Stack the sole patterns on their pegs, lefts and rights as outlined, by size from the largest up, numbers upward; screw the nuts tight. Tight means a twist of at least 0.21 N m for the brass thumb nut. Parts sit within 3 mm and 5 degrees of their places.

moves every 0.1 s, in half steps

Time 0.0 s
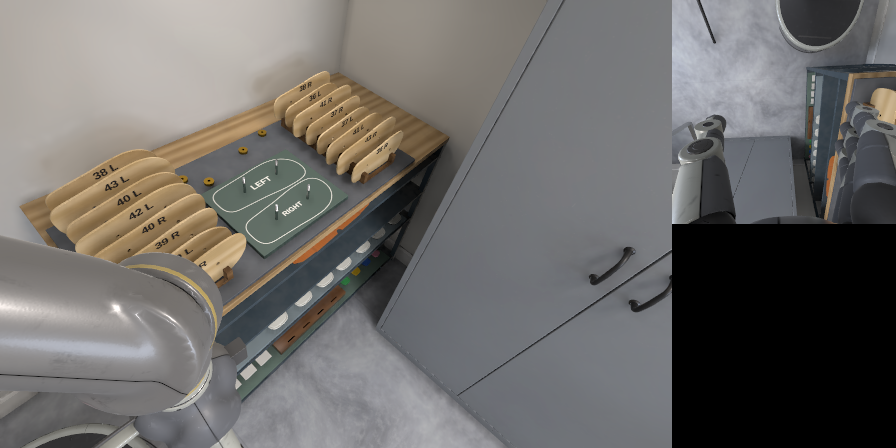C550 R475628276500600500434500575152t500408676i530590678m500590678r470590678e398501256

Rt500501500i500499500m500499500r500499500
R477490521500498500500t500509500i500491500m500491500r500491500
R440476551500494500500t500512500i500488500m500488500r500488500
R415466572500490500500t500511499i500489499m500489499r500489499
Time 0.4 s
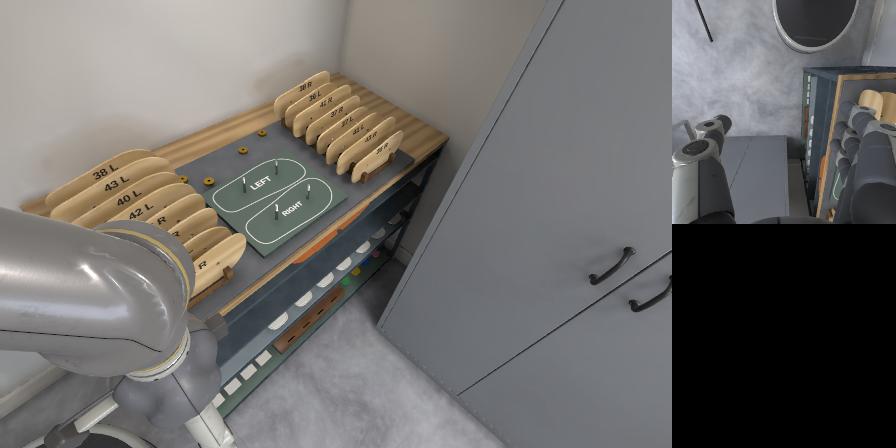C550 R467625283500600500431500573140t500417677i530580679m500580679r470580679e393499256

R409464576500488500500t500509499i500490499m500490499r500490499
R413466574500490500500t500507500i500489500m500489500r500489500
R413466574500490502500t500507500i500488500m500488500r500488500
R411466574500490502500t500507500i500488500m500488500r500488500
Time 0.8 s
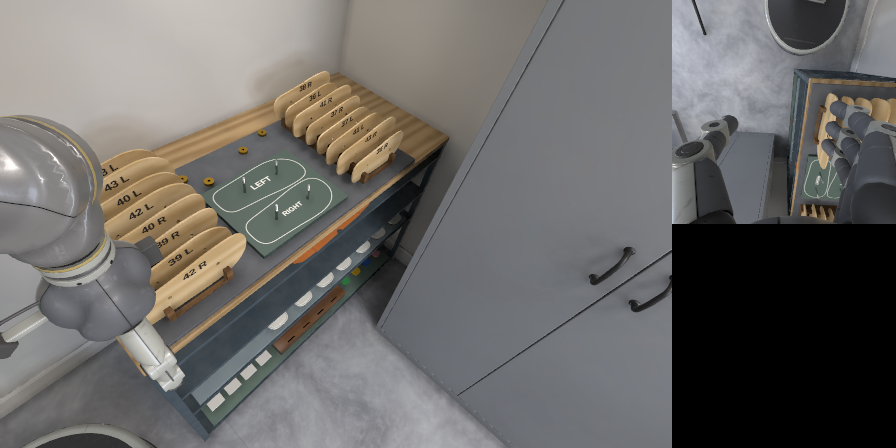C550 R447617300501600500426501567118t500425676i530567678m500567678r470567678e378495255

R411466574500490502500t500507500i500488500m500488500r500488500
R413466576500490502500t500507499i500488500m500488500r500488500
R413466576500490502500t500508499i500488500m500488500r500488500
R413466574502490502500t500509499i500488500m500488500r500488500
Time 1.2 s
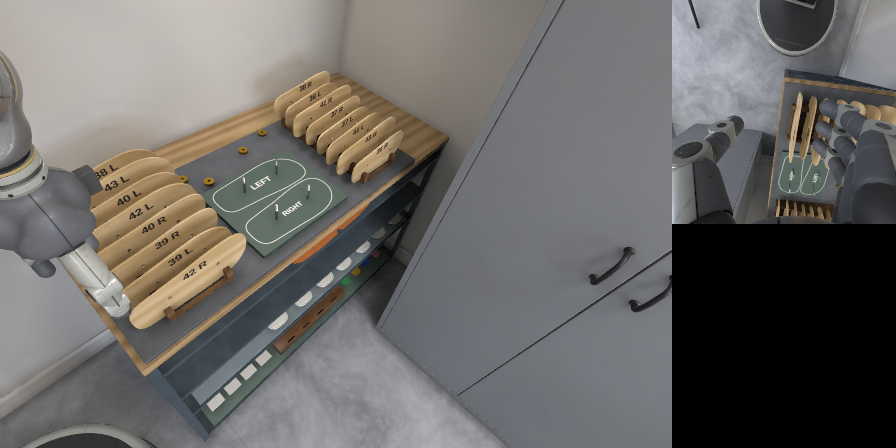C550 R428610317501600499421501561096t500434676i530553678m500553678r470553678e369494254

R413466574502490502500t500510500i500488500m500488500r500488500
R413466574500490502500t500511500i500488500m500488500r500488500
R415466576500490502500t500511500i500488500m500488500r500488500
R415466576502490502500t500511500i500488500m500488500r500488500
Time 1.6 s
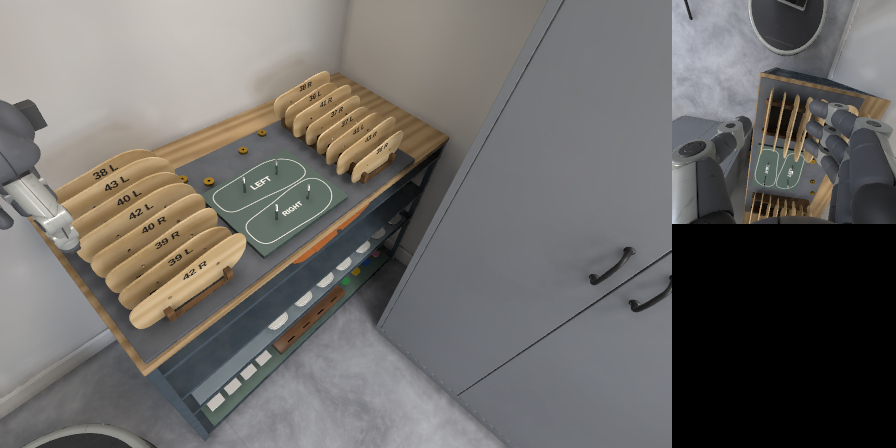C550 R409602333501600499416501555071t500445676i530539678m500539678r470539678e365494254

R413466574502488502500t500512500i500488500m500488500r500488500
R436476553t500512500i500488500m500488500r500488500
R473490525t500512500i500495500m500495500r500495500
Rt500512500i500495500m500495500r500495500
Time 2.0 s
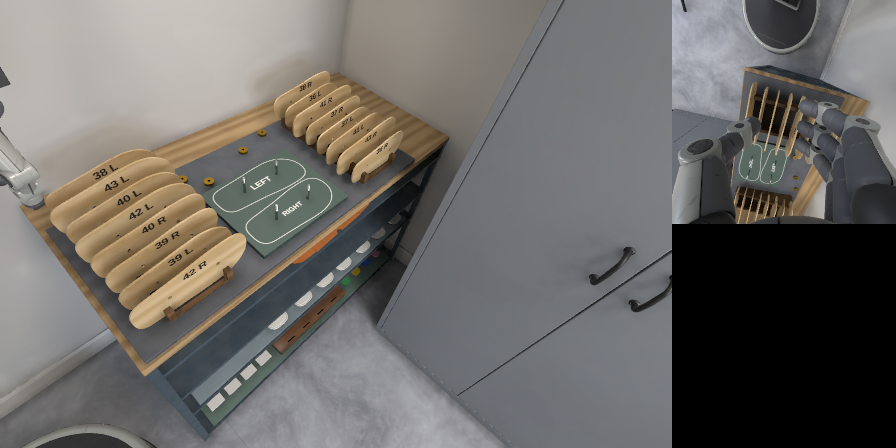C550 R397598343500600500414500551047t500457676i530528678m500528678r470528678e365494256

Rt500512500
Rt500512500
R500500500t500502500i500498500m500498500r500498500
Rt500501500i500499500m500499500r500499500
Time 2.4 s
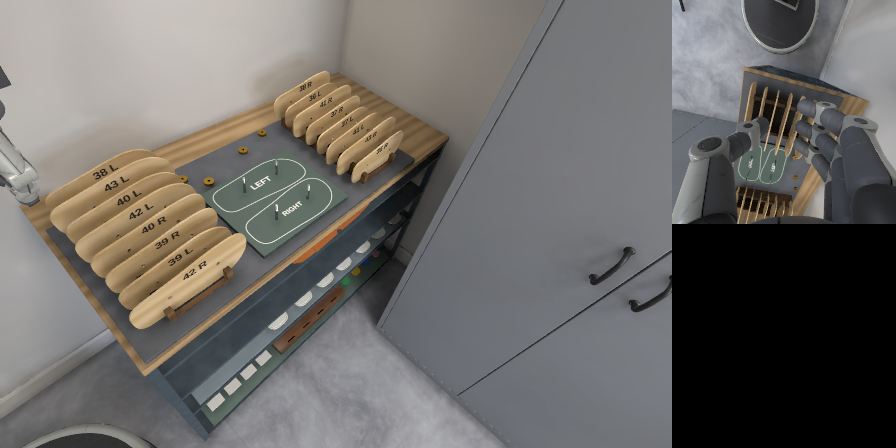C550 R398598343500600500414500551035t500467676i530526678m500526678r470526678e365494256

Rt500502500
R500510500t500509498i500496499m500496499r500496499e500512500
R500528500t500504500i500501500m500501500r500501500e500528500
R500544500t500503499i500499499m500499499r500499499e502540500
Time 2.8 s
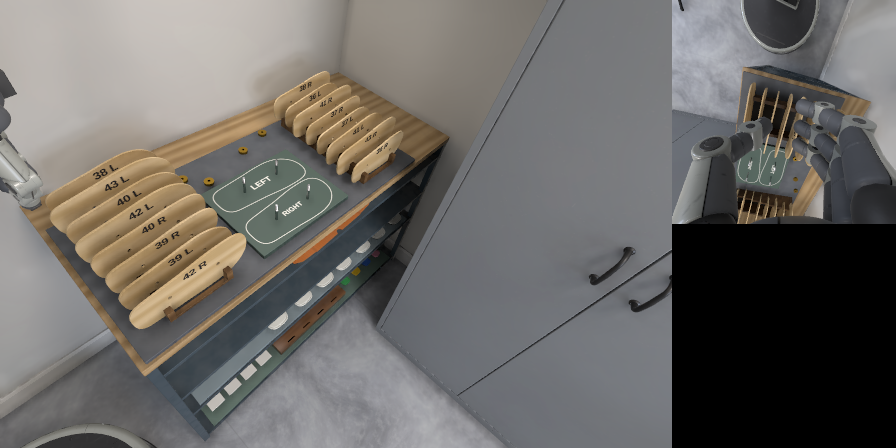C550 R398602342500600500414500551029t500472675i530524678m500524678r470524678e365497256

R502550500t500500501i500502501m500502501r500502501e502542502
R500548500i500501500m500501500r500501500e502542502
R498544500500498500500e500542500
R500538498e498542498
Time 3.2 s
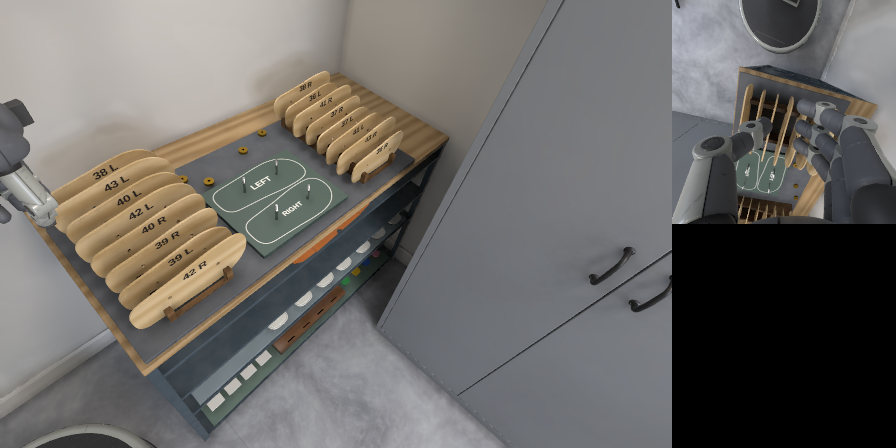C550 R398613343500600500414500551030t500472676i530525678m500525678r470525678e365506257

R500526498e496540496
R500510500
hold
hold
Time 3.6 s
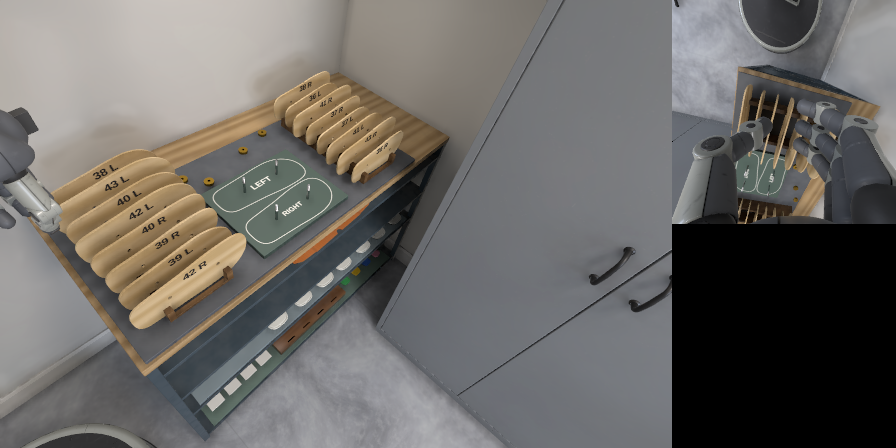C550 R398615342500600500414500551030t500472676i530525678m500525678r470525678e365511256

hold
hold
hold
B500500496
B500500490
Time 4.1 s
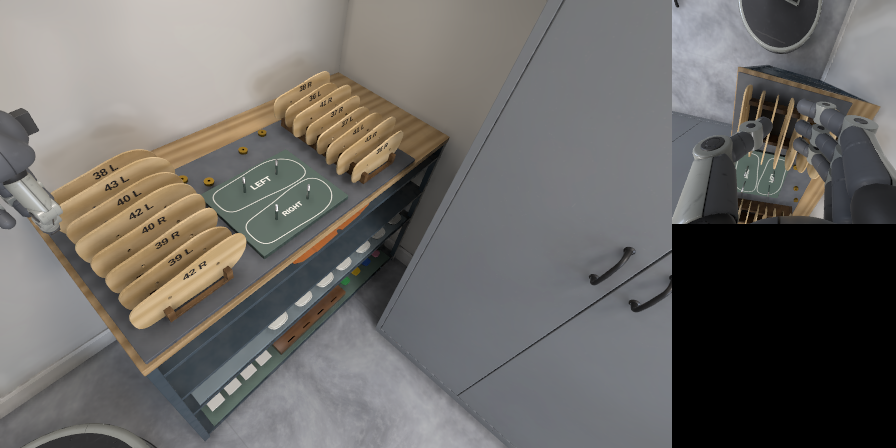C550 R398615342500600500414500551030t500472676i530525678m500525678r470525678e365511256

B500500482
B500500476
B500500469
R502500498 B500500463
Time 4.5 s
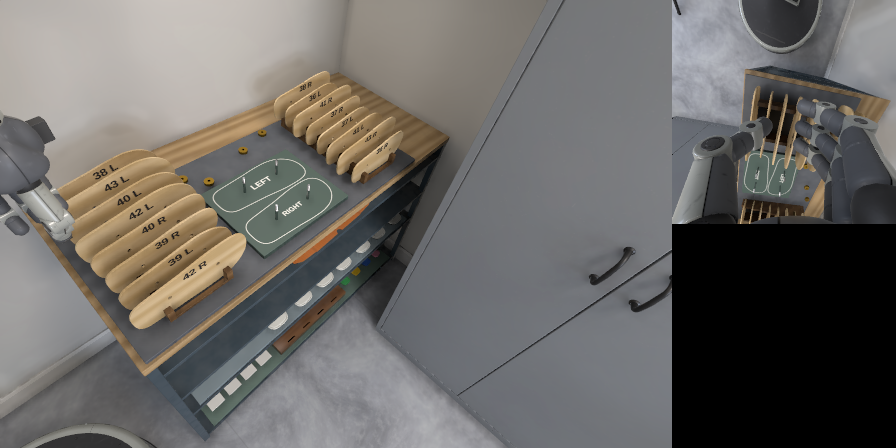C550 R405615339500600500418500557030t500472676i530525678m500525678r470525678e366511255

B500500457
B500500451
B500500446
B500500441
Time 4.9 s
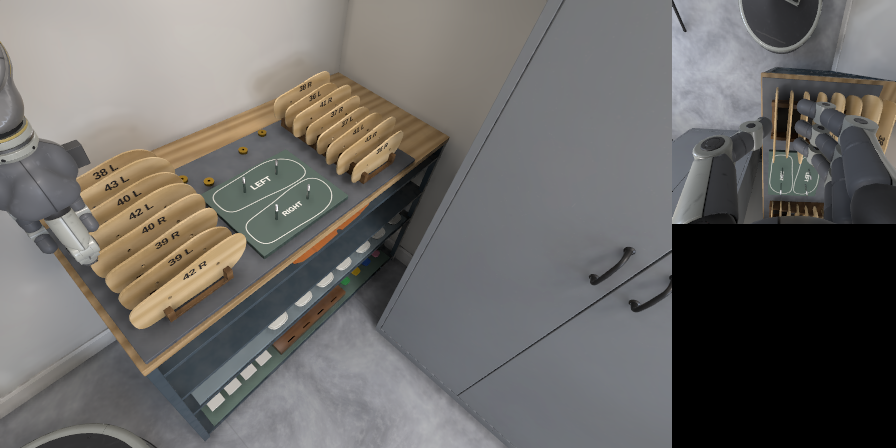C550 R420615329500600500427500568030t500472676i530525678m500525678r470525678e369511252

B500500436
B500500431
B500500428
R502500498500502500500 B500500425
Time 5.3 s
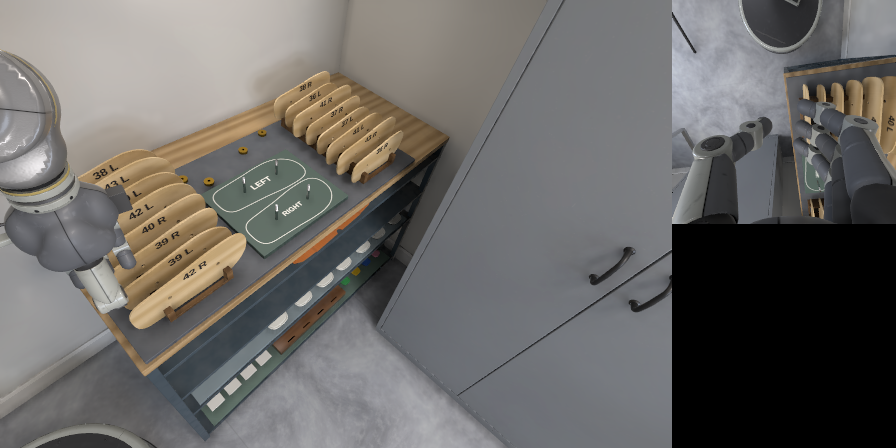C550 R437615313500600500443500582030t500472676i530525678m500525678r470525678e372511248

B500500423
B500500420
B500500418
B500500416
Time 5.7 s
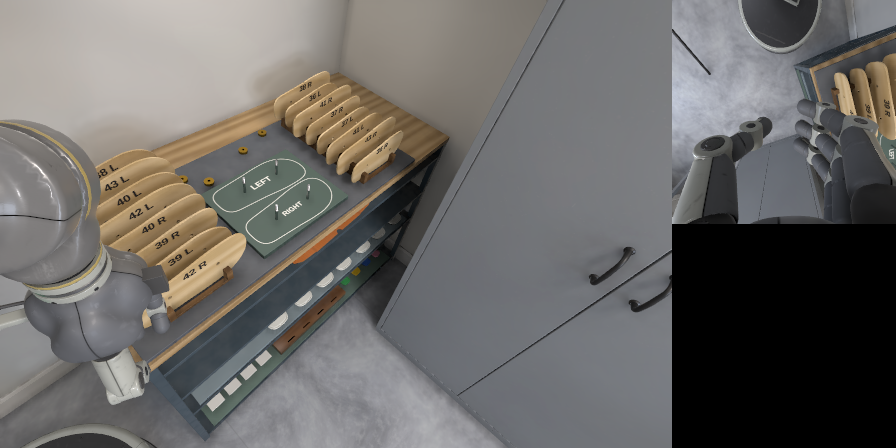C550 R454615289500600500465500594030t500472676i530525678m500525678r470525678e374511242

B500500416
B500500417
B500500417
B500500418
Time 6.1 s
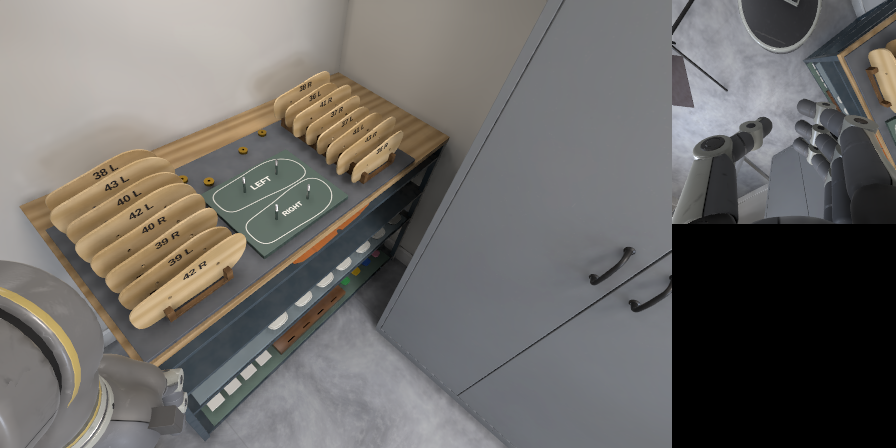C550 R463615261500600500490500599030t500472676i530525678m500525678r470525678e375511236

B500500419
B500500422
B500500425
B500500428
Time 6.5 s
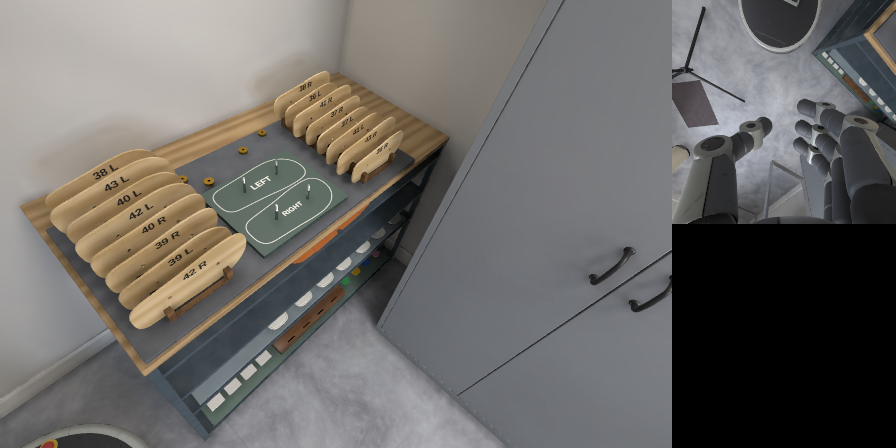C550 R466615233500600500514500599030t500472676i530525678m500525678r470525678e374511230

B500500431
B500500436
R500500502 B500500441
B500500446
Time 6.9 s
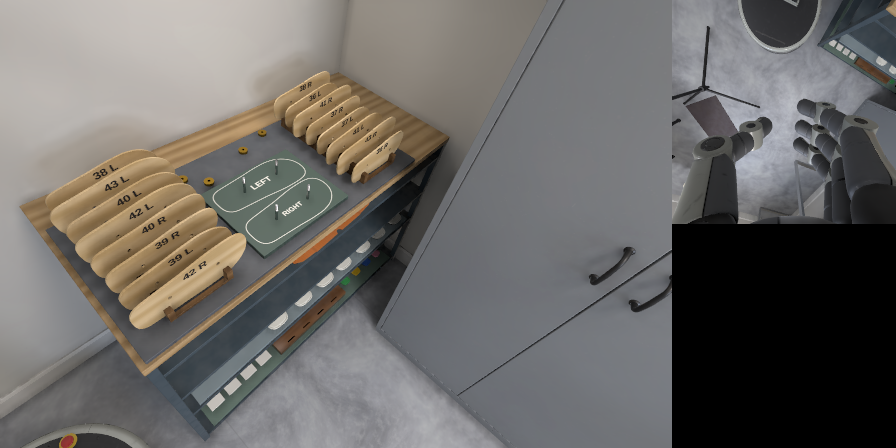C550 R463615210500600500533500594030t500472676i530525678m500525678r470525678e372511226

B500500451
B500500457
B500500463
B500500469
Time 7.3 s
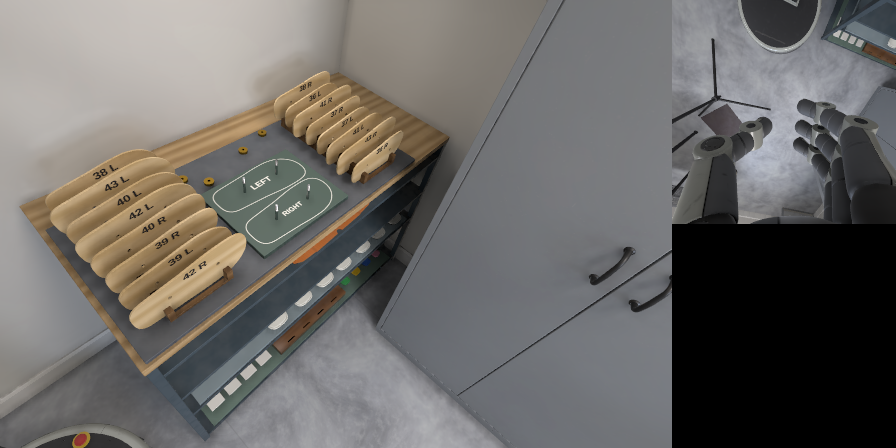C550 R459615195500600500546500589030t500472676i530525678m500525678r470525678e370511223

B500500475
R500500502 B500500482
R500500502500498500500 B500500489
hold
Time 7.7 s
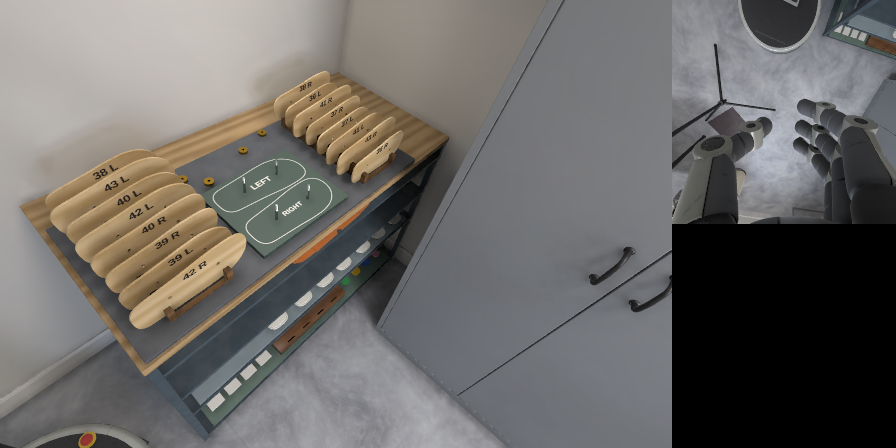C550 R456615189500600500550500586030t500472676i530525678m500525678r470525678e369511222

B503500504
B507500512
B513500520
B518500527
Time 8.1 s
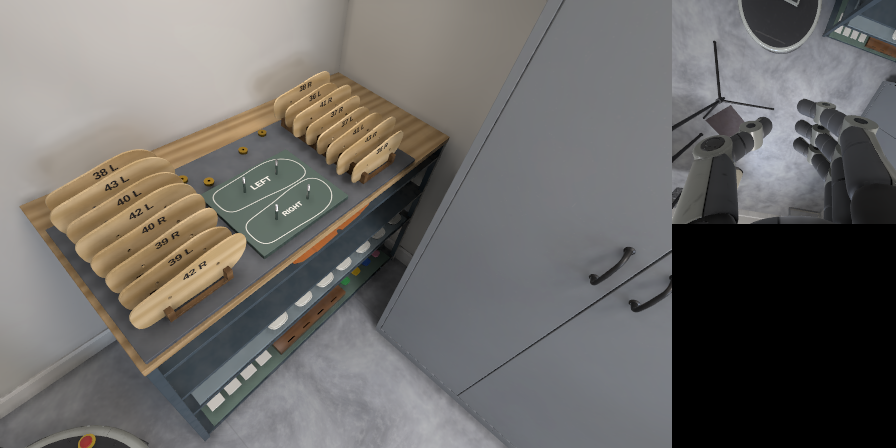C550 R459615190500600500548500588030t500472676i530525678m500525678r470525678e372511220

R502500500 B523501535
B528501542
R502500502 B533501547
B537502553
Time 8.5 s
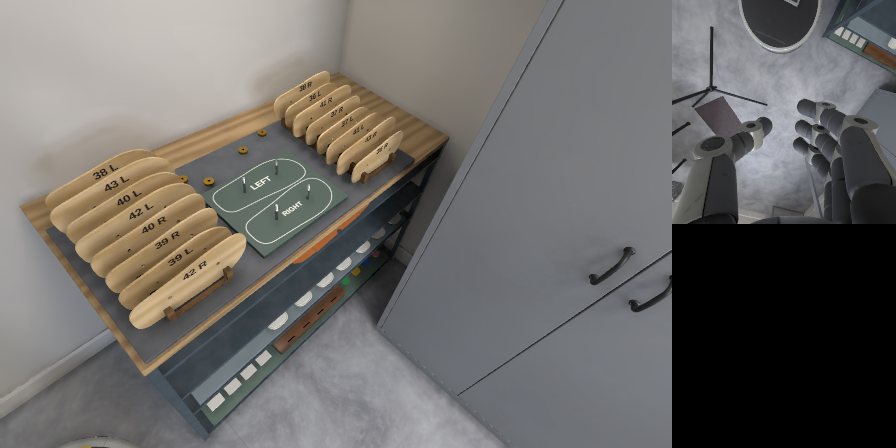C550 R473615196500600500537500593030t500472676i530525678m500525678r470525678e382511214

B540502560
B544503564
R500500502 B547503569
B550503573
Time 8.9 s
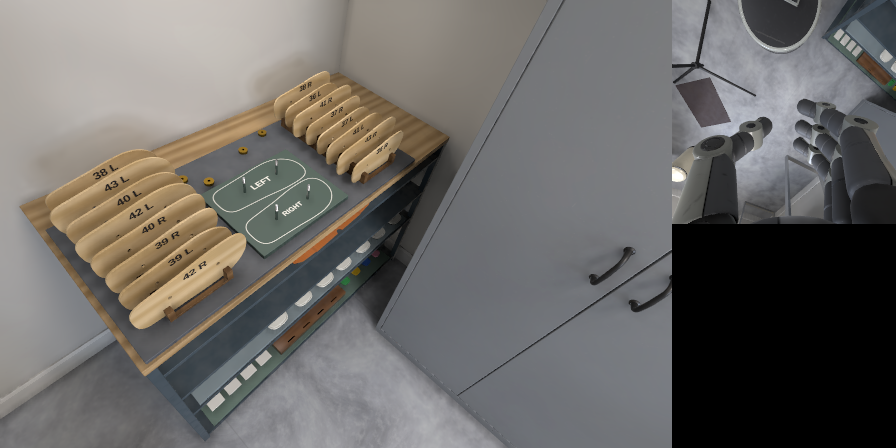C550 R492615208500600500517500598030t500472676i530525678m500525678r470525678e400511208

B552504576
B554504579
B555504579
B556504581
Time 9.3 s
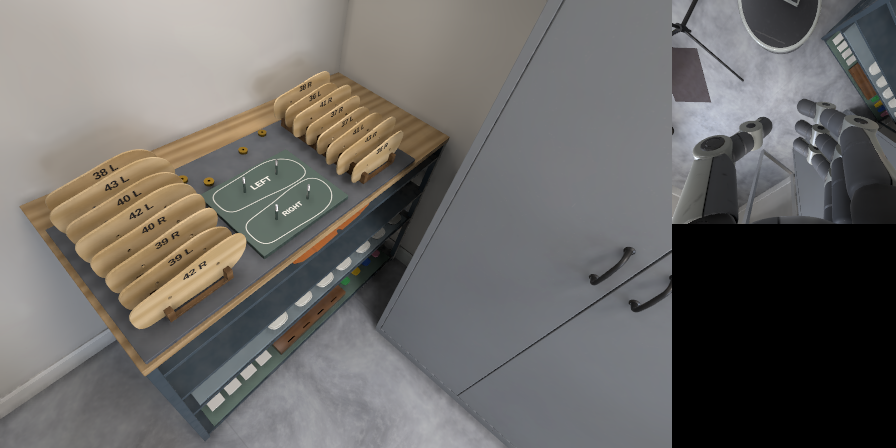C550 R513615227500600500493500600030t500472676i530525678m500525678r470525678e423511205

B556505582
B555505581
R500500502 B555505579
B553504576
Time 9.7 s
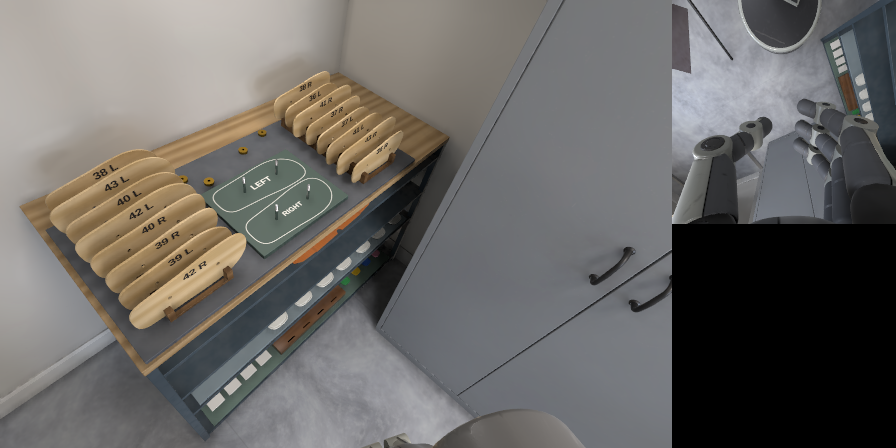C550 R527615249500600500471500596030t500472676i530525678m500525678r470525678e447511209

B552504574
B549504572
B546504568
B543503562
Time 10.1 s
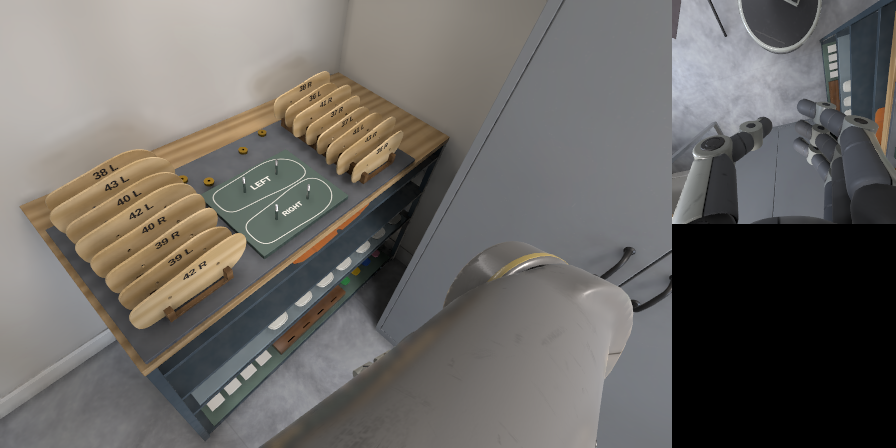C550 R536615275500600500450500587030t500472676i530525678m500525678r470525678e467511216

B540503556
R500500498 B536503551
B532502545
B527502537
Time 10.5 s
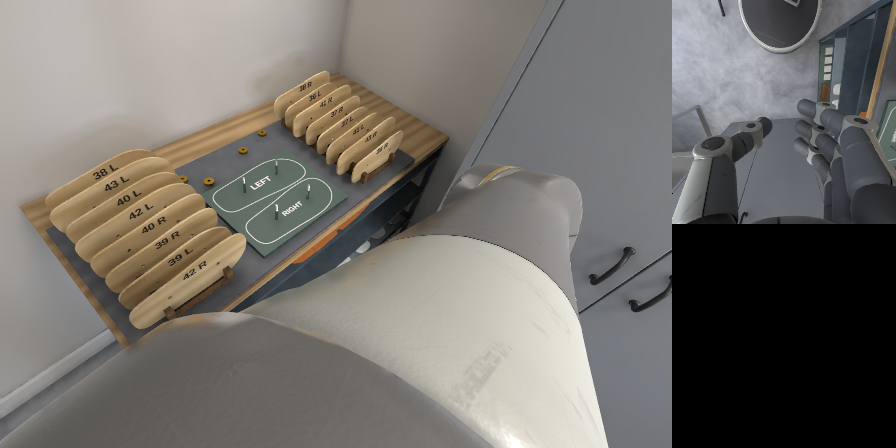C550 R539615297500600500435500576030t500472676i530525678m500525678r470525678e481511225

B522502531
B517501524
R500498498 B512501515
B507501509
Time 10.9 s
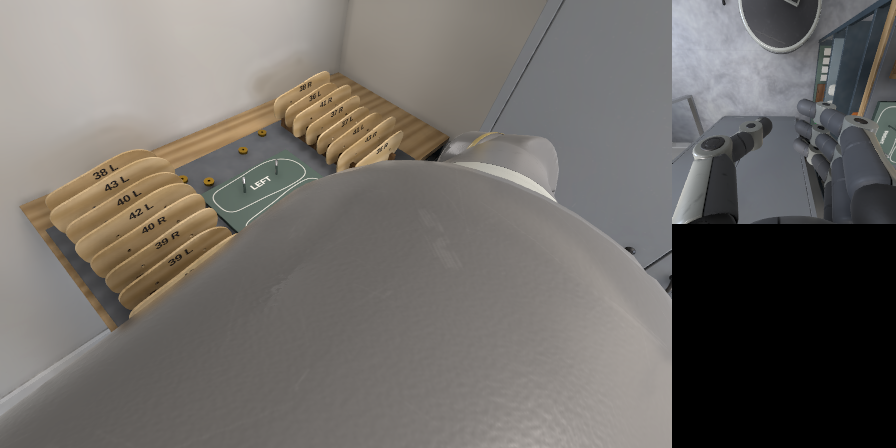C550 R540615306500600500429500570030t500472676i530525678m500525678r470525678e487511230

B504501503
R500500498 B510501495
B522501483
B535500468
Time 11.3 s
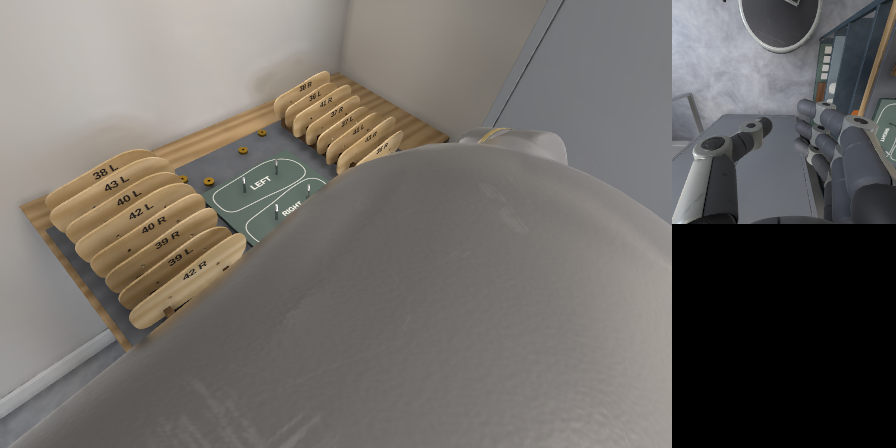C550 R542615307500600500429500570030t500472676i530525678m500525678r470525678e491511232

B546499455
B555498448
B560497444
R504500500 B561496442
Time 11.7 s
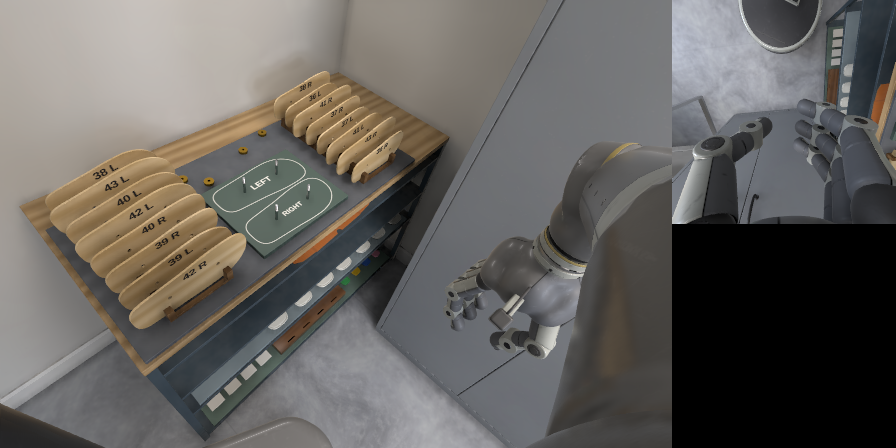C550 R577615307500600500439500579030t500472676i530525678m500525678r470525678e514511239

B560496444
B555496450
B549497457
B538497467
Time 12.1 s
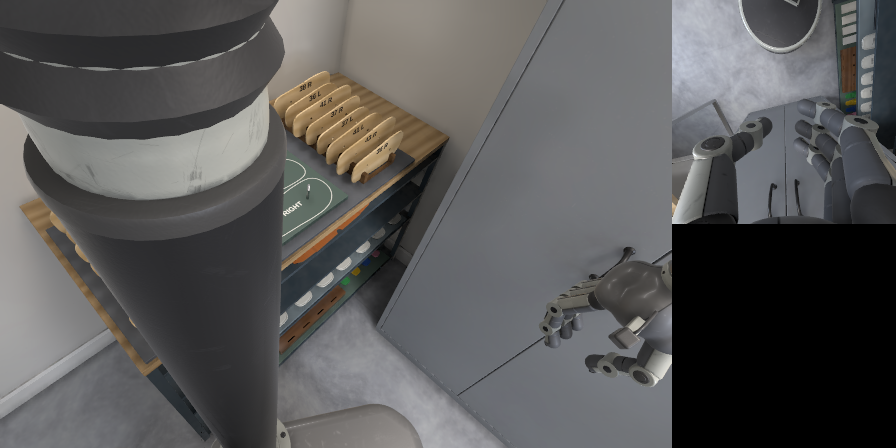C550 R608615301500600500450500587030t500472676i530525678m500525678r470525678e539511242

B526498477
B513498490
R492498502 B504498501
B502498509
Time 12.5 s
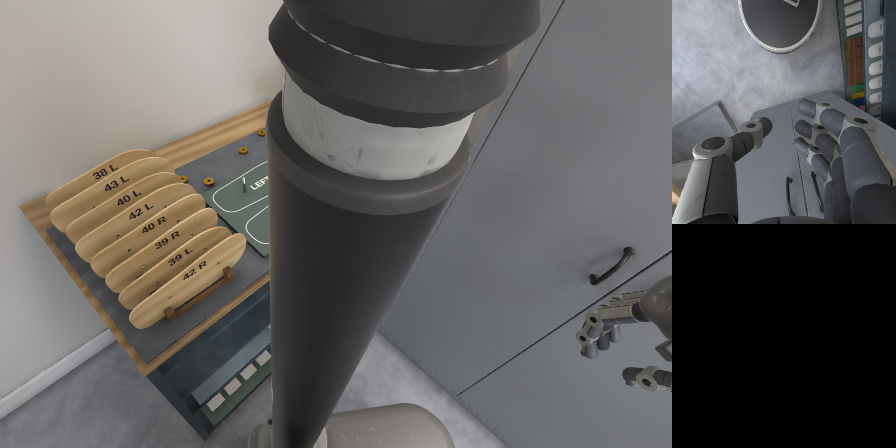C550 R621615297499600500455499589030t500472676i530525678m500525678r470525678e547511242

R498500500 B505498515
B509499522
B512499528
R500500502 B514499534
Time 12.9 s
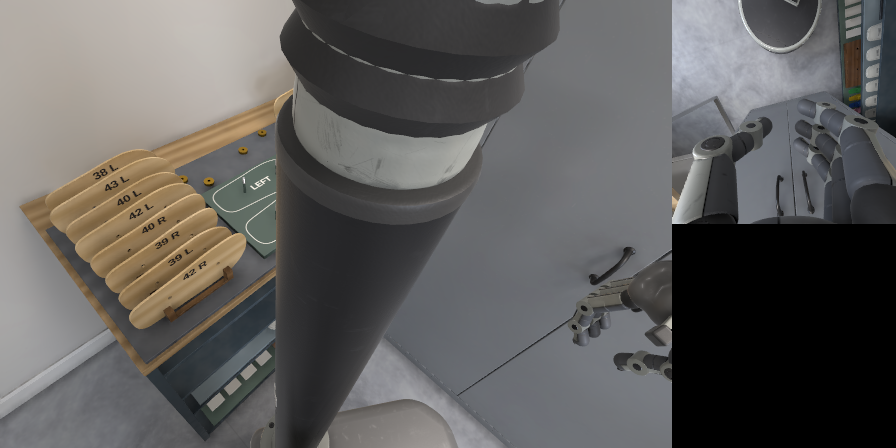C550 R621615303500600500450500587030t500472676i530525678m500525678r470525678e550511244

B516499540
B518499546
B521500552
B523500558
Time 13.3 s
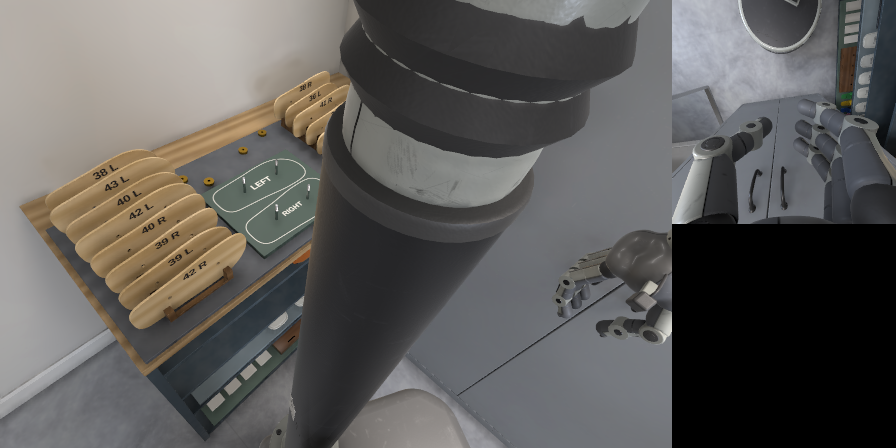C550 R619615317500600500439500580030t500472676i530525678m500525678r470525678e556511249

B525500563
R498500500 B527501569
B529501575
R498500502 B531501578
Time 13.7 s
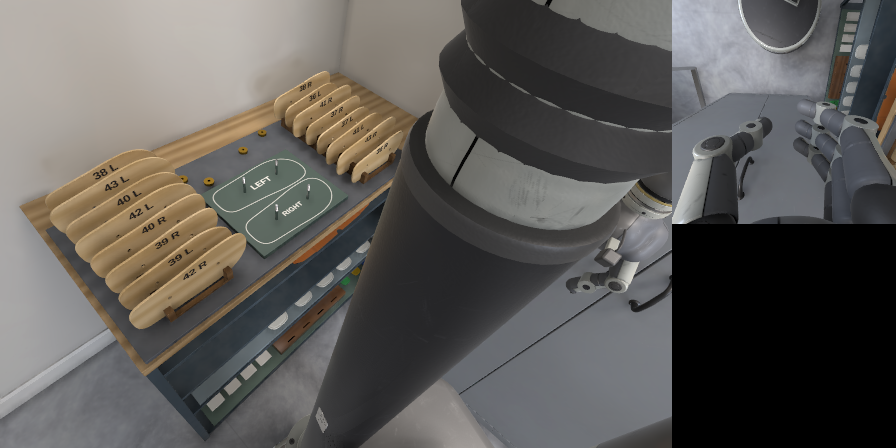C550 R613615336500600500426500567030t500472676i530525678m500525678r470525678e564511258

B532502582
B533502587
B534503588
B536503589
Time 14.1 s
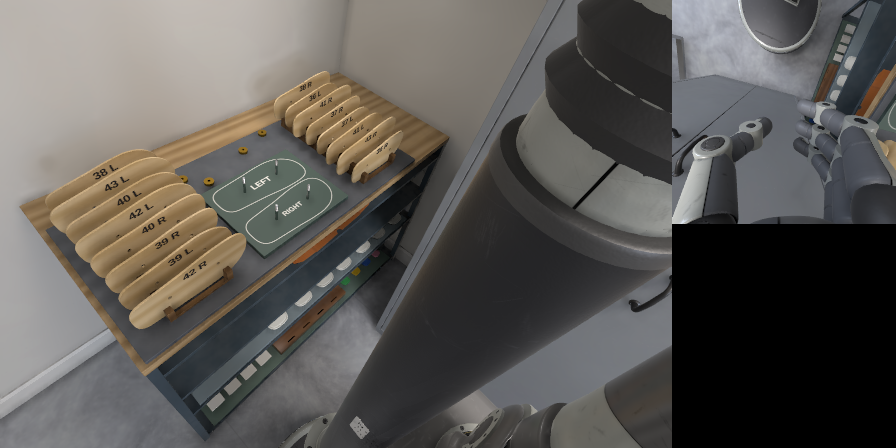C550 R603615355500600500414500551030t500472676i530525678m500525678r470525678e571511270

B537503589
B537503589
B536504591
B536504590
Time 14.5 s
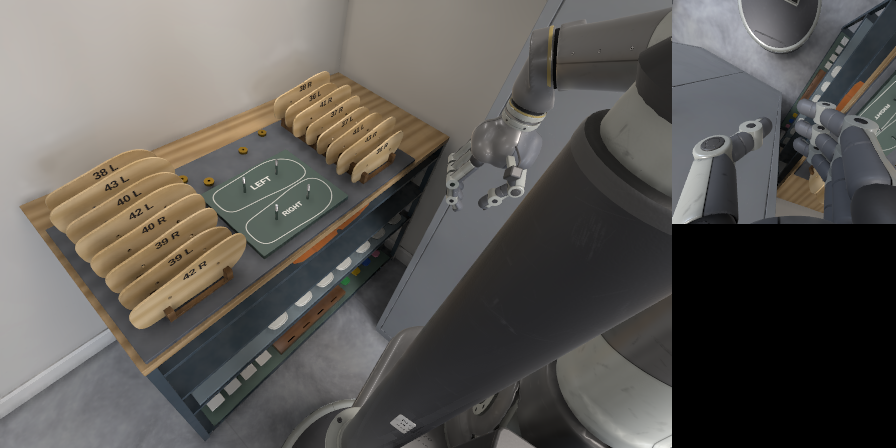C550 R582615377500600500403500523030t500472676i530525678m500525678r470525678e576511285

B537504588
B537504585
B536504584
B535504581
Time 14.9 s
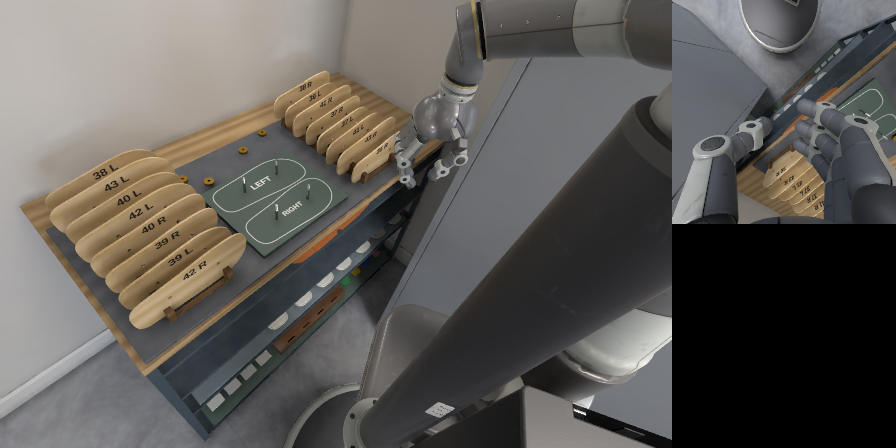C550 R558615392500600500400500497030t500472676i530525678m500525678r470525678e576511301

B534504577
B532504573
B531503569
B529503565
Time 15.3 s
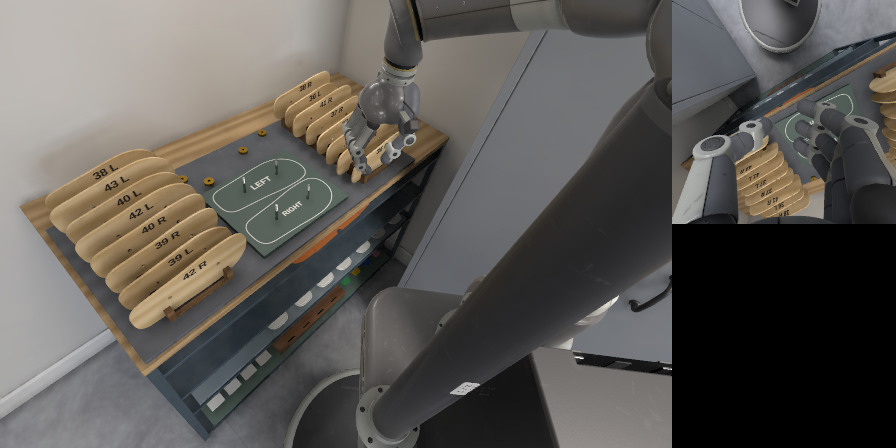C550 R534615399500600500403500474030t500472676i530525678m500525678r470525678e573511315

B528503562
B526503558
B524503552
B521502547
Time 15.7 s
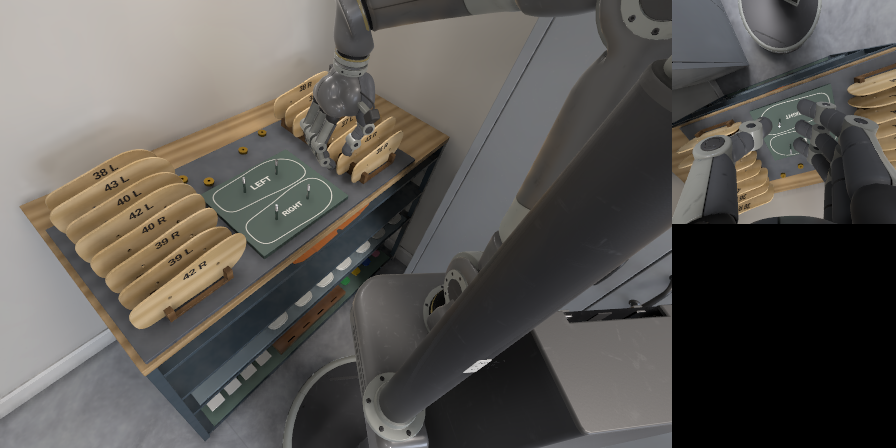C550 R514615401500600500410500456030t500472676i530525678m500525678r470525678e568511326

R502498500 B519502542
B517502538
B514502533
B512502527
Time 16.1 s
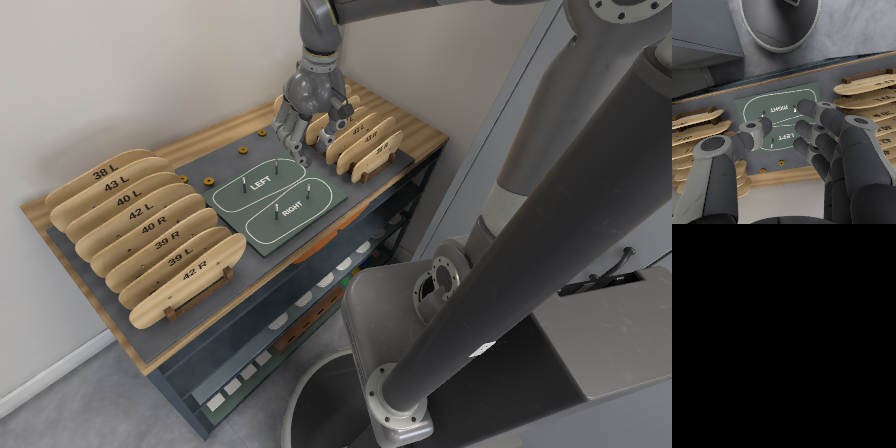C550 R501615401500600500416500446030t500472676i530525678m500525678r470525678e563511332

R502500500 B509502522
B506502515
B504502510
hold
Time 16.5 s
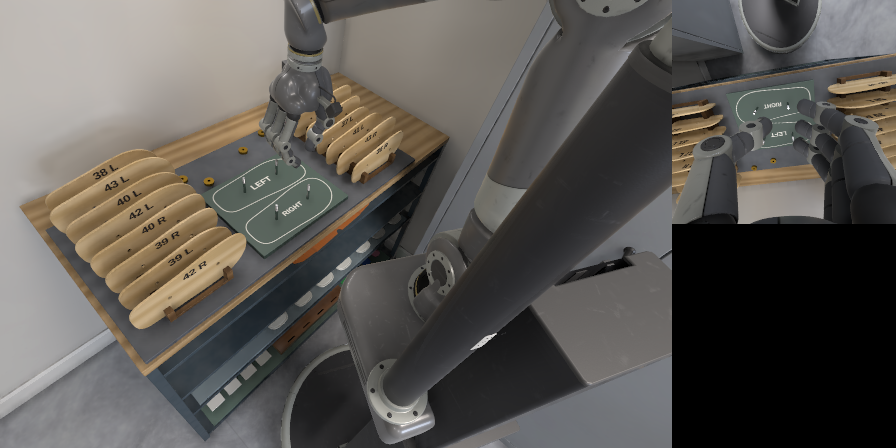C550 R496615400500600500419500442030t500472676i530525678m500525678r470525678e562511335

hold
hold
hold
hold
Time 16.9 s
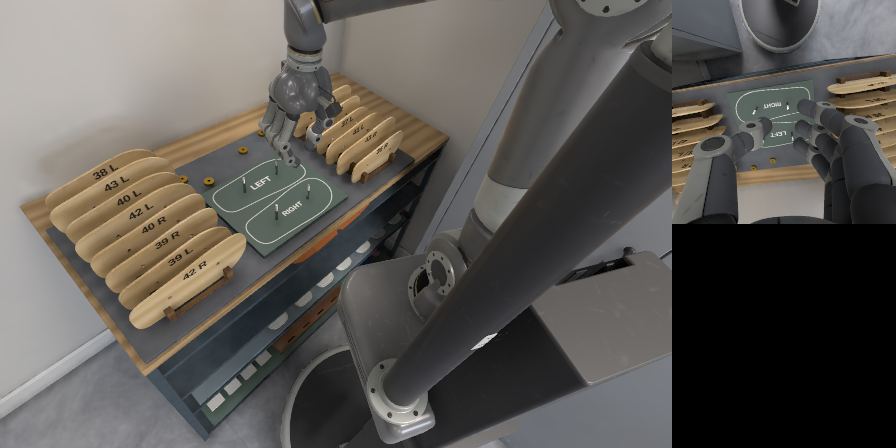C550 R496615400500600500419500442030t500472676i530525678m500525678r470525678e562511335

hold
hold
hold
B502500501
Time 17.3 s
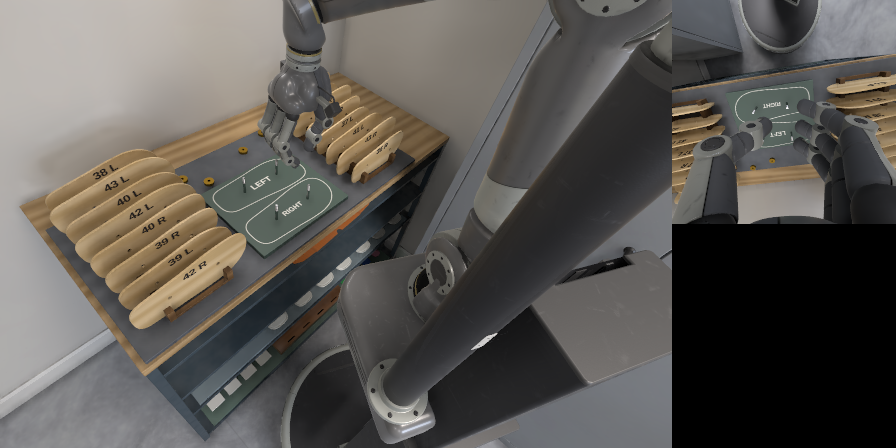C550 R496615400500600500419500442030t500472676i530525678m500525678r470525678e561511335

B511500509
B525500522
B539501528
B547501531
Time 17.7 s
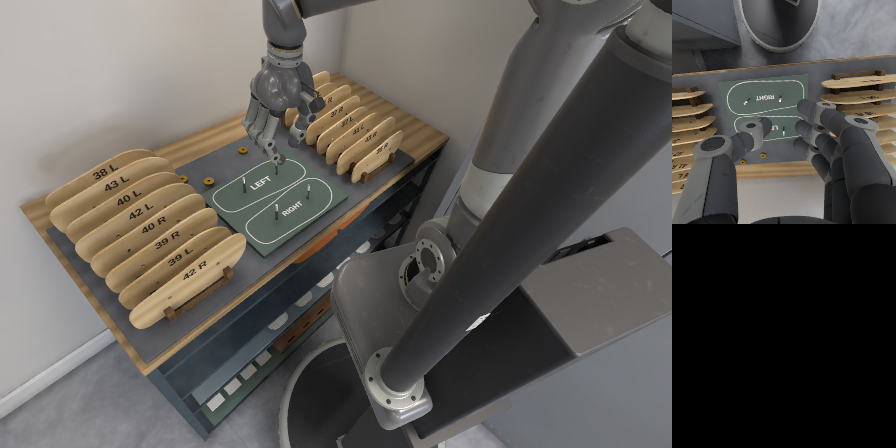C550 R485615403500600500424500435030t500472676i530525678m500525678r470525678e556511344

B547500531
B538500525
B523499515
hold
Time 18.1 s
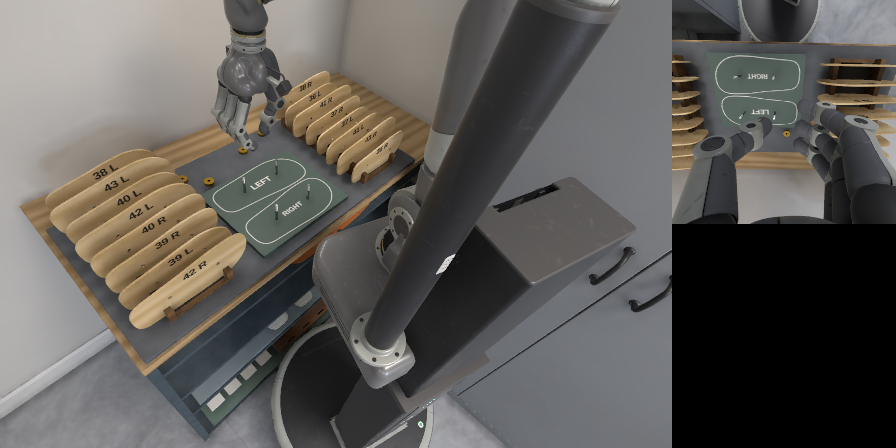C550 R471616411500600500430500429030t500472676i530525678m500525678r470525678e547511358

hold
hold
hold
hold
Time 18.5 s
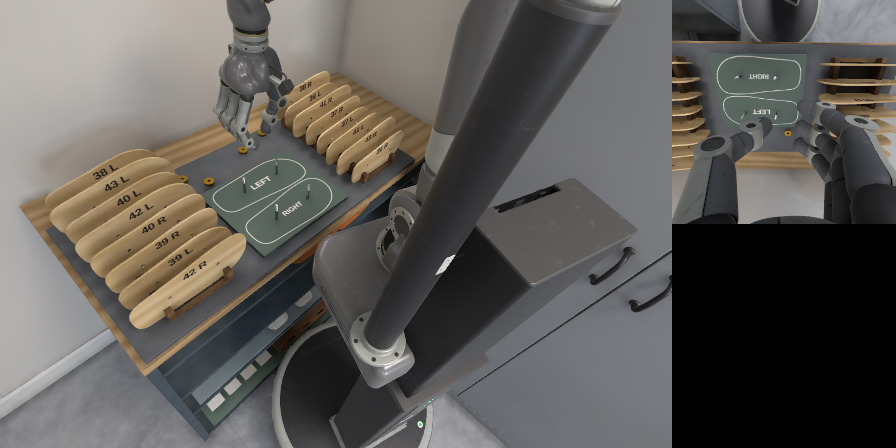C550 R472615411500600500429500429030t500472676i530525678m500525678r470525678e548511358

hold
hold
hold
hold
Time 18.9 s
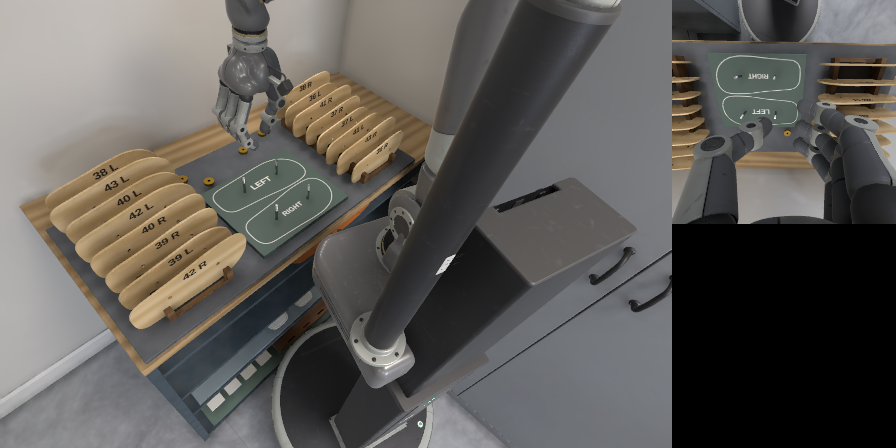C550 R472615411500600500430500429030t500472676i530525678m500525678r470525678e548511358

hold
R471534523t500494500i500507500m500507500r500507500 B500500500
R442566545500502500500
R428584555500508500500t500494500
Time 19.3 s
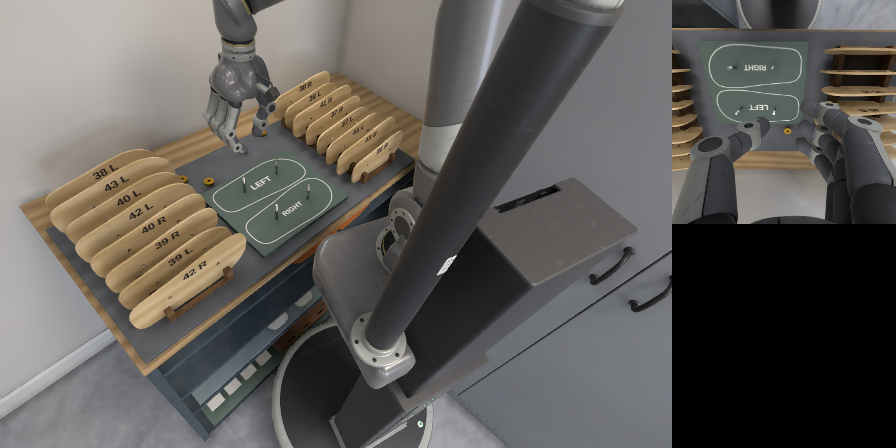C550 R464625417500600499428500430040t500467676i530531678m500531678r470531678e542513367

R428580553500516500500
R432578549502520502500
R432580551502522502500
R430580553502522502500
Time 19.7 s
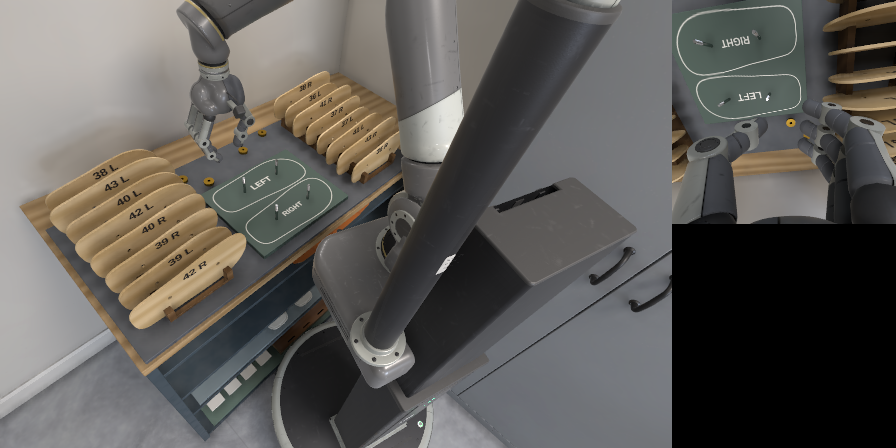C550 R449642428501600499419500442043t500465676i530532678m500532678r470532678e527522387

R430580553502522502500
R432580551502522502500
R436580549502520502500
R450580538
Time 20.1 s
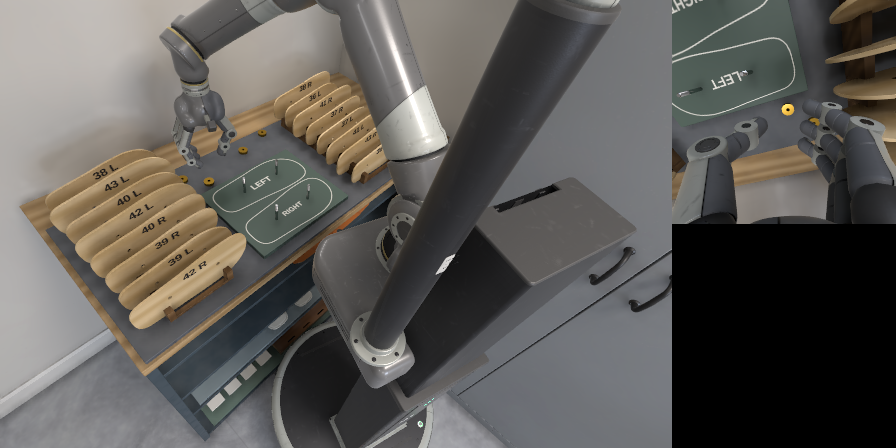C550 R435659439501600500411501455044t500465676i530532678m500532678r470532678e511537401

R469576523
R486554509
R496528504
R500508500
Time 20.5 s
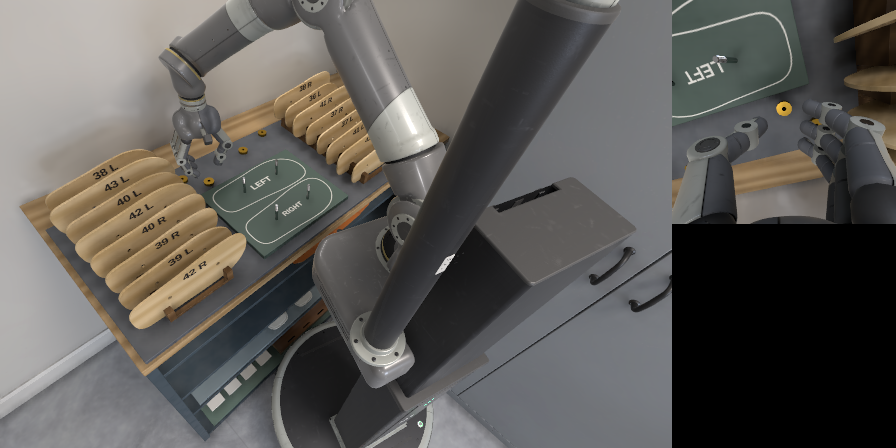C550 R432669441500600500411500455044t500465676i530532678m500532678r470532678e505545405

R502502498
hold
hold
hold
R500526500500502500500t500502499
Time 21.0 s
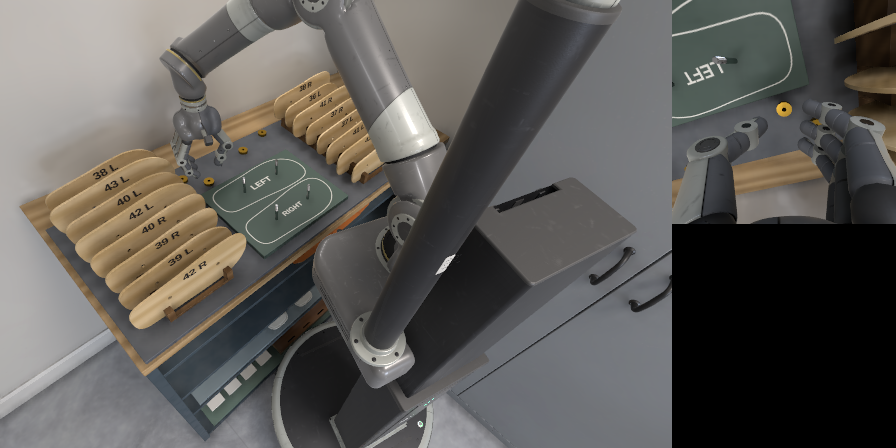C550 R432669441500600500411500455044t500465676i530532678m500532678r470532678e505544405

R500554500t500507499i500497500m500497500r500497500
R498572500t500502499i500499500m500499500r500499500
R498568500t500506499i500497500m500497500r500497500
R500544500t500504500i500494500m500494500r500494500
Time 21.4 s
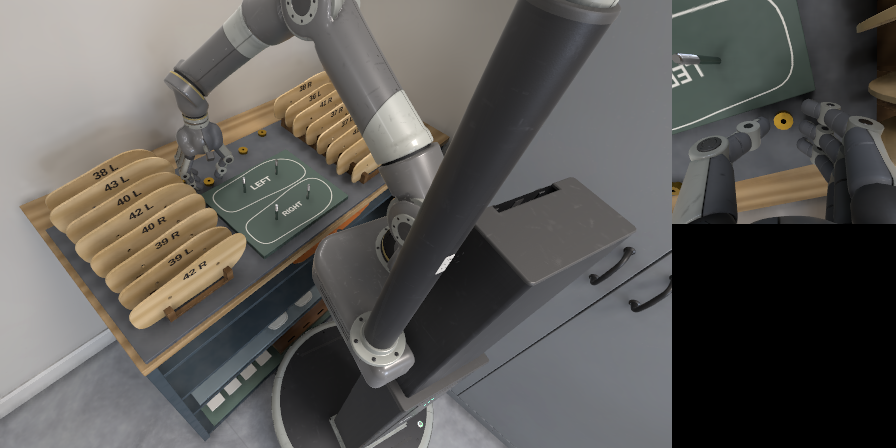C550 R431683441500600500410500456038t500469675i530531678m500531678r470531678e501551409

R502518502i500490500m500490500r500490500
R502504502t500503501i500496500m500496500r500496500
Rt500503501i500496500m500496500r500496500
Rt500504500i500496500m500501500r500497500
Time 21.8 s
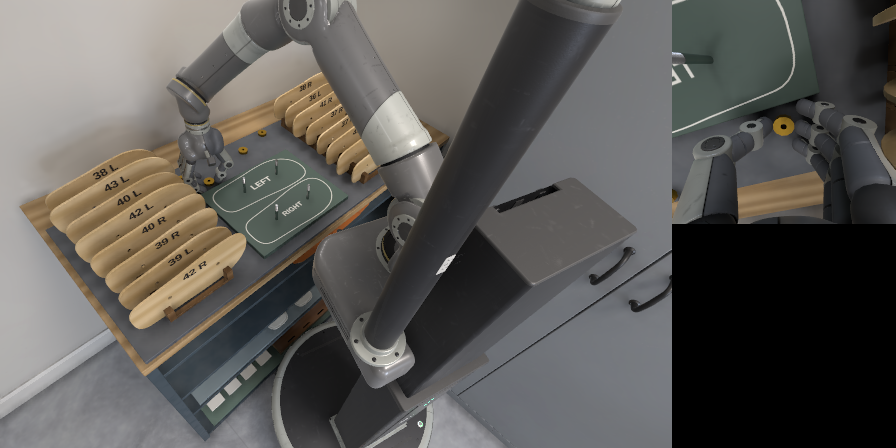C550 R432685441500600500410500456028t500473676i530524678m500524678r470524678e500553409

Rt500501500i500499500m500499500r500499500
Rt500508497i500497499m500495499r500497499
Rt500514495i500495498m500491498r500494498
hold
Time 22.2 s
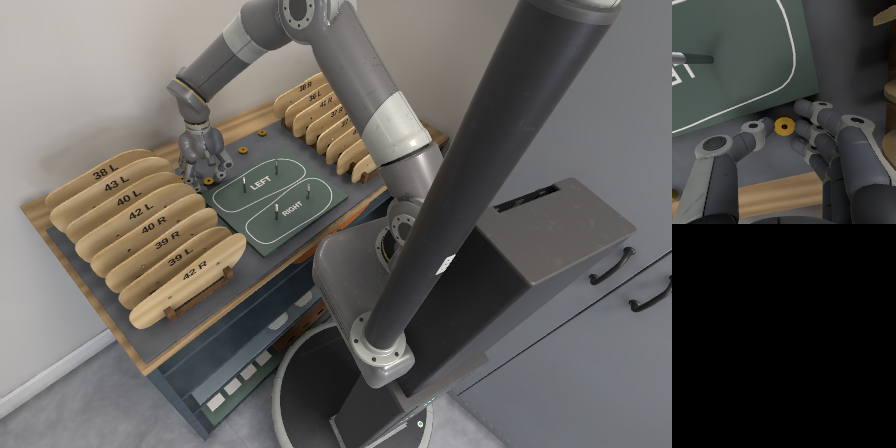C550 R432685442500600500410500456024t500476675i530521677m500524678r470520677e500553409

Rt500513495i500494498m500490497r500494498
R498498500t500510497i500496499m500489497r500497499
R494482504500502500500
R487464511500506500500t500508498i500499500m500486496
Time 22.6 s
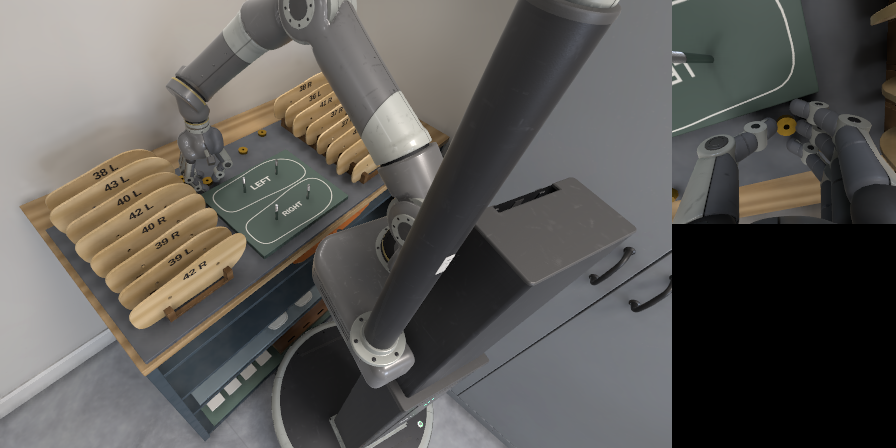C550 R431684442500600500410500456023t500479674i530515676m500526679r470515675e500552409

R469468533500514500500t500506499m500487497r500500501
R450488552500522500500t500505499i500501501m500489497
R439500559500528500500r500501501
R442504555500526500500t500505499i500501501m500491498
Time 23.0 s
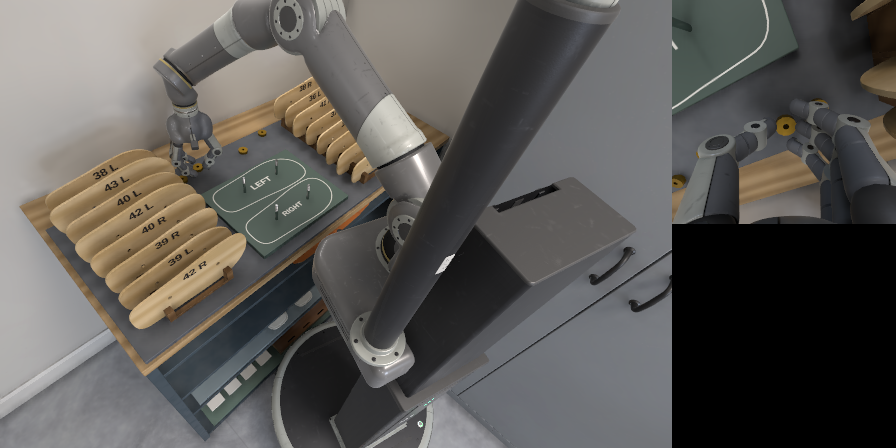C550 R421680452500600500404500470024t500478675i530516676m500525679r470516676e495559410

R460516540500518500500t500504499i500501501
R477532525500512500500t500503500i500501501r500502501
R489528512t500502500i500502501m500492498
R498512504t500501500m500493498r500502501
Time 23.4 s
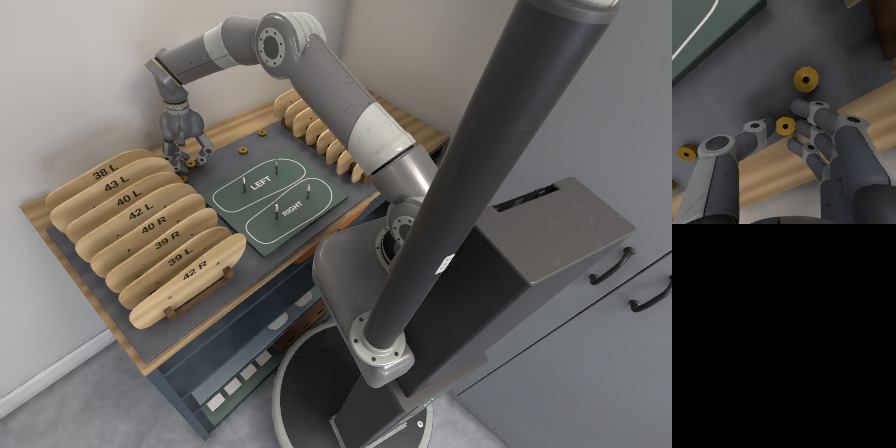C550 R415685458501600499402501480024t500477676i530517677m500525679r470517677e490571412

R500502500502500502500i500502500r500502500
Rt500501499m500495498r500502500
R500500500i500502500
Rm500496499
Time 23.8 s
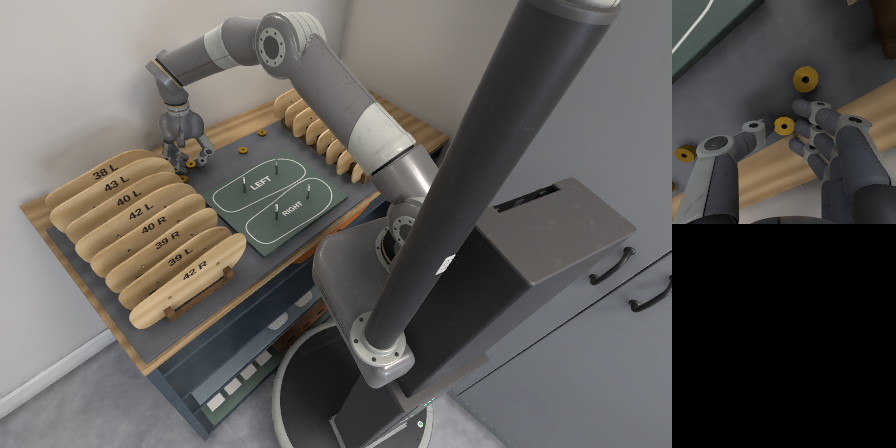C550 R415685458500600500402500480025t500475676i530520678m500524678r470519677e490570412

Rm500497499
Rt500501500i500499500m500499500
Rt500499500i500500499m500501500
Rt500498500i500502500m500502500r500502500
Rt500496500i500504500m500504500r500504500
Rt500495500i500505501m500505500r500505500
Rt500494500i500509501m500506500r500509501
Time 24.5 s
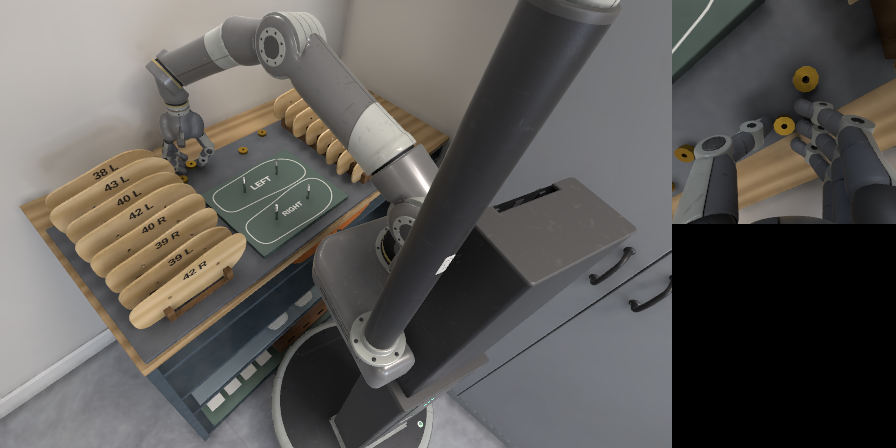C550 R415685458500600500402500480032t500472676i530523677m500527679r470522677e490570412

Rm500504500
Rr500506500
Ri500503500r500503500
hold
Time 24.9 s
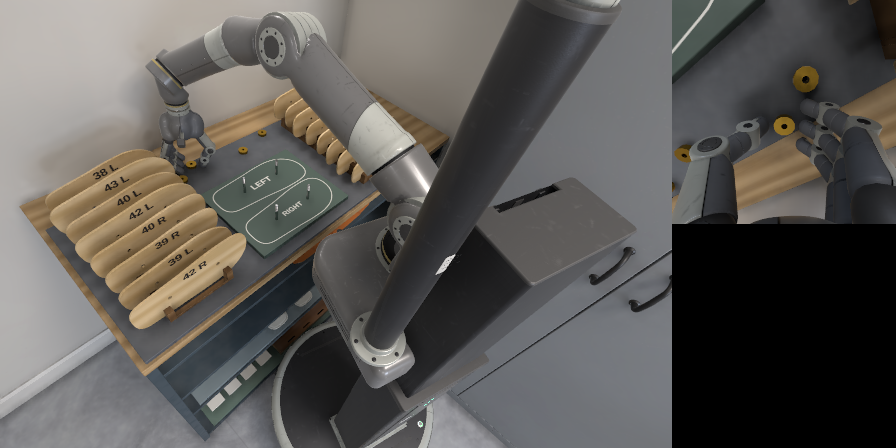C550 R415685458500600500402500480040t500467676i530530678m500531679r470530678e490570412

R500498500
R500494500m500500499
R500478500
R500456500
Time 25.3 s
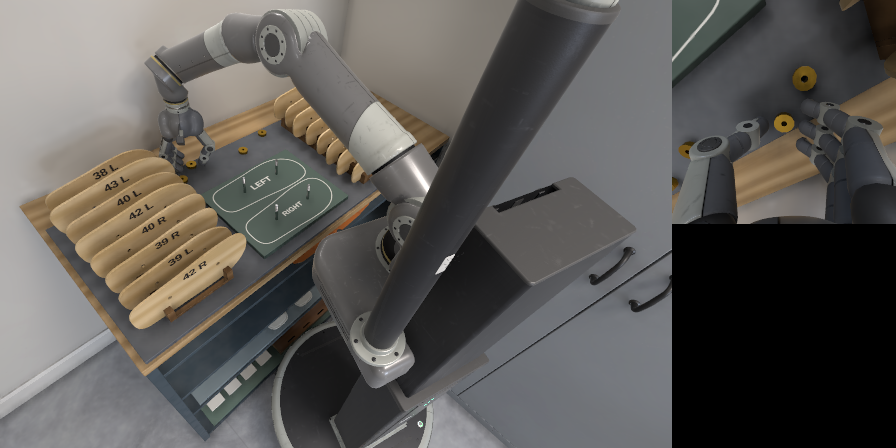C550 R415682458500600500402500480040t500467676i530530678m500531678r470530678e490569412

R500432500
R504418502t500498499i500502500m500502500r500503500
R518416511
R535428522
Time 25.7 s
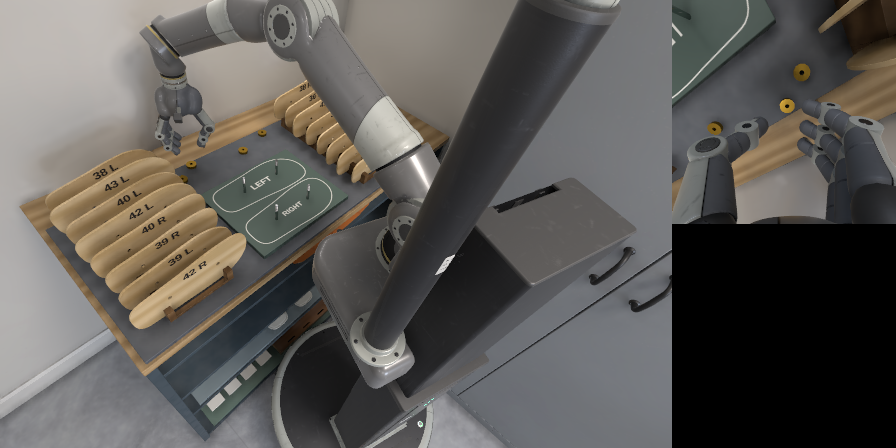C550 R417665459500600500402500480043t500466676i530532678m500532678r470532678e494560410

R564458541t500499500
R590486558
R601500566
R599504564
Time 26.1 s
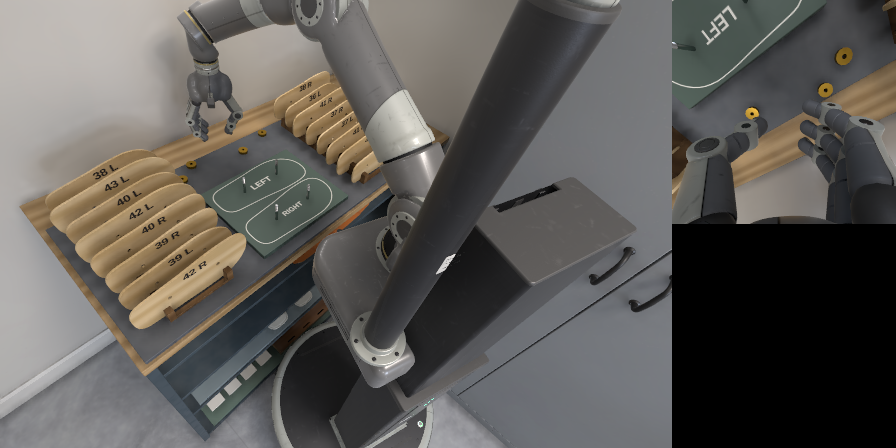C550 R437662472500600500402500480044t500465676i530532678m500532678r470533678e505553413

R590516556
R574534547
R543558530
R516570511
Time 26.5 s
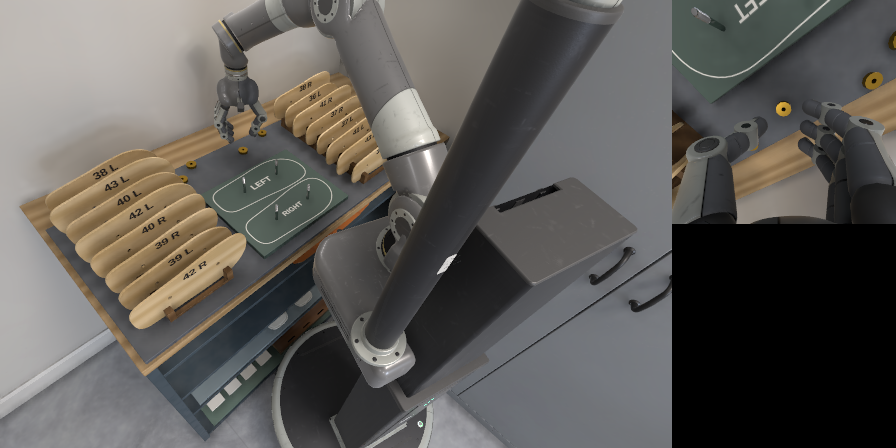C550 R450671480500600500402500480044t500465676i530532678m500532678r470533678e512553419

R502554500
R500530498
R500510500
hold
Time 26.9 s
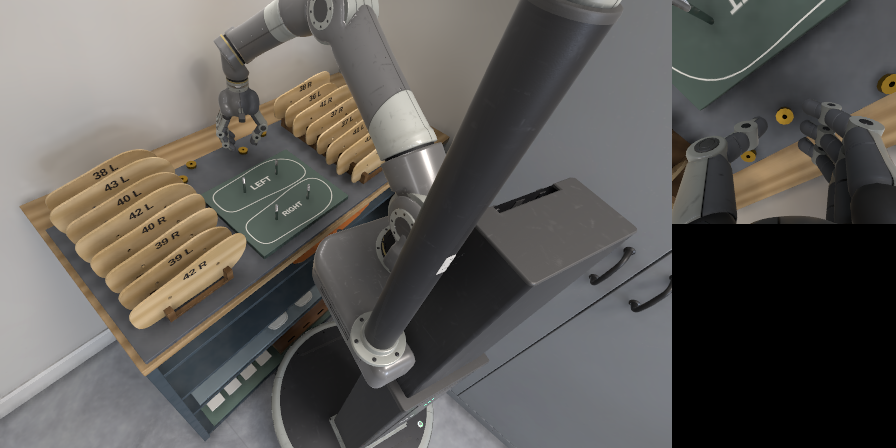C550 R450677480500600500402500480044t500465676i530532678m500532678r470533678e511557421

hold
hold
hold
R498530500500474500500t500501500i500499500
R496556502500454500500t500506499i500497500m500498500r500497500
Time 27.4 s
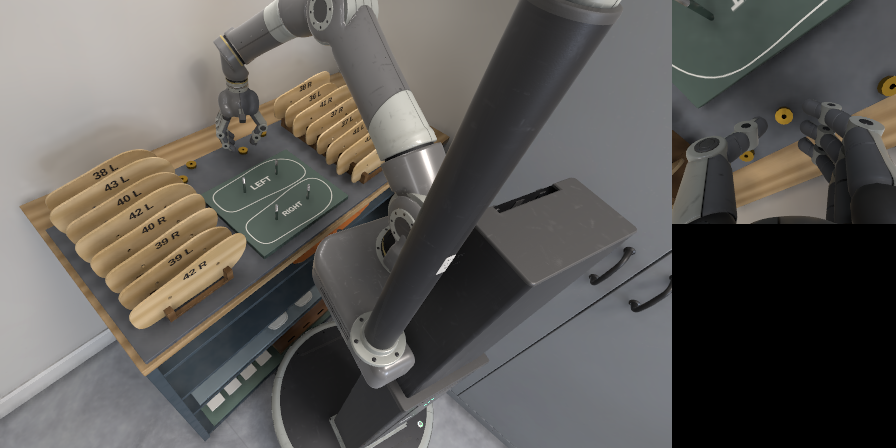C550 R450679480500600500404500473044t500465676i530532678m500532678r470533678e511558422

R498546502500466500500t500507500i500492500m500493500r500493500
R500518500t500511500i500489500m500489500r500488500
Rt500503500i500498500m500499500r500499500
R502502500t500511497i500494498m500495499r500495499
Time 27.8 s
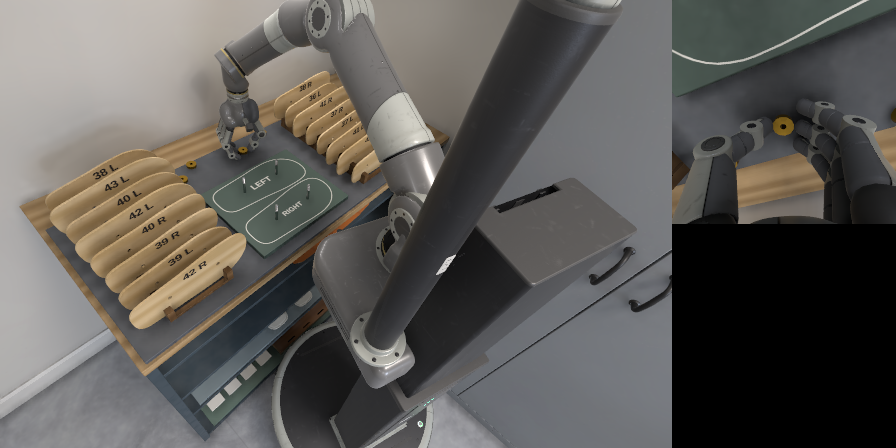C550 R450685480500600500409500459028t500473676i530524678m500525678r470524678e511562424

Rt500504500i500497500m500496500r500496500
Rt500507498i500495499m500495499r500494499
R500500500t500512496i500493498m500492498r500492498
Rt500517493i500491497m500490497r500492497
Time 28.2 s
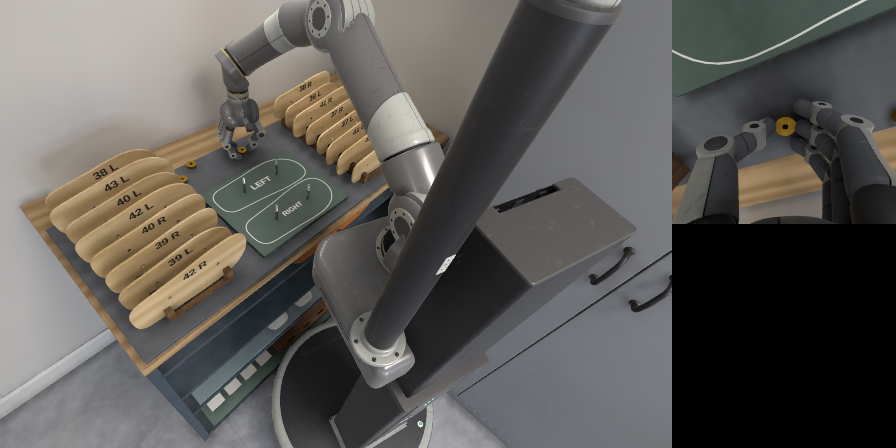C550 R450685480500600500409500459024t500478675i530520677m500525678r470520677e511562425

Rt500513495i500494498r500495498
Rt500511496i500496499m500488497r500496499
R498498500t500507498i500499500m500489497r500500501
R500482504t500506499i500501501m500490498
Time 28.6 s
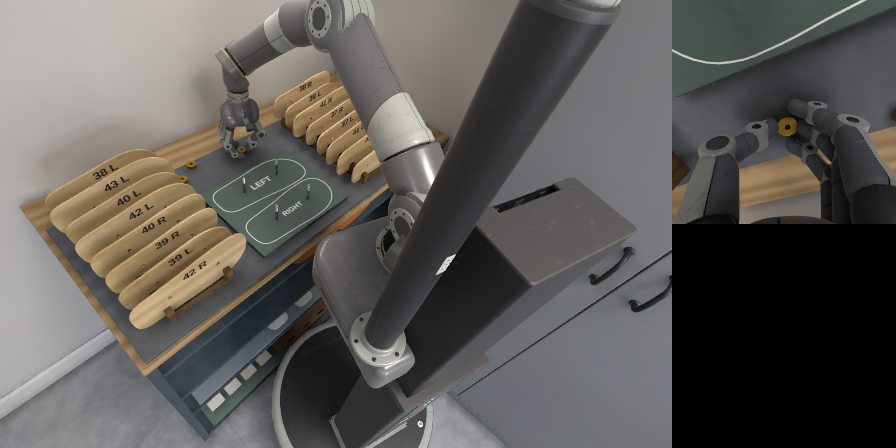C550 R450685481500600500409500459022t500481673i530513675m500527678r470515675e511562425

R499466512t500505499m500488497
R502470538t500504499m500489497
R503488560i500501501m500490498r500501501
R502516554t500502500i500502501m500491498
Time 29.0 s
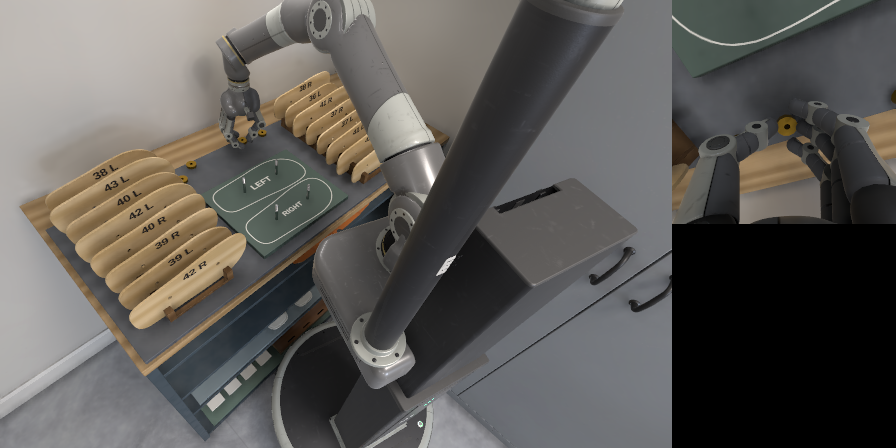C550 R450680488500600500409500459023t500480674i530515676m500526679r470516676e511564426

R501532530t500501500m500492498r500502501
R500526510i500502501
R500512502t500501500i500502501m500493499r500502501
Rt500501500i500502501m500494499r500502501
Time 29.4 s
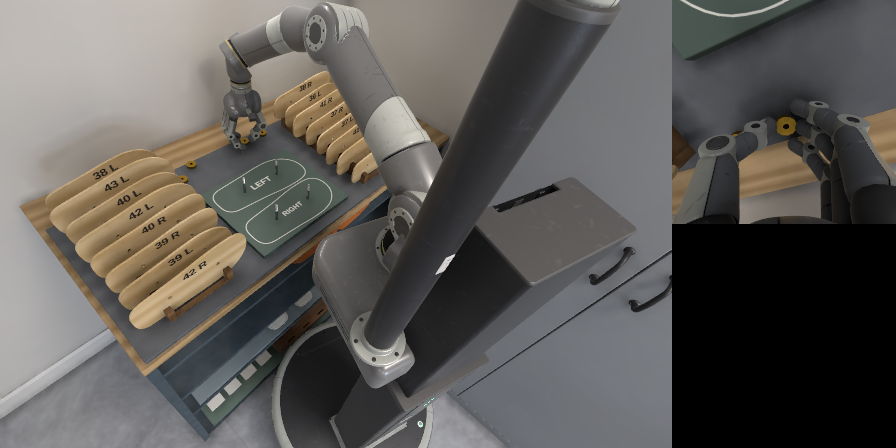C550 R450685492500600500409500459024t500478675i530517677m500525679r470518677e510570429

Rt500499500m500495499
Ri500502500r500502500
Rm500496499
Ri500501500m500498499
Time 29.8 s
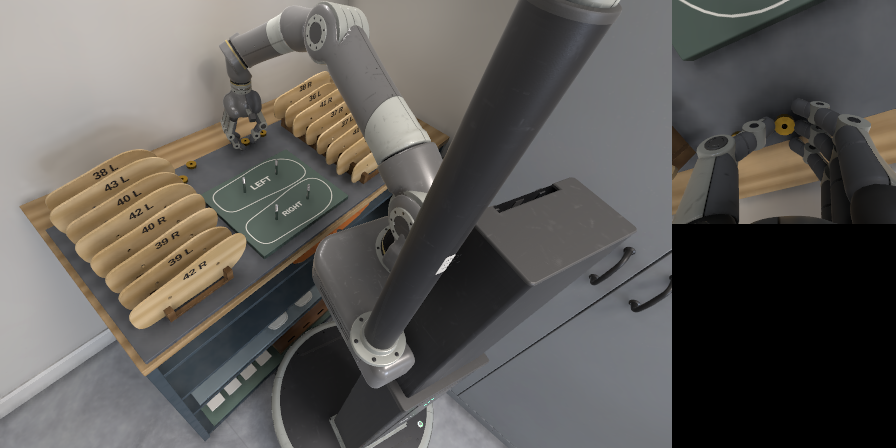C550 R450685492500600500409500459025t500475676i530519678m500524679r470520678e510570429

Rt500501500i500499500m500499500r500499500
Rt500501500i500499500m500501500r500499500
Rt500498500i500501500m500503500r500501500
Rt500497500i500504500m500504500r500504500
Rt500495500i500505500m500505500r500505500
R500498500t500493500i500511500m500507500r500510500
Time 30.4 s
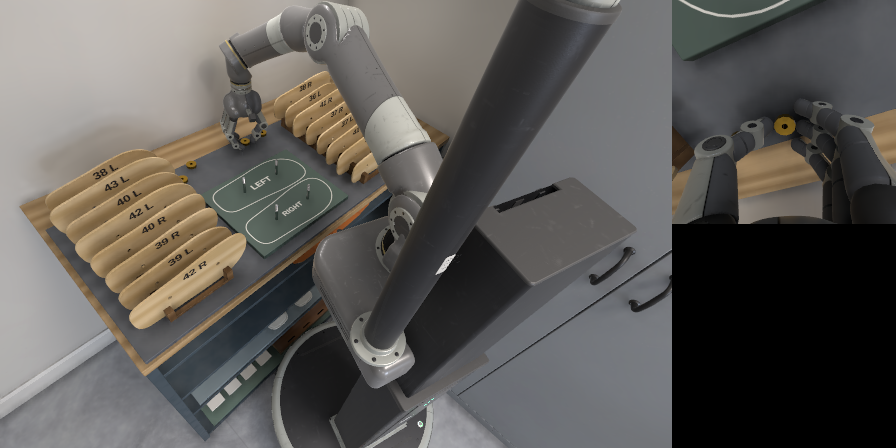C550 R450685492500600500409500459032t500472676i530522678m500528679r470523678e510570429

Rm500505500
Rm500502499
hold
hold
Rm500499500
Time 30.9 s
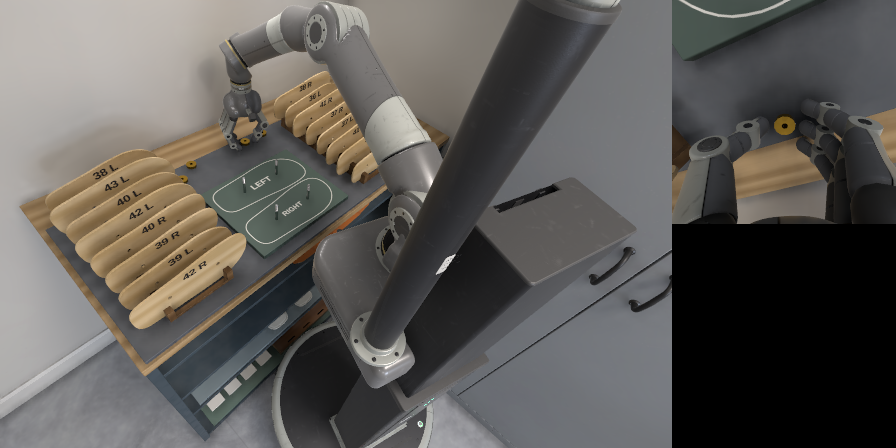C550 R450685492500600500409500459040t500467676i530530678m500531678r470530678e510570429

R500496500
R500476500
R500450500t500505499i500497500m500497500r500496500
R500422500t500512499i500489500m500489500r500488500
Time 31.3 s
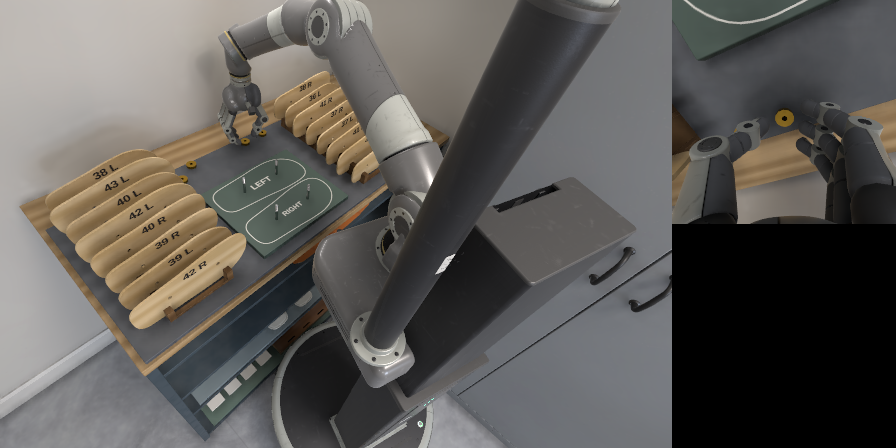C550 R450678492500600500409500459037t500469676i530529678m500529678r470529678e511567427

R502406498m500489500
R514402495500506500500t500506499i500498500m500498500r500498500
R531410487502514500500t500502500i500498500m500498500r500498500
R553430480504524502500t500503499i500498499m500498499r500498499
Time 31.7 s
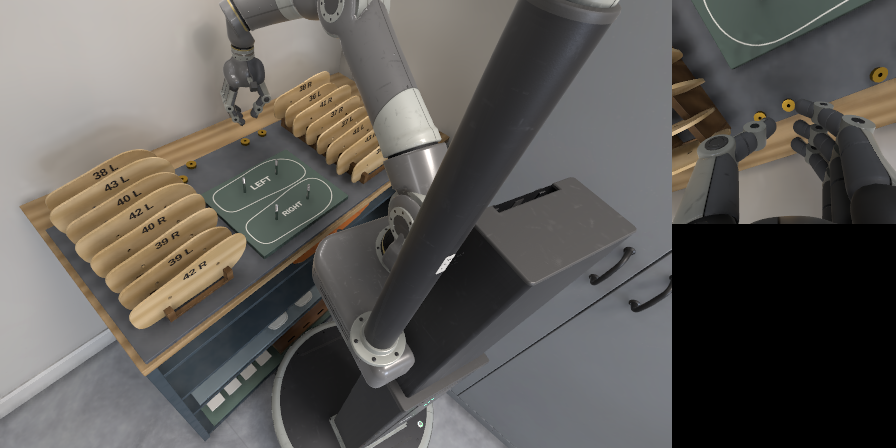C550 R454657490499600502406500465022t500477675i530522678m500523678r470522678e515554422

R569448473504532502500t500510496i500493498m500493498r500492498
R577458471506534502500t500500501i500500501m500499500r500499500
R575460471506534502500t500505499i500498500m500498500r500498500
R575460471504536502500t500497502i500500501m500500501r500502501
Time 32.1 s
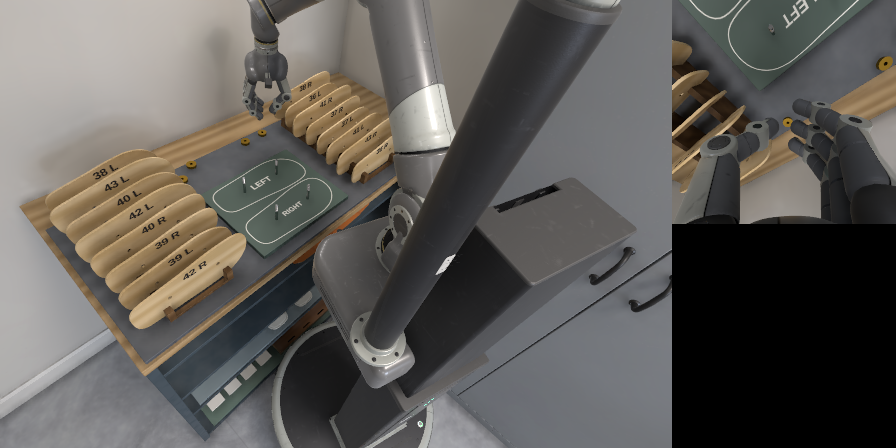C550 R469649485498600507401499487015t500481674i530520678m500519677r470518677e526537411

R577462471504536502500t500502500m500499500r500499500
R583466476506534502500t500497502m500500501r500501501
R589472478506534502500t500498501
R599482484506534502500
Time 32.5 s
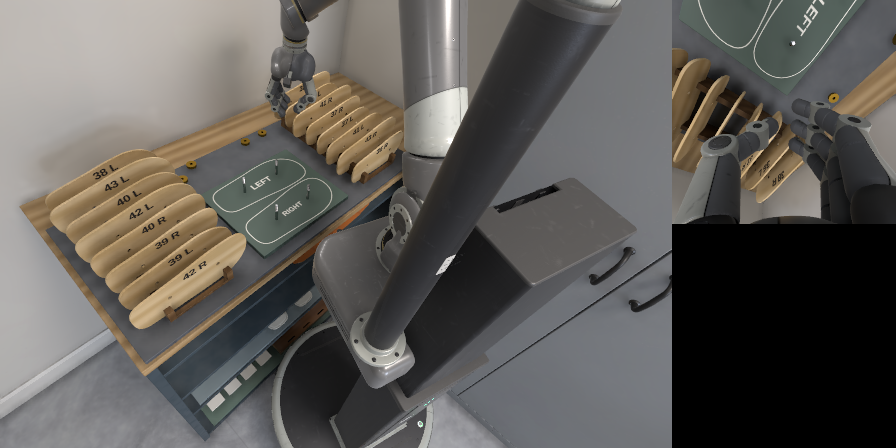C550 R487642479498599512401496514015t500480676i530518678m500519678r470519678e536525398

R608492493506534502500
R614500497504534502500
R616504499504532502500
R616504501506532502500
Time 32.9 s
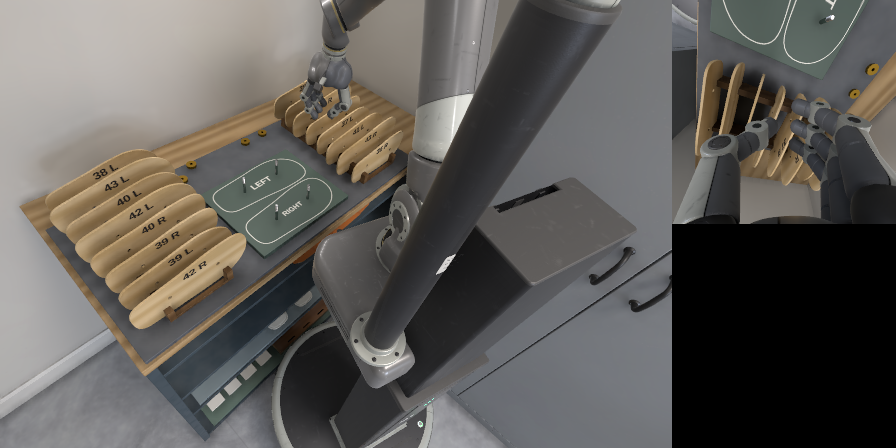C550 R515641478499598518409492542016t500480676i530518678m500519678r470519678e544519390

R616504501506532502500
R616504499506532502500
R614510503506532502500
R599530514504524500500
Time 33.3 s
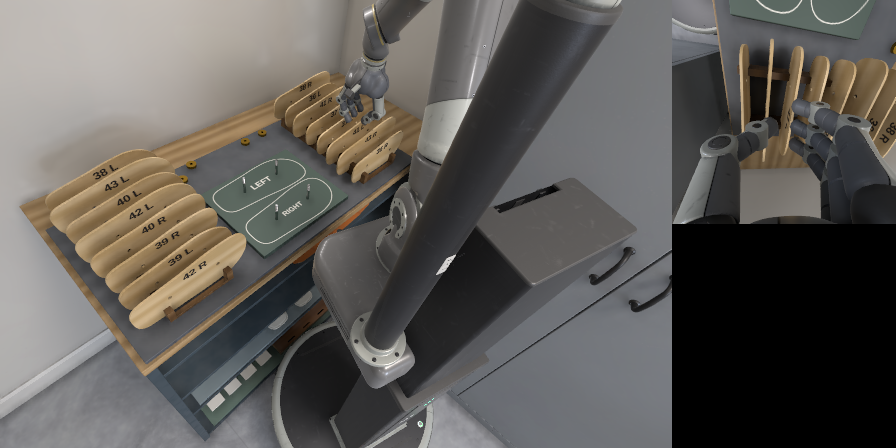C550 R540643479501598522422487562016t500480676i530518678m500519678r470519678e550516385

R577550525502516500500
R545548524
R517528513
R504510502
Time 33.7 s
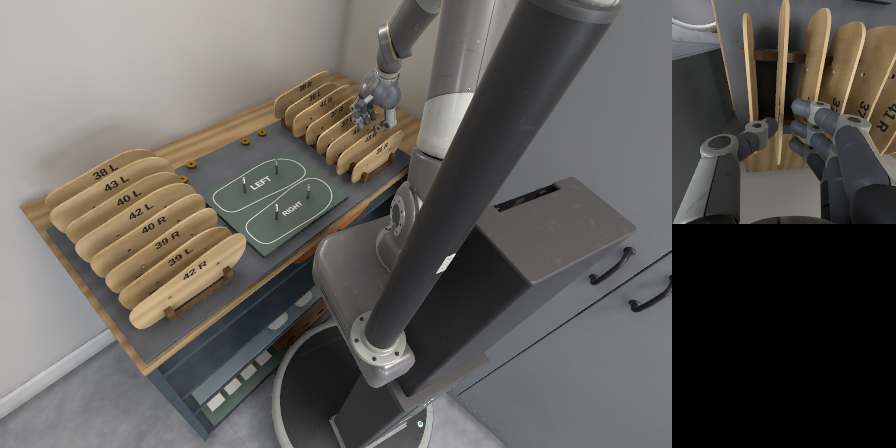C550 R549651483502597522425487565016t500480676i530518678m500519678r470519678e552519392

hold
hold
hold
hold
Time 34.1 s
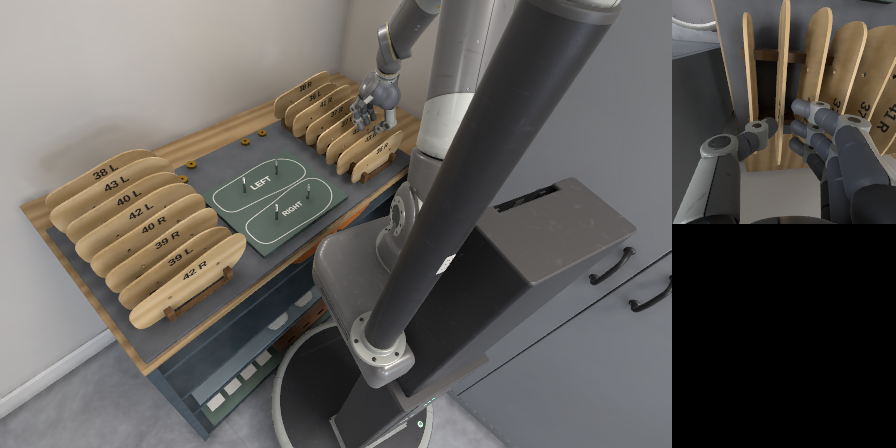C550 R549652483503597522425487565016t500480676i530518678m500519678r470519678e552520393

R502534502
R504564504t500504500i500497500m500495500r500495500
R502554506i500496500r500494500
R500524504t500505500i500496500m500494499
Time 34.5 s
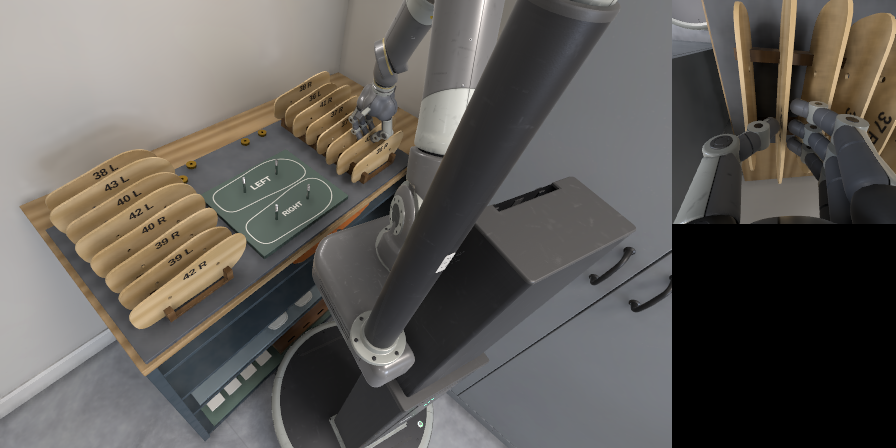C550 R549661484503598522425487565009t500482676i530516678m500515678r470515678e552523399

Rt500505500i500496500m500494499r500494499
Rt500504500i500496500m500495500r500494500
Rt500504500i500496500m500496500
Rt500499500i500496500m500501500r500499500
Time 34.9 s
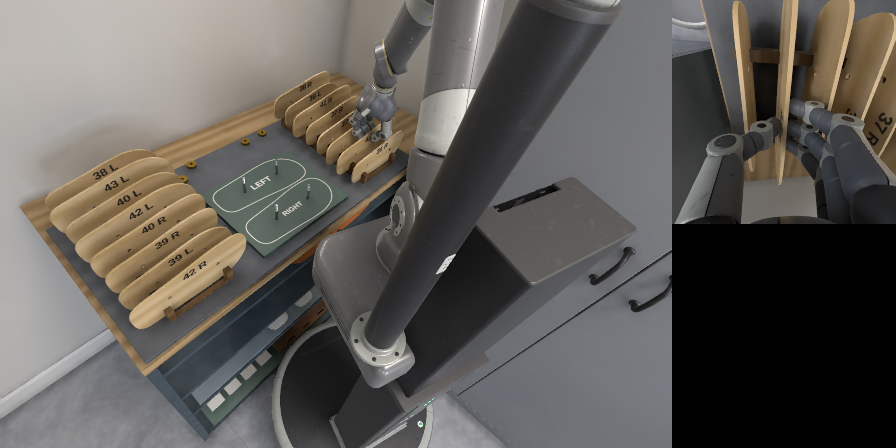C550 R549662484503597522425487565002t500485676i530512678m500511678r470510679e552523400

Rt500499500i500496500m500501500r500501499
R500502500t500504498i500499499m500497499r500496498
R500494500t500513495i500496498m500493498r500492497
R496454498t500521491i500492496m500489496r500488496
R490410492t500522489i500490495m500489495r500488495
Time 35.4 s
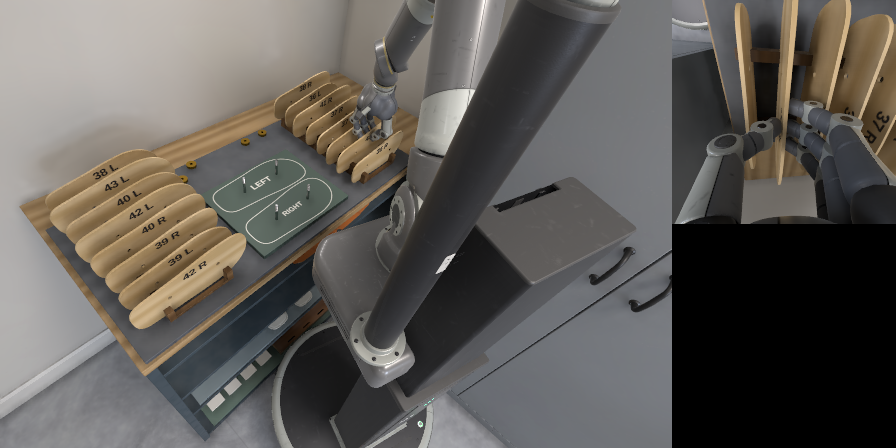C550 R549658484503597522425487565000t500487676i530511678m500510678r470509678e552522397

R471392469i500490496r500487495
R448398448t500520490m500489495
R424414445498488496500
R406430454496474492500r500488495
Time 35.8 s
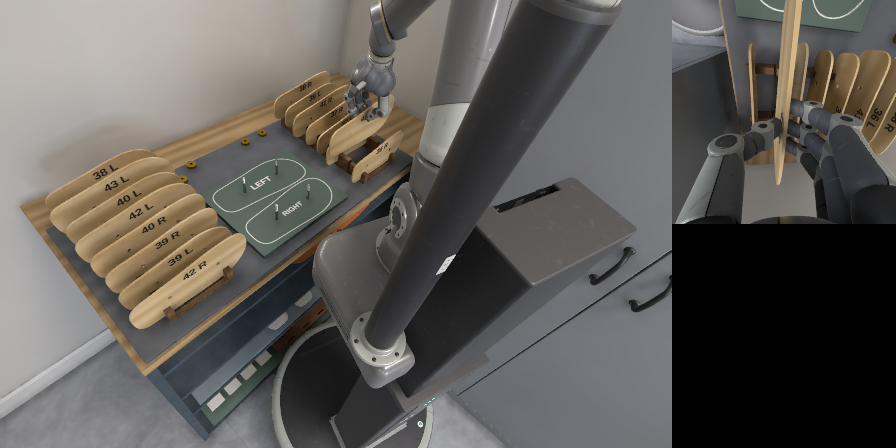C550 R538636474503597523422487562000t500487675i530511678m500510678r470509678e551514378

R387460471495458488500
R374486486493444486500
R368500494493438484500
R368502496493438486500
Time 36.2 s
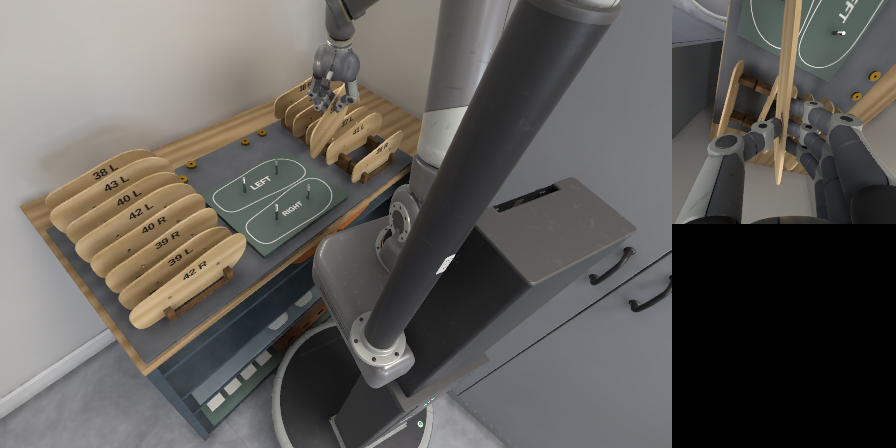C550 R512631470505598520404499528000t500487675i530511678m500510678r470509678e546515379

R370502496495436486500
R372504496495436486500
R370504496495438486500
R370504496495438486500
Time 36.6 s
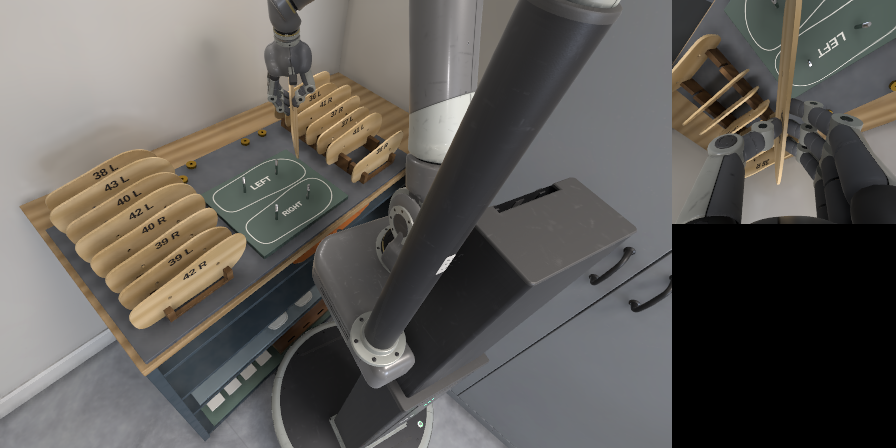C550 R484632469507598518403511480000t500487675i530511678m500510678r470509678e535520389

R372504496495436486500
R372506494495436486500
R376516497495440486500
R388532497497444486500
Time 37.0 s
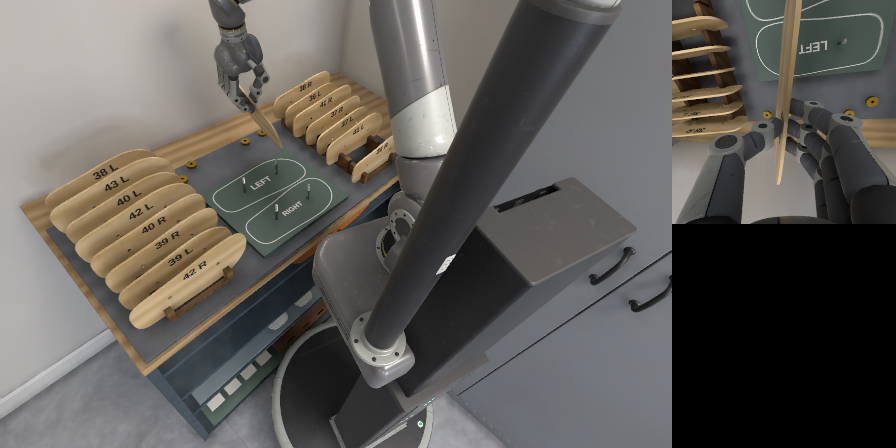C550 R456634469510598517425519437000t500487675i530511678m500510678r470509678e521531399

R430564499498462492500
R476590499500484498500
R504604502500496500500
R510604502
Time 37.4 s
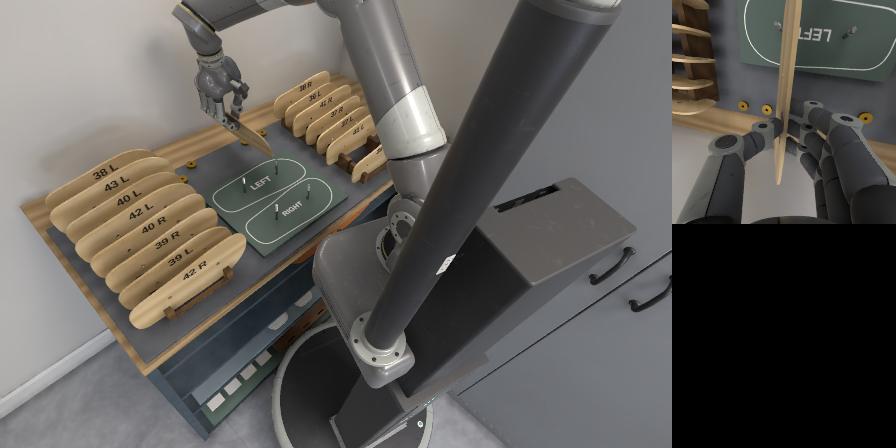C550 R446652469512598518438522424000t500487675i530511678m500510678r470509678e511541406

R508582502
R506550500
R504520500
R504506498
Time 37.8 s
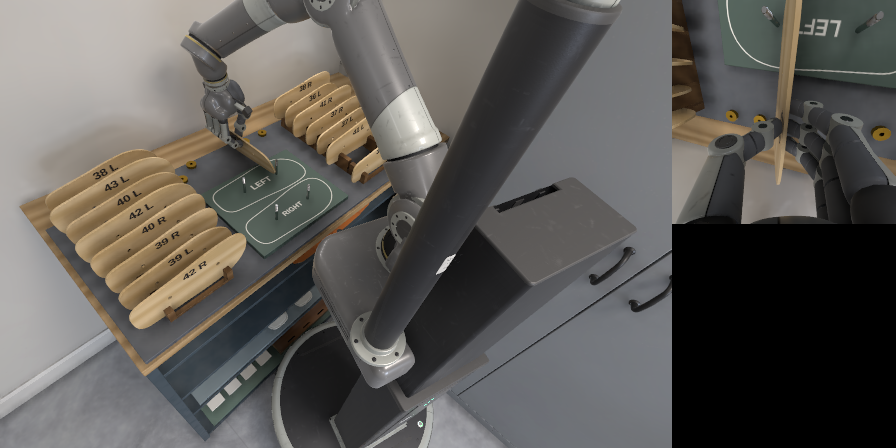C550 R447664469512598518438521424000t500487675i530511678m500510678r470509678e509545409

hold
hold
hold
hold
R502502504t500510496i500495498m500494498r500493497
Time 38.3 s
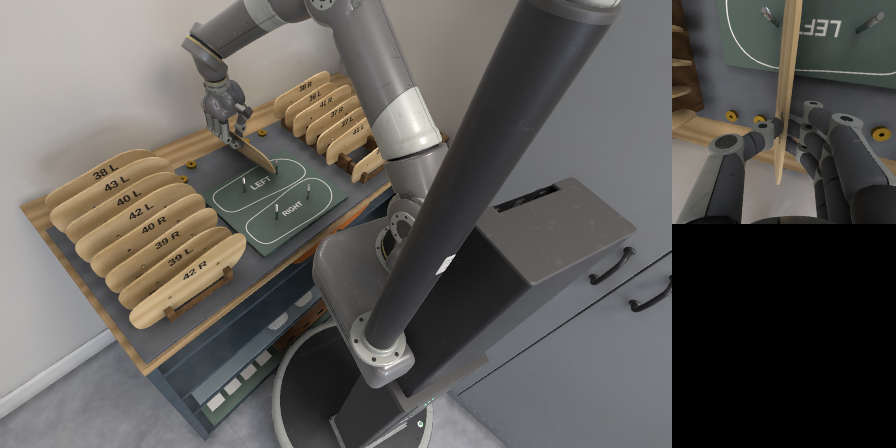C550 R447664469511598518438521425000t500487675i530511678m500510678r470509678e509545409

R504502506502498498500t500499500i500499500m500499500r500499500
R498504498510498490500t500498500i500502500m500502500r500502500
R491508488519496483500t500500499i500501500m500501500r500501500
R481516477517494483500t500500499i500502500m500502500r500502500
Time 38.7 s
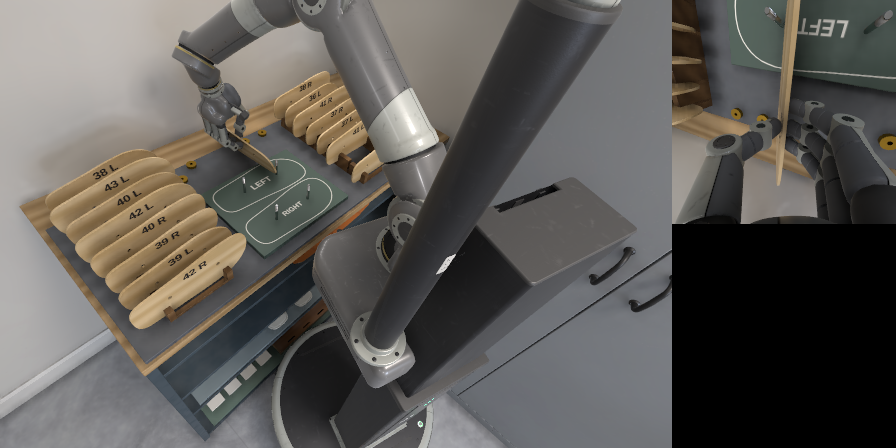C550 R446666467519594527442533425003t500485675i530512678m500511678r470510678e505545406

R479520475511492486500i500501500m500501500r500500499
R481524477505492488500t500491500i500509500m500510500r500510499
R483530479502492490500t500493501i500504500m500505500r500509500
R485534479500494490500t500486501i500512500m500512500r500516500
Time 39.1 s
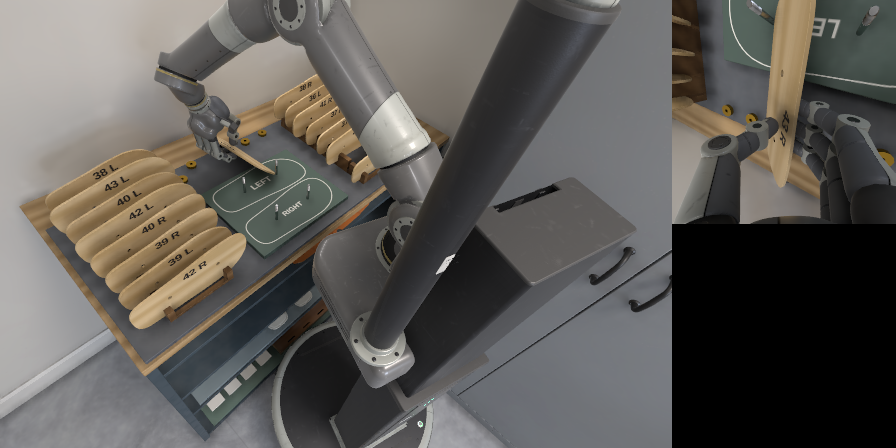C550 R442671462525592531449540423015t500479676i530518678m500518678r470518678e497550403

R487536479502494490500t500495500i500504500m500504500r500505500
R491540484502494490500t500489500i500512500m500511500r500510500
R495540488504496490500t500496500i500504500m500504500r500503500
R496524496502498494500t500489500i500511500m500511500r500511500
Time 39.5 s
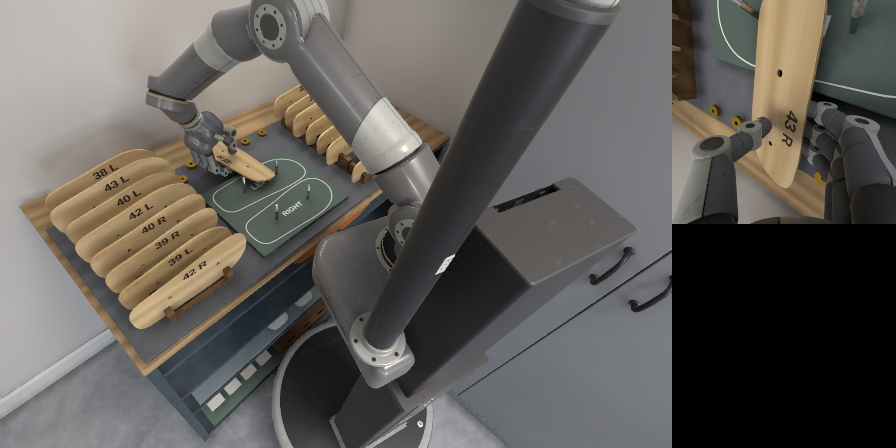C550 R441680459531589534455545423033t500470676i530528678m500527678r470527678e490557401

R500508500500500498500t500496500i500503500m500504500r500503500
R502500498500500498500t500489500i500511500m500511500r500511500
R498500492498500498500t500496500i500503500m500503500r500503500
R493498488498500498500t500489500i500511500m500511500r500511500
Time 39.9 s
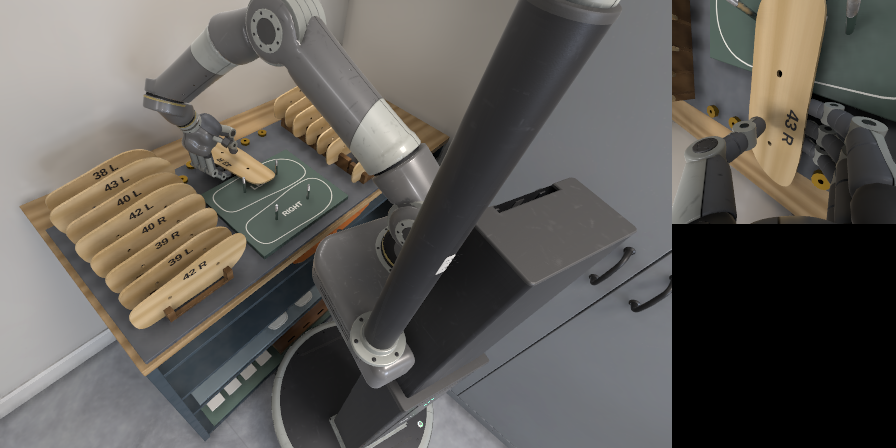C550 R441680459532589533456545422049t500463676i530536678m500535678r470535678e488558401

R492496490t500496500i500503500m500503500r500503500
R496494498t500489500i500511500m500511500r500511500
R502494506498500502500t500496500i500503500m500503500r500503500
R507500514490502506500t500489500i500511500m500511500r500511500
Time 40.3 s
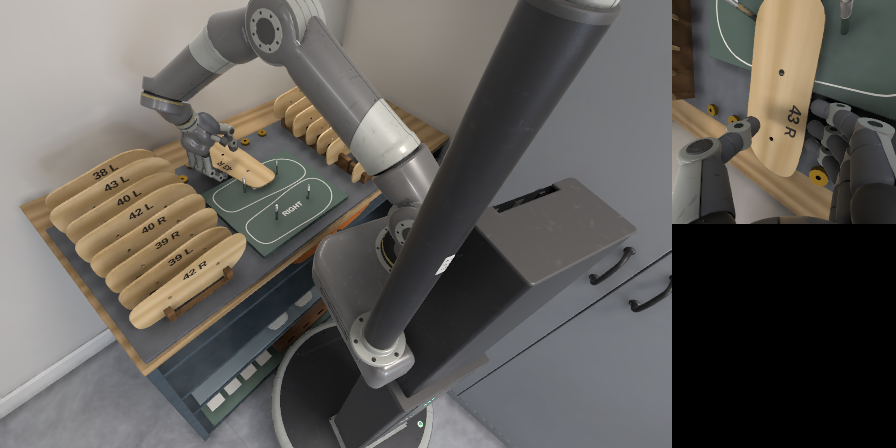C550 R440679458532589532456544422065t500455676i530544678m500543678r470543678e488558401

R511506519481502511500t500496500i500503500m500503500r500503500
R511508521477502515500t500489500i500511500m500511500r500511500
R511508519477502515500t500496500i500503500m500503500r500503500
R511508517481502513500t500488500i500511500m500511500r500511500
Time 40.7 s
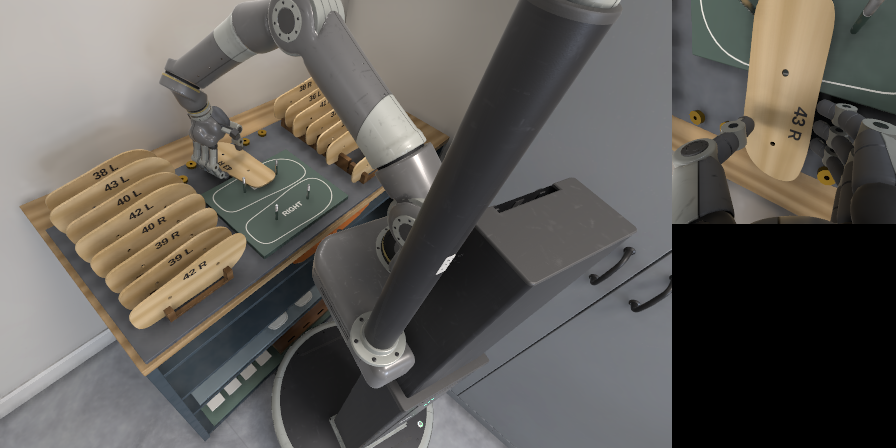C550 R442681462523596517451526417081t500447676i530552678m500551679r470551678e496558410

R509508516483502511500t500495500i500503500m500503500r500503500
R509508516483502511500t500488500i500511500m500511500r500511500
R509510516483502511500t500495500i500504500m500504500r500506500
R509506512488502507500t500488499i500511499m500512499r500515499
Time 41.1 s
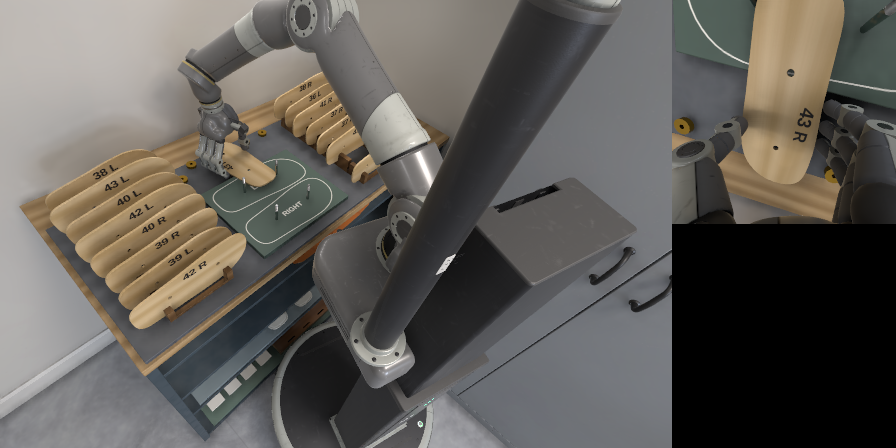C550 R444683465515599505448512415099t500438676i530561679m500560679r470560678e503560417

R506504508t500496499i500503499m500503499r500509499
R502502504t500489500i500511500m500510500r500516499
Rt500490500i500510500m500509500r500517499
Rt500491500m500509500r500517499
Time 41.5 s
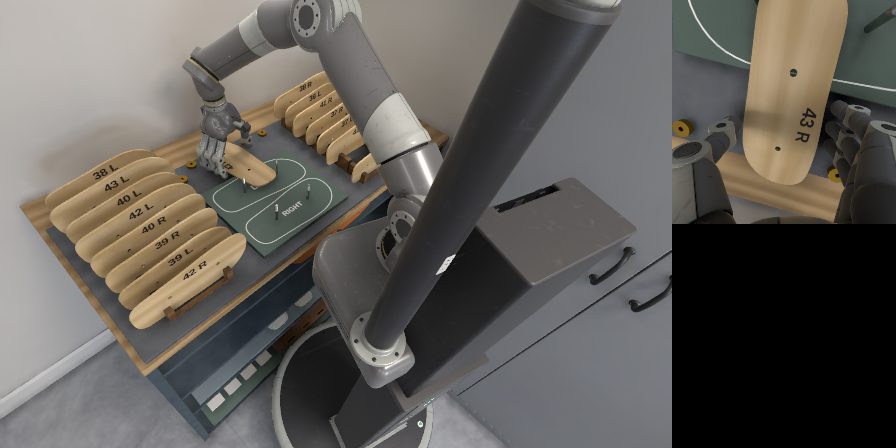C550 R444683466514599503447510416120t500427676i530572678m500571678r470575678e504560419

R502502500r500512499
Ri500501500
Rr500503499
Rr500500499
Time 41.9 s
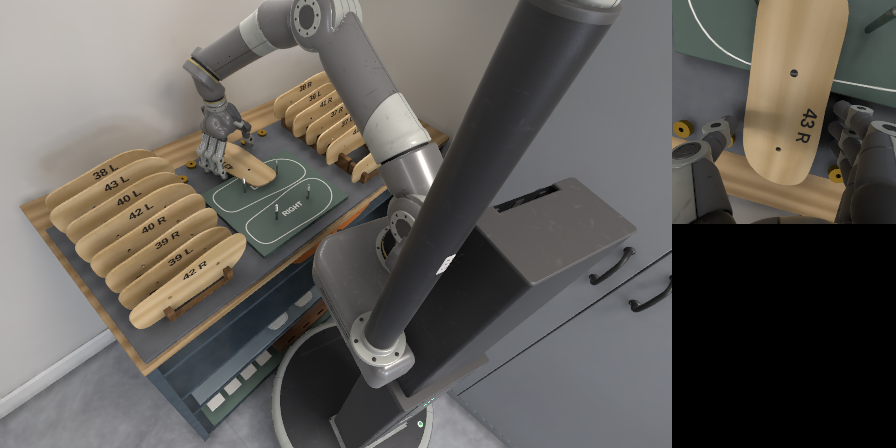C550 R445683466514599503447510416125t500425676i530574678m500573678r470582677e504560419

Rr500498500
R500500500500502500500t500504500i500496500m500496500r500496501
R508504498496508506500t500504500r500492501
R514508497491514512500m500497500r500492501
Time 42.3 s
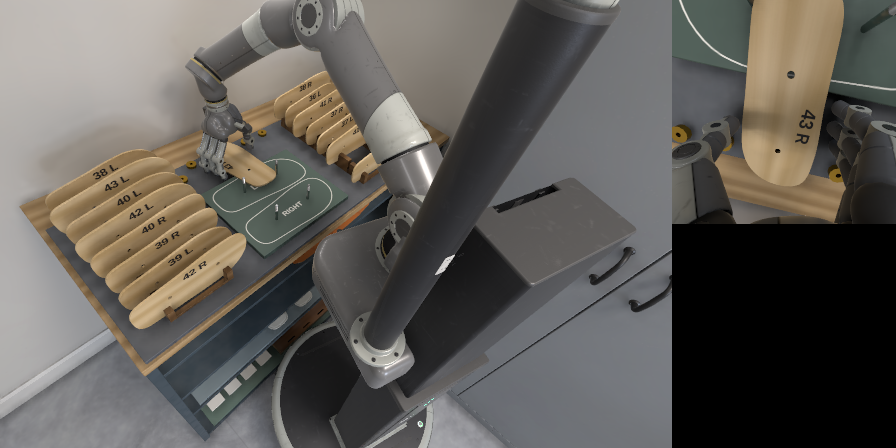C550 R445684466511599501444507418120t500427676i530571678m500570678r470578677e505560420

R518508497489518514500r500493501
R516508497489518512500t500505500i500495500m500495500r500491500
R510508498494510508500t500509500i500488500m500488500r500487500
R502506498t500509500i500488500m500488500r500488500
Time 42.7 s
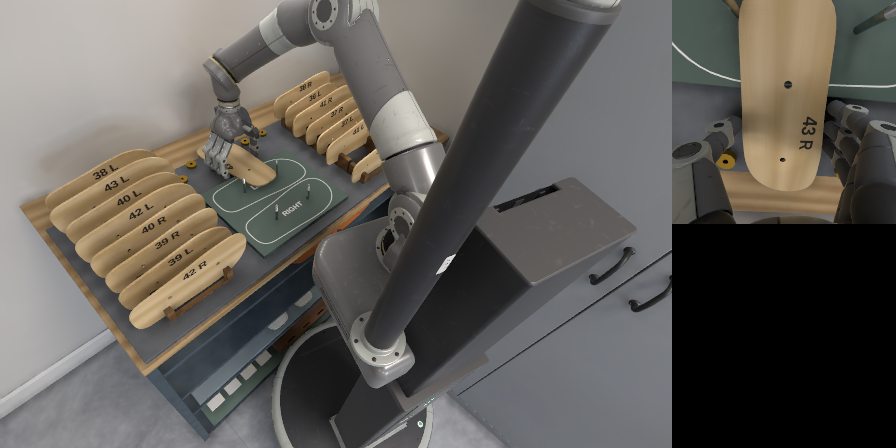C550 R448685465504600494436498423109t500431676i530563678m500564678r470567678e512559423

Rt500508500i500489500m500489500r500500501
Rt500504501i500500501m500499500r500497501
R500502500t500514502i500498501m500495501r500493501
Rt500522502i500494501m500491501r500488501
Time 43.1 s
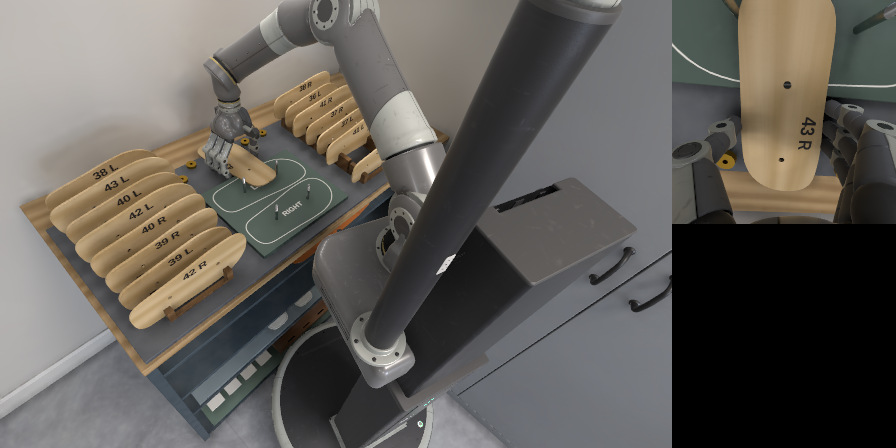C550 R448685465504600494436498423107t500432676i530560679m500563678r470566678e512559424

Ri500492500
Rt500524500i500488499m500486500r500484500
Rm500485500r500483500
hold
R500498500m500486500
R502478500
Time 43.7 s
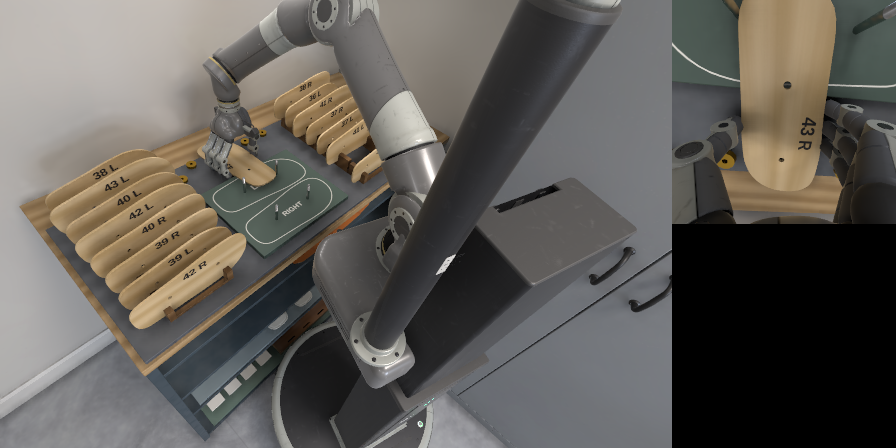C550 R448685465504600494436498423106t500433676i530559678m500562678r470565678e512559423

R504450496
R510416490500504500500
R517404485500510500500
R533424469502528500500
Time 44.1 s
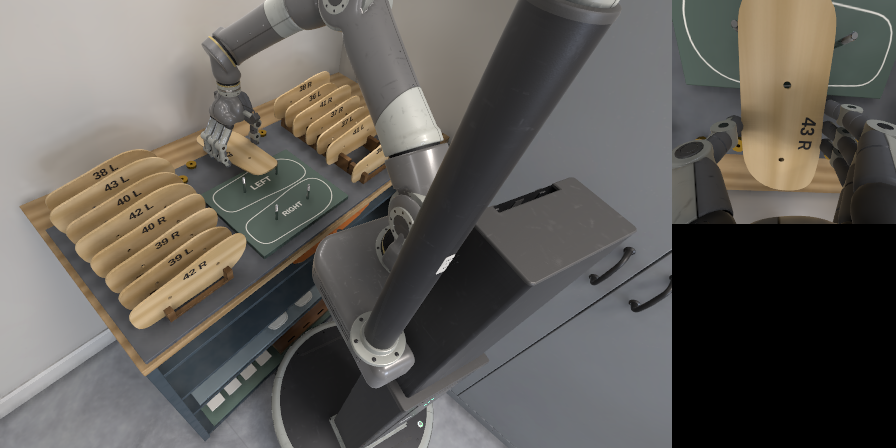C550 R450670463503600495433498426106t500432676i530559678m500562678r470565678e516549418

R550456454504548500500
R556480446504558500500
R554494446502560500500
R554500446502560498500
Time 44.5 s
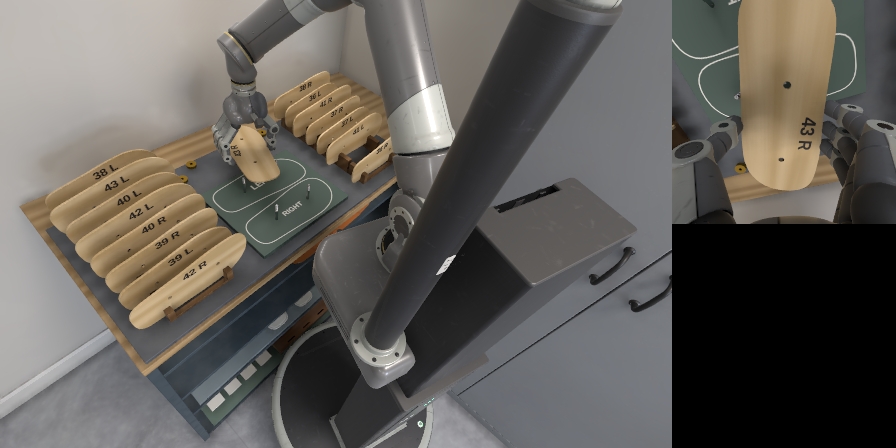C550 R461664452501600497409499458106t500432676i530559678m500562678r470565678e524535407

R556500446504560498500
R554498444504560500500
R554498444504560500500
R556498446504560498500
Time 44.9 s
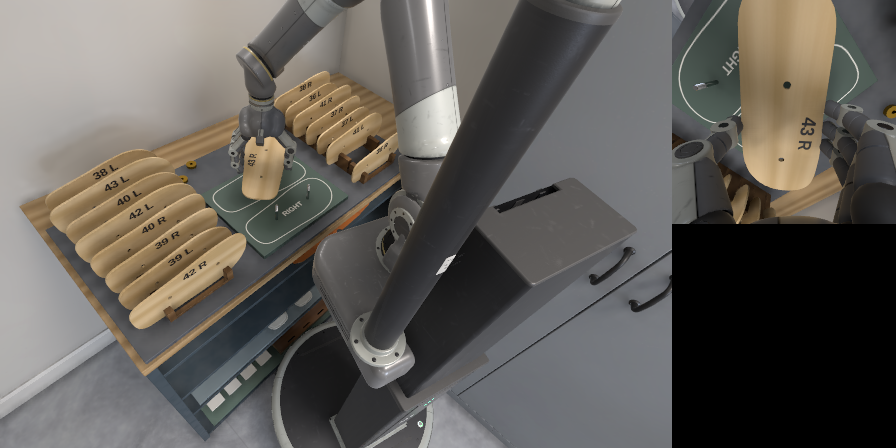C550 R473664440500600500400500504106t500432676i530559678m500562678r470565678e528525395

R556498446504560498500
R554500444504560500500
R554500444504560500500
R554504446502556500500
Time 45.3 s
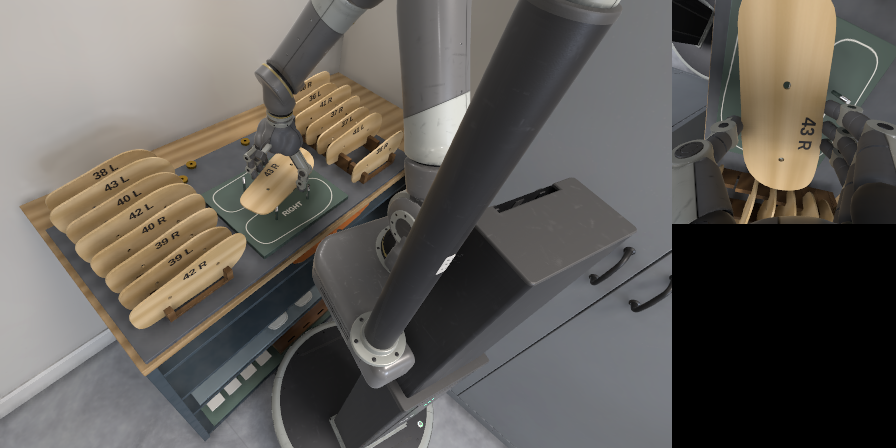C550 R485664428501600504412499548106t500432676i530559678m500562678r470565678e532519383

R550510450502548500500
R536520466502530498500
R519524481
R508516492
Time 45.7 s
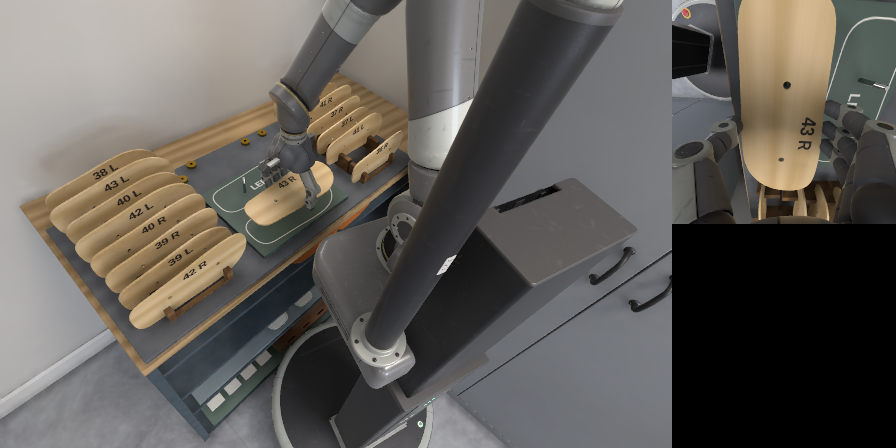C550 R493668420502600505426498568106t500432676i530559678m500562678r470565678e533517379

hold
hold
hold
hold
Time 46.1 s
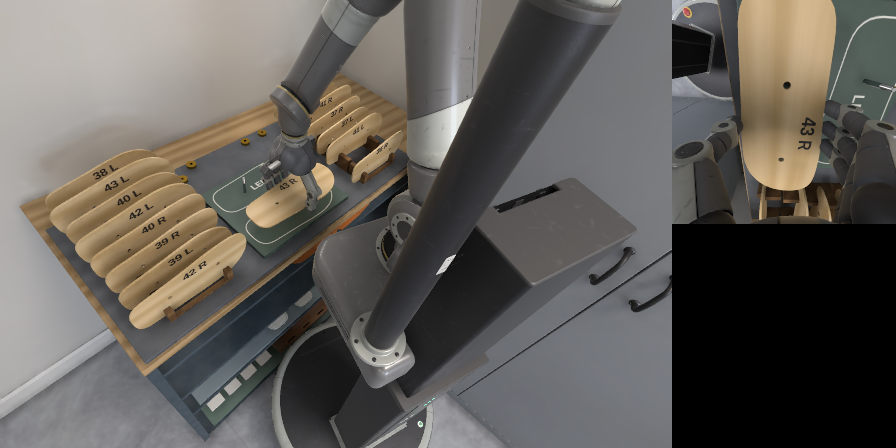C550 R494668420502600505426498567106t500432676i530559678m500562678r470565678e533517379

R498502502498500500500
R500504504498498498500
R500508504
R500510500
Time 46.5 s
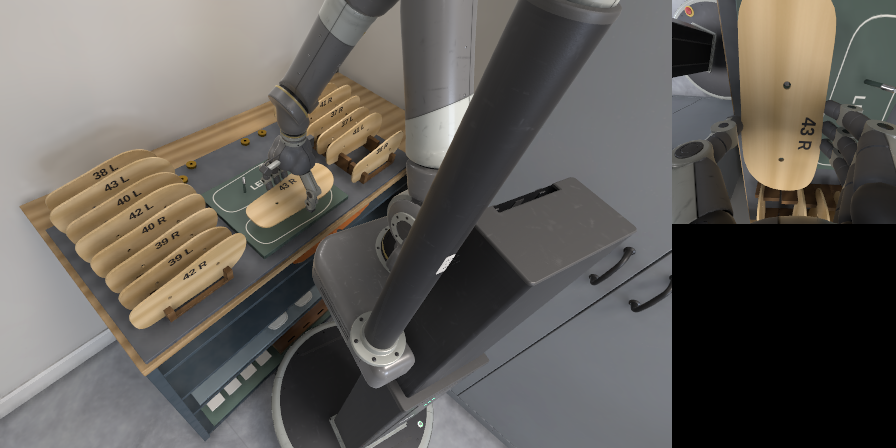C550 R494669420503600504425500567106t500432676i530559678m500562678r470565678e531518380

hold
R500502500
hold
hold
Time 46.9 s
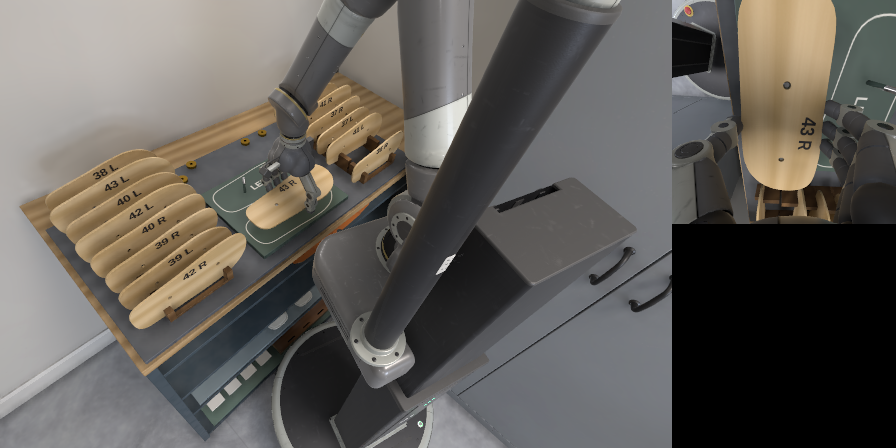C550 R493670420503600504425500567106t500432676i530559678m500562678r470565678e531518381

hold
R502518500
R502536500
R500528500
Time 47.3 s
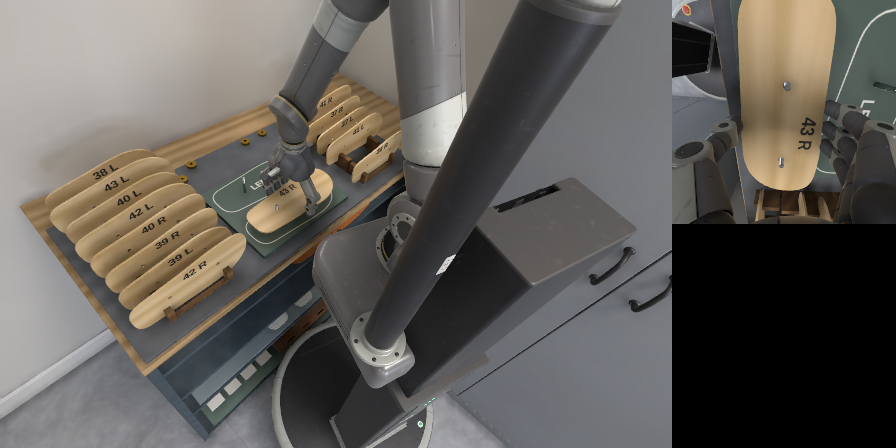C550 R494675420503600504425500567106t500432676i530558678m500561678r470565678e528520384

hold
hold
hold
hold
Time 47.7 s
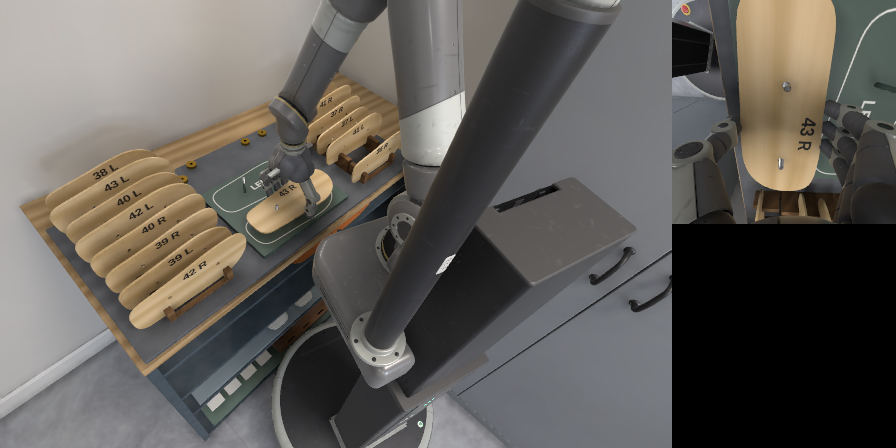C550 R494675420503600504425500567106t500432676i530558678m500561678r470564678e528520384

R498502498
hold
hold
hold
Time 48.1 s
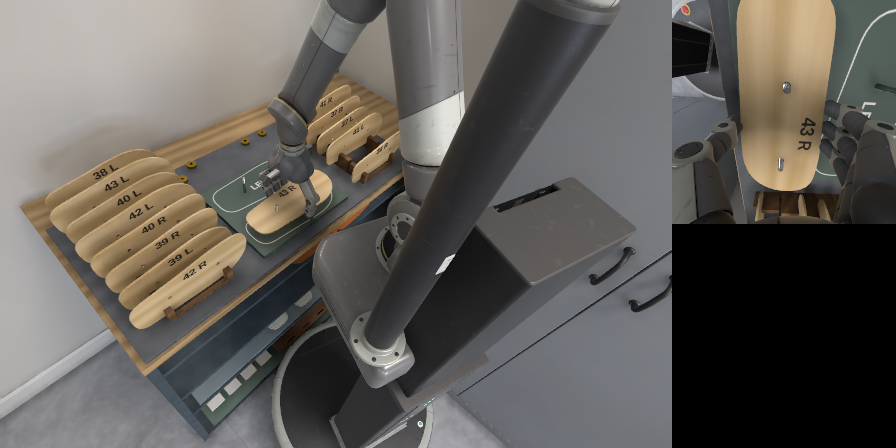C550 R493676420503600504425500567106t500432676i530558678m500561678r470564678e527521384

R500522500
R500542500t500518500i500493500m500491500r500489500
R500532500t500506500i500498500m500497500r500496500
Rt500499500i500501500m500501500r500501500
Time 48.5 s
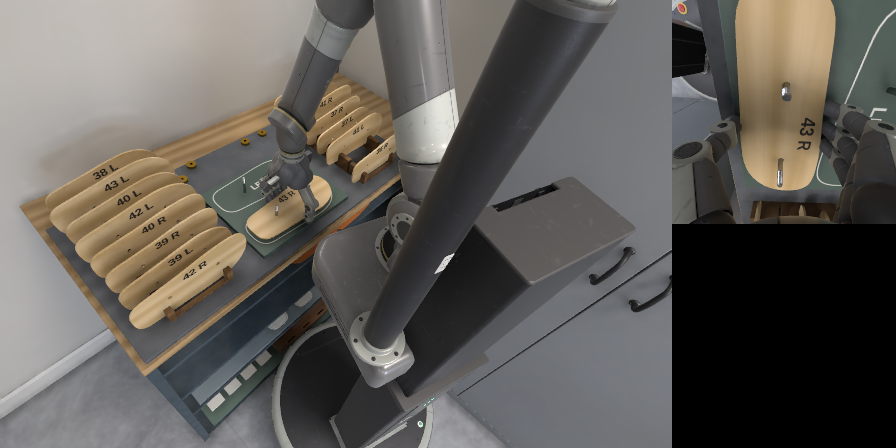C550 R493681420503600504425499567107t500431676i530558678m500561678r470565678e524523388

R502502498t500498500i500503500m500503500r500503500
Rt500497500i500504500m500504500r500503500
Rt500496500i500505500m500504500r500504500
Rt500495500i500512500m500507500r500506500
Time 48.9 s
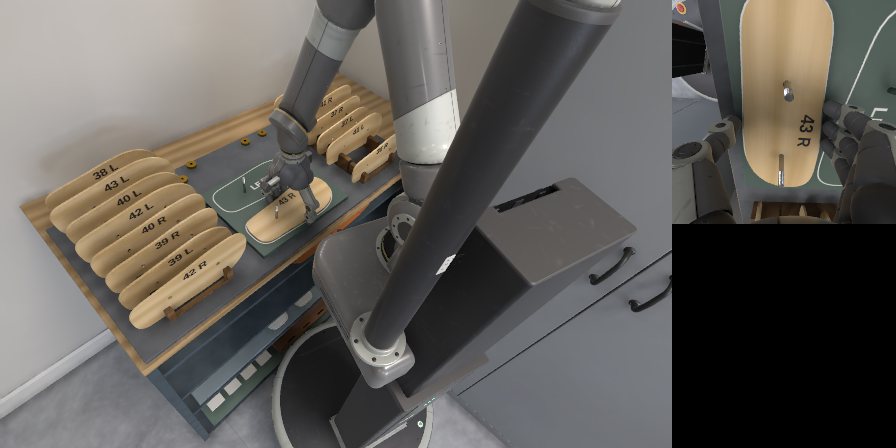C550 R493681420502600504425499567114t500428676i530560678m500566678r470568678e524523388

Rt500497500i500514500r500503500
Rt500499500i500516500
Rt500501500i500511499
Ri500506500
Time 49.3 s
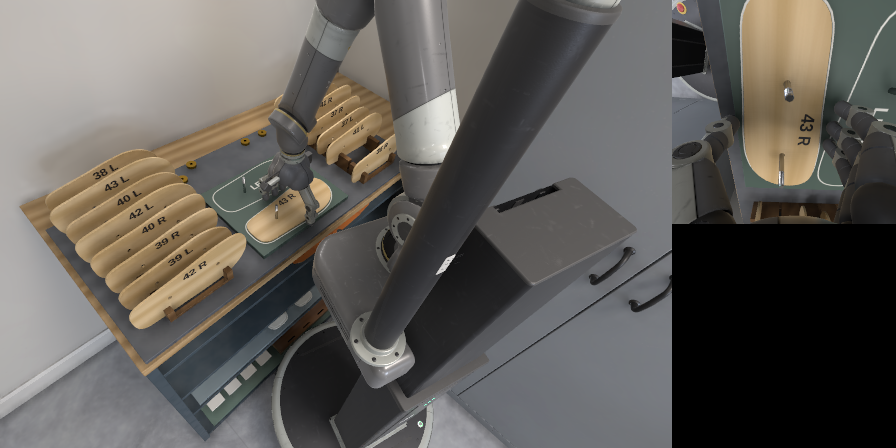C550 R493682420503600504425499567120t500427676i530575678m500570678r470571678e524524388

Ri500498500
Ri500495500
hold
R500496500
R500476500i500497501
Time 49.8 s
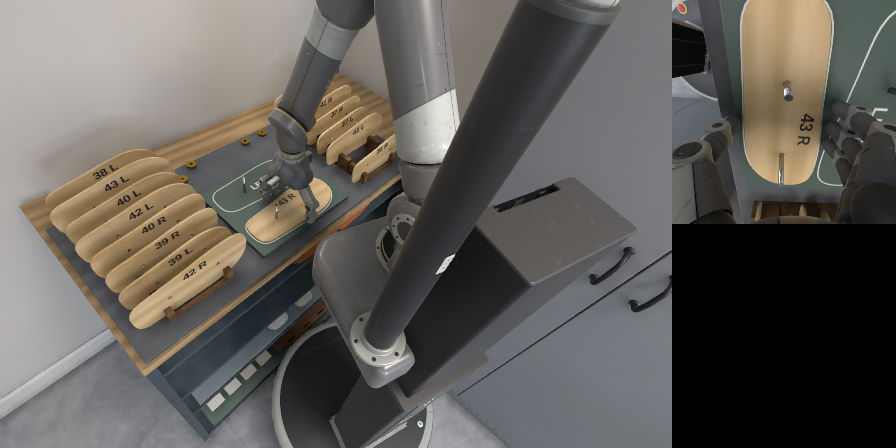C550 R493681420503600504425500567120t500427676i530571678m500570678r470571678e524523388

R500452500t500503500i500494501m500496500r500495500
R502424500t500511500i500487500m500488500r500487500
R496408500t500511500i500488500m500488500r500487500
R470412495500500500500t500510500i500489500m500488500r500487500
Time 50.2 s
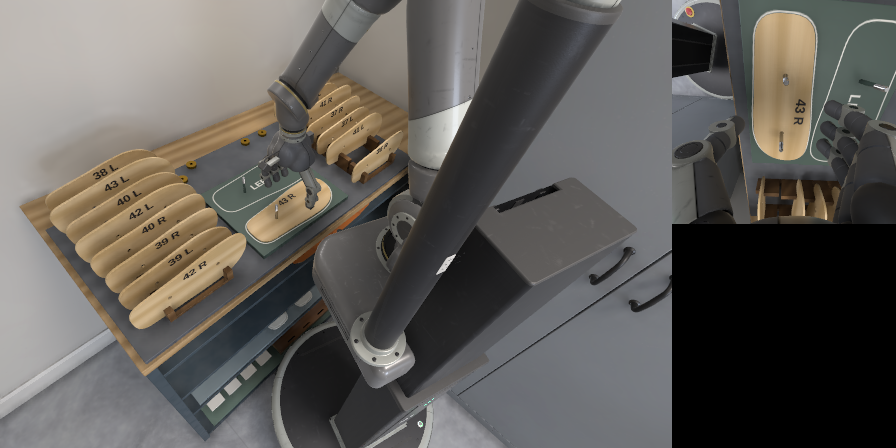C550 R492664420503600504425499567101t500435676i530560678m500560678r470559678e533517378

R440424491502500500500t500506500i500488500m500488500r500487500
R414438488504500500500t500505500i500488500m500488500r500487500
R401448486504500498500t500506500i500488500m500488500r500488500
R397456483506500498500t500509500i500488500m500488500r500488500
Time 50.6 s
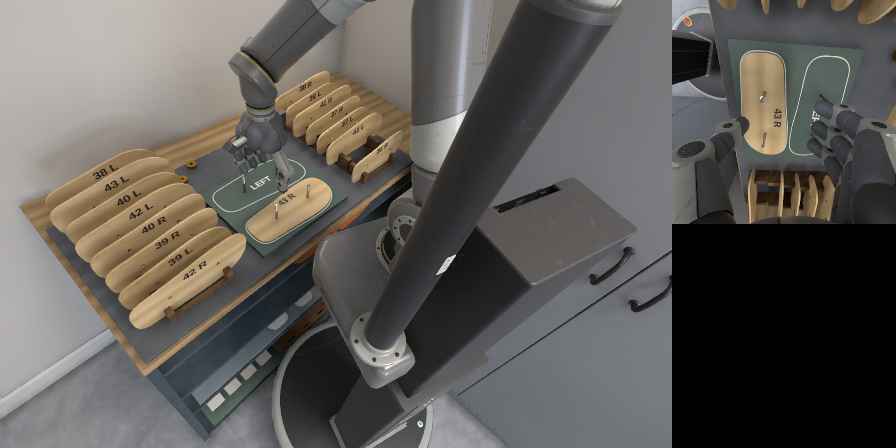C550 R474650417503600508425497567082t500441676i530547678m500547678r470545678e534515372

R397456483506500500500t500510500i500488500m500488500r500488500
R395456483506500502500t500510500i500488500m500488500r500488500
R395460483506500502500t500511500i500488500m500488500r500488500
R393472483506498500500t500512500i500488500m500488500r500488500
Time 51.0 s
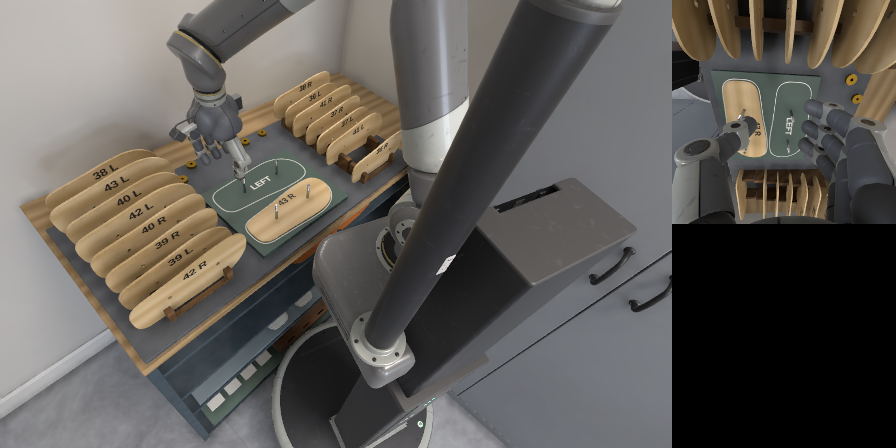C550 R450641414503599512425494566057t500452676i530533678m500533678r470531678e525518372

R391482483506498500500t500512500i500488500m500488500r500489500
R389494481506500502500t500512500i500488500m500488500r500489500
R389500481506500502500t500512500i500495500m500495500r500495500
R387504483506500502500t500513500i500495500m500495500r500495500
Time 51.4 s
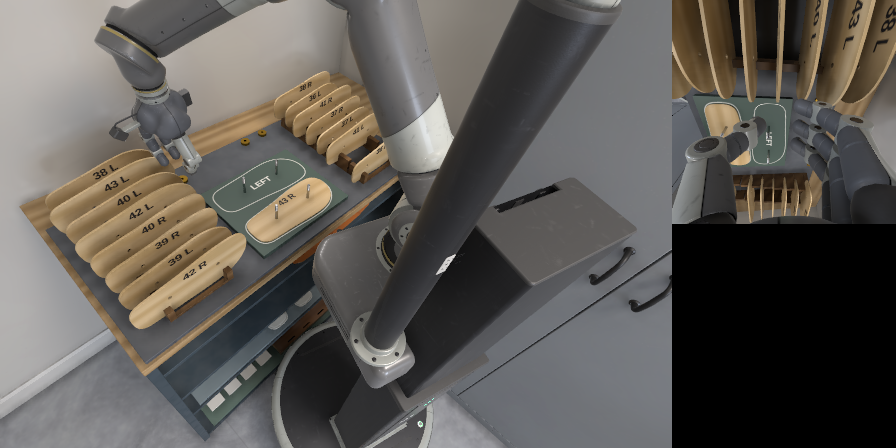C550 R426640410503599516425491566033t500465676i530521678m500522678r470521678e510525375

R387504483506500502500t500513500i500497500m500497500
R389504483506498502500i500499500m500499500r500500501
R389506481506498502500t500505498i500496499m500496499r500496499
R393508475t500504500i500499500m500499500r500499500
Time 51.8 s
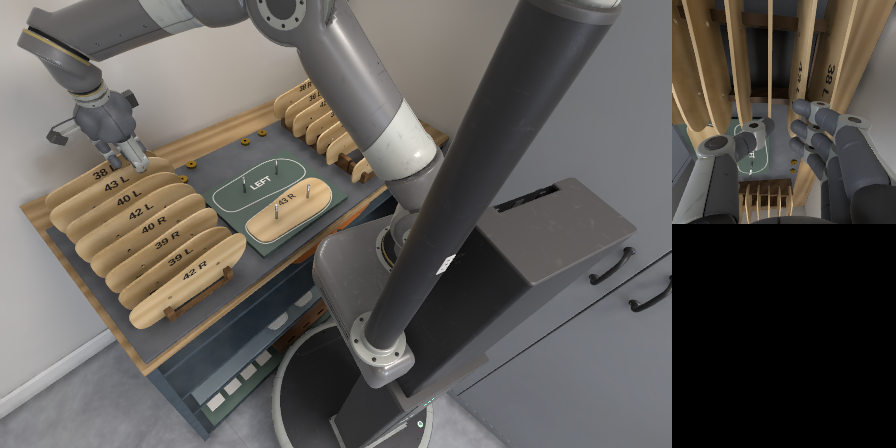C550 R401641406503598520425489565020t500476676i530519678m500519678r470518678e492538375

R403510470504500502500t500505498i500497499m500498499r500497499
R435512473504500502500t500510497i500496499m500496499r500496499
R469512479t500501500i500499500m500499500r500501500
R490506490t500503499i500498499m500498499r500498499
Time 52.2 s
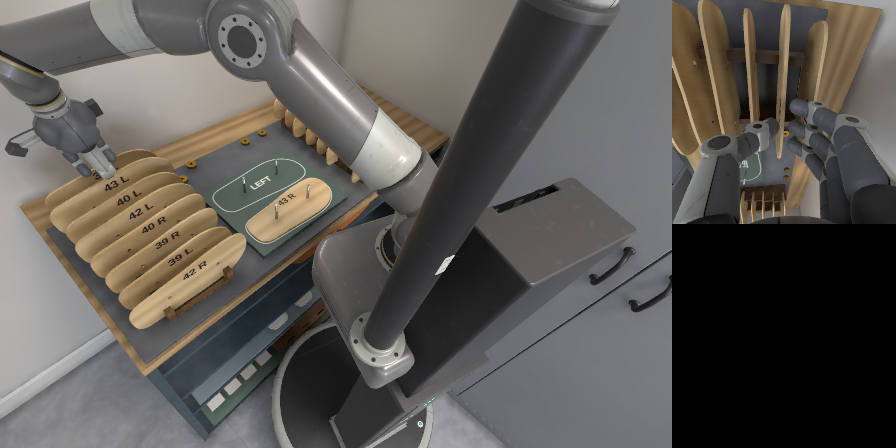C550 R389644400503598522425488565011t500481674i530516677m500516677r470516677e481549372

Rt500497502i500503501m500502501r500503501
Rm500502501
hold
hold
hold
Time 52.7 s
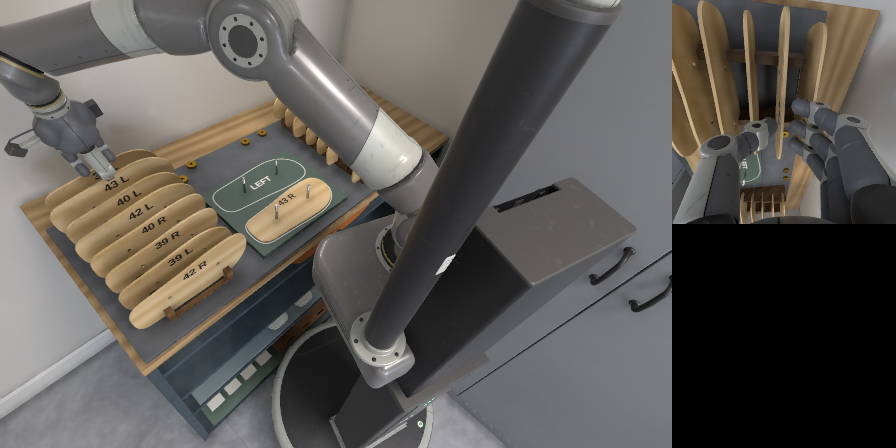C550 R389644400502598522425487565016t500479676i530518678m500518678r470518678e481549372

hold
R506536506
R510566510t500504500i500496500m500496500r500496500e491516518
R506556510t500505500i500495500m500495500r500495500
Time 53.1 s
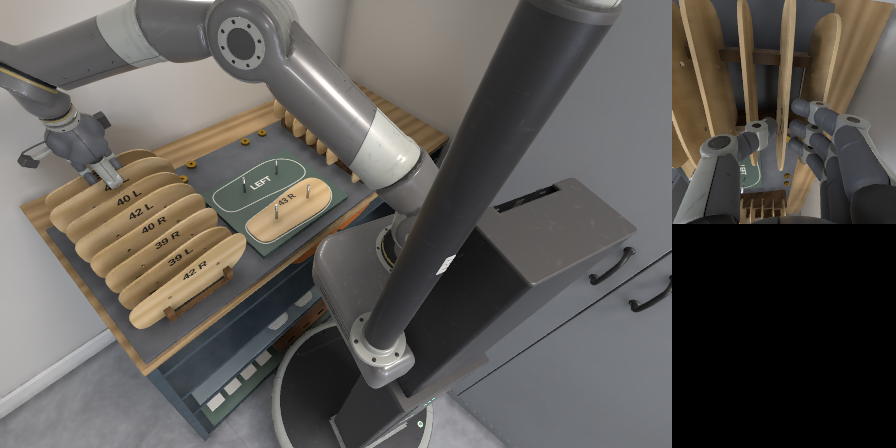C550 R390653402502598521425488565013t500480676i530517678m500517678r470517678e480550373

R500524506t500505500i500495500m500495500r500495500
Rt500505500i500495500m500495500r500495500
Rt500505500i500495500m500495500r500495500
R500500502t500505500i500495500m500495500r500495500
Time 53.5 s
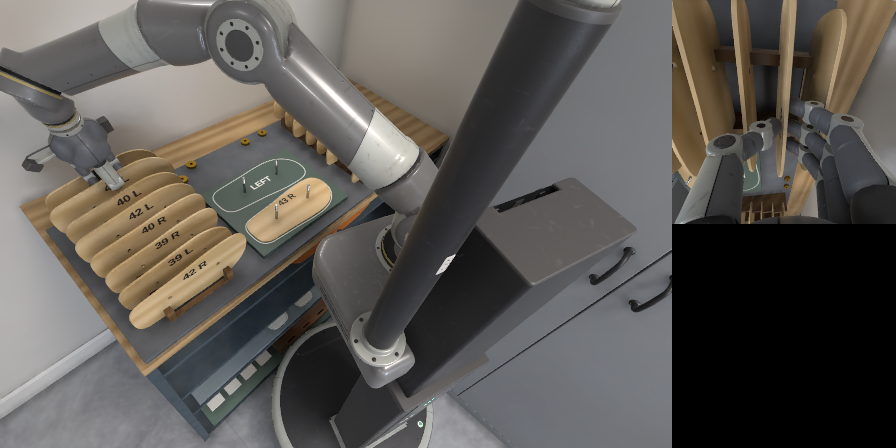C550 R389654402502598522425487565003t500485676i530512678m500511678r470511678e480551374

Rt500501500i500494500m500495500r500495500
Rt500507497i500496498m500496498r500496498
Rt500515492i500493496m500492496r500493496
R502494502t500523488i500491494m500490494r500491494
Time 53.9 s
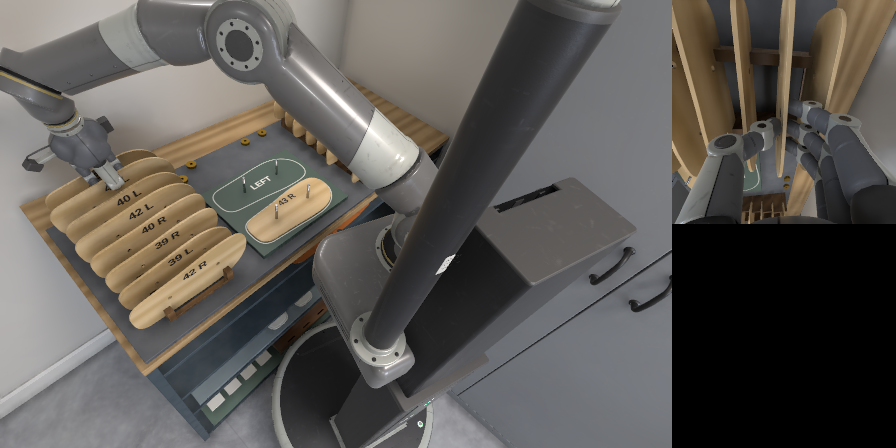C550 R389654402502598522425487565000t500486675i530510678m500509678r470509678e480552374

R504454504t500521489i500491495m500490495r500491495
R511412513t500521490i500490496m500489495r500490496
R536402538
R561414567
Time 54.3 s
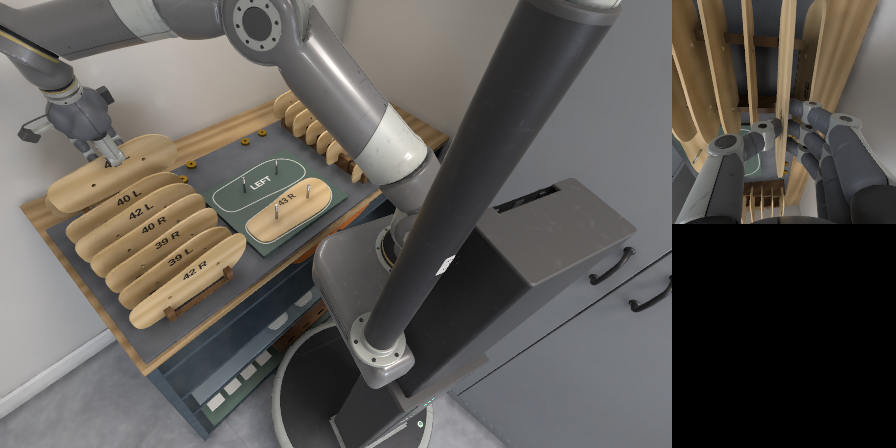C550 R395637408502598522425487565000t500487675i530510678m500510678r470510678e486544375

R573424581r500489496
R575426581
R575432579500496498500
R573444581498488494500
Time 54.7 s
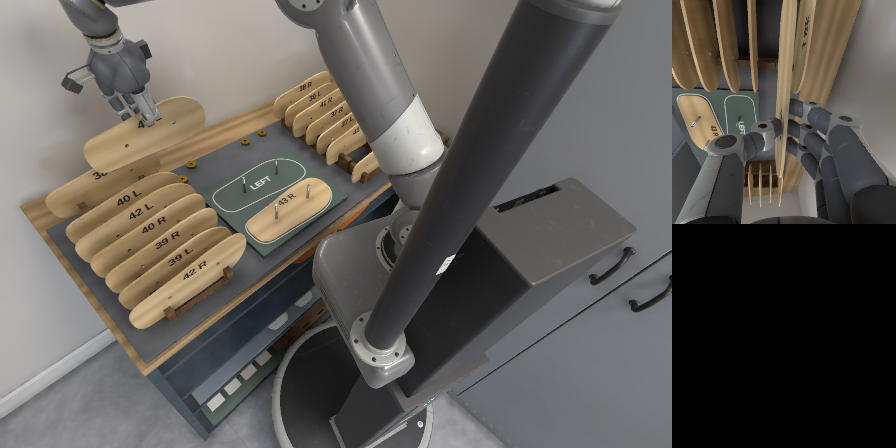C550 R411622426501598522423487563000t500487675i530510678m500510678r470509678e500533379

R569476579496468490500
R561510573497450486500
R549534560497442484500
R542546550495438484500
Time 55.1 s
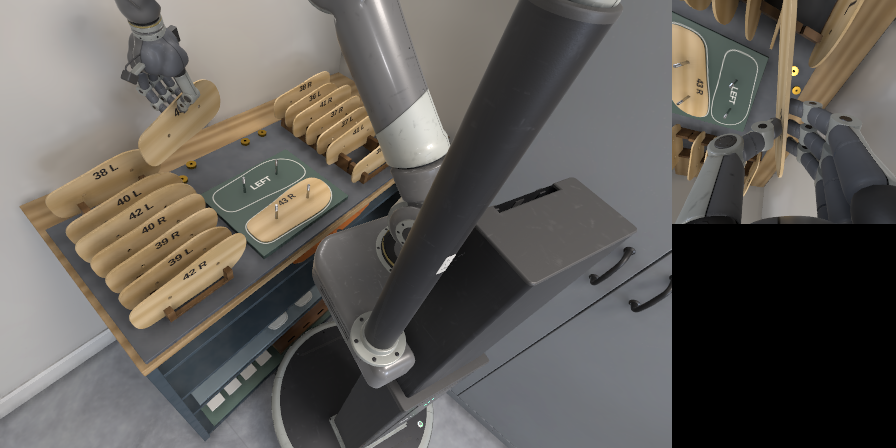C550 R424625440503598520405497530000t500487675i530510678m500510678r470509678e507531385

R538550548495438484500
R538548548497438484500
R538548548497438484500
R538550546495438484500
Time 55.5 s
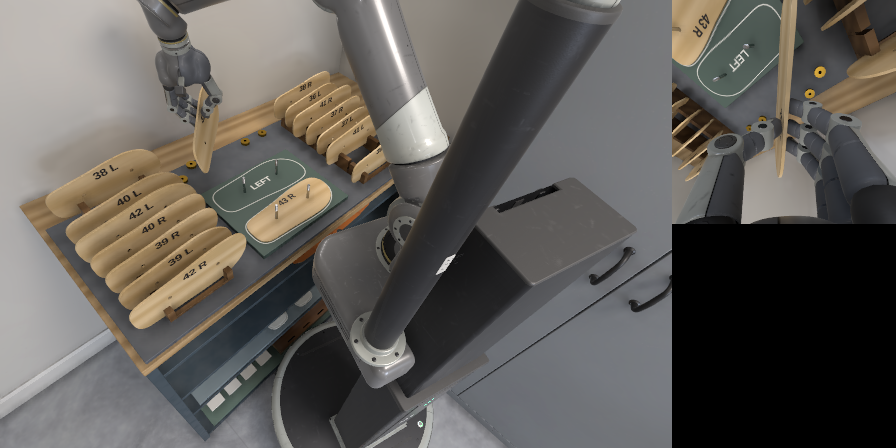C550 R432636451507598518402510483000t500487675i530510678m500510678r470509678e509533393

R538550546495438484500
R538550548495436484500
R538552546495436484500
R540558546497440486500
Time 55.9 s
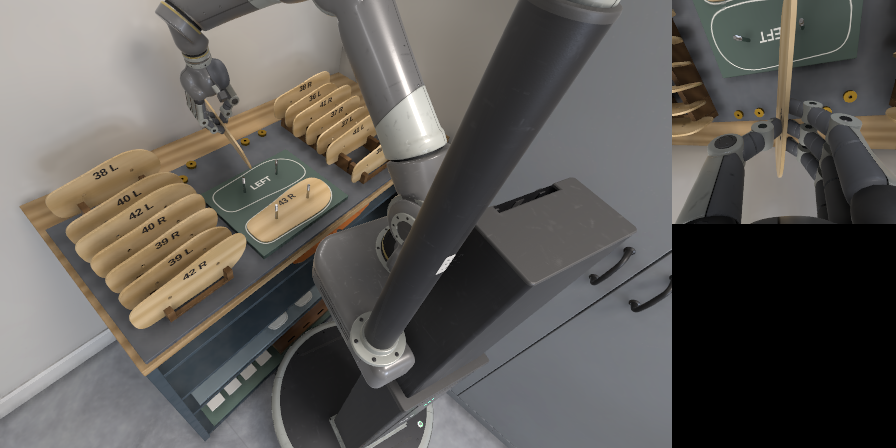C550 R441648461510598518423519439000t500487675i530510678m500510678r470509678e510538402

R536568536496454490500
R531576523498470492500
R519566513500486496500
R508544504
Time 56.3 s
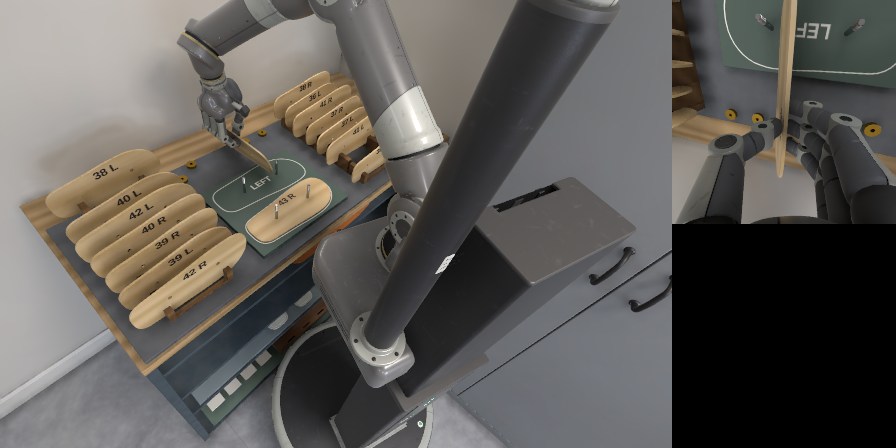C550 R446663466511598519437522425000t500487675i530510678m500510678r470509678e510543408

R504520498
hold
R500500500500500500500
hold
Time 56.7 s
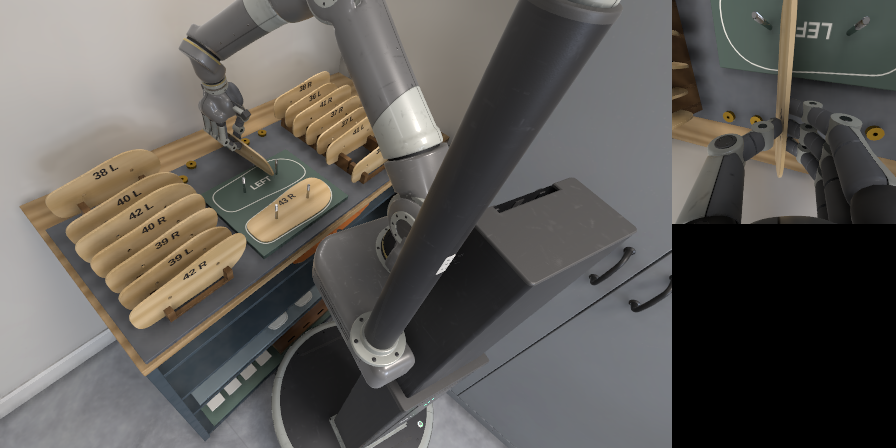C550 R446664466511598519437522425000t500487675i530510678m500510678r470509678e510544409

Rt500515493i500492497m500492497r500492497
R504500502t500505498i500497499m500497499r500497499
R504500504502498498500t500499500i500501500m500501500r500501500
R498502498510498490500t500498500i500502500m500502500r500502500
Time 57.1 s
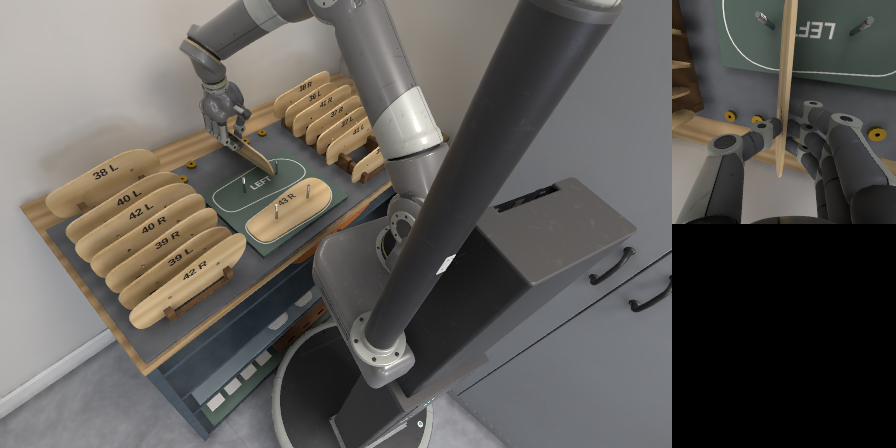C550 R447664467511597520438522425001t500486675i530511678m500510678r470510678e510544409

R491506488517498483500t500500499i500500499m500500499r500501500
R481514477517494483500t500499500i500501500m500501500r500501500
R479520475511492486500t500497500i500504500m500504500r500504500
R481526477504494490500t500486500i500512500m500515500r500514500
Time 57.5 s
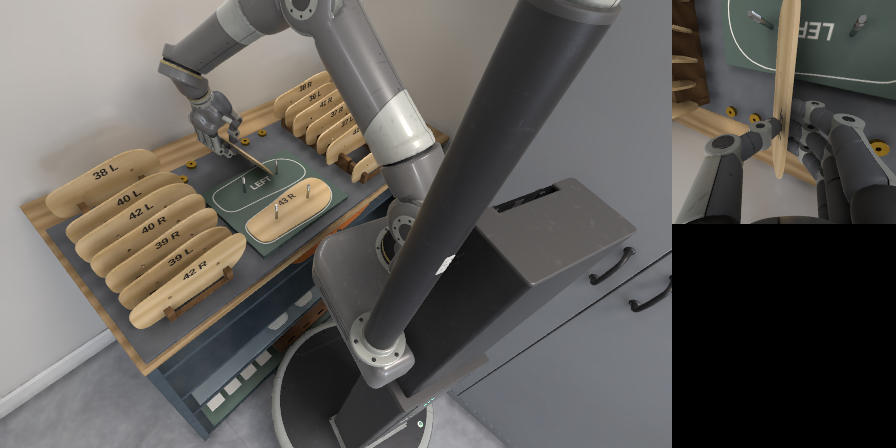C550 R443667462522593530445537426006t500484675i530514678m500513678r470513678e501546403

R483530479502494490500t500493500i500506500m500506500r500505500e472526499
R483534479502494490500t500489500i500511500m500511500r500511500
R485536481502494490500t500496500i500505500m500503500r500504500
R491540484503496488500t500488500i500512500m500512500r500512500
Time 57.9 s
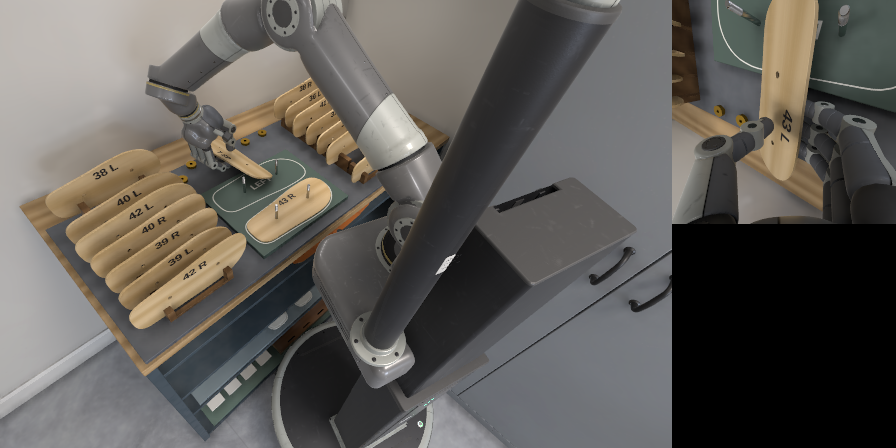C550 R440675458528590533451543424027t500473675i530525678m500524678r470524678e494553403

R493540488503496488500t500496500i500504500m500504500r500505500
R498528496t500489500i500510500m500511500r500511500
R502514502500498498500t500496500i500503500m500504500r500504500
R502502498498500498500t500488500i500511500m500511500r500511500
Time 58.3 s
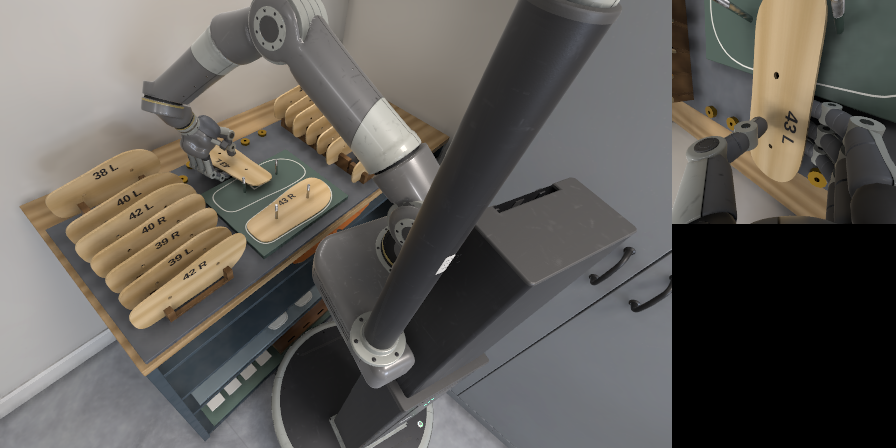C550 R440681457532589534454545423045t500465676i530533678m500533678r470533678e489558402

R496496492496500496500t500496500i500503500m500503500r500504500
R493494488t500489500i500512500m500510500r500511500
R492496492t500496500i500506500m500503500r500504500
R496496498t500489500i500513500m500511500r500511500
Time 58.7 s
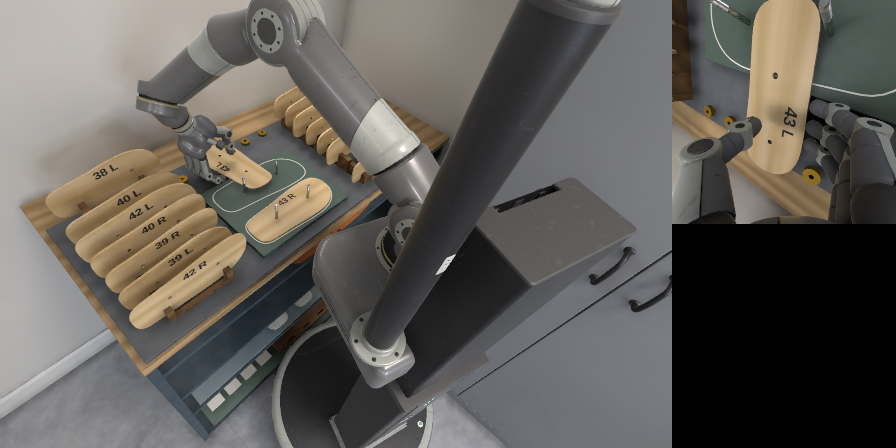C550 R438680455533589533455545423061t500457676i530543678m500541678r470541678e488559402

R502496506t500496500i500503500m500504500r500503500
R507500512492502506500t500489500i500509500m500511500r500511500
R511504519481502513500t500496500i500501500m500504500r500503500
R513506523477502515500t500489500i500510500m500511500r500511500
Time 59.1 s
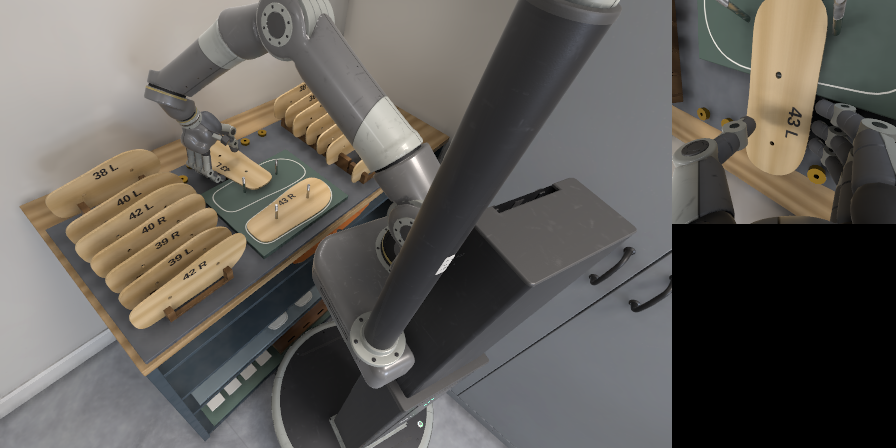C550 R440680458528593524452536420077t500449676i530550678m500550678r470549678e492558406

R513508521477504515500t500496500i500503500m500503500r500503500
R511508517479502513500t500489500i500510500m500510500r500511500
R511506517483502511500t500496500i500503500m500503500r500504500
R511508519483502511500t500489500i500511500m500511500r500512500
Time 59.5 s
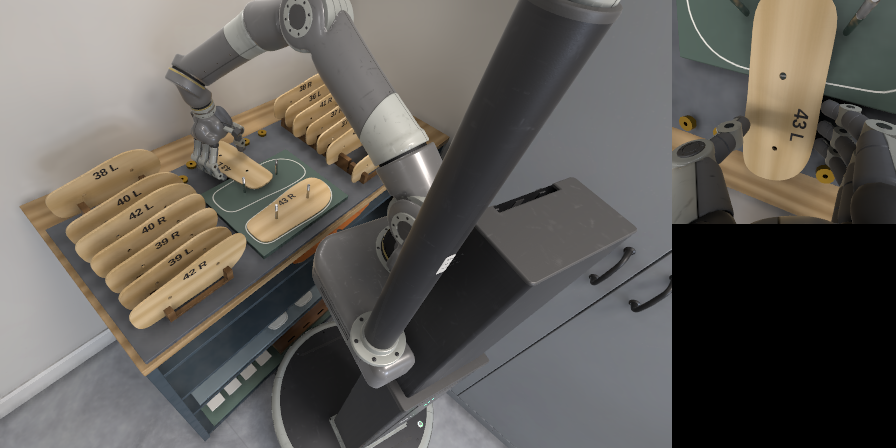C550 R442682461519598510448519417093t500441676i530557678m500558678r470557678e500559414

R509510518483502511500t500496500i500503499m500503499r500507499
R509508514490502508500t500489500i500510500m500510500r500513499
R508504508t500497500i500502500m500502500r500505500
R504502504498500500500t500488500i500510500m500510500r500512500
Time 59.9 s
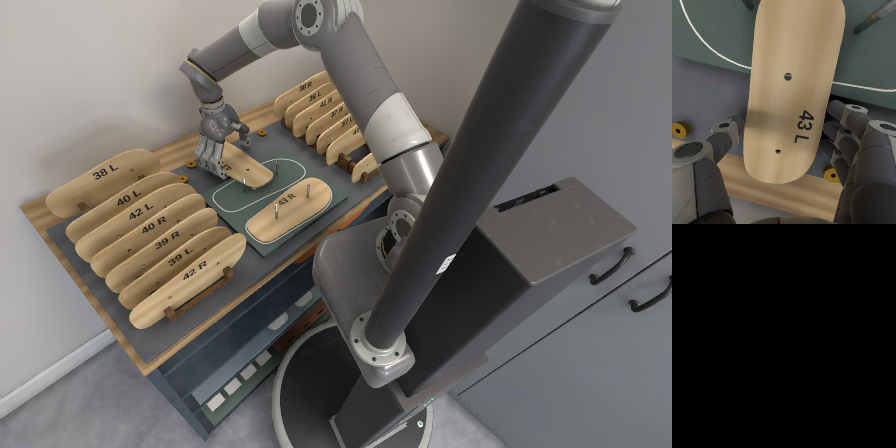C550 R444683464515599503446511416108t500433676i530565678m500565678r470567678e505560419

Rt500489500i500509500m500509500r500513500
Rt500491500m500508500r500514499
R498502498r500512499
Rr500508498
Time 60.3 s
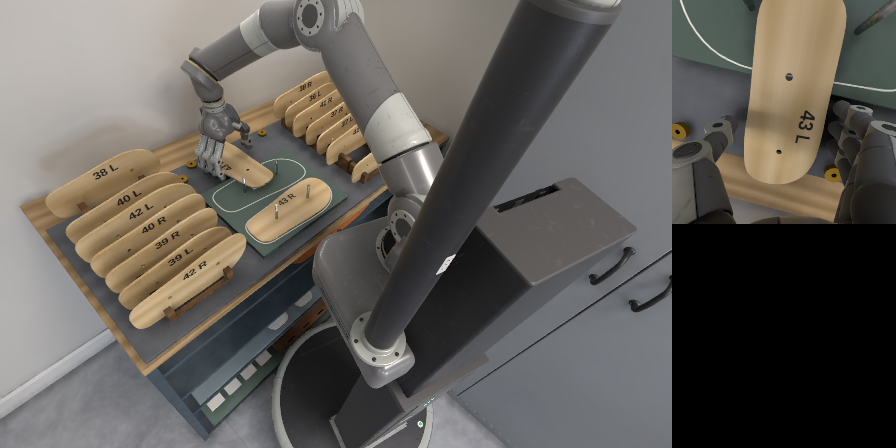C550 R444683464514599503446510416125t500424676i530574678m500573678r470578678e505561420

hold
Rr500502499
Rr500498500
R500500500500500500500t500504500i500497500m500497500r500495501
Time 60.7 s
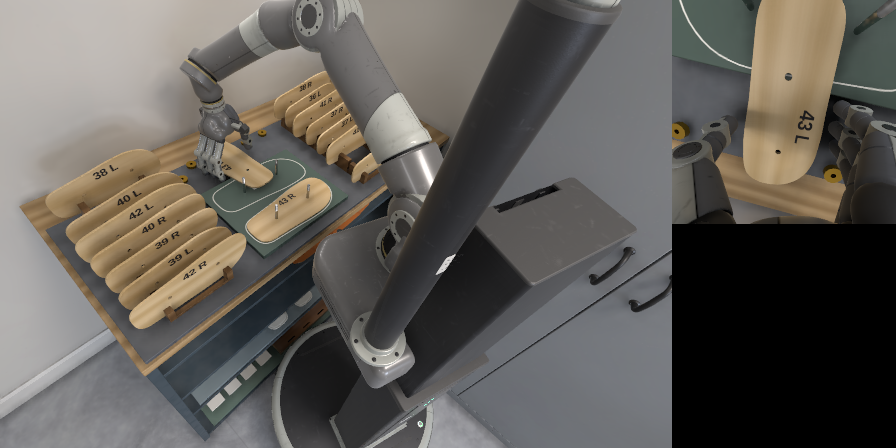C550 R444683464515599503446510416126t500424676i530574678m500573678r470580677e505561420

R506504498496504506500i500496500m500496500r500493501
R510508496491510512500r500493501
R514510499491512514500r500493501
R512510497491510514500t500505500i500495500m500495500r500491500
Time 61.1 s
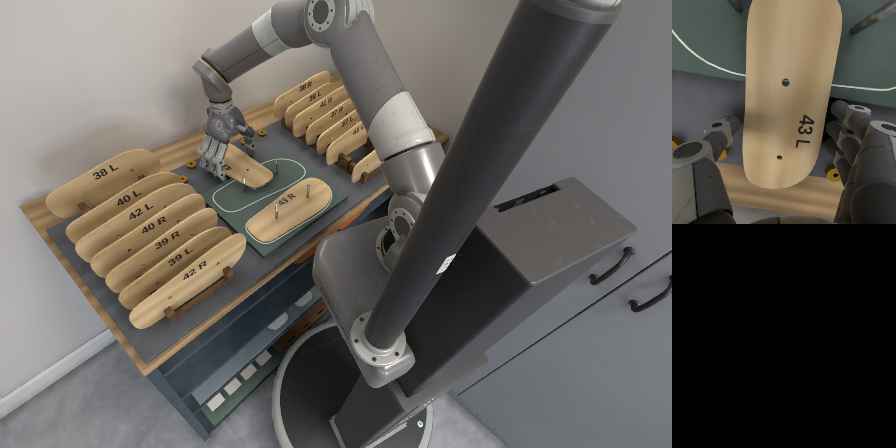C550 R445684463508600497441502419119t500427676i530570678m500570678r470574678e510560423

R506508496494506508500t500508500i500489500m500489500r500488500
R502506500t500509500i500489500m500489500r500488500
Rt500508500i500489500m500489500r500487500
Rt500501501i500501500m500499500r500497501
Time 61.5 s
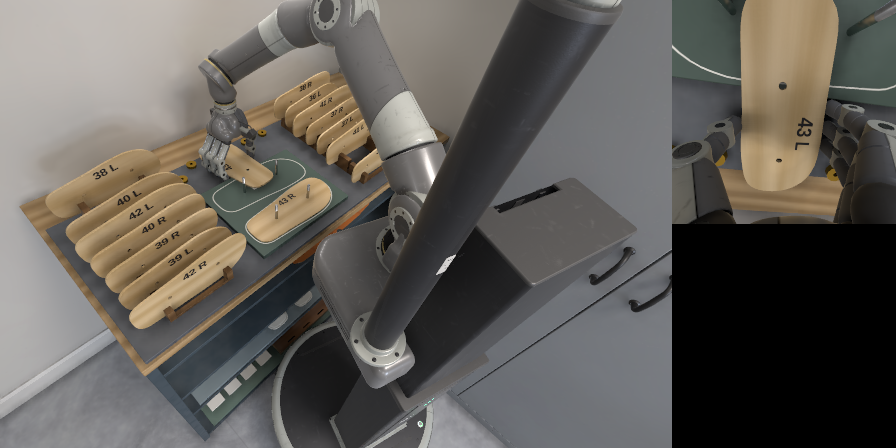C550 R446685463504600495439498421107t500431676i530560678m500562678r470564678e512560424

Rt500510501i500498500m500496500r500494501
Rt500519501i500494500m500492500r500491501
Rt500523501i500491500m500490500r500488501
Rt500525500i500487500m500485500r500484500
Rr500483500
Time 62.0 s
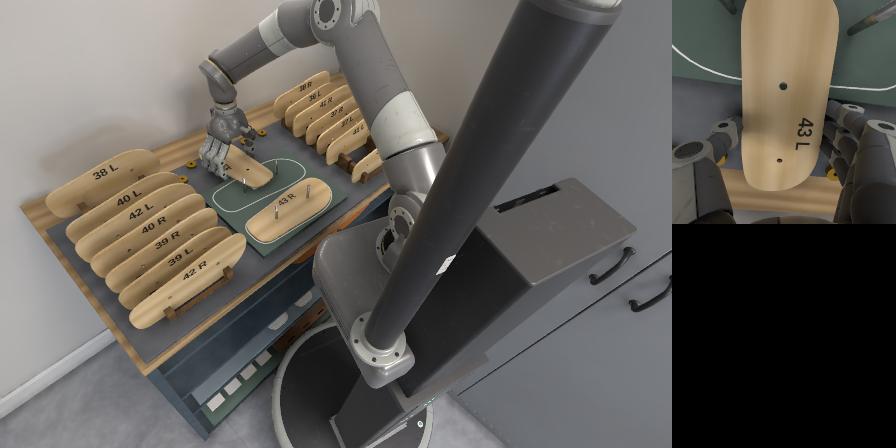C550 R446685463504600495439498421105t500433676i530560678m500562678r470564678e513560424

Ri500487500m500484500
R502500500m500485500
R504476500
R506446498500502500500
R508418492500506500500
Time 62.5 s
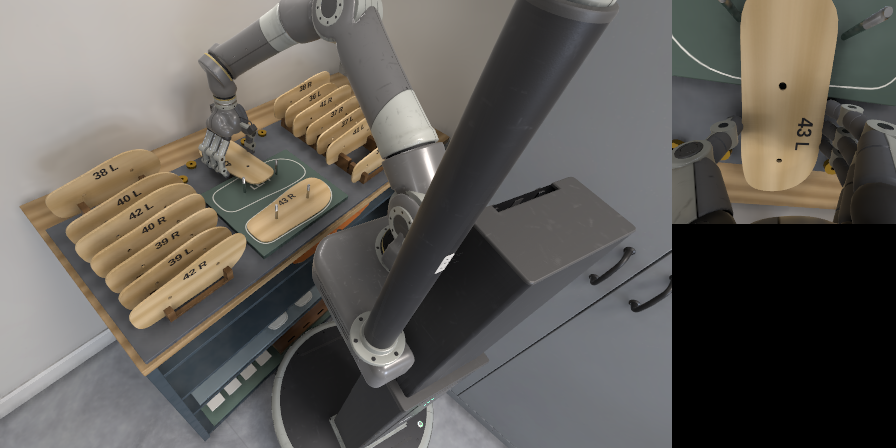C550 R446680463504600495439498421105t500433676i530559678m500561678r470563678e514557423

R513408487500512500500
R517430485502528500500
R521462481502546500500
R523482479504556498500
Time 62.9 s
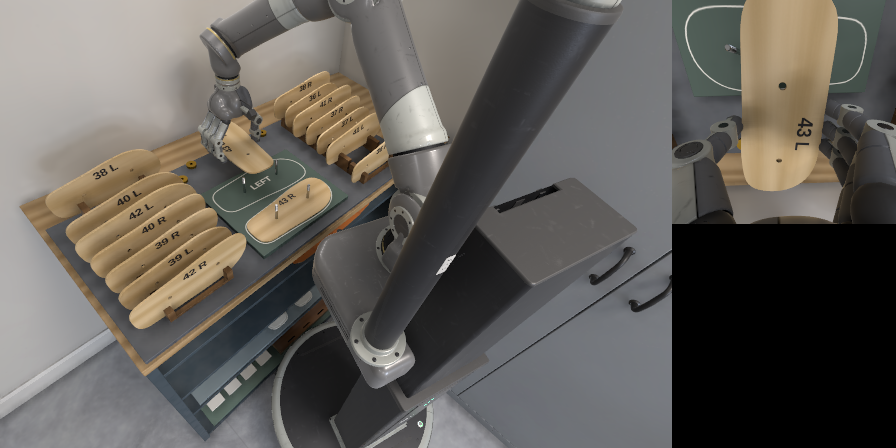C550 R450665459502600495423499436105t500432676i530559678m500561678r470563678e519545416

R523490479504560498500
R523496477504562500500
R525500477504562500500
R525500479504562500500
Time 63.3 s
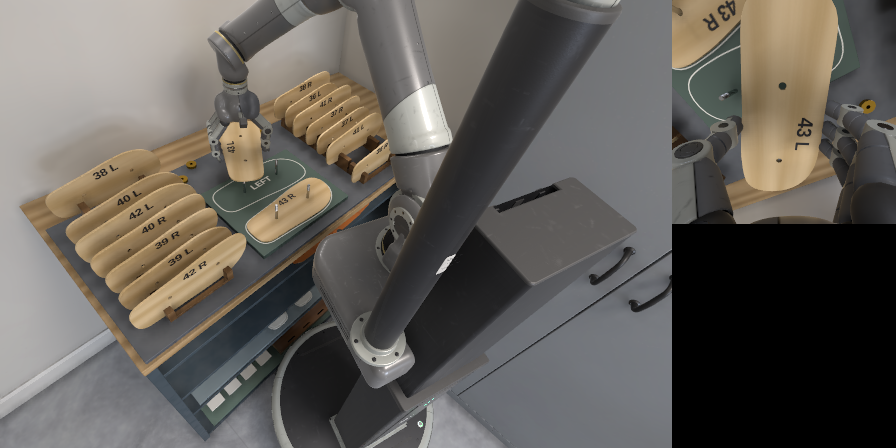C550 R455664455501600498403500478105t500432676i530559678m500561678r470563678e520538409

R523500479504562500500
R523500477504562500500
R523500477504562500500
R523500479504562498500
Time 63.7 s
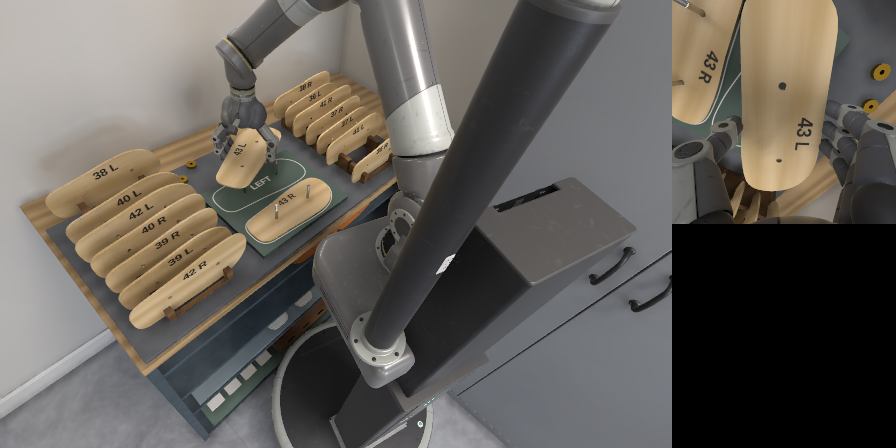C550 R460665450500600501403500525105t500432676i530559678m500561678r470563678e520533402

R523500479504562498500
R523504479504556500500
R523510479504546500500
R521518481502528500500
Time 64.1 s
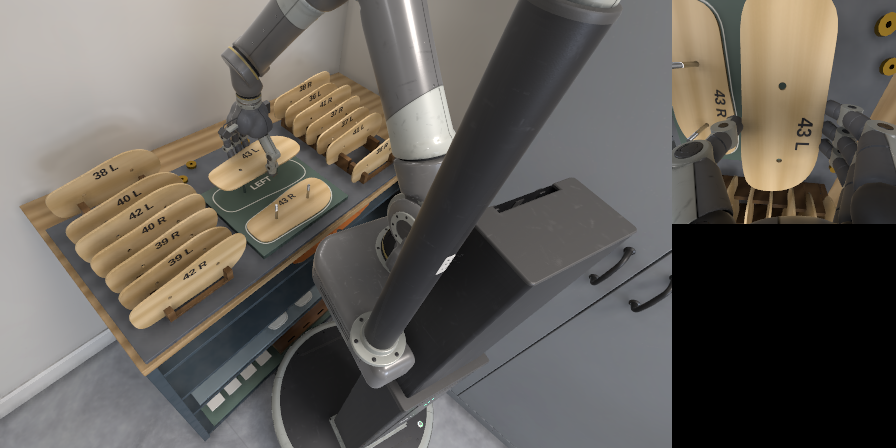C550 R464665446501600504420499560105t500432676i530559678m500561678r470563678e519529396

R517524485502512500500
R510516492
hold
hold
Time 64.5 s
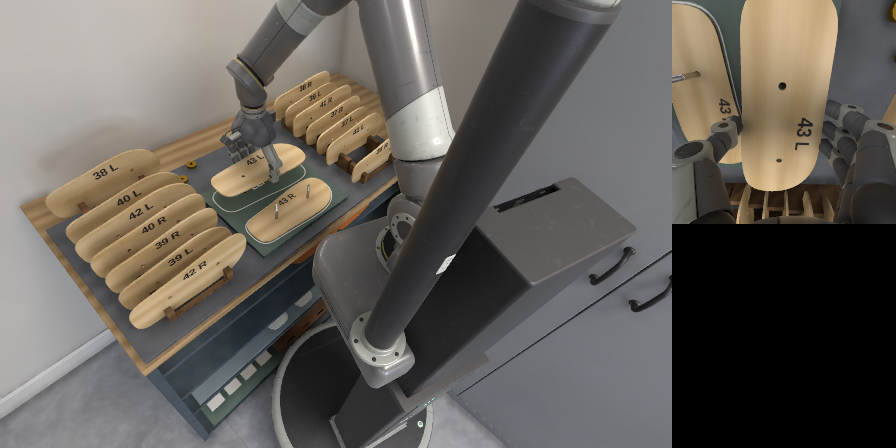C550 R467669443502600505426498567105t500432676i530559678m500561678r470563678e519529395

hold
hold
R500500502498500498500
R500502504
R500506504498502500500
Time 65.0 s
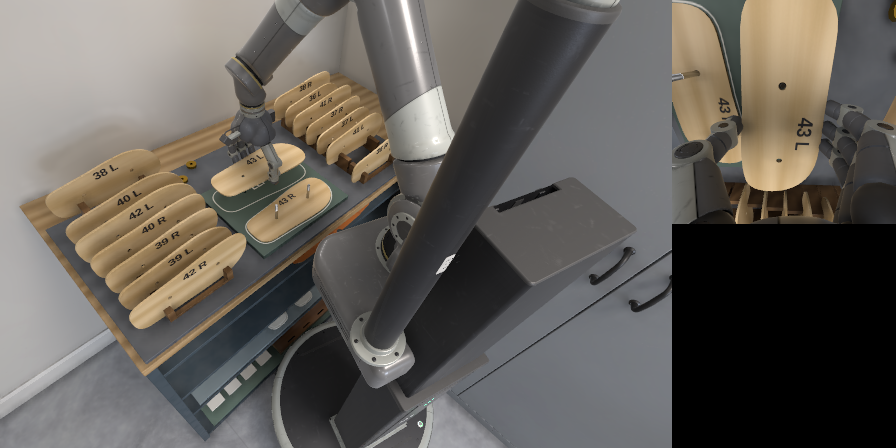C550 R467670444503600504426499567105t500432676i530559678m500561678r470563678e518530396

R502508500
R502506500
hold
R500500500
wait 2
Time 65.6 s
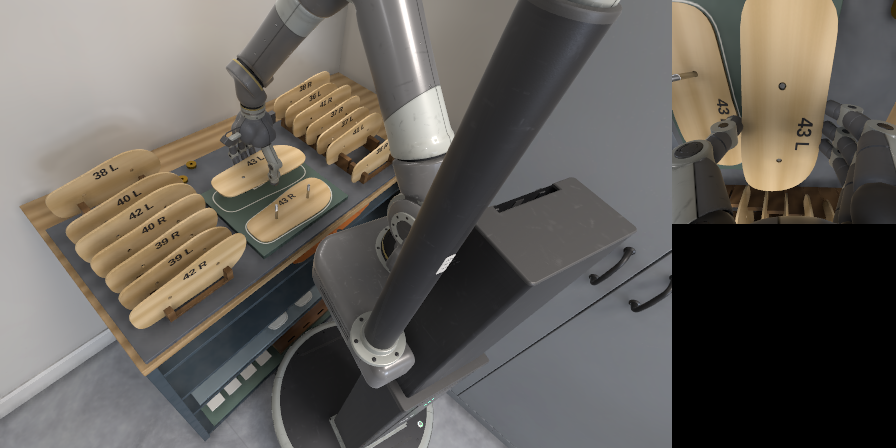C550 R467671444502600503427500568105t500432676i530559678m500561678r470563678e518530397

R500518500
R500534500
R500526500
hold
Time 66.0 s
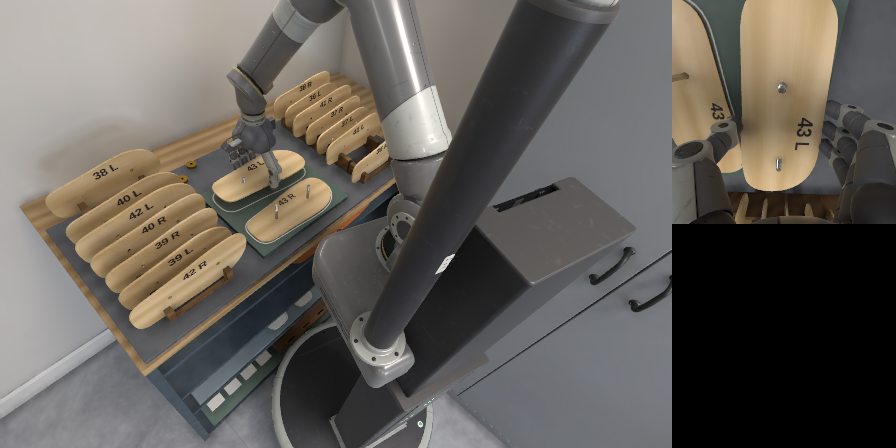C550 R467676444503600503427500568105t500432676i530559678m500561678r470563678e516533399

hold
hold
R500500500
hold
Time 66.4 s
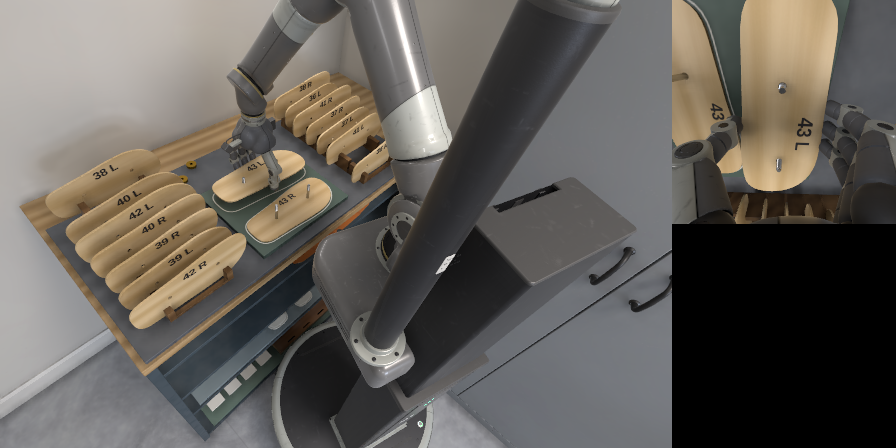C550 R467676444502600503427500568105t500432676i530559678m500561678r470563678e516533399

R500504500
R500522500
R500540500t500518500i500491500m500489500r500489500
R500530500t500506500i500497500m500496500r500496500
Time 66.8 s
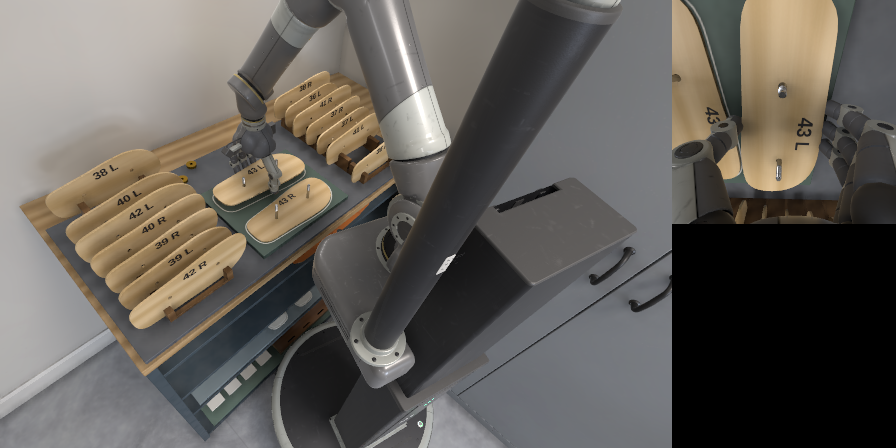C550 R467680444502600503427500568106t500432676i530559678m500561678r470563678e514535401

Rt500499500i500501500m500501500r500501500
R502502500t500498500i500503500m500503500r500503500
Rt500497500i500504500m500504500r500504500
Rt500497500i500505500m500504500r500504500
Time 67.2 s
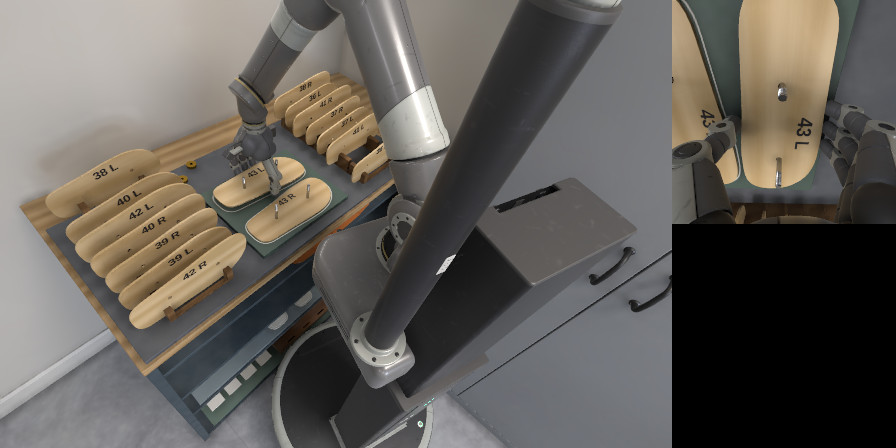C550 R467681444502600503427499568111t500429676i530560678m500564678r470566678e514535401

Rt500494500i500512500m500507500r500506500
Rt500497500i500514500m500506500r500504500
Rt500499500i500516499
Ri500506500
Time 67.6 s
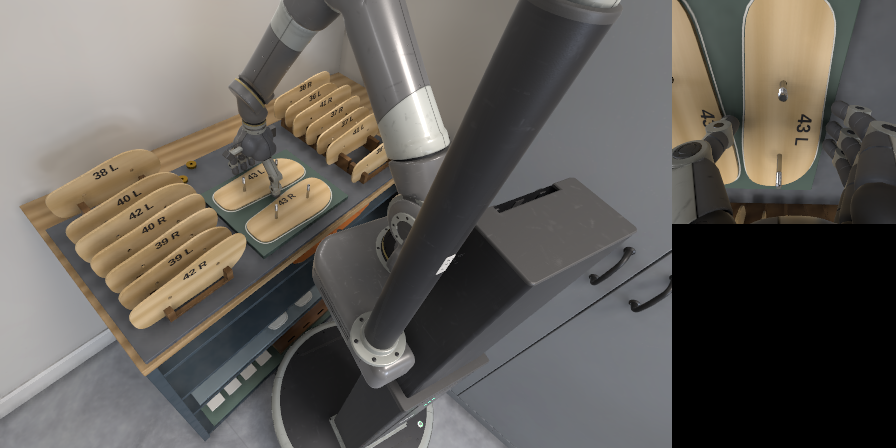C550 R467682444502600503427499568121t500426676i530573678m500570678r470571678e514536401

Ri500499500
Ri500496500
hold
Ri500498500
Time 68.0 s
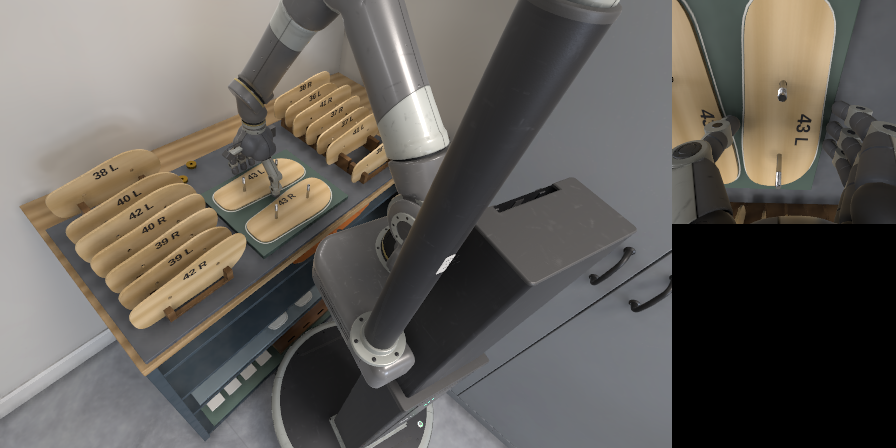C550 R467682444502600503427500568120t500427676i530571678m500570678r470571678e513536401

R500494500
R500476500
R500452498t500504500i500495500m500496500r500495500
R500428498t500512500i500487500m500488500r500487500
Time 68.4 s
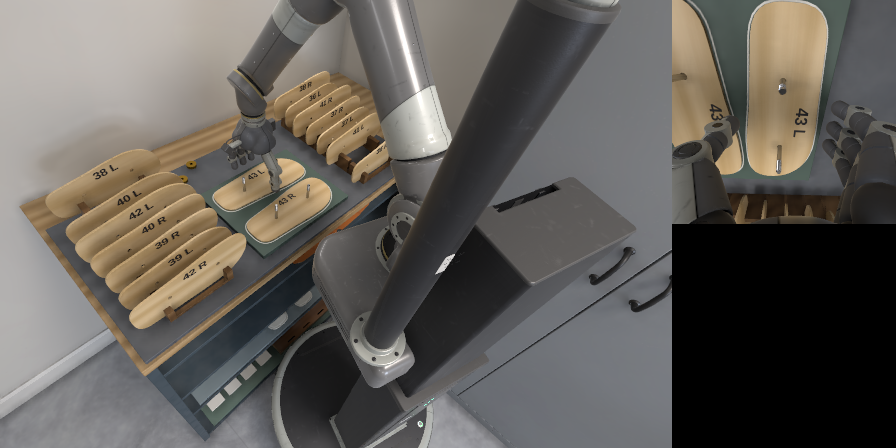C550 R467674444502600503427499568118t500428676i530569678m500569678r470569678e516533399

R500414496m500488500r500487500
R495414478t500510500i500487500m500488500r500487500
R490424452502500500500t500506500i500487500m500488500r500487500
R483440425506498498500t500504500i500488500m500488500r500487500
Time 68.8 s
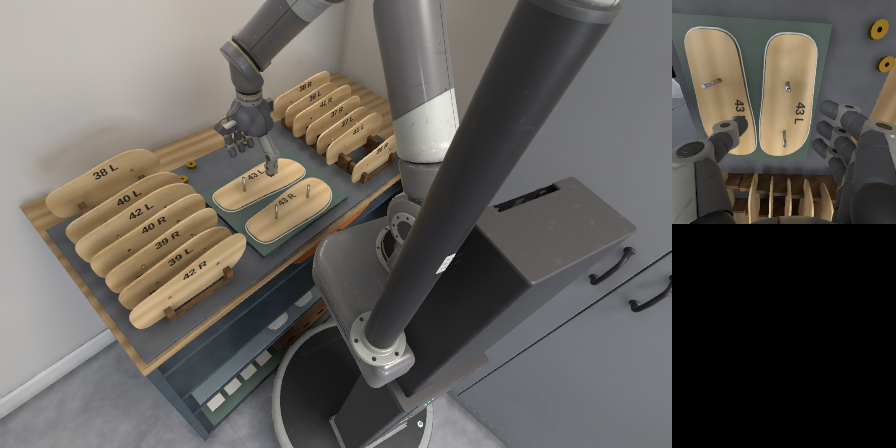C550 R466657437502600505427498568092t500438676i530553678m500554678r470552678e523524389

R480454407506498498500t500506500i500488500m500488500r500488500
R480460403506500498500t500508500i500488500m500488500r500488500
R480462401506500498500t500510500i500488500m500488500r500488500
R480464401506500500500t500510500i500488500m500488500r500488500
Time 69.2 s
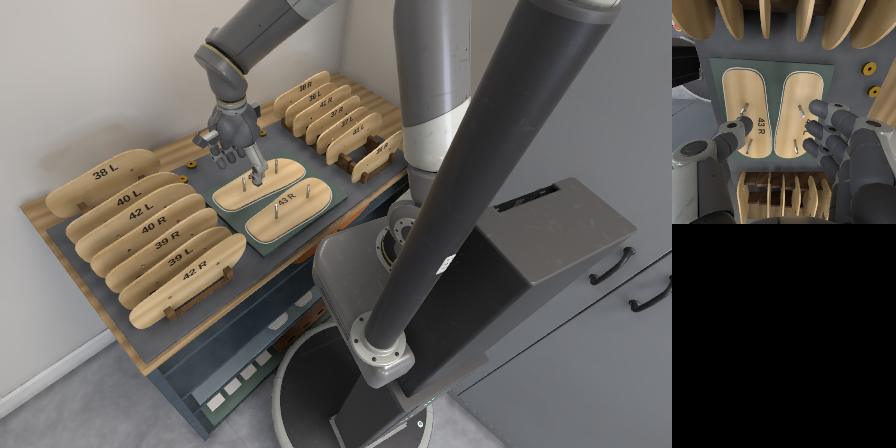C550 R461648415502599511426495567070t500446676i530539678m500540678r470538678e527517374

R478468399504500500500t500511500i500488500m500488500r500489500
R478478399504500498500t500512500i500488500m500488500r500489500
R478488397506500498500t500512500i500488500m500488500r500489500
R477496395506498500500t500512500i500488500m500488500r500489500
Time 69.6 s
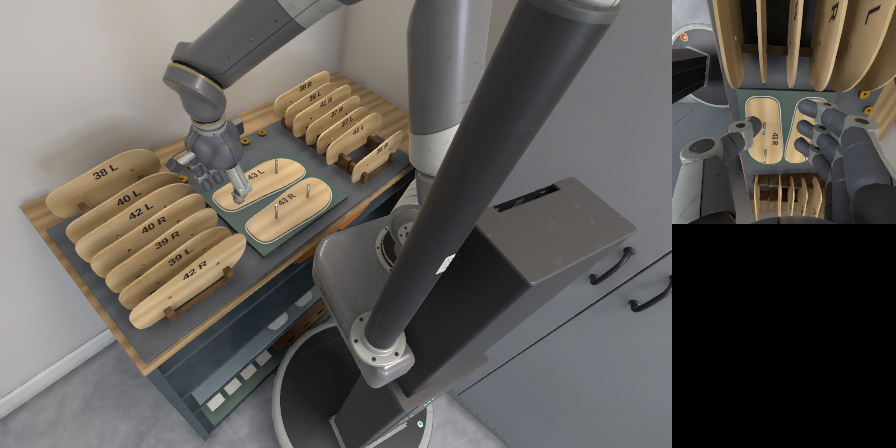C550 R456643393502599516426491567044t500459676i530525678m500526678r470525678e531514364

R479502393504498500500t500513500i500495500m500495500r500496500
R479504395504500500500t500513500i500495500m500495500r500496500
R479504395504500500500t500513500m500497500r500497500
R479504395506500498500t500506500i500499500m500499500r500500501
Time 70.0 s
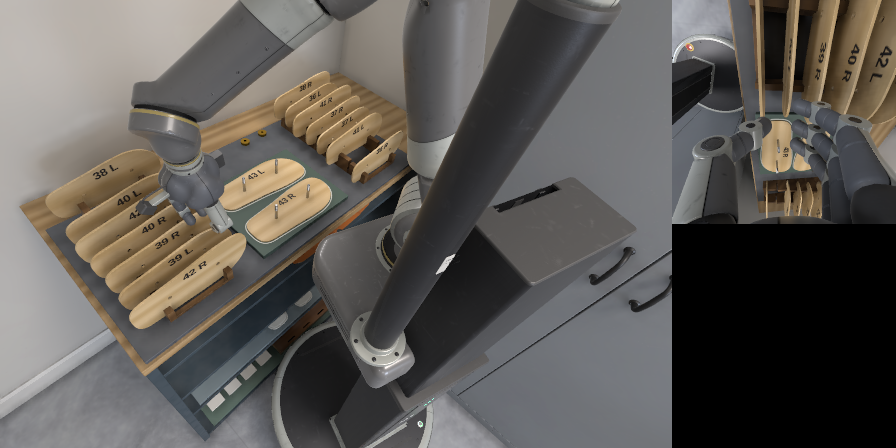C550 R452644369502598520426489566024t500473676i530519678m500520678r470520678e528515359

R476510399t500505498i500496499m500495499r500496499
R470530411502498500500t500504500i500499500m500499500r500499500
R467546428t500505498i500498499m500498499r500497499
R476542457500500500500t500510497i500496499m500496499r500496499
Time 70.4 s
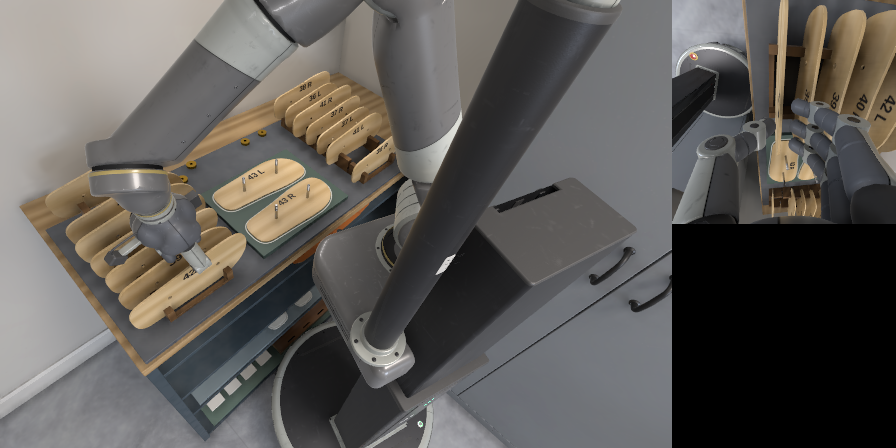C550 R445651351503597522425488565017t500477675i530518677m500518678r470518678e517518355

R489526481t500501500i500501500m500500501r500501500
R498510496t500504499i500498500m500498500r500498500
Rt500498502i500503501m500503501r500502501
Rt500500501i500500501m500500499r500499500
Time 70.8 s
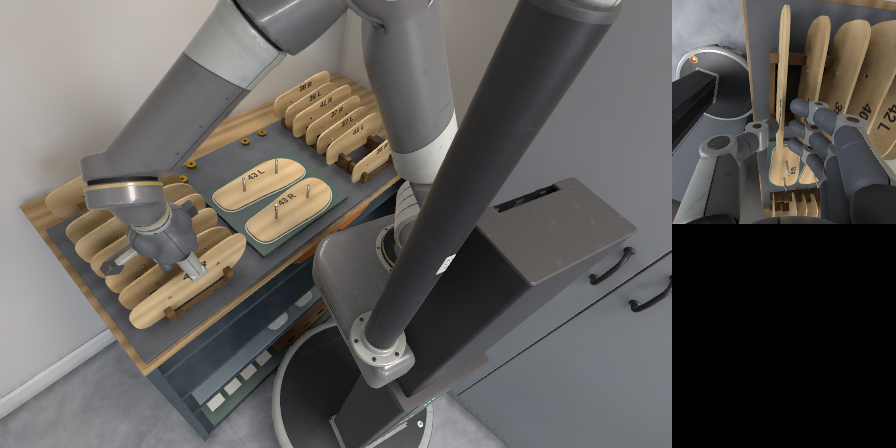C550 R444653350503598522426487566013t500480675i530517678m500517678r470517678e513520355

Rt500499501i500502500m500502500r500501500
Rt500499501i500501500r500501500
Ri500501500
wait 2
R500518500
R500534500
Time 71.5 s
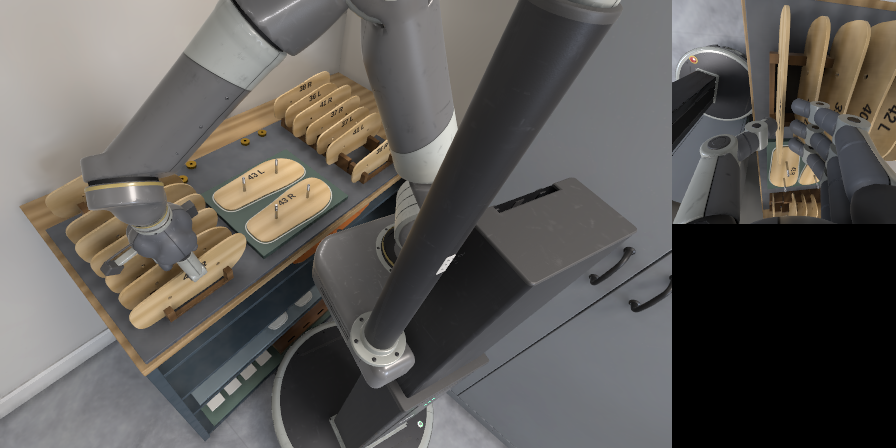C550 R444655350503598522425487565016t500479676i530518678m500518678r470518678e513520355

R500544502
R504540504t500505500i500496500m500496500r500497500
R504530506500500500500r500496500
R500516506t500505500i500495500m500495500
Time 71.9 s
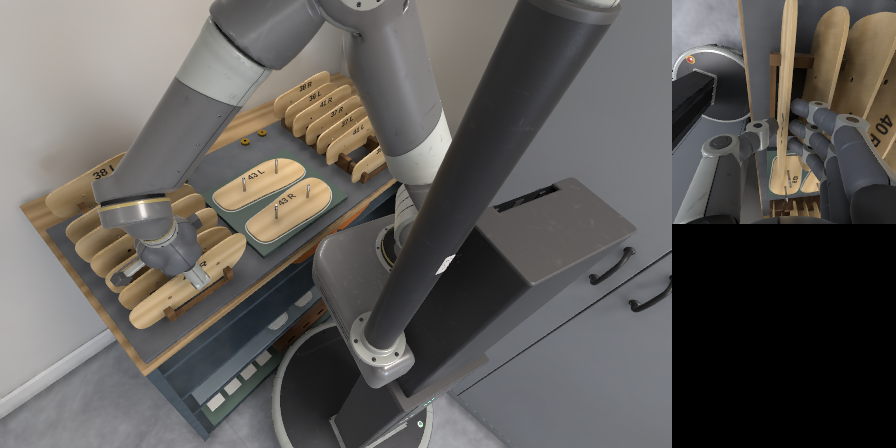C550 R445663351503598522425488566011t500482676i530516678m500516678r470516678e507523356

Rt500506500i500495500m500495500r500496500
Rt500505500i500495500m500495500r500496500
Rt500505500i500495500m500495500r500496500
Rt500501500i500495500m500498500r500496500
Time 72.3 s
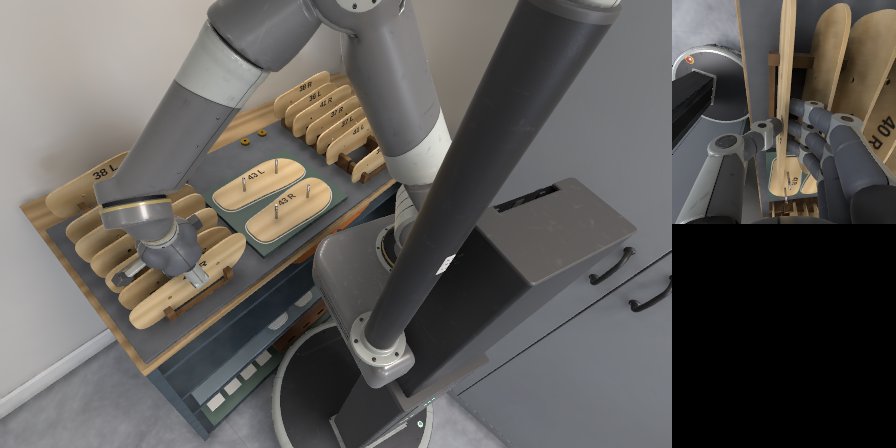C550 R445664351503598522426488566002t500486676i530511678m500512678r470512678e507524356

R500500500i500500499m500501500r500495500
Rt500509496i500496498m500496498r500497499
R502494502t500518492i500493497m500492497r500494497
R504456504t500524488i500489495m500488495r500491495
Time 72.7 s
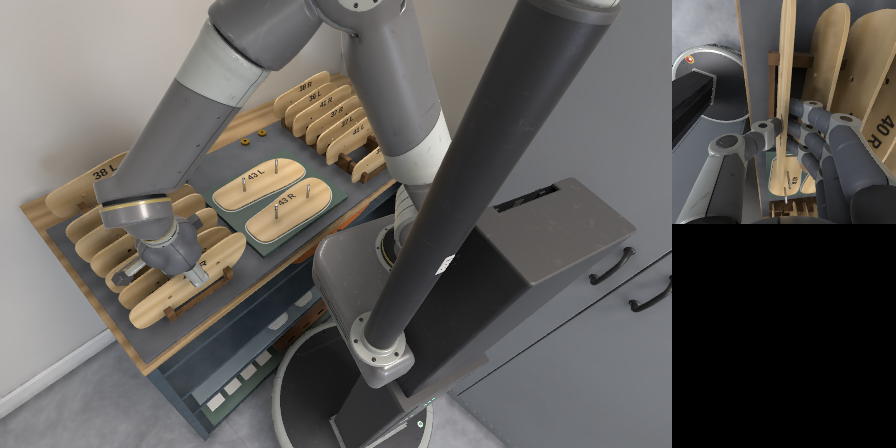C550 R445662352503598522425488566000t500487676i530511678m500511678r470511678e507523356

R513416513i500489495r500490495
R540410542i500488495m500488495
R565428573
R576440585
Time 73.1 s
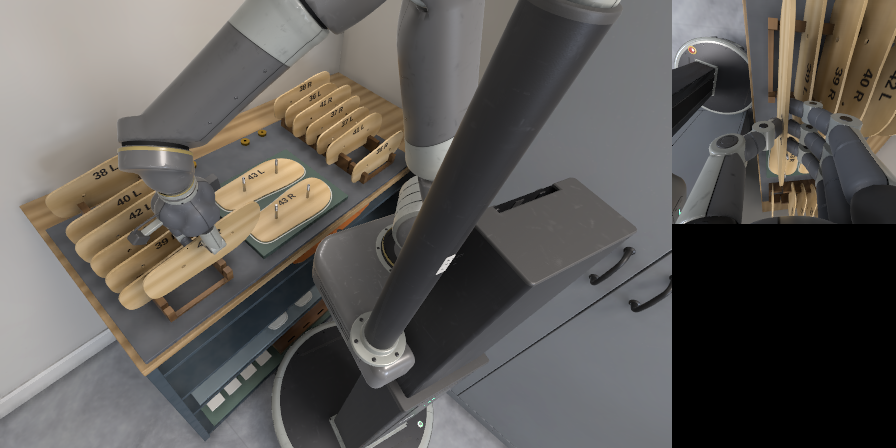C550 R455645363502598522425487565000t500488676i530510678m500510678r470511678e526515356

R578444588500500498500
R570448595500494496500
R555460605498484494500
R523484615496466490500
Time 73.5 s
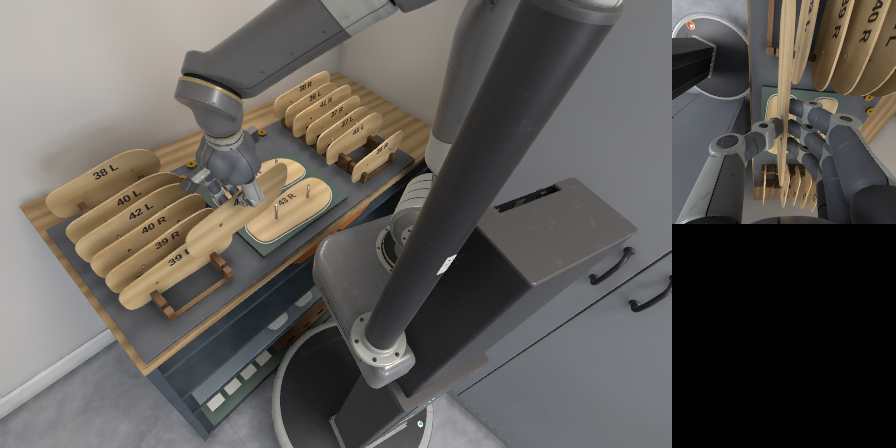C550 R468635384502598520419490558000t500488676i530510678m500510678r470511678e545511353

R491504624497450486500
R470520627497442484500
R465526625495438484500
R463526620495438484500
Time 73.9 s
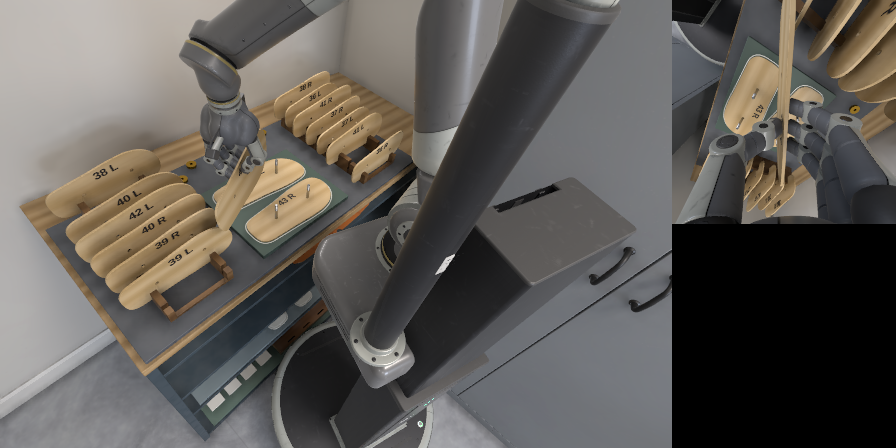C550 R462639411506598517402503518000t500488676i530510678m500510678r470511678e534514364

R461526620495438486500
R461526620495436486500
R461526620495436486500
R461526620495436486500
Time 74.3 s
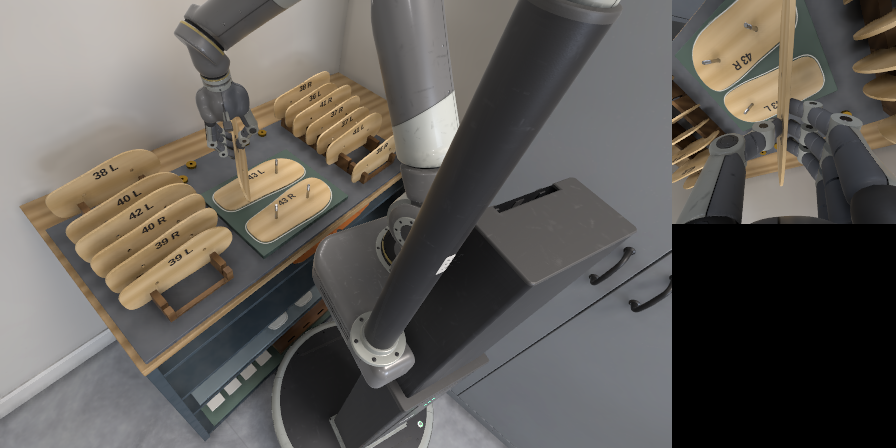C550 R454645437509598515405514470000t500488676i530510678m500510678r470511678e520522381

R461528620495436486500
R461528620495436486500
R463532614497440486500
R478552591496452490500
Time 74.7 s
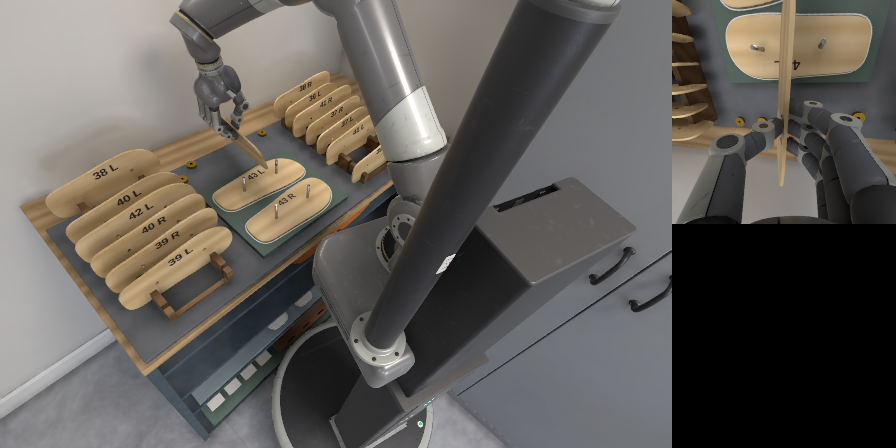C550 R447652463513598515430520431000t500488676i530510678m500510678r470511678e510537400

R493570562498468494500
R501564532500484498500
R504544510502494500500
R502522498
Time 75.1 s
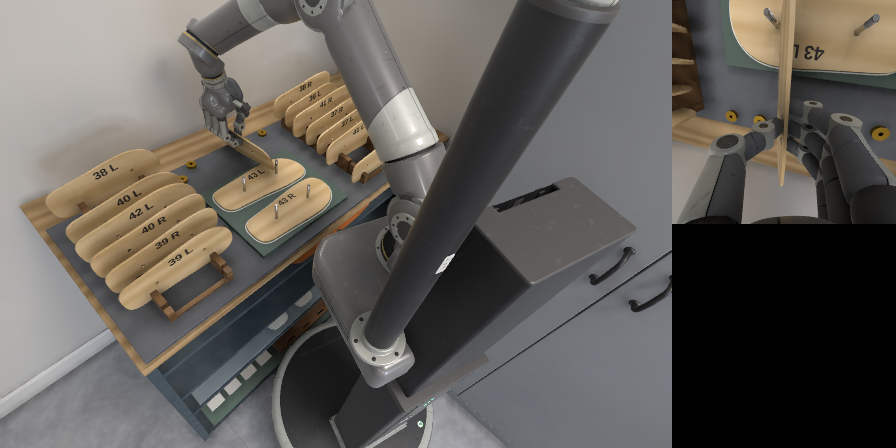C550 R447664469514598516439521424000t500488676i530510678m500510678r470511678e506546408

R500506496
hold
hold
R502500502t500511496i500494498m500494498r500494498
R504502504502500498500t500501500i500499500m500499500r500499500
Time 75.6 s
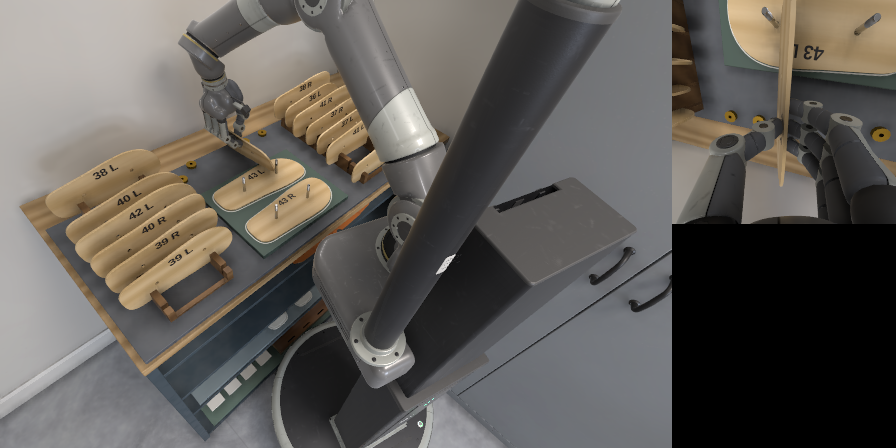C550 R447665469514598516439521424000t500488676i530510678m500511678r470511678e506546408

R498504496510498490500t500498500i500501500m500501500r500502500
R489506485519496483500t500500499r500501500
R481514477517492483500t500499499i500501499m500501499r500502499
R479520473511492486500t500501500i500500499r500499500
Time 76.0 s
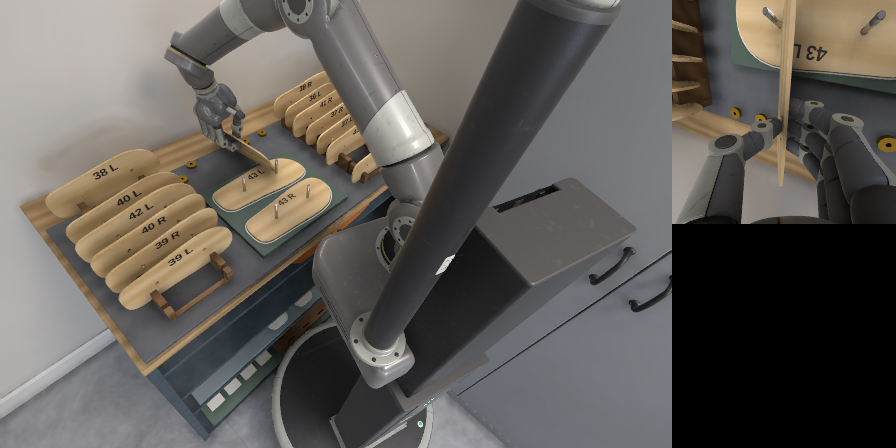C550 R445666467522594526444534425003t500486676i530512678m500512678r470513678e499547403

R483526475505492488500t500491500i500509500m500509500r500508500
R483530477502492490500t500493500i500506500m500507500r500505500
R485534479502494490500t500485499i500513500m500513500r500514500
R487534481502496490500t500496500i500503500m500503500r500504500
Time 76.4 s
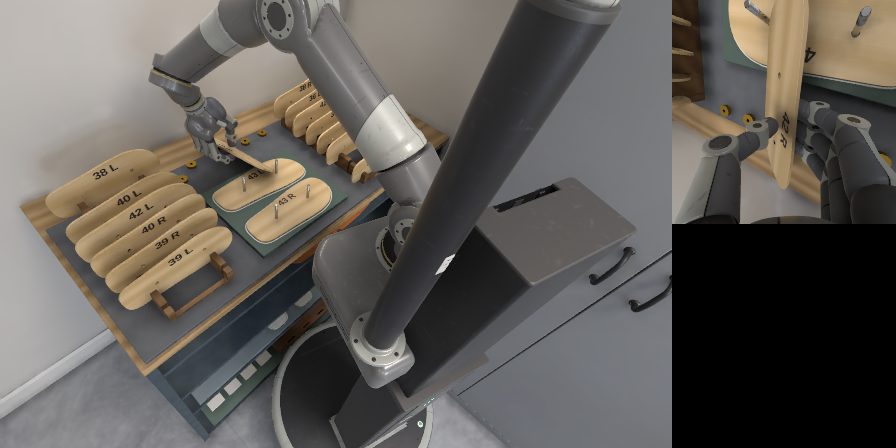C550 R442671462527592530450540423015t500480676i530518678m500518678r470518678e492552400

R491536484502496490500t500491500i500509500m500509500r500510500
R495538488502496490500t500496500i500504500m500504500r500505500
R500528494t500488500i500512500m500512500r500513500
R502512500500498498500t500496500i500504500m500503500r500504500
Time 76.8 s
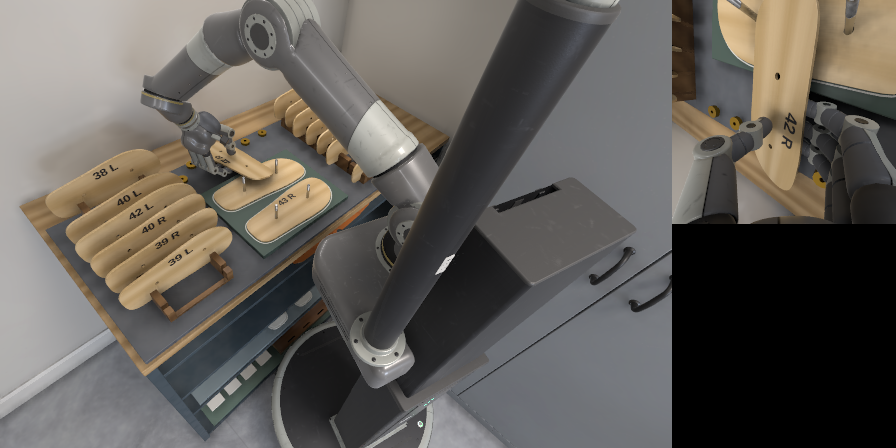C550 R440680459533589532456545422034t500471676i530528678m500528678r470529678e486559399

R500500498t500490500i500511500m500510500r500510500
R498498492498500498500t500496500i500504500m500503500r500503500
R493496488t500488500i500511500m500511500r500511500
R492496492t500496500i500502500m500503500r500503500
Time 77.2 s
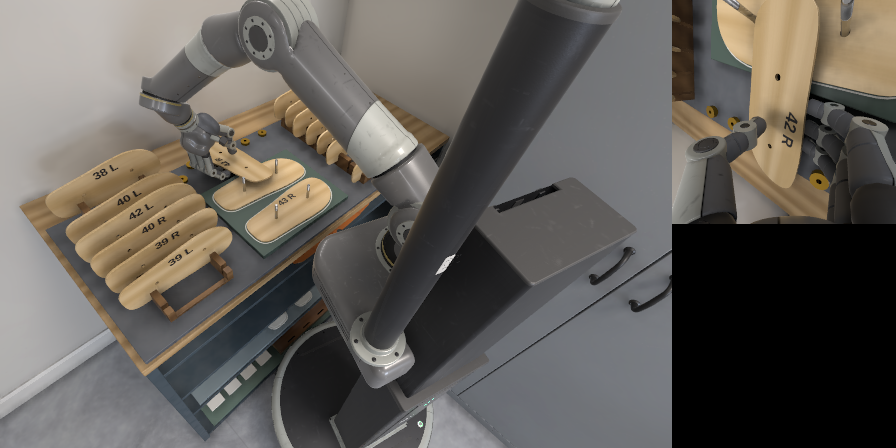C550 R440680458534588532457545422050t500463676i530537678m500536678r470537678e486559398

R496494498t500489500i500509500m500511500r500511500
R502494506t500496500i500503500m500504500r500503500
R507500514492502506500t500489500i500511500m500511500r500511500
R511506519481502511500t500496500i500503500m500503500r500503500
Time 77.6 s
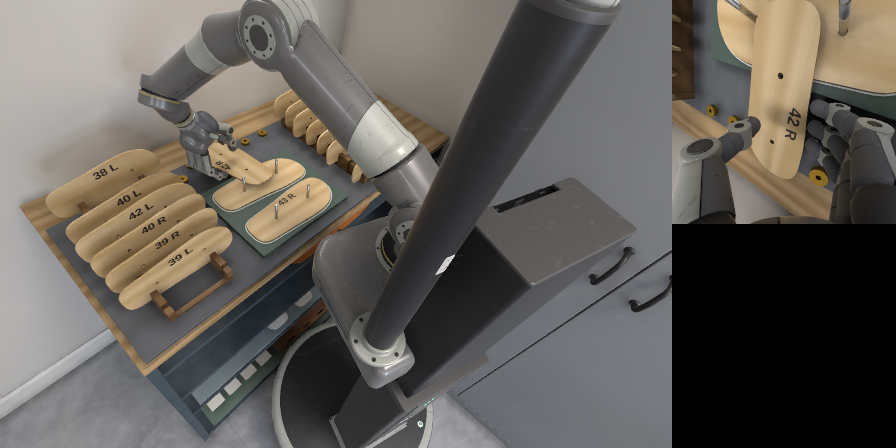C550 R440679459533590529455542421066t500455676i530543678m500544678r470544678e487559400

R513506523477504515500t500489500i500511500m500510500r500511500
R513508523477504515500t500496500i500503500m500503500r500503500
R511508519479502513500t500489500i500511500m500511500r500511500
R511506519483502511500t500496500i500503500m500503500r500503500
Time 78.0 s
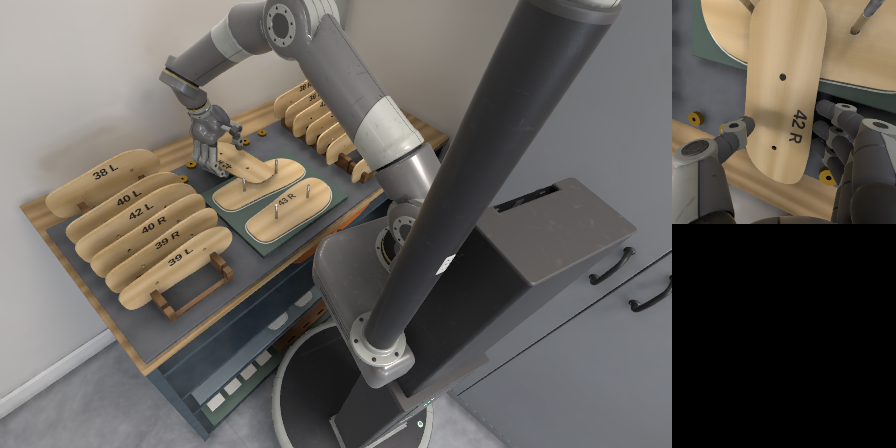C550 R442681463524596514450524417081t500447676i530551678m500552678r470553678e495559410

R511506519483502511500t500489500i500511500m500511500r500511500
R511510517483502511500t500496500i500504500m500503500r500503500
R509508514488502507500t500488500i500511500m500511500r500511500
R506502510t500485500i500514500m500514500r500512500
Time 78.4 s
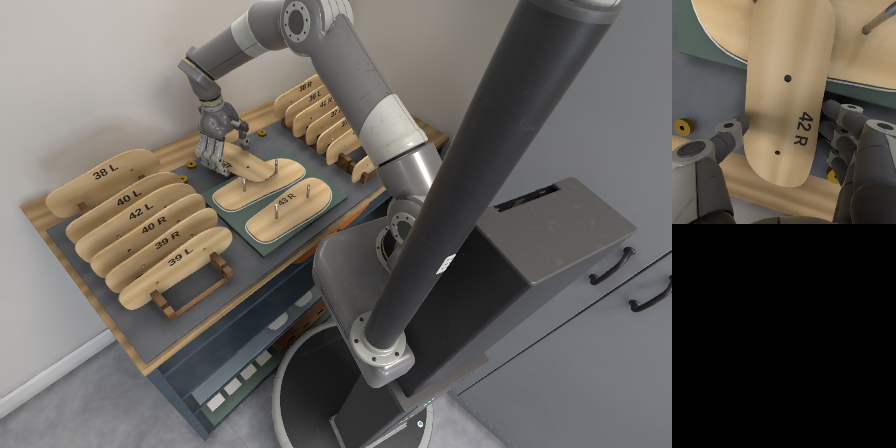C550 R444682466517599502448511416098t500439676i530560678m500560678r470561678e501561417

Rr500513500
hold
Rr500507499
Rr500505499
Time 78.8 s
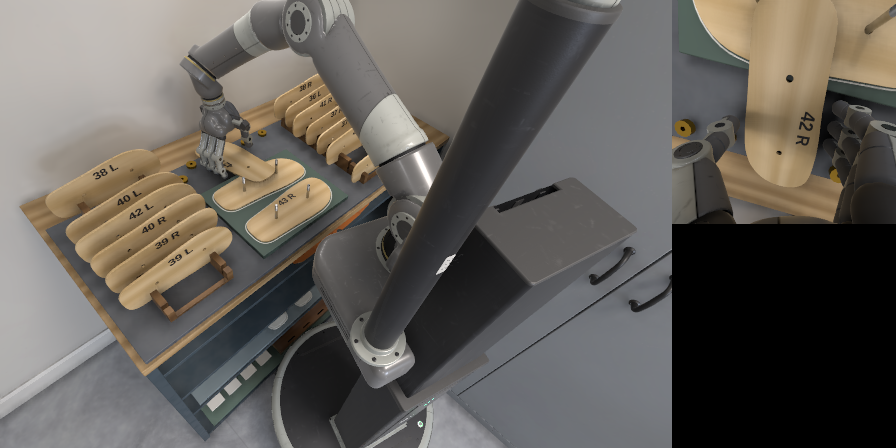C550 R444682467517599502447511416123t500426676i530572679m500572678r470572678e501561417

hold
hold
R508504500496506506500t500503500i500497500m500497500r500497500
R512508499489510512500m500496499r500495500
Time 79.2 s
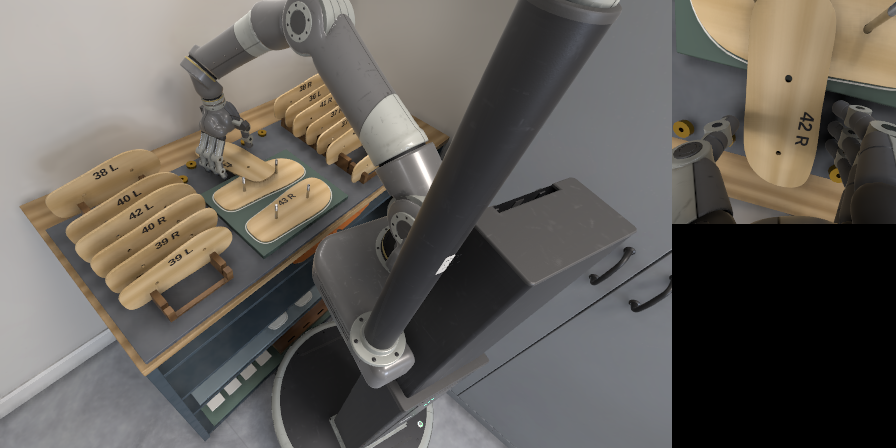C550 R445683466515599501446509416123t500426676i530572679m500572678r470575678e502561418

R516508501487512513500i500496500m500496500
R514508501487512511500i500500499m500501500r500498501
R508508498t500509501i500496500m500497501r500496501
R502506500498502504500t500505500i500494500m500492500r500492500
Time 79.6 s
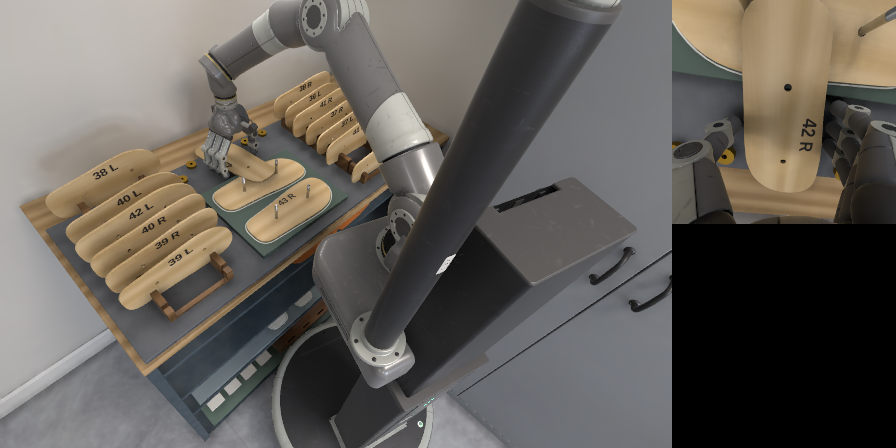C550 R447685466507599492439498420117t500429676i530569678m500570678r470570678e508561422

R498504498t500509500i500488500m500489500r500489500
Rt500508499i500488500m500489500r500489500
Rt500499500i500501500m500501500r500499500
Rt500507501i500500501m500498500r500495501
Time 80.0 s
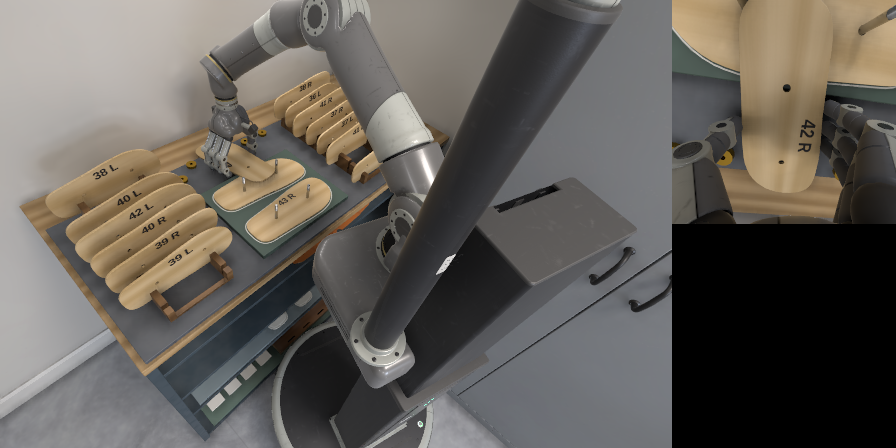C550 R447685466506599492439497420106t500432676i530559678m500562678r470565678e508561422

Rt500517501i500496500m500493500r500491501
Rt500523500i500491500m500489500r500489501
Rt500521500i500492500r500488501
Rt500524499i500489500m500485500r500483500
R500496500
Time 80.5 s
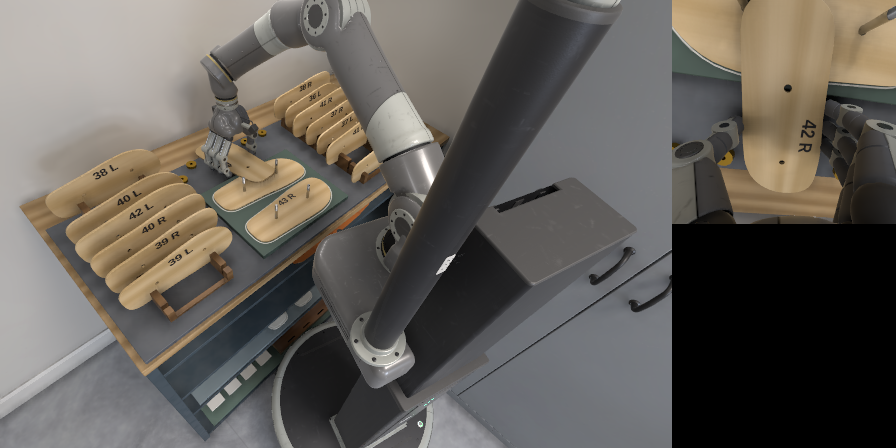C550 R447685466506599492439497421104t500434676i530559678m500562678r470565678e508561422

R502474498
R504446498
R510416490500504500500
R519404483500510498500
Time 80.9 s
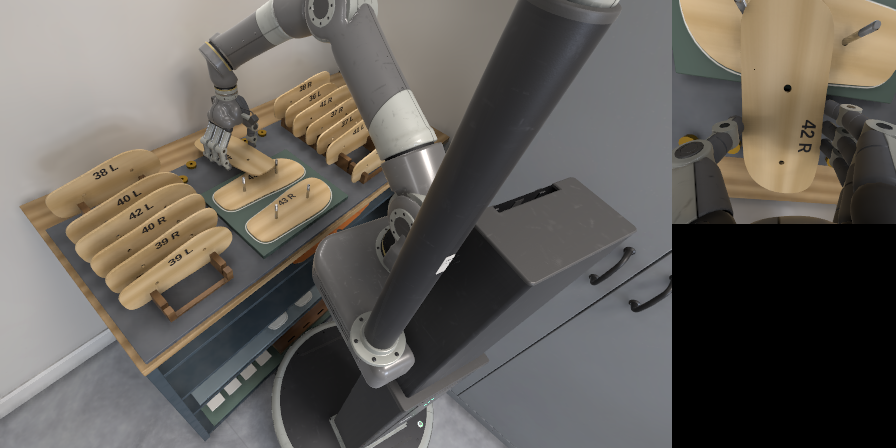C550 R448675465506599492439497421103t500434676i530558679m500561678r470564678e511554419

R535426468502530498500
R550462450504550500500
R556486444504560500500
R555496442504562500500
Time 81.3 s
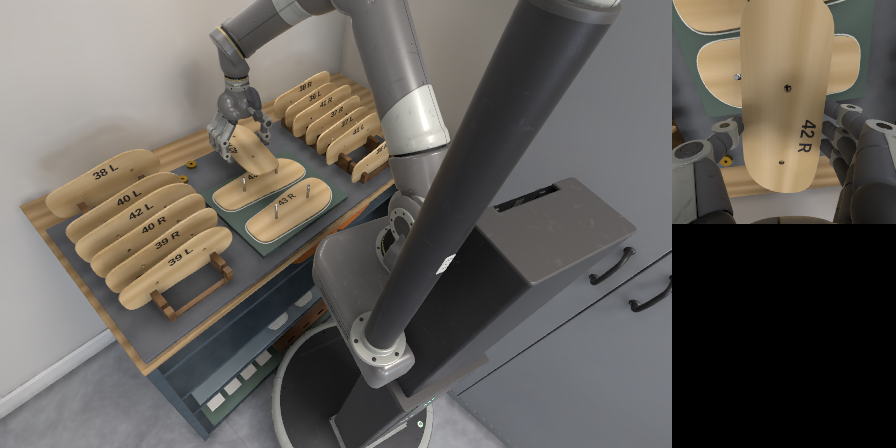C550 R457664455503600493416499445103t500434676i530558679m500561678r470564678e519539410

R554500444504562498500
R554500444504562498500
R554500444504562500500
R554500444504562500500
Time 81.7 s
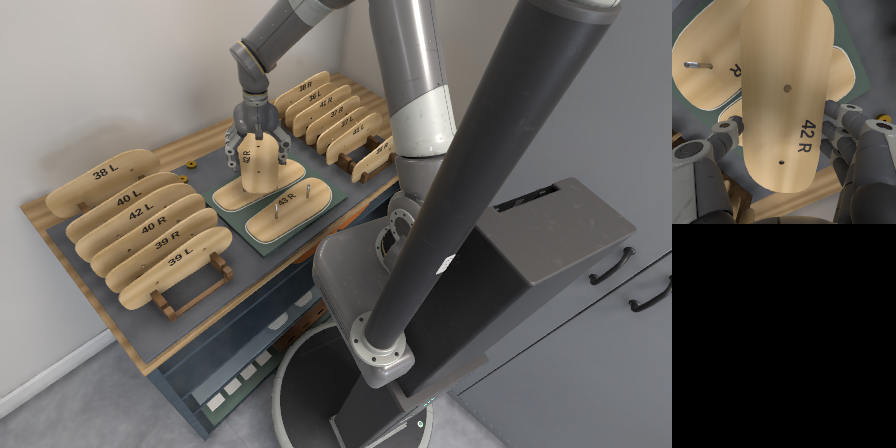C550 R469664443501600496400500490103t500434676i530558679m500561678r470564678e524528398

R554498444504560498500
R554500444506560498500
R555500442506562500500
R555500442504562500500
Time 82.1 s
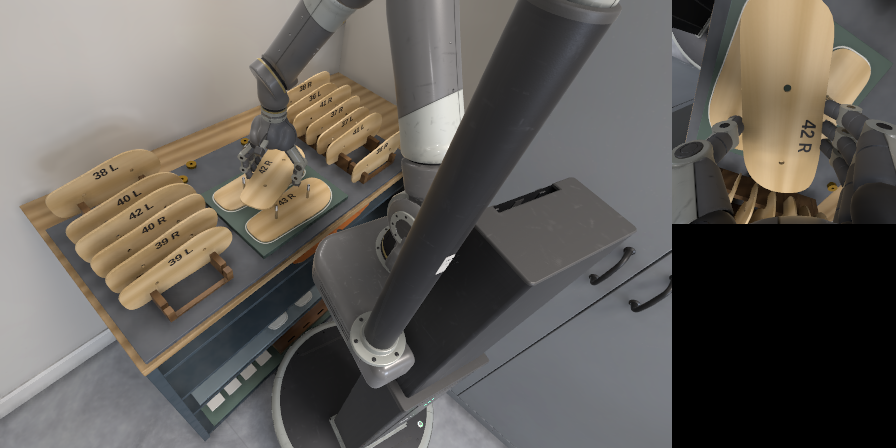C550 R481665431500600501407499537103t500434676i530558679m500561678r470564678e529521386

R554504444504558498500
R548512448504550498500
R534520463502530500500
R521522481500510500500
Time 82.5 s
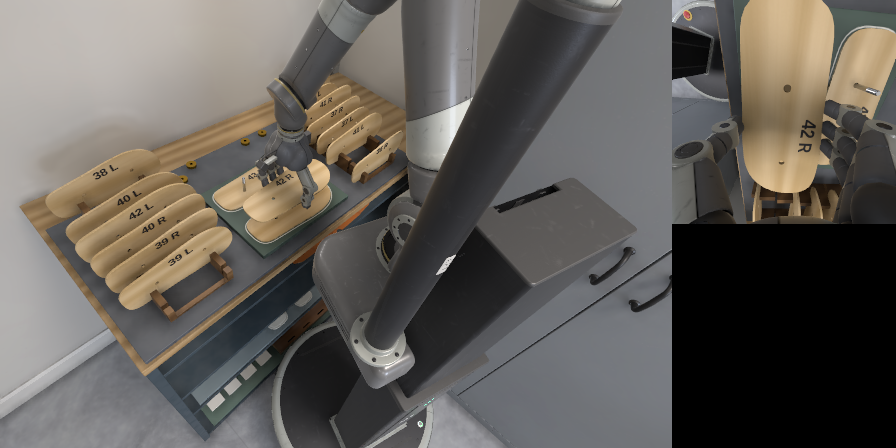C550 R491667420500600504426498567103t500434676i530558679m500561678r470564678e531517377

R510516494
hold
hold
hold
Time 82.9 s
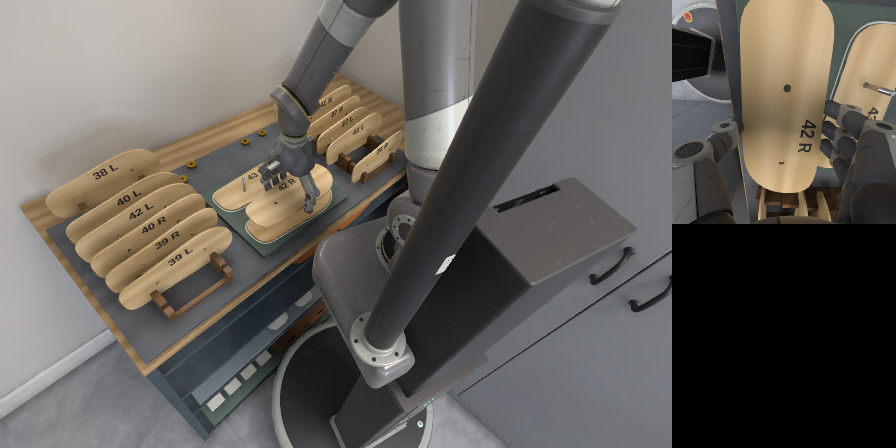C550 R493669419501600503426498567103t500434676i530558679m500561678r470564678e531517378

hold
R500500502
R502502502500498498500
R502508502
R500510500500500500500
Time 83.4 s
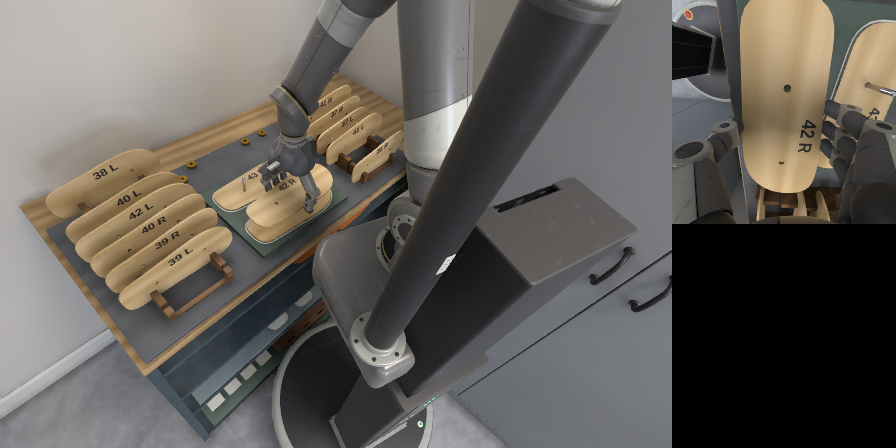C550 R493670420501600503426499567103t500434676i530558679m500561678r470564678e530518379

R500506500
hold
hold
hold
hold
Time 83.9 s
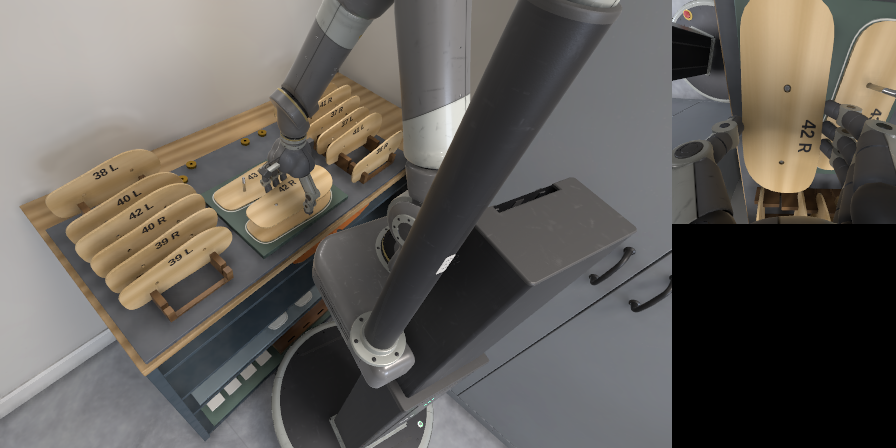C550 R493671420501600503426499567103t500434676i530558679m500561678r470564678e529518380

R500518500
R500536500
R500528500
hold
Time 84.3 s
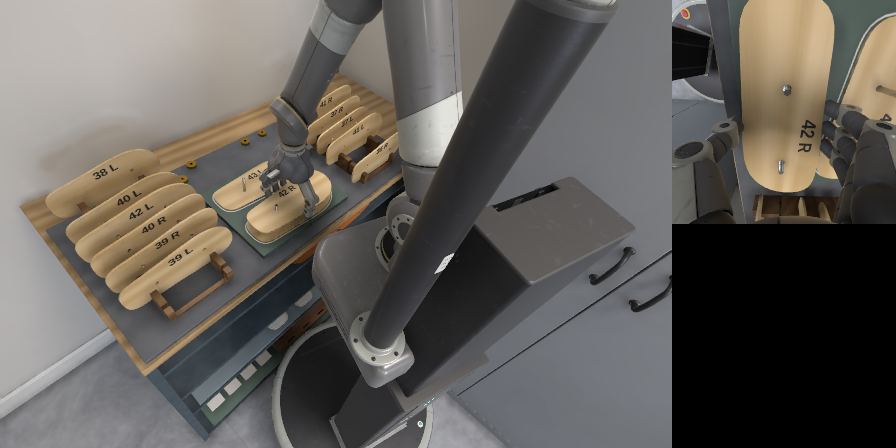C550 R493676420501600503426499567103t500434676i530558678m500561678r470564678e526521383

hold
hold
hold
hold
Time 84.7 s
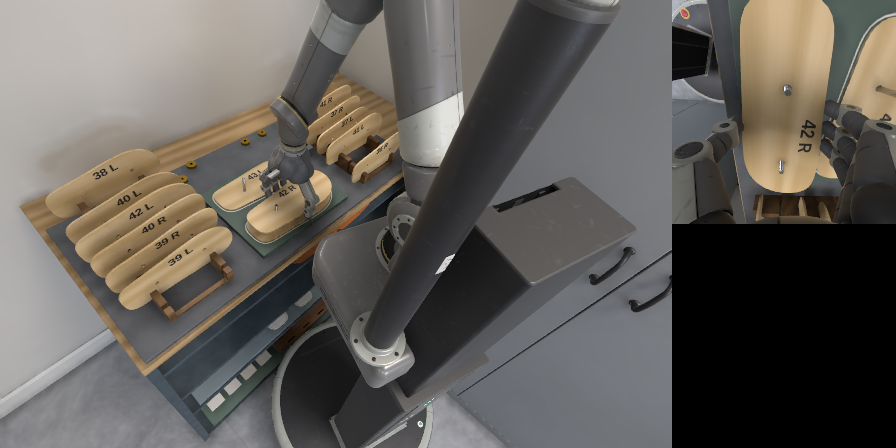C550 R493676420501600503426499567103t500434676i530558678m500561678r470564678e526520383

R500522500
R500542500t500518500i500492500m500489500r500488500
R500532500t500506500i500497500m500496500r500496500
R500508500t500499500i500501500m500501500r500501500
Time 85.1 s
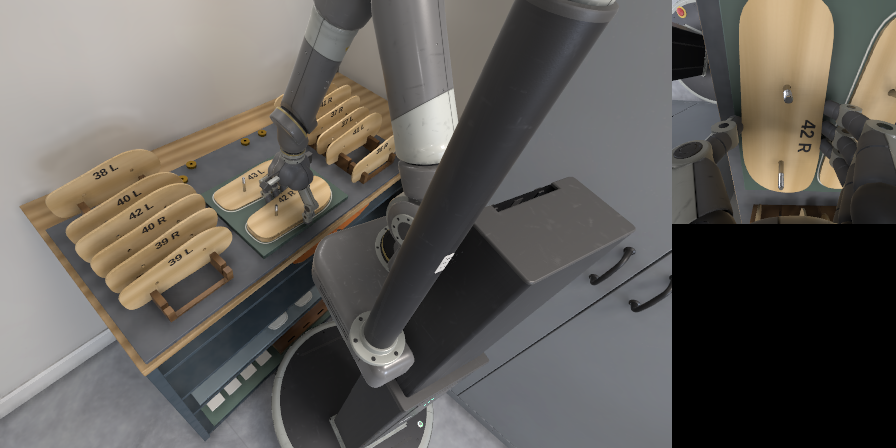C550 R493681420501600503426498567104t500433676i530558678m500561678r470564678e523523387

Rt500498500i500503500m500503500r500503500
R500502500500500500500t500497500i500504500m500504500r500503500
Rt500496500i500505500m500504500r500504500
Rt500494500i500513500m500506500r500505500
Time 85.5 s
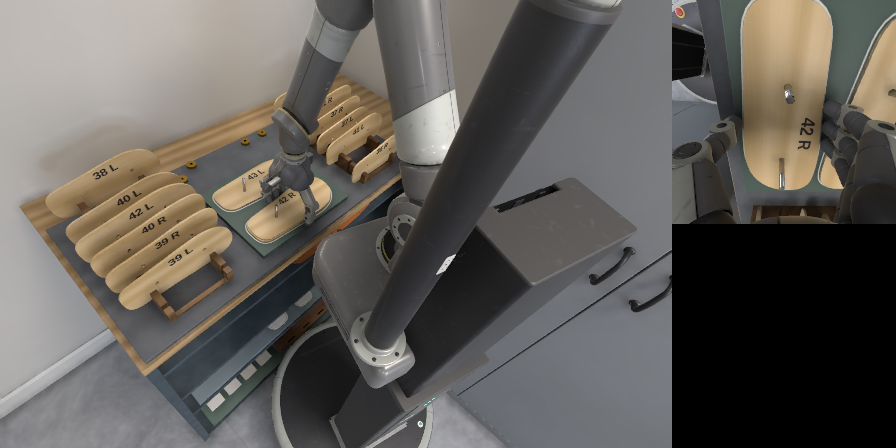C550 R493682420500600504426498567112t500430676i530561678m500565678r470568678e523523387

Ri500514500m500505500r500503500
Ri500515499r500501500
Ri500504500
Ri500499500
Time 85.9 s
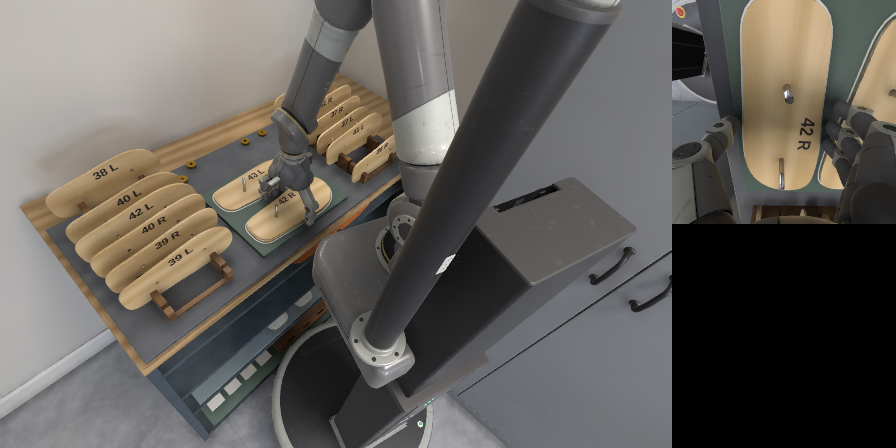C550 R493682420500600503426498567119t500426676i530574678m500569678r470570678e523523387

Ri500496500
R500496500t500500499
R500476500
R500452500t500504500i500496500m500496500r500495500
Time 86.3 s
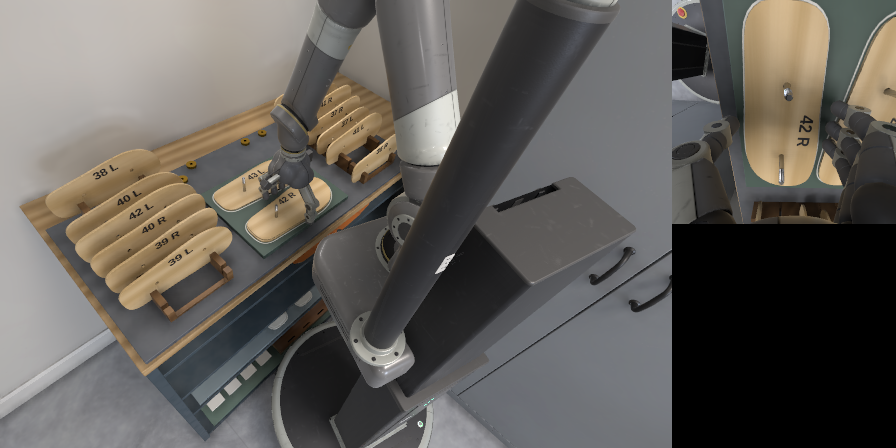C550 R493678420500600503426498567119t500427675i530570678m500569678r470570678e524522385

R500428500t500512500i500488500m500488500r500488500
R498416500t500512501i500488500r500487500
R482416493t500510500i500488500m500488500r500487500
R463424486502500498500t500507500i500488500m500488500r500488500
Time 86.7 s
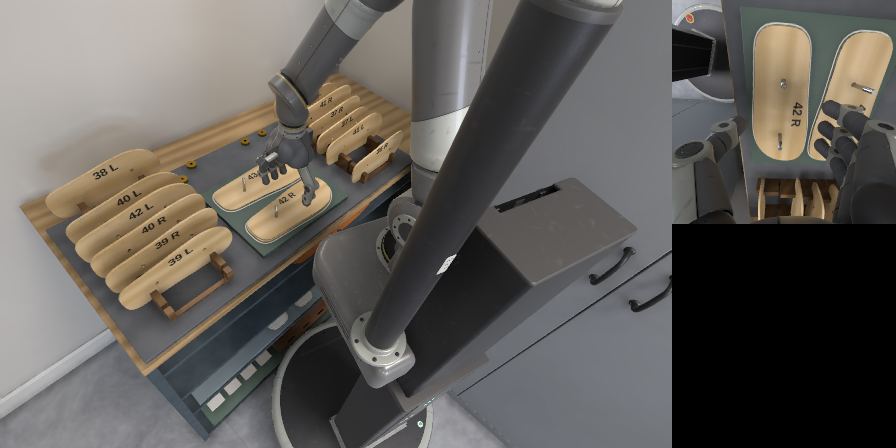C550 R490661419500600504426497567095t500437676i530557678m500556678r470556678e535515374

R439440477504500498500t500505500i500488500m500488500r500488500
R419454468506500498500t500506500i500488500m500488500r500488500
R411460466506500498500t500509500i500488500m500488500r500488500
R411460464506500500500t500510500i500488500m500488500r500488500
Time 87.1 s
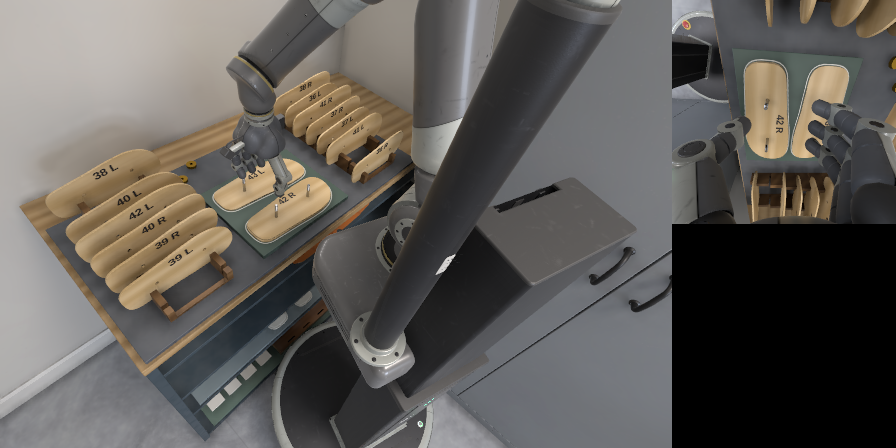C550 R473650412501600509426495567075t500444676i530543678m500542678r470542678e534514368

R411462464506500500500t500510500i500488500m500488500r500488500
R411466464506500500500t500512500i500488500m500488500r500488500
R407474464506500500500t500512500i500488500m500488500r500488500
R407484464506500500500t500512500i500488500m500488500r500488500
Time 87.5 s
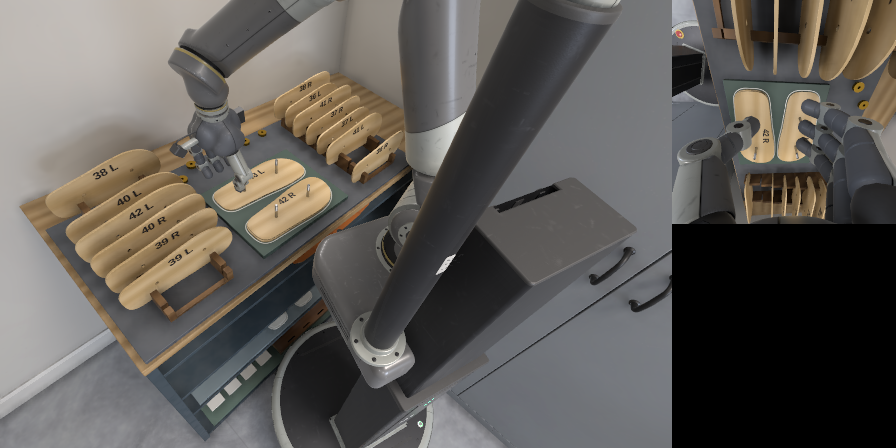C550 R453643404502599514426492567048t500457676i530529678m500528678r470528678e528516367

R405494464t500512500i500488500m500489500r500489500
R406500462504500500500t500512500i500495500m500494500r500495500
R405504464506500500500t500512500i500495500m500495500r500495500
R406504462506500502500t500512500i500497500
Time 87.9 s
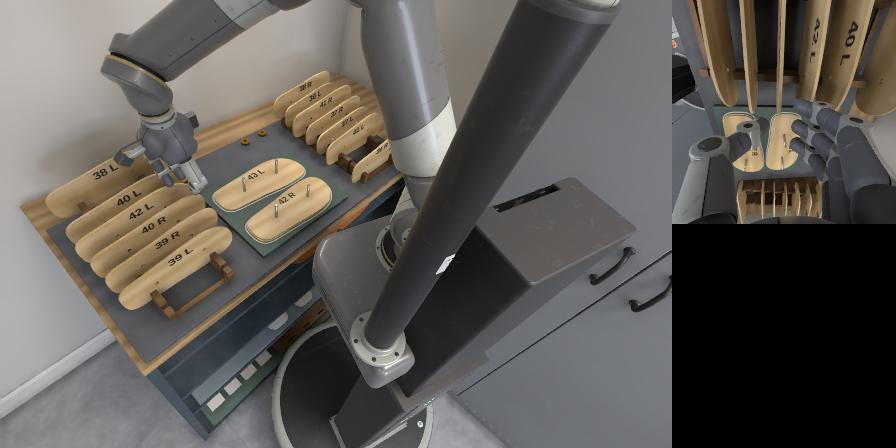C550 R435643397503599517426491567029t500468676i530521678m500520678r470521678e514521368

R406504462506500502500t500505500i500499500m500499500r500499500
R408506462506498500500t500505498i500496499m500496499r500496499
R412510458506498500500t500503500i500499500m500499500r500499500
R422514457t500505500r500500501
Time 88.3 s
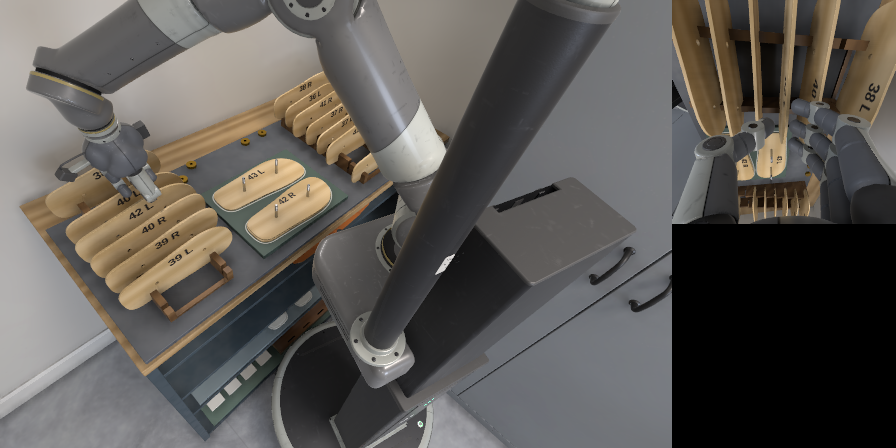C550 R412645387503598521426488566018t500475675i530518678m500517678r470517678e499530366

R449514466502500502500t500503501m500501500r500501500
R477512479t500501500i500499500m500500499r500500499
R492506492t500502500i500501500m500501500r500500499
Ri500501500r500501500
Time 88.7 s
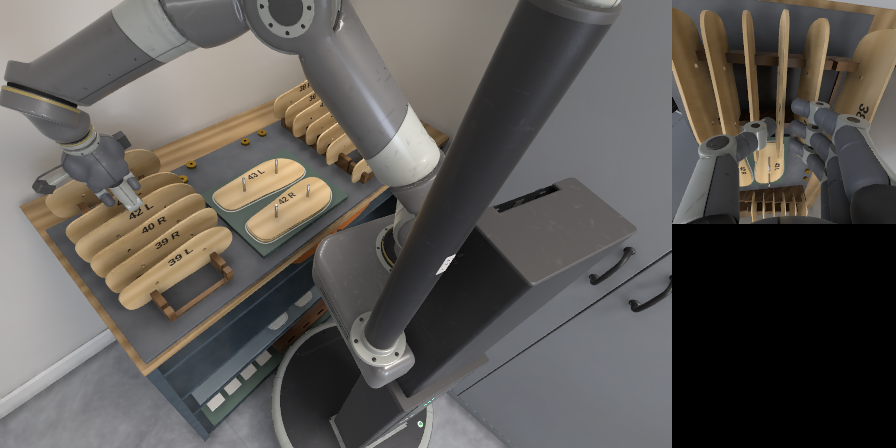C550 R407647383502598522426487566016t500478676i530518678m500518678r470518677e493534364

Ri500501500r500501501
hold
hold
hold
hold
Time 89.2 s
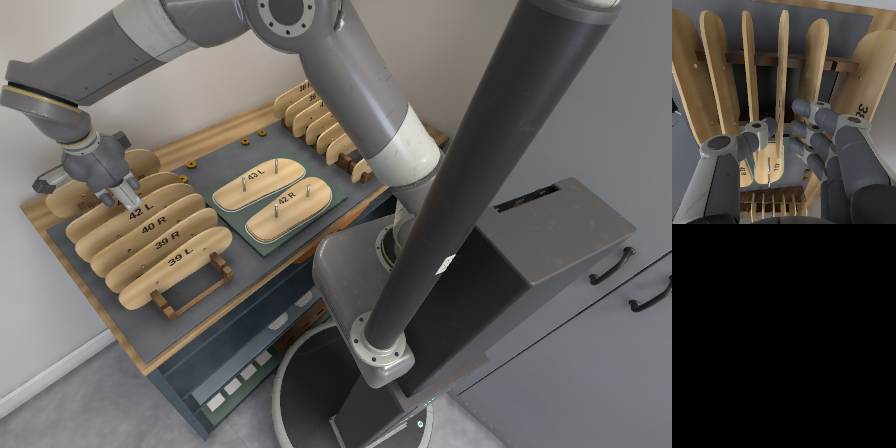C550 R407647383502598522426487566016t500479676i530519678m500518678r470519678e493534364

R506534504
R510564508t500504500i500496500m500496500r500495500
R506554510i500495500m500495500
R500524506t500504500i500495500m500495500r500494500
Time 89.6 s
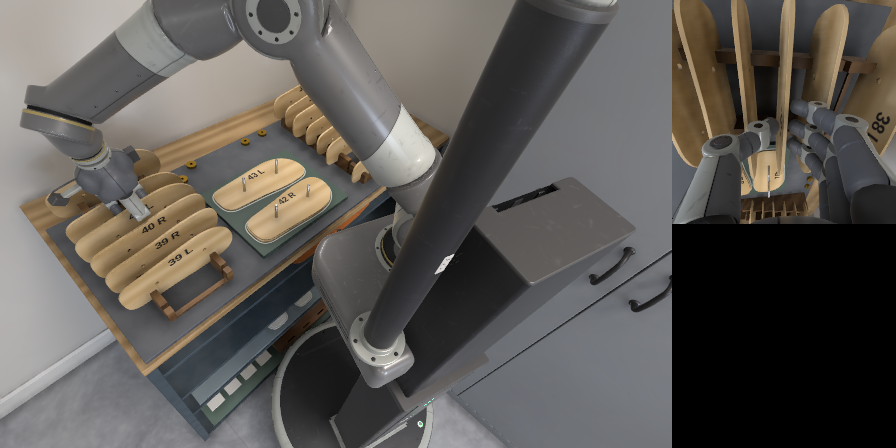C550 R408657385502598522426487566010t500482676i530516678m500515678r470515678e490537365

Rt500505500i500495500m500495500r500494500
Ri500495500m500495500r500494500
Rt500504500i500495500m500495500r500494500
Rt500499500i500495500m500495500r500499500
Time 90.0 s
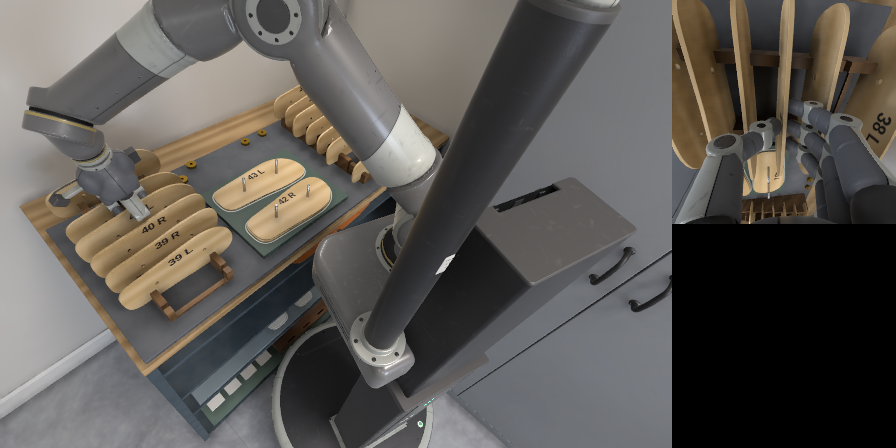C550 R408657385502598522426487566002t500485676i530511678m500511679r470510679e490537365

Rt500504499i500498499m500498499r500497499
Rt500512495i500495498m500495498r500493497
R500494502t500520491i500492496m500492496r500489495
R502454504t500522489i500490495m500490495r500488494
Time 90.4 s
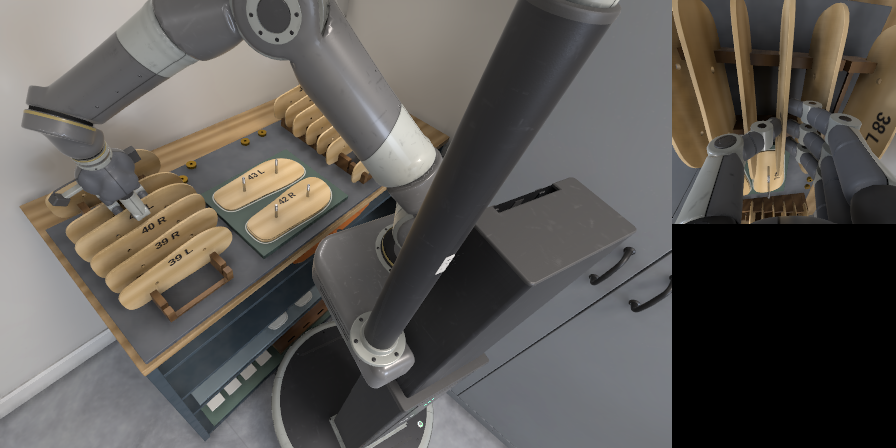C550 R408656385502598522426487566000t500486676i530510678m500509678r470509678e490537365

R506410506i500489495m500489495r500488494
R521388521
R534386538r500488495
R542388550500498498500
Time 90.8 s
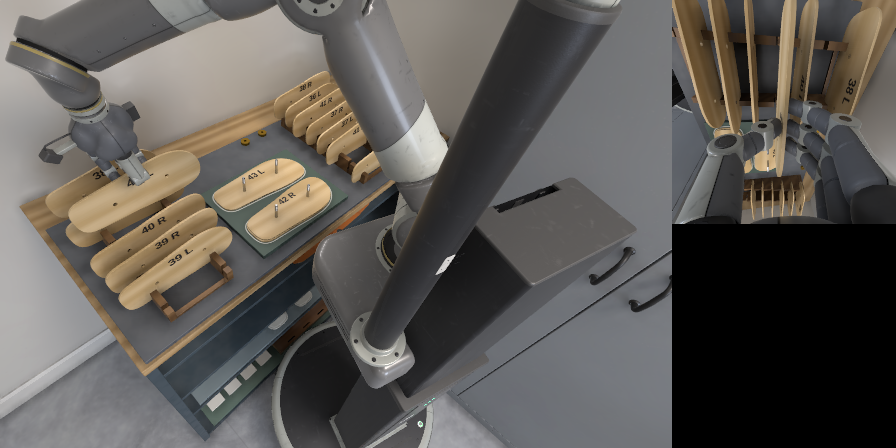C550 R413632391501598522425487565000t500487675i530510678m500509678r470509678e501528365

R546396556498494496500
R547428574496476492500
R546466592497458488500
R542502600495446486500
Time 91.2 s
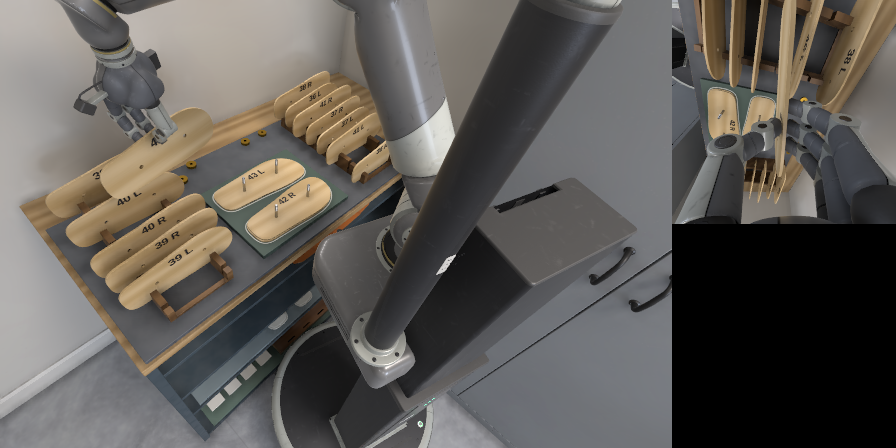C550 R423619408502598520412493547000t500487675i530510678m500509678r470509678e512522368

R536526596495442484500
R534536594495440484500
R532538591495438484500
R534538594495438484500
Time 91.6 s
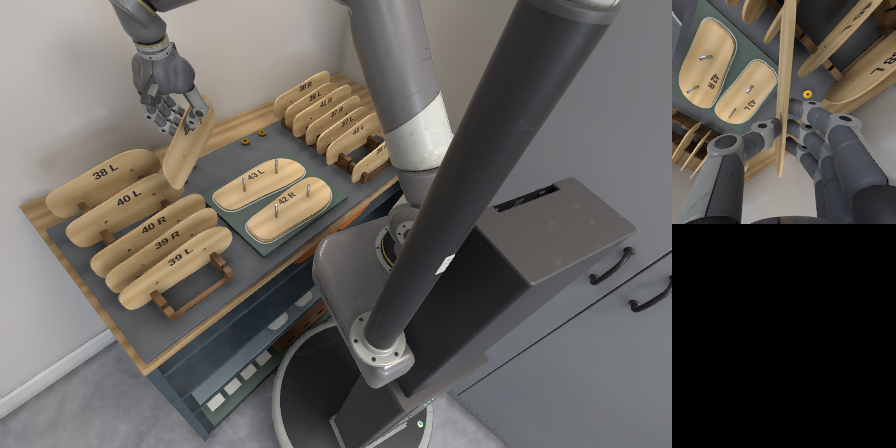C550 R430627428506598517400506502000t500487675i530510678m500509678r470509678e512525378

R534538594495438484500
R532536591495438484500
R532536589495438486500
R534536592495438486500
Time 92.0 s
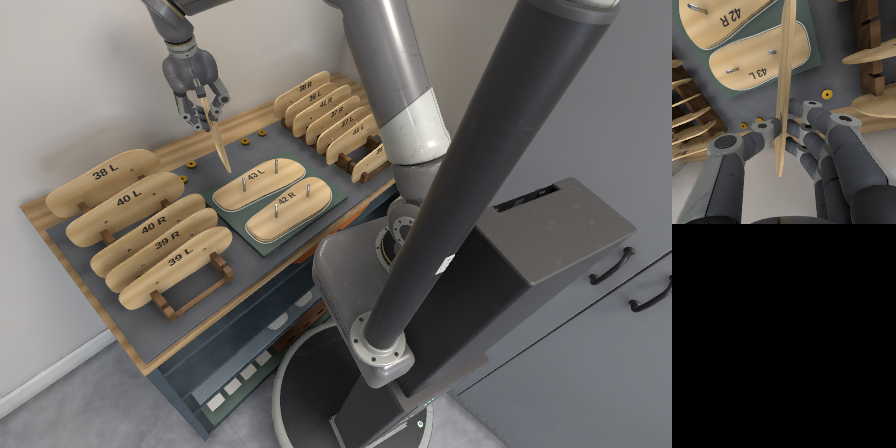C550 R438636448510598516412516456000t500487675i530510678m500509678r470509678e511530390

R534540590495440486500
R530556581497446486500
R529574569497454488500
R524590541498472494500
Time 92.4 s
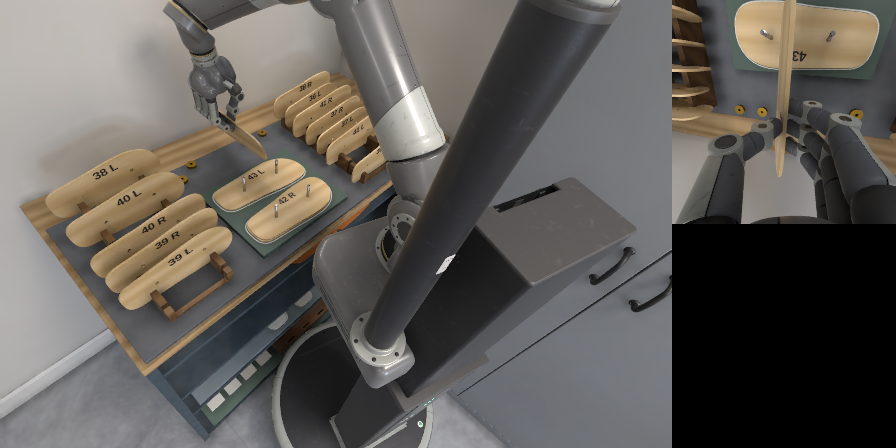C550 R445650465513598516436521426000t500487675i530510678m500509678r470509678e510539402

R517592517500490498500
R508574500502498500500
R502548498
R502520498
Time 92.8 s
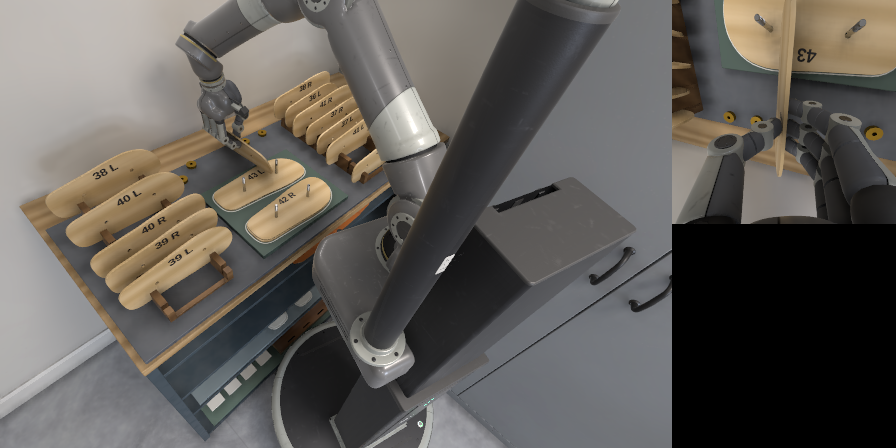C550 R446664466513598517438522425000t500487675i530510678m500509678r470509678e507544407

hold
hold
R500500500
Rt500516493i500492497m500491497r500491497
R504502504t500505498i500497499m500497499r500497499
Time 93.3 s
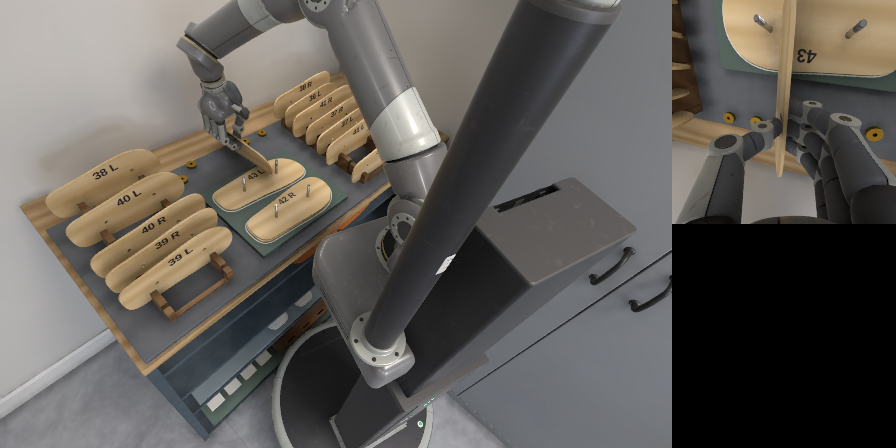C550 R447664466513598517437522425000t500487675i530510678m500509678r470509678e507544407

R504502506502498498500t500499500i500501500m500501500r500501500
R498504498510498490500t500498500i500502500m500502500r500502500
R491508488517496483500t500500499i500500499m500500499r500500499
R483514479515494483500t500499500i500501500m500501500r500501500
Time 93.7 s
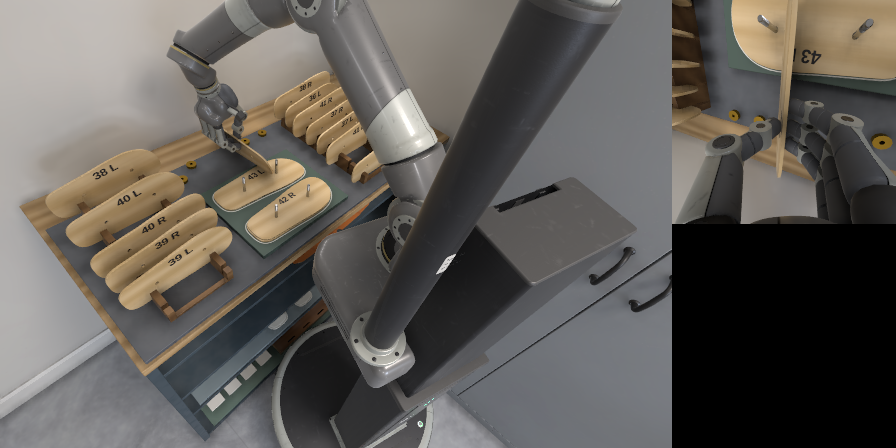C550 R446665465520595525442532426003t500485675i530512678m500511678r470510678e503545404

R481520477511492486500t500497500i500503500m500504500r500504500
R483524477506494490500t500486500i500511500m500516500r500514500
R483530477502494490500t500493500i500507500m500506500r500506500
R483534479502494490500t500489500i500511500m500511500r500511500
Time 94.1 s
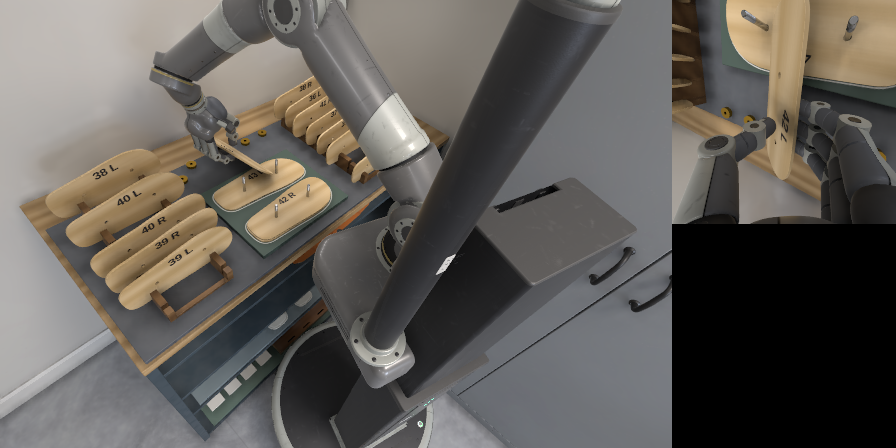C550 R442670461526592530447539425020t500477676i530519678m500521678r470519678e495550400

R487536481502494490500t500496500i500505500m500503500r500504500
R491538484502496490500t500489500i500512500m500511500r500512500
R493538488502496490500t500495500i500504500m500504500r500505500
R498528496500498492500t500489500i500511500m500511500r500511500
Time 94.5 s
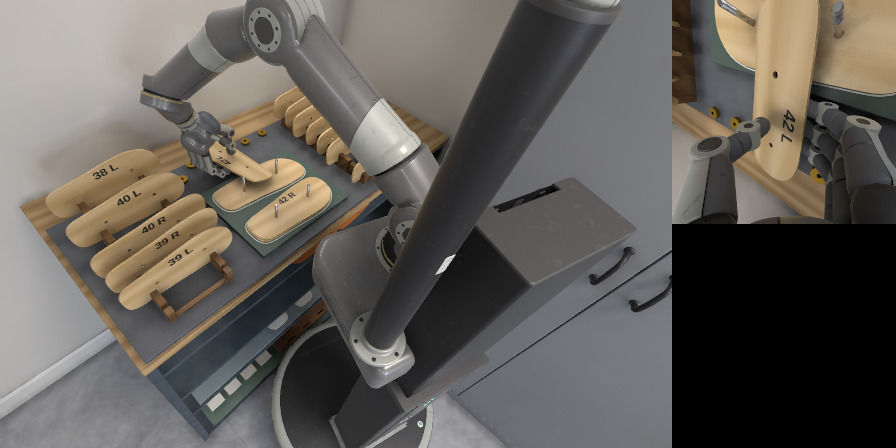C550 R440679457533589532454545423037t500468676i530529678m500528678r470528678e488557399

R502516500t500496500i500503500m500504500r500504500
R502504498498500498500t500488500i500511500m500511500r500511500
R496498492498498496500t500496500i500503500m500503500r500504500
R492496490t500489500i500511500m500511500r500511500
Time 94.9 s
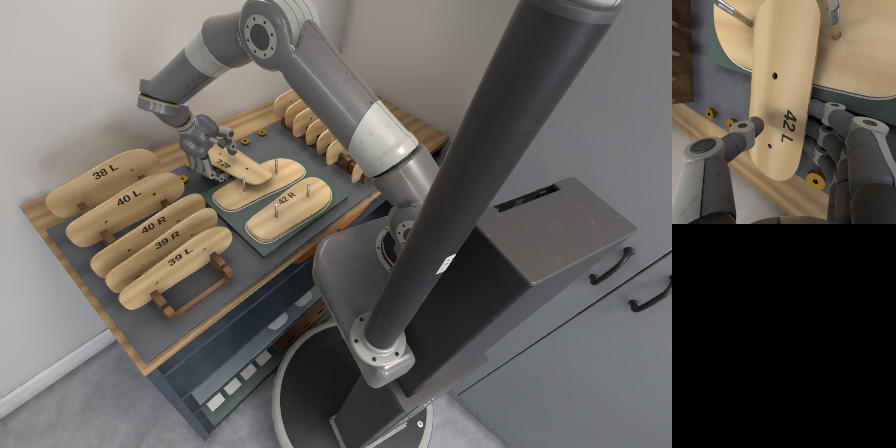C550 R440680456535588532456545423053t500460676i530537678m500537678r470537678e486559399

R492496492t500496500i500503500m500503500r500503500
R496492498t500489500i500511500m500511500r500511500
R502494506498502502500t500496500i500503500m500503500r500503500
R507500514490502508500t500489500i500511500m500511500r500511500
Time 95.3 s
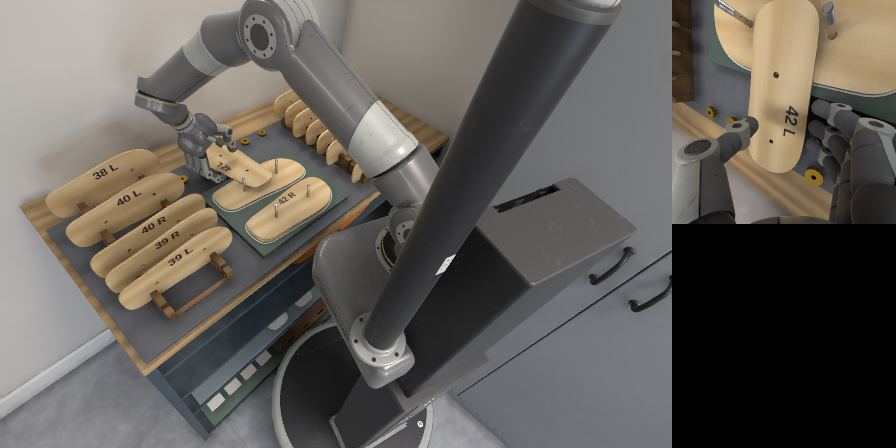C550 R439679456534589530455544422069t500452676i530545678m500545678r470545679e486559399

R511504521481502511500t500496500i500503500m500503500r500503500
R513506525477504515500t500489500i500511500m500511500r500511500
R511508525477504515500t500496500i500503500m500503500r500503500
R509508520481502513500t500489500i500511500m500511500r500511500
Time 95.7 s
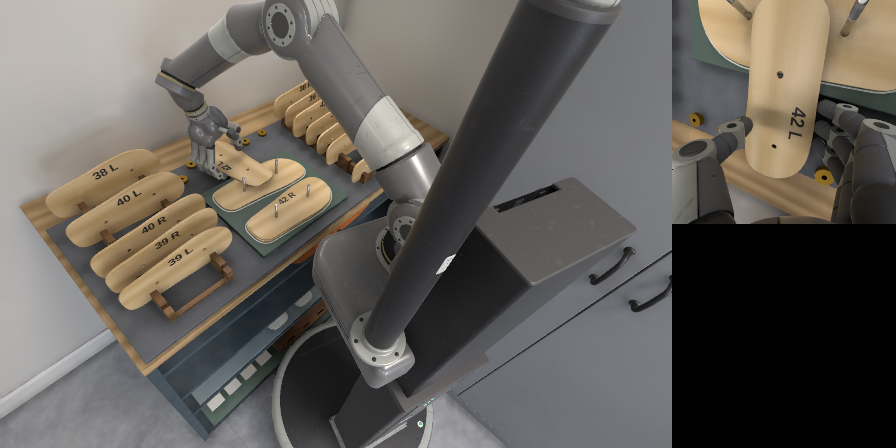C550 R441680460526595516450528418084t500445676i530553679m500553679r470553679e494559408

R509508520485502511500t500496500i500504499m500504499r500503499
R509508520483502511500t500489500i500511499m500511499r500511499
R509510518481502511500t500495500i500504500m500504500r500505500
R509508516488502507500t500488500i500511500m500511500r500512500
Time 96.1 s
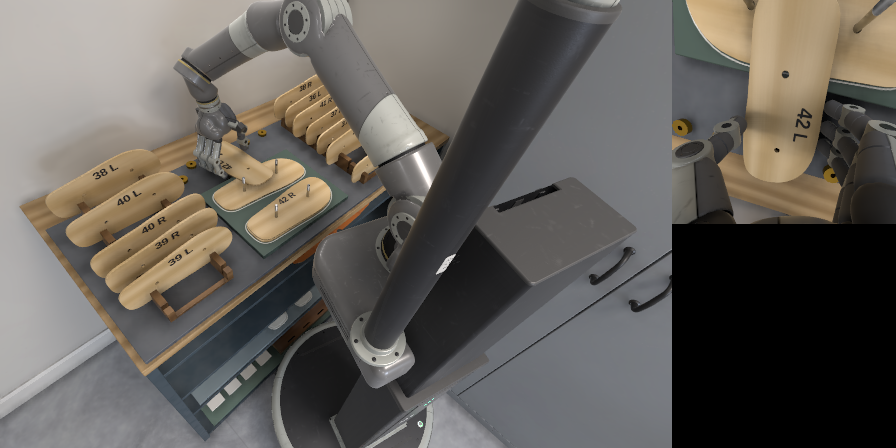C550 R443682465518598503447512416102t500436676i530562678m500562678r470562678e500561416

R508502510496502504500t500488500i500512500m500511500r500512500
Rm500510500r500512500
Ri500506500r500511499
Rr500508499
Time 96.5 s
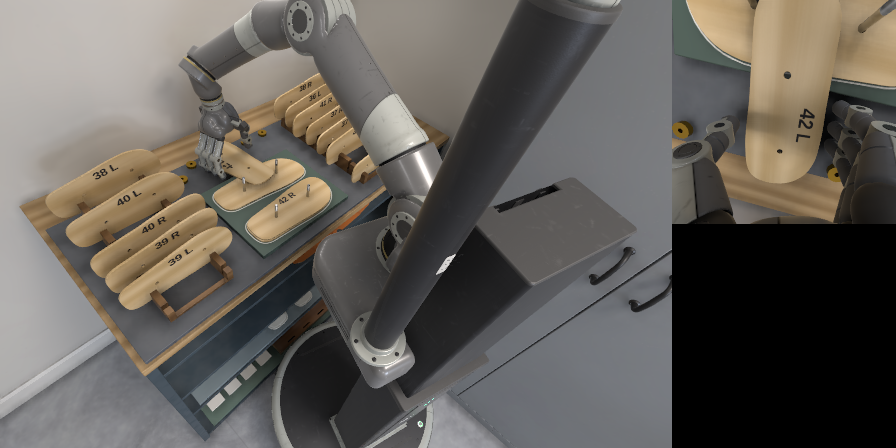C550 R444682465516599502446510417123t500426676i530573678m500572678r470575678e502561418

hold
hold
Rr500501500
Rt500504500i500496500m500496500r500497500
R506504498494504504500i500495500r500494501
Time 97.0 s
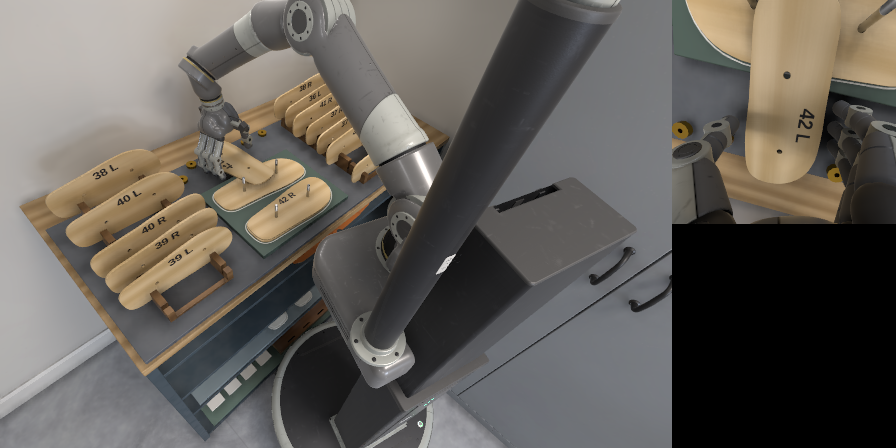C550 R444683465516599501446510417121t500427676i530572678m500571678r470576678e501561418

R512508497488506507500
R516508497486508509500r500494500
R514508495486508509500t500505500i500495500m500495500r500491500
R506508496t500509500i500488500m500488500r500489500
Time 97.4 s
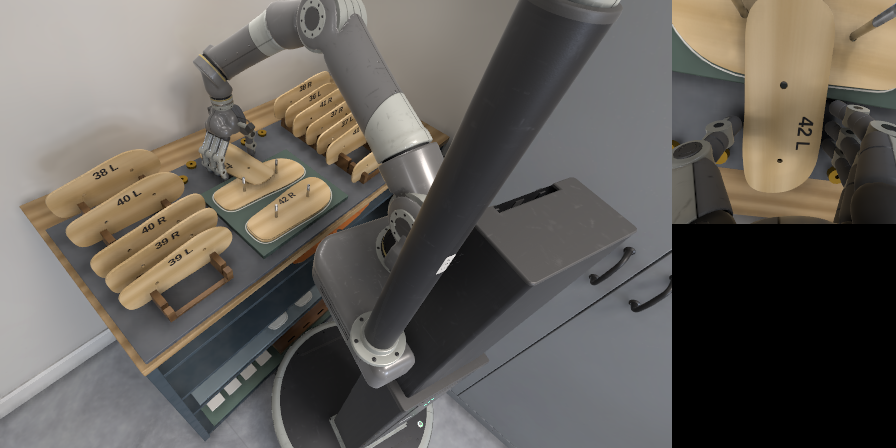C550 R446685464510599491441498419113t500430676i530567678m500567678r470568678e507562422

R502506500496502502500t500509500i500488500r500488500
Rt500508500i500489500m500489500r500488500
R500502500500500500500t500500501i500501500m500499500r500498500
Rt500510501i500498500m500496500r500495501
Rt500520501i500494500m500492500r500492501
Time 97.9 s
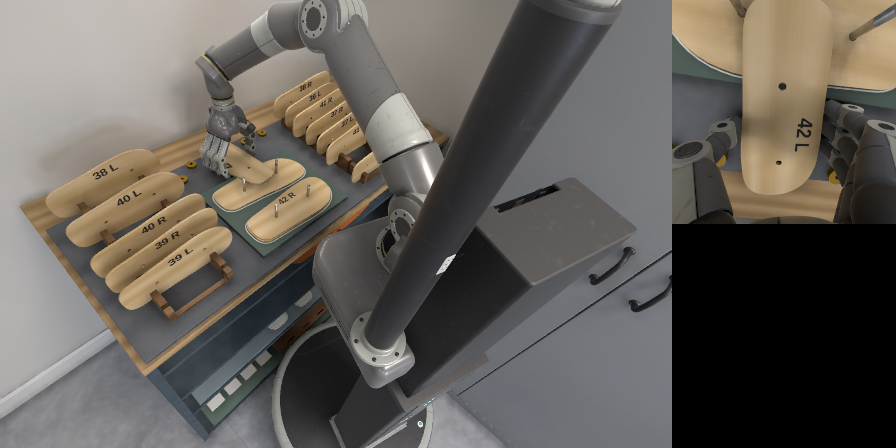C550 R446685464509599490441497419106t500432676i530560678m500561678r470563678e507563423

Rt500523500i500491500m500490500r500490501
Rt500525499i500487500m500485500r500485500
Rr500484500
hold
R502498500i500487500
R502474498
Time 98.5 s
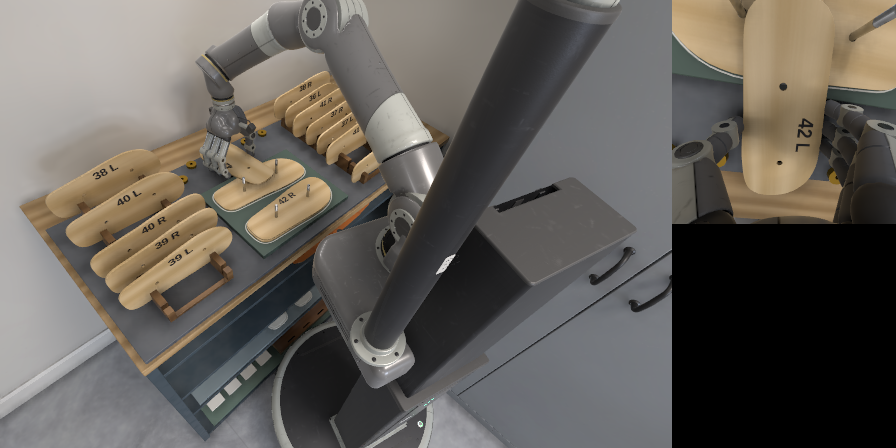C550 R447684464509599490441497419103t500434676i530559678m500561678r470563678e508562423

R504444496
R508418492502506500500
R515412487502516500500
R519434483502532500500
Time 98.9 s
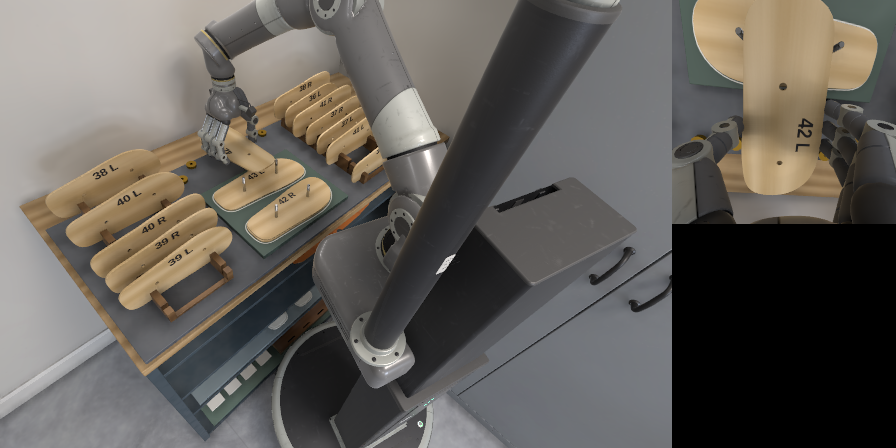C550 R449668462508599491434498425103t500434676i530559678m500561678r470563678e512552418

R521464481502546500500
R521484479504556498500
R523490477504562498500
R523494477504562500500
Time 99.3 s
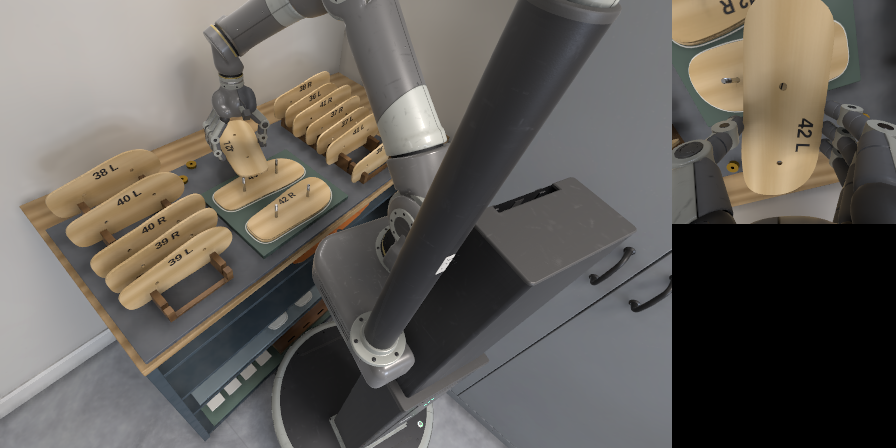C550 R453664457504600491408500460103t500434676i530559678m500561678r470563678e516543412

R523498479506562500500
R523502477506564500500
R523500477504564500500
R523498477504562500500
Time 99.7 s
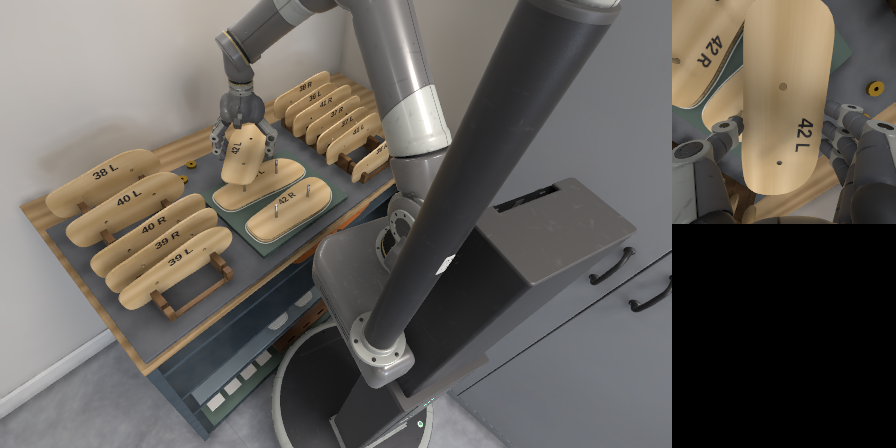C550 R458664452500600494400501508103t500434676i530559678m500561678r470563678e518536406

R523500477506562498500
R521502477506562498500
R521502477506562500500
R523504477504556500500
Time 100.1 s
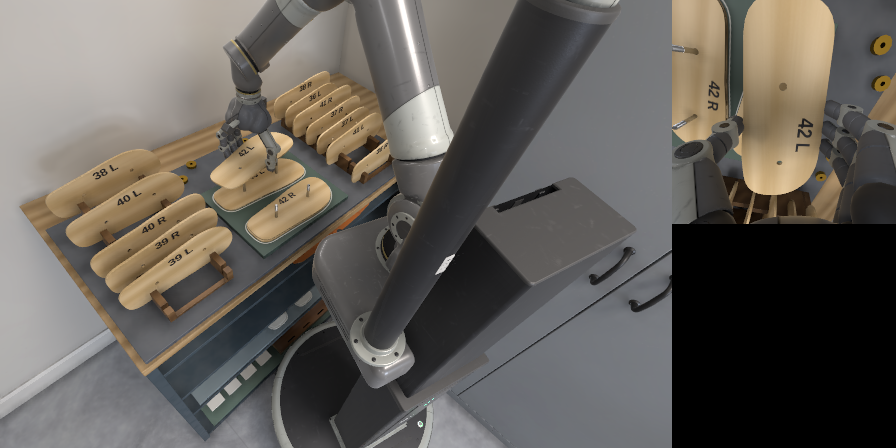C550 R463665447499600499415499553103t500434676i530559678m500561678r470563678e518531398

R523508477504548500500
R519518481504530500500
R515524485
R510516492500502500500
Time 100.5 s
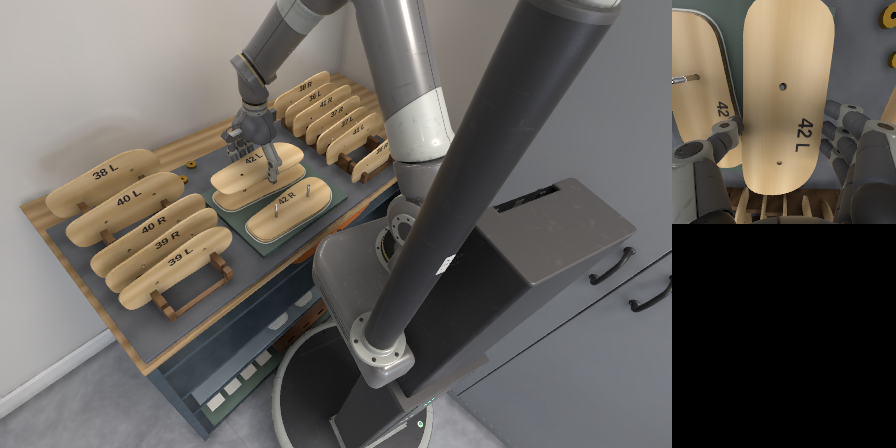C550 R467669443499600501426498567103t500434676i530559678m500561678r470563678e517529394

hold
hold
hold
hold
R500500504
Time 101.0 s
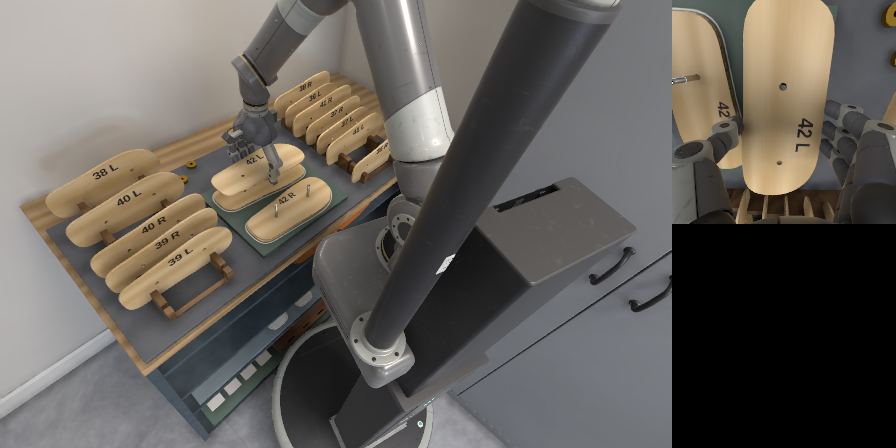C550 R467669443498600501426498568103t500434676i530559678m500561678r470563678e517529394

R502502504498500500500
R502506504
R500510502
hold
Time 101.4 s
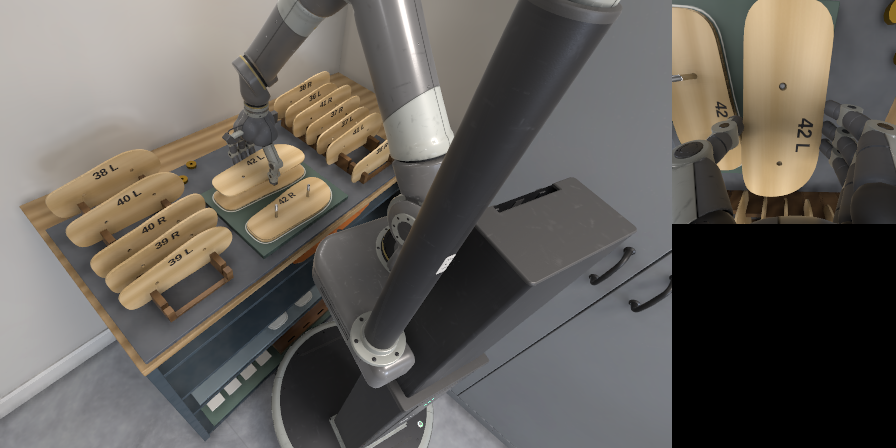C550 R467671444499600500426499568103t500434676i530559678m500561678r470563678e517530396

hold
hold
hold
hold
R500520500
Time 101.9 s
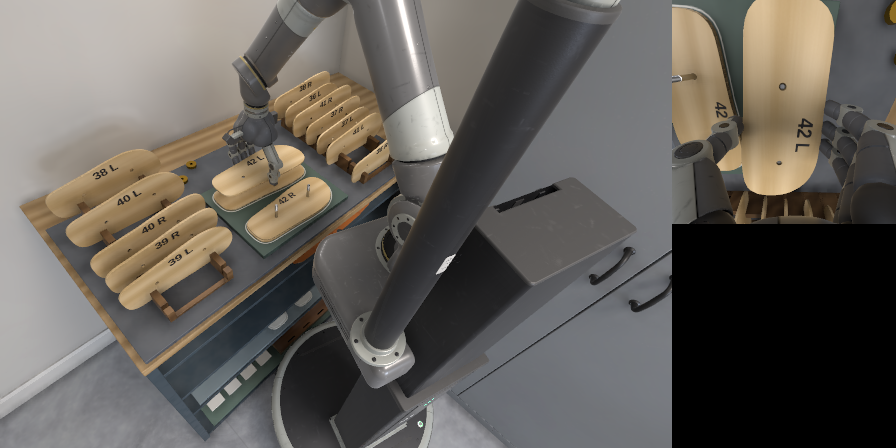C550 R467671444498600500426499568103t500434676i530558678m500561678r470563678e517530396

R502536500
R500528500
hold
hold
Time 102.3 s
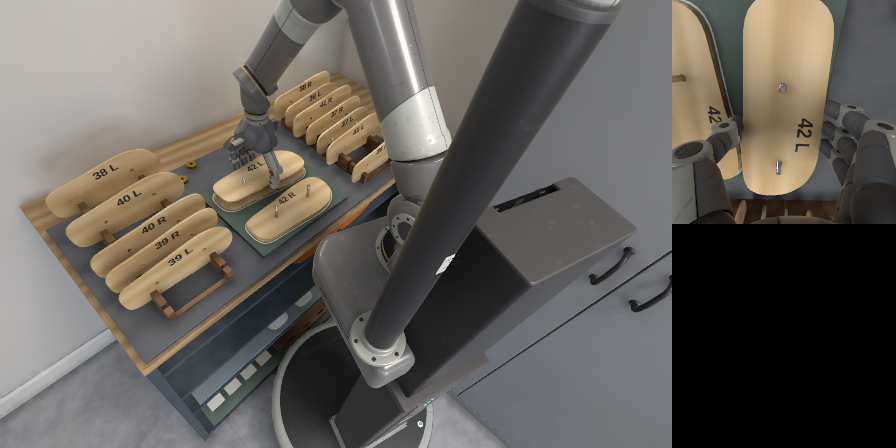C550 R467676444499600500426499568103t500434676i530558678m500561678r470563678e515533398

hold
hold
R500522500
R500542500t500518500i500491500m500489500r500489501
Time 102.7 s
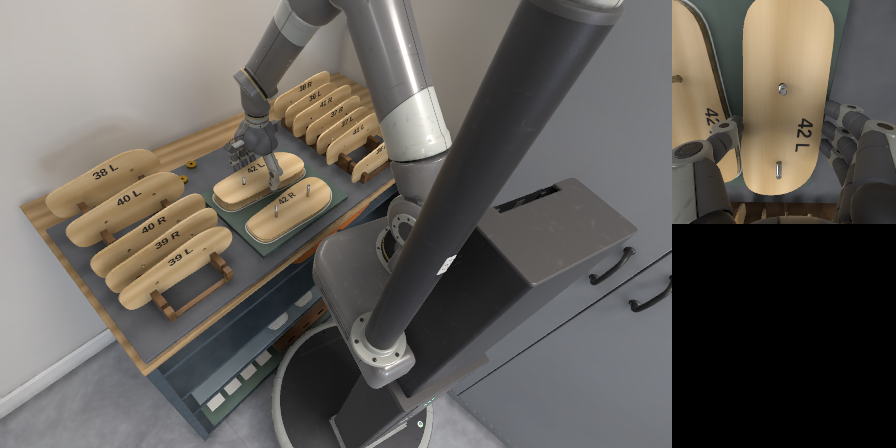C550 R467679444498600500427499568103t500434676i530558678m500561678r470563678e514533399

R500532500t500506500i500497500m500496500r500496500
R502510500t500499500i500501500m500501500r500501500
Rt500498500i500503500m500503500r500503500
R500500500t500497500i500504500m500504500r500504500
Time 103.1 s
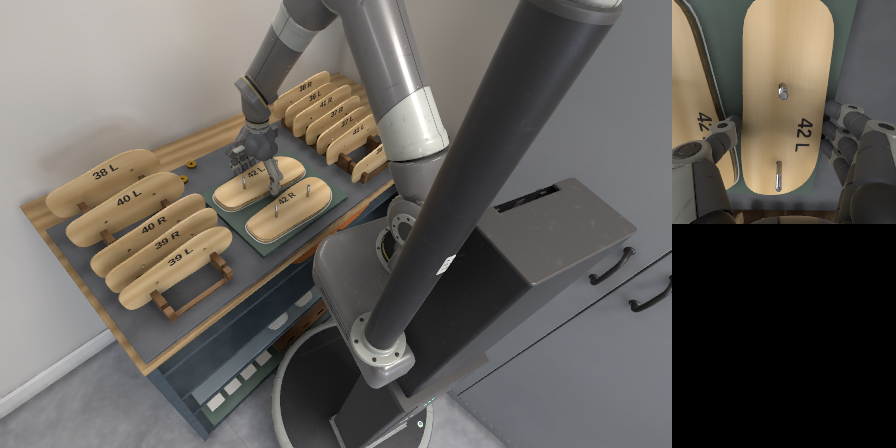C550 R467682444498600500426499568107t500431676i530560678m500562678r470565678e513535400

Rt500496500i500504500m500504500r500504500
Rt500493500i500511500m500509500r500506500
Rt500496500m500507500r500504500
Rt500498500i500506500m500504500
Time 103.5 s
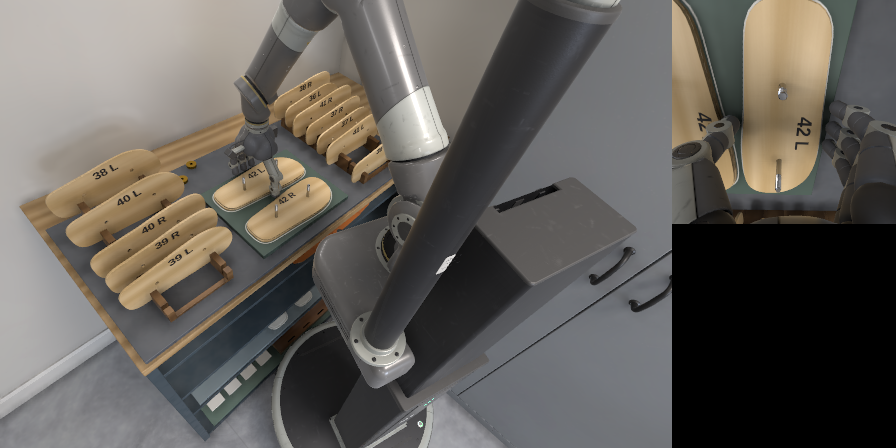C550 R467682444498600500426499568120t500427676i530570678m500570678r470570678e513536400

R500500500500502500500
Rt500501500
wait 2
R500500500
R500496500
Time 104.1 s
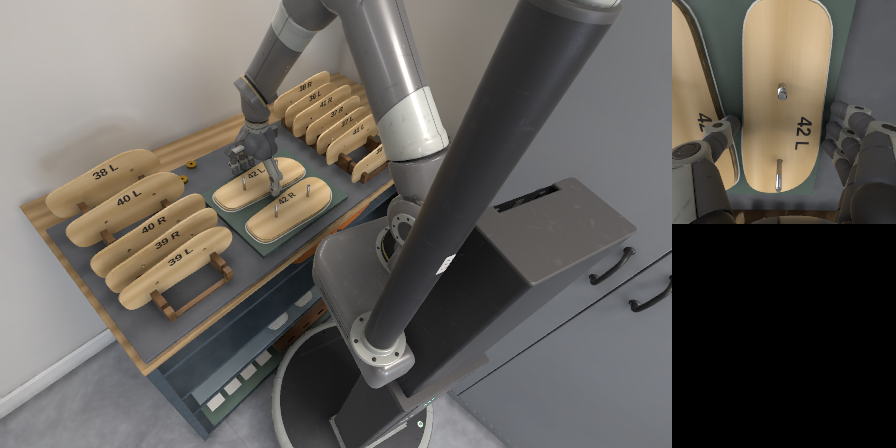C550 R467682444499600500427499568120t500427676i530570678m500570678r470570678e512536400

R500476500
R500452500t500505500i500496500m500496500r500495500
R500432500t500512500i500489500m500488500r500487500
R502422502t500512500i500488500m500488500
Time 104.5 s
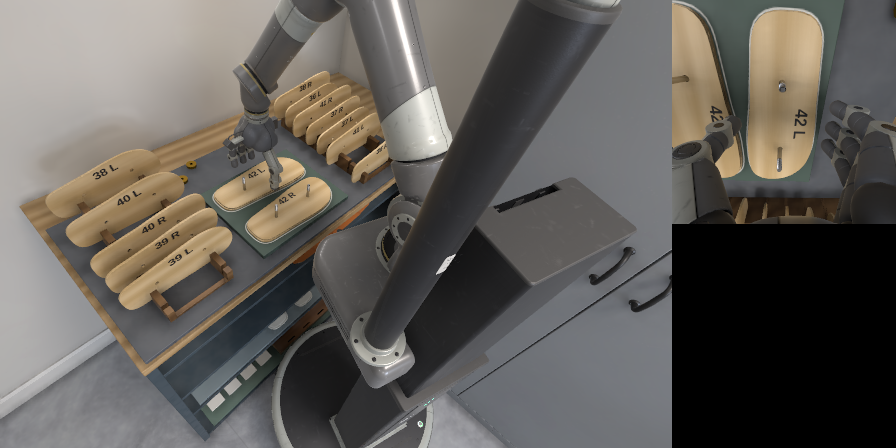C550 R467672444498600500427498568112t500431676i530566678m500566678r470566678e516531396

R507418512502500498500i500488500m500488500r500487500
R515422525t500506500i500488500m500488500r500487500
R528436545504500498500t500504500i500488500m500488500r500487500
R539452564506500498500t500506500i500488500m500488500r500488500
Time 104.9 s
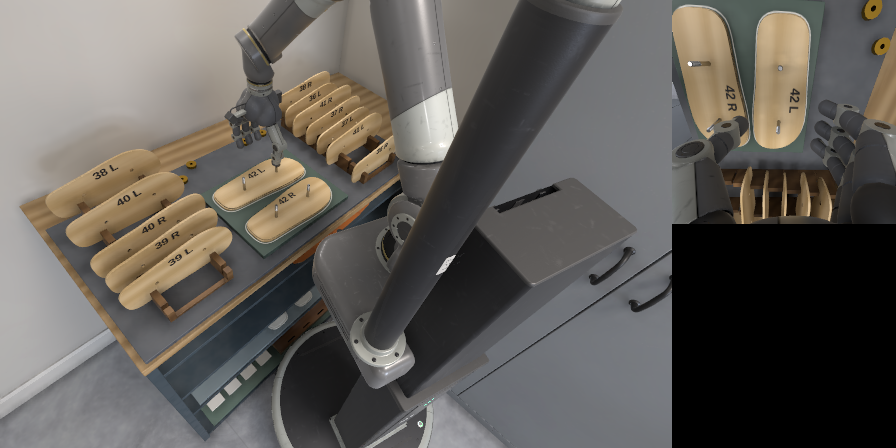C550 R471656449499600503427497568088t500440676i530552678m500551678r470550678e523525390

R543458572506498498500t500508500i500488500m500488500r500488500
R543458572506500498500t500510500i500488500m500488500r500488500
R543456572506500498500t500510500i500488500m500488500r500488500
R545460574508500498500t500512500i500488500m500488500r500488500
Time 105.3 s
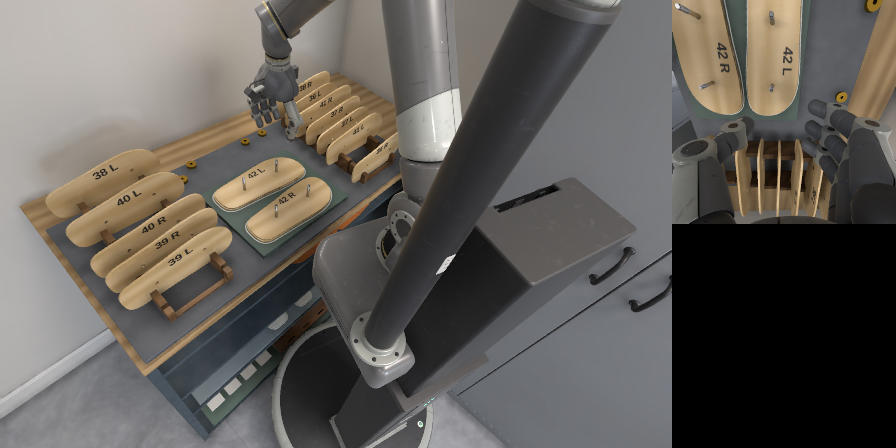C550 R480646465500600507426495568066t500449676i530538678m500538678r470536678e528524392

R547468576508500498500t500512500i500488500m500488500r500488500
R547476578508498498500t500512500i500488500m500488500r500488500
R547486580508498498500t500512500i500488500m500488500r500489500
R547496580508500498500t500512500i500494500m500495500r500495500
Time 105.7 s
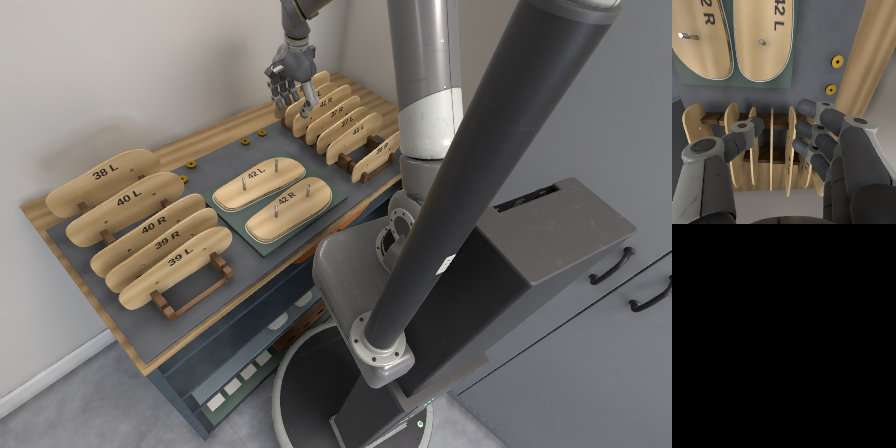C550 R491641483501599513426492567039t500461676i530524678m500524678r470522678e531525397

R547502580508500498500t500512500i500494500m500495500r500496500
R546504582508500498500t500512500m500497500
R548506582508500498500t500505500i500499500m500499500r500499500
R549508580508500498500t500505498i500496499m500496499r500496499
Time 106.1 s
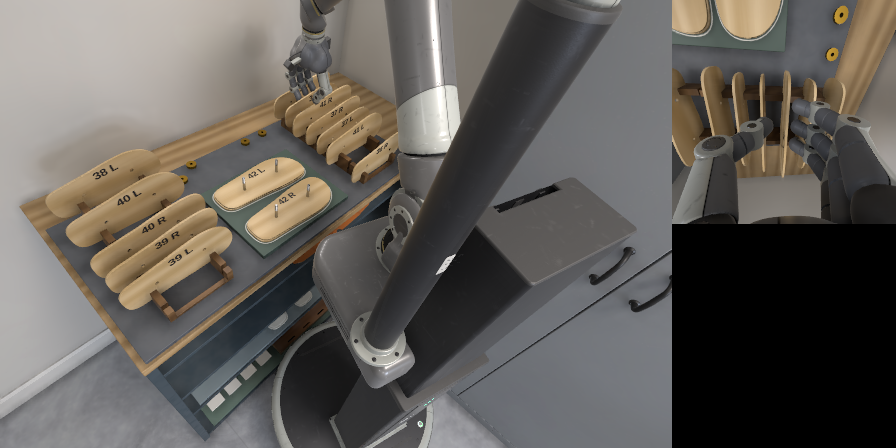C550 R501642501502598518426490566022t500474676i530519678m500519678r470519678e532530405

R547514576508500498500t500503500i500499500m500499500r500499500
R545520568t500504499i500498499m500498499
R534520546t500509498i500496499m500496499r500497499
R517516521t500502500i500501500m500501500r500501500
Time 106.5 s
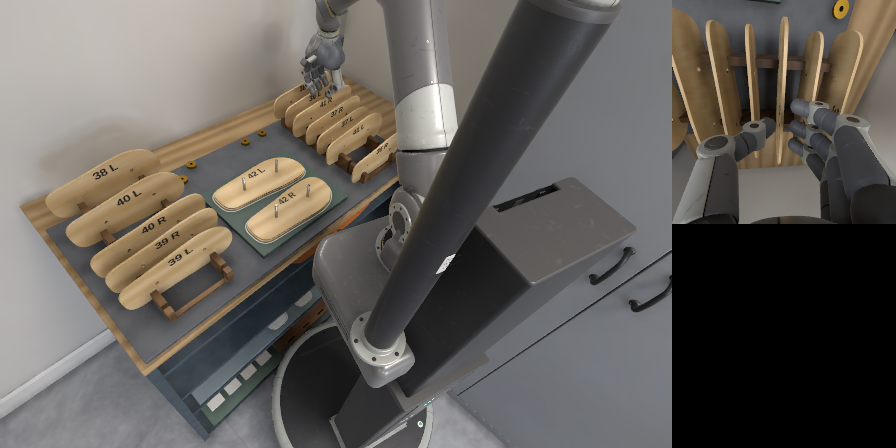C550 R511645515503598521426488566016t500478675i530517678m500517677r470517678e534537414

R504508504t500501500i500499500m500499500r500499500
Rt500499502i500503501m500502501r500502501
hold
Rt500500501
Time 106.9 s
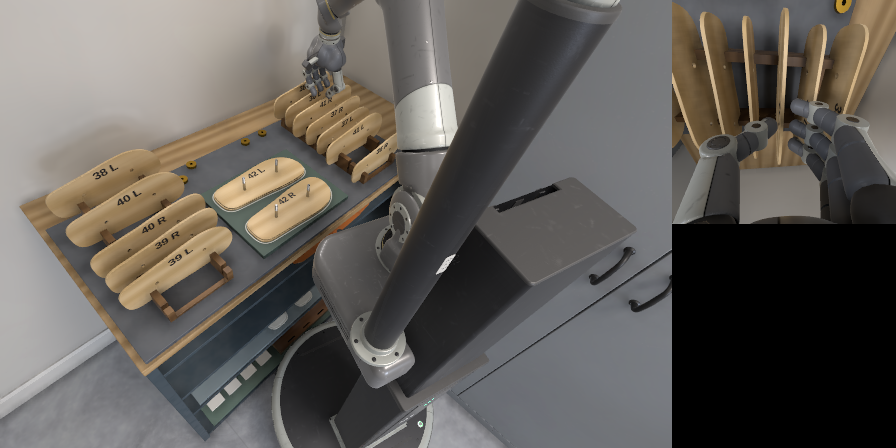C550 R511647516503598521426488566015t500479676i530518678m500518678r470518678e534537415

Ri500501500m500501500
hold
hold
R506534504
R508564506502500502500t500505500i500496500m500496500r500496500
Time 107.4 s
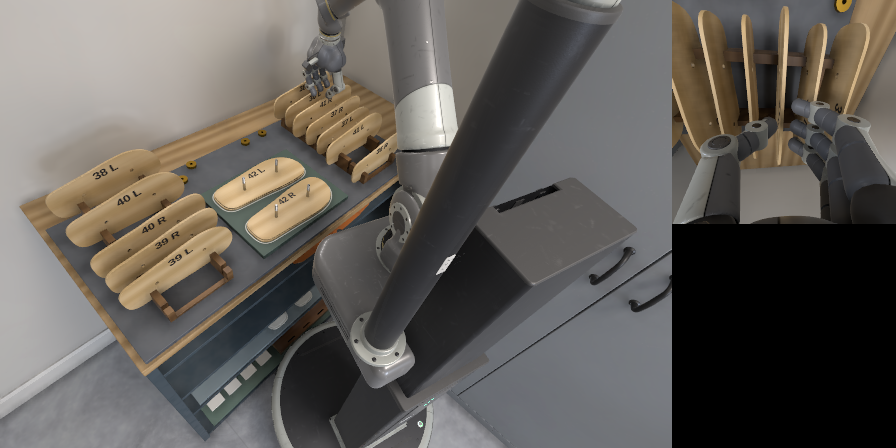C550 R512649516503598522426488566016t500479676i530518678m500518678r470518678e534538416

R506556506i500495500m500495500r500495500
R502522506t500506500i500495500r500495500
R500504502t500506500i500495500m500495500r500495500
Rt500506500i500495500m500495500r500495500
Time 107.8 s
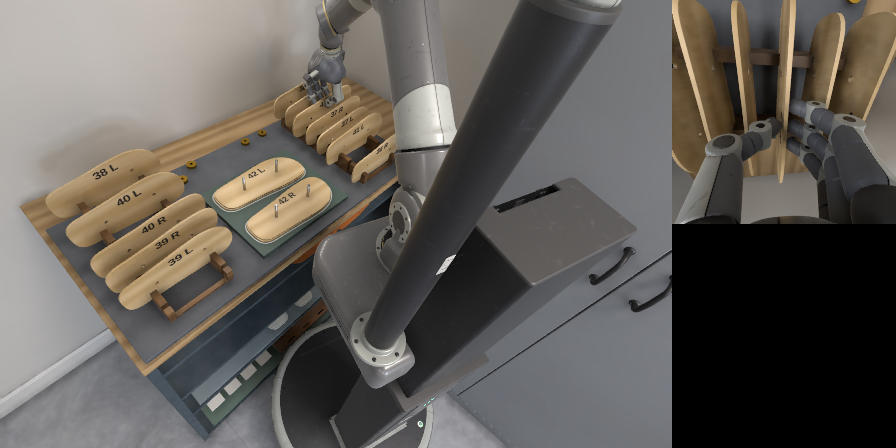C550 R512656517502597522426487566006t500485676i530513678m500514678r470513678e534541419

Rt500505500i500495500m500495500r500495500
Rt500500499i500494500m500495500r500499500
Rt500508496i500496498m500496498r500496498
Rt500517492i500493496m500493496r500492496
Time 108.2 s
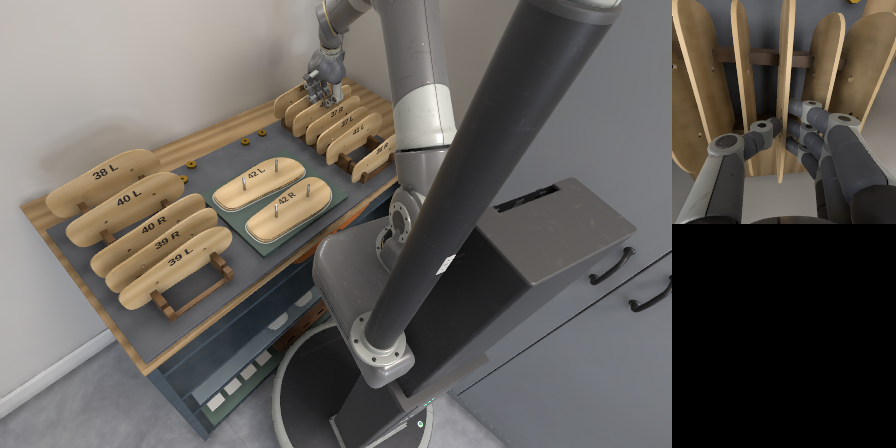C550 R512656517502597522426486566001t500485676i530510679m500510679r470511679e534541419

R498494500t500524488i500490495m500491495r500489495
R496454496
R490412490i500489495m500490495r500489495
R469398467
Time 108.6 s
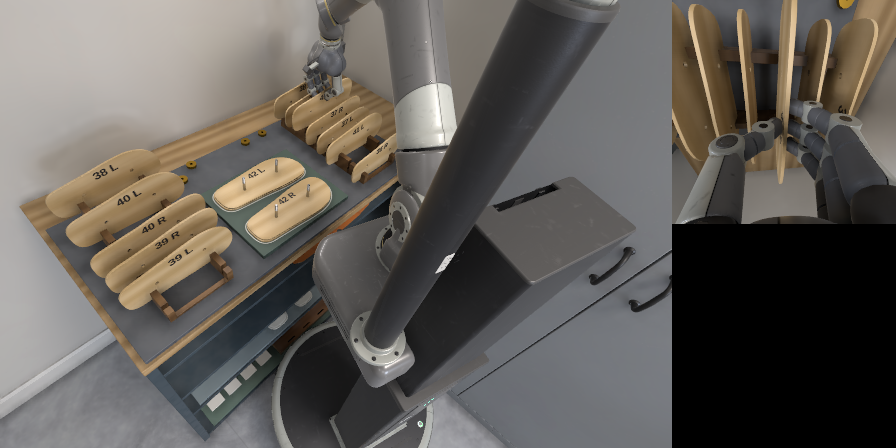C550 R511647516502597522426486566000t500488675i530510678m500510678r470510678e535537415

R447408442498496498500
R425428431496480494500
R415448428494464490500
R415474436493450486500
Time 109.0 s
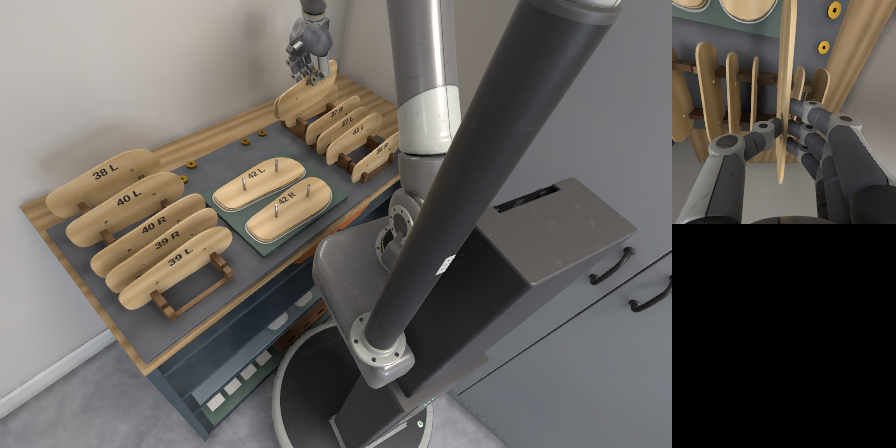C550 R497631502502598521417490554000t500488675i530510678m500510677r470510678e532529403

R418494444491442484500
R420504450491440484500
R420506452491438486500
R424504453491438486500
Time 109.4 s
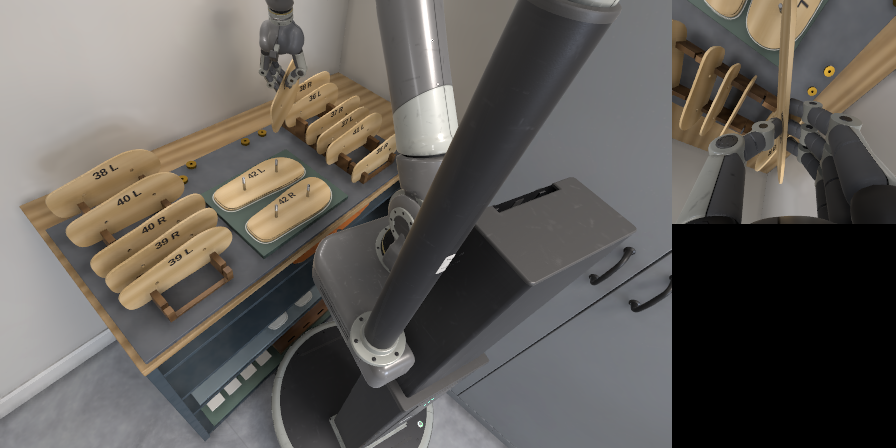C550 R479631491506598517401504512000t500488675i530510678m500510677r470510678e527530402

R424504453491440484500
R424506453491440484500
R422508453491440486500
R424506453491440486500
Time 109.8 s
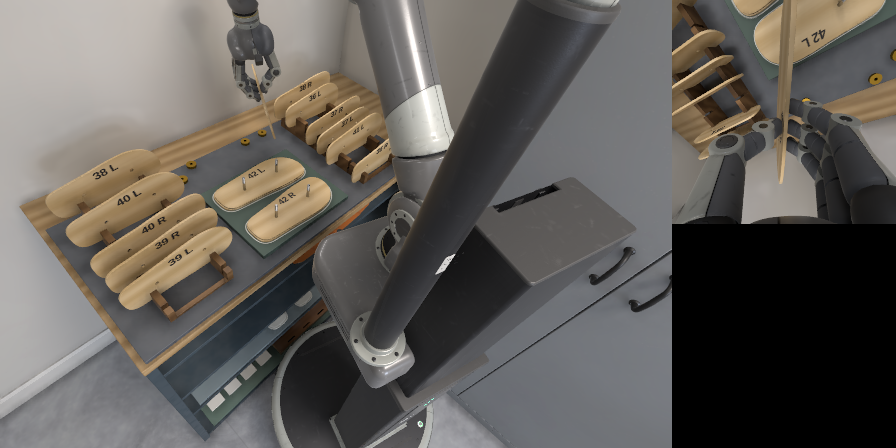C550 R462632480511599514407515466000t500488675i530510678m500510677r470510678e519533403

R426506453491440486500
R428520453493442486500
R438538459493448488500
R463568474494464492500
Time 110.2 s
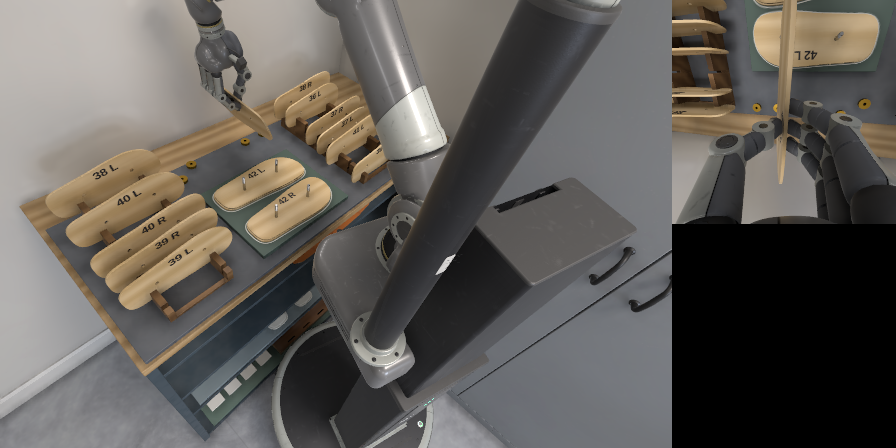C550 R447637470516598513433520429000t500488675i530510678m500510677r470510678e510539403

R488594489498482496500
R502606498
R506600500
R506574500
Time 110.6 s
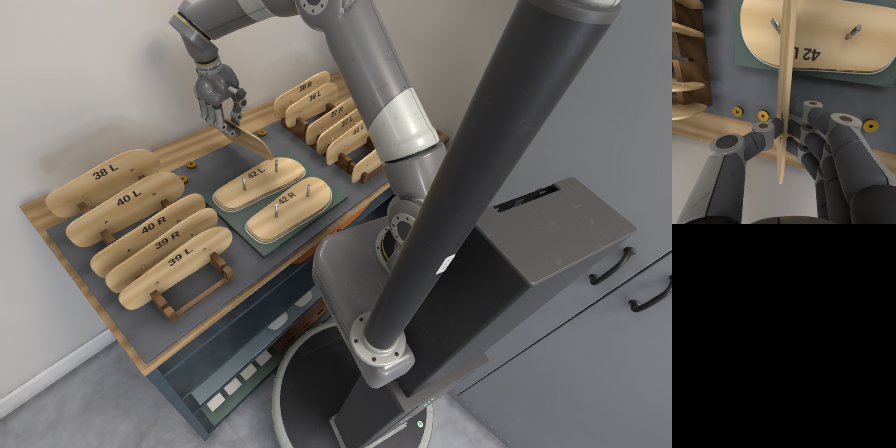C550 R446658469517598513439521423000t500488675i530510678m500510677r470510678e506546408

R506546500
R504520500
hold
hold
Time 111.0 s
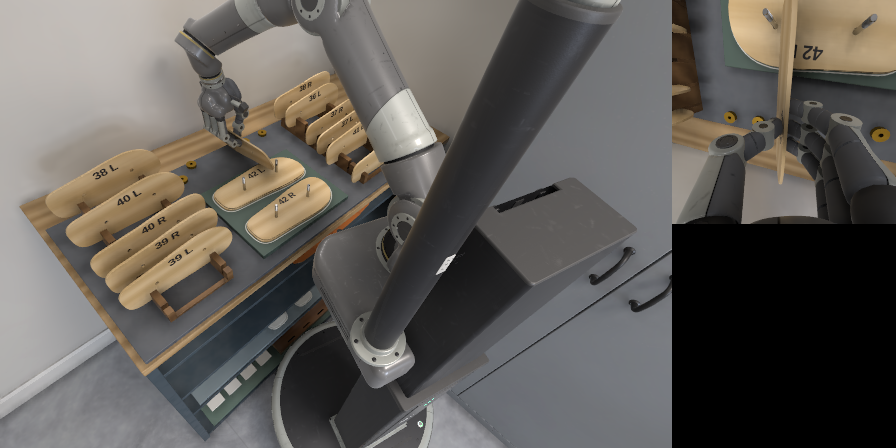C550 R446664469516598514439521424000t500488675i530510678m500510677r470510678e505548409

hold
R502502502t500511496i500494498m500495499r500494498
R504502504502500496500t500499500i500499500m500499500r500499500
R498504498511496488500t500498500i500501500m500502500r500501500
R491508488519494483500t500500499m500500499
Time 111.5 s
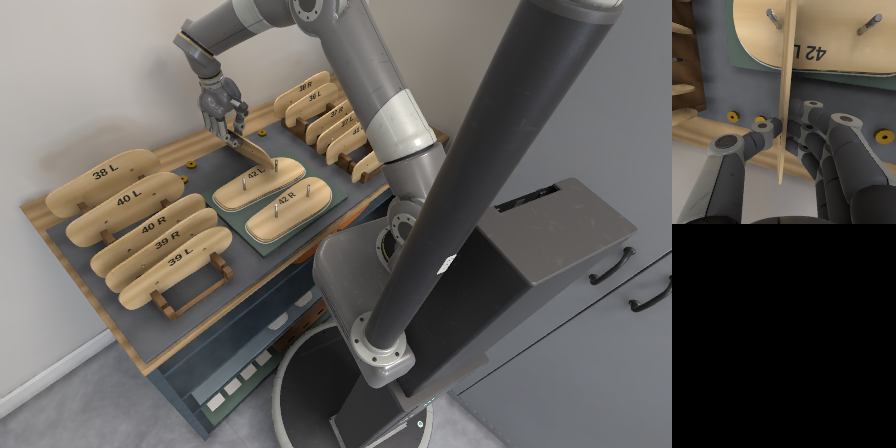C550 R446664469519597517441525424002t500486676i530511678m500511678r470511678e503549408

R483514477517494483500t500500499i500501500m500502500r500502500
R481518473511492486500m500501500r500501500
R483524477504492490500t500491500i500510500m500510500r500510500
R485528479502492490500t500494500i500507499m500505500r500505500
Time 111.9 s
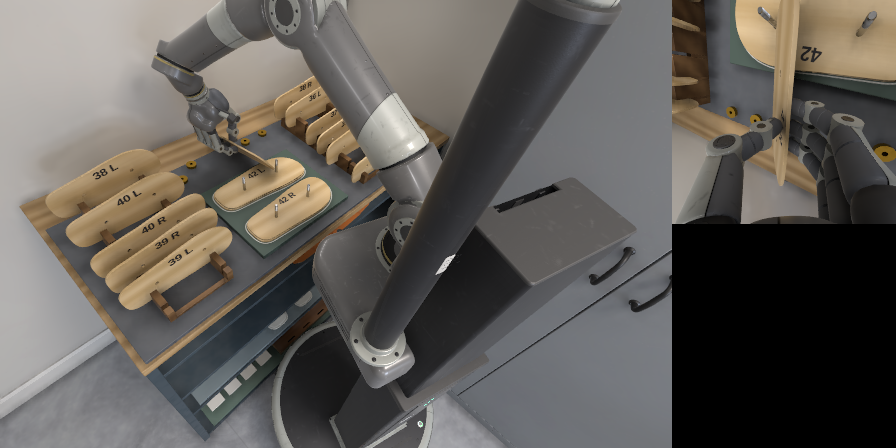C550 R443668465528592526448538423006t500485675i530514678m500514678r470514678e495552403

R487532479502494490500t500486500i500513499m500512500r500512499
R489534479502494490500t500496500i500503500m500504500r500503500
R493536484502496490500t500490500i500509500m500511500r500510500
R497536488504496492500t500496500i500504500m500505500r500504500
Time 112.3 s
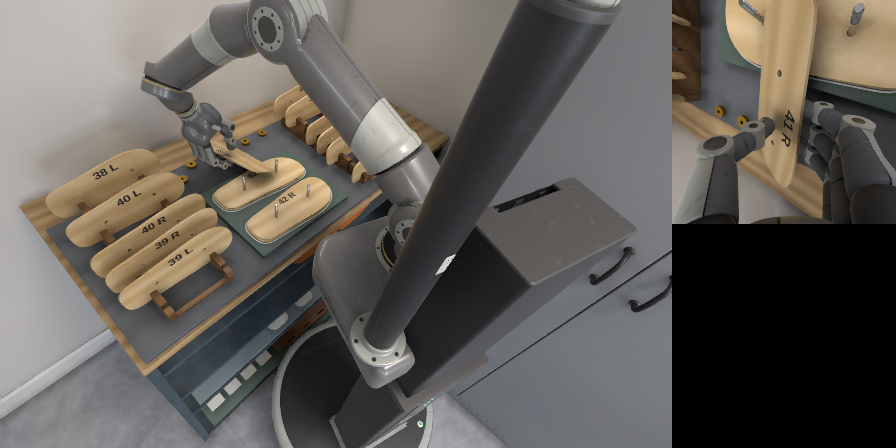C550 R441676460534589529455543422025t500475676i530523678m500524678r470523678e488558401

R500528494502498494500t500488500i500512500m500512500r500512500
R502514500t500496500i500504500m500504500r500504500
R500504498t500489500i500510500m500510500r500511500
R496498492500500498500t500496500i500503500m500504500r500503500
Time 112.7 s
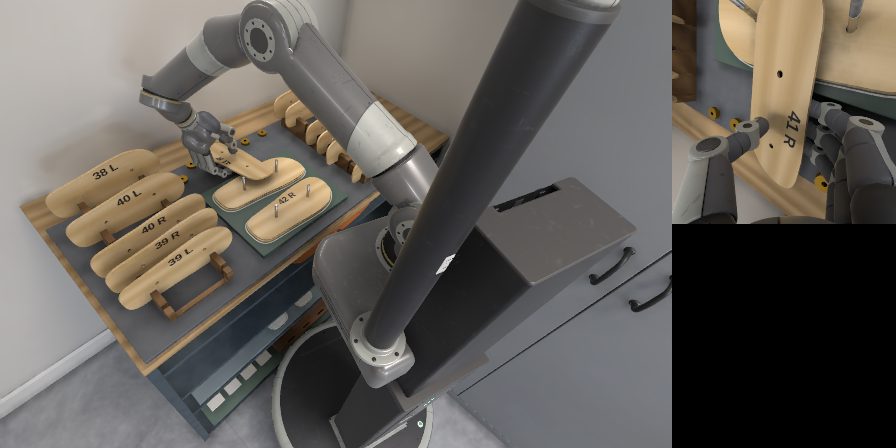C550 R441680460536588530456545422042t500467676i530532678m500533678r470532678e486561400

R493496488t500488500i500511500m500511500r500511500
R492496490t500496500i500503500m500503500r500503500
R496492500t500489500i500511500m500510500r500511500
R502490508498500502500t500496500i500503500m500503500r500503500
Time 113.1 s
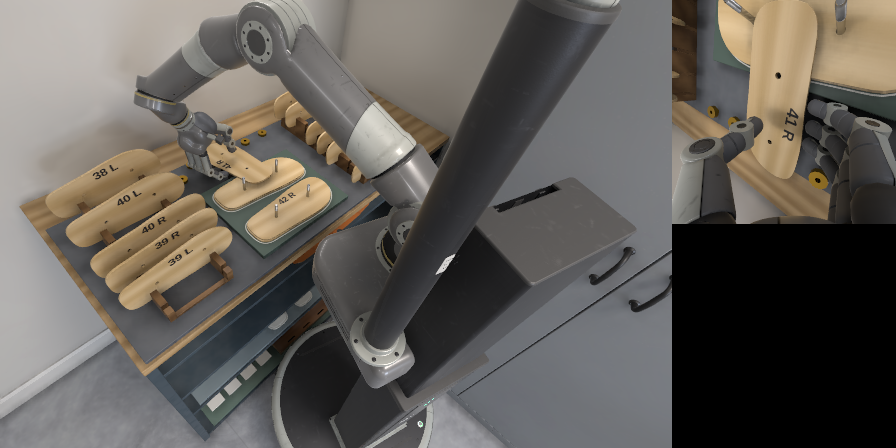C550 R439679458537588530457545422058t500459676i530540678m500540678r470540678e485561399

R505496514490502508500t500488500i500511500m500511500r500511500
R509504520481502513500t500496500i500503500m500504500r500503500
R513508525477504515500t500489500i500510500m500511500r500511500
R513508523477504515500t500496500i500503500m500503500r500503500
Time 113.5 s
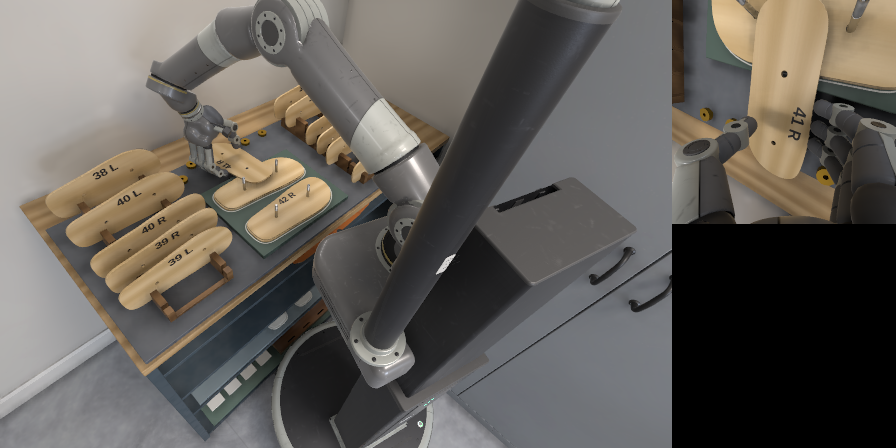C550 R441679462531593520452533418075t500450676i530548678m500549678r470548678e491560406

R511508521481504511500t500489500i500511500m500511500r500512500
R511508521484504509500t500496500i500503500m500503500r500503500
R509508520483504511500t500489500i500511500m500511500r500511500
R511510521483502511500t500496500i500503500m500503500r500503500
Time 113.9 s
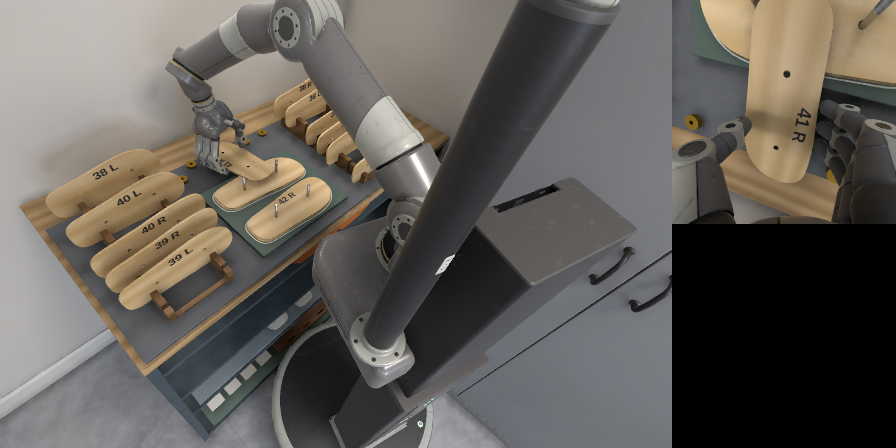C550 R443681466523597506448517416091t500442676i530556678m500557678r470557678e497562414

R509508514488502507500t500489500i500511500m500511500r500511500
R506502508t500486500i500513500m500512500r500512500
R500498502500500502500r500512500
hold
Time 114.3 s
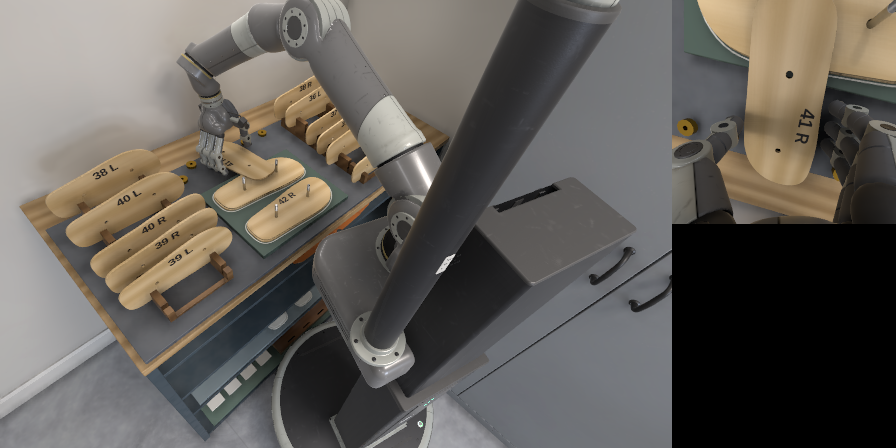C550 R444682468519598500447511416117t500429676i530569679m500570678r470570679e500564418

R502500500r500502500
hold
R500500500
hold
hold
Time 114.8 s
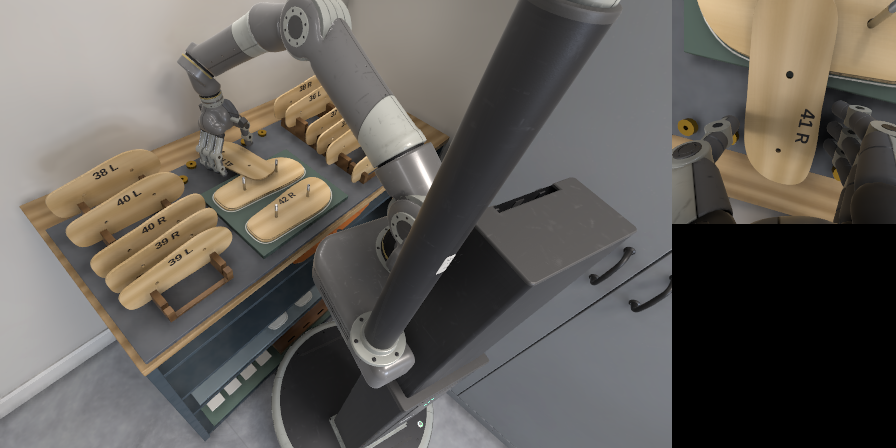C550 R444682468519598501447511416122t500426676i530572678m500571678r470572679e500564418

R504500504
R506500510498500500500t500503500i500497500m500498500r500497500
R506506508492498506500t500505500i500499500m500499500r500500499
R504510504486498509500t500508500i500498500m500497500r500499500
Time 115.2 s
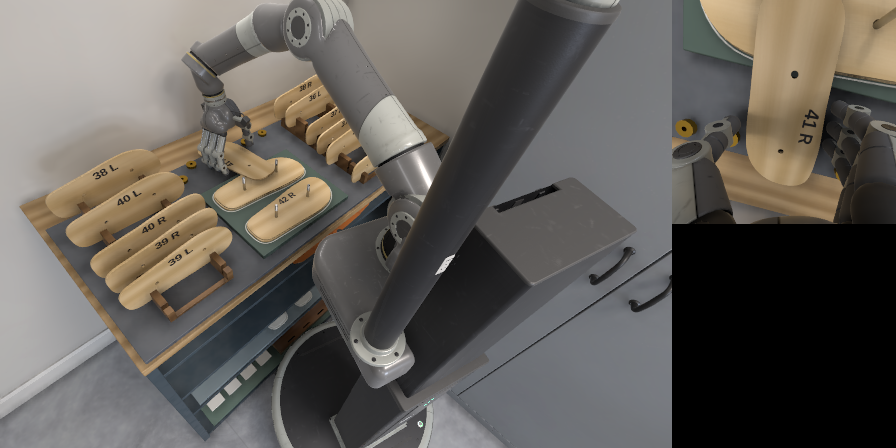C550 R445683469517599497447506415118t500429676i530570678m500571678r470571678e501565420

R504512502483498511500t500501500i500501500m500499500r500501500
R500512500485498511500t500503500i500498500m500497500r500498500
R500510500492498508500t500499500m500497500r500497500
R500506500496500502500t500508500i500489500m500489500r500489500
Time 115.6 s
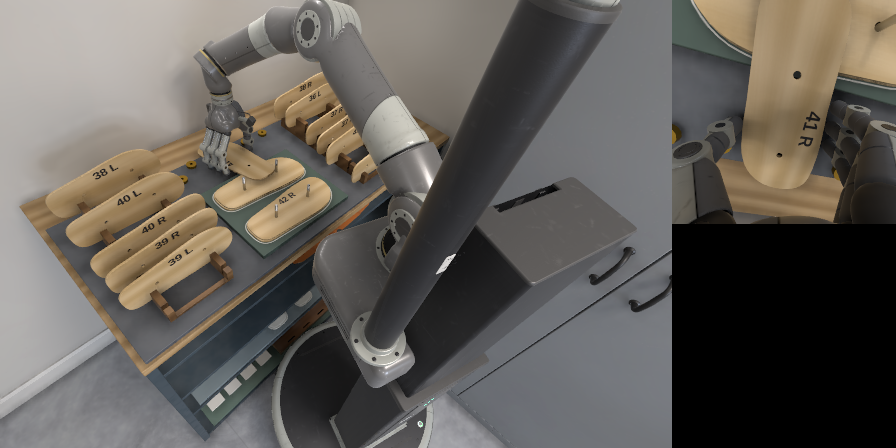C550 R445685469511599489449496414113t500431676i530569678m500568678r470569678e505568424

Rt500509500i500489500m500488500r500488500
Ri500489500m500488500r500489500
Rt500501501i500501500m500499500r500499500
Rt500511501i500497500m500496500r500497500
Rt500520501i500493501m500492501r500493501
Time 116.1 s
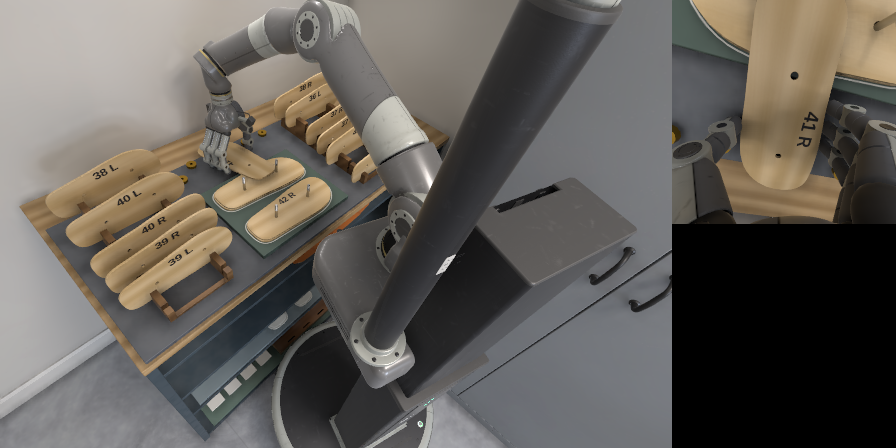C550 R445685469511599488448496415106t500433676i530563678m500562678r470563678e505568424

Rt500524500i500490500m500489500r500491500
Rt500526499i500487500m500485500r500487500
Ri500486500r500486500
R502498498
R502476498
R504448496
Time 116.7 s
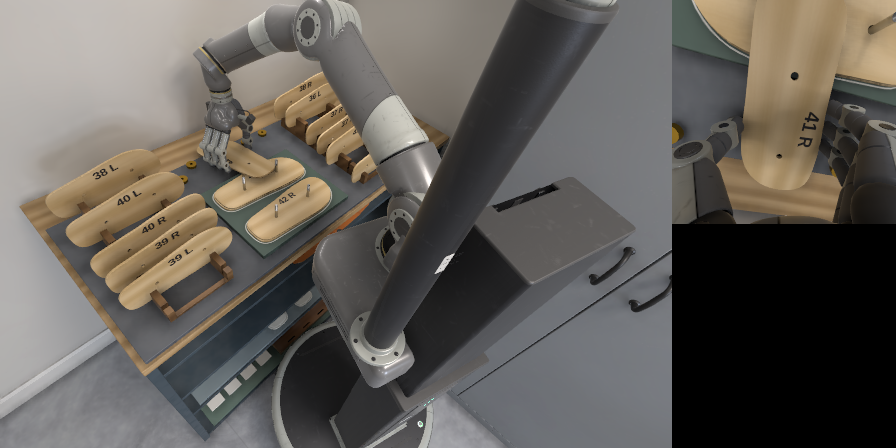C550 R445682469511599488448495415105t500434676i530562678m500562678r470562678e506567424

R512418491500502500500
R521404483502510500500
R541426468504530500500
R560458451504548498500
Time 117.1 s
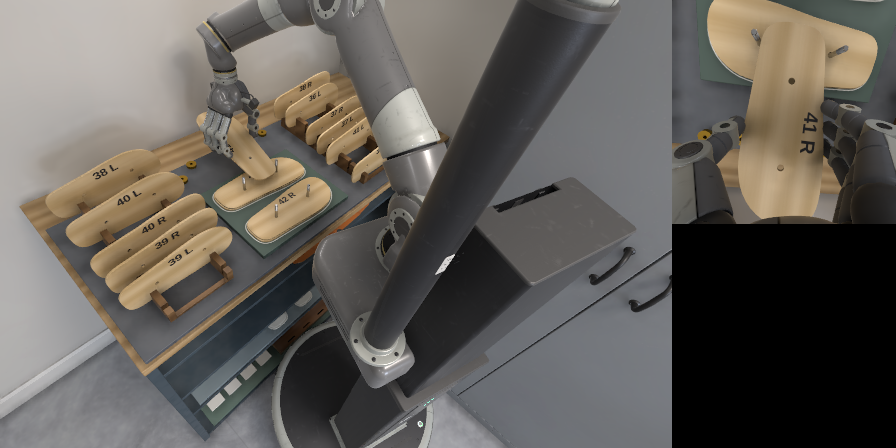C550 R451665463508599489435497424103t500437676i530553678m500564678r470559678e512552418

R564484445504558498500t500522500m500483500
R561496443506560500500m500480500r500492500
R561498443506560500500
R561498439504562500500
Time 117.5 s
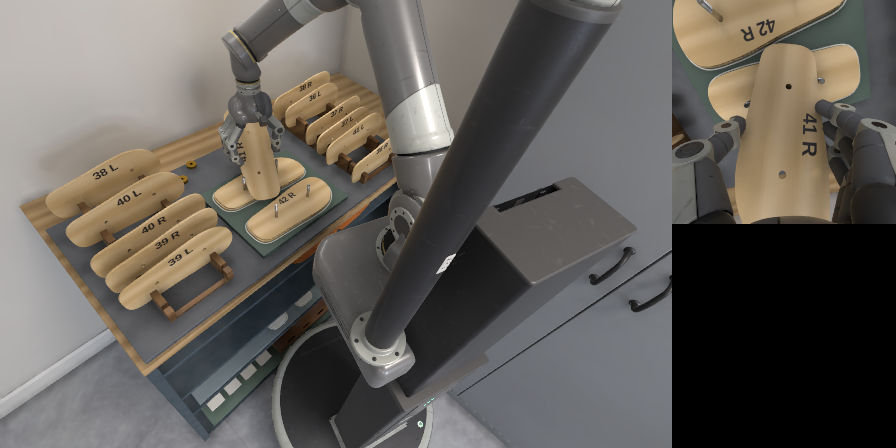C550 R465664452504600492408500461103t500436676i530549678m500563678r470556678e521536408

R557500438504562500500t500520499m500483500r500495500
R559502439504562500500t500517500i500501500r500497501
R561502443506562500500t500494500i500505500m500503500r500502500
R562502445506562500500r500502500
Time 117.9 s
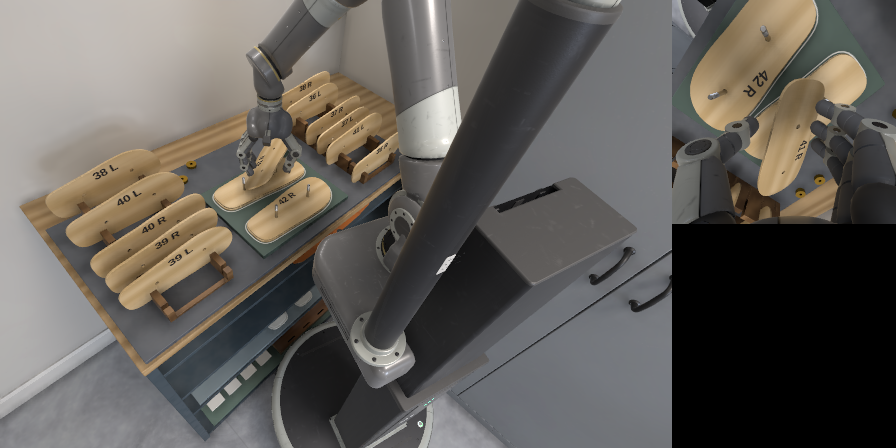C550 R478665438500600496400500507075t500451676i530551678m500549678r470553678e528526396

R548500454504548500500
R523500477502524498500
R506500498
hold
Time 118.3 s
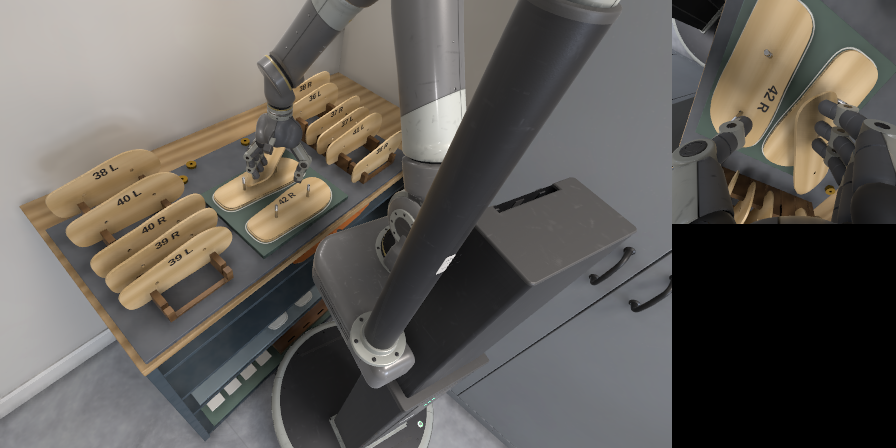C550 R483665434499600497403500524086t500444676i530553678m500553678r470554678e530522389

hold
R494476504500506500500t500498500i500502500m500502500r500502500
R485456511500514498500t500490500i500510500m500511500r500510500
R481460519502536494500t500482500i500517500m500517500r500517500
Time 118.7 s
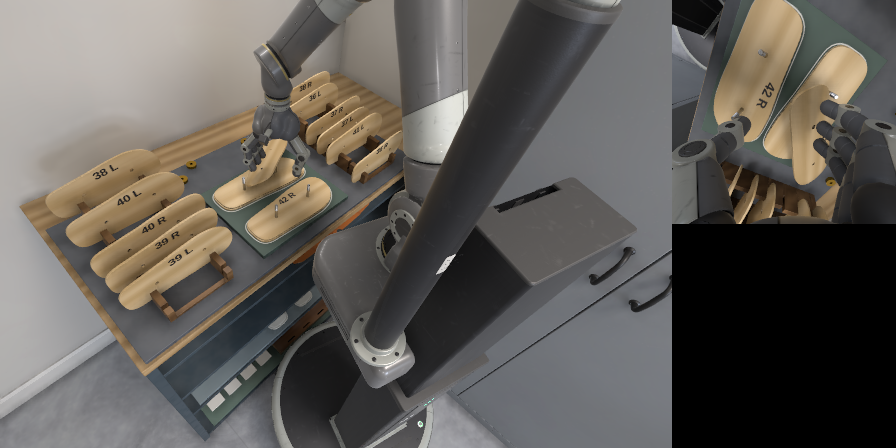C550 R481658436500600498405501532095t500440676i530558679m500559678r470559678e531521387

R481480523502558492500m500515500
R483494527502568490500
R485496529502570490500
R487496527502570490500
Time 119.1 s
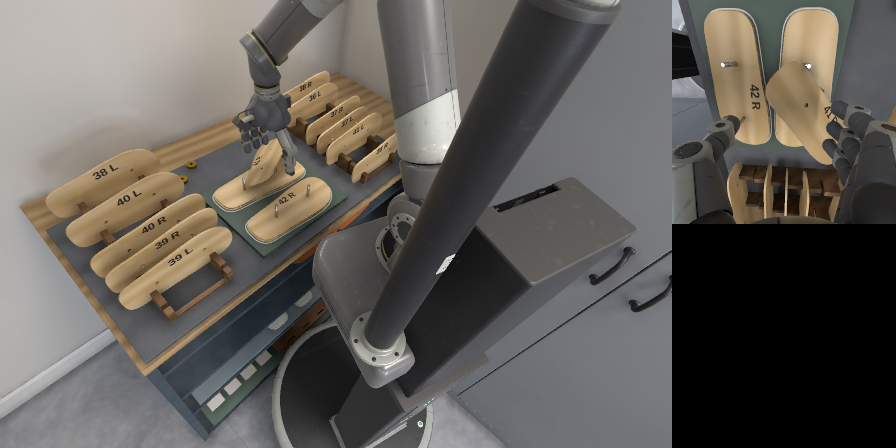C550 R477657442507600497434506575120t500427676i530570678m500570678r470570678e525523388

R487498527504572490500t500500499
R485498527504570490500
R485498527504570490500
R487500527507570488500
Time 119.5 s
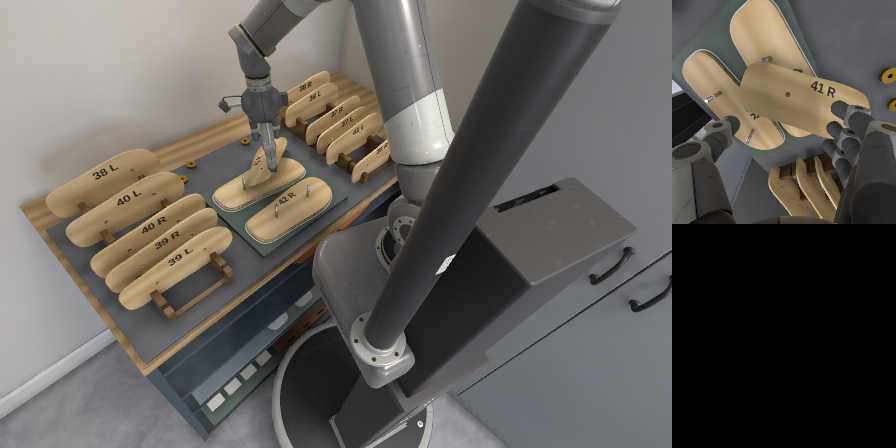C550 R474656448513599495484507598120t500427676i530570678m500570678r470571678e517527390

R487506527509568486500
R485510525513566485500
R487514525515566481500
R489516524517566479500
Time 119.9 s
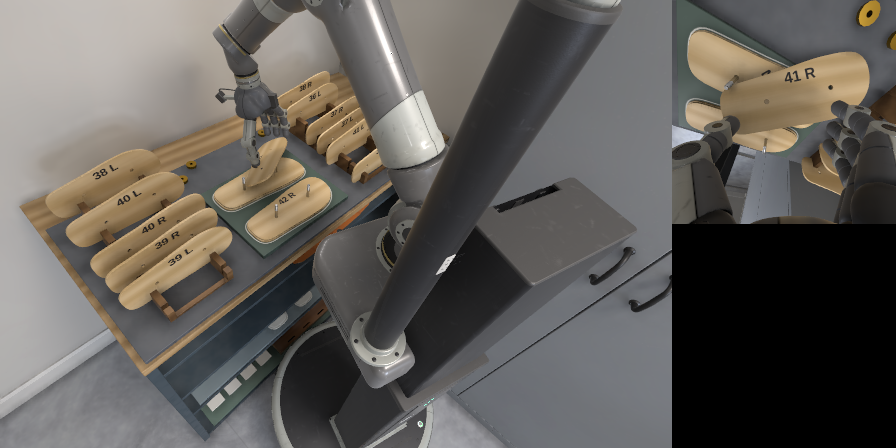C550 R472658454524597495535496593120t500427675i530570678m500570678r470571678e506534392

R489520524519564477500
R489522522519564475500
R489522522519564475500
R489522524521562475500
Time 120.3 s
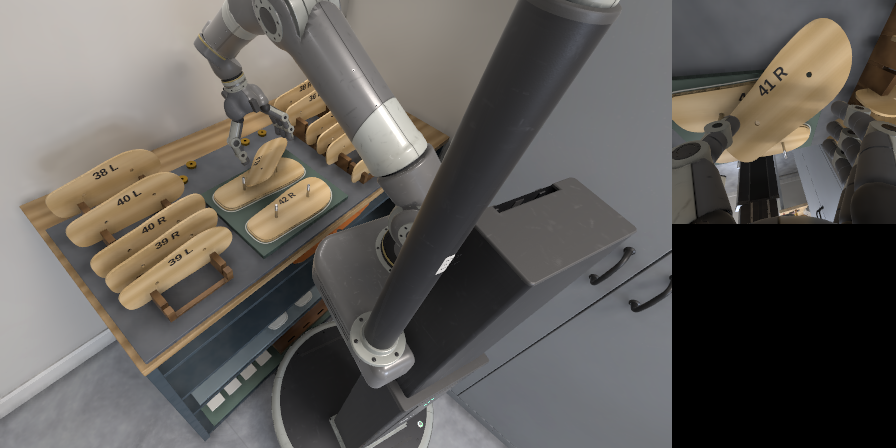C550 R470663459539592493573474564120t500427675i530570678m500570678r470571678e492547393

R489524524521562475500
R491524524519562475500
R491524526519562477500
R491524526519562477500
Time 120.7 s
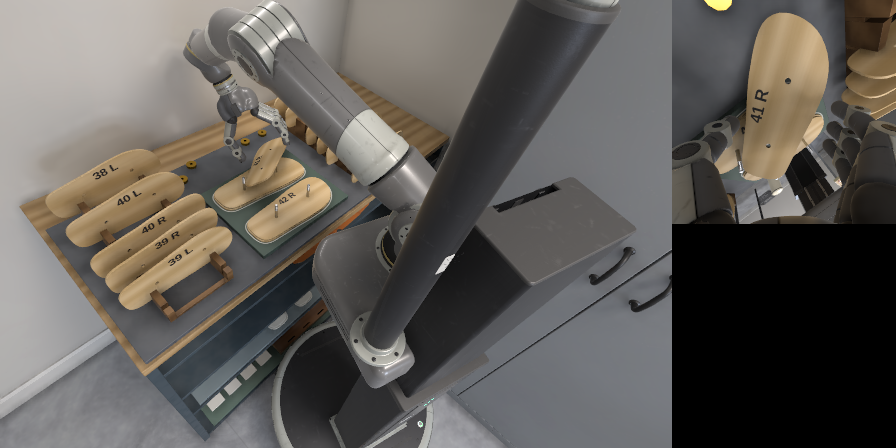C550 R468668464550585485586452518120t500427675i530570678m500570678r470571678e482565398

R493522522517558479500
R497518512511536486500
R504510504
R504502500500502500500
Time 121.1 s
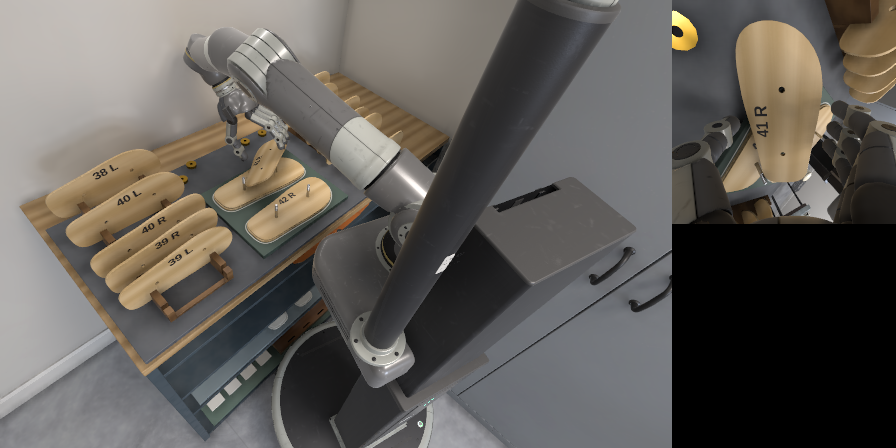C550 R467671466554582478583444496120t500427675i530570678m500570678r470571678e479578403

hold
hold
hold
hold
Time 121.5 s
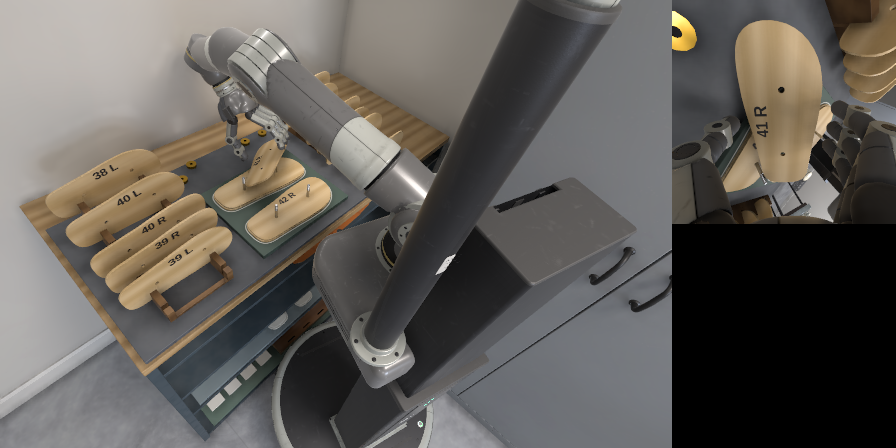C550 R467671466553582478583444495120t500427675i530570678m500570678r470571678e479578403

R506510494t500501500i500499500m500499500r500499500
R512520491
R515524489502500500500
R512522491t500504500i500497500m500495500r500496500
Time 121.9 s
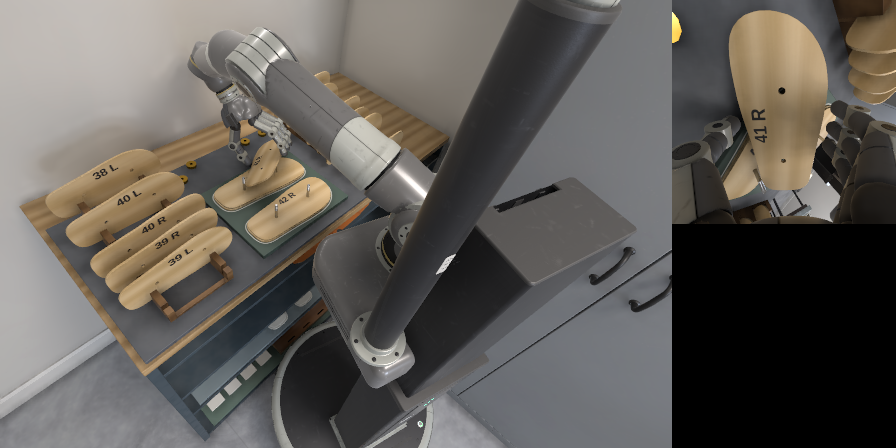C550 R470675464553582479583444495119t500428675i530570678m500570678r470570678e479577402

R510516494t500512500i500489500m500487500r500488500
R506508498i500489500r500488500
R504506498500500500500t500510501i500489500m500497500r500488500
Rt500501501i500501500m500498500r500499500
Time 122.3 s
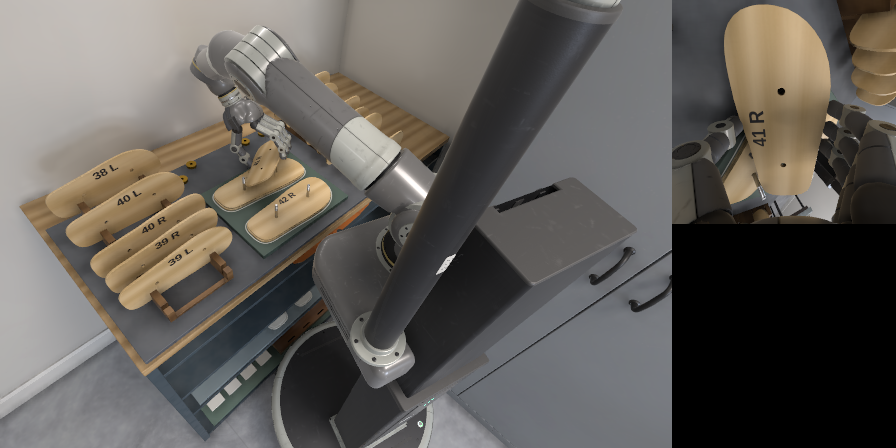C550 R471676463553582479583445495107t500433675i530562678m500563678r470563678e479576401

Rt500510502i500497501m500493501r500495501
Rt500519501i500492501m500488501r500491501
Rt500521501i500489501m500487501r500488501
Rt500523500i500487500m500484500r500485500
Ri500487500
Rm500484500
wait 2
R502494500
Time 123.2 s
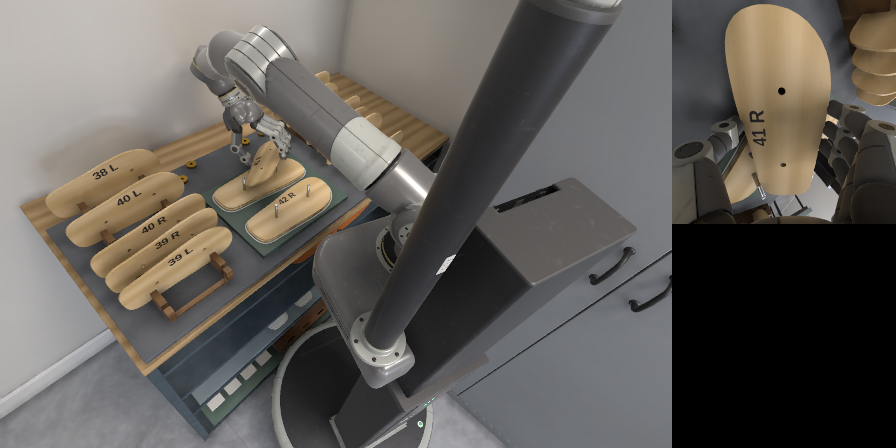C550 R471676463553582479584445495105t500434676i530562678m500563678r470562678e479576401

R504486498
R502480498
R502478498
R500486500
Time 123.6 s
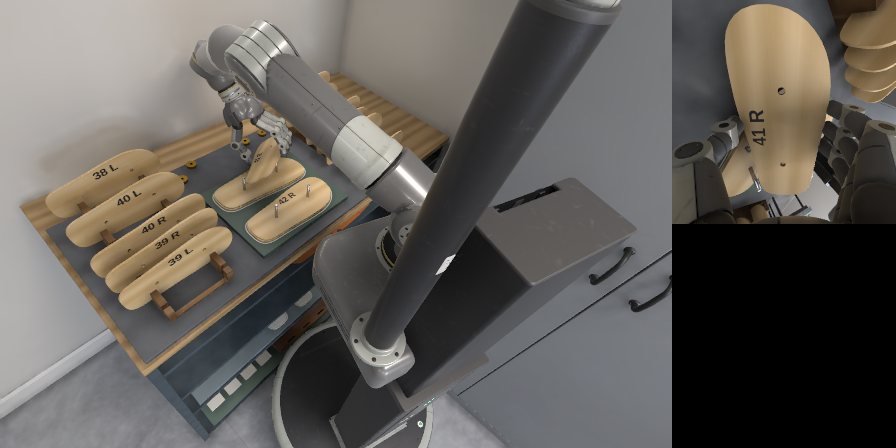C550 R471672463553582479583445495105t500434676i530562678m500562678r470562678e479573400

hold
R500500500
hold
hold
R498488504498488508500
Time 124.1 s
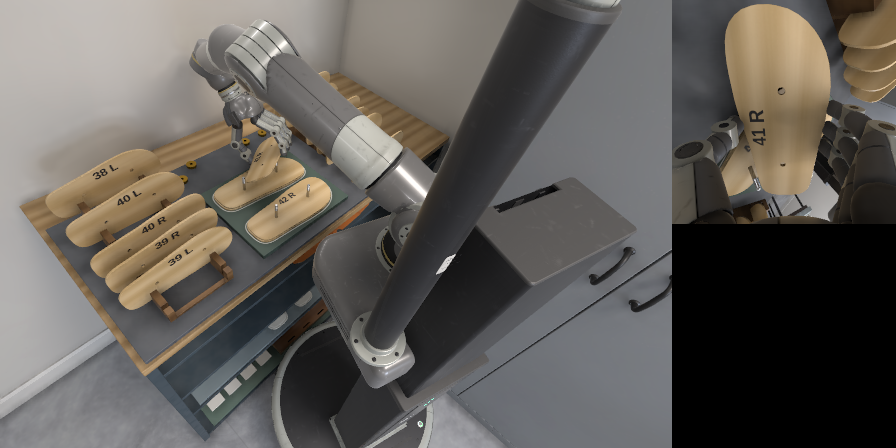C550 R471672463553582479584445496105t500434676i530562678m500562678r470562678e479573400

R494480510495478514500
R481486511493474518500
R470498511493474518500
R463504512493474520500
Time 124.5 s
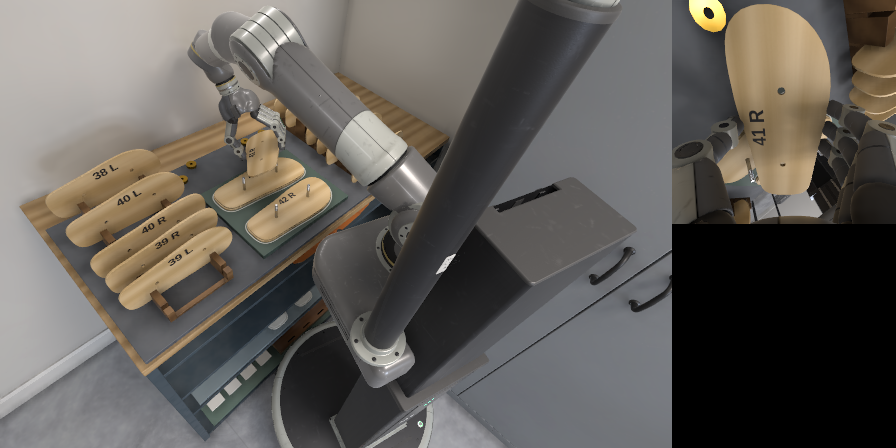C550 R466670466545588485589457516105t500433676i530562678m500562678r470562678e482568400

R464504510493472520500
R466506509495472520500
R466508507495474520500
R468508505493474520500
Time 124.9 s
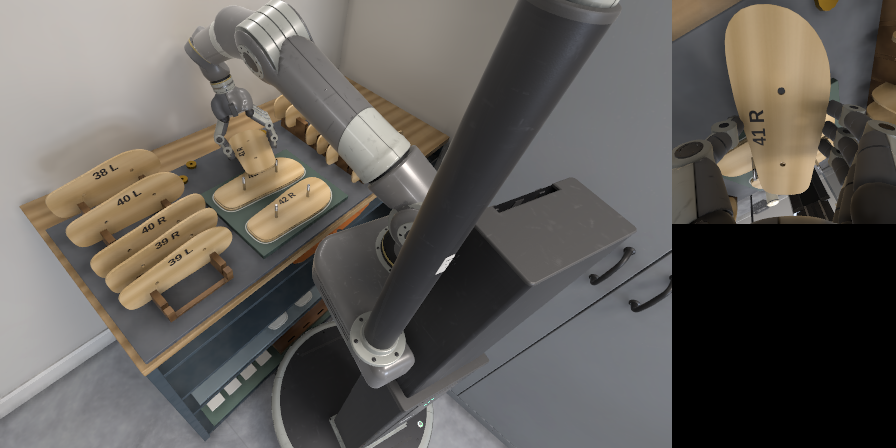C550 R458672468534593489589472536105t500433676i530562678m500562678r470562678e484565401

R470508503493474520500
R470510501493474520500
R470512499495472518500
R470516499495472520500
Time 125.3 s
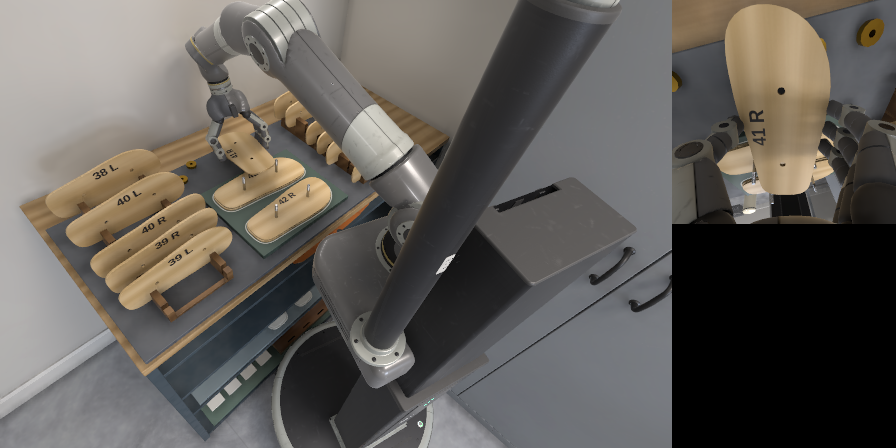C550 R451675468523597490582486556105t500433676i530562678m500562678r470562678e486563403

R470522495493474520500
R474530493493474520500
R476536491495476518500
R484530493497486512500
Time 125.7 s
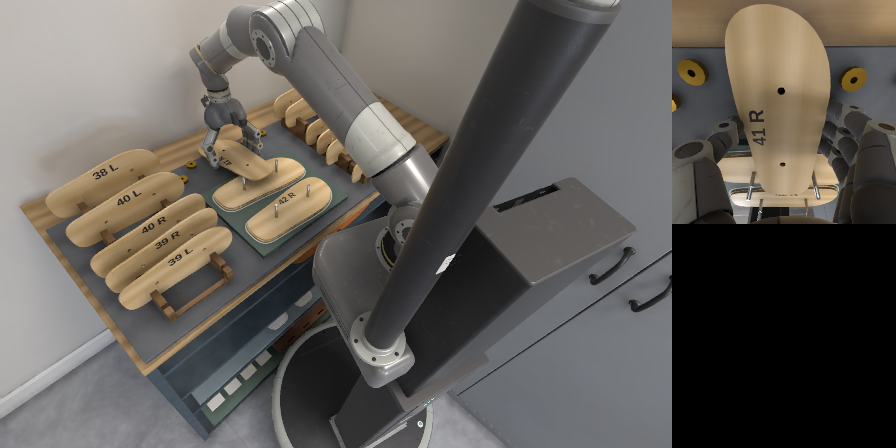C550 R445681466513599489572498570105t500434676i530562678m500562678r470562678e489563406

R494520498
R500510500
R502502498500500500500
hold
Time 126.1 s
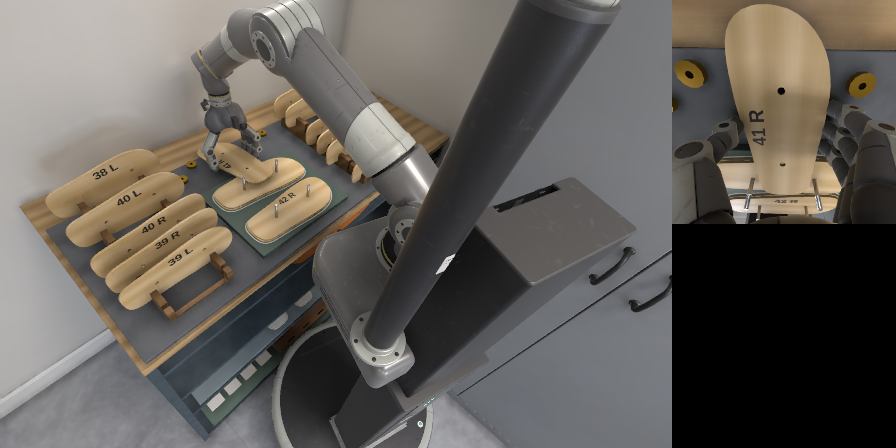C550 R445684466512599489570500571105t500434676i530562678m500562678r470562678e489564407

hold
R500500500t500518500i500491500m500489500r500490500
Rt500506500i500497500m500496500r500497500
Rt500499500i500501500m500501500r500501500
Rt500498500i500502500m500502500r500502500
Rt500497500i500504500m500504500r500504500
Rt500496500i500504500m500504500r500504500
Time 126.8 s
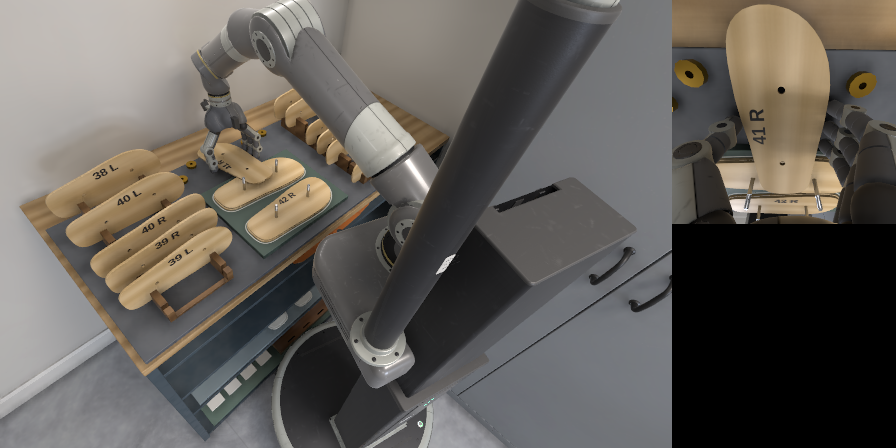C550 R445684466512599489570500571111t500430676i530565678m500565678r470565678e489564407

Rt500494500i500507500m500507500r500507500
Rt500496500
Rt500498500
Rm500501500
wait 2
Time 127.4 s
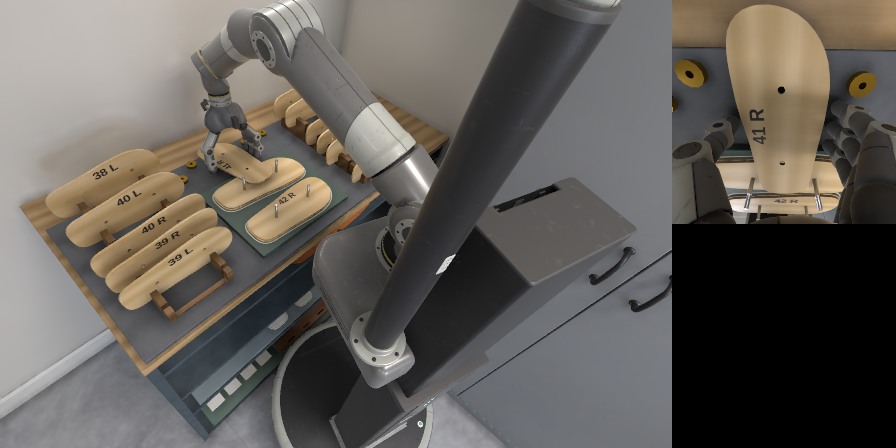C550 R445684466512599489570500571121t500427676i530571678m500571678r470570678e489564407

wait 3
R500498500
R500494500
R500476500
R500458500500496500500
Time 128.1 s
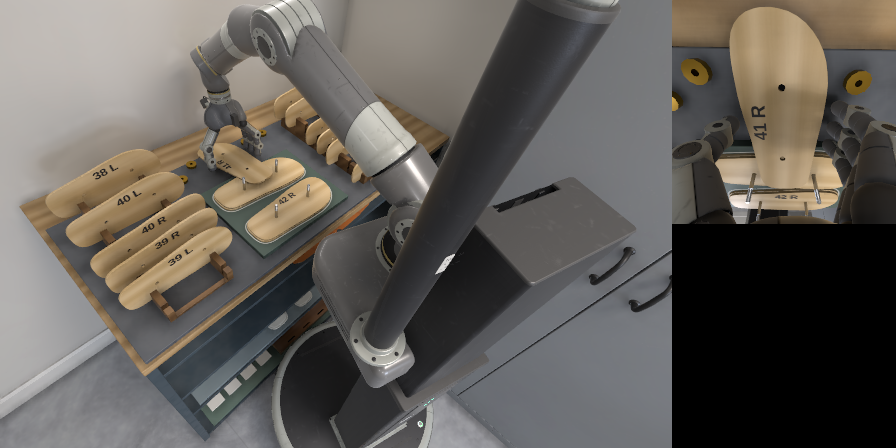C550 R445680466512599489570500571121t500427676i530571678m500571678r470570678e489563406

R500462500500486502500
R500478498498472504500
R500490500500450506500
R500494500500432506500
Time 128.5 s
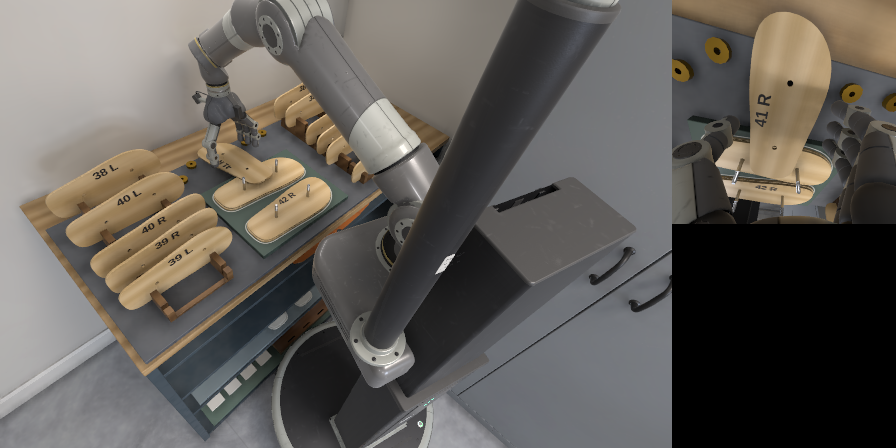C550 R445676466511599492546502589121t500427676i530571678m500571678r470570678e492558405

R500494498500418508500
R500496500500410510500
R502498498500406510500
R502498498500404510500i500501500m500501500r500501500
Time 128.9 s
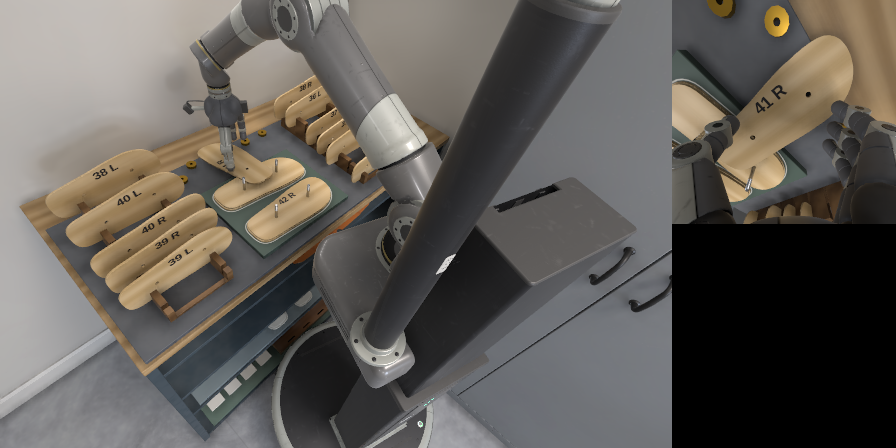C550 R445675466507600498479503598121t500427676i530571678m500571678r470571678e497553407

R502498500500406510500
R502498500498406510500
R502500500496406510500
R500500500494406508500
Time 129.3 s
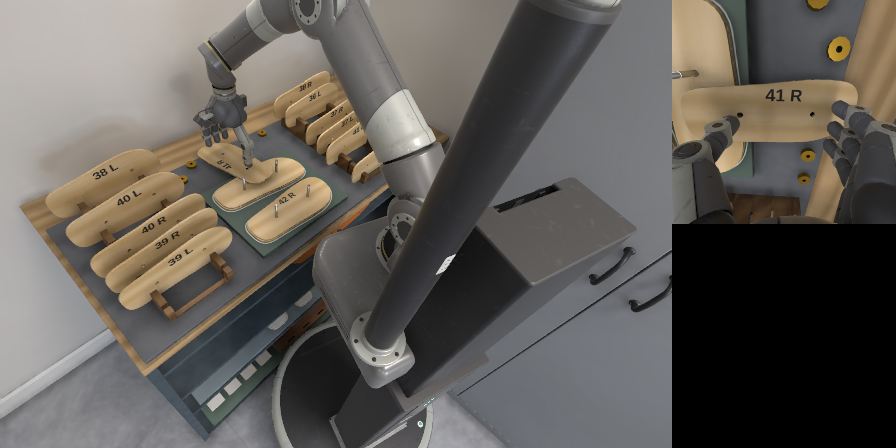C550 R445675466500600499419501558121t500427676i530571678m500571678r470571678e505550411

R500502502492406504500
R500504502490406502500
R500506502490406502500
R500506500490404502500
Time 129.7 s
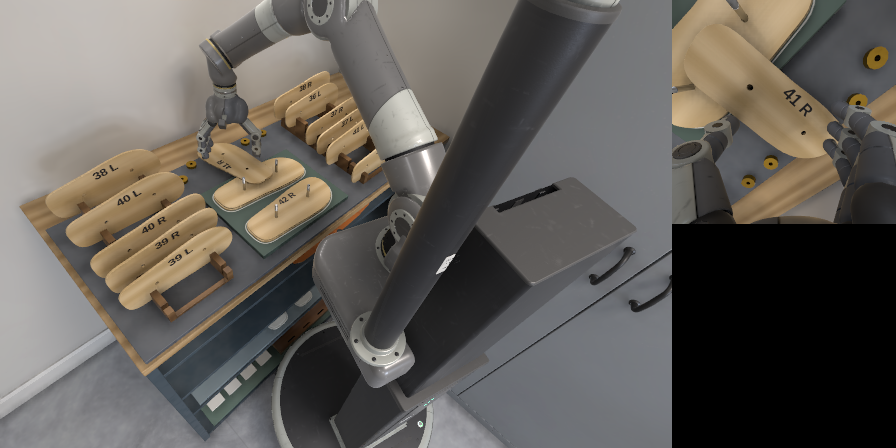C550 R445676466502600492401501490121t500427676i530571678m500571678r470571678e510554418

R498504500488404499500
R498504500488406499500
R498506500490406500500
R498504500490412500500
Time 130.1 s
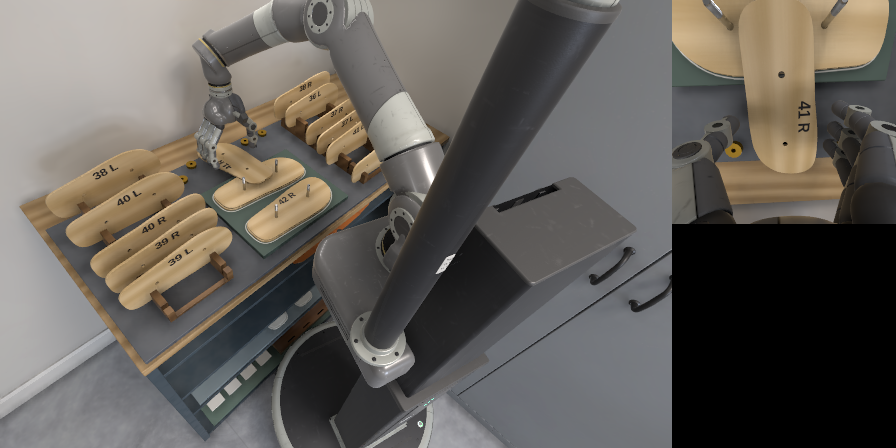C550 R444677466509599488432497426121t500427676i530571678m500571678r470571678e510561423

R500502500494446500500
R500502500498482500500
hold
hold
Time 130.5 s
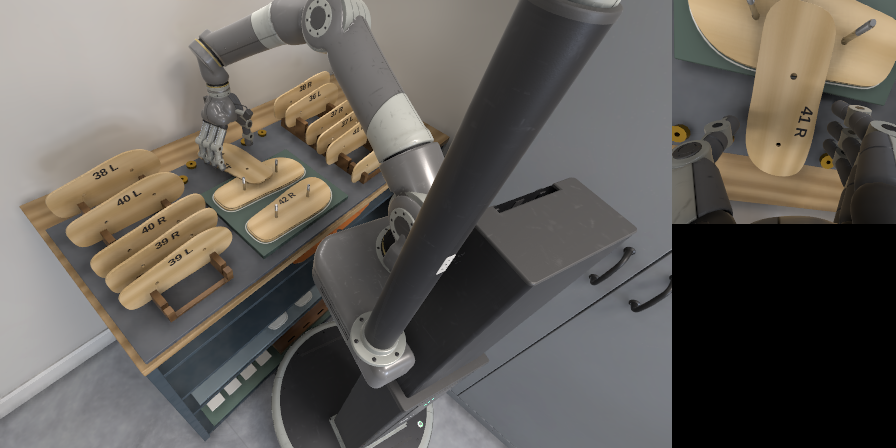C550 R444677466511599488445496417121t500427676i530571678m500571678r470571678e509563424

hold
R500514500t500502500m500498500r500499500
R502528500t500506500i500498500m500497500r500497500
R502534500t500502500i500500499m500499500r500499500
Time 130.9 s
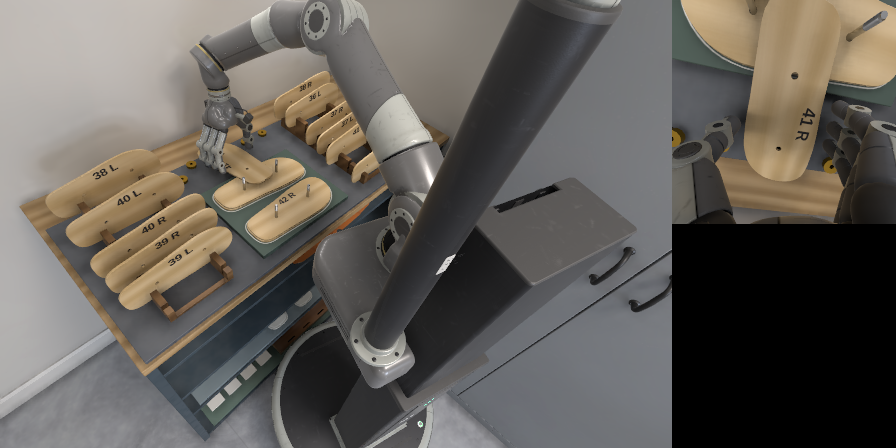C550 R445681466511599488445496417117t500429676i530571678m500570678r470570678e509565425

R502530500t500505501i500498501m500497501r500497501
R502520500t500505500i500494500m500492500r500493500
R500510500t500509500i500488500m500488500r500488500
Rt500508500m500489500r500489500
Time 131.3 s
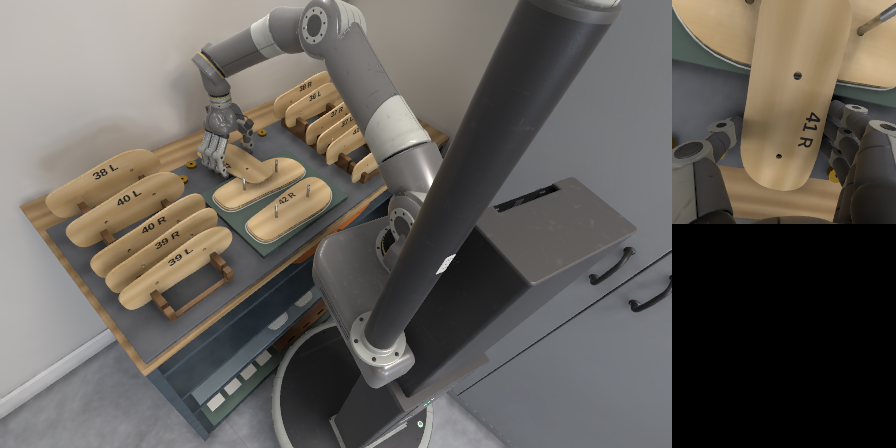C550 R445685466511599488445496417108t500433676i530565678m500564678r470564678e508567426

Rt500497500i500501500m500499500r500500499
Rt500507501i500499501m500497501r500498501
Rt500517501i500495501m500493501r500494501
Rt500524501i500489501m500489501r500490501
Rt500522500r500489500
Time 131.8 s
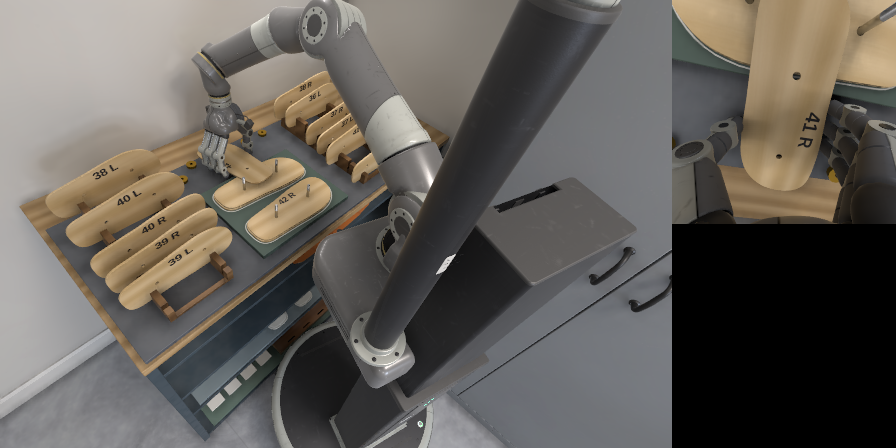C550 R445685466511599488445496417106t500434677i530564679m500563678r470563678e508567426

Rt500523499i500487500m500485500r500486500
hold
R500496500
R502476498
R504448496
R510418490502502500500
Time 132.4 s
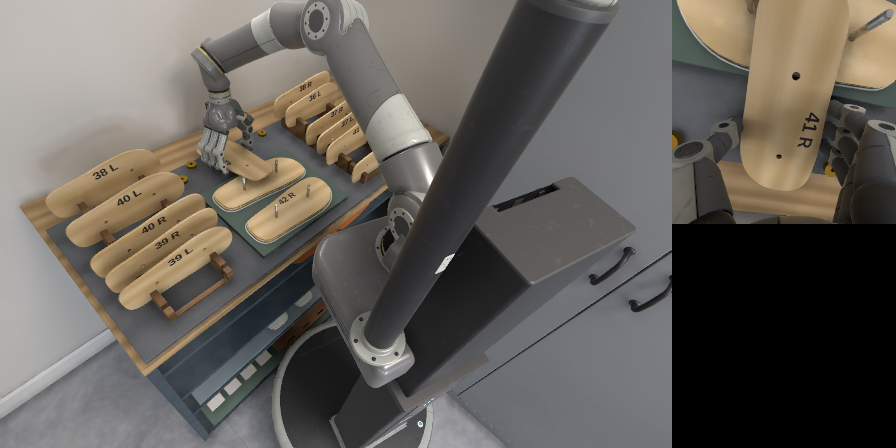C550 R445679465511599488445496417105t500434676i530563678m500562678r470562678e509564425

R521406485502510498500
R537428470502530498500
R554462454504548500500
R564484449506558500500
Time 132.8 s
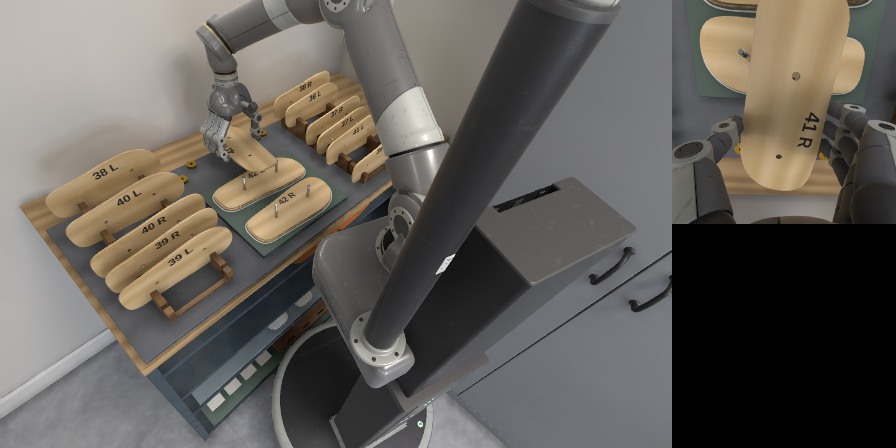C550 R453665459509599489429498430105t500434676i530563678m500562678r470562678e517547417

R564494449506560500500
R562500447506560500500
R562500447506560500500
R562498449506560500500
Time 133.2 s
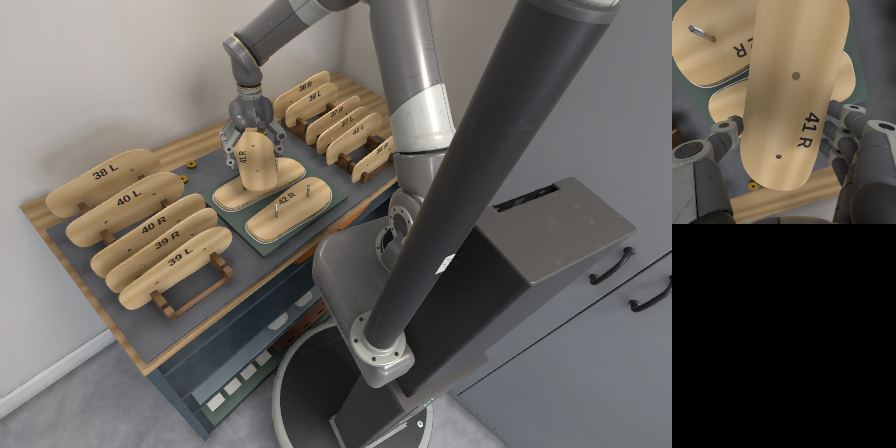C550 R466664447503600492405501470105t500434676i530563678m500562678r470562678e526533407

R560500449506560500500
R560500449504558500500
R560500447504558500500
R562500447506560500500
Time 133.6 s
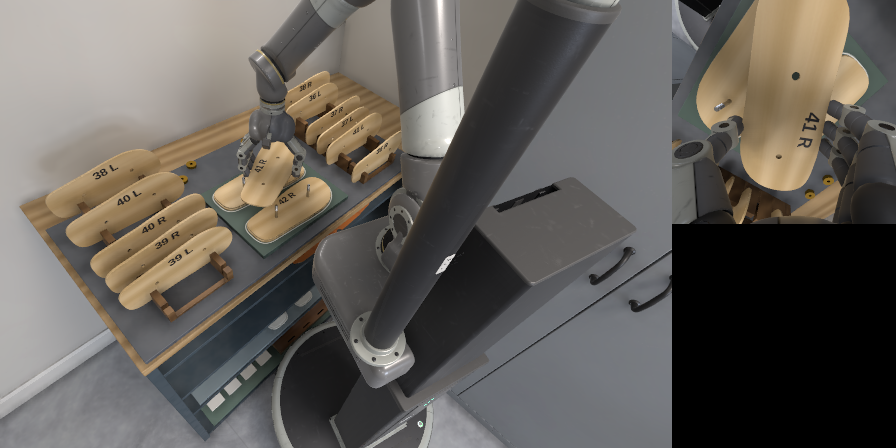C550 R480664436499600496401500515105t500434676i530563678m500562678r470562678e532524395

R562500447506558500500
R560504449506554500500
R554512452504548500500
R538520466502530498500
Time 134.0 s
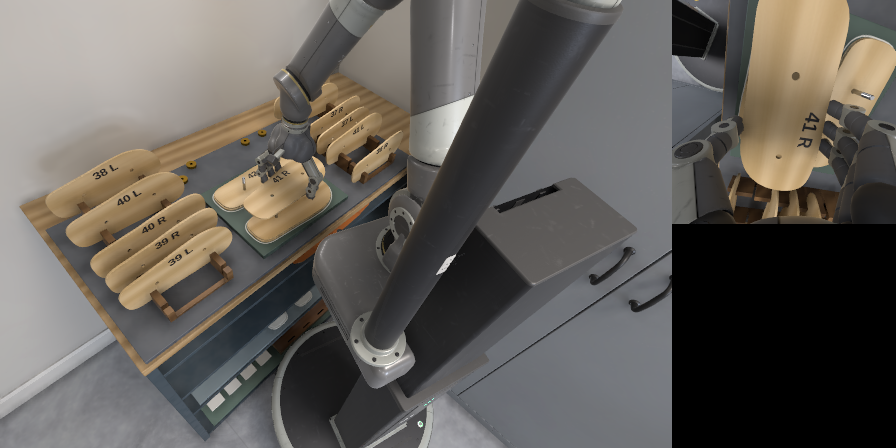C550 R493666425498600501416498554105t500434676i530563678m500562678r470562678e536517383

R521522483
R508514494
hold
hold
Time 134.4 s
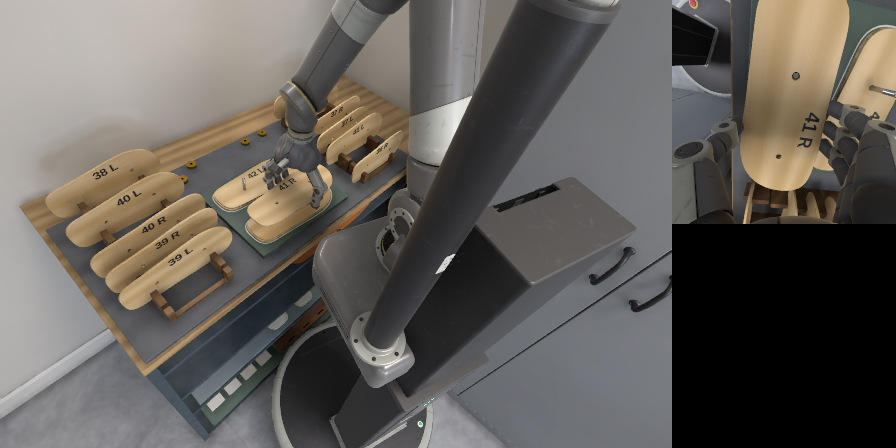C550 R496669422499600501418498558105t500434676i530563678m500562678r470562678e536518383

hold
hold
R500502500
R500506500498500502500
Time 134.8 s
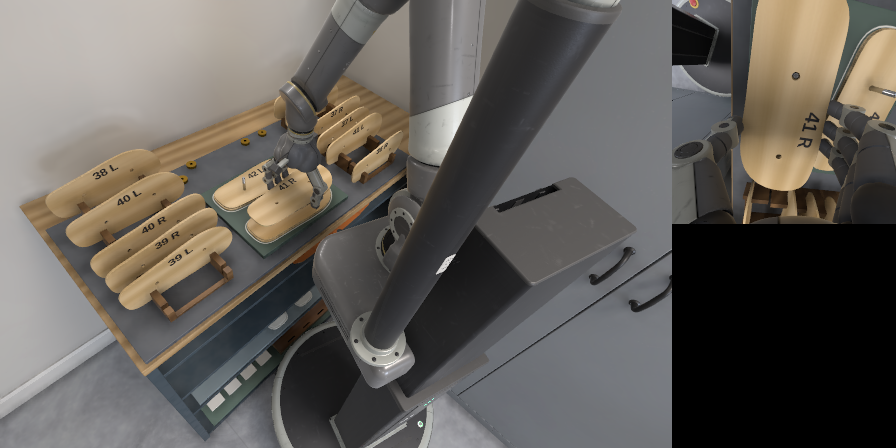C550 R496669422499600501418498557105t500434676i530563678m500562678r470562678e536518383

R498510502
R500510502
hold
R500500498
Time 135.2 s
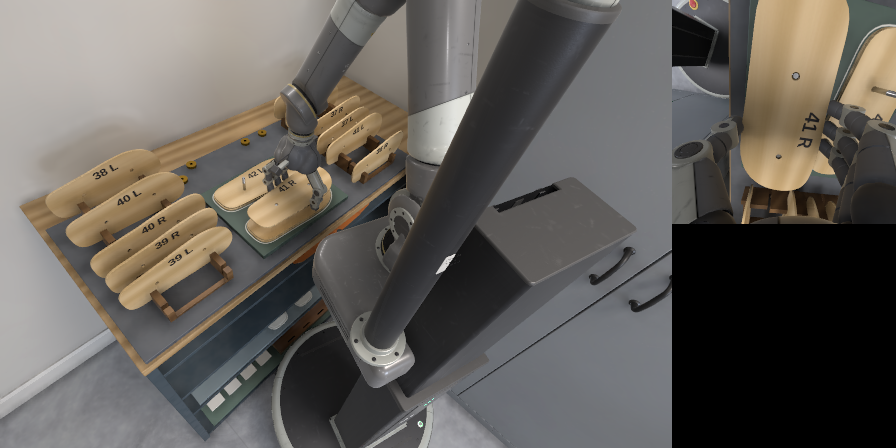C550 R496671422498600500418498558105t500434676i530563678m500562678r470562678e535519385

hold
R500500500
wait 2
R500518500500502498500
R500534500
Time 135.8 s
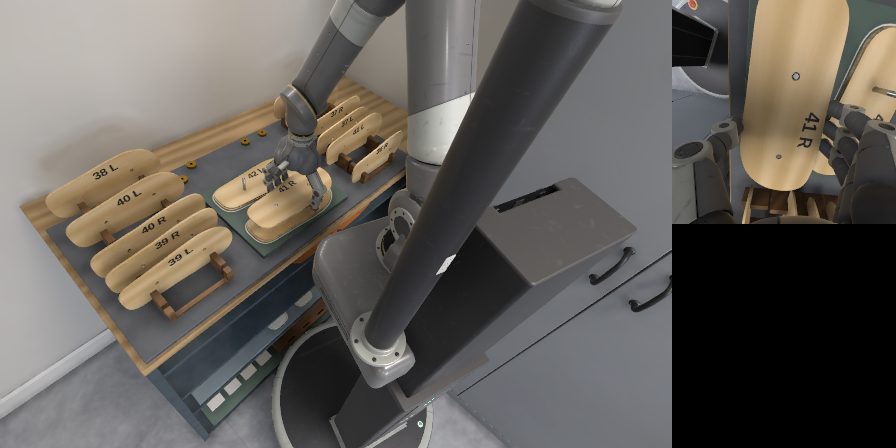C550 R496673422499600500419499558105t500434676i530563678m500562678r470562678e534519386

R500528500
hold
hold
R500498500
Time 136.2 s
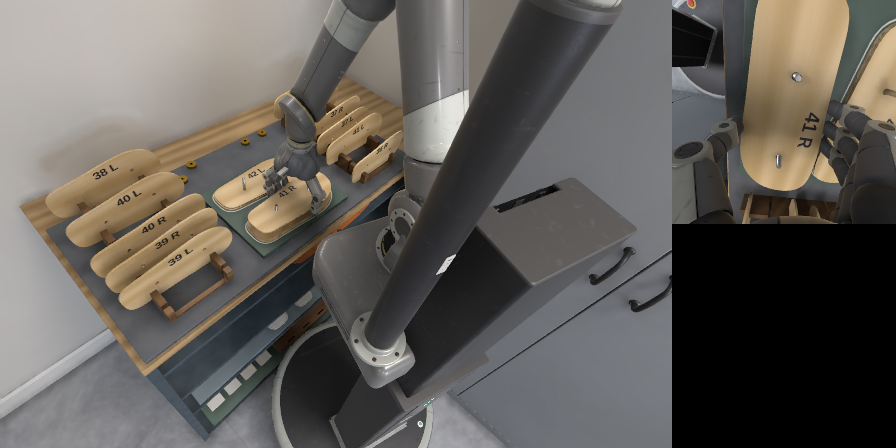C550 R496676422499600500419499558105t500434676i530562678m500562678r470562678e532521389

hold
hold
R500516500
R500530500t500518500i500491500m500490500r500490500
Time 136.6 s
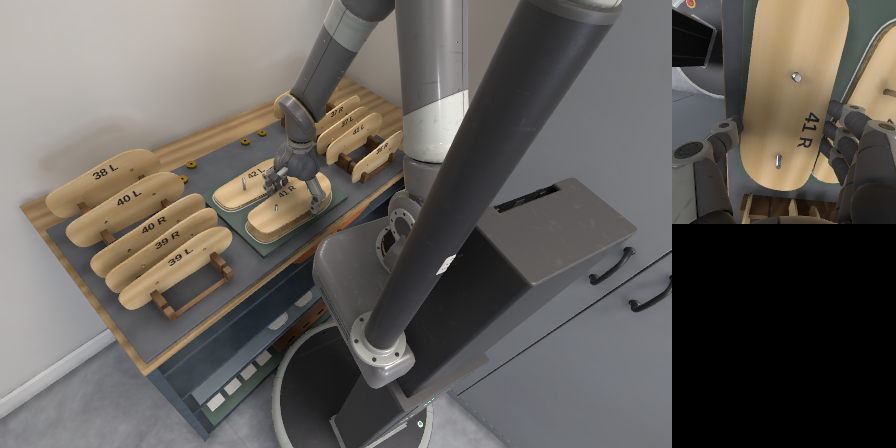C550 R496677422499600500419499558105t500434676i530562678m500562678r470562678e531522390

R500522500t500506500i500497500m500497500r500497500
R500506500t500499500i500501500m500501500r500501500
Rt500498500i500502500m500502500r500502500
Rt500497500i500503500m500503500r500503500
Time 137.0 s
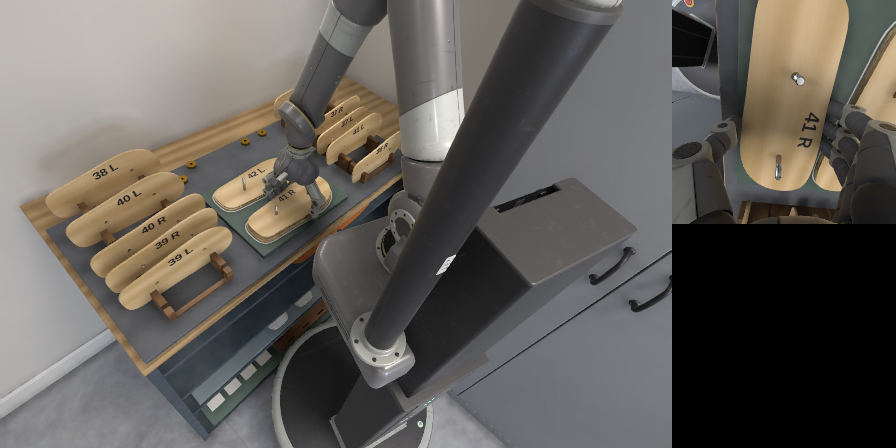C550 R496680422499600500419499558109t500432676i530564678m500564678r470564678e529523392

Rt500496500i500504500m500504500r500504500
Rt500496500i500505500m500505500r500505500
Rt500498500i500503500
Rm500502500
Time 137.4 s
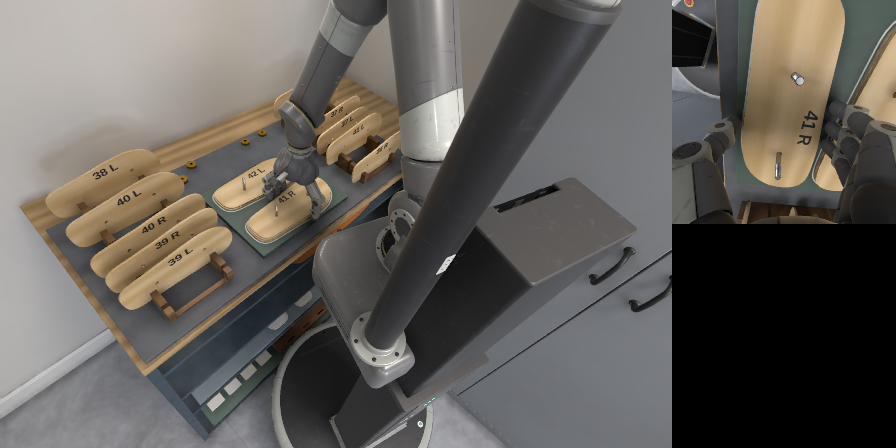C550 R495680422499600500419499558117t500428676i530568678m500569678r470568678e529523392

hold
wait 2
R500496500
R500476500
R500454500t500505500i500497500m500496500r500496500
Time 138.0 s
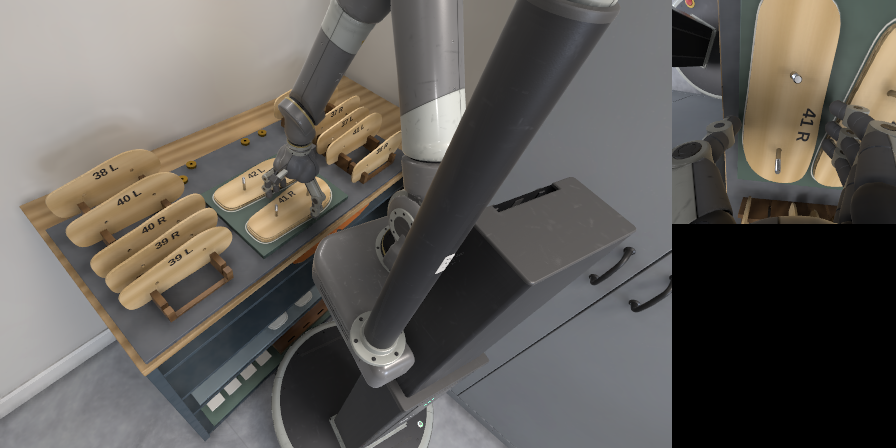C550 R495677422499600500419499558117t500429676i530568678m500569678r470569678e531522390

R502434498t500513500i500489500m500488500r500488500
R502426500r500488500
R507426512502502500500i500489500m500488500r500488500
R515432527t500505500i500489500m500488500r500488500
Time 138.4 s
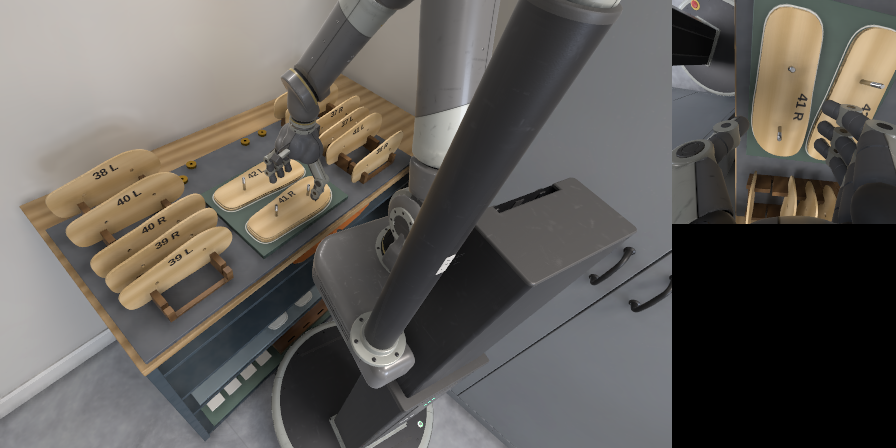C550 R496663423499600502419498559094t500440676i530558678m500557678r470557678e539516378

R528446547504502498500t500504500i500489500m500488500r500488500
R539460564506504498500t500505500i500489500m500488500r500488500
R543466570506504498500t500508500i500488500m500488500r500488500
R543466570506504498500t500509500i500488500m500488500r500488500
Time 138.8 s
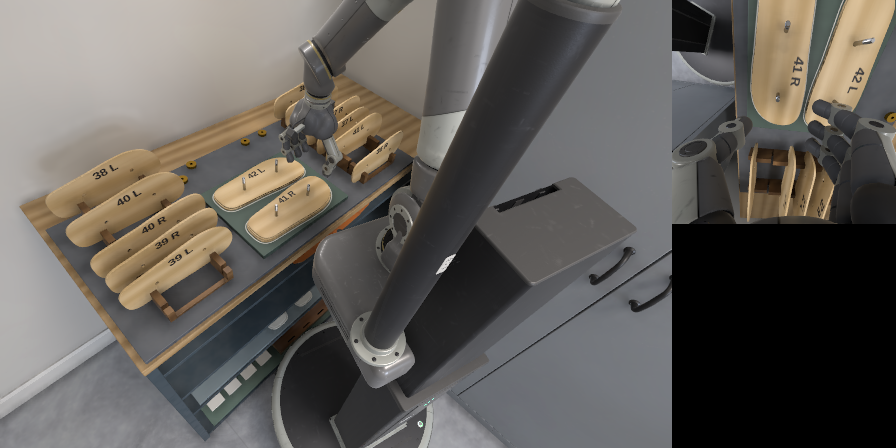C550 R505652438499600506420496561073t500446676i530544678m500542678r470542678e544514374

R543468570508504498500t500511500i500488500m500488500r500488500
R545472570508504498500t500512500i500487500m500488500r500488500
R545478572508504500500t500512500i500487500m500488500r500488500
R545486572508504500500t500512500i500487500m500488500r500488500
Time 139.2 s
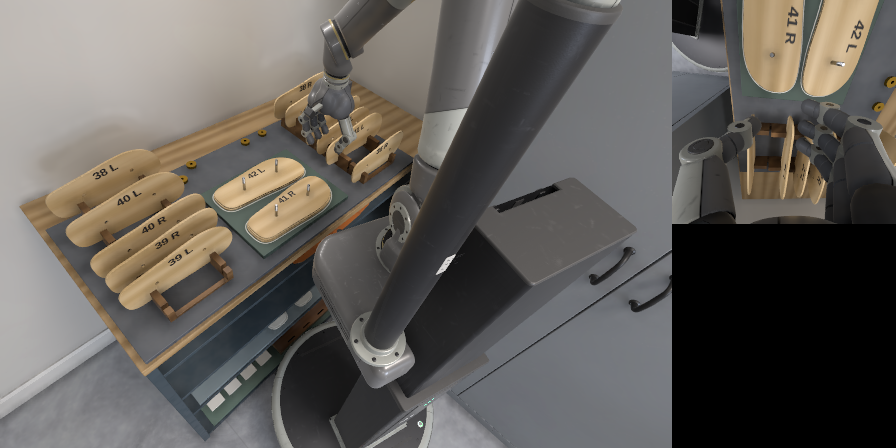C550 R515646453499599511423492563046t500458676i530529679m500528678r470528678e547514376

R547494574508502498500t500512500i500488500m500489500r500489500
R547500574508502498500t500512500i500494500m500495500r500495500
R547502576508504498500t500513500i500495500m500496500r500496500
R545504576508504498500t500513500m500498500r500498500
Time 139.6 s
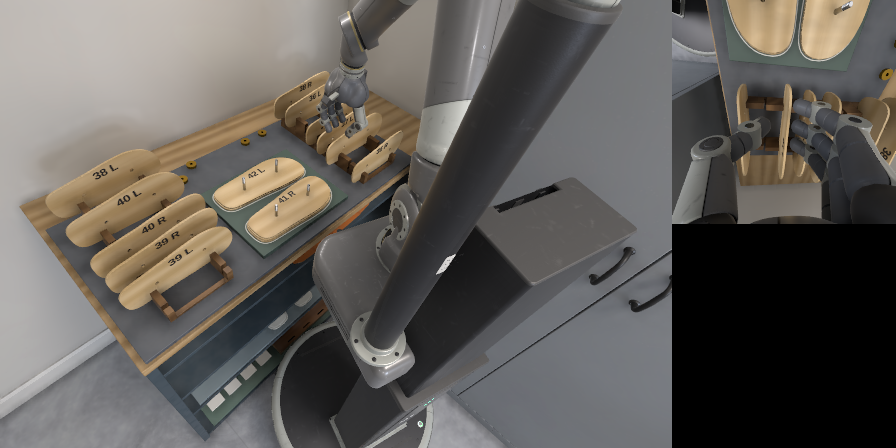C550 R525646470501599516424490564025t500471676i530520679m500520678r470520678e547516383

R545504574508504498500t500503499i500496499m500497499r500497499
R547506572508504500500t500507497i500494498m500494498r500494498
R547512568506502500500t500502500i500499500m500499500r500499500
R545518562504502498500t500507498i500498499m500498499r500498499
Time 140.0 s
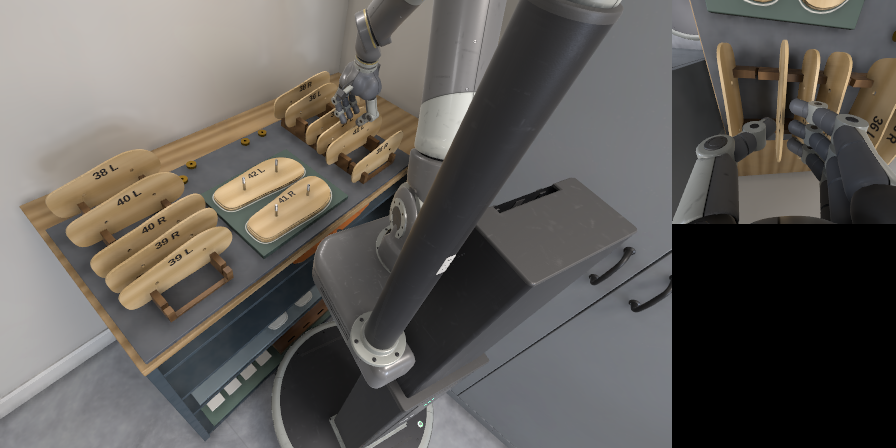C550 R536648486502598520425488565015t500478675i530516678m500517677r470516677e549520393

R532518541t500511497i500497499m500497499r500497499
R517514519502500500500t500501501i500502501m500502501r500502501
R506506506t500499501i500501501m500501501r500501501
Rt500496502i500504501m500503501r500503501
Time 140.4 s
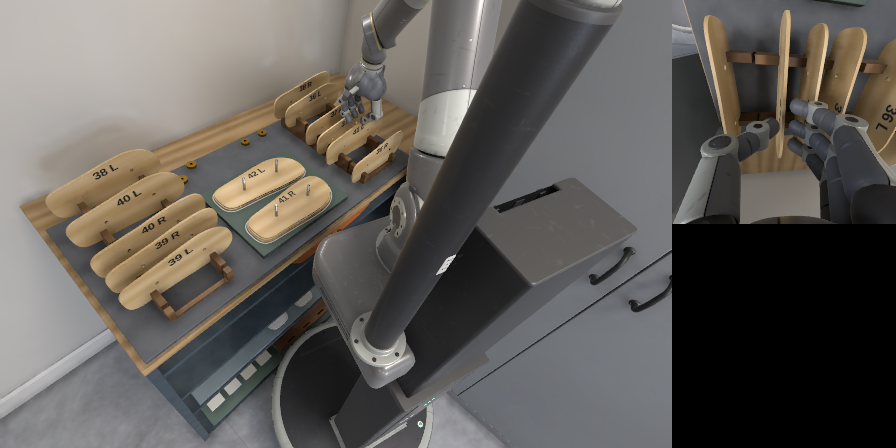C550 R539651490502598521425487565012t500481675i530516678m500517678r470517678e550523398

hold
hold
Rt500499501
hold
hold
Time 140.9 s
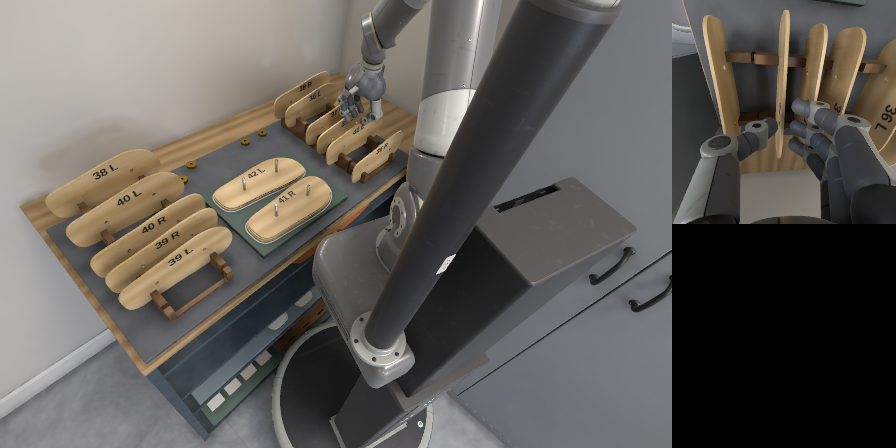C550 R539651490502598521425487565015t500479676i530519678m500518678r470518678e550522398

R504534502
R506564506t500504500i500496500m500496500r500497500e502524540
R504556508t500505500i500495500r500496500e503520534
R502524506t500505500i500495500m500496500r500496500e499510516
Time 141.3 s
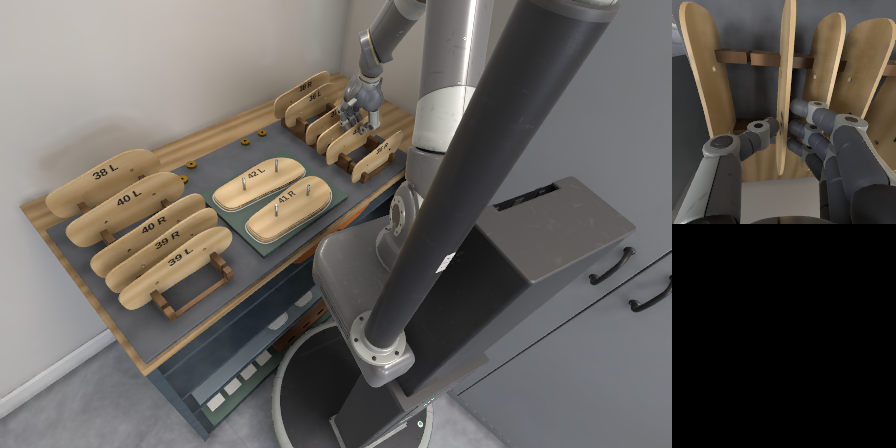C550 R540661492502598521425487565009t500482676i530515678m500515678r470516678e550526404

R500504500t500505500i500495500m500495500r500496500e500502504
Rt500505500i500495500r500496500
Rt500505500i500495500m500496500r500496500
Rt500501500i500494500m500495500r500496500
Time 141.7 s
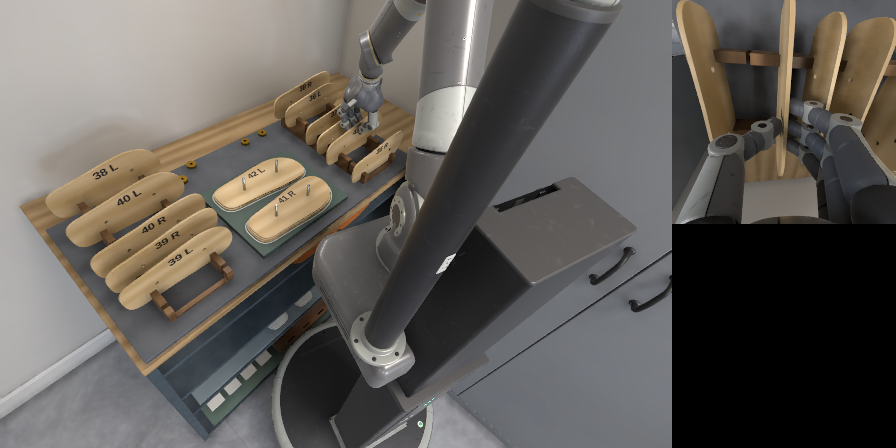C550 R540661492502598521425487565002t500486676i530512679m500512678r470512678e550526405

Rt500502499i500499499m500499500r500499500
Rt500509495i500495497m500496498r500497498
R500494500t500518491i500492495m500493496r500493496
R496454496t500523489i500488495m500490495r500490496
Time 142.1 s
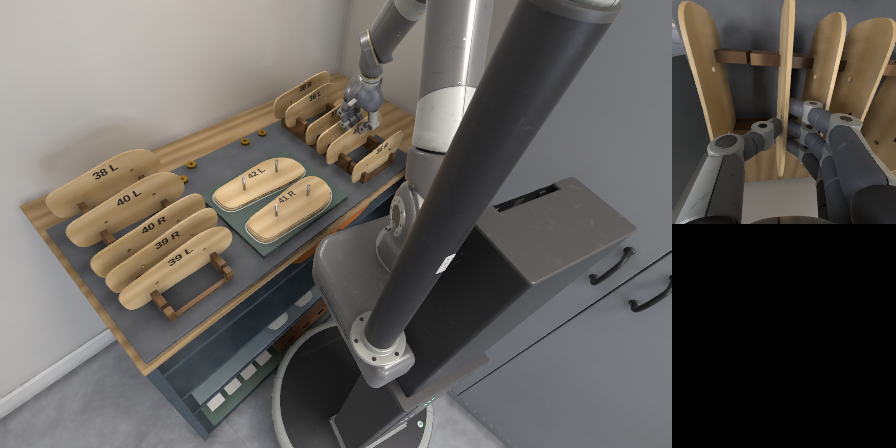C550 R540660491502598521425487565000t500487675i530510678m500510678r470511677e550526404

R490410490r500490496
R471392469t500521490m500490496
R450398448500498498500t500520490
R424414443498488496500
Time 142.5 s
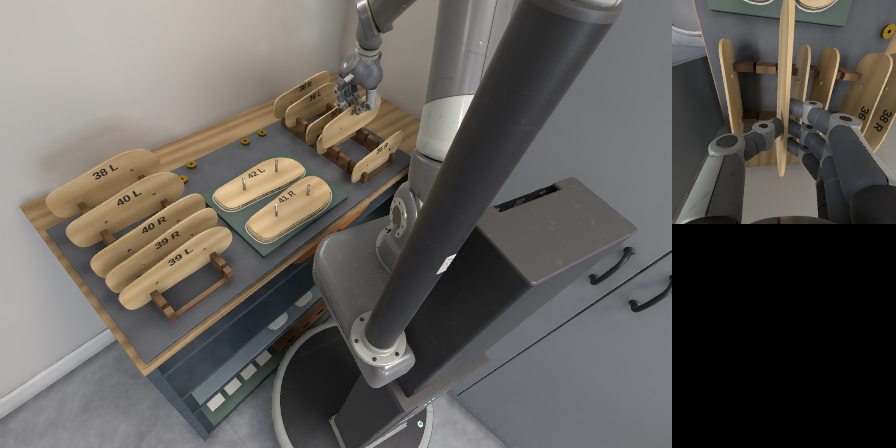C550 R532637484502598522424487564000t500488675i530510678m500511678r470511678e550518389

R406432448496474492500
R394462461493456488500
R383486473491444486500
R379500481491438484500
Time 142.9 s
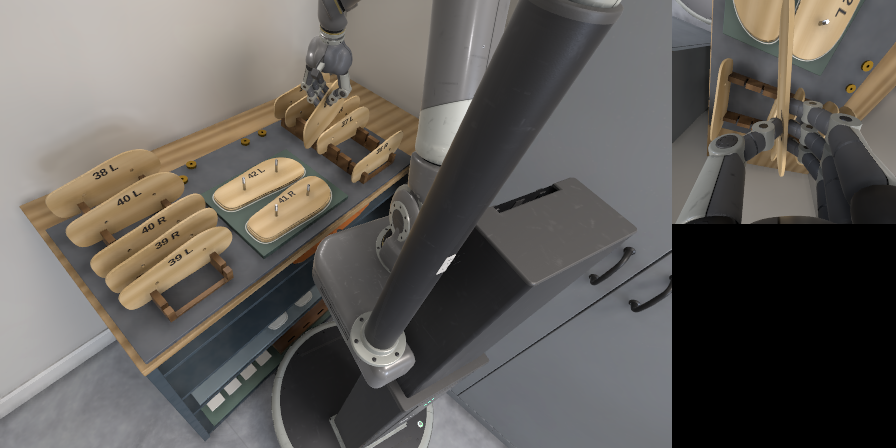C550 R508630476504598518406498534000t500488675i530510678m500511678r470511678e545516384

R379502483491436484500
R381504483493438486500
R383504483493438486500
R383504483493438486500
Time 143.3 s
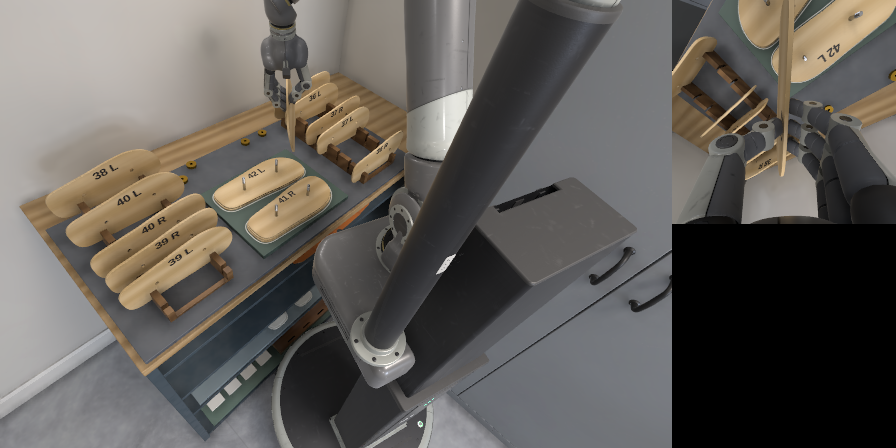C550 R482631472508599515401510486000t500488675i530510678m500511678r470511678e536521392

R383504483493438486500
R383504483493438486500
R385506483493438486500
R387516483493438486500
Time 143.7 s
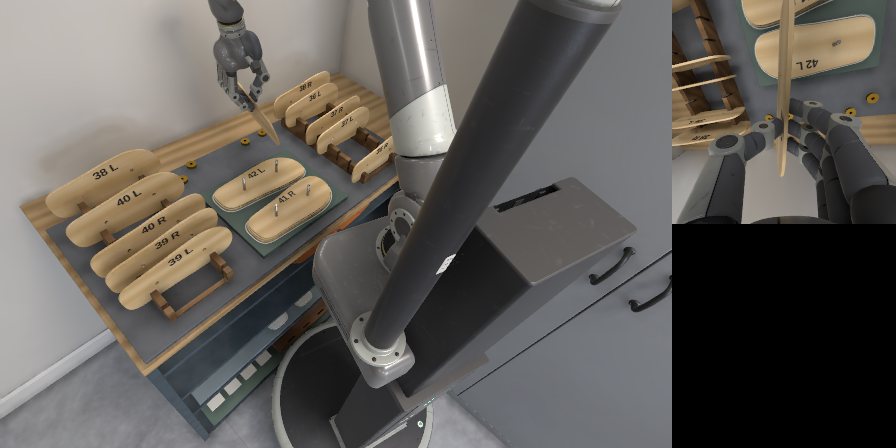C550 R456632468513598514421518442000t500488675i530510678m500511678r470511678e523530400

R399534484495444486500
R436566489496464492500
R476592497500482498500
R504604504
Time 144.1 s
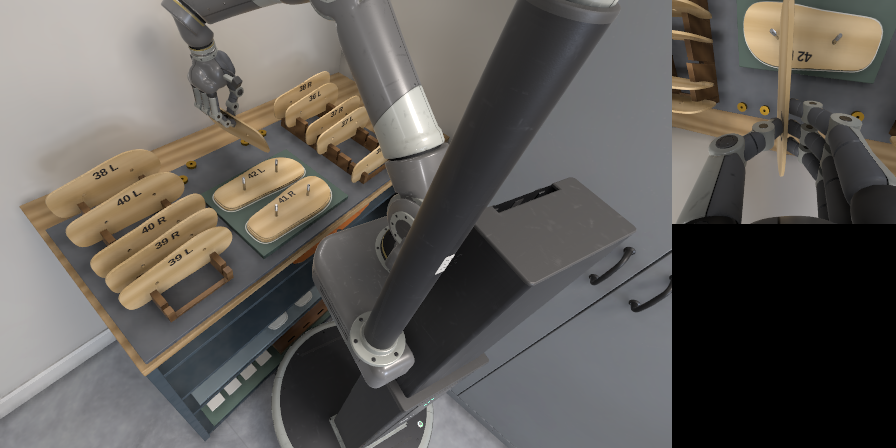C550 R444648466515598515438521424000t500488675i530510678m500511678r470511678e511541406

R512602503
R510580500
R506550500
R504522502500500500500
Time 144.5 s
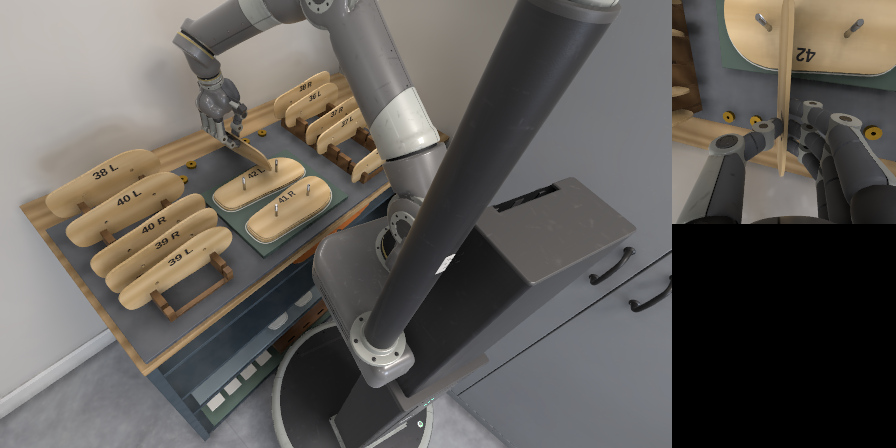C550 R446664466515598515438521424000t500488675i530510678m500511678r470511678e508547410

hold
hold
hold
R504500502t500510496i500494498m500494498r500494498
R504502504502500498500t500501500i500499500m500499500r500499500
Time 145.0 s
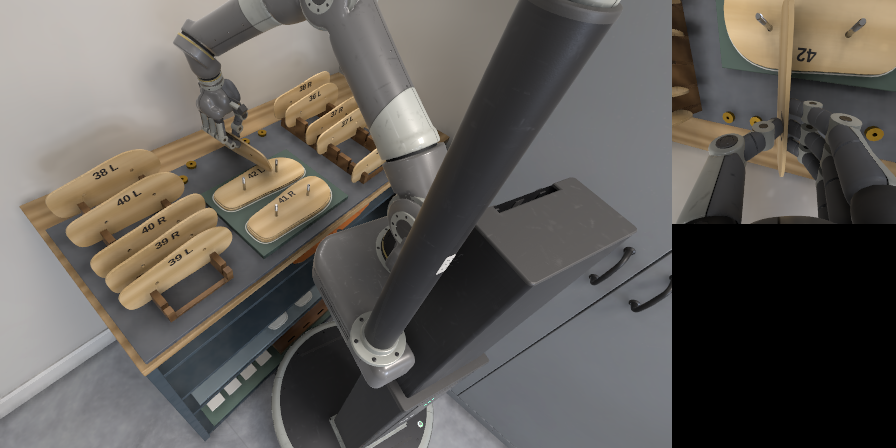C550 R446664467515598515438521424000t500488675i530510678m500511678r470511678e508547411

R498504498510498490500t500498500i500502500m500502500r500502500
R491508488519496483500t500500499i500501500m500501500r500501500
R481516477517494483500t500499500i500501500m500501500r500502500
R479520473511492486500t500501500r500500499
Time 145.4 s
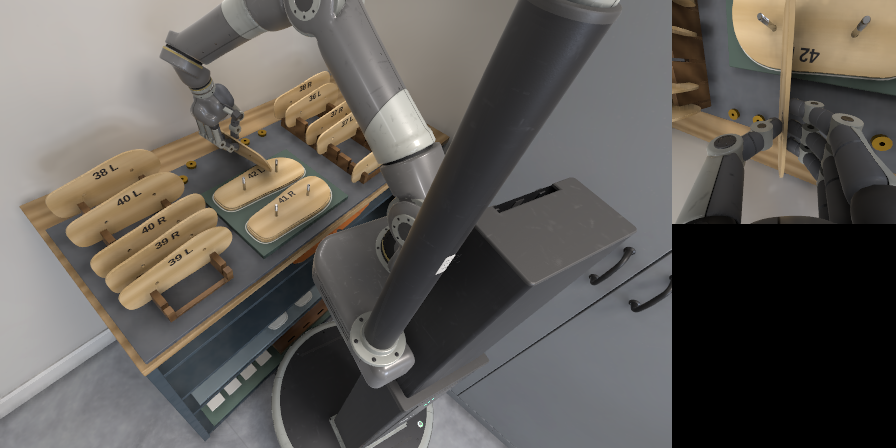C550 R444665465524594525443534425003t500486675i530512678m500512678r470513678e501548406

R483524477504492490500t500491500i500510500m500509500r500509500
R485528479502494490500t500494500i500506499m500506500r500504500
R487532479502494490500t500486500i500513500m500513500r500512501
R487534479502494490500t500496500i500503500m500503500r500503500
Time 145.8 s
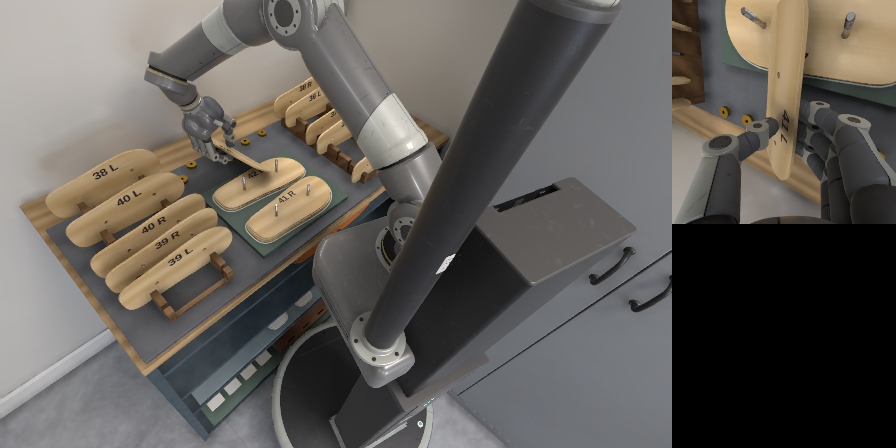C550 R441671460529591529450540423017t500479676i530520678m500520678r470519678e494553403

R491538484502496490500t500490500i500509500m500509500r500510500
R495540488503496488500t500496500i500503500m500503500r500504500e472538501
R498530496t500488500i500511500m500511500r500512500
R502518500498498496500t500496500i500503500m500503500r500504500
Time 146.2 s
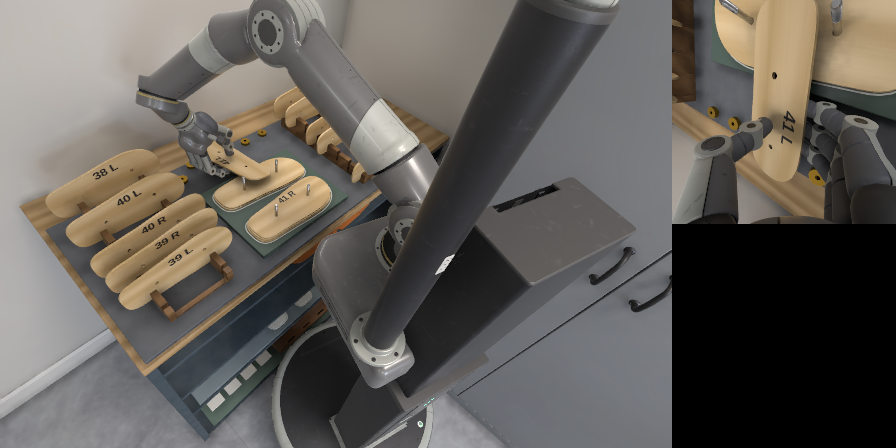C550 R439679457535588531455545423032t500471676i530527678m500527678r470528678e488560403

R502506496t500490500i500510500m500510500r500510500
R498498492498500498500t500497500i500503500m500503500r500503500
R492494490t500489500i500511500m500511500r500511500
R492494492t500496500i500502500m500503500r500503500
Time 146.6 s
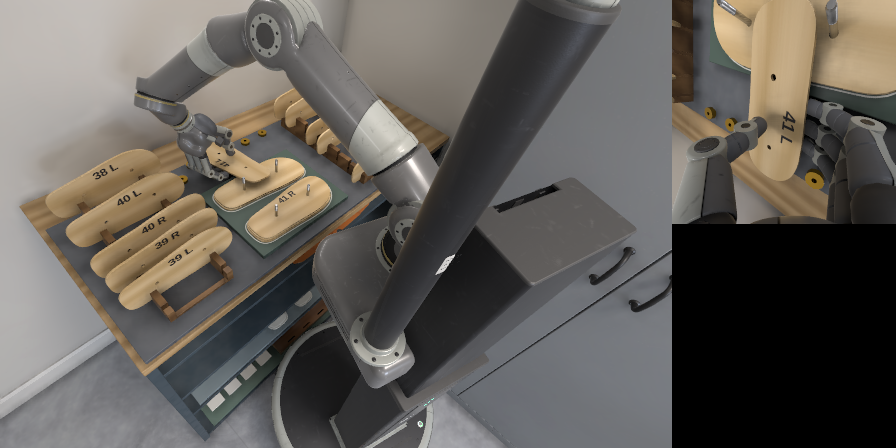C550 R439679456537588530456545422048t500464676i530535678m500535678r470536678e488561403

R496492498t500489500i500510500m500510500r500510500
R500490506498500500500t500496500i500502500m500502500r500503500
R505496514490502506500t500489500i500511500m500510500r500511500
R511504521481504511500t500497500i500503500m500503500r500503500
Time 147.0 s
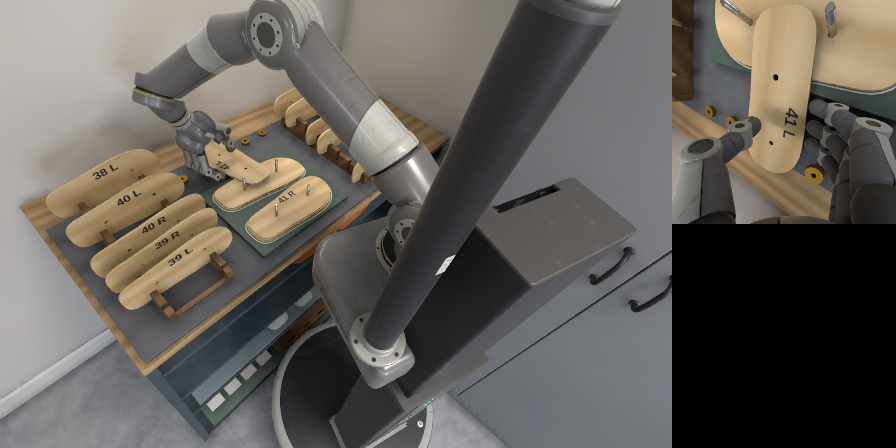C550 R438678457535590527455542421063t500456676i530542679m500542678r470543678e489561404

R513508527477504515500t500489500i500511500m500511500r500510500
R511508525477504515500t500496500i500503500m500503500r500503500
R511508521481504513500t500489500i500511500m500511500r500511500
R509508520485504511500t500496500i500503500m500503500r500503500
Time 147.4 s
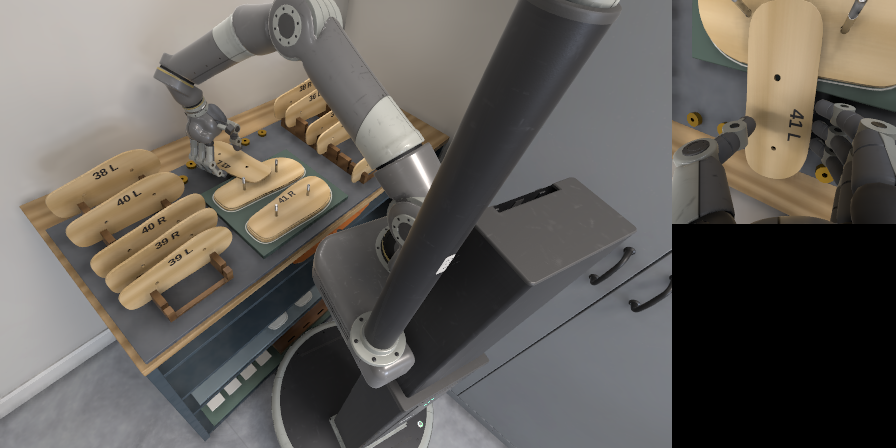C550 R441680461526596511449524417078t500448676i530550679m500550679r470551678e497562413

R509508520485504511500t500489500i500511500m500511500r500511500
R509510518483502511500t500496500i500504500m500504500r500503500
R509508514488502507500t500488500i500511500m500511500r500511500
R506502508t500485499i500514499m500515499r500514499
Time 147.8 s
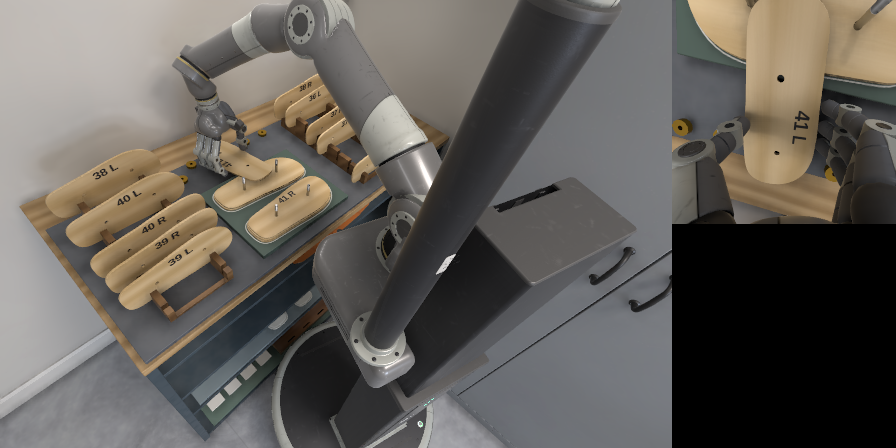C550 R443682465520598501446511416095t500440676i530559679m500559679r470560678e502564420

R502500502m500513499r500515499
Ri500509499r500508499
Rt500495500m500503500r500502500
hold
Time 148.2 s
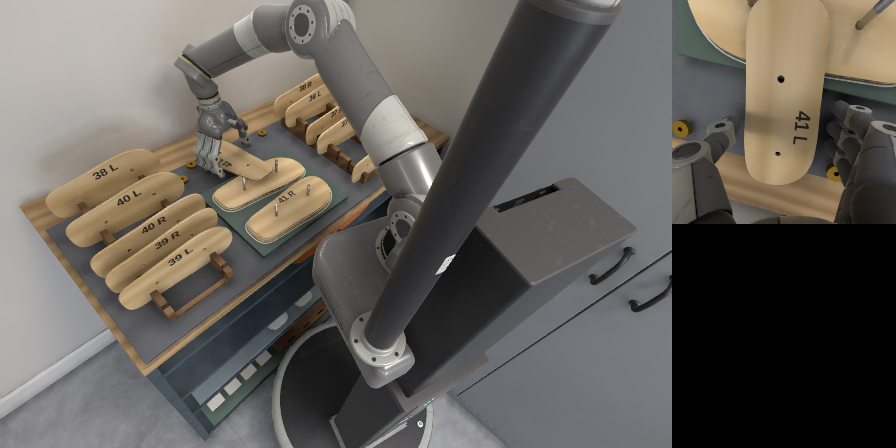C550 R443682465519598500446511417120t500428676i530571678m500571678r470573678e502565420

hold
hold
R504500506
R507500512498500502500t500503500i500497500m500497500r500497500
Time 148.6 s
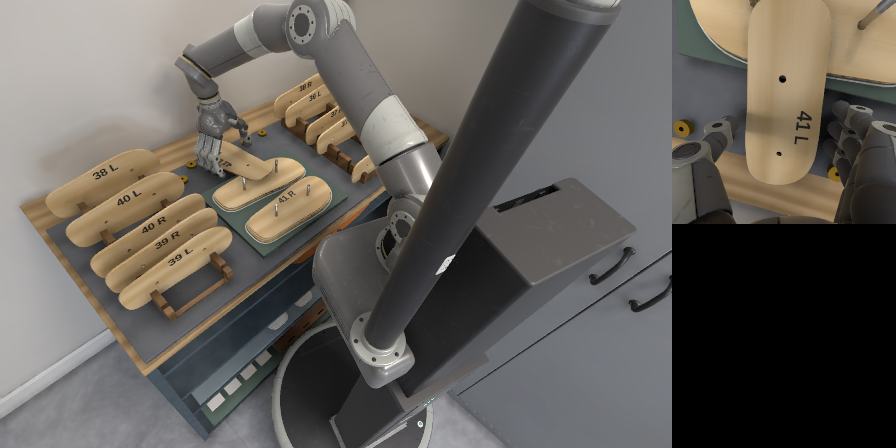C550 R443682466519598500446511416123t500426676i530572678m500572678r470572678e502565420

R506504510492498506500t500506500i500498500m500499500r500498500
R502510506486496509500t500503500i500498500m500497500r500498500
R500512502483494511500t500503500m500499500
R498510502484494509500t500501500i500496500m500497500r500496500
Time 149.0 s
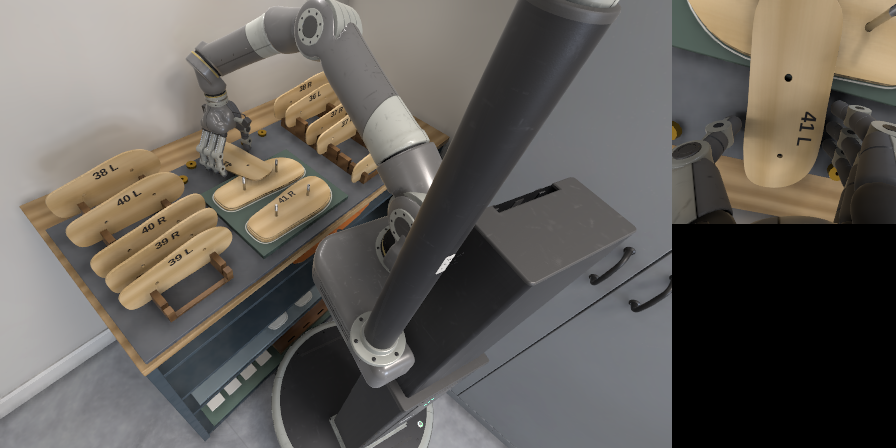C550 R443684467513599491449499414117t500430676i530570678m500570678r470570678e506567425

R498510500490496506500t500509500i500488500m500489500r500488500
R500508502t500510500i500487500m500488500r500487500
R500504500t500510500i500488500m500488500r500488500
Rt500501501i500499500m500499500r500499500
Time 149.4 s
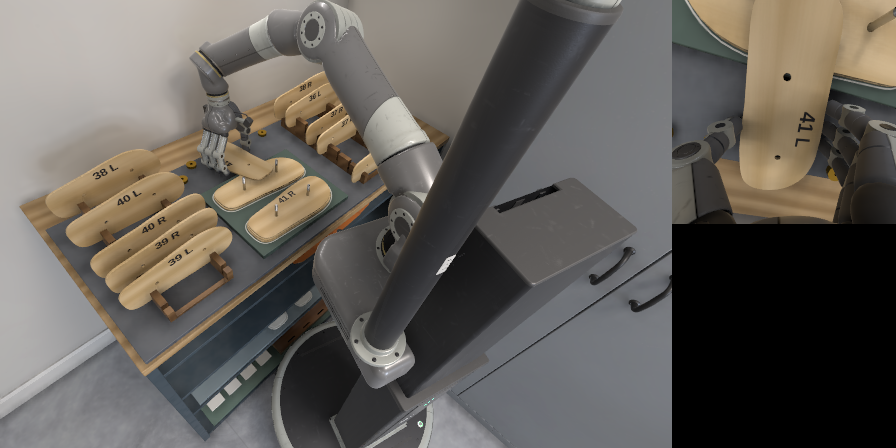C550 R443685467511599488450496414106t500432675i530561678m500561678r470561678e507570426

Rt500510502i500496501m500497501r500495501
Rt500520502i500492501m500493501r500491501
Rt500524501i500489501m500490501r500489501
Rt500526499i500486500m500487500r500486500
Rr500485500
hold
R500498498i500486500m500487500
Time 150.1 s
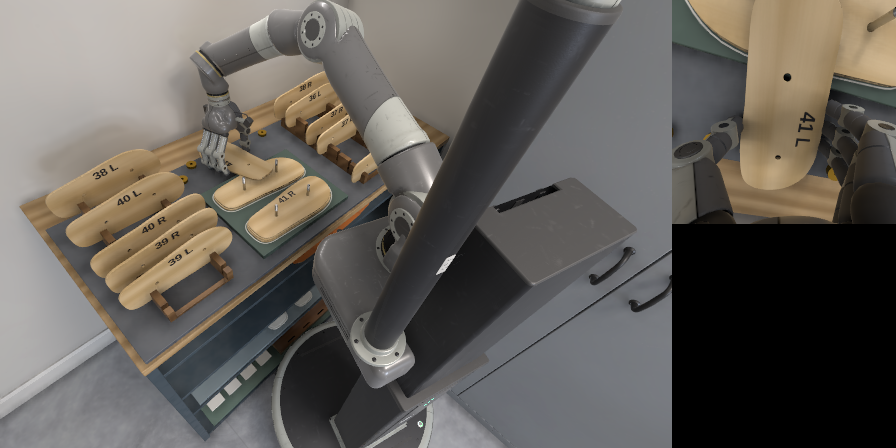C550 R443685468511599488450495414104t500433676i530561678m500561678r470561678e507570427

R502474496
R504444496
R510418492500506500500
R517410487500516500500
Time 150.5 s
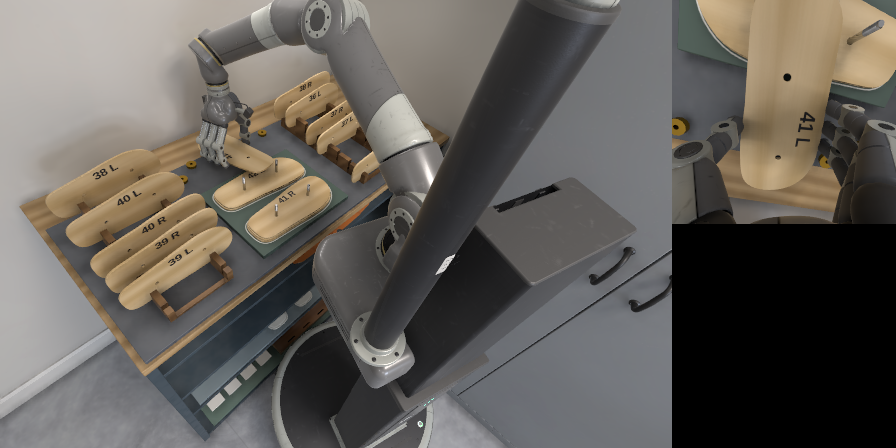C550 R444674466511599488448495415104t500434676i530561678m500561678r470561678e510562424

R523432483504534500500
R527462477504550500500
R529484477504558498500
R529494479506564498500
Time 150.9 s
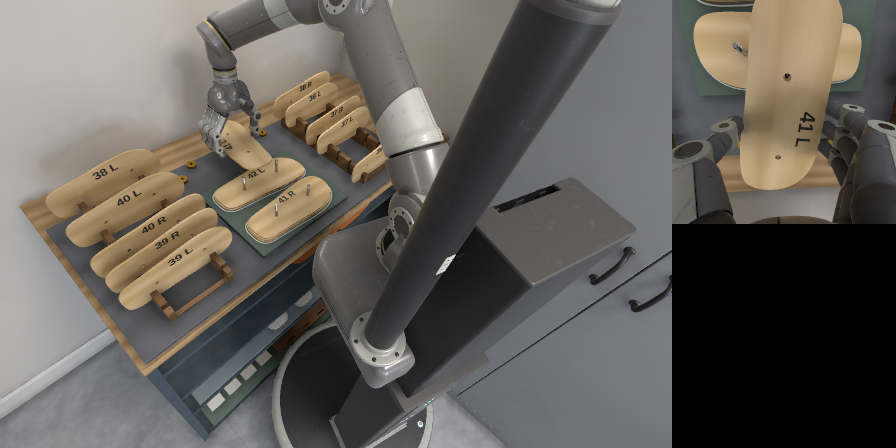C550 R450664462507599488423498437104t500434676i530561678m500561678r470561678e516550419

R529498477506564498500
R529498475506564500500
R529498475506564500500
R529500475506564498500
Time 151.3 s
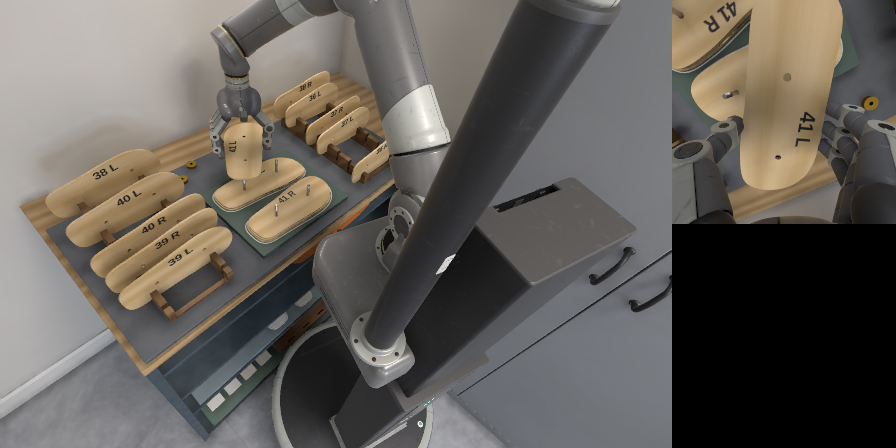C550 R456664457502600491402500481104t500434676i530561678m500561678r470561678e520541412

R529500475506564498500
R529500477508564500500
R529498477508562500500
R529500475506562498500
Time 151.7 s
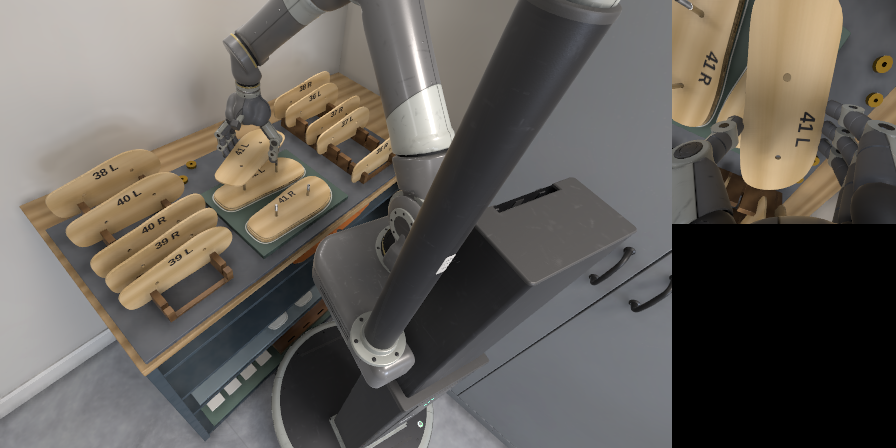C550 R462664452499600497405500530104t500434676i530561678m500561678r470561678e522533404

R527504475506558498500
R527510475506550500500
R525516479502532500500
R519522485
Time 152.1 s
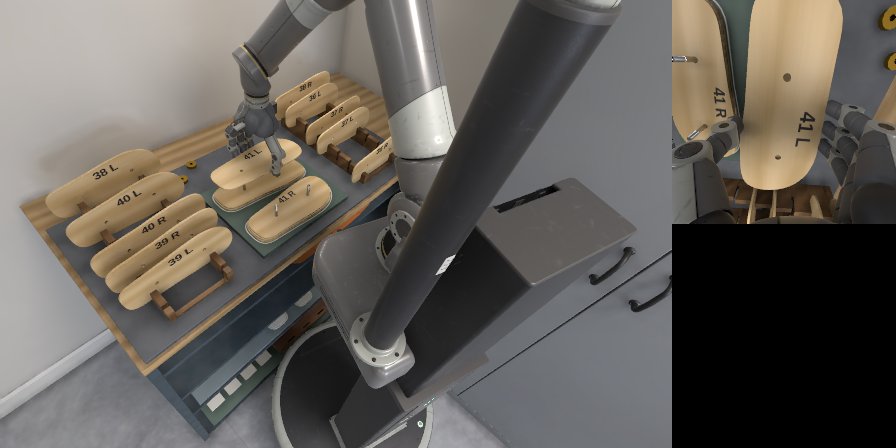C550 R468667447499600501422499562104t500434676i530561678m500561678r470561678e522529398

R508518492500502498500
hold
R500498500500500500500
R502498500
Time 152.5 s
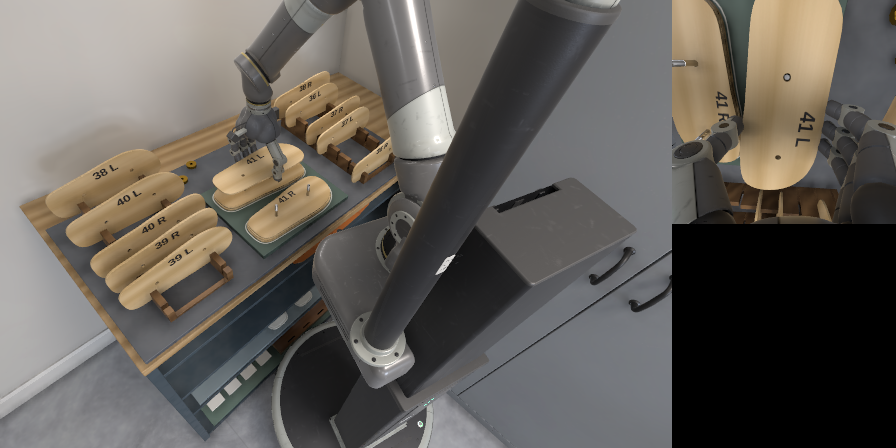C550 R469669446499600501423499563104t500434676i530561678m500561678r470561678e521530398

hold
R500500500
hold
hold
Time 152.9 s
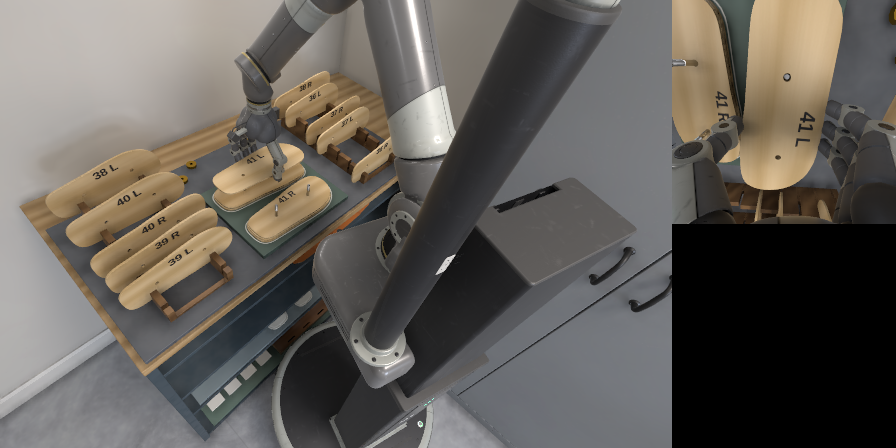C550 R469669446499600501423499563104t500434676i530561678m500561678r470561678e521530398

hold
R500504500500502502500
R500508500
R502510500
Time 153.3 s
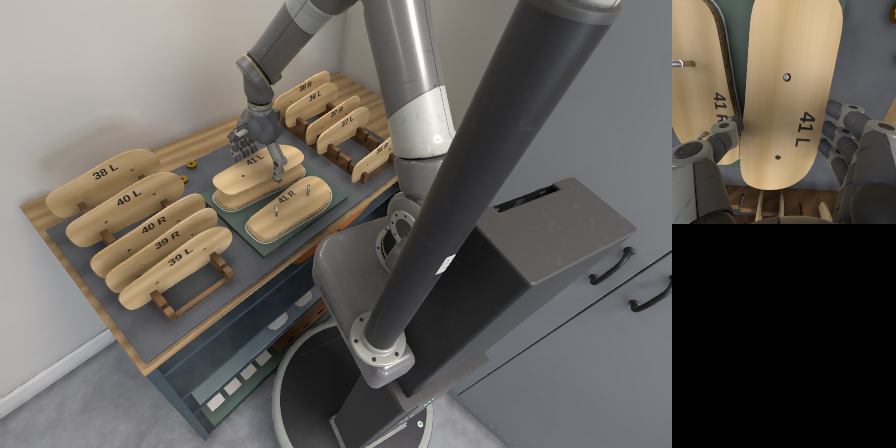C550 R469670446499600501423499564104t500434676i530561678m500561678r470561678e521530399

R500506500
hold
hold
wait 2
R500518500
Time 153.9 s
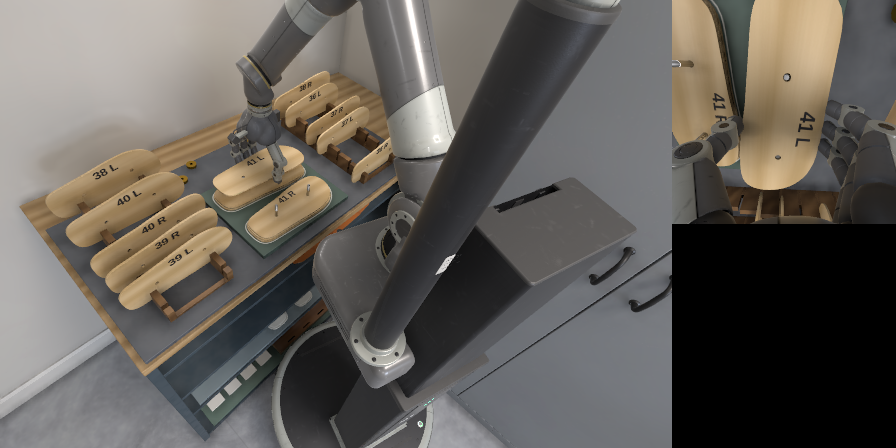C550 R469671446498600501423498564104t500434676i530560678m500561678r470561678e521530399

R500534498500498500500
R500528500
hold
hold
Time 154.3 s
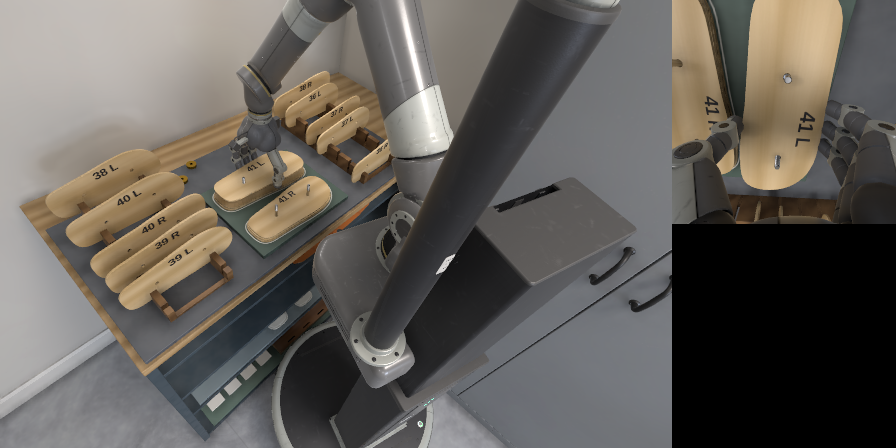C550 R469676446499600501423499563104t500433676i530560678m500561678r470561678e519533401

hold
hold
R500520500
R500538500t500518500i500490500m500490500r500489500
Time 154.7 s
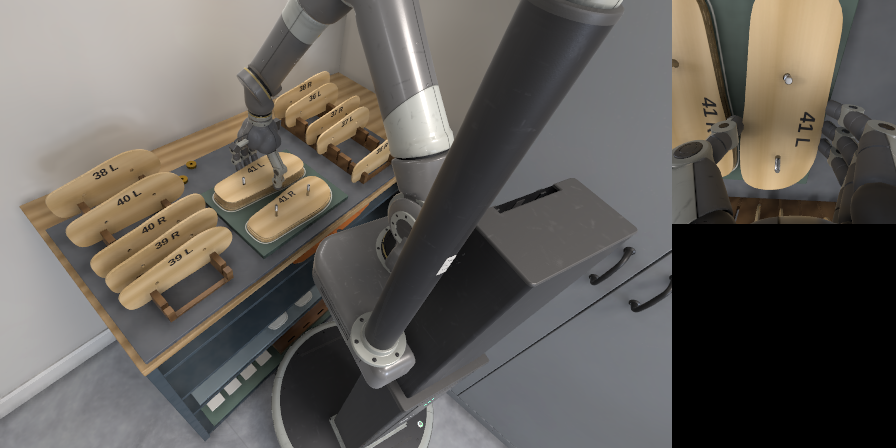C550 R469679446499600501423498563104t500433676i530560678m500561678r470561678e518533402

R500532500t500506500i500496500m500497500r500496500
Rt500499500i500501500m500501500r500501500
Rt500499500i500503500m500503500r500503500
Rt500497500i500504500m500504500r500504500
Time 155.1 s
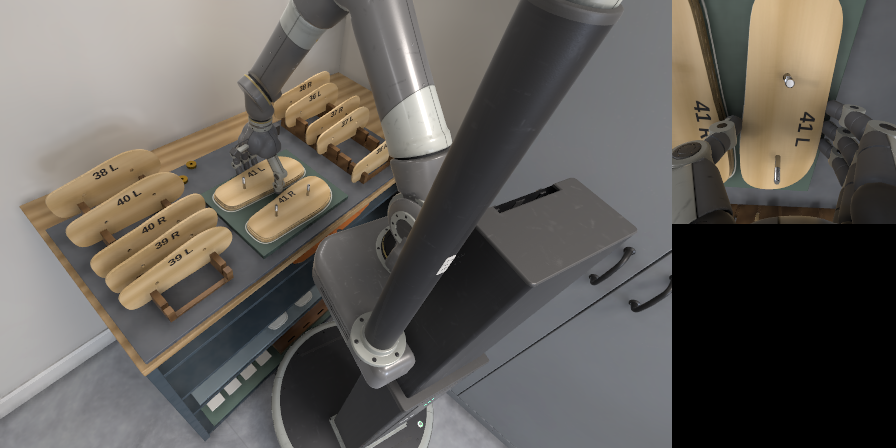C550 R469681446499600501423498563109t500431676i530563678m500563678r470563678e517535404

Rt500496500i500504500m500504500r500504500
Rt500495500i500506500m500506500r500506500
Rt500498500m500504500
hold
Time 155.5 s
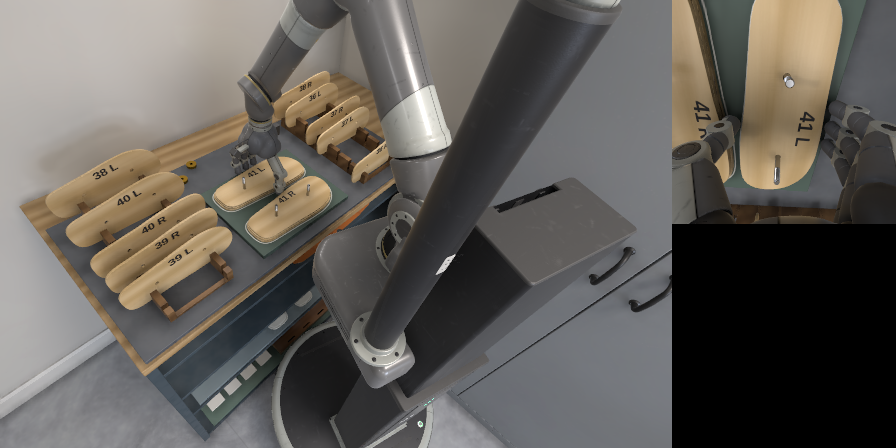C550 R469681446499600501423498563117t500428676i530568678m500568678r470569678e517535404

Rt500501500
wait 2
R500494500
R500476500
R500454500t500505500i500496500m500497500r500496500
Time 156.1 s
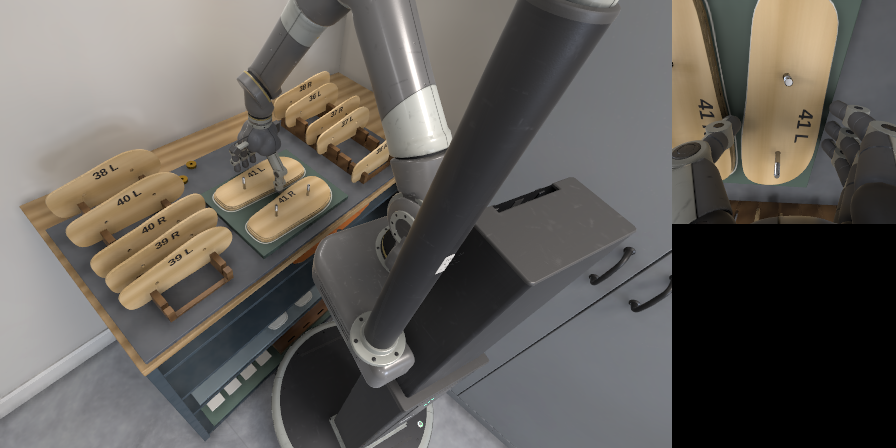C550 R469678446498600501423498563116t500428676i530569678m500568678r470569678e518534403

R500432500t500513500i500488500m500489500r500488500
R500418498
R491418488i500488500m500489500r500488500
R479426471502502498500t500506500i500488500m500489500r500488500
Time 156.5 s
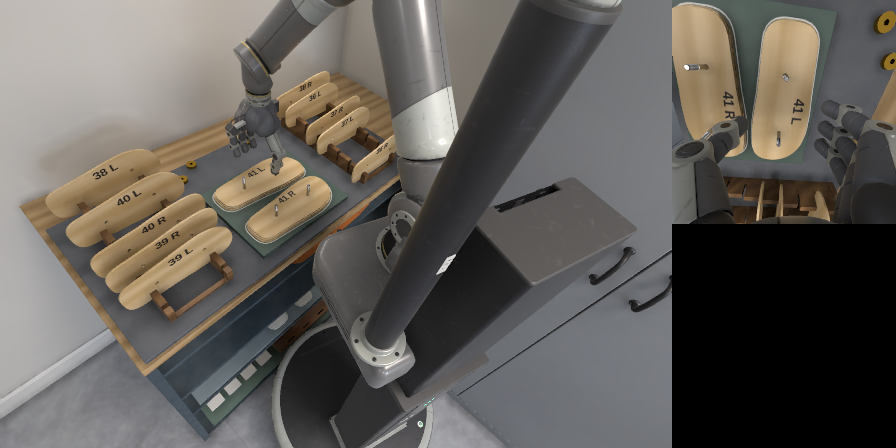C550 R468661444498600501423498563093t500440676i530556678m500557678r470556678e524527395

R462442450506502498500t500504500i500488500m500489500r500488500
R451454434506500498500t500506500i500488500m500488500r500488500
R447460428506502498500t500508500i500488500m500488500r500488500
R447462428506502498500t500509500i500488500m500488500r500488500
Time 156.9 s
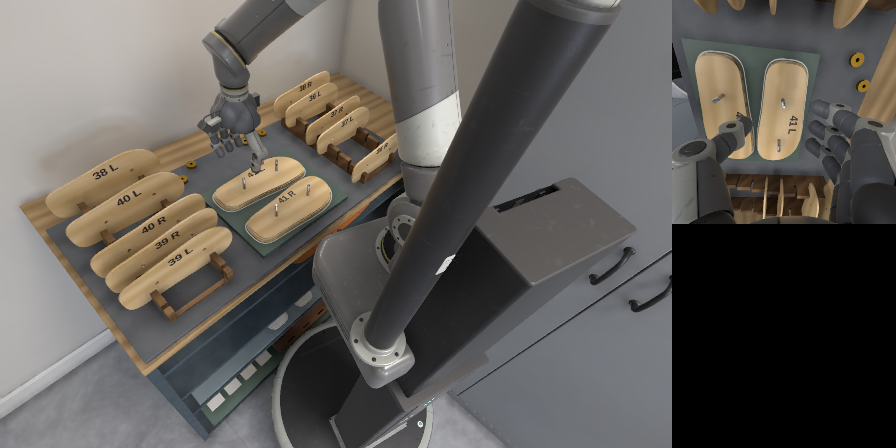C550 R457650430499600506424495564074t500446676i530542678m500543678r470542678e524522383

R447464428506502498500t500512500i500488500m500488500r500488500
R445466426506500498500t500512500i500488500m500488500r500488500
R445474424508500498500t500512500i500488500m500487500r500488500
R443480423508502500500t500512500i500488500m500487500r500488500
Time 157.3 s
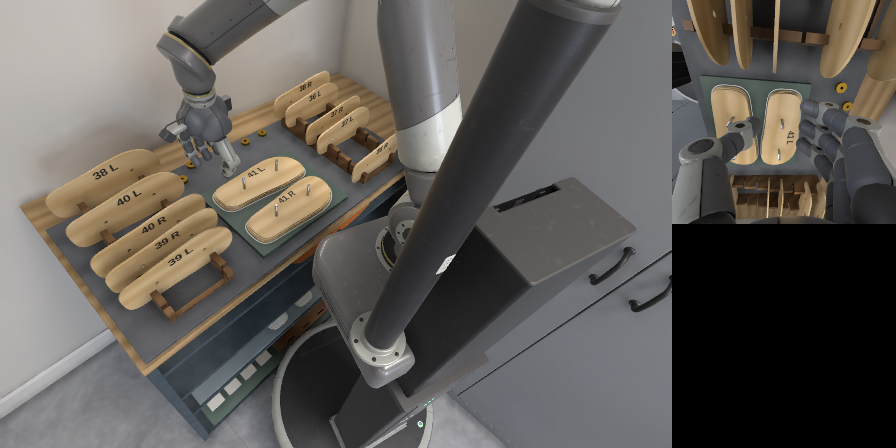C550 R445644413500599512424492565047t500458676i530528678m500529679r470528678e521520374

R443490423506502500500t500512500i500489500m500488500r500489500
R443498421506502498500t500512500i500494500m500494500r500495500
R443504421506502498500t500512500i500496500m500495500r500495500
R443504421506500500500t500512500
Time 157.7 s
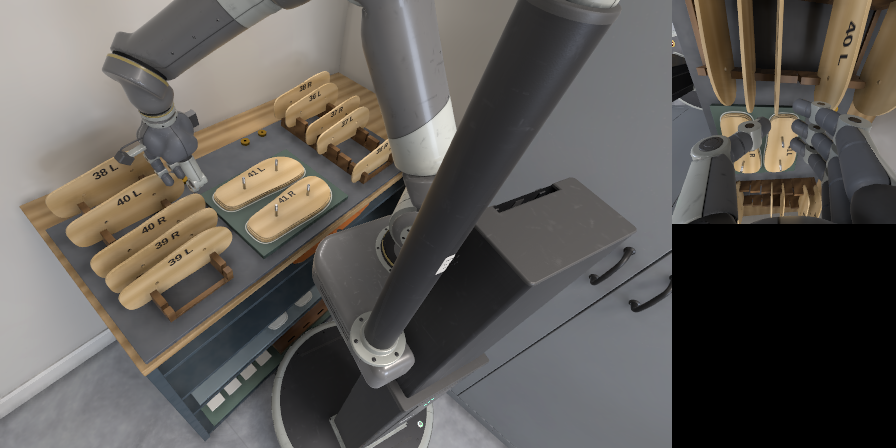C550 R433643396502599517425490566025t500471676i530520678m500520679r470520678e514521369

R443504421508500500500t500502499i500497499m500497499r500497499
R443508421506500498500t500507497i500495498m500495498r500495498
R443518425504500500500t500501500i500499500m500499500r500499500
R449528436504500500500t500507499i500498500m500498500r500498500
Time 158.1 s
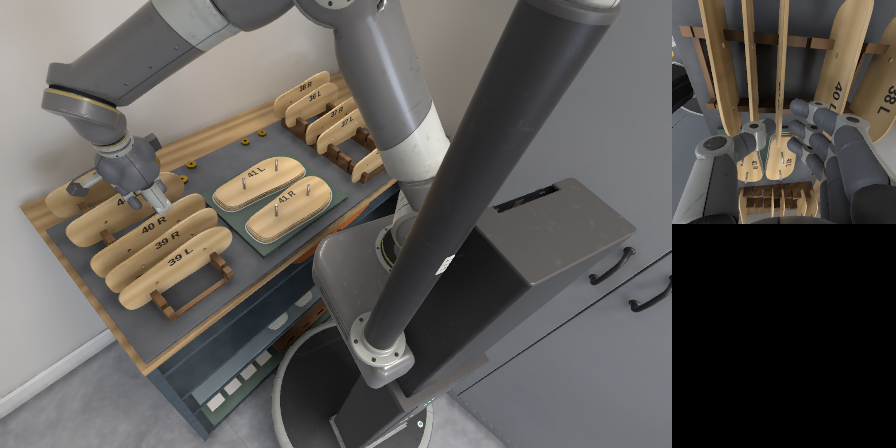C550 R420646380502598522425487565016t500477675i530517677m500517678r470517677e504526364

R468526459t500510498i500496499m500496499r500496499
R485520481t500500501i500502500m500502500r500502500
R496510496t500499502
Rt500497502i500504501m500504501r500504501
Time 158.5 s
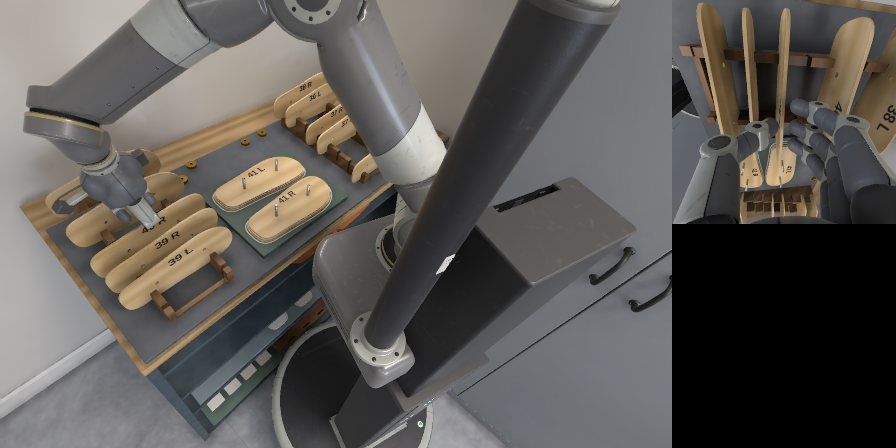C550 R417650375502597522425487565014t500480675i530518677m500518678r470518677e499530362

hold
hold
hold
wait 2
R504534504
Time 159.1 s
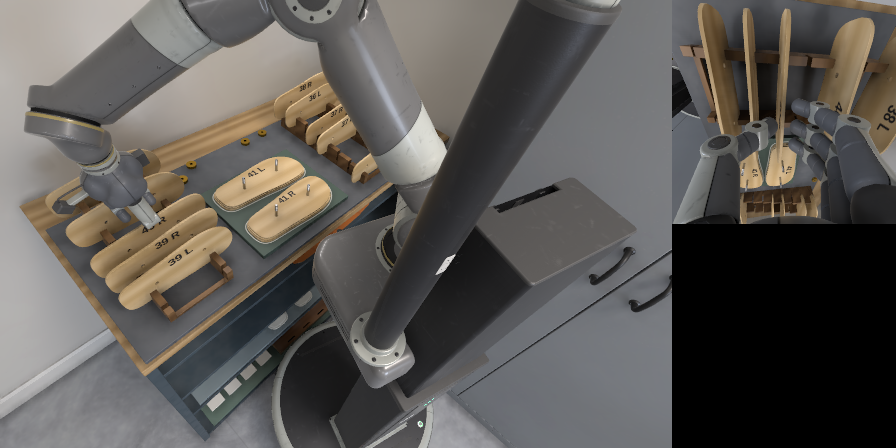C550 R417650375502597522425487565016t500479676i530518678m500518678r470518678e499529362

R506564508t500504500i500496500m500496500r500497500
R502556508t500505500m500495500r500496500
R500524504i500495500m500495500r500496500
R502506502t500505500i500495500m500495500r500496500
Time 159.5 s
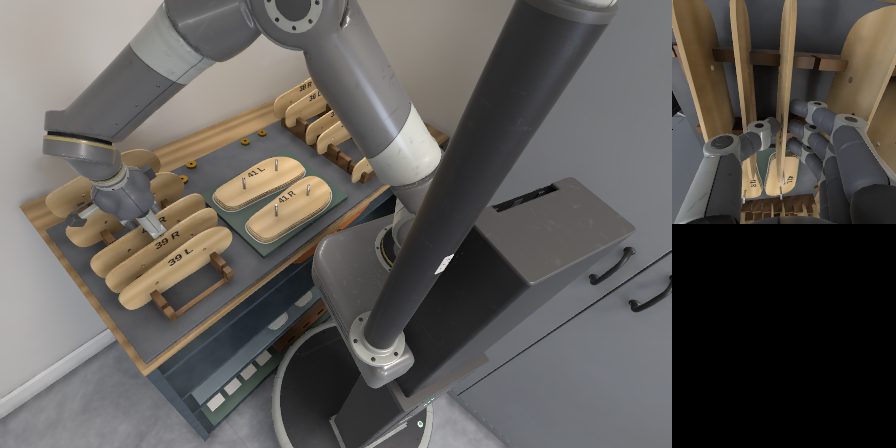C550 R417660377502598522425487565008t500483676i530515678m500515678r470515678e495533363

Rt500505500i500495500m500495500r500496500
R500500502500502500500t500505500i500495500m500495500r500496500
Rt500499500i500495500m500495500r500496500
Rt500499500i500501500m500500499r500495500
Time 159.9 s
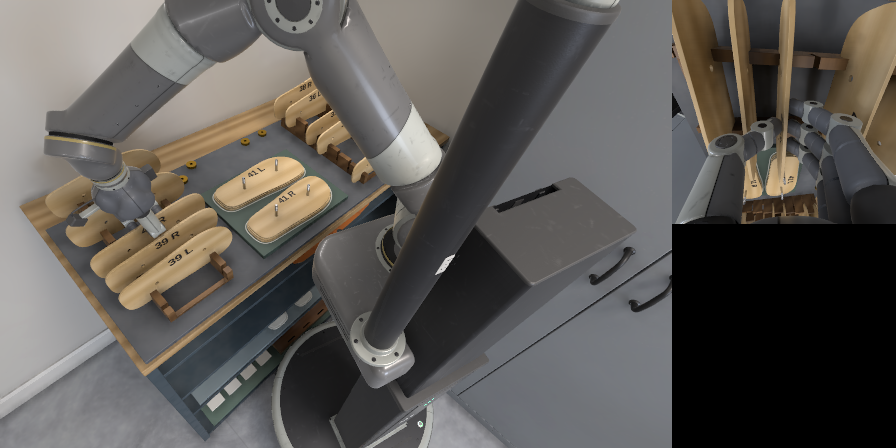C550 R417660377502597522426487566002t500486676i530511678m500511679r470512678e495533363

Rt500506498i500498499m500497499r500498500
R500494500t500515494i500495497m500494497r500496498
R504458502t500523490i500489496m500489496r500493496
R510422510t500522489i500488495m500488495r500490495
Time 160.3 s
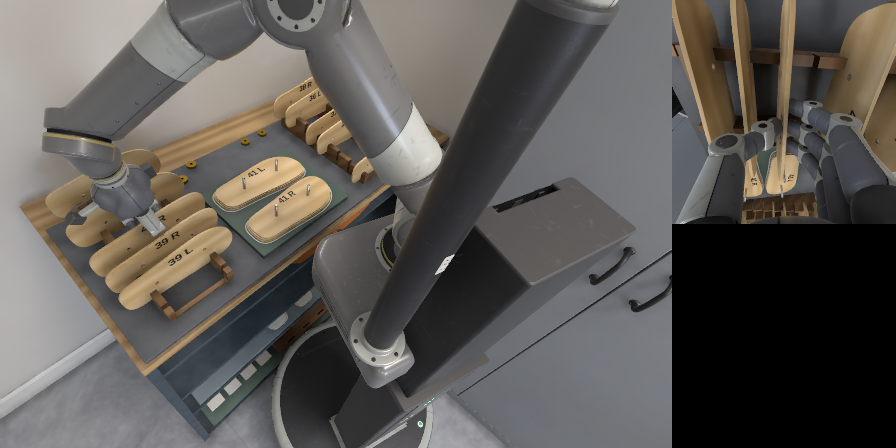C550 R417657377503597522426487566000t500487676i530510678m500510678r470511678e496531363

R536424542498498500500
R559450575498492498500m500487495r500489495
R560476599496478494500
R547490606494462490500
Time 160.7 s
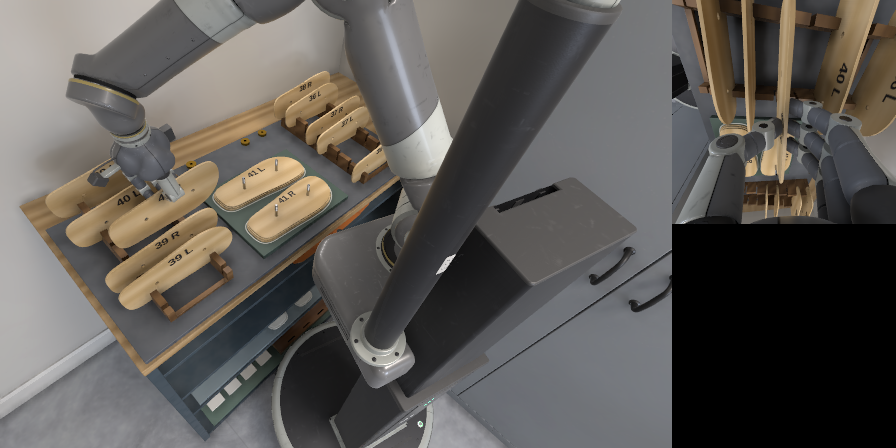C550 R428645391502598521420489559000t500488676i530510678m500510678r470511678e509524367

R531502605493452486500
R522508603491446484500
R518510603491444484500
R518510603491442486500
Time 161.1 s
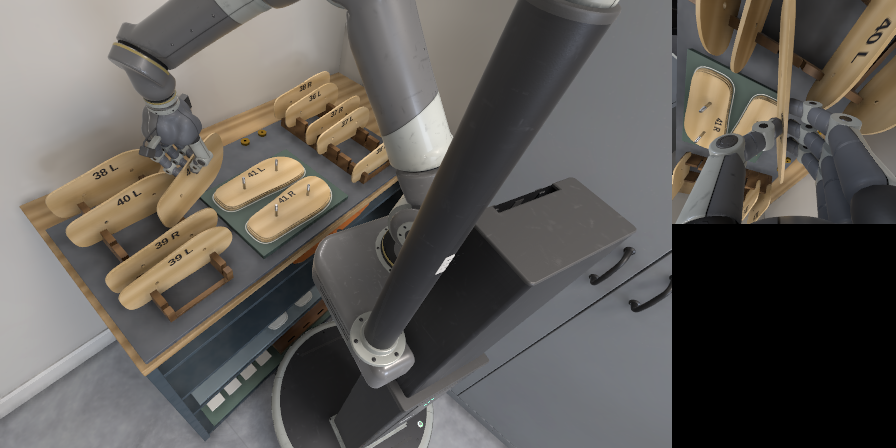C550 R433646414506599516403502524000t500488676i530510678m500510678r470511678e510526379

R518510601491442486500
R518512601491442486500
R516512601493442486500
R518510601493442486500
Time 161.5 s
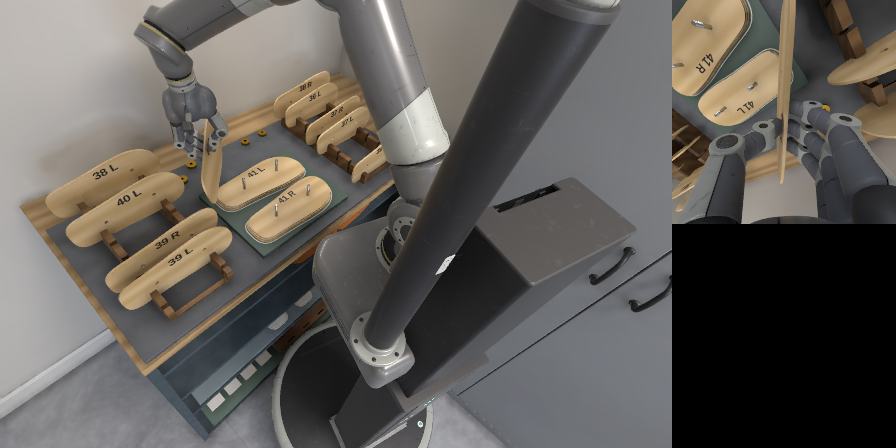C550 R437648436511599512403513480000t500488676i530510678m500510678r470511678e509533392

R518510599491442486500
R518512599491442486500
R518514601493442486500
R518520595493446488500
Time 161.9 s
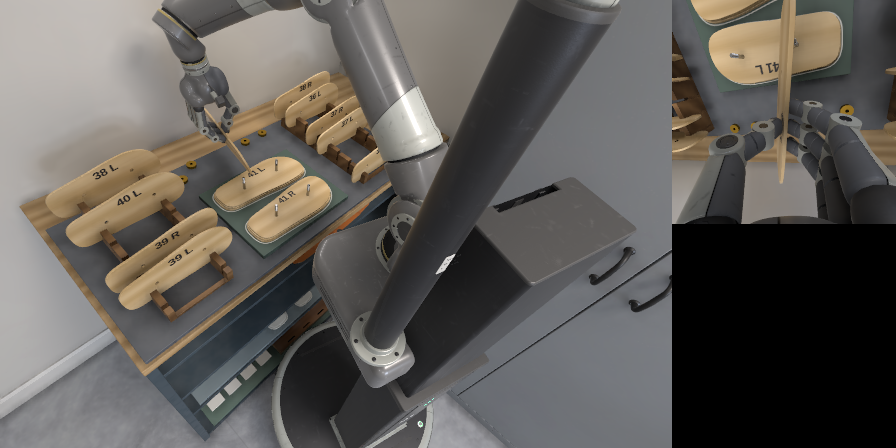C550 R441651458516598510423519439000t500488676i530510678m500510678r470511678e507542405

R521544573494458490500
R520564545498474494500e498540540
R513558519500488498500e499526526
R506536504
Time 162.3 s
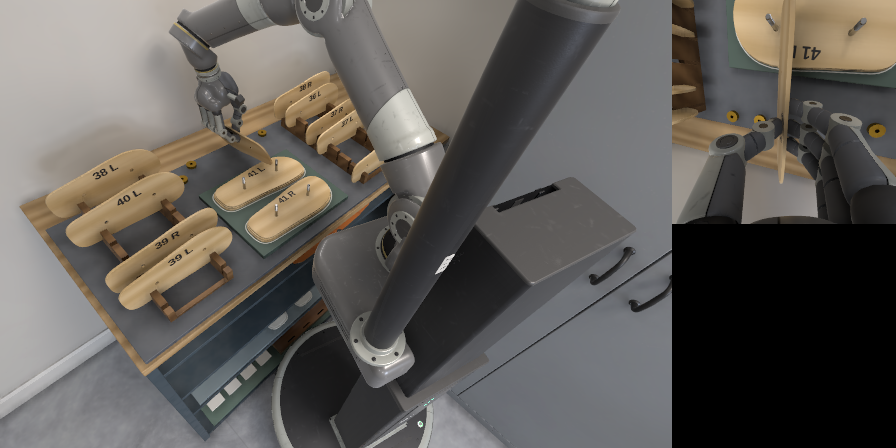C550 R445662470519598511439520424000t500488676i530510678m500510678r470511678e506551413

R502516498
R500506498
hold
hold
R504502502t500511496i500494498m500494498r500495498
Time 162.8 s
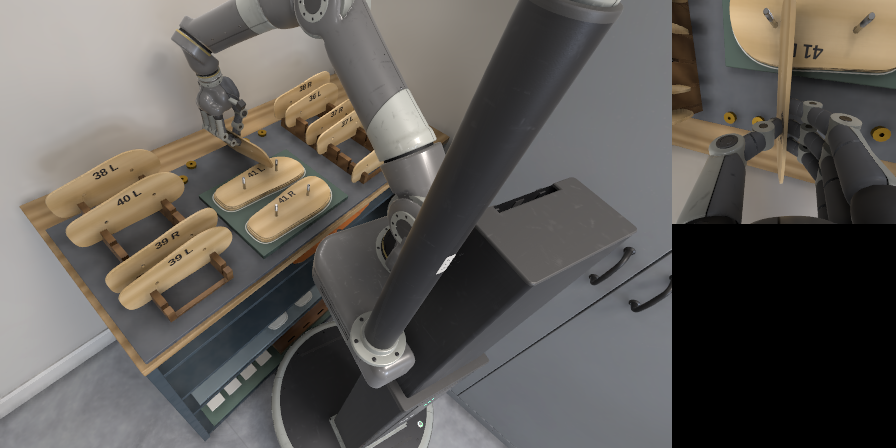C550 R446664470519598511439521424000t500488676i530510678m500510678r470511678e506552414

R504502504502498496500t500499500i500499500m500499500r500499500
R498504498511496488500t500498500i500502500m500501500r500501500
R491508488519494483500t500500499i500500499
R483514477517492483500t500500499i500501500m500502500r500502500
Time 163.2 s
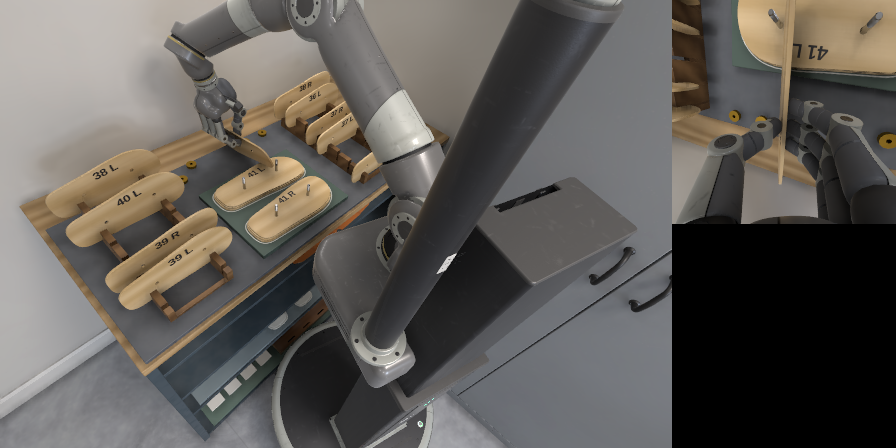C550 R445665469525595519443530424003t500485676i530512678m500511679r470512678e502552410

R481518473511492486500m500500499r500501500
R485522477504492490500t500491500i500510500m500510500r500510500
R485526477502492492500t500494500i500506500m500505500r500505500
R487532479502494492500t500487500i500513500m500513500r500512500
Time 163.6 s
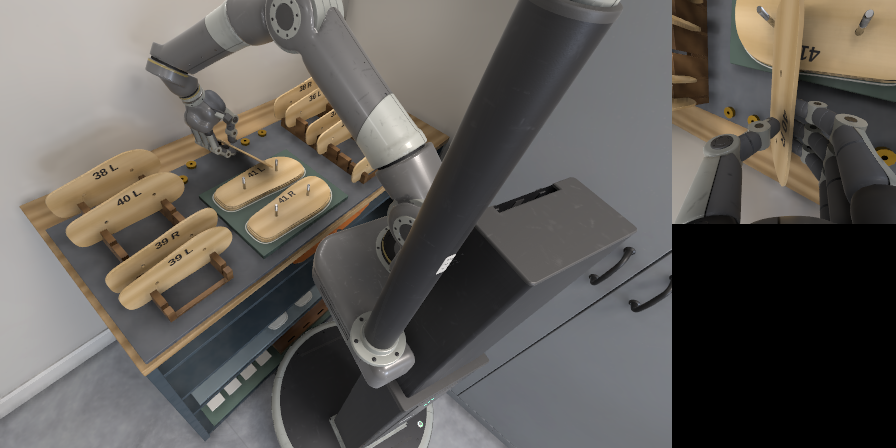C550 R442670464532591525450539422013t500481676i530518678m500518678r470518678e494556406

R491534482502496490500t500496500i500503500m500503500r500503500
R495536484502496490500t500490500i500509500m500510500r500510500
R495534486504496492500t500496500i500503500m500503500r500504500
R500526492502498494500t500489500i500511500m500511500r500512500
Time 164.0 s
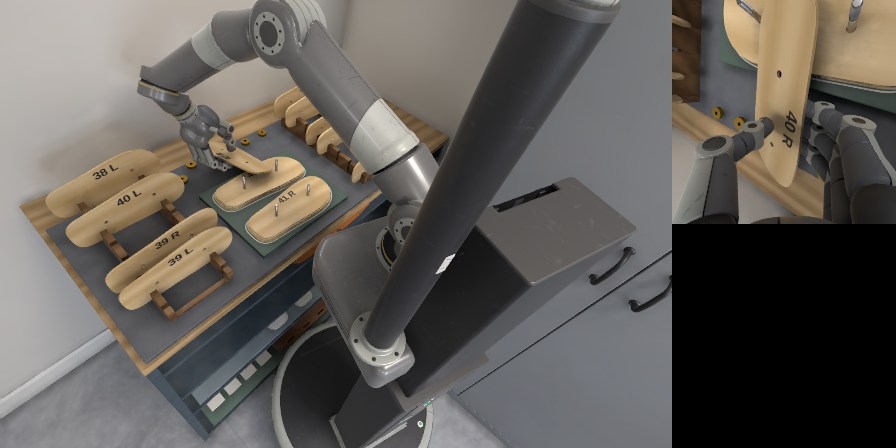C550 R440677461537589528455543422027t500474676i530524678m500524679r470525678e488562405

R504516500t500497500i500503500m500503500r500503500
R502508498500498498500t500490500i500510500m500510500r500510500
R498500492t500496500i500503500m500503500r500503500
R493496488498500500500t500489500i500510499m500511499r500511500
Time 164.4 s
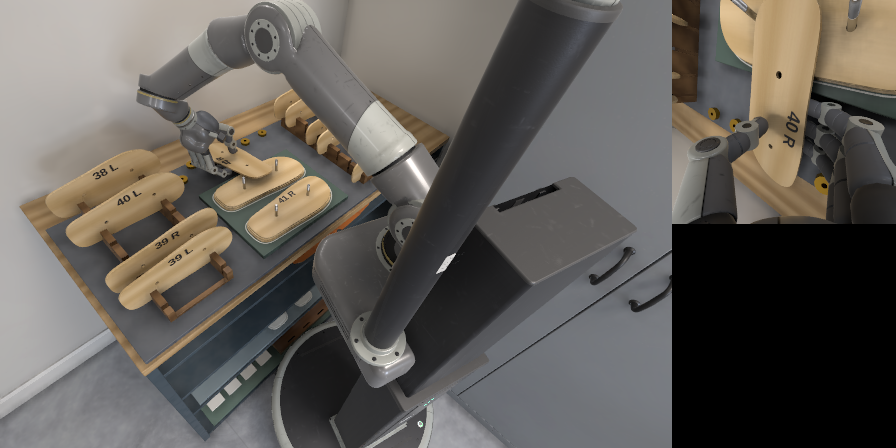C550 R440680460539587529457545422045t500465676i530534679m500534679r470534678e487563404

R490494492t500497500i500502499m500502499r500503500
R496490500t500490500i500510500m500510500r500510500
R500488506t500496500i500503500m500503500r500503500
R505494514492502506500t500488500i500511500m500511500r500511500
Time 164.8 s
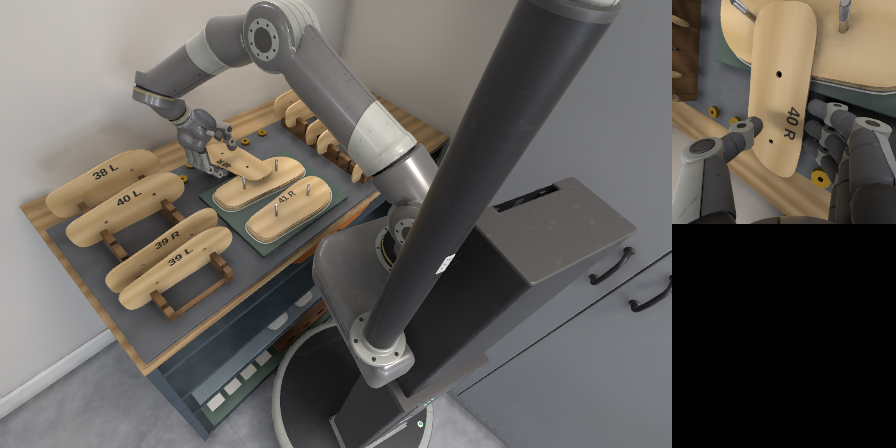C550 R439678459539588528457544421060t500458676i530541678m500541678r470542678e487563404

R509502522481504511500t500496500i500503500m500503500r500503500
R513506527477506515500t500489500i500510500m500510500r500510500
R513510523477506517500t500496500i500503500m500503500r500503500
R513510521477506517500t500489500i500511500m500511500r500511500
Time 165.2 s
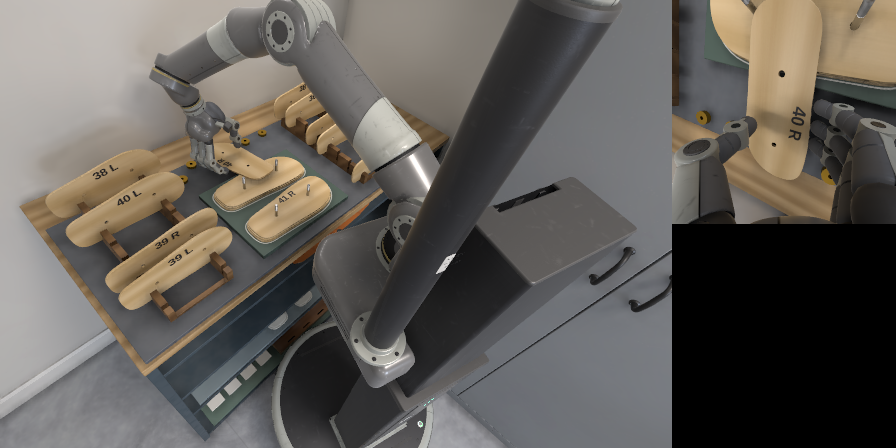C550 R441679463530594513450527418076t500449676i530549678m500549678r470550678e494564412

R511512523477504515500t500496500i500503500m500503500r500504500
R511510521483504511500t500489500i500511500m500511500r500511500
R509508518490502508500t500496500i500504500m500503500r500503500
R506502510494502504500t500488500i500511500m500511500r500511500
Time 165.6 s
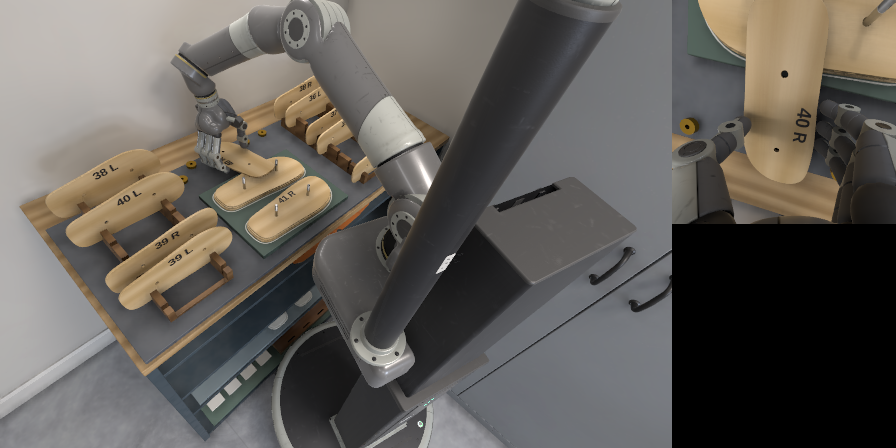C550 R443681467522597500447512416092t500441676i530557678m500557678r470559679e500566420

R504500506t500485500i500514500m500514500r500513500
hold
hold
hold
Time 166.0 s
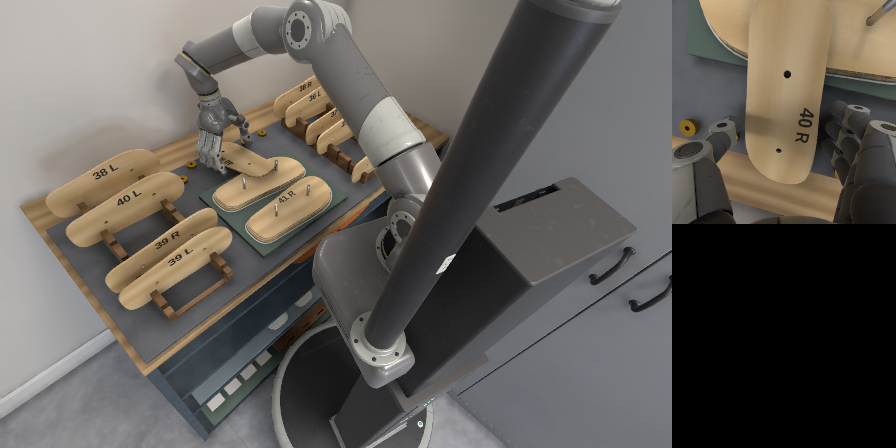C550 R444681468522598499446511417118t500428676i530570679m500570679r470571679e501567421

hold
hold
R500500500
hold
R504500506
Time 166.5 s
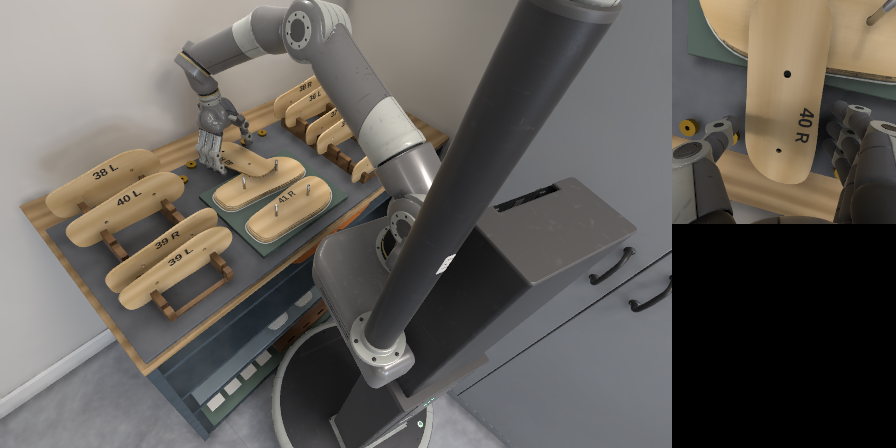C550 R444681468522598499446511417120t500427676i530571678m500571679r470571679e501567421

R506502510498498502500t500503500i500498500m500497500r500497500
R506506508492496506500t500505500i500499500m500500499r500500499
R504510502486496509500t500509500i500498500m500498500r500498500
R504512502483496511500t500501500i500501500m500501500r500501500
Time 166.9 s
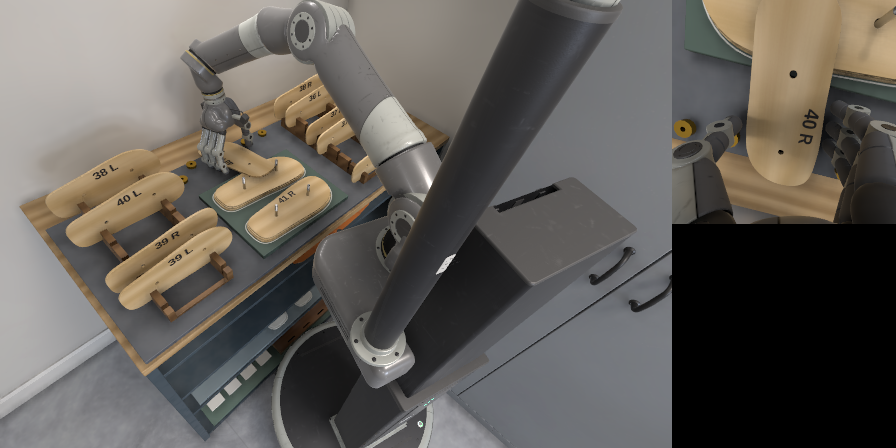C550 R445683470518598494448504415115t500431676i530570678m500570678r470570678e503569424

R502510502483494511500t500504500i500498500m500497500r500498500
R500508500490496508500t500499500i500498500r500497500
R500508498496500502500t500508500i500489500m500489500r500489500
Rt500509500i500489500m500488500r500488500
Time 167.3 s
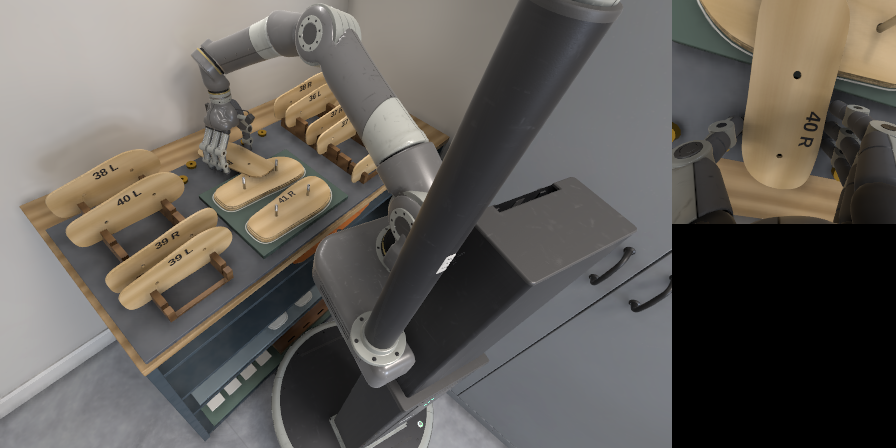C550 R445684470513598486450495414111t500433676i530568678m500567678r470568678e506572427

Ri500489500m500488500r500488500
Rt500502500i500501500m500499500r500499500
Rt500511501i500497500m500496500r500496500
Rt500521501i500493501m500492501r500493501
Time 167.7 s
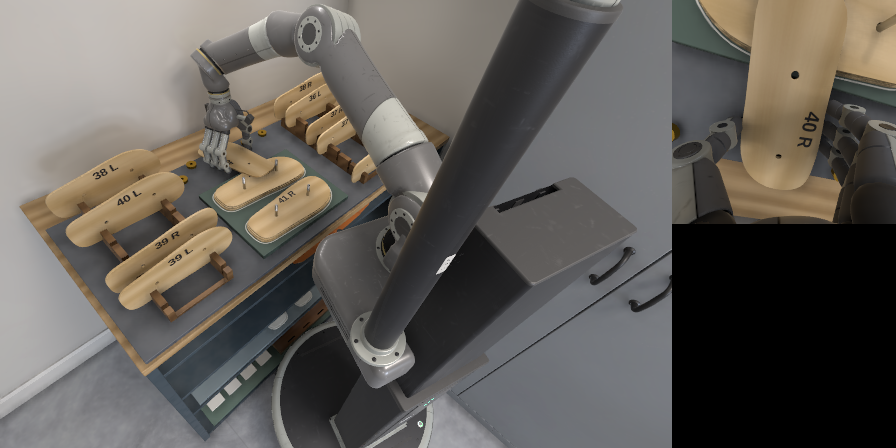C550 R445685470514598486450495414105t500433676i530562678m500562678r470562678e506572427

Rt500523500i500490500m500490500r500491500
Rt500525499i500487500m500486500r500487500
Rr500486500
R500496500i500487500
R502474498
R504446496
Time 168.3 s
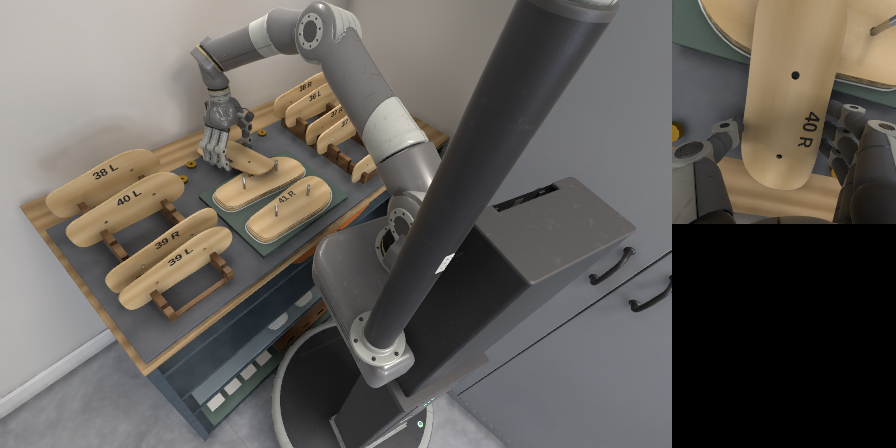C550 R445683469514598486450495414103t500435676i530562678m500562678r470562678e506570426

R512416491500504500500
R521406481500512500500
R542430466504532500500
R560464451506550498500
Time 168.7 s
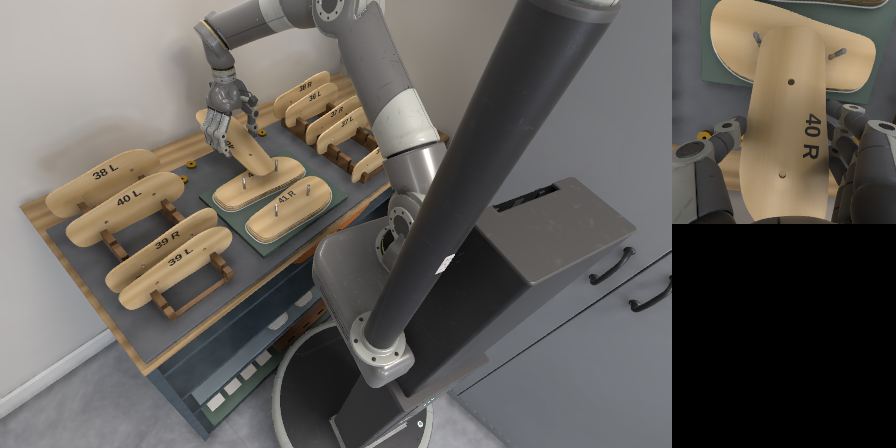C550 R451665463511599487435497424096t500439676i530561678m500558678r470554678e513555421

R565486443506560498500t500523499i500483500m500486500
R561496443506562500500
R560500445506562500500
R562500445506562500500
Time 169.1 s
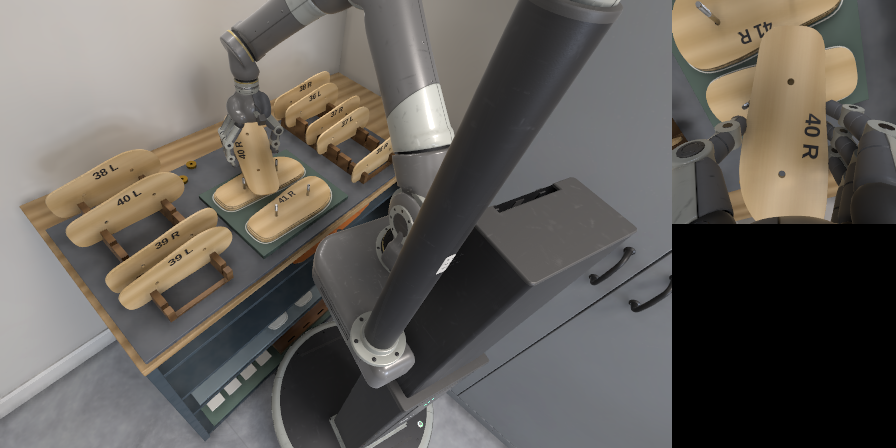C550 R465664451505599489408500462095t500438676i530560678m500557678r470553678e524539412

R562500445506562500500
R560500445508560498500
R560500445508560498500
R561500443506562500500
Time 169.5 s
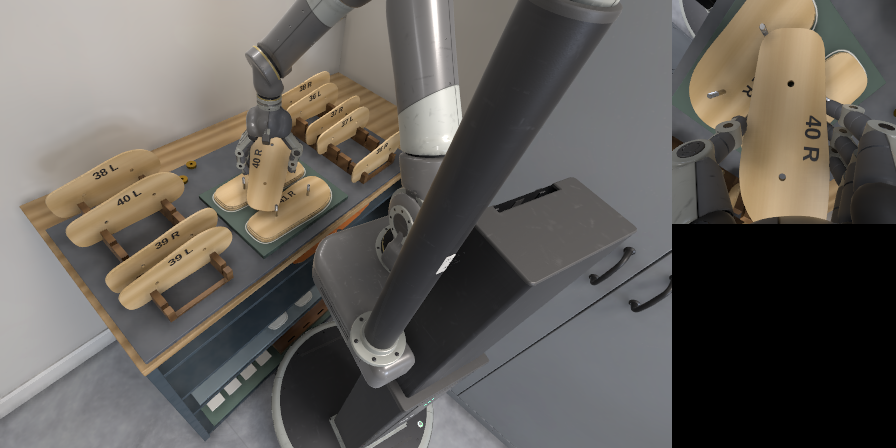C550 R478664439500600494400500508089t500441676i530560678m500554678r470553678e530527399

R563500441506562500500
R561500443506560498500t500518497i500487499m500487499r500488499
R558504445506556498500t500512498i500491499r500488499
R556512448506550498500t500486500i500508500m500509500r500505500
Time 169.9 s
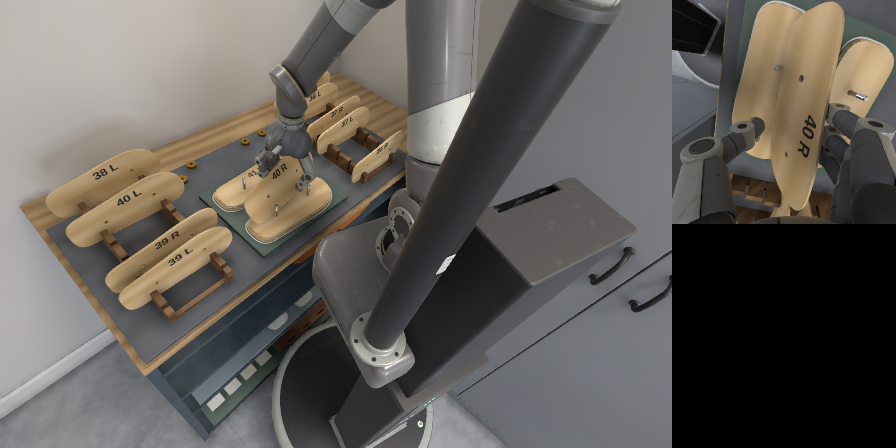C550 R491666427499600500414499551054t500462674i530541677m500540677r470541677e535519386

R540518464504532500500
R517514485500510500500i500511501
Ri500505500m500505500
hold
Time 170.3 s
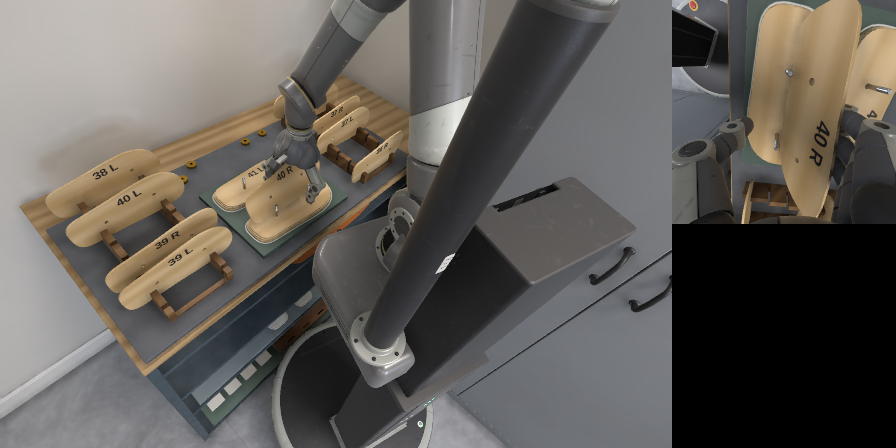C550 R495668423499600501419498558084t500445675i530553678m500553678r470552678e536518383

hold
R498494502498500494500t500505501i500495500m500495500r500496500
R494488504499502488500t500506500i500497500m500497500r500497500
R490486506499502486500t500513500i500494500m500494500r500494500
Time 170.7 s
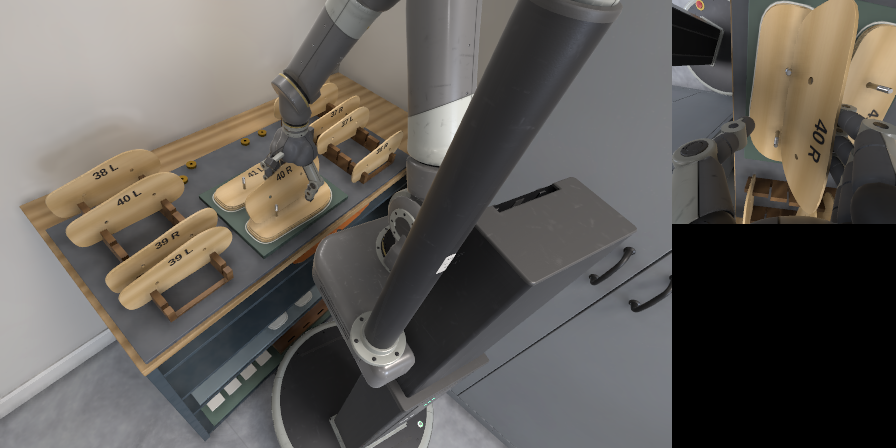C550 R494666424504600500419504559078t500449676i530551678m500550678r470550678e534518383

R490486508499500484500t500515499i500493500m500493500r500492500
R490488508499500484500t500520497i500489499m500489499r500489499
R488490509499502486500t500518497i500487499m500488499r500488499
R490490508499502486500t500517496i500487498m500487498r500487498
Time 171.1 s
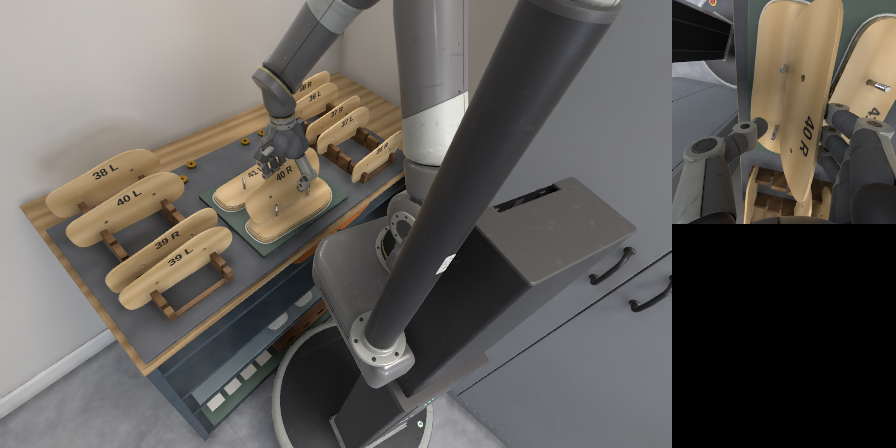C550 R492664426515599498421513560047t500468673i530539677m500539677r470538677e530520384

R490490510499502484500t500513498i500488499m500488499r500488499
R488490509499502484500t500512498i500488499m500488499r500488499
R488492507499500486500t500508499
R488492507499500486500t500509498i500491499m500491499r500492499
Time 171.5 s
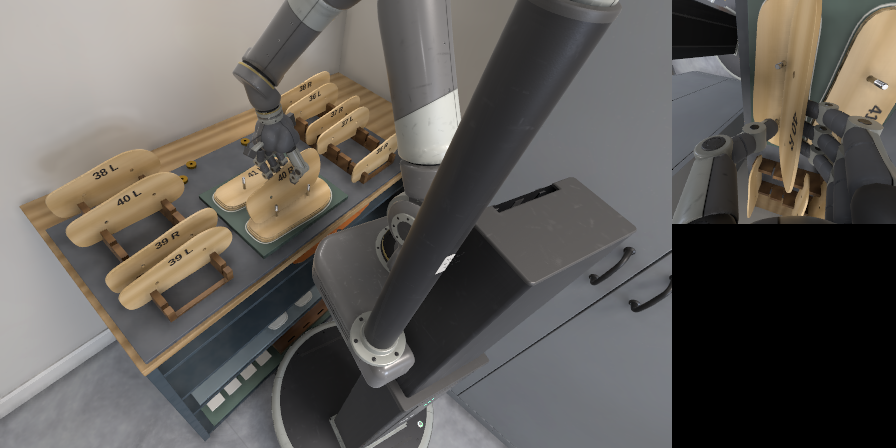C550 R490661427526596497423523560022t500481671i530527676m500526676r470526676e524522386

R490494510499502486500t500494505i500501502m500501502r500501502
R488494509499502484500i500499502m500500502r500500502
R490494508499500486500t500496505i500499502m500499502r500500502
R490498506498500492500t500500502i500496501r500497501
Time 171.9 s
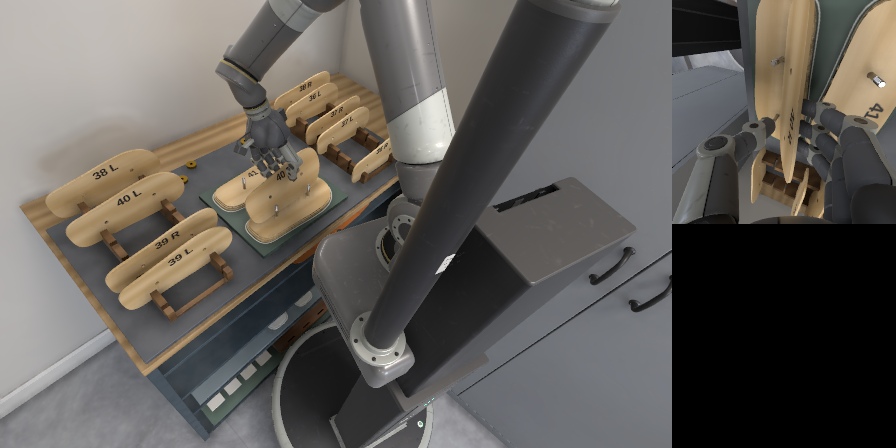C550 R487660429536593495427531561025t500476676i530525678m500525678r470525678e518526389

R494502506t500504500i500492500m500492500r500492500
R496504506t500505500i500494500m500495500r500495500
R494502506t500505500i500494500m500495500r500495500
R494502506t500505500i500494500m500495500r500495500
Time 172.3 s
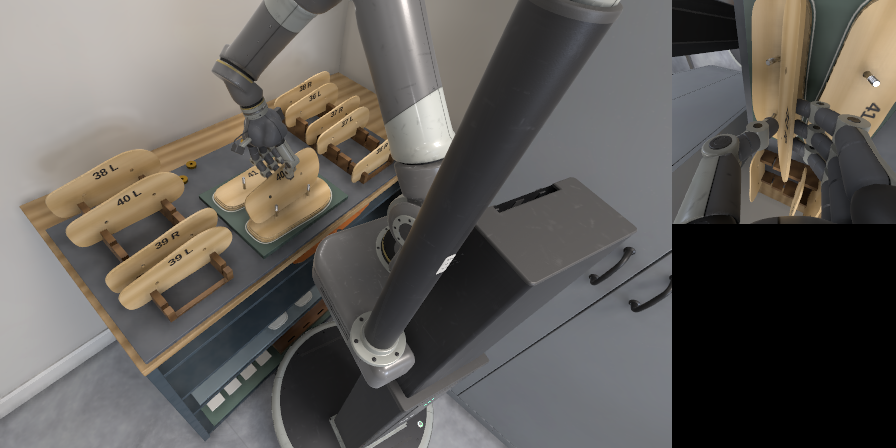C550 R486661430537593495427532561016t500480676i530519678m500520678r470520678e516527390

R496502504t500505500i500494500m500495500r500495500
R498502502t500505500i500494500m500495500r500495500
Rt500505500i500494500m500495500r500495500
Rt500505500i500494500m500495500r500495500
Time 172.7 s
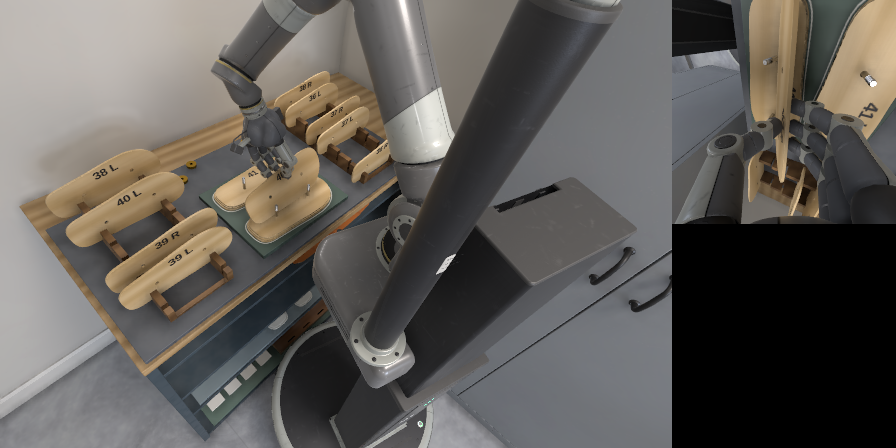C550 R485661431537593495427532561004t500486676i530512679m500513678r470514678e516528391

Rt500505500i500494499m500495500r500495500
Rt500500499i500499499m500495500r500494500
R500500500t500508496i500494497m500496498r500496498
R500500500t500516492i500490496m500493496r500493496
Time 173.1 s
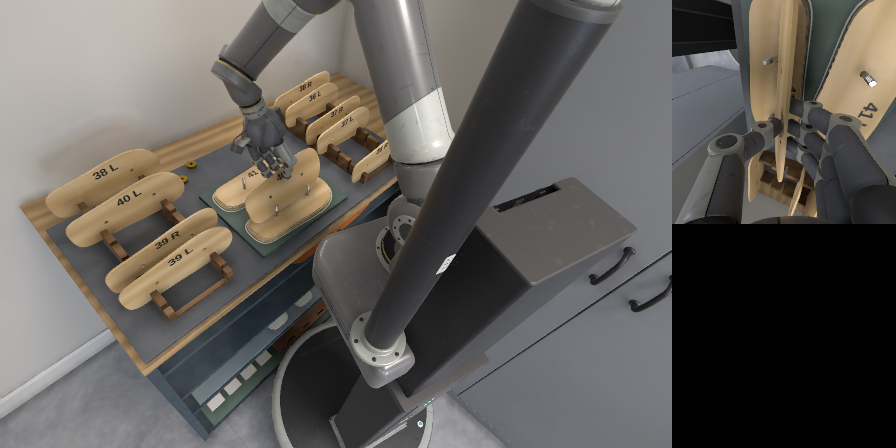C550 R485661431537593495427532561001t500486676i530511678m500511678r470511678e516528391

Rt500524488i500487495m500490495r500491495
R500494502t500522489
R492464508498494500500r500490496
R481434515498488500500
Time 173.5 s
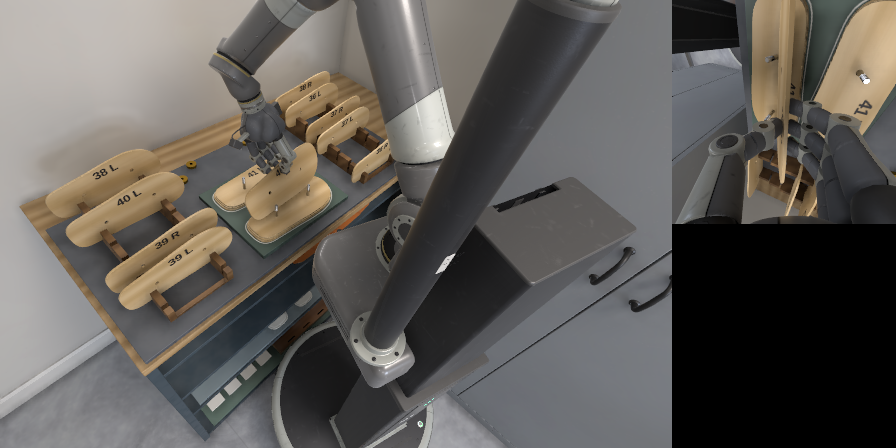C550 R485658432537593495426532559000t500488675i530510678m500511678r470511678e517527390

R471432527494472502500
R460450538490456504500
R454470548488446503500
R454482548488442505500
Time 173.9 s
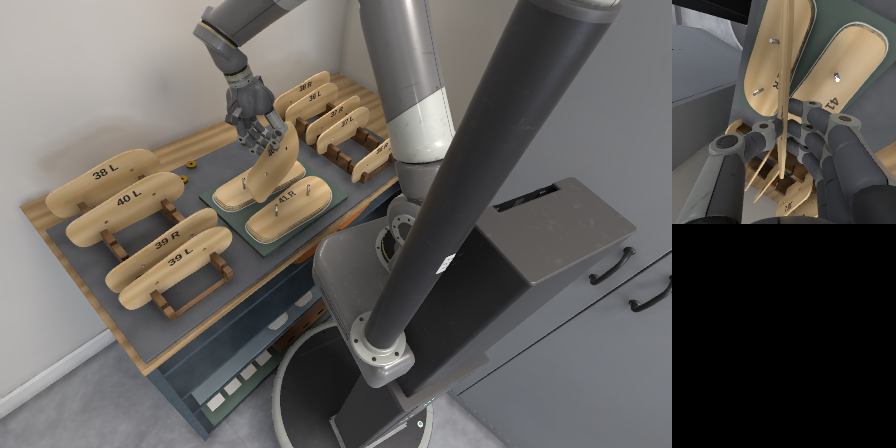C550 R475646441535594501410533527000t500489675i530510679m500511678r470511678e518527390

R452488548488440505500
R452488548488440505500
R448494550488438505500
R446502552488438505500
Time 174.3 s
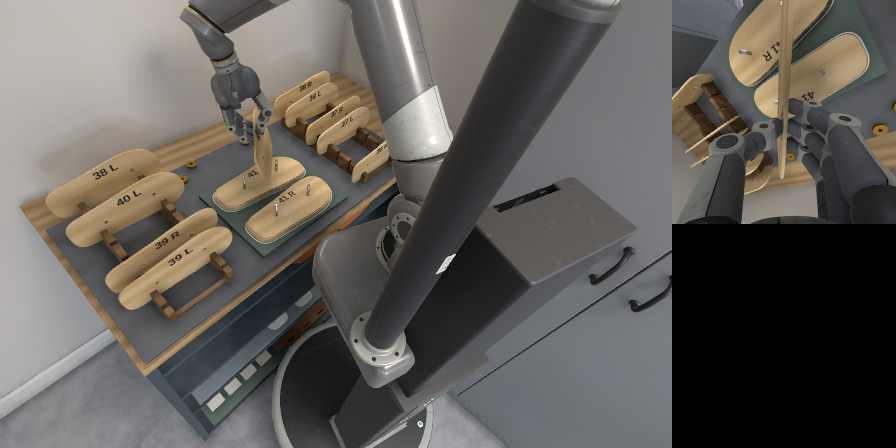C550 R464644452529596506407530480000t500489675i530510679m500511678r470511678e515531396

R442514555488438505500
R437522557488438507500
R437528559488440507500
R442534555490442508500t500520490i500487494r500489495
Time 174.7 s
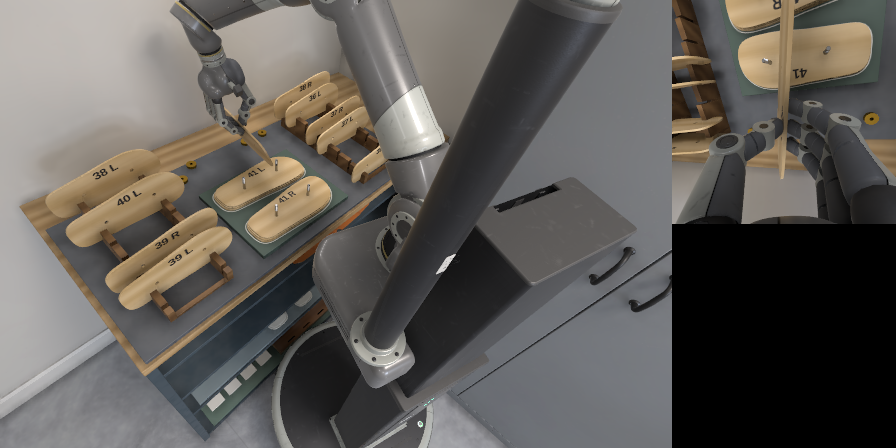C550 R450649465521597508425521438000t500489675i530510679m500511678r470511678e510541406

R458554546492454506500
R477570531494470504500
R493564516498484502500
R502544504
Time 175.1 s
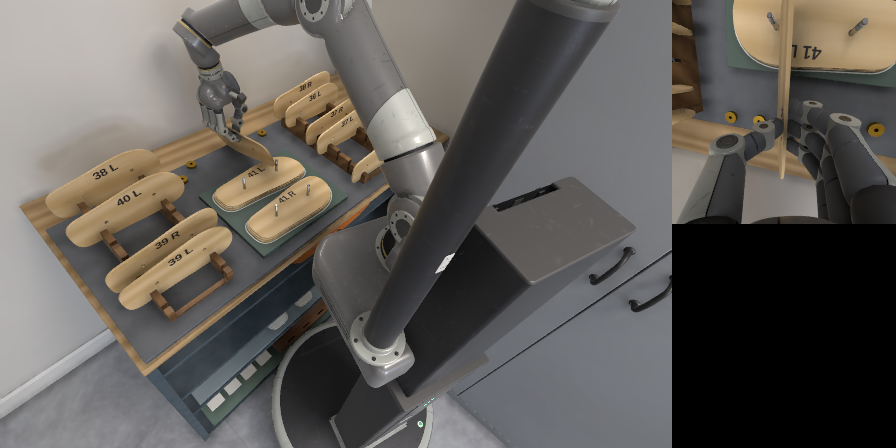C550 R446663471518598508439518423000t500489675i530510679m500511678r470511678e506552414

R502520498
hold
hold
hold
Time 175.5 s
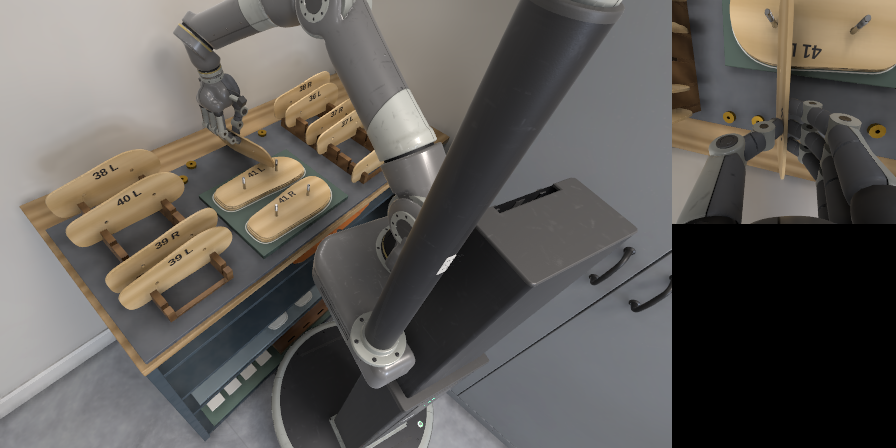C550 R445663470517598509439518423000t500489675i530510678m500511678r470512678e506552414

R506510502504500498500t500510496i500494498m500494498r500494498
R506512502508498494500t500501500i500499500m500499500r500499500
R500514496515496487500t500498500i500501500m500501500r500501500
R495516488519496481500t500499500
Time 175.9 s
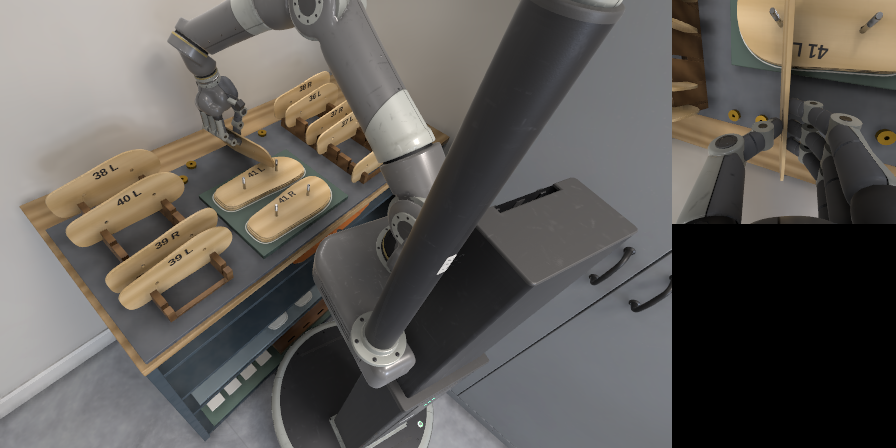C550 R445665470523596517442527423002t500487676i530512679m500512678r470513678e504552412

R487516477517494483500t500499499i500501499m500501499r500502499
R483516473511492486500t500501500i500499500r500500499
R485522475507492488500t500491500i500510500m500509500r500509500
R487528477502492490500t500493500i500508499m500506500r500504500
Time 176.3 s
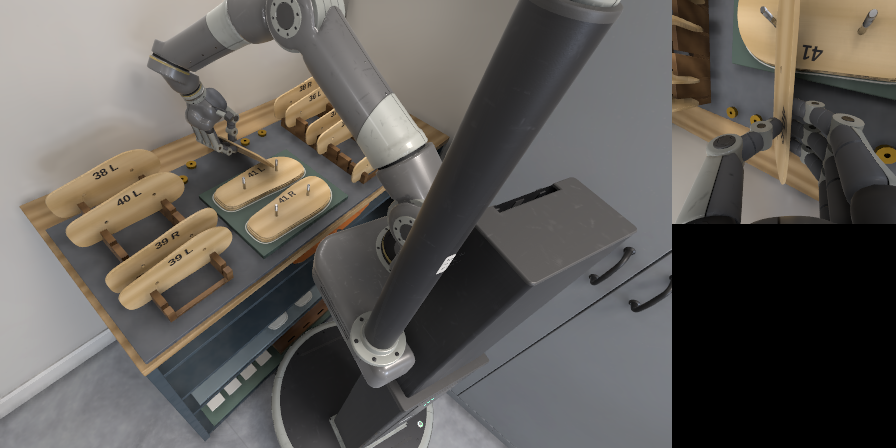C550 R442669465532592525450538423009t500484675i530516679m500516678r470517678e495555406

R489532477502494492500t500485500i500515499m500512500r500512500
R491532482502494492500t500495500i500503499m500503500r500503500
R493534484502496490500t500489500i500509500m500509500r500510500
R495536488504498490500t500495500i500503500m500504500r500505500
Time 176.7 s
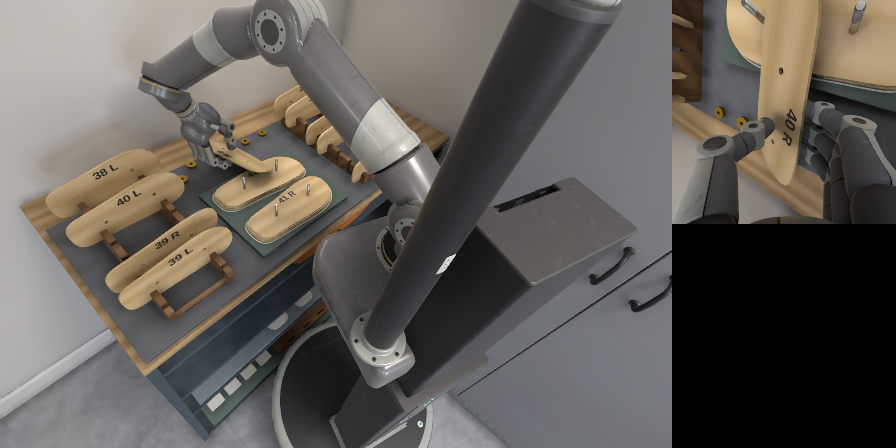C550 R440676461537589528455543422028t500474675i530525678m500525678r470525678e489560404

R500528494504498494500t500487500i500511500m500512500r500513500
R504516498500498498500t500495500i500503500m500504500r500504500
R504506498t500489500i500510500m500511500r500510500
R498502492498500498500t500496500i500504500m500504500r500504500
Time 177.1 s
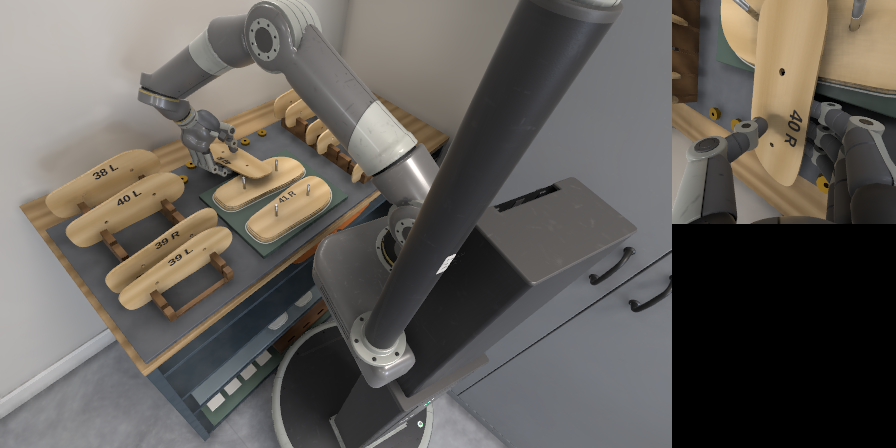C550 R441680460539588529457545422047t500464676i530534678m500534678r470534678e487563404

R493498488t500488500i500513500m500511500r500512500
R490494492t500496500i500507500m500503500r500504500
R496488500t500489500i500514499m500511500r500511500
R500488508498500502500t500496500i500503500m500504500r500503500
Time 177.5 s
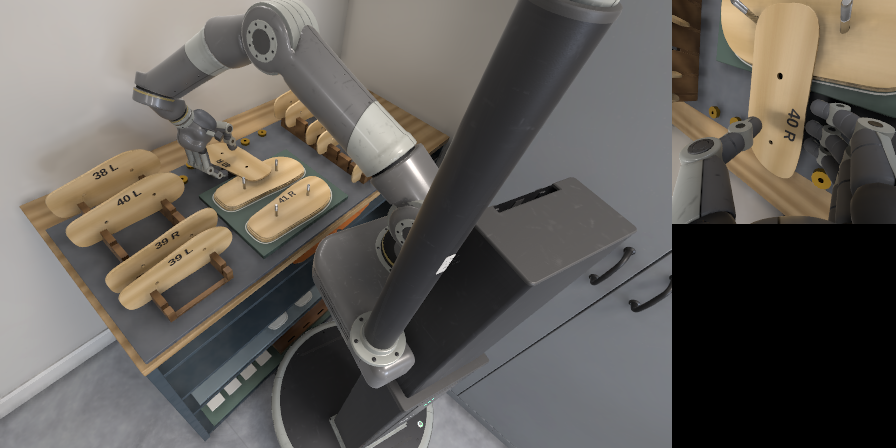C550 R439678459539588528457544421063t500456676i530545678m500543678r470543678e486563403

R505494514492502508500t500488500i500509500m500511500r500511500
R509502520481504511500t500495500i500501500m500504500r500504500
R513508525477506515500t500488500i500509500m500511500r500511500
R513510525477506515500t500496500i500502500m500503500r500503500
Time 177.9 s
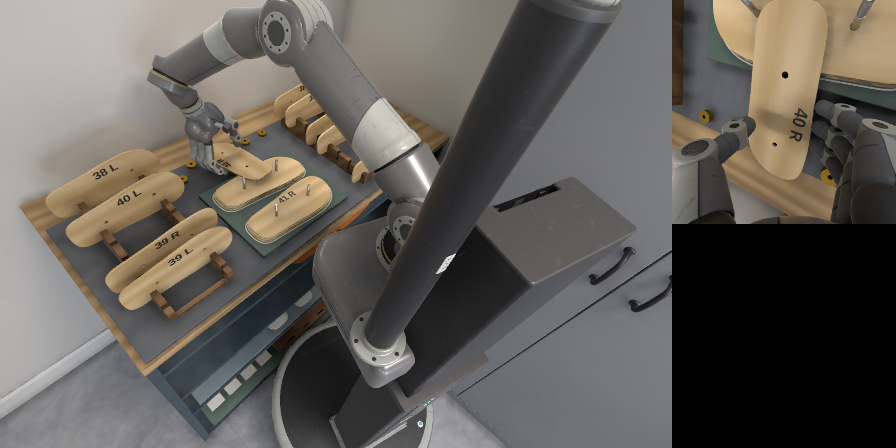C550 R441679463532594515451530418081t500447676i530551678m500551678r470552678e492563410

R511510523477504515500t500489500i500510500m500511500r500511500
R511510521477504515500t500496500i500503500m500503500r500503500
R511510521483504513500t500489500i500511500m500511500r500511500
R509508518490504510500t500496500i500504500m500503500r500503500
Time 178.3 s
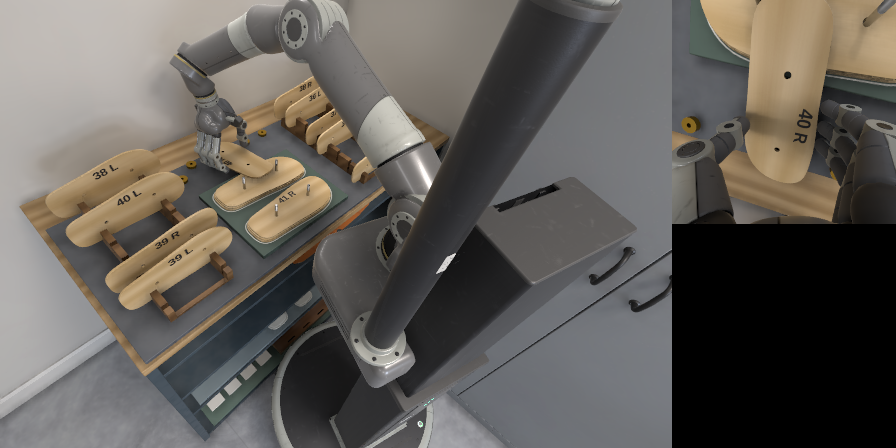C550 R443681467522597501447513416097t500439676i530559678m500559678r470560678e499565418

R506504510494502504500t500489500i500511500m500511500r500511500
R504500506t500488500i500511500m500510500r500510500
hold
hold
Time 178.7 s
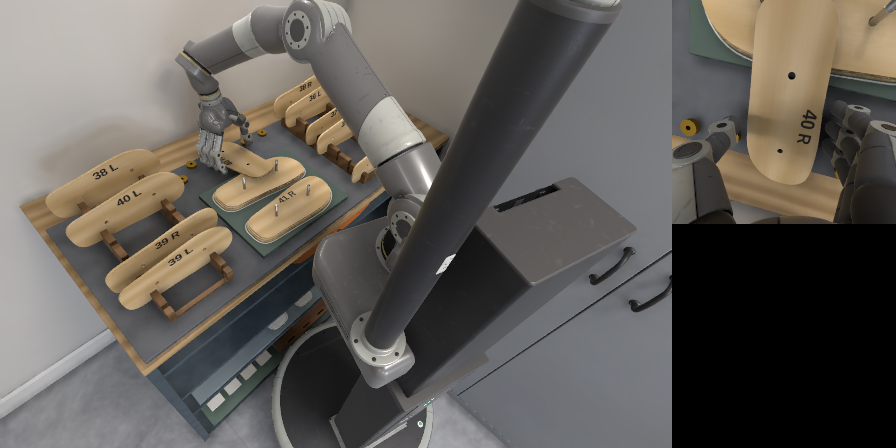C550 R444681469522598499446511416118t500428676i530570678m500570679r470570678e501567420

Rt500497500
Rt500499500
hold
hold
R502504502492498506500t500503500i500497500m500498500r500497500
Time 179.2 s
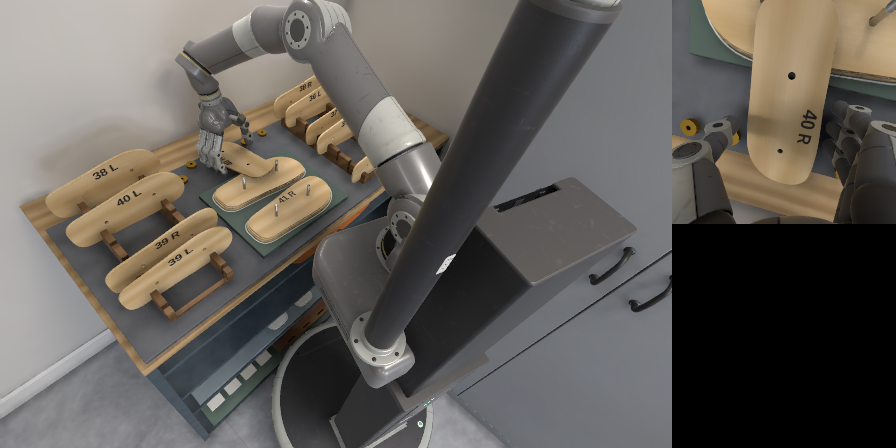C550 R444681469522598499446511416120t500427676i530571678m500570679r470571678e501567420

R502510504486498509500t500504500i500499500m500499500r500499500
R506514508481498511500t500503500i500498500m500498500r500498500
R504514506483498511500t500504500m500499500
R502510504490498508500t500510501i500495500m500495500r500495500
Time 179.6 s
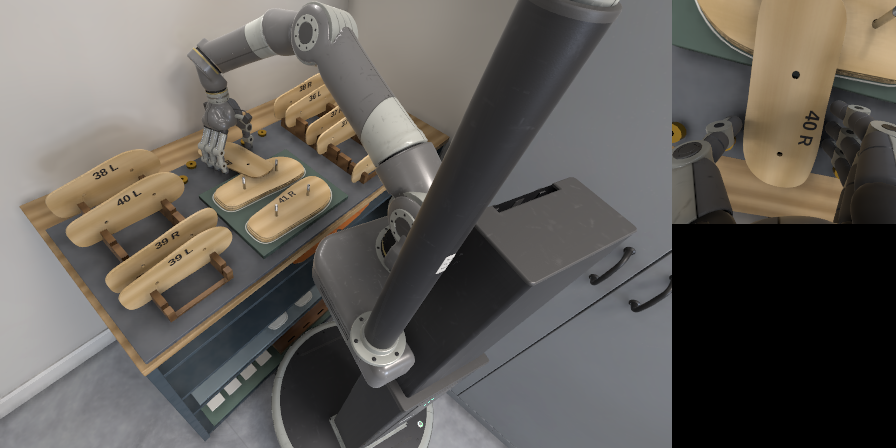C550 R444684470514598488447497415115t500430676i530569678m500569678r470569678e505571426

R500506500t500505500i500493500m500494500r500493500
Rt500509500i500488500m500489500r500489500
Rt500499500i500497500m500489500r500489500
Rm500500499r500499500
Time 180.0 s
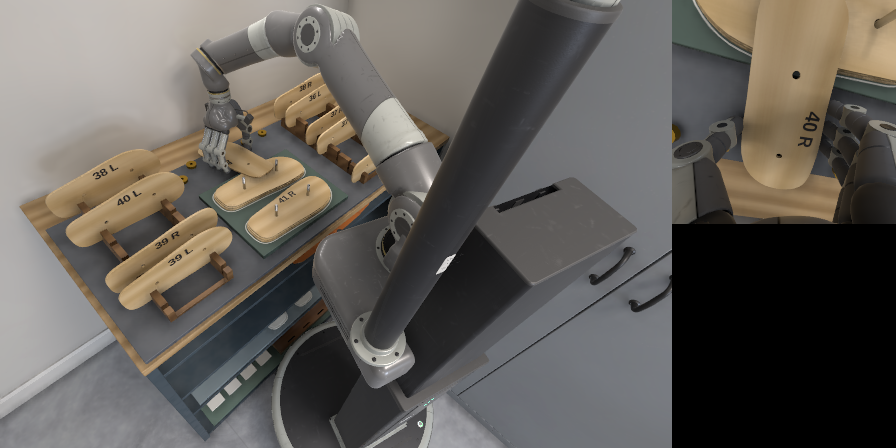C550 R444685470513598486448495415106t500433676i530563678m500562678r470562678e505571426

Rt500510501i500497500m500498500r500498500
Rt500522501i500491501m500495501r500495501
Rt500524500i500489501m500492501r500492501
Rt500525499i500485500m500487500r500487500
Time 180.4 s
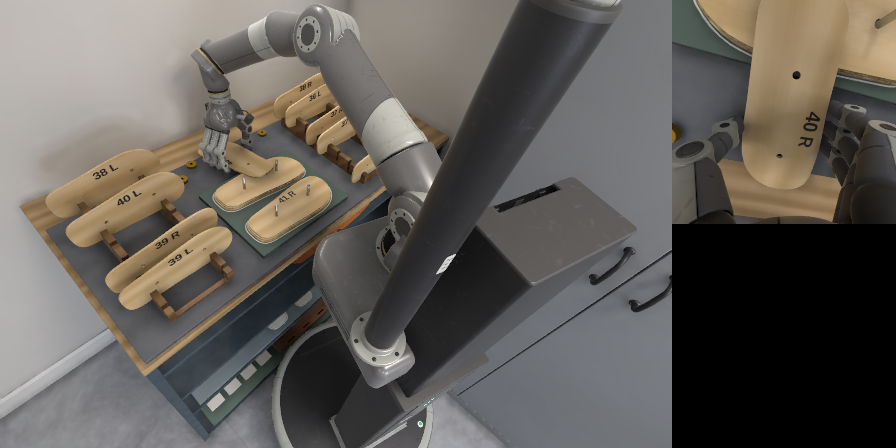C550 R444685470513598486448495415104t500436677i530563678m500563678r470563678e506571426

Rt500523499r500486500
R500496500
R502474498
R504446496
R512418491500504500500
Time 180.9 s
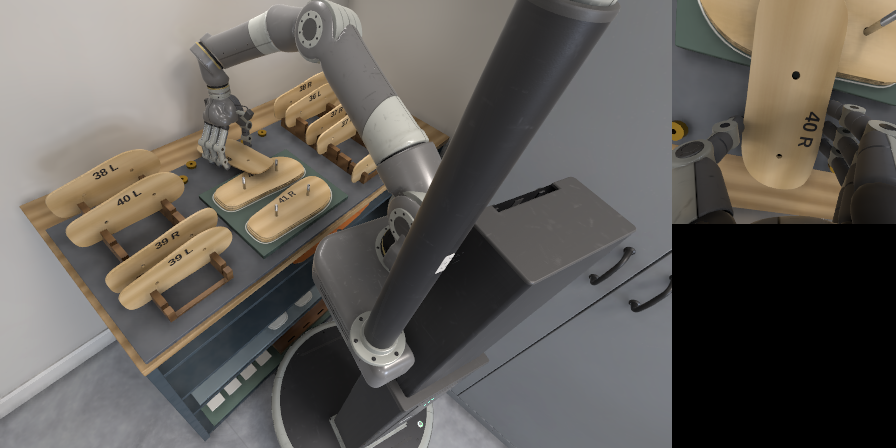C550 R445679469513598486448495415103t500435676i530562678m500562678r470562678e507568425

R521408483502512500500
R540430466504532500500
R556462448506550498500
R564486445506558498500e555424468
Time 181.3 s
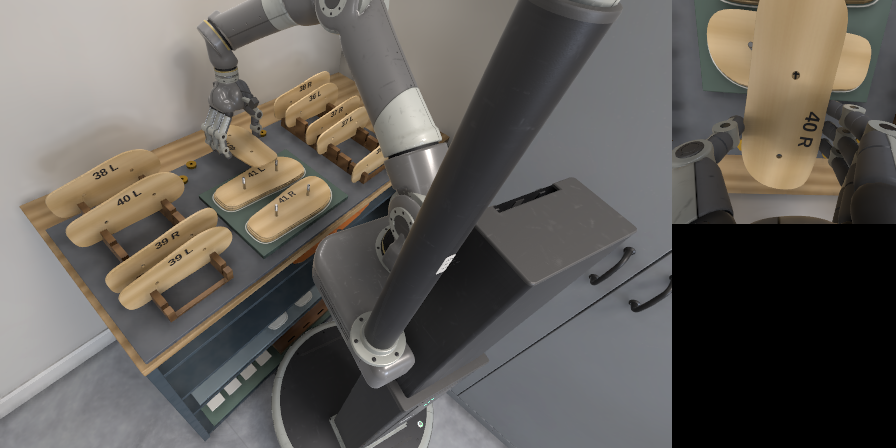C550 R453665462510599487430498429103t500435676i530562678m500562678r470562678e516550419

R562496445506560500500
R562500445506562500500
R563498443506562500500
R563498443506560500500
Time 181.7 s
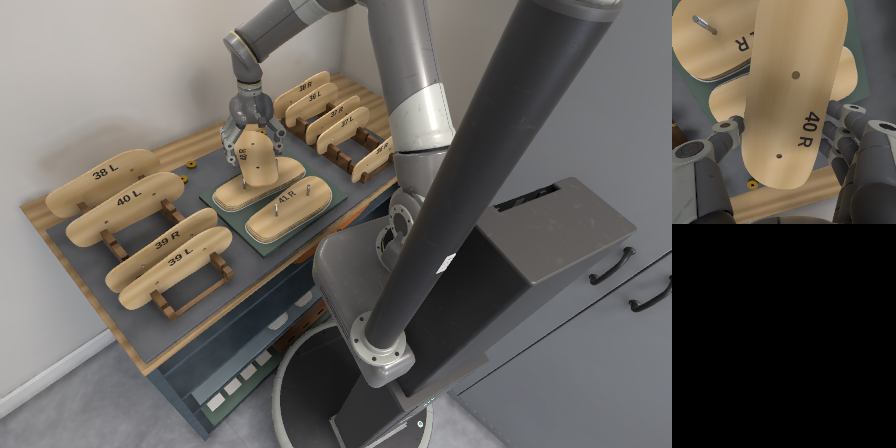C550 R466664450504599490405500468103t500435676i530562678m500562678r470562678e526535409

R562500445508560500500
R562500445508560498500
R561500443506560498500
R561500443506562500500
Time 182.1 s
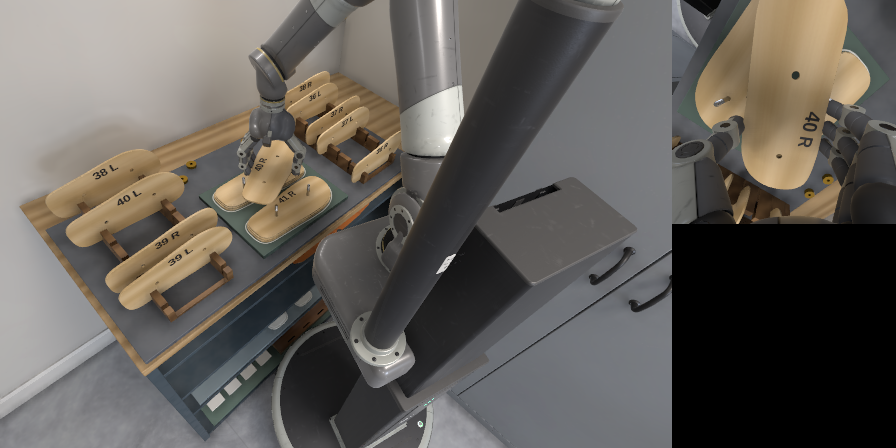C550 R480664437500600495401501514103t500435676i530562678m500562678r470562678e532524396

R563500443506560500500
R560504445506556500500
R556510448506550500500
R540520464504530498500
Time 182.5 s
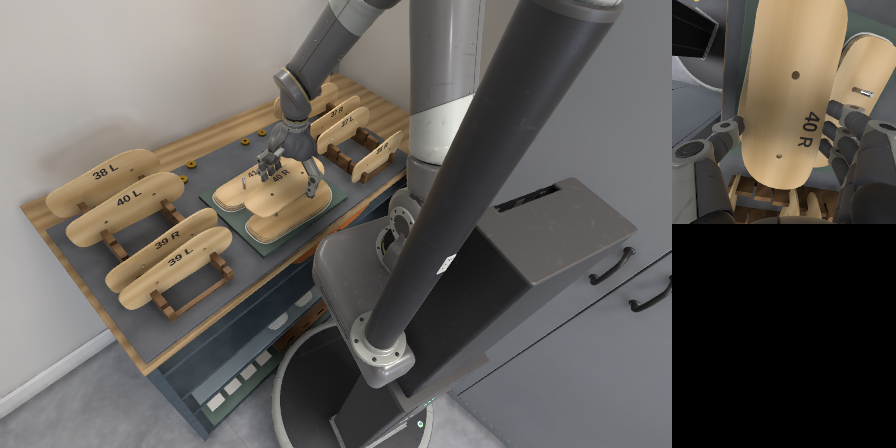C550 R493666425498600501416498555103t500435676i530562678m500562678r470562678e536517383

R521524481500510498500
R506516494
R502504498
hold
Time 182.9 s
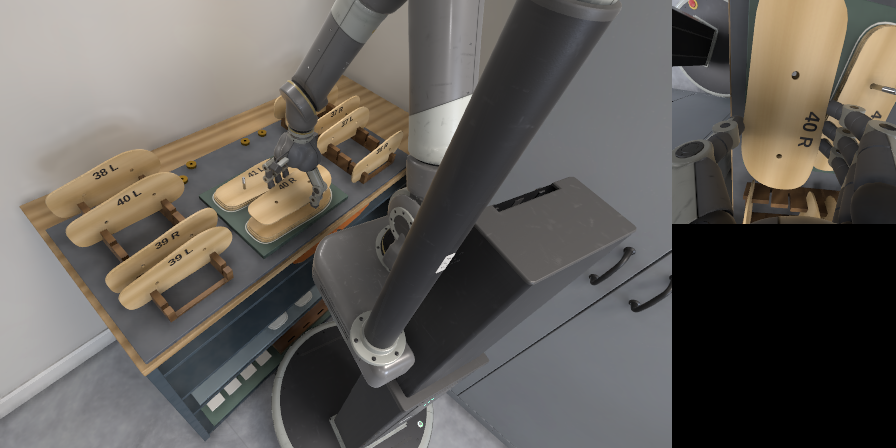C550 R496669423499600501419498558103t500435676i530562678m500562678r470562678e536518383

hold
hold
hold
hold
R500502500
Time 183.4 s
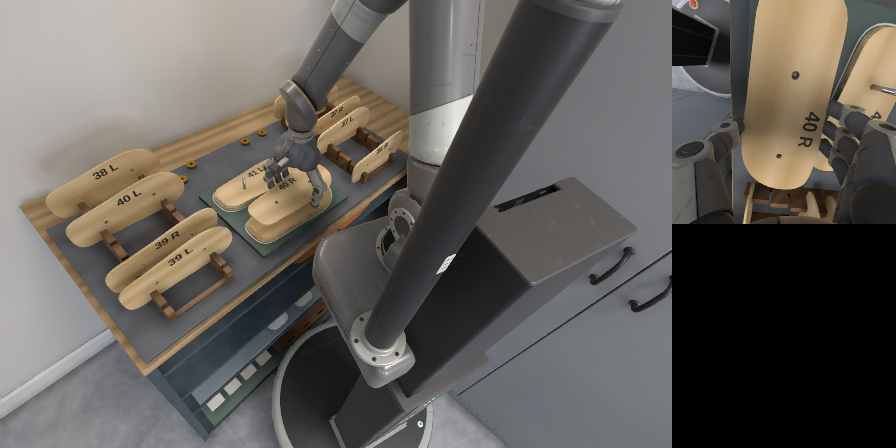C550 R496669423499600501419498558103t500435676i530562678m500562678r470562678e536518383

R500506498
R500508498
R500508500
R500506500
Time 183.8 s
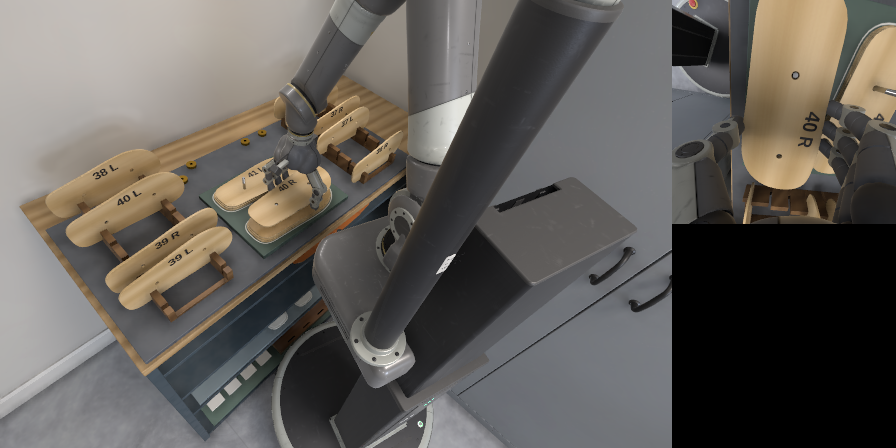C550 R496671422499600501419499558103t500435676i530562678m500562678r470562678e535518384

hold
hold
hold
hold
R502518500498502500500
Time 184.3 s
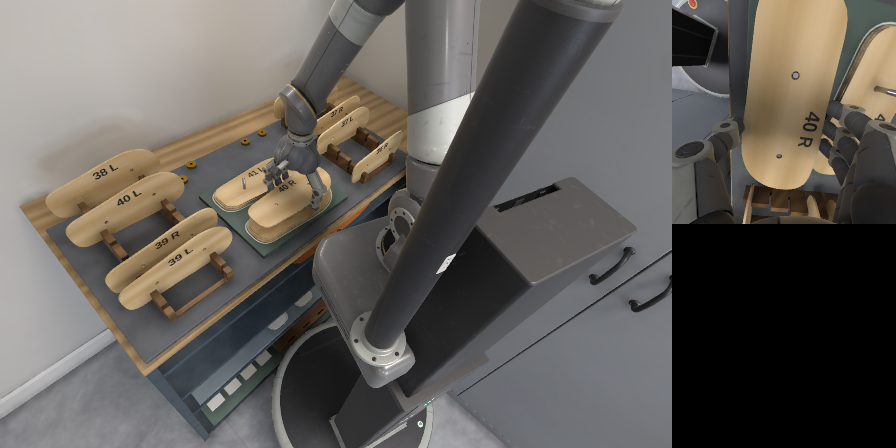C550 R496671422499600501419498558103t500435676i530562678m500562678r470562678e534518385

R500534500
R500528502
hold
hold
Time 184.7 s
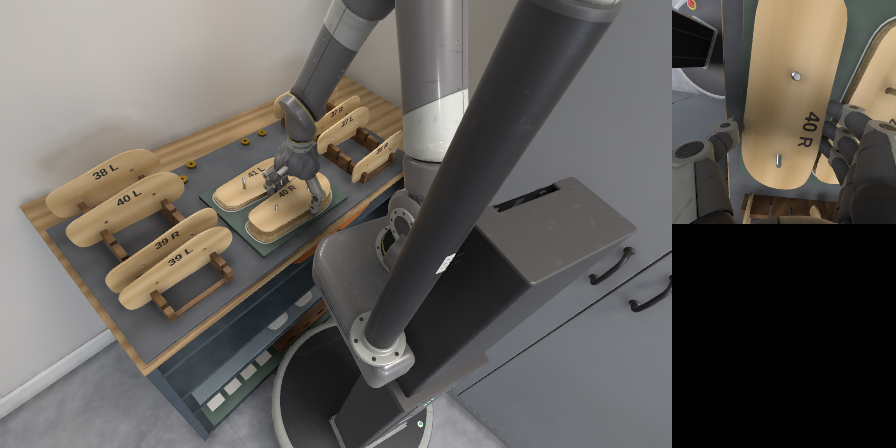C550 R496676422499600500419499559103t500435676i530562678m500562678r470562678e532521389

hold
hold
R500514500
R500526500t500518499i500490500m500491500r500490500
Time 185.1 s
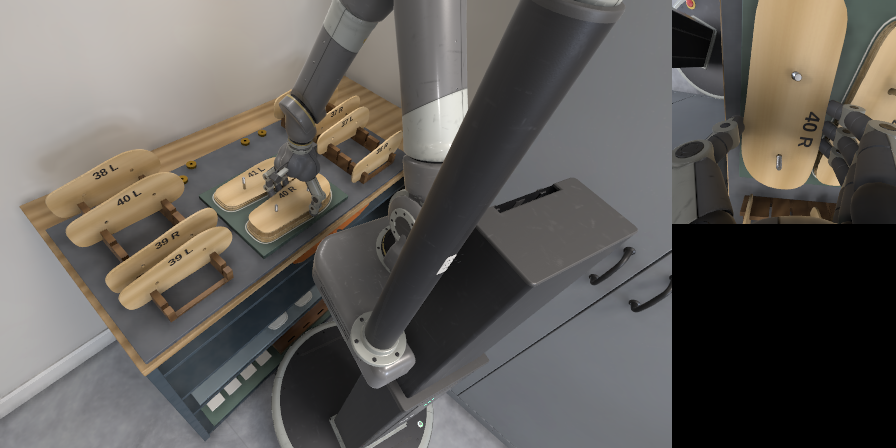C550 R496678422499600500419499559103t500435676i530562678m500562678r470562678e531521390

R500520500t500506500i500497500m500497500r500497500
Rt500499500i500501500m500501500r500501500
Rt500498500i500502500m500502500r500503500
Rt500497500i500503500m500503500r500504500
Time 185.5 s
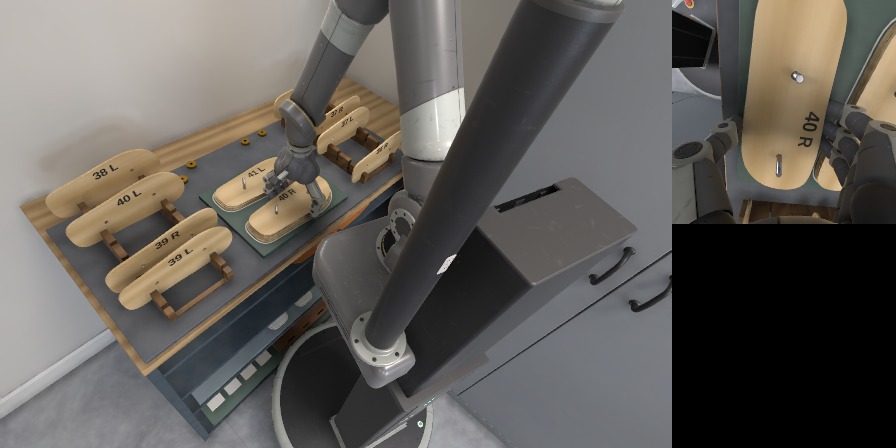C550 R496680422499600500419499559107t500433676i530563678m500564678r470564678e530523391

Rt500496500i500504500m500504500r500504500
Rt500496500i500505500m500505500r500504500
Rm500503500
Rt500499500i500502500
hold
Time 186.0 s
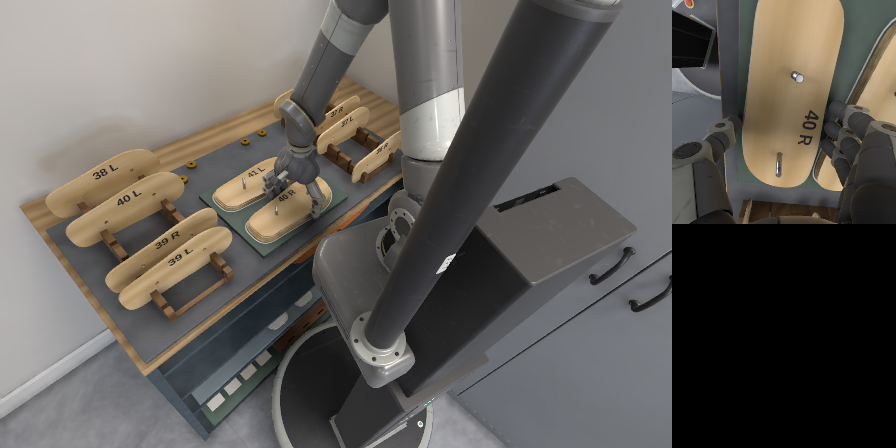C550 R496680422499600500419499559115t500429676i530568678m500568678r470568678e530523391

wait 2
R500496500
R500476500
R500452500t500505500i500496500m500496500r500496500
R500422500t500513500i500488500m500488500r500488500
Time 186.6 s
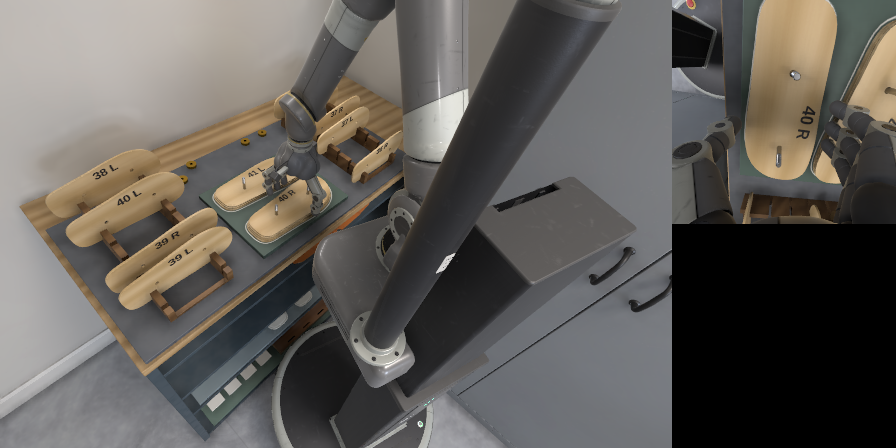C550 R496674423499600500419499559114t500430676i530568678m500567678r470568678e533520387

R492406498i500488500m500488500
R459414486502502498500i500488500m500488500r500488500
R423430477504504498500t500505500i500488500m500488500r500488500
R399444472506504498500t500504500i500488500m500488500r500488500
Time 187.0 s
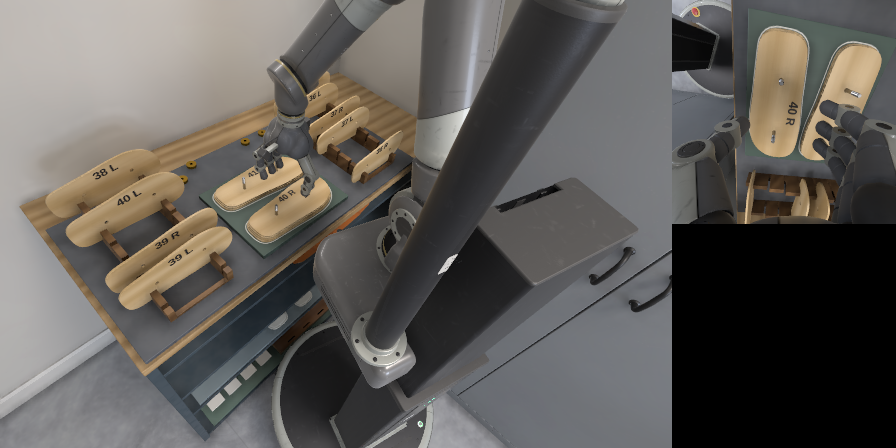C550 R487656420499600503420498560088t500441676i530553678m500553678r470553678e538514374

R393450467506502498500t500505500i500488500m500488500r500488500
R393454467508502500500t500508500i500488500m500488500r500488500
R393456467508504500500t500509500i500488500m500488500r500488500
R391462465506504500500t500511500i500488500m500488500r500488500
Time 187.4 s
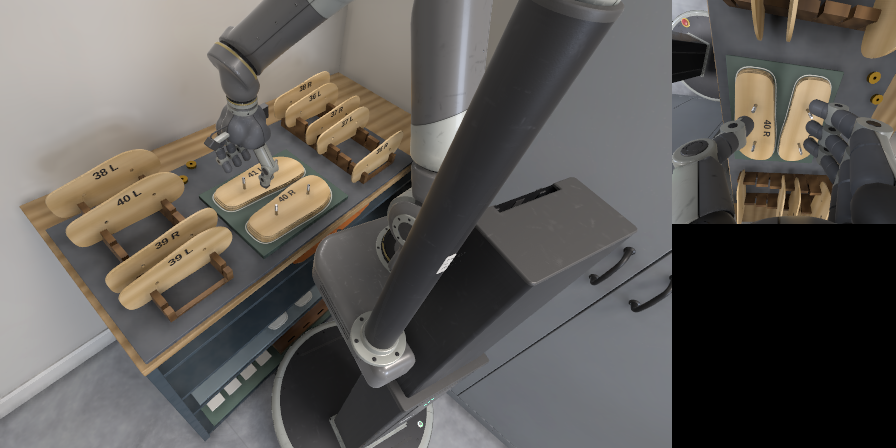C550 R464645413500600508422495562068t500448676i530539678m500539678r470539678e532515372

R389470467506504500500t500512500i500488500m500488500r500488500
R385482469508504500500t500512500i500488500m500488500r500488500
R383492469508502500500t500512500i500488500m500488500r500488500
R383500469508502500500t500513500i500490500m500494500r500494500
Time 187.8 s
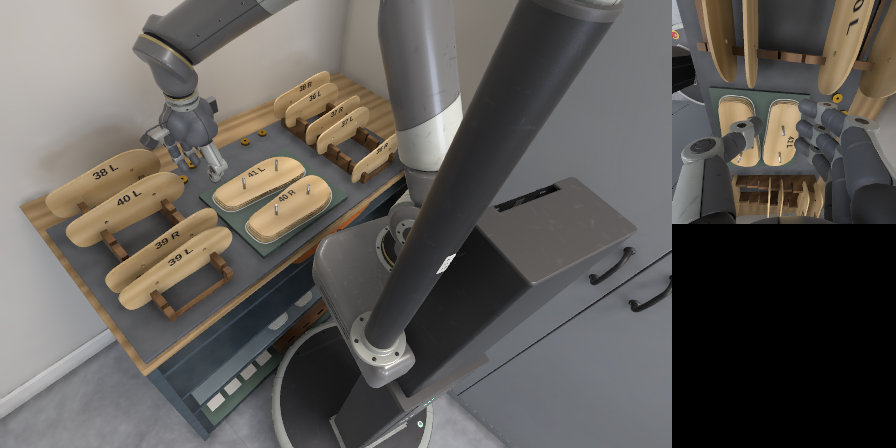C550 R439641406501599514423492564041t500460676i530525678m500525678r470525678e519520374

R383504469508502500500t500513500i500495500m500495500r500494500
R383506469508502502500t500513500i500496500m500496500r500496500
R385508469508504502500t500506500i500499500m500499500r500499500
R392512463t500505498i500496499m500495499r500495499
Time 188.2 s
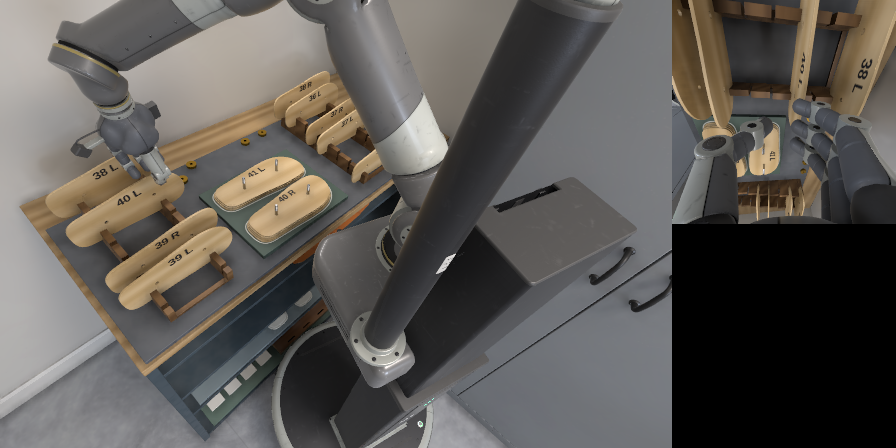C550 R413642399502598519425489565023t500474676i530519678m500520678r470520678e500531374

R402518460504502502500t500504500i500499500m500499500r500499500
R437522467504500502500t500505498i500498499m500498499r500497499
R471520479t500510497i500496499m500496499r500496499
Rt500501500i500500501m500500501r500499500
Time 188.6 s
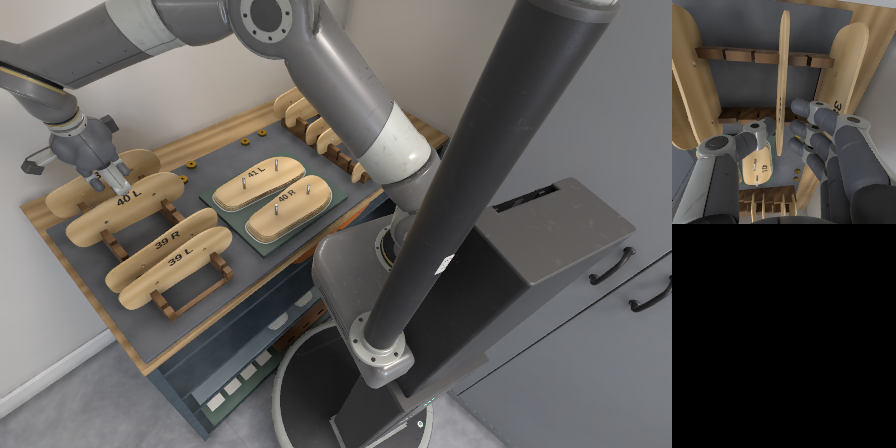C550 R398646392503598521425488565015t500479675i530517677m500517677r470517678e488541371

R500502500t500503500i500498500m500498500r500498500
Rt500498502i500503501m500502501r500503501
R500500498500500500500i500502500
R502498500
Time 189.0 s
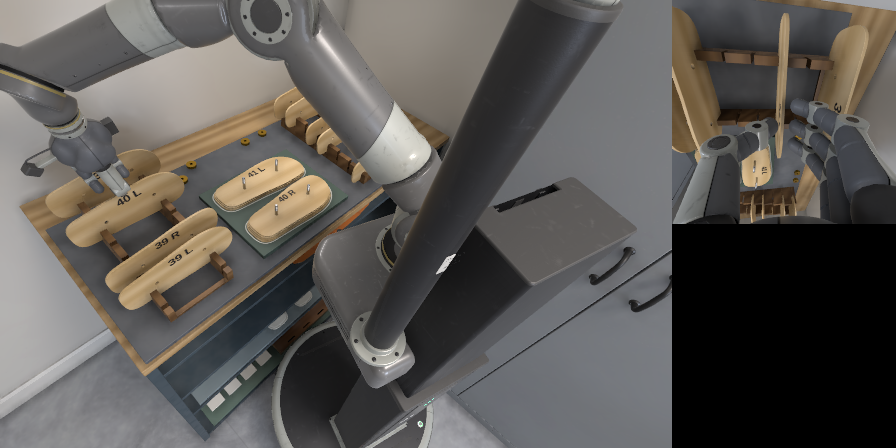C550 R398647392502598521425487565014t500480675i530518678m500517678r470518678e488541371

Rr500501500
hold
hold
R506534506
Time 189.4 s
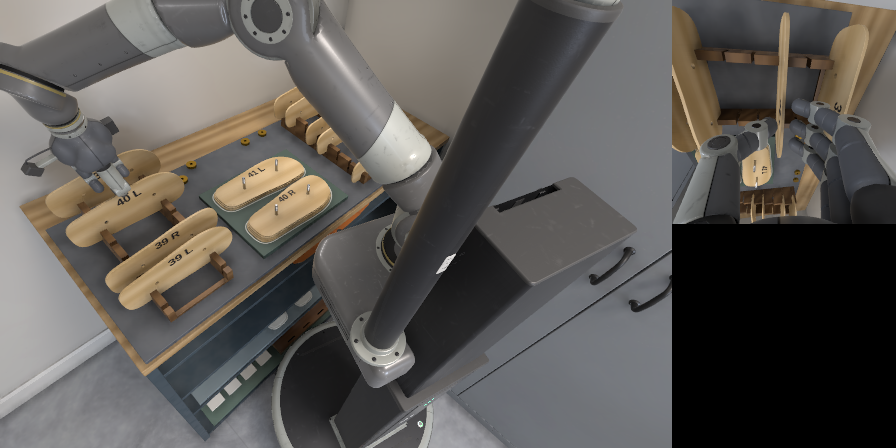C550 R398647392502598521425487565015t500479676i530519678m500518678r470518678e488541371

R510564510t500504500i500496500m500496500r500496500
R507556512t500505500i500495500m500495500r500495500
R502524506t500505500i500495500m500495500r500495500
R500504502500500500500t500505500i500495500m500494500r500495500
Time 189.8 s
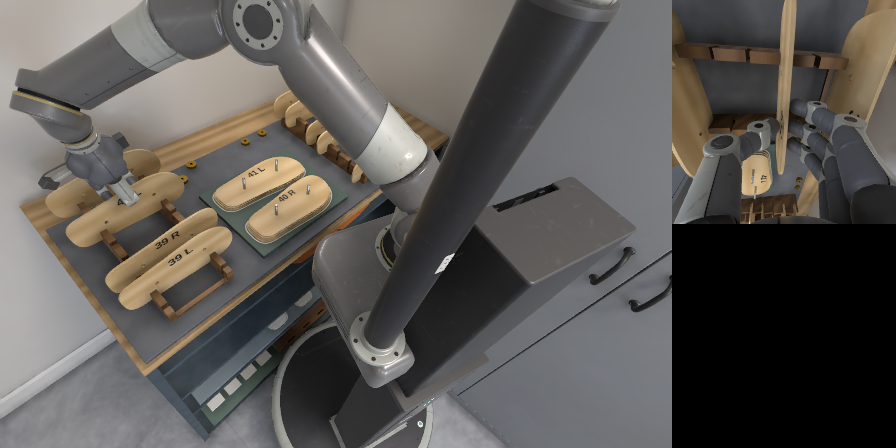C550 R399657394502598521425487565008t500483676i530515678m500514678r470515678e485544373

Rt500505500i500495500m500495500r500495500
Rt500505500i500495500m500494500r500495500
Rt500500499i500495500m500499500r500495500
R502500500t500504498i500498499m500497498r500498499
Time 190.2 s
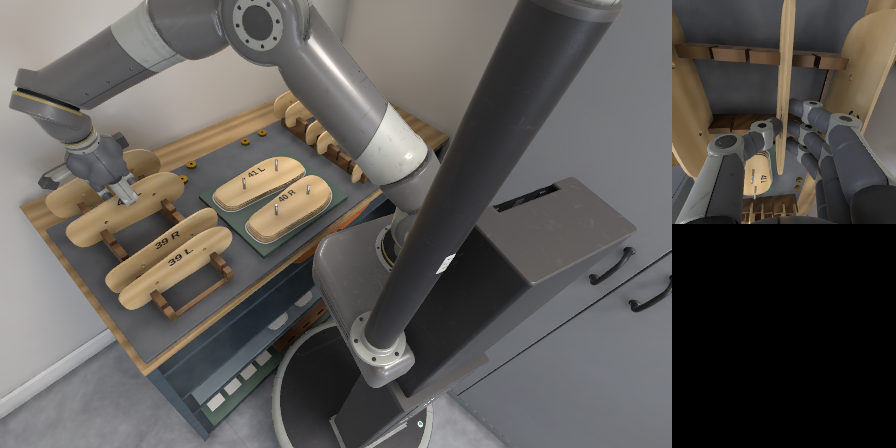C550 R399657394502598521425488566002t500485676i530511679m500510679r470511679e485544373

Rt500513494i500495497m500493496r500494497
R502494502t500521490i500492495m500489495r500492495
R506456506t500522489i500490495r500490495
R515420519m500489496
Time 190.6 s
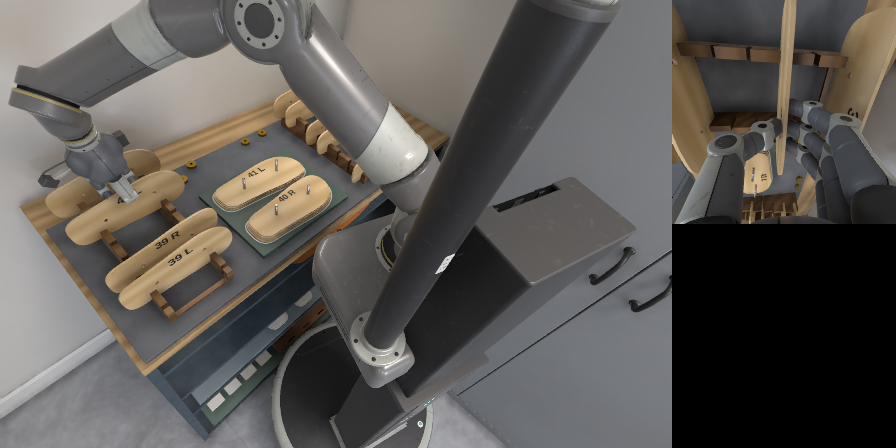C550 R400653395502598521425488565000t500487675i530510677m500510678r470510678e487542373

R544430550498496500500t500520490m500489495
R570468583498486496500
R574494599494468490500
R562502597493450486500
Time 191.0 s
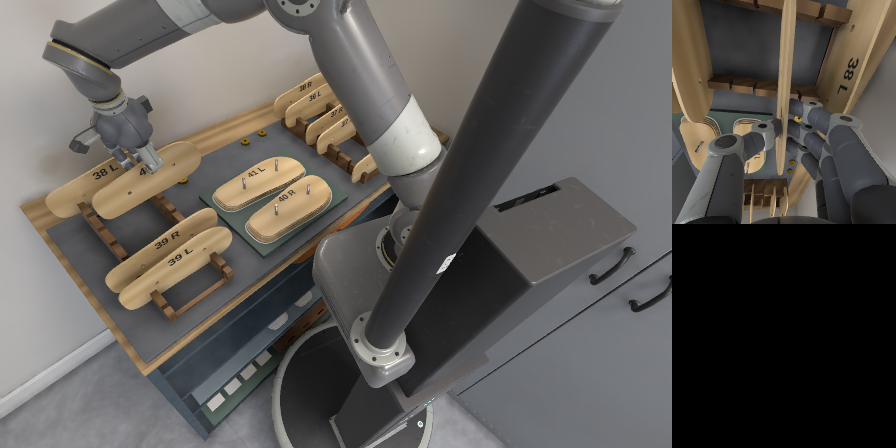C550 R412644410503598520417491556000t500487675i530510677m500510678r470510678e498534379

R552508592493442486500
R546510586491440484500
R542510584491438484500
R540510582491436484500
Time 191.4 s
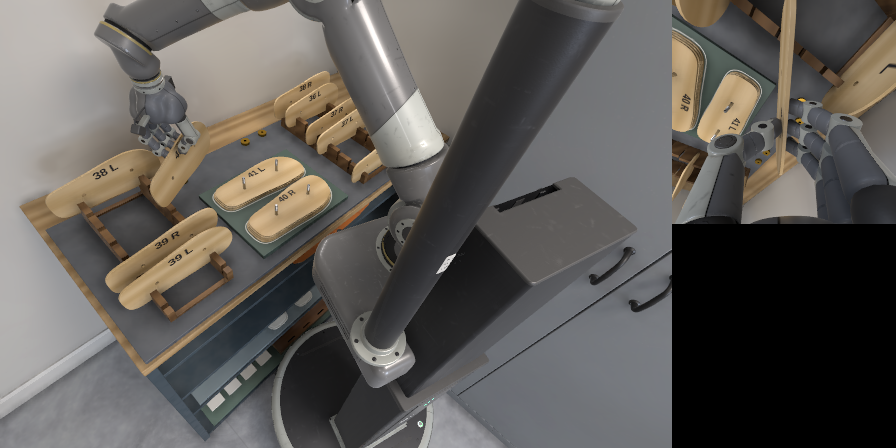C550 R423646429506599515401504513000t500487675i530510677m500510678r470510678e503535390

R543512580493438484500
R542510582493438484500
R542510582491436484500
R540510582491438484500
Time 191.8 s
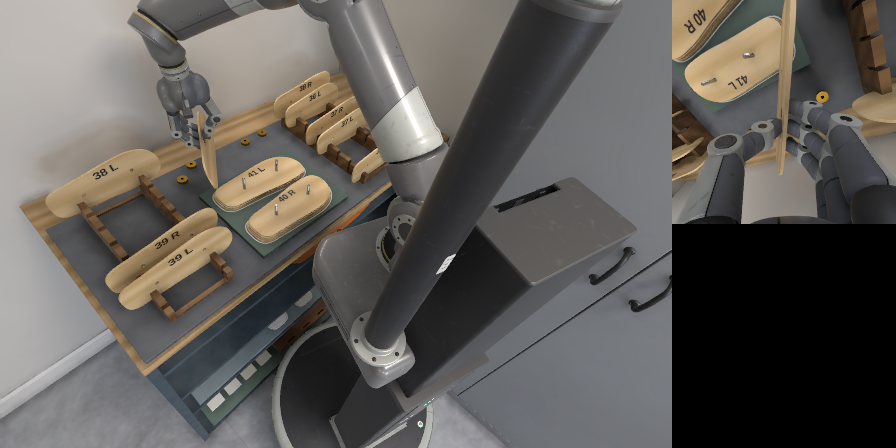C550 R432648447511599512407515465000t500487675i530510677m500510678r470510678e506540401

R542514582493438484500
R543520578493440486500e514530547
R539540562495452488500
R534558546496466492500
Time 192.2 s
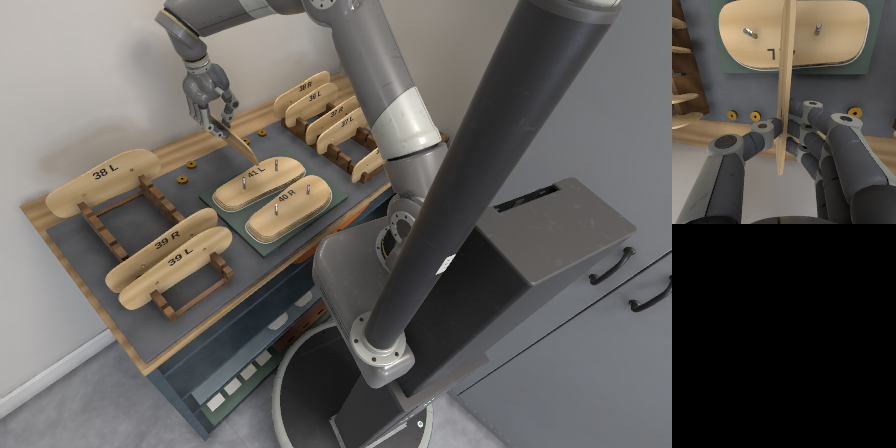C550 R441654464517598512432520430000t500487675i530510677m500510678r470510678e509546410

R521558521498482496500
R510544504
R502522500
hold
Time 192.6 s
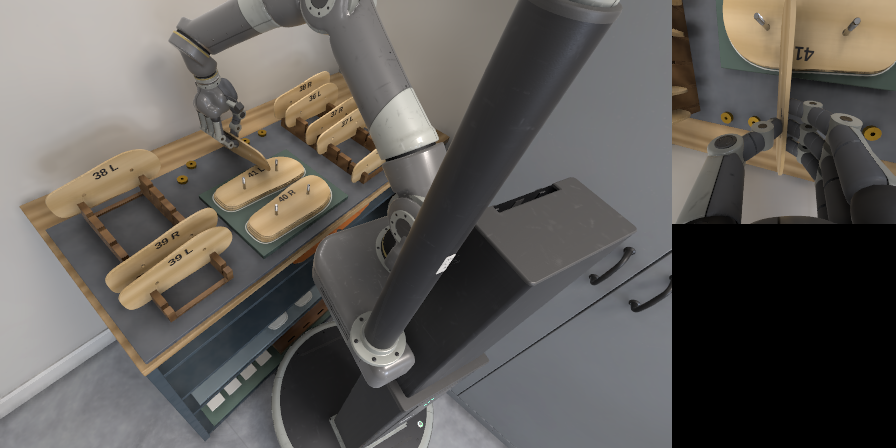C550 R444664467517598513438521424000t500487675i530510677m500510678r470510677e508550414

hold
hold
R504500502t500510496i500495498m500494498r500495498
R504500502502500498500t500501500i500499500m500499500r500499500
R498502496510496490500t500498500i500502500m500501500r500502500
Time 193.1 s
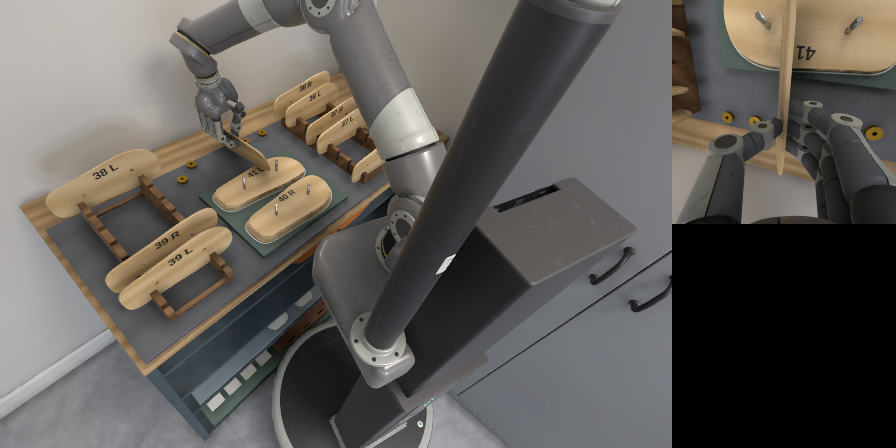C550 R445664467518597514438522424000t500487675i530510678m500510678r470510678e508550414

R491506488519494483500t500500499i500501500r500501500
R483512479517494483500t500499500i500501500m500501500r500502500
R481518475511492486500t500501500i500499500r500500499
R483524477504492490500t500491500i500509500m500510500r500509500
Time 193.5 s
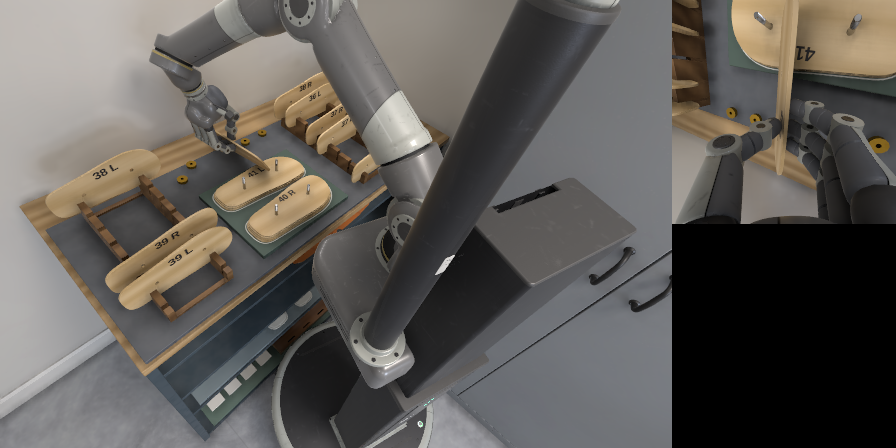C550 R442666463527593525446536424003t500485675i530512678m500512678r470512678e499552408

R485528477502494490500t500494500i500506500m500507500r500505500
R487532479502494490500t500486500i500514500m500514500r500513501
R489534481502494490500t500496500i500504500m500504500r500504500
R493536484502496490500t500490500i500510500m500510500r500511500
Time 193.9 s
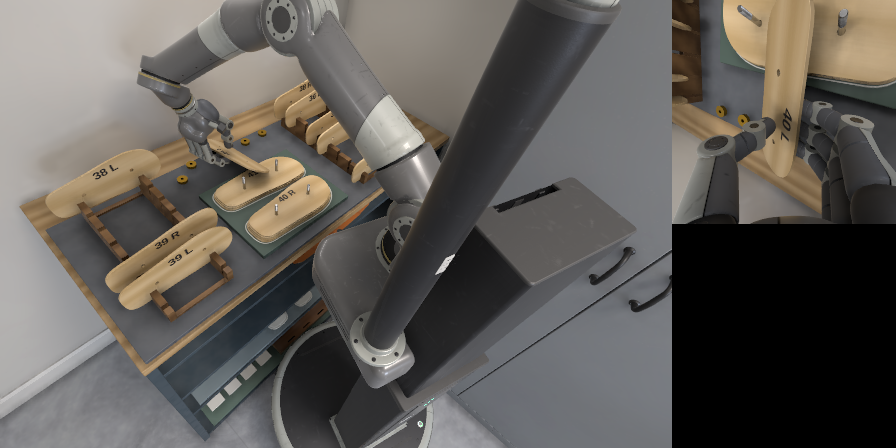C550 R439673459533590528452542423024t500475676i530523678m500523678r470522678e493558406

R495538486503496488500t500496500i500503500m500503500r500504500
R500532494500496492500t500488500i500511500m500511500r500512500
R504522500498498496500t500496500i500503500m500503500r500504500
R502508498498500498500t500489500i500511500m500511500r500511500
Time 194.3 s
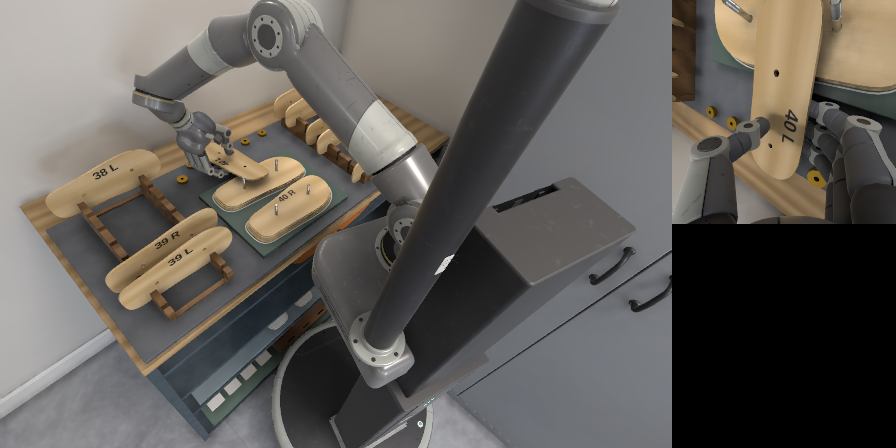C550 R439679457538588529457545422040t500467676i530531678m500531678r470531678e488563405

R496500490498500498500t500496500i500503500m500503500r500503500
R491496488t500488500i500511500m500511500r500511500
R492494492t500496500i500503500m500503500r500503500
R496488500t500489500i500510500m500511500r500511500
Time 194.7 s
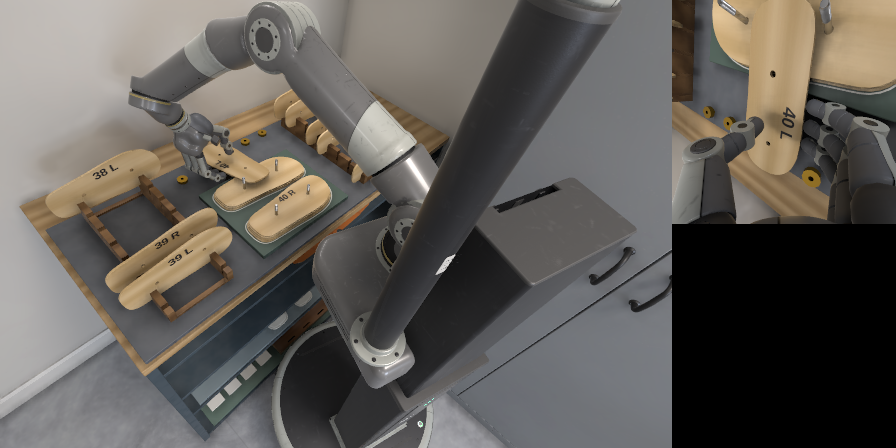C550 R438679456539588528457544421054t500460676i530538678m500537678r470537678e487564405

R500486508t500496500i500503500m500503500r500503500
R505492516492502506500t500489500i500511500m500511500r500511500
R511502523481504513500t500496500i500503500m500503500r500503500
R515508525477506515500t500489500i500511500m500511500r500511500
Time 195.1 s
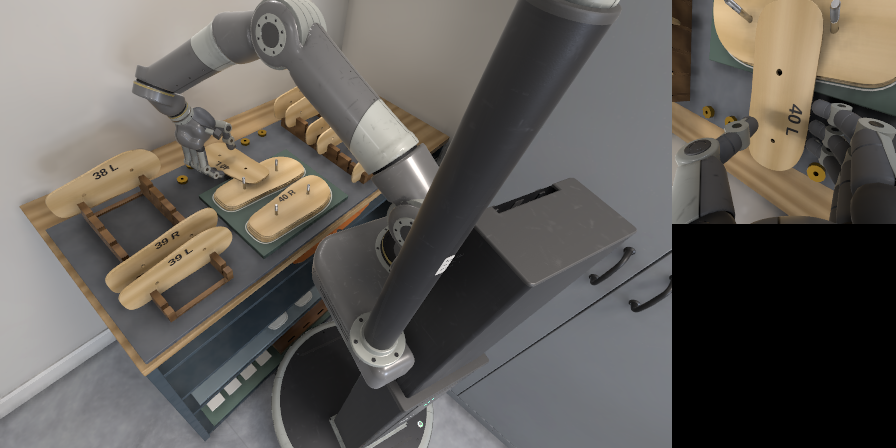C550 R438678458537590524455540420069t500452676i530545678m500545679r470545678e491563408

R513510523477506515500t500496500i500503500m500503500r500503500
R511512523477504515500t500489500i500511500m500511500r500511500
R513510523477504515500t500496500i500503500m500503500r500503500
R513510521481504513500t500488500i500511500m500511500r500511500
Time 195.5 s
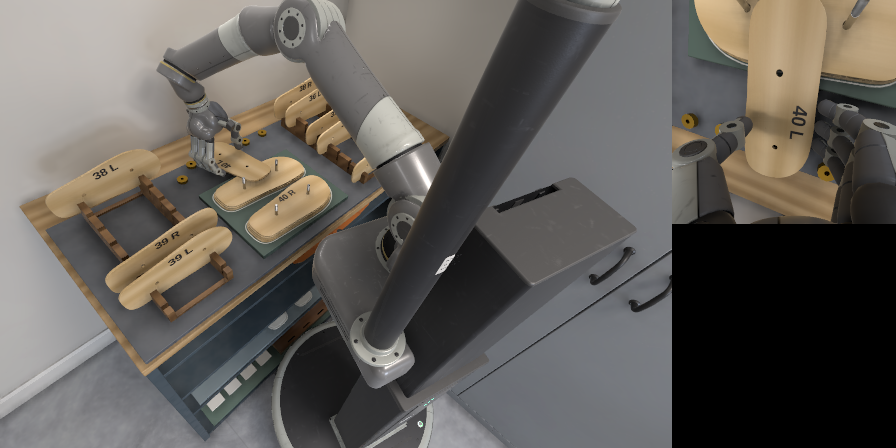C550 R441680463526597505448518416088t500443676i530555679m500555679r470555678e499565418

R509508518488504509500t500495500i500504500m500504500r500504500
R503504512t500488500i500511500m500511500r500512500
R504500506t500487500i500512500m500512500r500512500
R504500502500500500500i500511499m500511499
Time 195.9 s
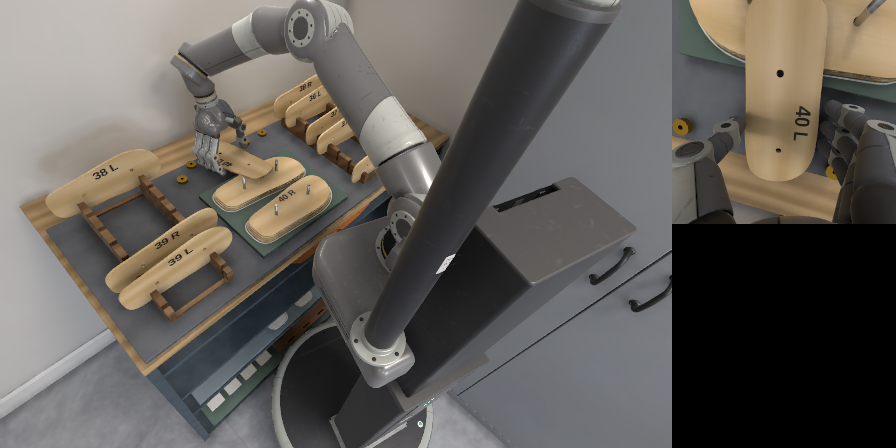C550 R442681465521598499446511416108t500433676i530564679m500564679r470565679e502567421

Ri500507499
hold
Rt500499500
hold
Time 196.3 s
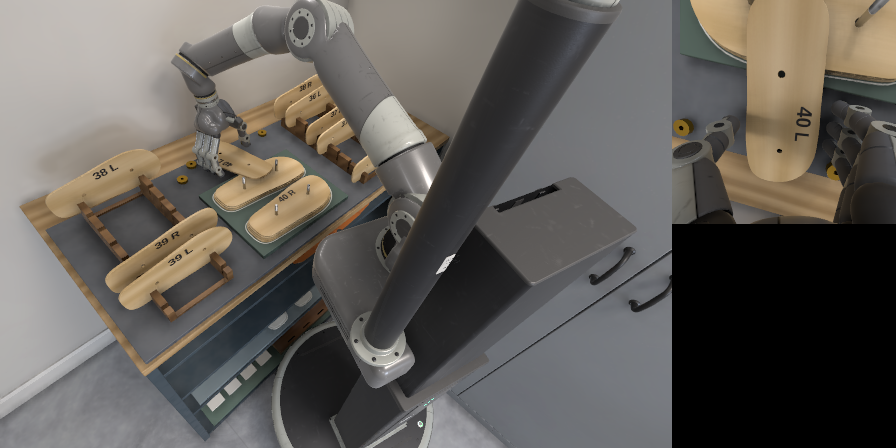C550 R442681466521598499446511417121t500427676i530571678m500571678r470571679e502567421

hold
R504500506
R506500510498500500500t500503499i500498500m500498500r500498499
R506506508492498506500t500504500r500499500
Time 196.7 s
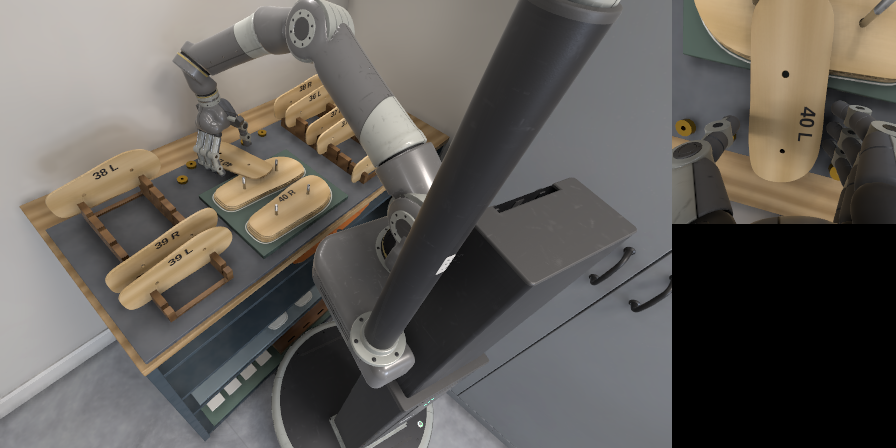C550 R443681467521598498446510416119t500428676i530570678m500570678r470570678e502567422

R506512502483494511500t500502500r500498500
R506512498479492513500t500503500i500498500m500498500
R504512500481494511500t500501500i500496500m500496500r500497500
R502508498490496508500t500510500i500488500m500488500r500489500
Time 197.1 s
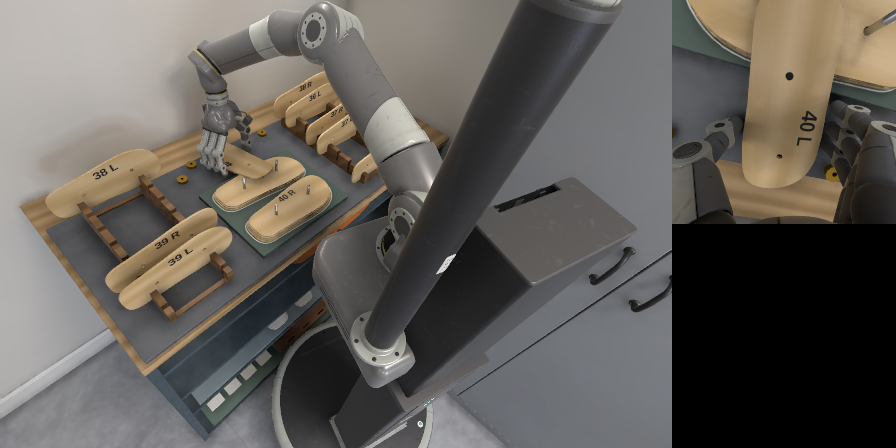C550 R444684467513598486450494413113t500430676i530567678m500567678r470568678e507571427

Rt500510500i500487500m500487500r500489500
R500502498t500510500i500488500m500488500r500489500
R500502500t500501500i500499500m500498500r500501500
Rt500510501i500496501m500495501r500497500
Rt500520501i500492501m500491501r500493501
Rt500523500i500489500m500489500r500490500
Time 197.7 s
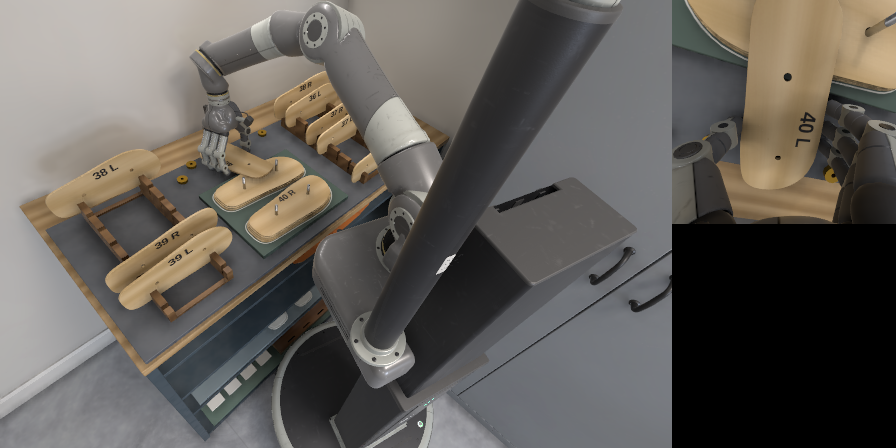C550 R444684467513598486451494413103t500434676i530561678m500561678r470561678e508571428

Rt500525500i500485500m500485500r500486500
Rt500524499m500484500
hold
R500496500m500485500
R498474496498500500500
R496446492498502500500
R502420490502508500500
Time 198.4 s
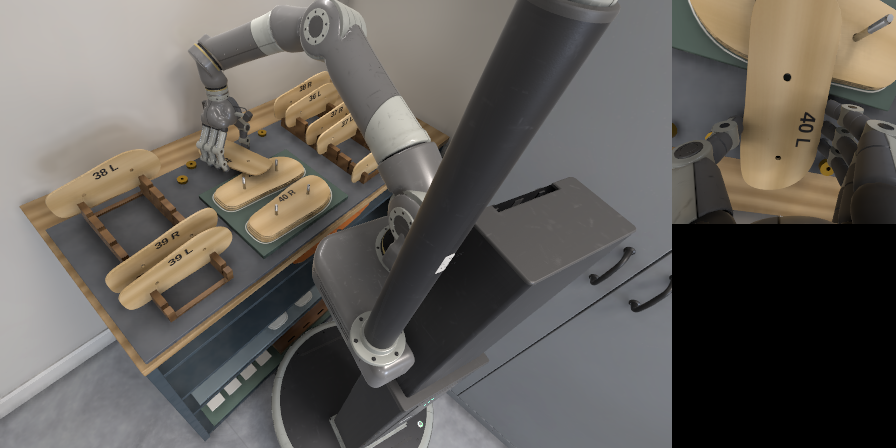C550 R443679466512598485450493414102t500434676i530560678m500560678r470560678e509568427

R513412489502516500500
R521434487504534500500e535444486
R527464481506550498500
R531486479506560498500
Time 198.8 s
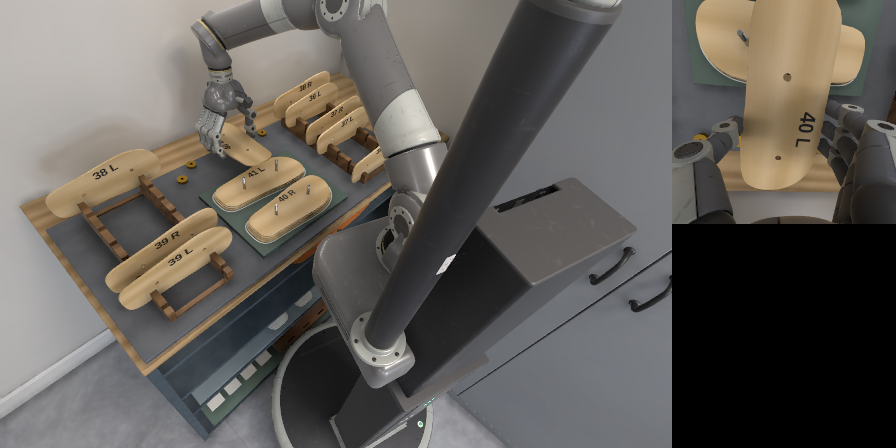C550 R447665463509599486430496428102t500434676i530560678m500560678r470560678e516555422

R531494477506564500500
R533498477506564500500
R531498477508564498500
R529500477508564498500
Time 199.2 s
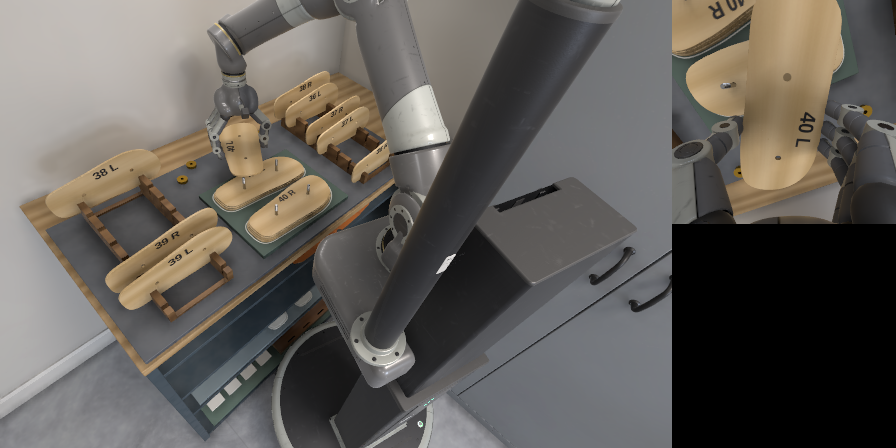C550 R454664458503599489405499470102t500434676i530560678m500560678r470560678e521544417

R529500477508564500500
R531500477508564500500
R531498477508564498500
R529498477508562498500
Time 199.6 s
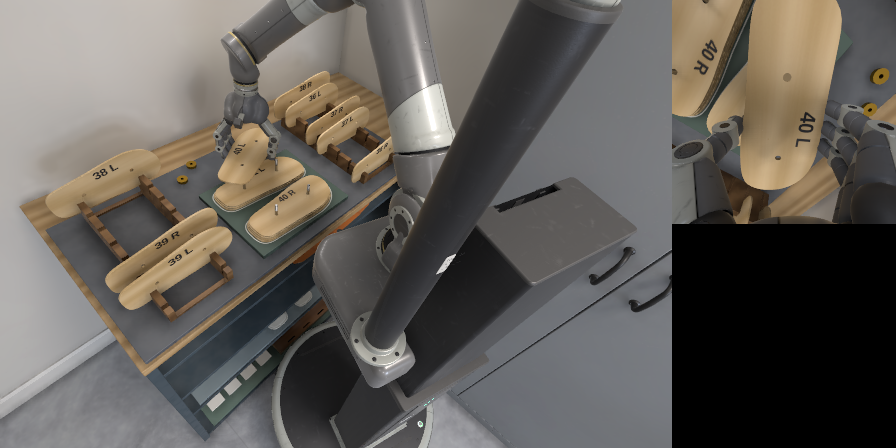C550 R461664453499600495402500519102t500434676i530560678m500560678r470560678e524536409

R529500477508562500500
R531504475506558500500
R531510475506550498500
R523518479504532498500
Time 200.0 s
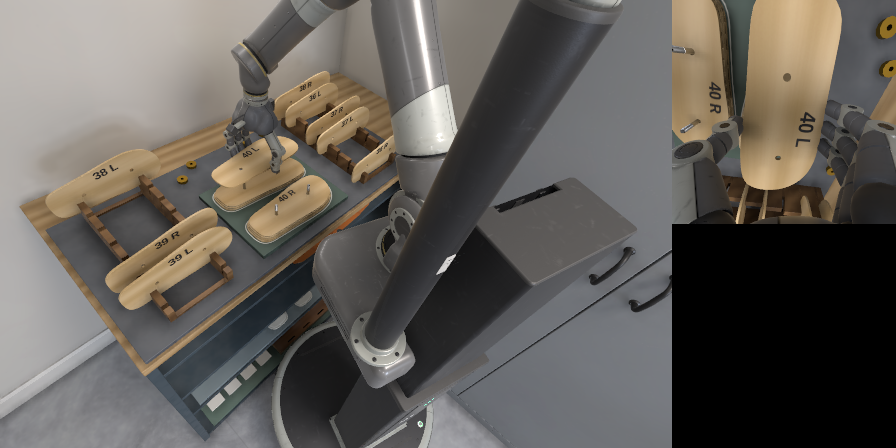C550 R467666448498600501419498559102t500434676i530560678m500560678r470560678e524530400

R517524485502512500500
R510516492500502500500
hold
hold
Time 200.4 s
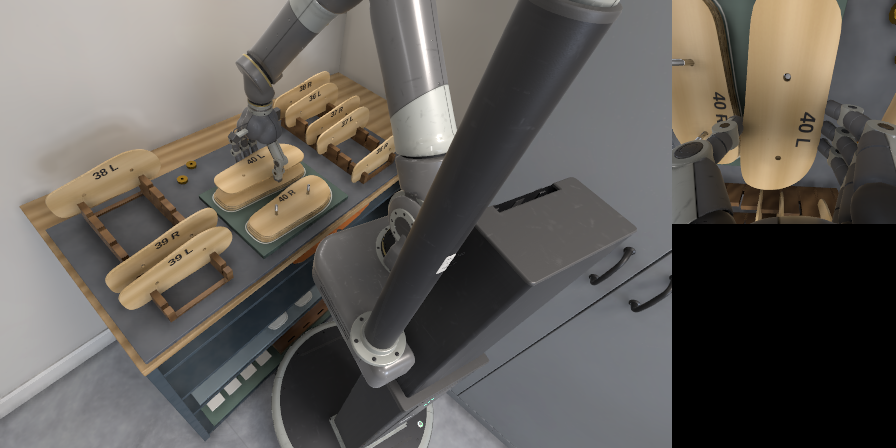C550 R470669446499600502423498563102t500434676i530560678m500560678r470560678e524529400

R500500500500500500500
hold
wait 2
R500500502
R500504502500502502500
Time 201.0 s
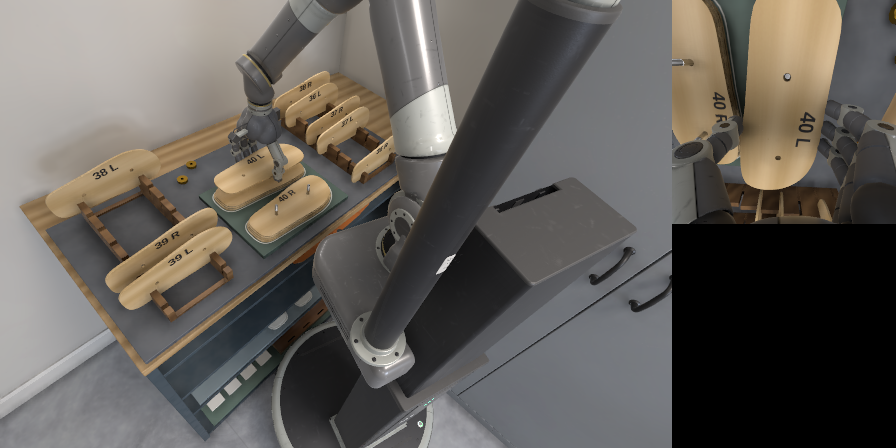C550 R469669446499600502423498563102t500434676i530560678m500560678r470560678e524530400

R500508500
R500510498
hold
R500502500
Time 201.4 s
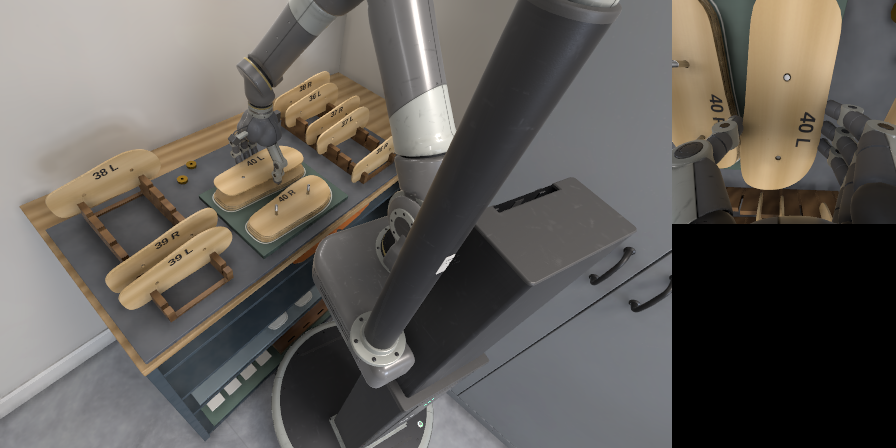C550 R469671446498600502423497564102t500434676i530560678m500560678r470560678e523530401

hold
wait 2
R500518500
R500534500
R500526500
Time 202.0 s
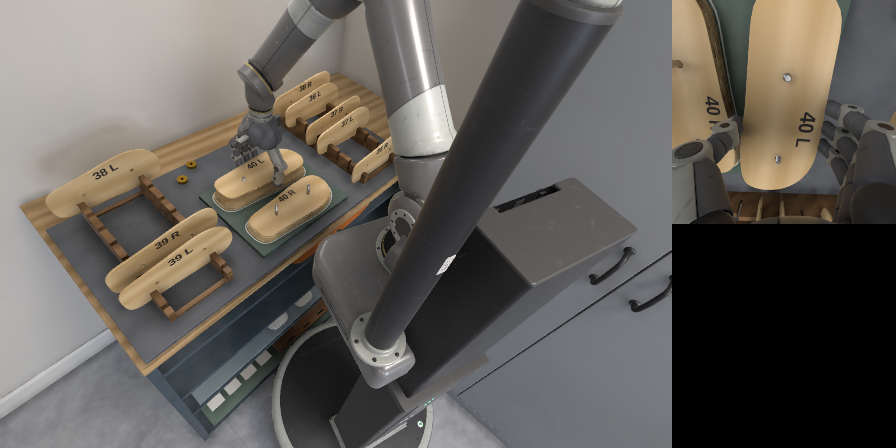C550 R469675446498600502423497564102t500434676i530560678m500560678r470560678e522532402

R500508500
R502498500500500500500
hold
hold
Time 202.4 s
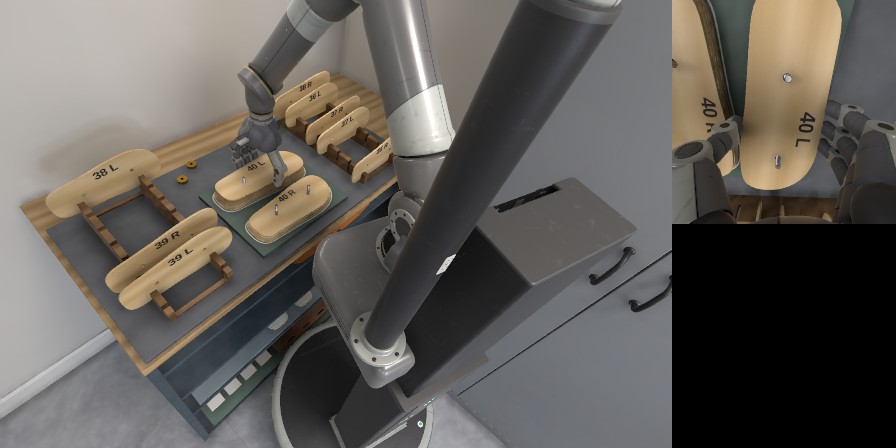C550 R469676446498600501423497564102t500434676i530559678m500560678r470560678e521533403

hold
R500516500
R500530500t500519500i500490500m500489500r500490500
R500524500t500506500i500497500m500496500r500497500
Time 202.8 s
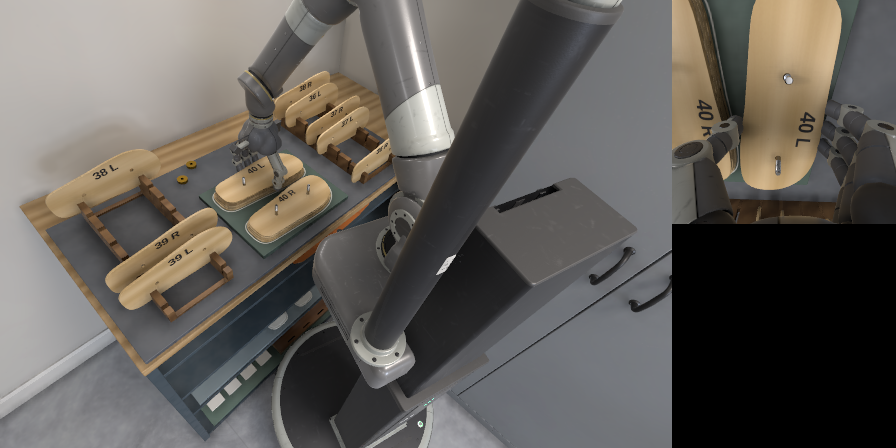C550 R469679446498600501423498564102t500434676i530559678m500560678r470560678e520534405

Rt500499500i500501500m500501500r500501500
Rt500498500i500502500m500503500r500503500
Rt500497500i500503500m500504500r500504500
Rt500496500i500504500m500504500r500504500
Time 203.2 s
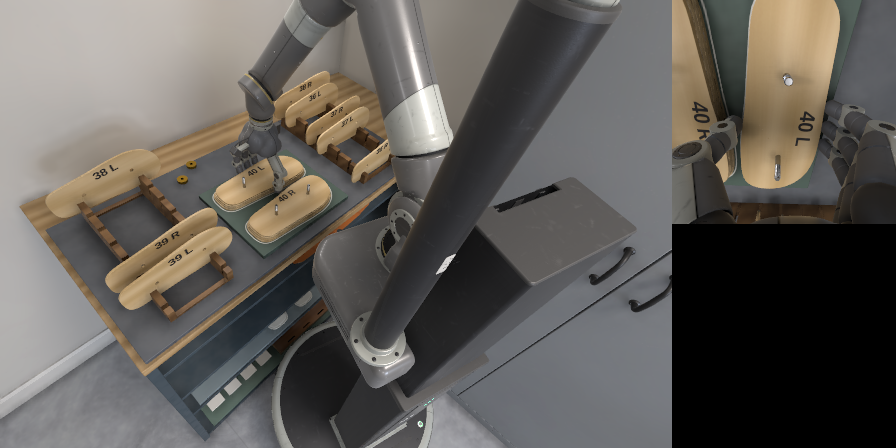C550 R469680446498600502423497564108t500431676i530562678m500563678r470563678e520535405

Rt500496500i500507500m500506500r500506500
Rt500498500r500504500
Rm500503500
hold
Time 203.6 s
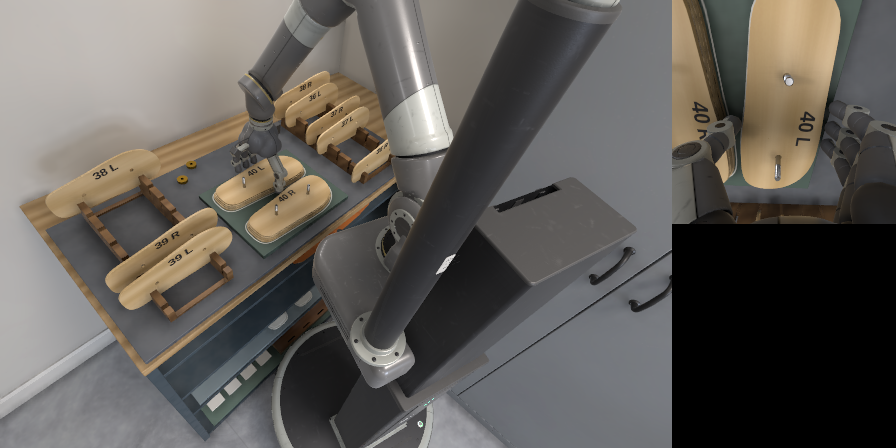C550 R469680446498600501423497564116t500429676i530568678m500568678r470568678e520535405

hold
Rt500501500
R500496500
R500476500
R500452500t500505500i500496500m500496500r500496500
R500428500t500512500i500488500m500488500r500488500
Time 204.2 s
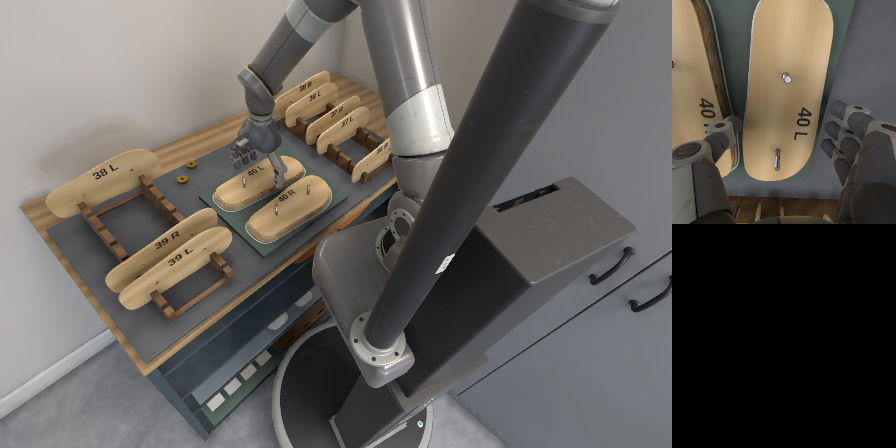C550 R469675446498600502423497564114t500430676i530568678m500568678r470567678e522532402

R498416496m500488500
R487420473502500500500t500509500i500488500m500488500r500488500
R472434449504500498500t500505500i500488500m500488500r500488500
R461450426504502498500t500504500i500488500m500488500r500488500
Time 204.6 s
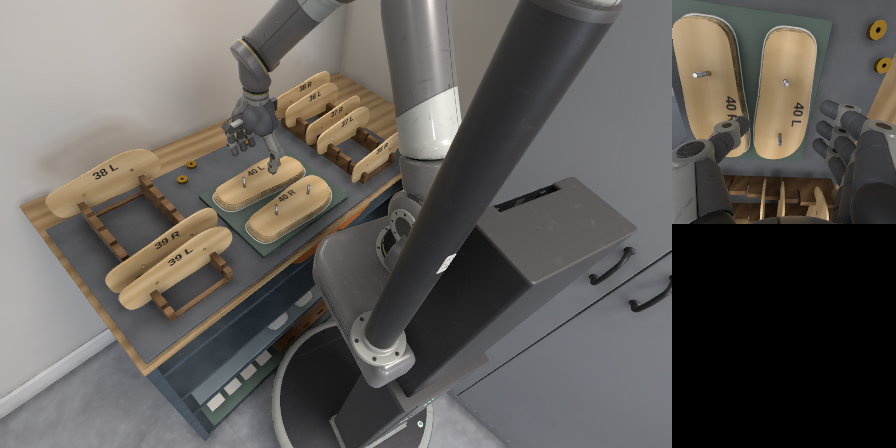C550 R466658440498600503423496564089t500441676i530554678m500553678r470553678e526524391

R454464416506502498500t500506500i500488500m500488500r500488500
R454468412508502496500t500508500i500488500m500488500r500488500
R452468410508502498500t500509500i500488500m500488500r500488500
R450474410506502498500t500512500i500488500m500488500r500488500
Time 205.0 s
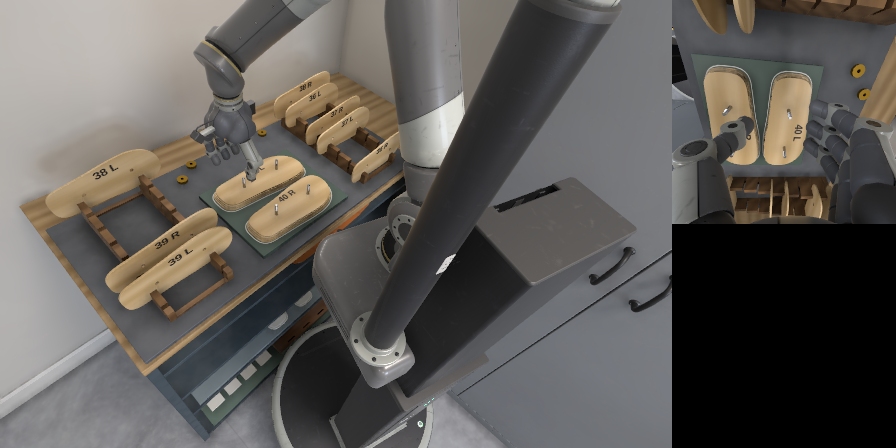C550 R456650421499600509424493565068t500448676i530540678m500539678r470539678e525519379

R452480410506500498500t500512500i500488500m500488500r500488500
R452488408506500498500t500512500i500488500m500488500r500488500
R452496404506502498500t500512500i500488500m500488500r500488500
R452502406506502498500t500512500i500489500m500490500r500494500
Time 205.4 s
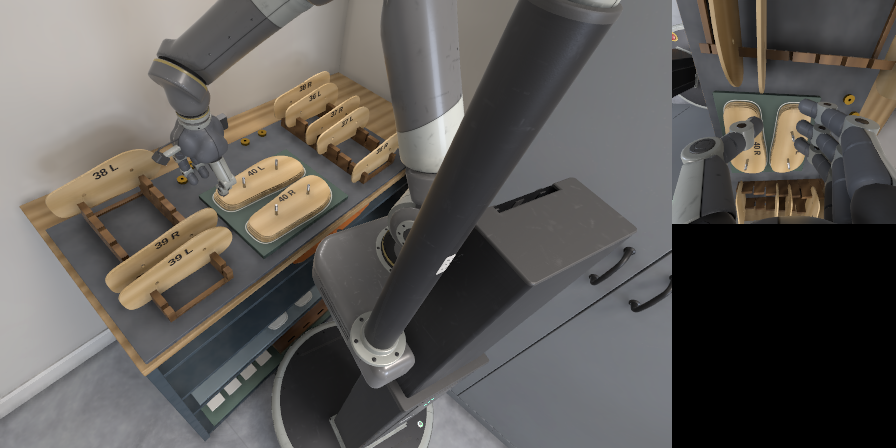C550 R445647401501599515425491565041t500461676i530526678m500525678r470525678e521519371

R452504408506502498500t500512500i500494500m500495500r500494500
R452504406506500498500t500512500i500496500m500496500r500496500
R452506406506500500500t500512500
R450510410506500500500t500504499i500496499m500496499r500496499
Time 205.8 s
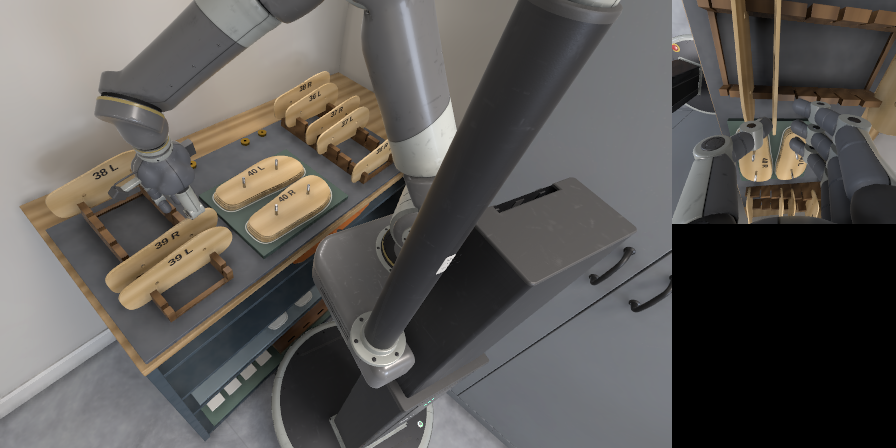C550 R435648380502598520425488566022t500474676i530519678m500519678r470519678e513521365

R449512420504500500500t500503500i500499500m500499500r500499500
R462514444502500500500t500503499i500498499m500498499r500498499
R481514473t500509498i500497499m500496499r500496499
R494508494t500501500i500501500m500501500r500500499
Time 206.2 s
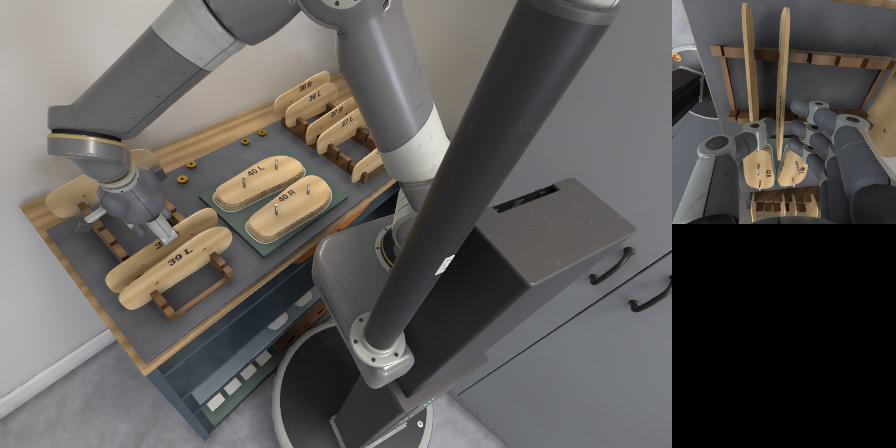C550 R427651368503598522425487565015t500478675i530517678m500517677r470517678e504526362

Rt500504499i500499500m500499500r500498500
Rt500499501i500503501m500503501r500503501
Rt500499501
hold
Ri500501500
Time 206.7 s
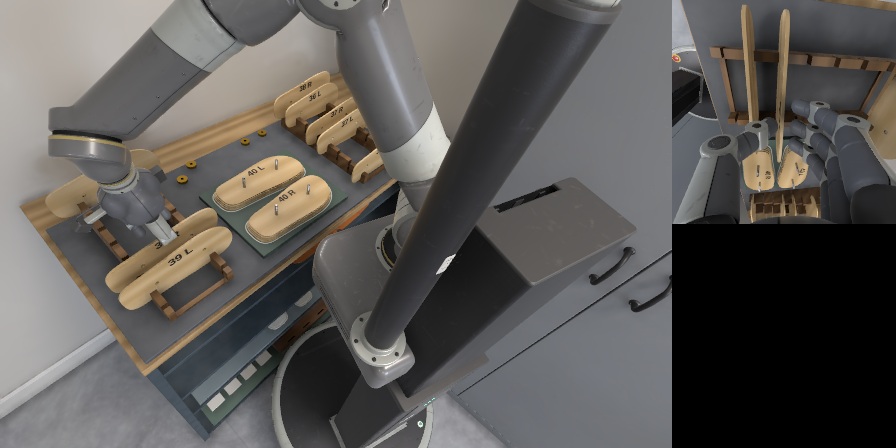C550 R426652368502598522425487565015t500479676i530519678m500518678r470518678e504526362

hold
hold
R504534502
R506564504t500504500i500496500m500496500r500496500
R502556506500500498500t500505500i500495500m500495500r500495500
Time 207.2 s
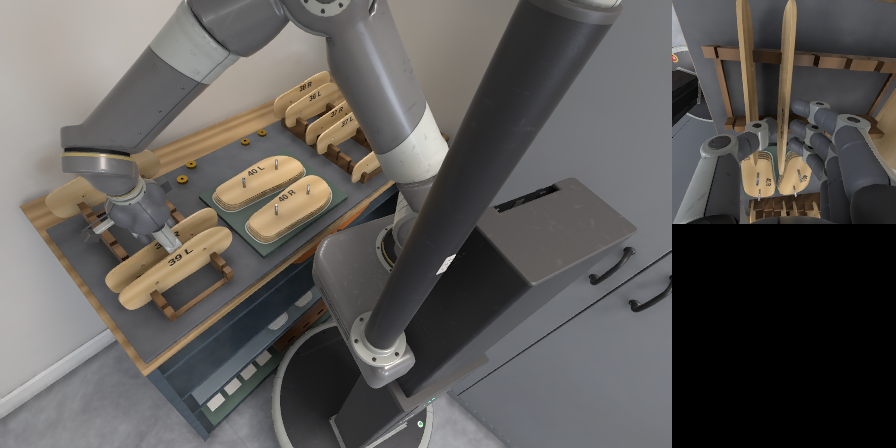C550 R427660368503598522425488565013t500481676i530517678m500517678r470517678e501528362

R498524506i500495500m500495500r500495500
Rt500505500i500495500m500495500r500495500
Rt500505500i500495500m500495500r500495500
R500500500i500495500m500495500r500495500
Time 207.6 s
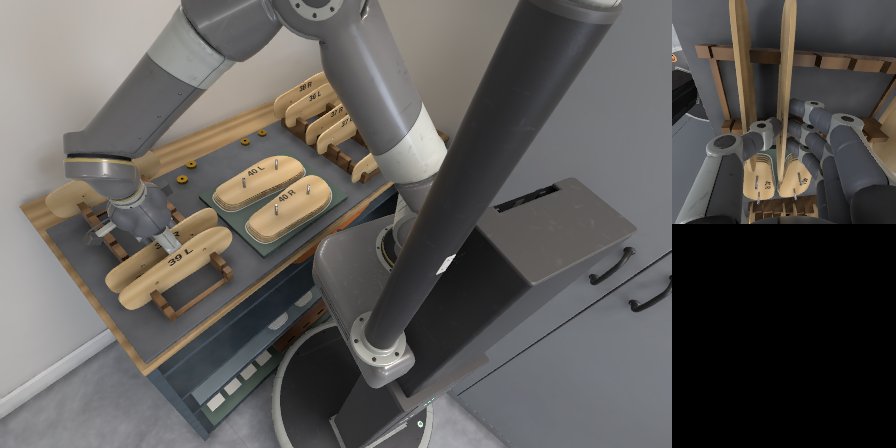C550 R427662369503598522425488565003t500486676i530512678m500512678r470512678e499529363

Rt500499500i500495500m500494500r500494500
Rt500504498i500498499m500497499r500498499
Rt500513494i500495497m500494497r500494497
R502494502t500522489i500492495m500492495r500492495
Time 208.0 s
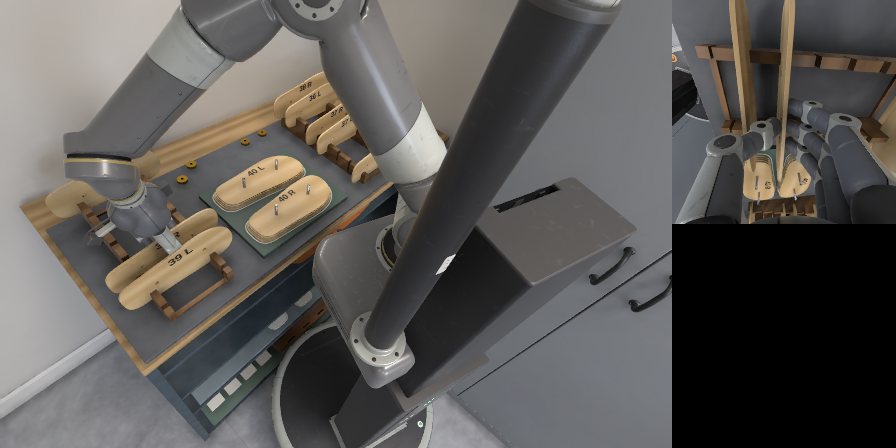C550 R427662369503598522425488565000t500486676i530510678m500510678r470510678e499529363

R504458504t500522489i500490495m500490495r500491495
R510422510r500490495
R534420540
R557442573498494498500
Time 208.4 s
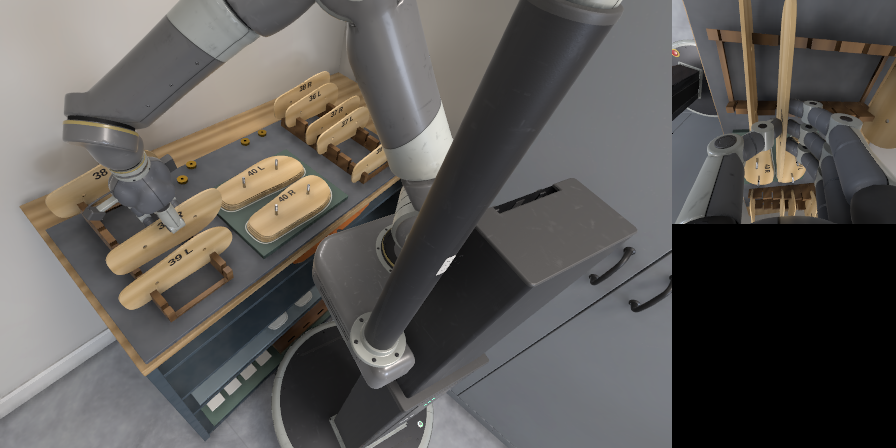C550 R432648375502598522425487565000t500487675i530510677m500510678r470510678e508523363

R554466598494480494500m500489495
R539482612492464490500
R521498613493452488500
R509508613491444486500
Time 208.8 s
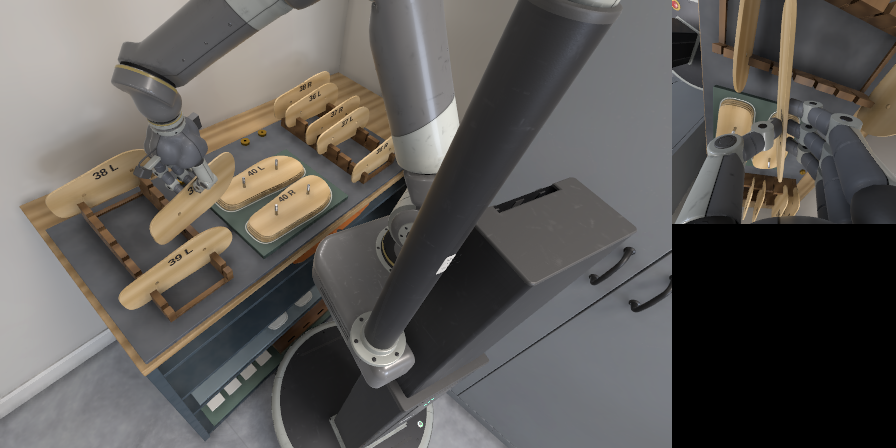C550 R439645399504598517409497540000t500487675i530510677m500510678r470510677e517520370

R505512612491442484500e487524569
R503512614491442484500
R503510612489442485500
R503510610489442485500
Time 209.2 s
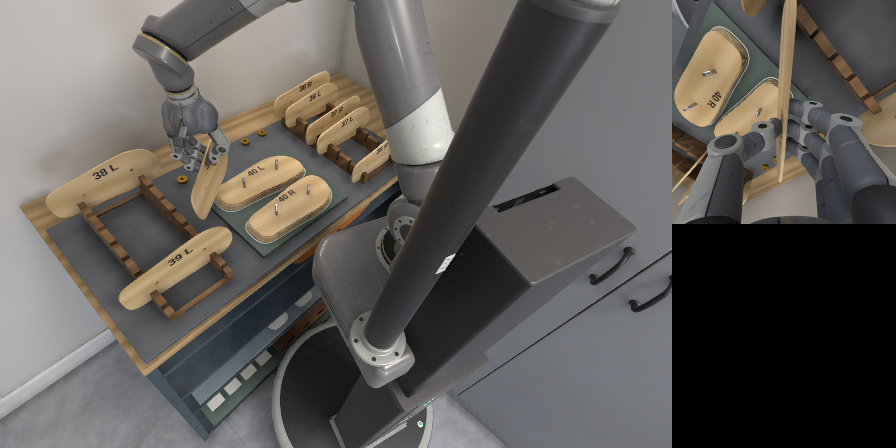C550 R440647423509599511401510497000t500487675i530510677m500510678r470510677e514527386

R503510610491442486500
R503512612491442486500
R503512610491442486500
R503512610491442486500
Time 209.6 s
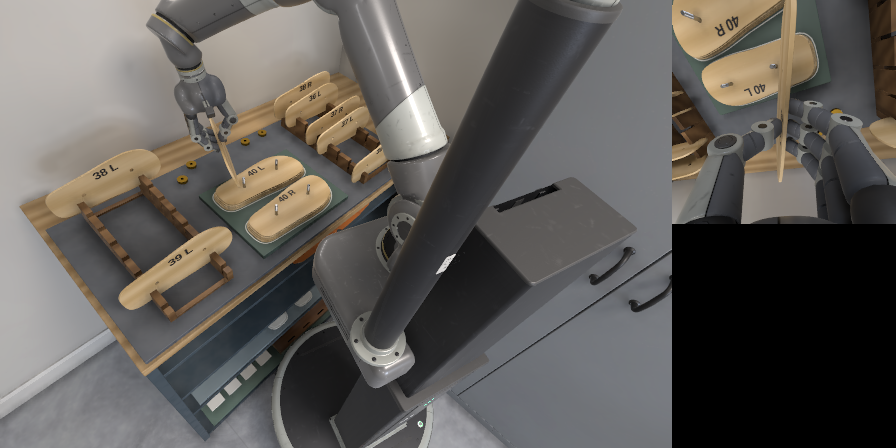C550 R441650448516598508413518454000t500487675i530510677m500510678r470510677e510537400

R505512610491442486500
R505520606491444488500
R510544581492456490500
R514564551496472494500
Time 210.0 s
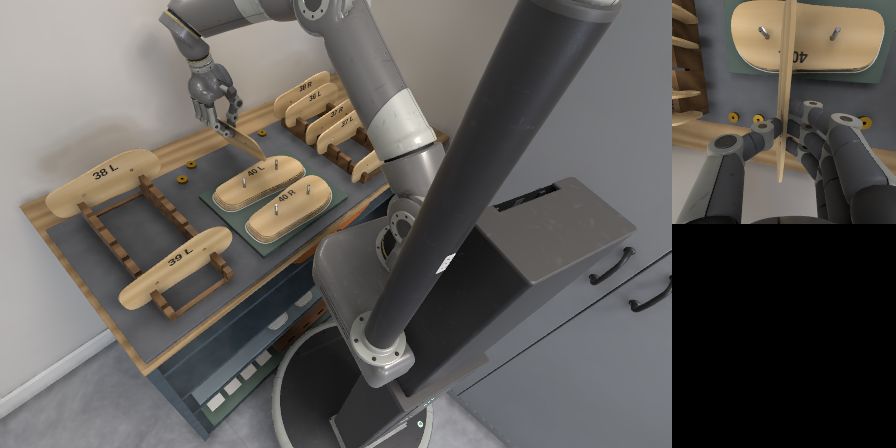C550 R443657468522597508437520425000t500487675i530510677m500510678r470510677e506551412

R513558523500488498500
R508538506502496500500
R502518498
hold
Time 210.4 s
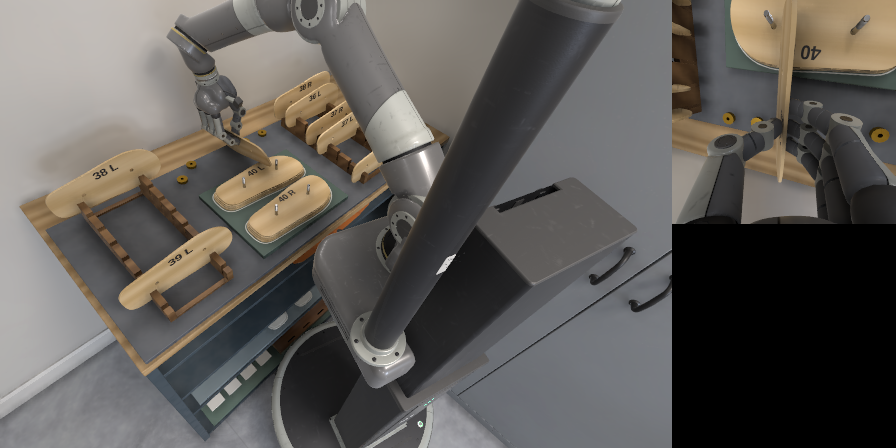C550 R445664470522597509440521423000t500487675i530510677m500510678r470510677e505555415

hold
hold
R504500502t500515493i500492497m500492496r500492497
R504502504502500498500t500505498i500497499m500497499r500497499
R498504498510496490500t500499500i500501500m500501500r500501500
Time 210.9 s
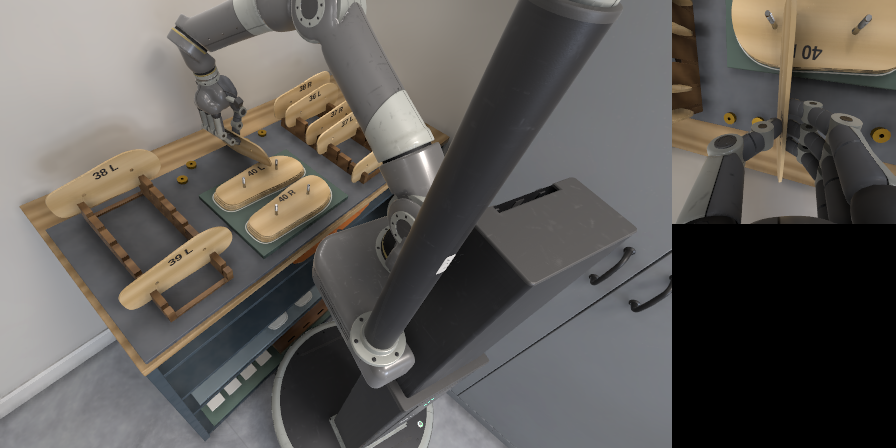C550 R445664470522597510440522423000t500487675i530510678m500510678r470510678e505555415

R491506488519492483500
R485512479517492483500t500499500i500502500m500502500r500502500
R483518475511492486500i500500499m500500499r500500499
R487524477506492490500t500495500i500506500m500506500r500506500
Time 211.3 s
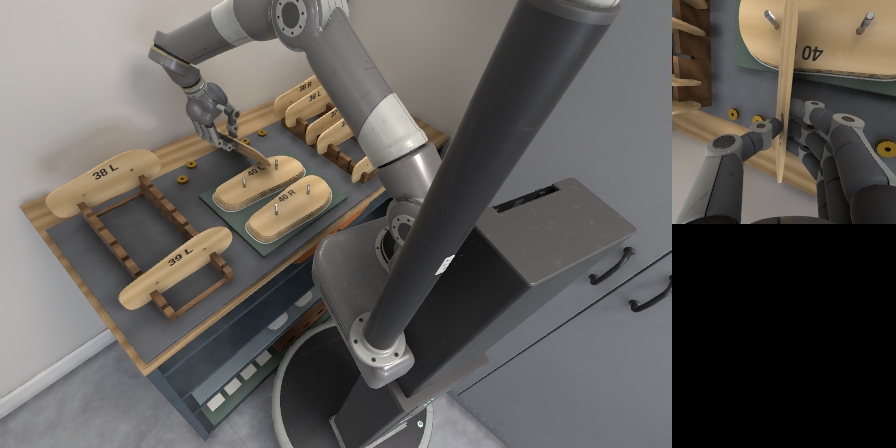C550 R443666467532592521447536423003t500485675i530512678m500512678r470512678e497556409

R487526477502492490500t500495500r500505500
R489530479502494490500t500485500i500514500m500514500r500513500
R491532482502494492500t500494500i500504500m500505500r500505500
R495534484504496492500t500489500i500510500m500510500r500511500
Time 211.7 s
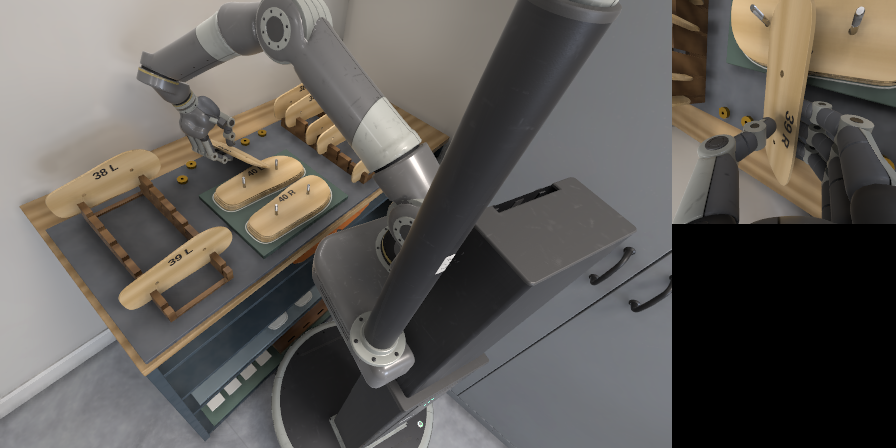C550 R440673462537589525454541421023t500475675i530522678m500522678r470521677e491561407

R497532486504496492500t500495500i500504500m500504500r500505500
R500528492502498494500t500488500i500512500m500512500r500512500
R504520500t500495500i500504500m500504500r500504500
R502508498500500498500t500489500i500511500m500511500r500511500
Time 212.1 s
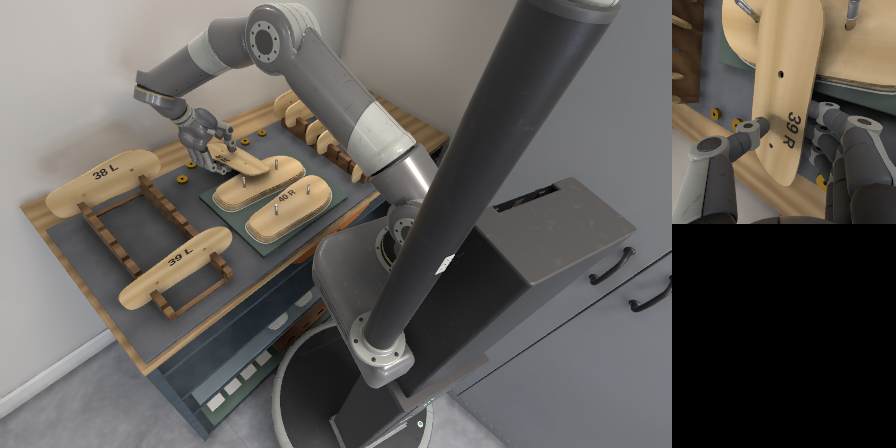C550 R440679461541587527457545422040t500467676i530531678m500531678r470530678e487565406

R498502490t500495500i500504500m500504500r500504500
R493498488t500488500i500511500m500512500r500512500
R492494492498500500500t500495500i500503500m500504500r500504500
R494488500t500489500i500511500m500511500r500511500
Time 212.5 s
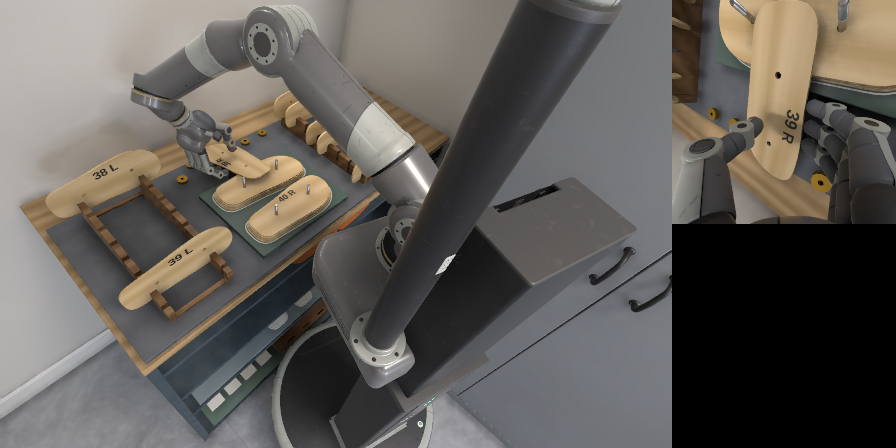C550 R439679459542587527458545421058t500458676i530539678m500539678r470539678e486566405

R500484508498500502500t500496500i500504500m500504500r500504500
R505490516492502508500t500488500i500512500m500511500r500511500
R511500523481504511500t500496500i500503500m500503500r500503500
R515508525477506515500t500488500i500511500m500511500r500511500
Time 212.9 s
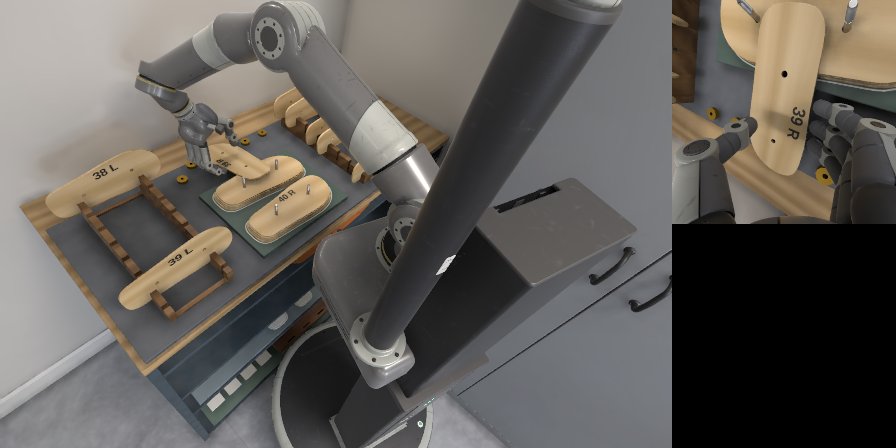C550 R440677461538590520455537419074t500450676i530548678m500548678r470547678e490565409

R513510525477506515500t500496500i500503500m500503500r500504500
R515510523477506515500t500488500i500511500m500511500r500511500
R513512523479506515500t500496500i500503500m500503500r500503500
R511510523483504513500t500489500i500511500m500511500r500510500
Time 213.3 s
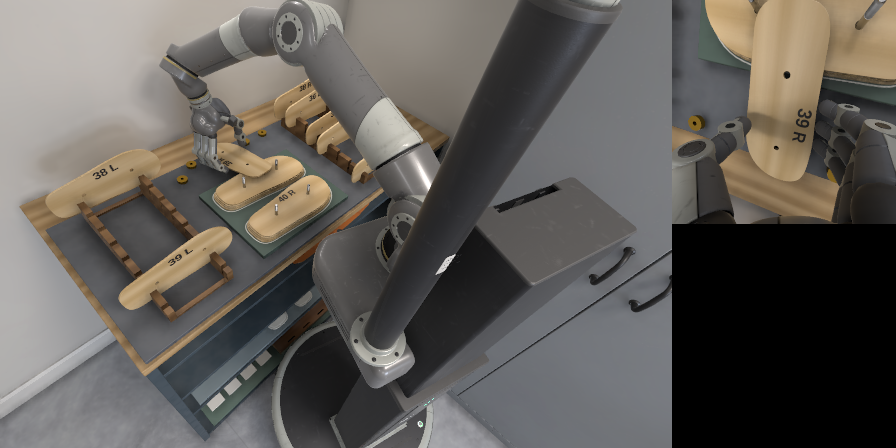C550 R442680466528596503448518417091t500442676i530556678m500556678r470556678e498567418

R511506519490504508500t500496500i500504500m500504500r500503500
R506504510494502504500t500488500i500511500m500511500r500512500
R502502504t500490500i500510500m500510500r500511500
Rt500491500
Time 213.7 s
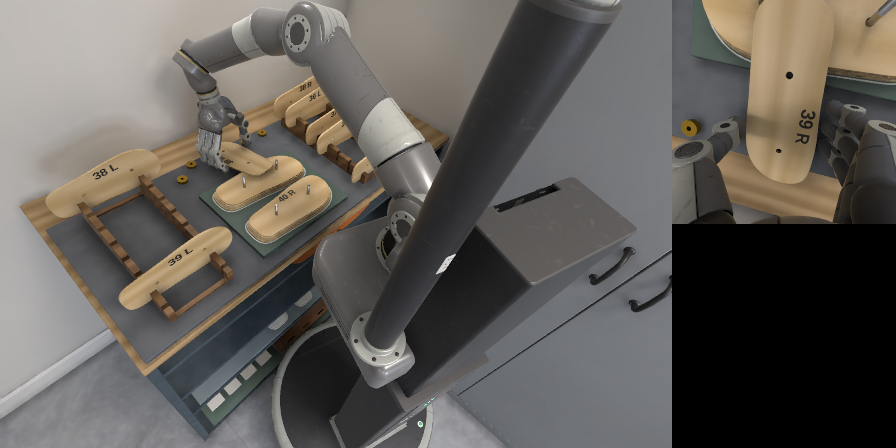C550 R444681469524597497446511417109t500432676i530565678m500565679r470566678e501569422

hold
Rr500501500
hold
hold
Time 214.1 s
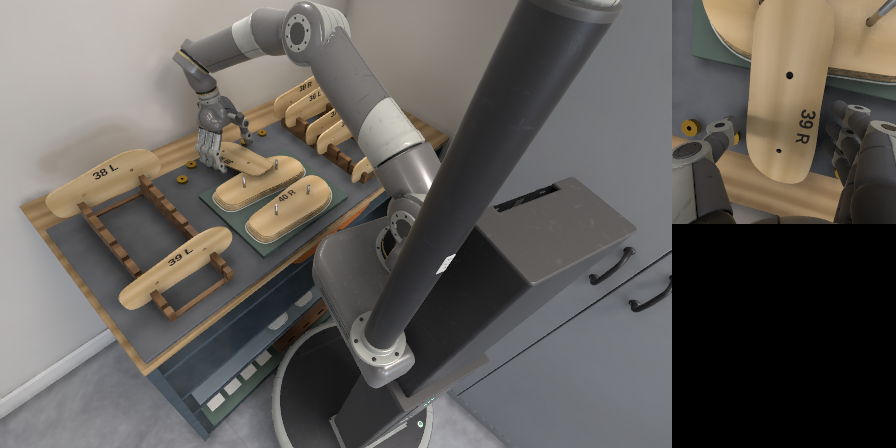C550 R444681469524597497446511417118t500428676i530569678m500569678r470570678e501569422

hold
R504500504
R506500508t500501500
R506506508492500506500t500505500i500499500m500499500r500498500
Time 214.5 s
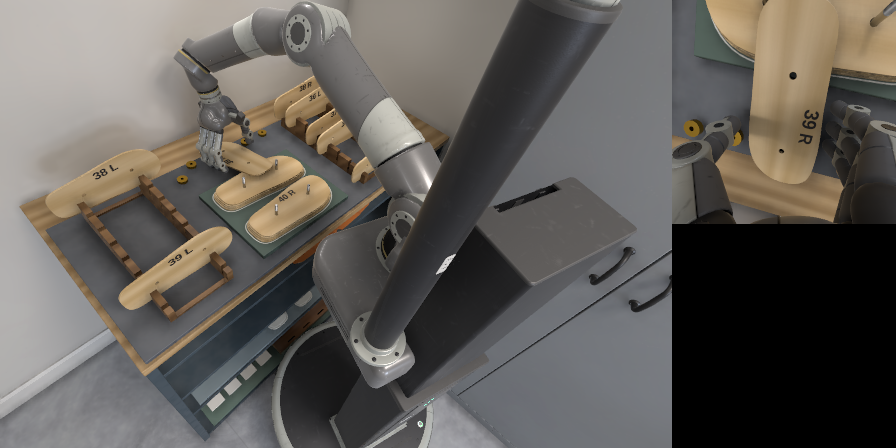C550 R444681469523597496446510416118t500428676i530570678m500570678r470570678e501569422

R502512504483498511500t500502500i500498500m500498500
R502516504481498511500t500504500i500499500m500499500
R502514500481498511500t500501500i500498500m500498500r500497500
R500508500490498508500t500510500i500490500m500490500r500489500
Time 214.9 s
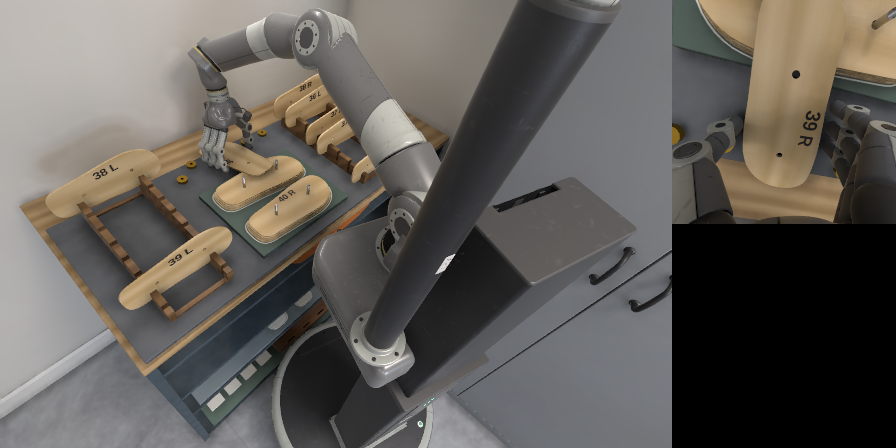C550 R445684470516597484447495415113t500432676i530568678m500568678r470568678e505574427

R500504500i500489500m500489500r500488500
R500502500t500509500i500489500m500489500r500488500
Rt500499500i500499500m500499500r500499500
Rt500509501i500496500m500497500r500496500
Rt500519501i500492501m500493501r500492501
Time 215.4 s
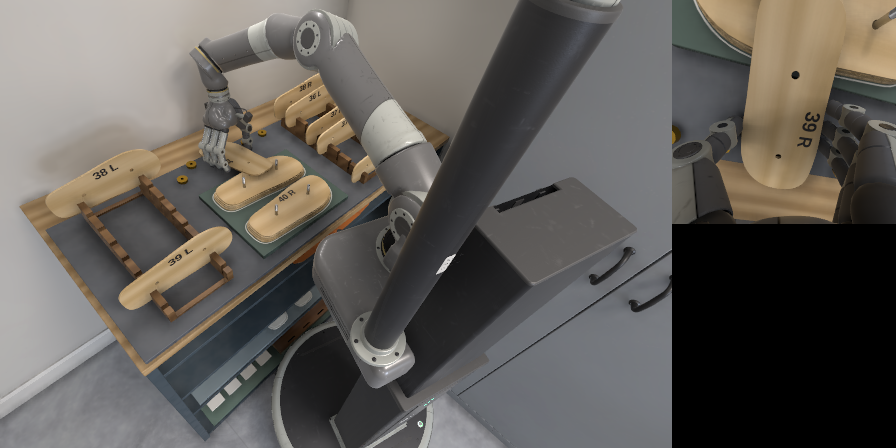C550 R444684470515598484447494415104t500434676i530562678m500561678r470561678e505574428

Rt500523500i500490500m500491500r500490500
Rt500525499i500487500m500487500r500486500
Ri500486500
Rm500487500r500485500
R500496498
R498476496
R498448494
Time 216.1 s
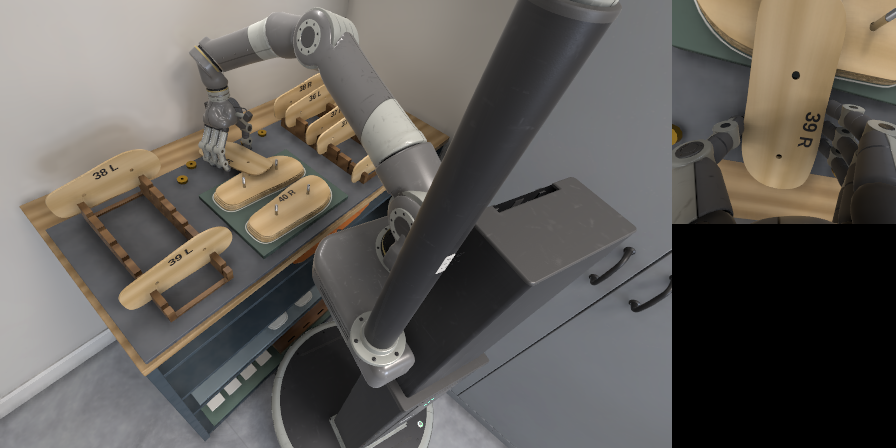C550 R444682469515598484447494415102t500436676i530561678m500561678r470561678e506573427

R505420488500504500500e521452489
R517408483500512500500
R537430468504532500500
R556464452508550500500
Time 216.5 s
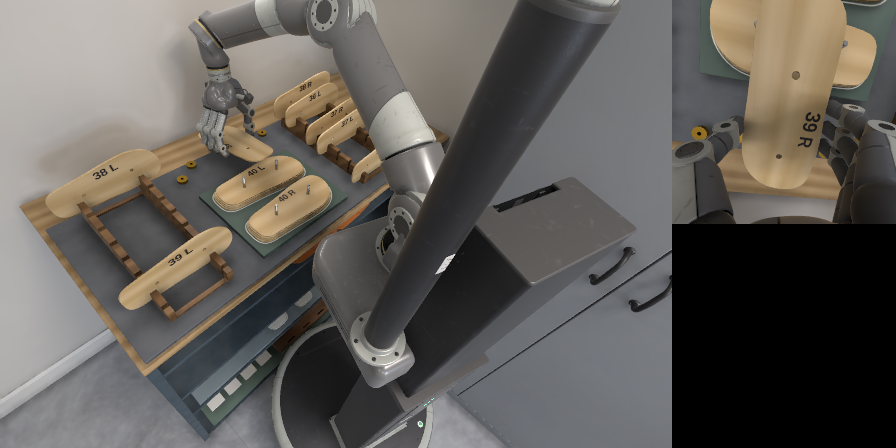C550 R448666465513598484438496422102t500436676i530561678m500561678r470561678e513558423

R565486443508558500500
R565496443508560500500
R564500445506562500500
R564500445506562500500
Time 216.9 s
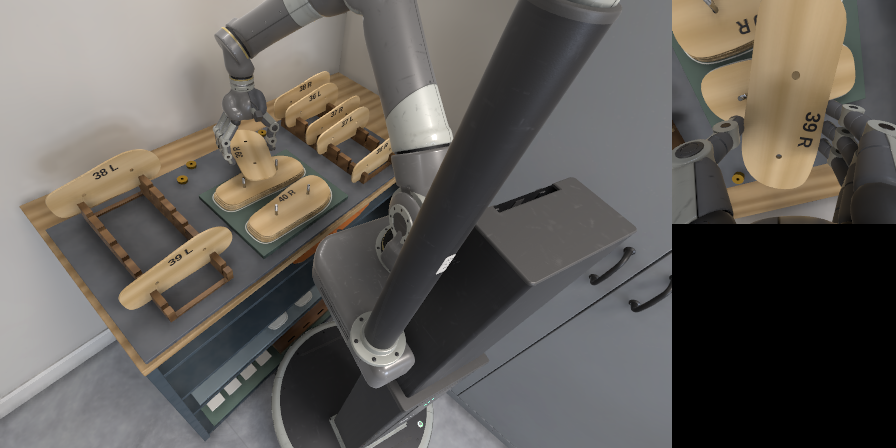C550 R462664453506599487409499458102t500436676i530561678m500561678r470561678e525540415

R565500443508560498500
R565498443508560498500
R563498443508560500500
R565500443508560500500
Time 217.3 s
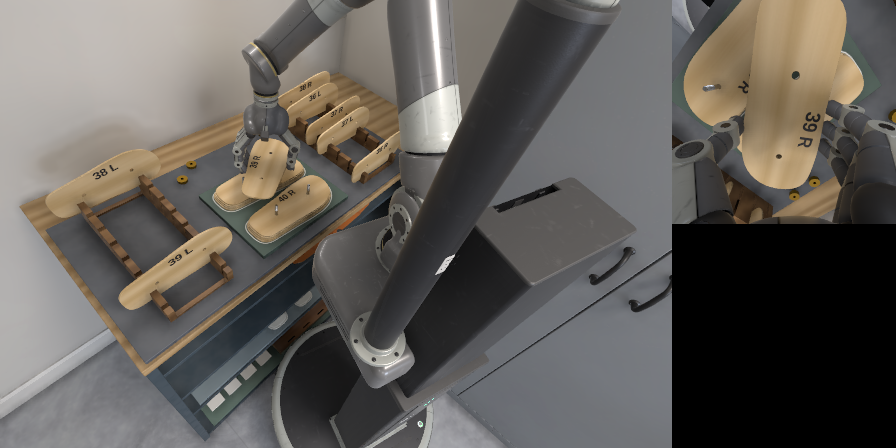C550 R476664440500600492400500503102t500436676i530561678m500561678r470561678e532528401

R565500443508560498500
R561500443508560498500
R560506445508556500500
R558512449506550500500
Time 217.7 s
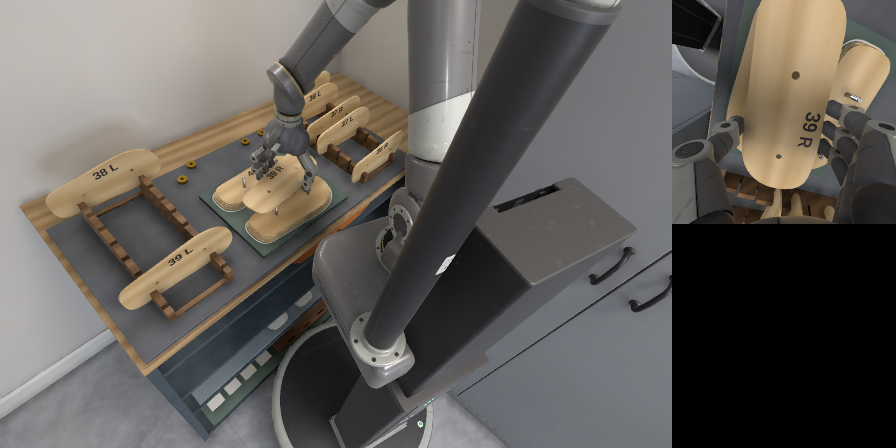C550 R490665428498600500412498547102t500436676i530561678m500561678r470561678e537519387

R542518464502530498500
R521522481
R506516492
R502506498
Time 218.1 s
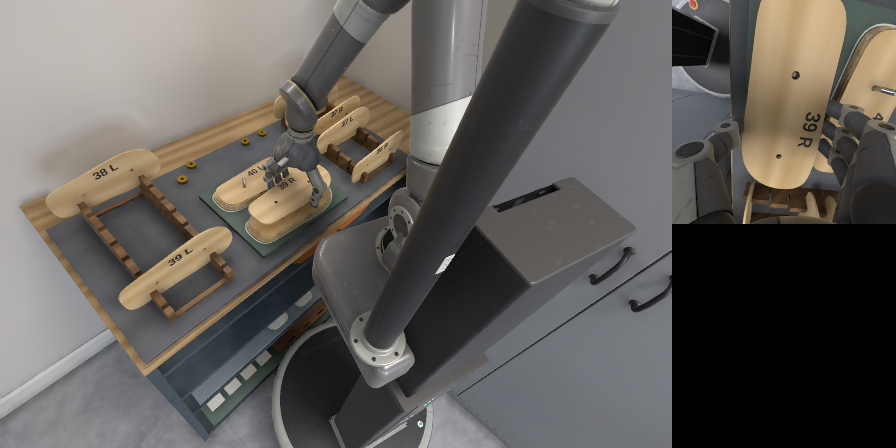C550 R495669423499600501419498558102t500436676i530561678m500561678r470561678e537518384

R502500500500500500500
hold
hold
hold
R500500498
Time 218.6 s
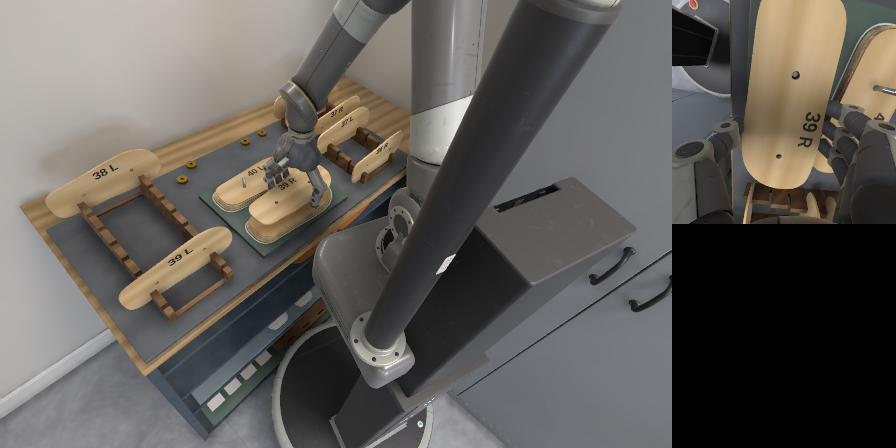C550 R496669423499600501419498558102t500436676i530561678m500561678r470561678e537518384

R500504498
R500508500
R500510500
hold
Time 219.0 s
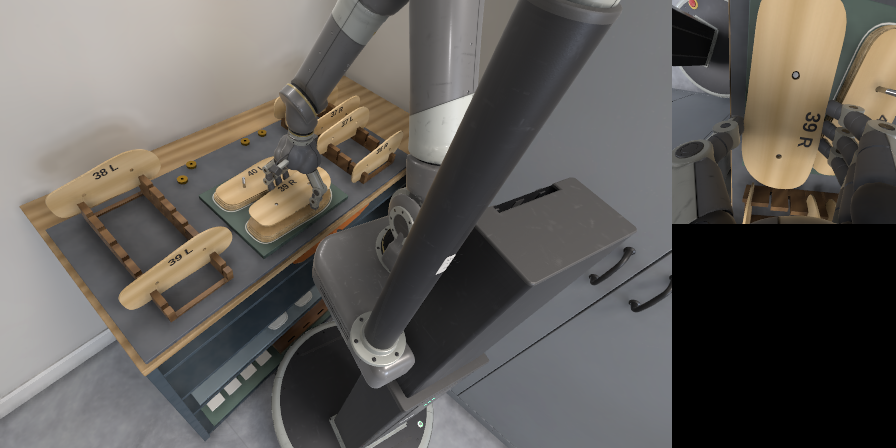C550 R496671422499600501419498558102t500436676i530561678m500561678r470561678e536519386

hold
R500500500
hold
hold
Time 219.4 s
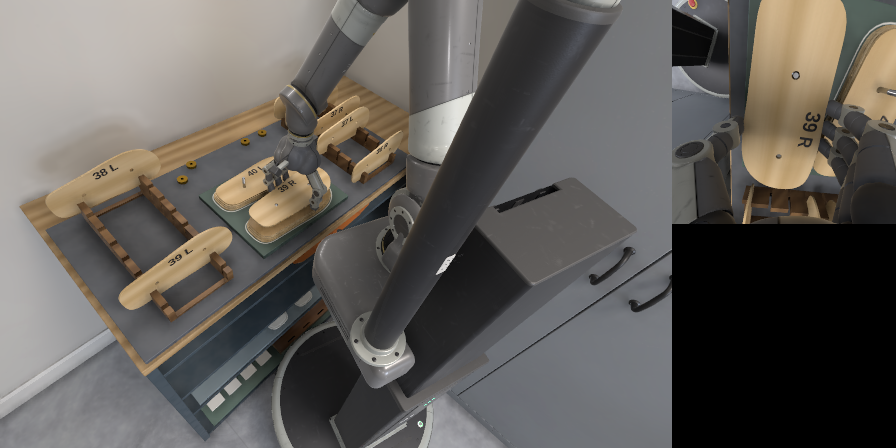C550 R496671422499600501419498558102t500436676i530561678m500561678r470561678e536519386

hold
R500518500
R500534500
R500526500
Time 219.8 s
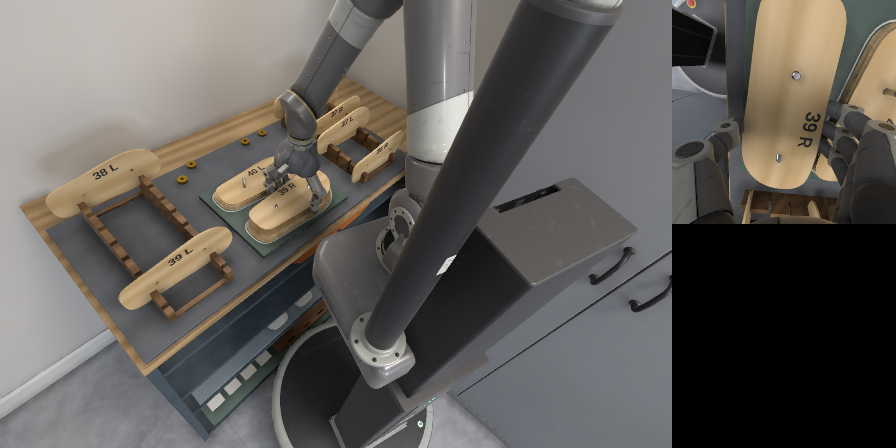C550 R496674422499600501419498558102t500436676i530561678m500561678r470561678e534520389

R500508500500500502500
hold
hold
hold
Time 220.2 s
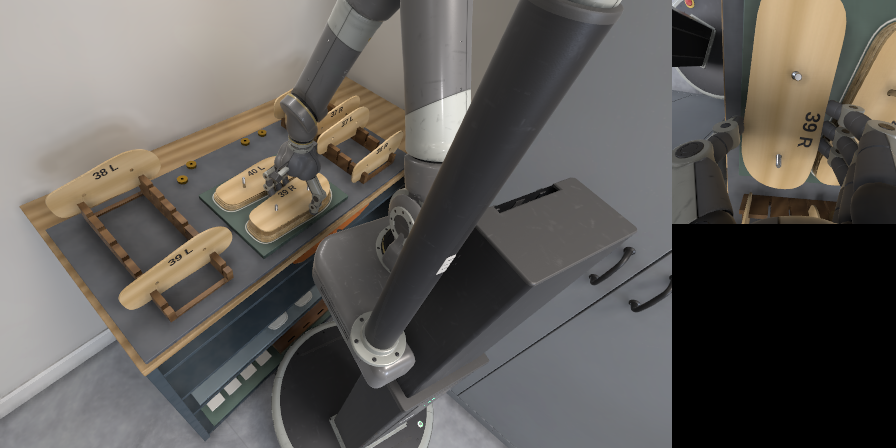C550 R496676423498600501419498558102t500436676i530561678m500561678r470560678e534521390

hold
R500510498
R500522500t500518500i500490500m500490500r500489500
R500518500t500506500i500497500m500497500r500496500
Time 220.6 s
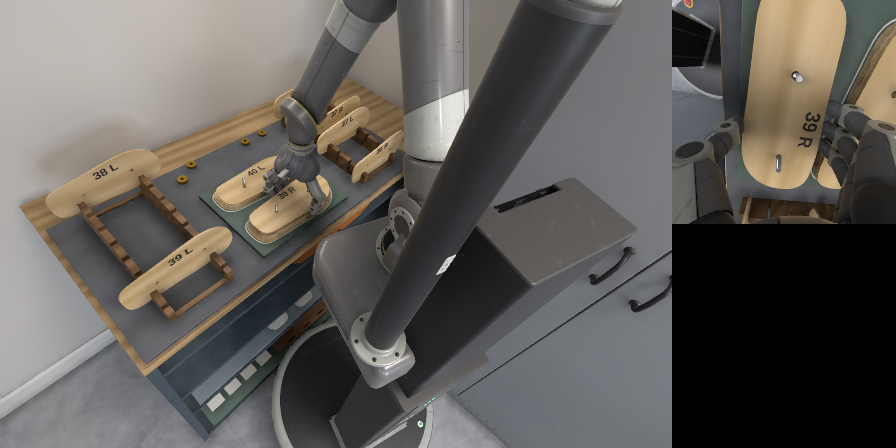C550 R496678422498600501419498558102t500436676i530561678m500561678r470560678e532522391

Rt500499500i500501500m500501500r500501500
Rt500498500i500503500m500503500r500503500
Rt500497500i500504500m500504500r500503500
Rt500496500i500504500m500504500r500504500
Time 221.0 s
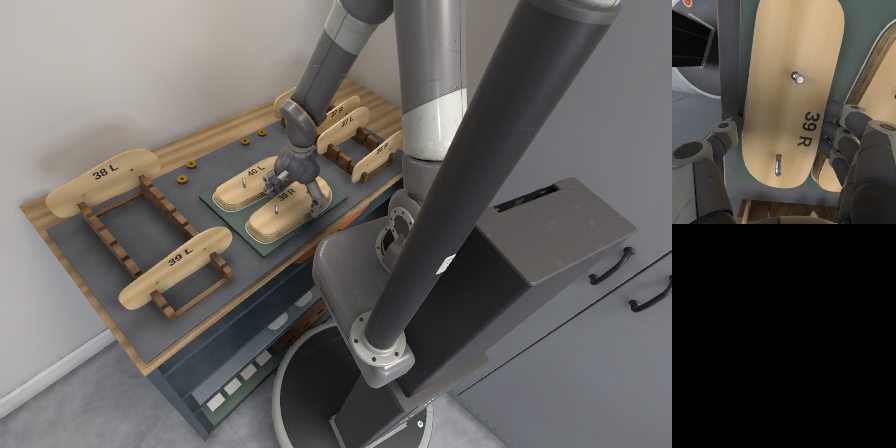C550 R496679422498600501419498558107t500433676i530563678m500563678r470563678e532522392

Rt500496500i500505500m500505500r500505500
Rt500498500i500503500m500503500r500504500
Rr500502500
hold
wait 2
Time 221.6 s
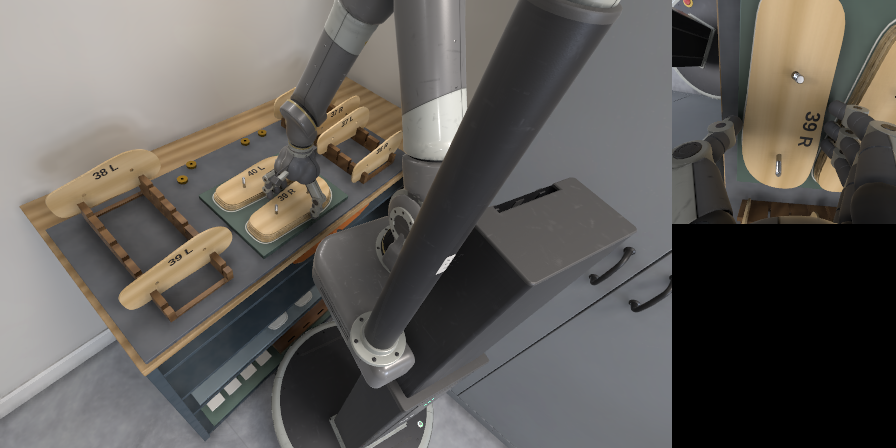C550 R496679422498600501419498558113t500430676i530567678m500567678r470567678e532522392

R500494502
R500474500
R500452500t500505500i500496500m500496500r500495500
R500432498t500513500i500488500m500488500r500488500
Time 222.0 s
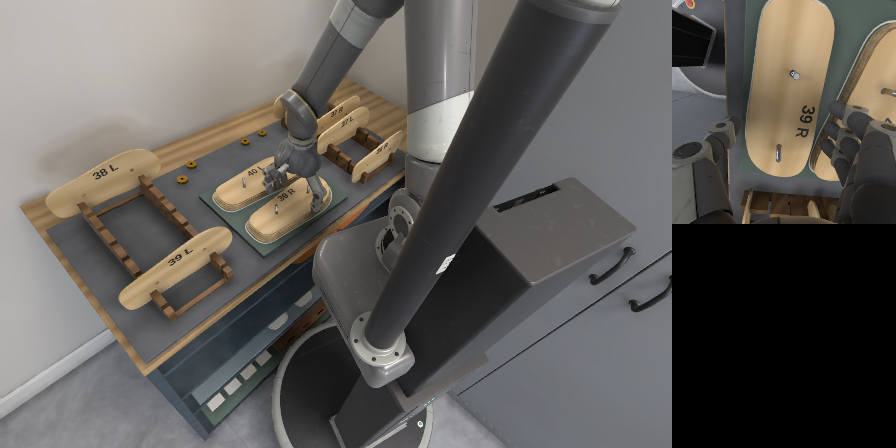C550 R496672422498600501419498558110t500432676i530566678m500566678r470565678e535520388

R496420496r500488500
R479426477502502498500i500488500m500488500r500488500
R458440454504504498500t500505500i500488500m500488500r500488500
R441458435506504498500t500504500i500488500m500488500r500488500
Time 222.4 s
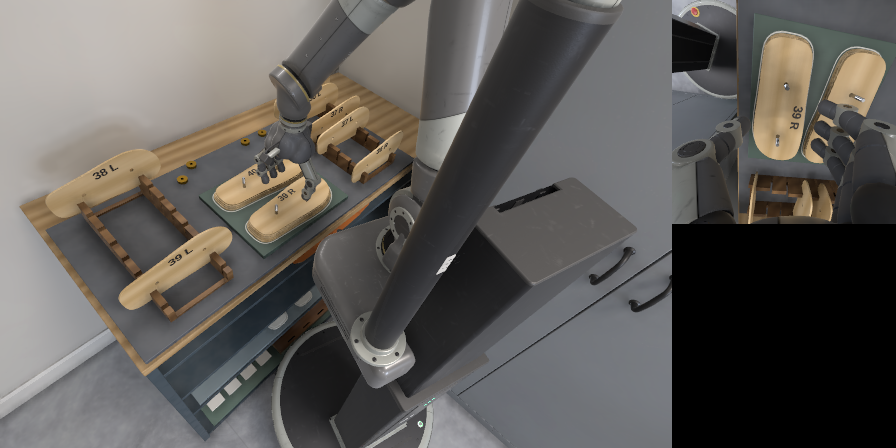C550 R489657416498600504420496560085t500442676i530551678m500551678r470550678e541514373

R433470429506504498500t500505500i500488500m500488500r500488500
R431474429506502498500t500508500i500488500m500488500r500488500
R431474429506502500500t500510500i500488500m500488500r500488500
R431478427506504500500t500512500i500488500m500488500r500488500
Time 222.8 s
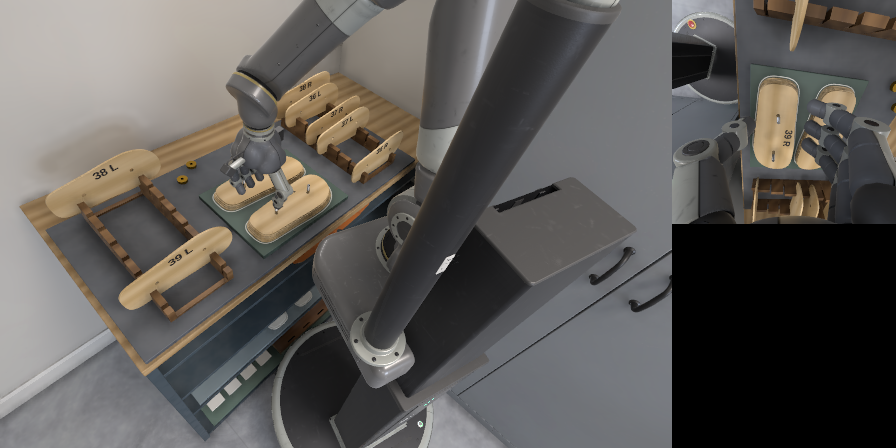C550 R474651400499600509421494561063t500450676i530537678m500537678r470536678e539513365

R431484425506504500500t500512500i500488500m500488500r500488500
R429492425506504498500t500512500i500488500m500488500r500488500
R429498427506504498500t500512500i500488500m500488500r500488500
R429502427506504500500t500512500i500494500m500494500r500495500
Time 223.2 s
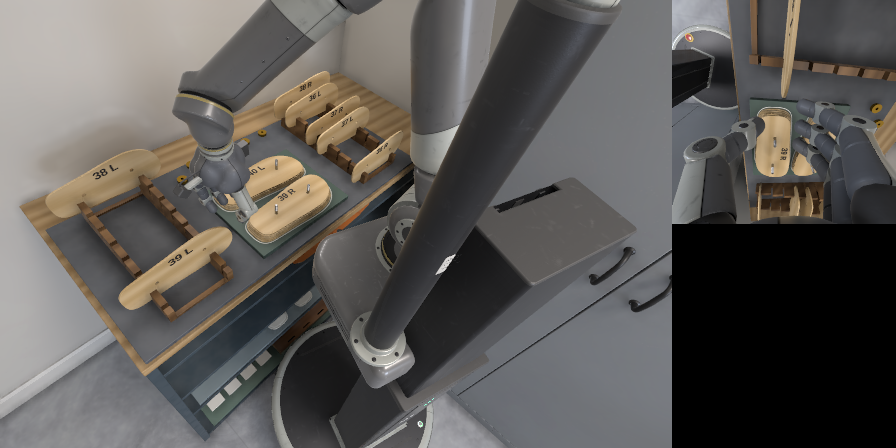C550 R459649384501599515423492564036t500463676i530523678m500523678r470523678e532514365

R429504425508504500500t500513500i500494500m500494500r500495500
R431504425508504500500t500513500r500497500
R429506425506502500500t500502499r500498499
R431508427504502500500t500508497i500494498m500494498r500494498
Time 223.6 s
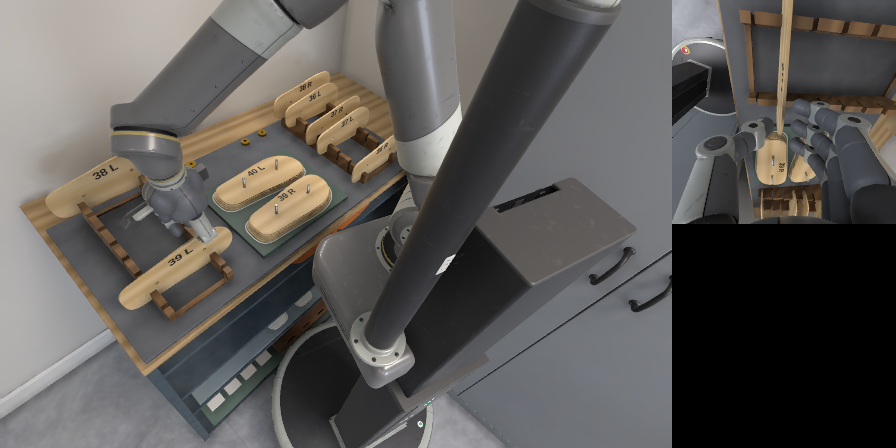C550 R443650367502598520425488565022t500474676i530519678m500519678r470519678e519519364

R437510431504502500500t500502500i500499500m500499500r500499500
R456512452t500508498i500497499m500497499r500497500
R477512475t500512496i500495498m500495498r500496499
R494506494t500500501i500501500m500501500r500501500
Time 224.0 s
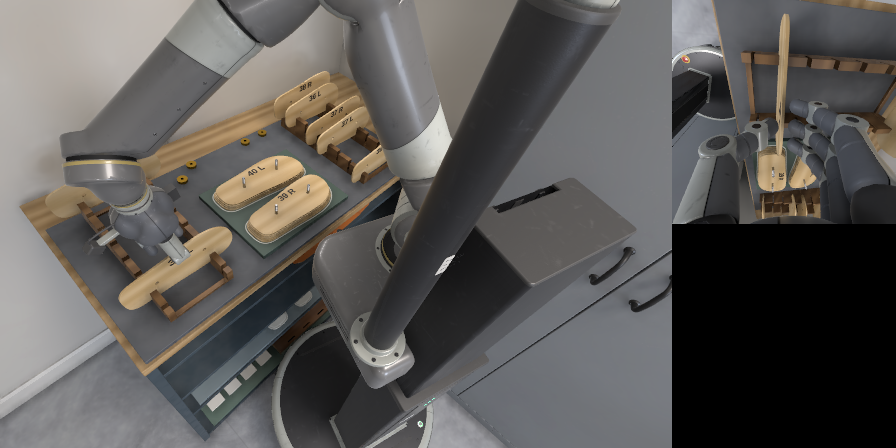C550 R435653358503598522425488565009t500482673i530515677m500515677r470515677e508524363

Rt500502500i500499500m500499500r500499500
R500500500t500496503i500504502m500504502r500503502
Ri500503501m500503501r500502501
R500500500
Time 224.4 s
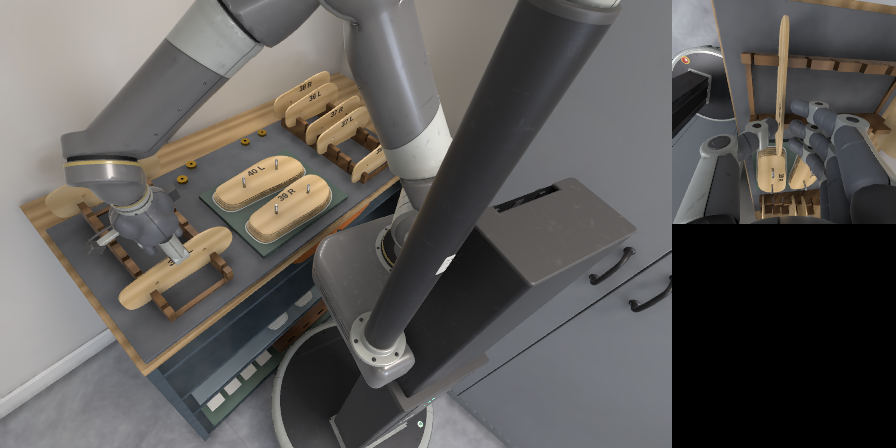C550 R435653358502598521425487565014t500480676i530518678m500518678r470518678e508524363

hold
hold
R498514498
R496532498
R500542500498500498500
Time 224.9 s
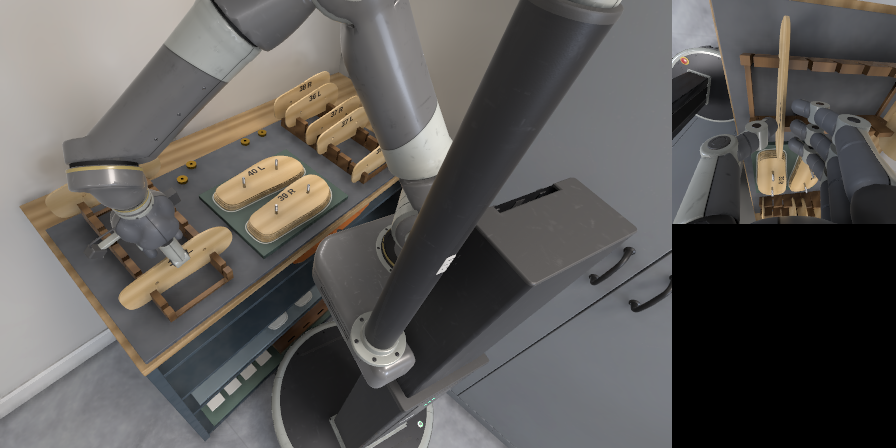C550 R434656358502598521425487565016t500479676i530519678m500518678r470518678e506525363

R504540502t500504500i500496500m500496500r500496500
R504528504t500505500i500495500m500495500r500495500
R502516504t500505500i500495500m500495500r500495500
R498506504t500505500i500495500m500495500r500495500
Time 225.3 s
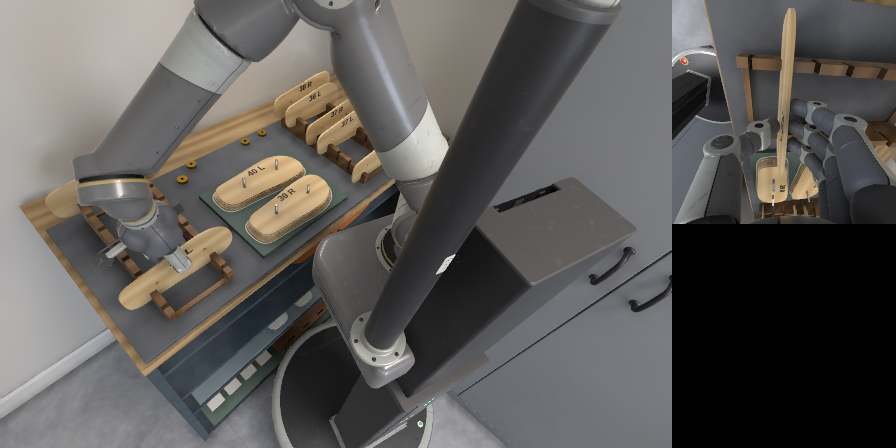C550 R435663358503598520425489566008t500483676i530515678m500514678r470514678e502528364

Rt500505500i500495500m500495500r500495500
Rt500505500i500495500m500495500r500495500
Rt500501500i500495500m500495500r500495500
R502500500t500505498i500498499m500498499r500498499
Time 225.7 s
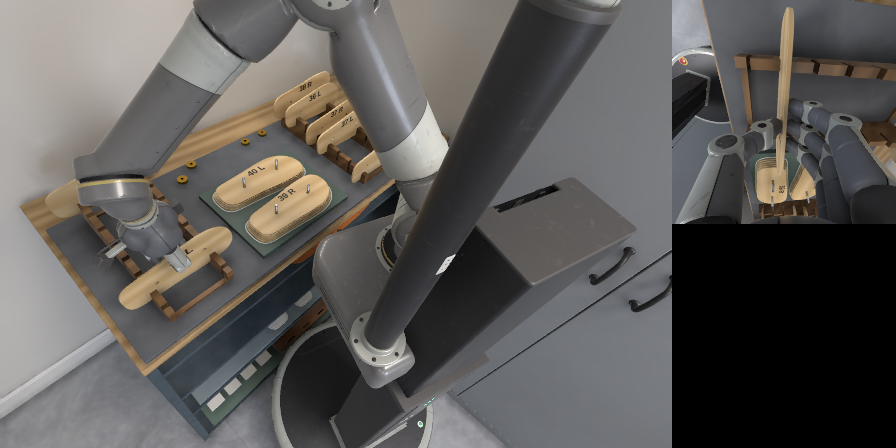C550 R434663359503598520425489566002t500485677i530511679m500511679r470510679e502528364

Rt500513494i500494497m500494497r500494497
R502494500t500521489i500491495m500491495r500491495
R504458504t500522489i500490495m500490495r500490495
R509420512t500522489i500489495m500489495r500489495
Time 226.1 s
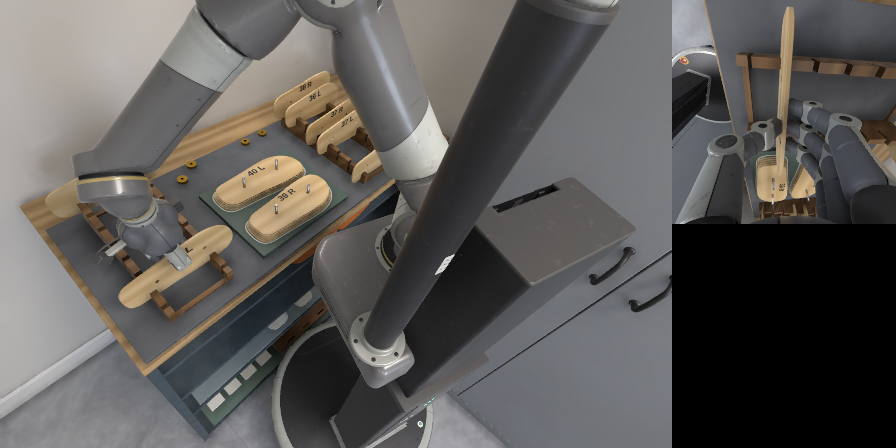C550 R435660359503598521425489566000t500487675i530510678m500510678r470510678e504526364

R534416540
R555434570500496498500
R550460596498480494500
R531480611494466492500
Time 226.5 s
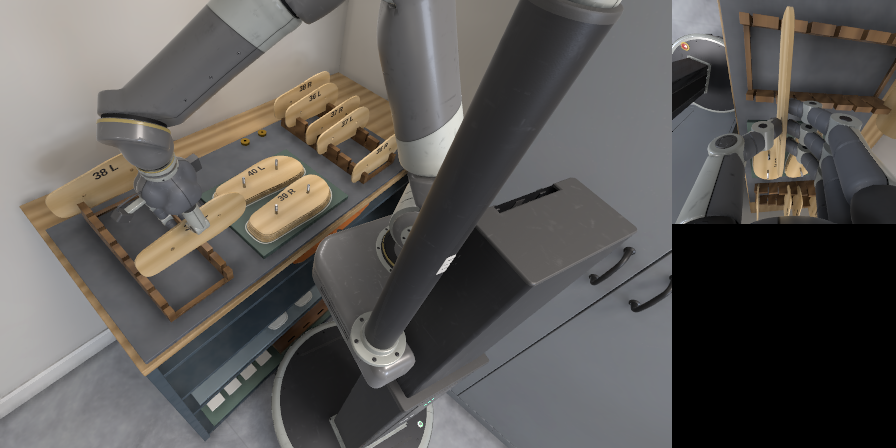C550 R444645373503598520421490560000t500487675i530510678m500510678r470510678e521518365

R513496621493454488500
R501504624491446486500
R495510622491442484500
R493510624493442484500e481528575
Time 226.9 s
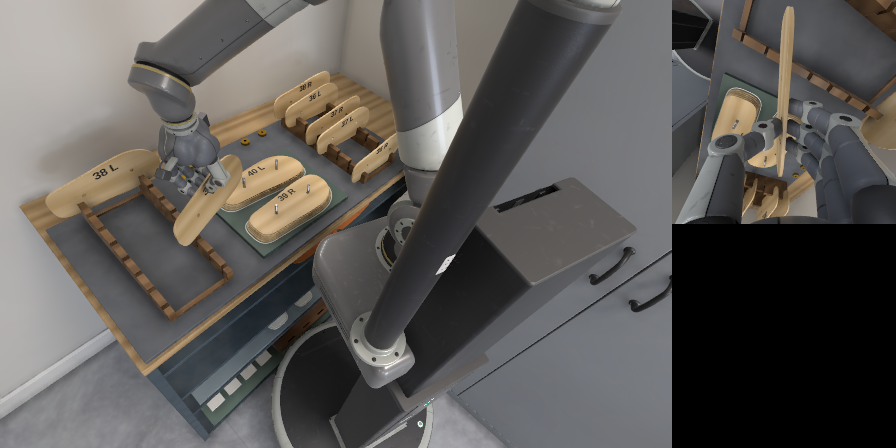C550 R445645399506599515403502526000t500487675i530510678m500510678r470510678e521520376

R493510622493442486500e483532577
R493510624491440486500e483536573
R493508622491440486500
R493508622493442486500
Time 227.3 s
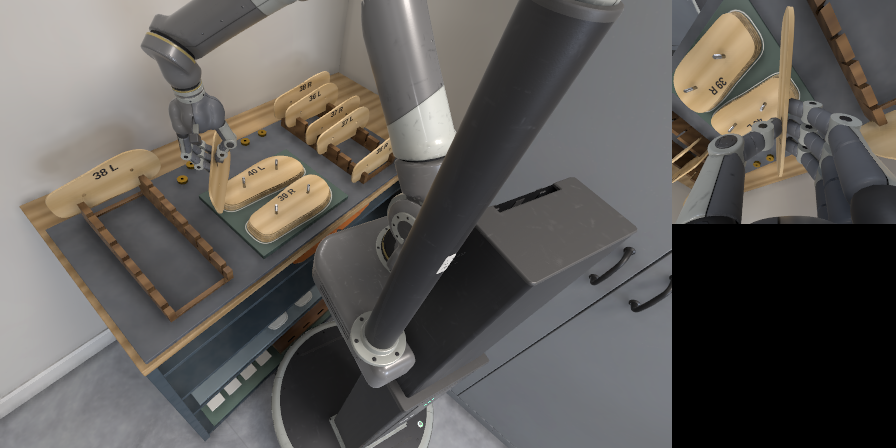C550 R444647426511599511403513481000t500487675i530510678m500510678r470510678e517528393

R493510620493442488500
R493510620491440488500
R493512622491440486500
R495520616493444486500
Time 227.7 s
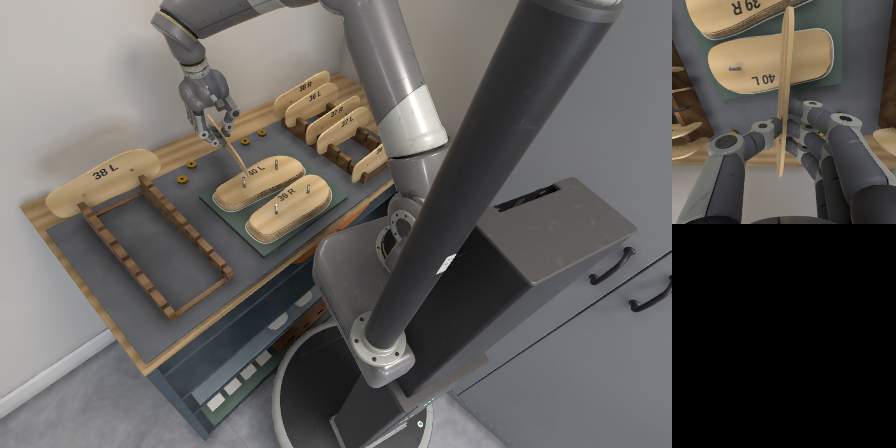C550 R442650453517598509422519440000t500487675i530510678m500510678r470510678e512541407

R502542586496458490500
R510562554498474494500
R511558525500486498500
R506540506
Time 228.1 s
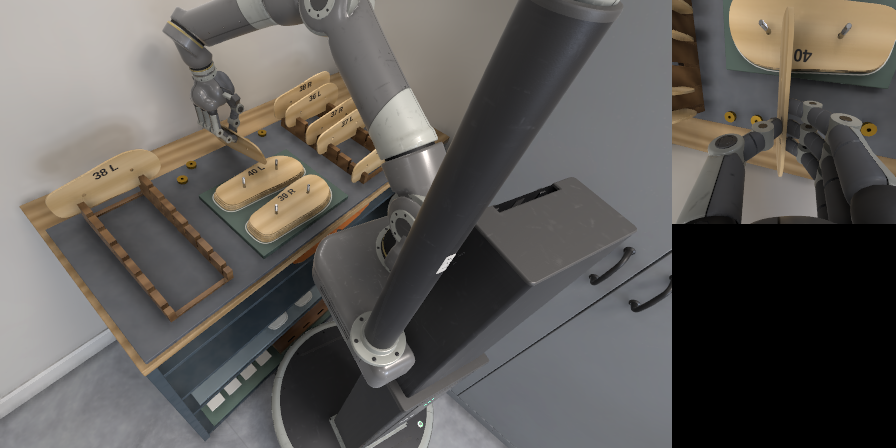C550 R444661467520597510439521424000t500487675i530510678m500510678r470510678e508552416

R502518498
hold
hold
hold
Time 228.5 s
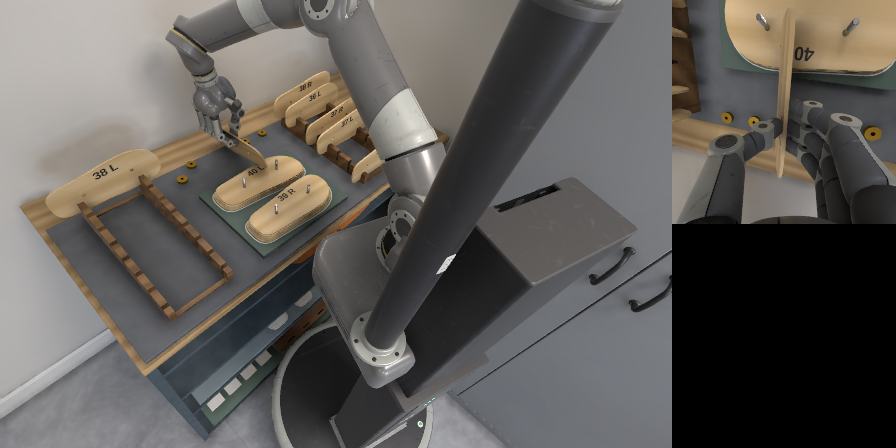C550 R444663467520597511439521424000t500487675i530510678m500510678r470509677e508553416

R502502502t500511495i500494498m500494498r500495498
R504502502502500498500t500501500i500499500m500499500r500499500
R498504498510496490500t500498500i500502500m500502500r500501500
R491508488517494483500t500500499i500501500m500501500
R483514477517494483500t500499500i500501500m500502500r500502500
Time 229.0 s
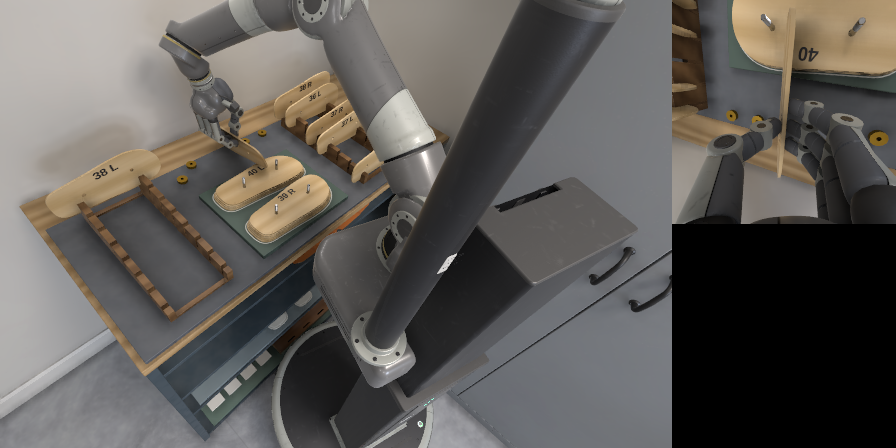C550 R444663467524596516441528424002t500485676i530512678m500511678r470510678e504553413

R481518475511492486500t500501500m500500499r500500499
R485522477505492488500t500491500i500509500m500510500r500510500
R487528479502494490500t500494500i500506499m500504500r500505500
R487532479502494492500t500486500i500512500m500512501r500513501
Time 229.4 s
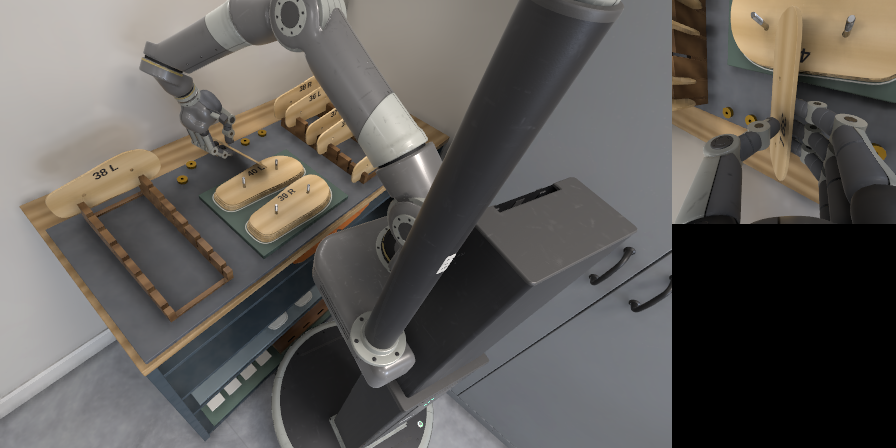C550 R440669462533591524449539423013t500481676i530517678m500517678r470517678e496557409

R491532480502494490500t500496500i500503500m500503500r500504500
R495534484502494490500t500490500i500510500m500511500r500511500
R497538486502496490500t500497500i500503500m500504500r500504500
R500532492500496492500t500489500i500511500m500512500r500511500
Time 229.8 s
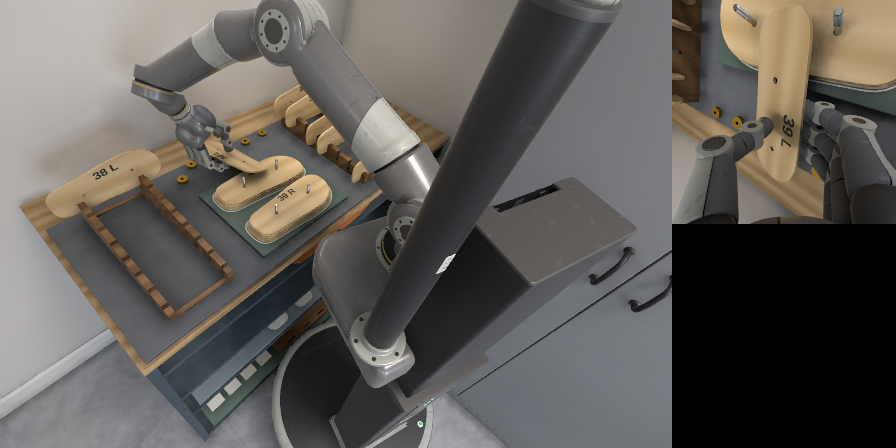C550 R439676458539588527456544422030t500472676i530526678m500526678r470526678e490563407

R504524498498498494500t500496500i500503500m500503500r500503500
R502510498t500489500i500511500m500510500r500510500
R496502492t500496500i500503500m500503500r500503500
R492496490500500500500t500489500i500511500m500511500r500511500
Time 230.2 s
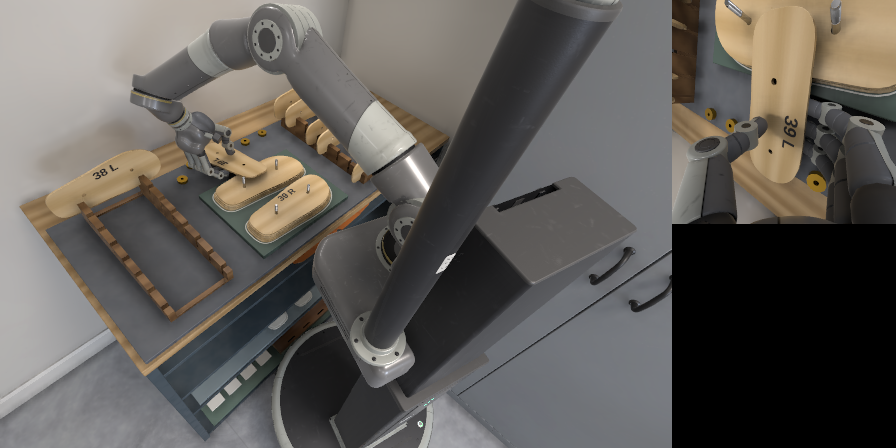C550 R439679457541587527458544421046t500464676i530534678m500534678r470534678e488566407

R492494492t500497500i500503500m500503500r500503500e498504500
R494488500t500489500i500510500m500510500r500510500e502500502
R500482508498500500500t500496500i500503500m500503500r500503500e506496504
R505488516490502506500t500489500i500511500m500511500r500511500
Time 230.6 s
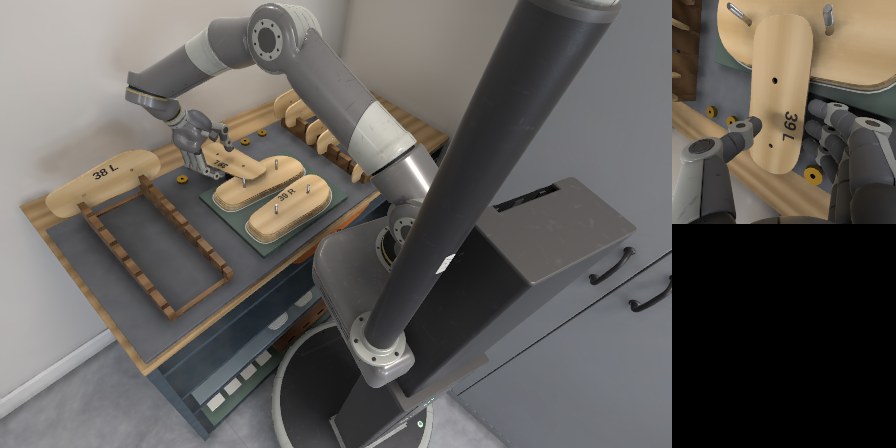C550 R437677456541587527458544421062t500456676i530541678m500541678r470541678e488565407

R511502521481504511500t500497500i500503500m500503500r500503500
R515508525477506515500t500489500i500510500m500510500r500510500
R513510525477506517500t500496500i500503500m500503500r500503500
R513510523477506515500t500488500i500511500m500511500r500511500
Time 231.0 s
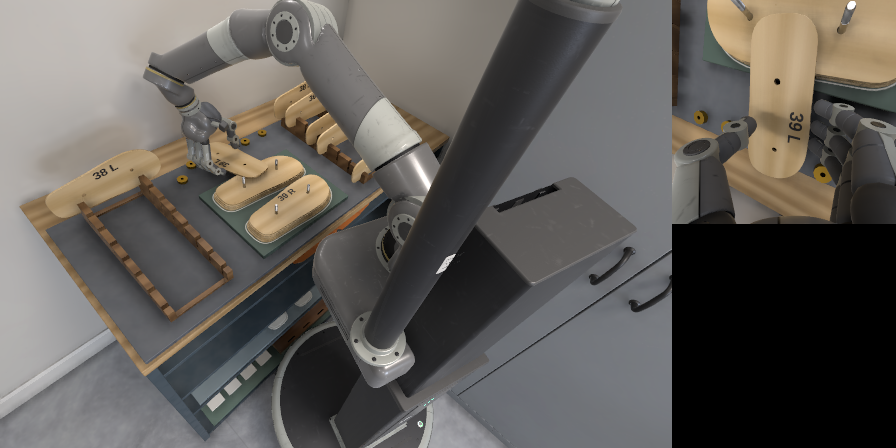C550 R440678461533594511451527417077t500449676i530549678m500549679r470549678e495566415

R513512523479506515500t500496500i500503500m500503500r500503500
R511510523483506511500t500489500i500511500m500511500r500512500
R509506518490504508500t500496500i500504500m500504500r500504500
R506504510494502504500t500488500i500512500m500512500r500512500
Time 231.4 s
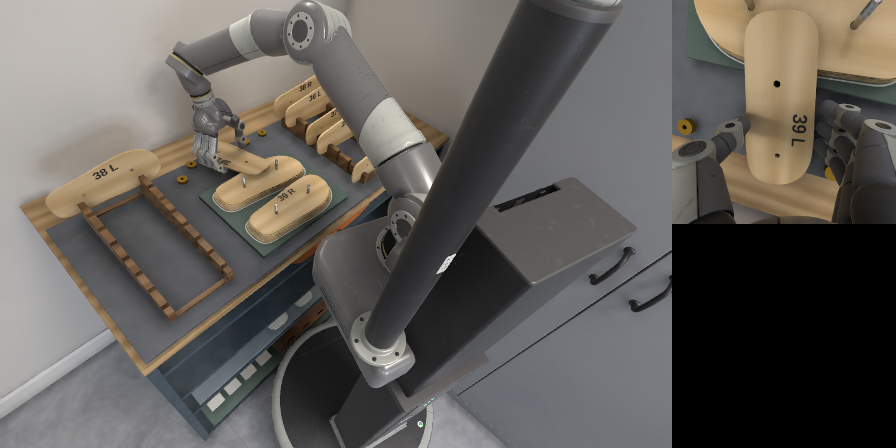C550 R442680465525597498446512417093t500441676i530557679m500557679r470558678e501569422

R504500504498500502500t500487499i500513499m500513499r500512499
hold
R500500500
Rt500496500r500502500
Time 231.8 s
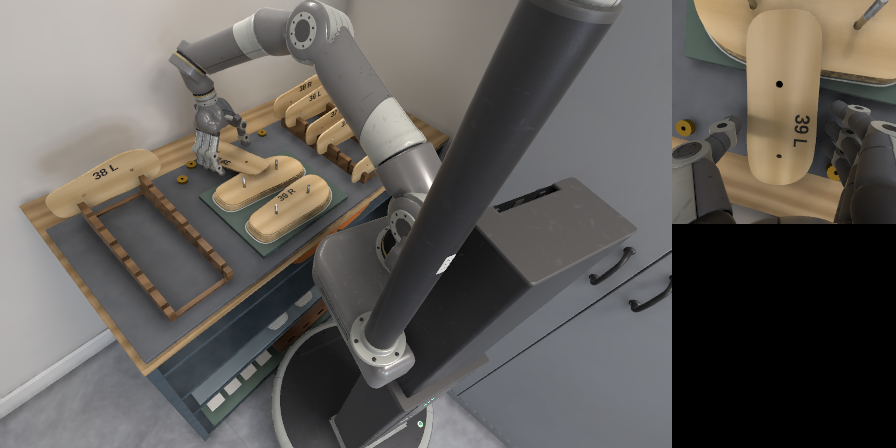C550 R442680466524597497446511416117t500429676i530569678m500569678r470569678e502569423

Rt500498500i500501500m500501500
hold
hold
R504500506
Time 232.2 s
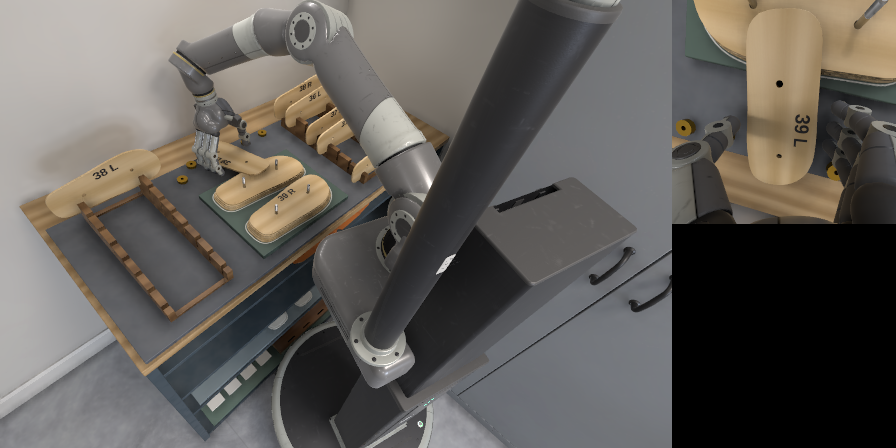C550 R442680466524597497446511416119t500428676i530570678m500570678r470570678e502569423

R507502512498500502500t500502500i500499500m500499500r500499500
R503508512490496506500t500505501i500497501m500497501r500497501
R498514508483494511500t500501500i500499500m500499500r500499500
R496516508479492513500t500503500i500498500m500498500r500498500
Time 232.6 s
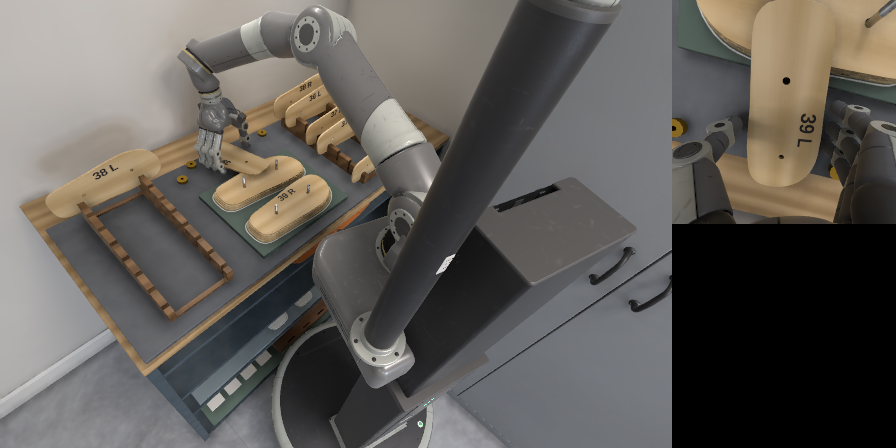C550 R443683468519598490449501414115t500430676i530569678m500569678r470568678e504572426

R496514504479492513500i500497500m500497500r500497500
R498510502488496507500t500510500i500489500m500489500r500489500
R498504500t500510500i500488500m500488500r500488500
R500502498t500510500i500488500m500488500r500488500
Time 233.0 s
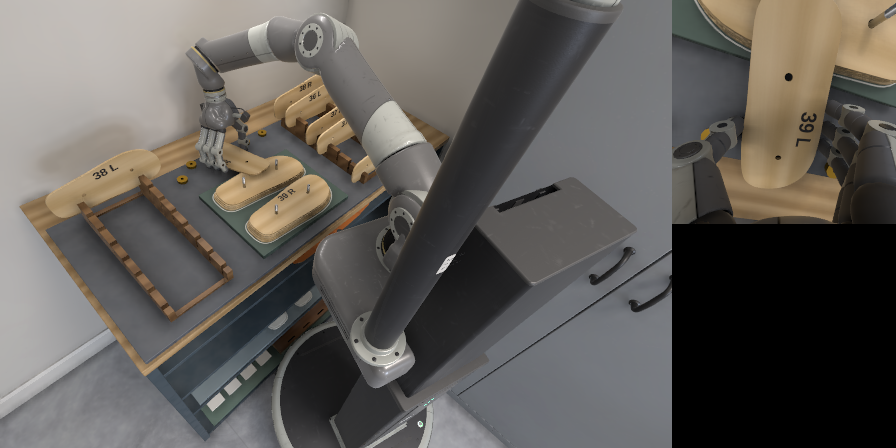C550 R442684468515597483451492413103t500434676i530560678m500561678r470560678e506577429

Rt500501501i500499500m500499500r500500501
Rt500510501i500497500m500497500r500497500
Rt500520501i500493501m500493501r500493501
Rt500523500i500491501m500491501r500490500
R500502500t500525499i500486500m500486500r500486500
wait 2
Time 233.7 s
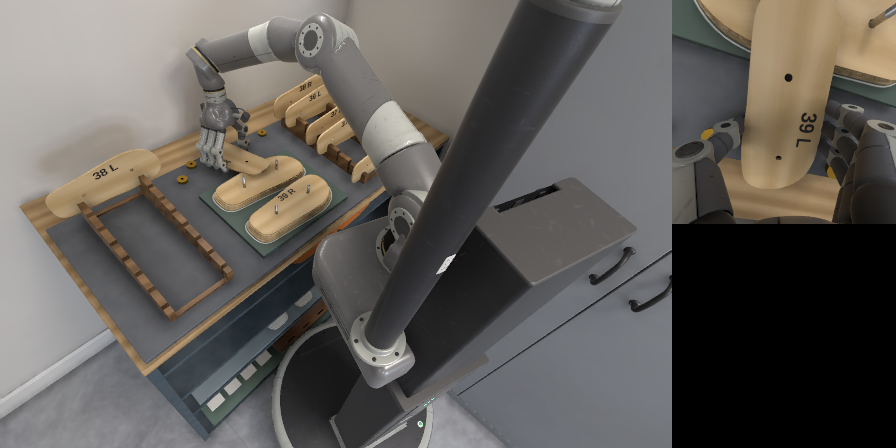C550 R442684468515597483451492413101t500436676i530560678m500560678r470560678e506577429

R500472498
R502442498
R508418494502506500500
R515414489502518500500
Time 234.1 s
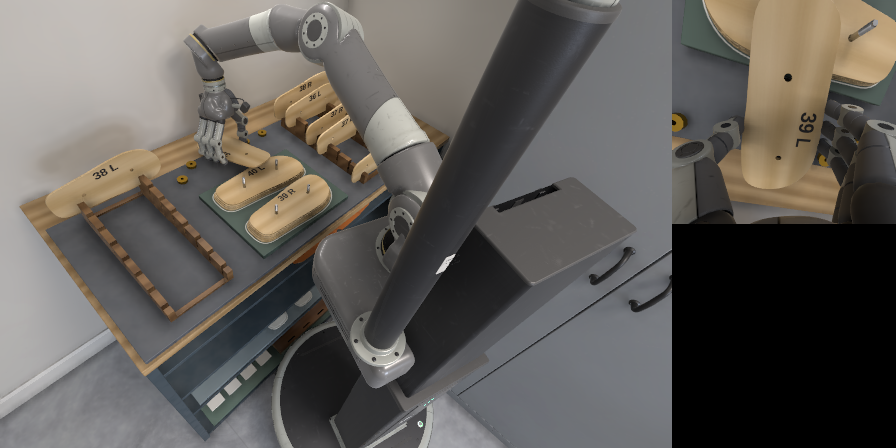C550 R443674468514598483450493414101t500436676i530559678m500560678r470560678e508569427

R521434483504536500500
R529464479506552498500
R533486475508560498500
R531496473508564500500e543448486
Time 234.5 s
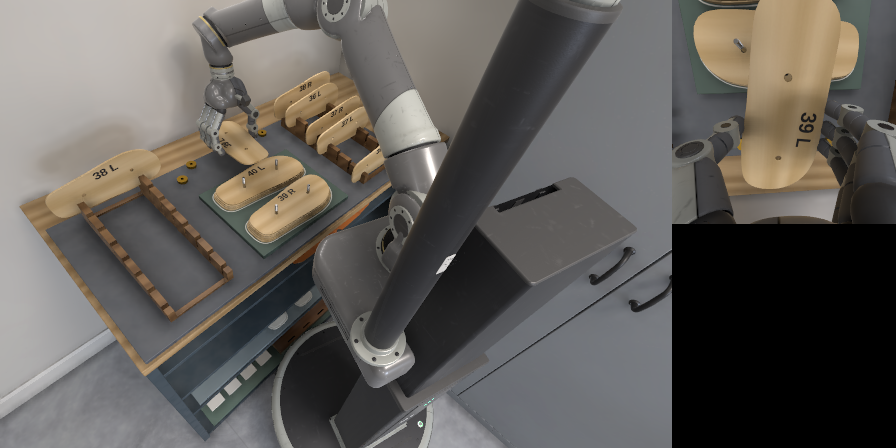C550 R448664463509598484423497437101t500436676i530559678m500560678r470560678e517555423

R531498473508564500500e541452484
R533498475508564500500
R533500475508564500500
R533500475508564498500
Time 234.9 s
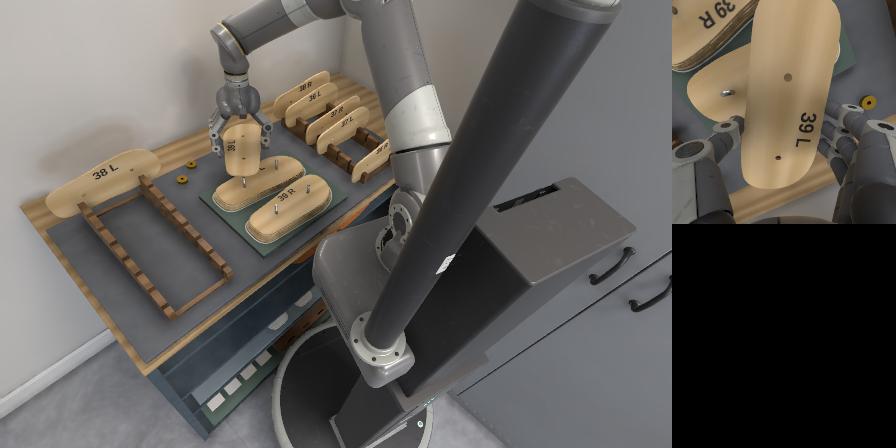C550 R455664458502599488402499481101t500436676i530559678m500560678r470560678e524544418

R531498473508564498500
R529500473508564500500
R531500473510564500500
R531500473510562498500
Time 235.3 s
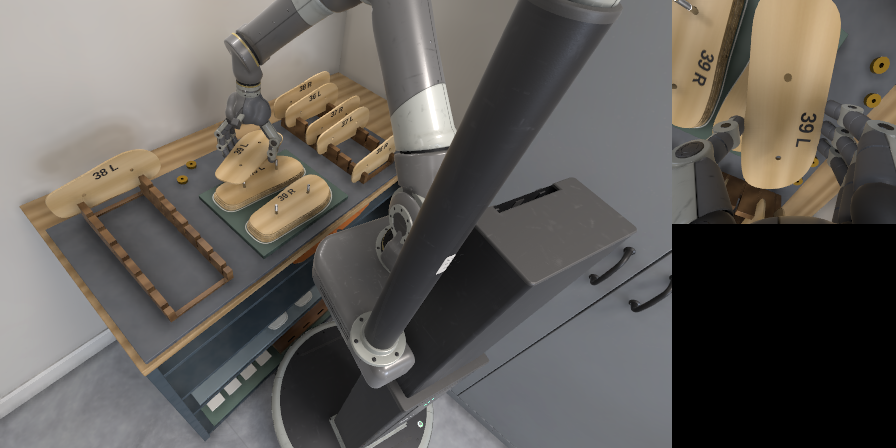C550 R462665452498600496405499530101t500436676i530559678m500560678r470560678e527535409

R531502473508558498500
R529510473506550500500
R525518479504532500500
R519524485
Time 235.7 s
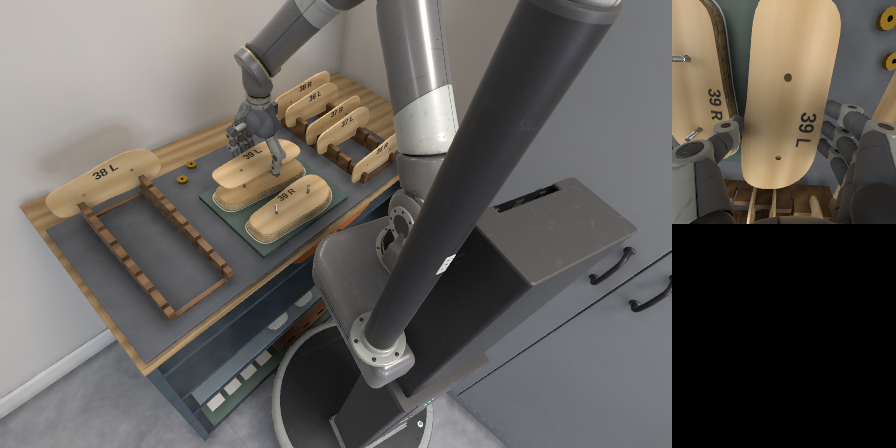C550 R468667447497600502422497562101t500436676i530559678m500560678r470560678e526530402

R508518490500502498500
hold
R502498500
hold
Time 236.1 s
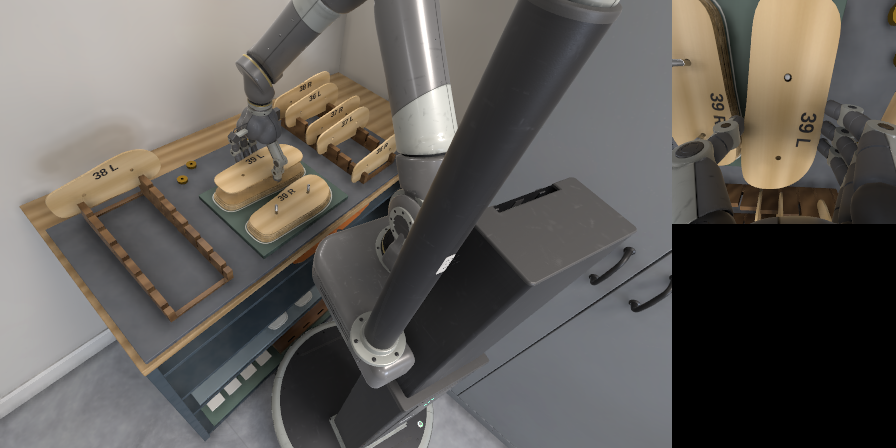C550 R469669446498600502422497563101t500436676i530559678m500560678r470560678e526530402

hold
hold
R500502500498500502500
R500504500498502502500
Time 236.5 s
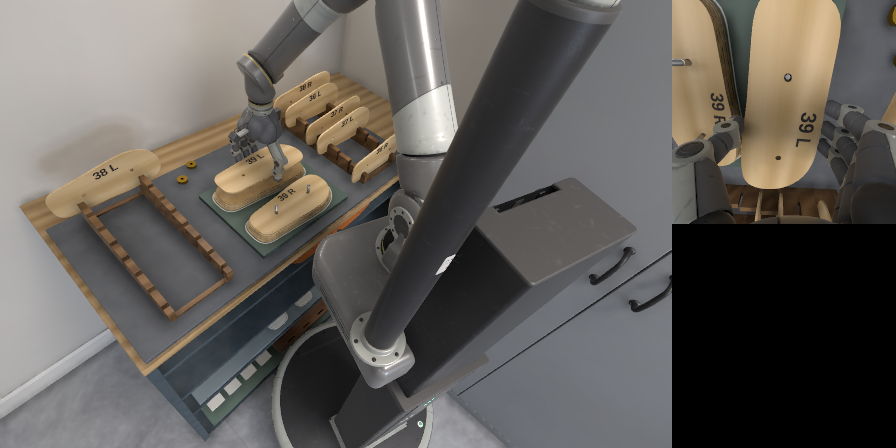C550 R470669446497600501423497563101t500436676i530559678m500560678r470560678e526530402

R500508500
R498510500
hold
hold
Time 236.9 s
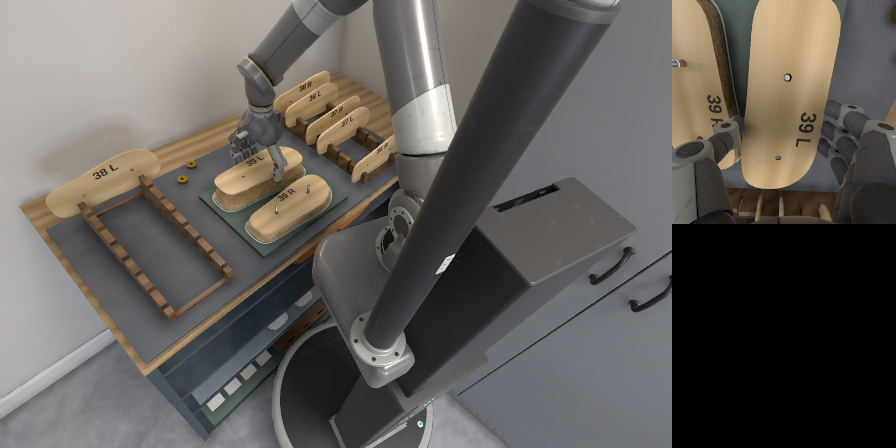C550 R469671446497600501423498564101t500436676i530559678m500560678r470560678e526531403

hold
hold
R500500500
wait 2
R500518498
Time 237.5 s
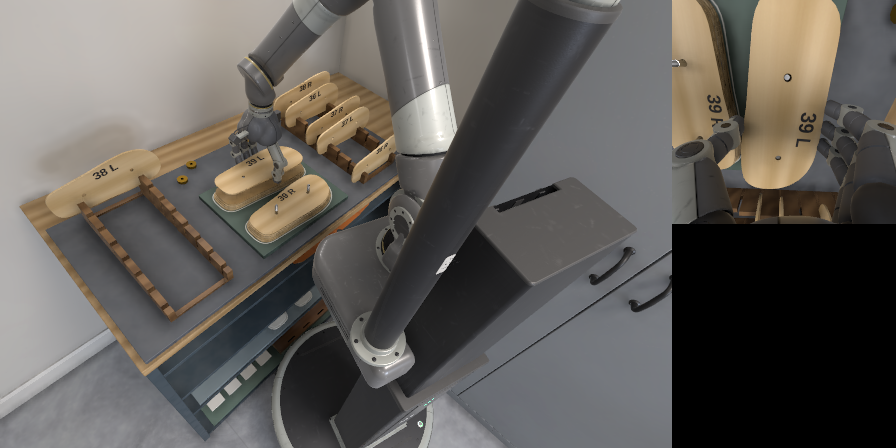C550 R469671446497600501423497564100t500436676i530559678m500560678r470560678e526531403

R502534498
R500528500
hold
hold
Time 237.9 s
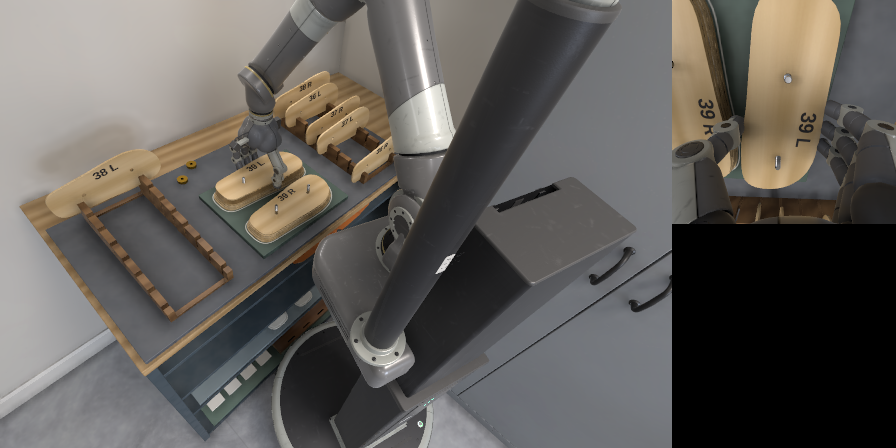C550 R469676445497600501423498564100t500436676i530559678m500560678r470560678e524533405

hold
hold
R500512500
R502522500t500518500i500490500m500490500r500490500
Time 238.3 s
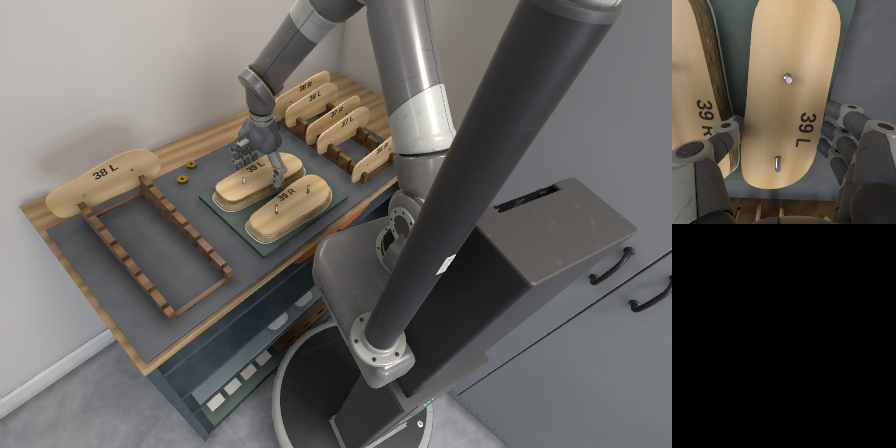C550 R469678445497600501423497564100t500436676i530559678m500560678r470560678e523534406

R500516500t500506500i500497500m500497500r500497500
R500504500t500499500i500501500m500501500r500501500
Rt500498500i500502500m500502500r500502500
Rt500497500i500503500m500503500r500503500
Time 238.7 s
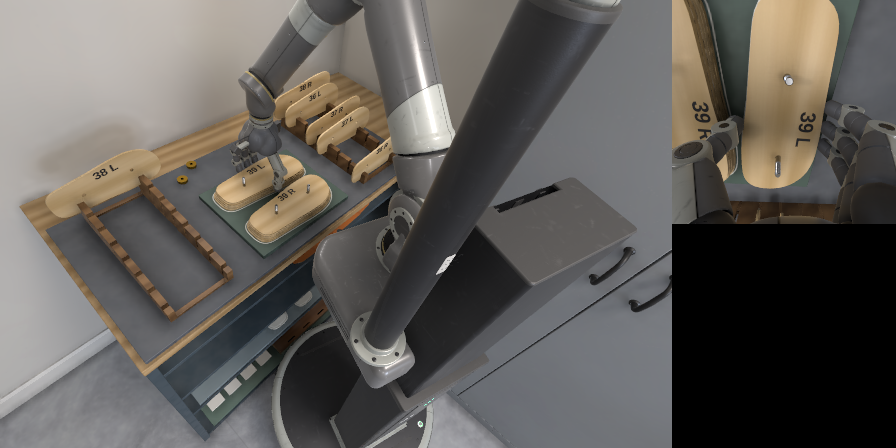C550 R469679446497600501423497564105t500433676i530561678m500561678r470562678e523535406

Rt500496500i500504500m500504500r500504500
Rt500495500i500507500m500506500r500507500
Rt500497500i500505500r500505500
R500500500t500499500m500503500
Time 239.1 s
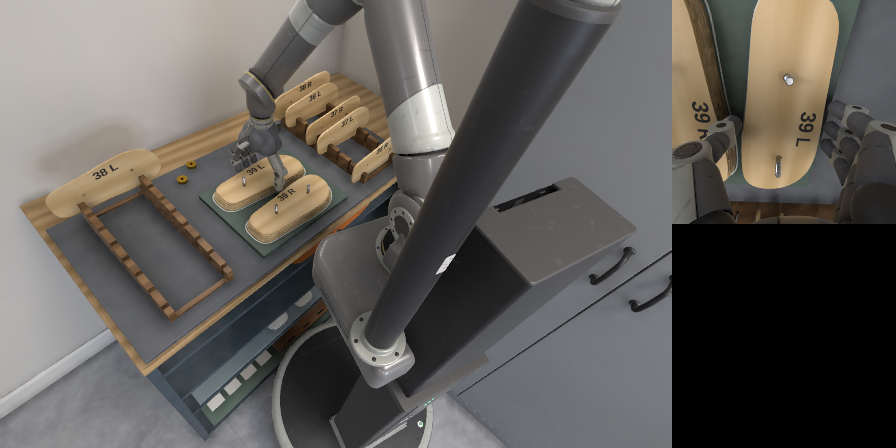C550 R469679445497600501423497564113t500430676i530567678m500567678r470568678e523535407

Rt500501500
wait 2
R500494500
R500476500
R500452500t500504500i500496500m500496500r500497500
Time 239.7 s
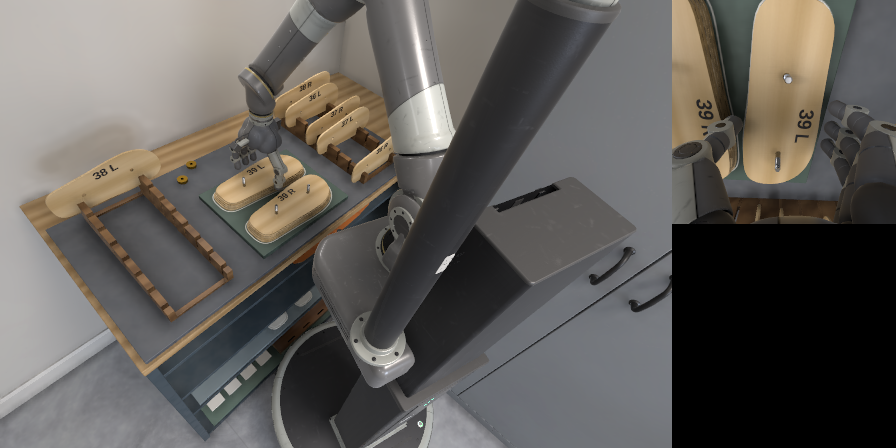C550 R469677446497600501423497564113t500430676i530567678m500567678r470568678e523533405

R500428500t500512500i500488500m500488500r500489500
R502412506
R509418532502500498500i500488500m500488500r500489500
R515430563506500498500t500506500i500488500m500488500r500489500
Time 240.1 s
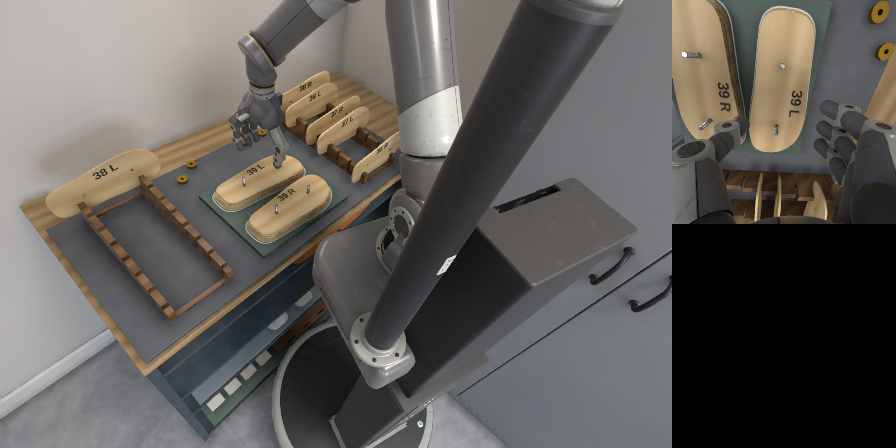C550 R471658450498600503423496563090t500441676i530554678m500554678r470556678e529527398

R520442583506502498500t500504500i500488500m500488500r500489500
R524450593506502498500t500506500i500488500m500488500r500488500
R524452595506502498500t500508500i500488500m500488500r500488500
R522454593508502498500t500509500i500488500m500488500r500488500
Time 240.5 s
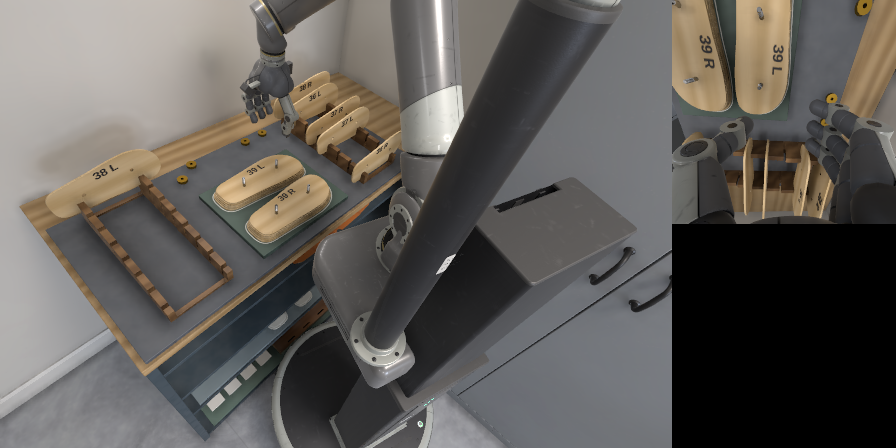C550 R476646470499600507424494564070t500447676i530540678m500540678r470542678e532527401

R524460595508502498500t500511500i500488500m500488500r500488500
R524468599508502498500t500512500i500488500m500488500r500487500
R524482603508502498500t500512500i500488500m500488500r500487500
R523492605508502498500t500512500i500488500m500488500r500487500
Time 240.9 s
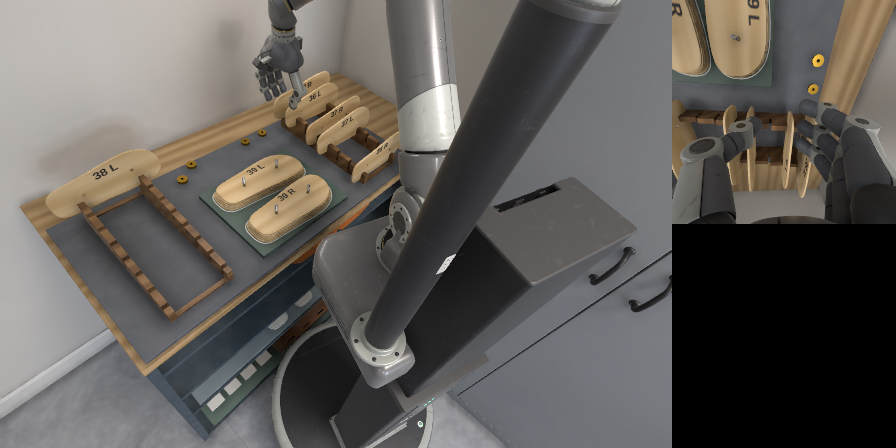C550 R480641490500599512424492565047t500458676i530528678m500528678r470530678e533532408

R525500605508502498500t500512500i500495500m500494500r500489500
R523504605510502498500t500513500i500495500m500494500r500494500
R524506603510502498500t500513500i500497500r500496500
R526506603508502498500t500506500i500499500m500499500
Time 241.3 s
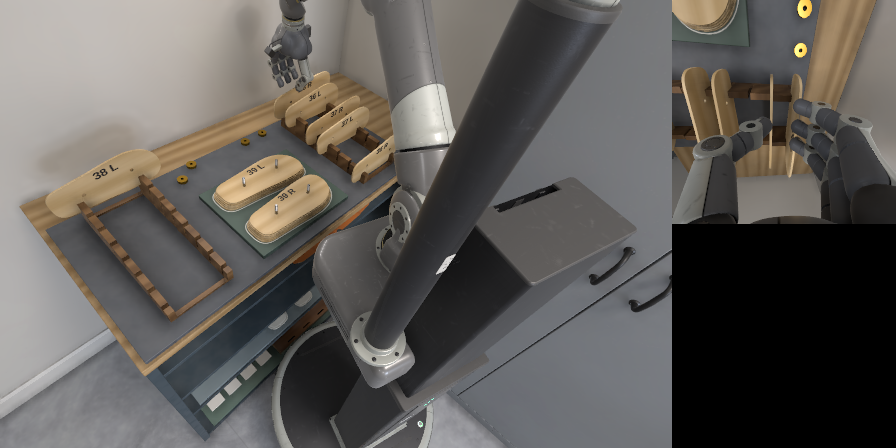C550 R486641516502598518425489566023t500473676i530520678m500520678r470519679e531542419

R530510599508502500500t500505498i500495499m500496499r500496499
R534514590t500504500i500499500m500499500r500499500
R529514559504500500500t500505499i500498499m500497499r500498499
R519512529t500509498i500497499m500496499r500496499
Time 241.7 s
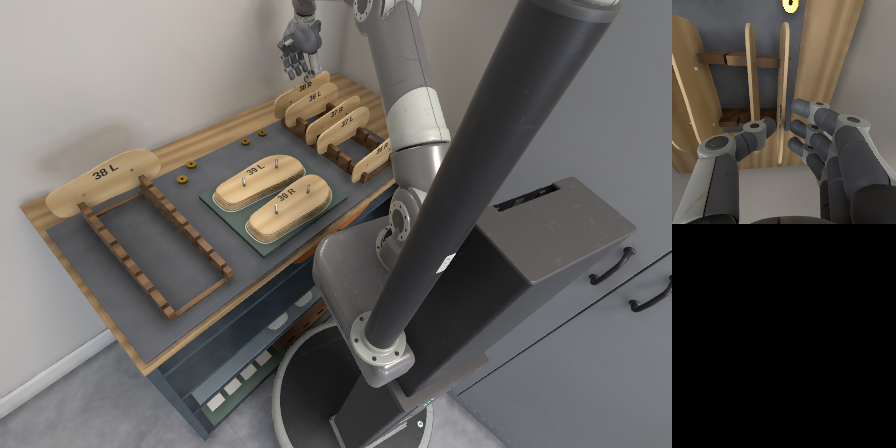C550 R492644531502598520426488566018t500477676i530518678m500518678r470518678e531555429

R508506508t500502500i500501500m500501500r500501500
R500500502
Ri500502501
hold
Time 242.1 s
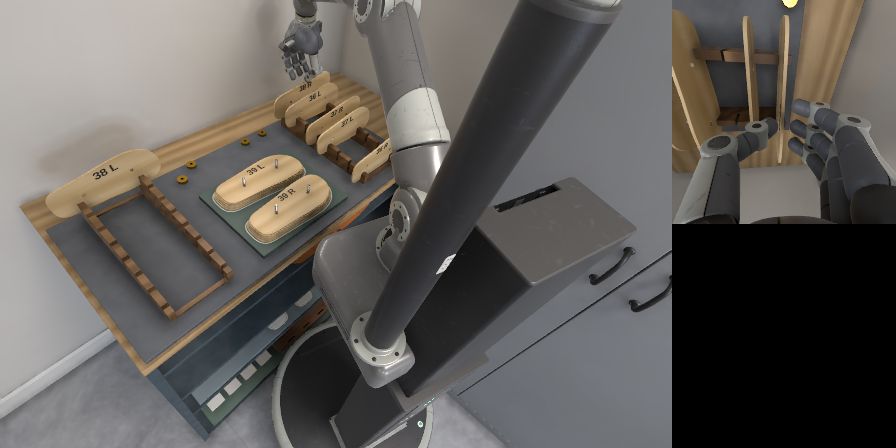C550 R493645533502598521426487566015t500480675i530519678m500519678r470518678e531556430

hold
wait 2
R504536504
R508566508502500500500t500503500i500495500m500496500r500496500
R506556508t500504500r500495500
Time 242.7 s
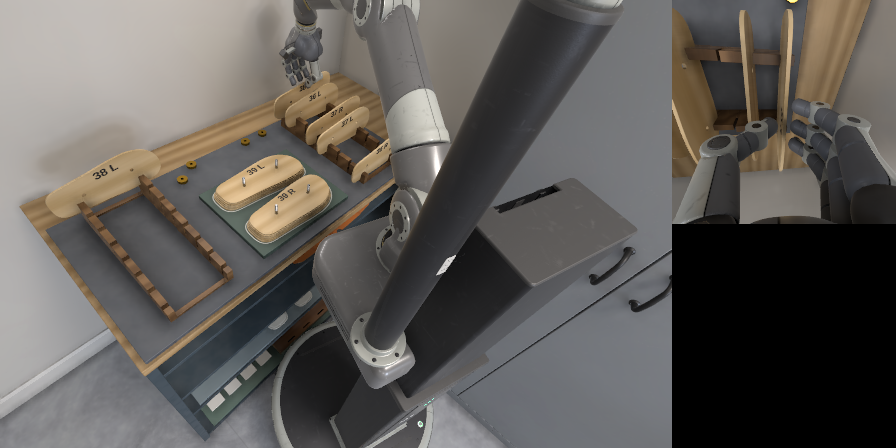C550 R494652534502598522426487566015t500480676i530518678m500518678r470518678e531558432

R502524504i500494500m500495500r500495500
R500504500t500504500i500494500m500495500r500495500
Rt500504500i500494500m500495500r500495500
Rt500504500i500494500m500495500r500495500
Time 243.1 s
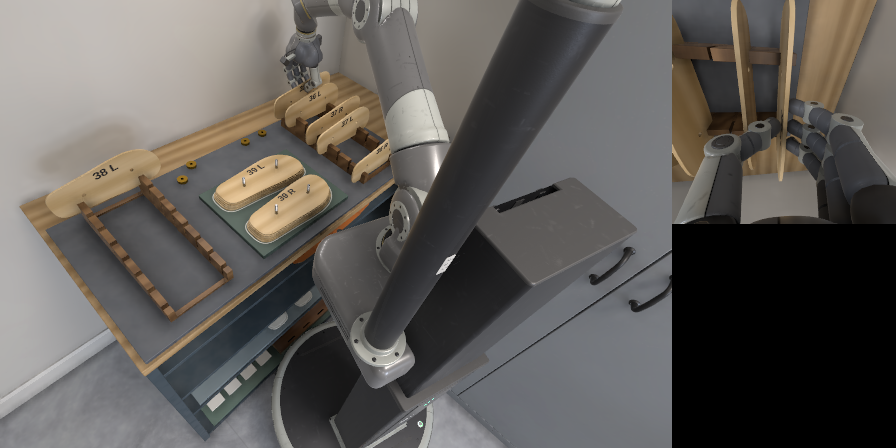C550 R494655534502598522426487566005t500484675i530511678m500512678r470512678e531559432

Rt500504501m500495500r500495500
Rt500501500i500498499m500500499r500499499
Rt500508496i500495497m500497498r500496498
R500494500t500516492i500491496m500493497r500492496
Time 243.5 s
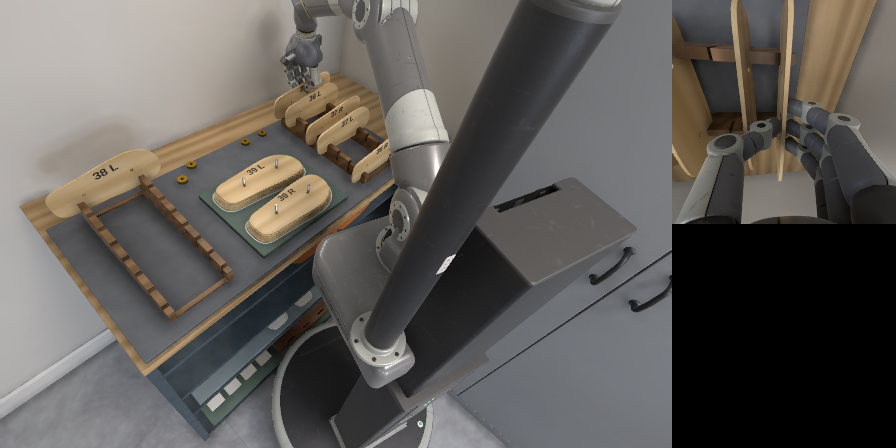C550 R494655534502598522426487566002t500485677i530510679m500510678r470510679e531559432

R496460496t500521489i500488495m500490496r500489495
R489426487i500488495r500489495e503472484
R462434456500496498500t500520490i500488495m500490496r500489495e495458472
R437470427498490496500e482454461
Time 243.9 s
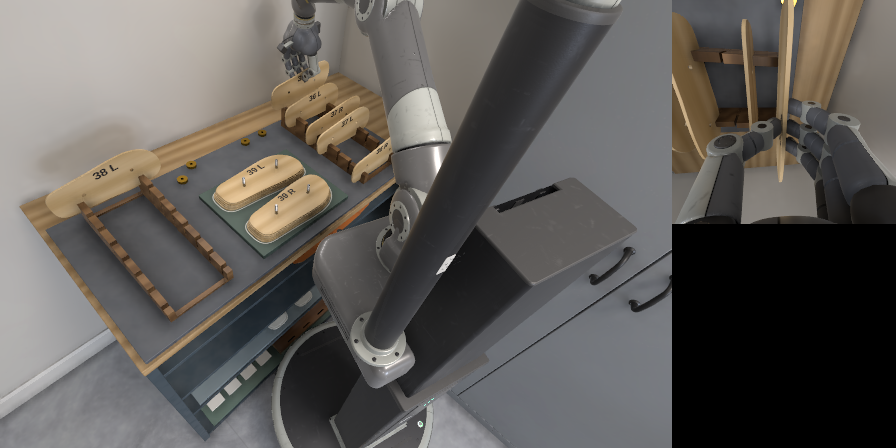C550 R491644530502597522425487565000t500487675i530509678m500509677r470509678e531553428

R424496415494474494500
R430504417490460490500
R439508425487450485500
R445510432487444485500
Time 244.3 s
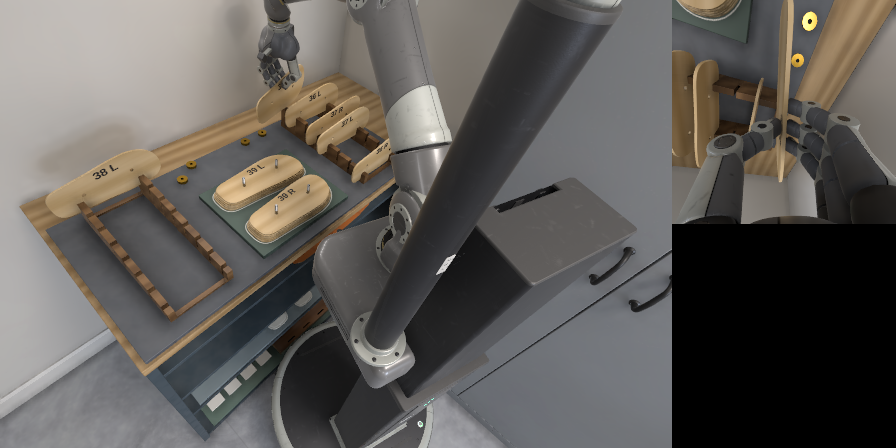C550 R475644512504598517409496542000t500487675i530509678m500509677r470509678e526548422

R449514436487444485500
R449512436487444485500
R449510436487444485500
R449510436487444485500
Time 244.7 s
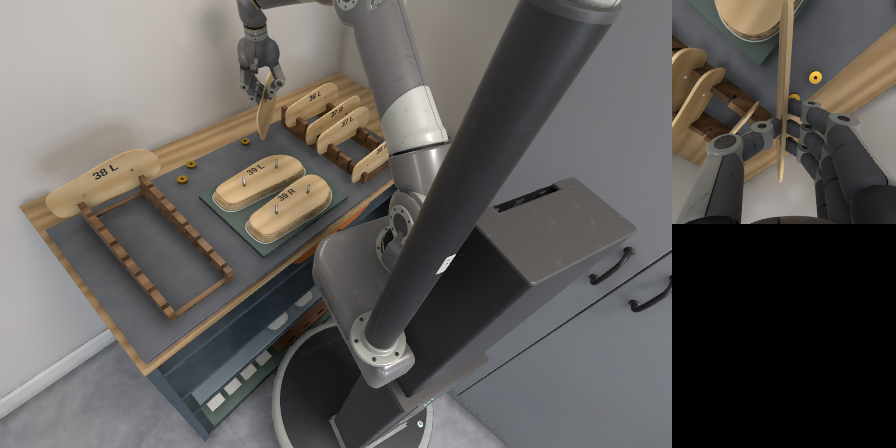C550 R464647498509599510400509500000t500487675i530509678m500509677r470509678e520548420

R451512436489444485500
R449512436489444485500
R449512436487444485500
R449512436487444485500
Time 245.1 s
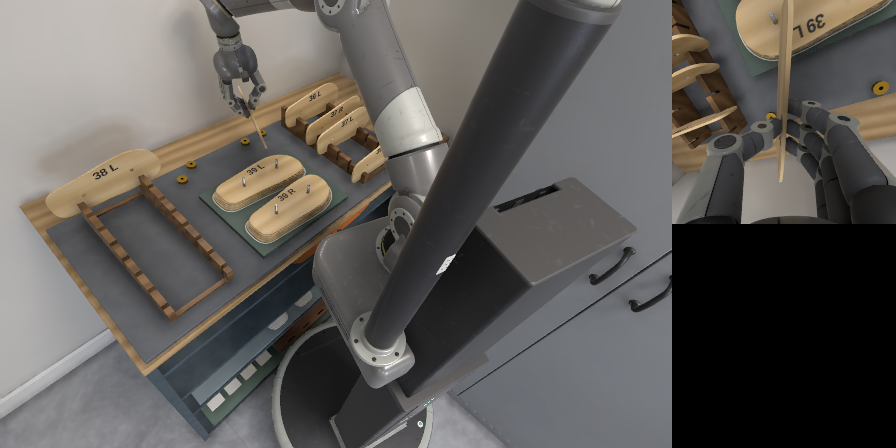C550 R453649483516598507412517457000t500487675i530509678m500509677r470509678e513551418

R451516436489444485500
R455524438489446485500
R472546455491462488500
R491562476494478494500
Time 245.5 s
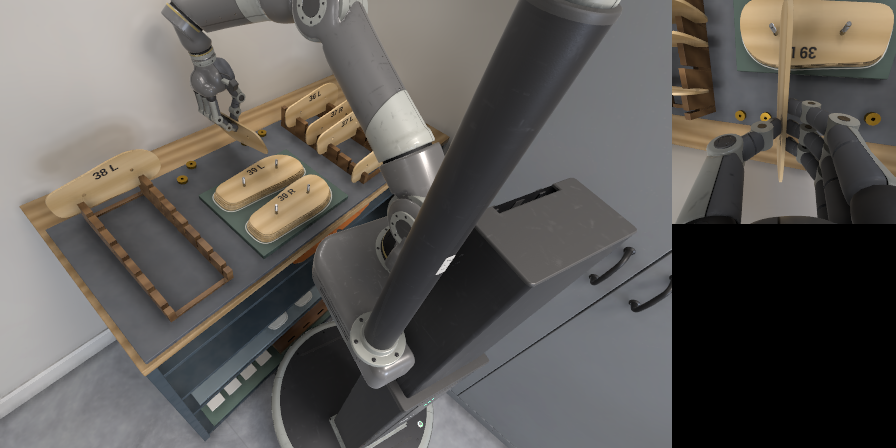C550 R444654472523597506434520427000t500487675i530509678m500509677r470509678e505555415

R504556492498490498500
R506536498
R502518500
hold
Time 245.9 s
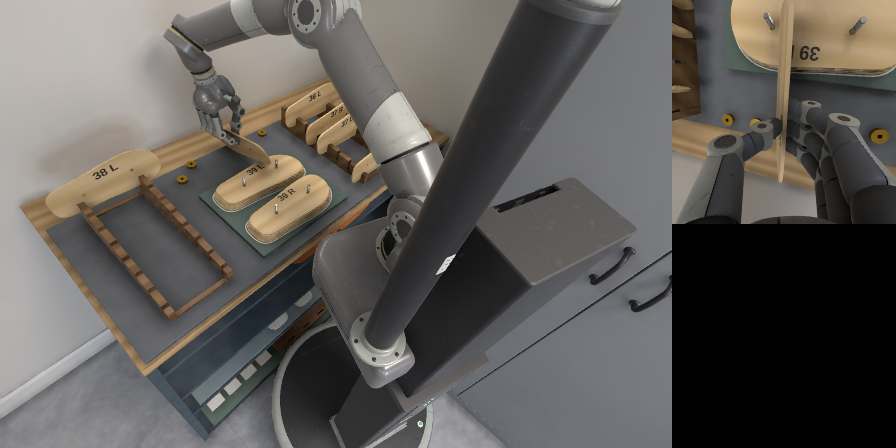C550 R444664470525597506440521423000t500487675i530509678m500509677r470509678e503558416

hold
R504500504t500515493i500491496m500493497r500492497
R504502504502498498500t500505498i500497499m500498499r500497499
R498504498511494488500t500499500i500501500m500501500r500501500
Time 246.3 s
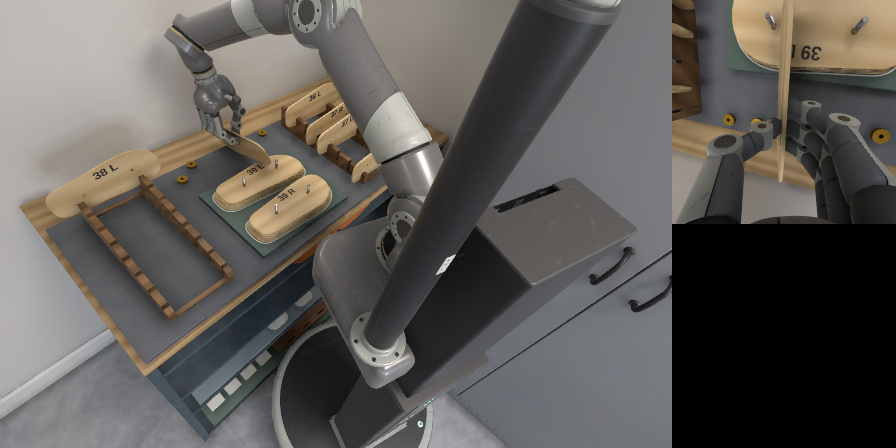C550 R445664470525597507440521423000t500486675i530509678m500509677r470509678e503558416

R490506490519492483500
R485512479517492483500t500499500i500502500m500502500r500502500
R483516475511492486500i500500499m500500499r500500499
R485522477504492490500t500495500i500506500m500506500r500506500
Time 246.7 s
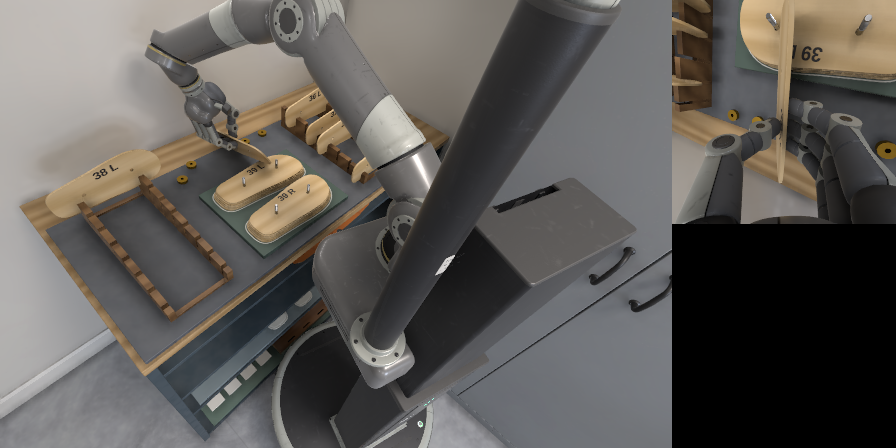C550 R442666467535592519448536422004t500484675i530511678m500511677r470511678e495559411

R489526477502492492500t500495500i500507500m500505500
R491528480502494492500t500486500i500515500m500513501r500513501
R493530480504494492500t500495500i500505500m500505501r500505500
R495532484504496492500t500489500i500510500m500511500r500511500
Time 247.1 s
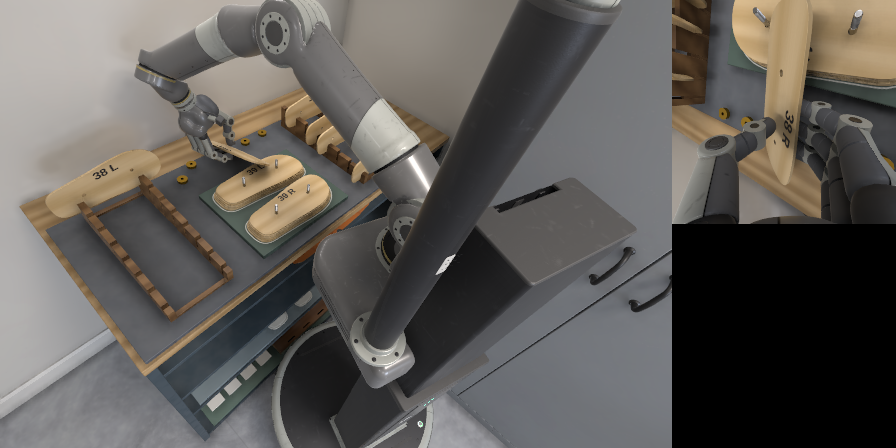C550 R440673462540589523455541421022t500475676i530522678m500521678r470521678e490563408

R499534486504496492500t500496500i500504500m500504500r500504500e482524497
R502528494502498494500t500488500i500512500m500512500r500512500
R506522498t500495500i500504500m500504500r500504500
R502510496t500488500i500510500m500511500r500511500
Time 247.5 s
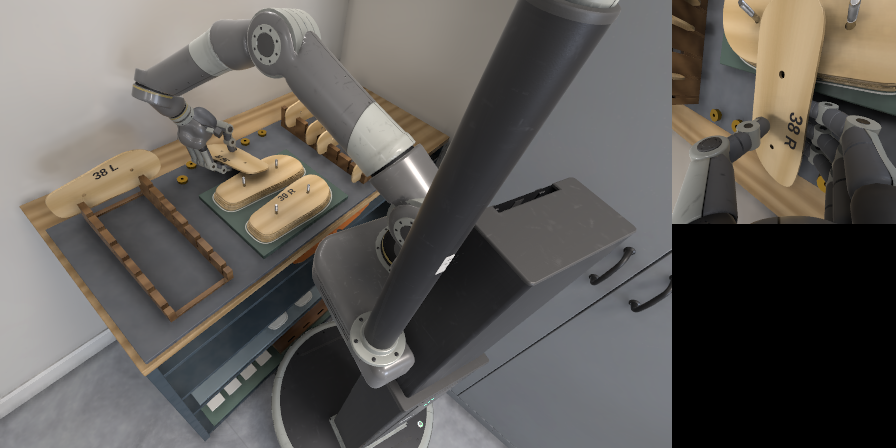C550 R440679461543587525458544421039t500467676i530530678m500530678r470530678e487568408

R498502490t500496500i500503500m500503500r500504500
R492496490t500488500i500511500m500511500r500511500
R490494494t500496500i500504500m500504500r500504500
R494486500500500498500t500488500i500511500m500511500r500511500
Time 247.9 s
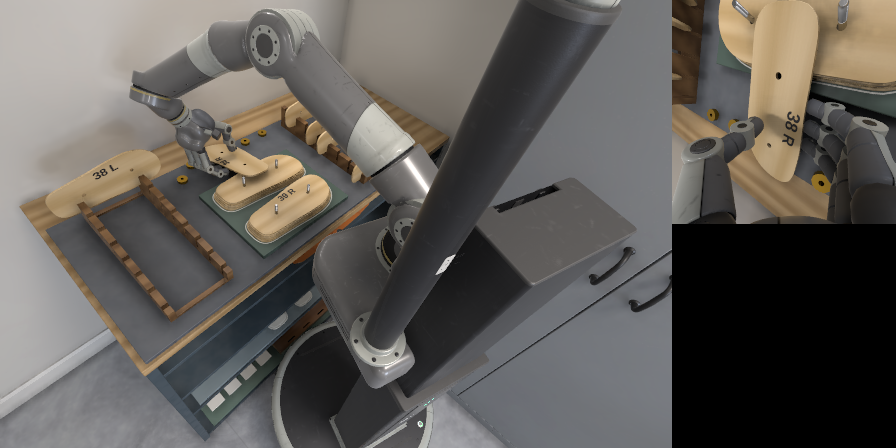C550 R439679459543587525457544421056t500458676i530538678m500538678r470538678e487568407

R500482508498500500500t500496500i500503500m500504500r500503500
R505488516490502508500t500488500i500511500m500511500r500511500
R511500523481506513500t500496500i500504500m500504500r500504500
R515506525479506515500t500488500i500511500m500511500r500511500
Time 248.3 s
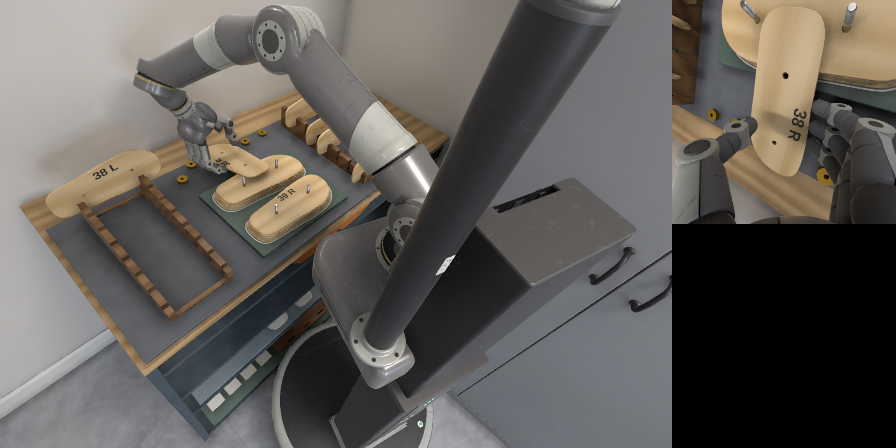C550 R440677462540590518454536419073t500450676i530547679m500547678r470547678e490567411

R513510523477506515500t500496500i500504500m500504500r500504500
R513510521477508515500t500488500i500511500m500511500r500512500
R513512523479508515500t500496500i500504500m500504500r500504500
R513510523483504511500t500488500i500511500m500511500r500512500
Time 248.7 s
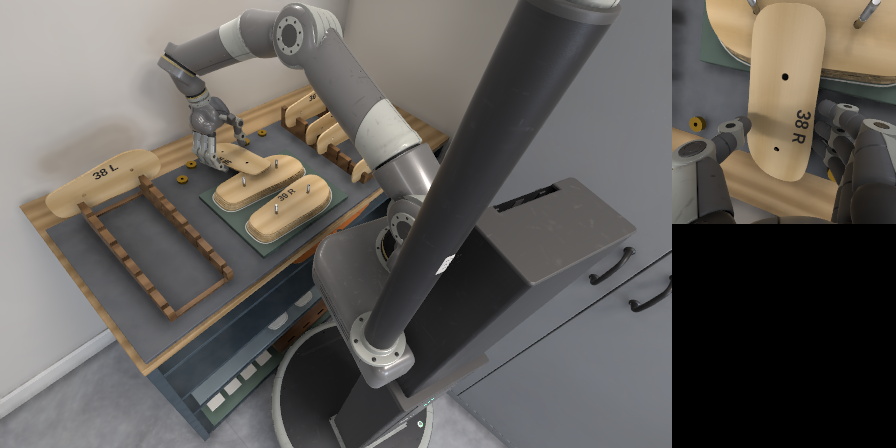C550 R442679466530595501447518417090t500442676i530555679m500555678r470556679e498569419

R509506518488502507500t500486500i500514500m500514500r500513500
R506504508494502504500t500488500r500513500
R502502504i500508499r500507499
hold
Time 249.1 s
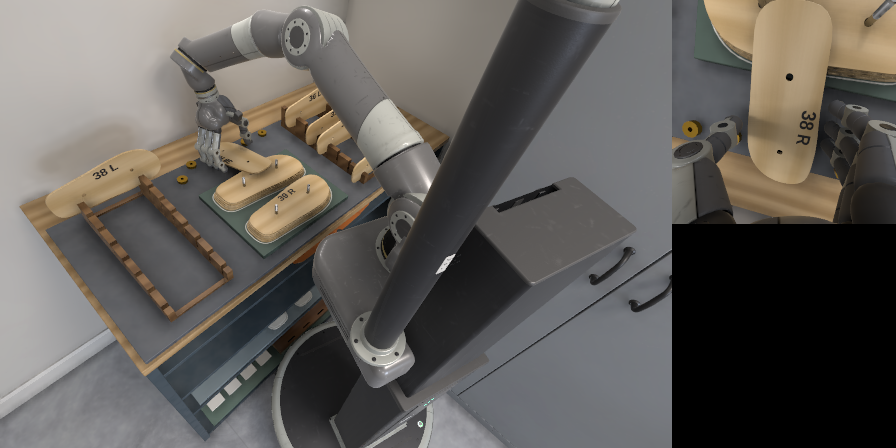C550 R444680469526596495446511417115t500430676i530568679m500568679r470569679e500571423

hold
hold
hold
hold
R504500504
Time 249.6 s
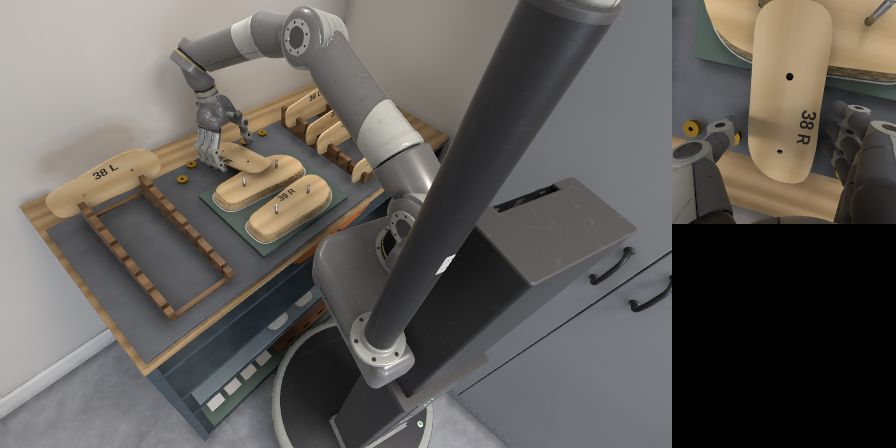C550 R444680469526596496446511417116t500429676i530569678m500569679r470569678e500571422

R506500506498500502500t500502500i500498500m500498500r500498500
R504506506492498506500t500505500m500499500
R502512504483498511500t500502500m500498500
R500516502481498513500t500503500m500501500
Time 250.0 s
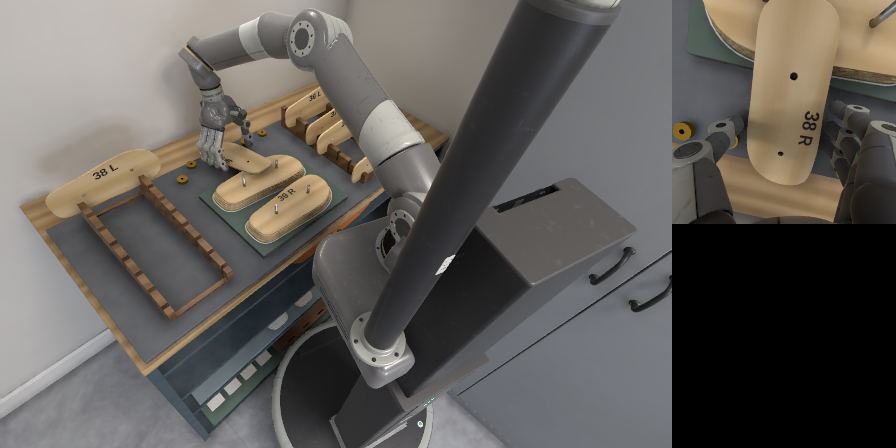C550 R444682470521597488446501416112t500432676i530567678m500568678r470567678e503573425

R500516502481496511500t500501500i500496500m500498500r500496500
R500510500488498507500t500509500i500488500m500490500r500488500
Rt500510500i500488500m500489500r500487500
R500500500t500506500i500488500m500489500r500488500
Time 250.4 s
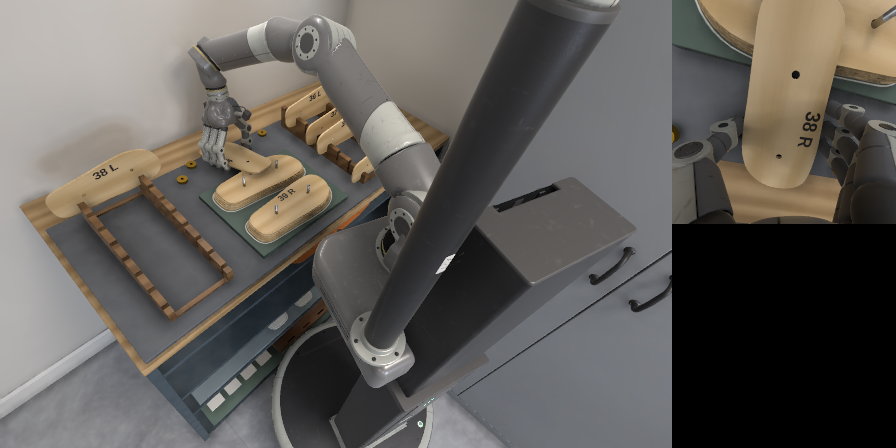C550 R444684470517597481447493415103t500435676i530561678m500561678r470560678e505577429

Rt500498500i500499500m500501499r500499500
Rt500508501i500496501m500499500r500496501
Rt500519500i500493500m500496500r500493500
Rt500525500i500490500m500490500r500489500
Rt500522500i500489500
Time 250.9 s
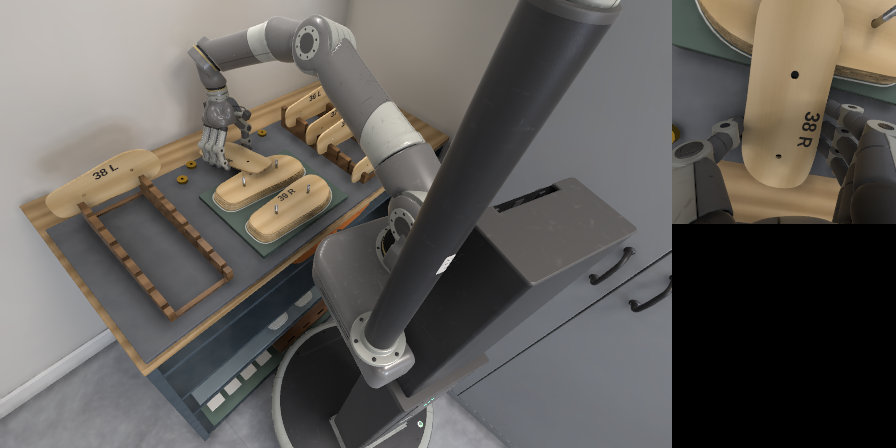C550 R444684470517597481447493415101t500435676i530559678m500560678r470559678e505577428

Rt500525499i500485500m500486500r500484500
hold
R502496500
R502474498
R504446498
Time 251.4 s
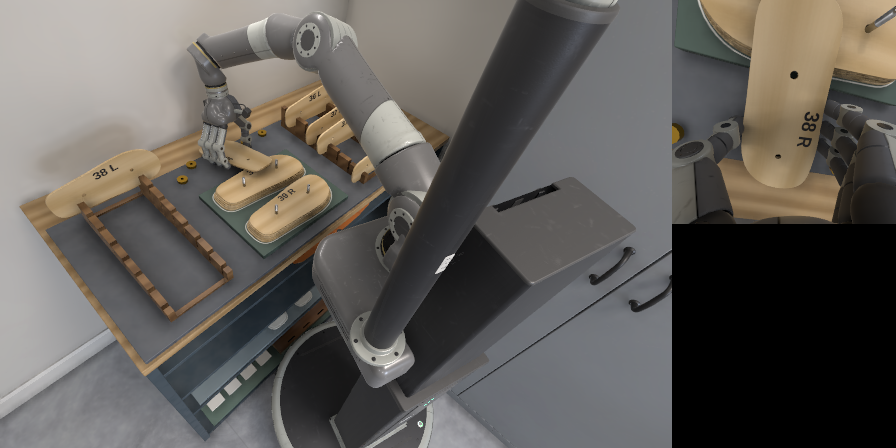C550 R444680469517597481447493415099t500436676i530558678m500559678r470558678e505576428

R508420492502506500500
R519410483502514500500
R538434466504532500500
R556468452508550500500
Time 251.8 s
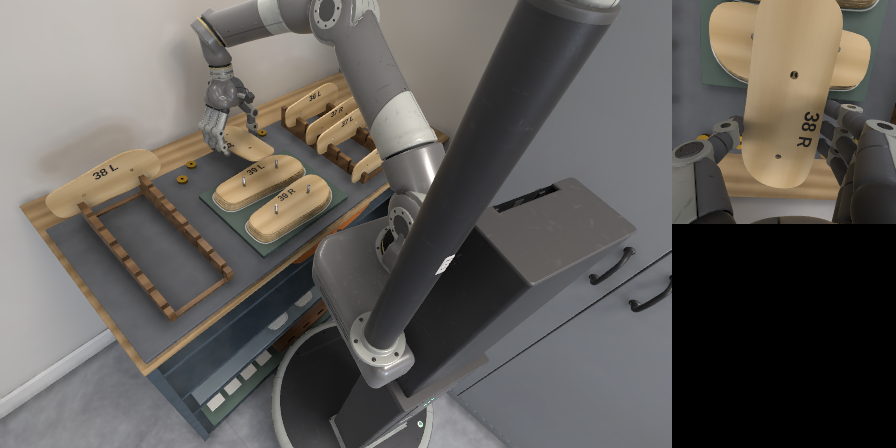C550 R450665464513597482433496426100t500435676i530558678m500559678r470558678e513560424

R562490445508558500500e567416477
R563496443508560500500e561424471
R562500445508560500500
R564500445508560500500
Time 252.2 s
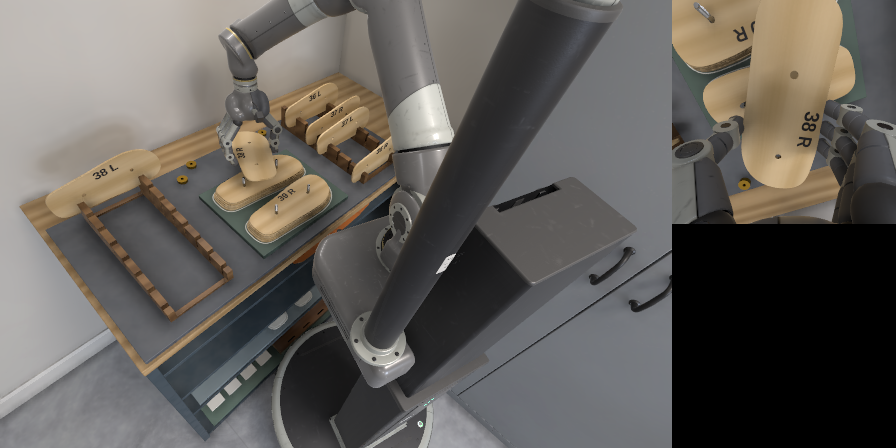C550 R464664452505599485407499463100t500435676i530558678m500559678r470558678e526542417

R565498443508560500500
R565500443510560498500
R563500443510560498500
R563500443508560500500
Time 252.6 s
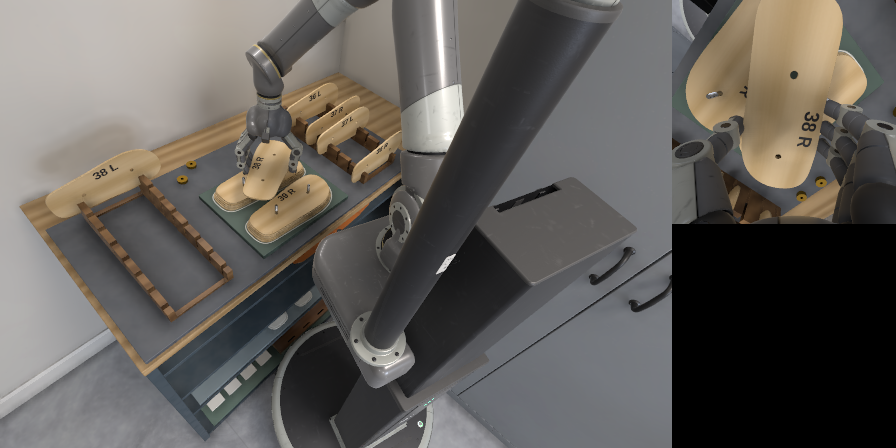C550 R477665439499600492400500509100t500435676i530558678m500559678r470558678e534528403

R563500443508560500500
R563500443508560500500
R559504443508556500500
R556510446508550498500
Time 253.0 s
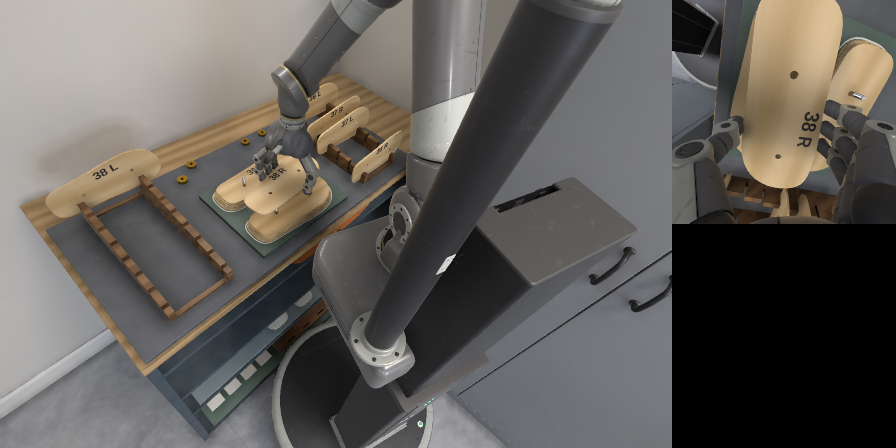C550 R491665427497600500414497551100t500435676i530558678m500559678r470558678e538519388

R544518462504532498500
R523524479
R508518492
hold
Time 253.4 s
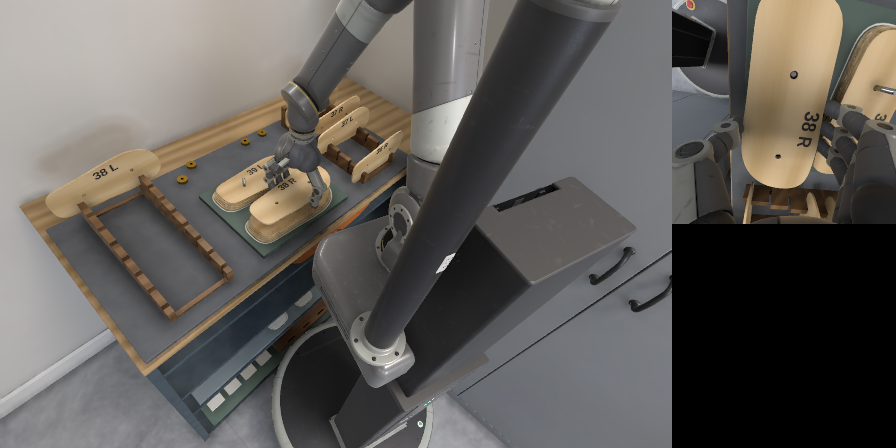C550 R496669423497600501419497559100t500435676i530558678m500559678r470558678e538518385

hold
hold
hold
R500502500
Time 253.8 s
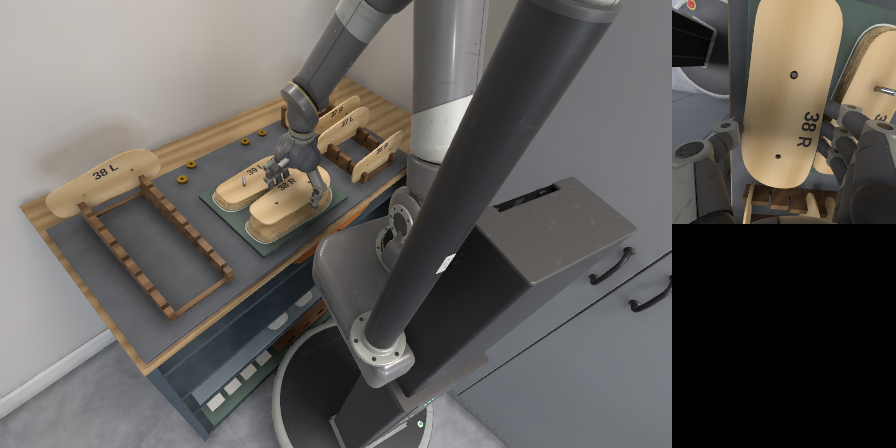C550 R495669423497600501419497558100t500435676i530558678m500559678r470558678e538518385

R500504500500502500500
R500506502
R500508502
R500506500
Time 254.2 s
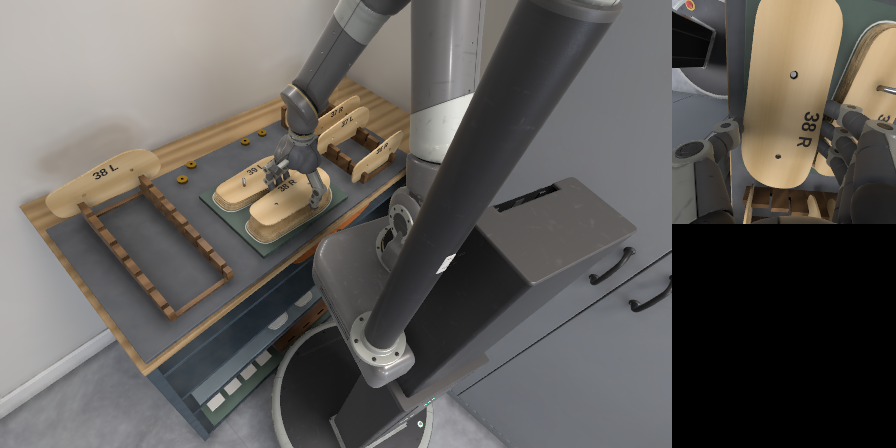C550 R495671423498600501419497559100t500435676i530558678m500559678r470558678e537519386

hold
hold
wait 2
R500518500
R500536500
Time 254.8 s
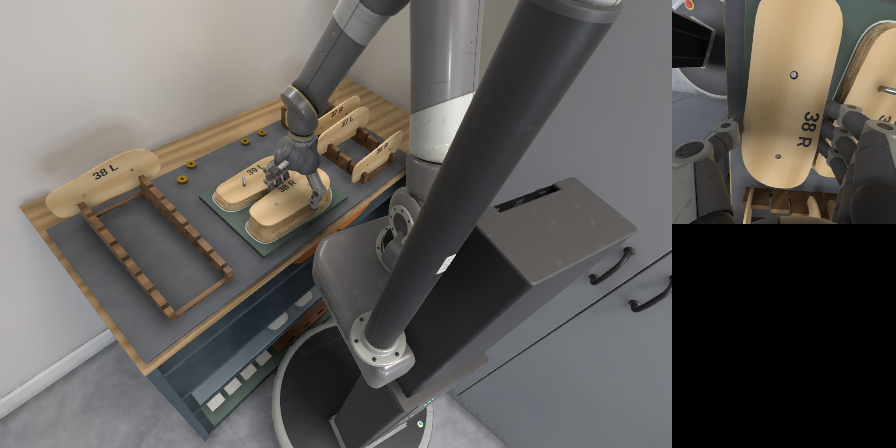C550 R495673423497600501419497559100t500435676i530558678m500559678r470558678e536519388

R500528500
hold
R500498498500498500500
hold
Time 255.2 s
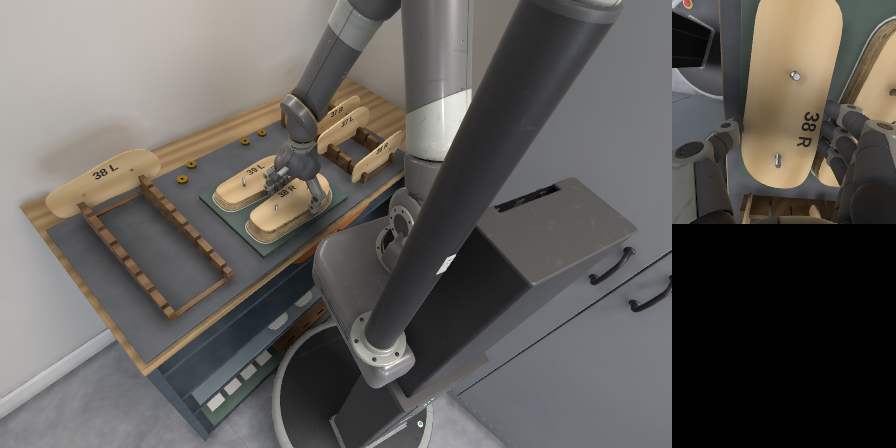C550 R495676423498600501419497559100t500435676i530558678m500559678r470558678e534521391

hold
hold
R500506500
R500512500t500519500i500490500m500491500r500489500
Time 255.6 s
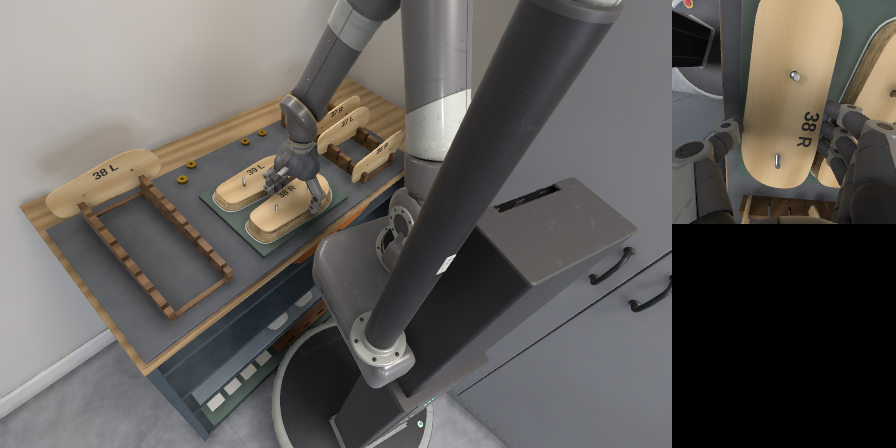C550 R495677423498600501419498558100t500435676i530558678m500558678r470558678e534521391

R500510500t500506500i500497500m500497500r500496500
Rt500499500i500501500m500501500r500501500
Rt500498500i500502500m500502500r500502500
Rt500497500i500504500m500504500r500504500
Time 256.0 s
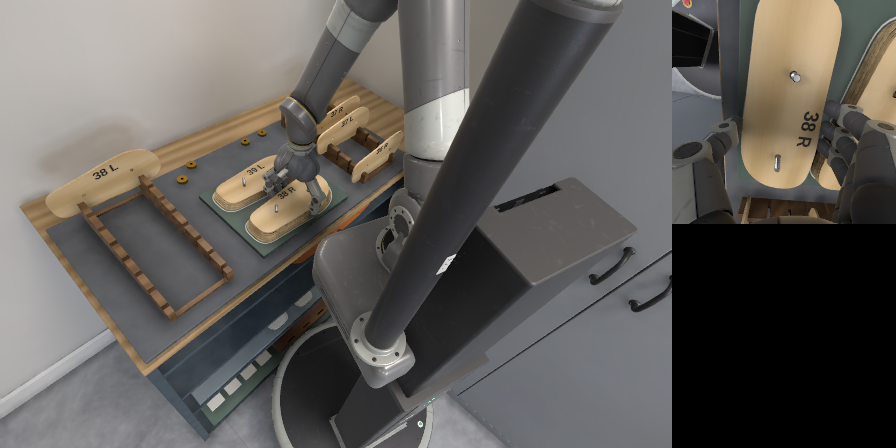C550 R495678423498600501419498558104t500433676i530560678m500560678r470560678e533522392

Rt500497500i500504500m500504500r500504500
Rt500497500i500506500m500506500r500506500
Rt500498500
Rt500501500m500503500r500503500
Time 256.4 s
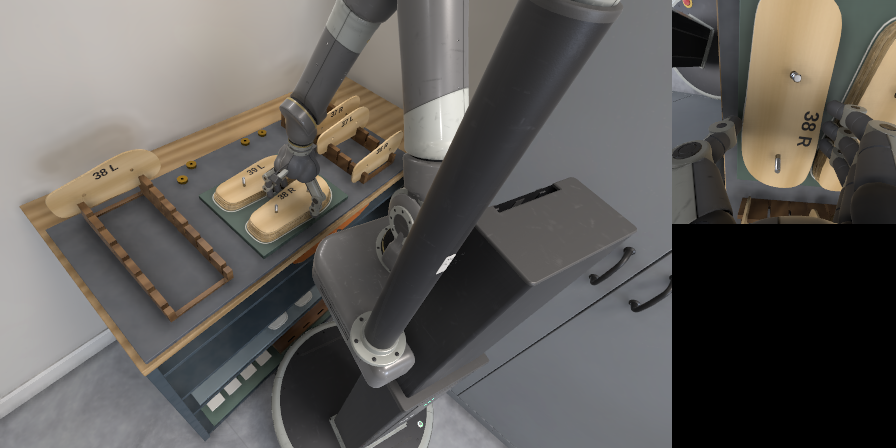C550 R495678423498600501419498558112t500430676i530566678m500566678r470566678e533522392

Rt500501500
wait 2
R500494500
R500474500
R500452500t500505500i500497500m500496500r500496500
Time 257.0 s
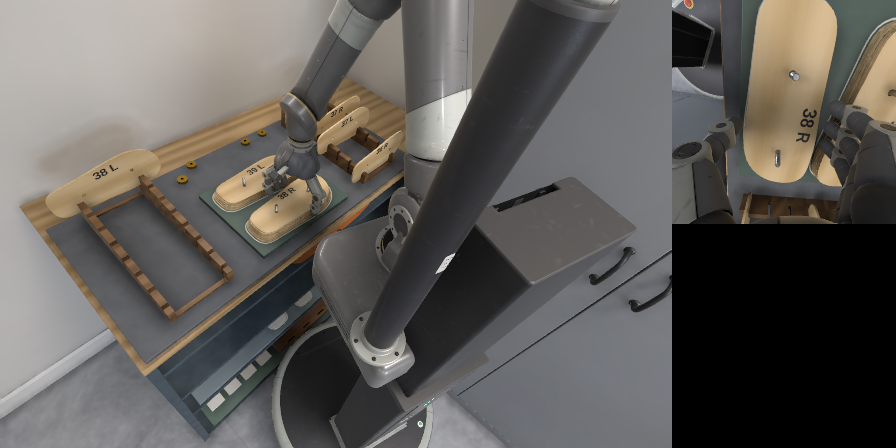C550 R495674423498600501419498558111t500431676i530566678m500566678r470566678e535521390

R496426500t500513500i500489500m500488500r500488500
R486408499500502500500i500489500
R450418494502502500500i500489500m500488500r500488500
R412440490504502498500t500505500i500488500m500488500r500488500
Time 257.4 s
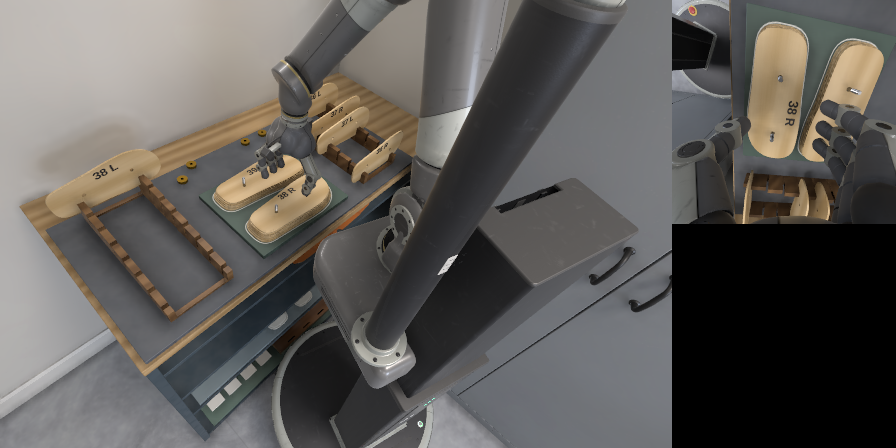C550 R488657422497600503420496559087t500443676i530555678m500553678r470553678e541515377

R390456489506504498500t500504500i500488500m500488500r500488500
R386460487506504498500t500505500i500488500m500488500r500488500
R389458485506502498500t500508500i500488500m500488500r500488500
R388460487506502500500t500511500i500488500m500488500r500488500
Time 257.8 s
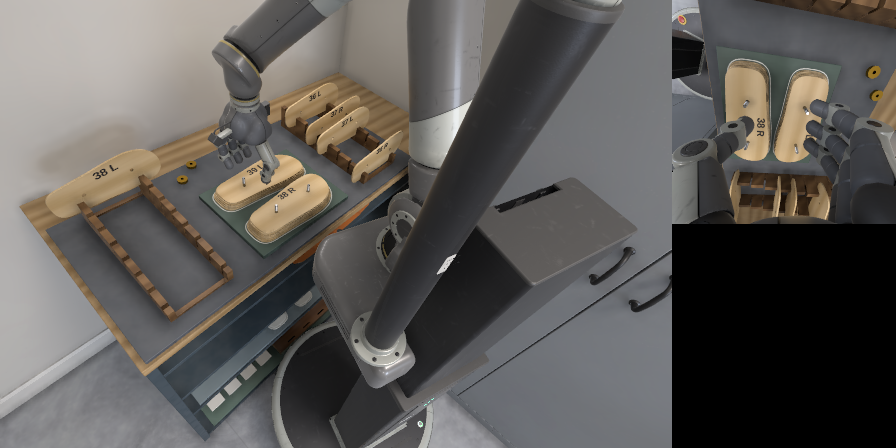C550 R463647419499600507421495561068t500448676i530540678m500539678r470539678e533516377

R386464489506504500500t500512500i500488500m500488500r500488500
R386466489506504500500t500512500i500487500m500488500r500488500
R386476489506502500500t500512500i500487500m500488500r500488500
R384486489506502500500t500512500i500487500m500488500r500488500
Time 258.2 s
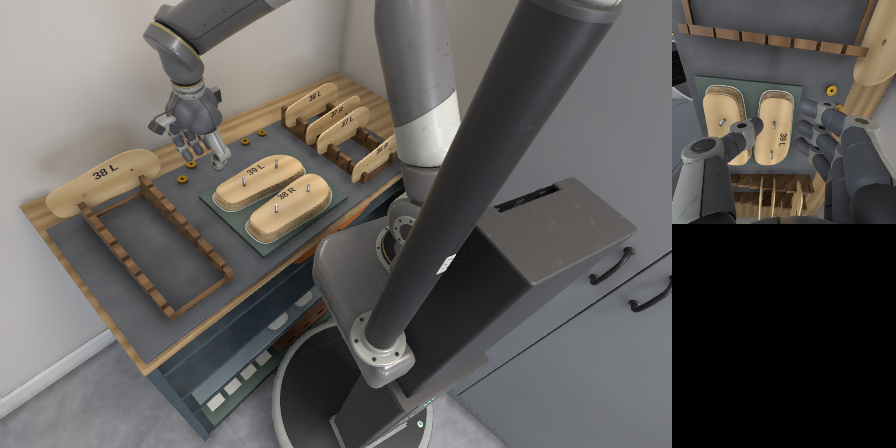C550 R438641417501599512423493563041t500461676i530526678m500525678r470525678e521522381

R382496491506502500500t500512500i500494500m500494500r500494500
R380502493508502500500t500512500i500495500m500495500r500495500
R382504493508502500500t500512500
R382504493506502502500t500502499i500497499m500497499r500497499
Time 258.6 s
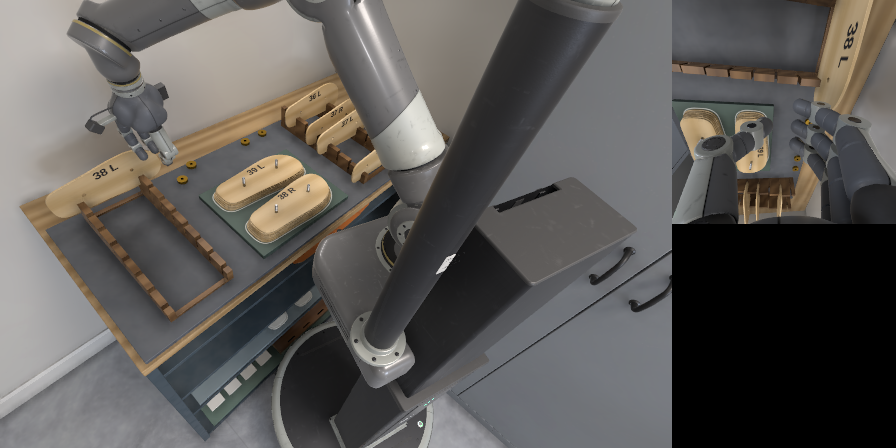C550 R412641415502599516424491564022t500474676i530520678m500519678r470519678e502533383

R382504493506504502500t500507497i500494498m500494498r500494498
R384506493506504500500t500502500i500499500m500499500r500499500
R393508485506502500500t500507498i500497499m500497499r500497499
R403508482506500502500t500511497i500496499m500496499r500496499
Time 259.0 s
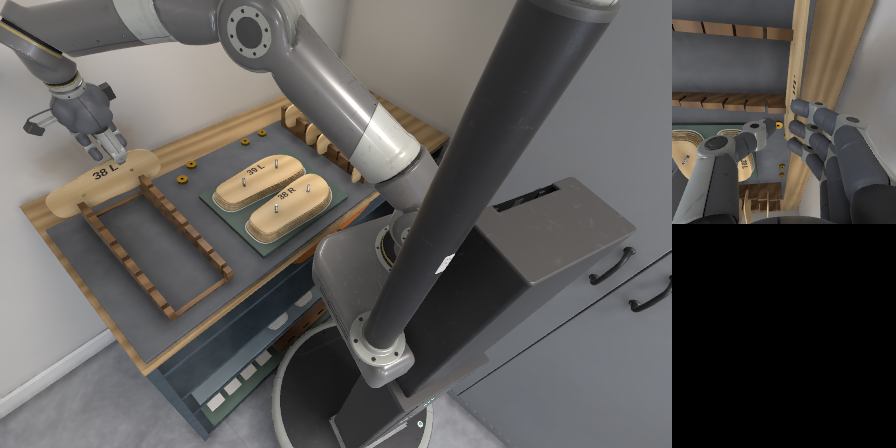C550 R390643413503598519425490566016t500477675i530517678m500517678r470517678e482551381

R429508479t500501501i500502500m500502500r500502500
R459510480502500502500t500500501i500501500m500501500r500501500
R483508487502500502500t500496502i500504501m500504501r500504501
hold
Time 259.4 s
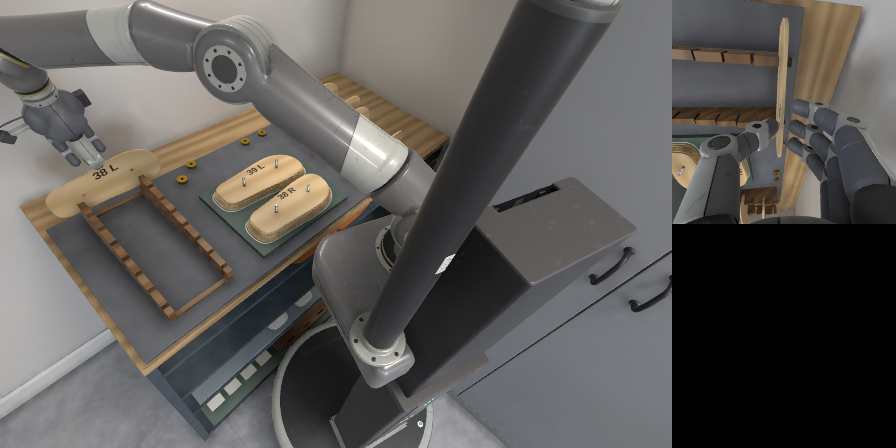C550 R379645409502598521426488566013t500480675i530517677m500517677r470517677e474562377

Rt500499501r500502501
hold
hold
R500498500
hold
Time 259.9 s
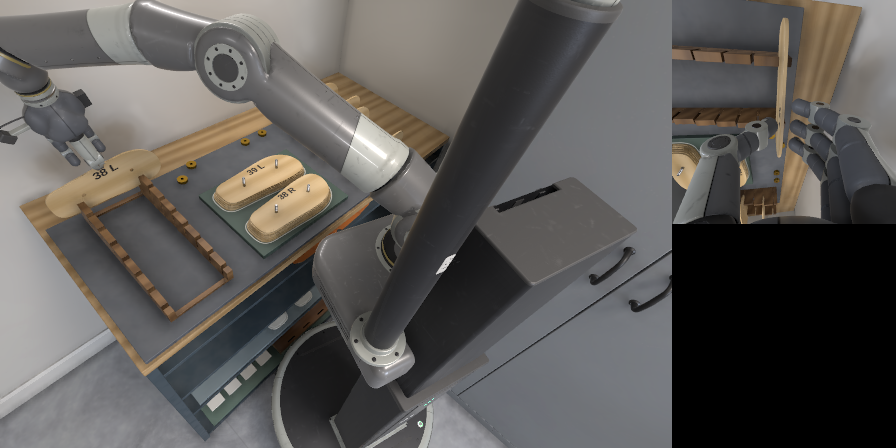C550 R379645409502598521426487566015t500479676i530518678m500518678r470519678e474561377

hold
R500506500
R504532504
R506558506t500504500i500497500m500497500r500496500
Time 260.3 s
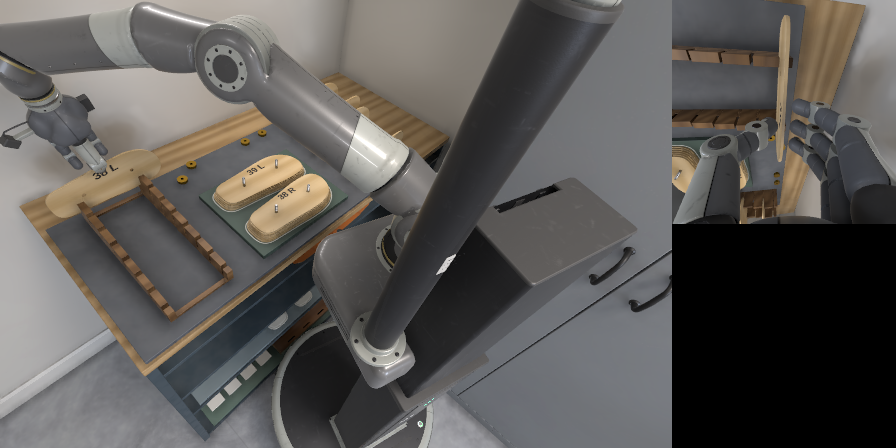C550 R380649409502598521426487566015t500479676i530518678m500518678r470519678e474562378

R504550506t500505500i500496500m500496500r500495500e499512516
R502524504i500496500r500495500e499508512
Rt500505500i500496500m500496500r500495500
Rt500505500i500496500m500496500r500495500
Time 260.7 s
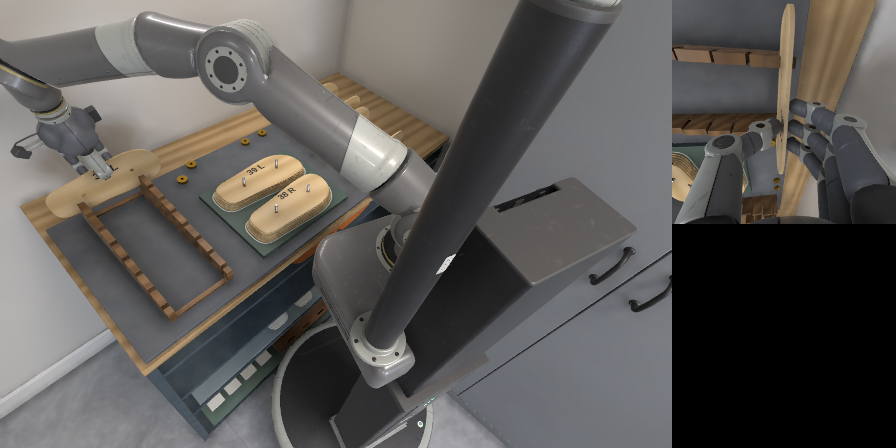C550 R380654410502598521426487566006t500485676i530514678m500514678r470513678e474564380

Ri500496500m500496500r500495500
Rt500502500i500495500m500496500r500498500
R500500500t500499500i500495500m500501500r500500499
Rt500508497i500497499m500497499r500495498
R502494502t500516492i500494497m500493497r500491496
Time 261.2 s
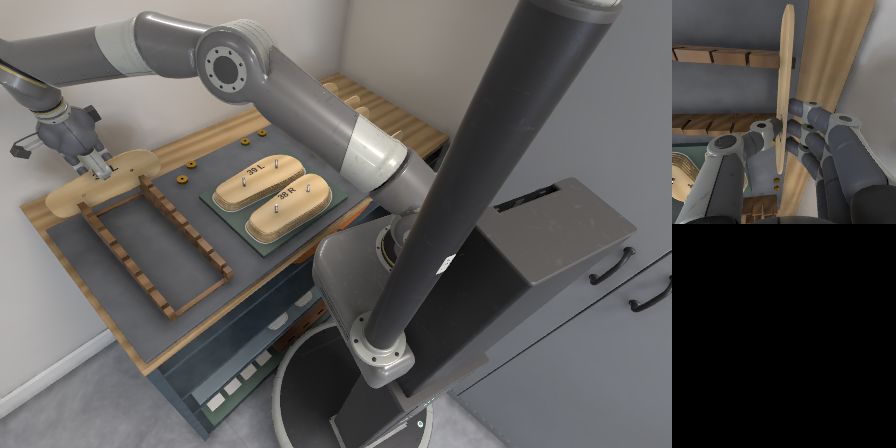C550 R380654410502598521426487566003t500485676i530511679m500512678r470511678e474564380

R508456508t500523488i500491495m500489495r500488495
R517422519t500521489i500490495
R546434550500494500500m500490496
R575474579496486496500t500520490
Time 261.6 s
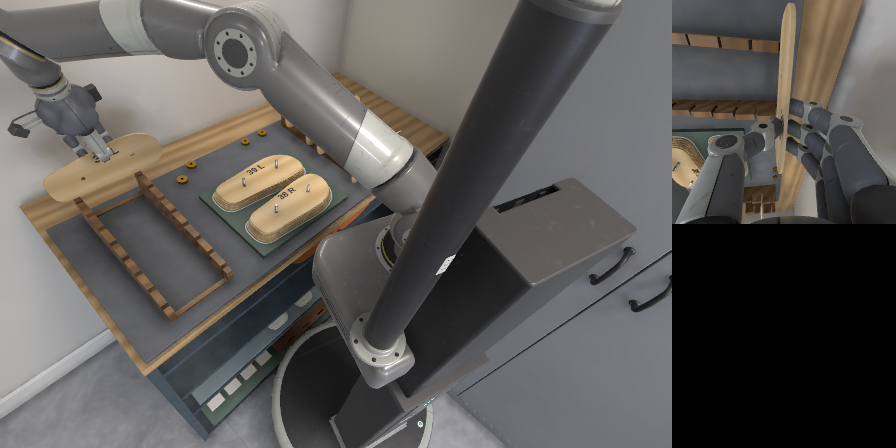C550 R383644413501598521425487565000t500488675i530510678m500510677r470510678e479556382

R586500590492468490500
R584508582491450486500
R577510567489440483500
R569510563489438483500
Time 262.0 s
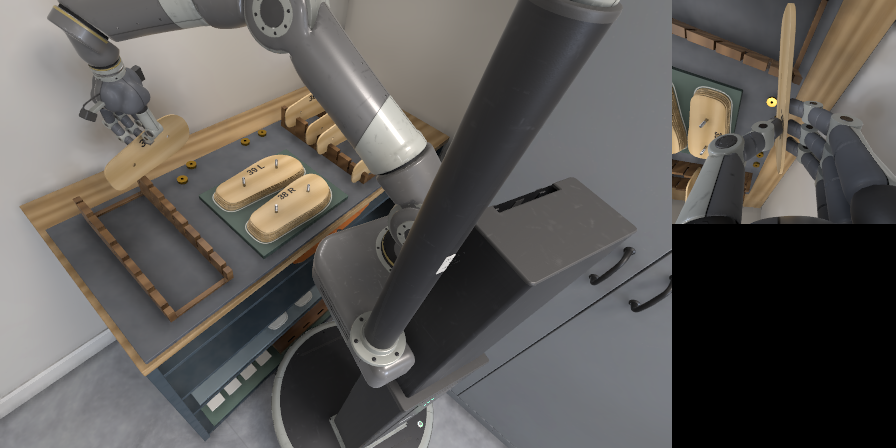C550 R403644433504599516407498536000t500488675i530510678m500510677r470510678e491548393

R567512563489438483500
R567510561489438483500
R565510559489438483500
R567512561489438483500
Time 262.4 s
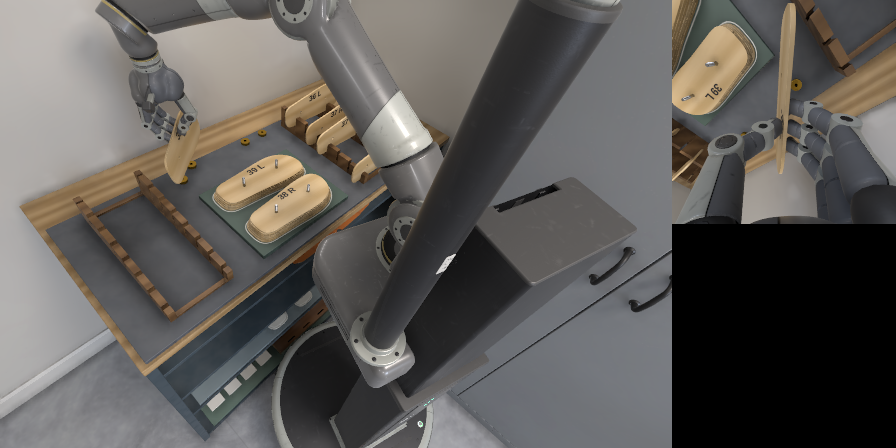C550 R416646445509599511401509494000t500488675i530510678m500510677r470510678e498548402

R565512561487438483500e528512543
R565512561489436483500
R567514561489436483500
R568520557489440483500
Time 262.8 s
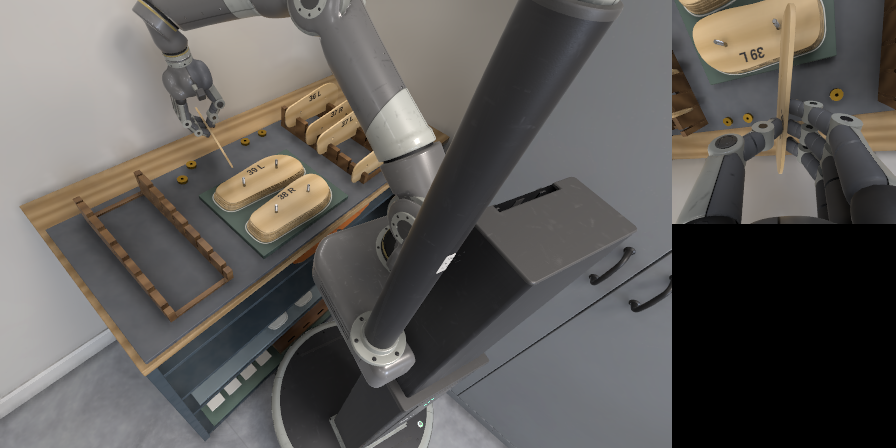C550 R433650460517598508420519443000t500488675i530510678m500510677r470510678e504550410

R558540547493452486500
R545560532494468490500
R527558515498484496500
R512544507
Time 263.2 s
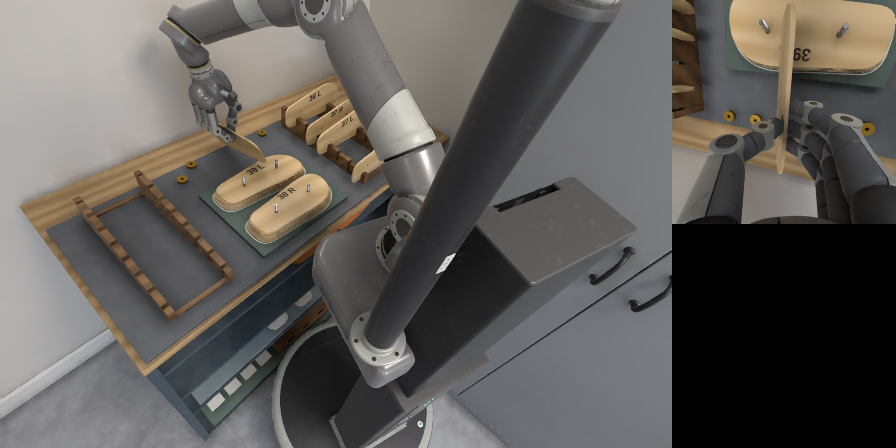C550 R443660467522597509439520423000t500488675i530510678m500510677r470510678e506554416

R504522500500500500500
hold
hold
R502502500
Rt500515493i500492497m500492497r500491497
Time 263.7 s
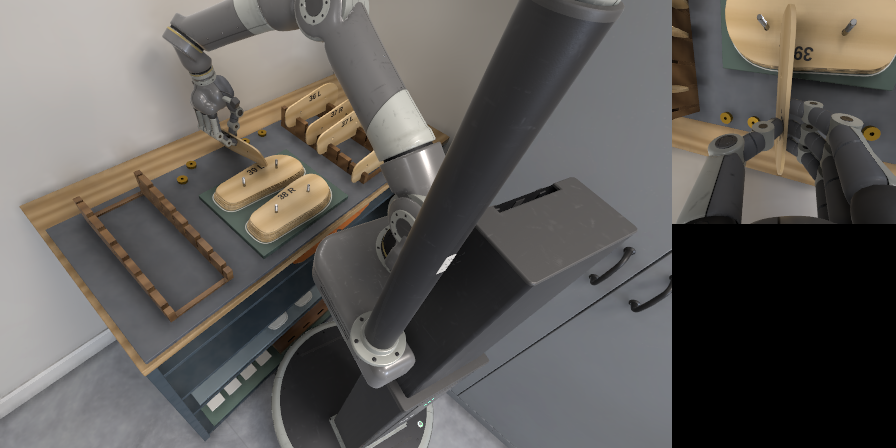C550 R443663467522597509439521423000t500488675i530511678m500510677r470510678e506555416

R504502502t500505498i500497499m500497499r500497499
R504502504502500496500t500499500i500501500m500501500r500501500
R500504498511498488500t500498500i500502500m500502500r500502500
R492508490519494483500t500500499i500500499m500501500r500500499
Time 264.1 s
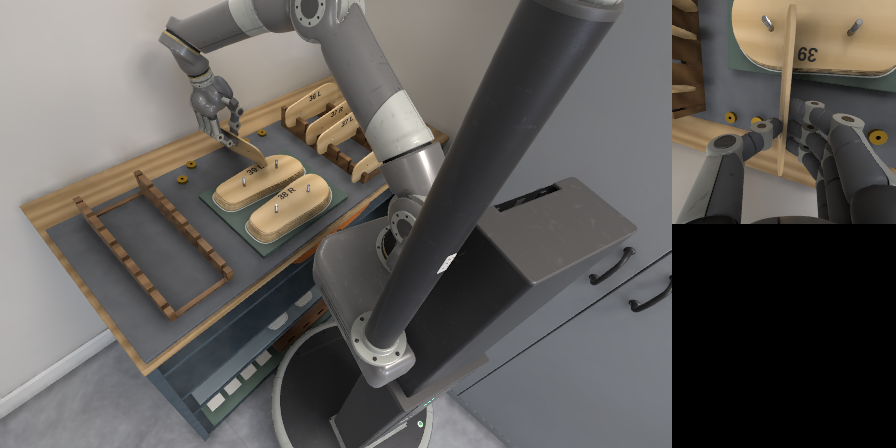C550 R444664467527595514442528424003t500486675i530513678m500512678r470512678e504555415

R485512479517492485500t500499500i500501500m500501500r500501500
R483516475511492488500t500497500i500504500m500503500r500504500
R485520477506492490500t500486500i500512500m500513500r500515500
R487526477502492490500t500493500i500505500m500504500r500506500
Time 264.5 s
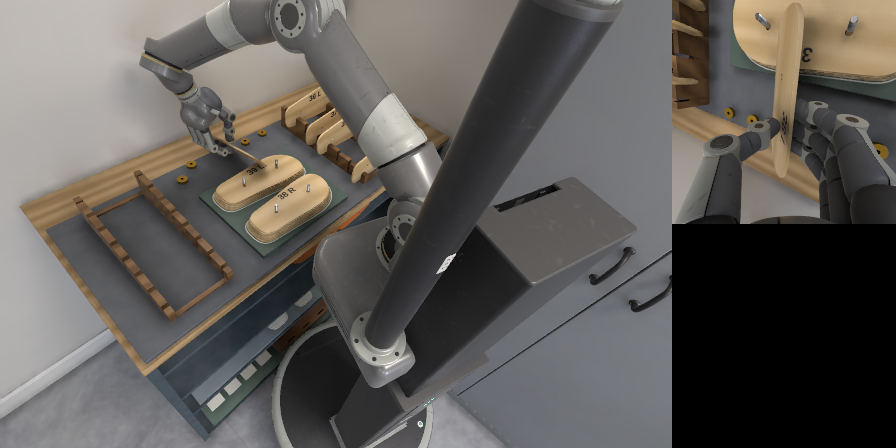C550 R441667463533592522449538423010t500483675i530516678m500516678r470516678e496557410

R489530479500494490500t500488500i500510500m500511500r500511500
R491532482502494490500t500495500i500504500m500504500r500503500
R495534484502494490500t500488500i500512500m500512500r500511500
R497534486502496490500t500496500i500504500m500505500r500504500
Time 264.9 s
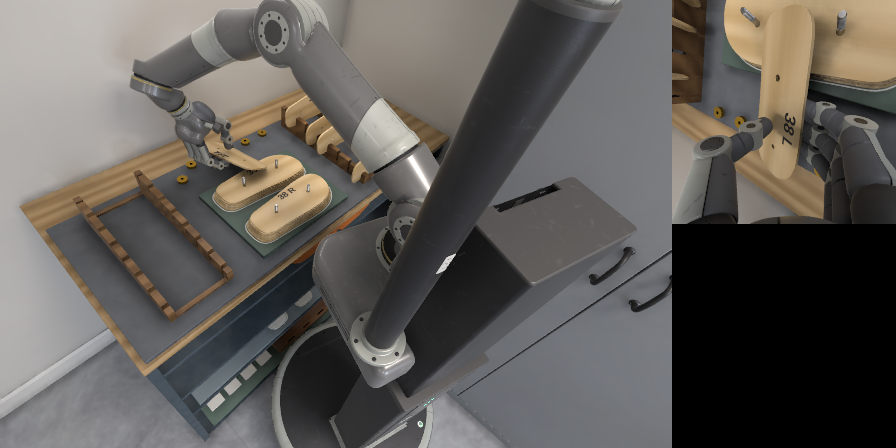C550 R439675459540588525456543421033t500470675i530528678m500527678r470527678e490563408

R500532492502498492500t500489500i500511500m500511500r500511500
R504526498500498494500t500496500i500504500m500504500r500504500
R502514496t500488500i500511500m500511500r500512500
R496502492498500498500t500496500i500503500m500504500r500504500
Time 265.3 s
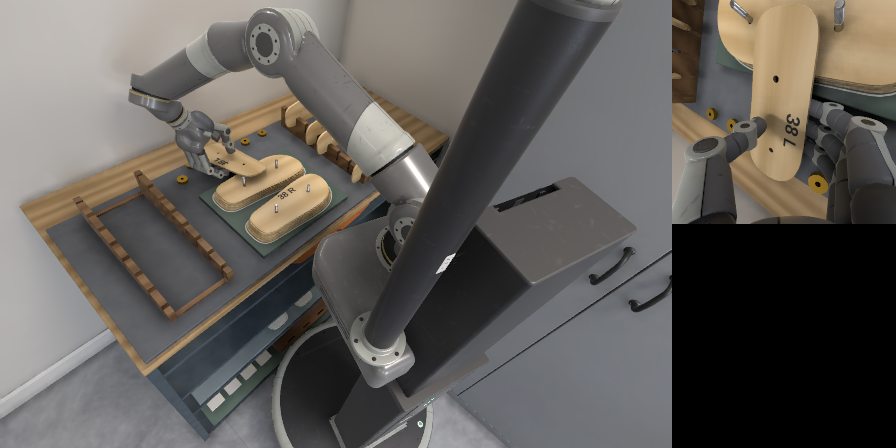C550 R439679458543586526459545421050t500462675i530536678m500536678r470536678e487567407

R492496490t500489500i500510500m500511500r500511500
R492494492t500496500i500503500m500503500r500503500
R496486500t500489500i500511500m500511500r500511500
R500480508498500502500t500496500i500504500m500503500r500503500
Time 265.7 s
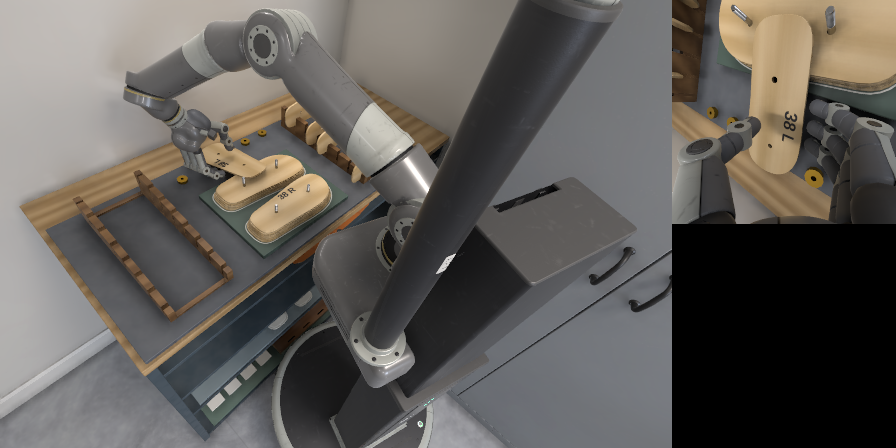C550 R438677457543586526459544420066t500454676i530544678m500544678r470544678e486567406

R505488516490504508500t500489500i500511500m500511500r500511500
R511500521481506513500t500496500i500503500m500503500r500503500
R513508527479506515500t500489500i500511500m500510500r500510500e542504548
R513508525477506515500t500496500i500503500m500503500r500503500
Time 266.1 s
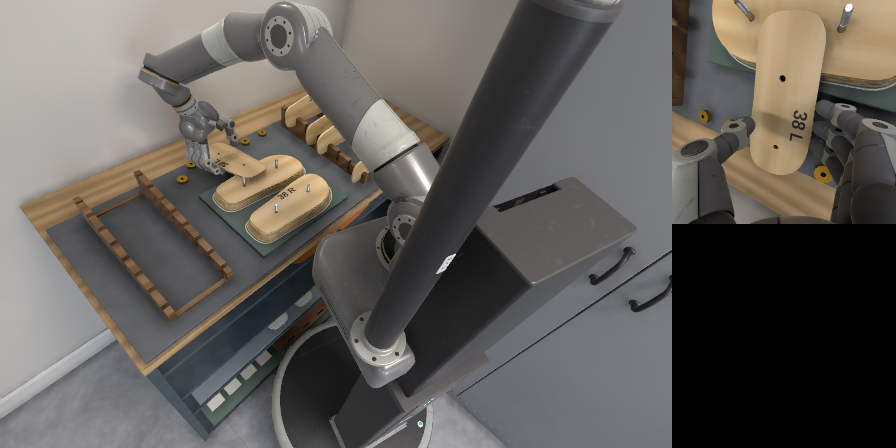C550 R439677461536592512452530417082t500447676i530552678m500552678r470552678e492567413

R513510523477506515500t500489500i500511500m500510500r500510500
R513512523479506515500t500496500i500503500m500503500r500503500
R513510523483506511500t500489500i500510500m500510500r500510500
R511506519490504508500t500487500i500512500m500512500r500512500
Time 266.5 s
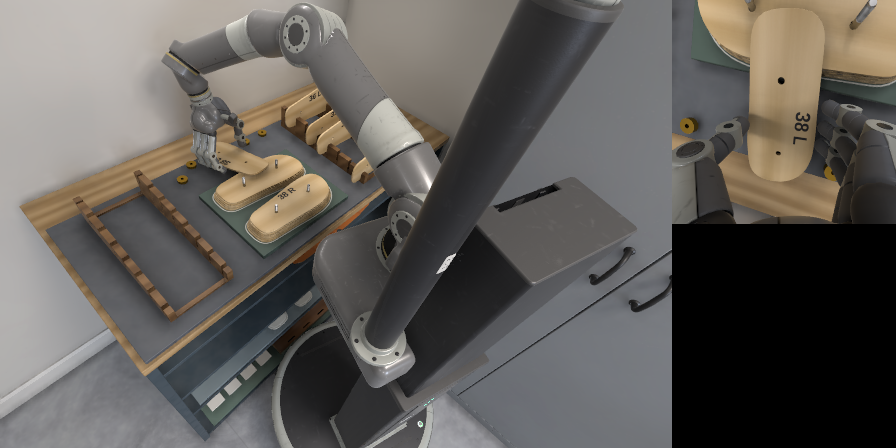C550 R442679465527596498447513416098t500439676i530560678m500560678r470560678e499570421

R506504510494502504500r500512500
Rr500507500
R500500500t500497500
hold
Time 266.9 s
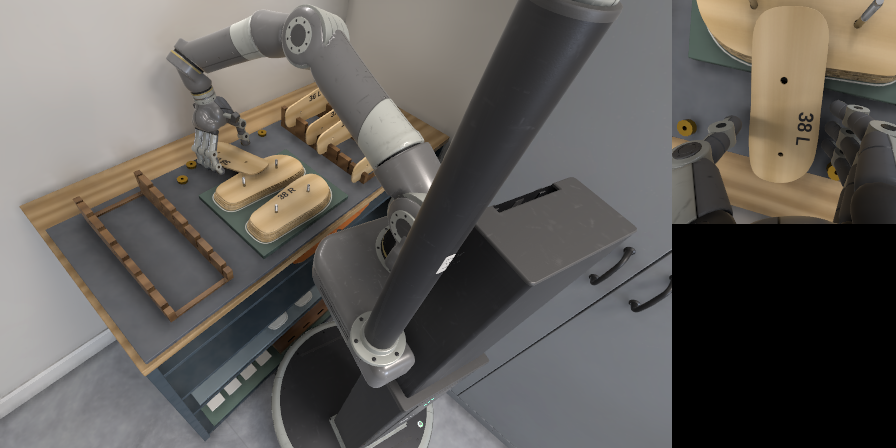C550 R442680466526596496446511416115t500430676i530569678m500568678r470569678e501571423

hold
hold
hold
R500506504492498506500t500503500
R500512506483496511500t500506500i500498500m500498500r500499500
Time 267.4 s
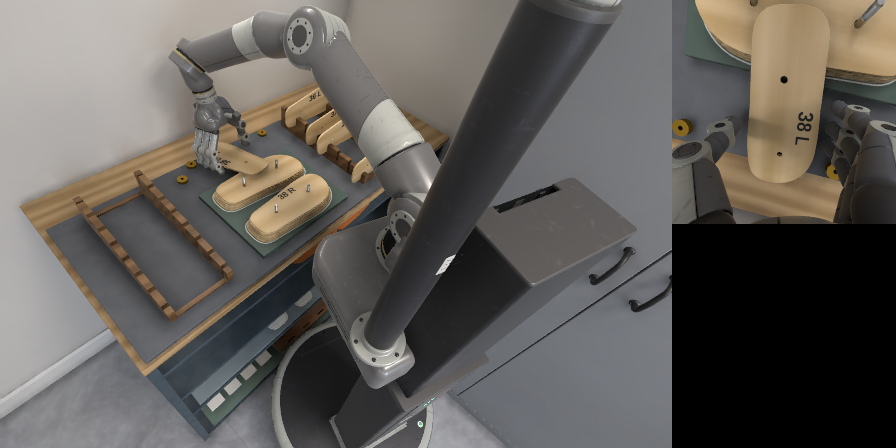C550 R442681466524597492447506416115t500430676i530569678m500568678r470569678e501572424

R502516508479496513500t500503500i500501500m500500499r500501500
R502516506479498513500t500505501i500498500m500498500r500498500
R500510504488498509500t500505500i500494500m500494500r500494500
R502506502t500509500i500489500m500487500r500489500
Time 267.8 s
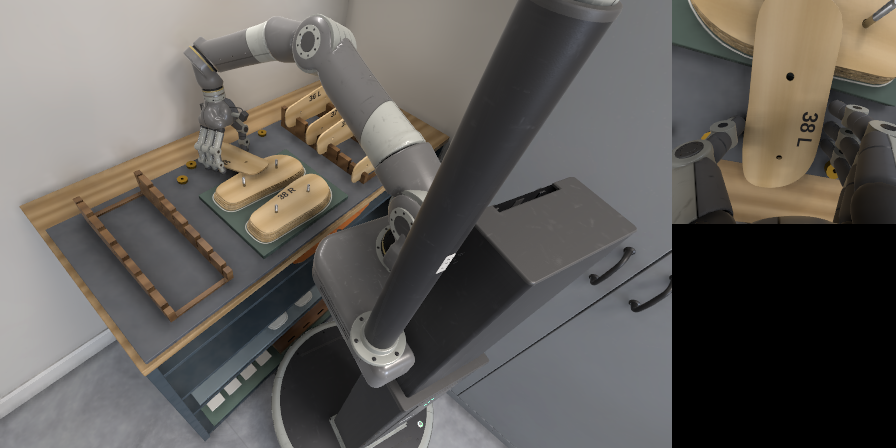C550 R442683468517597481449492414106t500436676i530565678m500565678r470566678e505577429

Ri500489500r500489500
Rt500497500i500489500m500501500r500489500
Rt500500501i500499500m500498501r500500499
Rt500511501i500497500m500494501r500498500
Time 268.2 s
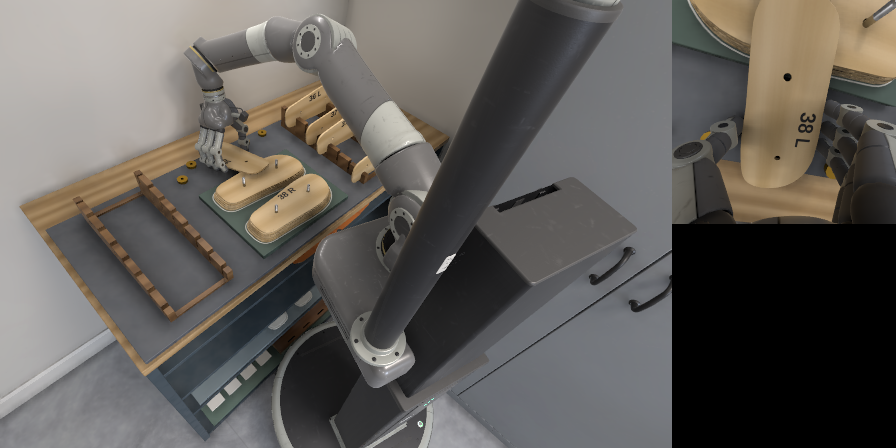C550 R442683467517597481449492414104t500433676i530559678m500561678r470559678e505577429

Rt500523500i500495500m500488500r500495500
Rt500523499i500493500r500492500
Rt500524498i500488500m500485499r500488500
Ri500487500m500484499r500487500
R500494500
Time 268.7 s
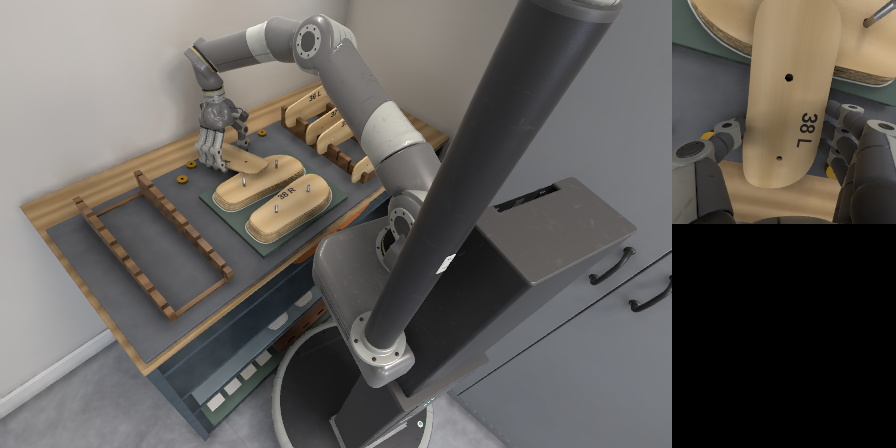C550 R442684467517597481449492414099t500438676i530560678m500560678r470560678e505577429

R502472498
R502444498500502500500
R508422494500508500500
R515418489502518500500
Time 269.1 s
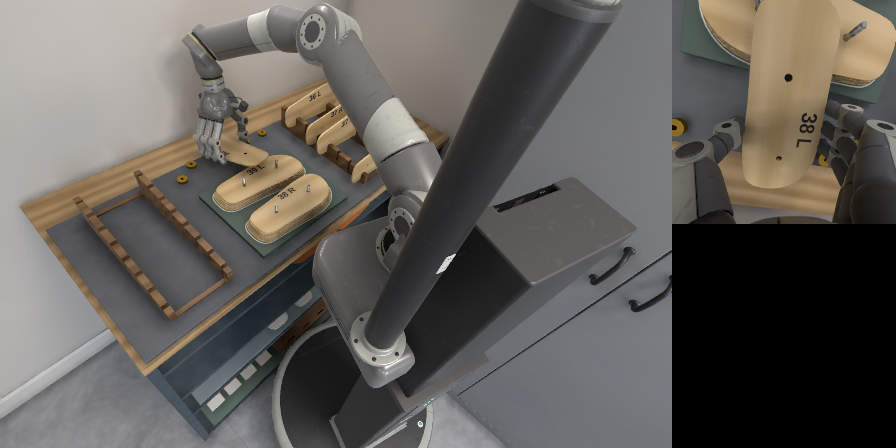C550 R443673467516597481447493416099t500437676i530559678m500559678r470560678e507570427

R523440483506536500500
R529468477508552498500
R531486475508560498500
R531494475508562500500
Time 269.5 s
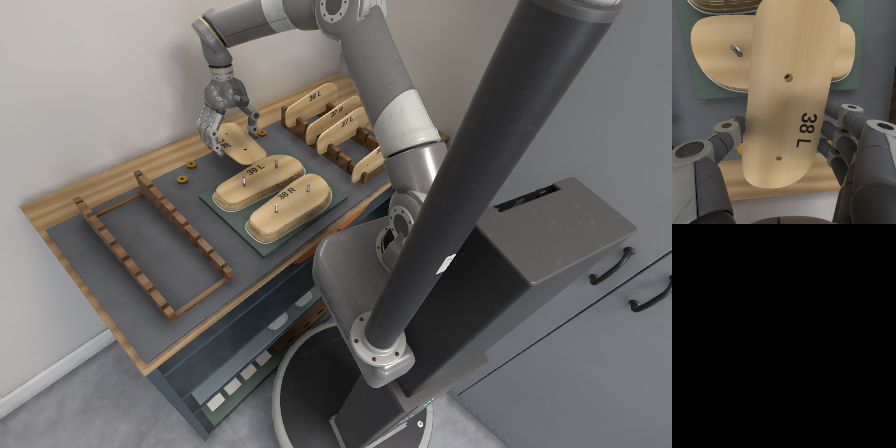C550 R448664462510598483420497440099t500437676i530559678m500559678r470560678e516556423

R533498475510562500500
R533500475510564498500e535452478
R531500477510564498500
R531500475510562500500
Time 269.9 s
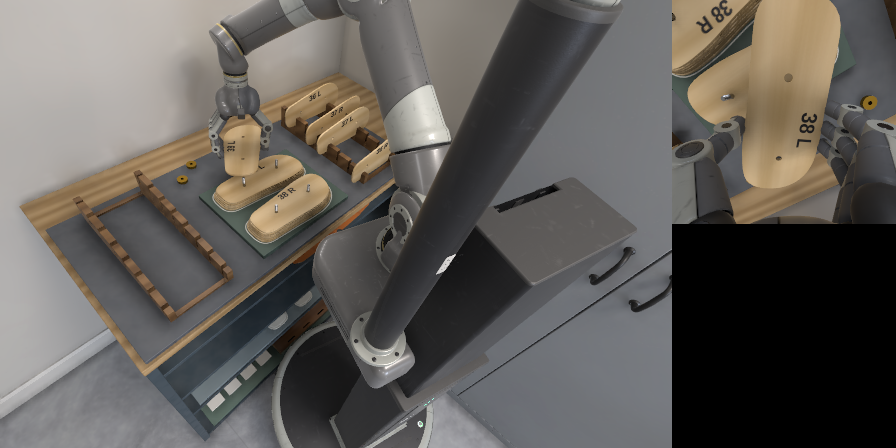C550 R455664457503599488401501484099t500437676i530559678m500559678r470560678e523545418

R533498475510562500500
R531498473510562500500
R531500475508562500500
R531502475508562498500
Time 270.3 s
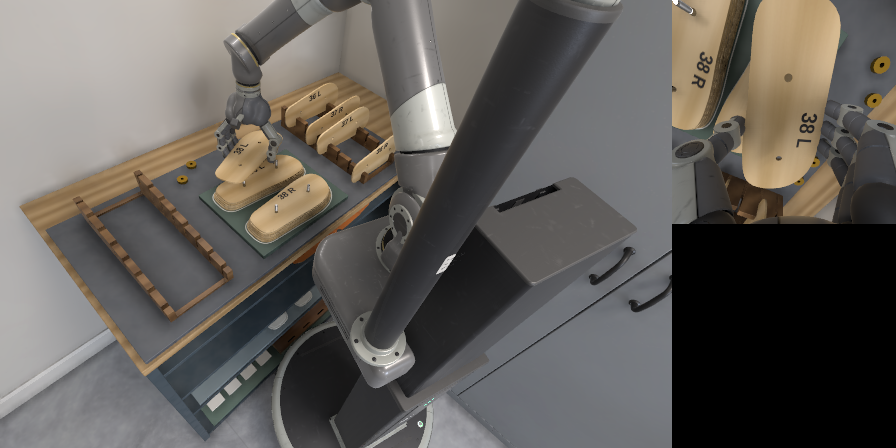C550 R462665452498600495405500531099t500437676i530559678m500559678r470560678e526535409

R531504473508558498500
R529510473508550500500
R523518479506530500500
R517522487502510498500
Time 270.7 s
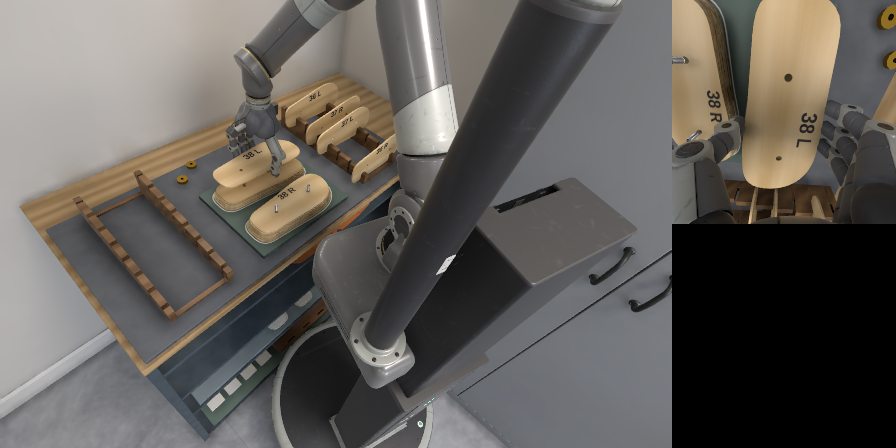C550 R468667446497600502422497563099t500437676i530559678m500559678r470560678e526529401

R508516492
hold
hold
R500500500500500500500
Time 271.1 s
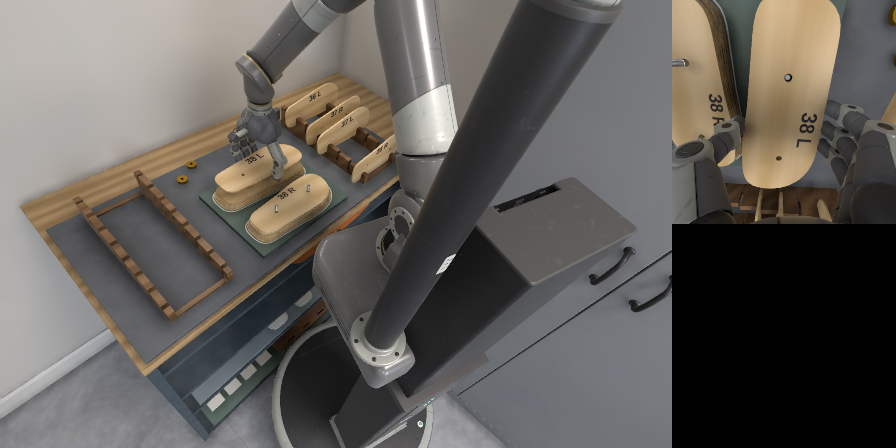C550 R469669445498600502422498563099t500437676i530559678m500559678r470560678e526530402

hold
hold
hold
R502502500
R502504500500502502500
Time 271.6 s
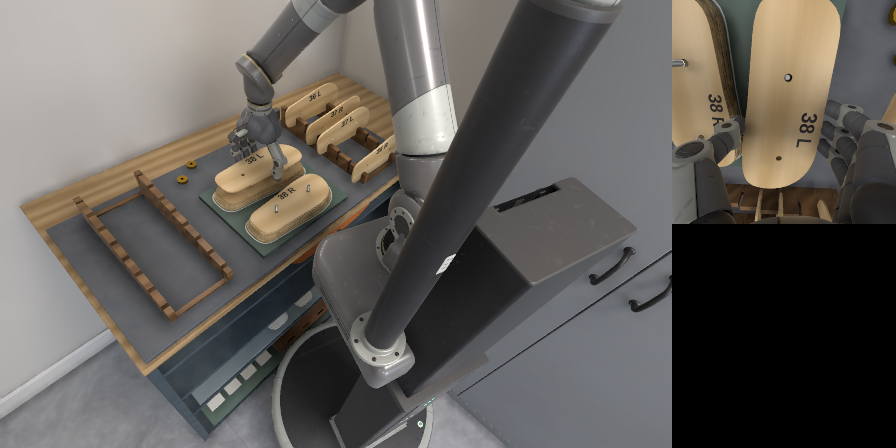C550 R469669445498600502422498563099t500437676i530559678m500559678r470560678e525530402

R502508500
R500510498500500500500
hold
R500502500
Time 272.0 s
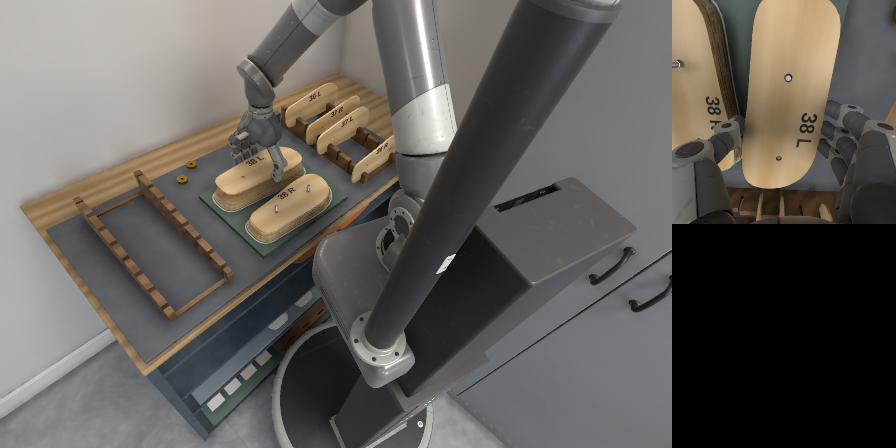C550 R469671445498600502423497564099t500437676i530559678m500559678r470560678e525531402

hold
hold
R500498500
hold
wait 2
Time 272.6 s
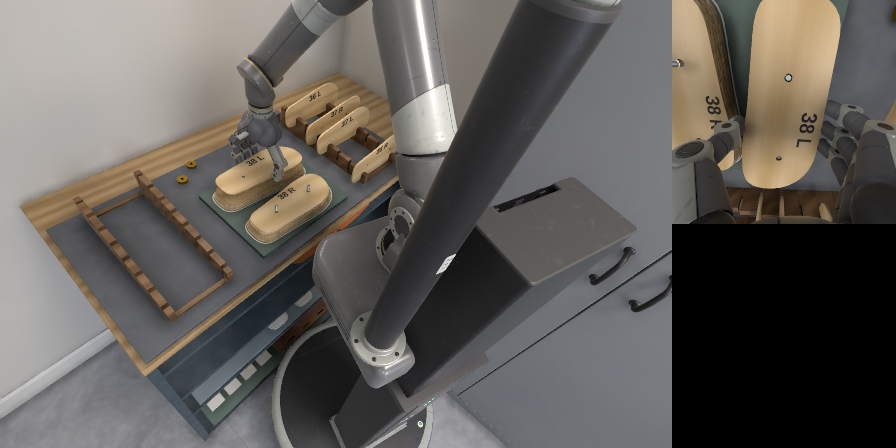C550 R470671445498600502423497564099t500437676i530559678m500559678r470560678e525531402

R500518500
R500536500
R500528500
hold
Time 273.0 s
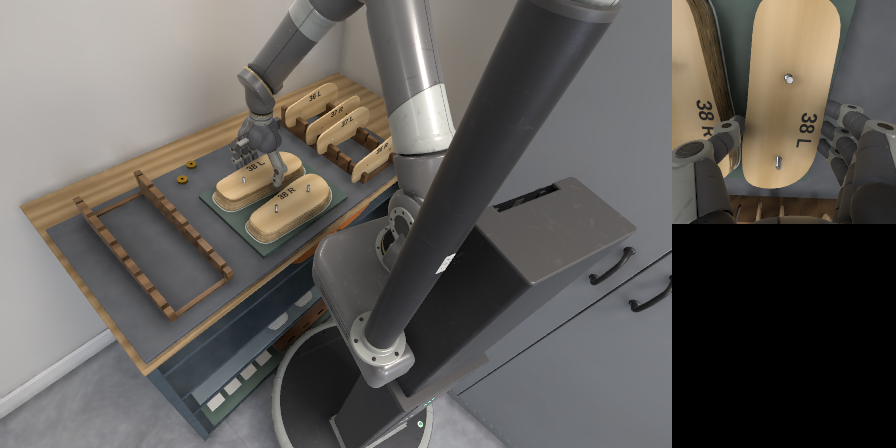C550 R469676445498600501423498564099t500437676i530559678m500559678r470560678e523533405

hold
hold
hold
R500506500
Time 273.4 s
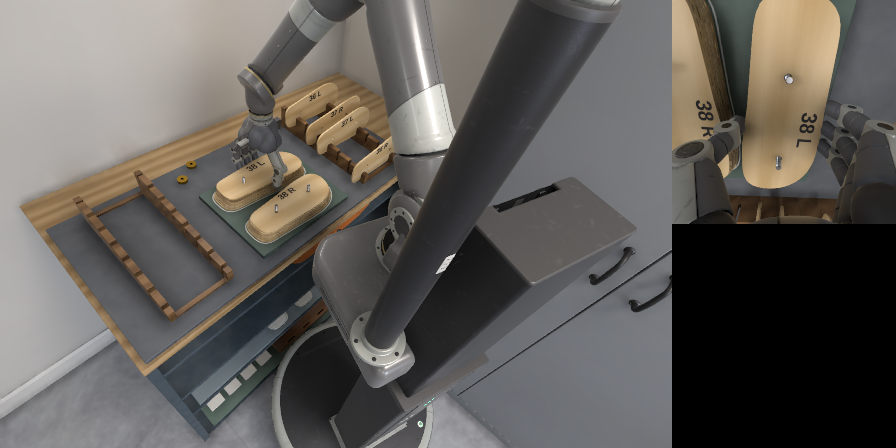C550 R469676445498600502423497564099t500437676i530559678m500559678r470559678e523533405

R500512500t500518500i500491500m500489500r500491500
R500510500t500506500i500497500m500496500r500497500
Rt500499500i500501500m500501500r500501500
Rt500498500i500503500m500502500r500503500
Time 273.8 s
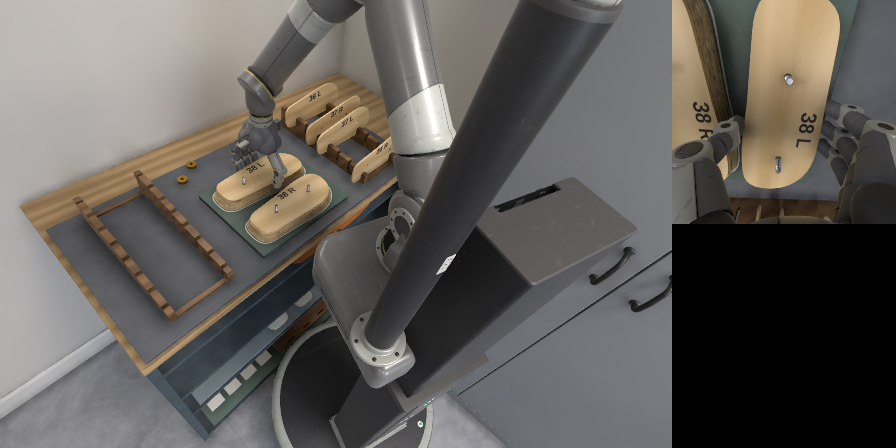C550 R469677445498600502423497564101t500436676i530559678m500560678r470560678e523534405

Rt500497500i500504500m500504500r500504500
Rt500496500i500504500m500504500r500504500
Rt500495500i500505500m500506500r500505500
Rt500497500m500504500
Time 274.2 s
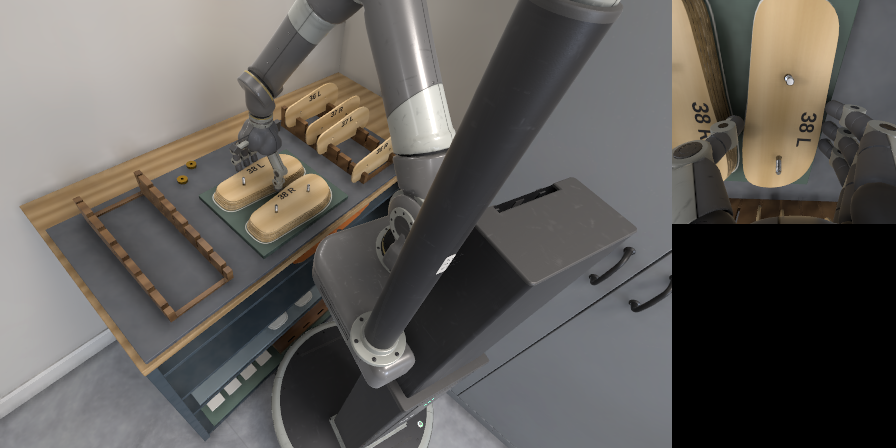C550 R469678445498600502423497564109t500432676i530564678m500564678r470564678e522534405

Rt500499500r500502500
hold
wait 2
R500496500
R500476500
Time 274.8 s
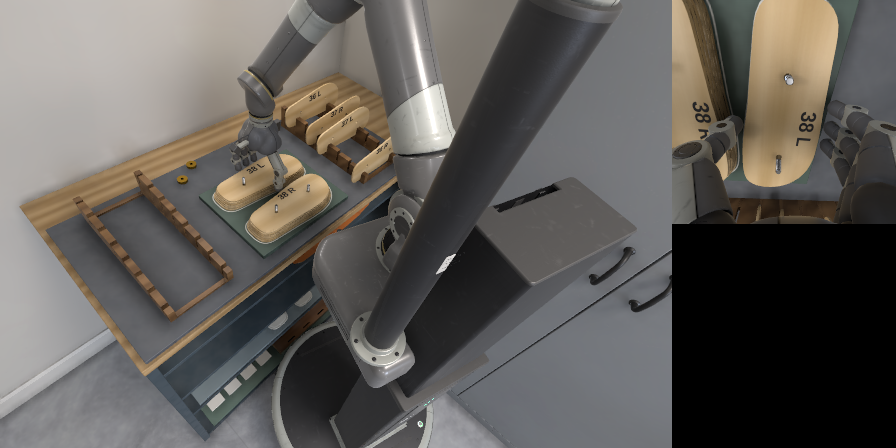C550 R469677445498600502423497564112t500431676i530566678m500566678r470566678e523534405

R500452500t500506500i500496500m500496500r500496500
R502430500t500514500i500488500m500488500r500488500
R504420504t500513500m500488500r500488500
R519426523502502500500i500488500m500488500r500488500
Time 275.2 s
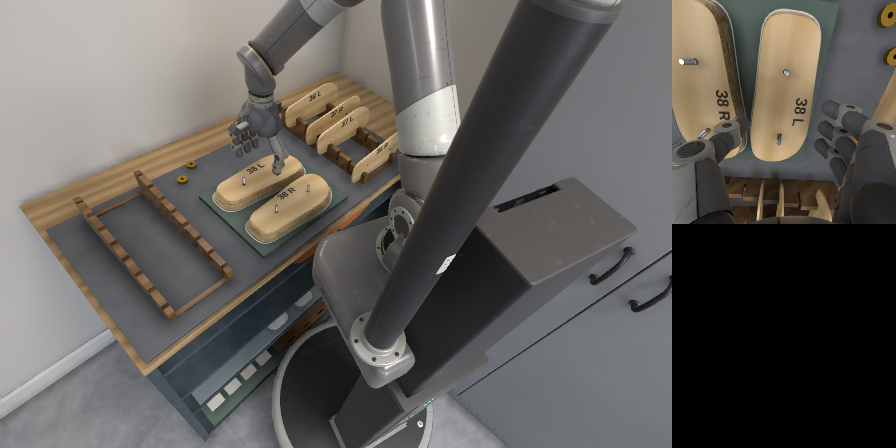C550 R470662446497600502423497564091t500442676i530556678m500556678r470556678e528527399

R536438544504502498500i500488500m500488500r500488500
R547448560506502498500t500503500i500488500m500488500r500488500
R553454568506502498500t500505500i500488500m500488500r500488500
R557460567506502498500t500508500i500488500m500488500r500488500
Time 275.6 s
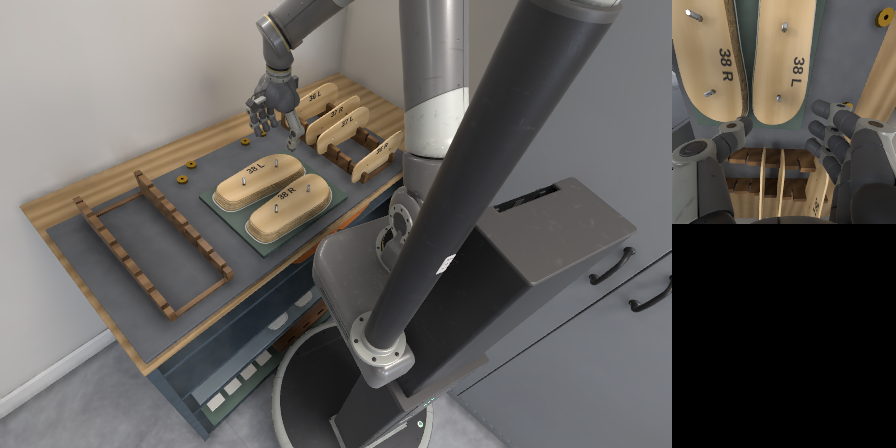C550 R481650460498600507424494565074t500446676i530543678m500543678r470543678e535523395

R557462567508500498500t500511500i500488500m500488500r500488500
R557468569508500498500t500512500i500488500m500488500r500488500
R559474573508502498500t500512500i500488500m500488500r500488500
R561484575508502498500t500512500i500488500m500488500r500488500
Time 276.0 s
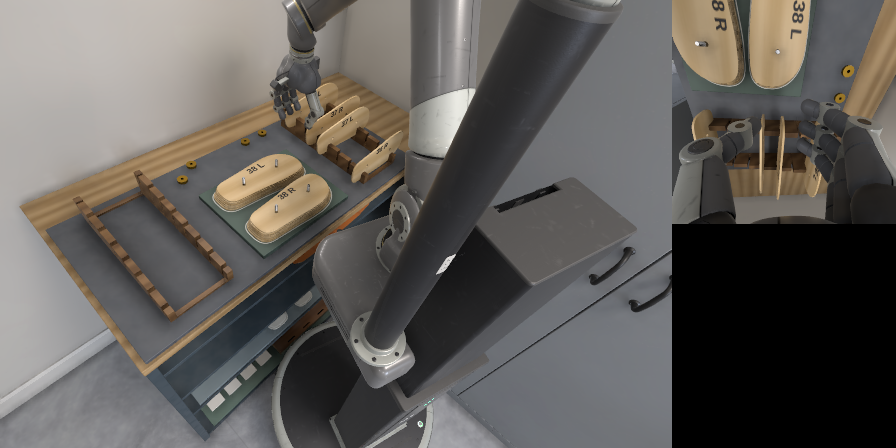C550 R494644475499599513424491565047t500458676i530529678m500529678r470529678e540522396

R561494575508502498500t500512500i500488500m500488500r500488500
R561500575508502496500t500512500i500494500m500495500r500495500
R561504575508502498500t500513500i500495500m500495500r500495500
R561506575508502498500t500513500m500497500
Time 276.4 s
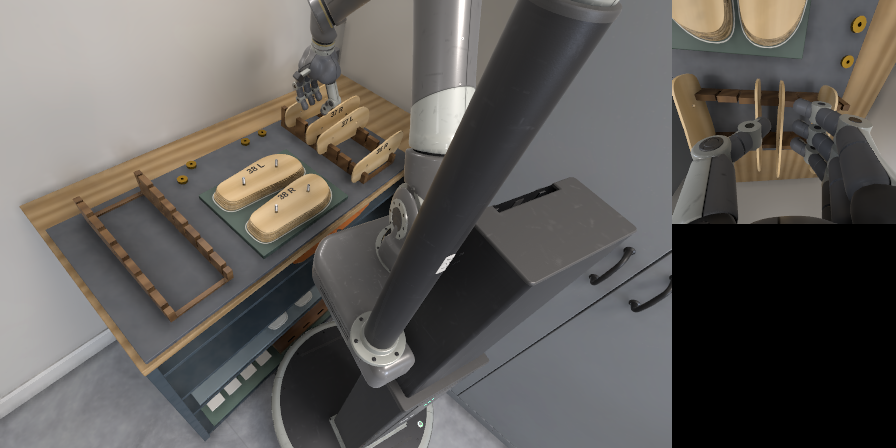C550 R508644492501598518425489565026t500472676i530520678m500521678r470521678e543525402

R563508573508502498500t500502499i500497499
R559516571t500507497i500494498m500494498r500494498
R553524562504500498500t500502500i500499500m500499500r500499500
R536524542t500509498i500497499m500497499r500497499
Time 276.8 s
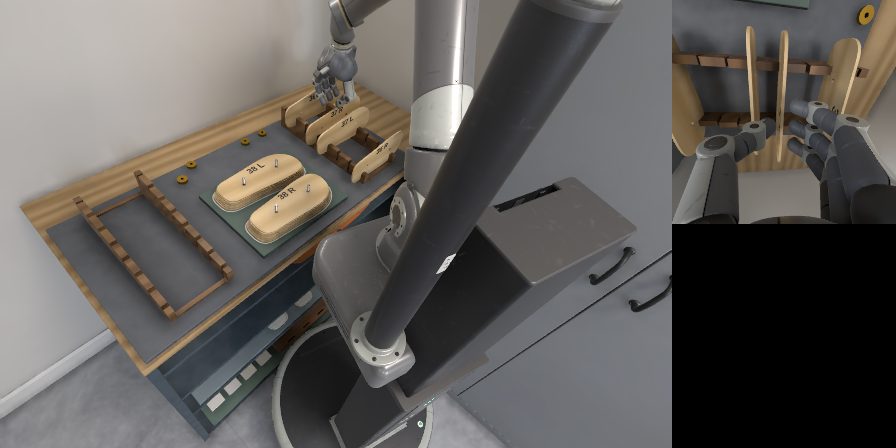C550 R519647505502598521425488565016t500477675i530516677m500516677r470516677e546530410

R517516519t500512497i500496499m500496499r500496499
R504506504t500501501i500502501m500502501r500502501
Ri500503501m500503501
hold
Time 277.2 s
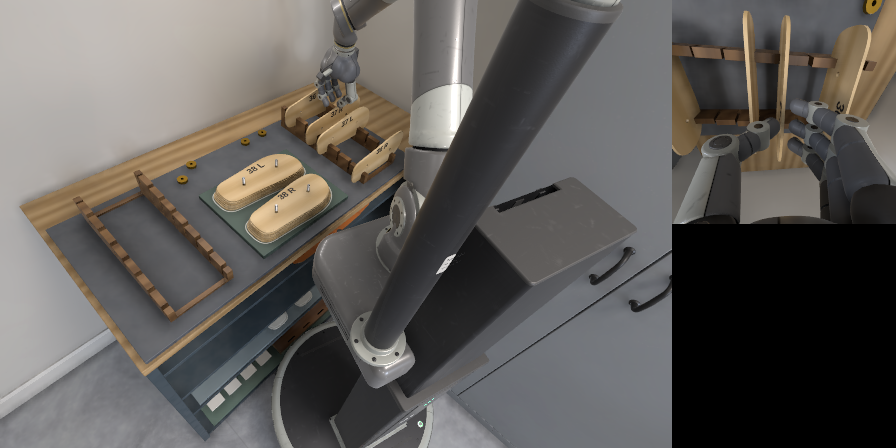C550 R521650508502598521425487565013t500481675i530517678m500517678r470518678e547532412

hold
Ri500501500
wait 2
R504536504
R506566508t500504500i500496500m500496500r500495500
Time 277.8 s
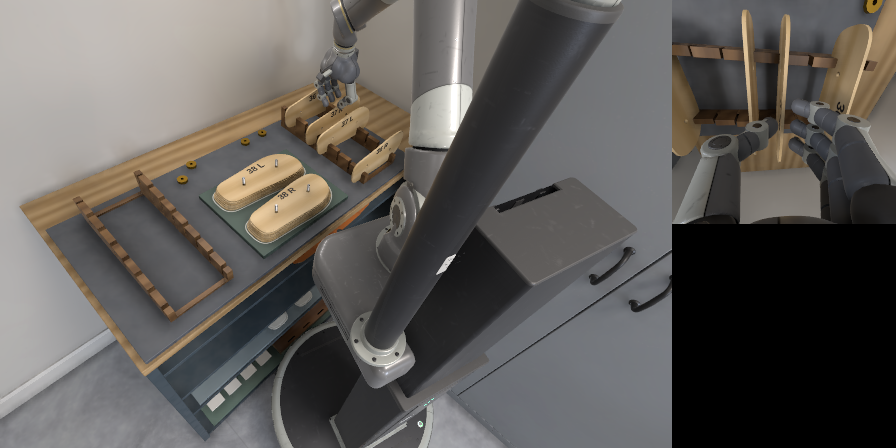C550 R522652508502598522425487565015t500480676i530518678m500518678r470519678e547533413

R504556508500500502500t500505500i500495500m500495500r500494500
R500522504i500495500m500495500
R498504500t500505500i500495500m500495500r500494500
Rt500505500i500495500m500495500r500494500
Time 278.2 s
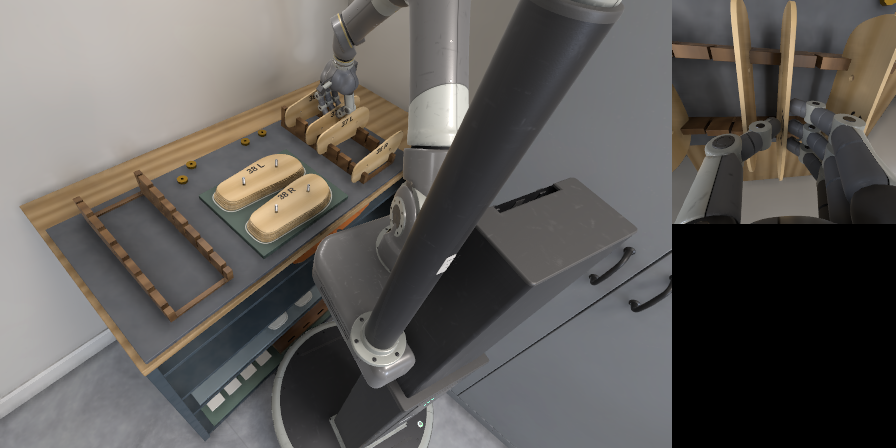C550 R522660509501598522425487565006t500484676i530513678m500513678r470513678e546536417

Rt500505500i500495500m500495500r500494500
Rt500499500i500495500m500494500r500499499
Rt500508496i500496498m500496498r500495497
Rt500516492i500493496m500493496r500491495
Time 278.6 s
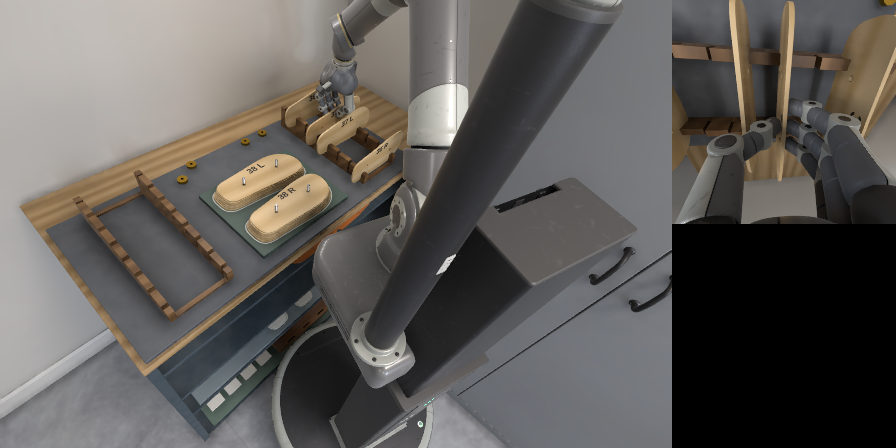C550 R522660509501598522425487565001t500485676i530510679m500510679r470510678e546536417

R500492500t500524488i500491495m500491495r500488495
R498452496t500522489i500490495
R490412490m500490496r500489496e510466460
R468398465e502456444
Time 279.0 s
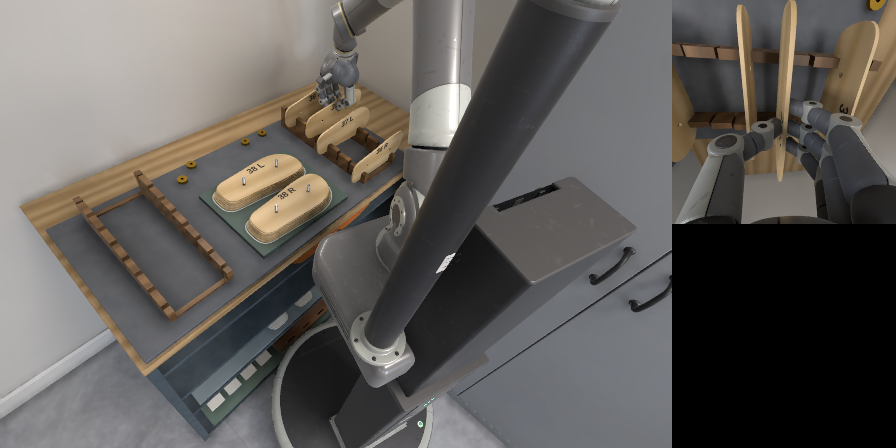C550 R521650508501598522425486565000t500487675i530510678m500510678r470509678e547532412

R444408444498496498500
R421428434494482494500
R407446438490466490500
R402470448489450487500
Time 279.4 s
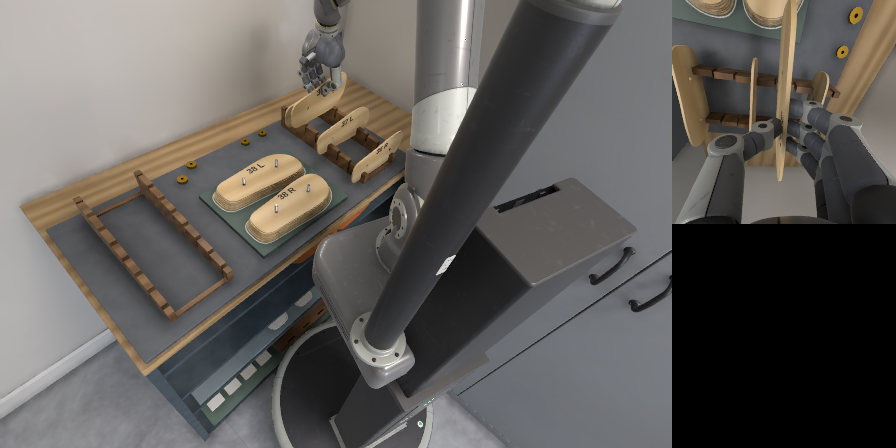C550 R505634495502598519417491555000t500487675i530510677m500510678r470509678e544525401

R404490458487442485500
R405502464485440483500
R405502466485438483500
R405502466485438483500
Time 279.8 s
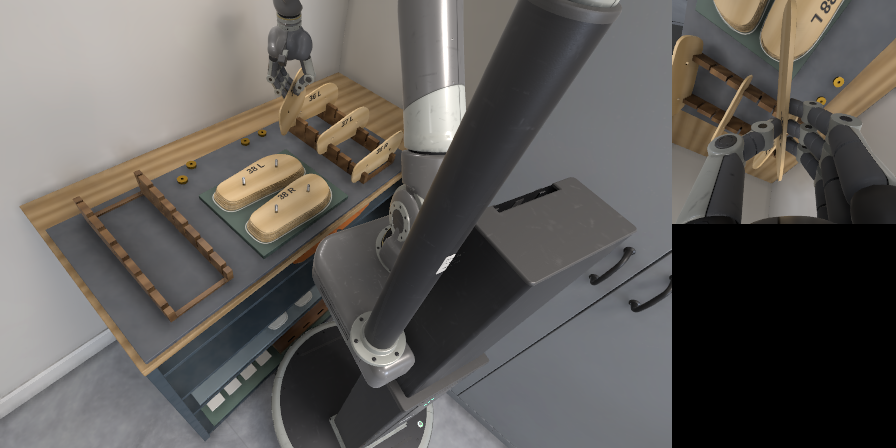C550 R484633486507599511401506512000t500487675i530510677m500510678r470509678e535529405

R407500464485440483500
R407502466485440485500
R405502466485440485500
R407502464487440483500
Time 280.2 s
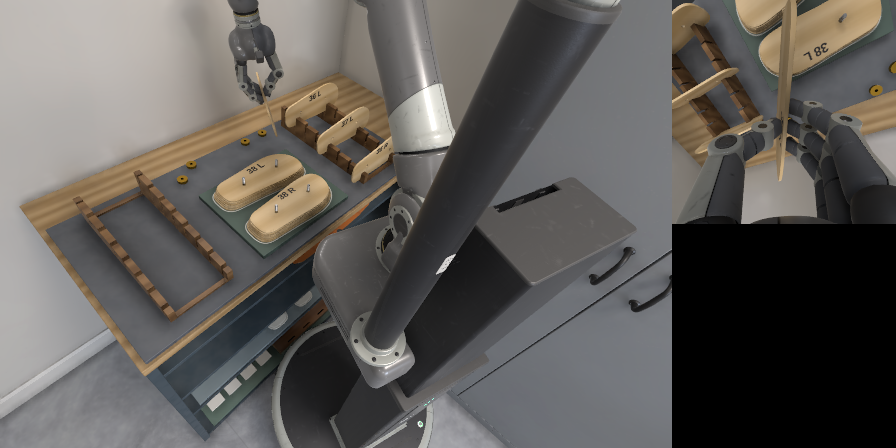C550 R464633479516599504408517466000t500487675i530510677m500510678r470509678e523538411

R407504464487440485500
R411514464487440485500
R423532469487446485500
R451566480490464490500
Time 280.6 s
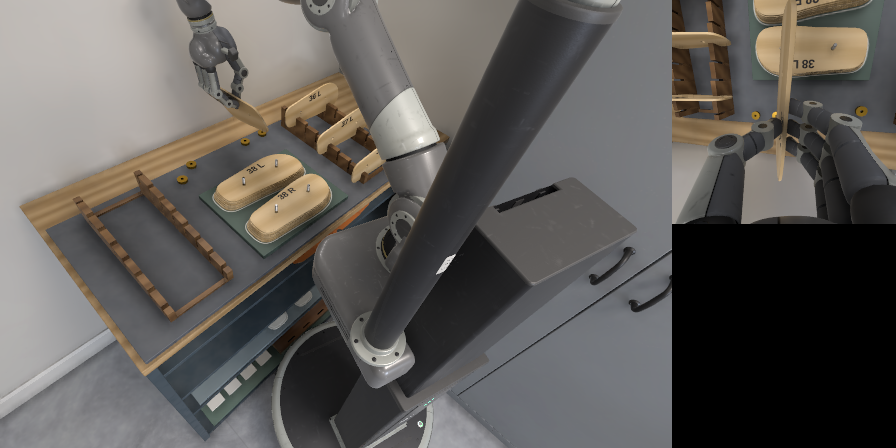C550 R445636471526597503434520428000t500487675i530510677m500510678r470509678e506550413

R482594493496482496500
R504604500
R510600500e503530526
R506578500
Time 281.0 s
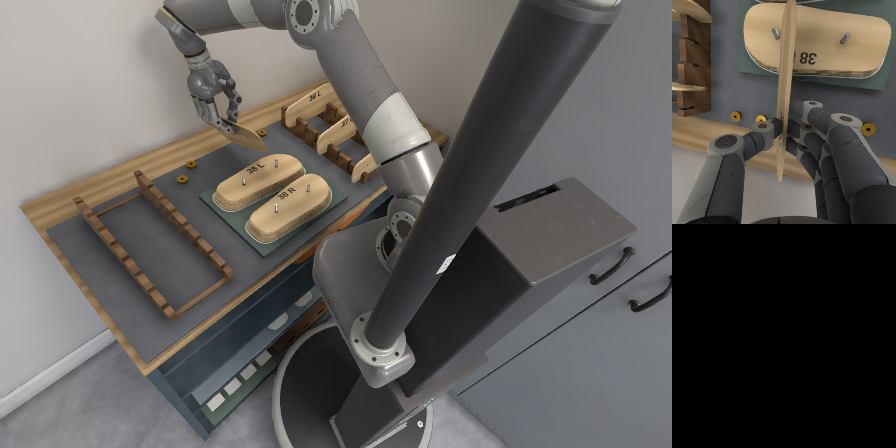C550 R443655470528596503440520422000t500487675i530510677m500510678r470509678e502559417

R504550502
R502522500
hold
hold
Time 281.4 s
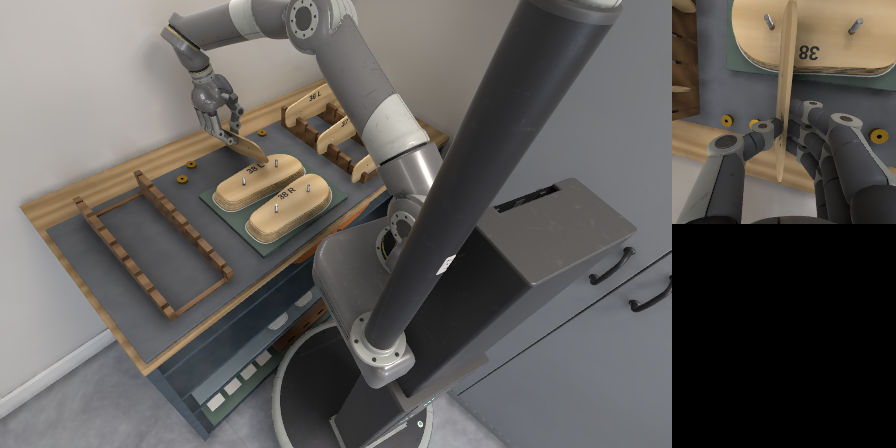C550 R444664470527596504440520423000t500487675i530510678m500510678r470509678e502562418

hold
R504500504t500510496i500495498m500495498r500494498
R504502504504498496500t500501500i500499500m500499500r500499500
R498502498513494489500t500498500i500501500m500502500r500502500
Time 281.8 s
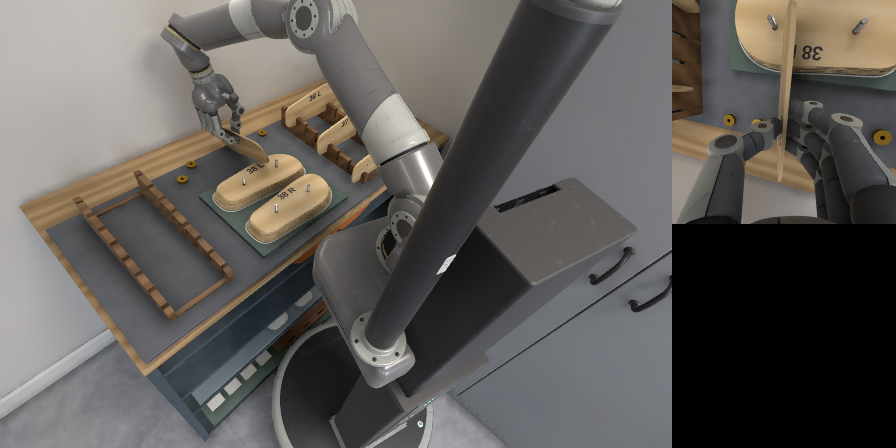C550 R444664471529595506441523422001t500486676i530511678m500510678r470510678e502561418

R491506488517492483500t500500499m500501500r500501500
R485512479515490485500t500499500i500501500m500502500r500502500
R485516477511490488500t500501500m500499500r500500499
R487520477506492490500t500491500i500509500m500509500r500510500
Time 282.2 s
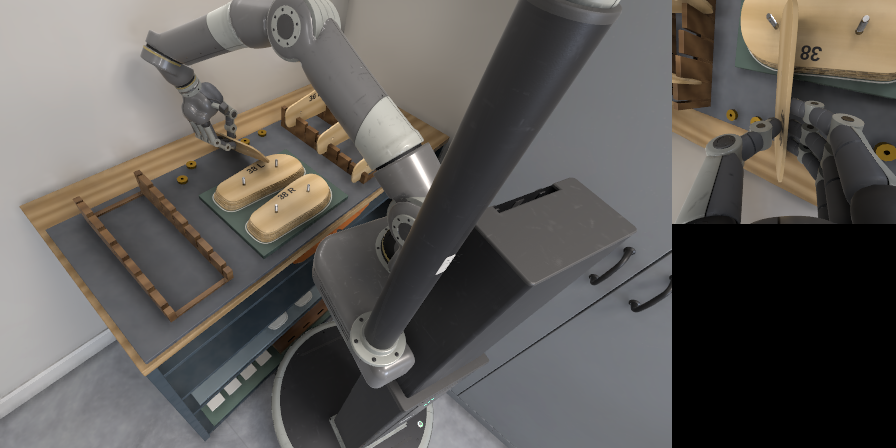C550 R441667466538591518450536421004t500485676i530512678m500512678r470512678e495562412

R489524477502494492500t500494500i500506500m500505500r500505500
R491528480502494492500t500486500i500512500m500512500r500513500
R495528482504496492500t500496500i500503500m500503500r500503500
R497530482504496492500t500490500i500509500m500510500r500510500
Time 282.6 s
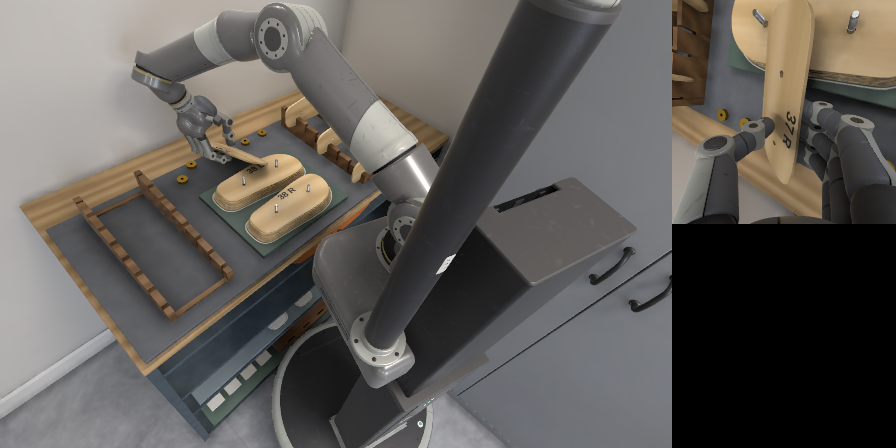C550 R440673462543588521455541421023t500475676i530522678m500521678r470522678e490566410

R499530486504496492500t500496500i500504500m500504500r500504500
R502528494t500489500i500512500m500512500r500512500
R506524500500498498500t500496500i500503500m500503500r500503500
R508512504t500489500i500510500m500510500r500510500
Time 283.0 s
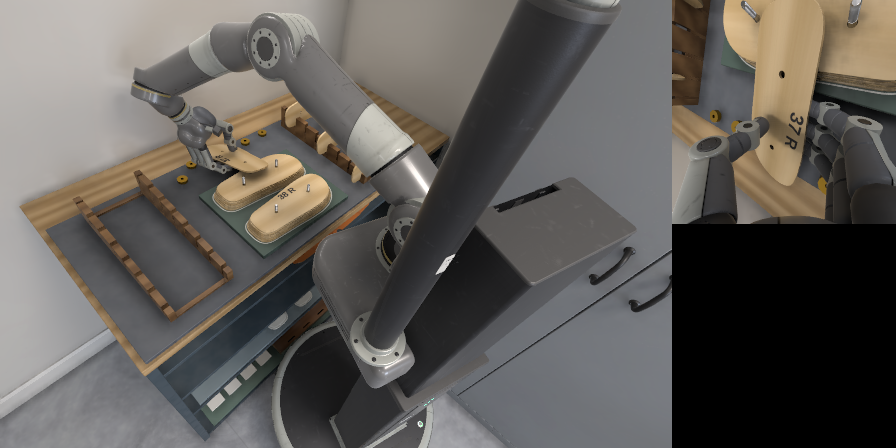C550 R440679461545586523458544420039t500468676i530530678m500530678r470530678e487570409

R506502504t500496500i500503500m500503500r500503500
R500496498t500489500i500511500m500511500r500511500
R494496492t500497500i500503500m500503500r500503500
R490494490500500498500t500489500i500510500m500510500r500510500
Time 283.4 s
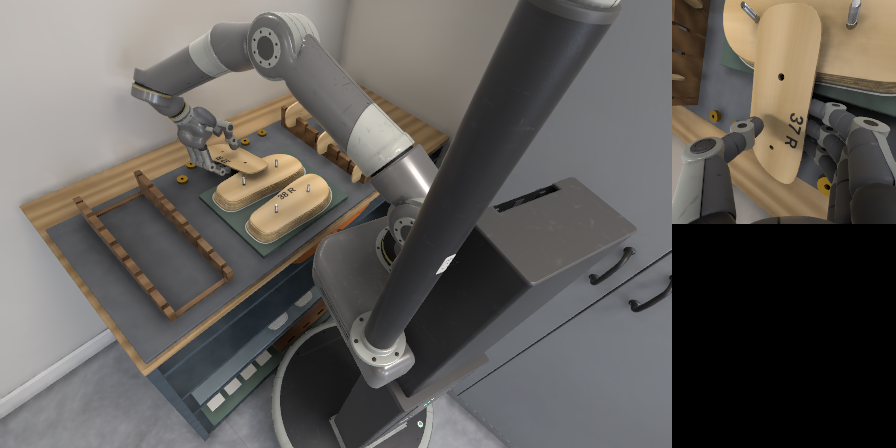C550 R440678460545586523458543420055t500460676i530538678m500538679r470538678e487570409

R490490494t500496500i500503500m500503500r500503500
R494484504t500489500i500511500m500511500r500511500
R501482516498502502500t500496500i500503500m500503500r500503500
R507490522492504508500t500489500i500510500m500511500r500511500
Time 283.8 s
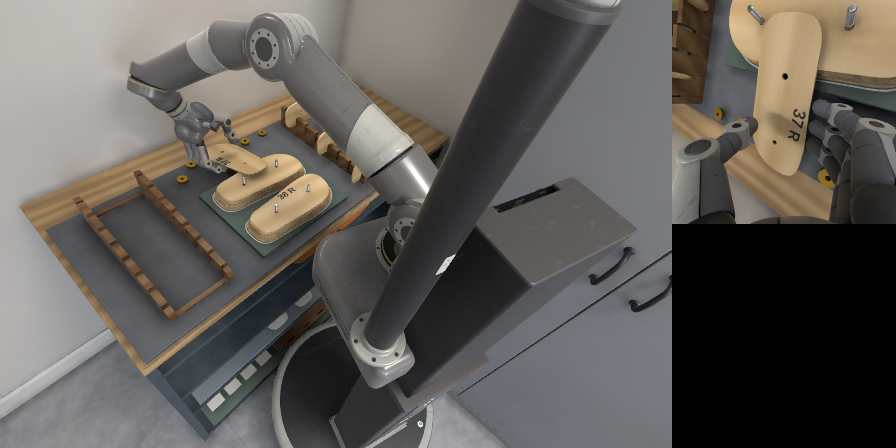C550 R439675462545587522457542420070t500452676i530546678m500545679r470545679e487570408

R511502525483506513500t500496500i500503500m500503500r500503500
R515508525477508515500t500489500i500511500m500511500r500511500
R515510525477508515500t500496500i500504500m500503500r500503500
R513512523479506515500t500489500i500511500m500511500r500512500
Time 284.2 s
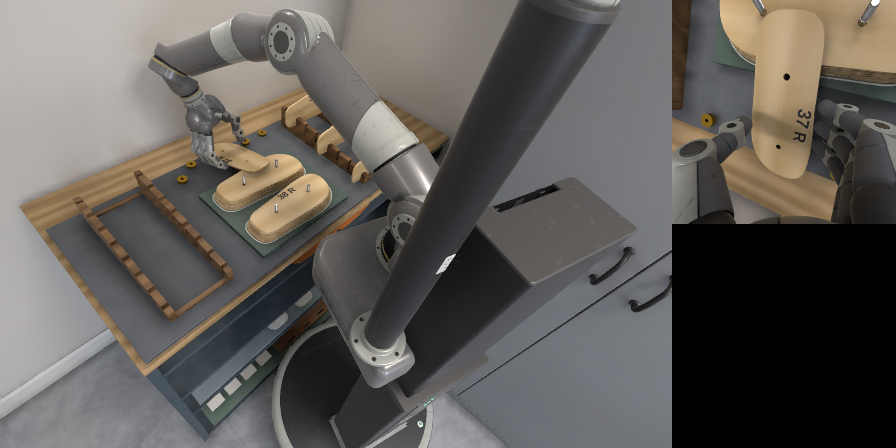C550 R442677467536593505449524417086t500444676i530554679m500553679r470554679e493571416

R513512519479506515500t500485499i500515499m500515499r500515499
R509508512488504509500r500515499
R504502504496502504500r500509499
Rt500496500r500503500
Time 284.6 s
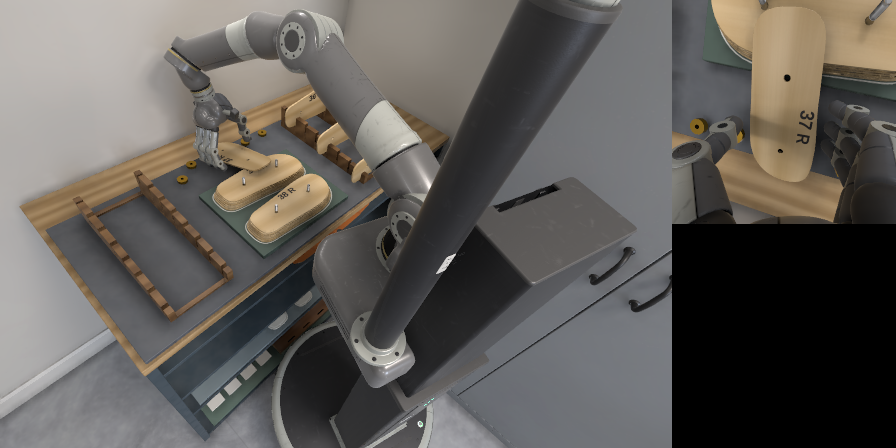C550 R443679469530595497446515417113t500431675i530568678m500567678r470568678e498573421

Ri500501500
hold
hold
R504500506
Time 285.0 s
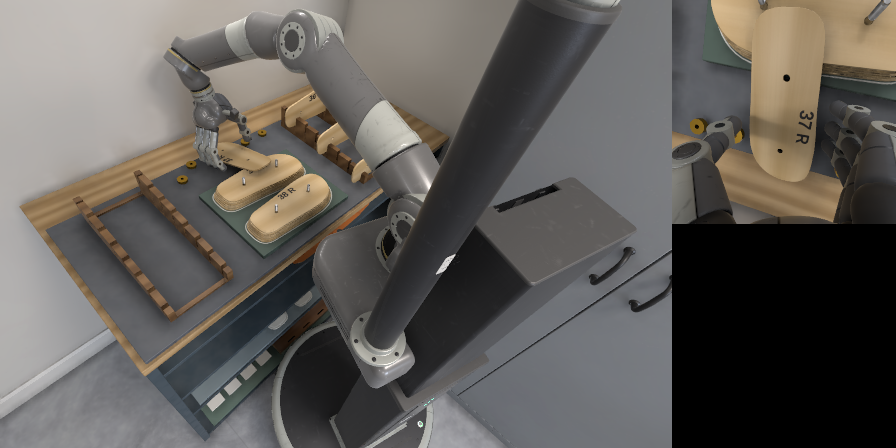C550 R443679469530595497446515417115t500430676i530568678m500568678r470568678e498572421

R507502512498500500500t500501500i500499500m500499500
R506510510490498508500t500505500i500497500m500497500r500498500
R502516506479496513500t500502500i500498500m500498500
R502518504475496517500t500503500i500498500
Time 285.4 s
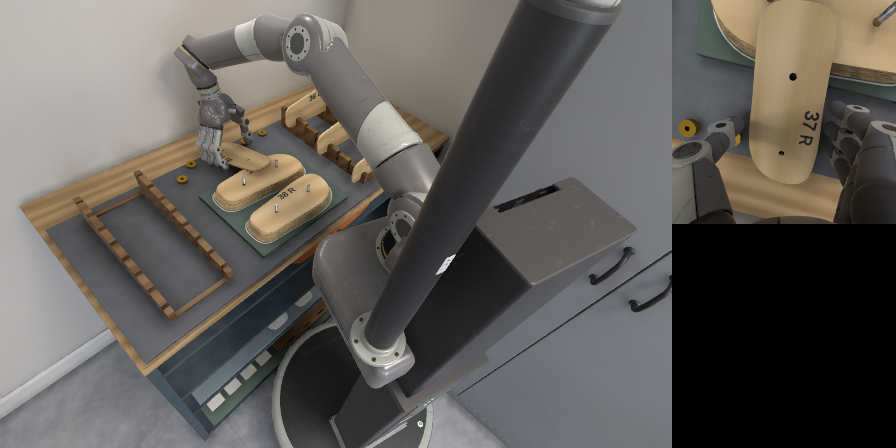C550 R444681470525596488447503415110t500432676i530566678m500566678r470567678e501576425

R500518502475496517500i500496500m500496500r500497500
R500512500486496509500t500510500i500487500m500488500r500489500
Rt500510500i500487500m500487500r500488500
R500500500500500500500t500510500i500488500m500488500r500488500
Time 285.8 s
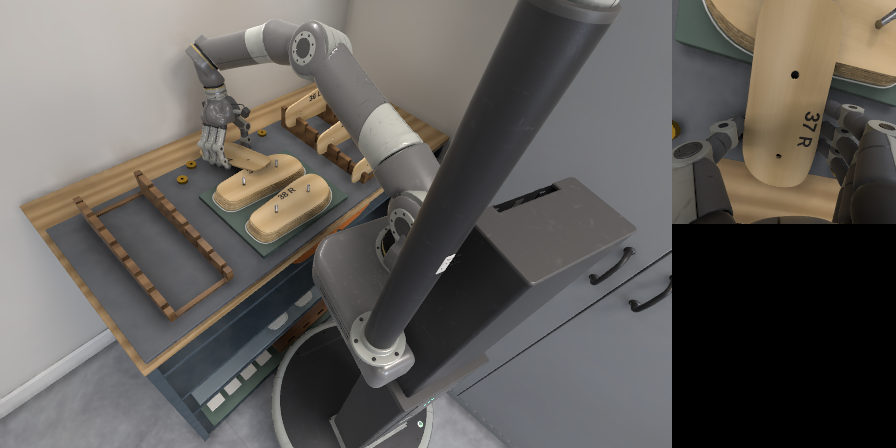C550 R444683470519596480449492414100t500435676i530559678m500559678r470559678e504580429

Rt500501500i500498500m500498500r500501500
Rt500511501i500495500m500495500r500498500
R500500500t500521500i500491500m500491500r500494500
Rt500524500i500489500m500490500r500491500
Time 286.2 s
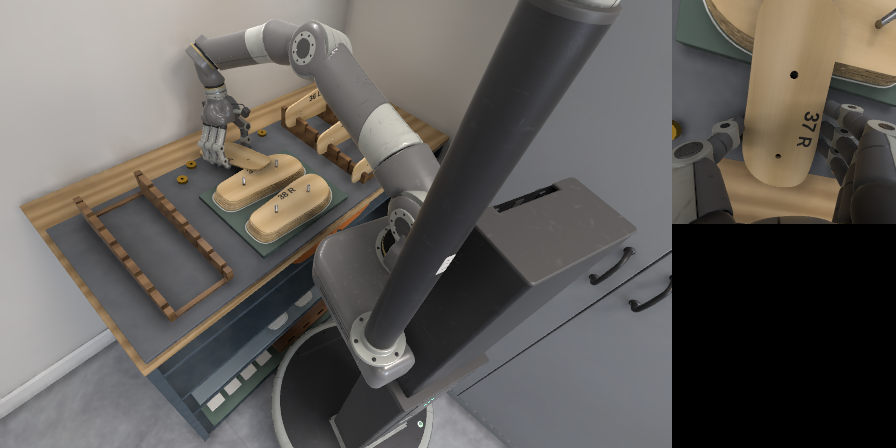C550 R444683470519596480449492414099t500436676i530558678m500558678r470559678e504580429

Rt500526499i500485500m500485500r500487500
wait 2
R502474500
R504444498500502500500
R512418491500508500500e526442491
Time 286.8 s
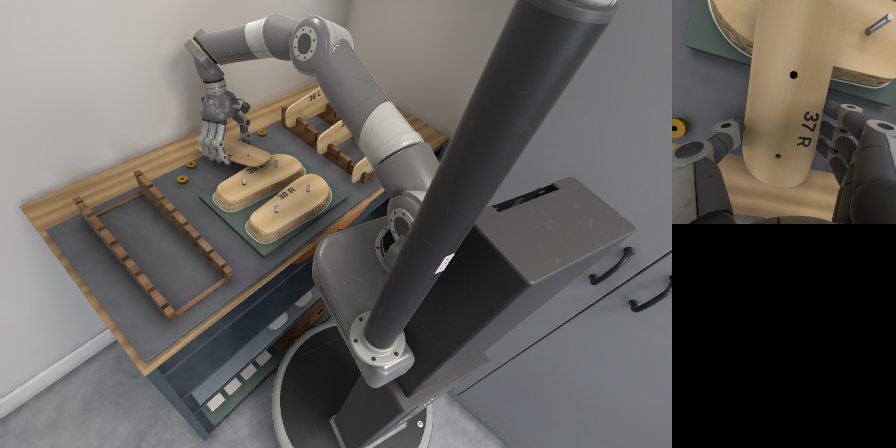C550 R444677470519596480449493415098t500436676i530557678m500557678r470558678e504576428

R523412479502516500500e542424492
R540436466506534500500
R554470450508550500500
R561492443508558500500
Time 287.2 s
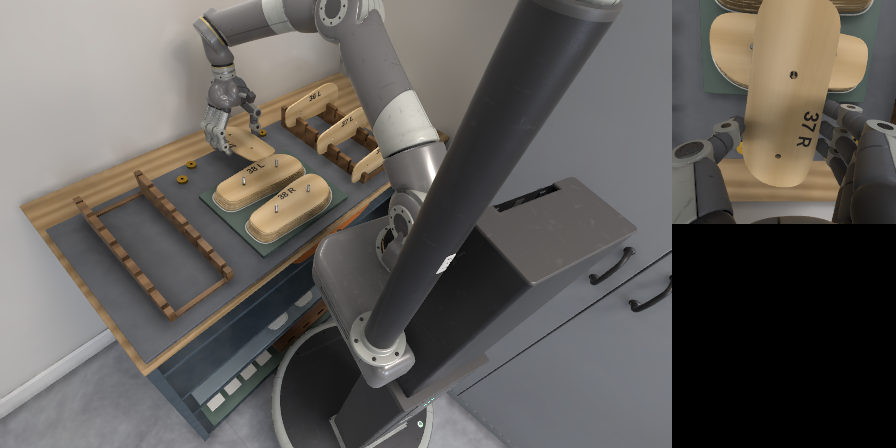C550 R452664463514597481429496429098t500436676i530557678m500557678r470558678e517557425

R563498443510560498500
R563498443510560498500
R563498443510562500500
R565500443510562500500
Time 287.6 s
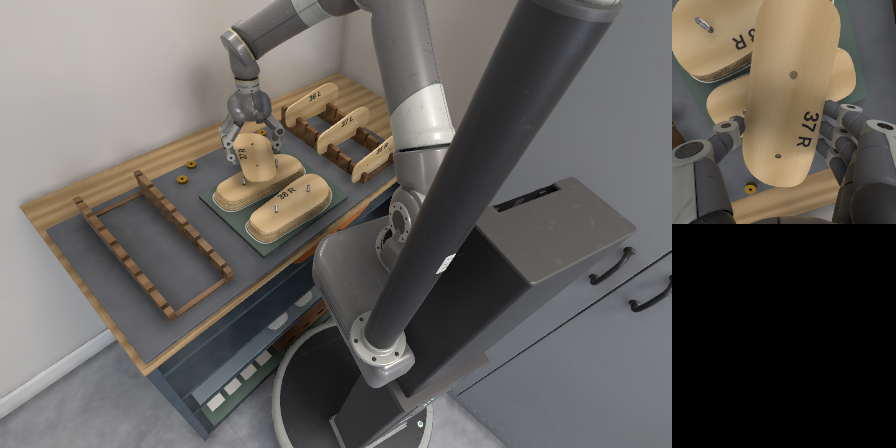C550 R465664450505599485405500468098t500436676i530557678m500557678r470558678e529540416

R565500443510560500500
R561500443510560498500
R563500443508560498500
R563500443508560500500
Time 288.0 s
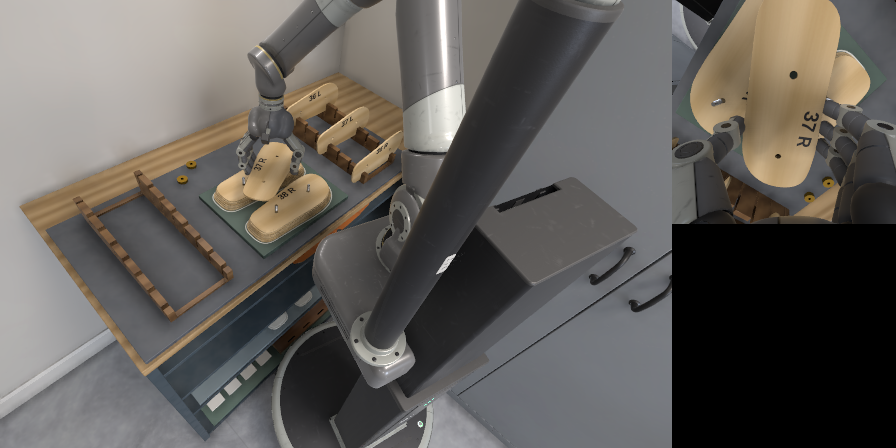C550 R477664439500600491400501509098t500436676i530557678m500557678r470558678e536526402

R563500443510560500500
R561502441510556498500
R556508444508550498500
R540518462504532498500
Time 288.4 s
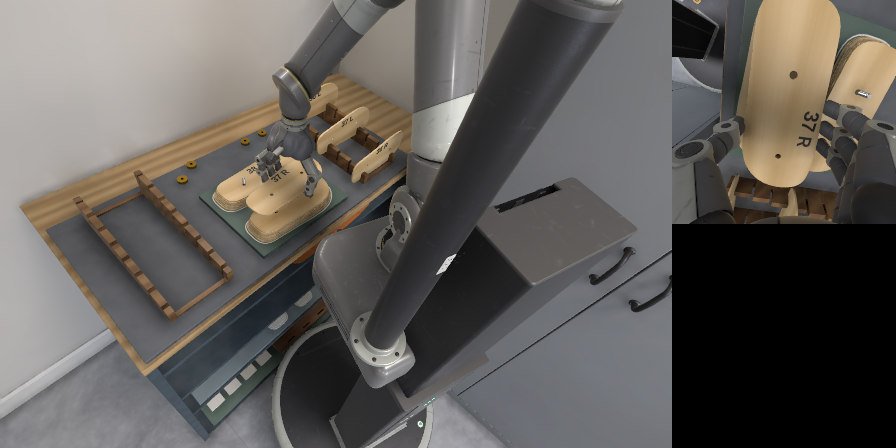C550 R492666425498600500416498555098t500436676i530557678m500557678r470558678e539518386

R523524479502512498500
R510518492
hold
R500500498
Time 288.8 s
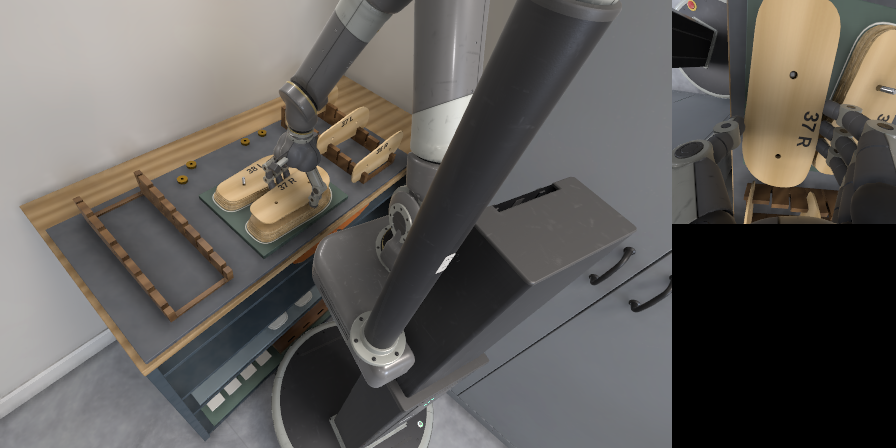C550 R495669423498600501419498559098t500436676i530557678m500557678r470558678e539518386

hold
hold
hold
hold
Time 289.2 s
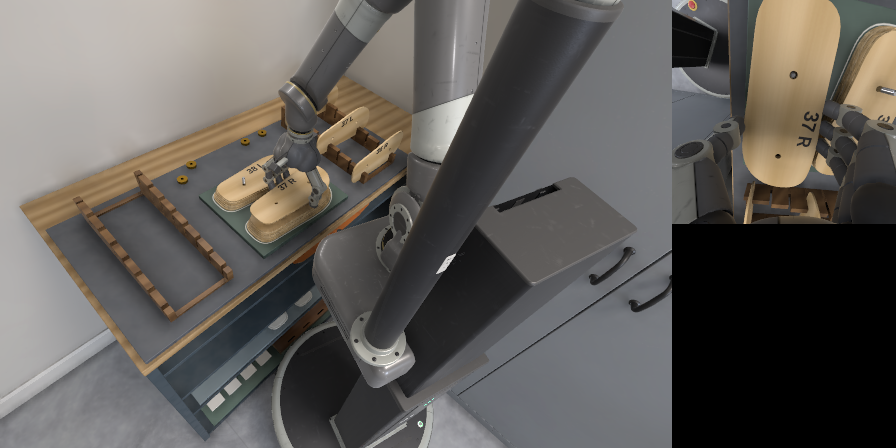C550 R495669423499600501419498559098t500436676i530557678m500557678r470558678e538518386

R500500502498500502500
R500504502
R502508502
R500510500
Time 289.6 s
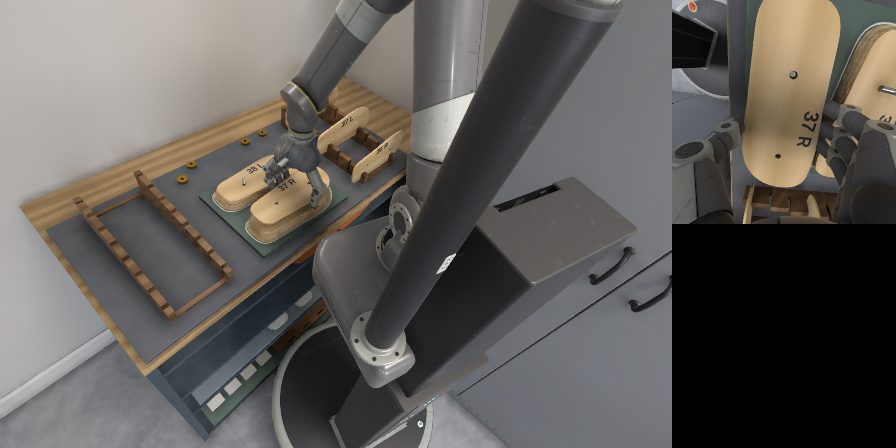C550 R495670423498600500419498559098t500436676i530557678m500557678r470558678e539519387

hold
hold
hold
hold
hold
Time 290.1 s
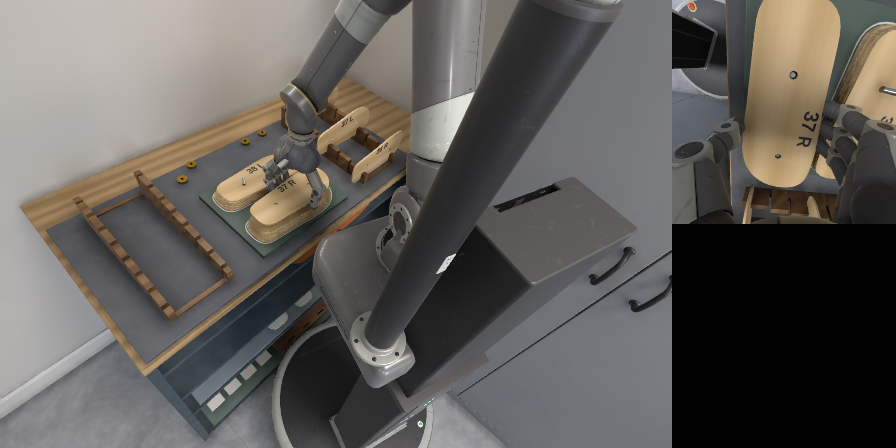C550 R495671423498600500419498559098t500436676i530557678m500557678r470558678e538519388

R500520500
R500536500498500498500
R500526500
hold
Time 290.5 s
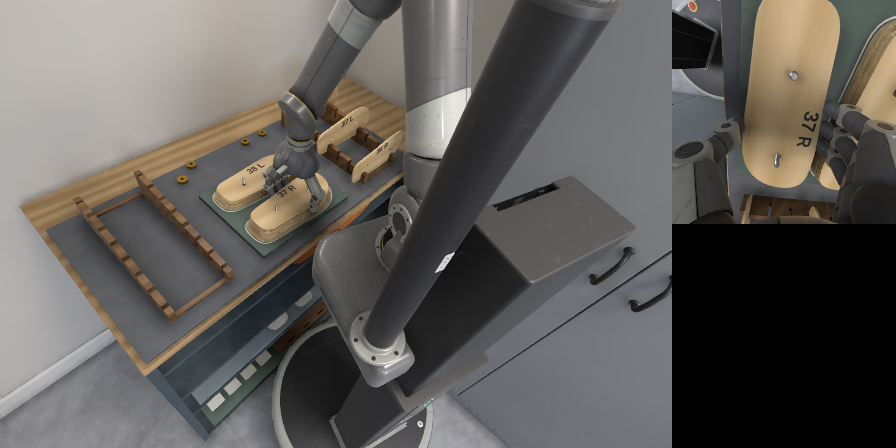C550 R495676423499600499419500559098t500436676i530557678m500557678r470557678e535521392

hold
hold
hold
R500502500
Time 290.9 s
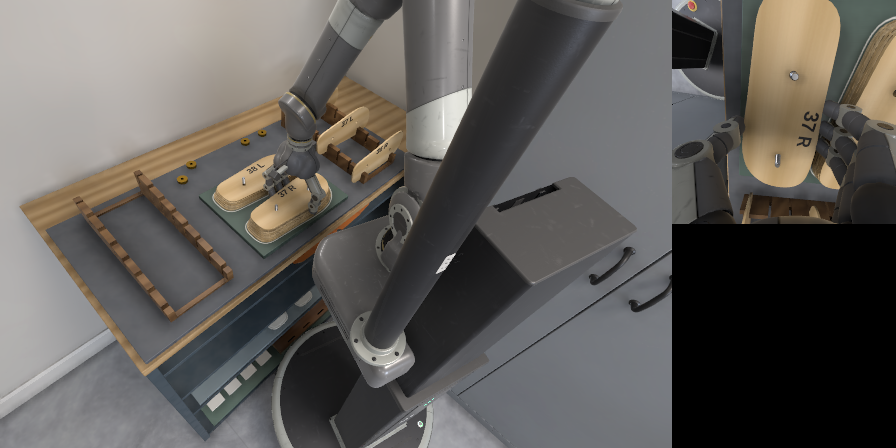C550 R495676423499600499419499559098t500436676i530557678m500557678r470557678e535521392

R500506500t500519500i500489500m500490500r500491500
Rt500506500i500496500m500496500r500497500
Rt500499500i500501500m500501500r500501500
Rt500498500i500502500m500502500r500502500
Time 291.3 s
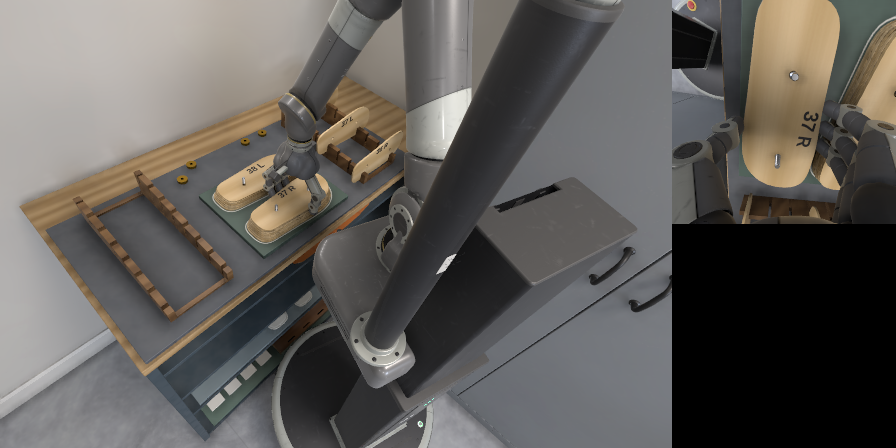C550 R495676423499600499419499559101t500434676i530558678m500558678r470559678e535522392

Rt500497500i500504500m500504500r500504500
Rt500497500i500504500m500504500r500504500
Rt500496500i500507500m500507500r500506500
Rt500498500i500505500m500505500
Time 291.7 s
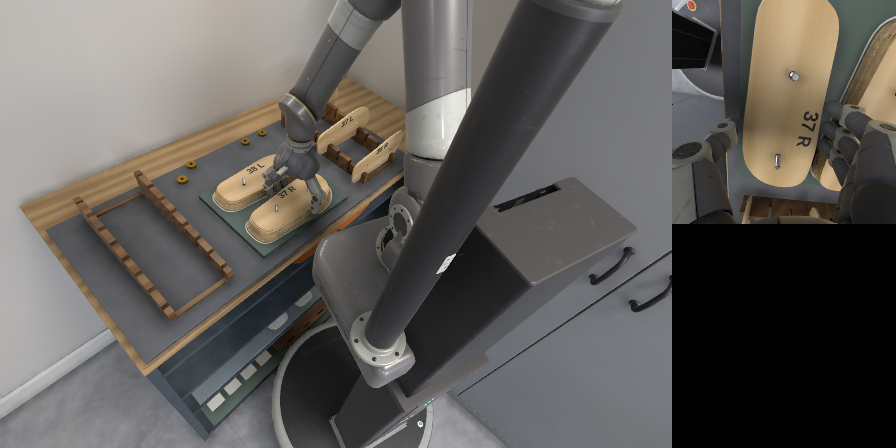C550 R495677423499600499419499559109t500431676i530564678m500564678r470564678e535522393

Rt500501500
hold
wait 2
R500494500
R500476500
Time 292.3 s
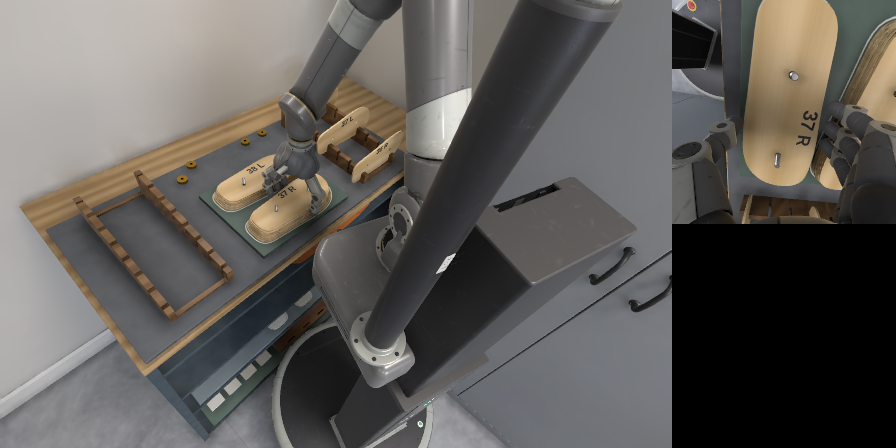C550 R495675423499600499419499559110t500432676i530565678m500565678r470565678e535521392

R500454500t500506500i500495500m500496500r500496500
R502432502t500514500i500488500m500488500r500488500
R506422508502500500500i500487500m500488500
R515432533504502500500i500488500m500488500r500488500
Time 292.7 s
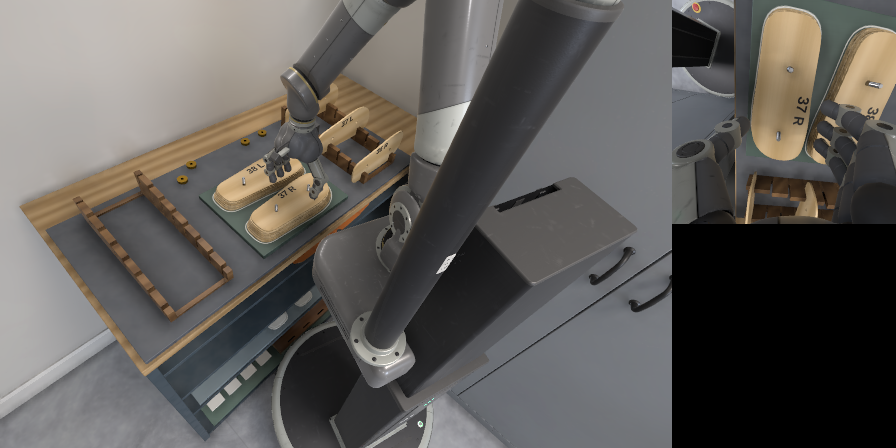C550 R496661424498600501419498559089t500443676i530554678m500555678r470555678e542516381

R525448561504504498500i500488500m500488500r500488500
R533462580506504498500t500503500i500488500m500488500r500488500
R536468584508504498500t500505500i500488500m500488500r500488500
R536468582508504498500t500509500i500488500m500488500r500488500
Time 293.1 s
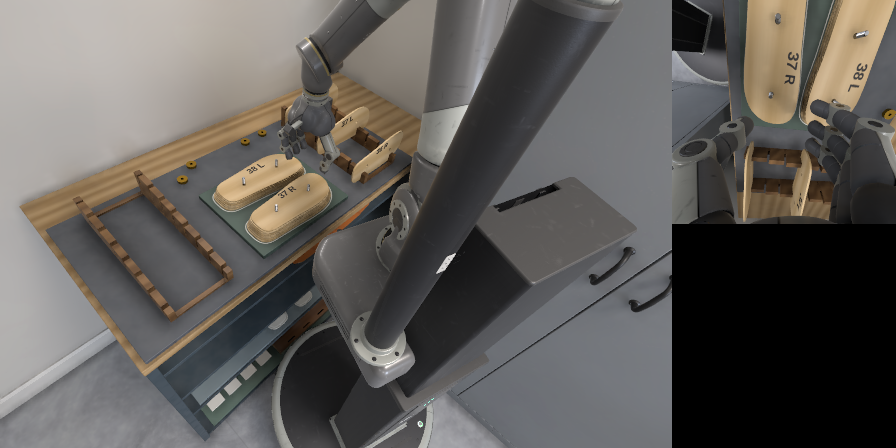C550 R503652441499600506421496561072t500447676i530541678m500542678r470542678e545515379

R536470582508504498500t500512500i500488500m500488500r500488500
R536476586508502500500t500512500i500488500m500488500r500488500
R536484586508502500500t500512500i500488500m500488500r500488500
R536492588508504498500t500512500i500488500m500488500r500488500
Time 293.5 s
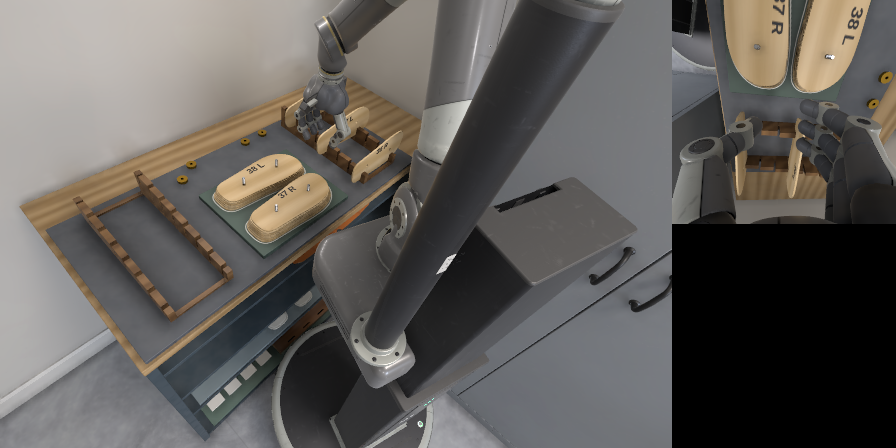C550 R511647460499599511423492563045t500460676i530527678m500528678r470528678e547516384

R536498588508504498500t500512500i500490500m500489500r500489500
R536502588510504498500t500512500i500495500m500495500r500494500
R536502588510504498500t500512500i500496500m500496500r500495500
R536504586508504500500t500508500i500499500m500499500r500499500
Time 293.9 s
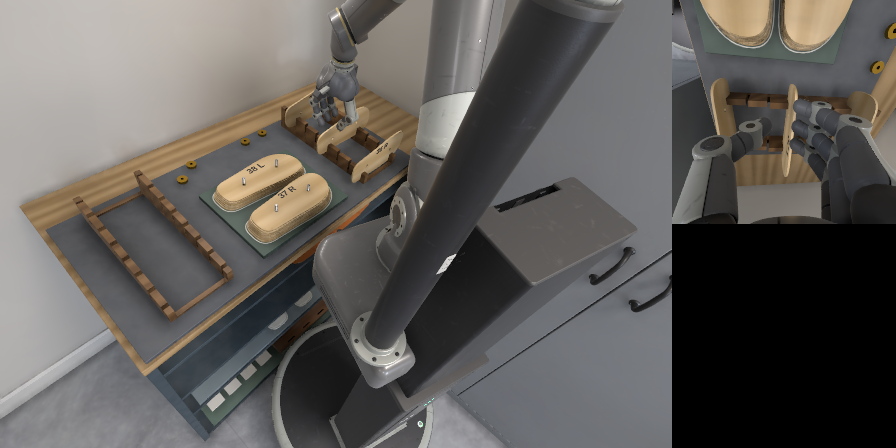C550 R519648480501599517425490565024t500473676i530520678m500520678r470520678e548520393

R536506586508504500500t500504499i500496499m500495499r500496499
R540508584508502498500t500503500i500499500m500499500r500499500
R543510574506502498500t500504499i500498499m500498499r500497499
R532512549504500500500t500510497i500496499m500496499r500495499
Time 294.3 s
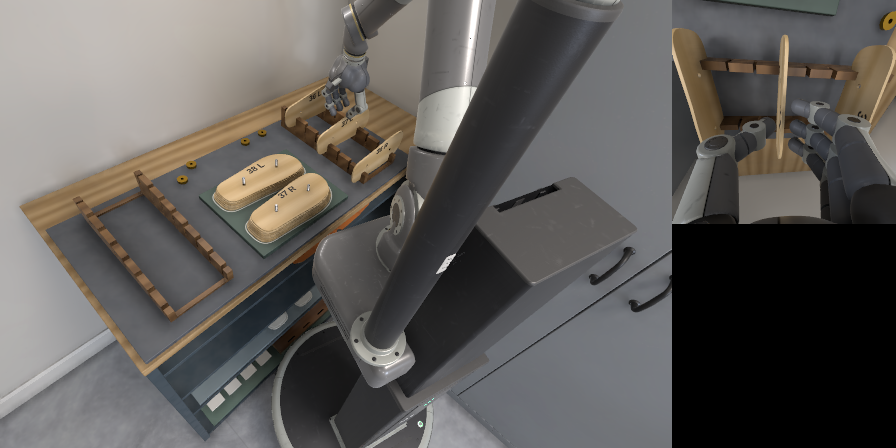C550 R528650497502598520426488566017t500477675i530518677m500518678r470517678e550525404

R519510523t500501500i500501500m500500501r500501500
R506504506t500504499i500498500m500498500r500499500
Rt500498502i500502501m500502501r500503501
hold
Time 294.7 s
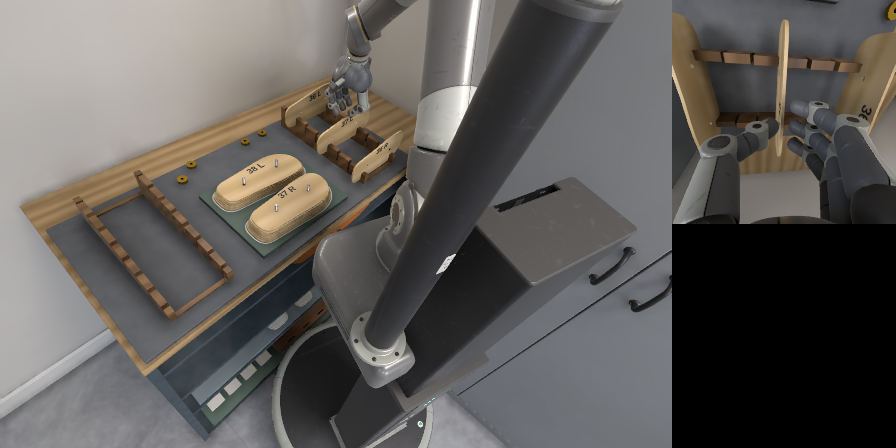C550 R530651499501598521425487565012t500481675i530517677m500517678r470517678e551527406

Rm500502500
hold
Ri500501500
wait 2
R504536504
R506566508t500505500i500496500m500496500r500495500
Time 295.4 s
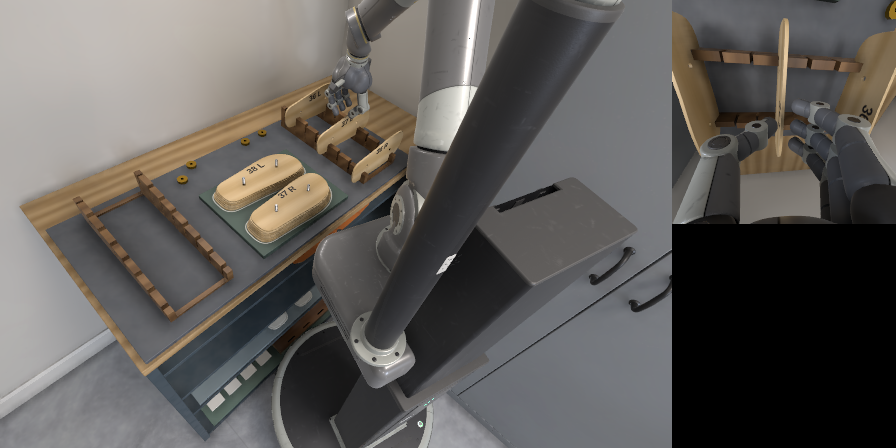C550 R530653499501598521425487565016t500479676i530519678m500518678r470518678e551528407

R504556508i500495500m500495500
R500524506t500505500r500494500
Rt500505500i500495500m500495500r500494500
R500500500500500498500t500505500i500495500m500495500r500494500
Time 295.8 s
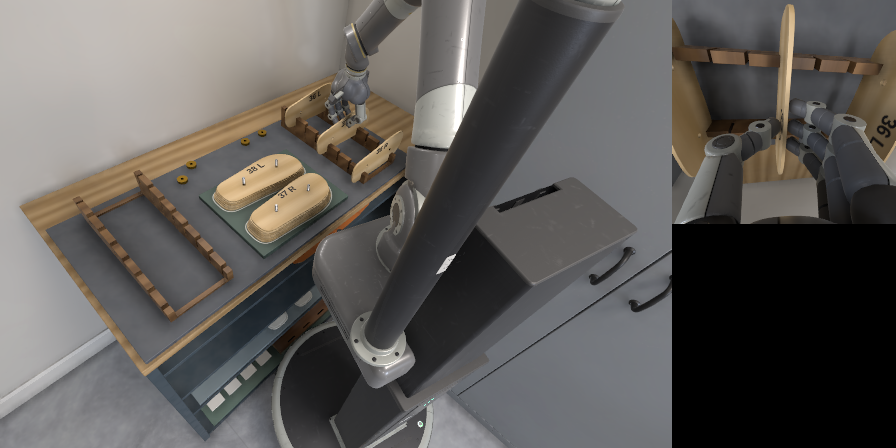C550 R530661500501598521425487565006t500484676i530514678m500514678r470512678e550531412

Rt500505500i500495500m500495500r500494500
Rt500500499i500495500m500495500r500499500
Rt500505498i500498499m500498499r500497498
Rt500513494i500495497m500495497r500493496
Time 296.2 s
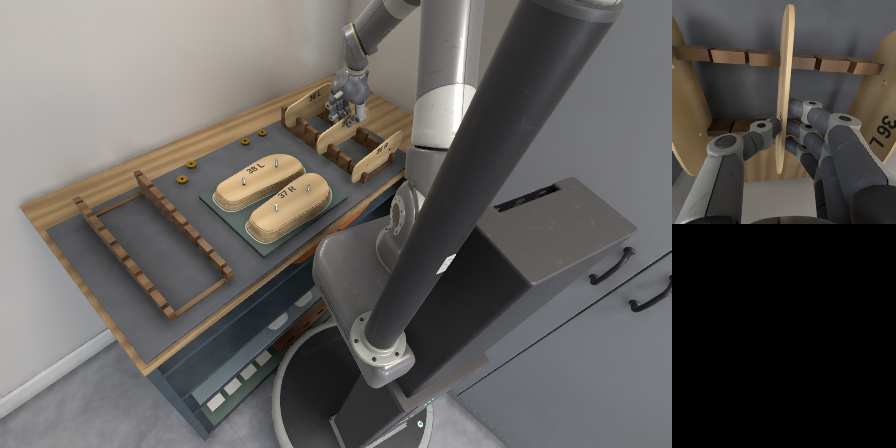C550 R530661500502598521425488565002t500485676i530510679m500510679r470510679e550531412

R500494500t500522490i500492496m500492496r500489495
R496454496t500523489i500490496m500490496r500488495
R490412490i500489495
R470398465m500490496
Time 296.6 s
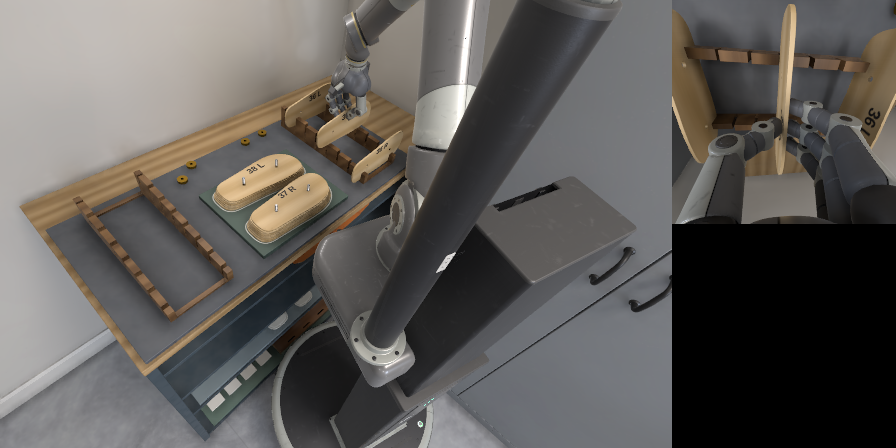C550 R530652499502598521425487565000t500487676i530510678m500510678r470509678e550527407

R442406443498496500500
R417426438496484496500
R402444442492468492500
R394468453489452487500e478502497
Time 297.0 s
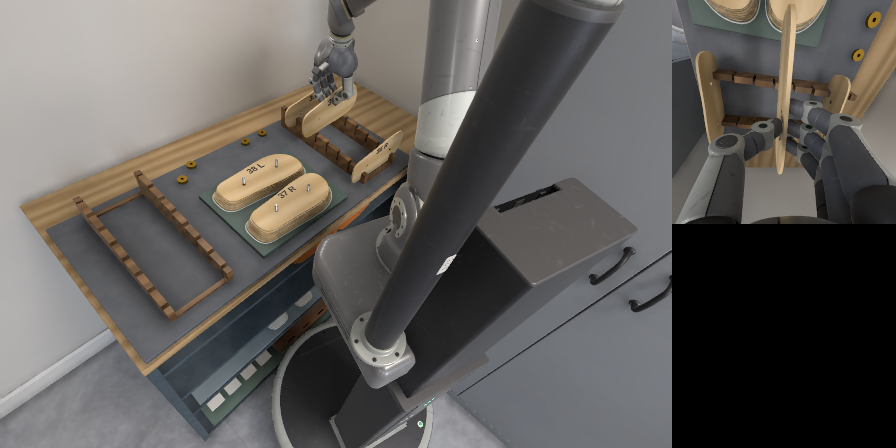C550 R513635487502598519417491556000t500487676i530510678m500510678r470509678e547520394

R391486467487442483500
R391498473487438483500
R391498473487438485500
R393498473487440485500
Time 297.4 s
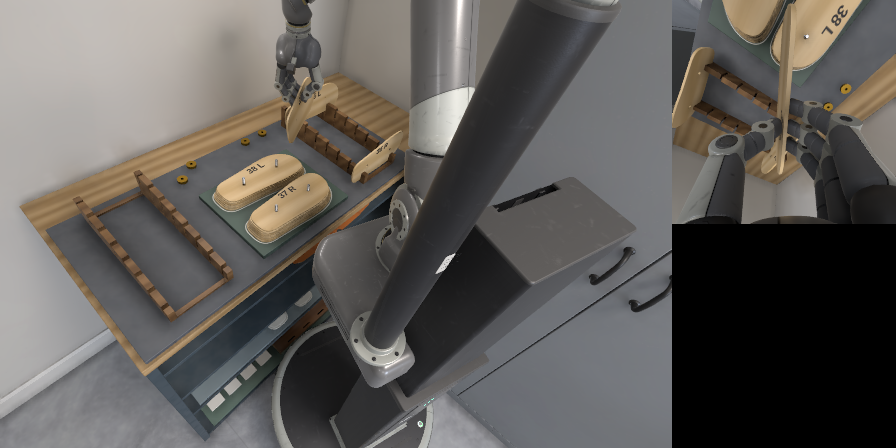C550 R490633480507599512401505513000t500487676i530510678m500510678r470509678e539524399

R395498473487440483500
R393498473487438483500
R393498473487438485500
R393498471489438485500
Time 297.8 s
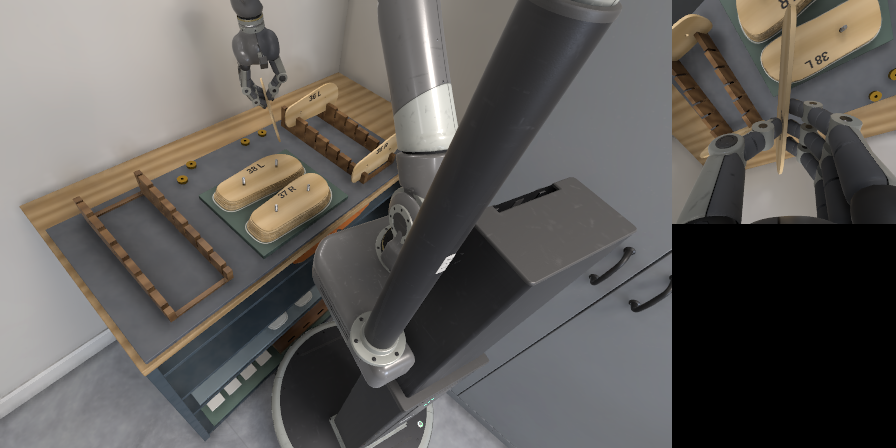C550 R466632474515599507407516466000t500487676i530510678m500510678r470509678e526533407

R395500473489440485500
R399512474489442485500
R409530476489446487500
R443562485492462492500
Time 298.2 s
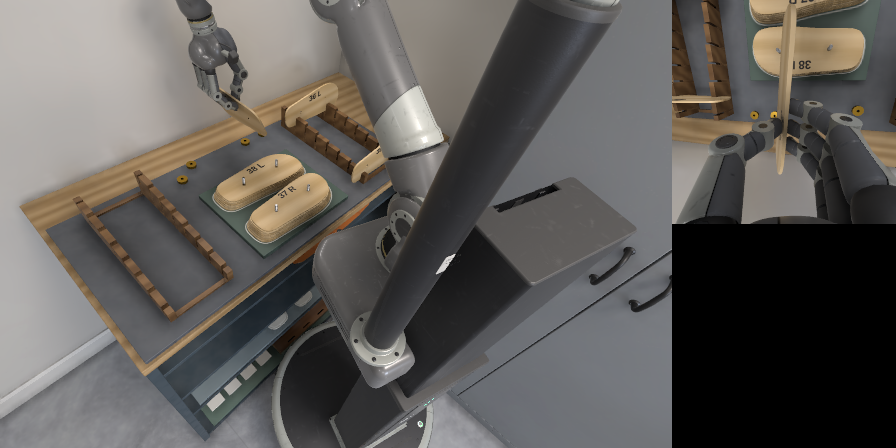C550 R445635468523597506433520428000t500487676i530510678m500510678r470509678e509546411

R480590495498482496500
R504604500
R510602502e499532528
R508578502500500502500
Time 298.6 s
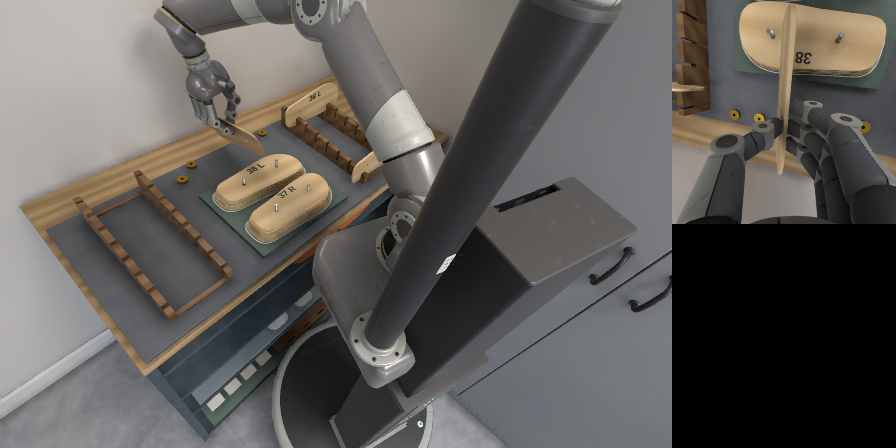C550 R443657468525597507440521423000t500487676i530510678m500510678r470509678e505555415

R504550500
R502522498
R502506500
hold
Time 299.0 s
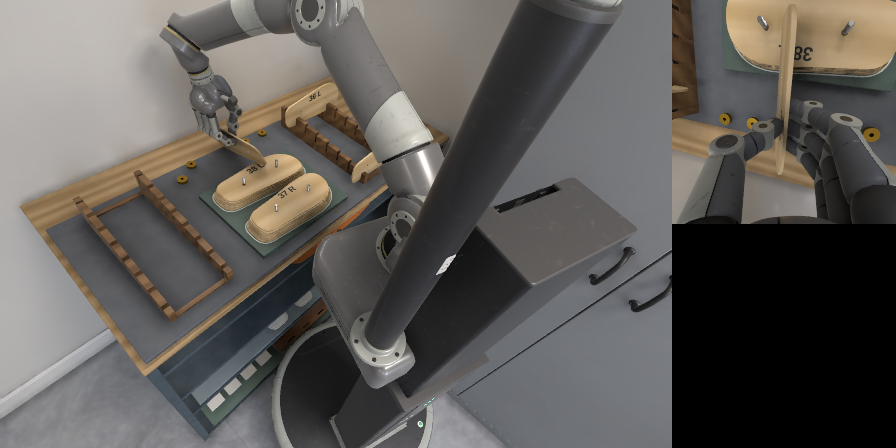C550 R443663467524597507440520423000t500487676i530510678m500510678r470509678e505557417

R502500502
Rt500515493i500492497m500492497r500491497
R504502504t500505498i500497499m500497499r500497499
R504502504502500496500t500499500i500501500m500501500r500501500
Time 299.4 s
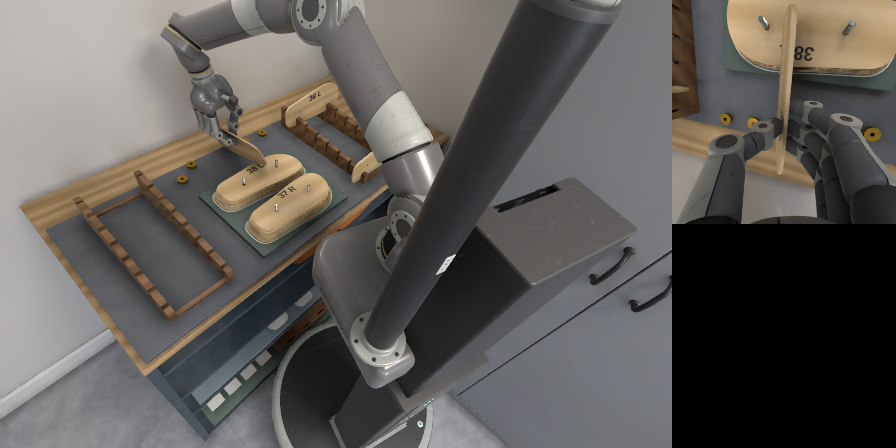C550 R443663468524597507440521423000t500487676i530511678m500510678r470510678e505557417

R500504498511496488500t500498500i500502500m500502500r500502500
R490506490519492483500t500500499i500500499m500501500r500501500
R483510479517492485500t500499500i500501500m500501500r500501500
R483514475511492488500t500497500i500504500m500504500r500504500
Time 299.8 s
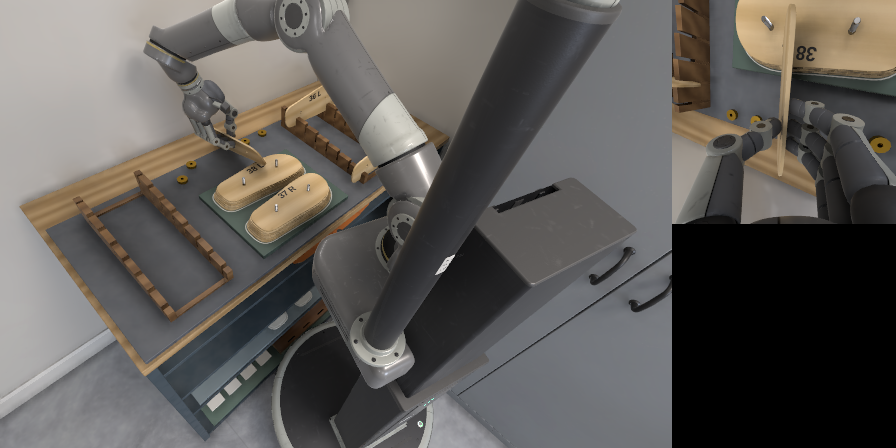C550 R441665465534592518446535423004t500485676i530512678m500512678r470512679e498558412

R487520477506492490500t500486500i500514500m500512500r500510499
R489526477502492490500t500494500i500504500m500504500r500505500
R489530477500494490500t500490500i500509500m500510500r500511500
R491532482502494490500t500497500i500503500m500504500r500505500
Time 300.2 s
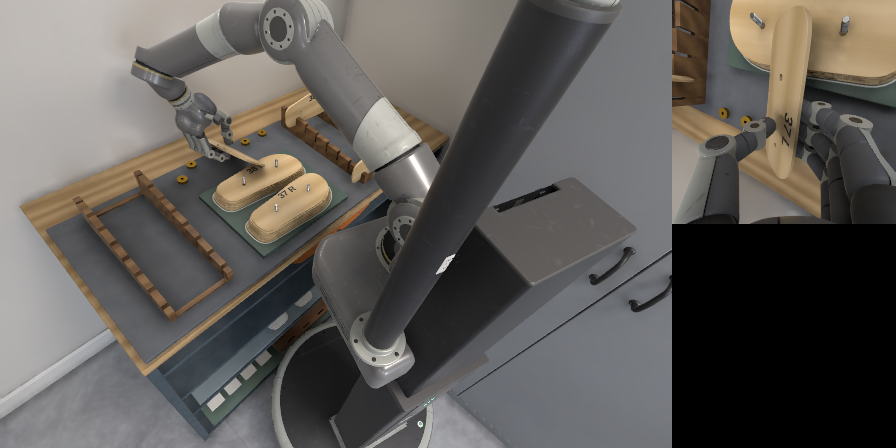C550 R439671461539589522453540421022t500476676i530521678m500521678r470521678e492562409

R495534484502494490500t500489500i500511500m500512500r500512500
R499534486502496490500t500497500i500503500m500503500r500504500
R502530492502498492500t500490500i500510500m500510500r500510500
R506524498500498496500t500496500i500503500m500503500r500503500
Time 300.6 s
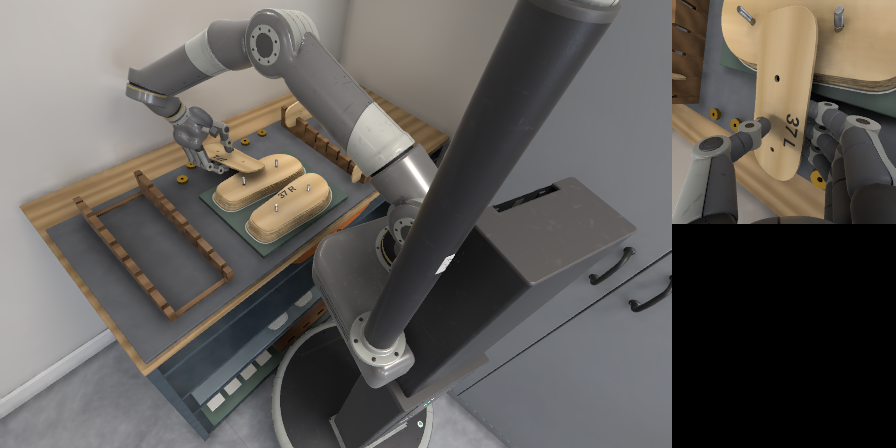C550 R439678458545586525458544421038t500468676i530530678m500530678r470530678e487568407

R508514504498498498500t500489500i500511500m500511500r500511500
R506504506t500497500i500503500m500503500r500503500
R500498500t500490500i500510500m500510500r500510500
R494498492t500497500i500503500m500503500r500503500
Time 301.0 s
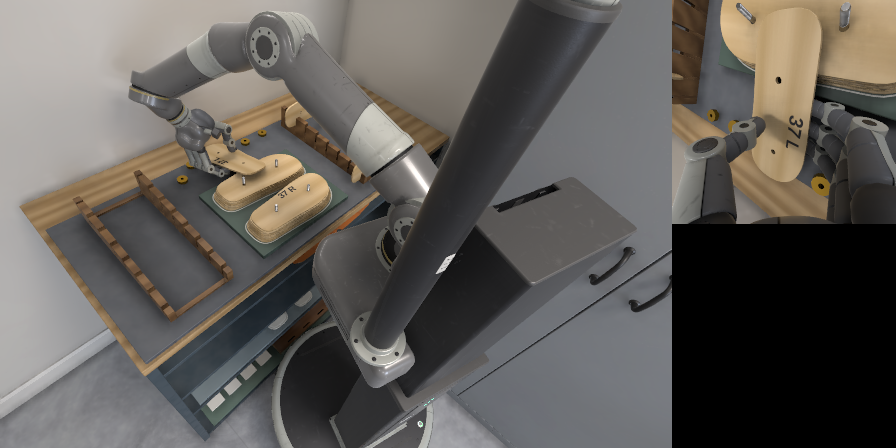C550 R440679459545586524459544420053t500461676i530538678m500538678r470537678e487569408

R490494490t500489500i500510500m500510500r500510500
R490488494t500496500i500503500m500502500r500503500
R496482504t500489500i500510500m500510500r500510500
R501480514498502500500t500496500i500503500m500503500r500503500
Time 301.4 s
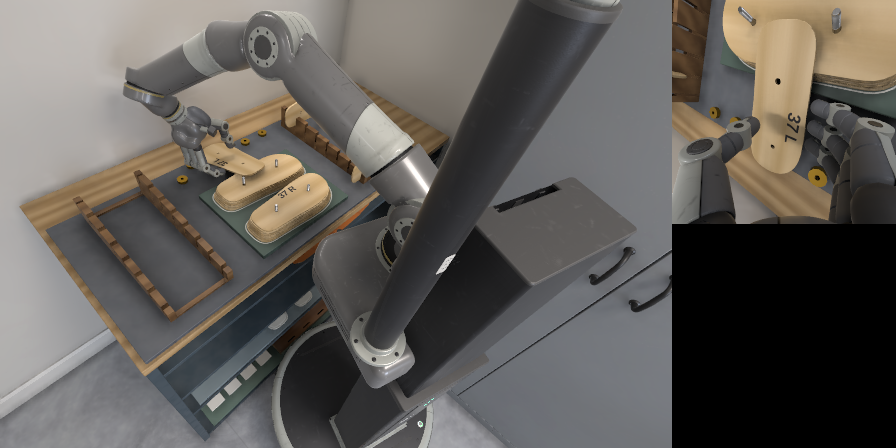C550 R438676458545586524459544420068t500453676i530545678m500545678r470545679e486568407

R505490522490504506500t500489500i500510500m500511500r500510500
R511502525481506511500t500496500i500503500m500503500r500503500
R515510525479506515500t500489500i500511500m500511500r500511500
R515510525479508515500t500496500i500504500m500503500r500504500
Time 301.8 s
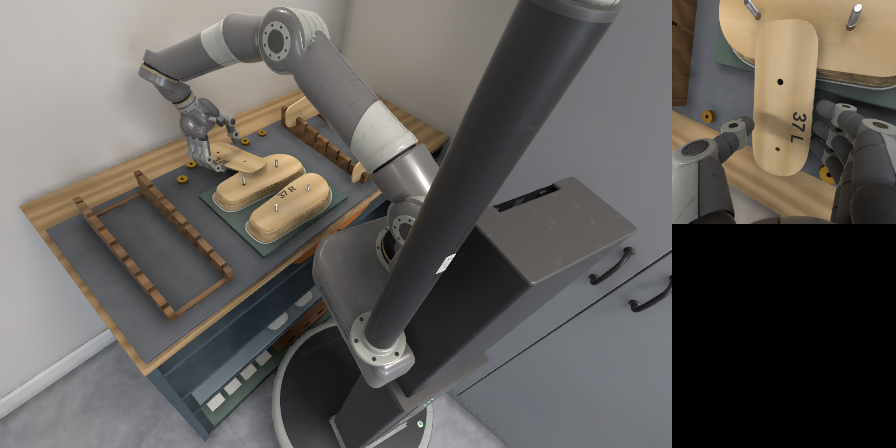C550 R440676463538592511453530417084t500445676i530553678m500553679r470553679e491569413

R513510521477508515500t500489500i500511500m500511500r500511500
R513512519477506515500t500485499i500514499m500514499r500515499
R509508512488504509500r500513499
R502502504496502504500
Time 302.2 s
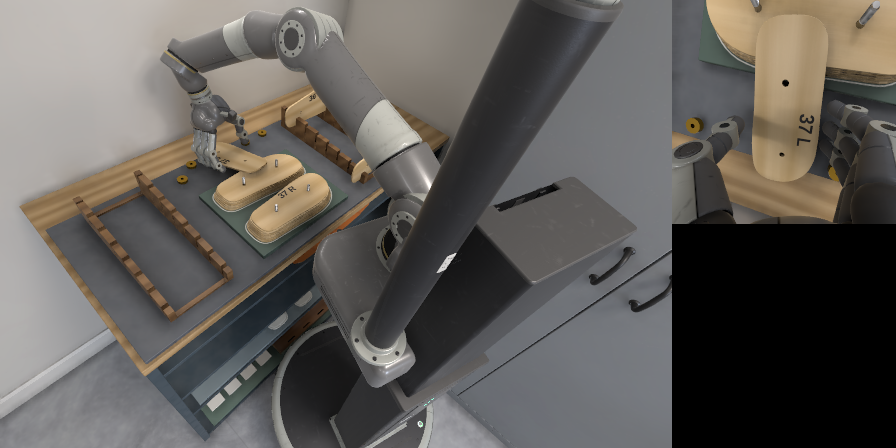C550 R442678466531595498447515416111t500432676i530566678m500566678r470567678e497571420

Rt500496500i500503500
R500500500r500501500
hold
hold
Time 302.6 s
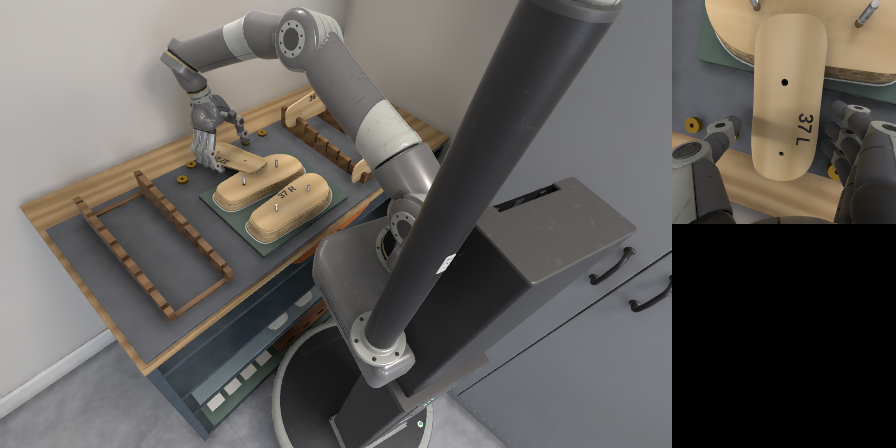C550 R442678466530595498447515416115t500430676i530568678m500568678r470568678e498572421

R504500504
R506502508498500500500t500502500i500499500m500499500r500499500
R504510510490500508500t500505501i500497501m500497501r500497501
R500516506479498513500t500501500i500499500m500499500r500499500
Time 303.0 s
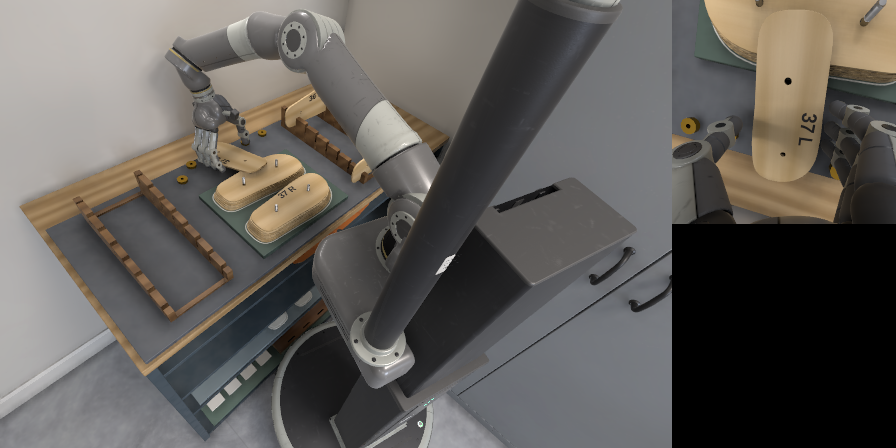C550 R442680468527596493447509416111t500432676i530567678m500566678r470567678e499573422

R500520506475498515500t500503500i500498500m500498500r500498500
R498520504475500515500i500497500m500497500r500497500
R498514502483500511500t500510500i500489500m500488500r500489500
Rt500510500i500488500m500487500r500488500
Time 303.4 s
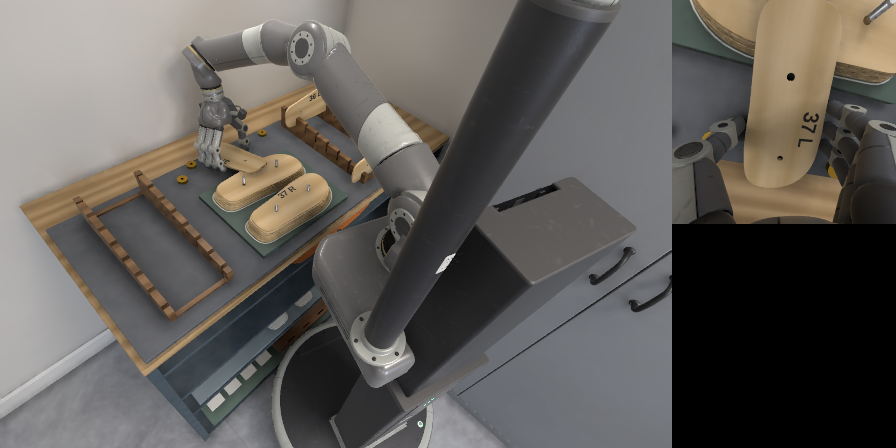C550 R442683468519596479448492415101t500436676i530561678m500560678r470561678e503580428

R500500498t500509500i500488500m500488500r500488500
R500500498t500501500i500501500m500499500r500500501
Rt500511500i500498500m500496500r500497500
Rt500521500i500494500m500492500r500493500
Rt500522500i500491500m500490500r500491500
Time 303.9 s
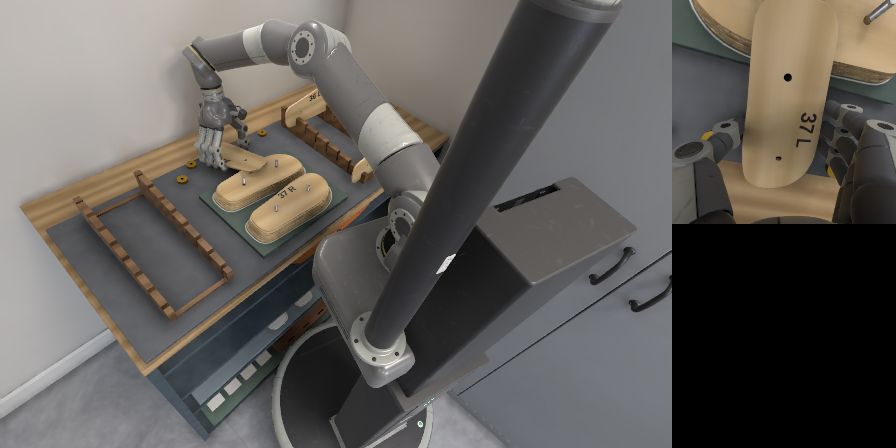C550 R442683468519596479448492415098t500437676i530558678m500559678r470559678e503580428

Rt500525499i500487500m500485500r500486500
Ri500486500
hold
R500496500
R502472500
R502444498500502500500
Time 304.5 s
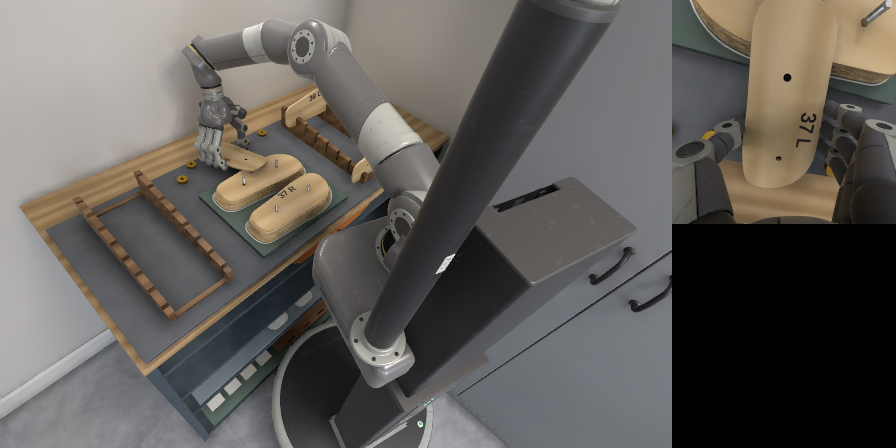C550 R442681468519596479448492415097t500437676i530557678m500558678r470558678e503578428

R508424494502508500500e520450493
R515420489504518500500e532438493
R523440483506536498500
R529466477508552498500
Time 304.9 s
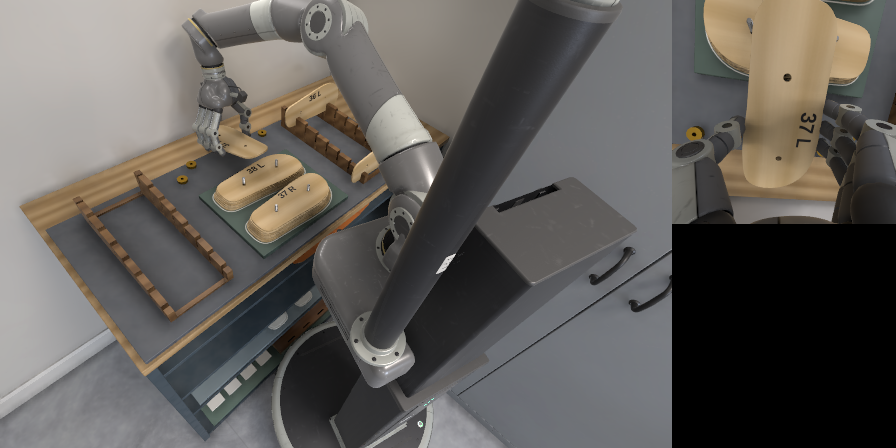C550 R445666466516597480435495424097t500437676i530557678m500558678r470558678e510565426

R533488475510560500500
R535496476510562500500
R533498473510564500500
R531500473510564500500
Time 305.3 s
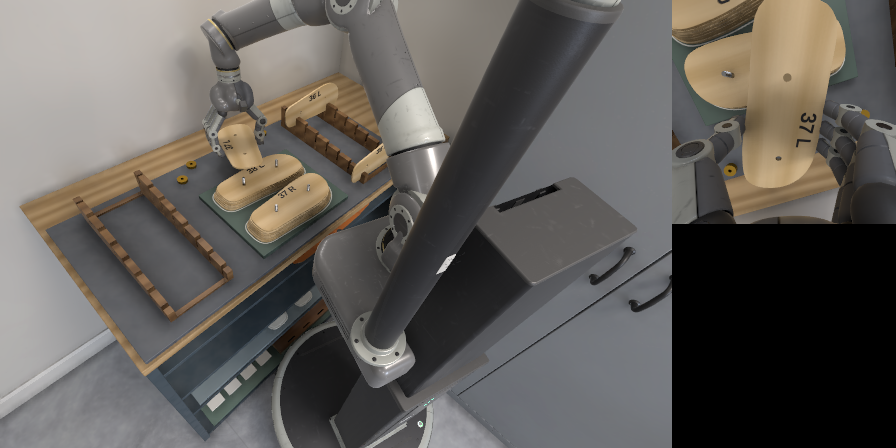C550 R452664460507598483408499461097t500437676i530557678m500558678r470558678e520551422

R533500473510562500500
R533500475510562500500
R533498475512562499500
R531500473510562498500
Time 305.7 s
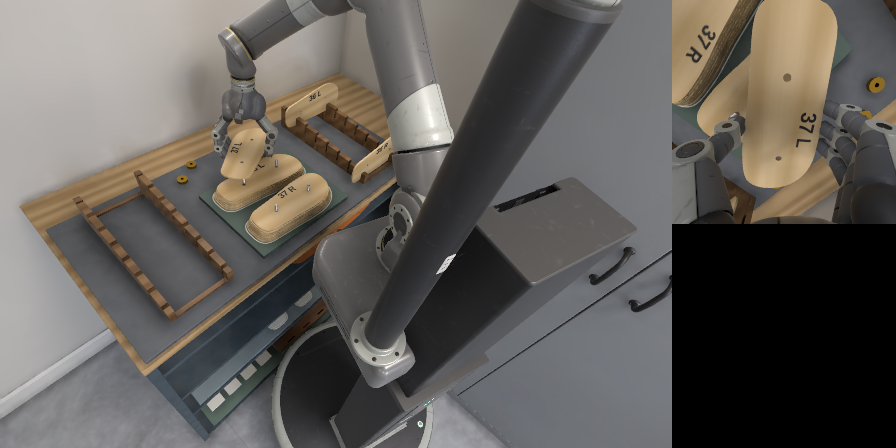C550 R459665455500600490400501509097t500437676i530557678m500558678r470558678e525540414

R531500473510562500500
R531500475512562501500
R531504473510558498500
R529510473508550498500
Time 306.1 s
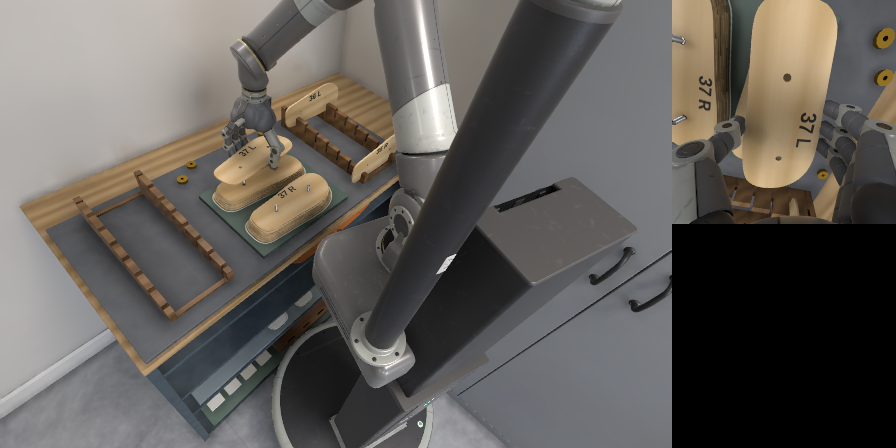C550 R466665449497600499415498553097t500437676i530557678m500558678r470558678e526531404

R525518479506530500500
R519522485502510500500
R510516492
R502506498
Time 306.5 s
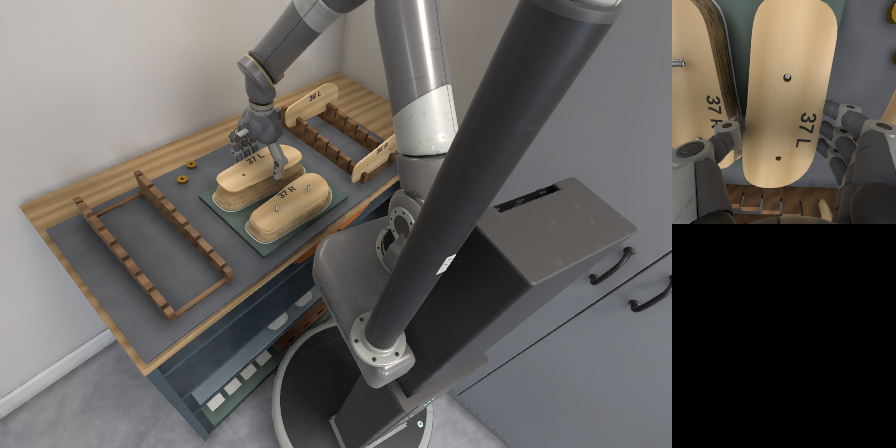C550 R470669446497600502423497564097t500437676i530557678m500558678r470558678e526530401

hold
hold
hold
R498502500500502500500
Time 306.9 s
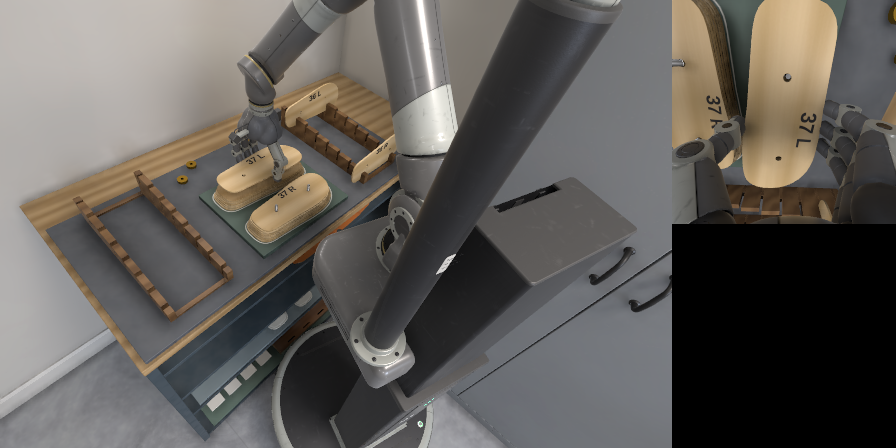C550 R470669445498600502423497564097t500437676i530557678m500558678r470558678e526530401

R498504500
R498508500
R500510500
hold
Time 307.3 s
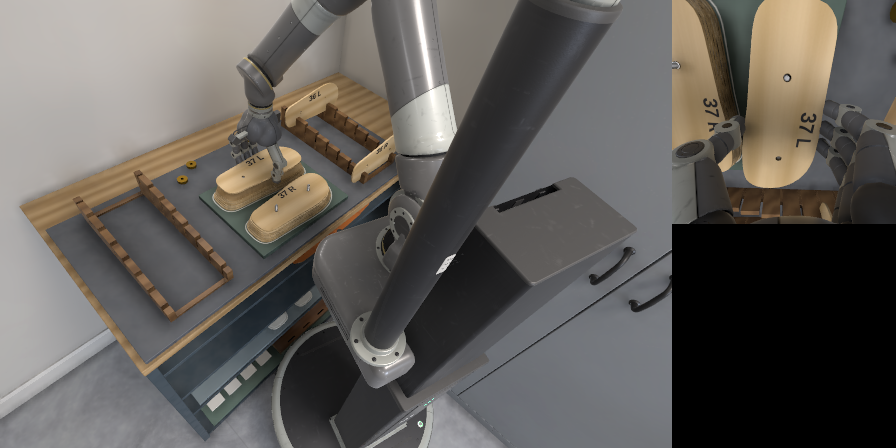C550 R469671445498600502424497564097t500437676i530557678m500558678r470558678e525530402

hold
hold
hold
hold
R500518500
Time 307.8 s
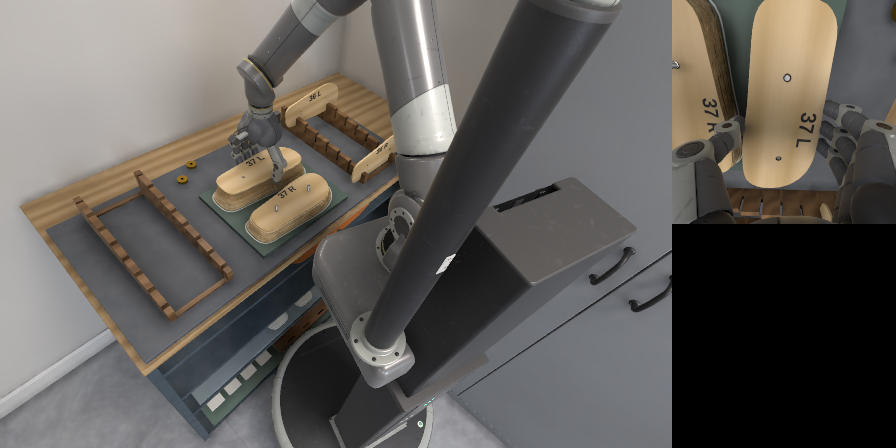C550 R469671445498600502423497564097t500437676i530557678m500558678r470558678e525531402

R500536500498500500500
R500528500
hold
hold
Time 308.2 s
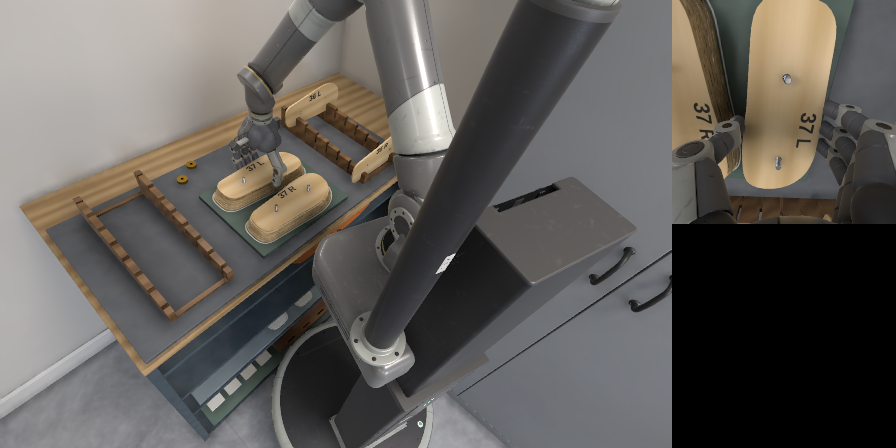C550 R469676445498600501423498564097t500437676i530556678m500557678r470558678e523533405

hold
hold
R502504500
R500508502t500518500i500492500m500490500r500490500
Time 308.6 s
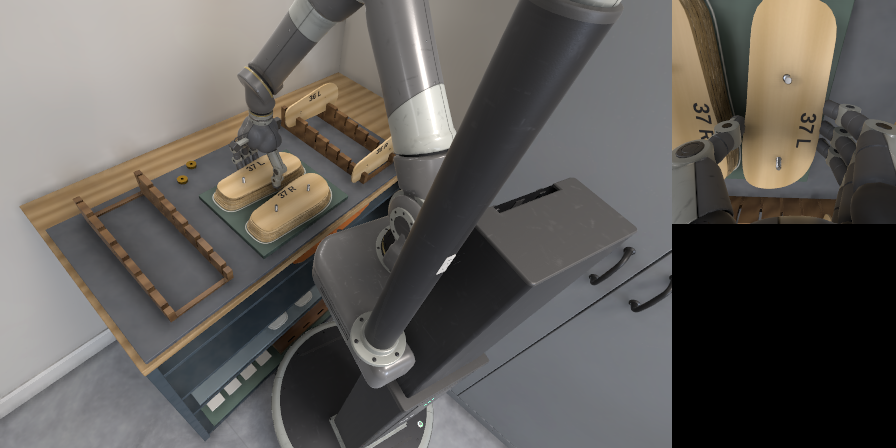C550 R469676445498600501424497564097t500437676i530556678m500557678r470558678e523533405

Rt500506500i500497500m500496500r500497500
Rt500499500i500501500m500501500r500501500
Rt500498500i500502500m500502500r500502500
R502506500t500497500i500504500m500504500r500503500
Rt500497500i500504500m500504500r500504500
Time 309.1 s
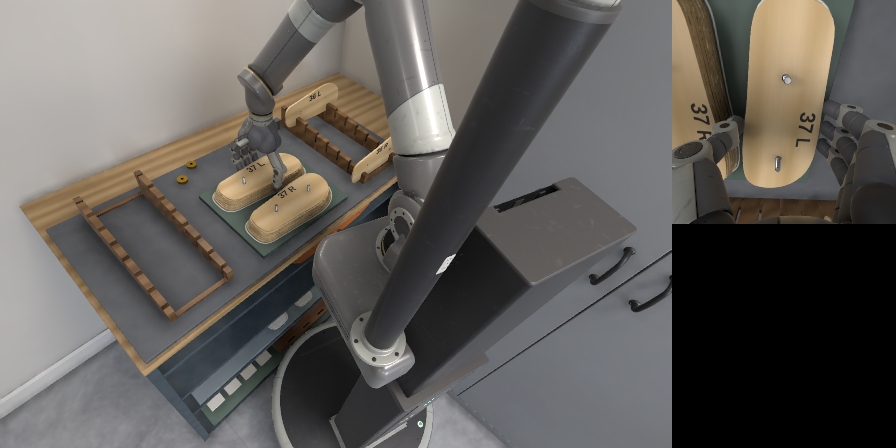C550 R469677446498600501423498564103t500434676i530559678m500560678r470560678e523533405

Rt500496500i500508500m500507500r500507500
Rt500498500i500506500m500505500r500505500
Ri500504500m500503500r500503500
hold
Rt500501500
R500498500
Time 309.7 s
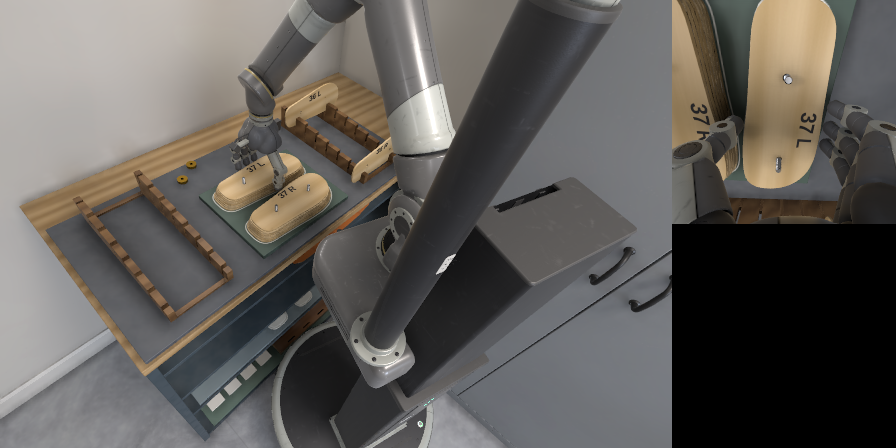C550 R469677445498600501423498564110t500432676i530566678m500566678r470566678e523534405

R500494500
R500476500
R500452500t500504500i500497500m500496500r500497500
R504428500t500512500i500489500m500488500r500489500
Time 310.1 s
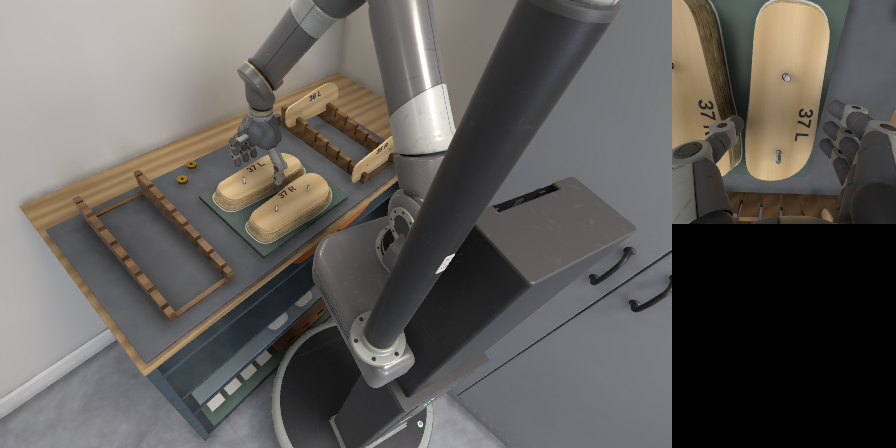C550 R469672446498600501424498564109t500433676i530565678m500565678r470566678e525531403

R512420503m500488500
R544434512504500498500i500489500m500488500r500489500
R577458523506502498500t500505500i500489500m500488500r500489500
R595472528506502498500t500504500i500488500m500488500r500488500
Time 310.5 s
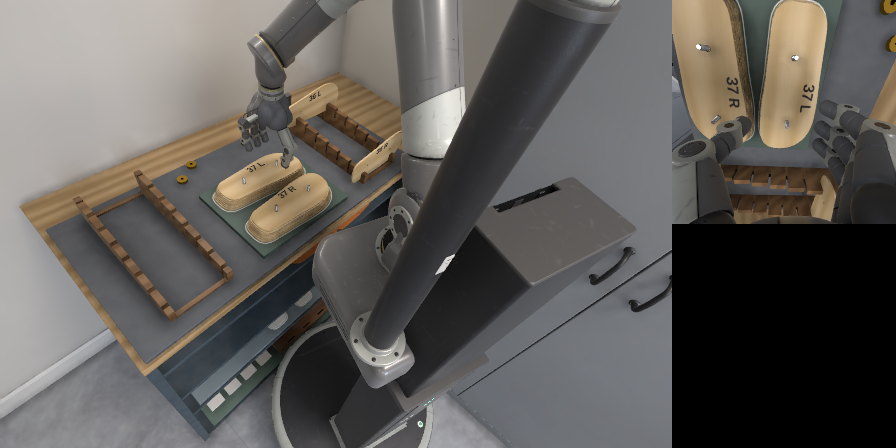C550 R479658448498600504424496565084t500443676i530553678m500551678r470553678e533523394

R599478528506502498500t500505500i500488500m500488500r500488500
R597482526506502498500t500508500i500488500m500488500r500488500
R599482528508500498500t500511500i500488500m500488500r500488500
R601486528508500496500t500512500i500488500m500488500r500488500
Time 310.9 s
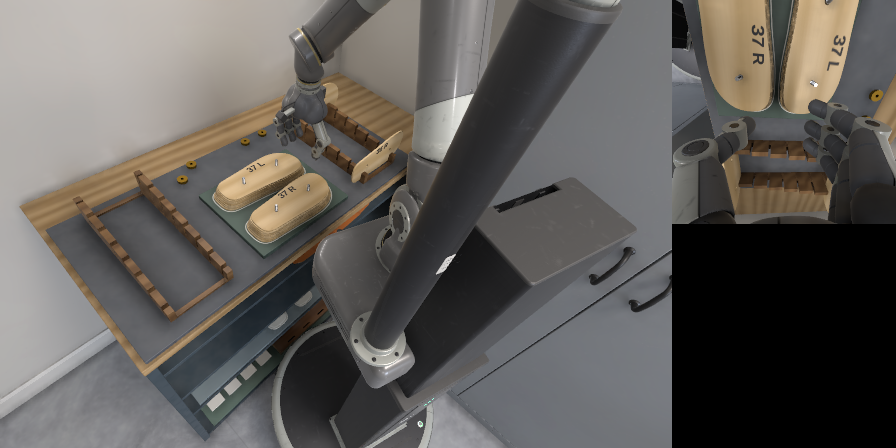C550 R500653454499600509424493565063t500450676i530538678m500537678r470539678e543518387

R599490528506502496500t500512500i500487500m500488500r500487500
R599496528506502498500t500512500i500487500m500488500r500487500
R601502528506502498500t500512500i500487500m500489500r500487500
R601504526506502498500t500512500i500494500m500495500r500494500
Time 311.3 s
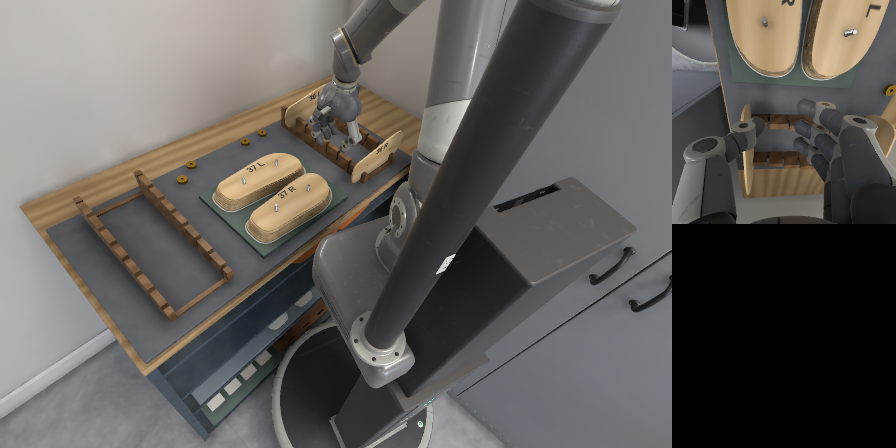C550 R522652461500599514425490565036t500463676i530524679m500523678r470524679e549516384

R599504526508502498500t500513500i500495500m500495500r500495500
R599504526508502496500t500513500
R599504526506502496500t500504499i500495499m500496499r500495499
R595508534506500498500t500503500i500499500m500499500r500499500
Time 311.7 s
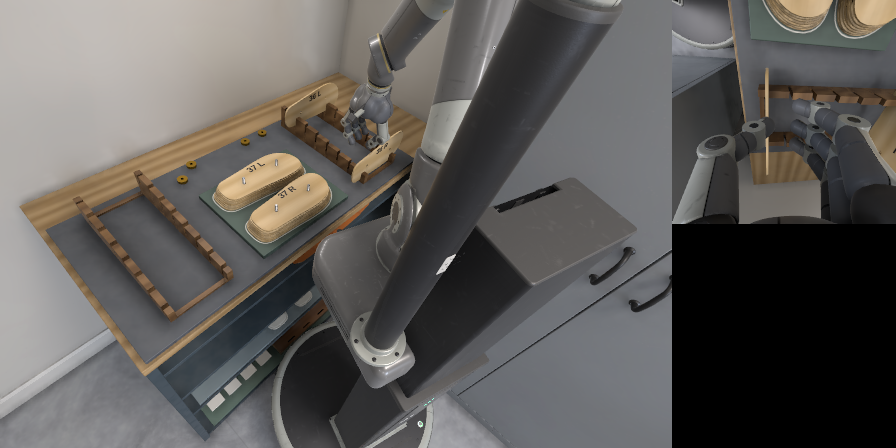C550 R544653467501598519425488566019t500476676i530519678m500519678r470519678e555516384

R586512540t500504499i500498499m500498499r500498499
R557514533502502498500t500510497i500496498m500496499r500496498
R525512519t500501500i500500499m500499500r500500499
R506506508t500500501i500502501m500502501r500502501
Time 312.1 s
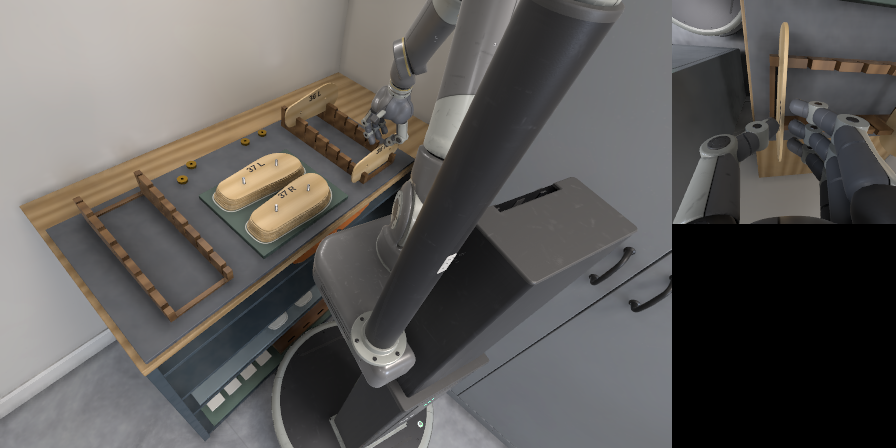C550 R558656473502598521426487566011t500482674i530516677m500516677r470516677e559518389

Ri500503501r500503501
R500500500t500499501
Rm500501500
hold
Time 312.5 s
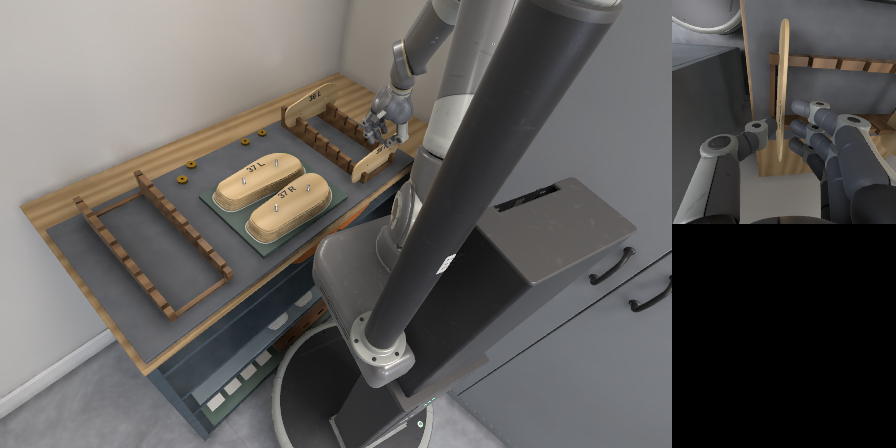C550 R558656474502598521426487566016t500479676i530518678m500518678r470518678e559518390

hold
hold
R502534502
R506564506t500505500i500496500m500496500r500496500
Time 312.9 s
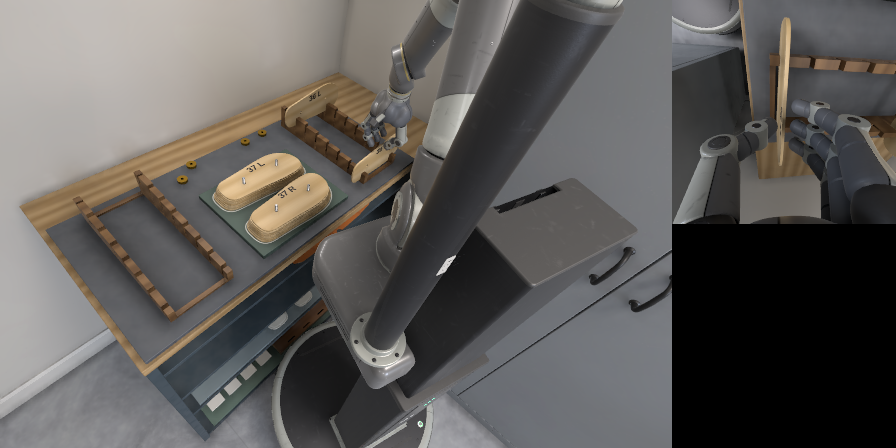C550 R558661474502598521426487566016t500479676i530518678m500519678r470519678e559519392

R504556508i500495500m500495500r500495500
R500524506t500505500m500495500
R498504500t500505500i500495500m500495500r500495500
Rt500505500i500495500m500495500r500495500
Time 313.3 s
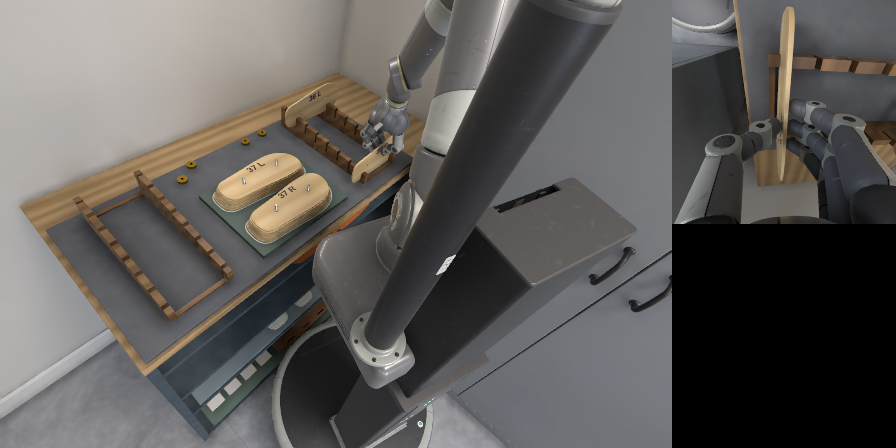C550 R558666475502598521426487566005t500485676i530513678m500513678r470513678e560522398

Rt500505500i500495500m500495500r500495500
Rt500501500i500495500m500494500r500495500
Rt500505498i500498499m500497499r500498499
Rt500513494i500495497m500494497r500495497
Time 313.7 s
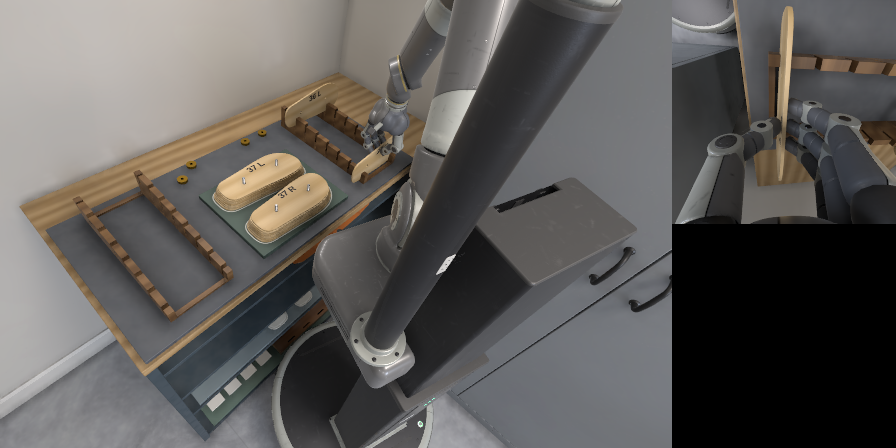C550 R558666475502598521426487566001t500485677i530510678m500510679r470510678e559522398

R500494500t500521489i500491495m500491495r500491495
R496454496t500522488i500490495m500490494r500490495
R489414487t500522489i500489496m500489495r500489496
R462404460500498500500t500521490
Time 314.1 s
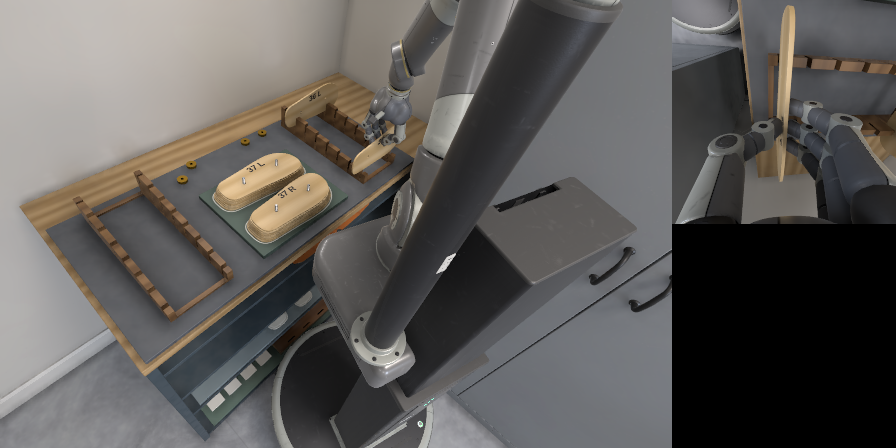C550 R556654473502598522426487566000t500488675i530510678m500510678r470510678e559518390

R433422439498494500500
R402450448494480496500
R383472469490464490500
R372492492487452487500
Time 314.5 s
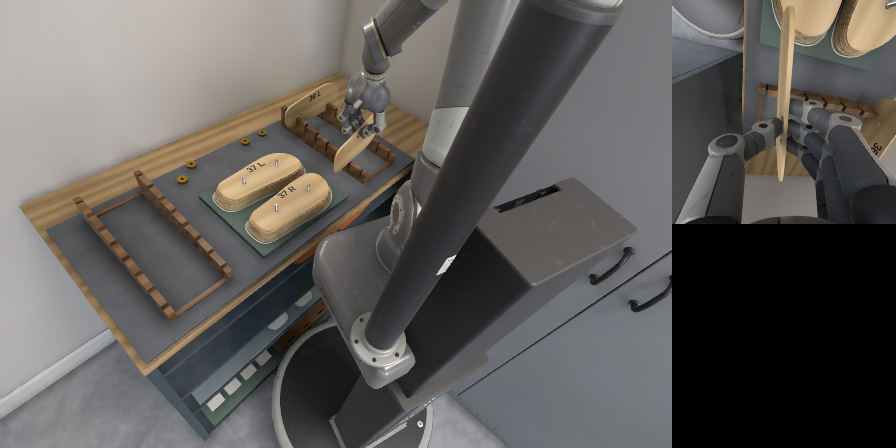C550 R534644463503598518414494550000t500488675i530510678m500510678r470510678e553514377

R368506506485446485500e475520563
R367512512483444485500e471530579
R367512512485444487500
R365512510485442487500
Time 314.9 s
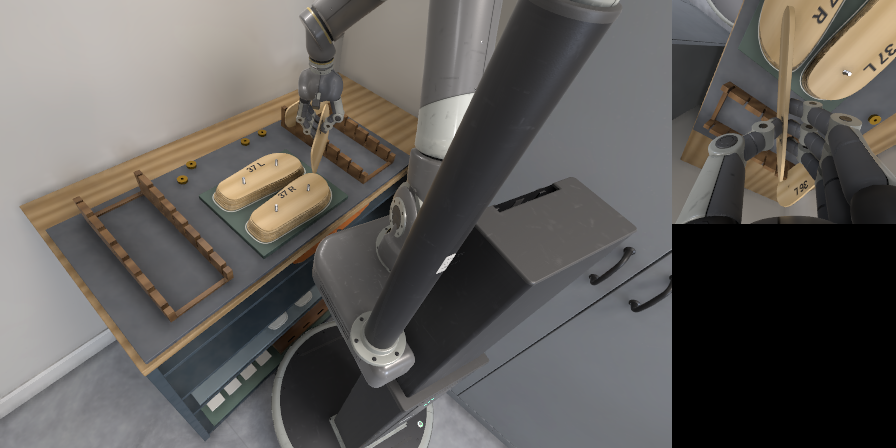C550 R505647465509599508401508510000t500488675i530510678m500510678r470510678e546519392

R368512508485442485500
R369512510487444485500
R367512510487444487500
R367510510487444487500
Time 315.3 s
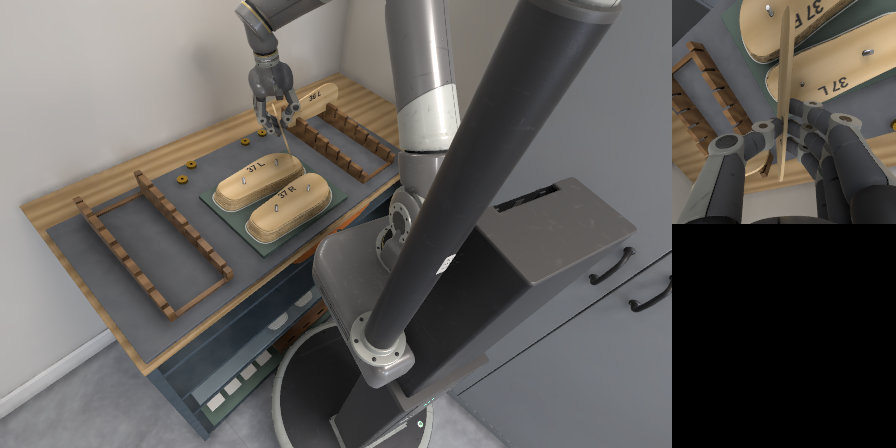C550 R480649467517599503406517471000t500488675i530510678m500510678r470510678e531532407

R369512510487444487500
R374512508487446487500
R380512509487448487500
R404534508490456490500
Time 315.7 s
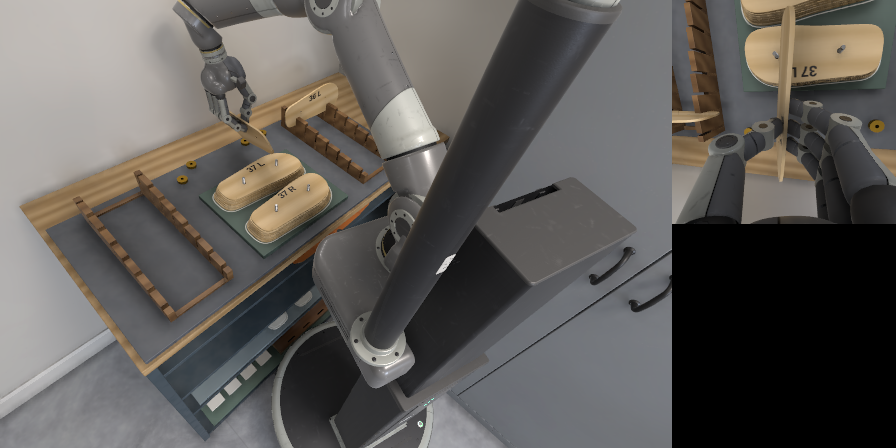C550 R449652469527596500431520430000t500488675i530510678m500510678r470510678e510551416

R434560509494466492500
R470562509496480496500
R496548506
R506526502
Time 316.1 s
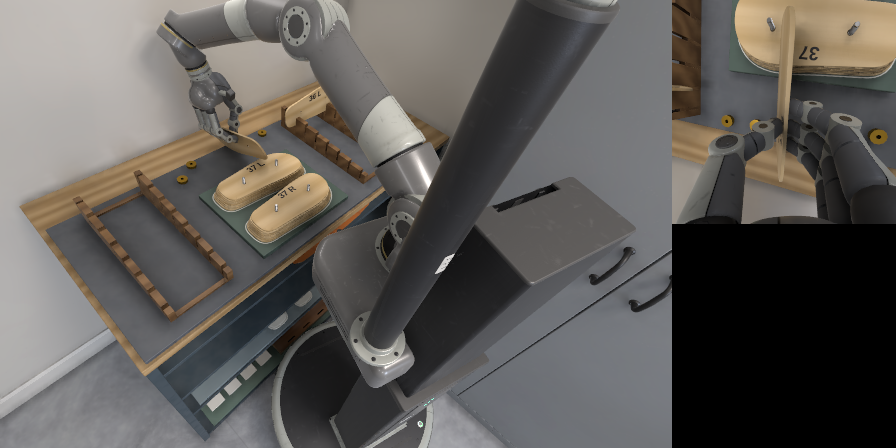C550 R443664470531595501441520422000t500488675i530510678m500510678r470510678e500565418

hold
hold
hold
R504502504502500500500t500517492i500490496m500490496r500490496
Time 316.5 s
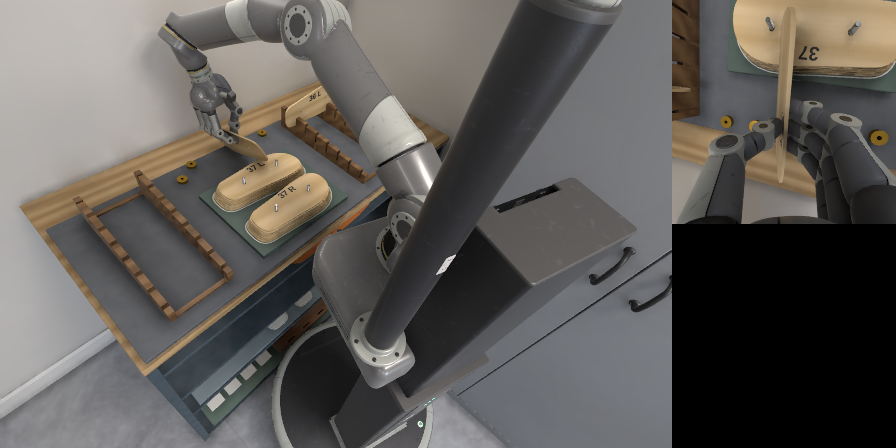C550 R444664470530595502441520422000t500488675i530510678m500510678r470510678e500564418

R504502506504498498500t500507497i500496498m500496498r500496498
R498504500510494490500t500499500i500501500m500501500r500501500
R492506490519492483500
R487512481517490483500t500498500i500502500m500502500r500502500
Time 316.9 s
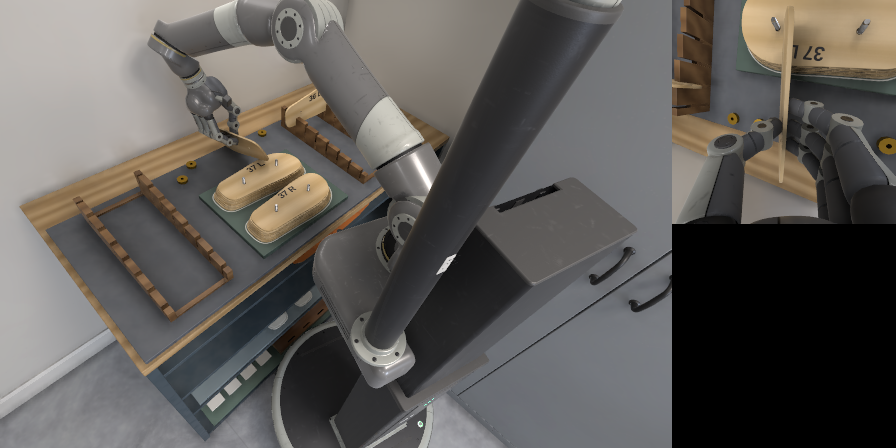C550 R443665469538592512446532422002t500486676i530512678m500512678r470512678e496564415

R485516477511490488500t500500499i500501500m500501500r500500499
R489520479506492490500t500497500i500504500m500504500r500504500
R491522478502494492500t500495500i500505500m500504500r500504500
R491526480502494492500t500486500i500512500m500512500r500513500
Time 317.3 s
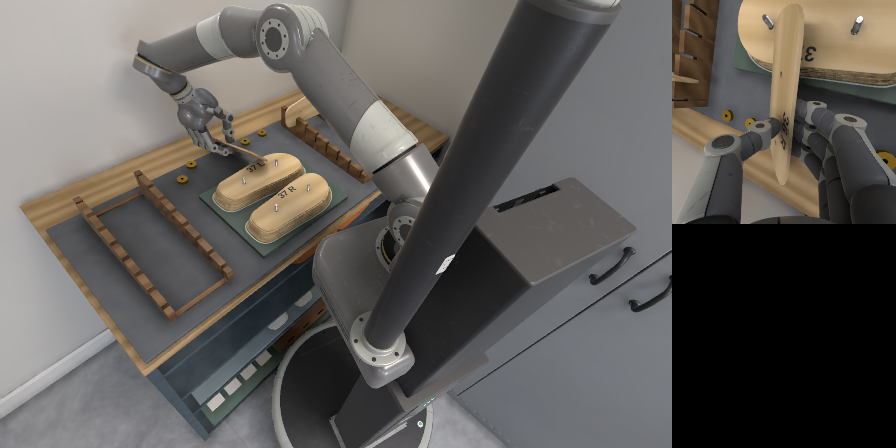C550 R440670464543589517454538420009t500483676i530516678m500516678r470515678e491567411

R495528482502494492500t500495500i500503500m500503500r500504500
R499530484504496494500t500490500i500509500m500510500r500510500
R501530486506496494500t500496500i500503500m500504500r500503500
R504526492t500488500i500512500m500512500r500512500
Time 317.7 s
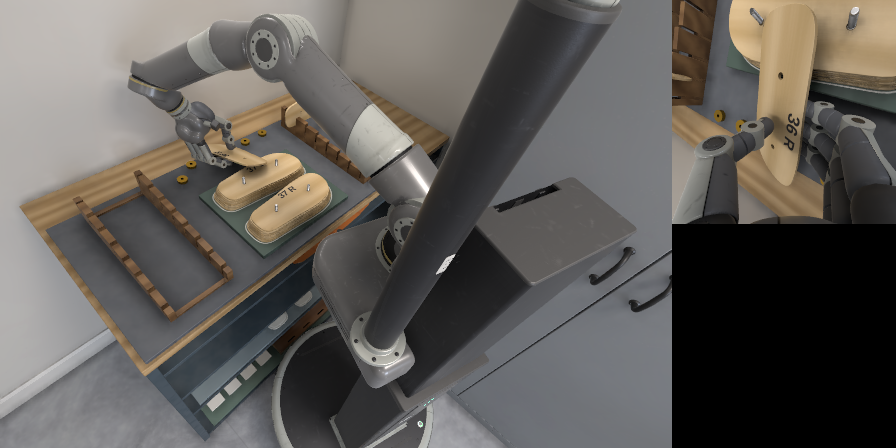C550 R440676461547586522458543420028t500474676i530524678m500525678r470524678e487570409

R506522498500500498500t500496500i500504500m500503500r500503500
R508512504t500490500i500510500m500510500r500510500
R506506504t500496500i500503500m500503500r500503500
R500500500500500500500t500489500i500511500m500511500r500511500
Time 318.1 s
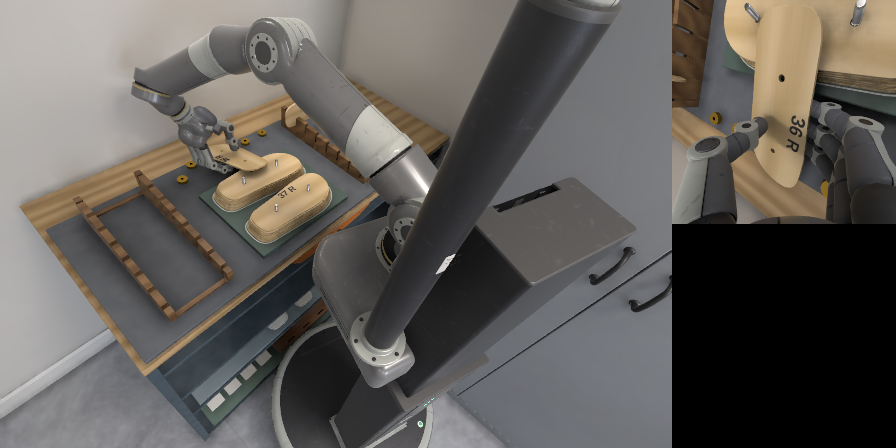C550 R441679462547585522458543420044t500465676i530533679m500533678r470533678e486572409

R494496494t500496500i500503500m500503500r500503500
R490492490t500489500i500510500m500510500r500510500
R490486494t500496500i500503500m500503500r500503500
R496480504t500489500i500511500m500511500r500511500
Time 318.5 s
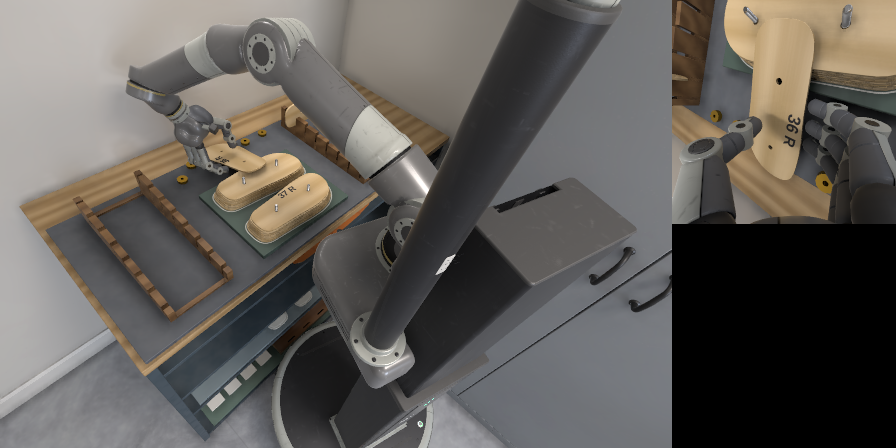C550 R439677460547585522459543420059t500457676i530540679m500540678r470540678e485572408

R501480516498500500500t500497500i500503500m500503500r500503500
R507490522490504506500t500489500i500510500m500510500r500510500
R511504525483506513500t500496500i500503500m500503500r500503500
R515510525479508515500t500489500i500511500m500511500r500511500
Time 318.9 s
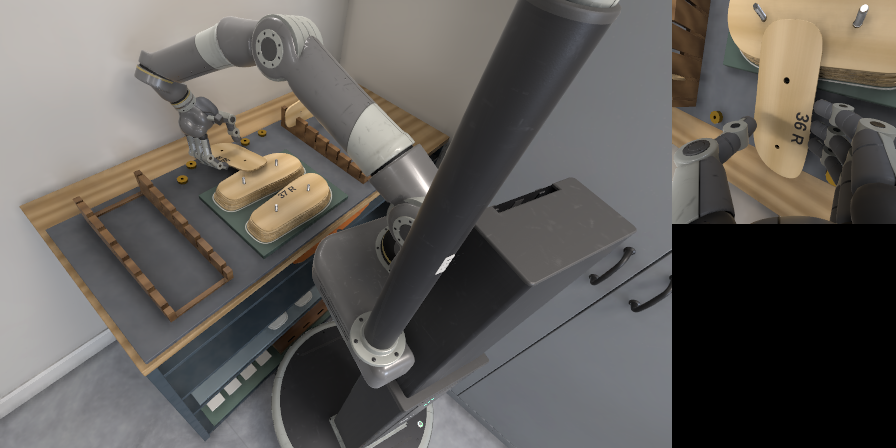C550 R441676465543590513454534418075t500450676i530548679m500548678r470548678e489571412

R515510523477508515500t500496500i500503500m500503500r500503500
R513512521479508515500t500489500i500511500m500511500r500511500e540514546
R511512519481508515500t500484500i500516500m500515500r500515500e536514542
R509506512488504509500r500515500
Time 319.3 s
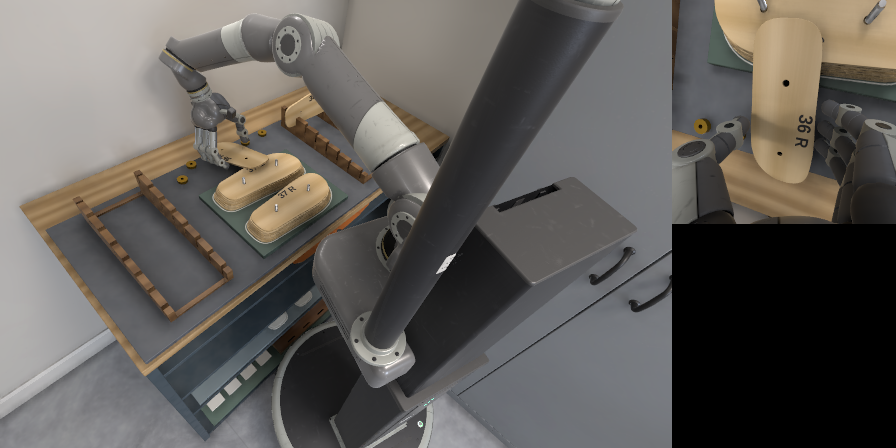C550 R444678469533594497446516417100t500438676i530562679m500561679r470561679e496574421

R502502502i500510499m500510499
Ri500503499
hold
hold
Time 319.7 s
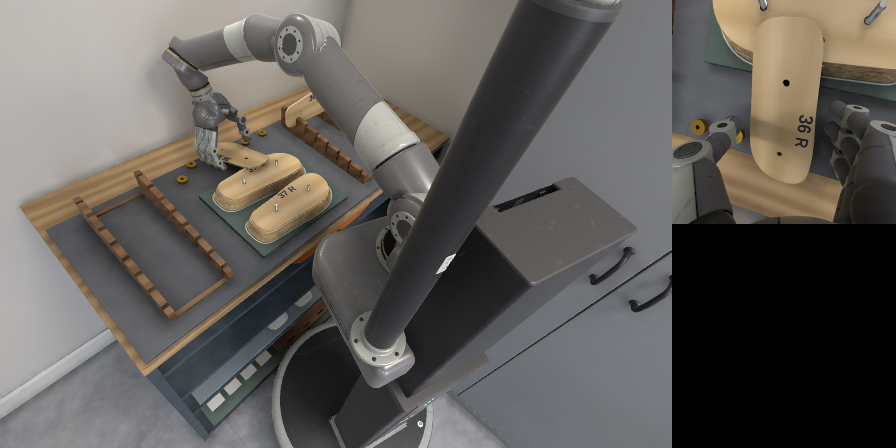C550 R443678469533594496446515417113t500431676i530567678m500568678r470568678e497575422

hold
R504500506
R507502512498500502500t500502500i500498500m500497500r500497500
R505508514490500508500
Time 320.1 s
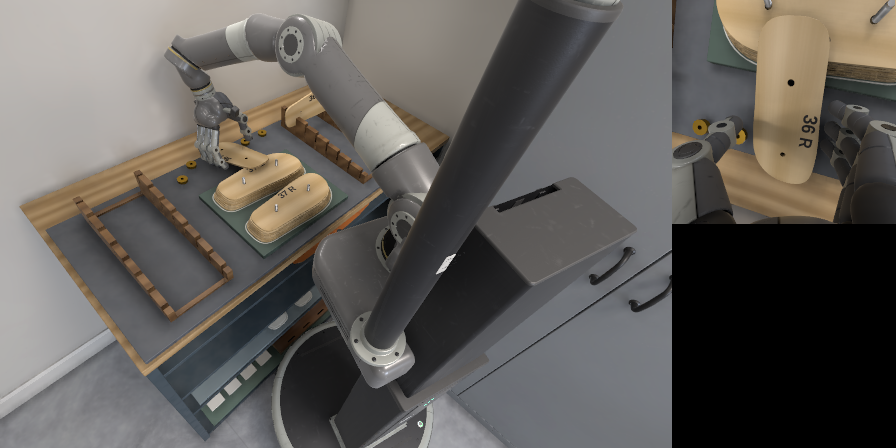C550 R444679470532595495446513417112t500432676i530566678m500567678r470567678e498575422

R498516510479498513500r500498500
R496520506475496515500m500499500
R496518504477496515500t500503500i500496500m500495500r500497500
R496512502486498509500t500511500i500488500m500487500r500489500
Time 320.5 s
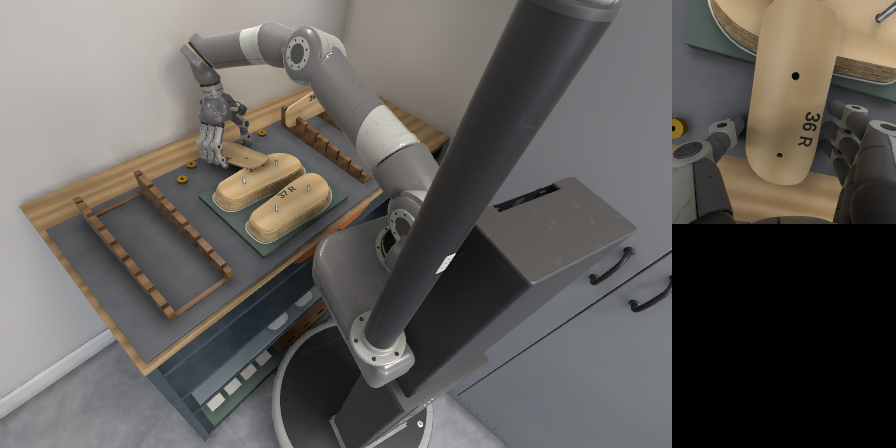C550 R443682471522595480448494415106t500433676i530564678m500563678r470564678e501582428

Ri500488500r500489500
Rt500510500i500488500m500489500r500489500
Rt500501500i500499500m500498500r500501500
Rt500511500i500496500m500495500r500497500
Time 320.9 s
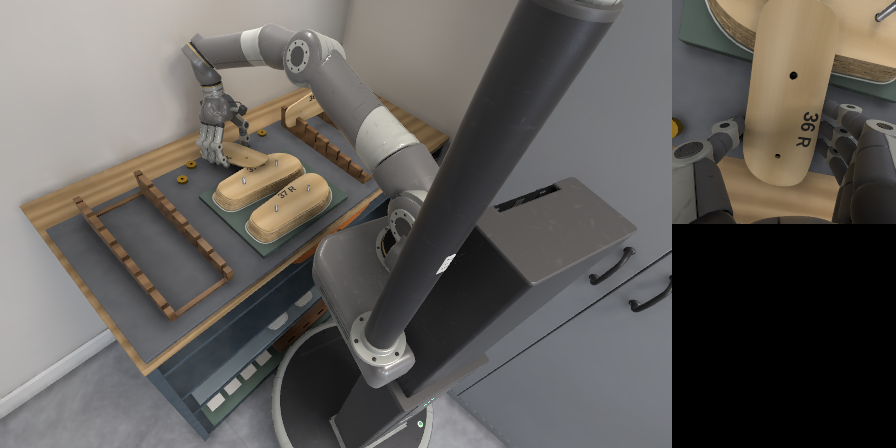C550 R443683471522595479448493415098t500435676i530557678m500557678r470558678e501584428

Rt500520500i500492500m500491500r500494500
Rt500523500i500490500m500489500r500491500
Rt500525499i500486500m500485500r500487500
Rr500487499
hold
R502496500
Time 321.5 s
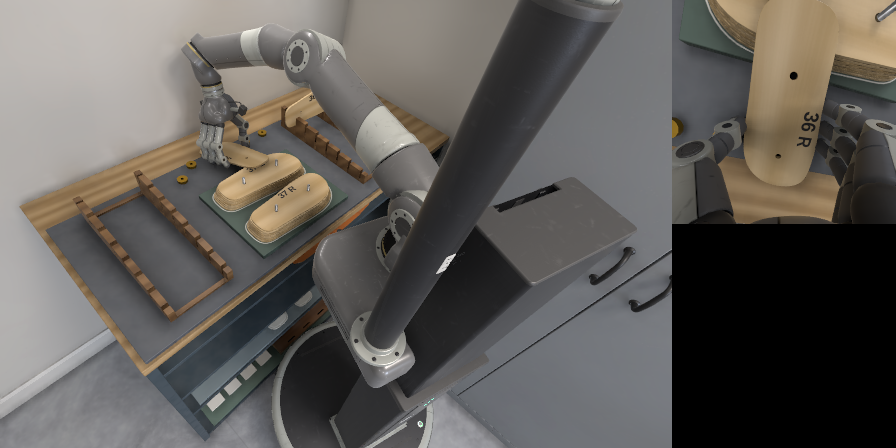C550 R443683471522595479448493415096t500438676i530557678m500557678r470557678e501584428

R502474500
R504448498
R513422489502508502500
R523412479504518500500
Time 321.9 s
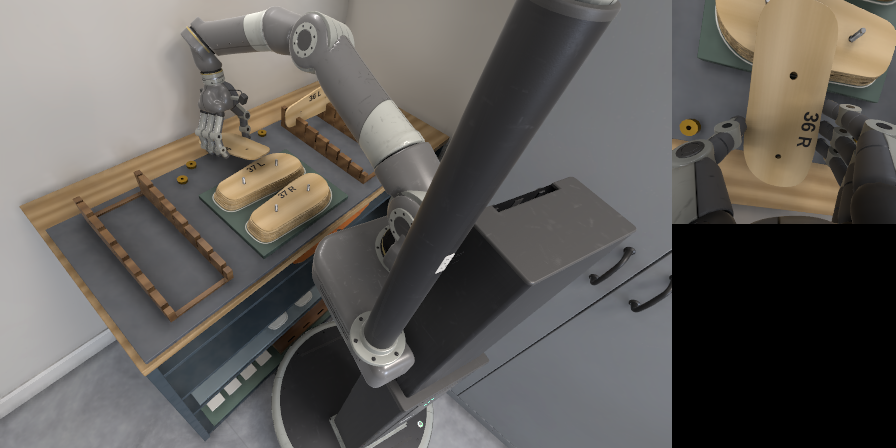C550 R445670470520596479445494417096t500438676i530557678m500557678r470557678e504575427

R540436466506532500500
R552474454508546500500
R560494447508554500500
R563496443510558500500
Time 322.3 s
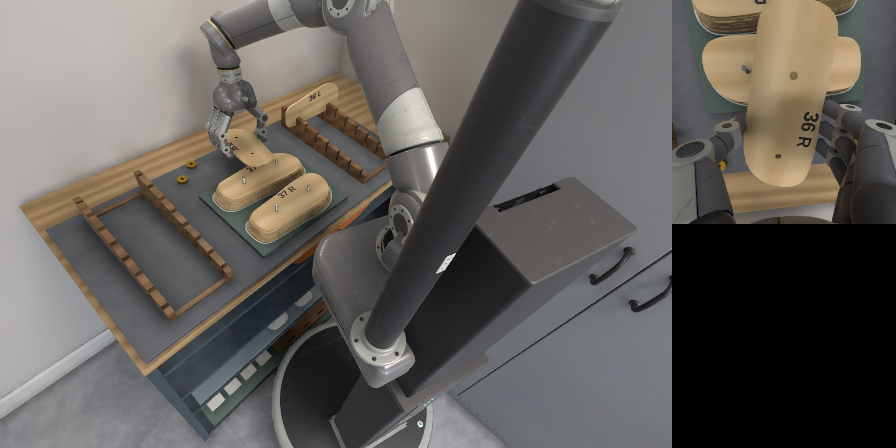C550 R456664460512597480419498441096t500438676i530557678m500557678r470557678e518554424

R565498441510560498500
R565498441510560498500e558428458
R565500441510560500500
R565498441510560500500
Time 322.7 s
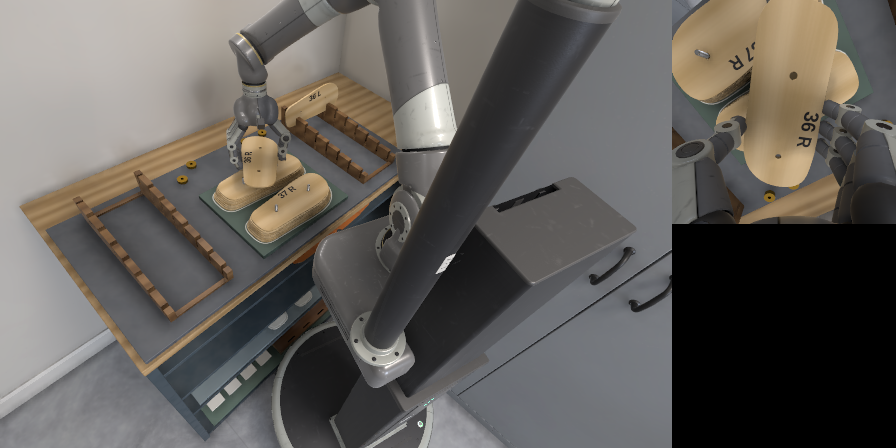C550 R470664447504599485401502484096t500438676i530557678m500557678r470557678e530538414

R563498441510560498500
R563500441512560499500
R565500441512560501500
R565498441510560500500
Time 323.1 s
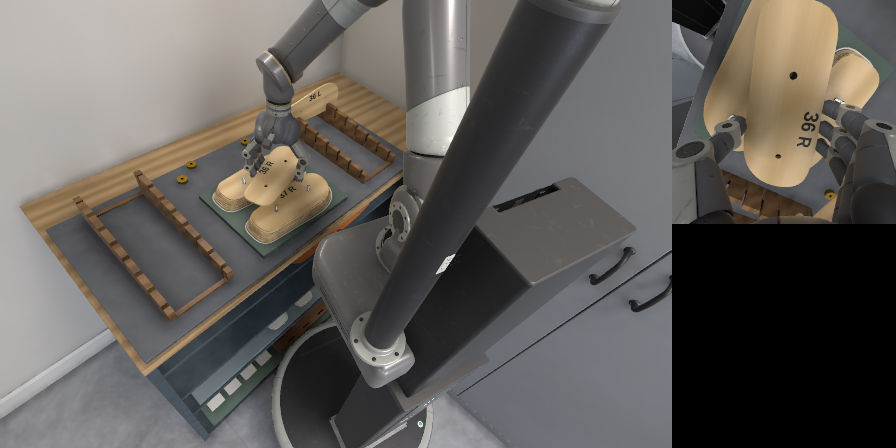C550 R484664434499600494405501530096t500438676i530557678m500557678r470557678e537524398

R563502441510558498500
R559510443510552498500
R544516456506536500500
R527522475
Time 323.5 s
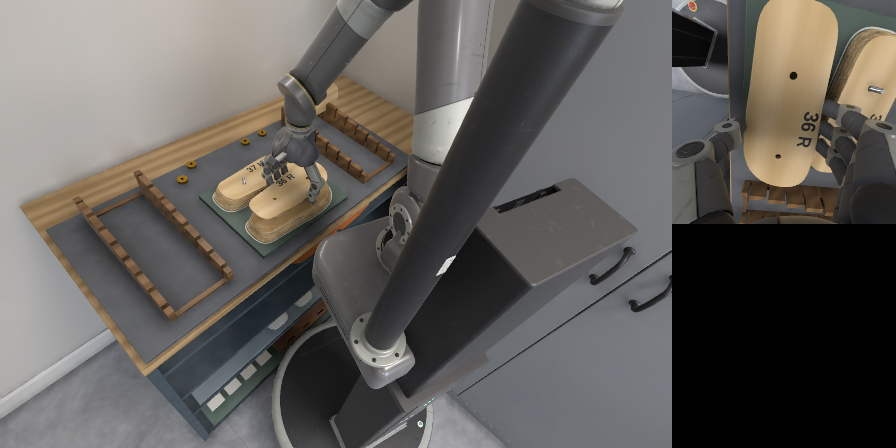C550 R495667423498600501419497559096t500438676i530557678m500557678r470557678e540518385

R512520491498502498500
hold
hold
hold
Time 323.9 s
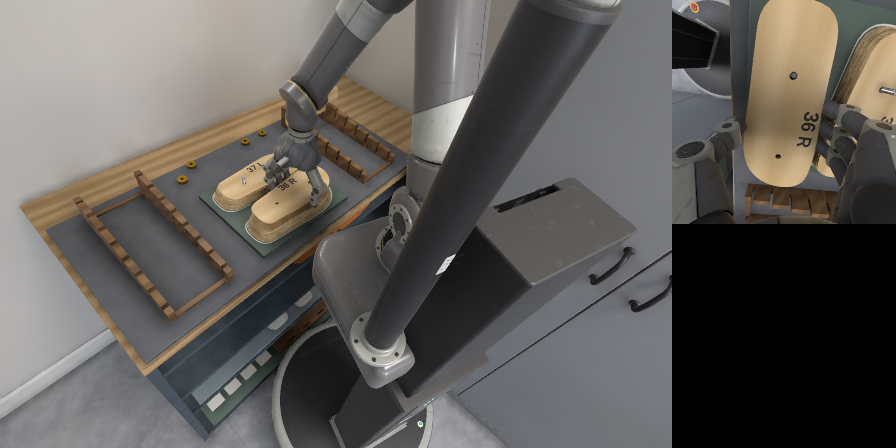C550 R496669422499600500419499559096t500438676i530557678m500557678r470557678e539518386

hold
R498502502
R498504500498500500500
R500508500
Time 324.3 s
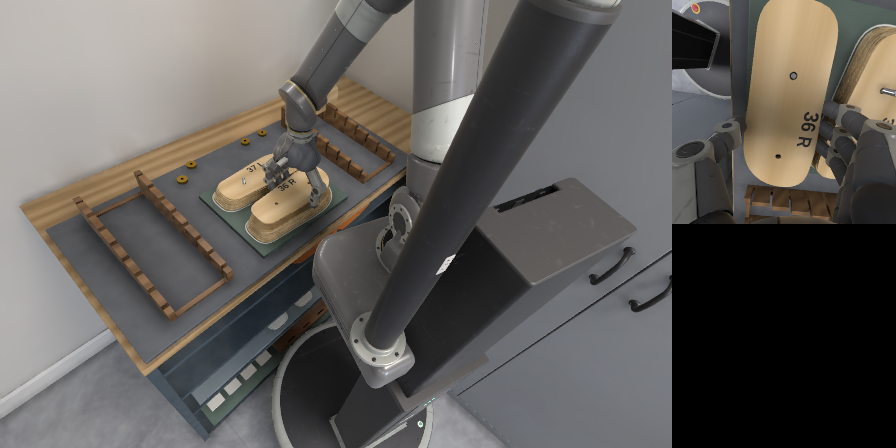C550 R495670422499600499419499559096t500438676i530557678m500557678r470557678e539519387

R500510502
R500506500
hold
hold
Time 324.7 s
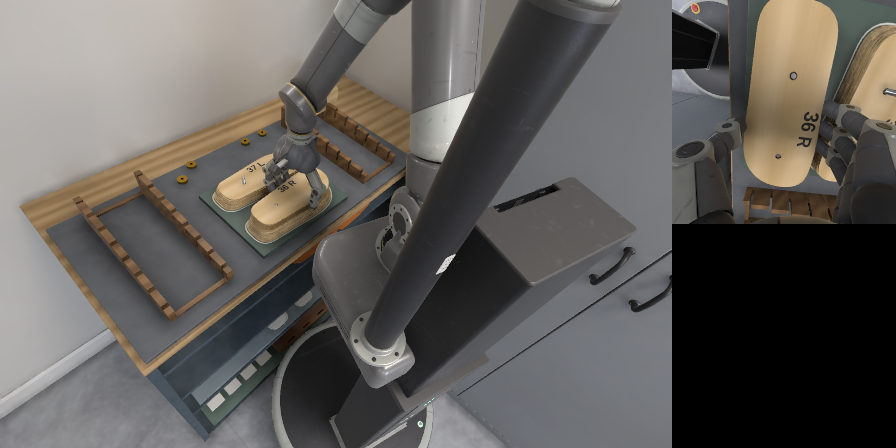C550 R495671422499600499419499559096t500438676i530557678m500557678r470557678e538519388

hold
hold
R500518500
R500534500
R500526502
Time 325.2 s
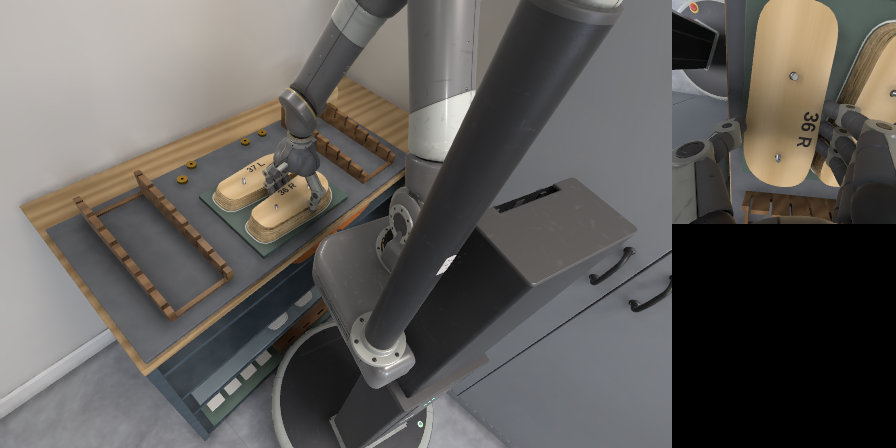C550 R495675422499600499419500559096t500438676i530557678m500557678r470557678e536521391

R500508500
hold
hold
R502502500t500519499i500491499m500489499r500491500
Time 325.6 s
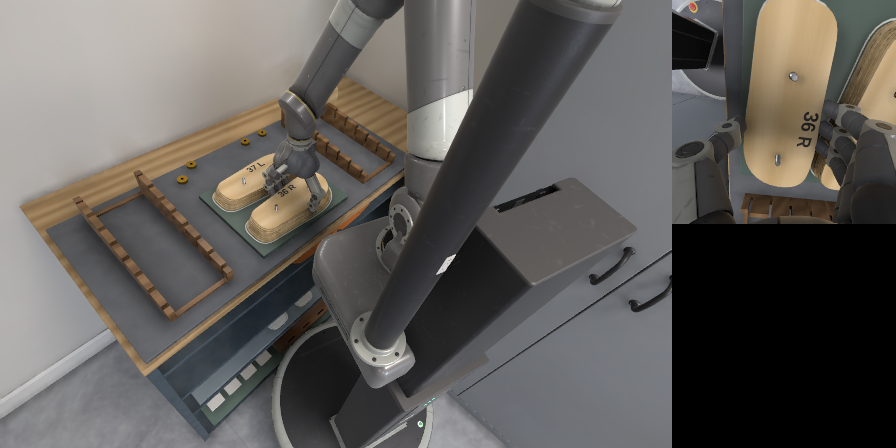C550 R495675422499600499419500559096t500437676i530556678m500557678r470557678e536521391

Rt500506500i500497500m500496500r500497500
R500502500t500499500i500501500m500501500r500501500
R500496500t500498500i500502500m500502500r500502500
R502476500t500497500i500503500m500503500r500503500
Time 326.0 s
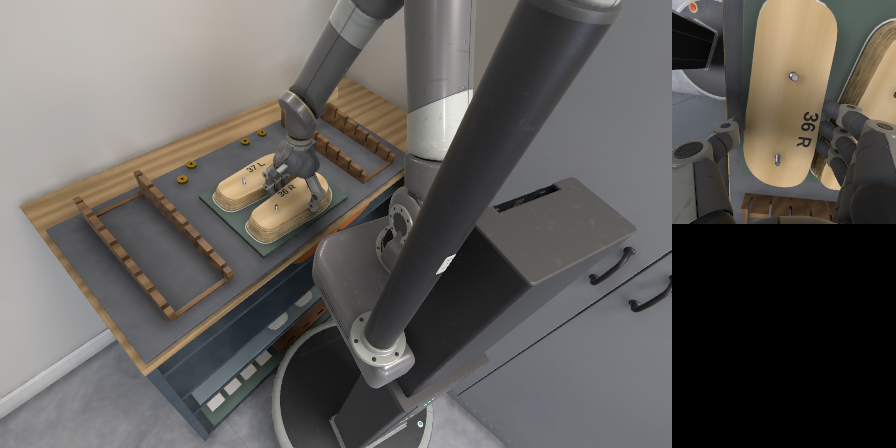C550 R495675422499600499419500559099t500436676i530558678m500558678r470558678e536521391

R502452502t500508500i500498500m500498500r500497500
R502428510t500517500i500493500m500493500r500492500
R501416526502502500500t500525499i500488500m500488500r500487500
R501428560504502500500t500501500i500498500m500497500r500497500
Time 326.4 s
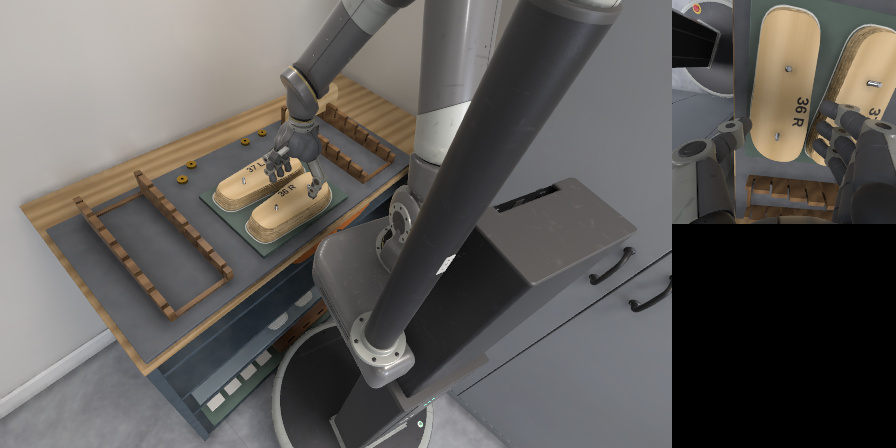C550 R495661425498600500420498559082t500448676i530553678m500553678r470553678e542516381

R502448590506504500500t500503500i500493500m500493500r500492500
R503460608506504498500t500506500i500488500m500488500r500488500
R505462610506504498500t500511500i500488500m500488500
R503462606508504498500t500512500i500488500m500488500r500488500
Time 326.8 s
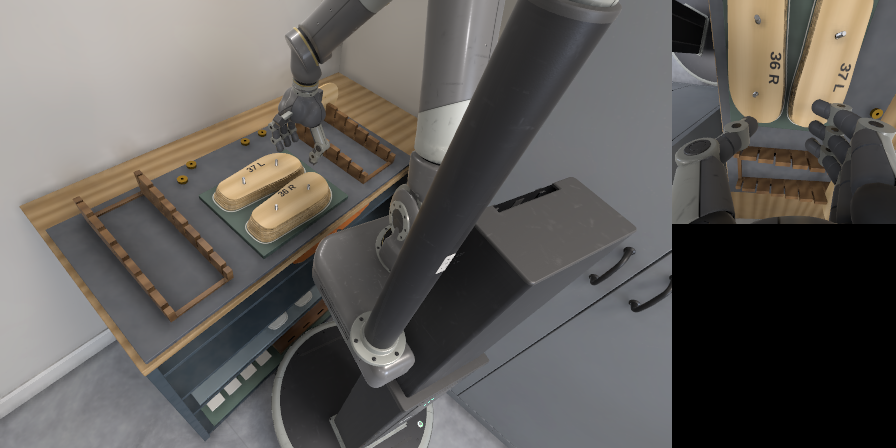C550 R496650447499600505421496561065t500454676i530542678m500542678r470541678e543517384

R503464606510504498500t500512500i500488500m500488500r500488500
R503470608510502498500t500512500i500488500m500488500r500488500
R503480612508502500500t500512500i500487500m500488500r500488500
R503490612508504500500t500512500i500487500m500488500r500488500
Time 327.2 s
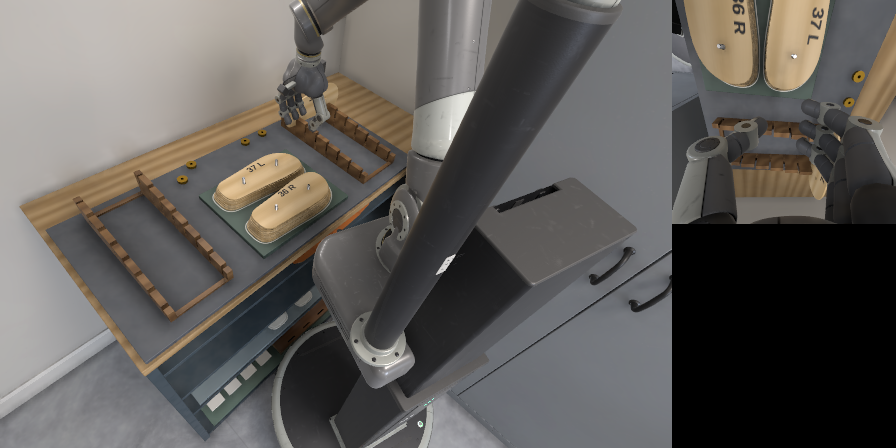C550 R497644471500599510423493563039t500467676i530529678m500529678r470528678e542521394

R503498612510504498500t500512500i500489500m500489500r500490500
R499502612510502498500t500508498i500496499m500496499r500497499
R499506612508502500500t500503500i500497500m500497500r500498500
R501506614508504500500t500504499i500497499m500498500r500498500
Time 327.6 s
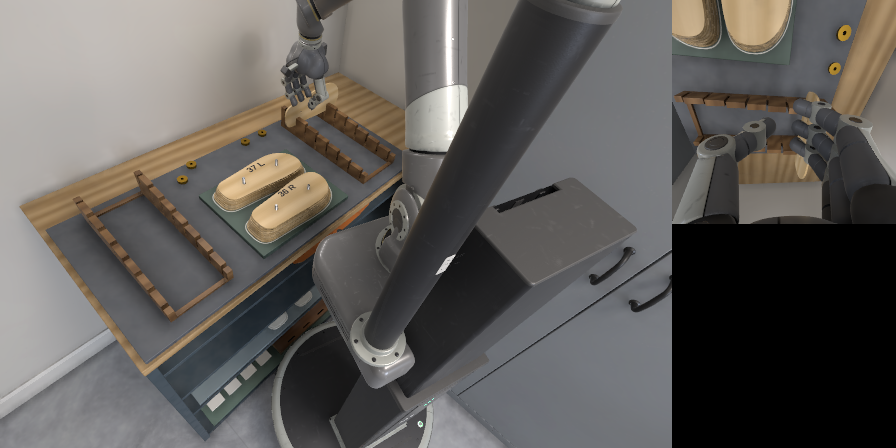C550 R497644496501599515424491564020t500477675i530520678m500521678r470521677e539530408

R503506614510504498500t500509497i500494498m500494499r500494499
R509508607508502500500t500501500i500499500m500499500r500499500
R518510597508502500500t500506498i500497499m500497499r500497499
R521510567t500496502i500503501m500501501r500502501
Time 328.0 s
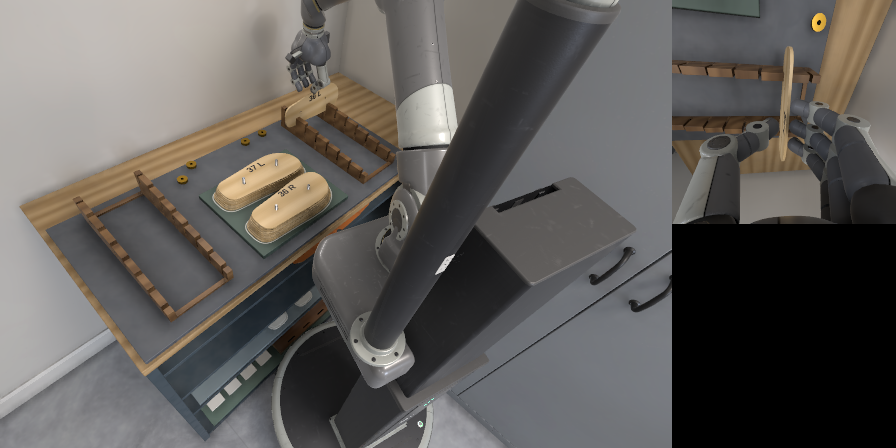C550 R500646520502598520426488566013t500481674i530517677m500518677r470517677e537543422

R515510531t500501500i500499500m500499500r500499500
R508504508t500497502i500502501m500501501r500501501
hold
R500500500
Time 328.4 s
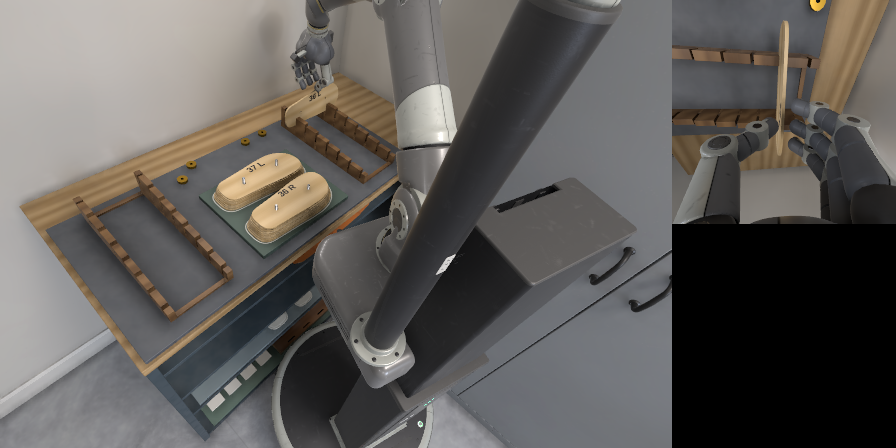C550 R502647524502598521426487566014t500480675i530518678m500518678r470518678e537545424

hold
hold
hold
hold
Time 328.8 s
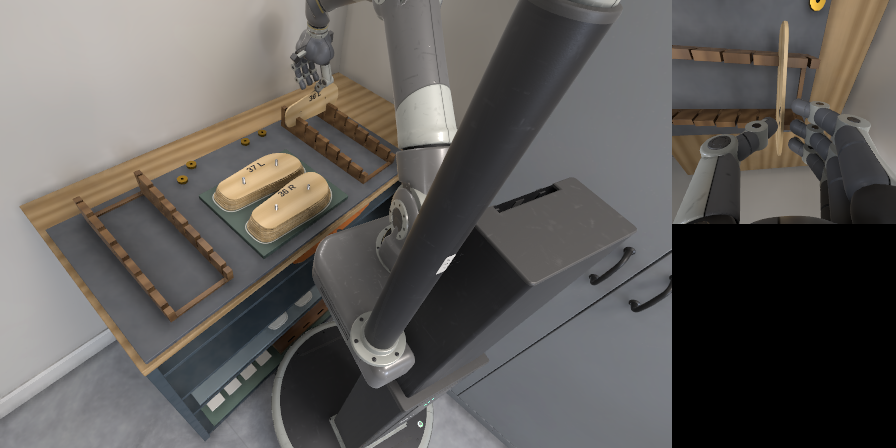C550 R502647524502598521426487566016t500479676i530518678m500518678r470518678e537545424

R500532500
R502560500t500505500i500496500m500495500r500496500e503522520
R502554502i500495500m500494500r500495500
R500524504t500505500r500495500
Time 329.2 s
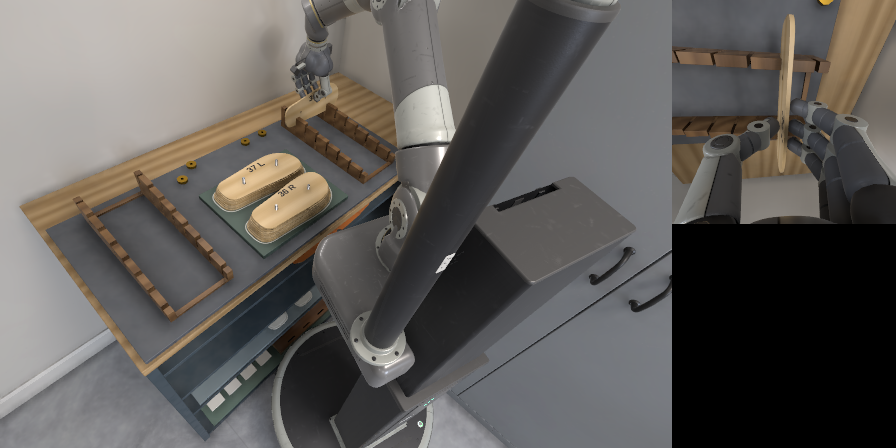C550 R503657524502598521426487566008t500483676i530515678m500514678r470515678e538549427

R498504502t500505500i500495500m500494500r500495500
Rt500505500i500495500m500494500r500495500
Rt500505500i500495500m500494500r500495500
Rt500500499i500495500m500499499r500495500
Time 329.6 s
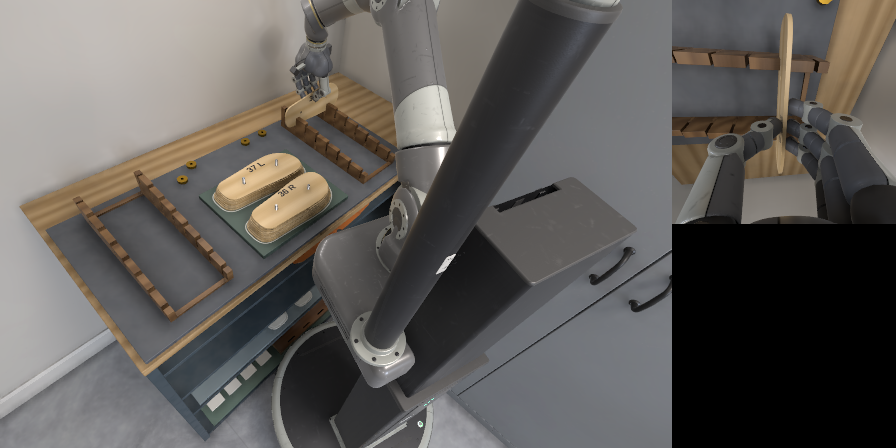C550 R502657525502598521426487566001t500485677i530511679m500510679r470511679e537549427

Rt500505498i500498499m500496498r500497499
Rt500514494i500495497m500492496r500494497
R500494500t500522489i500492495m500489495r500491495
R496458496t500523489i500490496m500488495r500490495
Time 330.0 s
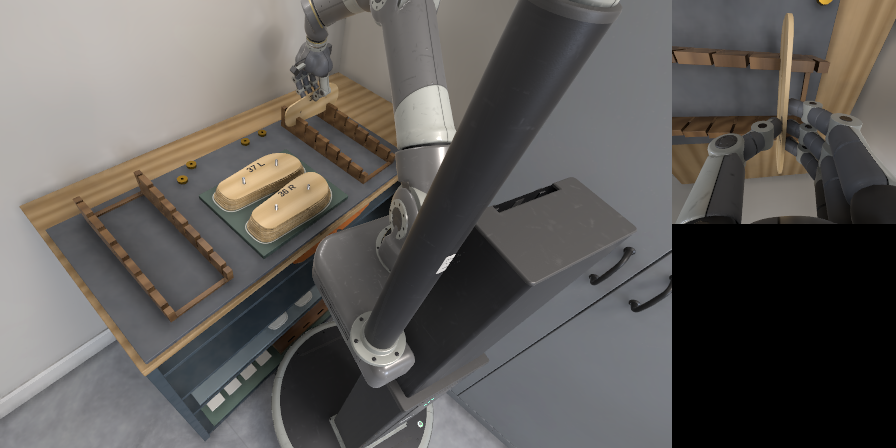C550 R502656524502598521426487566000t500487676i530510678m500510678r470510678e537549427

R489424487500498500500i500489496m500487495r500489495
R462432456498496500500
R433466427496492498500i500489495
R419492420494476492500
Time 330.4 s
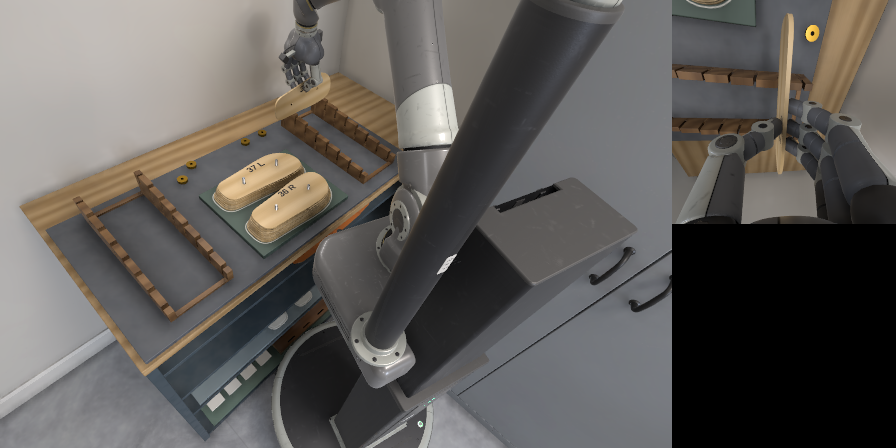C550 R492644514502598520422489561000t500487676i530510678m500509678r470509678e535541420

R421500424491460488500
R429506433487450487500
R435508441487444485500
R436510445487444485500
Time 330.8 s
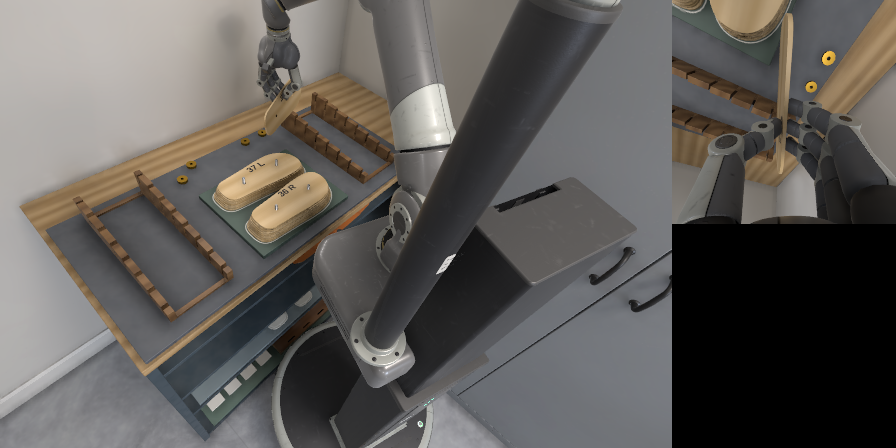C550 R476645499506599513404502527000t500487676i530510678m500509678r470510678e529541417

R434510445487444485500
R438508447487444485500
R438508445487444485500
R438508445487444485500
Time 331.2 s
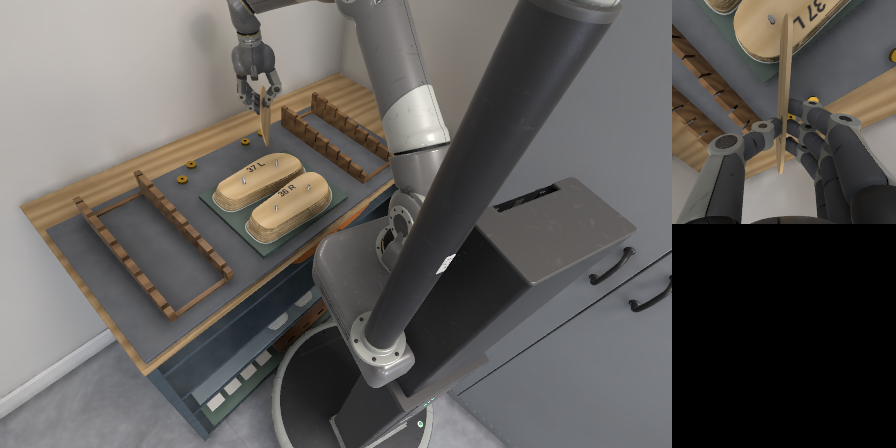C550 R463647487512599507402513483000t500487676i530510678m500509678r470510678e521544417

R436510445487444485500
R436510447487444485500
R438510445487444485500
R438512445487444485500
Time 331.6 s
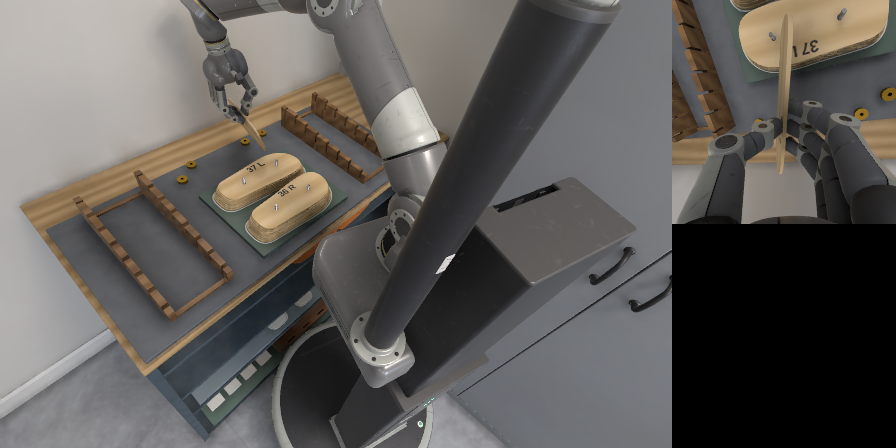C550 R449649475521598504421520442000t500487676i530510678m500509678r470510678e511550416

R444520448489446485500
R464544462492460490500
R487562479494476494500
R502556494496490498500
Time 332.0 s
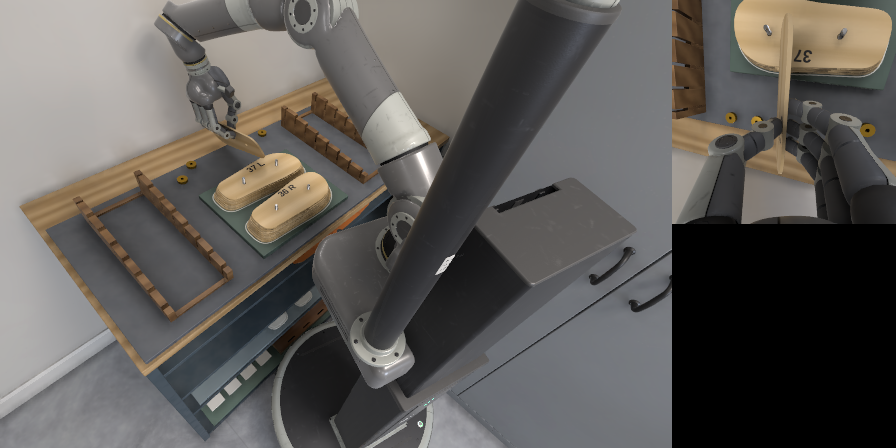C550 R443660468527596504440520423000t500487676i530510678m500509678r470510678e502557415

R504538500
R502516500
hold
R502504500
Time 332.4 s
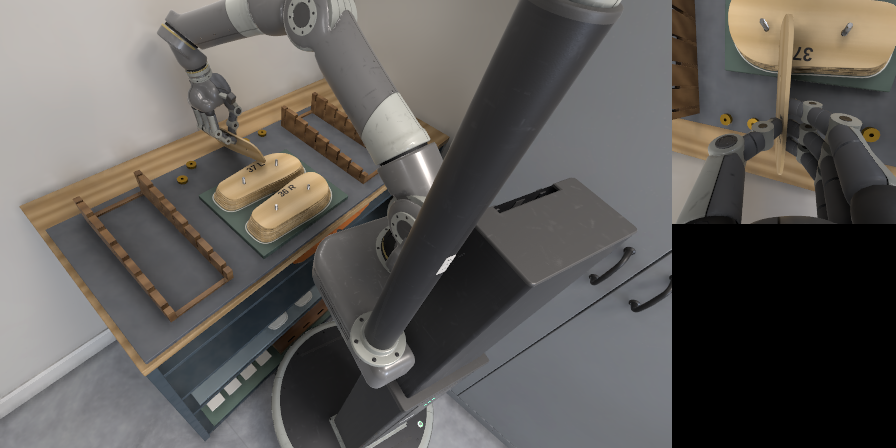C550 R443663468527596505440520423000t500487676i530510678m500509678r470509678e502559416

R502504500
R502504502500500500500t500516493i500492497m500490496r500492497
R504504504t500505498i500497499m500497499r500497499
R506506504502500496500t500499500i500501500m500501500r500501500
R502506500511496488500t500498500i500502500m500502500r500502500e484504489
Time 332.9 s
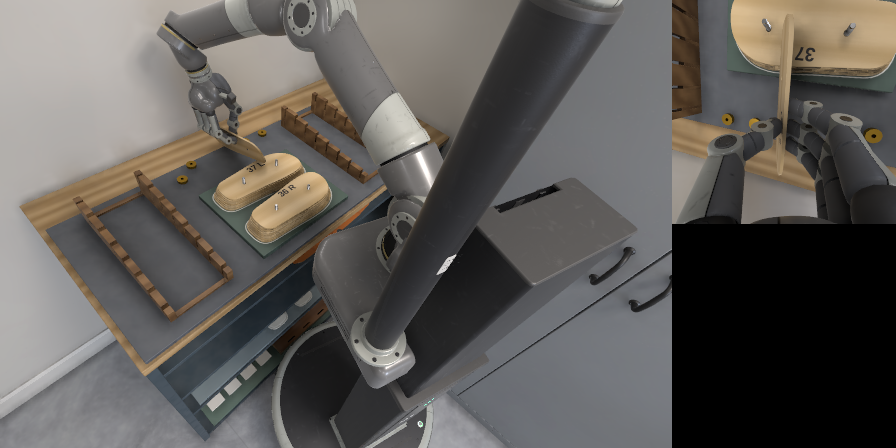C550 R443663468528596507441523422001t500486676i530511678m500511679r470511678e501559416

R494510490519492483500t500500499i500500499m500500499r500500499
R487512481517492485500t500499500i500501500m500501500r500501500
R485514475511492488500t500497500i500503500m500504500r500504500
R489520479504492490500t500486500i500511500m500511499r500514500
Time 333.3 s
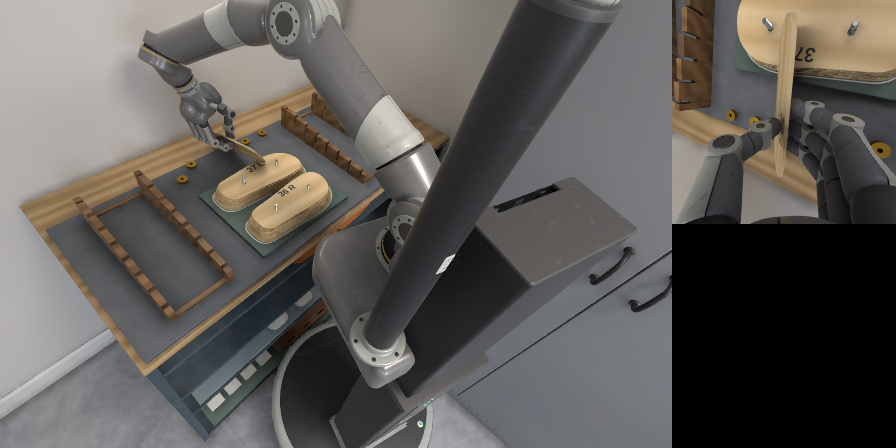C550 R441665465537591518448536422004t500484676i530513678m500512678r470512678e495560411

R489524479502492492500t500493500i500506500m500506500r500505500
R489526479502494492500t500489500i500511500m500511500r500510500
R493530480502494490500t500497500i500504500m500504500r500503500
R497532484502494490500t500489500i500511500m500512500r500512500
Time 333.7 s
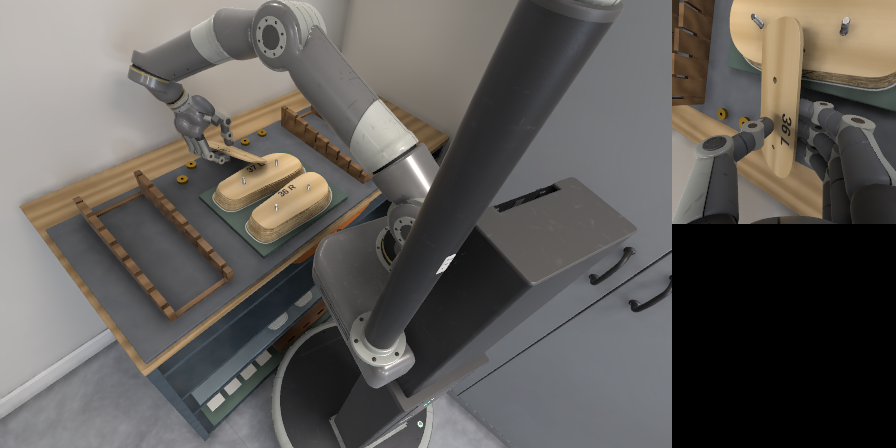C550 R439672460543588522456541420026t500474676i530523678m500523678r470523678e489565408

R499534486502496490500t500496500i500504500m500504500r500504500
R502530492502498492500t500489500i500511500m500511500r500511500
R506524498500498494500t500496500i500503500m500503500r500503500
R508516504t500489500i500511500m500511500r500511500
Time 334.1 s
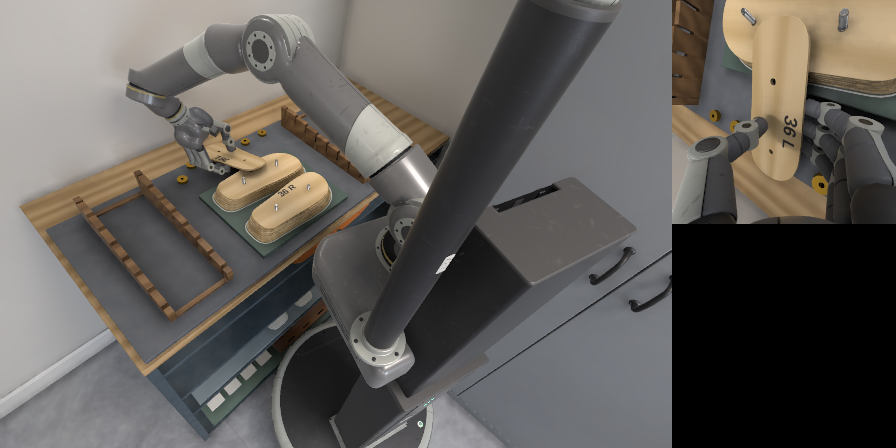C550 R440678459547585523460544420043t500465676i530532678m500532678r470532678e485570407

R508508504498500500500t500496500i500503500m500503500r500503500
R502502498498500500500t500489500i500511500m500511500r500511500
R494496492t500496500i500503500m500503500r500503500
R490490492t500489500i500511500m500511500r500511500
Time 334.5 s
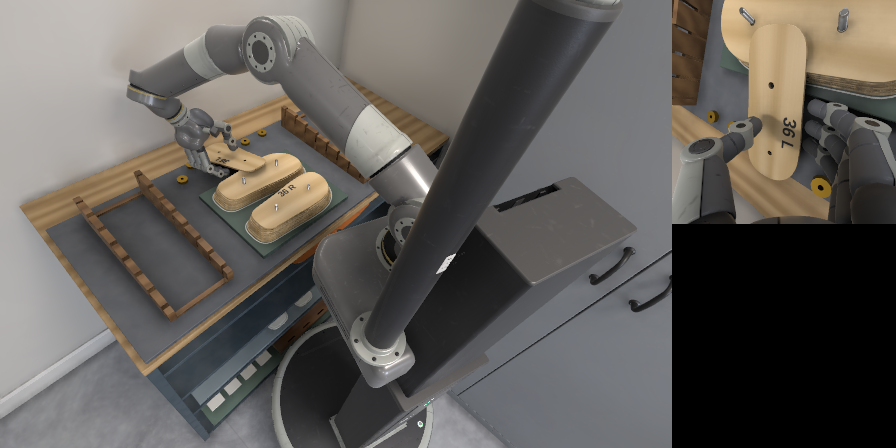C550 R440678458547585522460543419059t500457676i530540678m500540678r470540678e485571407

R490486494t500496500i500503500m500503500r500503500
R494482504t500489500i500511500m500511500r500510500
R497480516t500496500i500503500m500503500r500503500
R505488522492504506500t500489500i500511500m500511500r500511500
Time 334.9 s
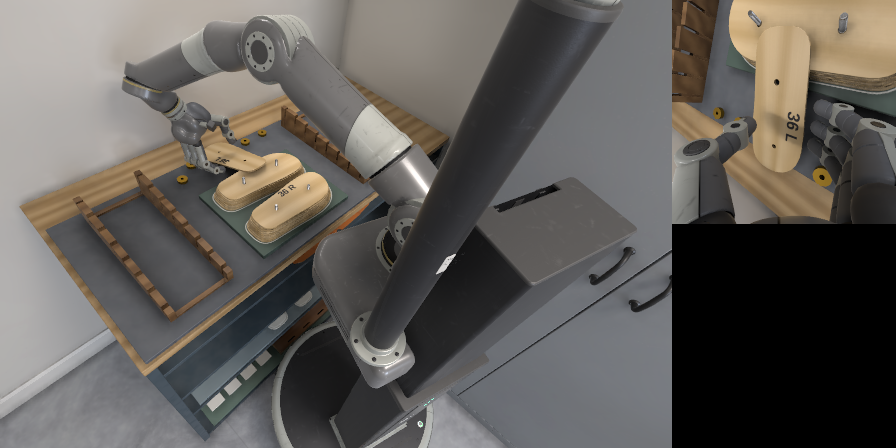C550 R438674460547586522460542419075t500450676i530548678m500548678r470548678e485570406

R513502525481506513500t500496500i500503500m500503500r500504500
R515508527477508515500t500489500i500511500m500511500r500511500
R515510525477508515500t500496500i500504500m500504500r500503500
R513514519479508515500t500488500i500511500m500511500r500511500
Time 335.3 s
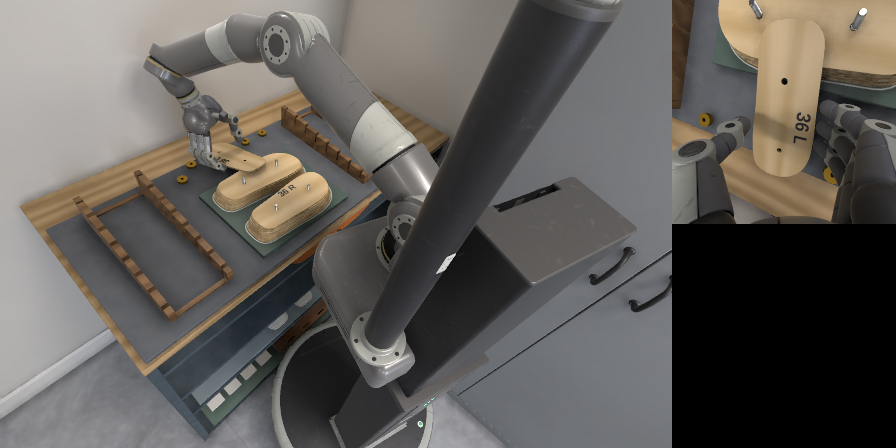C550 R441676465538592505451524416091t500442676i530556678m500556679r470556678e491571415

R513512519481508515500t500488500i500512500m500512500r500512500
R509506512488504509500
Rm500506499
hold
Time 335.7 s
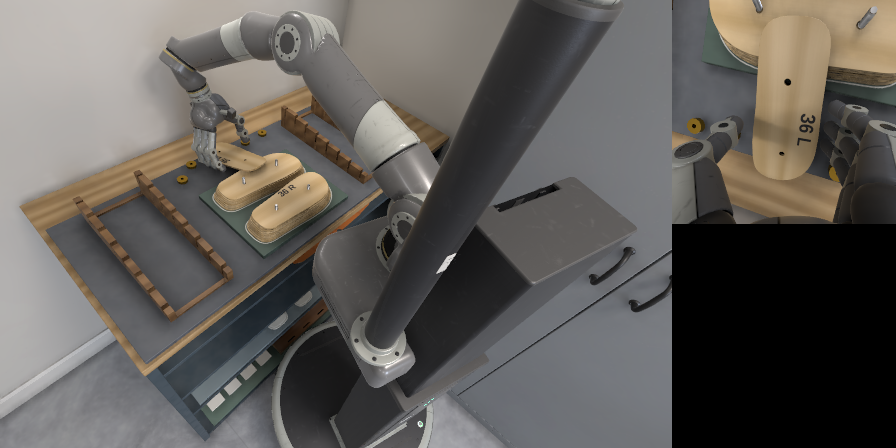C550 R442678466533594497448515416112t500431676i530567679m500567678r470567679e496573420

hold
hold
hold
R500508502490502508500t500502499i500498499m500498500r500498499
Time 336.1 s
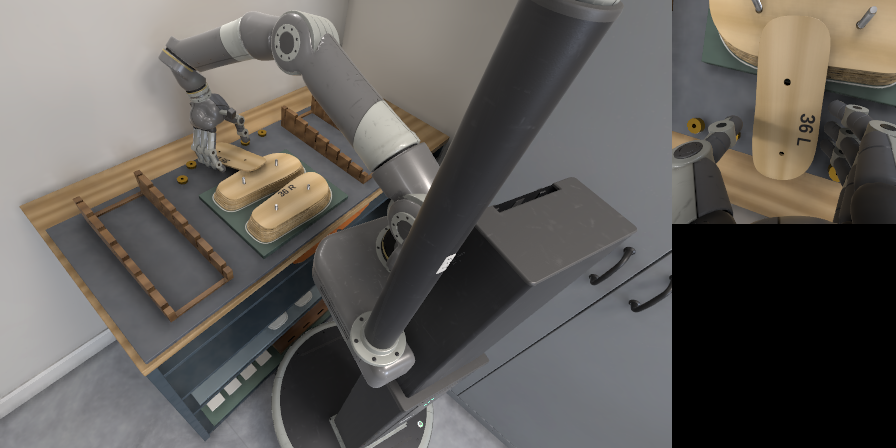C550 R442678466532595496448514416113t500431676i530567679m500567678r470567679e496573420

R500516506479502513500t500505500i500500499r500500499
R504520510475502515500t500502500i500498500r500498500
R502516508475502515500t500503500m500498500
R500510504486500509500t500509501i500495501m500494501r500495501
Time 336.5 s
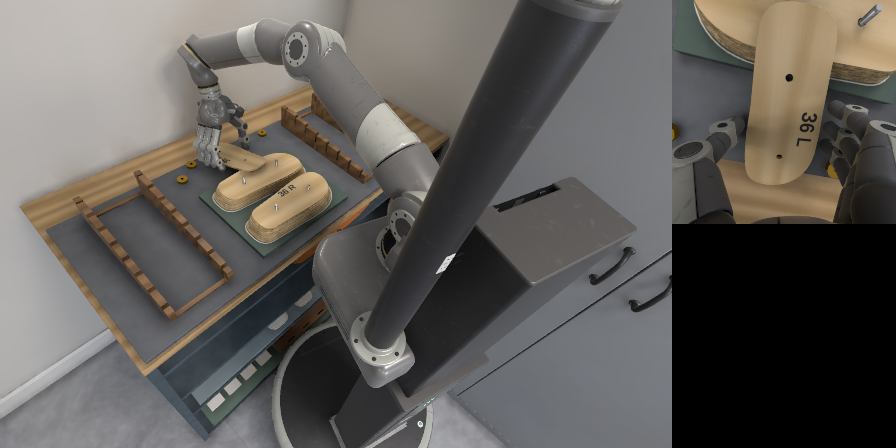C550 R442682468522595479446494416108t500434676i530565678m500565678r470566678e500579426

R500506502496500504500t500505500i500492500m500492500r500492500
R500502498t500509500i500489500m500488500r500489500
Rt500495500i500489500m500496500r500489500
Rt500499500i500499500m500499500r500500499
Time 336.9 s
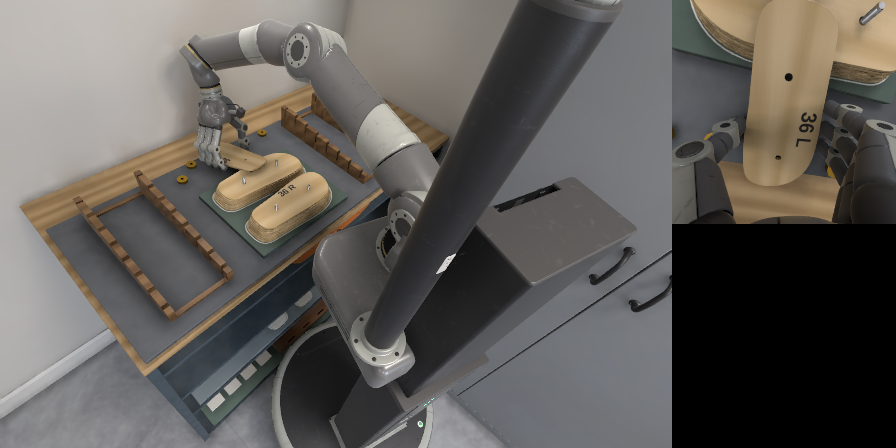C550 R442682468521595479446493416098t500437676i530558678m500558678r470558678e501580427

Rt500510500i500498500m500497500r500498500
Rt500522499i500496500m500492500r500496500
Rt500524499i500494500m500490500r500491500
Rt500524499i500488500m500485500r500486500
Rt500523498m500484499r500485499
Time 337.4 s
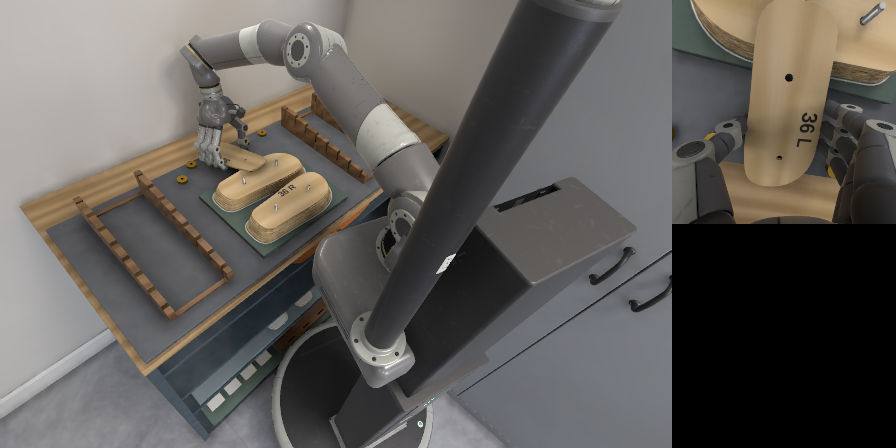C550 R442682468521595479446493416095t500439676i530558678m500558678r470558678e501580427

R500494500
R500472498
R502446496500502500500
R508428492502510500500
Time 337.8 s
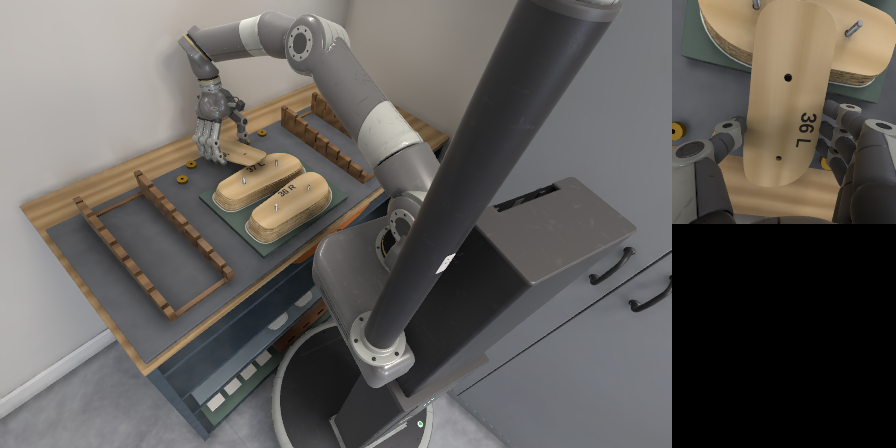C550 R442674467521595479445493417095t500438676i530557678m500557678r470557678e502576426

R517426489504520500500e532438493
R525446483506536500500e546434496
R531470477510552500500
R533488475510560498500
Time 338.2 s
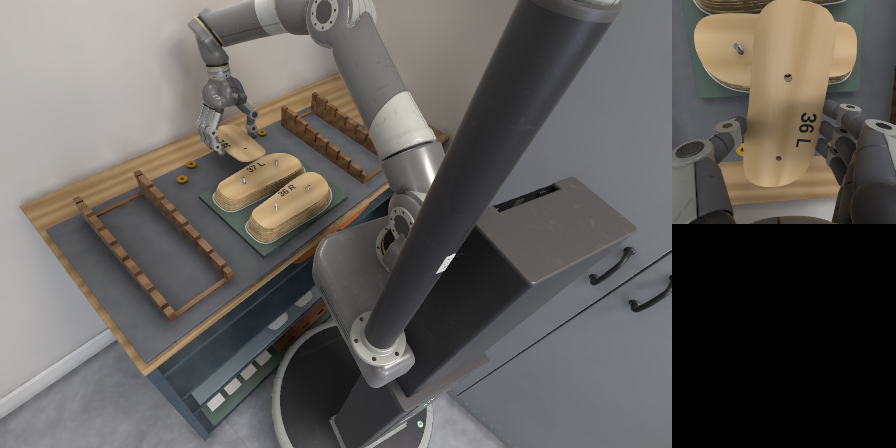C550 R448664463514597480422498438095t500438676i530557678m500557678r470557678e511561424

R531494475510562498500
R531498475512562501500
R533500475512560501500
R533498475512560501500
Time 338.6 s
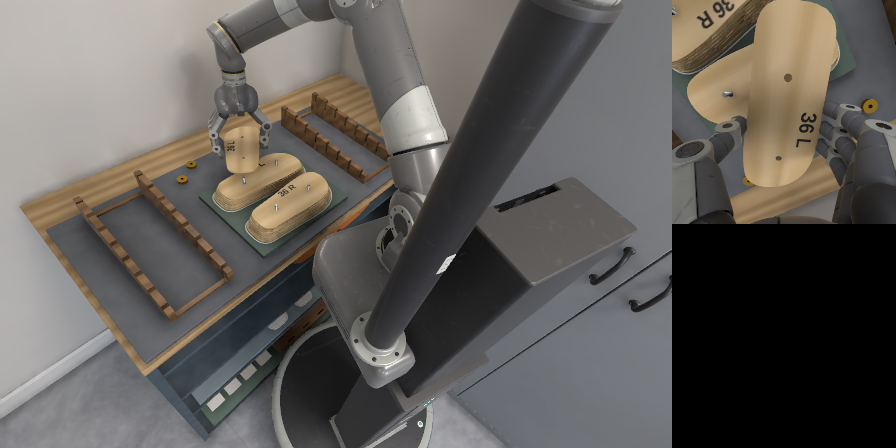C550 R454664458506598483403502474095t500438676i530557678m500557678r470557678e520548419

R531498475512560501500
R531500475512562499500
R531500475510562498500
R531498473512560501500
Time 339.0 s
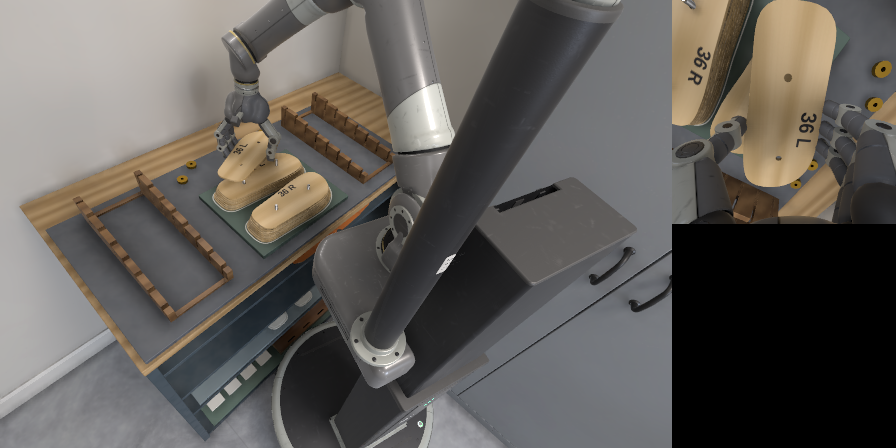C550 R461665452500600492404502527095t500438676i530557678m500557678r470557678e524537411

R531500473512560501500
R531504473510556500500
R529510475508548498500
R523518479506528498500
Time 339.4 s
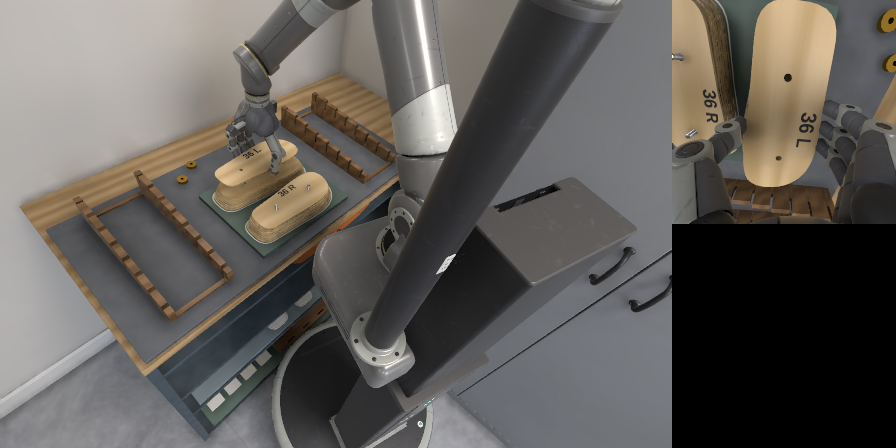C550 R468666447498600500421499562095t500438676i530557678m500557678r470557678e525530401

R517522485502510500500
R510516492500502500500
hold
hold
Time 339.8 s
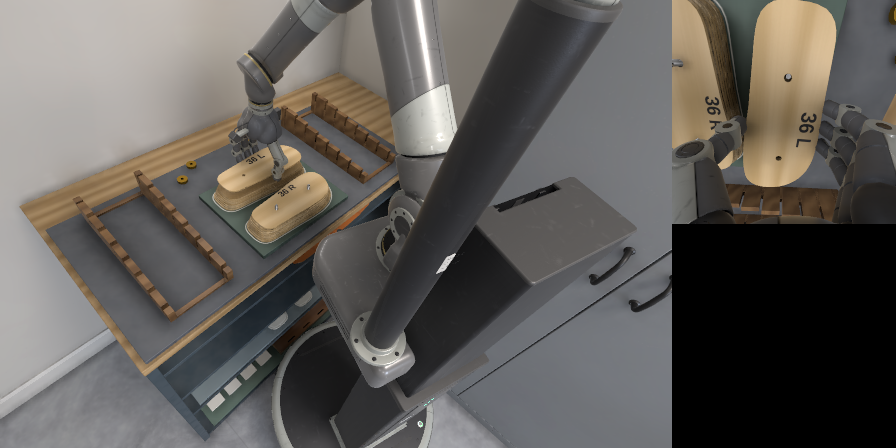C550 R470669445498600501423498563095t500438676i530557678m500557678r470557678e524530400

hold
hold
R500502500
R498506500500500502500
R500508500
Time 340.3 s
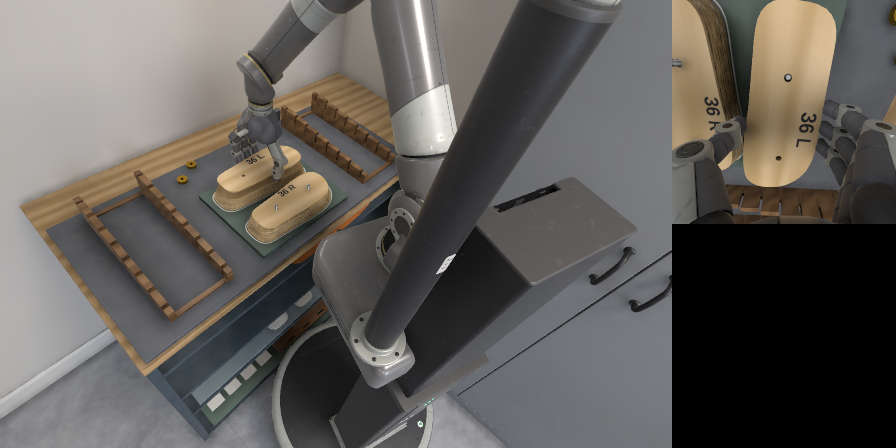C550 R469670445498600501423498563095t500438676i530557678m500557678r470557678e524530401

R502510500
hold
hold
hold
R500500500
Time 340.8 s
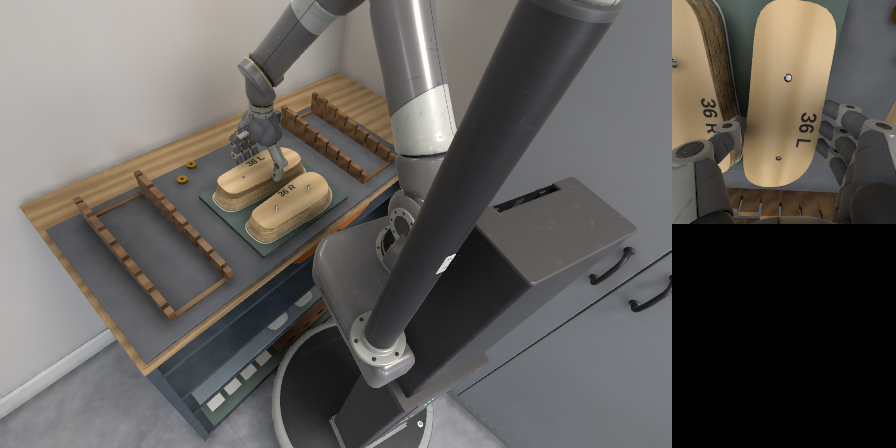C550 R470671445497600501423498563095t500438676i530557678m500557678r470557678e524530402

hold
hold
hold
R500518500500502500500
R500534500
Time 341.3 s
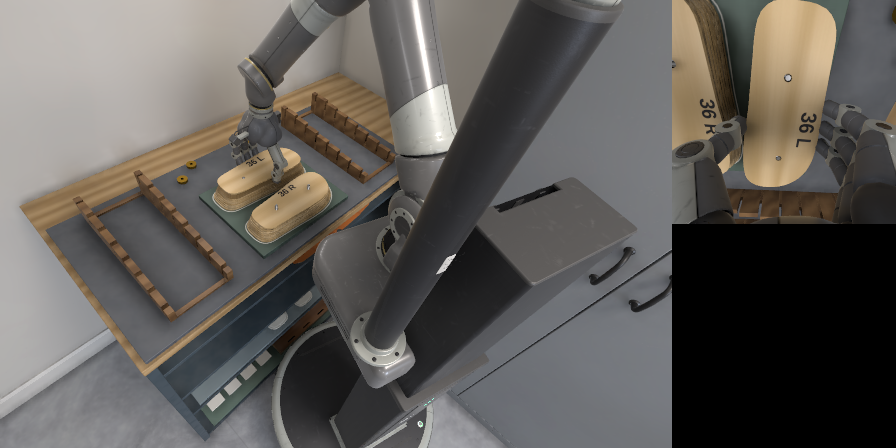C550 R469673445497600501423498564095t500438676i530557678m500557678r470557678e523531402

R500526500
hold
R500506500498500500500
R500506500
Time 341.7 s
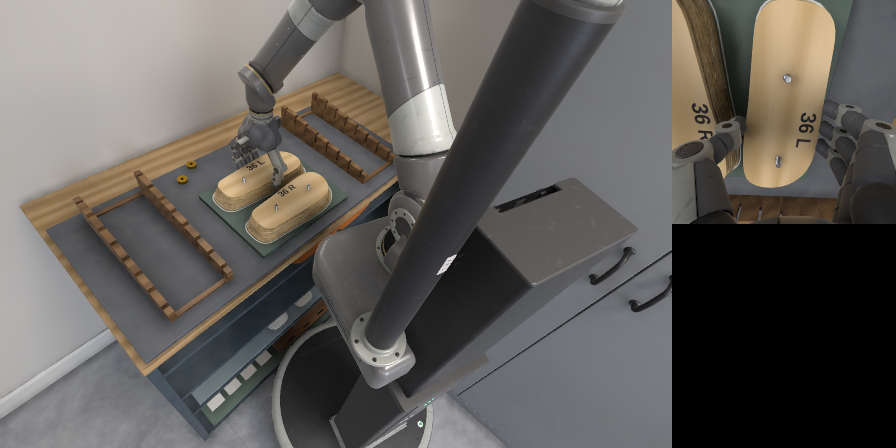C550 R469675445497600500423498564095t500438676i530556678m500557678r470557677e522532404

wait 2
Rt500512500i500495500m500493500r500494500
R502502500t500499500i500499500m500499500r500499500
Rt500498500i500502500m500502500r500501500
R500498498t500499500i500501500m500501500
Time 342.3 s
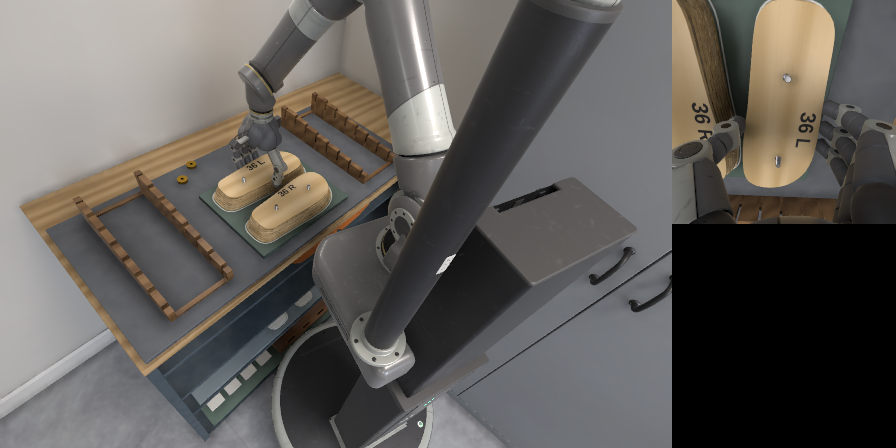C550 R469675446497600500423498564097t500436675i530557678m500557678r470557677e522532404

R502478498t500499500i500502500m500502500r500502500
R506462492t500498500i500503500m500502500r500503500
R523470475500502498500t500494500i500507500m500508500r500508500
R540488456500506496500t500496500m500507500r500507500
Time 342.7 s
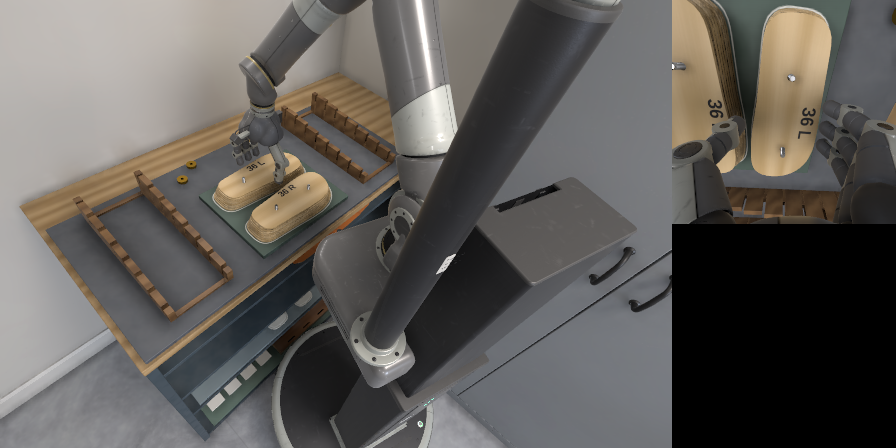C550 R472670443498600500424498564103t500434676i530560678m500561678r470561677e525529400

R546498446500508496500
R544502448498506498500
R530504465
R515506485
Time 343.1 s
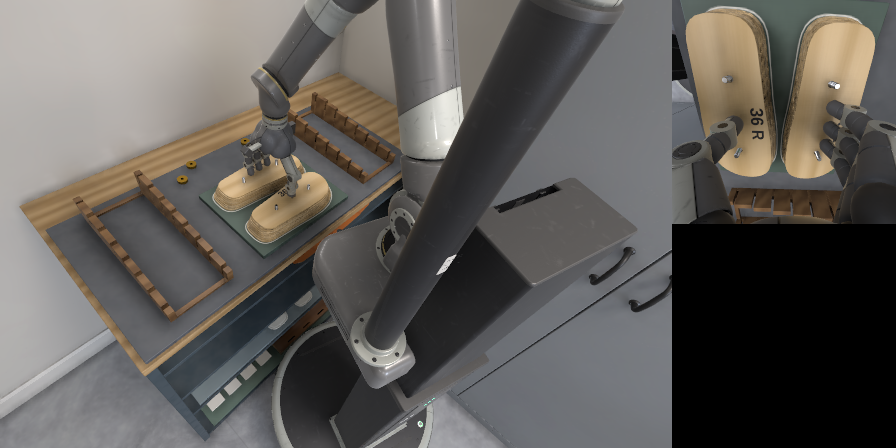C550 R480670433499600500426500568110t500432676i530564678m500566678r470566677e529524393

Ri500501499
hold
Ri500501500r500500501
hold
hold
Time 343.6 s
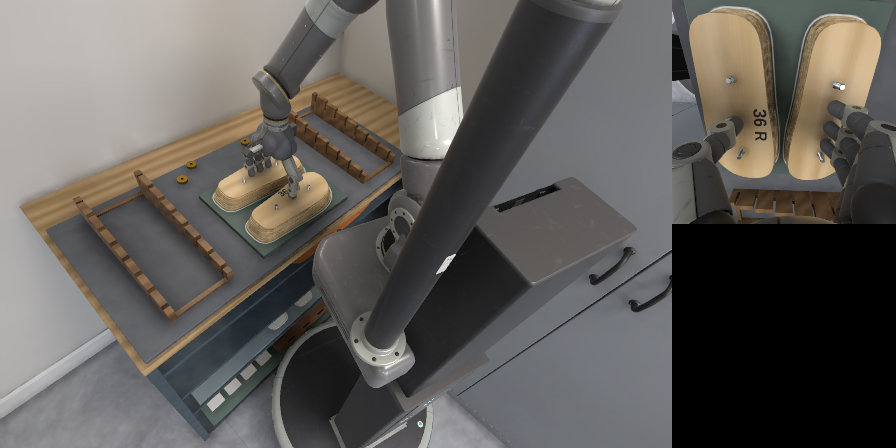C550 R481670432500600499426500568110t500432676i530566678m500566678r470566678e529524393

hold
R500502500504500502500
R498506500506500504500
R498506500504500504500
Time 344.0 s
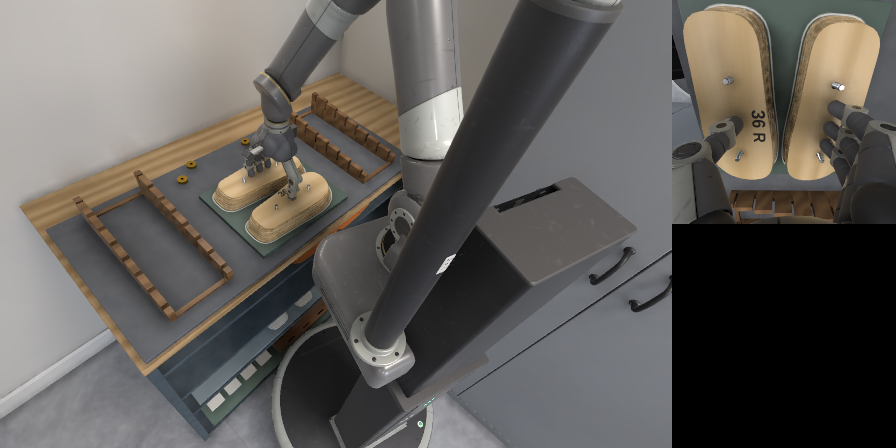C550 R481671432498600502426497568110t500432675i530566678m500566678r470566678e529524393

R500504500
R500504500t500501501
hold
R498504500
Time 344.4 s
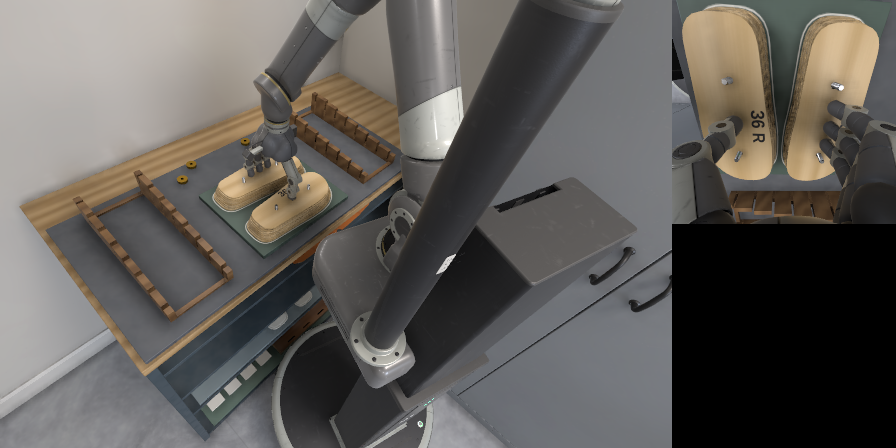C550 R480671432498600502426497568111t500431676i530566678m500566678r470566678e529524393

R498506500
hold
R500506498t500502501
R502504498t500503500
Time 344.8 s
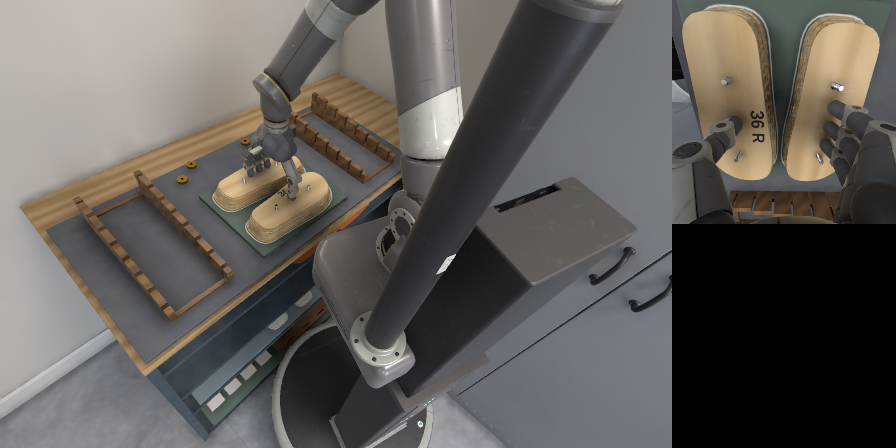C550 R480671432498600501426498567111t500431676i530566678m500566678r470566678e528524393

hold
R502506498
hold
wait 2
R500496494
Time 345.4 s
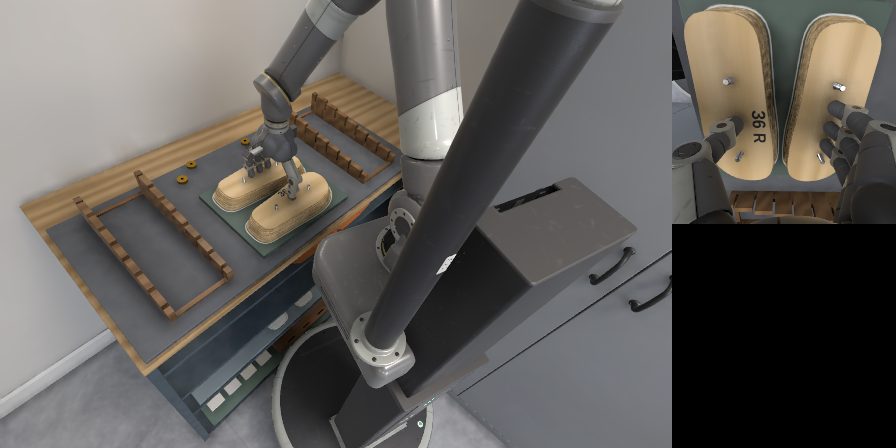C550 R481671432498600501426498568110t500432676i530566678m500566678r470566678e528524393

R503490482
R508490458t500500501
R511496436t500499500
R511500426
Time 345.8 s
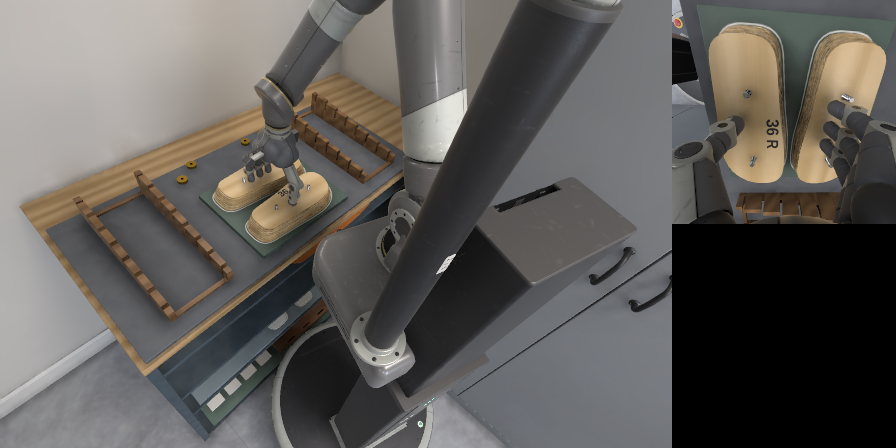C550 R482670424497600502426497568109t500433676i530566678m500566678r470566678e530521387

R511504428
R510514450
R507522472
R502518492
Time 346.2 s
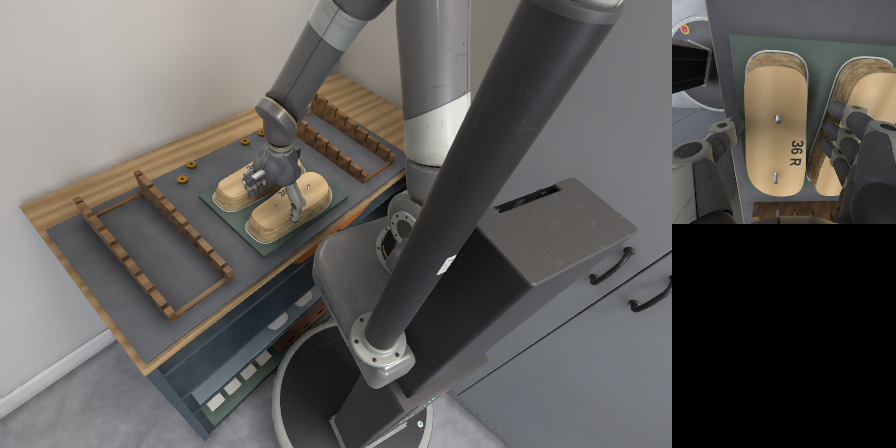C550 R484672412497600503426496568110t500432676i530566678m500566678r470566678e530519383

R498508502
hold
R498500502
R498500502
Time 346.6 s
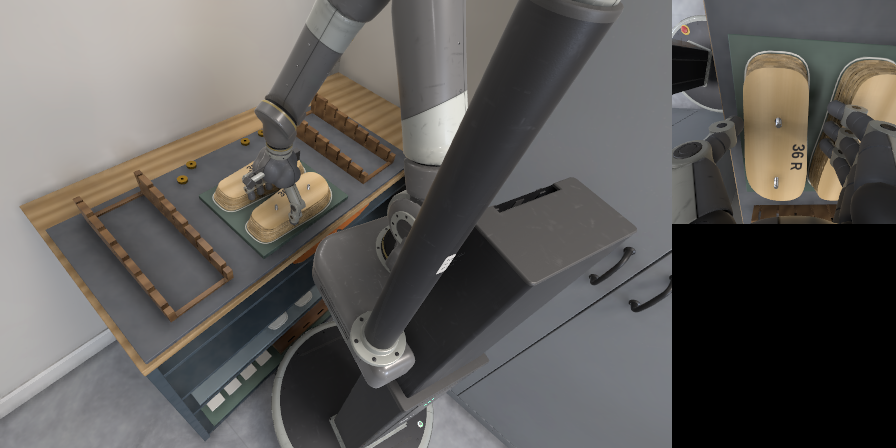C550 R484674413497600502426496568110t500432676i530566678m500566678r470566678e529520384

R498502502
hold
hold
hold
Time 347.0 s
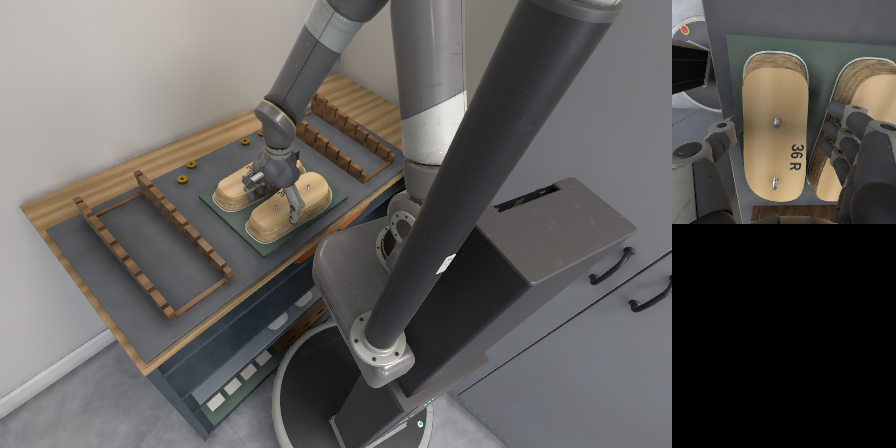C550 R483674413497600502426496568110t500432676i530566678m500566678r470566678e528520384

R502492500498500498500
R502480498494500494500
R502466498
R494456504t500504500i500496500m500495500r500497500
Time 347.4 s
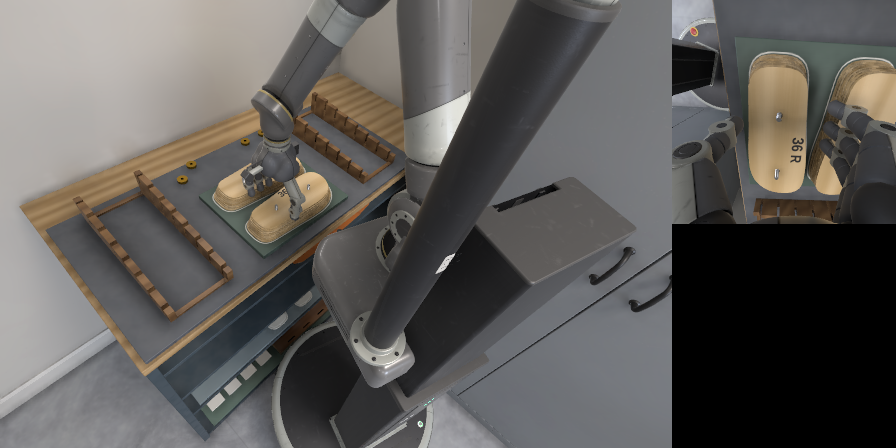C550 R484668413500600500426500568110t500432676i530566678m500566678r470566678e531519382

R465454520t500512500i500488500m500487500r500489500
R434460543500498500500
R407478562500480500500t500510500i500488500m500487500r500489500
R395494569500460500500i500488500m500487500r500489500
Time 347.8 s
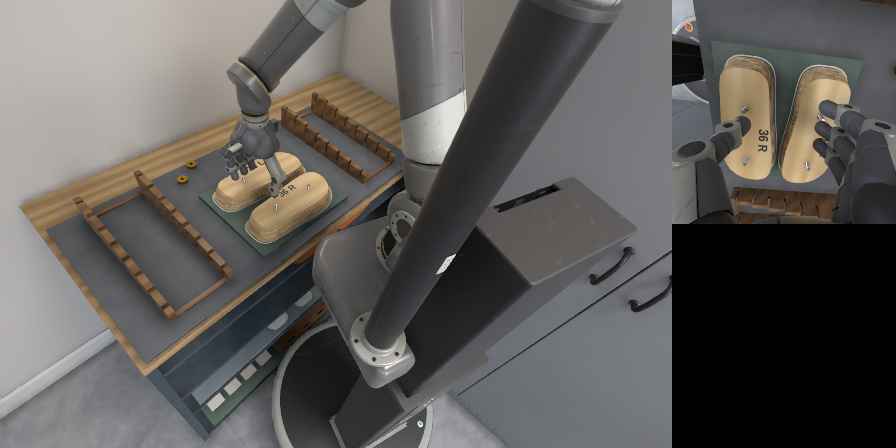C550 R468661423500600500420500559085t500443676i530553678m500552678r470554678e528520385

R391502571500452500500t500504500i500488500m500488500r500488500
R391502571500450500500t500505500i500488500m500488500r500488500
R391500571502450500500t500508500i500488500m500488500r500488500
R391500571502452502500t500512500i500489500m500490500r500488500
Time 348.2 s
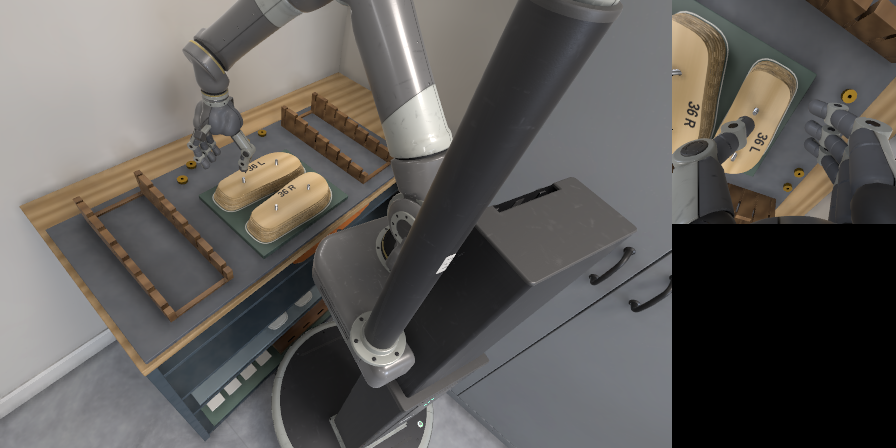C550 R444661439501600499403501525065t500449676i530539678m500537678r470540678e515533399

R391500571502452502500t500512500i500495500m500495500r500495500
R393502571502452502500t500512500i500495500m500497500r500494500
R399510566502452502500t500507500i500499500m500500501r500499500
R407520560502456502500t500504499i500495499m500496500r500495499
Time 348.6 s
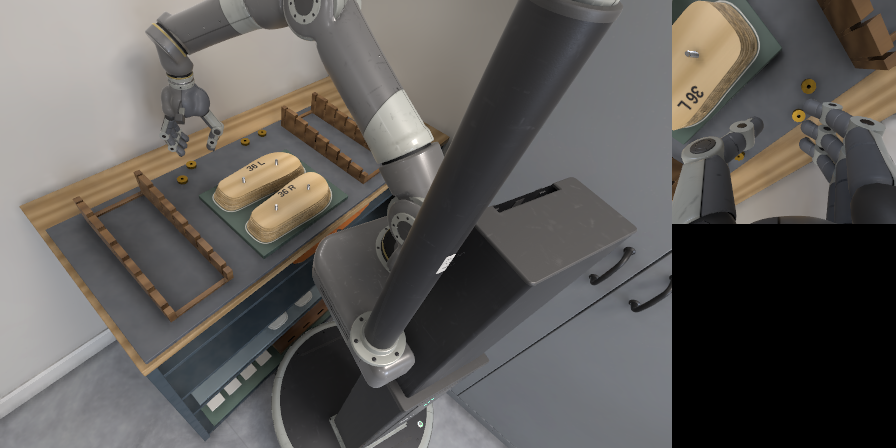C550 R421663453501600499401501489050t500460676i530534678m500534678r470535678e502552410

R438544539502472502500t500505500i500499500m500499500r500498500
R471570519502488502500t500505499i500497499m500497499r500497499
R492564506t500511498i500495499m500495499r500494499
R500540502t500500501i500501500m500501500r500499500
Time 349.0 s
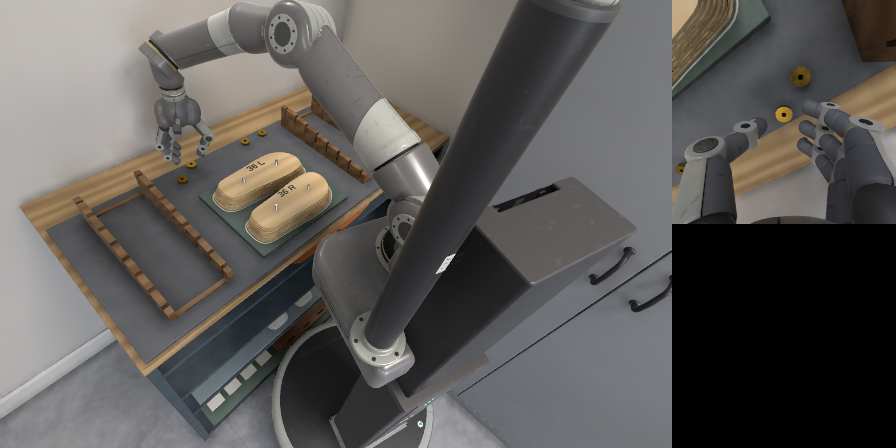C550 R415676458501600500402501480040t500467675i530530677m500530677r470530677e494566414

R502516500t500500501r500501501
R502506500i500503501r500503501
Rr500502500
R500500500
hold
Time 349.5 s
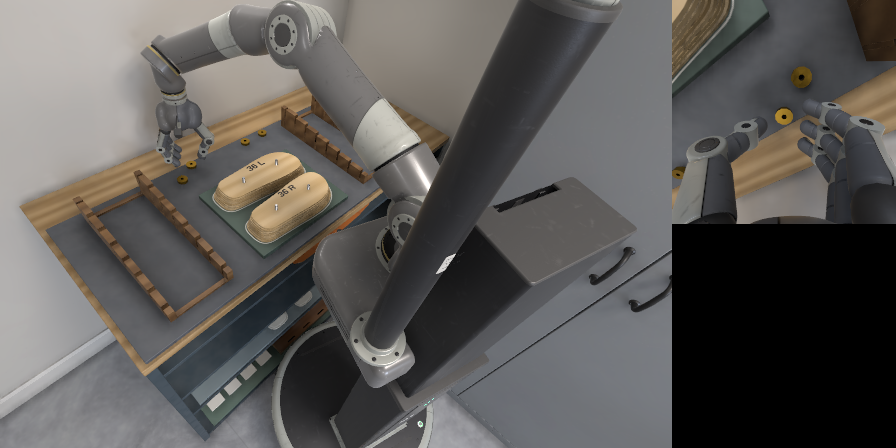C550 R415677458500600500402500480044t500465676i530533678m500532678r470532678e494567414

hold
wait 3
R500514500500526500500t500501500i500499500
R500530502500550502500t500505499i500497500m500498500r500498500e494514504
R498536500500556502500t500503500m500497500r500497500e492518504
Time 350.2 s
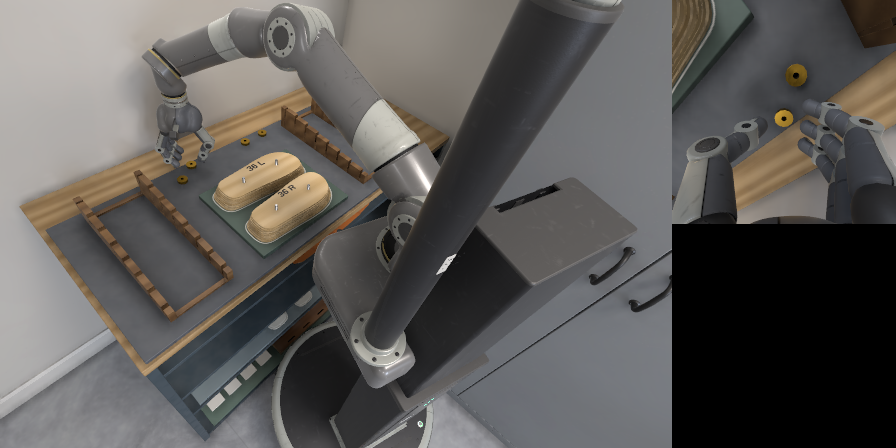C550 R415680458500600500400500499043t500466676i530532678m500532678r470532678e493568415

R500532500500554500500t500505499m500498500
R500522500500534500500t500503500i500497500m500498500r500497500
R500512500t500505500i500495500m500490500r500490500
R502504502i500495500r500495500
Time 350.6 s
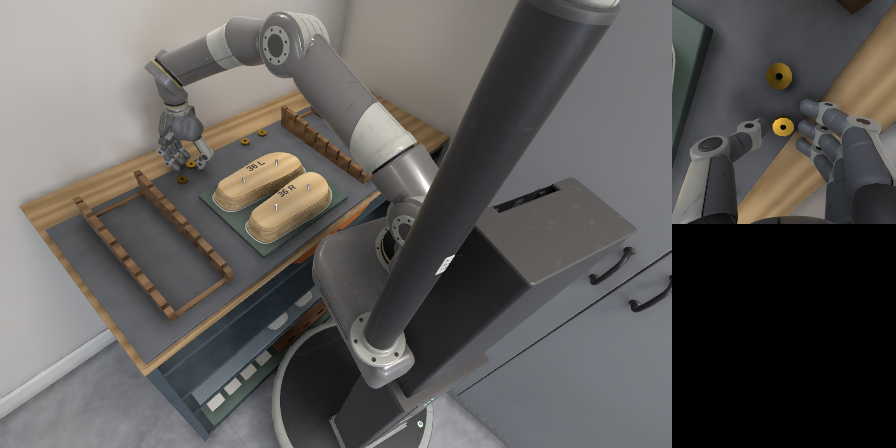C550 R415685458500600500403500525037t500470675i530529678m500530678r470529678e491571414

Rt500504500i500495500m500495500r500495500
Rt500504500i500495500m500497500r500496500
Rt500501500i500495500m500501500
Rt500507498i500496499m500496499r500497499
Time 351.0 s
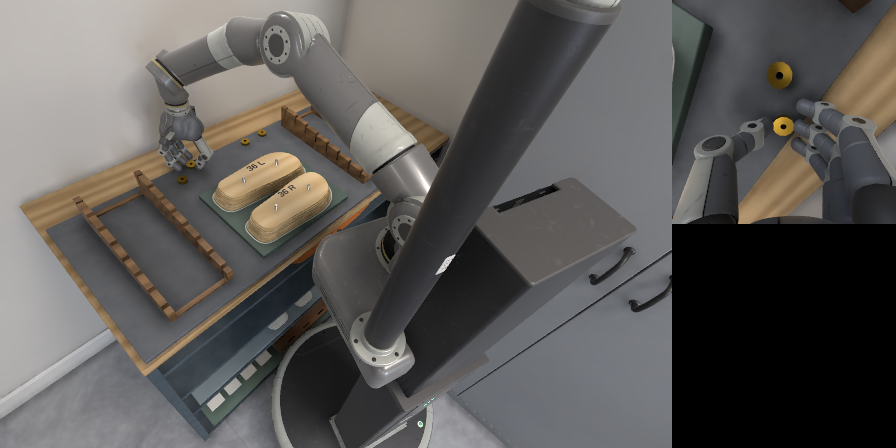C550 R415685458500600500403500524026t500474676i530524678m500523678r470522678e492571415

R500502500t500514495i500494498m500491498r500494498
Rt500517494i500493497m500489497r500494497
Rt500513495i500495498m500490497
R500496500t500511497i500496499m500489497r500497499
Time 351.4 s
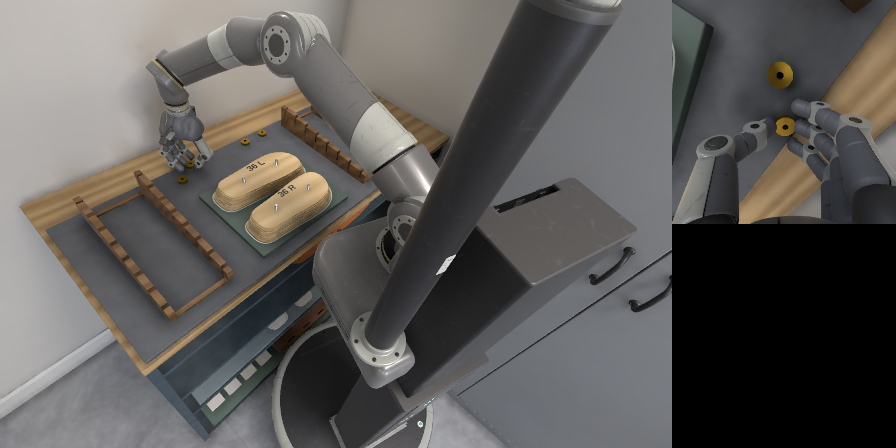C550 R415685458500600500403500524022t500478674i530517676m500524678r470516675e492571415

R500476500t500508497i500499500m500489497
R500448500500494500500t500507498m500486496r500500501
R500422498500464500500t500505499m500488497
R502408498500430500500t500504499i500501501m500489497r500501501
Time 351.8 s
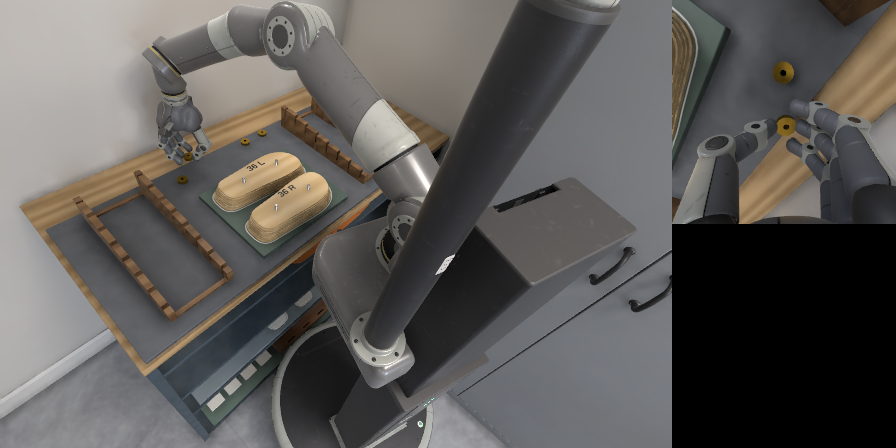C550 R415675458500600500401500513023t500479674i530516676m500525679r470515676e494566413

R510404494500416500500t500504499i500502501r500501501
R525410487500414498500t500503499i500502501m500490497r500502501
R553442470500414498500t500502500i500502501m500491498
R580476455498412498500t500501500
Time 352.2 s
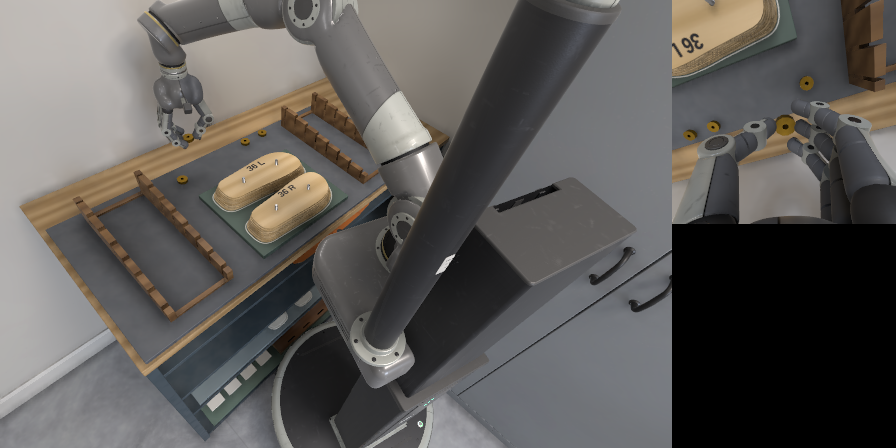C550 R421658454500600501414500450023t500477675i530518677m500524679r470517677e503553412

R594494448498412500500i500502501m500492498r500502501
R596500446500414500500i500502500r500502500
R597502444500414498500t500502499
R594502446498414498500m500494498e576454493
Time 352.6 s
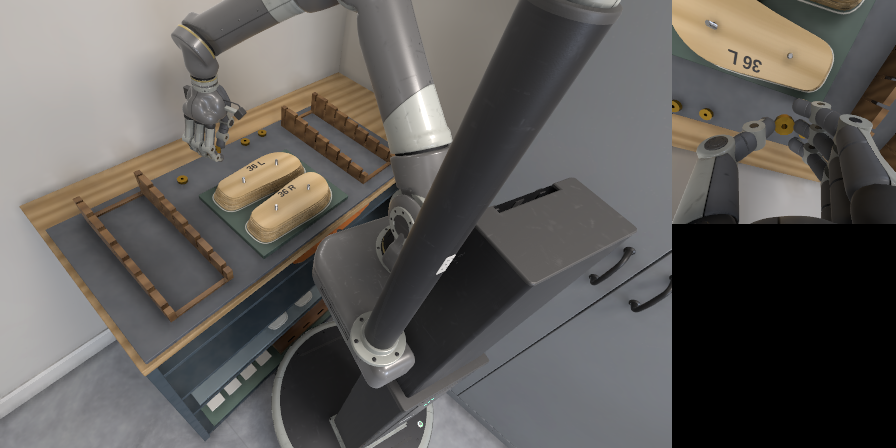C550 R442657442499600501463501407024t500476676i530520677m500523679r470518677e521538410

R590502450498414498500m500493497e574462493
R582502456498420498500t500504499
R551504470498450498500t500506498i500499500m500493498r500499500
R521504487t500507498m500493498
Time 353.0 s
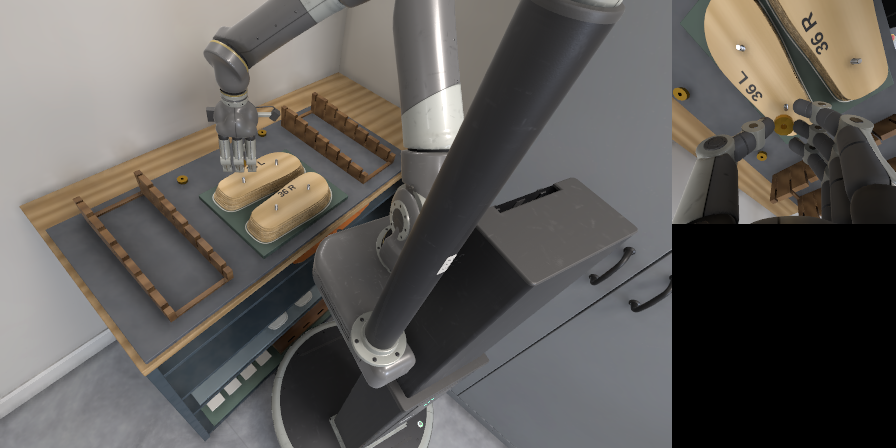C550 R458658433499600501517501401024t500475676i530520677m500522678r470519677e534531407

R504504496498498500500i500498500m500492498r500498500
hold
hold
hold
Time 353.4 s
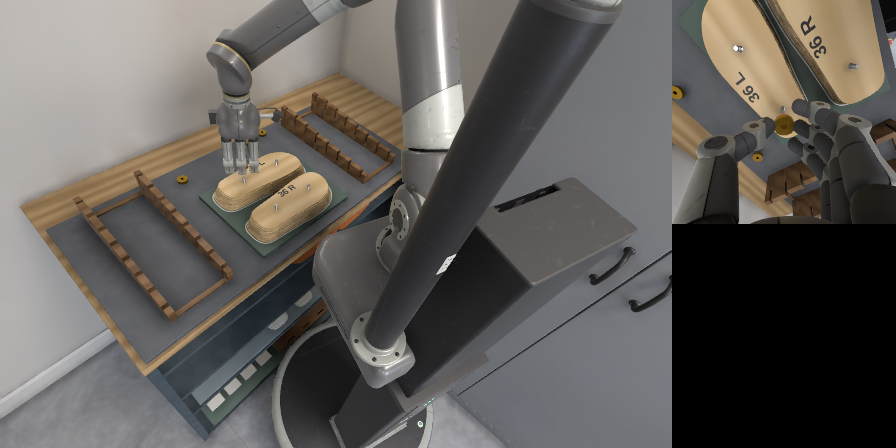C550 R459658432499600500518500402023t500476676i530518677m500523679r470517677e535531407

Rt500504499i500501500m500492498
Rm500493498r500501500
Rt500503499
hold
hold
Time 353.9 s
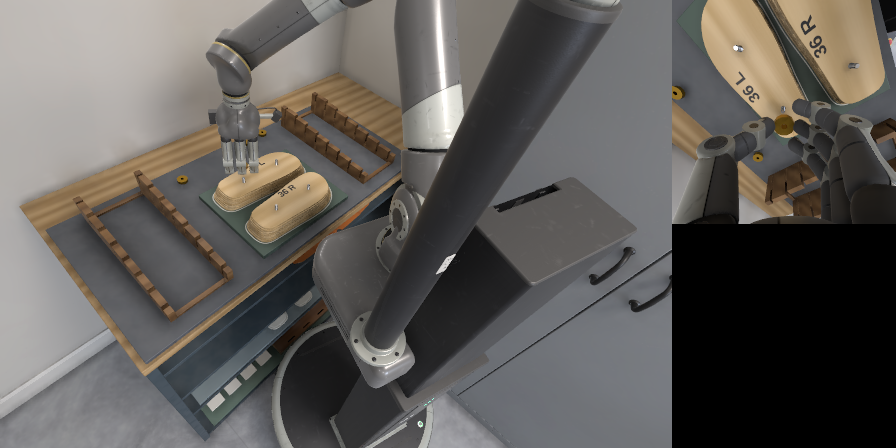C550 R459658433499600500518500402024t500476676i530519677m500523679r470518677e535531407

R500524502496500498500m500492498
R500548504494500498500
R500548504t500504499
R500530502
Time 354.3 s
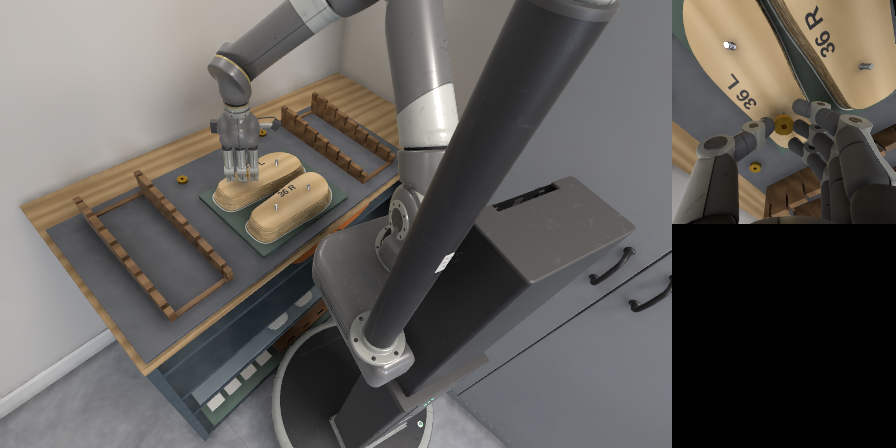C550 R459667433501600497518497402024t500475676i530519677m500522679r470518677e532535412

R502512498
hold
hold
R500500500
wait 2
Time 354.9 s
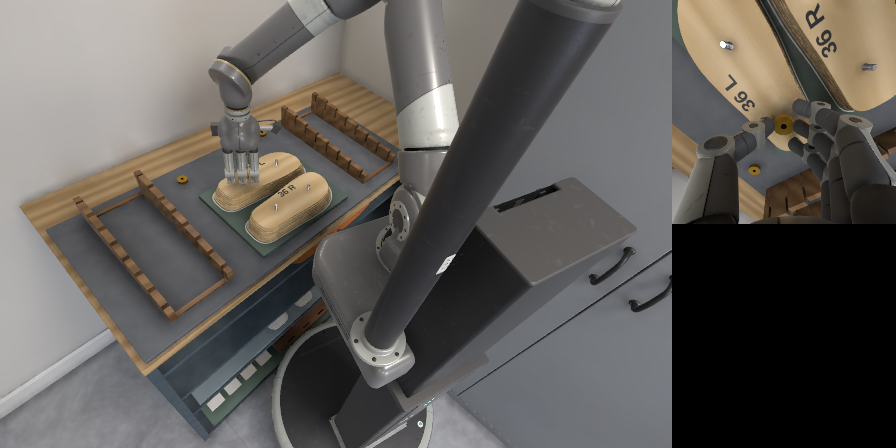C550 R459668433500600497518497402024t500475676i530519677m500522679r470518677e532536413

R500504500
R500510500500508500500t500506498
R500512500500546500500t500510497i500497499m500490497r500497499
R500510498500584500500t500514496i500495499m500488496r500495499
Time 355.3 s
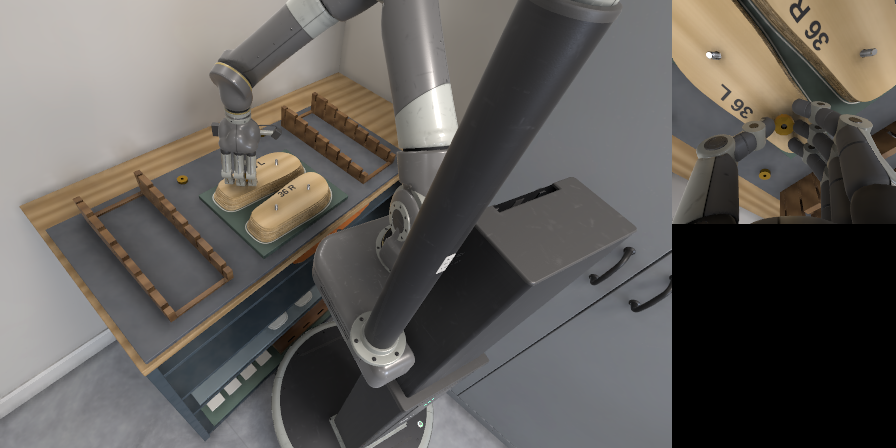C550 R459670433500600497494497400023t500476676i530518677m500522679r470517677e531536413

R500504498502602500500
R500500498502606500500i500497499m500487496
R500502498500606502500t500511497r500499500
R500500498500606502500t500509497i500501500m500489496r500501500
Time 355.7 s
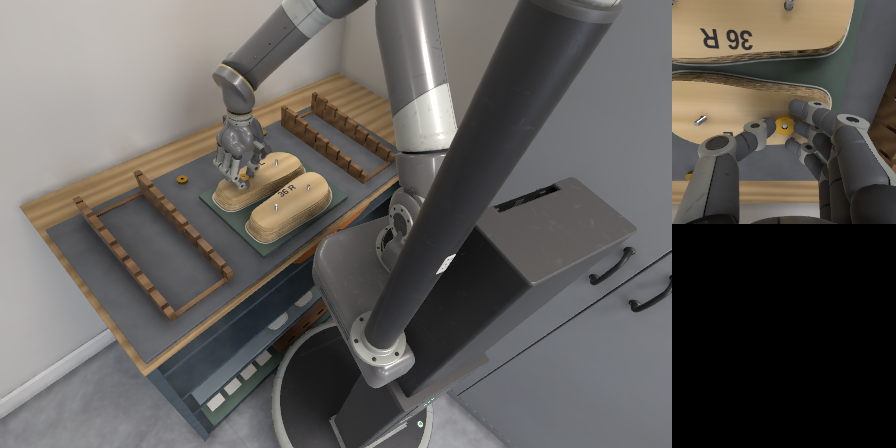C550 R459670433497600499424497435022t500477676i530514676m500523679r470513676e527533407

R500500498500606500500t500507498i500502501m500489497r500502501
R498502498500608500500m500490497
R498502500500606500500t500506498i500502501r500502501
R498500500500606500500t500506498
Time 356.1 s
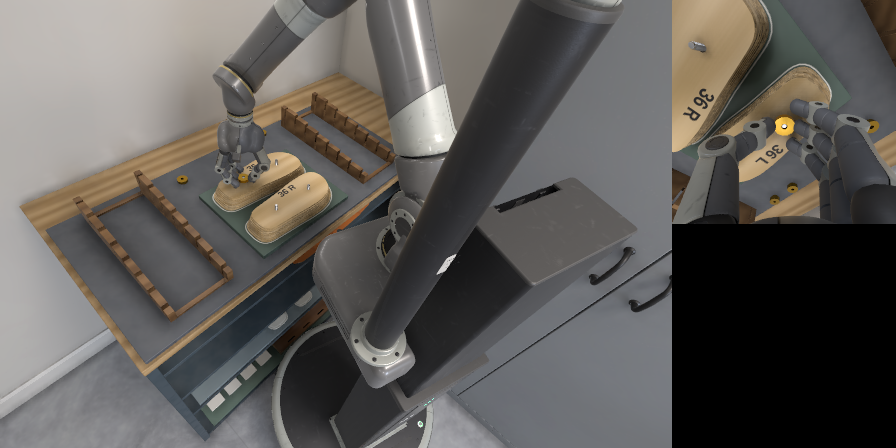C550 R459670433497600501401497511023t500476676i530516677m500523679r470515677e521530400

R498500500500606500500
R500502500500608500500t500506498i500501500r500501500
R500502500500610500500
R500500500500612500500
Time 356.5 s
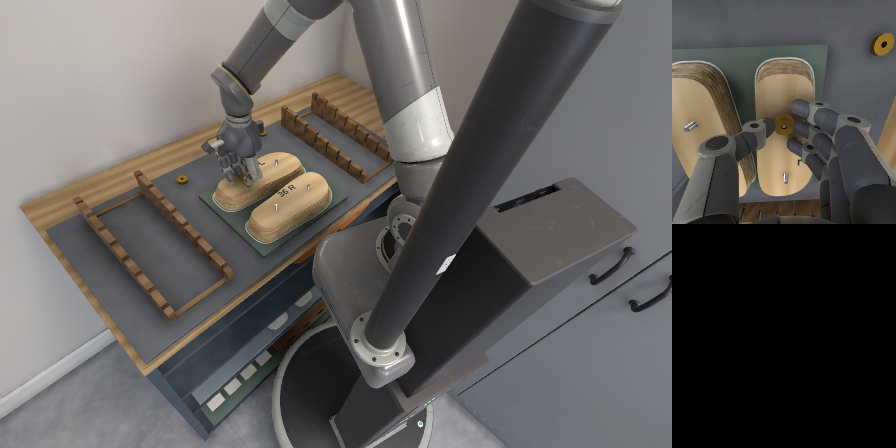C550 R459670433499600502441498581023t500476676i530517677m500522679r470516677e516529393

R500500500500612500500t500507498m500490497
R500502502500610500500
R500502502500610500500i500499500r500499500
R500500500500614500500
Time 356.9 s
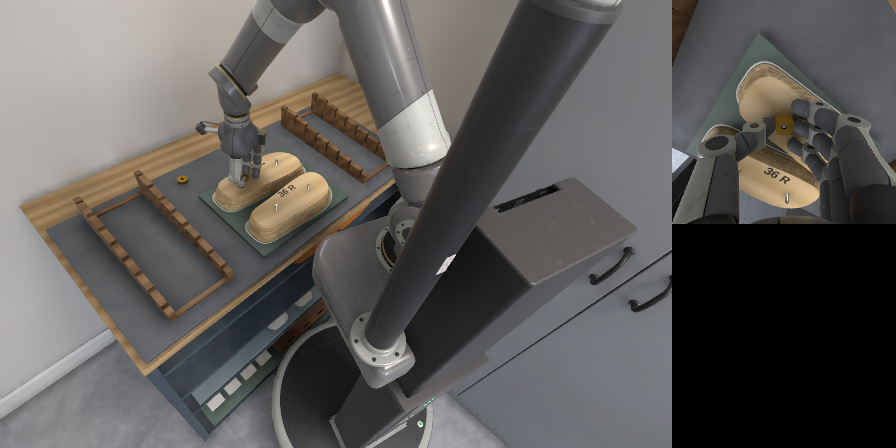C550 R459670433501600502522498598023t500476676i530517677m500522679r470516677e510529387

R500500500500616500500
R500502502502616498500
R500502500500616498500
R502500500500616500500
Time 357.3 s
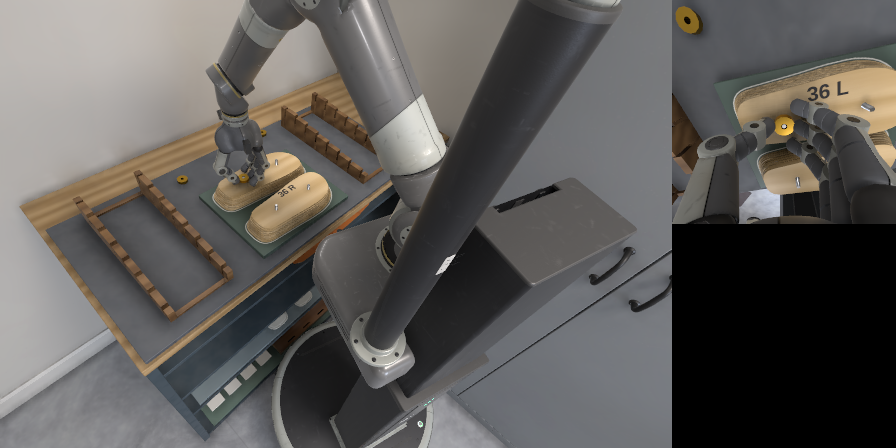C550 R459670433502600500590498545023t500476676i530516677m500522679r470515677e503531380

R502500500500616500500
R502502500500618500500
R502502500500616498500
R502500500500616498500e475512475
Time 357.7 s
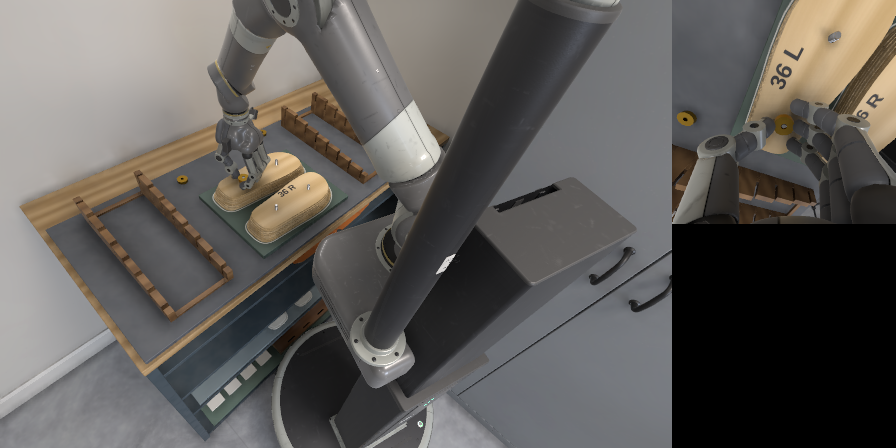C550 R459670433502600498591497458023t500476676i530516677m500522679r470515677e497533374

R502502500500616500500t500506498i500501500m500491497r500501500
R502502500500616500500t500503499m500496499
R500502500500614500500t500499500m500501500
R500504500502546500500t500498500i500502500m500502500r500502500
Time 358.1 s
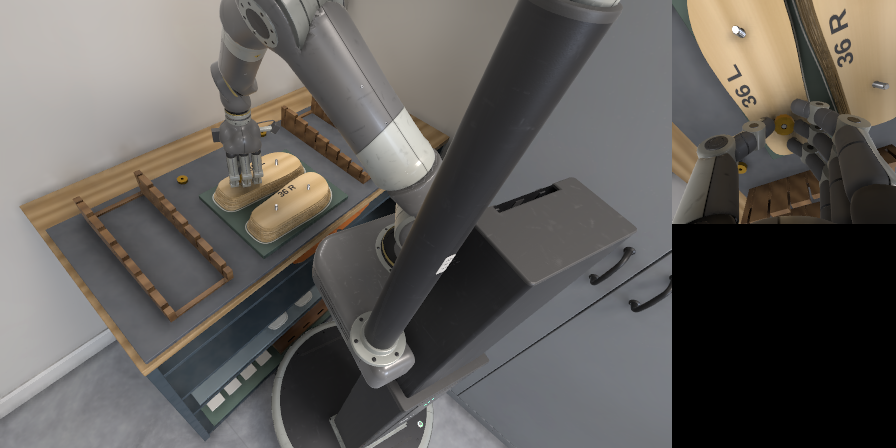C550 R459671433500600497532498405025t500475676i530517677m500523679r470516677e491537368

R500506500506450500500t500497500i500503500m500503500r500503500
R500504502504396500500t500496500i500504500m500504500r500504500
R498500500502382500500t500492500i500510501m500508500r500511501
R498500500500382502500t500492500i500510501m500507499r500511501
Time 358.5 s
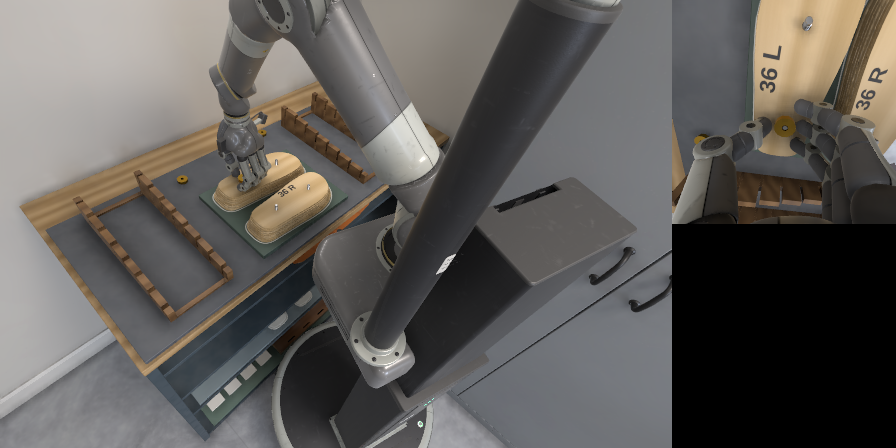C550 R458671433500600500588500452035t500470676i530524677m500528679r470523678e495534372

R500500498500384500500t500494500m500505499
R500500500500384500500t500498499m500502499r500505500
R500500498500382500500t500501499i500502500m500499500
R500500500500382500500
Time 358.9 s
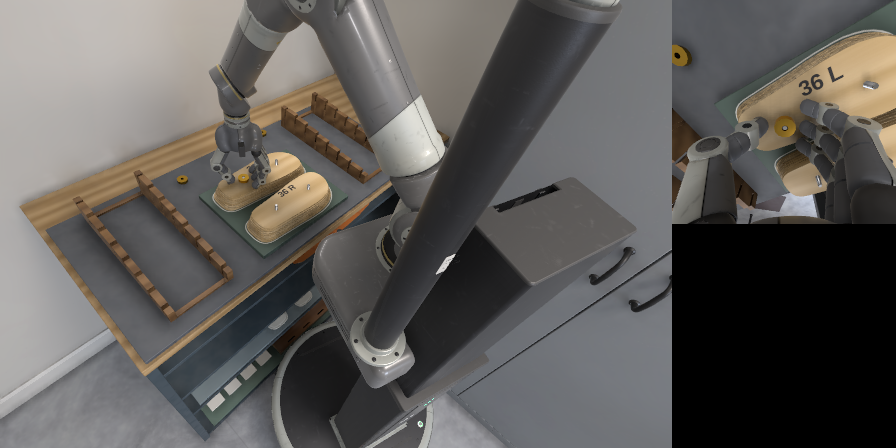C550 R458671433500600501592500539041t500467676i530529678m500531678r470530678e502531379

R502500498498384500500t500501500
R502498498498384500500m500499500
R500498500500384500500
R502500500500384500500
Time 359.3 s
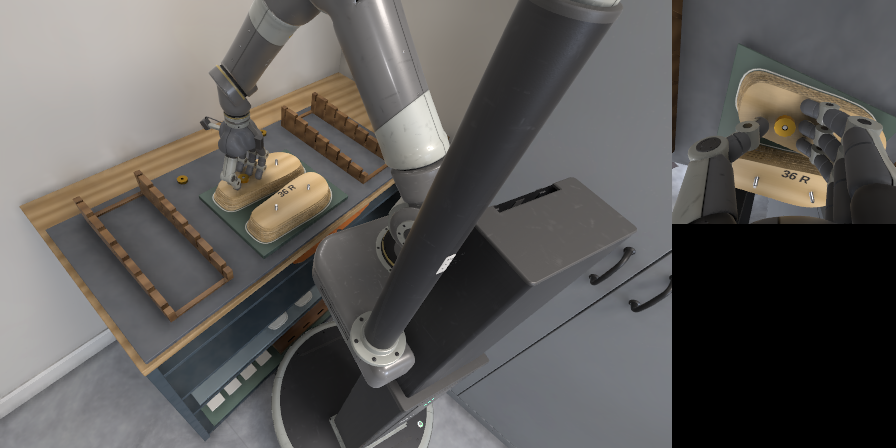C550 R459671433500600501528499596040t500467676i530530678m500530678r470530678e508530386

R502502500500384500500
R502500500498384500500
R502500500498384500500
R502500500500386500500
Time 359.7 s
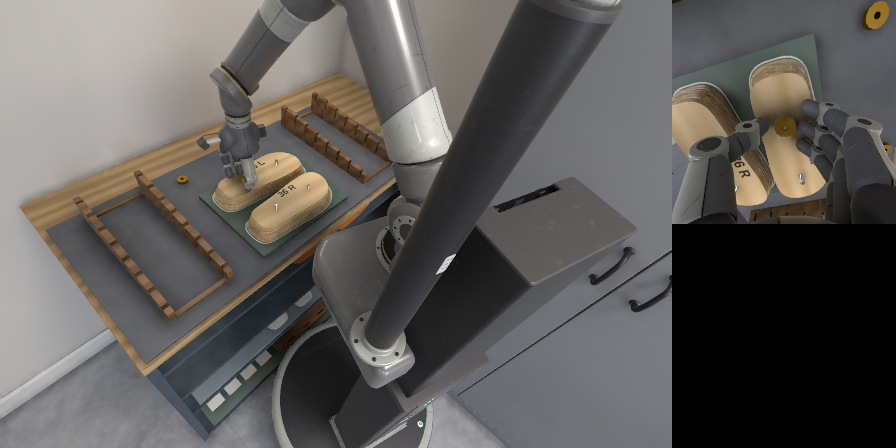C550 R459671433500600500443500582040t500467676i530530678m500530678r470530678e513530392

R502500500500388500500
R502500502500390500500
R502500502498390500500
R500500502498388500500
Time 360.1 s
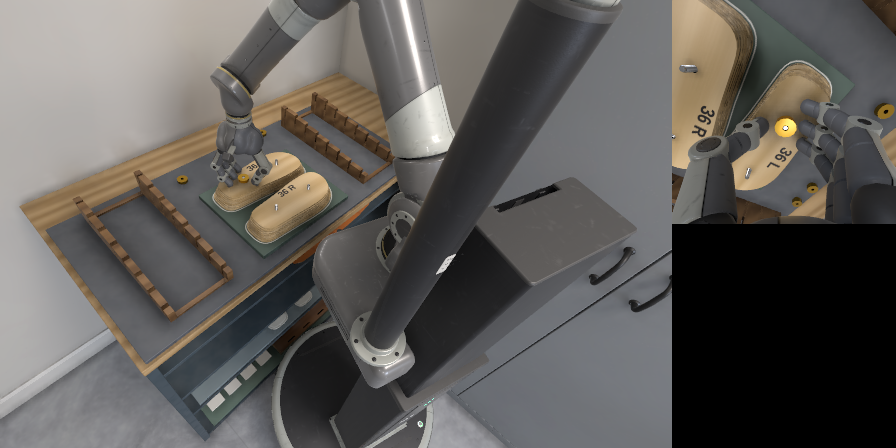C550 R459671433500600500401500511040t500467676i530530678m500530678r470530678e519531398

R500500502500388500500
R500500502500390500500
R500500500500390500500
R498500502500390500500
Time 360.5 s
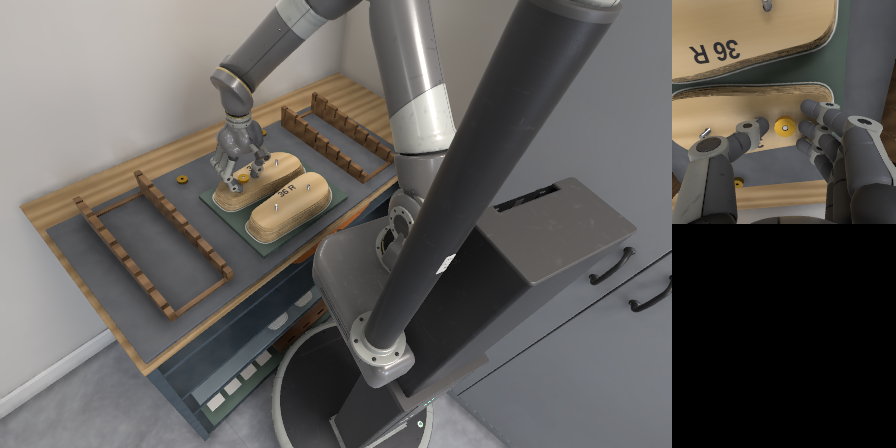C550 R459671433500600500426500432040t500467676i530530678m500530678r470530678e524533405

R500500502500392500500
R500500500500394500500t500505500i500495500m500495500r500495500
R500500500500394500500t500512500i500489500m500488500r500489500
R498500500500400500500t500501500i500499500m500499500r500499500
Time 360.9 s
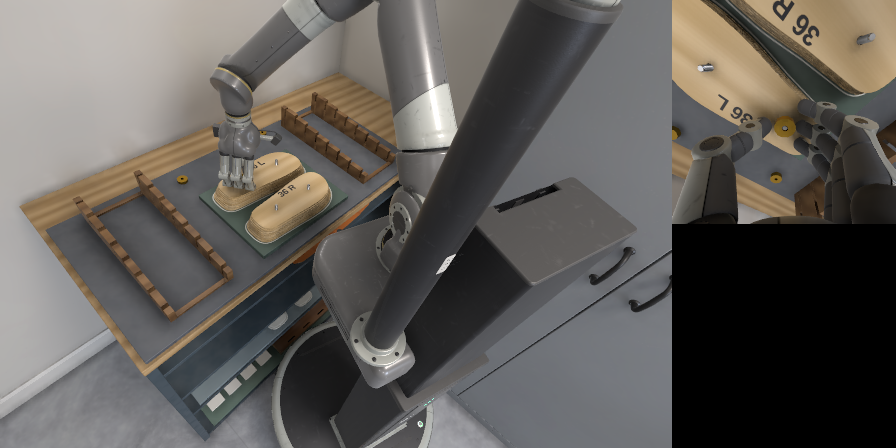C550 R459671433500600500498500400029t500473676i530524678m500525679r470524678e528535410

R498500500500436500500t500508498i500497499m500496499r500497499
R500500502500476500500t500512495i500495498m500494497r500496498
R500500500t500523491i500487496m500486496r500487496
Rt500519493i500489497
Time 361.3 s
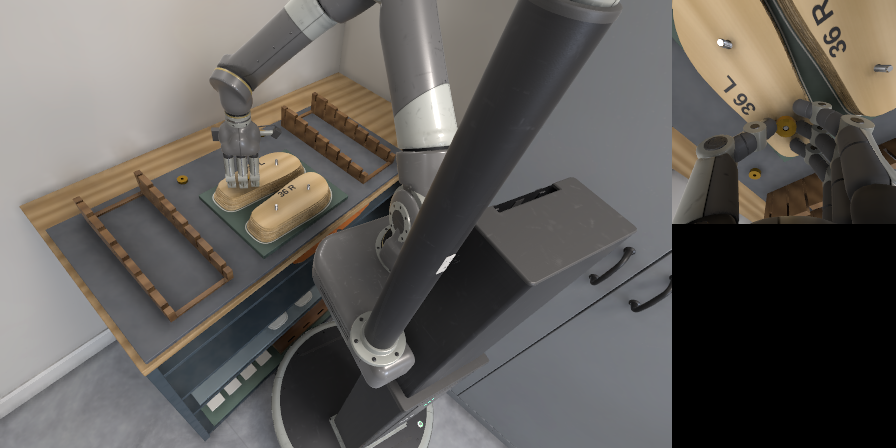C550 R459671434500600500518500402022t500479674i530517675m500525678r470517675e530536413

R500498498500506500500r500492498
R502498496500542500500i500496499m500484495
R502500496500584500500i500498500r500498500
R502500494500604500500t500514495
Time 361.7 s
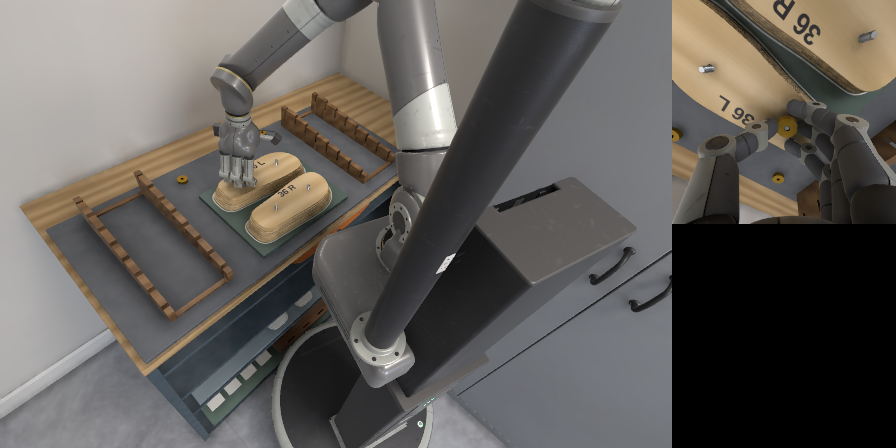C550 R459671434500600500477500403022t500480674i530512674m500526678r470512674e528535411

R500498494500608500500m500484496r500500501
R500500496500610500500t500513496i500500501
R500500496500612500500i500501501m500485496r500501501
R498500496500612500500t500511496i500502501r500501501
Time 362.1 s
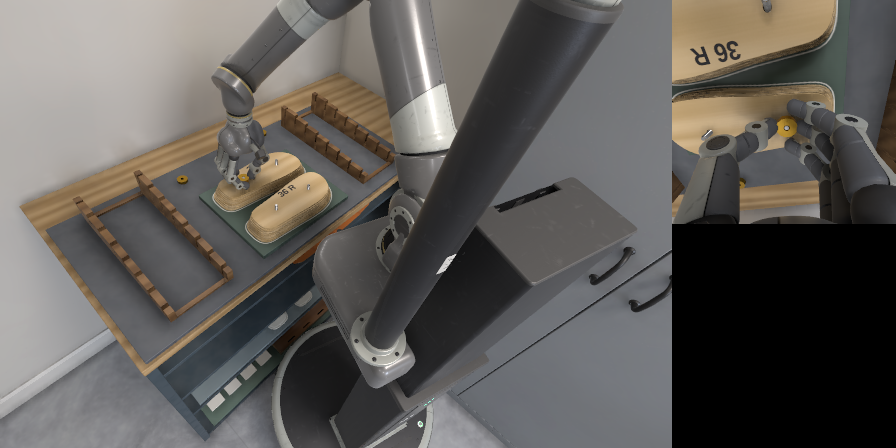C550 R460671433500600500413500451022t500480675i530512675m500526678r470512675e524533405

R498500496500614500500t500510496m500486496r500502500
R496500498500614500500t500508497i500503501m500487497r500502501
R496500498500614500500m500488497r500502501
R496500498500614500500
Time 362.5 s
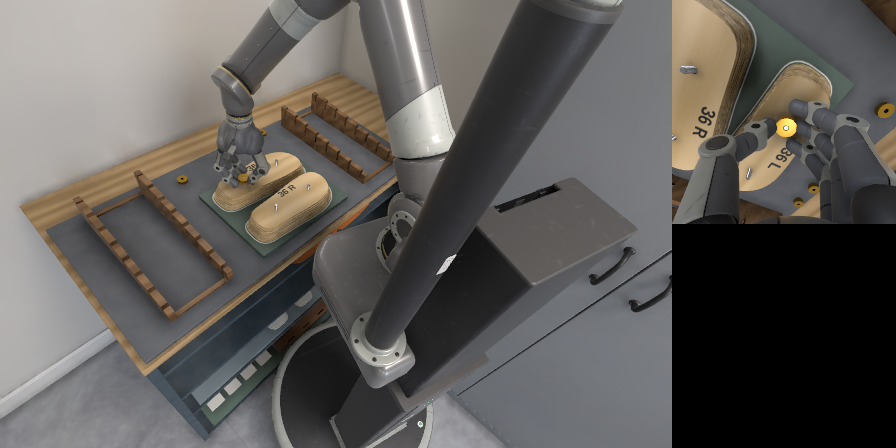C550 R459671433500600500406500533023t500479675i530515676m500525679r470515676e519531398

R498500500500614498500t500508497r500501500
R498500500500614498500
R498500500502616500500
R498500502502616500500
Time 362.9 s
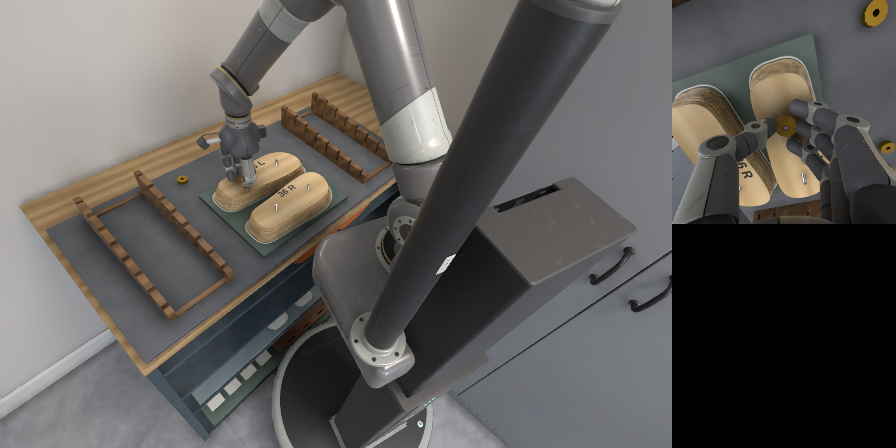C550 R459671432500600500464500593023t500479675i530515676m500525679r470515676e513530392

R498500502500616500500t500510497i500499500m500488497r500499500
R498502502500616500500
R500500502500618500500
R500500502500618500500
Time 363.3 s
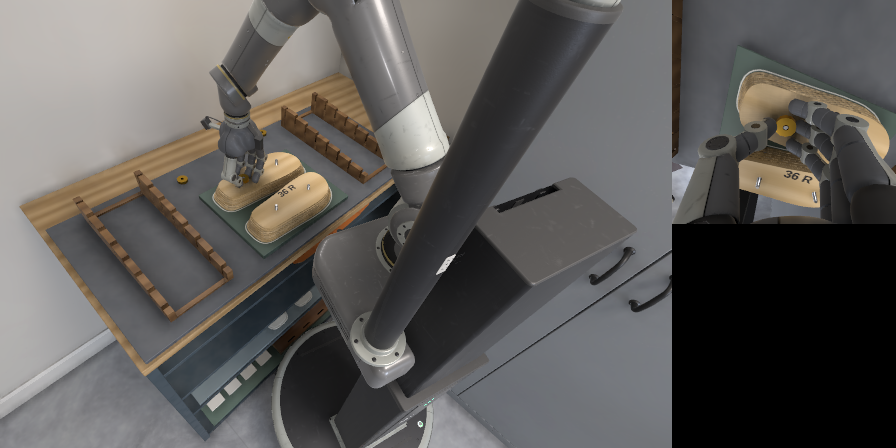C550 R458671432500600500551500586023t500478675i530514676m500525679r470514676e507530385

R500502502500616500500
R502502502500616500500e477506475
R502502502500618500500
R502502502500618498500t500509497i500501500r500501500
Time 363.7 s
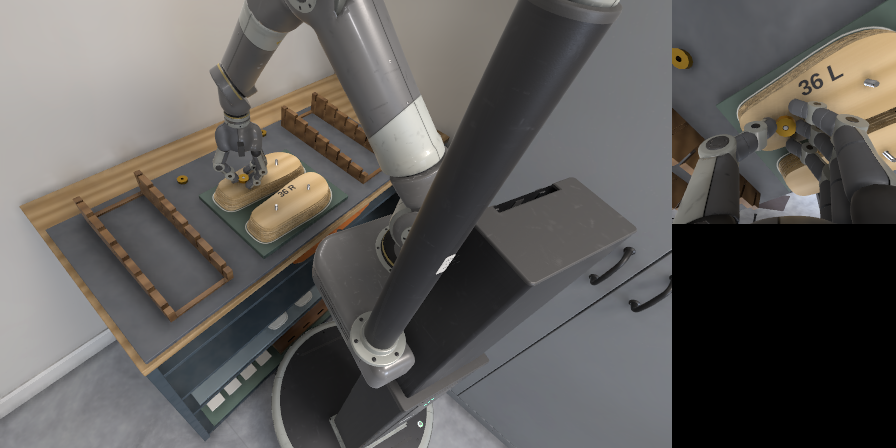C550 R458671433500600500599500515023t500478675i530514676m500524679r470514676e502531379

R502502502500616498500m500489497
R502502500500616500500t500508497
R504502500500616500500
R504502500500618500500t500506498m500492498
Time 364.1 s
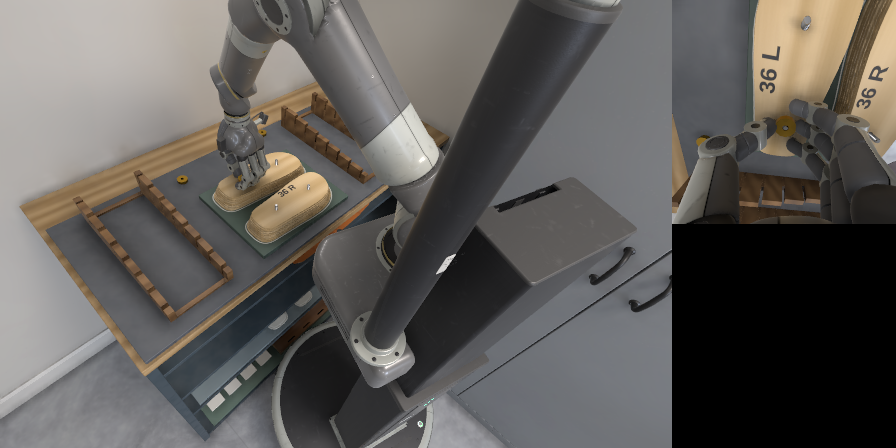C550 R458671433500600500574500432023t500478675i530515676m500524679r470515676e495534372

R502502500500616500500t500502499m500498499
R502502498500594500500t500499500i500501500m500501500r500501500
R500502498500508500500t500498500i500502500m500503500r500502500
R500500498500424500500t500497500i500504500m500504500r500504500
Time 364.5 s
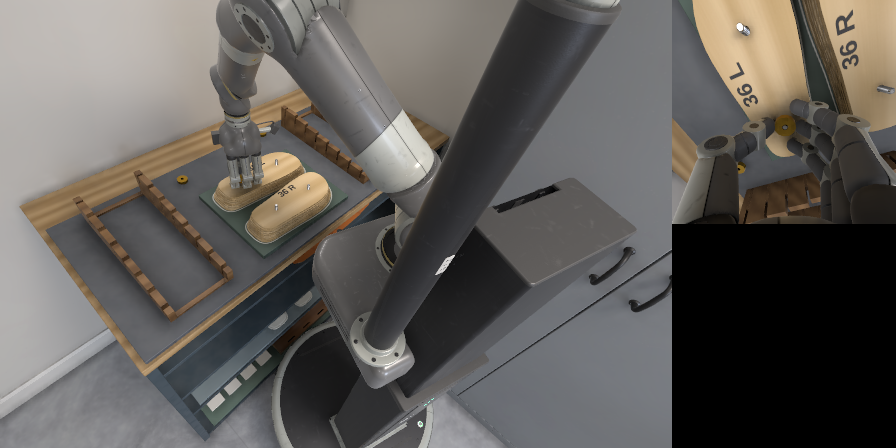C550 R458671433500600500547500412026t500476676i530516676m500526679r470516676e490537366

R500500500500388500500t500496500i500506500m500505500r500506500
R500500500500382500500t500491500i500511501m500508500r500511501
R498500498500382500500t500491500i500510502m500507500r500510502
R500500498500382500500t500494500i500508501r500508501
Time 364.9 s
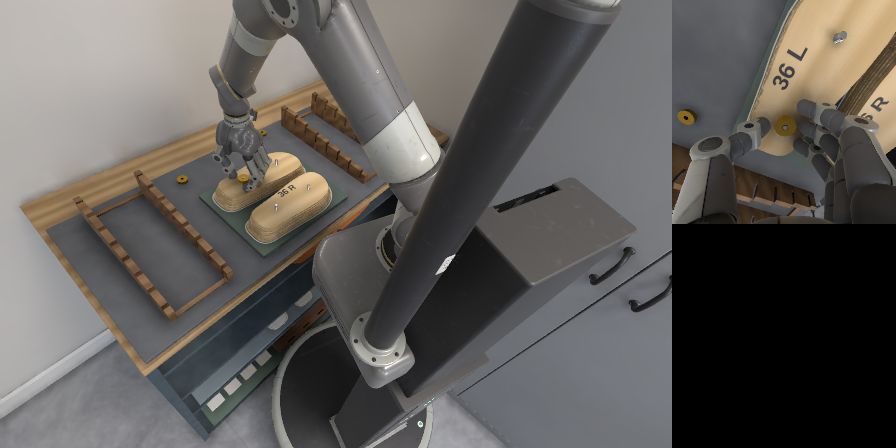C550 R458671433500600500598500481041t500468676i530526677m500533678r470526677e497533374

R502500498500382500500t500498500i500505501r500505501
R500500498500384500500m500501499
R500500500500384502500t500501500m500499499
R502500500498384500500r500500501
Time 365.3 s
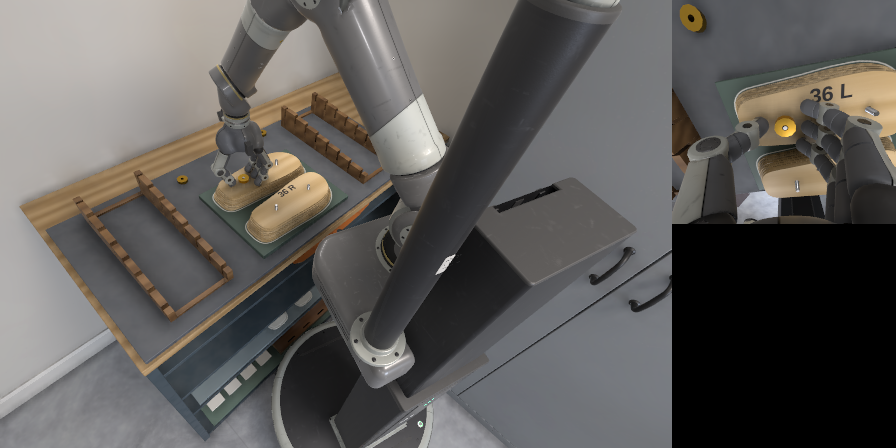C550 R458671433500600500583500556043t500467676i530529678m500534678r470530678e503531381

R502500498498384500500t500504499i500498500m500497500r500498500
R500500498500384500500t500506499i500497500m500496500r500497500
R502500500500384500500
R502500500500384500500t500498500i500502500r500502500
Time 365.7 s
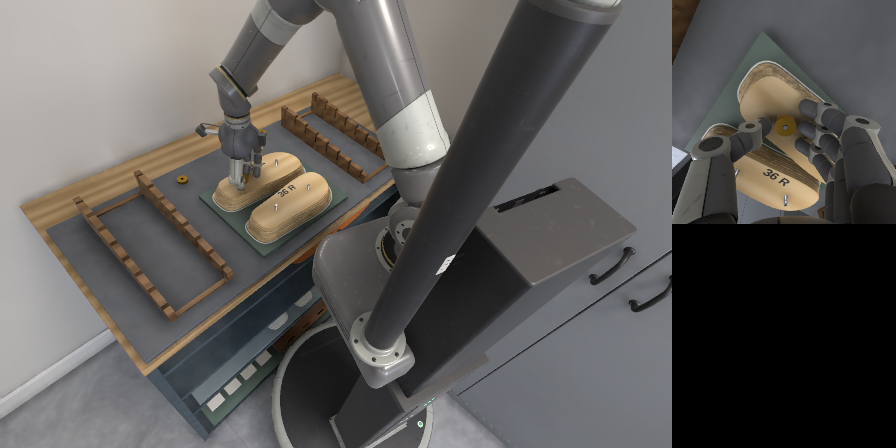C550 R459671433500600500497500600035t500472675i530527678m500530678r470527678e509530387

R502500502500384500500t500496501
R502500500498384500500t500496501
R502500500498386500500r500501500
R502500502500388500500
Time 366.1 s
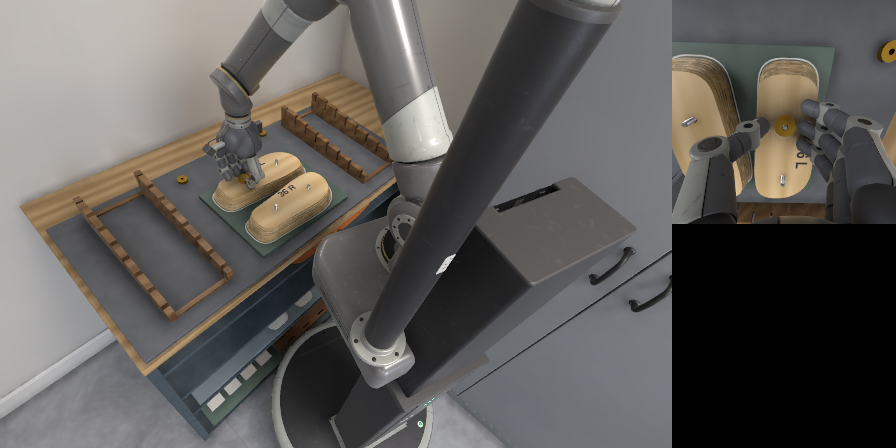C550 R459671433500600500421500561038t500468676i530530678m500530677r470530678e515530394

R502500502500388500500
R500500500500390500500
R500500502500390500500
R500500502500390500500
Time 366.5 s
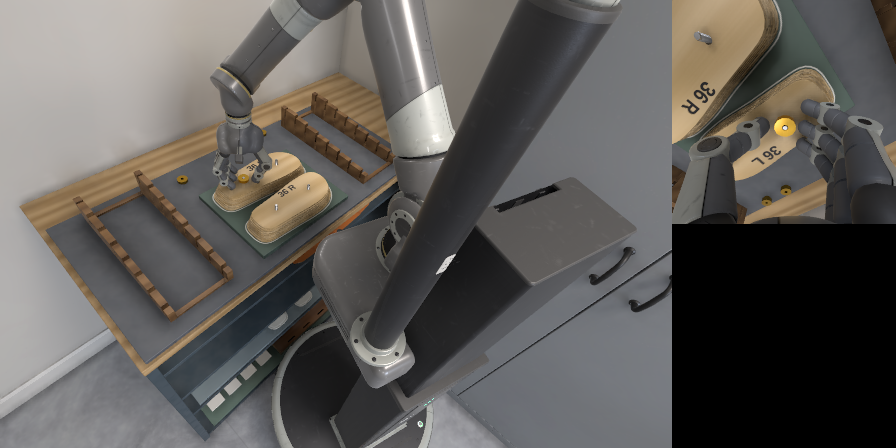C550 R459671433500600500402500481038t500468676i530530678m500530677r470530678e520531400

R500500502498390500500
R500500502498390500500
R500500502500388500500
R500500500502388500500t500501500m500500501r500499500
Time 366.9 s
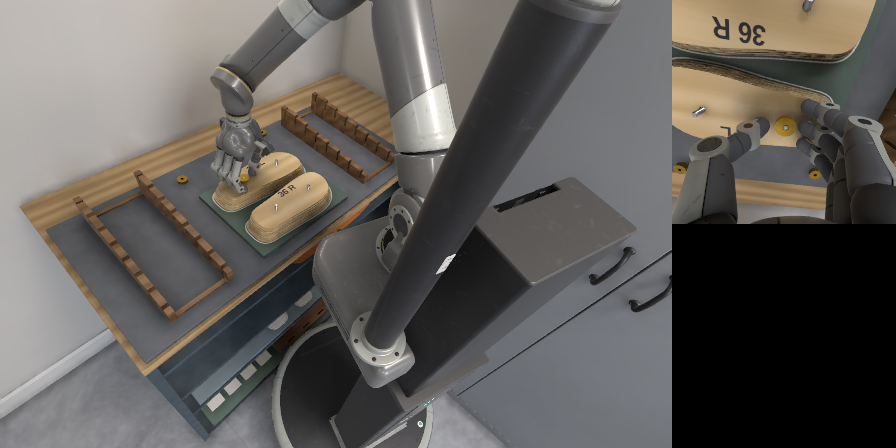C550 R459671433500600500450500414038t500468676i530530678m500530678r470530678e525533406

R498502500500390500500t500509500i500491500m500492501r500491500
R498502500500394500500t500511500i500488500m500489500r500488500
R500502502500414500500t500505498i500497499m500498499r500497499
R502502500500456500500t500512496i500495498m500494498r500495498
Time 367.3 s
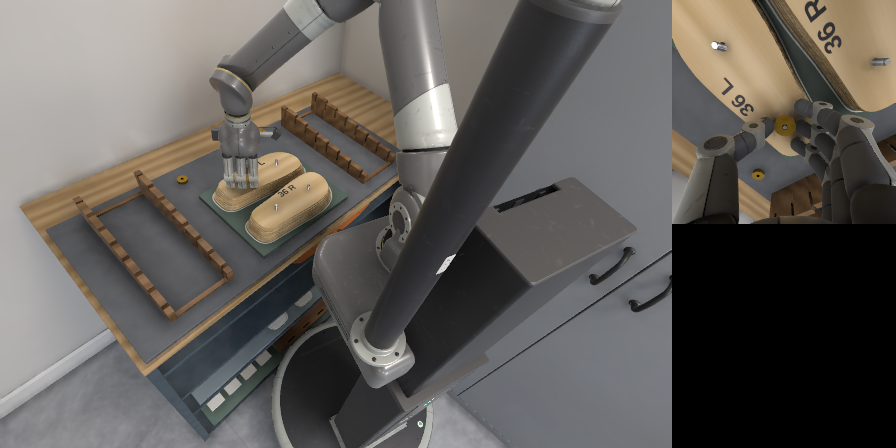C550 R459671433500600500517500401027t500475675i530522677m500526678r470522678e529536412

R502502500t500518492i500494497m500490496r500493497
Rt500519492i500492497m500488496r500492497
Rt500518493i500492498m500486496r500492498
R502500498500522500500m500485496
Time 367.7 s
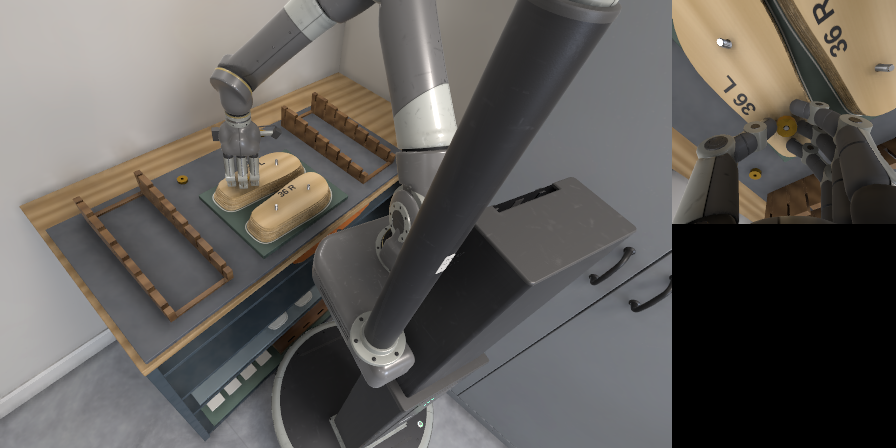C550 R459672434500600500516500401024t500479674i530515675m500526678r470514675e529536412

R502500496500564500500m500484496
R502500496500596500500t500517494r500498500
R502500496500608498500m500483496
R500500496502614498500
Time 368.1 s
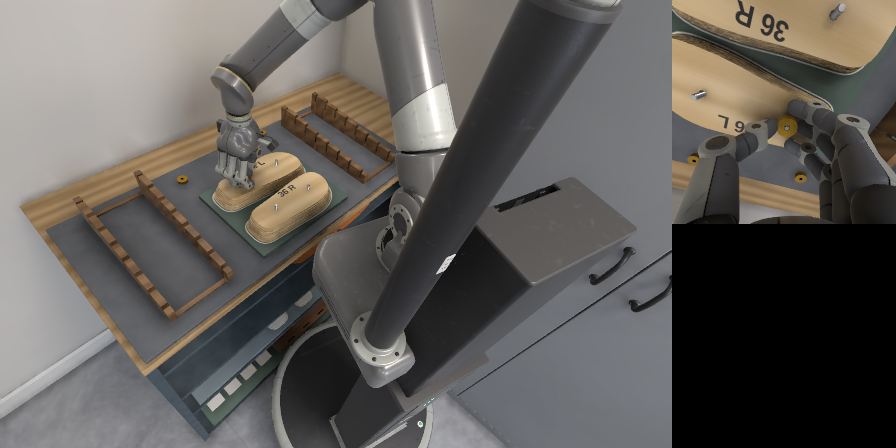C550 R459671434500600499449499414024t500479675i530513674m500527678r470512675e526534408

R500500494502616500500t500515494
R500502494502614500500t500513495i500500501m500486497r500501501
R498502496500614500500i500501501
R496502498500614500500t500512496i500502501m500487497r500502501
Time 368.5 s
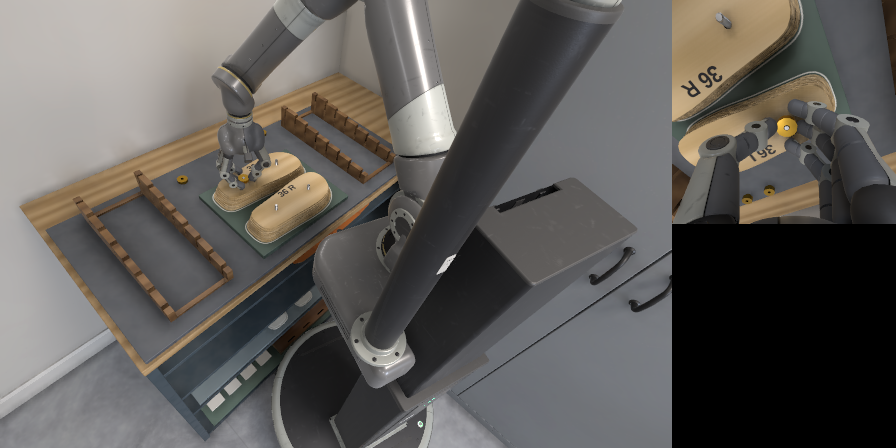C550 R460671433500600499402499483024t500479675i530513675m500526678r470512675e521532402

R496502498502612500500t500511496
R496502498502614498500t500510496m500488497r500502500
R496502498500614498500t500509497i500502501m500489498r500502501
R496502500500614500500
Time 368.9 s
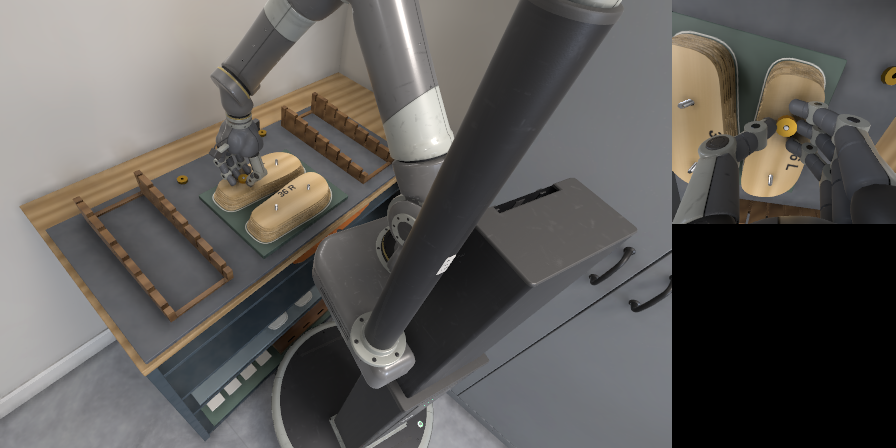C550 R459671433500600500422500562024t500478675i530515676m500526678r470514676e516530395

R496502500500616500500t500510496m500488497r500501500
R498502502500618500500t500510496
R498502502500620498500t500509497m500490498r500501500
R498502502500620498500t500510496m500488497
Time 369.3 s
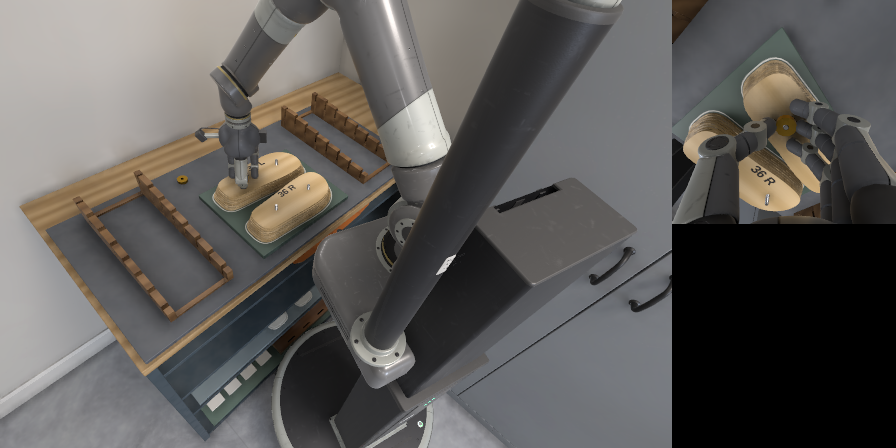C550 R459671432500600500498500600025t500478675i530516676m500526678r470515676e510530389

R498502502500620500500t500511496r500499500
R500502502500620500500t500512496i500499500
R500502502500620500500m500487497
R500502504500620500500m500488497e475506475
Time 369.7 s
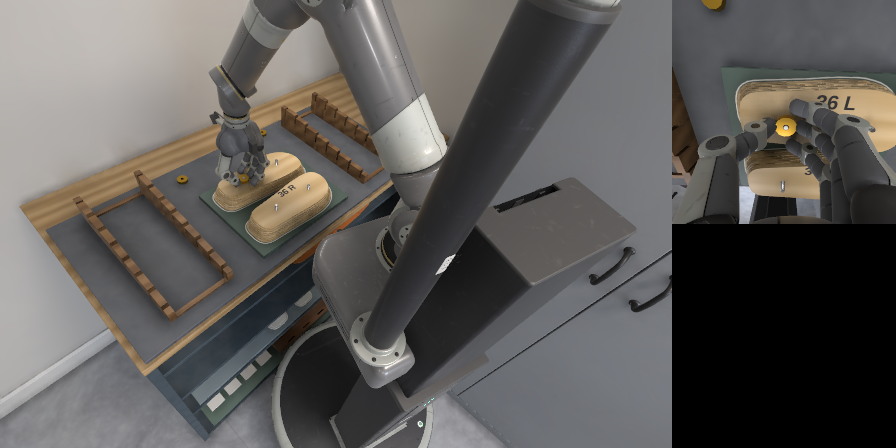C550 R458671433500600500577500564024t500478675i530515676m500526678r470514676e504531382

R502502504500620500500
R502502502500620500500
R502502502500620500500t500511496m500489497r500501500
R502502502500620500500i500501500
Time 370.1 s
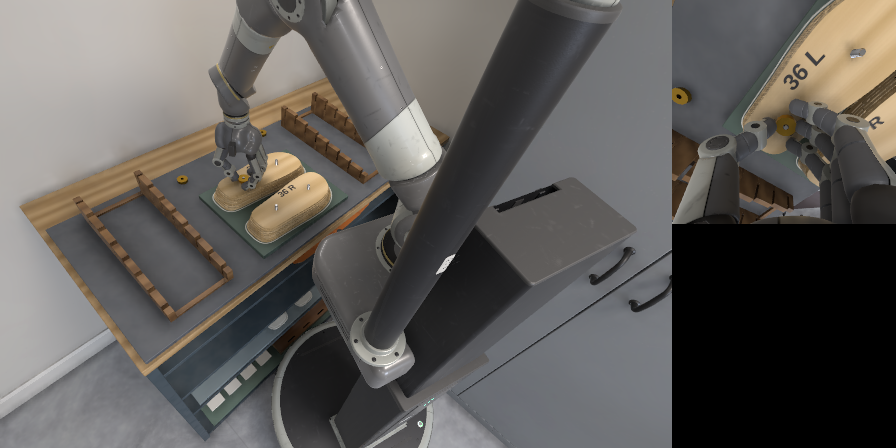C550 R458671433500600500598500481024t500478676i530515676m500525678r470514676e498533376

R504502502500620500500t500510496
R504504502500620500500t500509497
R504504502500620500500t500504499m500495499
R504502500500618500500t500499500m500501500
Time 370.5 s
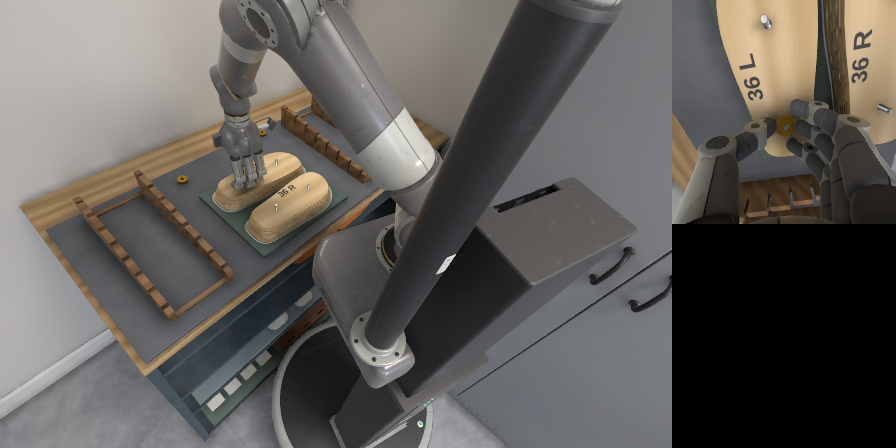C550 R459671434500600500547500412024t500478675i530516676m500525678r470515676e491536368

R502502498500550500500t500498500i500501500m500502500r500502500
R500500498500454500500t500497500i500503500m500504500r500503500
R500500500500398500500t500496500i500504500m500505500r500505500e534478536
R498500498500384500500t500492500i500511501m500508500r500511501
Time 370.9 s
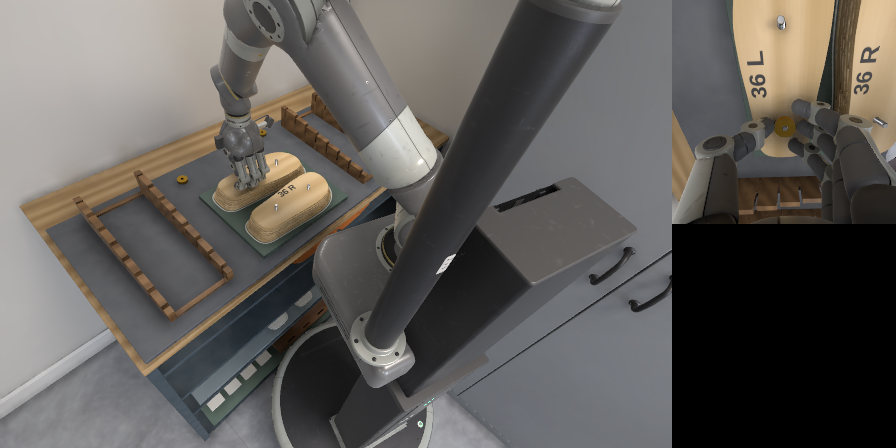C550 R459671433500600500575500434031t500474676i530519676m500529678r470518676e493536369

R498500496500382500500t500491500i500511501m500506500r500511501
R498500498500382500500t500491500m500503500r500509502
R500500500500384500500t500493500i500505501r500505501
R500500500500384500500t500496500r500503501
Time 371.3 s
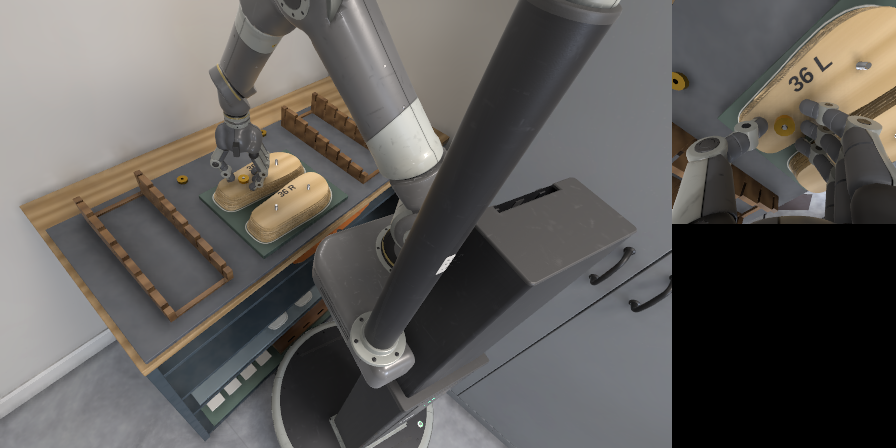C550 R459671433500600500598499517045t500465676i530529677m500533678r470529678e500532377

R500500498498384500500
R502500498498384500500t500504500i500499500m500498500r500499500
R502500500500384500500t500509498i500497499m500496499r500497499
R502500500500384502500t500513497i500495499m500494499r500494499
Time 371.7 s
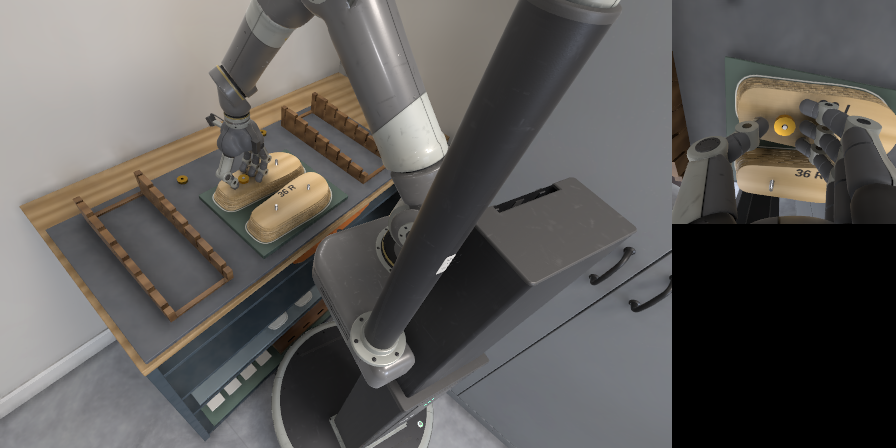C550 R459671433500600501548499588039t500469675i530528677m500531678r470528677e506531383

R500500500498384500500r500496499
R502500500500384500500t500497502i500503501m500500501r500503501
R502500500500384500500m500502501
R502498500500384500500t500492503
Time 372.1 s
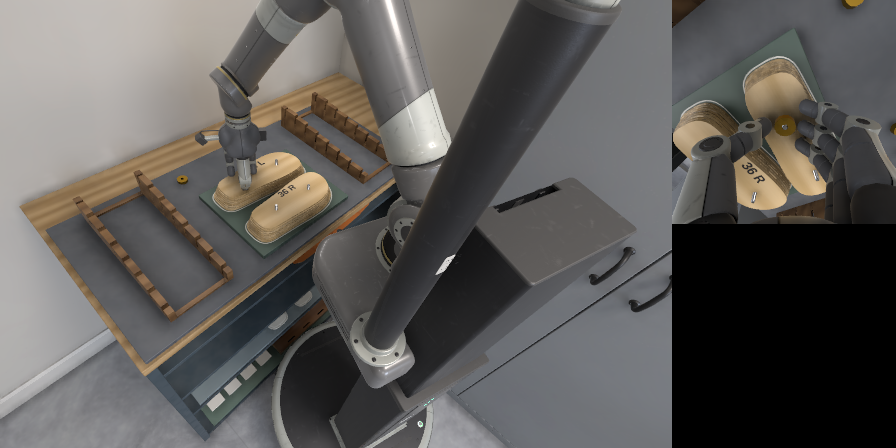C550 R459671433500600501462499593036t500470676i530529678m500529678r470529678e511530390

R502500500498386500500t500496501
R502500502498388500500
R502500502500388500500
R502500502500388500500
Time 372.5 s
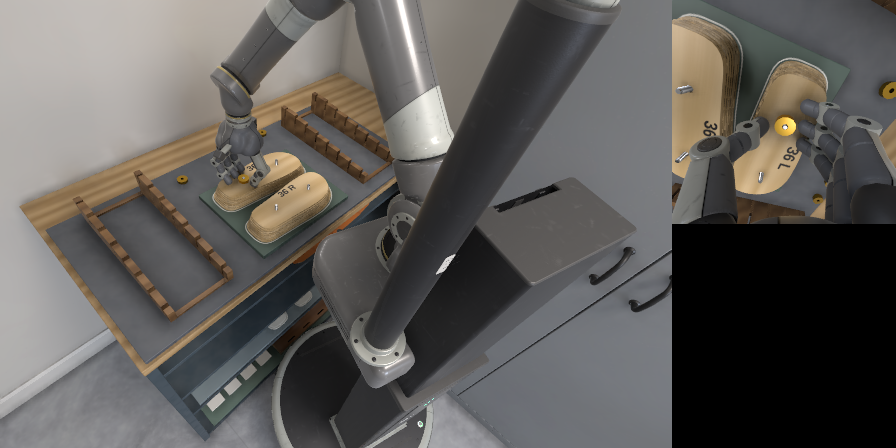C550 R459671433500600500405500531039t500467676i530530678m500530678r470530678e517531396

R500500502500390500500
R500500502500390500500
R500500500500390500500
R500500500500390500500
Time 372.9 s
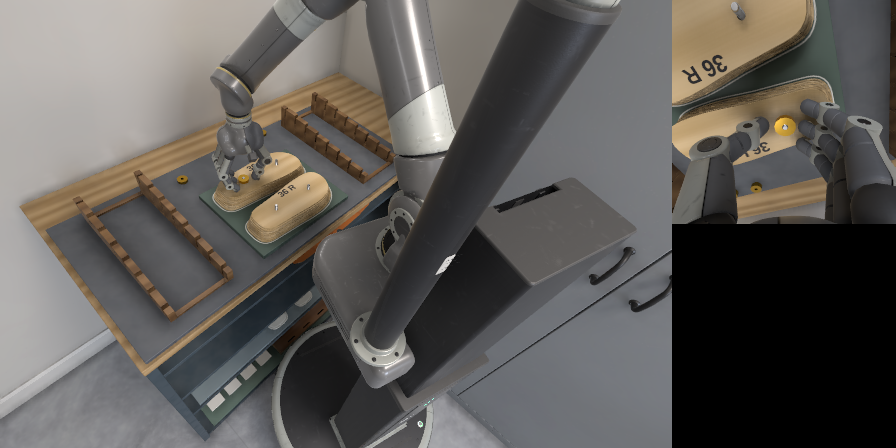C550 R459671433500600500414500450039t500467676i530530678m500530678r470530678e522532402

R500502502500390500500
R498502502500388500500
R498502500500390500500t500507500i500494500m500494500r500494500
R498504500500392500500t500506500i500496500m500496500r500496500
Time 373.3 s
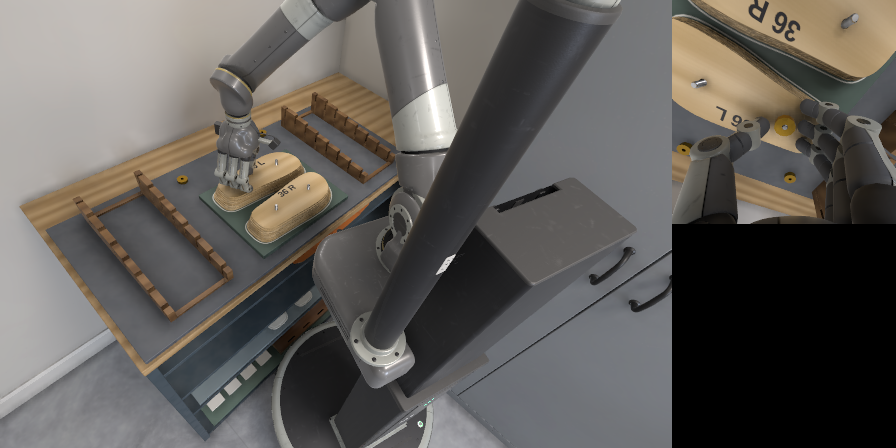C550 R459671433500600500480500402035t500470676i530528678m500528678r470528678e527534408

R500504500500400500500t500510497i500495499m500495499r500495499
R500504500500438500500t500518493i500491497m500490497r500490497
Rt500522491i500488496m500488496r500488496
R500502500500498500500t500518493i500490497m500489497r500490497
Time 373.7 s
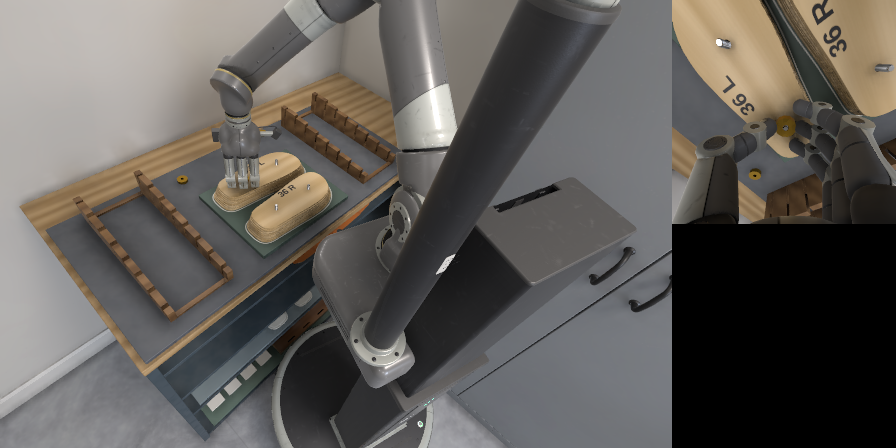C550 R459672434500600500518500402022t500479673i530518675m500525677r470517675e529536412

Rt500516494i500494499m500488497r500494499
Ri500497500m500486497r500497500
R500502496500510500500i500498500m500485496r500498500
R502502496500546500500t500516494i500498500m500484496r500498500
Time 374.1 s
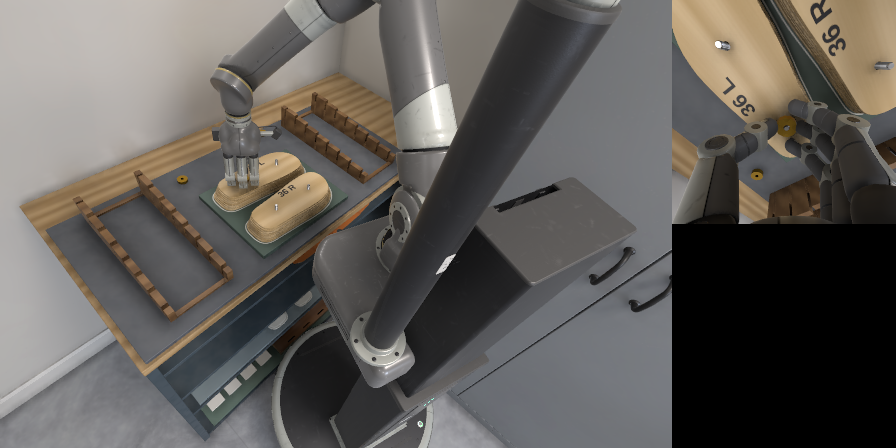C550 R459672434500600500512500401022t500480673i530513675m500525677r470513675e529536412

R502502496500586500500i500498500
R502502496500606498500
R500502496500612498500t500514495
R500502496502614500500m500485496
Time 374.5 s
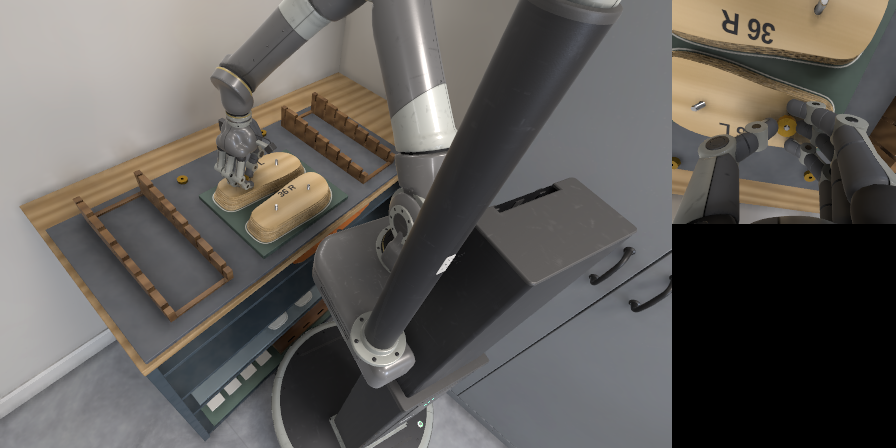C550 R459672434500600499438500421022t500480674i530512675m500525678r470512675e525534407

R498502496502616500500t500513495i500501500m500487497r500501500
R498502496500616500500t500512496i500501501m500486497
R498502498500614500500t500512496i500502501m500487497r500501501
R496502498502614500500t500511496r500501501
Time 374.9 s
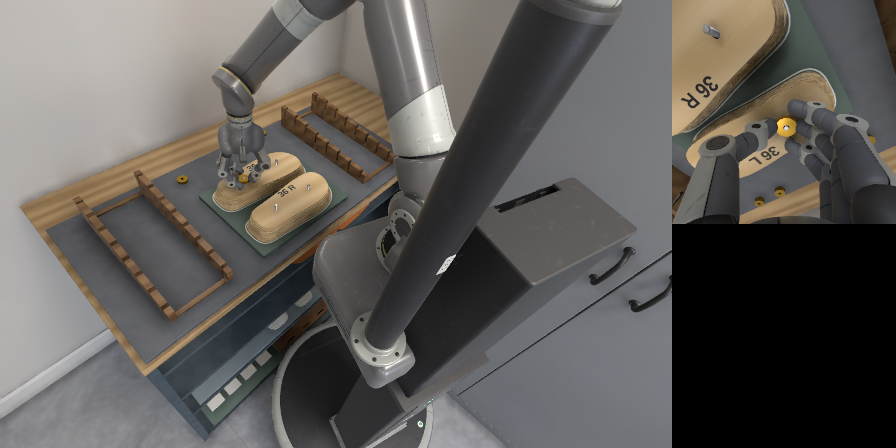C550 R460672433500600499400500495022t500479675i530513675m500525678r470513675e521532401

R496504498502614498500r500501501
R496504500500614500500t500510496i500501500m500489497r500501500
R498504500500614500500i500502500r500501500
R498504500500616500500t500510497m500490498
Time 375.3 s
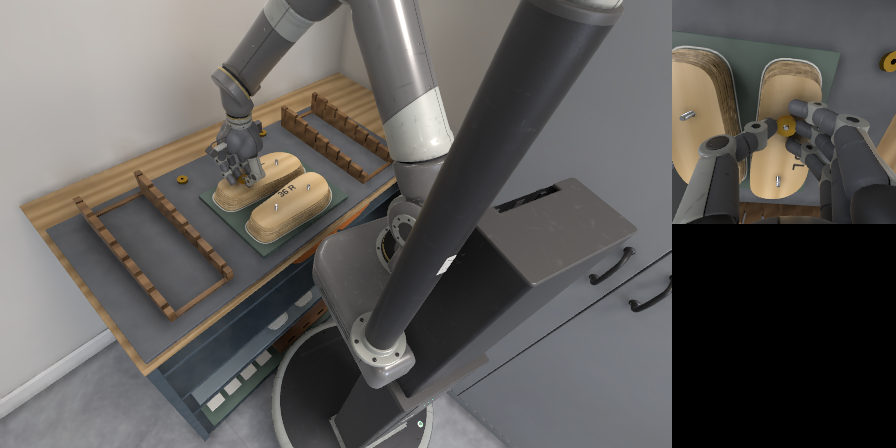C550 R459672432499600500430500571022t500479675i530514675m500525678r470514676e515530394

R498504502500618498500m500489497
R498504502500620498500t500511496m500488497
R498504502500620500500i500499500
R500504502500620500500
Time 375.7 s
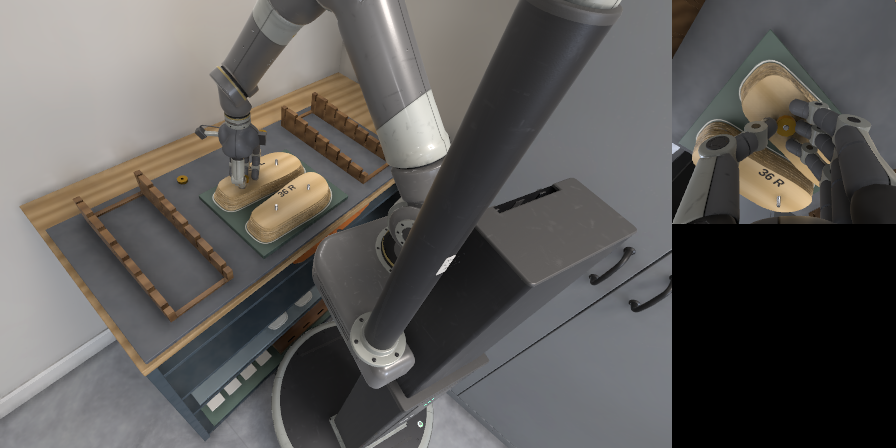C550 R459672432500600500500500600022t500479675i530515675m500525678r470514676e510530388

R500504502500620500500
R500504504500620500500
R502504504500622500500e473506477
R502504502500622500500
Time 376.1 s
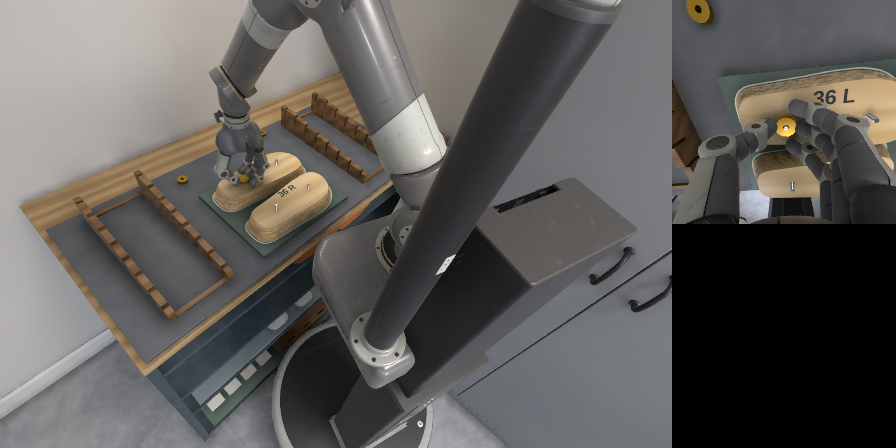C550 R458672433500600500584500554022t500479675i530514675m500525678r470514676e504531382

R502504502500620500500
R502504502500620500500
R504504502500620500500
R504504502500620500500
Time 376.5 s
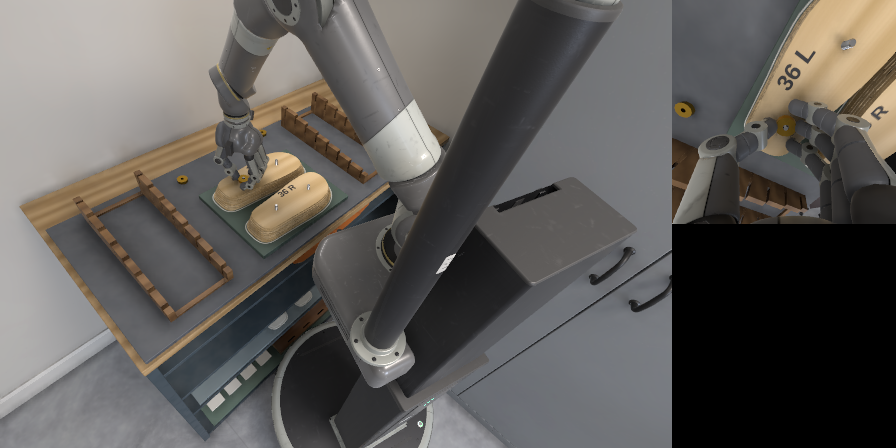C550 R458672433500600500595500469022t500479675i530514675m500525678r470514676e497533375

R504504500500622500500
R504504500500622500500t500507498m500493499
R504504498500620500500t500501500m500499500
R502504498500584500500t500499500i500501500m500501500r500501500
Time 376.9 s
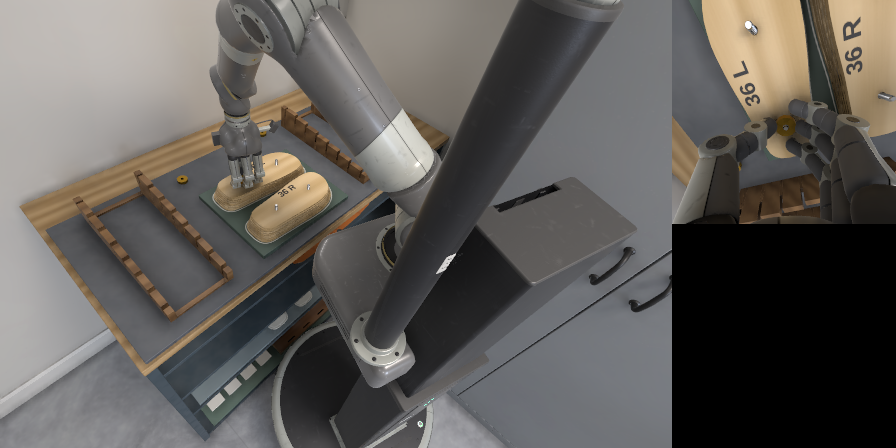C550 R459672434500600500538500407024t500478675i530514675m500525678r470514676e490537366

R500502498500494500500t500497500i500503500m500503500r500503500
R500500498500418500500t500497500i500505500m500504500r500505500
R500500498500390502500t500493500i500509501m500507500r500510501
R498500498500386502500t500491500i500511502m500507500r500511502e538480542
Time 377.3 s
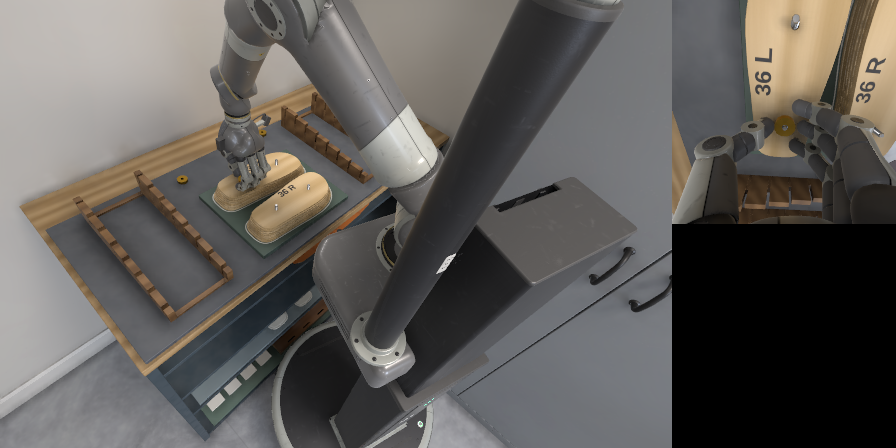C550 R459672433500600500576500435030t500474675i530519676m500528678r470519676e493535370

R498500498500386500500t500491500i500510502m500506500r500510502
R500500500500386500500t500492500m500505500r500507501
R500500500500386500500t500497501i500504501r500504501
R500500498500386500500i500503501m500501501
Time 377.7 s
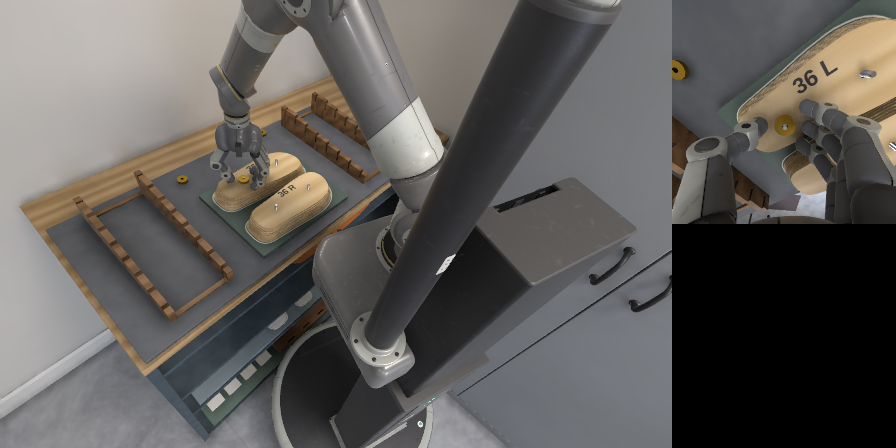C550 R458672433500600500596500527046t500466676i530528678m500535678r470529678e500532377

R502500498500386500500t500501500i500501500
R502500498500386500500t500504499i500499500m500497500r500498500
R502500500500386500500t500508498i500496499m500495499r500496499
R500500500498386500500
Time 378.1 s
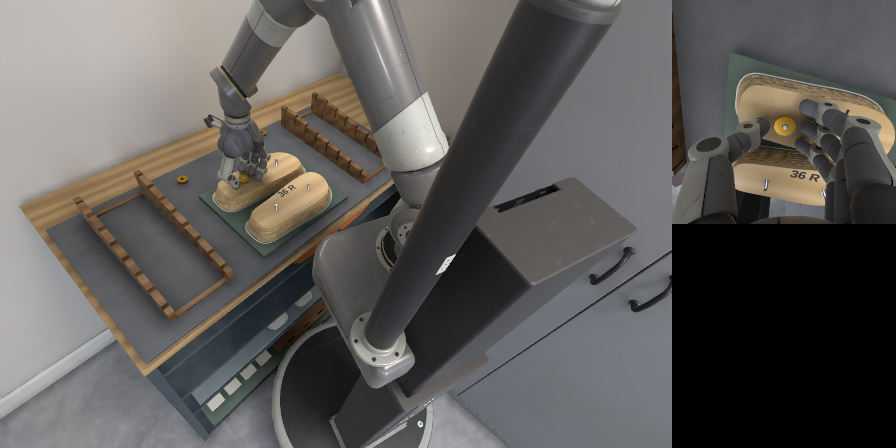C550 R459671433500600501541499591038t500470675i530527678m500532678r470527678e506530384

R502500500498386500500t500499501i500502500m500497500r500502500
R502500500500388500500
R502500500500388500500
R502500500500386500500
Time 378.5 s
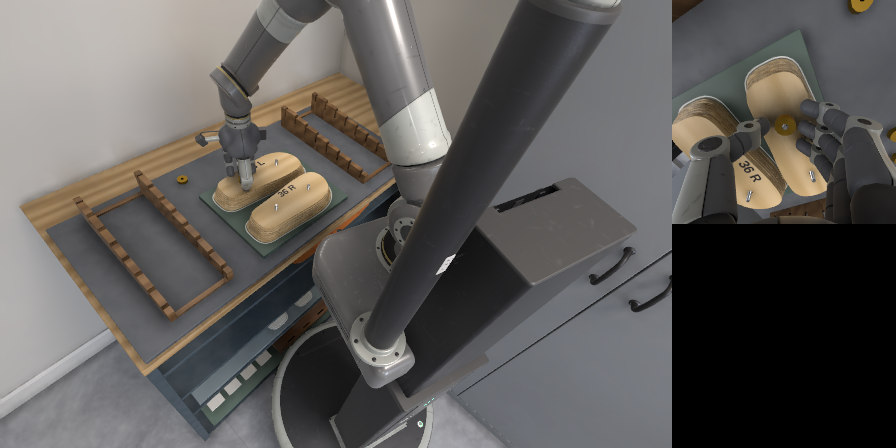C550 R459671433500600500457500590038t500469676i530530678m500530678r470530678e512530390

R502502502500386500500
R502502502500386500500
R502502502498388500500
R502502502500386500500
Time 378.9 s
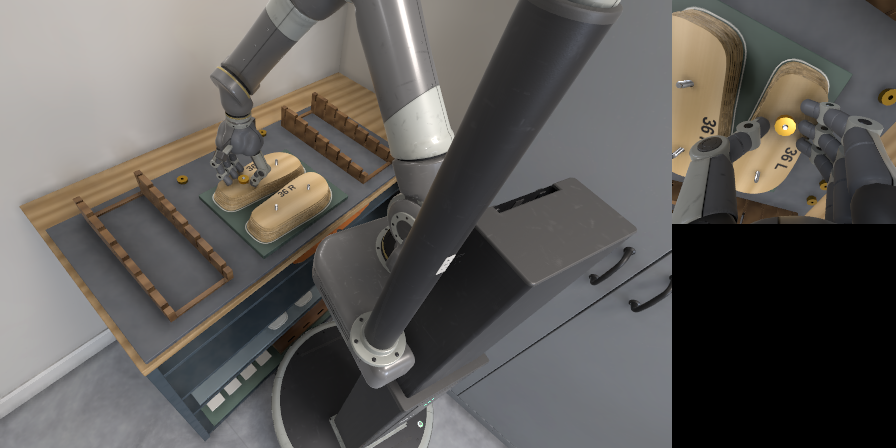C550 R459671433500600500403500525038t500468676i530530678m500530678r470530678e517531397

R500500502500386500500t500499500
R500502502500386500500
R500504502500386500500
R500504502500388500500t500507500i500494500m500494500r500494500
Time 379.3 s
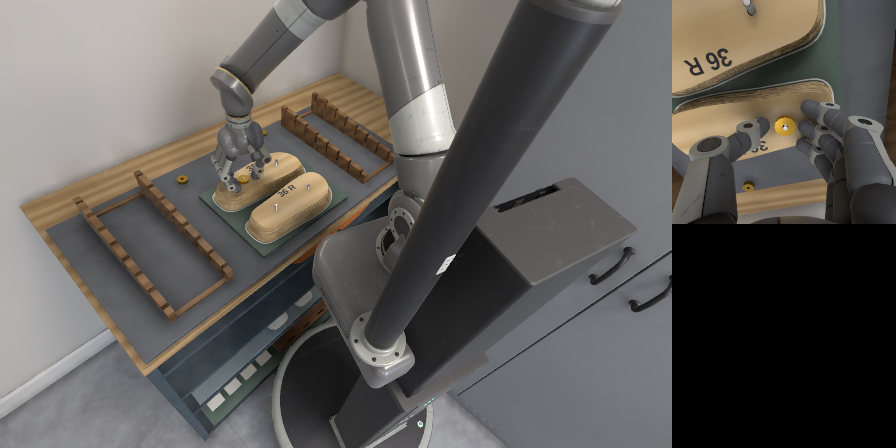C550 R459671433500600500418500442038t500468676i530530678m500530678r470530678e522532403

R500506502500390500500t500511500i500489500m500489500r500489500
R500506500500404500500t500505500i500497500m500497500r500497500
R500506500500446500500t500507497i500498499m500497499r500498499
Rt500512495i500497498m500494498r500496498
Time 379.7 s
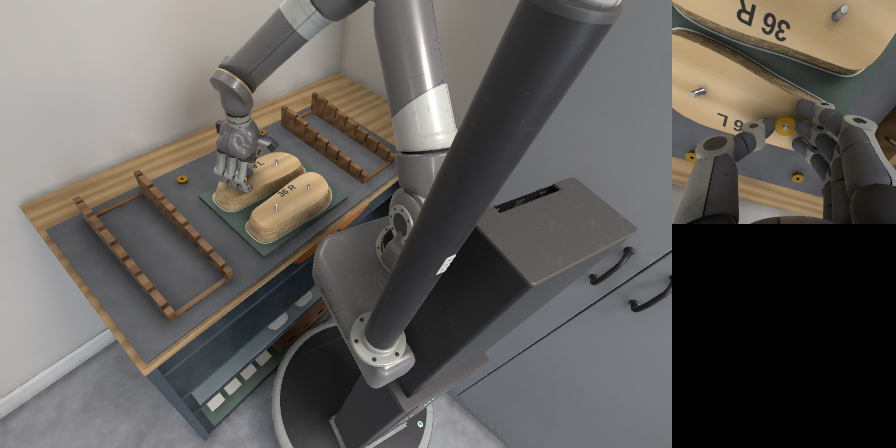C550 R459672433500600500461500408026t500476675i530524678m500525678r470524678e526534408

Rt500517492i500493497m500491497r500492497
Rt500515494
R500504498500514500500t500516494i500493498m500487497r500493498
R500504496500556500500m500486497
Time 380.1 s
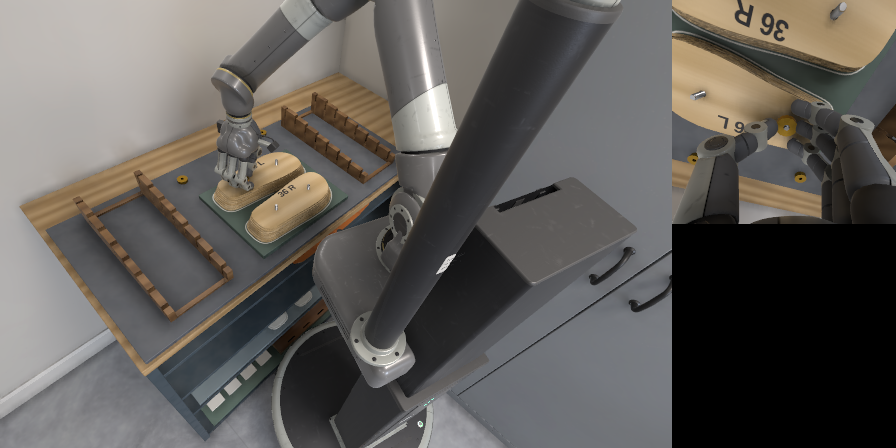C550 R459672434499600500453500412022t500480673i530516675m500525677r470515675e526534408

R500504496500596498500i500496500
R500504496500610498500t500515495i500497500m500485497r500498500
R498504496500612500500m500484496r500498500
R498504496502614500500t500516494
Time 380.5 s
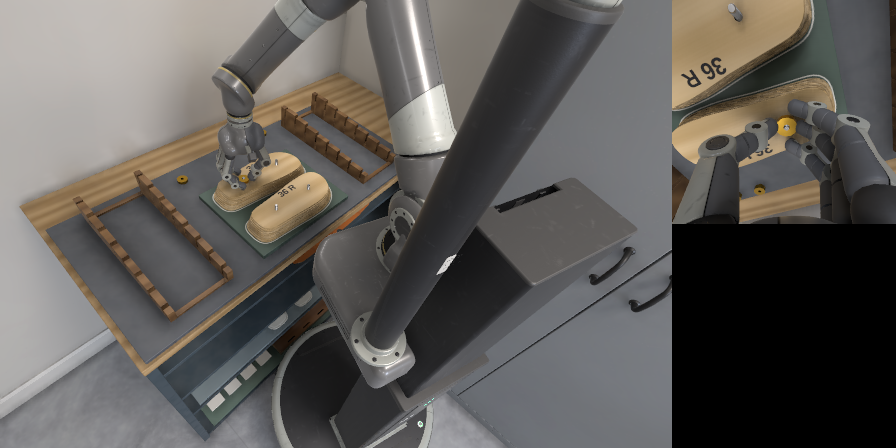C550 R460672433499600499404499472022t500480674i530513674m500525677r470513675e522532403

R498504498502614498500
R496504498500614498500
R496506500500614500500t500517494i500498500m500483496r500499500
R496506500500614500500
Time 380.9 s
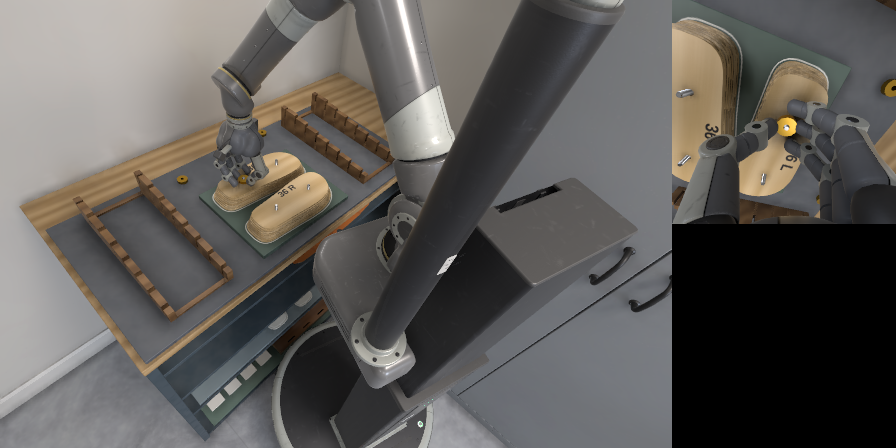C550 R460672433499600500415500553022t500480674i530512674m500525678r470512674e517531396

R496506500500612500500
R496506502500604498500
R498506502500598498500
R498506504500596500500
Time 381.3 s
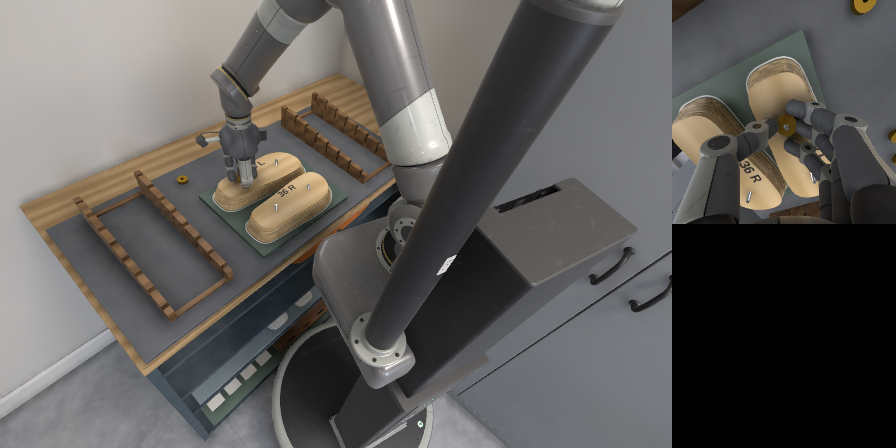C550 R459672432500600500474500597022t500480675i530511674m500525678r470511674e512530390

R498506504500596500500t500515493i500501500
R500506504500596498500
R500506504500596498500
R500506504500596500500
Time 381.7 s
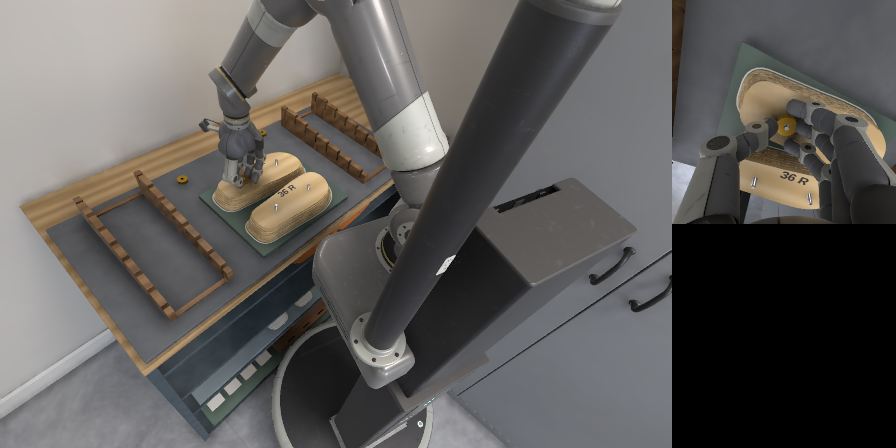C550 R458672432500600501542499591022t500480674i530512674m500525678r470511674e507530385

R502506504500596500500
R502506504498596500500
R502506504498586500500t500517493
R504506504500552500500
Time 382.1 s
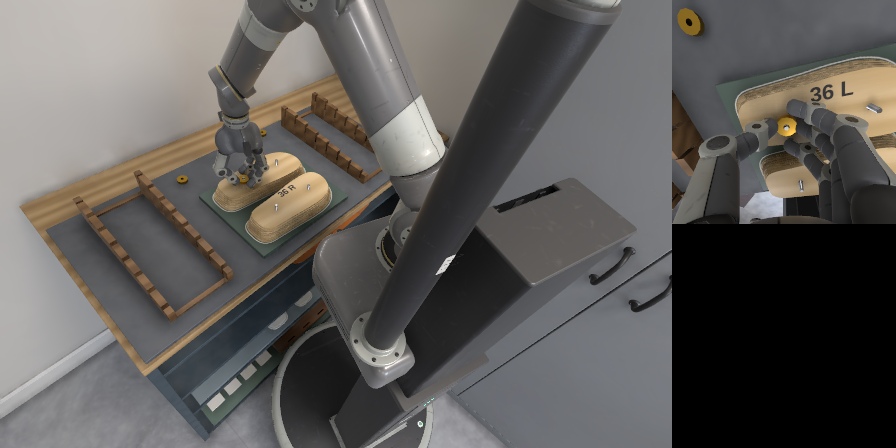C550 R458672433500600500587500549022t500480674i530512674m500525678r470511674e502532380

hold
hold
R506506502498528500500e498502502
R506506502500552500500
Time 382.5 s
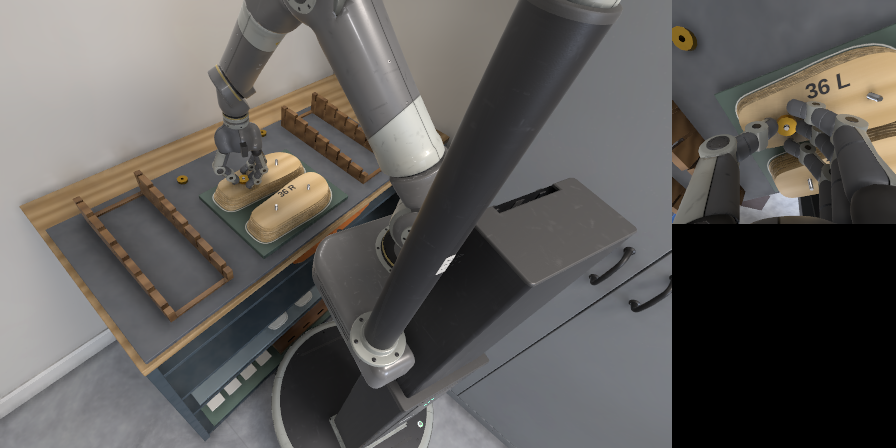C550 R458672433500600500593500536022t500480674i530512674m500525678r470511674e502532379

R504506502500560500500
R506506502500556500500
R506506502498536502500
hold
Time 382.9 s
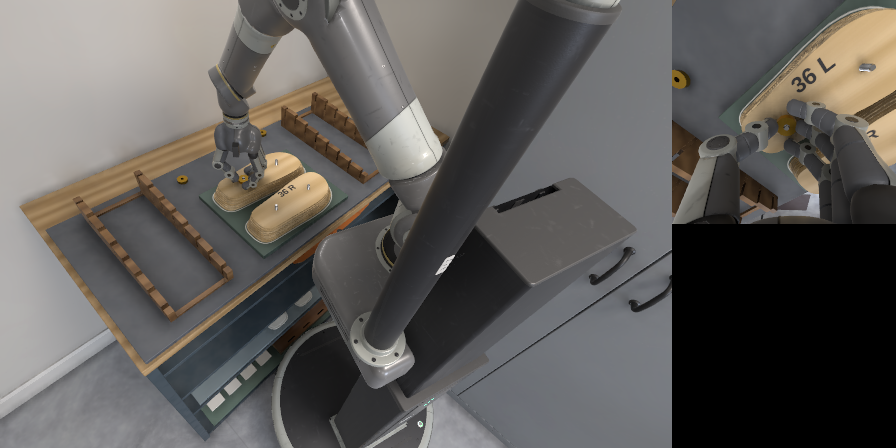C550 R458672433500600500600500508022t500480674i530512674m500525678r470511674e499533377

R506506500500506500500
hold
hold
R506506500500528500500
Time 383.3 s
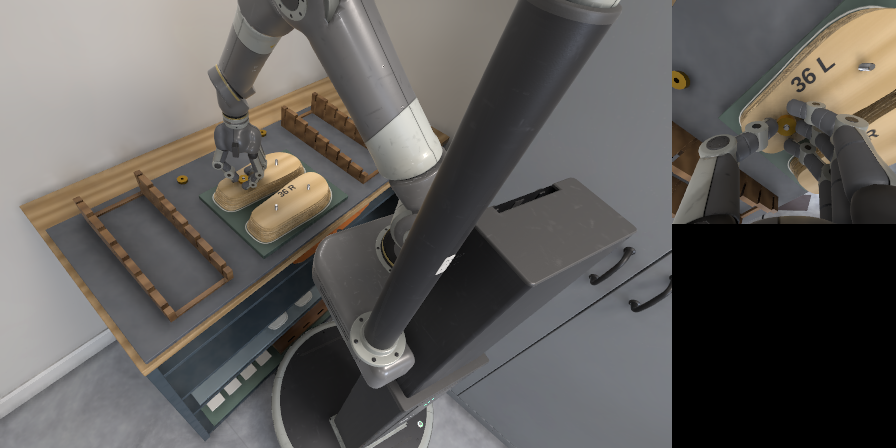C550 R458672433500600500600500505022t500480674i530512674m500525678r470511674e499533377

R506506502500552500500
R506506500498560502500
R506506500498556502500
R506506500500536500500
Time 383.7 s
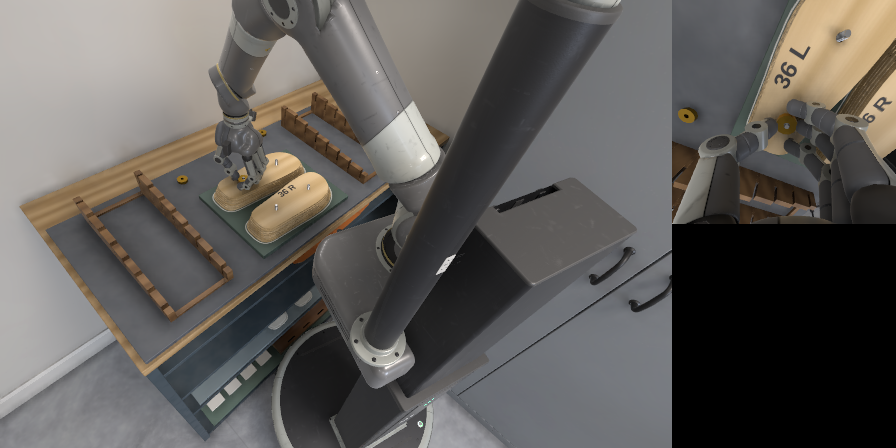C550 R458672433500600500595500468023t500480675i530512674m500526678r470511674e497534374

hold
R508506504500508500500
Rt500516493m500482494
R508506504500508500500
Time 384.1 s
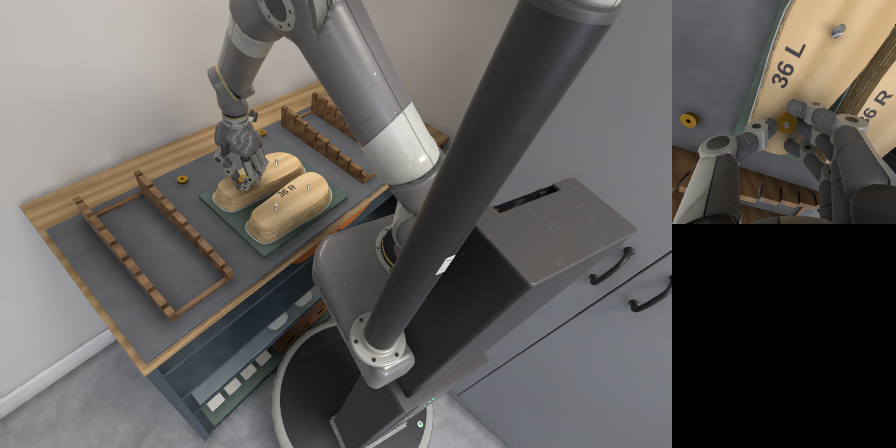C550 R458672433500600500594500465022t500480675i530512674m500526678r470511674e496534373

R508506504500526500500
R508506504500548500500
R508506506500558500500
R510506506502556500500
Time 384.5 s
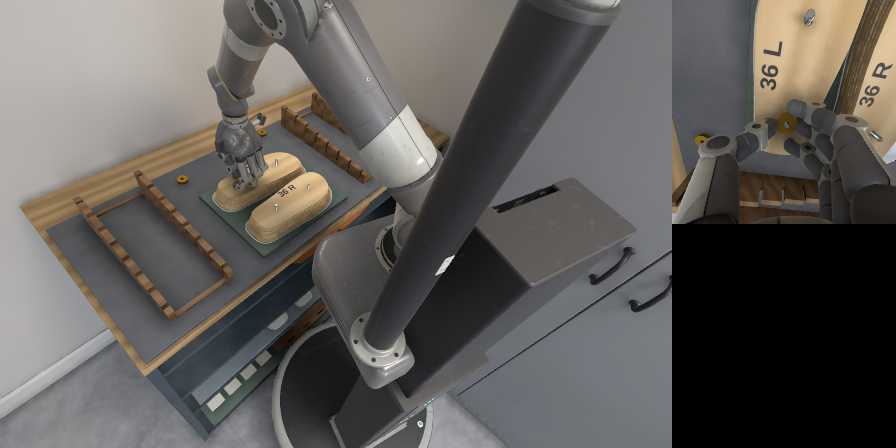C550 R458672433500600500578499438021t500480674i530512674m500525678r470511674e494535371

R510504504502536500500
hold
R506506500500506500500
hold
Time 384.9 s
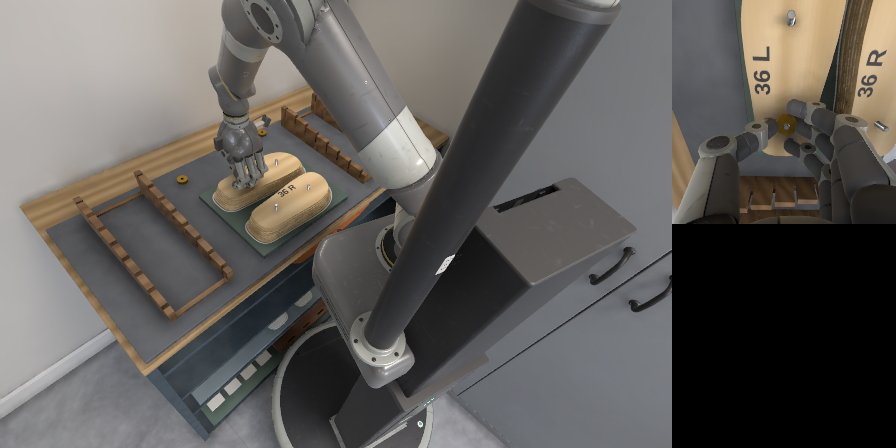C550 R458672433500600500572500430021t500480674i530512674m500525678r470511674e493536369

R506504500t500512496m500487497
Rt500504499m500495499
R506502500t500499500i500501500m500501500r500501500
R506500500t500498500i500502500m500502500r500502500
R504494500t500497499i500504500m500504500r500504500
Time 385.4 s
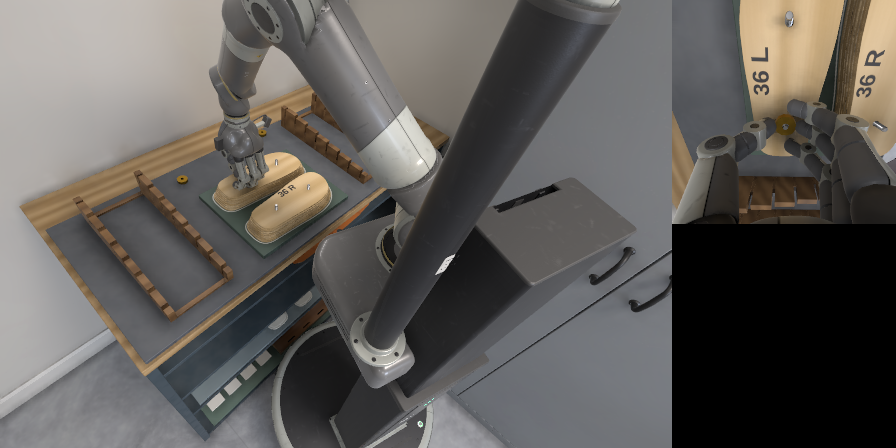C550 R458672433500600500572500430026t500477675i530513674m500526678r470512674e493536369

R504476500t500497499i500505500m500505500r500505500
R500458502t500490500i500515502m500509500r500515502
R490456502t500490501i500515503m500505500r500516503
R478464503500494500500i500513503m500502500r500514503
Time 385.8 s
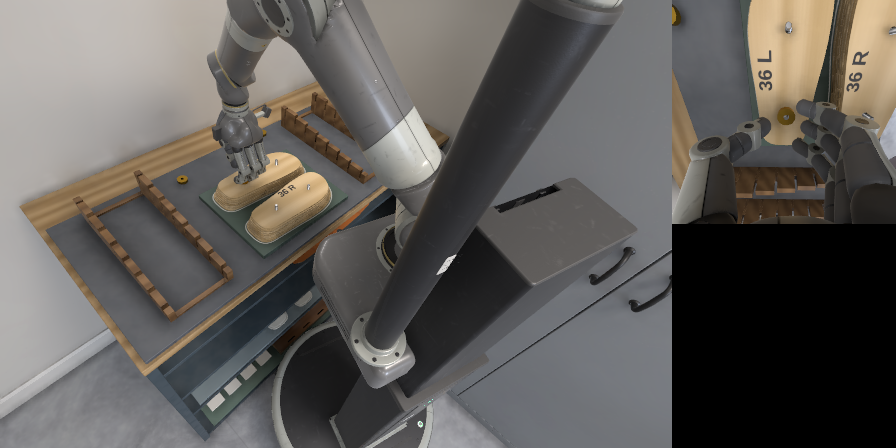C550 R457664434500600500571500430041t500469675i530526677m500533678r470526677e496533367

R462478506500456500500i500508502r500508502
R450490510500416500500r500504501
R447498512500398500500
R446502510500394500500
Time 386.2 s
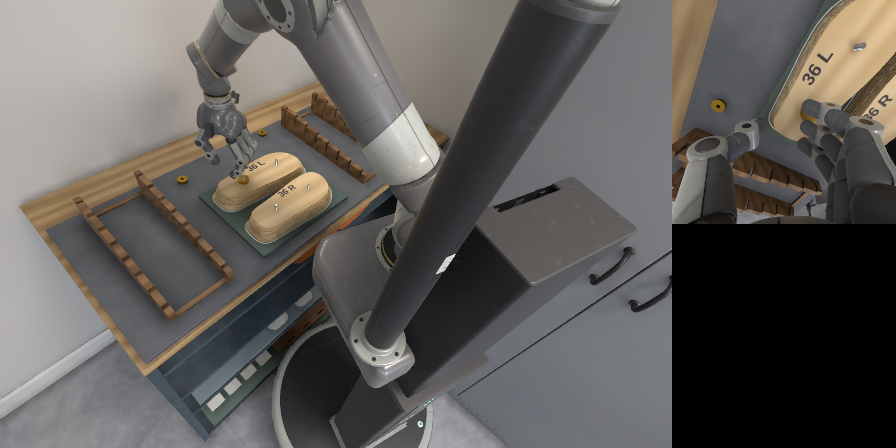C550 R447662436500600500599500485043t500466675i530532678m500533678r470532678e496534371

R444500508500394500500r500501500
R446500510500396500500i500501500
R446500510500396502500
R446500510498396502500
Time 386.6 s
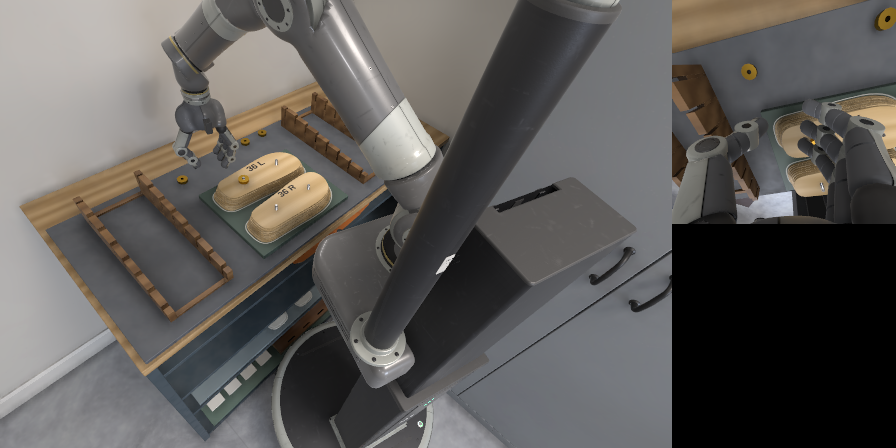C550 R434662437500600500579500561043t500466675i530532678m500533678r470532678e494538379

R446500510500396500500
R446500510500396500500
R446500508500394502500
R446502510500396502500
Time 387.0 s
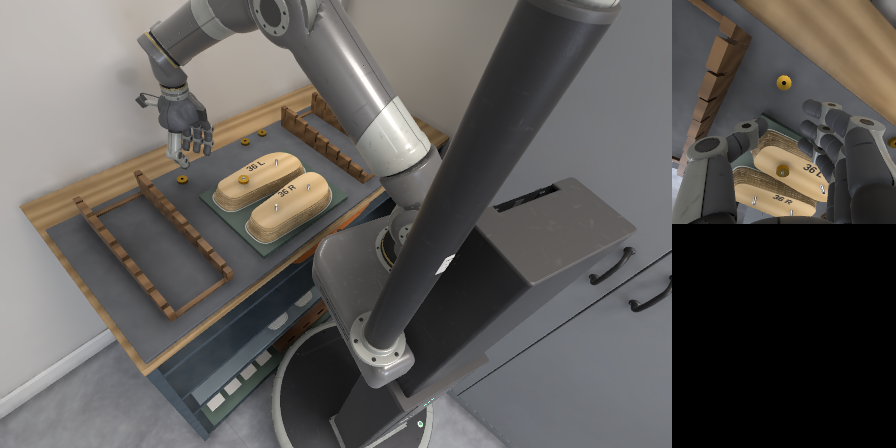C550 R422662439500600500511500599043t500466675i530533678m500533678r470532678e492544388

R448516510500396500500
R454534508500402500500
R470556505498440502500
R488568503500480502500
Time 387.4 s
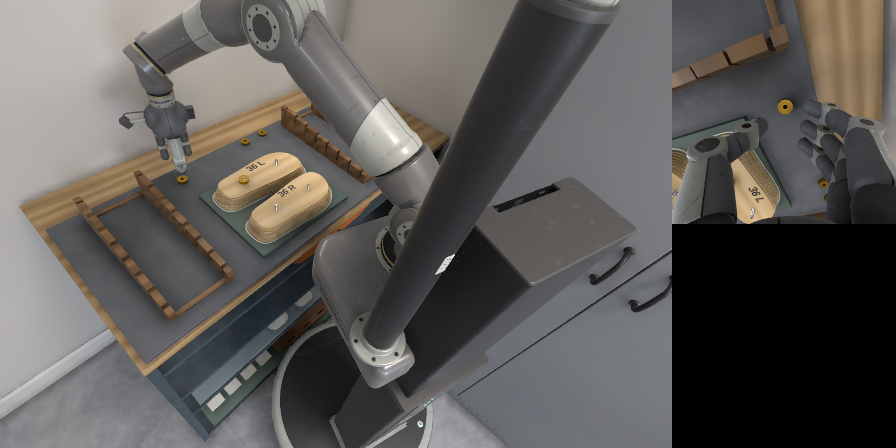C550 R414669441500600500456500590043t500466675i530533678m500533678r470532678e488553395

R498556500
R500532498
R502510500
R502502500
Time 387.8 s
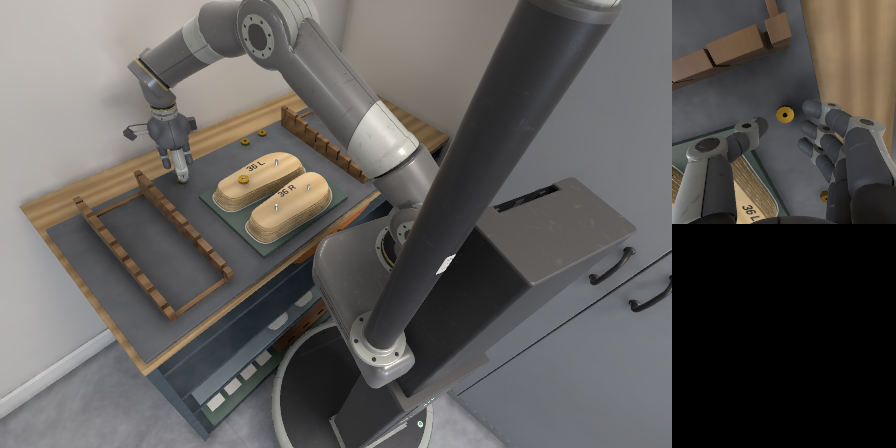C550 R414677441500600500456500590043t500466675i530533678m500533678r470532678e486557397

hold
hold
hold
R498530502500518500500t500502500i500497500m500497500r500497500
R494556502500534500500t500503500i500498500m500498500r500498500
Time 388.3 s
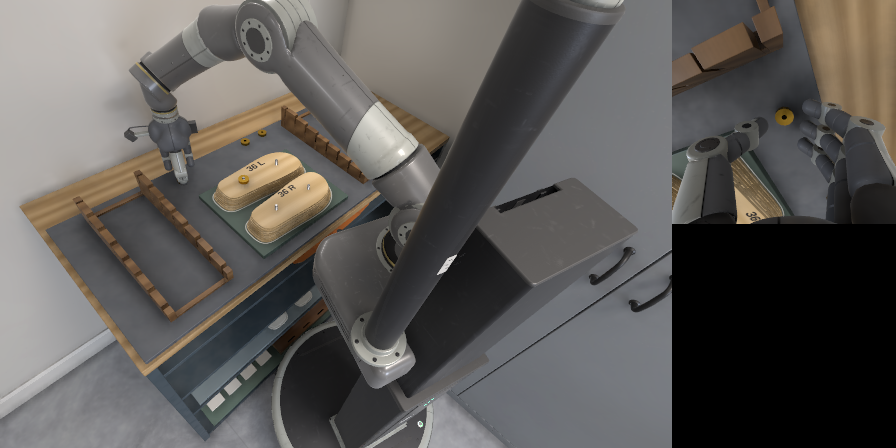C550 R414681441500600500464500593041t500467675i530532678m500532678r470531678e485559397

R494546500500524500500i500497500m500497500r500497500
R498518500t500510500i500490500m500490500r500490500
Rt500505499i500497500m500497500r500497500
R502502500t500513496i500493498m500493498r500493498
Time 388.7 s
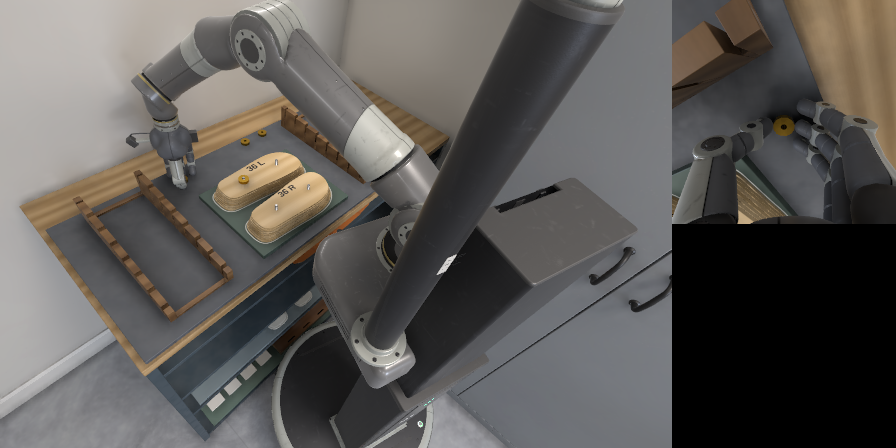C550 R413685441500600500471500596029t500473675i530525678m500525678r470525678e483562397

Rt500521493i500489497m500489497r500489497
Rt500520493i500489497r500489497
Rt500516494m500488497
Rt500514495i500495499m500483496r500495499
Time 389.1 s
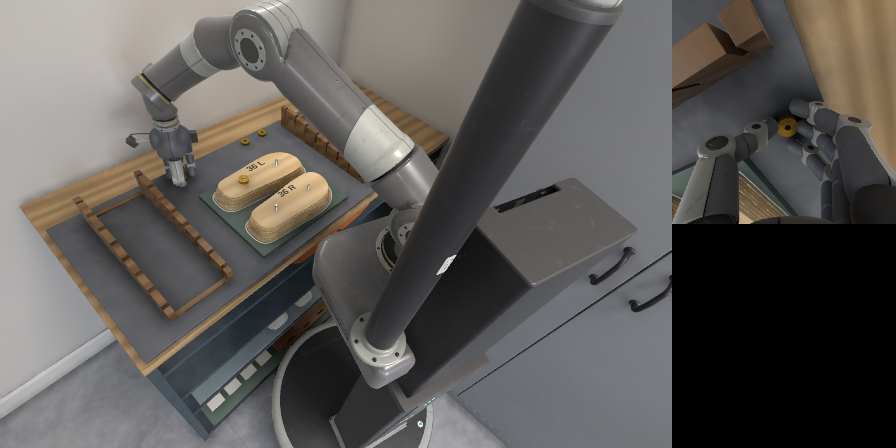C550 R413685441500600500471500596024t500480673i530515675m500528678r470515675e483562397

Rt500512496m500485496
Rt500510497i500499500r500499500
R500498502t500508498i500502501m500487497r500502501
R500476502t500507498m500488497
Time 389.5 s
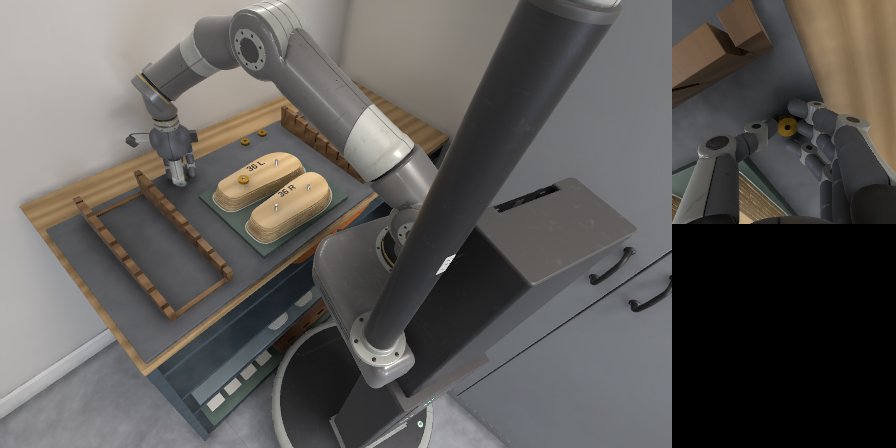C550 R413685441500600500471499596024t500480674i530513675m500528679r470513675e483562397

R500448502498494500500t500506498m500486496
R500418500498458500500t500505499i500502501m500486497r500502501
R504404498500420500500t500504499
R512402495500404500500i500502501m500488497r500502501
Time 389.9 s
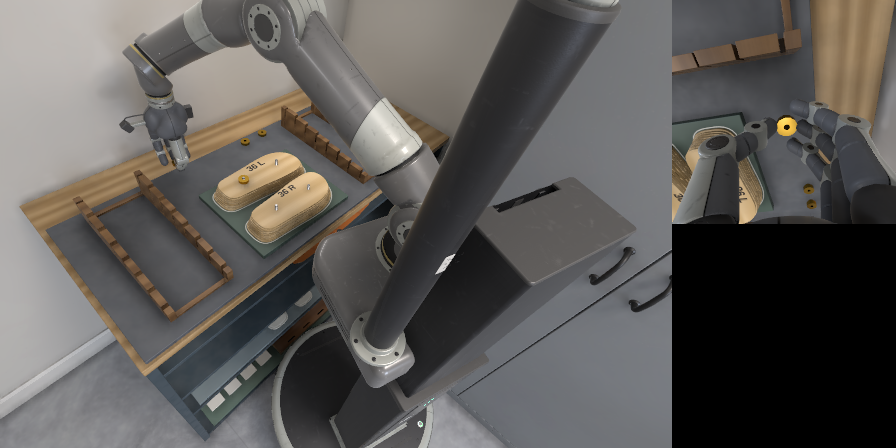C550 R413667441499600500435499576025t500479675i530516676m500527679r470516676e488554396

R531412487500402498500t500504499m500490497
R561444475500402498500t500504499i500502501r500502501
R590478460498400498500t500503499
R602496454498400500500t500503499m500491497
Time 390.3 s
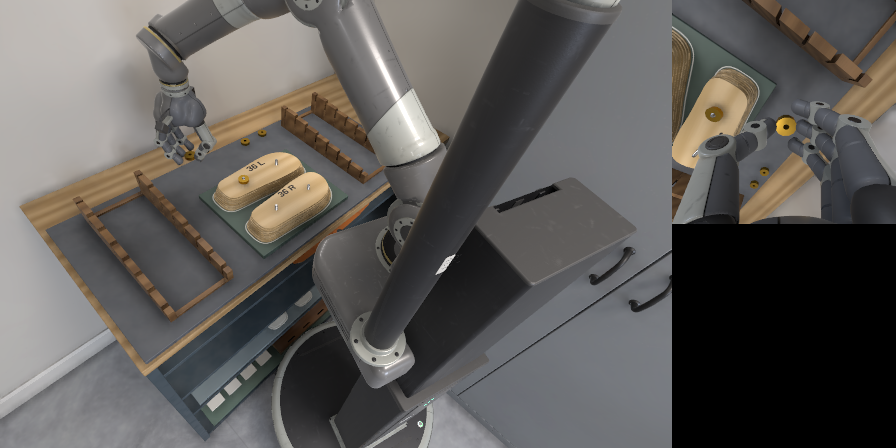C550 R428657434500600500401500511025t500477675i530518677m500526679r470517677e502540396

R604500455498402500500t500503499i500501500m500492498r500501500
R604502455500402498500t500503499i500501500m500492498r500501500
R602504454500402498500m500491497
R602502454498402498500
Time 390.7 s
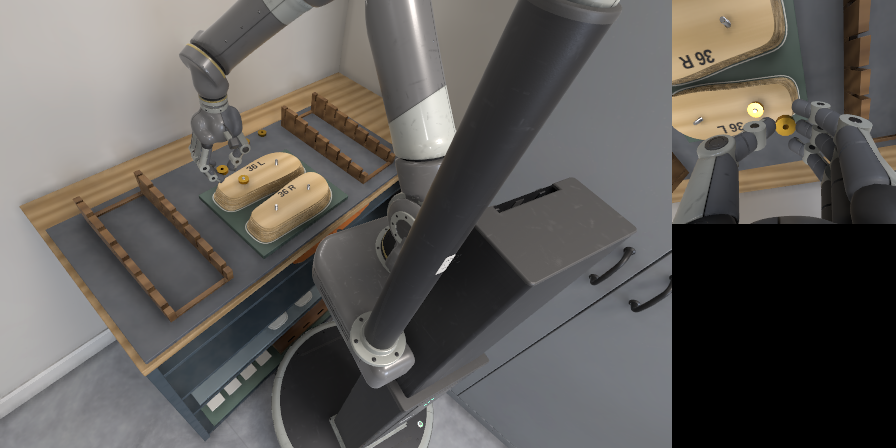C550 R451657424499600501420500440025t500477676i530519677m500526678r470518677e520527393

R604502457498402498500t500505499
R602502456500404498500m500491498
R598502456500406498500t500507498i500499500r500499500
R590500460498408498500
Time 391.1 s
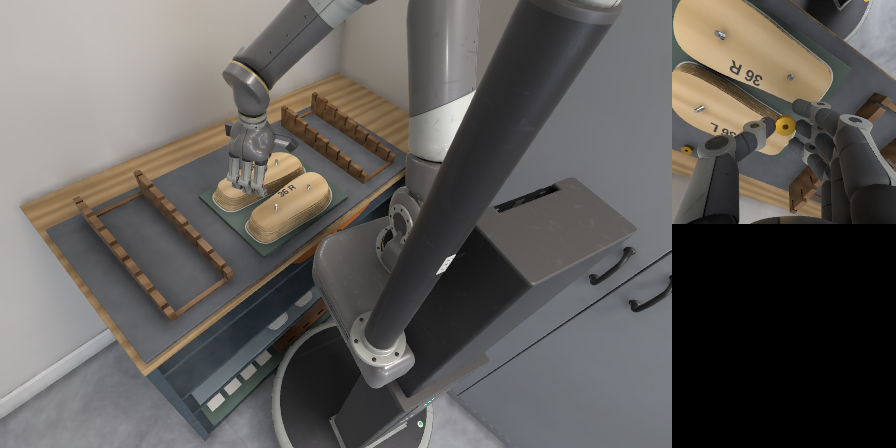C550 R473658415499600501481501402025t500477676i530518677m500525679r470518677e535519387

R584502464498412498500t500506498
R561502475498438498500t500505499m500492498
R533502485498472498500t500504499i500501500r500501500
R510502496
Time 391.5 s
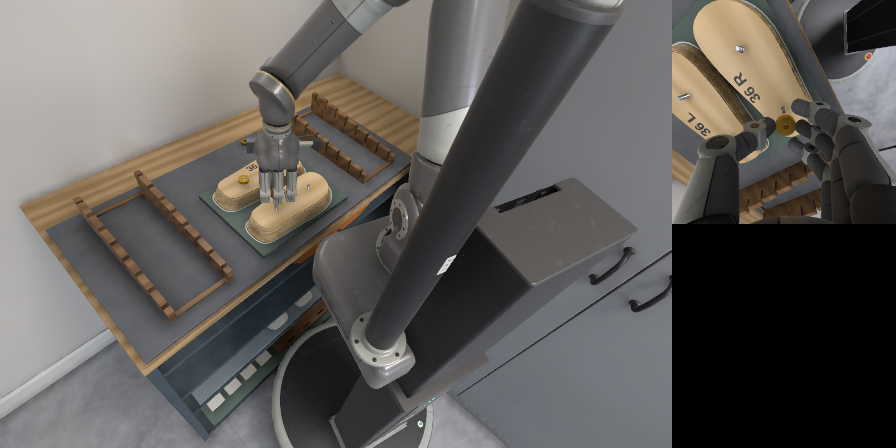C550 R484658410500600500519500402026t500477676i530518677m500526679r470518677e543516380

Rt500503499
R500500500500502500500m500493498
hold
Rm500492498
hold
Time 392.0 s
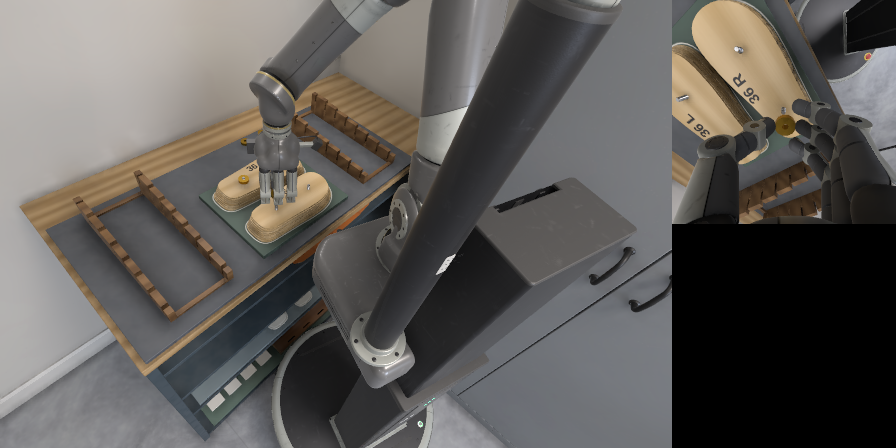C550 R484658410500600500518500402026t500476676i530519677m500525679r470519677e543516380

Rt500504499
hold
hold
R500524502498500500500
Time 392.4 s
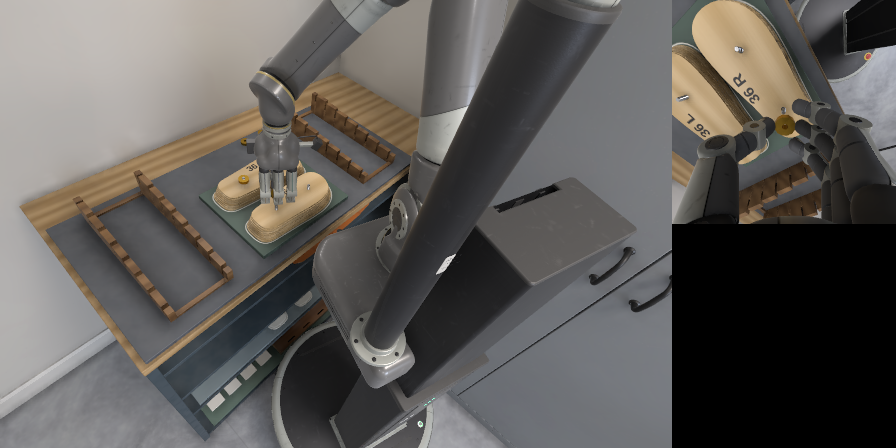C550 R484659410500600500518500402026t500476676i530519677m500525679r470519677e543516381

R500546506496500500500
R500546506
R500530502
R502514496
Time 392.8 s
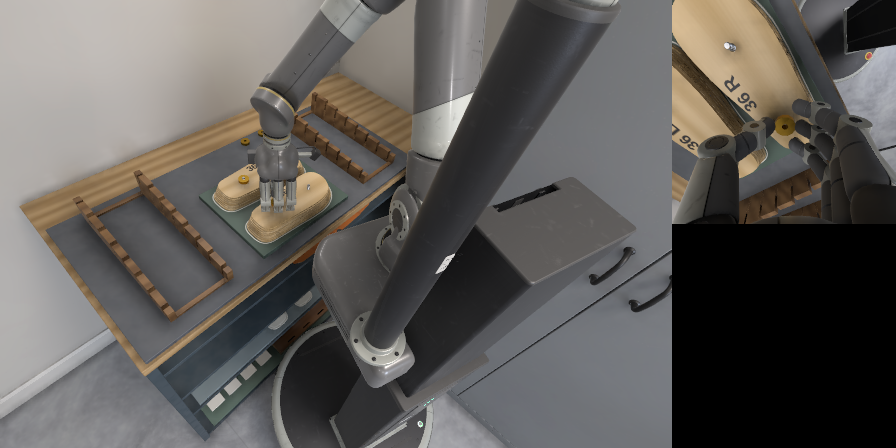C550 R484667411500600498518498402026t500476676i530519677m500525679r470519677e539520389

hold
hold
hold
hold
R500506500
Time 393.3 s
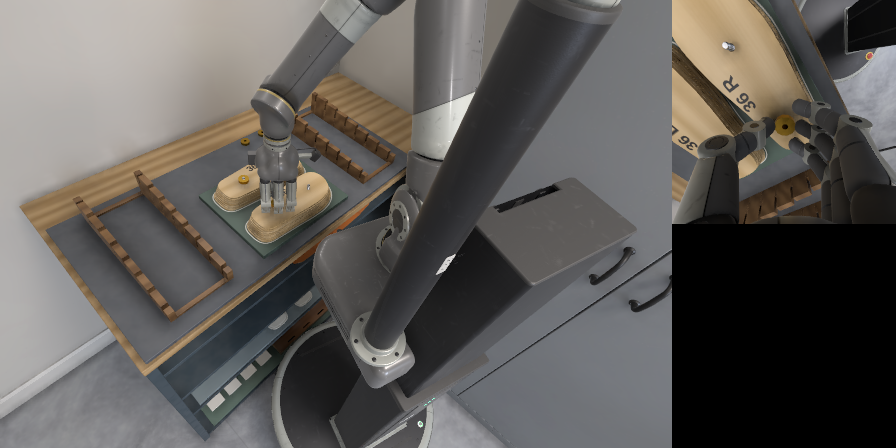C550 R484668410500600498518498402026t500476676i530519677m500525679r470519677e539520390

R500510500500508500500t500506498
R500512500500546500500t500510496i500497499m500490497r500497499
R500510500502584500500t500514495i500495499m500488496r500495499
R502504498502604500500m500487496
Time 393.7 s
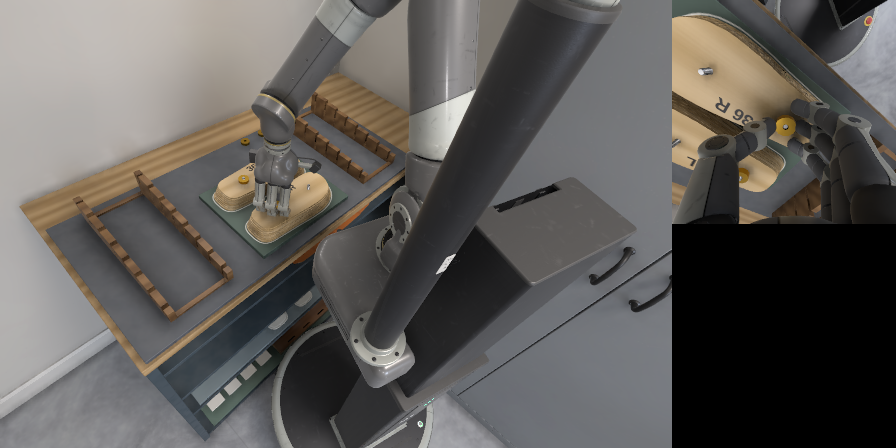C550 R484670411500600499475499403024t500478675i530516676m500525679r470516676e536520389

R502500498500610500500
R500502498500610500500
R500500498500610500500t500511496
R500500498500610500500
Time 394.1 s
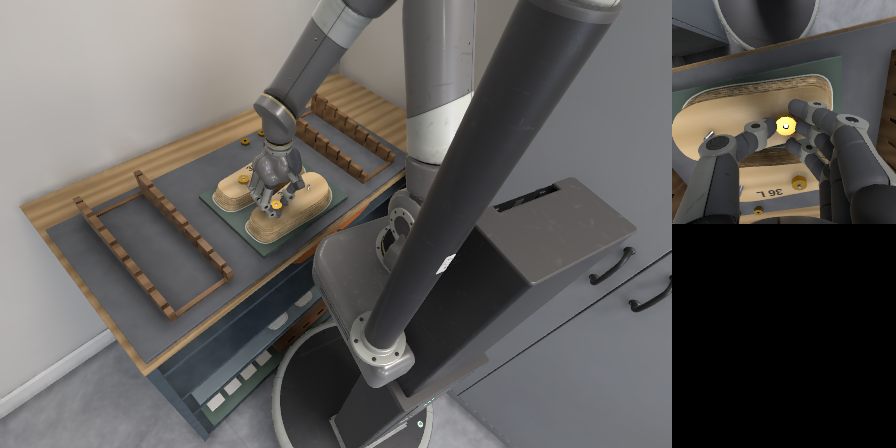C550 R484670410499600499411499455023t500478675i530514676m500525679r470514676e533519384

R500500496500608500500t500509497i500501500r500501500
R498500498500606500500
R498500498500606500500t500508497m500488496
R498500498500606500500m500488497
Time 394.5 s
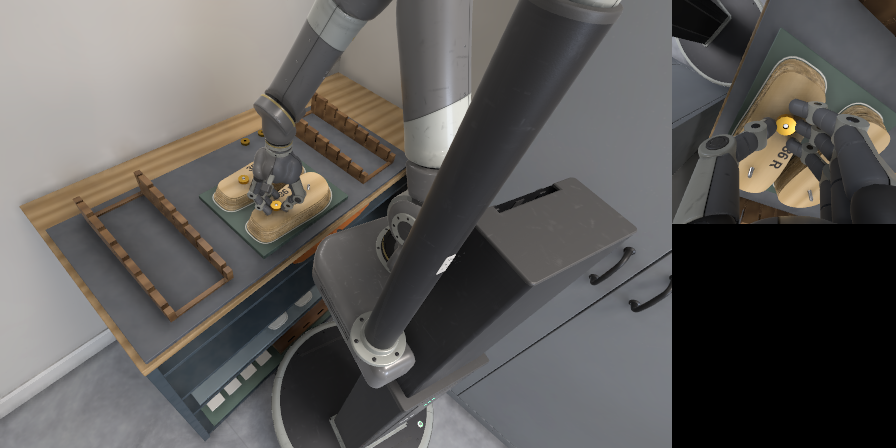C550 R484670410499600500406499534023t500478675i530515676m500525679r470515676e530518380

R498500498500606500500
R498500500500606500500t500509497
R496500500500606500500
R496500500500606500500
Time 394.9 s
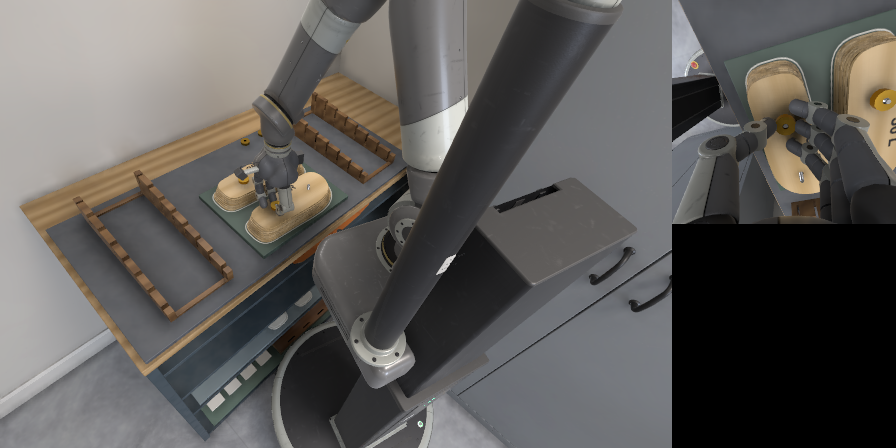C550 R484670409499600501460499592023t500478675i530515676m500524679r470515676e526518375

R498500502502608500500
R498500502502610500500
R498502502500610500500
R498502504500610500500
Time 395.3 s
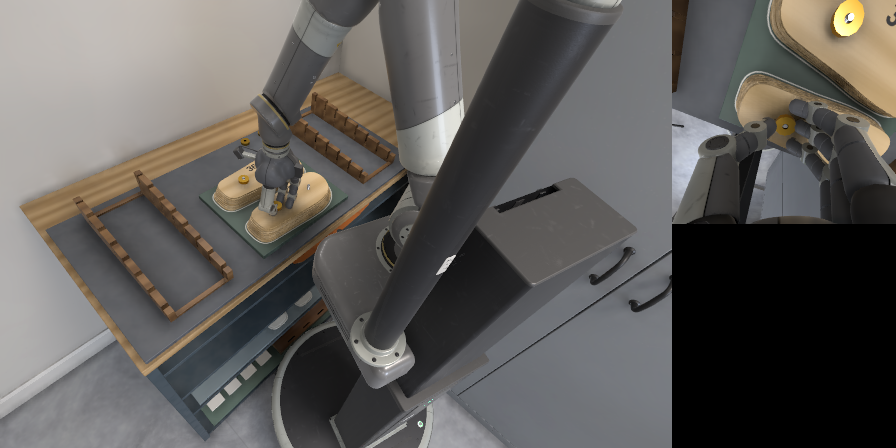C550 R484670409501600501541499591023t500478676i530515676m500524679r470515676e522518371

R498500504500612500500
R500500504500616500500
R500502504500616500500
R502502504500616500500
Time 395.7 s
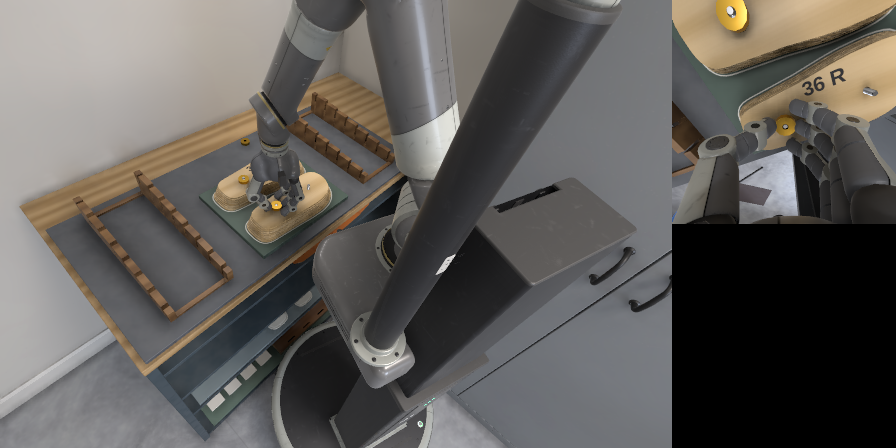C550 R483670410501600500596499526023t500478675i530515676m500524679r470515676e518519367

R502500504500616500500
R502500504500618498500
R504502502500618498500
R504502502500616500500t500508498m500490497
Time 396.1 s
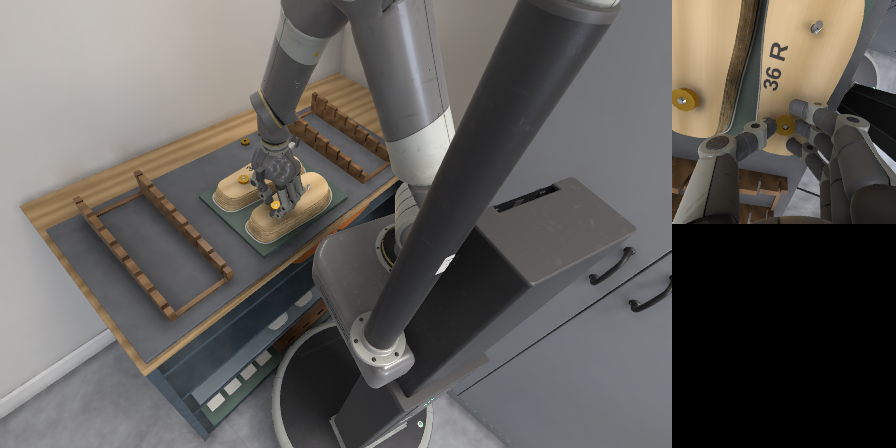C550 R483670410501600499581499441023t500478675i530515676m500524679r470515676e513521362

R504500500500600500500t500504499m500495499
R502502500500574500500t500499500m500501500
R502502500500558498500t500498500i500502500m500502500r500502500
R502502500500554498500t500497500i500503500m500503500r500503500
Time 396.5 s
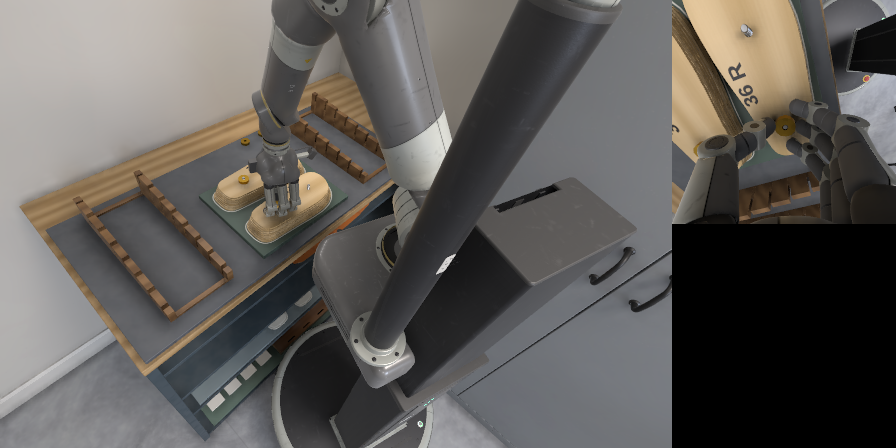C550 R484671411501600498537498407026t500476676i530516676m500526679r470515676e509523358

R500502500502526500500t500496500i500505500m500504500r500505500e483508479
R500502500502460502500t500492500i500511501m500507500r500511501
R500504498502404502500i500511501m500503499r500511501
R500502500502384500500i500509502r500510502
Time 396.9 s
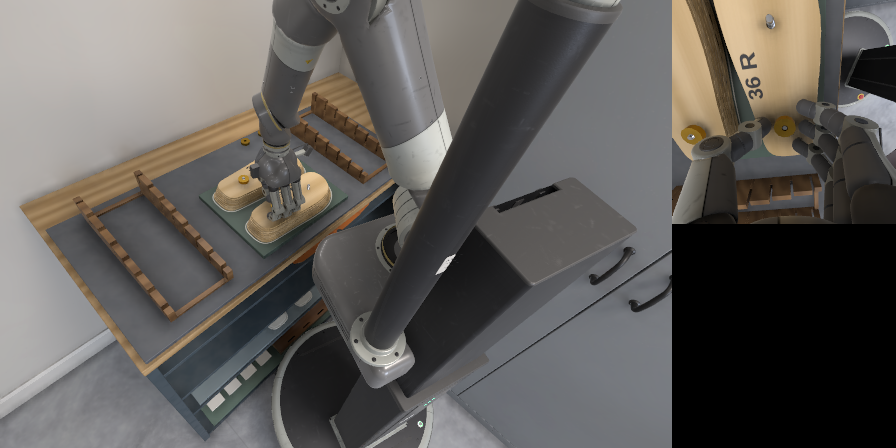C550 R484671410500600500569500428038t500469676i530526677m500530678r470526677e509522358

R500500500500382500500i500505501
R498500498500384500500i500503501
R500500500500384500500
R500500498500384500500r500501500
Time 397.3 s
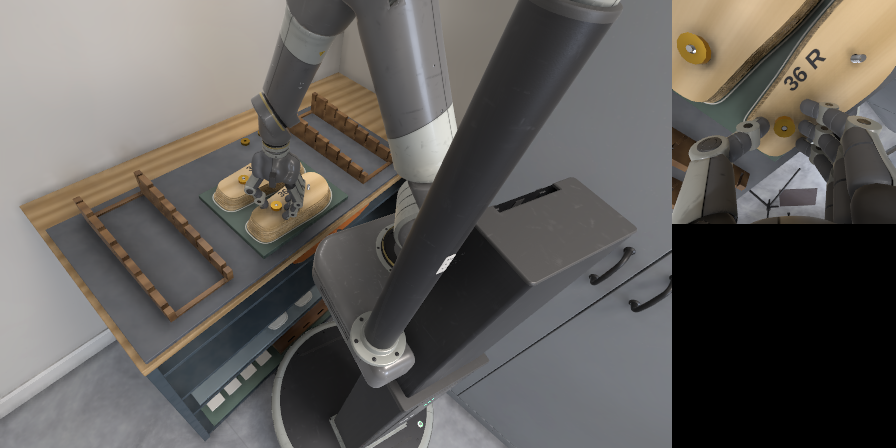C550 R484671410500600500600500509039t500468676i530529678m500530678r470529678e515520364

R500500498500382500500
R500500498498384500500
R502500498498384500500
R502500500500384500500
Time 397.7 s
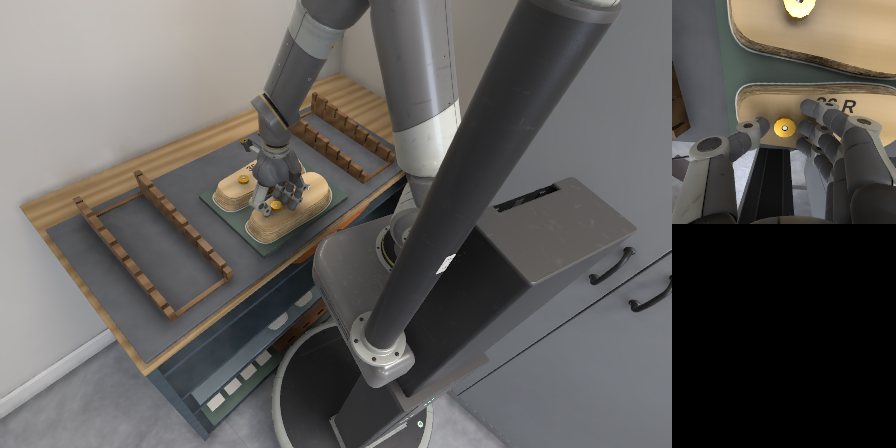C550 R484671410500600500555500583039t500468676i530530678m500530678r470530678e519519370

R502500500500384500500
R502500500500388500500
R502500500498390500500
R502500500498390500500
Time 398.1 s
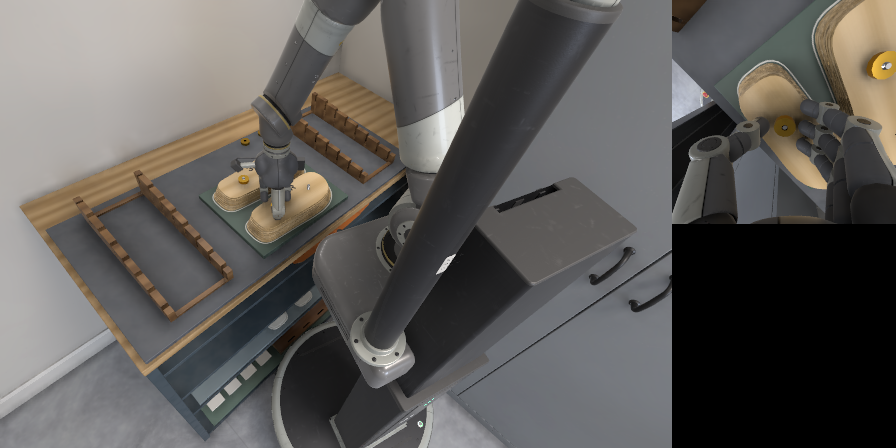C550 R484671410500600500473500596039t500468676i530530678m500530678r470530678e523519374

R502500500500388500500
R502500500500388500500
R502500500500390500500
R500500502500390500500
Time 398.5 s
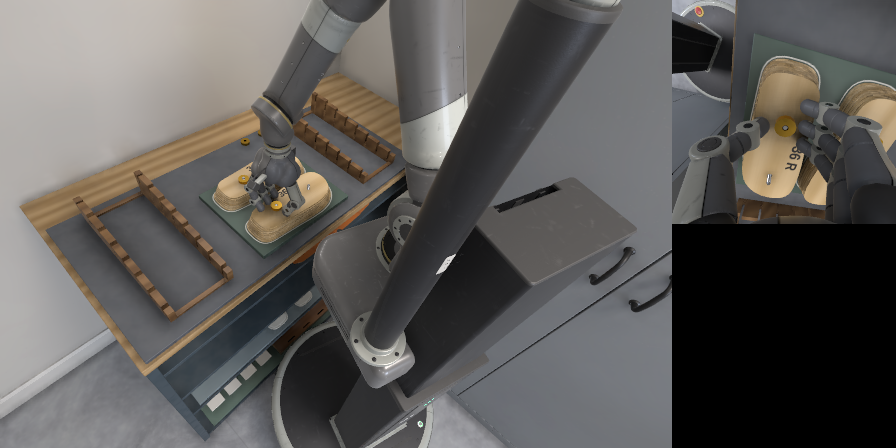C550 R484671410500600500410500543039t500468676i530530678m500530678r470530678e527519379

R500500502500390500500
R500500502500390500500
R502500502500388500500
R500500502498388500500
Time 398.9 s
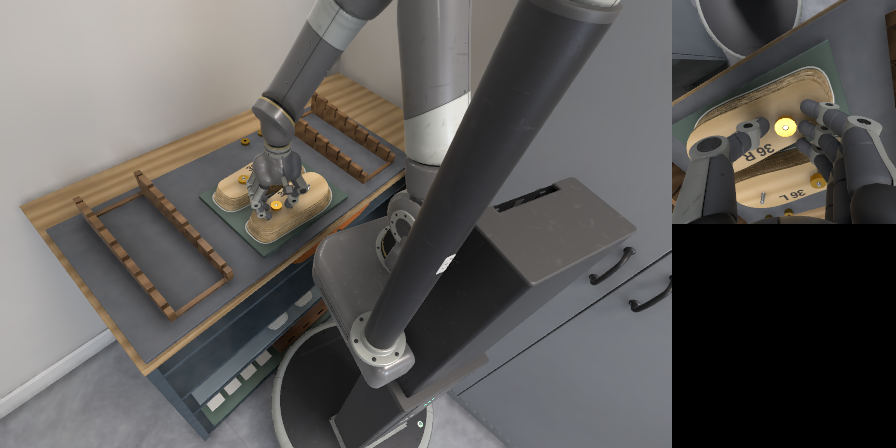C550 R484671410500600500405500470039t500468676i530530678m500530678r470530678e531519383

R500500502500390498500
R500500502500390500500
R498500500500390500500t500501500i500499500m500499500r500499500
R498500500500390500500t500509500i500491500m500491500r500491500
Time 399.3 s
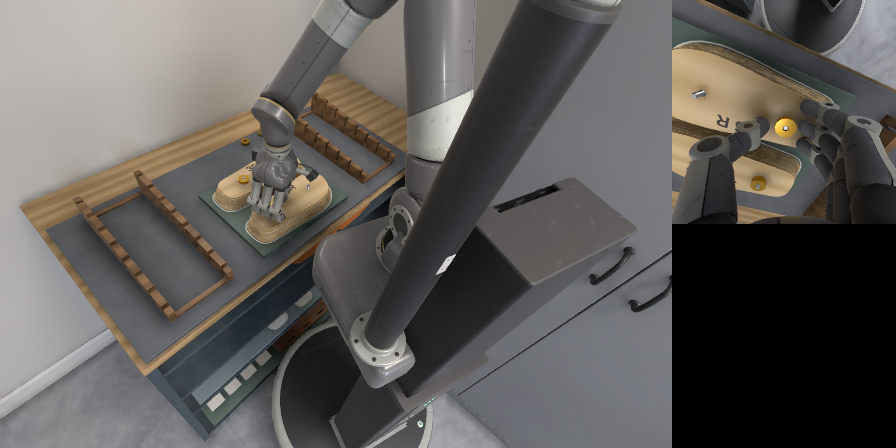C550 R484671410500600500469500405038t500468676i530529678m500530678r470530678e534520388

R498500500500390500500t500503500i500499500m500498500r500499500
R500500500500414500500t500503500i500498500m500497500r500497500
R500500500500460500500t500505500i500495500r500495500
R500500500i500495500r500495500
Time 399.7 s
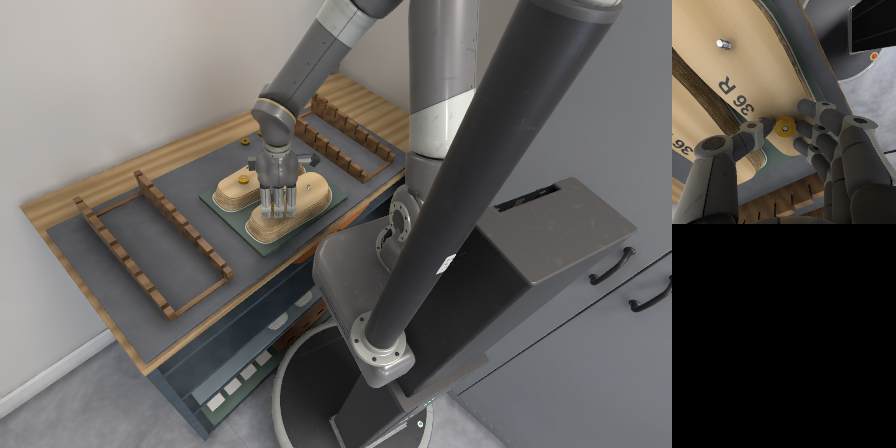C550 R484671410500600500519500402029t500474676i530524678m500526678r470524678e537521392

R500500500500500500500t500505500i500495500r500495500
Rt500502499i500499499m500498499r500499499
Rt500509496i500496498m500494498r500496498
R500500500500526500500t500516493i500492497m500490497r500492497
R502500500500572500500t500518493i500492498m500489497r500492498
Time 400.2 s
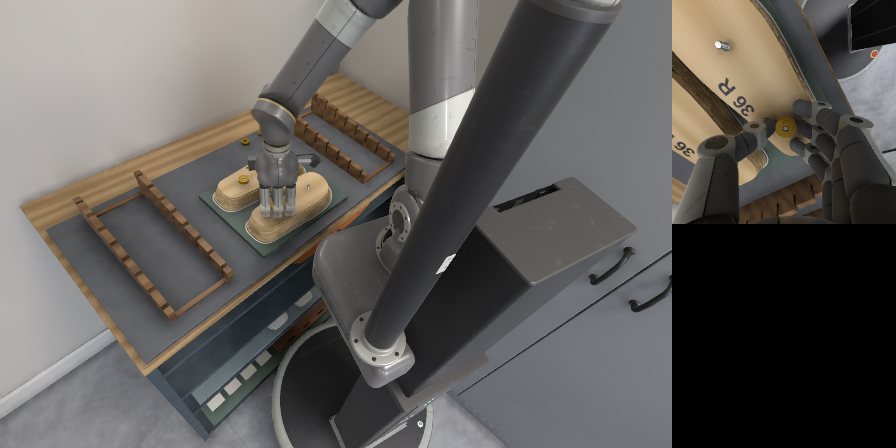C550 R484671411500600500511500401024t500478675i530518676m500526678r470519677e537521391

R502498498500602500500t500518493i500493498m500488497r500493498
R500498496500610500500m500487497r500495499
R500498496500612500500t500515494
R500498496500612500500t500514495i500499500r500499500
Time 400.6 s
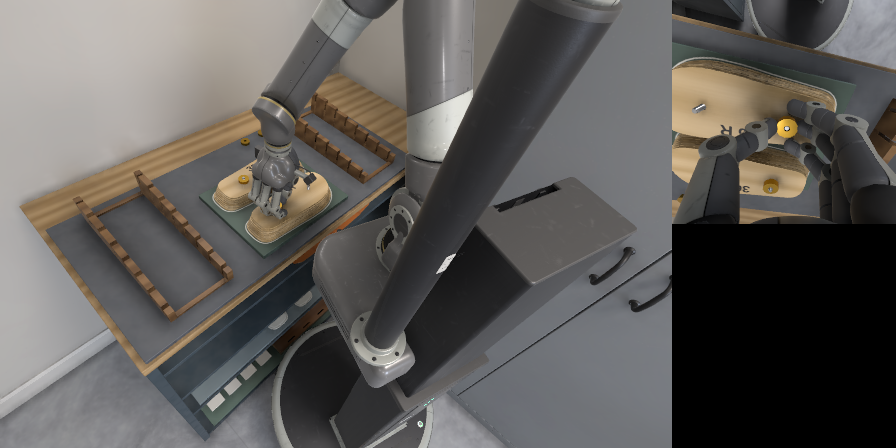C550 R484671411500600500436500423023t500480674i530512675m500526678r470511675e533520387

R498498496500612500500t500512496i500501501m500487497r500501501
R498498498502612500500t500511496m500488497r500502501
R496500498502612498500t500511496i500502501m500489497r500502501
R496500500500614500500t500510497m500490498r500502501
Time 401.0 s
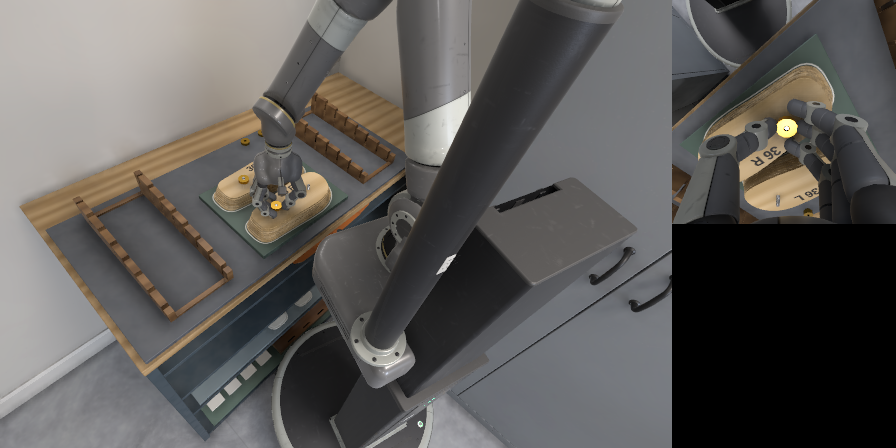C550 R485671410500600500400500497023t500479675i530513676m500526678r470512676e530519382

R496500500500614500500t500509497i500502501m500491498r500502501
R496500500500612500500t500508497
R498500502500612500500t500506498i500503501m500493499r500503501
R498500502500612500500m500493498
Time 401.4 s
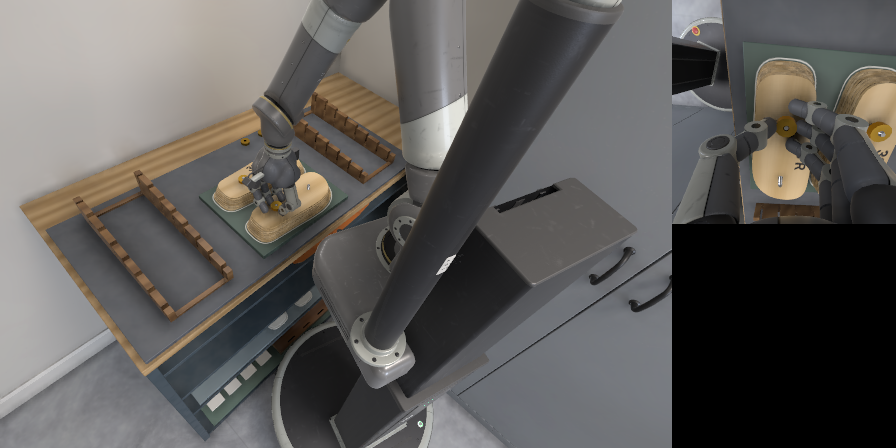C550 R484671409499600500432500573024t500478675i530515676m500526678r470514677e526519378

R498500502500612498500m500492498r500502500
R498500502500612498500t500507497
R498500504500612500500t500509497i500499500m500491498r500499500
R500500504500614500500
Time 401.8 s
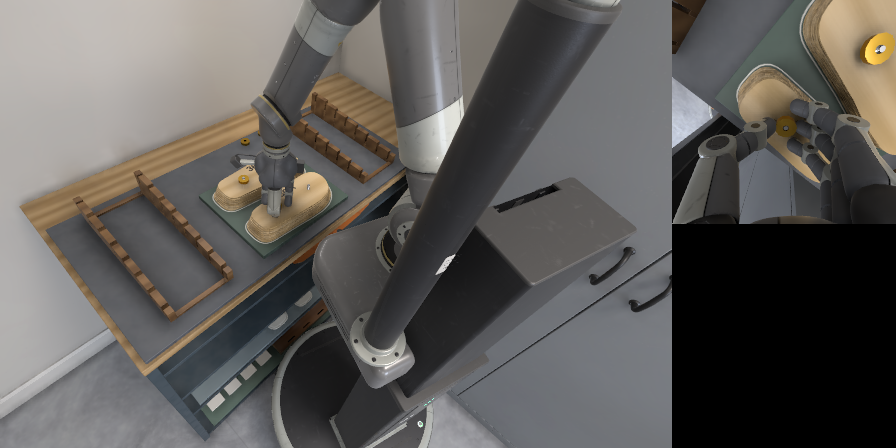C550 R484671409500600500499500600024t500478676i530516677m500525678r470516677e523519374

R500500502500616500500t500511497i500498500r500498500
R500500502500618500500t500510497e475504471
R502500502500618500500
R502502502500618498500t500508497i500501500m500492498r500501500
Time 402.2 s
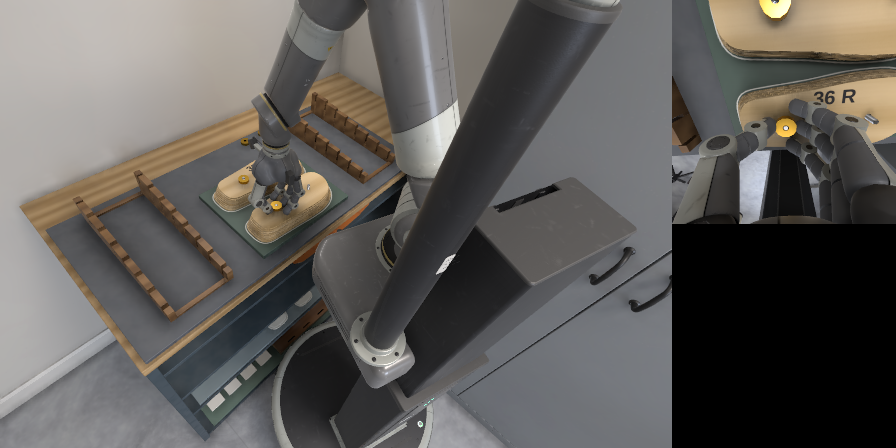C550 R483671410499600500583501555024t500478676i530514677m500525678r470514677e518519368

R502502502500618498500t500505498i500503500m500494498r500503500
R502502502500618500500
R504502502500618500500i500501500m500493498r500502500
R504502502500618500500t500508497i500499500m500492498r500499500
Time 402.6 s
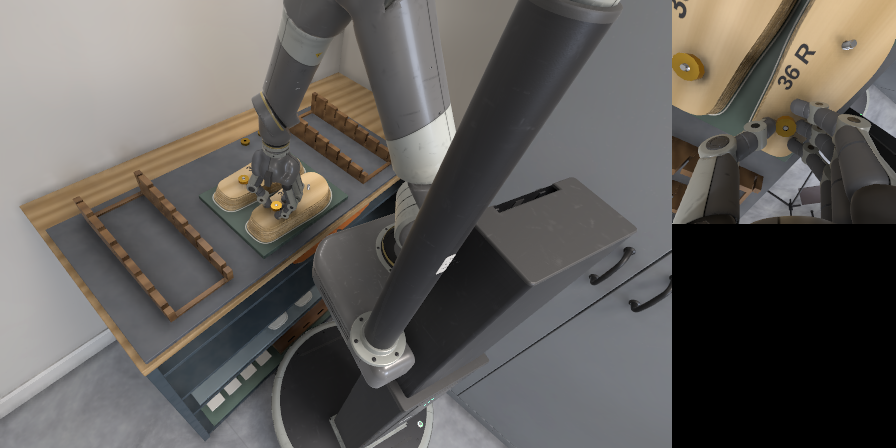C550 R483671410500600500595500470024t500477676i530517677m500525678r470517677e513521363

R502502500500618500500t500510497i500498500r500498500
R502502500500618498500t500504499i500499500m500497499r500499500
R502502500500614498500t500499500i500501500m500501500r500501500
R502500498500546500500t500497500i500503500m500502500r500503500
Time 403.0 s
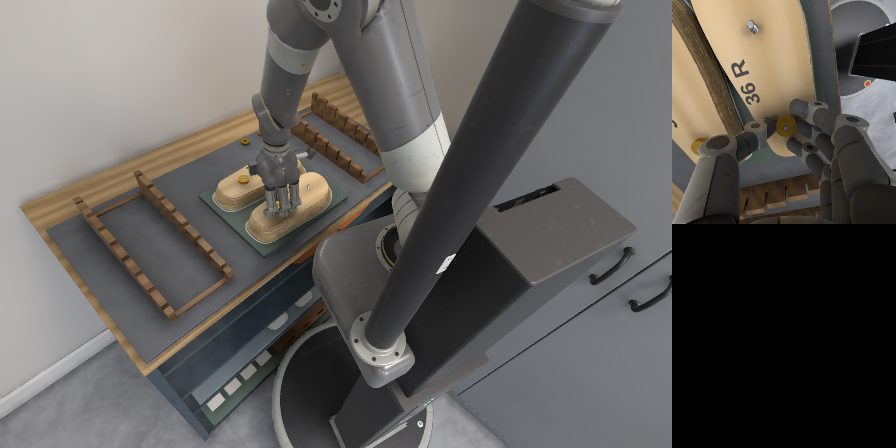C550 R484671411500600500537500407025t500478676i530516677m500526678r470516677e506524355

R502500498500452500500t500496500i500505500m500503500r500505500
R500500500500396500500t500496500i500506500m500504500r500506500
R498500500500382500500t500492500i500510501m500508500r500510501
R498500498500382500500t500492500i500509501m500506500r500509501
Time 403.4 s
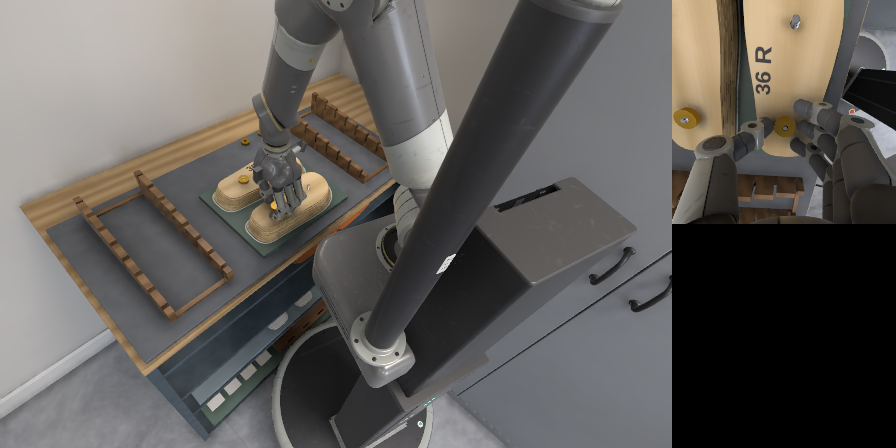C550 R484671410500600500582500443034t500473676i530522677m500530678r470522677e511522360

R500500498500384500500i500507501m500505500r500507501
R500500500500384500500i500504501r500504501
R500500498500384500500t500499500
R500500498500384500500i500502500r500502500
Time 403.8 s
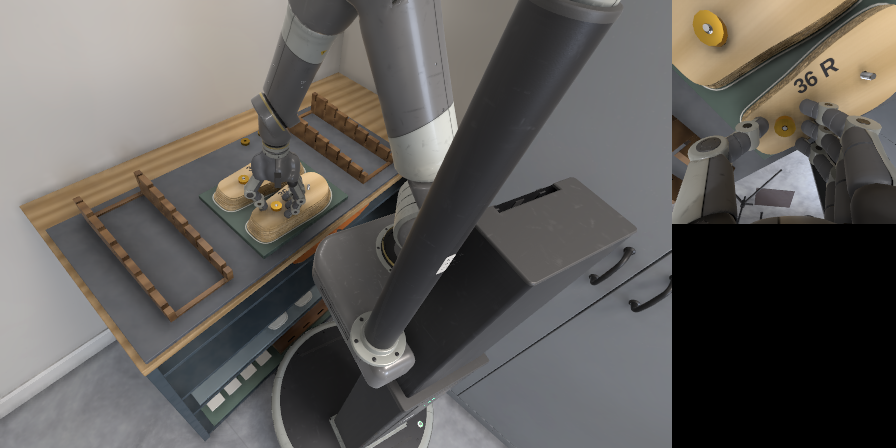C550 R483671410500600500598500518044t500467676i530529678m500534678r470529678e516520366

R502500498498384500500t500501500m500499500
R502500500498384500500m500497500
R502500500500384500500m500499500
R502500498500384500500m500496500
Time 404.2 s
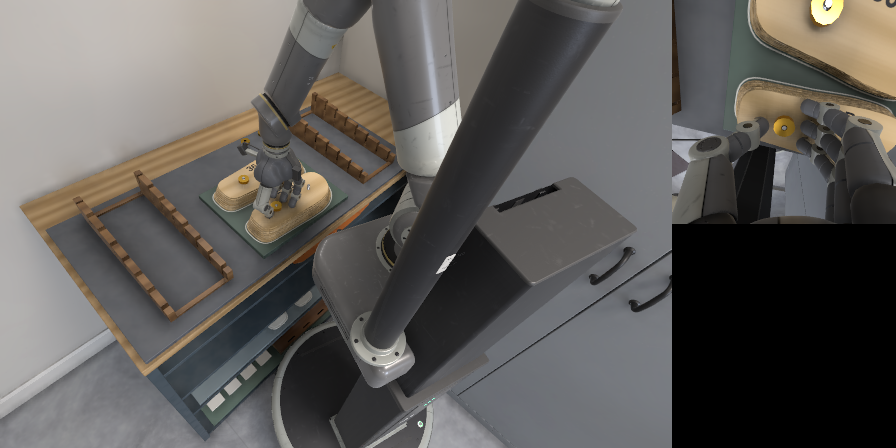C550 R484671410500600500548500588042t500467676i530530678m500533678r470530678e521519371

R502500500500388500500
R502500500500390500500
R502500500500390500500
R502500500498388500500
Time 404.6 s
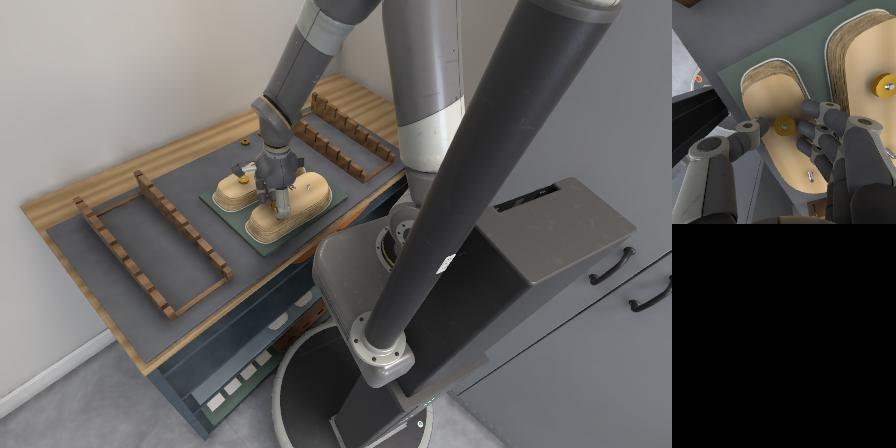C550 R484671410500600500455500589039t500468676i530530678m500530678r470530678e524519375

R502500502498388500500
R502500502500390500500
R500500502500390500500
R500500502500388500500
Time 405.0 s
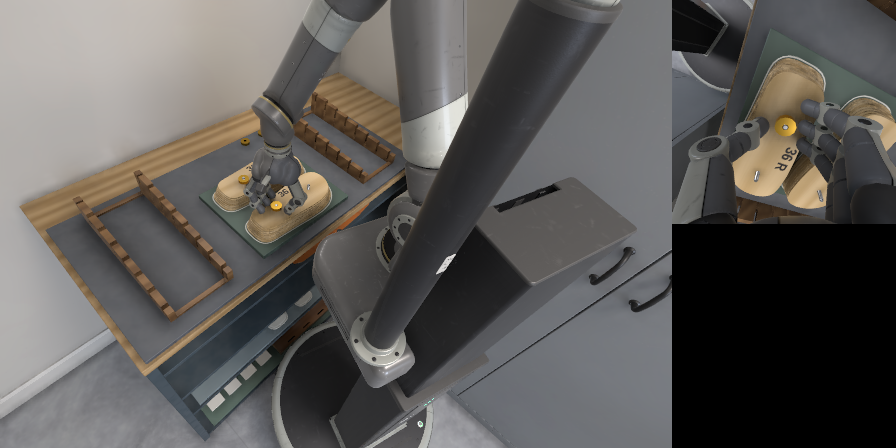C550 R484671410500600500403500525039t500468676i530530678m500530678r470530678e528519380

R500500502500390500500
R500500500500390500500
R500500500500390500500
R500500502500390500500
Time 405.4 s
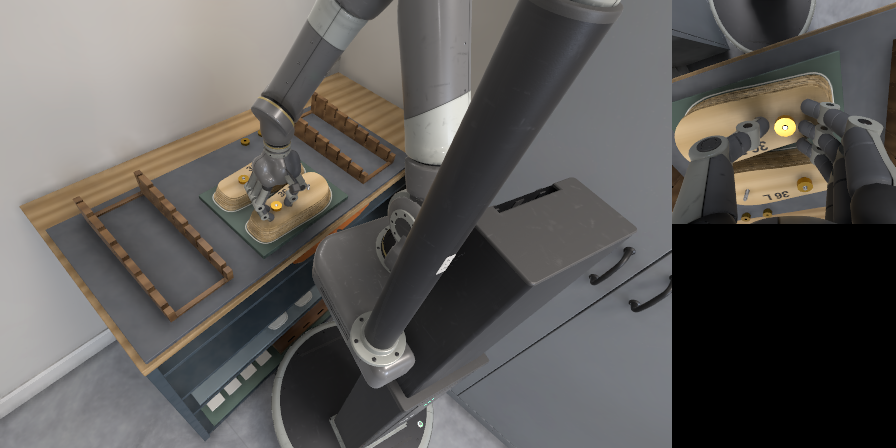C550 R484671410500600500417500444039t500468676i530530678m500530678r470530678e531519384

R500502502500388500500
R500502502500388500500t500504500i500496500m500496500r500496500
R500502500500390500500t500512500i500488500m500489500r500488500
R498502500500394500500t500508498i500496499m500496499r500496499
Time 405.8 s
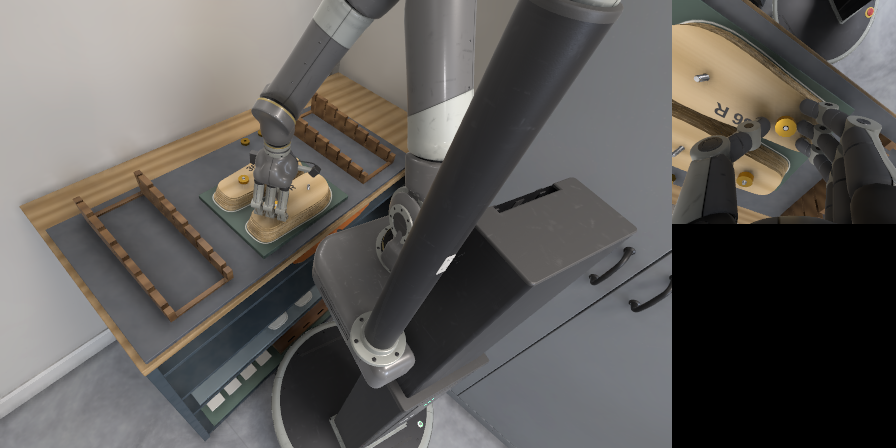C550 R484671410500600500488500401032t500471676i530527678m500527678r470527678e535520389

R498502500500432500500t500516495i500492498m500492498r500492498
R500502502500476500500t500519492i500492497m500490496r500492497
Rt500517493i500493498m500489497
Rt500517493i500493498m500486496r500493498
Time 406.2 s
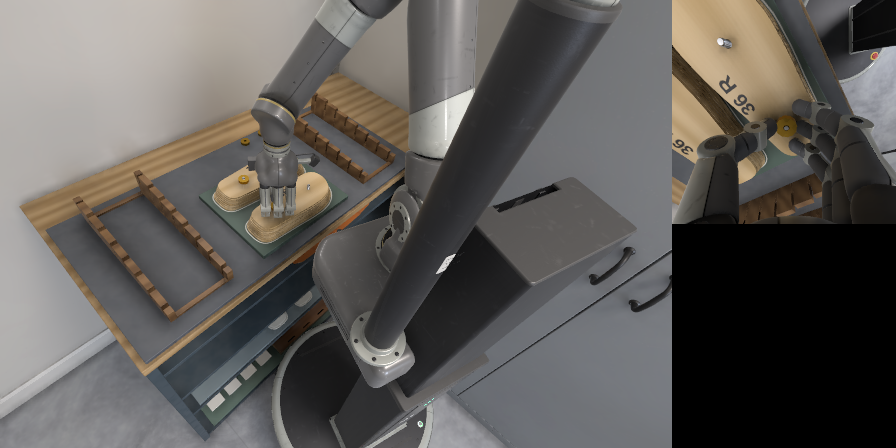C550 R484672411500600500519500402023t500479674i530517676m500526678r470517676e537521392

R502500498500506500500t500516494i500495499m500484496r500495499
R502500498500544500500
R502500496500586500500m500483496
R502500496502608500500
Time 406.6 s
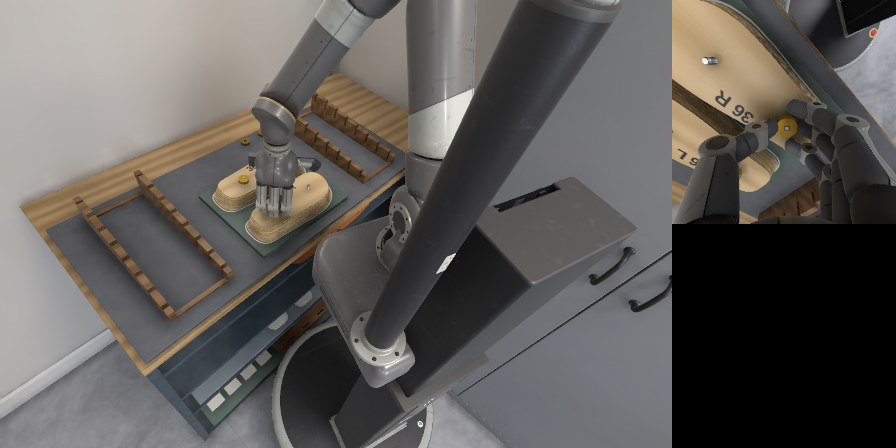C550 R484672411500600499487499401022t500480674i530513674m500526678r470513674e535521390

R502500496502614498500t500514495
R500502496500614500500m500484496
R500502498500614500500t500513495r500501501
R500502498502614500500t500513495i500501501m500487497
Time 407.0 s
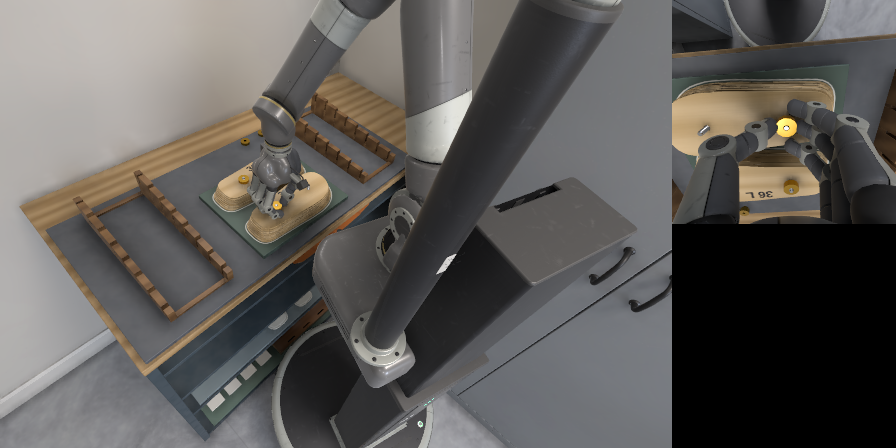C550 R484671410500600499417499444022t500480674i530512674m500525678r470513675e532519385

R498502498502614498500t500512496
R498502498500614500500t500511496m500487497r500501500
R498502500500614500500i500501500
R498502500500616498500t500510496m500488497r500501500
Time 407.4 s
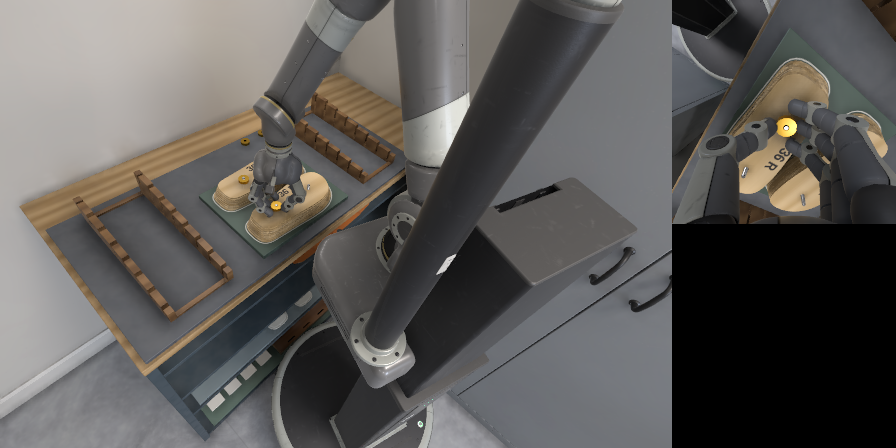C550 R485671410499600499403500526023t500479675i530514675m500525678r470514675e528519380

R496502500500616498500i500501500
R498502500500614500500
R498502502502614500500t500511496m500486496
R498502502500614498500
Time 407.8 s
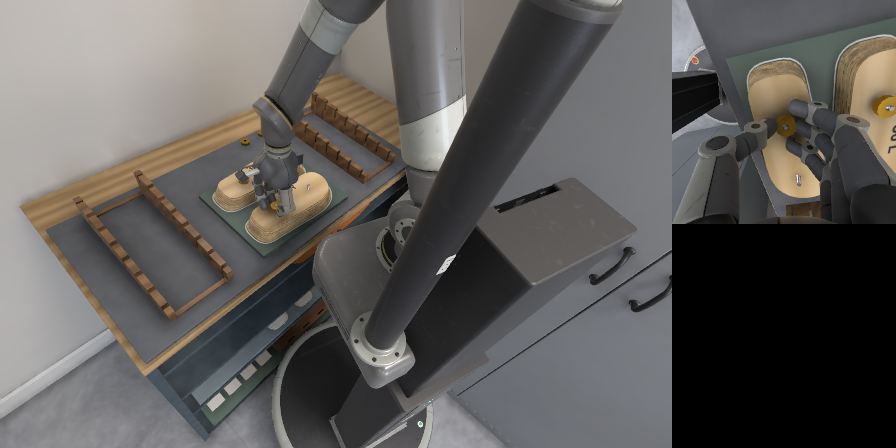C550 R484671409499600500456500590023t500479675i530514675m500525678r470514675e525519376

R498502502500614498500
R498502504500616500500
R500502504500618500500
R500502504500618500500
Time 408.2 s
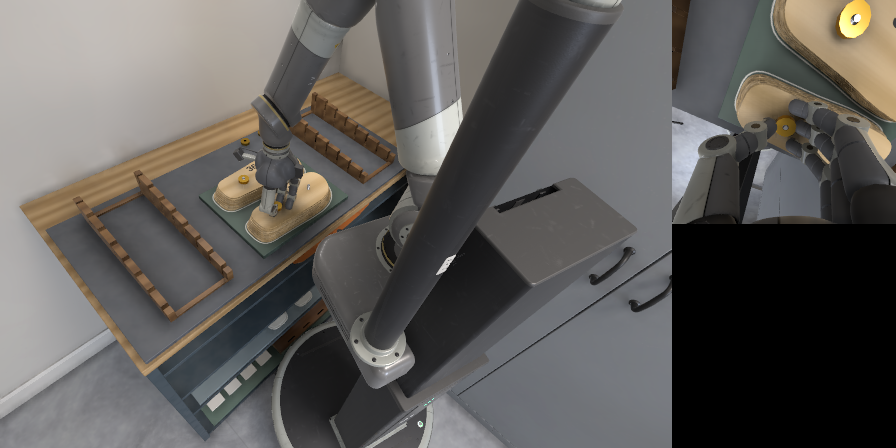C550 R484671409500600500539500592022t500478675i530514675m500524678r470514675e521519372

R500502504500620500500
R502502502500620500500
R502502502500620500500
R502502504500620500500
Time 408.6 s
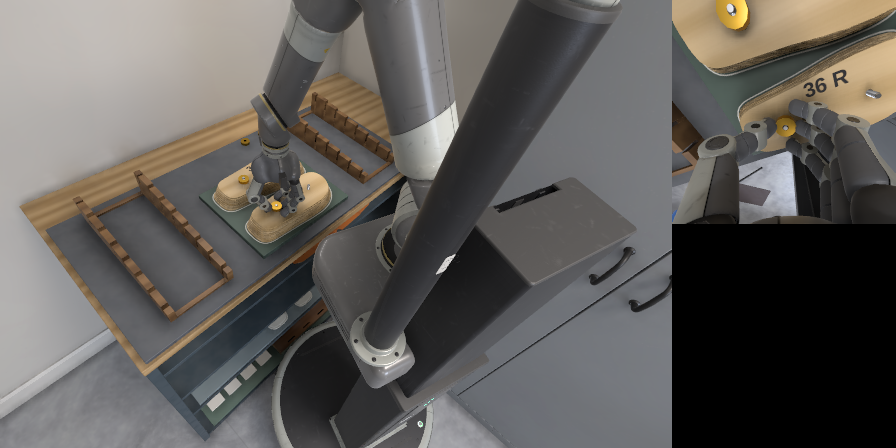C550 R483672410500600500596500527022t500478675i530514675m500524678r470514675e516520367

R502502502500620500500
R502502502500620500500
R504502502500620500500
R504504502500620500500t500509497m500492498
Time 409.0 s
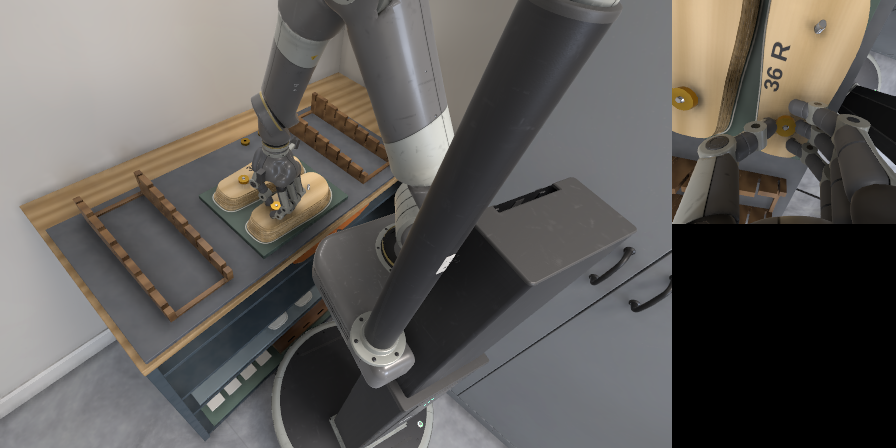C550 R483672410500600500582499442022t500478675i530514675m500524678r470514675e511522361

R502504500502620500500t500502499m500497499
R502502500502598500500t500499500i500501500m500501500r500501500
R502500498500512502500t500497500i500503500m500502500r500503500
R500500500500426502500t500497500i500504500m500504500r500504500
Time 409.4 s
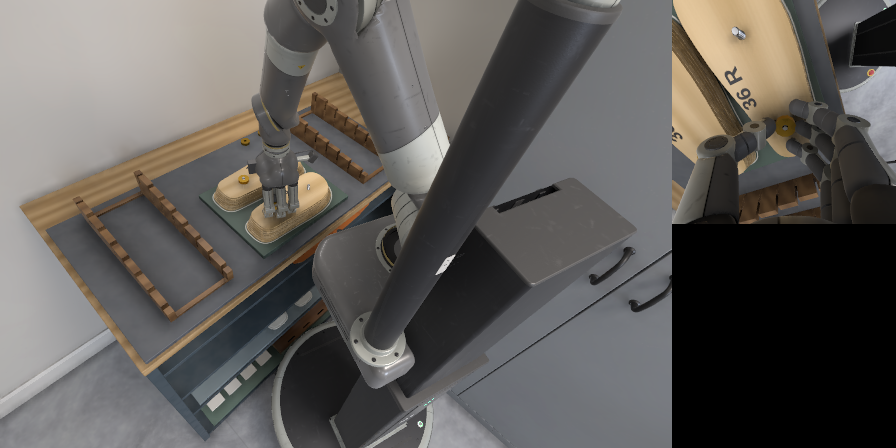C550 R484672410500600500540500409026t500476675i530515675m500525678r470515675e507523356

R500500500500390500500t500496500i500506500m500505500r500506500
R498500498500384500500t500492500i500510501m500508500r500511501
R498500498500384500500t500491500i500510502m500507500r500511502
R498500500500382500500t500491500i500509502m500506500r500509502
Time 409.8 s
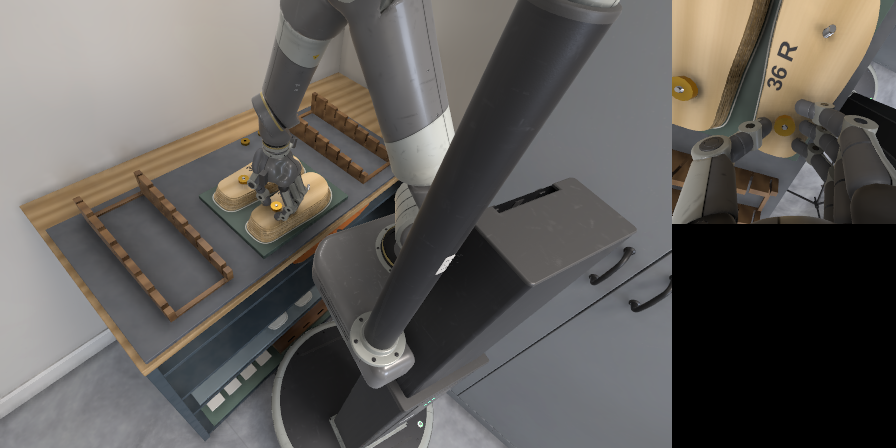C550 R483672410500600500596500471039t500470675i530524676m500532678r470525676e513521363

R500500500500382500500t500495501r500505502
R500500498500384500500i500503501
R502500498500384500500
R502500498498384500500t500504499i500499500m500498500r500498500
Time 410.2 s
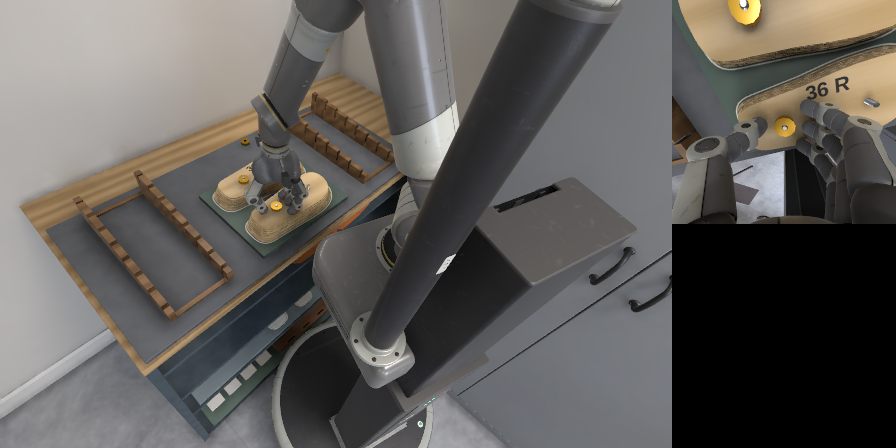C550 R484671410500600501582500557047t500465676i530529678m500535678r470530678e518519368

R502500498498384500500t500509498i500496499m500495499r500496499
R500500500500384500500t500511497i500495499m500494499r500495499
R502500500500386500500t500509498m500494499
R502500500500388500500t500496502i500503501m500498501r500503501
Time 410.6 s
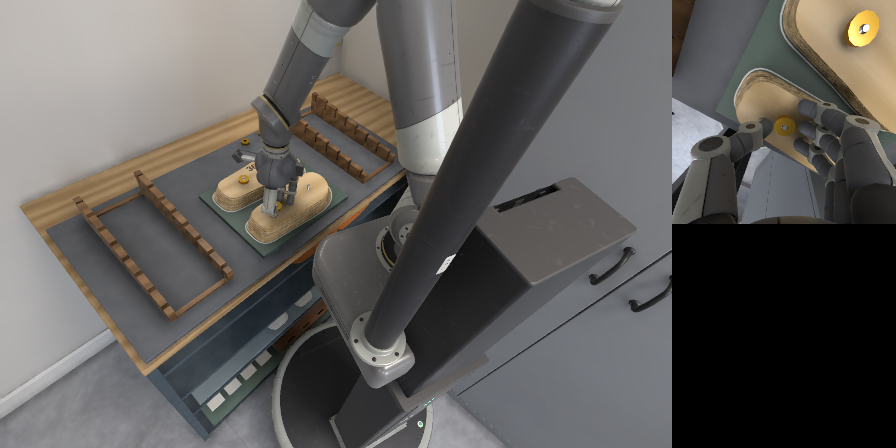C550 R484671410500600500508500600033t500474674i530525677m500530677r470525677e522519373

R502500500500390500500t500494502m500500501
R502500500500390500500t500493502
R502500500498390500500
R502500502498390500500i500501500r500501500
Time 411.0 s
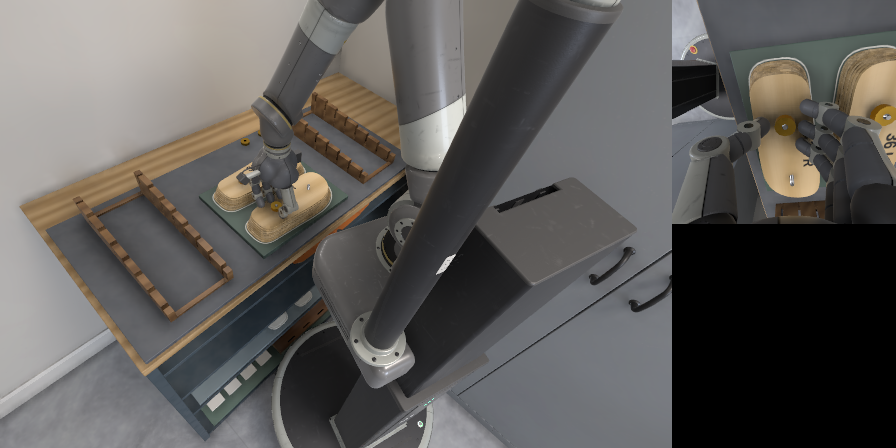C550 R484671410500600500430500572038t500468676i530529678m500530678r470529678e526519377

R500500502500390500500t500499500i500501500r500501500
R500500502500390500500
R500500502500390500500
R500500502500388500500
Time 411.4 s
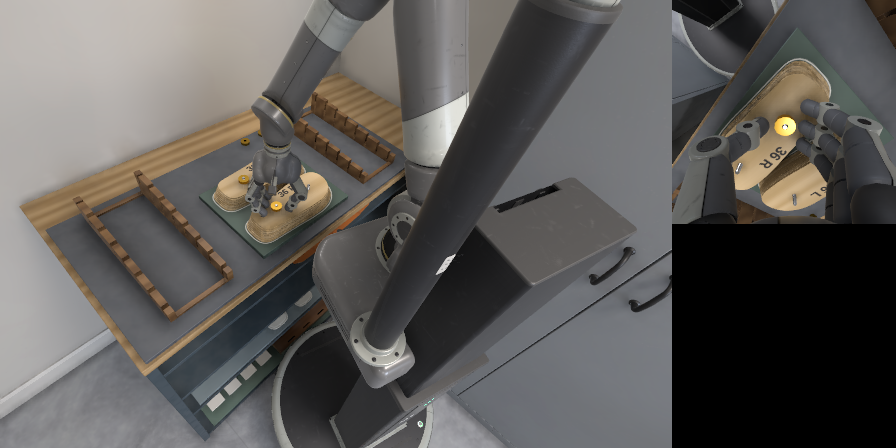C550 R484671410500600500400500496039t500468676i530530678m500530678r470530678e529519382

R500500500500388500500
R500500500500390500500
R500502502500388500500
R500502502500386500500
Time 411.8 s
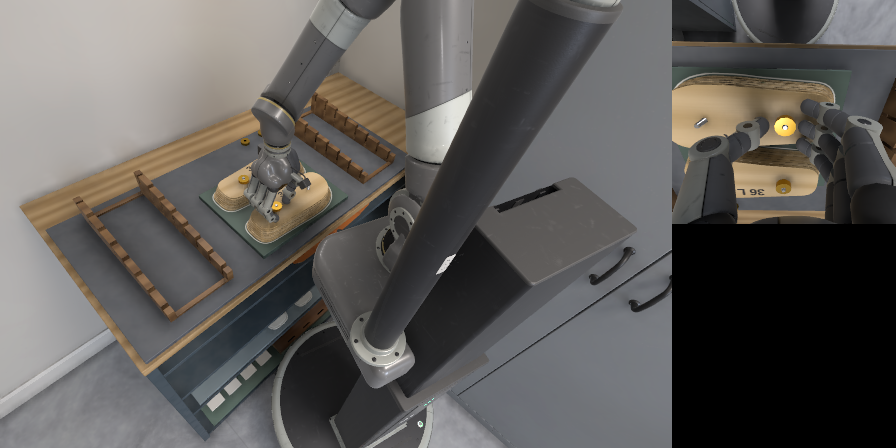C550 R484671410500600500438500422039t500468676i530530678m500530678r470530678e533520386

R500504500500384500500t500508500i500492500m500492500r500491500
R500504500500384500500t500504500i500498500m500499500r500498500
R500504500500410500500t500512497i500494499m500494499r500494499
R498504502500458500500t500520493i500490497m500490497r500490497
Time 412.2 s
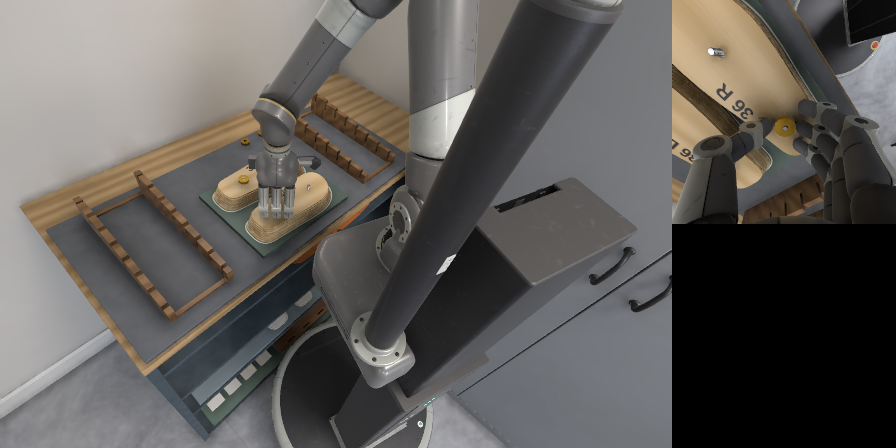C550 R484671410500600500514500401030t500473675i530526678m500526678r470525678e537521392

Rt500521492i500488497m500488497r500489497
R500502500i500490497m500488497r500490497
Ri500493499m500486497
R502502498500526500500t500515494r500496499
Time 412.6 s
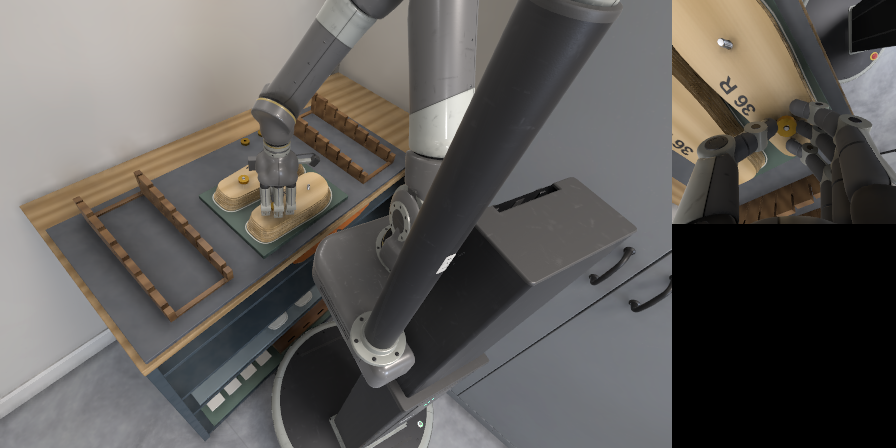C550 R484672411500600500519500402022t500480673i530515675m500525677r470514675e537521393

R502502496500572500500t500516494m500485496
R502502496502604498500i500498500
R500502496502614498500
R500502496502614500500t500515495
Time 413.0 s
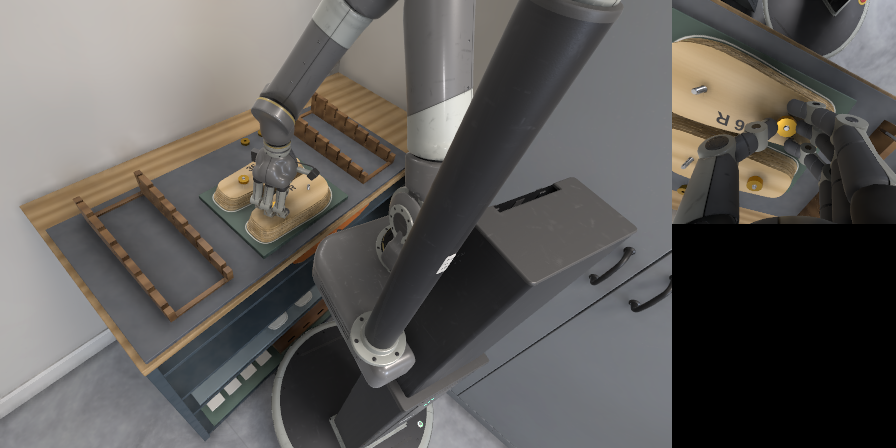C550 R484672411500600500454500411022t500480674i530512675m500525677r470511674e534520388

R500502498500614500500t500514495m500485497r500500501
R498502498500614500500t500513495i500501500m500487497r500501501
R498504498502616500500t500512496i500502501
R498504498502616500500t500511496m500488498
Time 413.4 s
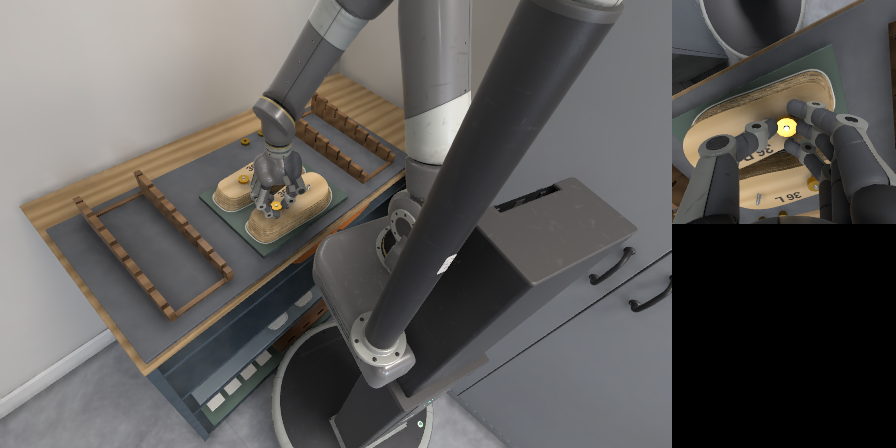C550 R485672410500600500403500475022t500480674i530512675m500525678r470512675e531519383

R496504500500614500500i500502501r500501501
R496504500500614498500t500510497m500489498r500502501
R498504502500616498500i500502500
R498504502500616498500t500509496r500502500
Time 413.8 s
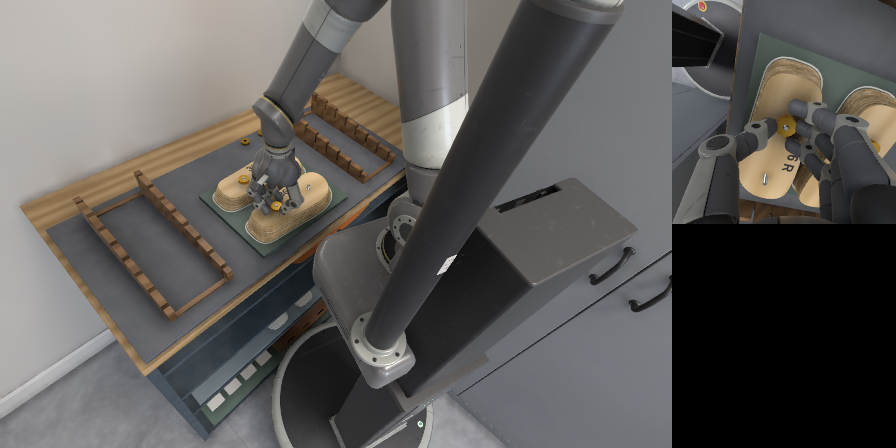C550 R484671409500600500417500556022t500479675i530514676m500525678r470513676e527519379

R498504502500616500500t500509496
R498504502500616500500t500509497m500490498
R500504502500618498500t500510496m500490497e471504475
R500504502500618498500t500512496m500489497r500499500
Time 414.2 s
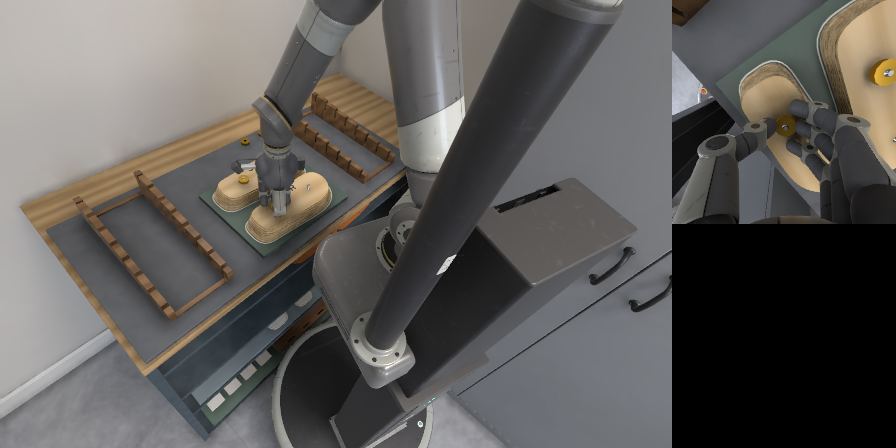C550 R484672409500600500489500599023t500478675i530515676m500524678r470515676e523519374

R500504502500620500500i500499500
R502504504500620500500t500513495r500498500
R502504504500620500500r500499500
R502504502500622500500
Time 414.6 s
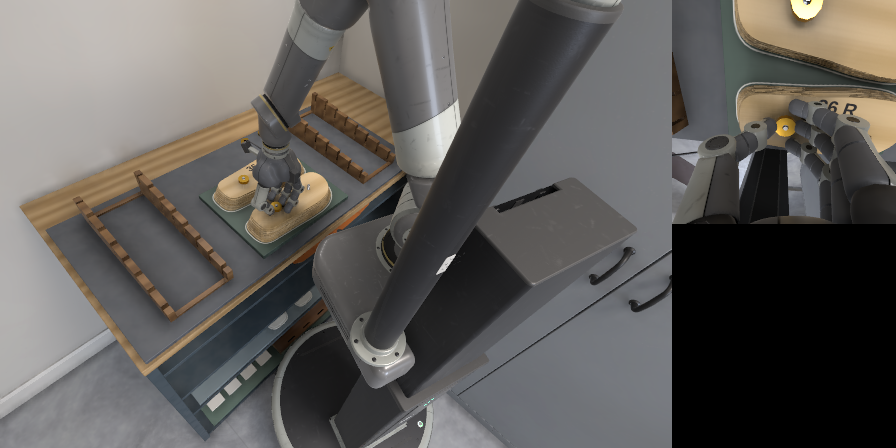C550 R483672410500600500570500572022t500478675i530514676m500524678r470513676e518519369

R502504502498622500500
R502504502498620500500t500512496
R502504502500620500500
R502504502500622500500
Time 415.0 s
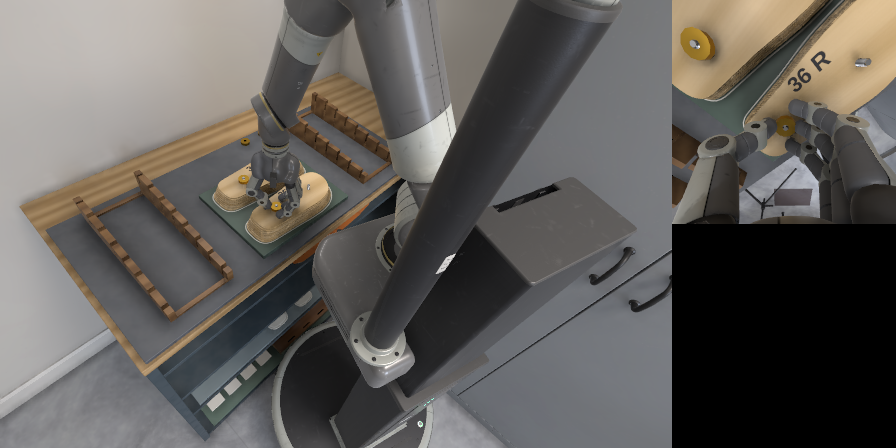C550 R483672410500600500600500491022t500479675i530514676m500524678r470513676e513521363

R504506500500622500500
R504506500500620500500t500509497m500491498r500501500
R504506500500620500500t500504499m500496499r500501500
R502504500500614500500t500499500m500501500
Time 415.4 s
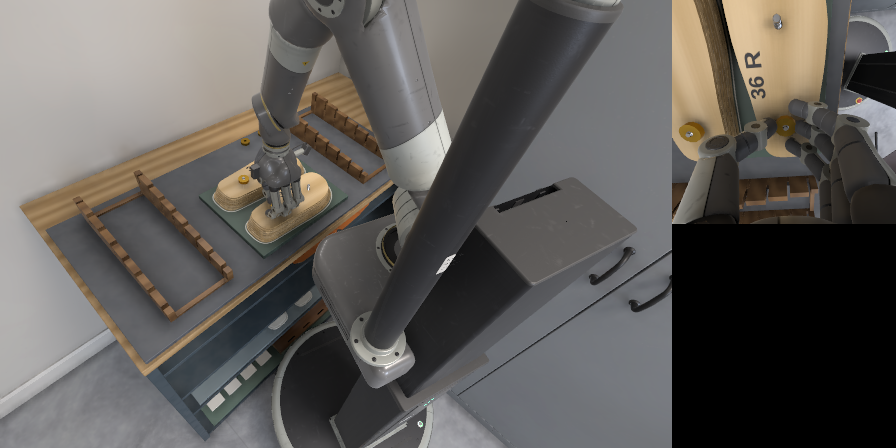C550 R484672411500600500555500417023t500478675i530514676m500524678r470514676e507523356

R502504498500544500500t500498500i500502500m500502500r500502500
R500500498500454500500t500497500i500504500m500503500r500503500
R500500498500406500500t500496500i500505500m500504500r500505500
R498500500500392502500t500492500i500511501m500506500r500512501
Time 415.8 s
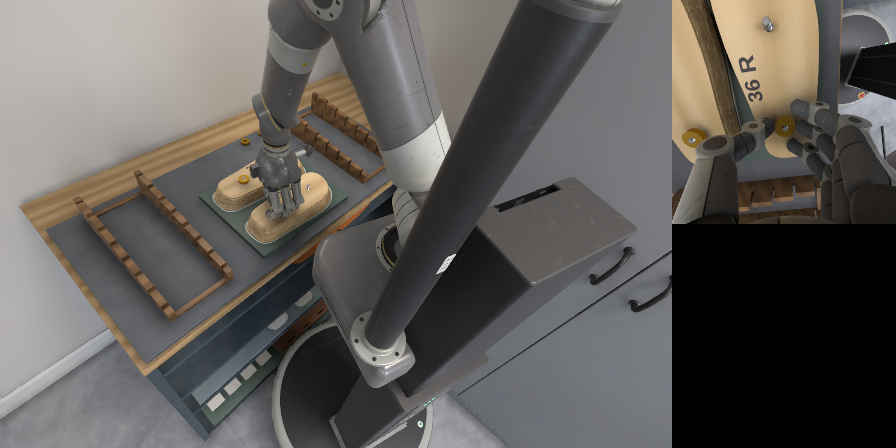C550 R484672410501600500566500425028t500475675i530517675m500527678r470516676e508523357

R496500498500390502500t500490501i500511502r500512502
R498500498500392500500i500510502r500510502
R500500500500392500500
R500500498500392500500t500496501i500503501m500500501r500503501
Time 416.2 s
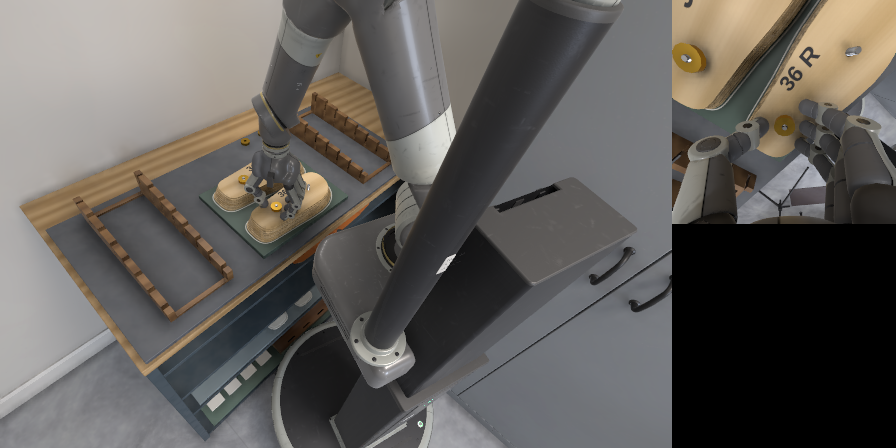C550 R484672410500600500599500488040t500467676i530528677m500531678r470527678e514521364

R500500498500392500500m500499500
R500502498500392500500
R502502500500392500500t500499500r500501500
R502502498500392500500t500501500m500499500
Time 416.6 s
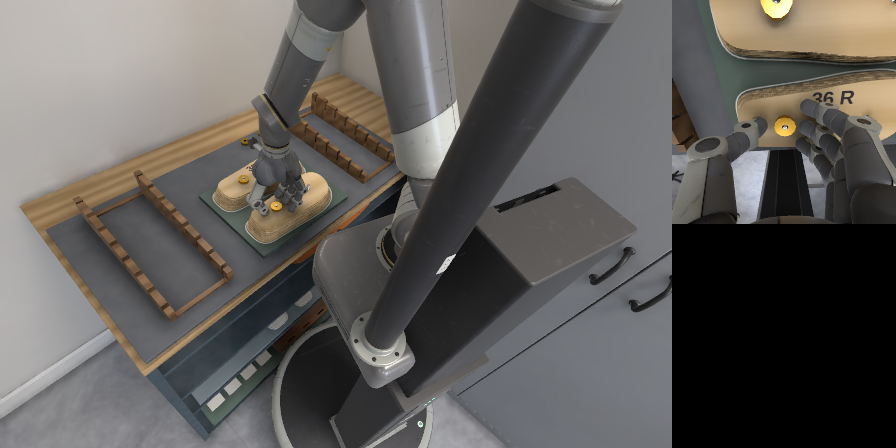C550 R483671410500600500569500573042t500465676i530529678m500531678r470529678e519519369

R502502498500392500500
R502502500500392498500t500503499i500499500r500499500
R502502500500392498500t500506499i500498500m500498500r500498500
R502502500500392500500t500502500i500501500m500500501r500501500
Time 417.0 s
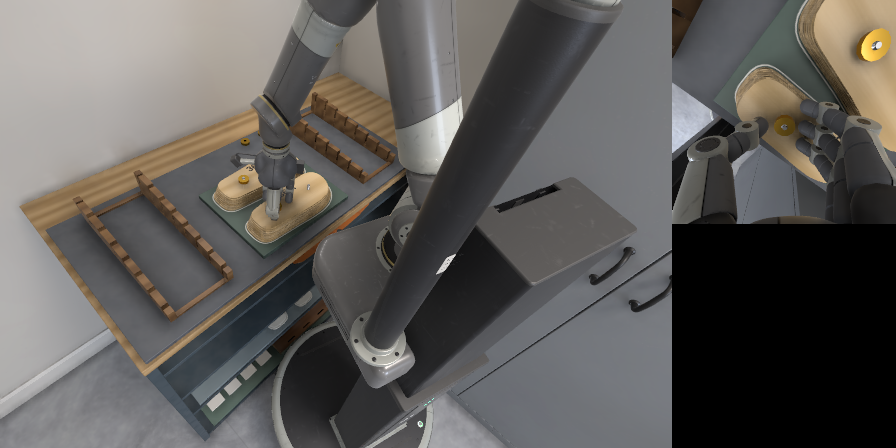C550 R484671410500600500493500600039t500467675i530529678m500530678r470529678e522519373

R504500500500392500500
R502500500500392500500m500501500
R500502502498392500500
R502502502498392498500
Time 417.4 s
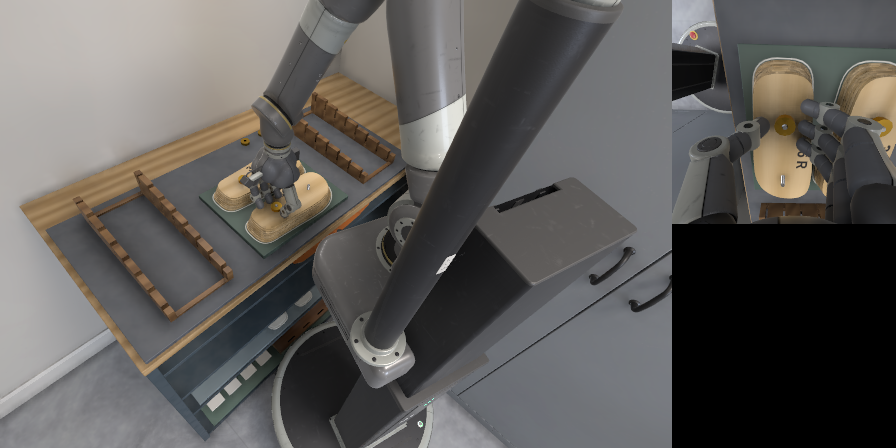C550 R484671410500600500421500562038t500468676i530530678m500530678r470530678e526519378

R502502502500392500500
R500502500500392500500
R500502502500392500500
R500502504500392500500
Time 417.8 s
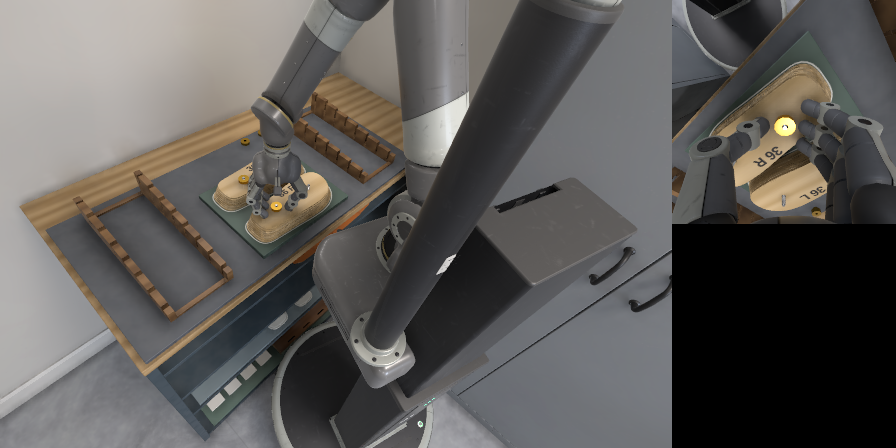C550 R484671410500600500401500484039t500468676i530530678m500530678r470530678e529519382

R500502502500392500500t500499500
R500504500500392500500t500502500i500498500m500498500r500498500
R500506500500392500500t500511500i500489500m500489500r500489500
R500506502500394500500t500506499i500497500m500497500r500497500
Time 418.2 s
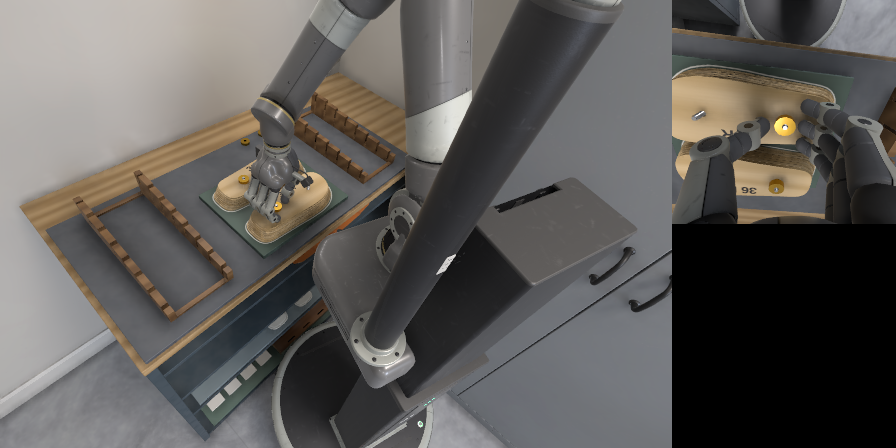C550 R484671410500600500437500422037t500469676i530530678m500529678r470529678e533520387

R500508502500428500500t500514496i500493498m500493498r500493498
R500508500500474500500t500520492i500490497m500490497r500491497
R502506500500496500500r500491497
Rt500517494i500491498m500488498r500492498
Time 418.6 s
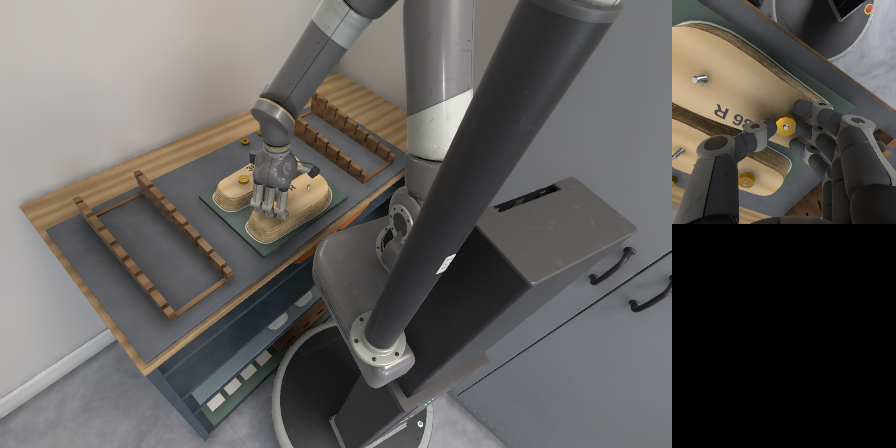C550 R484672411500600500475500403022t500479674i530518676m500525677r470518676e534520389

Rt500516494i500495499m500486497r500495499
R502504498500504498500t500516494i500496499
R502504496500538498500m500485497r500497500
R502504496502580500500
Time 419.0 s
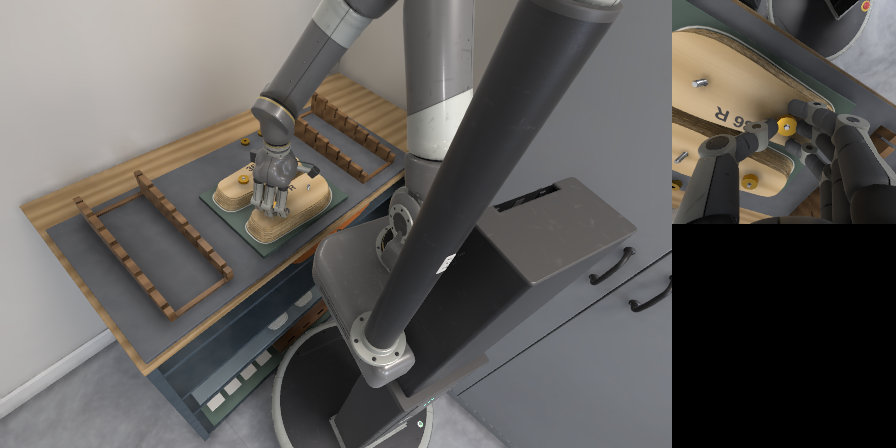C550 R484672411500600499465499406022t500480674i530513675m500525677r470513675e534520389

R502504496502604500500
R500506496500610498500t500514495m500486497
R500506496500610498500i500501500m500487497r500501500
R500506496502610498500t500513496i500501501r500502501
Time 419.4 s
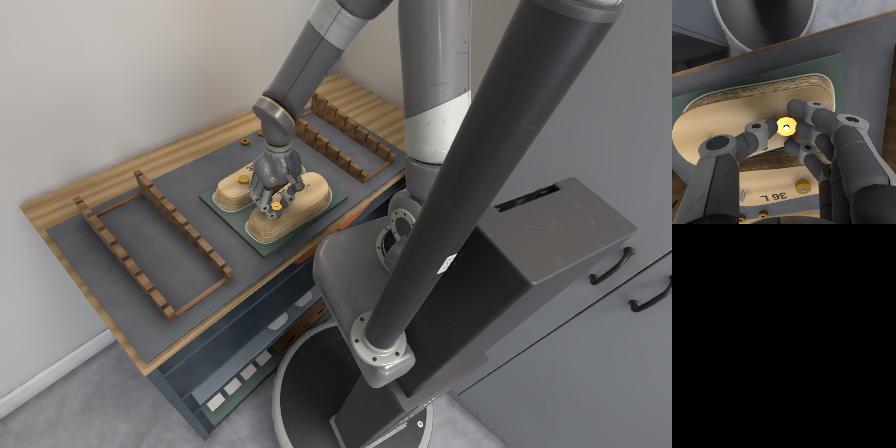C550 R484672410500600499409499458022t500480674i530512674m500525678r470511675e531519384

R498506496502608498500t500510496i500502501m500489498r500503501
R498506498500608500500t500512496m500487497r500502501
R498506498500610500500t500517493i500498499m500485496r500498499
R496506498500610498500t500518493m500484496
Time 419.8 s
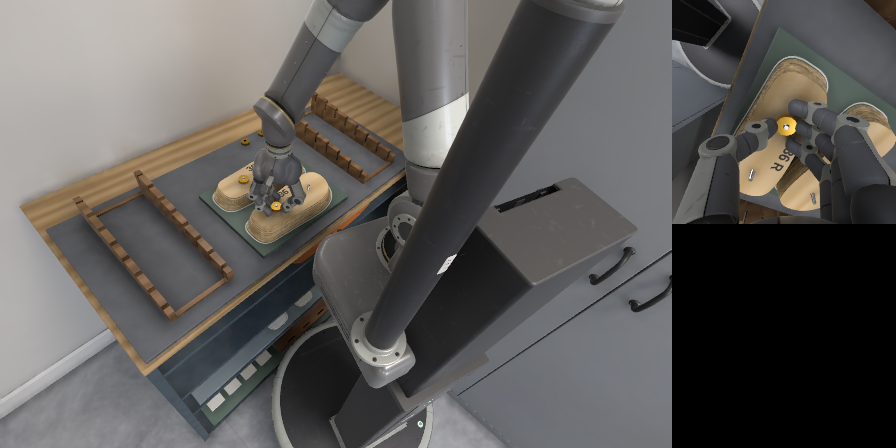C550 R485672410499600500407500536022t500480675i530514675m500525678r470514675e527519380

R496506500500610498500i500497499r500497499
R496506502500610500500m500483496
R496506502500606500500
R496506502500600498500
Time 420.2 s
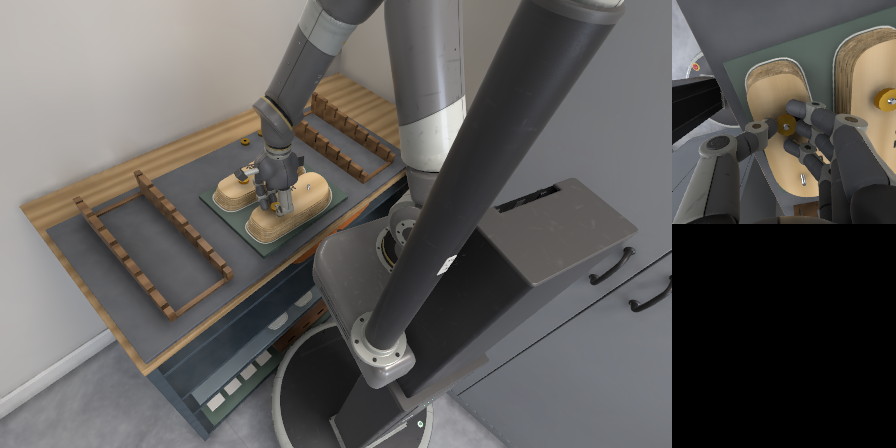C550 R484672409499600500460500592021t500480675i530511674m500525678r470511674e524519375

R498506504500596498500t500517493m500484496
R498506504500596500500
R500506504500596500500
R500506504498596500500
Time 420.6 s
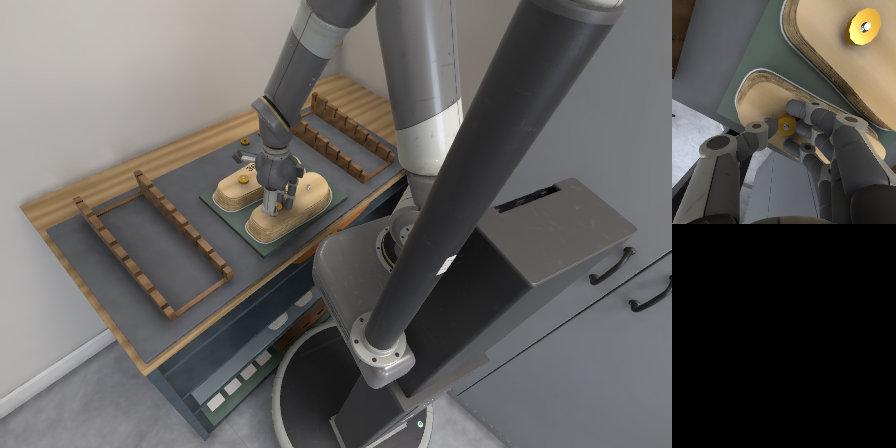C550 R484672409500600501528500596022t500480675i530511674m500525678r470511674e521519371

R500506506498598500500
R502506504500596500500
R502508504500596500500e473508477
R504506504500594500500
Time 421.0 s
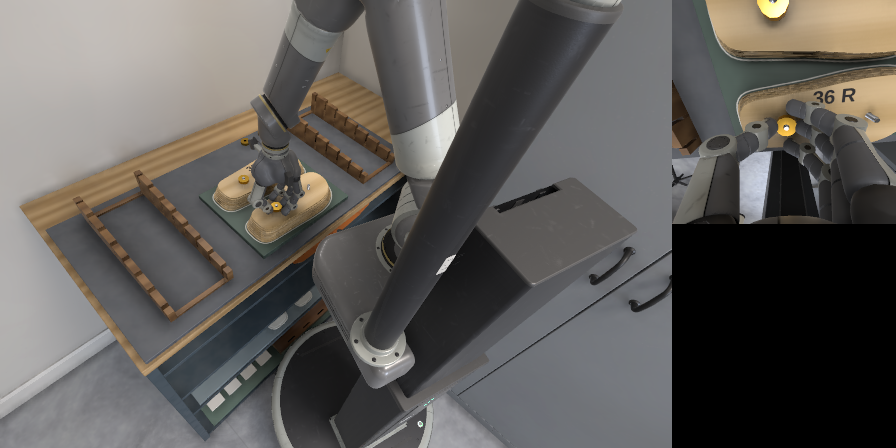C550 R483672410500600500583500555022t500480675i530511674m500525678r470511674e517520367

R504506504498566500500
R504508502498530500500
hold
hold
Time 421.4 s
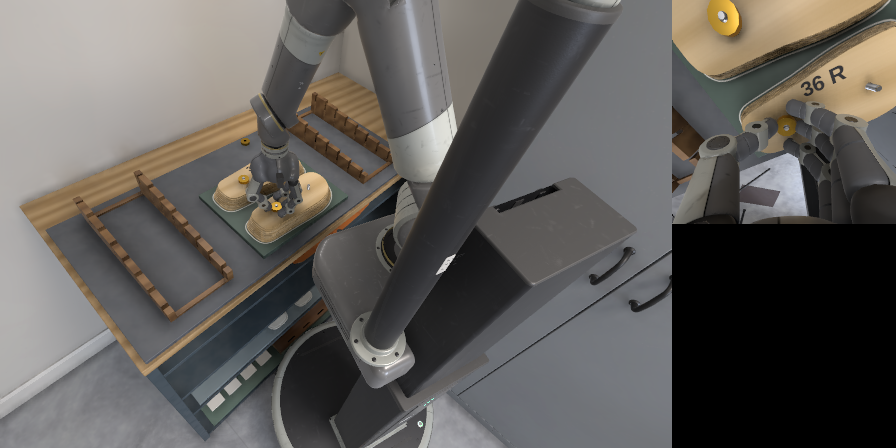C550 R483672410500600500595500530022t500480675i530511674m500525678r470511674e515520365

R504506502500528500500
R506506502500550500500
R506506502500558502500
R506506502500556502500
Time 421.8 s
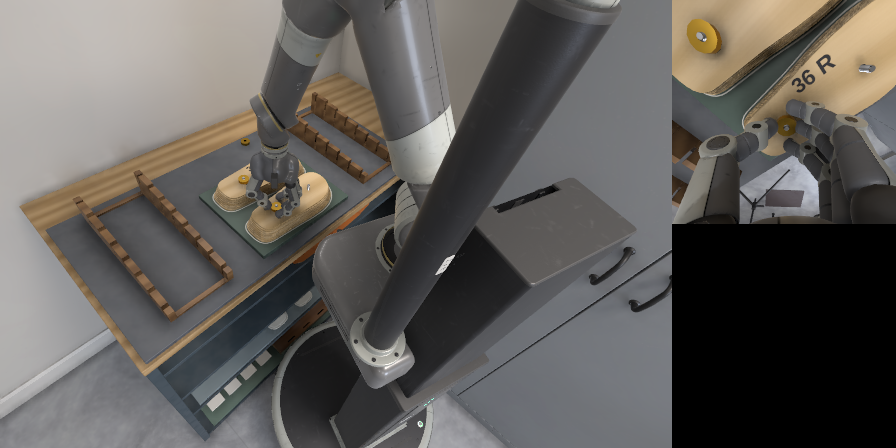C550 R483672410500600501600500504022t500480675i530511674m500525678r470511674e513521363

R504506500498538500500
hold
hold
R506506500500528500500t500516494
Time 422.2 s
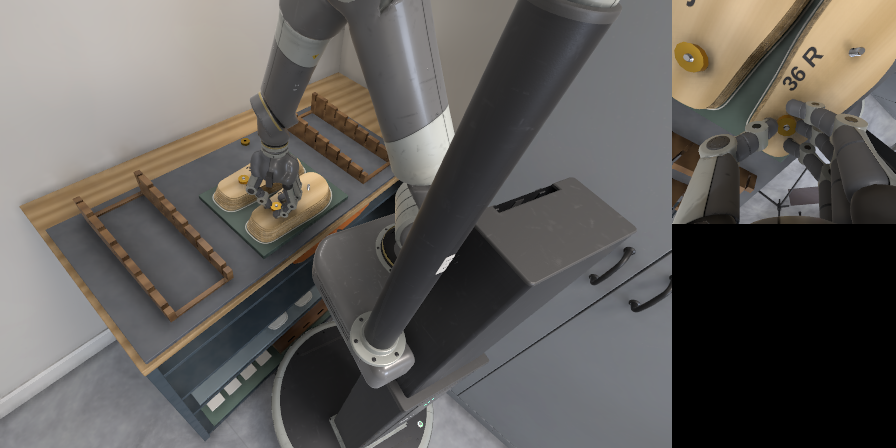C550 R483672410500600500599500489022t500480675i530511674m500525678r470511674e512521362

R506506500500552500500
R506506500500560500500
R504508498500556502500
R502508494500536502500
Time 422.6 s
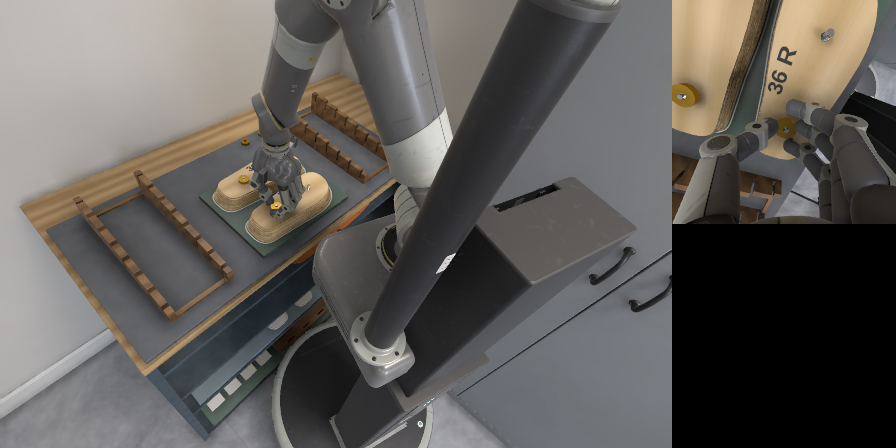C550 R484672411500600500589500454021t500480675i530511674m500525678r470511674e510522360

R500506492500516500500
hold
hold
R498504492t500511496i500500501m500488497
R498502492t500504499i500500501m500496499
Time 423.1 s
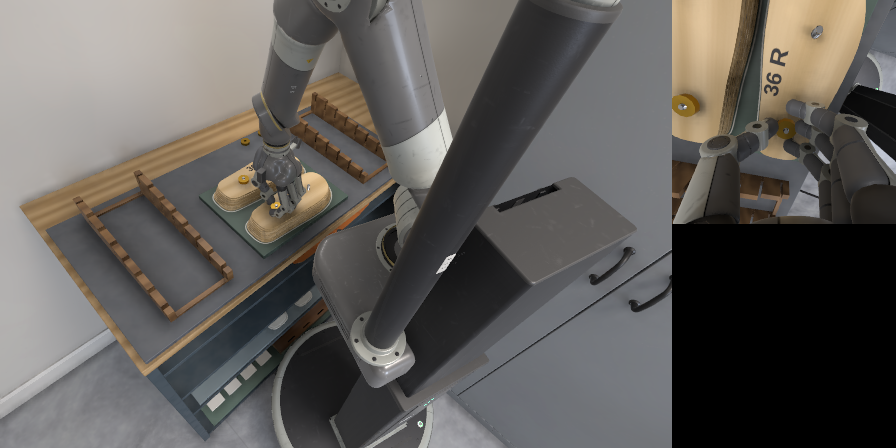C550 R484672411501600501586500449021t500480675i530511674m500525678r470511674e509522359

R498500490t500499500i500501500m500501500r500501500
R498496492t500498500i500502499m500502500r500502500
R500478494t500497499i500504499m500503499r500504500
R498460502t500497499i500505500m500504500r500505500
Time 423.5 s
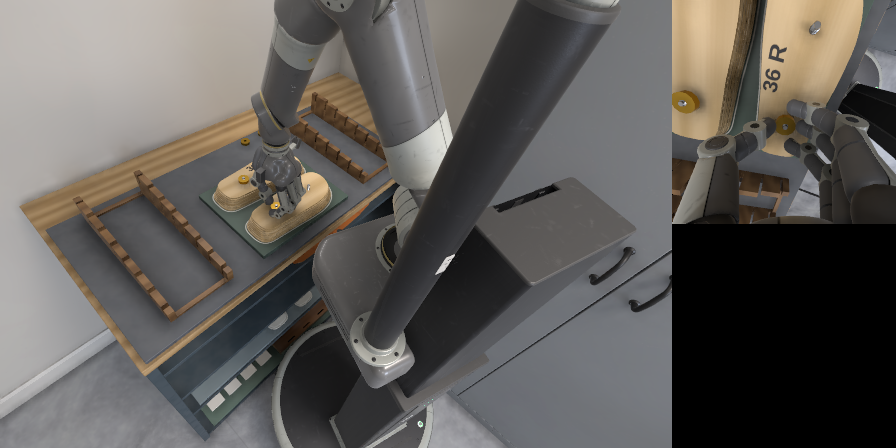C550 R484670410501600500586500448026t500477675i530512674m500527678r470512674e511521358

R489454528t500489500i500515502m500509500r500516502
R475462557500496500500i500516503m500506500r500516503
R467478579498464500500t500491501i500514503m500502500r500514503
R462494586500428500500i500509502r500508502
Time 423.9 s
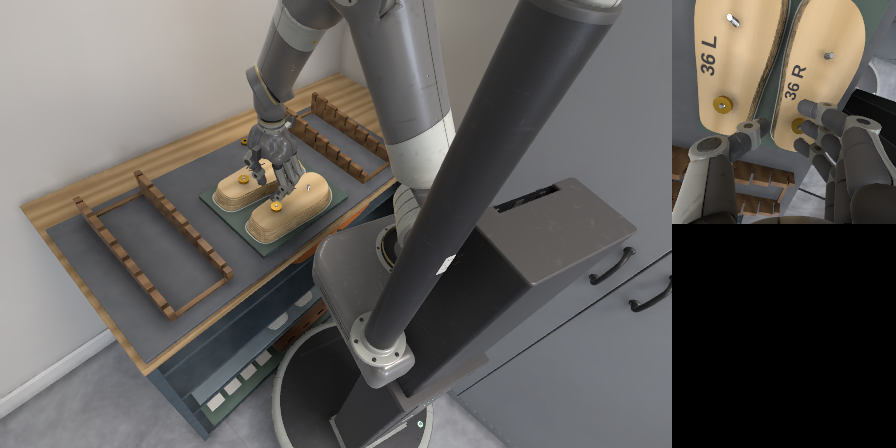C550 R479662421500600500591500459042t500468675i530528677m500534678r470528677e512521361

R464500591500412500500
R462500592500408500500r500503500
R460500596500404502500r500502500
R460500596500402502500
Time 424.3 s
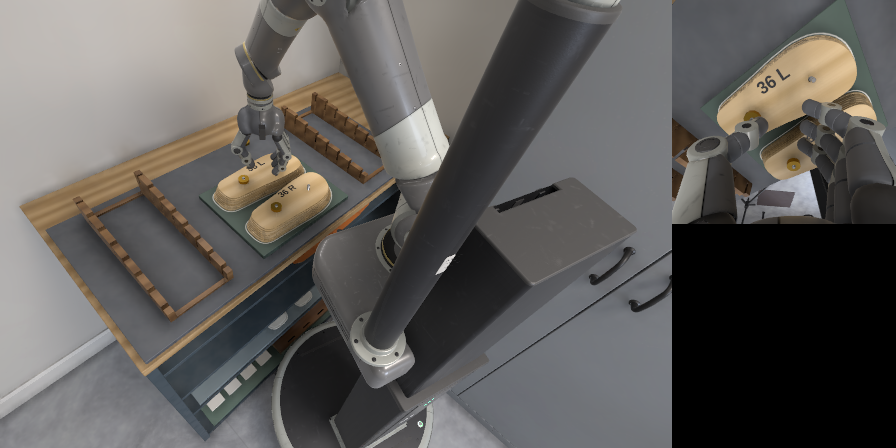C550 R470662441501600499596500527043t500466676i530532678m500532678r470532678e506528376

R460500598502402502500t500499500
R460500598502402502500
R460500598500402502500
R460500598500400502500
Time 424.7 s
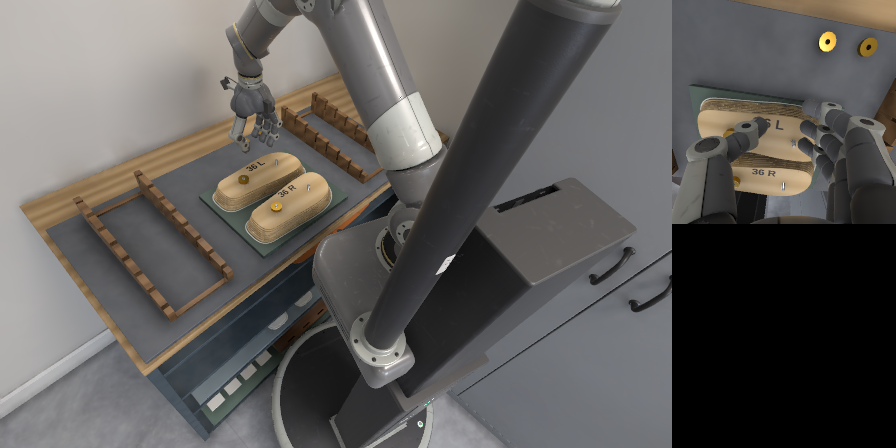C550 R463662460501600500560500580043t500466676i530532678m500532678r470532678e504537394

R460500596502402502500
R460500594502406502500
R462510588500406502500
R466528581500404500500
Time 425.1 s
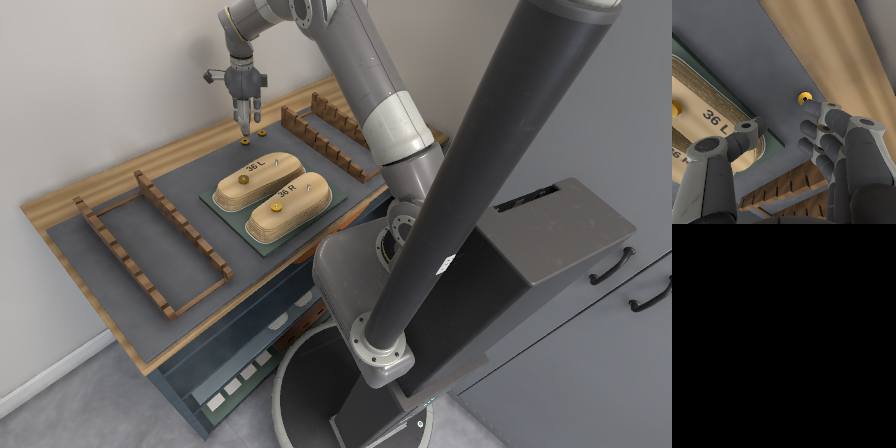C550 R453662484500600499482501598044t500465676i530532678m500532678r470532678e503551411

R477550557502428500500
R489568524502468502500
R496562504502492502500
R498540498
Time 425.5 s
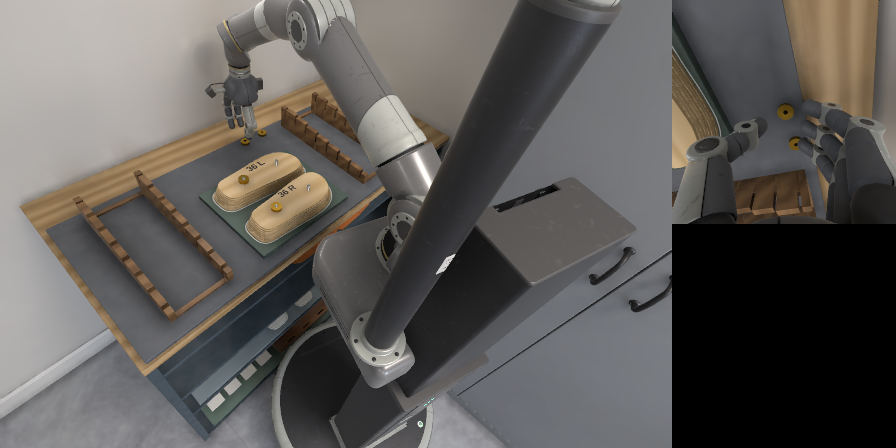C550 R450675492501600499450501587044t500465676i530532678m500532678r470533678e502563419

R498520498
hold
hold
hold
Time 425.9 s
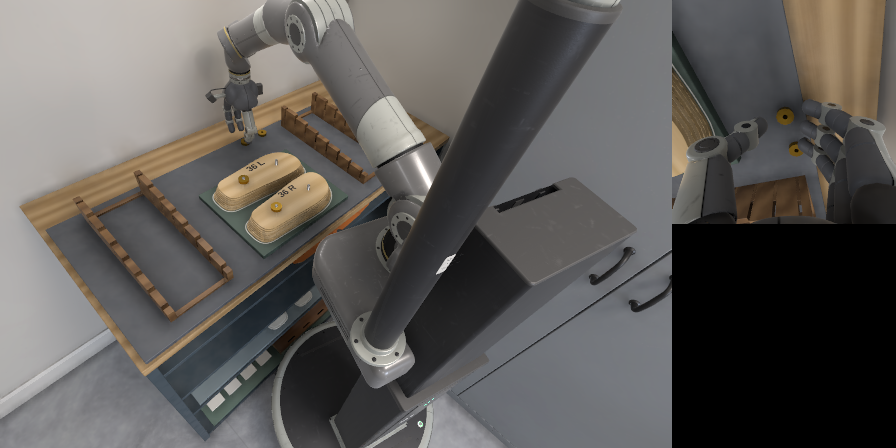C550 R450677491500600500451500587044t500465676i530532678m500532678r470533678e502564420

hold
R500514502500478500500t500503500i500498500m500497500r500497500
R500528502500456500500t500504499i500499500m500498500r500499500
R500534504500450500500t500503500i500498500m500498500r500498500
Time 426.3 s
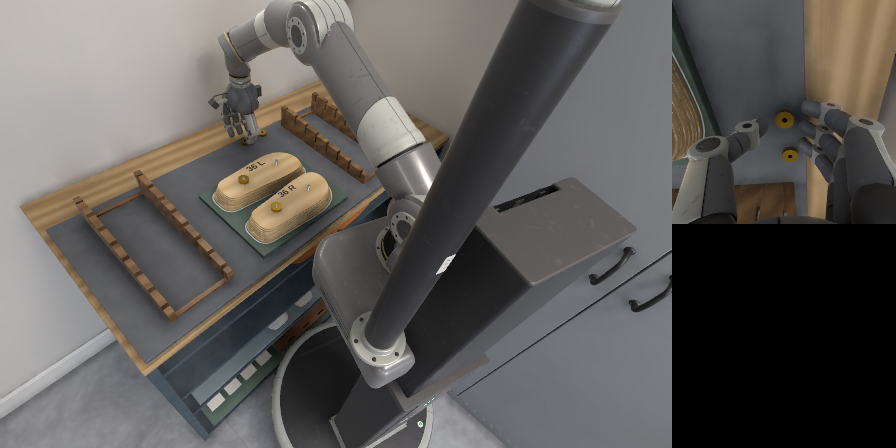C550 R450681492500600500433500575040t500468675i530531677m500531678r470531678e502566421

R500530504500452500500t500504499m500498500r500499500
R500522500500470500500t500510498i500495499m500495499r500495499
R500514500t500506500i500494500m500495500r500494500
R500506500t500503501i500491500r500491500
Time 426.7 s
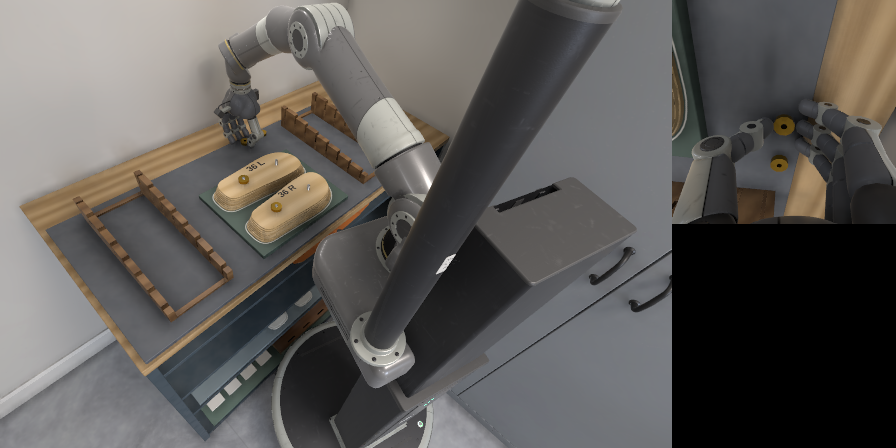C550 R450686492500600500421500561029t500474675i530526677m500526678r470527677e503569423

Rt500496502i500497501m500496501r500497501
Rt500496501i500497501m500496501r500496501
Ri500497500m500495500r500497500
Rt500507498i500498499m500497499r500497499
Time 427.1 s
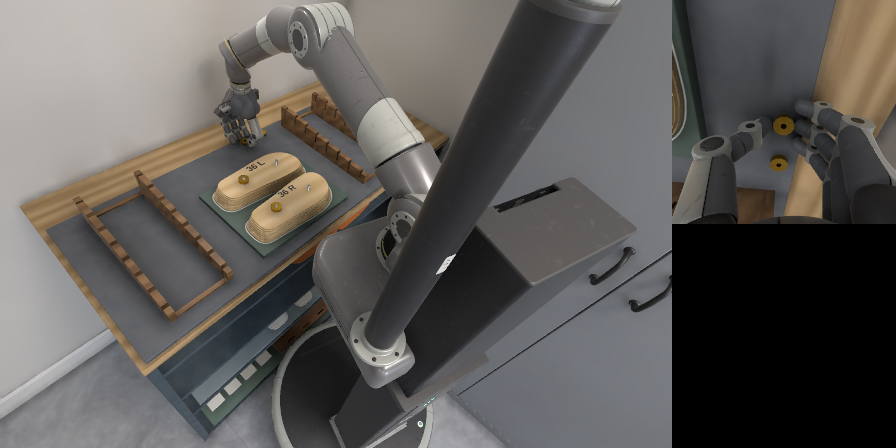C550 R449685492500600500421500561030t500471676i530522678m500524679r470522678e503569423

Rt500516495i500494498m500493497r500494498
Rt500523492i500491497m500490496r500491497
Rt500517494i500493498r500493498
R500496500t500513496m500487497
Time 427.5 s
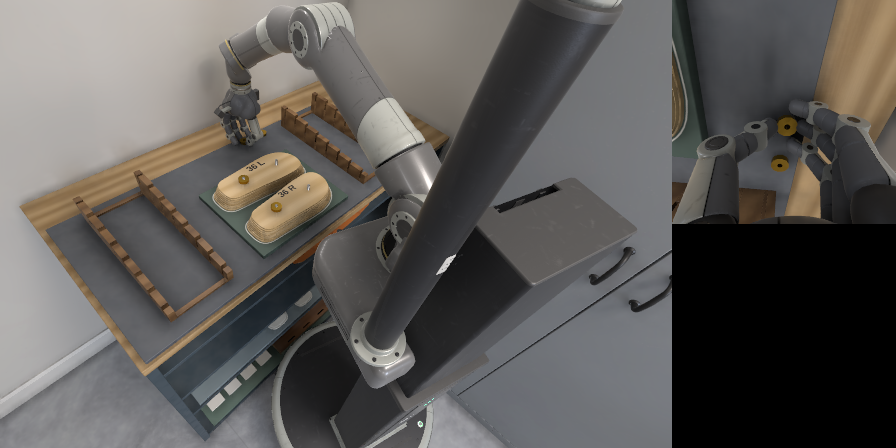C550 R450685492500600500421500562024t500480674i530514675m500527678r470514676e503569423

R498476500t500509497m500487497
R500448500500494500500t500507498
R500424500500460500500t500504499i500501501m500487497r500501501
R502410500500422500500t500503500
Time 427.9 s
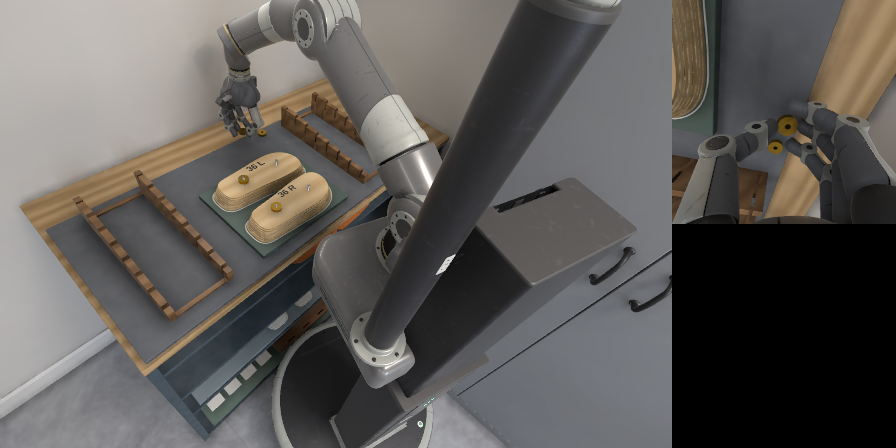C550 R450673492500600500410500543025t500480674i530514676m500528679r470514676e505564422

R504406494498406500500t500503500i500502501m500488497r500502501
R513412485498404500500t500503500i500502501m500490498r500502501
R534440457500404500500t500502500i500502501r500502501
R555472432500404498500t500502499i500503501m500492498r500503501
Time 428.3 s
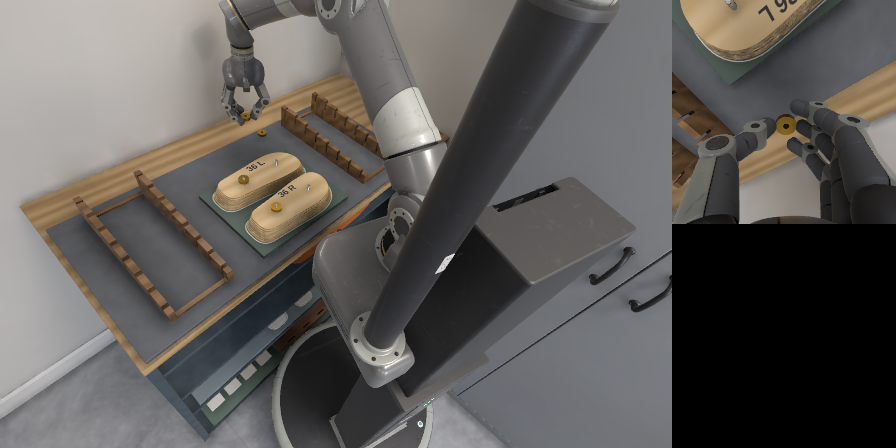C550 R455658485500600501404500472025t500477676i530516677m500526679r470516677e514551419

R566492421500404498500t500501500m500493498
R566498419498404500500t500501499i500503500m500494498r500503500
R566502419498404500500t500501499
R566502419498404498500i500502500
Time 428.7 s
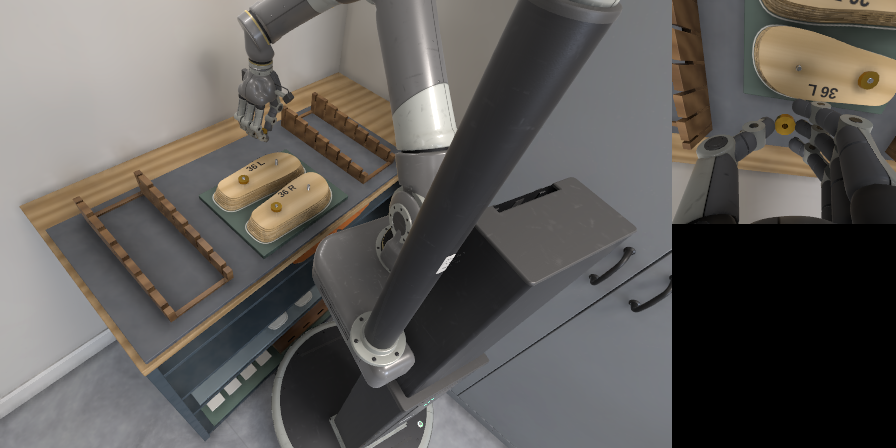C550 R469657468499600501448500415026t500475676i530519677m500525679r470519677e529536411

R561502423498404498500t500503499i500500501m500493498
R555502430498412498500t500506498i500498500m500492498r500498500
R536504456498446500500t500509497i500497499m500491497r500497499
R515504481498482500500i500497499
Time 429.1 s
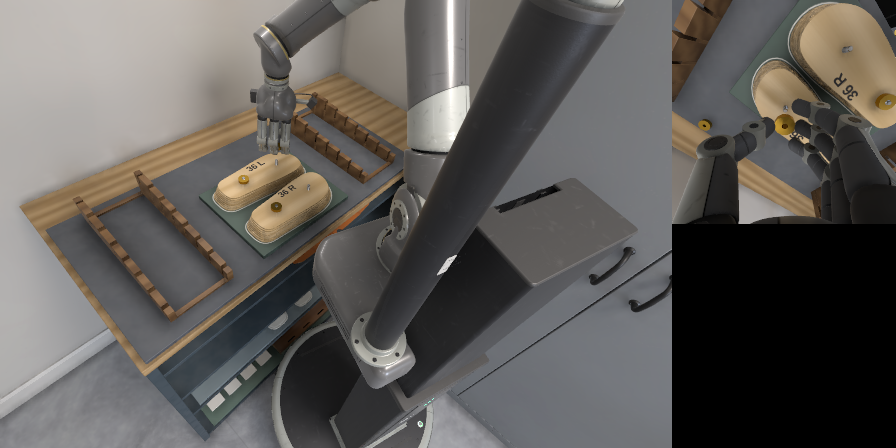C550 R479658455499600501497501400025t500476675i530518677m500525679r470518677e539528405

R502504496t500507498
hold
hold
Rt500505498
Ri500501500
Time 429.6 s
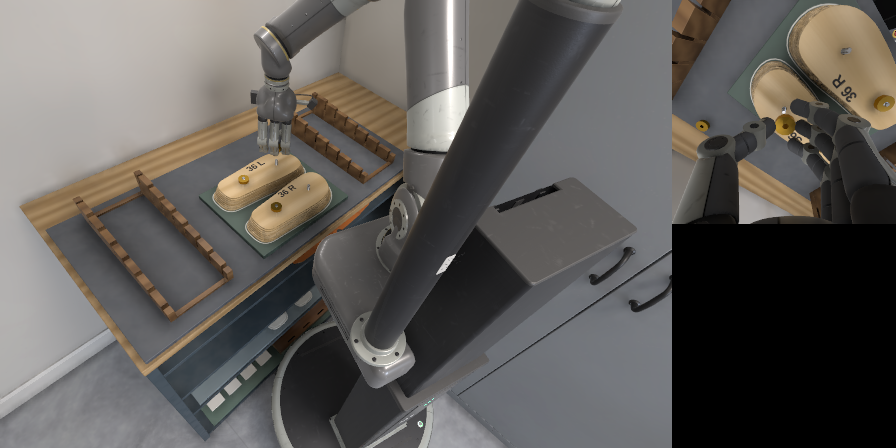C550 R479658455500600500497500400025t500476675i530517677m500525679r470517676e539528405

Rt500505499r500500501
hold
hold
R500512500t500506498
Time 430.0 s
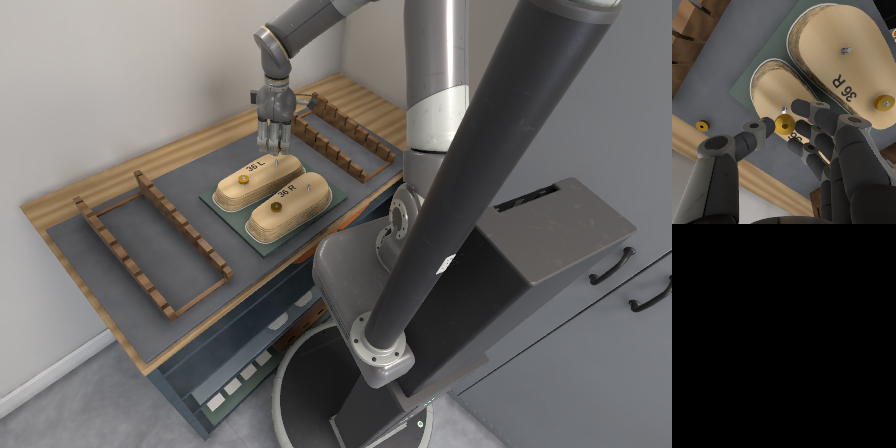C550 R479658455500600500497500400025t500476676i530517677m500525678r470517677e539528405

R500524502498500500500m500492498
R500530504496500500500t500505499m500493499
R500530504496500502500
R500528502t500504499i500500501m500492498r500501500
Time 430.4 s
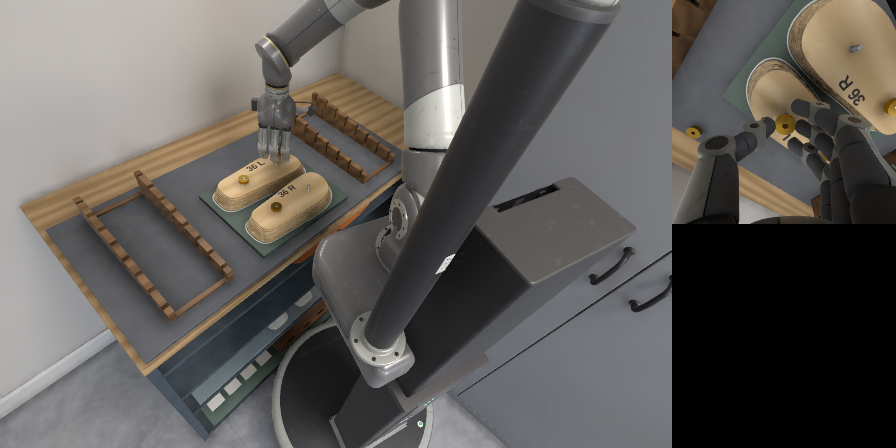C550 R479665456499600497497497400026t500476676i530517677m500525679r470517677e538532409

R500524500m500493498
R500514500t500503499i500501501
Rt500502499m500494498r500501500
Ri500501500r500501500
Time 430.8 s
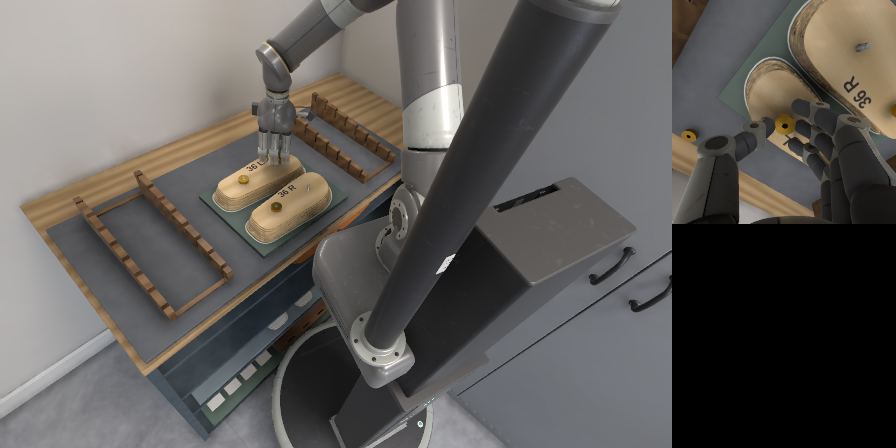C550 R479668456499600497497497400026t500476676i530518678m500525679r470518677e538533411

hold
R500500500
Rm500493498
Rt500504499
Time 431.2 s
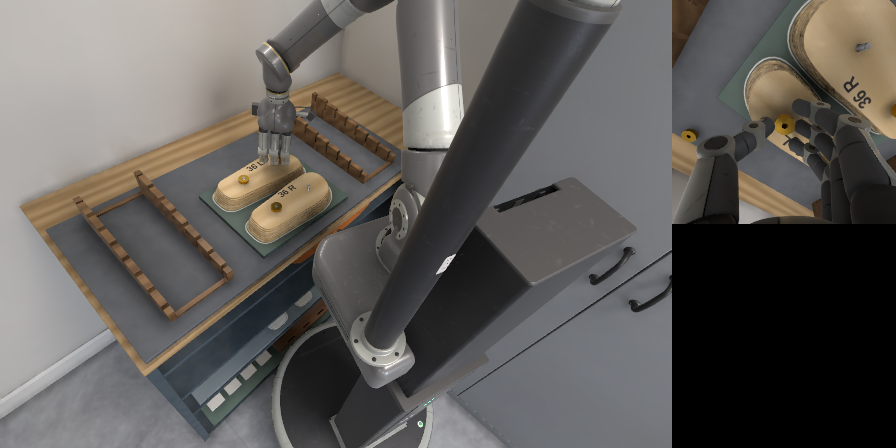C550 R479668456499600498497497400026t500475676i530519678m500525679r470518677e538533411

Rt500505499i500499500r500499500
R500500500
R500504500502500500500
R500510498504508498500t500506498m500492498
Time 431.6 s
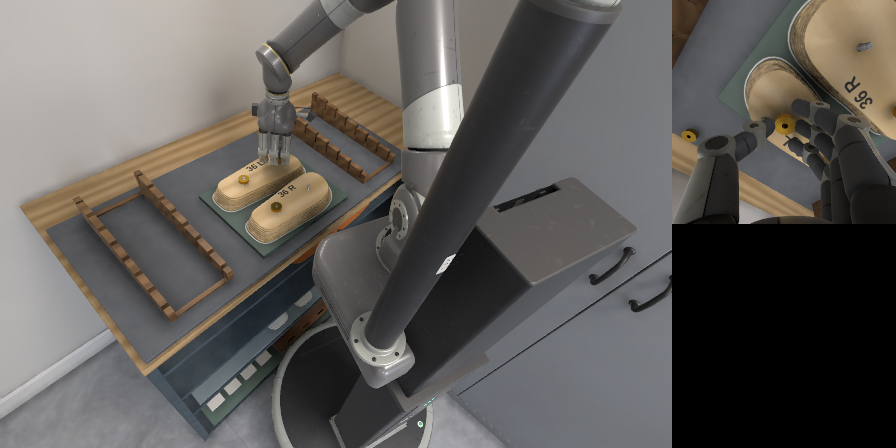C550 R479668456499600499496498400026t500476676i530518677m500525679r470518677e537533411

R500512498502544498500t500510497i500497499m500490497r500497499
R500510500500584500500t500511496m500489497
R502504500500604500500t500511496i500496499m500488496r500496499
R502500498500610500500
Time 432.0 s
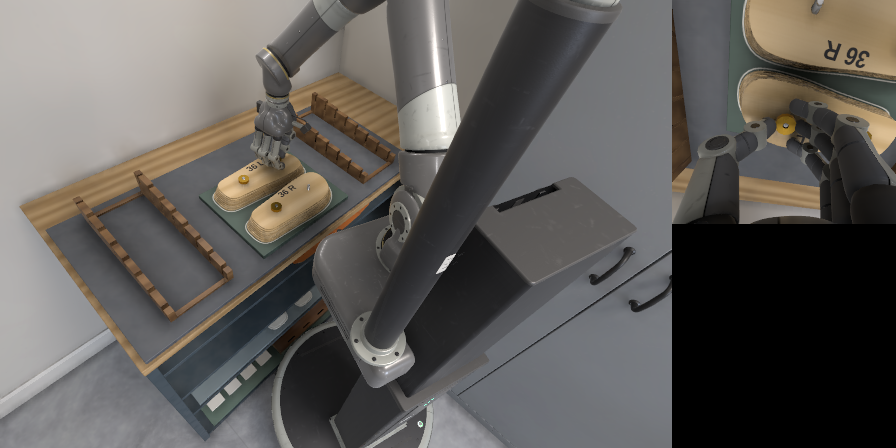C550 R479670456499600499438499422024t500477676i530515677m500525679r470515676e533532409

R500500498500612500500t500509497
R500500498500612500500m500488497
R500500496500612500500t500508497i500501500r500501500
R500500498500612500500m500489497
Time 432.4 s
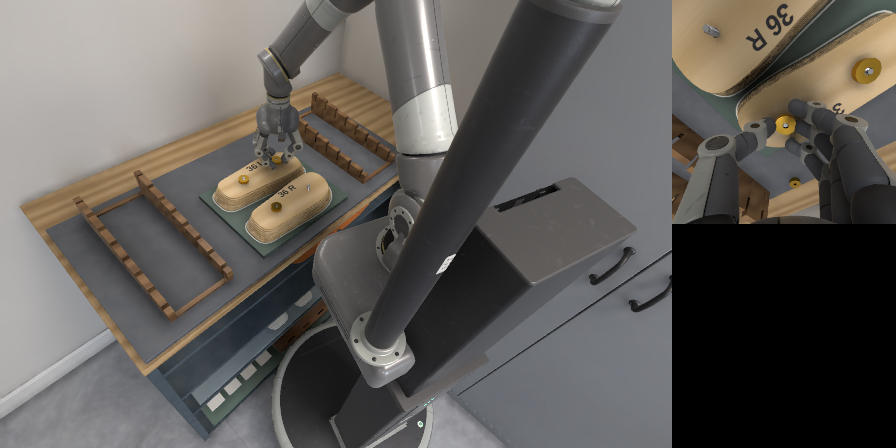C550 R480670455499600500400499496024t500477676i530514676m500524679r470514676e527531404

R498500498500610500500t500508498
R498500498500610500500
R498500498500610500500
R498500498500612498500t500509497
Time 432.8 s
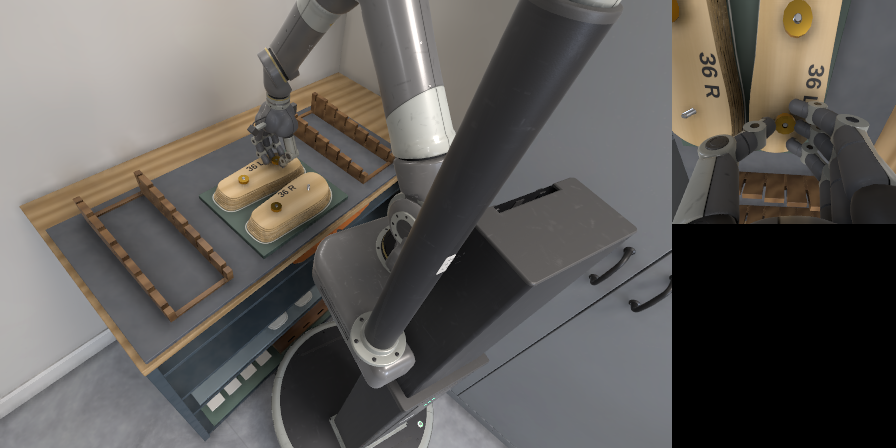C550 R480670455499600500431499572024t500477676i530515676m500524679r470515676e521530399

R498500500500612500500
R496500500500614500500e461504472
R498500500500616500500
R496500500502616500500
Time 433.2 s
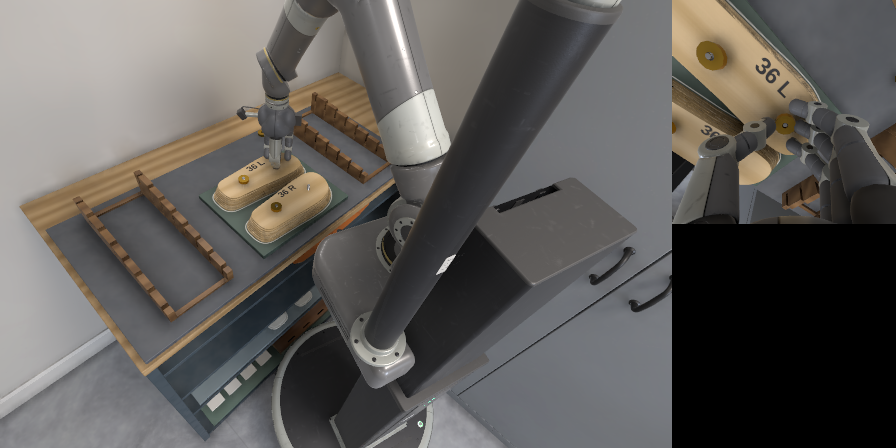C550 R479670455500600500511500599024t500477676i530515676m500524679r470515676e513531393

R498500502502616500500t500508497m500490497
R498500502500616500500
R498500504500618500500
R498500504500618500500
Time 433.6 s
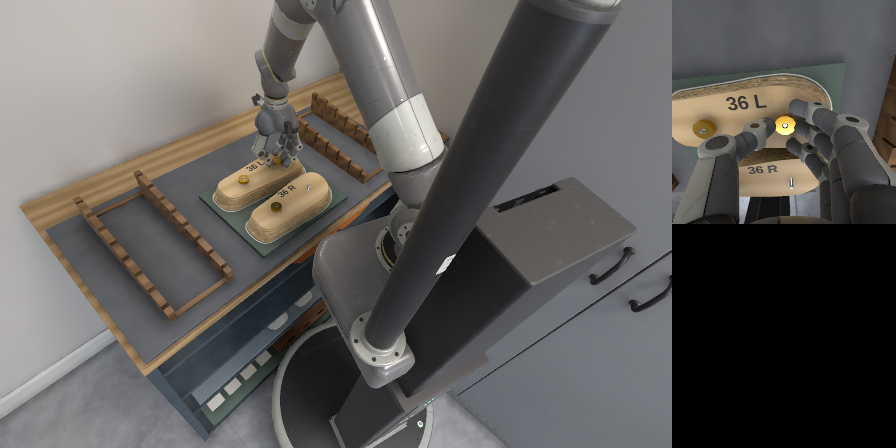C550 R479670455500600500584500554023t500477676i530515676m500524679r470515676e505533388

R500500504500616500500
R500502502500616498500
R500500502500618498500
R502500502500616500500
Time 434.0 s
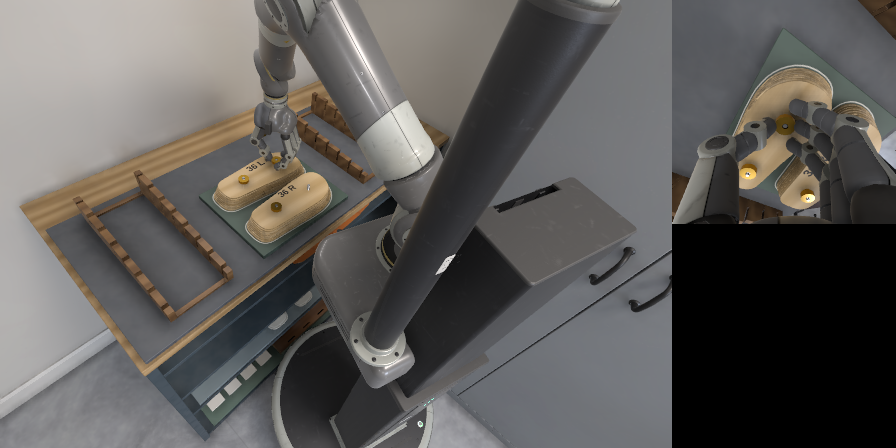C550 R479670455501600499595499468023t500477675i530515676m500524679r470515676e496537382

R502502500500616500500
R502500500500616500500
R502500500500616500500t500505499m500494498
R502502500500616498500t500501500m500499500
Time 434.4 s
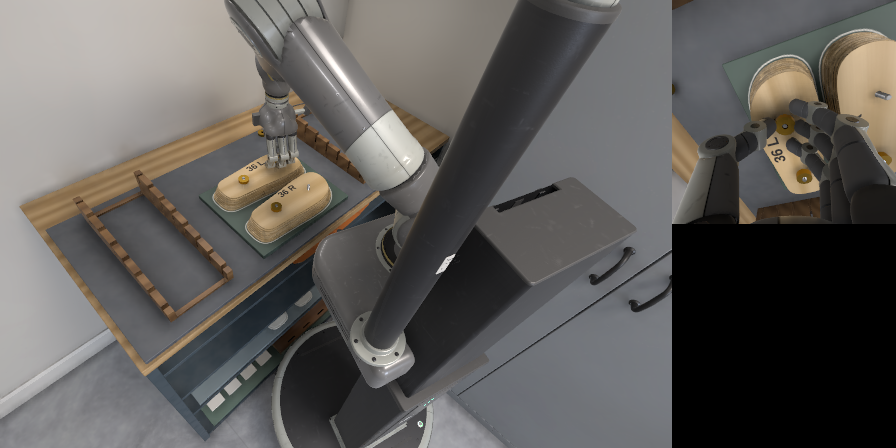C550 R479670455500600499535499406023t500477676i530515676m500524679r470515676e487544376

R500502500500580498500t500499500i500501500m500501500r500501500
R500504500502488500500t500497500i500503500m500503500r500503500
R502506500502414500500t500496500i500505500m500504500r500505500
R502502500500386500500t500493500i500510501m500506500r500510501
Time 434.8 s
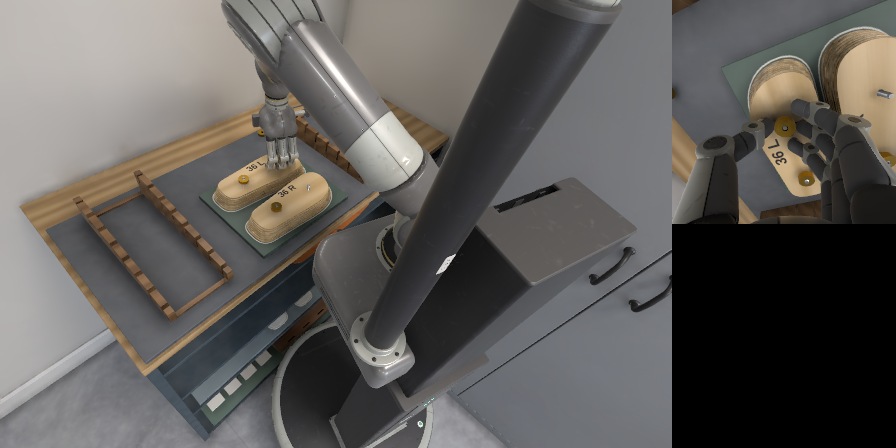C550 R479671455500600500552500415030t500474676i530518676m500528679r470518676e486545375

R498500500500382500500t500491500i500511501m500506499r500511501
R496500500500382500500t500494500i500510501m500502499r500510501
R500500498500382500500t500497500
R500498498500384500500
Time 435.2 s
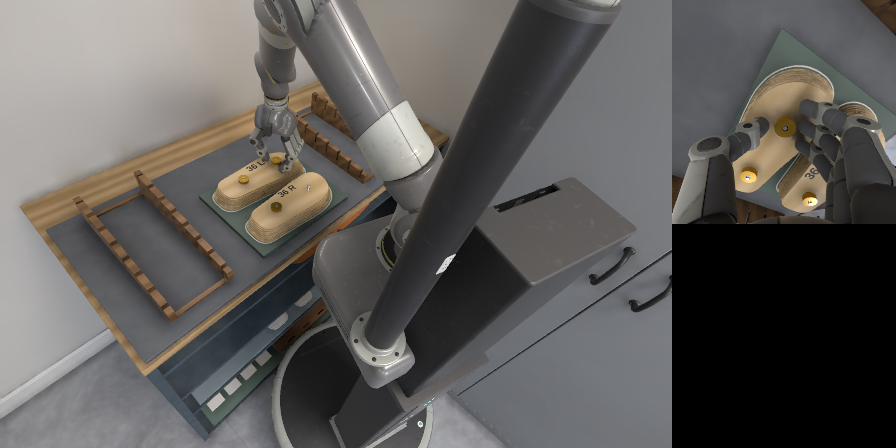C550 R479671455500600500599500488040t500467676i530529678m500531678r470528677e495538382

R500498498500384500500r500502501
R500500498500384500500
R502500500500384500500i500501500
R502500500498384500500
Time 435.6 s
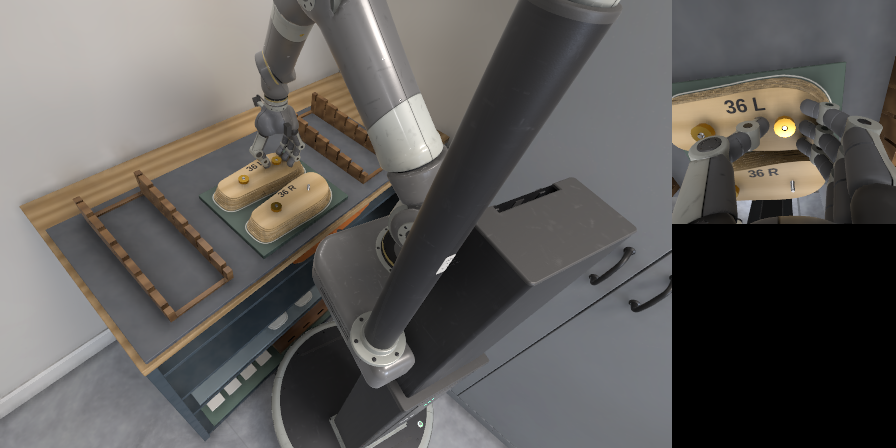C550 R479671455500600501572499570040t500467676i530530678m500531678r470530678e504534388

R502498500498384500500
R502500498500384500500
R502500498500384502500
R502500500498384500500
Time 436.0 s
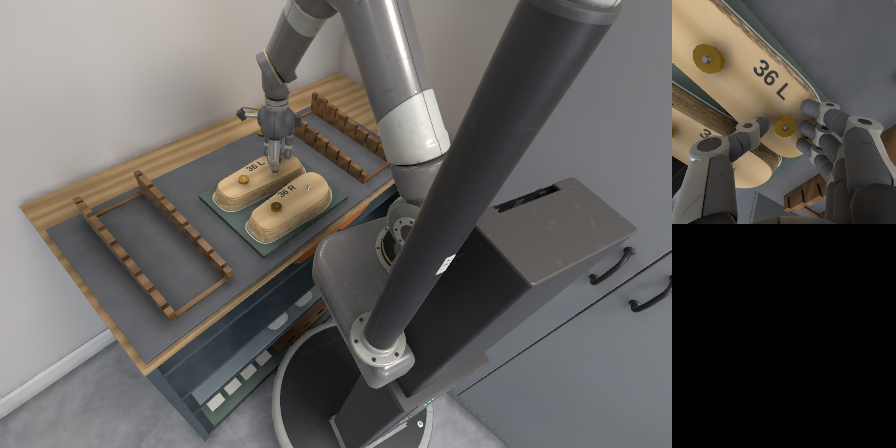C550 R479671455500600500491500600040t500467676i530530678m500531678r470530678e513531394

R502500502498384500500
R500500500500384500500
R502498500500384500500
R502498500500384500500
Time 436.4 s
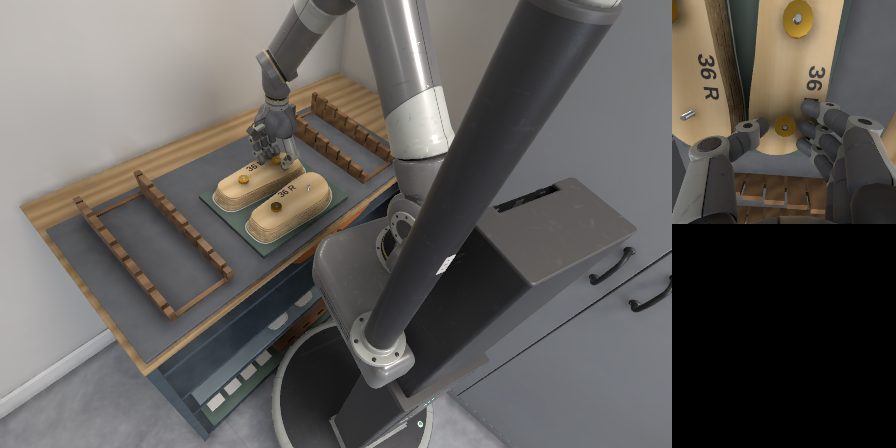C550 R479671455500600500417500555040t500467676i530530678m500531678r470530678e520531399

R502500502500384500500
R500502502500386500500
R500500502498388500500
R500500502498390500500
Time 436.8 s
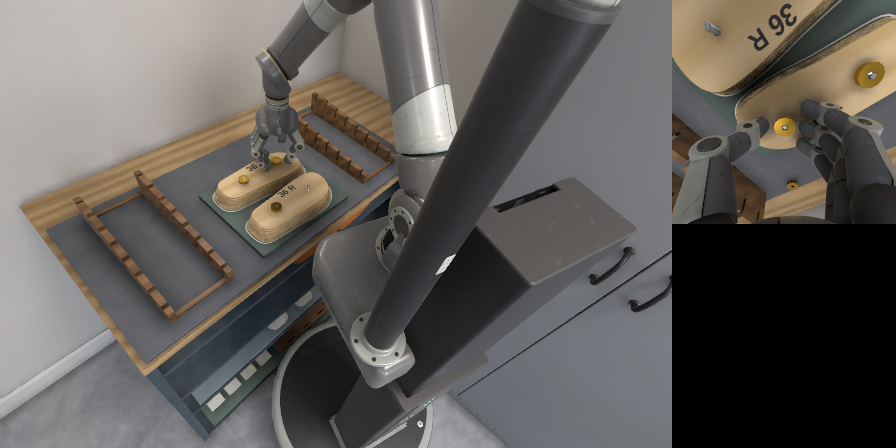C550 R480671455500600500404500472040t500467676i530530678m500531678r470530678e527531405

R500500502500390500500
R500500500500390500500
R500500500500390500500t500505500i500496500m500496500r500495500
R498500502500390500500t500512500i500489500m500488500r500488500
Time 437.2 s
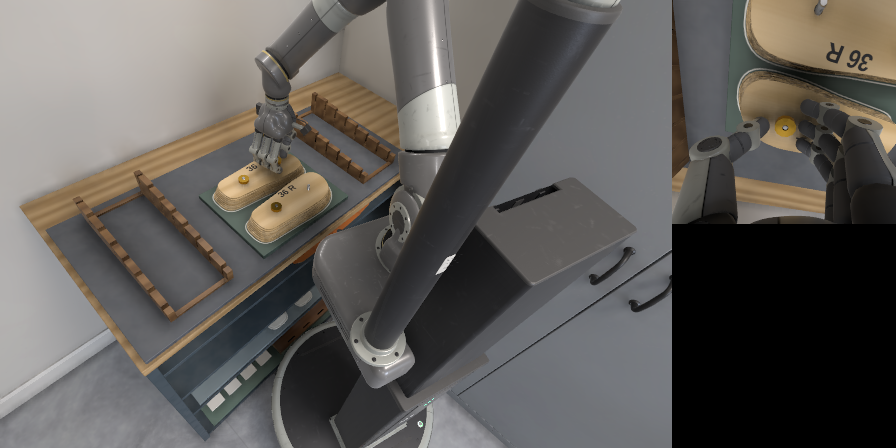C550 R479671456500600500457500410037t500469676i530529678m500529678r470528678e533533409

R498500502500394500500t500505500i500497501m500496500r500497500
R498500500500432500500t500506498i500498499m500497499r500497499
R502500500500476500500t500509496i500497499m500495498r500497498
Rt500517493i500492497m500491497r500492497
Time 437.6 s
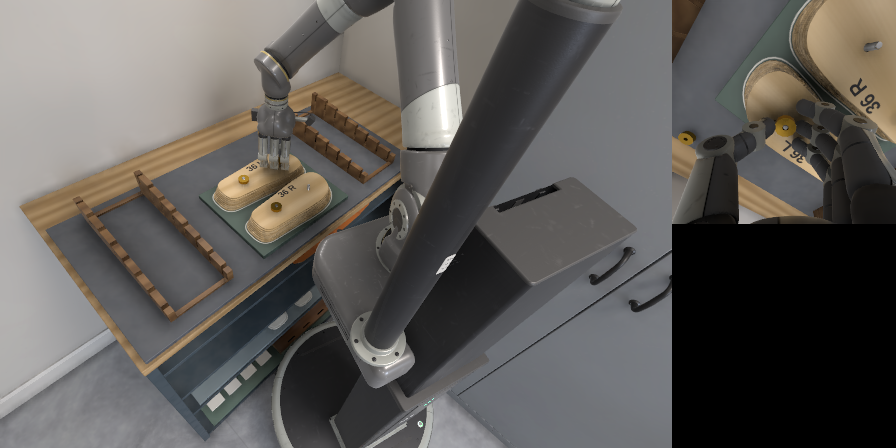C550 R479671456500600500498500400025t500477674i530523677m500525678r470522677e537534412

Rt500517493i500492497m500490497r500491497
R500498500500506500500t500518493i500491497m500487496r500491497
R502498498500544500500t500516494i500494499m500486496e485494487
R502498496500588500500m500484496r500496499
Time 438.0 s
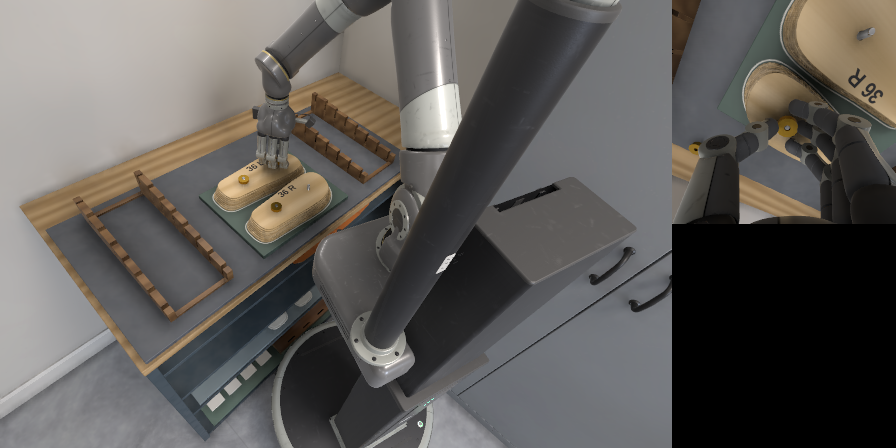C550 R479671456500600500475500403022t500481674i530514675m500526678r470513674e535534412

R500498494500608500500
R500500494500612500500t500514495r500499501
R500500496500614500500
R498498496500614500500t500513496m500485496
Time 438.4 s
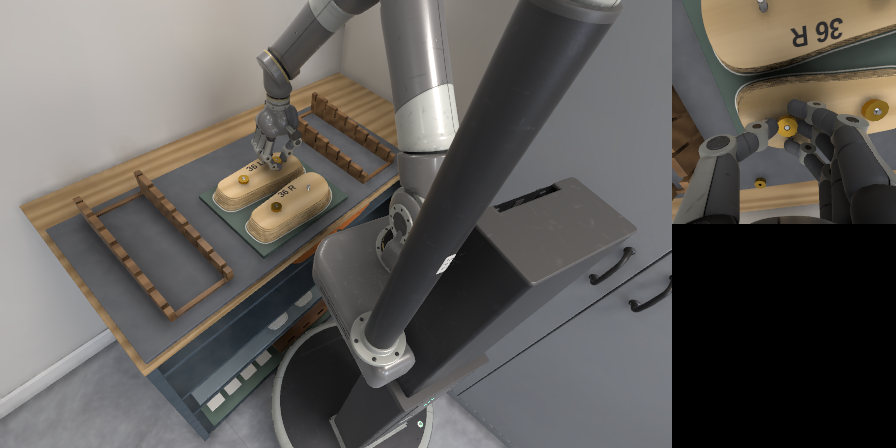C550 R480671456500600499411500454022t500481674i530513675m500526678r470512675e530532407

R496500496500614500500t500512496i500501501r500500501
R496500498500614500500t500511496i500502501m500486496r500501500
R496500498500614500500t500509497m500487497r500502501
R496500500502616498500t500508497i500502501m500488497
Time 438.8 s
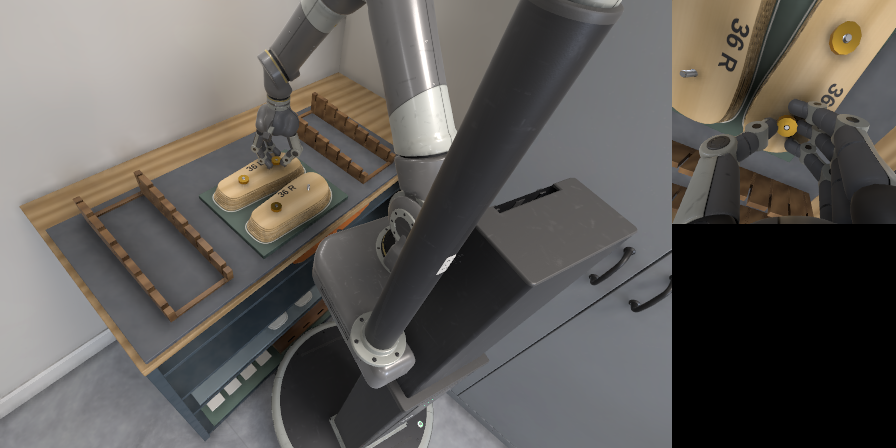C550 R480671455500600499407500537022t500480675i530514676m500526679r470513676e524531402

R496500500502618498500t500507497i500502501r500502501
R496500500500620500500m500489497
R496500502500620500500t500507497i500502500r500502500
R496500502500620500500m500490497
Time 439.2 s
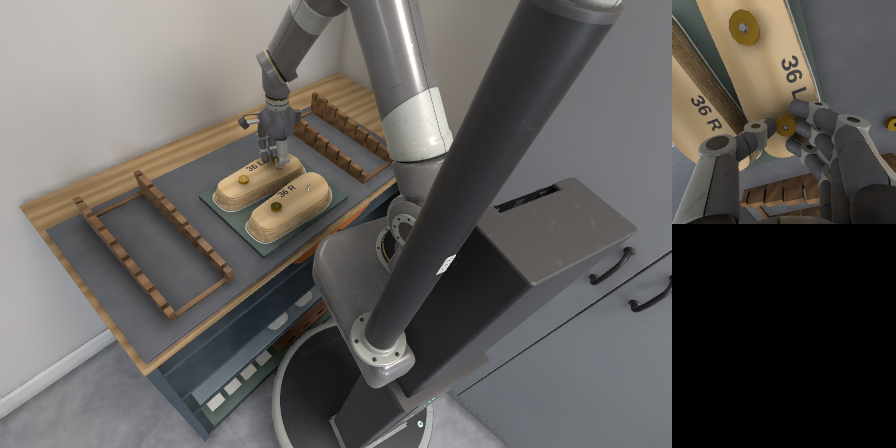C550 R479671454500600499471501596023t500478675i530516676m500525678r470514676e517531397

R498500502502618500500e461504470
R498500502502618500500t500510497m500490497
R498500502500618500500t500511496i500499500m500489497r500499500
R500500504500616500500t500512496i500498500
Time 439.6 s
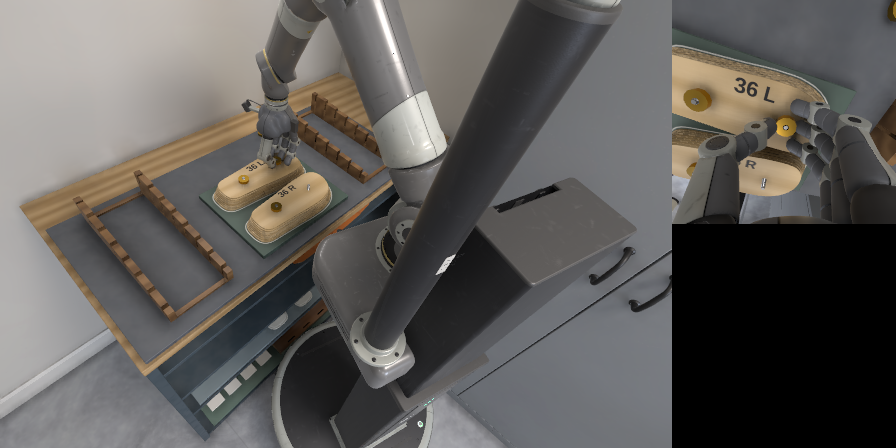C550 R479671454500600500547500588023t500479675i530517676m500525678r470515676e508532391

R500500504500616500500m500488497r500498500
R500500504502618500500
R502500504502618498500
R502500502500616500500t500510497m500489497
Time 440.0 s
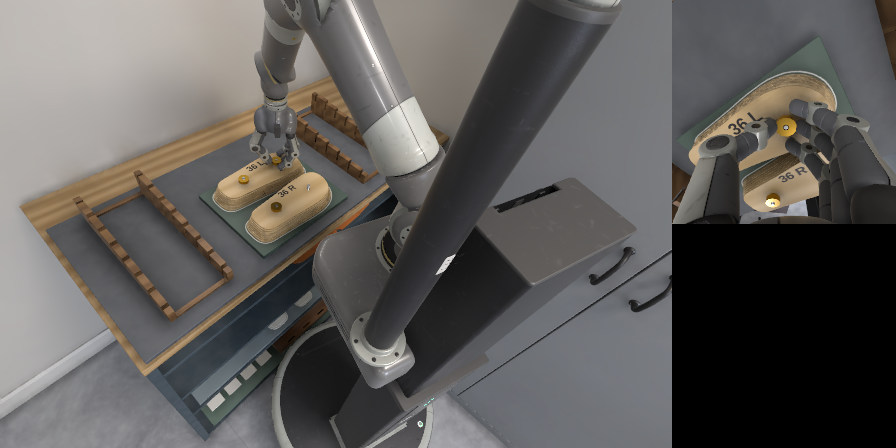C550 R478671455500600500600500508023t500479675i530515676m500525679r470513676e500535385

R504502502500616500500t500509497i500501500r500501500
R504500502500616500500t500508497
R504500502500618500500t500508497m500490497r500502500
R504502500500618500500
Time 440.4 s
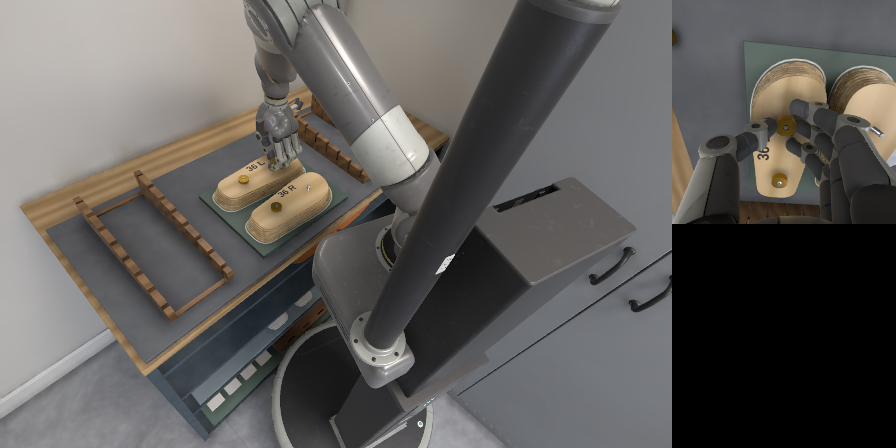C550 R479671456500600500568500427023t500479675i530516676m500525679r470514676e491541379

R504502500500616500500t500504499m500495499
R504500500500616500500t500501500m500500501r500499500
R502500500500564500500t500499500i500501500m500502500r500501500
R500500498500468498500t500497500i500503500m500503500r500502500
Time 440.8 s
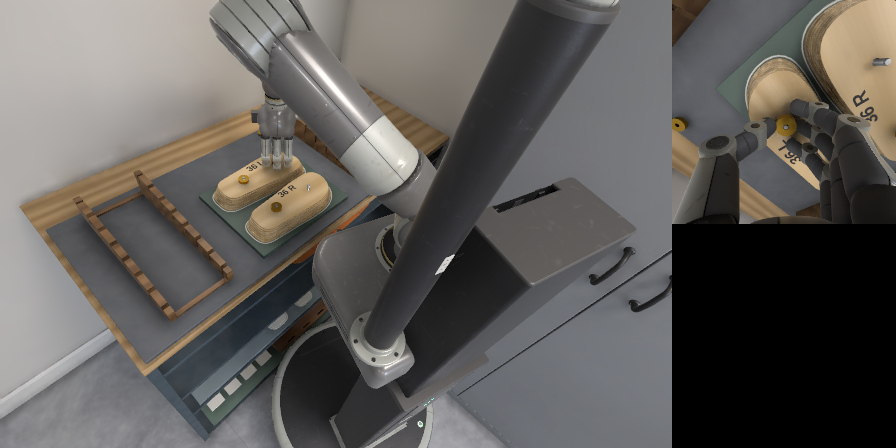C550 R479671456500600500517500402026t500477676i530516676m500526679r470515676e483547373

R500500498500404500500t500496499i500504500m500504499r500504500
R500500500500384500500t500492500i500510501m500507500r500511501
R500500498500382500500t500491500i500510501m500504499r500512501
R498500498500382500500t500492500i500509501m500501499r500510501
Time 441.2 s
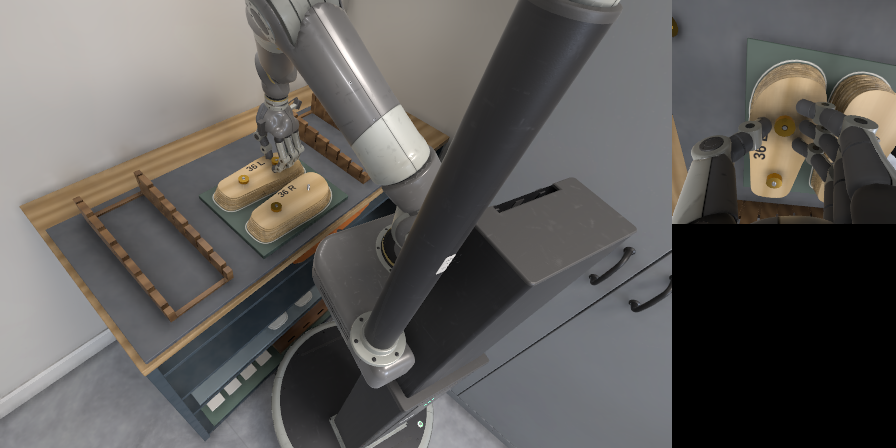C550 R479671455500600500587500450039t500470676i530525677m500532679r470525677e491540379

R500500500500382500500t500496500i500506501r500506501
R500498500500384500500t500499500m500499500r500503501
R500498498500384500500
R500500498500384500500
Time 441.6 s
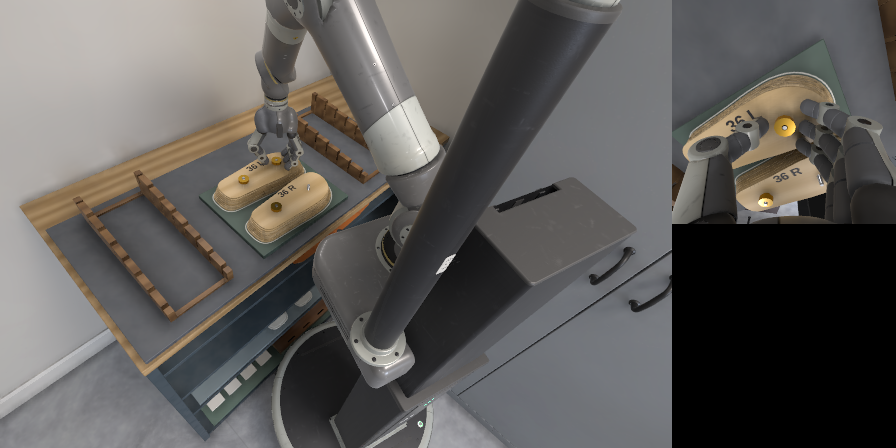C550 R479671455500600501593500536040t500467676i530530678m500531678r470529678e501535386

R500500498500384500500r500501500
R502500498498384500500
R502500500498384500500
R502500500500384500500
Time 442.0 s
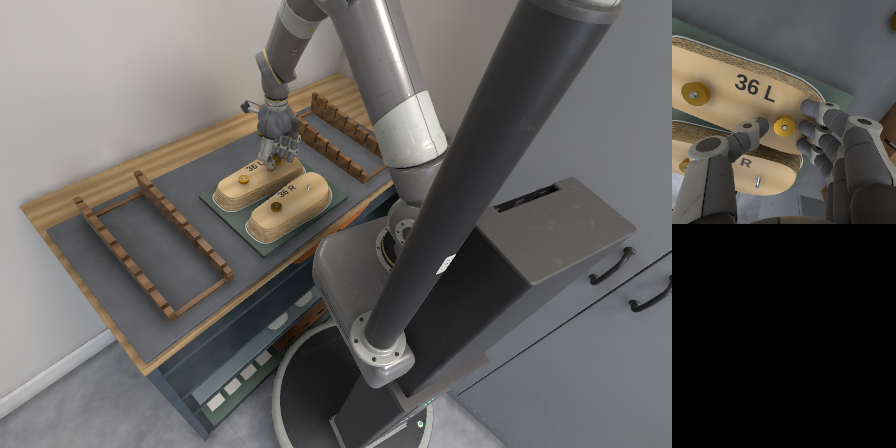C550 R479671455500600500530500595040t500467676i530530678m500531678r470530678e509532392

R502498500500384500500
R502498500500384500500
R502500500498384500500
R502500500498384500500
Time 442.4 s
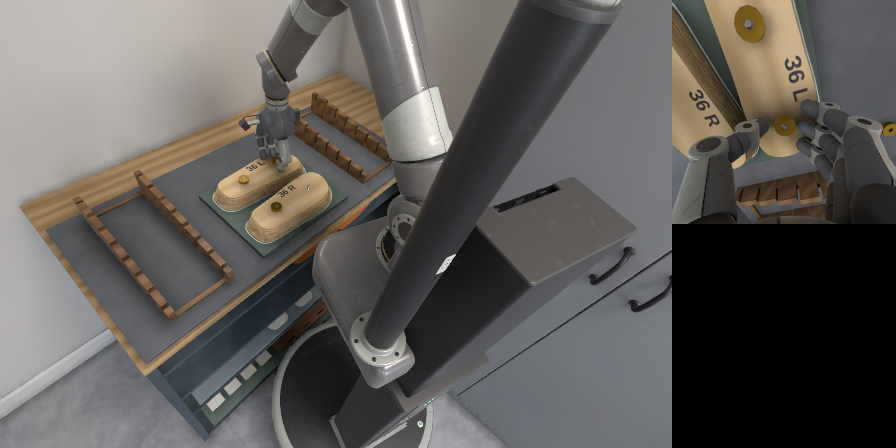C550 R479671455500600500445500583040t500467676i530530678m500531678r470530678e517531397

R500500502500384500500
R502500502500384500500
R502500500500386500500
R500500502500388500500
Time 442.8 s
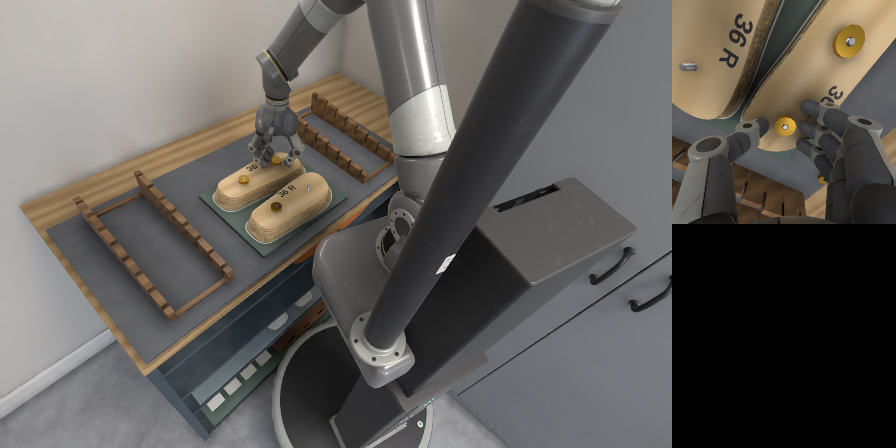C550 R480671455500600500401500510040t500467676i530530678m500531678r470530678e524531402

R500500502498388500500
R500500500498388500500
R500500502500390500500
R500502500500390500500
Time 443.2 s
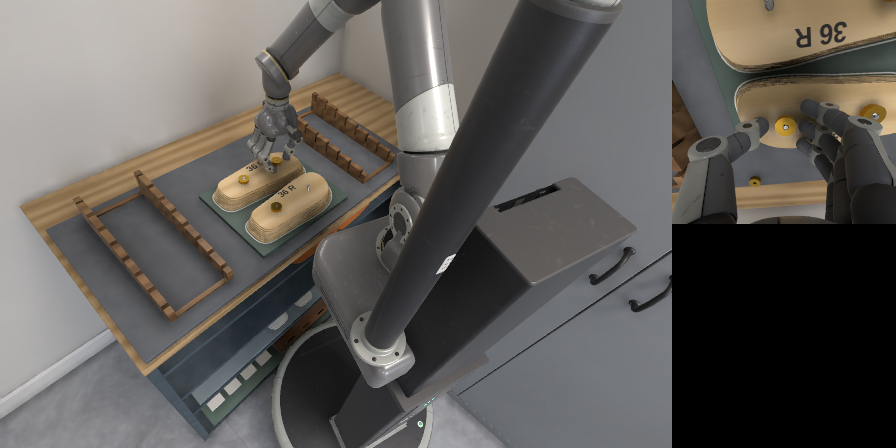C550 R480671455500600500427500432040t500467676i530530678m500531678r470530678e530532407

R498502500500390500500t500505500i500495500m500494500r500494500
R498500502500390500500t500511500i500489500m500488500r500488500
R500500500500400500500t500511500r500489500
R500500500500440500500t500505499i500498500m500497499r500498500
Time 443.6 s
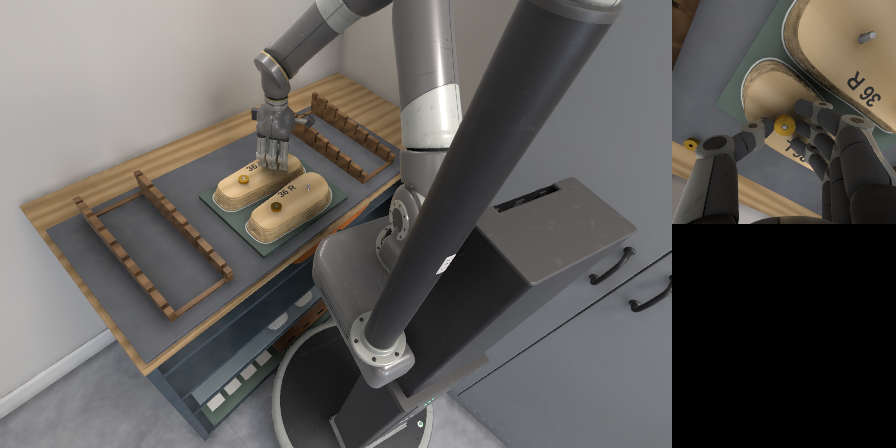C550 R479671455500600500495500400026t500475676i530521678m500525679r470520678e536534412

Rt500509496i500498498m500495497r500499498
R502502502t500514493i500496497m500491495r500497497
Rm500490496
R502500500500512500500t500514494i500495498m500488496r500495498
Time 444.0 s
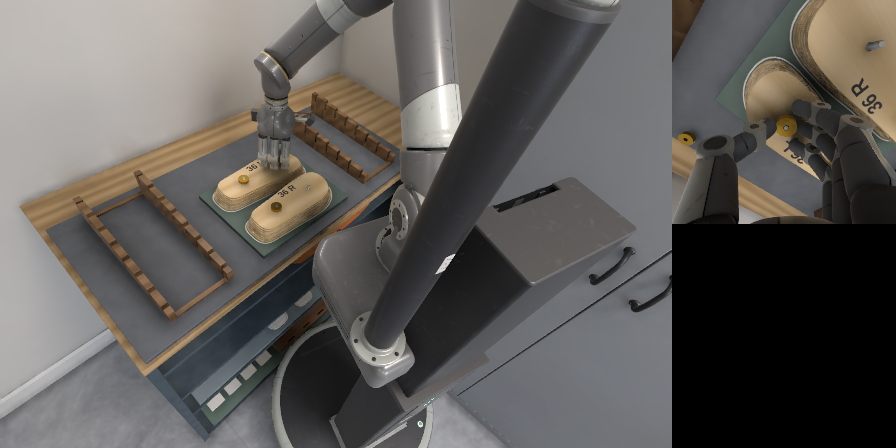C550 R479672456500600500496500400025t500478674i530517675m500526678r470518675e537534413

R502498498500552500500e483492485
R502498498500592500500t500515494i500496499m500484496r500495499
R502498496500610500500t500515495i500497500
R502498496500612500500
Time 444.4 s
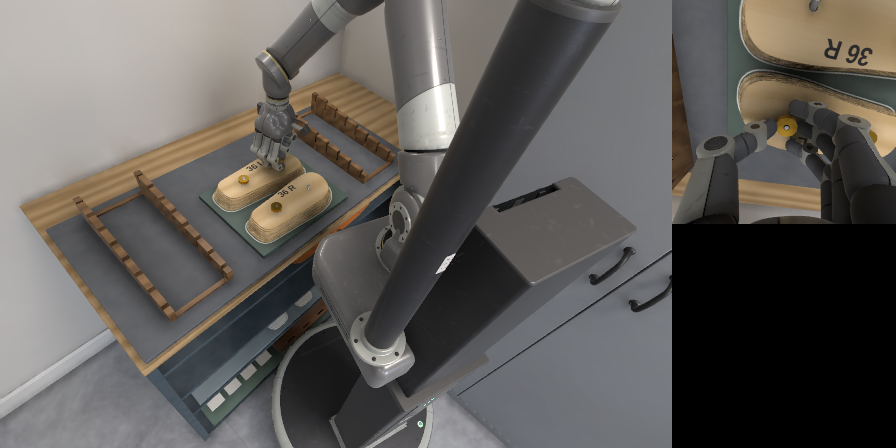C550 R480672456500600499435500424024t500479674i530514674m500526678r470513674e532533409

R500500496500614500500t500516494i500498500r500498500
R500500496502614500500t500516494i500498500m500482495
R498500496502612498500
R496500496500612498500t500514494
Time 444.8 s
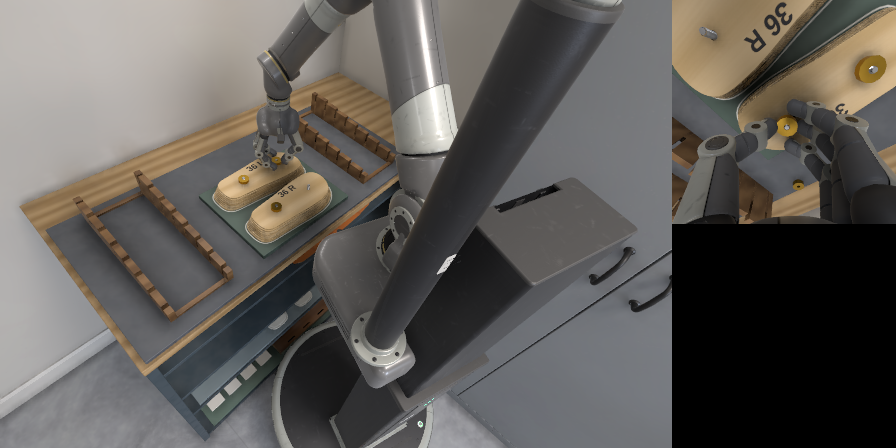C550 R480672455500600500400500499023t500479674i530512675m500526678r470512674e526531405

R496500498500616500500
R496500498500618500500t500514495m500483496r500500501
R496500500500618500500t500513495i500501501m500484496
R496500500500618498500r500501501
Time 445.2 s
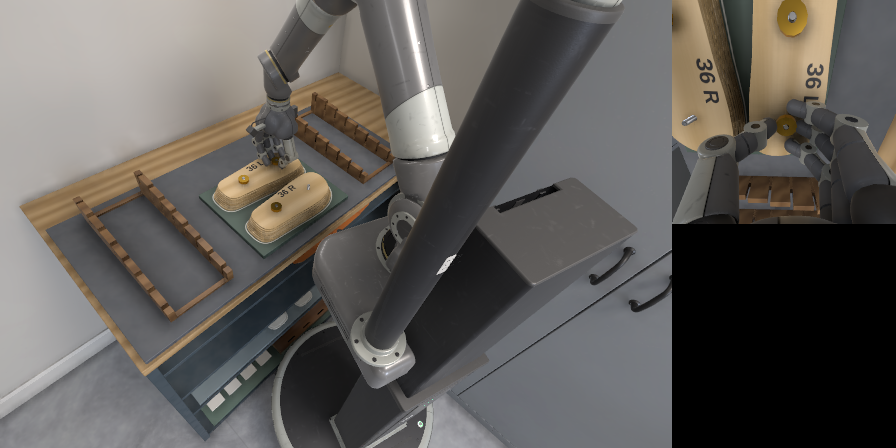C550 R480671455499600499427500569024t500478675i530512675m500525678r470512675e520531400

R496500500500618498500t500513495m500486496
R496500502500620500500t500512496i500501500m500487497
R496502502500620500500m500486496r500501500
R496502504500618498500t500511496i500501500e455510470
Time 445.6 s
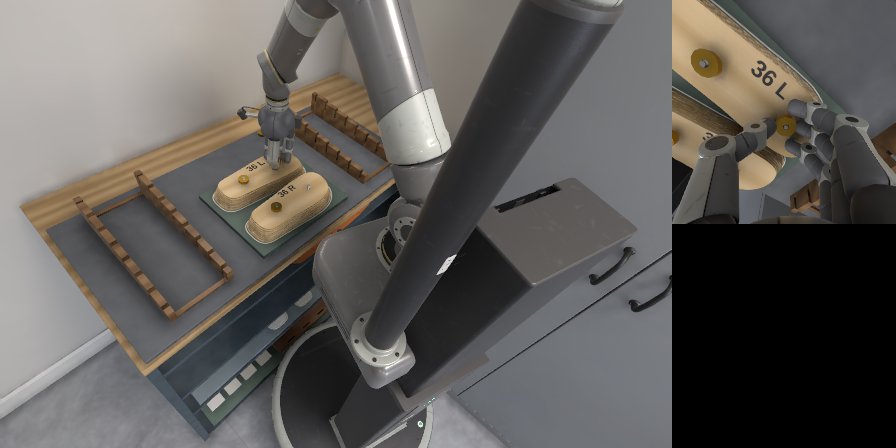C550 R479671454500600500519500598024t500478675i530513675m500525678r470513675e513531394

R498502504500618498500m500487497r500502501
R498502504500618500500i500501501
R500502504500620500500
R500502504500620500500t500511496m500489497
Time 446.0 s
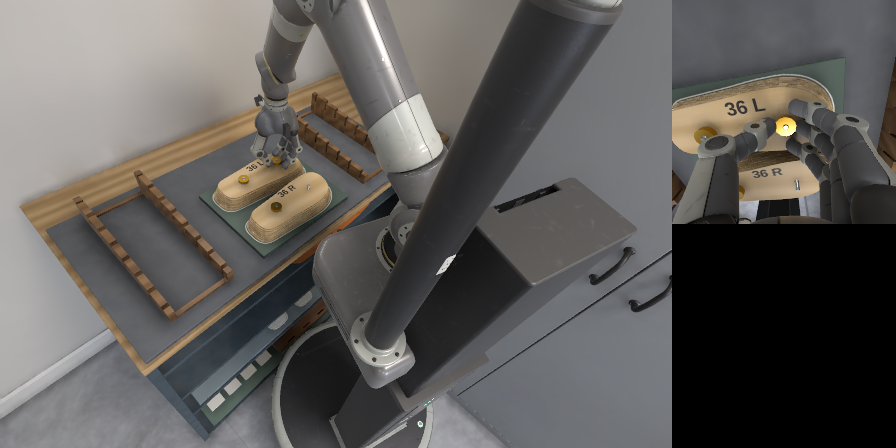C550 R479671455500600500588500547024t500477675i530514676m500525678r470514676e504534388

R500502504500620500500
R502502504500618500500
R502502504500618500500
R502502502500618500500m500488497
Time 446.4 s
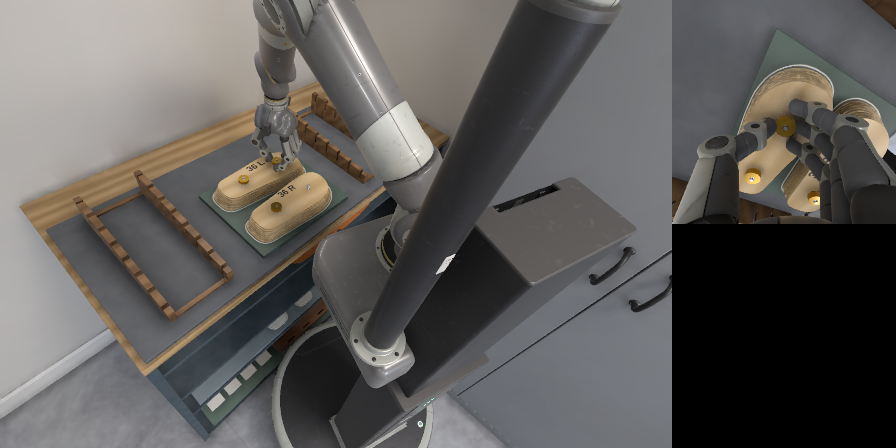C550 R479671455500600500592500461023t500478675i530514676m500525678r470514676e495538382

R502502500500620500500
R502502500500618500500t500509497m500490498
R502502500500618500500t500504499m500495499
R502502500500616500500t500499500m500501500
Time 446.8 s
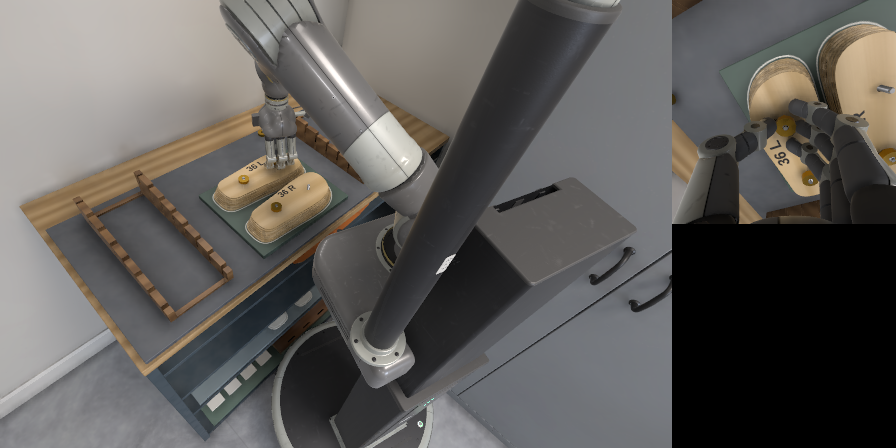C550 R479671456500600499527499404024t500478675i530514676m500525679r470514676e485545376

R500500500502548500500t500498500i500502500m500502500r500502500
R498500500502452500500t500497500i500504500m500503500r500504500
R500500498500398500500t500496500i500505500m500504500r500505500
R500500500500384500500t500492500i500512501m500508500r500511501
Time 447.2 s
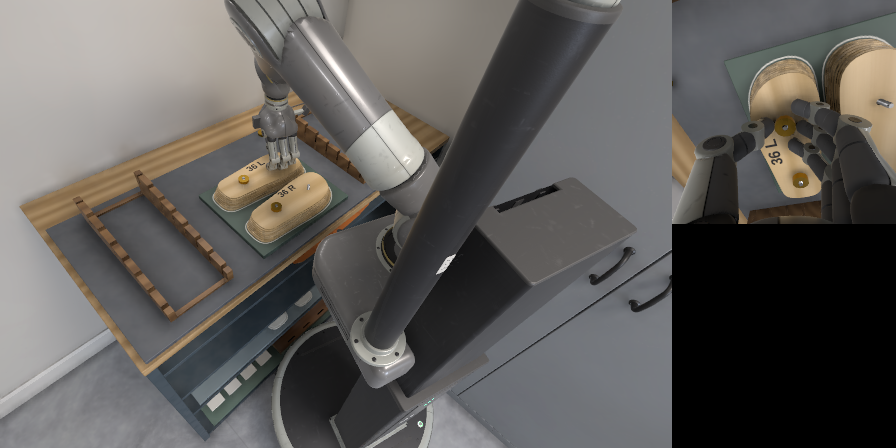C550 R479671455500600500560500420030t500474675i530518676m500528678r470518676e487544376

R498500498500382500500t500491500i500511501r500511501
R498498498500382500500t500494500i500510501r500510501
R500498500500384500500t500498500i500505501
R502500500500384500500m500499500r500503501
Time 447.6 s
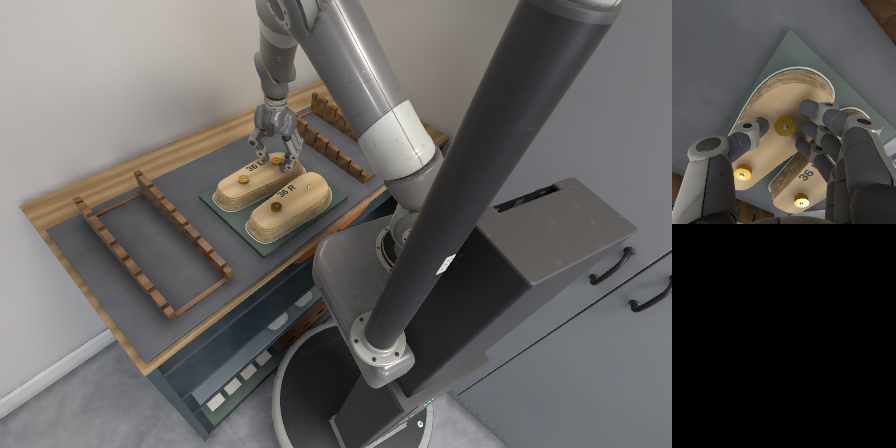C550 R479671455500600500600500497043t500467676i530529678m500534678r470529677e496537383

R500500498500384500500m500497500
R500500498498384500500i500501500
R502500500498384500500m500497499
R502500500500384502500m500498500
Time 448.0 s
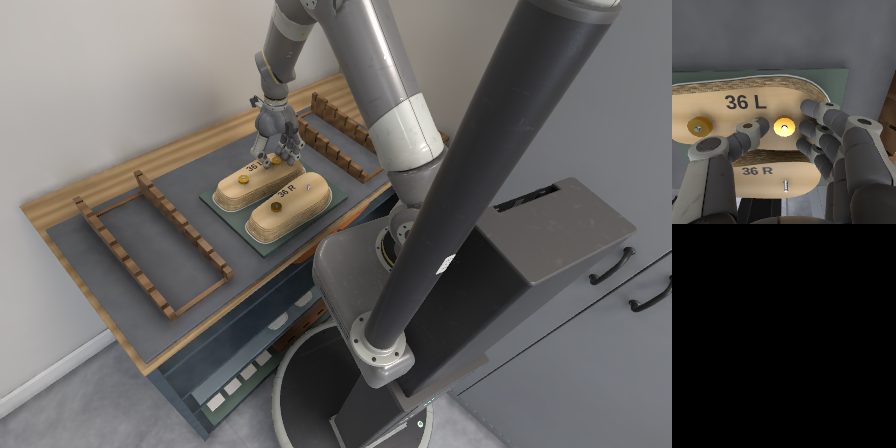C550 R479671455500600500565500576040t500468676i530530678m500531678r470530678e505534389

R502500498500384502500
R502498498500384500500
R502500500500384500500
R502500500498384500500
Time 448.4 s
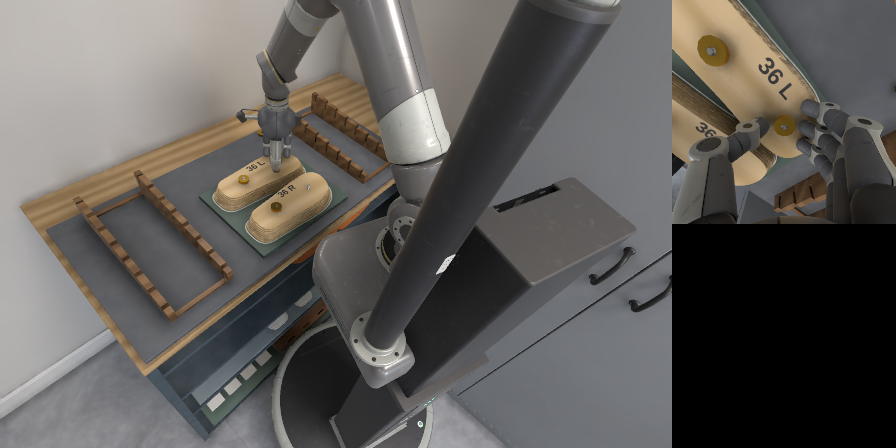C550 R479671455500600500482500598039t500468676i530530678m500530678r470530678e513531394

R502500500498384500500
R502500502500384500500
R500500502500384500500
R500500500500384500500
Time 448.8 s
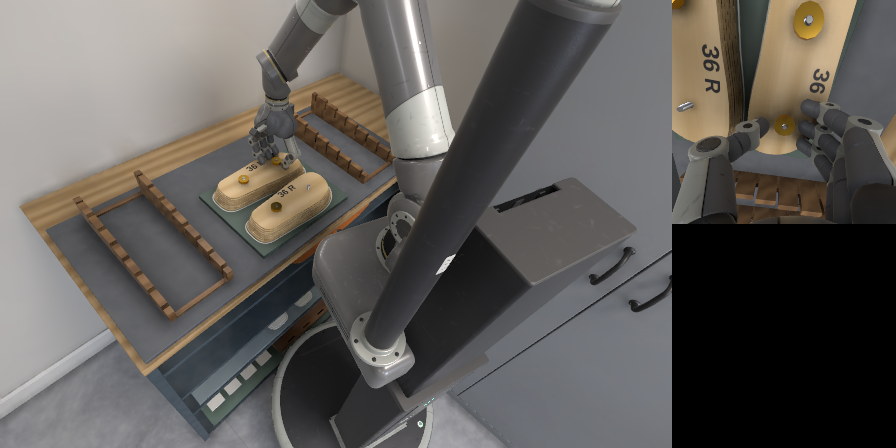C550 R479671455500600500412500547039t500468676i530530678m500530678r470530678e521531400

R502500500500386500500
R502500502500388500500
R500500502500390500500
R500500502500390500500
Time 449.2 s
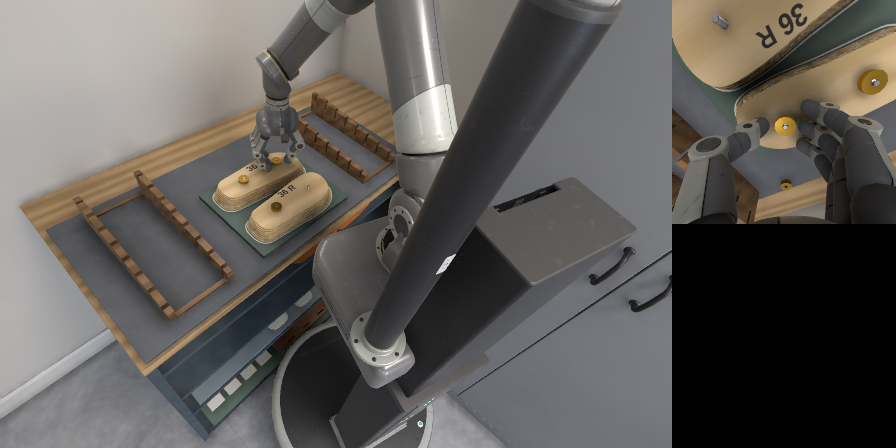C550 R479671455500600500407500464039t500468676i530530678m500530678r470530678e527532405

R500500500500390500500
R500502500500390500500
R498504502500390500500t500507500i500493500m500492500r500492500
R498502502500388500500t500511500i500489500m500489500r500489500
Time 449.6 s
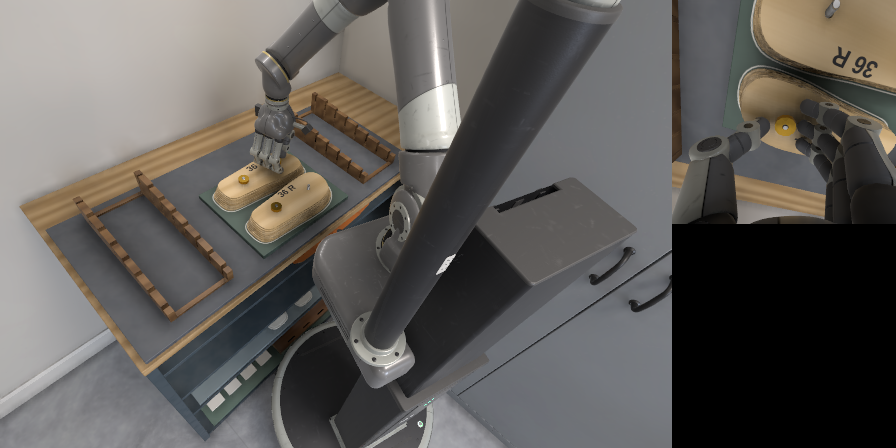C550 R479671456500600500465500406033t500470676i530527678m500527678r470527678e534533410

R500502500500406498500t500501500i500499500m500499500r500499500
R502502500500450500500t500505498i500499499m500497499r500499499
Rt500510495i500498498m500494497r500497497
R502502500500500500500t500519492i500492497m500490496r500491496
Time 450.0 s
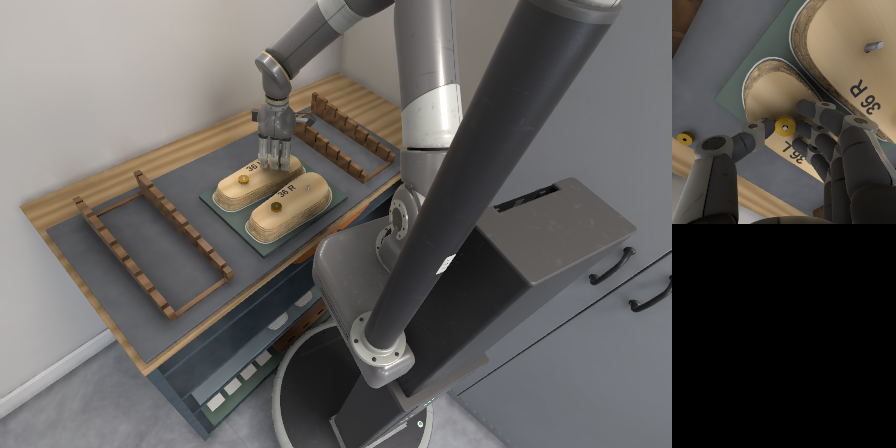C550 R479672456500600500498500400024t500477674i530523677m500524678r470522677e537534413

R500502500t500516494
R500500500500518500500t500515495i500492499m500488497r500493499
R500500498500562500500t500514495i500495499m500486497
R500500496500598500500m500485496r500497500e467490477
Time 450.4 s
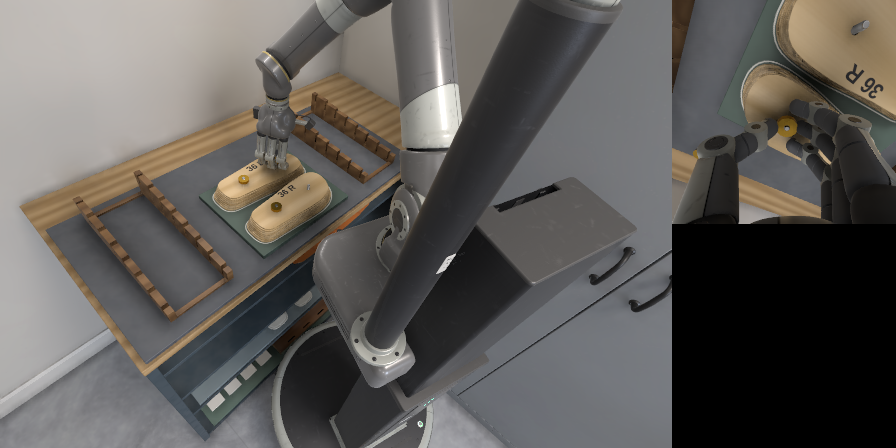C550 R480672456500600500468500405022t500480673i530515675m500526678r470514675e536534412

R500502496500612500500t500514495i500497500m500483496r500497500
R500502496500614500500t500515495
R498502498500614498500i500498500r500498500
R498502498500614498500
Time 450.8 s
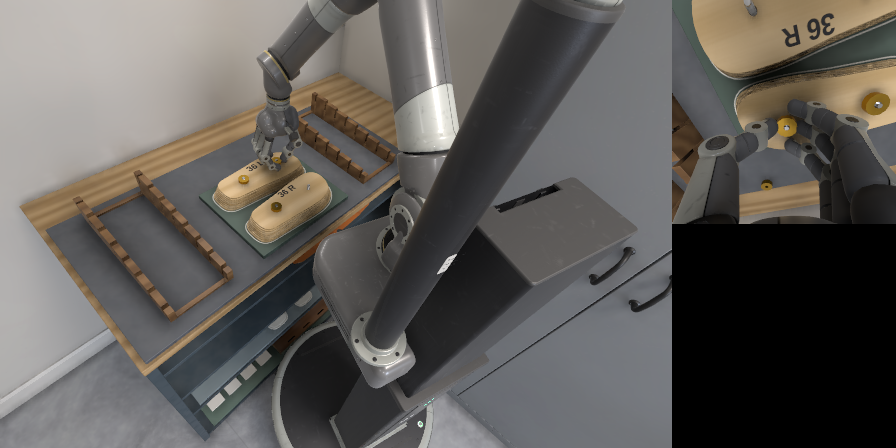C550 R480672455500600499408500462022t500480674i530513675m500525678r470512675e529532407

R496502498502614500500
R496502498502614500500t500513495m500485496
R496502500500614500500t500512496i500501501m500486497r500501501
R496502500500618498500t500511496
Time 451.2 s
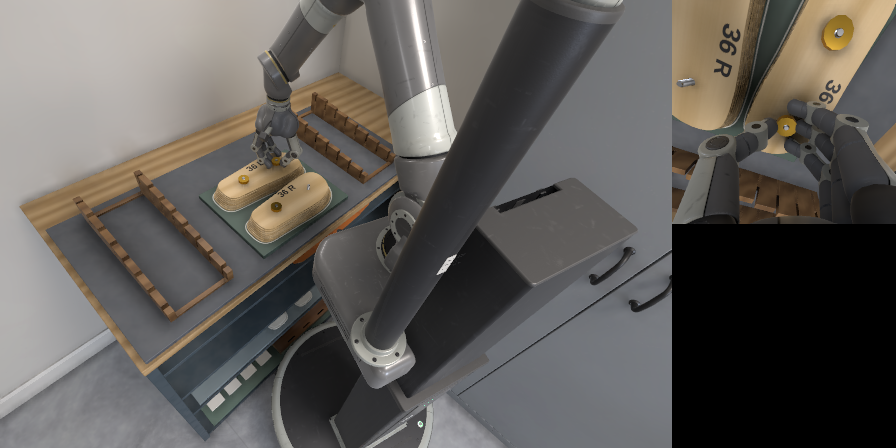C550 R480672455499600500410500545022t500479674i530513675m500525678r470512675e523531402

R496502502500620498500m500487497
R496504502500620500500t500511496i500501500r500501500
R498504502500618500500t500510496i500501500m500488497
R498504502500620498500r500501500
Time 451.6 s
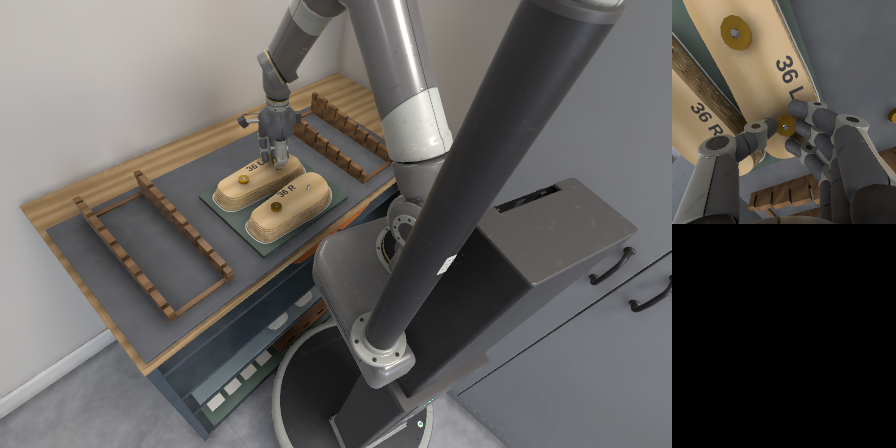C550 R479671454499600500478500598022t500479675i530514676m500525678r470513675e516531396

R498504502500620498500t500509497r500501501
R500504502500620500500i500501500m500489497
R500504504500618500500
R500504504500618500500
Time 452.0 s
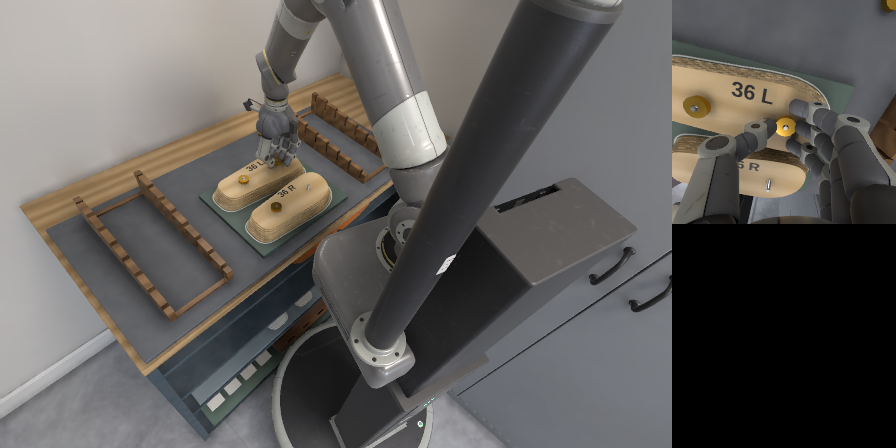C550 R479672455500600500562500578022t500478675i530515676m500524678r470514676e508533391

R500504502500620500500
R502504502500620500500
R502504502500620500500e451522470
R502504502500620500500
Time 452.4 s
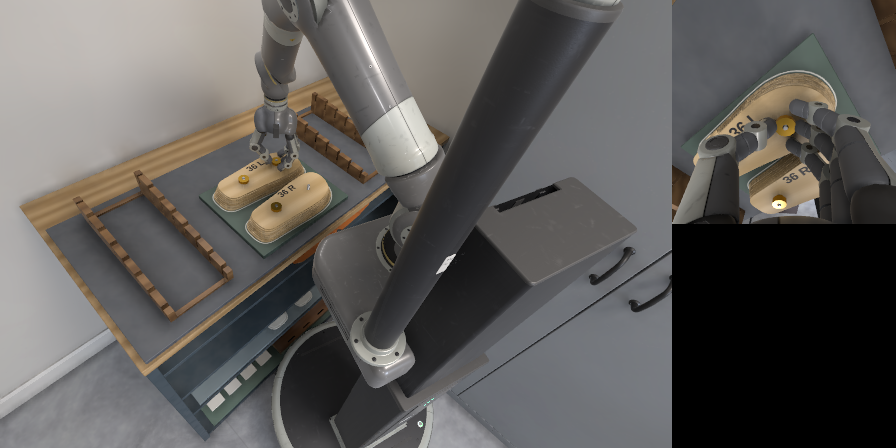C550 R479672455500600501600500500022t500478675i530515676m500524678r470514676e499536385

R502504502500620500500
R502504502500620500500
R502504500500620500500
R502504500500620500500t500508497m500491498
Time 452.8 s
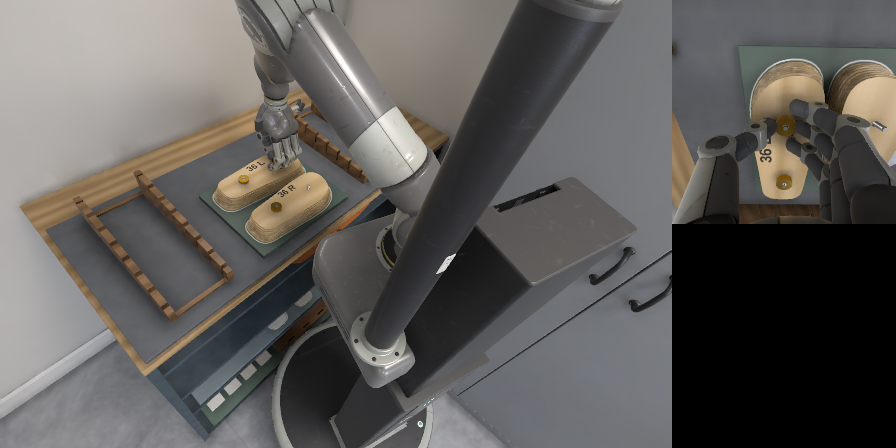C550 R479672456501600500563500422022t500478675i530515676m500524678r470514676e489542378

R502504500500620502500t500503499m500497499
R502504500500608502500t500499500i500501500m500501500r500501500
R500502500500530500500t500498500i500502500m500502500r500502500
R498500500500442500500t500497500i500504500m500503500r500504500
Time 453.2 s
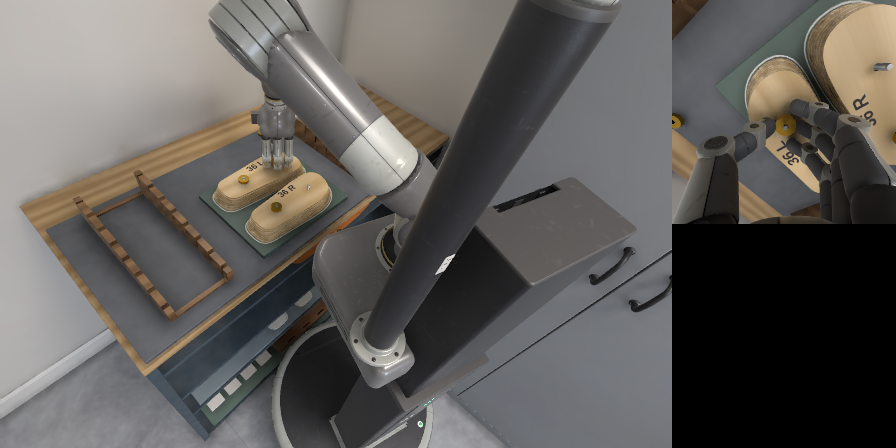C550 R479672456500600500525499403026t500477675i530516676m500526678r470515676e482548374

R500498498500398500500t500496500i500505500m500504500r500505500
R500500498500388500500t500491500i500510501m500508500r500512501
R498500498500386502500t500490500i500510502r500512501
R498498500500386502500i500509502m500503500r500510501
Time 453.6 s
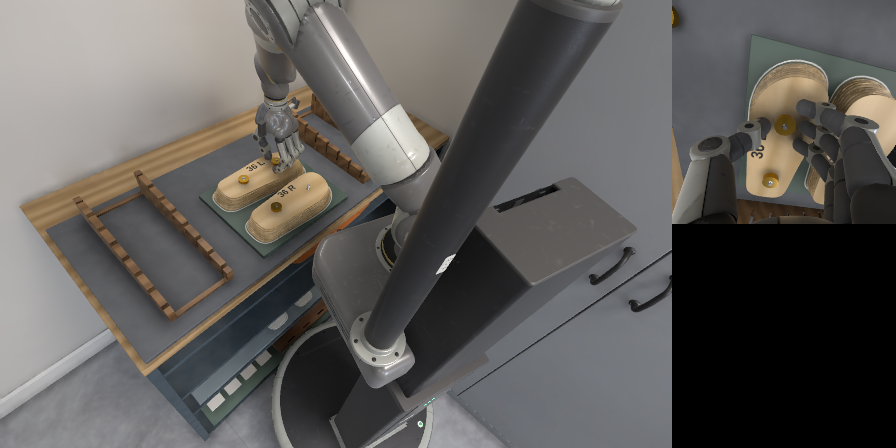C550 R479672455500600500589500455041t500468675i530526677m500532678r470526677e491540380

R500498500500388500500t500497500r500505501
R500500498500388500500t500500501m500498500
R500500498500388500500m500498500
R502500500500388500500m500498500
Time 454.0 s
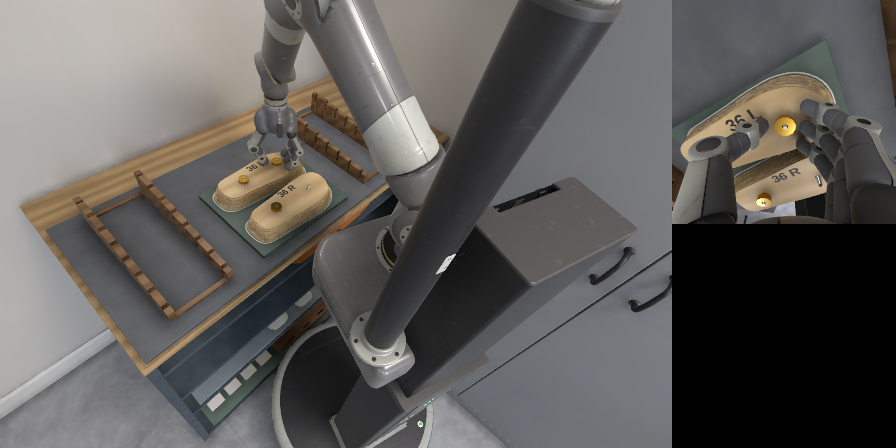C550 R479671455500600500592499538041t500467676i530529678m500531678r470530678e500535386

R502500500500388502500t500501500i500501500
R500500498500388500500
R502500498500386500500
R502500498498386500500
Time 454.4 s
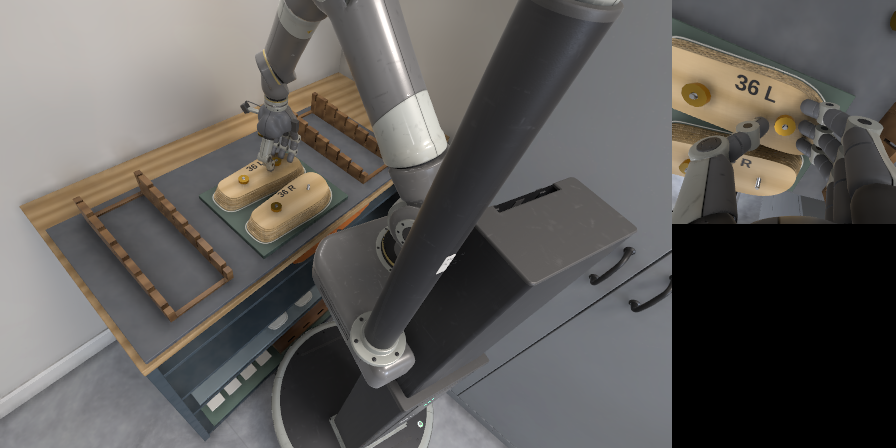C550 R479671455500600500531500595039t500467676i530530678m500530678r470530678e509532391

R502500500498388500500
R502500502500388500500
R502500500500388500500
R502500500500388500500
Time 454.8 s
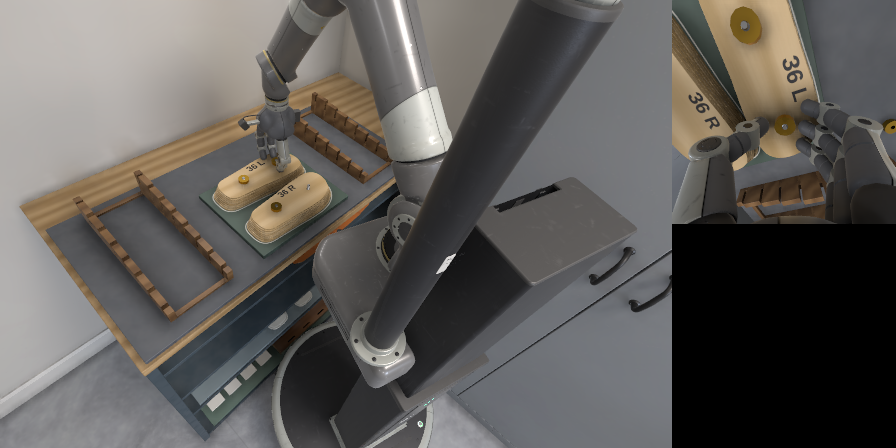C550 R479671455500600500448500585039t500467676i530530678m500530678r470530678e516531397

R502500502500388500500
R500500502498388500500
R500500502498388500500
R500500502500388500500
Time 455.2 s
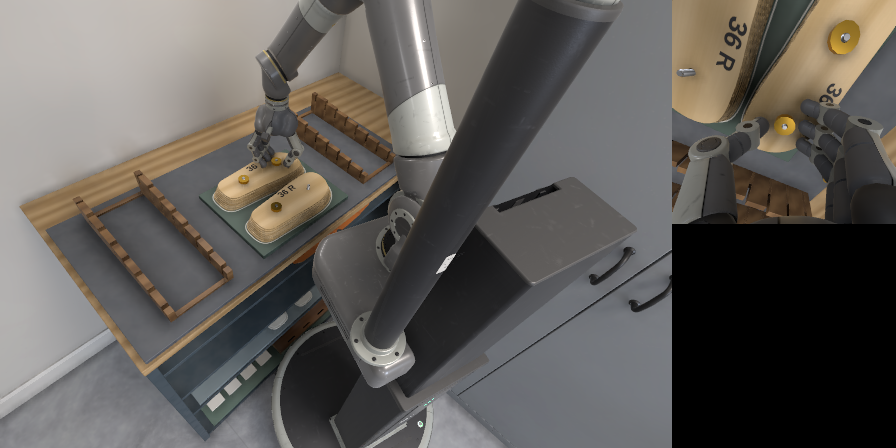C550 R479671455500600500401500516039t500467676i530530678m500530678r470529678e523531402

R502500500500388500500r500501500
R500500500500388500500
R500502502500388500500
R500504502500388500500t500503500i500497500m500497500r500497500
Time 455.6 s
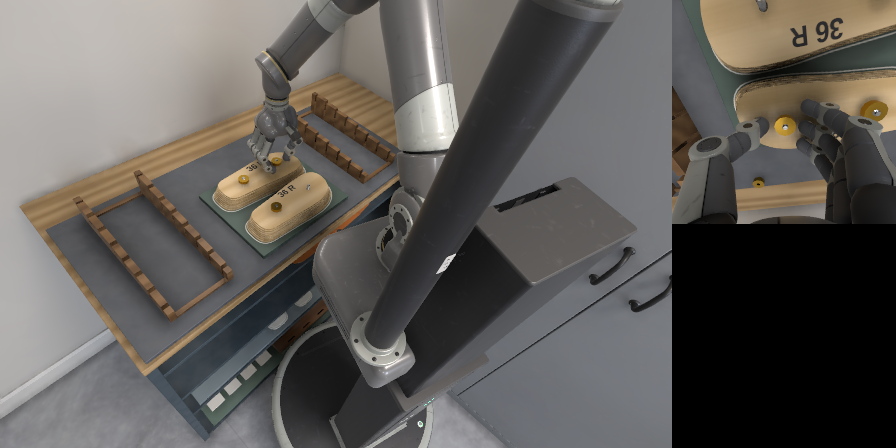C550 R480671455500600500424500435039t500468676i530530678m500530678r470530678e529532407

R500504500500388500500t500512500i500489500m500489500r500488500
R498506500498394500500t500507498i500497499m500497499r500497499
R498506500498430500500t500515495i500493498m500493498r500493498
Rt500520492i500491497m500490497r500491497
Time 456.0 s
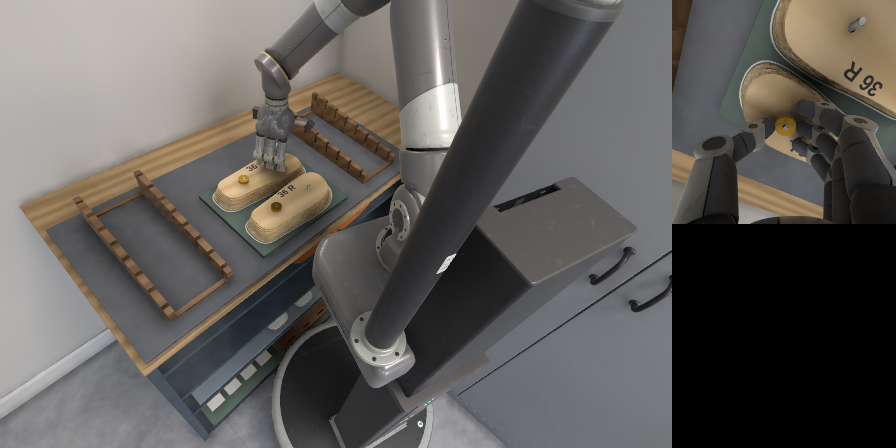C550 R479672456500600500477500403025t500477674i530523677m500525677r470523677e535534412

Rt500517493m500489497
Rt500516494i500492498m500487497
R500504498500506500500t500516494i500495499m500485496r500495499
R502504496500540500500
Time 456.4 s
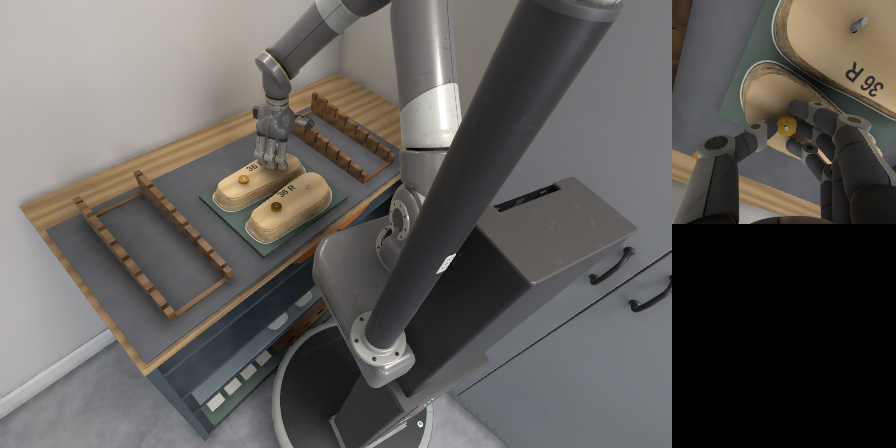C550 R479672456500600499472499404023t500480674i530514675m500526677r470514675e535534412

R502502496500582500500m500484496
R500504496500604498500
R498504496500608498500
R498504496502608500500
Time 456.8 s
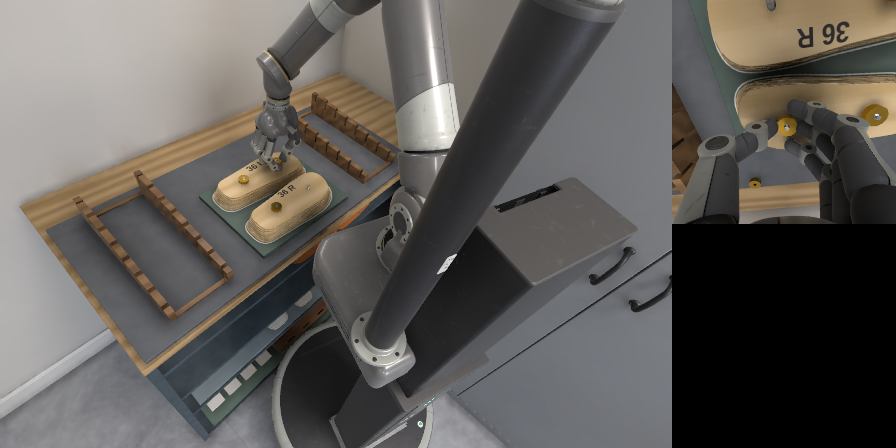C550 R480672456500600499414499448022t500480674i530513674m500526677r470512675e530533408

R498504496502608500500t500514495e463494470
R496504498500608498500
R496504498500608498500i500499500
R496504498500608500500t500516494m500484496r500499500
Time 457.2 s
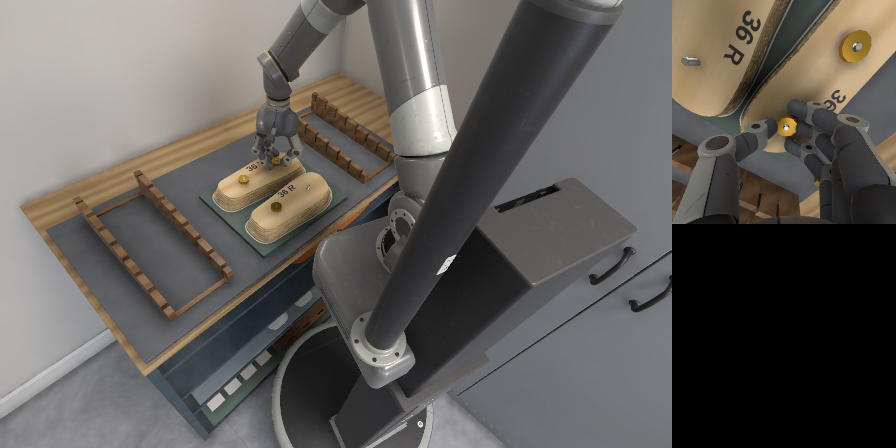C550 R480672455500600500403500525022t500479674i530512674m500525677r470512675e524531403

R496504500500608500500t500517494m500484496
R496504500500608498500i500499500m500483496
R496504502500608498500i500499500r500499500
R496506502500604500500t500517493i500498500m500482495
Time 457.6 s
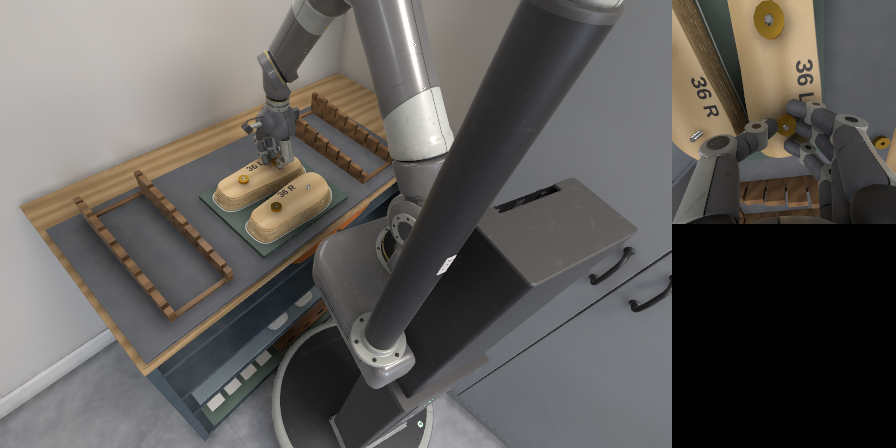C550 R479672454499600500450500586022t500480675i530511674m500525678r470511675e518531398

R496506504500598500500
R498506504500594498500
R498506504500594498500
R500506504500596500500
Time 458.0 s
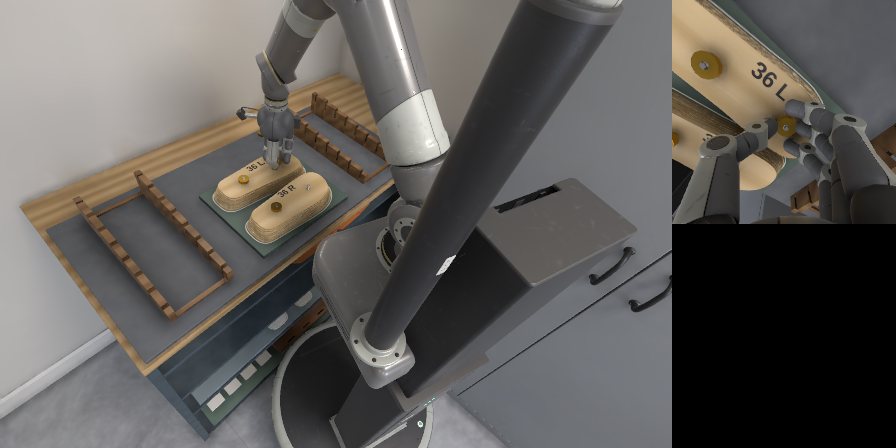C550 R479672454500600500508500600022t500480675i530510674m500525678r470511675e512532394

R500506504500596500500
R502506504500596500500t500516494i500501500m500483496
R502506504500596500500
R502506504500596500500
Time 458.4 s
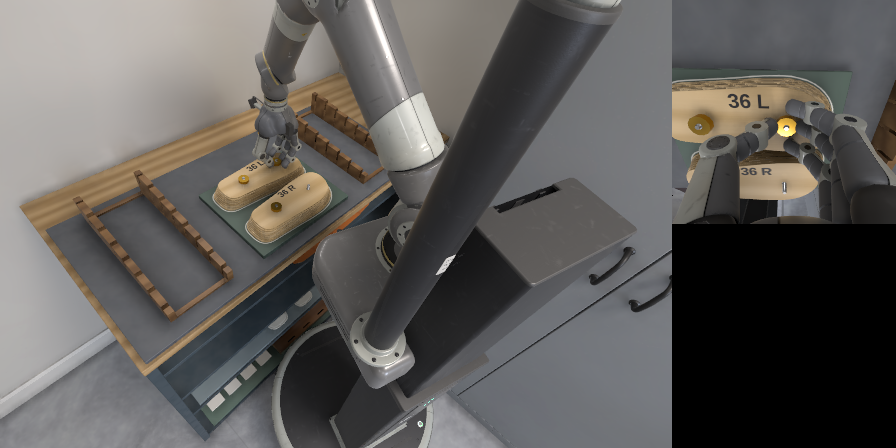C550 R478672455499600501570500571022t500480675i530510674m500525678r470511675e506533389

R504506504498592500500
R504506502498560500500t500515494m500485496
R504506502500524500500
R504506500500508500500
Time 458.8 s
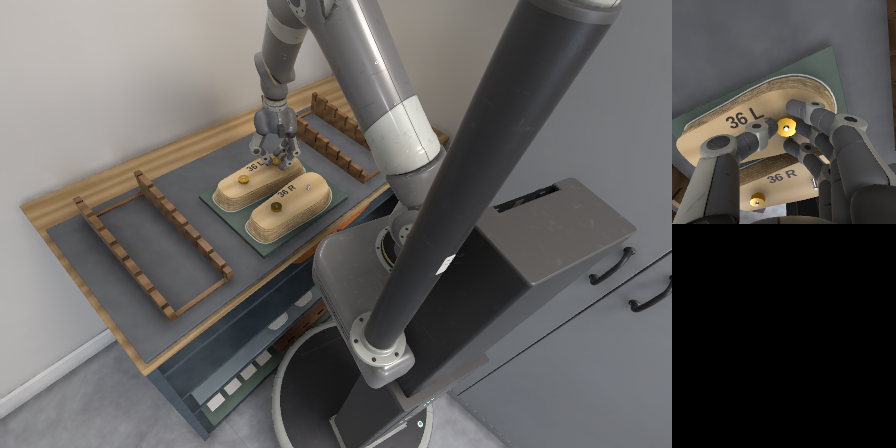C550 R478672455500600501593500536022t500480675i530511674m500525678r470511675e501535387

Rm500484495
R504506500498506500500
R504506500500524500500
R504506500500546500500
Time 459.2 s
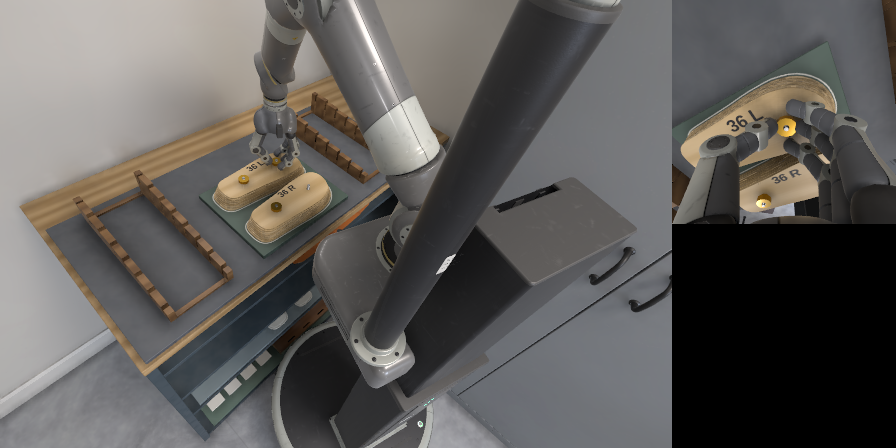C550 R478672455500600501597500525021t500480675i530511674m500525678r470511675e501535386

R504506500500556500500
R504506500500556502500
R504506500500540502500
R504506500498518500500
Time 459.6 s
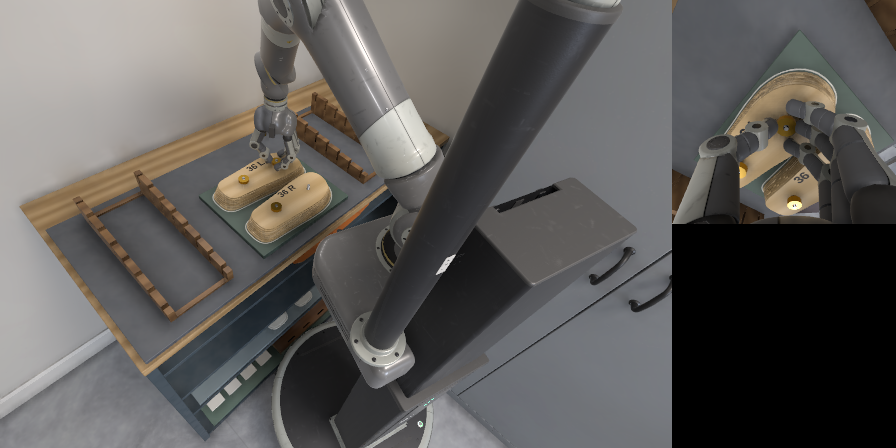C550 R478672455500600501600500494021t500480675i530511674m500525678r470511675e497537384

hold
hold
R504506498500526500500
R504506498500550500500
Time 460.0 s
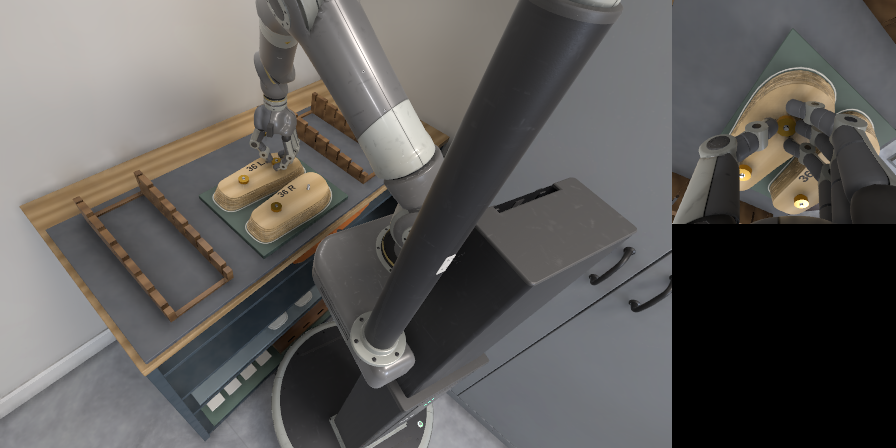C550 R478672455500600500598500482021t500480675i530511674m500525678r470511675e496537383

R504506498500558500500
R504504498500556502500
R504504498500536502500
R502506498500516500500
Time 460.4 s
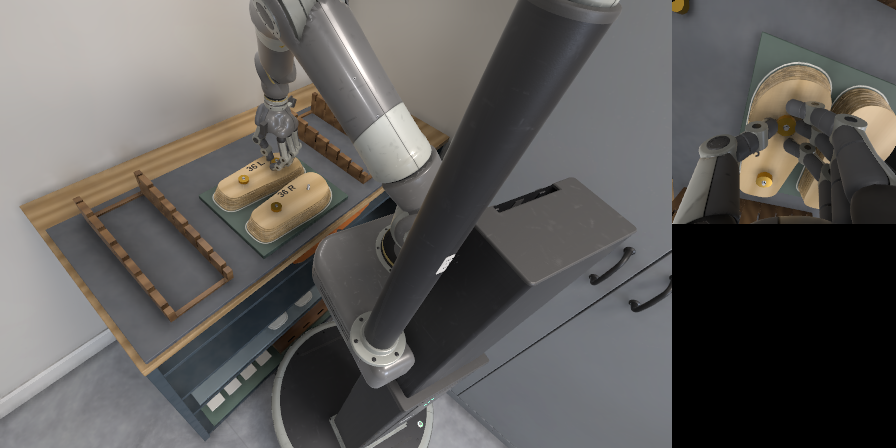C550 R479672456500600500589500454021t500480675i530511674m500525678r470511675e493539381

hold
hold
R502504498500526500500
R504504498500550500500
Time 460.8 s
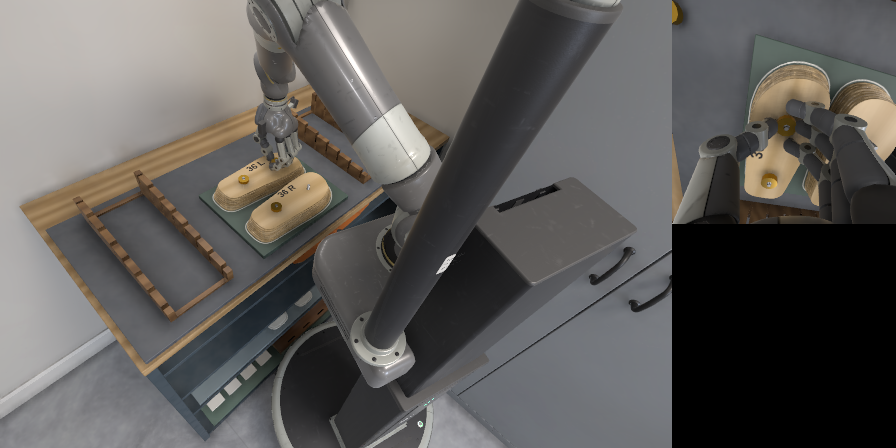C550 R479672456501600500583500444022t500480675i530511674m500525678r470511675e492540380

R502506498500558502500
R502504498500556502500
R502504498500536500500
R502506498500516500500
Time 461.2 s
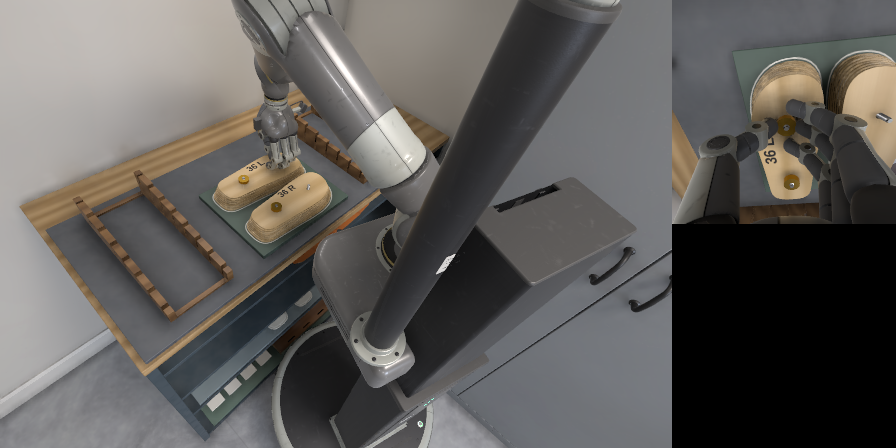C550 R479672456500600500563500422022t500480675i530511674m500525678r470511675e488543378

hold
hold
R502504498500526500500
R502504498500550500500t500514495m500483495
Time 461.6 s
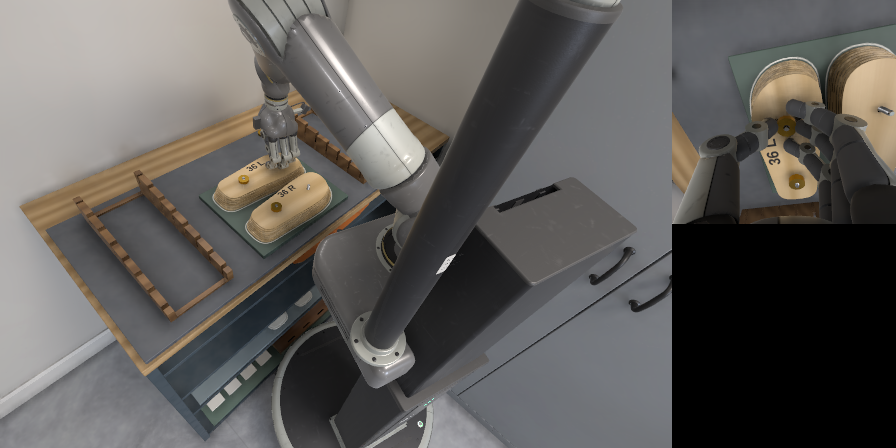C550 R479672456500600500553500415022t500480675i530511674m500525678r470511675e487543377

R500504496500558500500
R500504496500556500500
R500504496500536500500
hold
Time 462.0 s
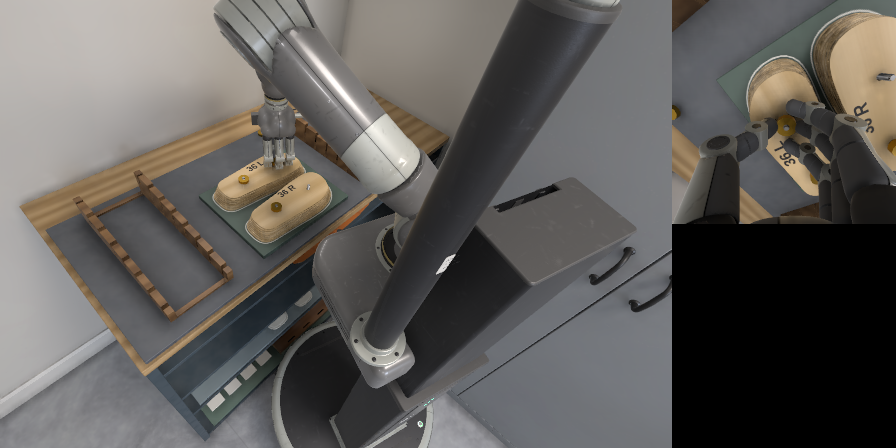C550 R479672456501600500526500403022t500480675i530511674m500525678r470511675e483547375

R500504498500506502500
hold
hold
R500504496502528500500
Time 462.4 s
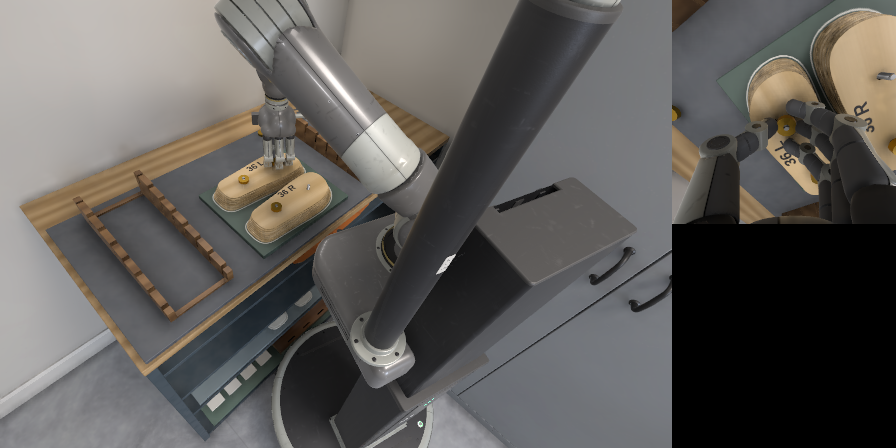C550 R479672456500600500523500403022t500480675i530511674m500525678r470511675e484547375

R500504496502550500500
R500506496500558500500e467536479
R500506498500556500500e457550474
R498504498500536500500i500501500m500484495r500501500
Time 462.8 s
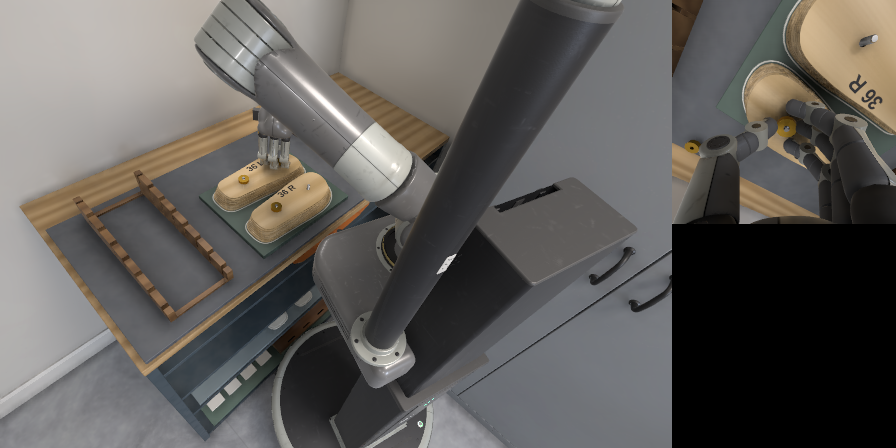C550 R480672456501600500486500401023t500479675i530511674m500525678r470511675e477553370

hold
R494504498500506502500m500482494r500500501
hold
R492504498502508500500e490512490
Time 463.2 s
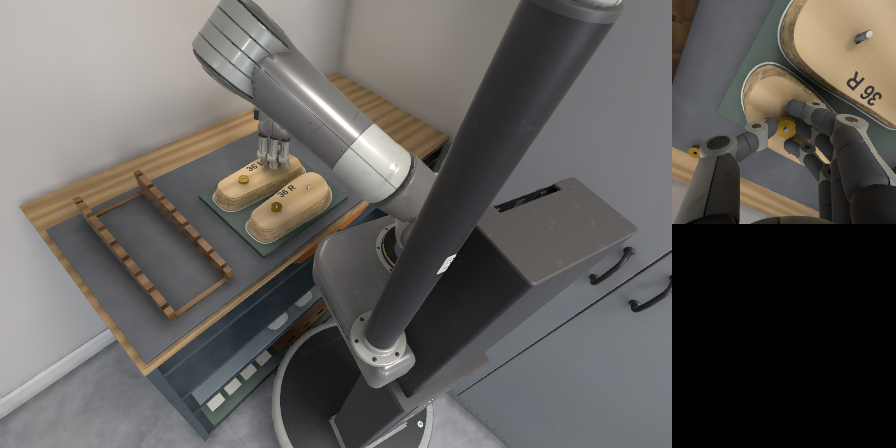C550 R480672456500600499483499402022t500479675i530512674m500525678r470511675e477554370

R494504498502526500500e471540479
R492504498500544500500e457564470
R490504500502548500500e457570470
R490504502502542502500i500499501m500484496r500500499e455584468
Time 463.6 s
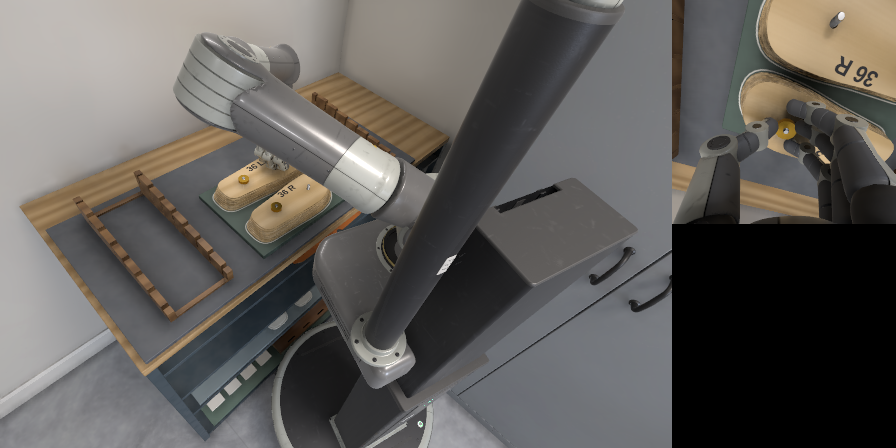C550 R481672455501600500456500410021t500480675i530512674m500525678r470511676e470565365

R490504502502538502500e453606470
R490504502502526502500t500512496i500500501m500484496e467584477
Rr500501500e486540489
hold
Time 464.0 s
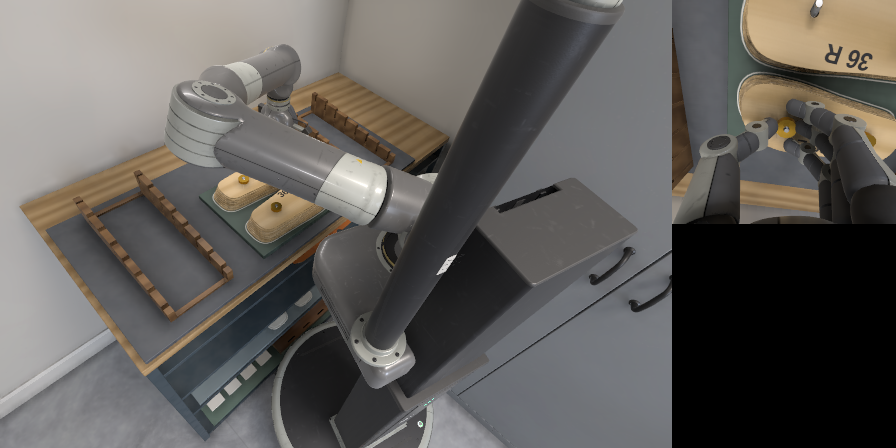C550 R480672455500600500444500417022t500480675i530511675m500525678r470511675e463579361

Rt500512496m500485496r500501501
Rt500510497m500487497
R492502502t500504499m500495499e496510494
R492500502t500499500m500501500r500500499e494518494
Rt500498500i500502500m500502500r500501499e492524492
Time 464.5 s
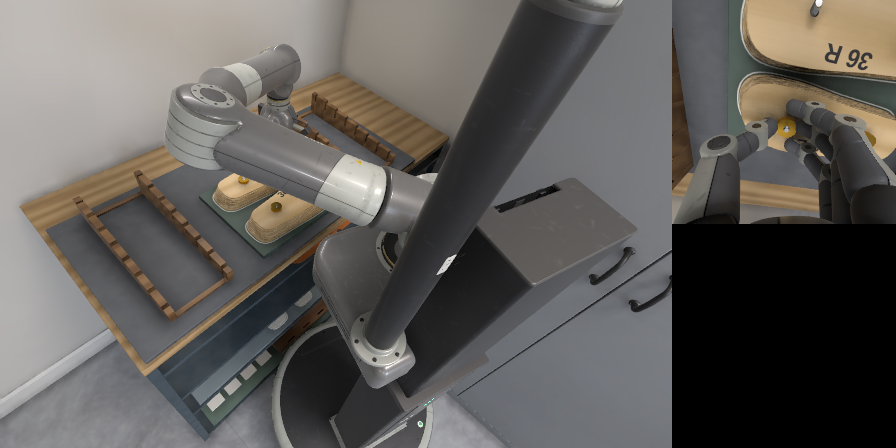C550 R480672455500600500444500417023t500479676i530511675m500526678r470512675e463581361

R492498500t500497500i500504500m500503500r500503500e492524490
R494496500t500496500i500505500m500504500r500505500
Rt500489500i500515502m500510500r500515502
Rt500487500i500516502m500507500r500516502
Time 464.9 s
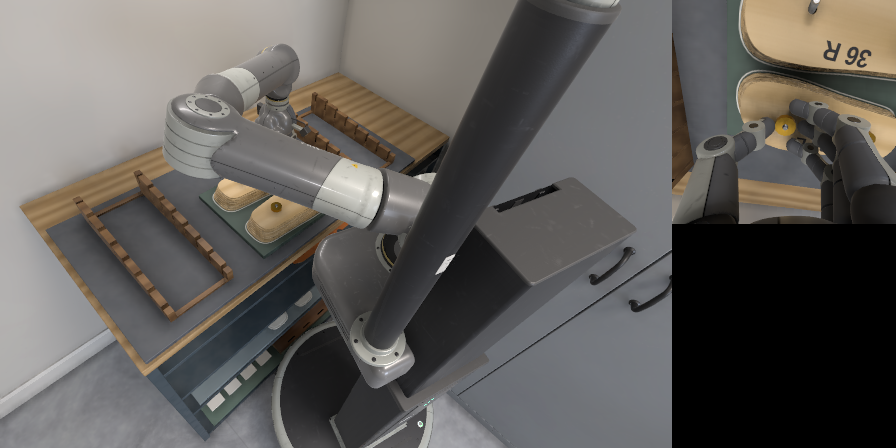C550 R480672455500600500444500417033t500474676i530517676m500530678r470517675e462584360

R498498500500500500500t500490500i500514502m500503500r500514502
Rt500495500i500509501m500499500r500508502
Rt500499500m500498500r500504501
R500498502r500503501e498508500
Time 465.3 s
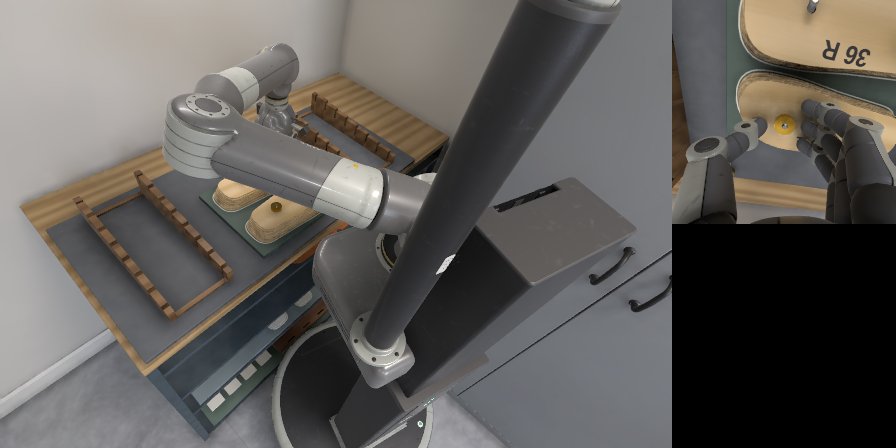C550 R479671455500600500444500417045t500465676i530531678m500533678r470531678e462584360

R500494502e496514498
R500478500e496514496
R500460500e498508496
R498458510e500502504
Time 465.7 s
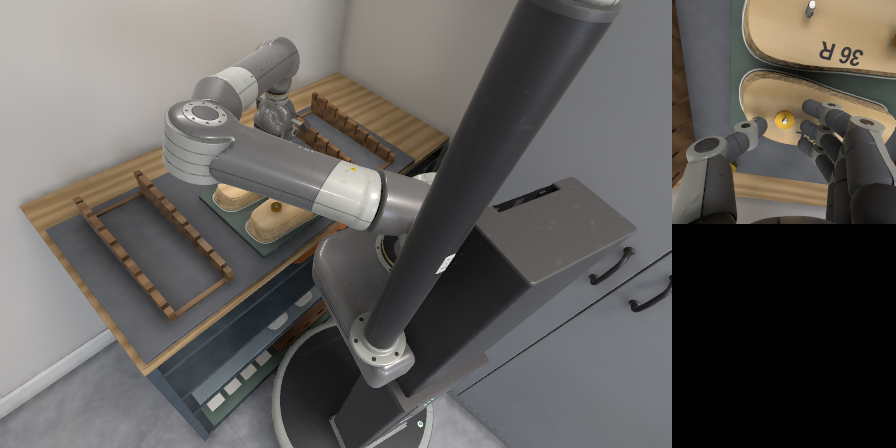C550 R479666455500600500444500417044t500465676i530532678m500533678r470532678e461586359

R493466522500498500500e503492516
R488480536498466500500
R484492547500424500500
R482498553500400500500
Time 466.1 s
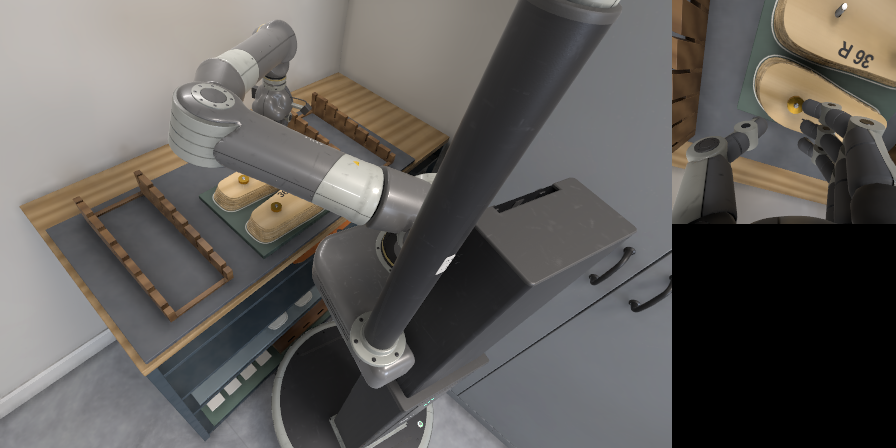C550 R477662461500600500460500408044t500465676i530532678m500533678r470532678e463581366

R482500553500396500500
R482500553500396500500
R482500553502398502500
R482500553502398502500
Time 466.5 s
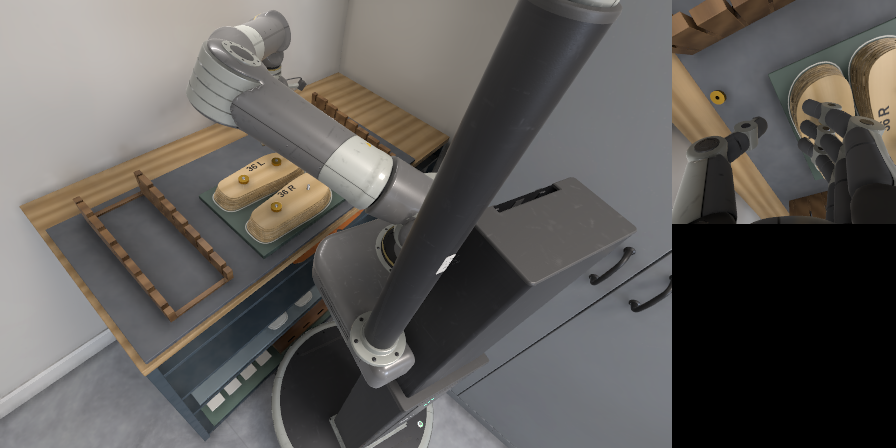C550 R473662475500600499546499411044t500465676i530532678m500533678r470532678e470571379

R482498551502398500500
R480500551500398500500e530484555
R480500553500398502500e532490557
R482500553500398502500e534492558
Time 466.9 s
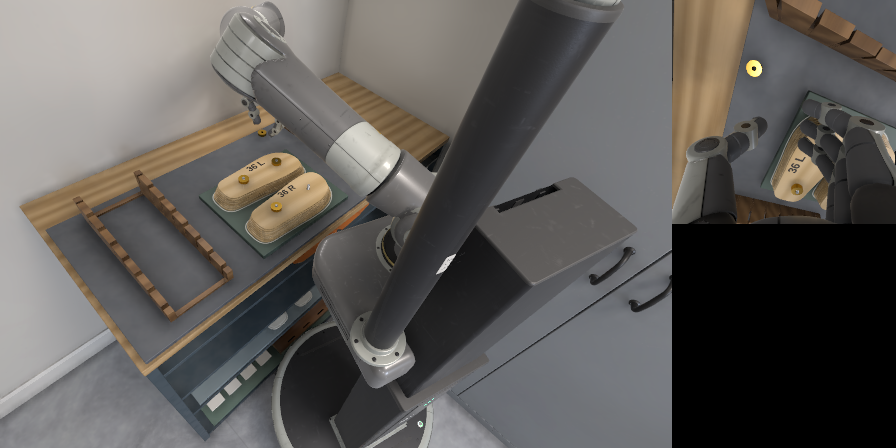C550 R469662485501600499592499461044t500465676i530532678m500533678r470532678e477567392

R484498553502398502500
R482500553502396502500
R482502551500396500500
R482512551500398500500
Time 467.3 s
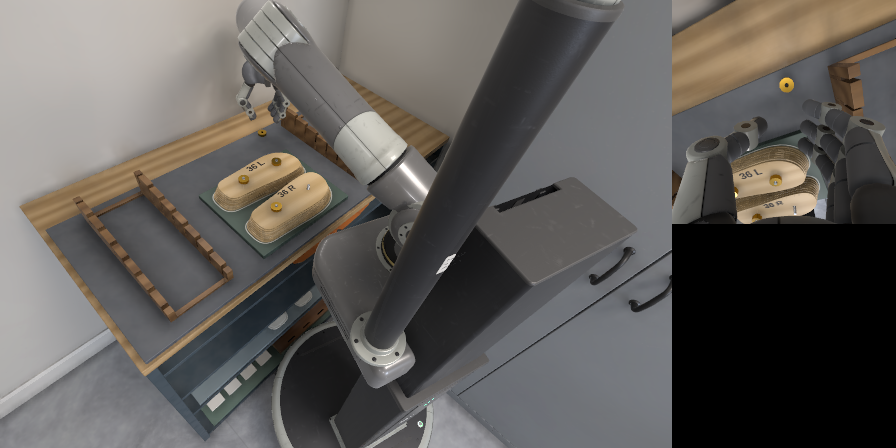C550 R464662498501600500588500547044t500465676i530532678m500533678r470532678e485567405

R484526547500400502500
R489550534502432502500
R495570516502474502500
R498564502e490536508
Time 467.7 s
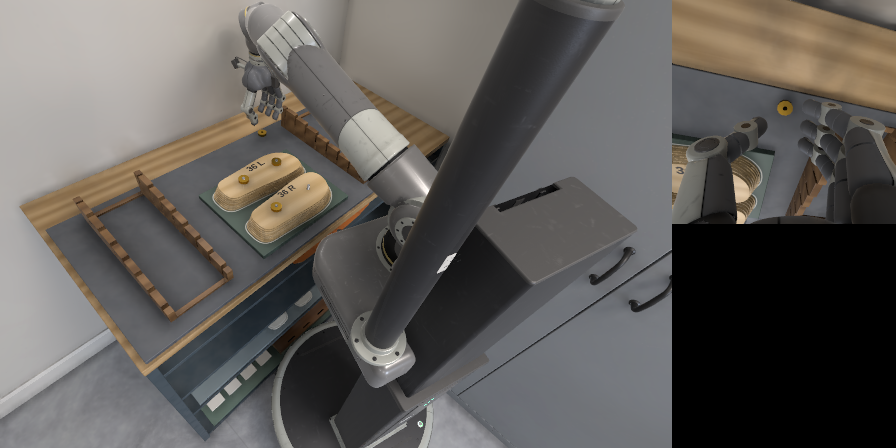C550 R462672505500600500554500584044t500465676i530532678m500533678r470533678e490575415

R500538498
R500516498
hold
hold
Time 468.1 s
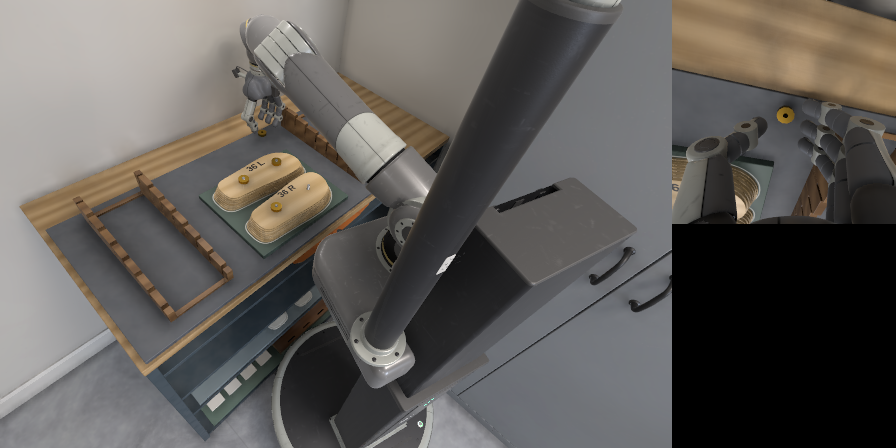C550 R462677505500600500555500584044t500465676i530532678m500533678r470533678e489578415

hold
hold
R500510504500504500500t500501500m500499500r500499500
R500524506500508500500t500505499i500498500m500497500r500497500
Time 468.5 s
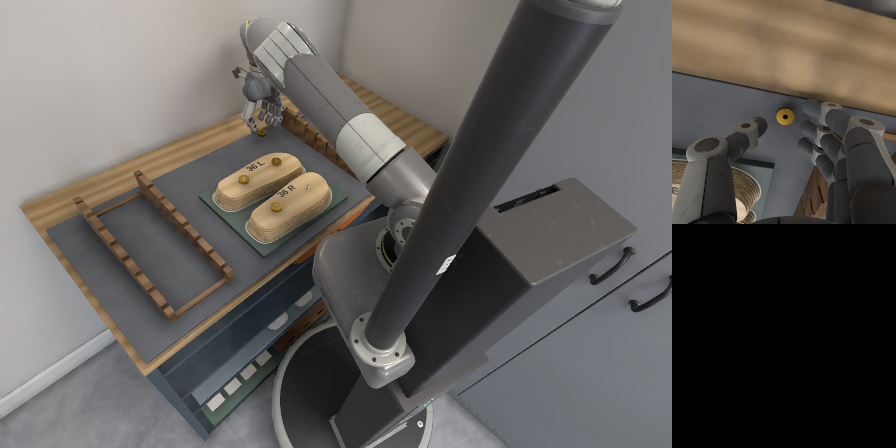C550 R462679506500600500557500582044t500465676i530532678m500532678r470532678e489578415

R500534504t500503500
R500534502500502500500t500505499
R500526500t500502500i500498500m500497500r500497500
R500514500t500506500i500490500m500495500r500495500
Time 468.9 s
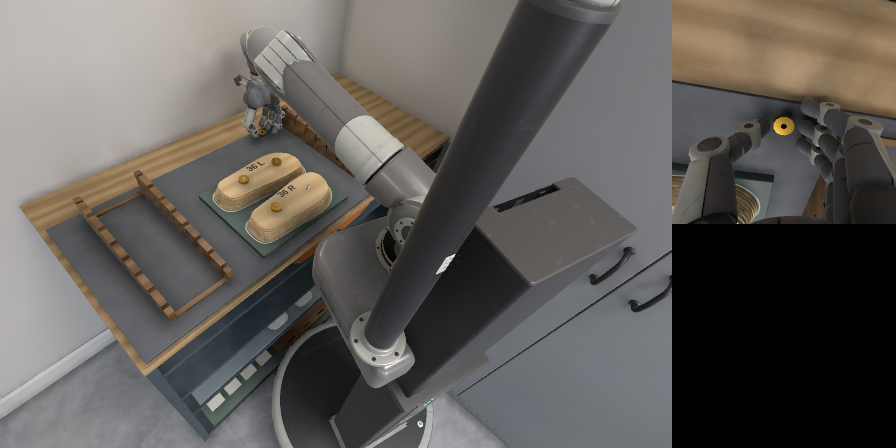C550 R462685506500600500558500581036t500469675i530530678m500529678r470529678e488583417

Rt500504500m500495500r500495500
Ri500496500m500495500r500495500
R500500500t500504500i500496500m500495500r500495500
Ri500498500m500495500r500496500
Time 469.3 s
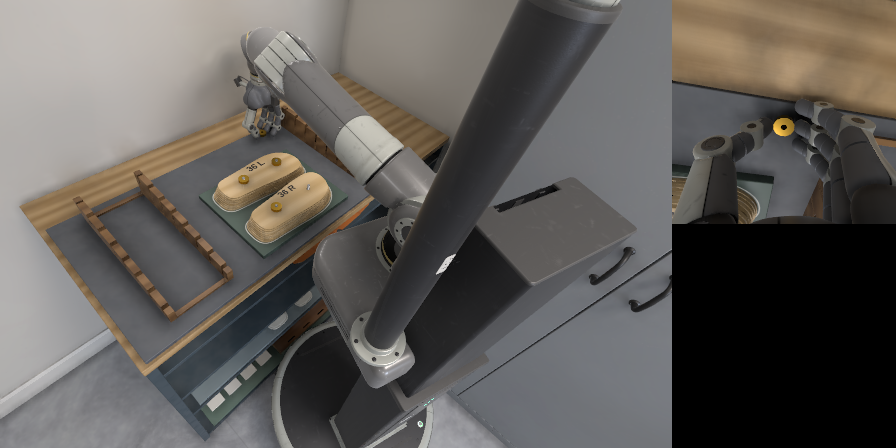C550 R462685506500600500558500581026t500474675i530522678m500524678r470523678e488583417

Rt500504500r500497500
Rt500503499m500498499r500498499
Rt500509497i500496499m500494498r500496499
Rt500514495i500494498m500492497r500494498
R502496500t500511496i500495498
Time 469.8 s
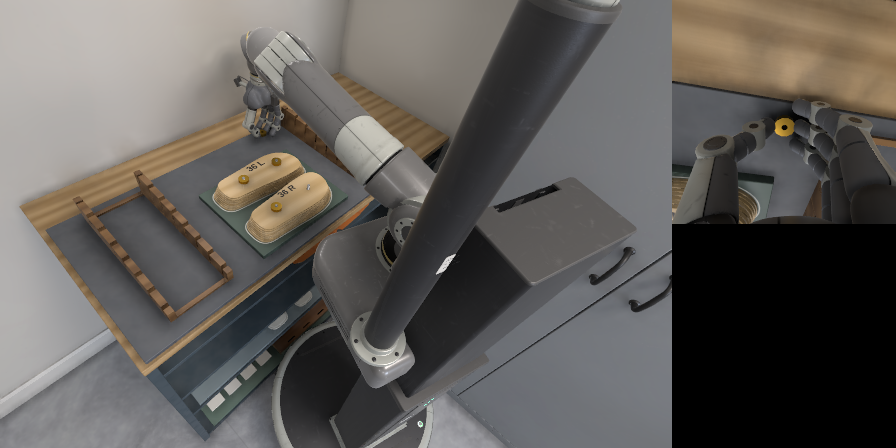C550 R461685506500600500558500581023t500477675i530518677m500524678r470519677e488583417

R502474500i500496499m500490497r500496499
R500446500500494500500t500506498i500499500
R498422500500458500500t500505499
R500412498500418500500t500503500i500501501m500491498r500501501
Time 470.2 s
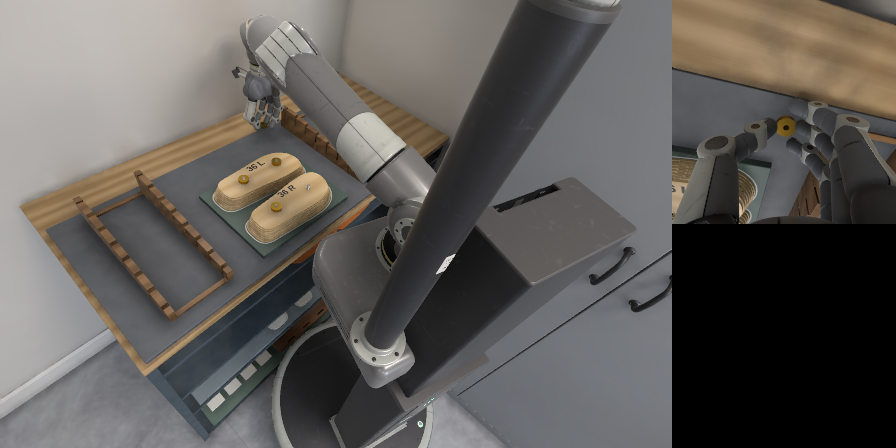C550 R461675506500600500547500589023t500479674i530515676m500525679r470515676e490577416

R506408492500402500500
R513412483500398498500t500503499i500502501m500492498r500502501
R524438459498400498500t500503499e523424471
R537472436498406500500t500502499m500493498
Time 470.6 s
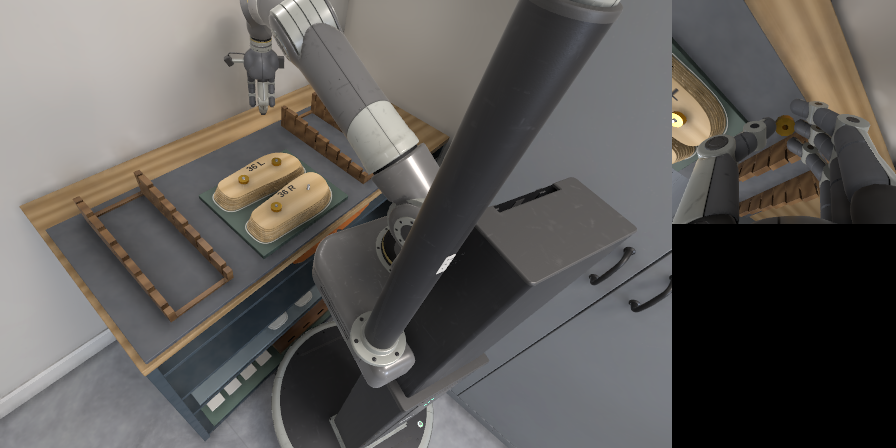C550 R463659503500600501482499598024t500477675i530516677m500524679r470516677e496560412

R546492418498404500500r500501500
R552498410500398498500t500502500
R554500408500394498500i500501500r500501500
R554500406498394498500
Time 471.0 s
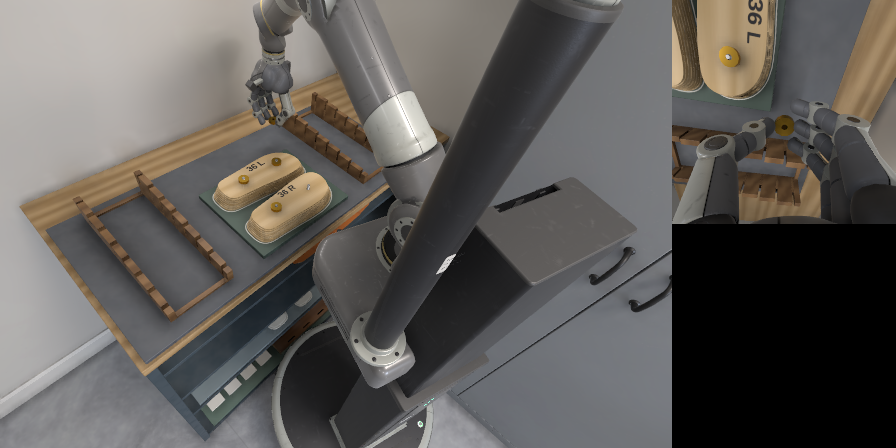C550 R475657483499600501413499550024t500476676i530517677m500523679r470517677e506540401

R554500406498394498500
R554502406498394498500e560442459
R554502406498394498500m500495499e558450458
R554502406498394498500t500503499
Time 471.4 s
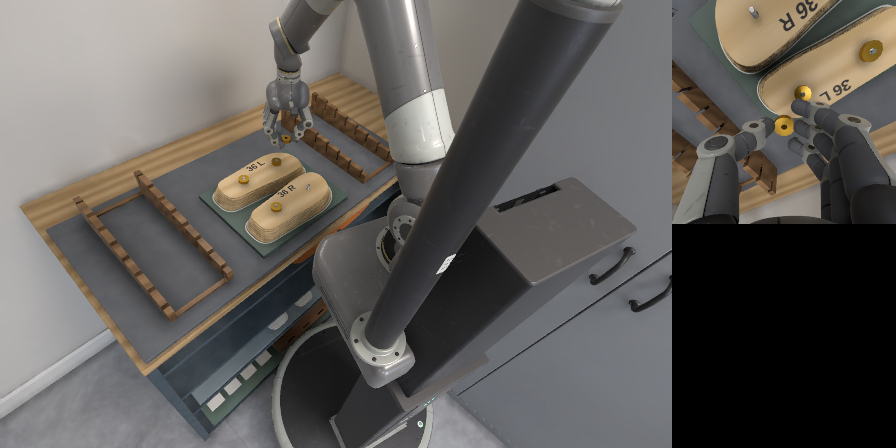C550 R487657462500600501404500471024t500475676i530518677m500523678r470518677e520526392

R554500408498394498500r500501500
R554500408498394498500
R552502410498394500500
R550502414498394500500
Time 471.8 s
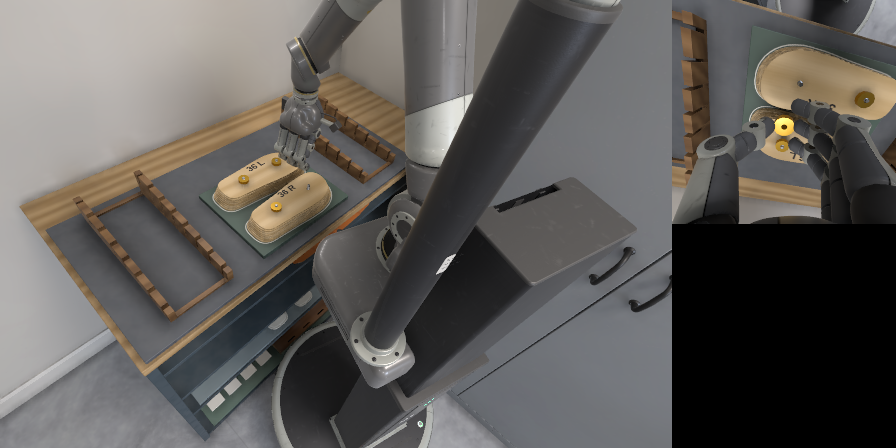C550 R498658441500600501456501410024t500475676i530518677m500523679r470518677e534518382

R541502434498418498500
R522502463498462498500
R507502488
R500502498
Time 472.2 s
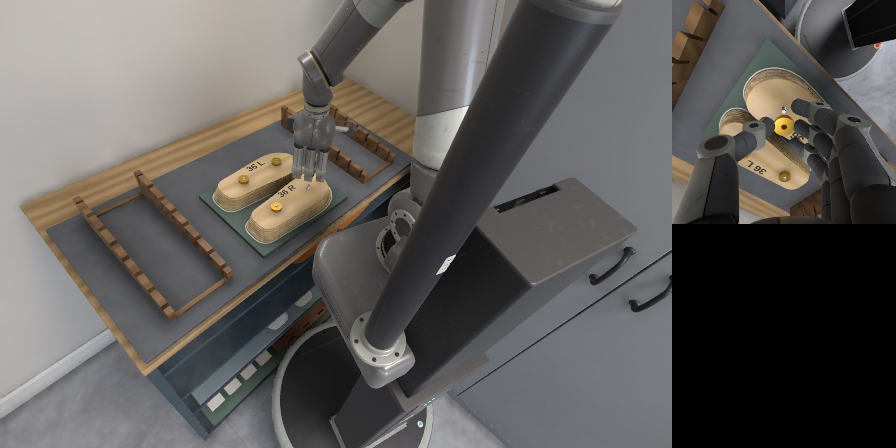C550 R504658432500600501492501400024t500475676i530518677m500523679r470518677e540515376

hold
hold
hold
hold
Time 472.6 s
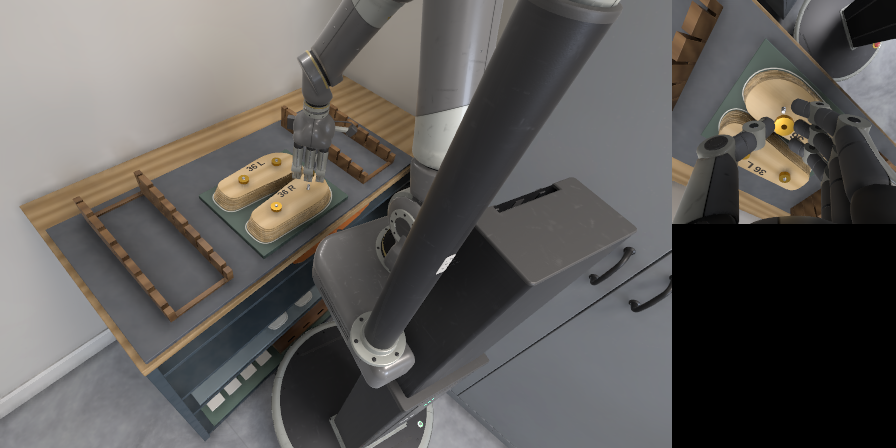C550 R504658432500600500491500400024t500475676i530518677m500523679r470518677e540515377

hold
hold
R502524502
R504546502502500502500
R502544502
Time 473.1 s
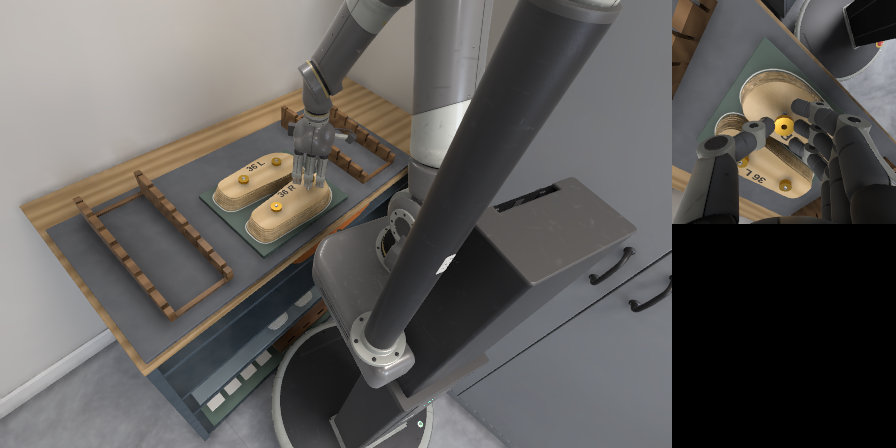C550 R504665432500600500491500400024t500475676i530518677m500523679r470518677e538516380

R502528500
R502514498500500500500
R500504500
hold
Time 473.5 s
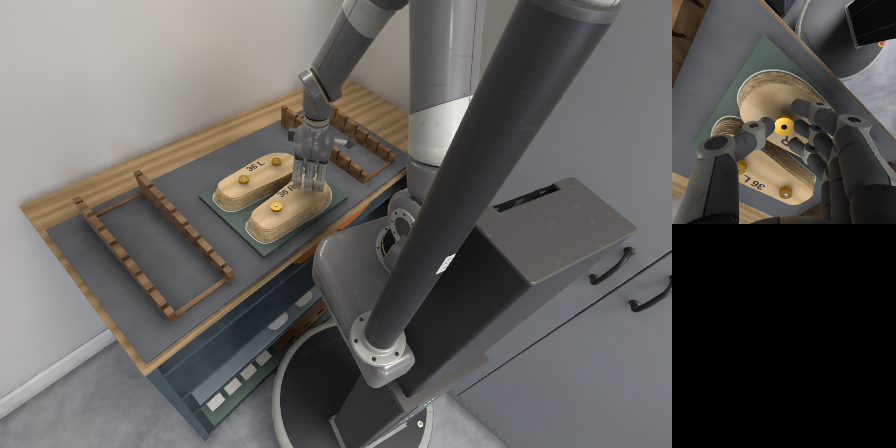C550 R505667432499600500491500400024t500475676i530518677m500523679r470518677e536518383

hold
hold
R500506500
R500512500500508500500t500504498r500499500
R500512498500544500500t500508498i500498500m500492498r500497500e482504499
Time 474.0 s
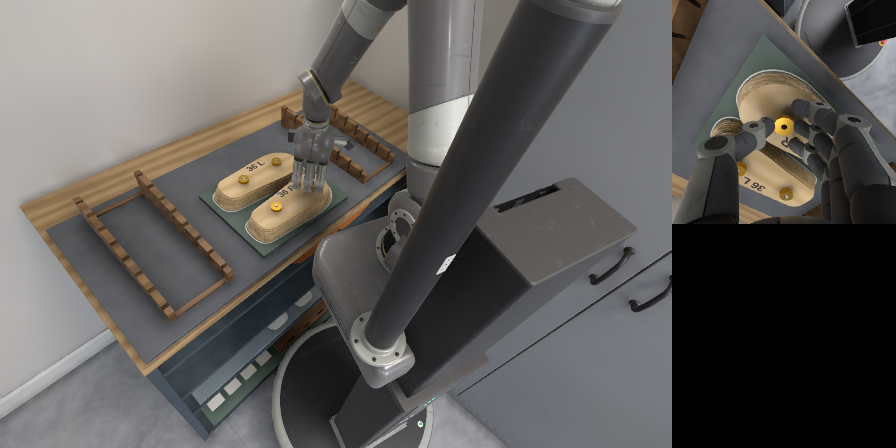C550 R504669432499600500488500401024t500476676i530518677m500523679r470518677e535518384

R500510498502584500500t500512496i500496499m500490497r500495499e474502491
R498506498502604500500t500512496i500495499m500489497e475502487
R500502498500610500500
R498500498500612500500t500510497i500499500
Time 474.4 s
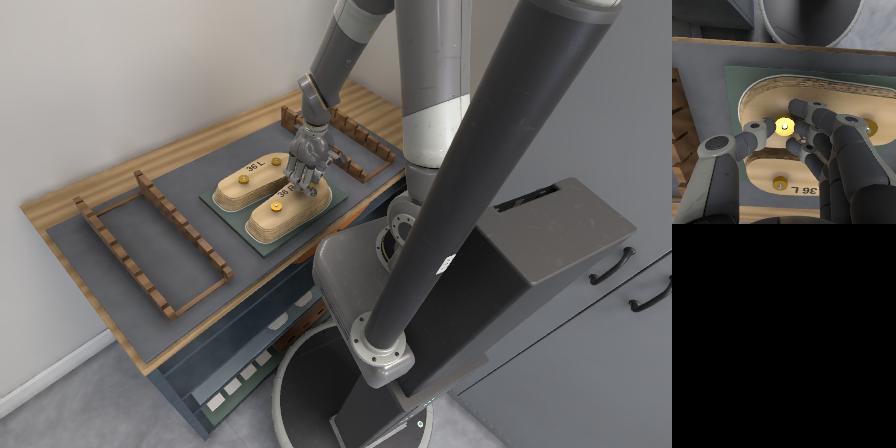C550 R505670432500600501425501433023t500477676i530514676m500523679r470514676e530519382

R498500498500612500500t500508497m500491497
R498500500500612500500i500501500r500501500e471504483
R498500500500610500500t500507497
R498500500500612500500t500506498i500501500
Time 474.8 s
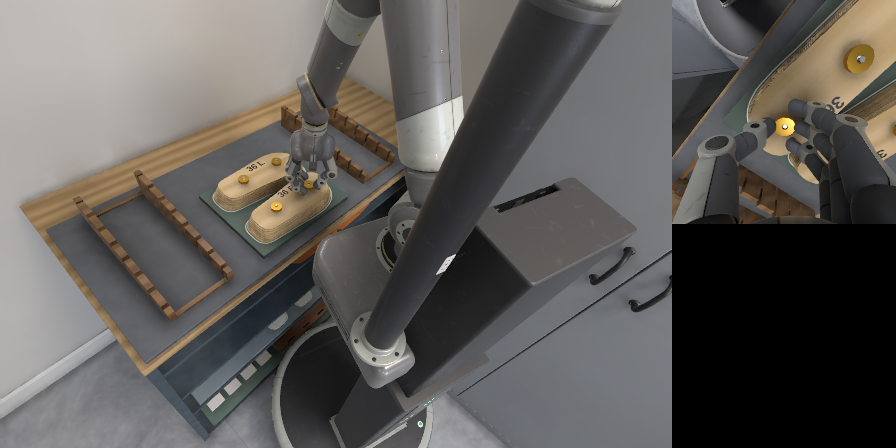C550 R504670432501600501401501512023t500477676i530514676m500523679r470514676e524520379

R498500502500616500500t500507498
R498500502500616500500t500508497m500490497e465508482
R498500502500616500500
R498500502500616500500t500509497r500499500
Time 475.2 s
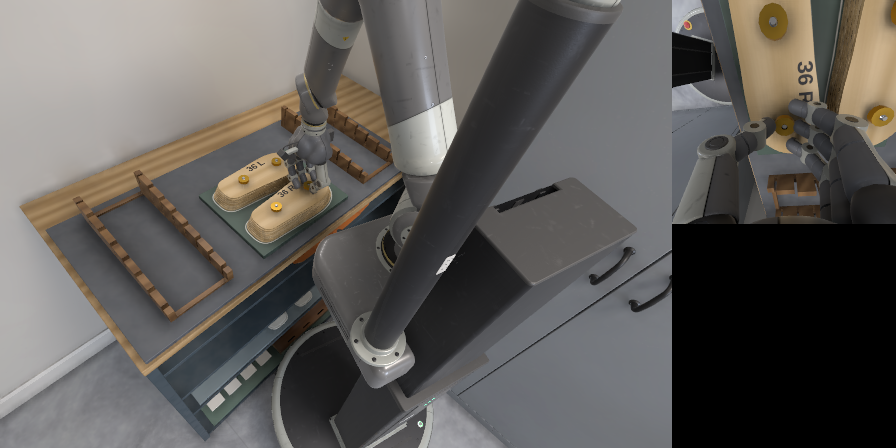C550 R504670432501600499447501585023t500477676i530514676m500523679r470515676e517521375

R500500504500616500500
R500500502500616500500e457516476
R500500502500618498500
R502500502500616498500
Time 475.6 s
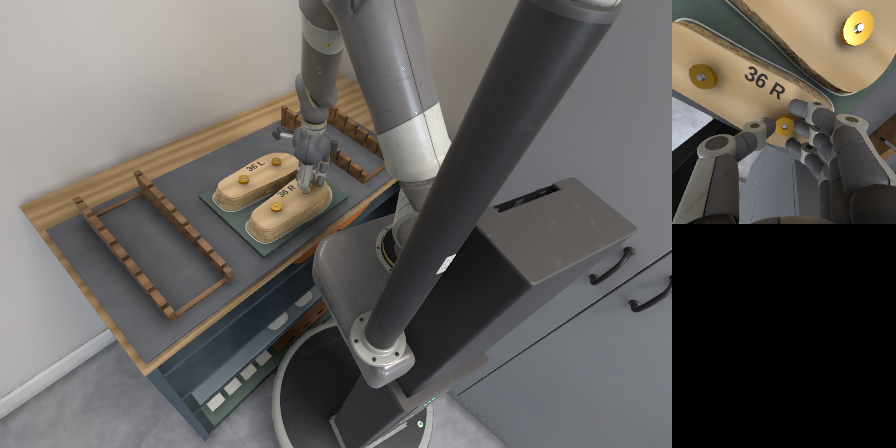C550 R504670432501600498533501594023t500477676i530514676m500523679r470514676e508525370

R502500502502616500500
R502500502502616500500
R502500502500616500500
R502500502500616500500e441540469
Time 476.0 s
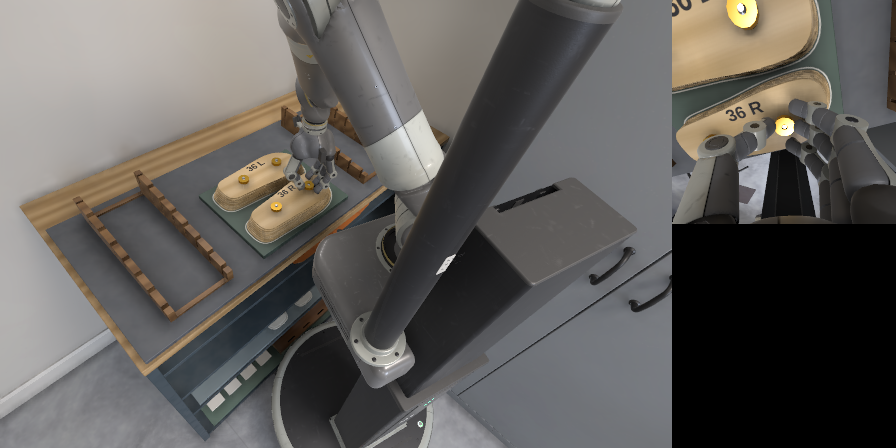C550 R504670432499600499594501534023t500477676i530514676m500523679r470514676e498530364

R504500500500616500500
R504500500500618500500
R504500500500618500500
R502500498500616500500
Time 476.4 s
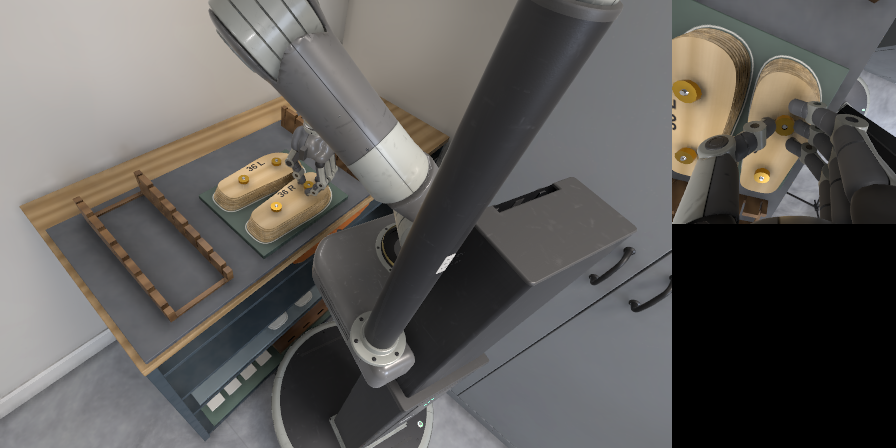C550 R504670432499600500585501448023t500477676i530514676m500523679r470514676e485541357

R502500498500616500500
R502500498500616500500t500504499m500495499
R502500498498616500500t500499500m500499500
R500502498498562500500t500498500i500502500m500501500r500502500
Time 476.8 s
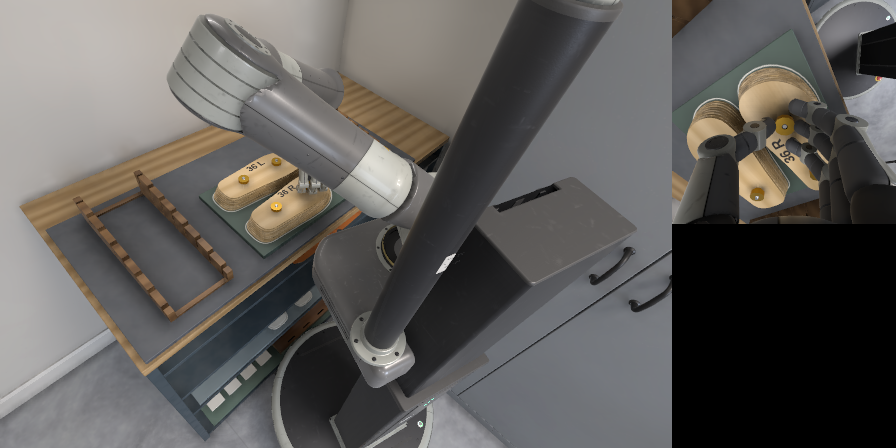C550 R504670432499600501513501401024t500476676i530514676m500524679r470514676e474555350

R498506502498468498500t500497500i500503500m500503500r500503500
R498506502500404498500t500497499i500505500m500504499r500505500
R500504502500384498500t500492500i500511501m500508499r500512501
R498500498500382500500t500494500i500512501r500512501
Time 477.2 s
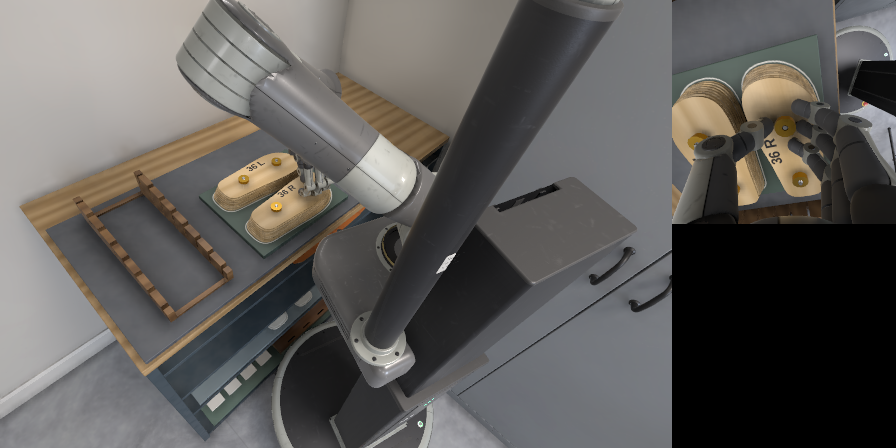C550 R504671432500600500560500420032t500473676i530519677m500528679r470519677e479548354

R498498498500384500500i500510501m500503499r500510501
R500498500500384500500r500506501
R500500498500384500500m500498500
R500500498500384500500
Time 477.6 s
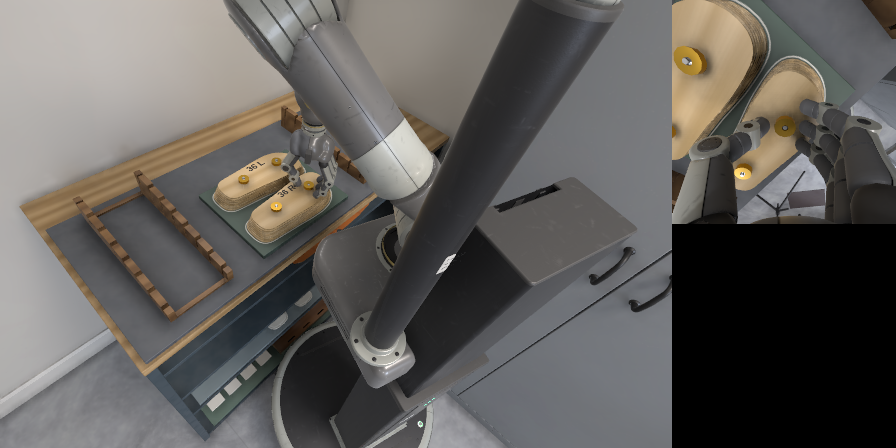C550 R504671432500600500600500497039t500468676i530529678m500531678r470529678e492535361

R500500498500384500500i500501500
R502498500500384500500
R502498500500384500500
R502500498500384500500e549476526
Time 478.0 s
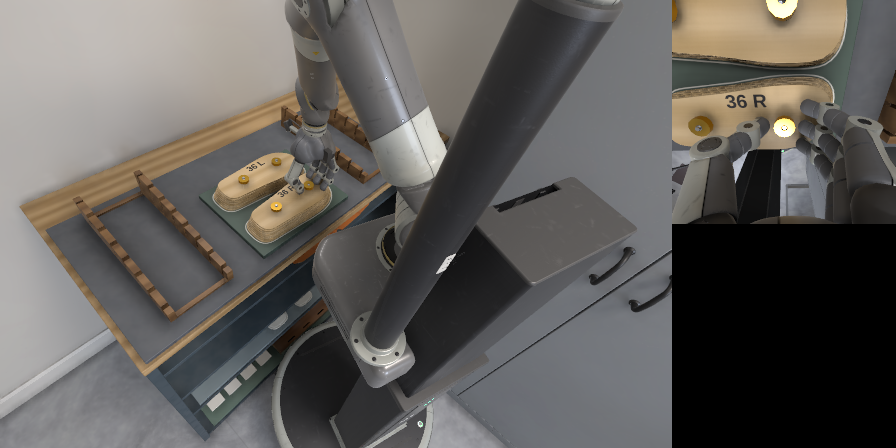C550 R504671432500600500565500576038t500468676i530530678m500530678r470529678e504526368

R502500498500384500500
R502500498500384500500
R502500500500384500500
R502500500498384500500
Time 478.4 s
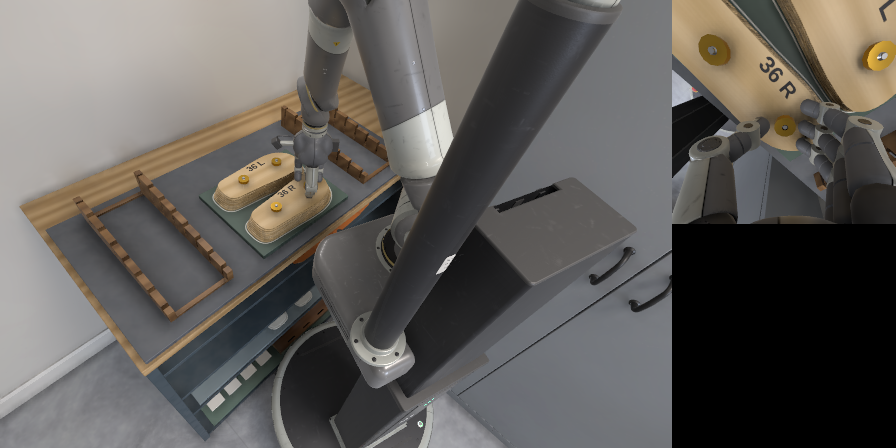C550 R504671432500600500481500598038t500468676i530530678m500530678r470529678e515522374

R502500500498384500500e529492521
R502500502500384500500
R500500502500384500500
R500498502500386500500
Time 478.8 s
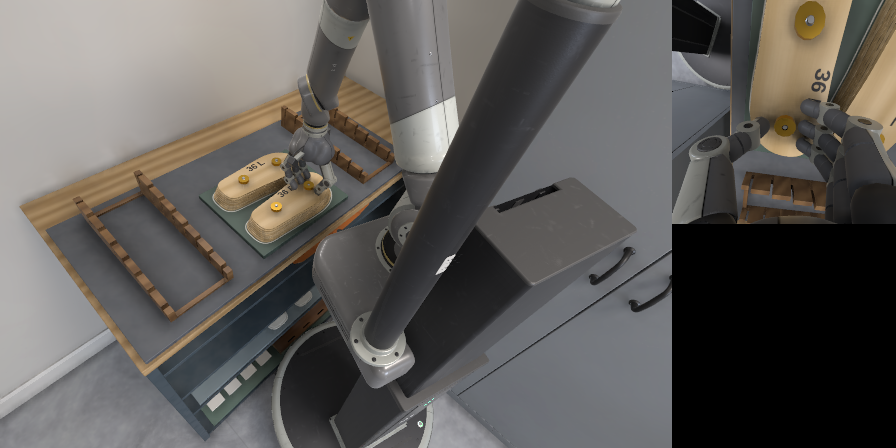C550 R504671432500600500412500547038t500468676i530530678m500530678r470529678e521521379

R502498502500386500500
R502500500500384500500
R500500500500384500500
R498500502500384500500e519498515
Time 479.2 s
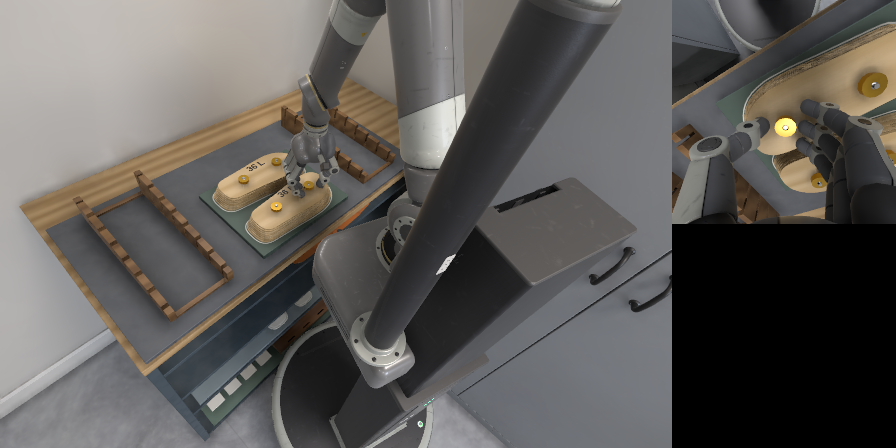C550 R505671432500600500408500461038t500468676i530530678m500530678r470530678e528520382

R498500502500384500500
R498500500500384500500t500508500i500492500m500492500r500492500
R500500500500388500500t500502500i500500501m500499500r500499500
R500500500500410500500t500502500i500499500m500498500r500498500
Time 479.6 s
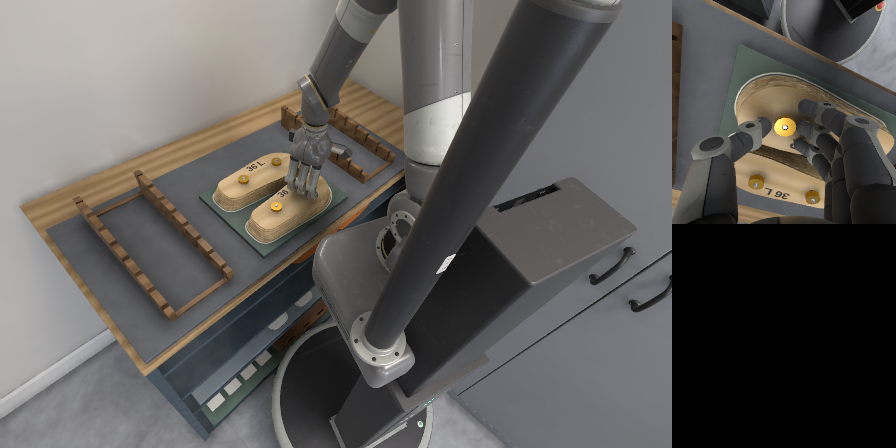C550 R504671432500600500471500404031t500472676i530526678m500526678r470526678e533519386

R500500500500454500500t500505500i500495500m500499500r500495500
Rt500505500i500495500m500499500r500495500
Ri500495500r500495500
Rt500505500i500495500r500495500
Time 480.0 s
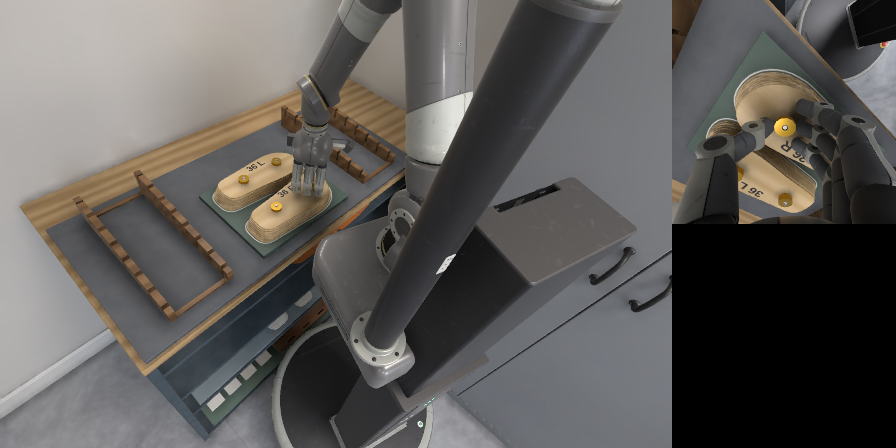C550 R504671432500600500492500400028t500475676i530523678m500526678r470522678e534519387

R500500500500522500500t500505498i500498499m500497499r500497499
R500500500500566500500t500513495i500494498m500492498r500494498e482500489
R502500498500600500500t500518492i500492497m500488497r500492497
R500498498500612500500i500494498m500489497
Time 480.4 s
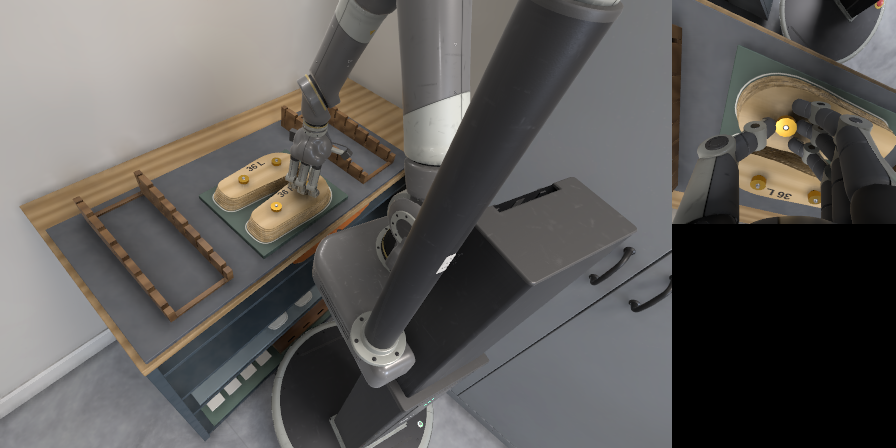C550 R504671433500600500450500413025t500478675i530517676m500526678r470516677e531519385

R500498498500612500500t500516494i500495499m500488497
R500498496500614500500t500515495
R498498496500616500500t500513496e471502479
R496498498500618500500i500501500
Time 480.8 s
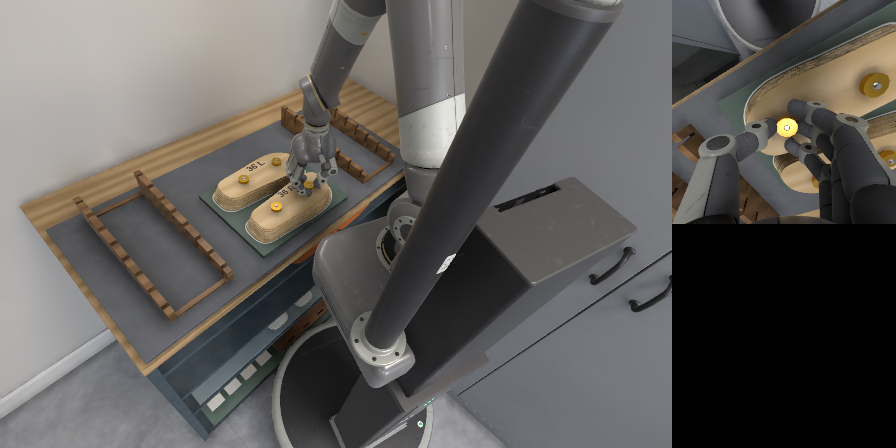C550 R505671432500600500404500471024t500479675i530513675m500527678r470512675e526520382

R496498498500618500500t500511496m500488497r500501501
R496500500500616500500t500510496i500502501m500489497
R496500500500616500500t500509497i500502501r500502501
R496498500500618500500m500490498e465508476
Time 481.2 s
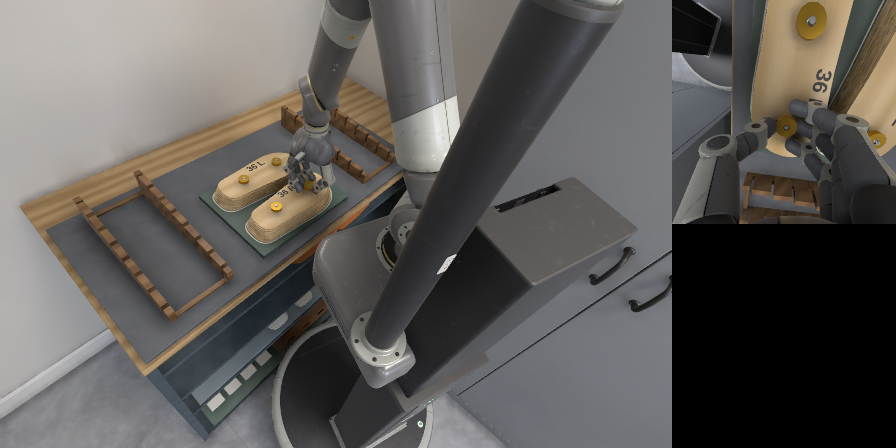C550 R505671431500600500424500565024t500478675i530514676m500526678r470513676e520521378

R496500502500618500500t500508497r500502500
R496500502500618500500i500501500m500491497
R498500502500618500500t500508497
R498500504500616498500i500501500e453518472
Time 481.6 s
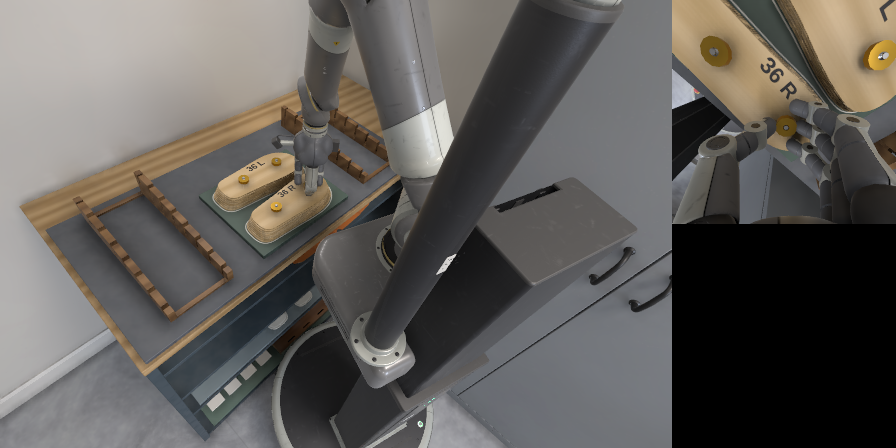C550 R504671431499600500504501600025t500478676i530515676m500526678r470515676e512523373

R498500504500616498500t500509497
R500500504502618500500t500510496r500499500
R502500504502618500500i500499500m500491498e447528466
R502500504500616500500t500511496m500490498
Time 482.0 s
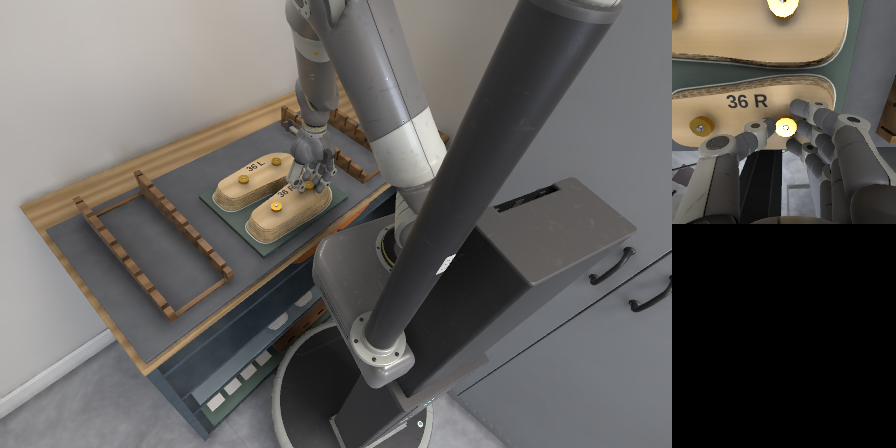C550 R504671432500600500580500559025t500478676i530516676m500526678r470515676e501528366

R502500504500616500500r500499500
R502500502500616500500m500490497
R504500502500616500500
R504500502500618500500t500510497e433560465
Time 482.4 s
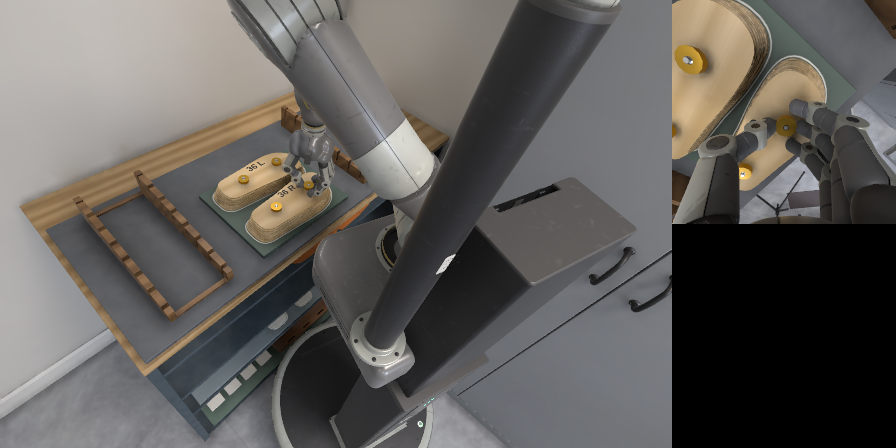C550 R503671432500600500597500475024t500478676i530515676m500526679r470514676e489537359

R504500502500618498500
R504500500500616498500t500509497r500501500
R504500500500616500500t500506498m500494498
R504500500500618502500t500501500m500498500r500501500
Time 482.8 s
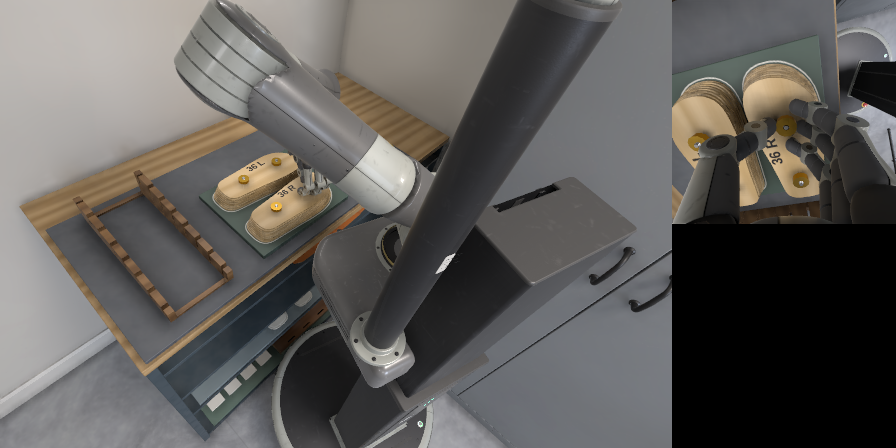C550 R504671433500600500542500409025t500478676i530515676m500526678r470514676e476552352

R502500498500588500500t500499500i500501500m500501500
R500498498500498500500t500497500i500503500m500502500r500502500
R500498498500418500500t500497499i500504500m500503499r500504500
R502500500498386500500t500495500i500508501m500505500r500508501
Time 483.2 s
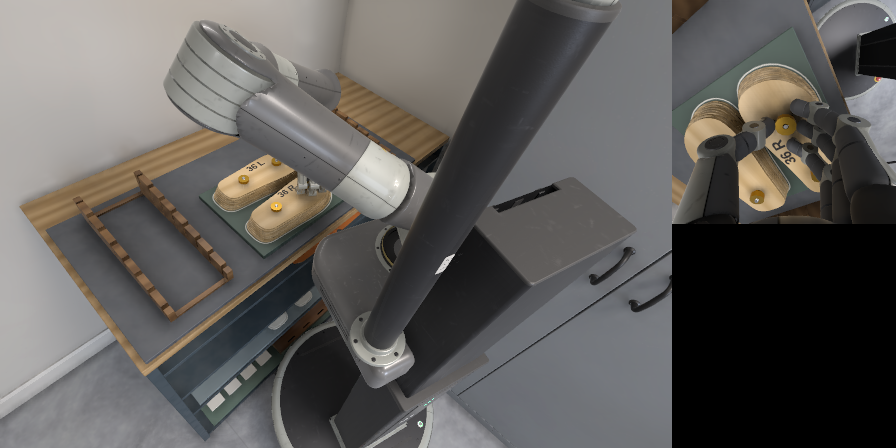C550 R504671432500600500535500406029t500475676i530517676m500528678r470516676e475553351

R500500500500382500500t500493500i500511501m500505500r500512501
R498500500500384500500i500510501m500502500r500511501
R500498498500384500500i500507501m500499500r500508501
R500498498500384500500i500504501
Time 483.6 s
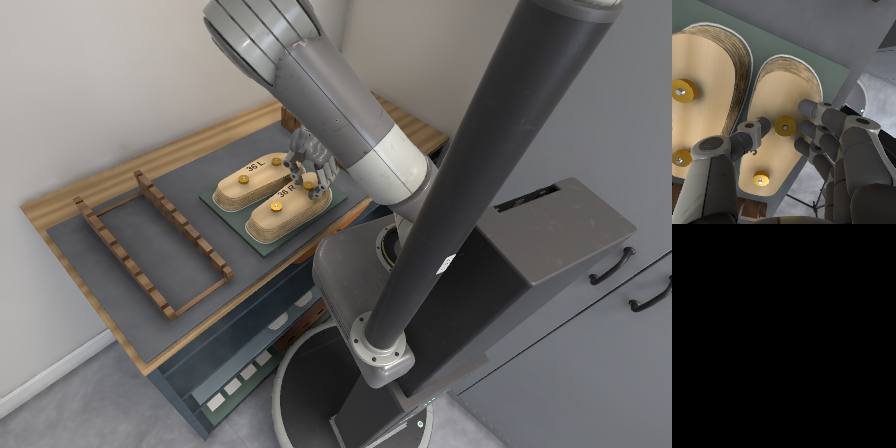C550 R504671432500600500595500469039t500469676i530528677m500532678r470528677e487539358

R500500498500384500500r500502501
R500500498500384500500t500499500
R502498498500384500500
R502498500500384500500
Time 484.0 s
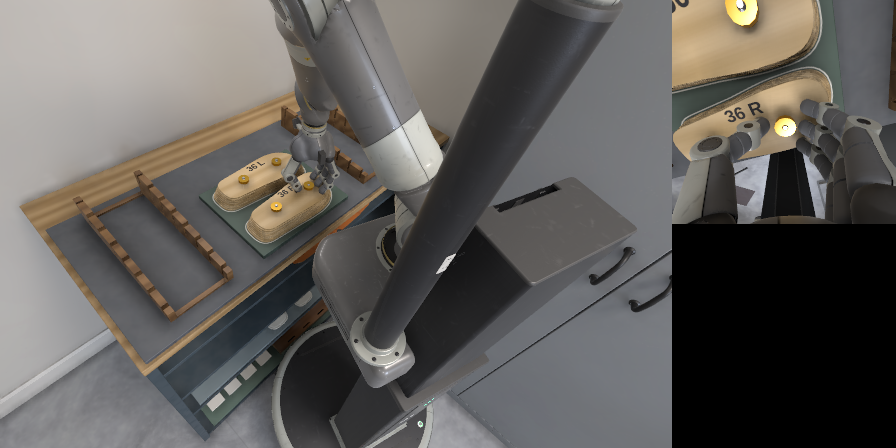C550 R504671432500600500584500554038t500468676i530529678m500530678r470530678e500529366

R502500500500384500500
R502500500500384500500
R502500498500384500500
R502500498500384500500e539486522
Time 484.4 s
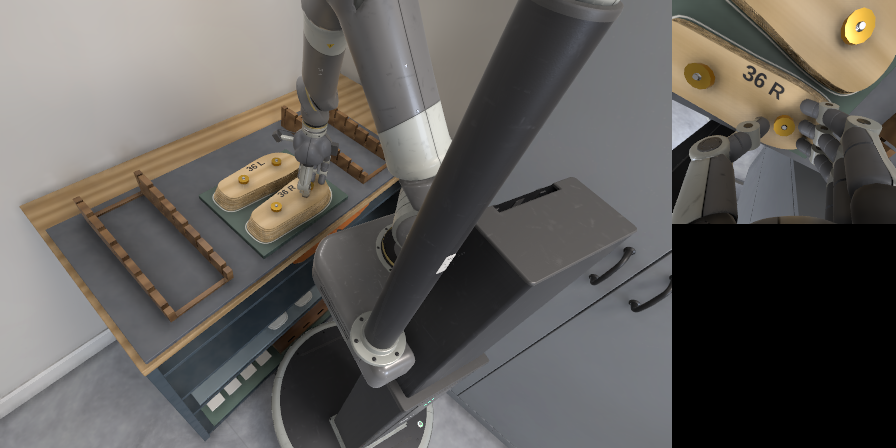C550 R504671432500600500510500599039t500468676i530529678m500530678r470530678e512523372

R502500500498384500500
R502500500498384500500
R502500500500384500500
R502498500500384500500
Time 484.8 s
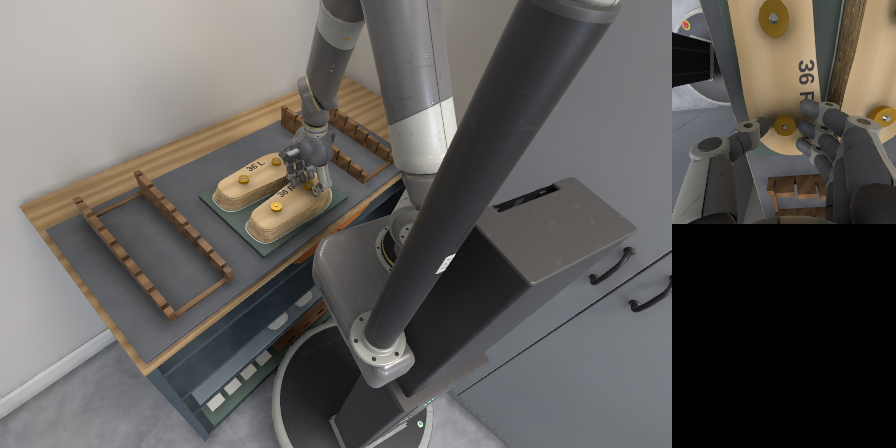C550 R504671432500600500429500570039t500468676i530529678m500530678r470530678e520521377

R500500500500384500500
R500500502500384500500e523496517
R502500502500384500500
R500500502500384500500
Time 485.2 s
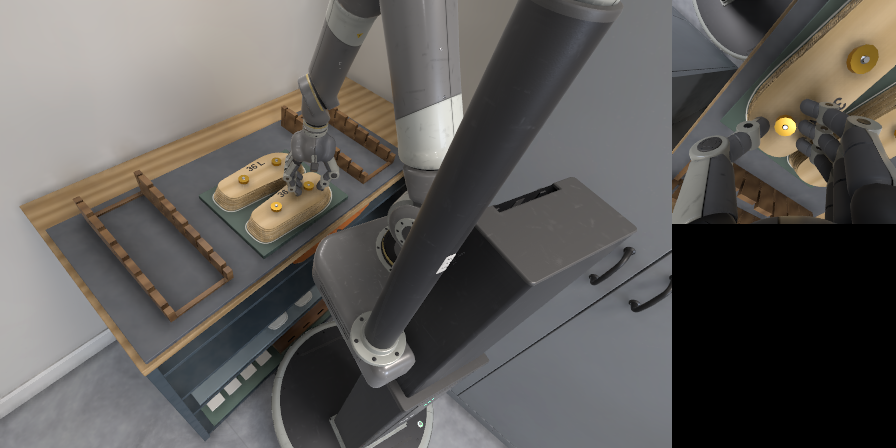C550 R505671432500600500401500489039t500468676i530529678m500530678r470530678e526520381

R500500502500384500500
R500500502500384500500
R498500502500384500500t500506500i500494500m500493500r500494500e517500513
R498500500500384500500t500502500i500499500m500499500r500499500
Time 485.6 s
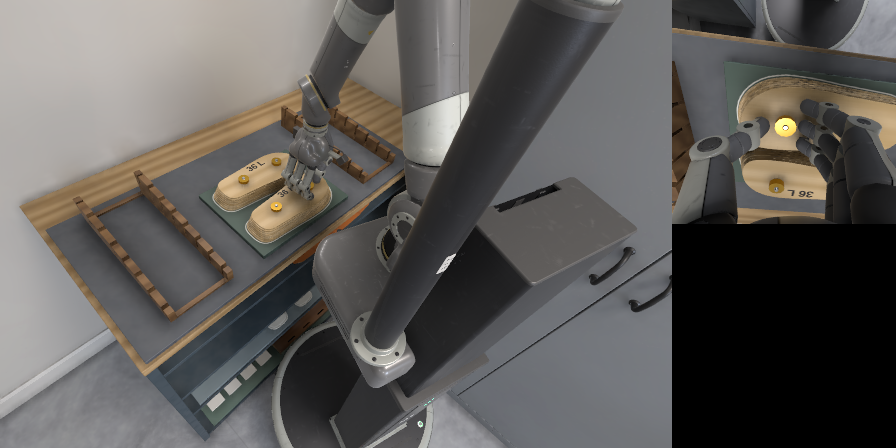C550 R504671432500600500446500416037t500469676i530529678m500529678r470529678e531519385

R498500500500400500500t500508498i500496499m500496499r500496499
R500500500500444500500t500504500i500495500m500495500r500495500
R500500500500482500500t500505500
Rt500503501m500501500
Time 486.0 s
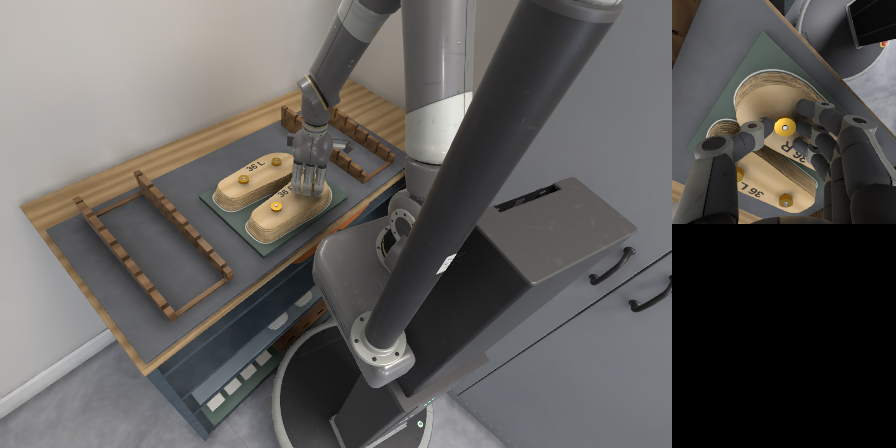C550 R504671432500600500492500400027t500474676i530523678m500525679r470524678e534519387

Rt500501500i500495500m500501499r500495500
R502502502500516500500t500507498i500497499m500494498r500497499
R502502500500560500500t500514494i500493497m500488497r500493497
R500500498500600500500t500519492i500492496m500486496r500492496
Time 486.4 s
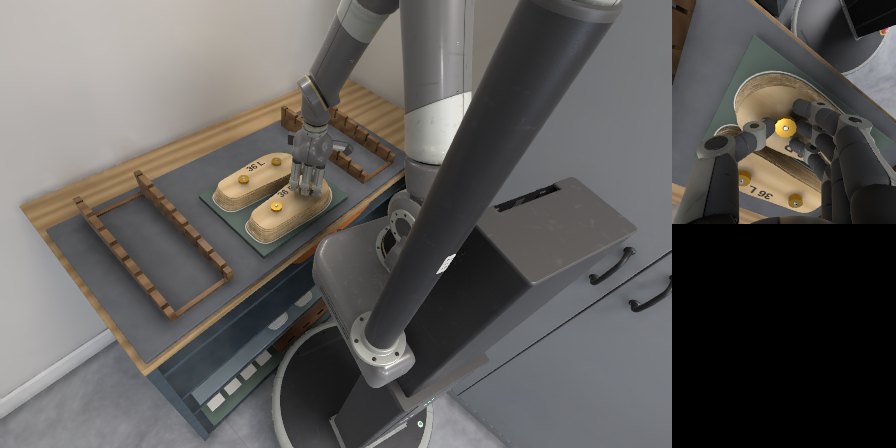C550 R504672432500600500472500404024t500478675i530519677m500525678r470519677e533520386

R500498498500616500500t500516494i500494498m500488497r500494498
R500498498500618500500i500496499m500487497r500496499
R498500498500616500500e471502481
R498500498500616500500t500513495m500486496
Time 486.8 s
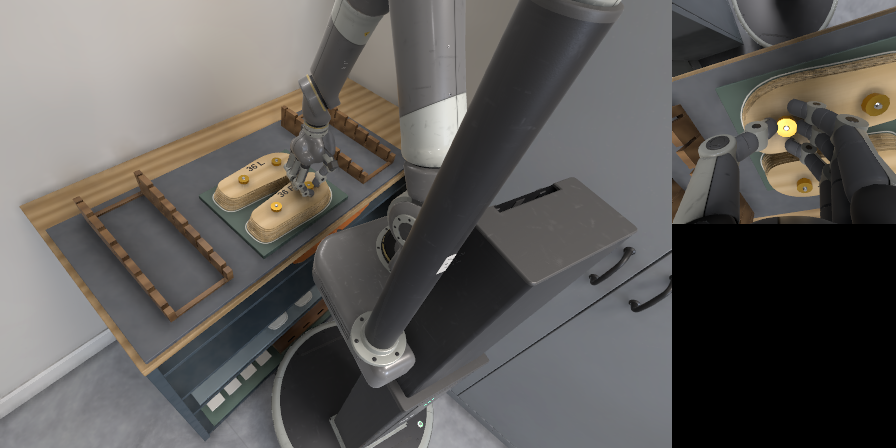C550 R505672432500600500408500461022t500480675i530512675m500525678r470513675e528520383

R498500498500618500500t500512496
R498500500500618500500t500511496i500501501m500487497r500501501
R496500500500616498500
R496500500500616498500t500510497m500488497e463508476
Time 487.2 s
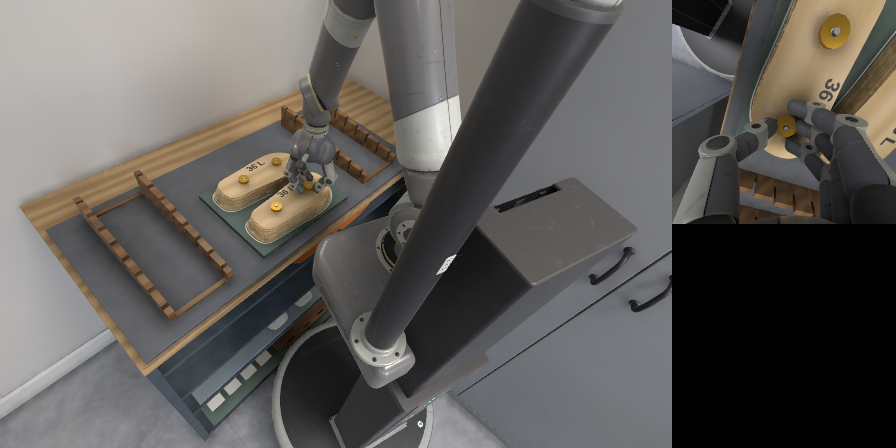C550 R505671432500600500412500547022t500479675i530513675m500525678r470513676e522521379

R498500502500618500500t500509497i500501501m500489498r500501501
R498500502500618500500t500509497i500502501
R498502502500618498500t500508497m500490498r500502501e457512476
R500502502500618498500m500491497
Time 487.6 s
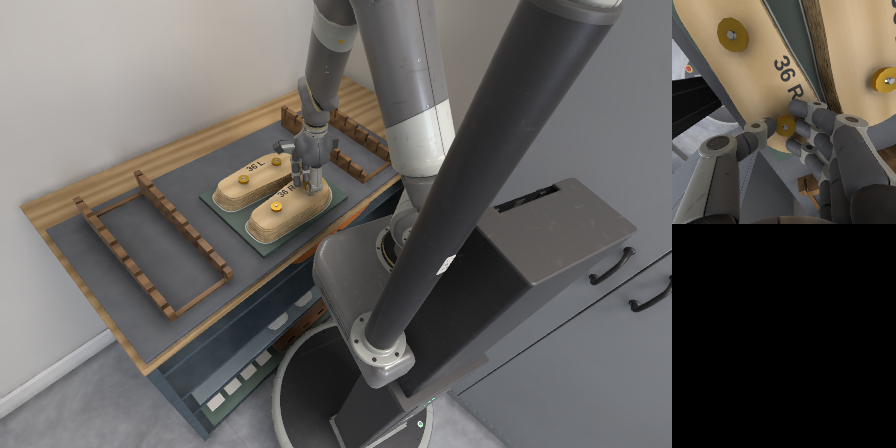C550 R504671431500600500482500598023t500478676i530514676m500524679r470514676e514523374

R500502502500616500500t500507497i500502500r500502500
R500502502500616500500e449522472
R500502502500618500500t500507498m500492498
R500502502500618500500t500508497
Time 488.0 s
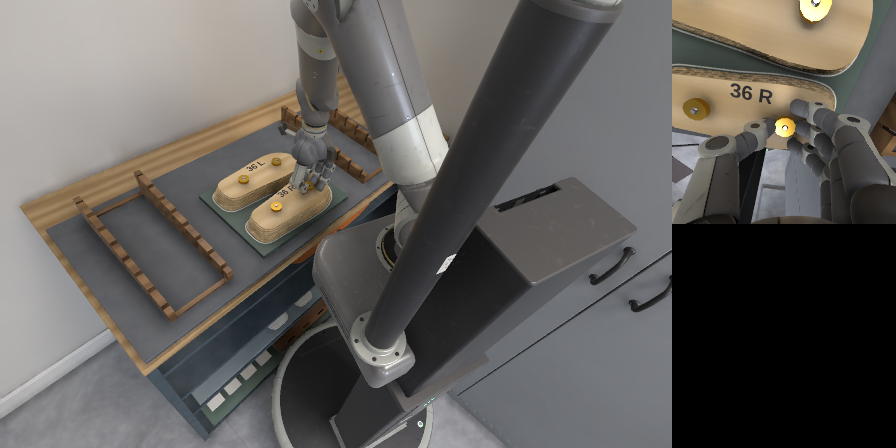C550 R504671432500600500565500576023t500477676i530516676m500524678r470516677e504527368

R500502502500618500500t500510497i500499500m500491498r500499500
R500502502498616500500e437542465
R500502500498616500500t500511496m500490497
R502502502500616500500i500498500r500499500
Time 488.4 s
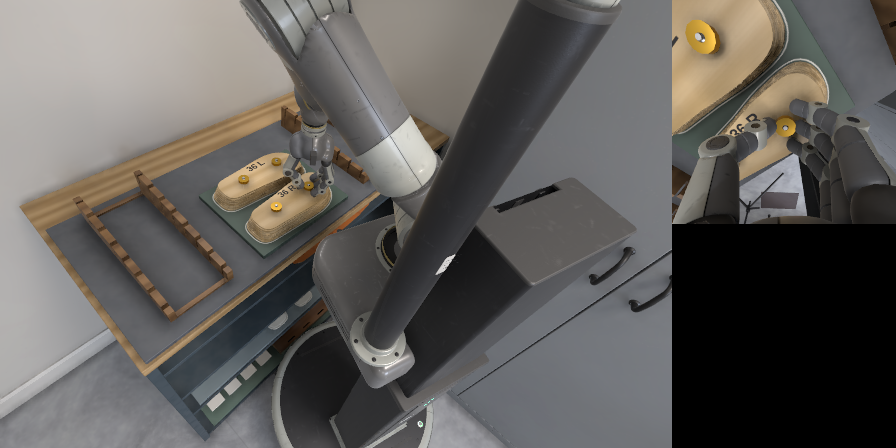C550 R504671432500600500600500497023t500478676i530515676m500524679r470515677e491535361

R502502502500618500500
R502502500500618500500t500509497i500499500
R502502500500618500500t500508497
R502502500500616502500t500505498m500493498
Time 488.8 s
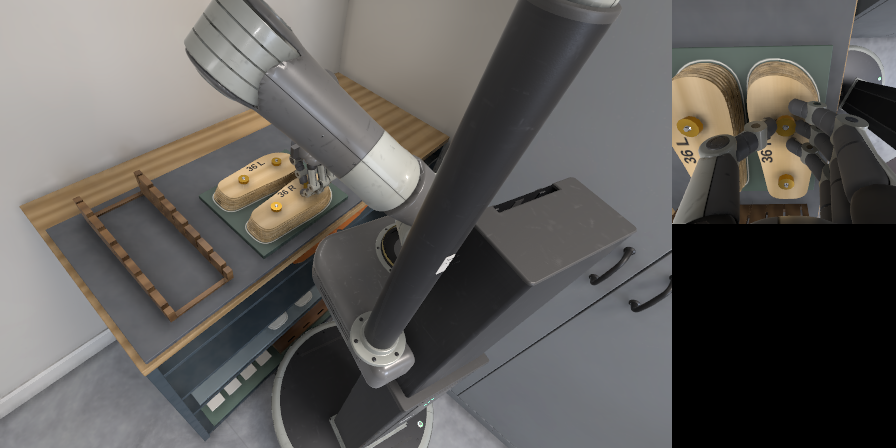C550 R504672432501600500560500420023t500478676i530514676m500524678r470515676e479548353

R502502500500616502500t500501500m500498500
R502500500500588500500t500499500i500501500m500501500r500501500
R500500500500498500500t500498500i500503500m500502500r500503500
R500498500500418500500t500497500i500505500m500503500r500505500
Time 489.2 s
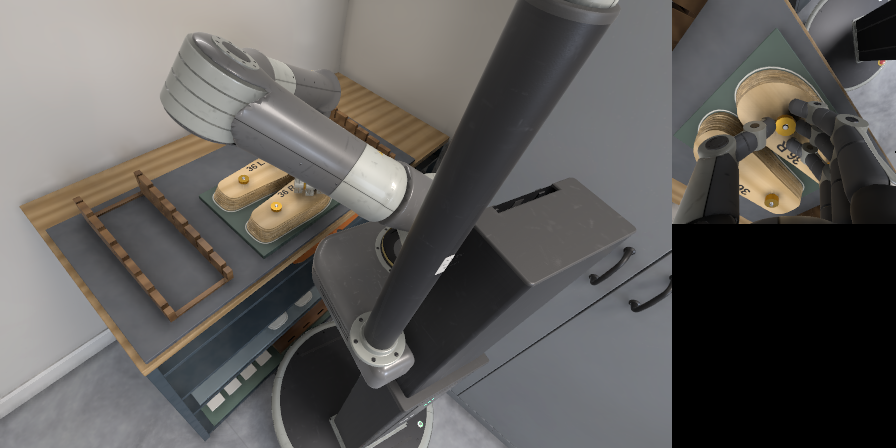C550 R504671432500600500515500401026t500476676i530515676m500526679r470515676e473557350

R500498498500386500500t500495500i500508501m500505500r500508501
R498500498500382500500t500491500i500512501m500508500r500511501
R498500498500382500500i500511501m500505499r500510501
R500498500500384500500t500495500i500508501m500501500
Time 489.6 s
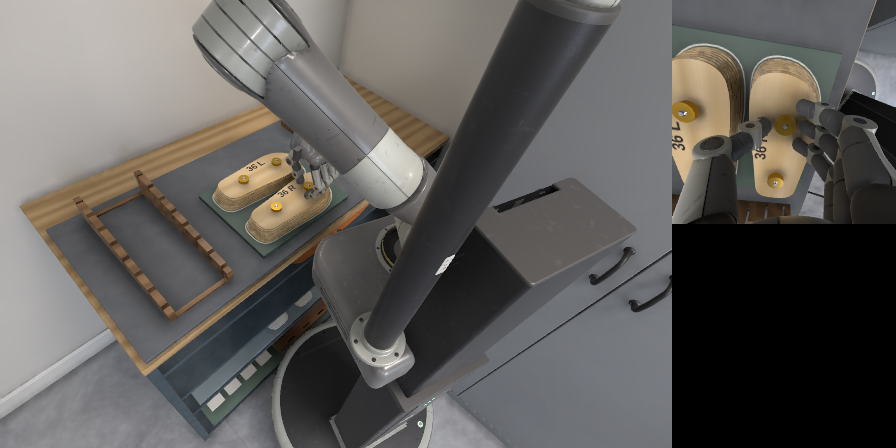C550 R504671432500600500586500449039t500469676i530526677m500532678r470526677e484542356

R502498500500384500500m500498500r500504501
R500500498500384500500
R500500498500384500500
R502500498500384500500
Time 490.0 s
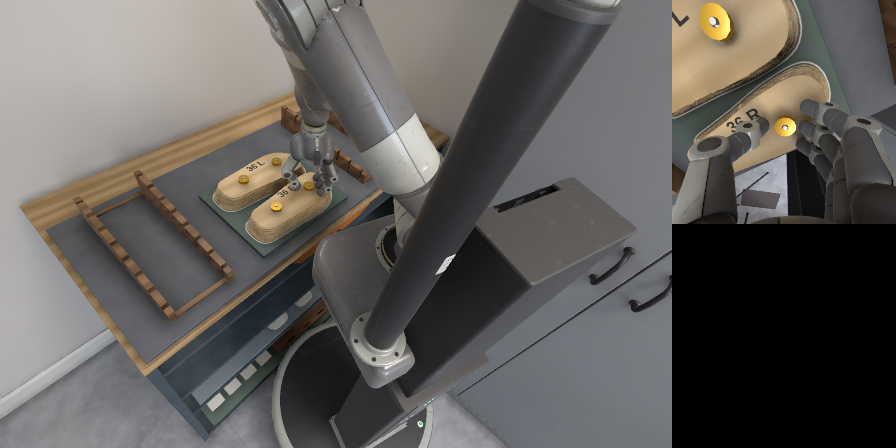C550 R504671432500600500594500535040t500467676i530529678m500530678r470530678e497531364

R502498500500384500500
R502498500500384500500e547474528
R500500498500384500500
R502502498500384500500
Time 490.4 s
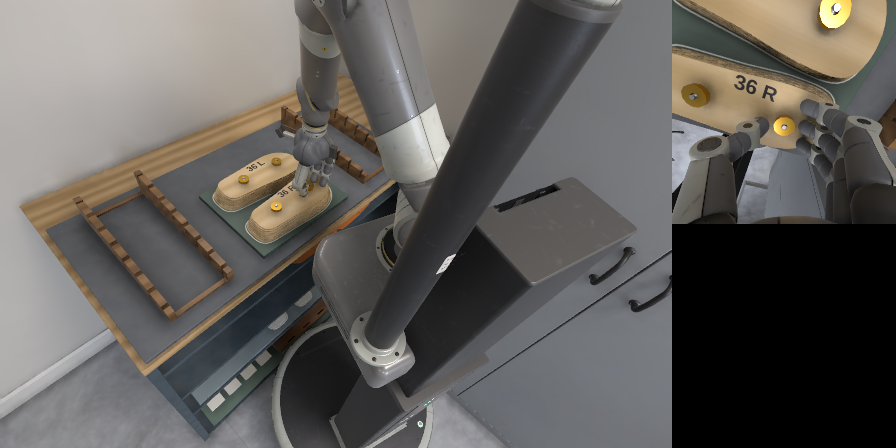C550 R504671432500600500532500595039t500467676i530529678m500530678r470530678e509525370

R502500500500384500500
R502498500498384500500
R502498500498384500500
R502500500500386500500
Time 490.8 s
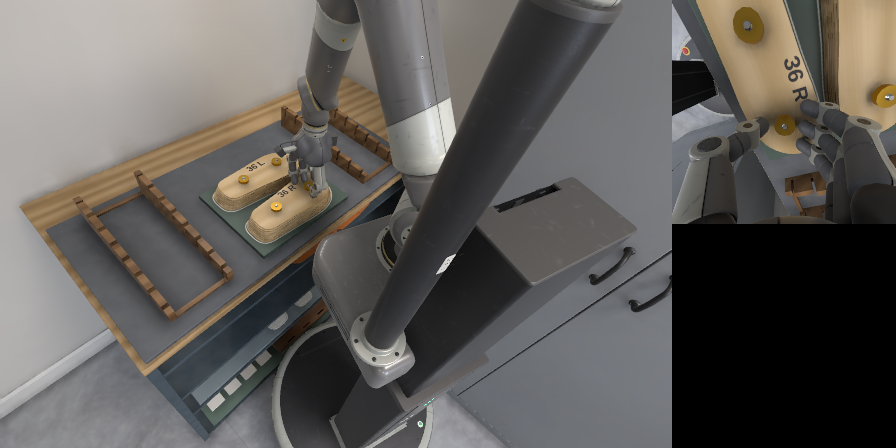C550 R504671432500600500446500584039t500467676i530529678m500530678r470530678e518521376

R502500502500386500500e525494515
R502500502500384500500
R500500500500382500500
R500500502500384500500
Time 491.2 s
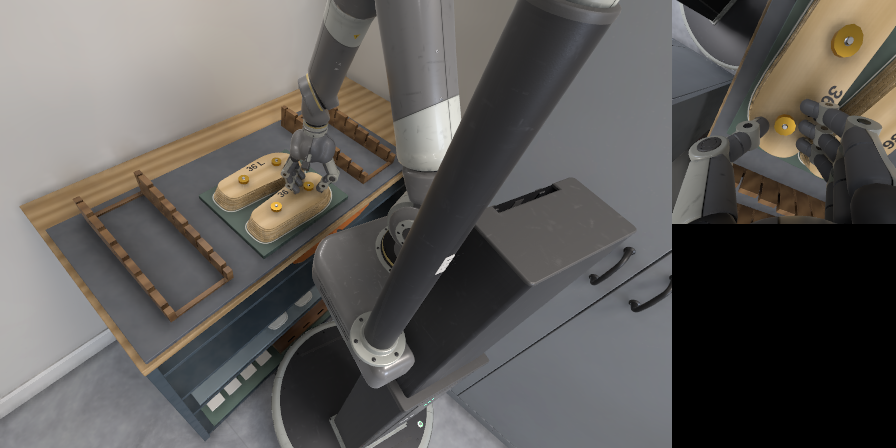C550 R504671432500600500401500511039t500467676i530529678m500530678r470530678e524520380

R500500502500384500500
R500500502500384500500
R500502500500384500500
R498502500500384500500t500506500i500494500m500493500r500493500e515500515
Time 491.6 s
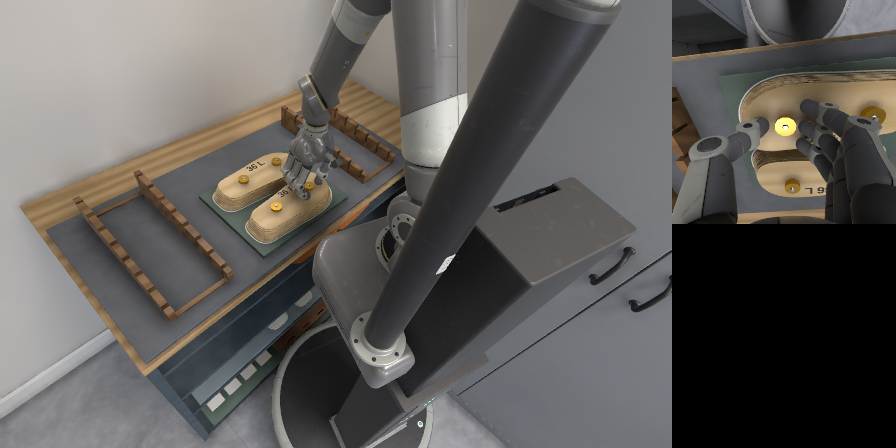C550 R504671432500600500429500430039t500467676i530529678m500530678r470530678e530520384

R498502502500384500500i500497500m500496500r500497500
R498502502500398500500t500508498i500496499m500496499r500495499
R500502500500442500500t500516495i500492498m500492498r500492498
Rt500521491i500489496m500488496r500488496
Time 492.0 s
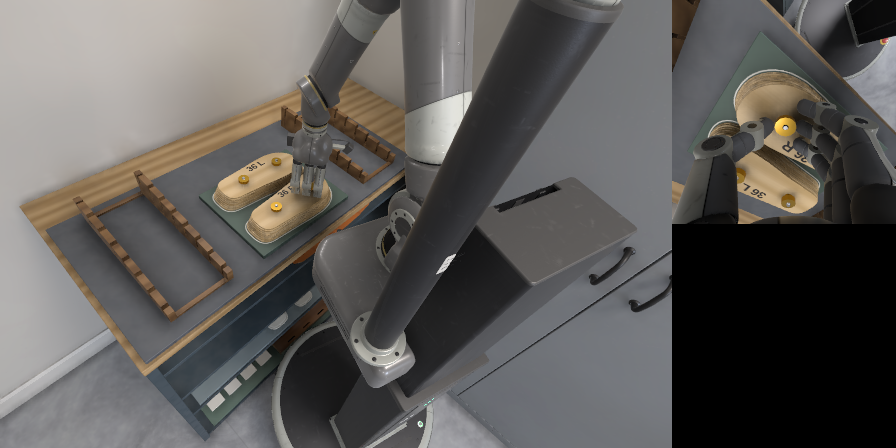C550 R504672432500600500491500400027t500476675i530524677m500526678r470524678e533520387

Rt500518493i500490497r500490497
Rt500517494i500492499m500487497r500492498
R500500498500516500500m500486496
R500500496500560500500i500497500m500485496
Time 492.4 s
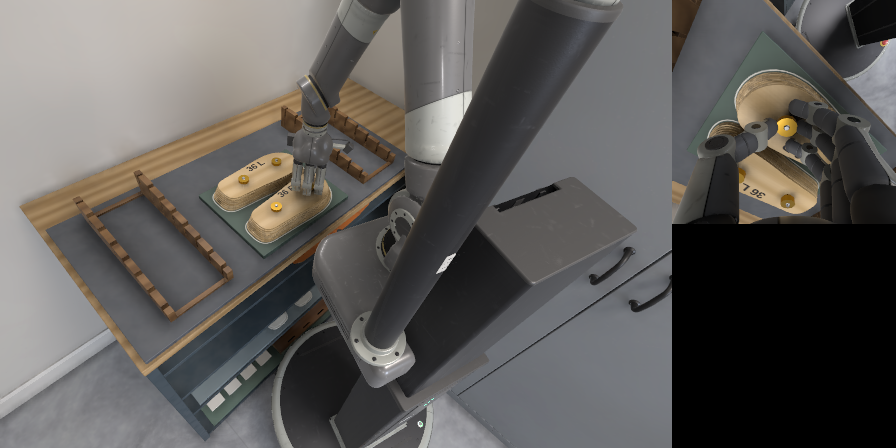C550 R504672433500600500487500401022t500480674i530514675m500526678r470513675e533520387

R500502496500602500500i500498500m500484496r500498500
R500500496500618500500t500515495
R500500496500620500500t500514495e471502479
R498502496500620500500t500513495m500485496r500501500
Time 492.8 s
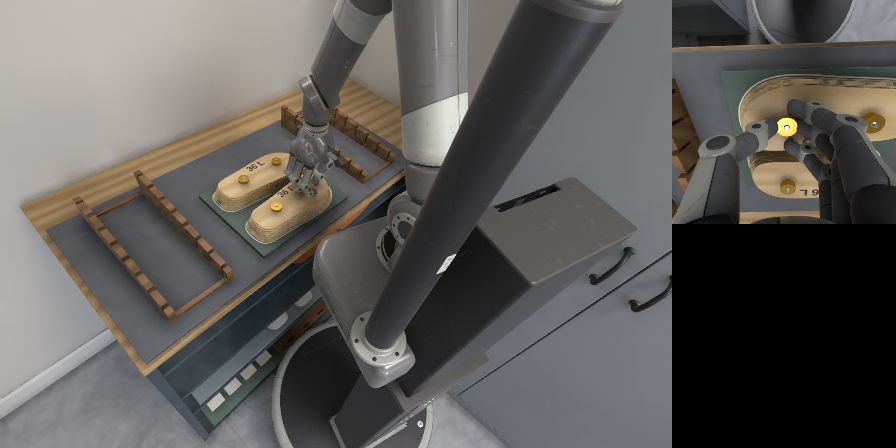C550 R505672433500600500419500441022t500480674i530512675m500526678r470511675e529520384

R498502496500620500500t500511496i500501501m500487497r500502501
R496502498500620500500t500510496i500502500m500488497
R496502498500620498500t500509497i500502501r500502501
R496502500500620498500t500509497i500502500r500502501e463506478
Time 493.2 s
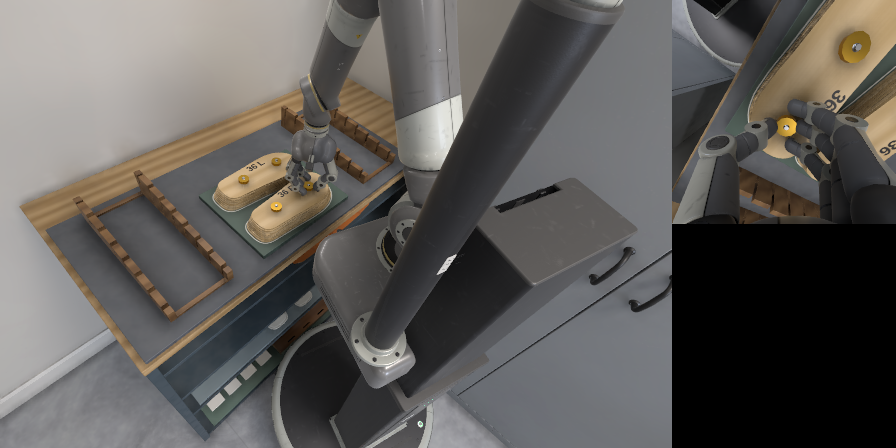C550 R505672432500600500403500526023t500479675i530513675m500525678r470513675e524520380

R496502500500620500500t500509497
R496502500500620500500i500502500m500489497
R498502502500620498500
R498502502500620498500t500509497r500501500e453514474
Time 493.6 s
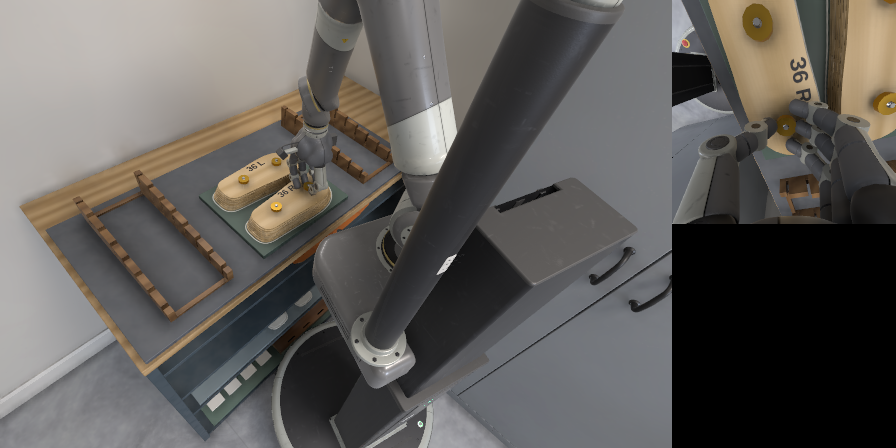C550 R504671431500600500459500591023t500479675i530515676m500525678r470514676e516522376

R498504502500620500500
R498504504500620500500
R500502504500620500500
R500504504500620498500e443528467
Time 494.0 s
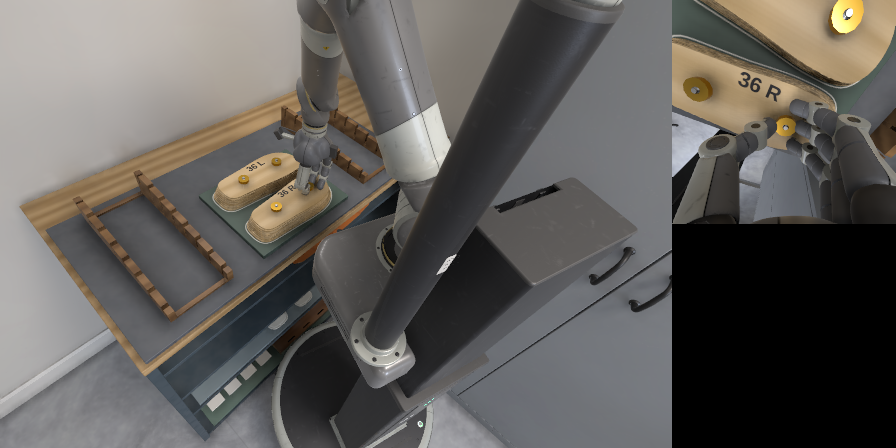C550 R504672431500600500545500589023t500478675i530516676m500525678r470515676e507525370

R500504502500620498500
R500502502500620500500
R502502502500620500500t500511496i500499500r500499500e437542467
R502504502500620500500
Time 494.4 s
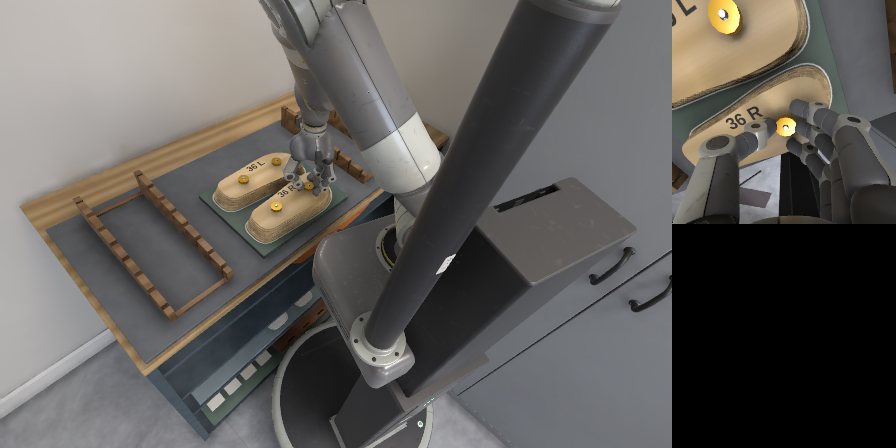C550 R504672432500600500598500521023t500478675i530516676m500524678r470515676e494533363

R502504502500620500500
R504502502500620500500
R504502502500620500500
R502504500500620500500
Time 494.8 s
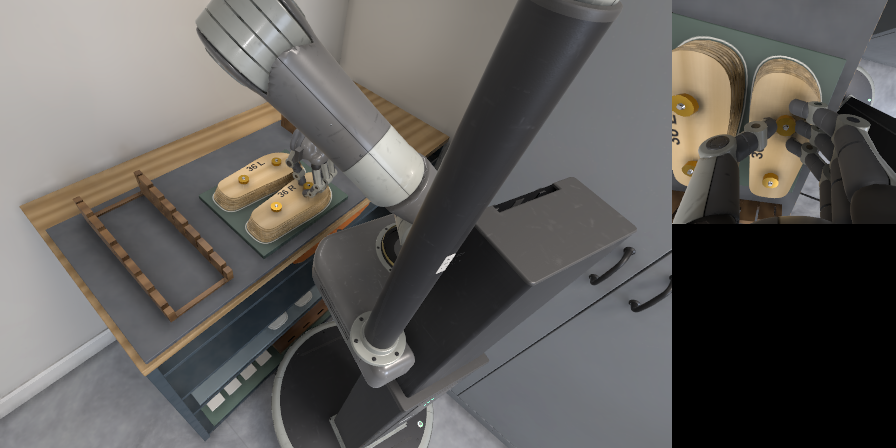C550 R504672432500600500577500437023t500478675i530515676m500525678r470514676e482545356

R502504500500620500500t500507498m500493499
R502504500500620500500t500501500m500498500
R502502498500592500500t500499500i500501500m500501500r500501500
R500500498500504500500t500497500i500503500m500502500r500503500
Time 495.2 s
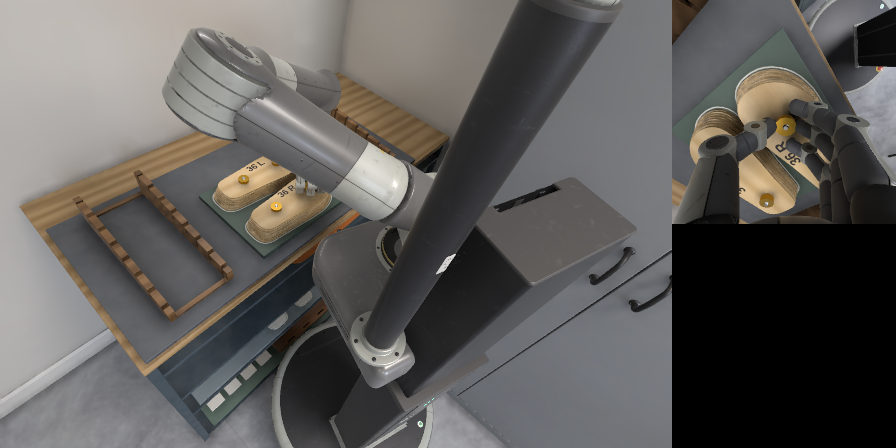C550 R504672432500600500508500400025t500477676i530515676m500525678r470514676e472558350

R500500500500424502500t500497500i500504500m500504500r500505500
R500498500500392502500t500495500i500508501m500506500r500508501
R498498500500388500500t500491500i500511501m500508500r500512501
R496500498500388500500t500491500i500510502
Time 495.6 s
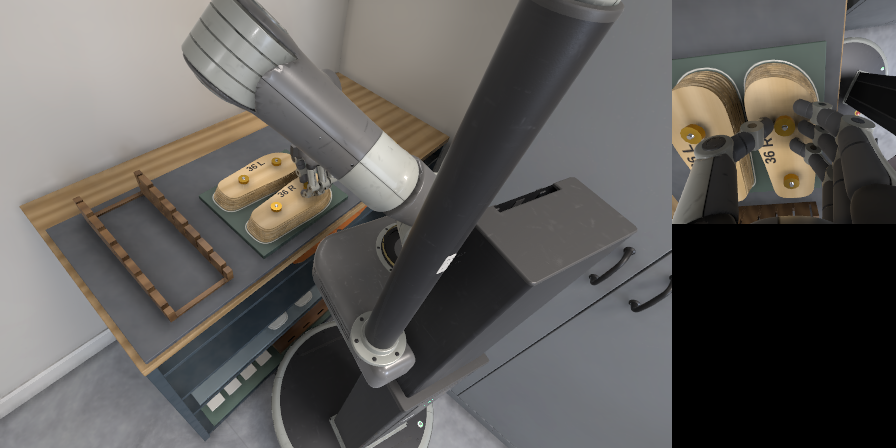C550 R504671432500600500562500421032t500474676i530520676m500529678r470520676e480546355

R498500500500388500500t500495500i500507501m500501499r500508501
R502500500500388500500i500504501m500498500
R500498500500388500500m500497500
R500498498500388500500
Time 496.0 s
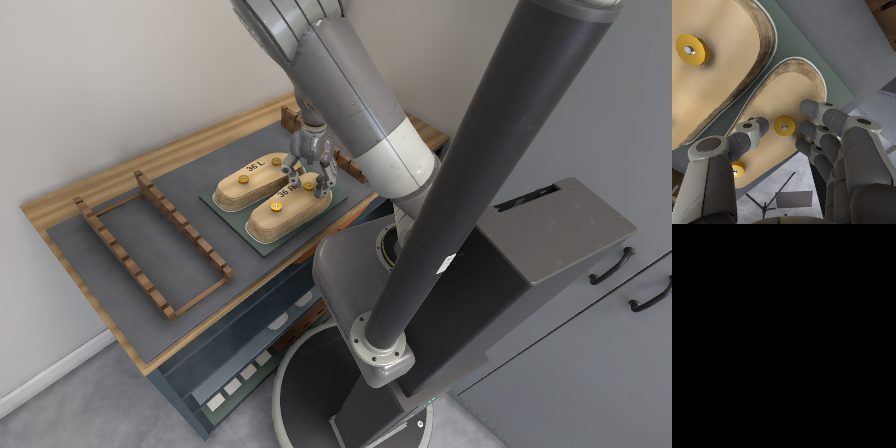C550 R504671432500600500600500507041t500467676i530529678m500531678r470529678e493534362

R500500498500388500500e553462528
R500500498500388502500i500501500
R502500498500388502500
R502500500500388500500
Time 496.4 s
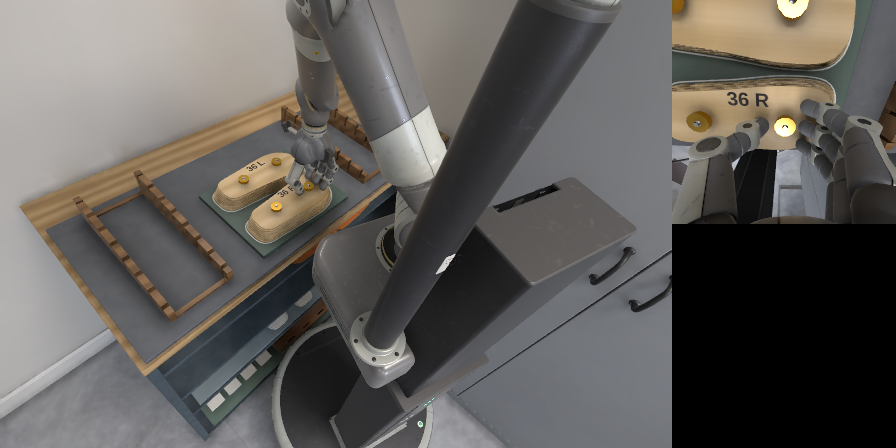C550 R504671432500600500568500573040t500467676i530529678m500530678r470529678e505526369

R502500500500388500500e539482524
R502500500500388500500
R502500498500390500500
R502500500500390500500
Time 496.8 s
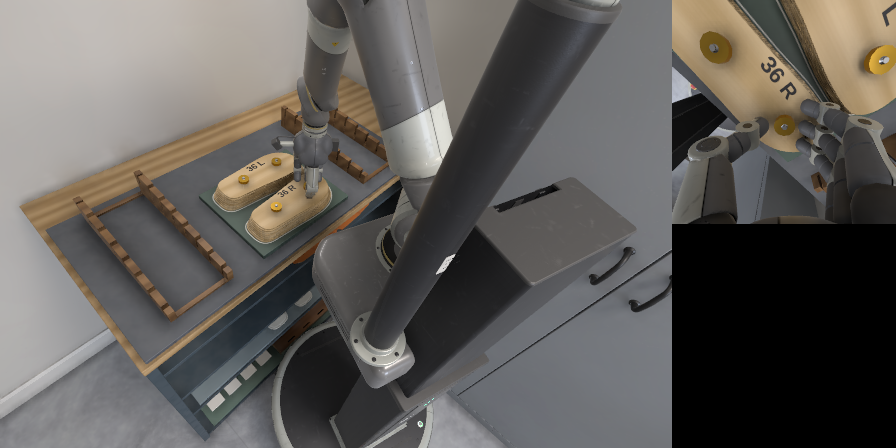C550 R504672432500600500479500598040t500467676i530530678m500530678r470529678e514523374

R502498500500388500500
R502500500500388500500
R502500502500388500500
R500500502500388498500e521496517
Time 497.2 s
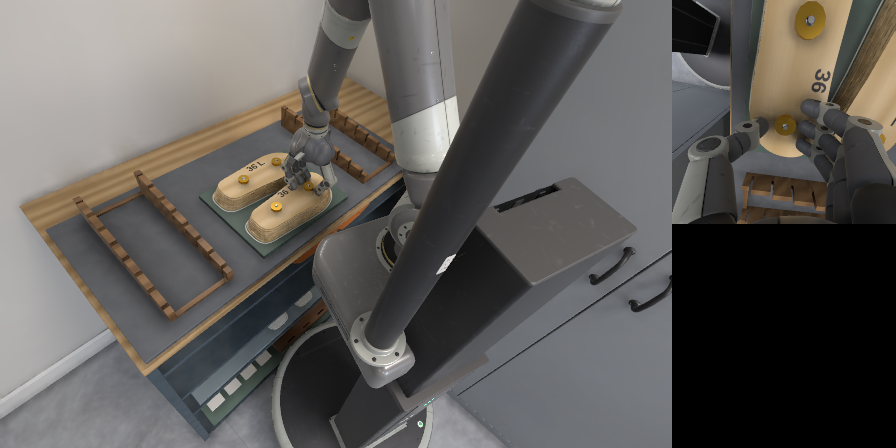C550 R505671432500600500412500547040t500467676i530530678m500530678r470529678e522520379

R500500502500388500500
R500502500498388500500
R502504502500390500500t500505500i500495500m500494500r500495500
R500504502500388500500t500512500i500489500m500488500r500489500e517500515
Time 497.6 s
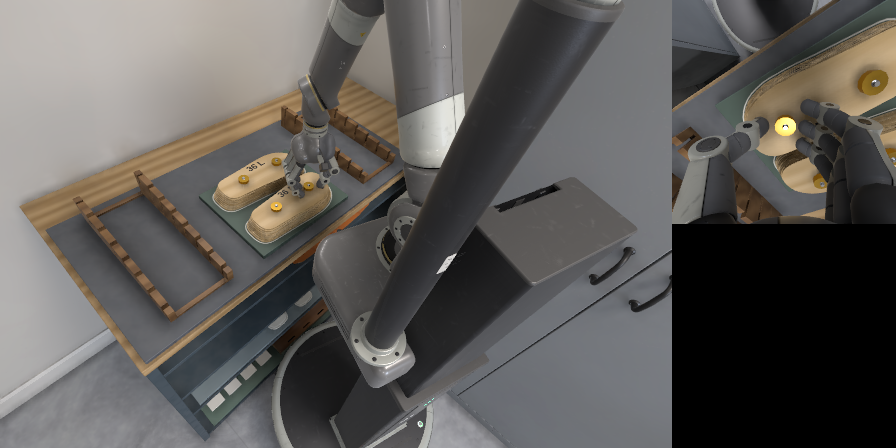C550 R505672432500600500407500464038t500468676i530529678m500529678r470529678e527520383

R498504500500402500500
R498504500500446500500t500504499i500499500m500499500r500500499
R504506500500484500500t500508496i500499498m500497498r500500498
Rt500514493i500497497m500493496r500497497
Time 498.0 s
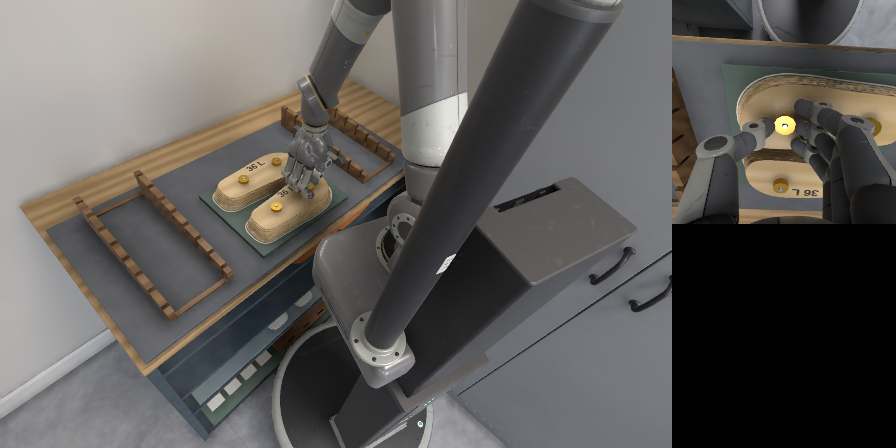C550 R504672433500600500433500426025t500476675i530522678m500525678r470522677e530520384

Rm500491497
R502504498500516500500t500516494i500492498m500486497r500491498
R502502496500556500500
R500502496500592498500
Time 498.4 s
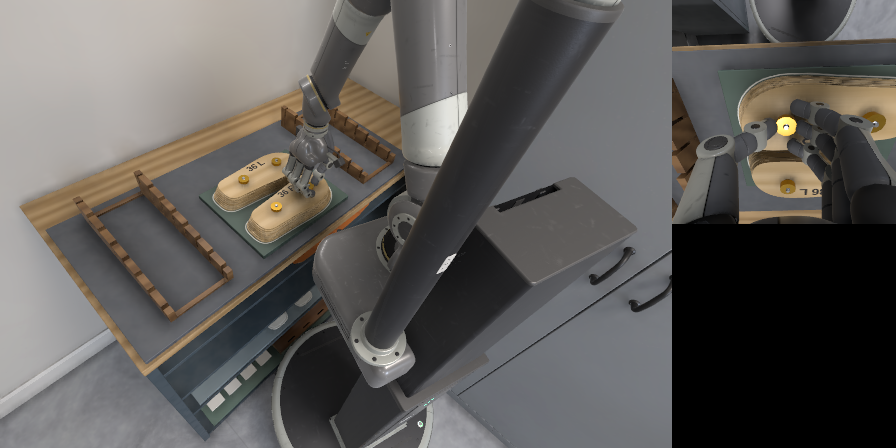C550 R504672433499600500426500432023t500479673i530516675m500525677r470516675e529520384

R500502496500606498500t500515495i500497500m500484496
R498504496500608500500r500498500
R498504496500608500500t500516494i500498500e467506483
R498504496500610498500
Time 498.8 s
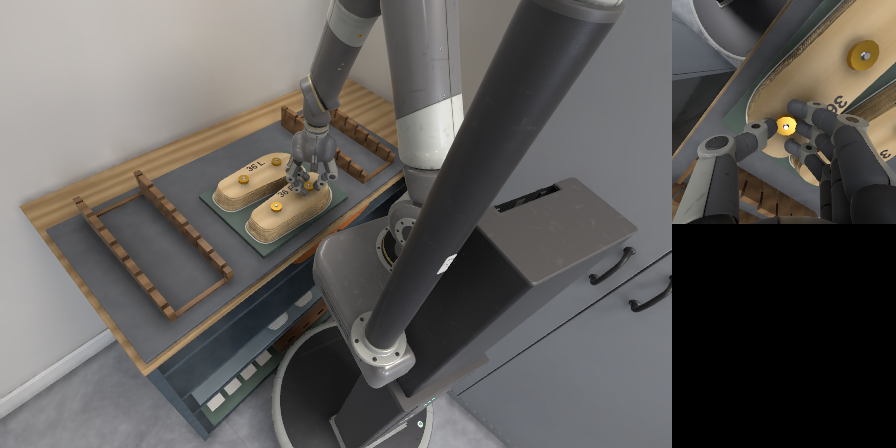C550 R505672432499600500401499513022t500479674i530512675m500525678r470512674e524520381

R496504498500610498500t500515494
R496504498500610500500
R496504500500608500500t500517494i500499500m500483496
R496504500500608500500e459514478
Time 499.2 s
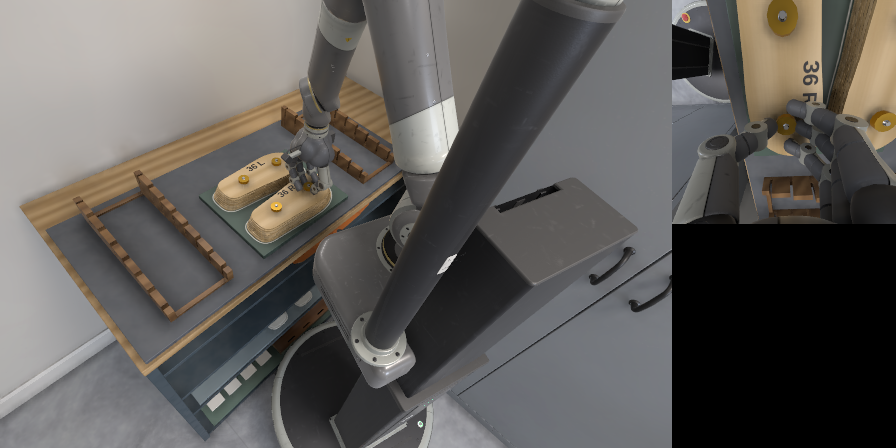C550 R505672432499600500440500580022t500479674i530511674m500525678r470511674e518521377

R496504500500610500500
R496504502498608498500
R496506504498602498500
R496506504500598500500
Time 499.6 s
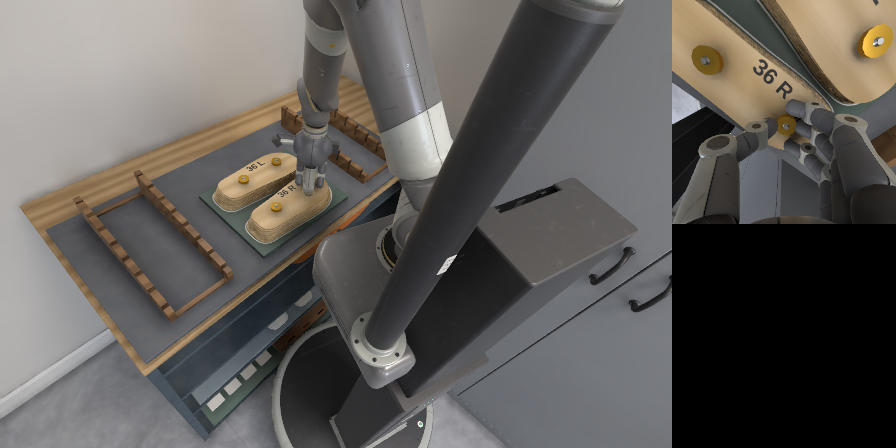C550 R504672431500600500514500599022t500479675i530511674m500525678r470511674e510524372

R498506504500596500500m500485496r500499500
R498506504500596500500e451526478
R498506504500596500500
R500506504500596500500
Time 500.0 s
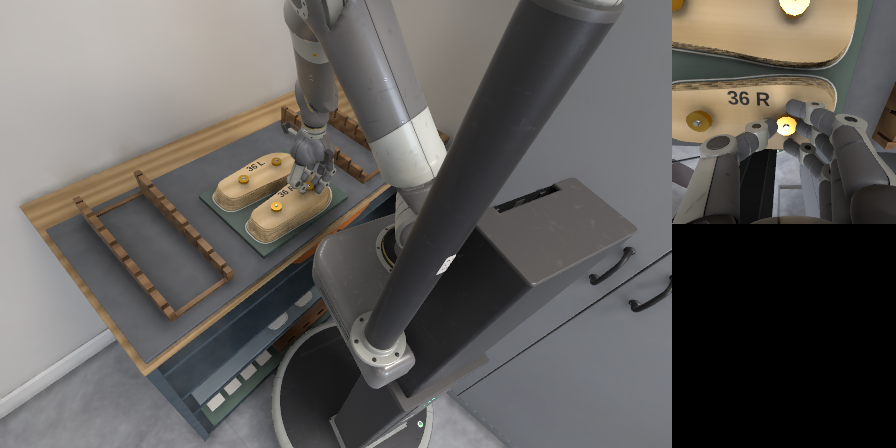C550 R504672431500600500574500567022t500480675i530511674m500525678r470511674e501528366

R500506506498596500500t500515494r500500501
R502506506500596500500
R502504504500596502500e449542474
R502504504500584502500t500514494i500501500m500485496r500501500
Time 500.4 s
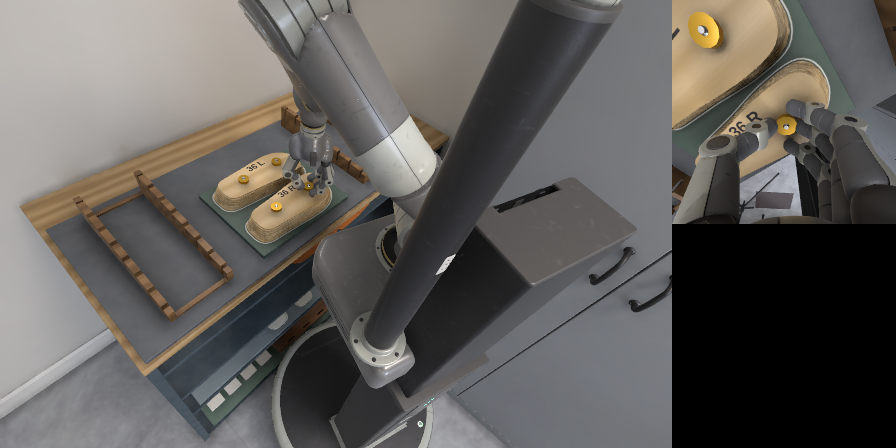C550 R503672432500600500600500504022t500479675i530511674m500525678r470511675e491535360

R502504504500550500500
Rm500485496
R504504502500506502500m500483495
Rt500515494
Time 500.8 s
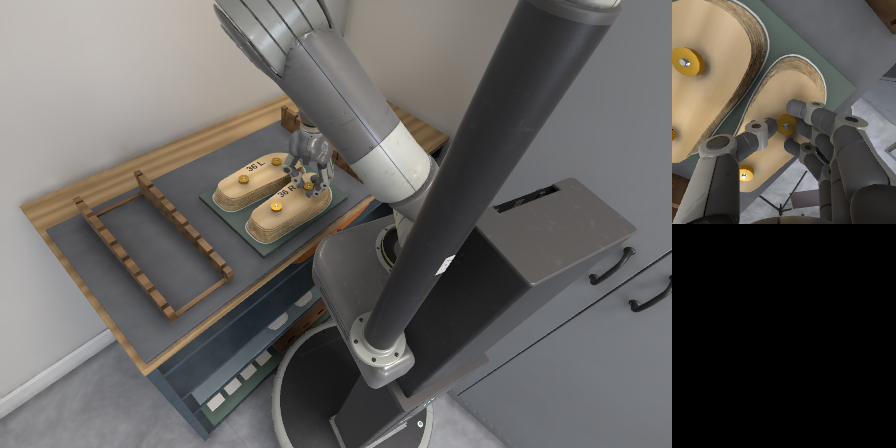C550 R503672432500600500599500483023t500479675i530512674m500525678r470512675e488538359

R504504502500510500500
R502504502500532500500t500516493i500499500r500499500
R504504504502550502500m500483495
R504504504502558502500
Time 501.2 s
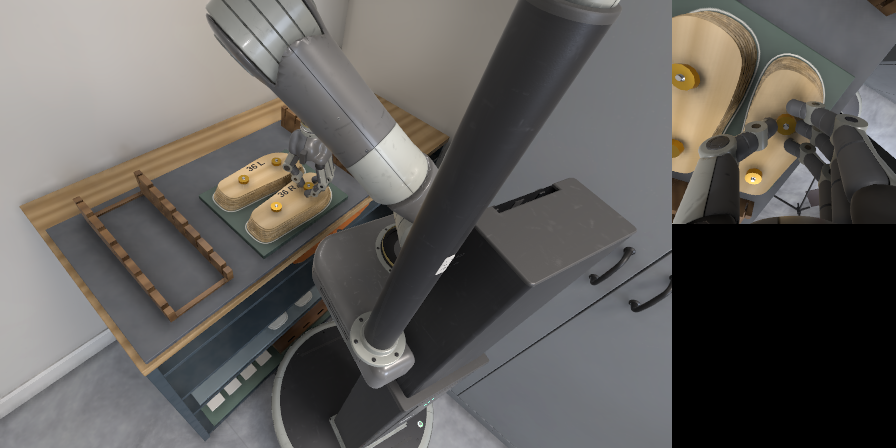C550 R503672432500600500594500465023t500479675i530511674m500525678r470511675e485541357

R504504502500554500500
R502504502500532500500
hold
hold
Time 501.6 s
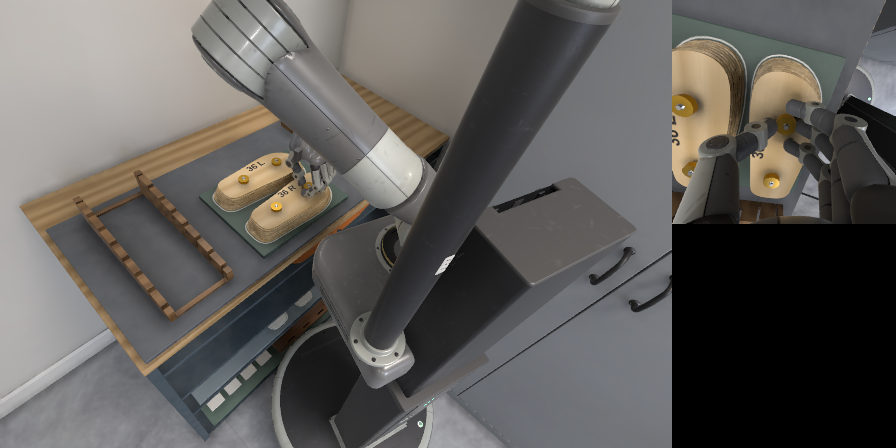C550 R503672432500600500583499445023t500479675i530511674m500525678r470511675e482544356

R504504502502528502500
R504504502502552500500
R504504502500558500500m500484496
R504504502500554502500m500483495
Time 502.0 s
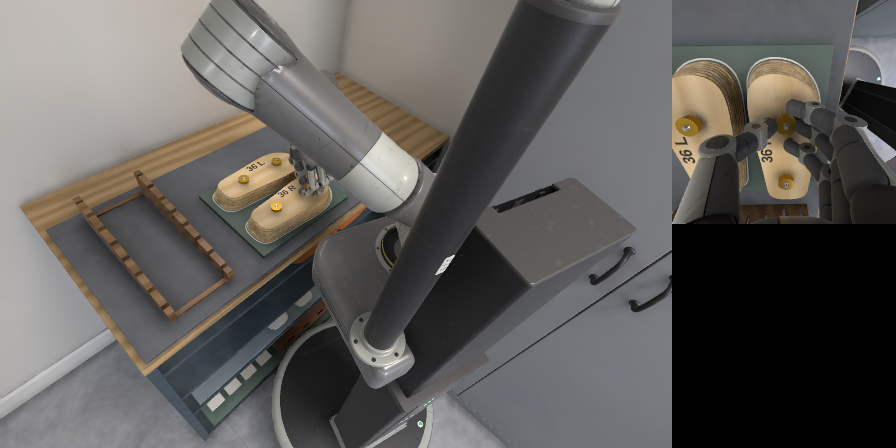C550 R503672432501600500569499428023t500479675i530511674m500525678r470511675e479549354

R504504500502536502500
R506504500502516500500
hold
hold
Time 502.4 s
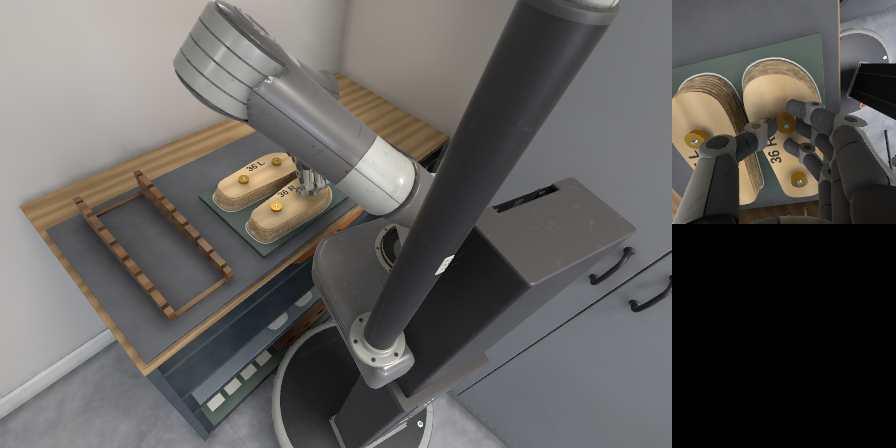C550 R503672432500600500554500416022t500479675i530511674m500525678r470511675e477551353

R508504502502528500500
R508504502502550500500
R508504500500558500500
R506504500500556500500
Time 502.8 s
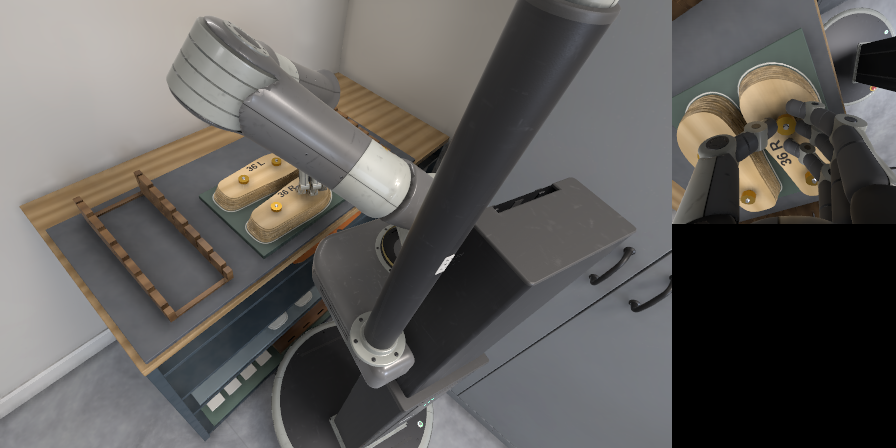C550 R504672433500600499528499404022t500479675i530511674m500524678r470511675e474555352

R502504498502536500500t500517493i500499500m500482495r500499499
hold
R498504498
hold
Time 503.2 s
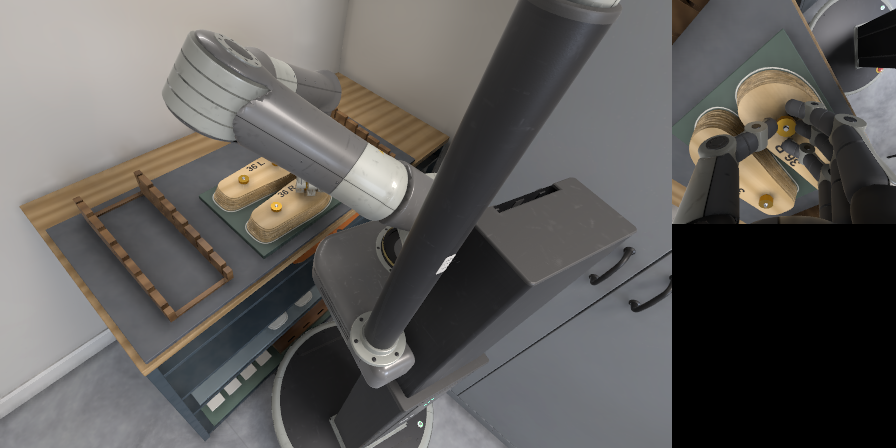C550 R504672433501600500514500401022t500479674i530510674m500524678r470510674e472558351

Rt500513495m500486496
R498502498t500504499m500495499
R498500498t500499500i500501500m500501500r500501500
R498498498t500498500i500503500m500502500r500503500
R498492498t500497499i500504500m500504500r500504500
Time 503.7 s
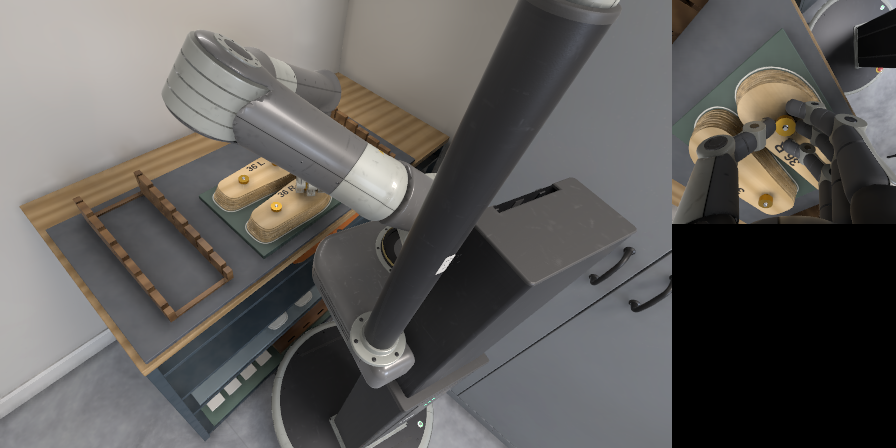C550 R504672432501600500514500401026t500477675i530511674m500526678r470511674e472558350

R498464500t500497500i500505501m500504500r500505501
R498436500500496502500t500496500i500509502r500508502
R496428498500462502500t500487501i500519503m500511500r500518503
R492434498500428500500t500479501i500521503m500518500r500527503
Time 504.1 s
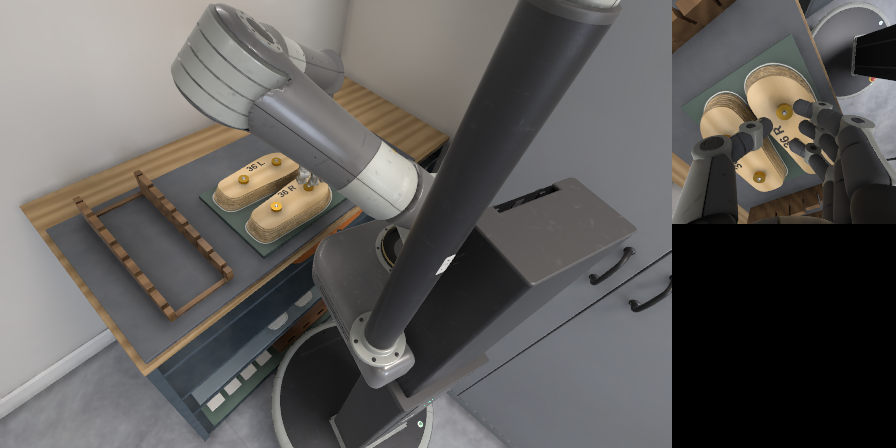C550 R504659432500600500533500406040t500470675i530524677m500533678r470523676e478549346

R488440497500412498500t500480501i500522502m500517500
R486444495500410500500i500517501m500509500r500517501
R484446493500410500500r500509501
R486446493500410500500i500506500
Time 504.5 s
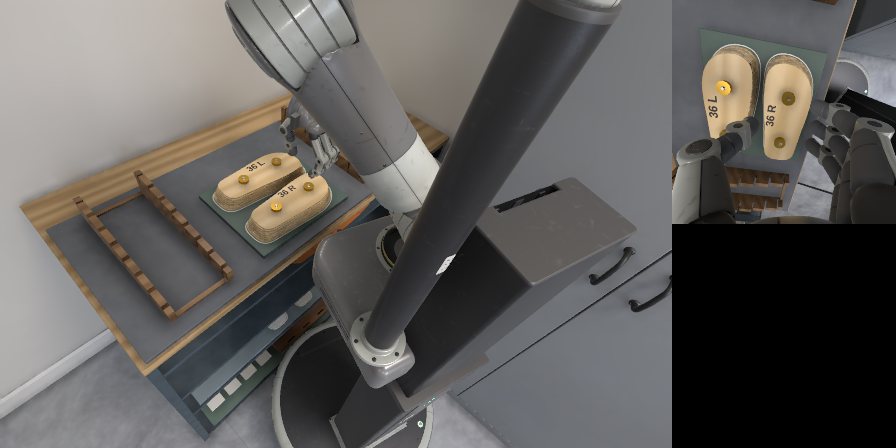C550 R501646431500600501586500449068t500454676i530543678m500546678r470544678e494533343

R486448493500410500500i500503500e590436502
R484448493500410500500r500501500e592440506
R484448493500410498500e592450508
R486450493500416498500e586460512
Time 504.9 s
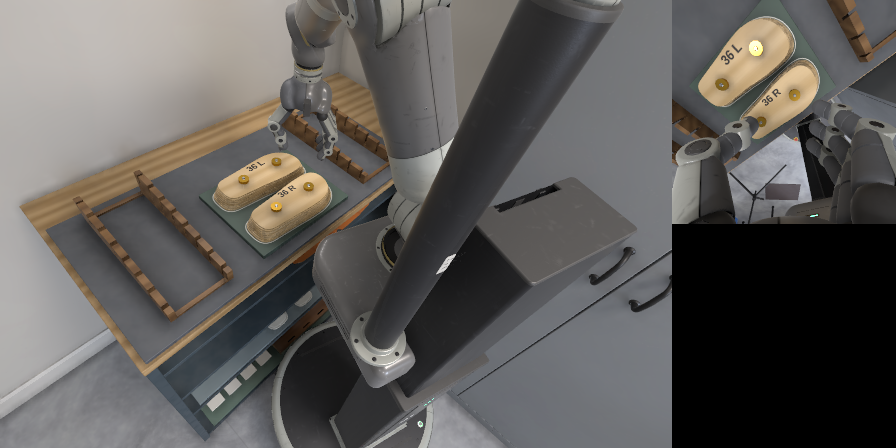C550 R497635429500600501599500515069t500453676i530545678m500546678r470545678e514520344

R490470496498448500500
R498492498498484500500
hold
hold
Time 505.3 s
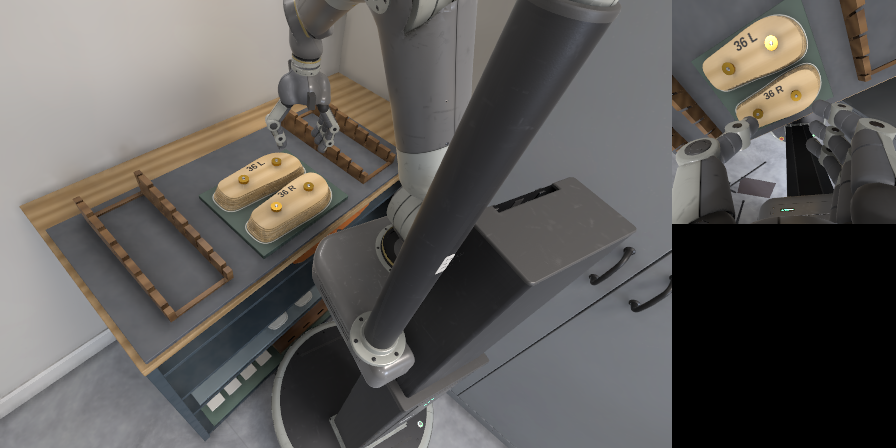C550 R496632429500600500595500530069t500453676i530545678m500546678r470545678e521517345

hold
hold
hold
hold
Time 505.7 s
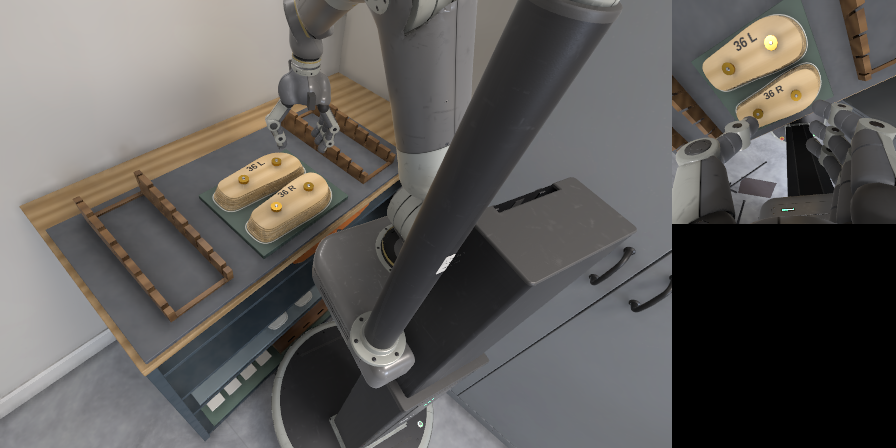C550 R497632429500600500596500530069t500453676i530545678m500546678r470545678e521517345

hold
hold
hold
hold
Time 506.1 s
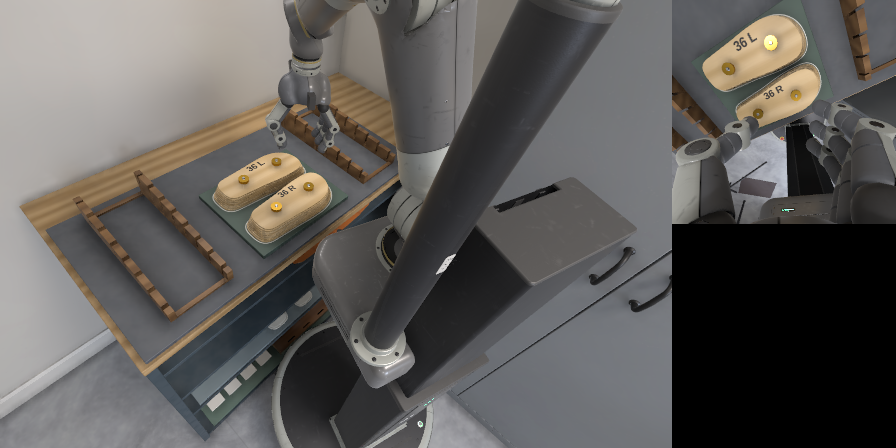C550 R497632429500600500596500530069t500453676i530545678m500546678r470545678e521517345

done
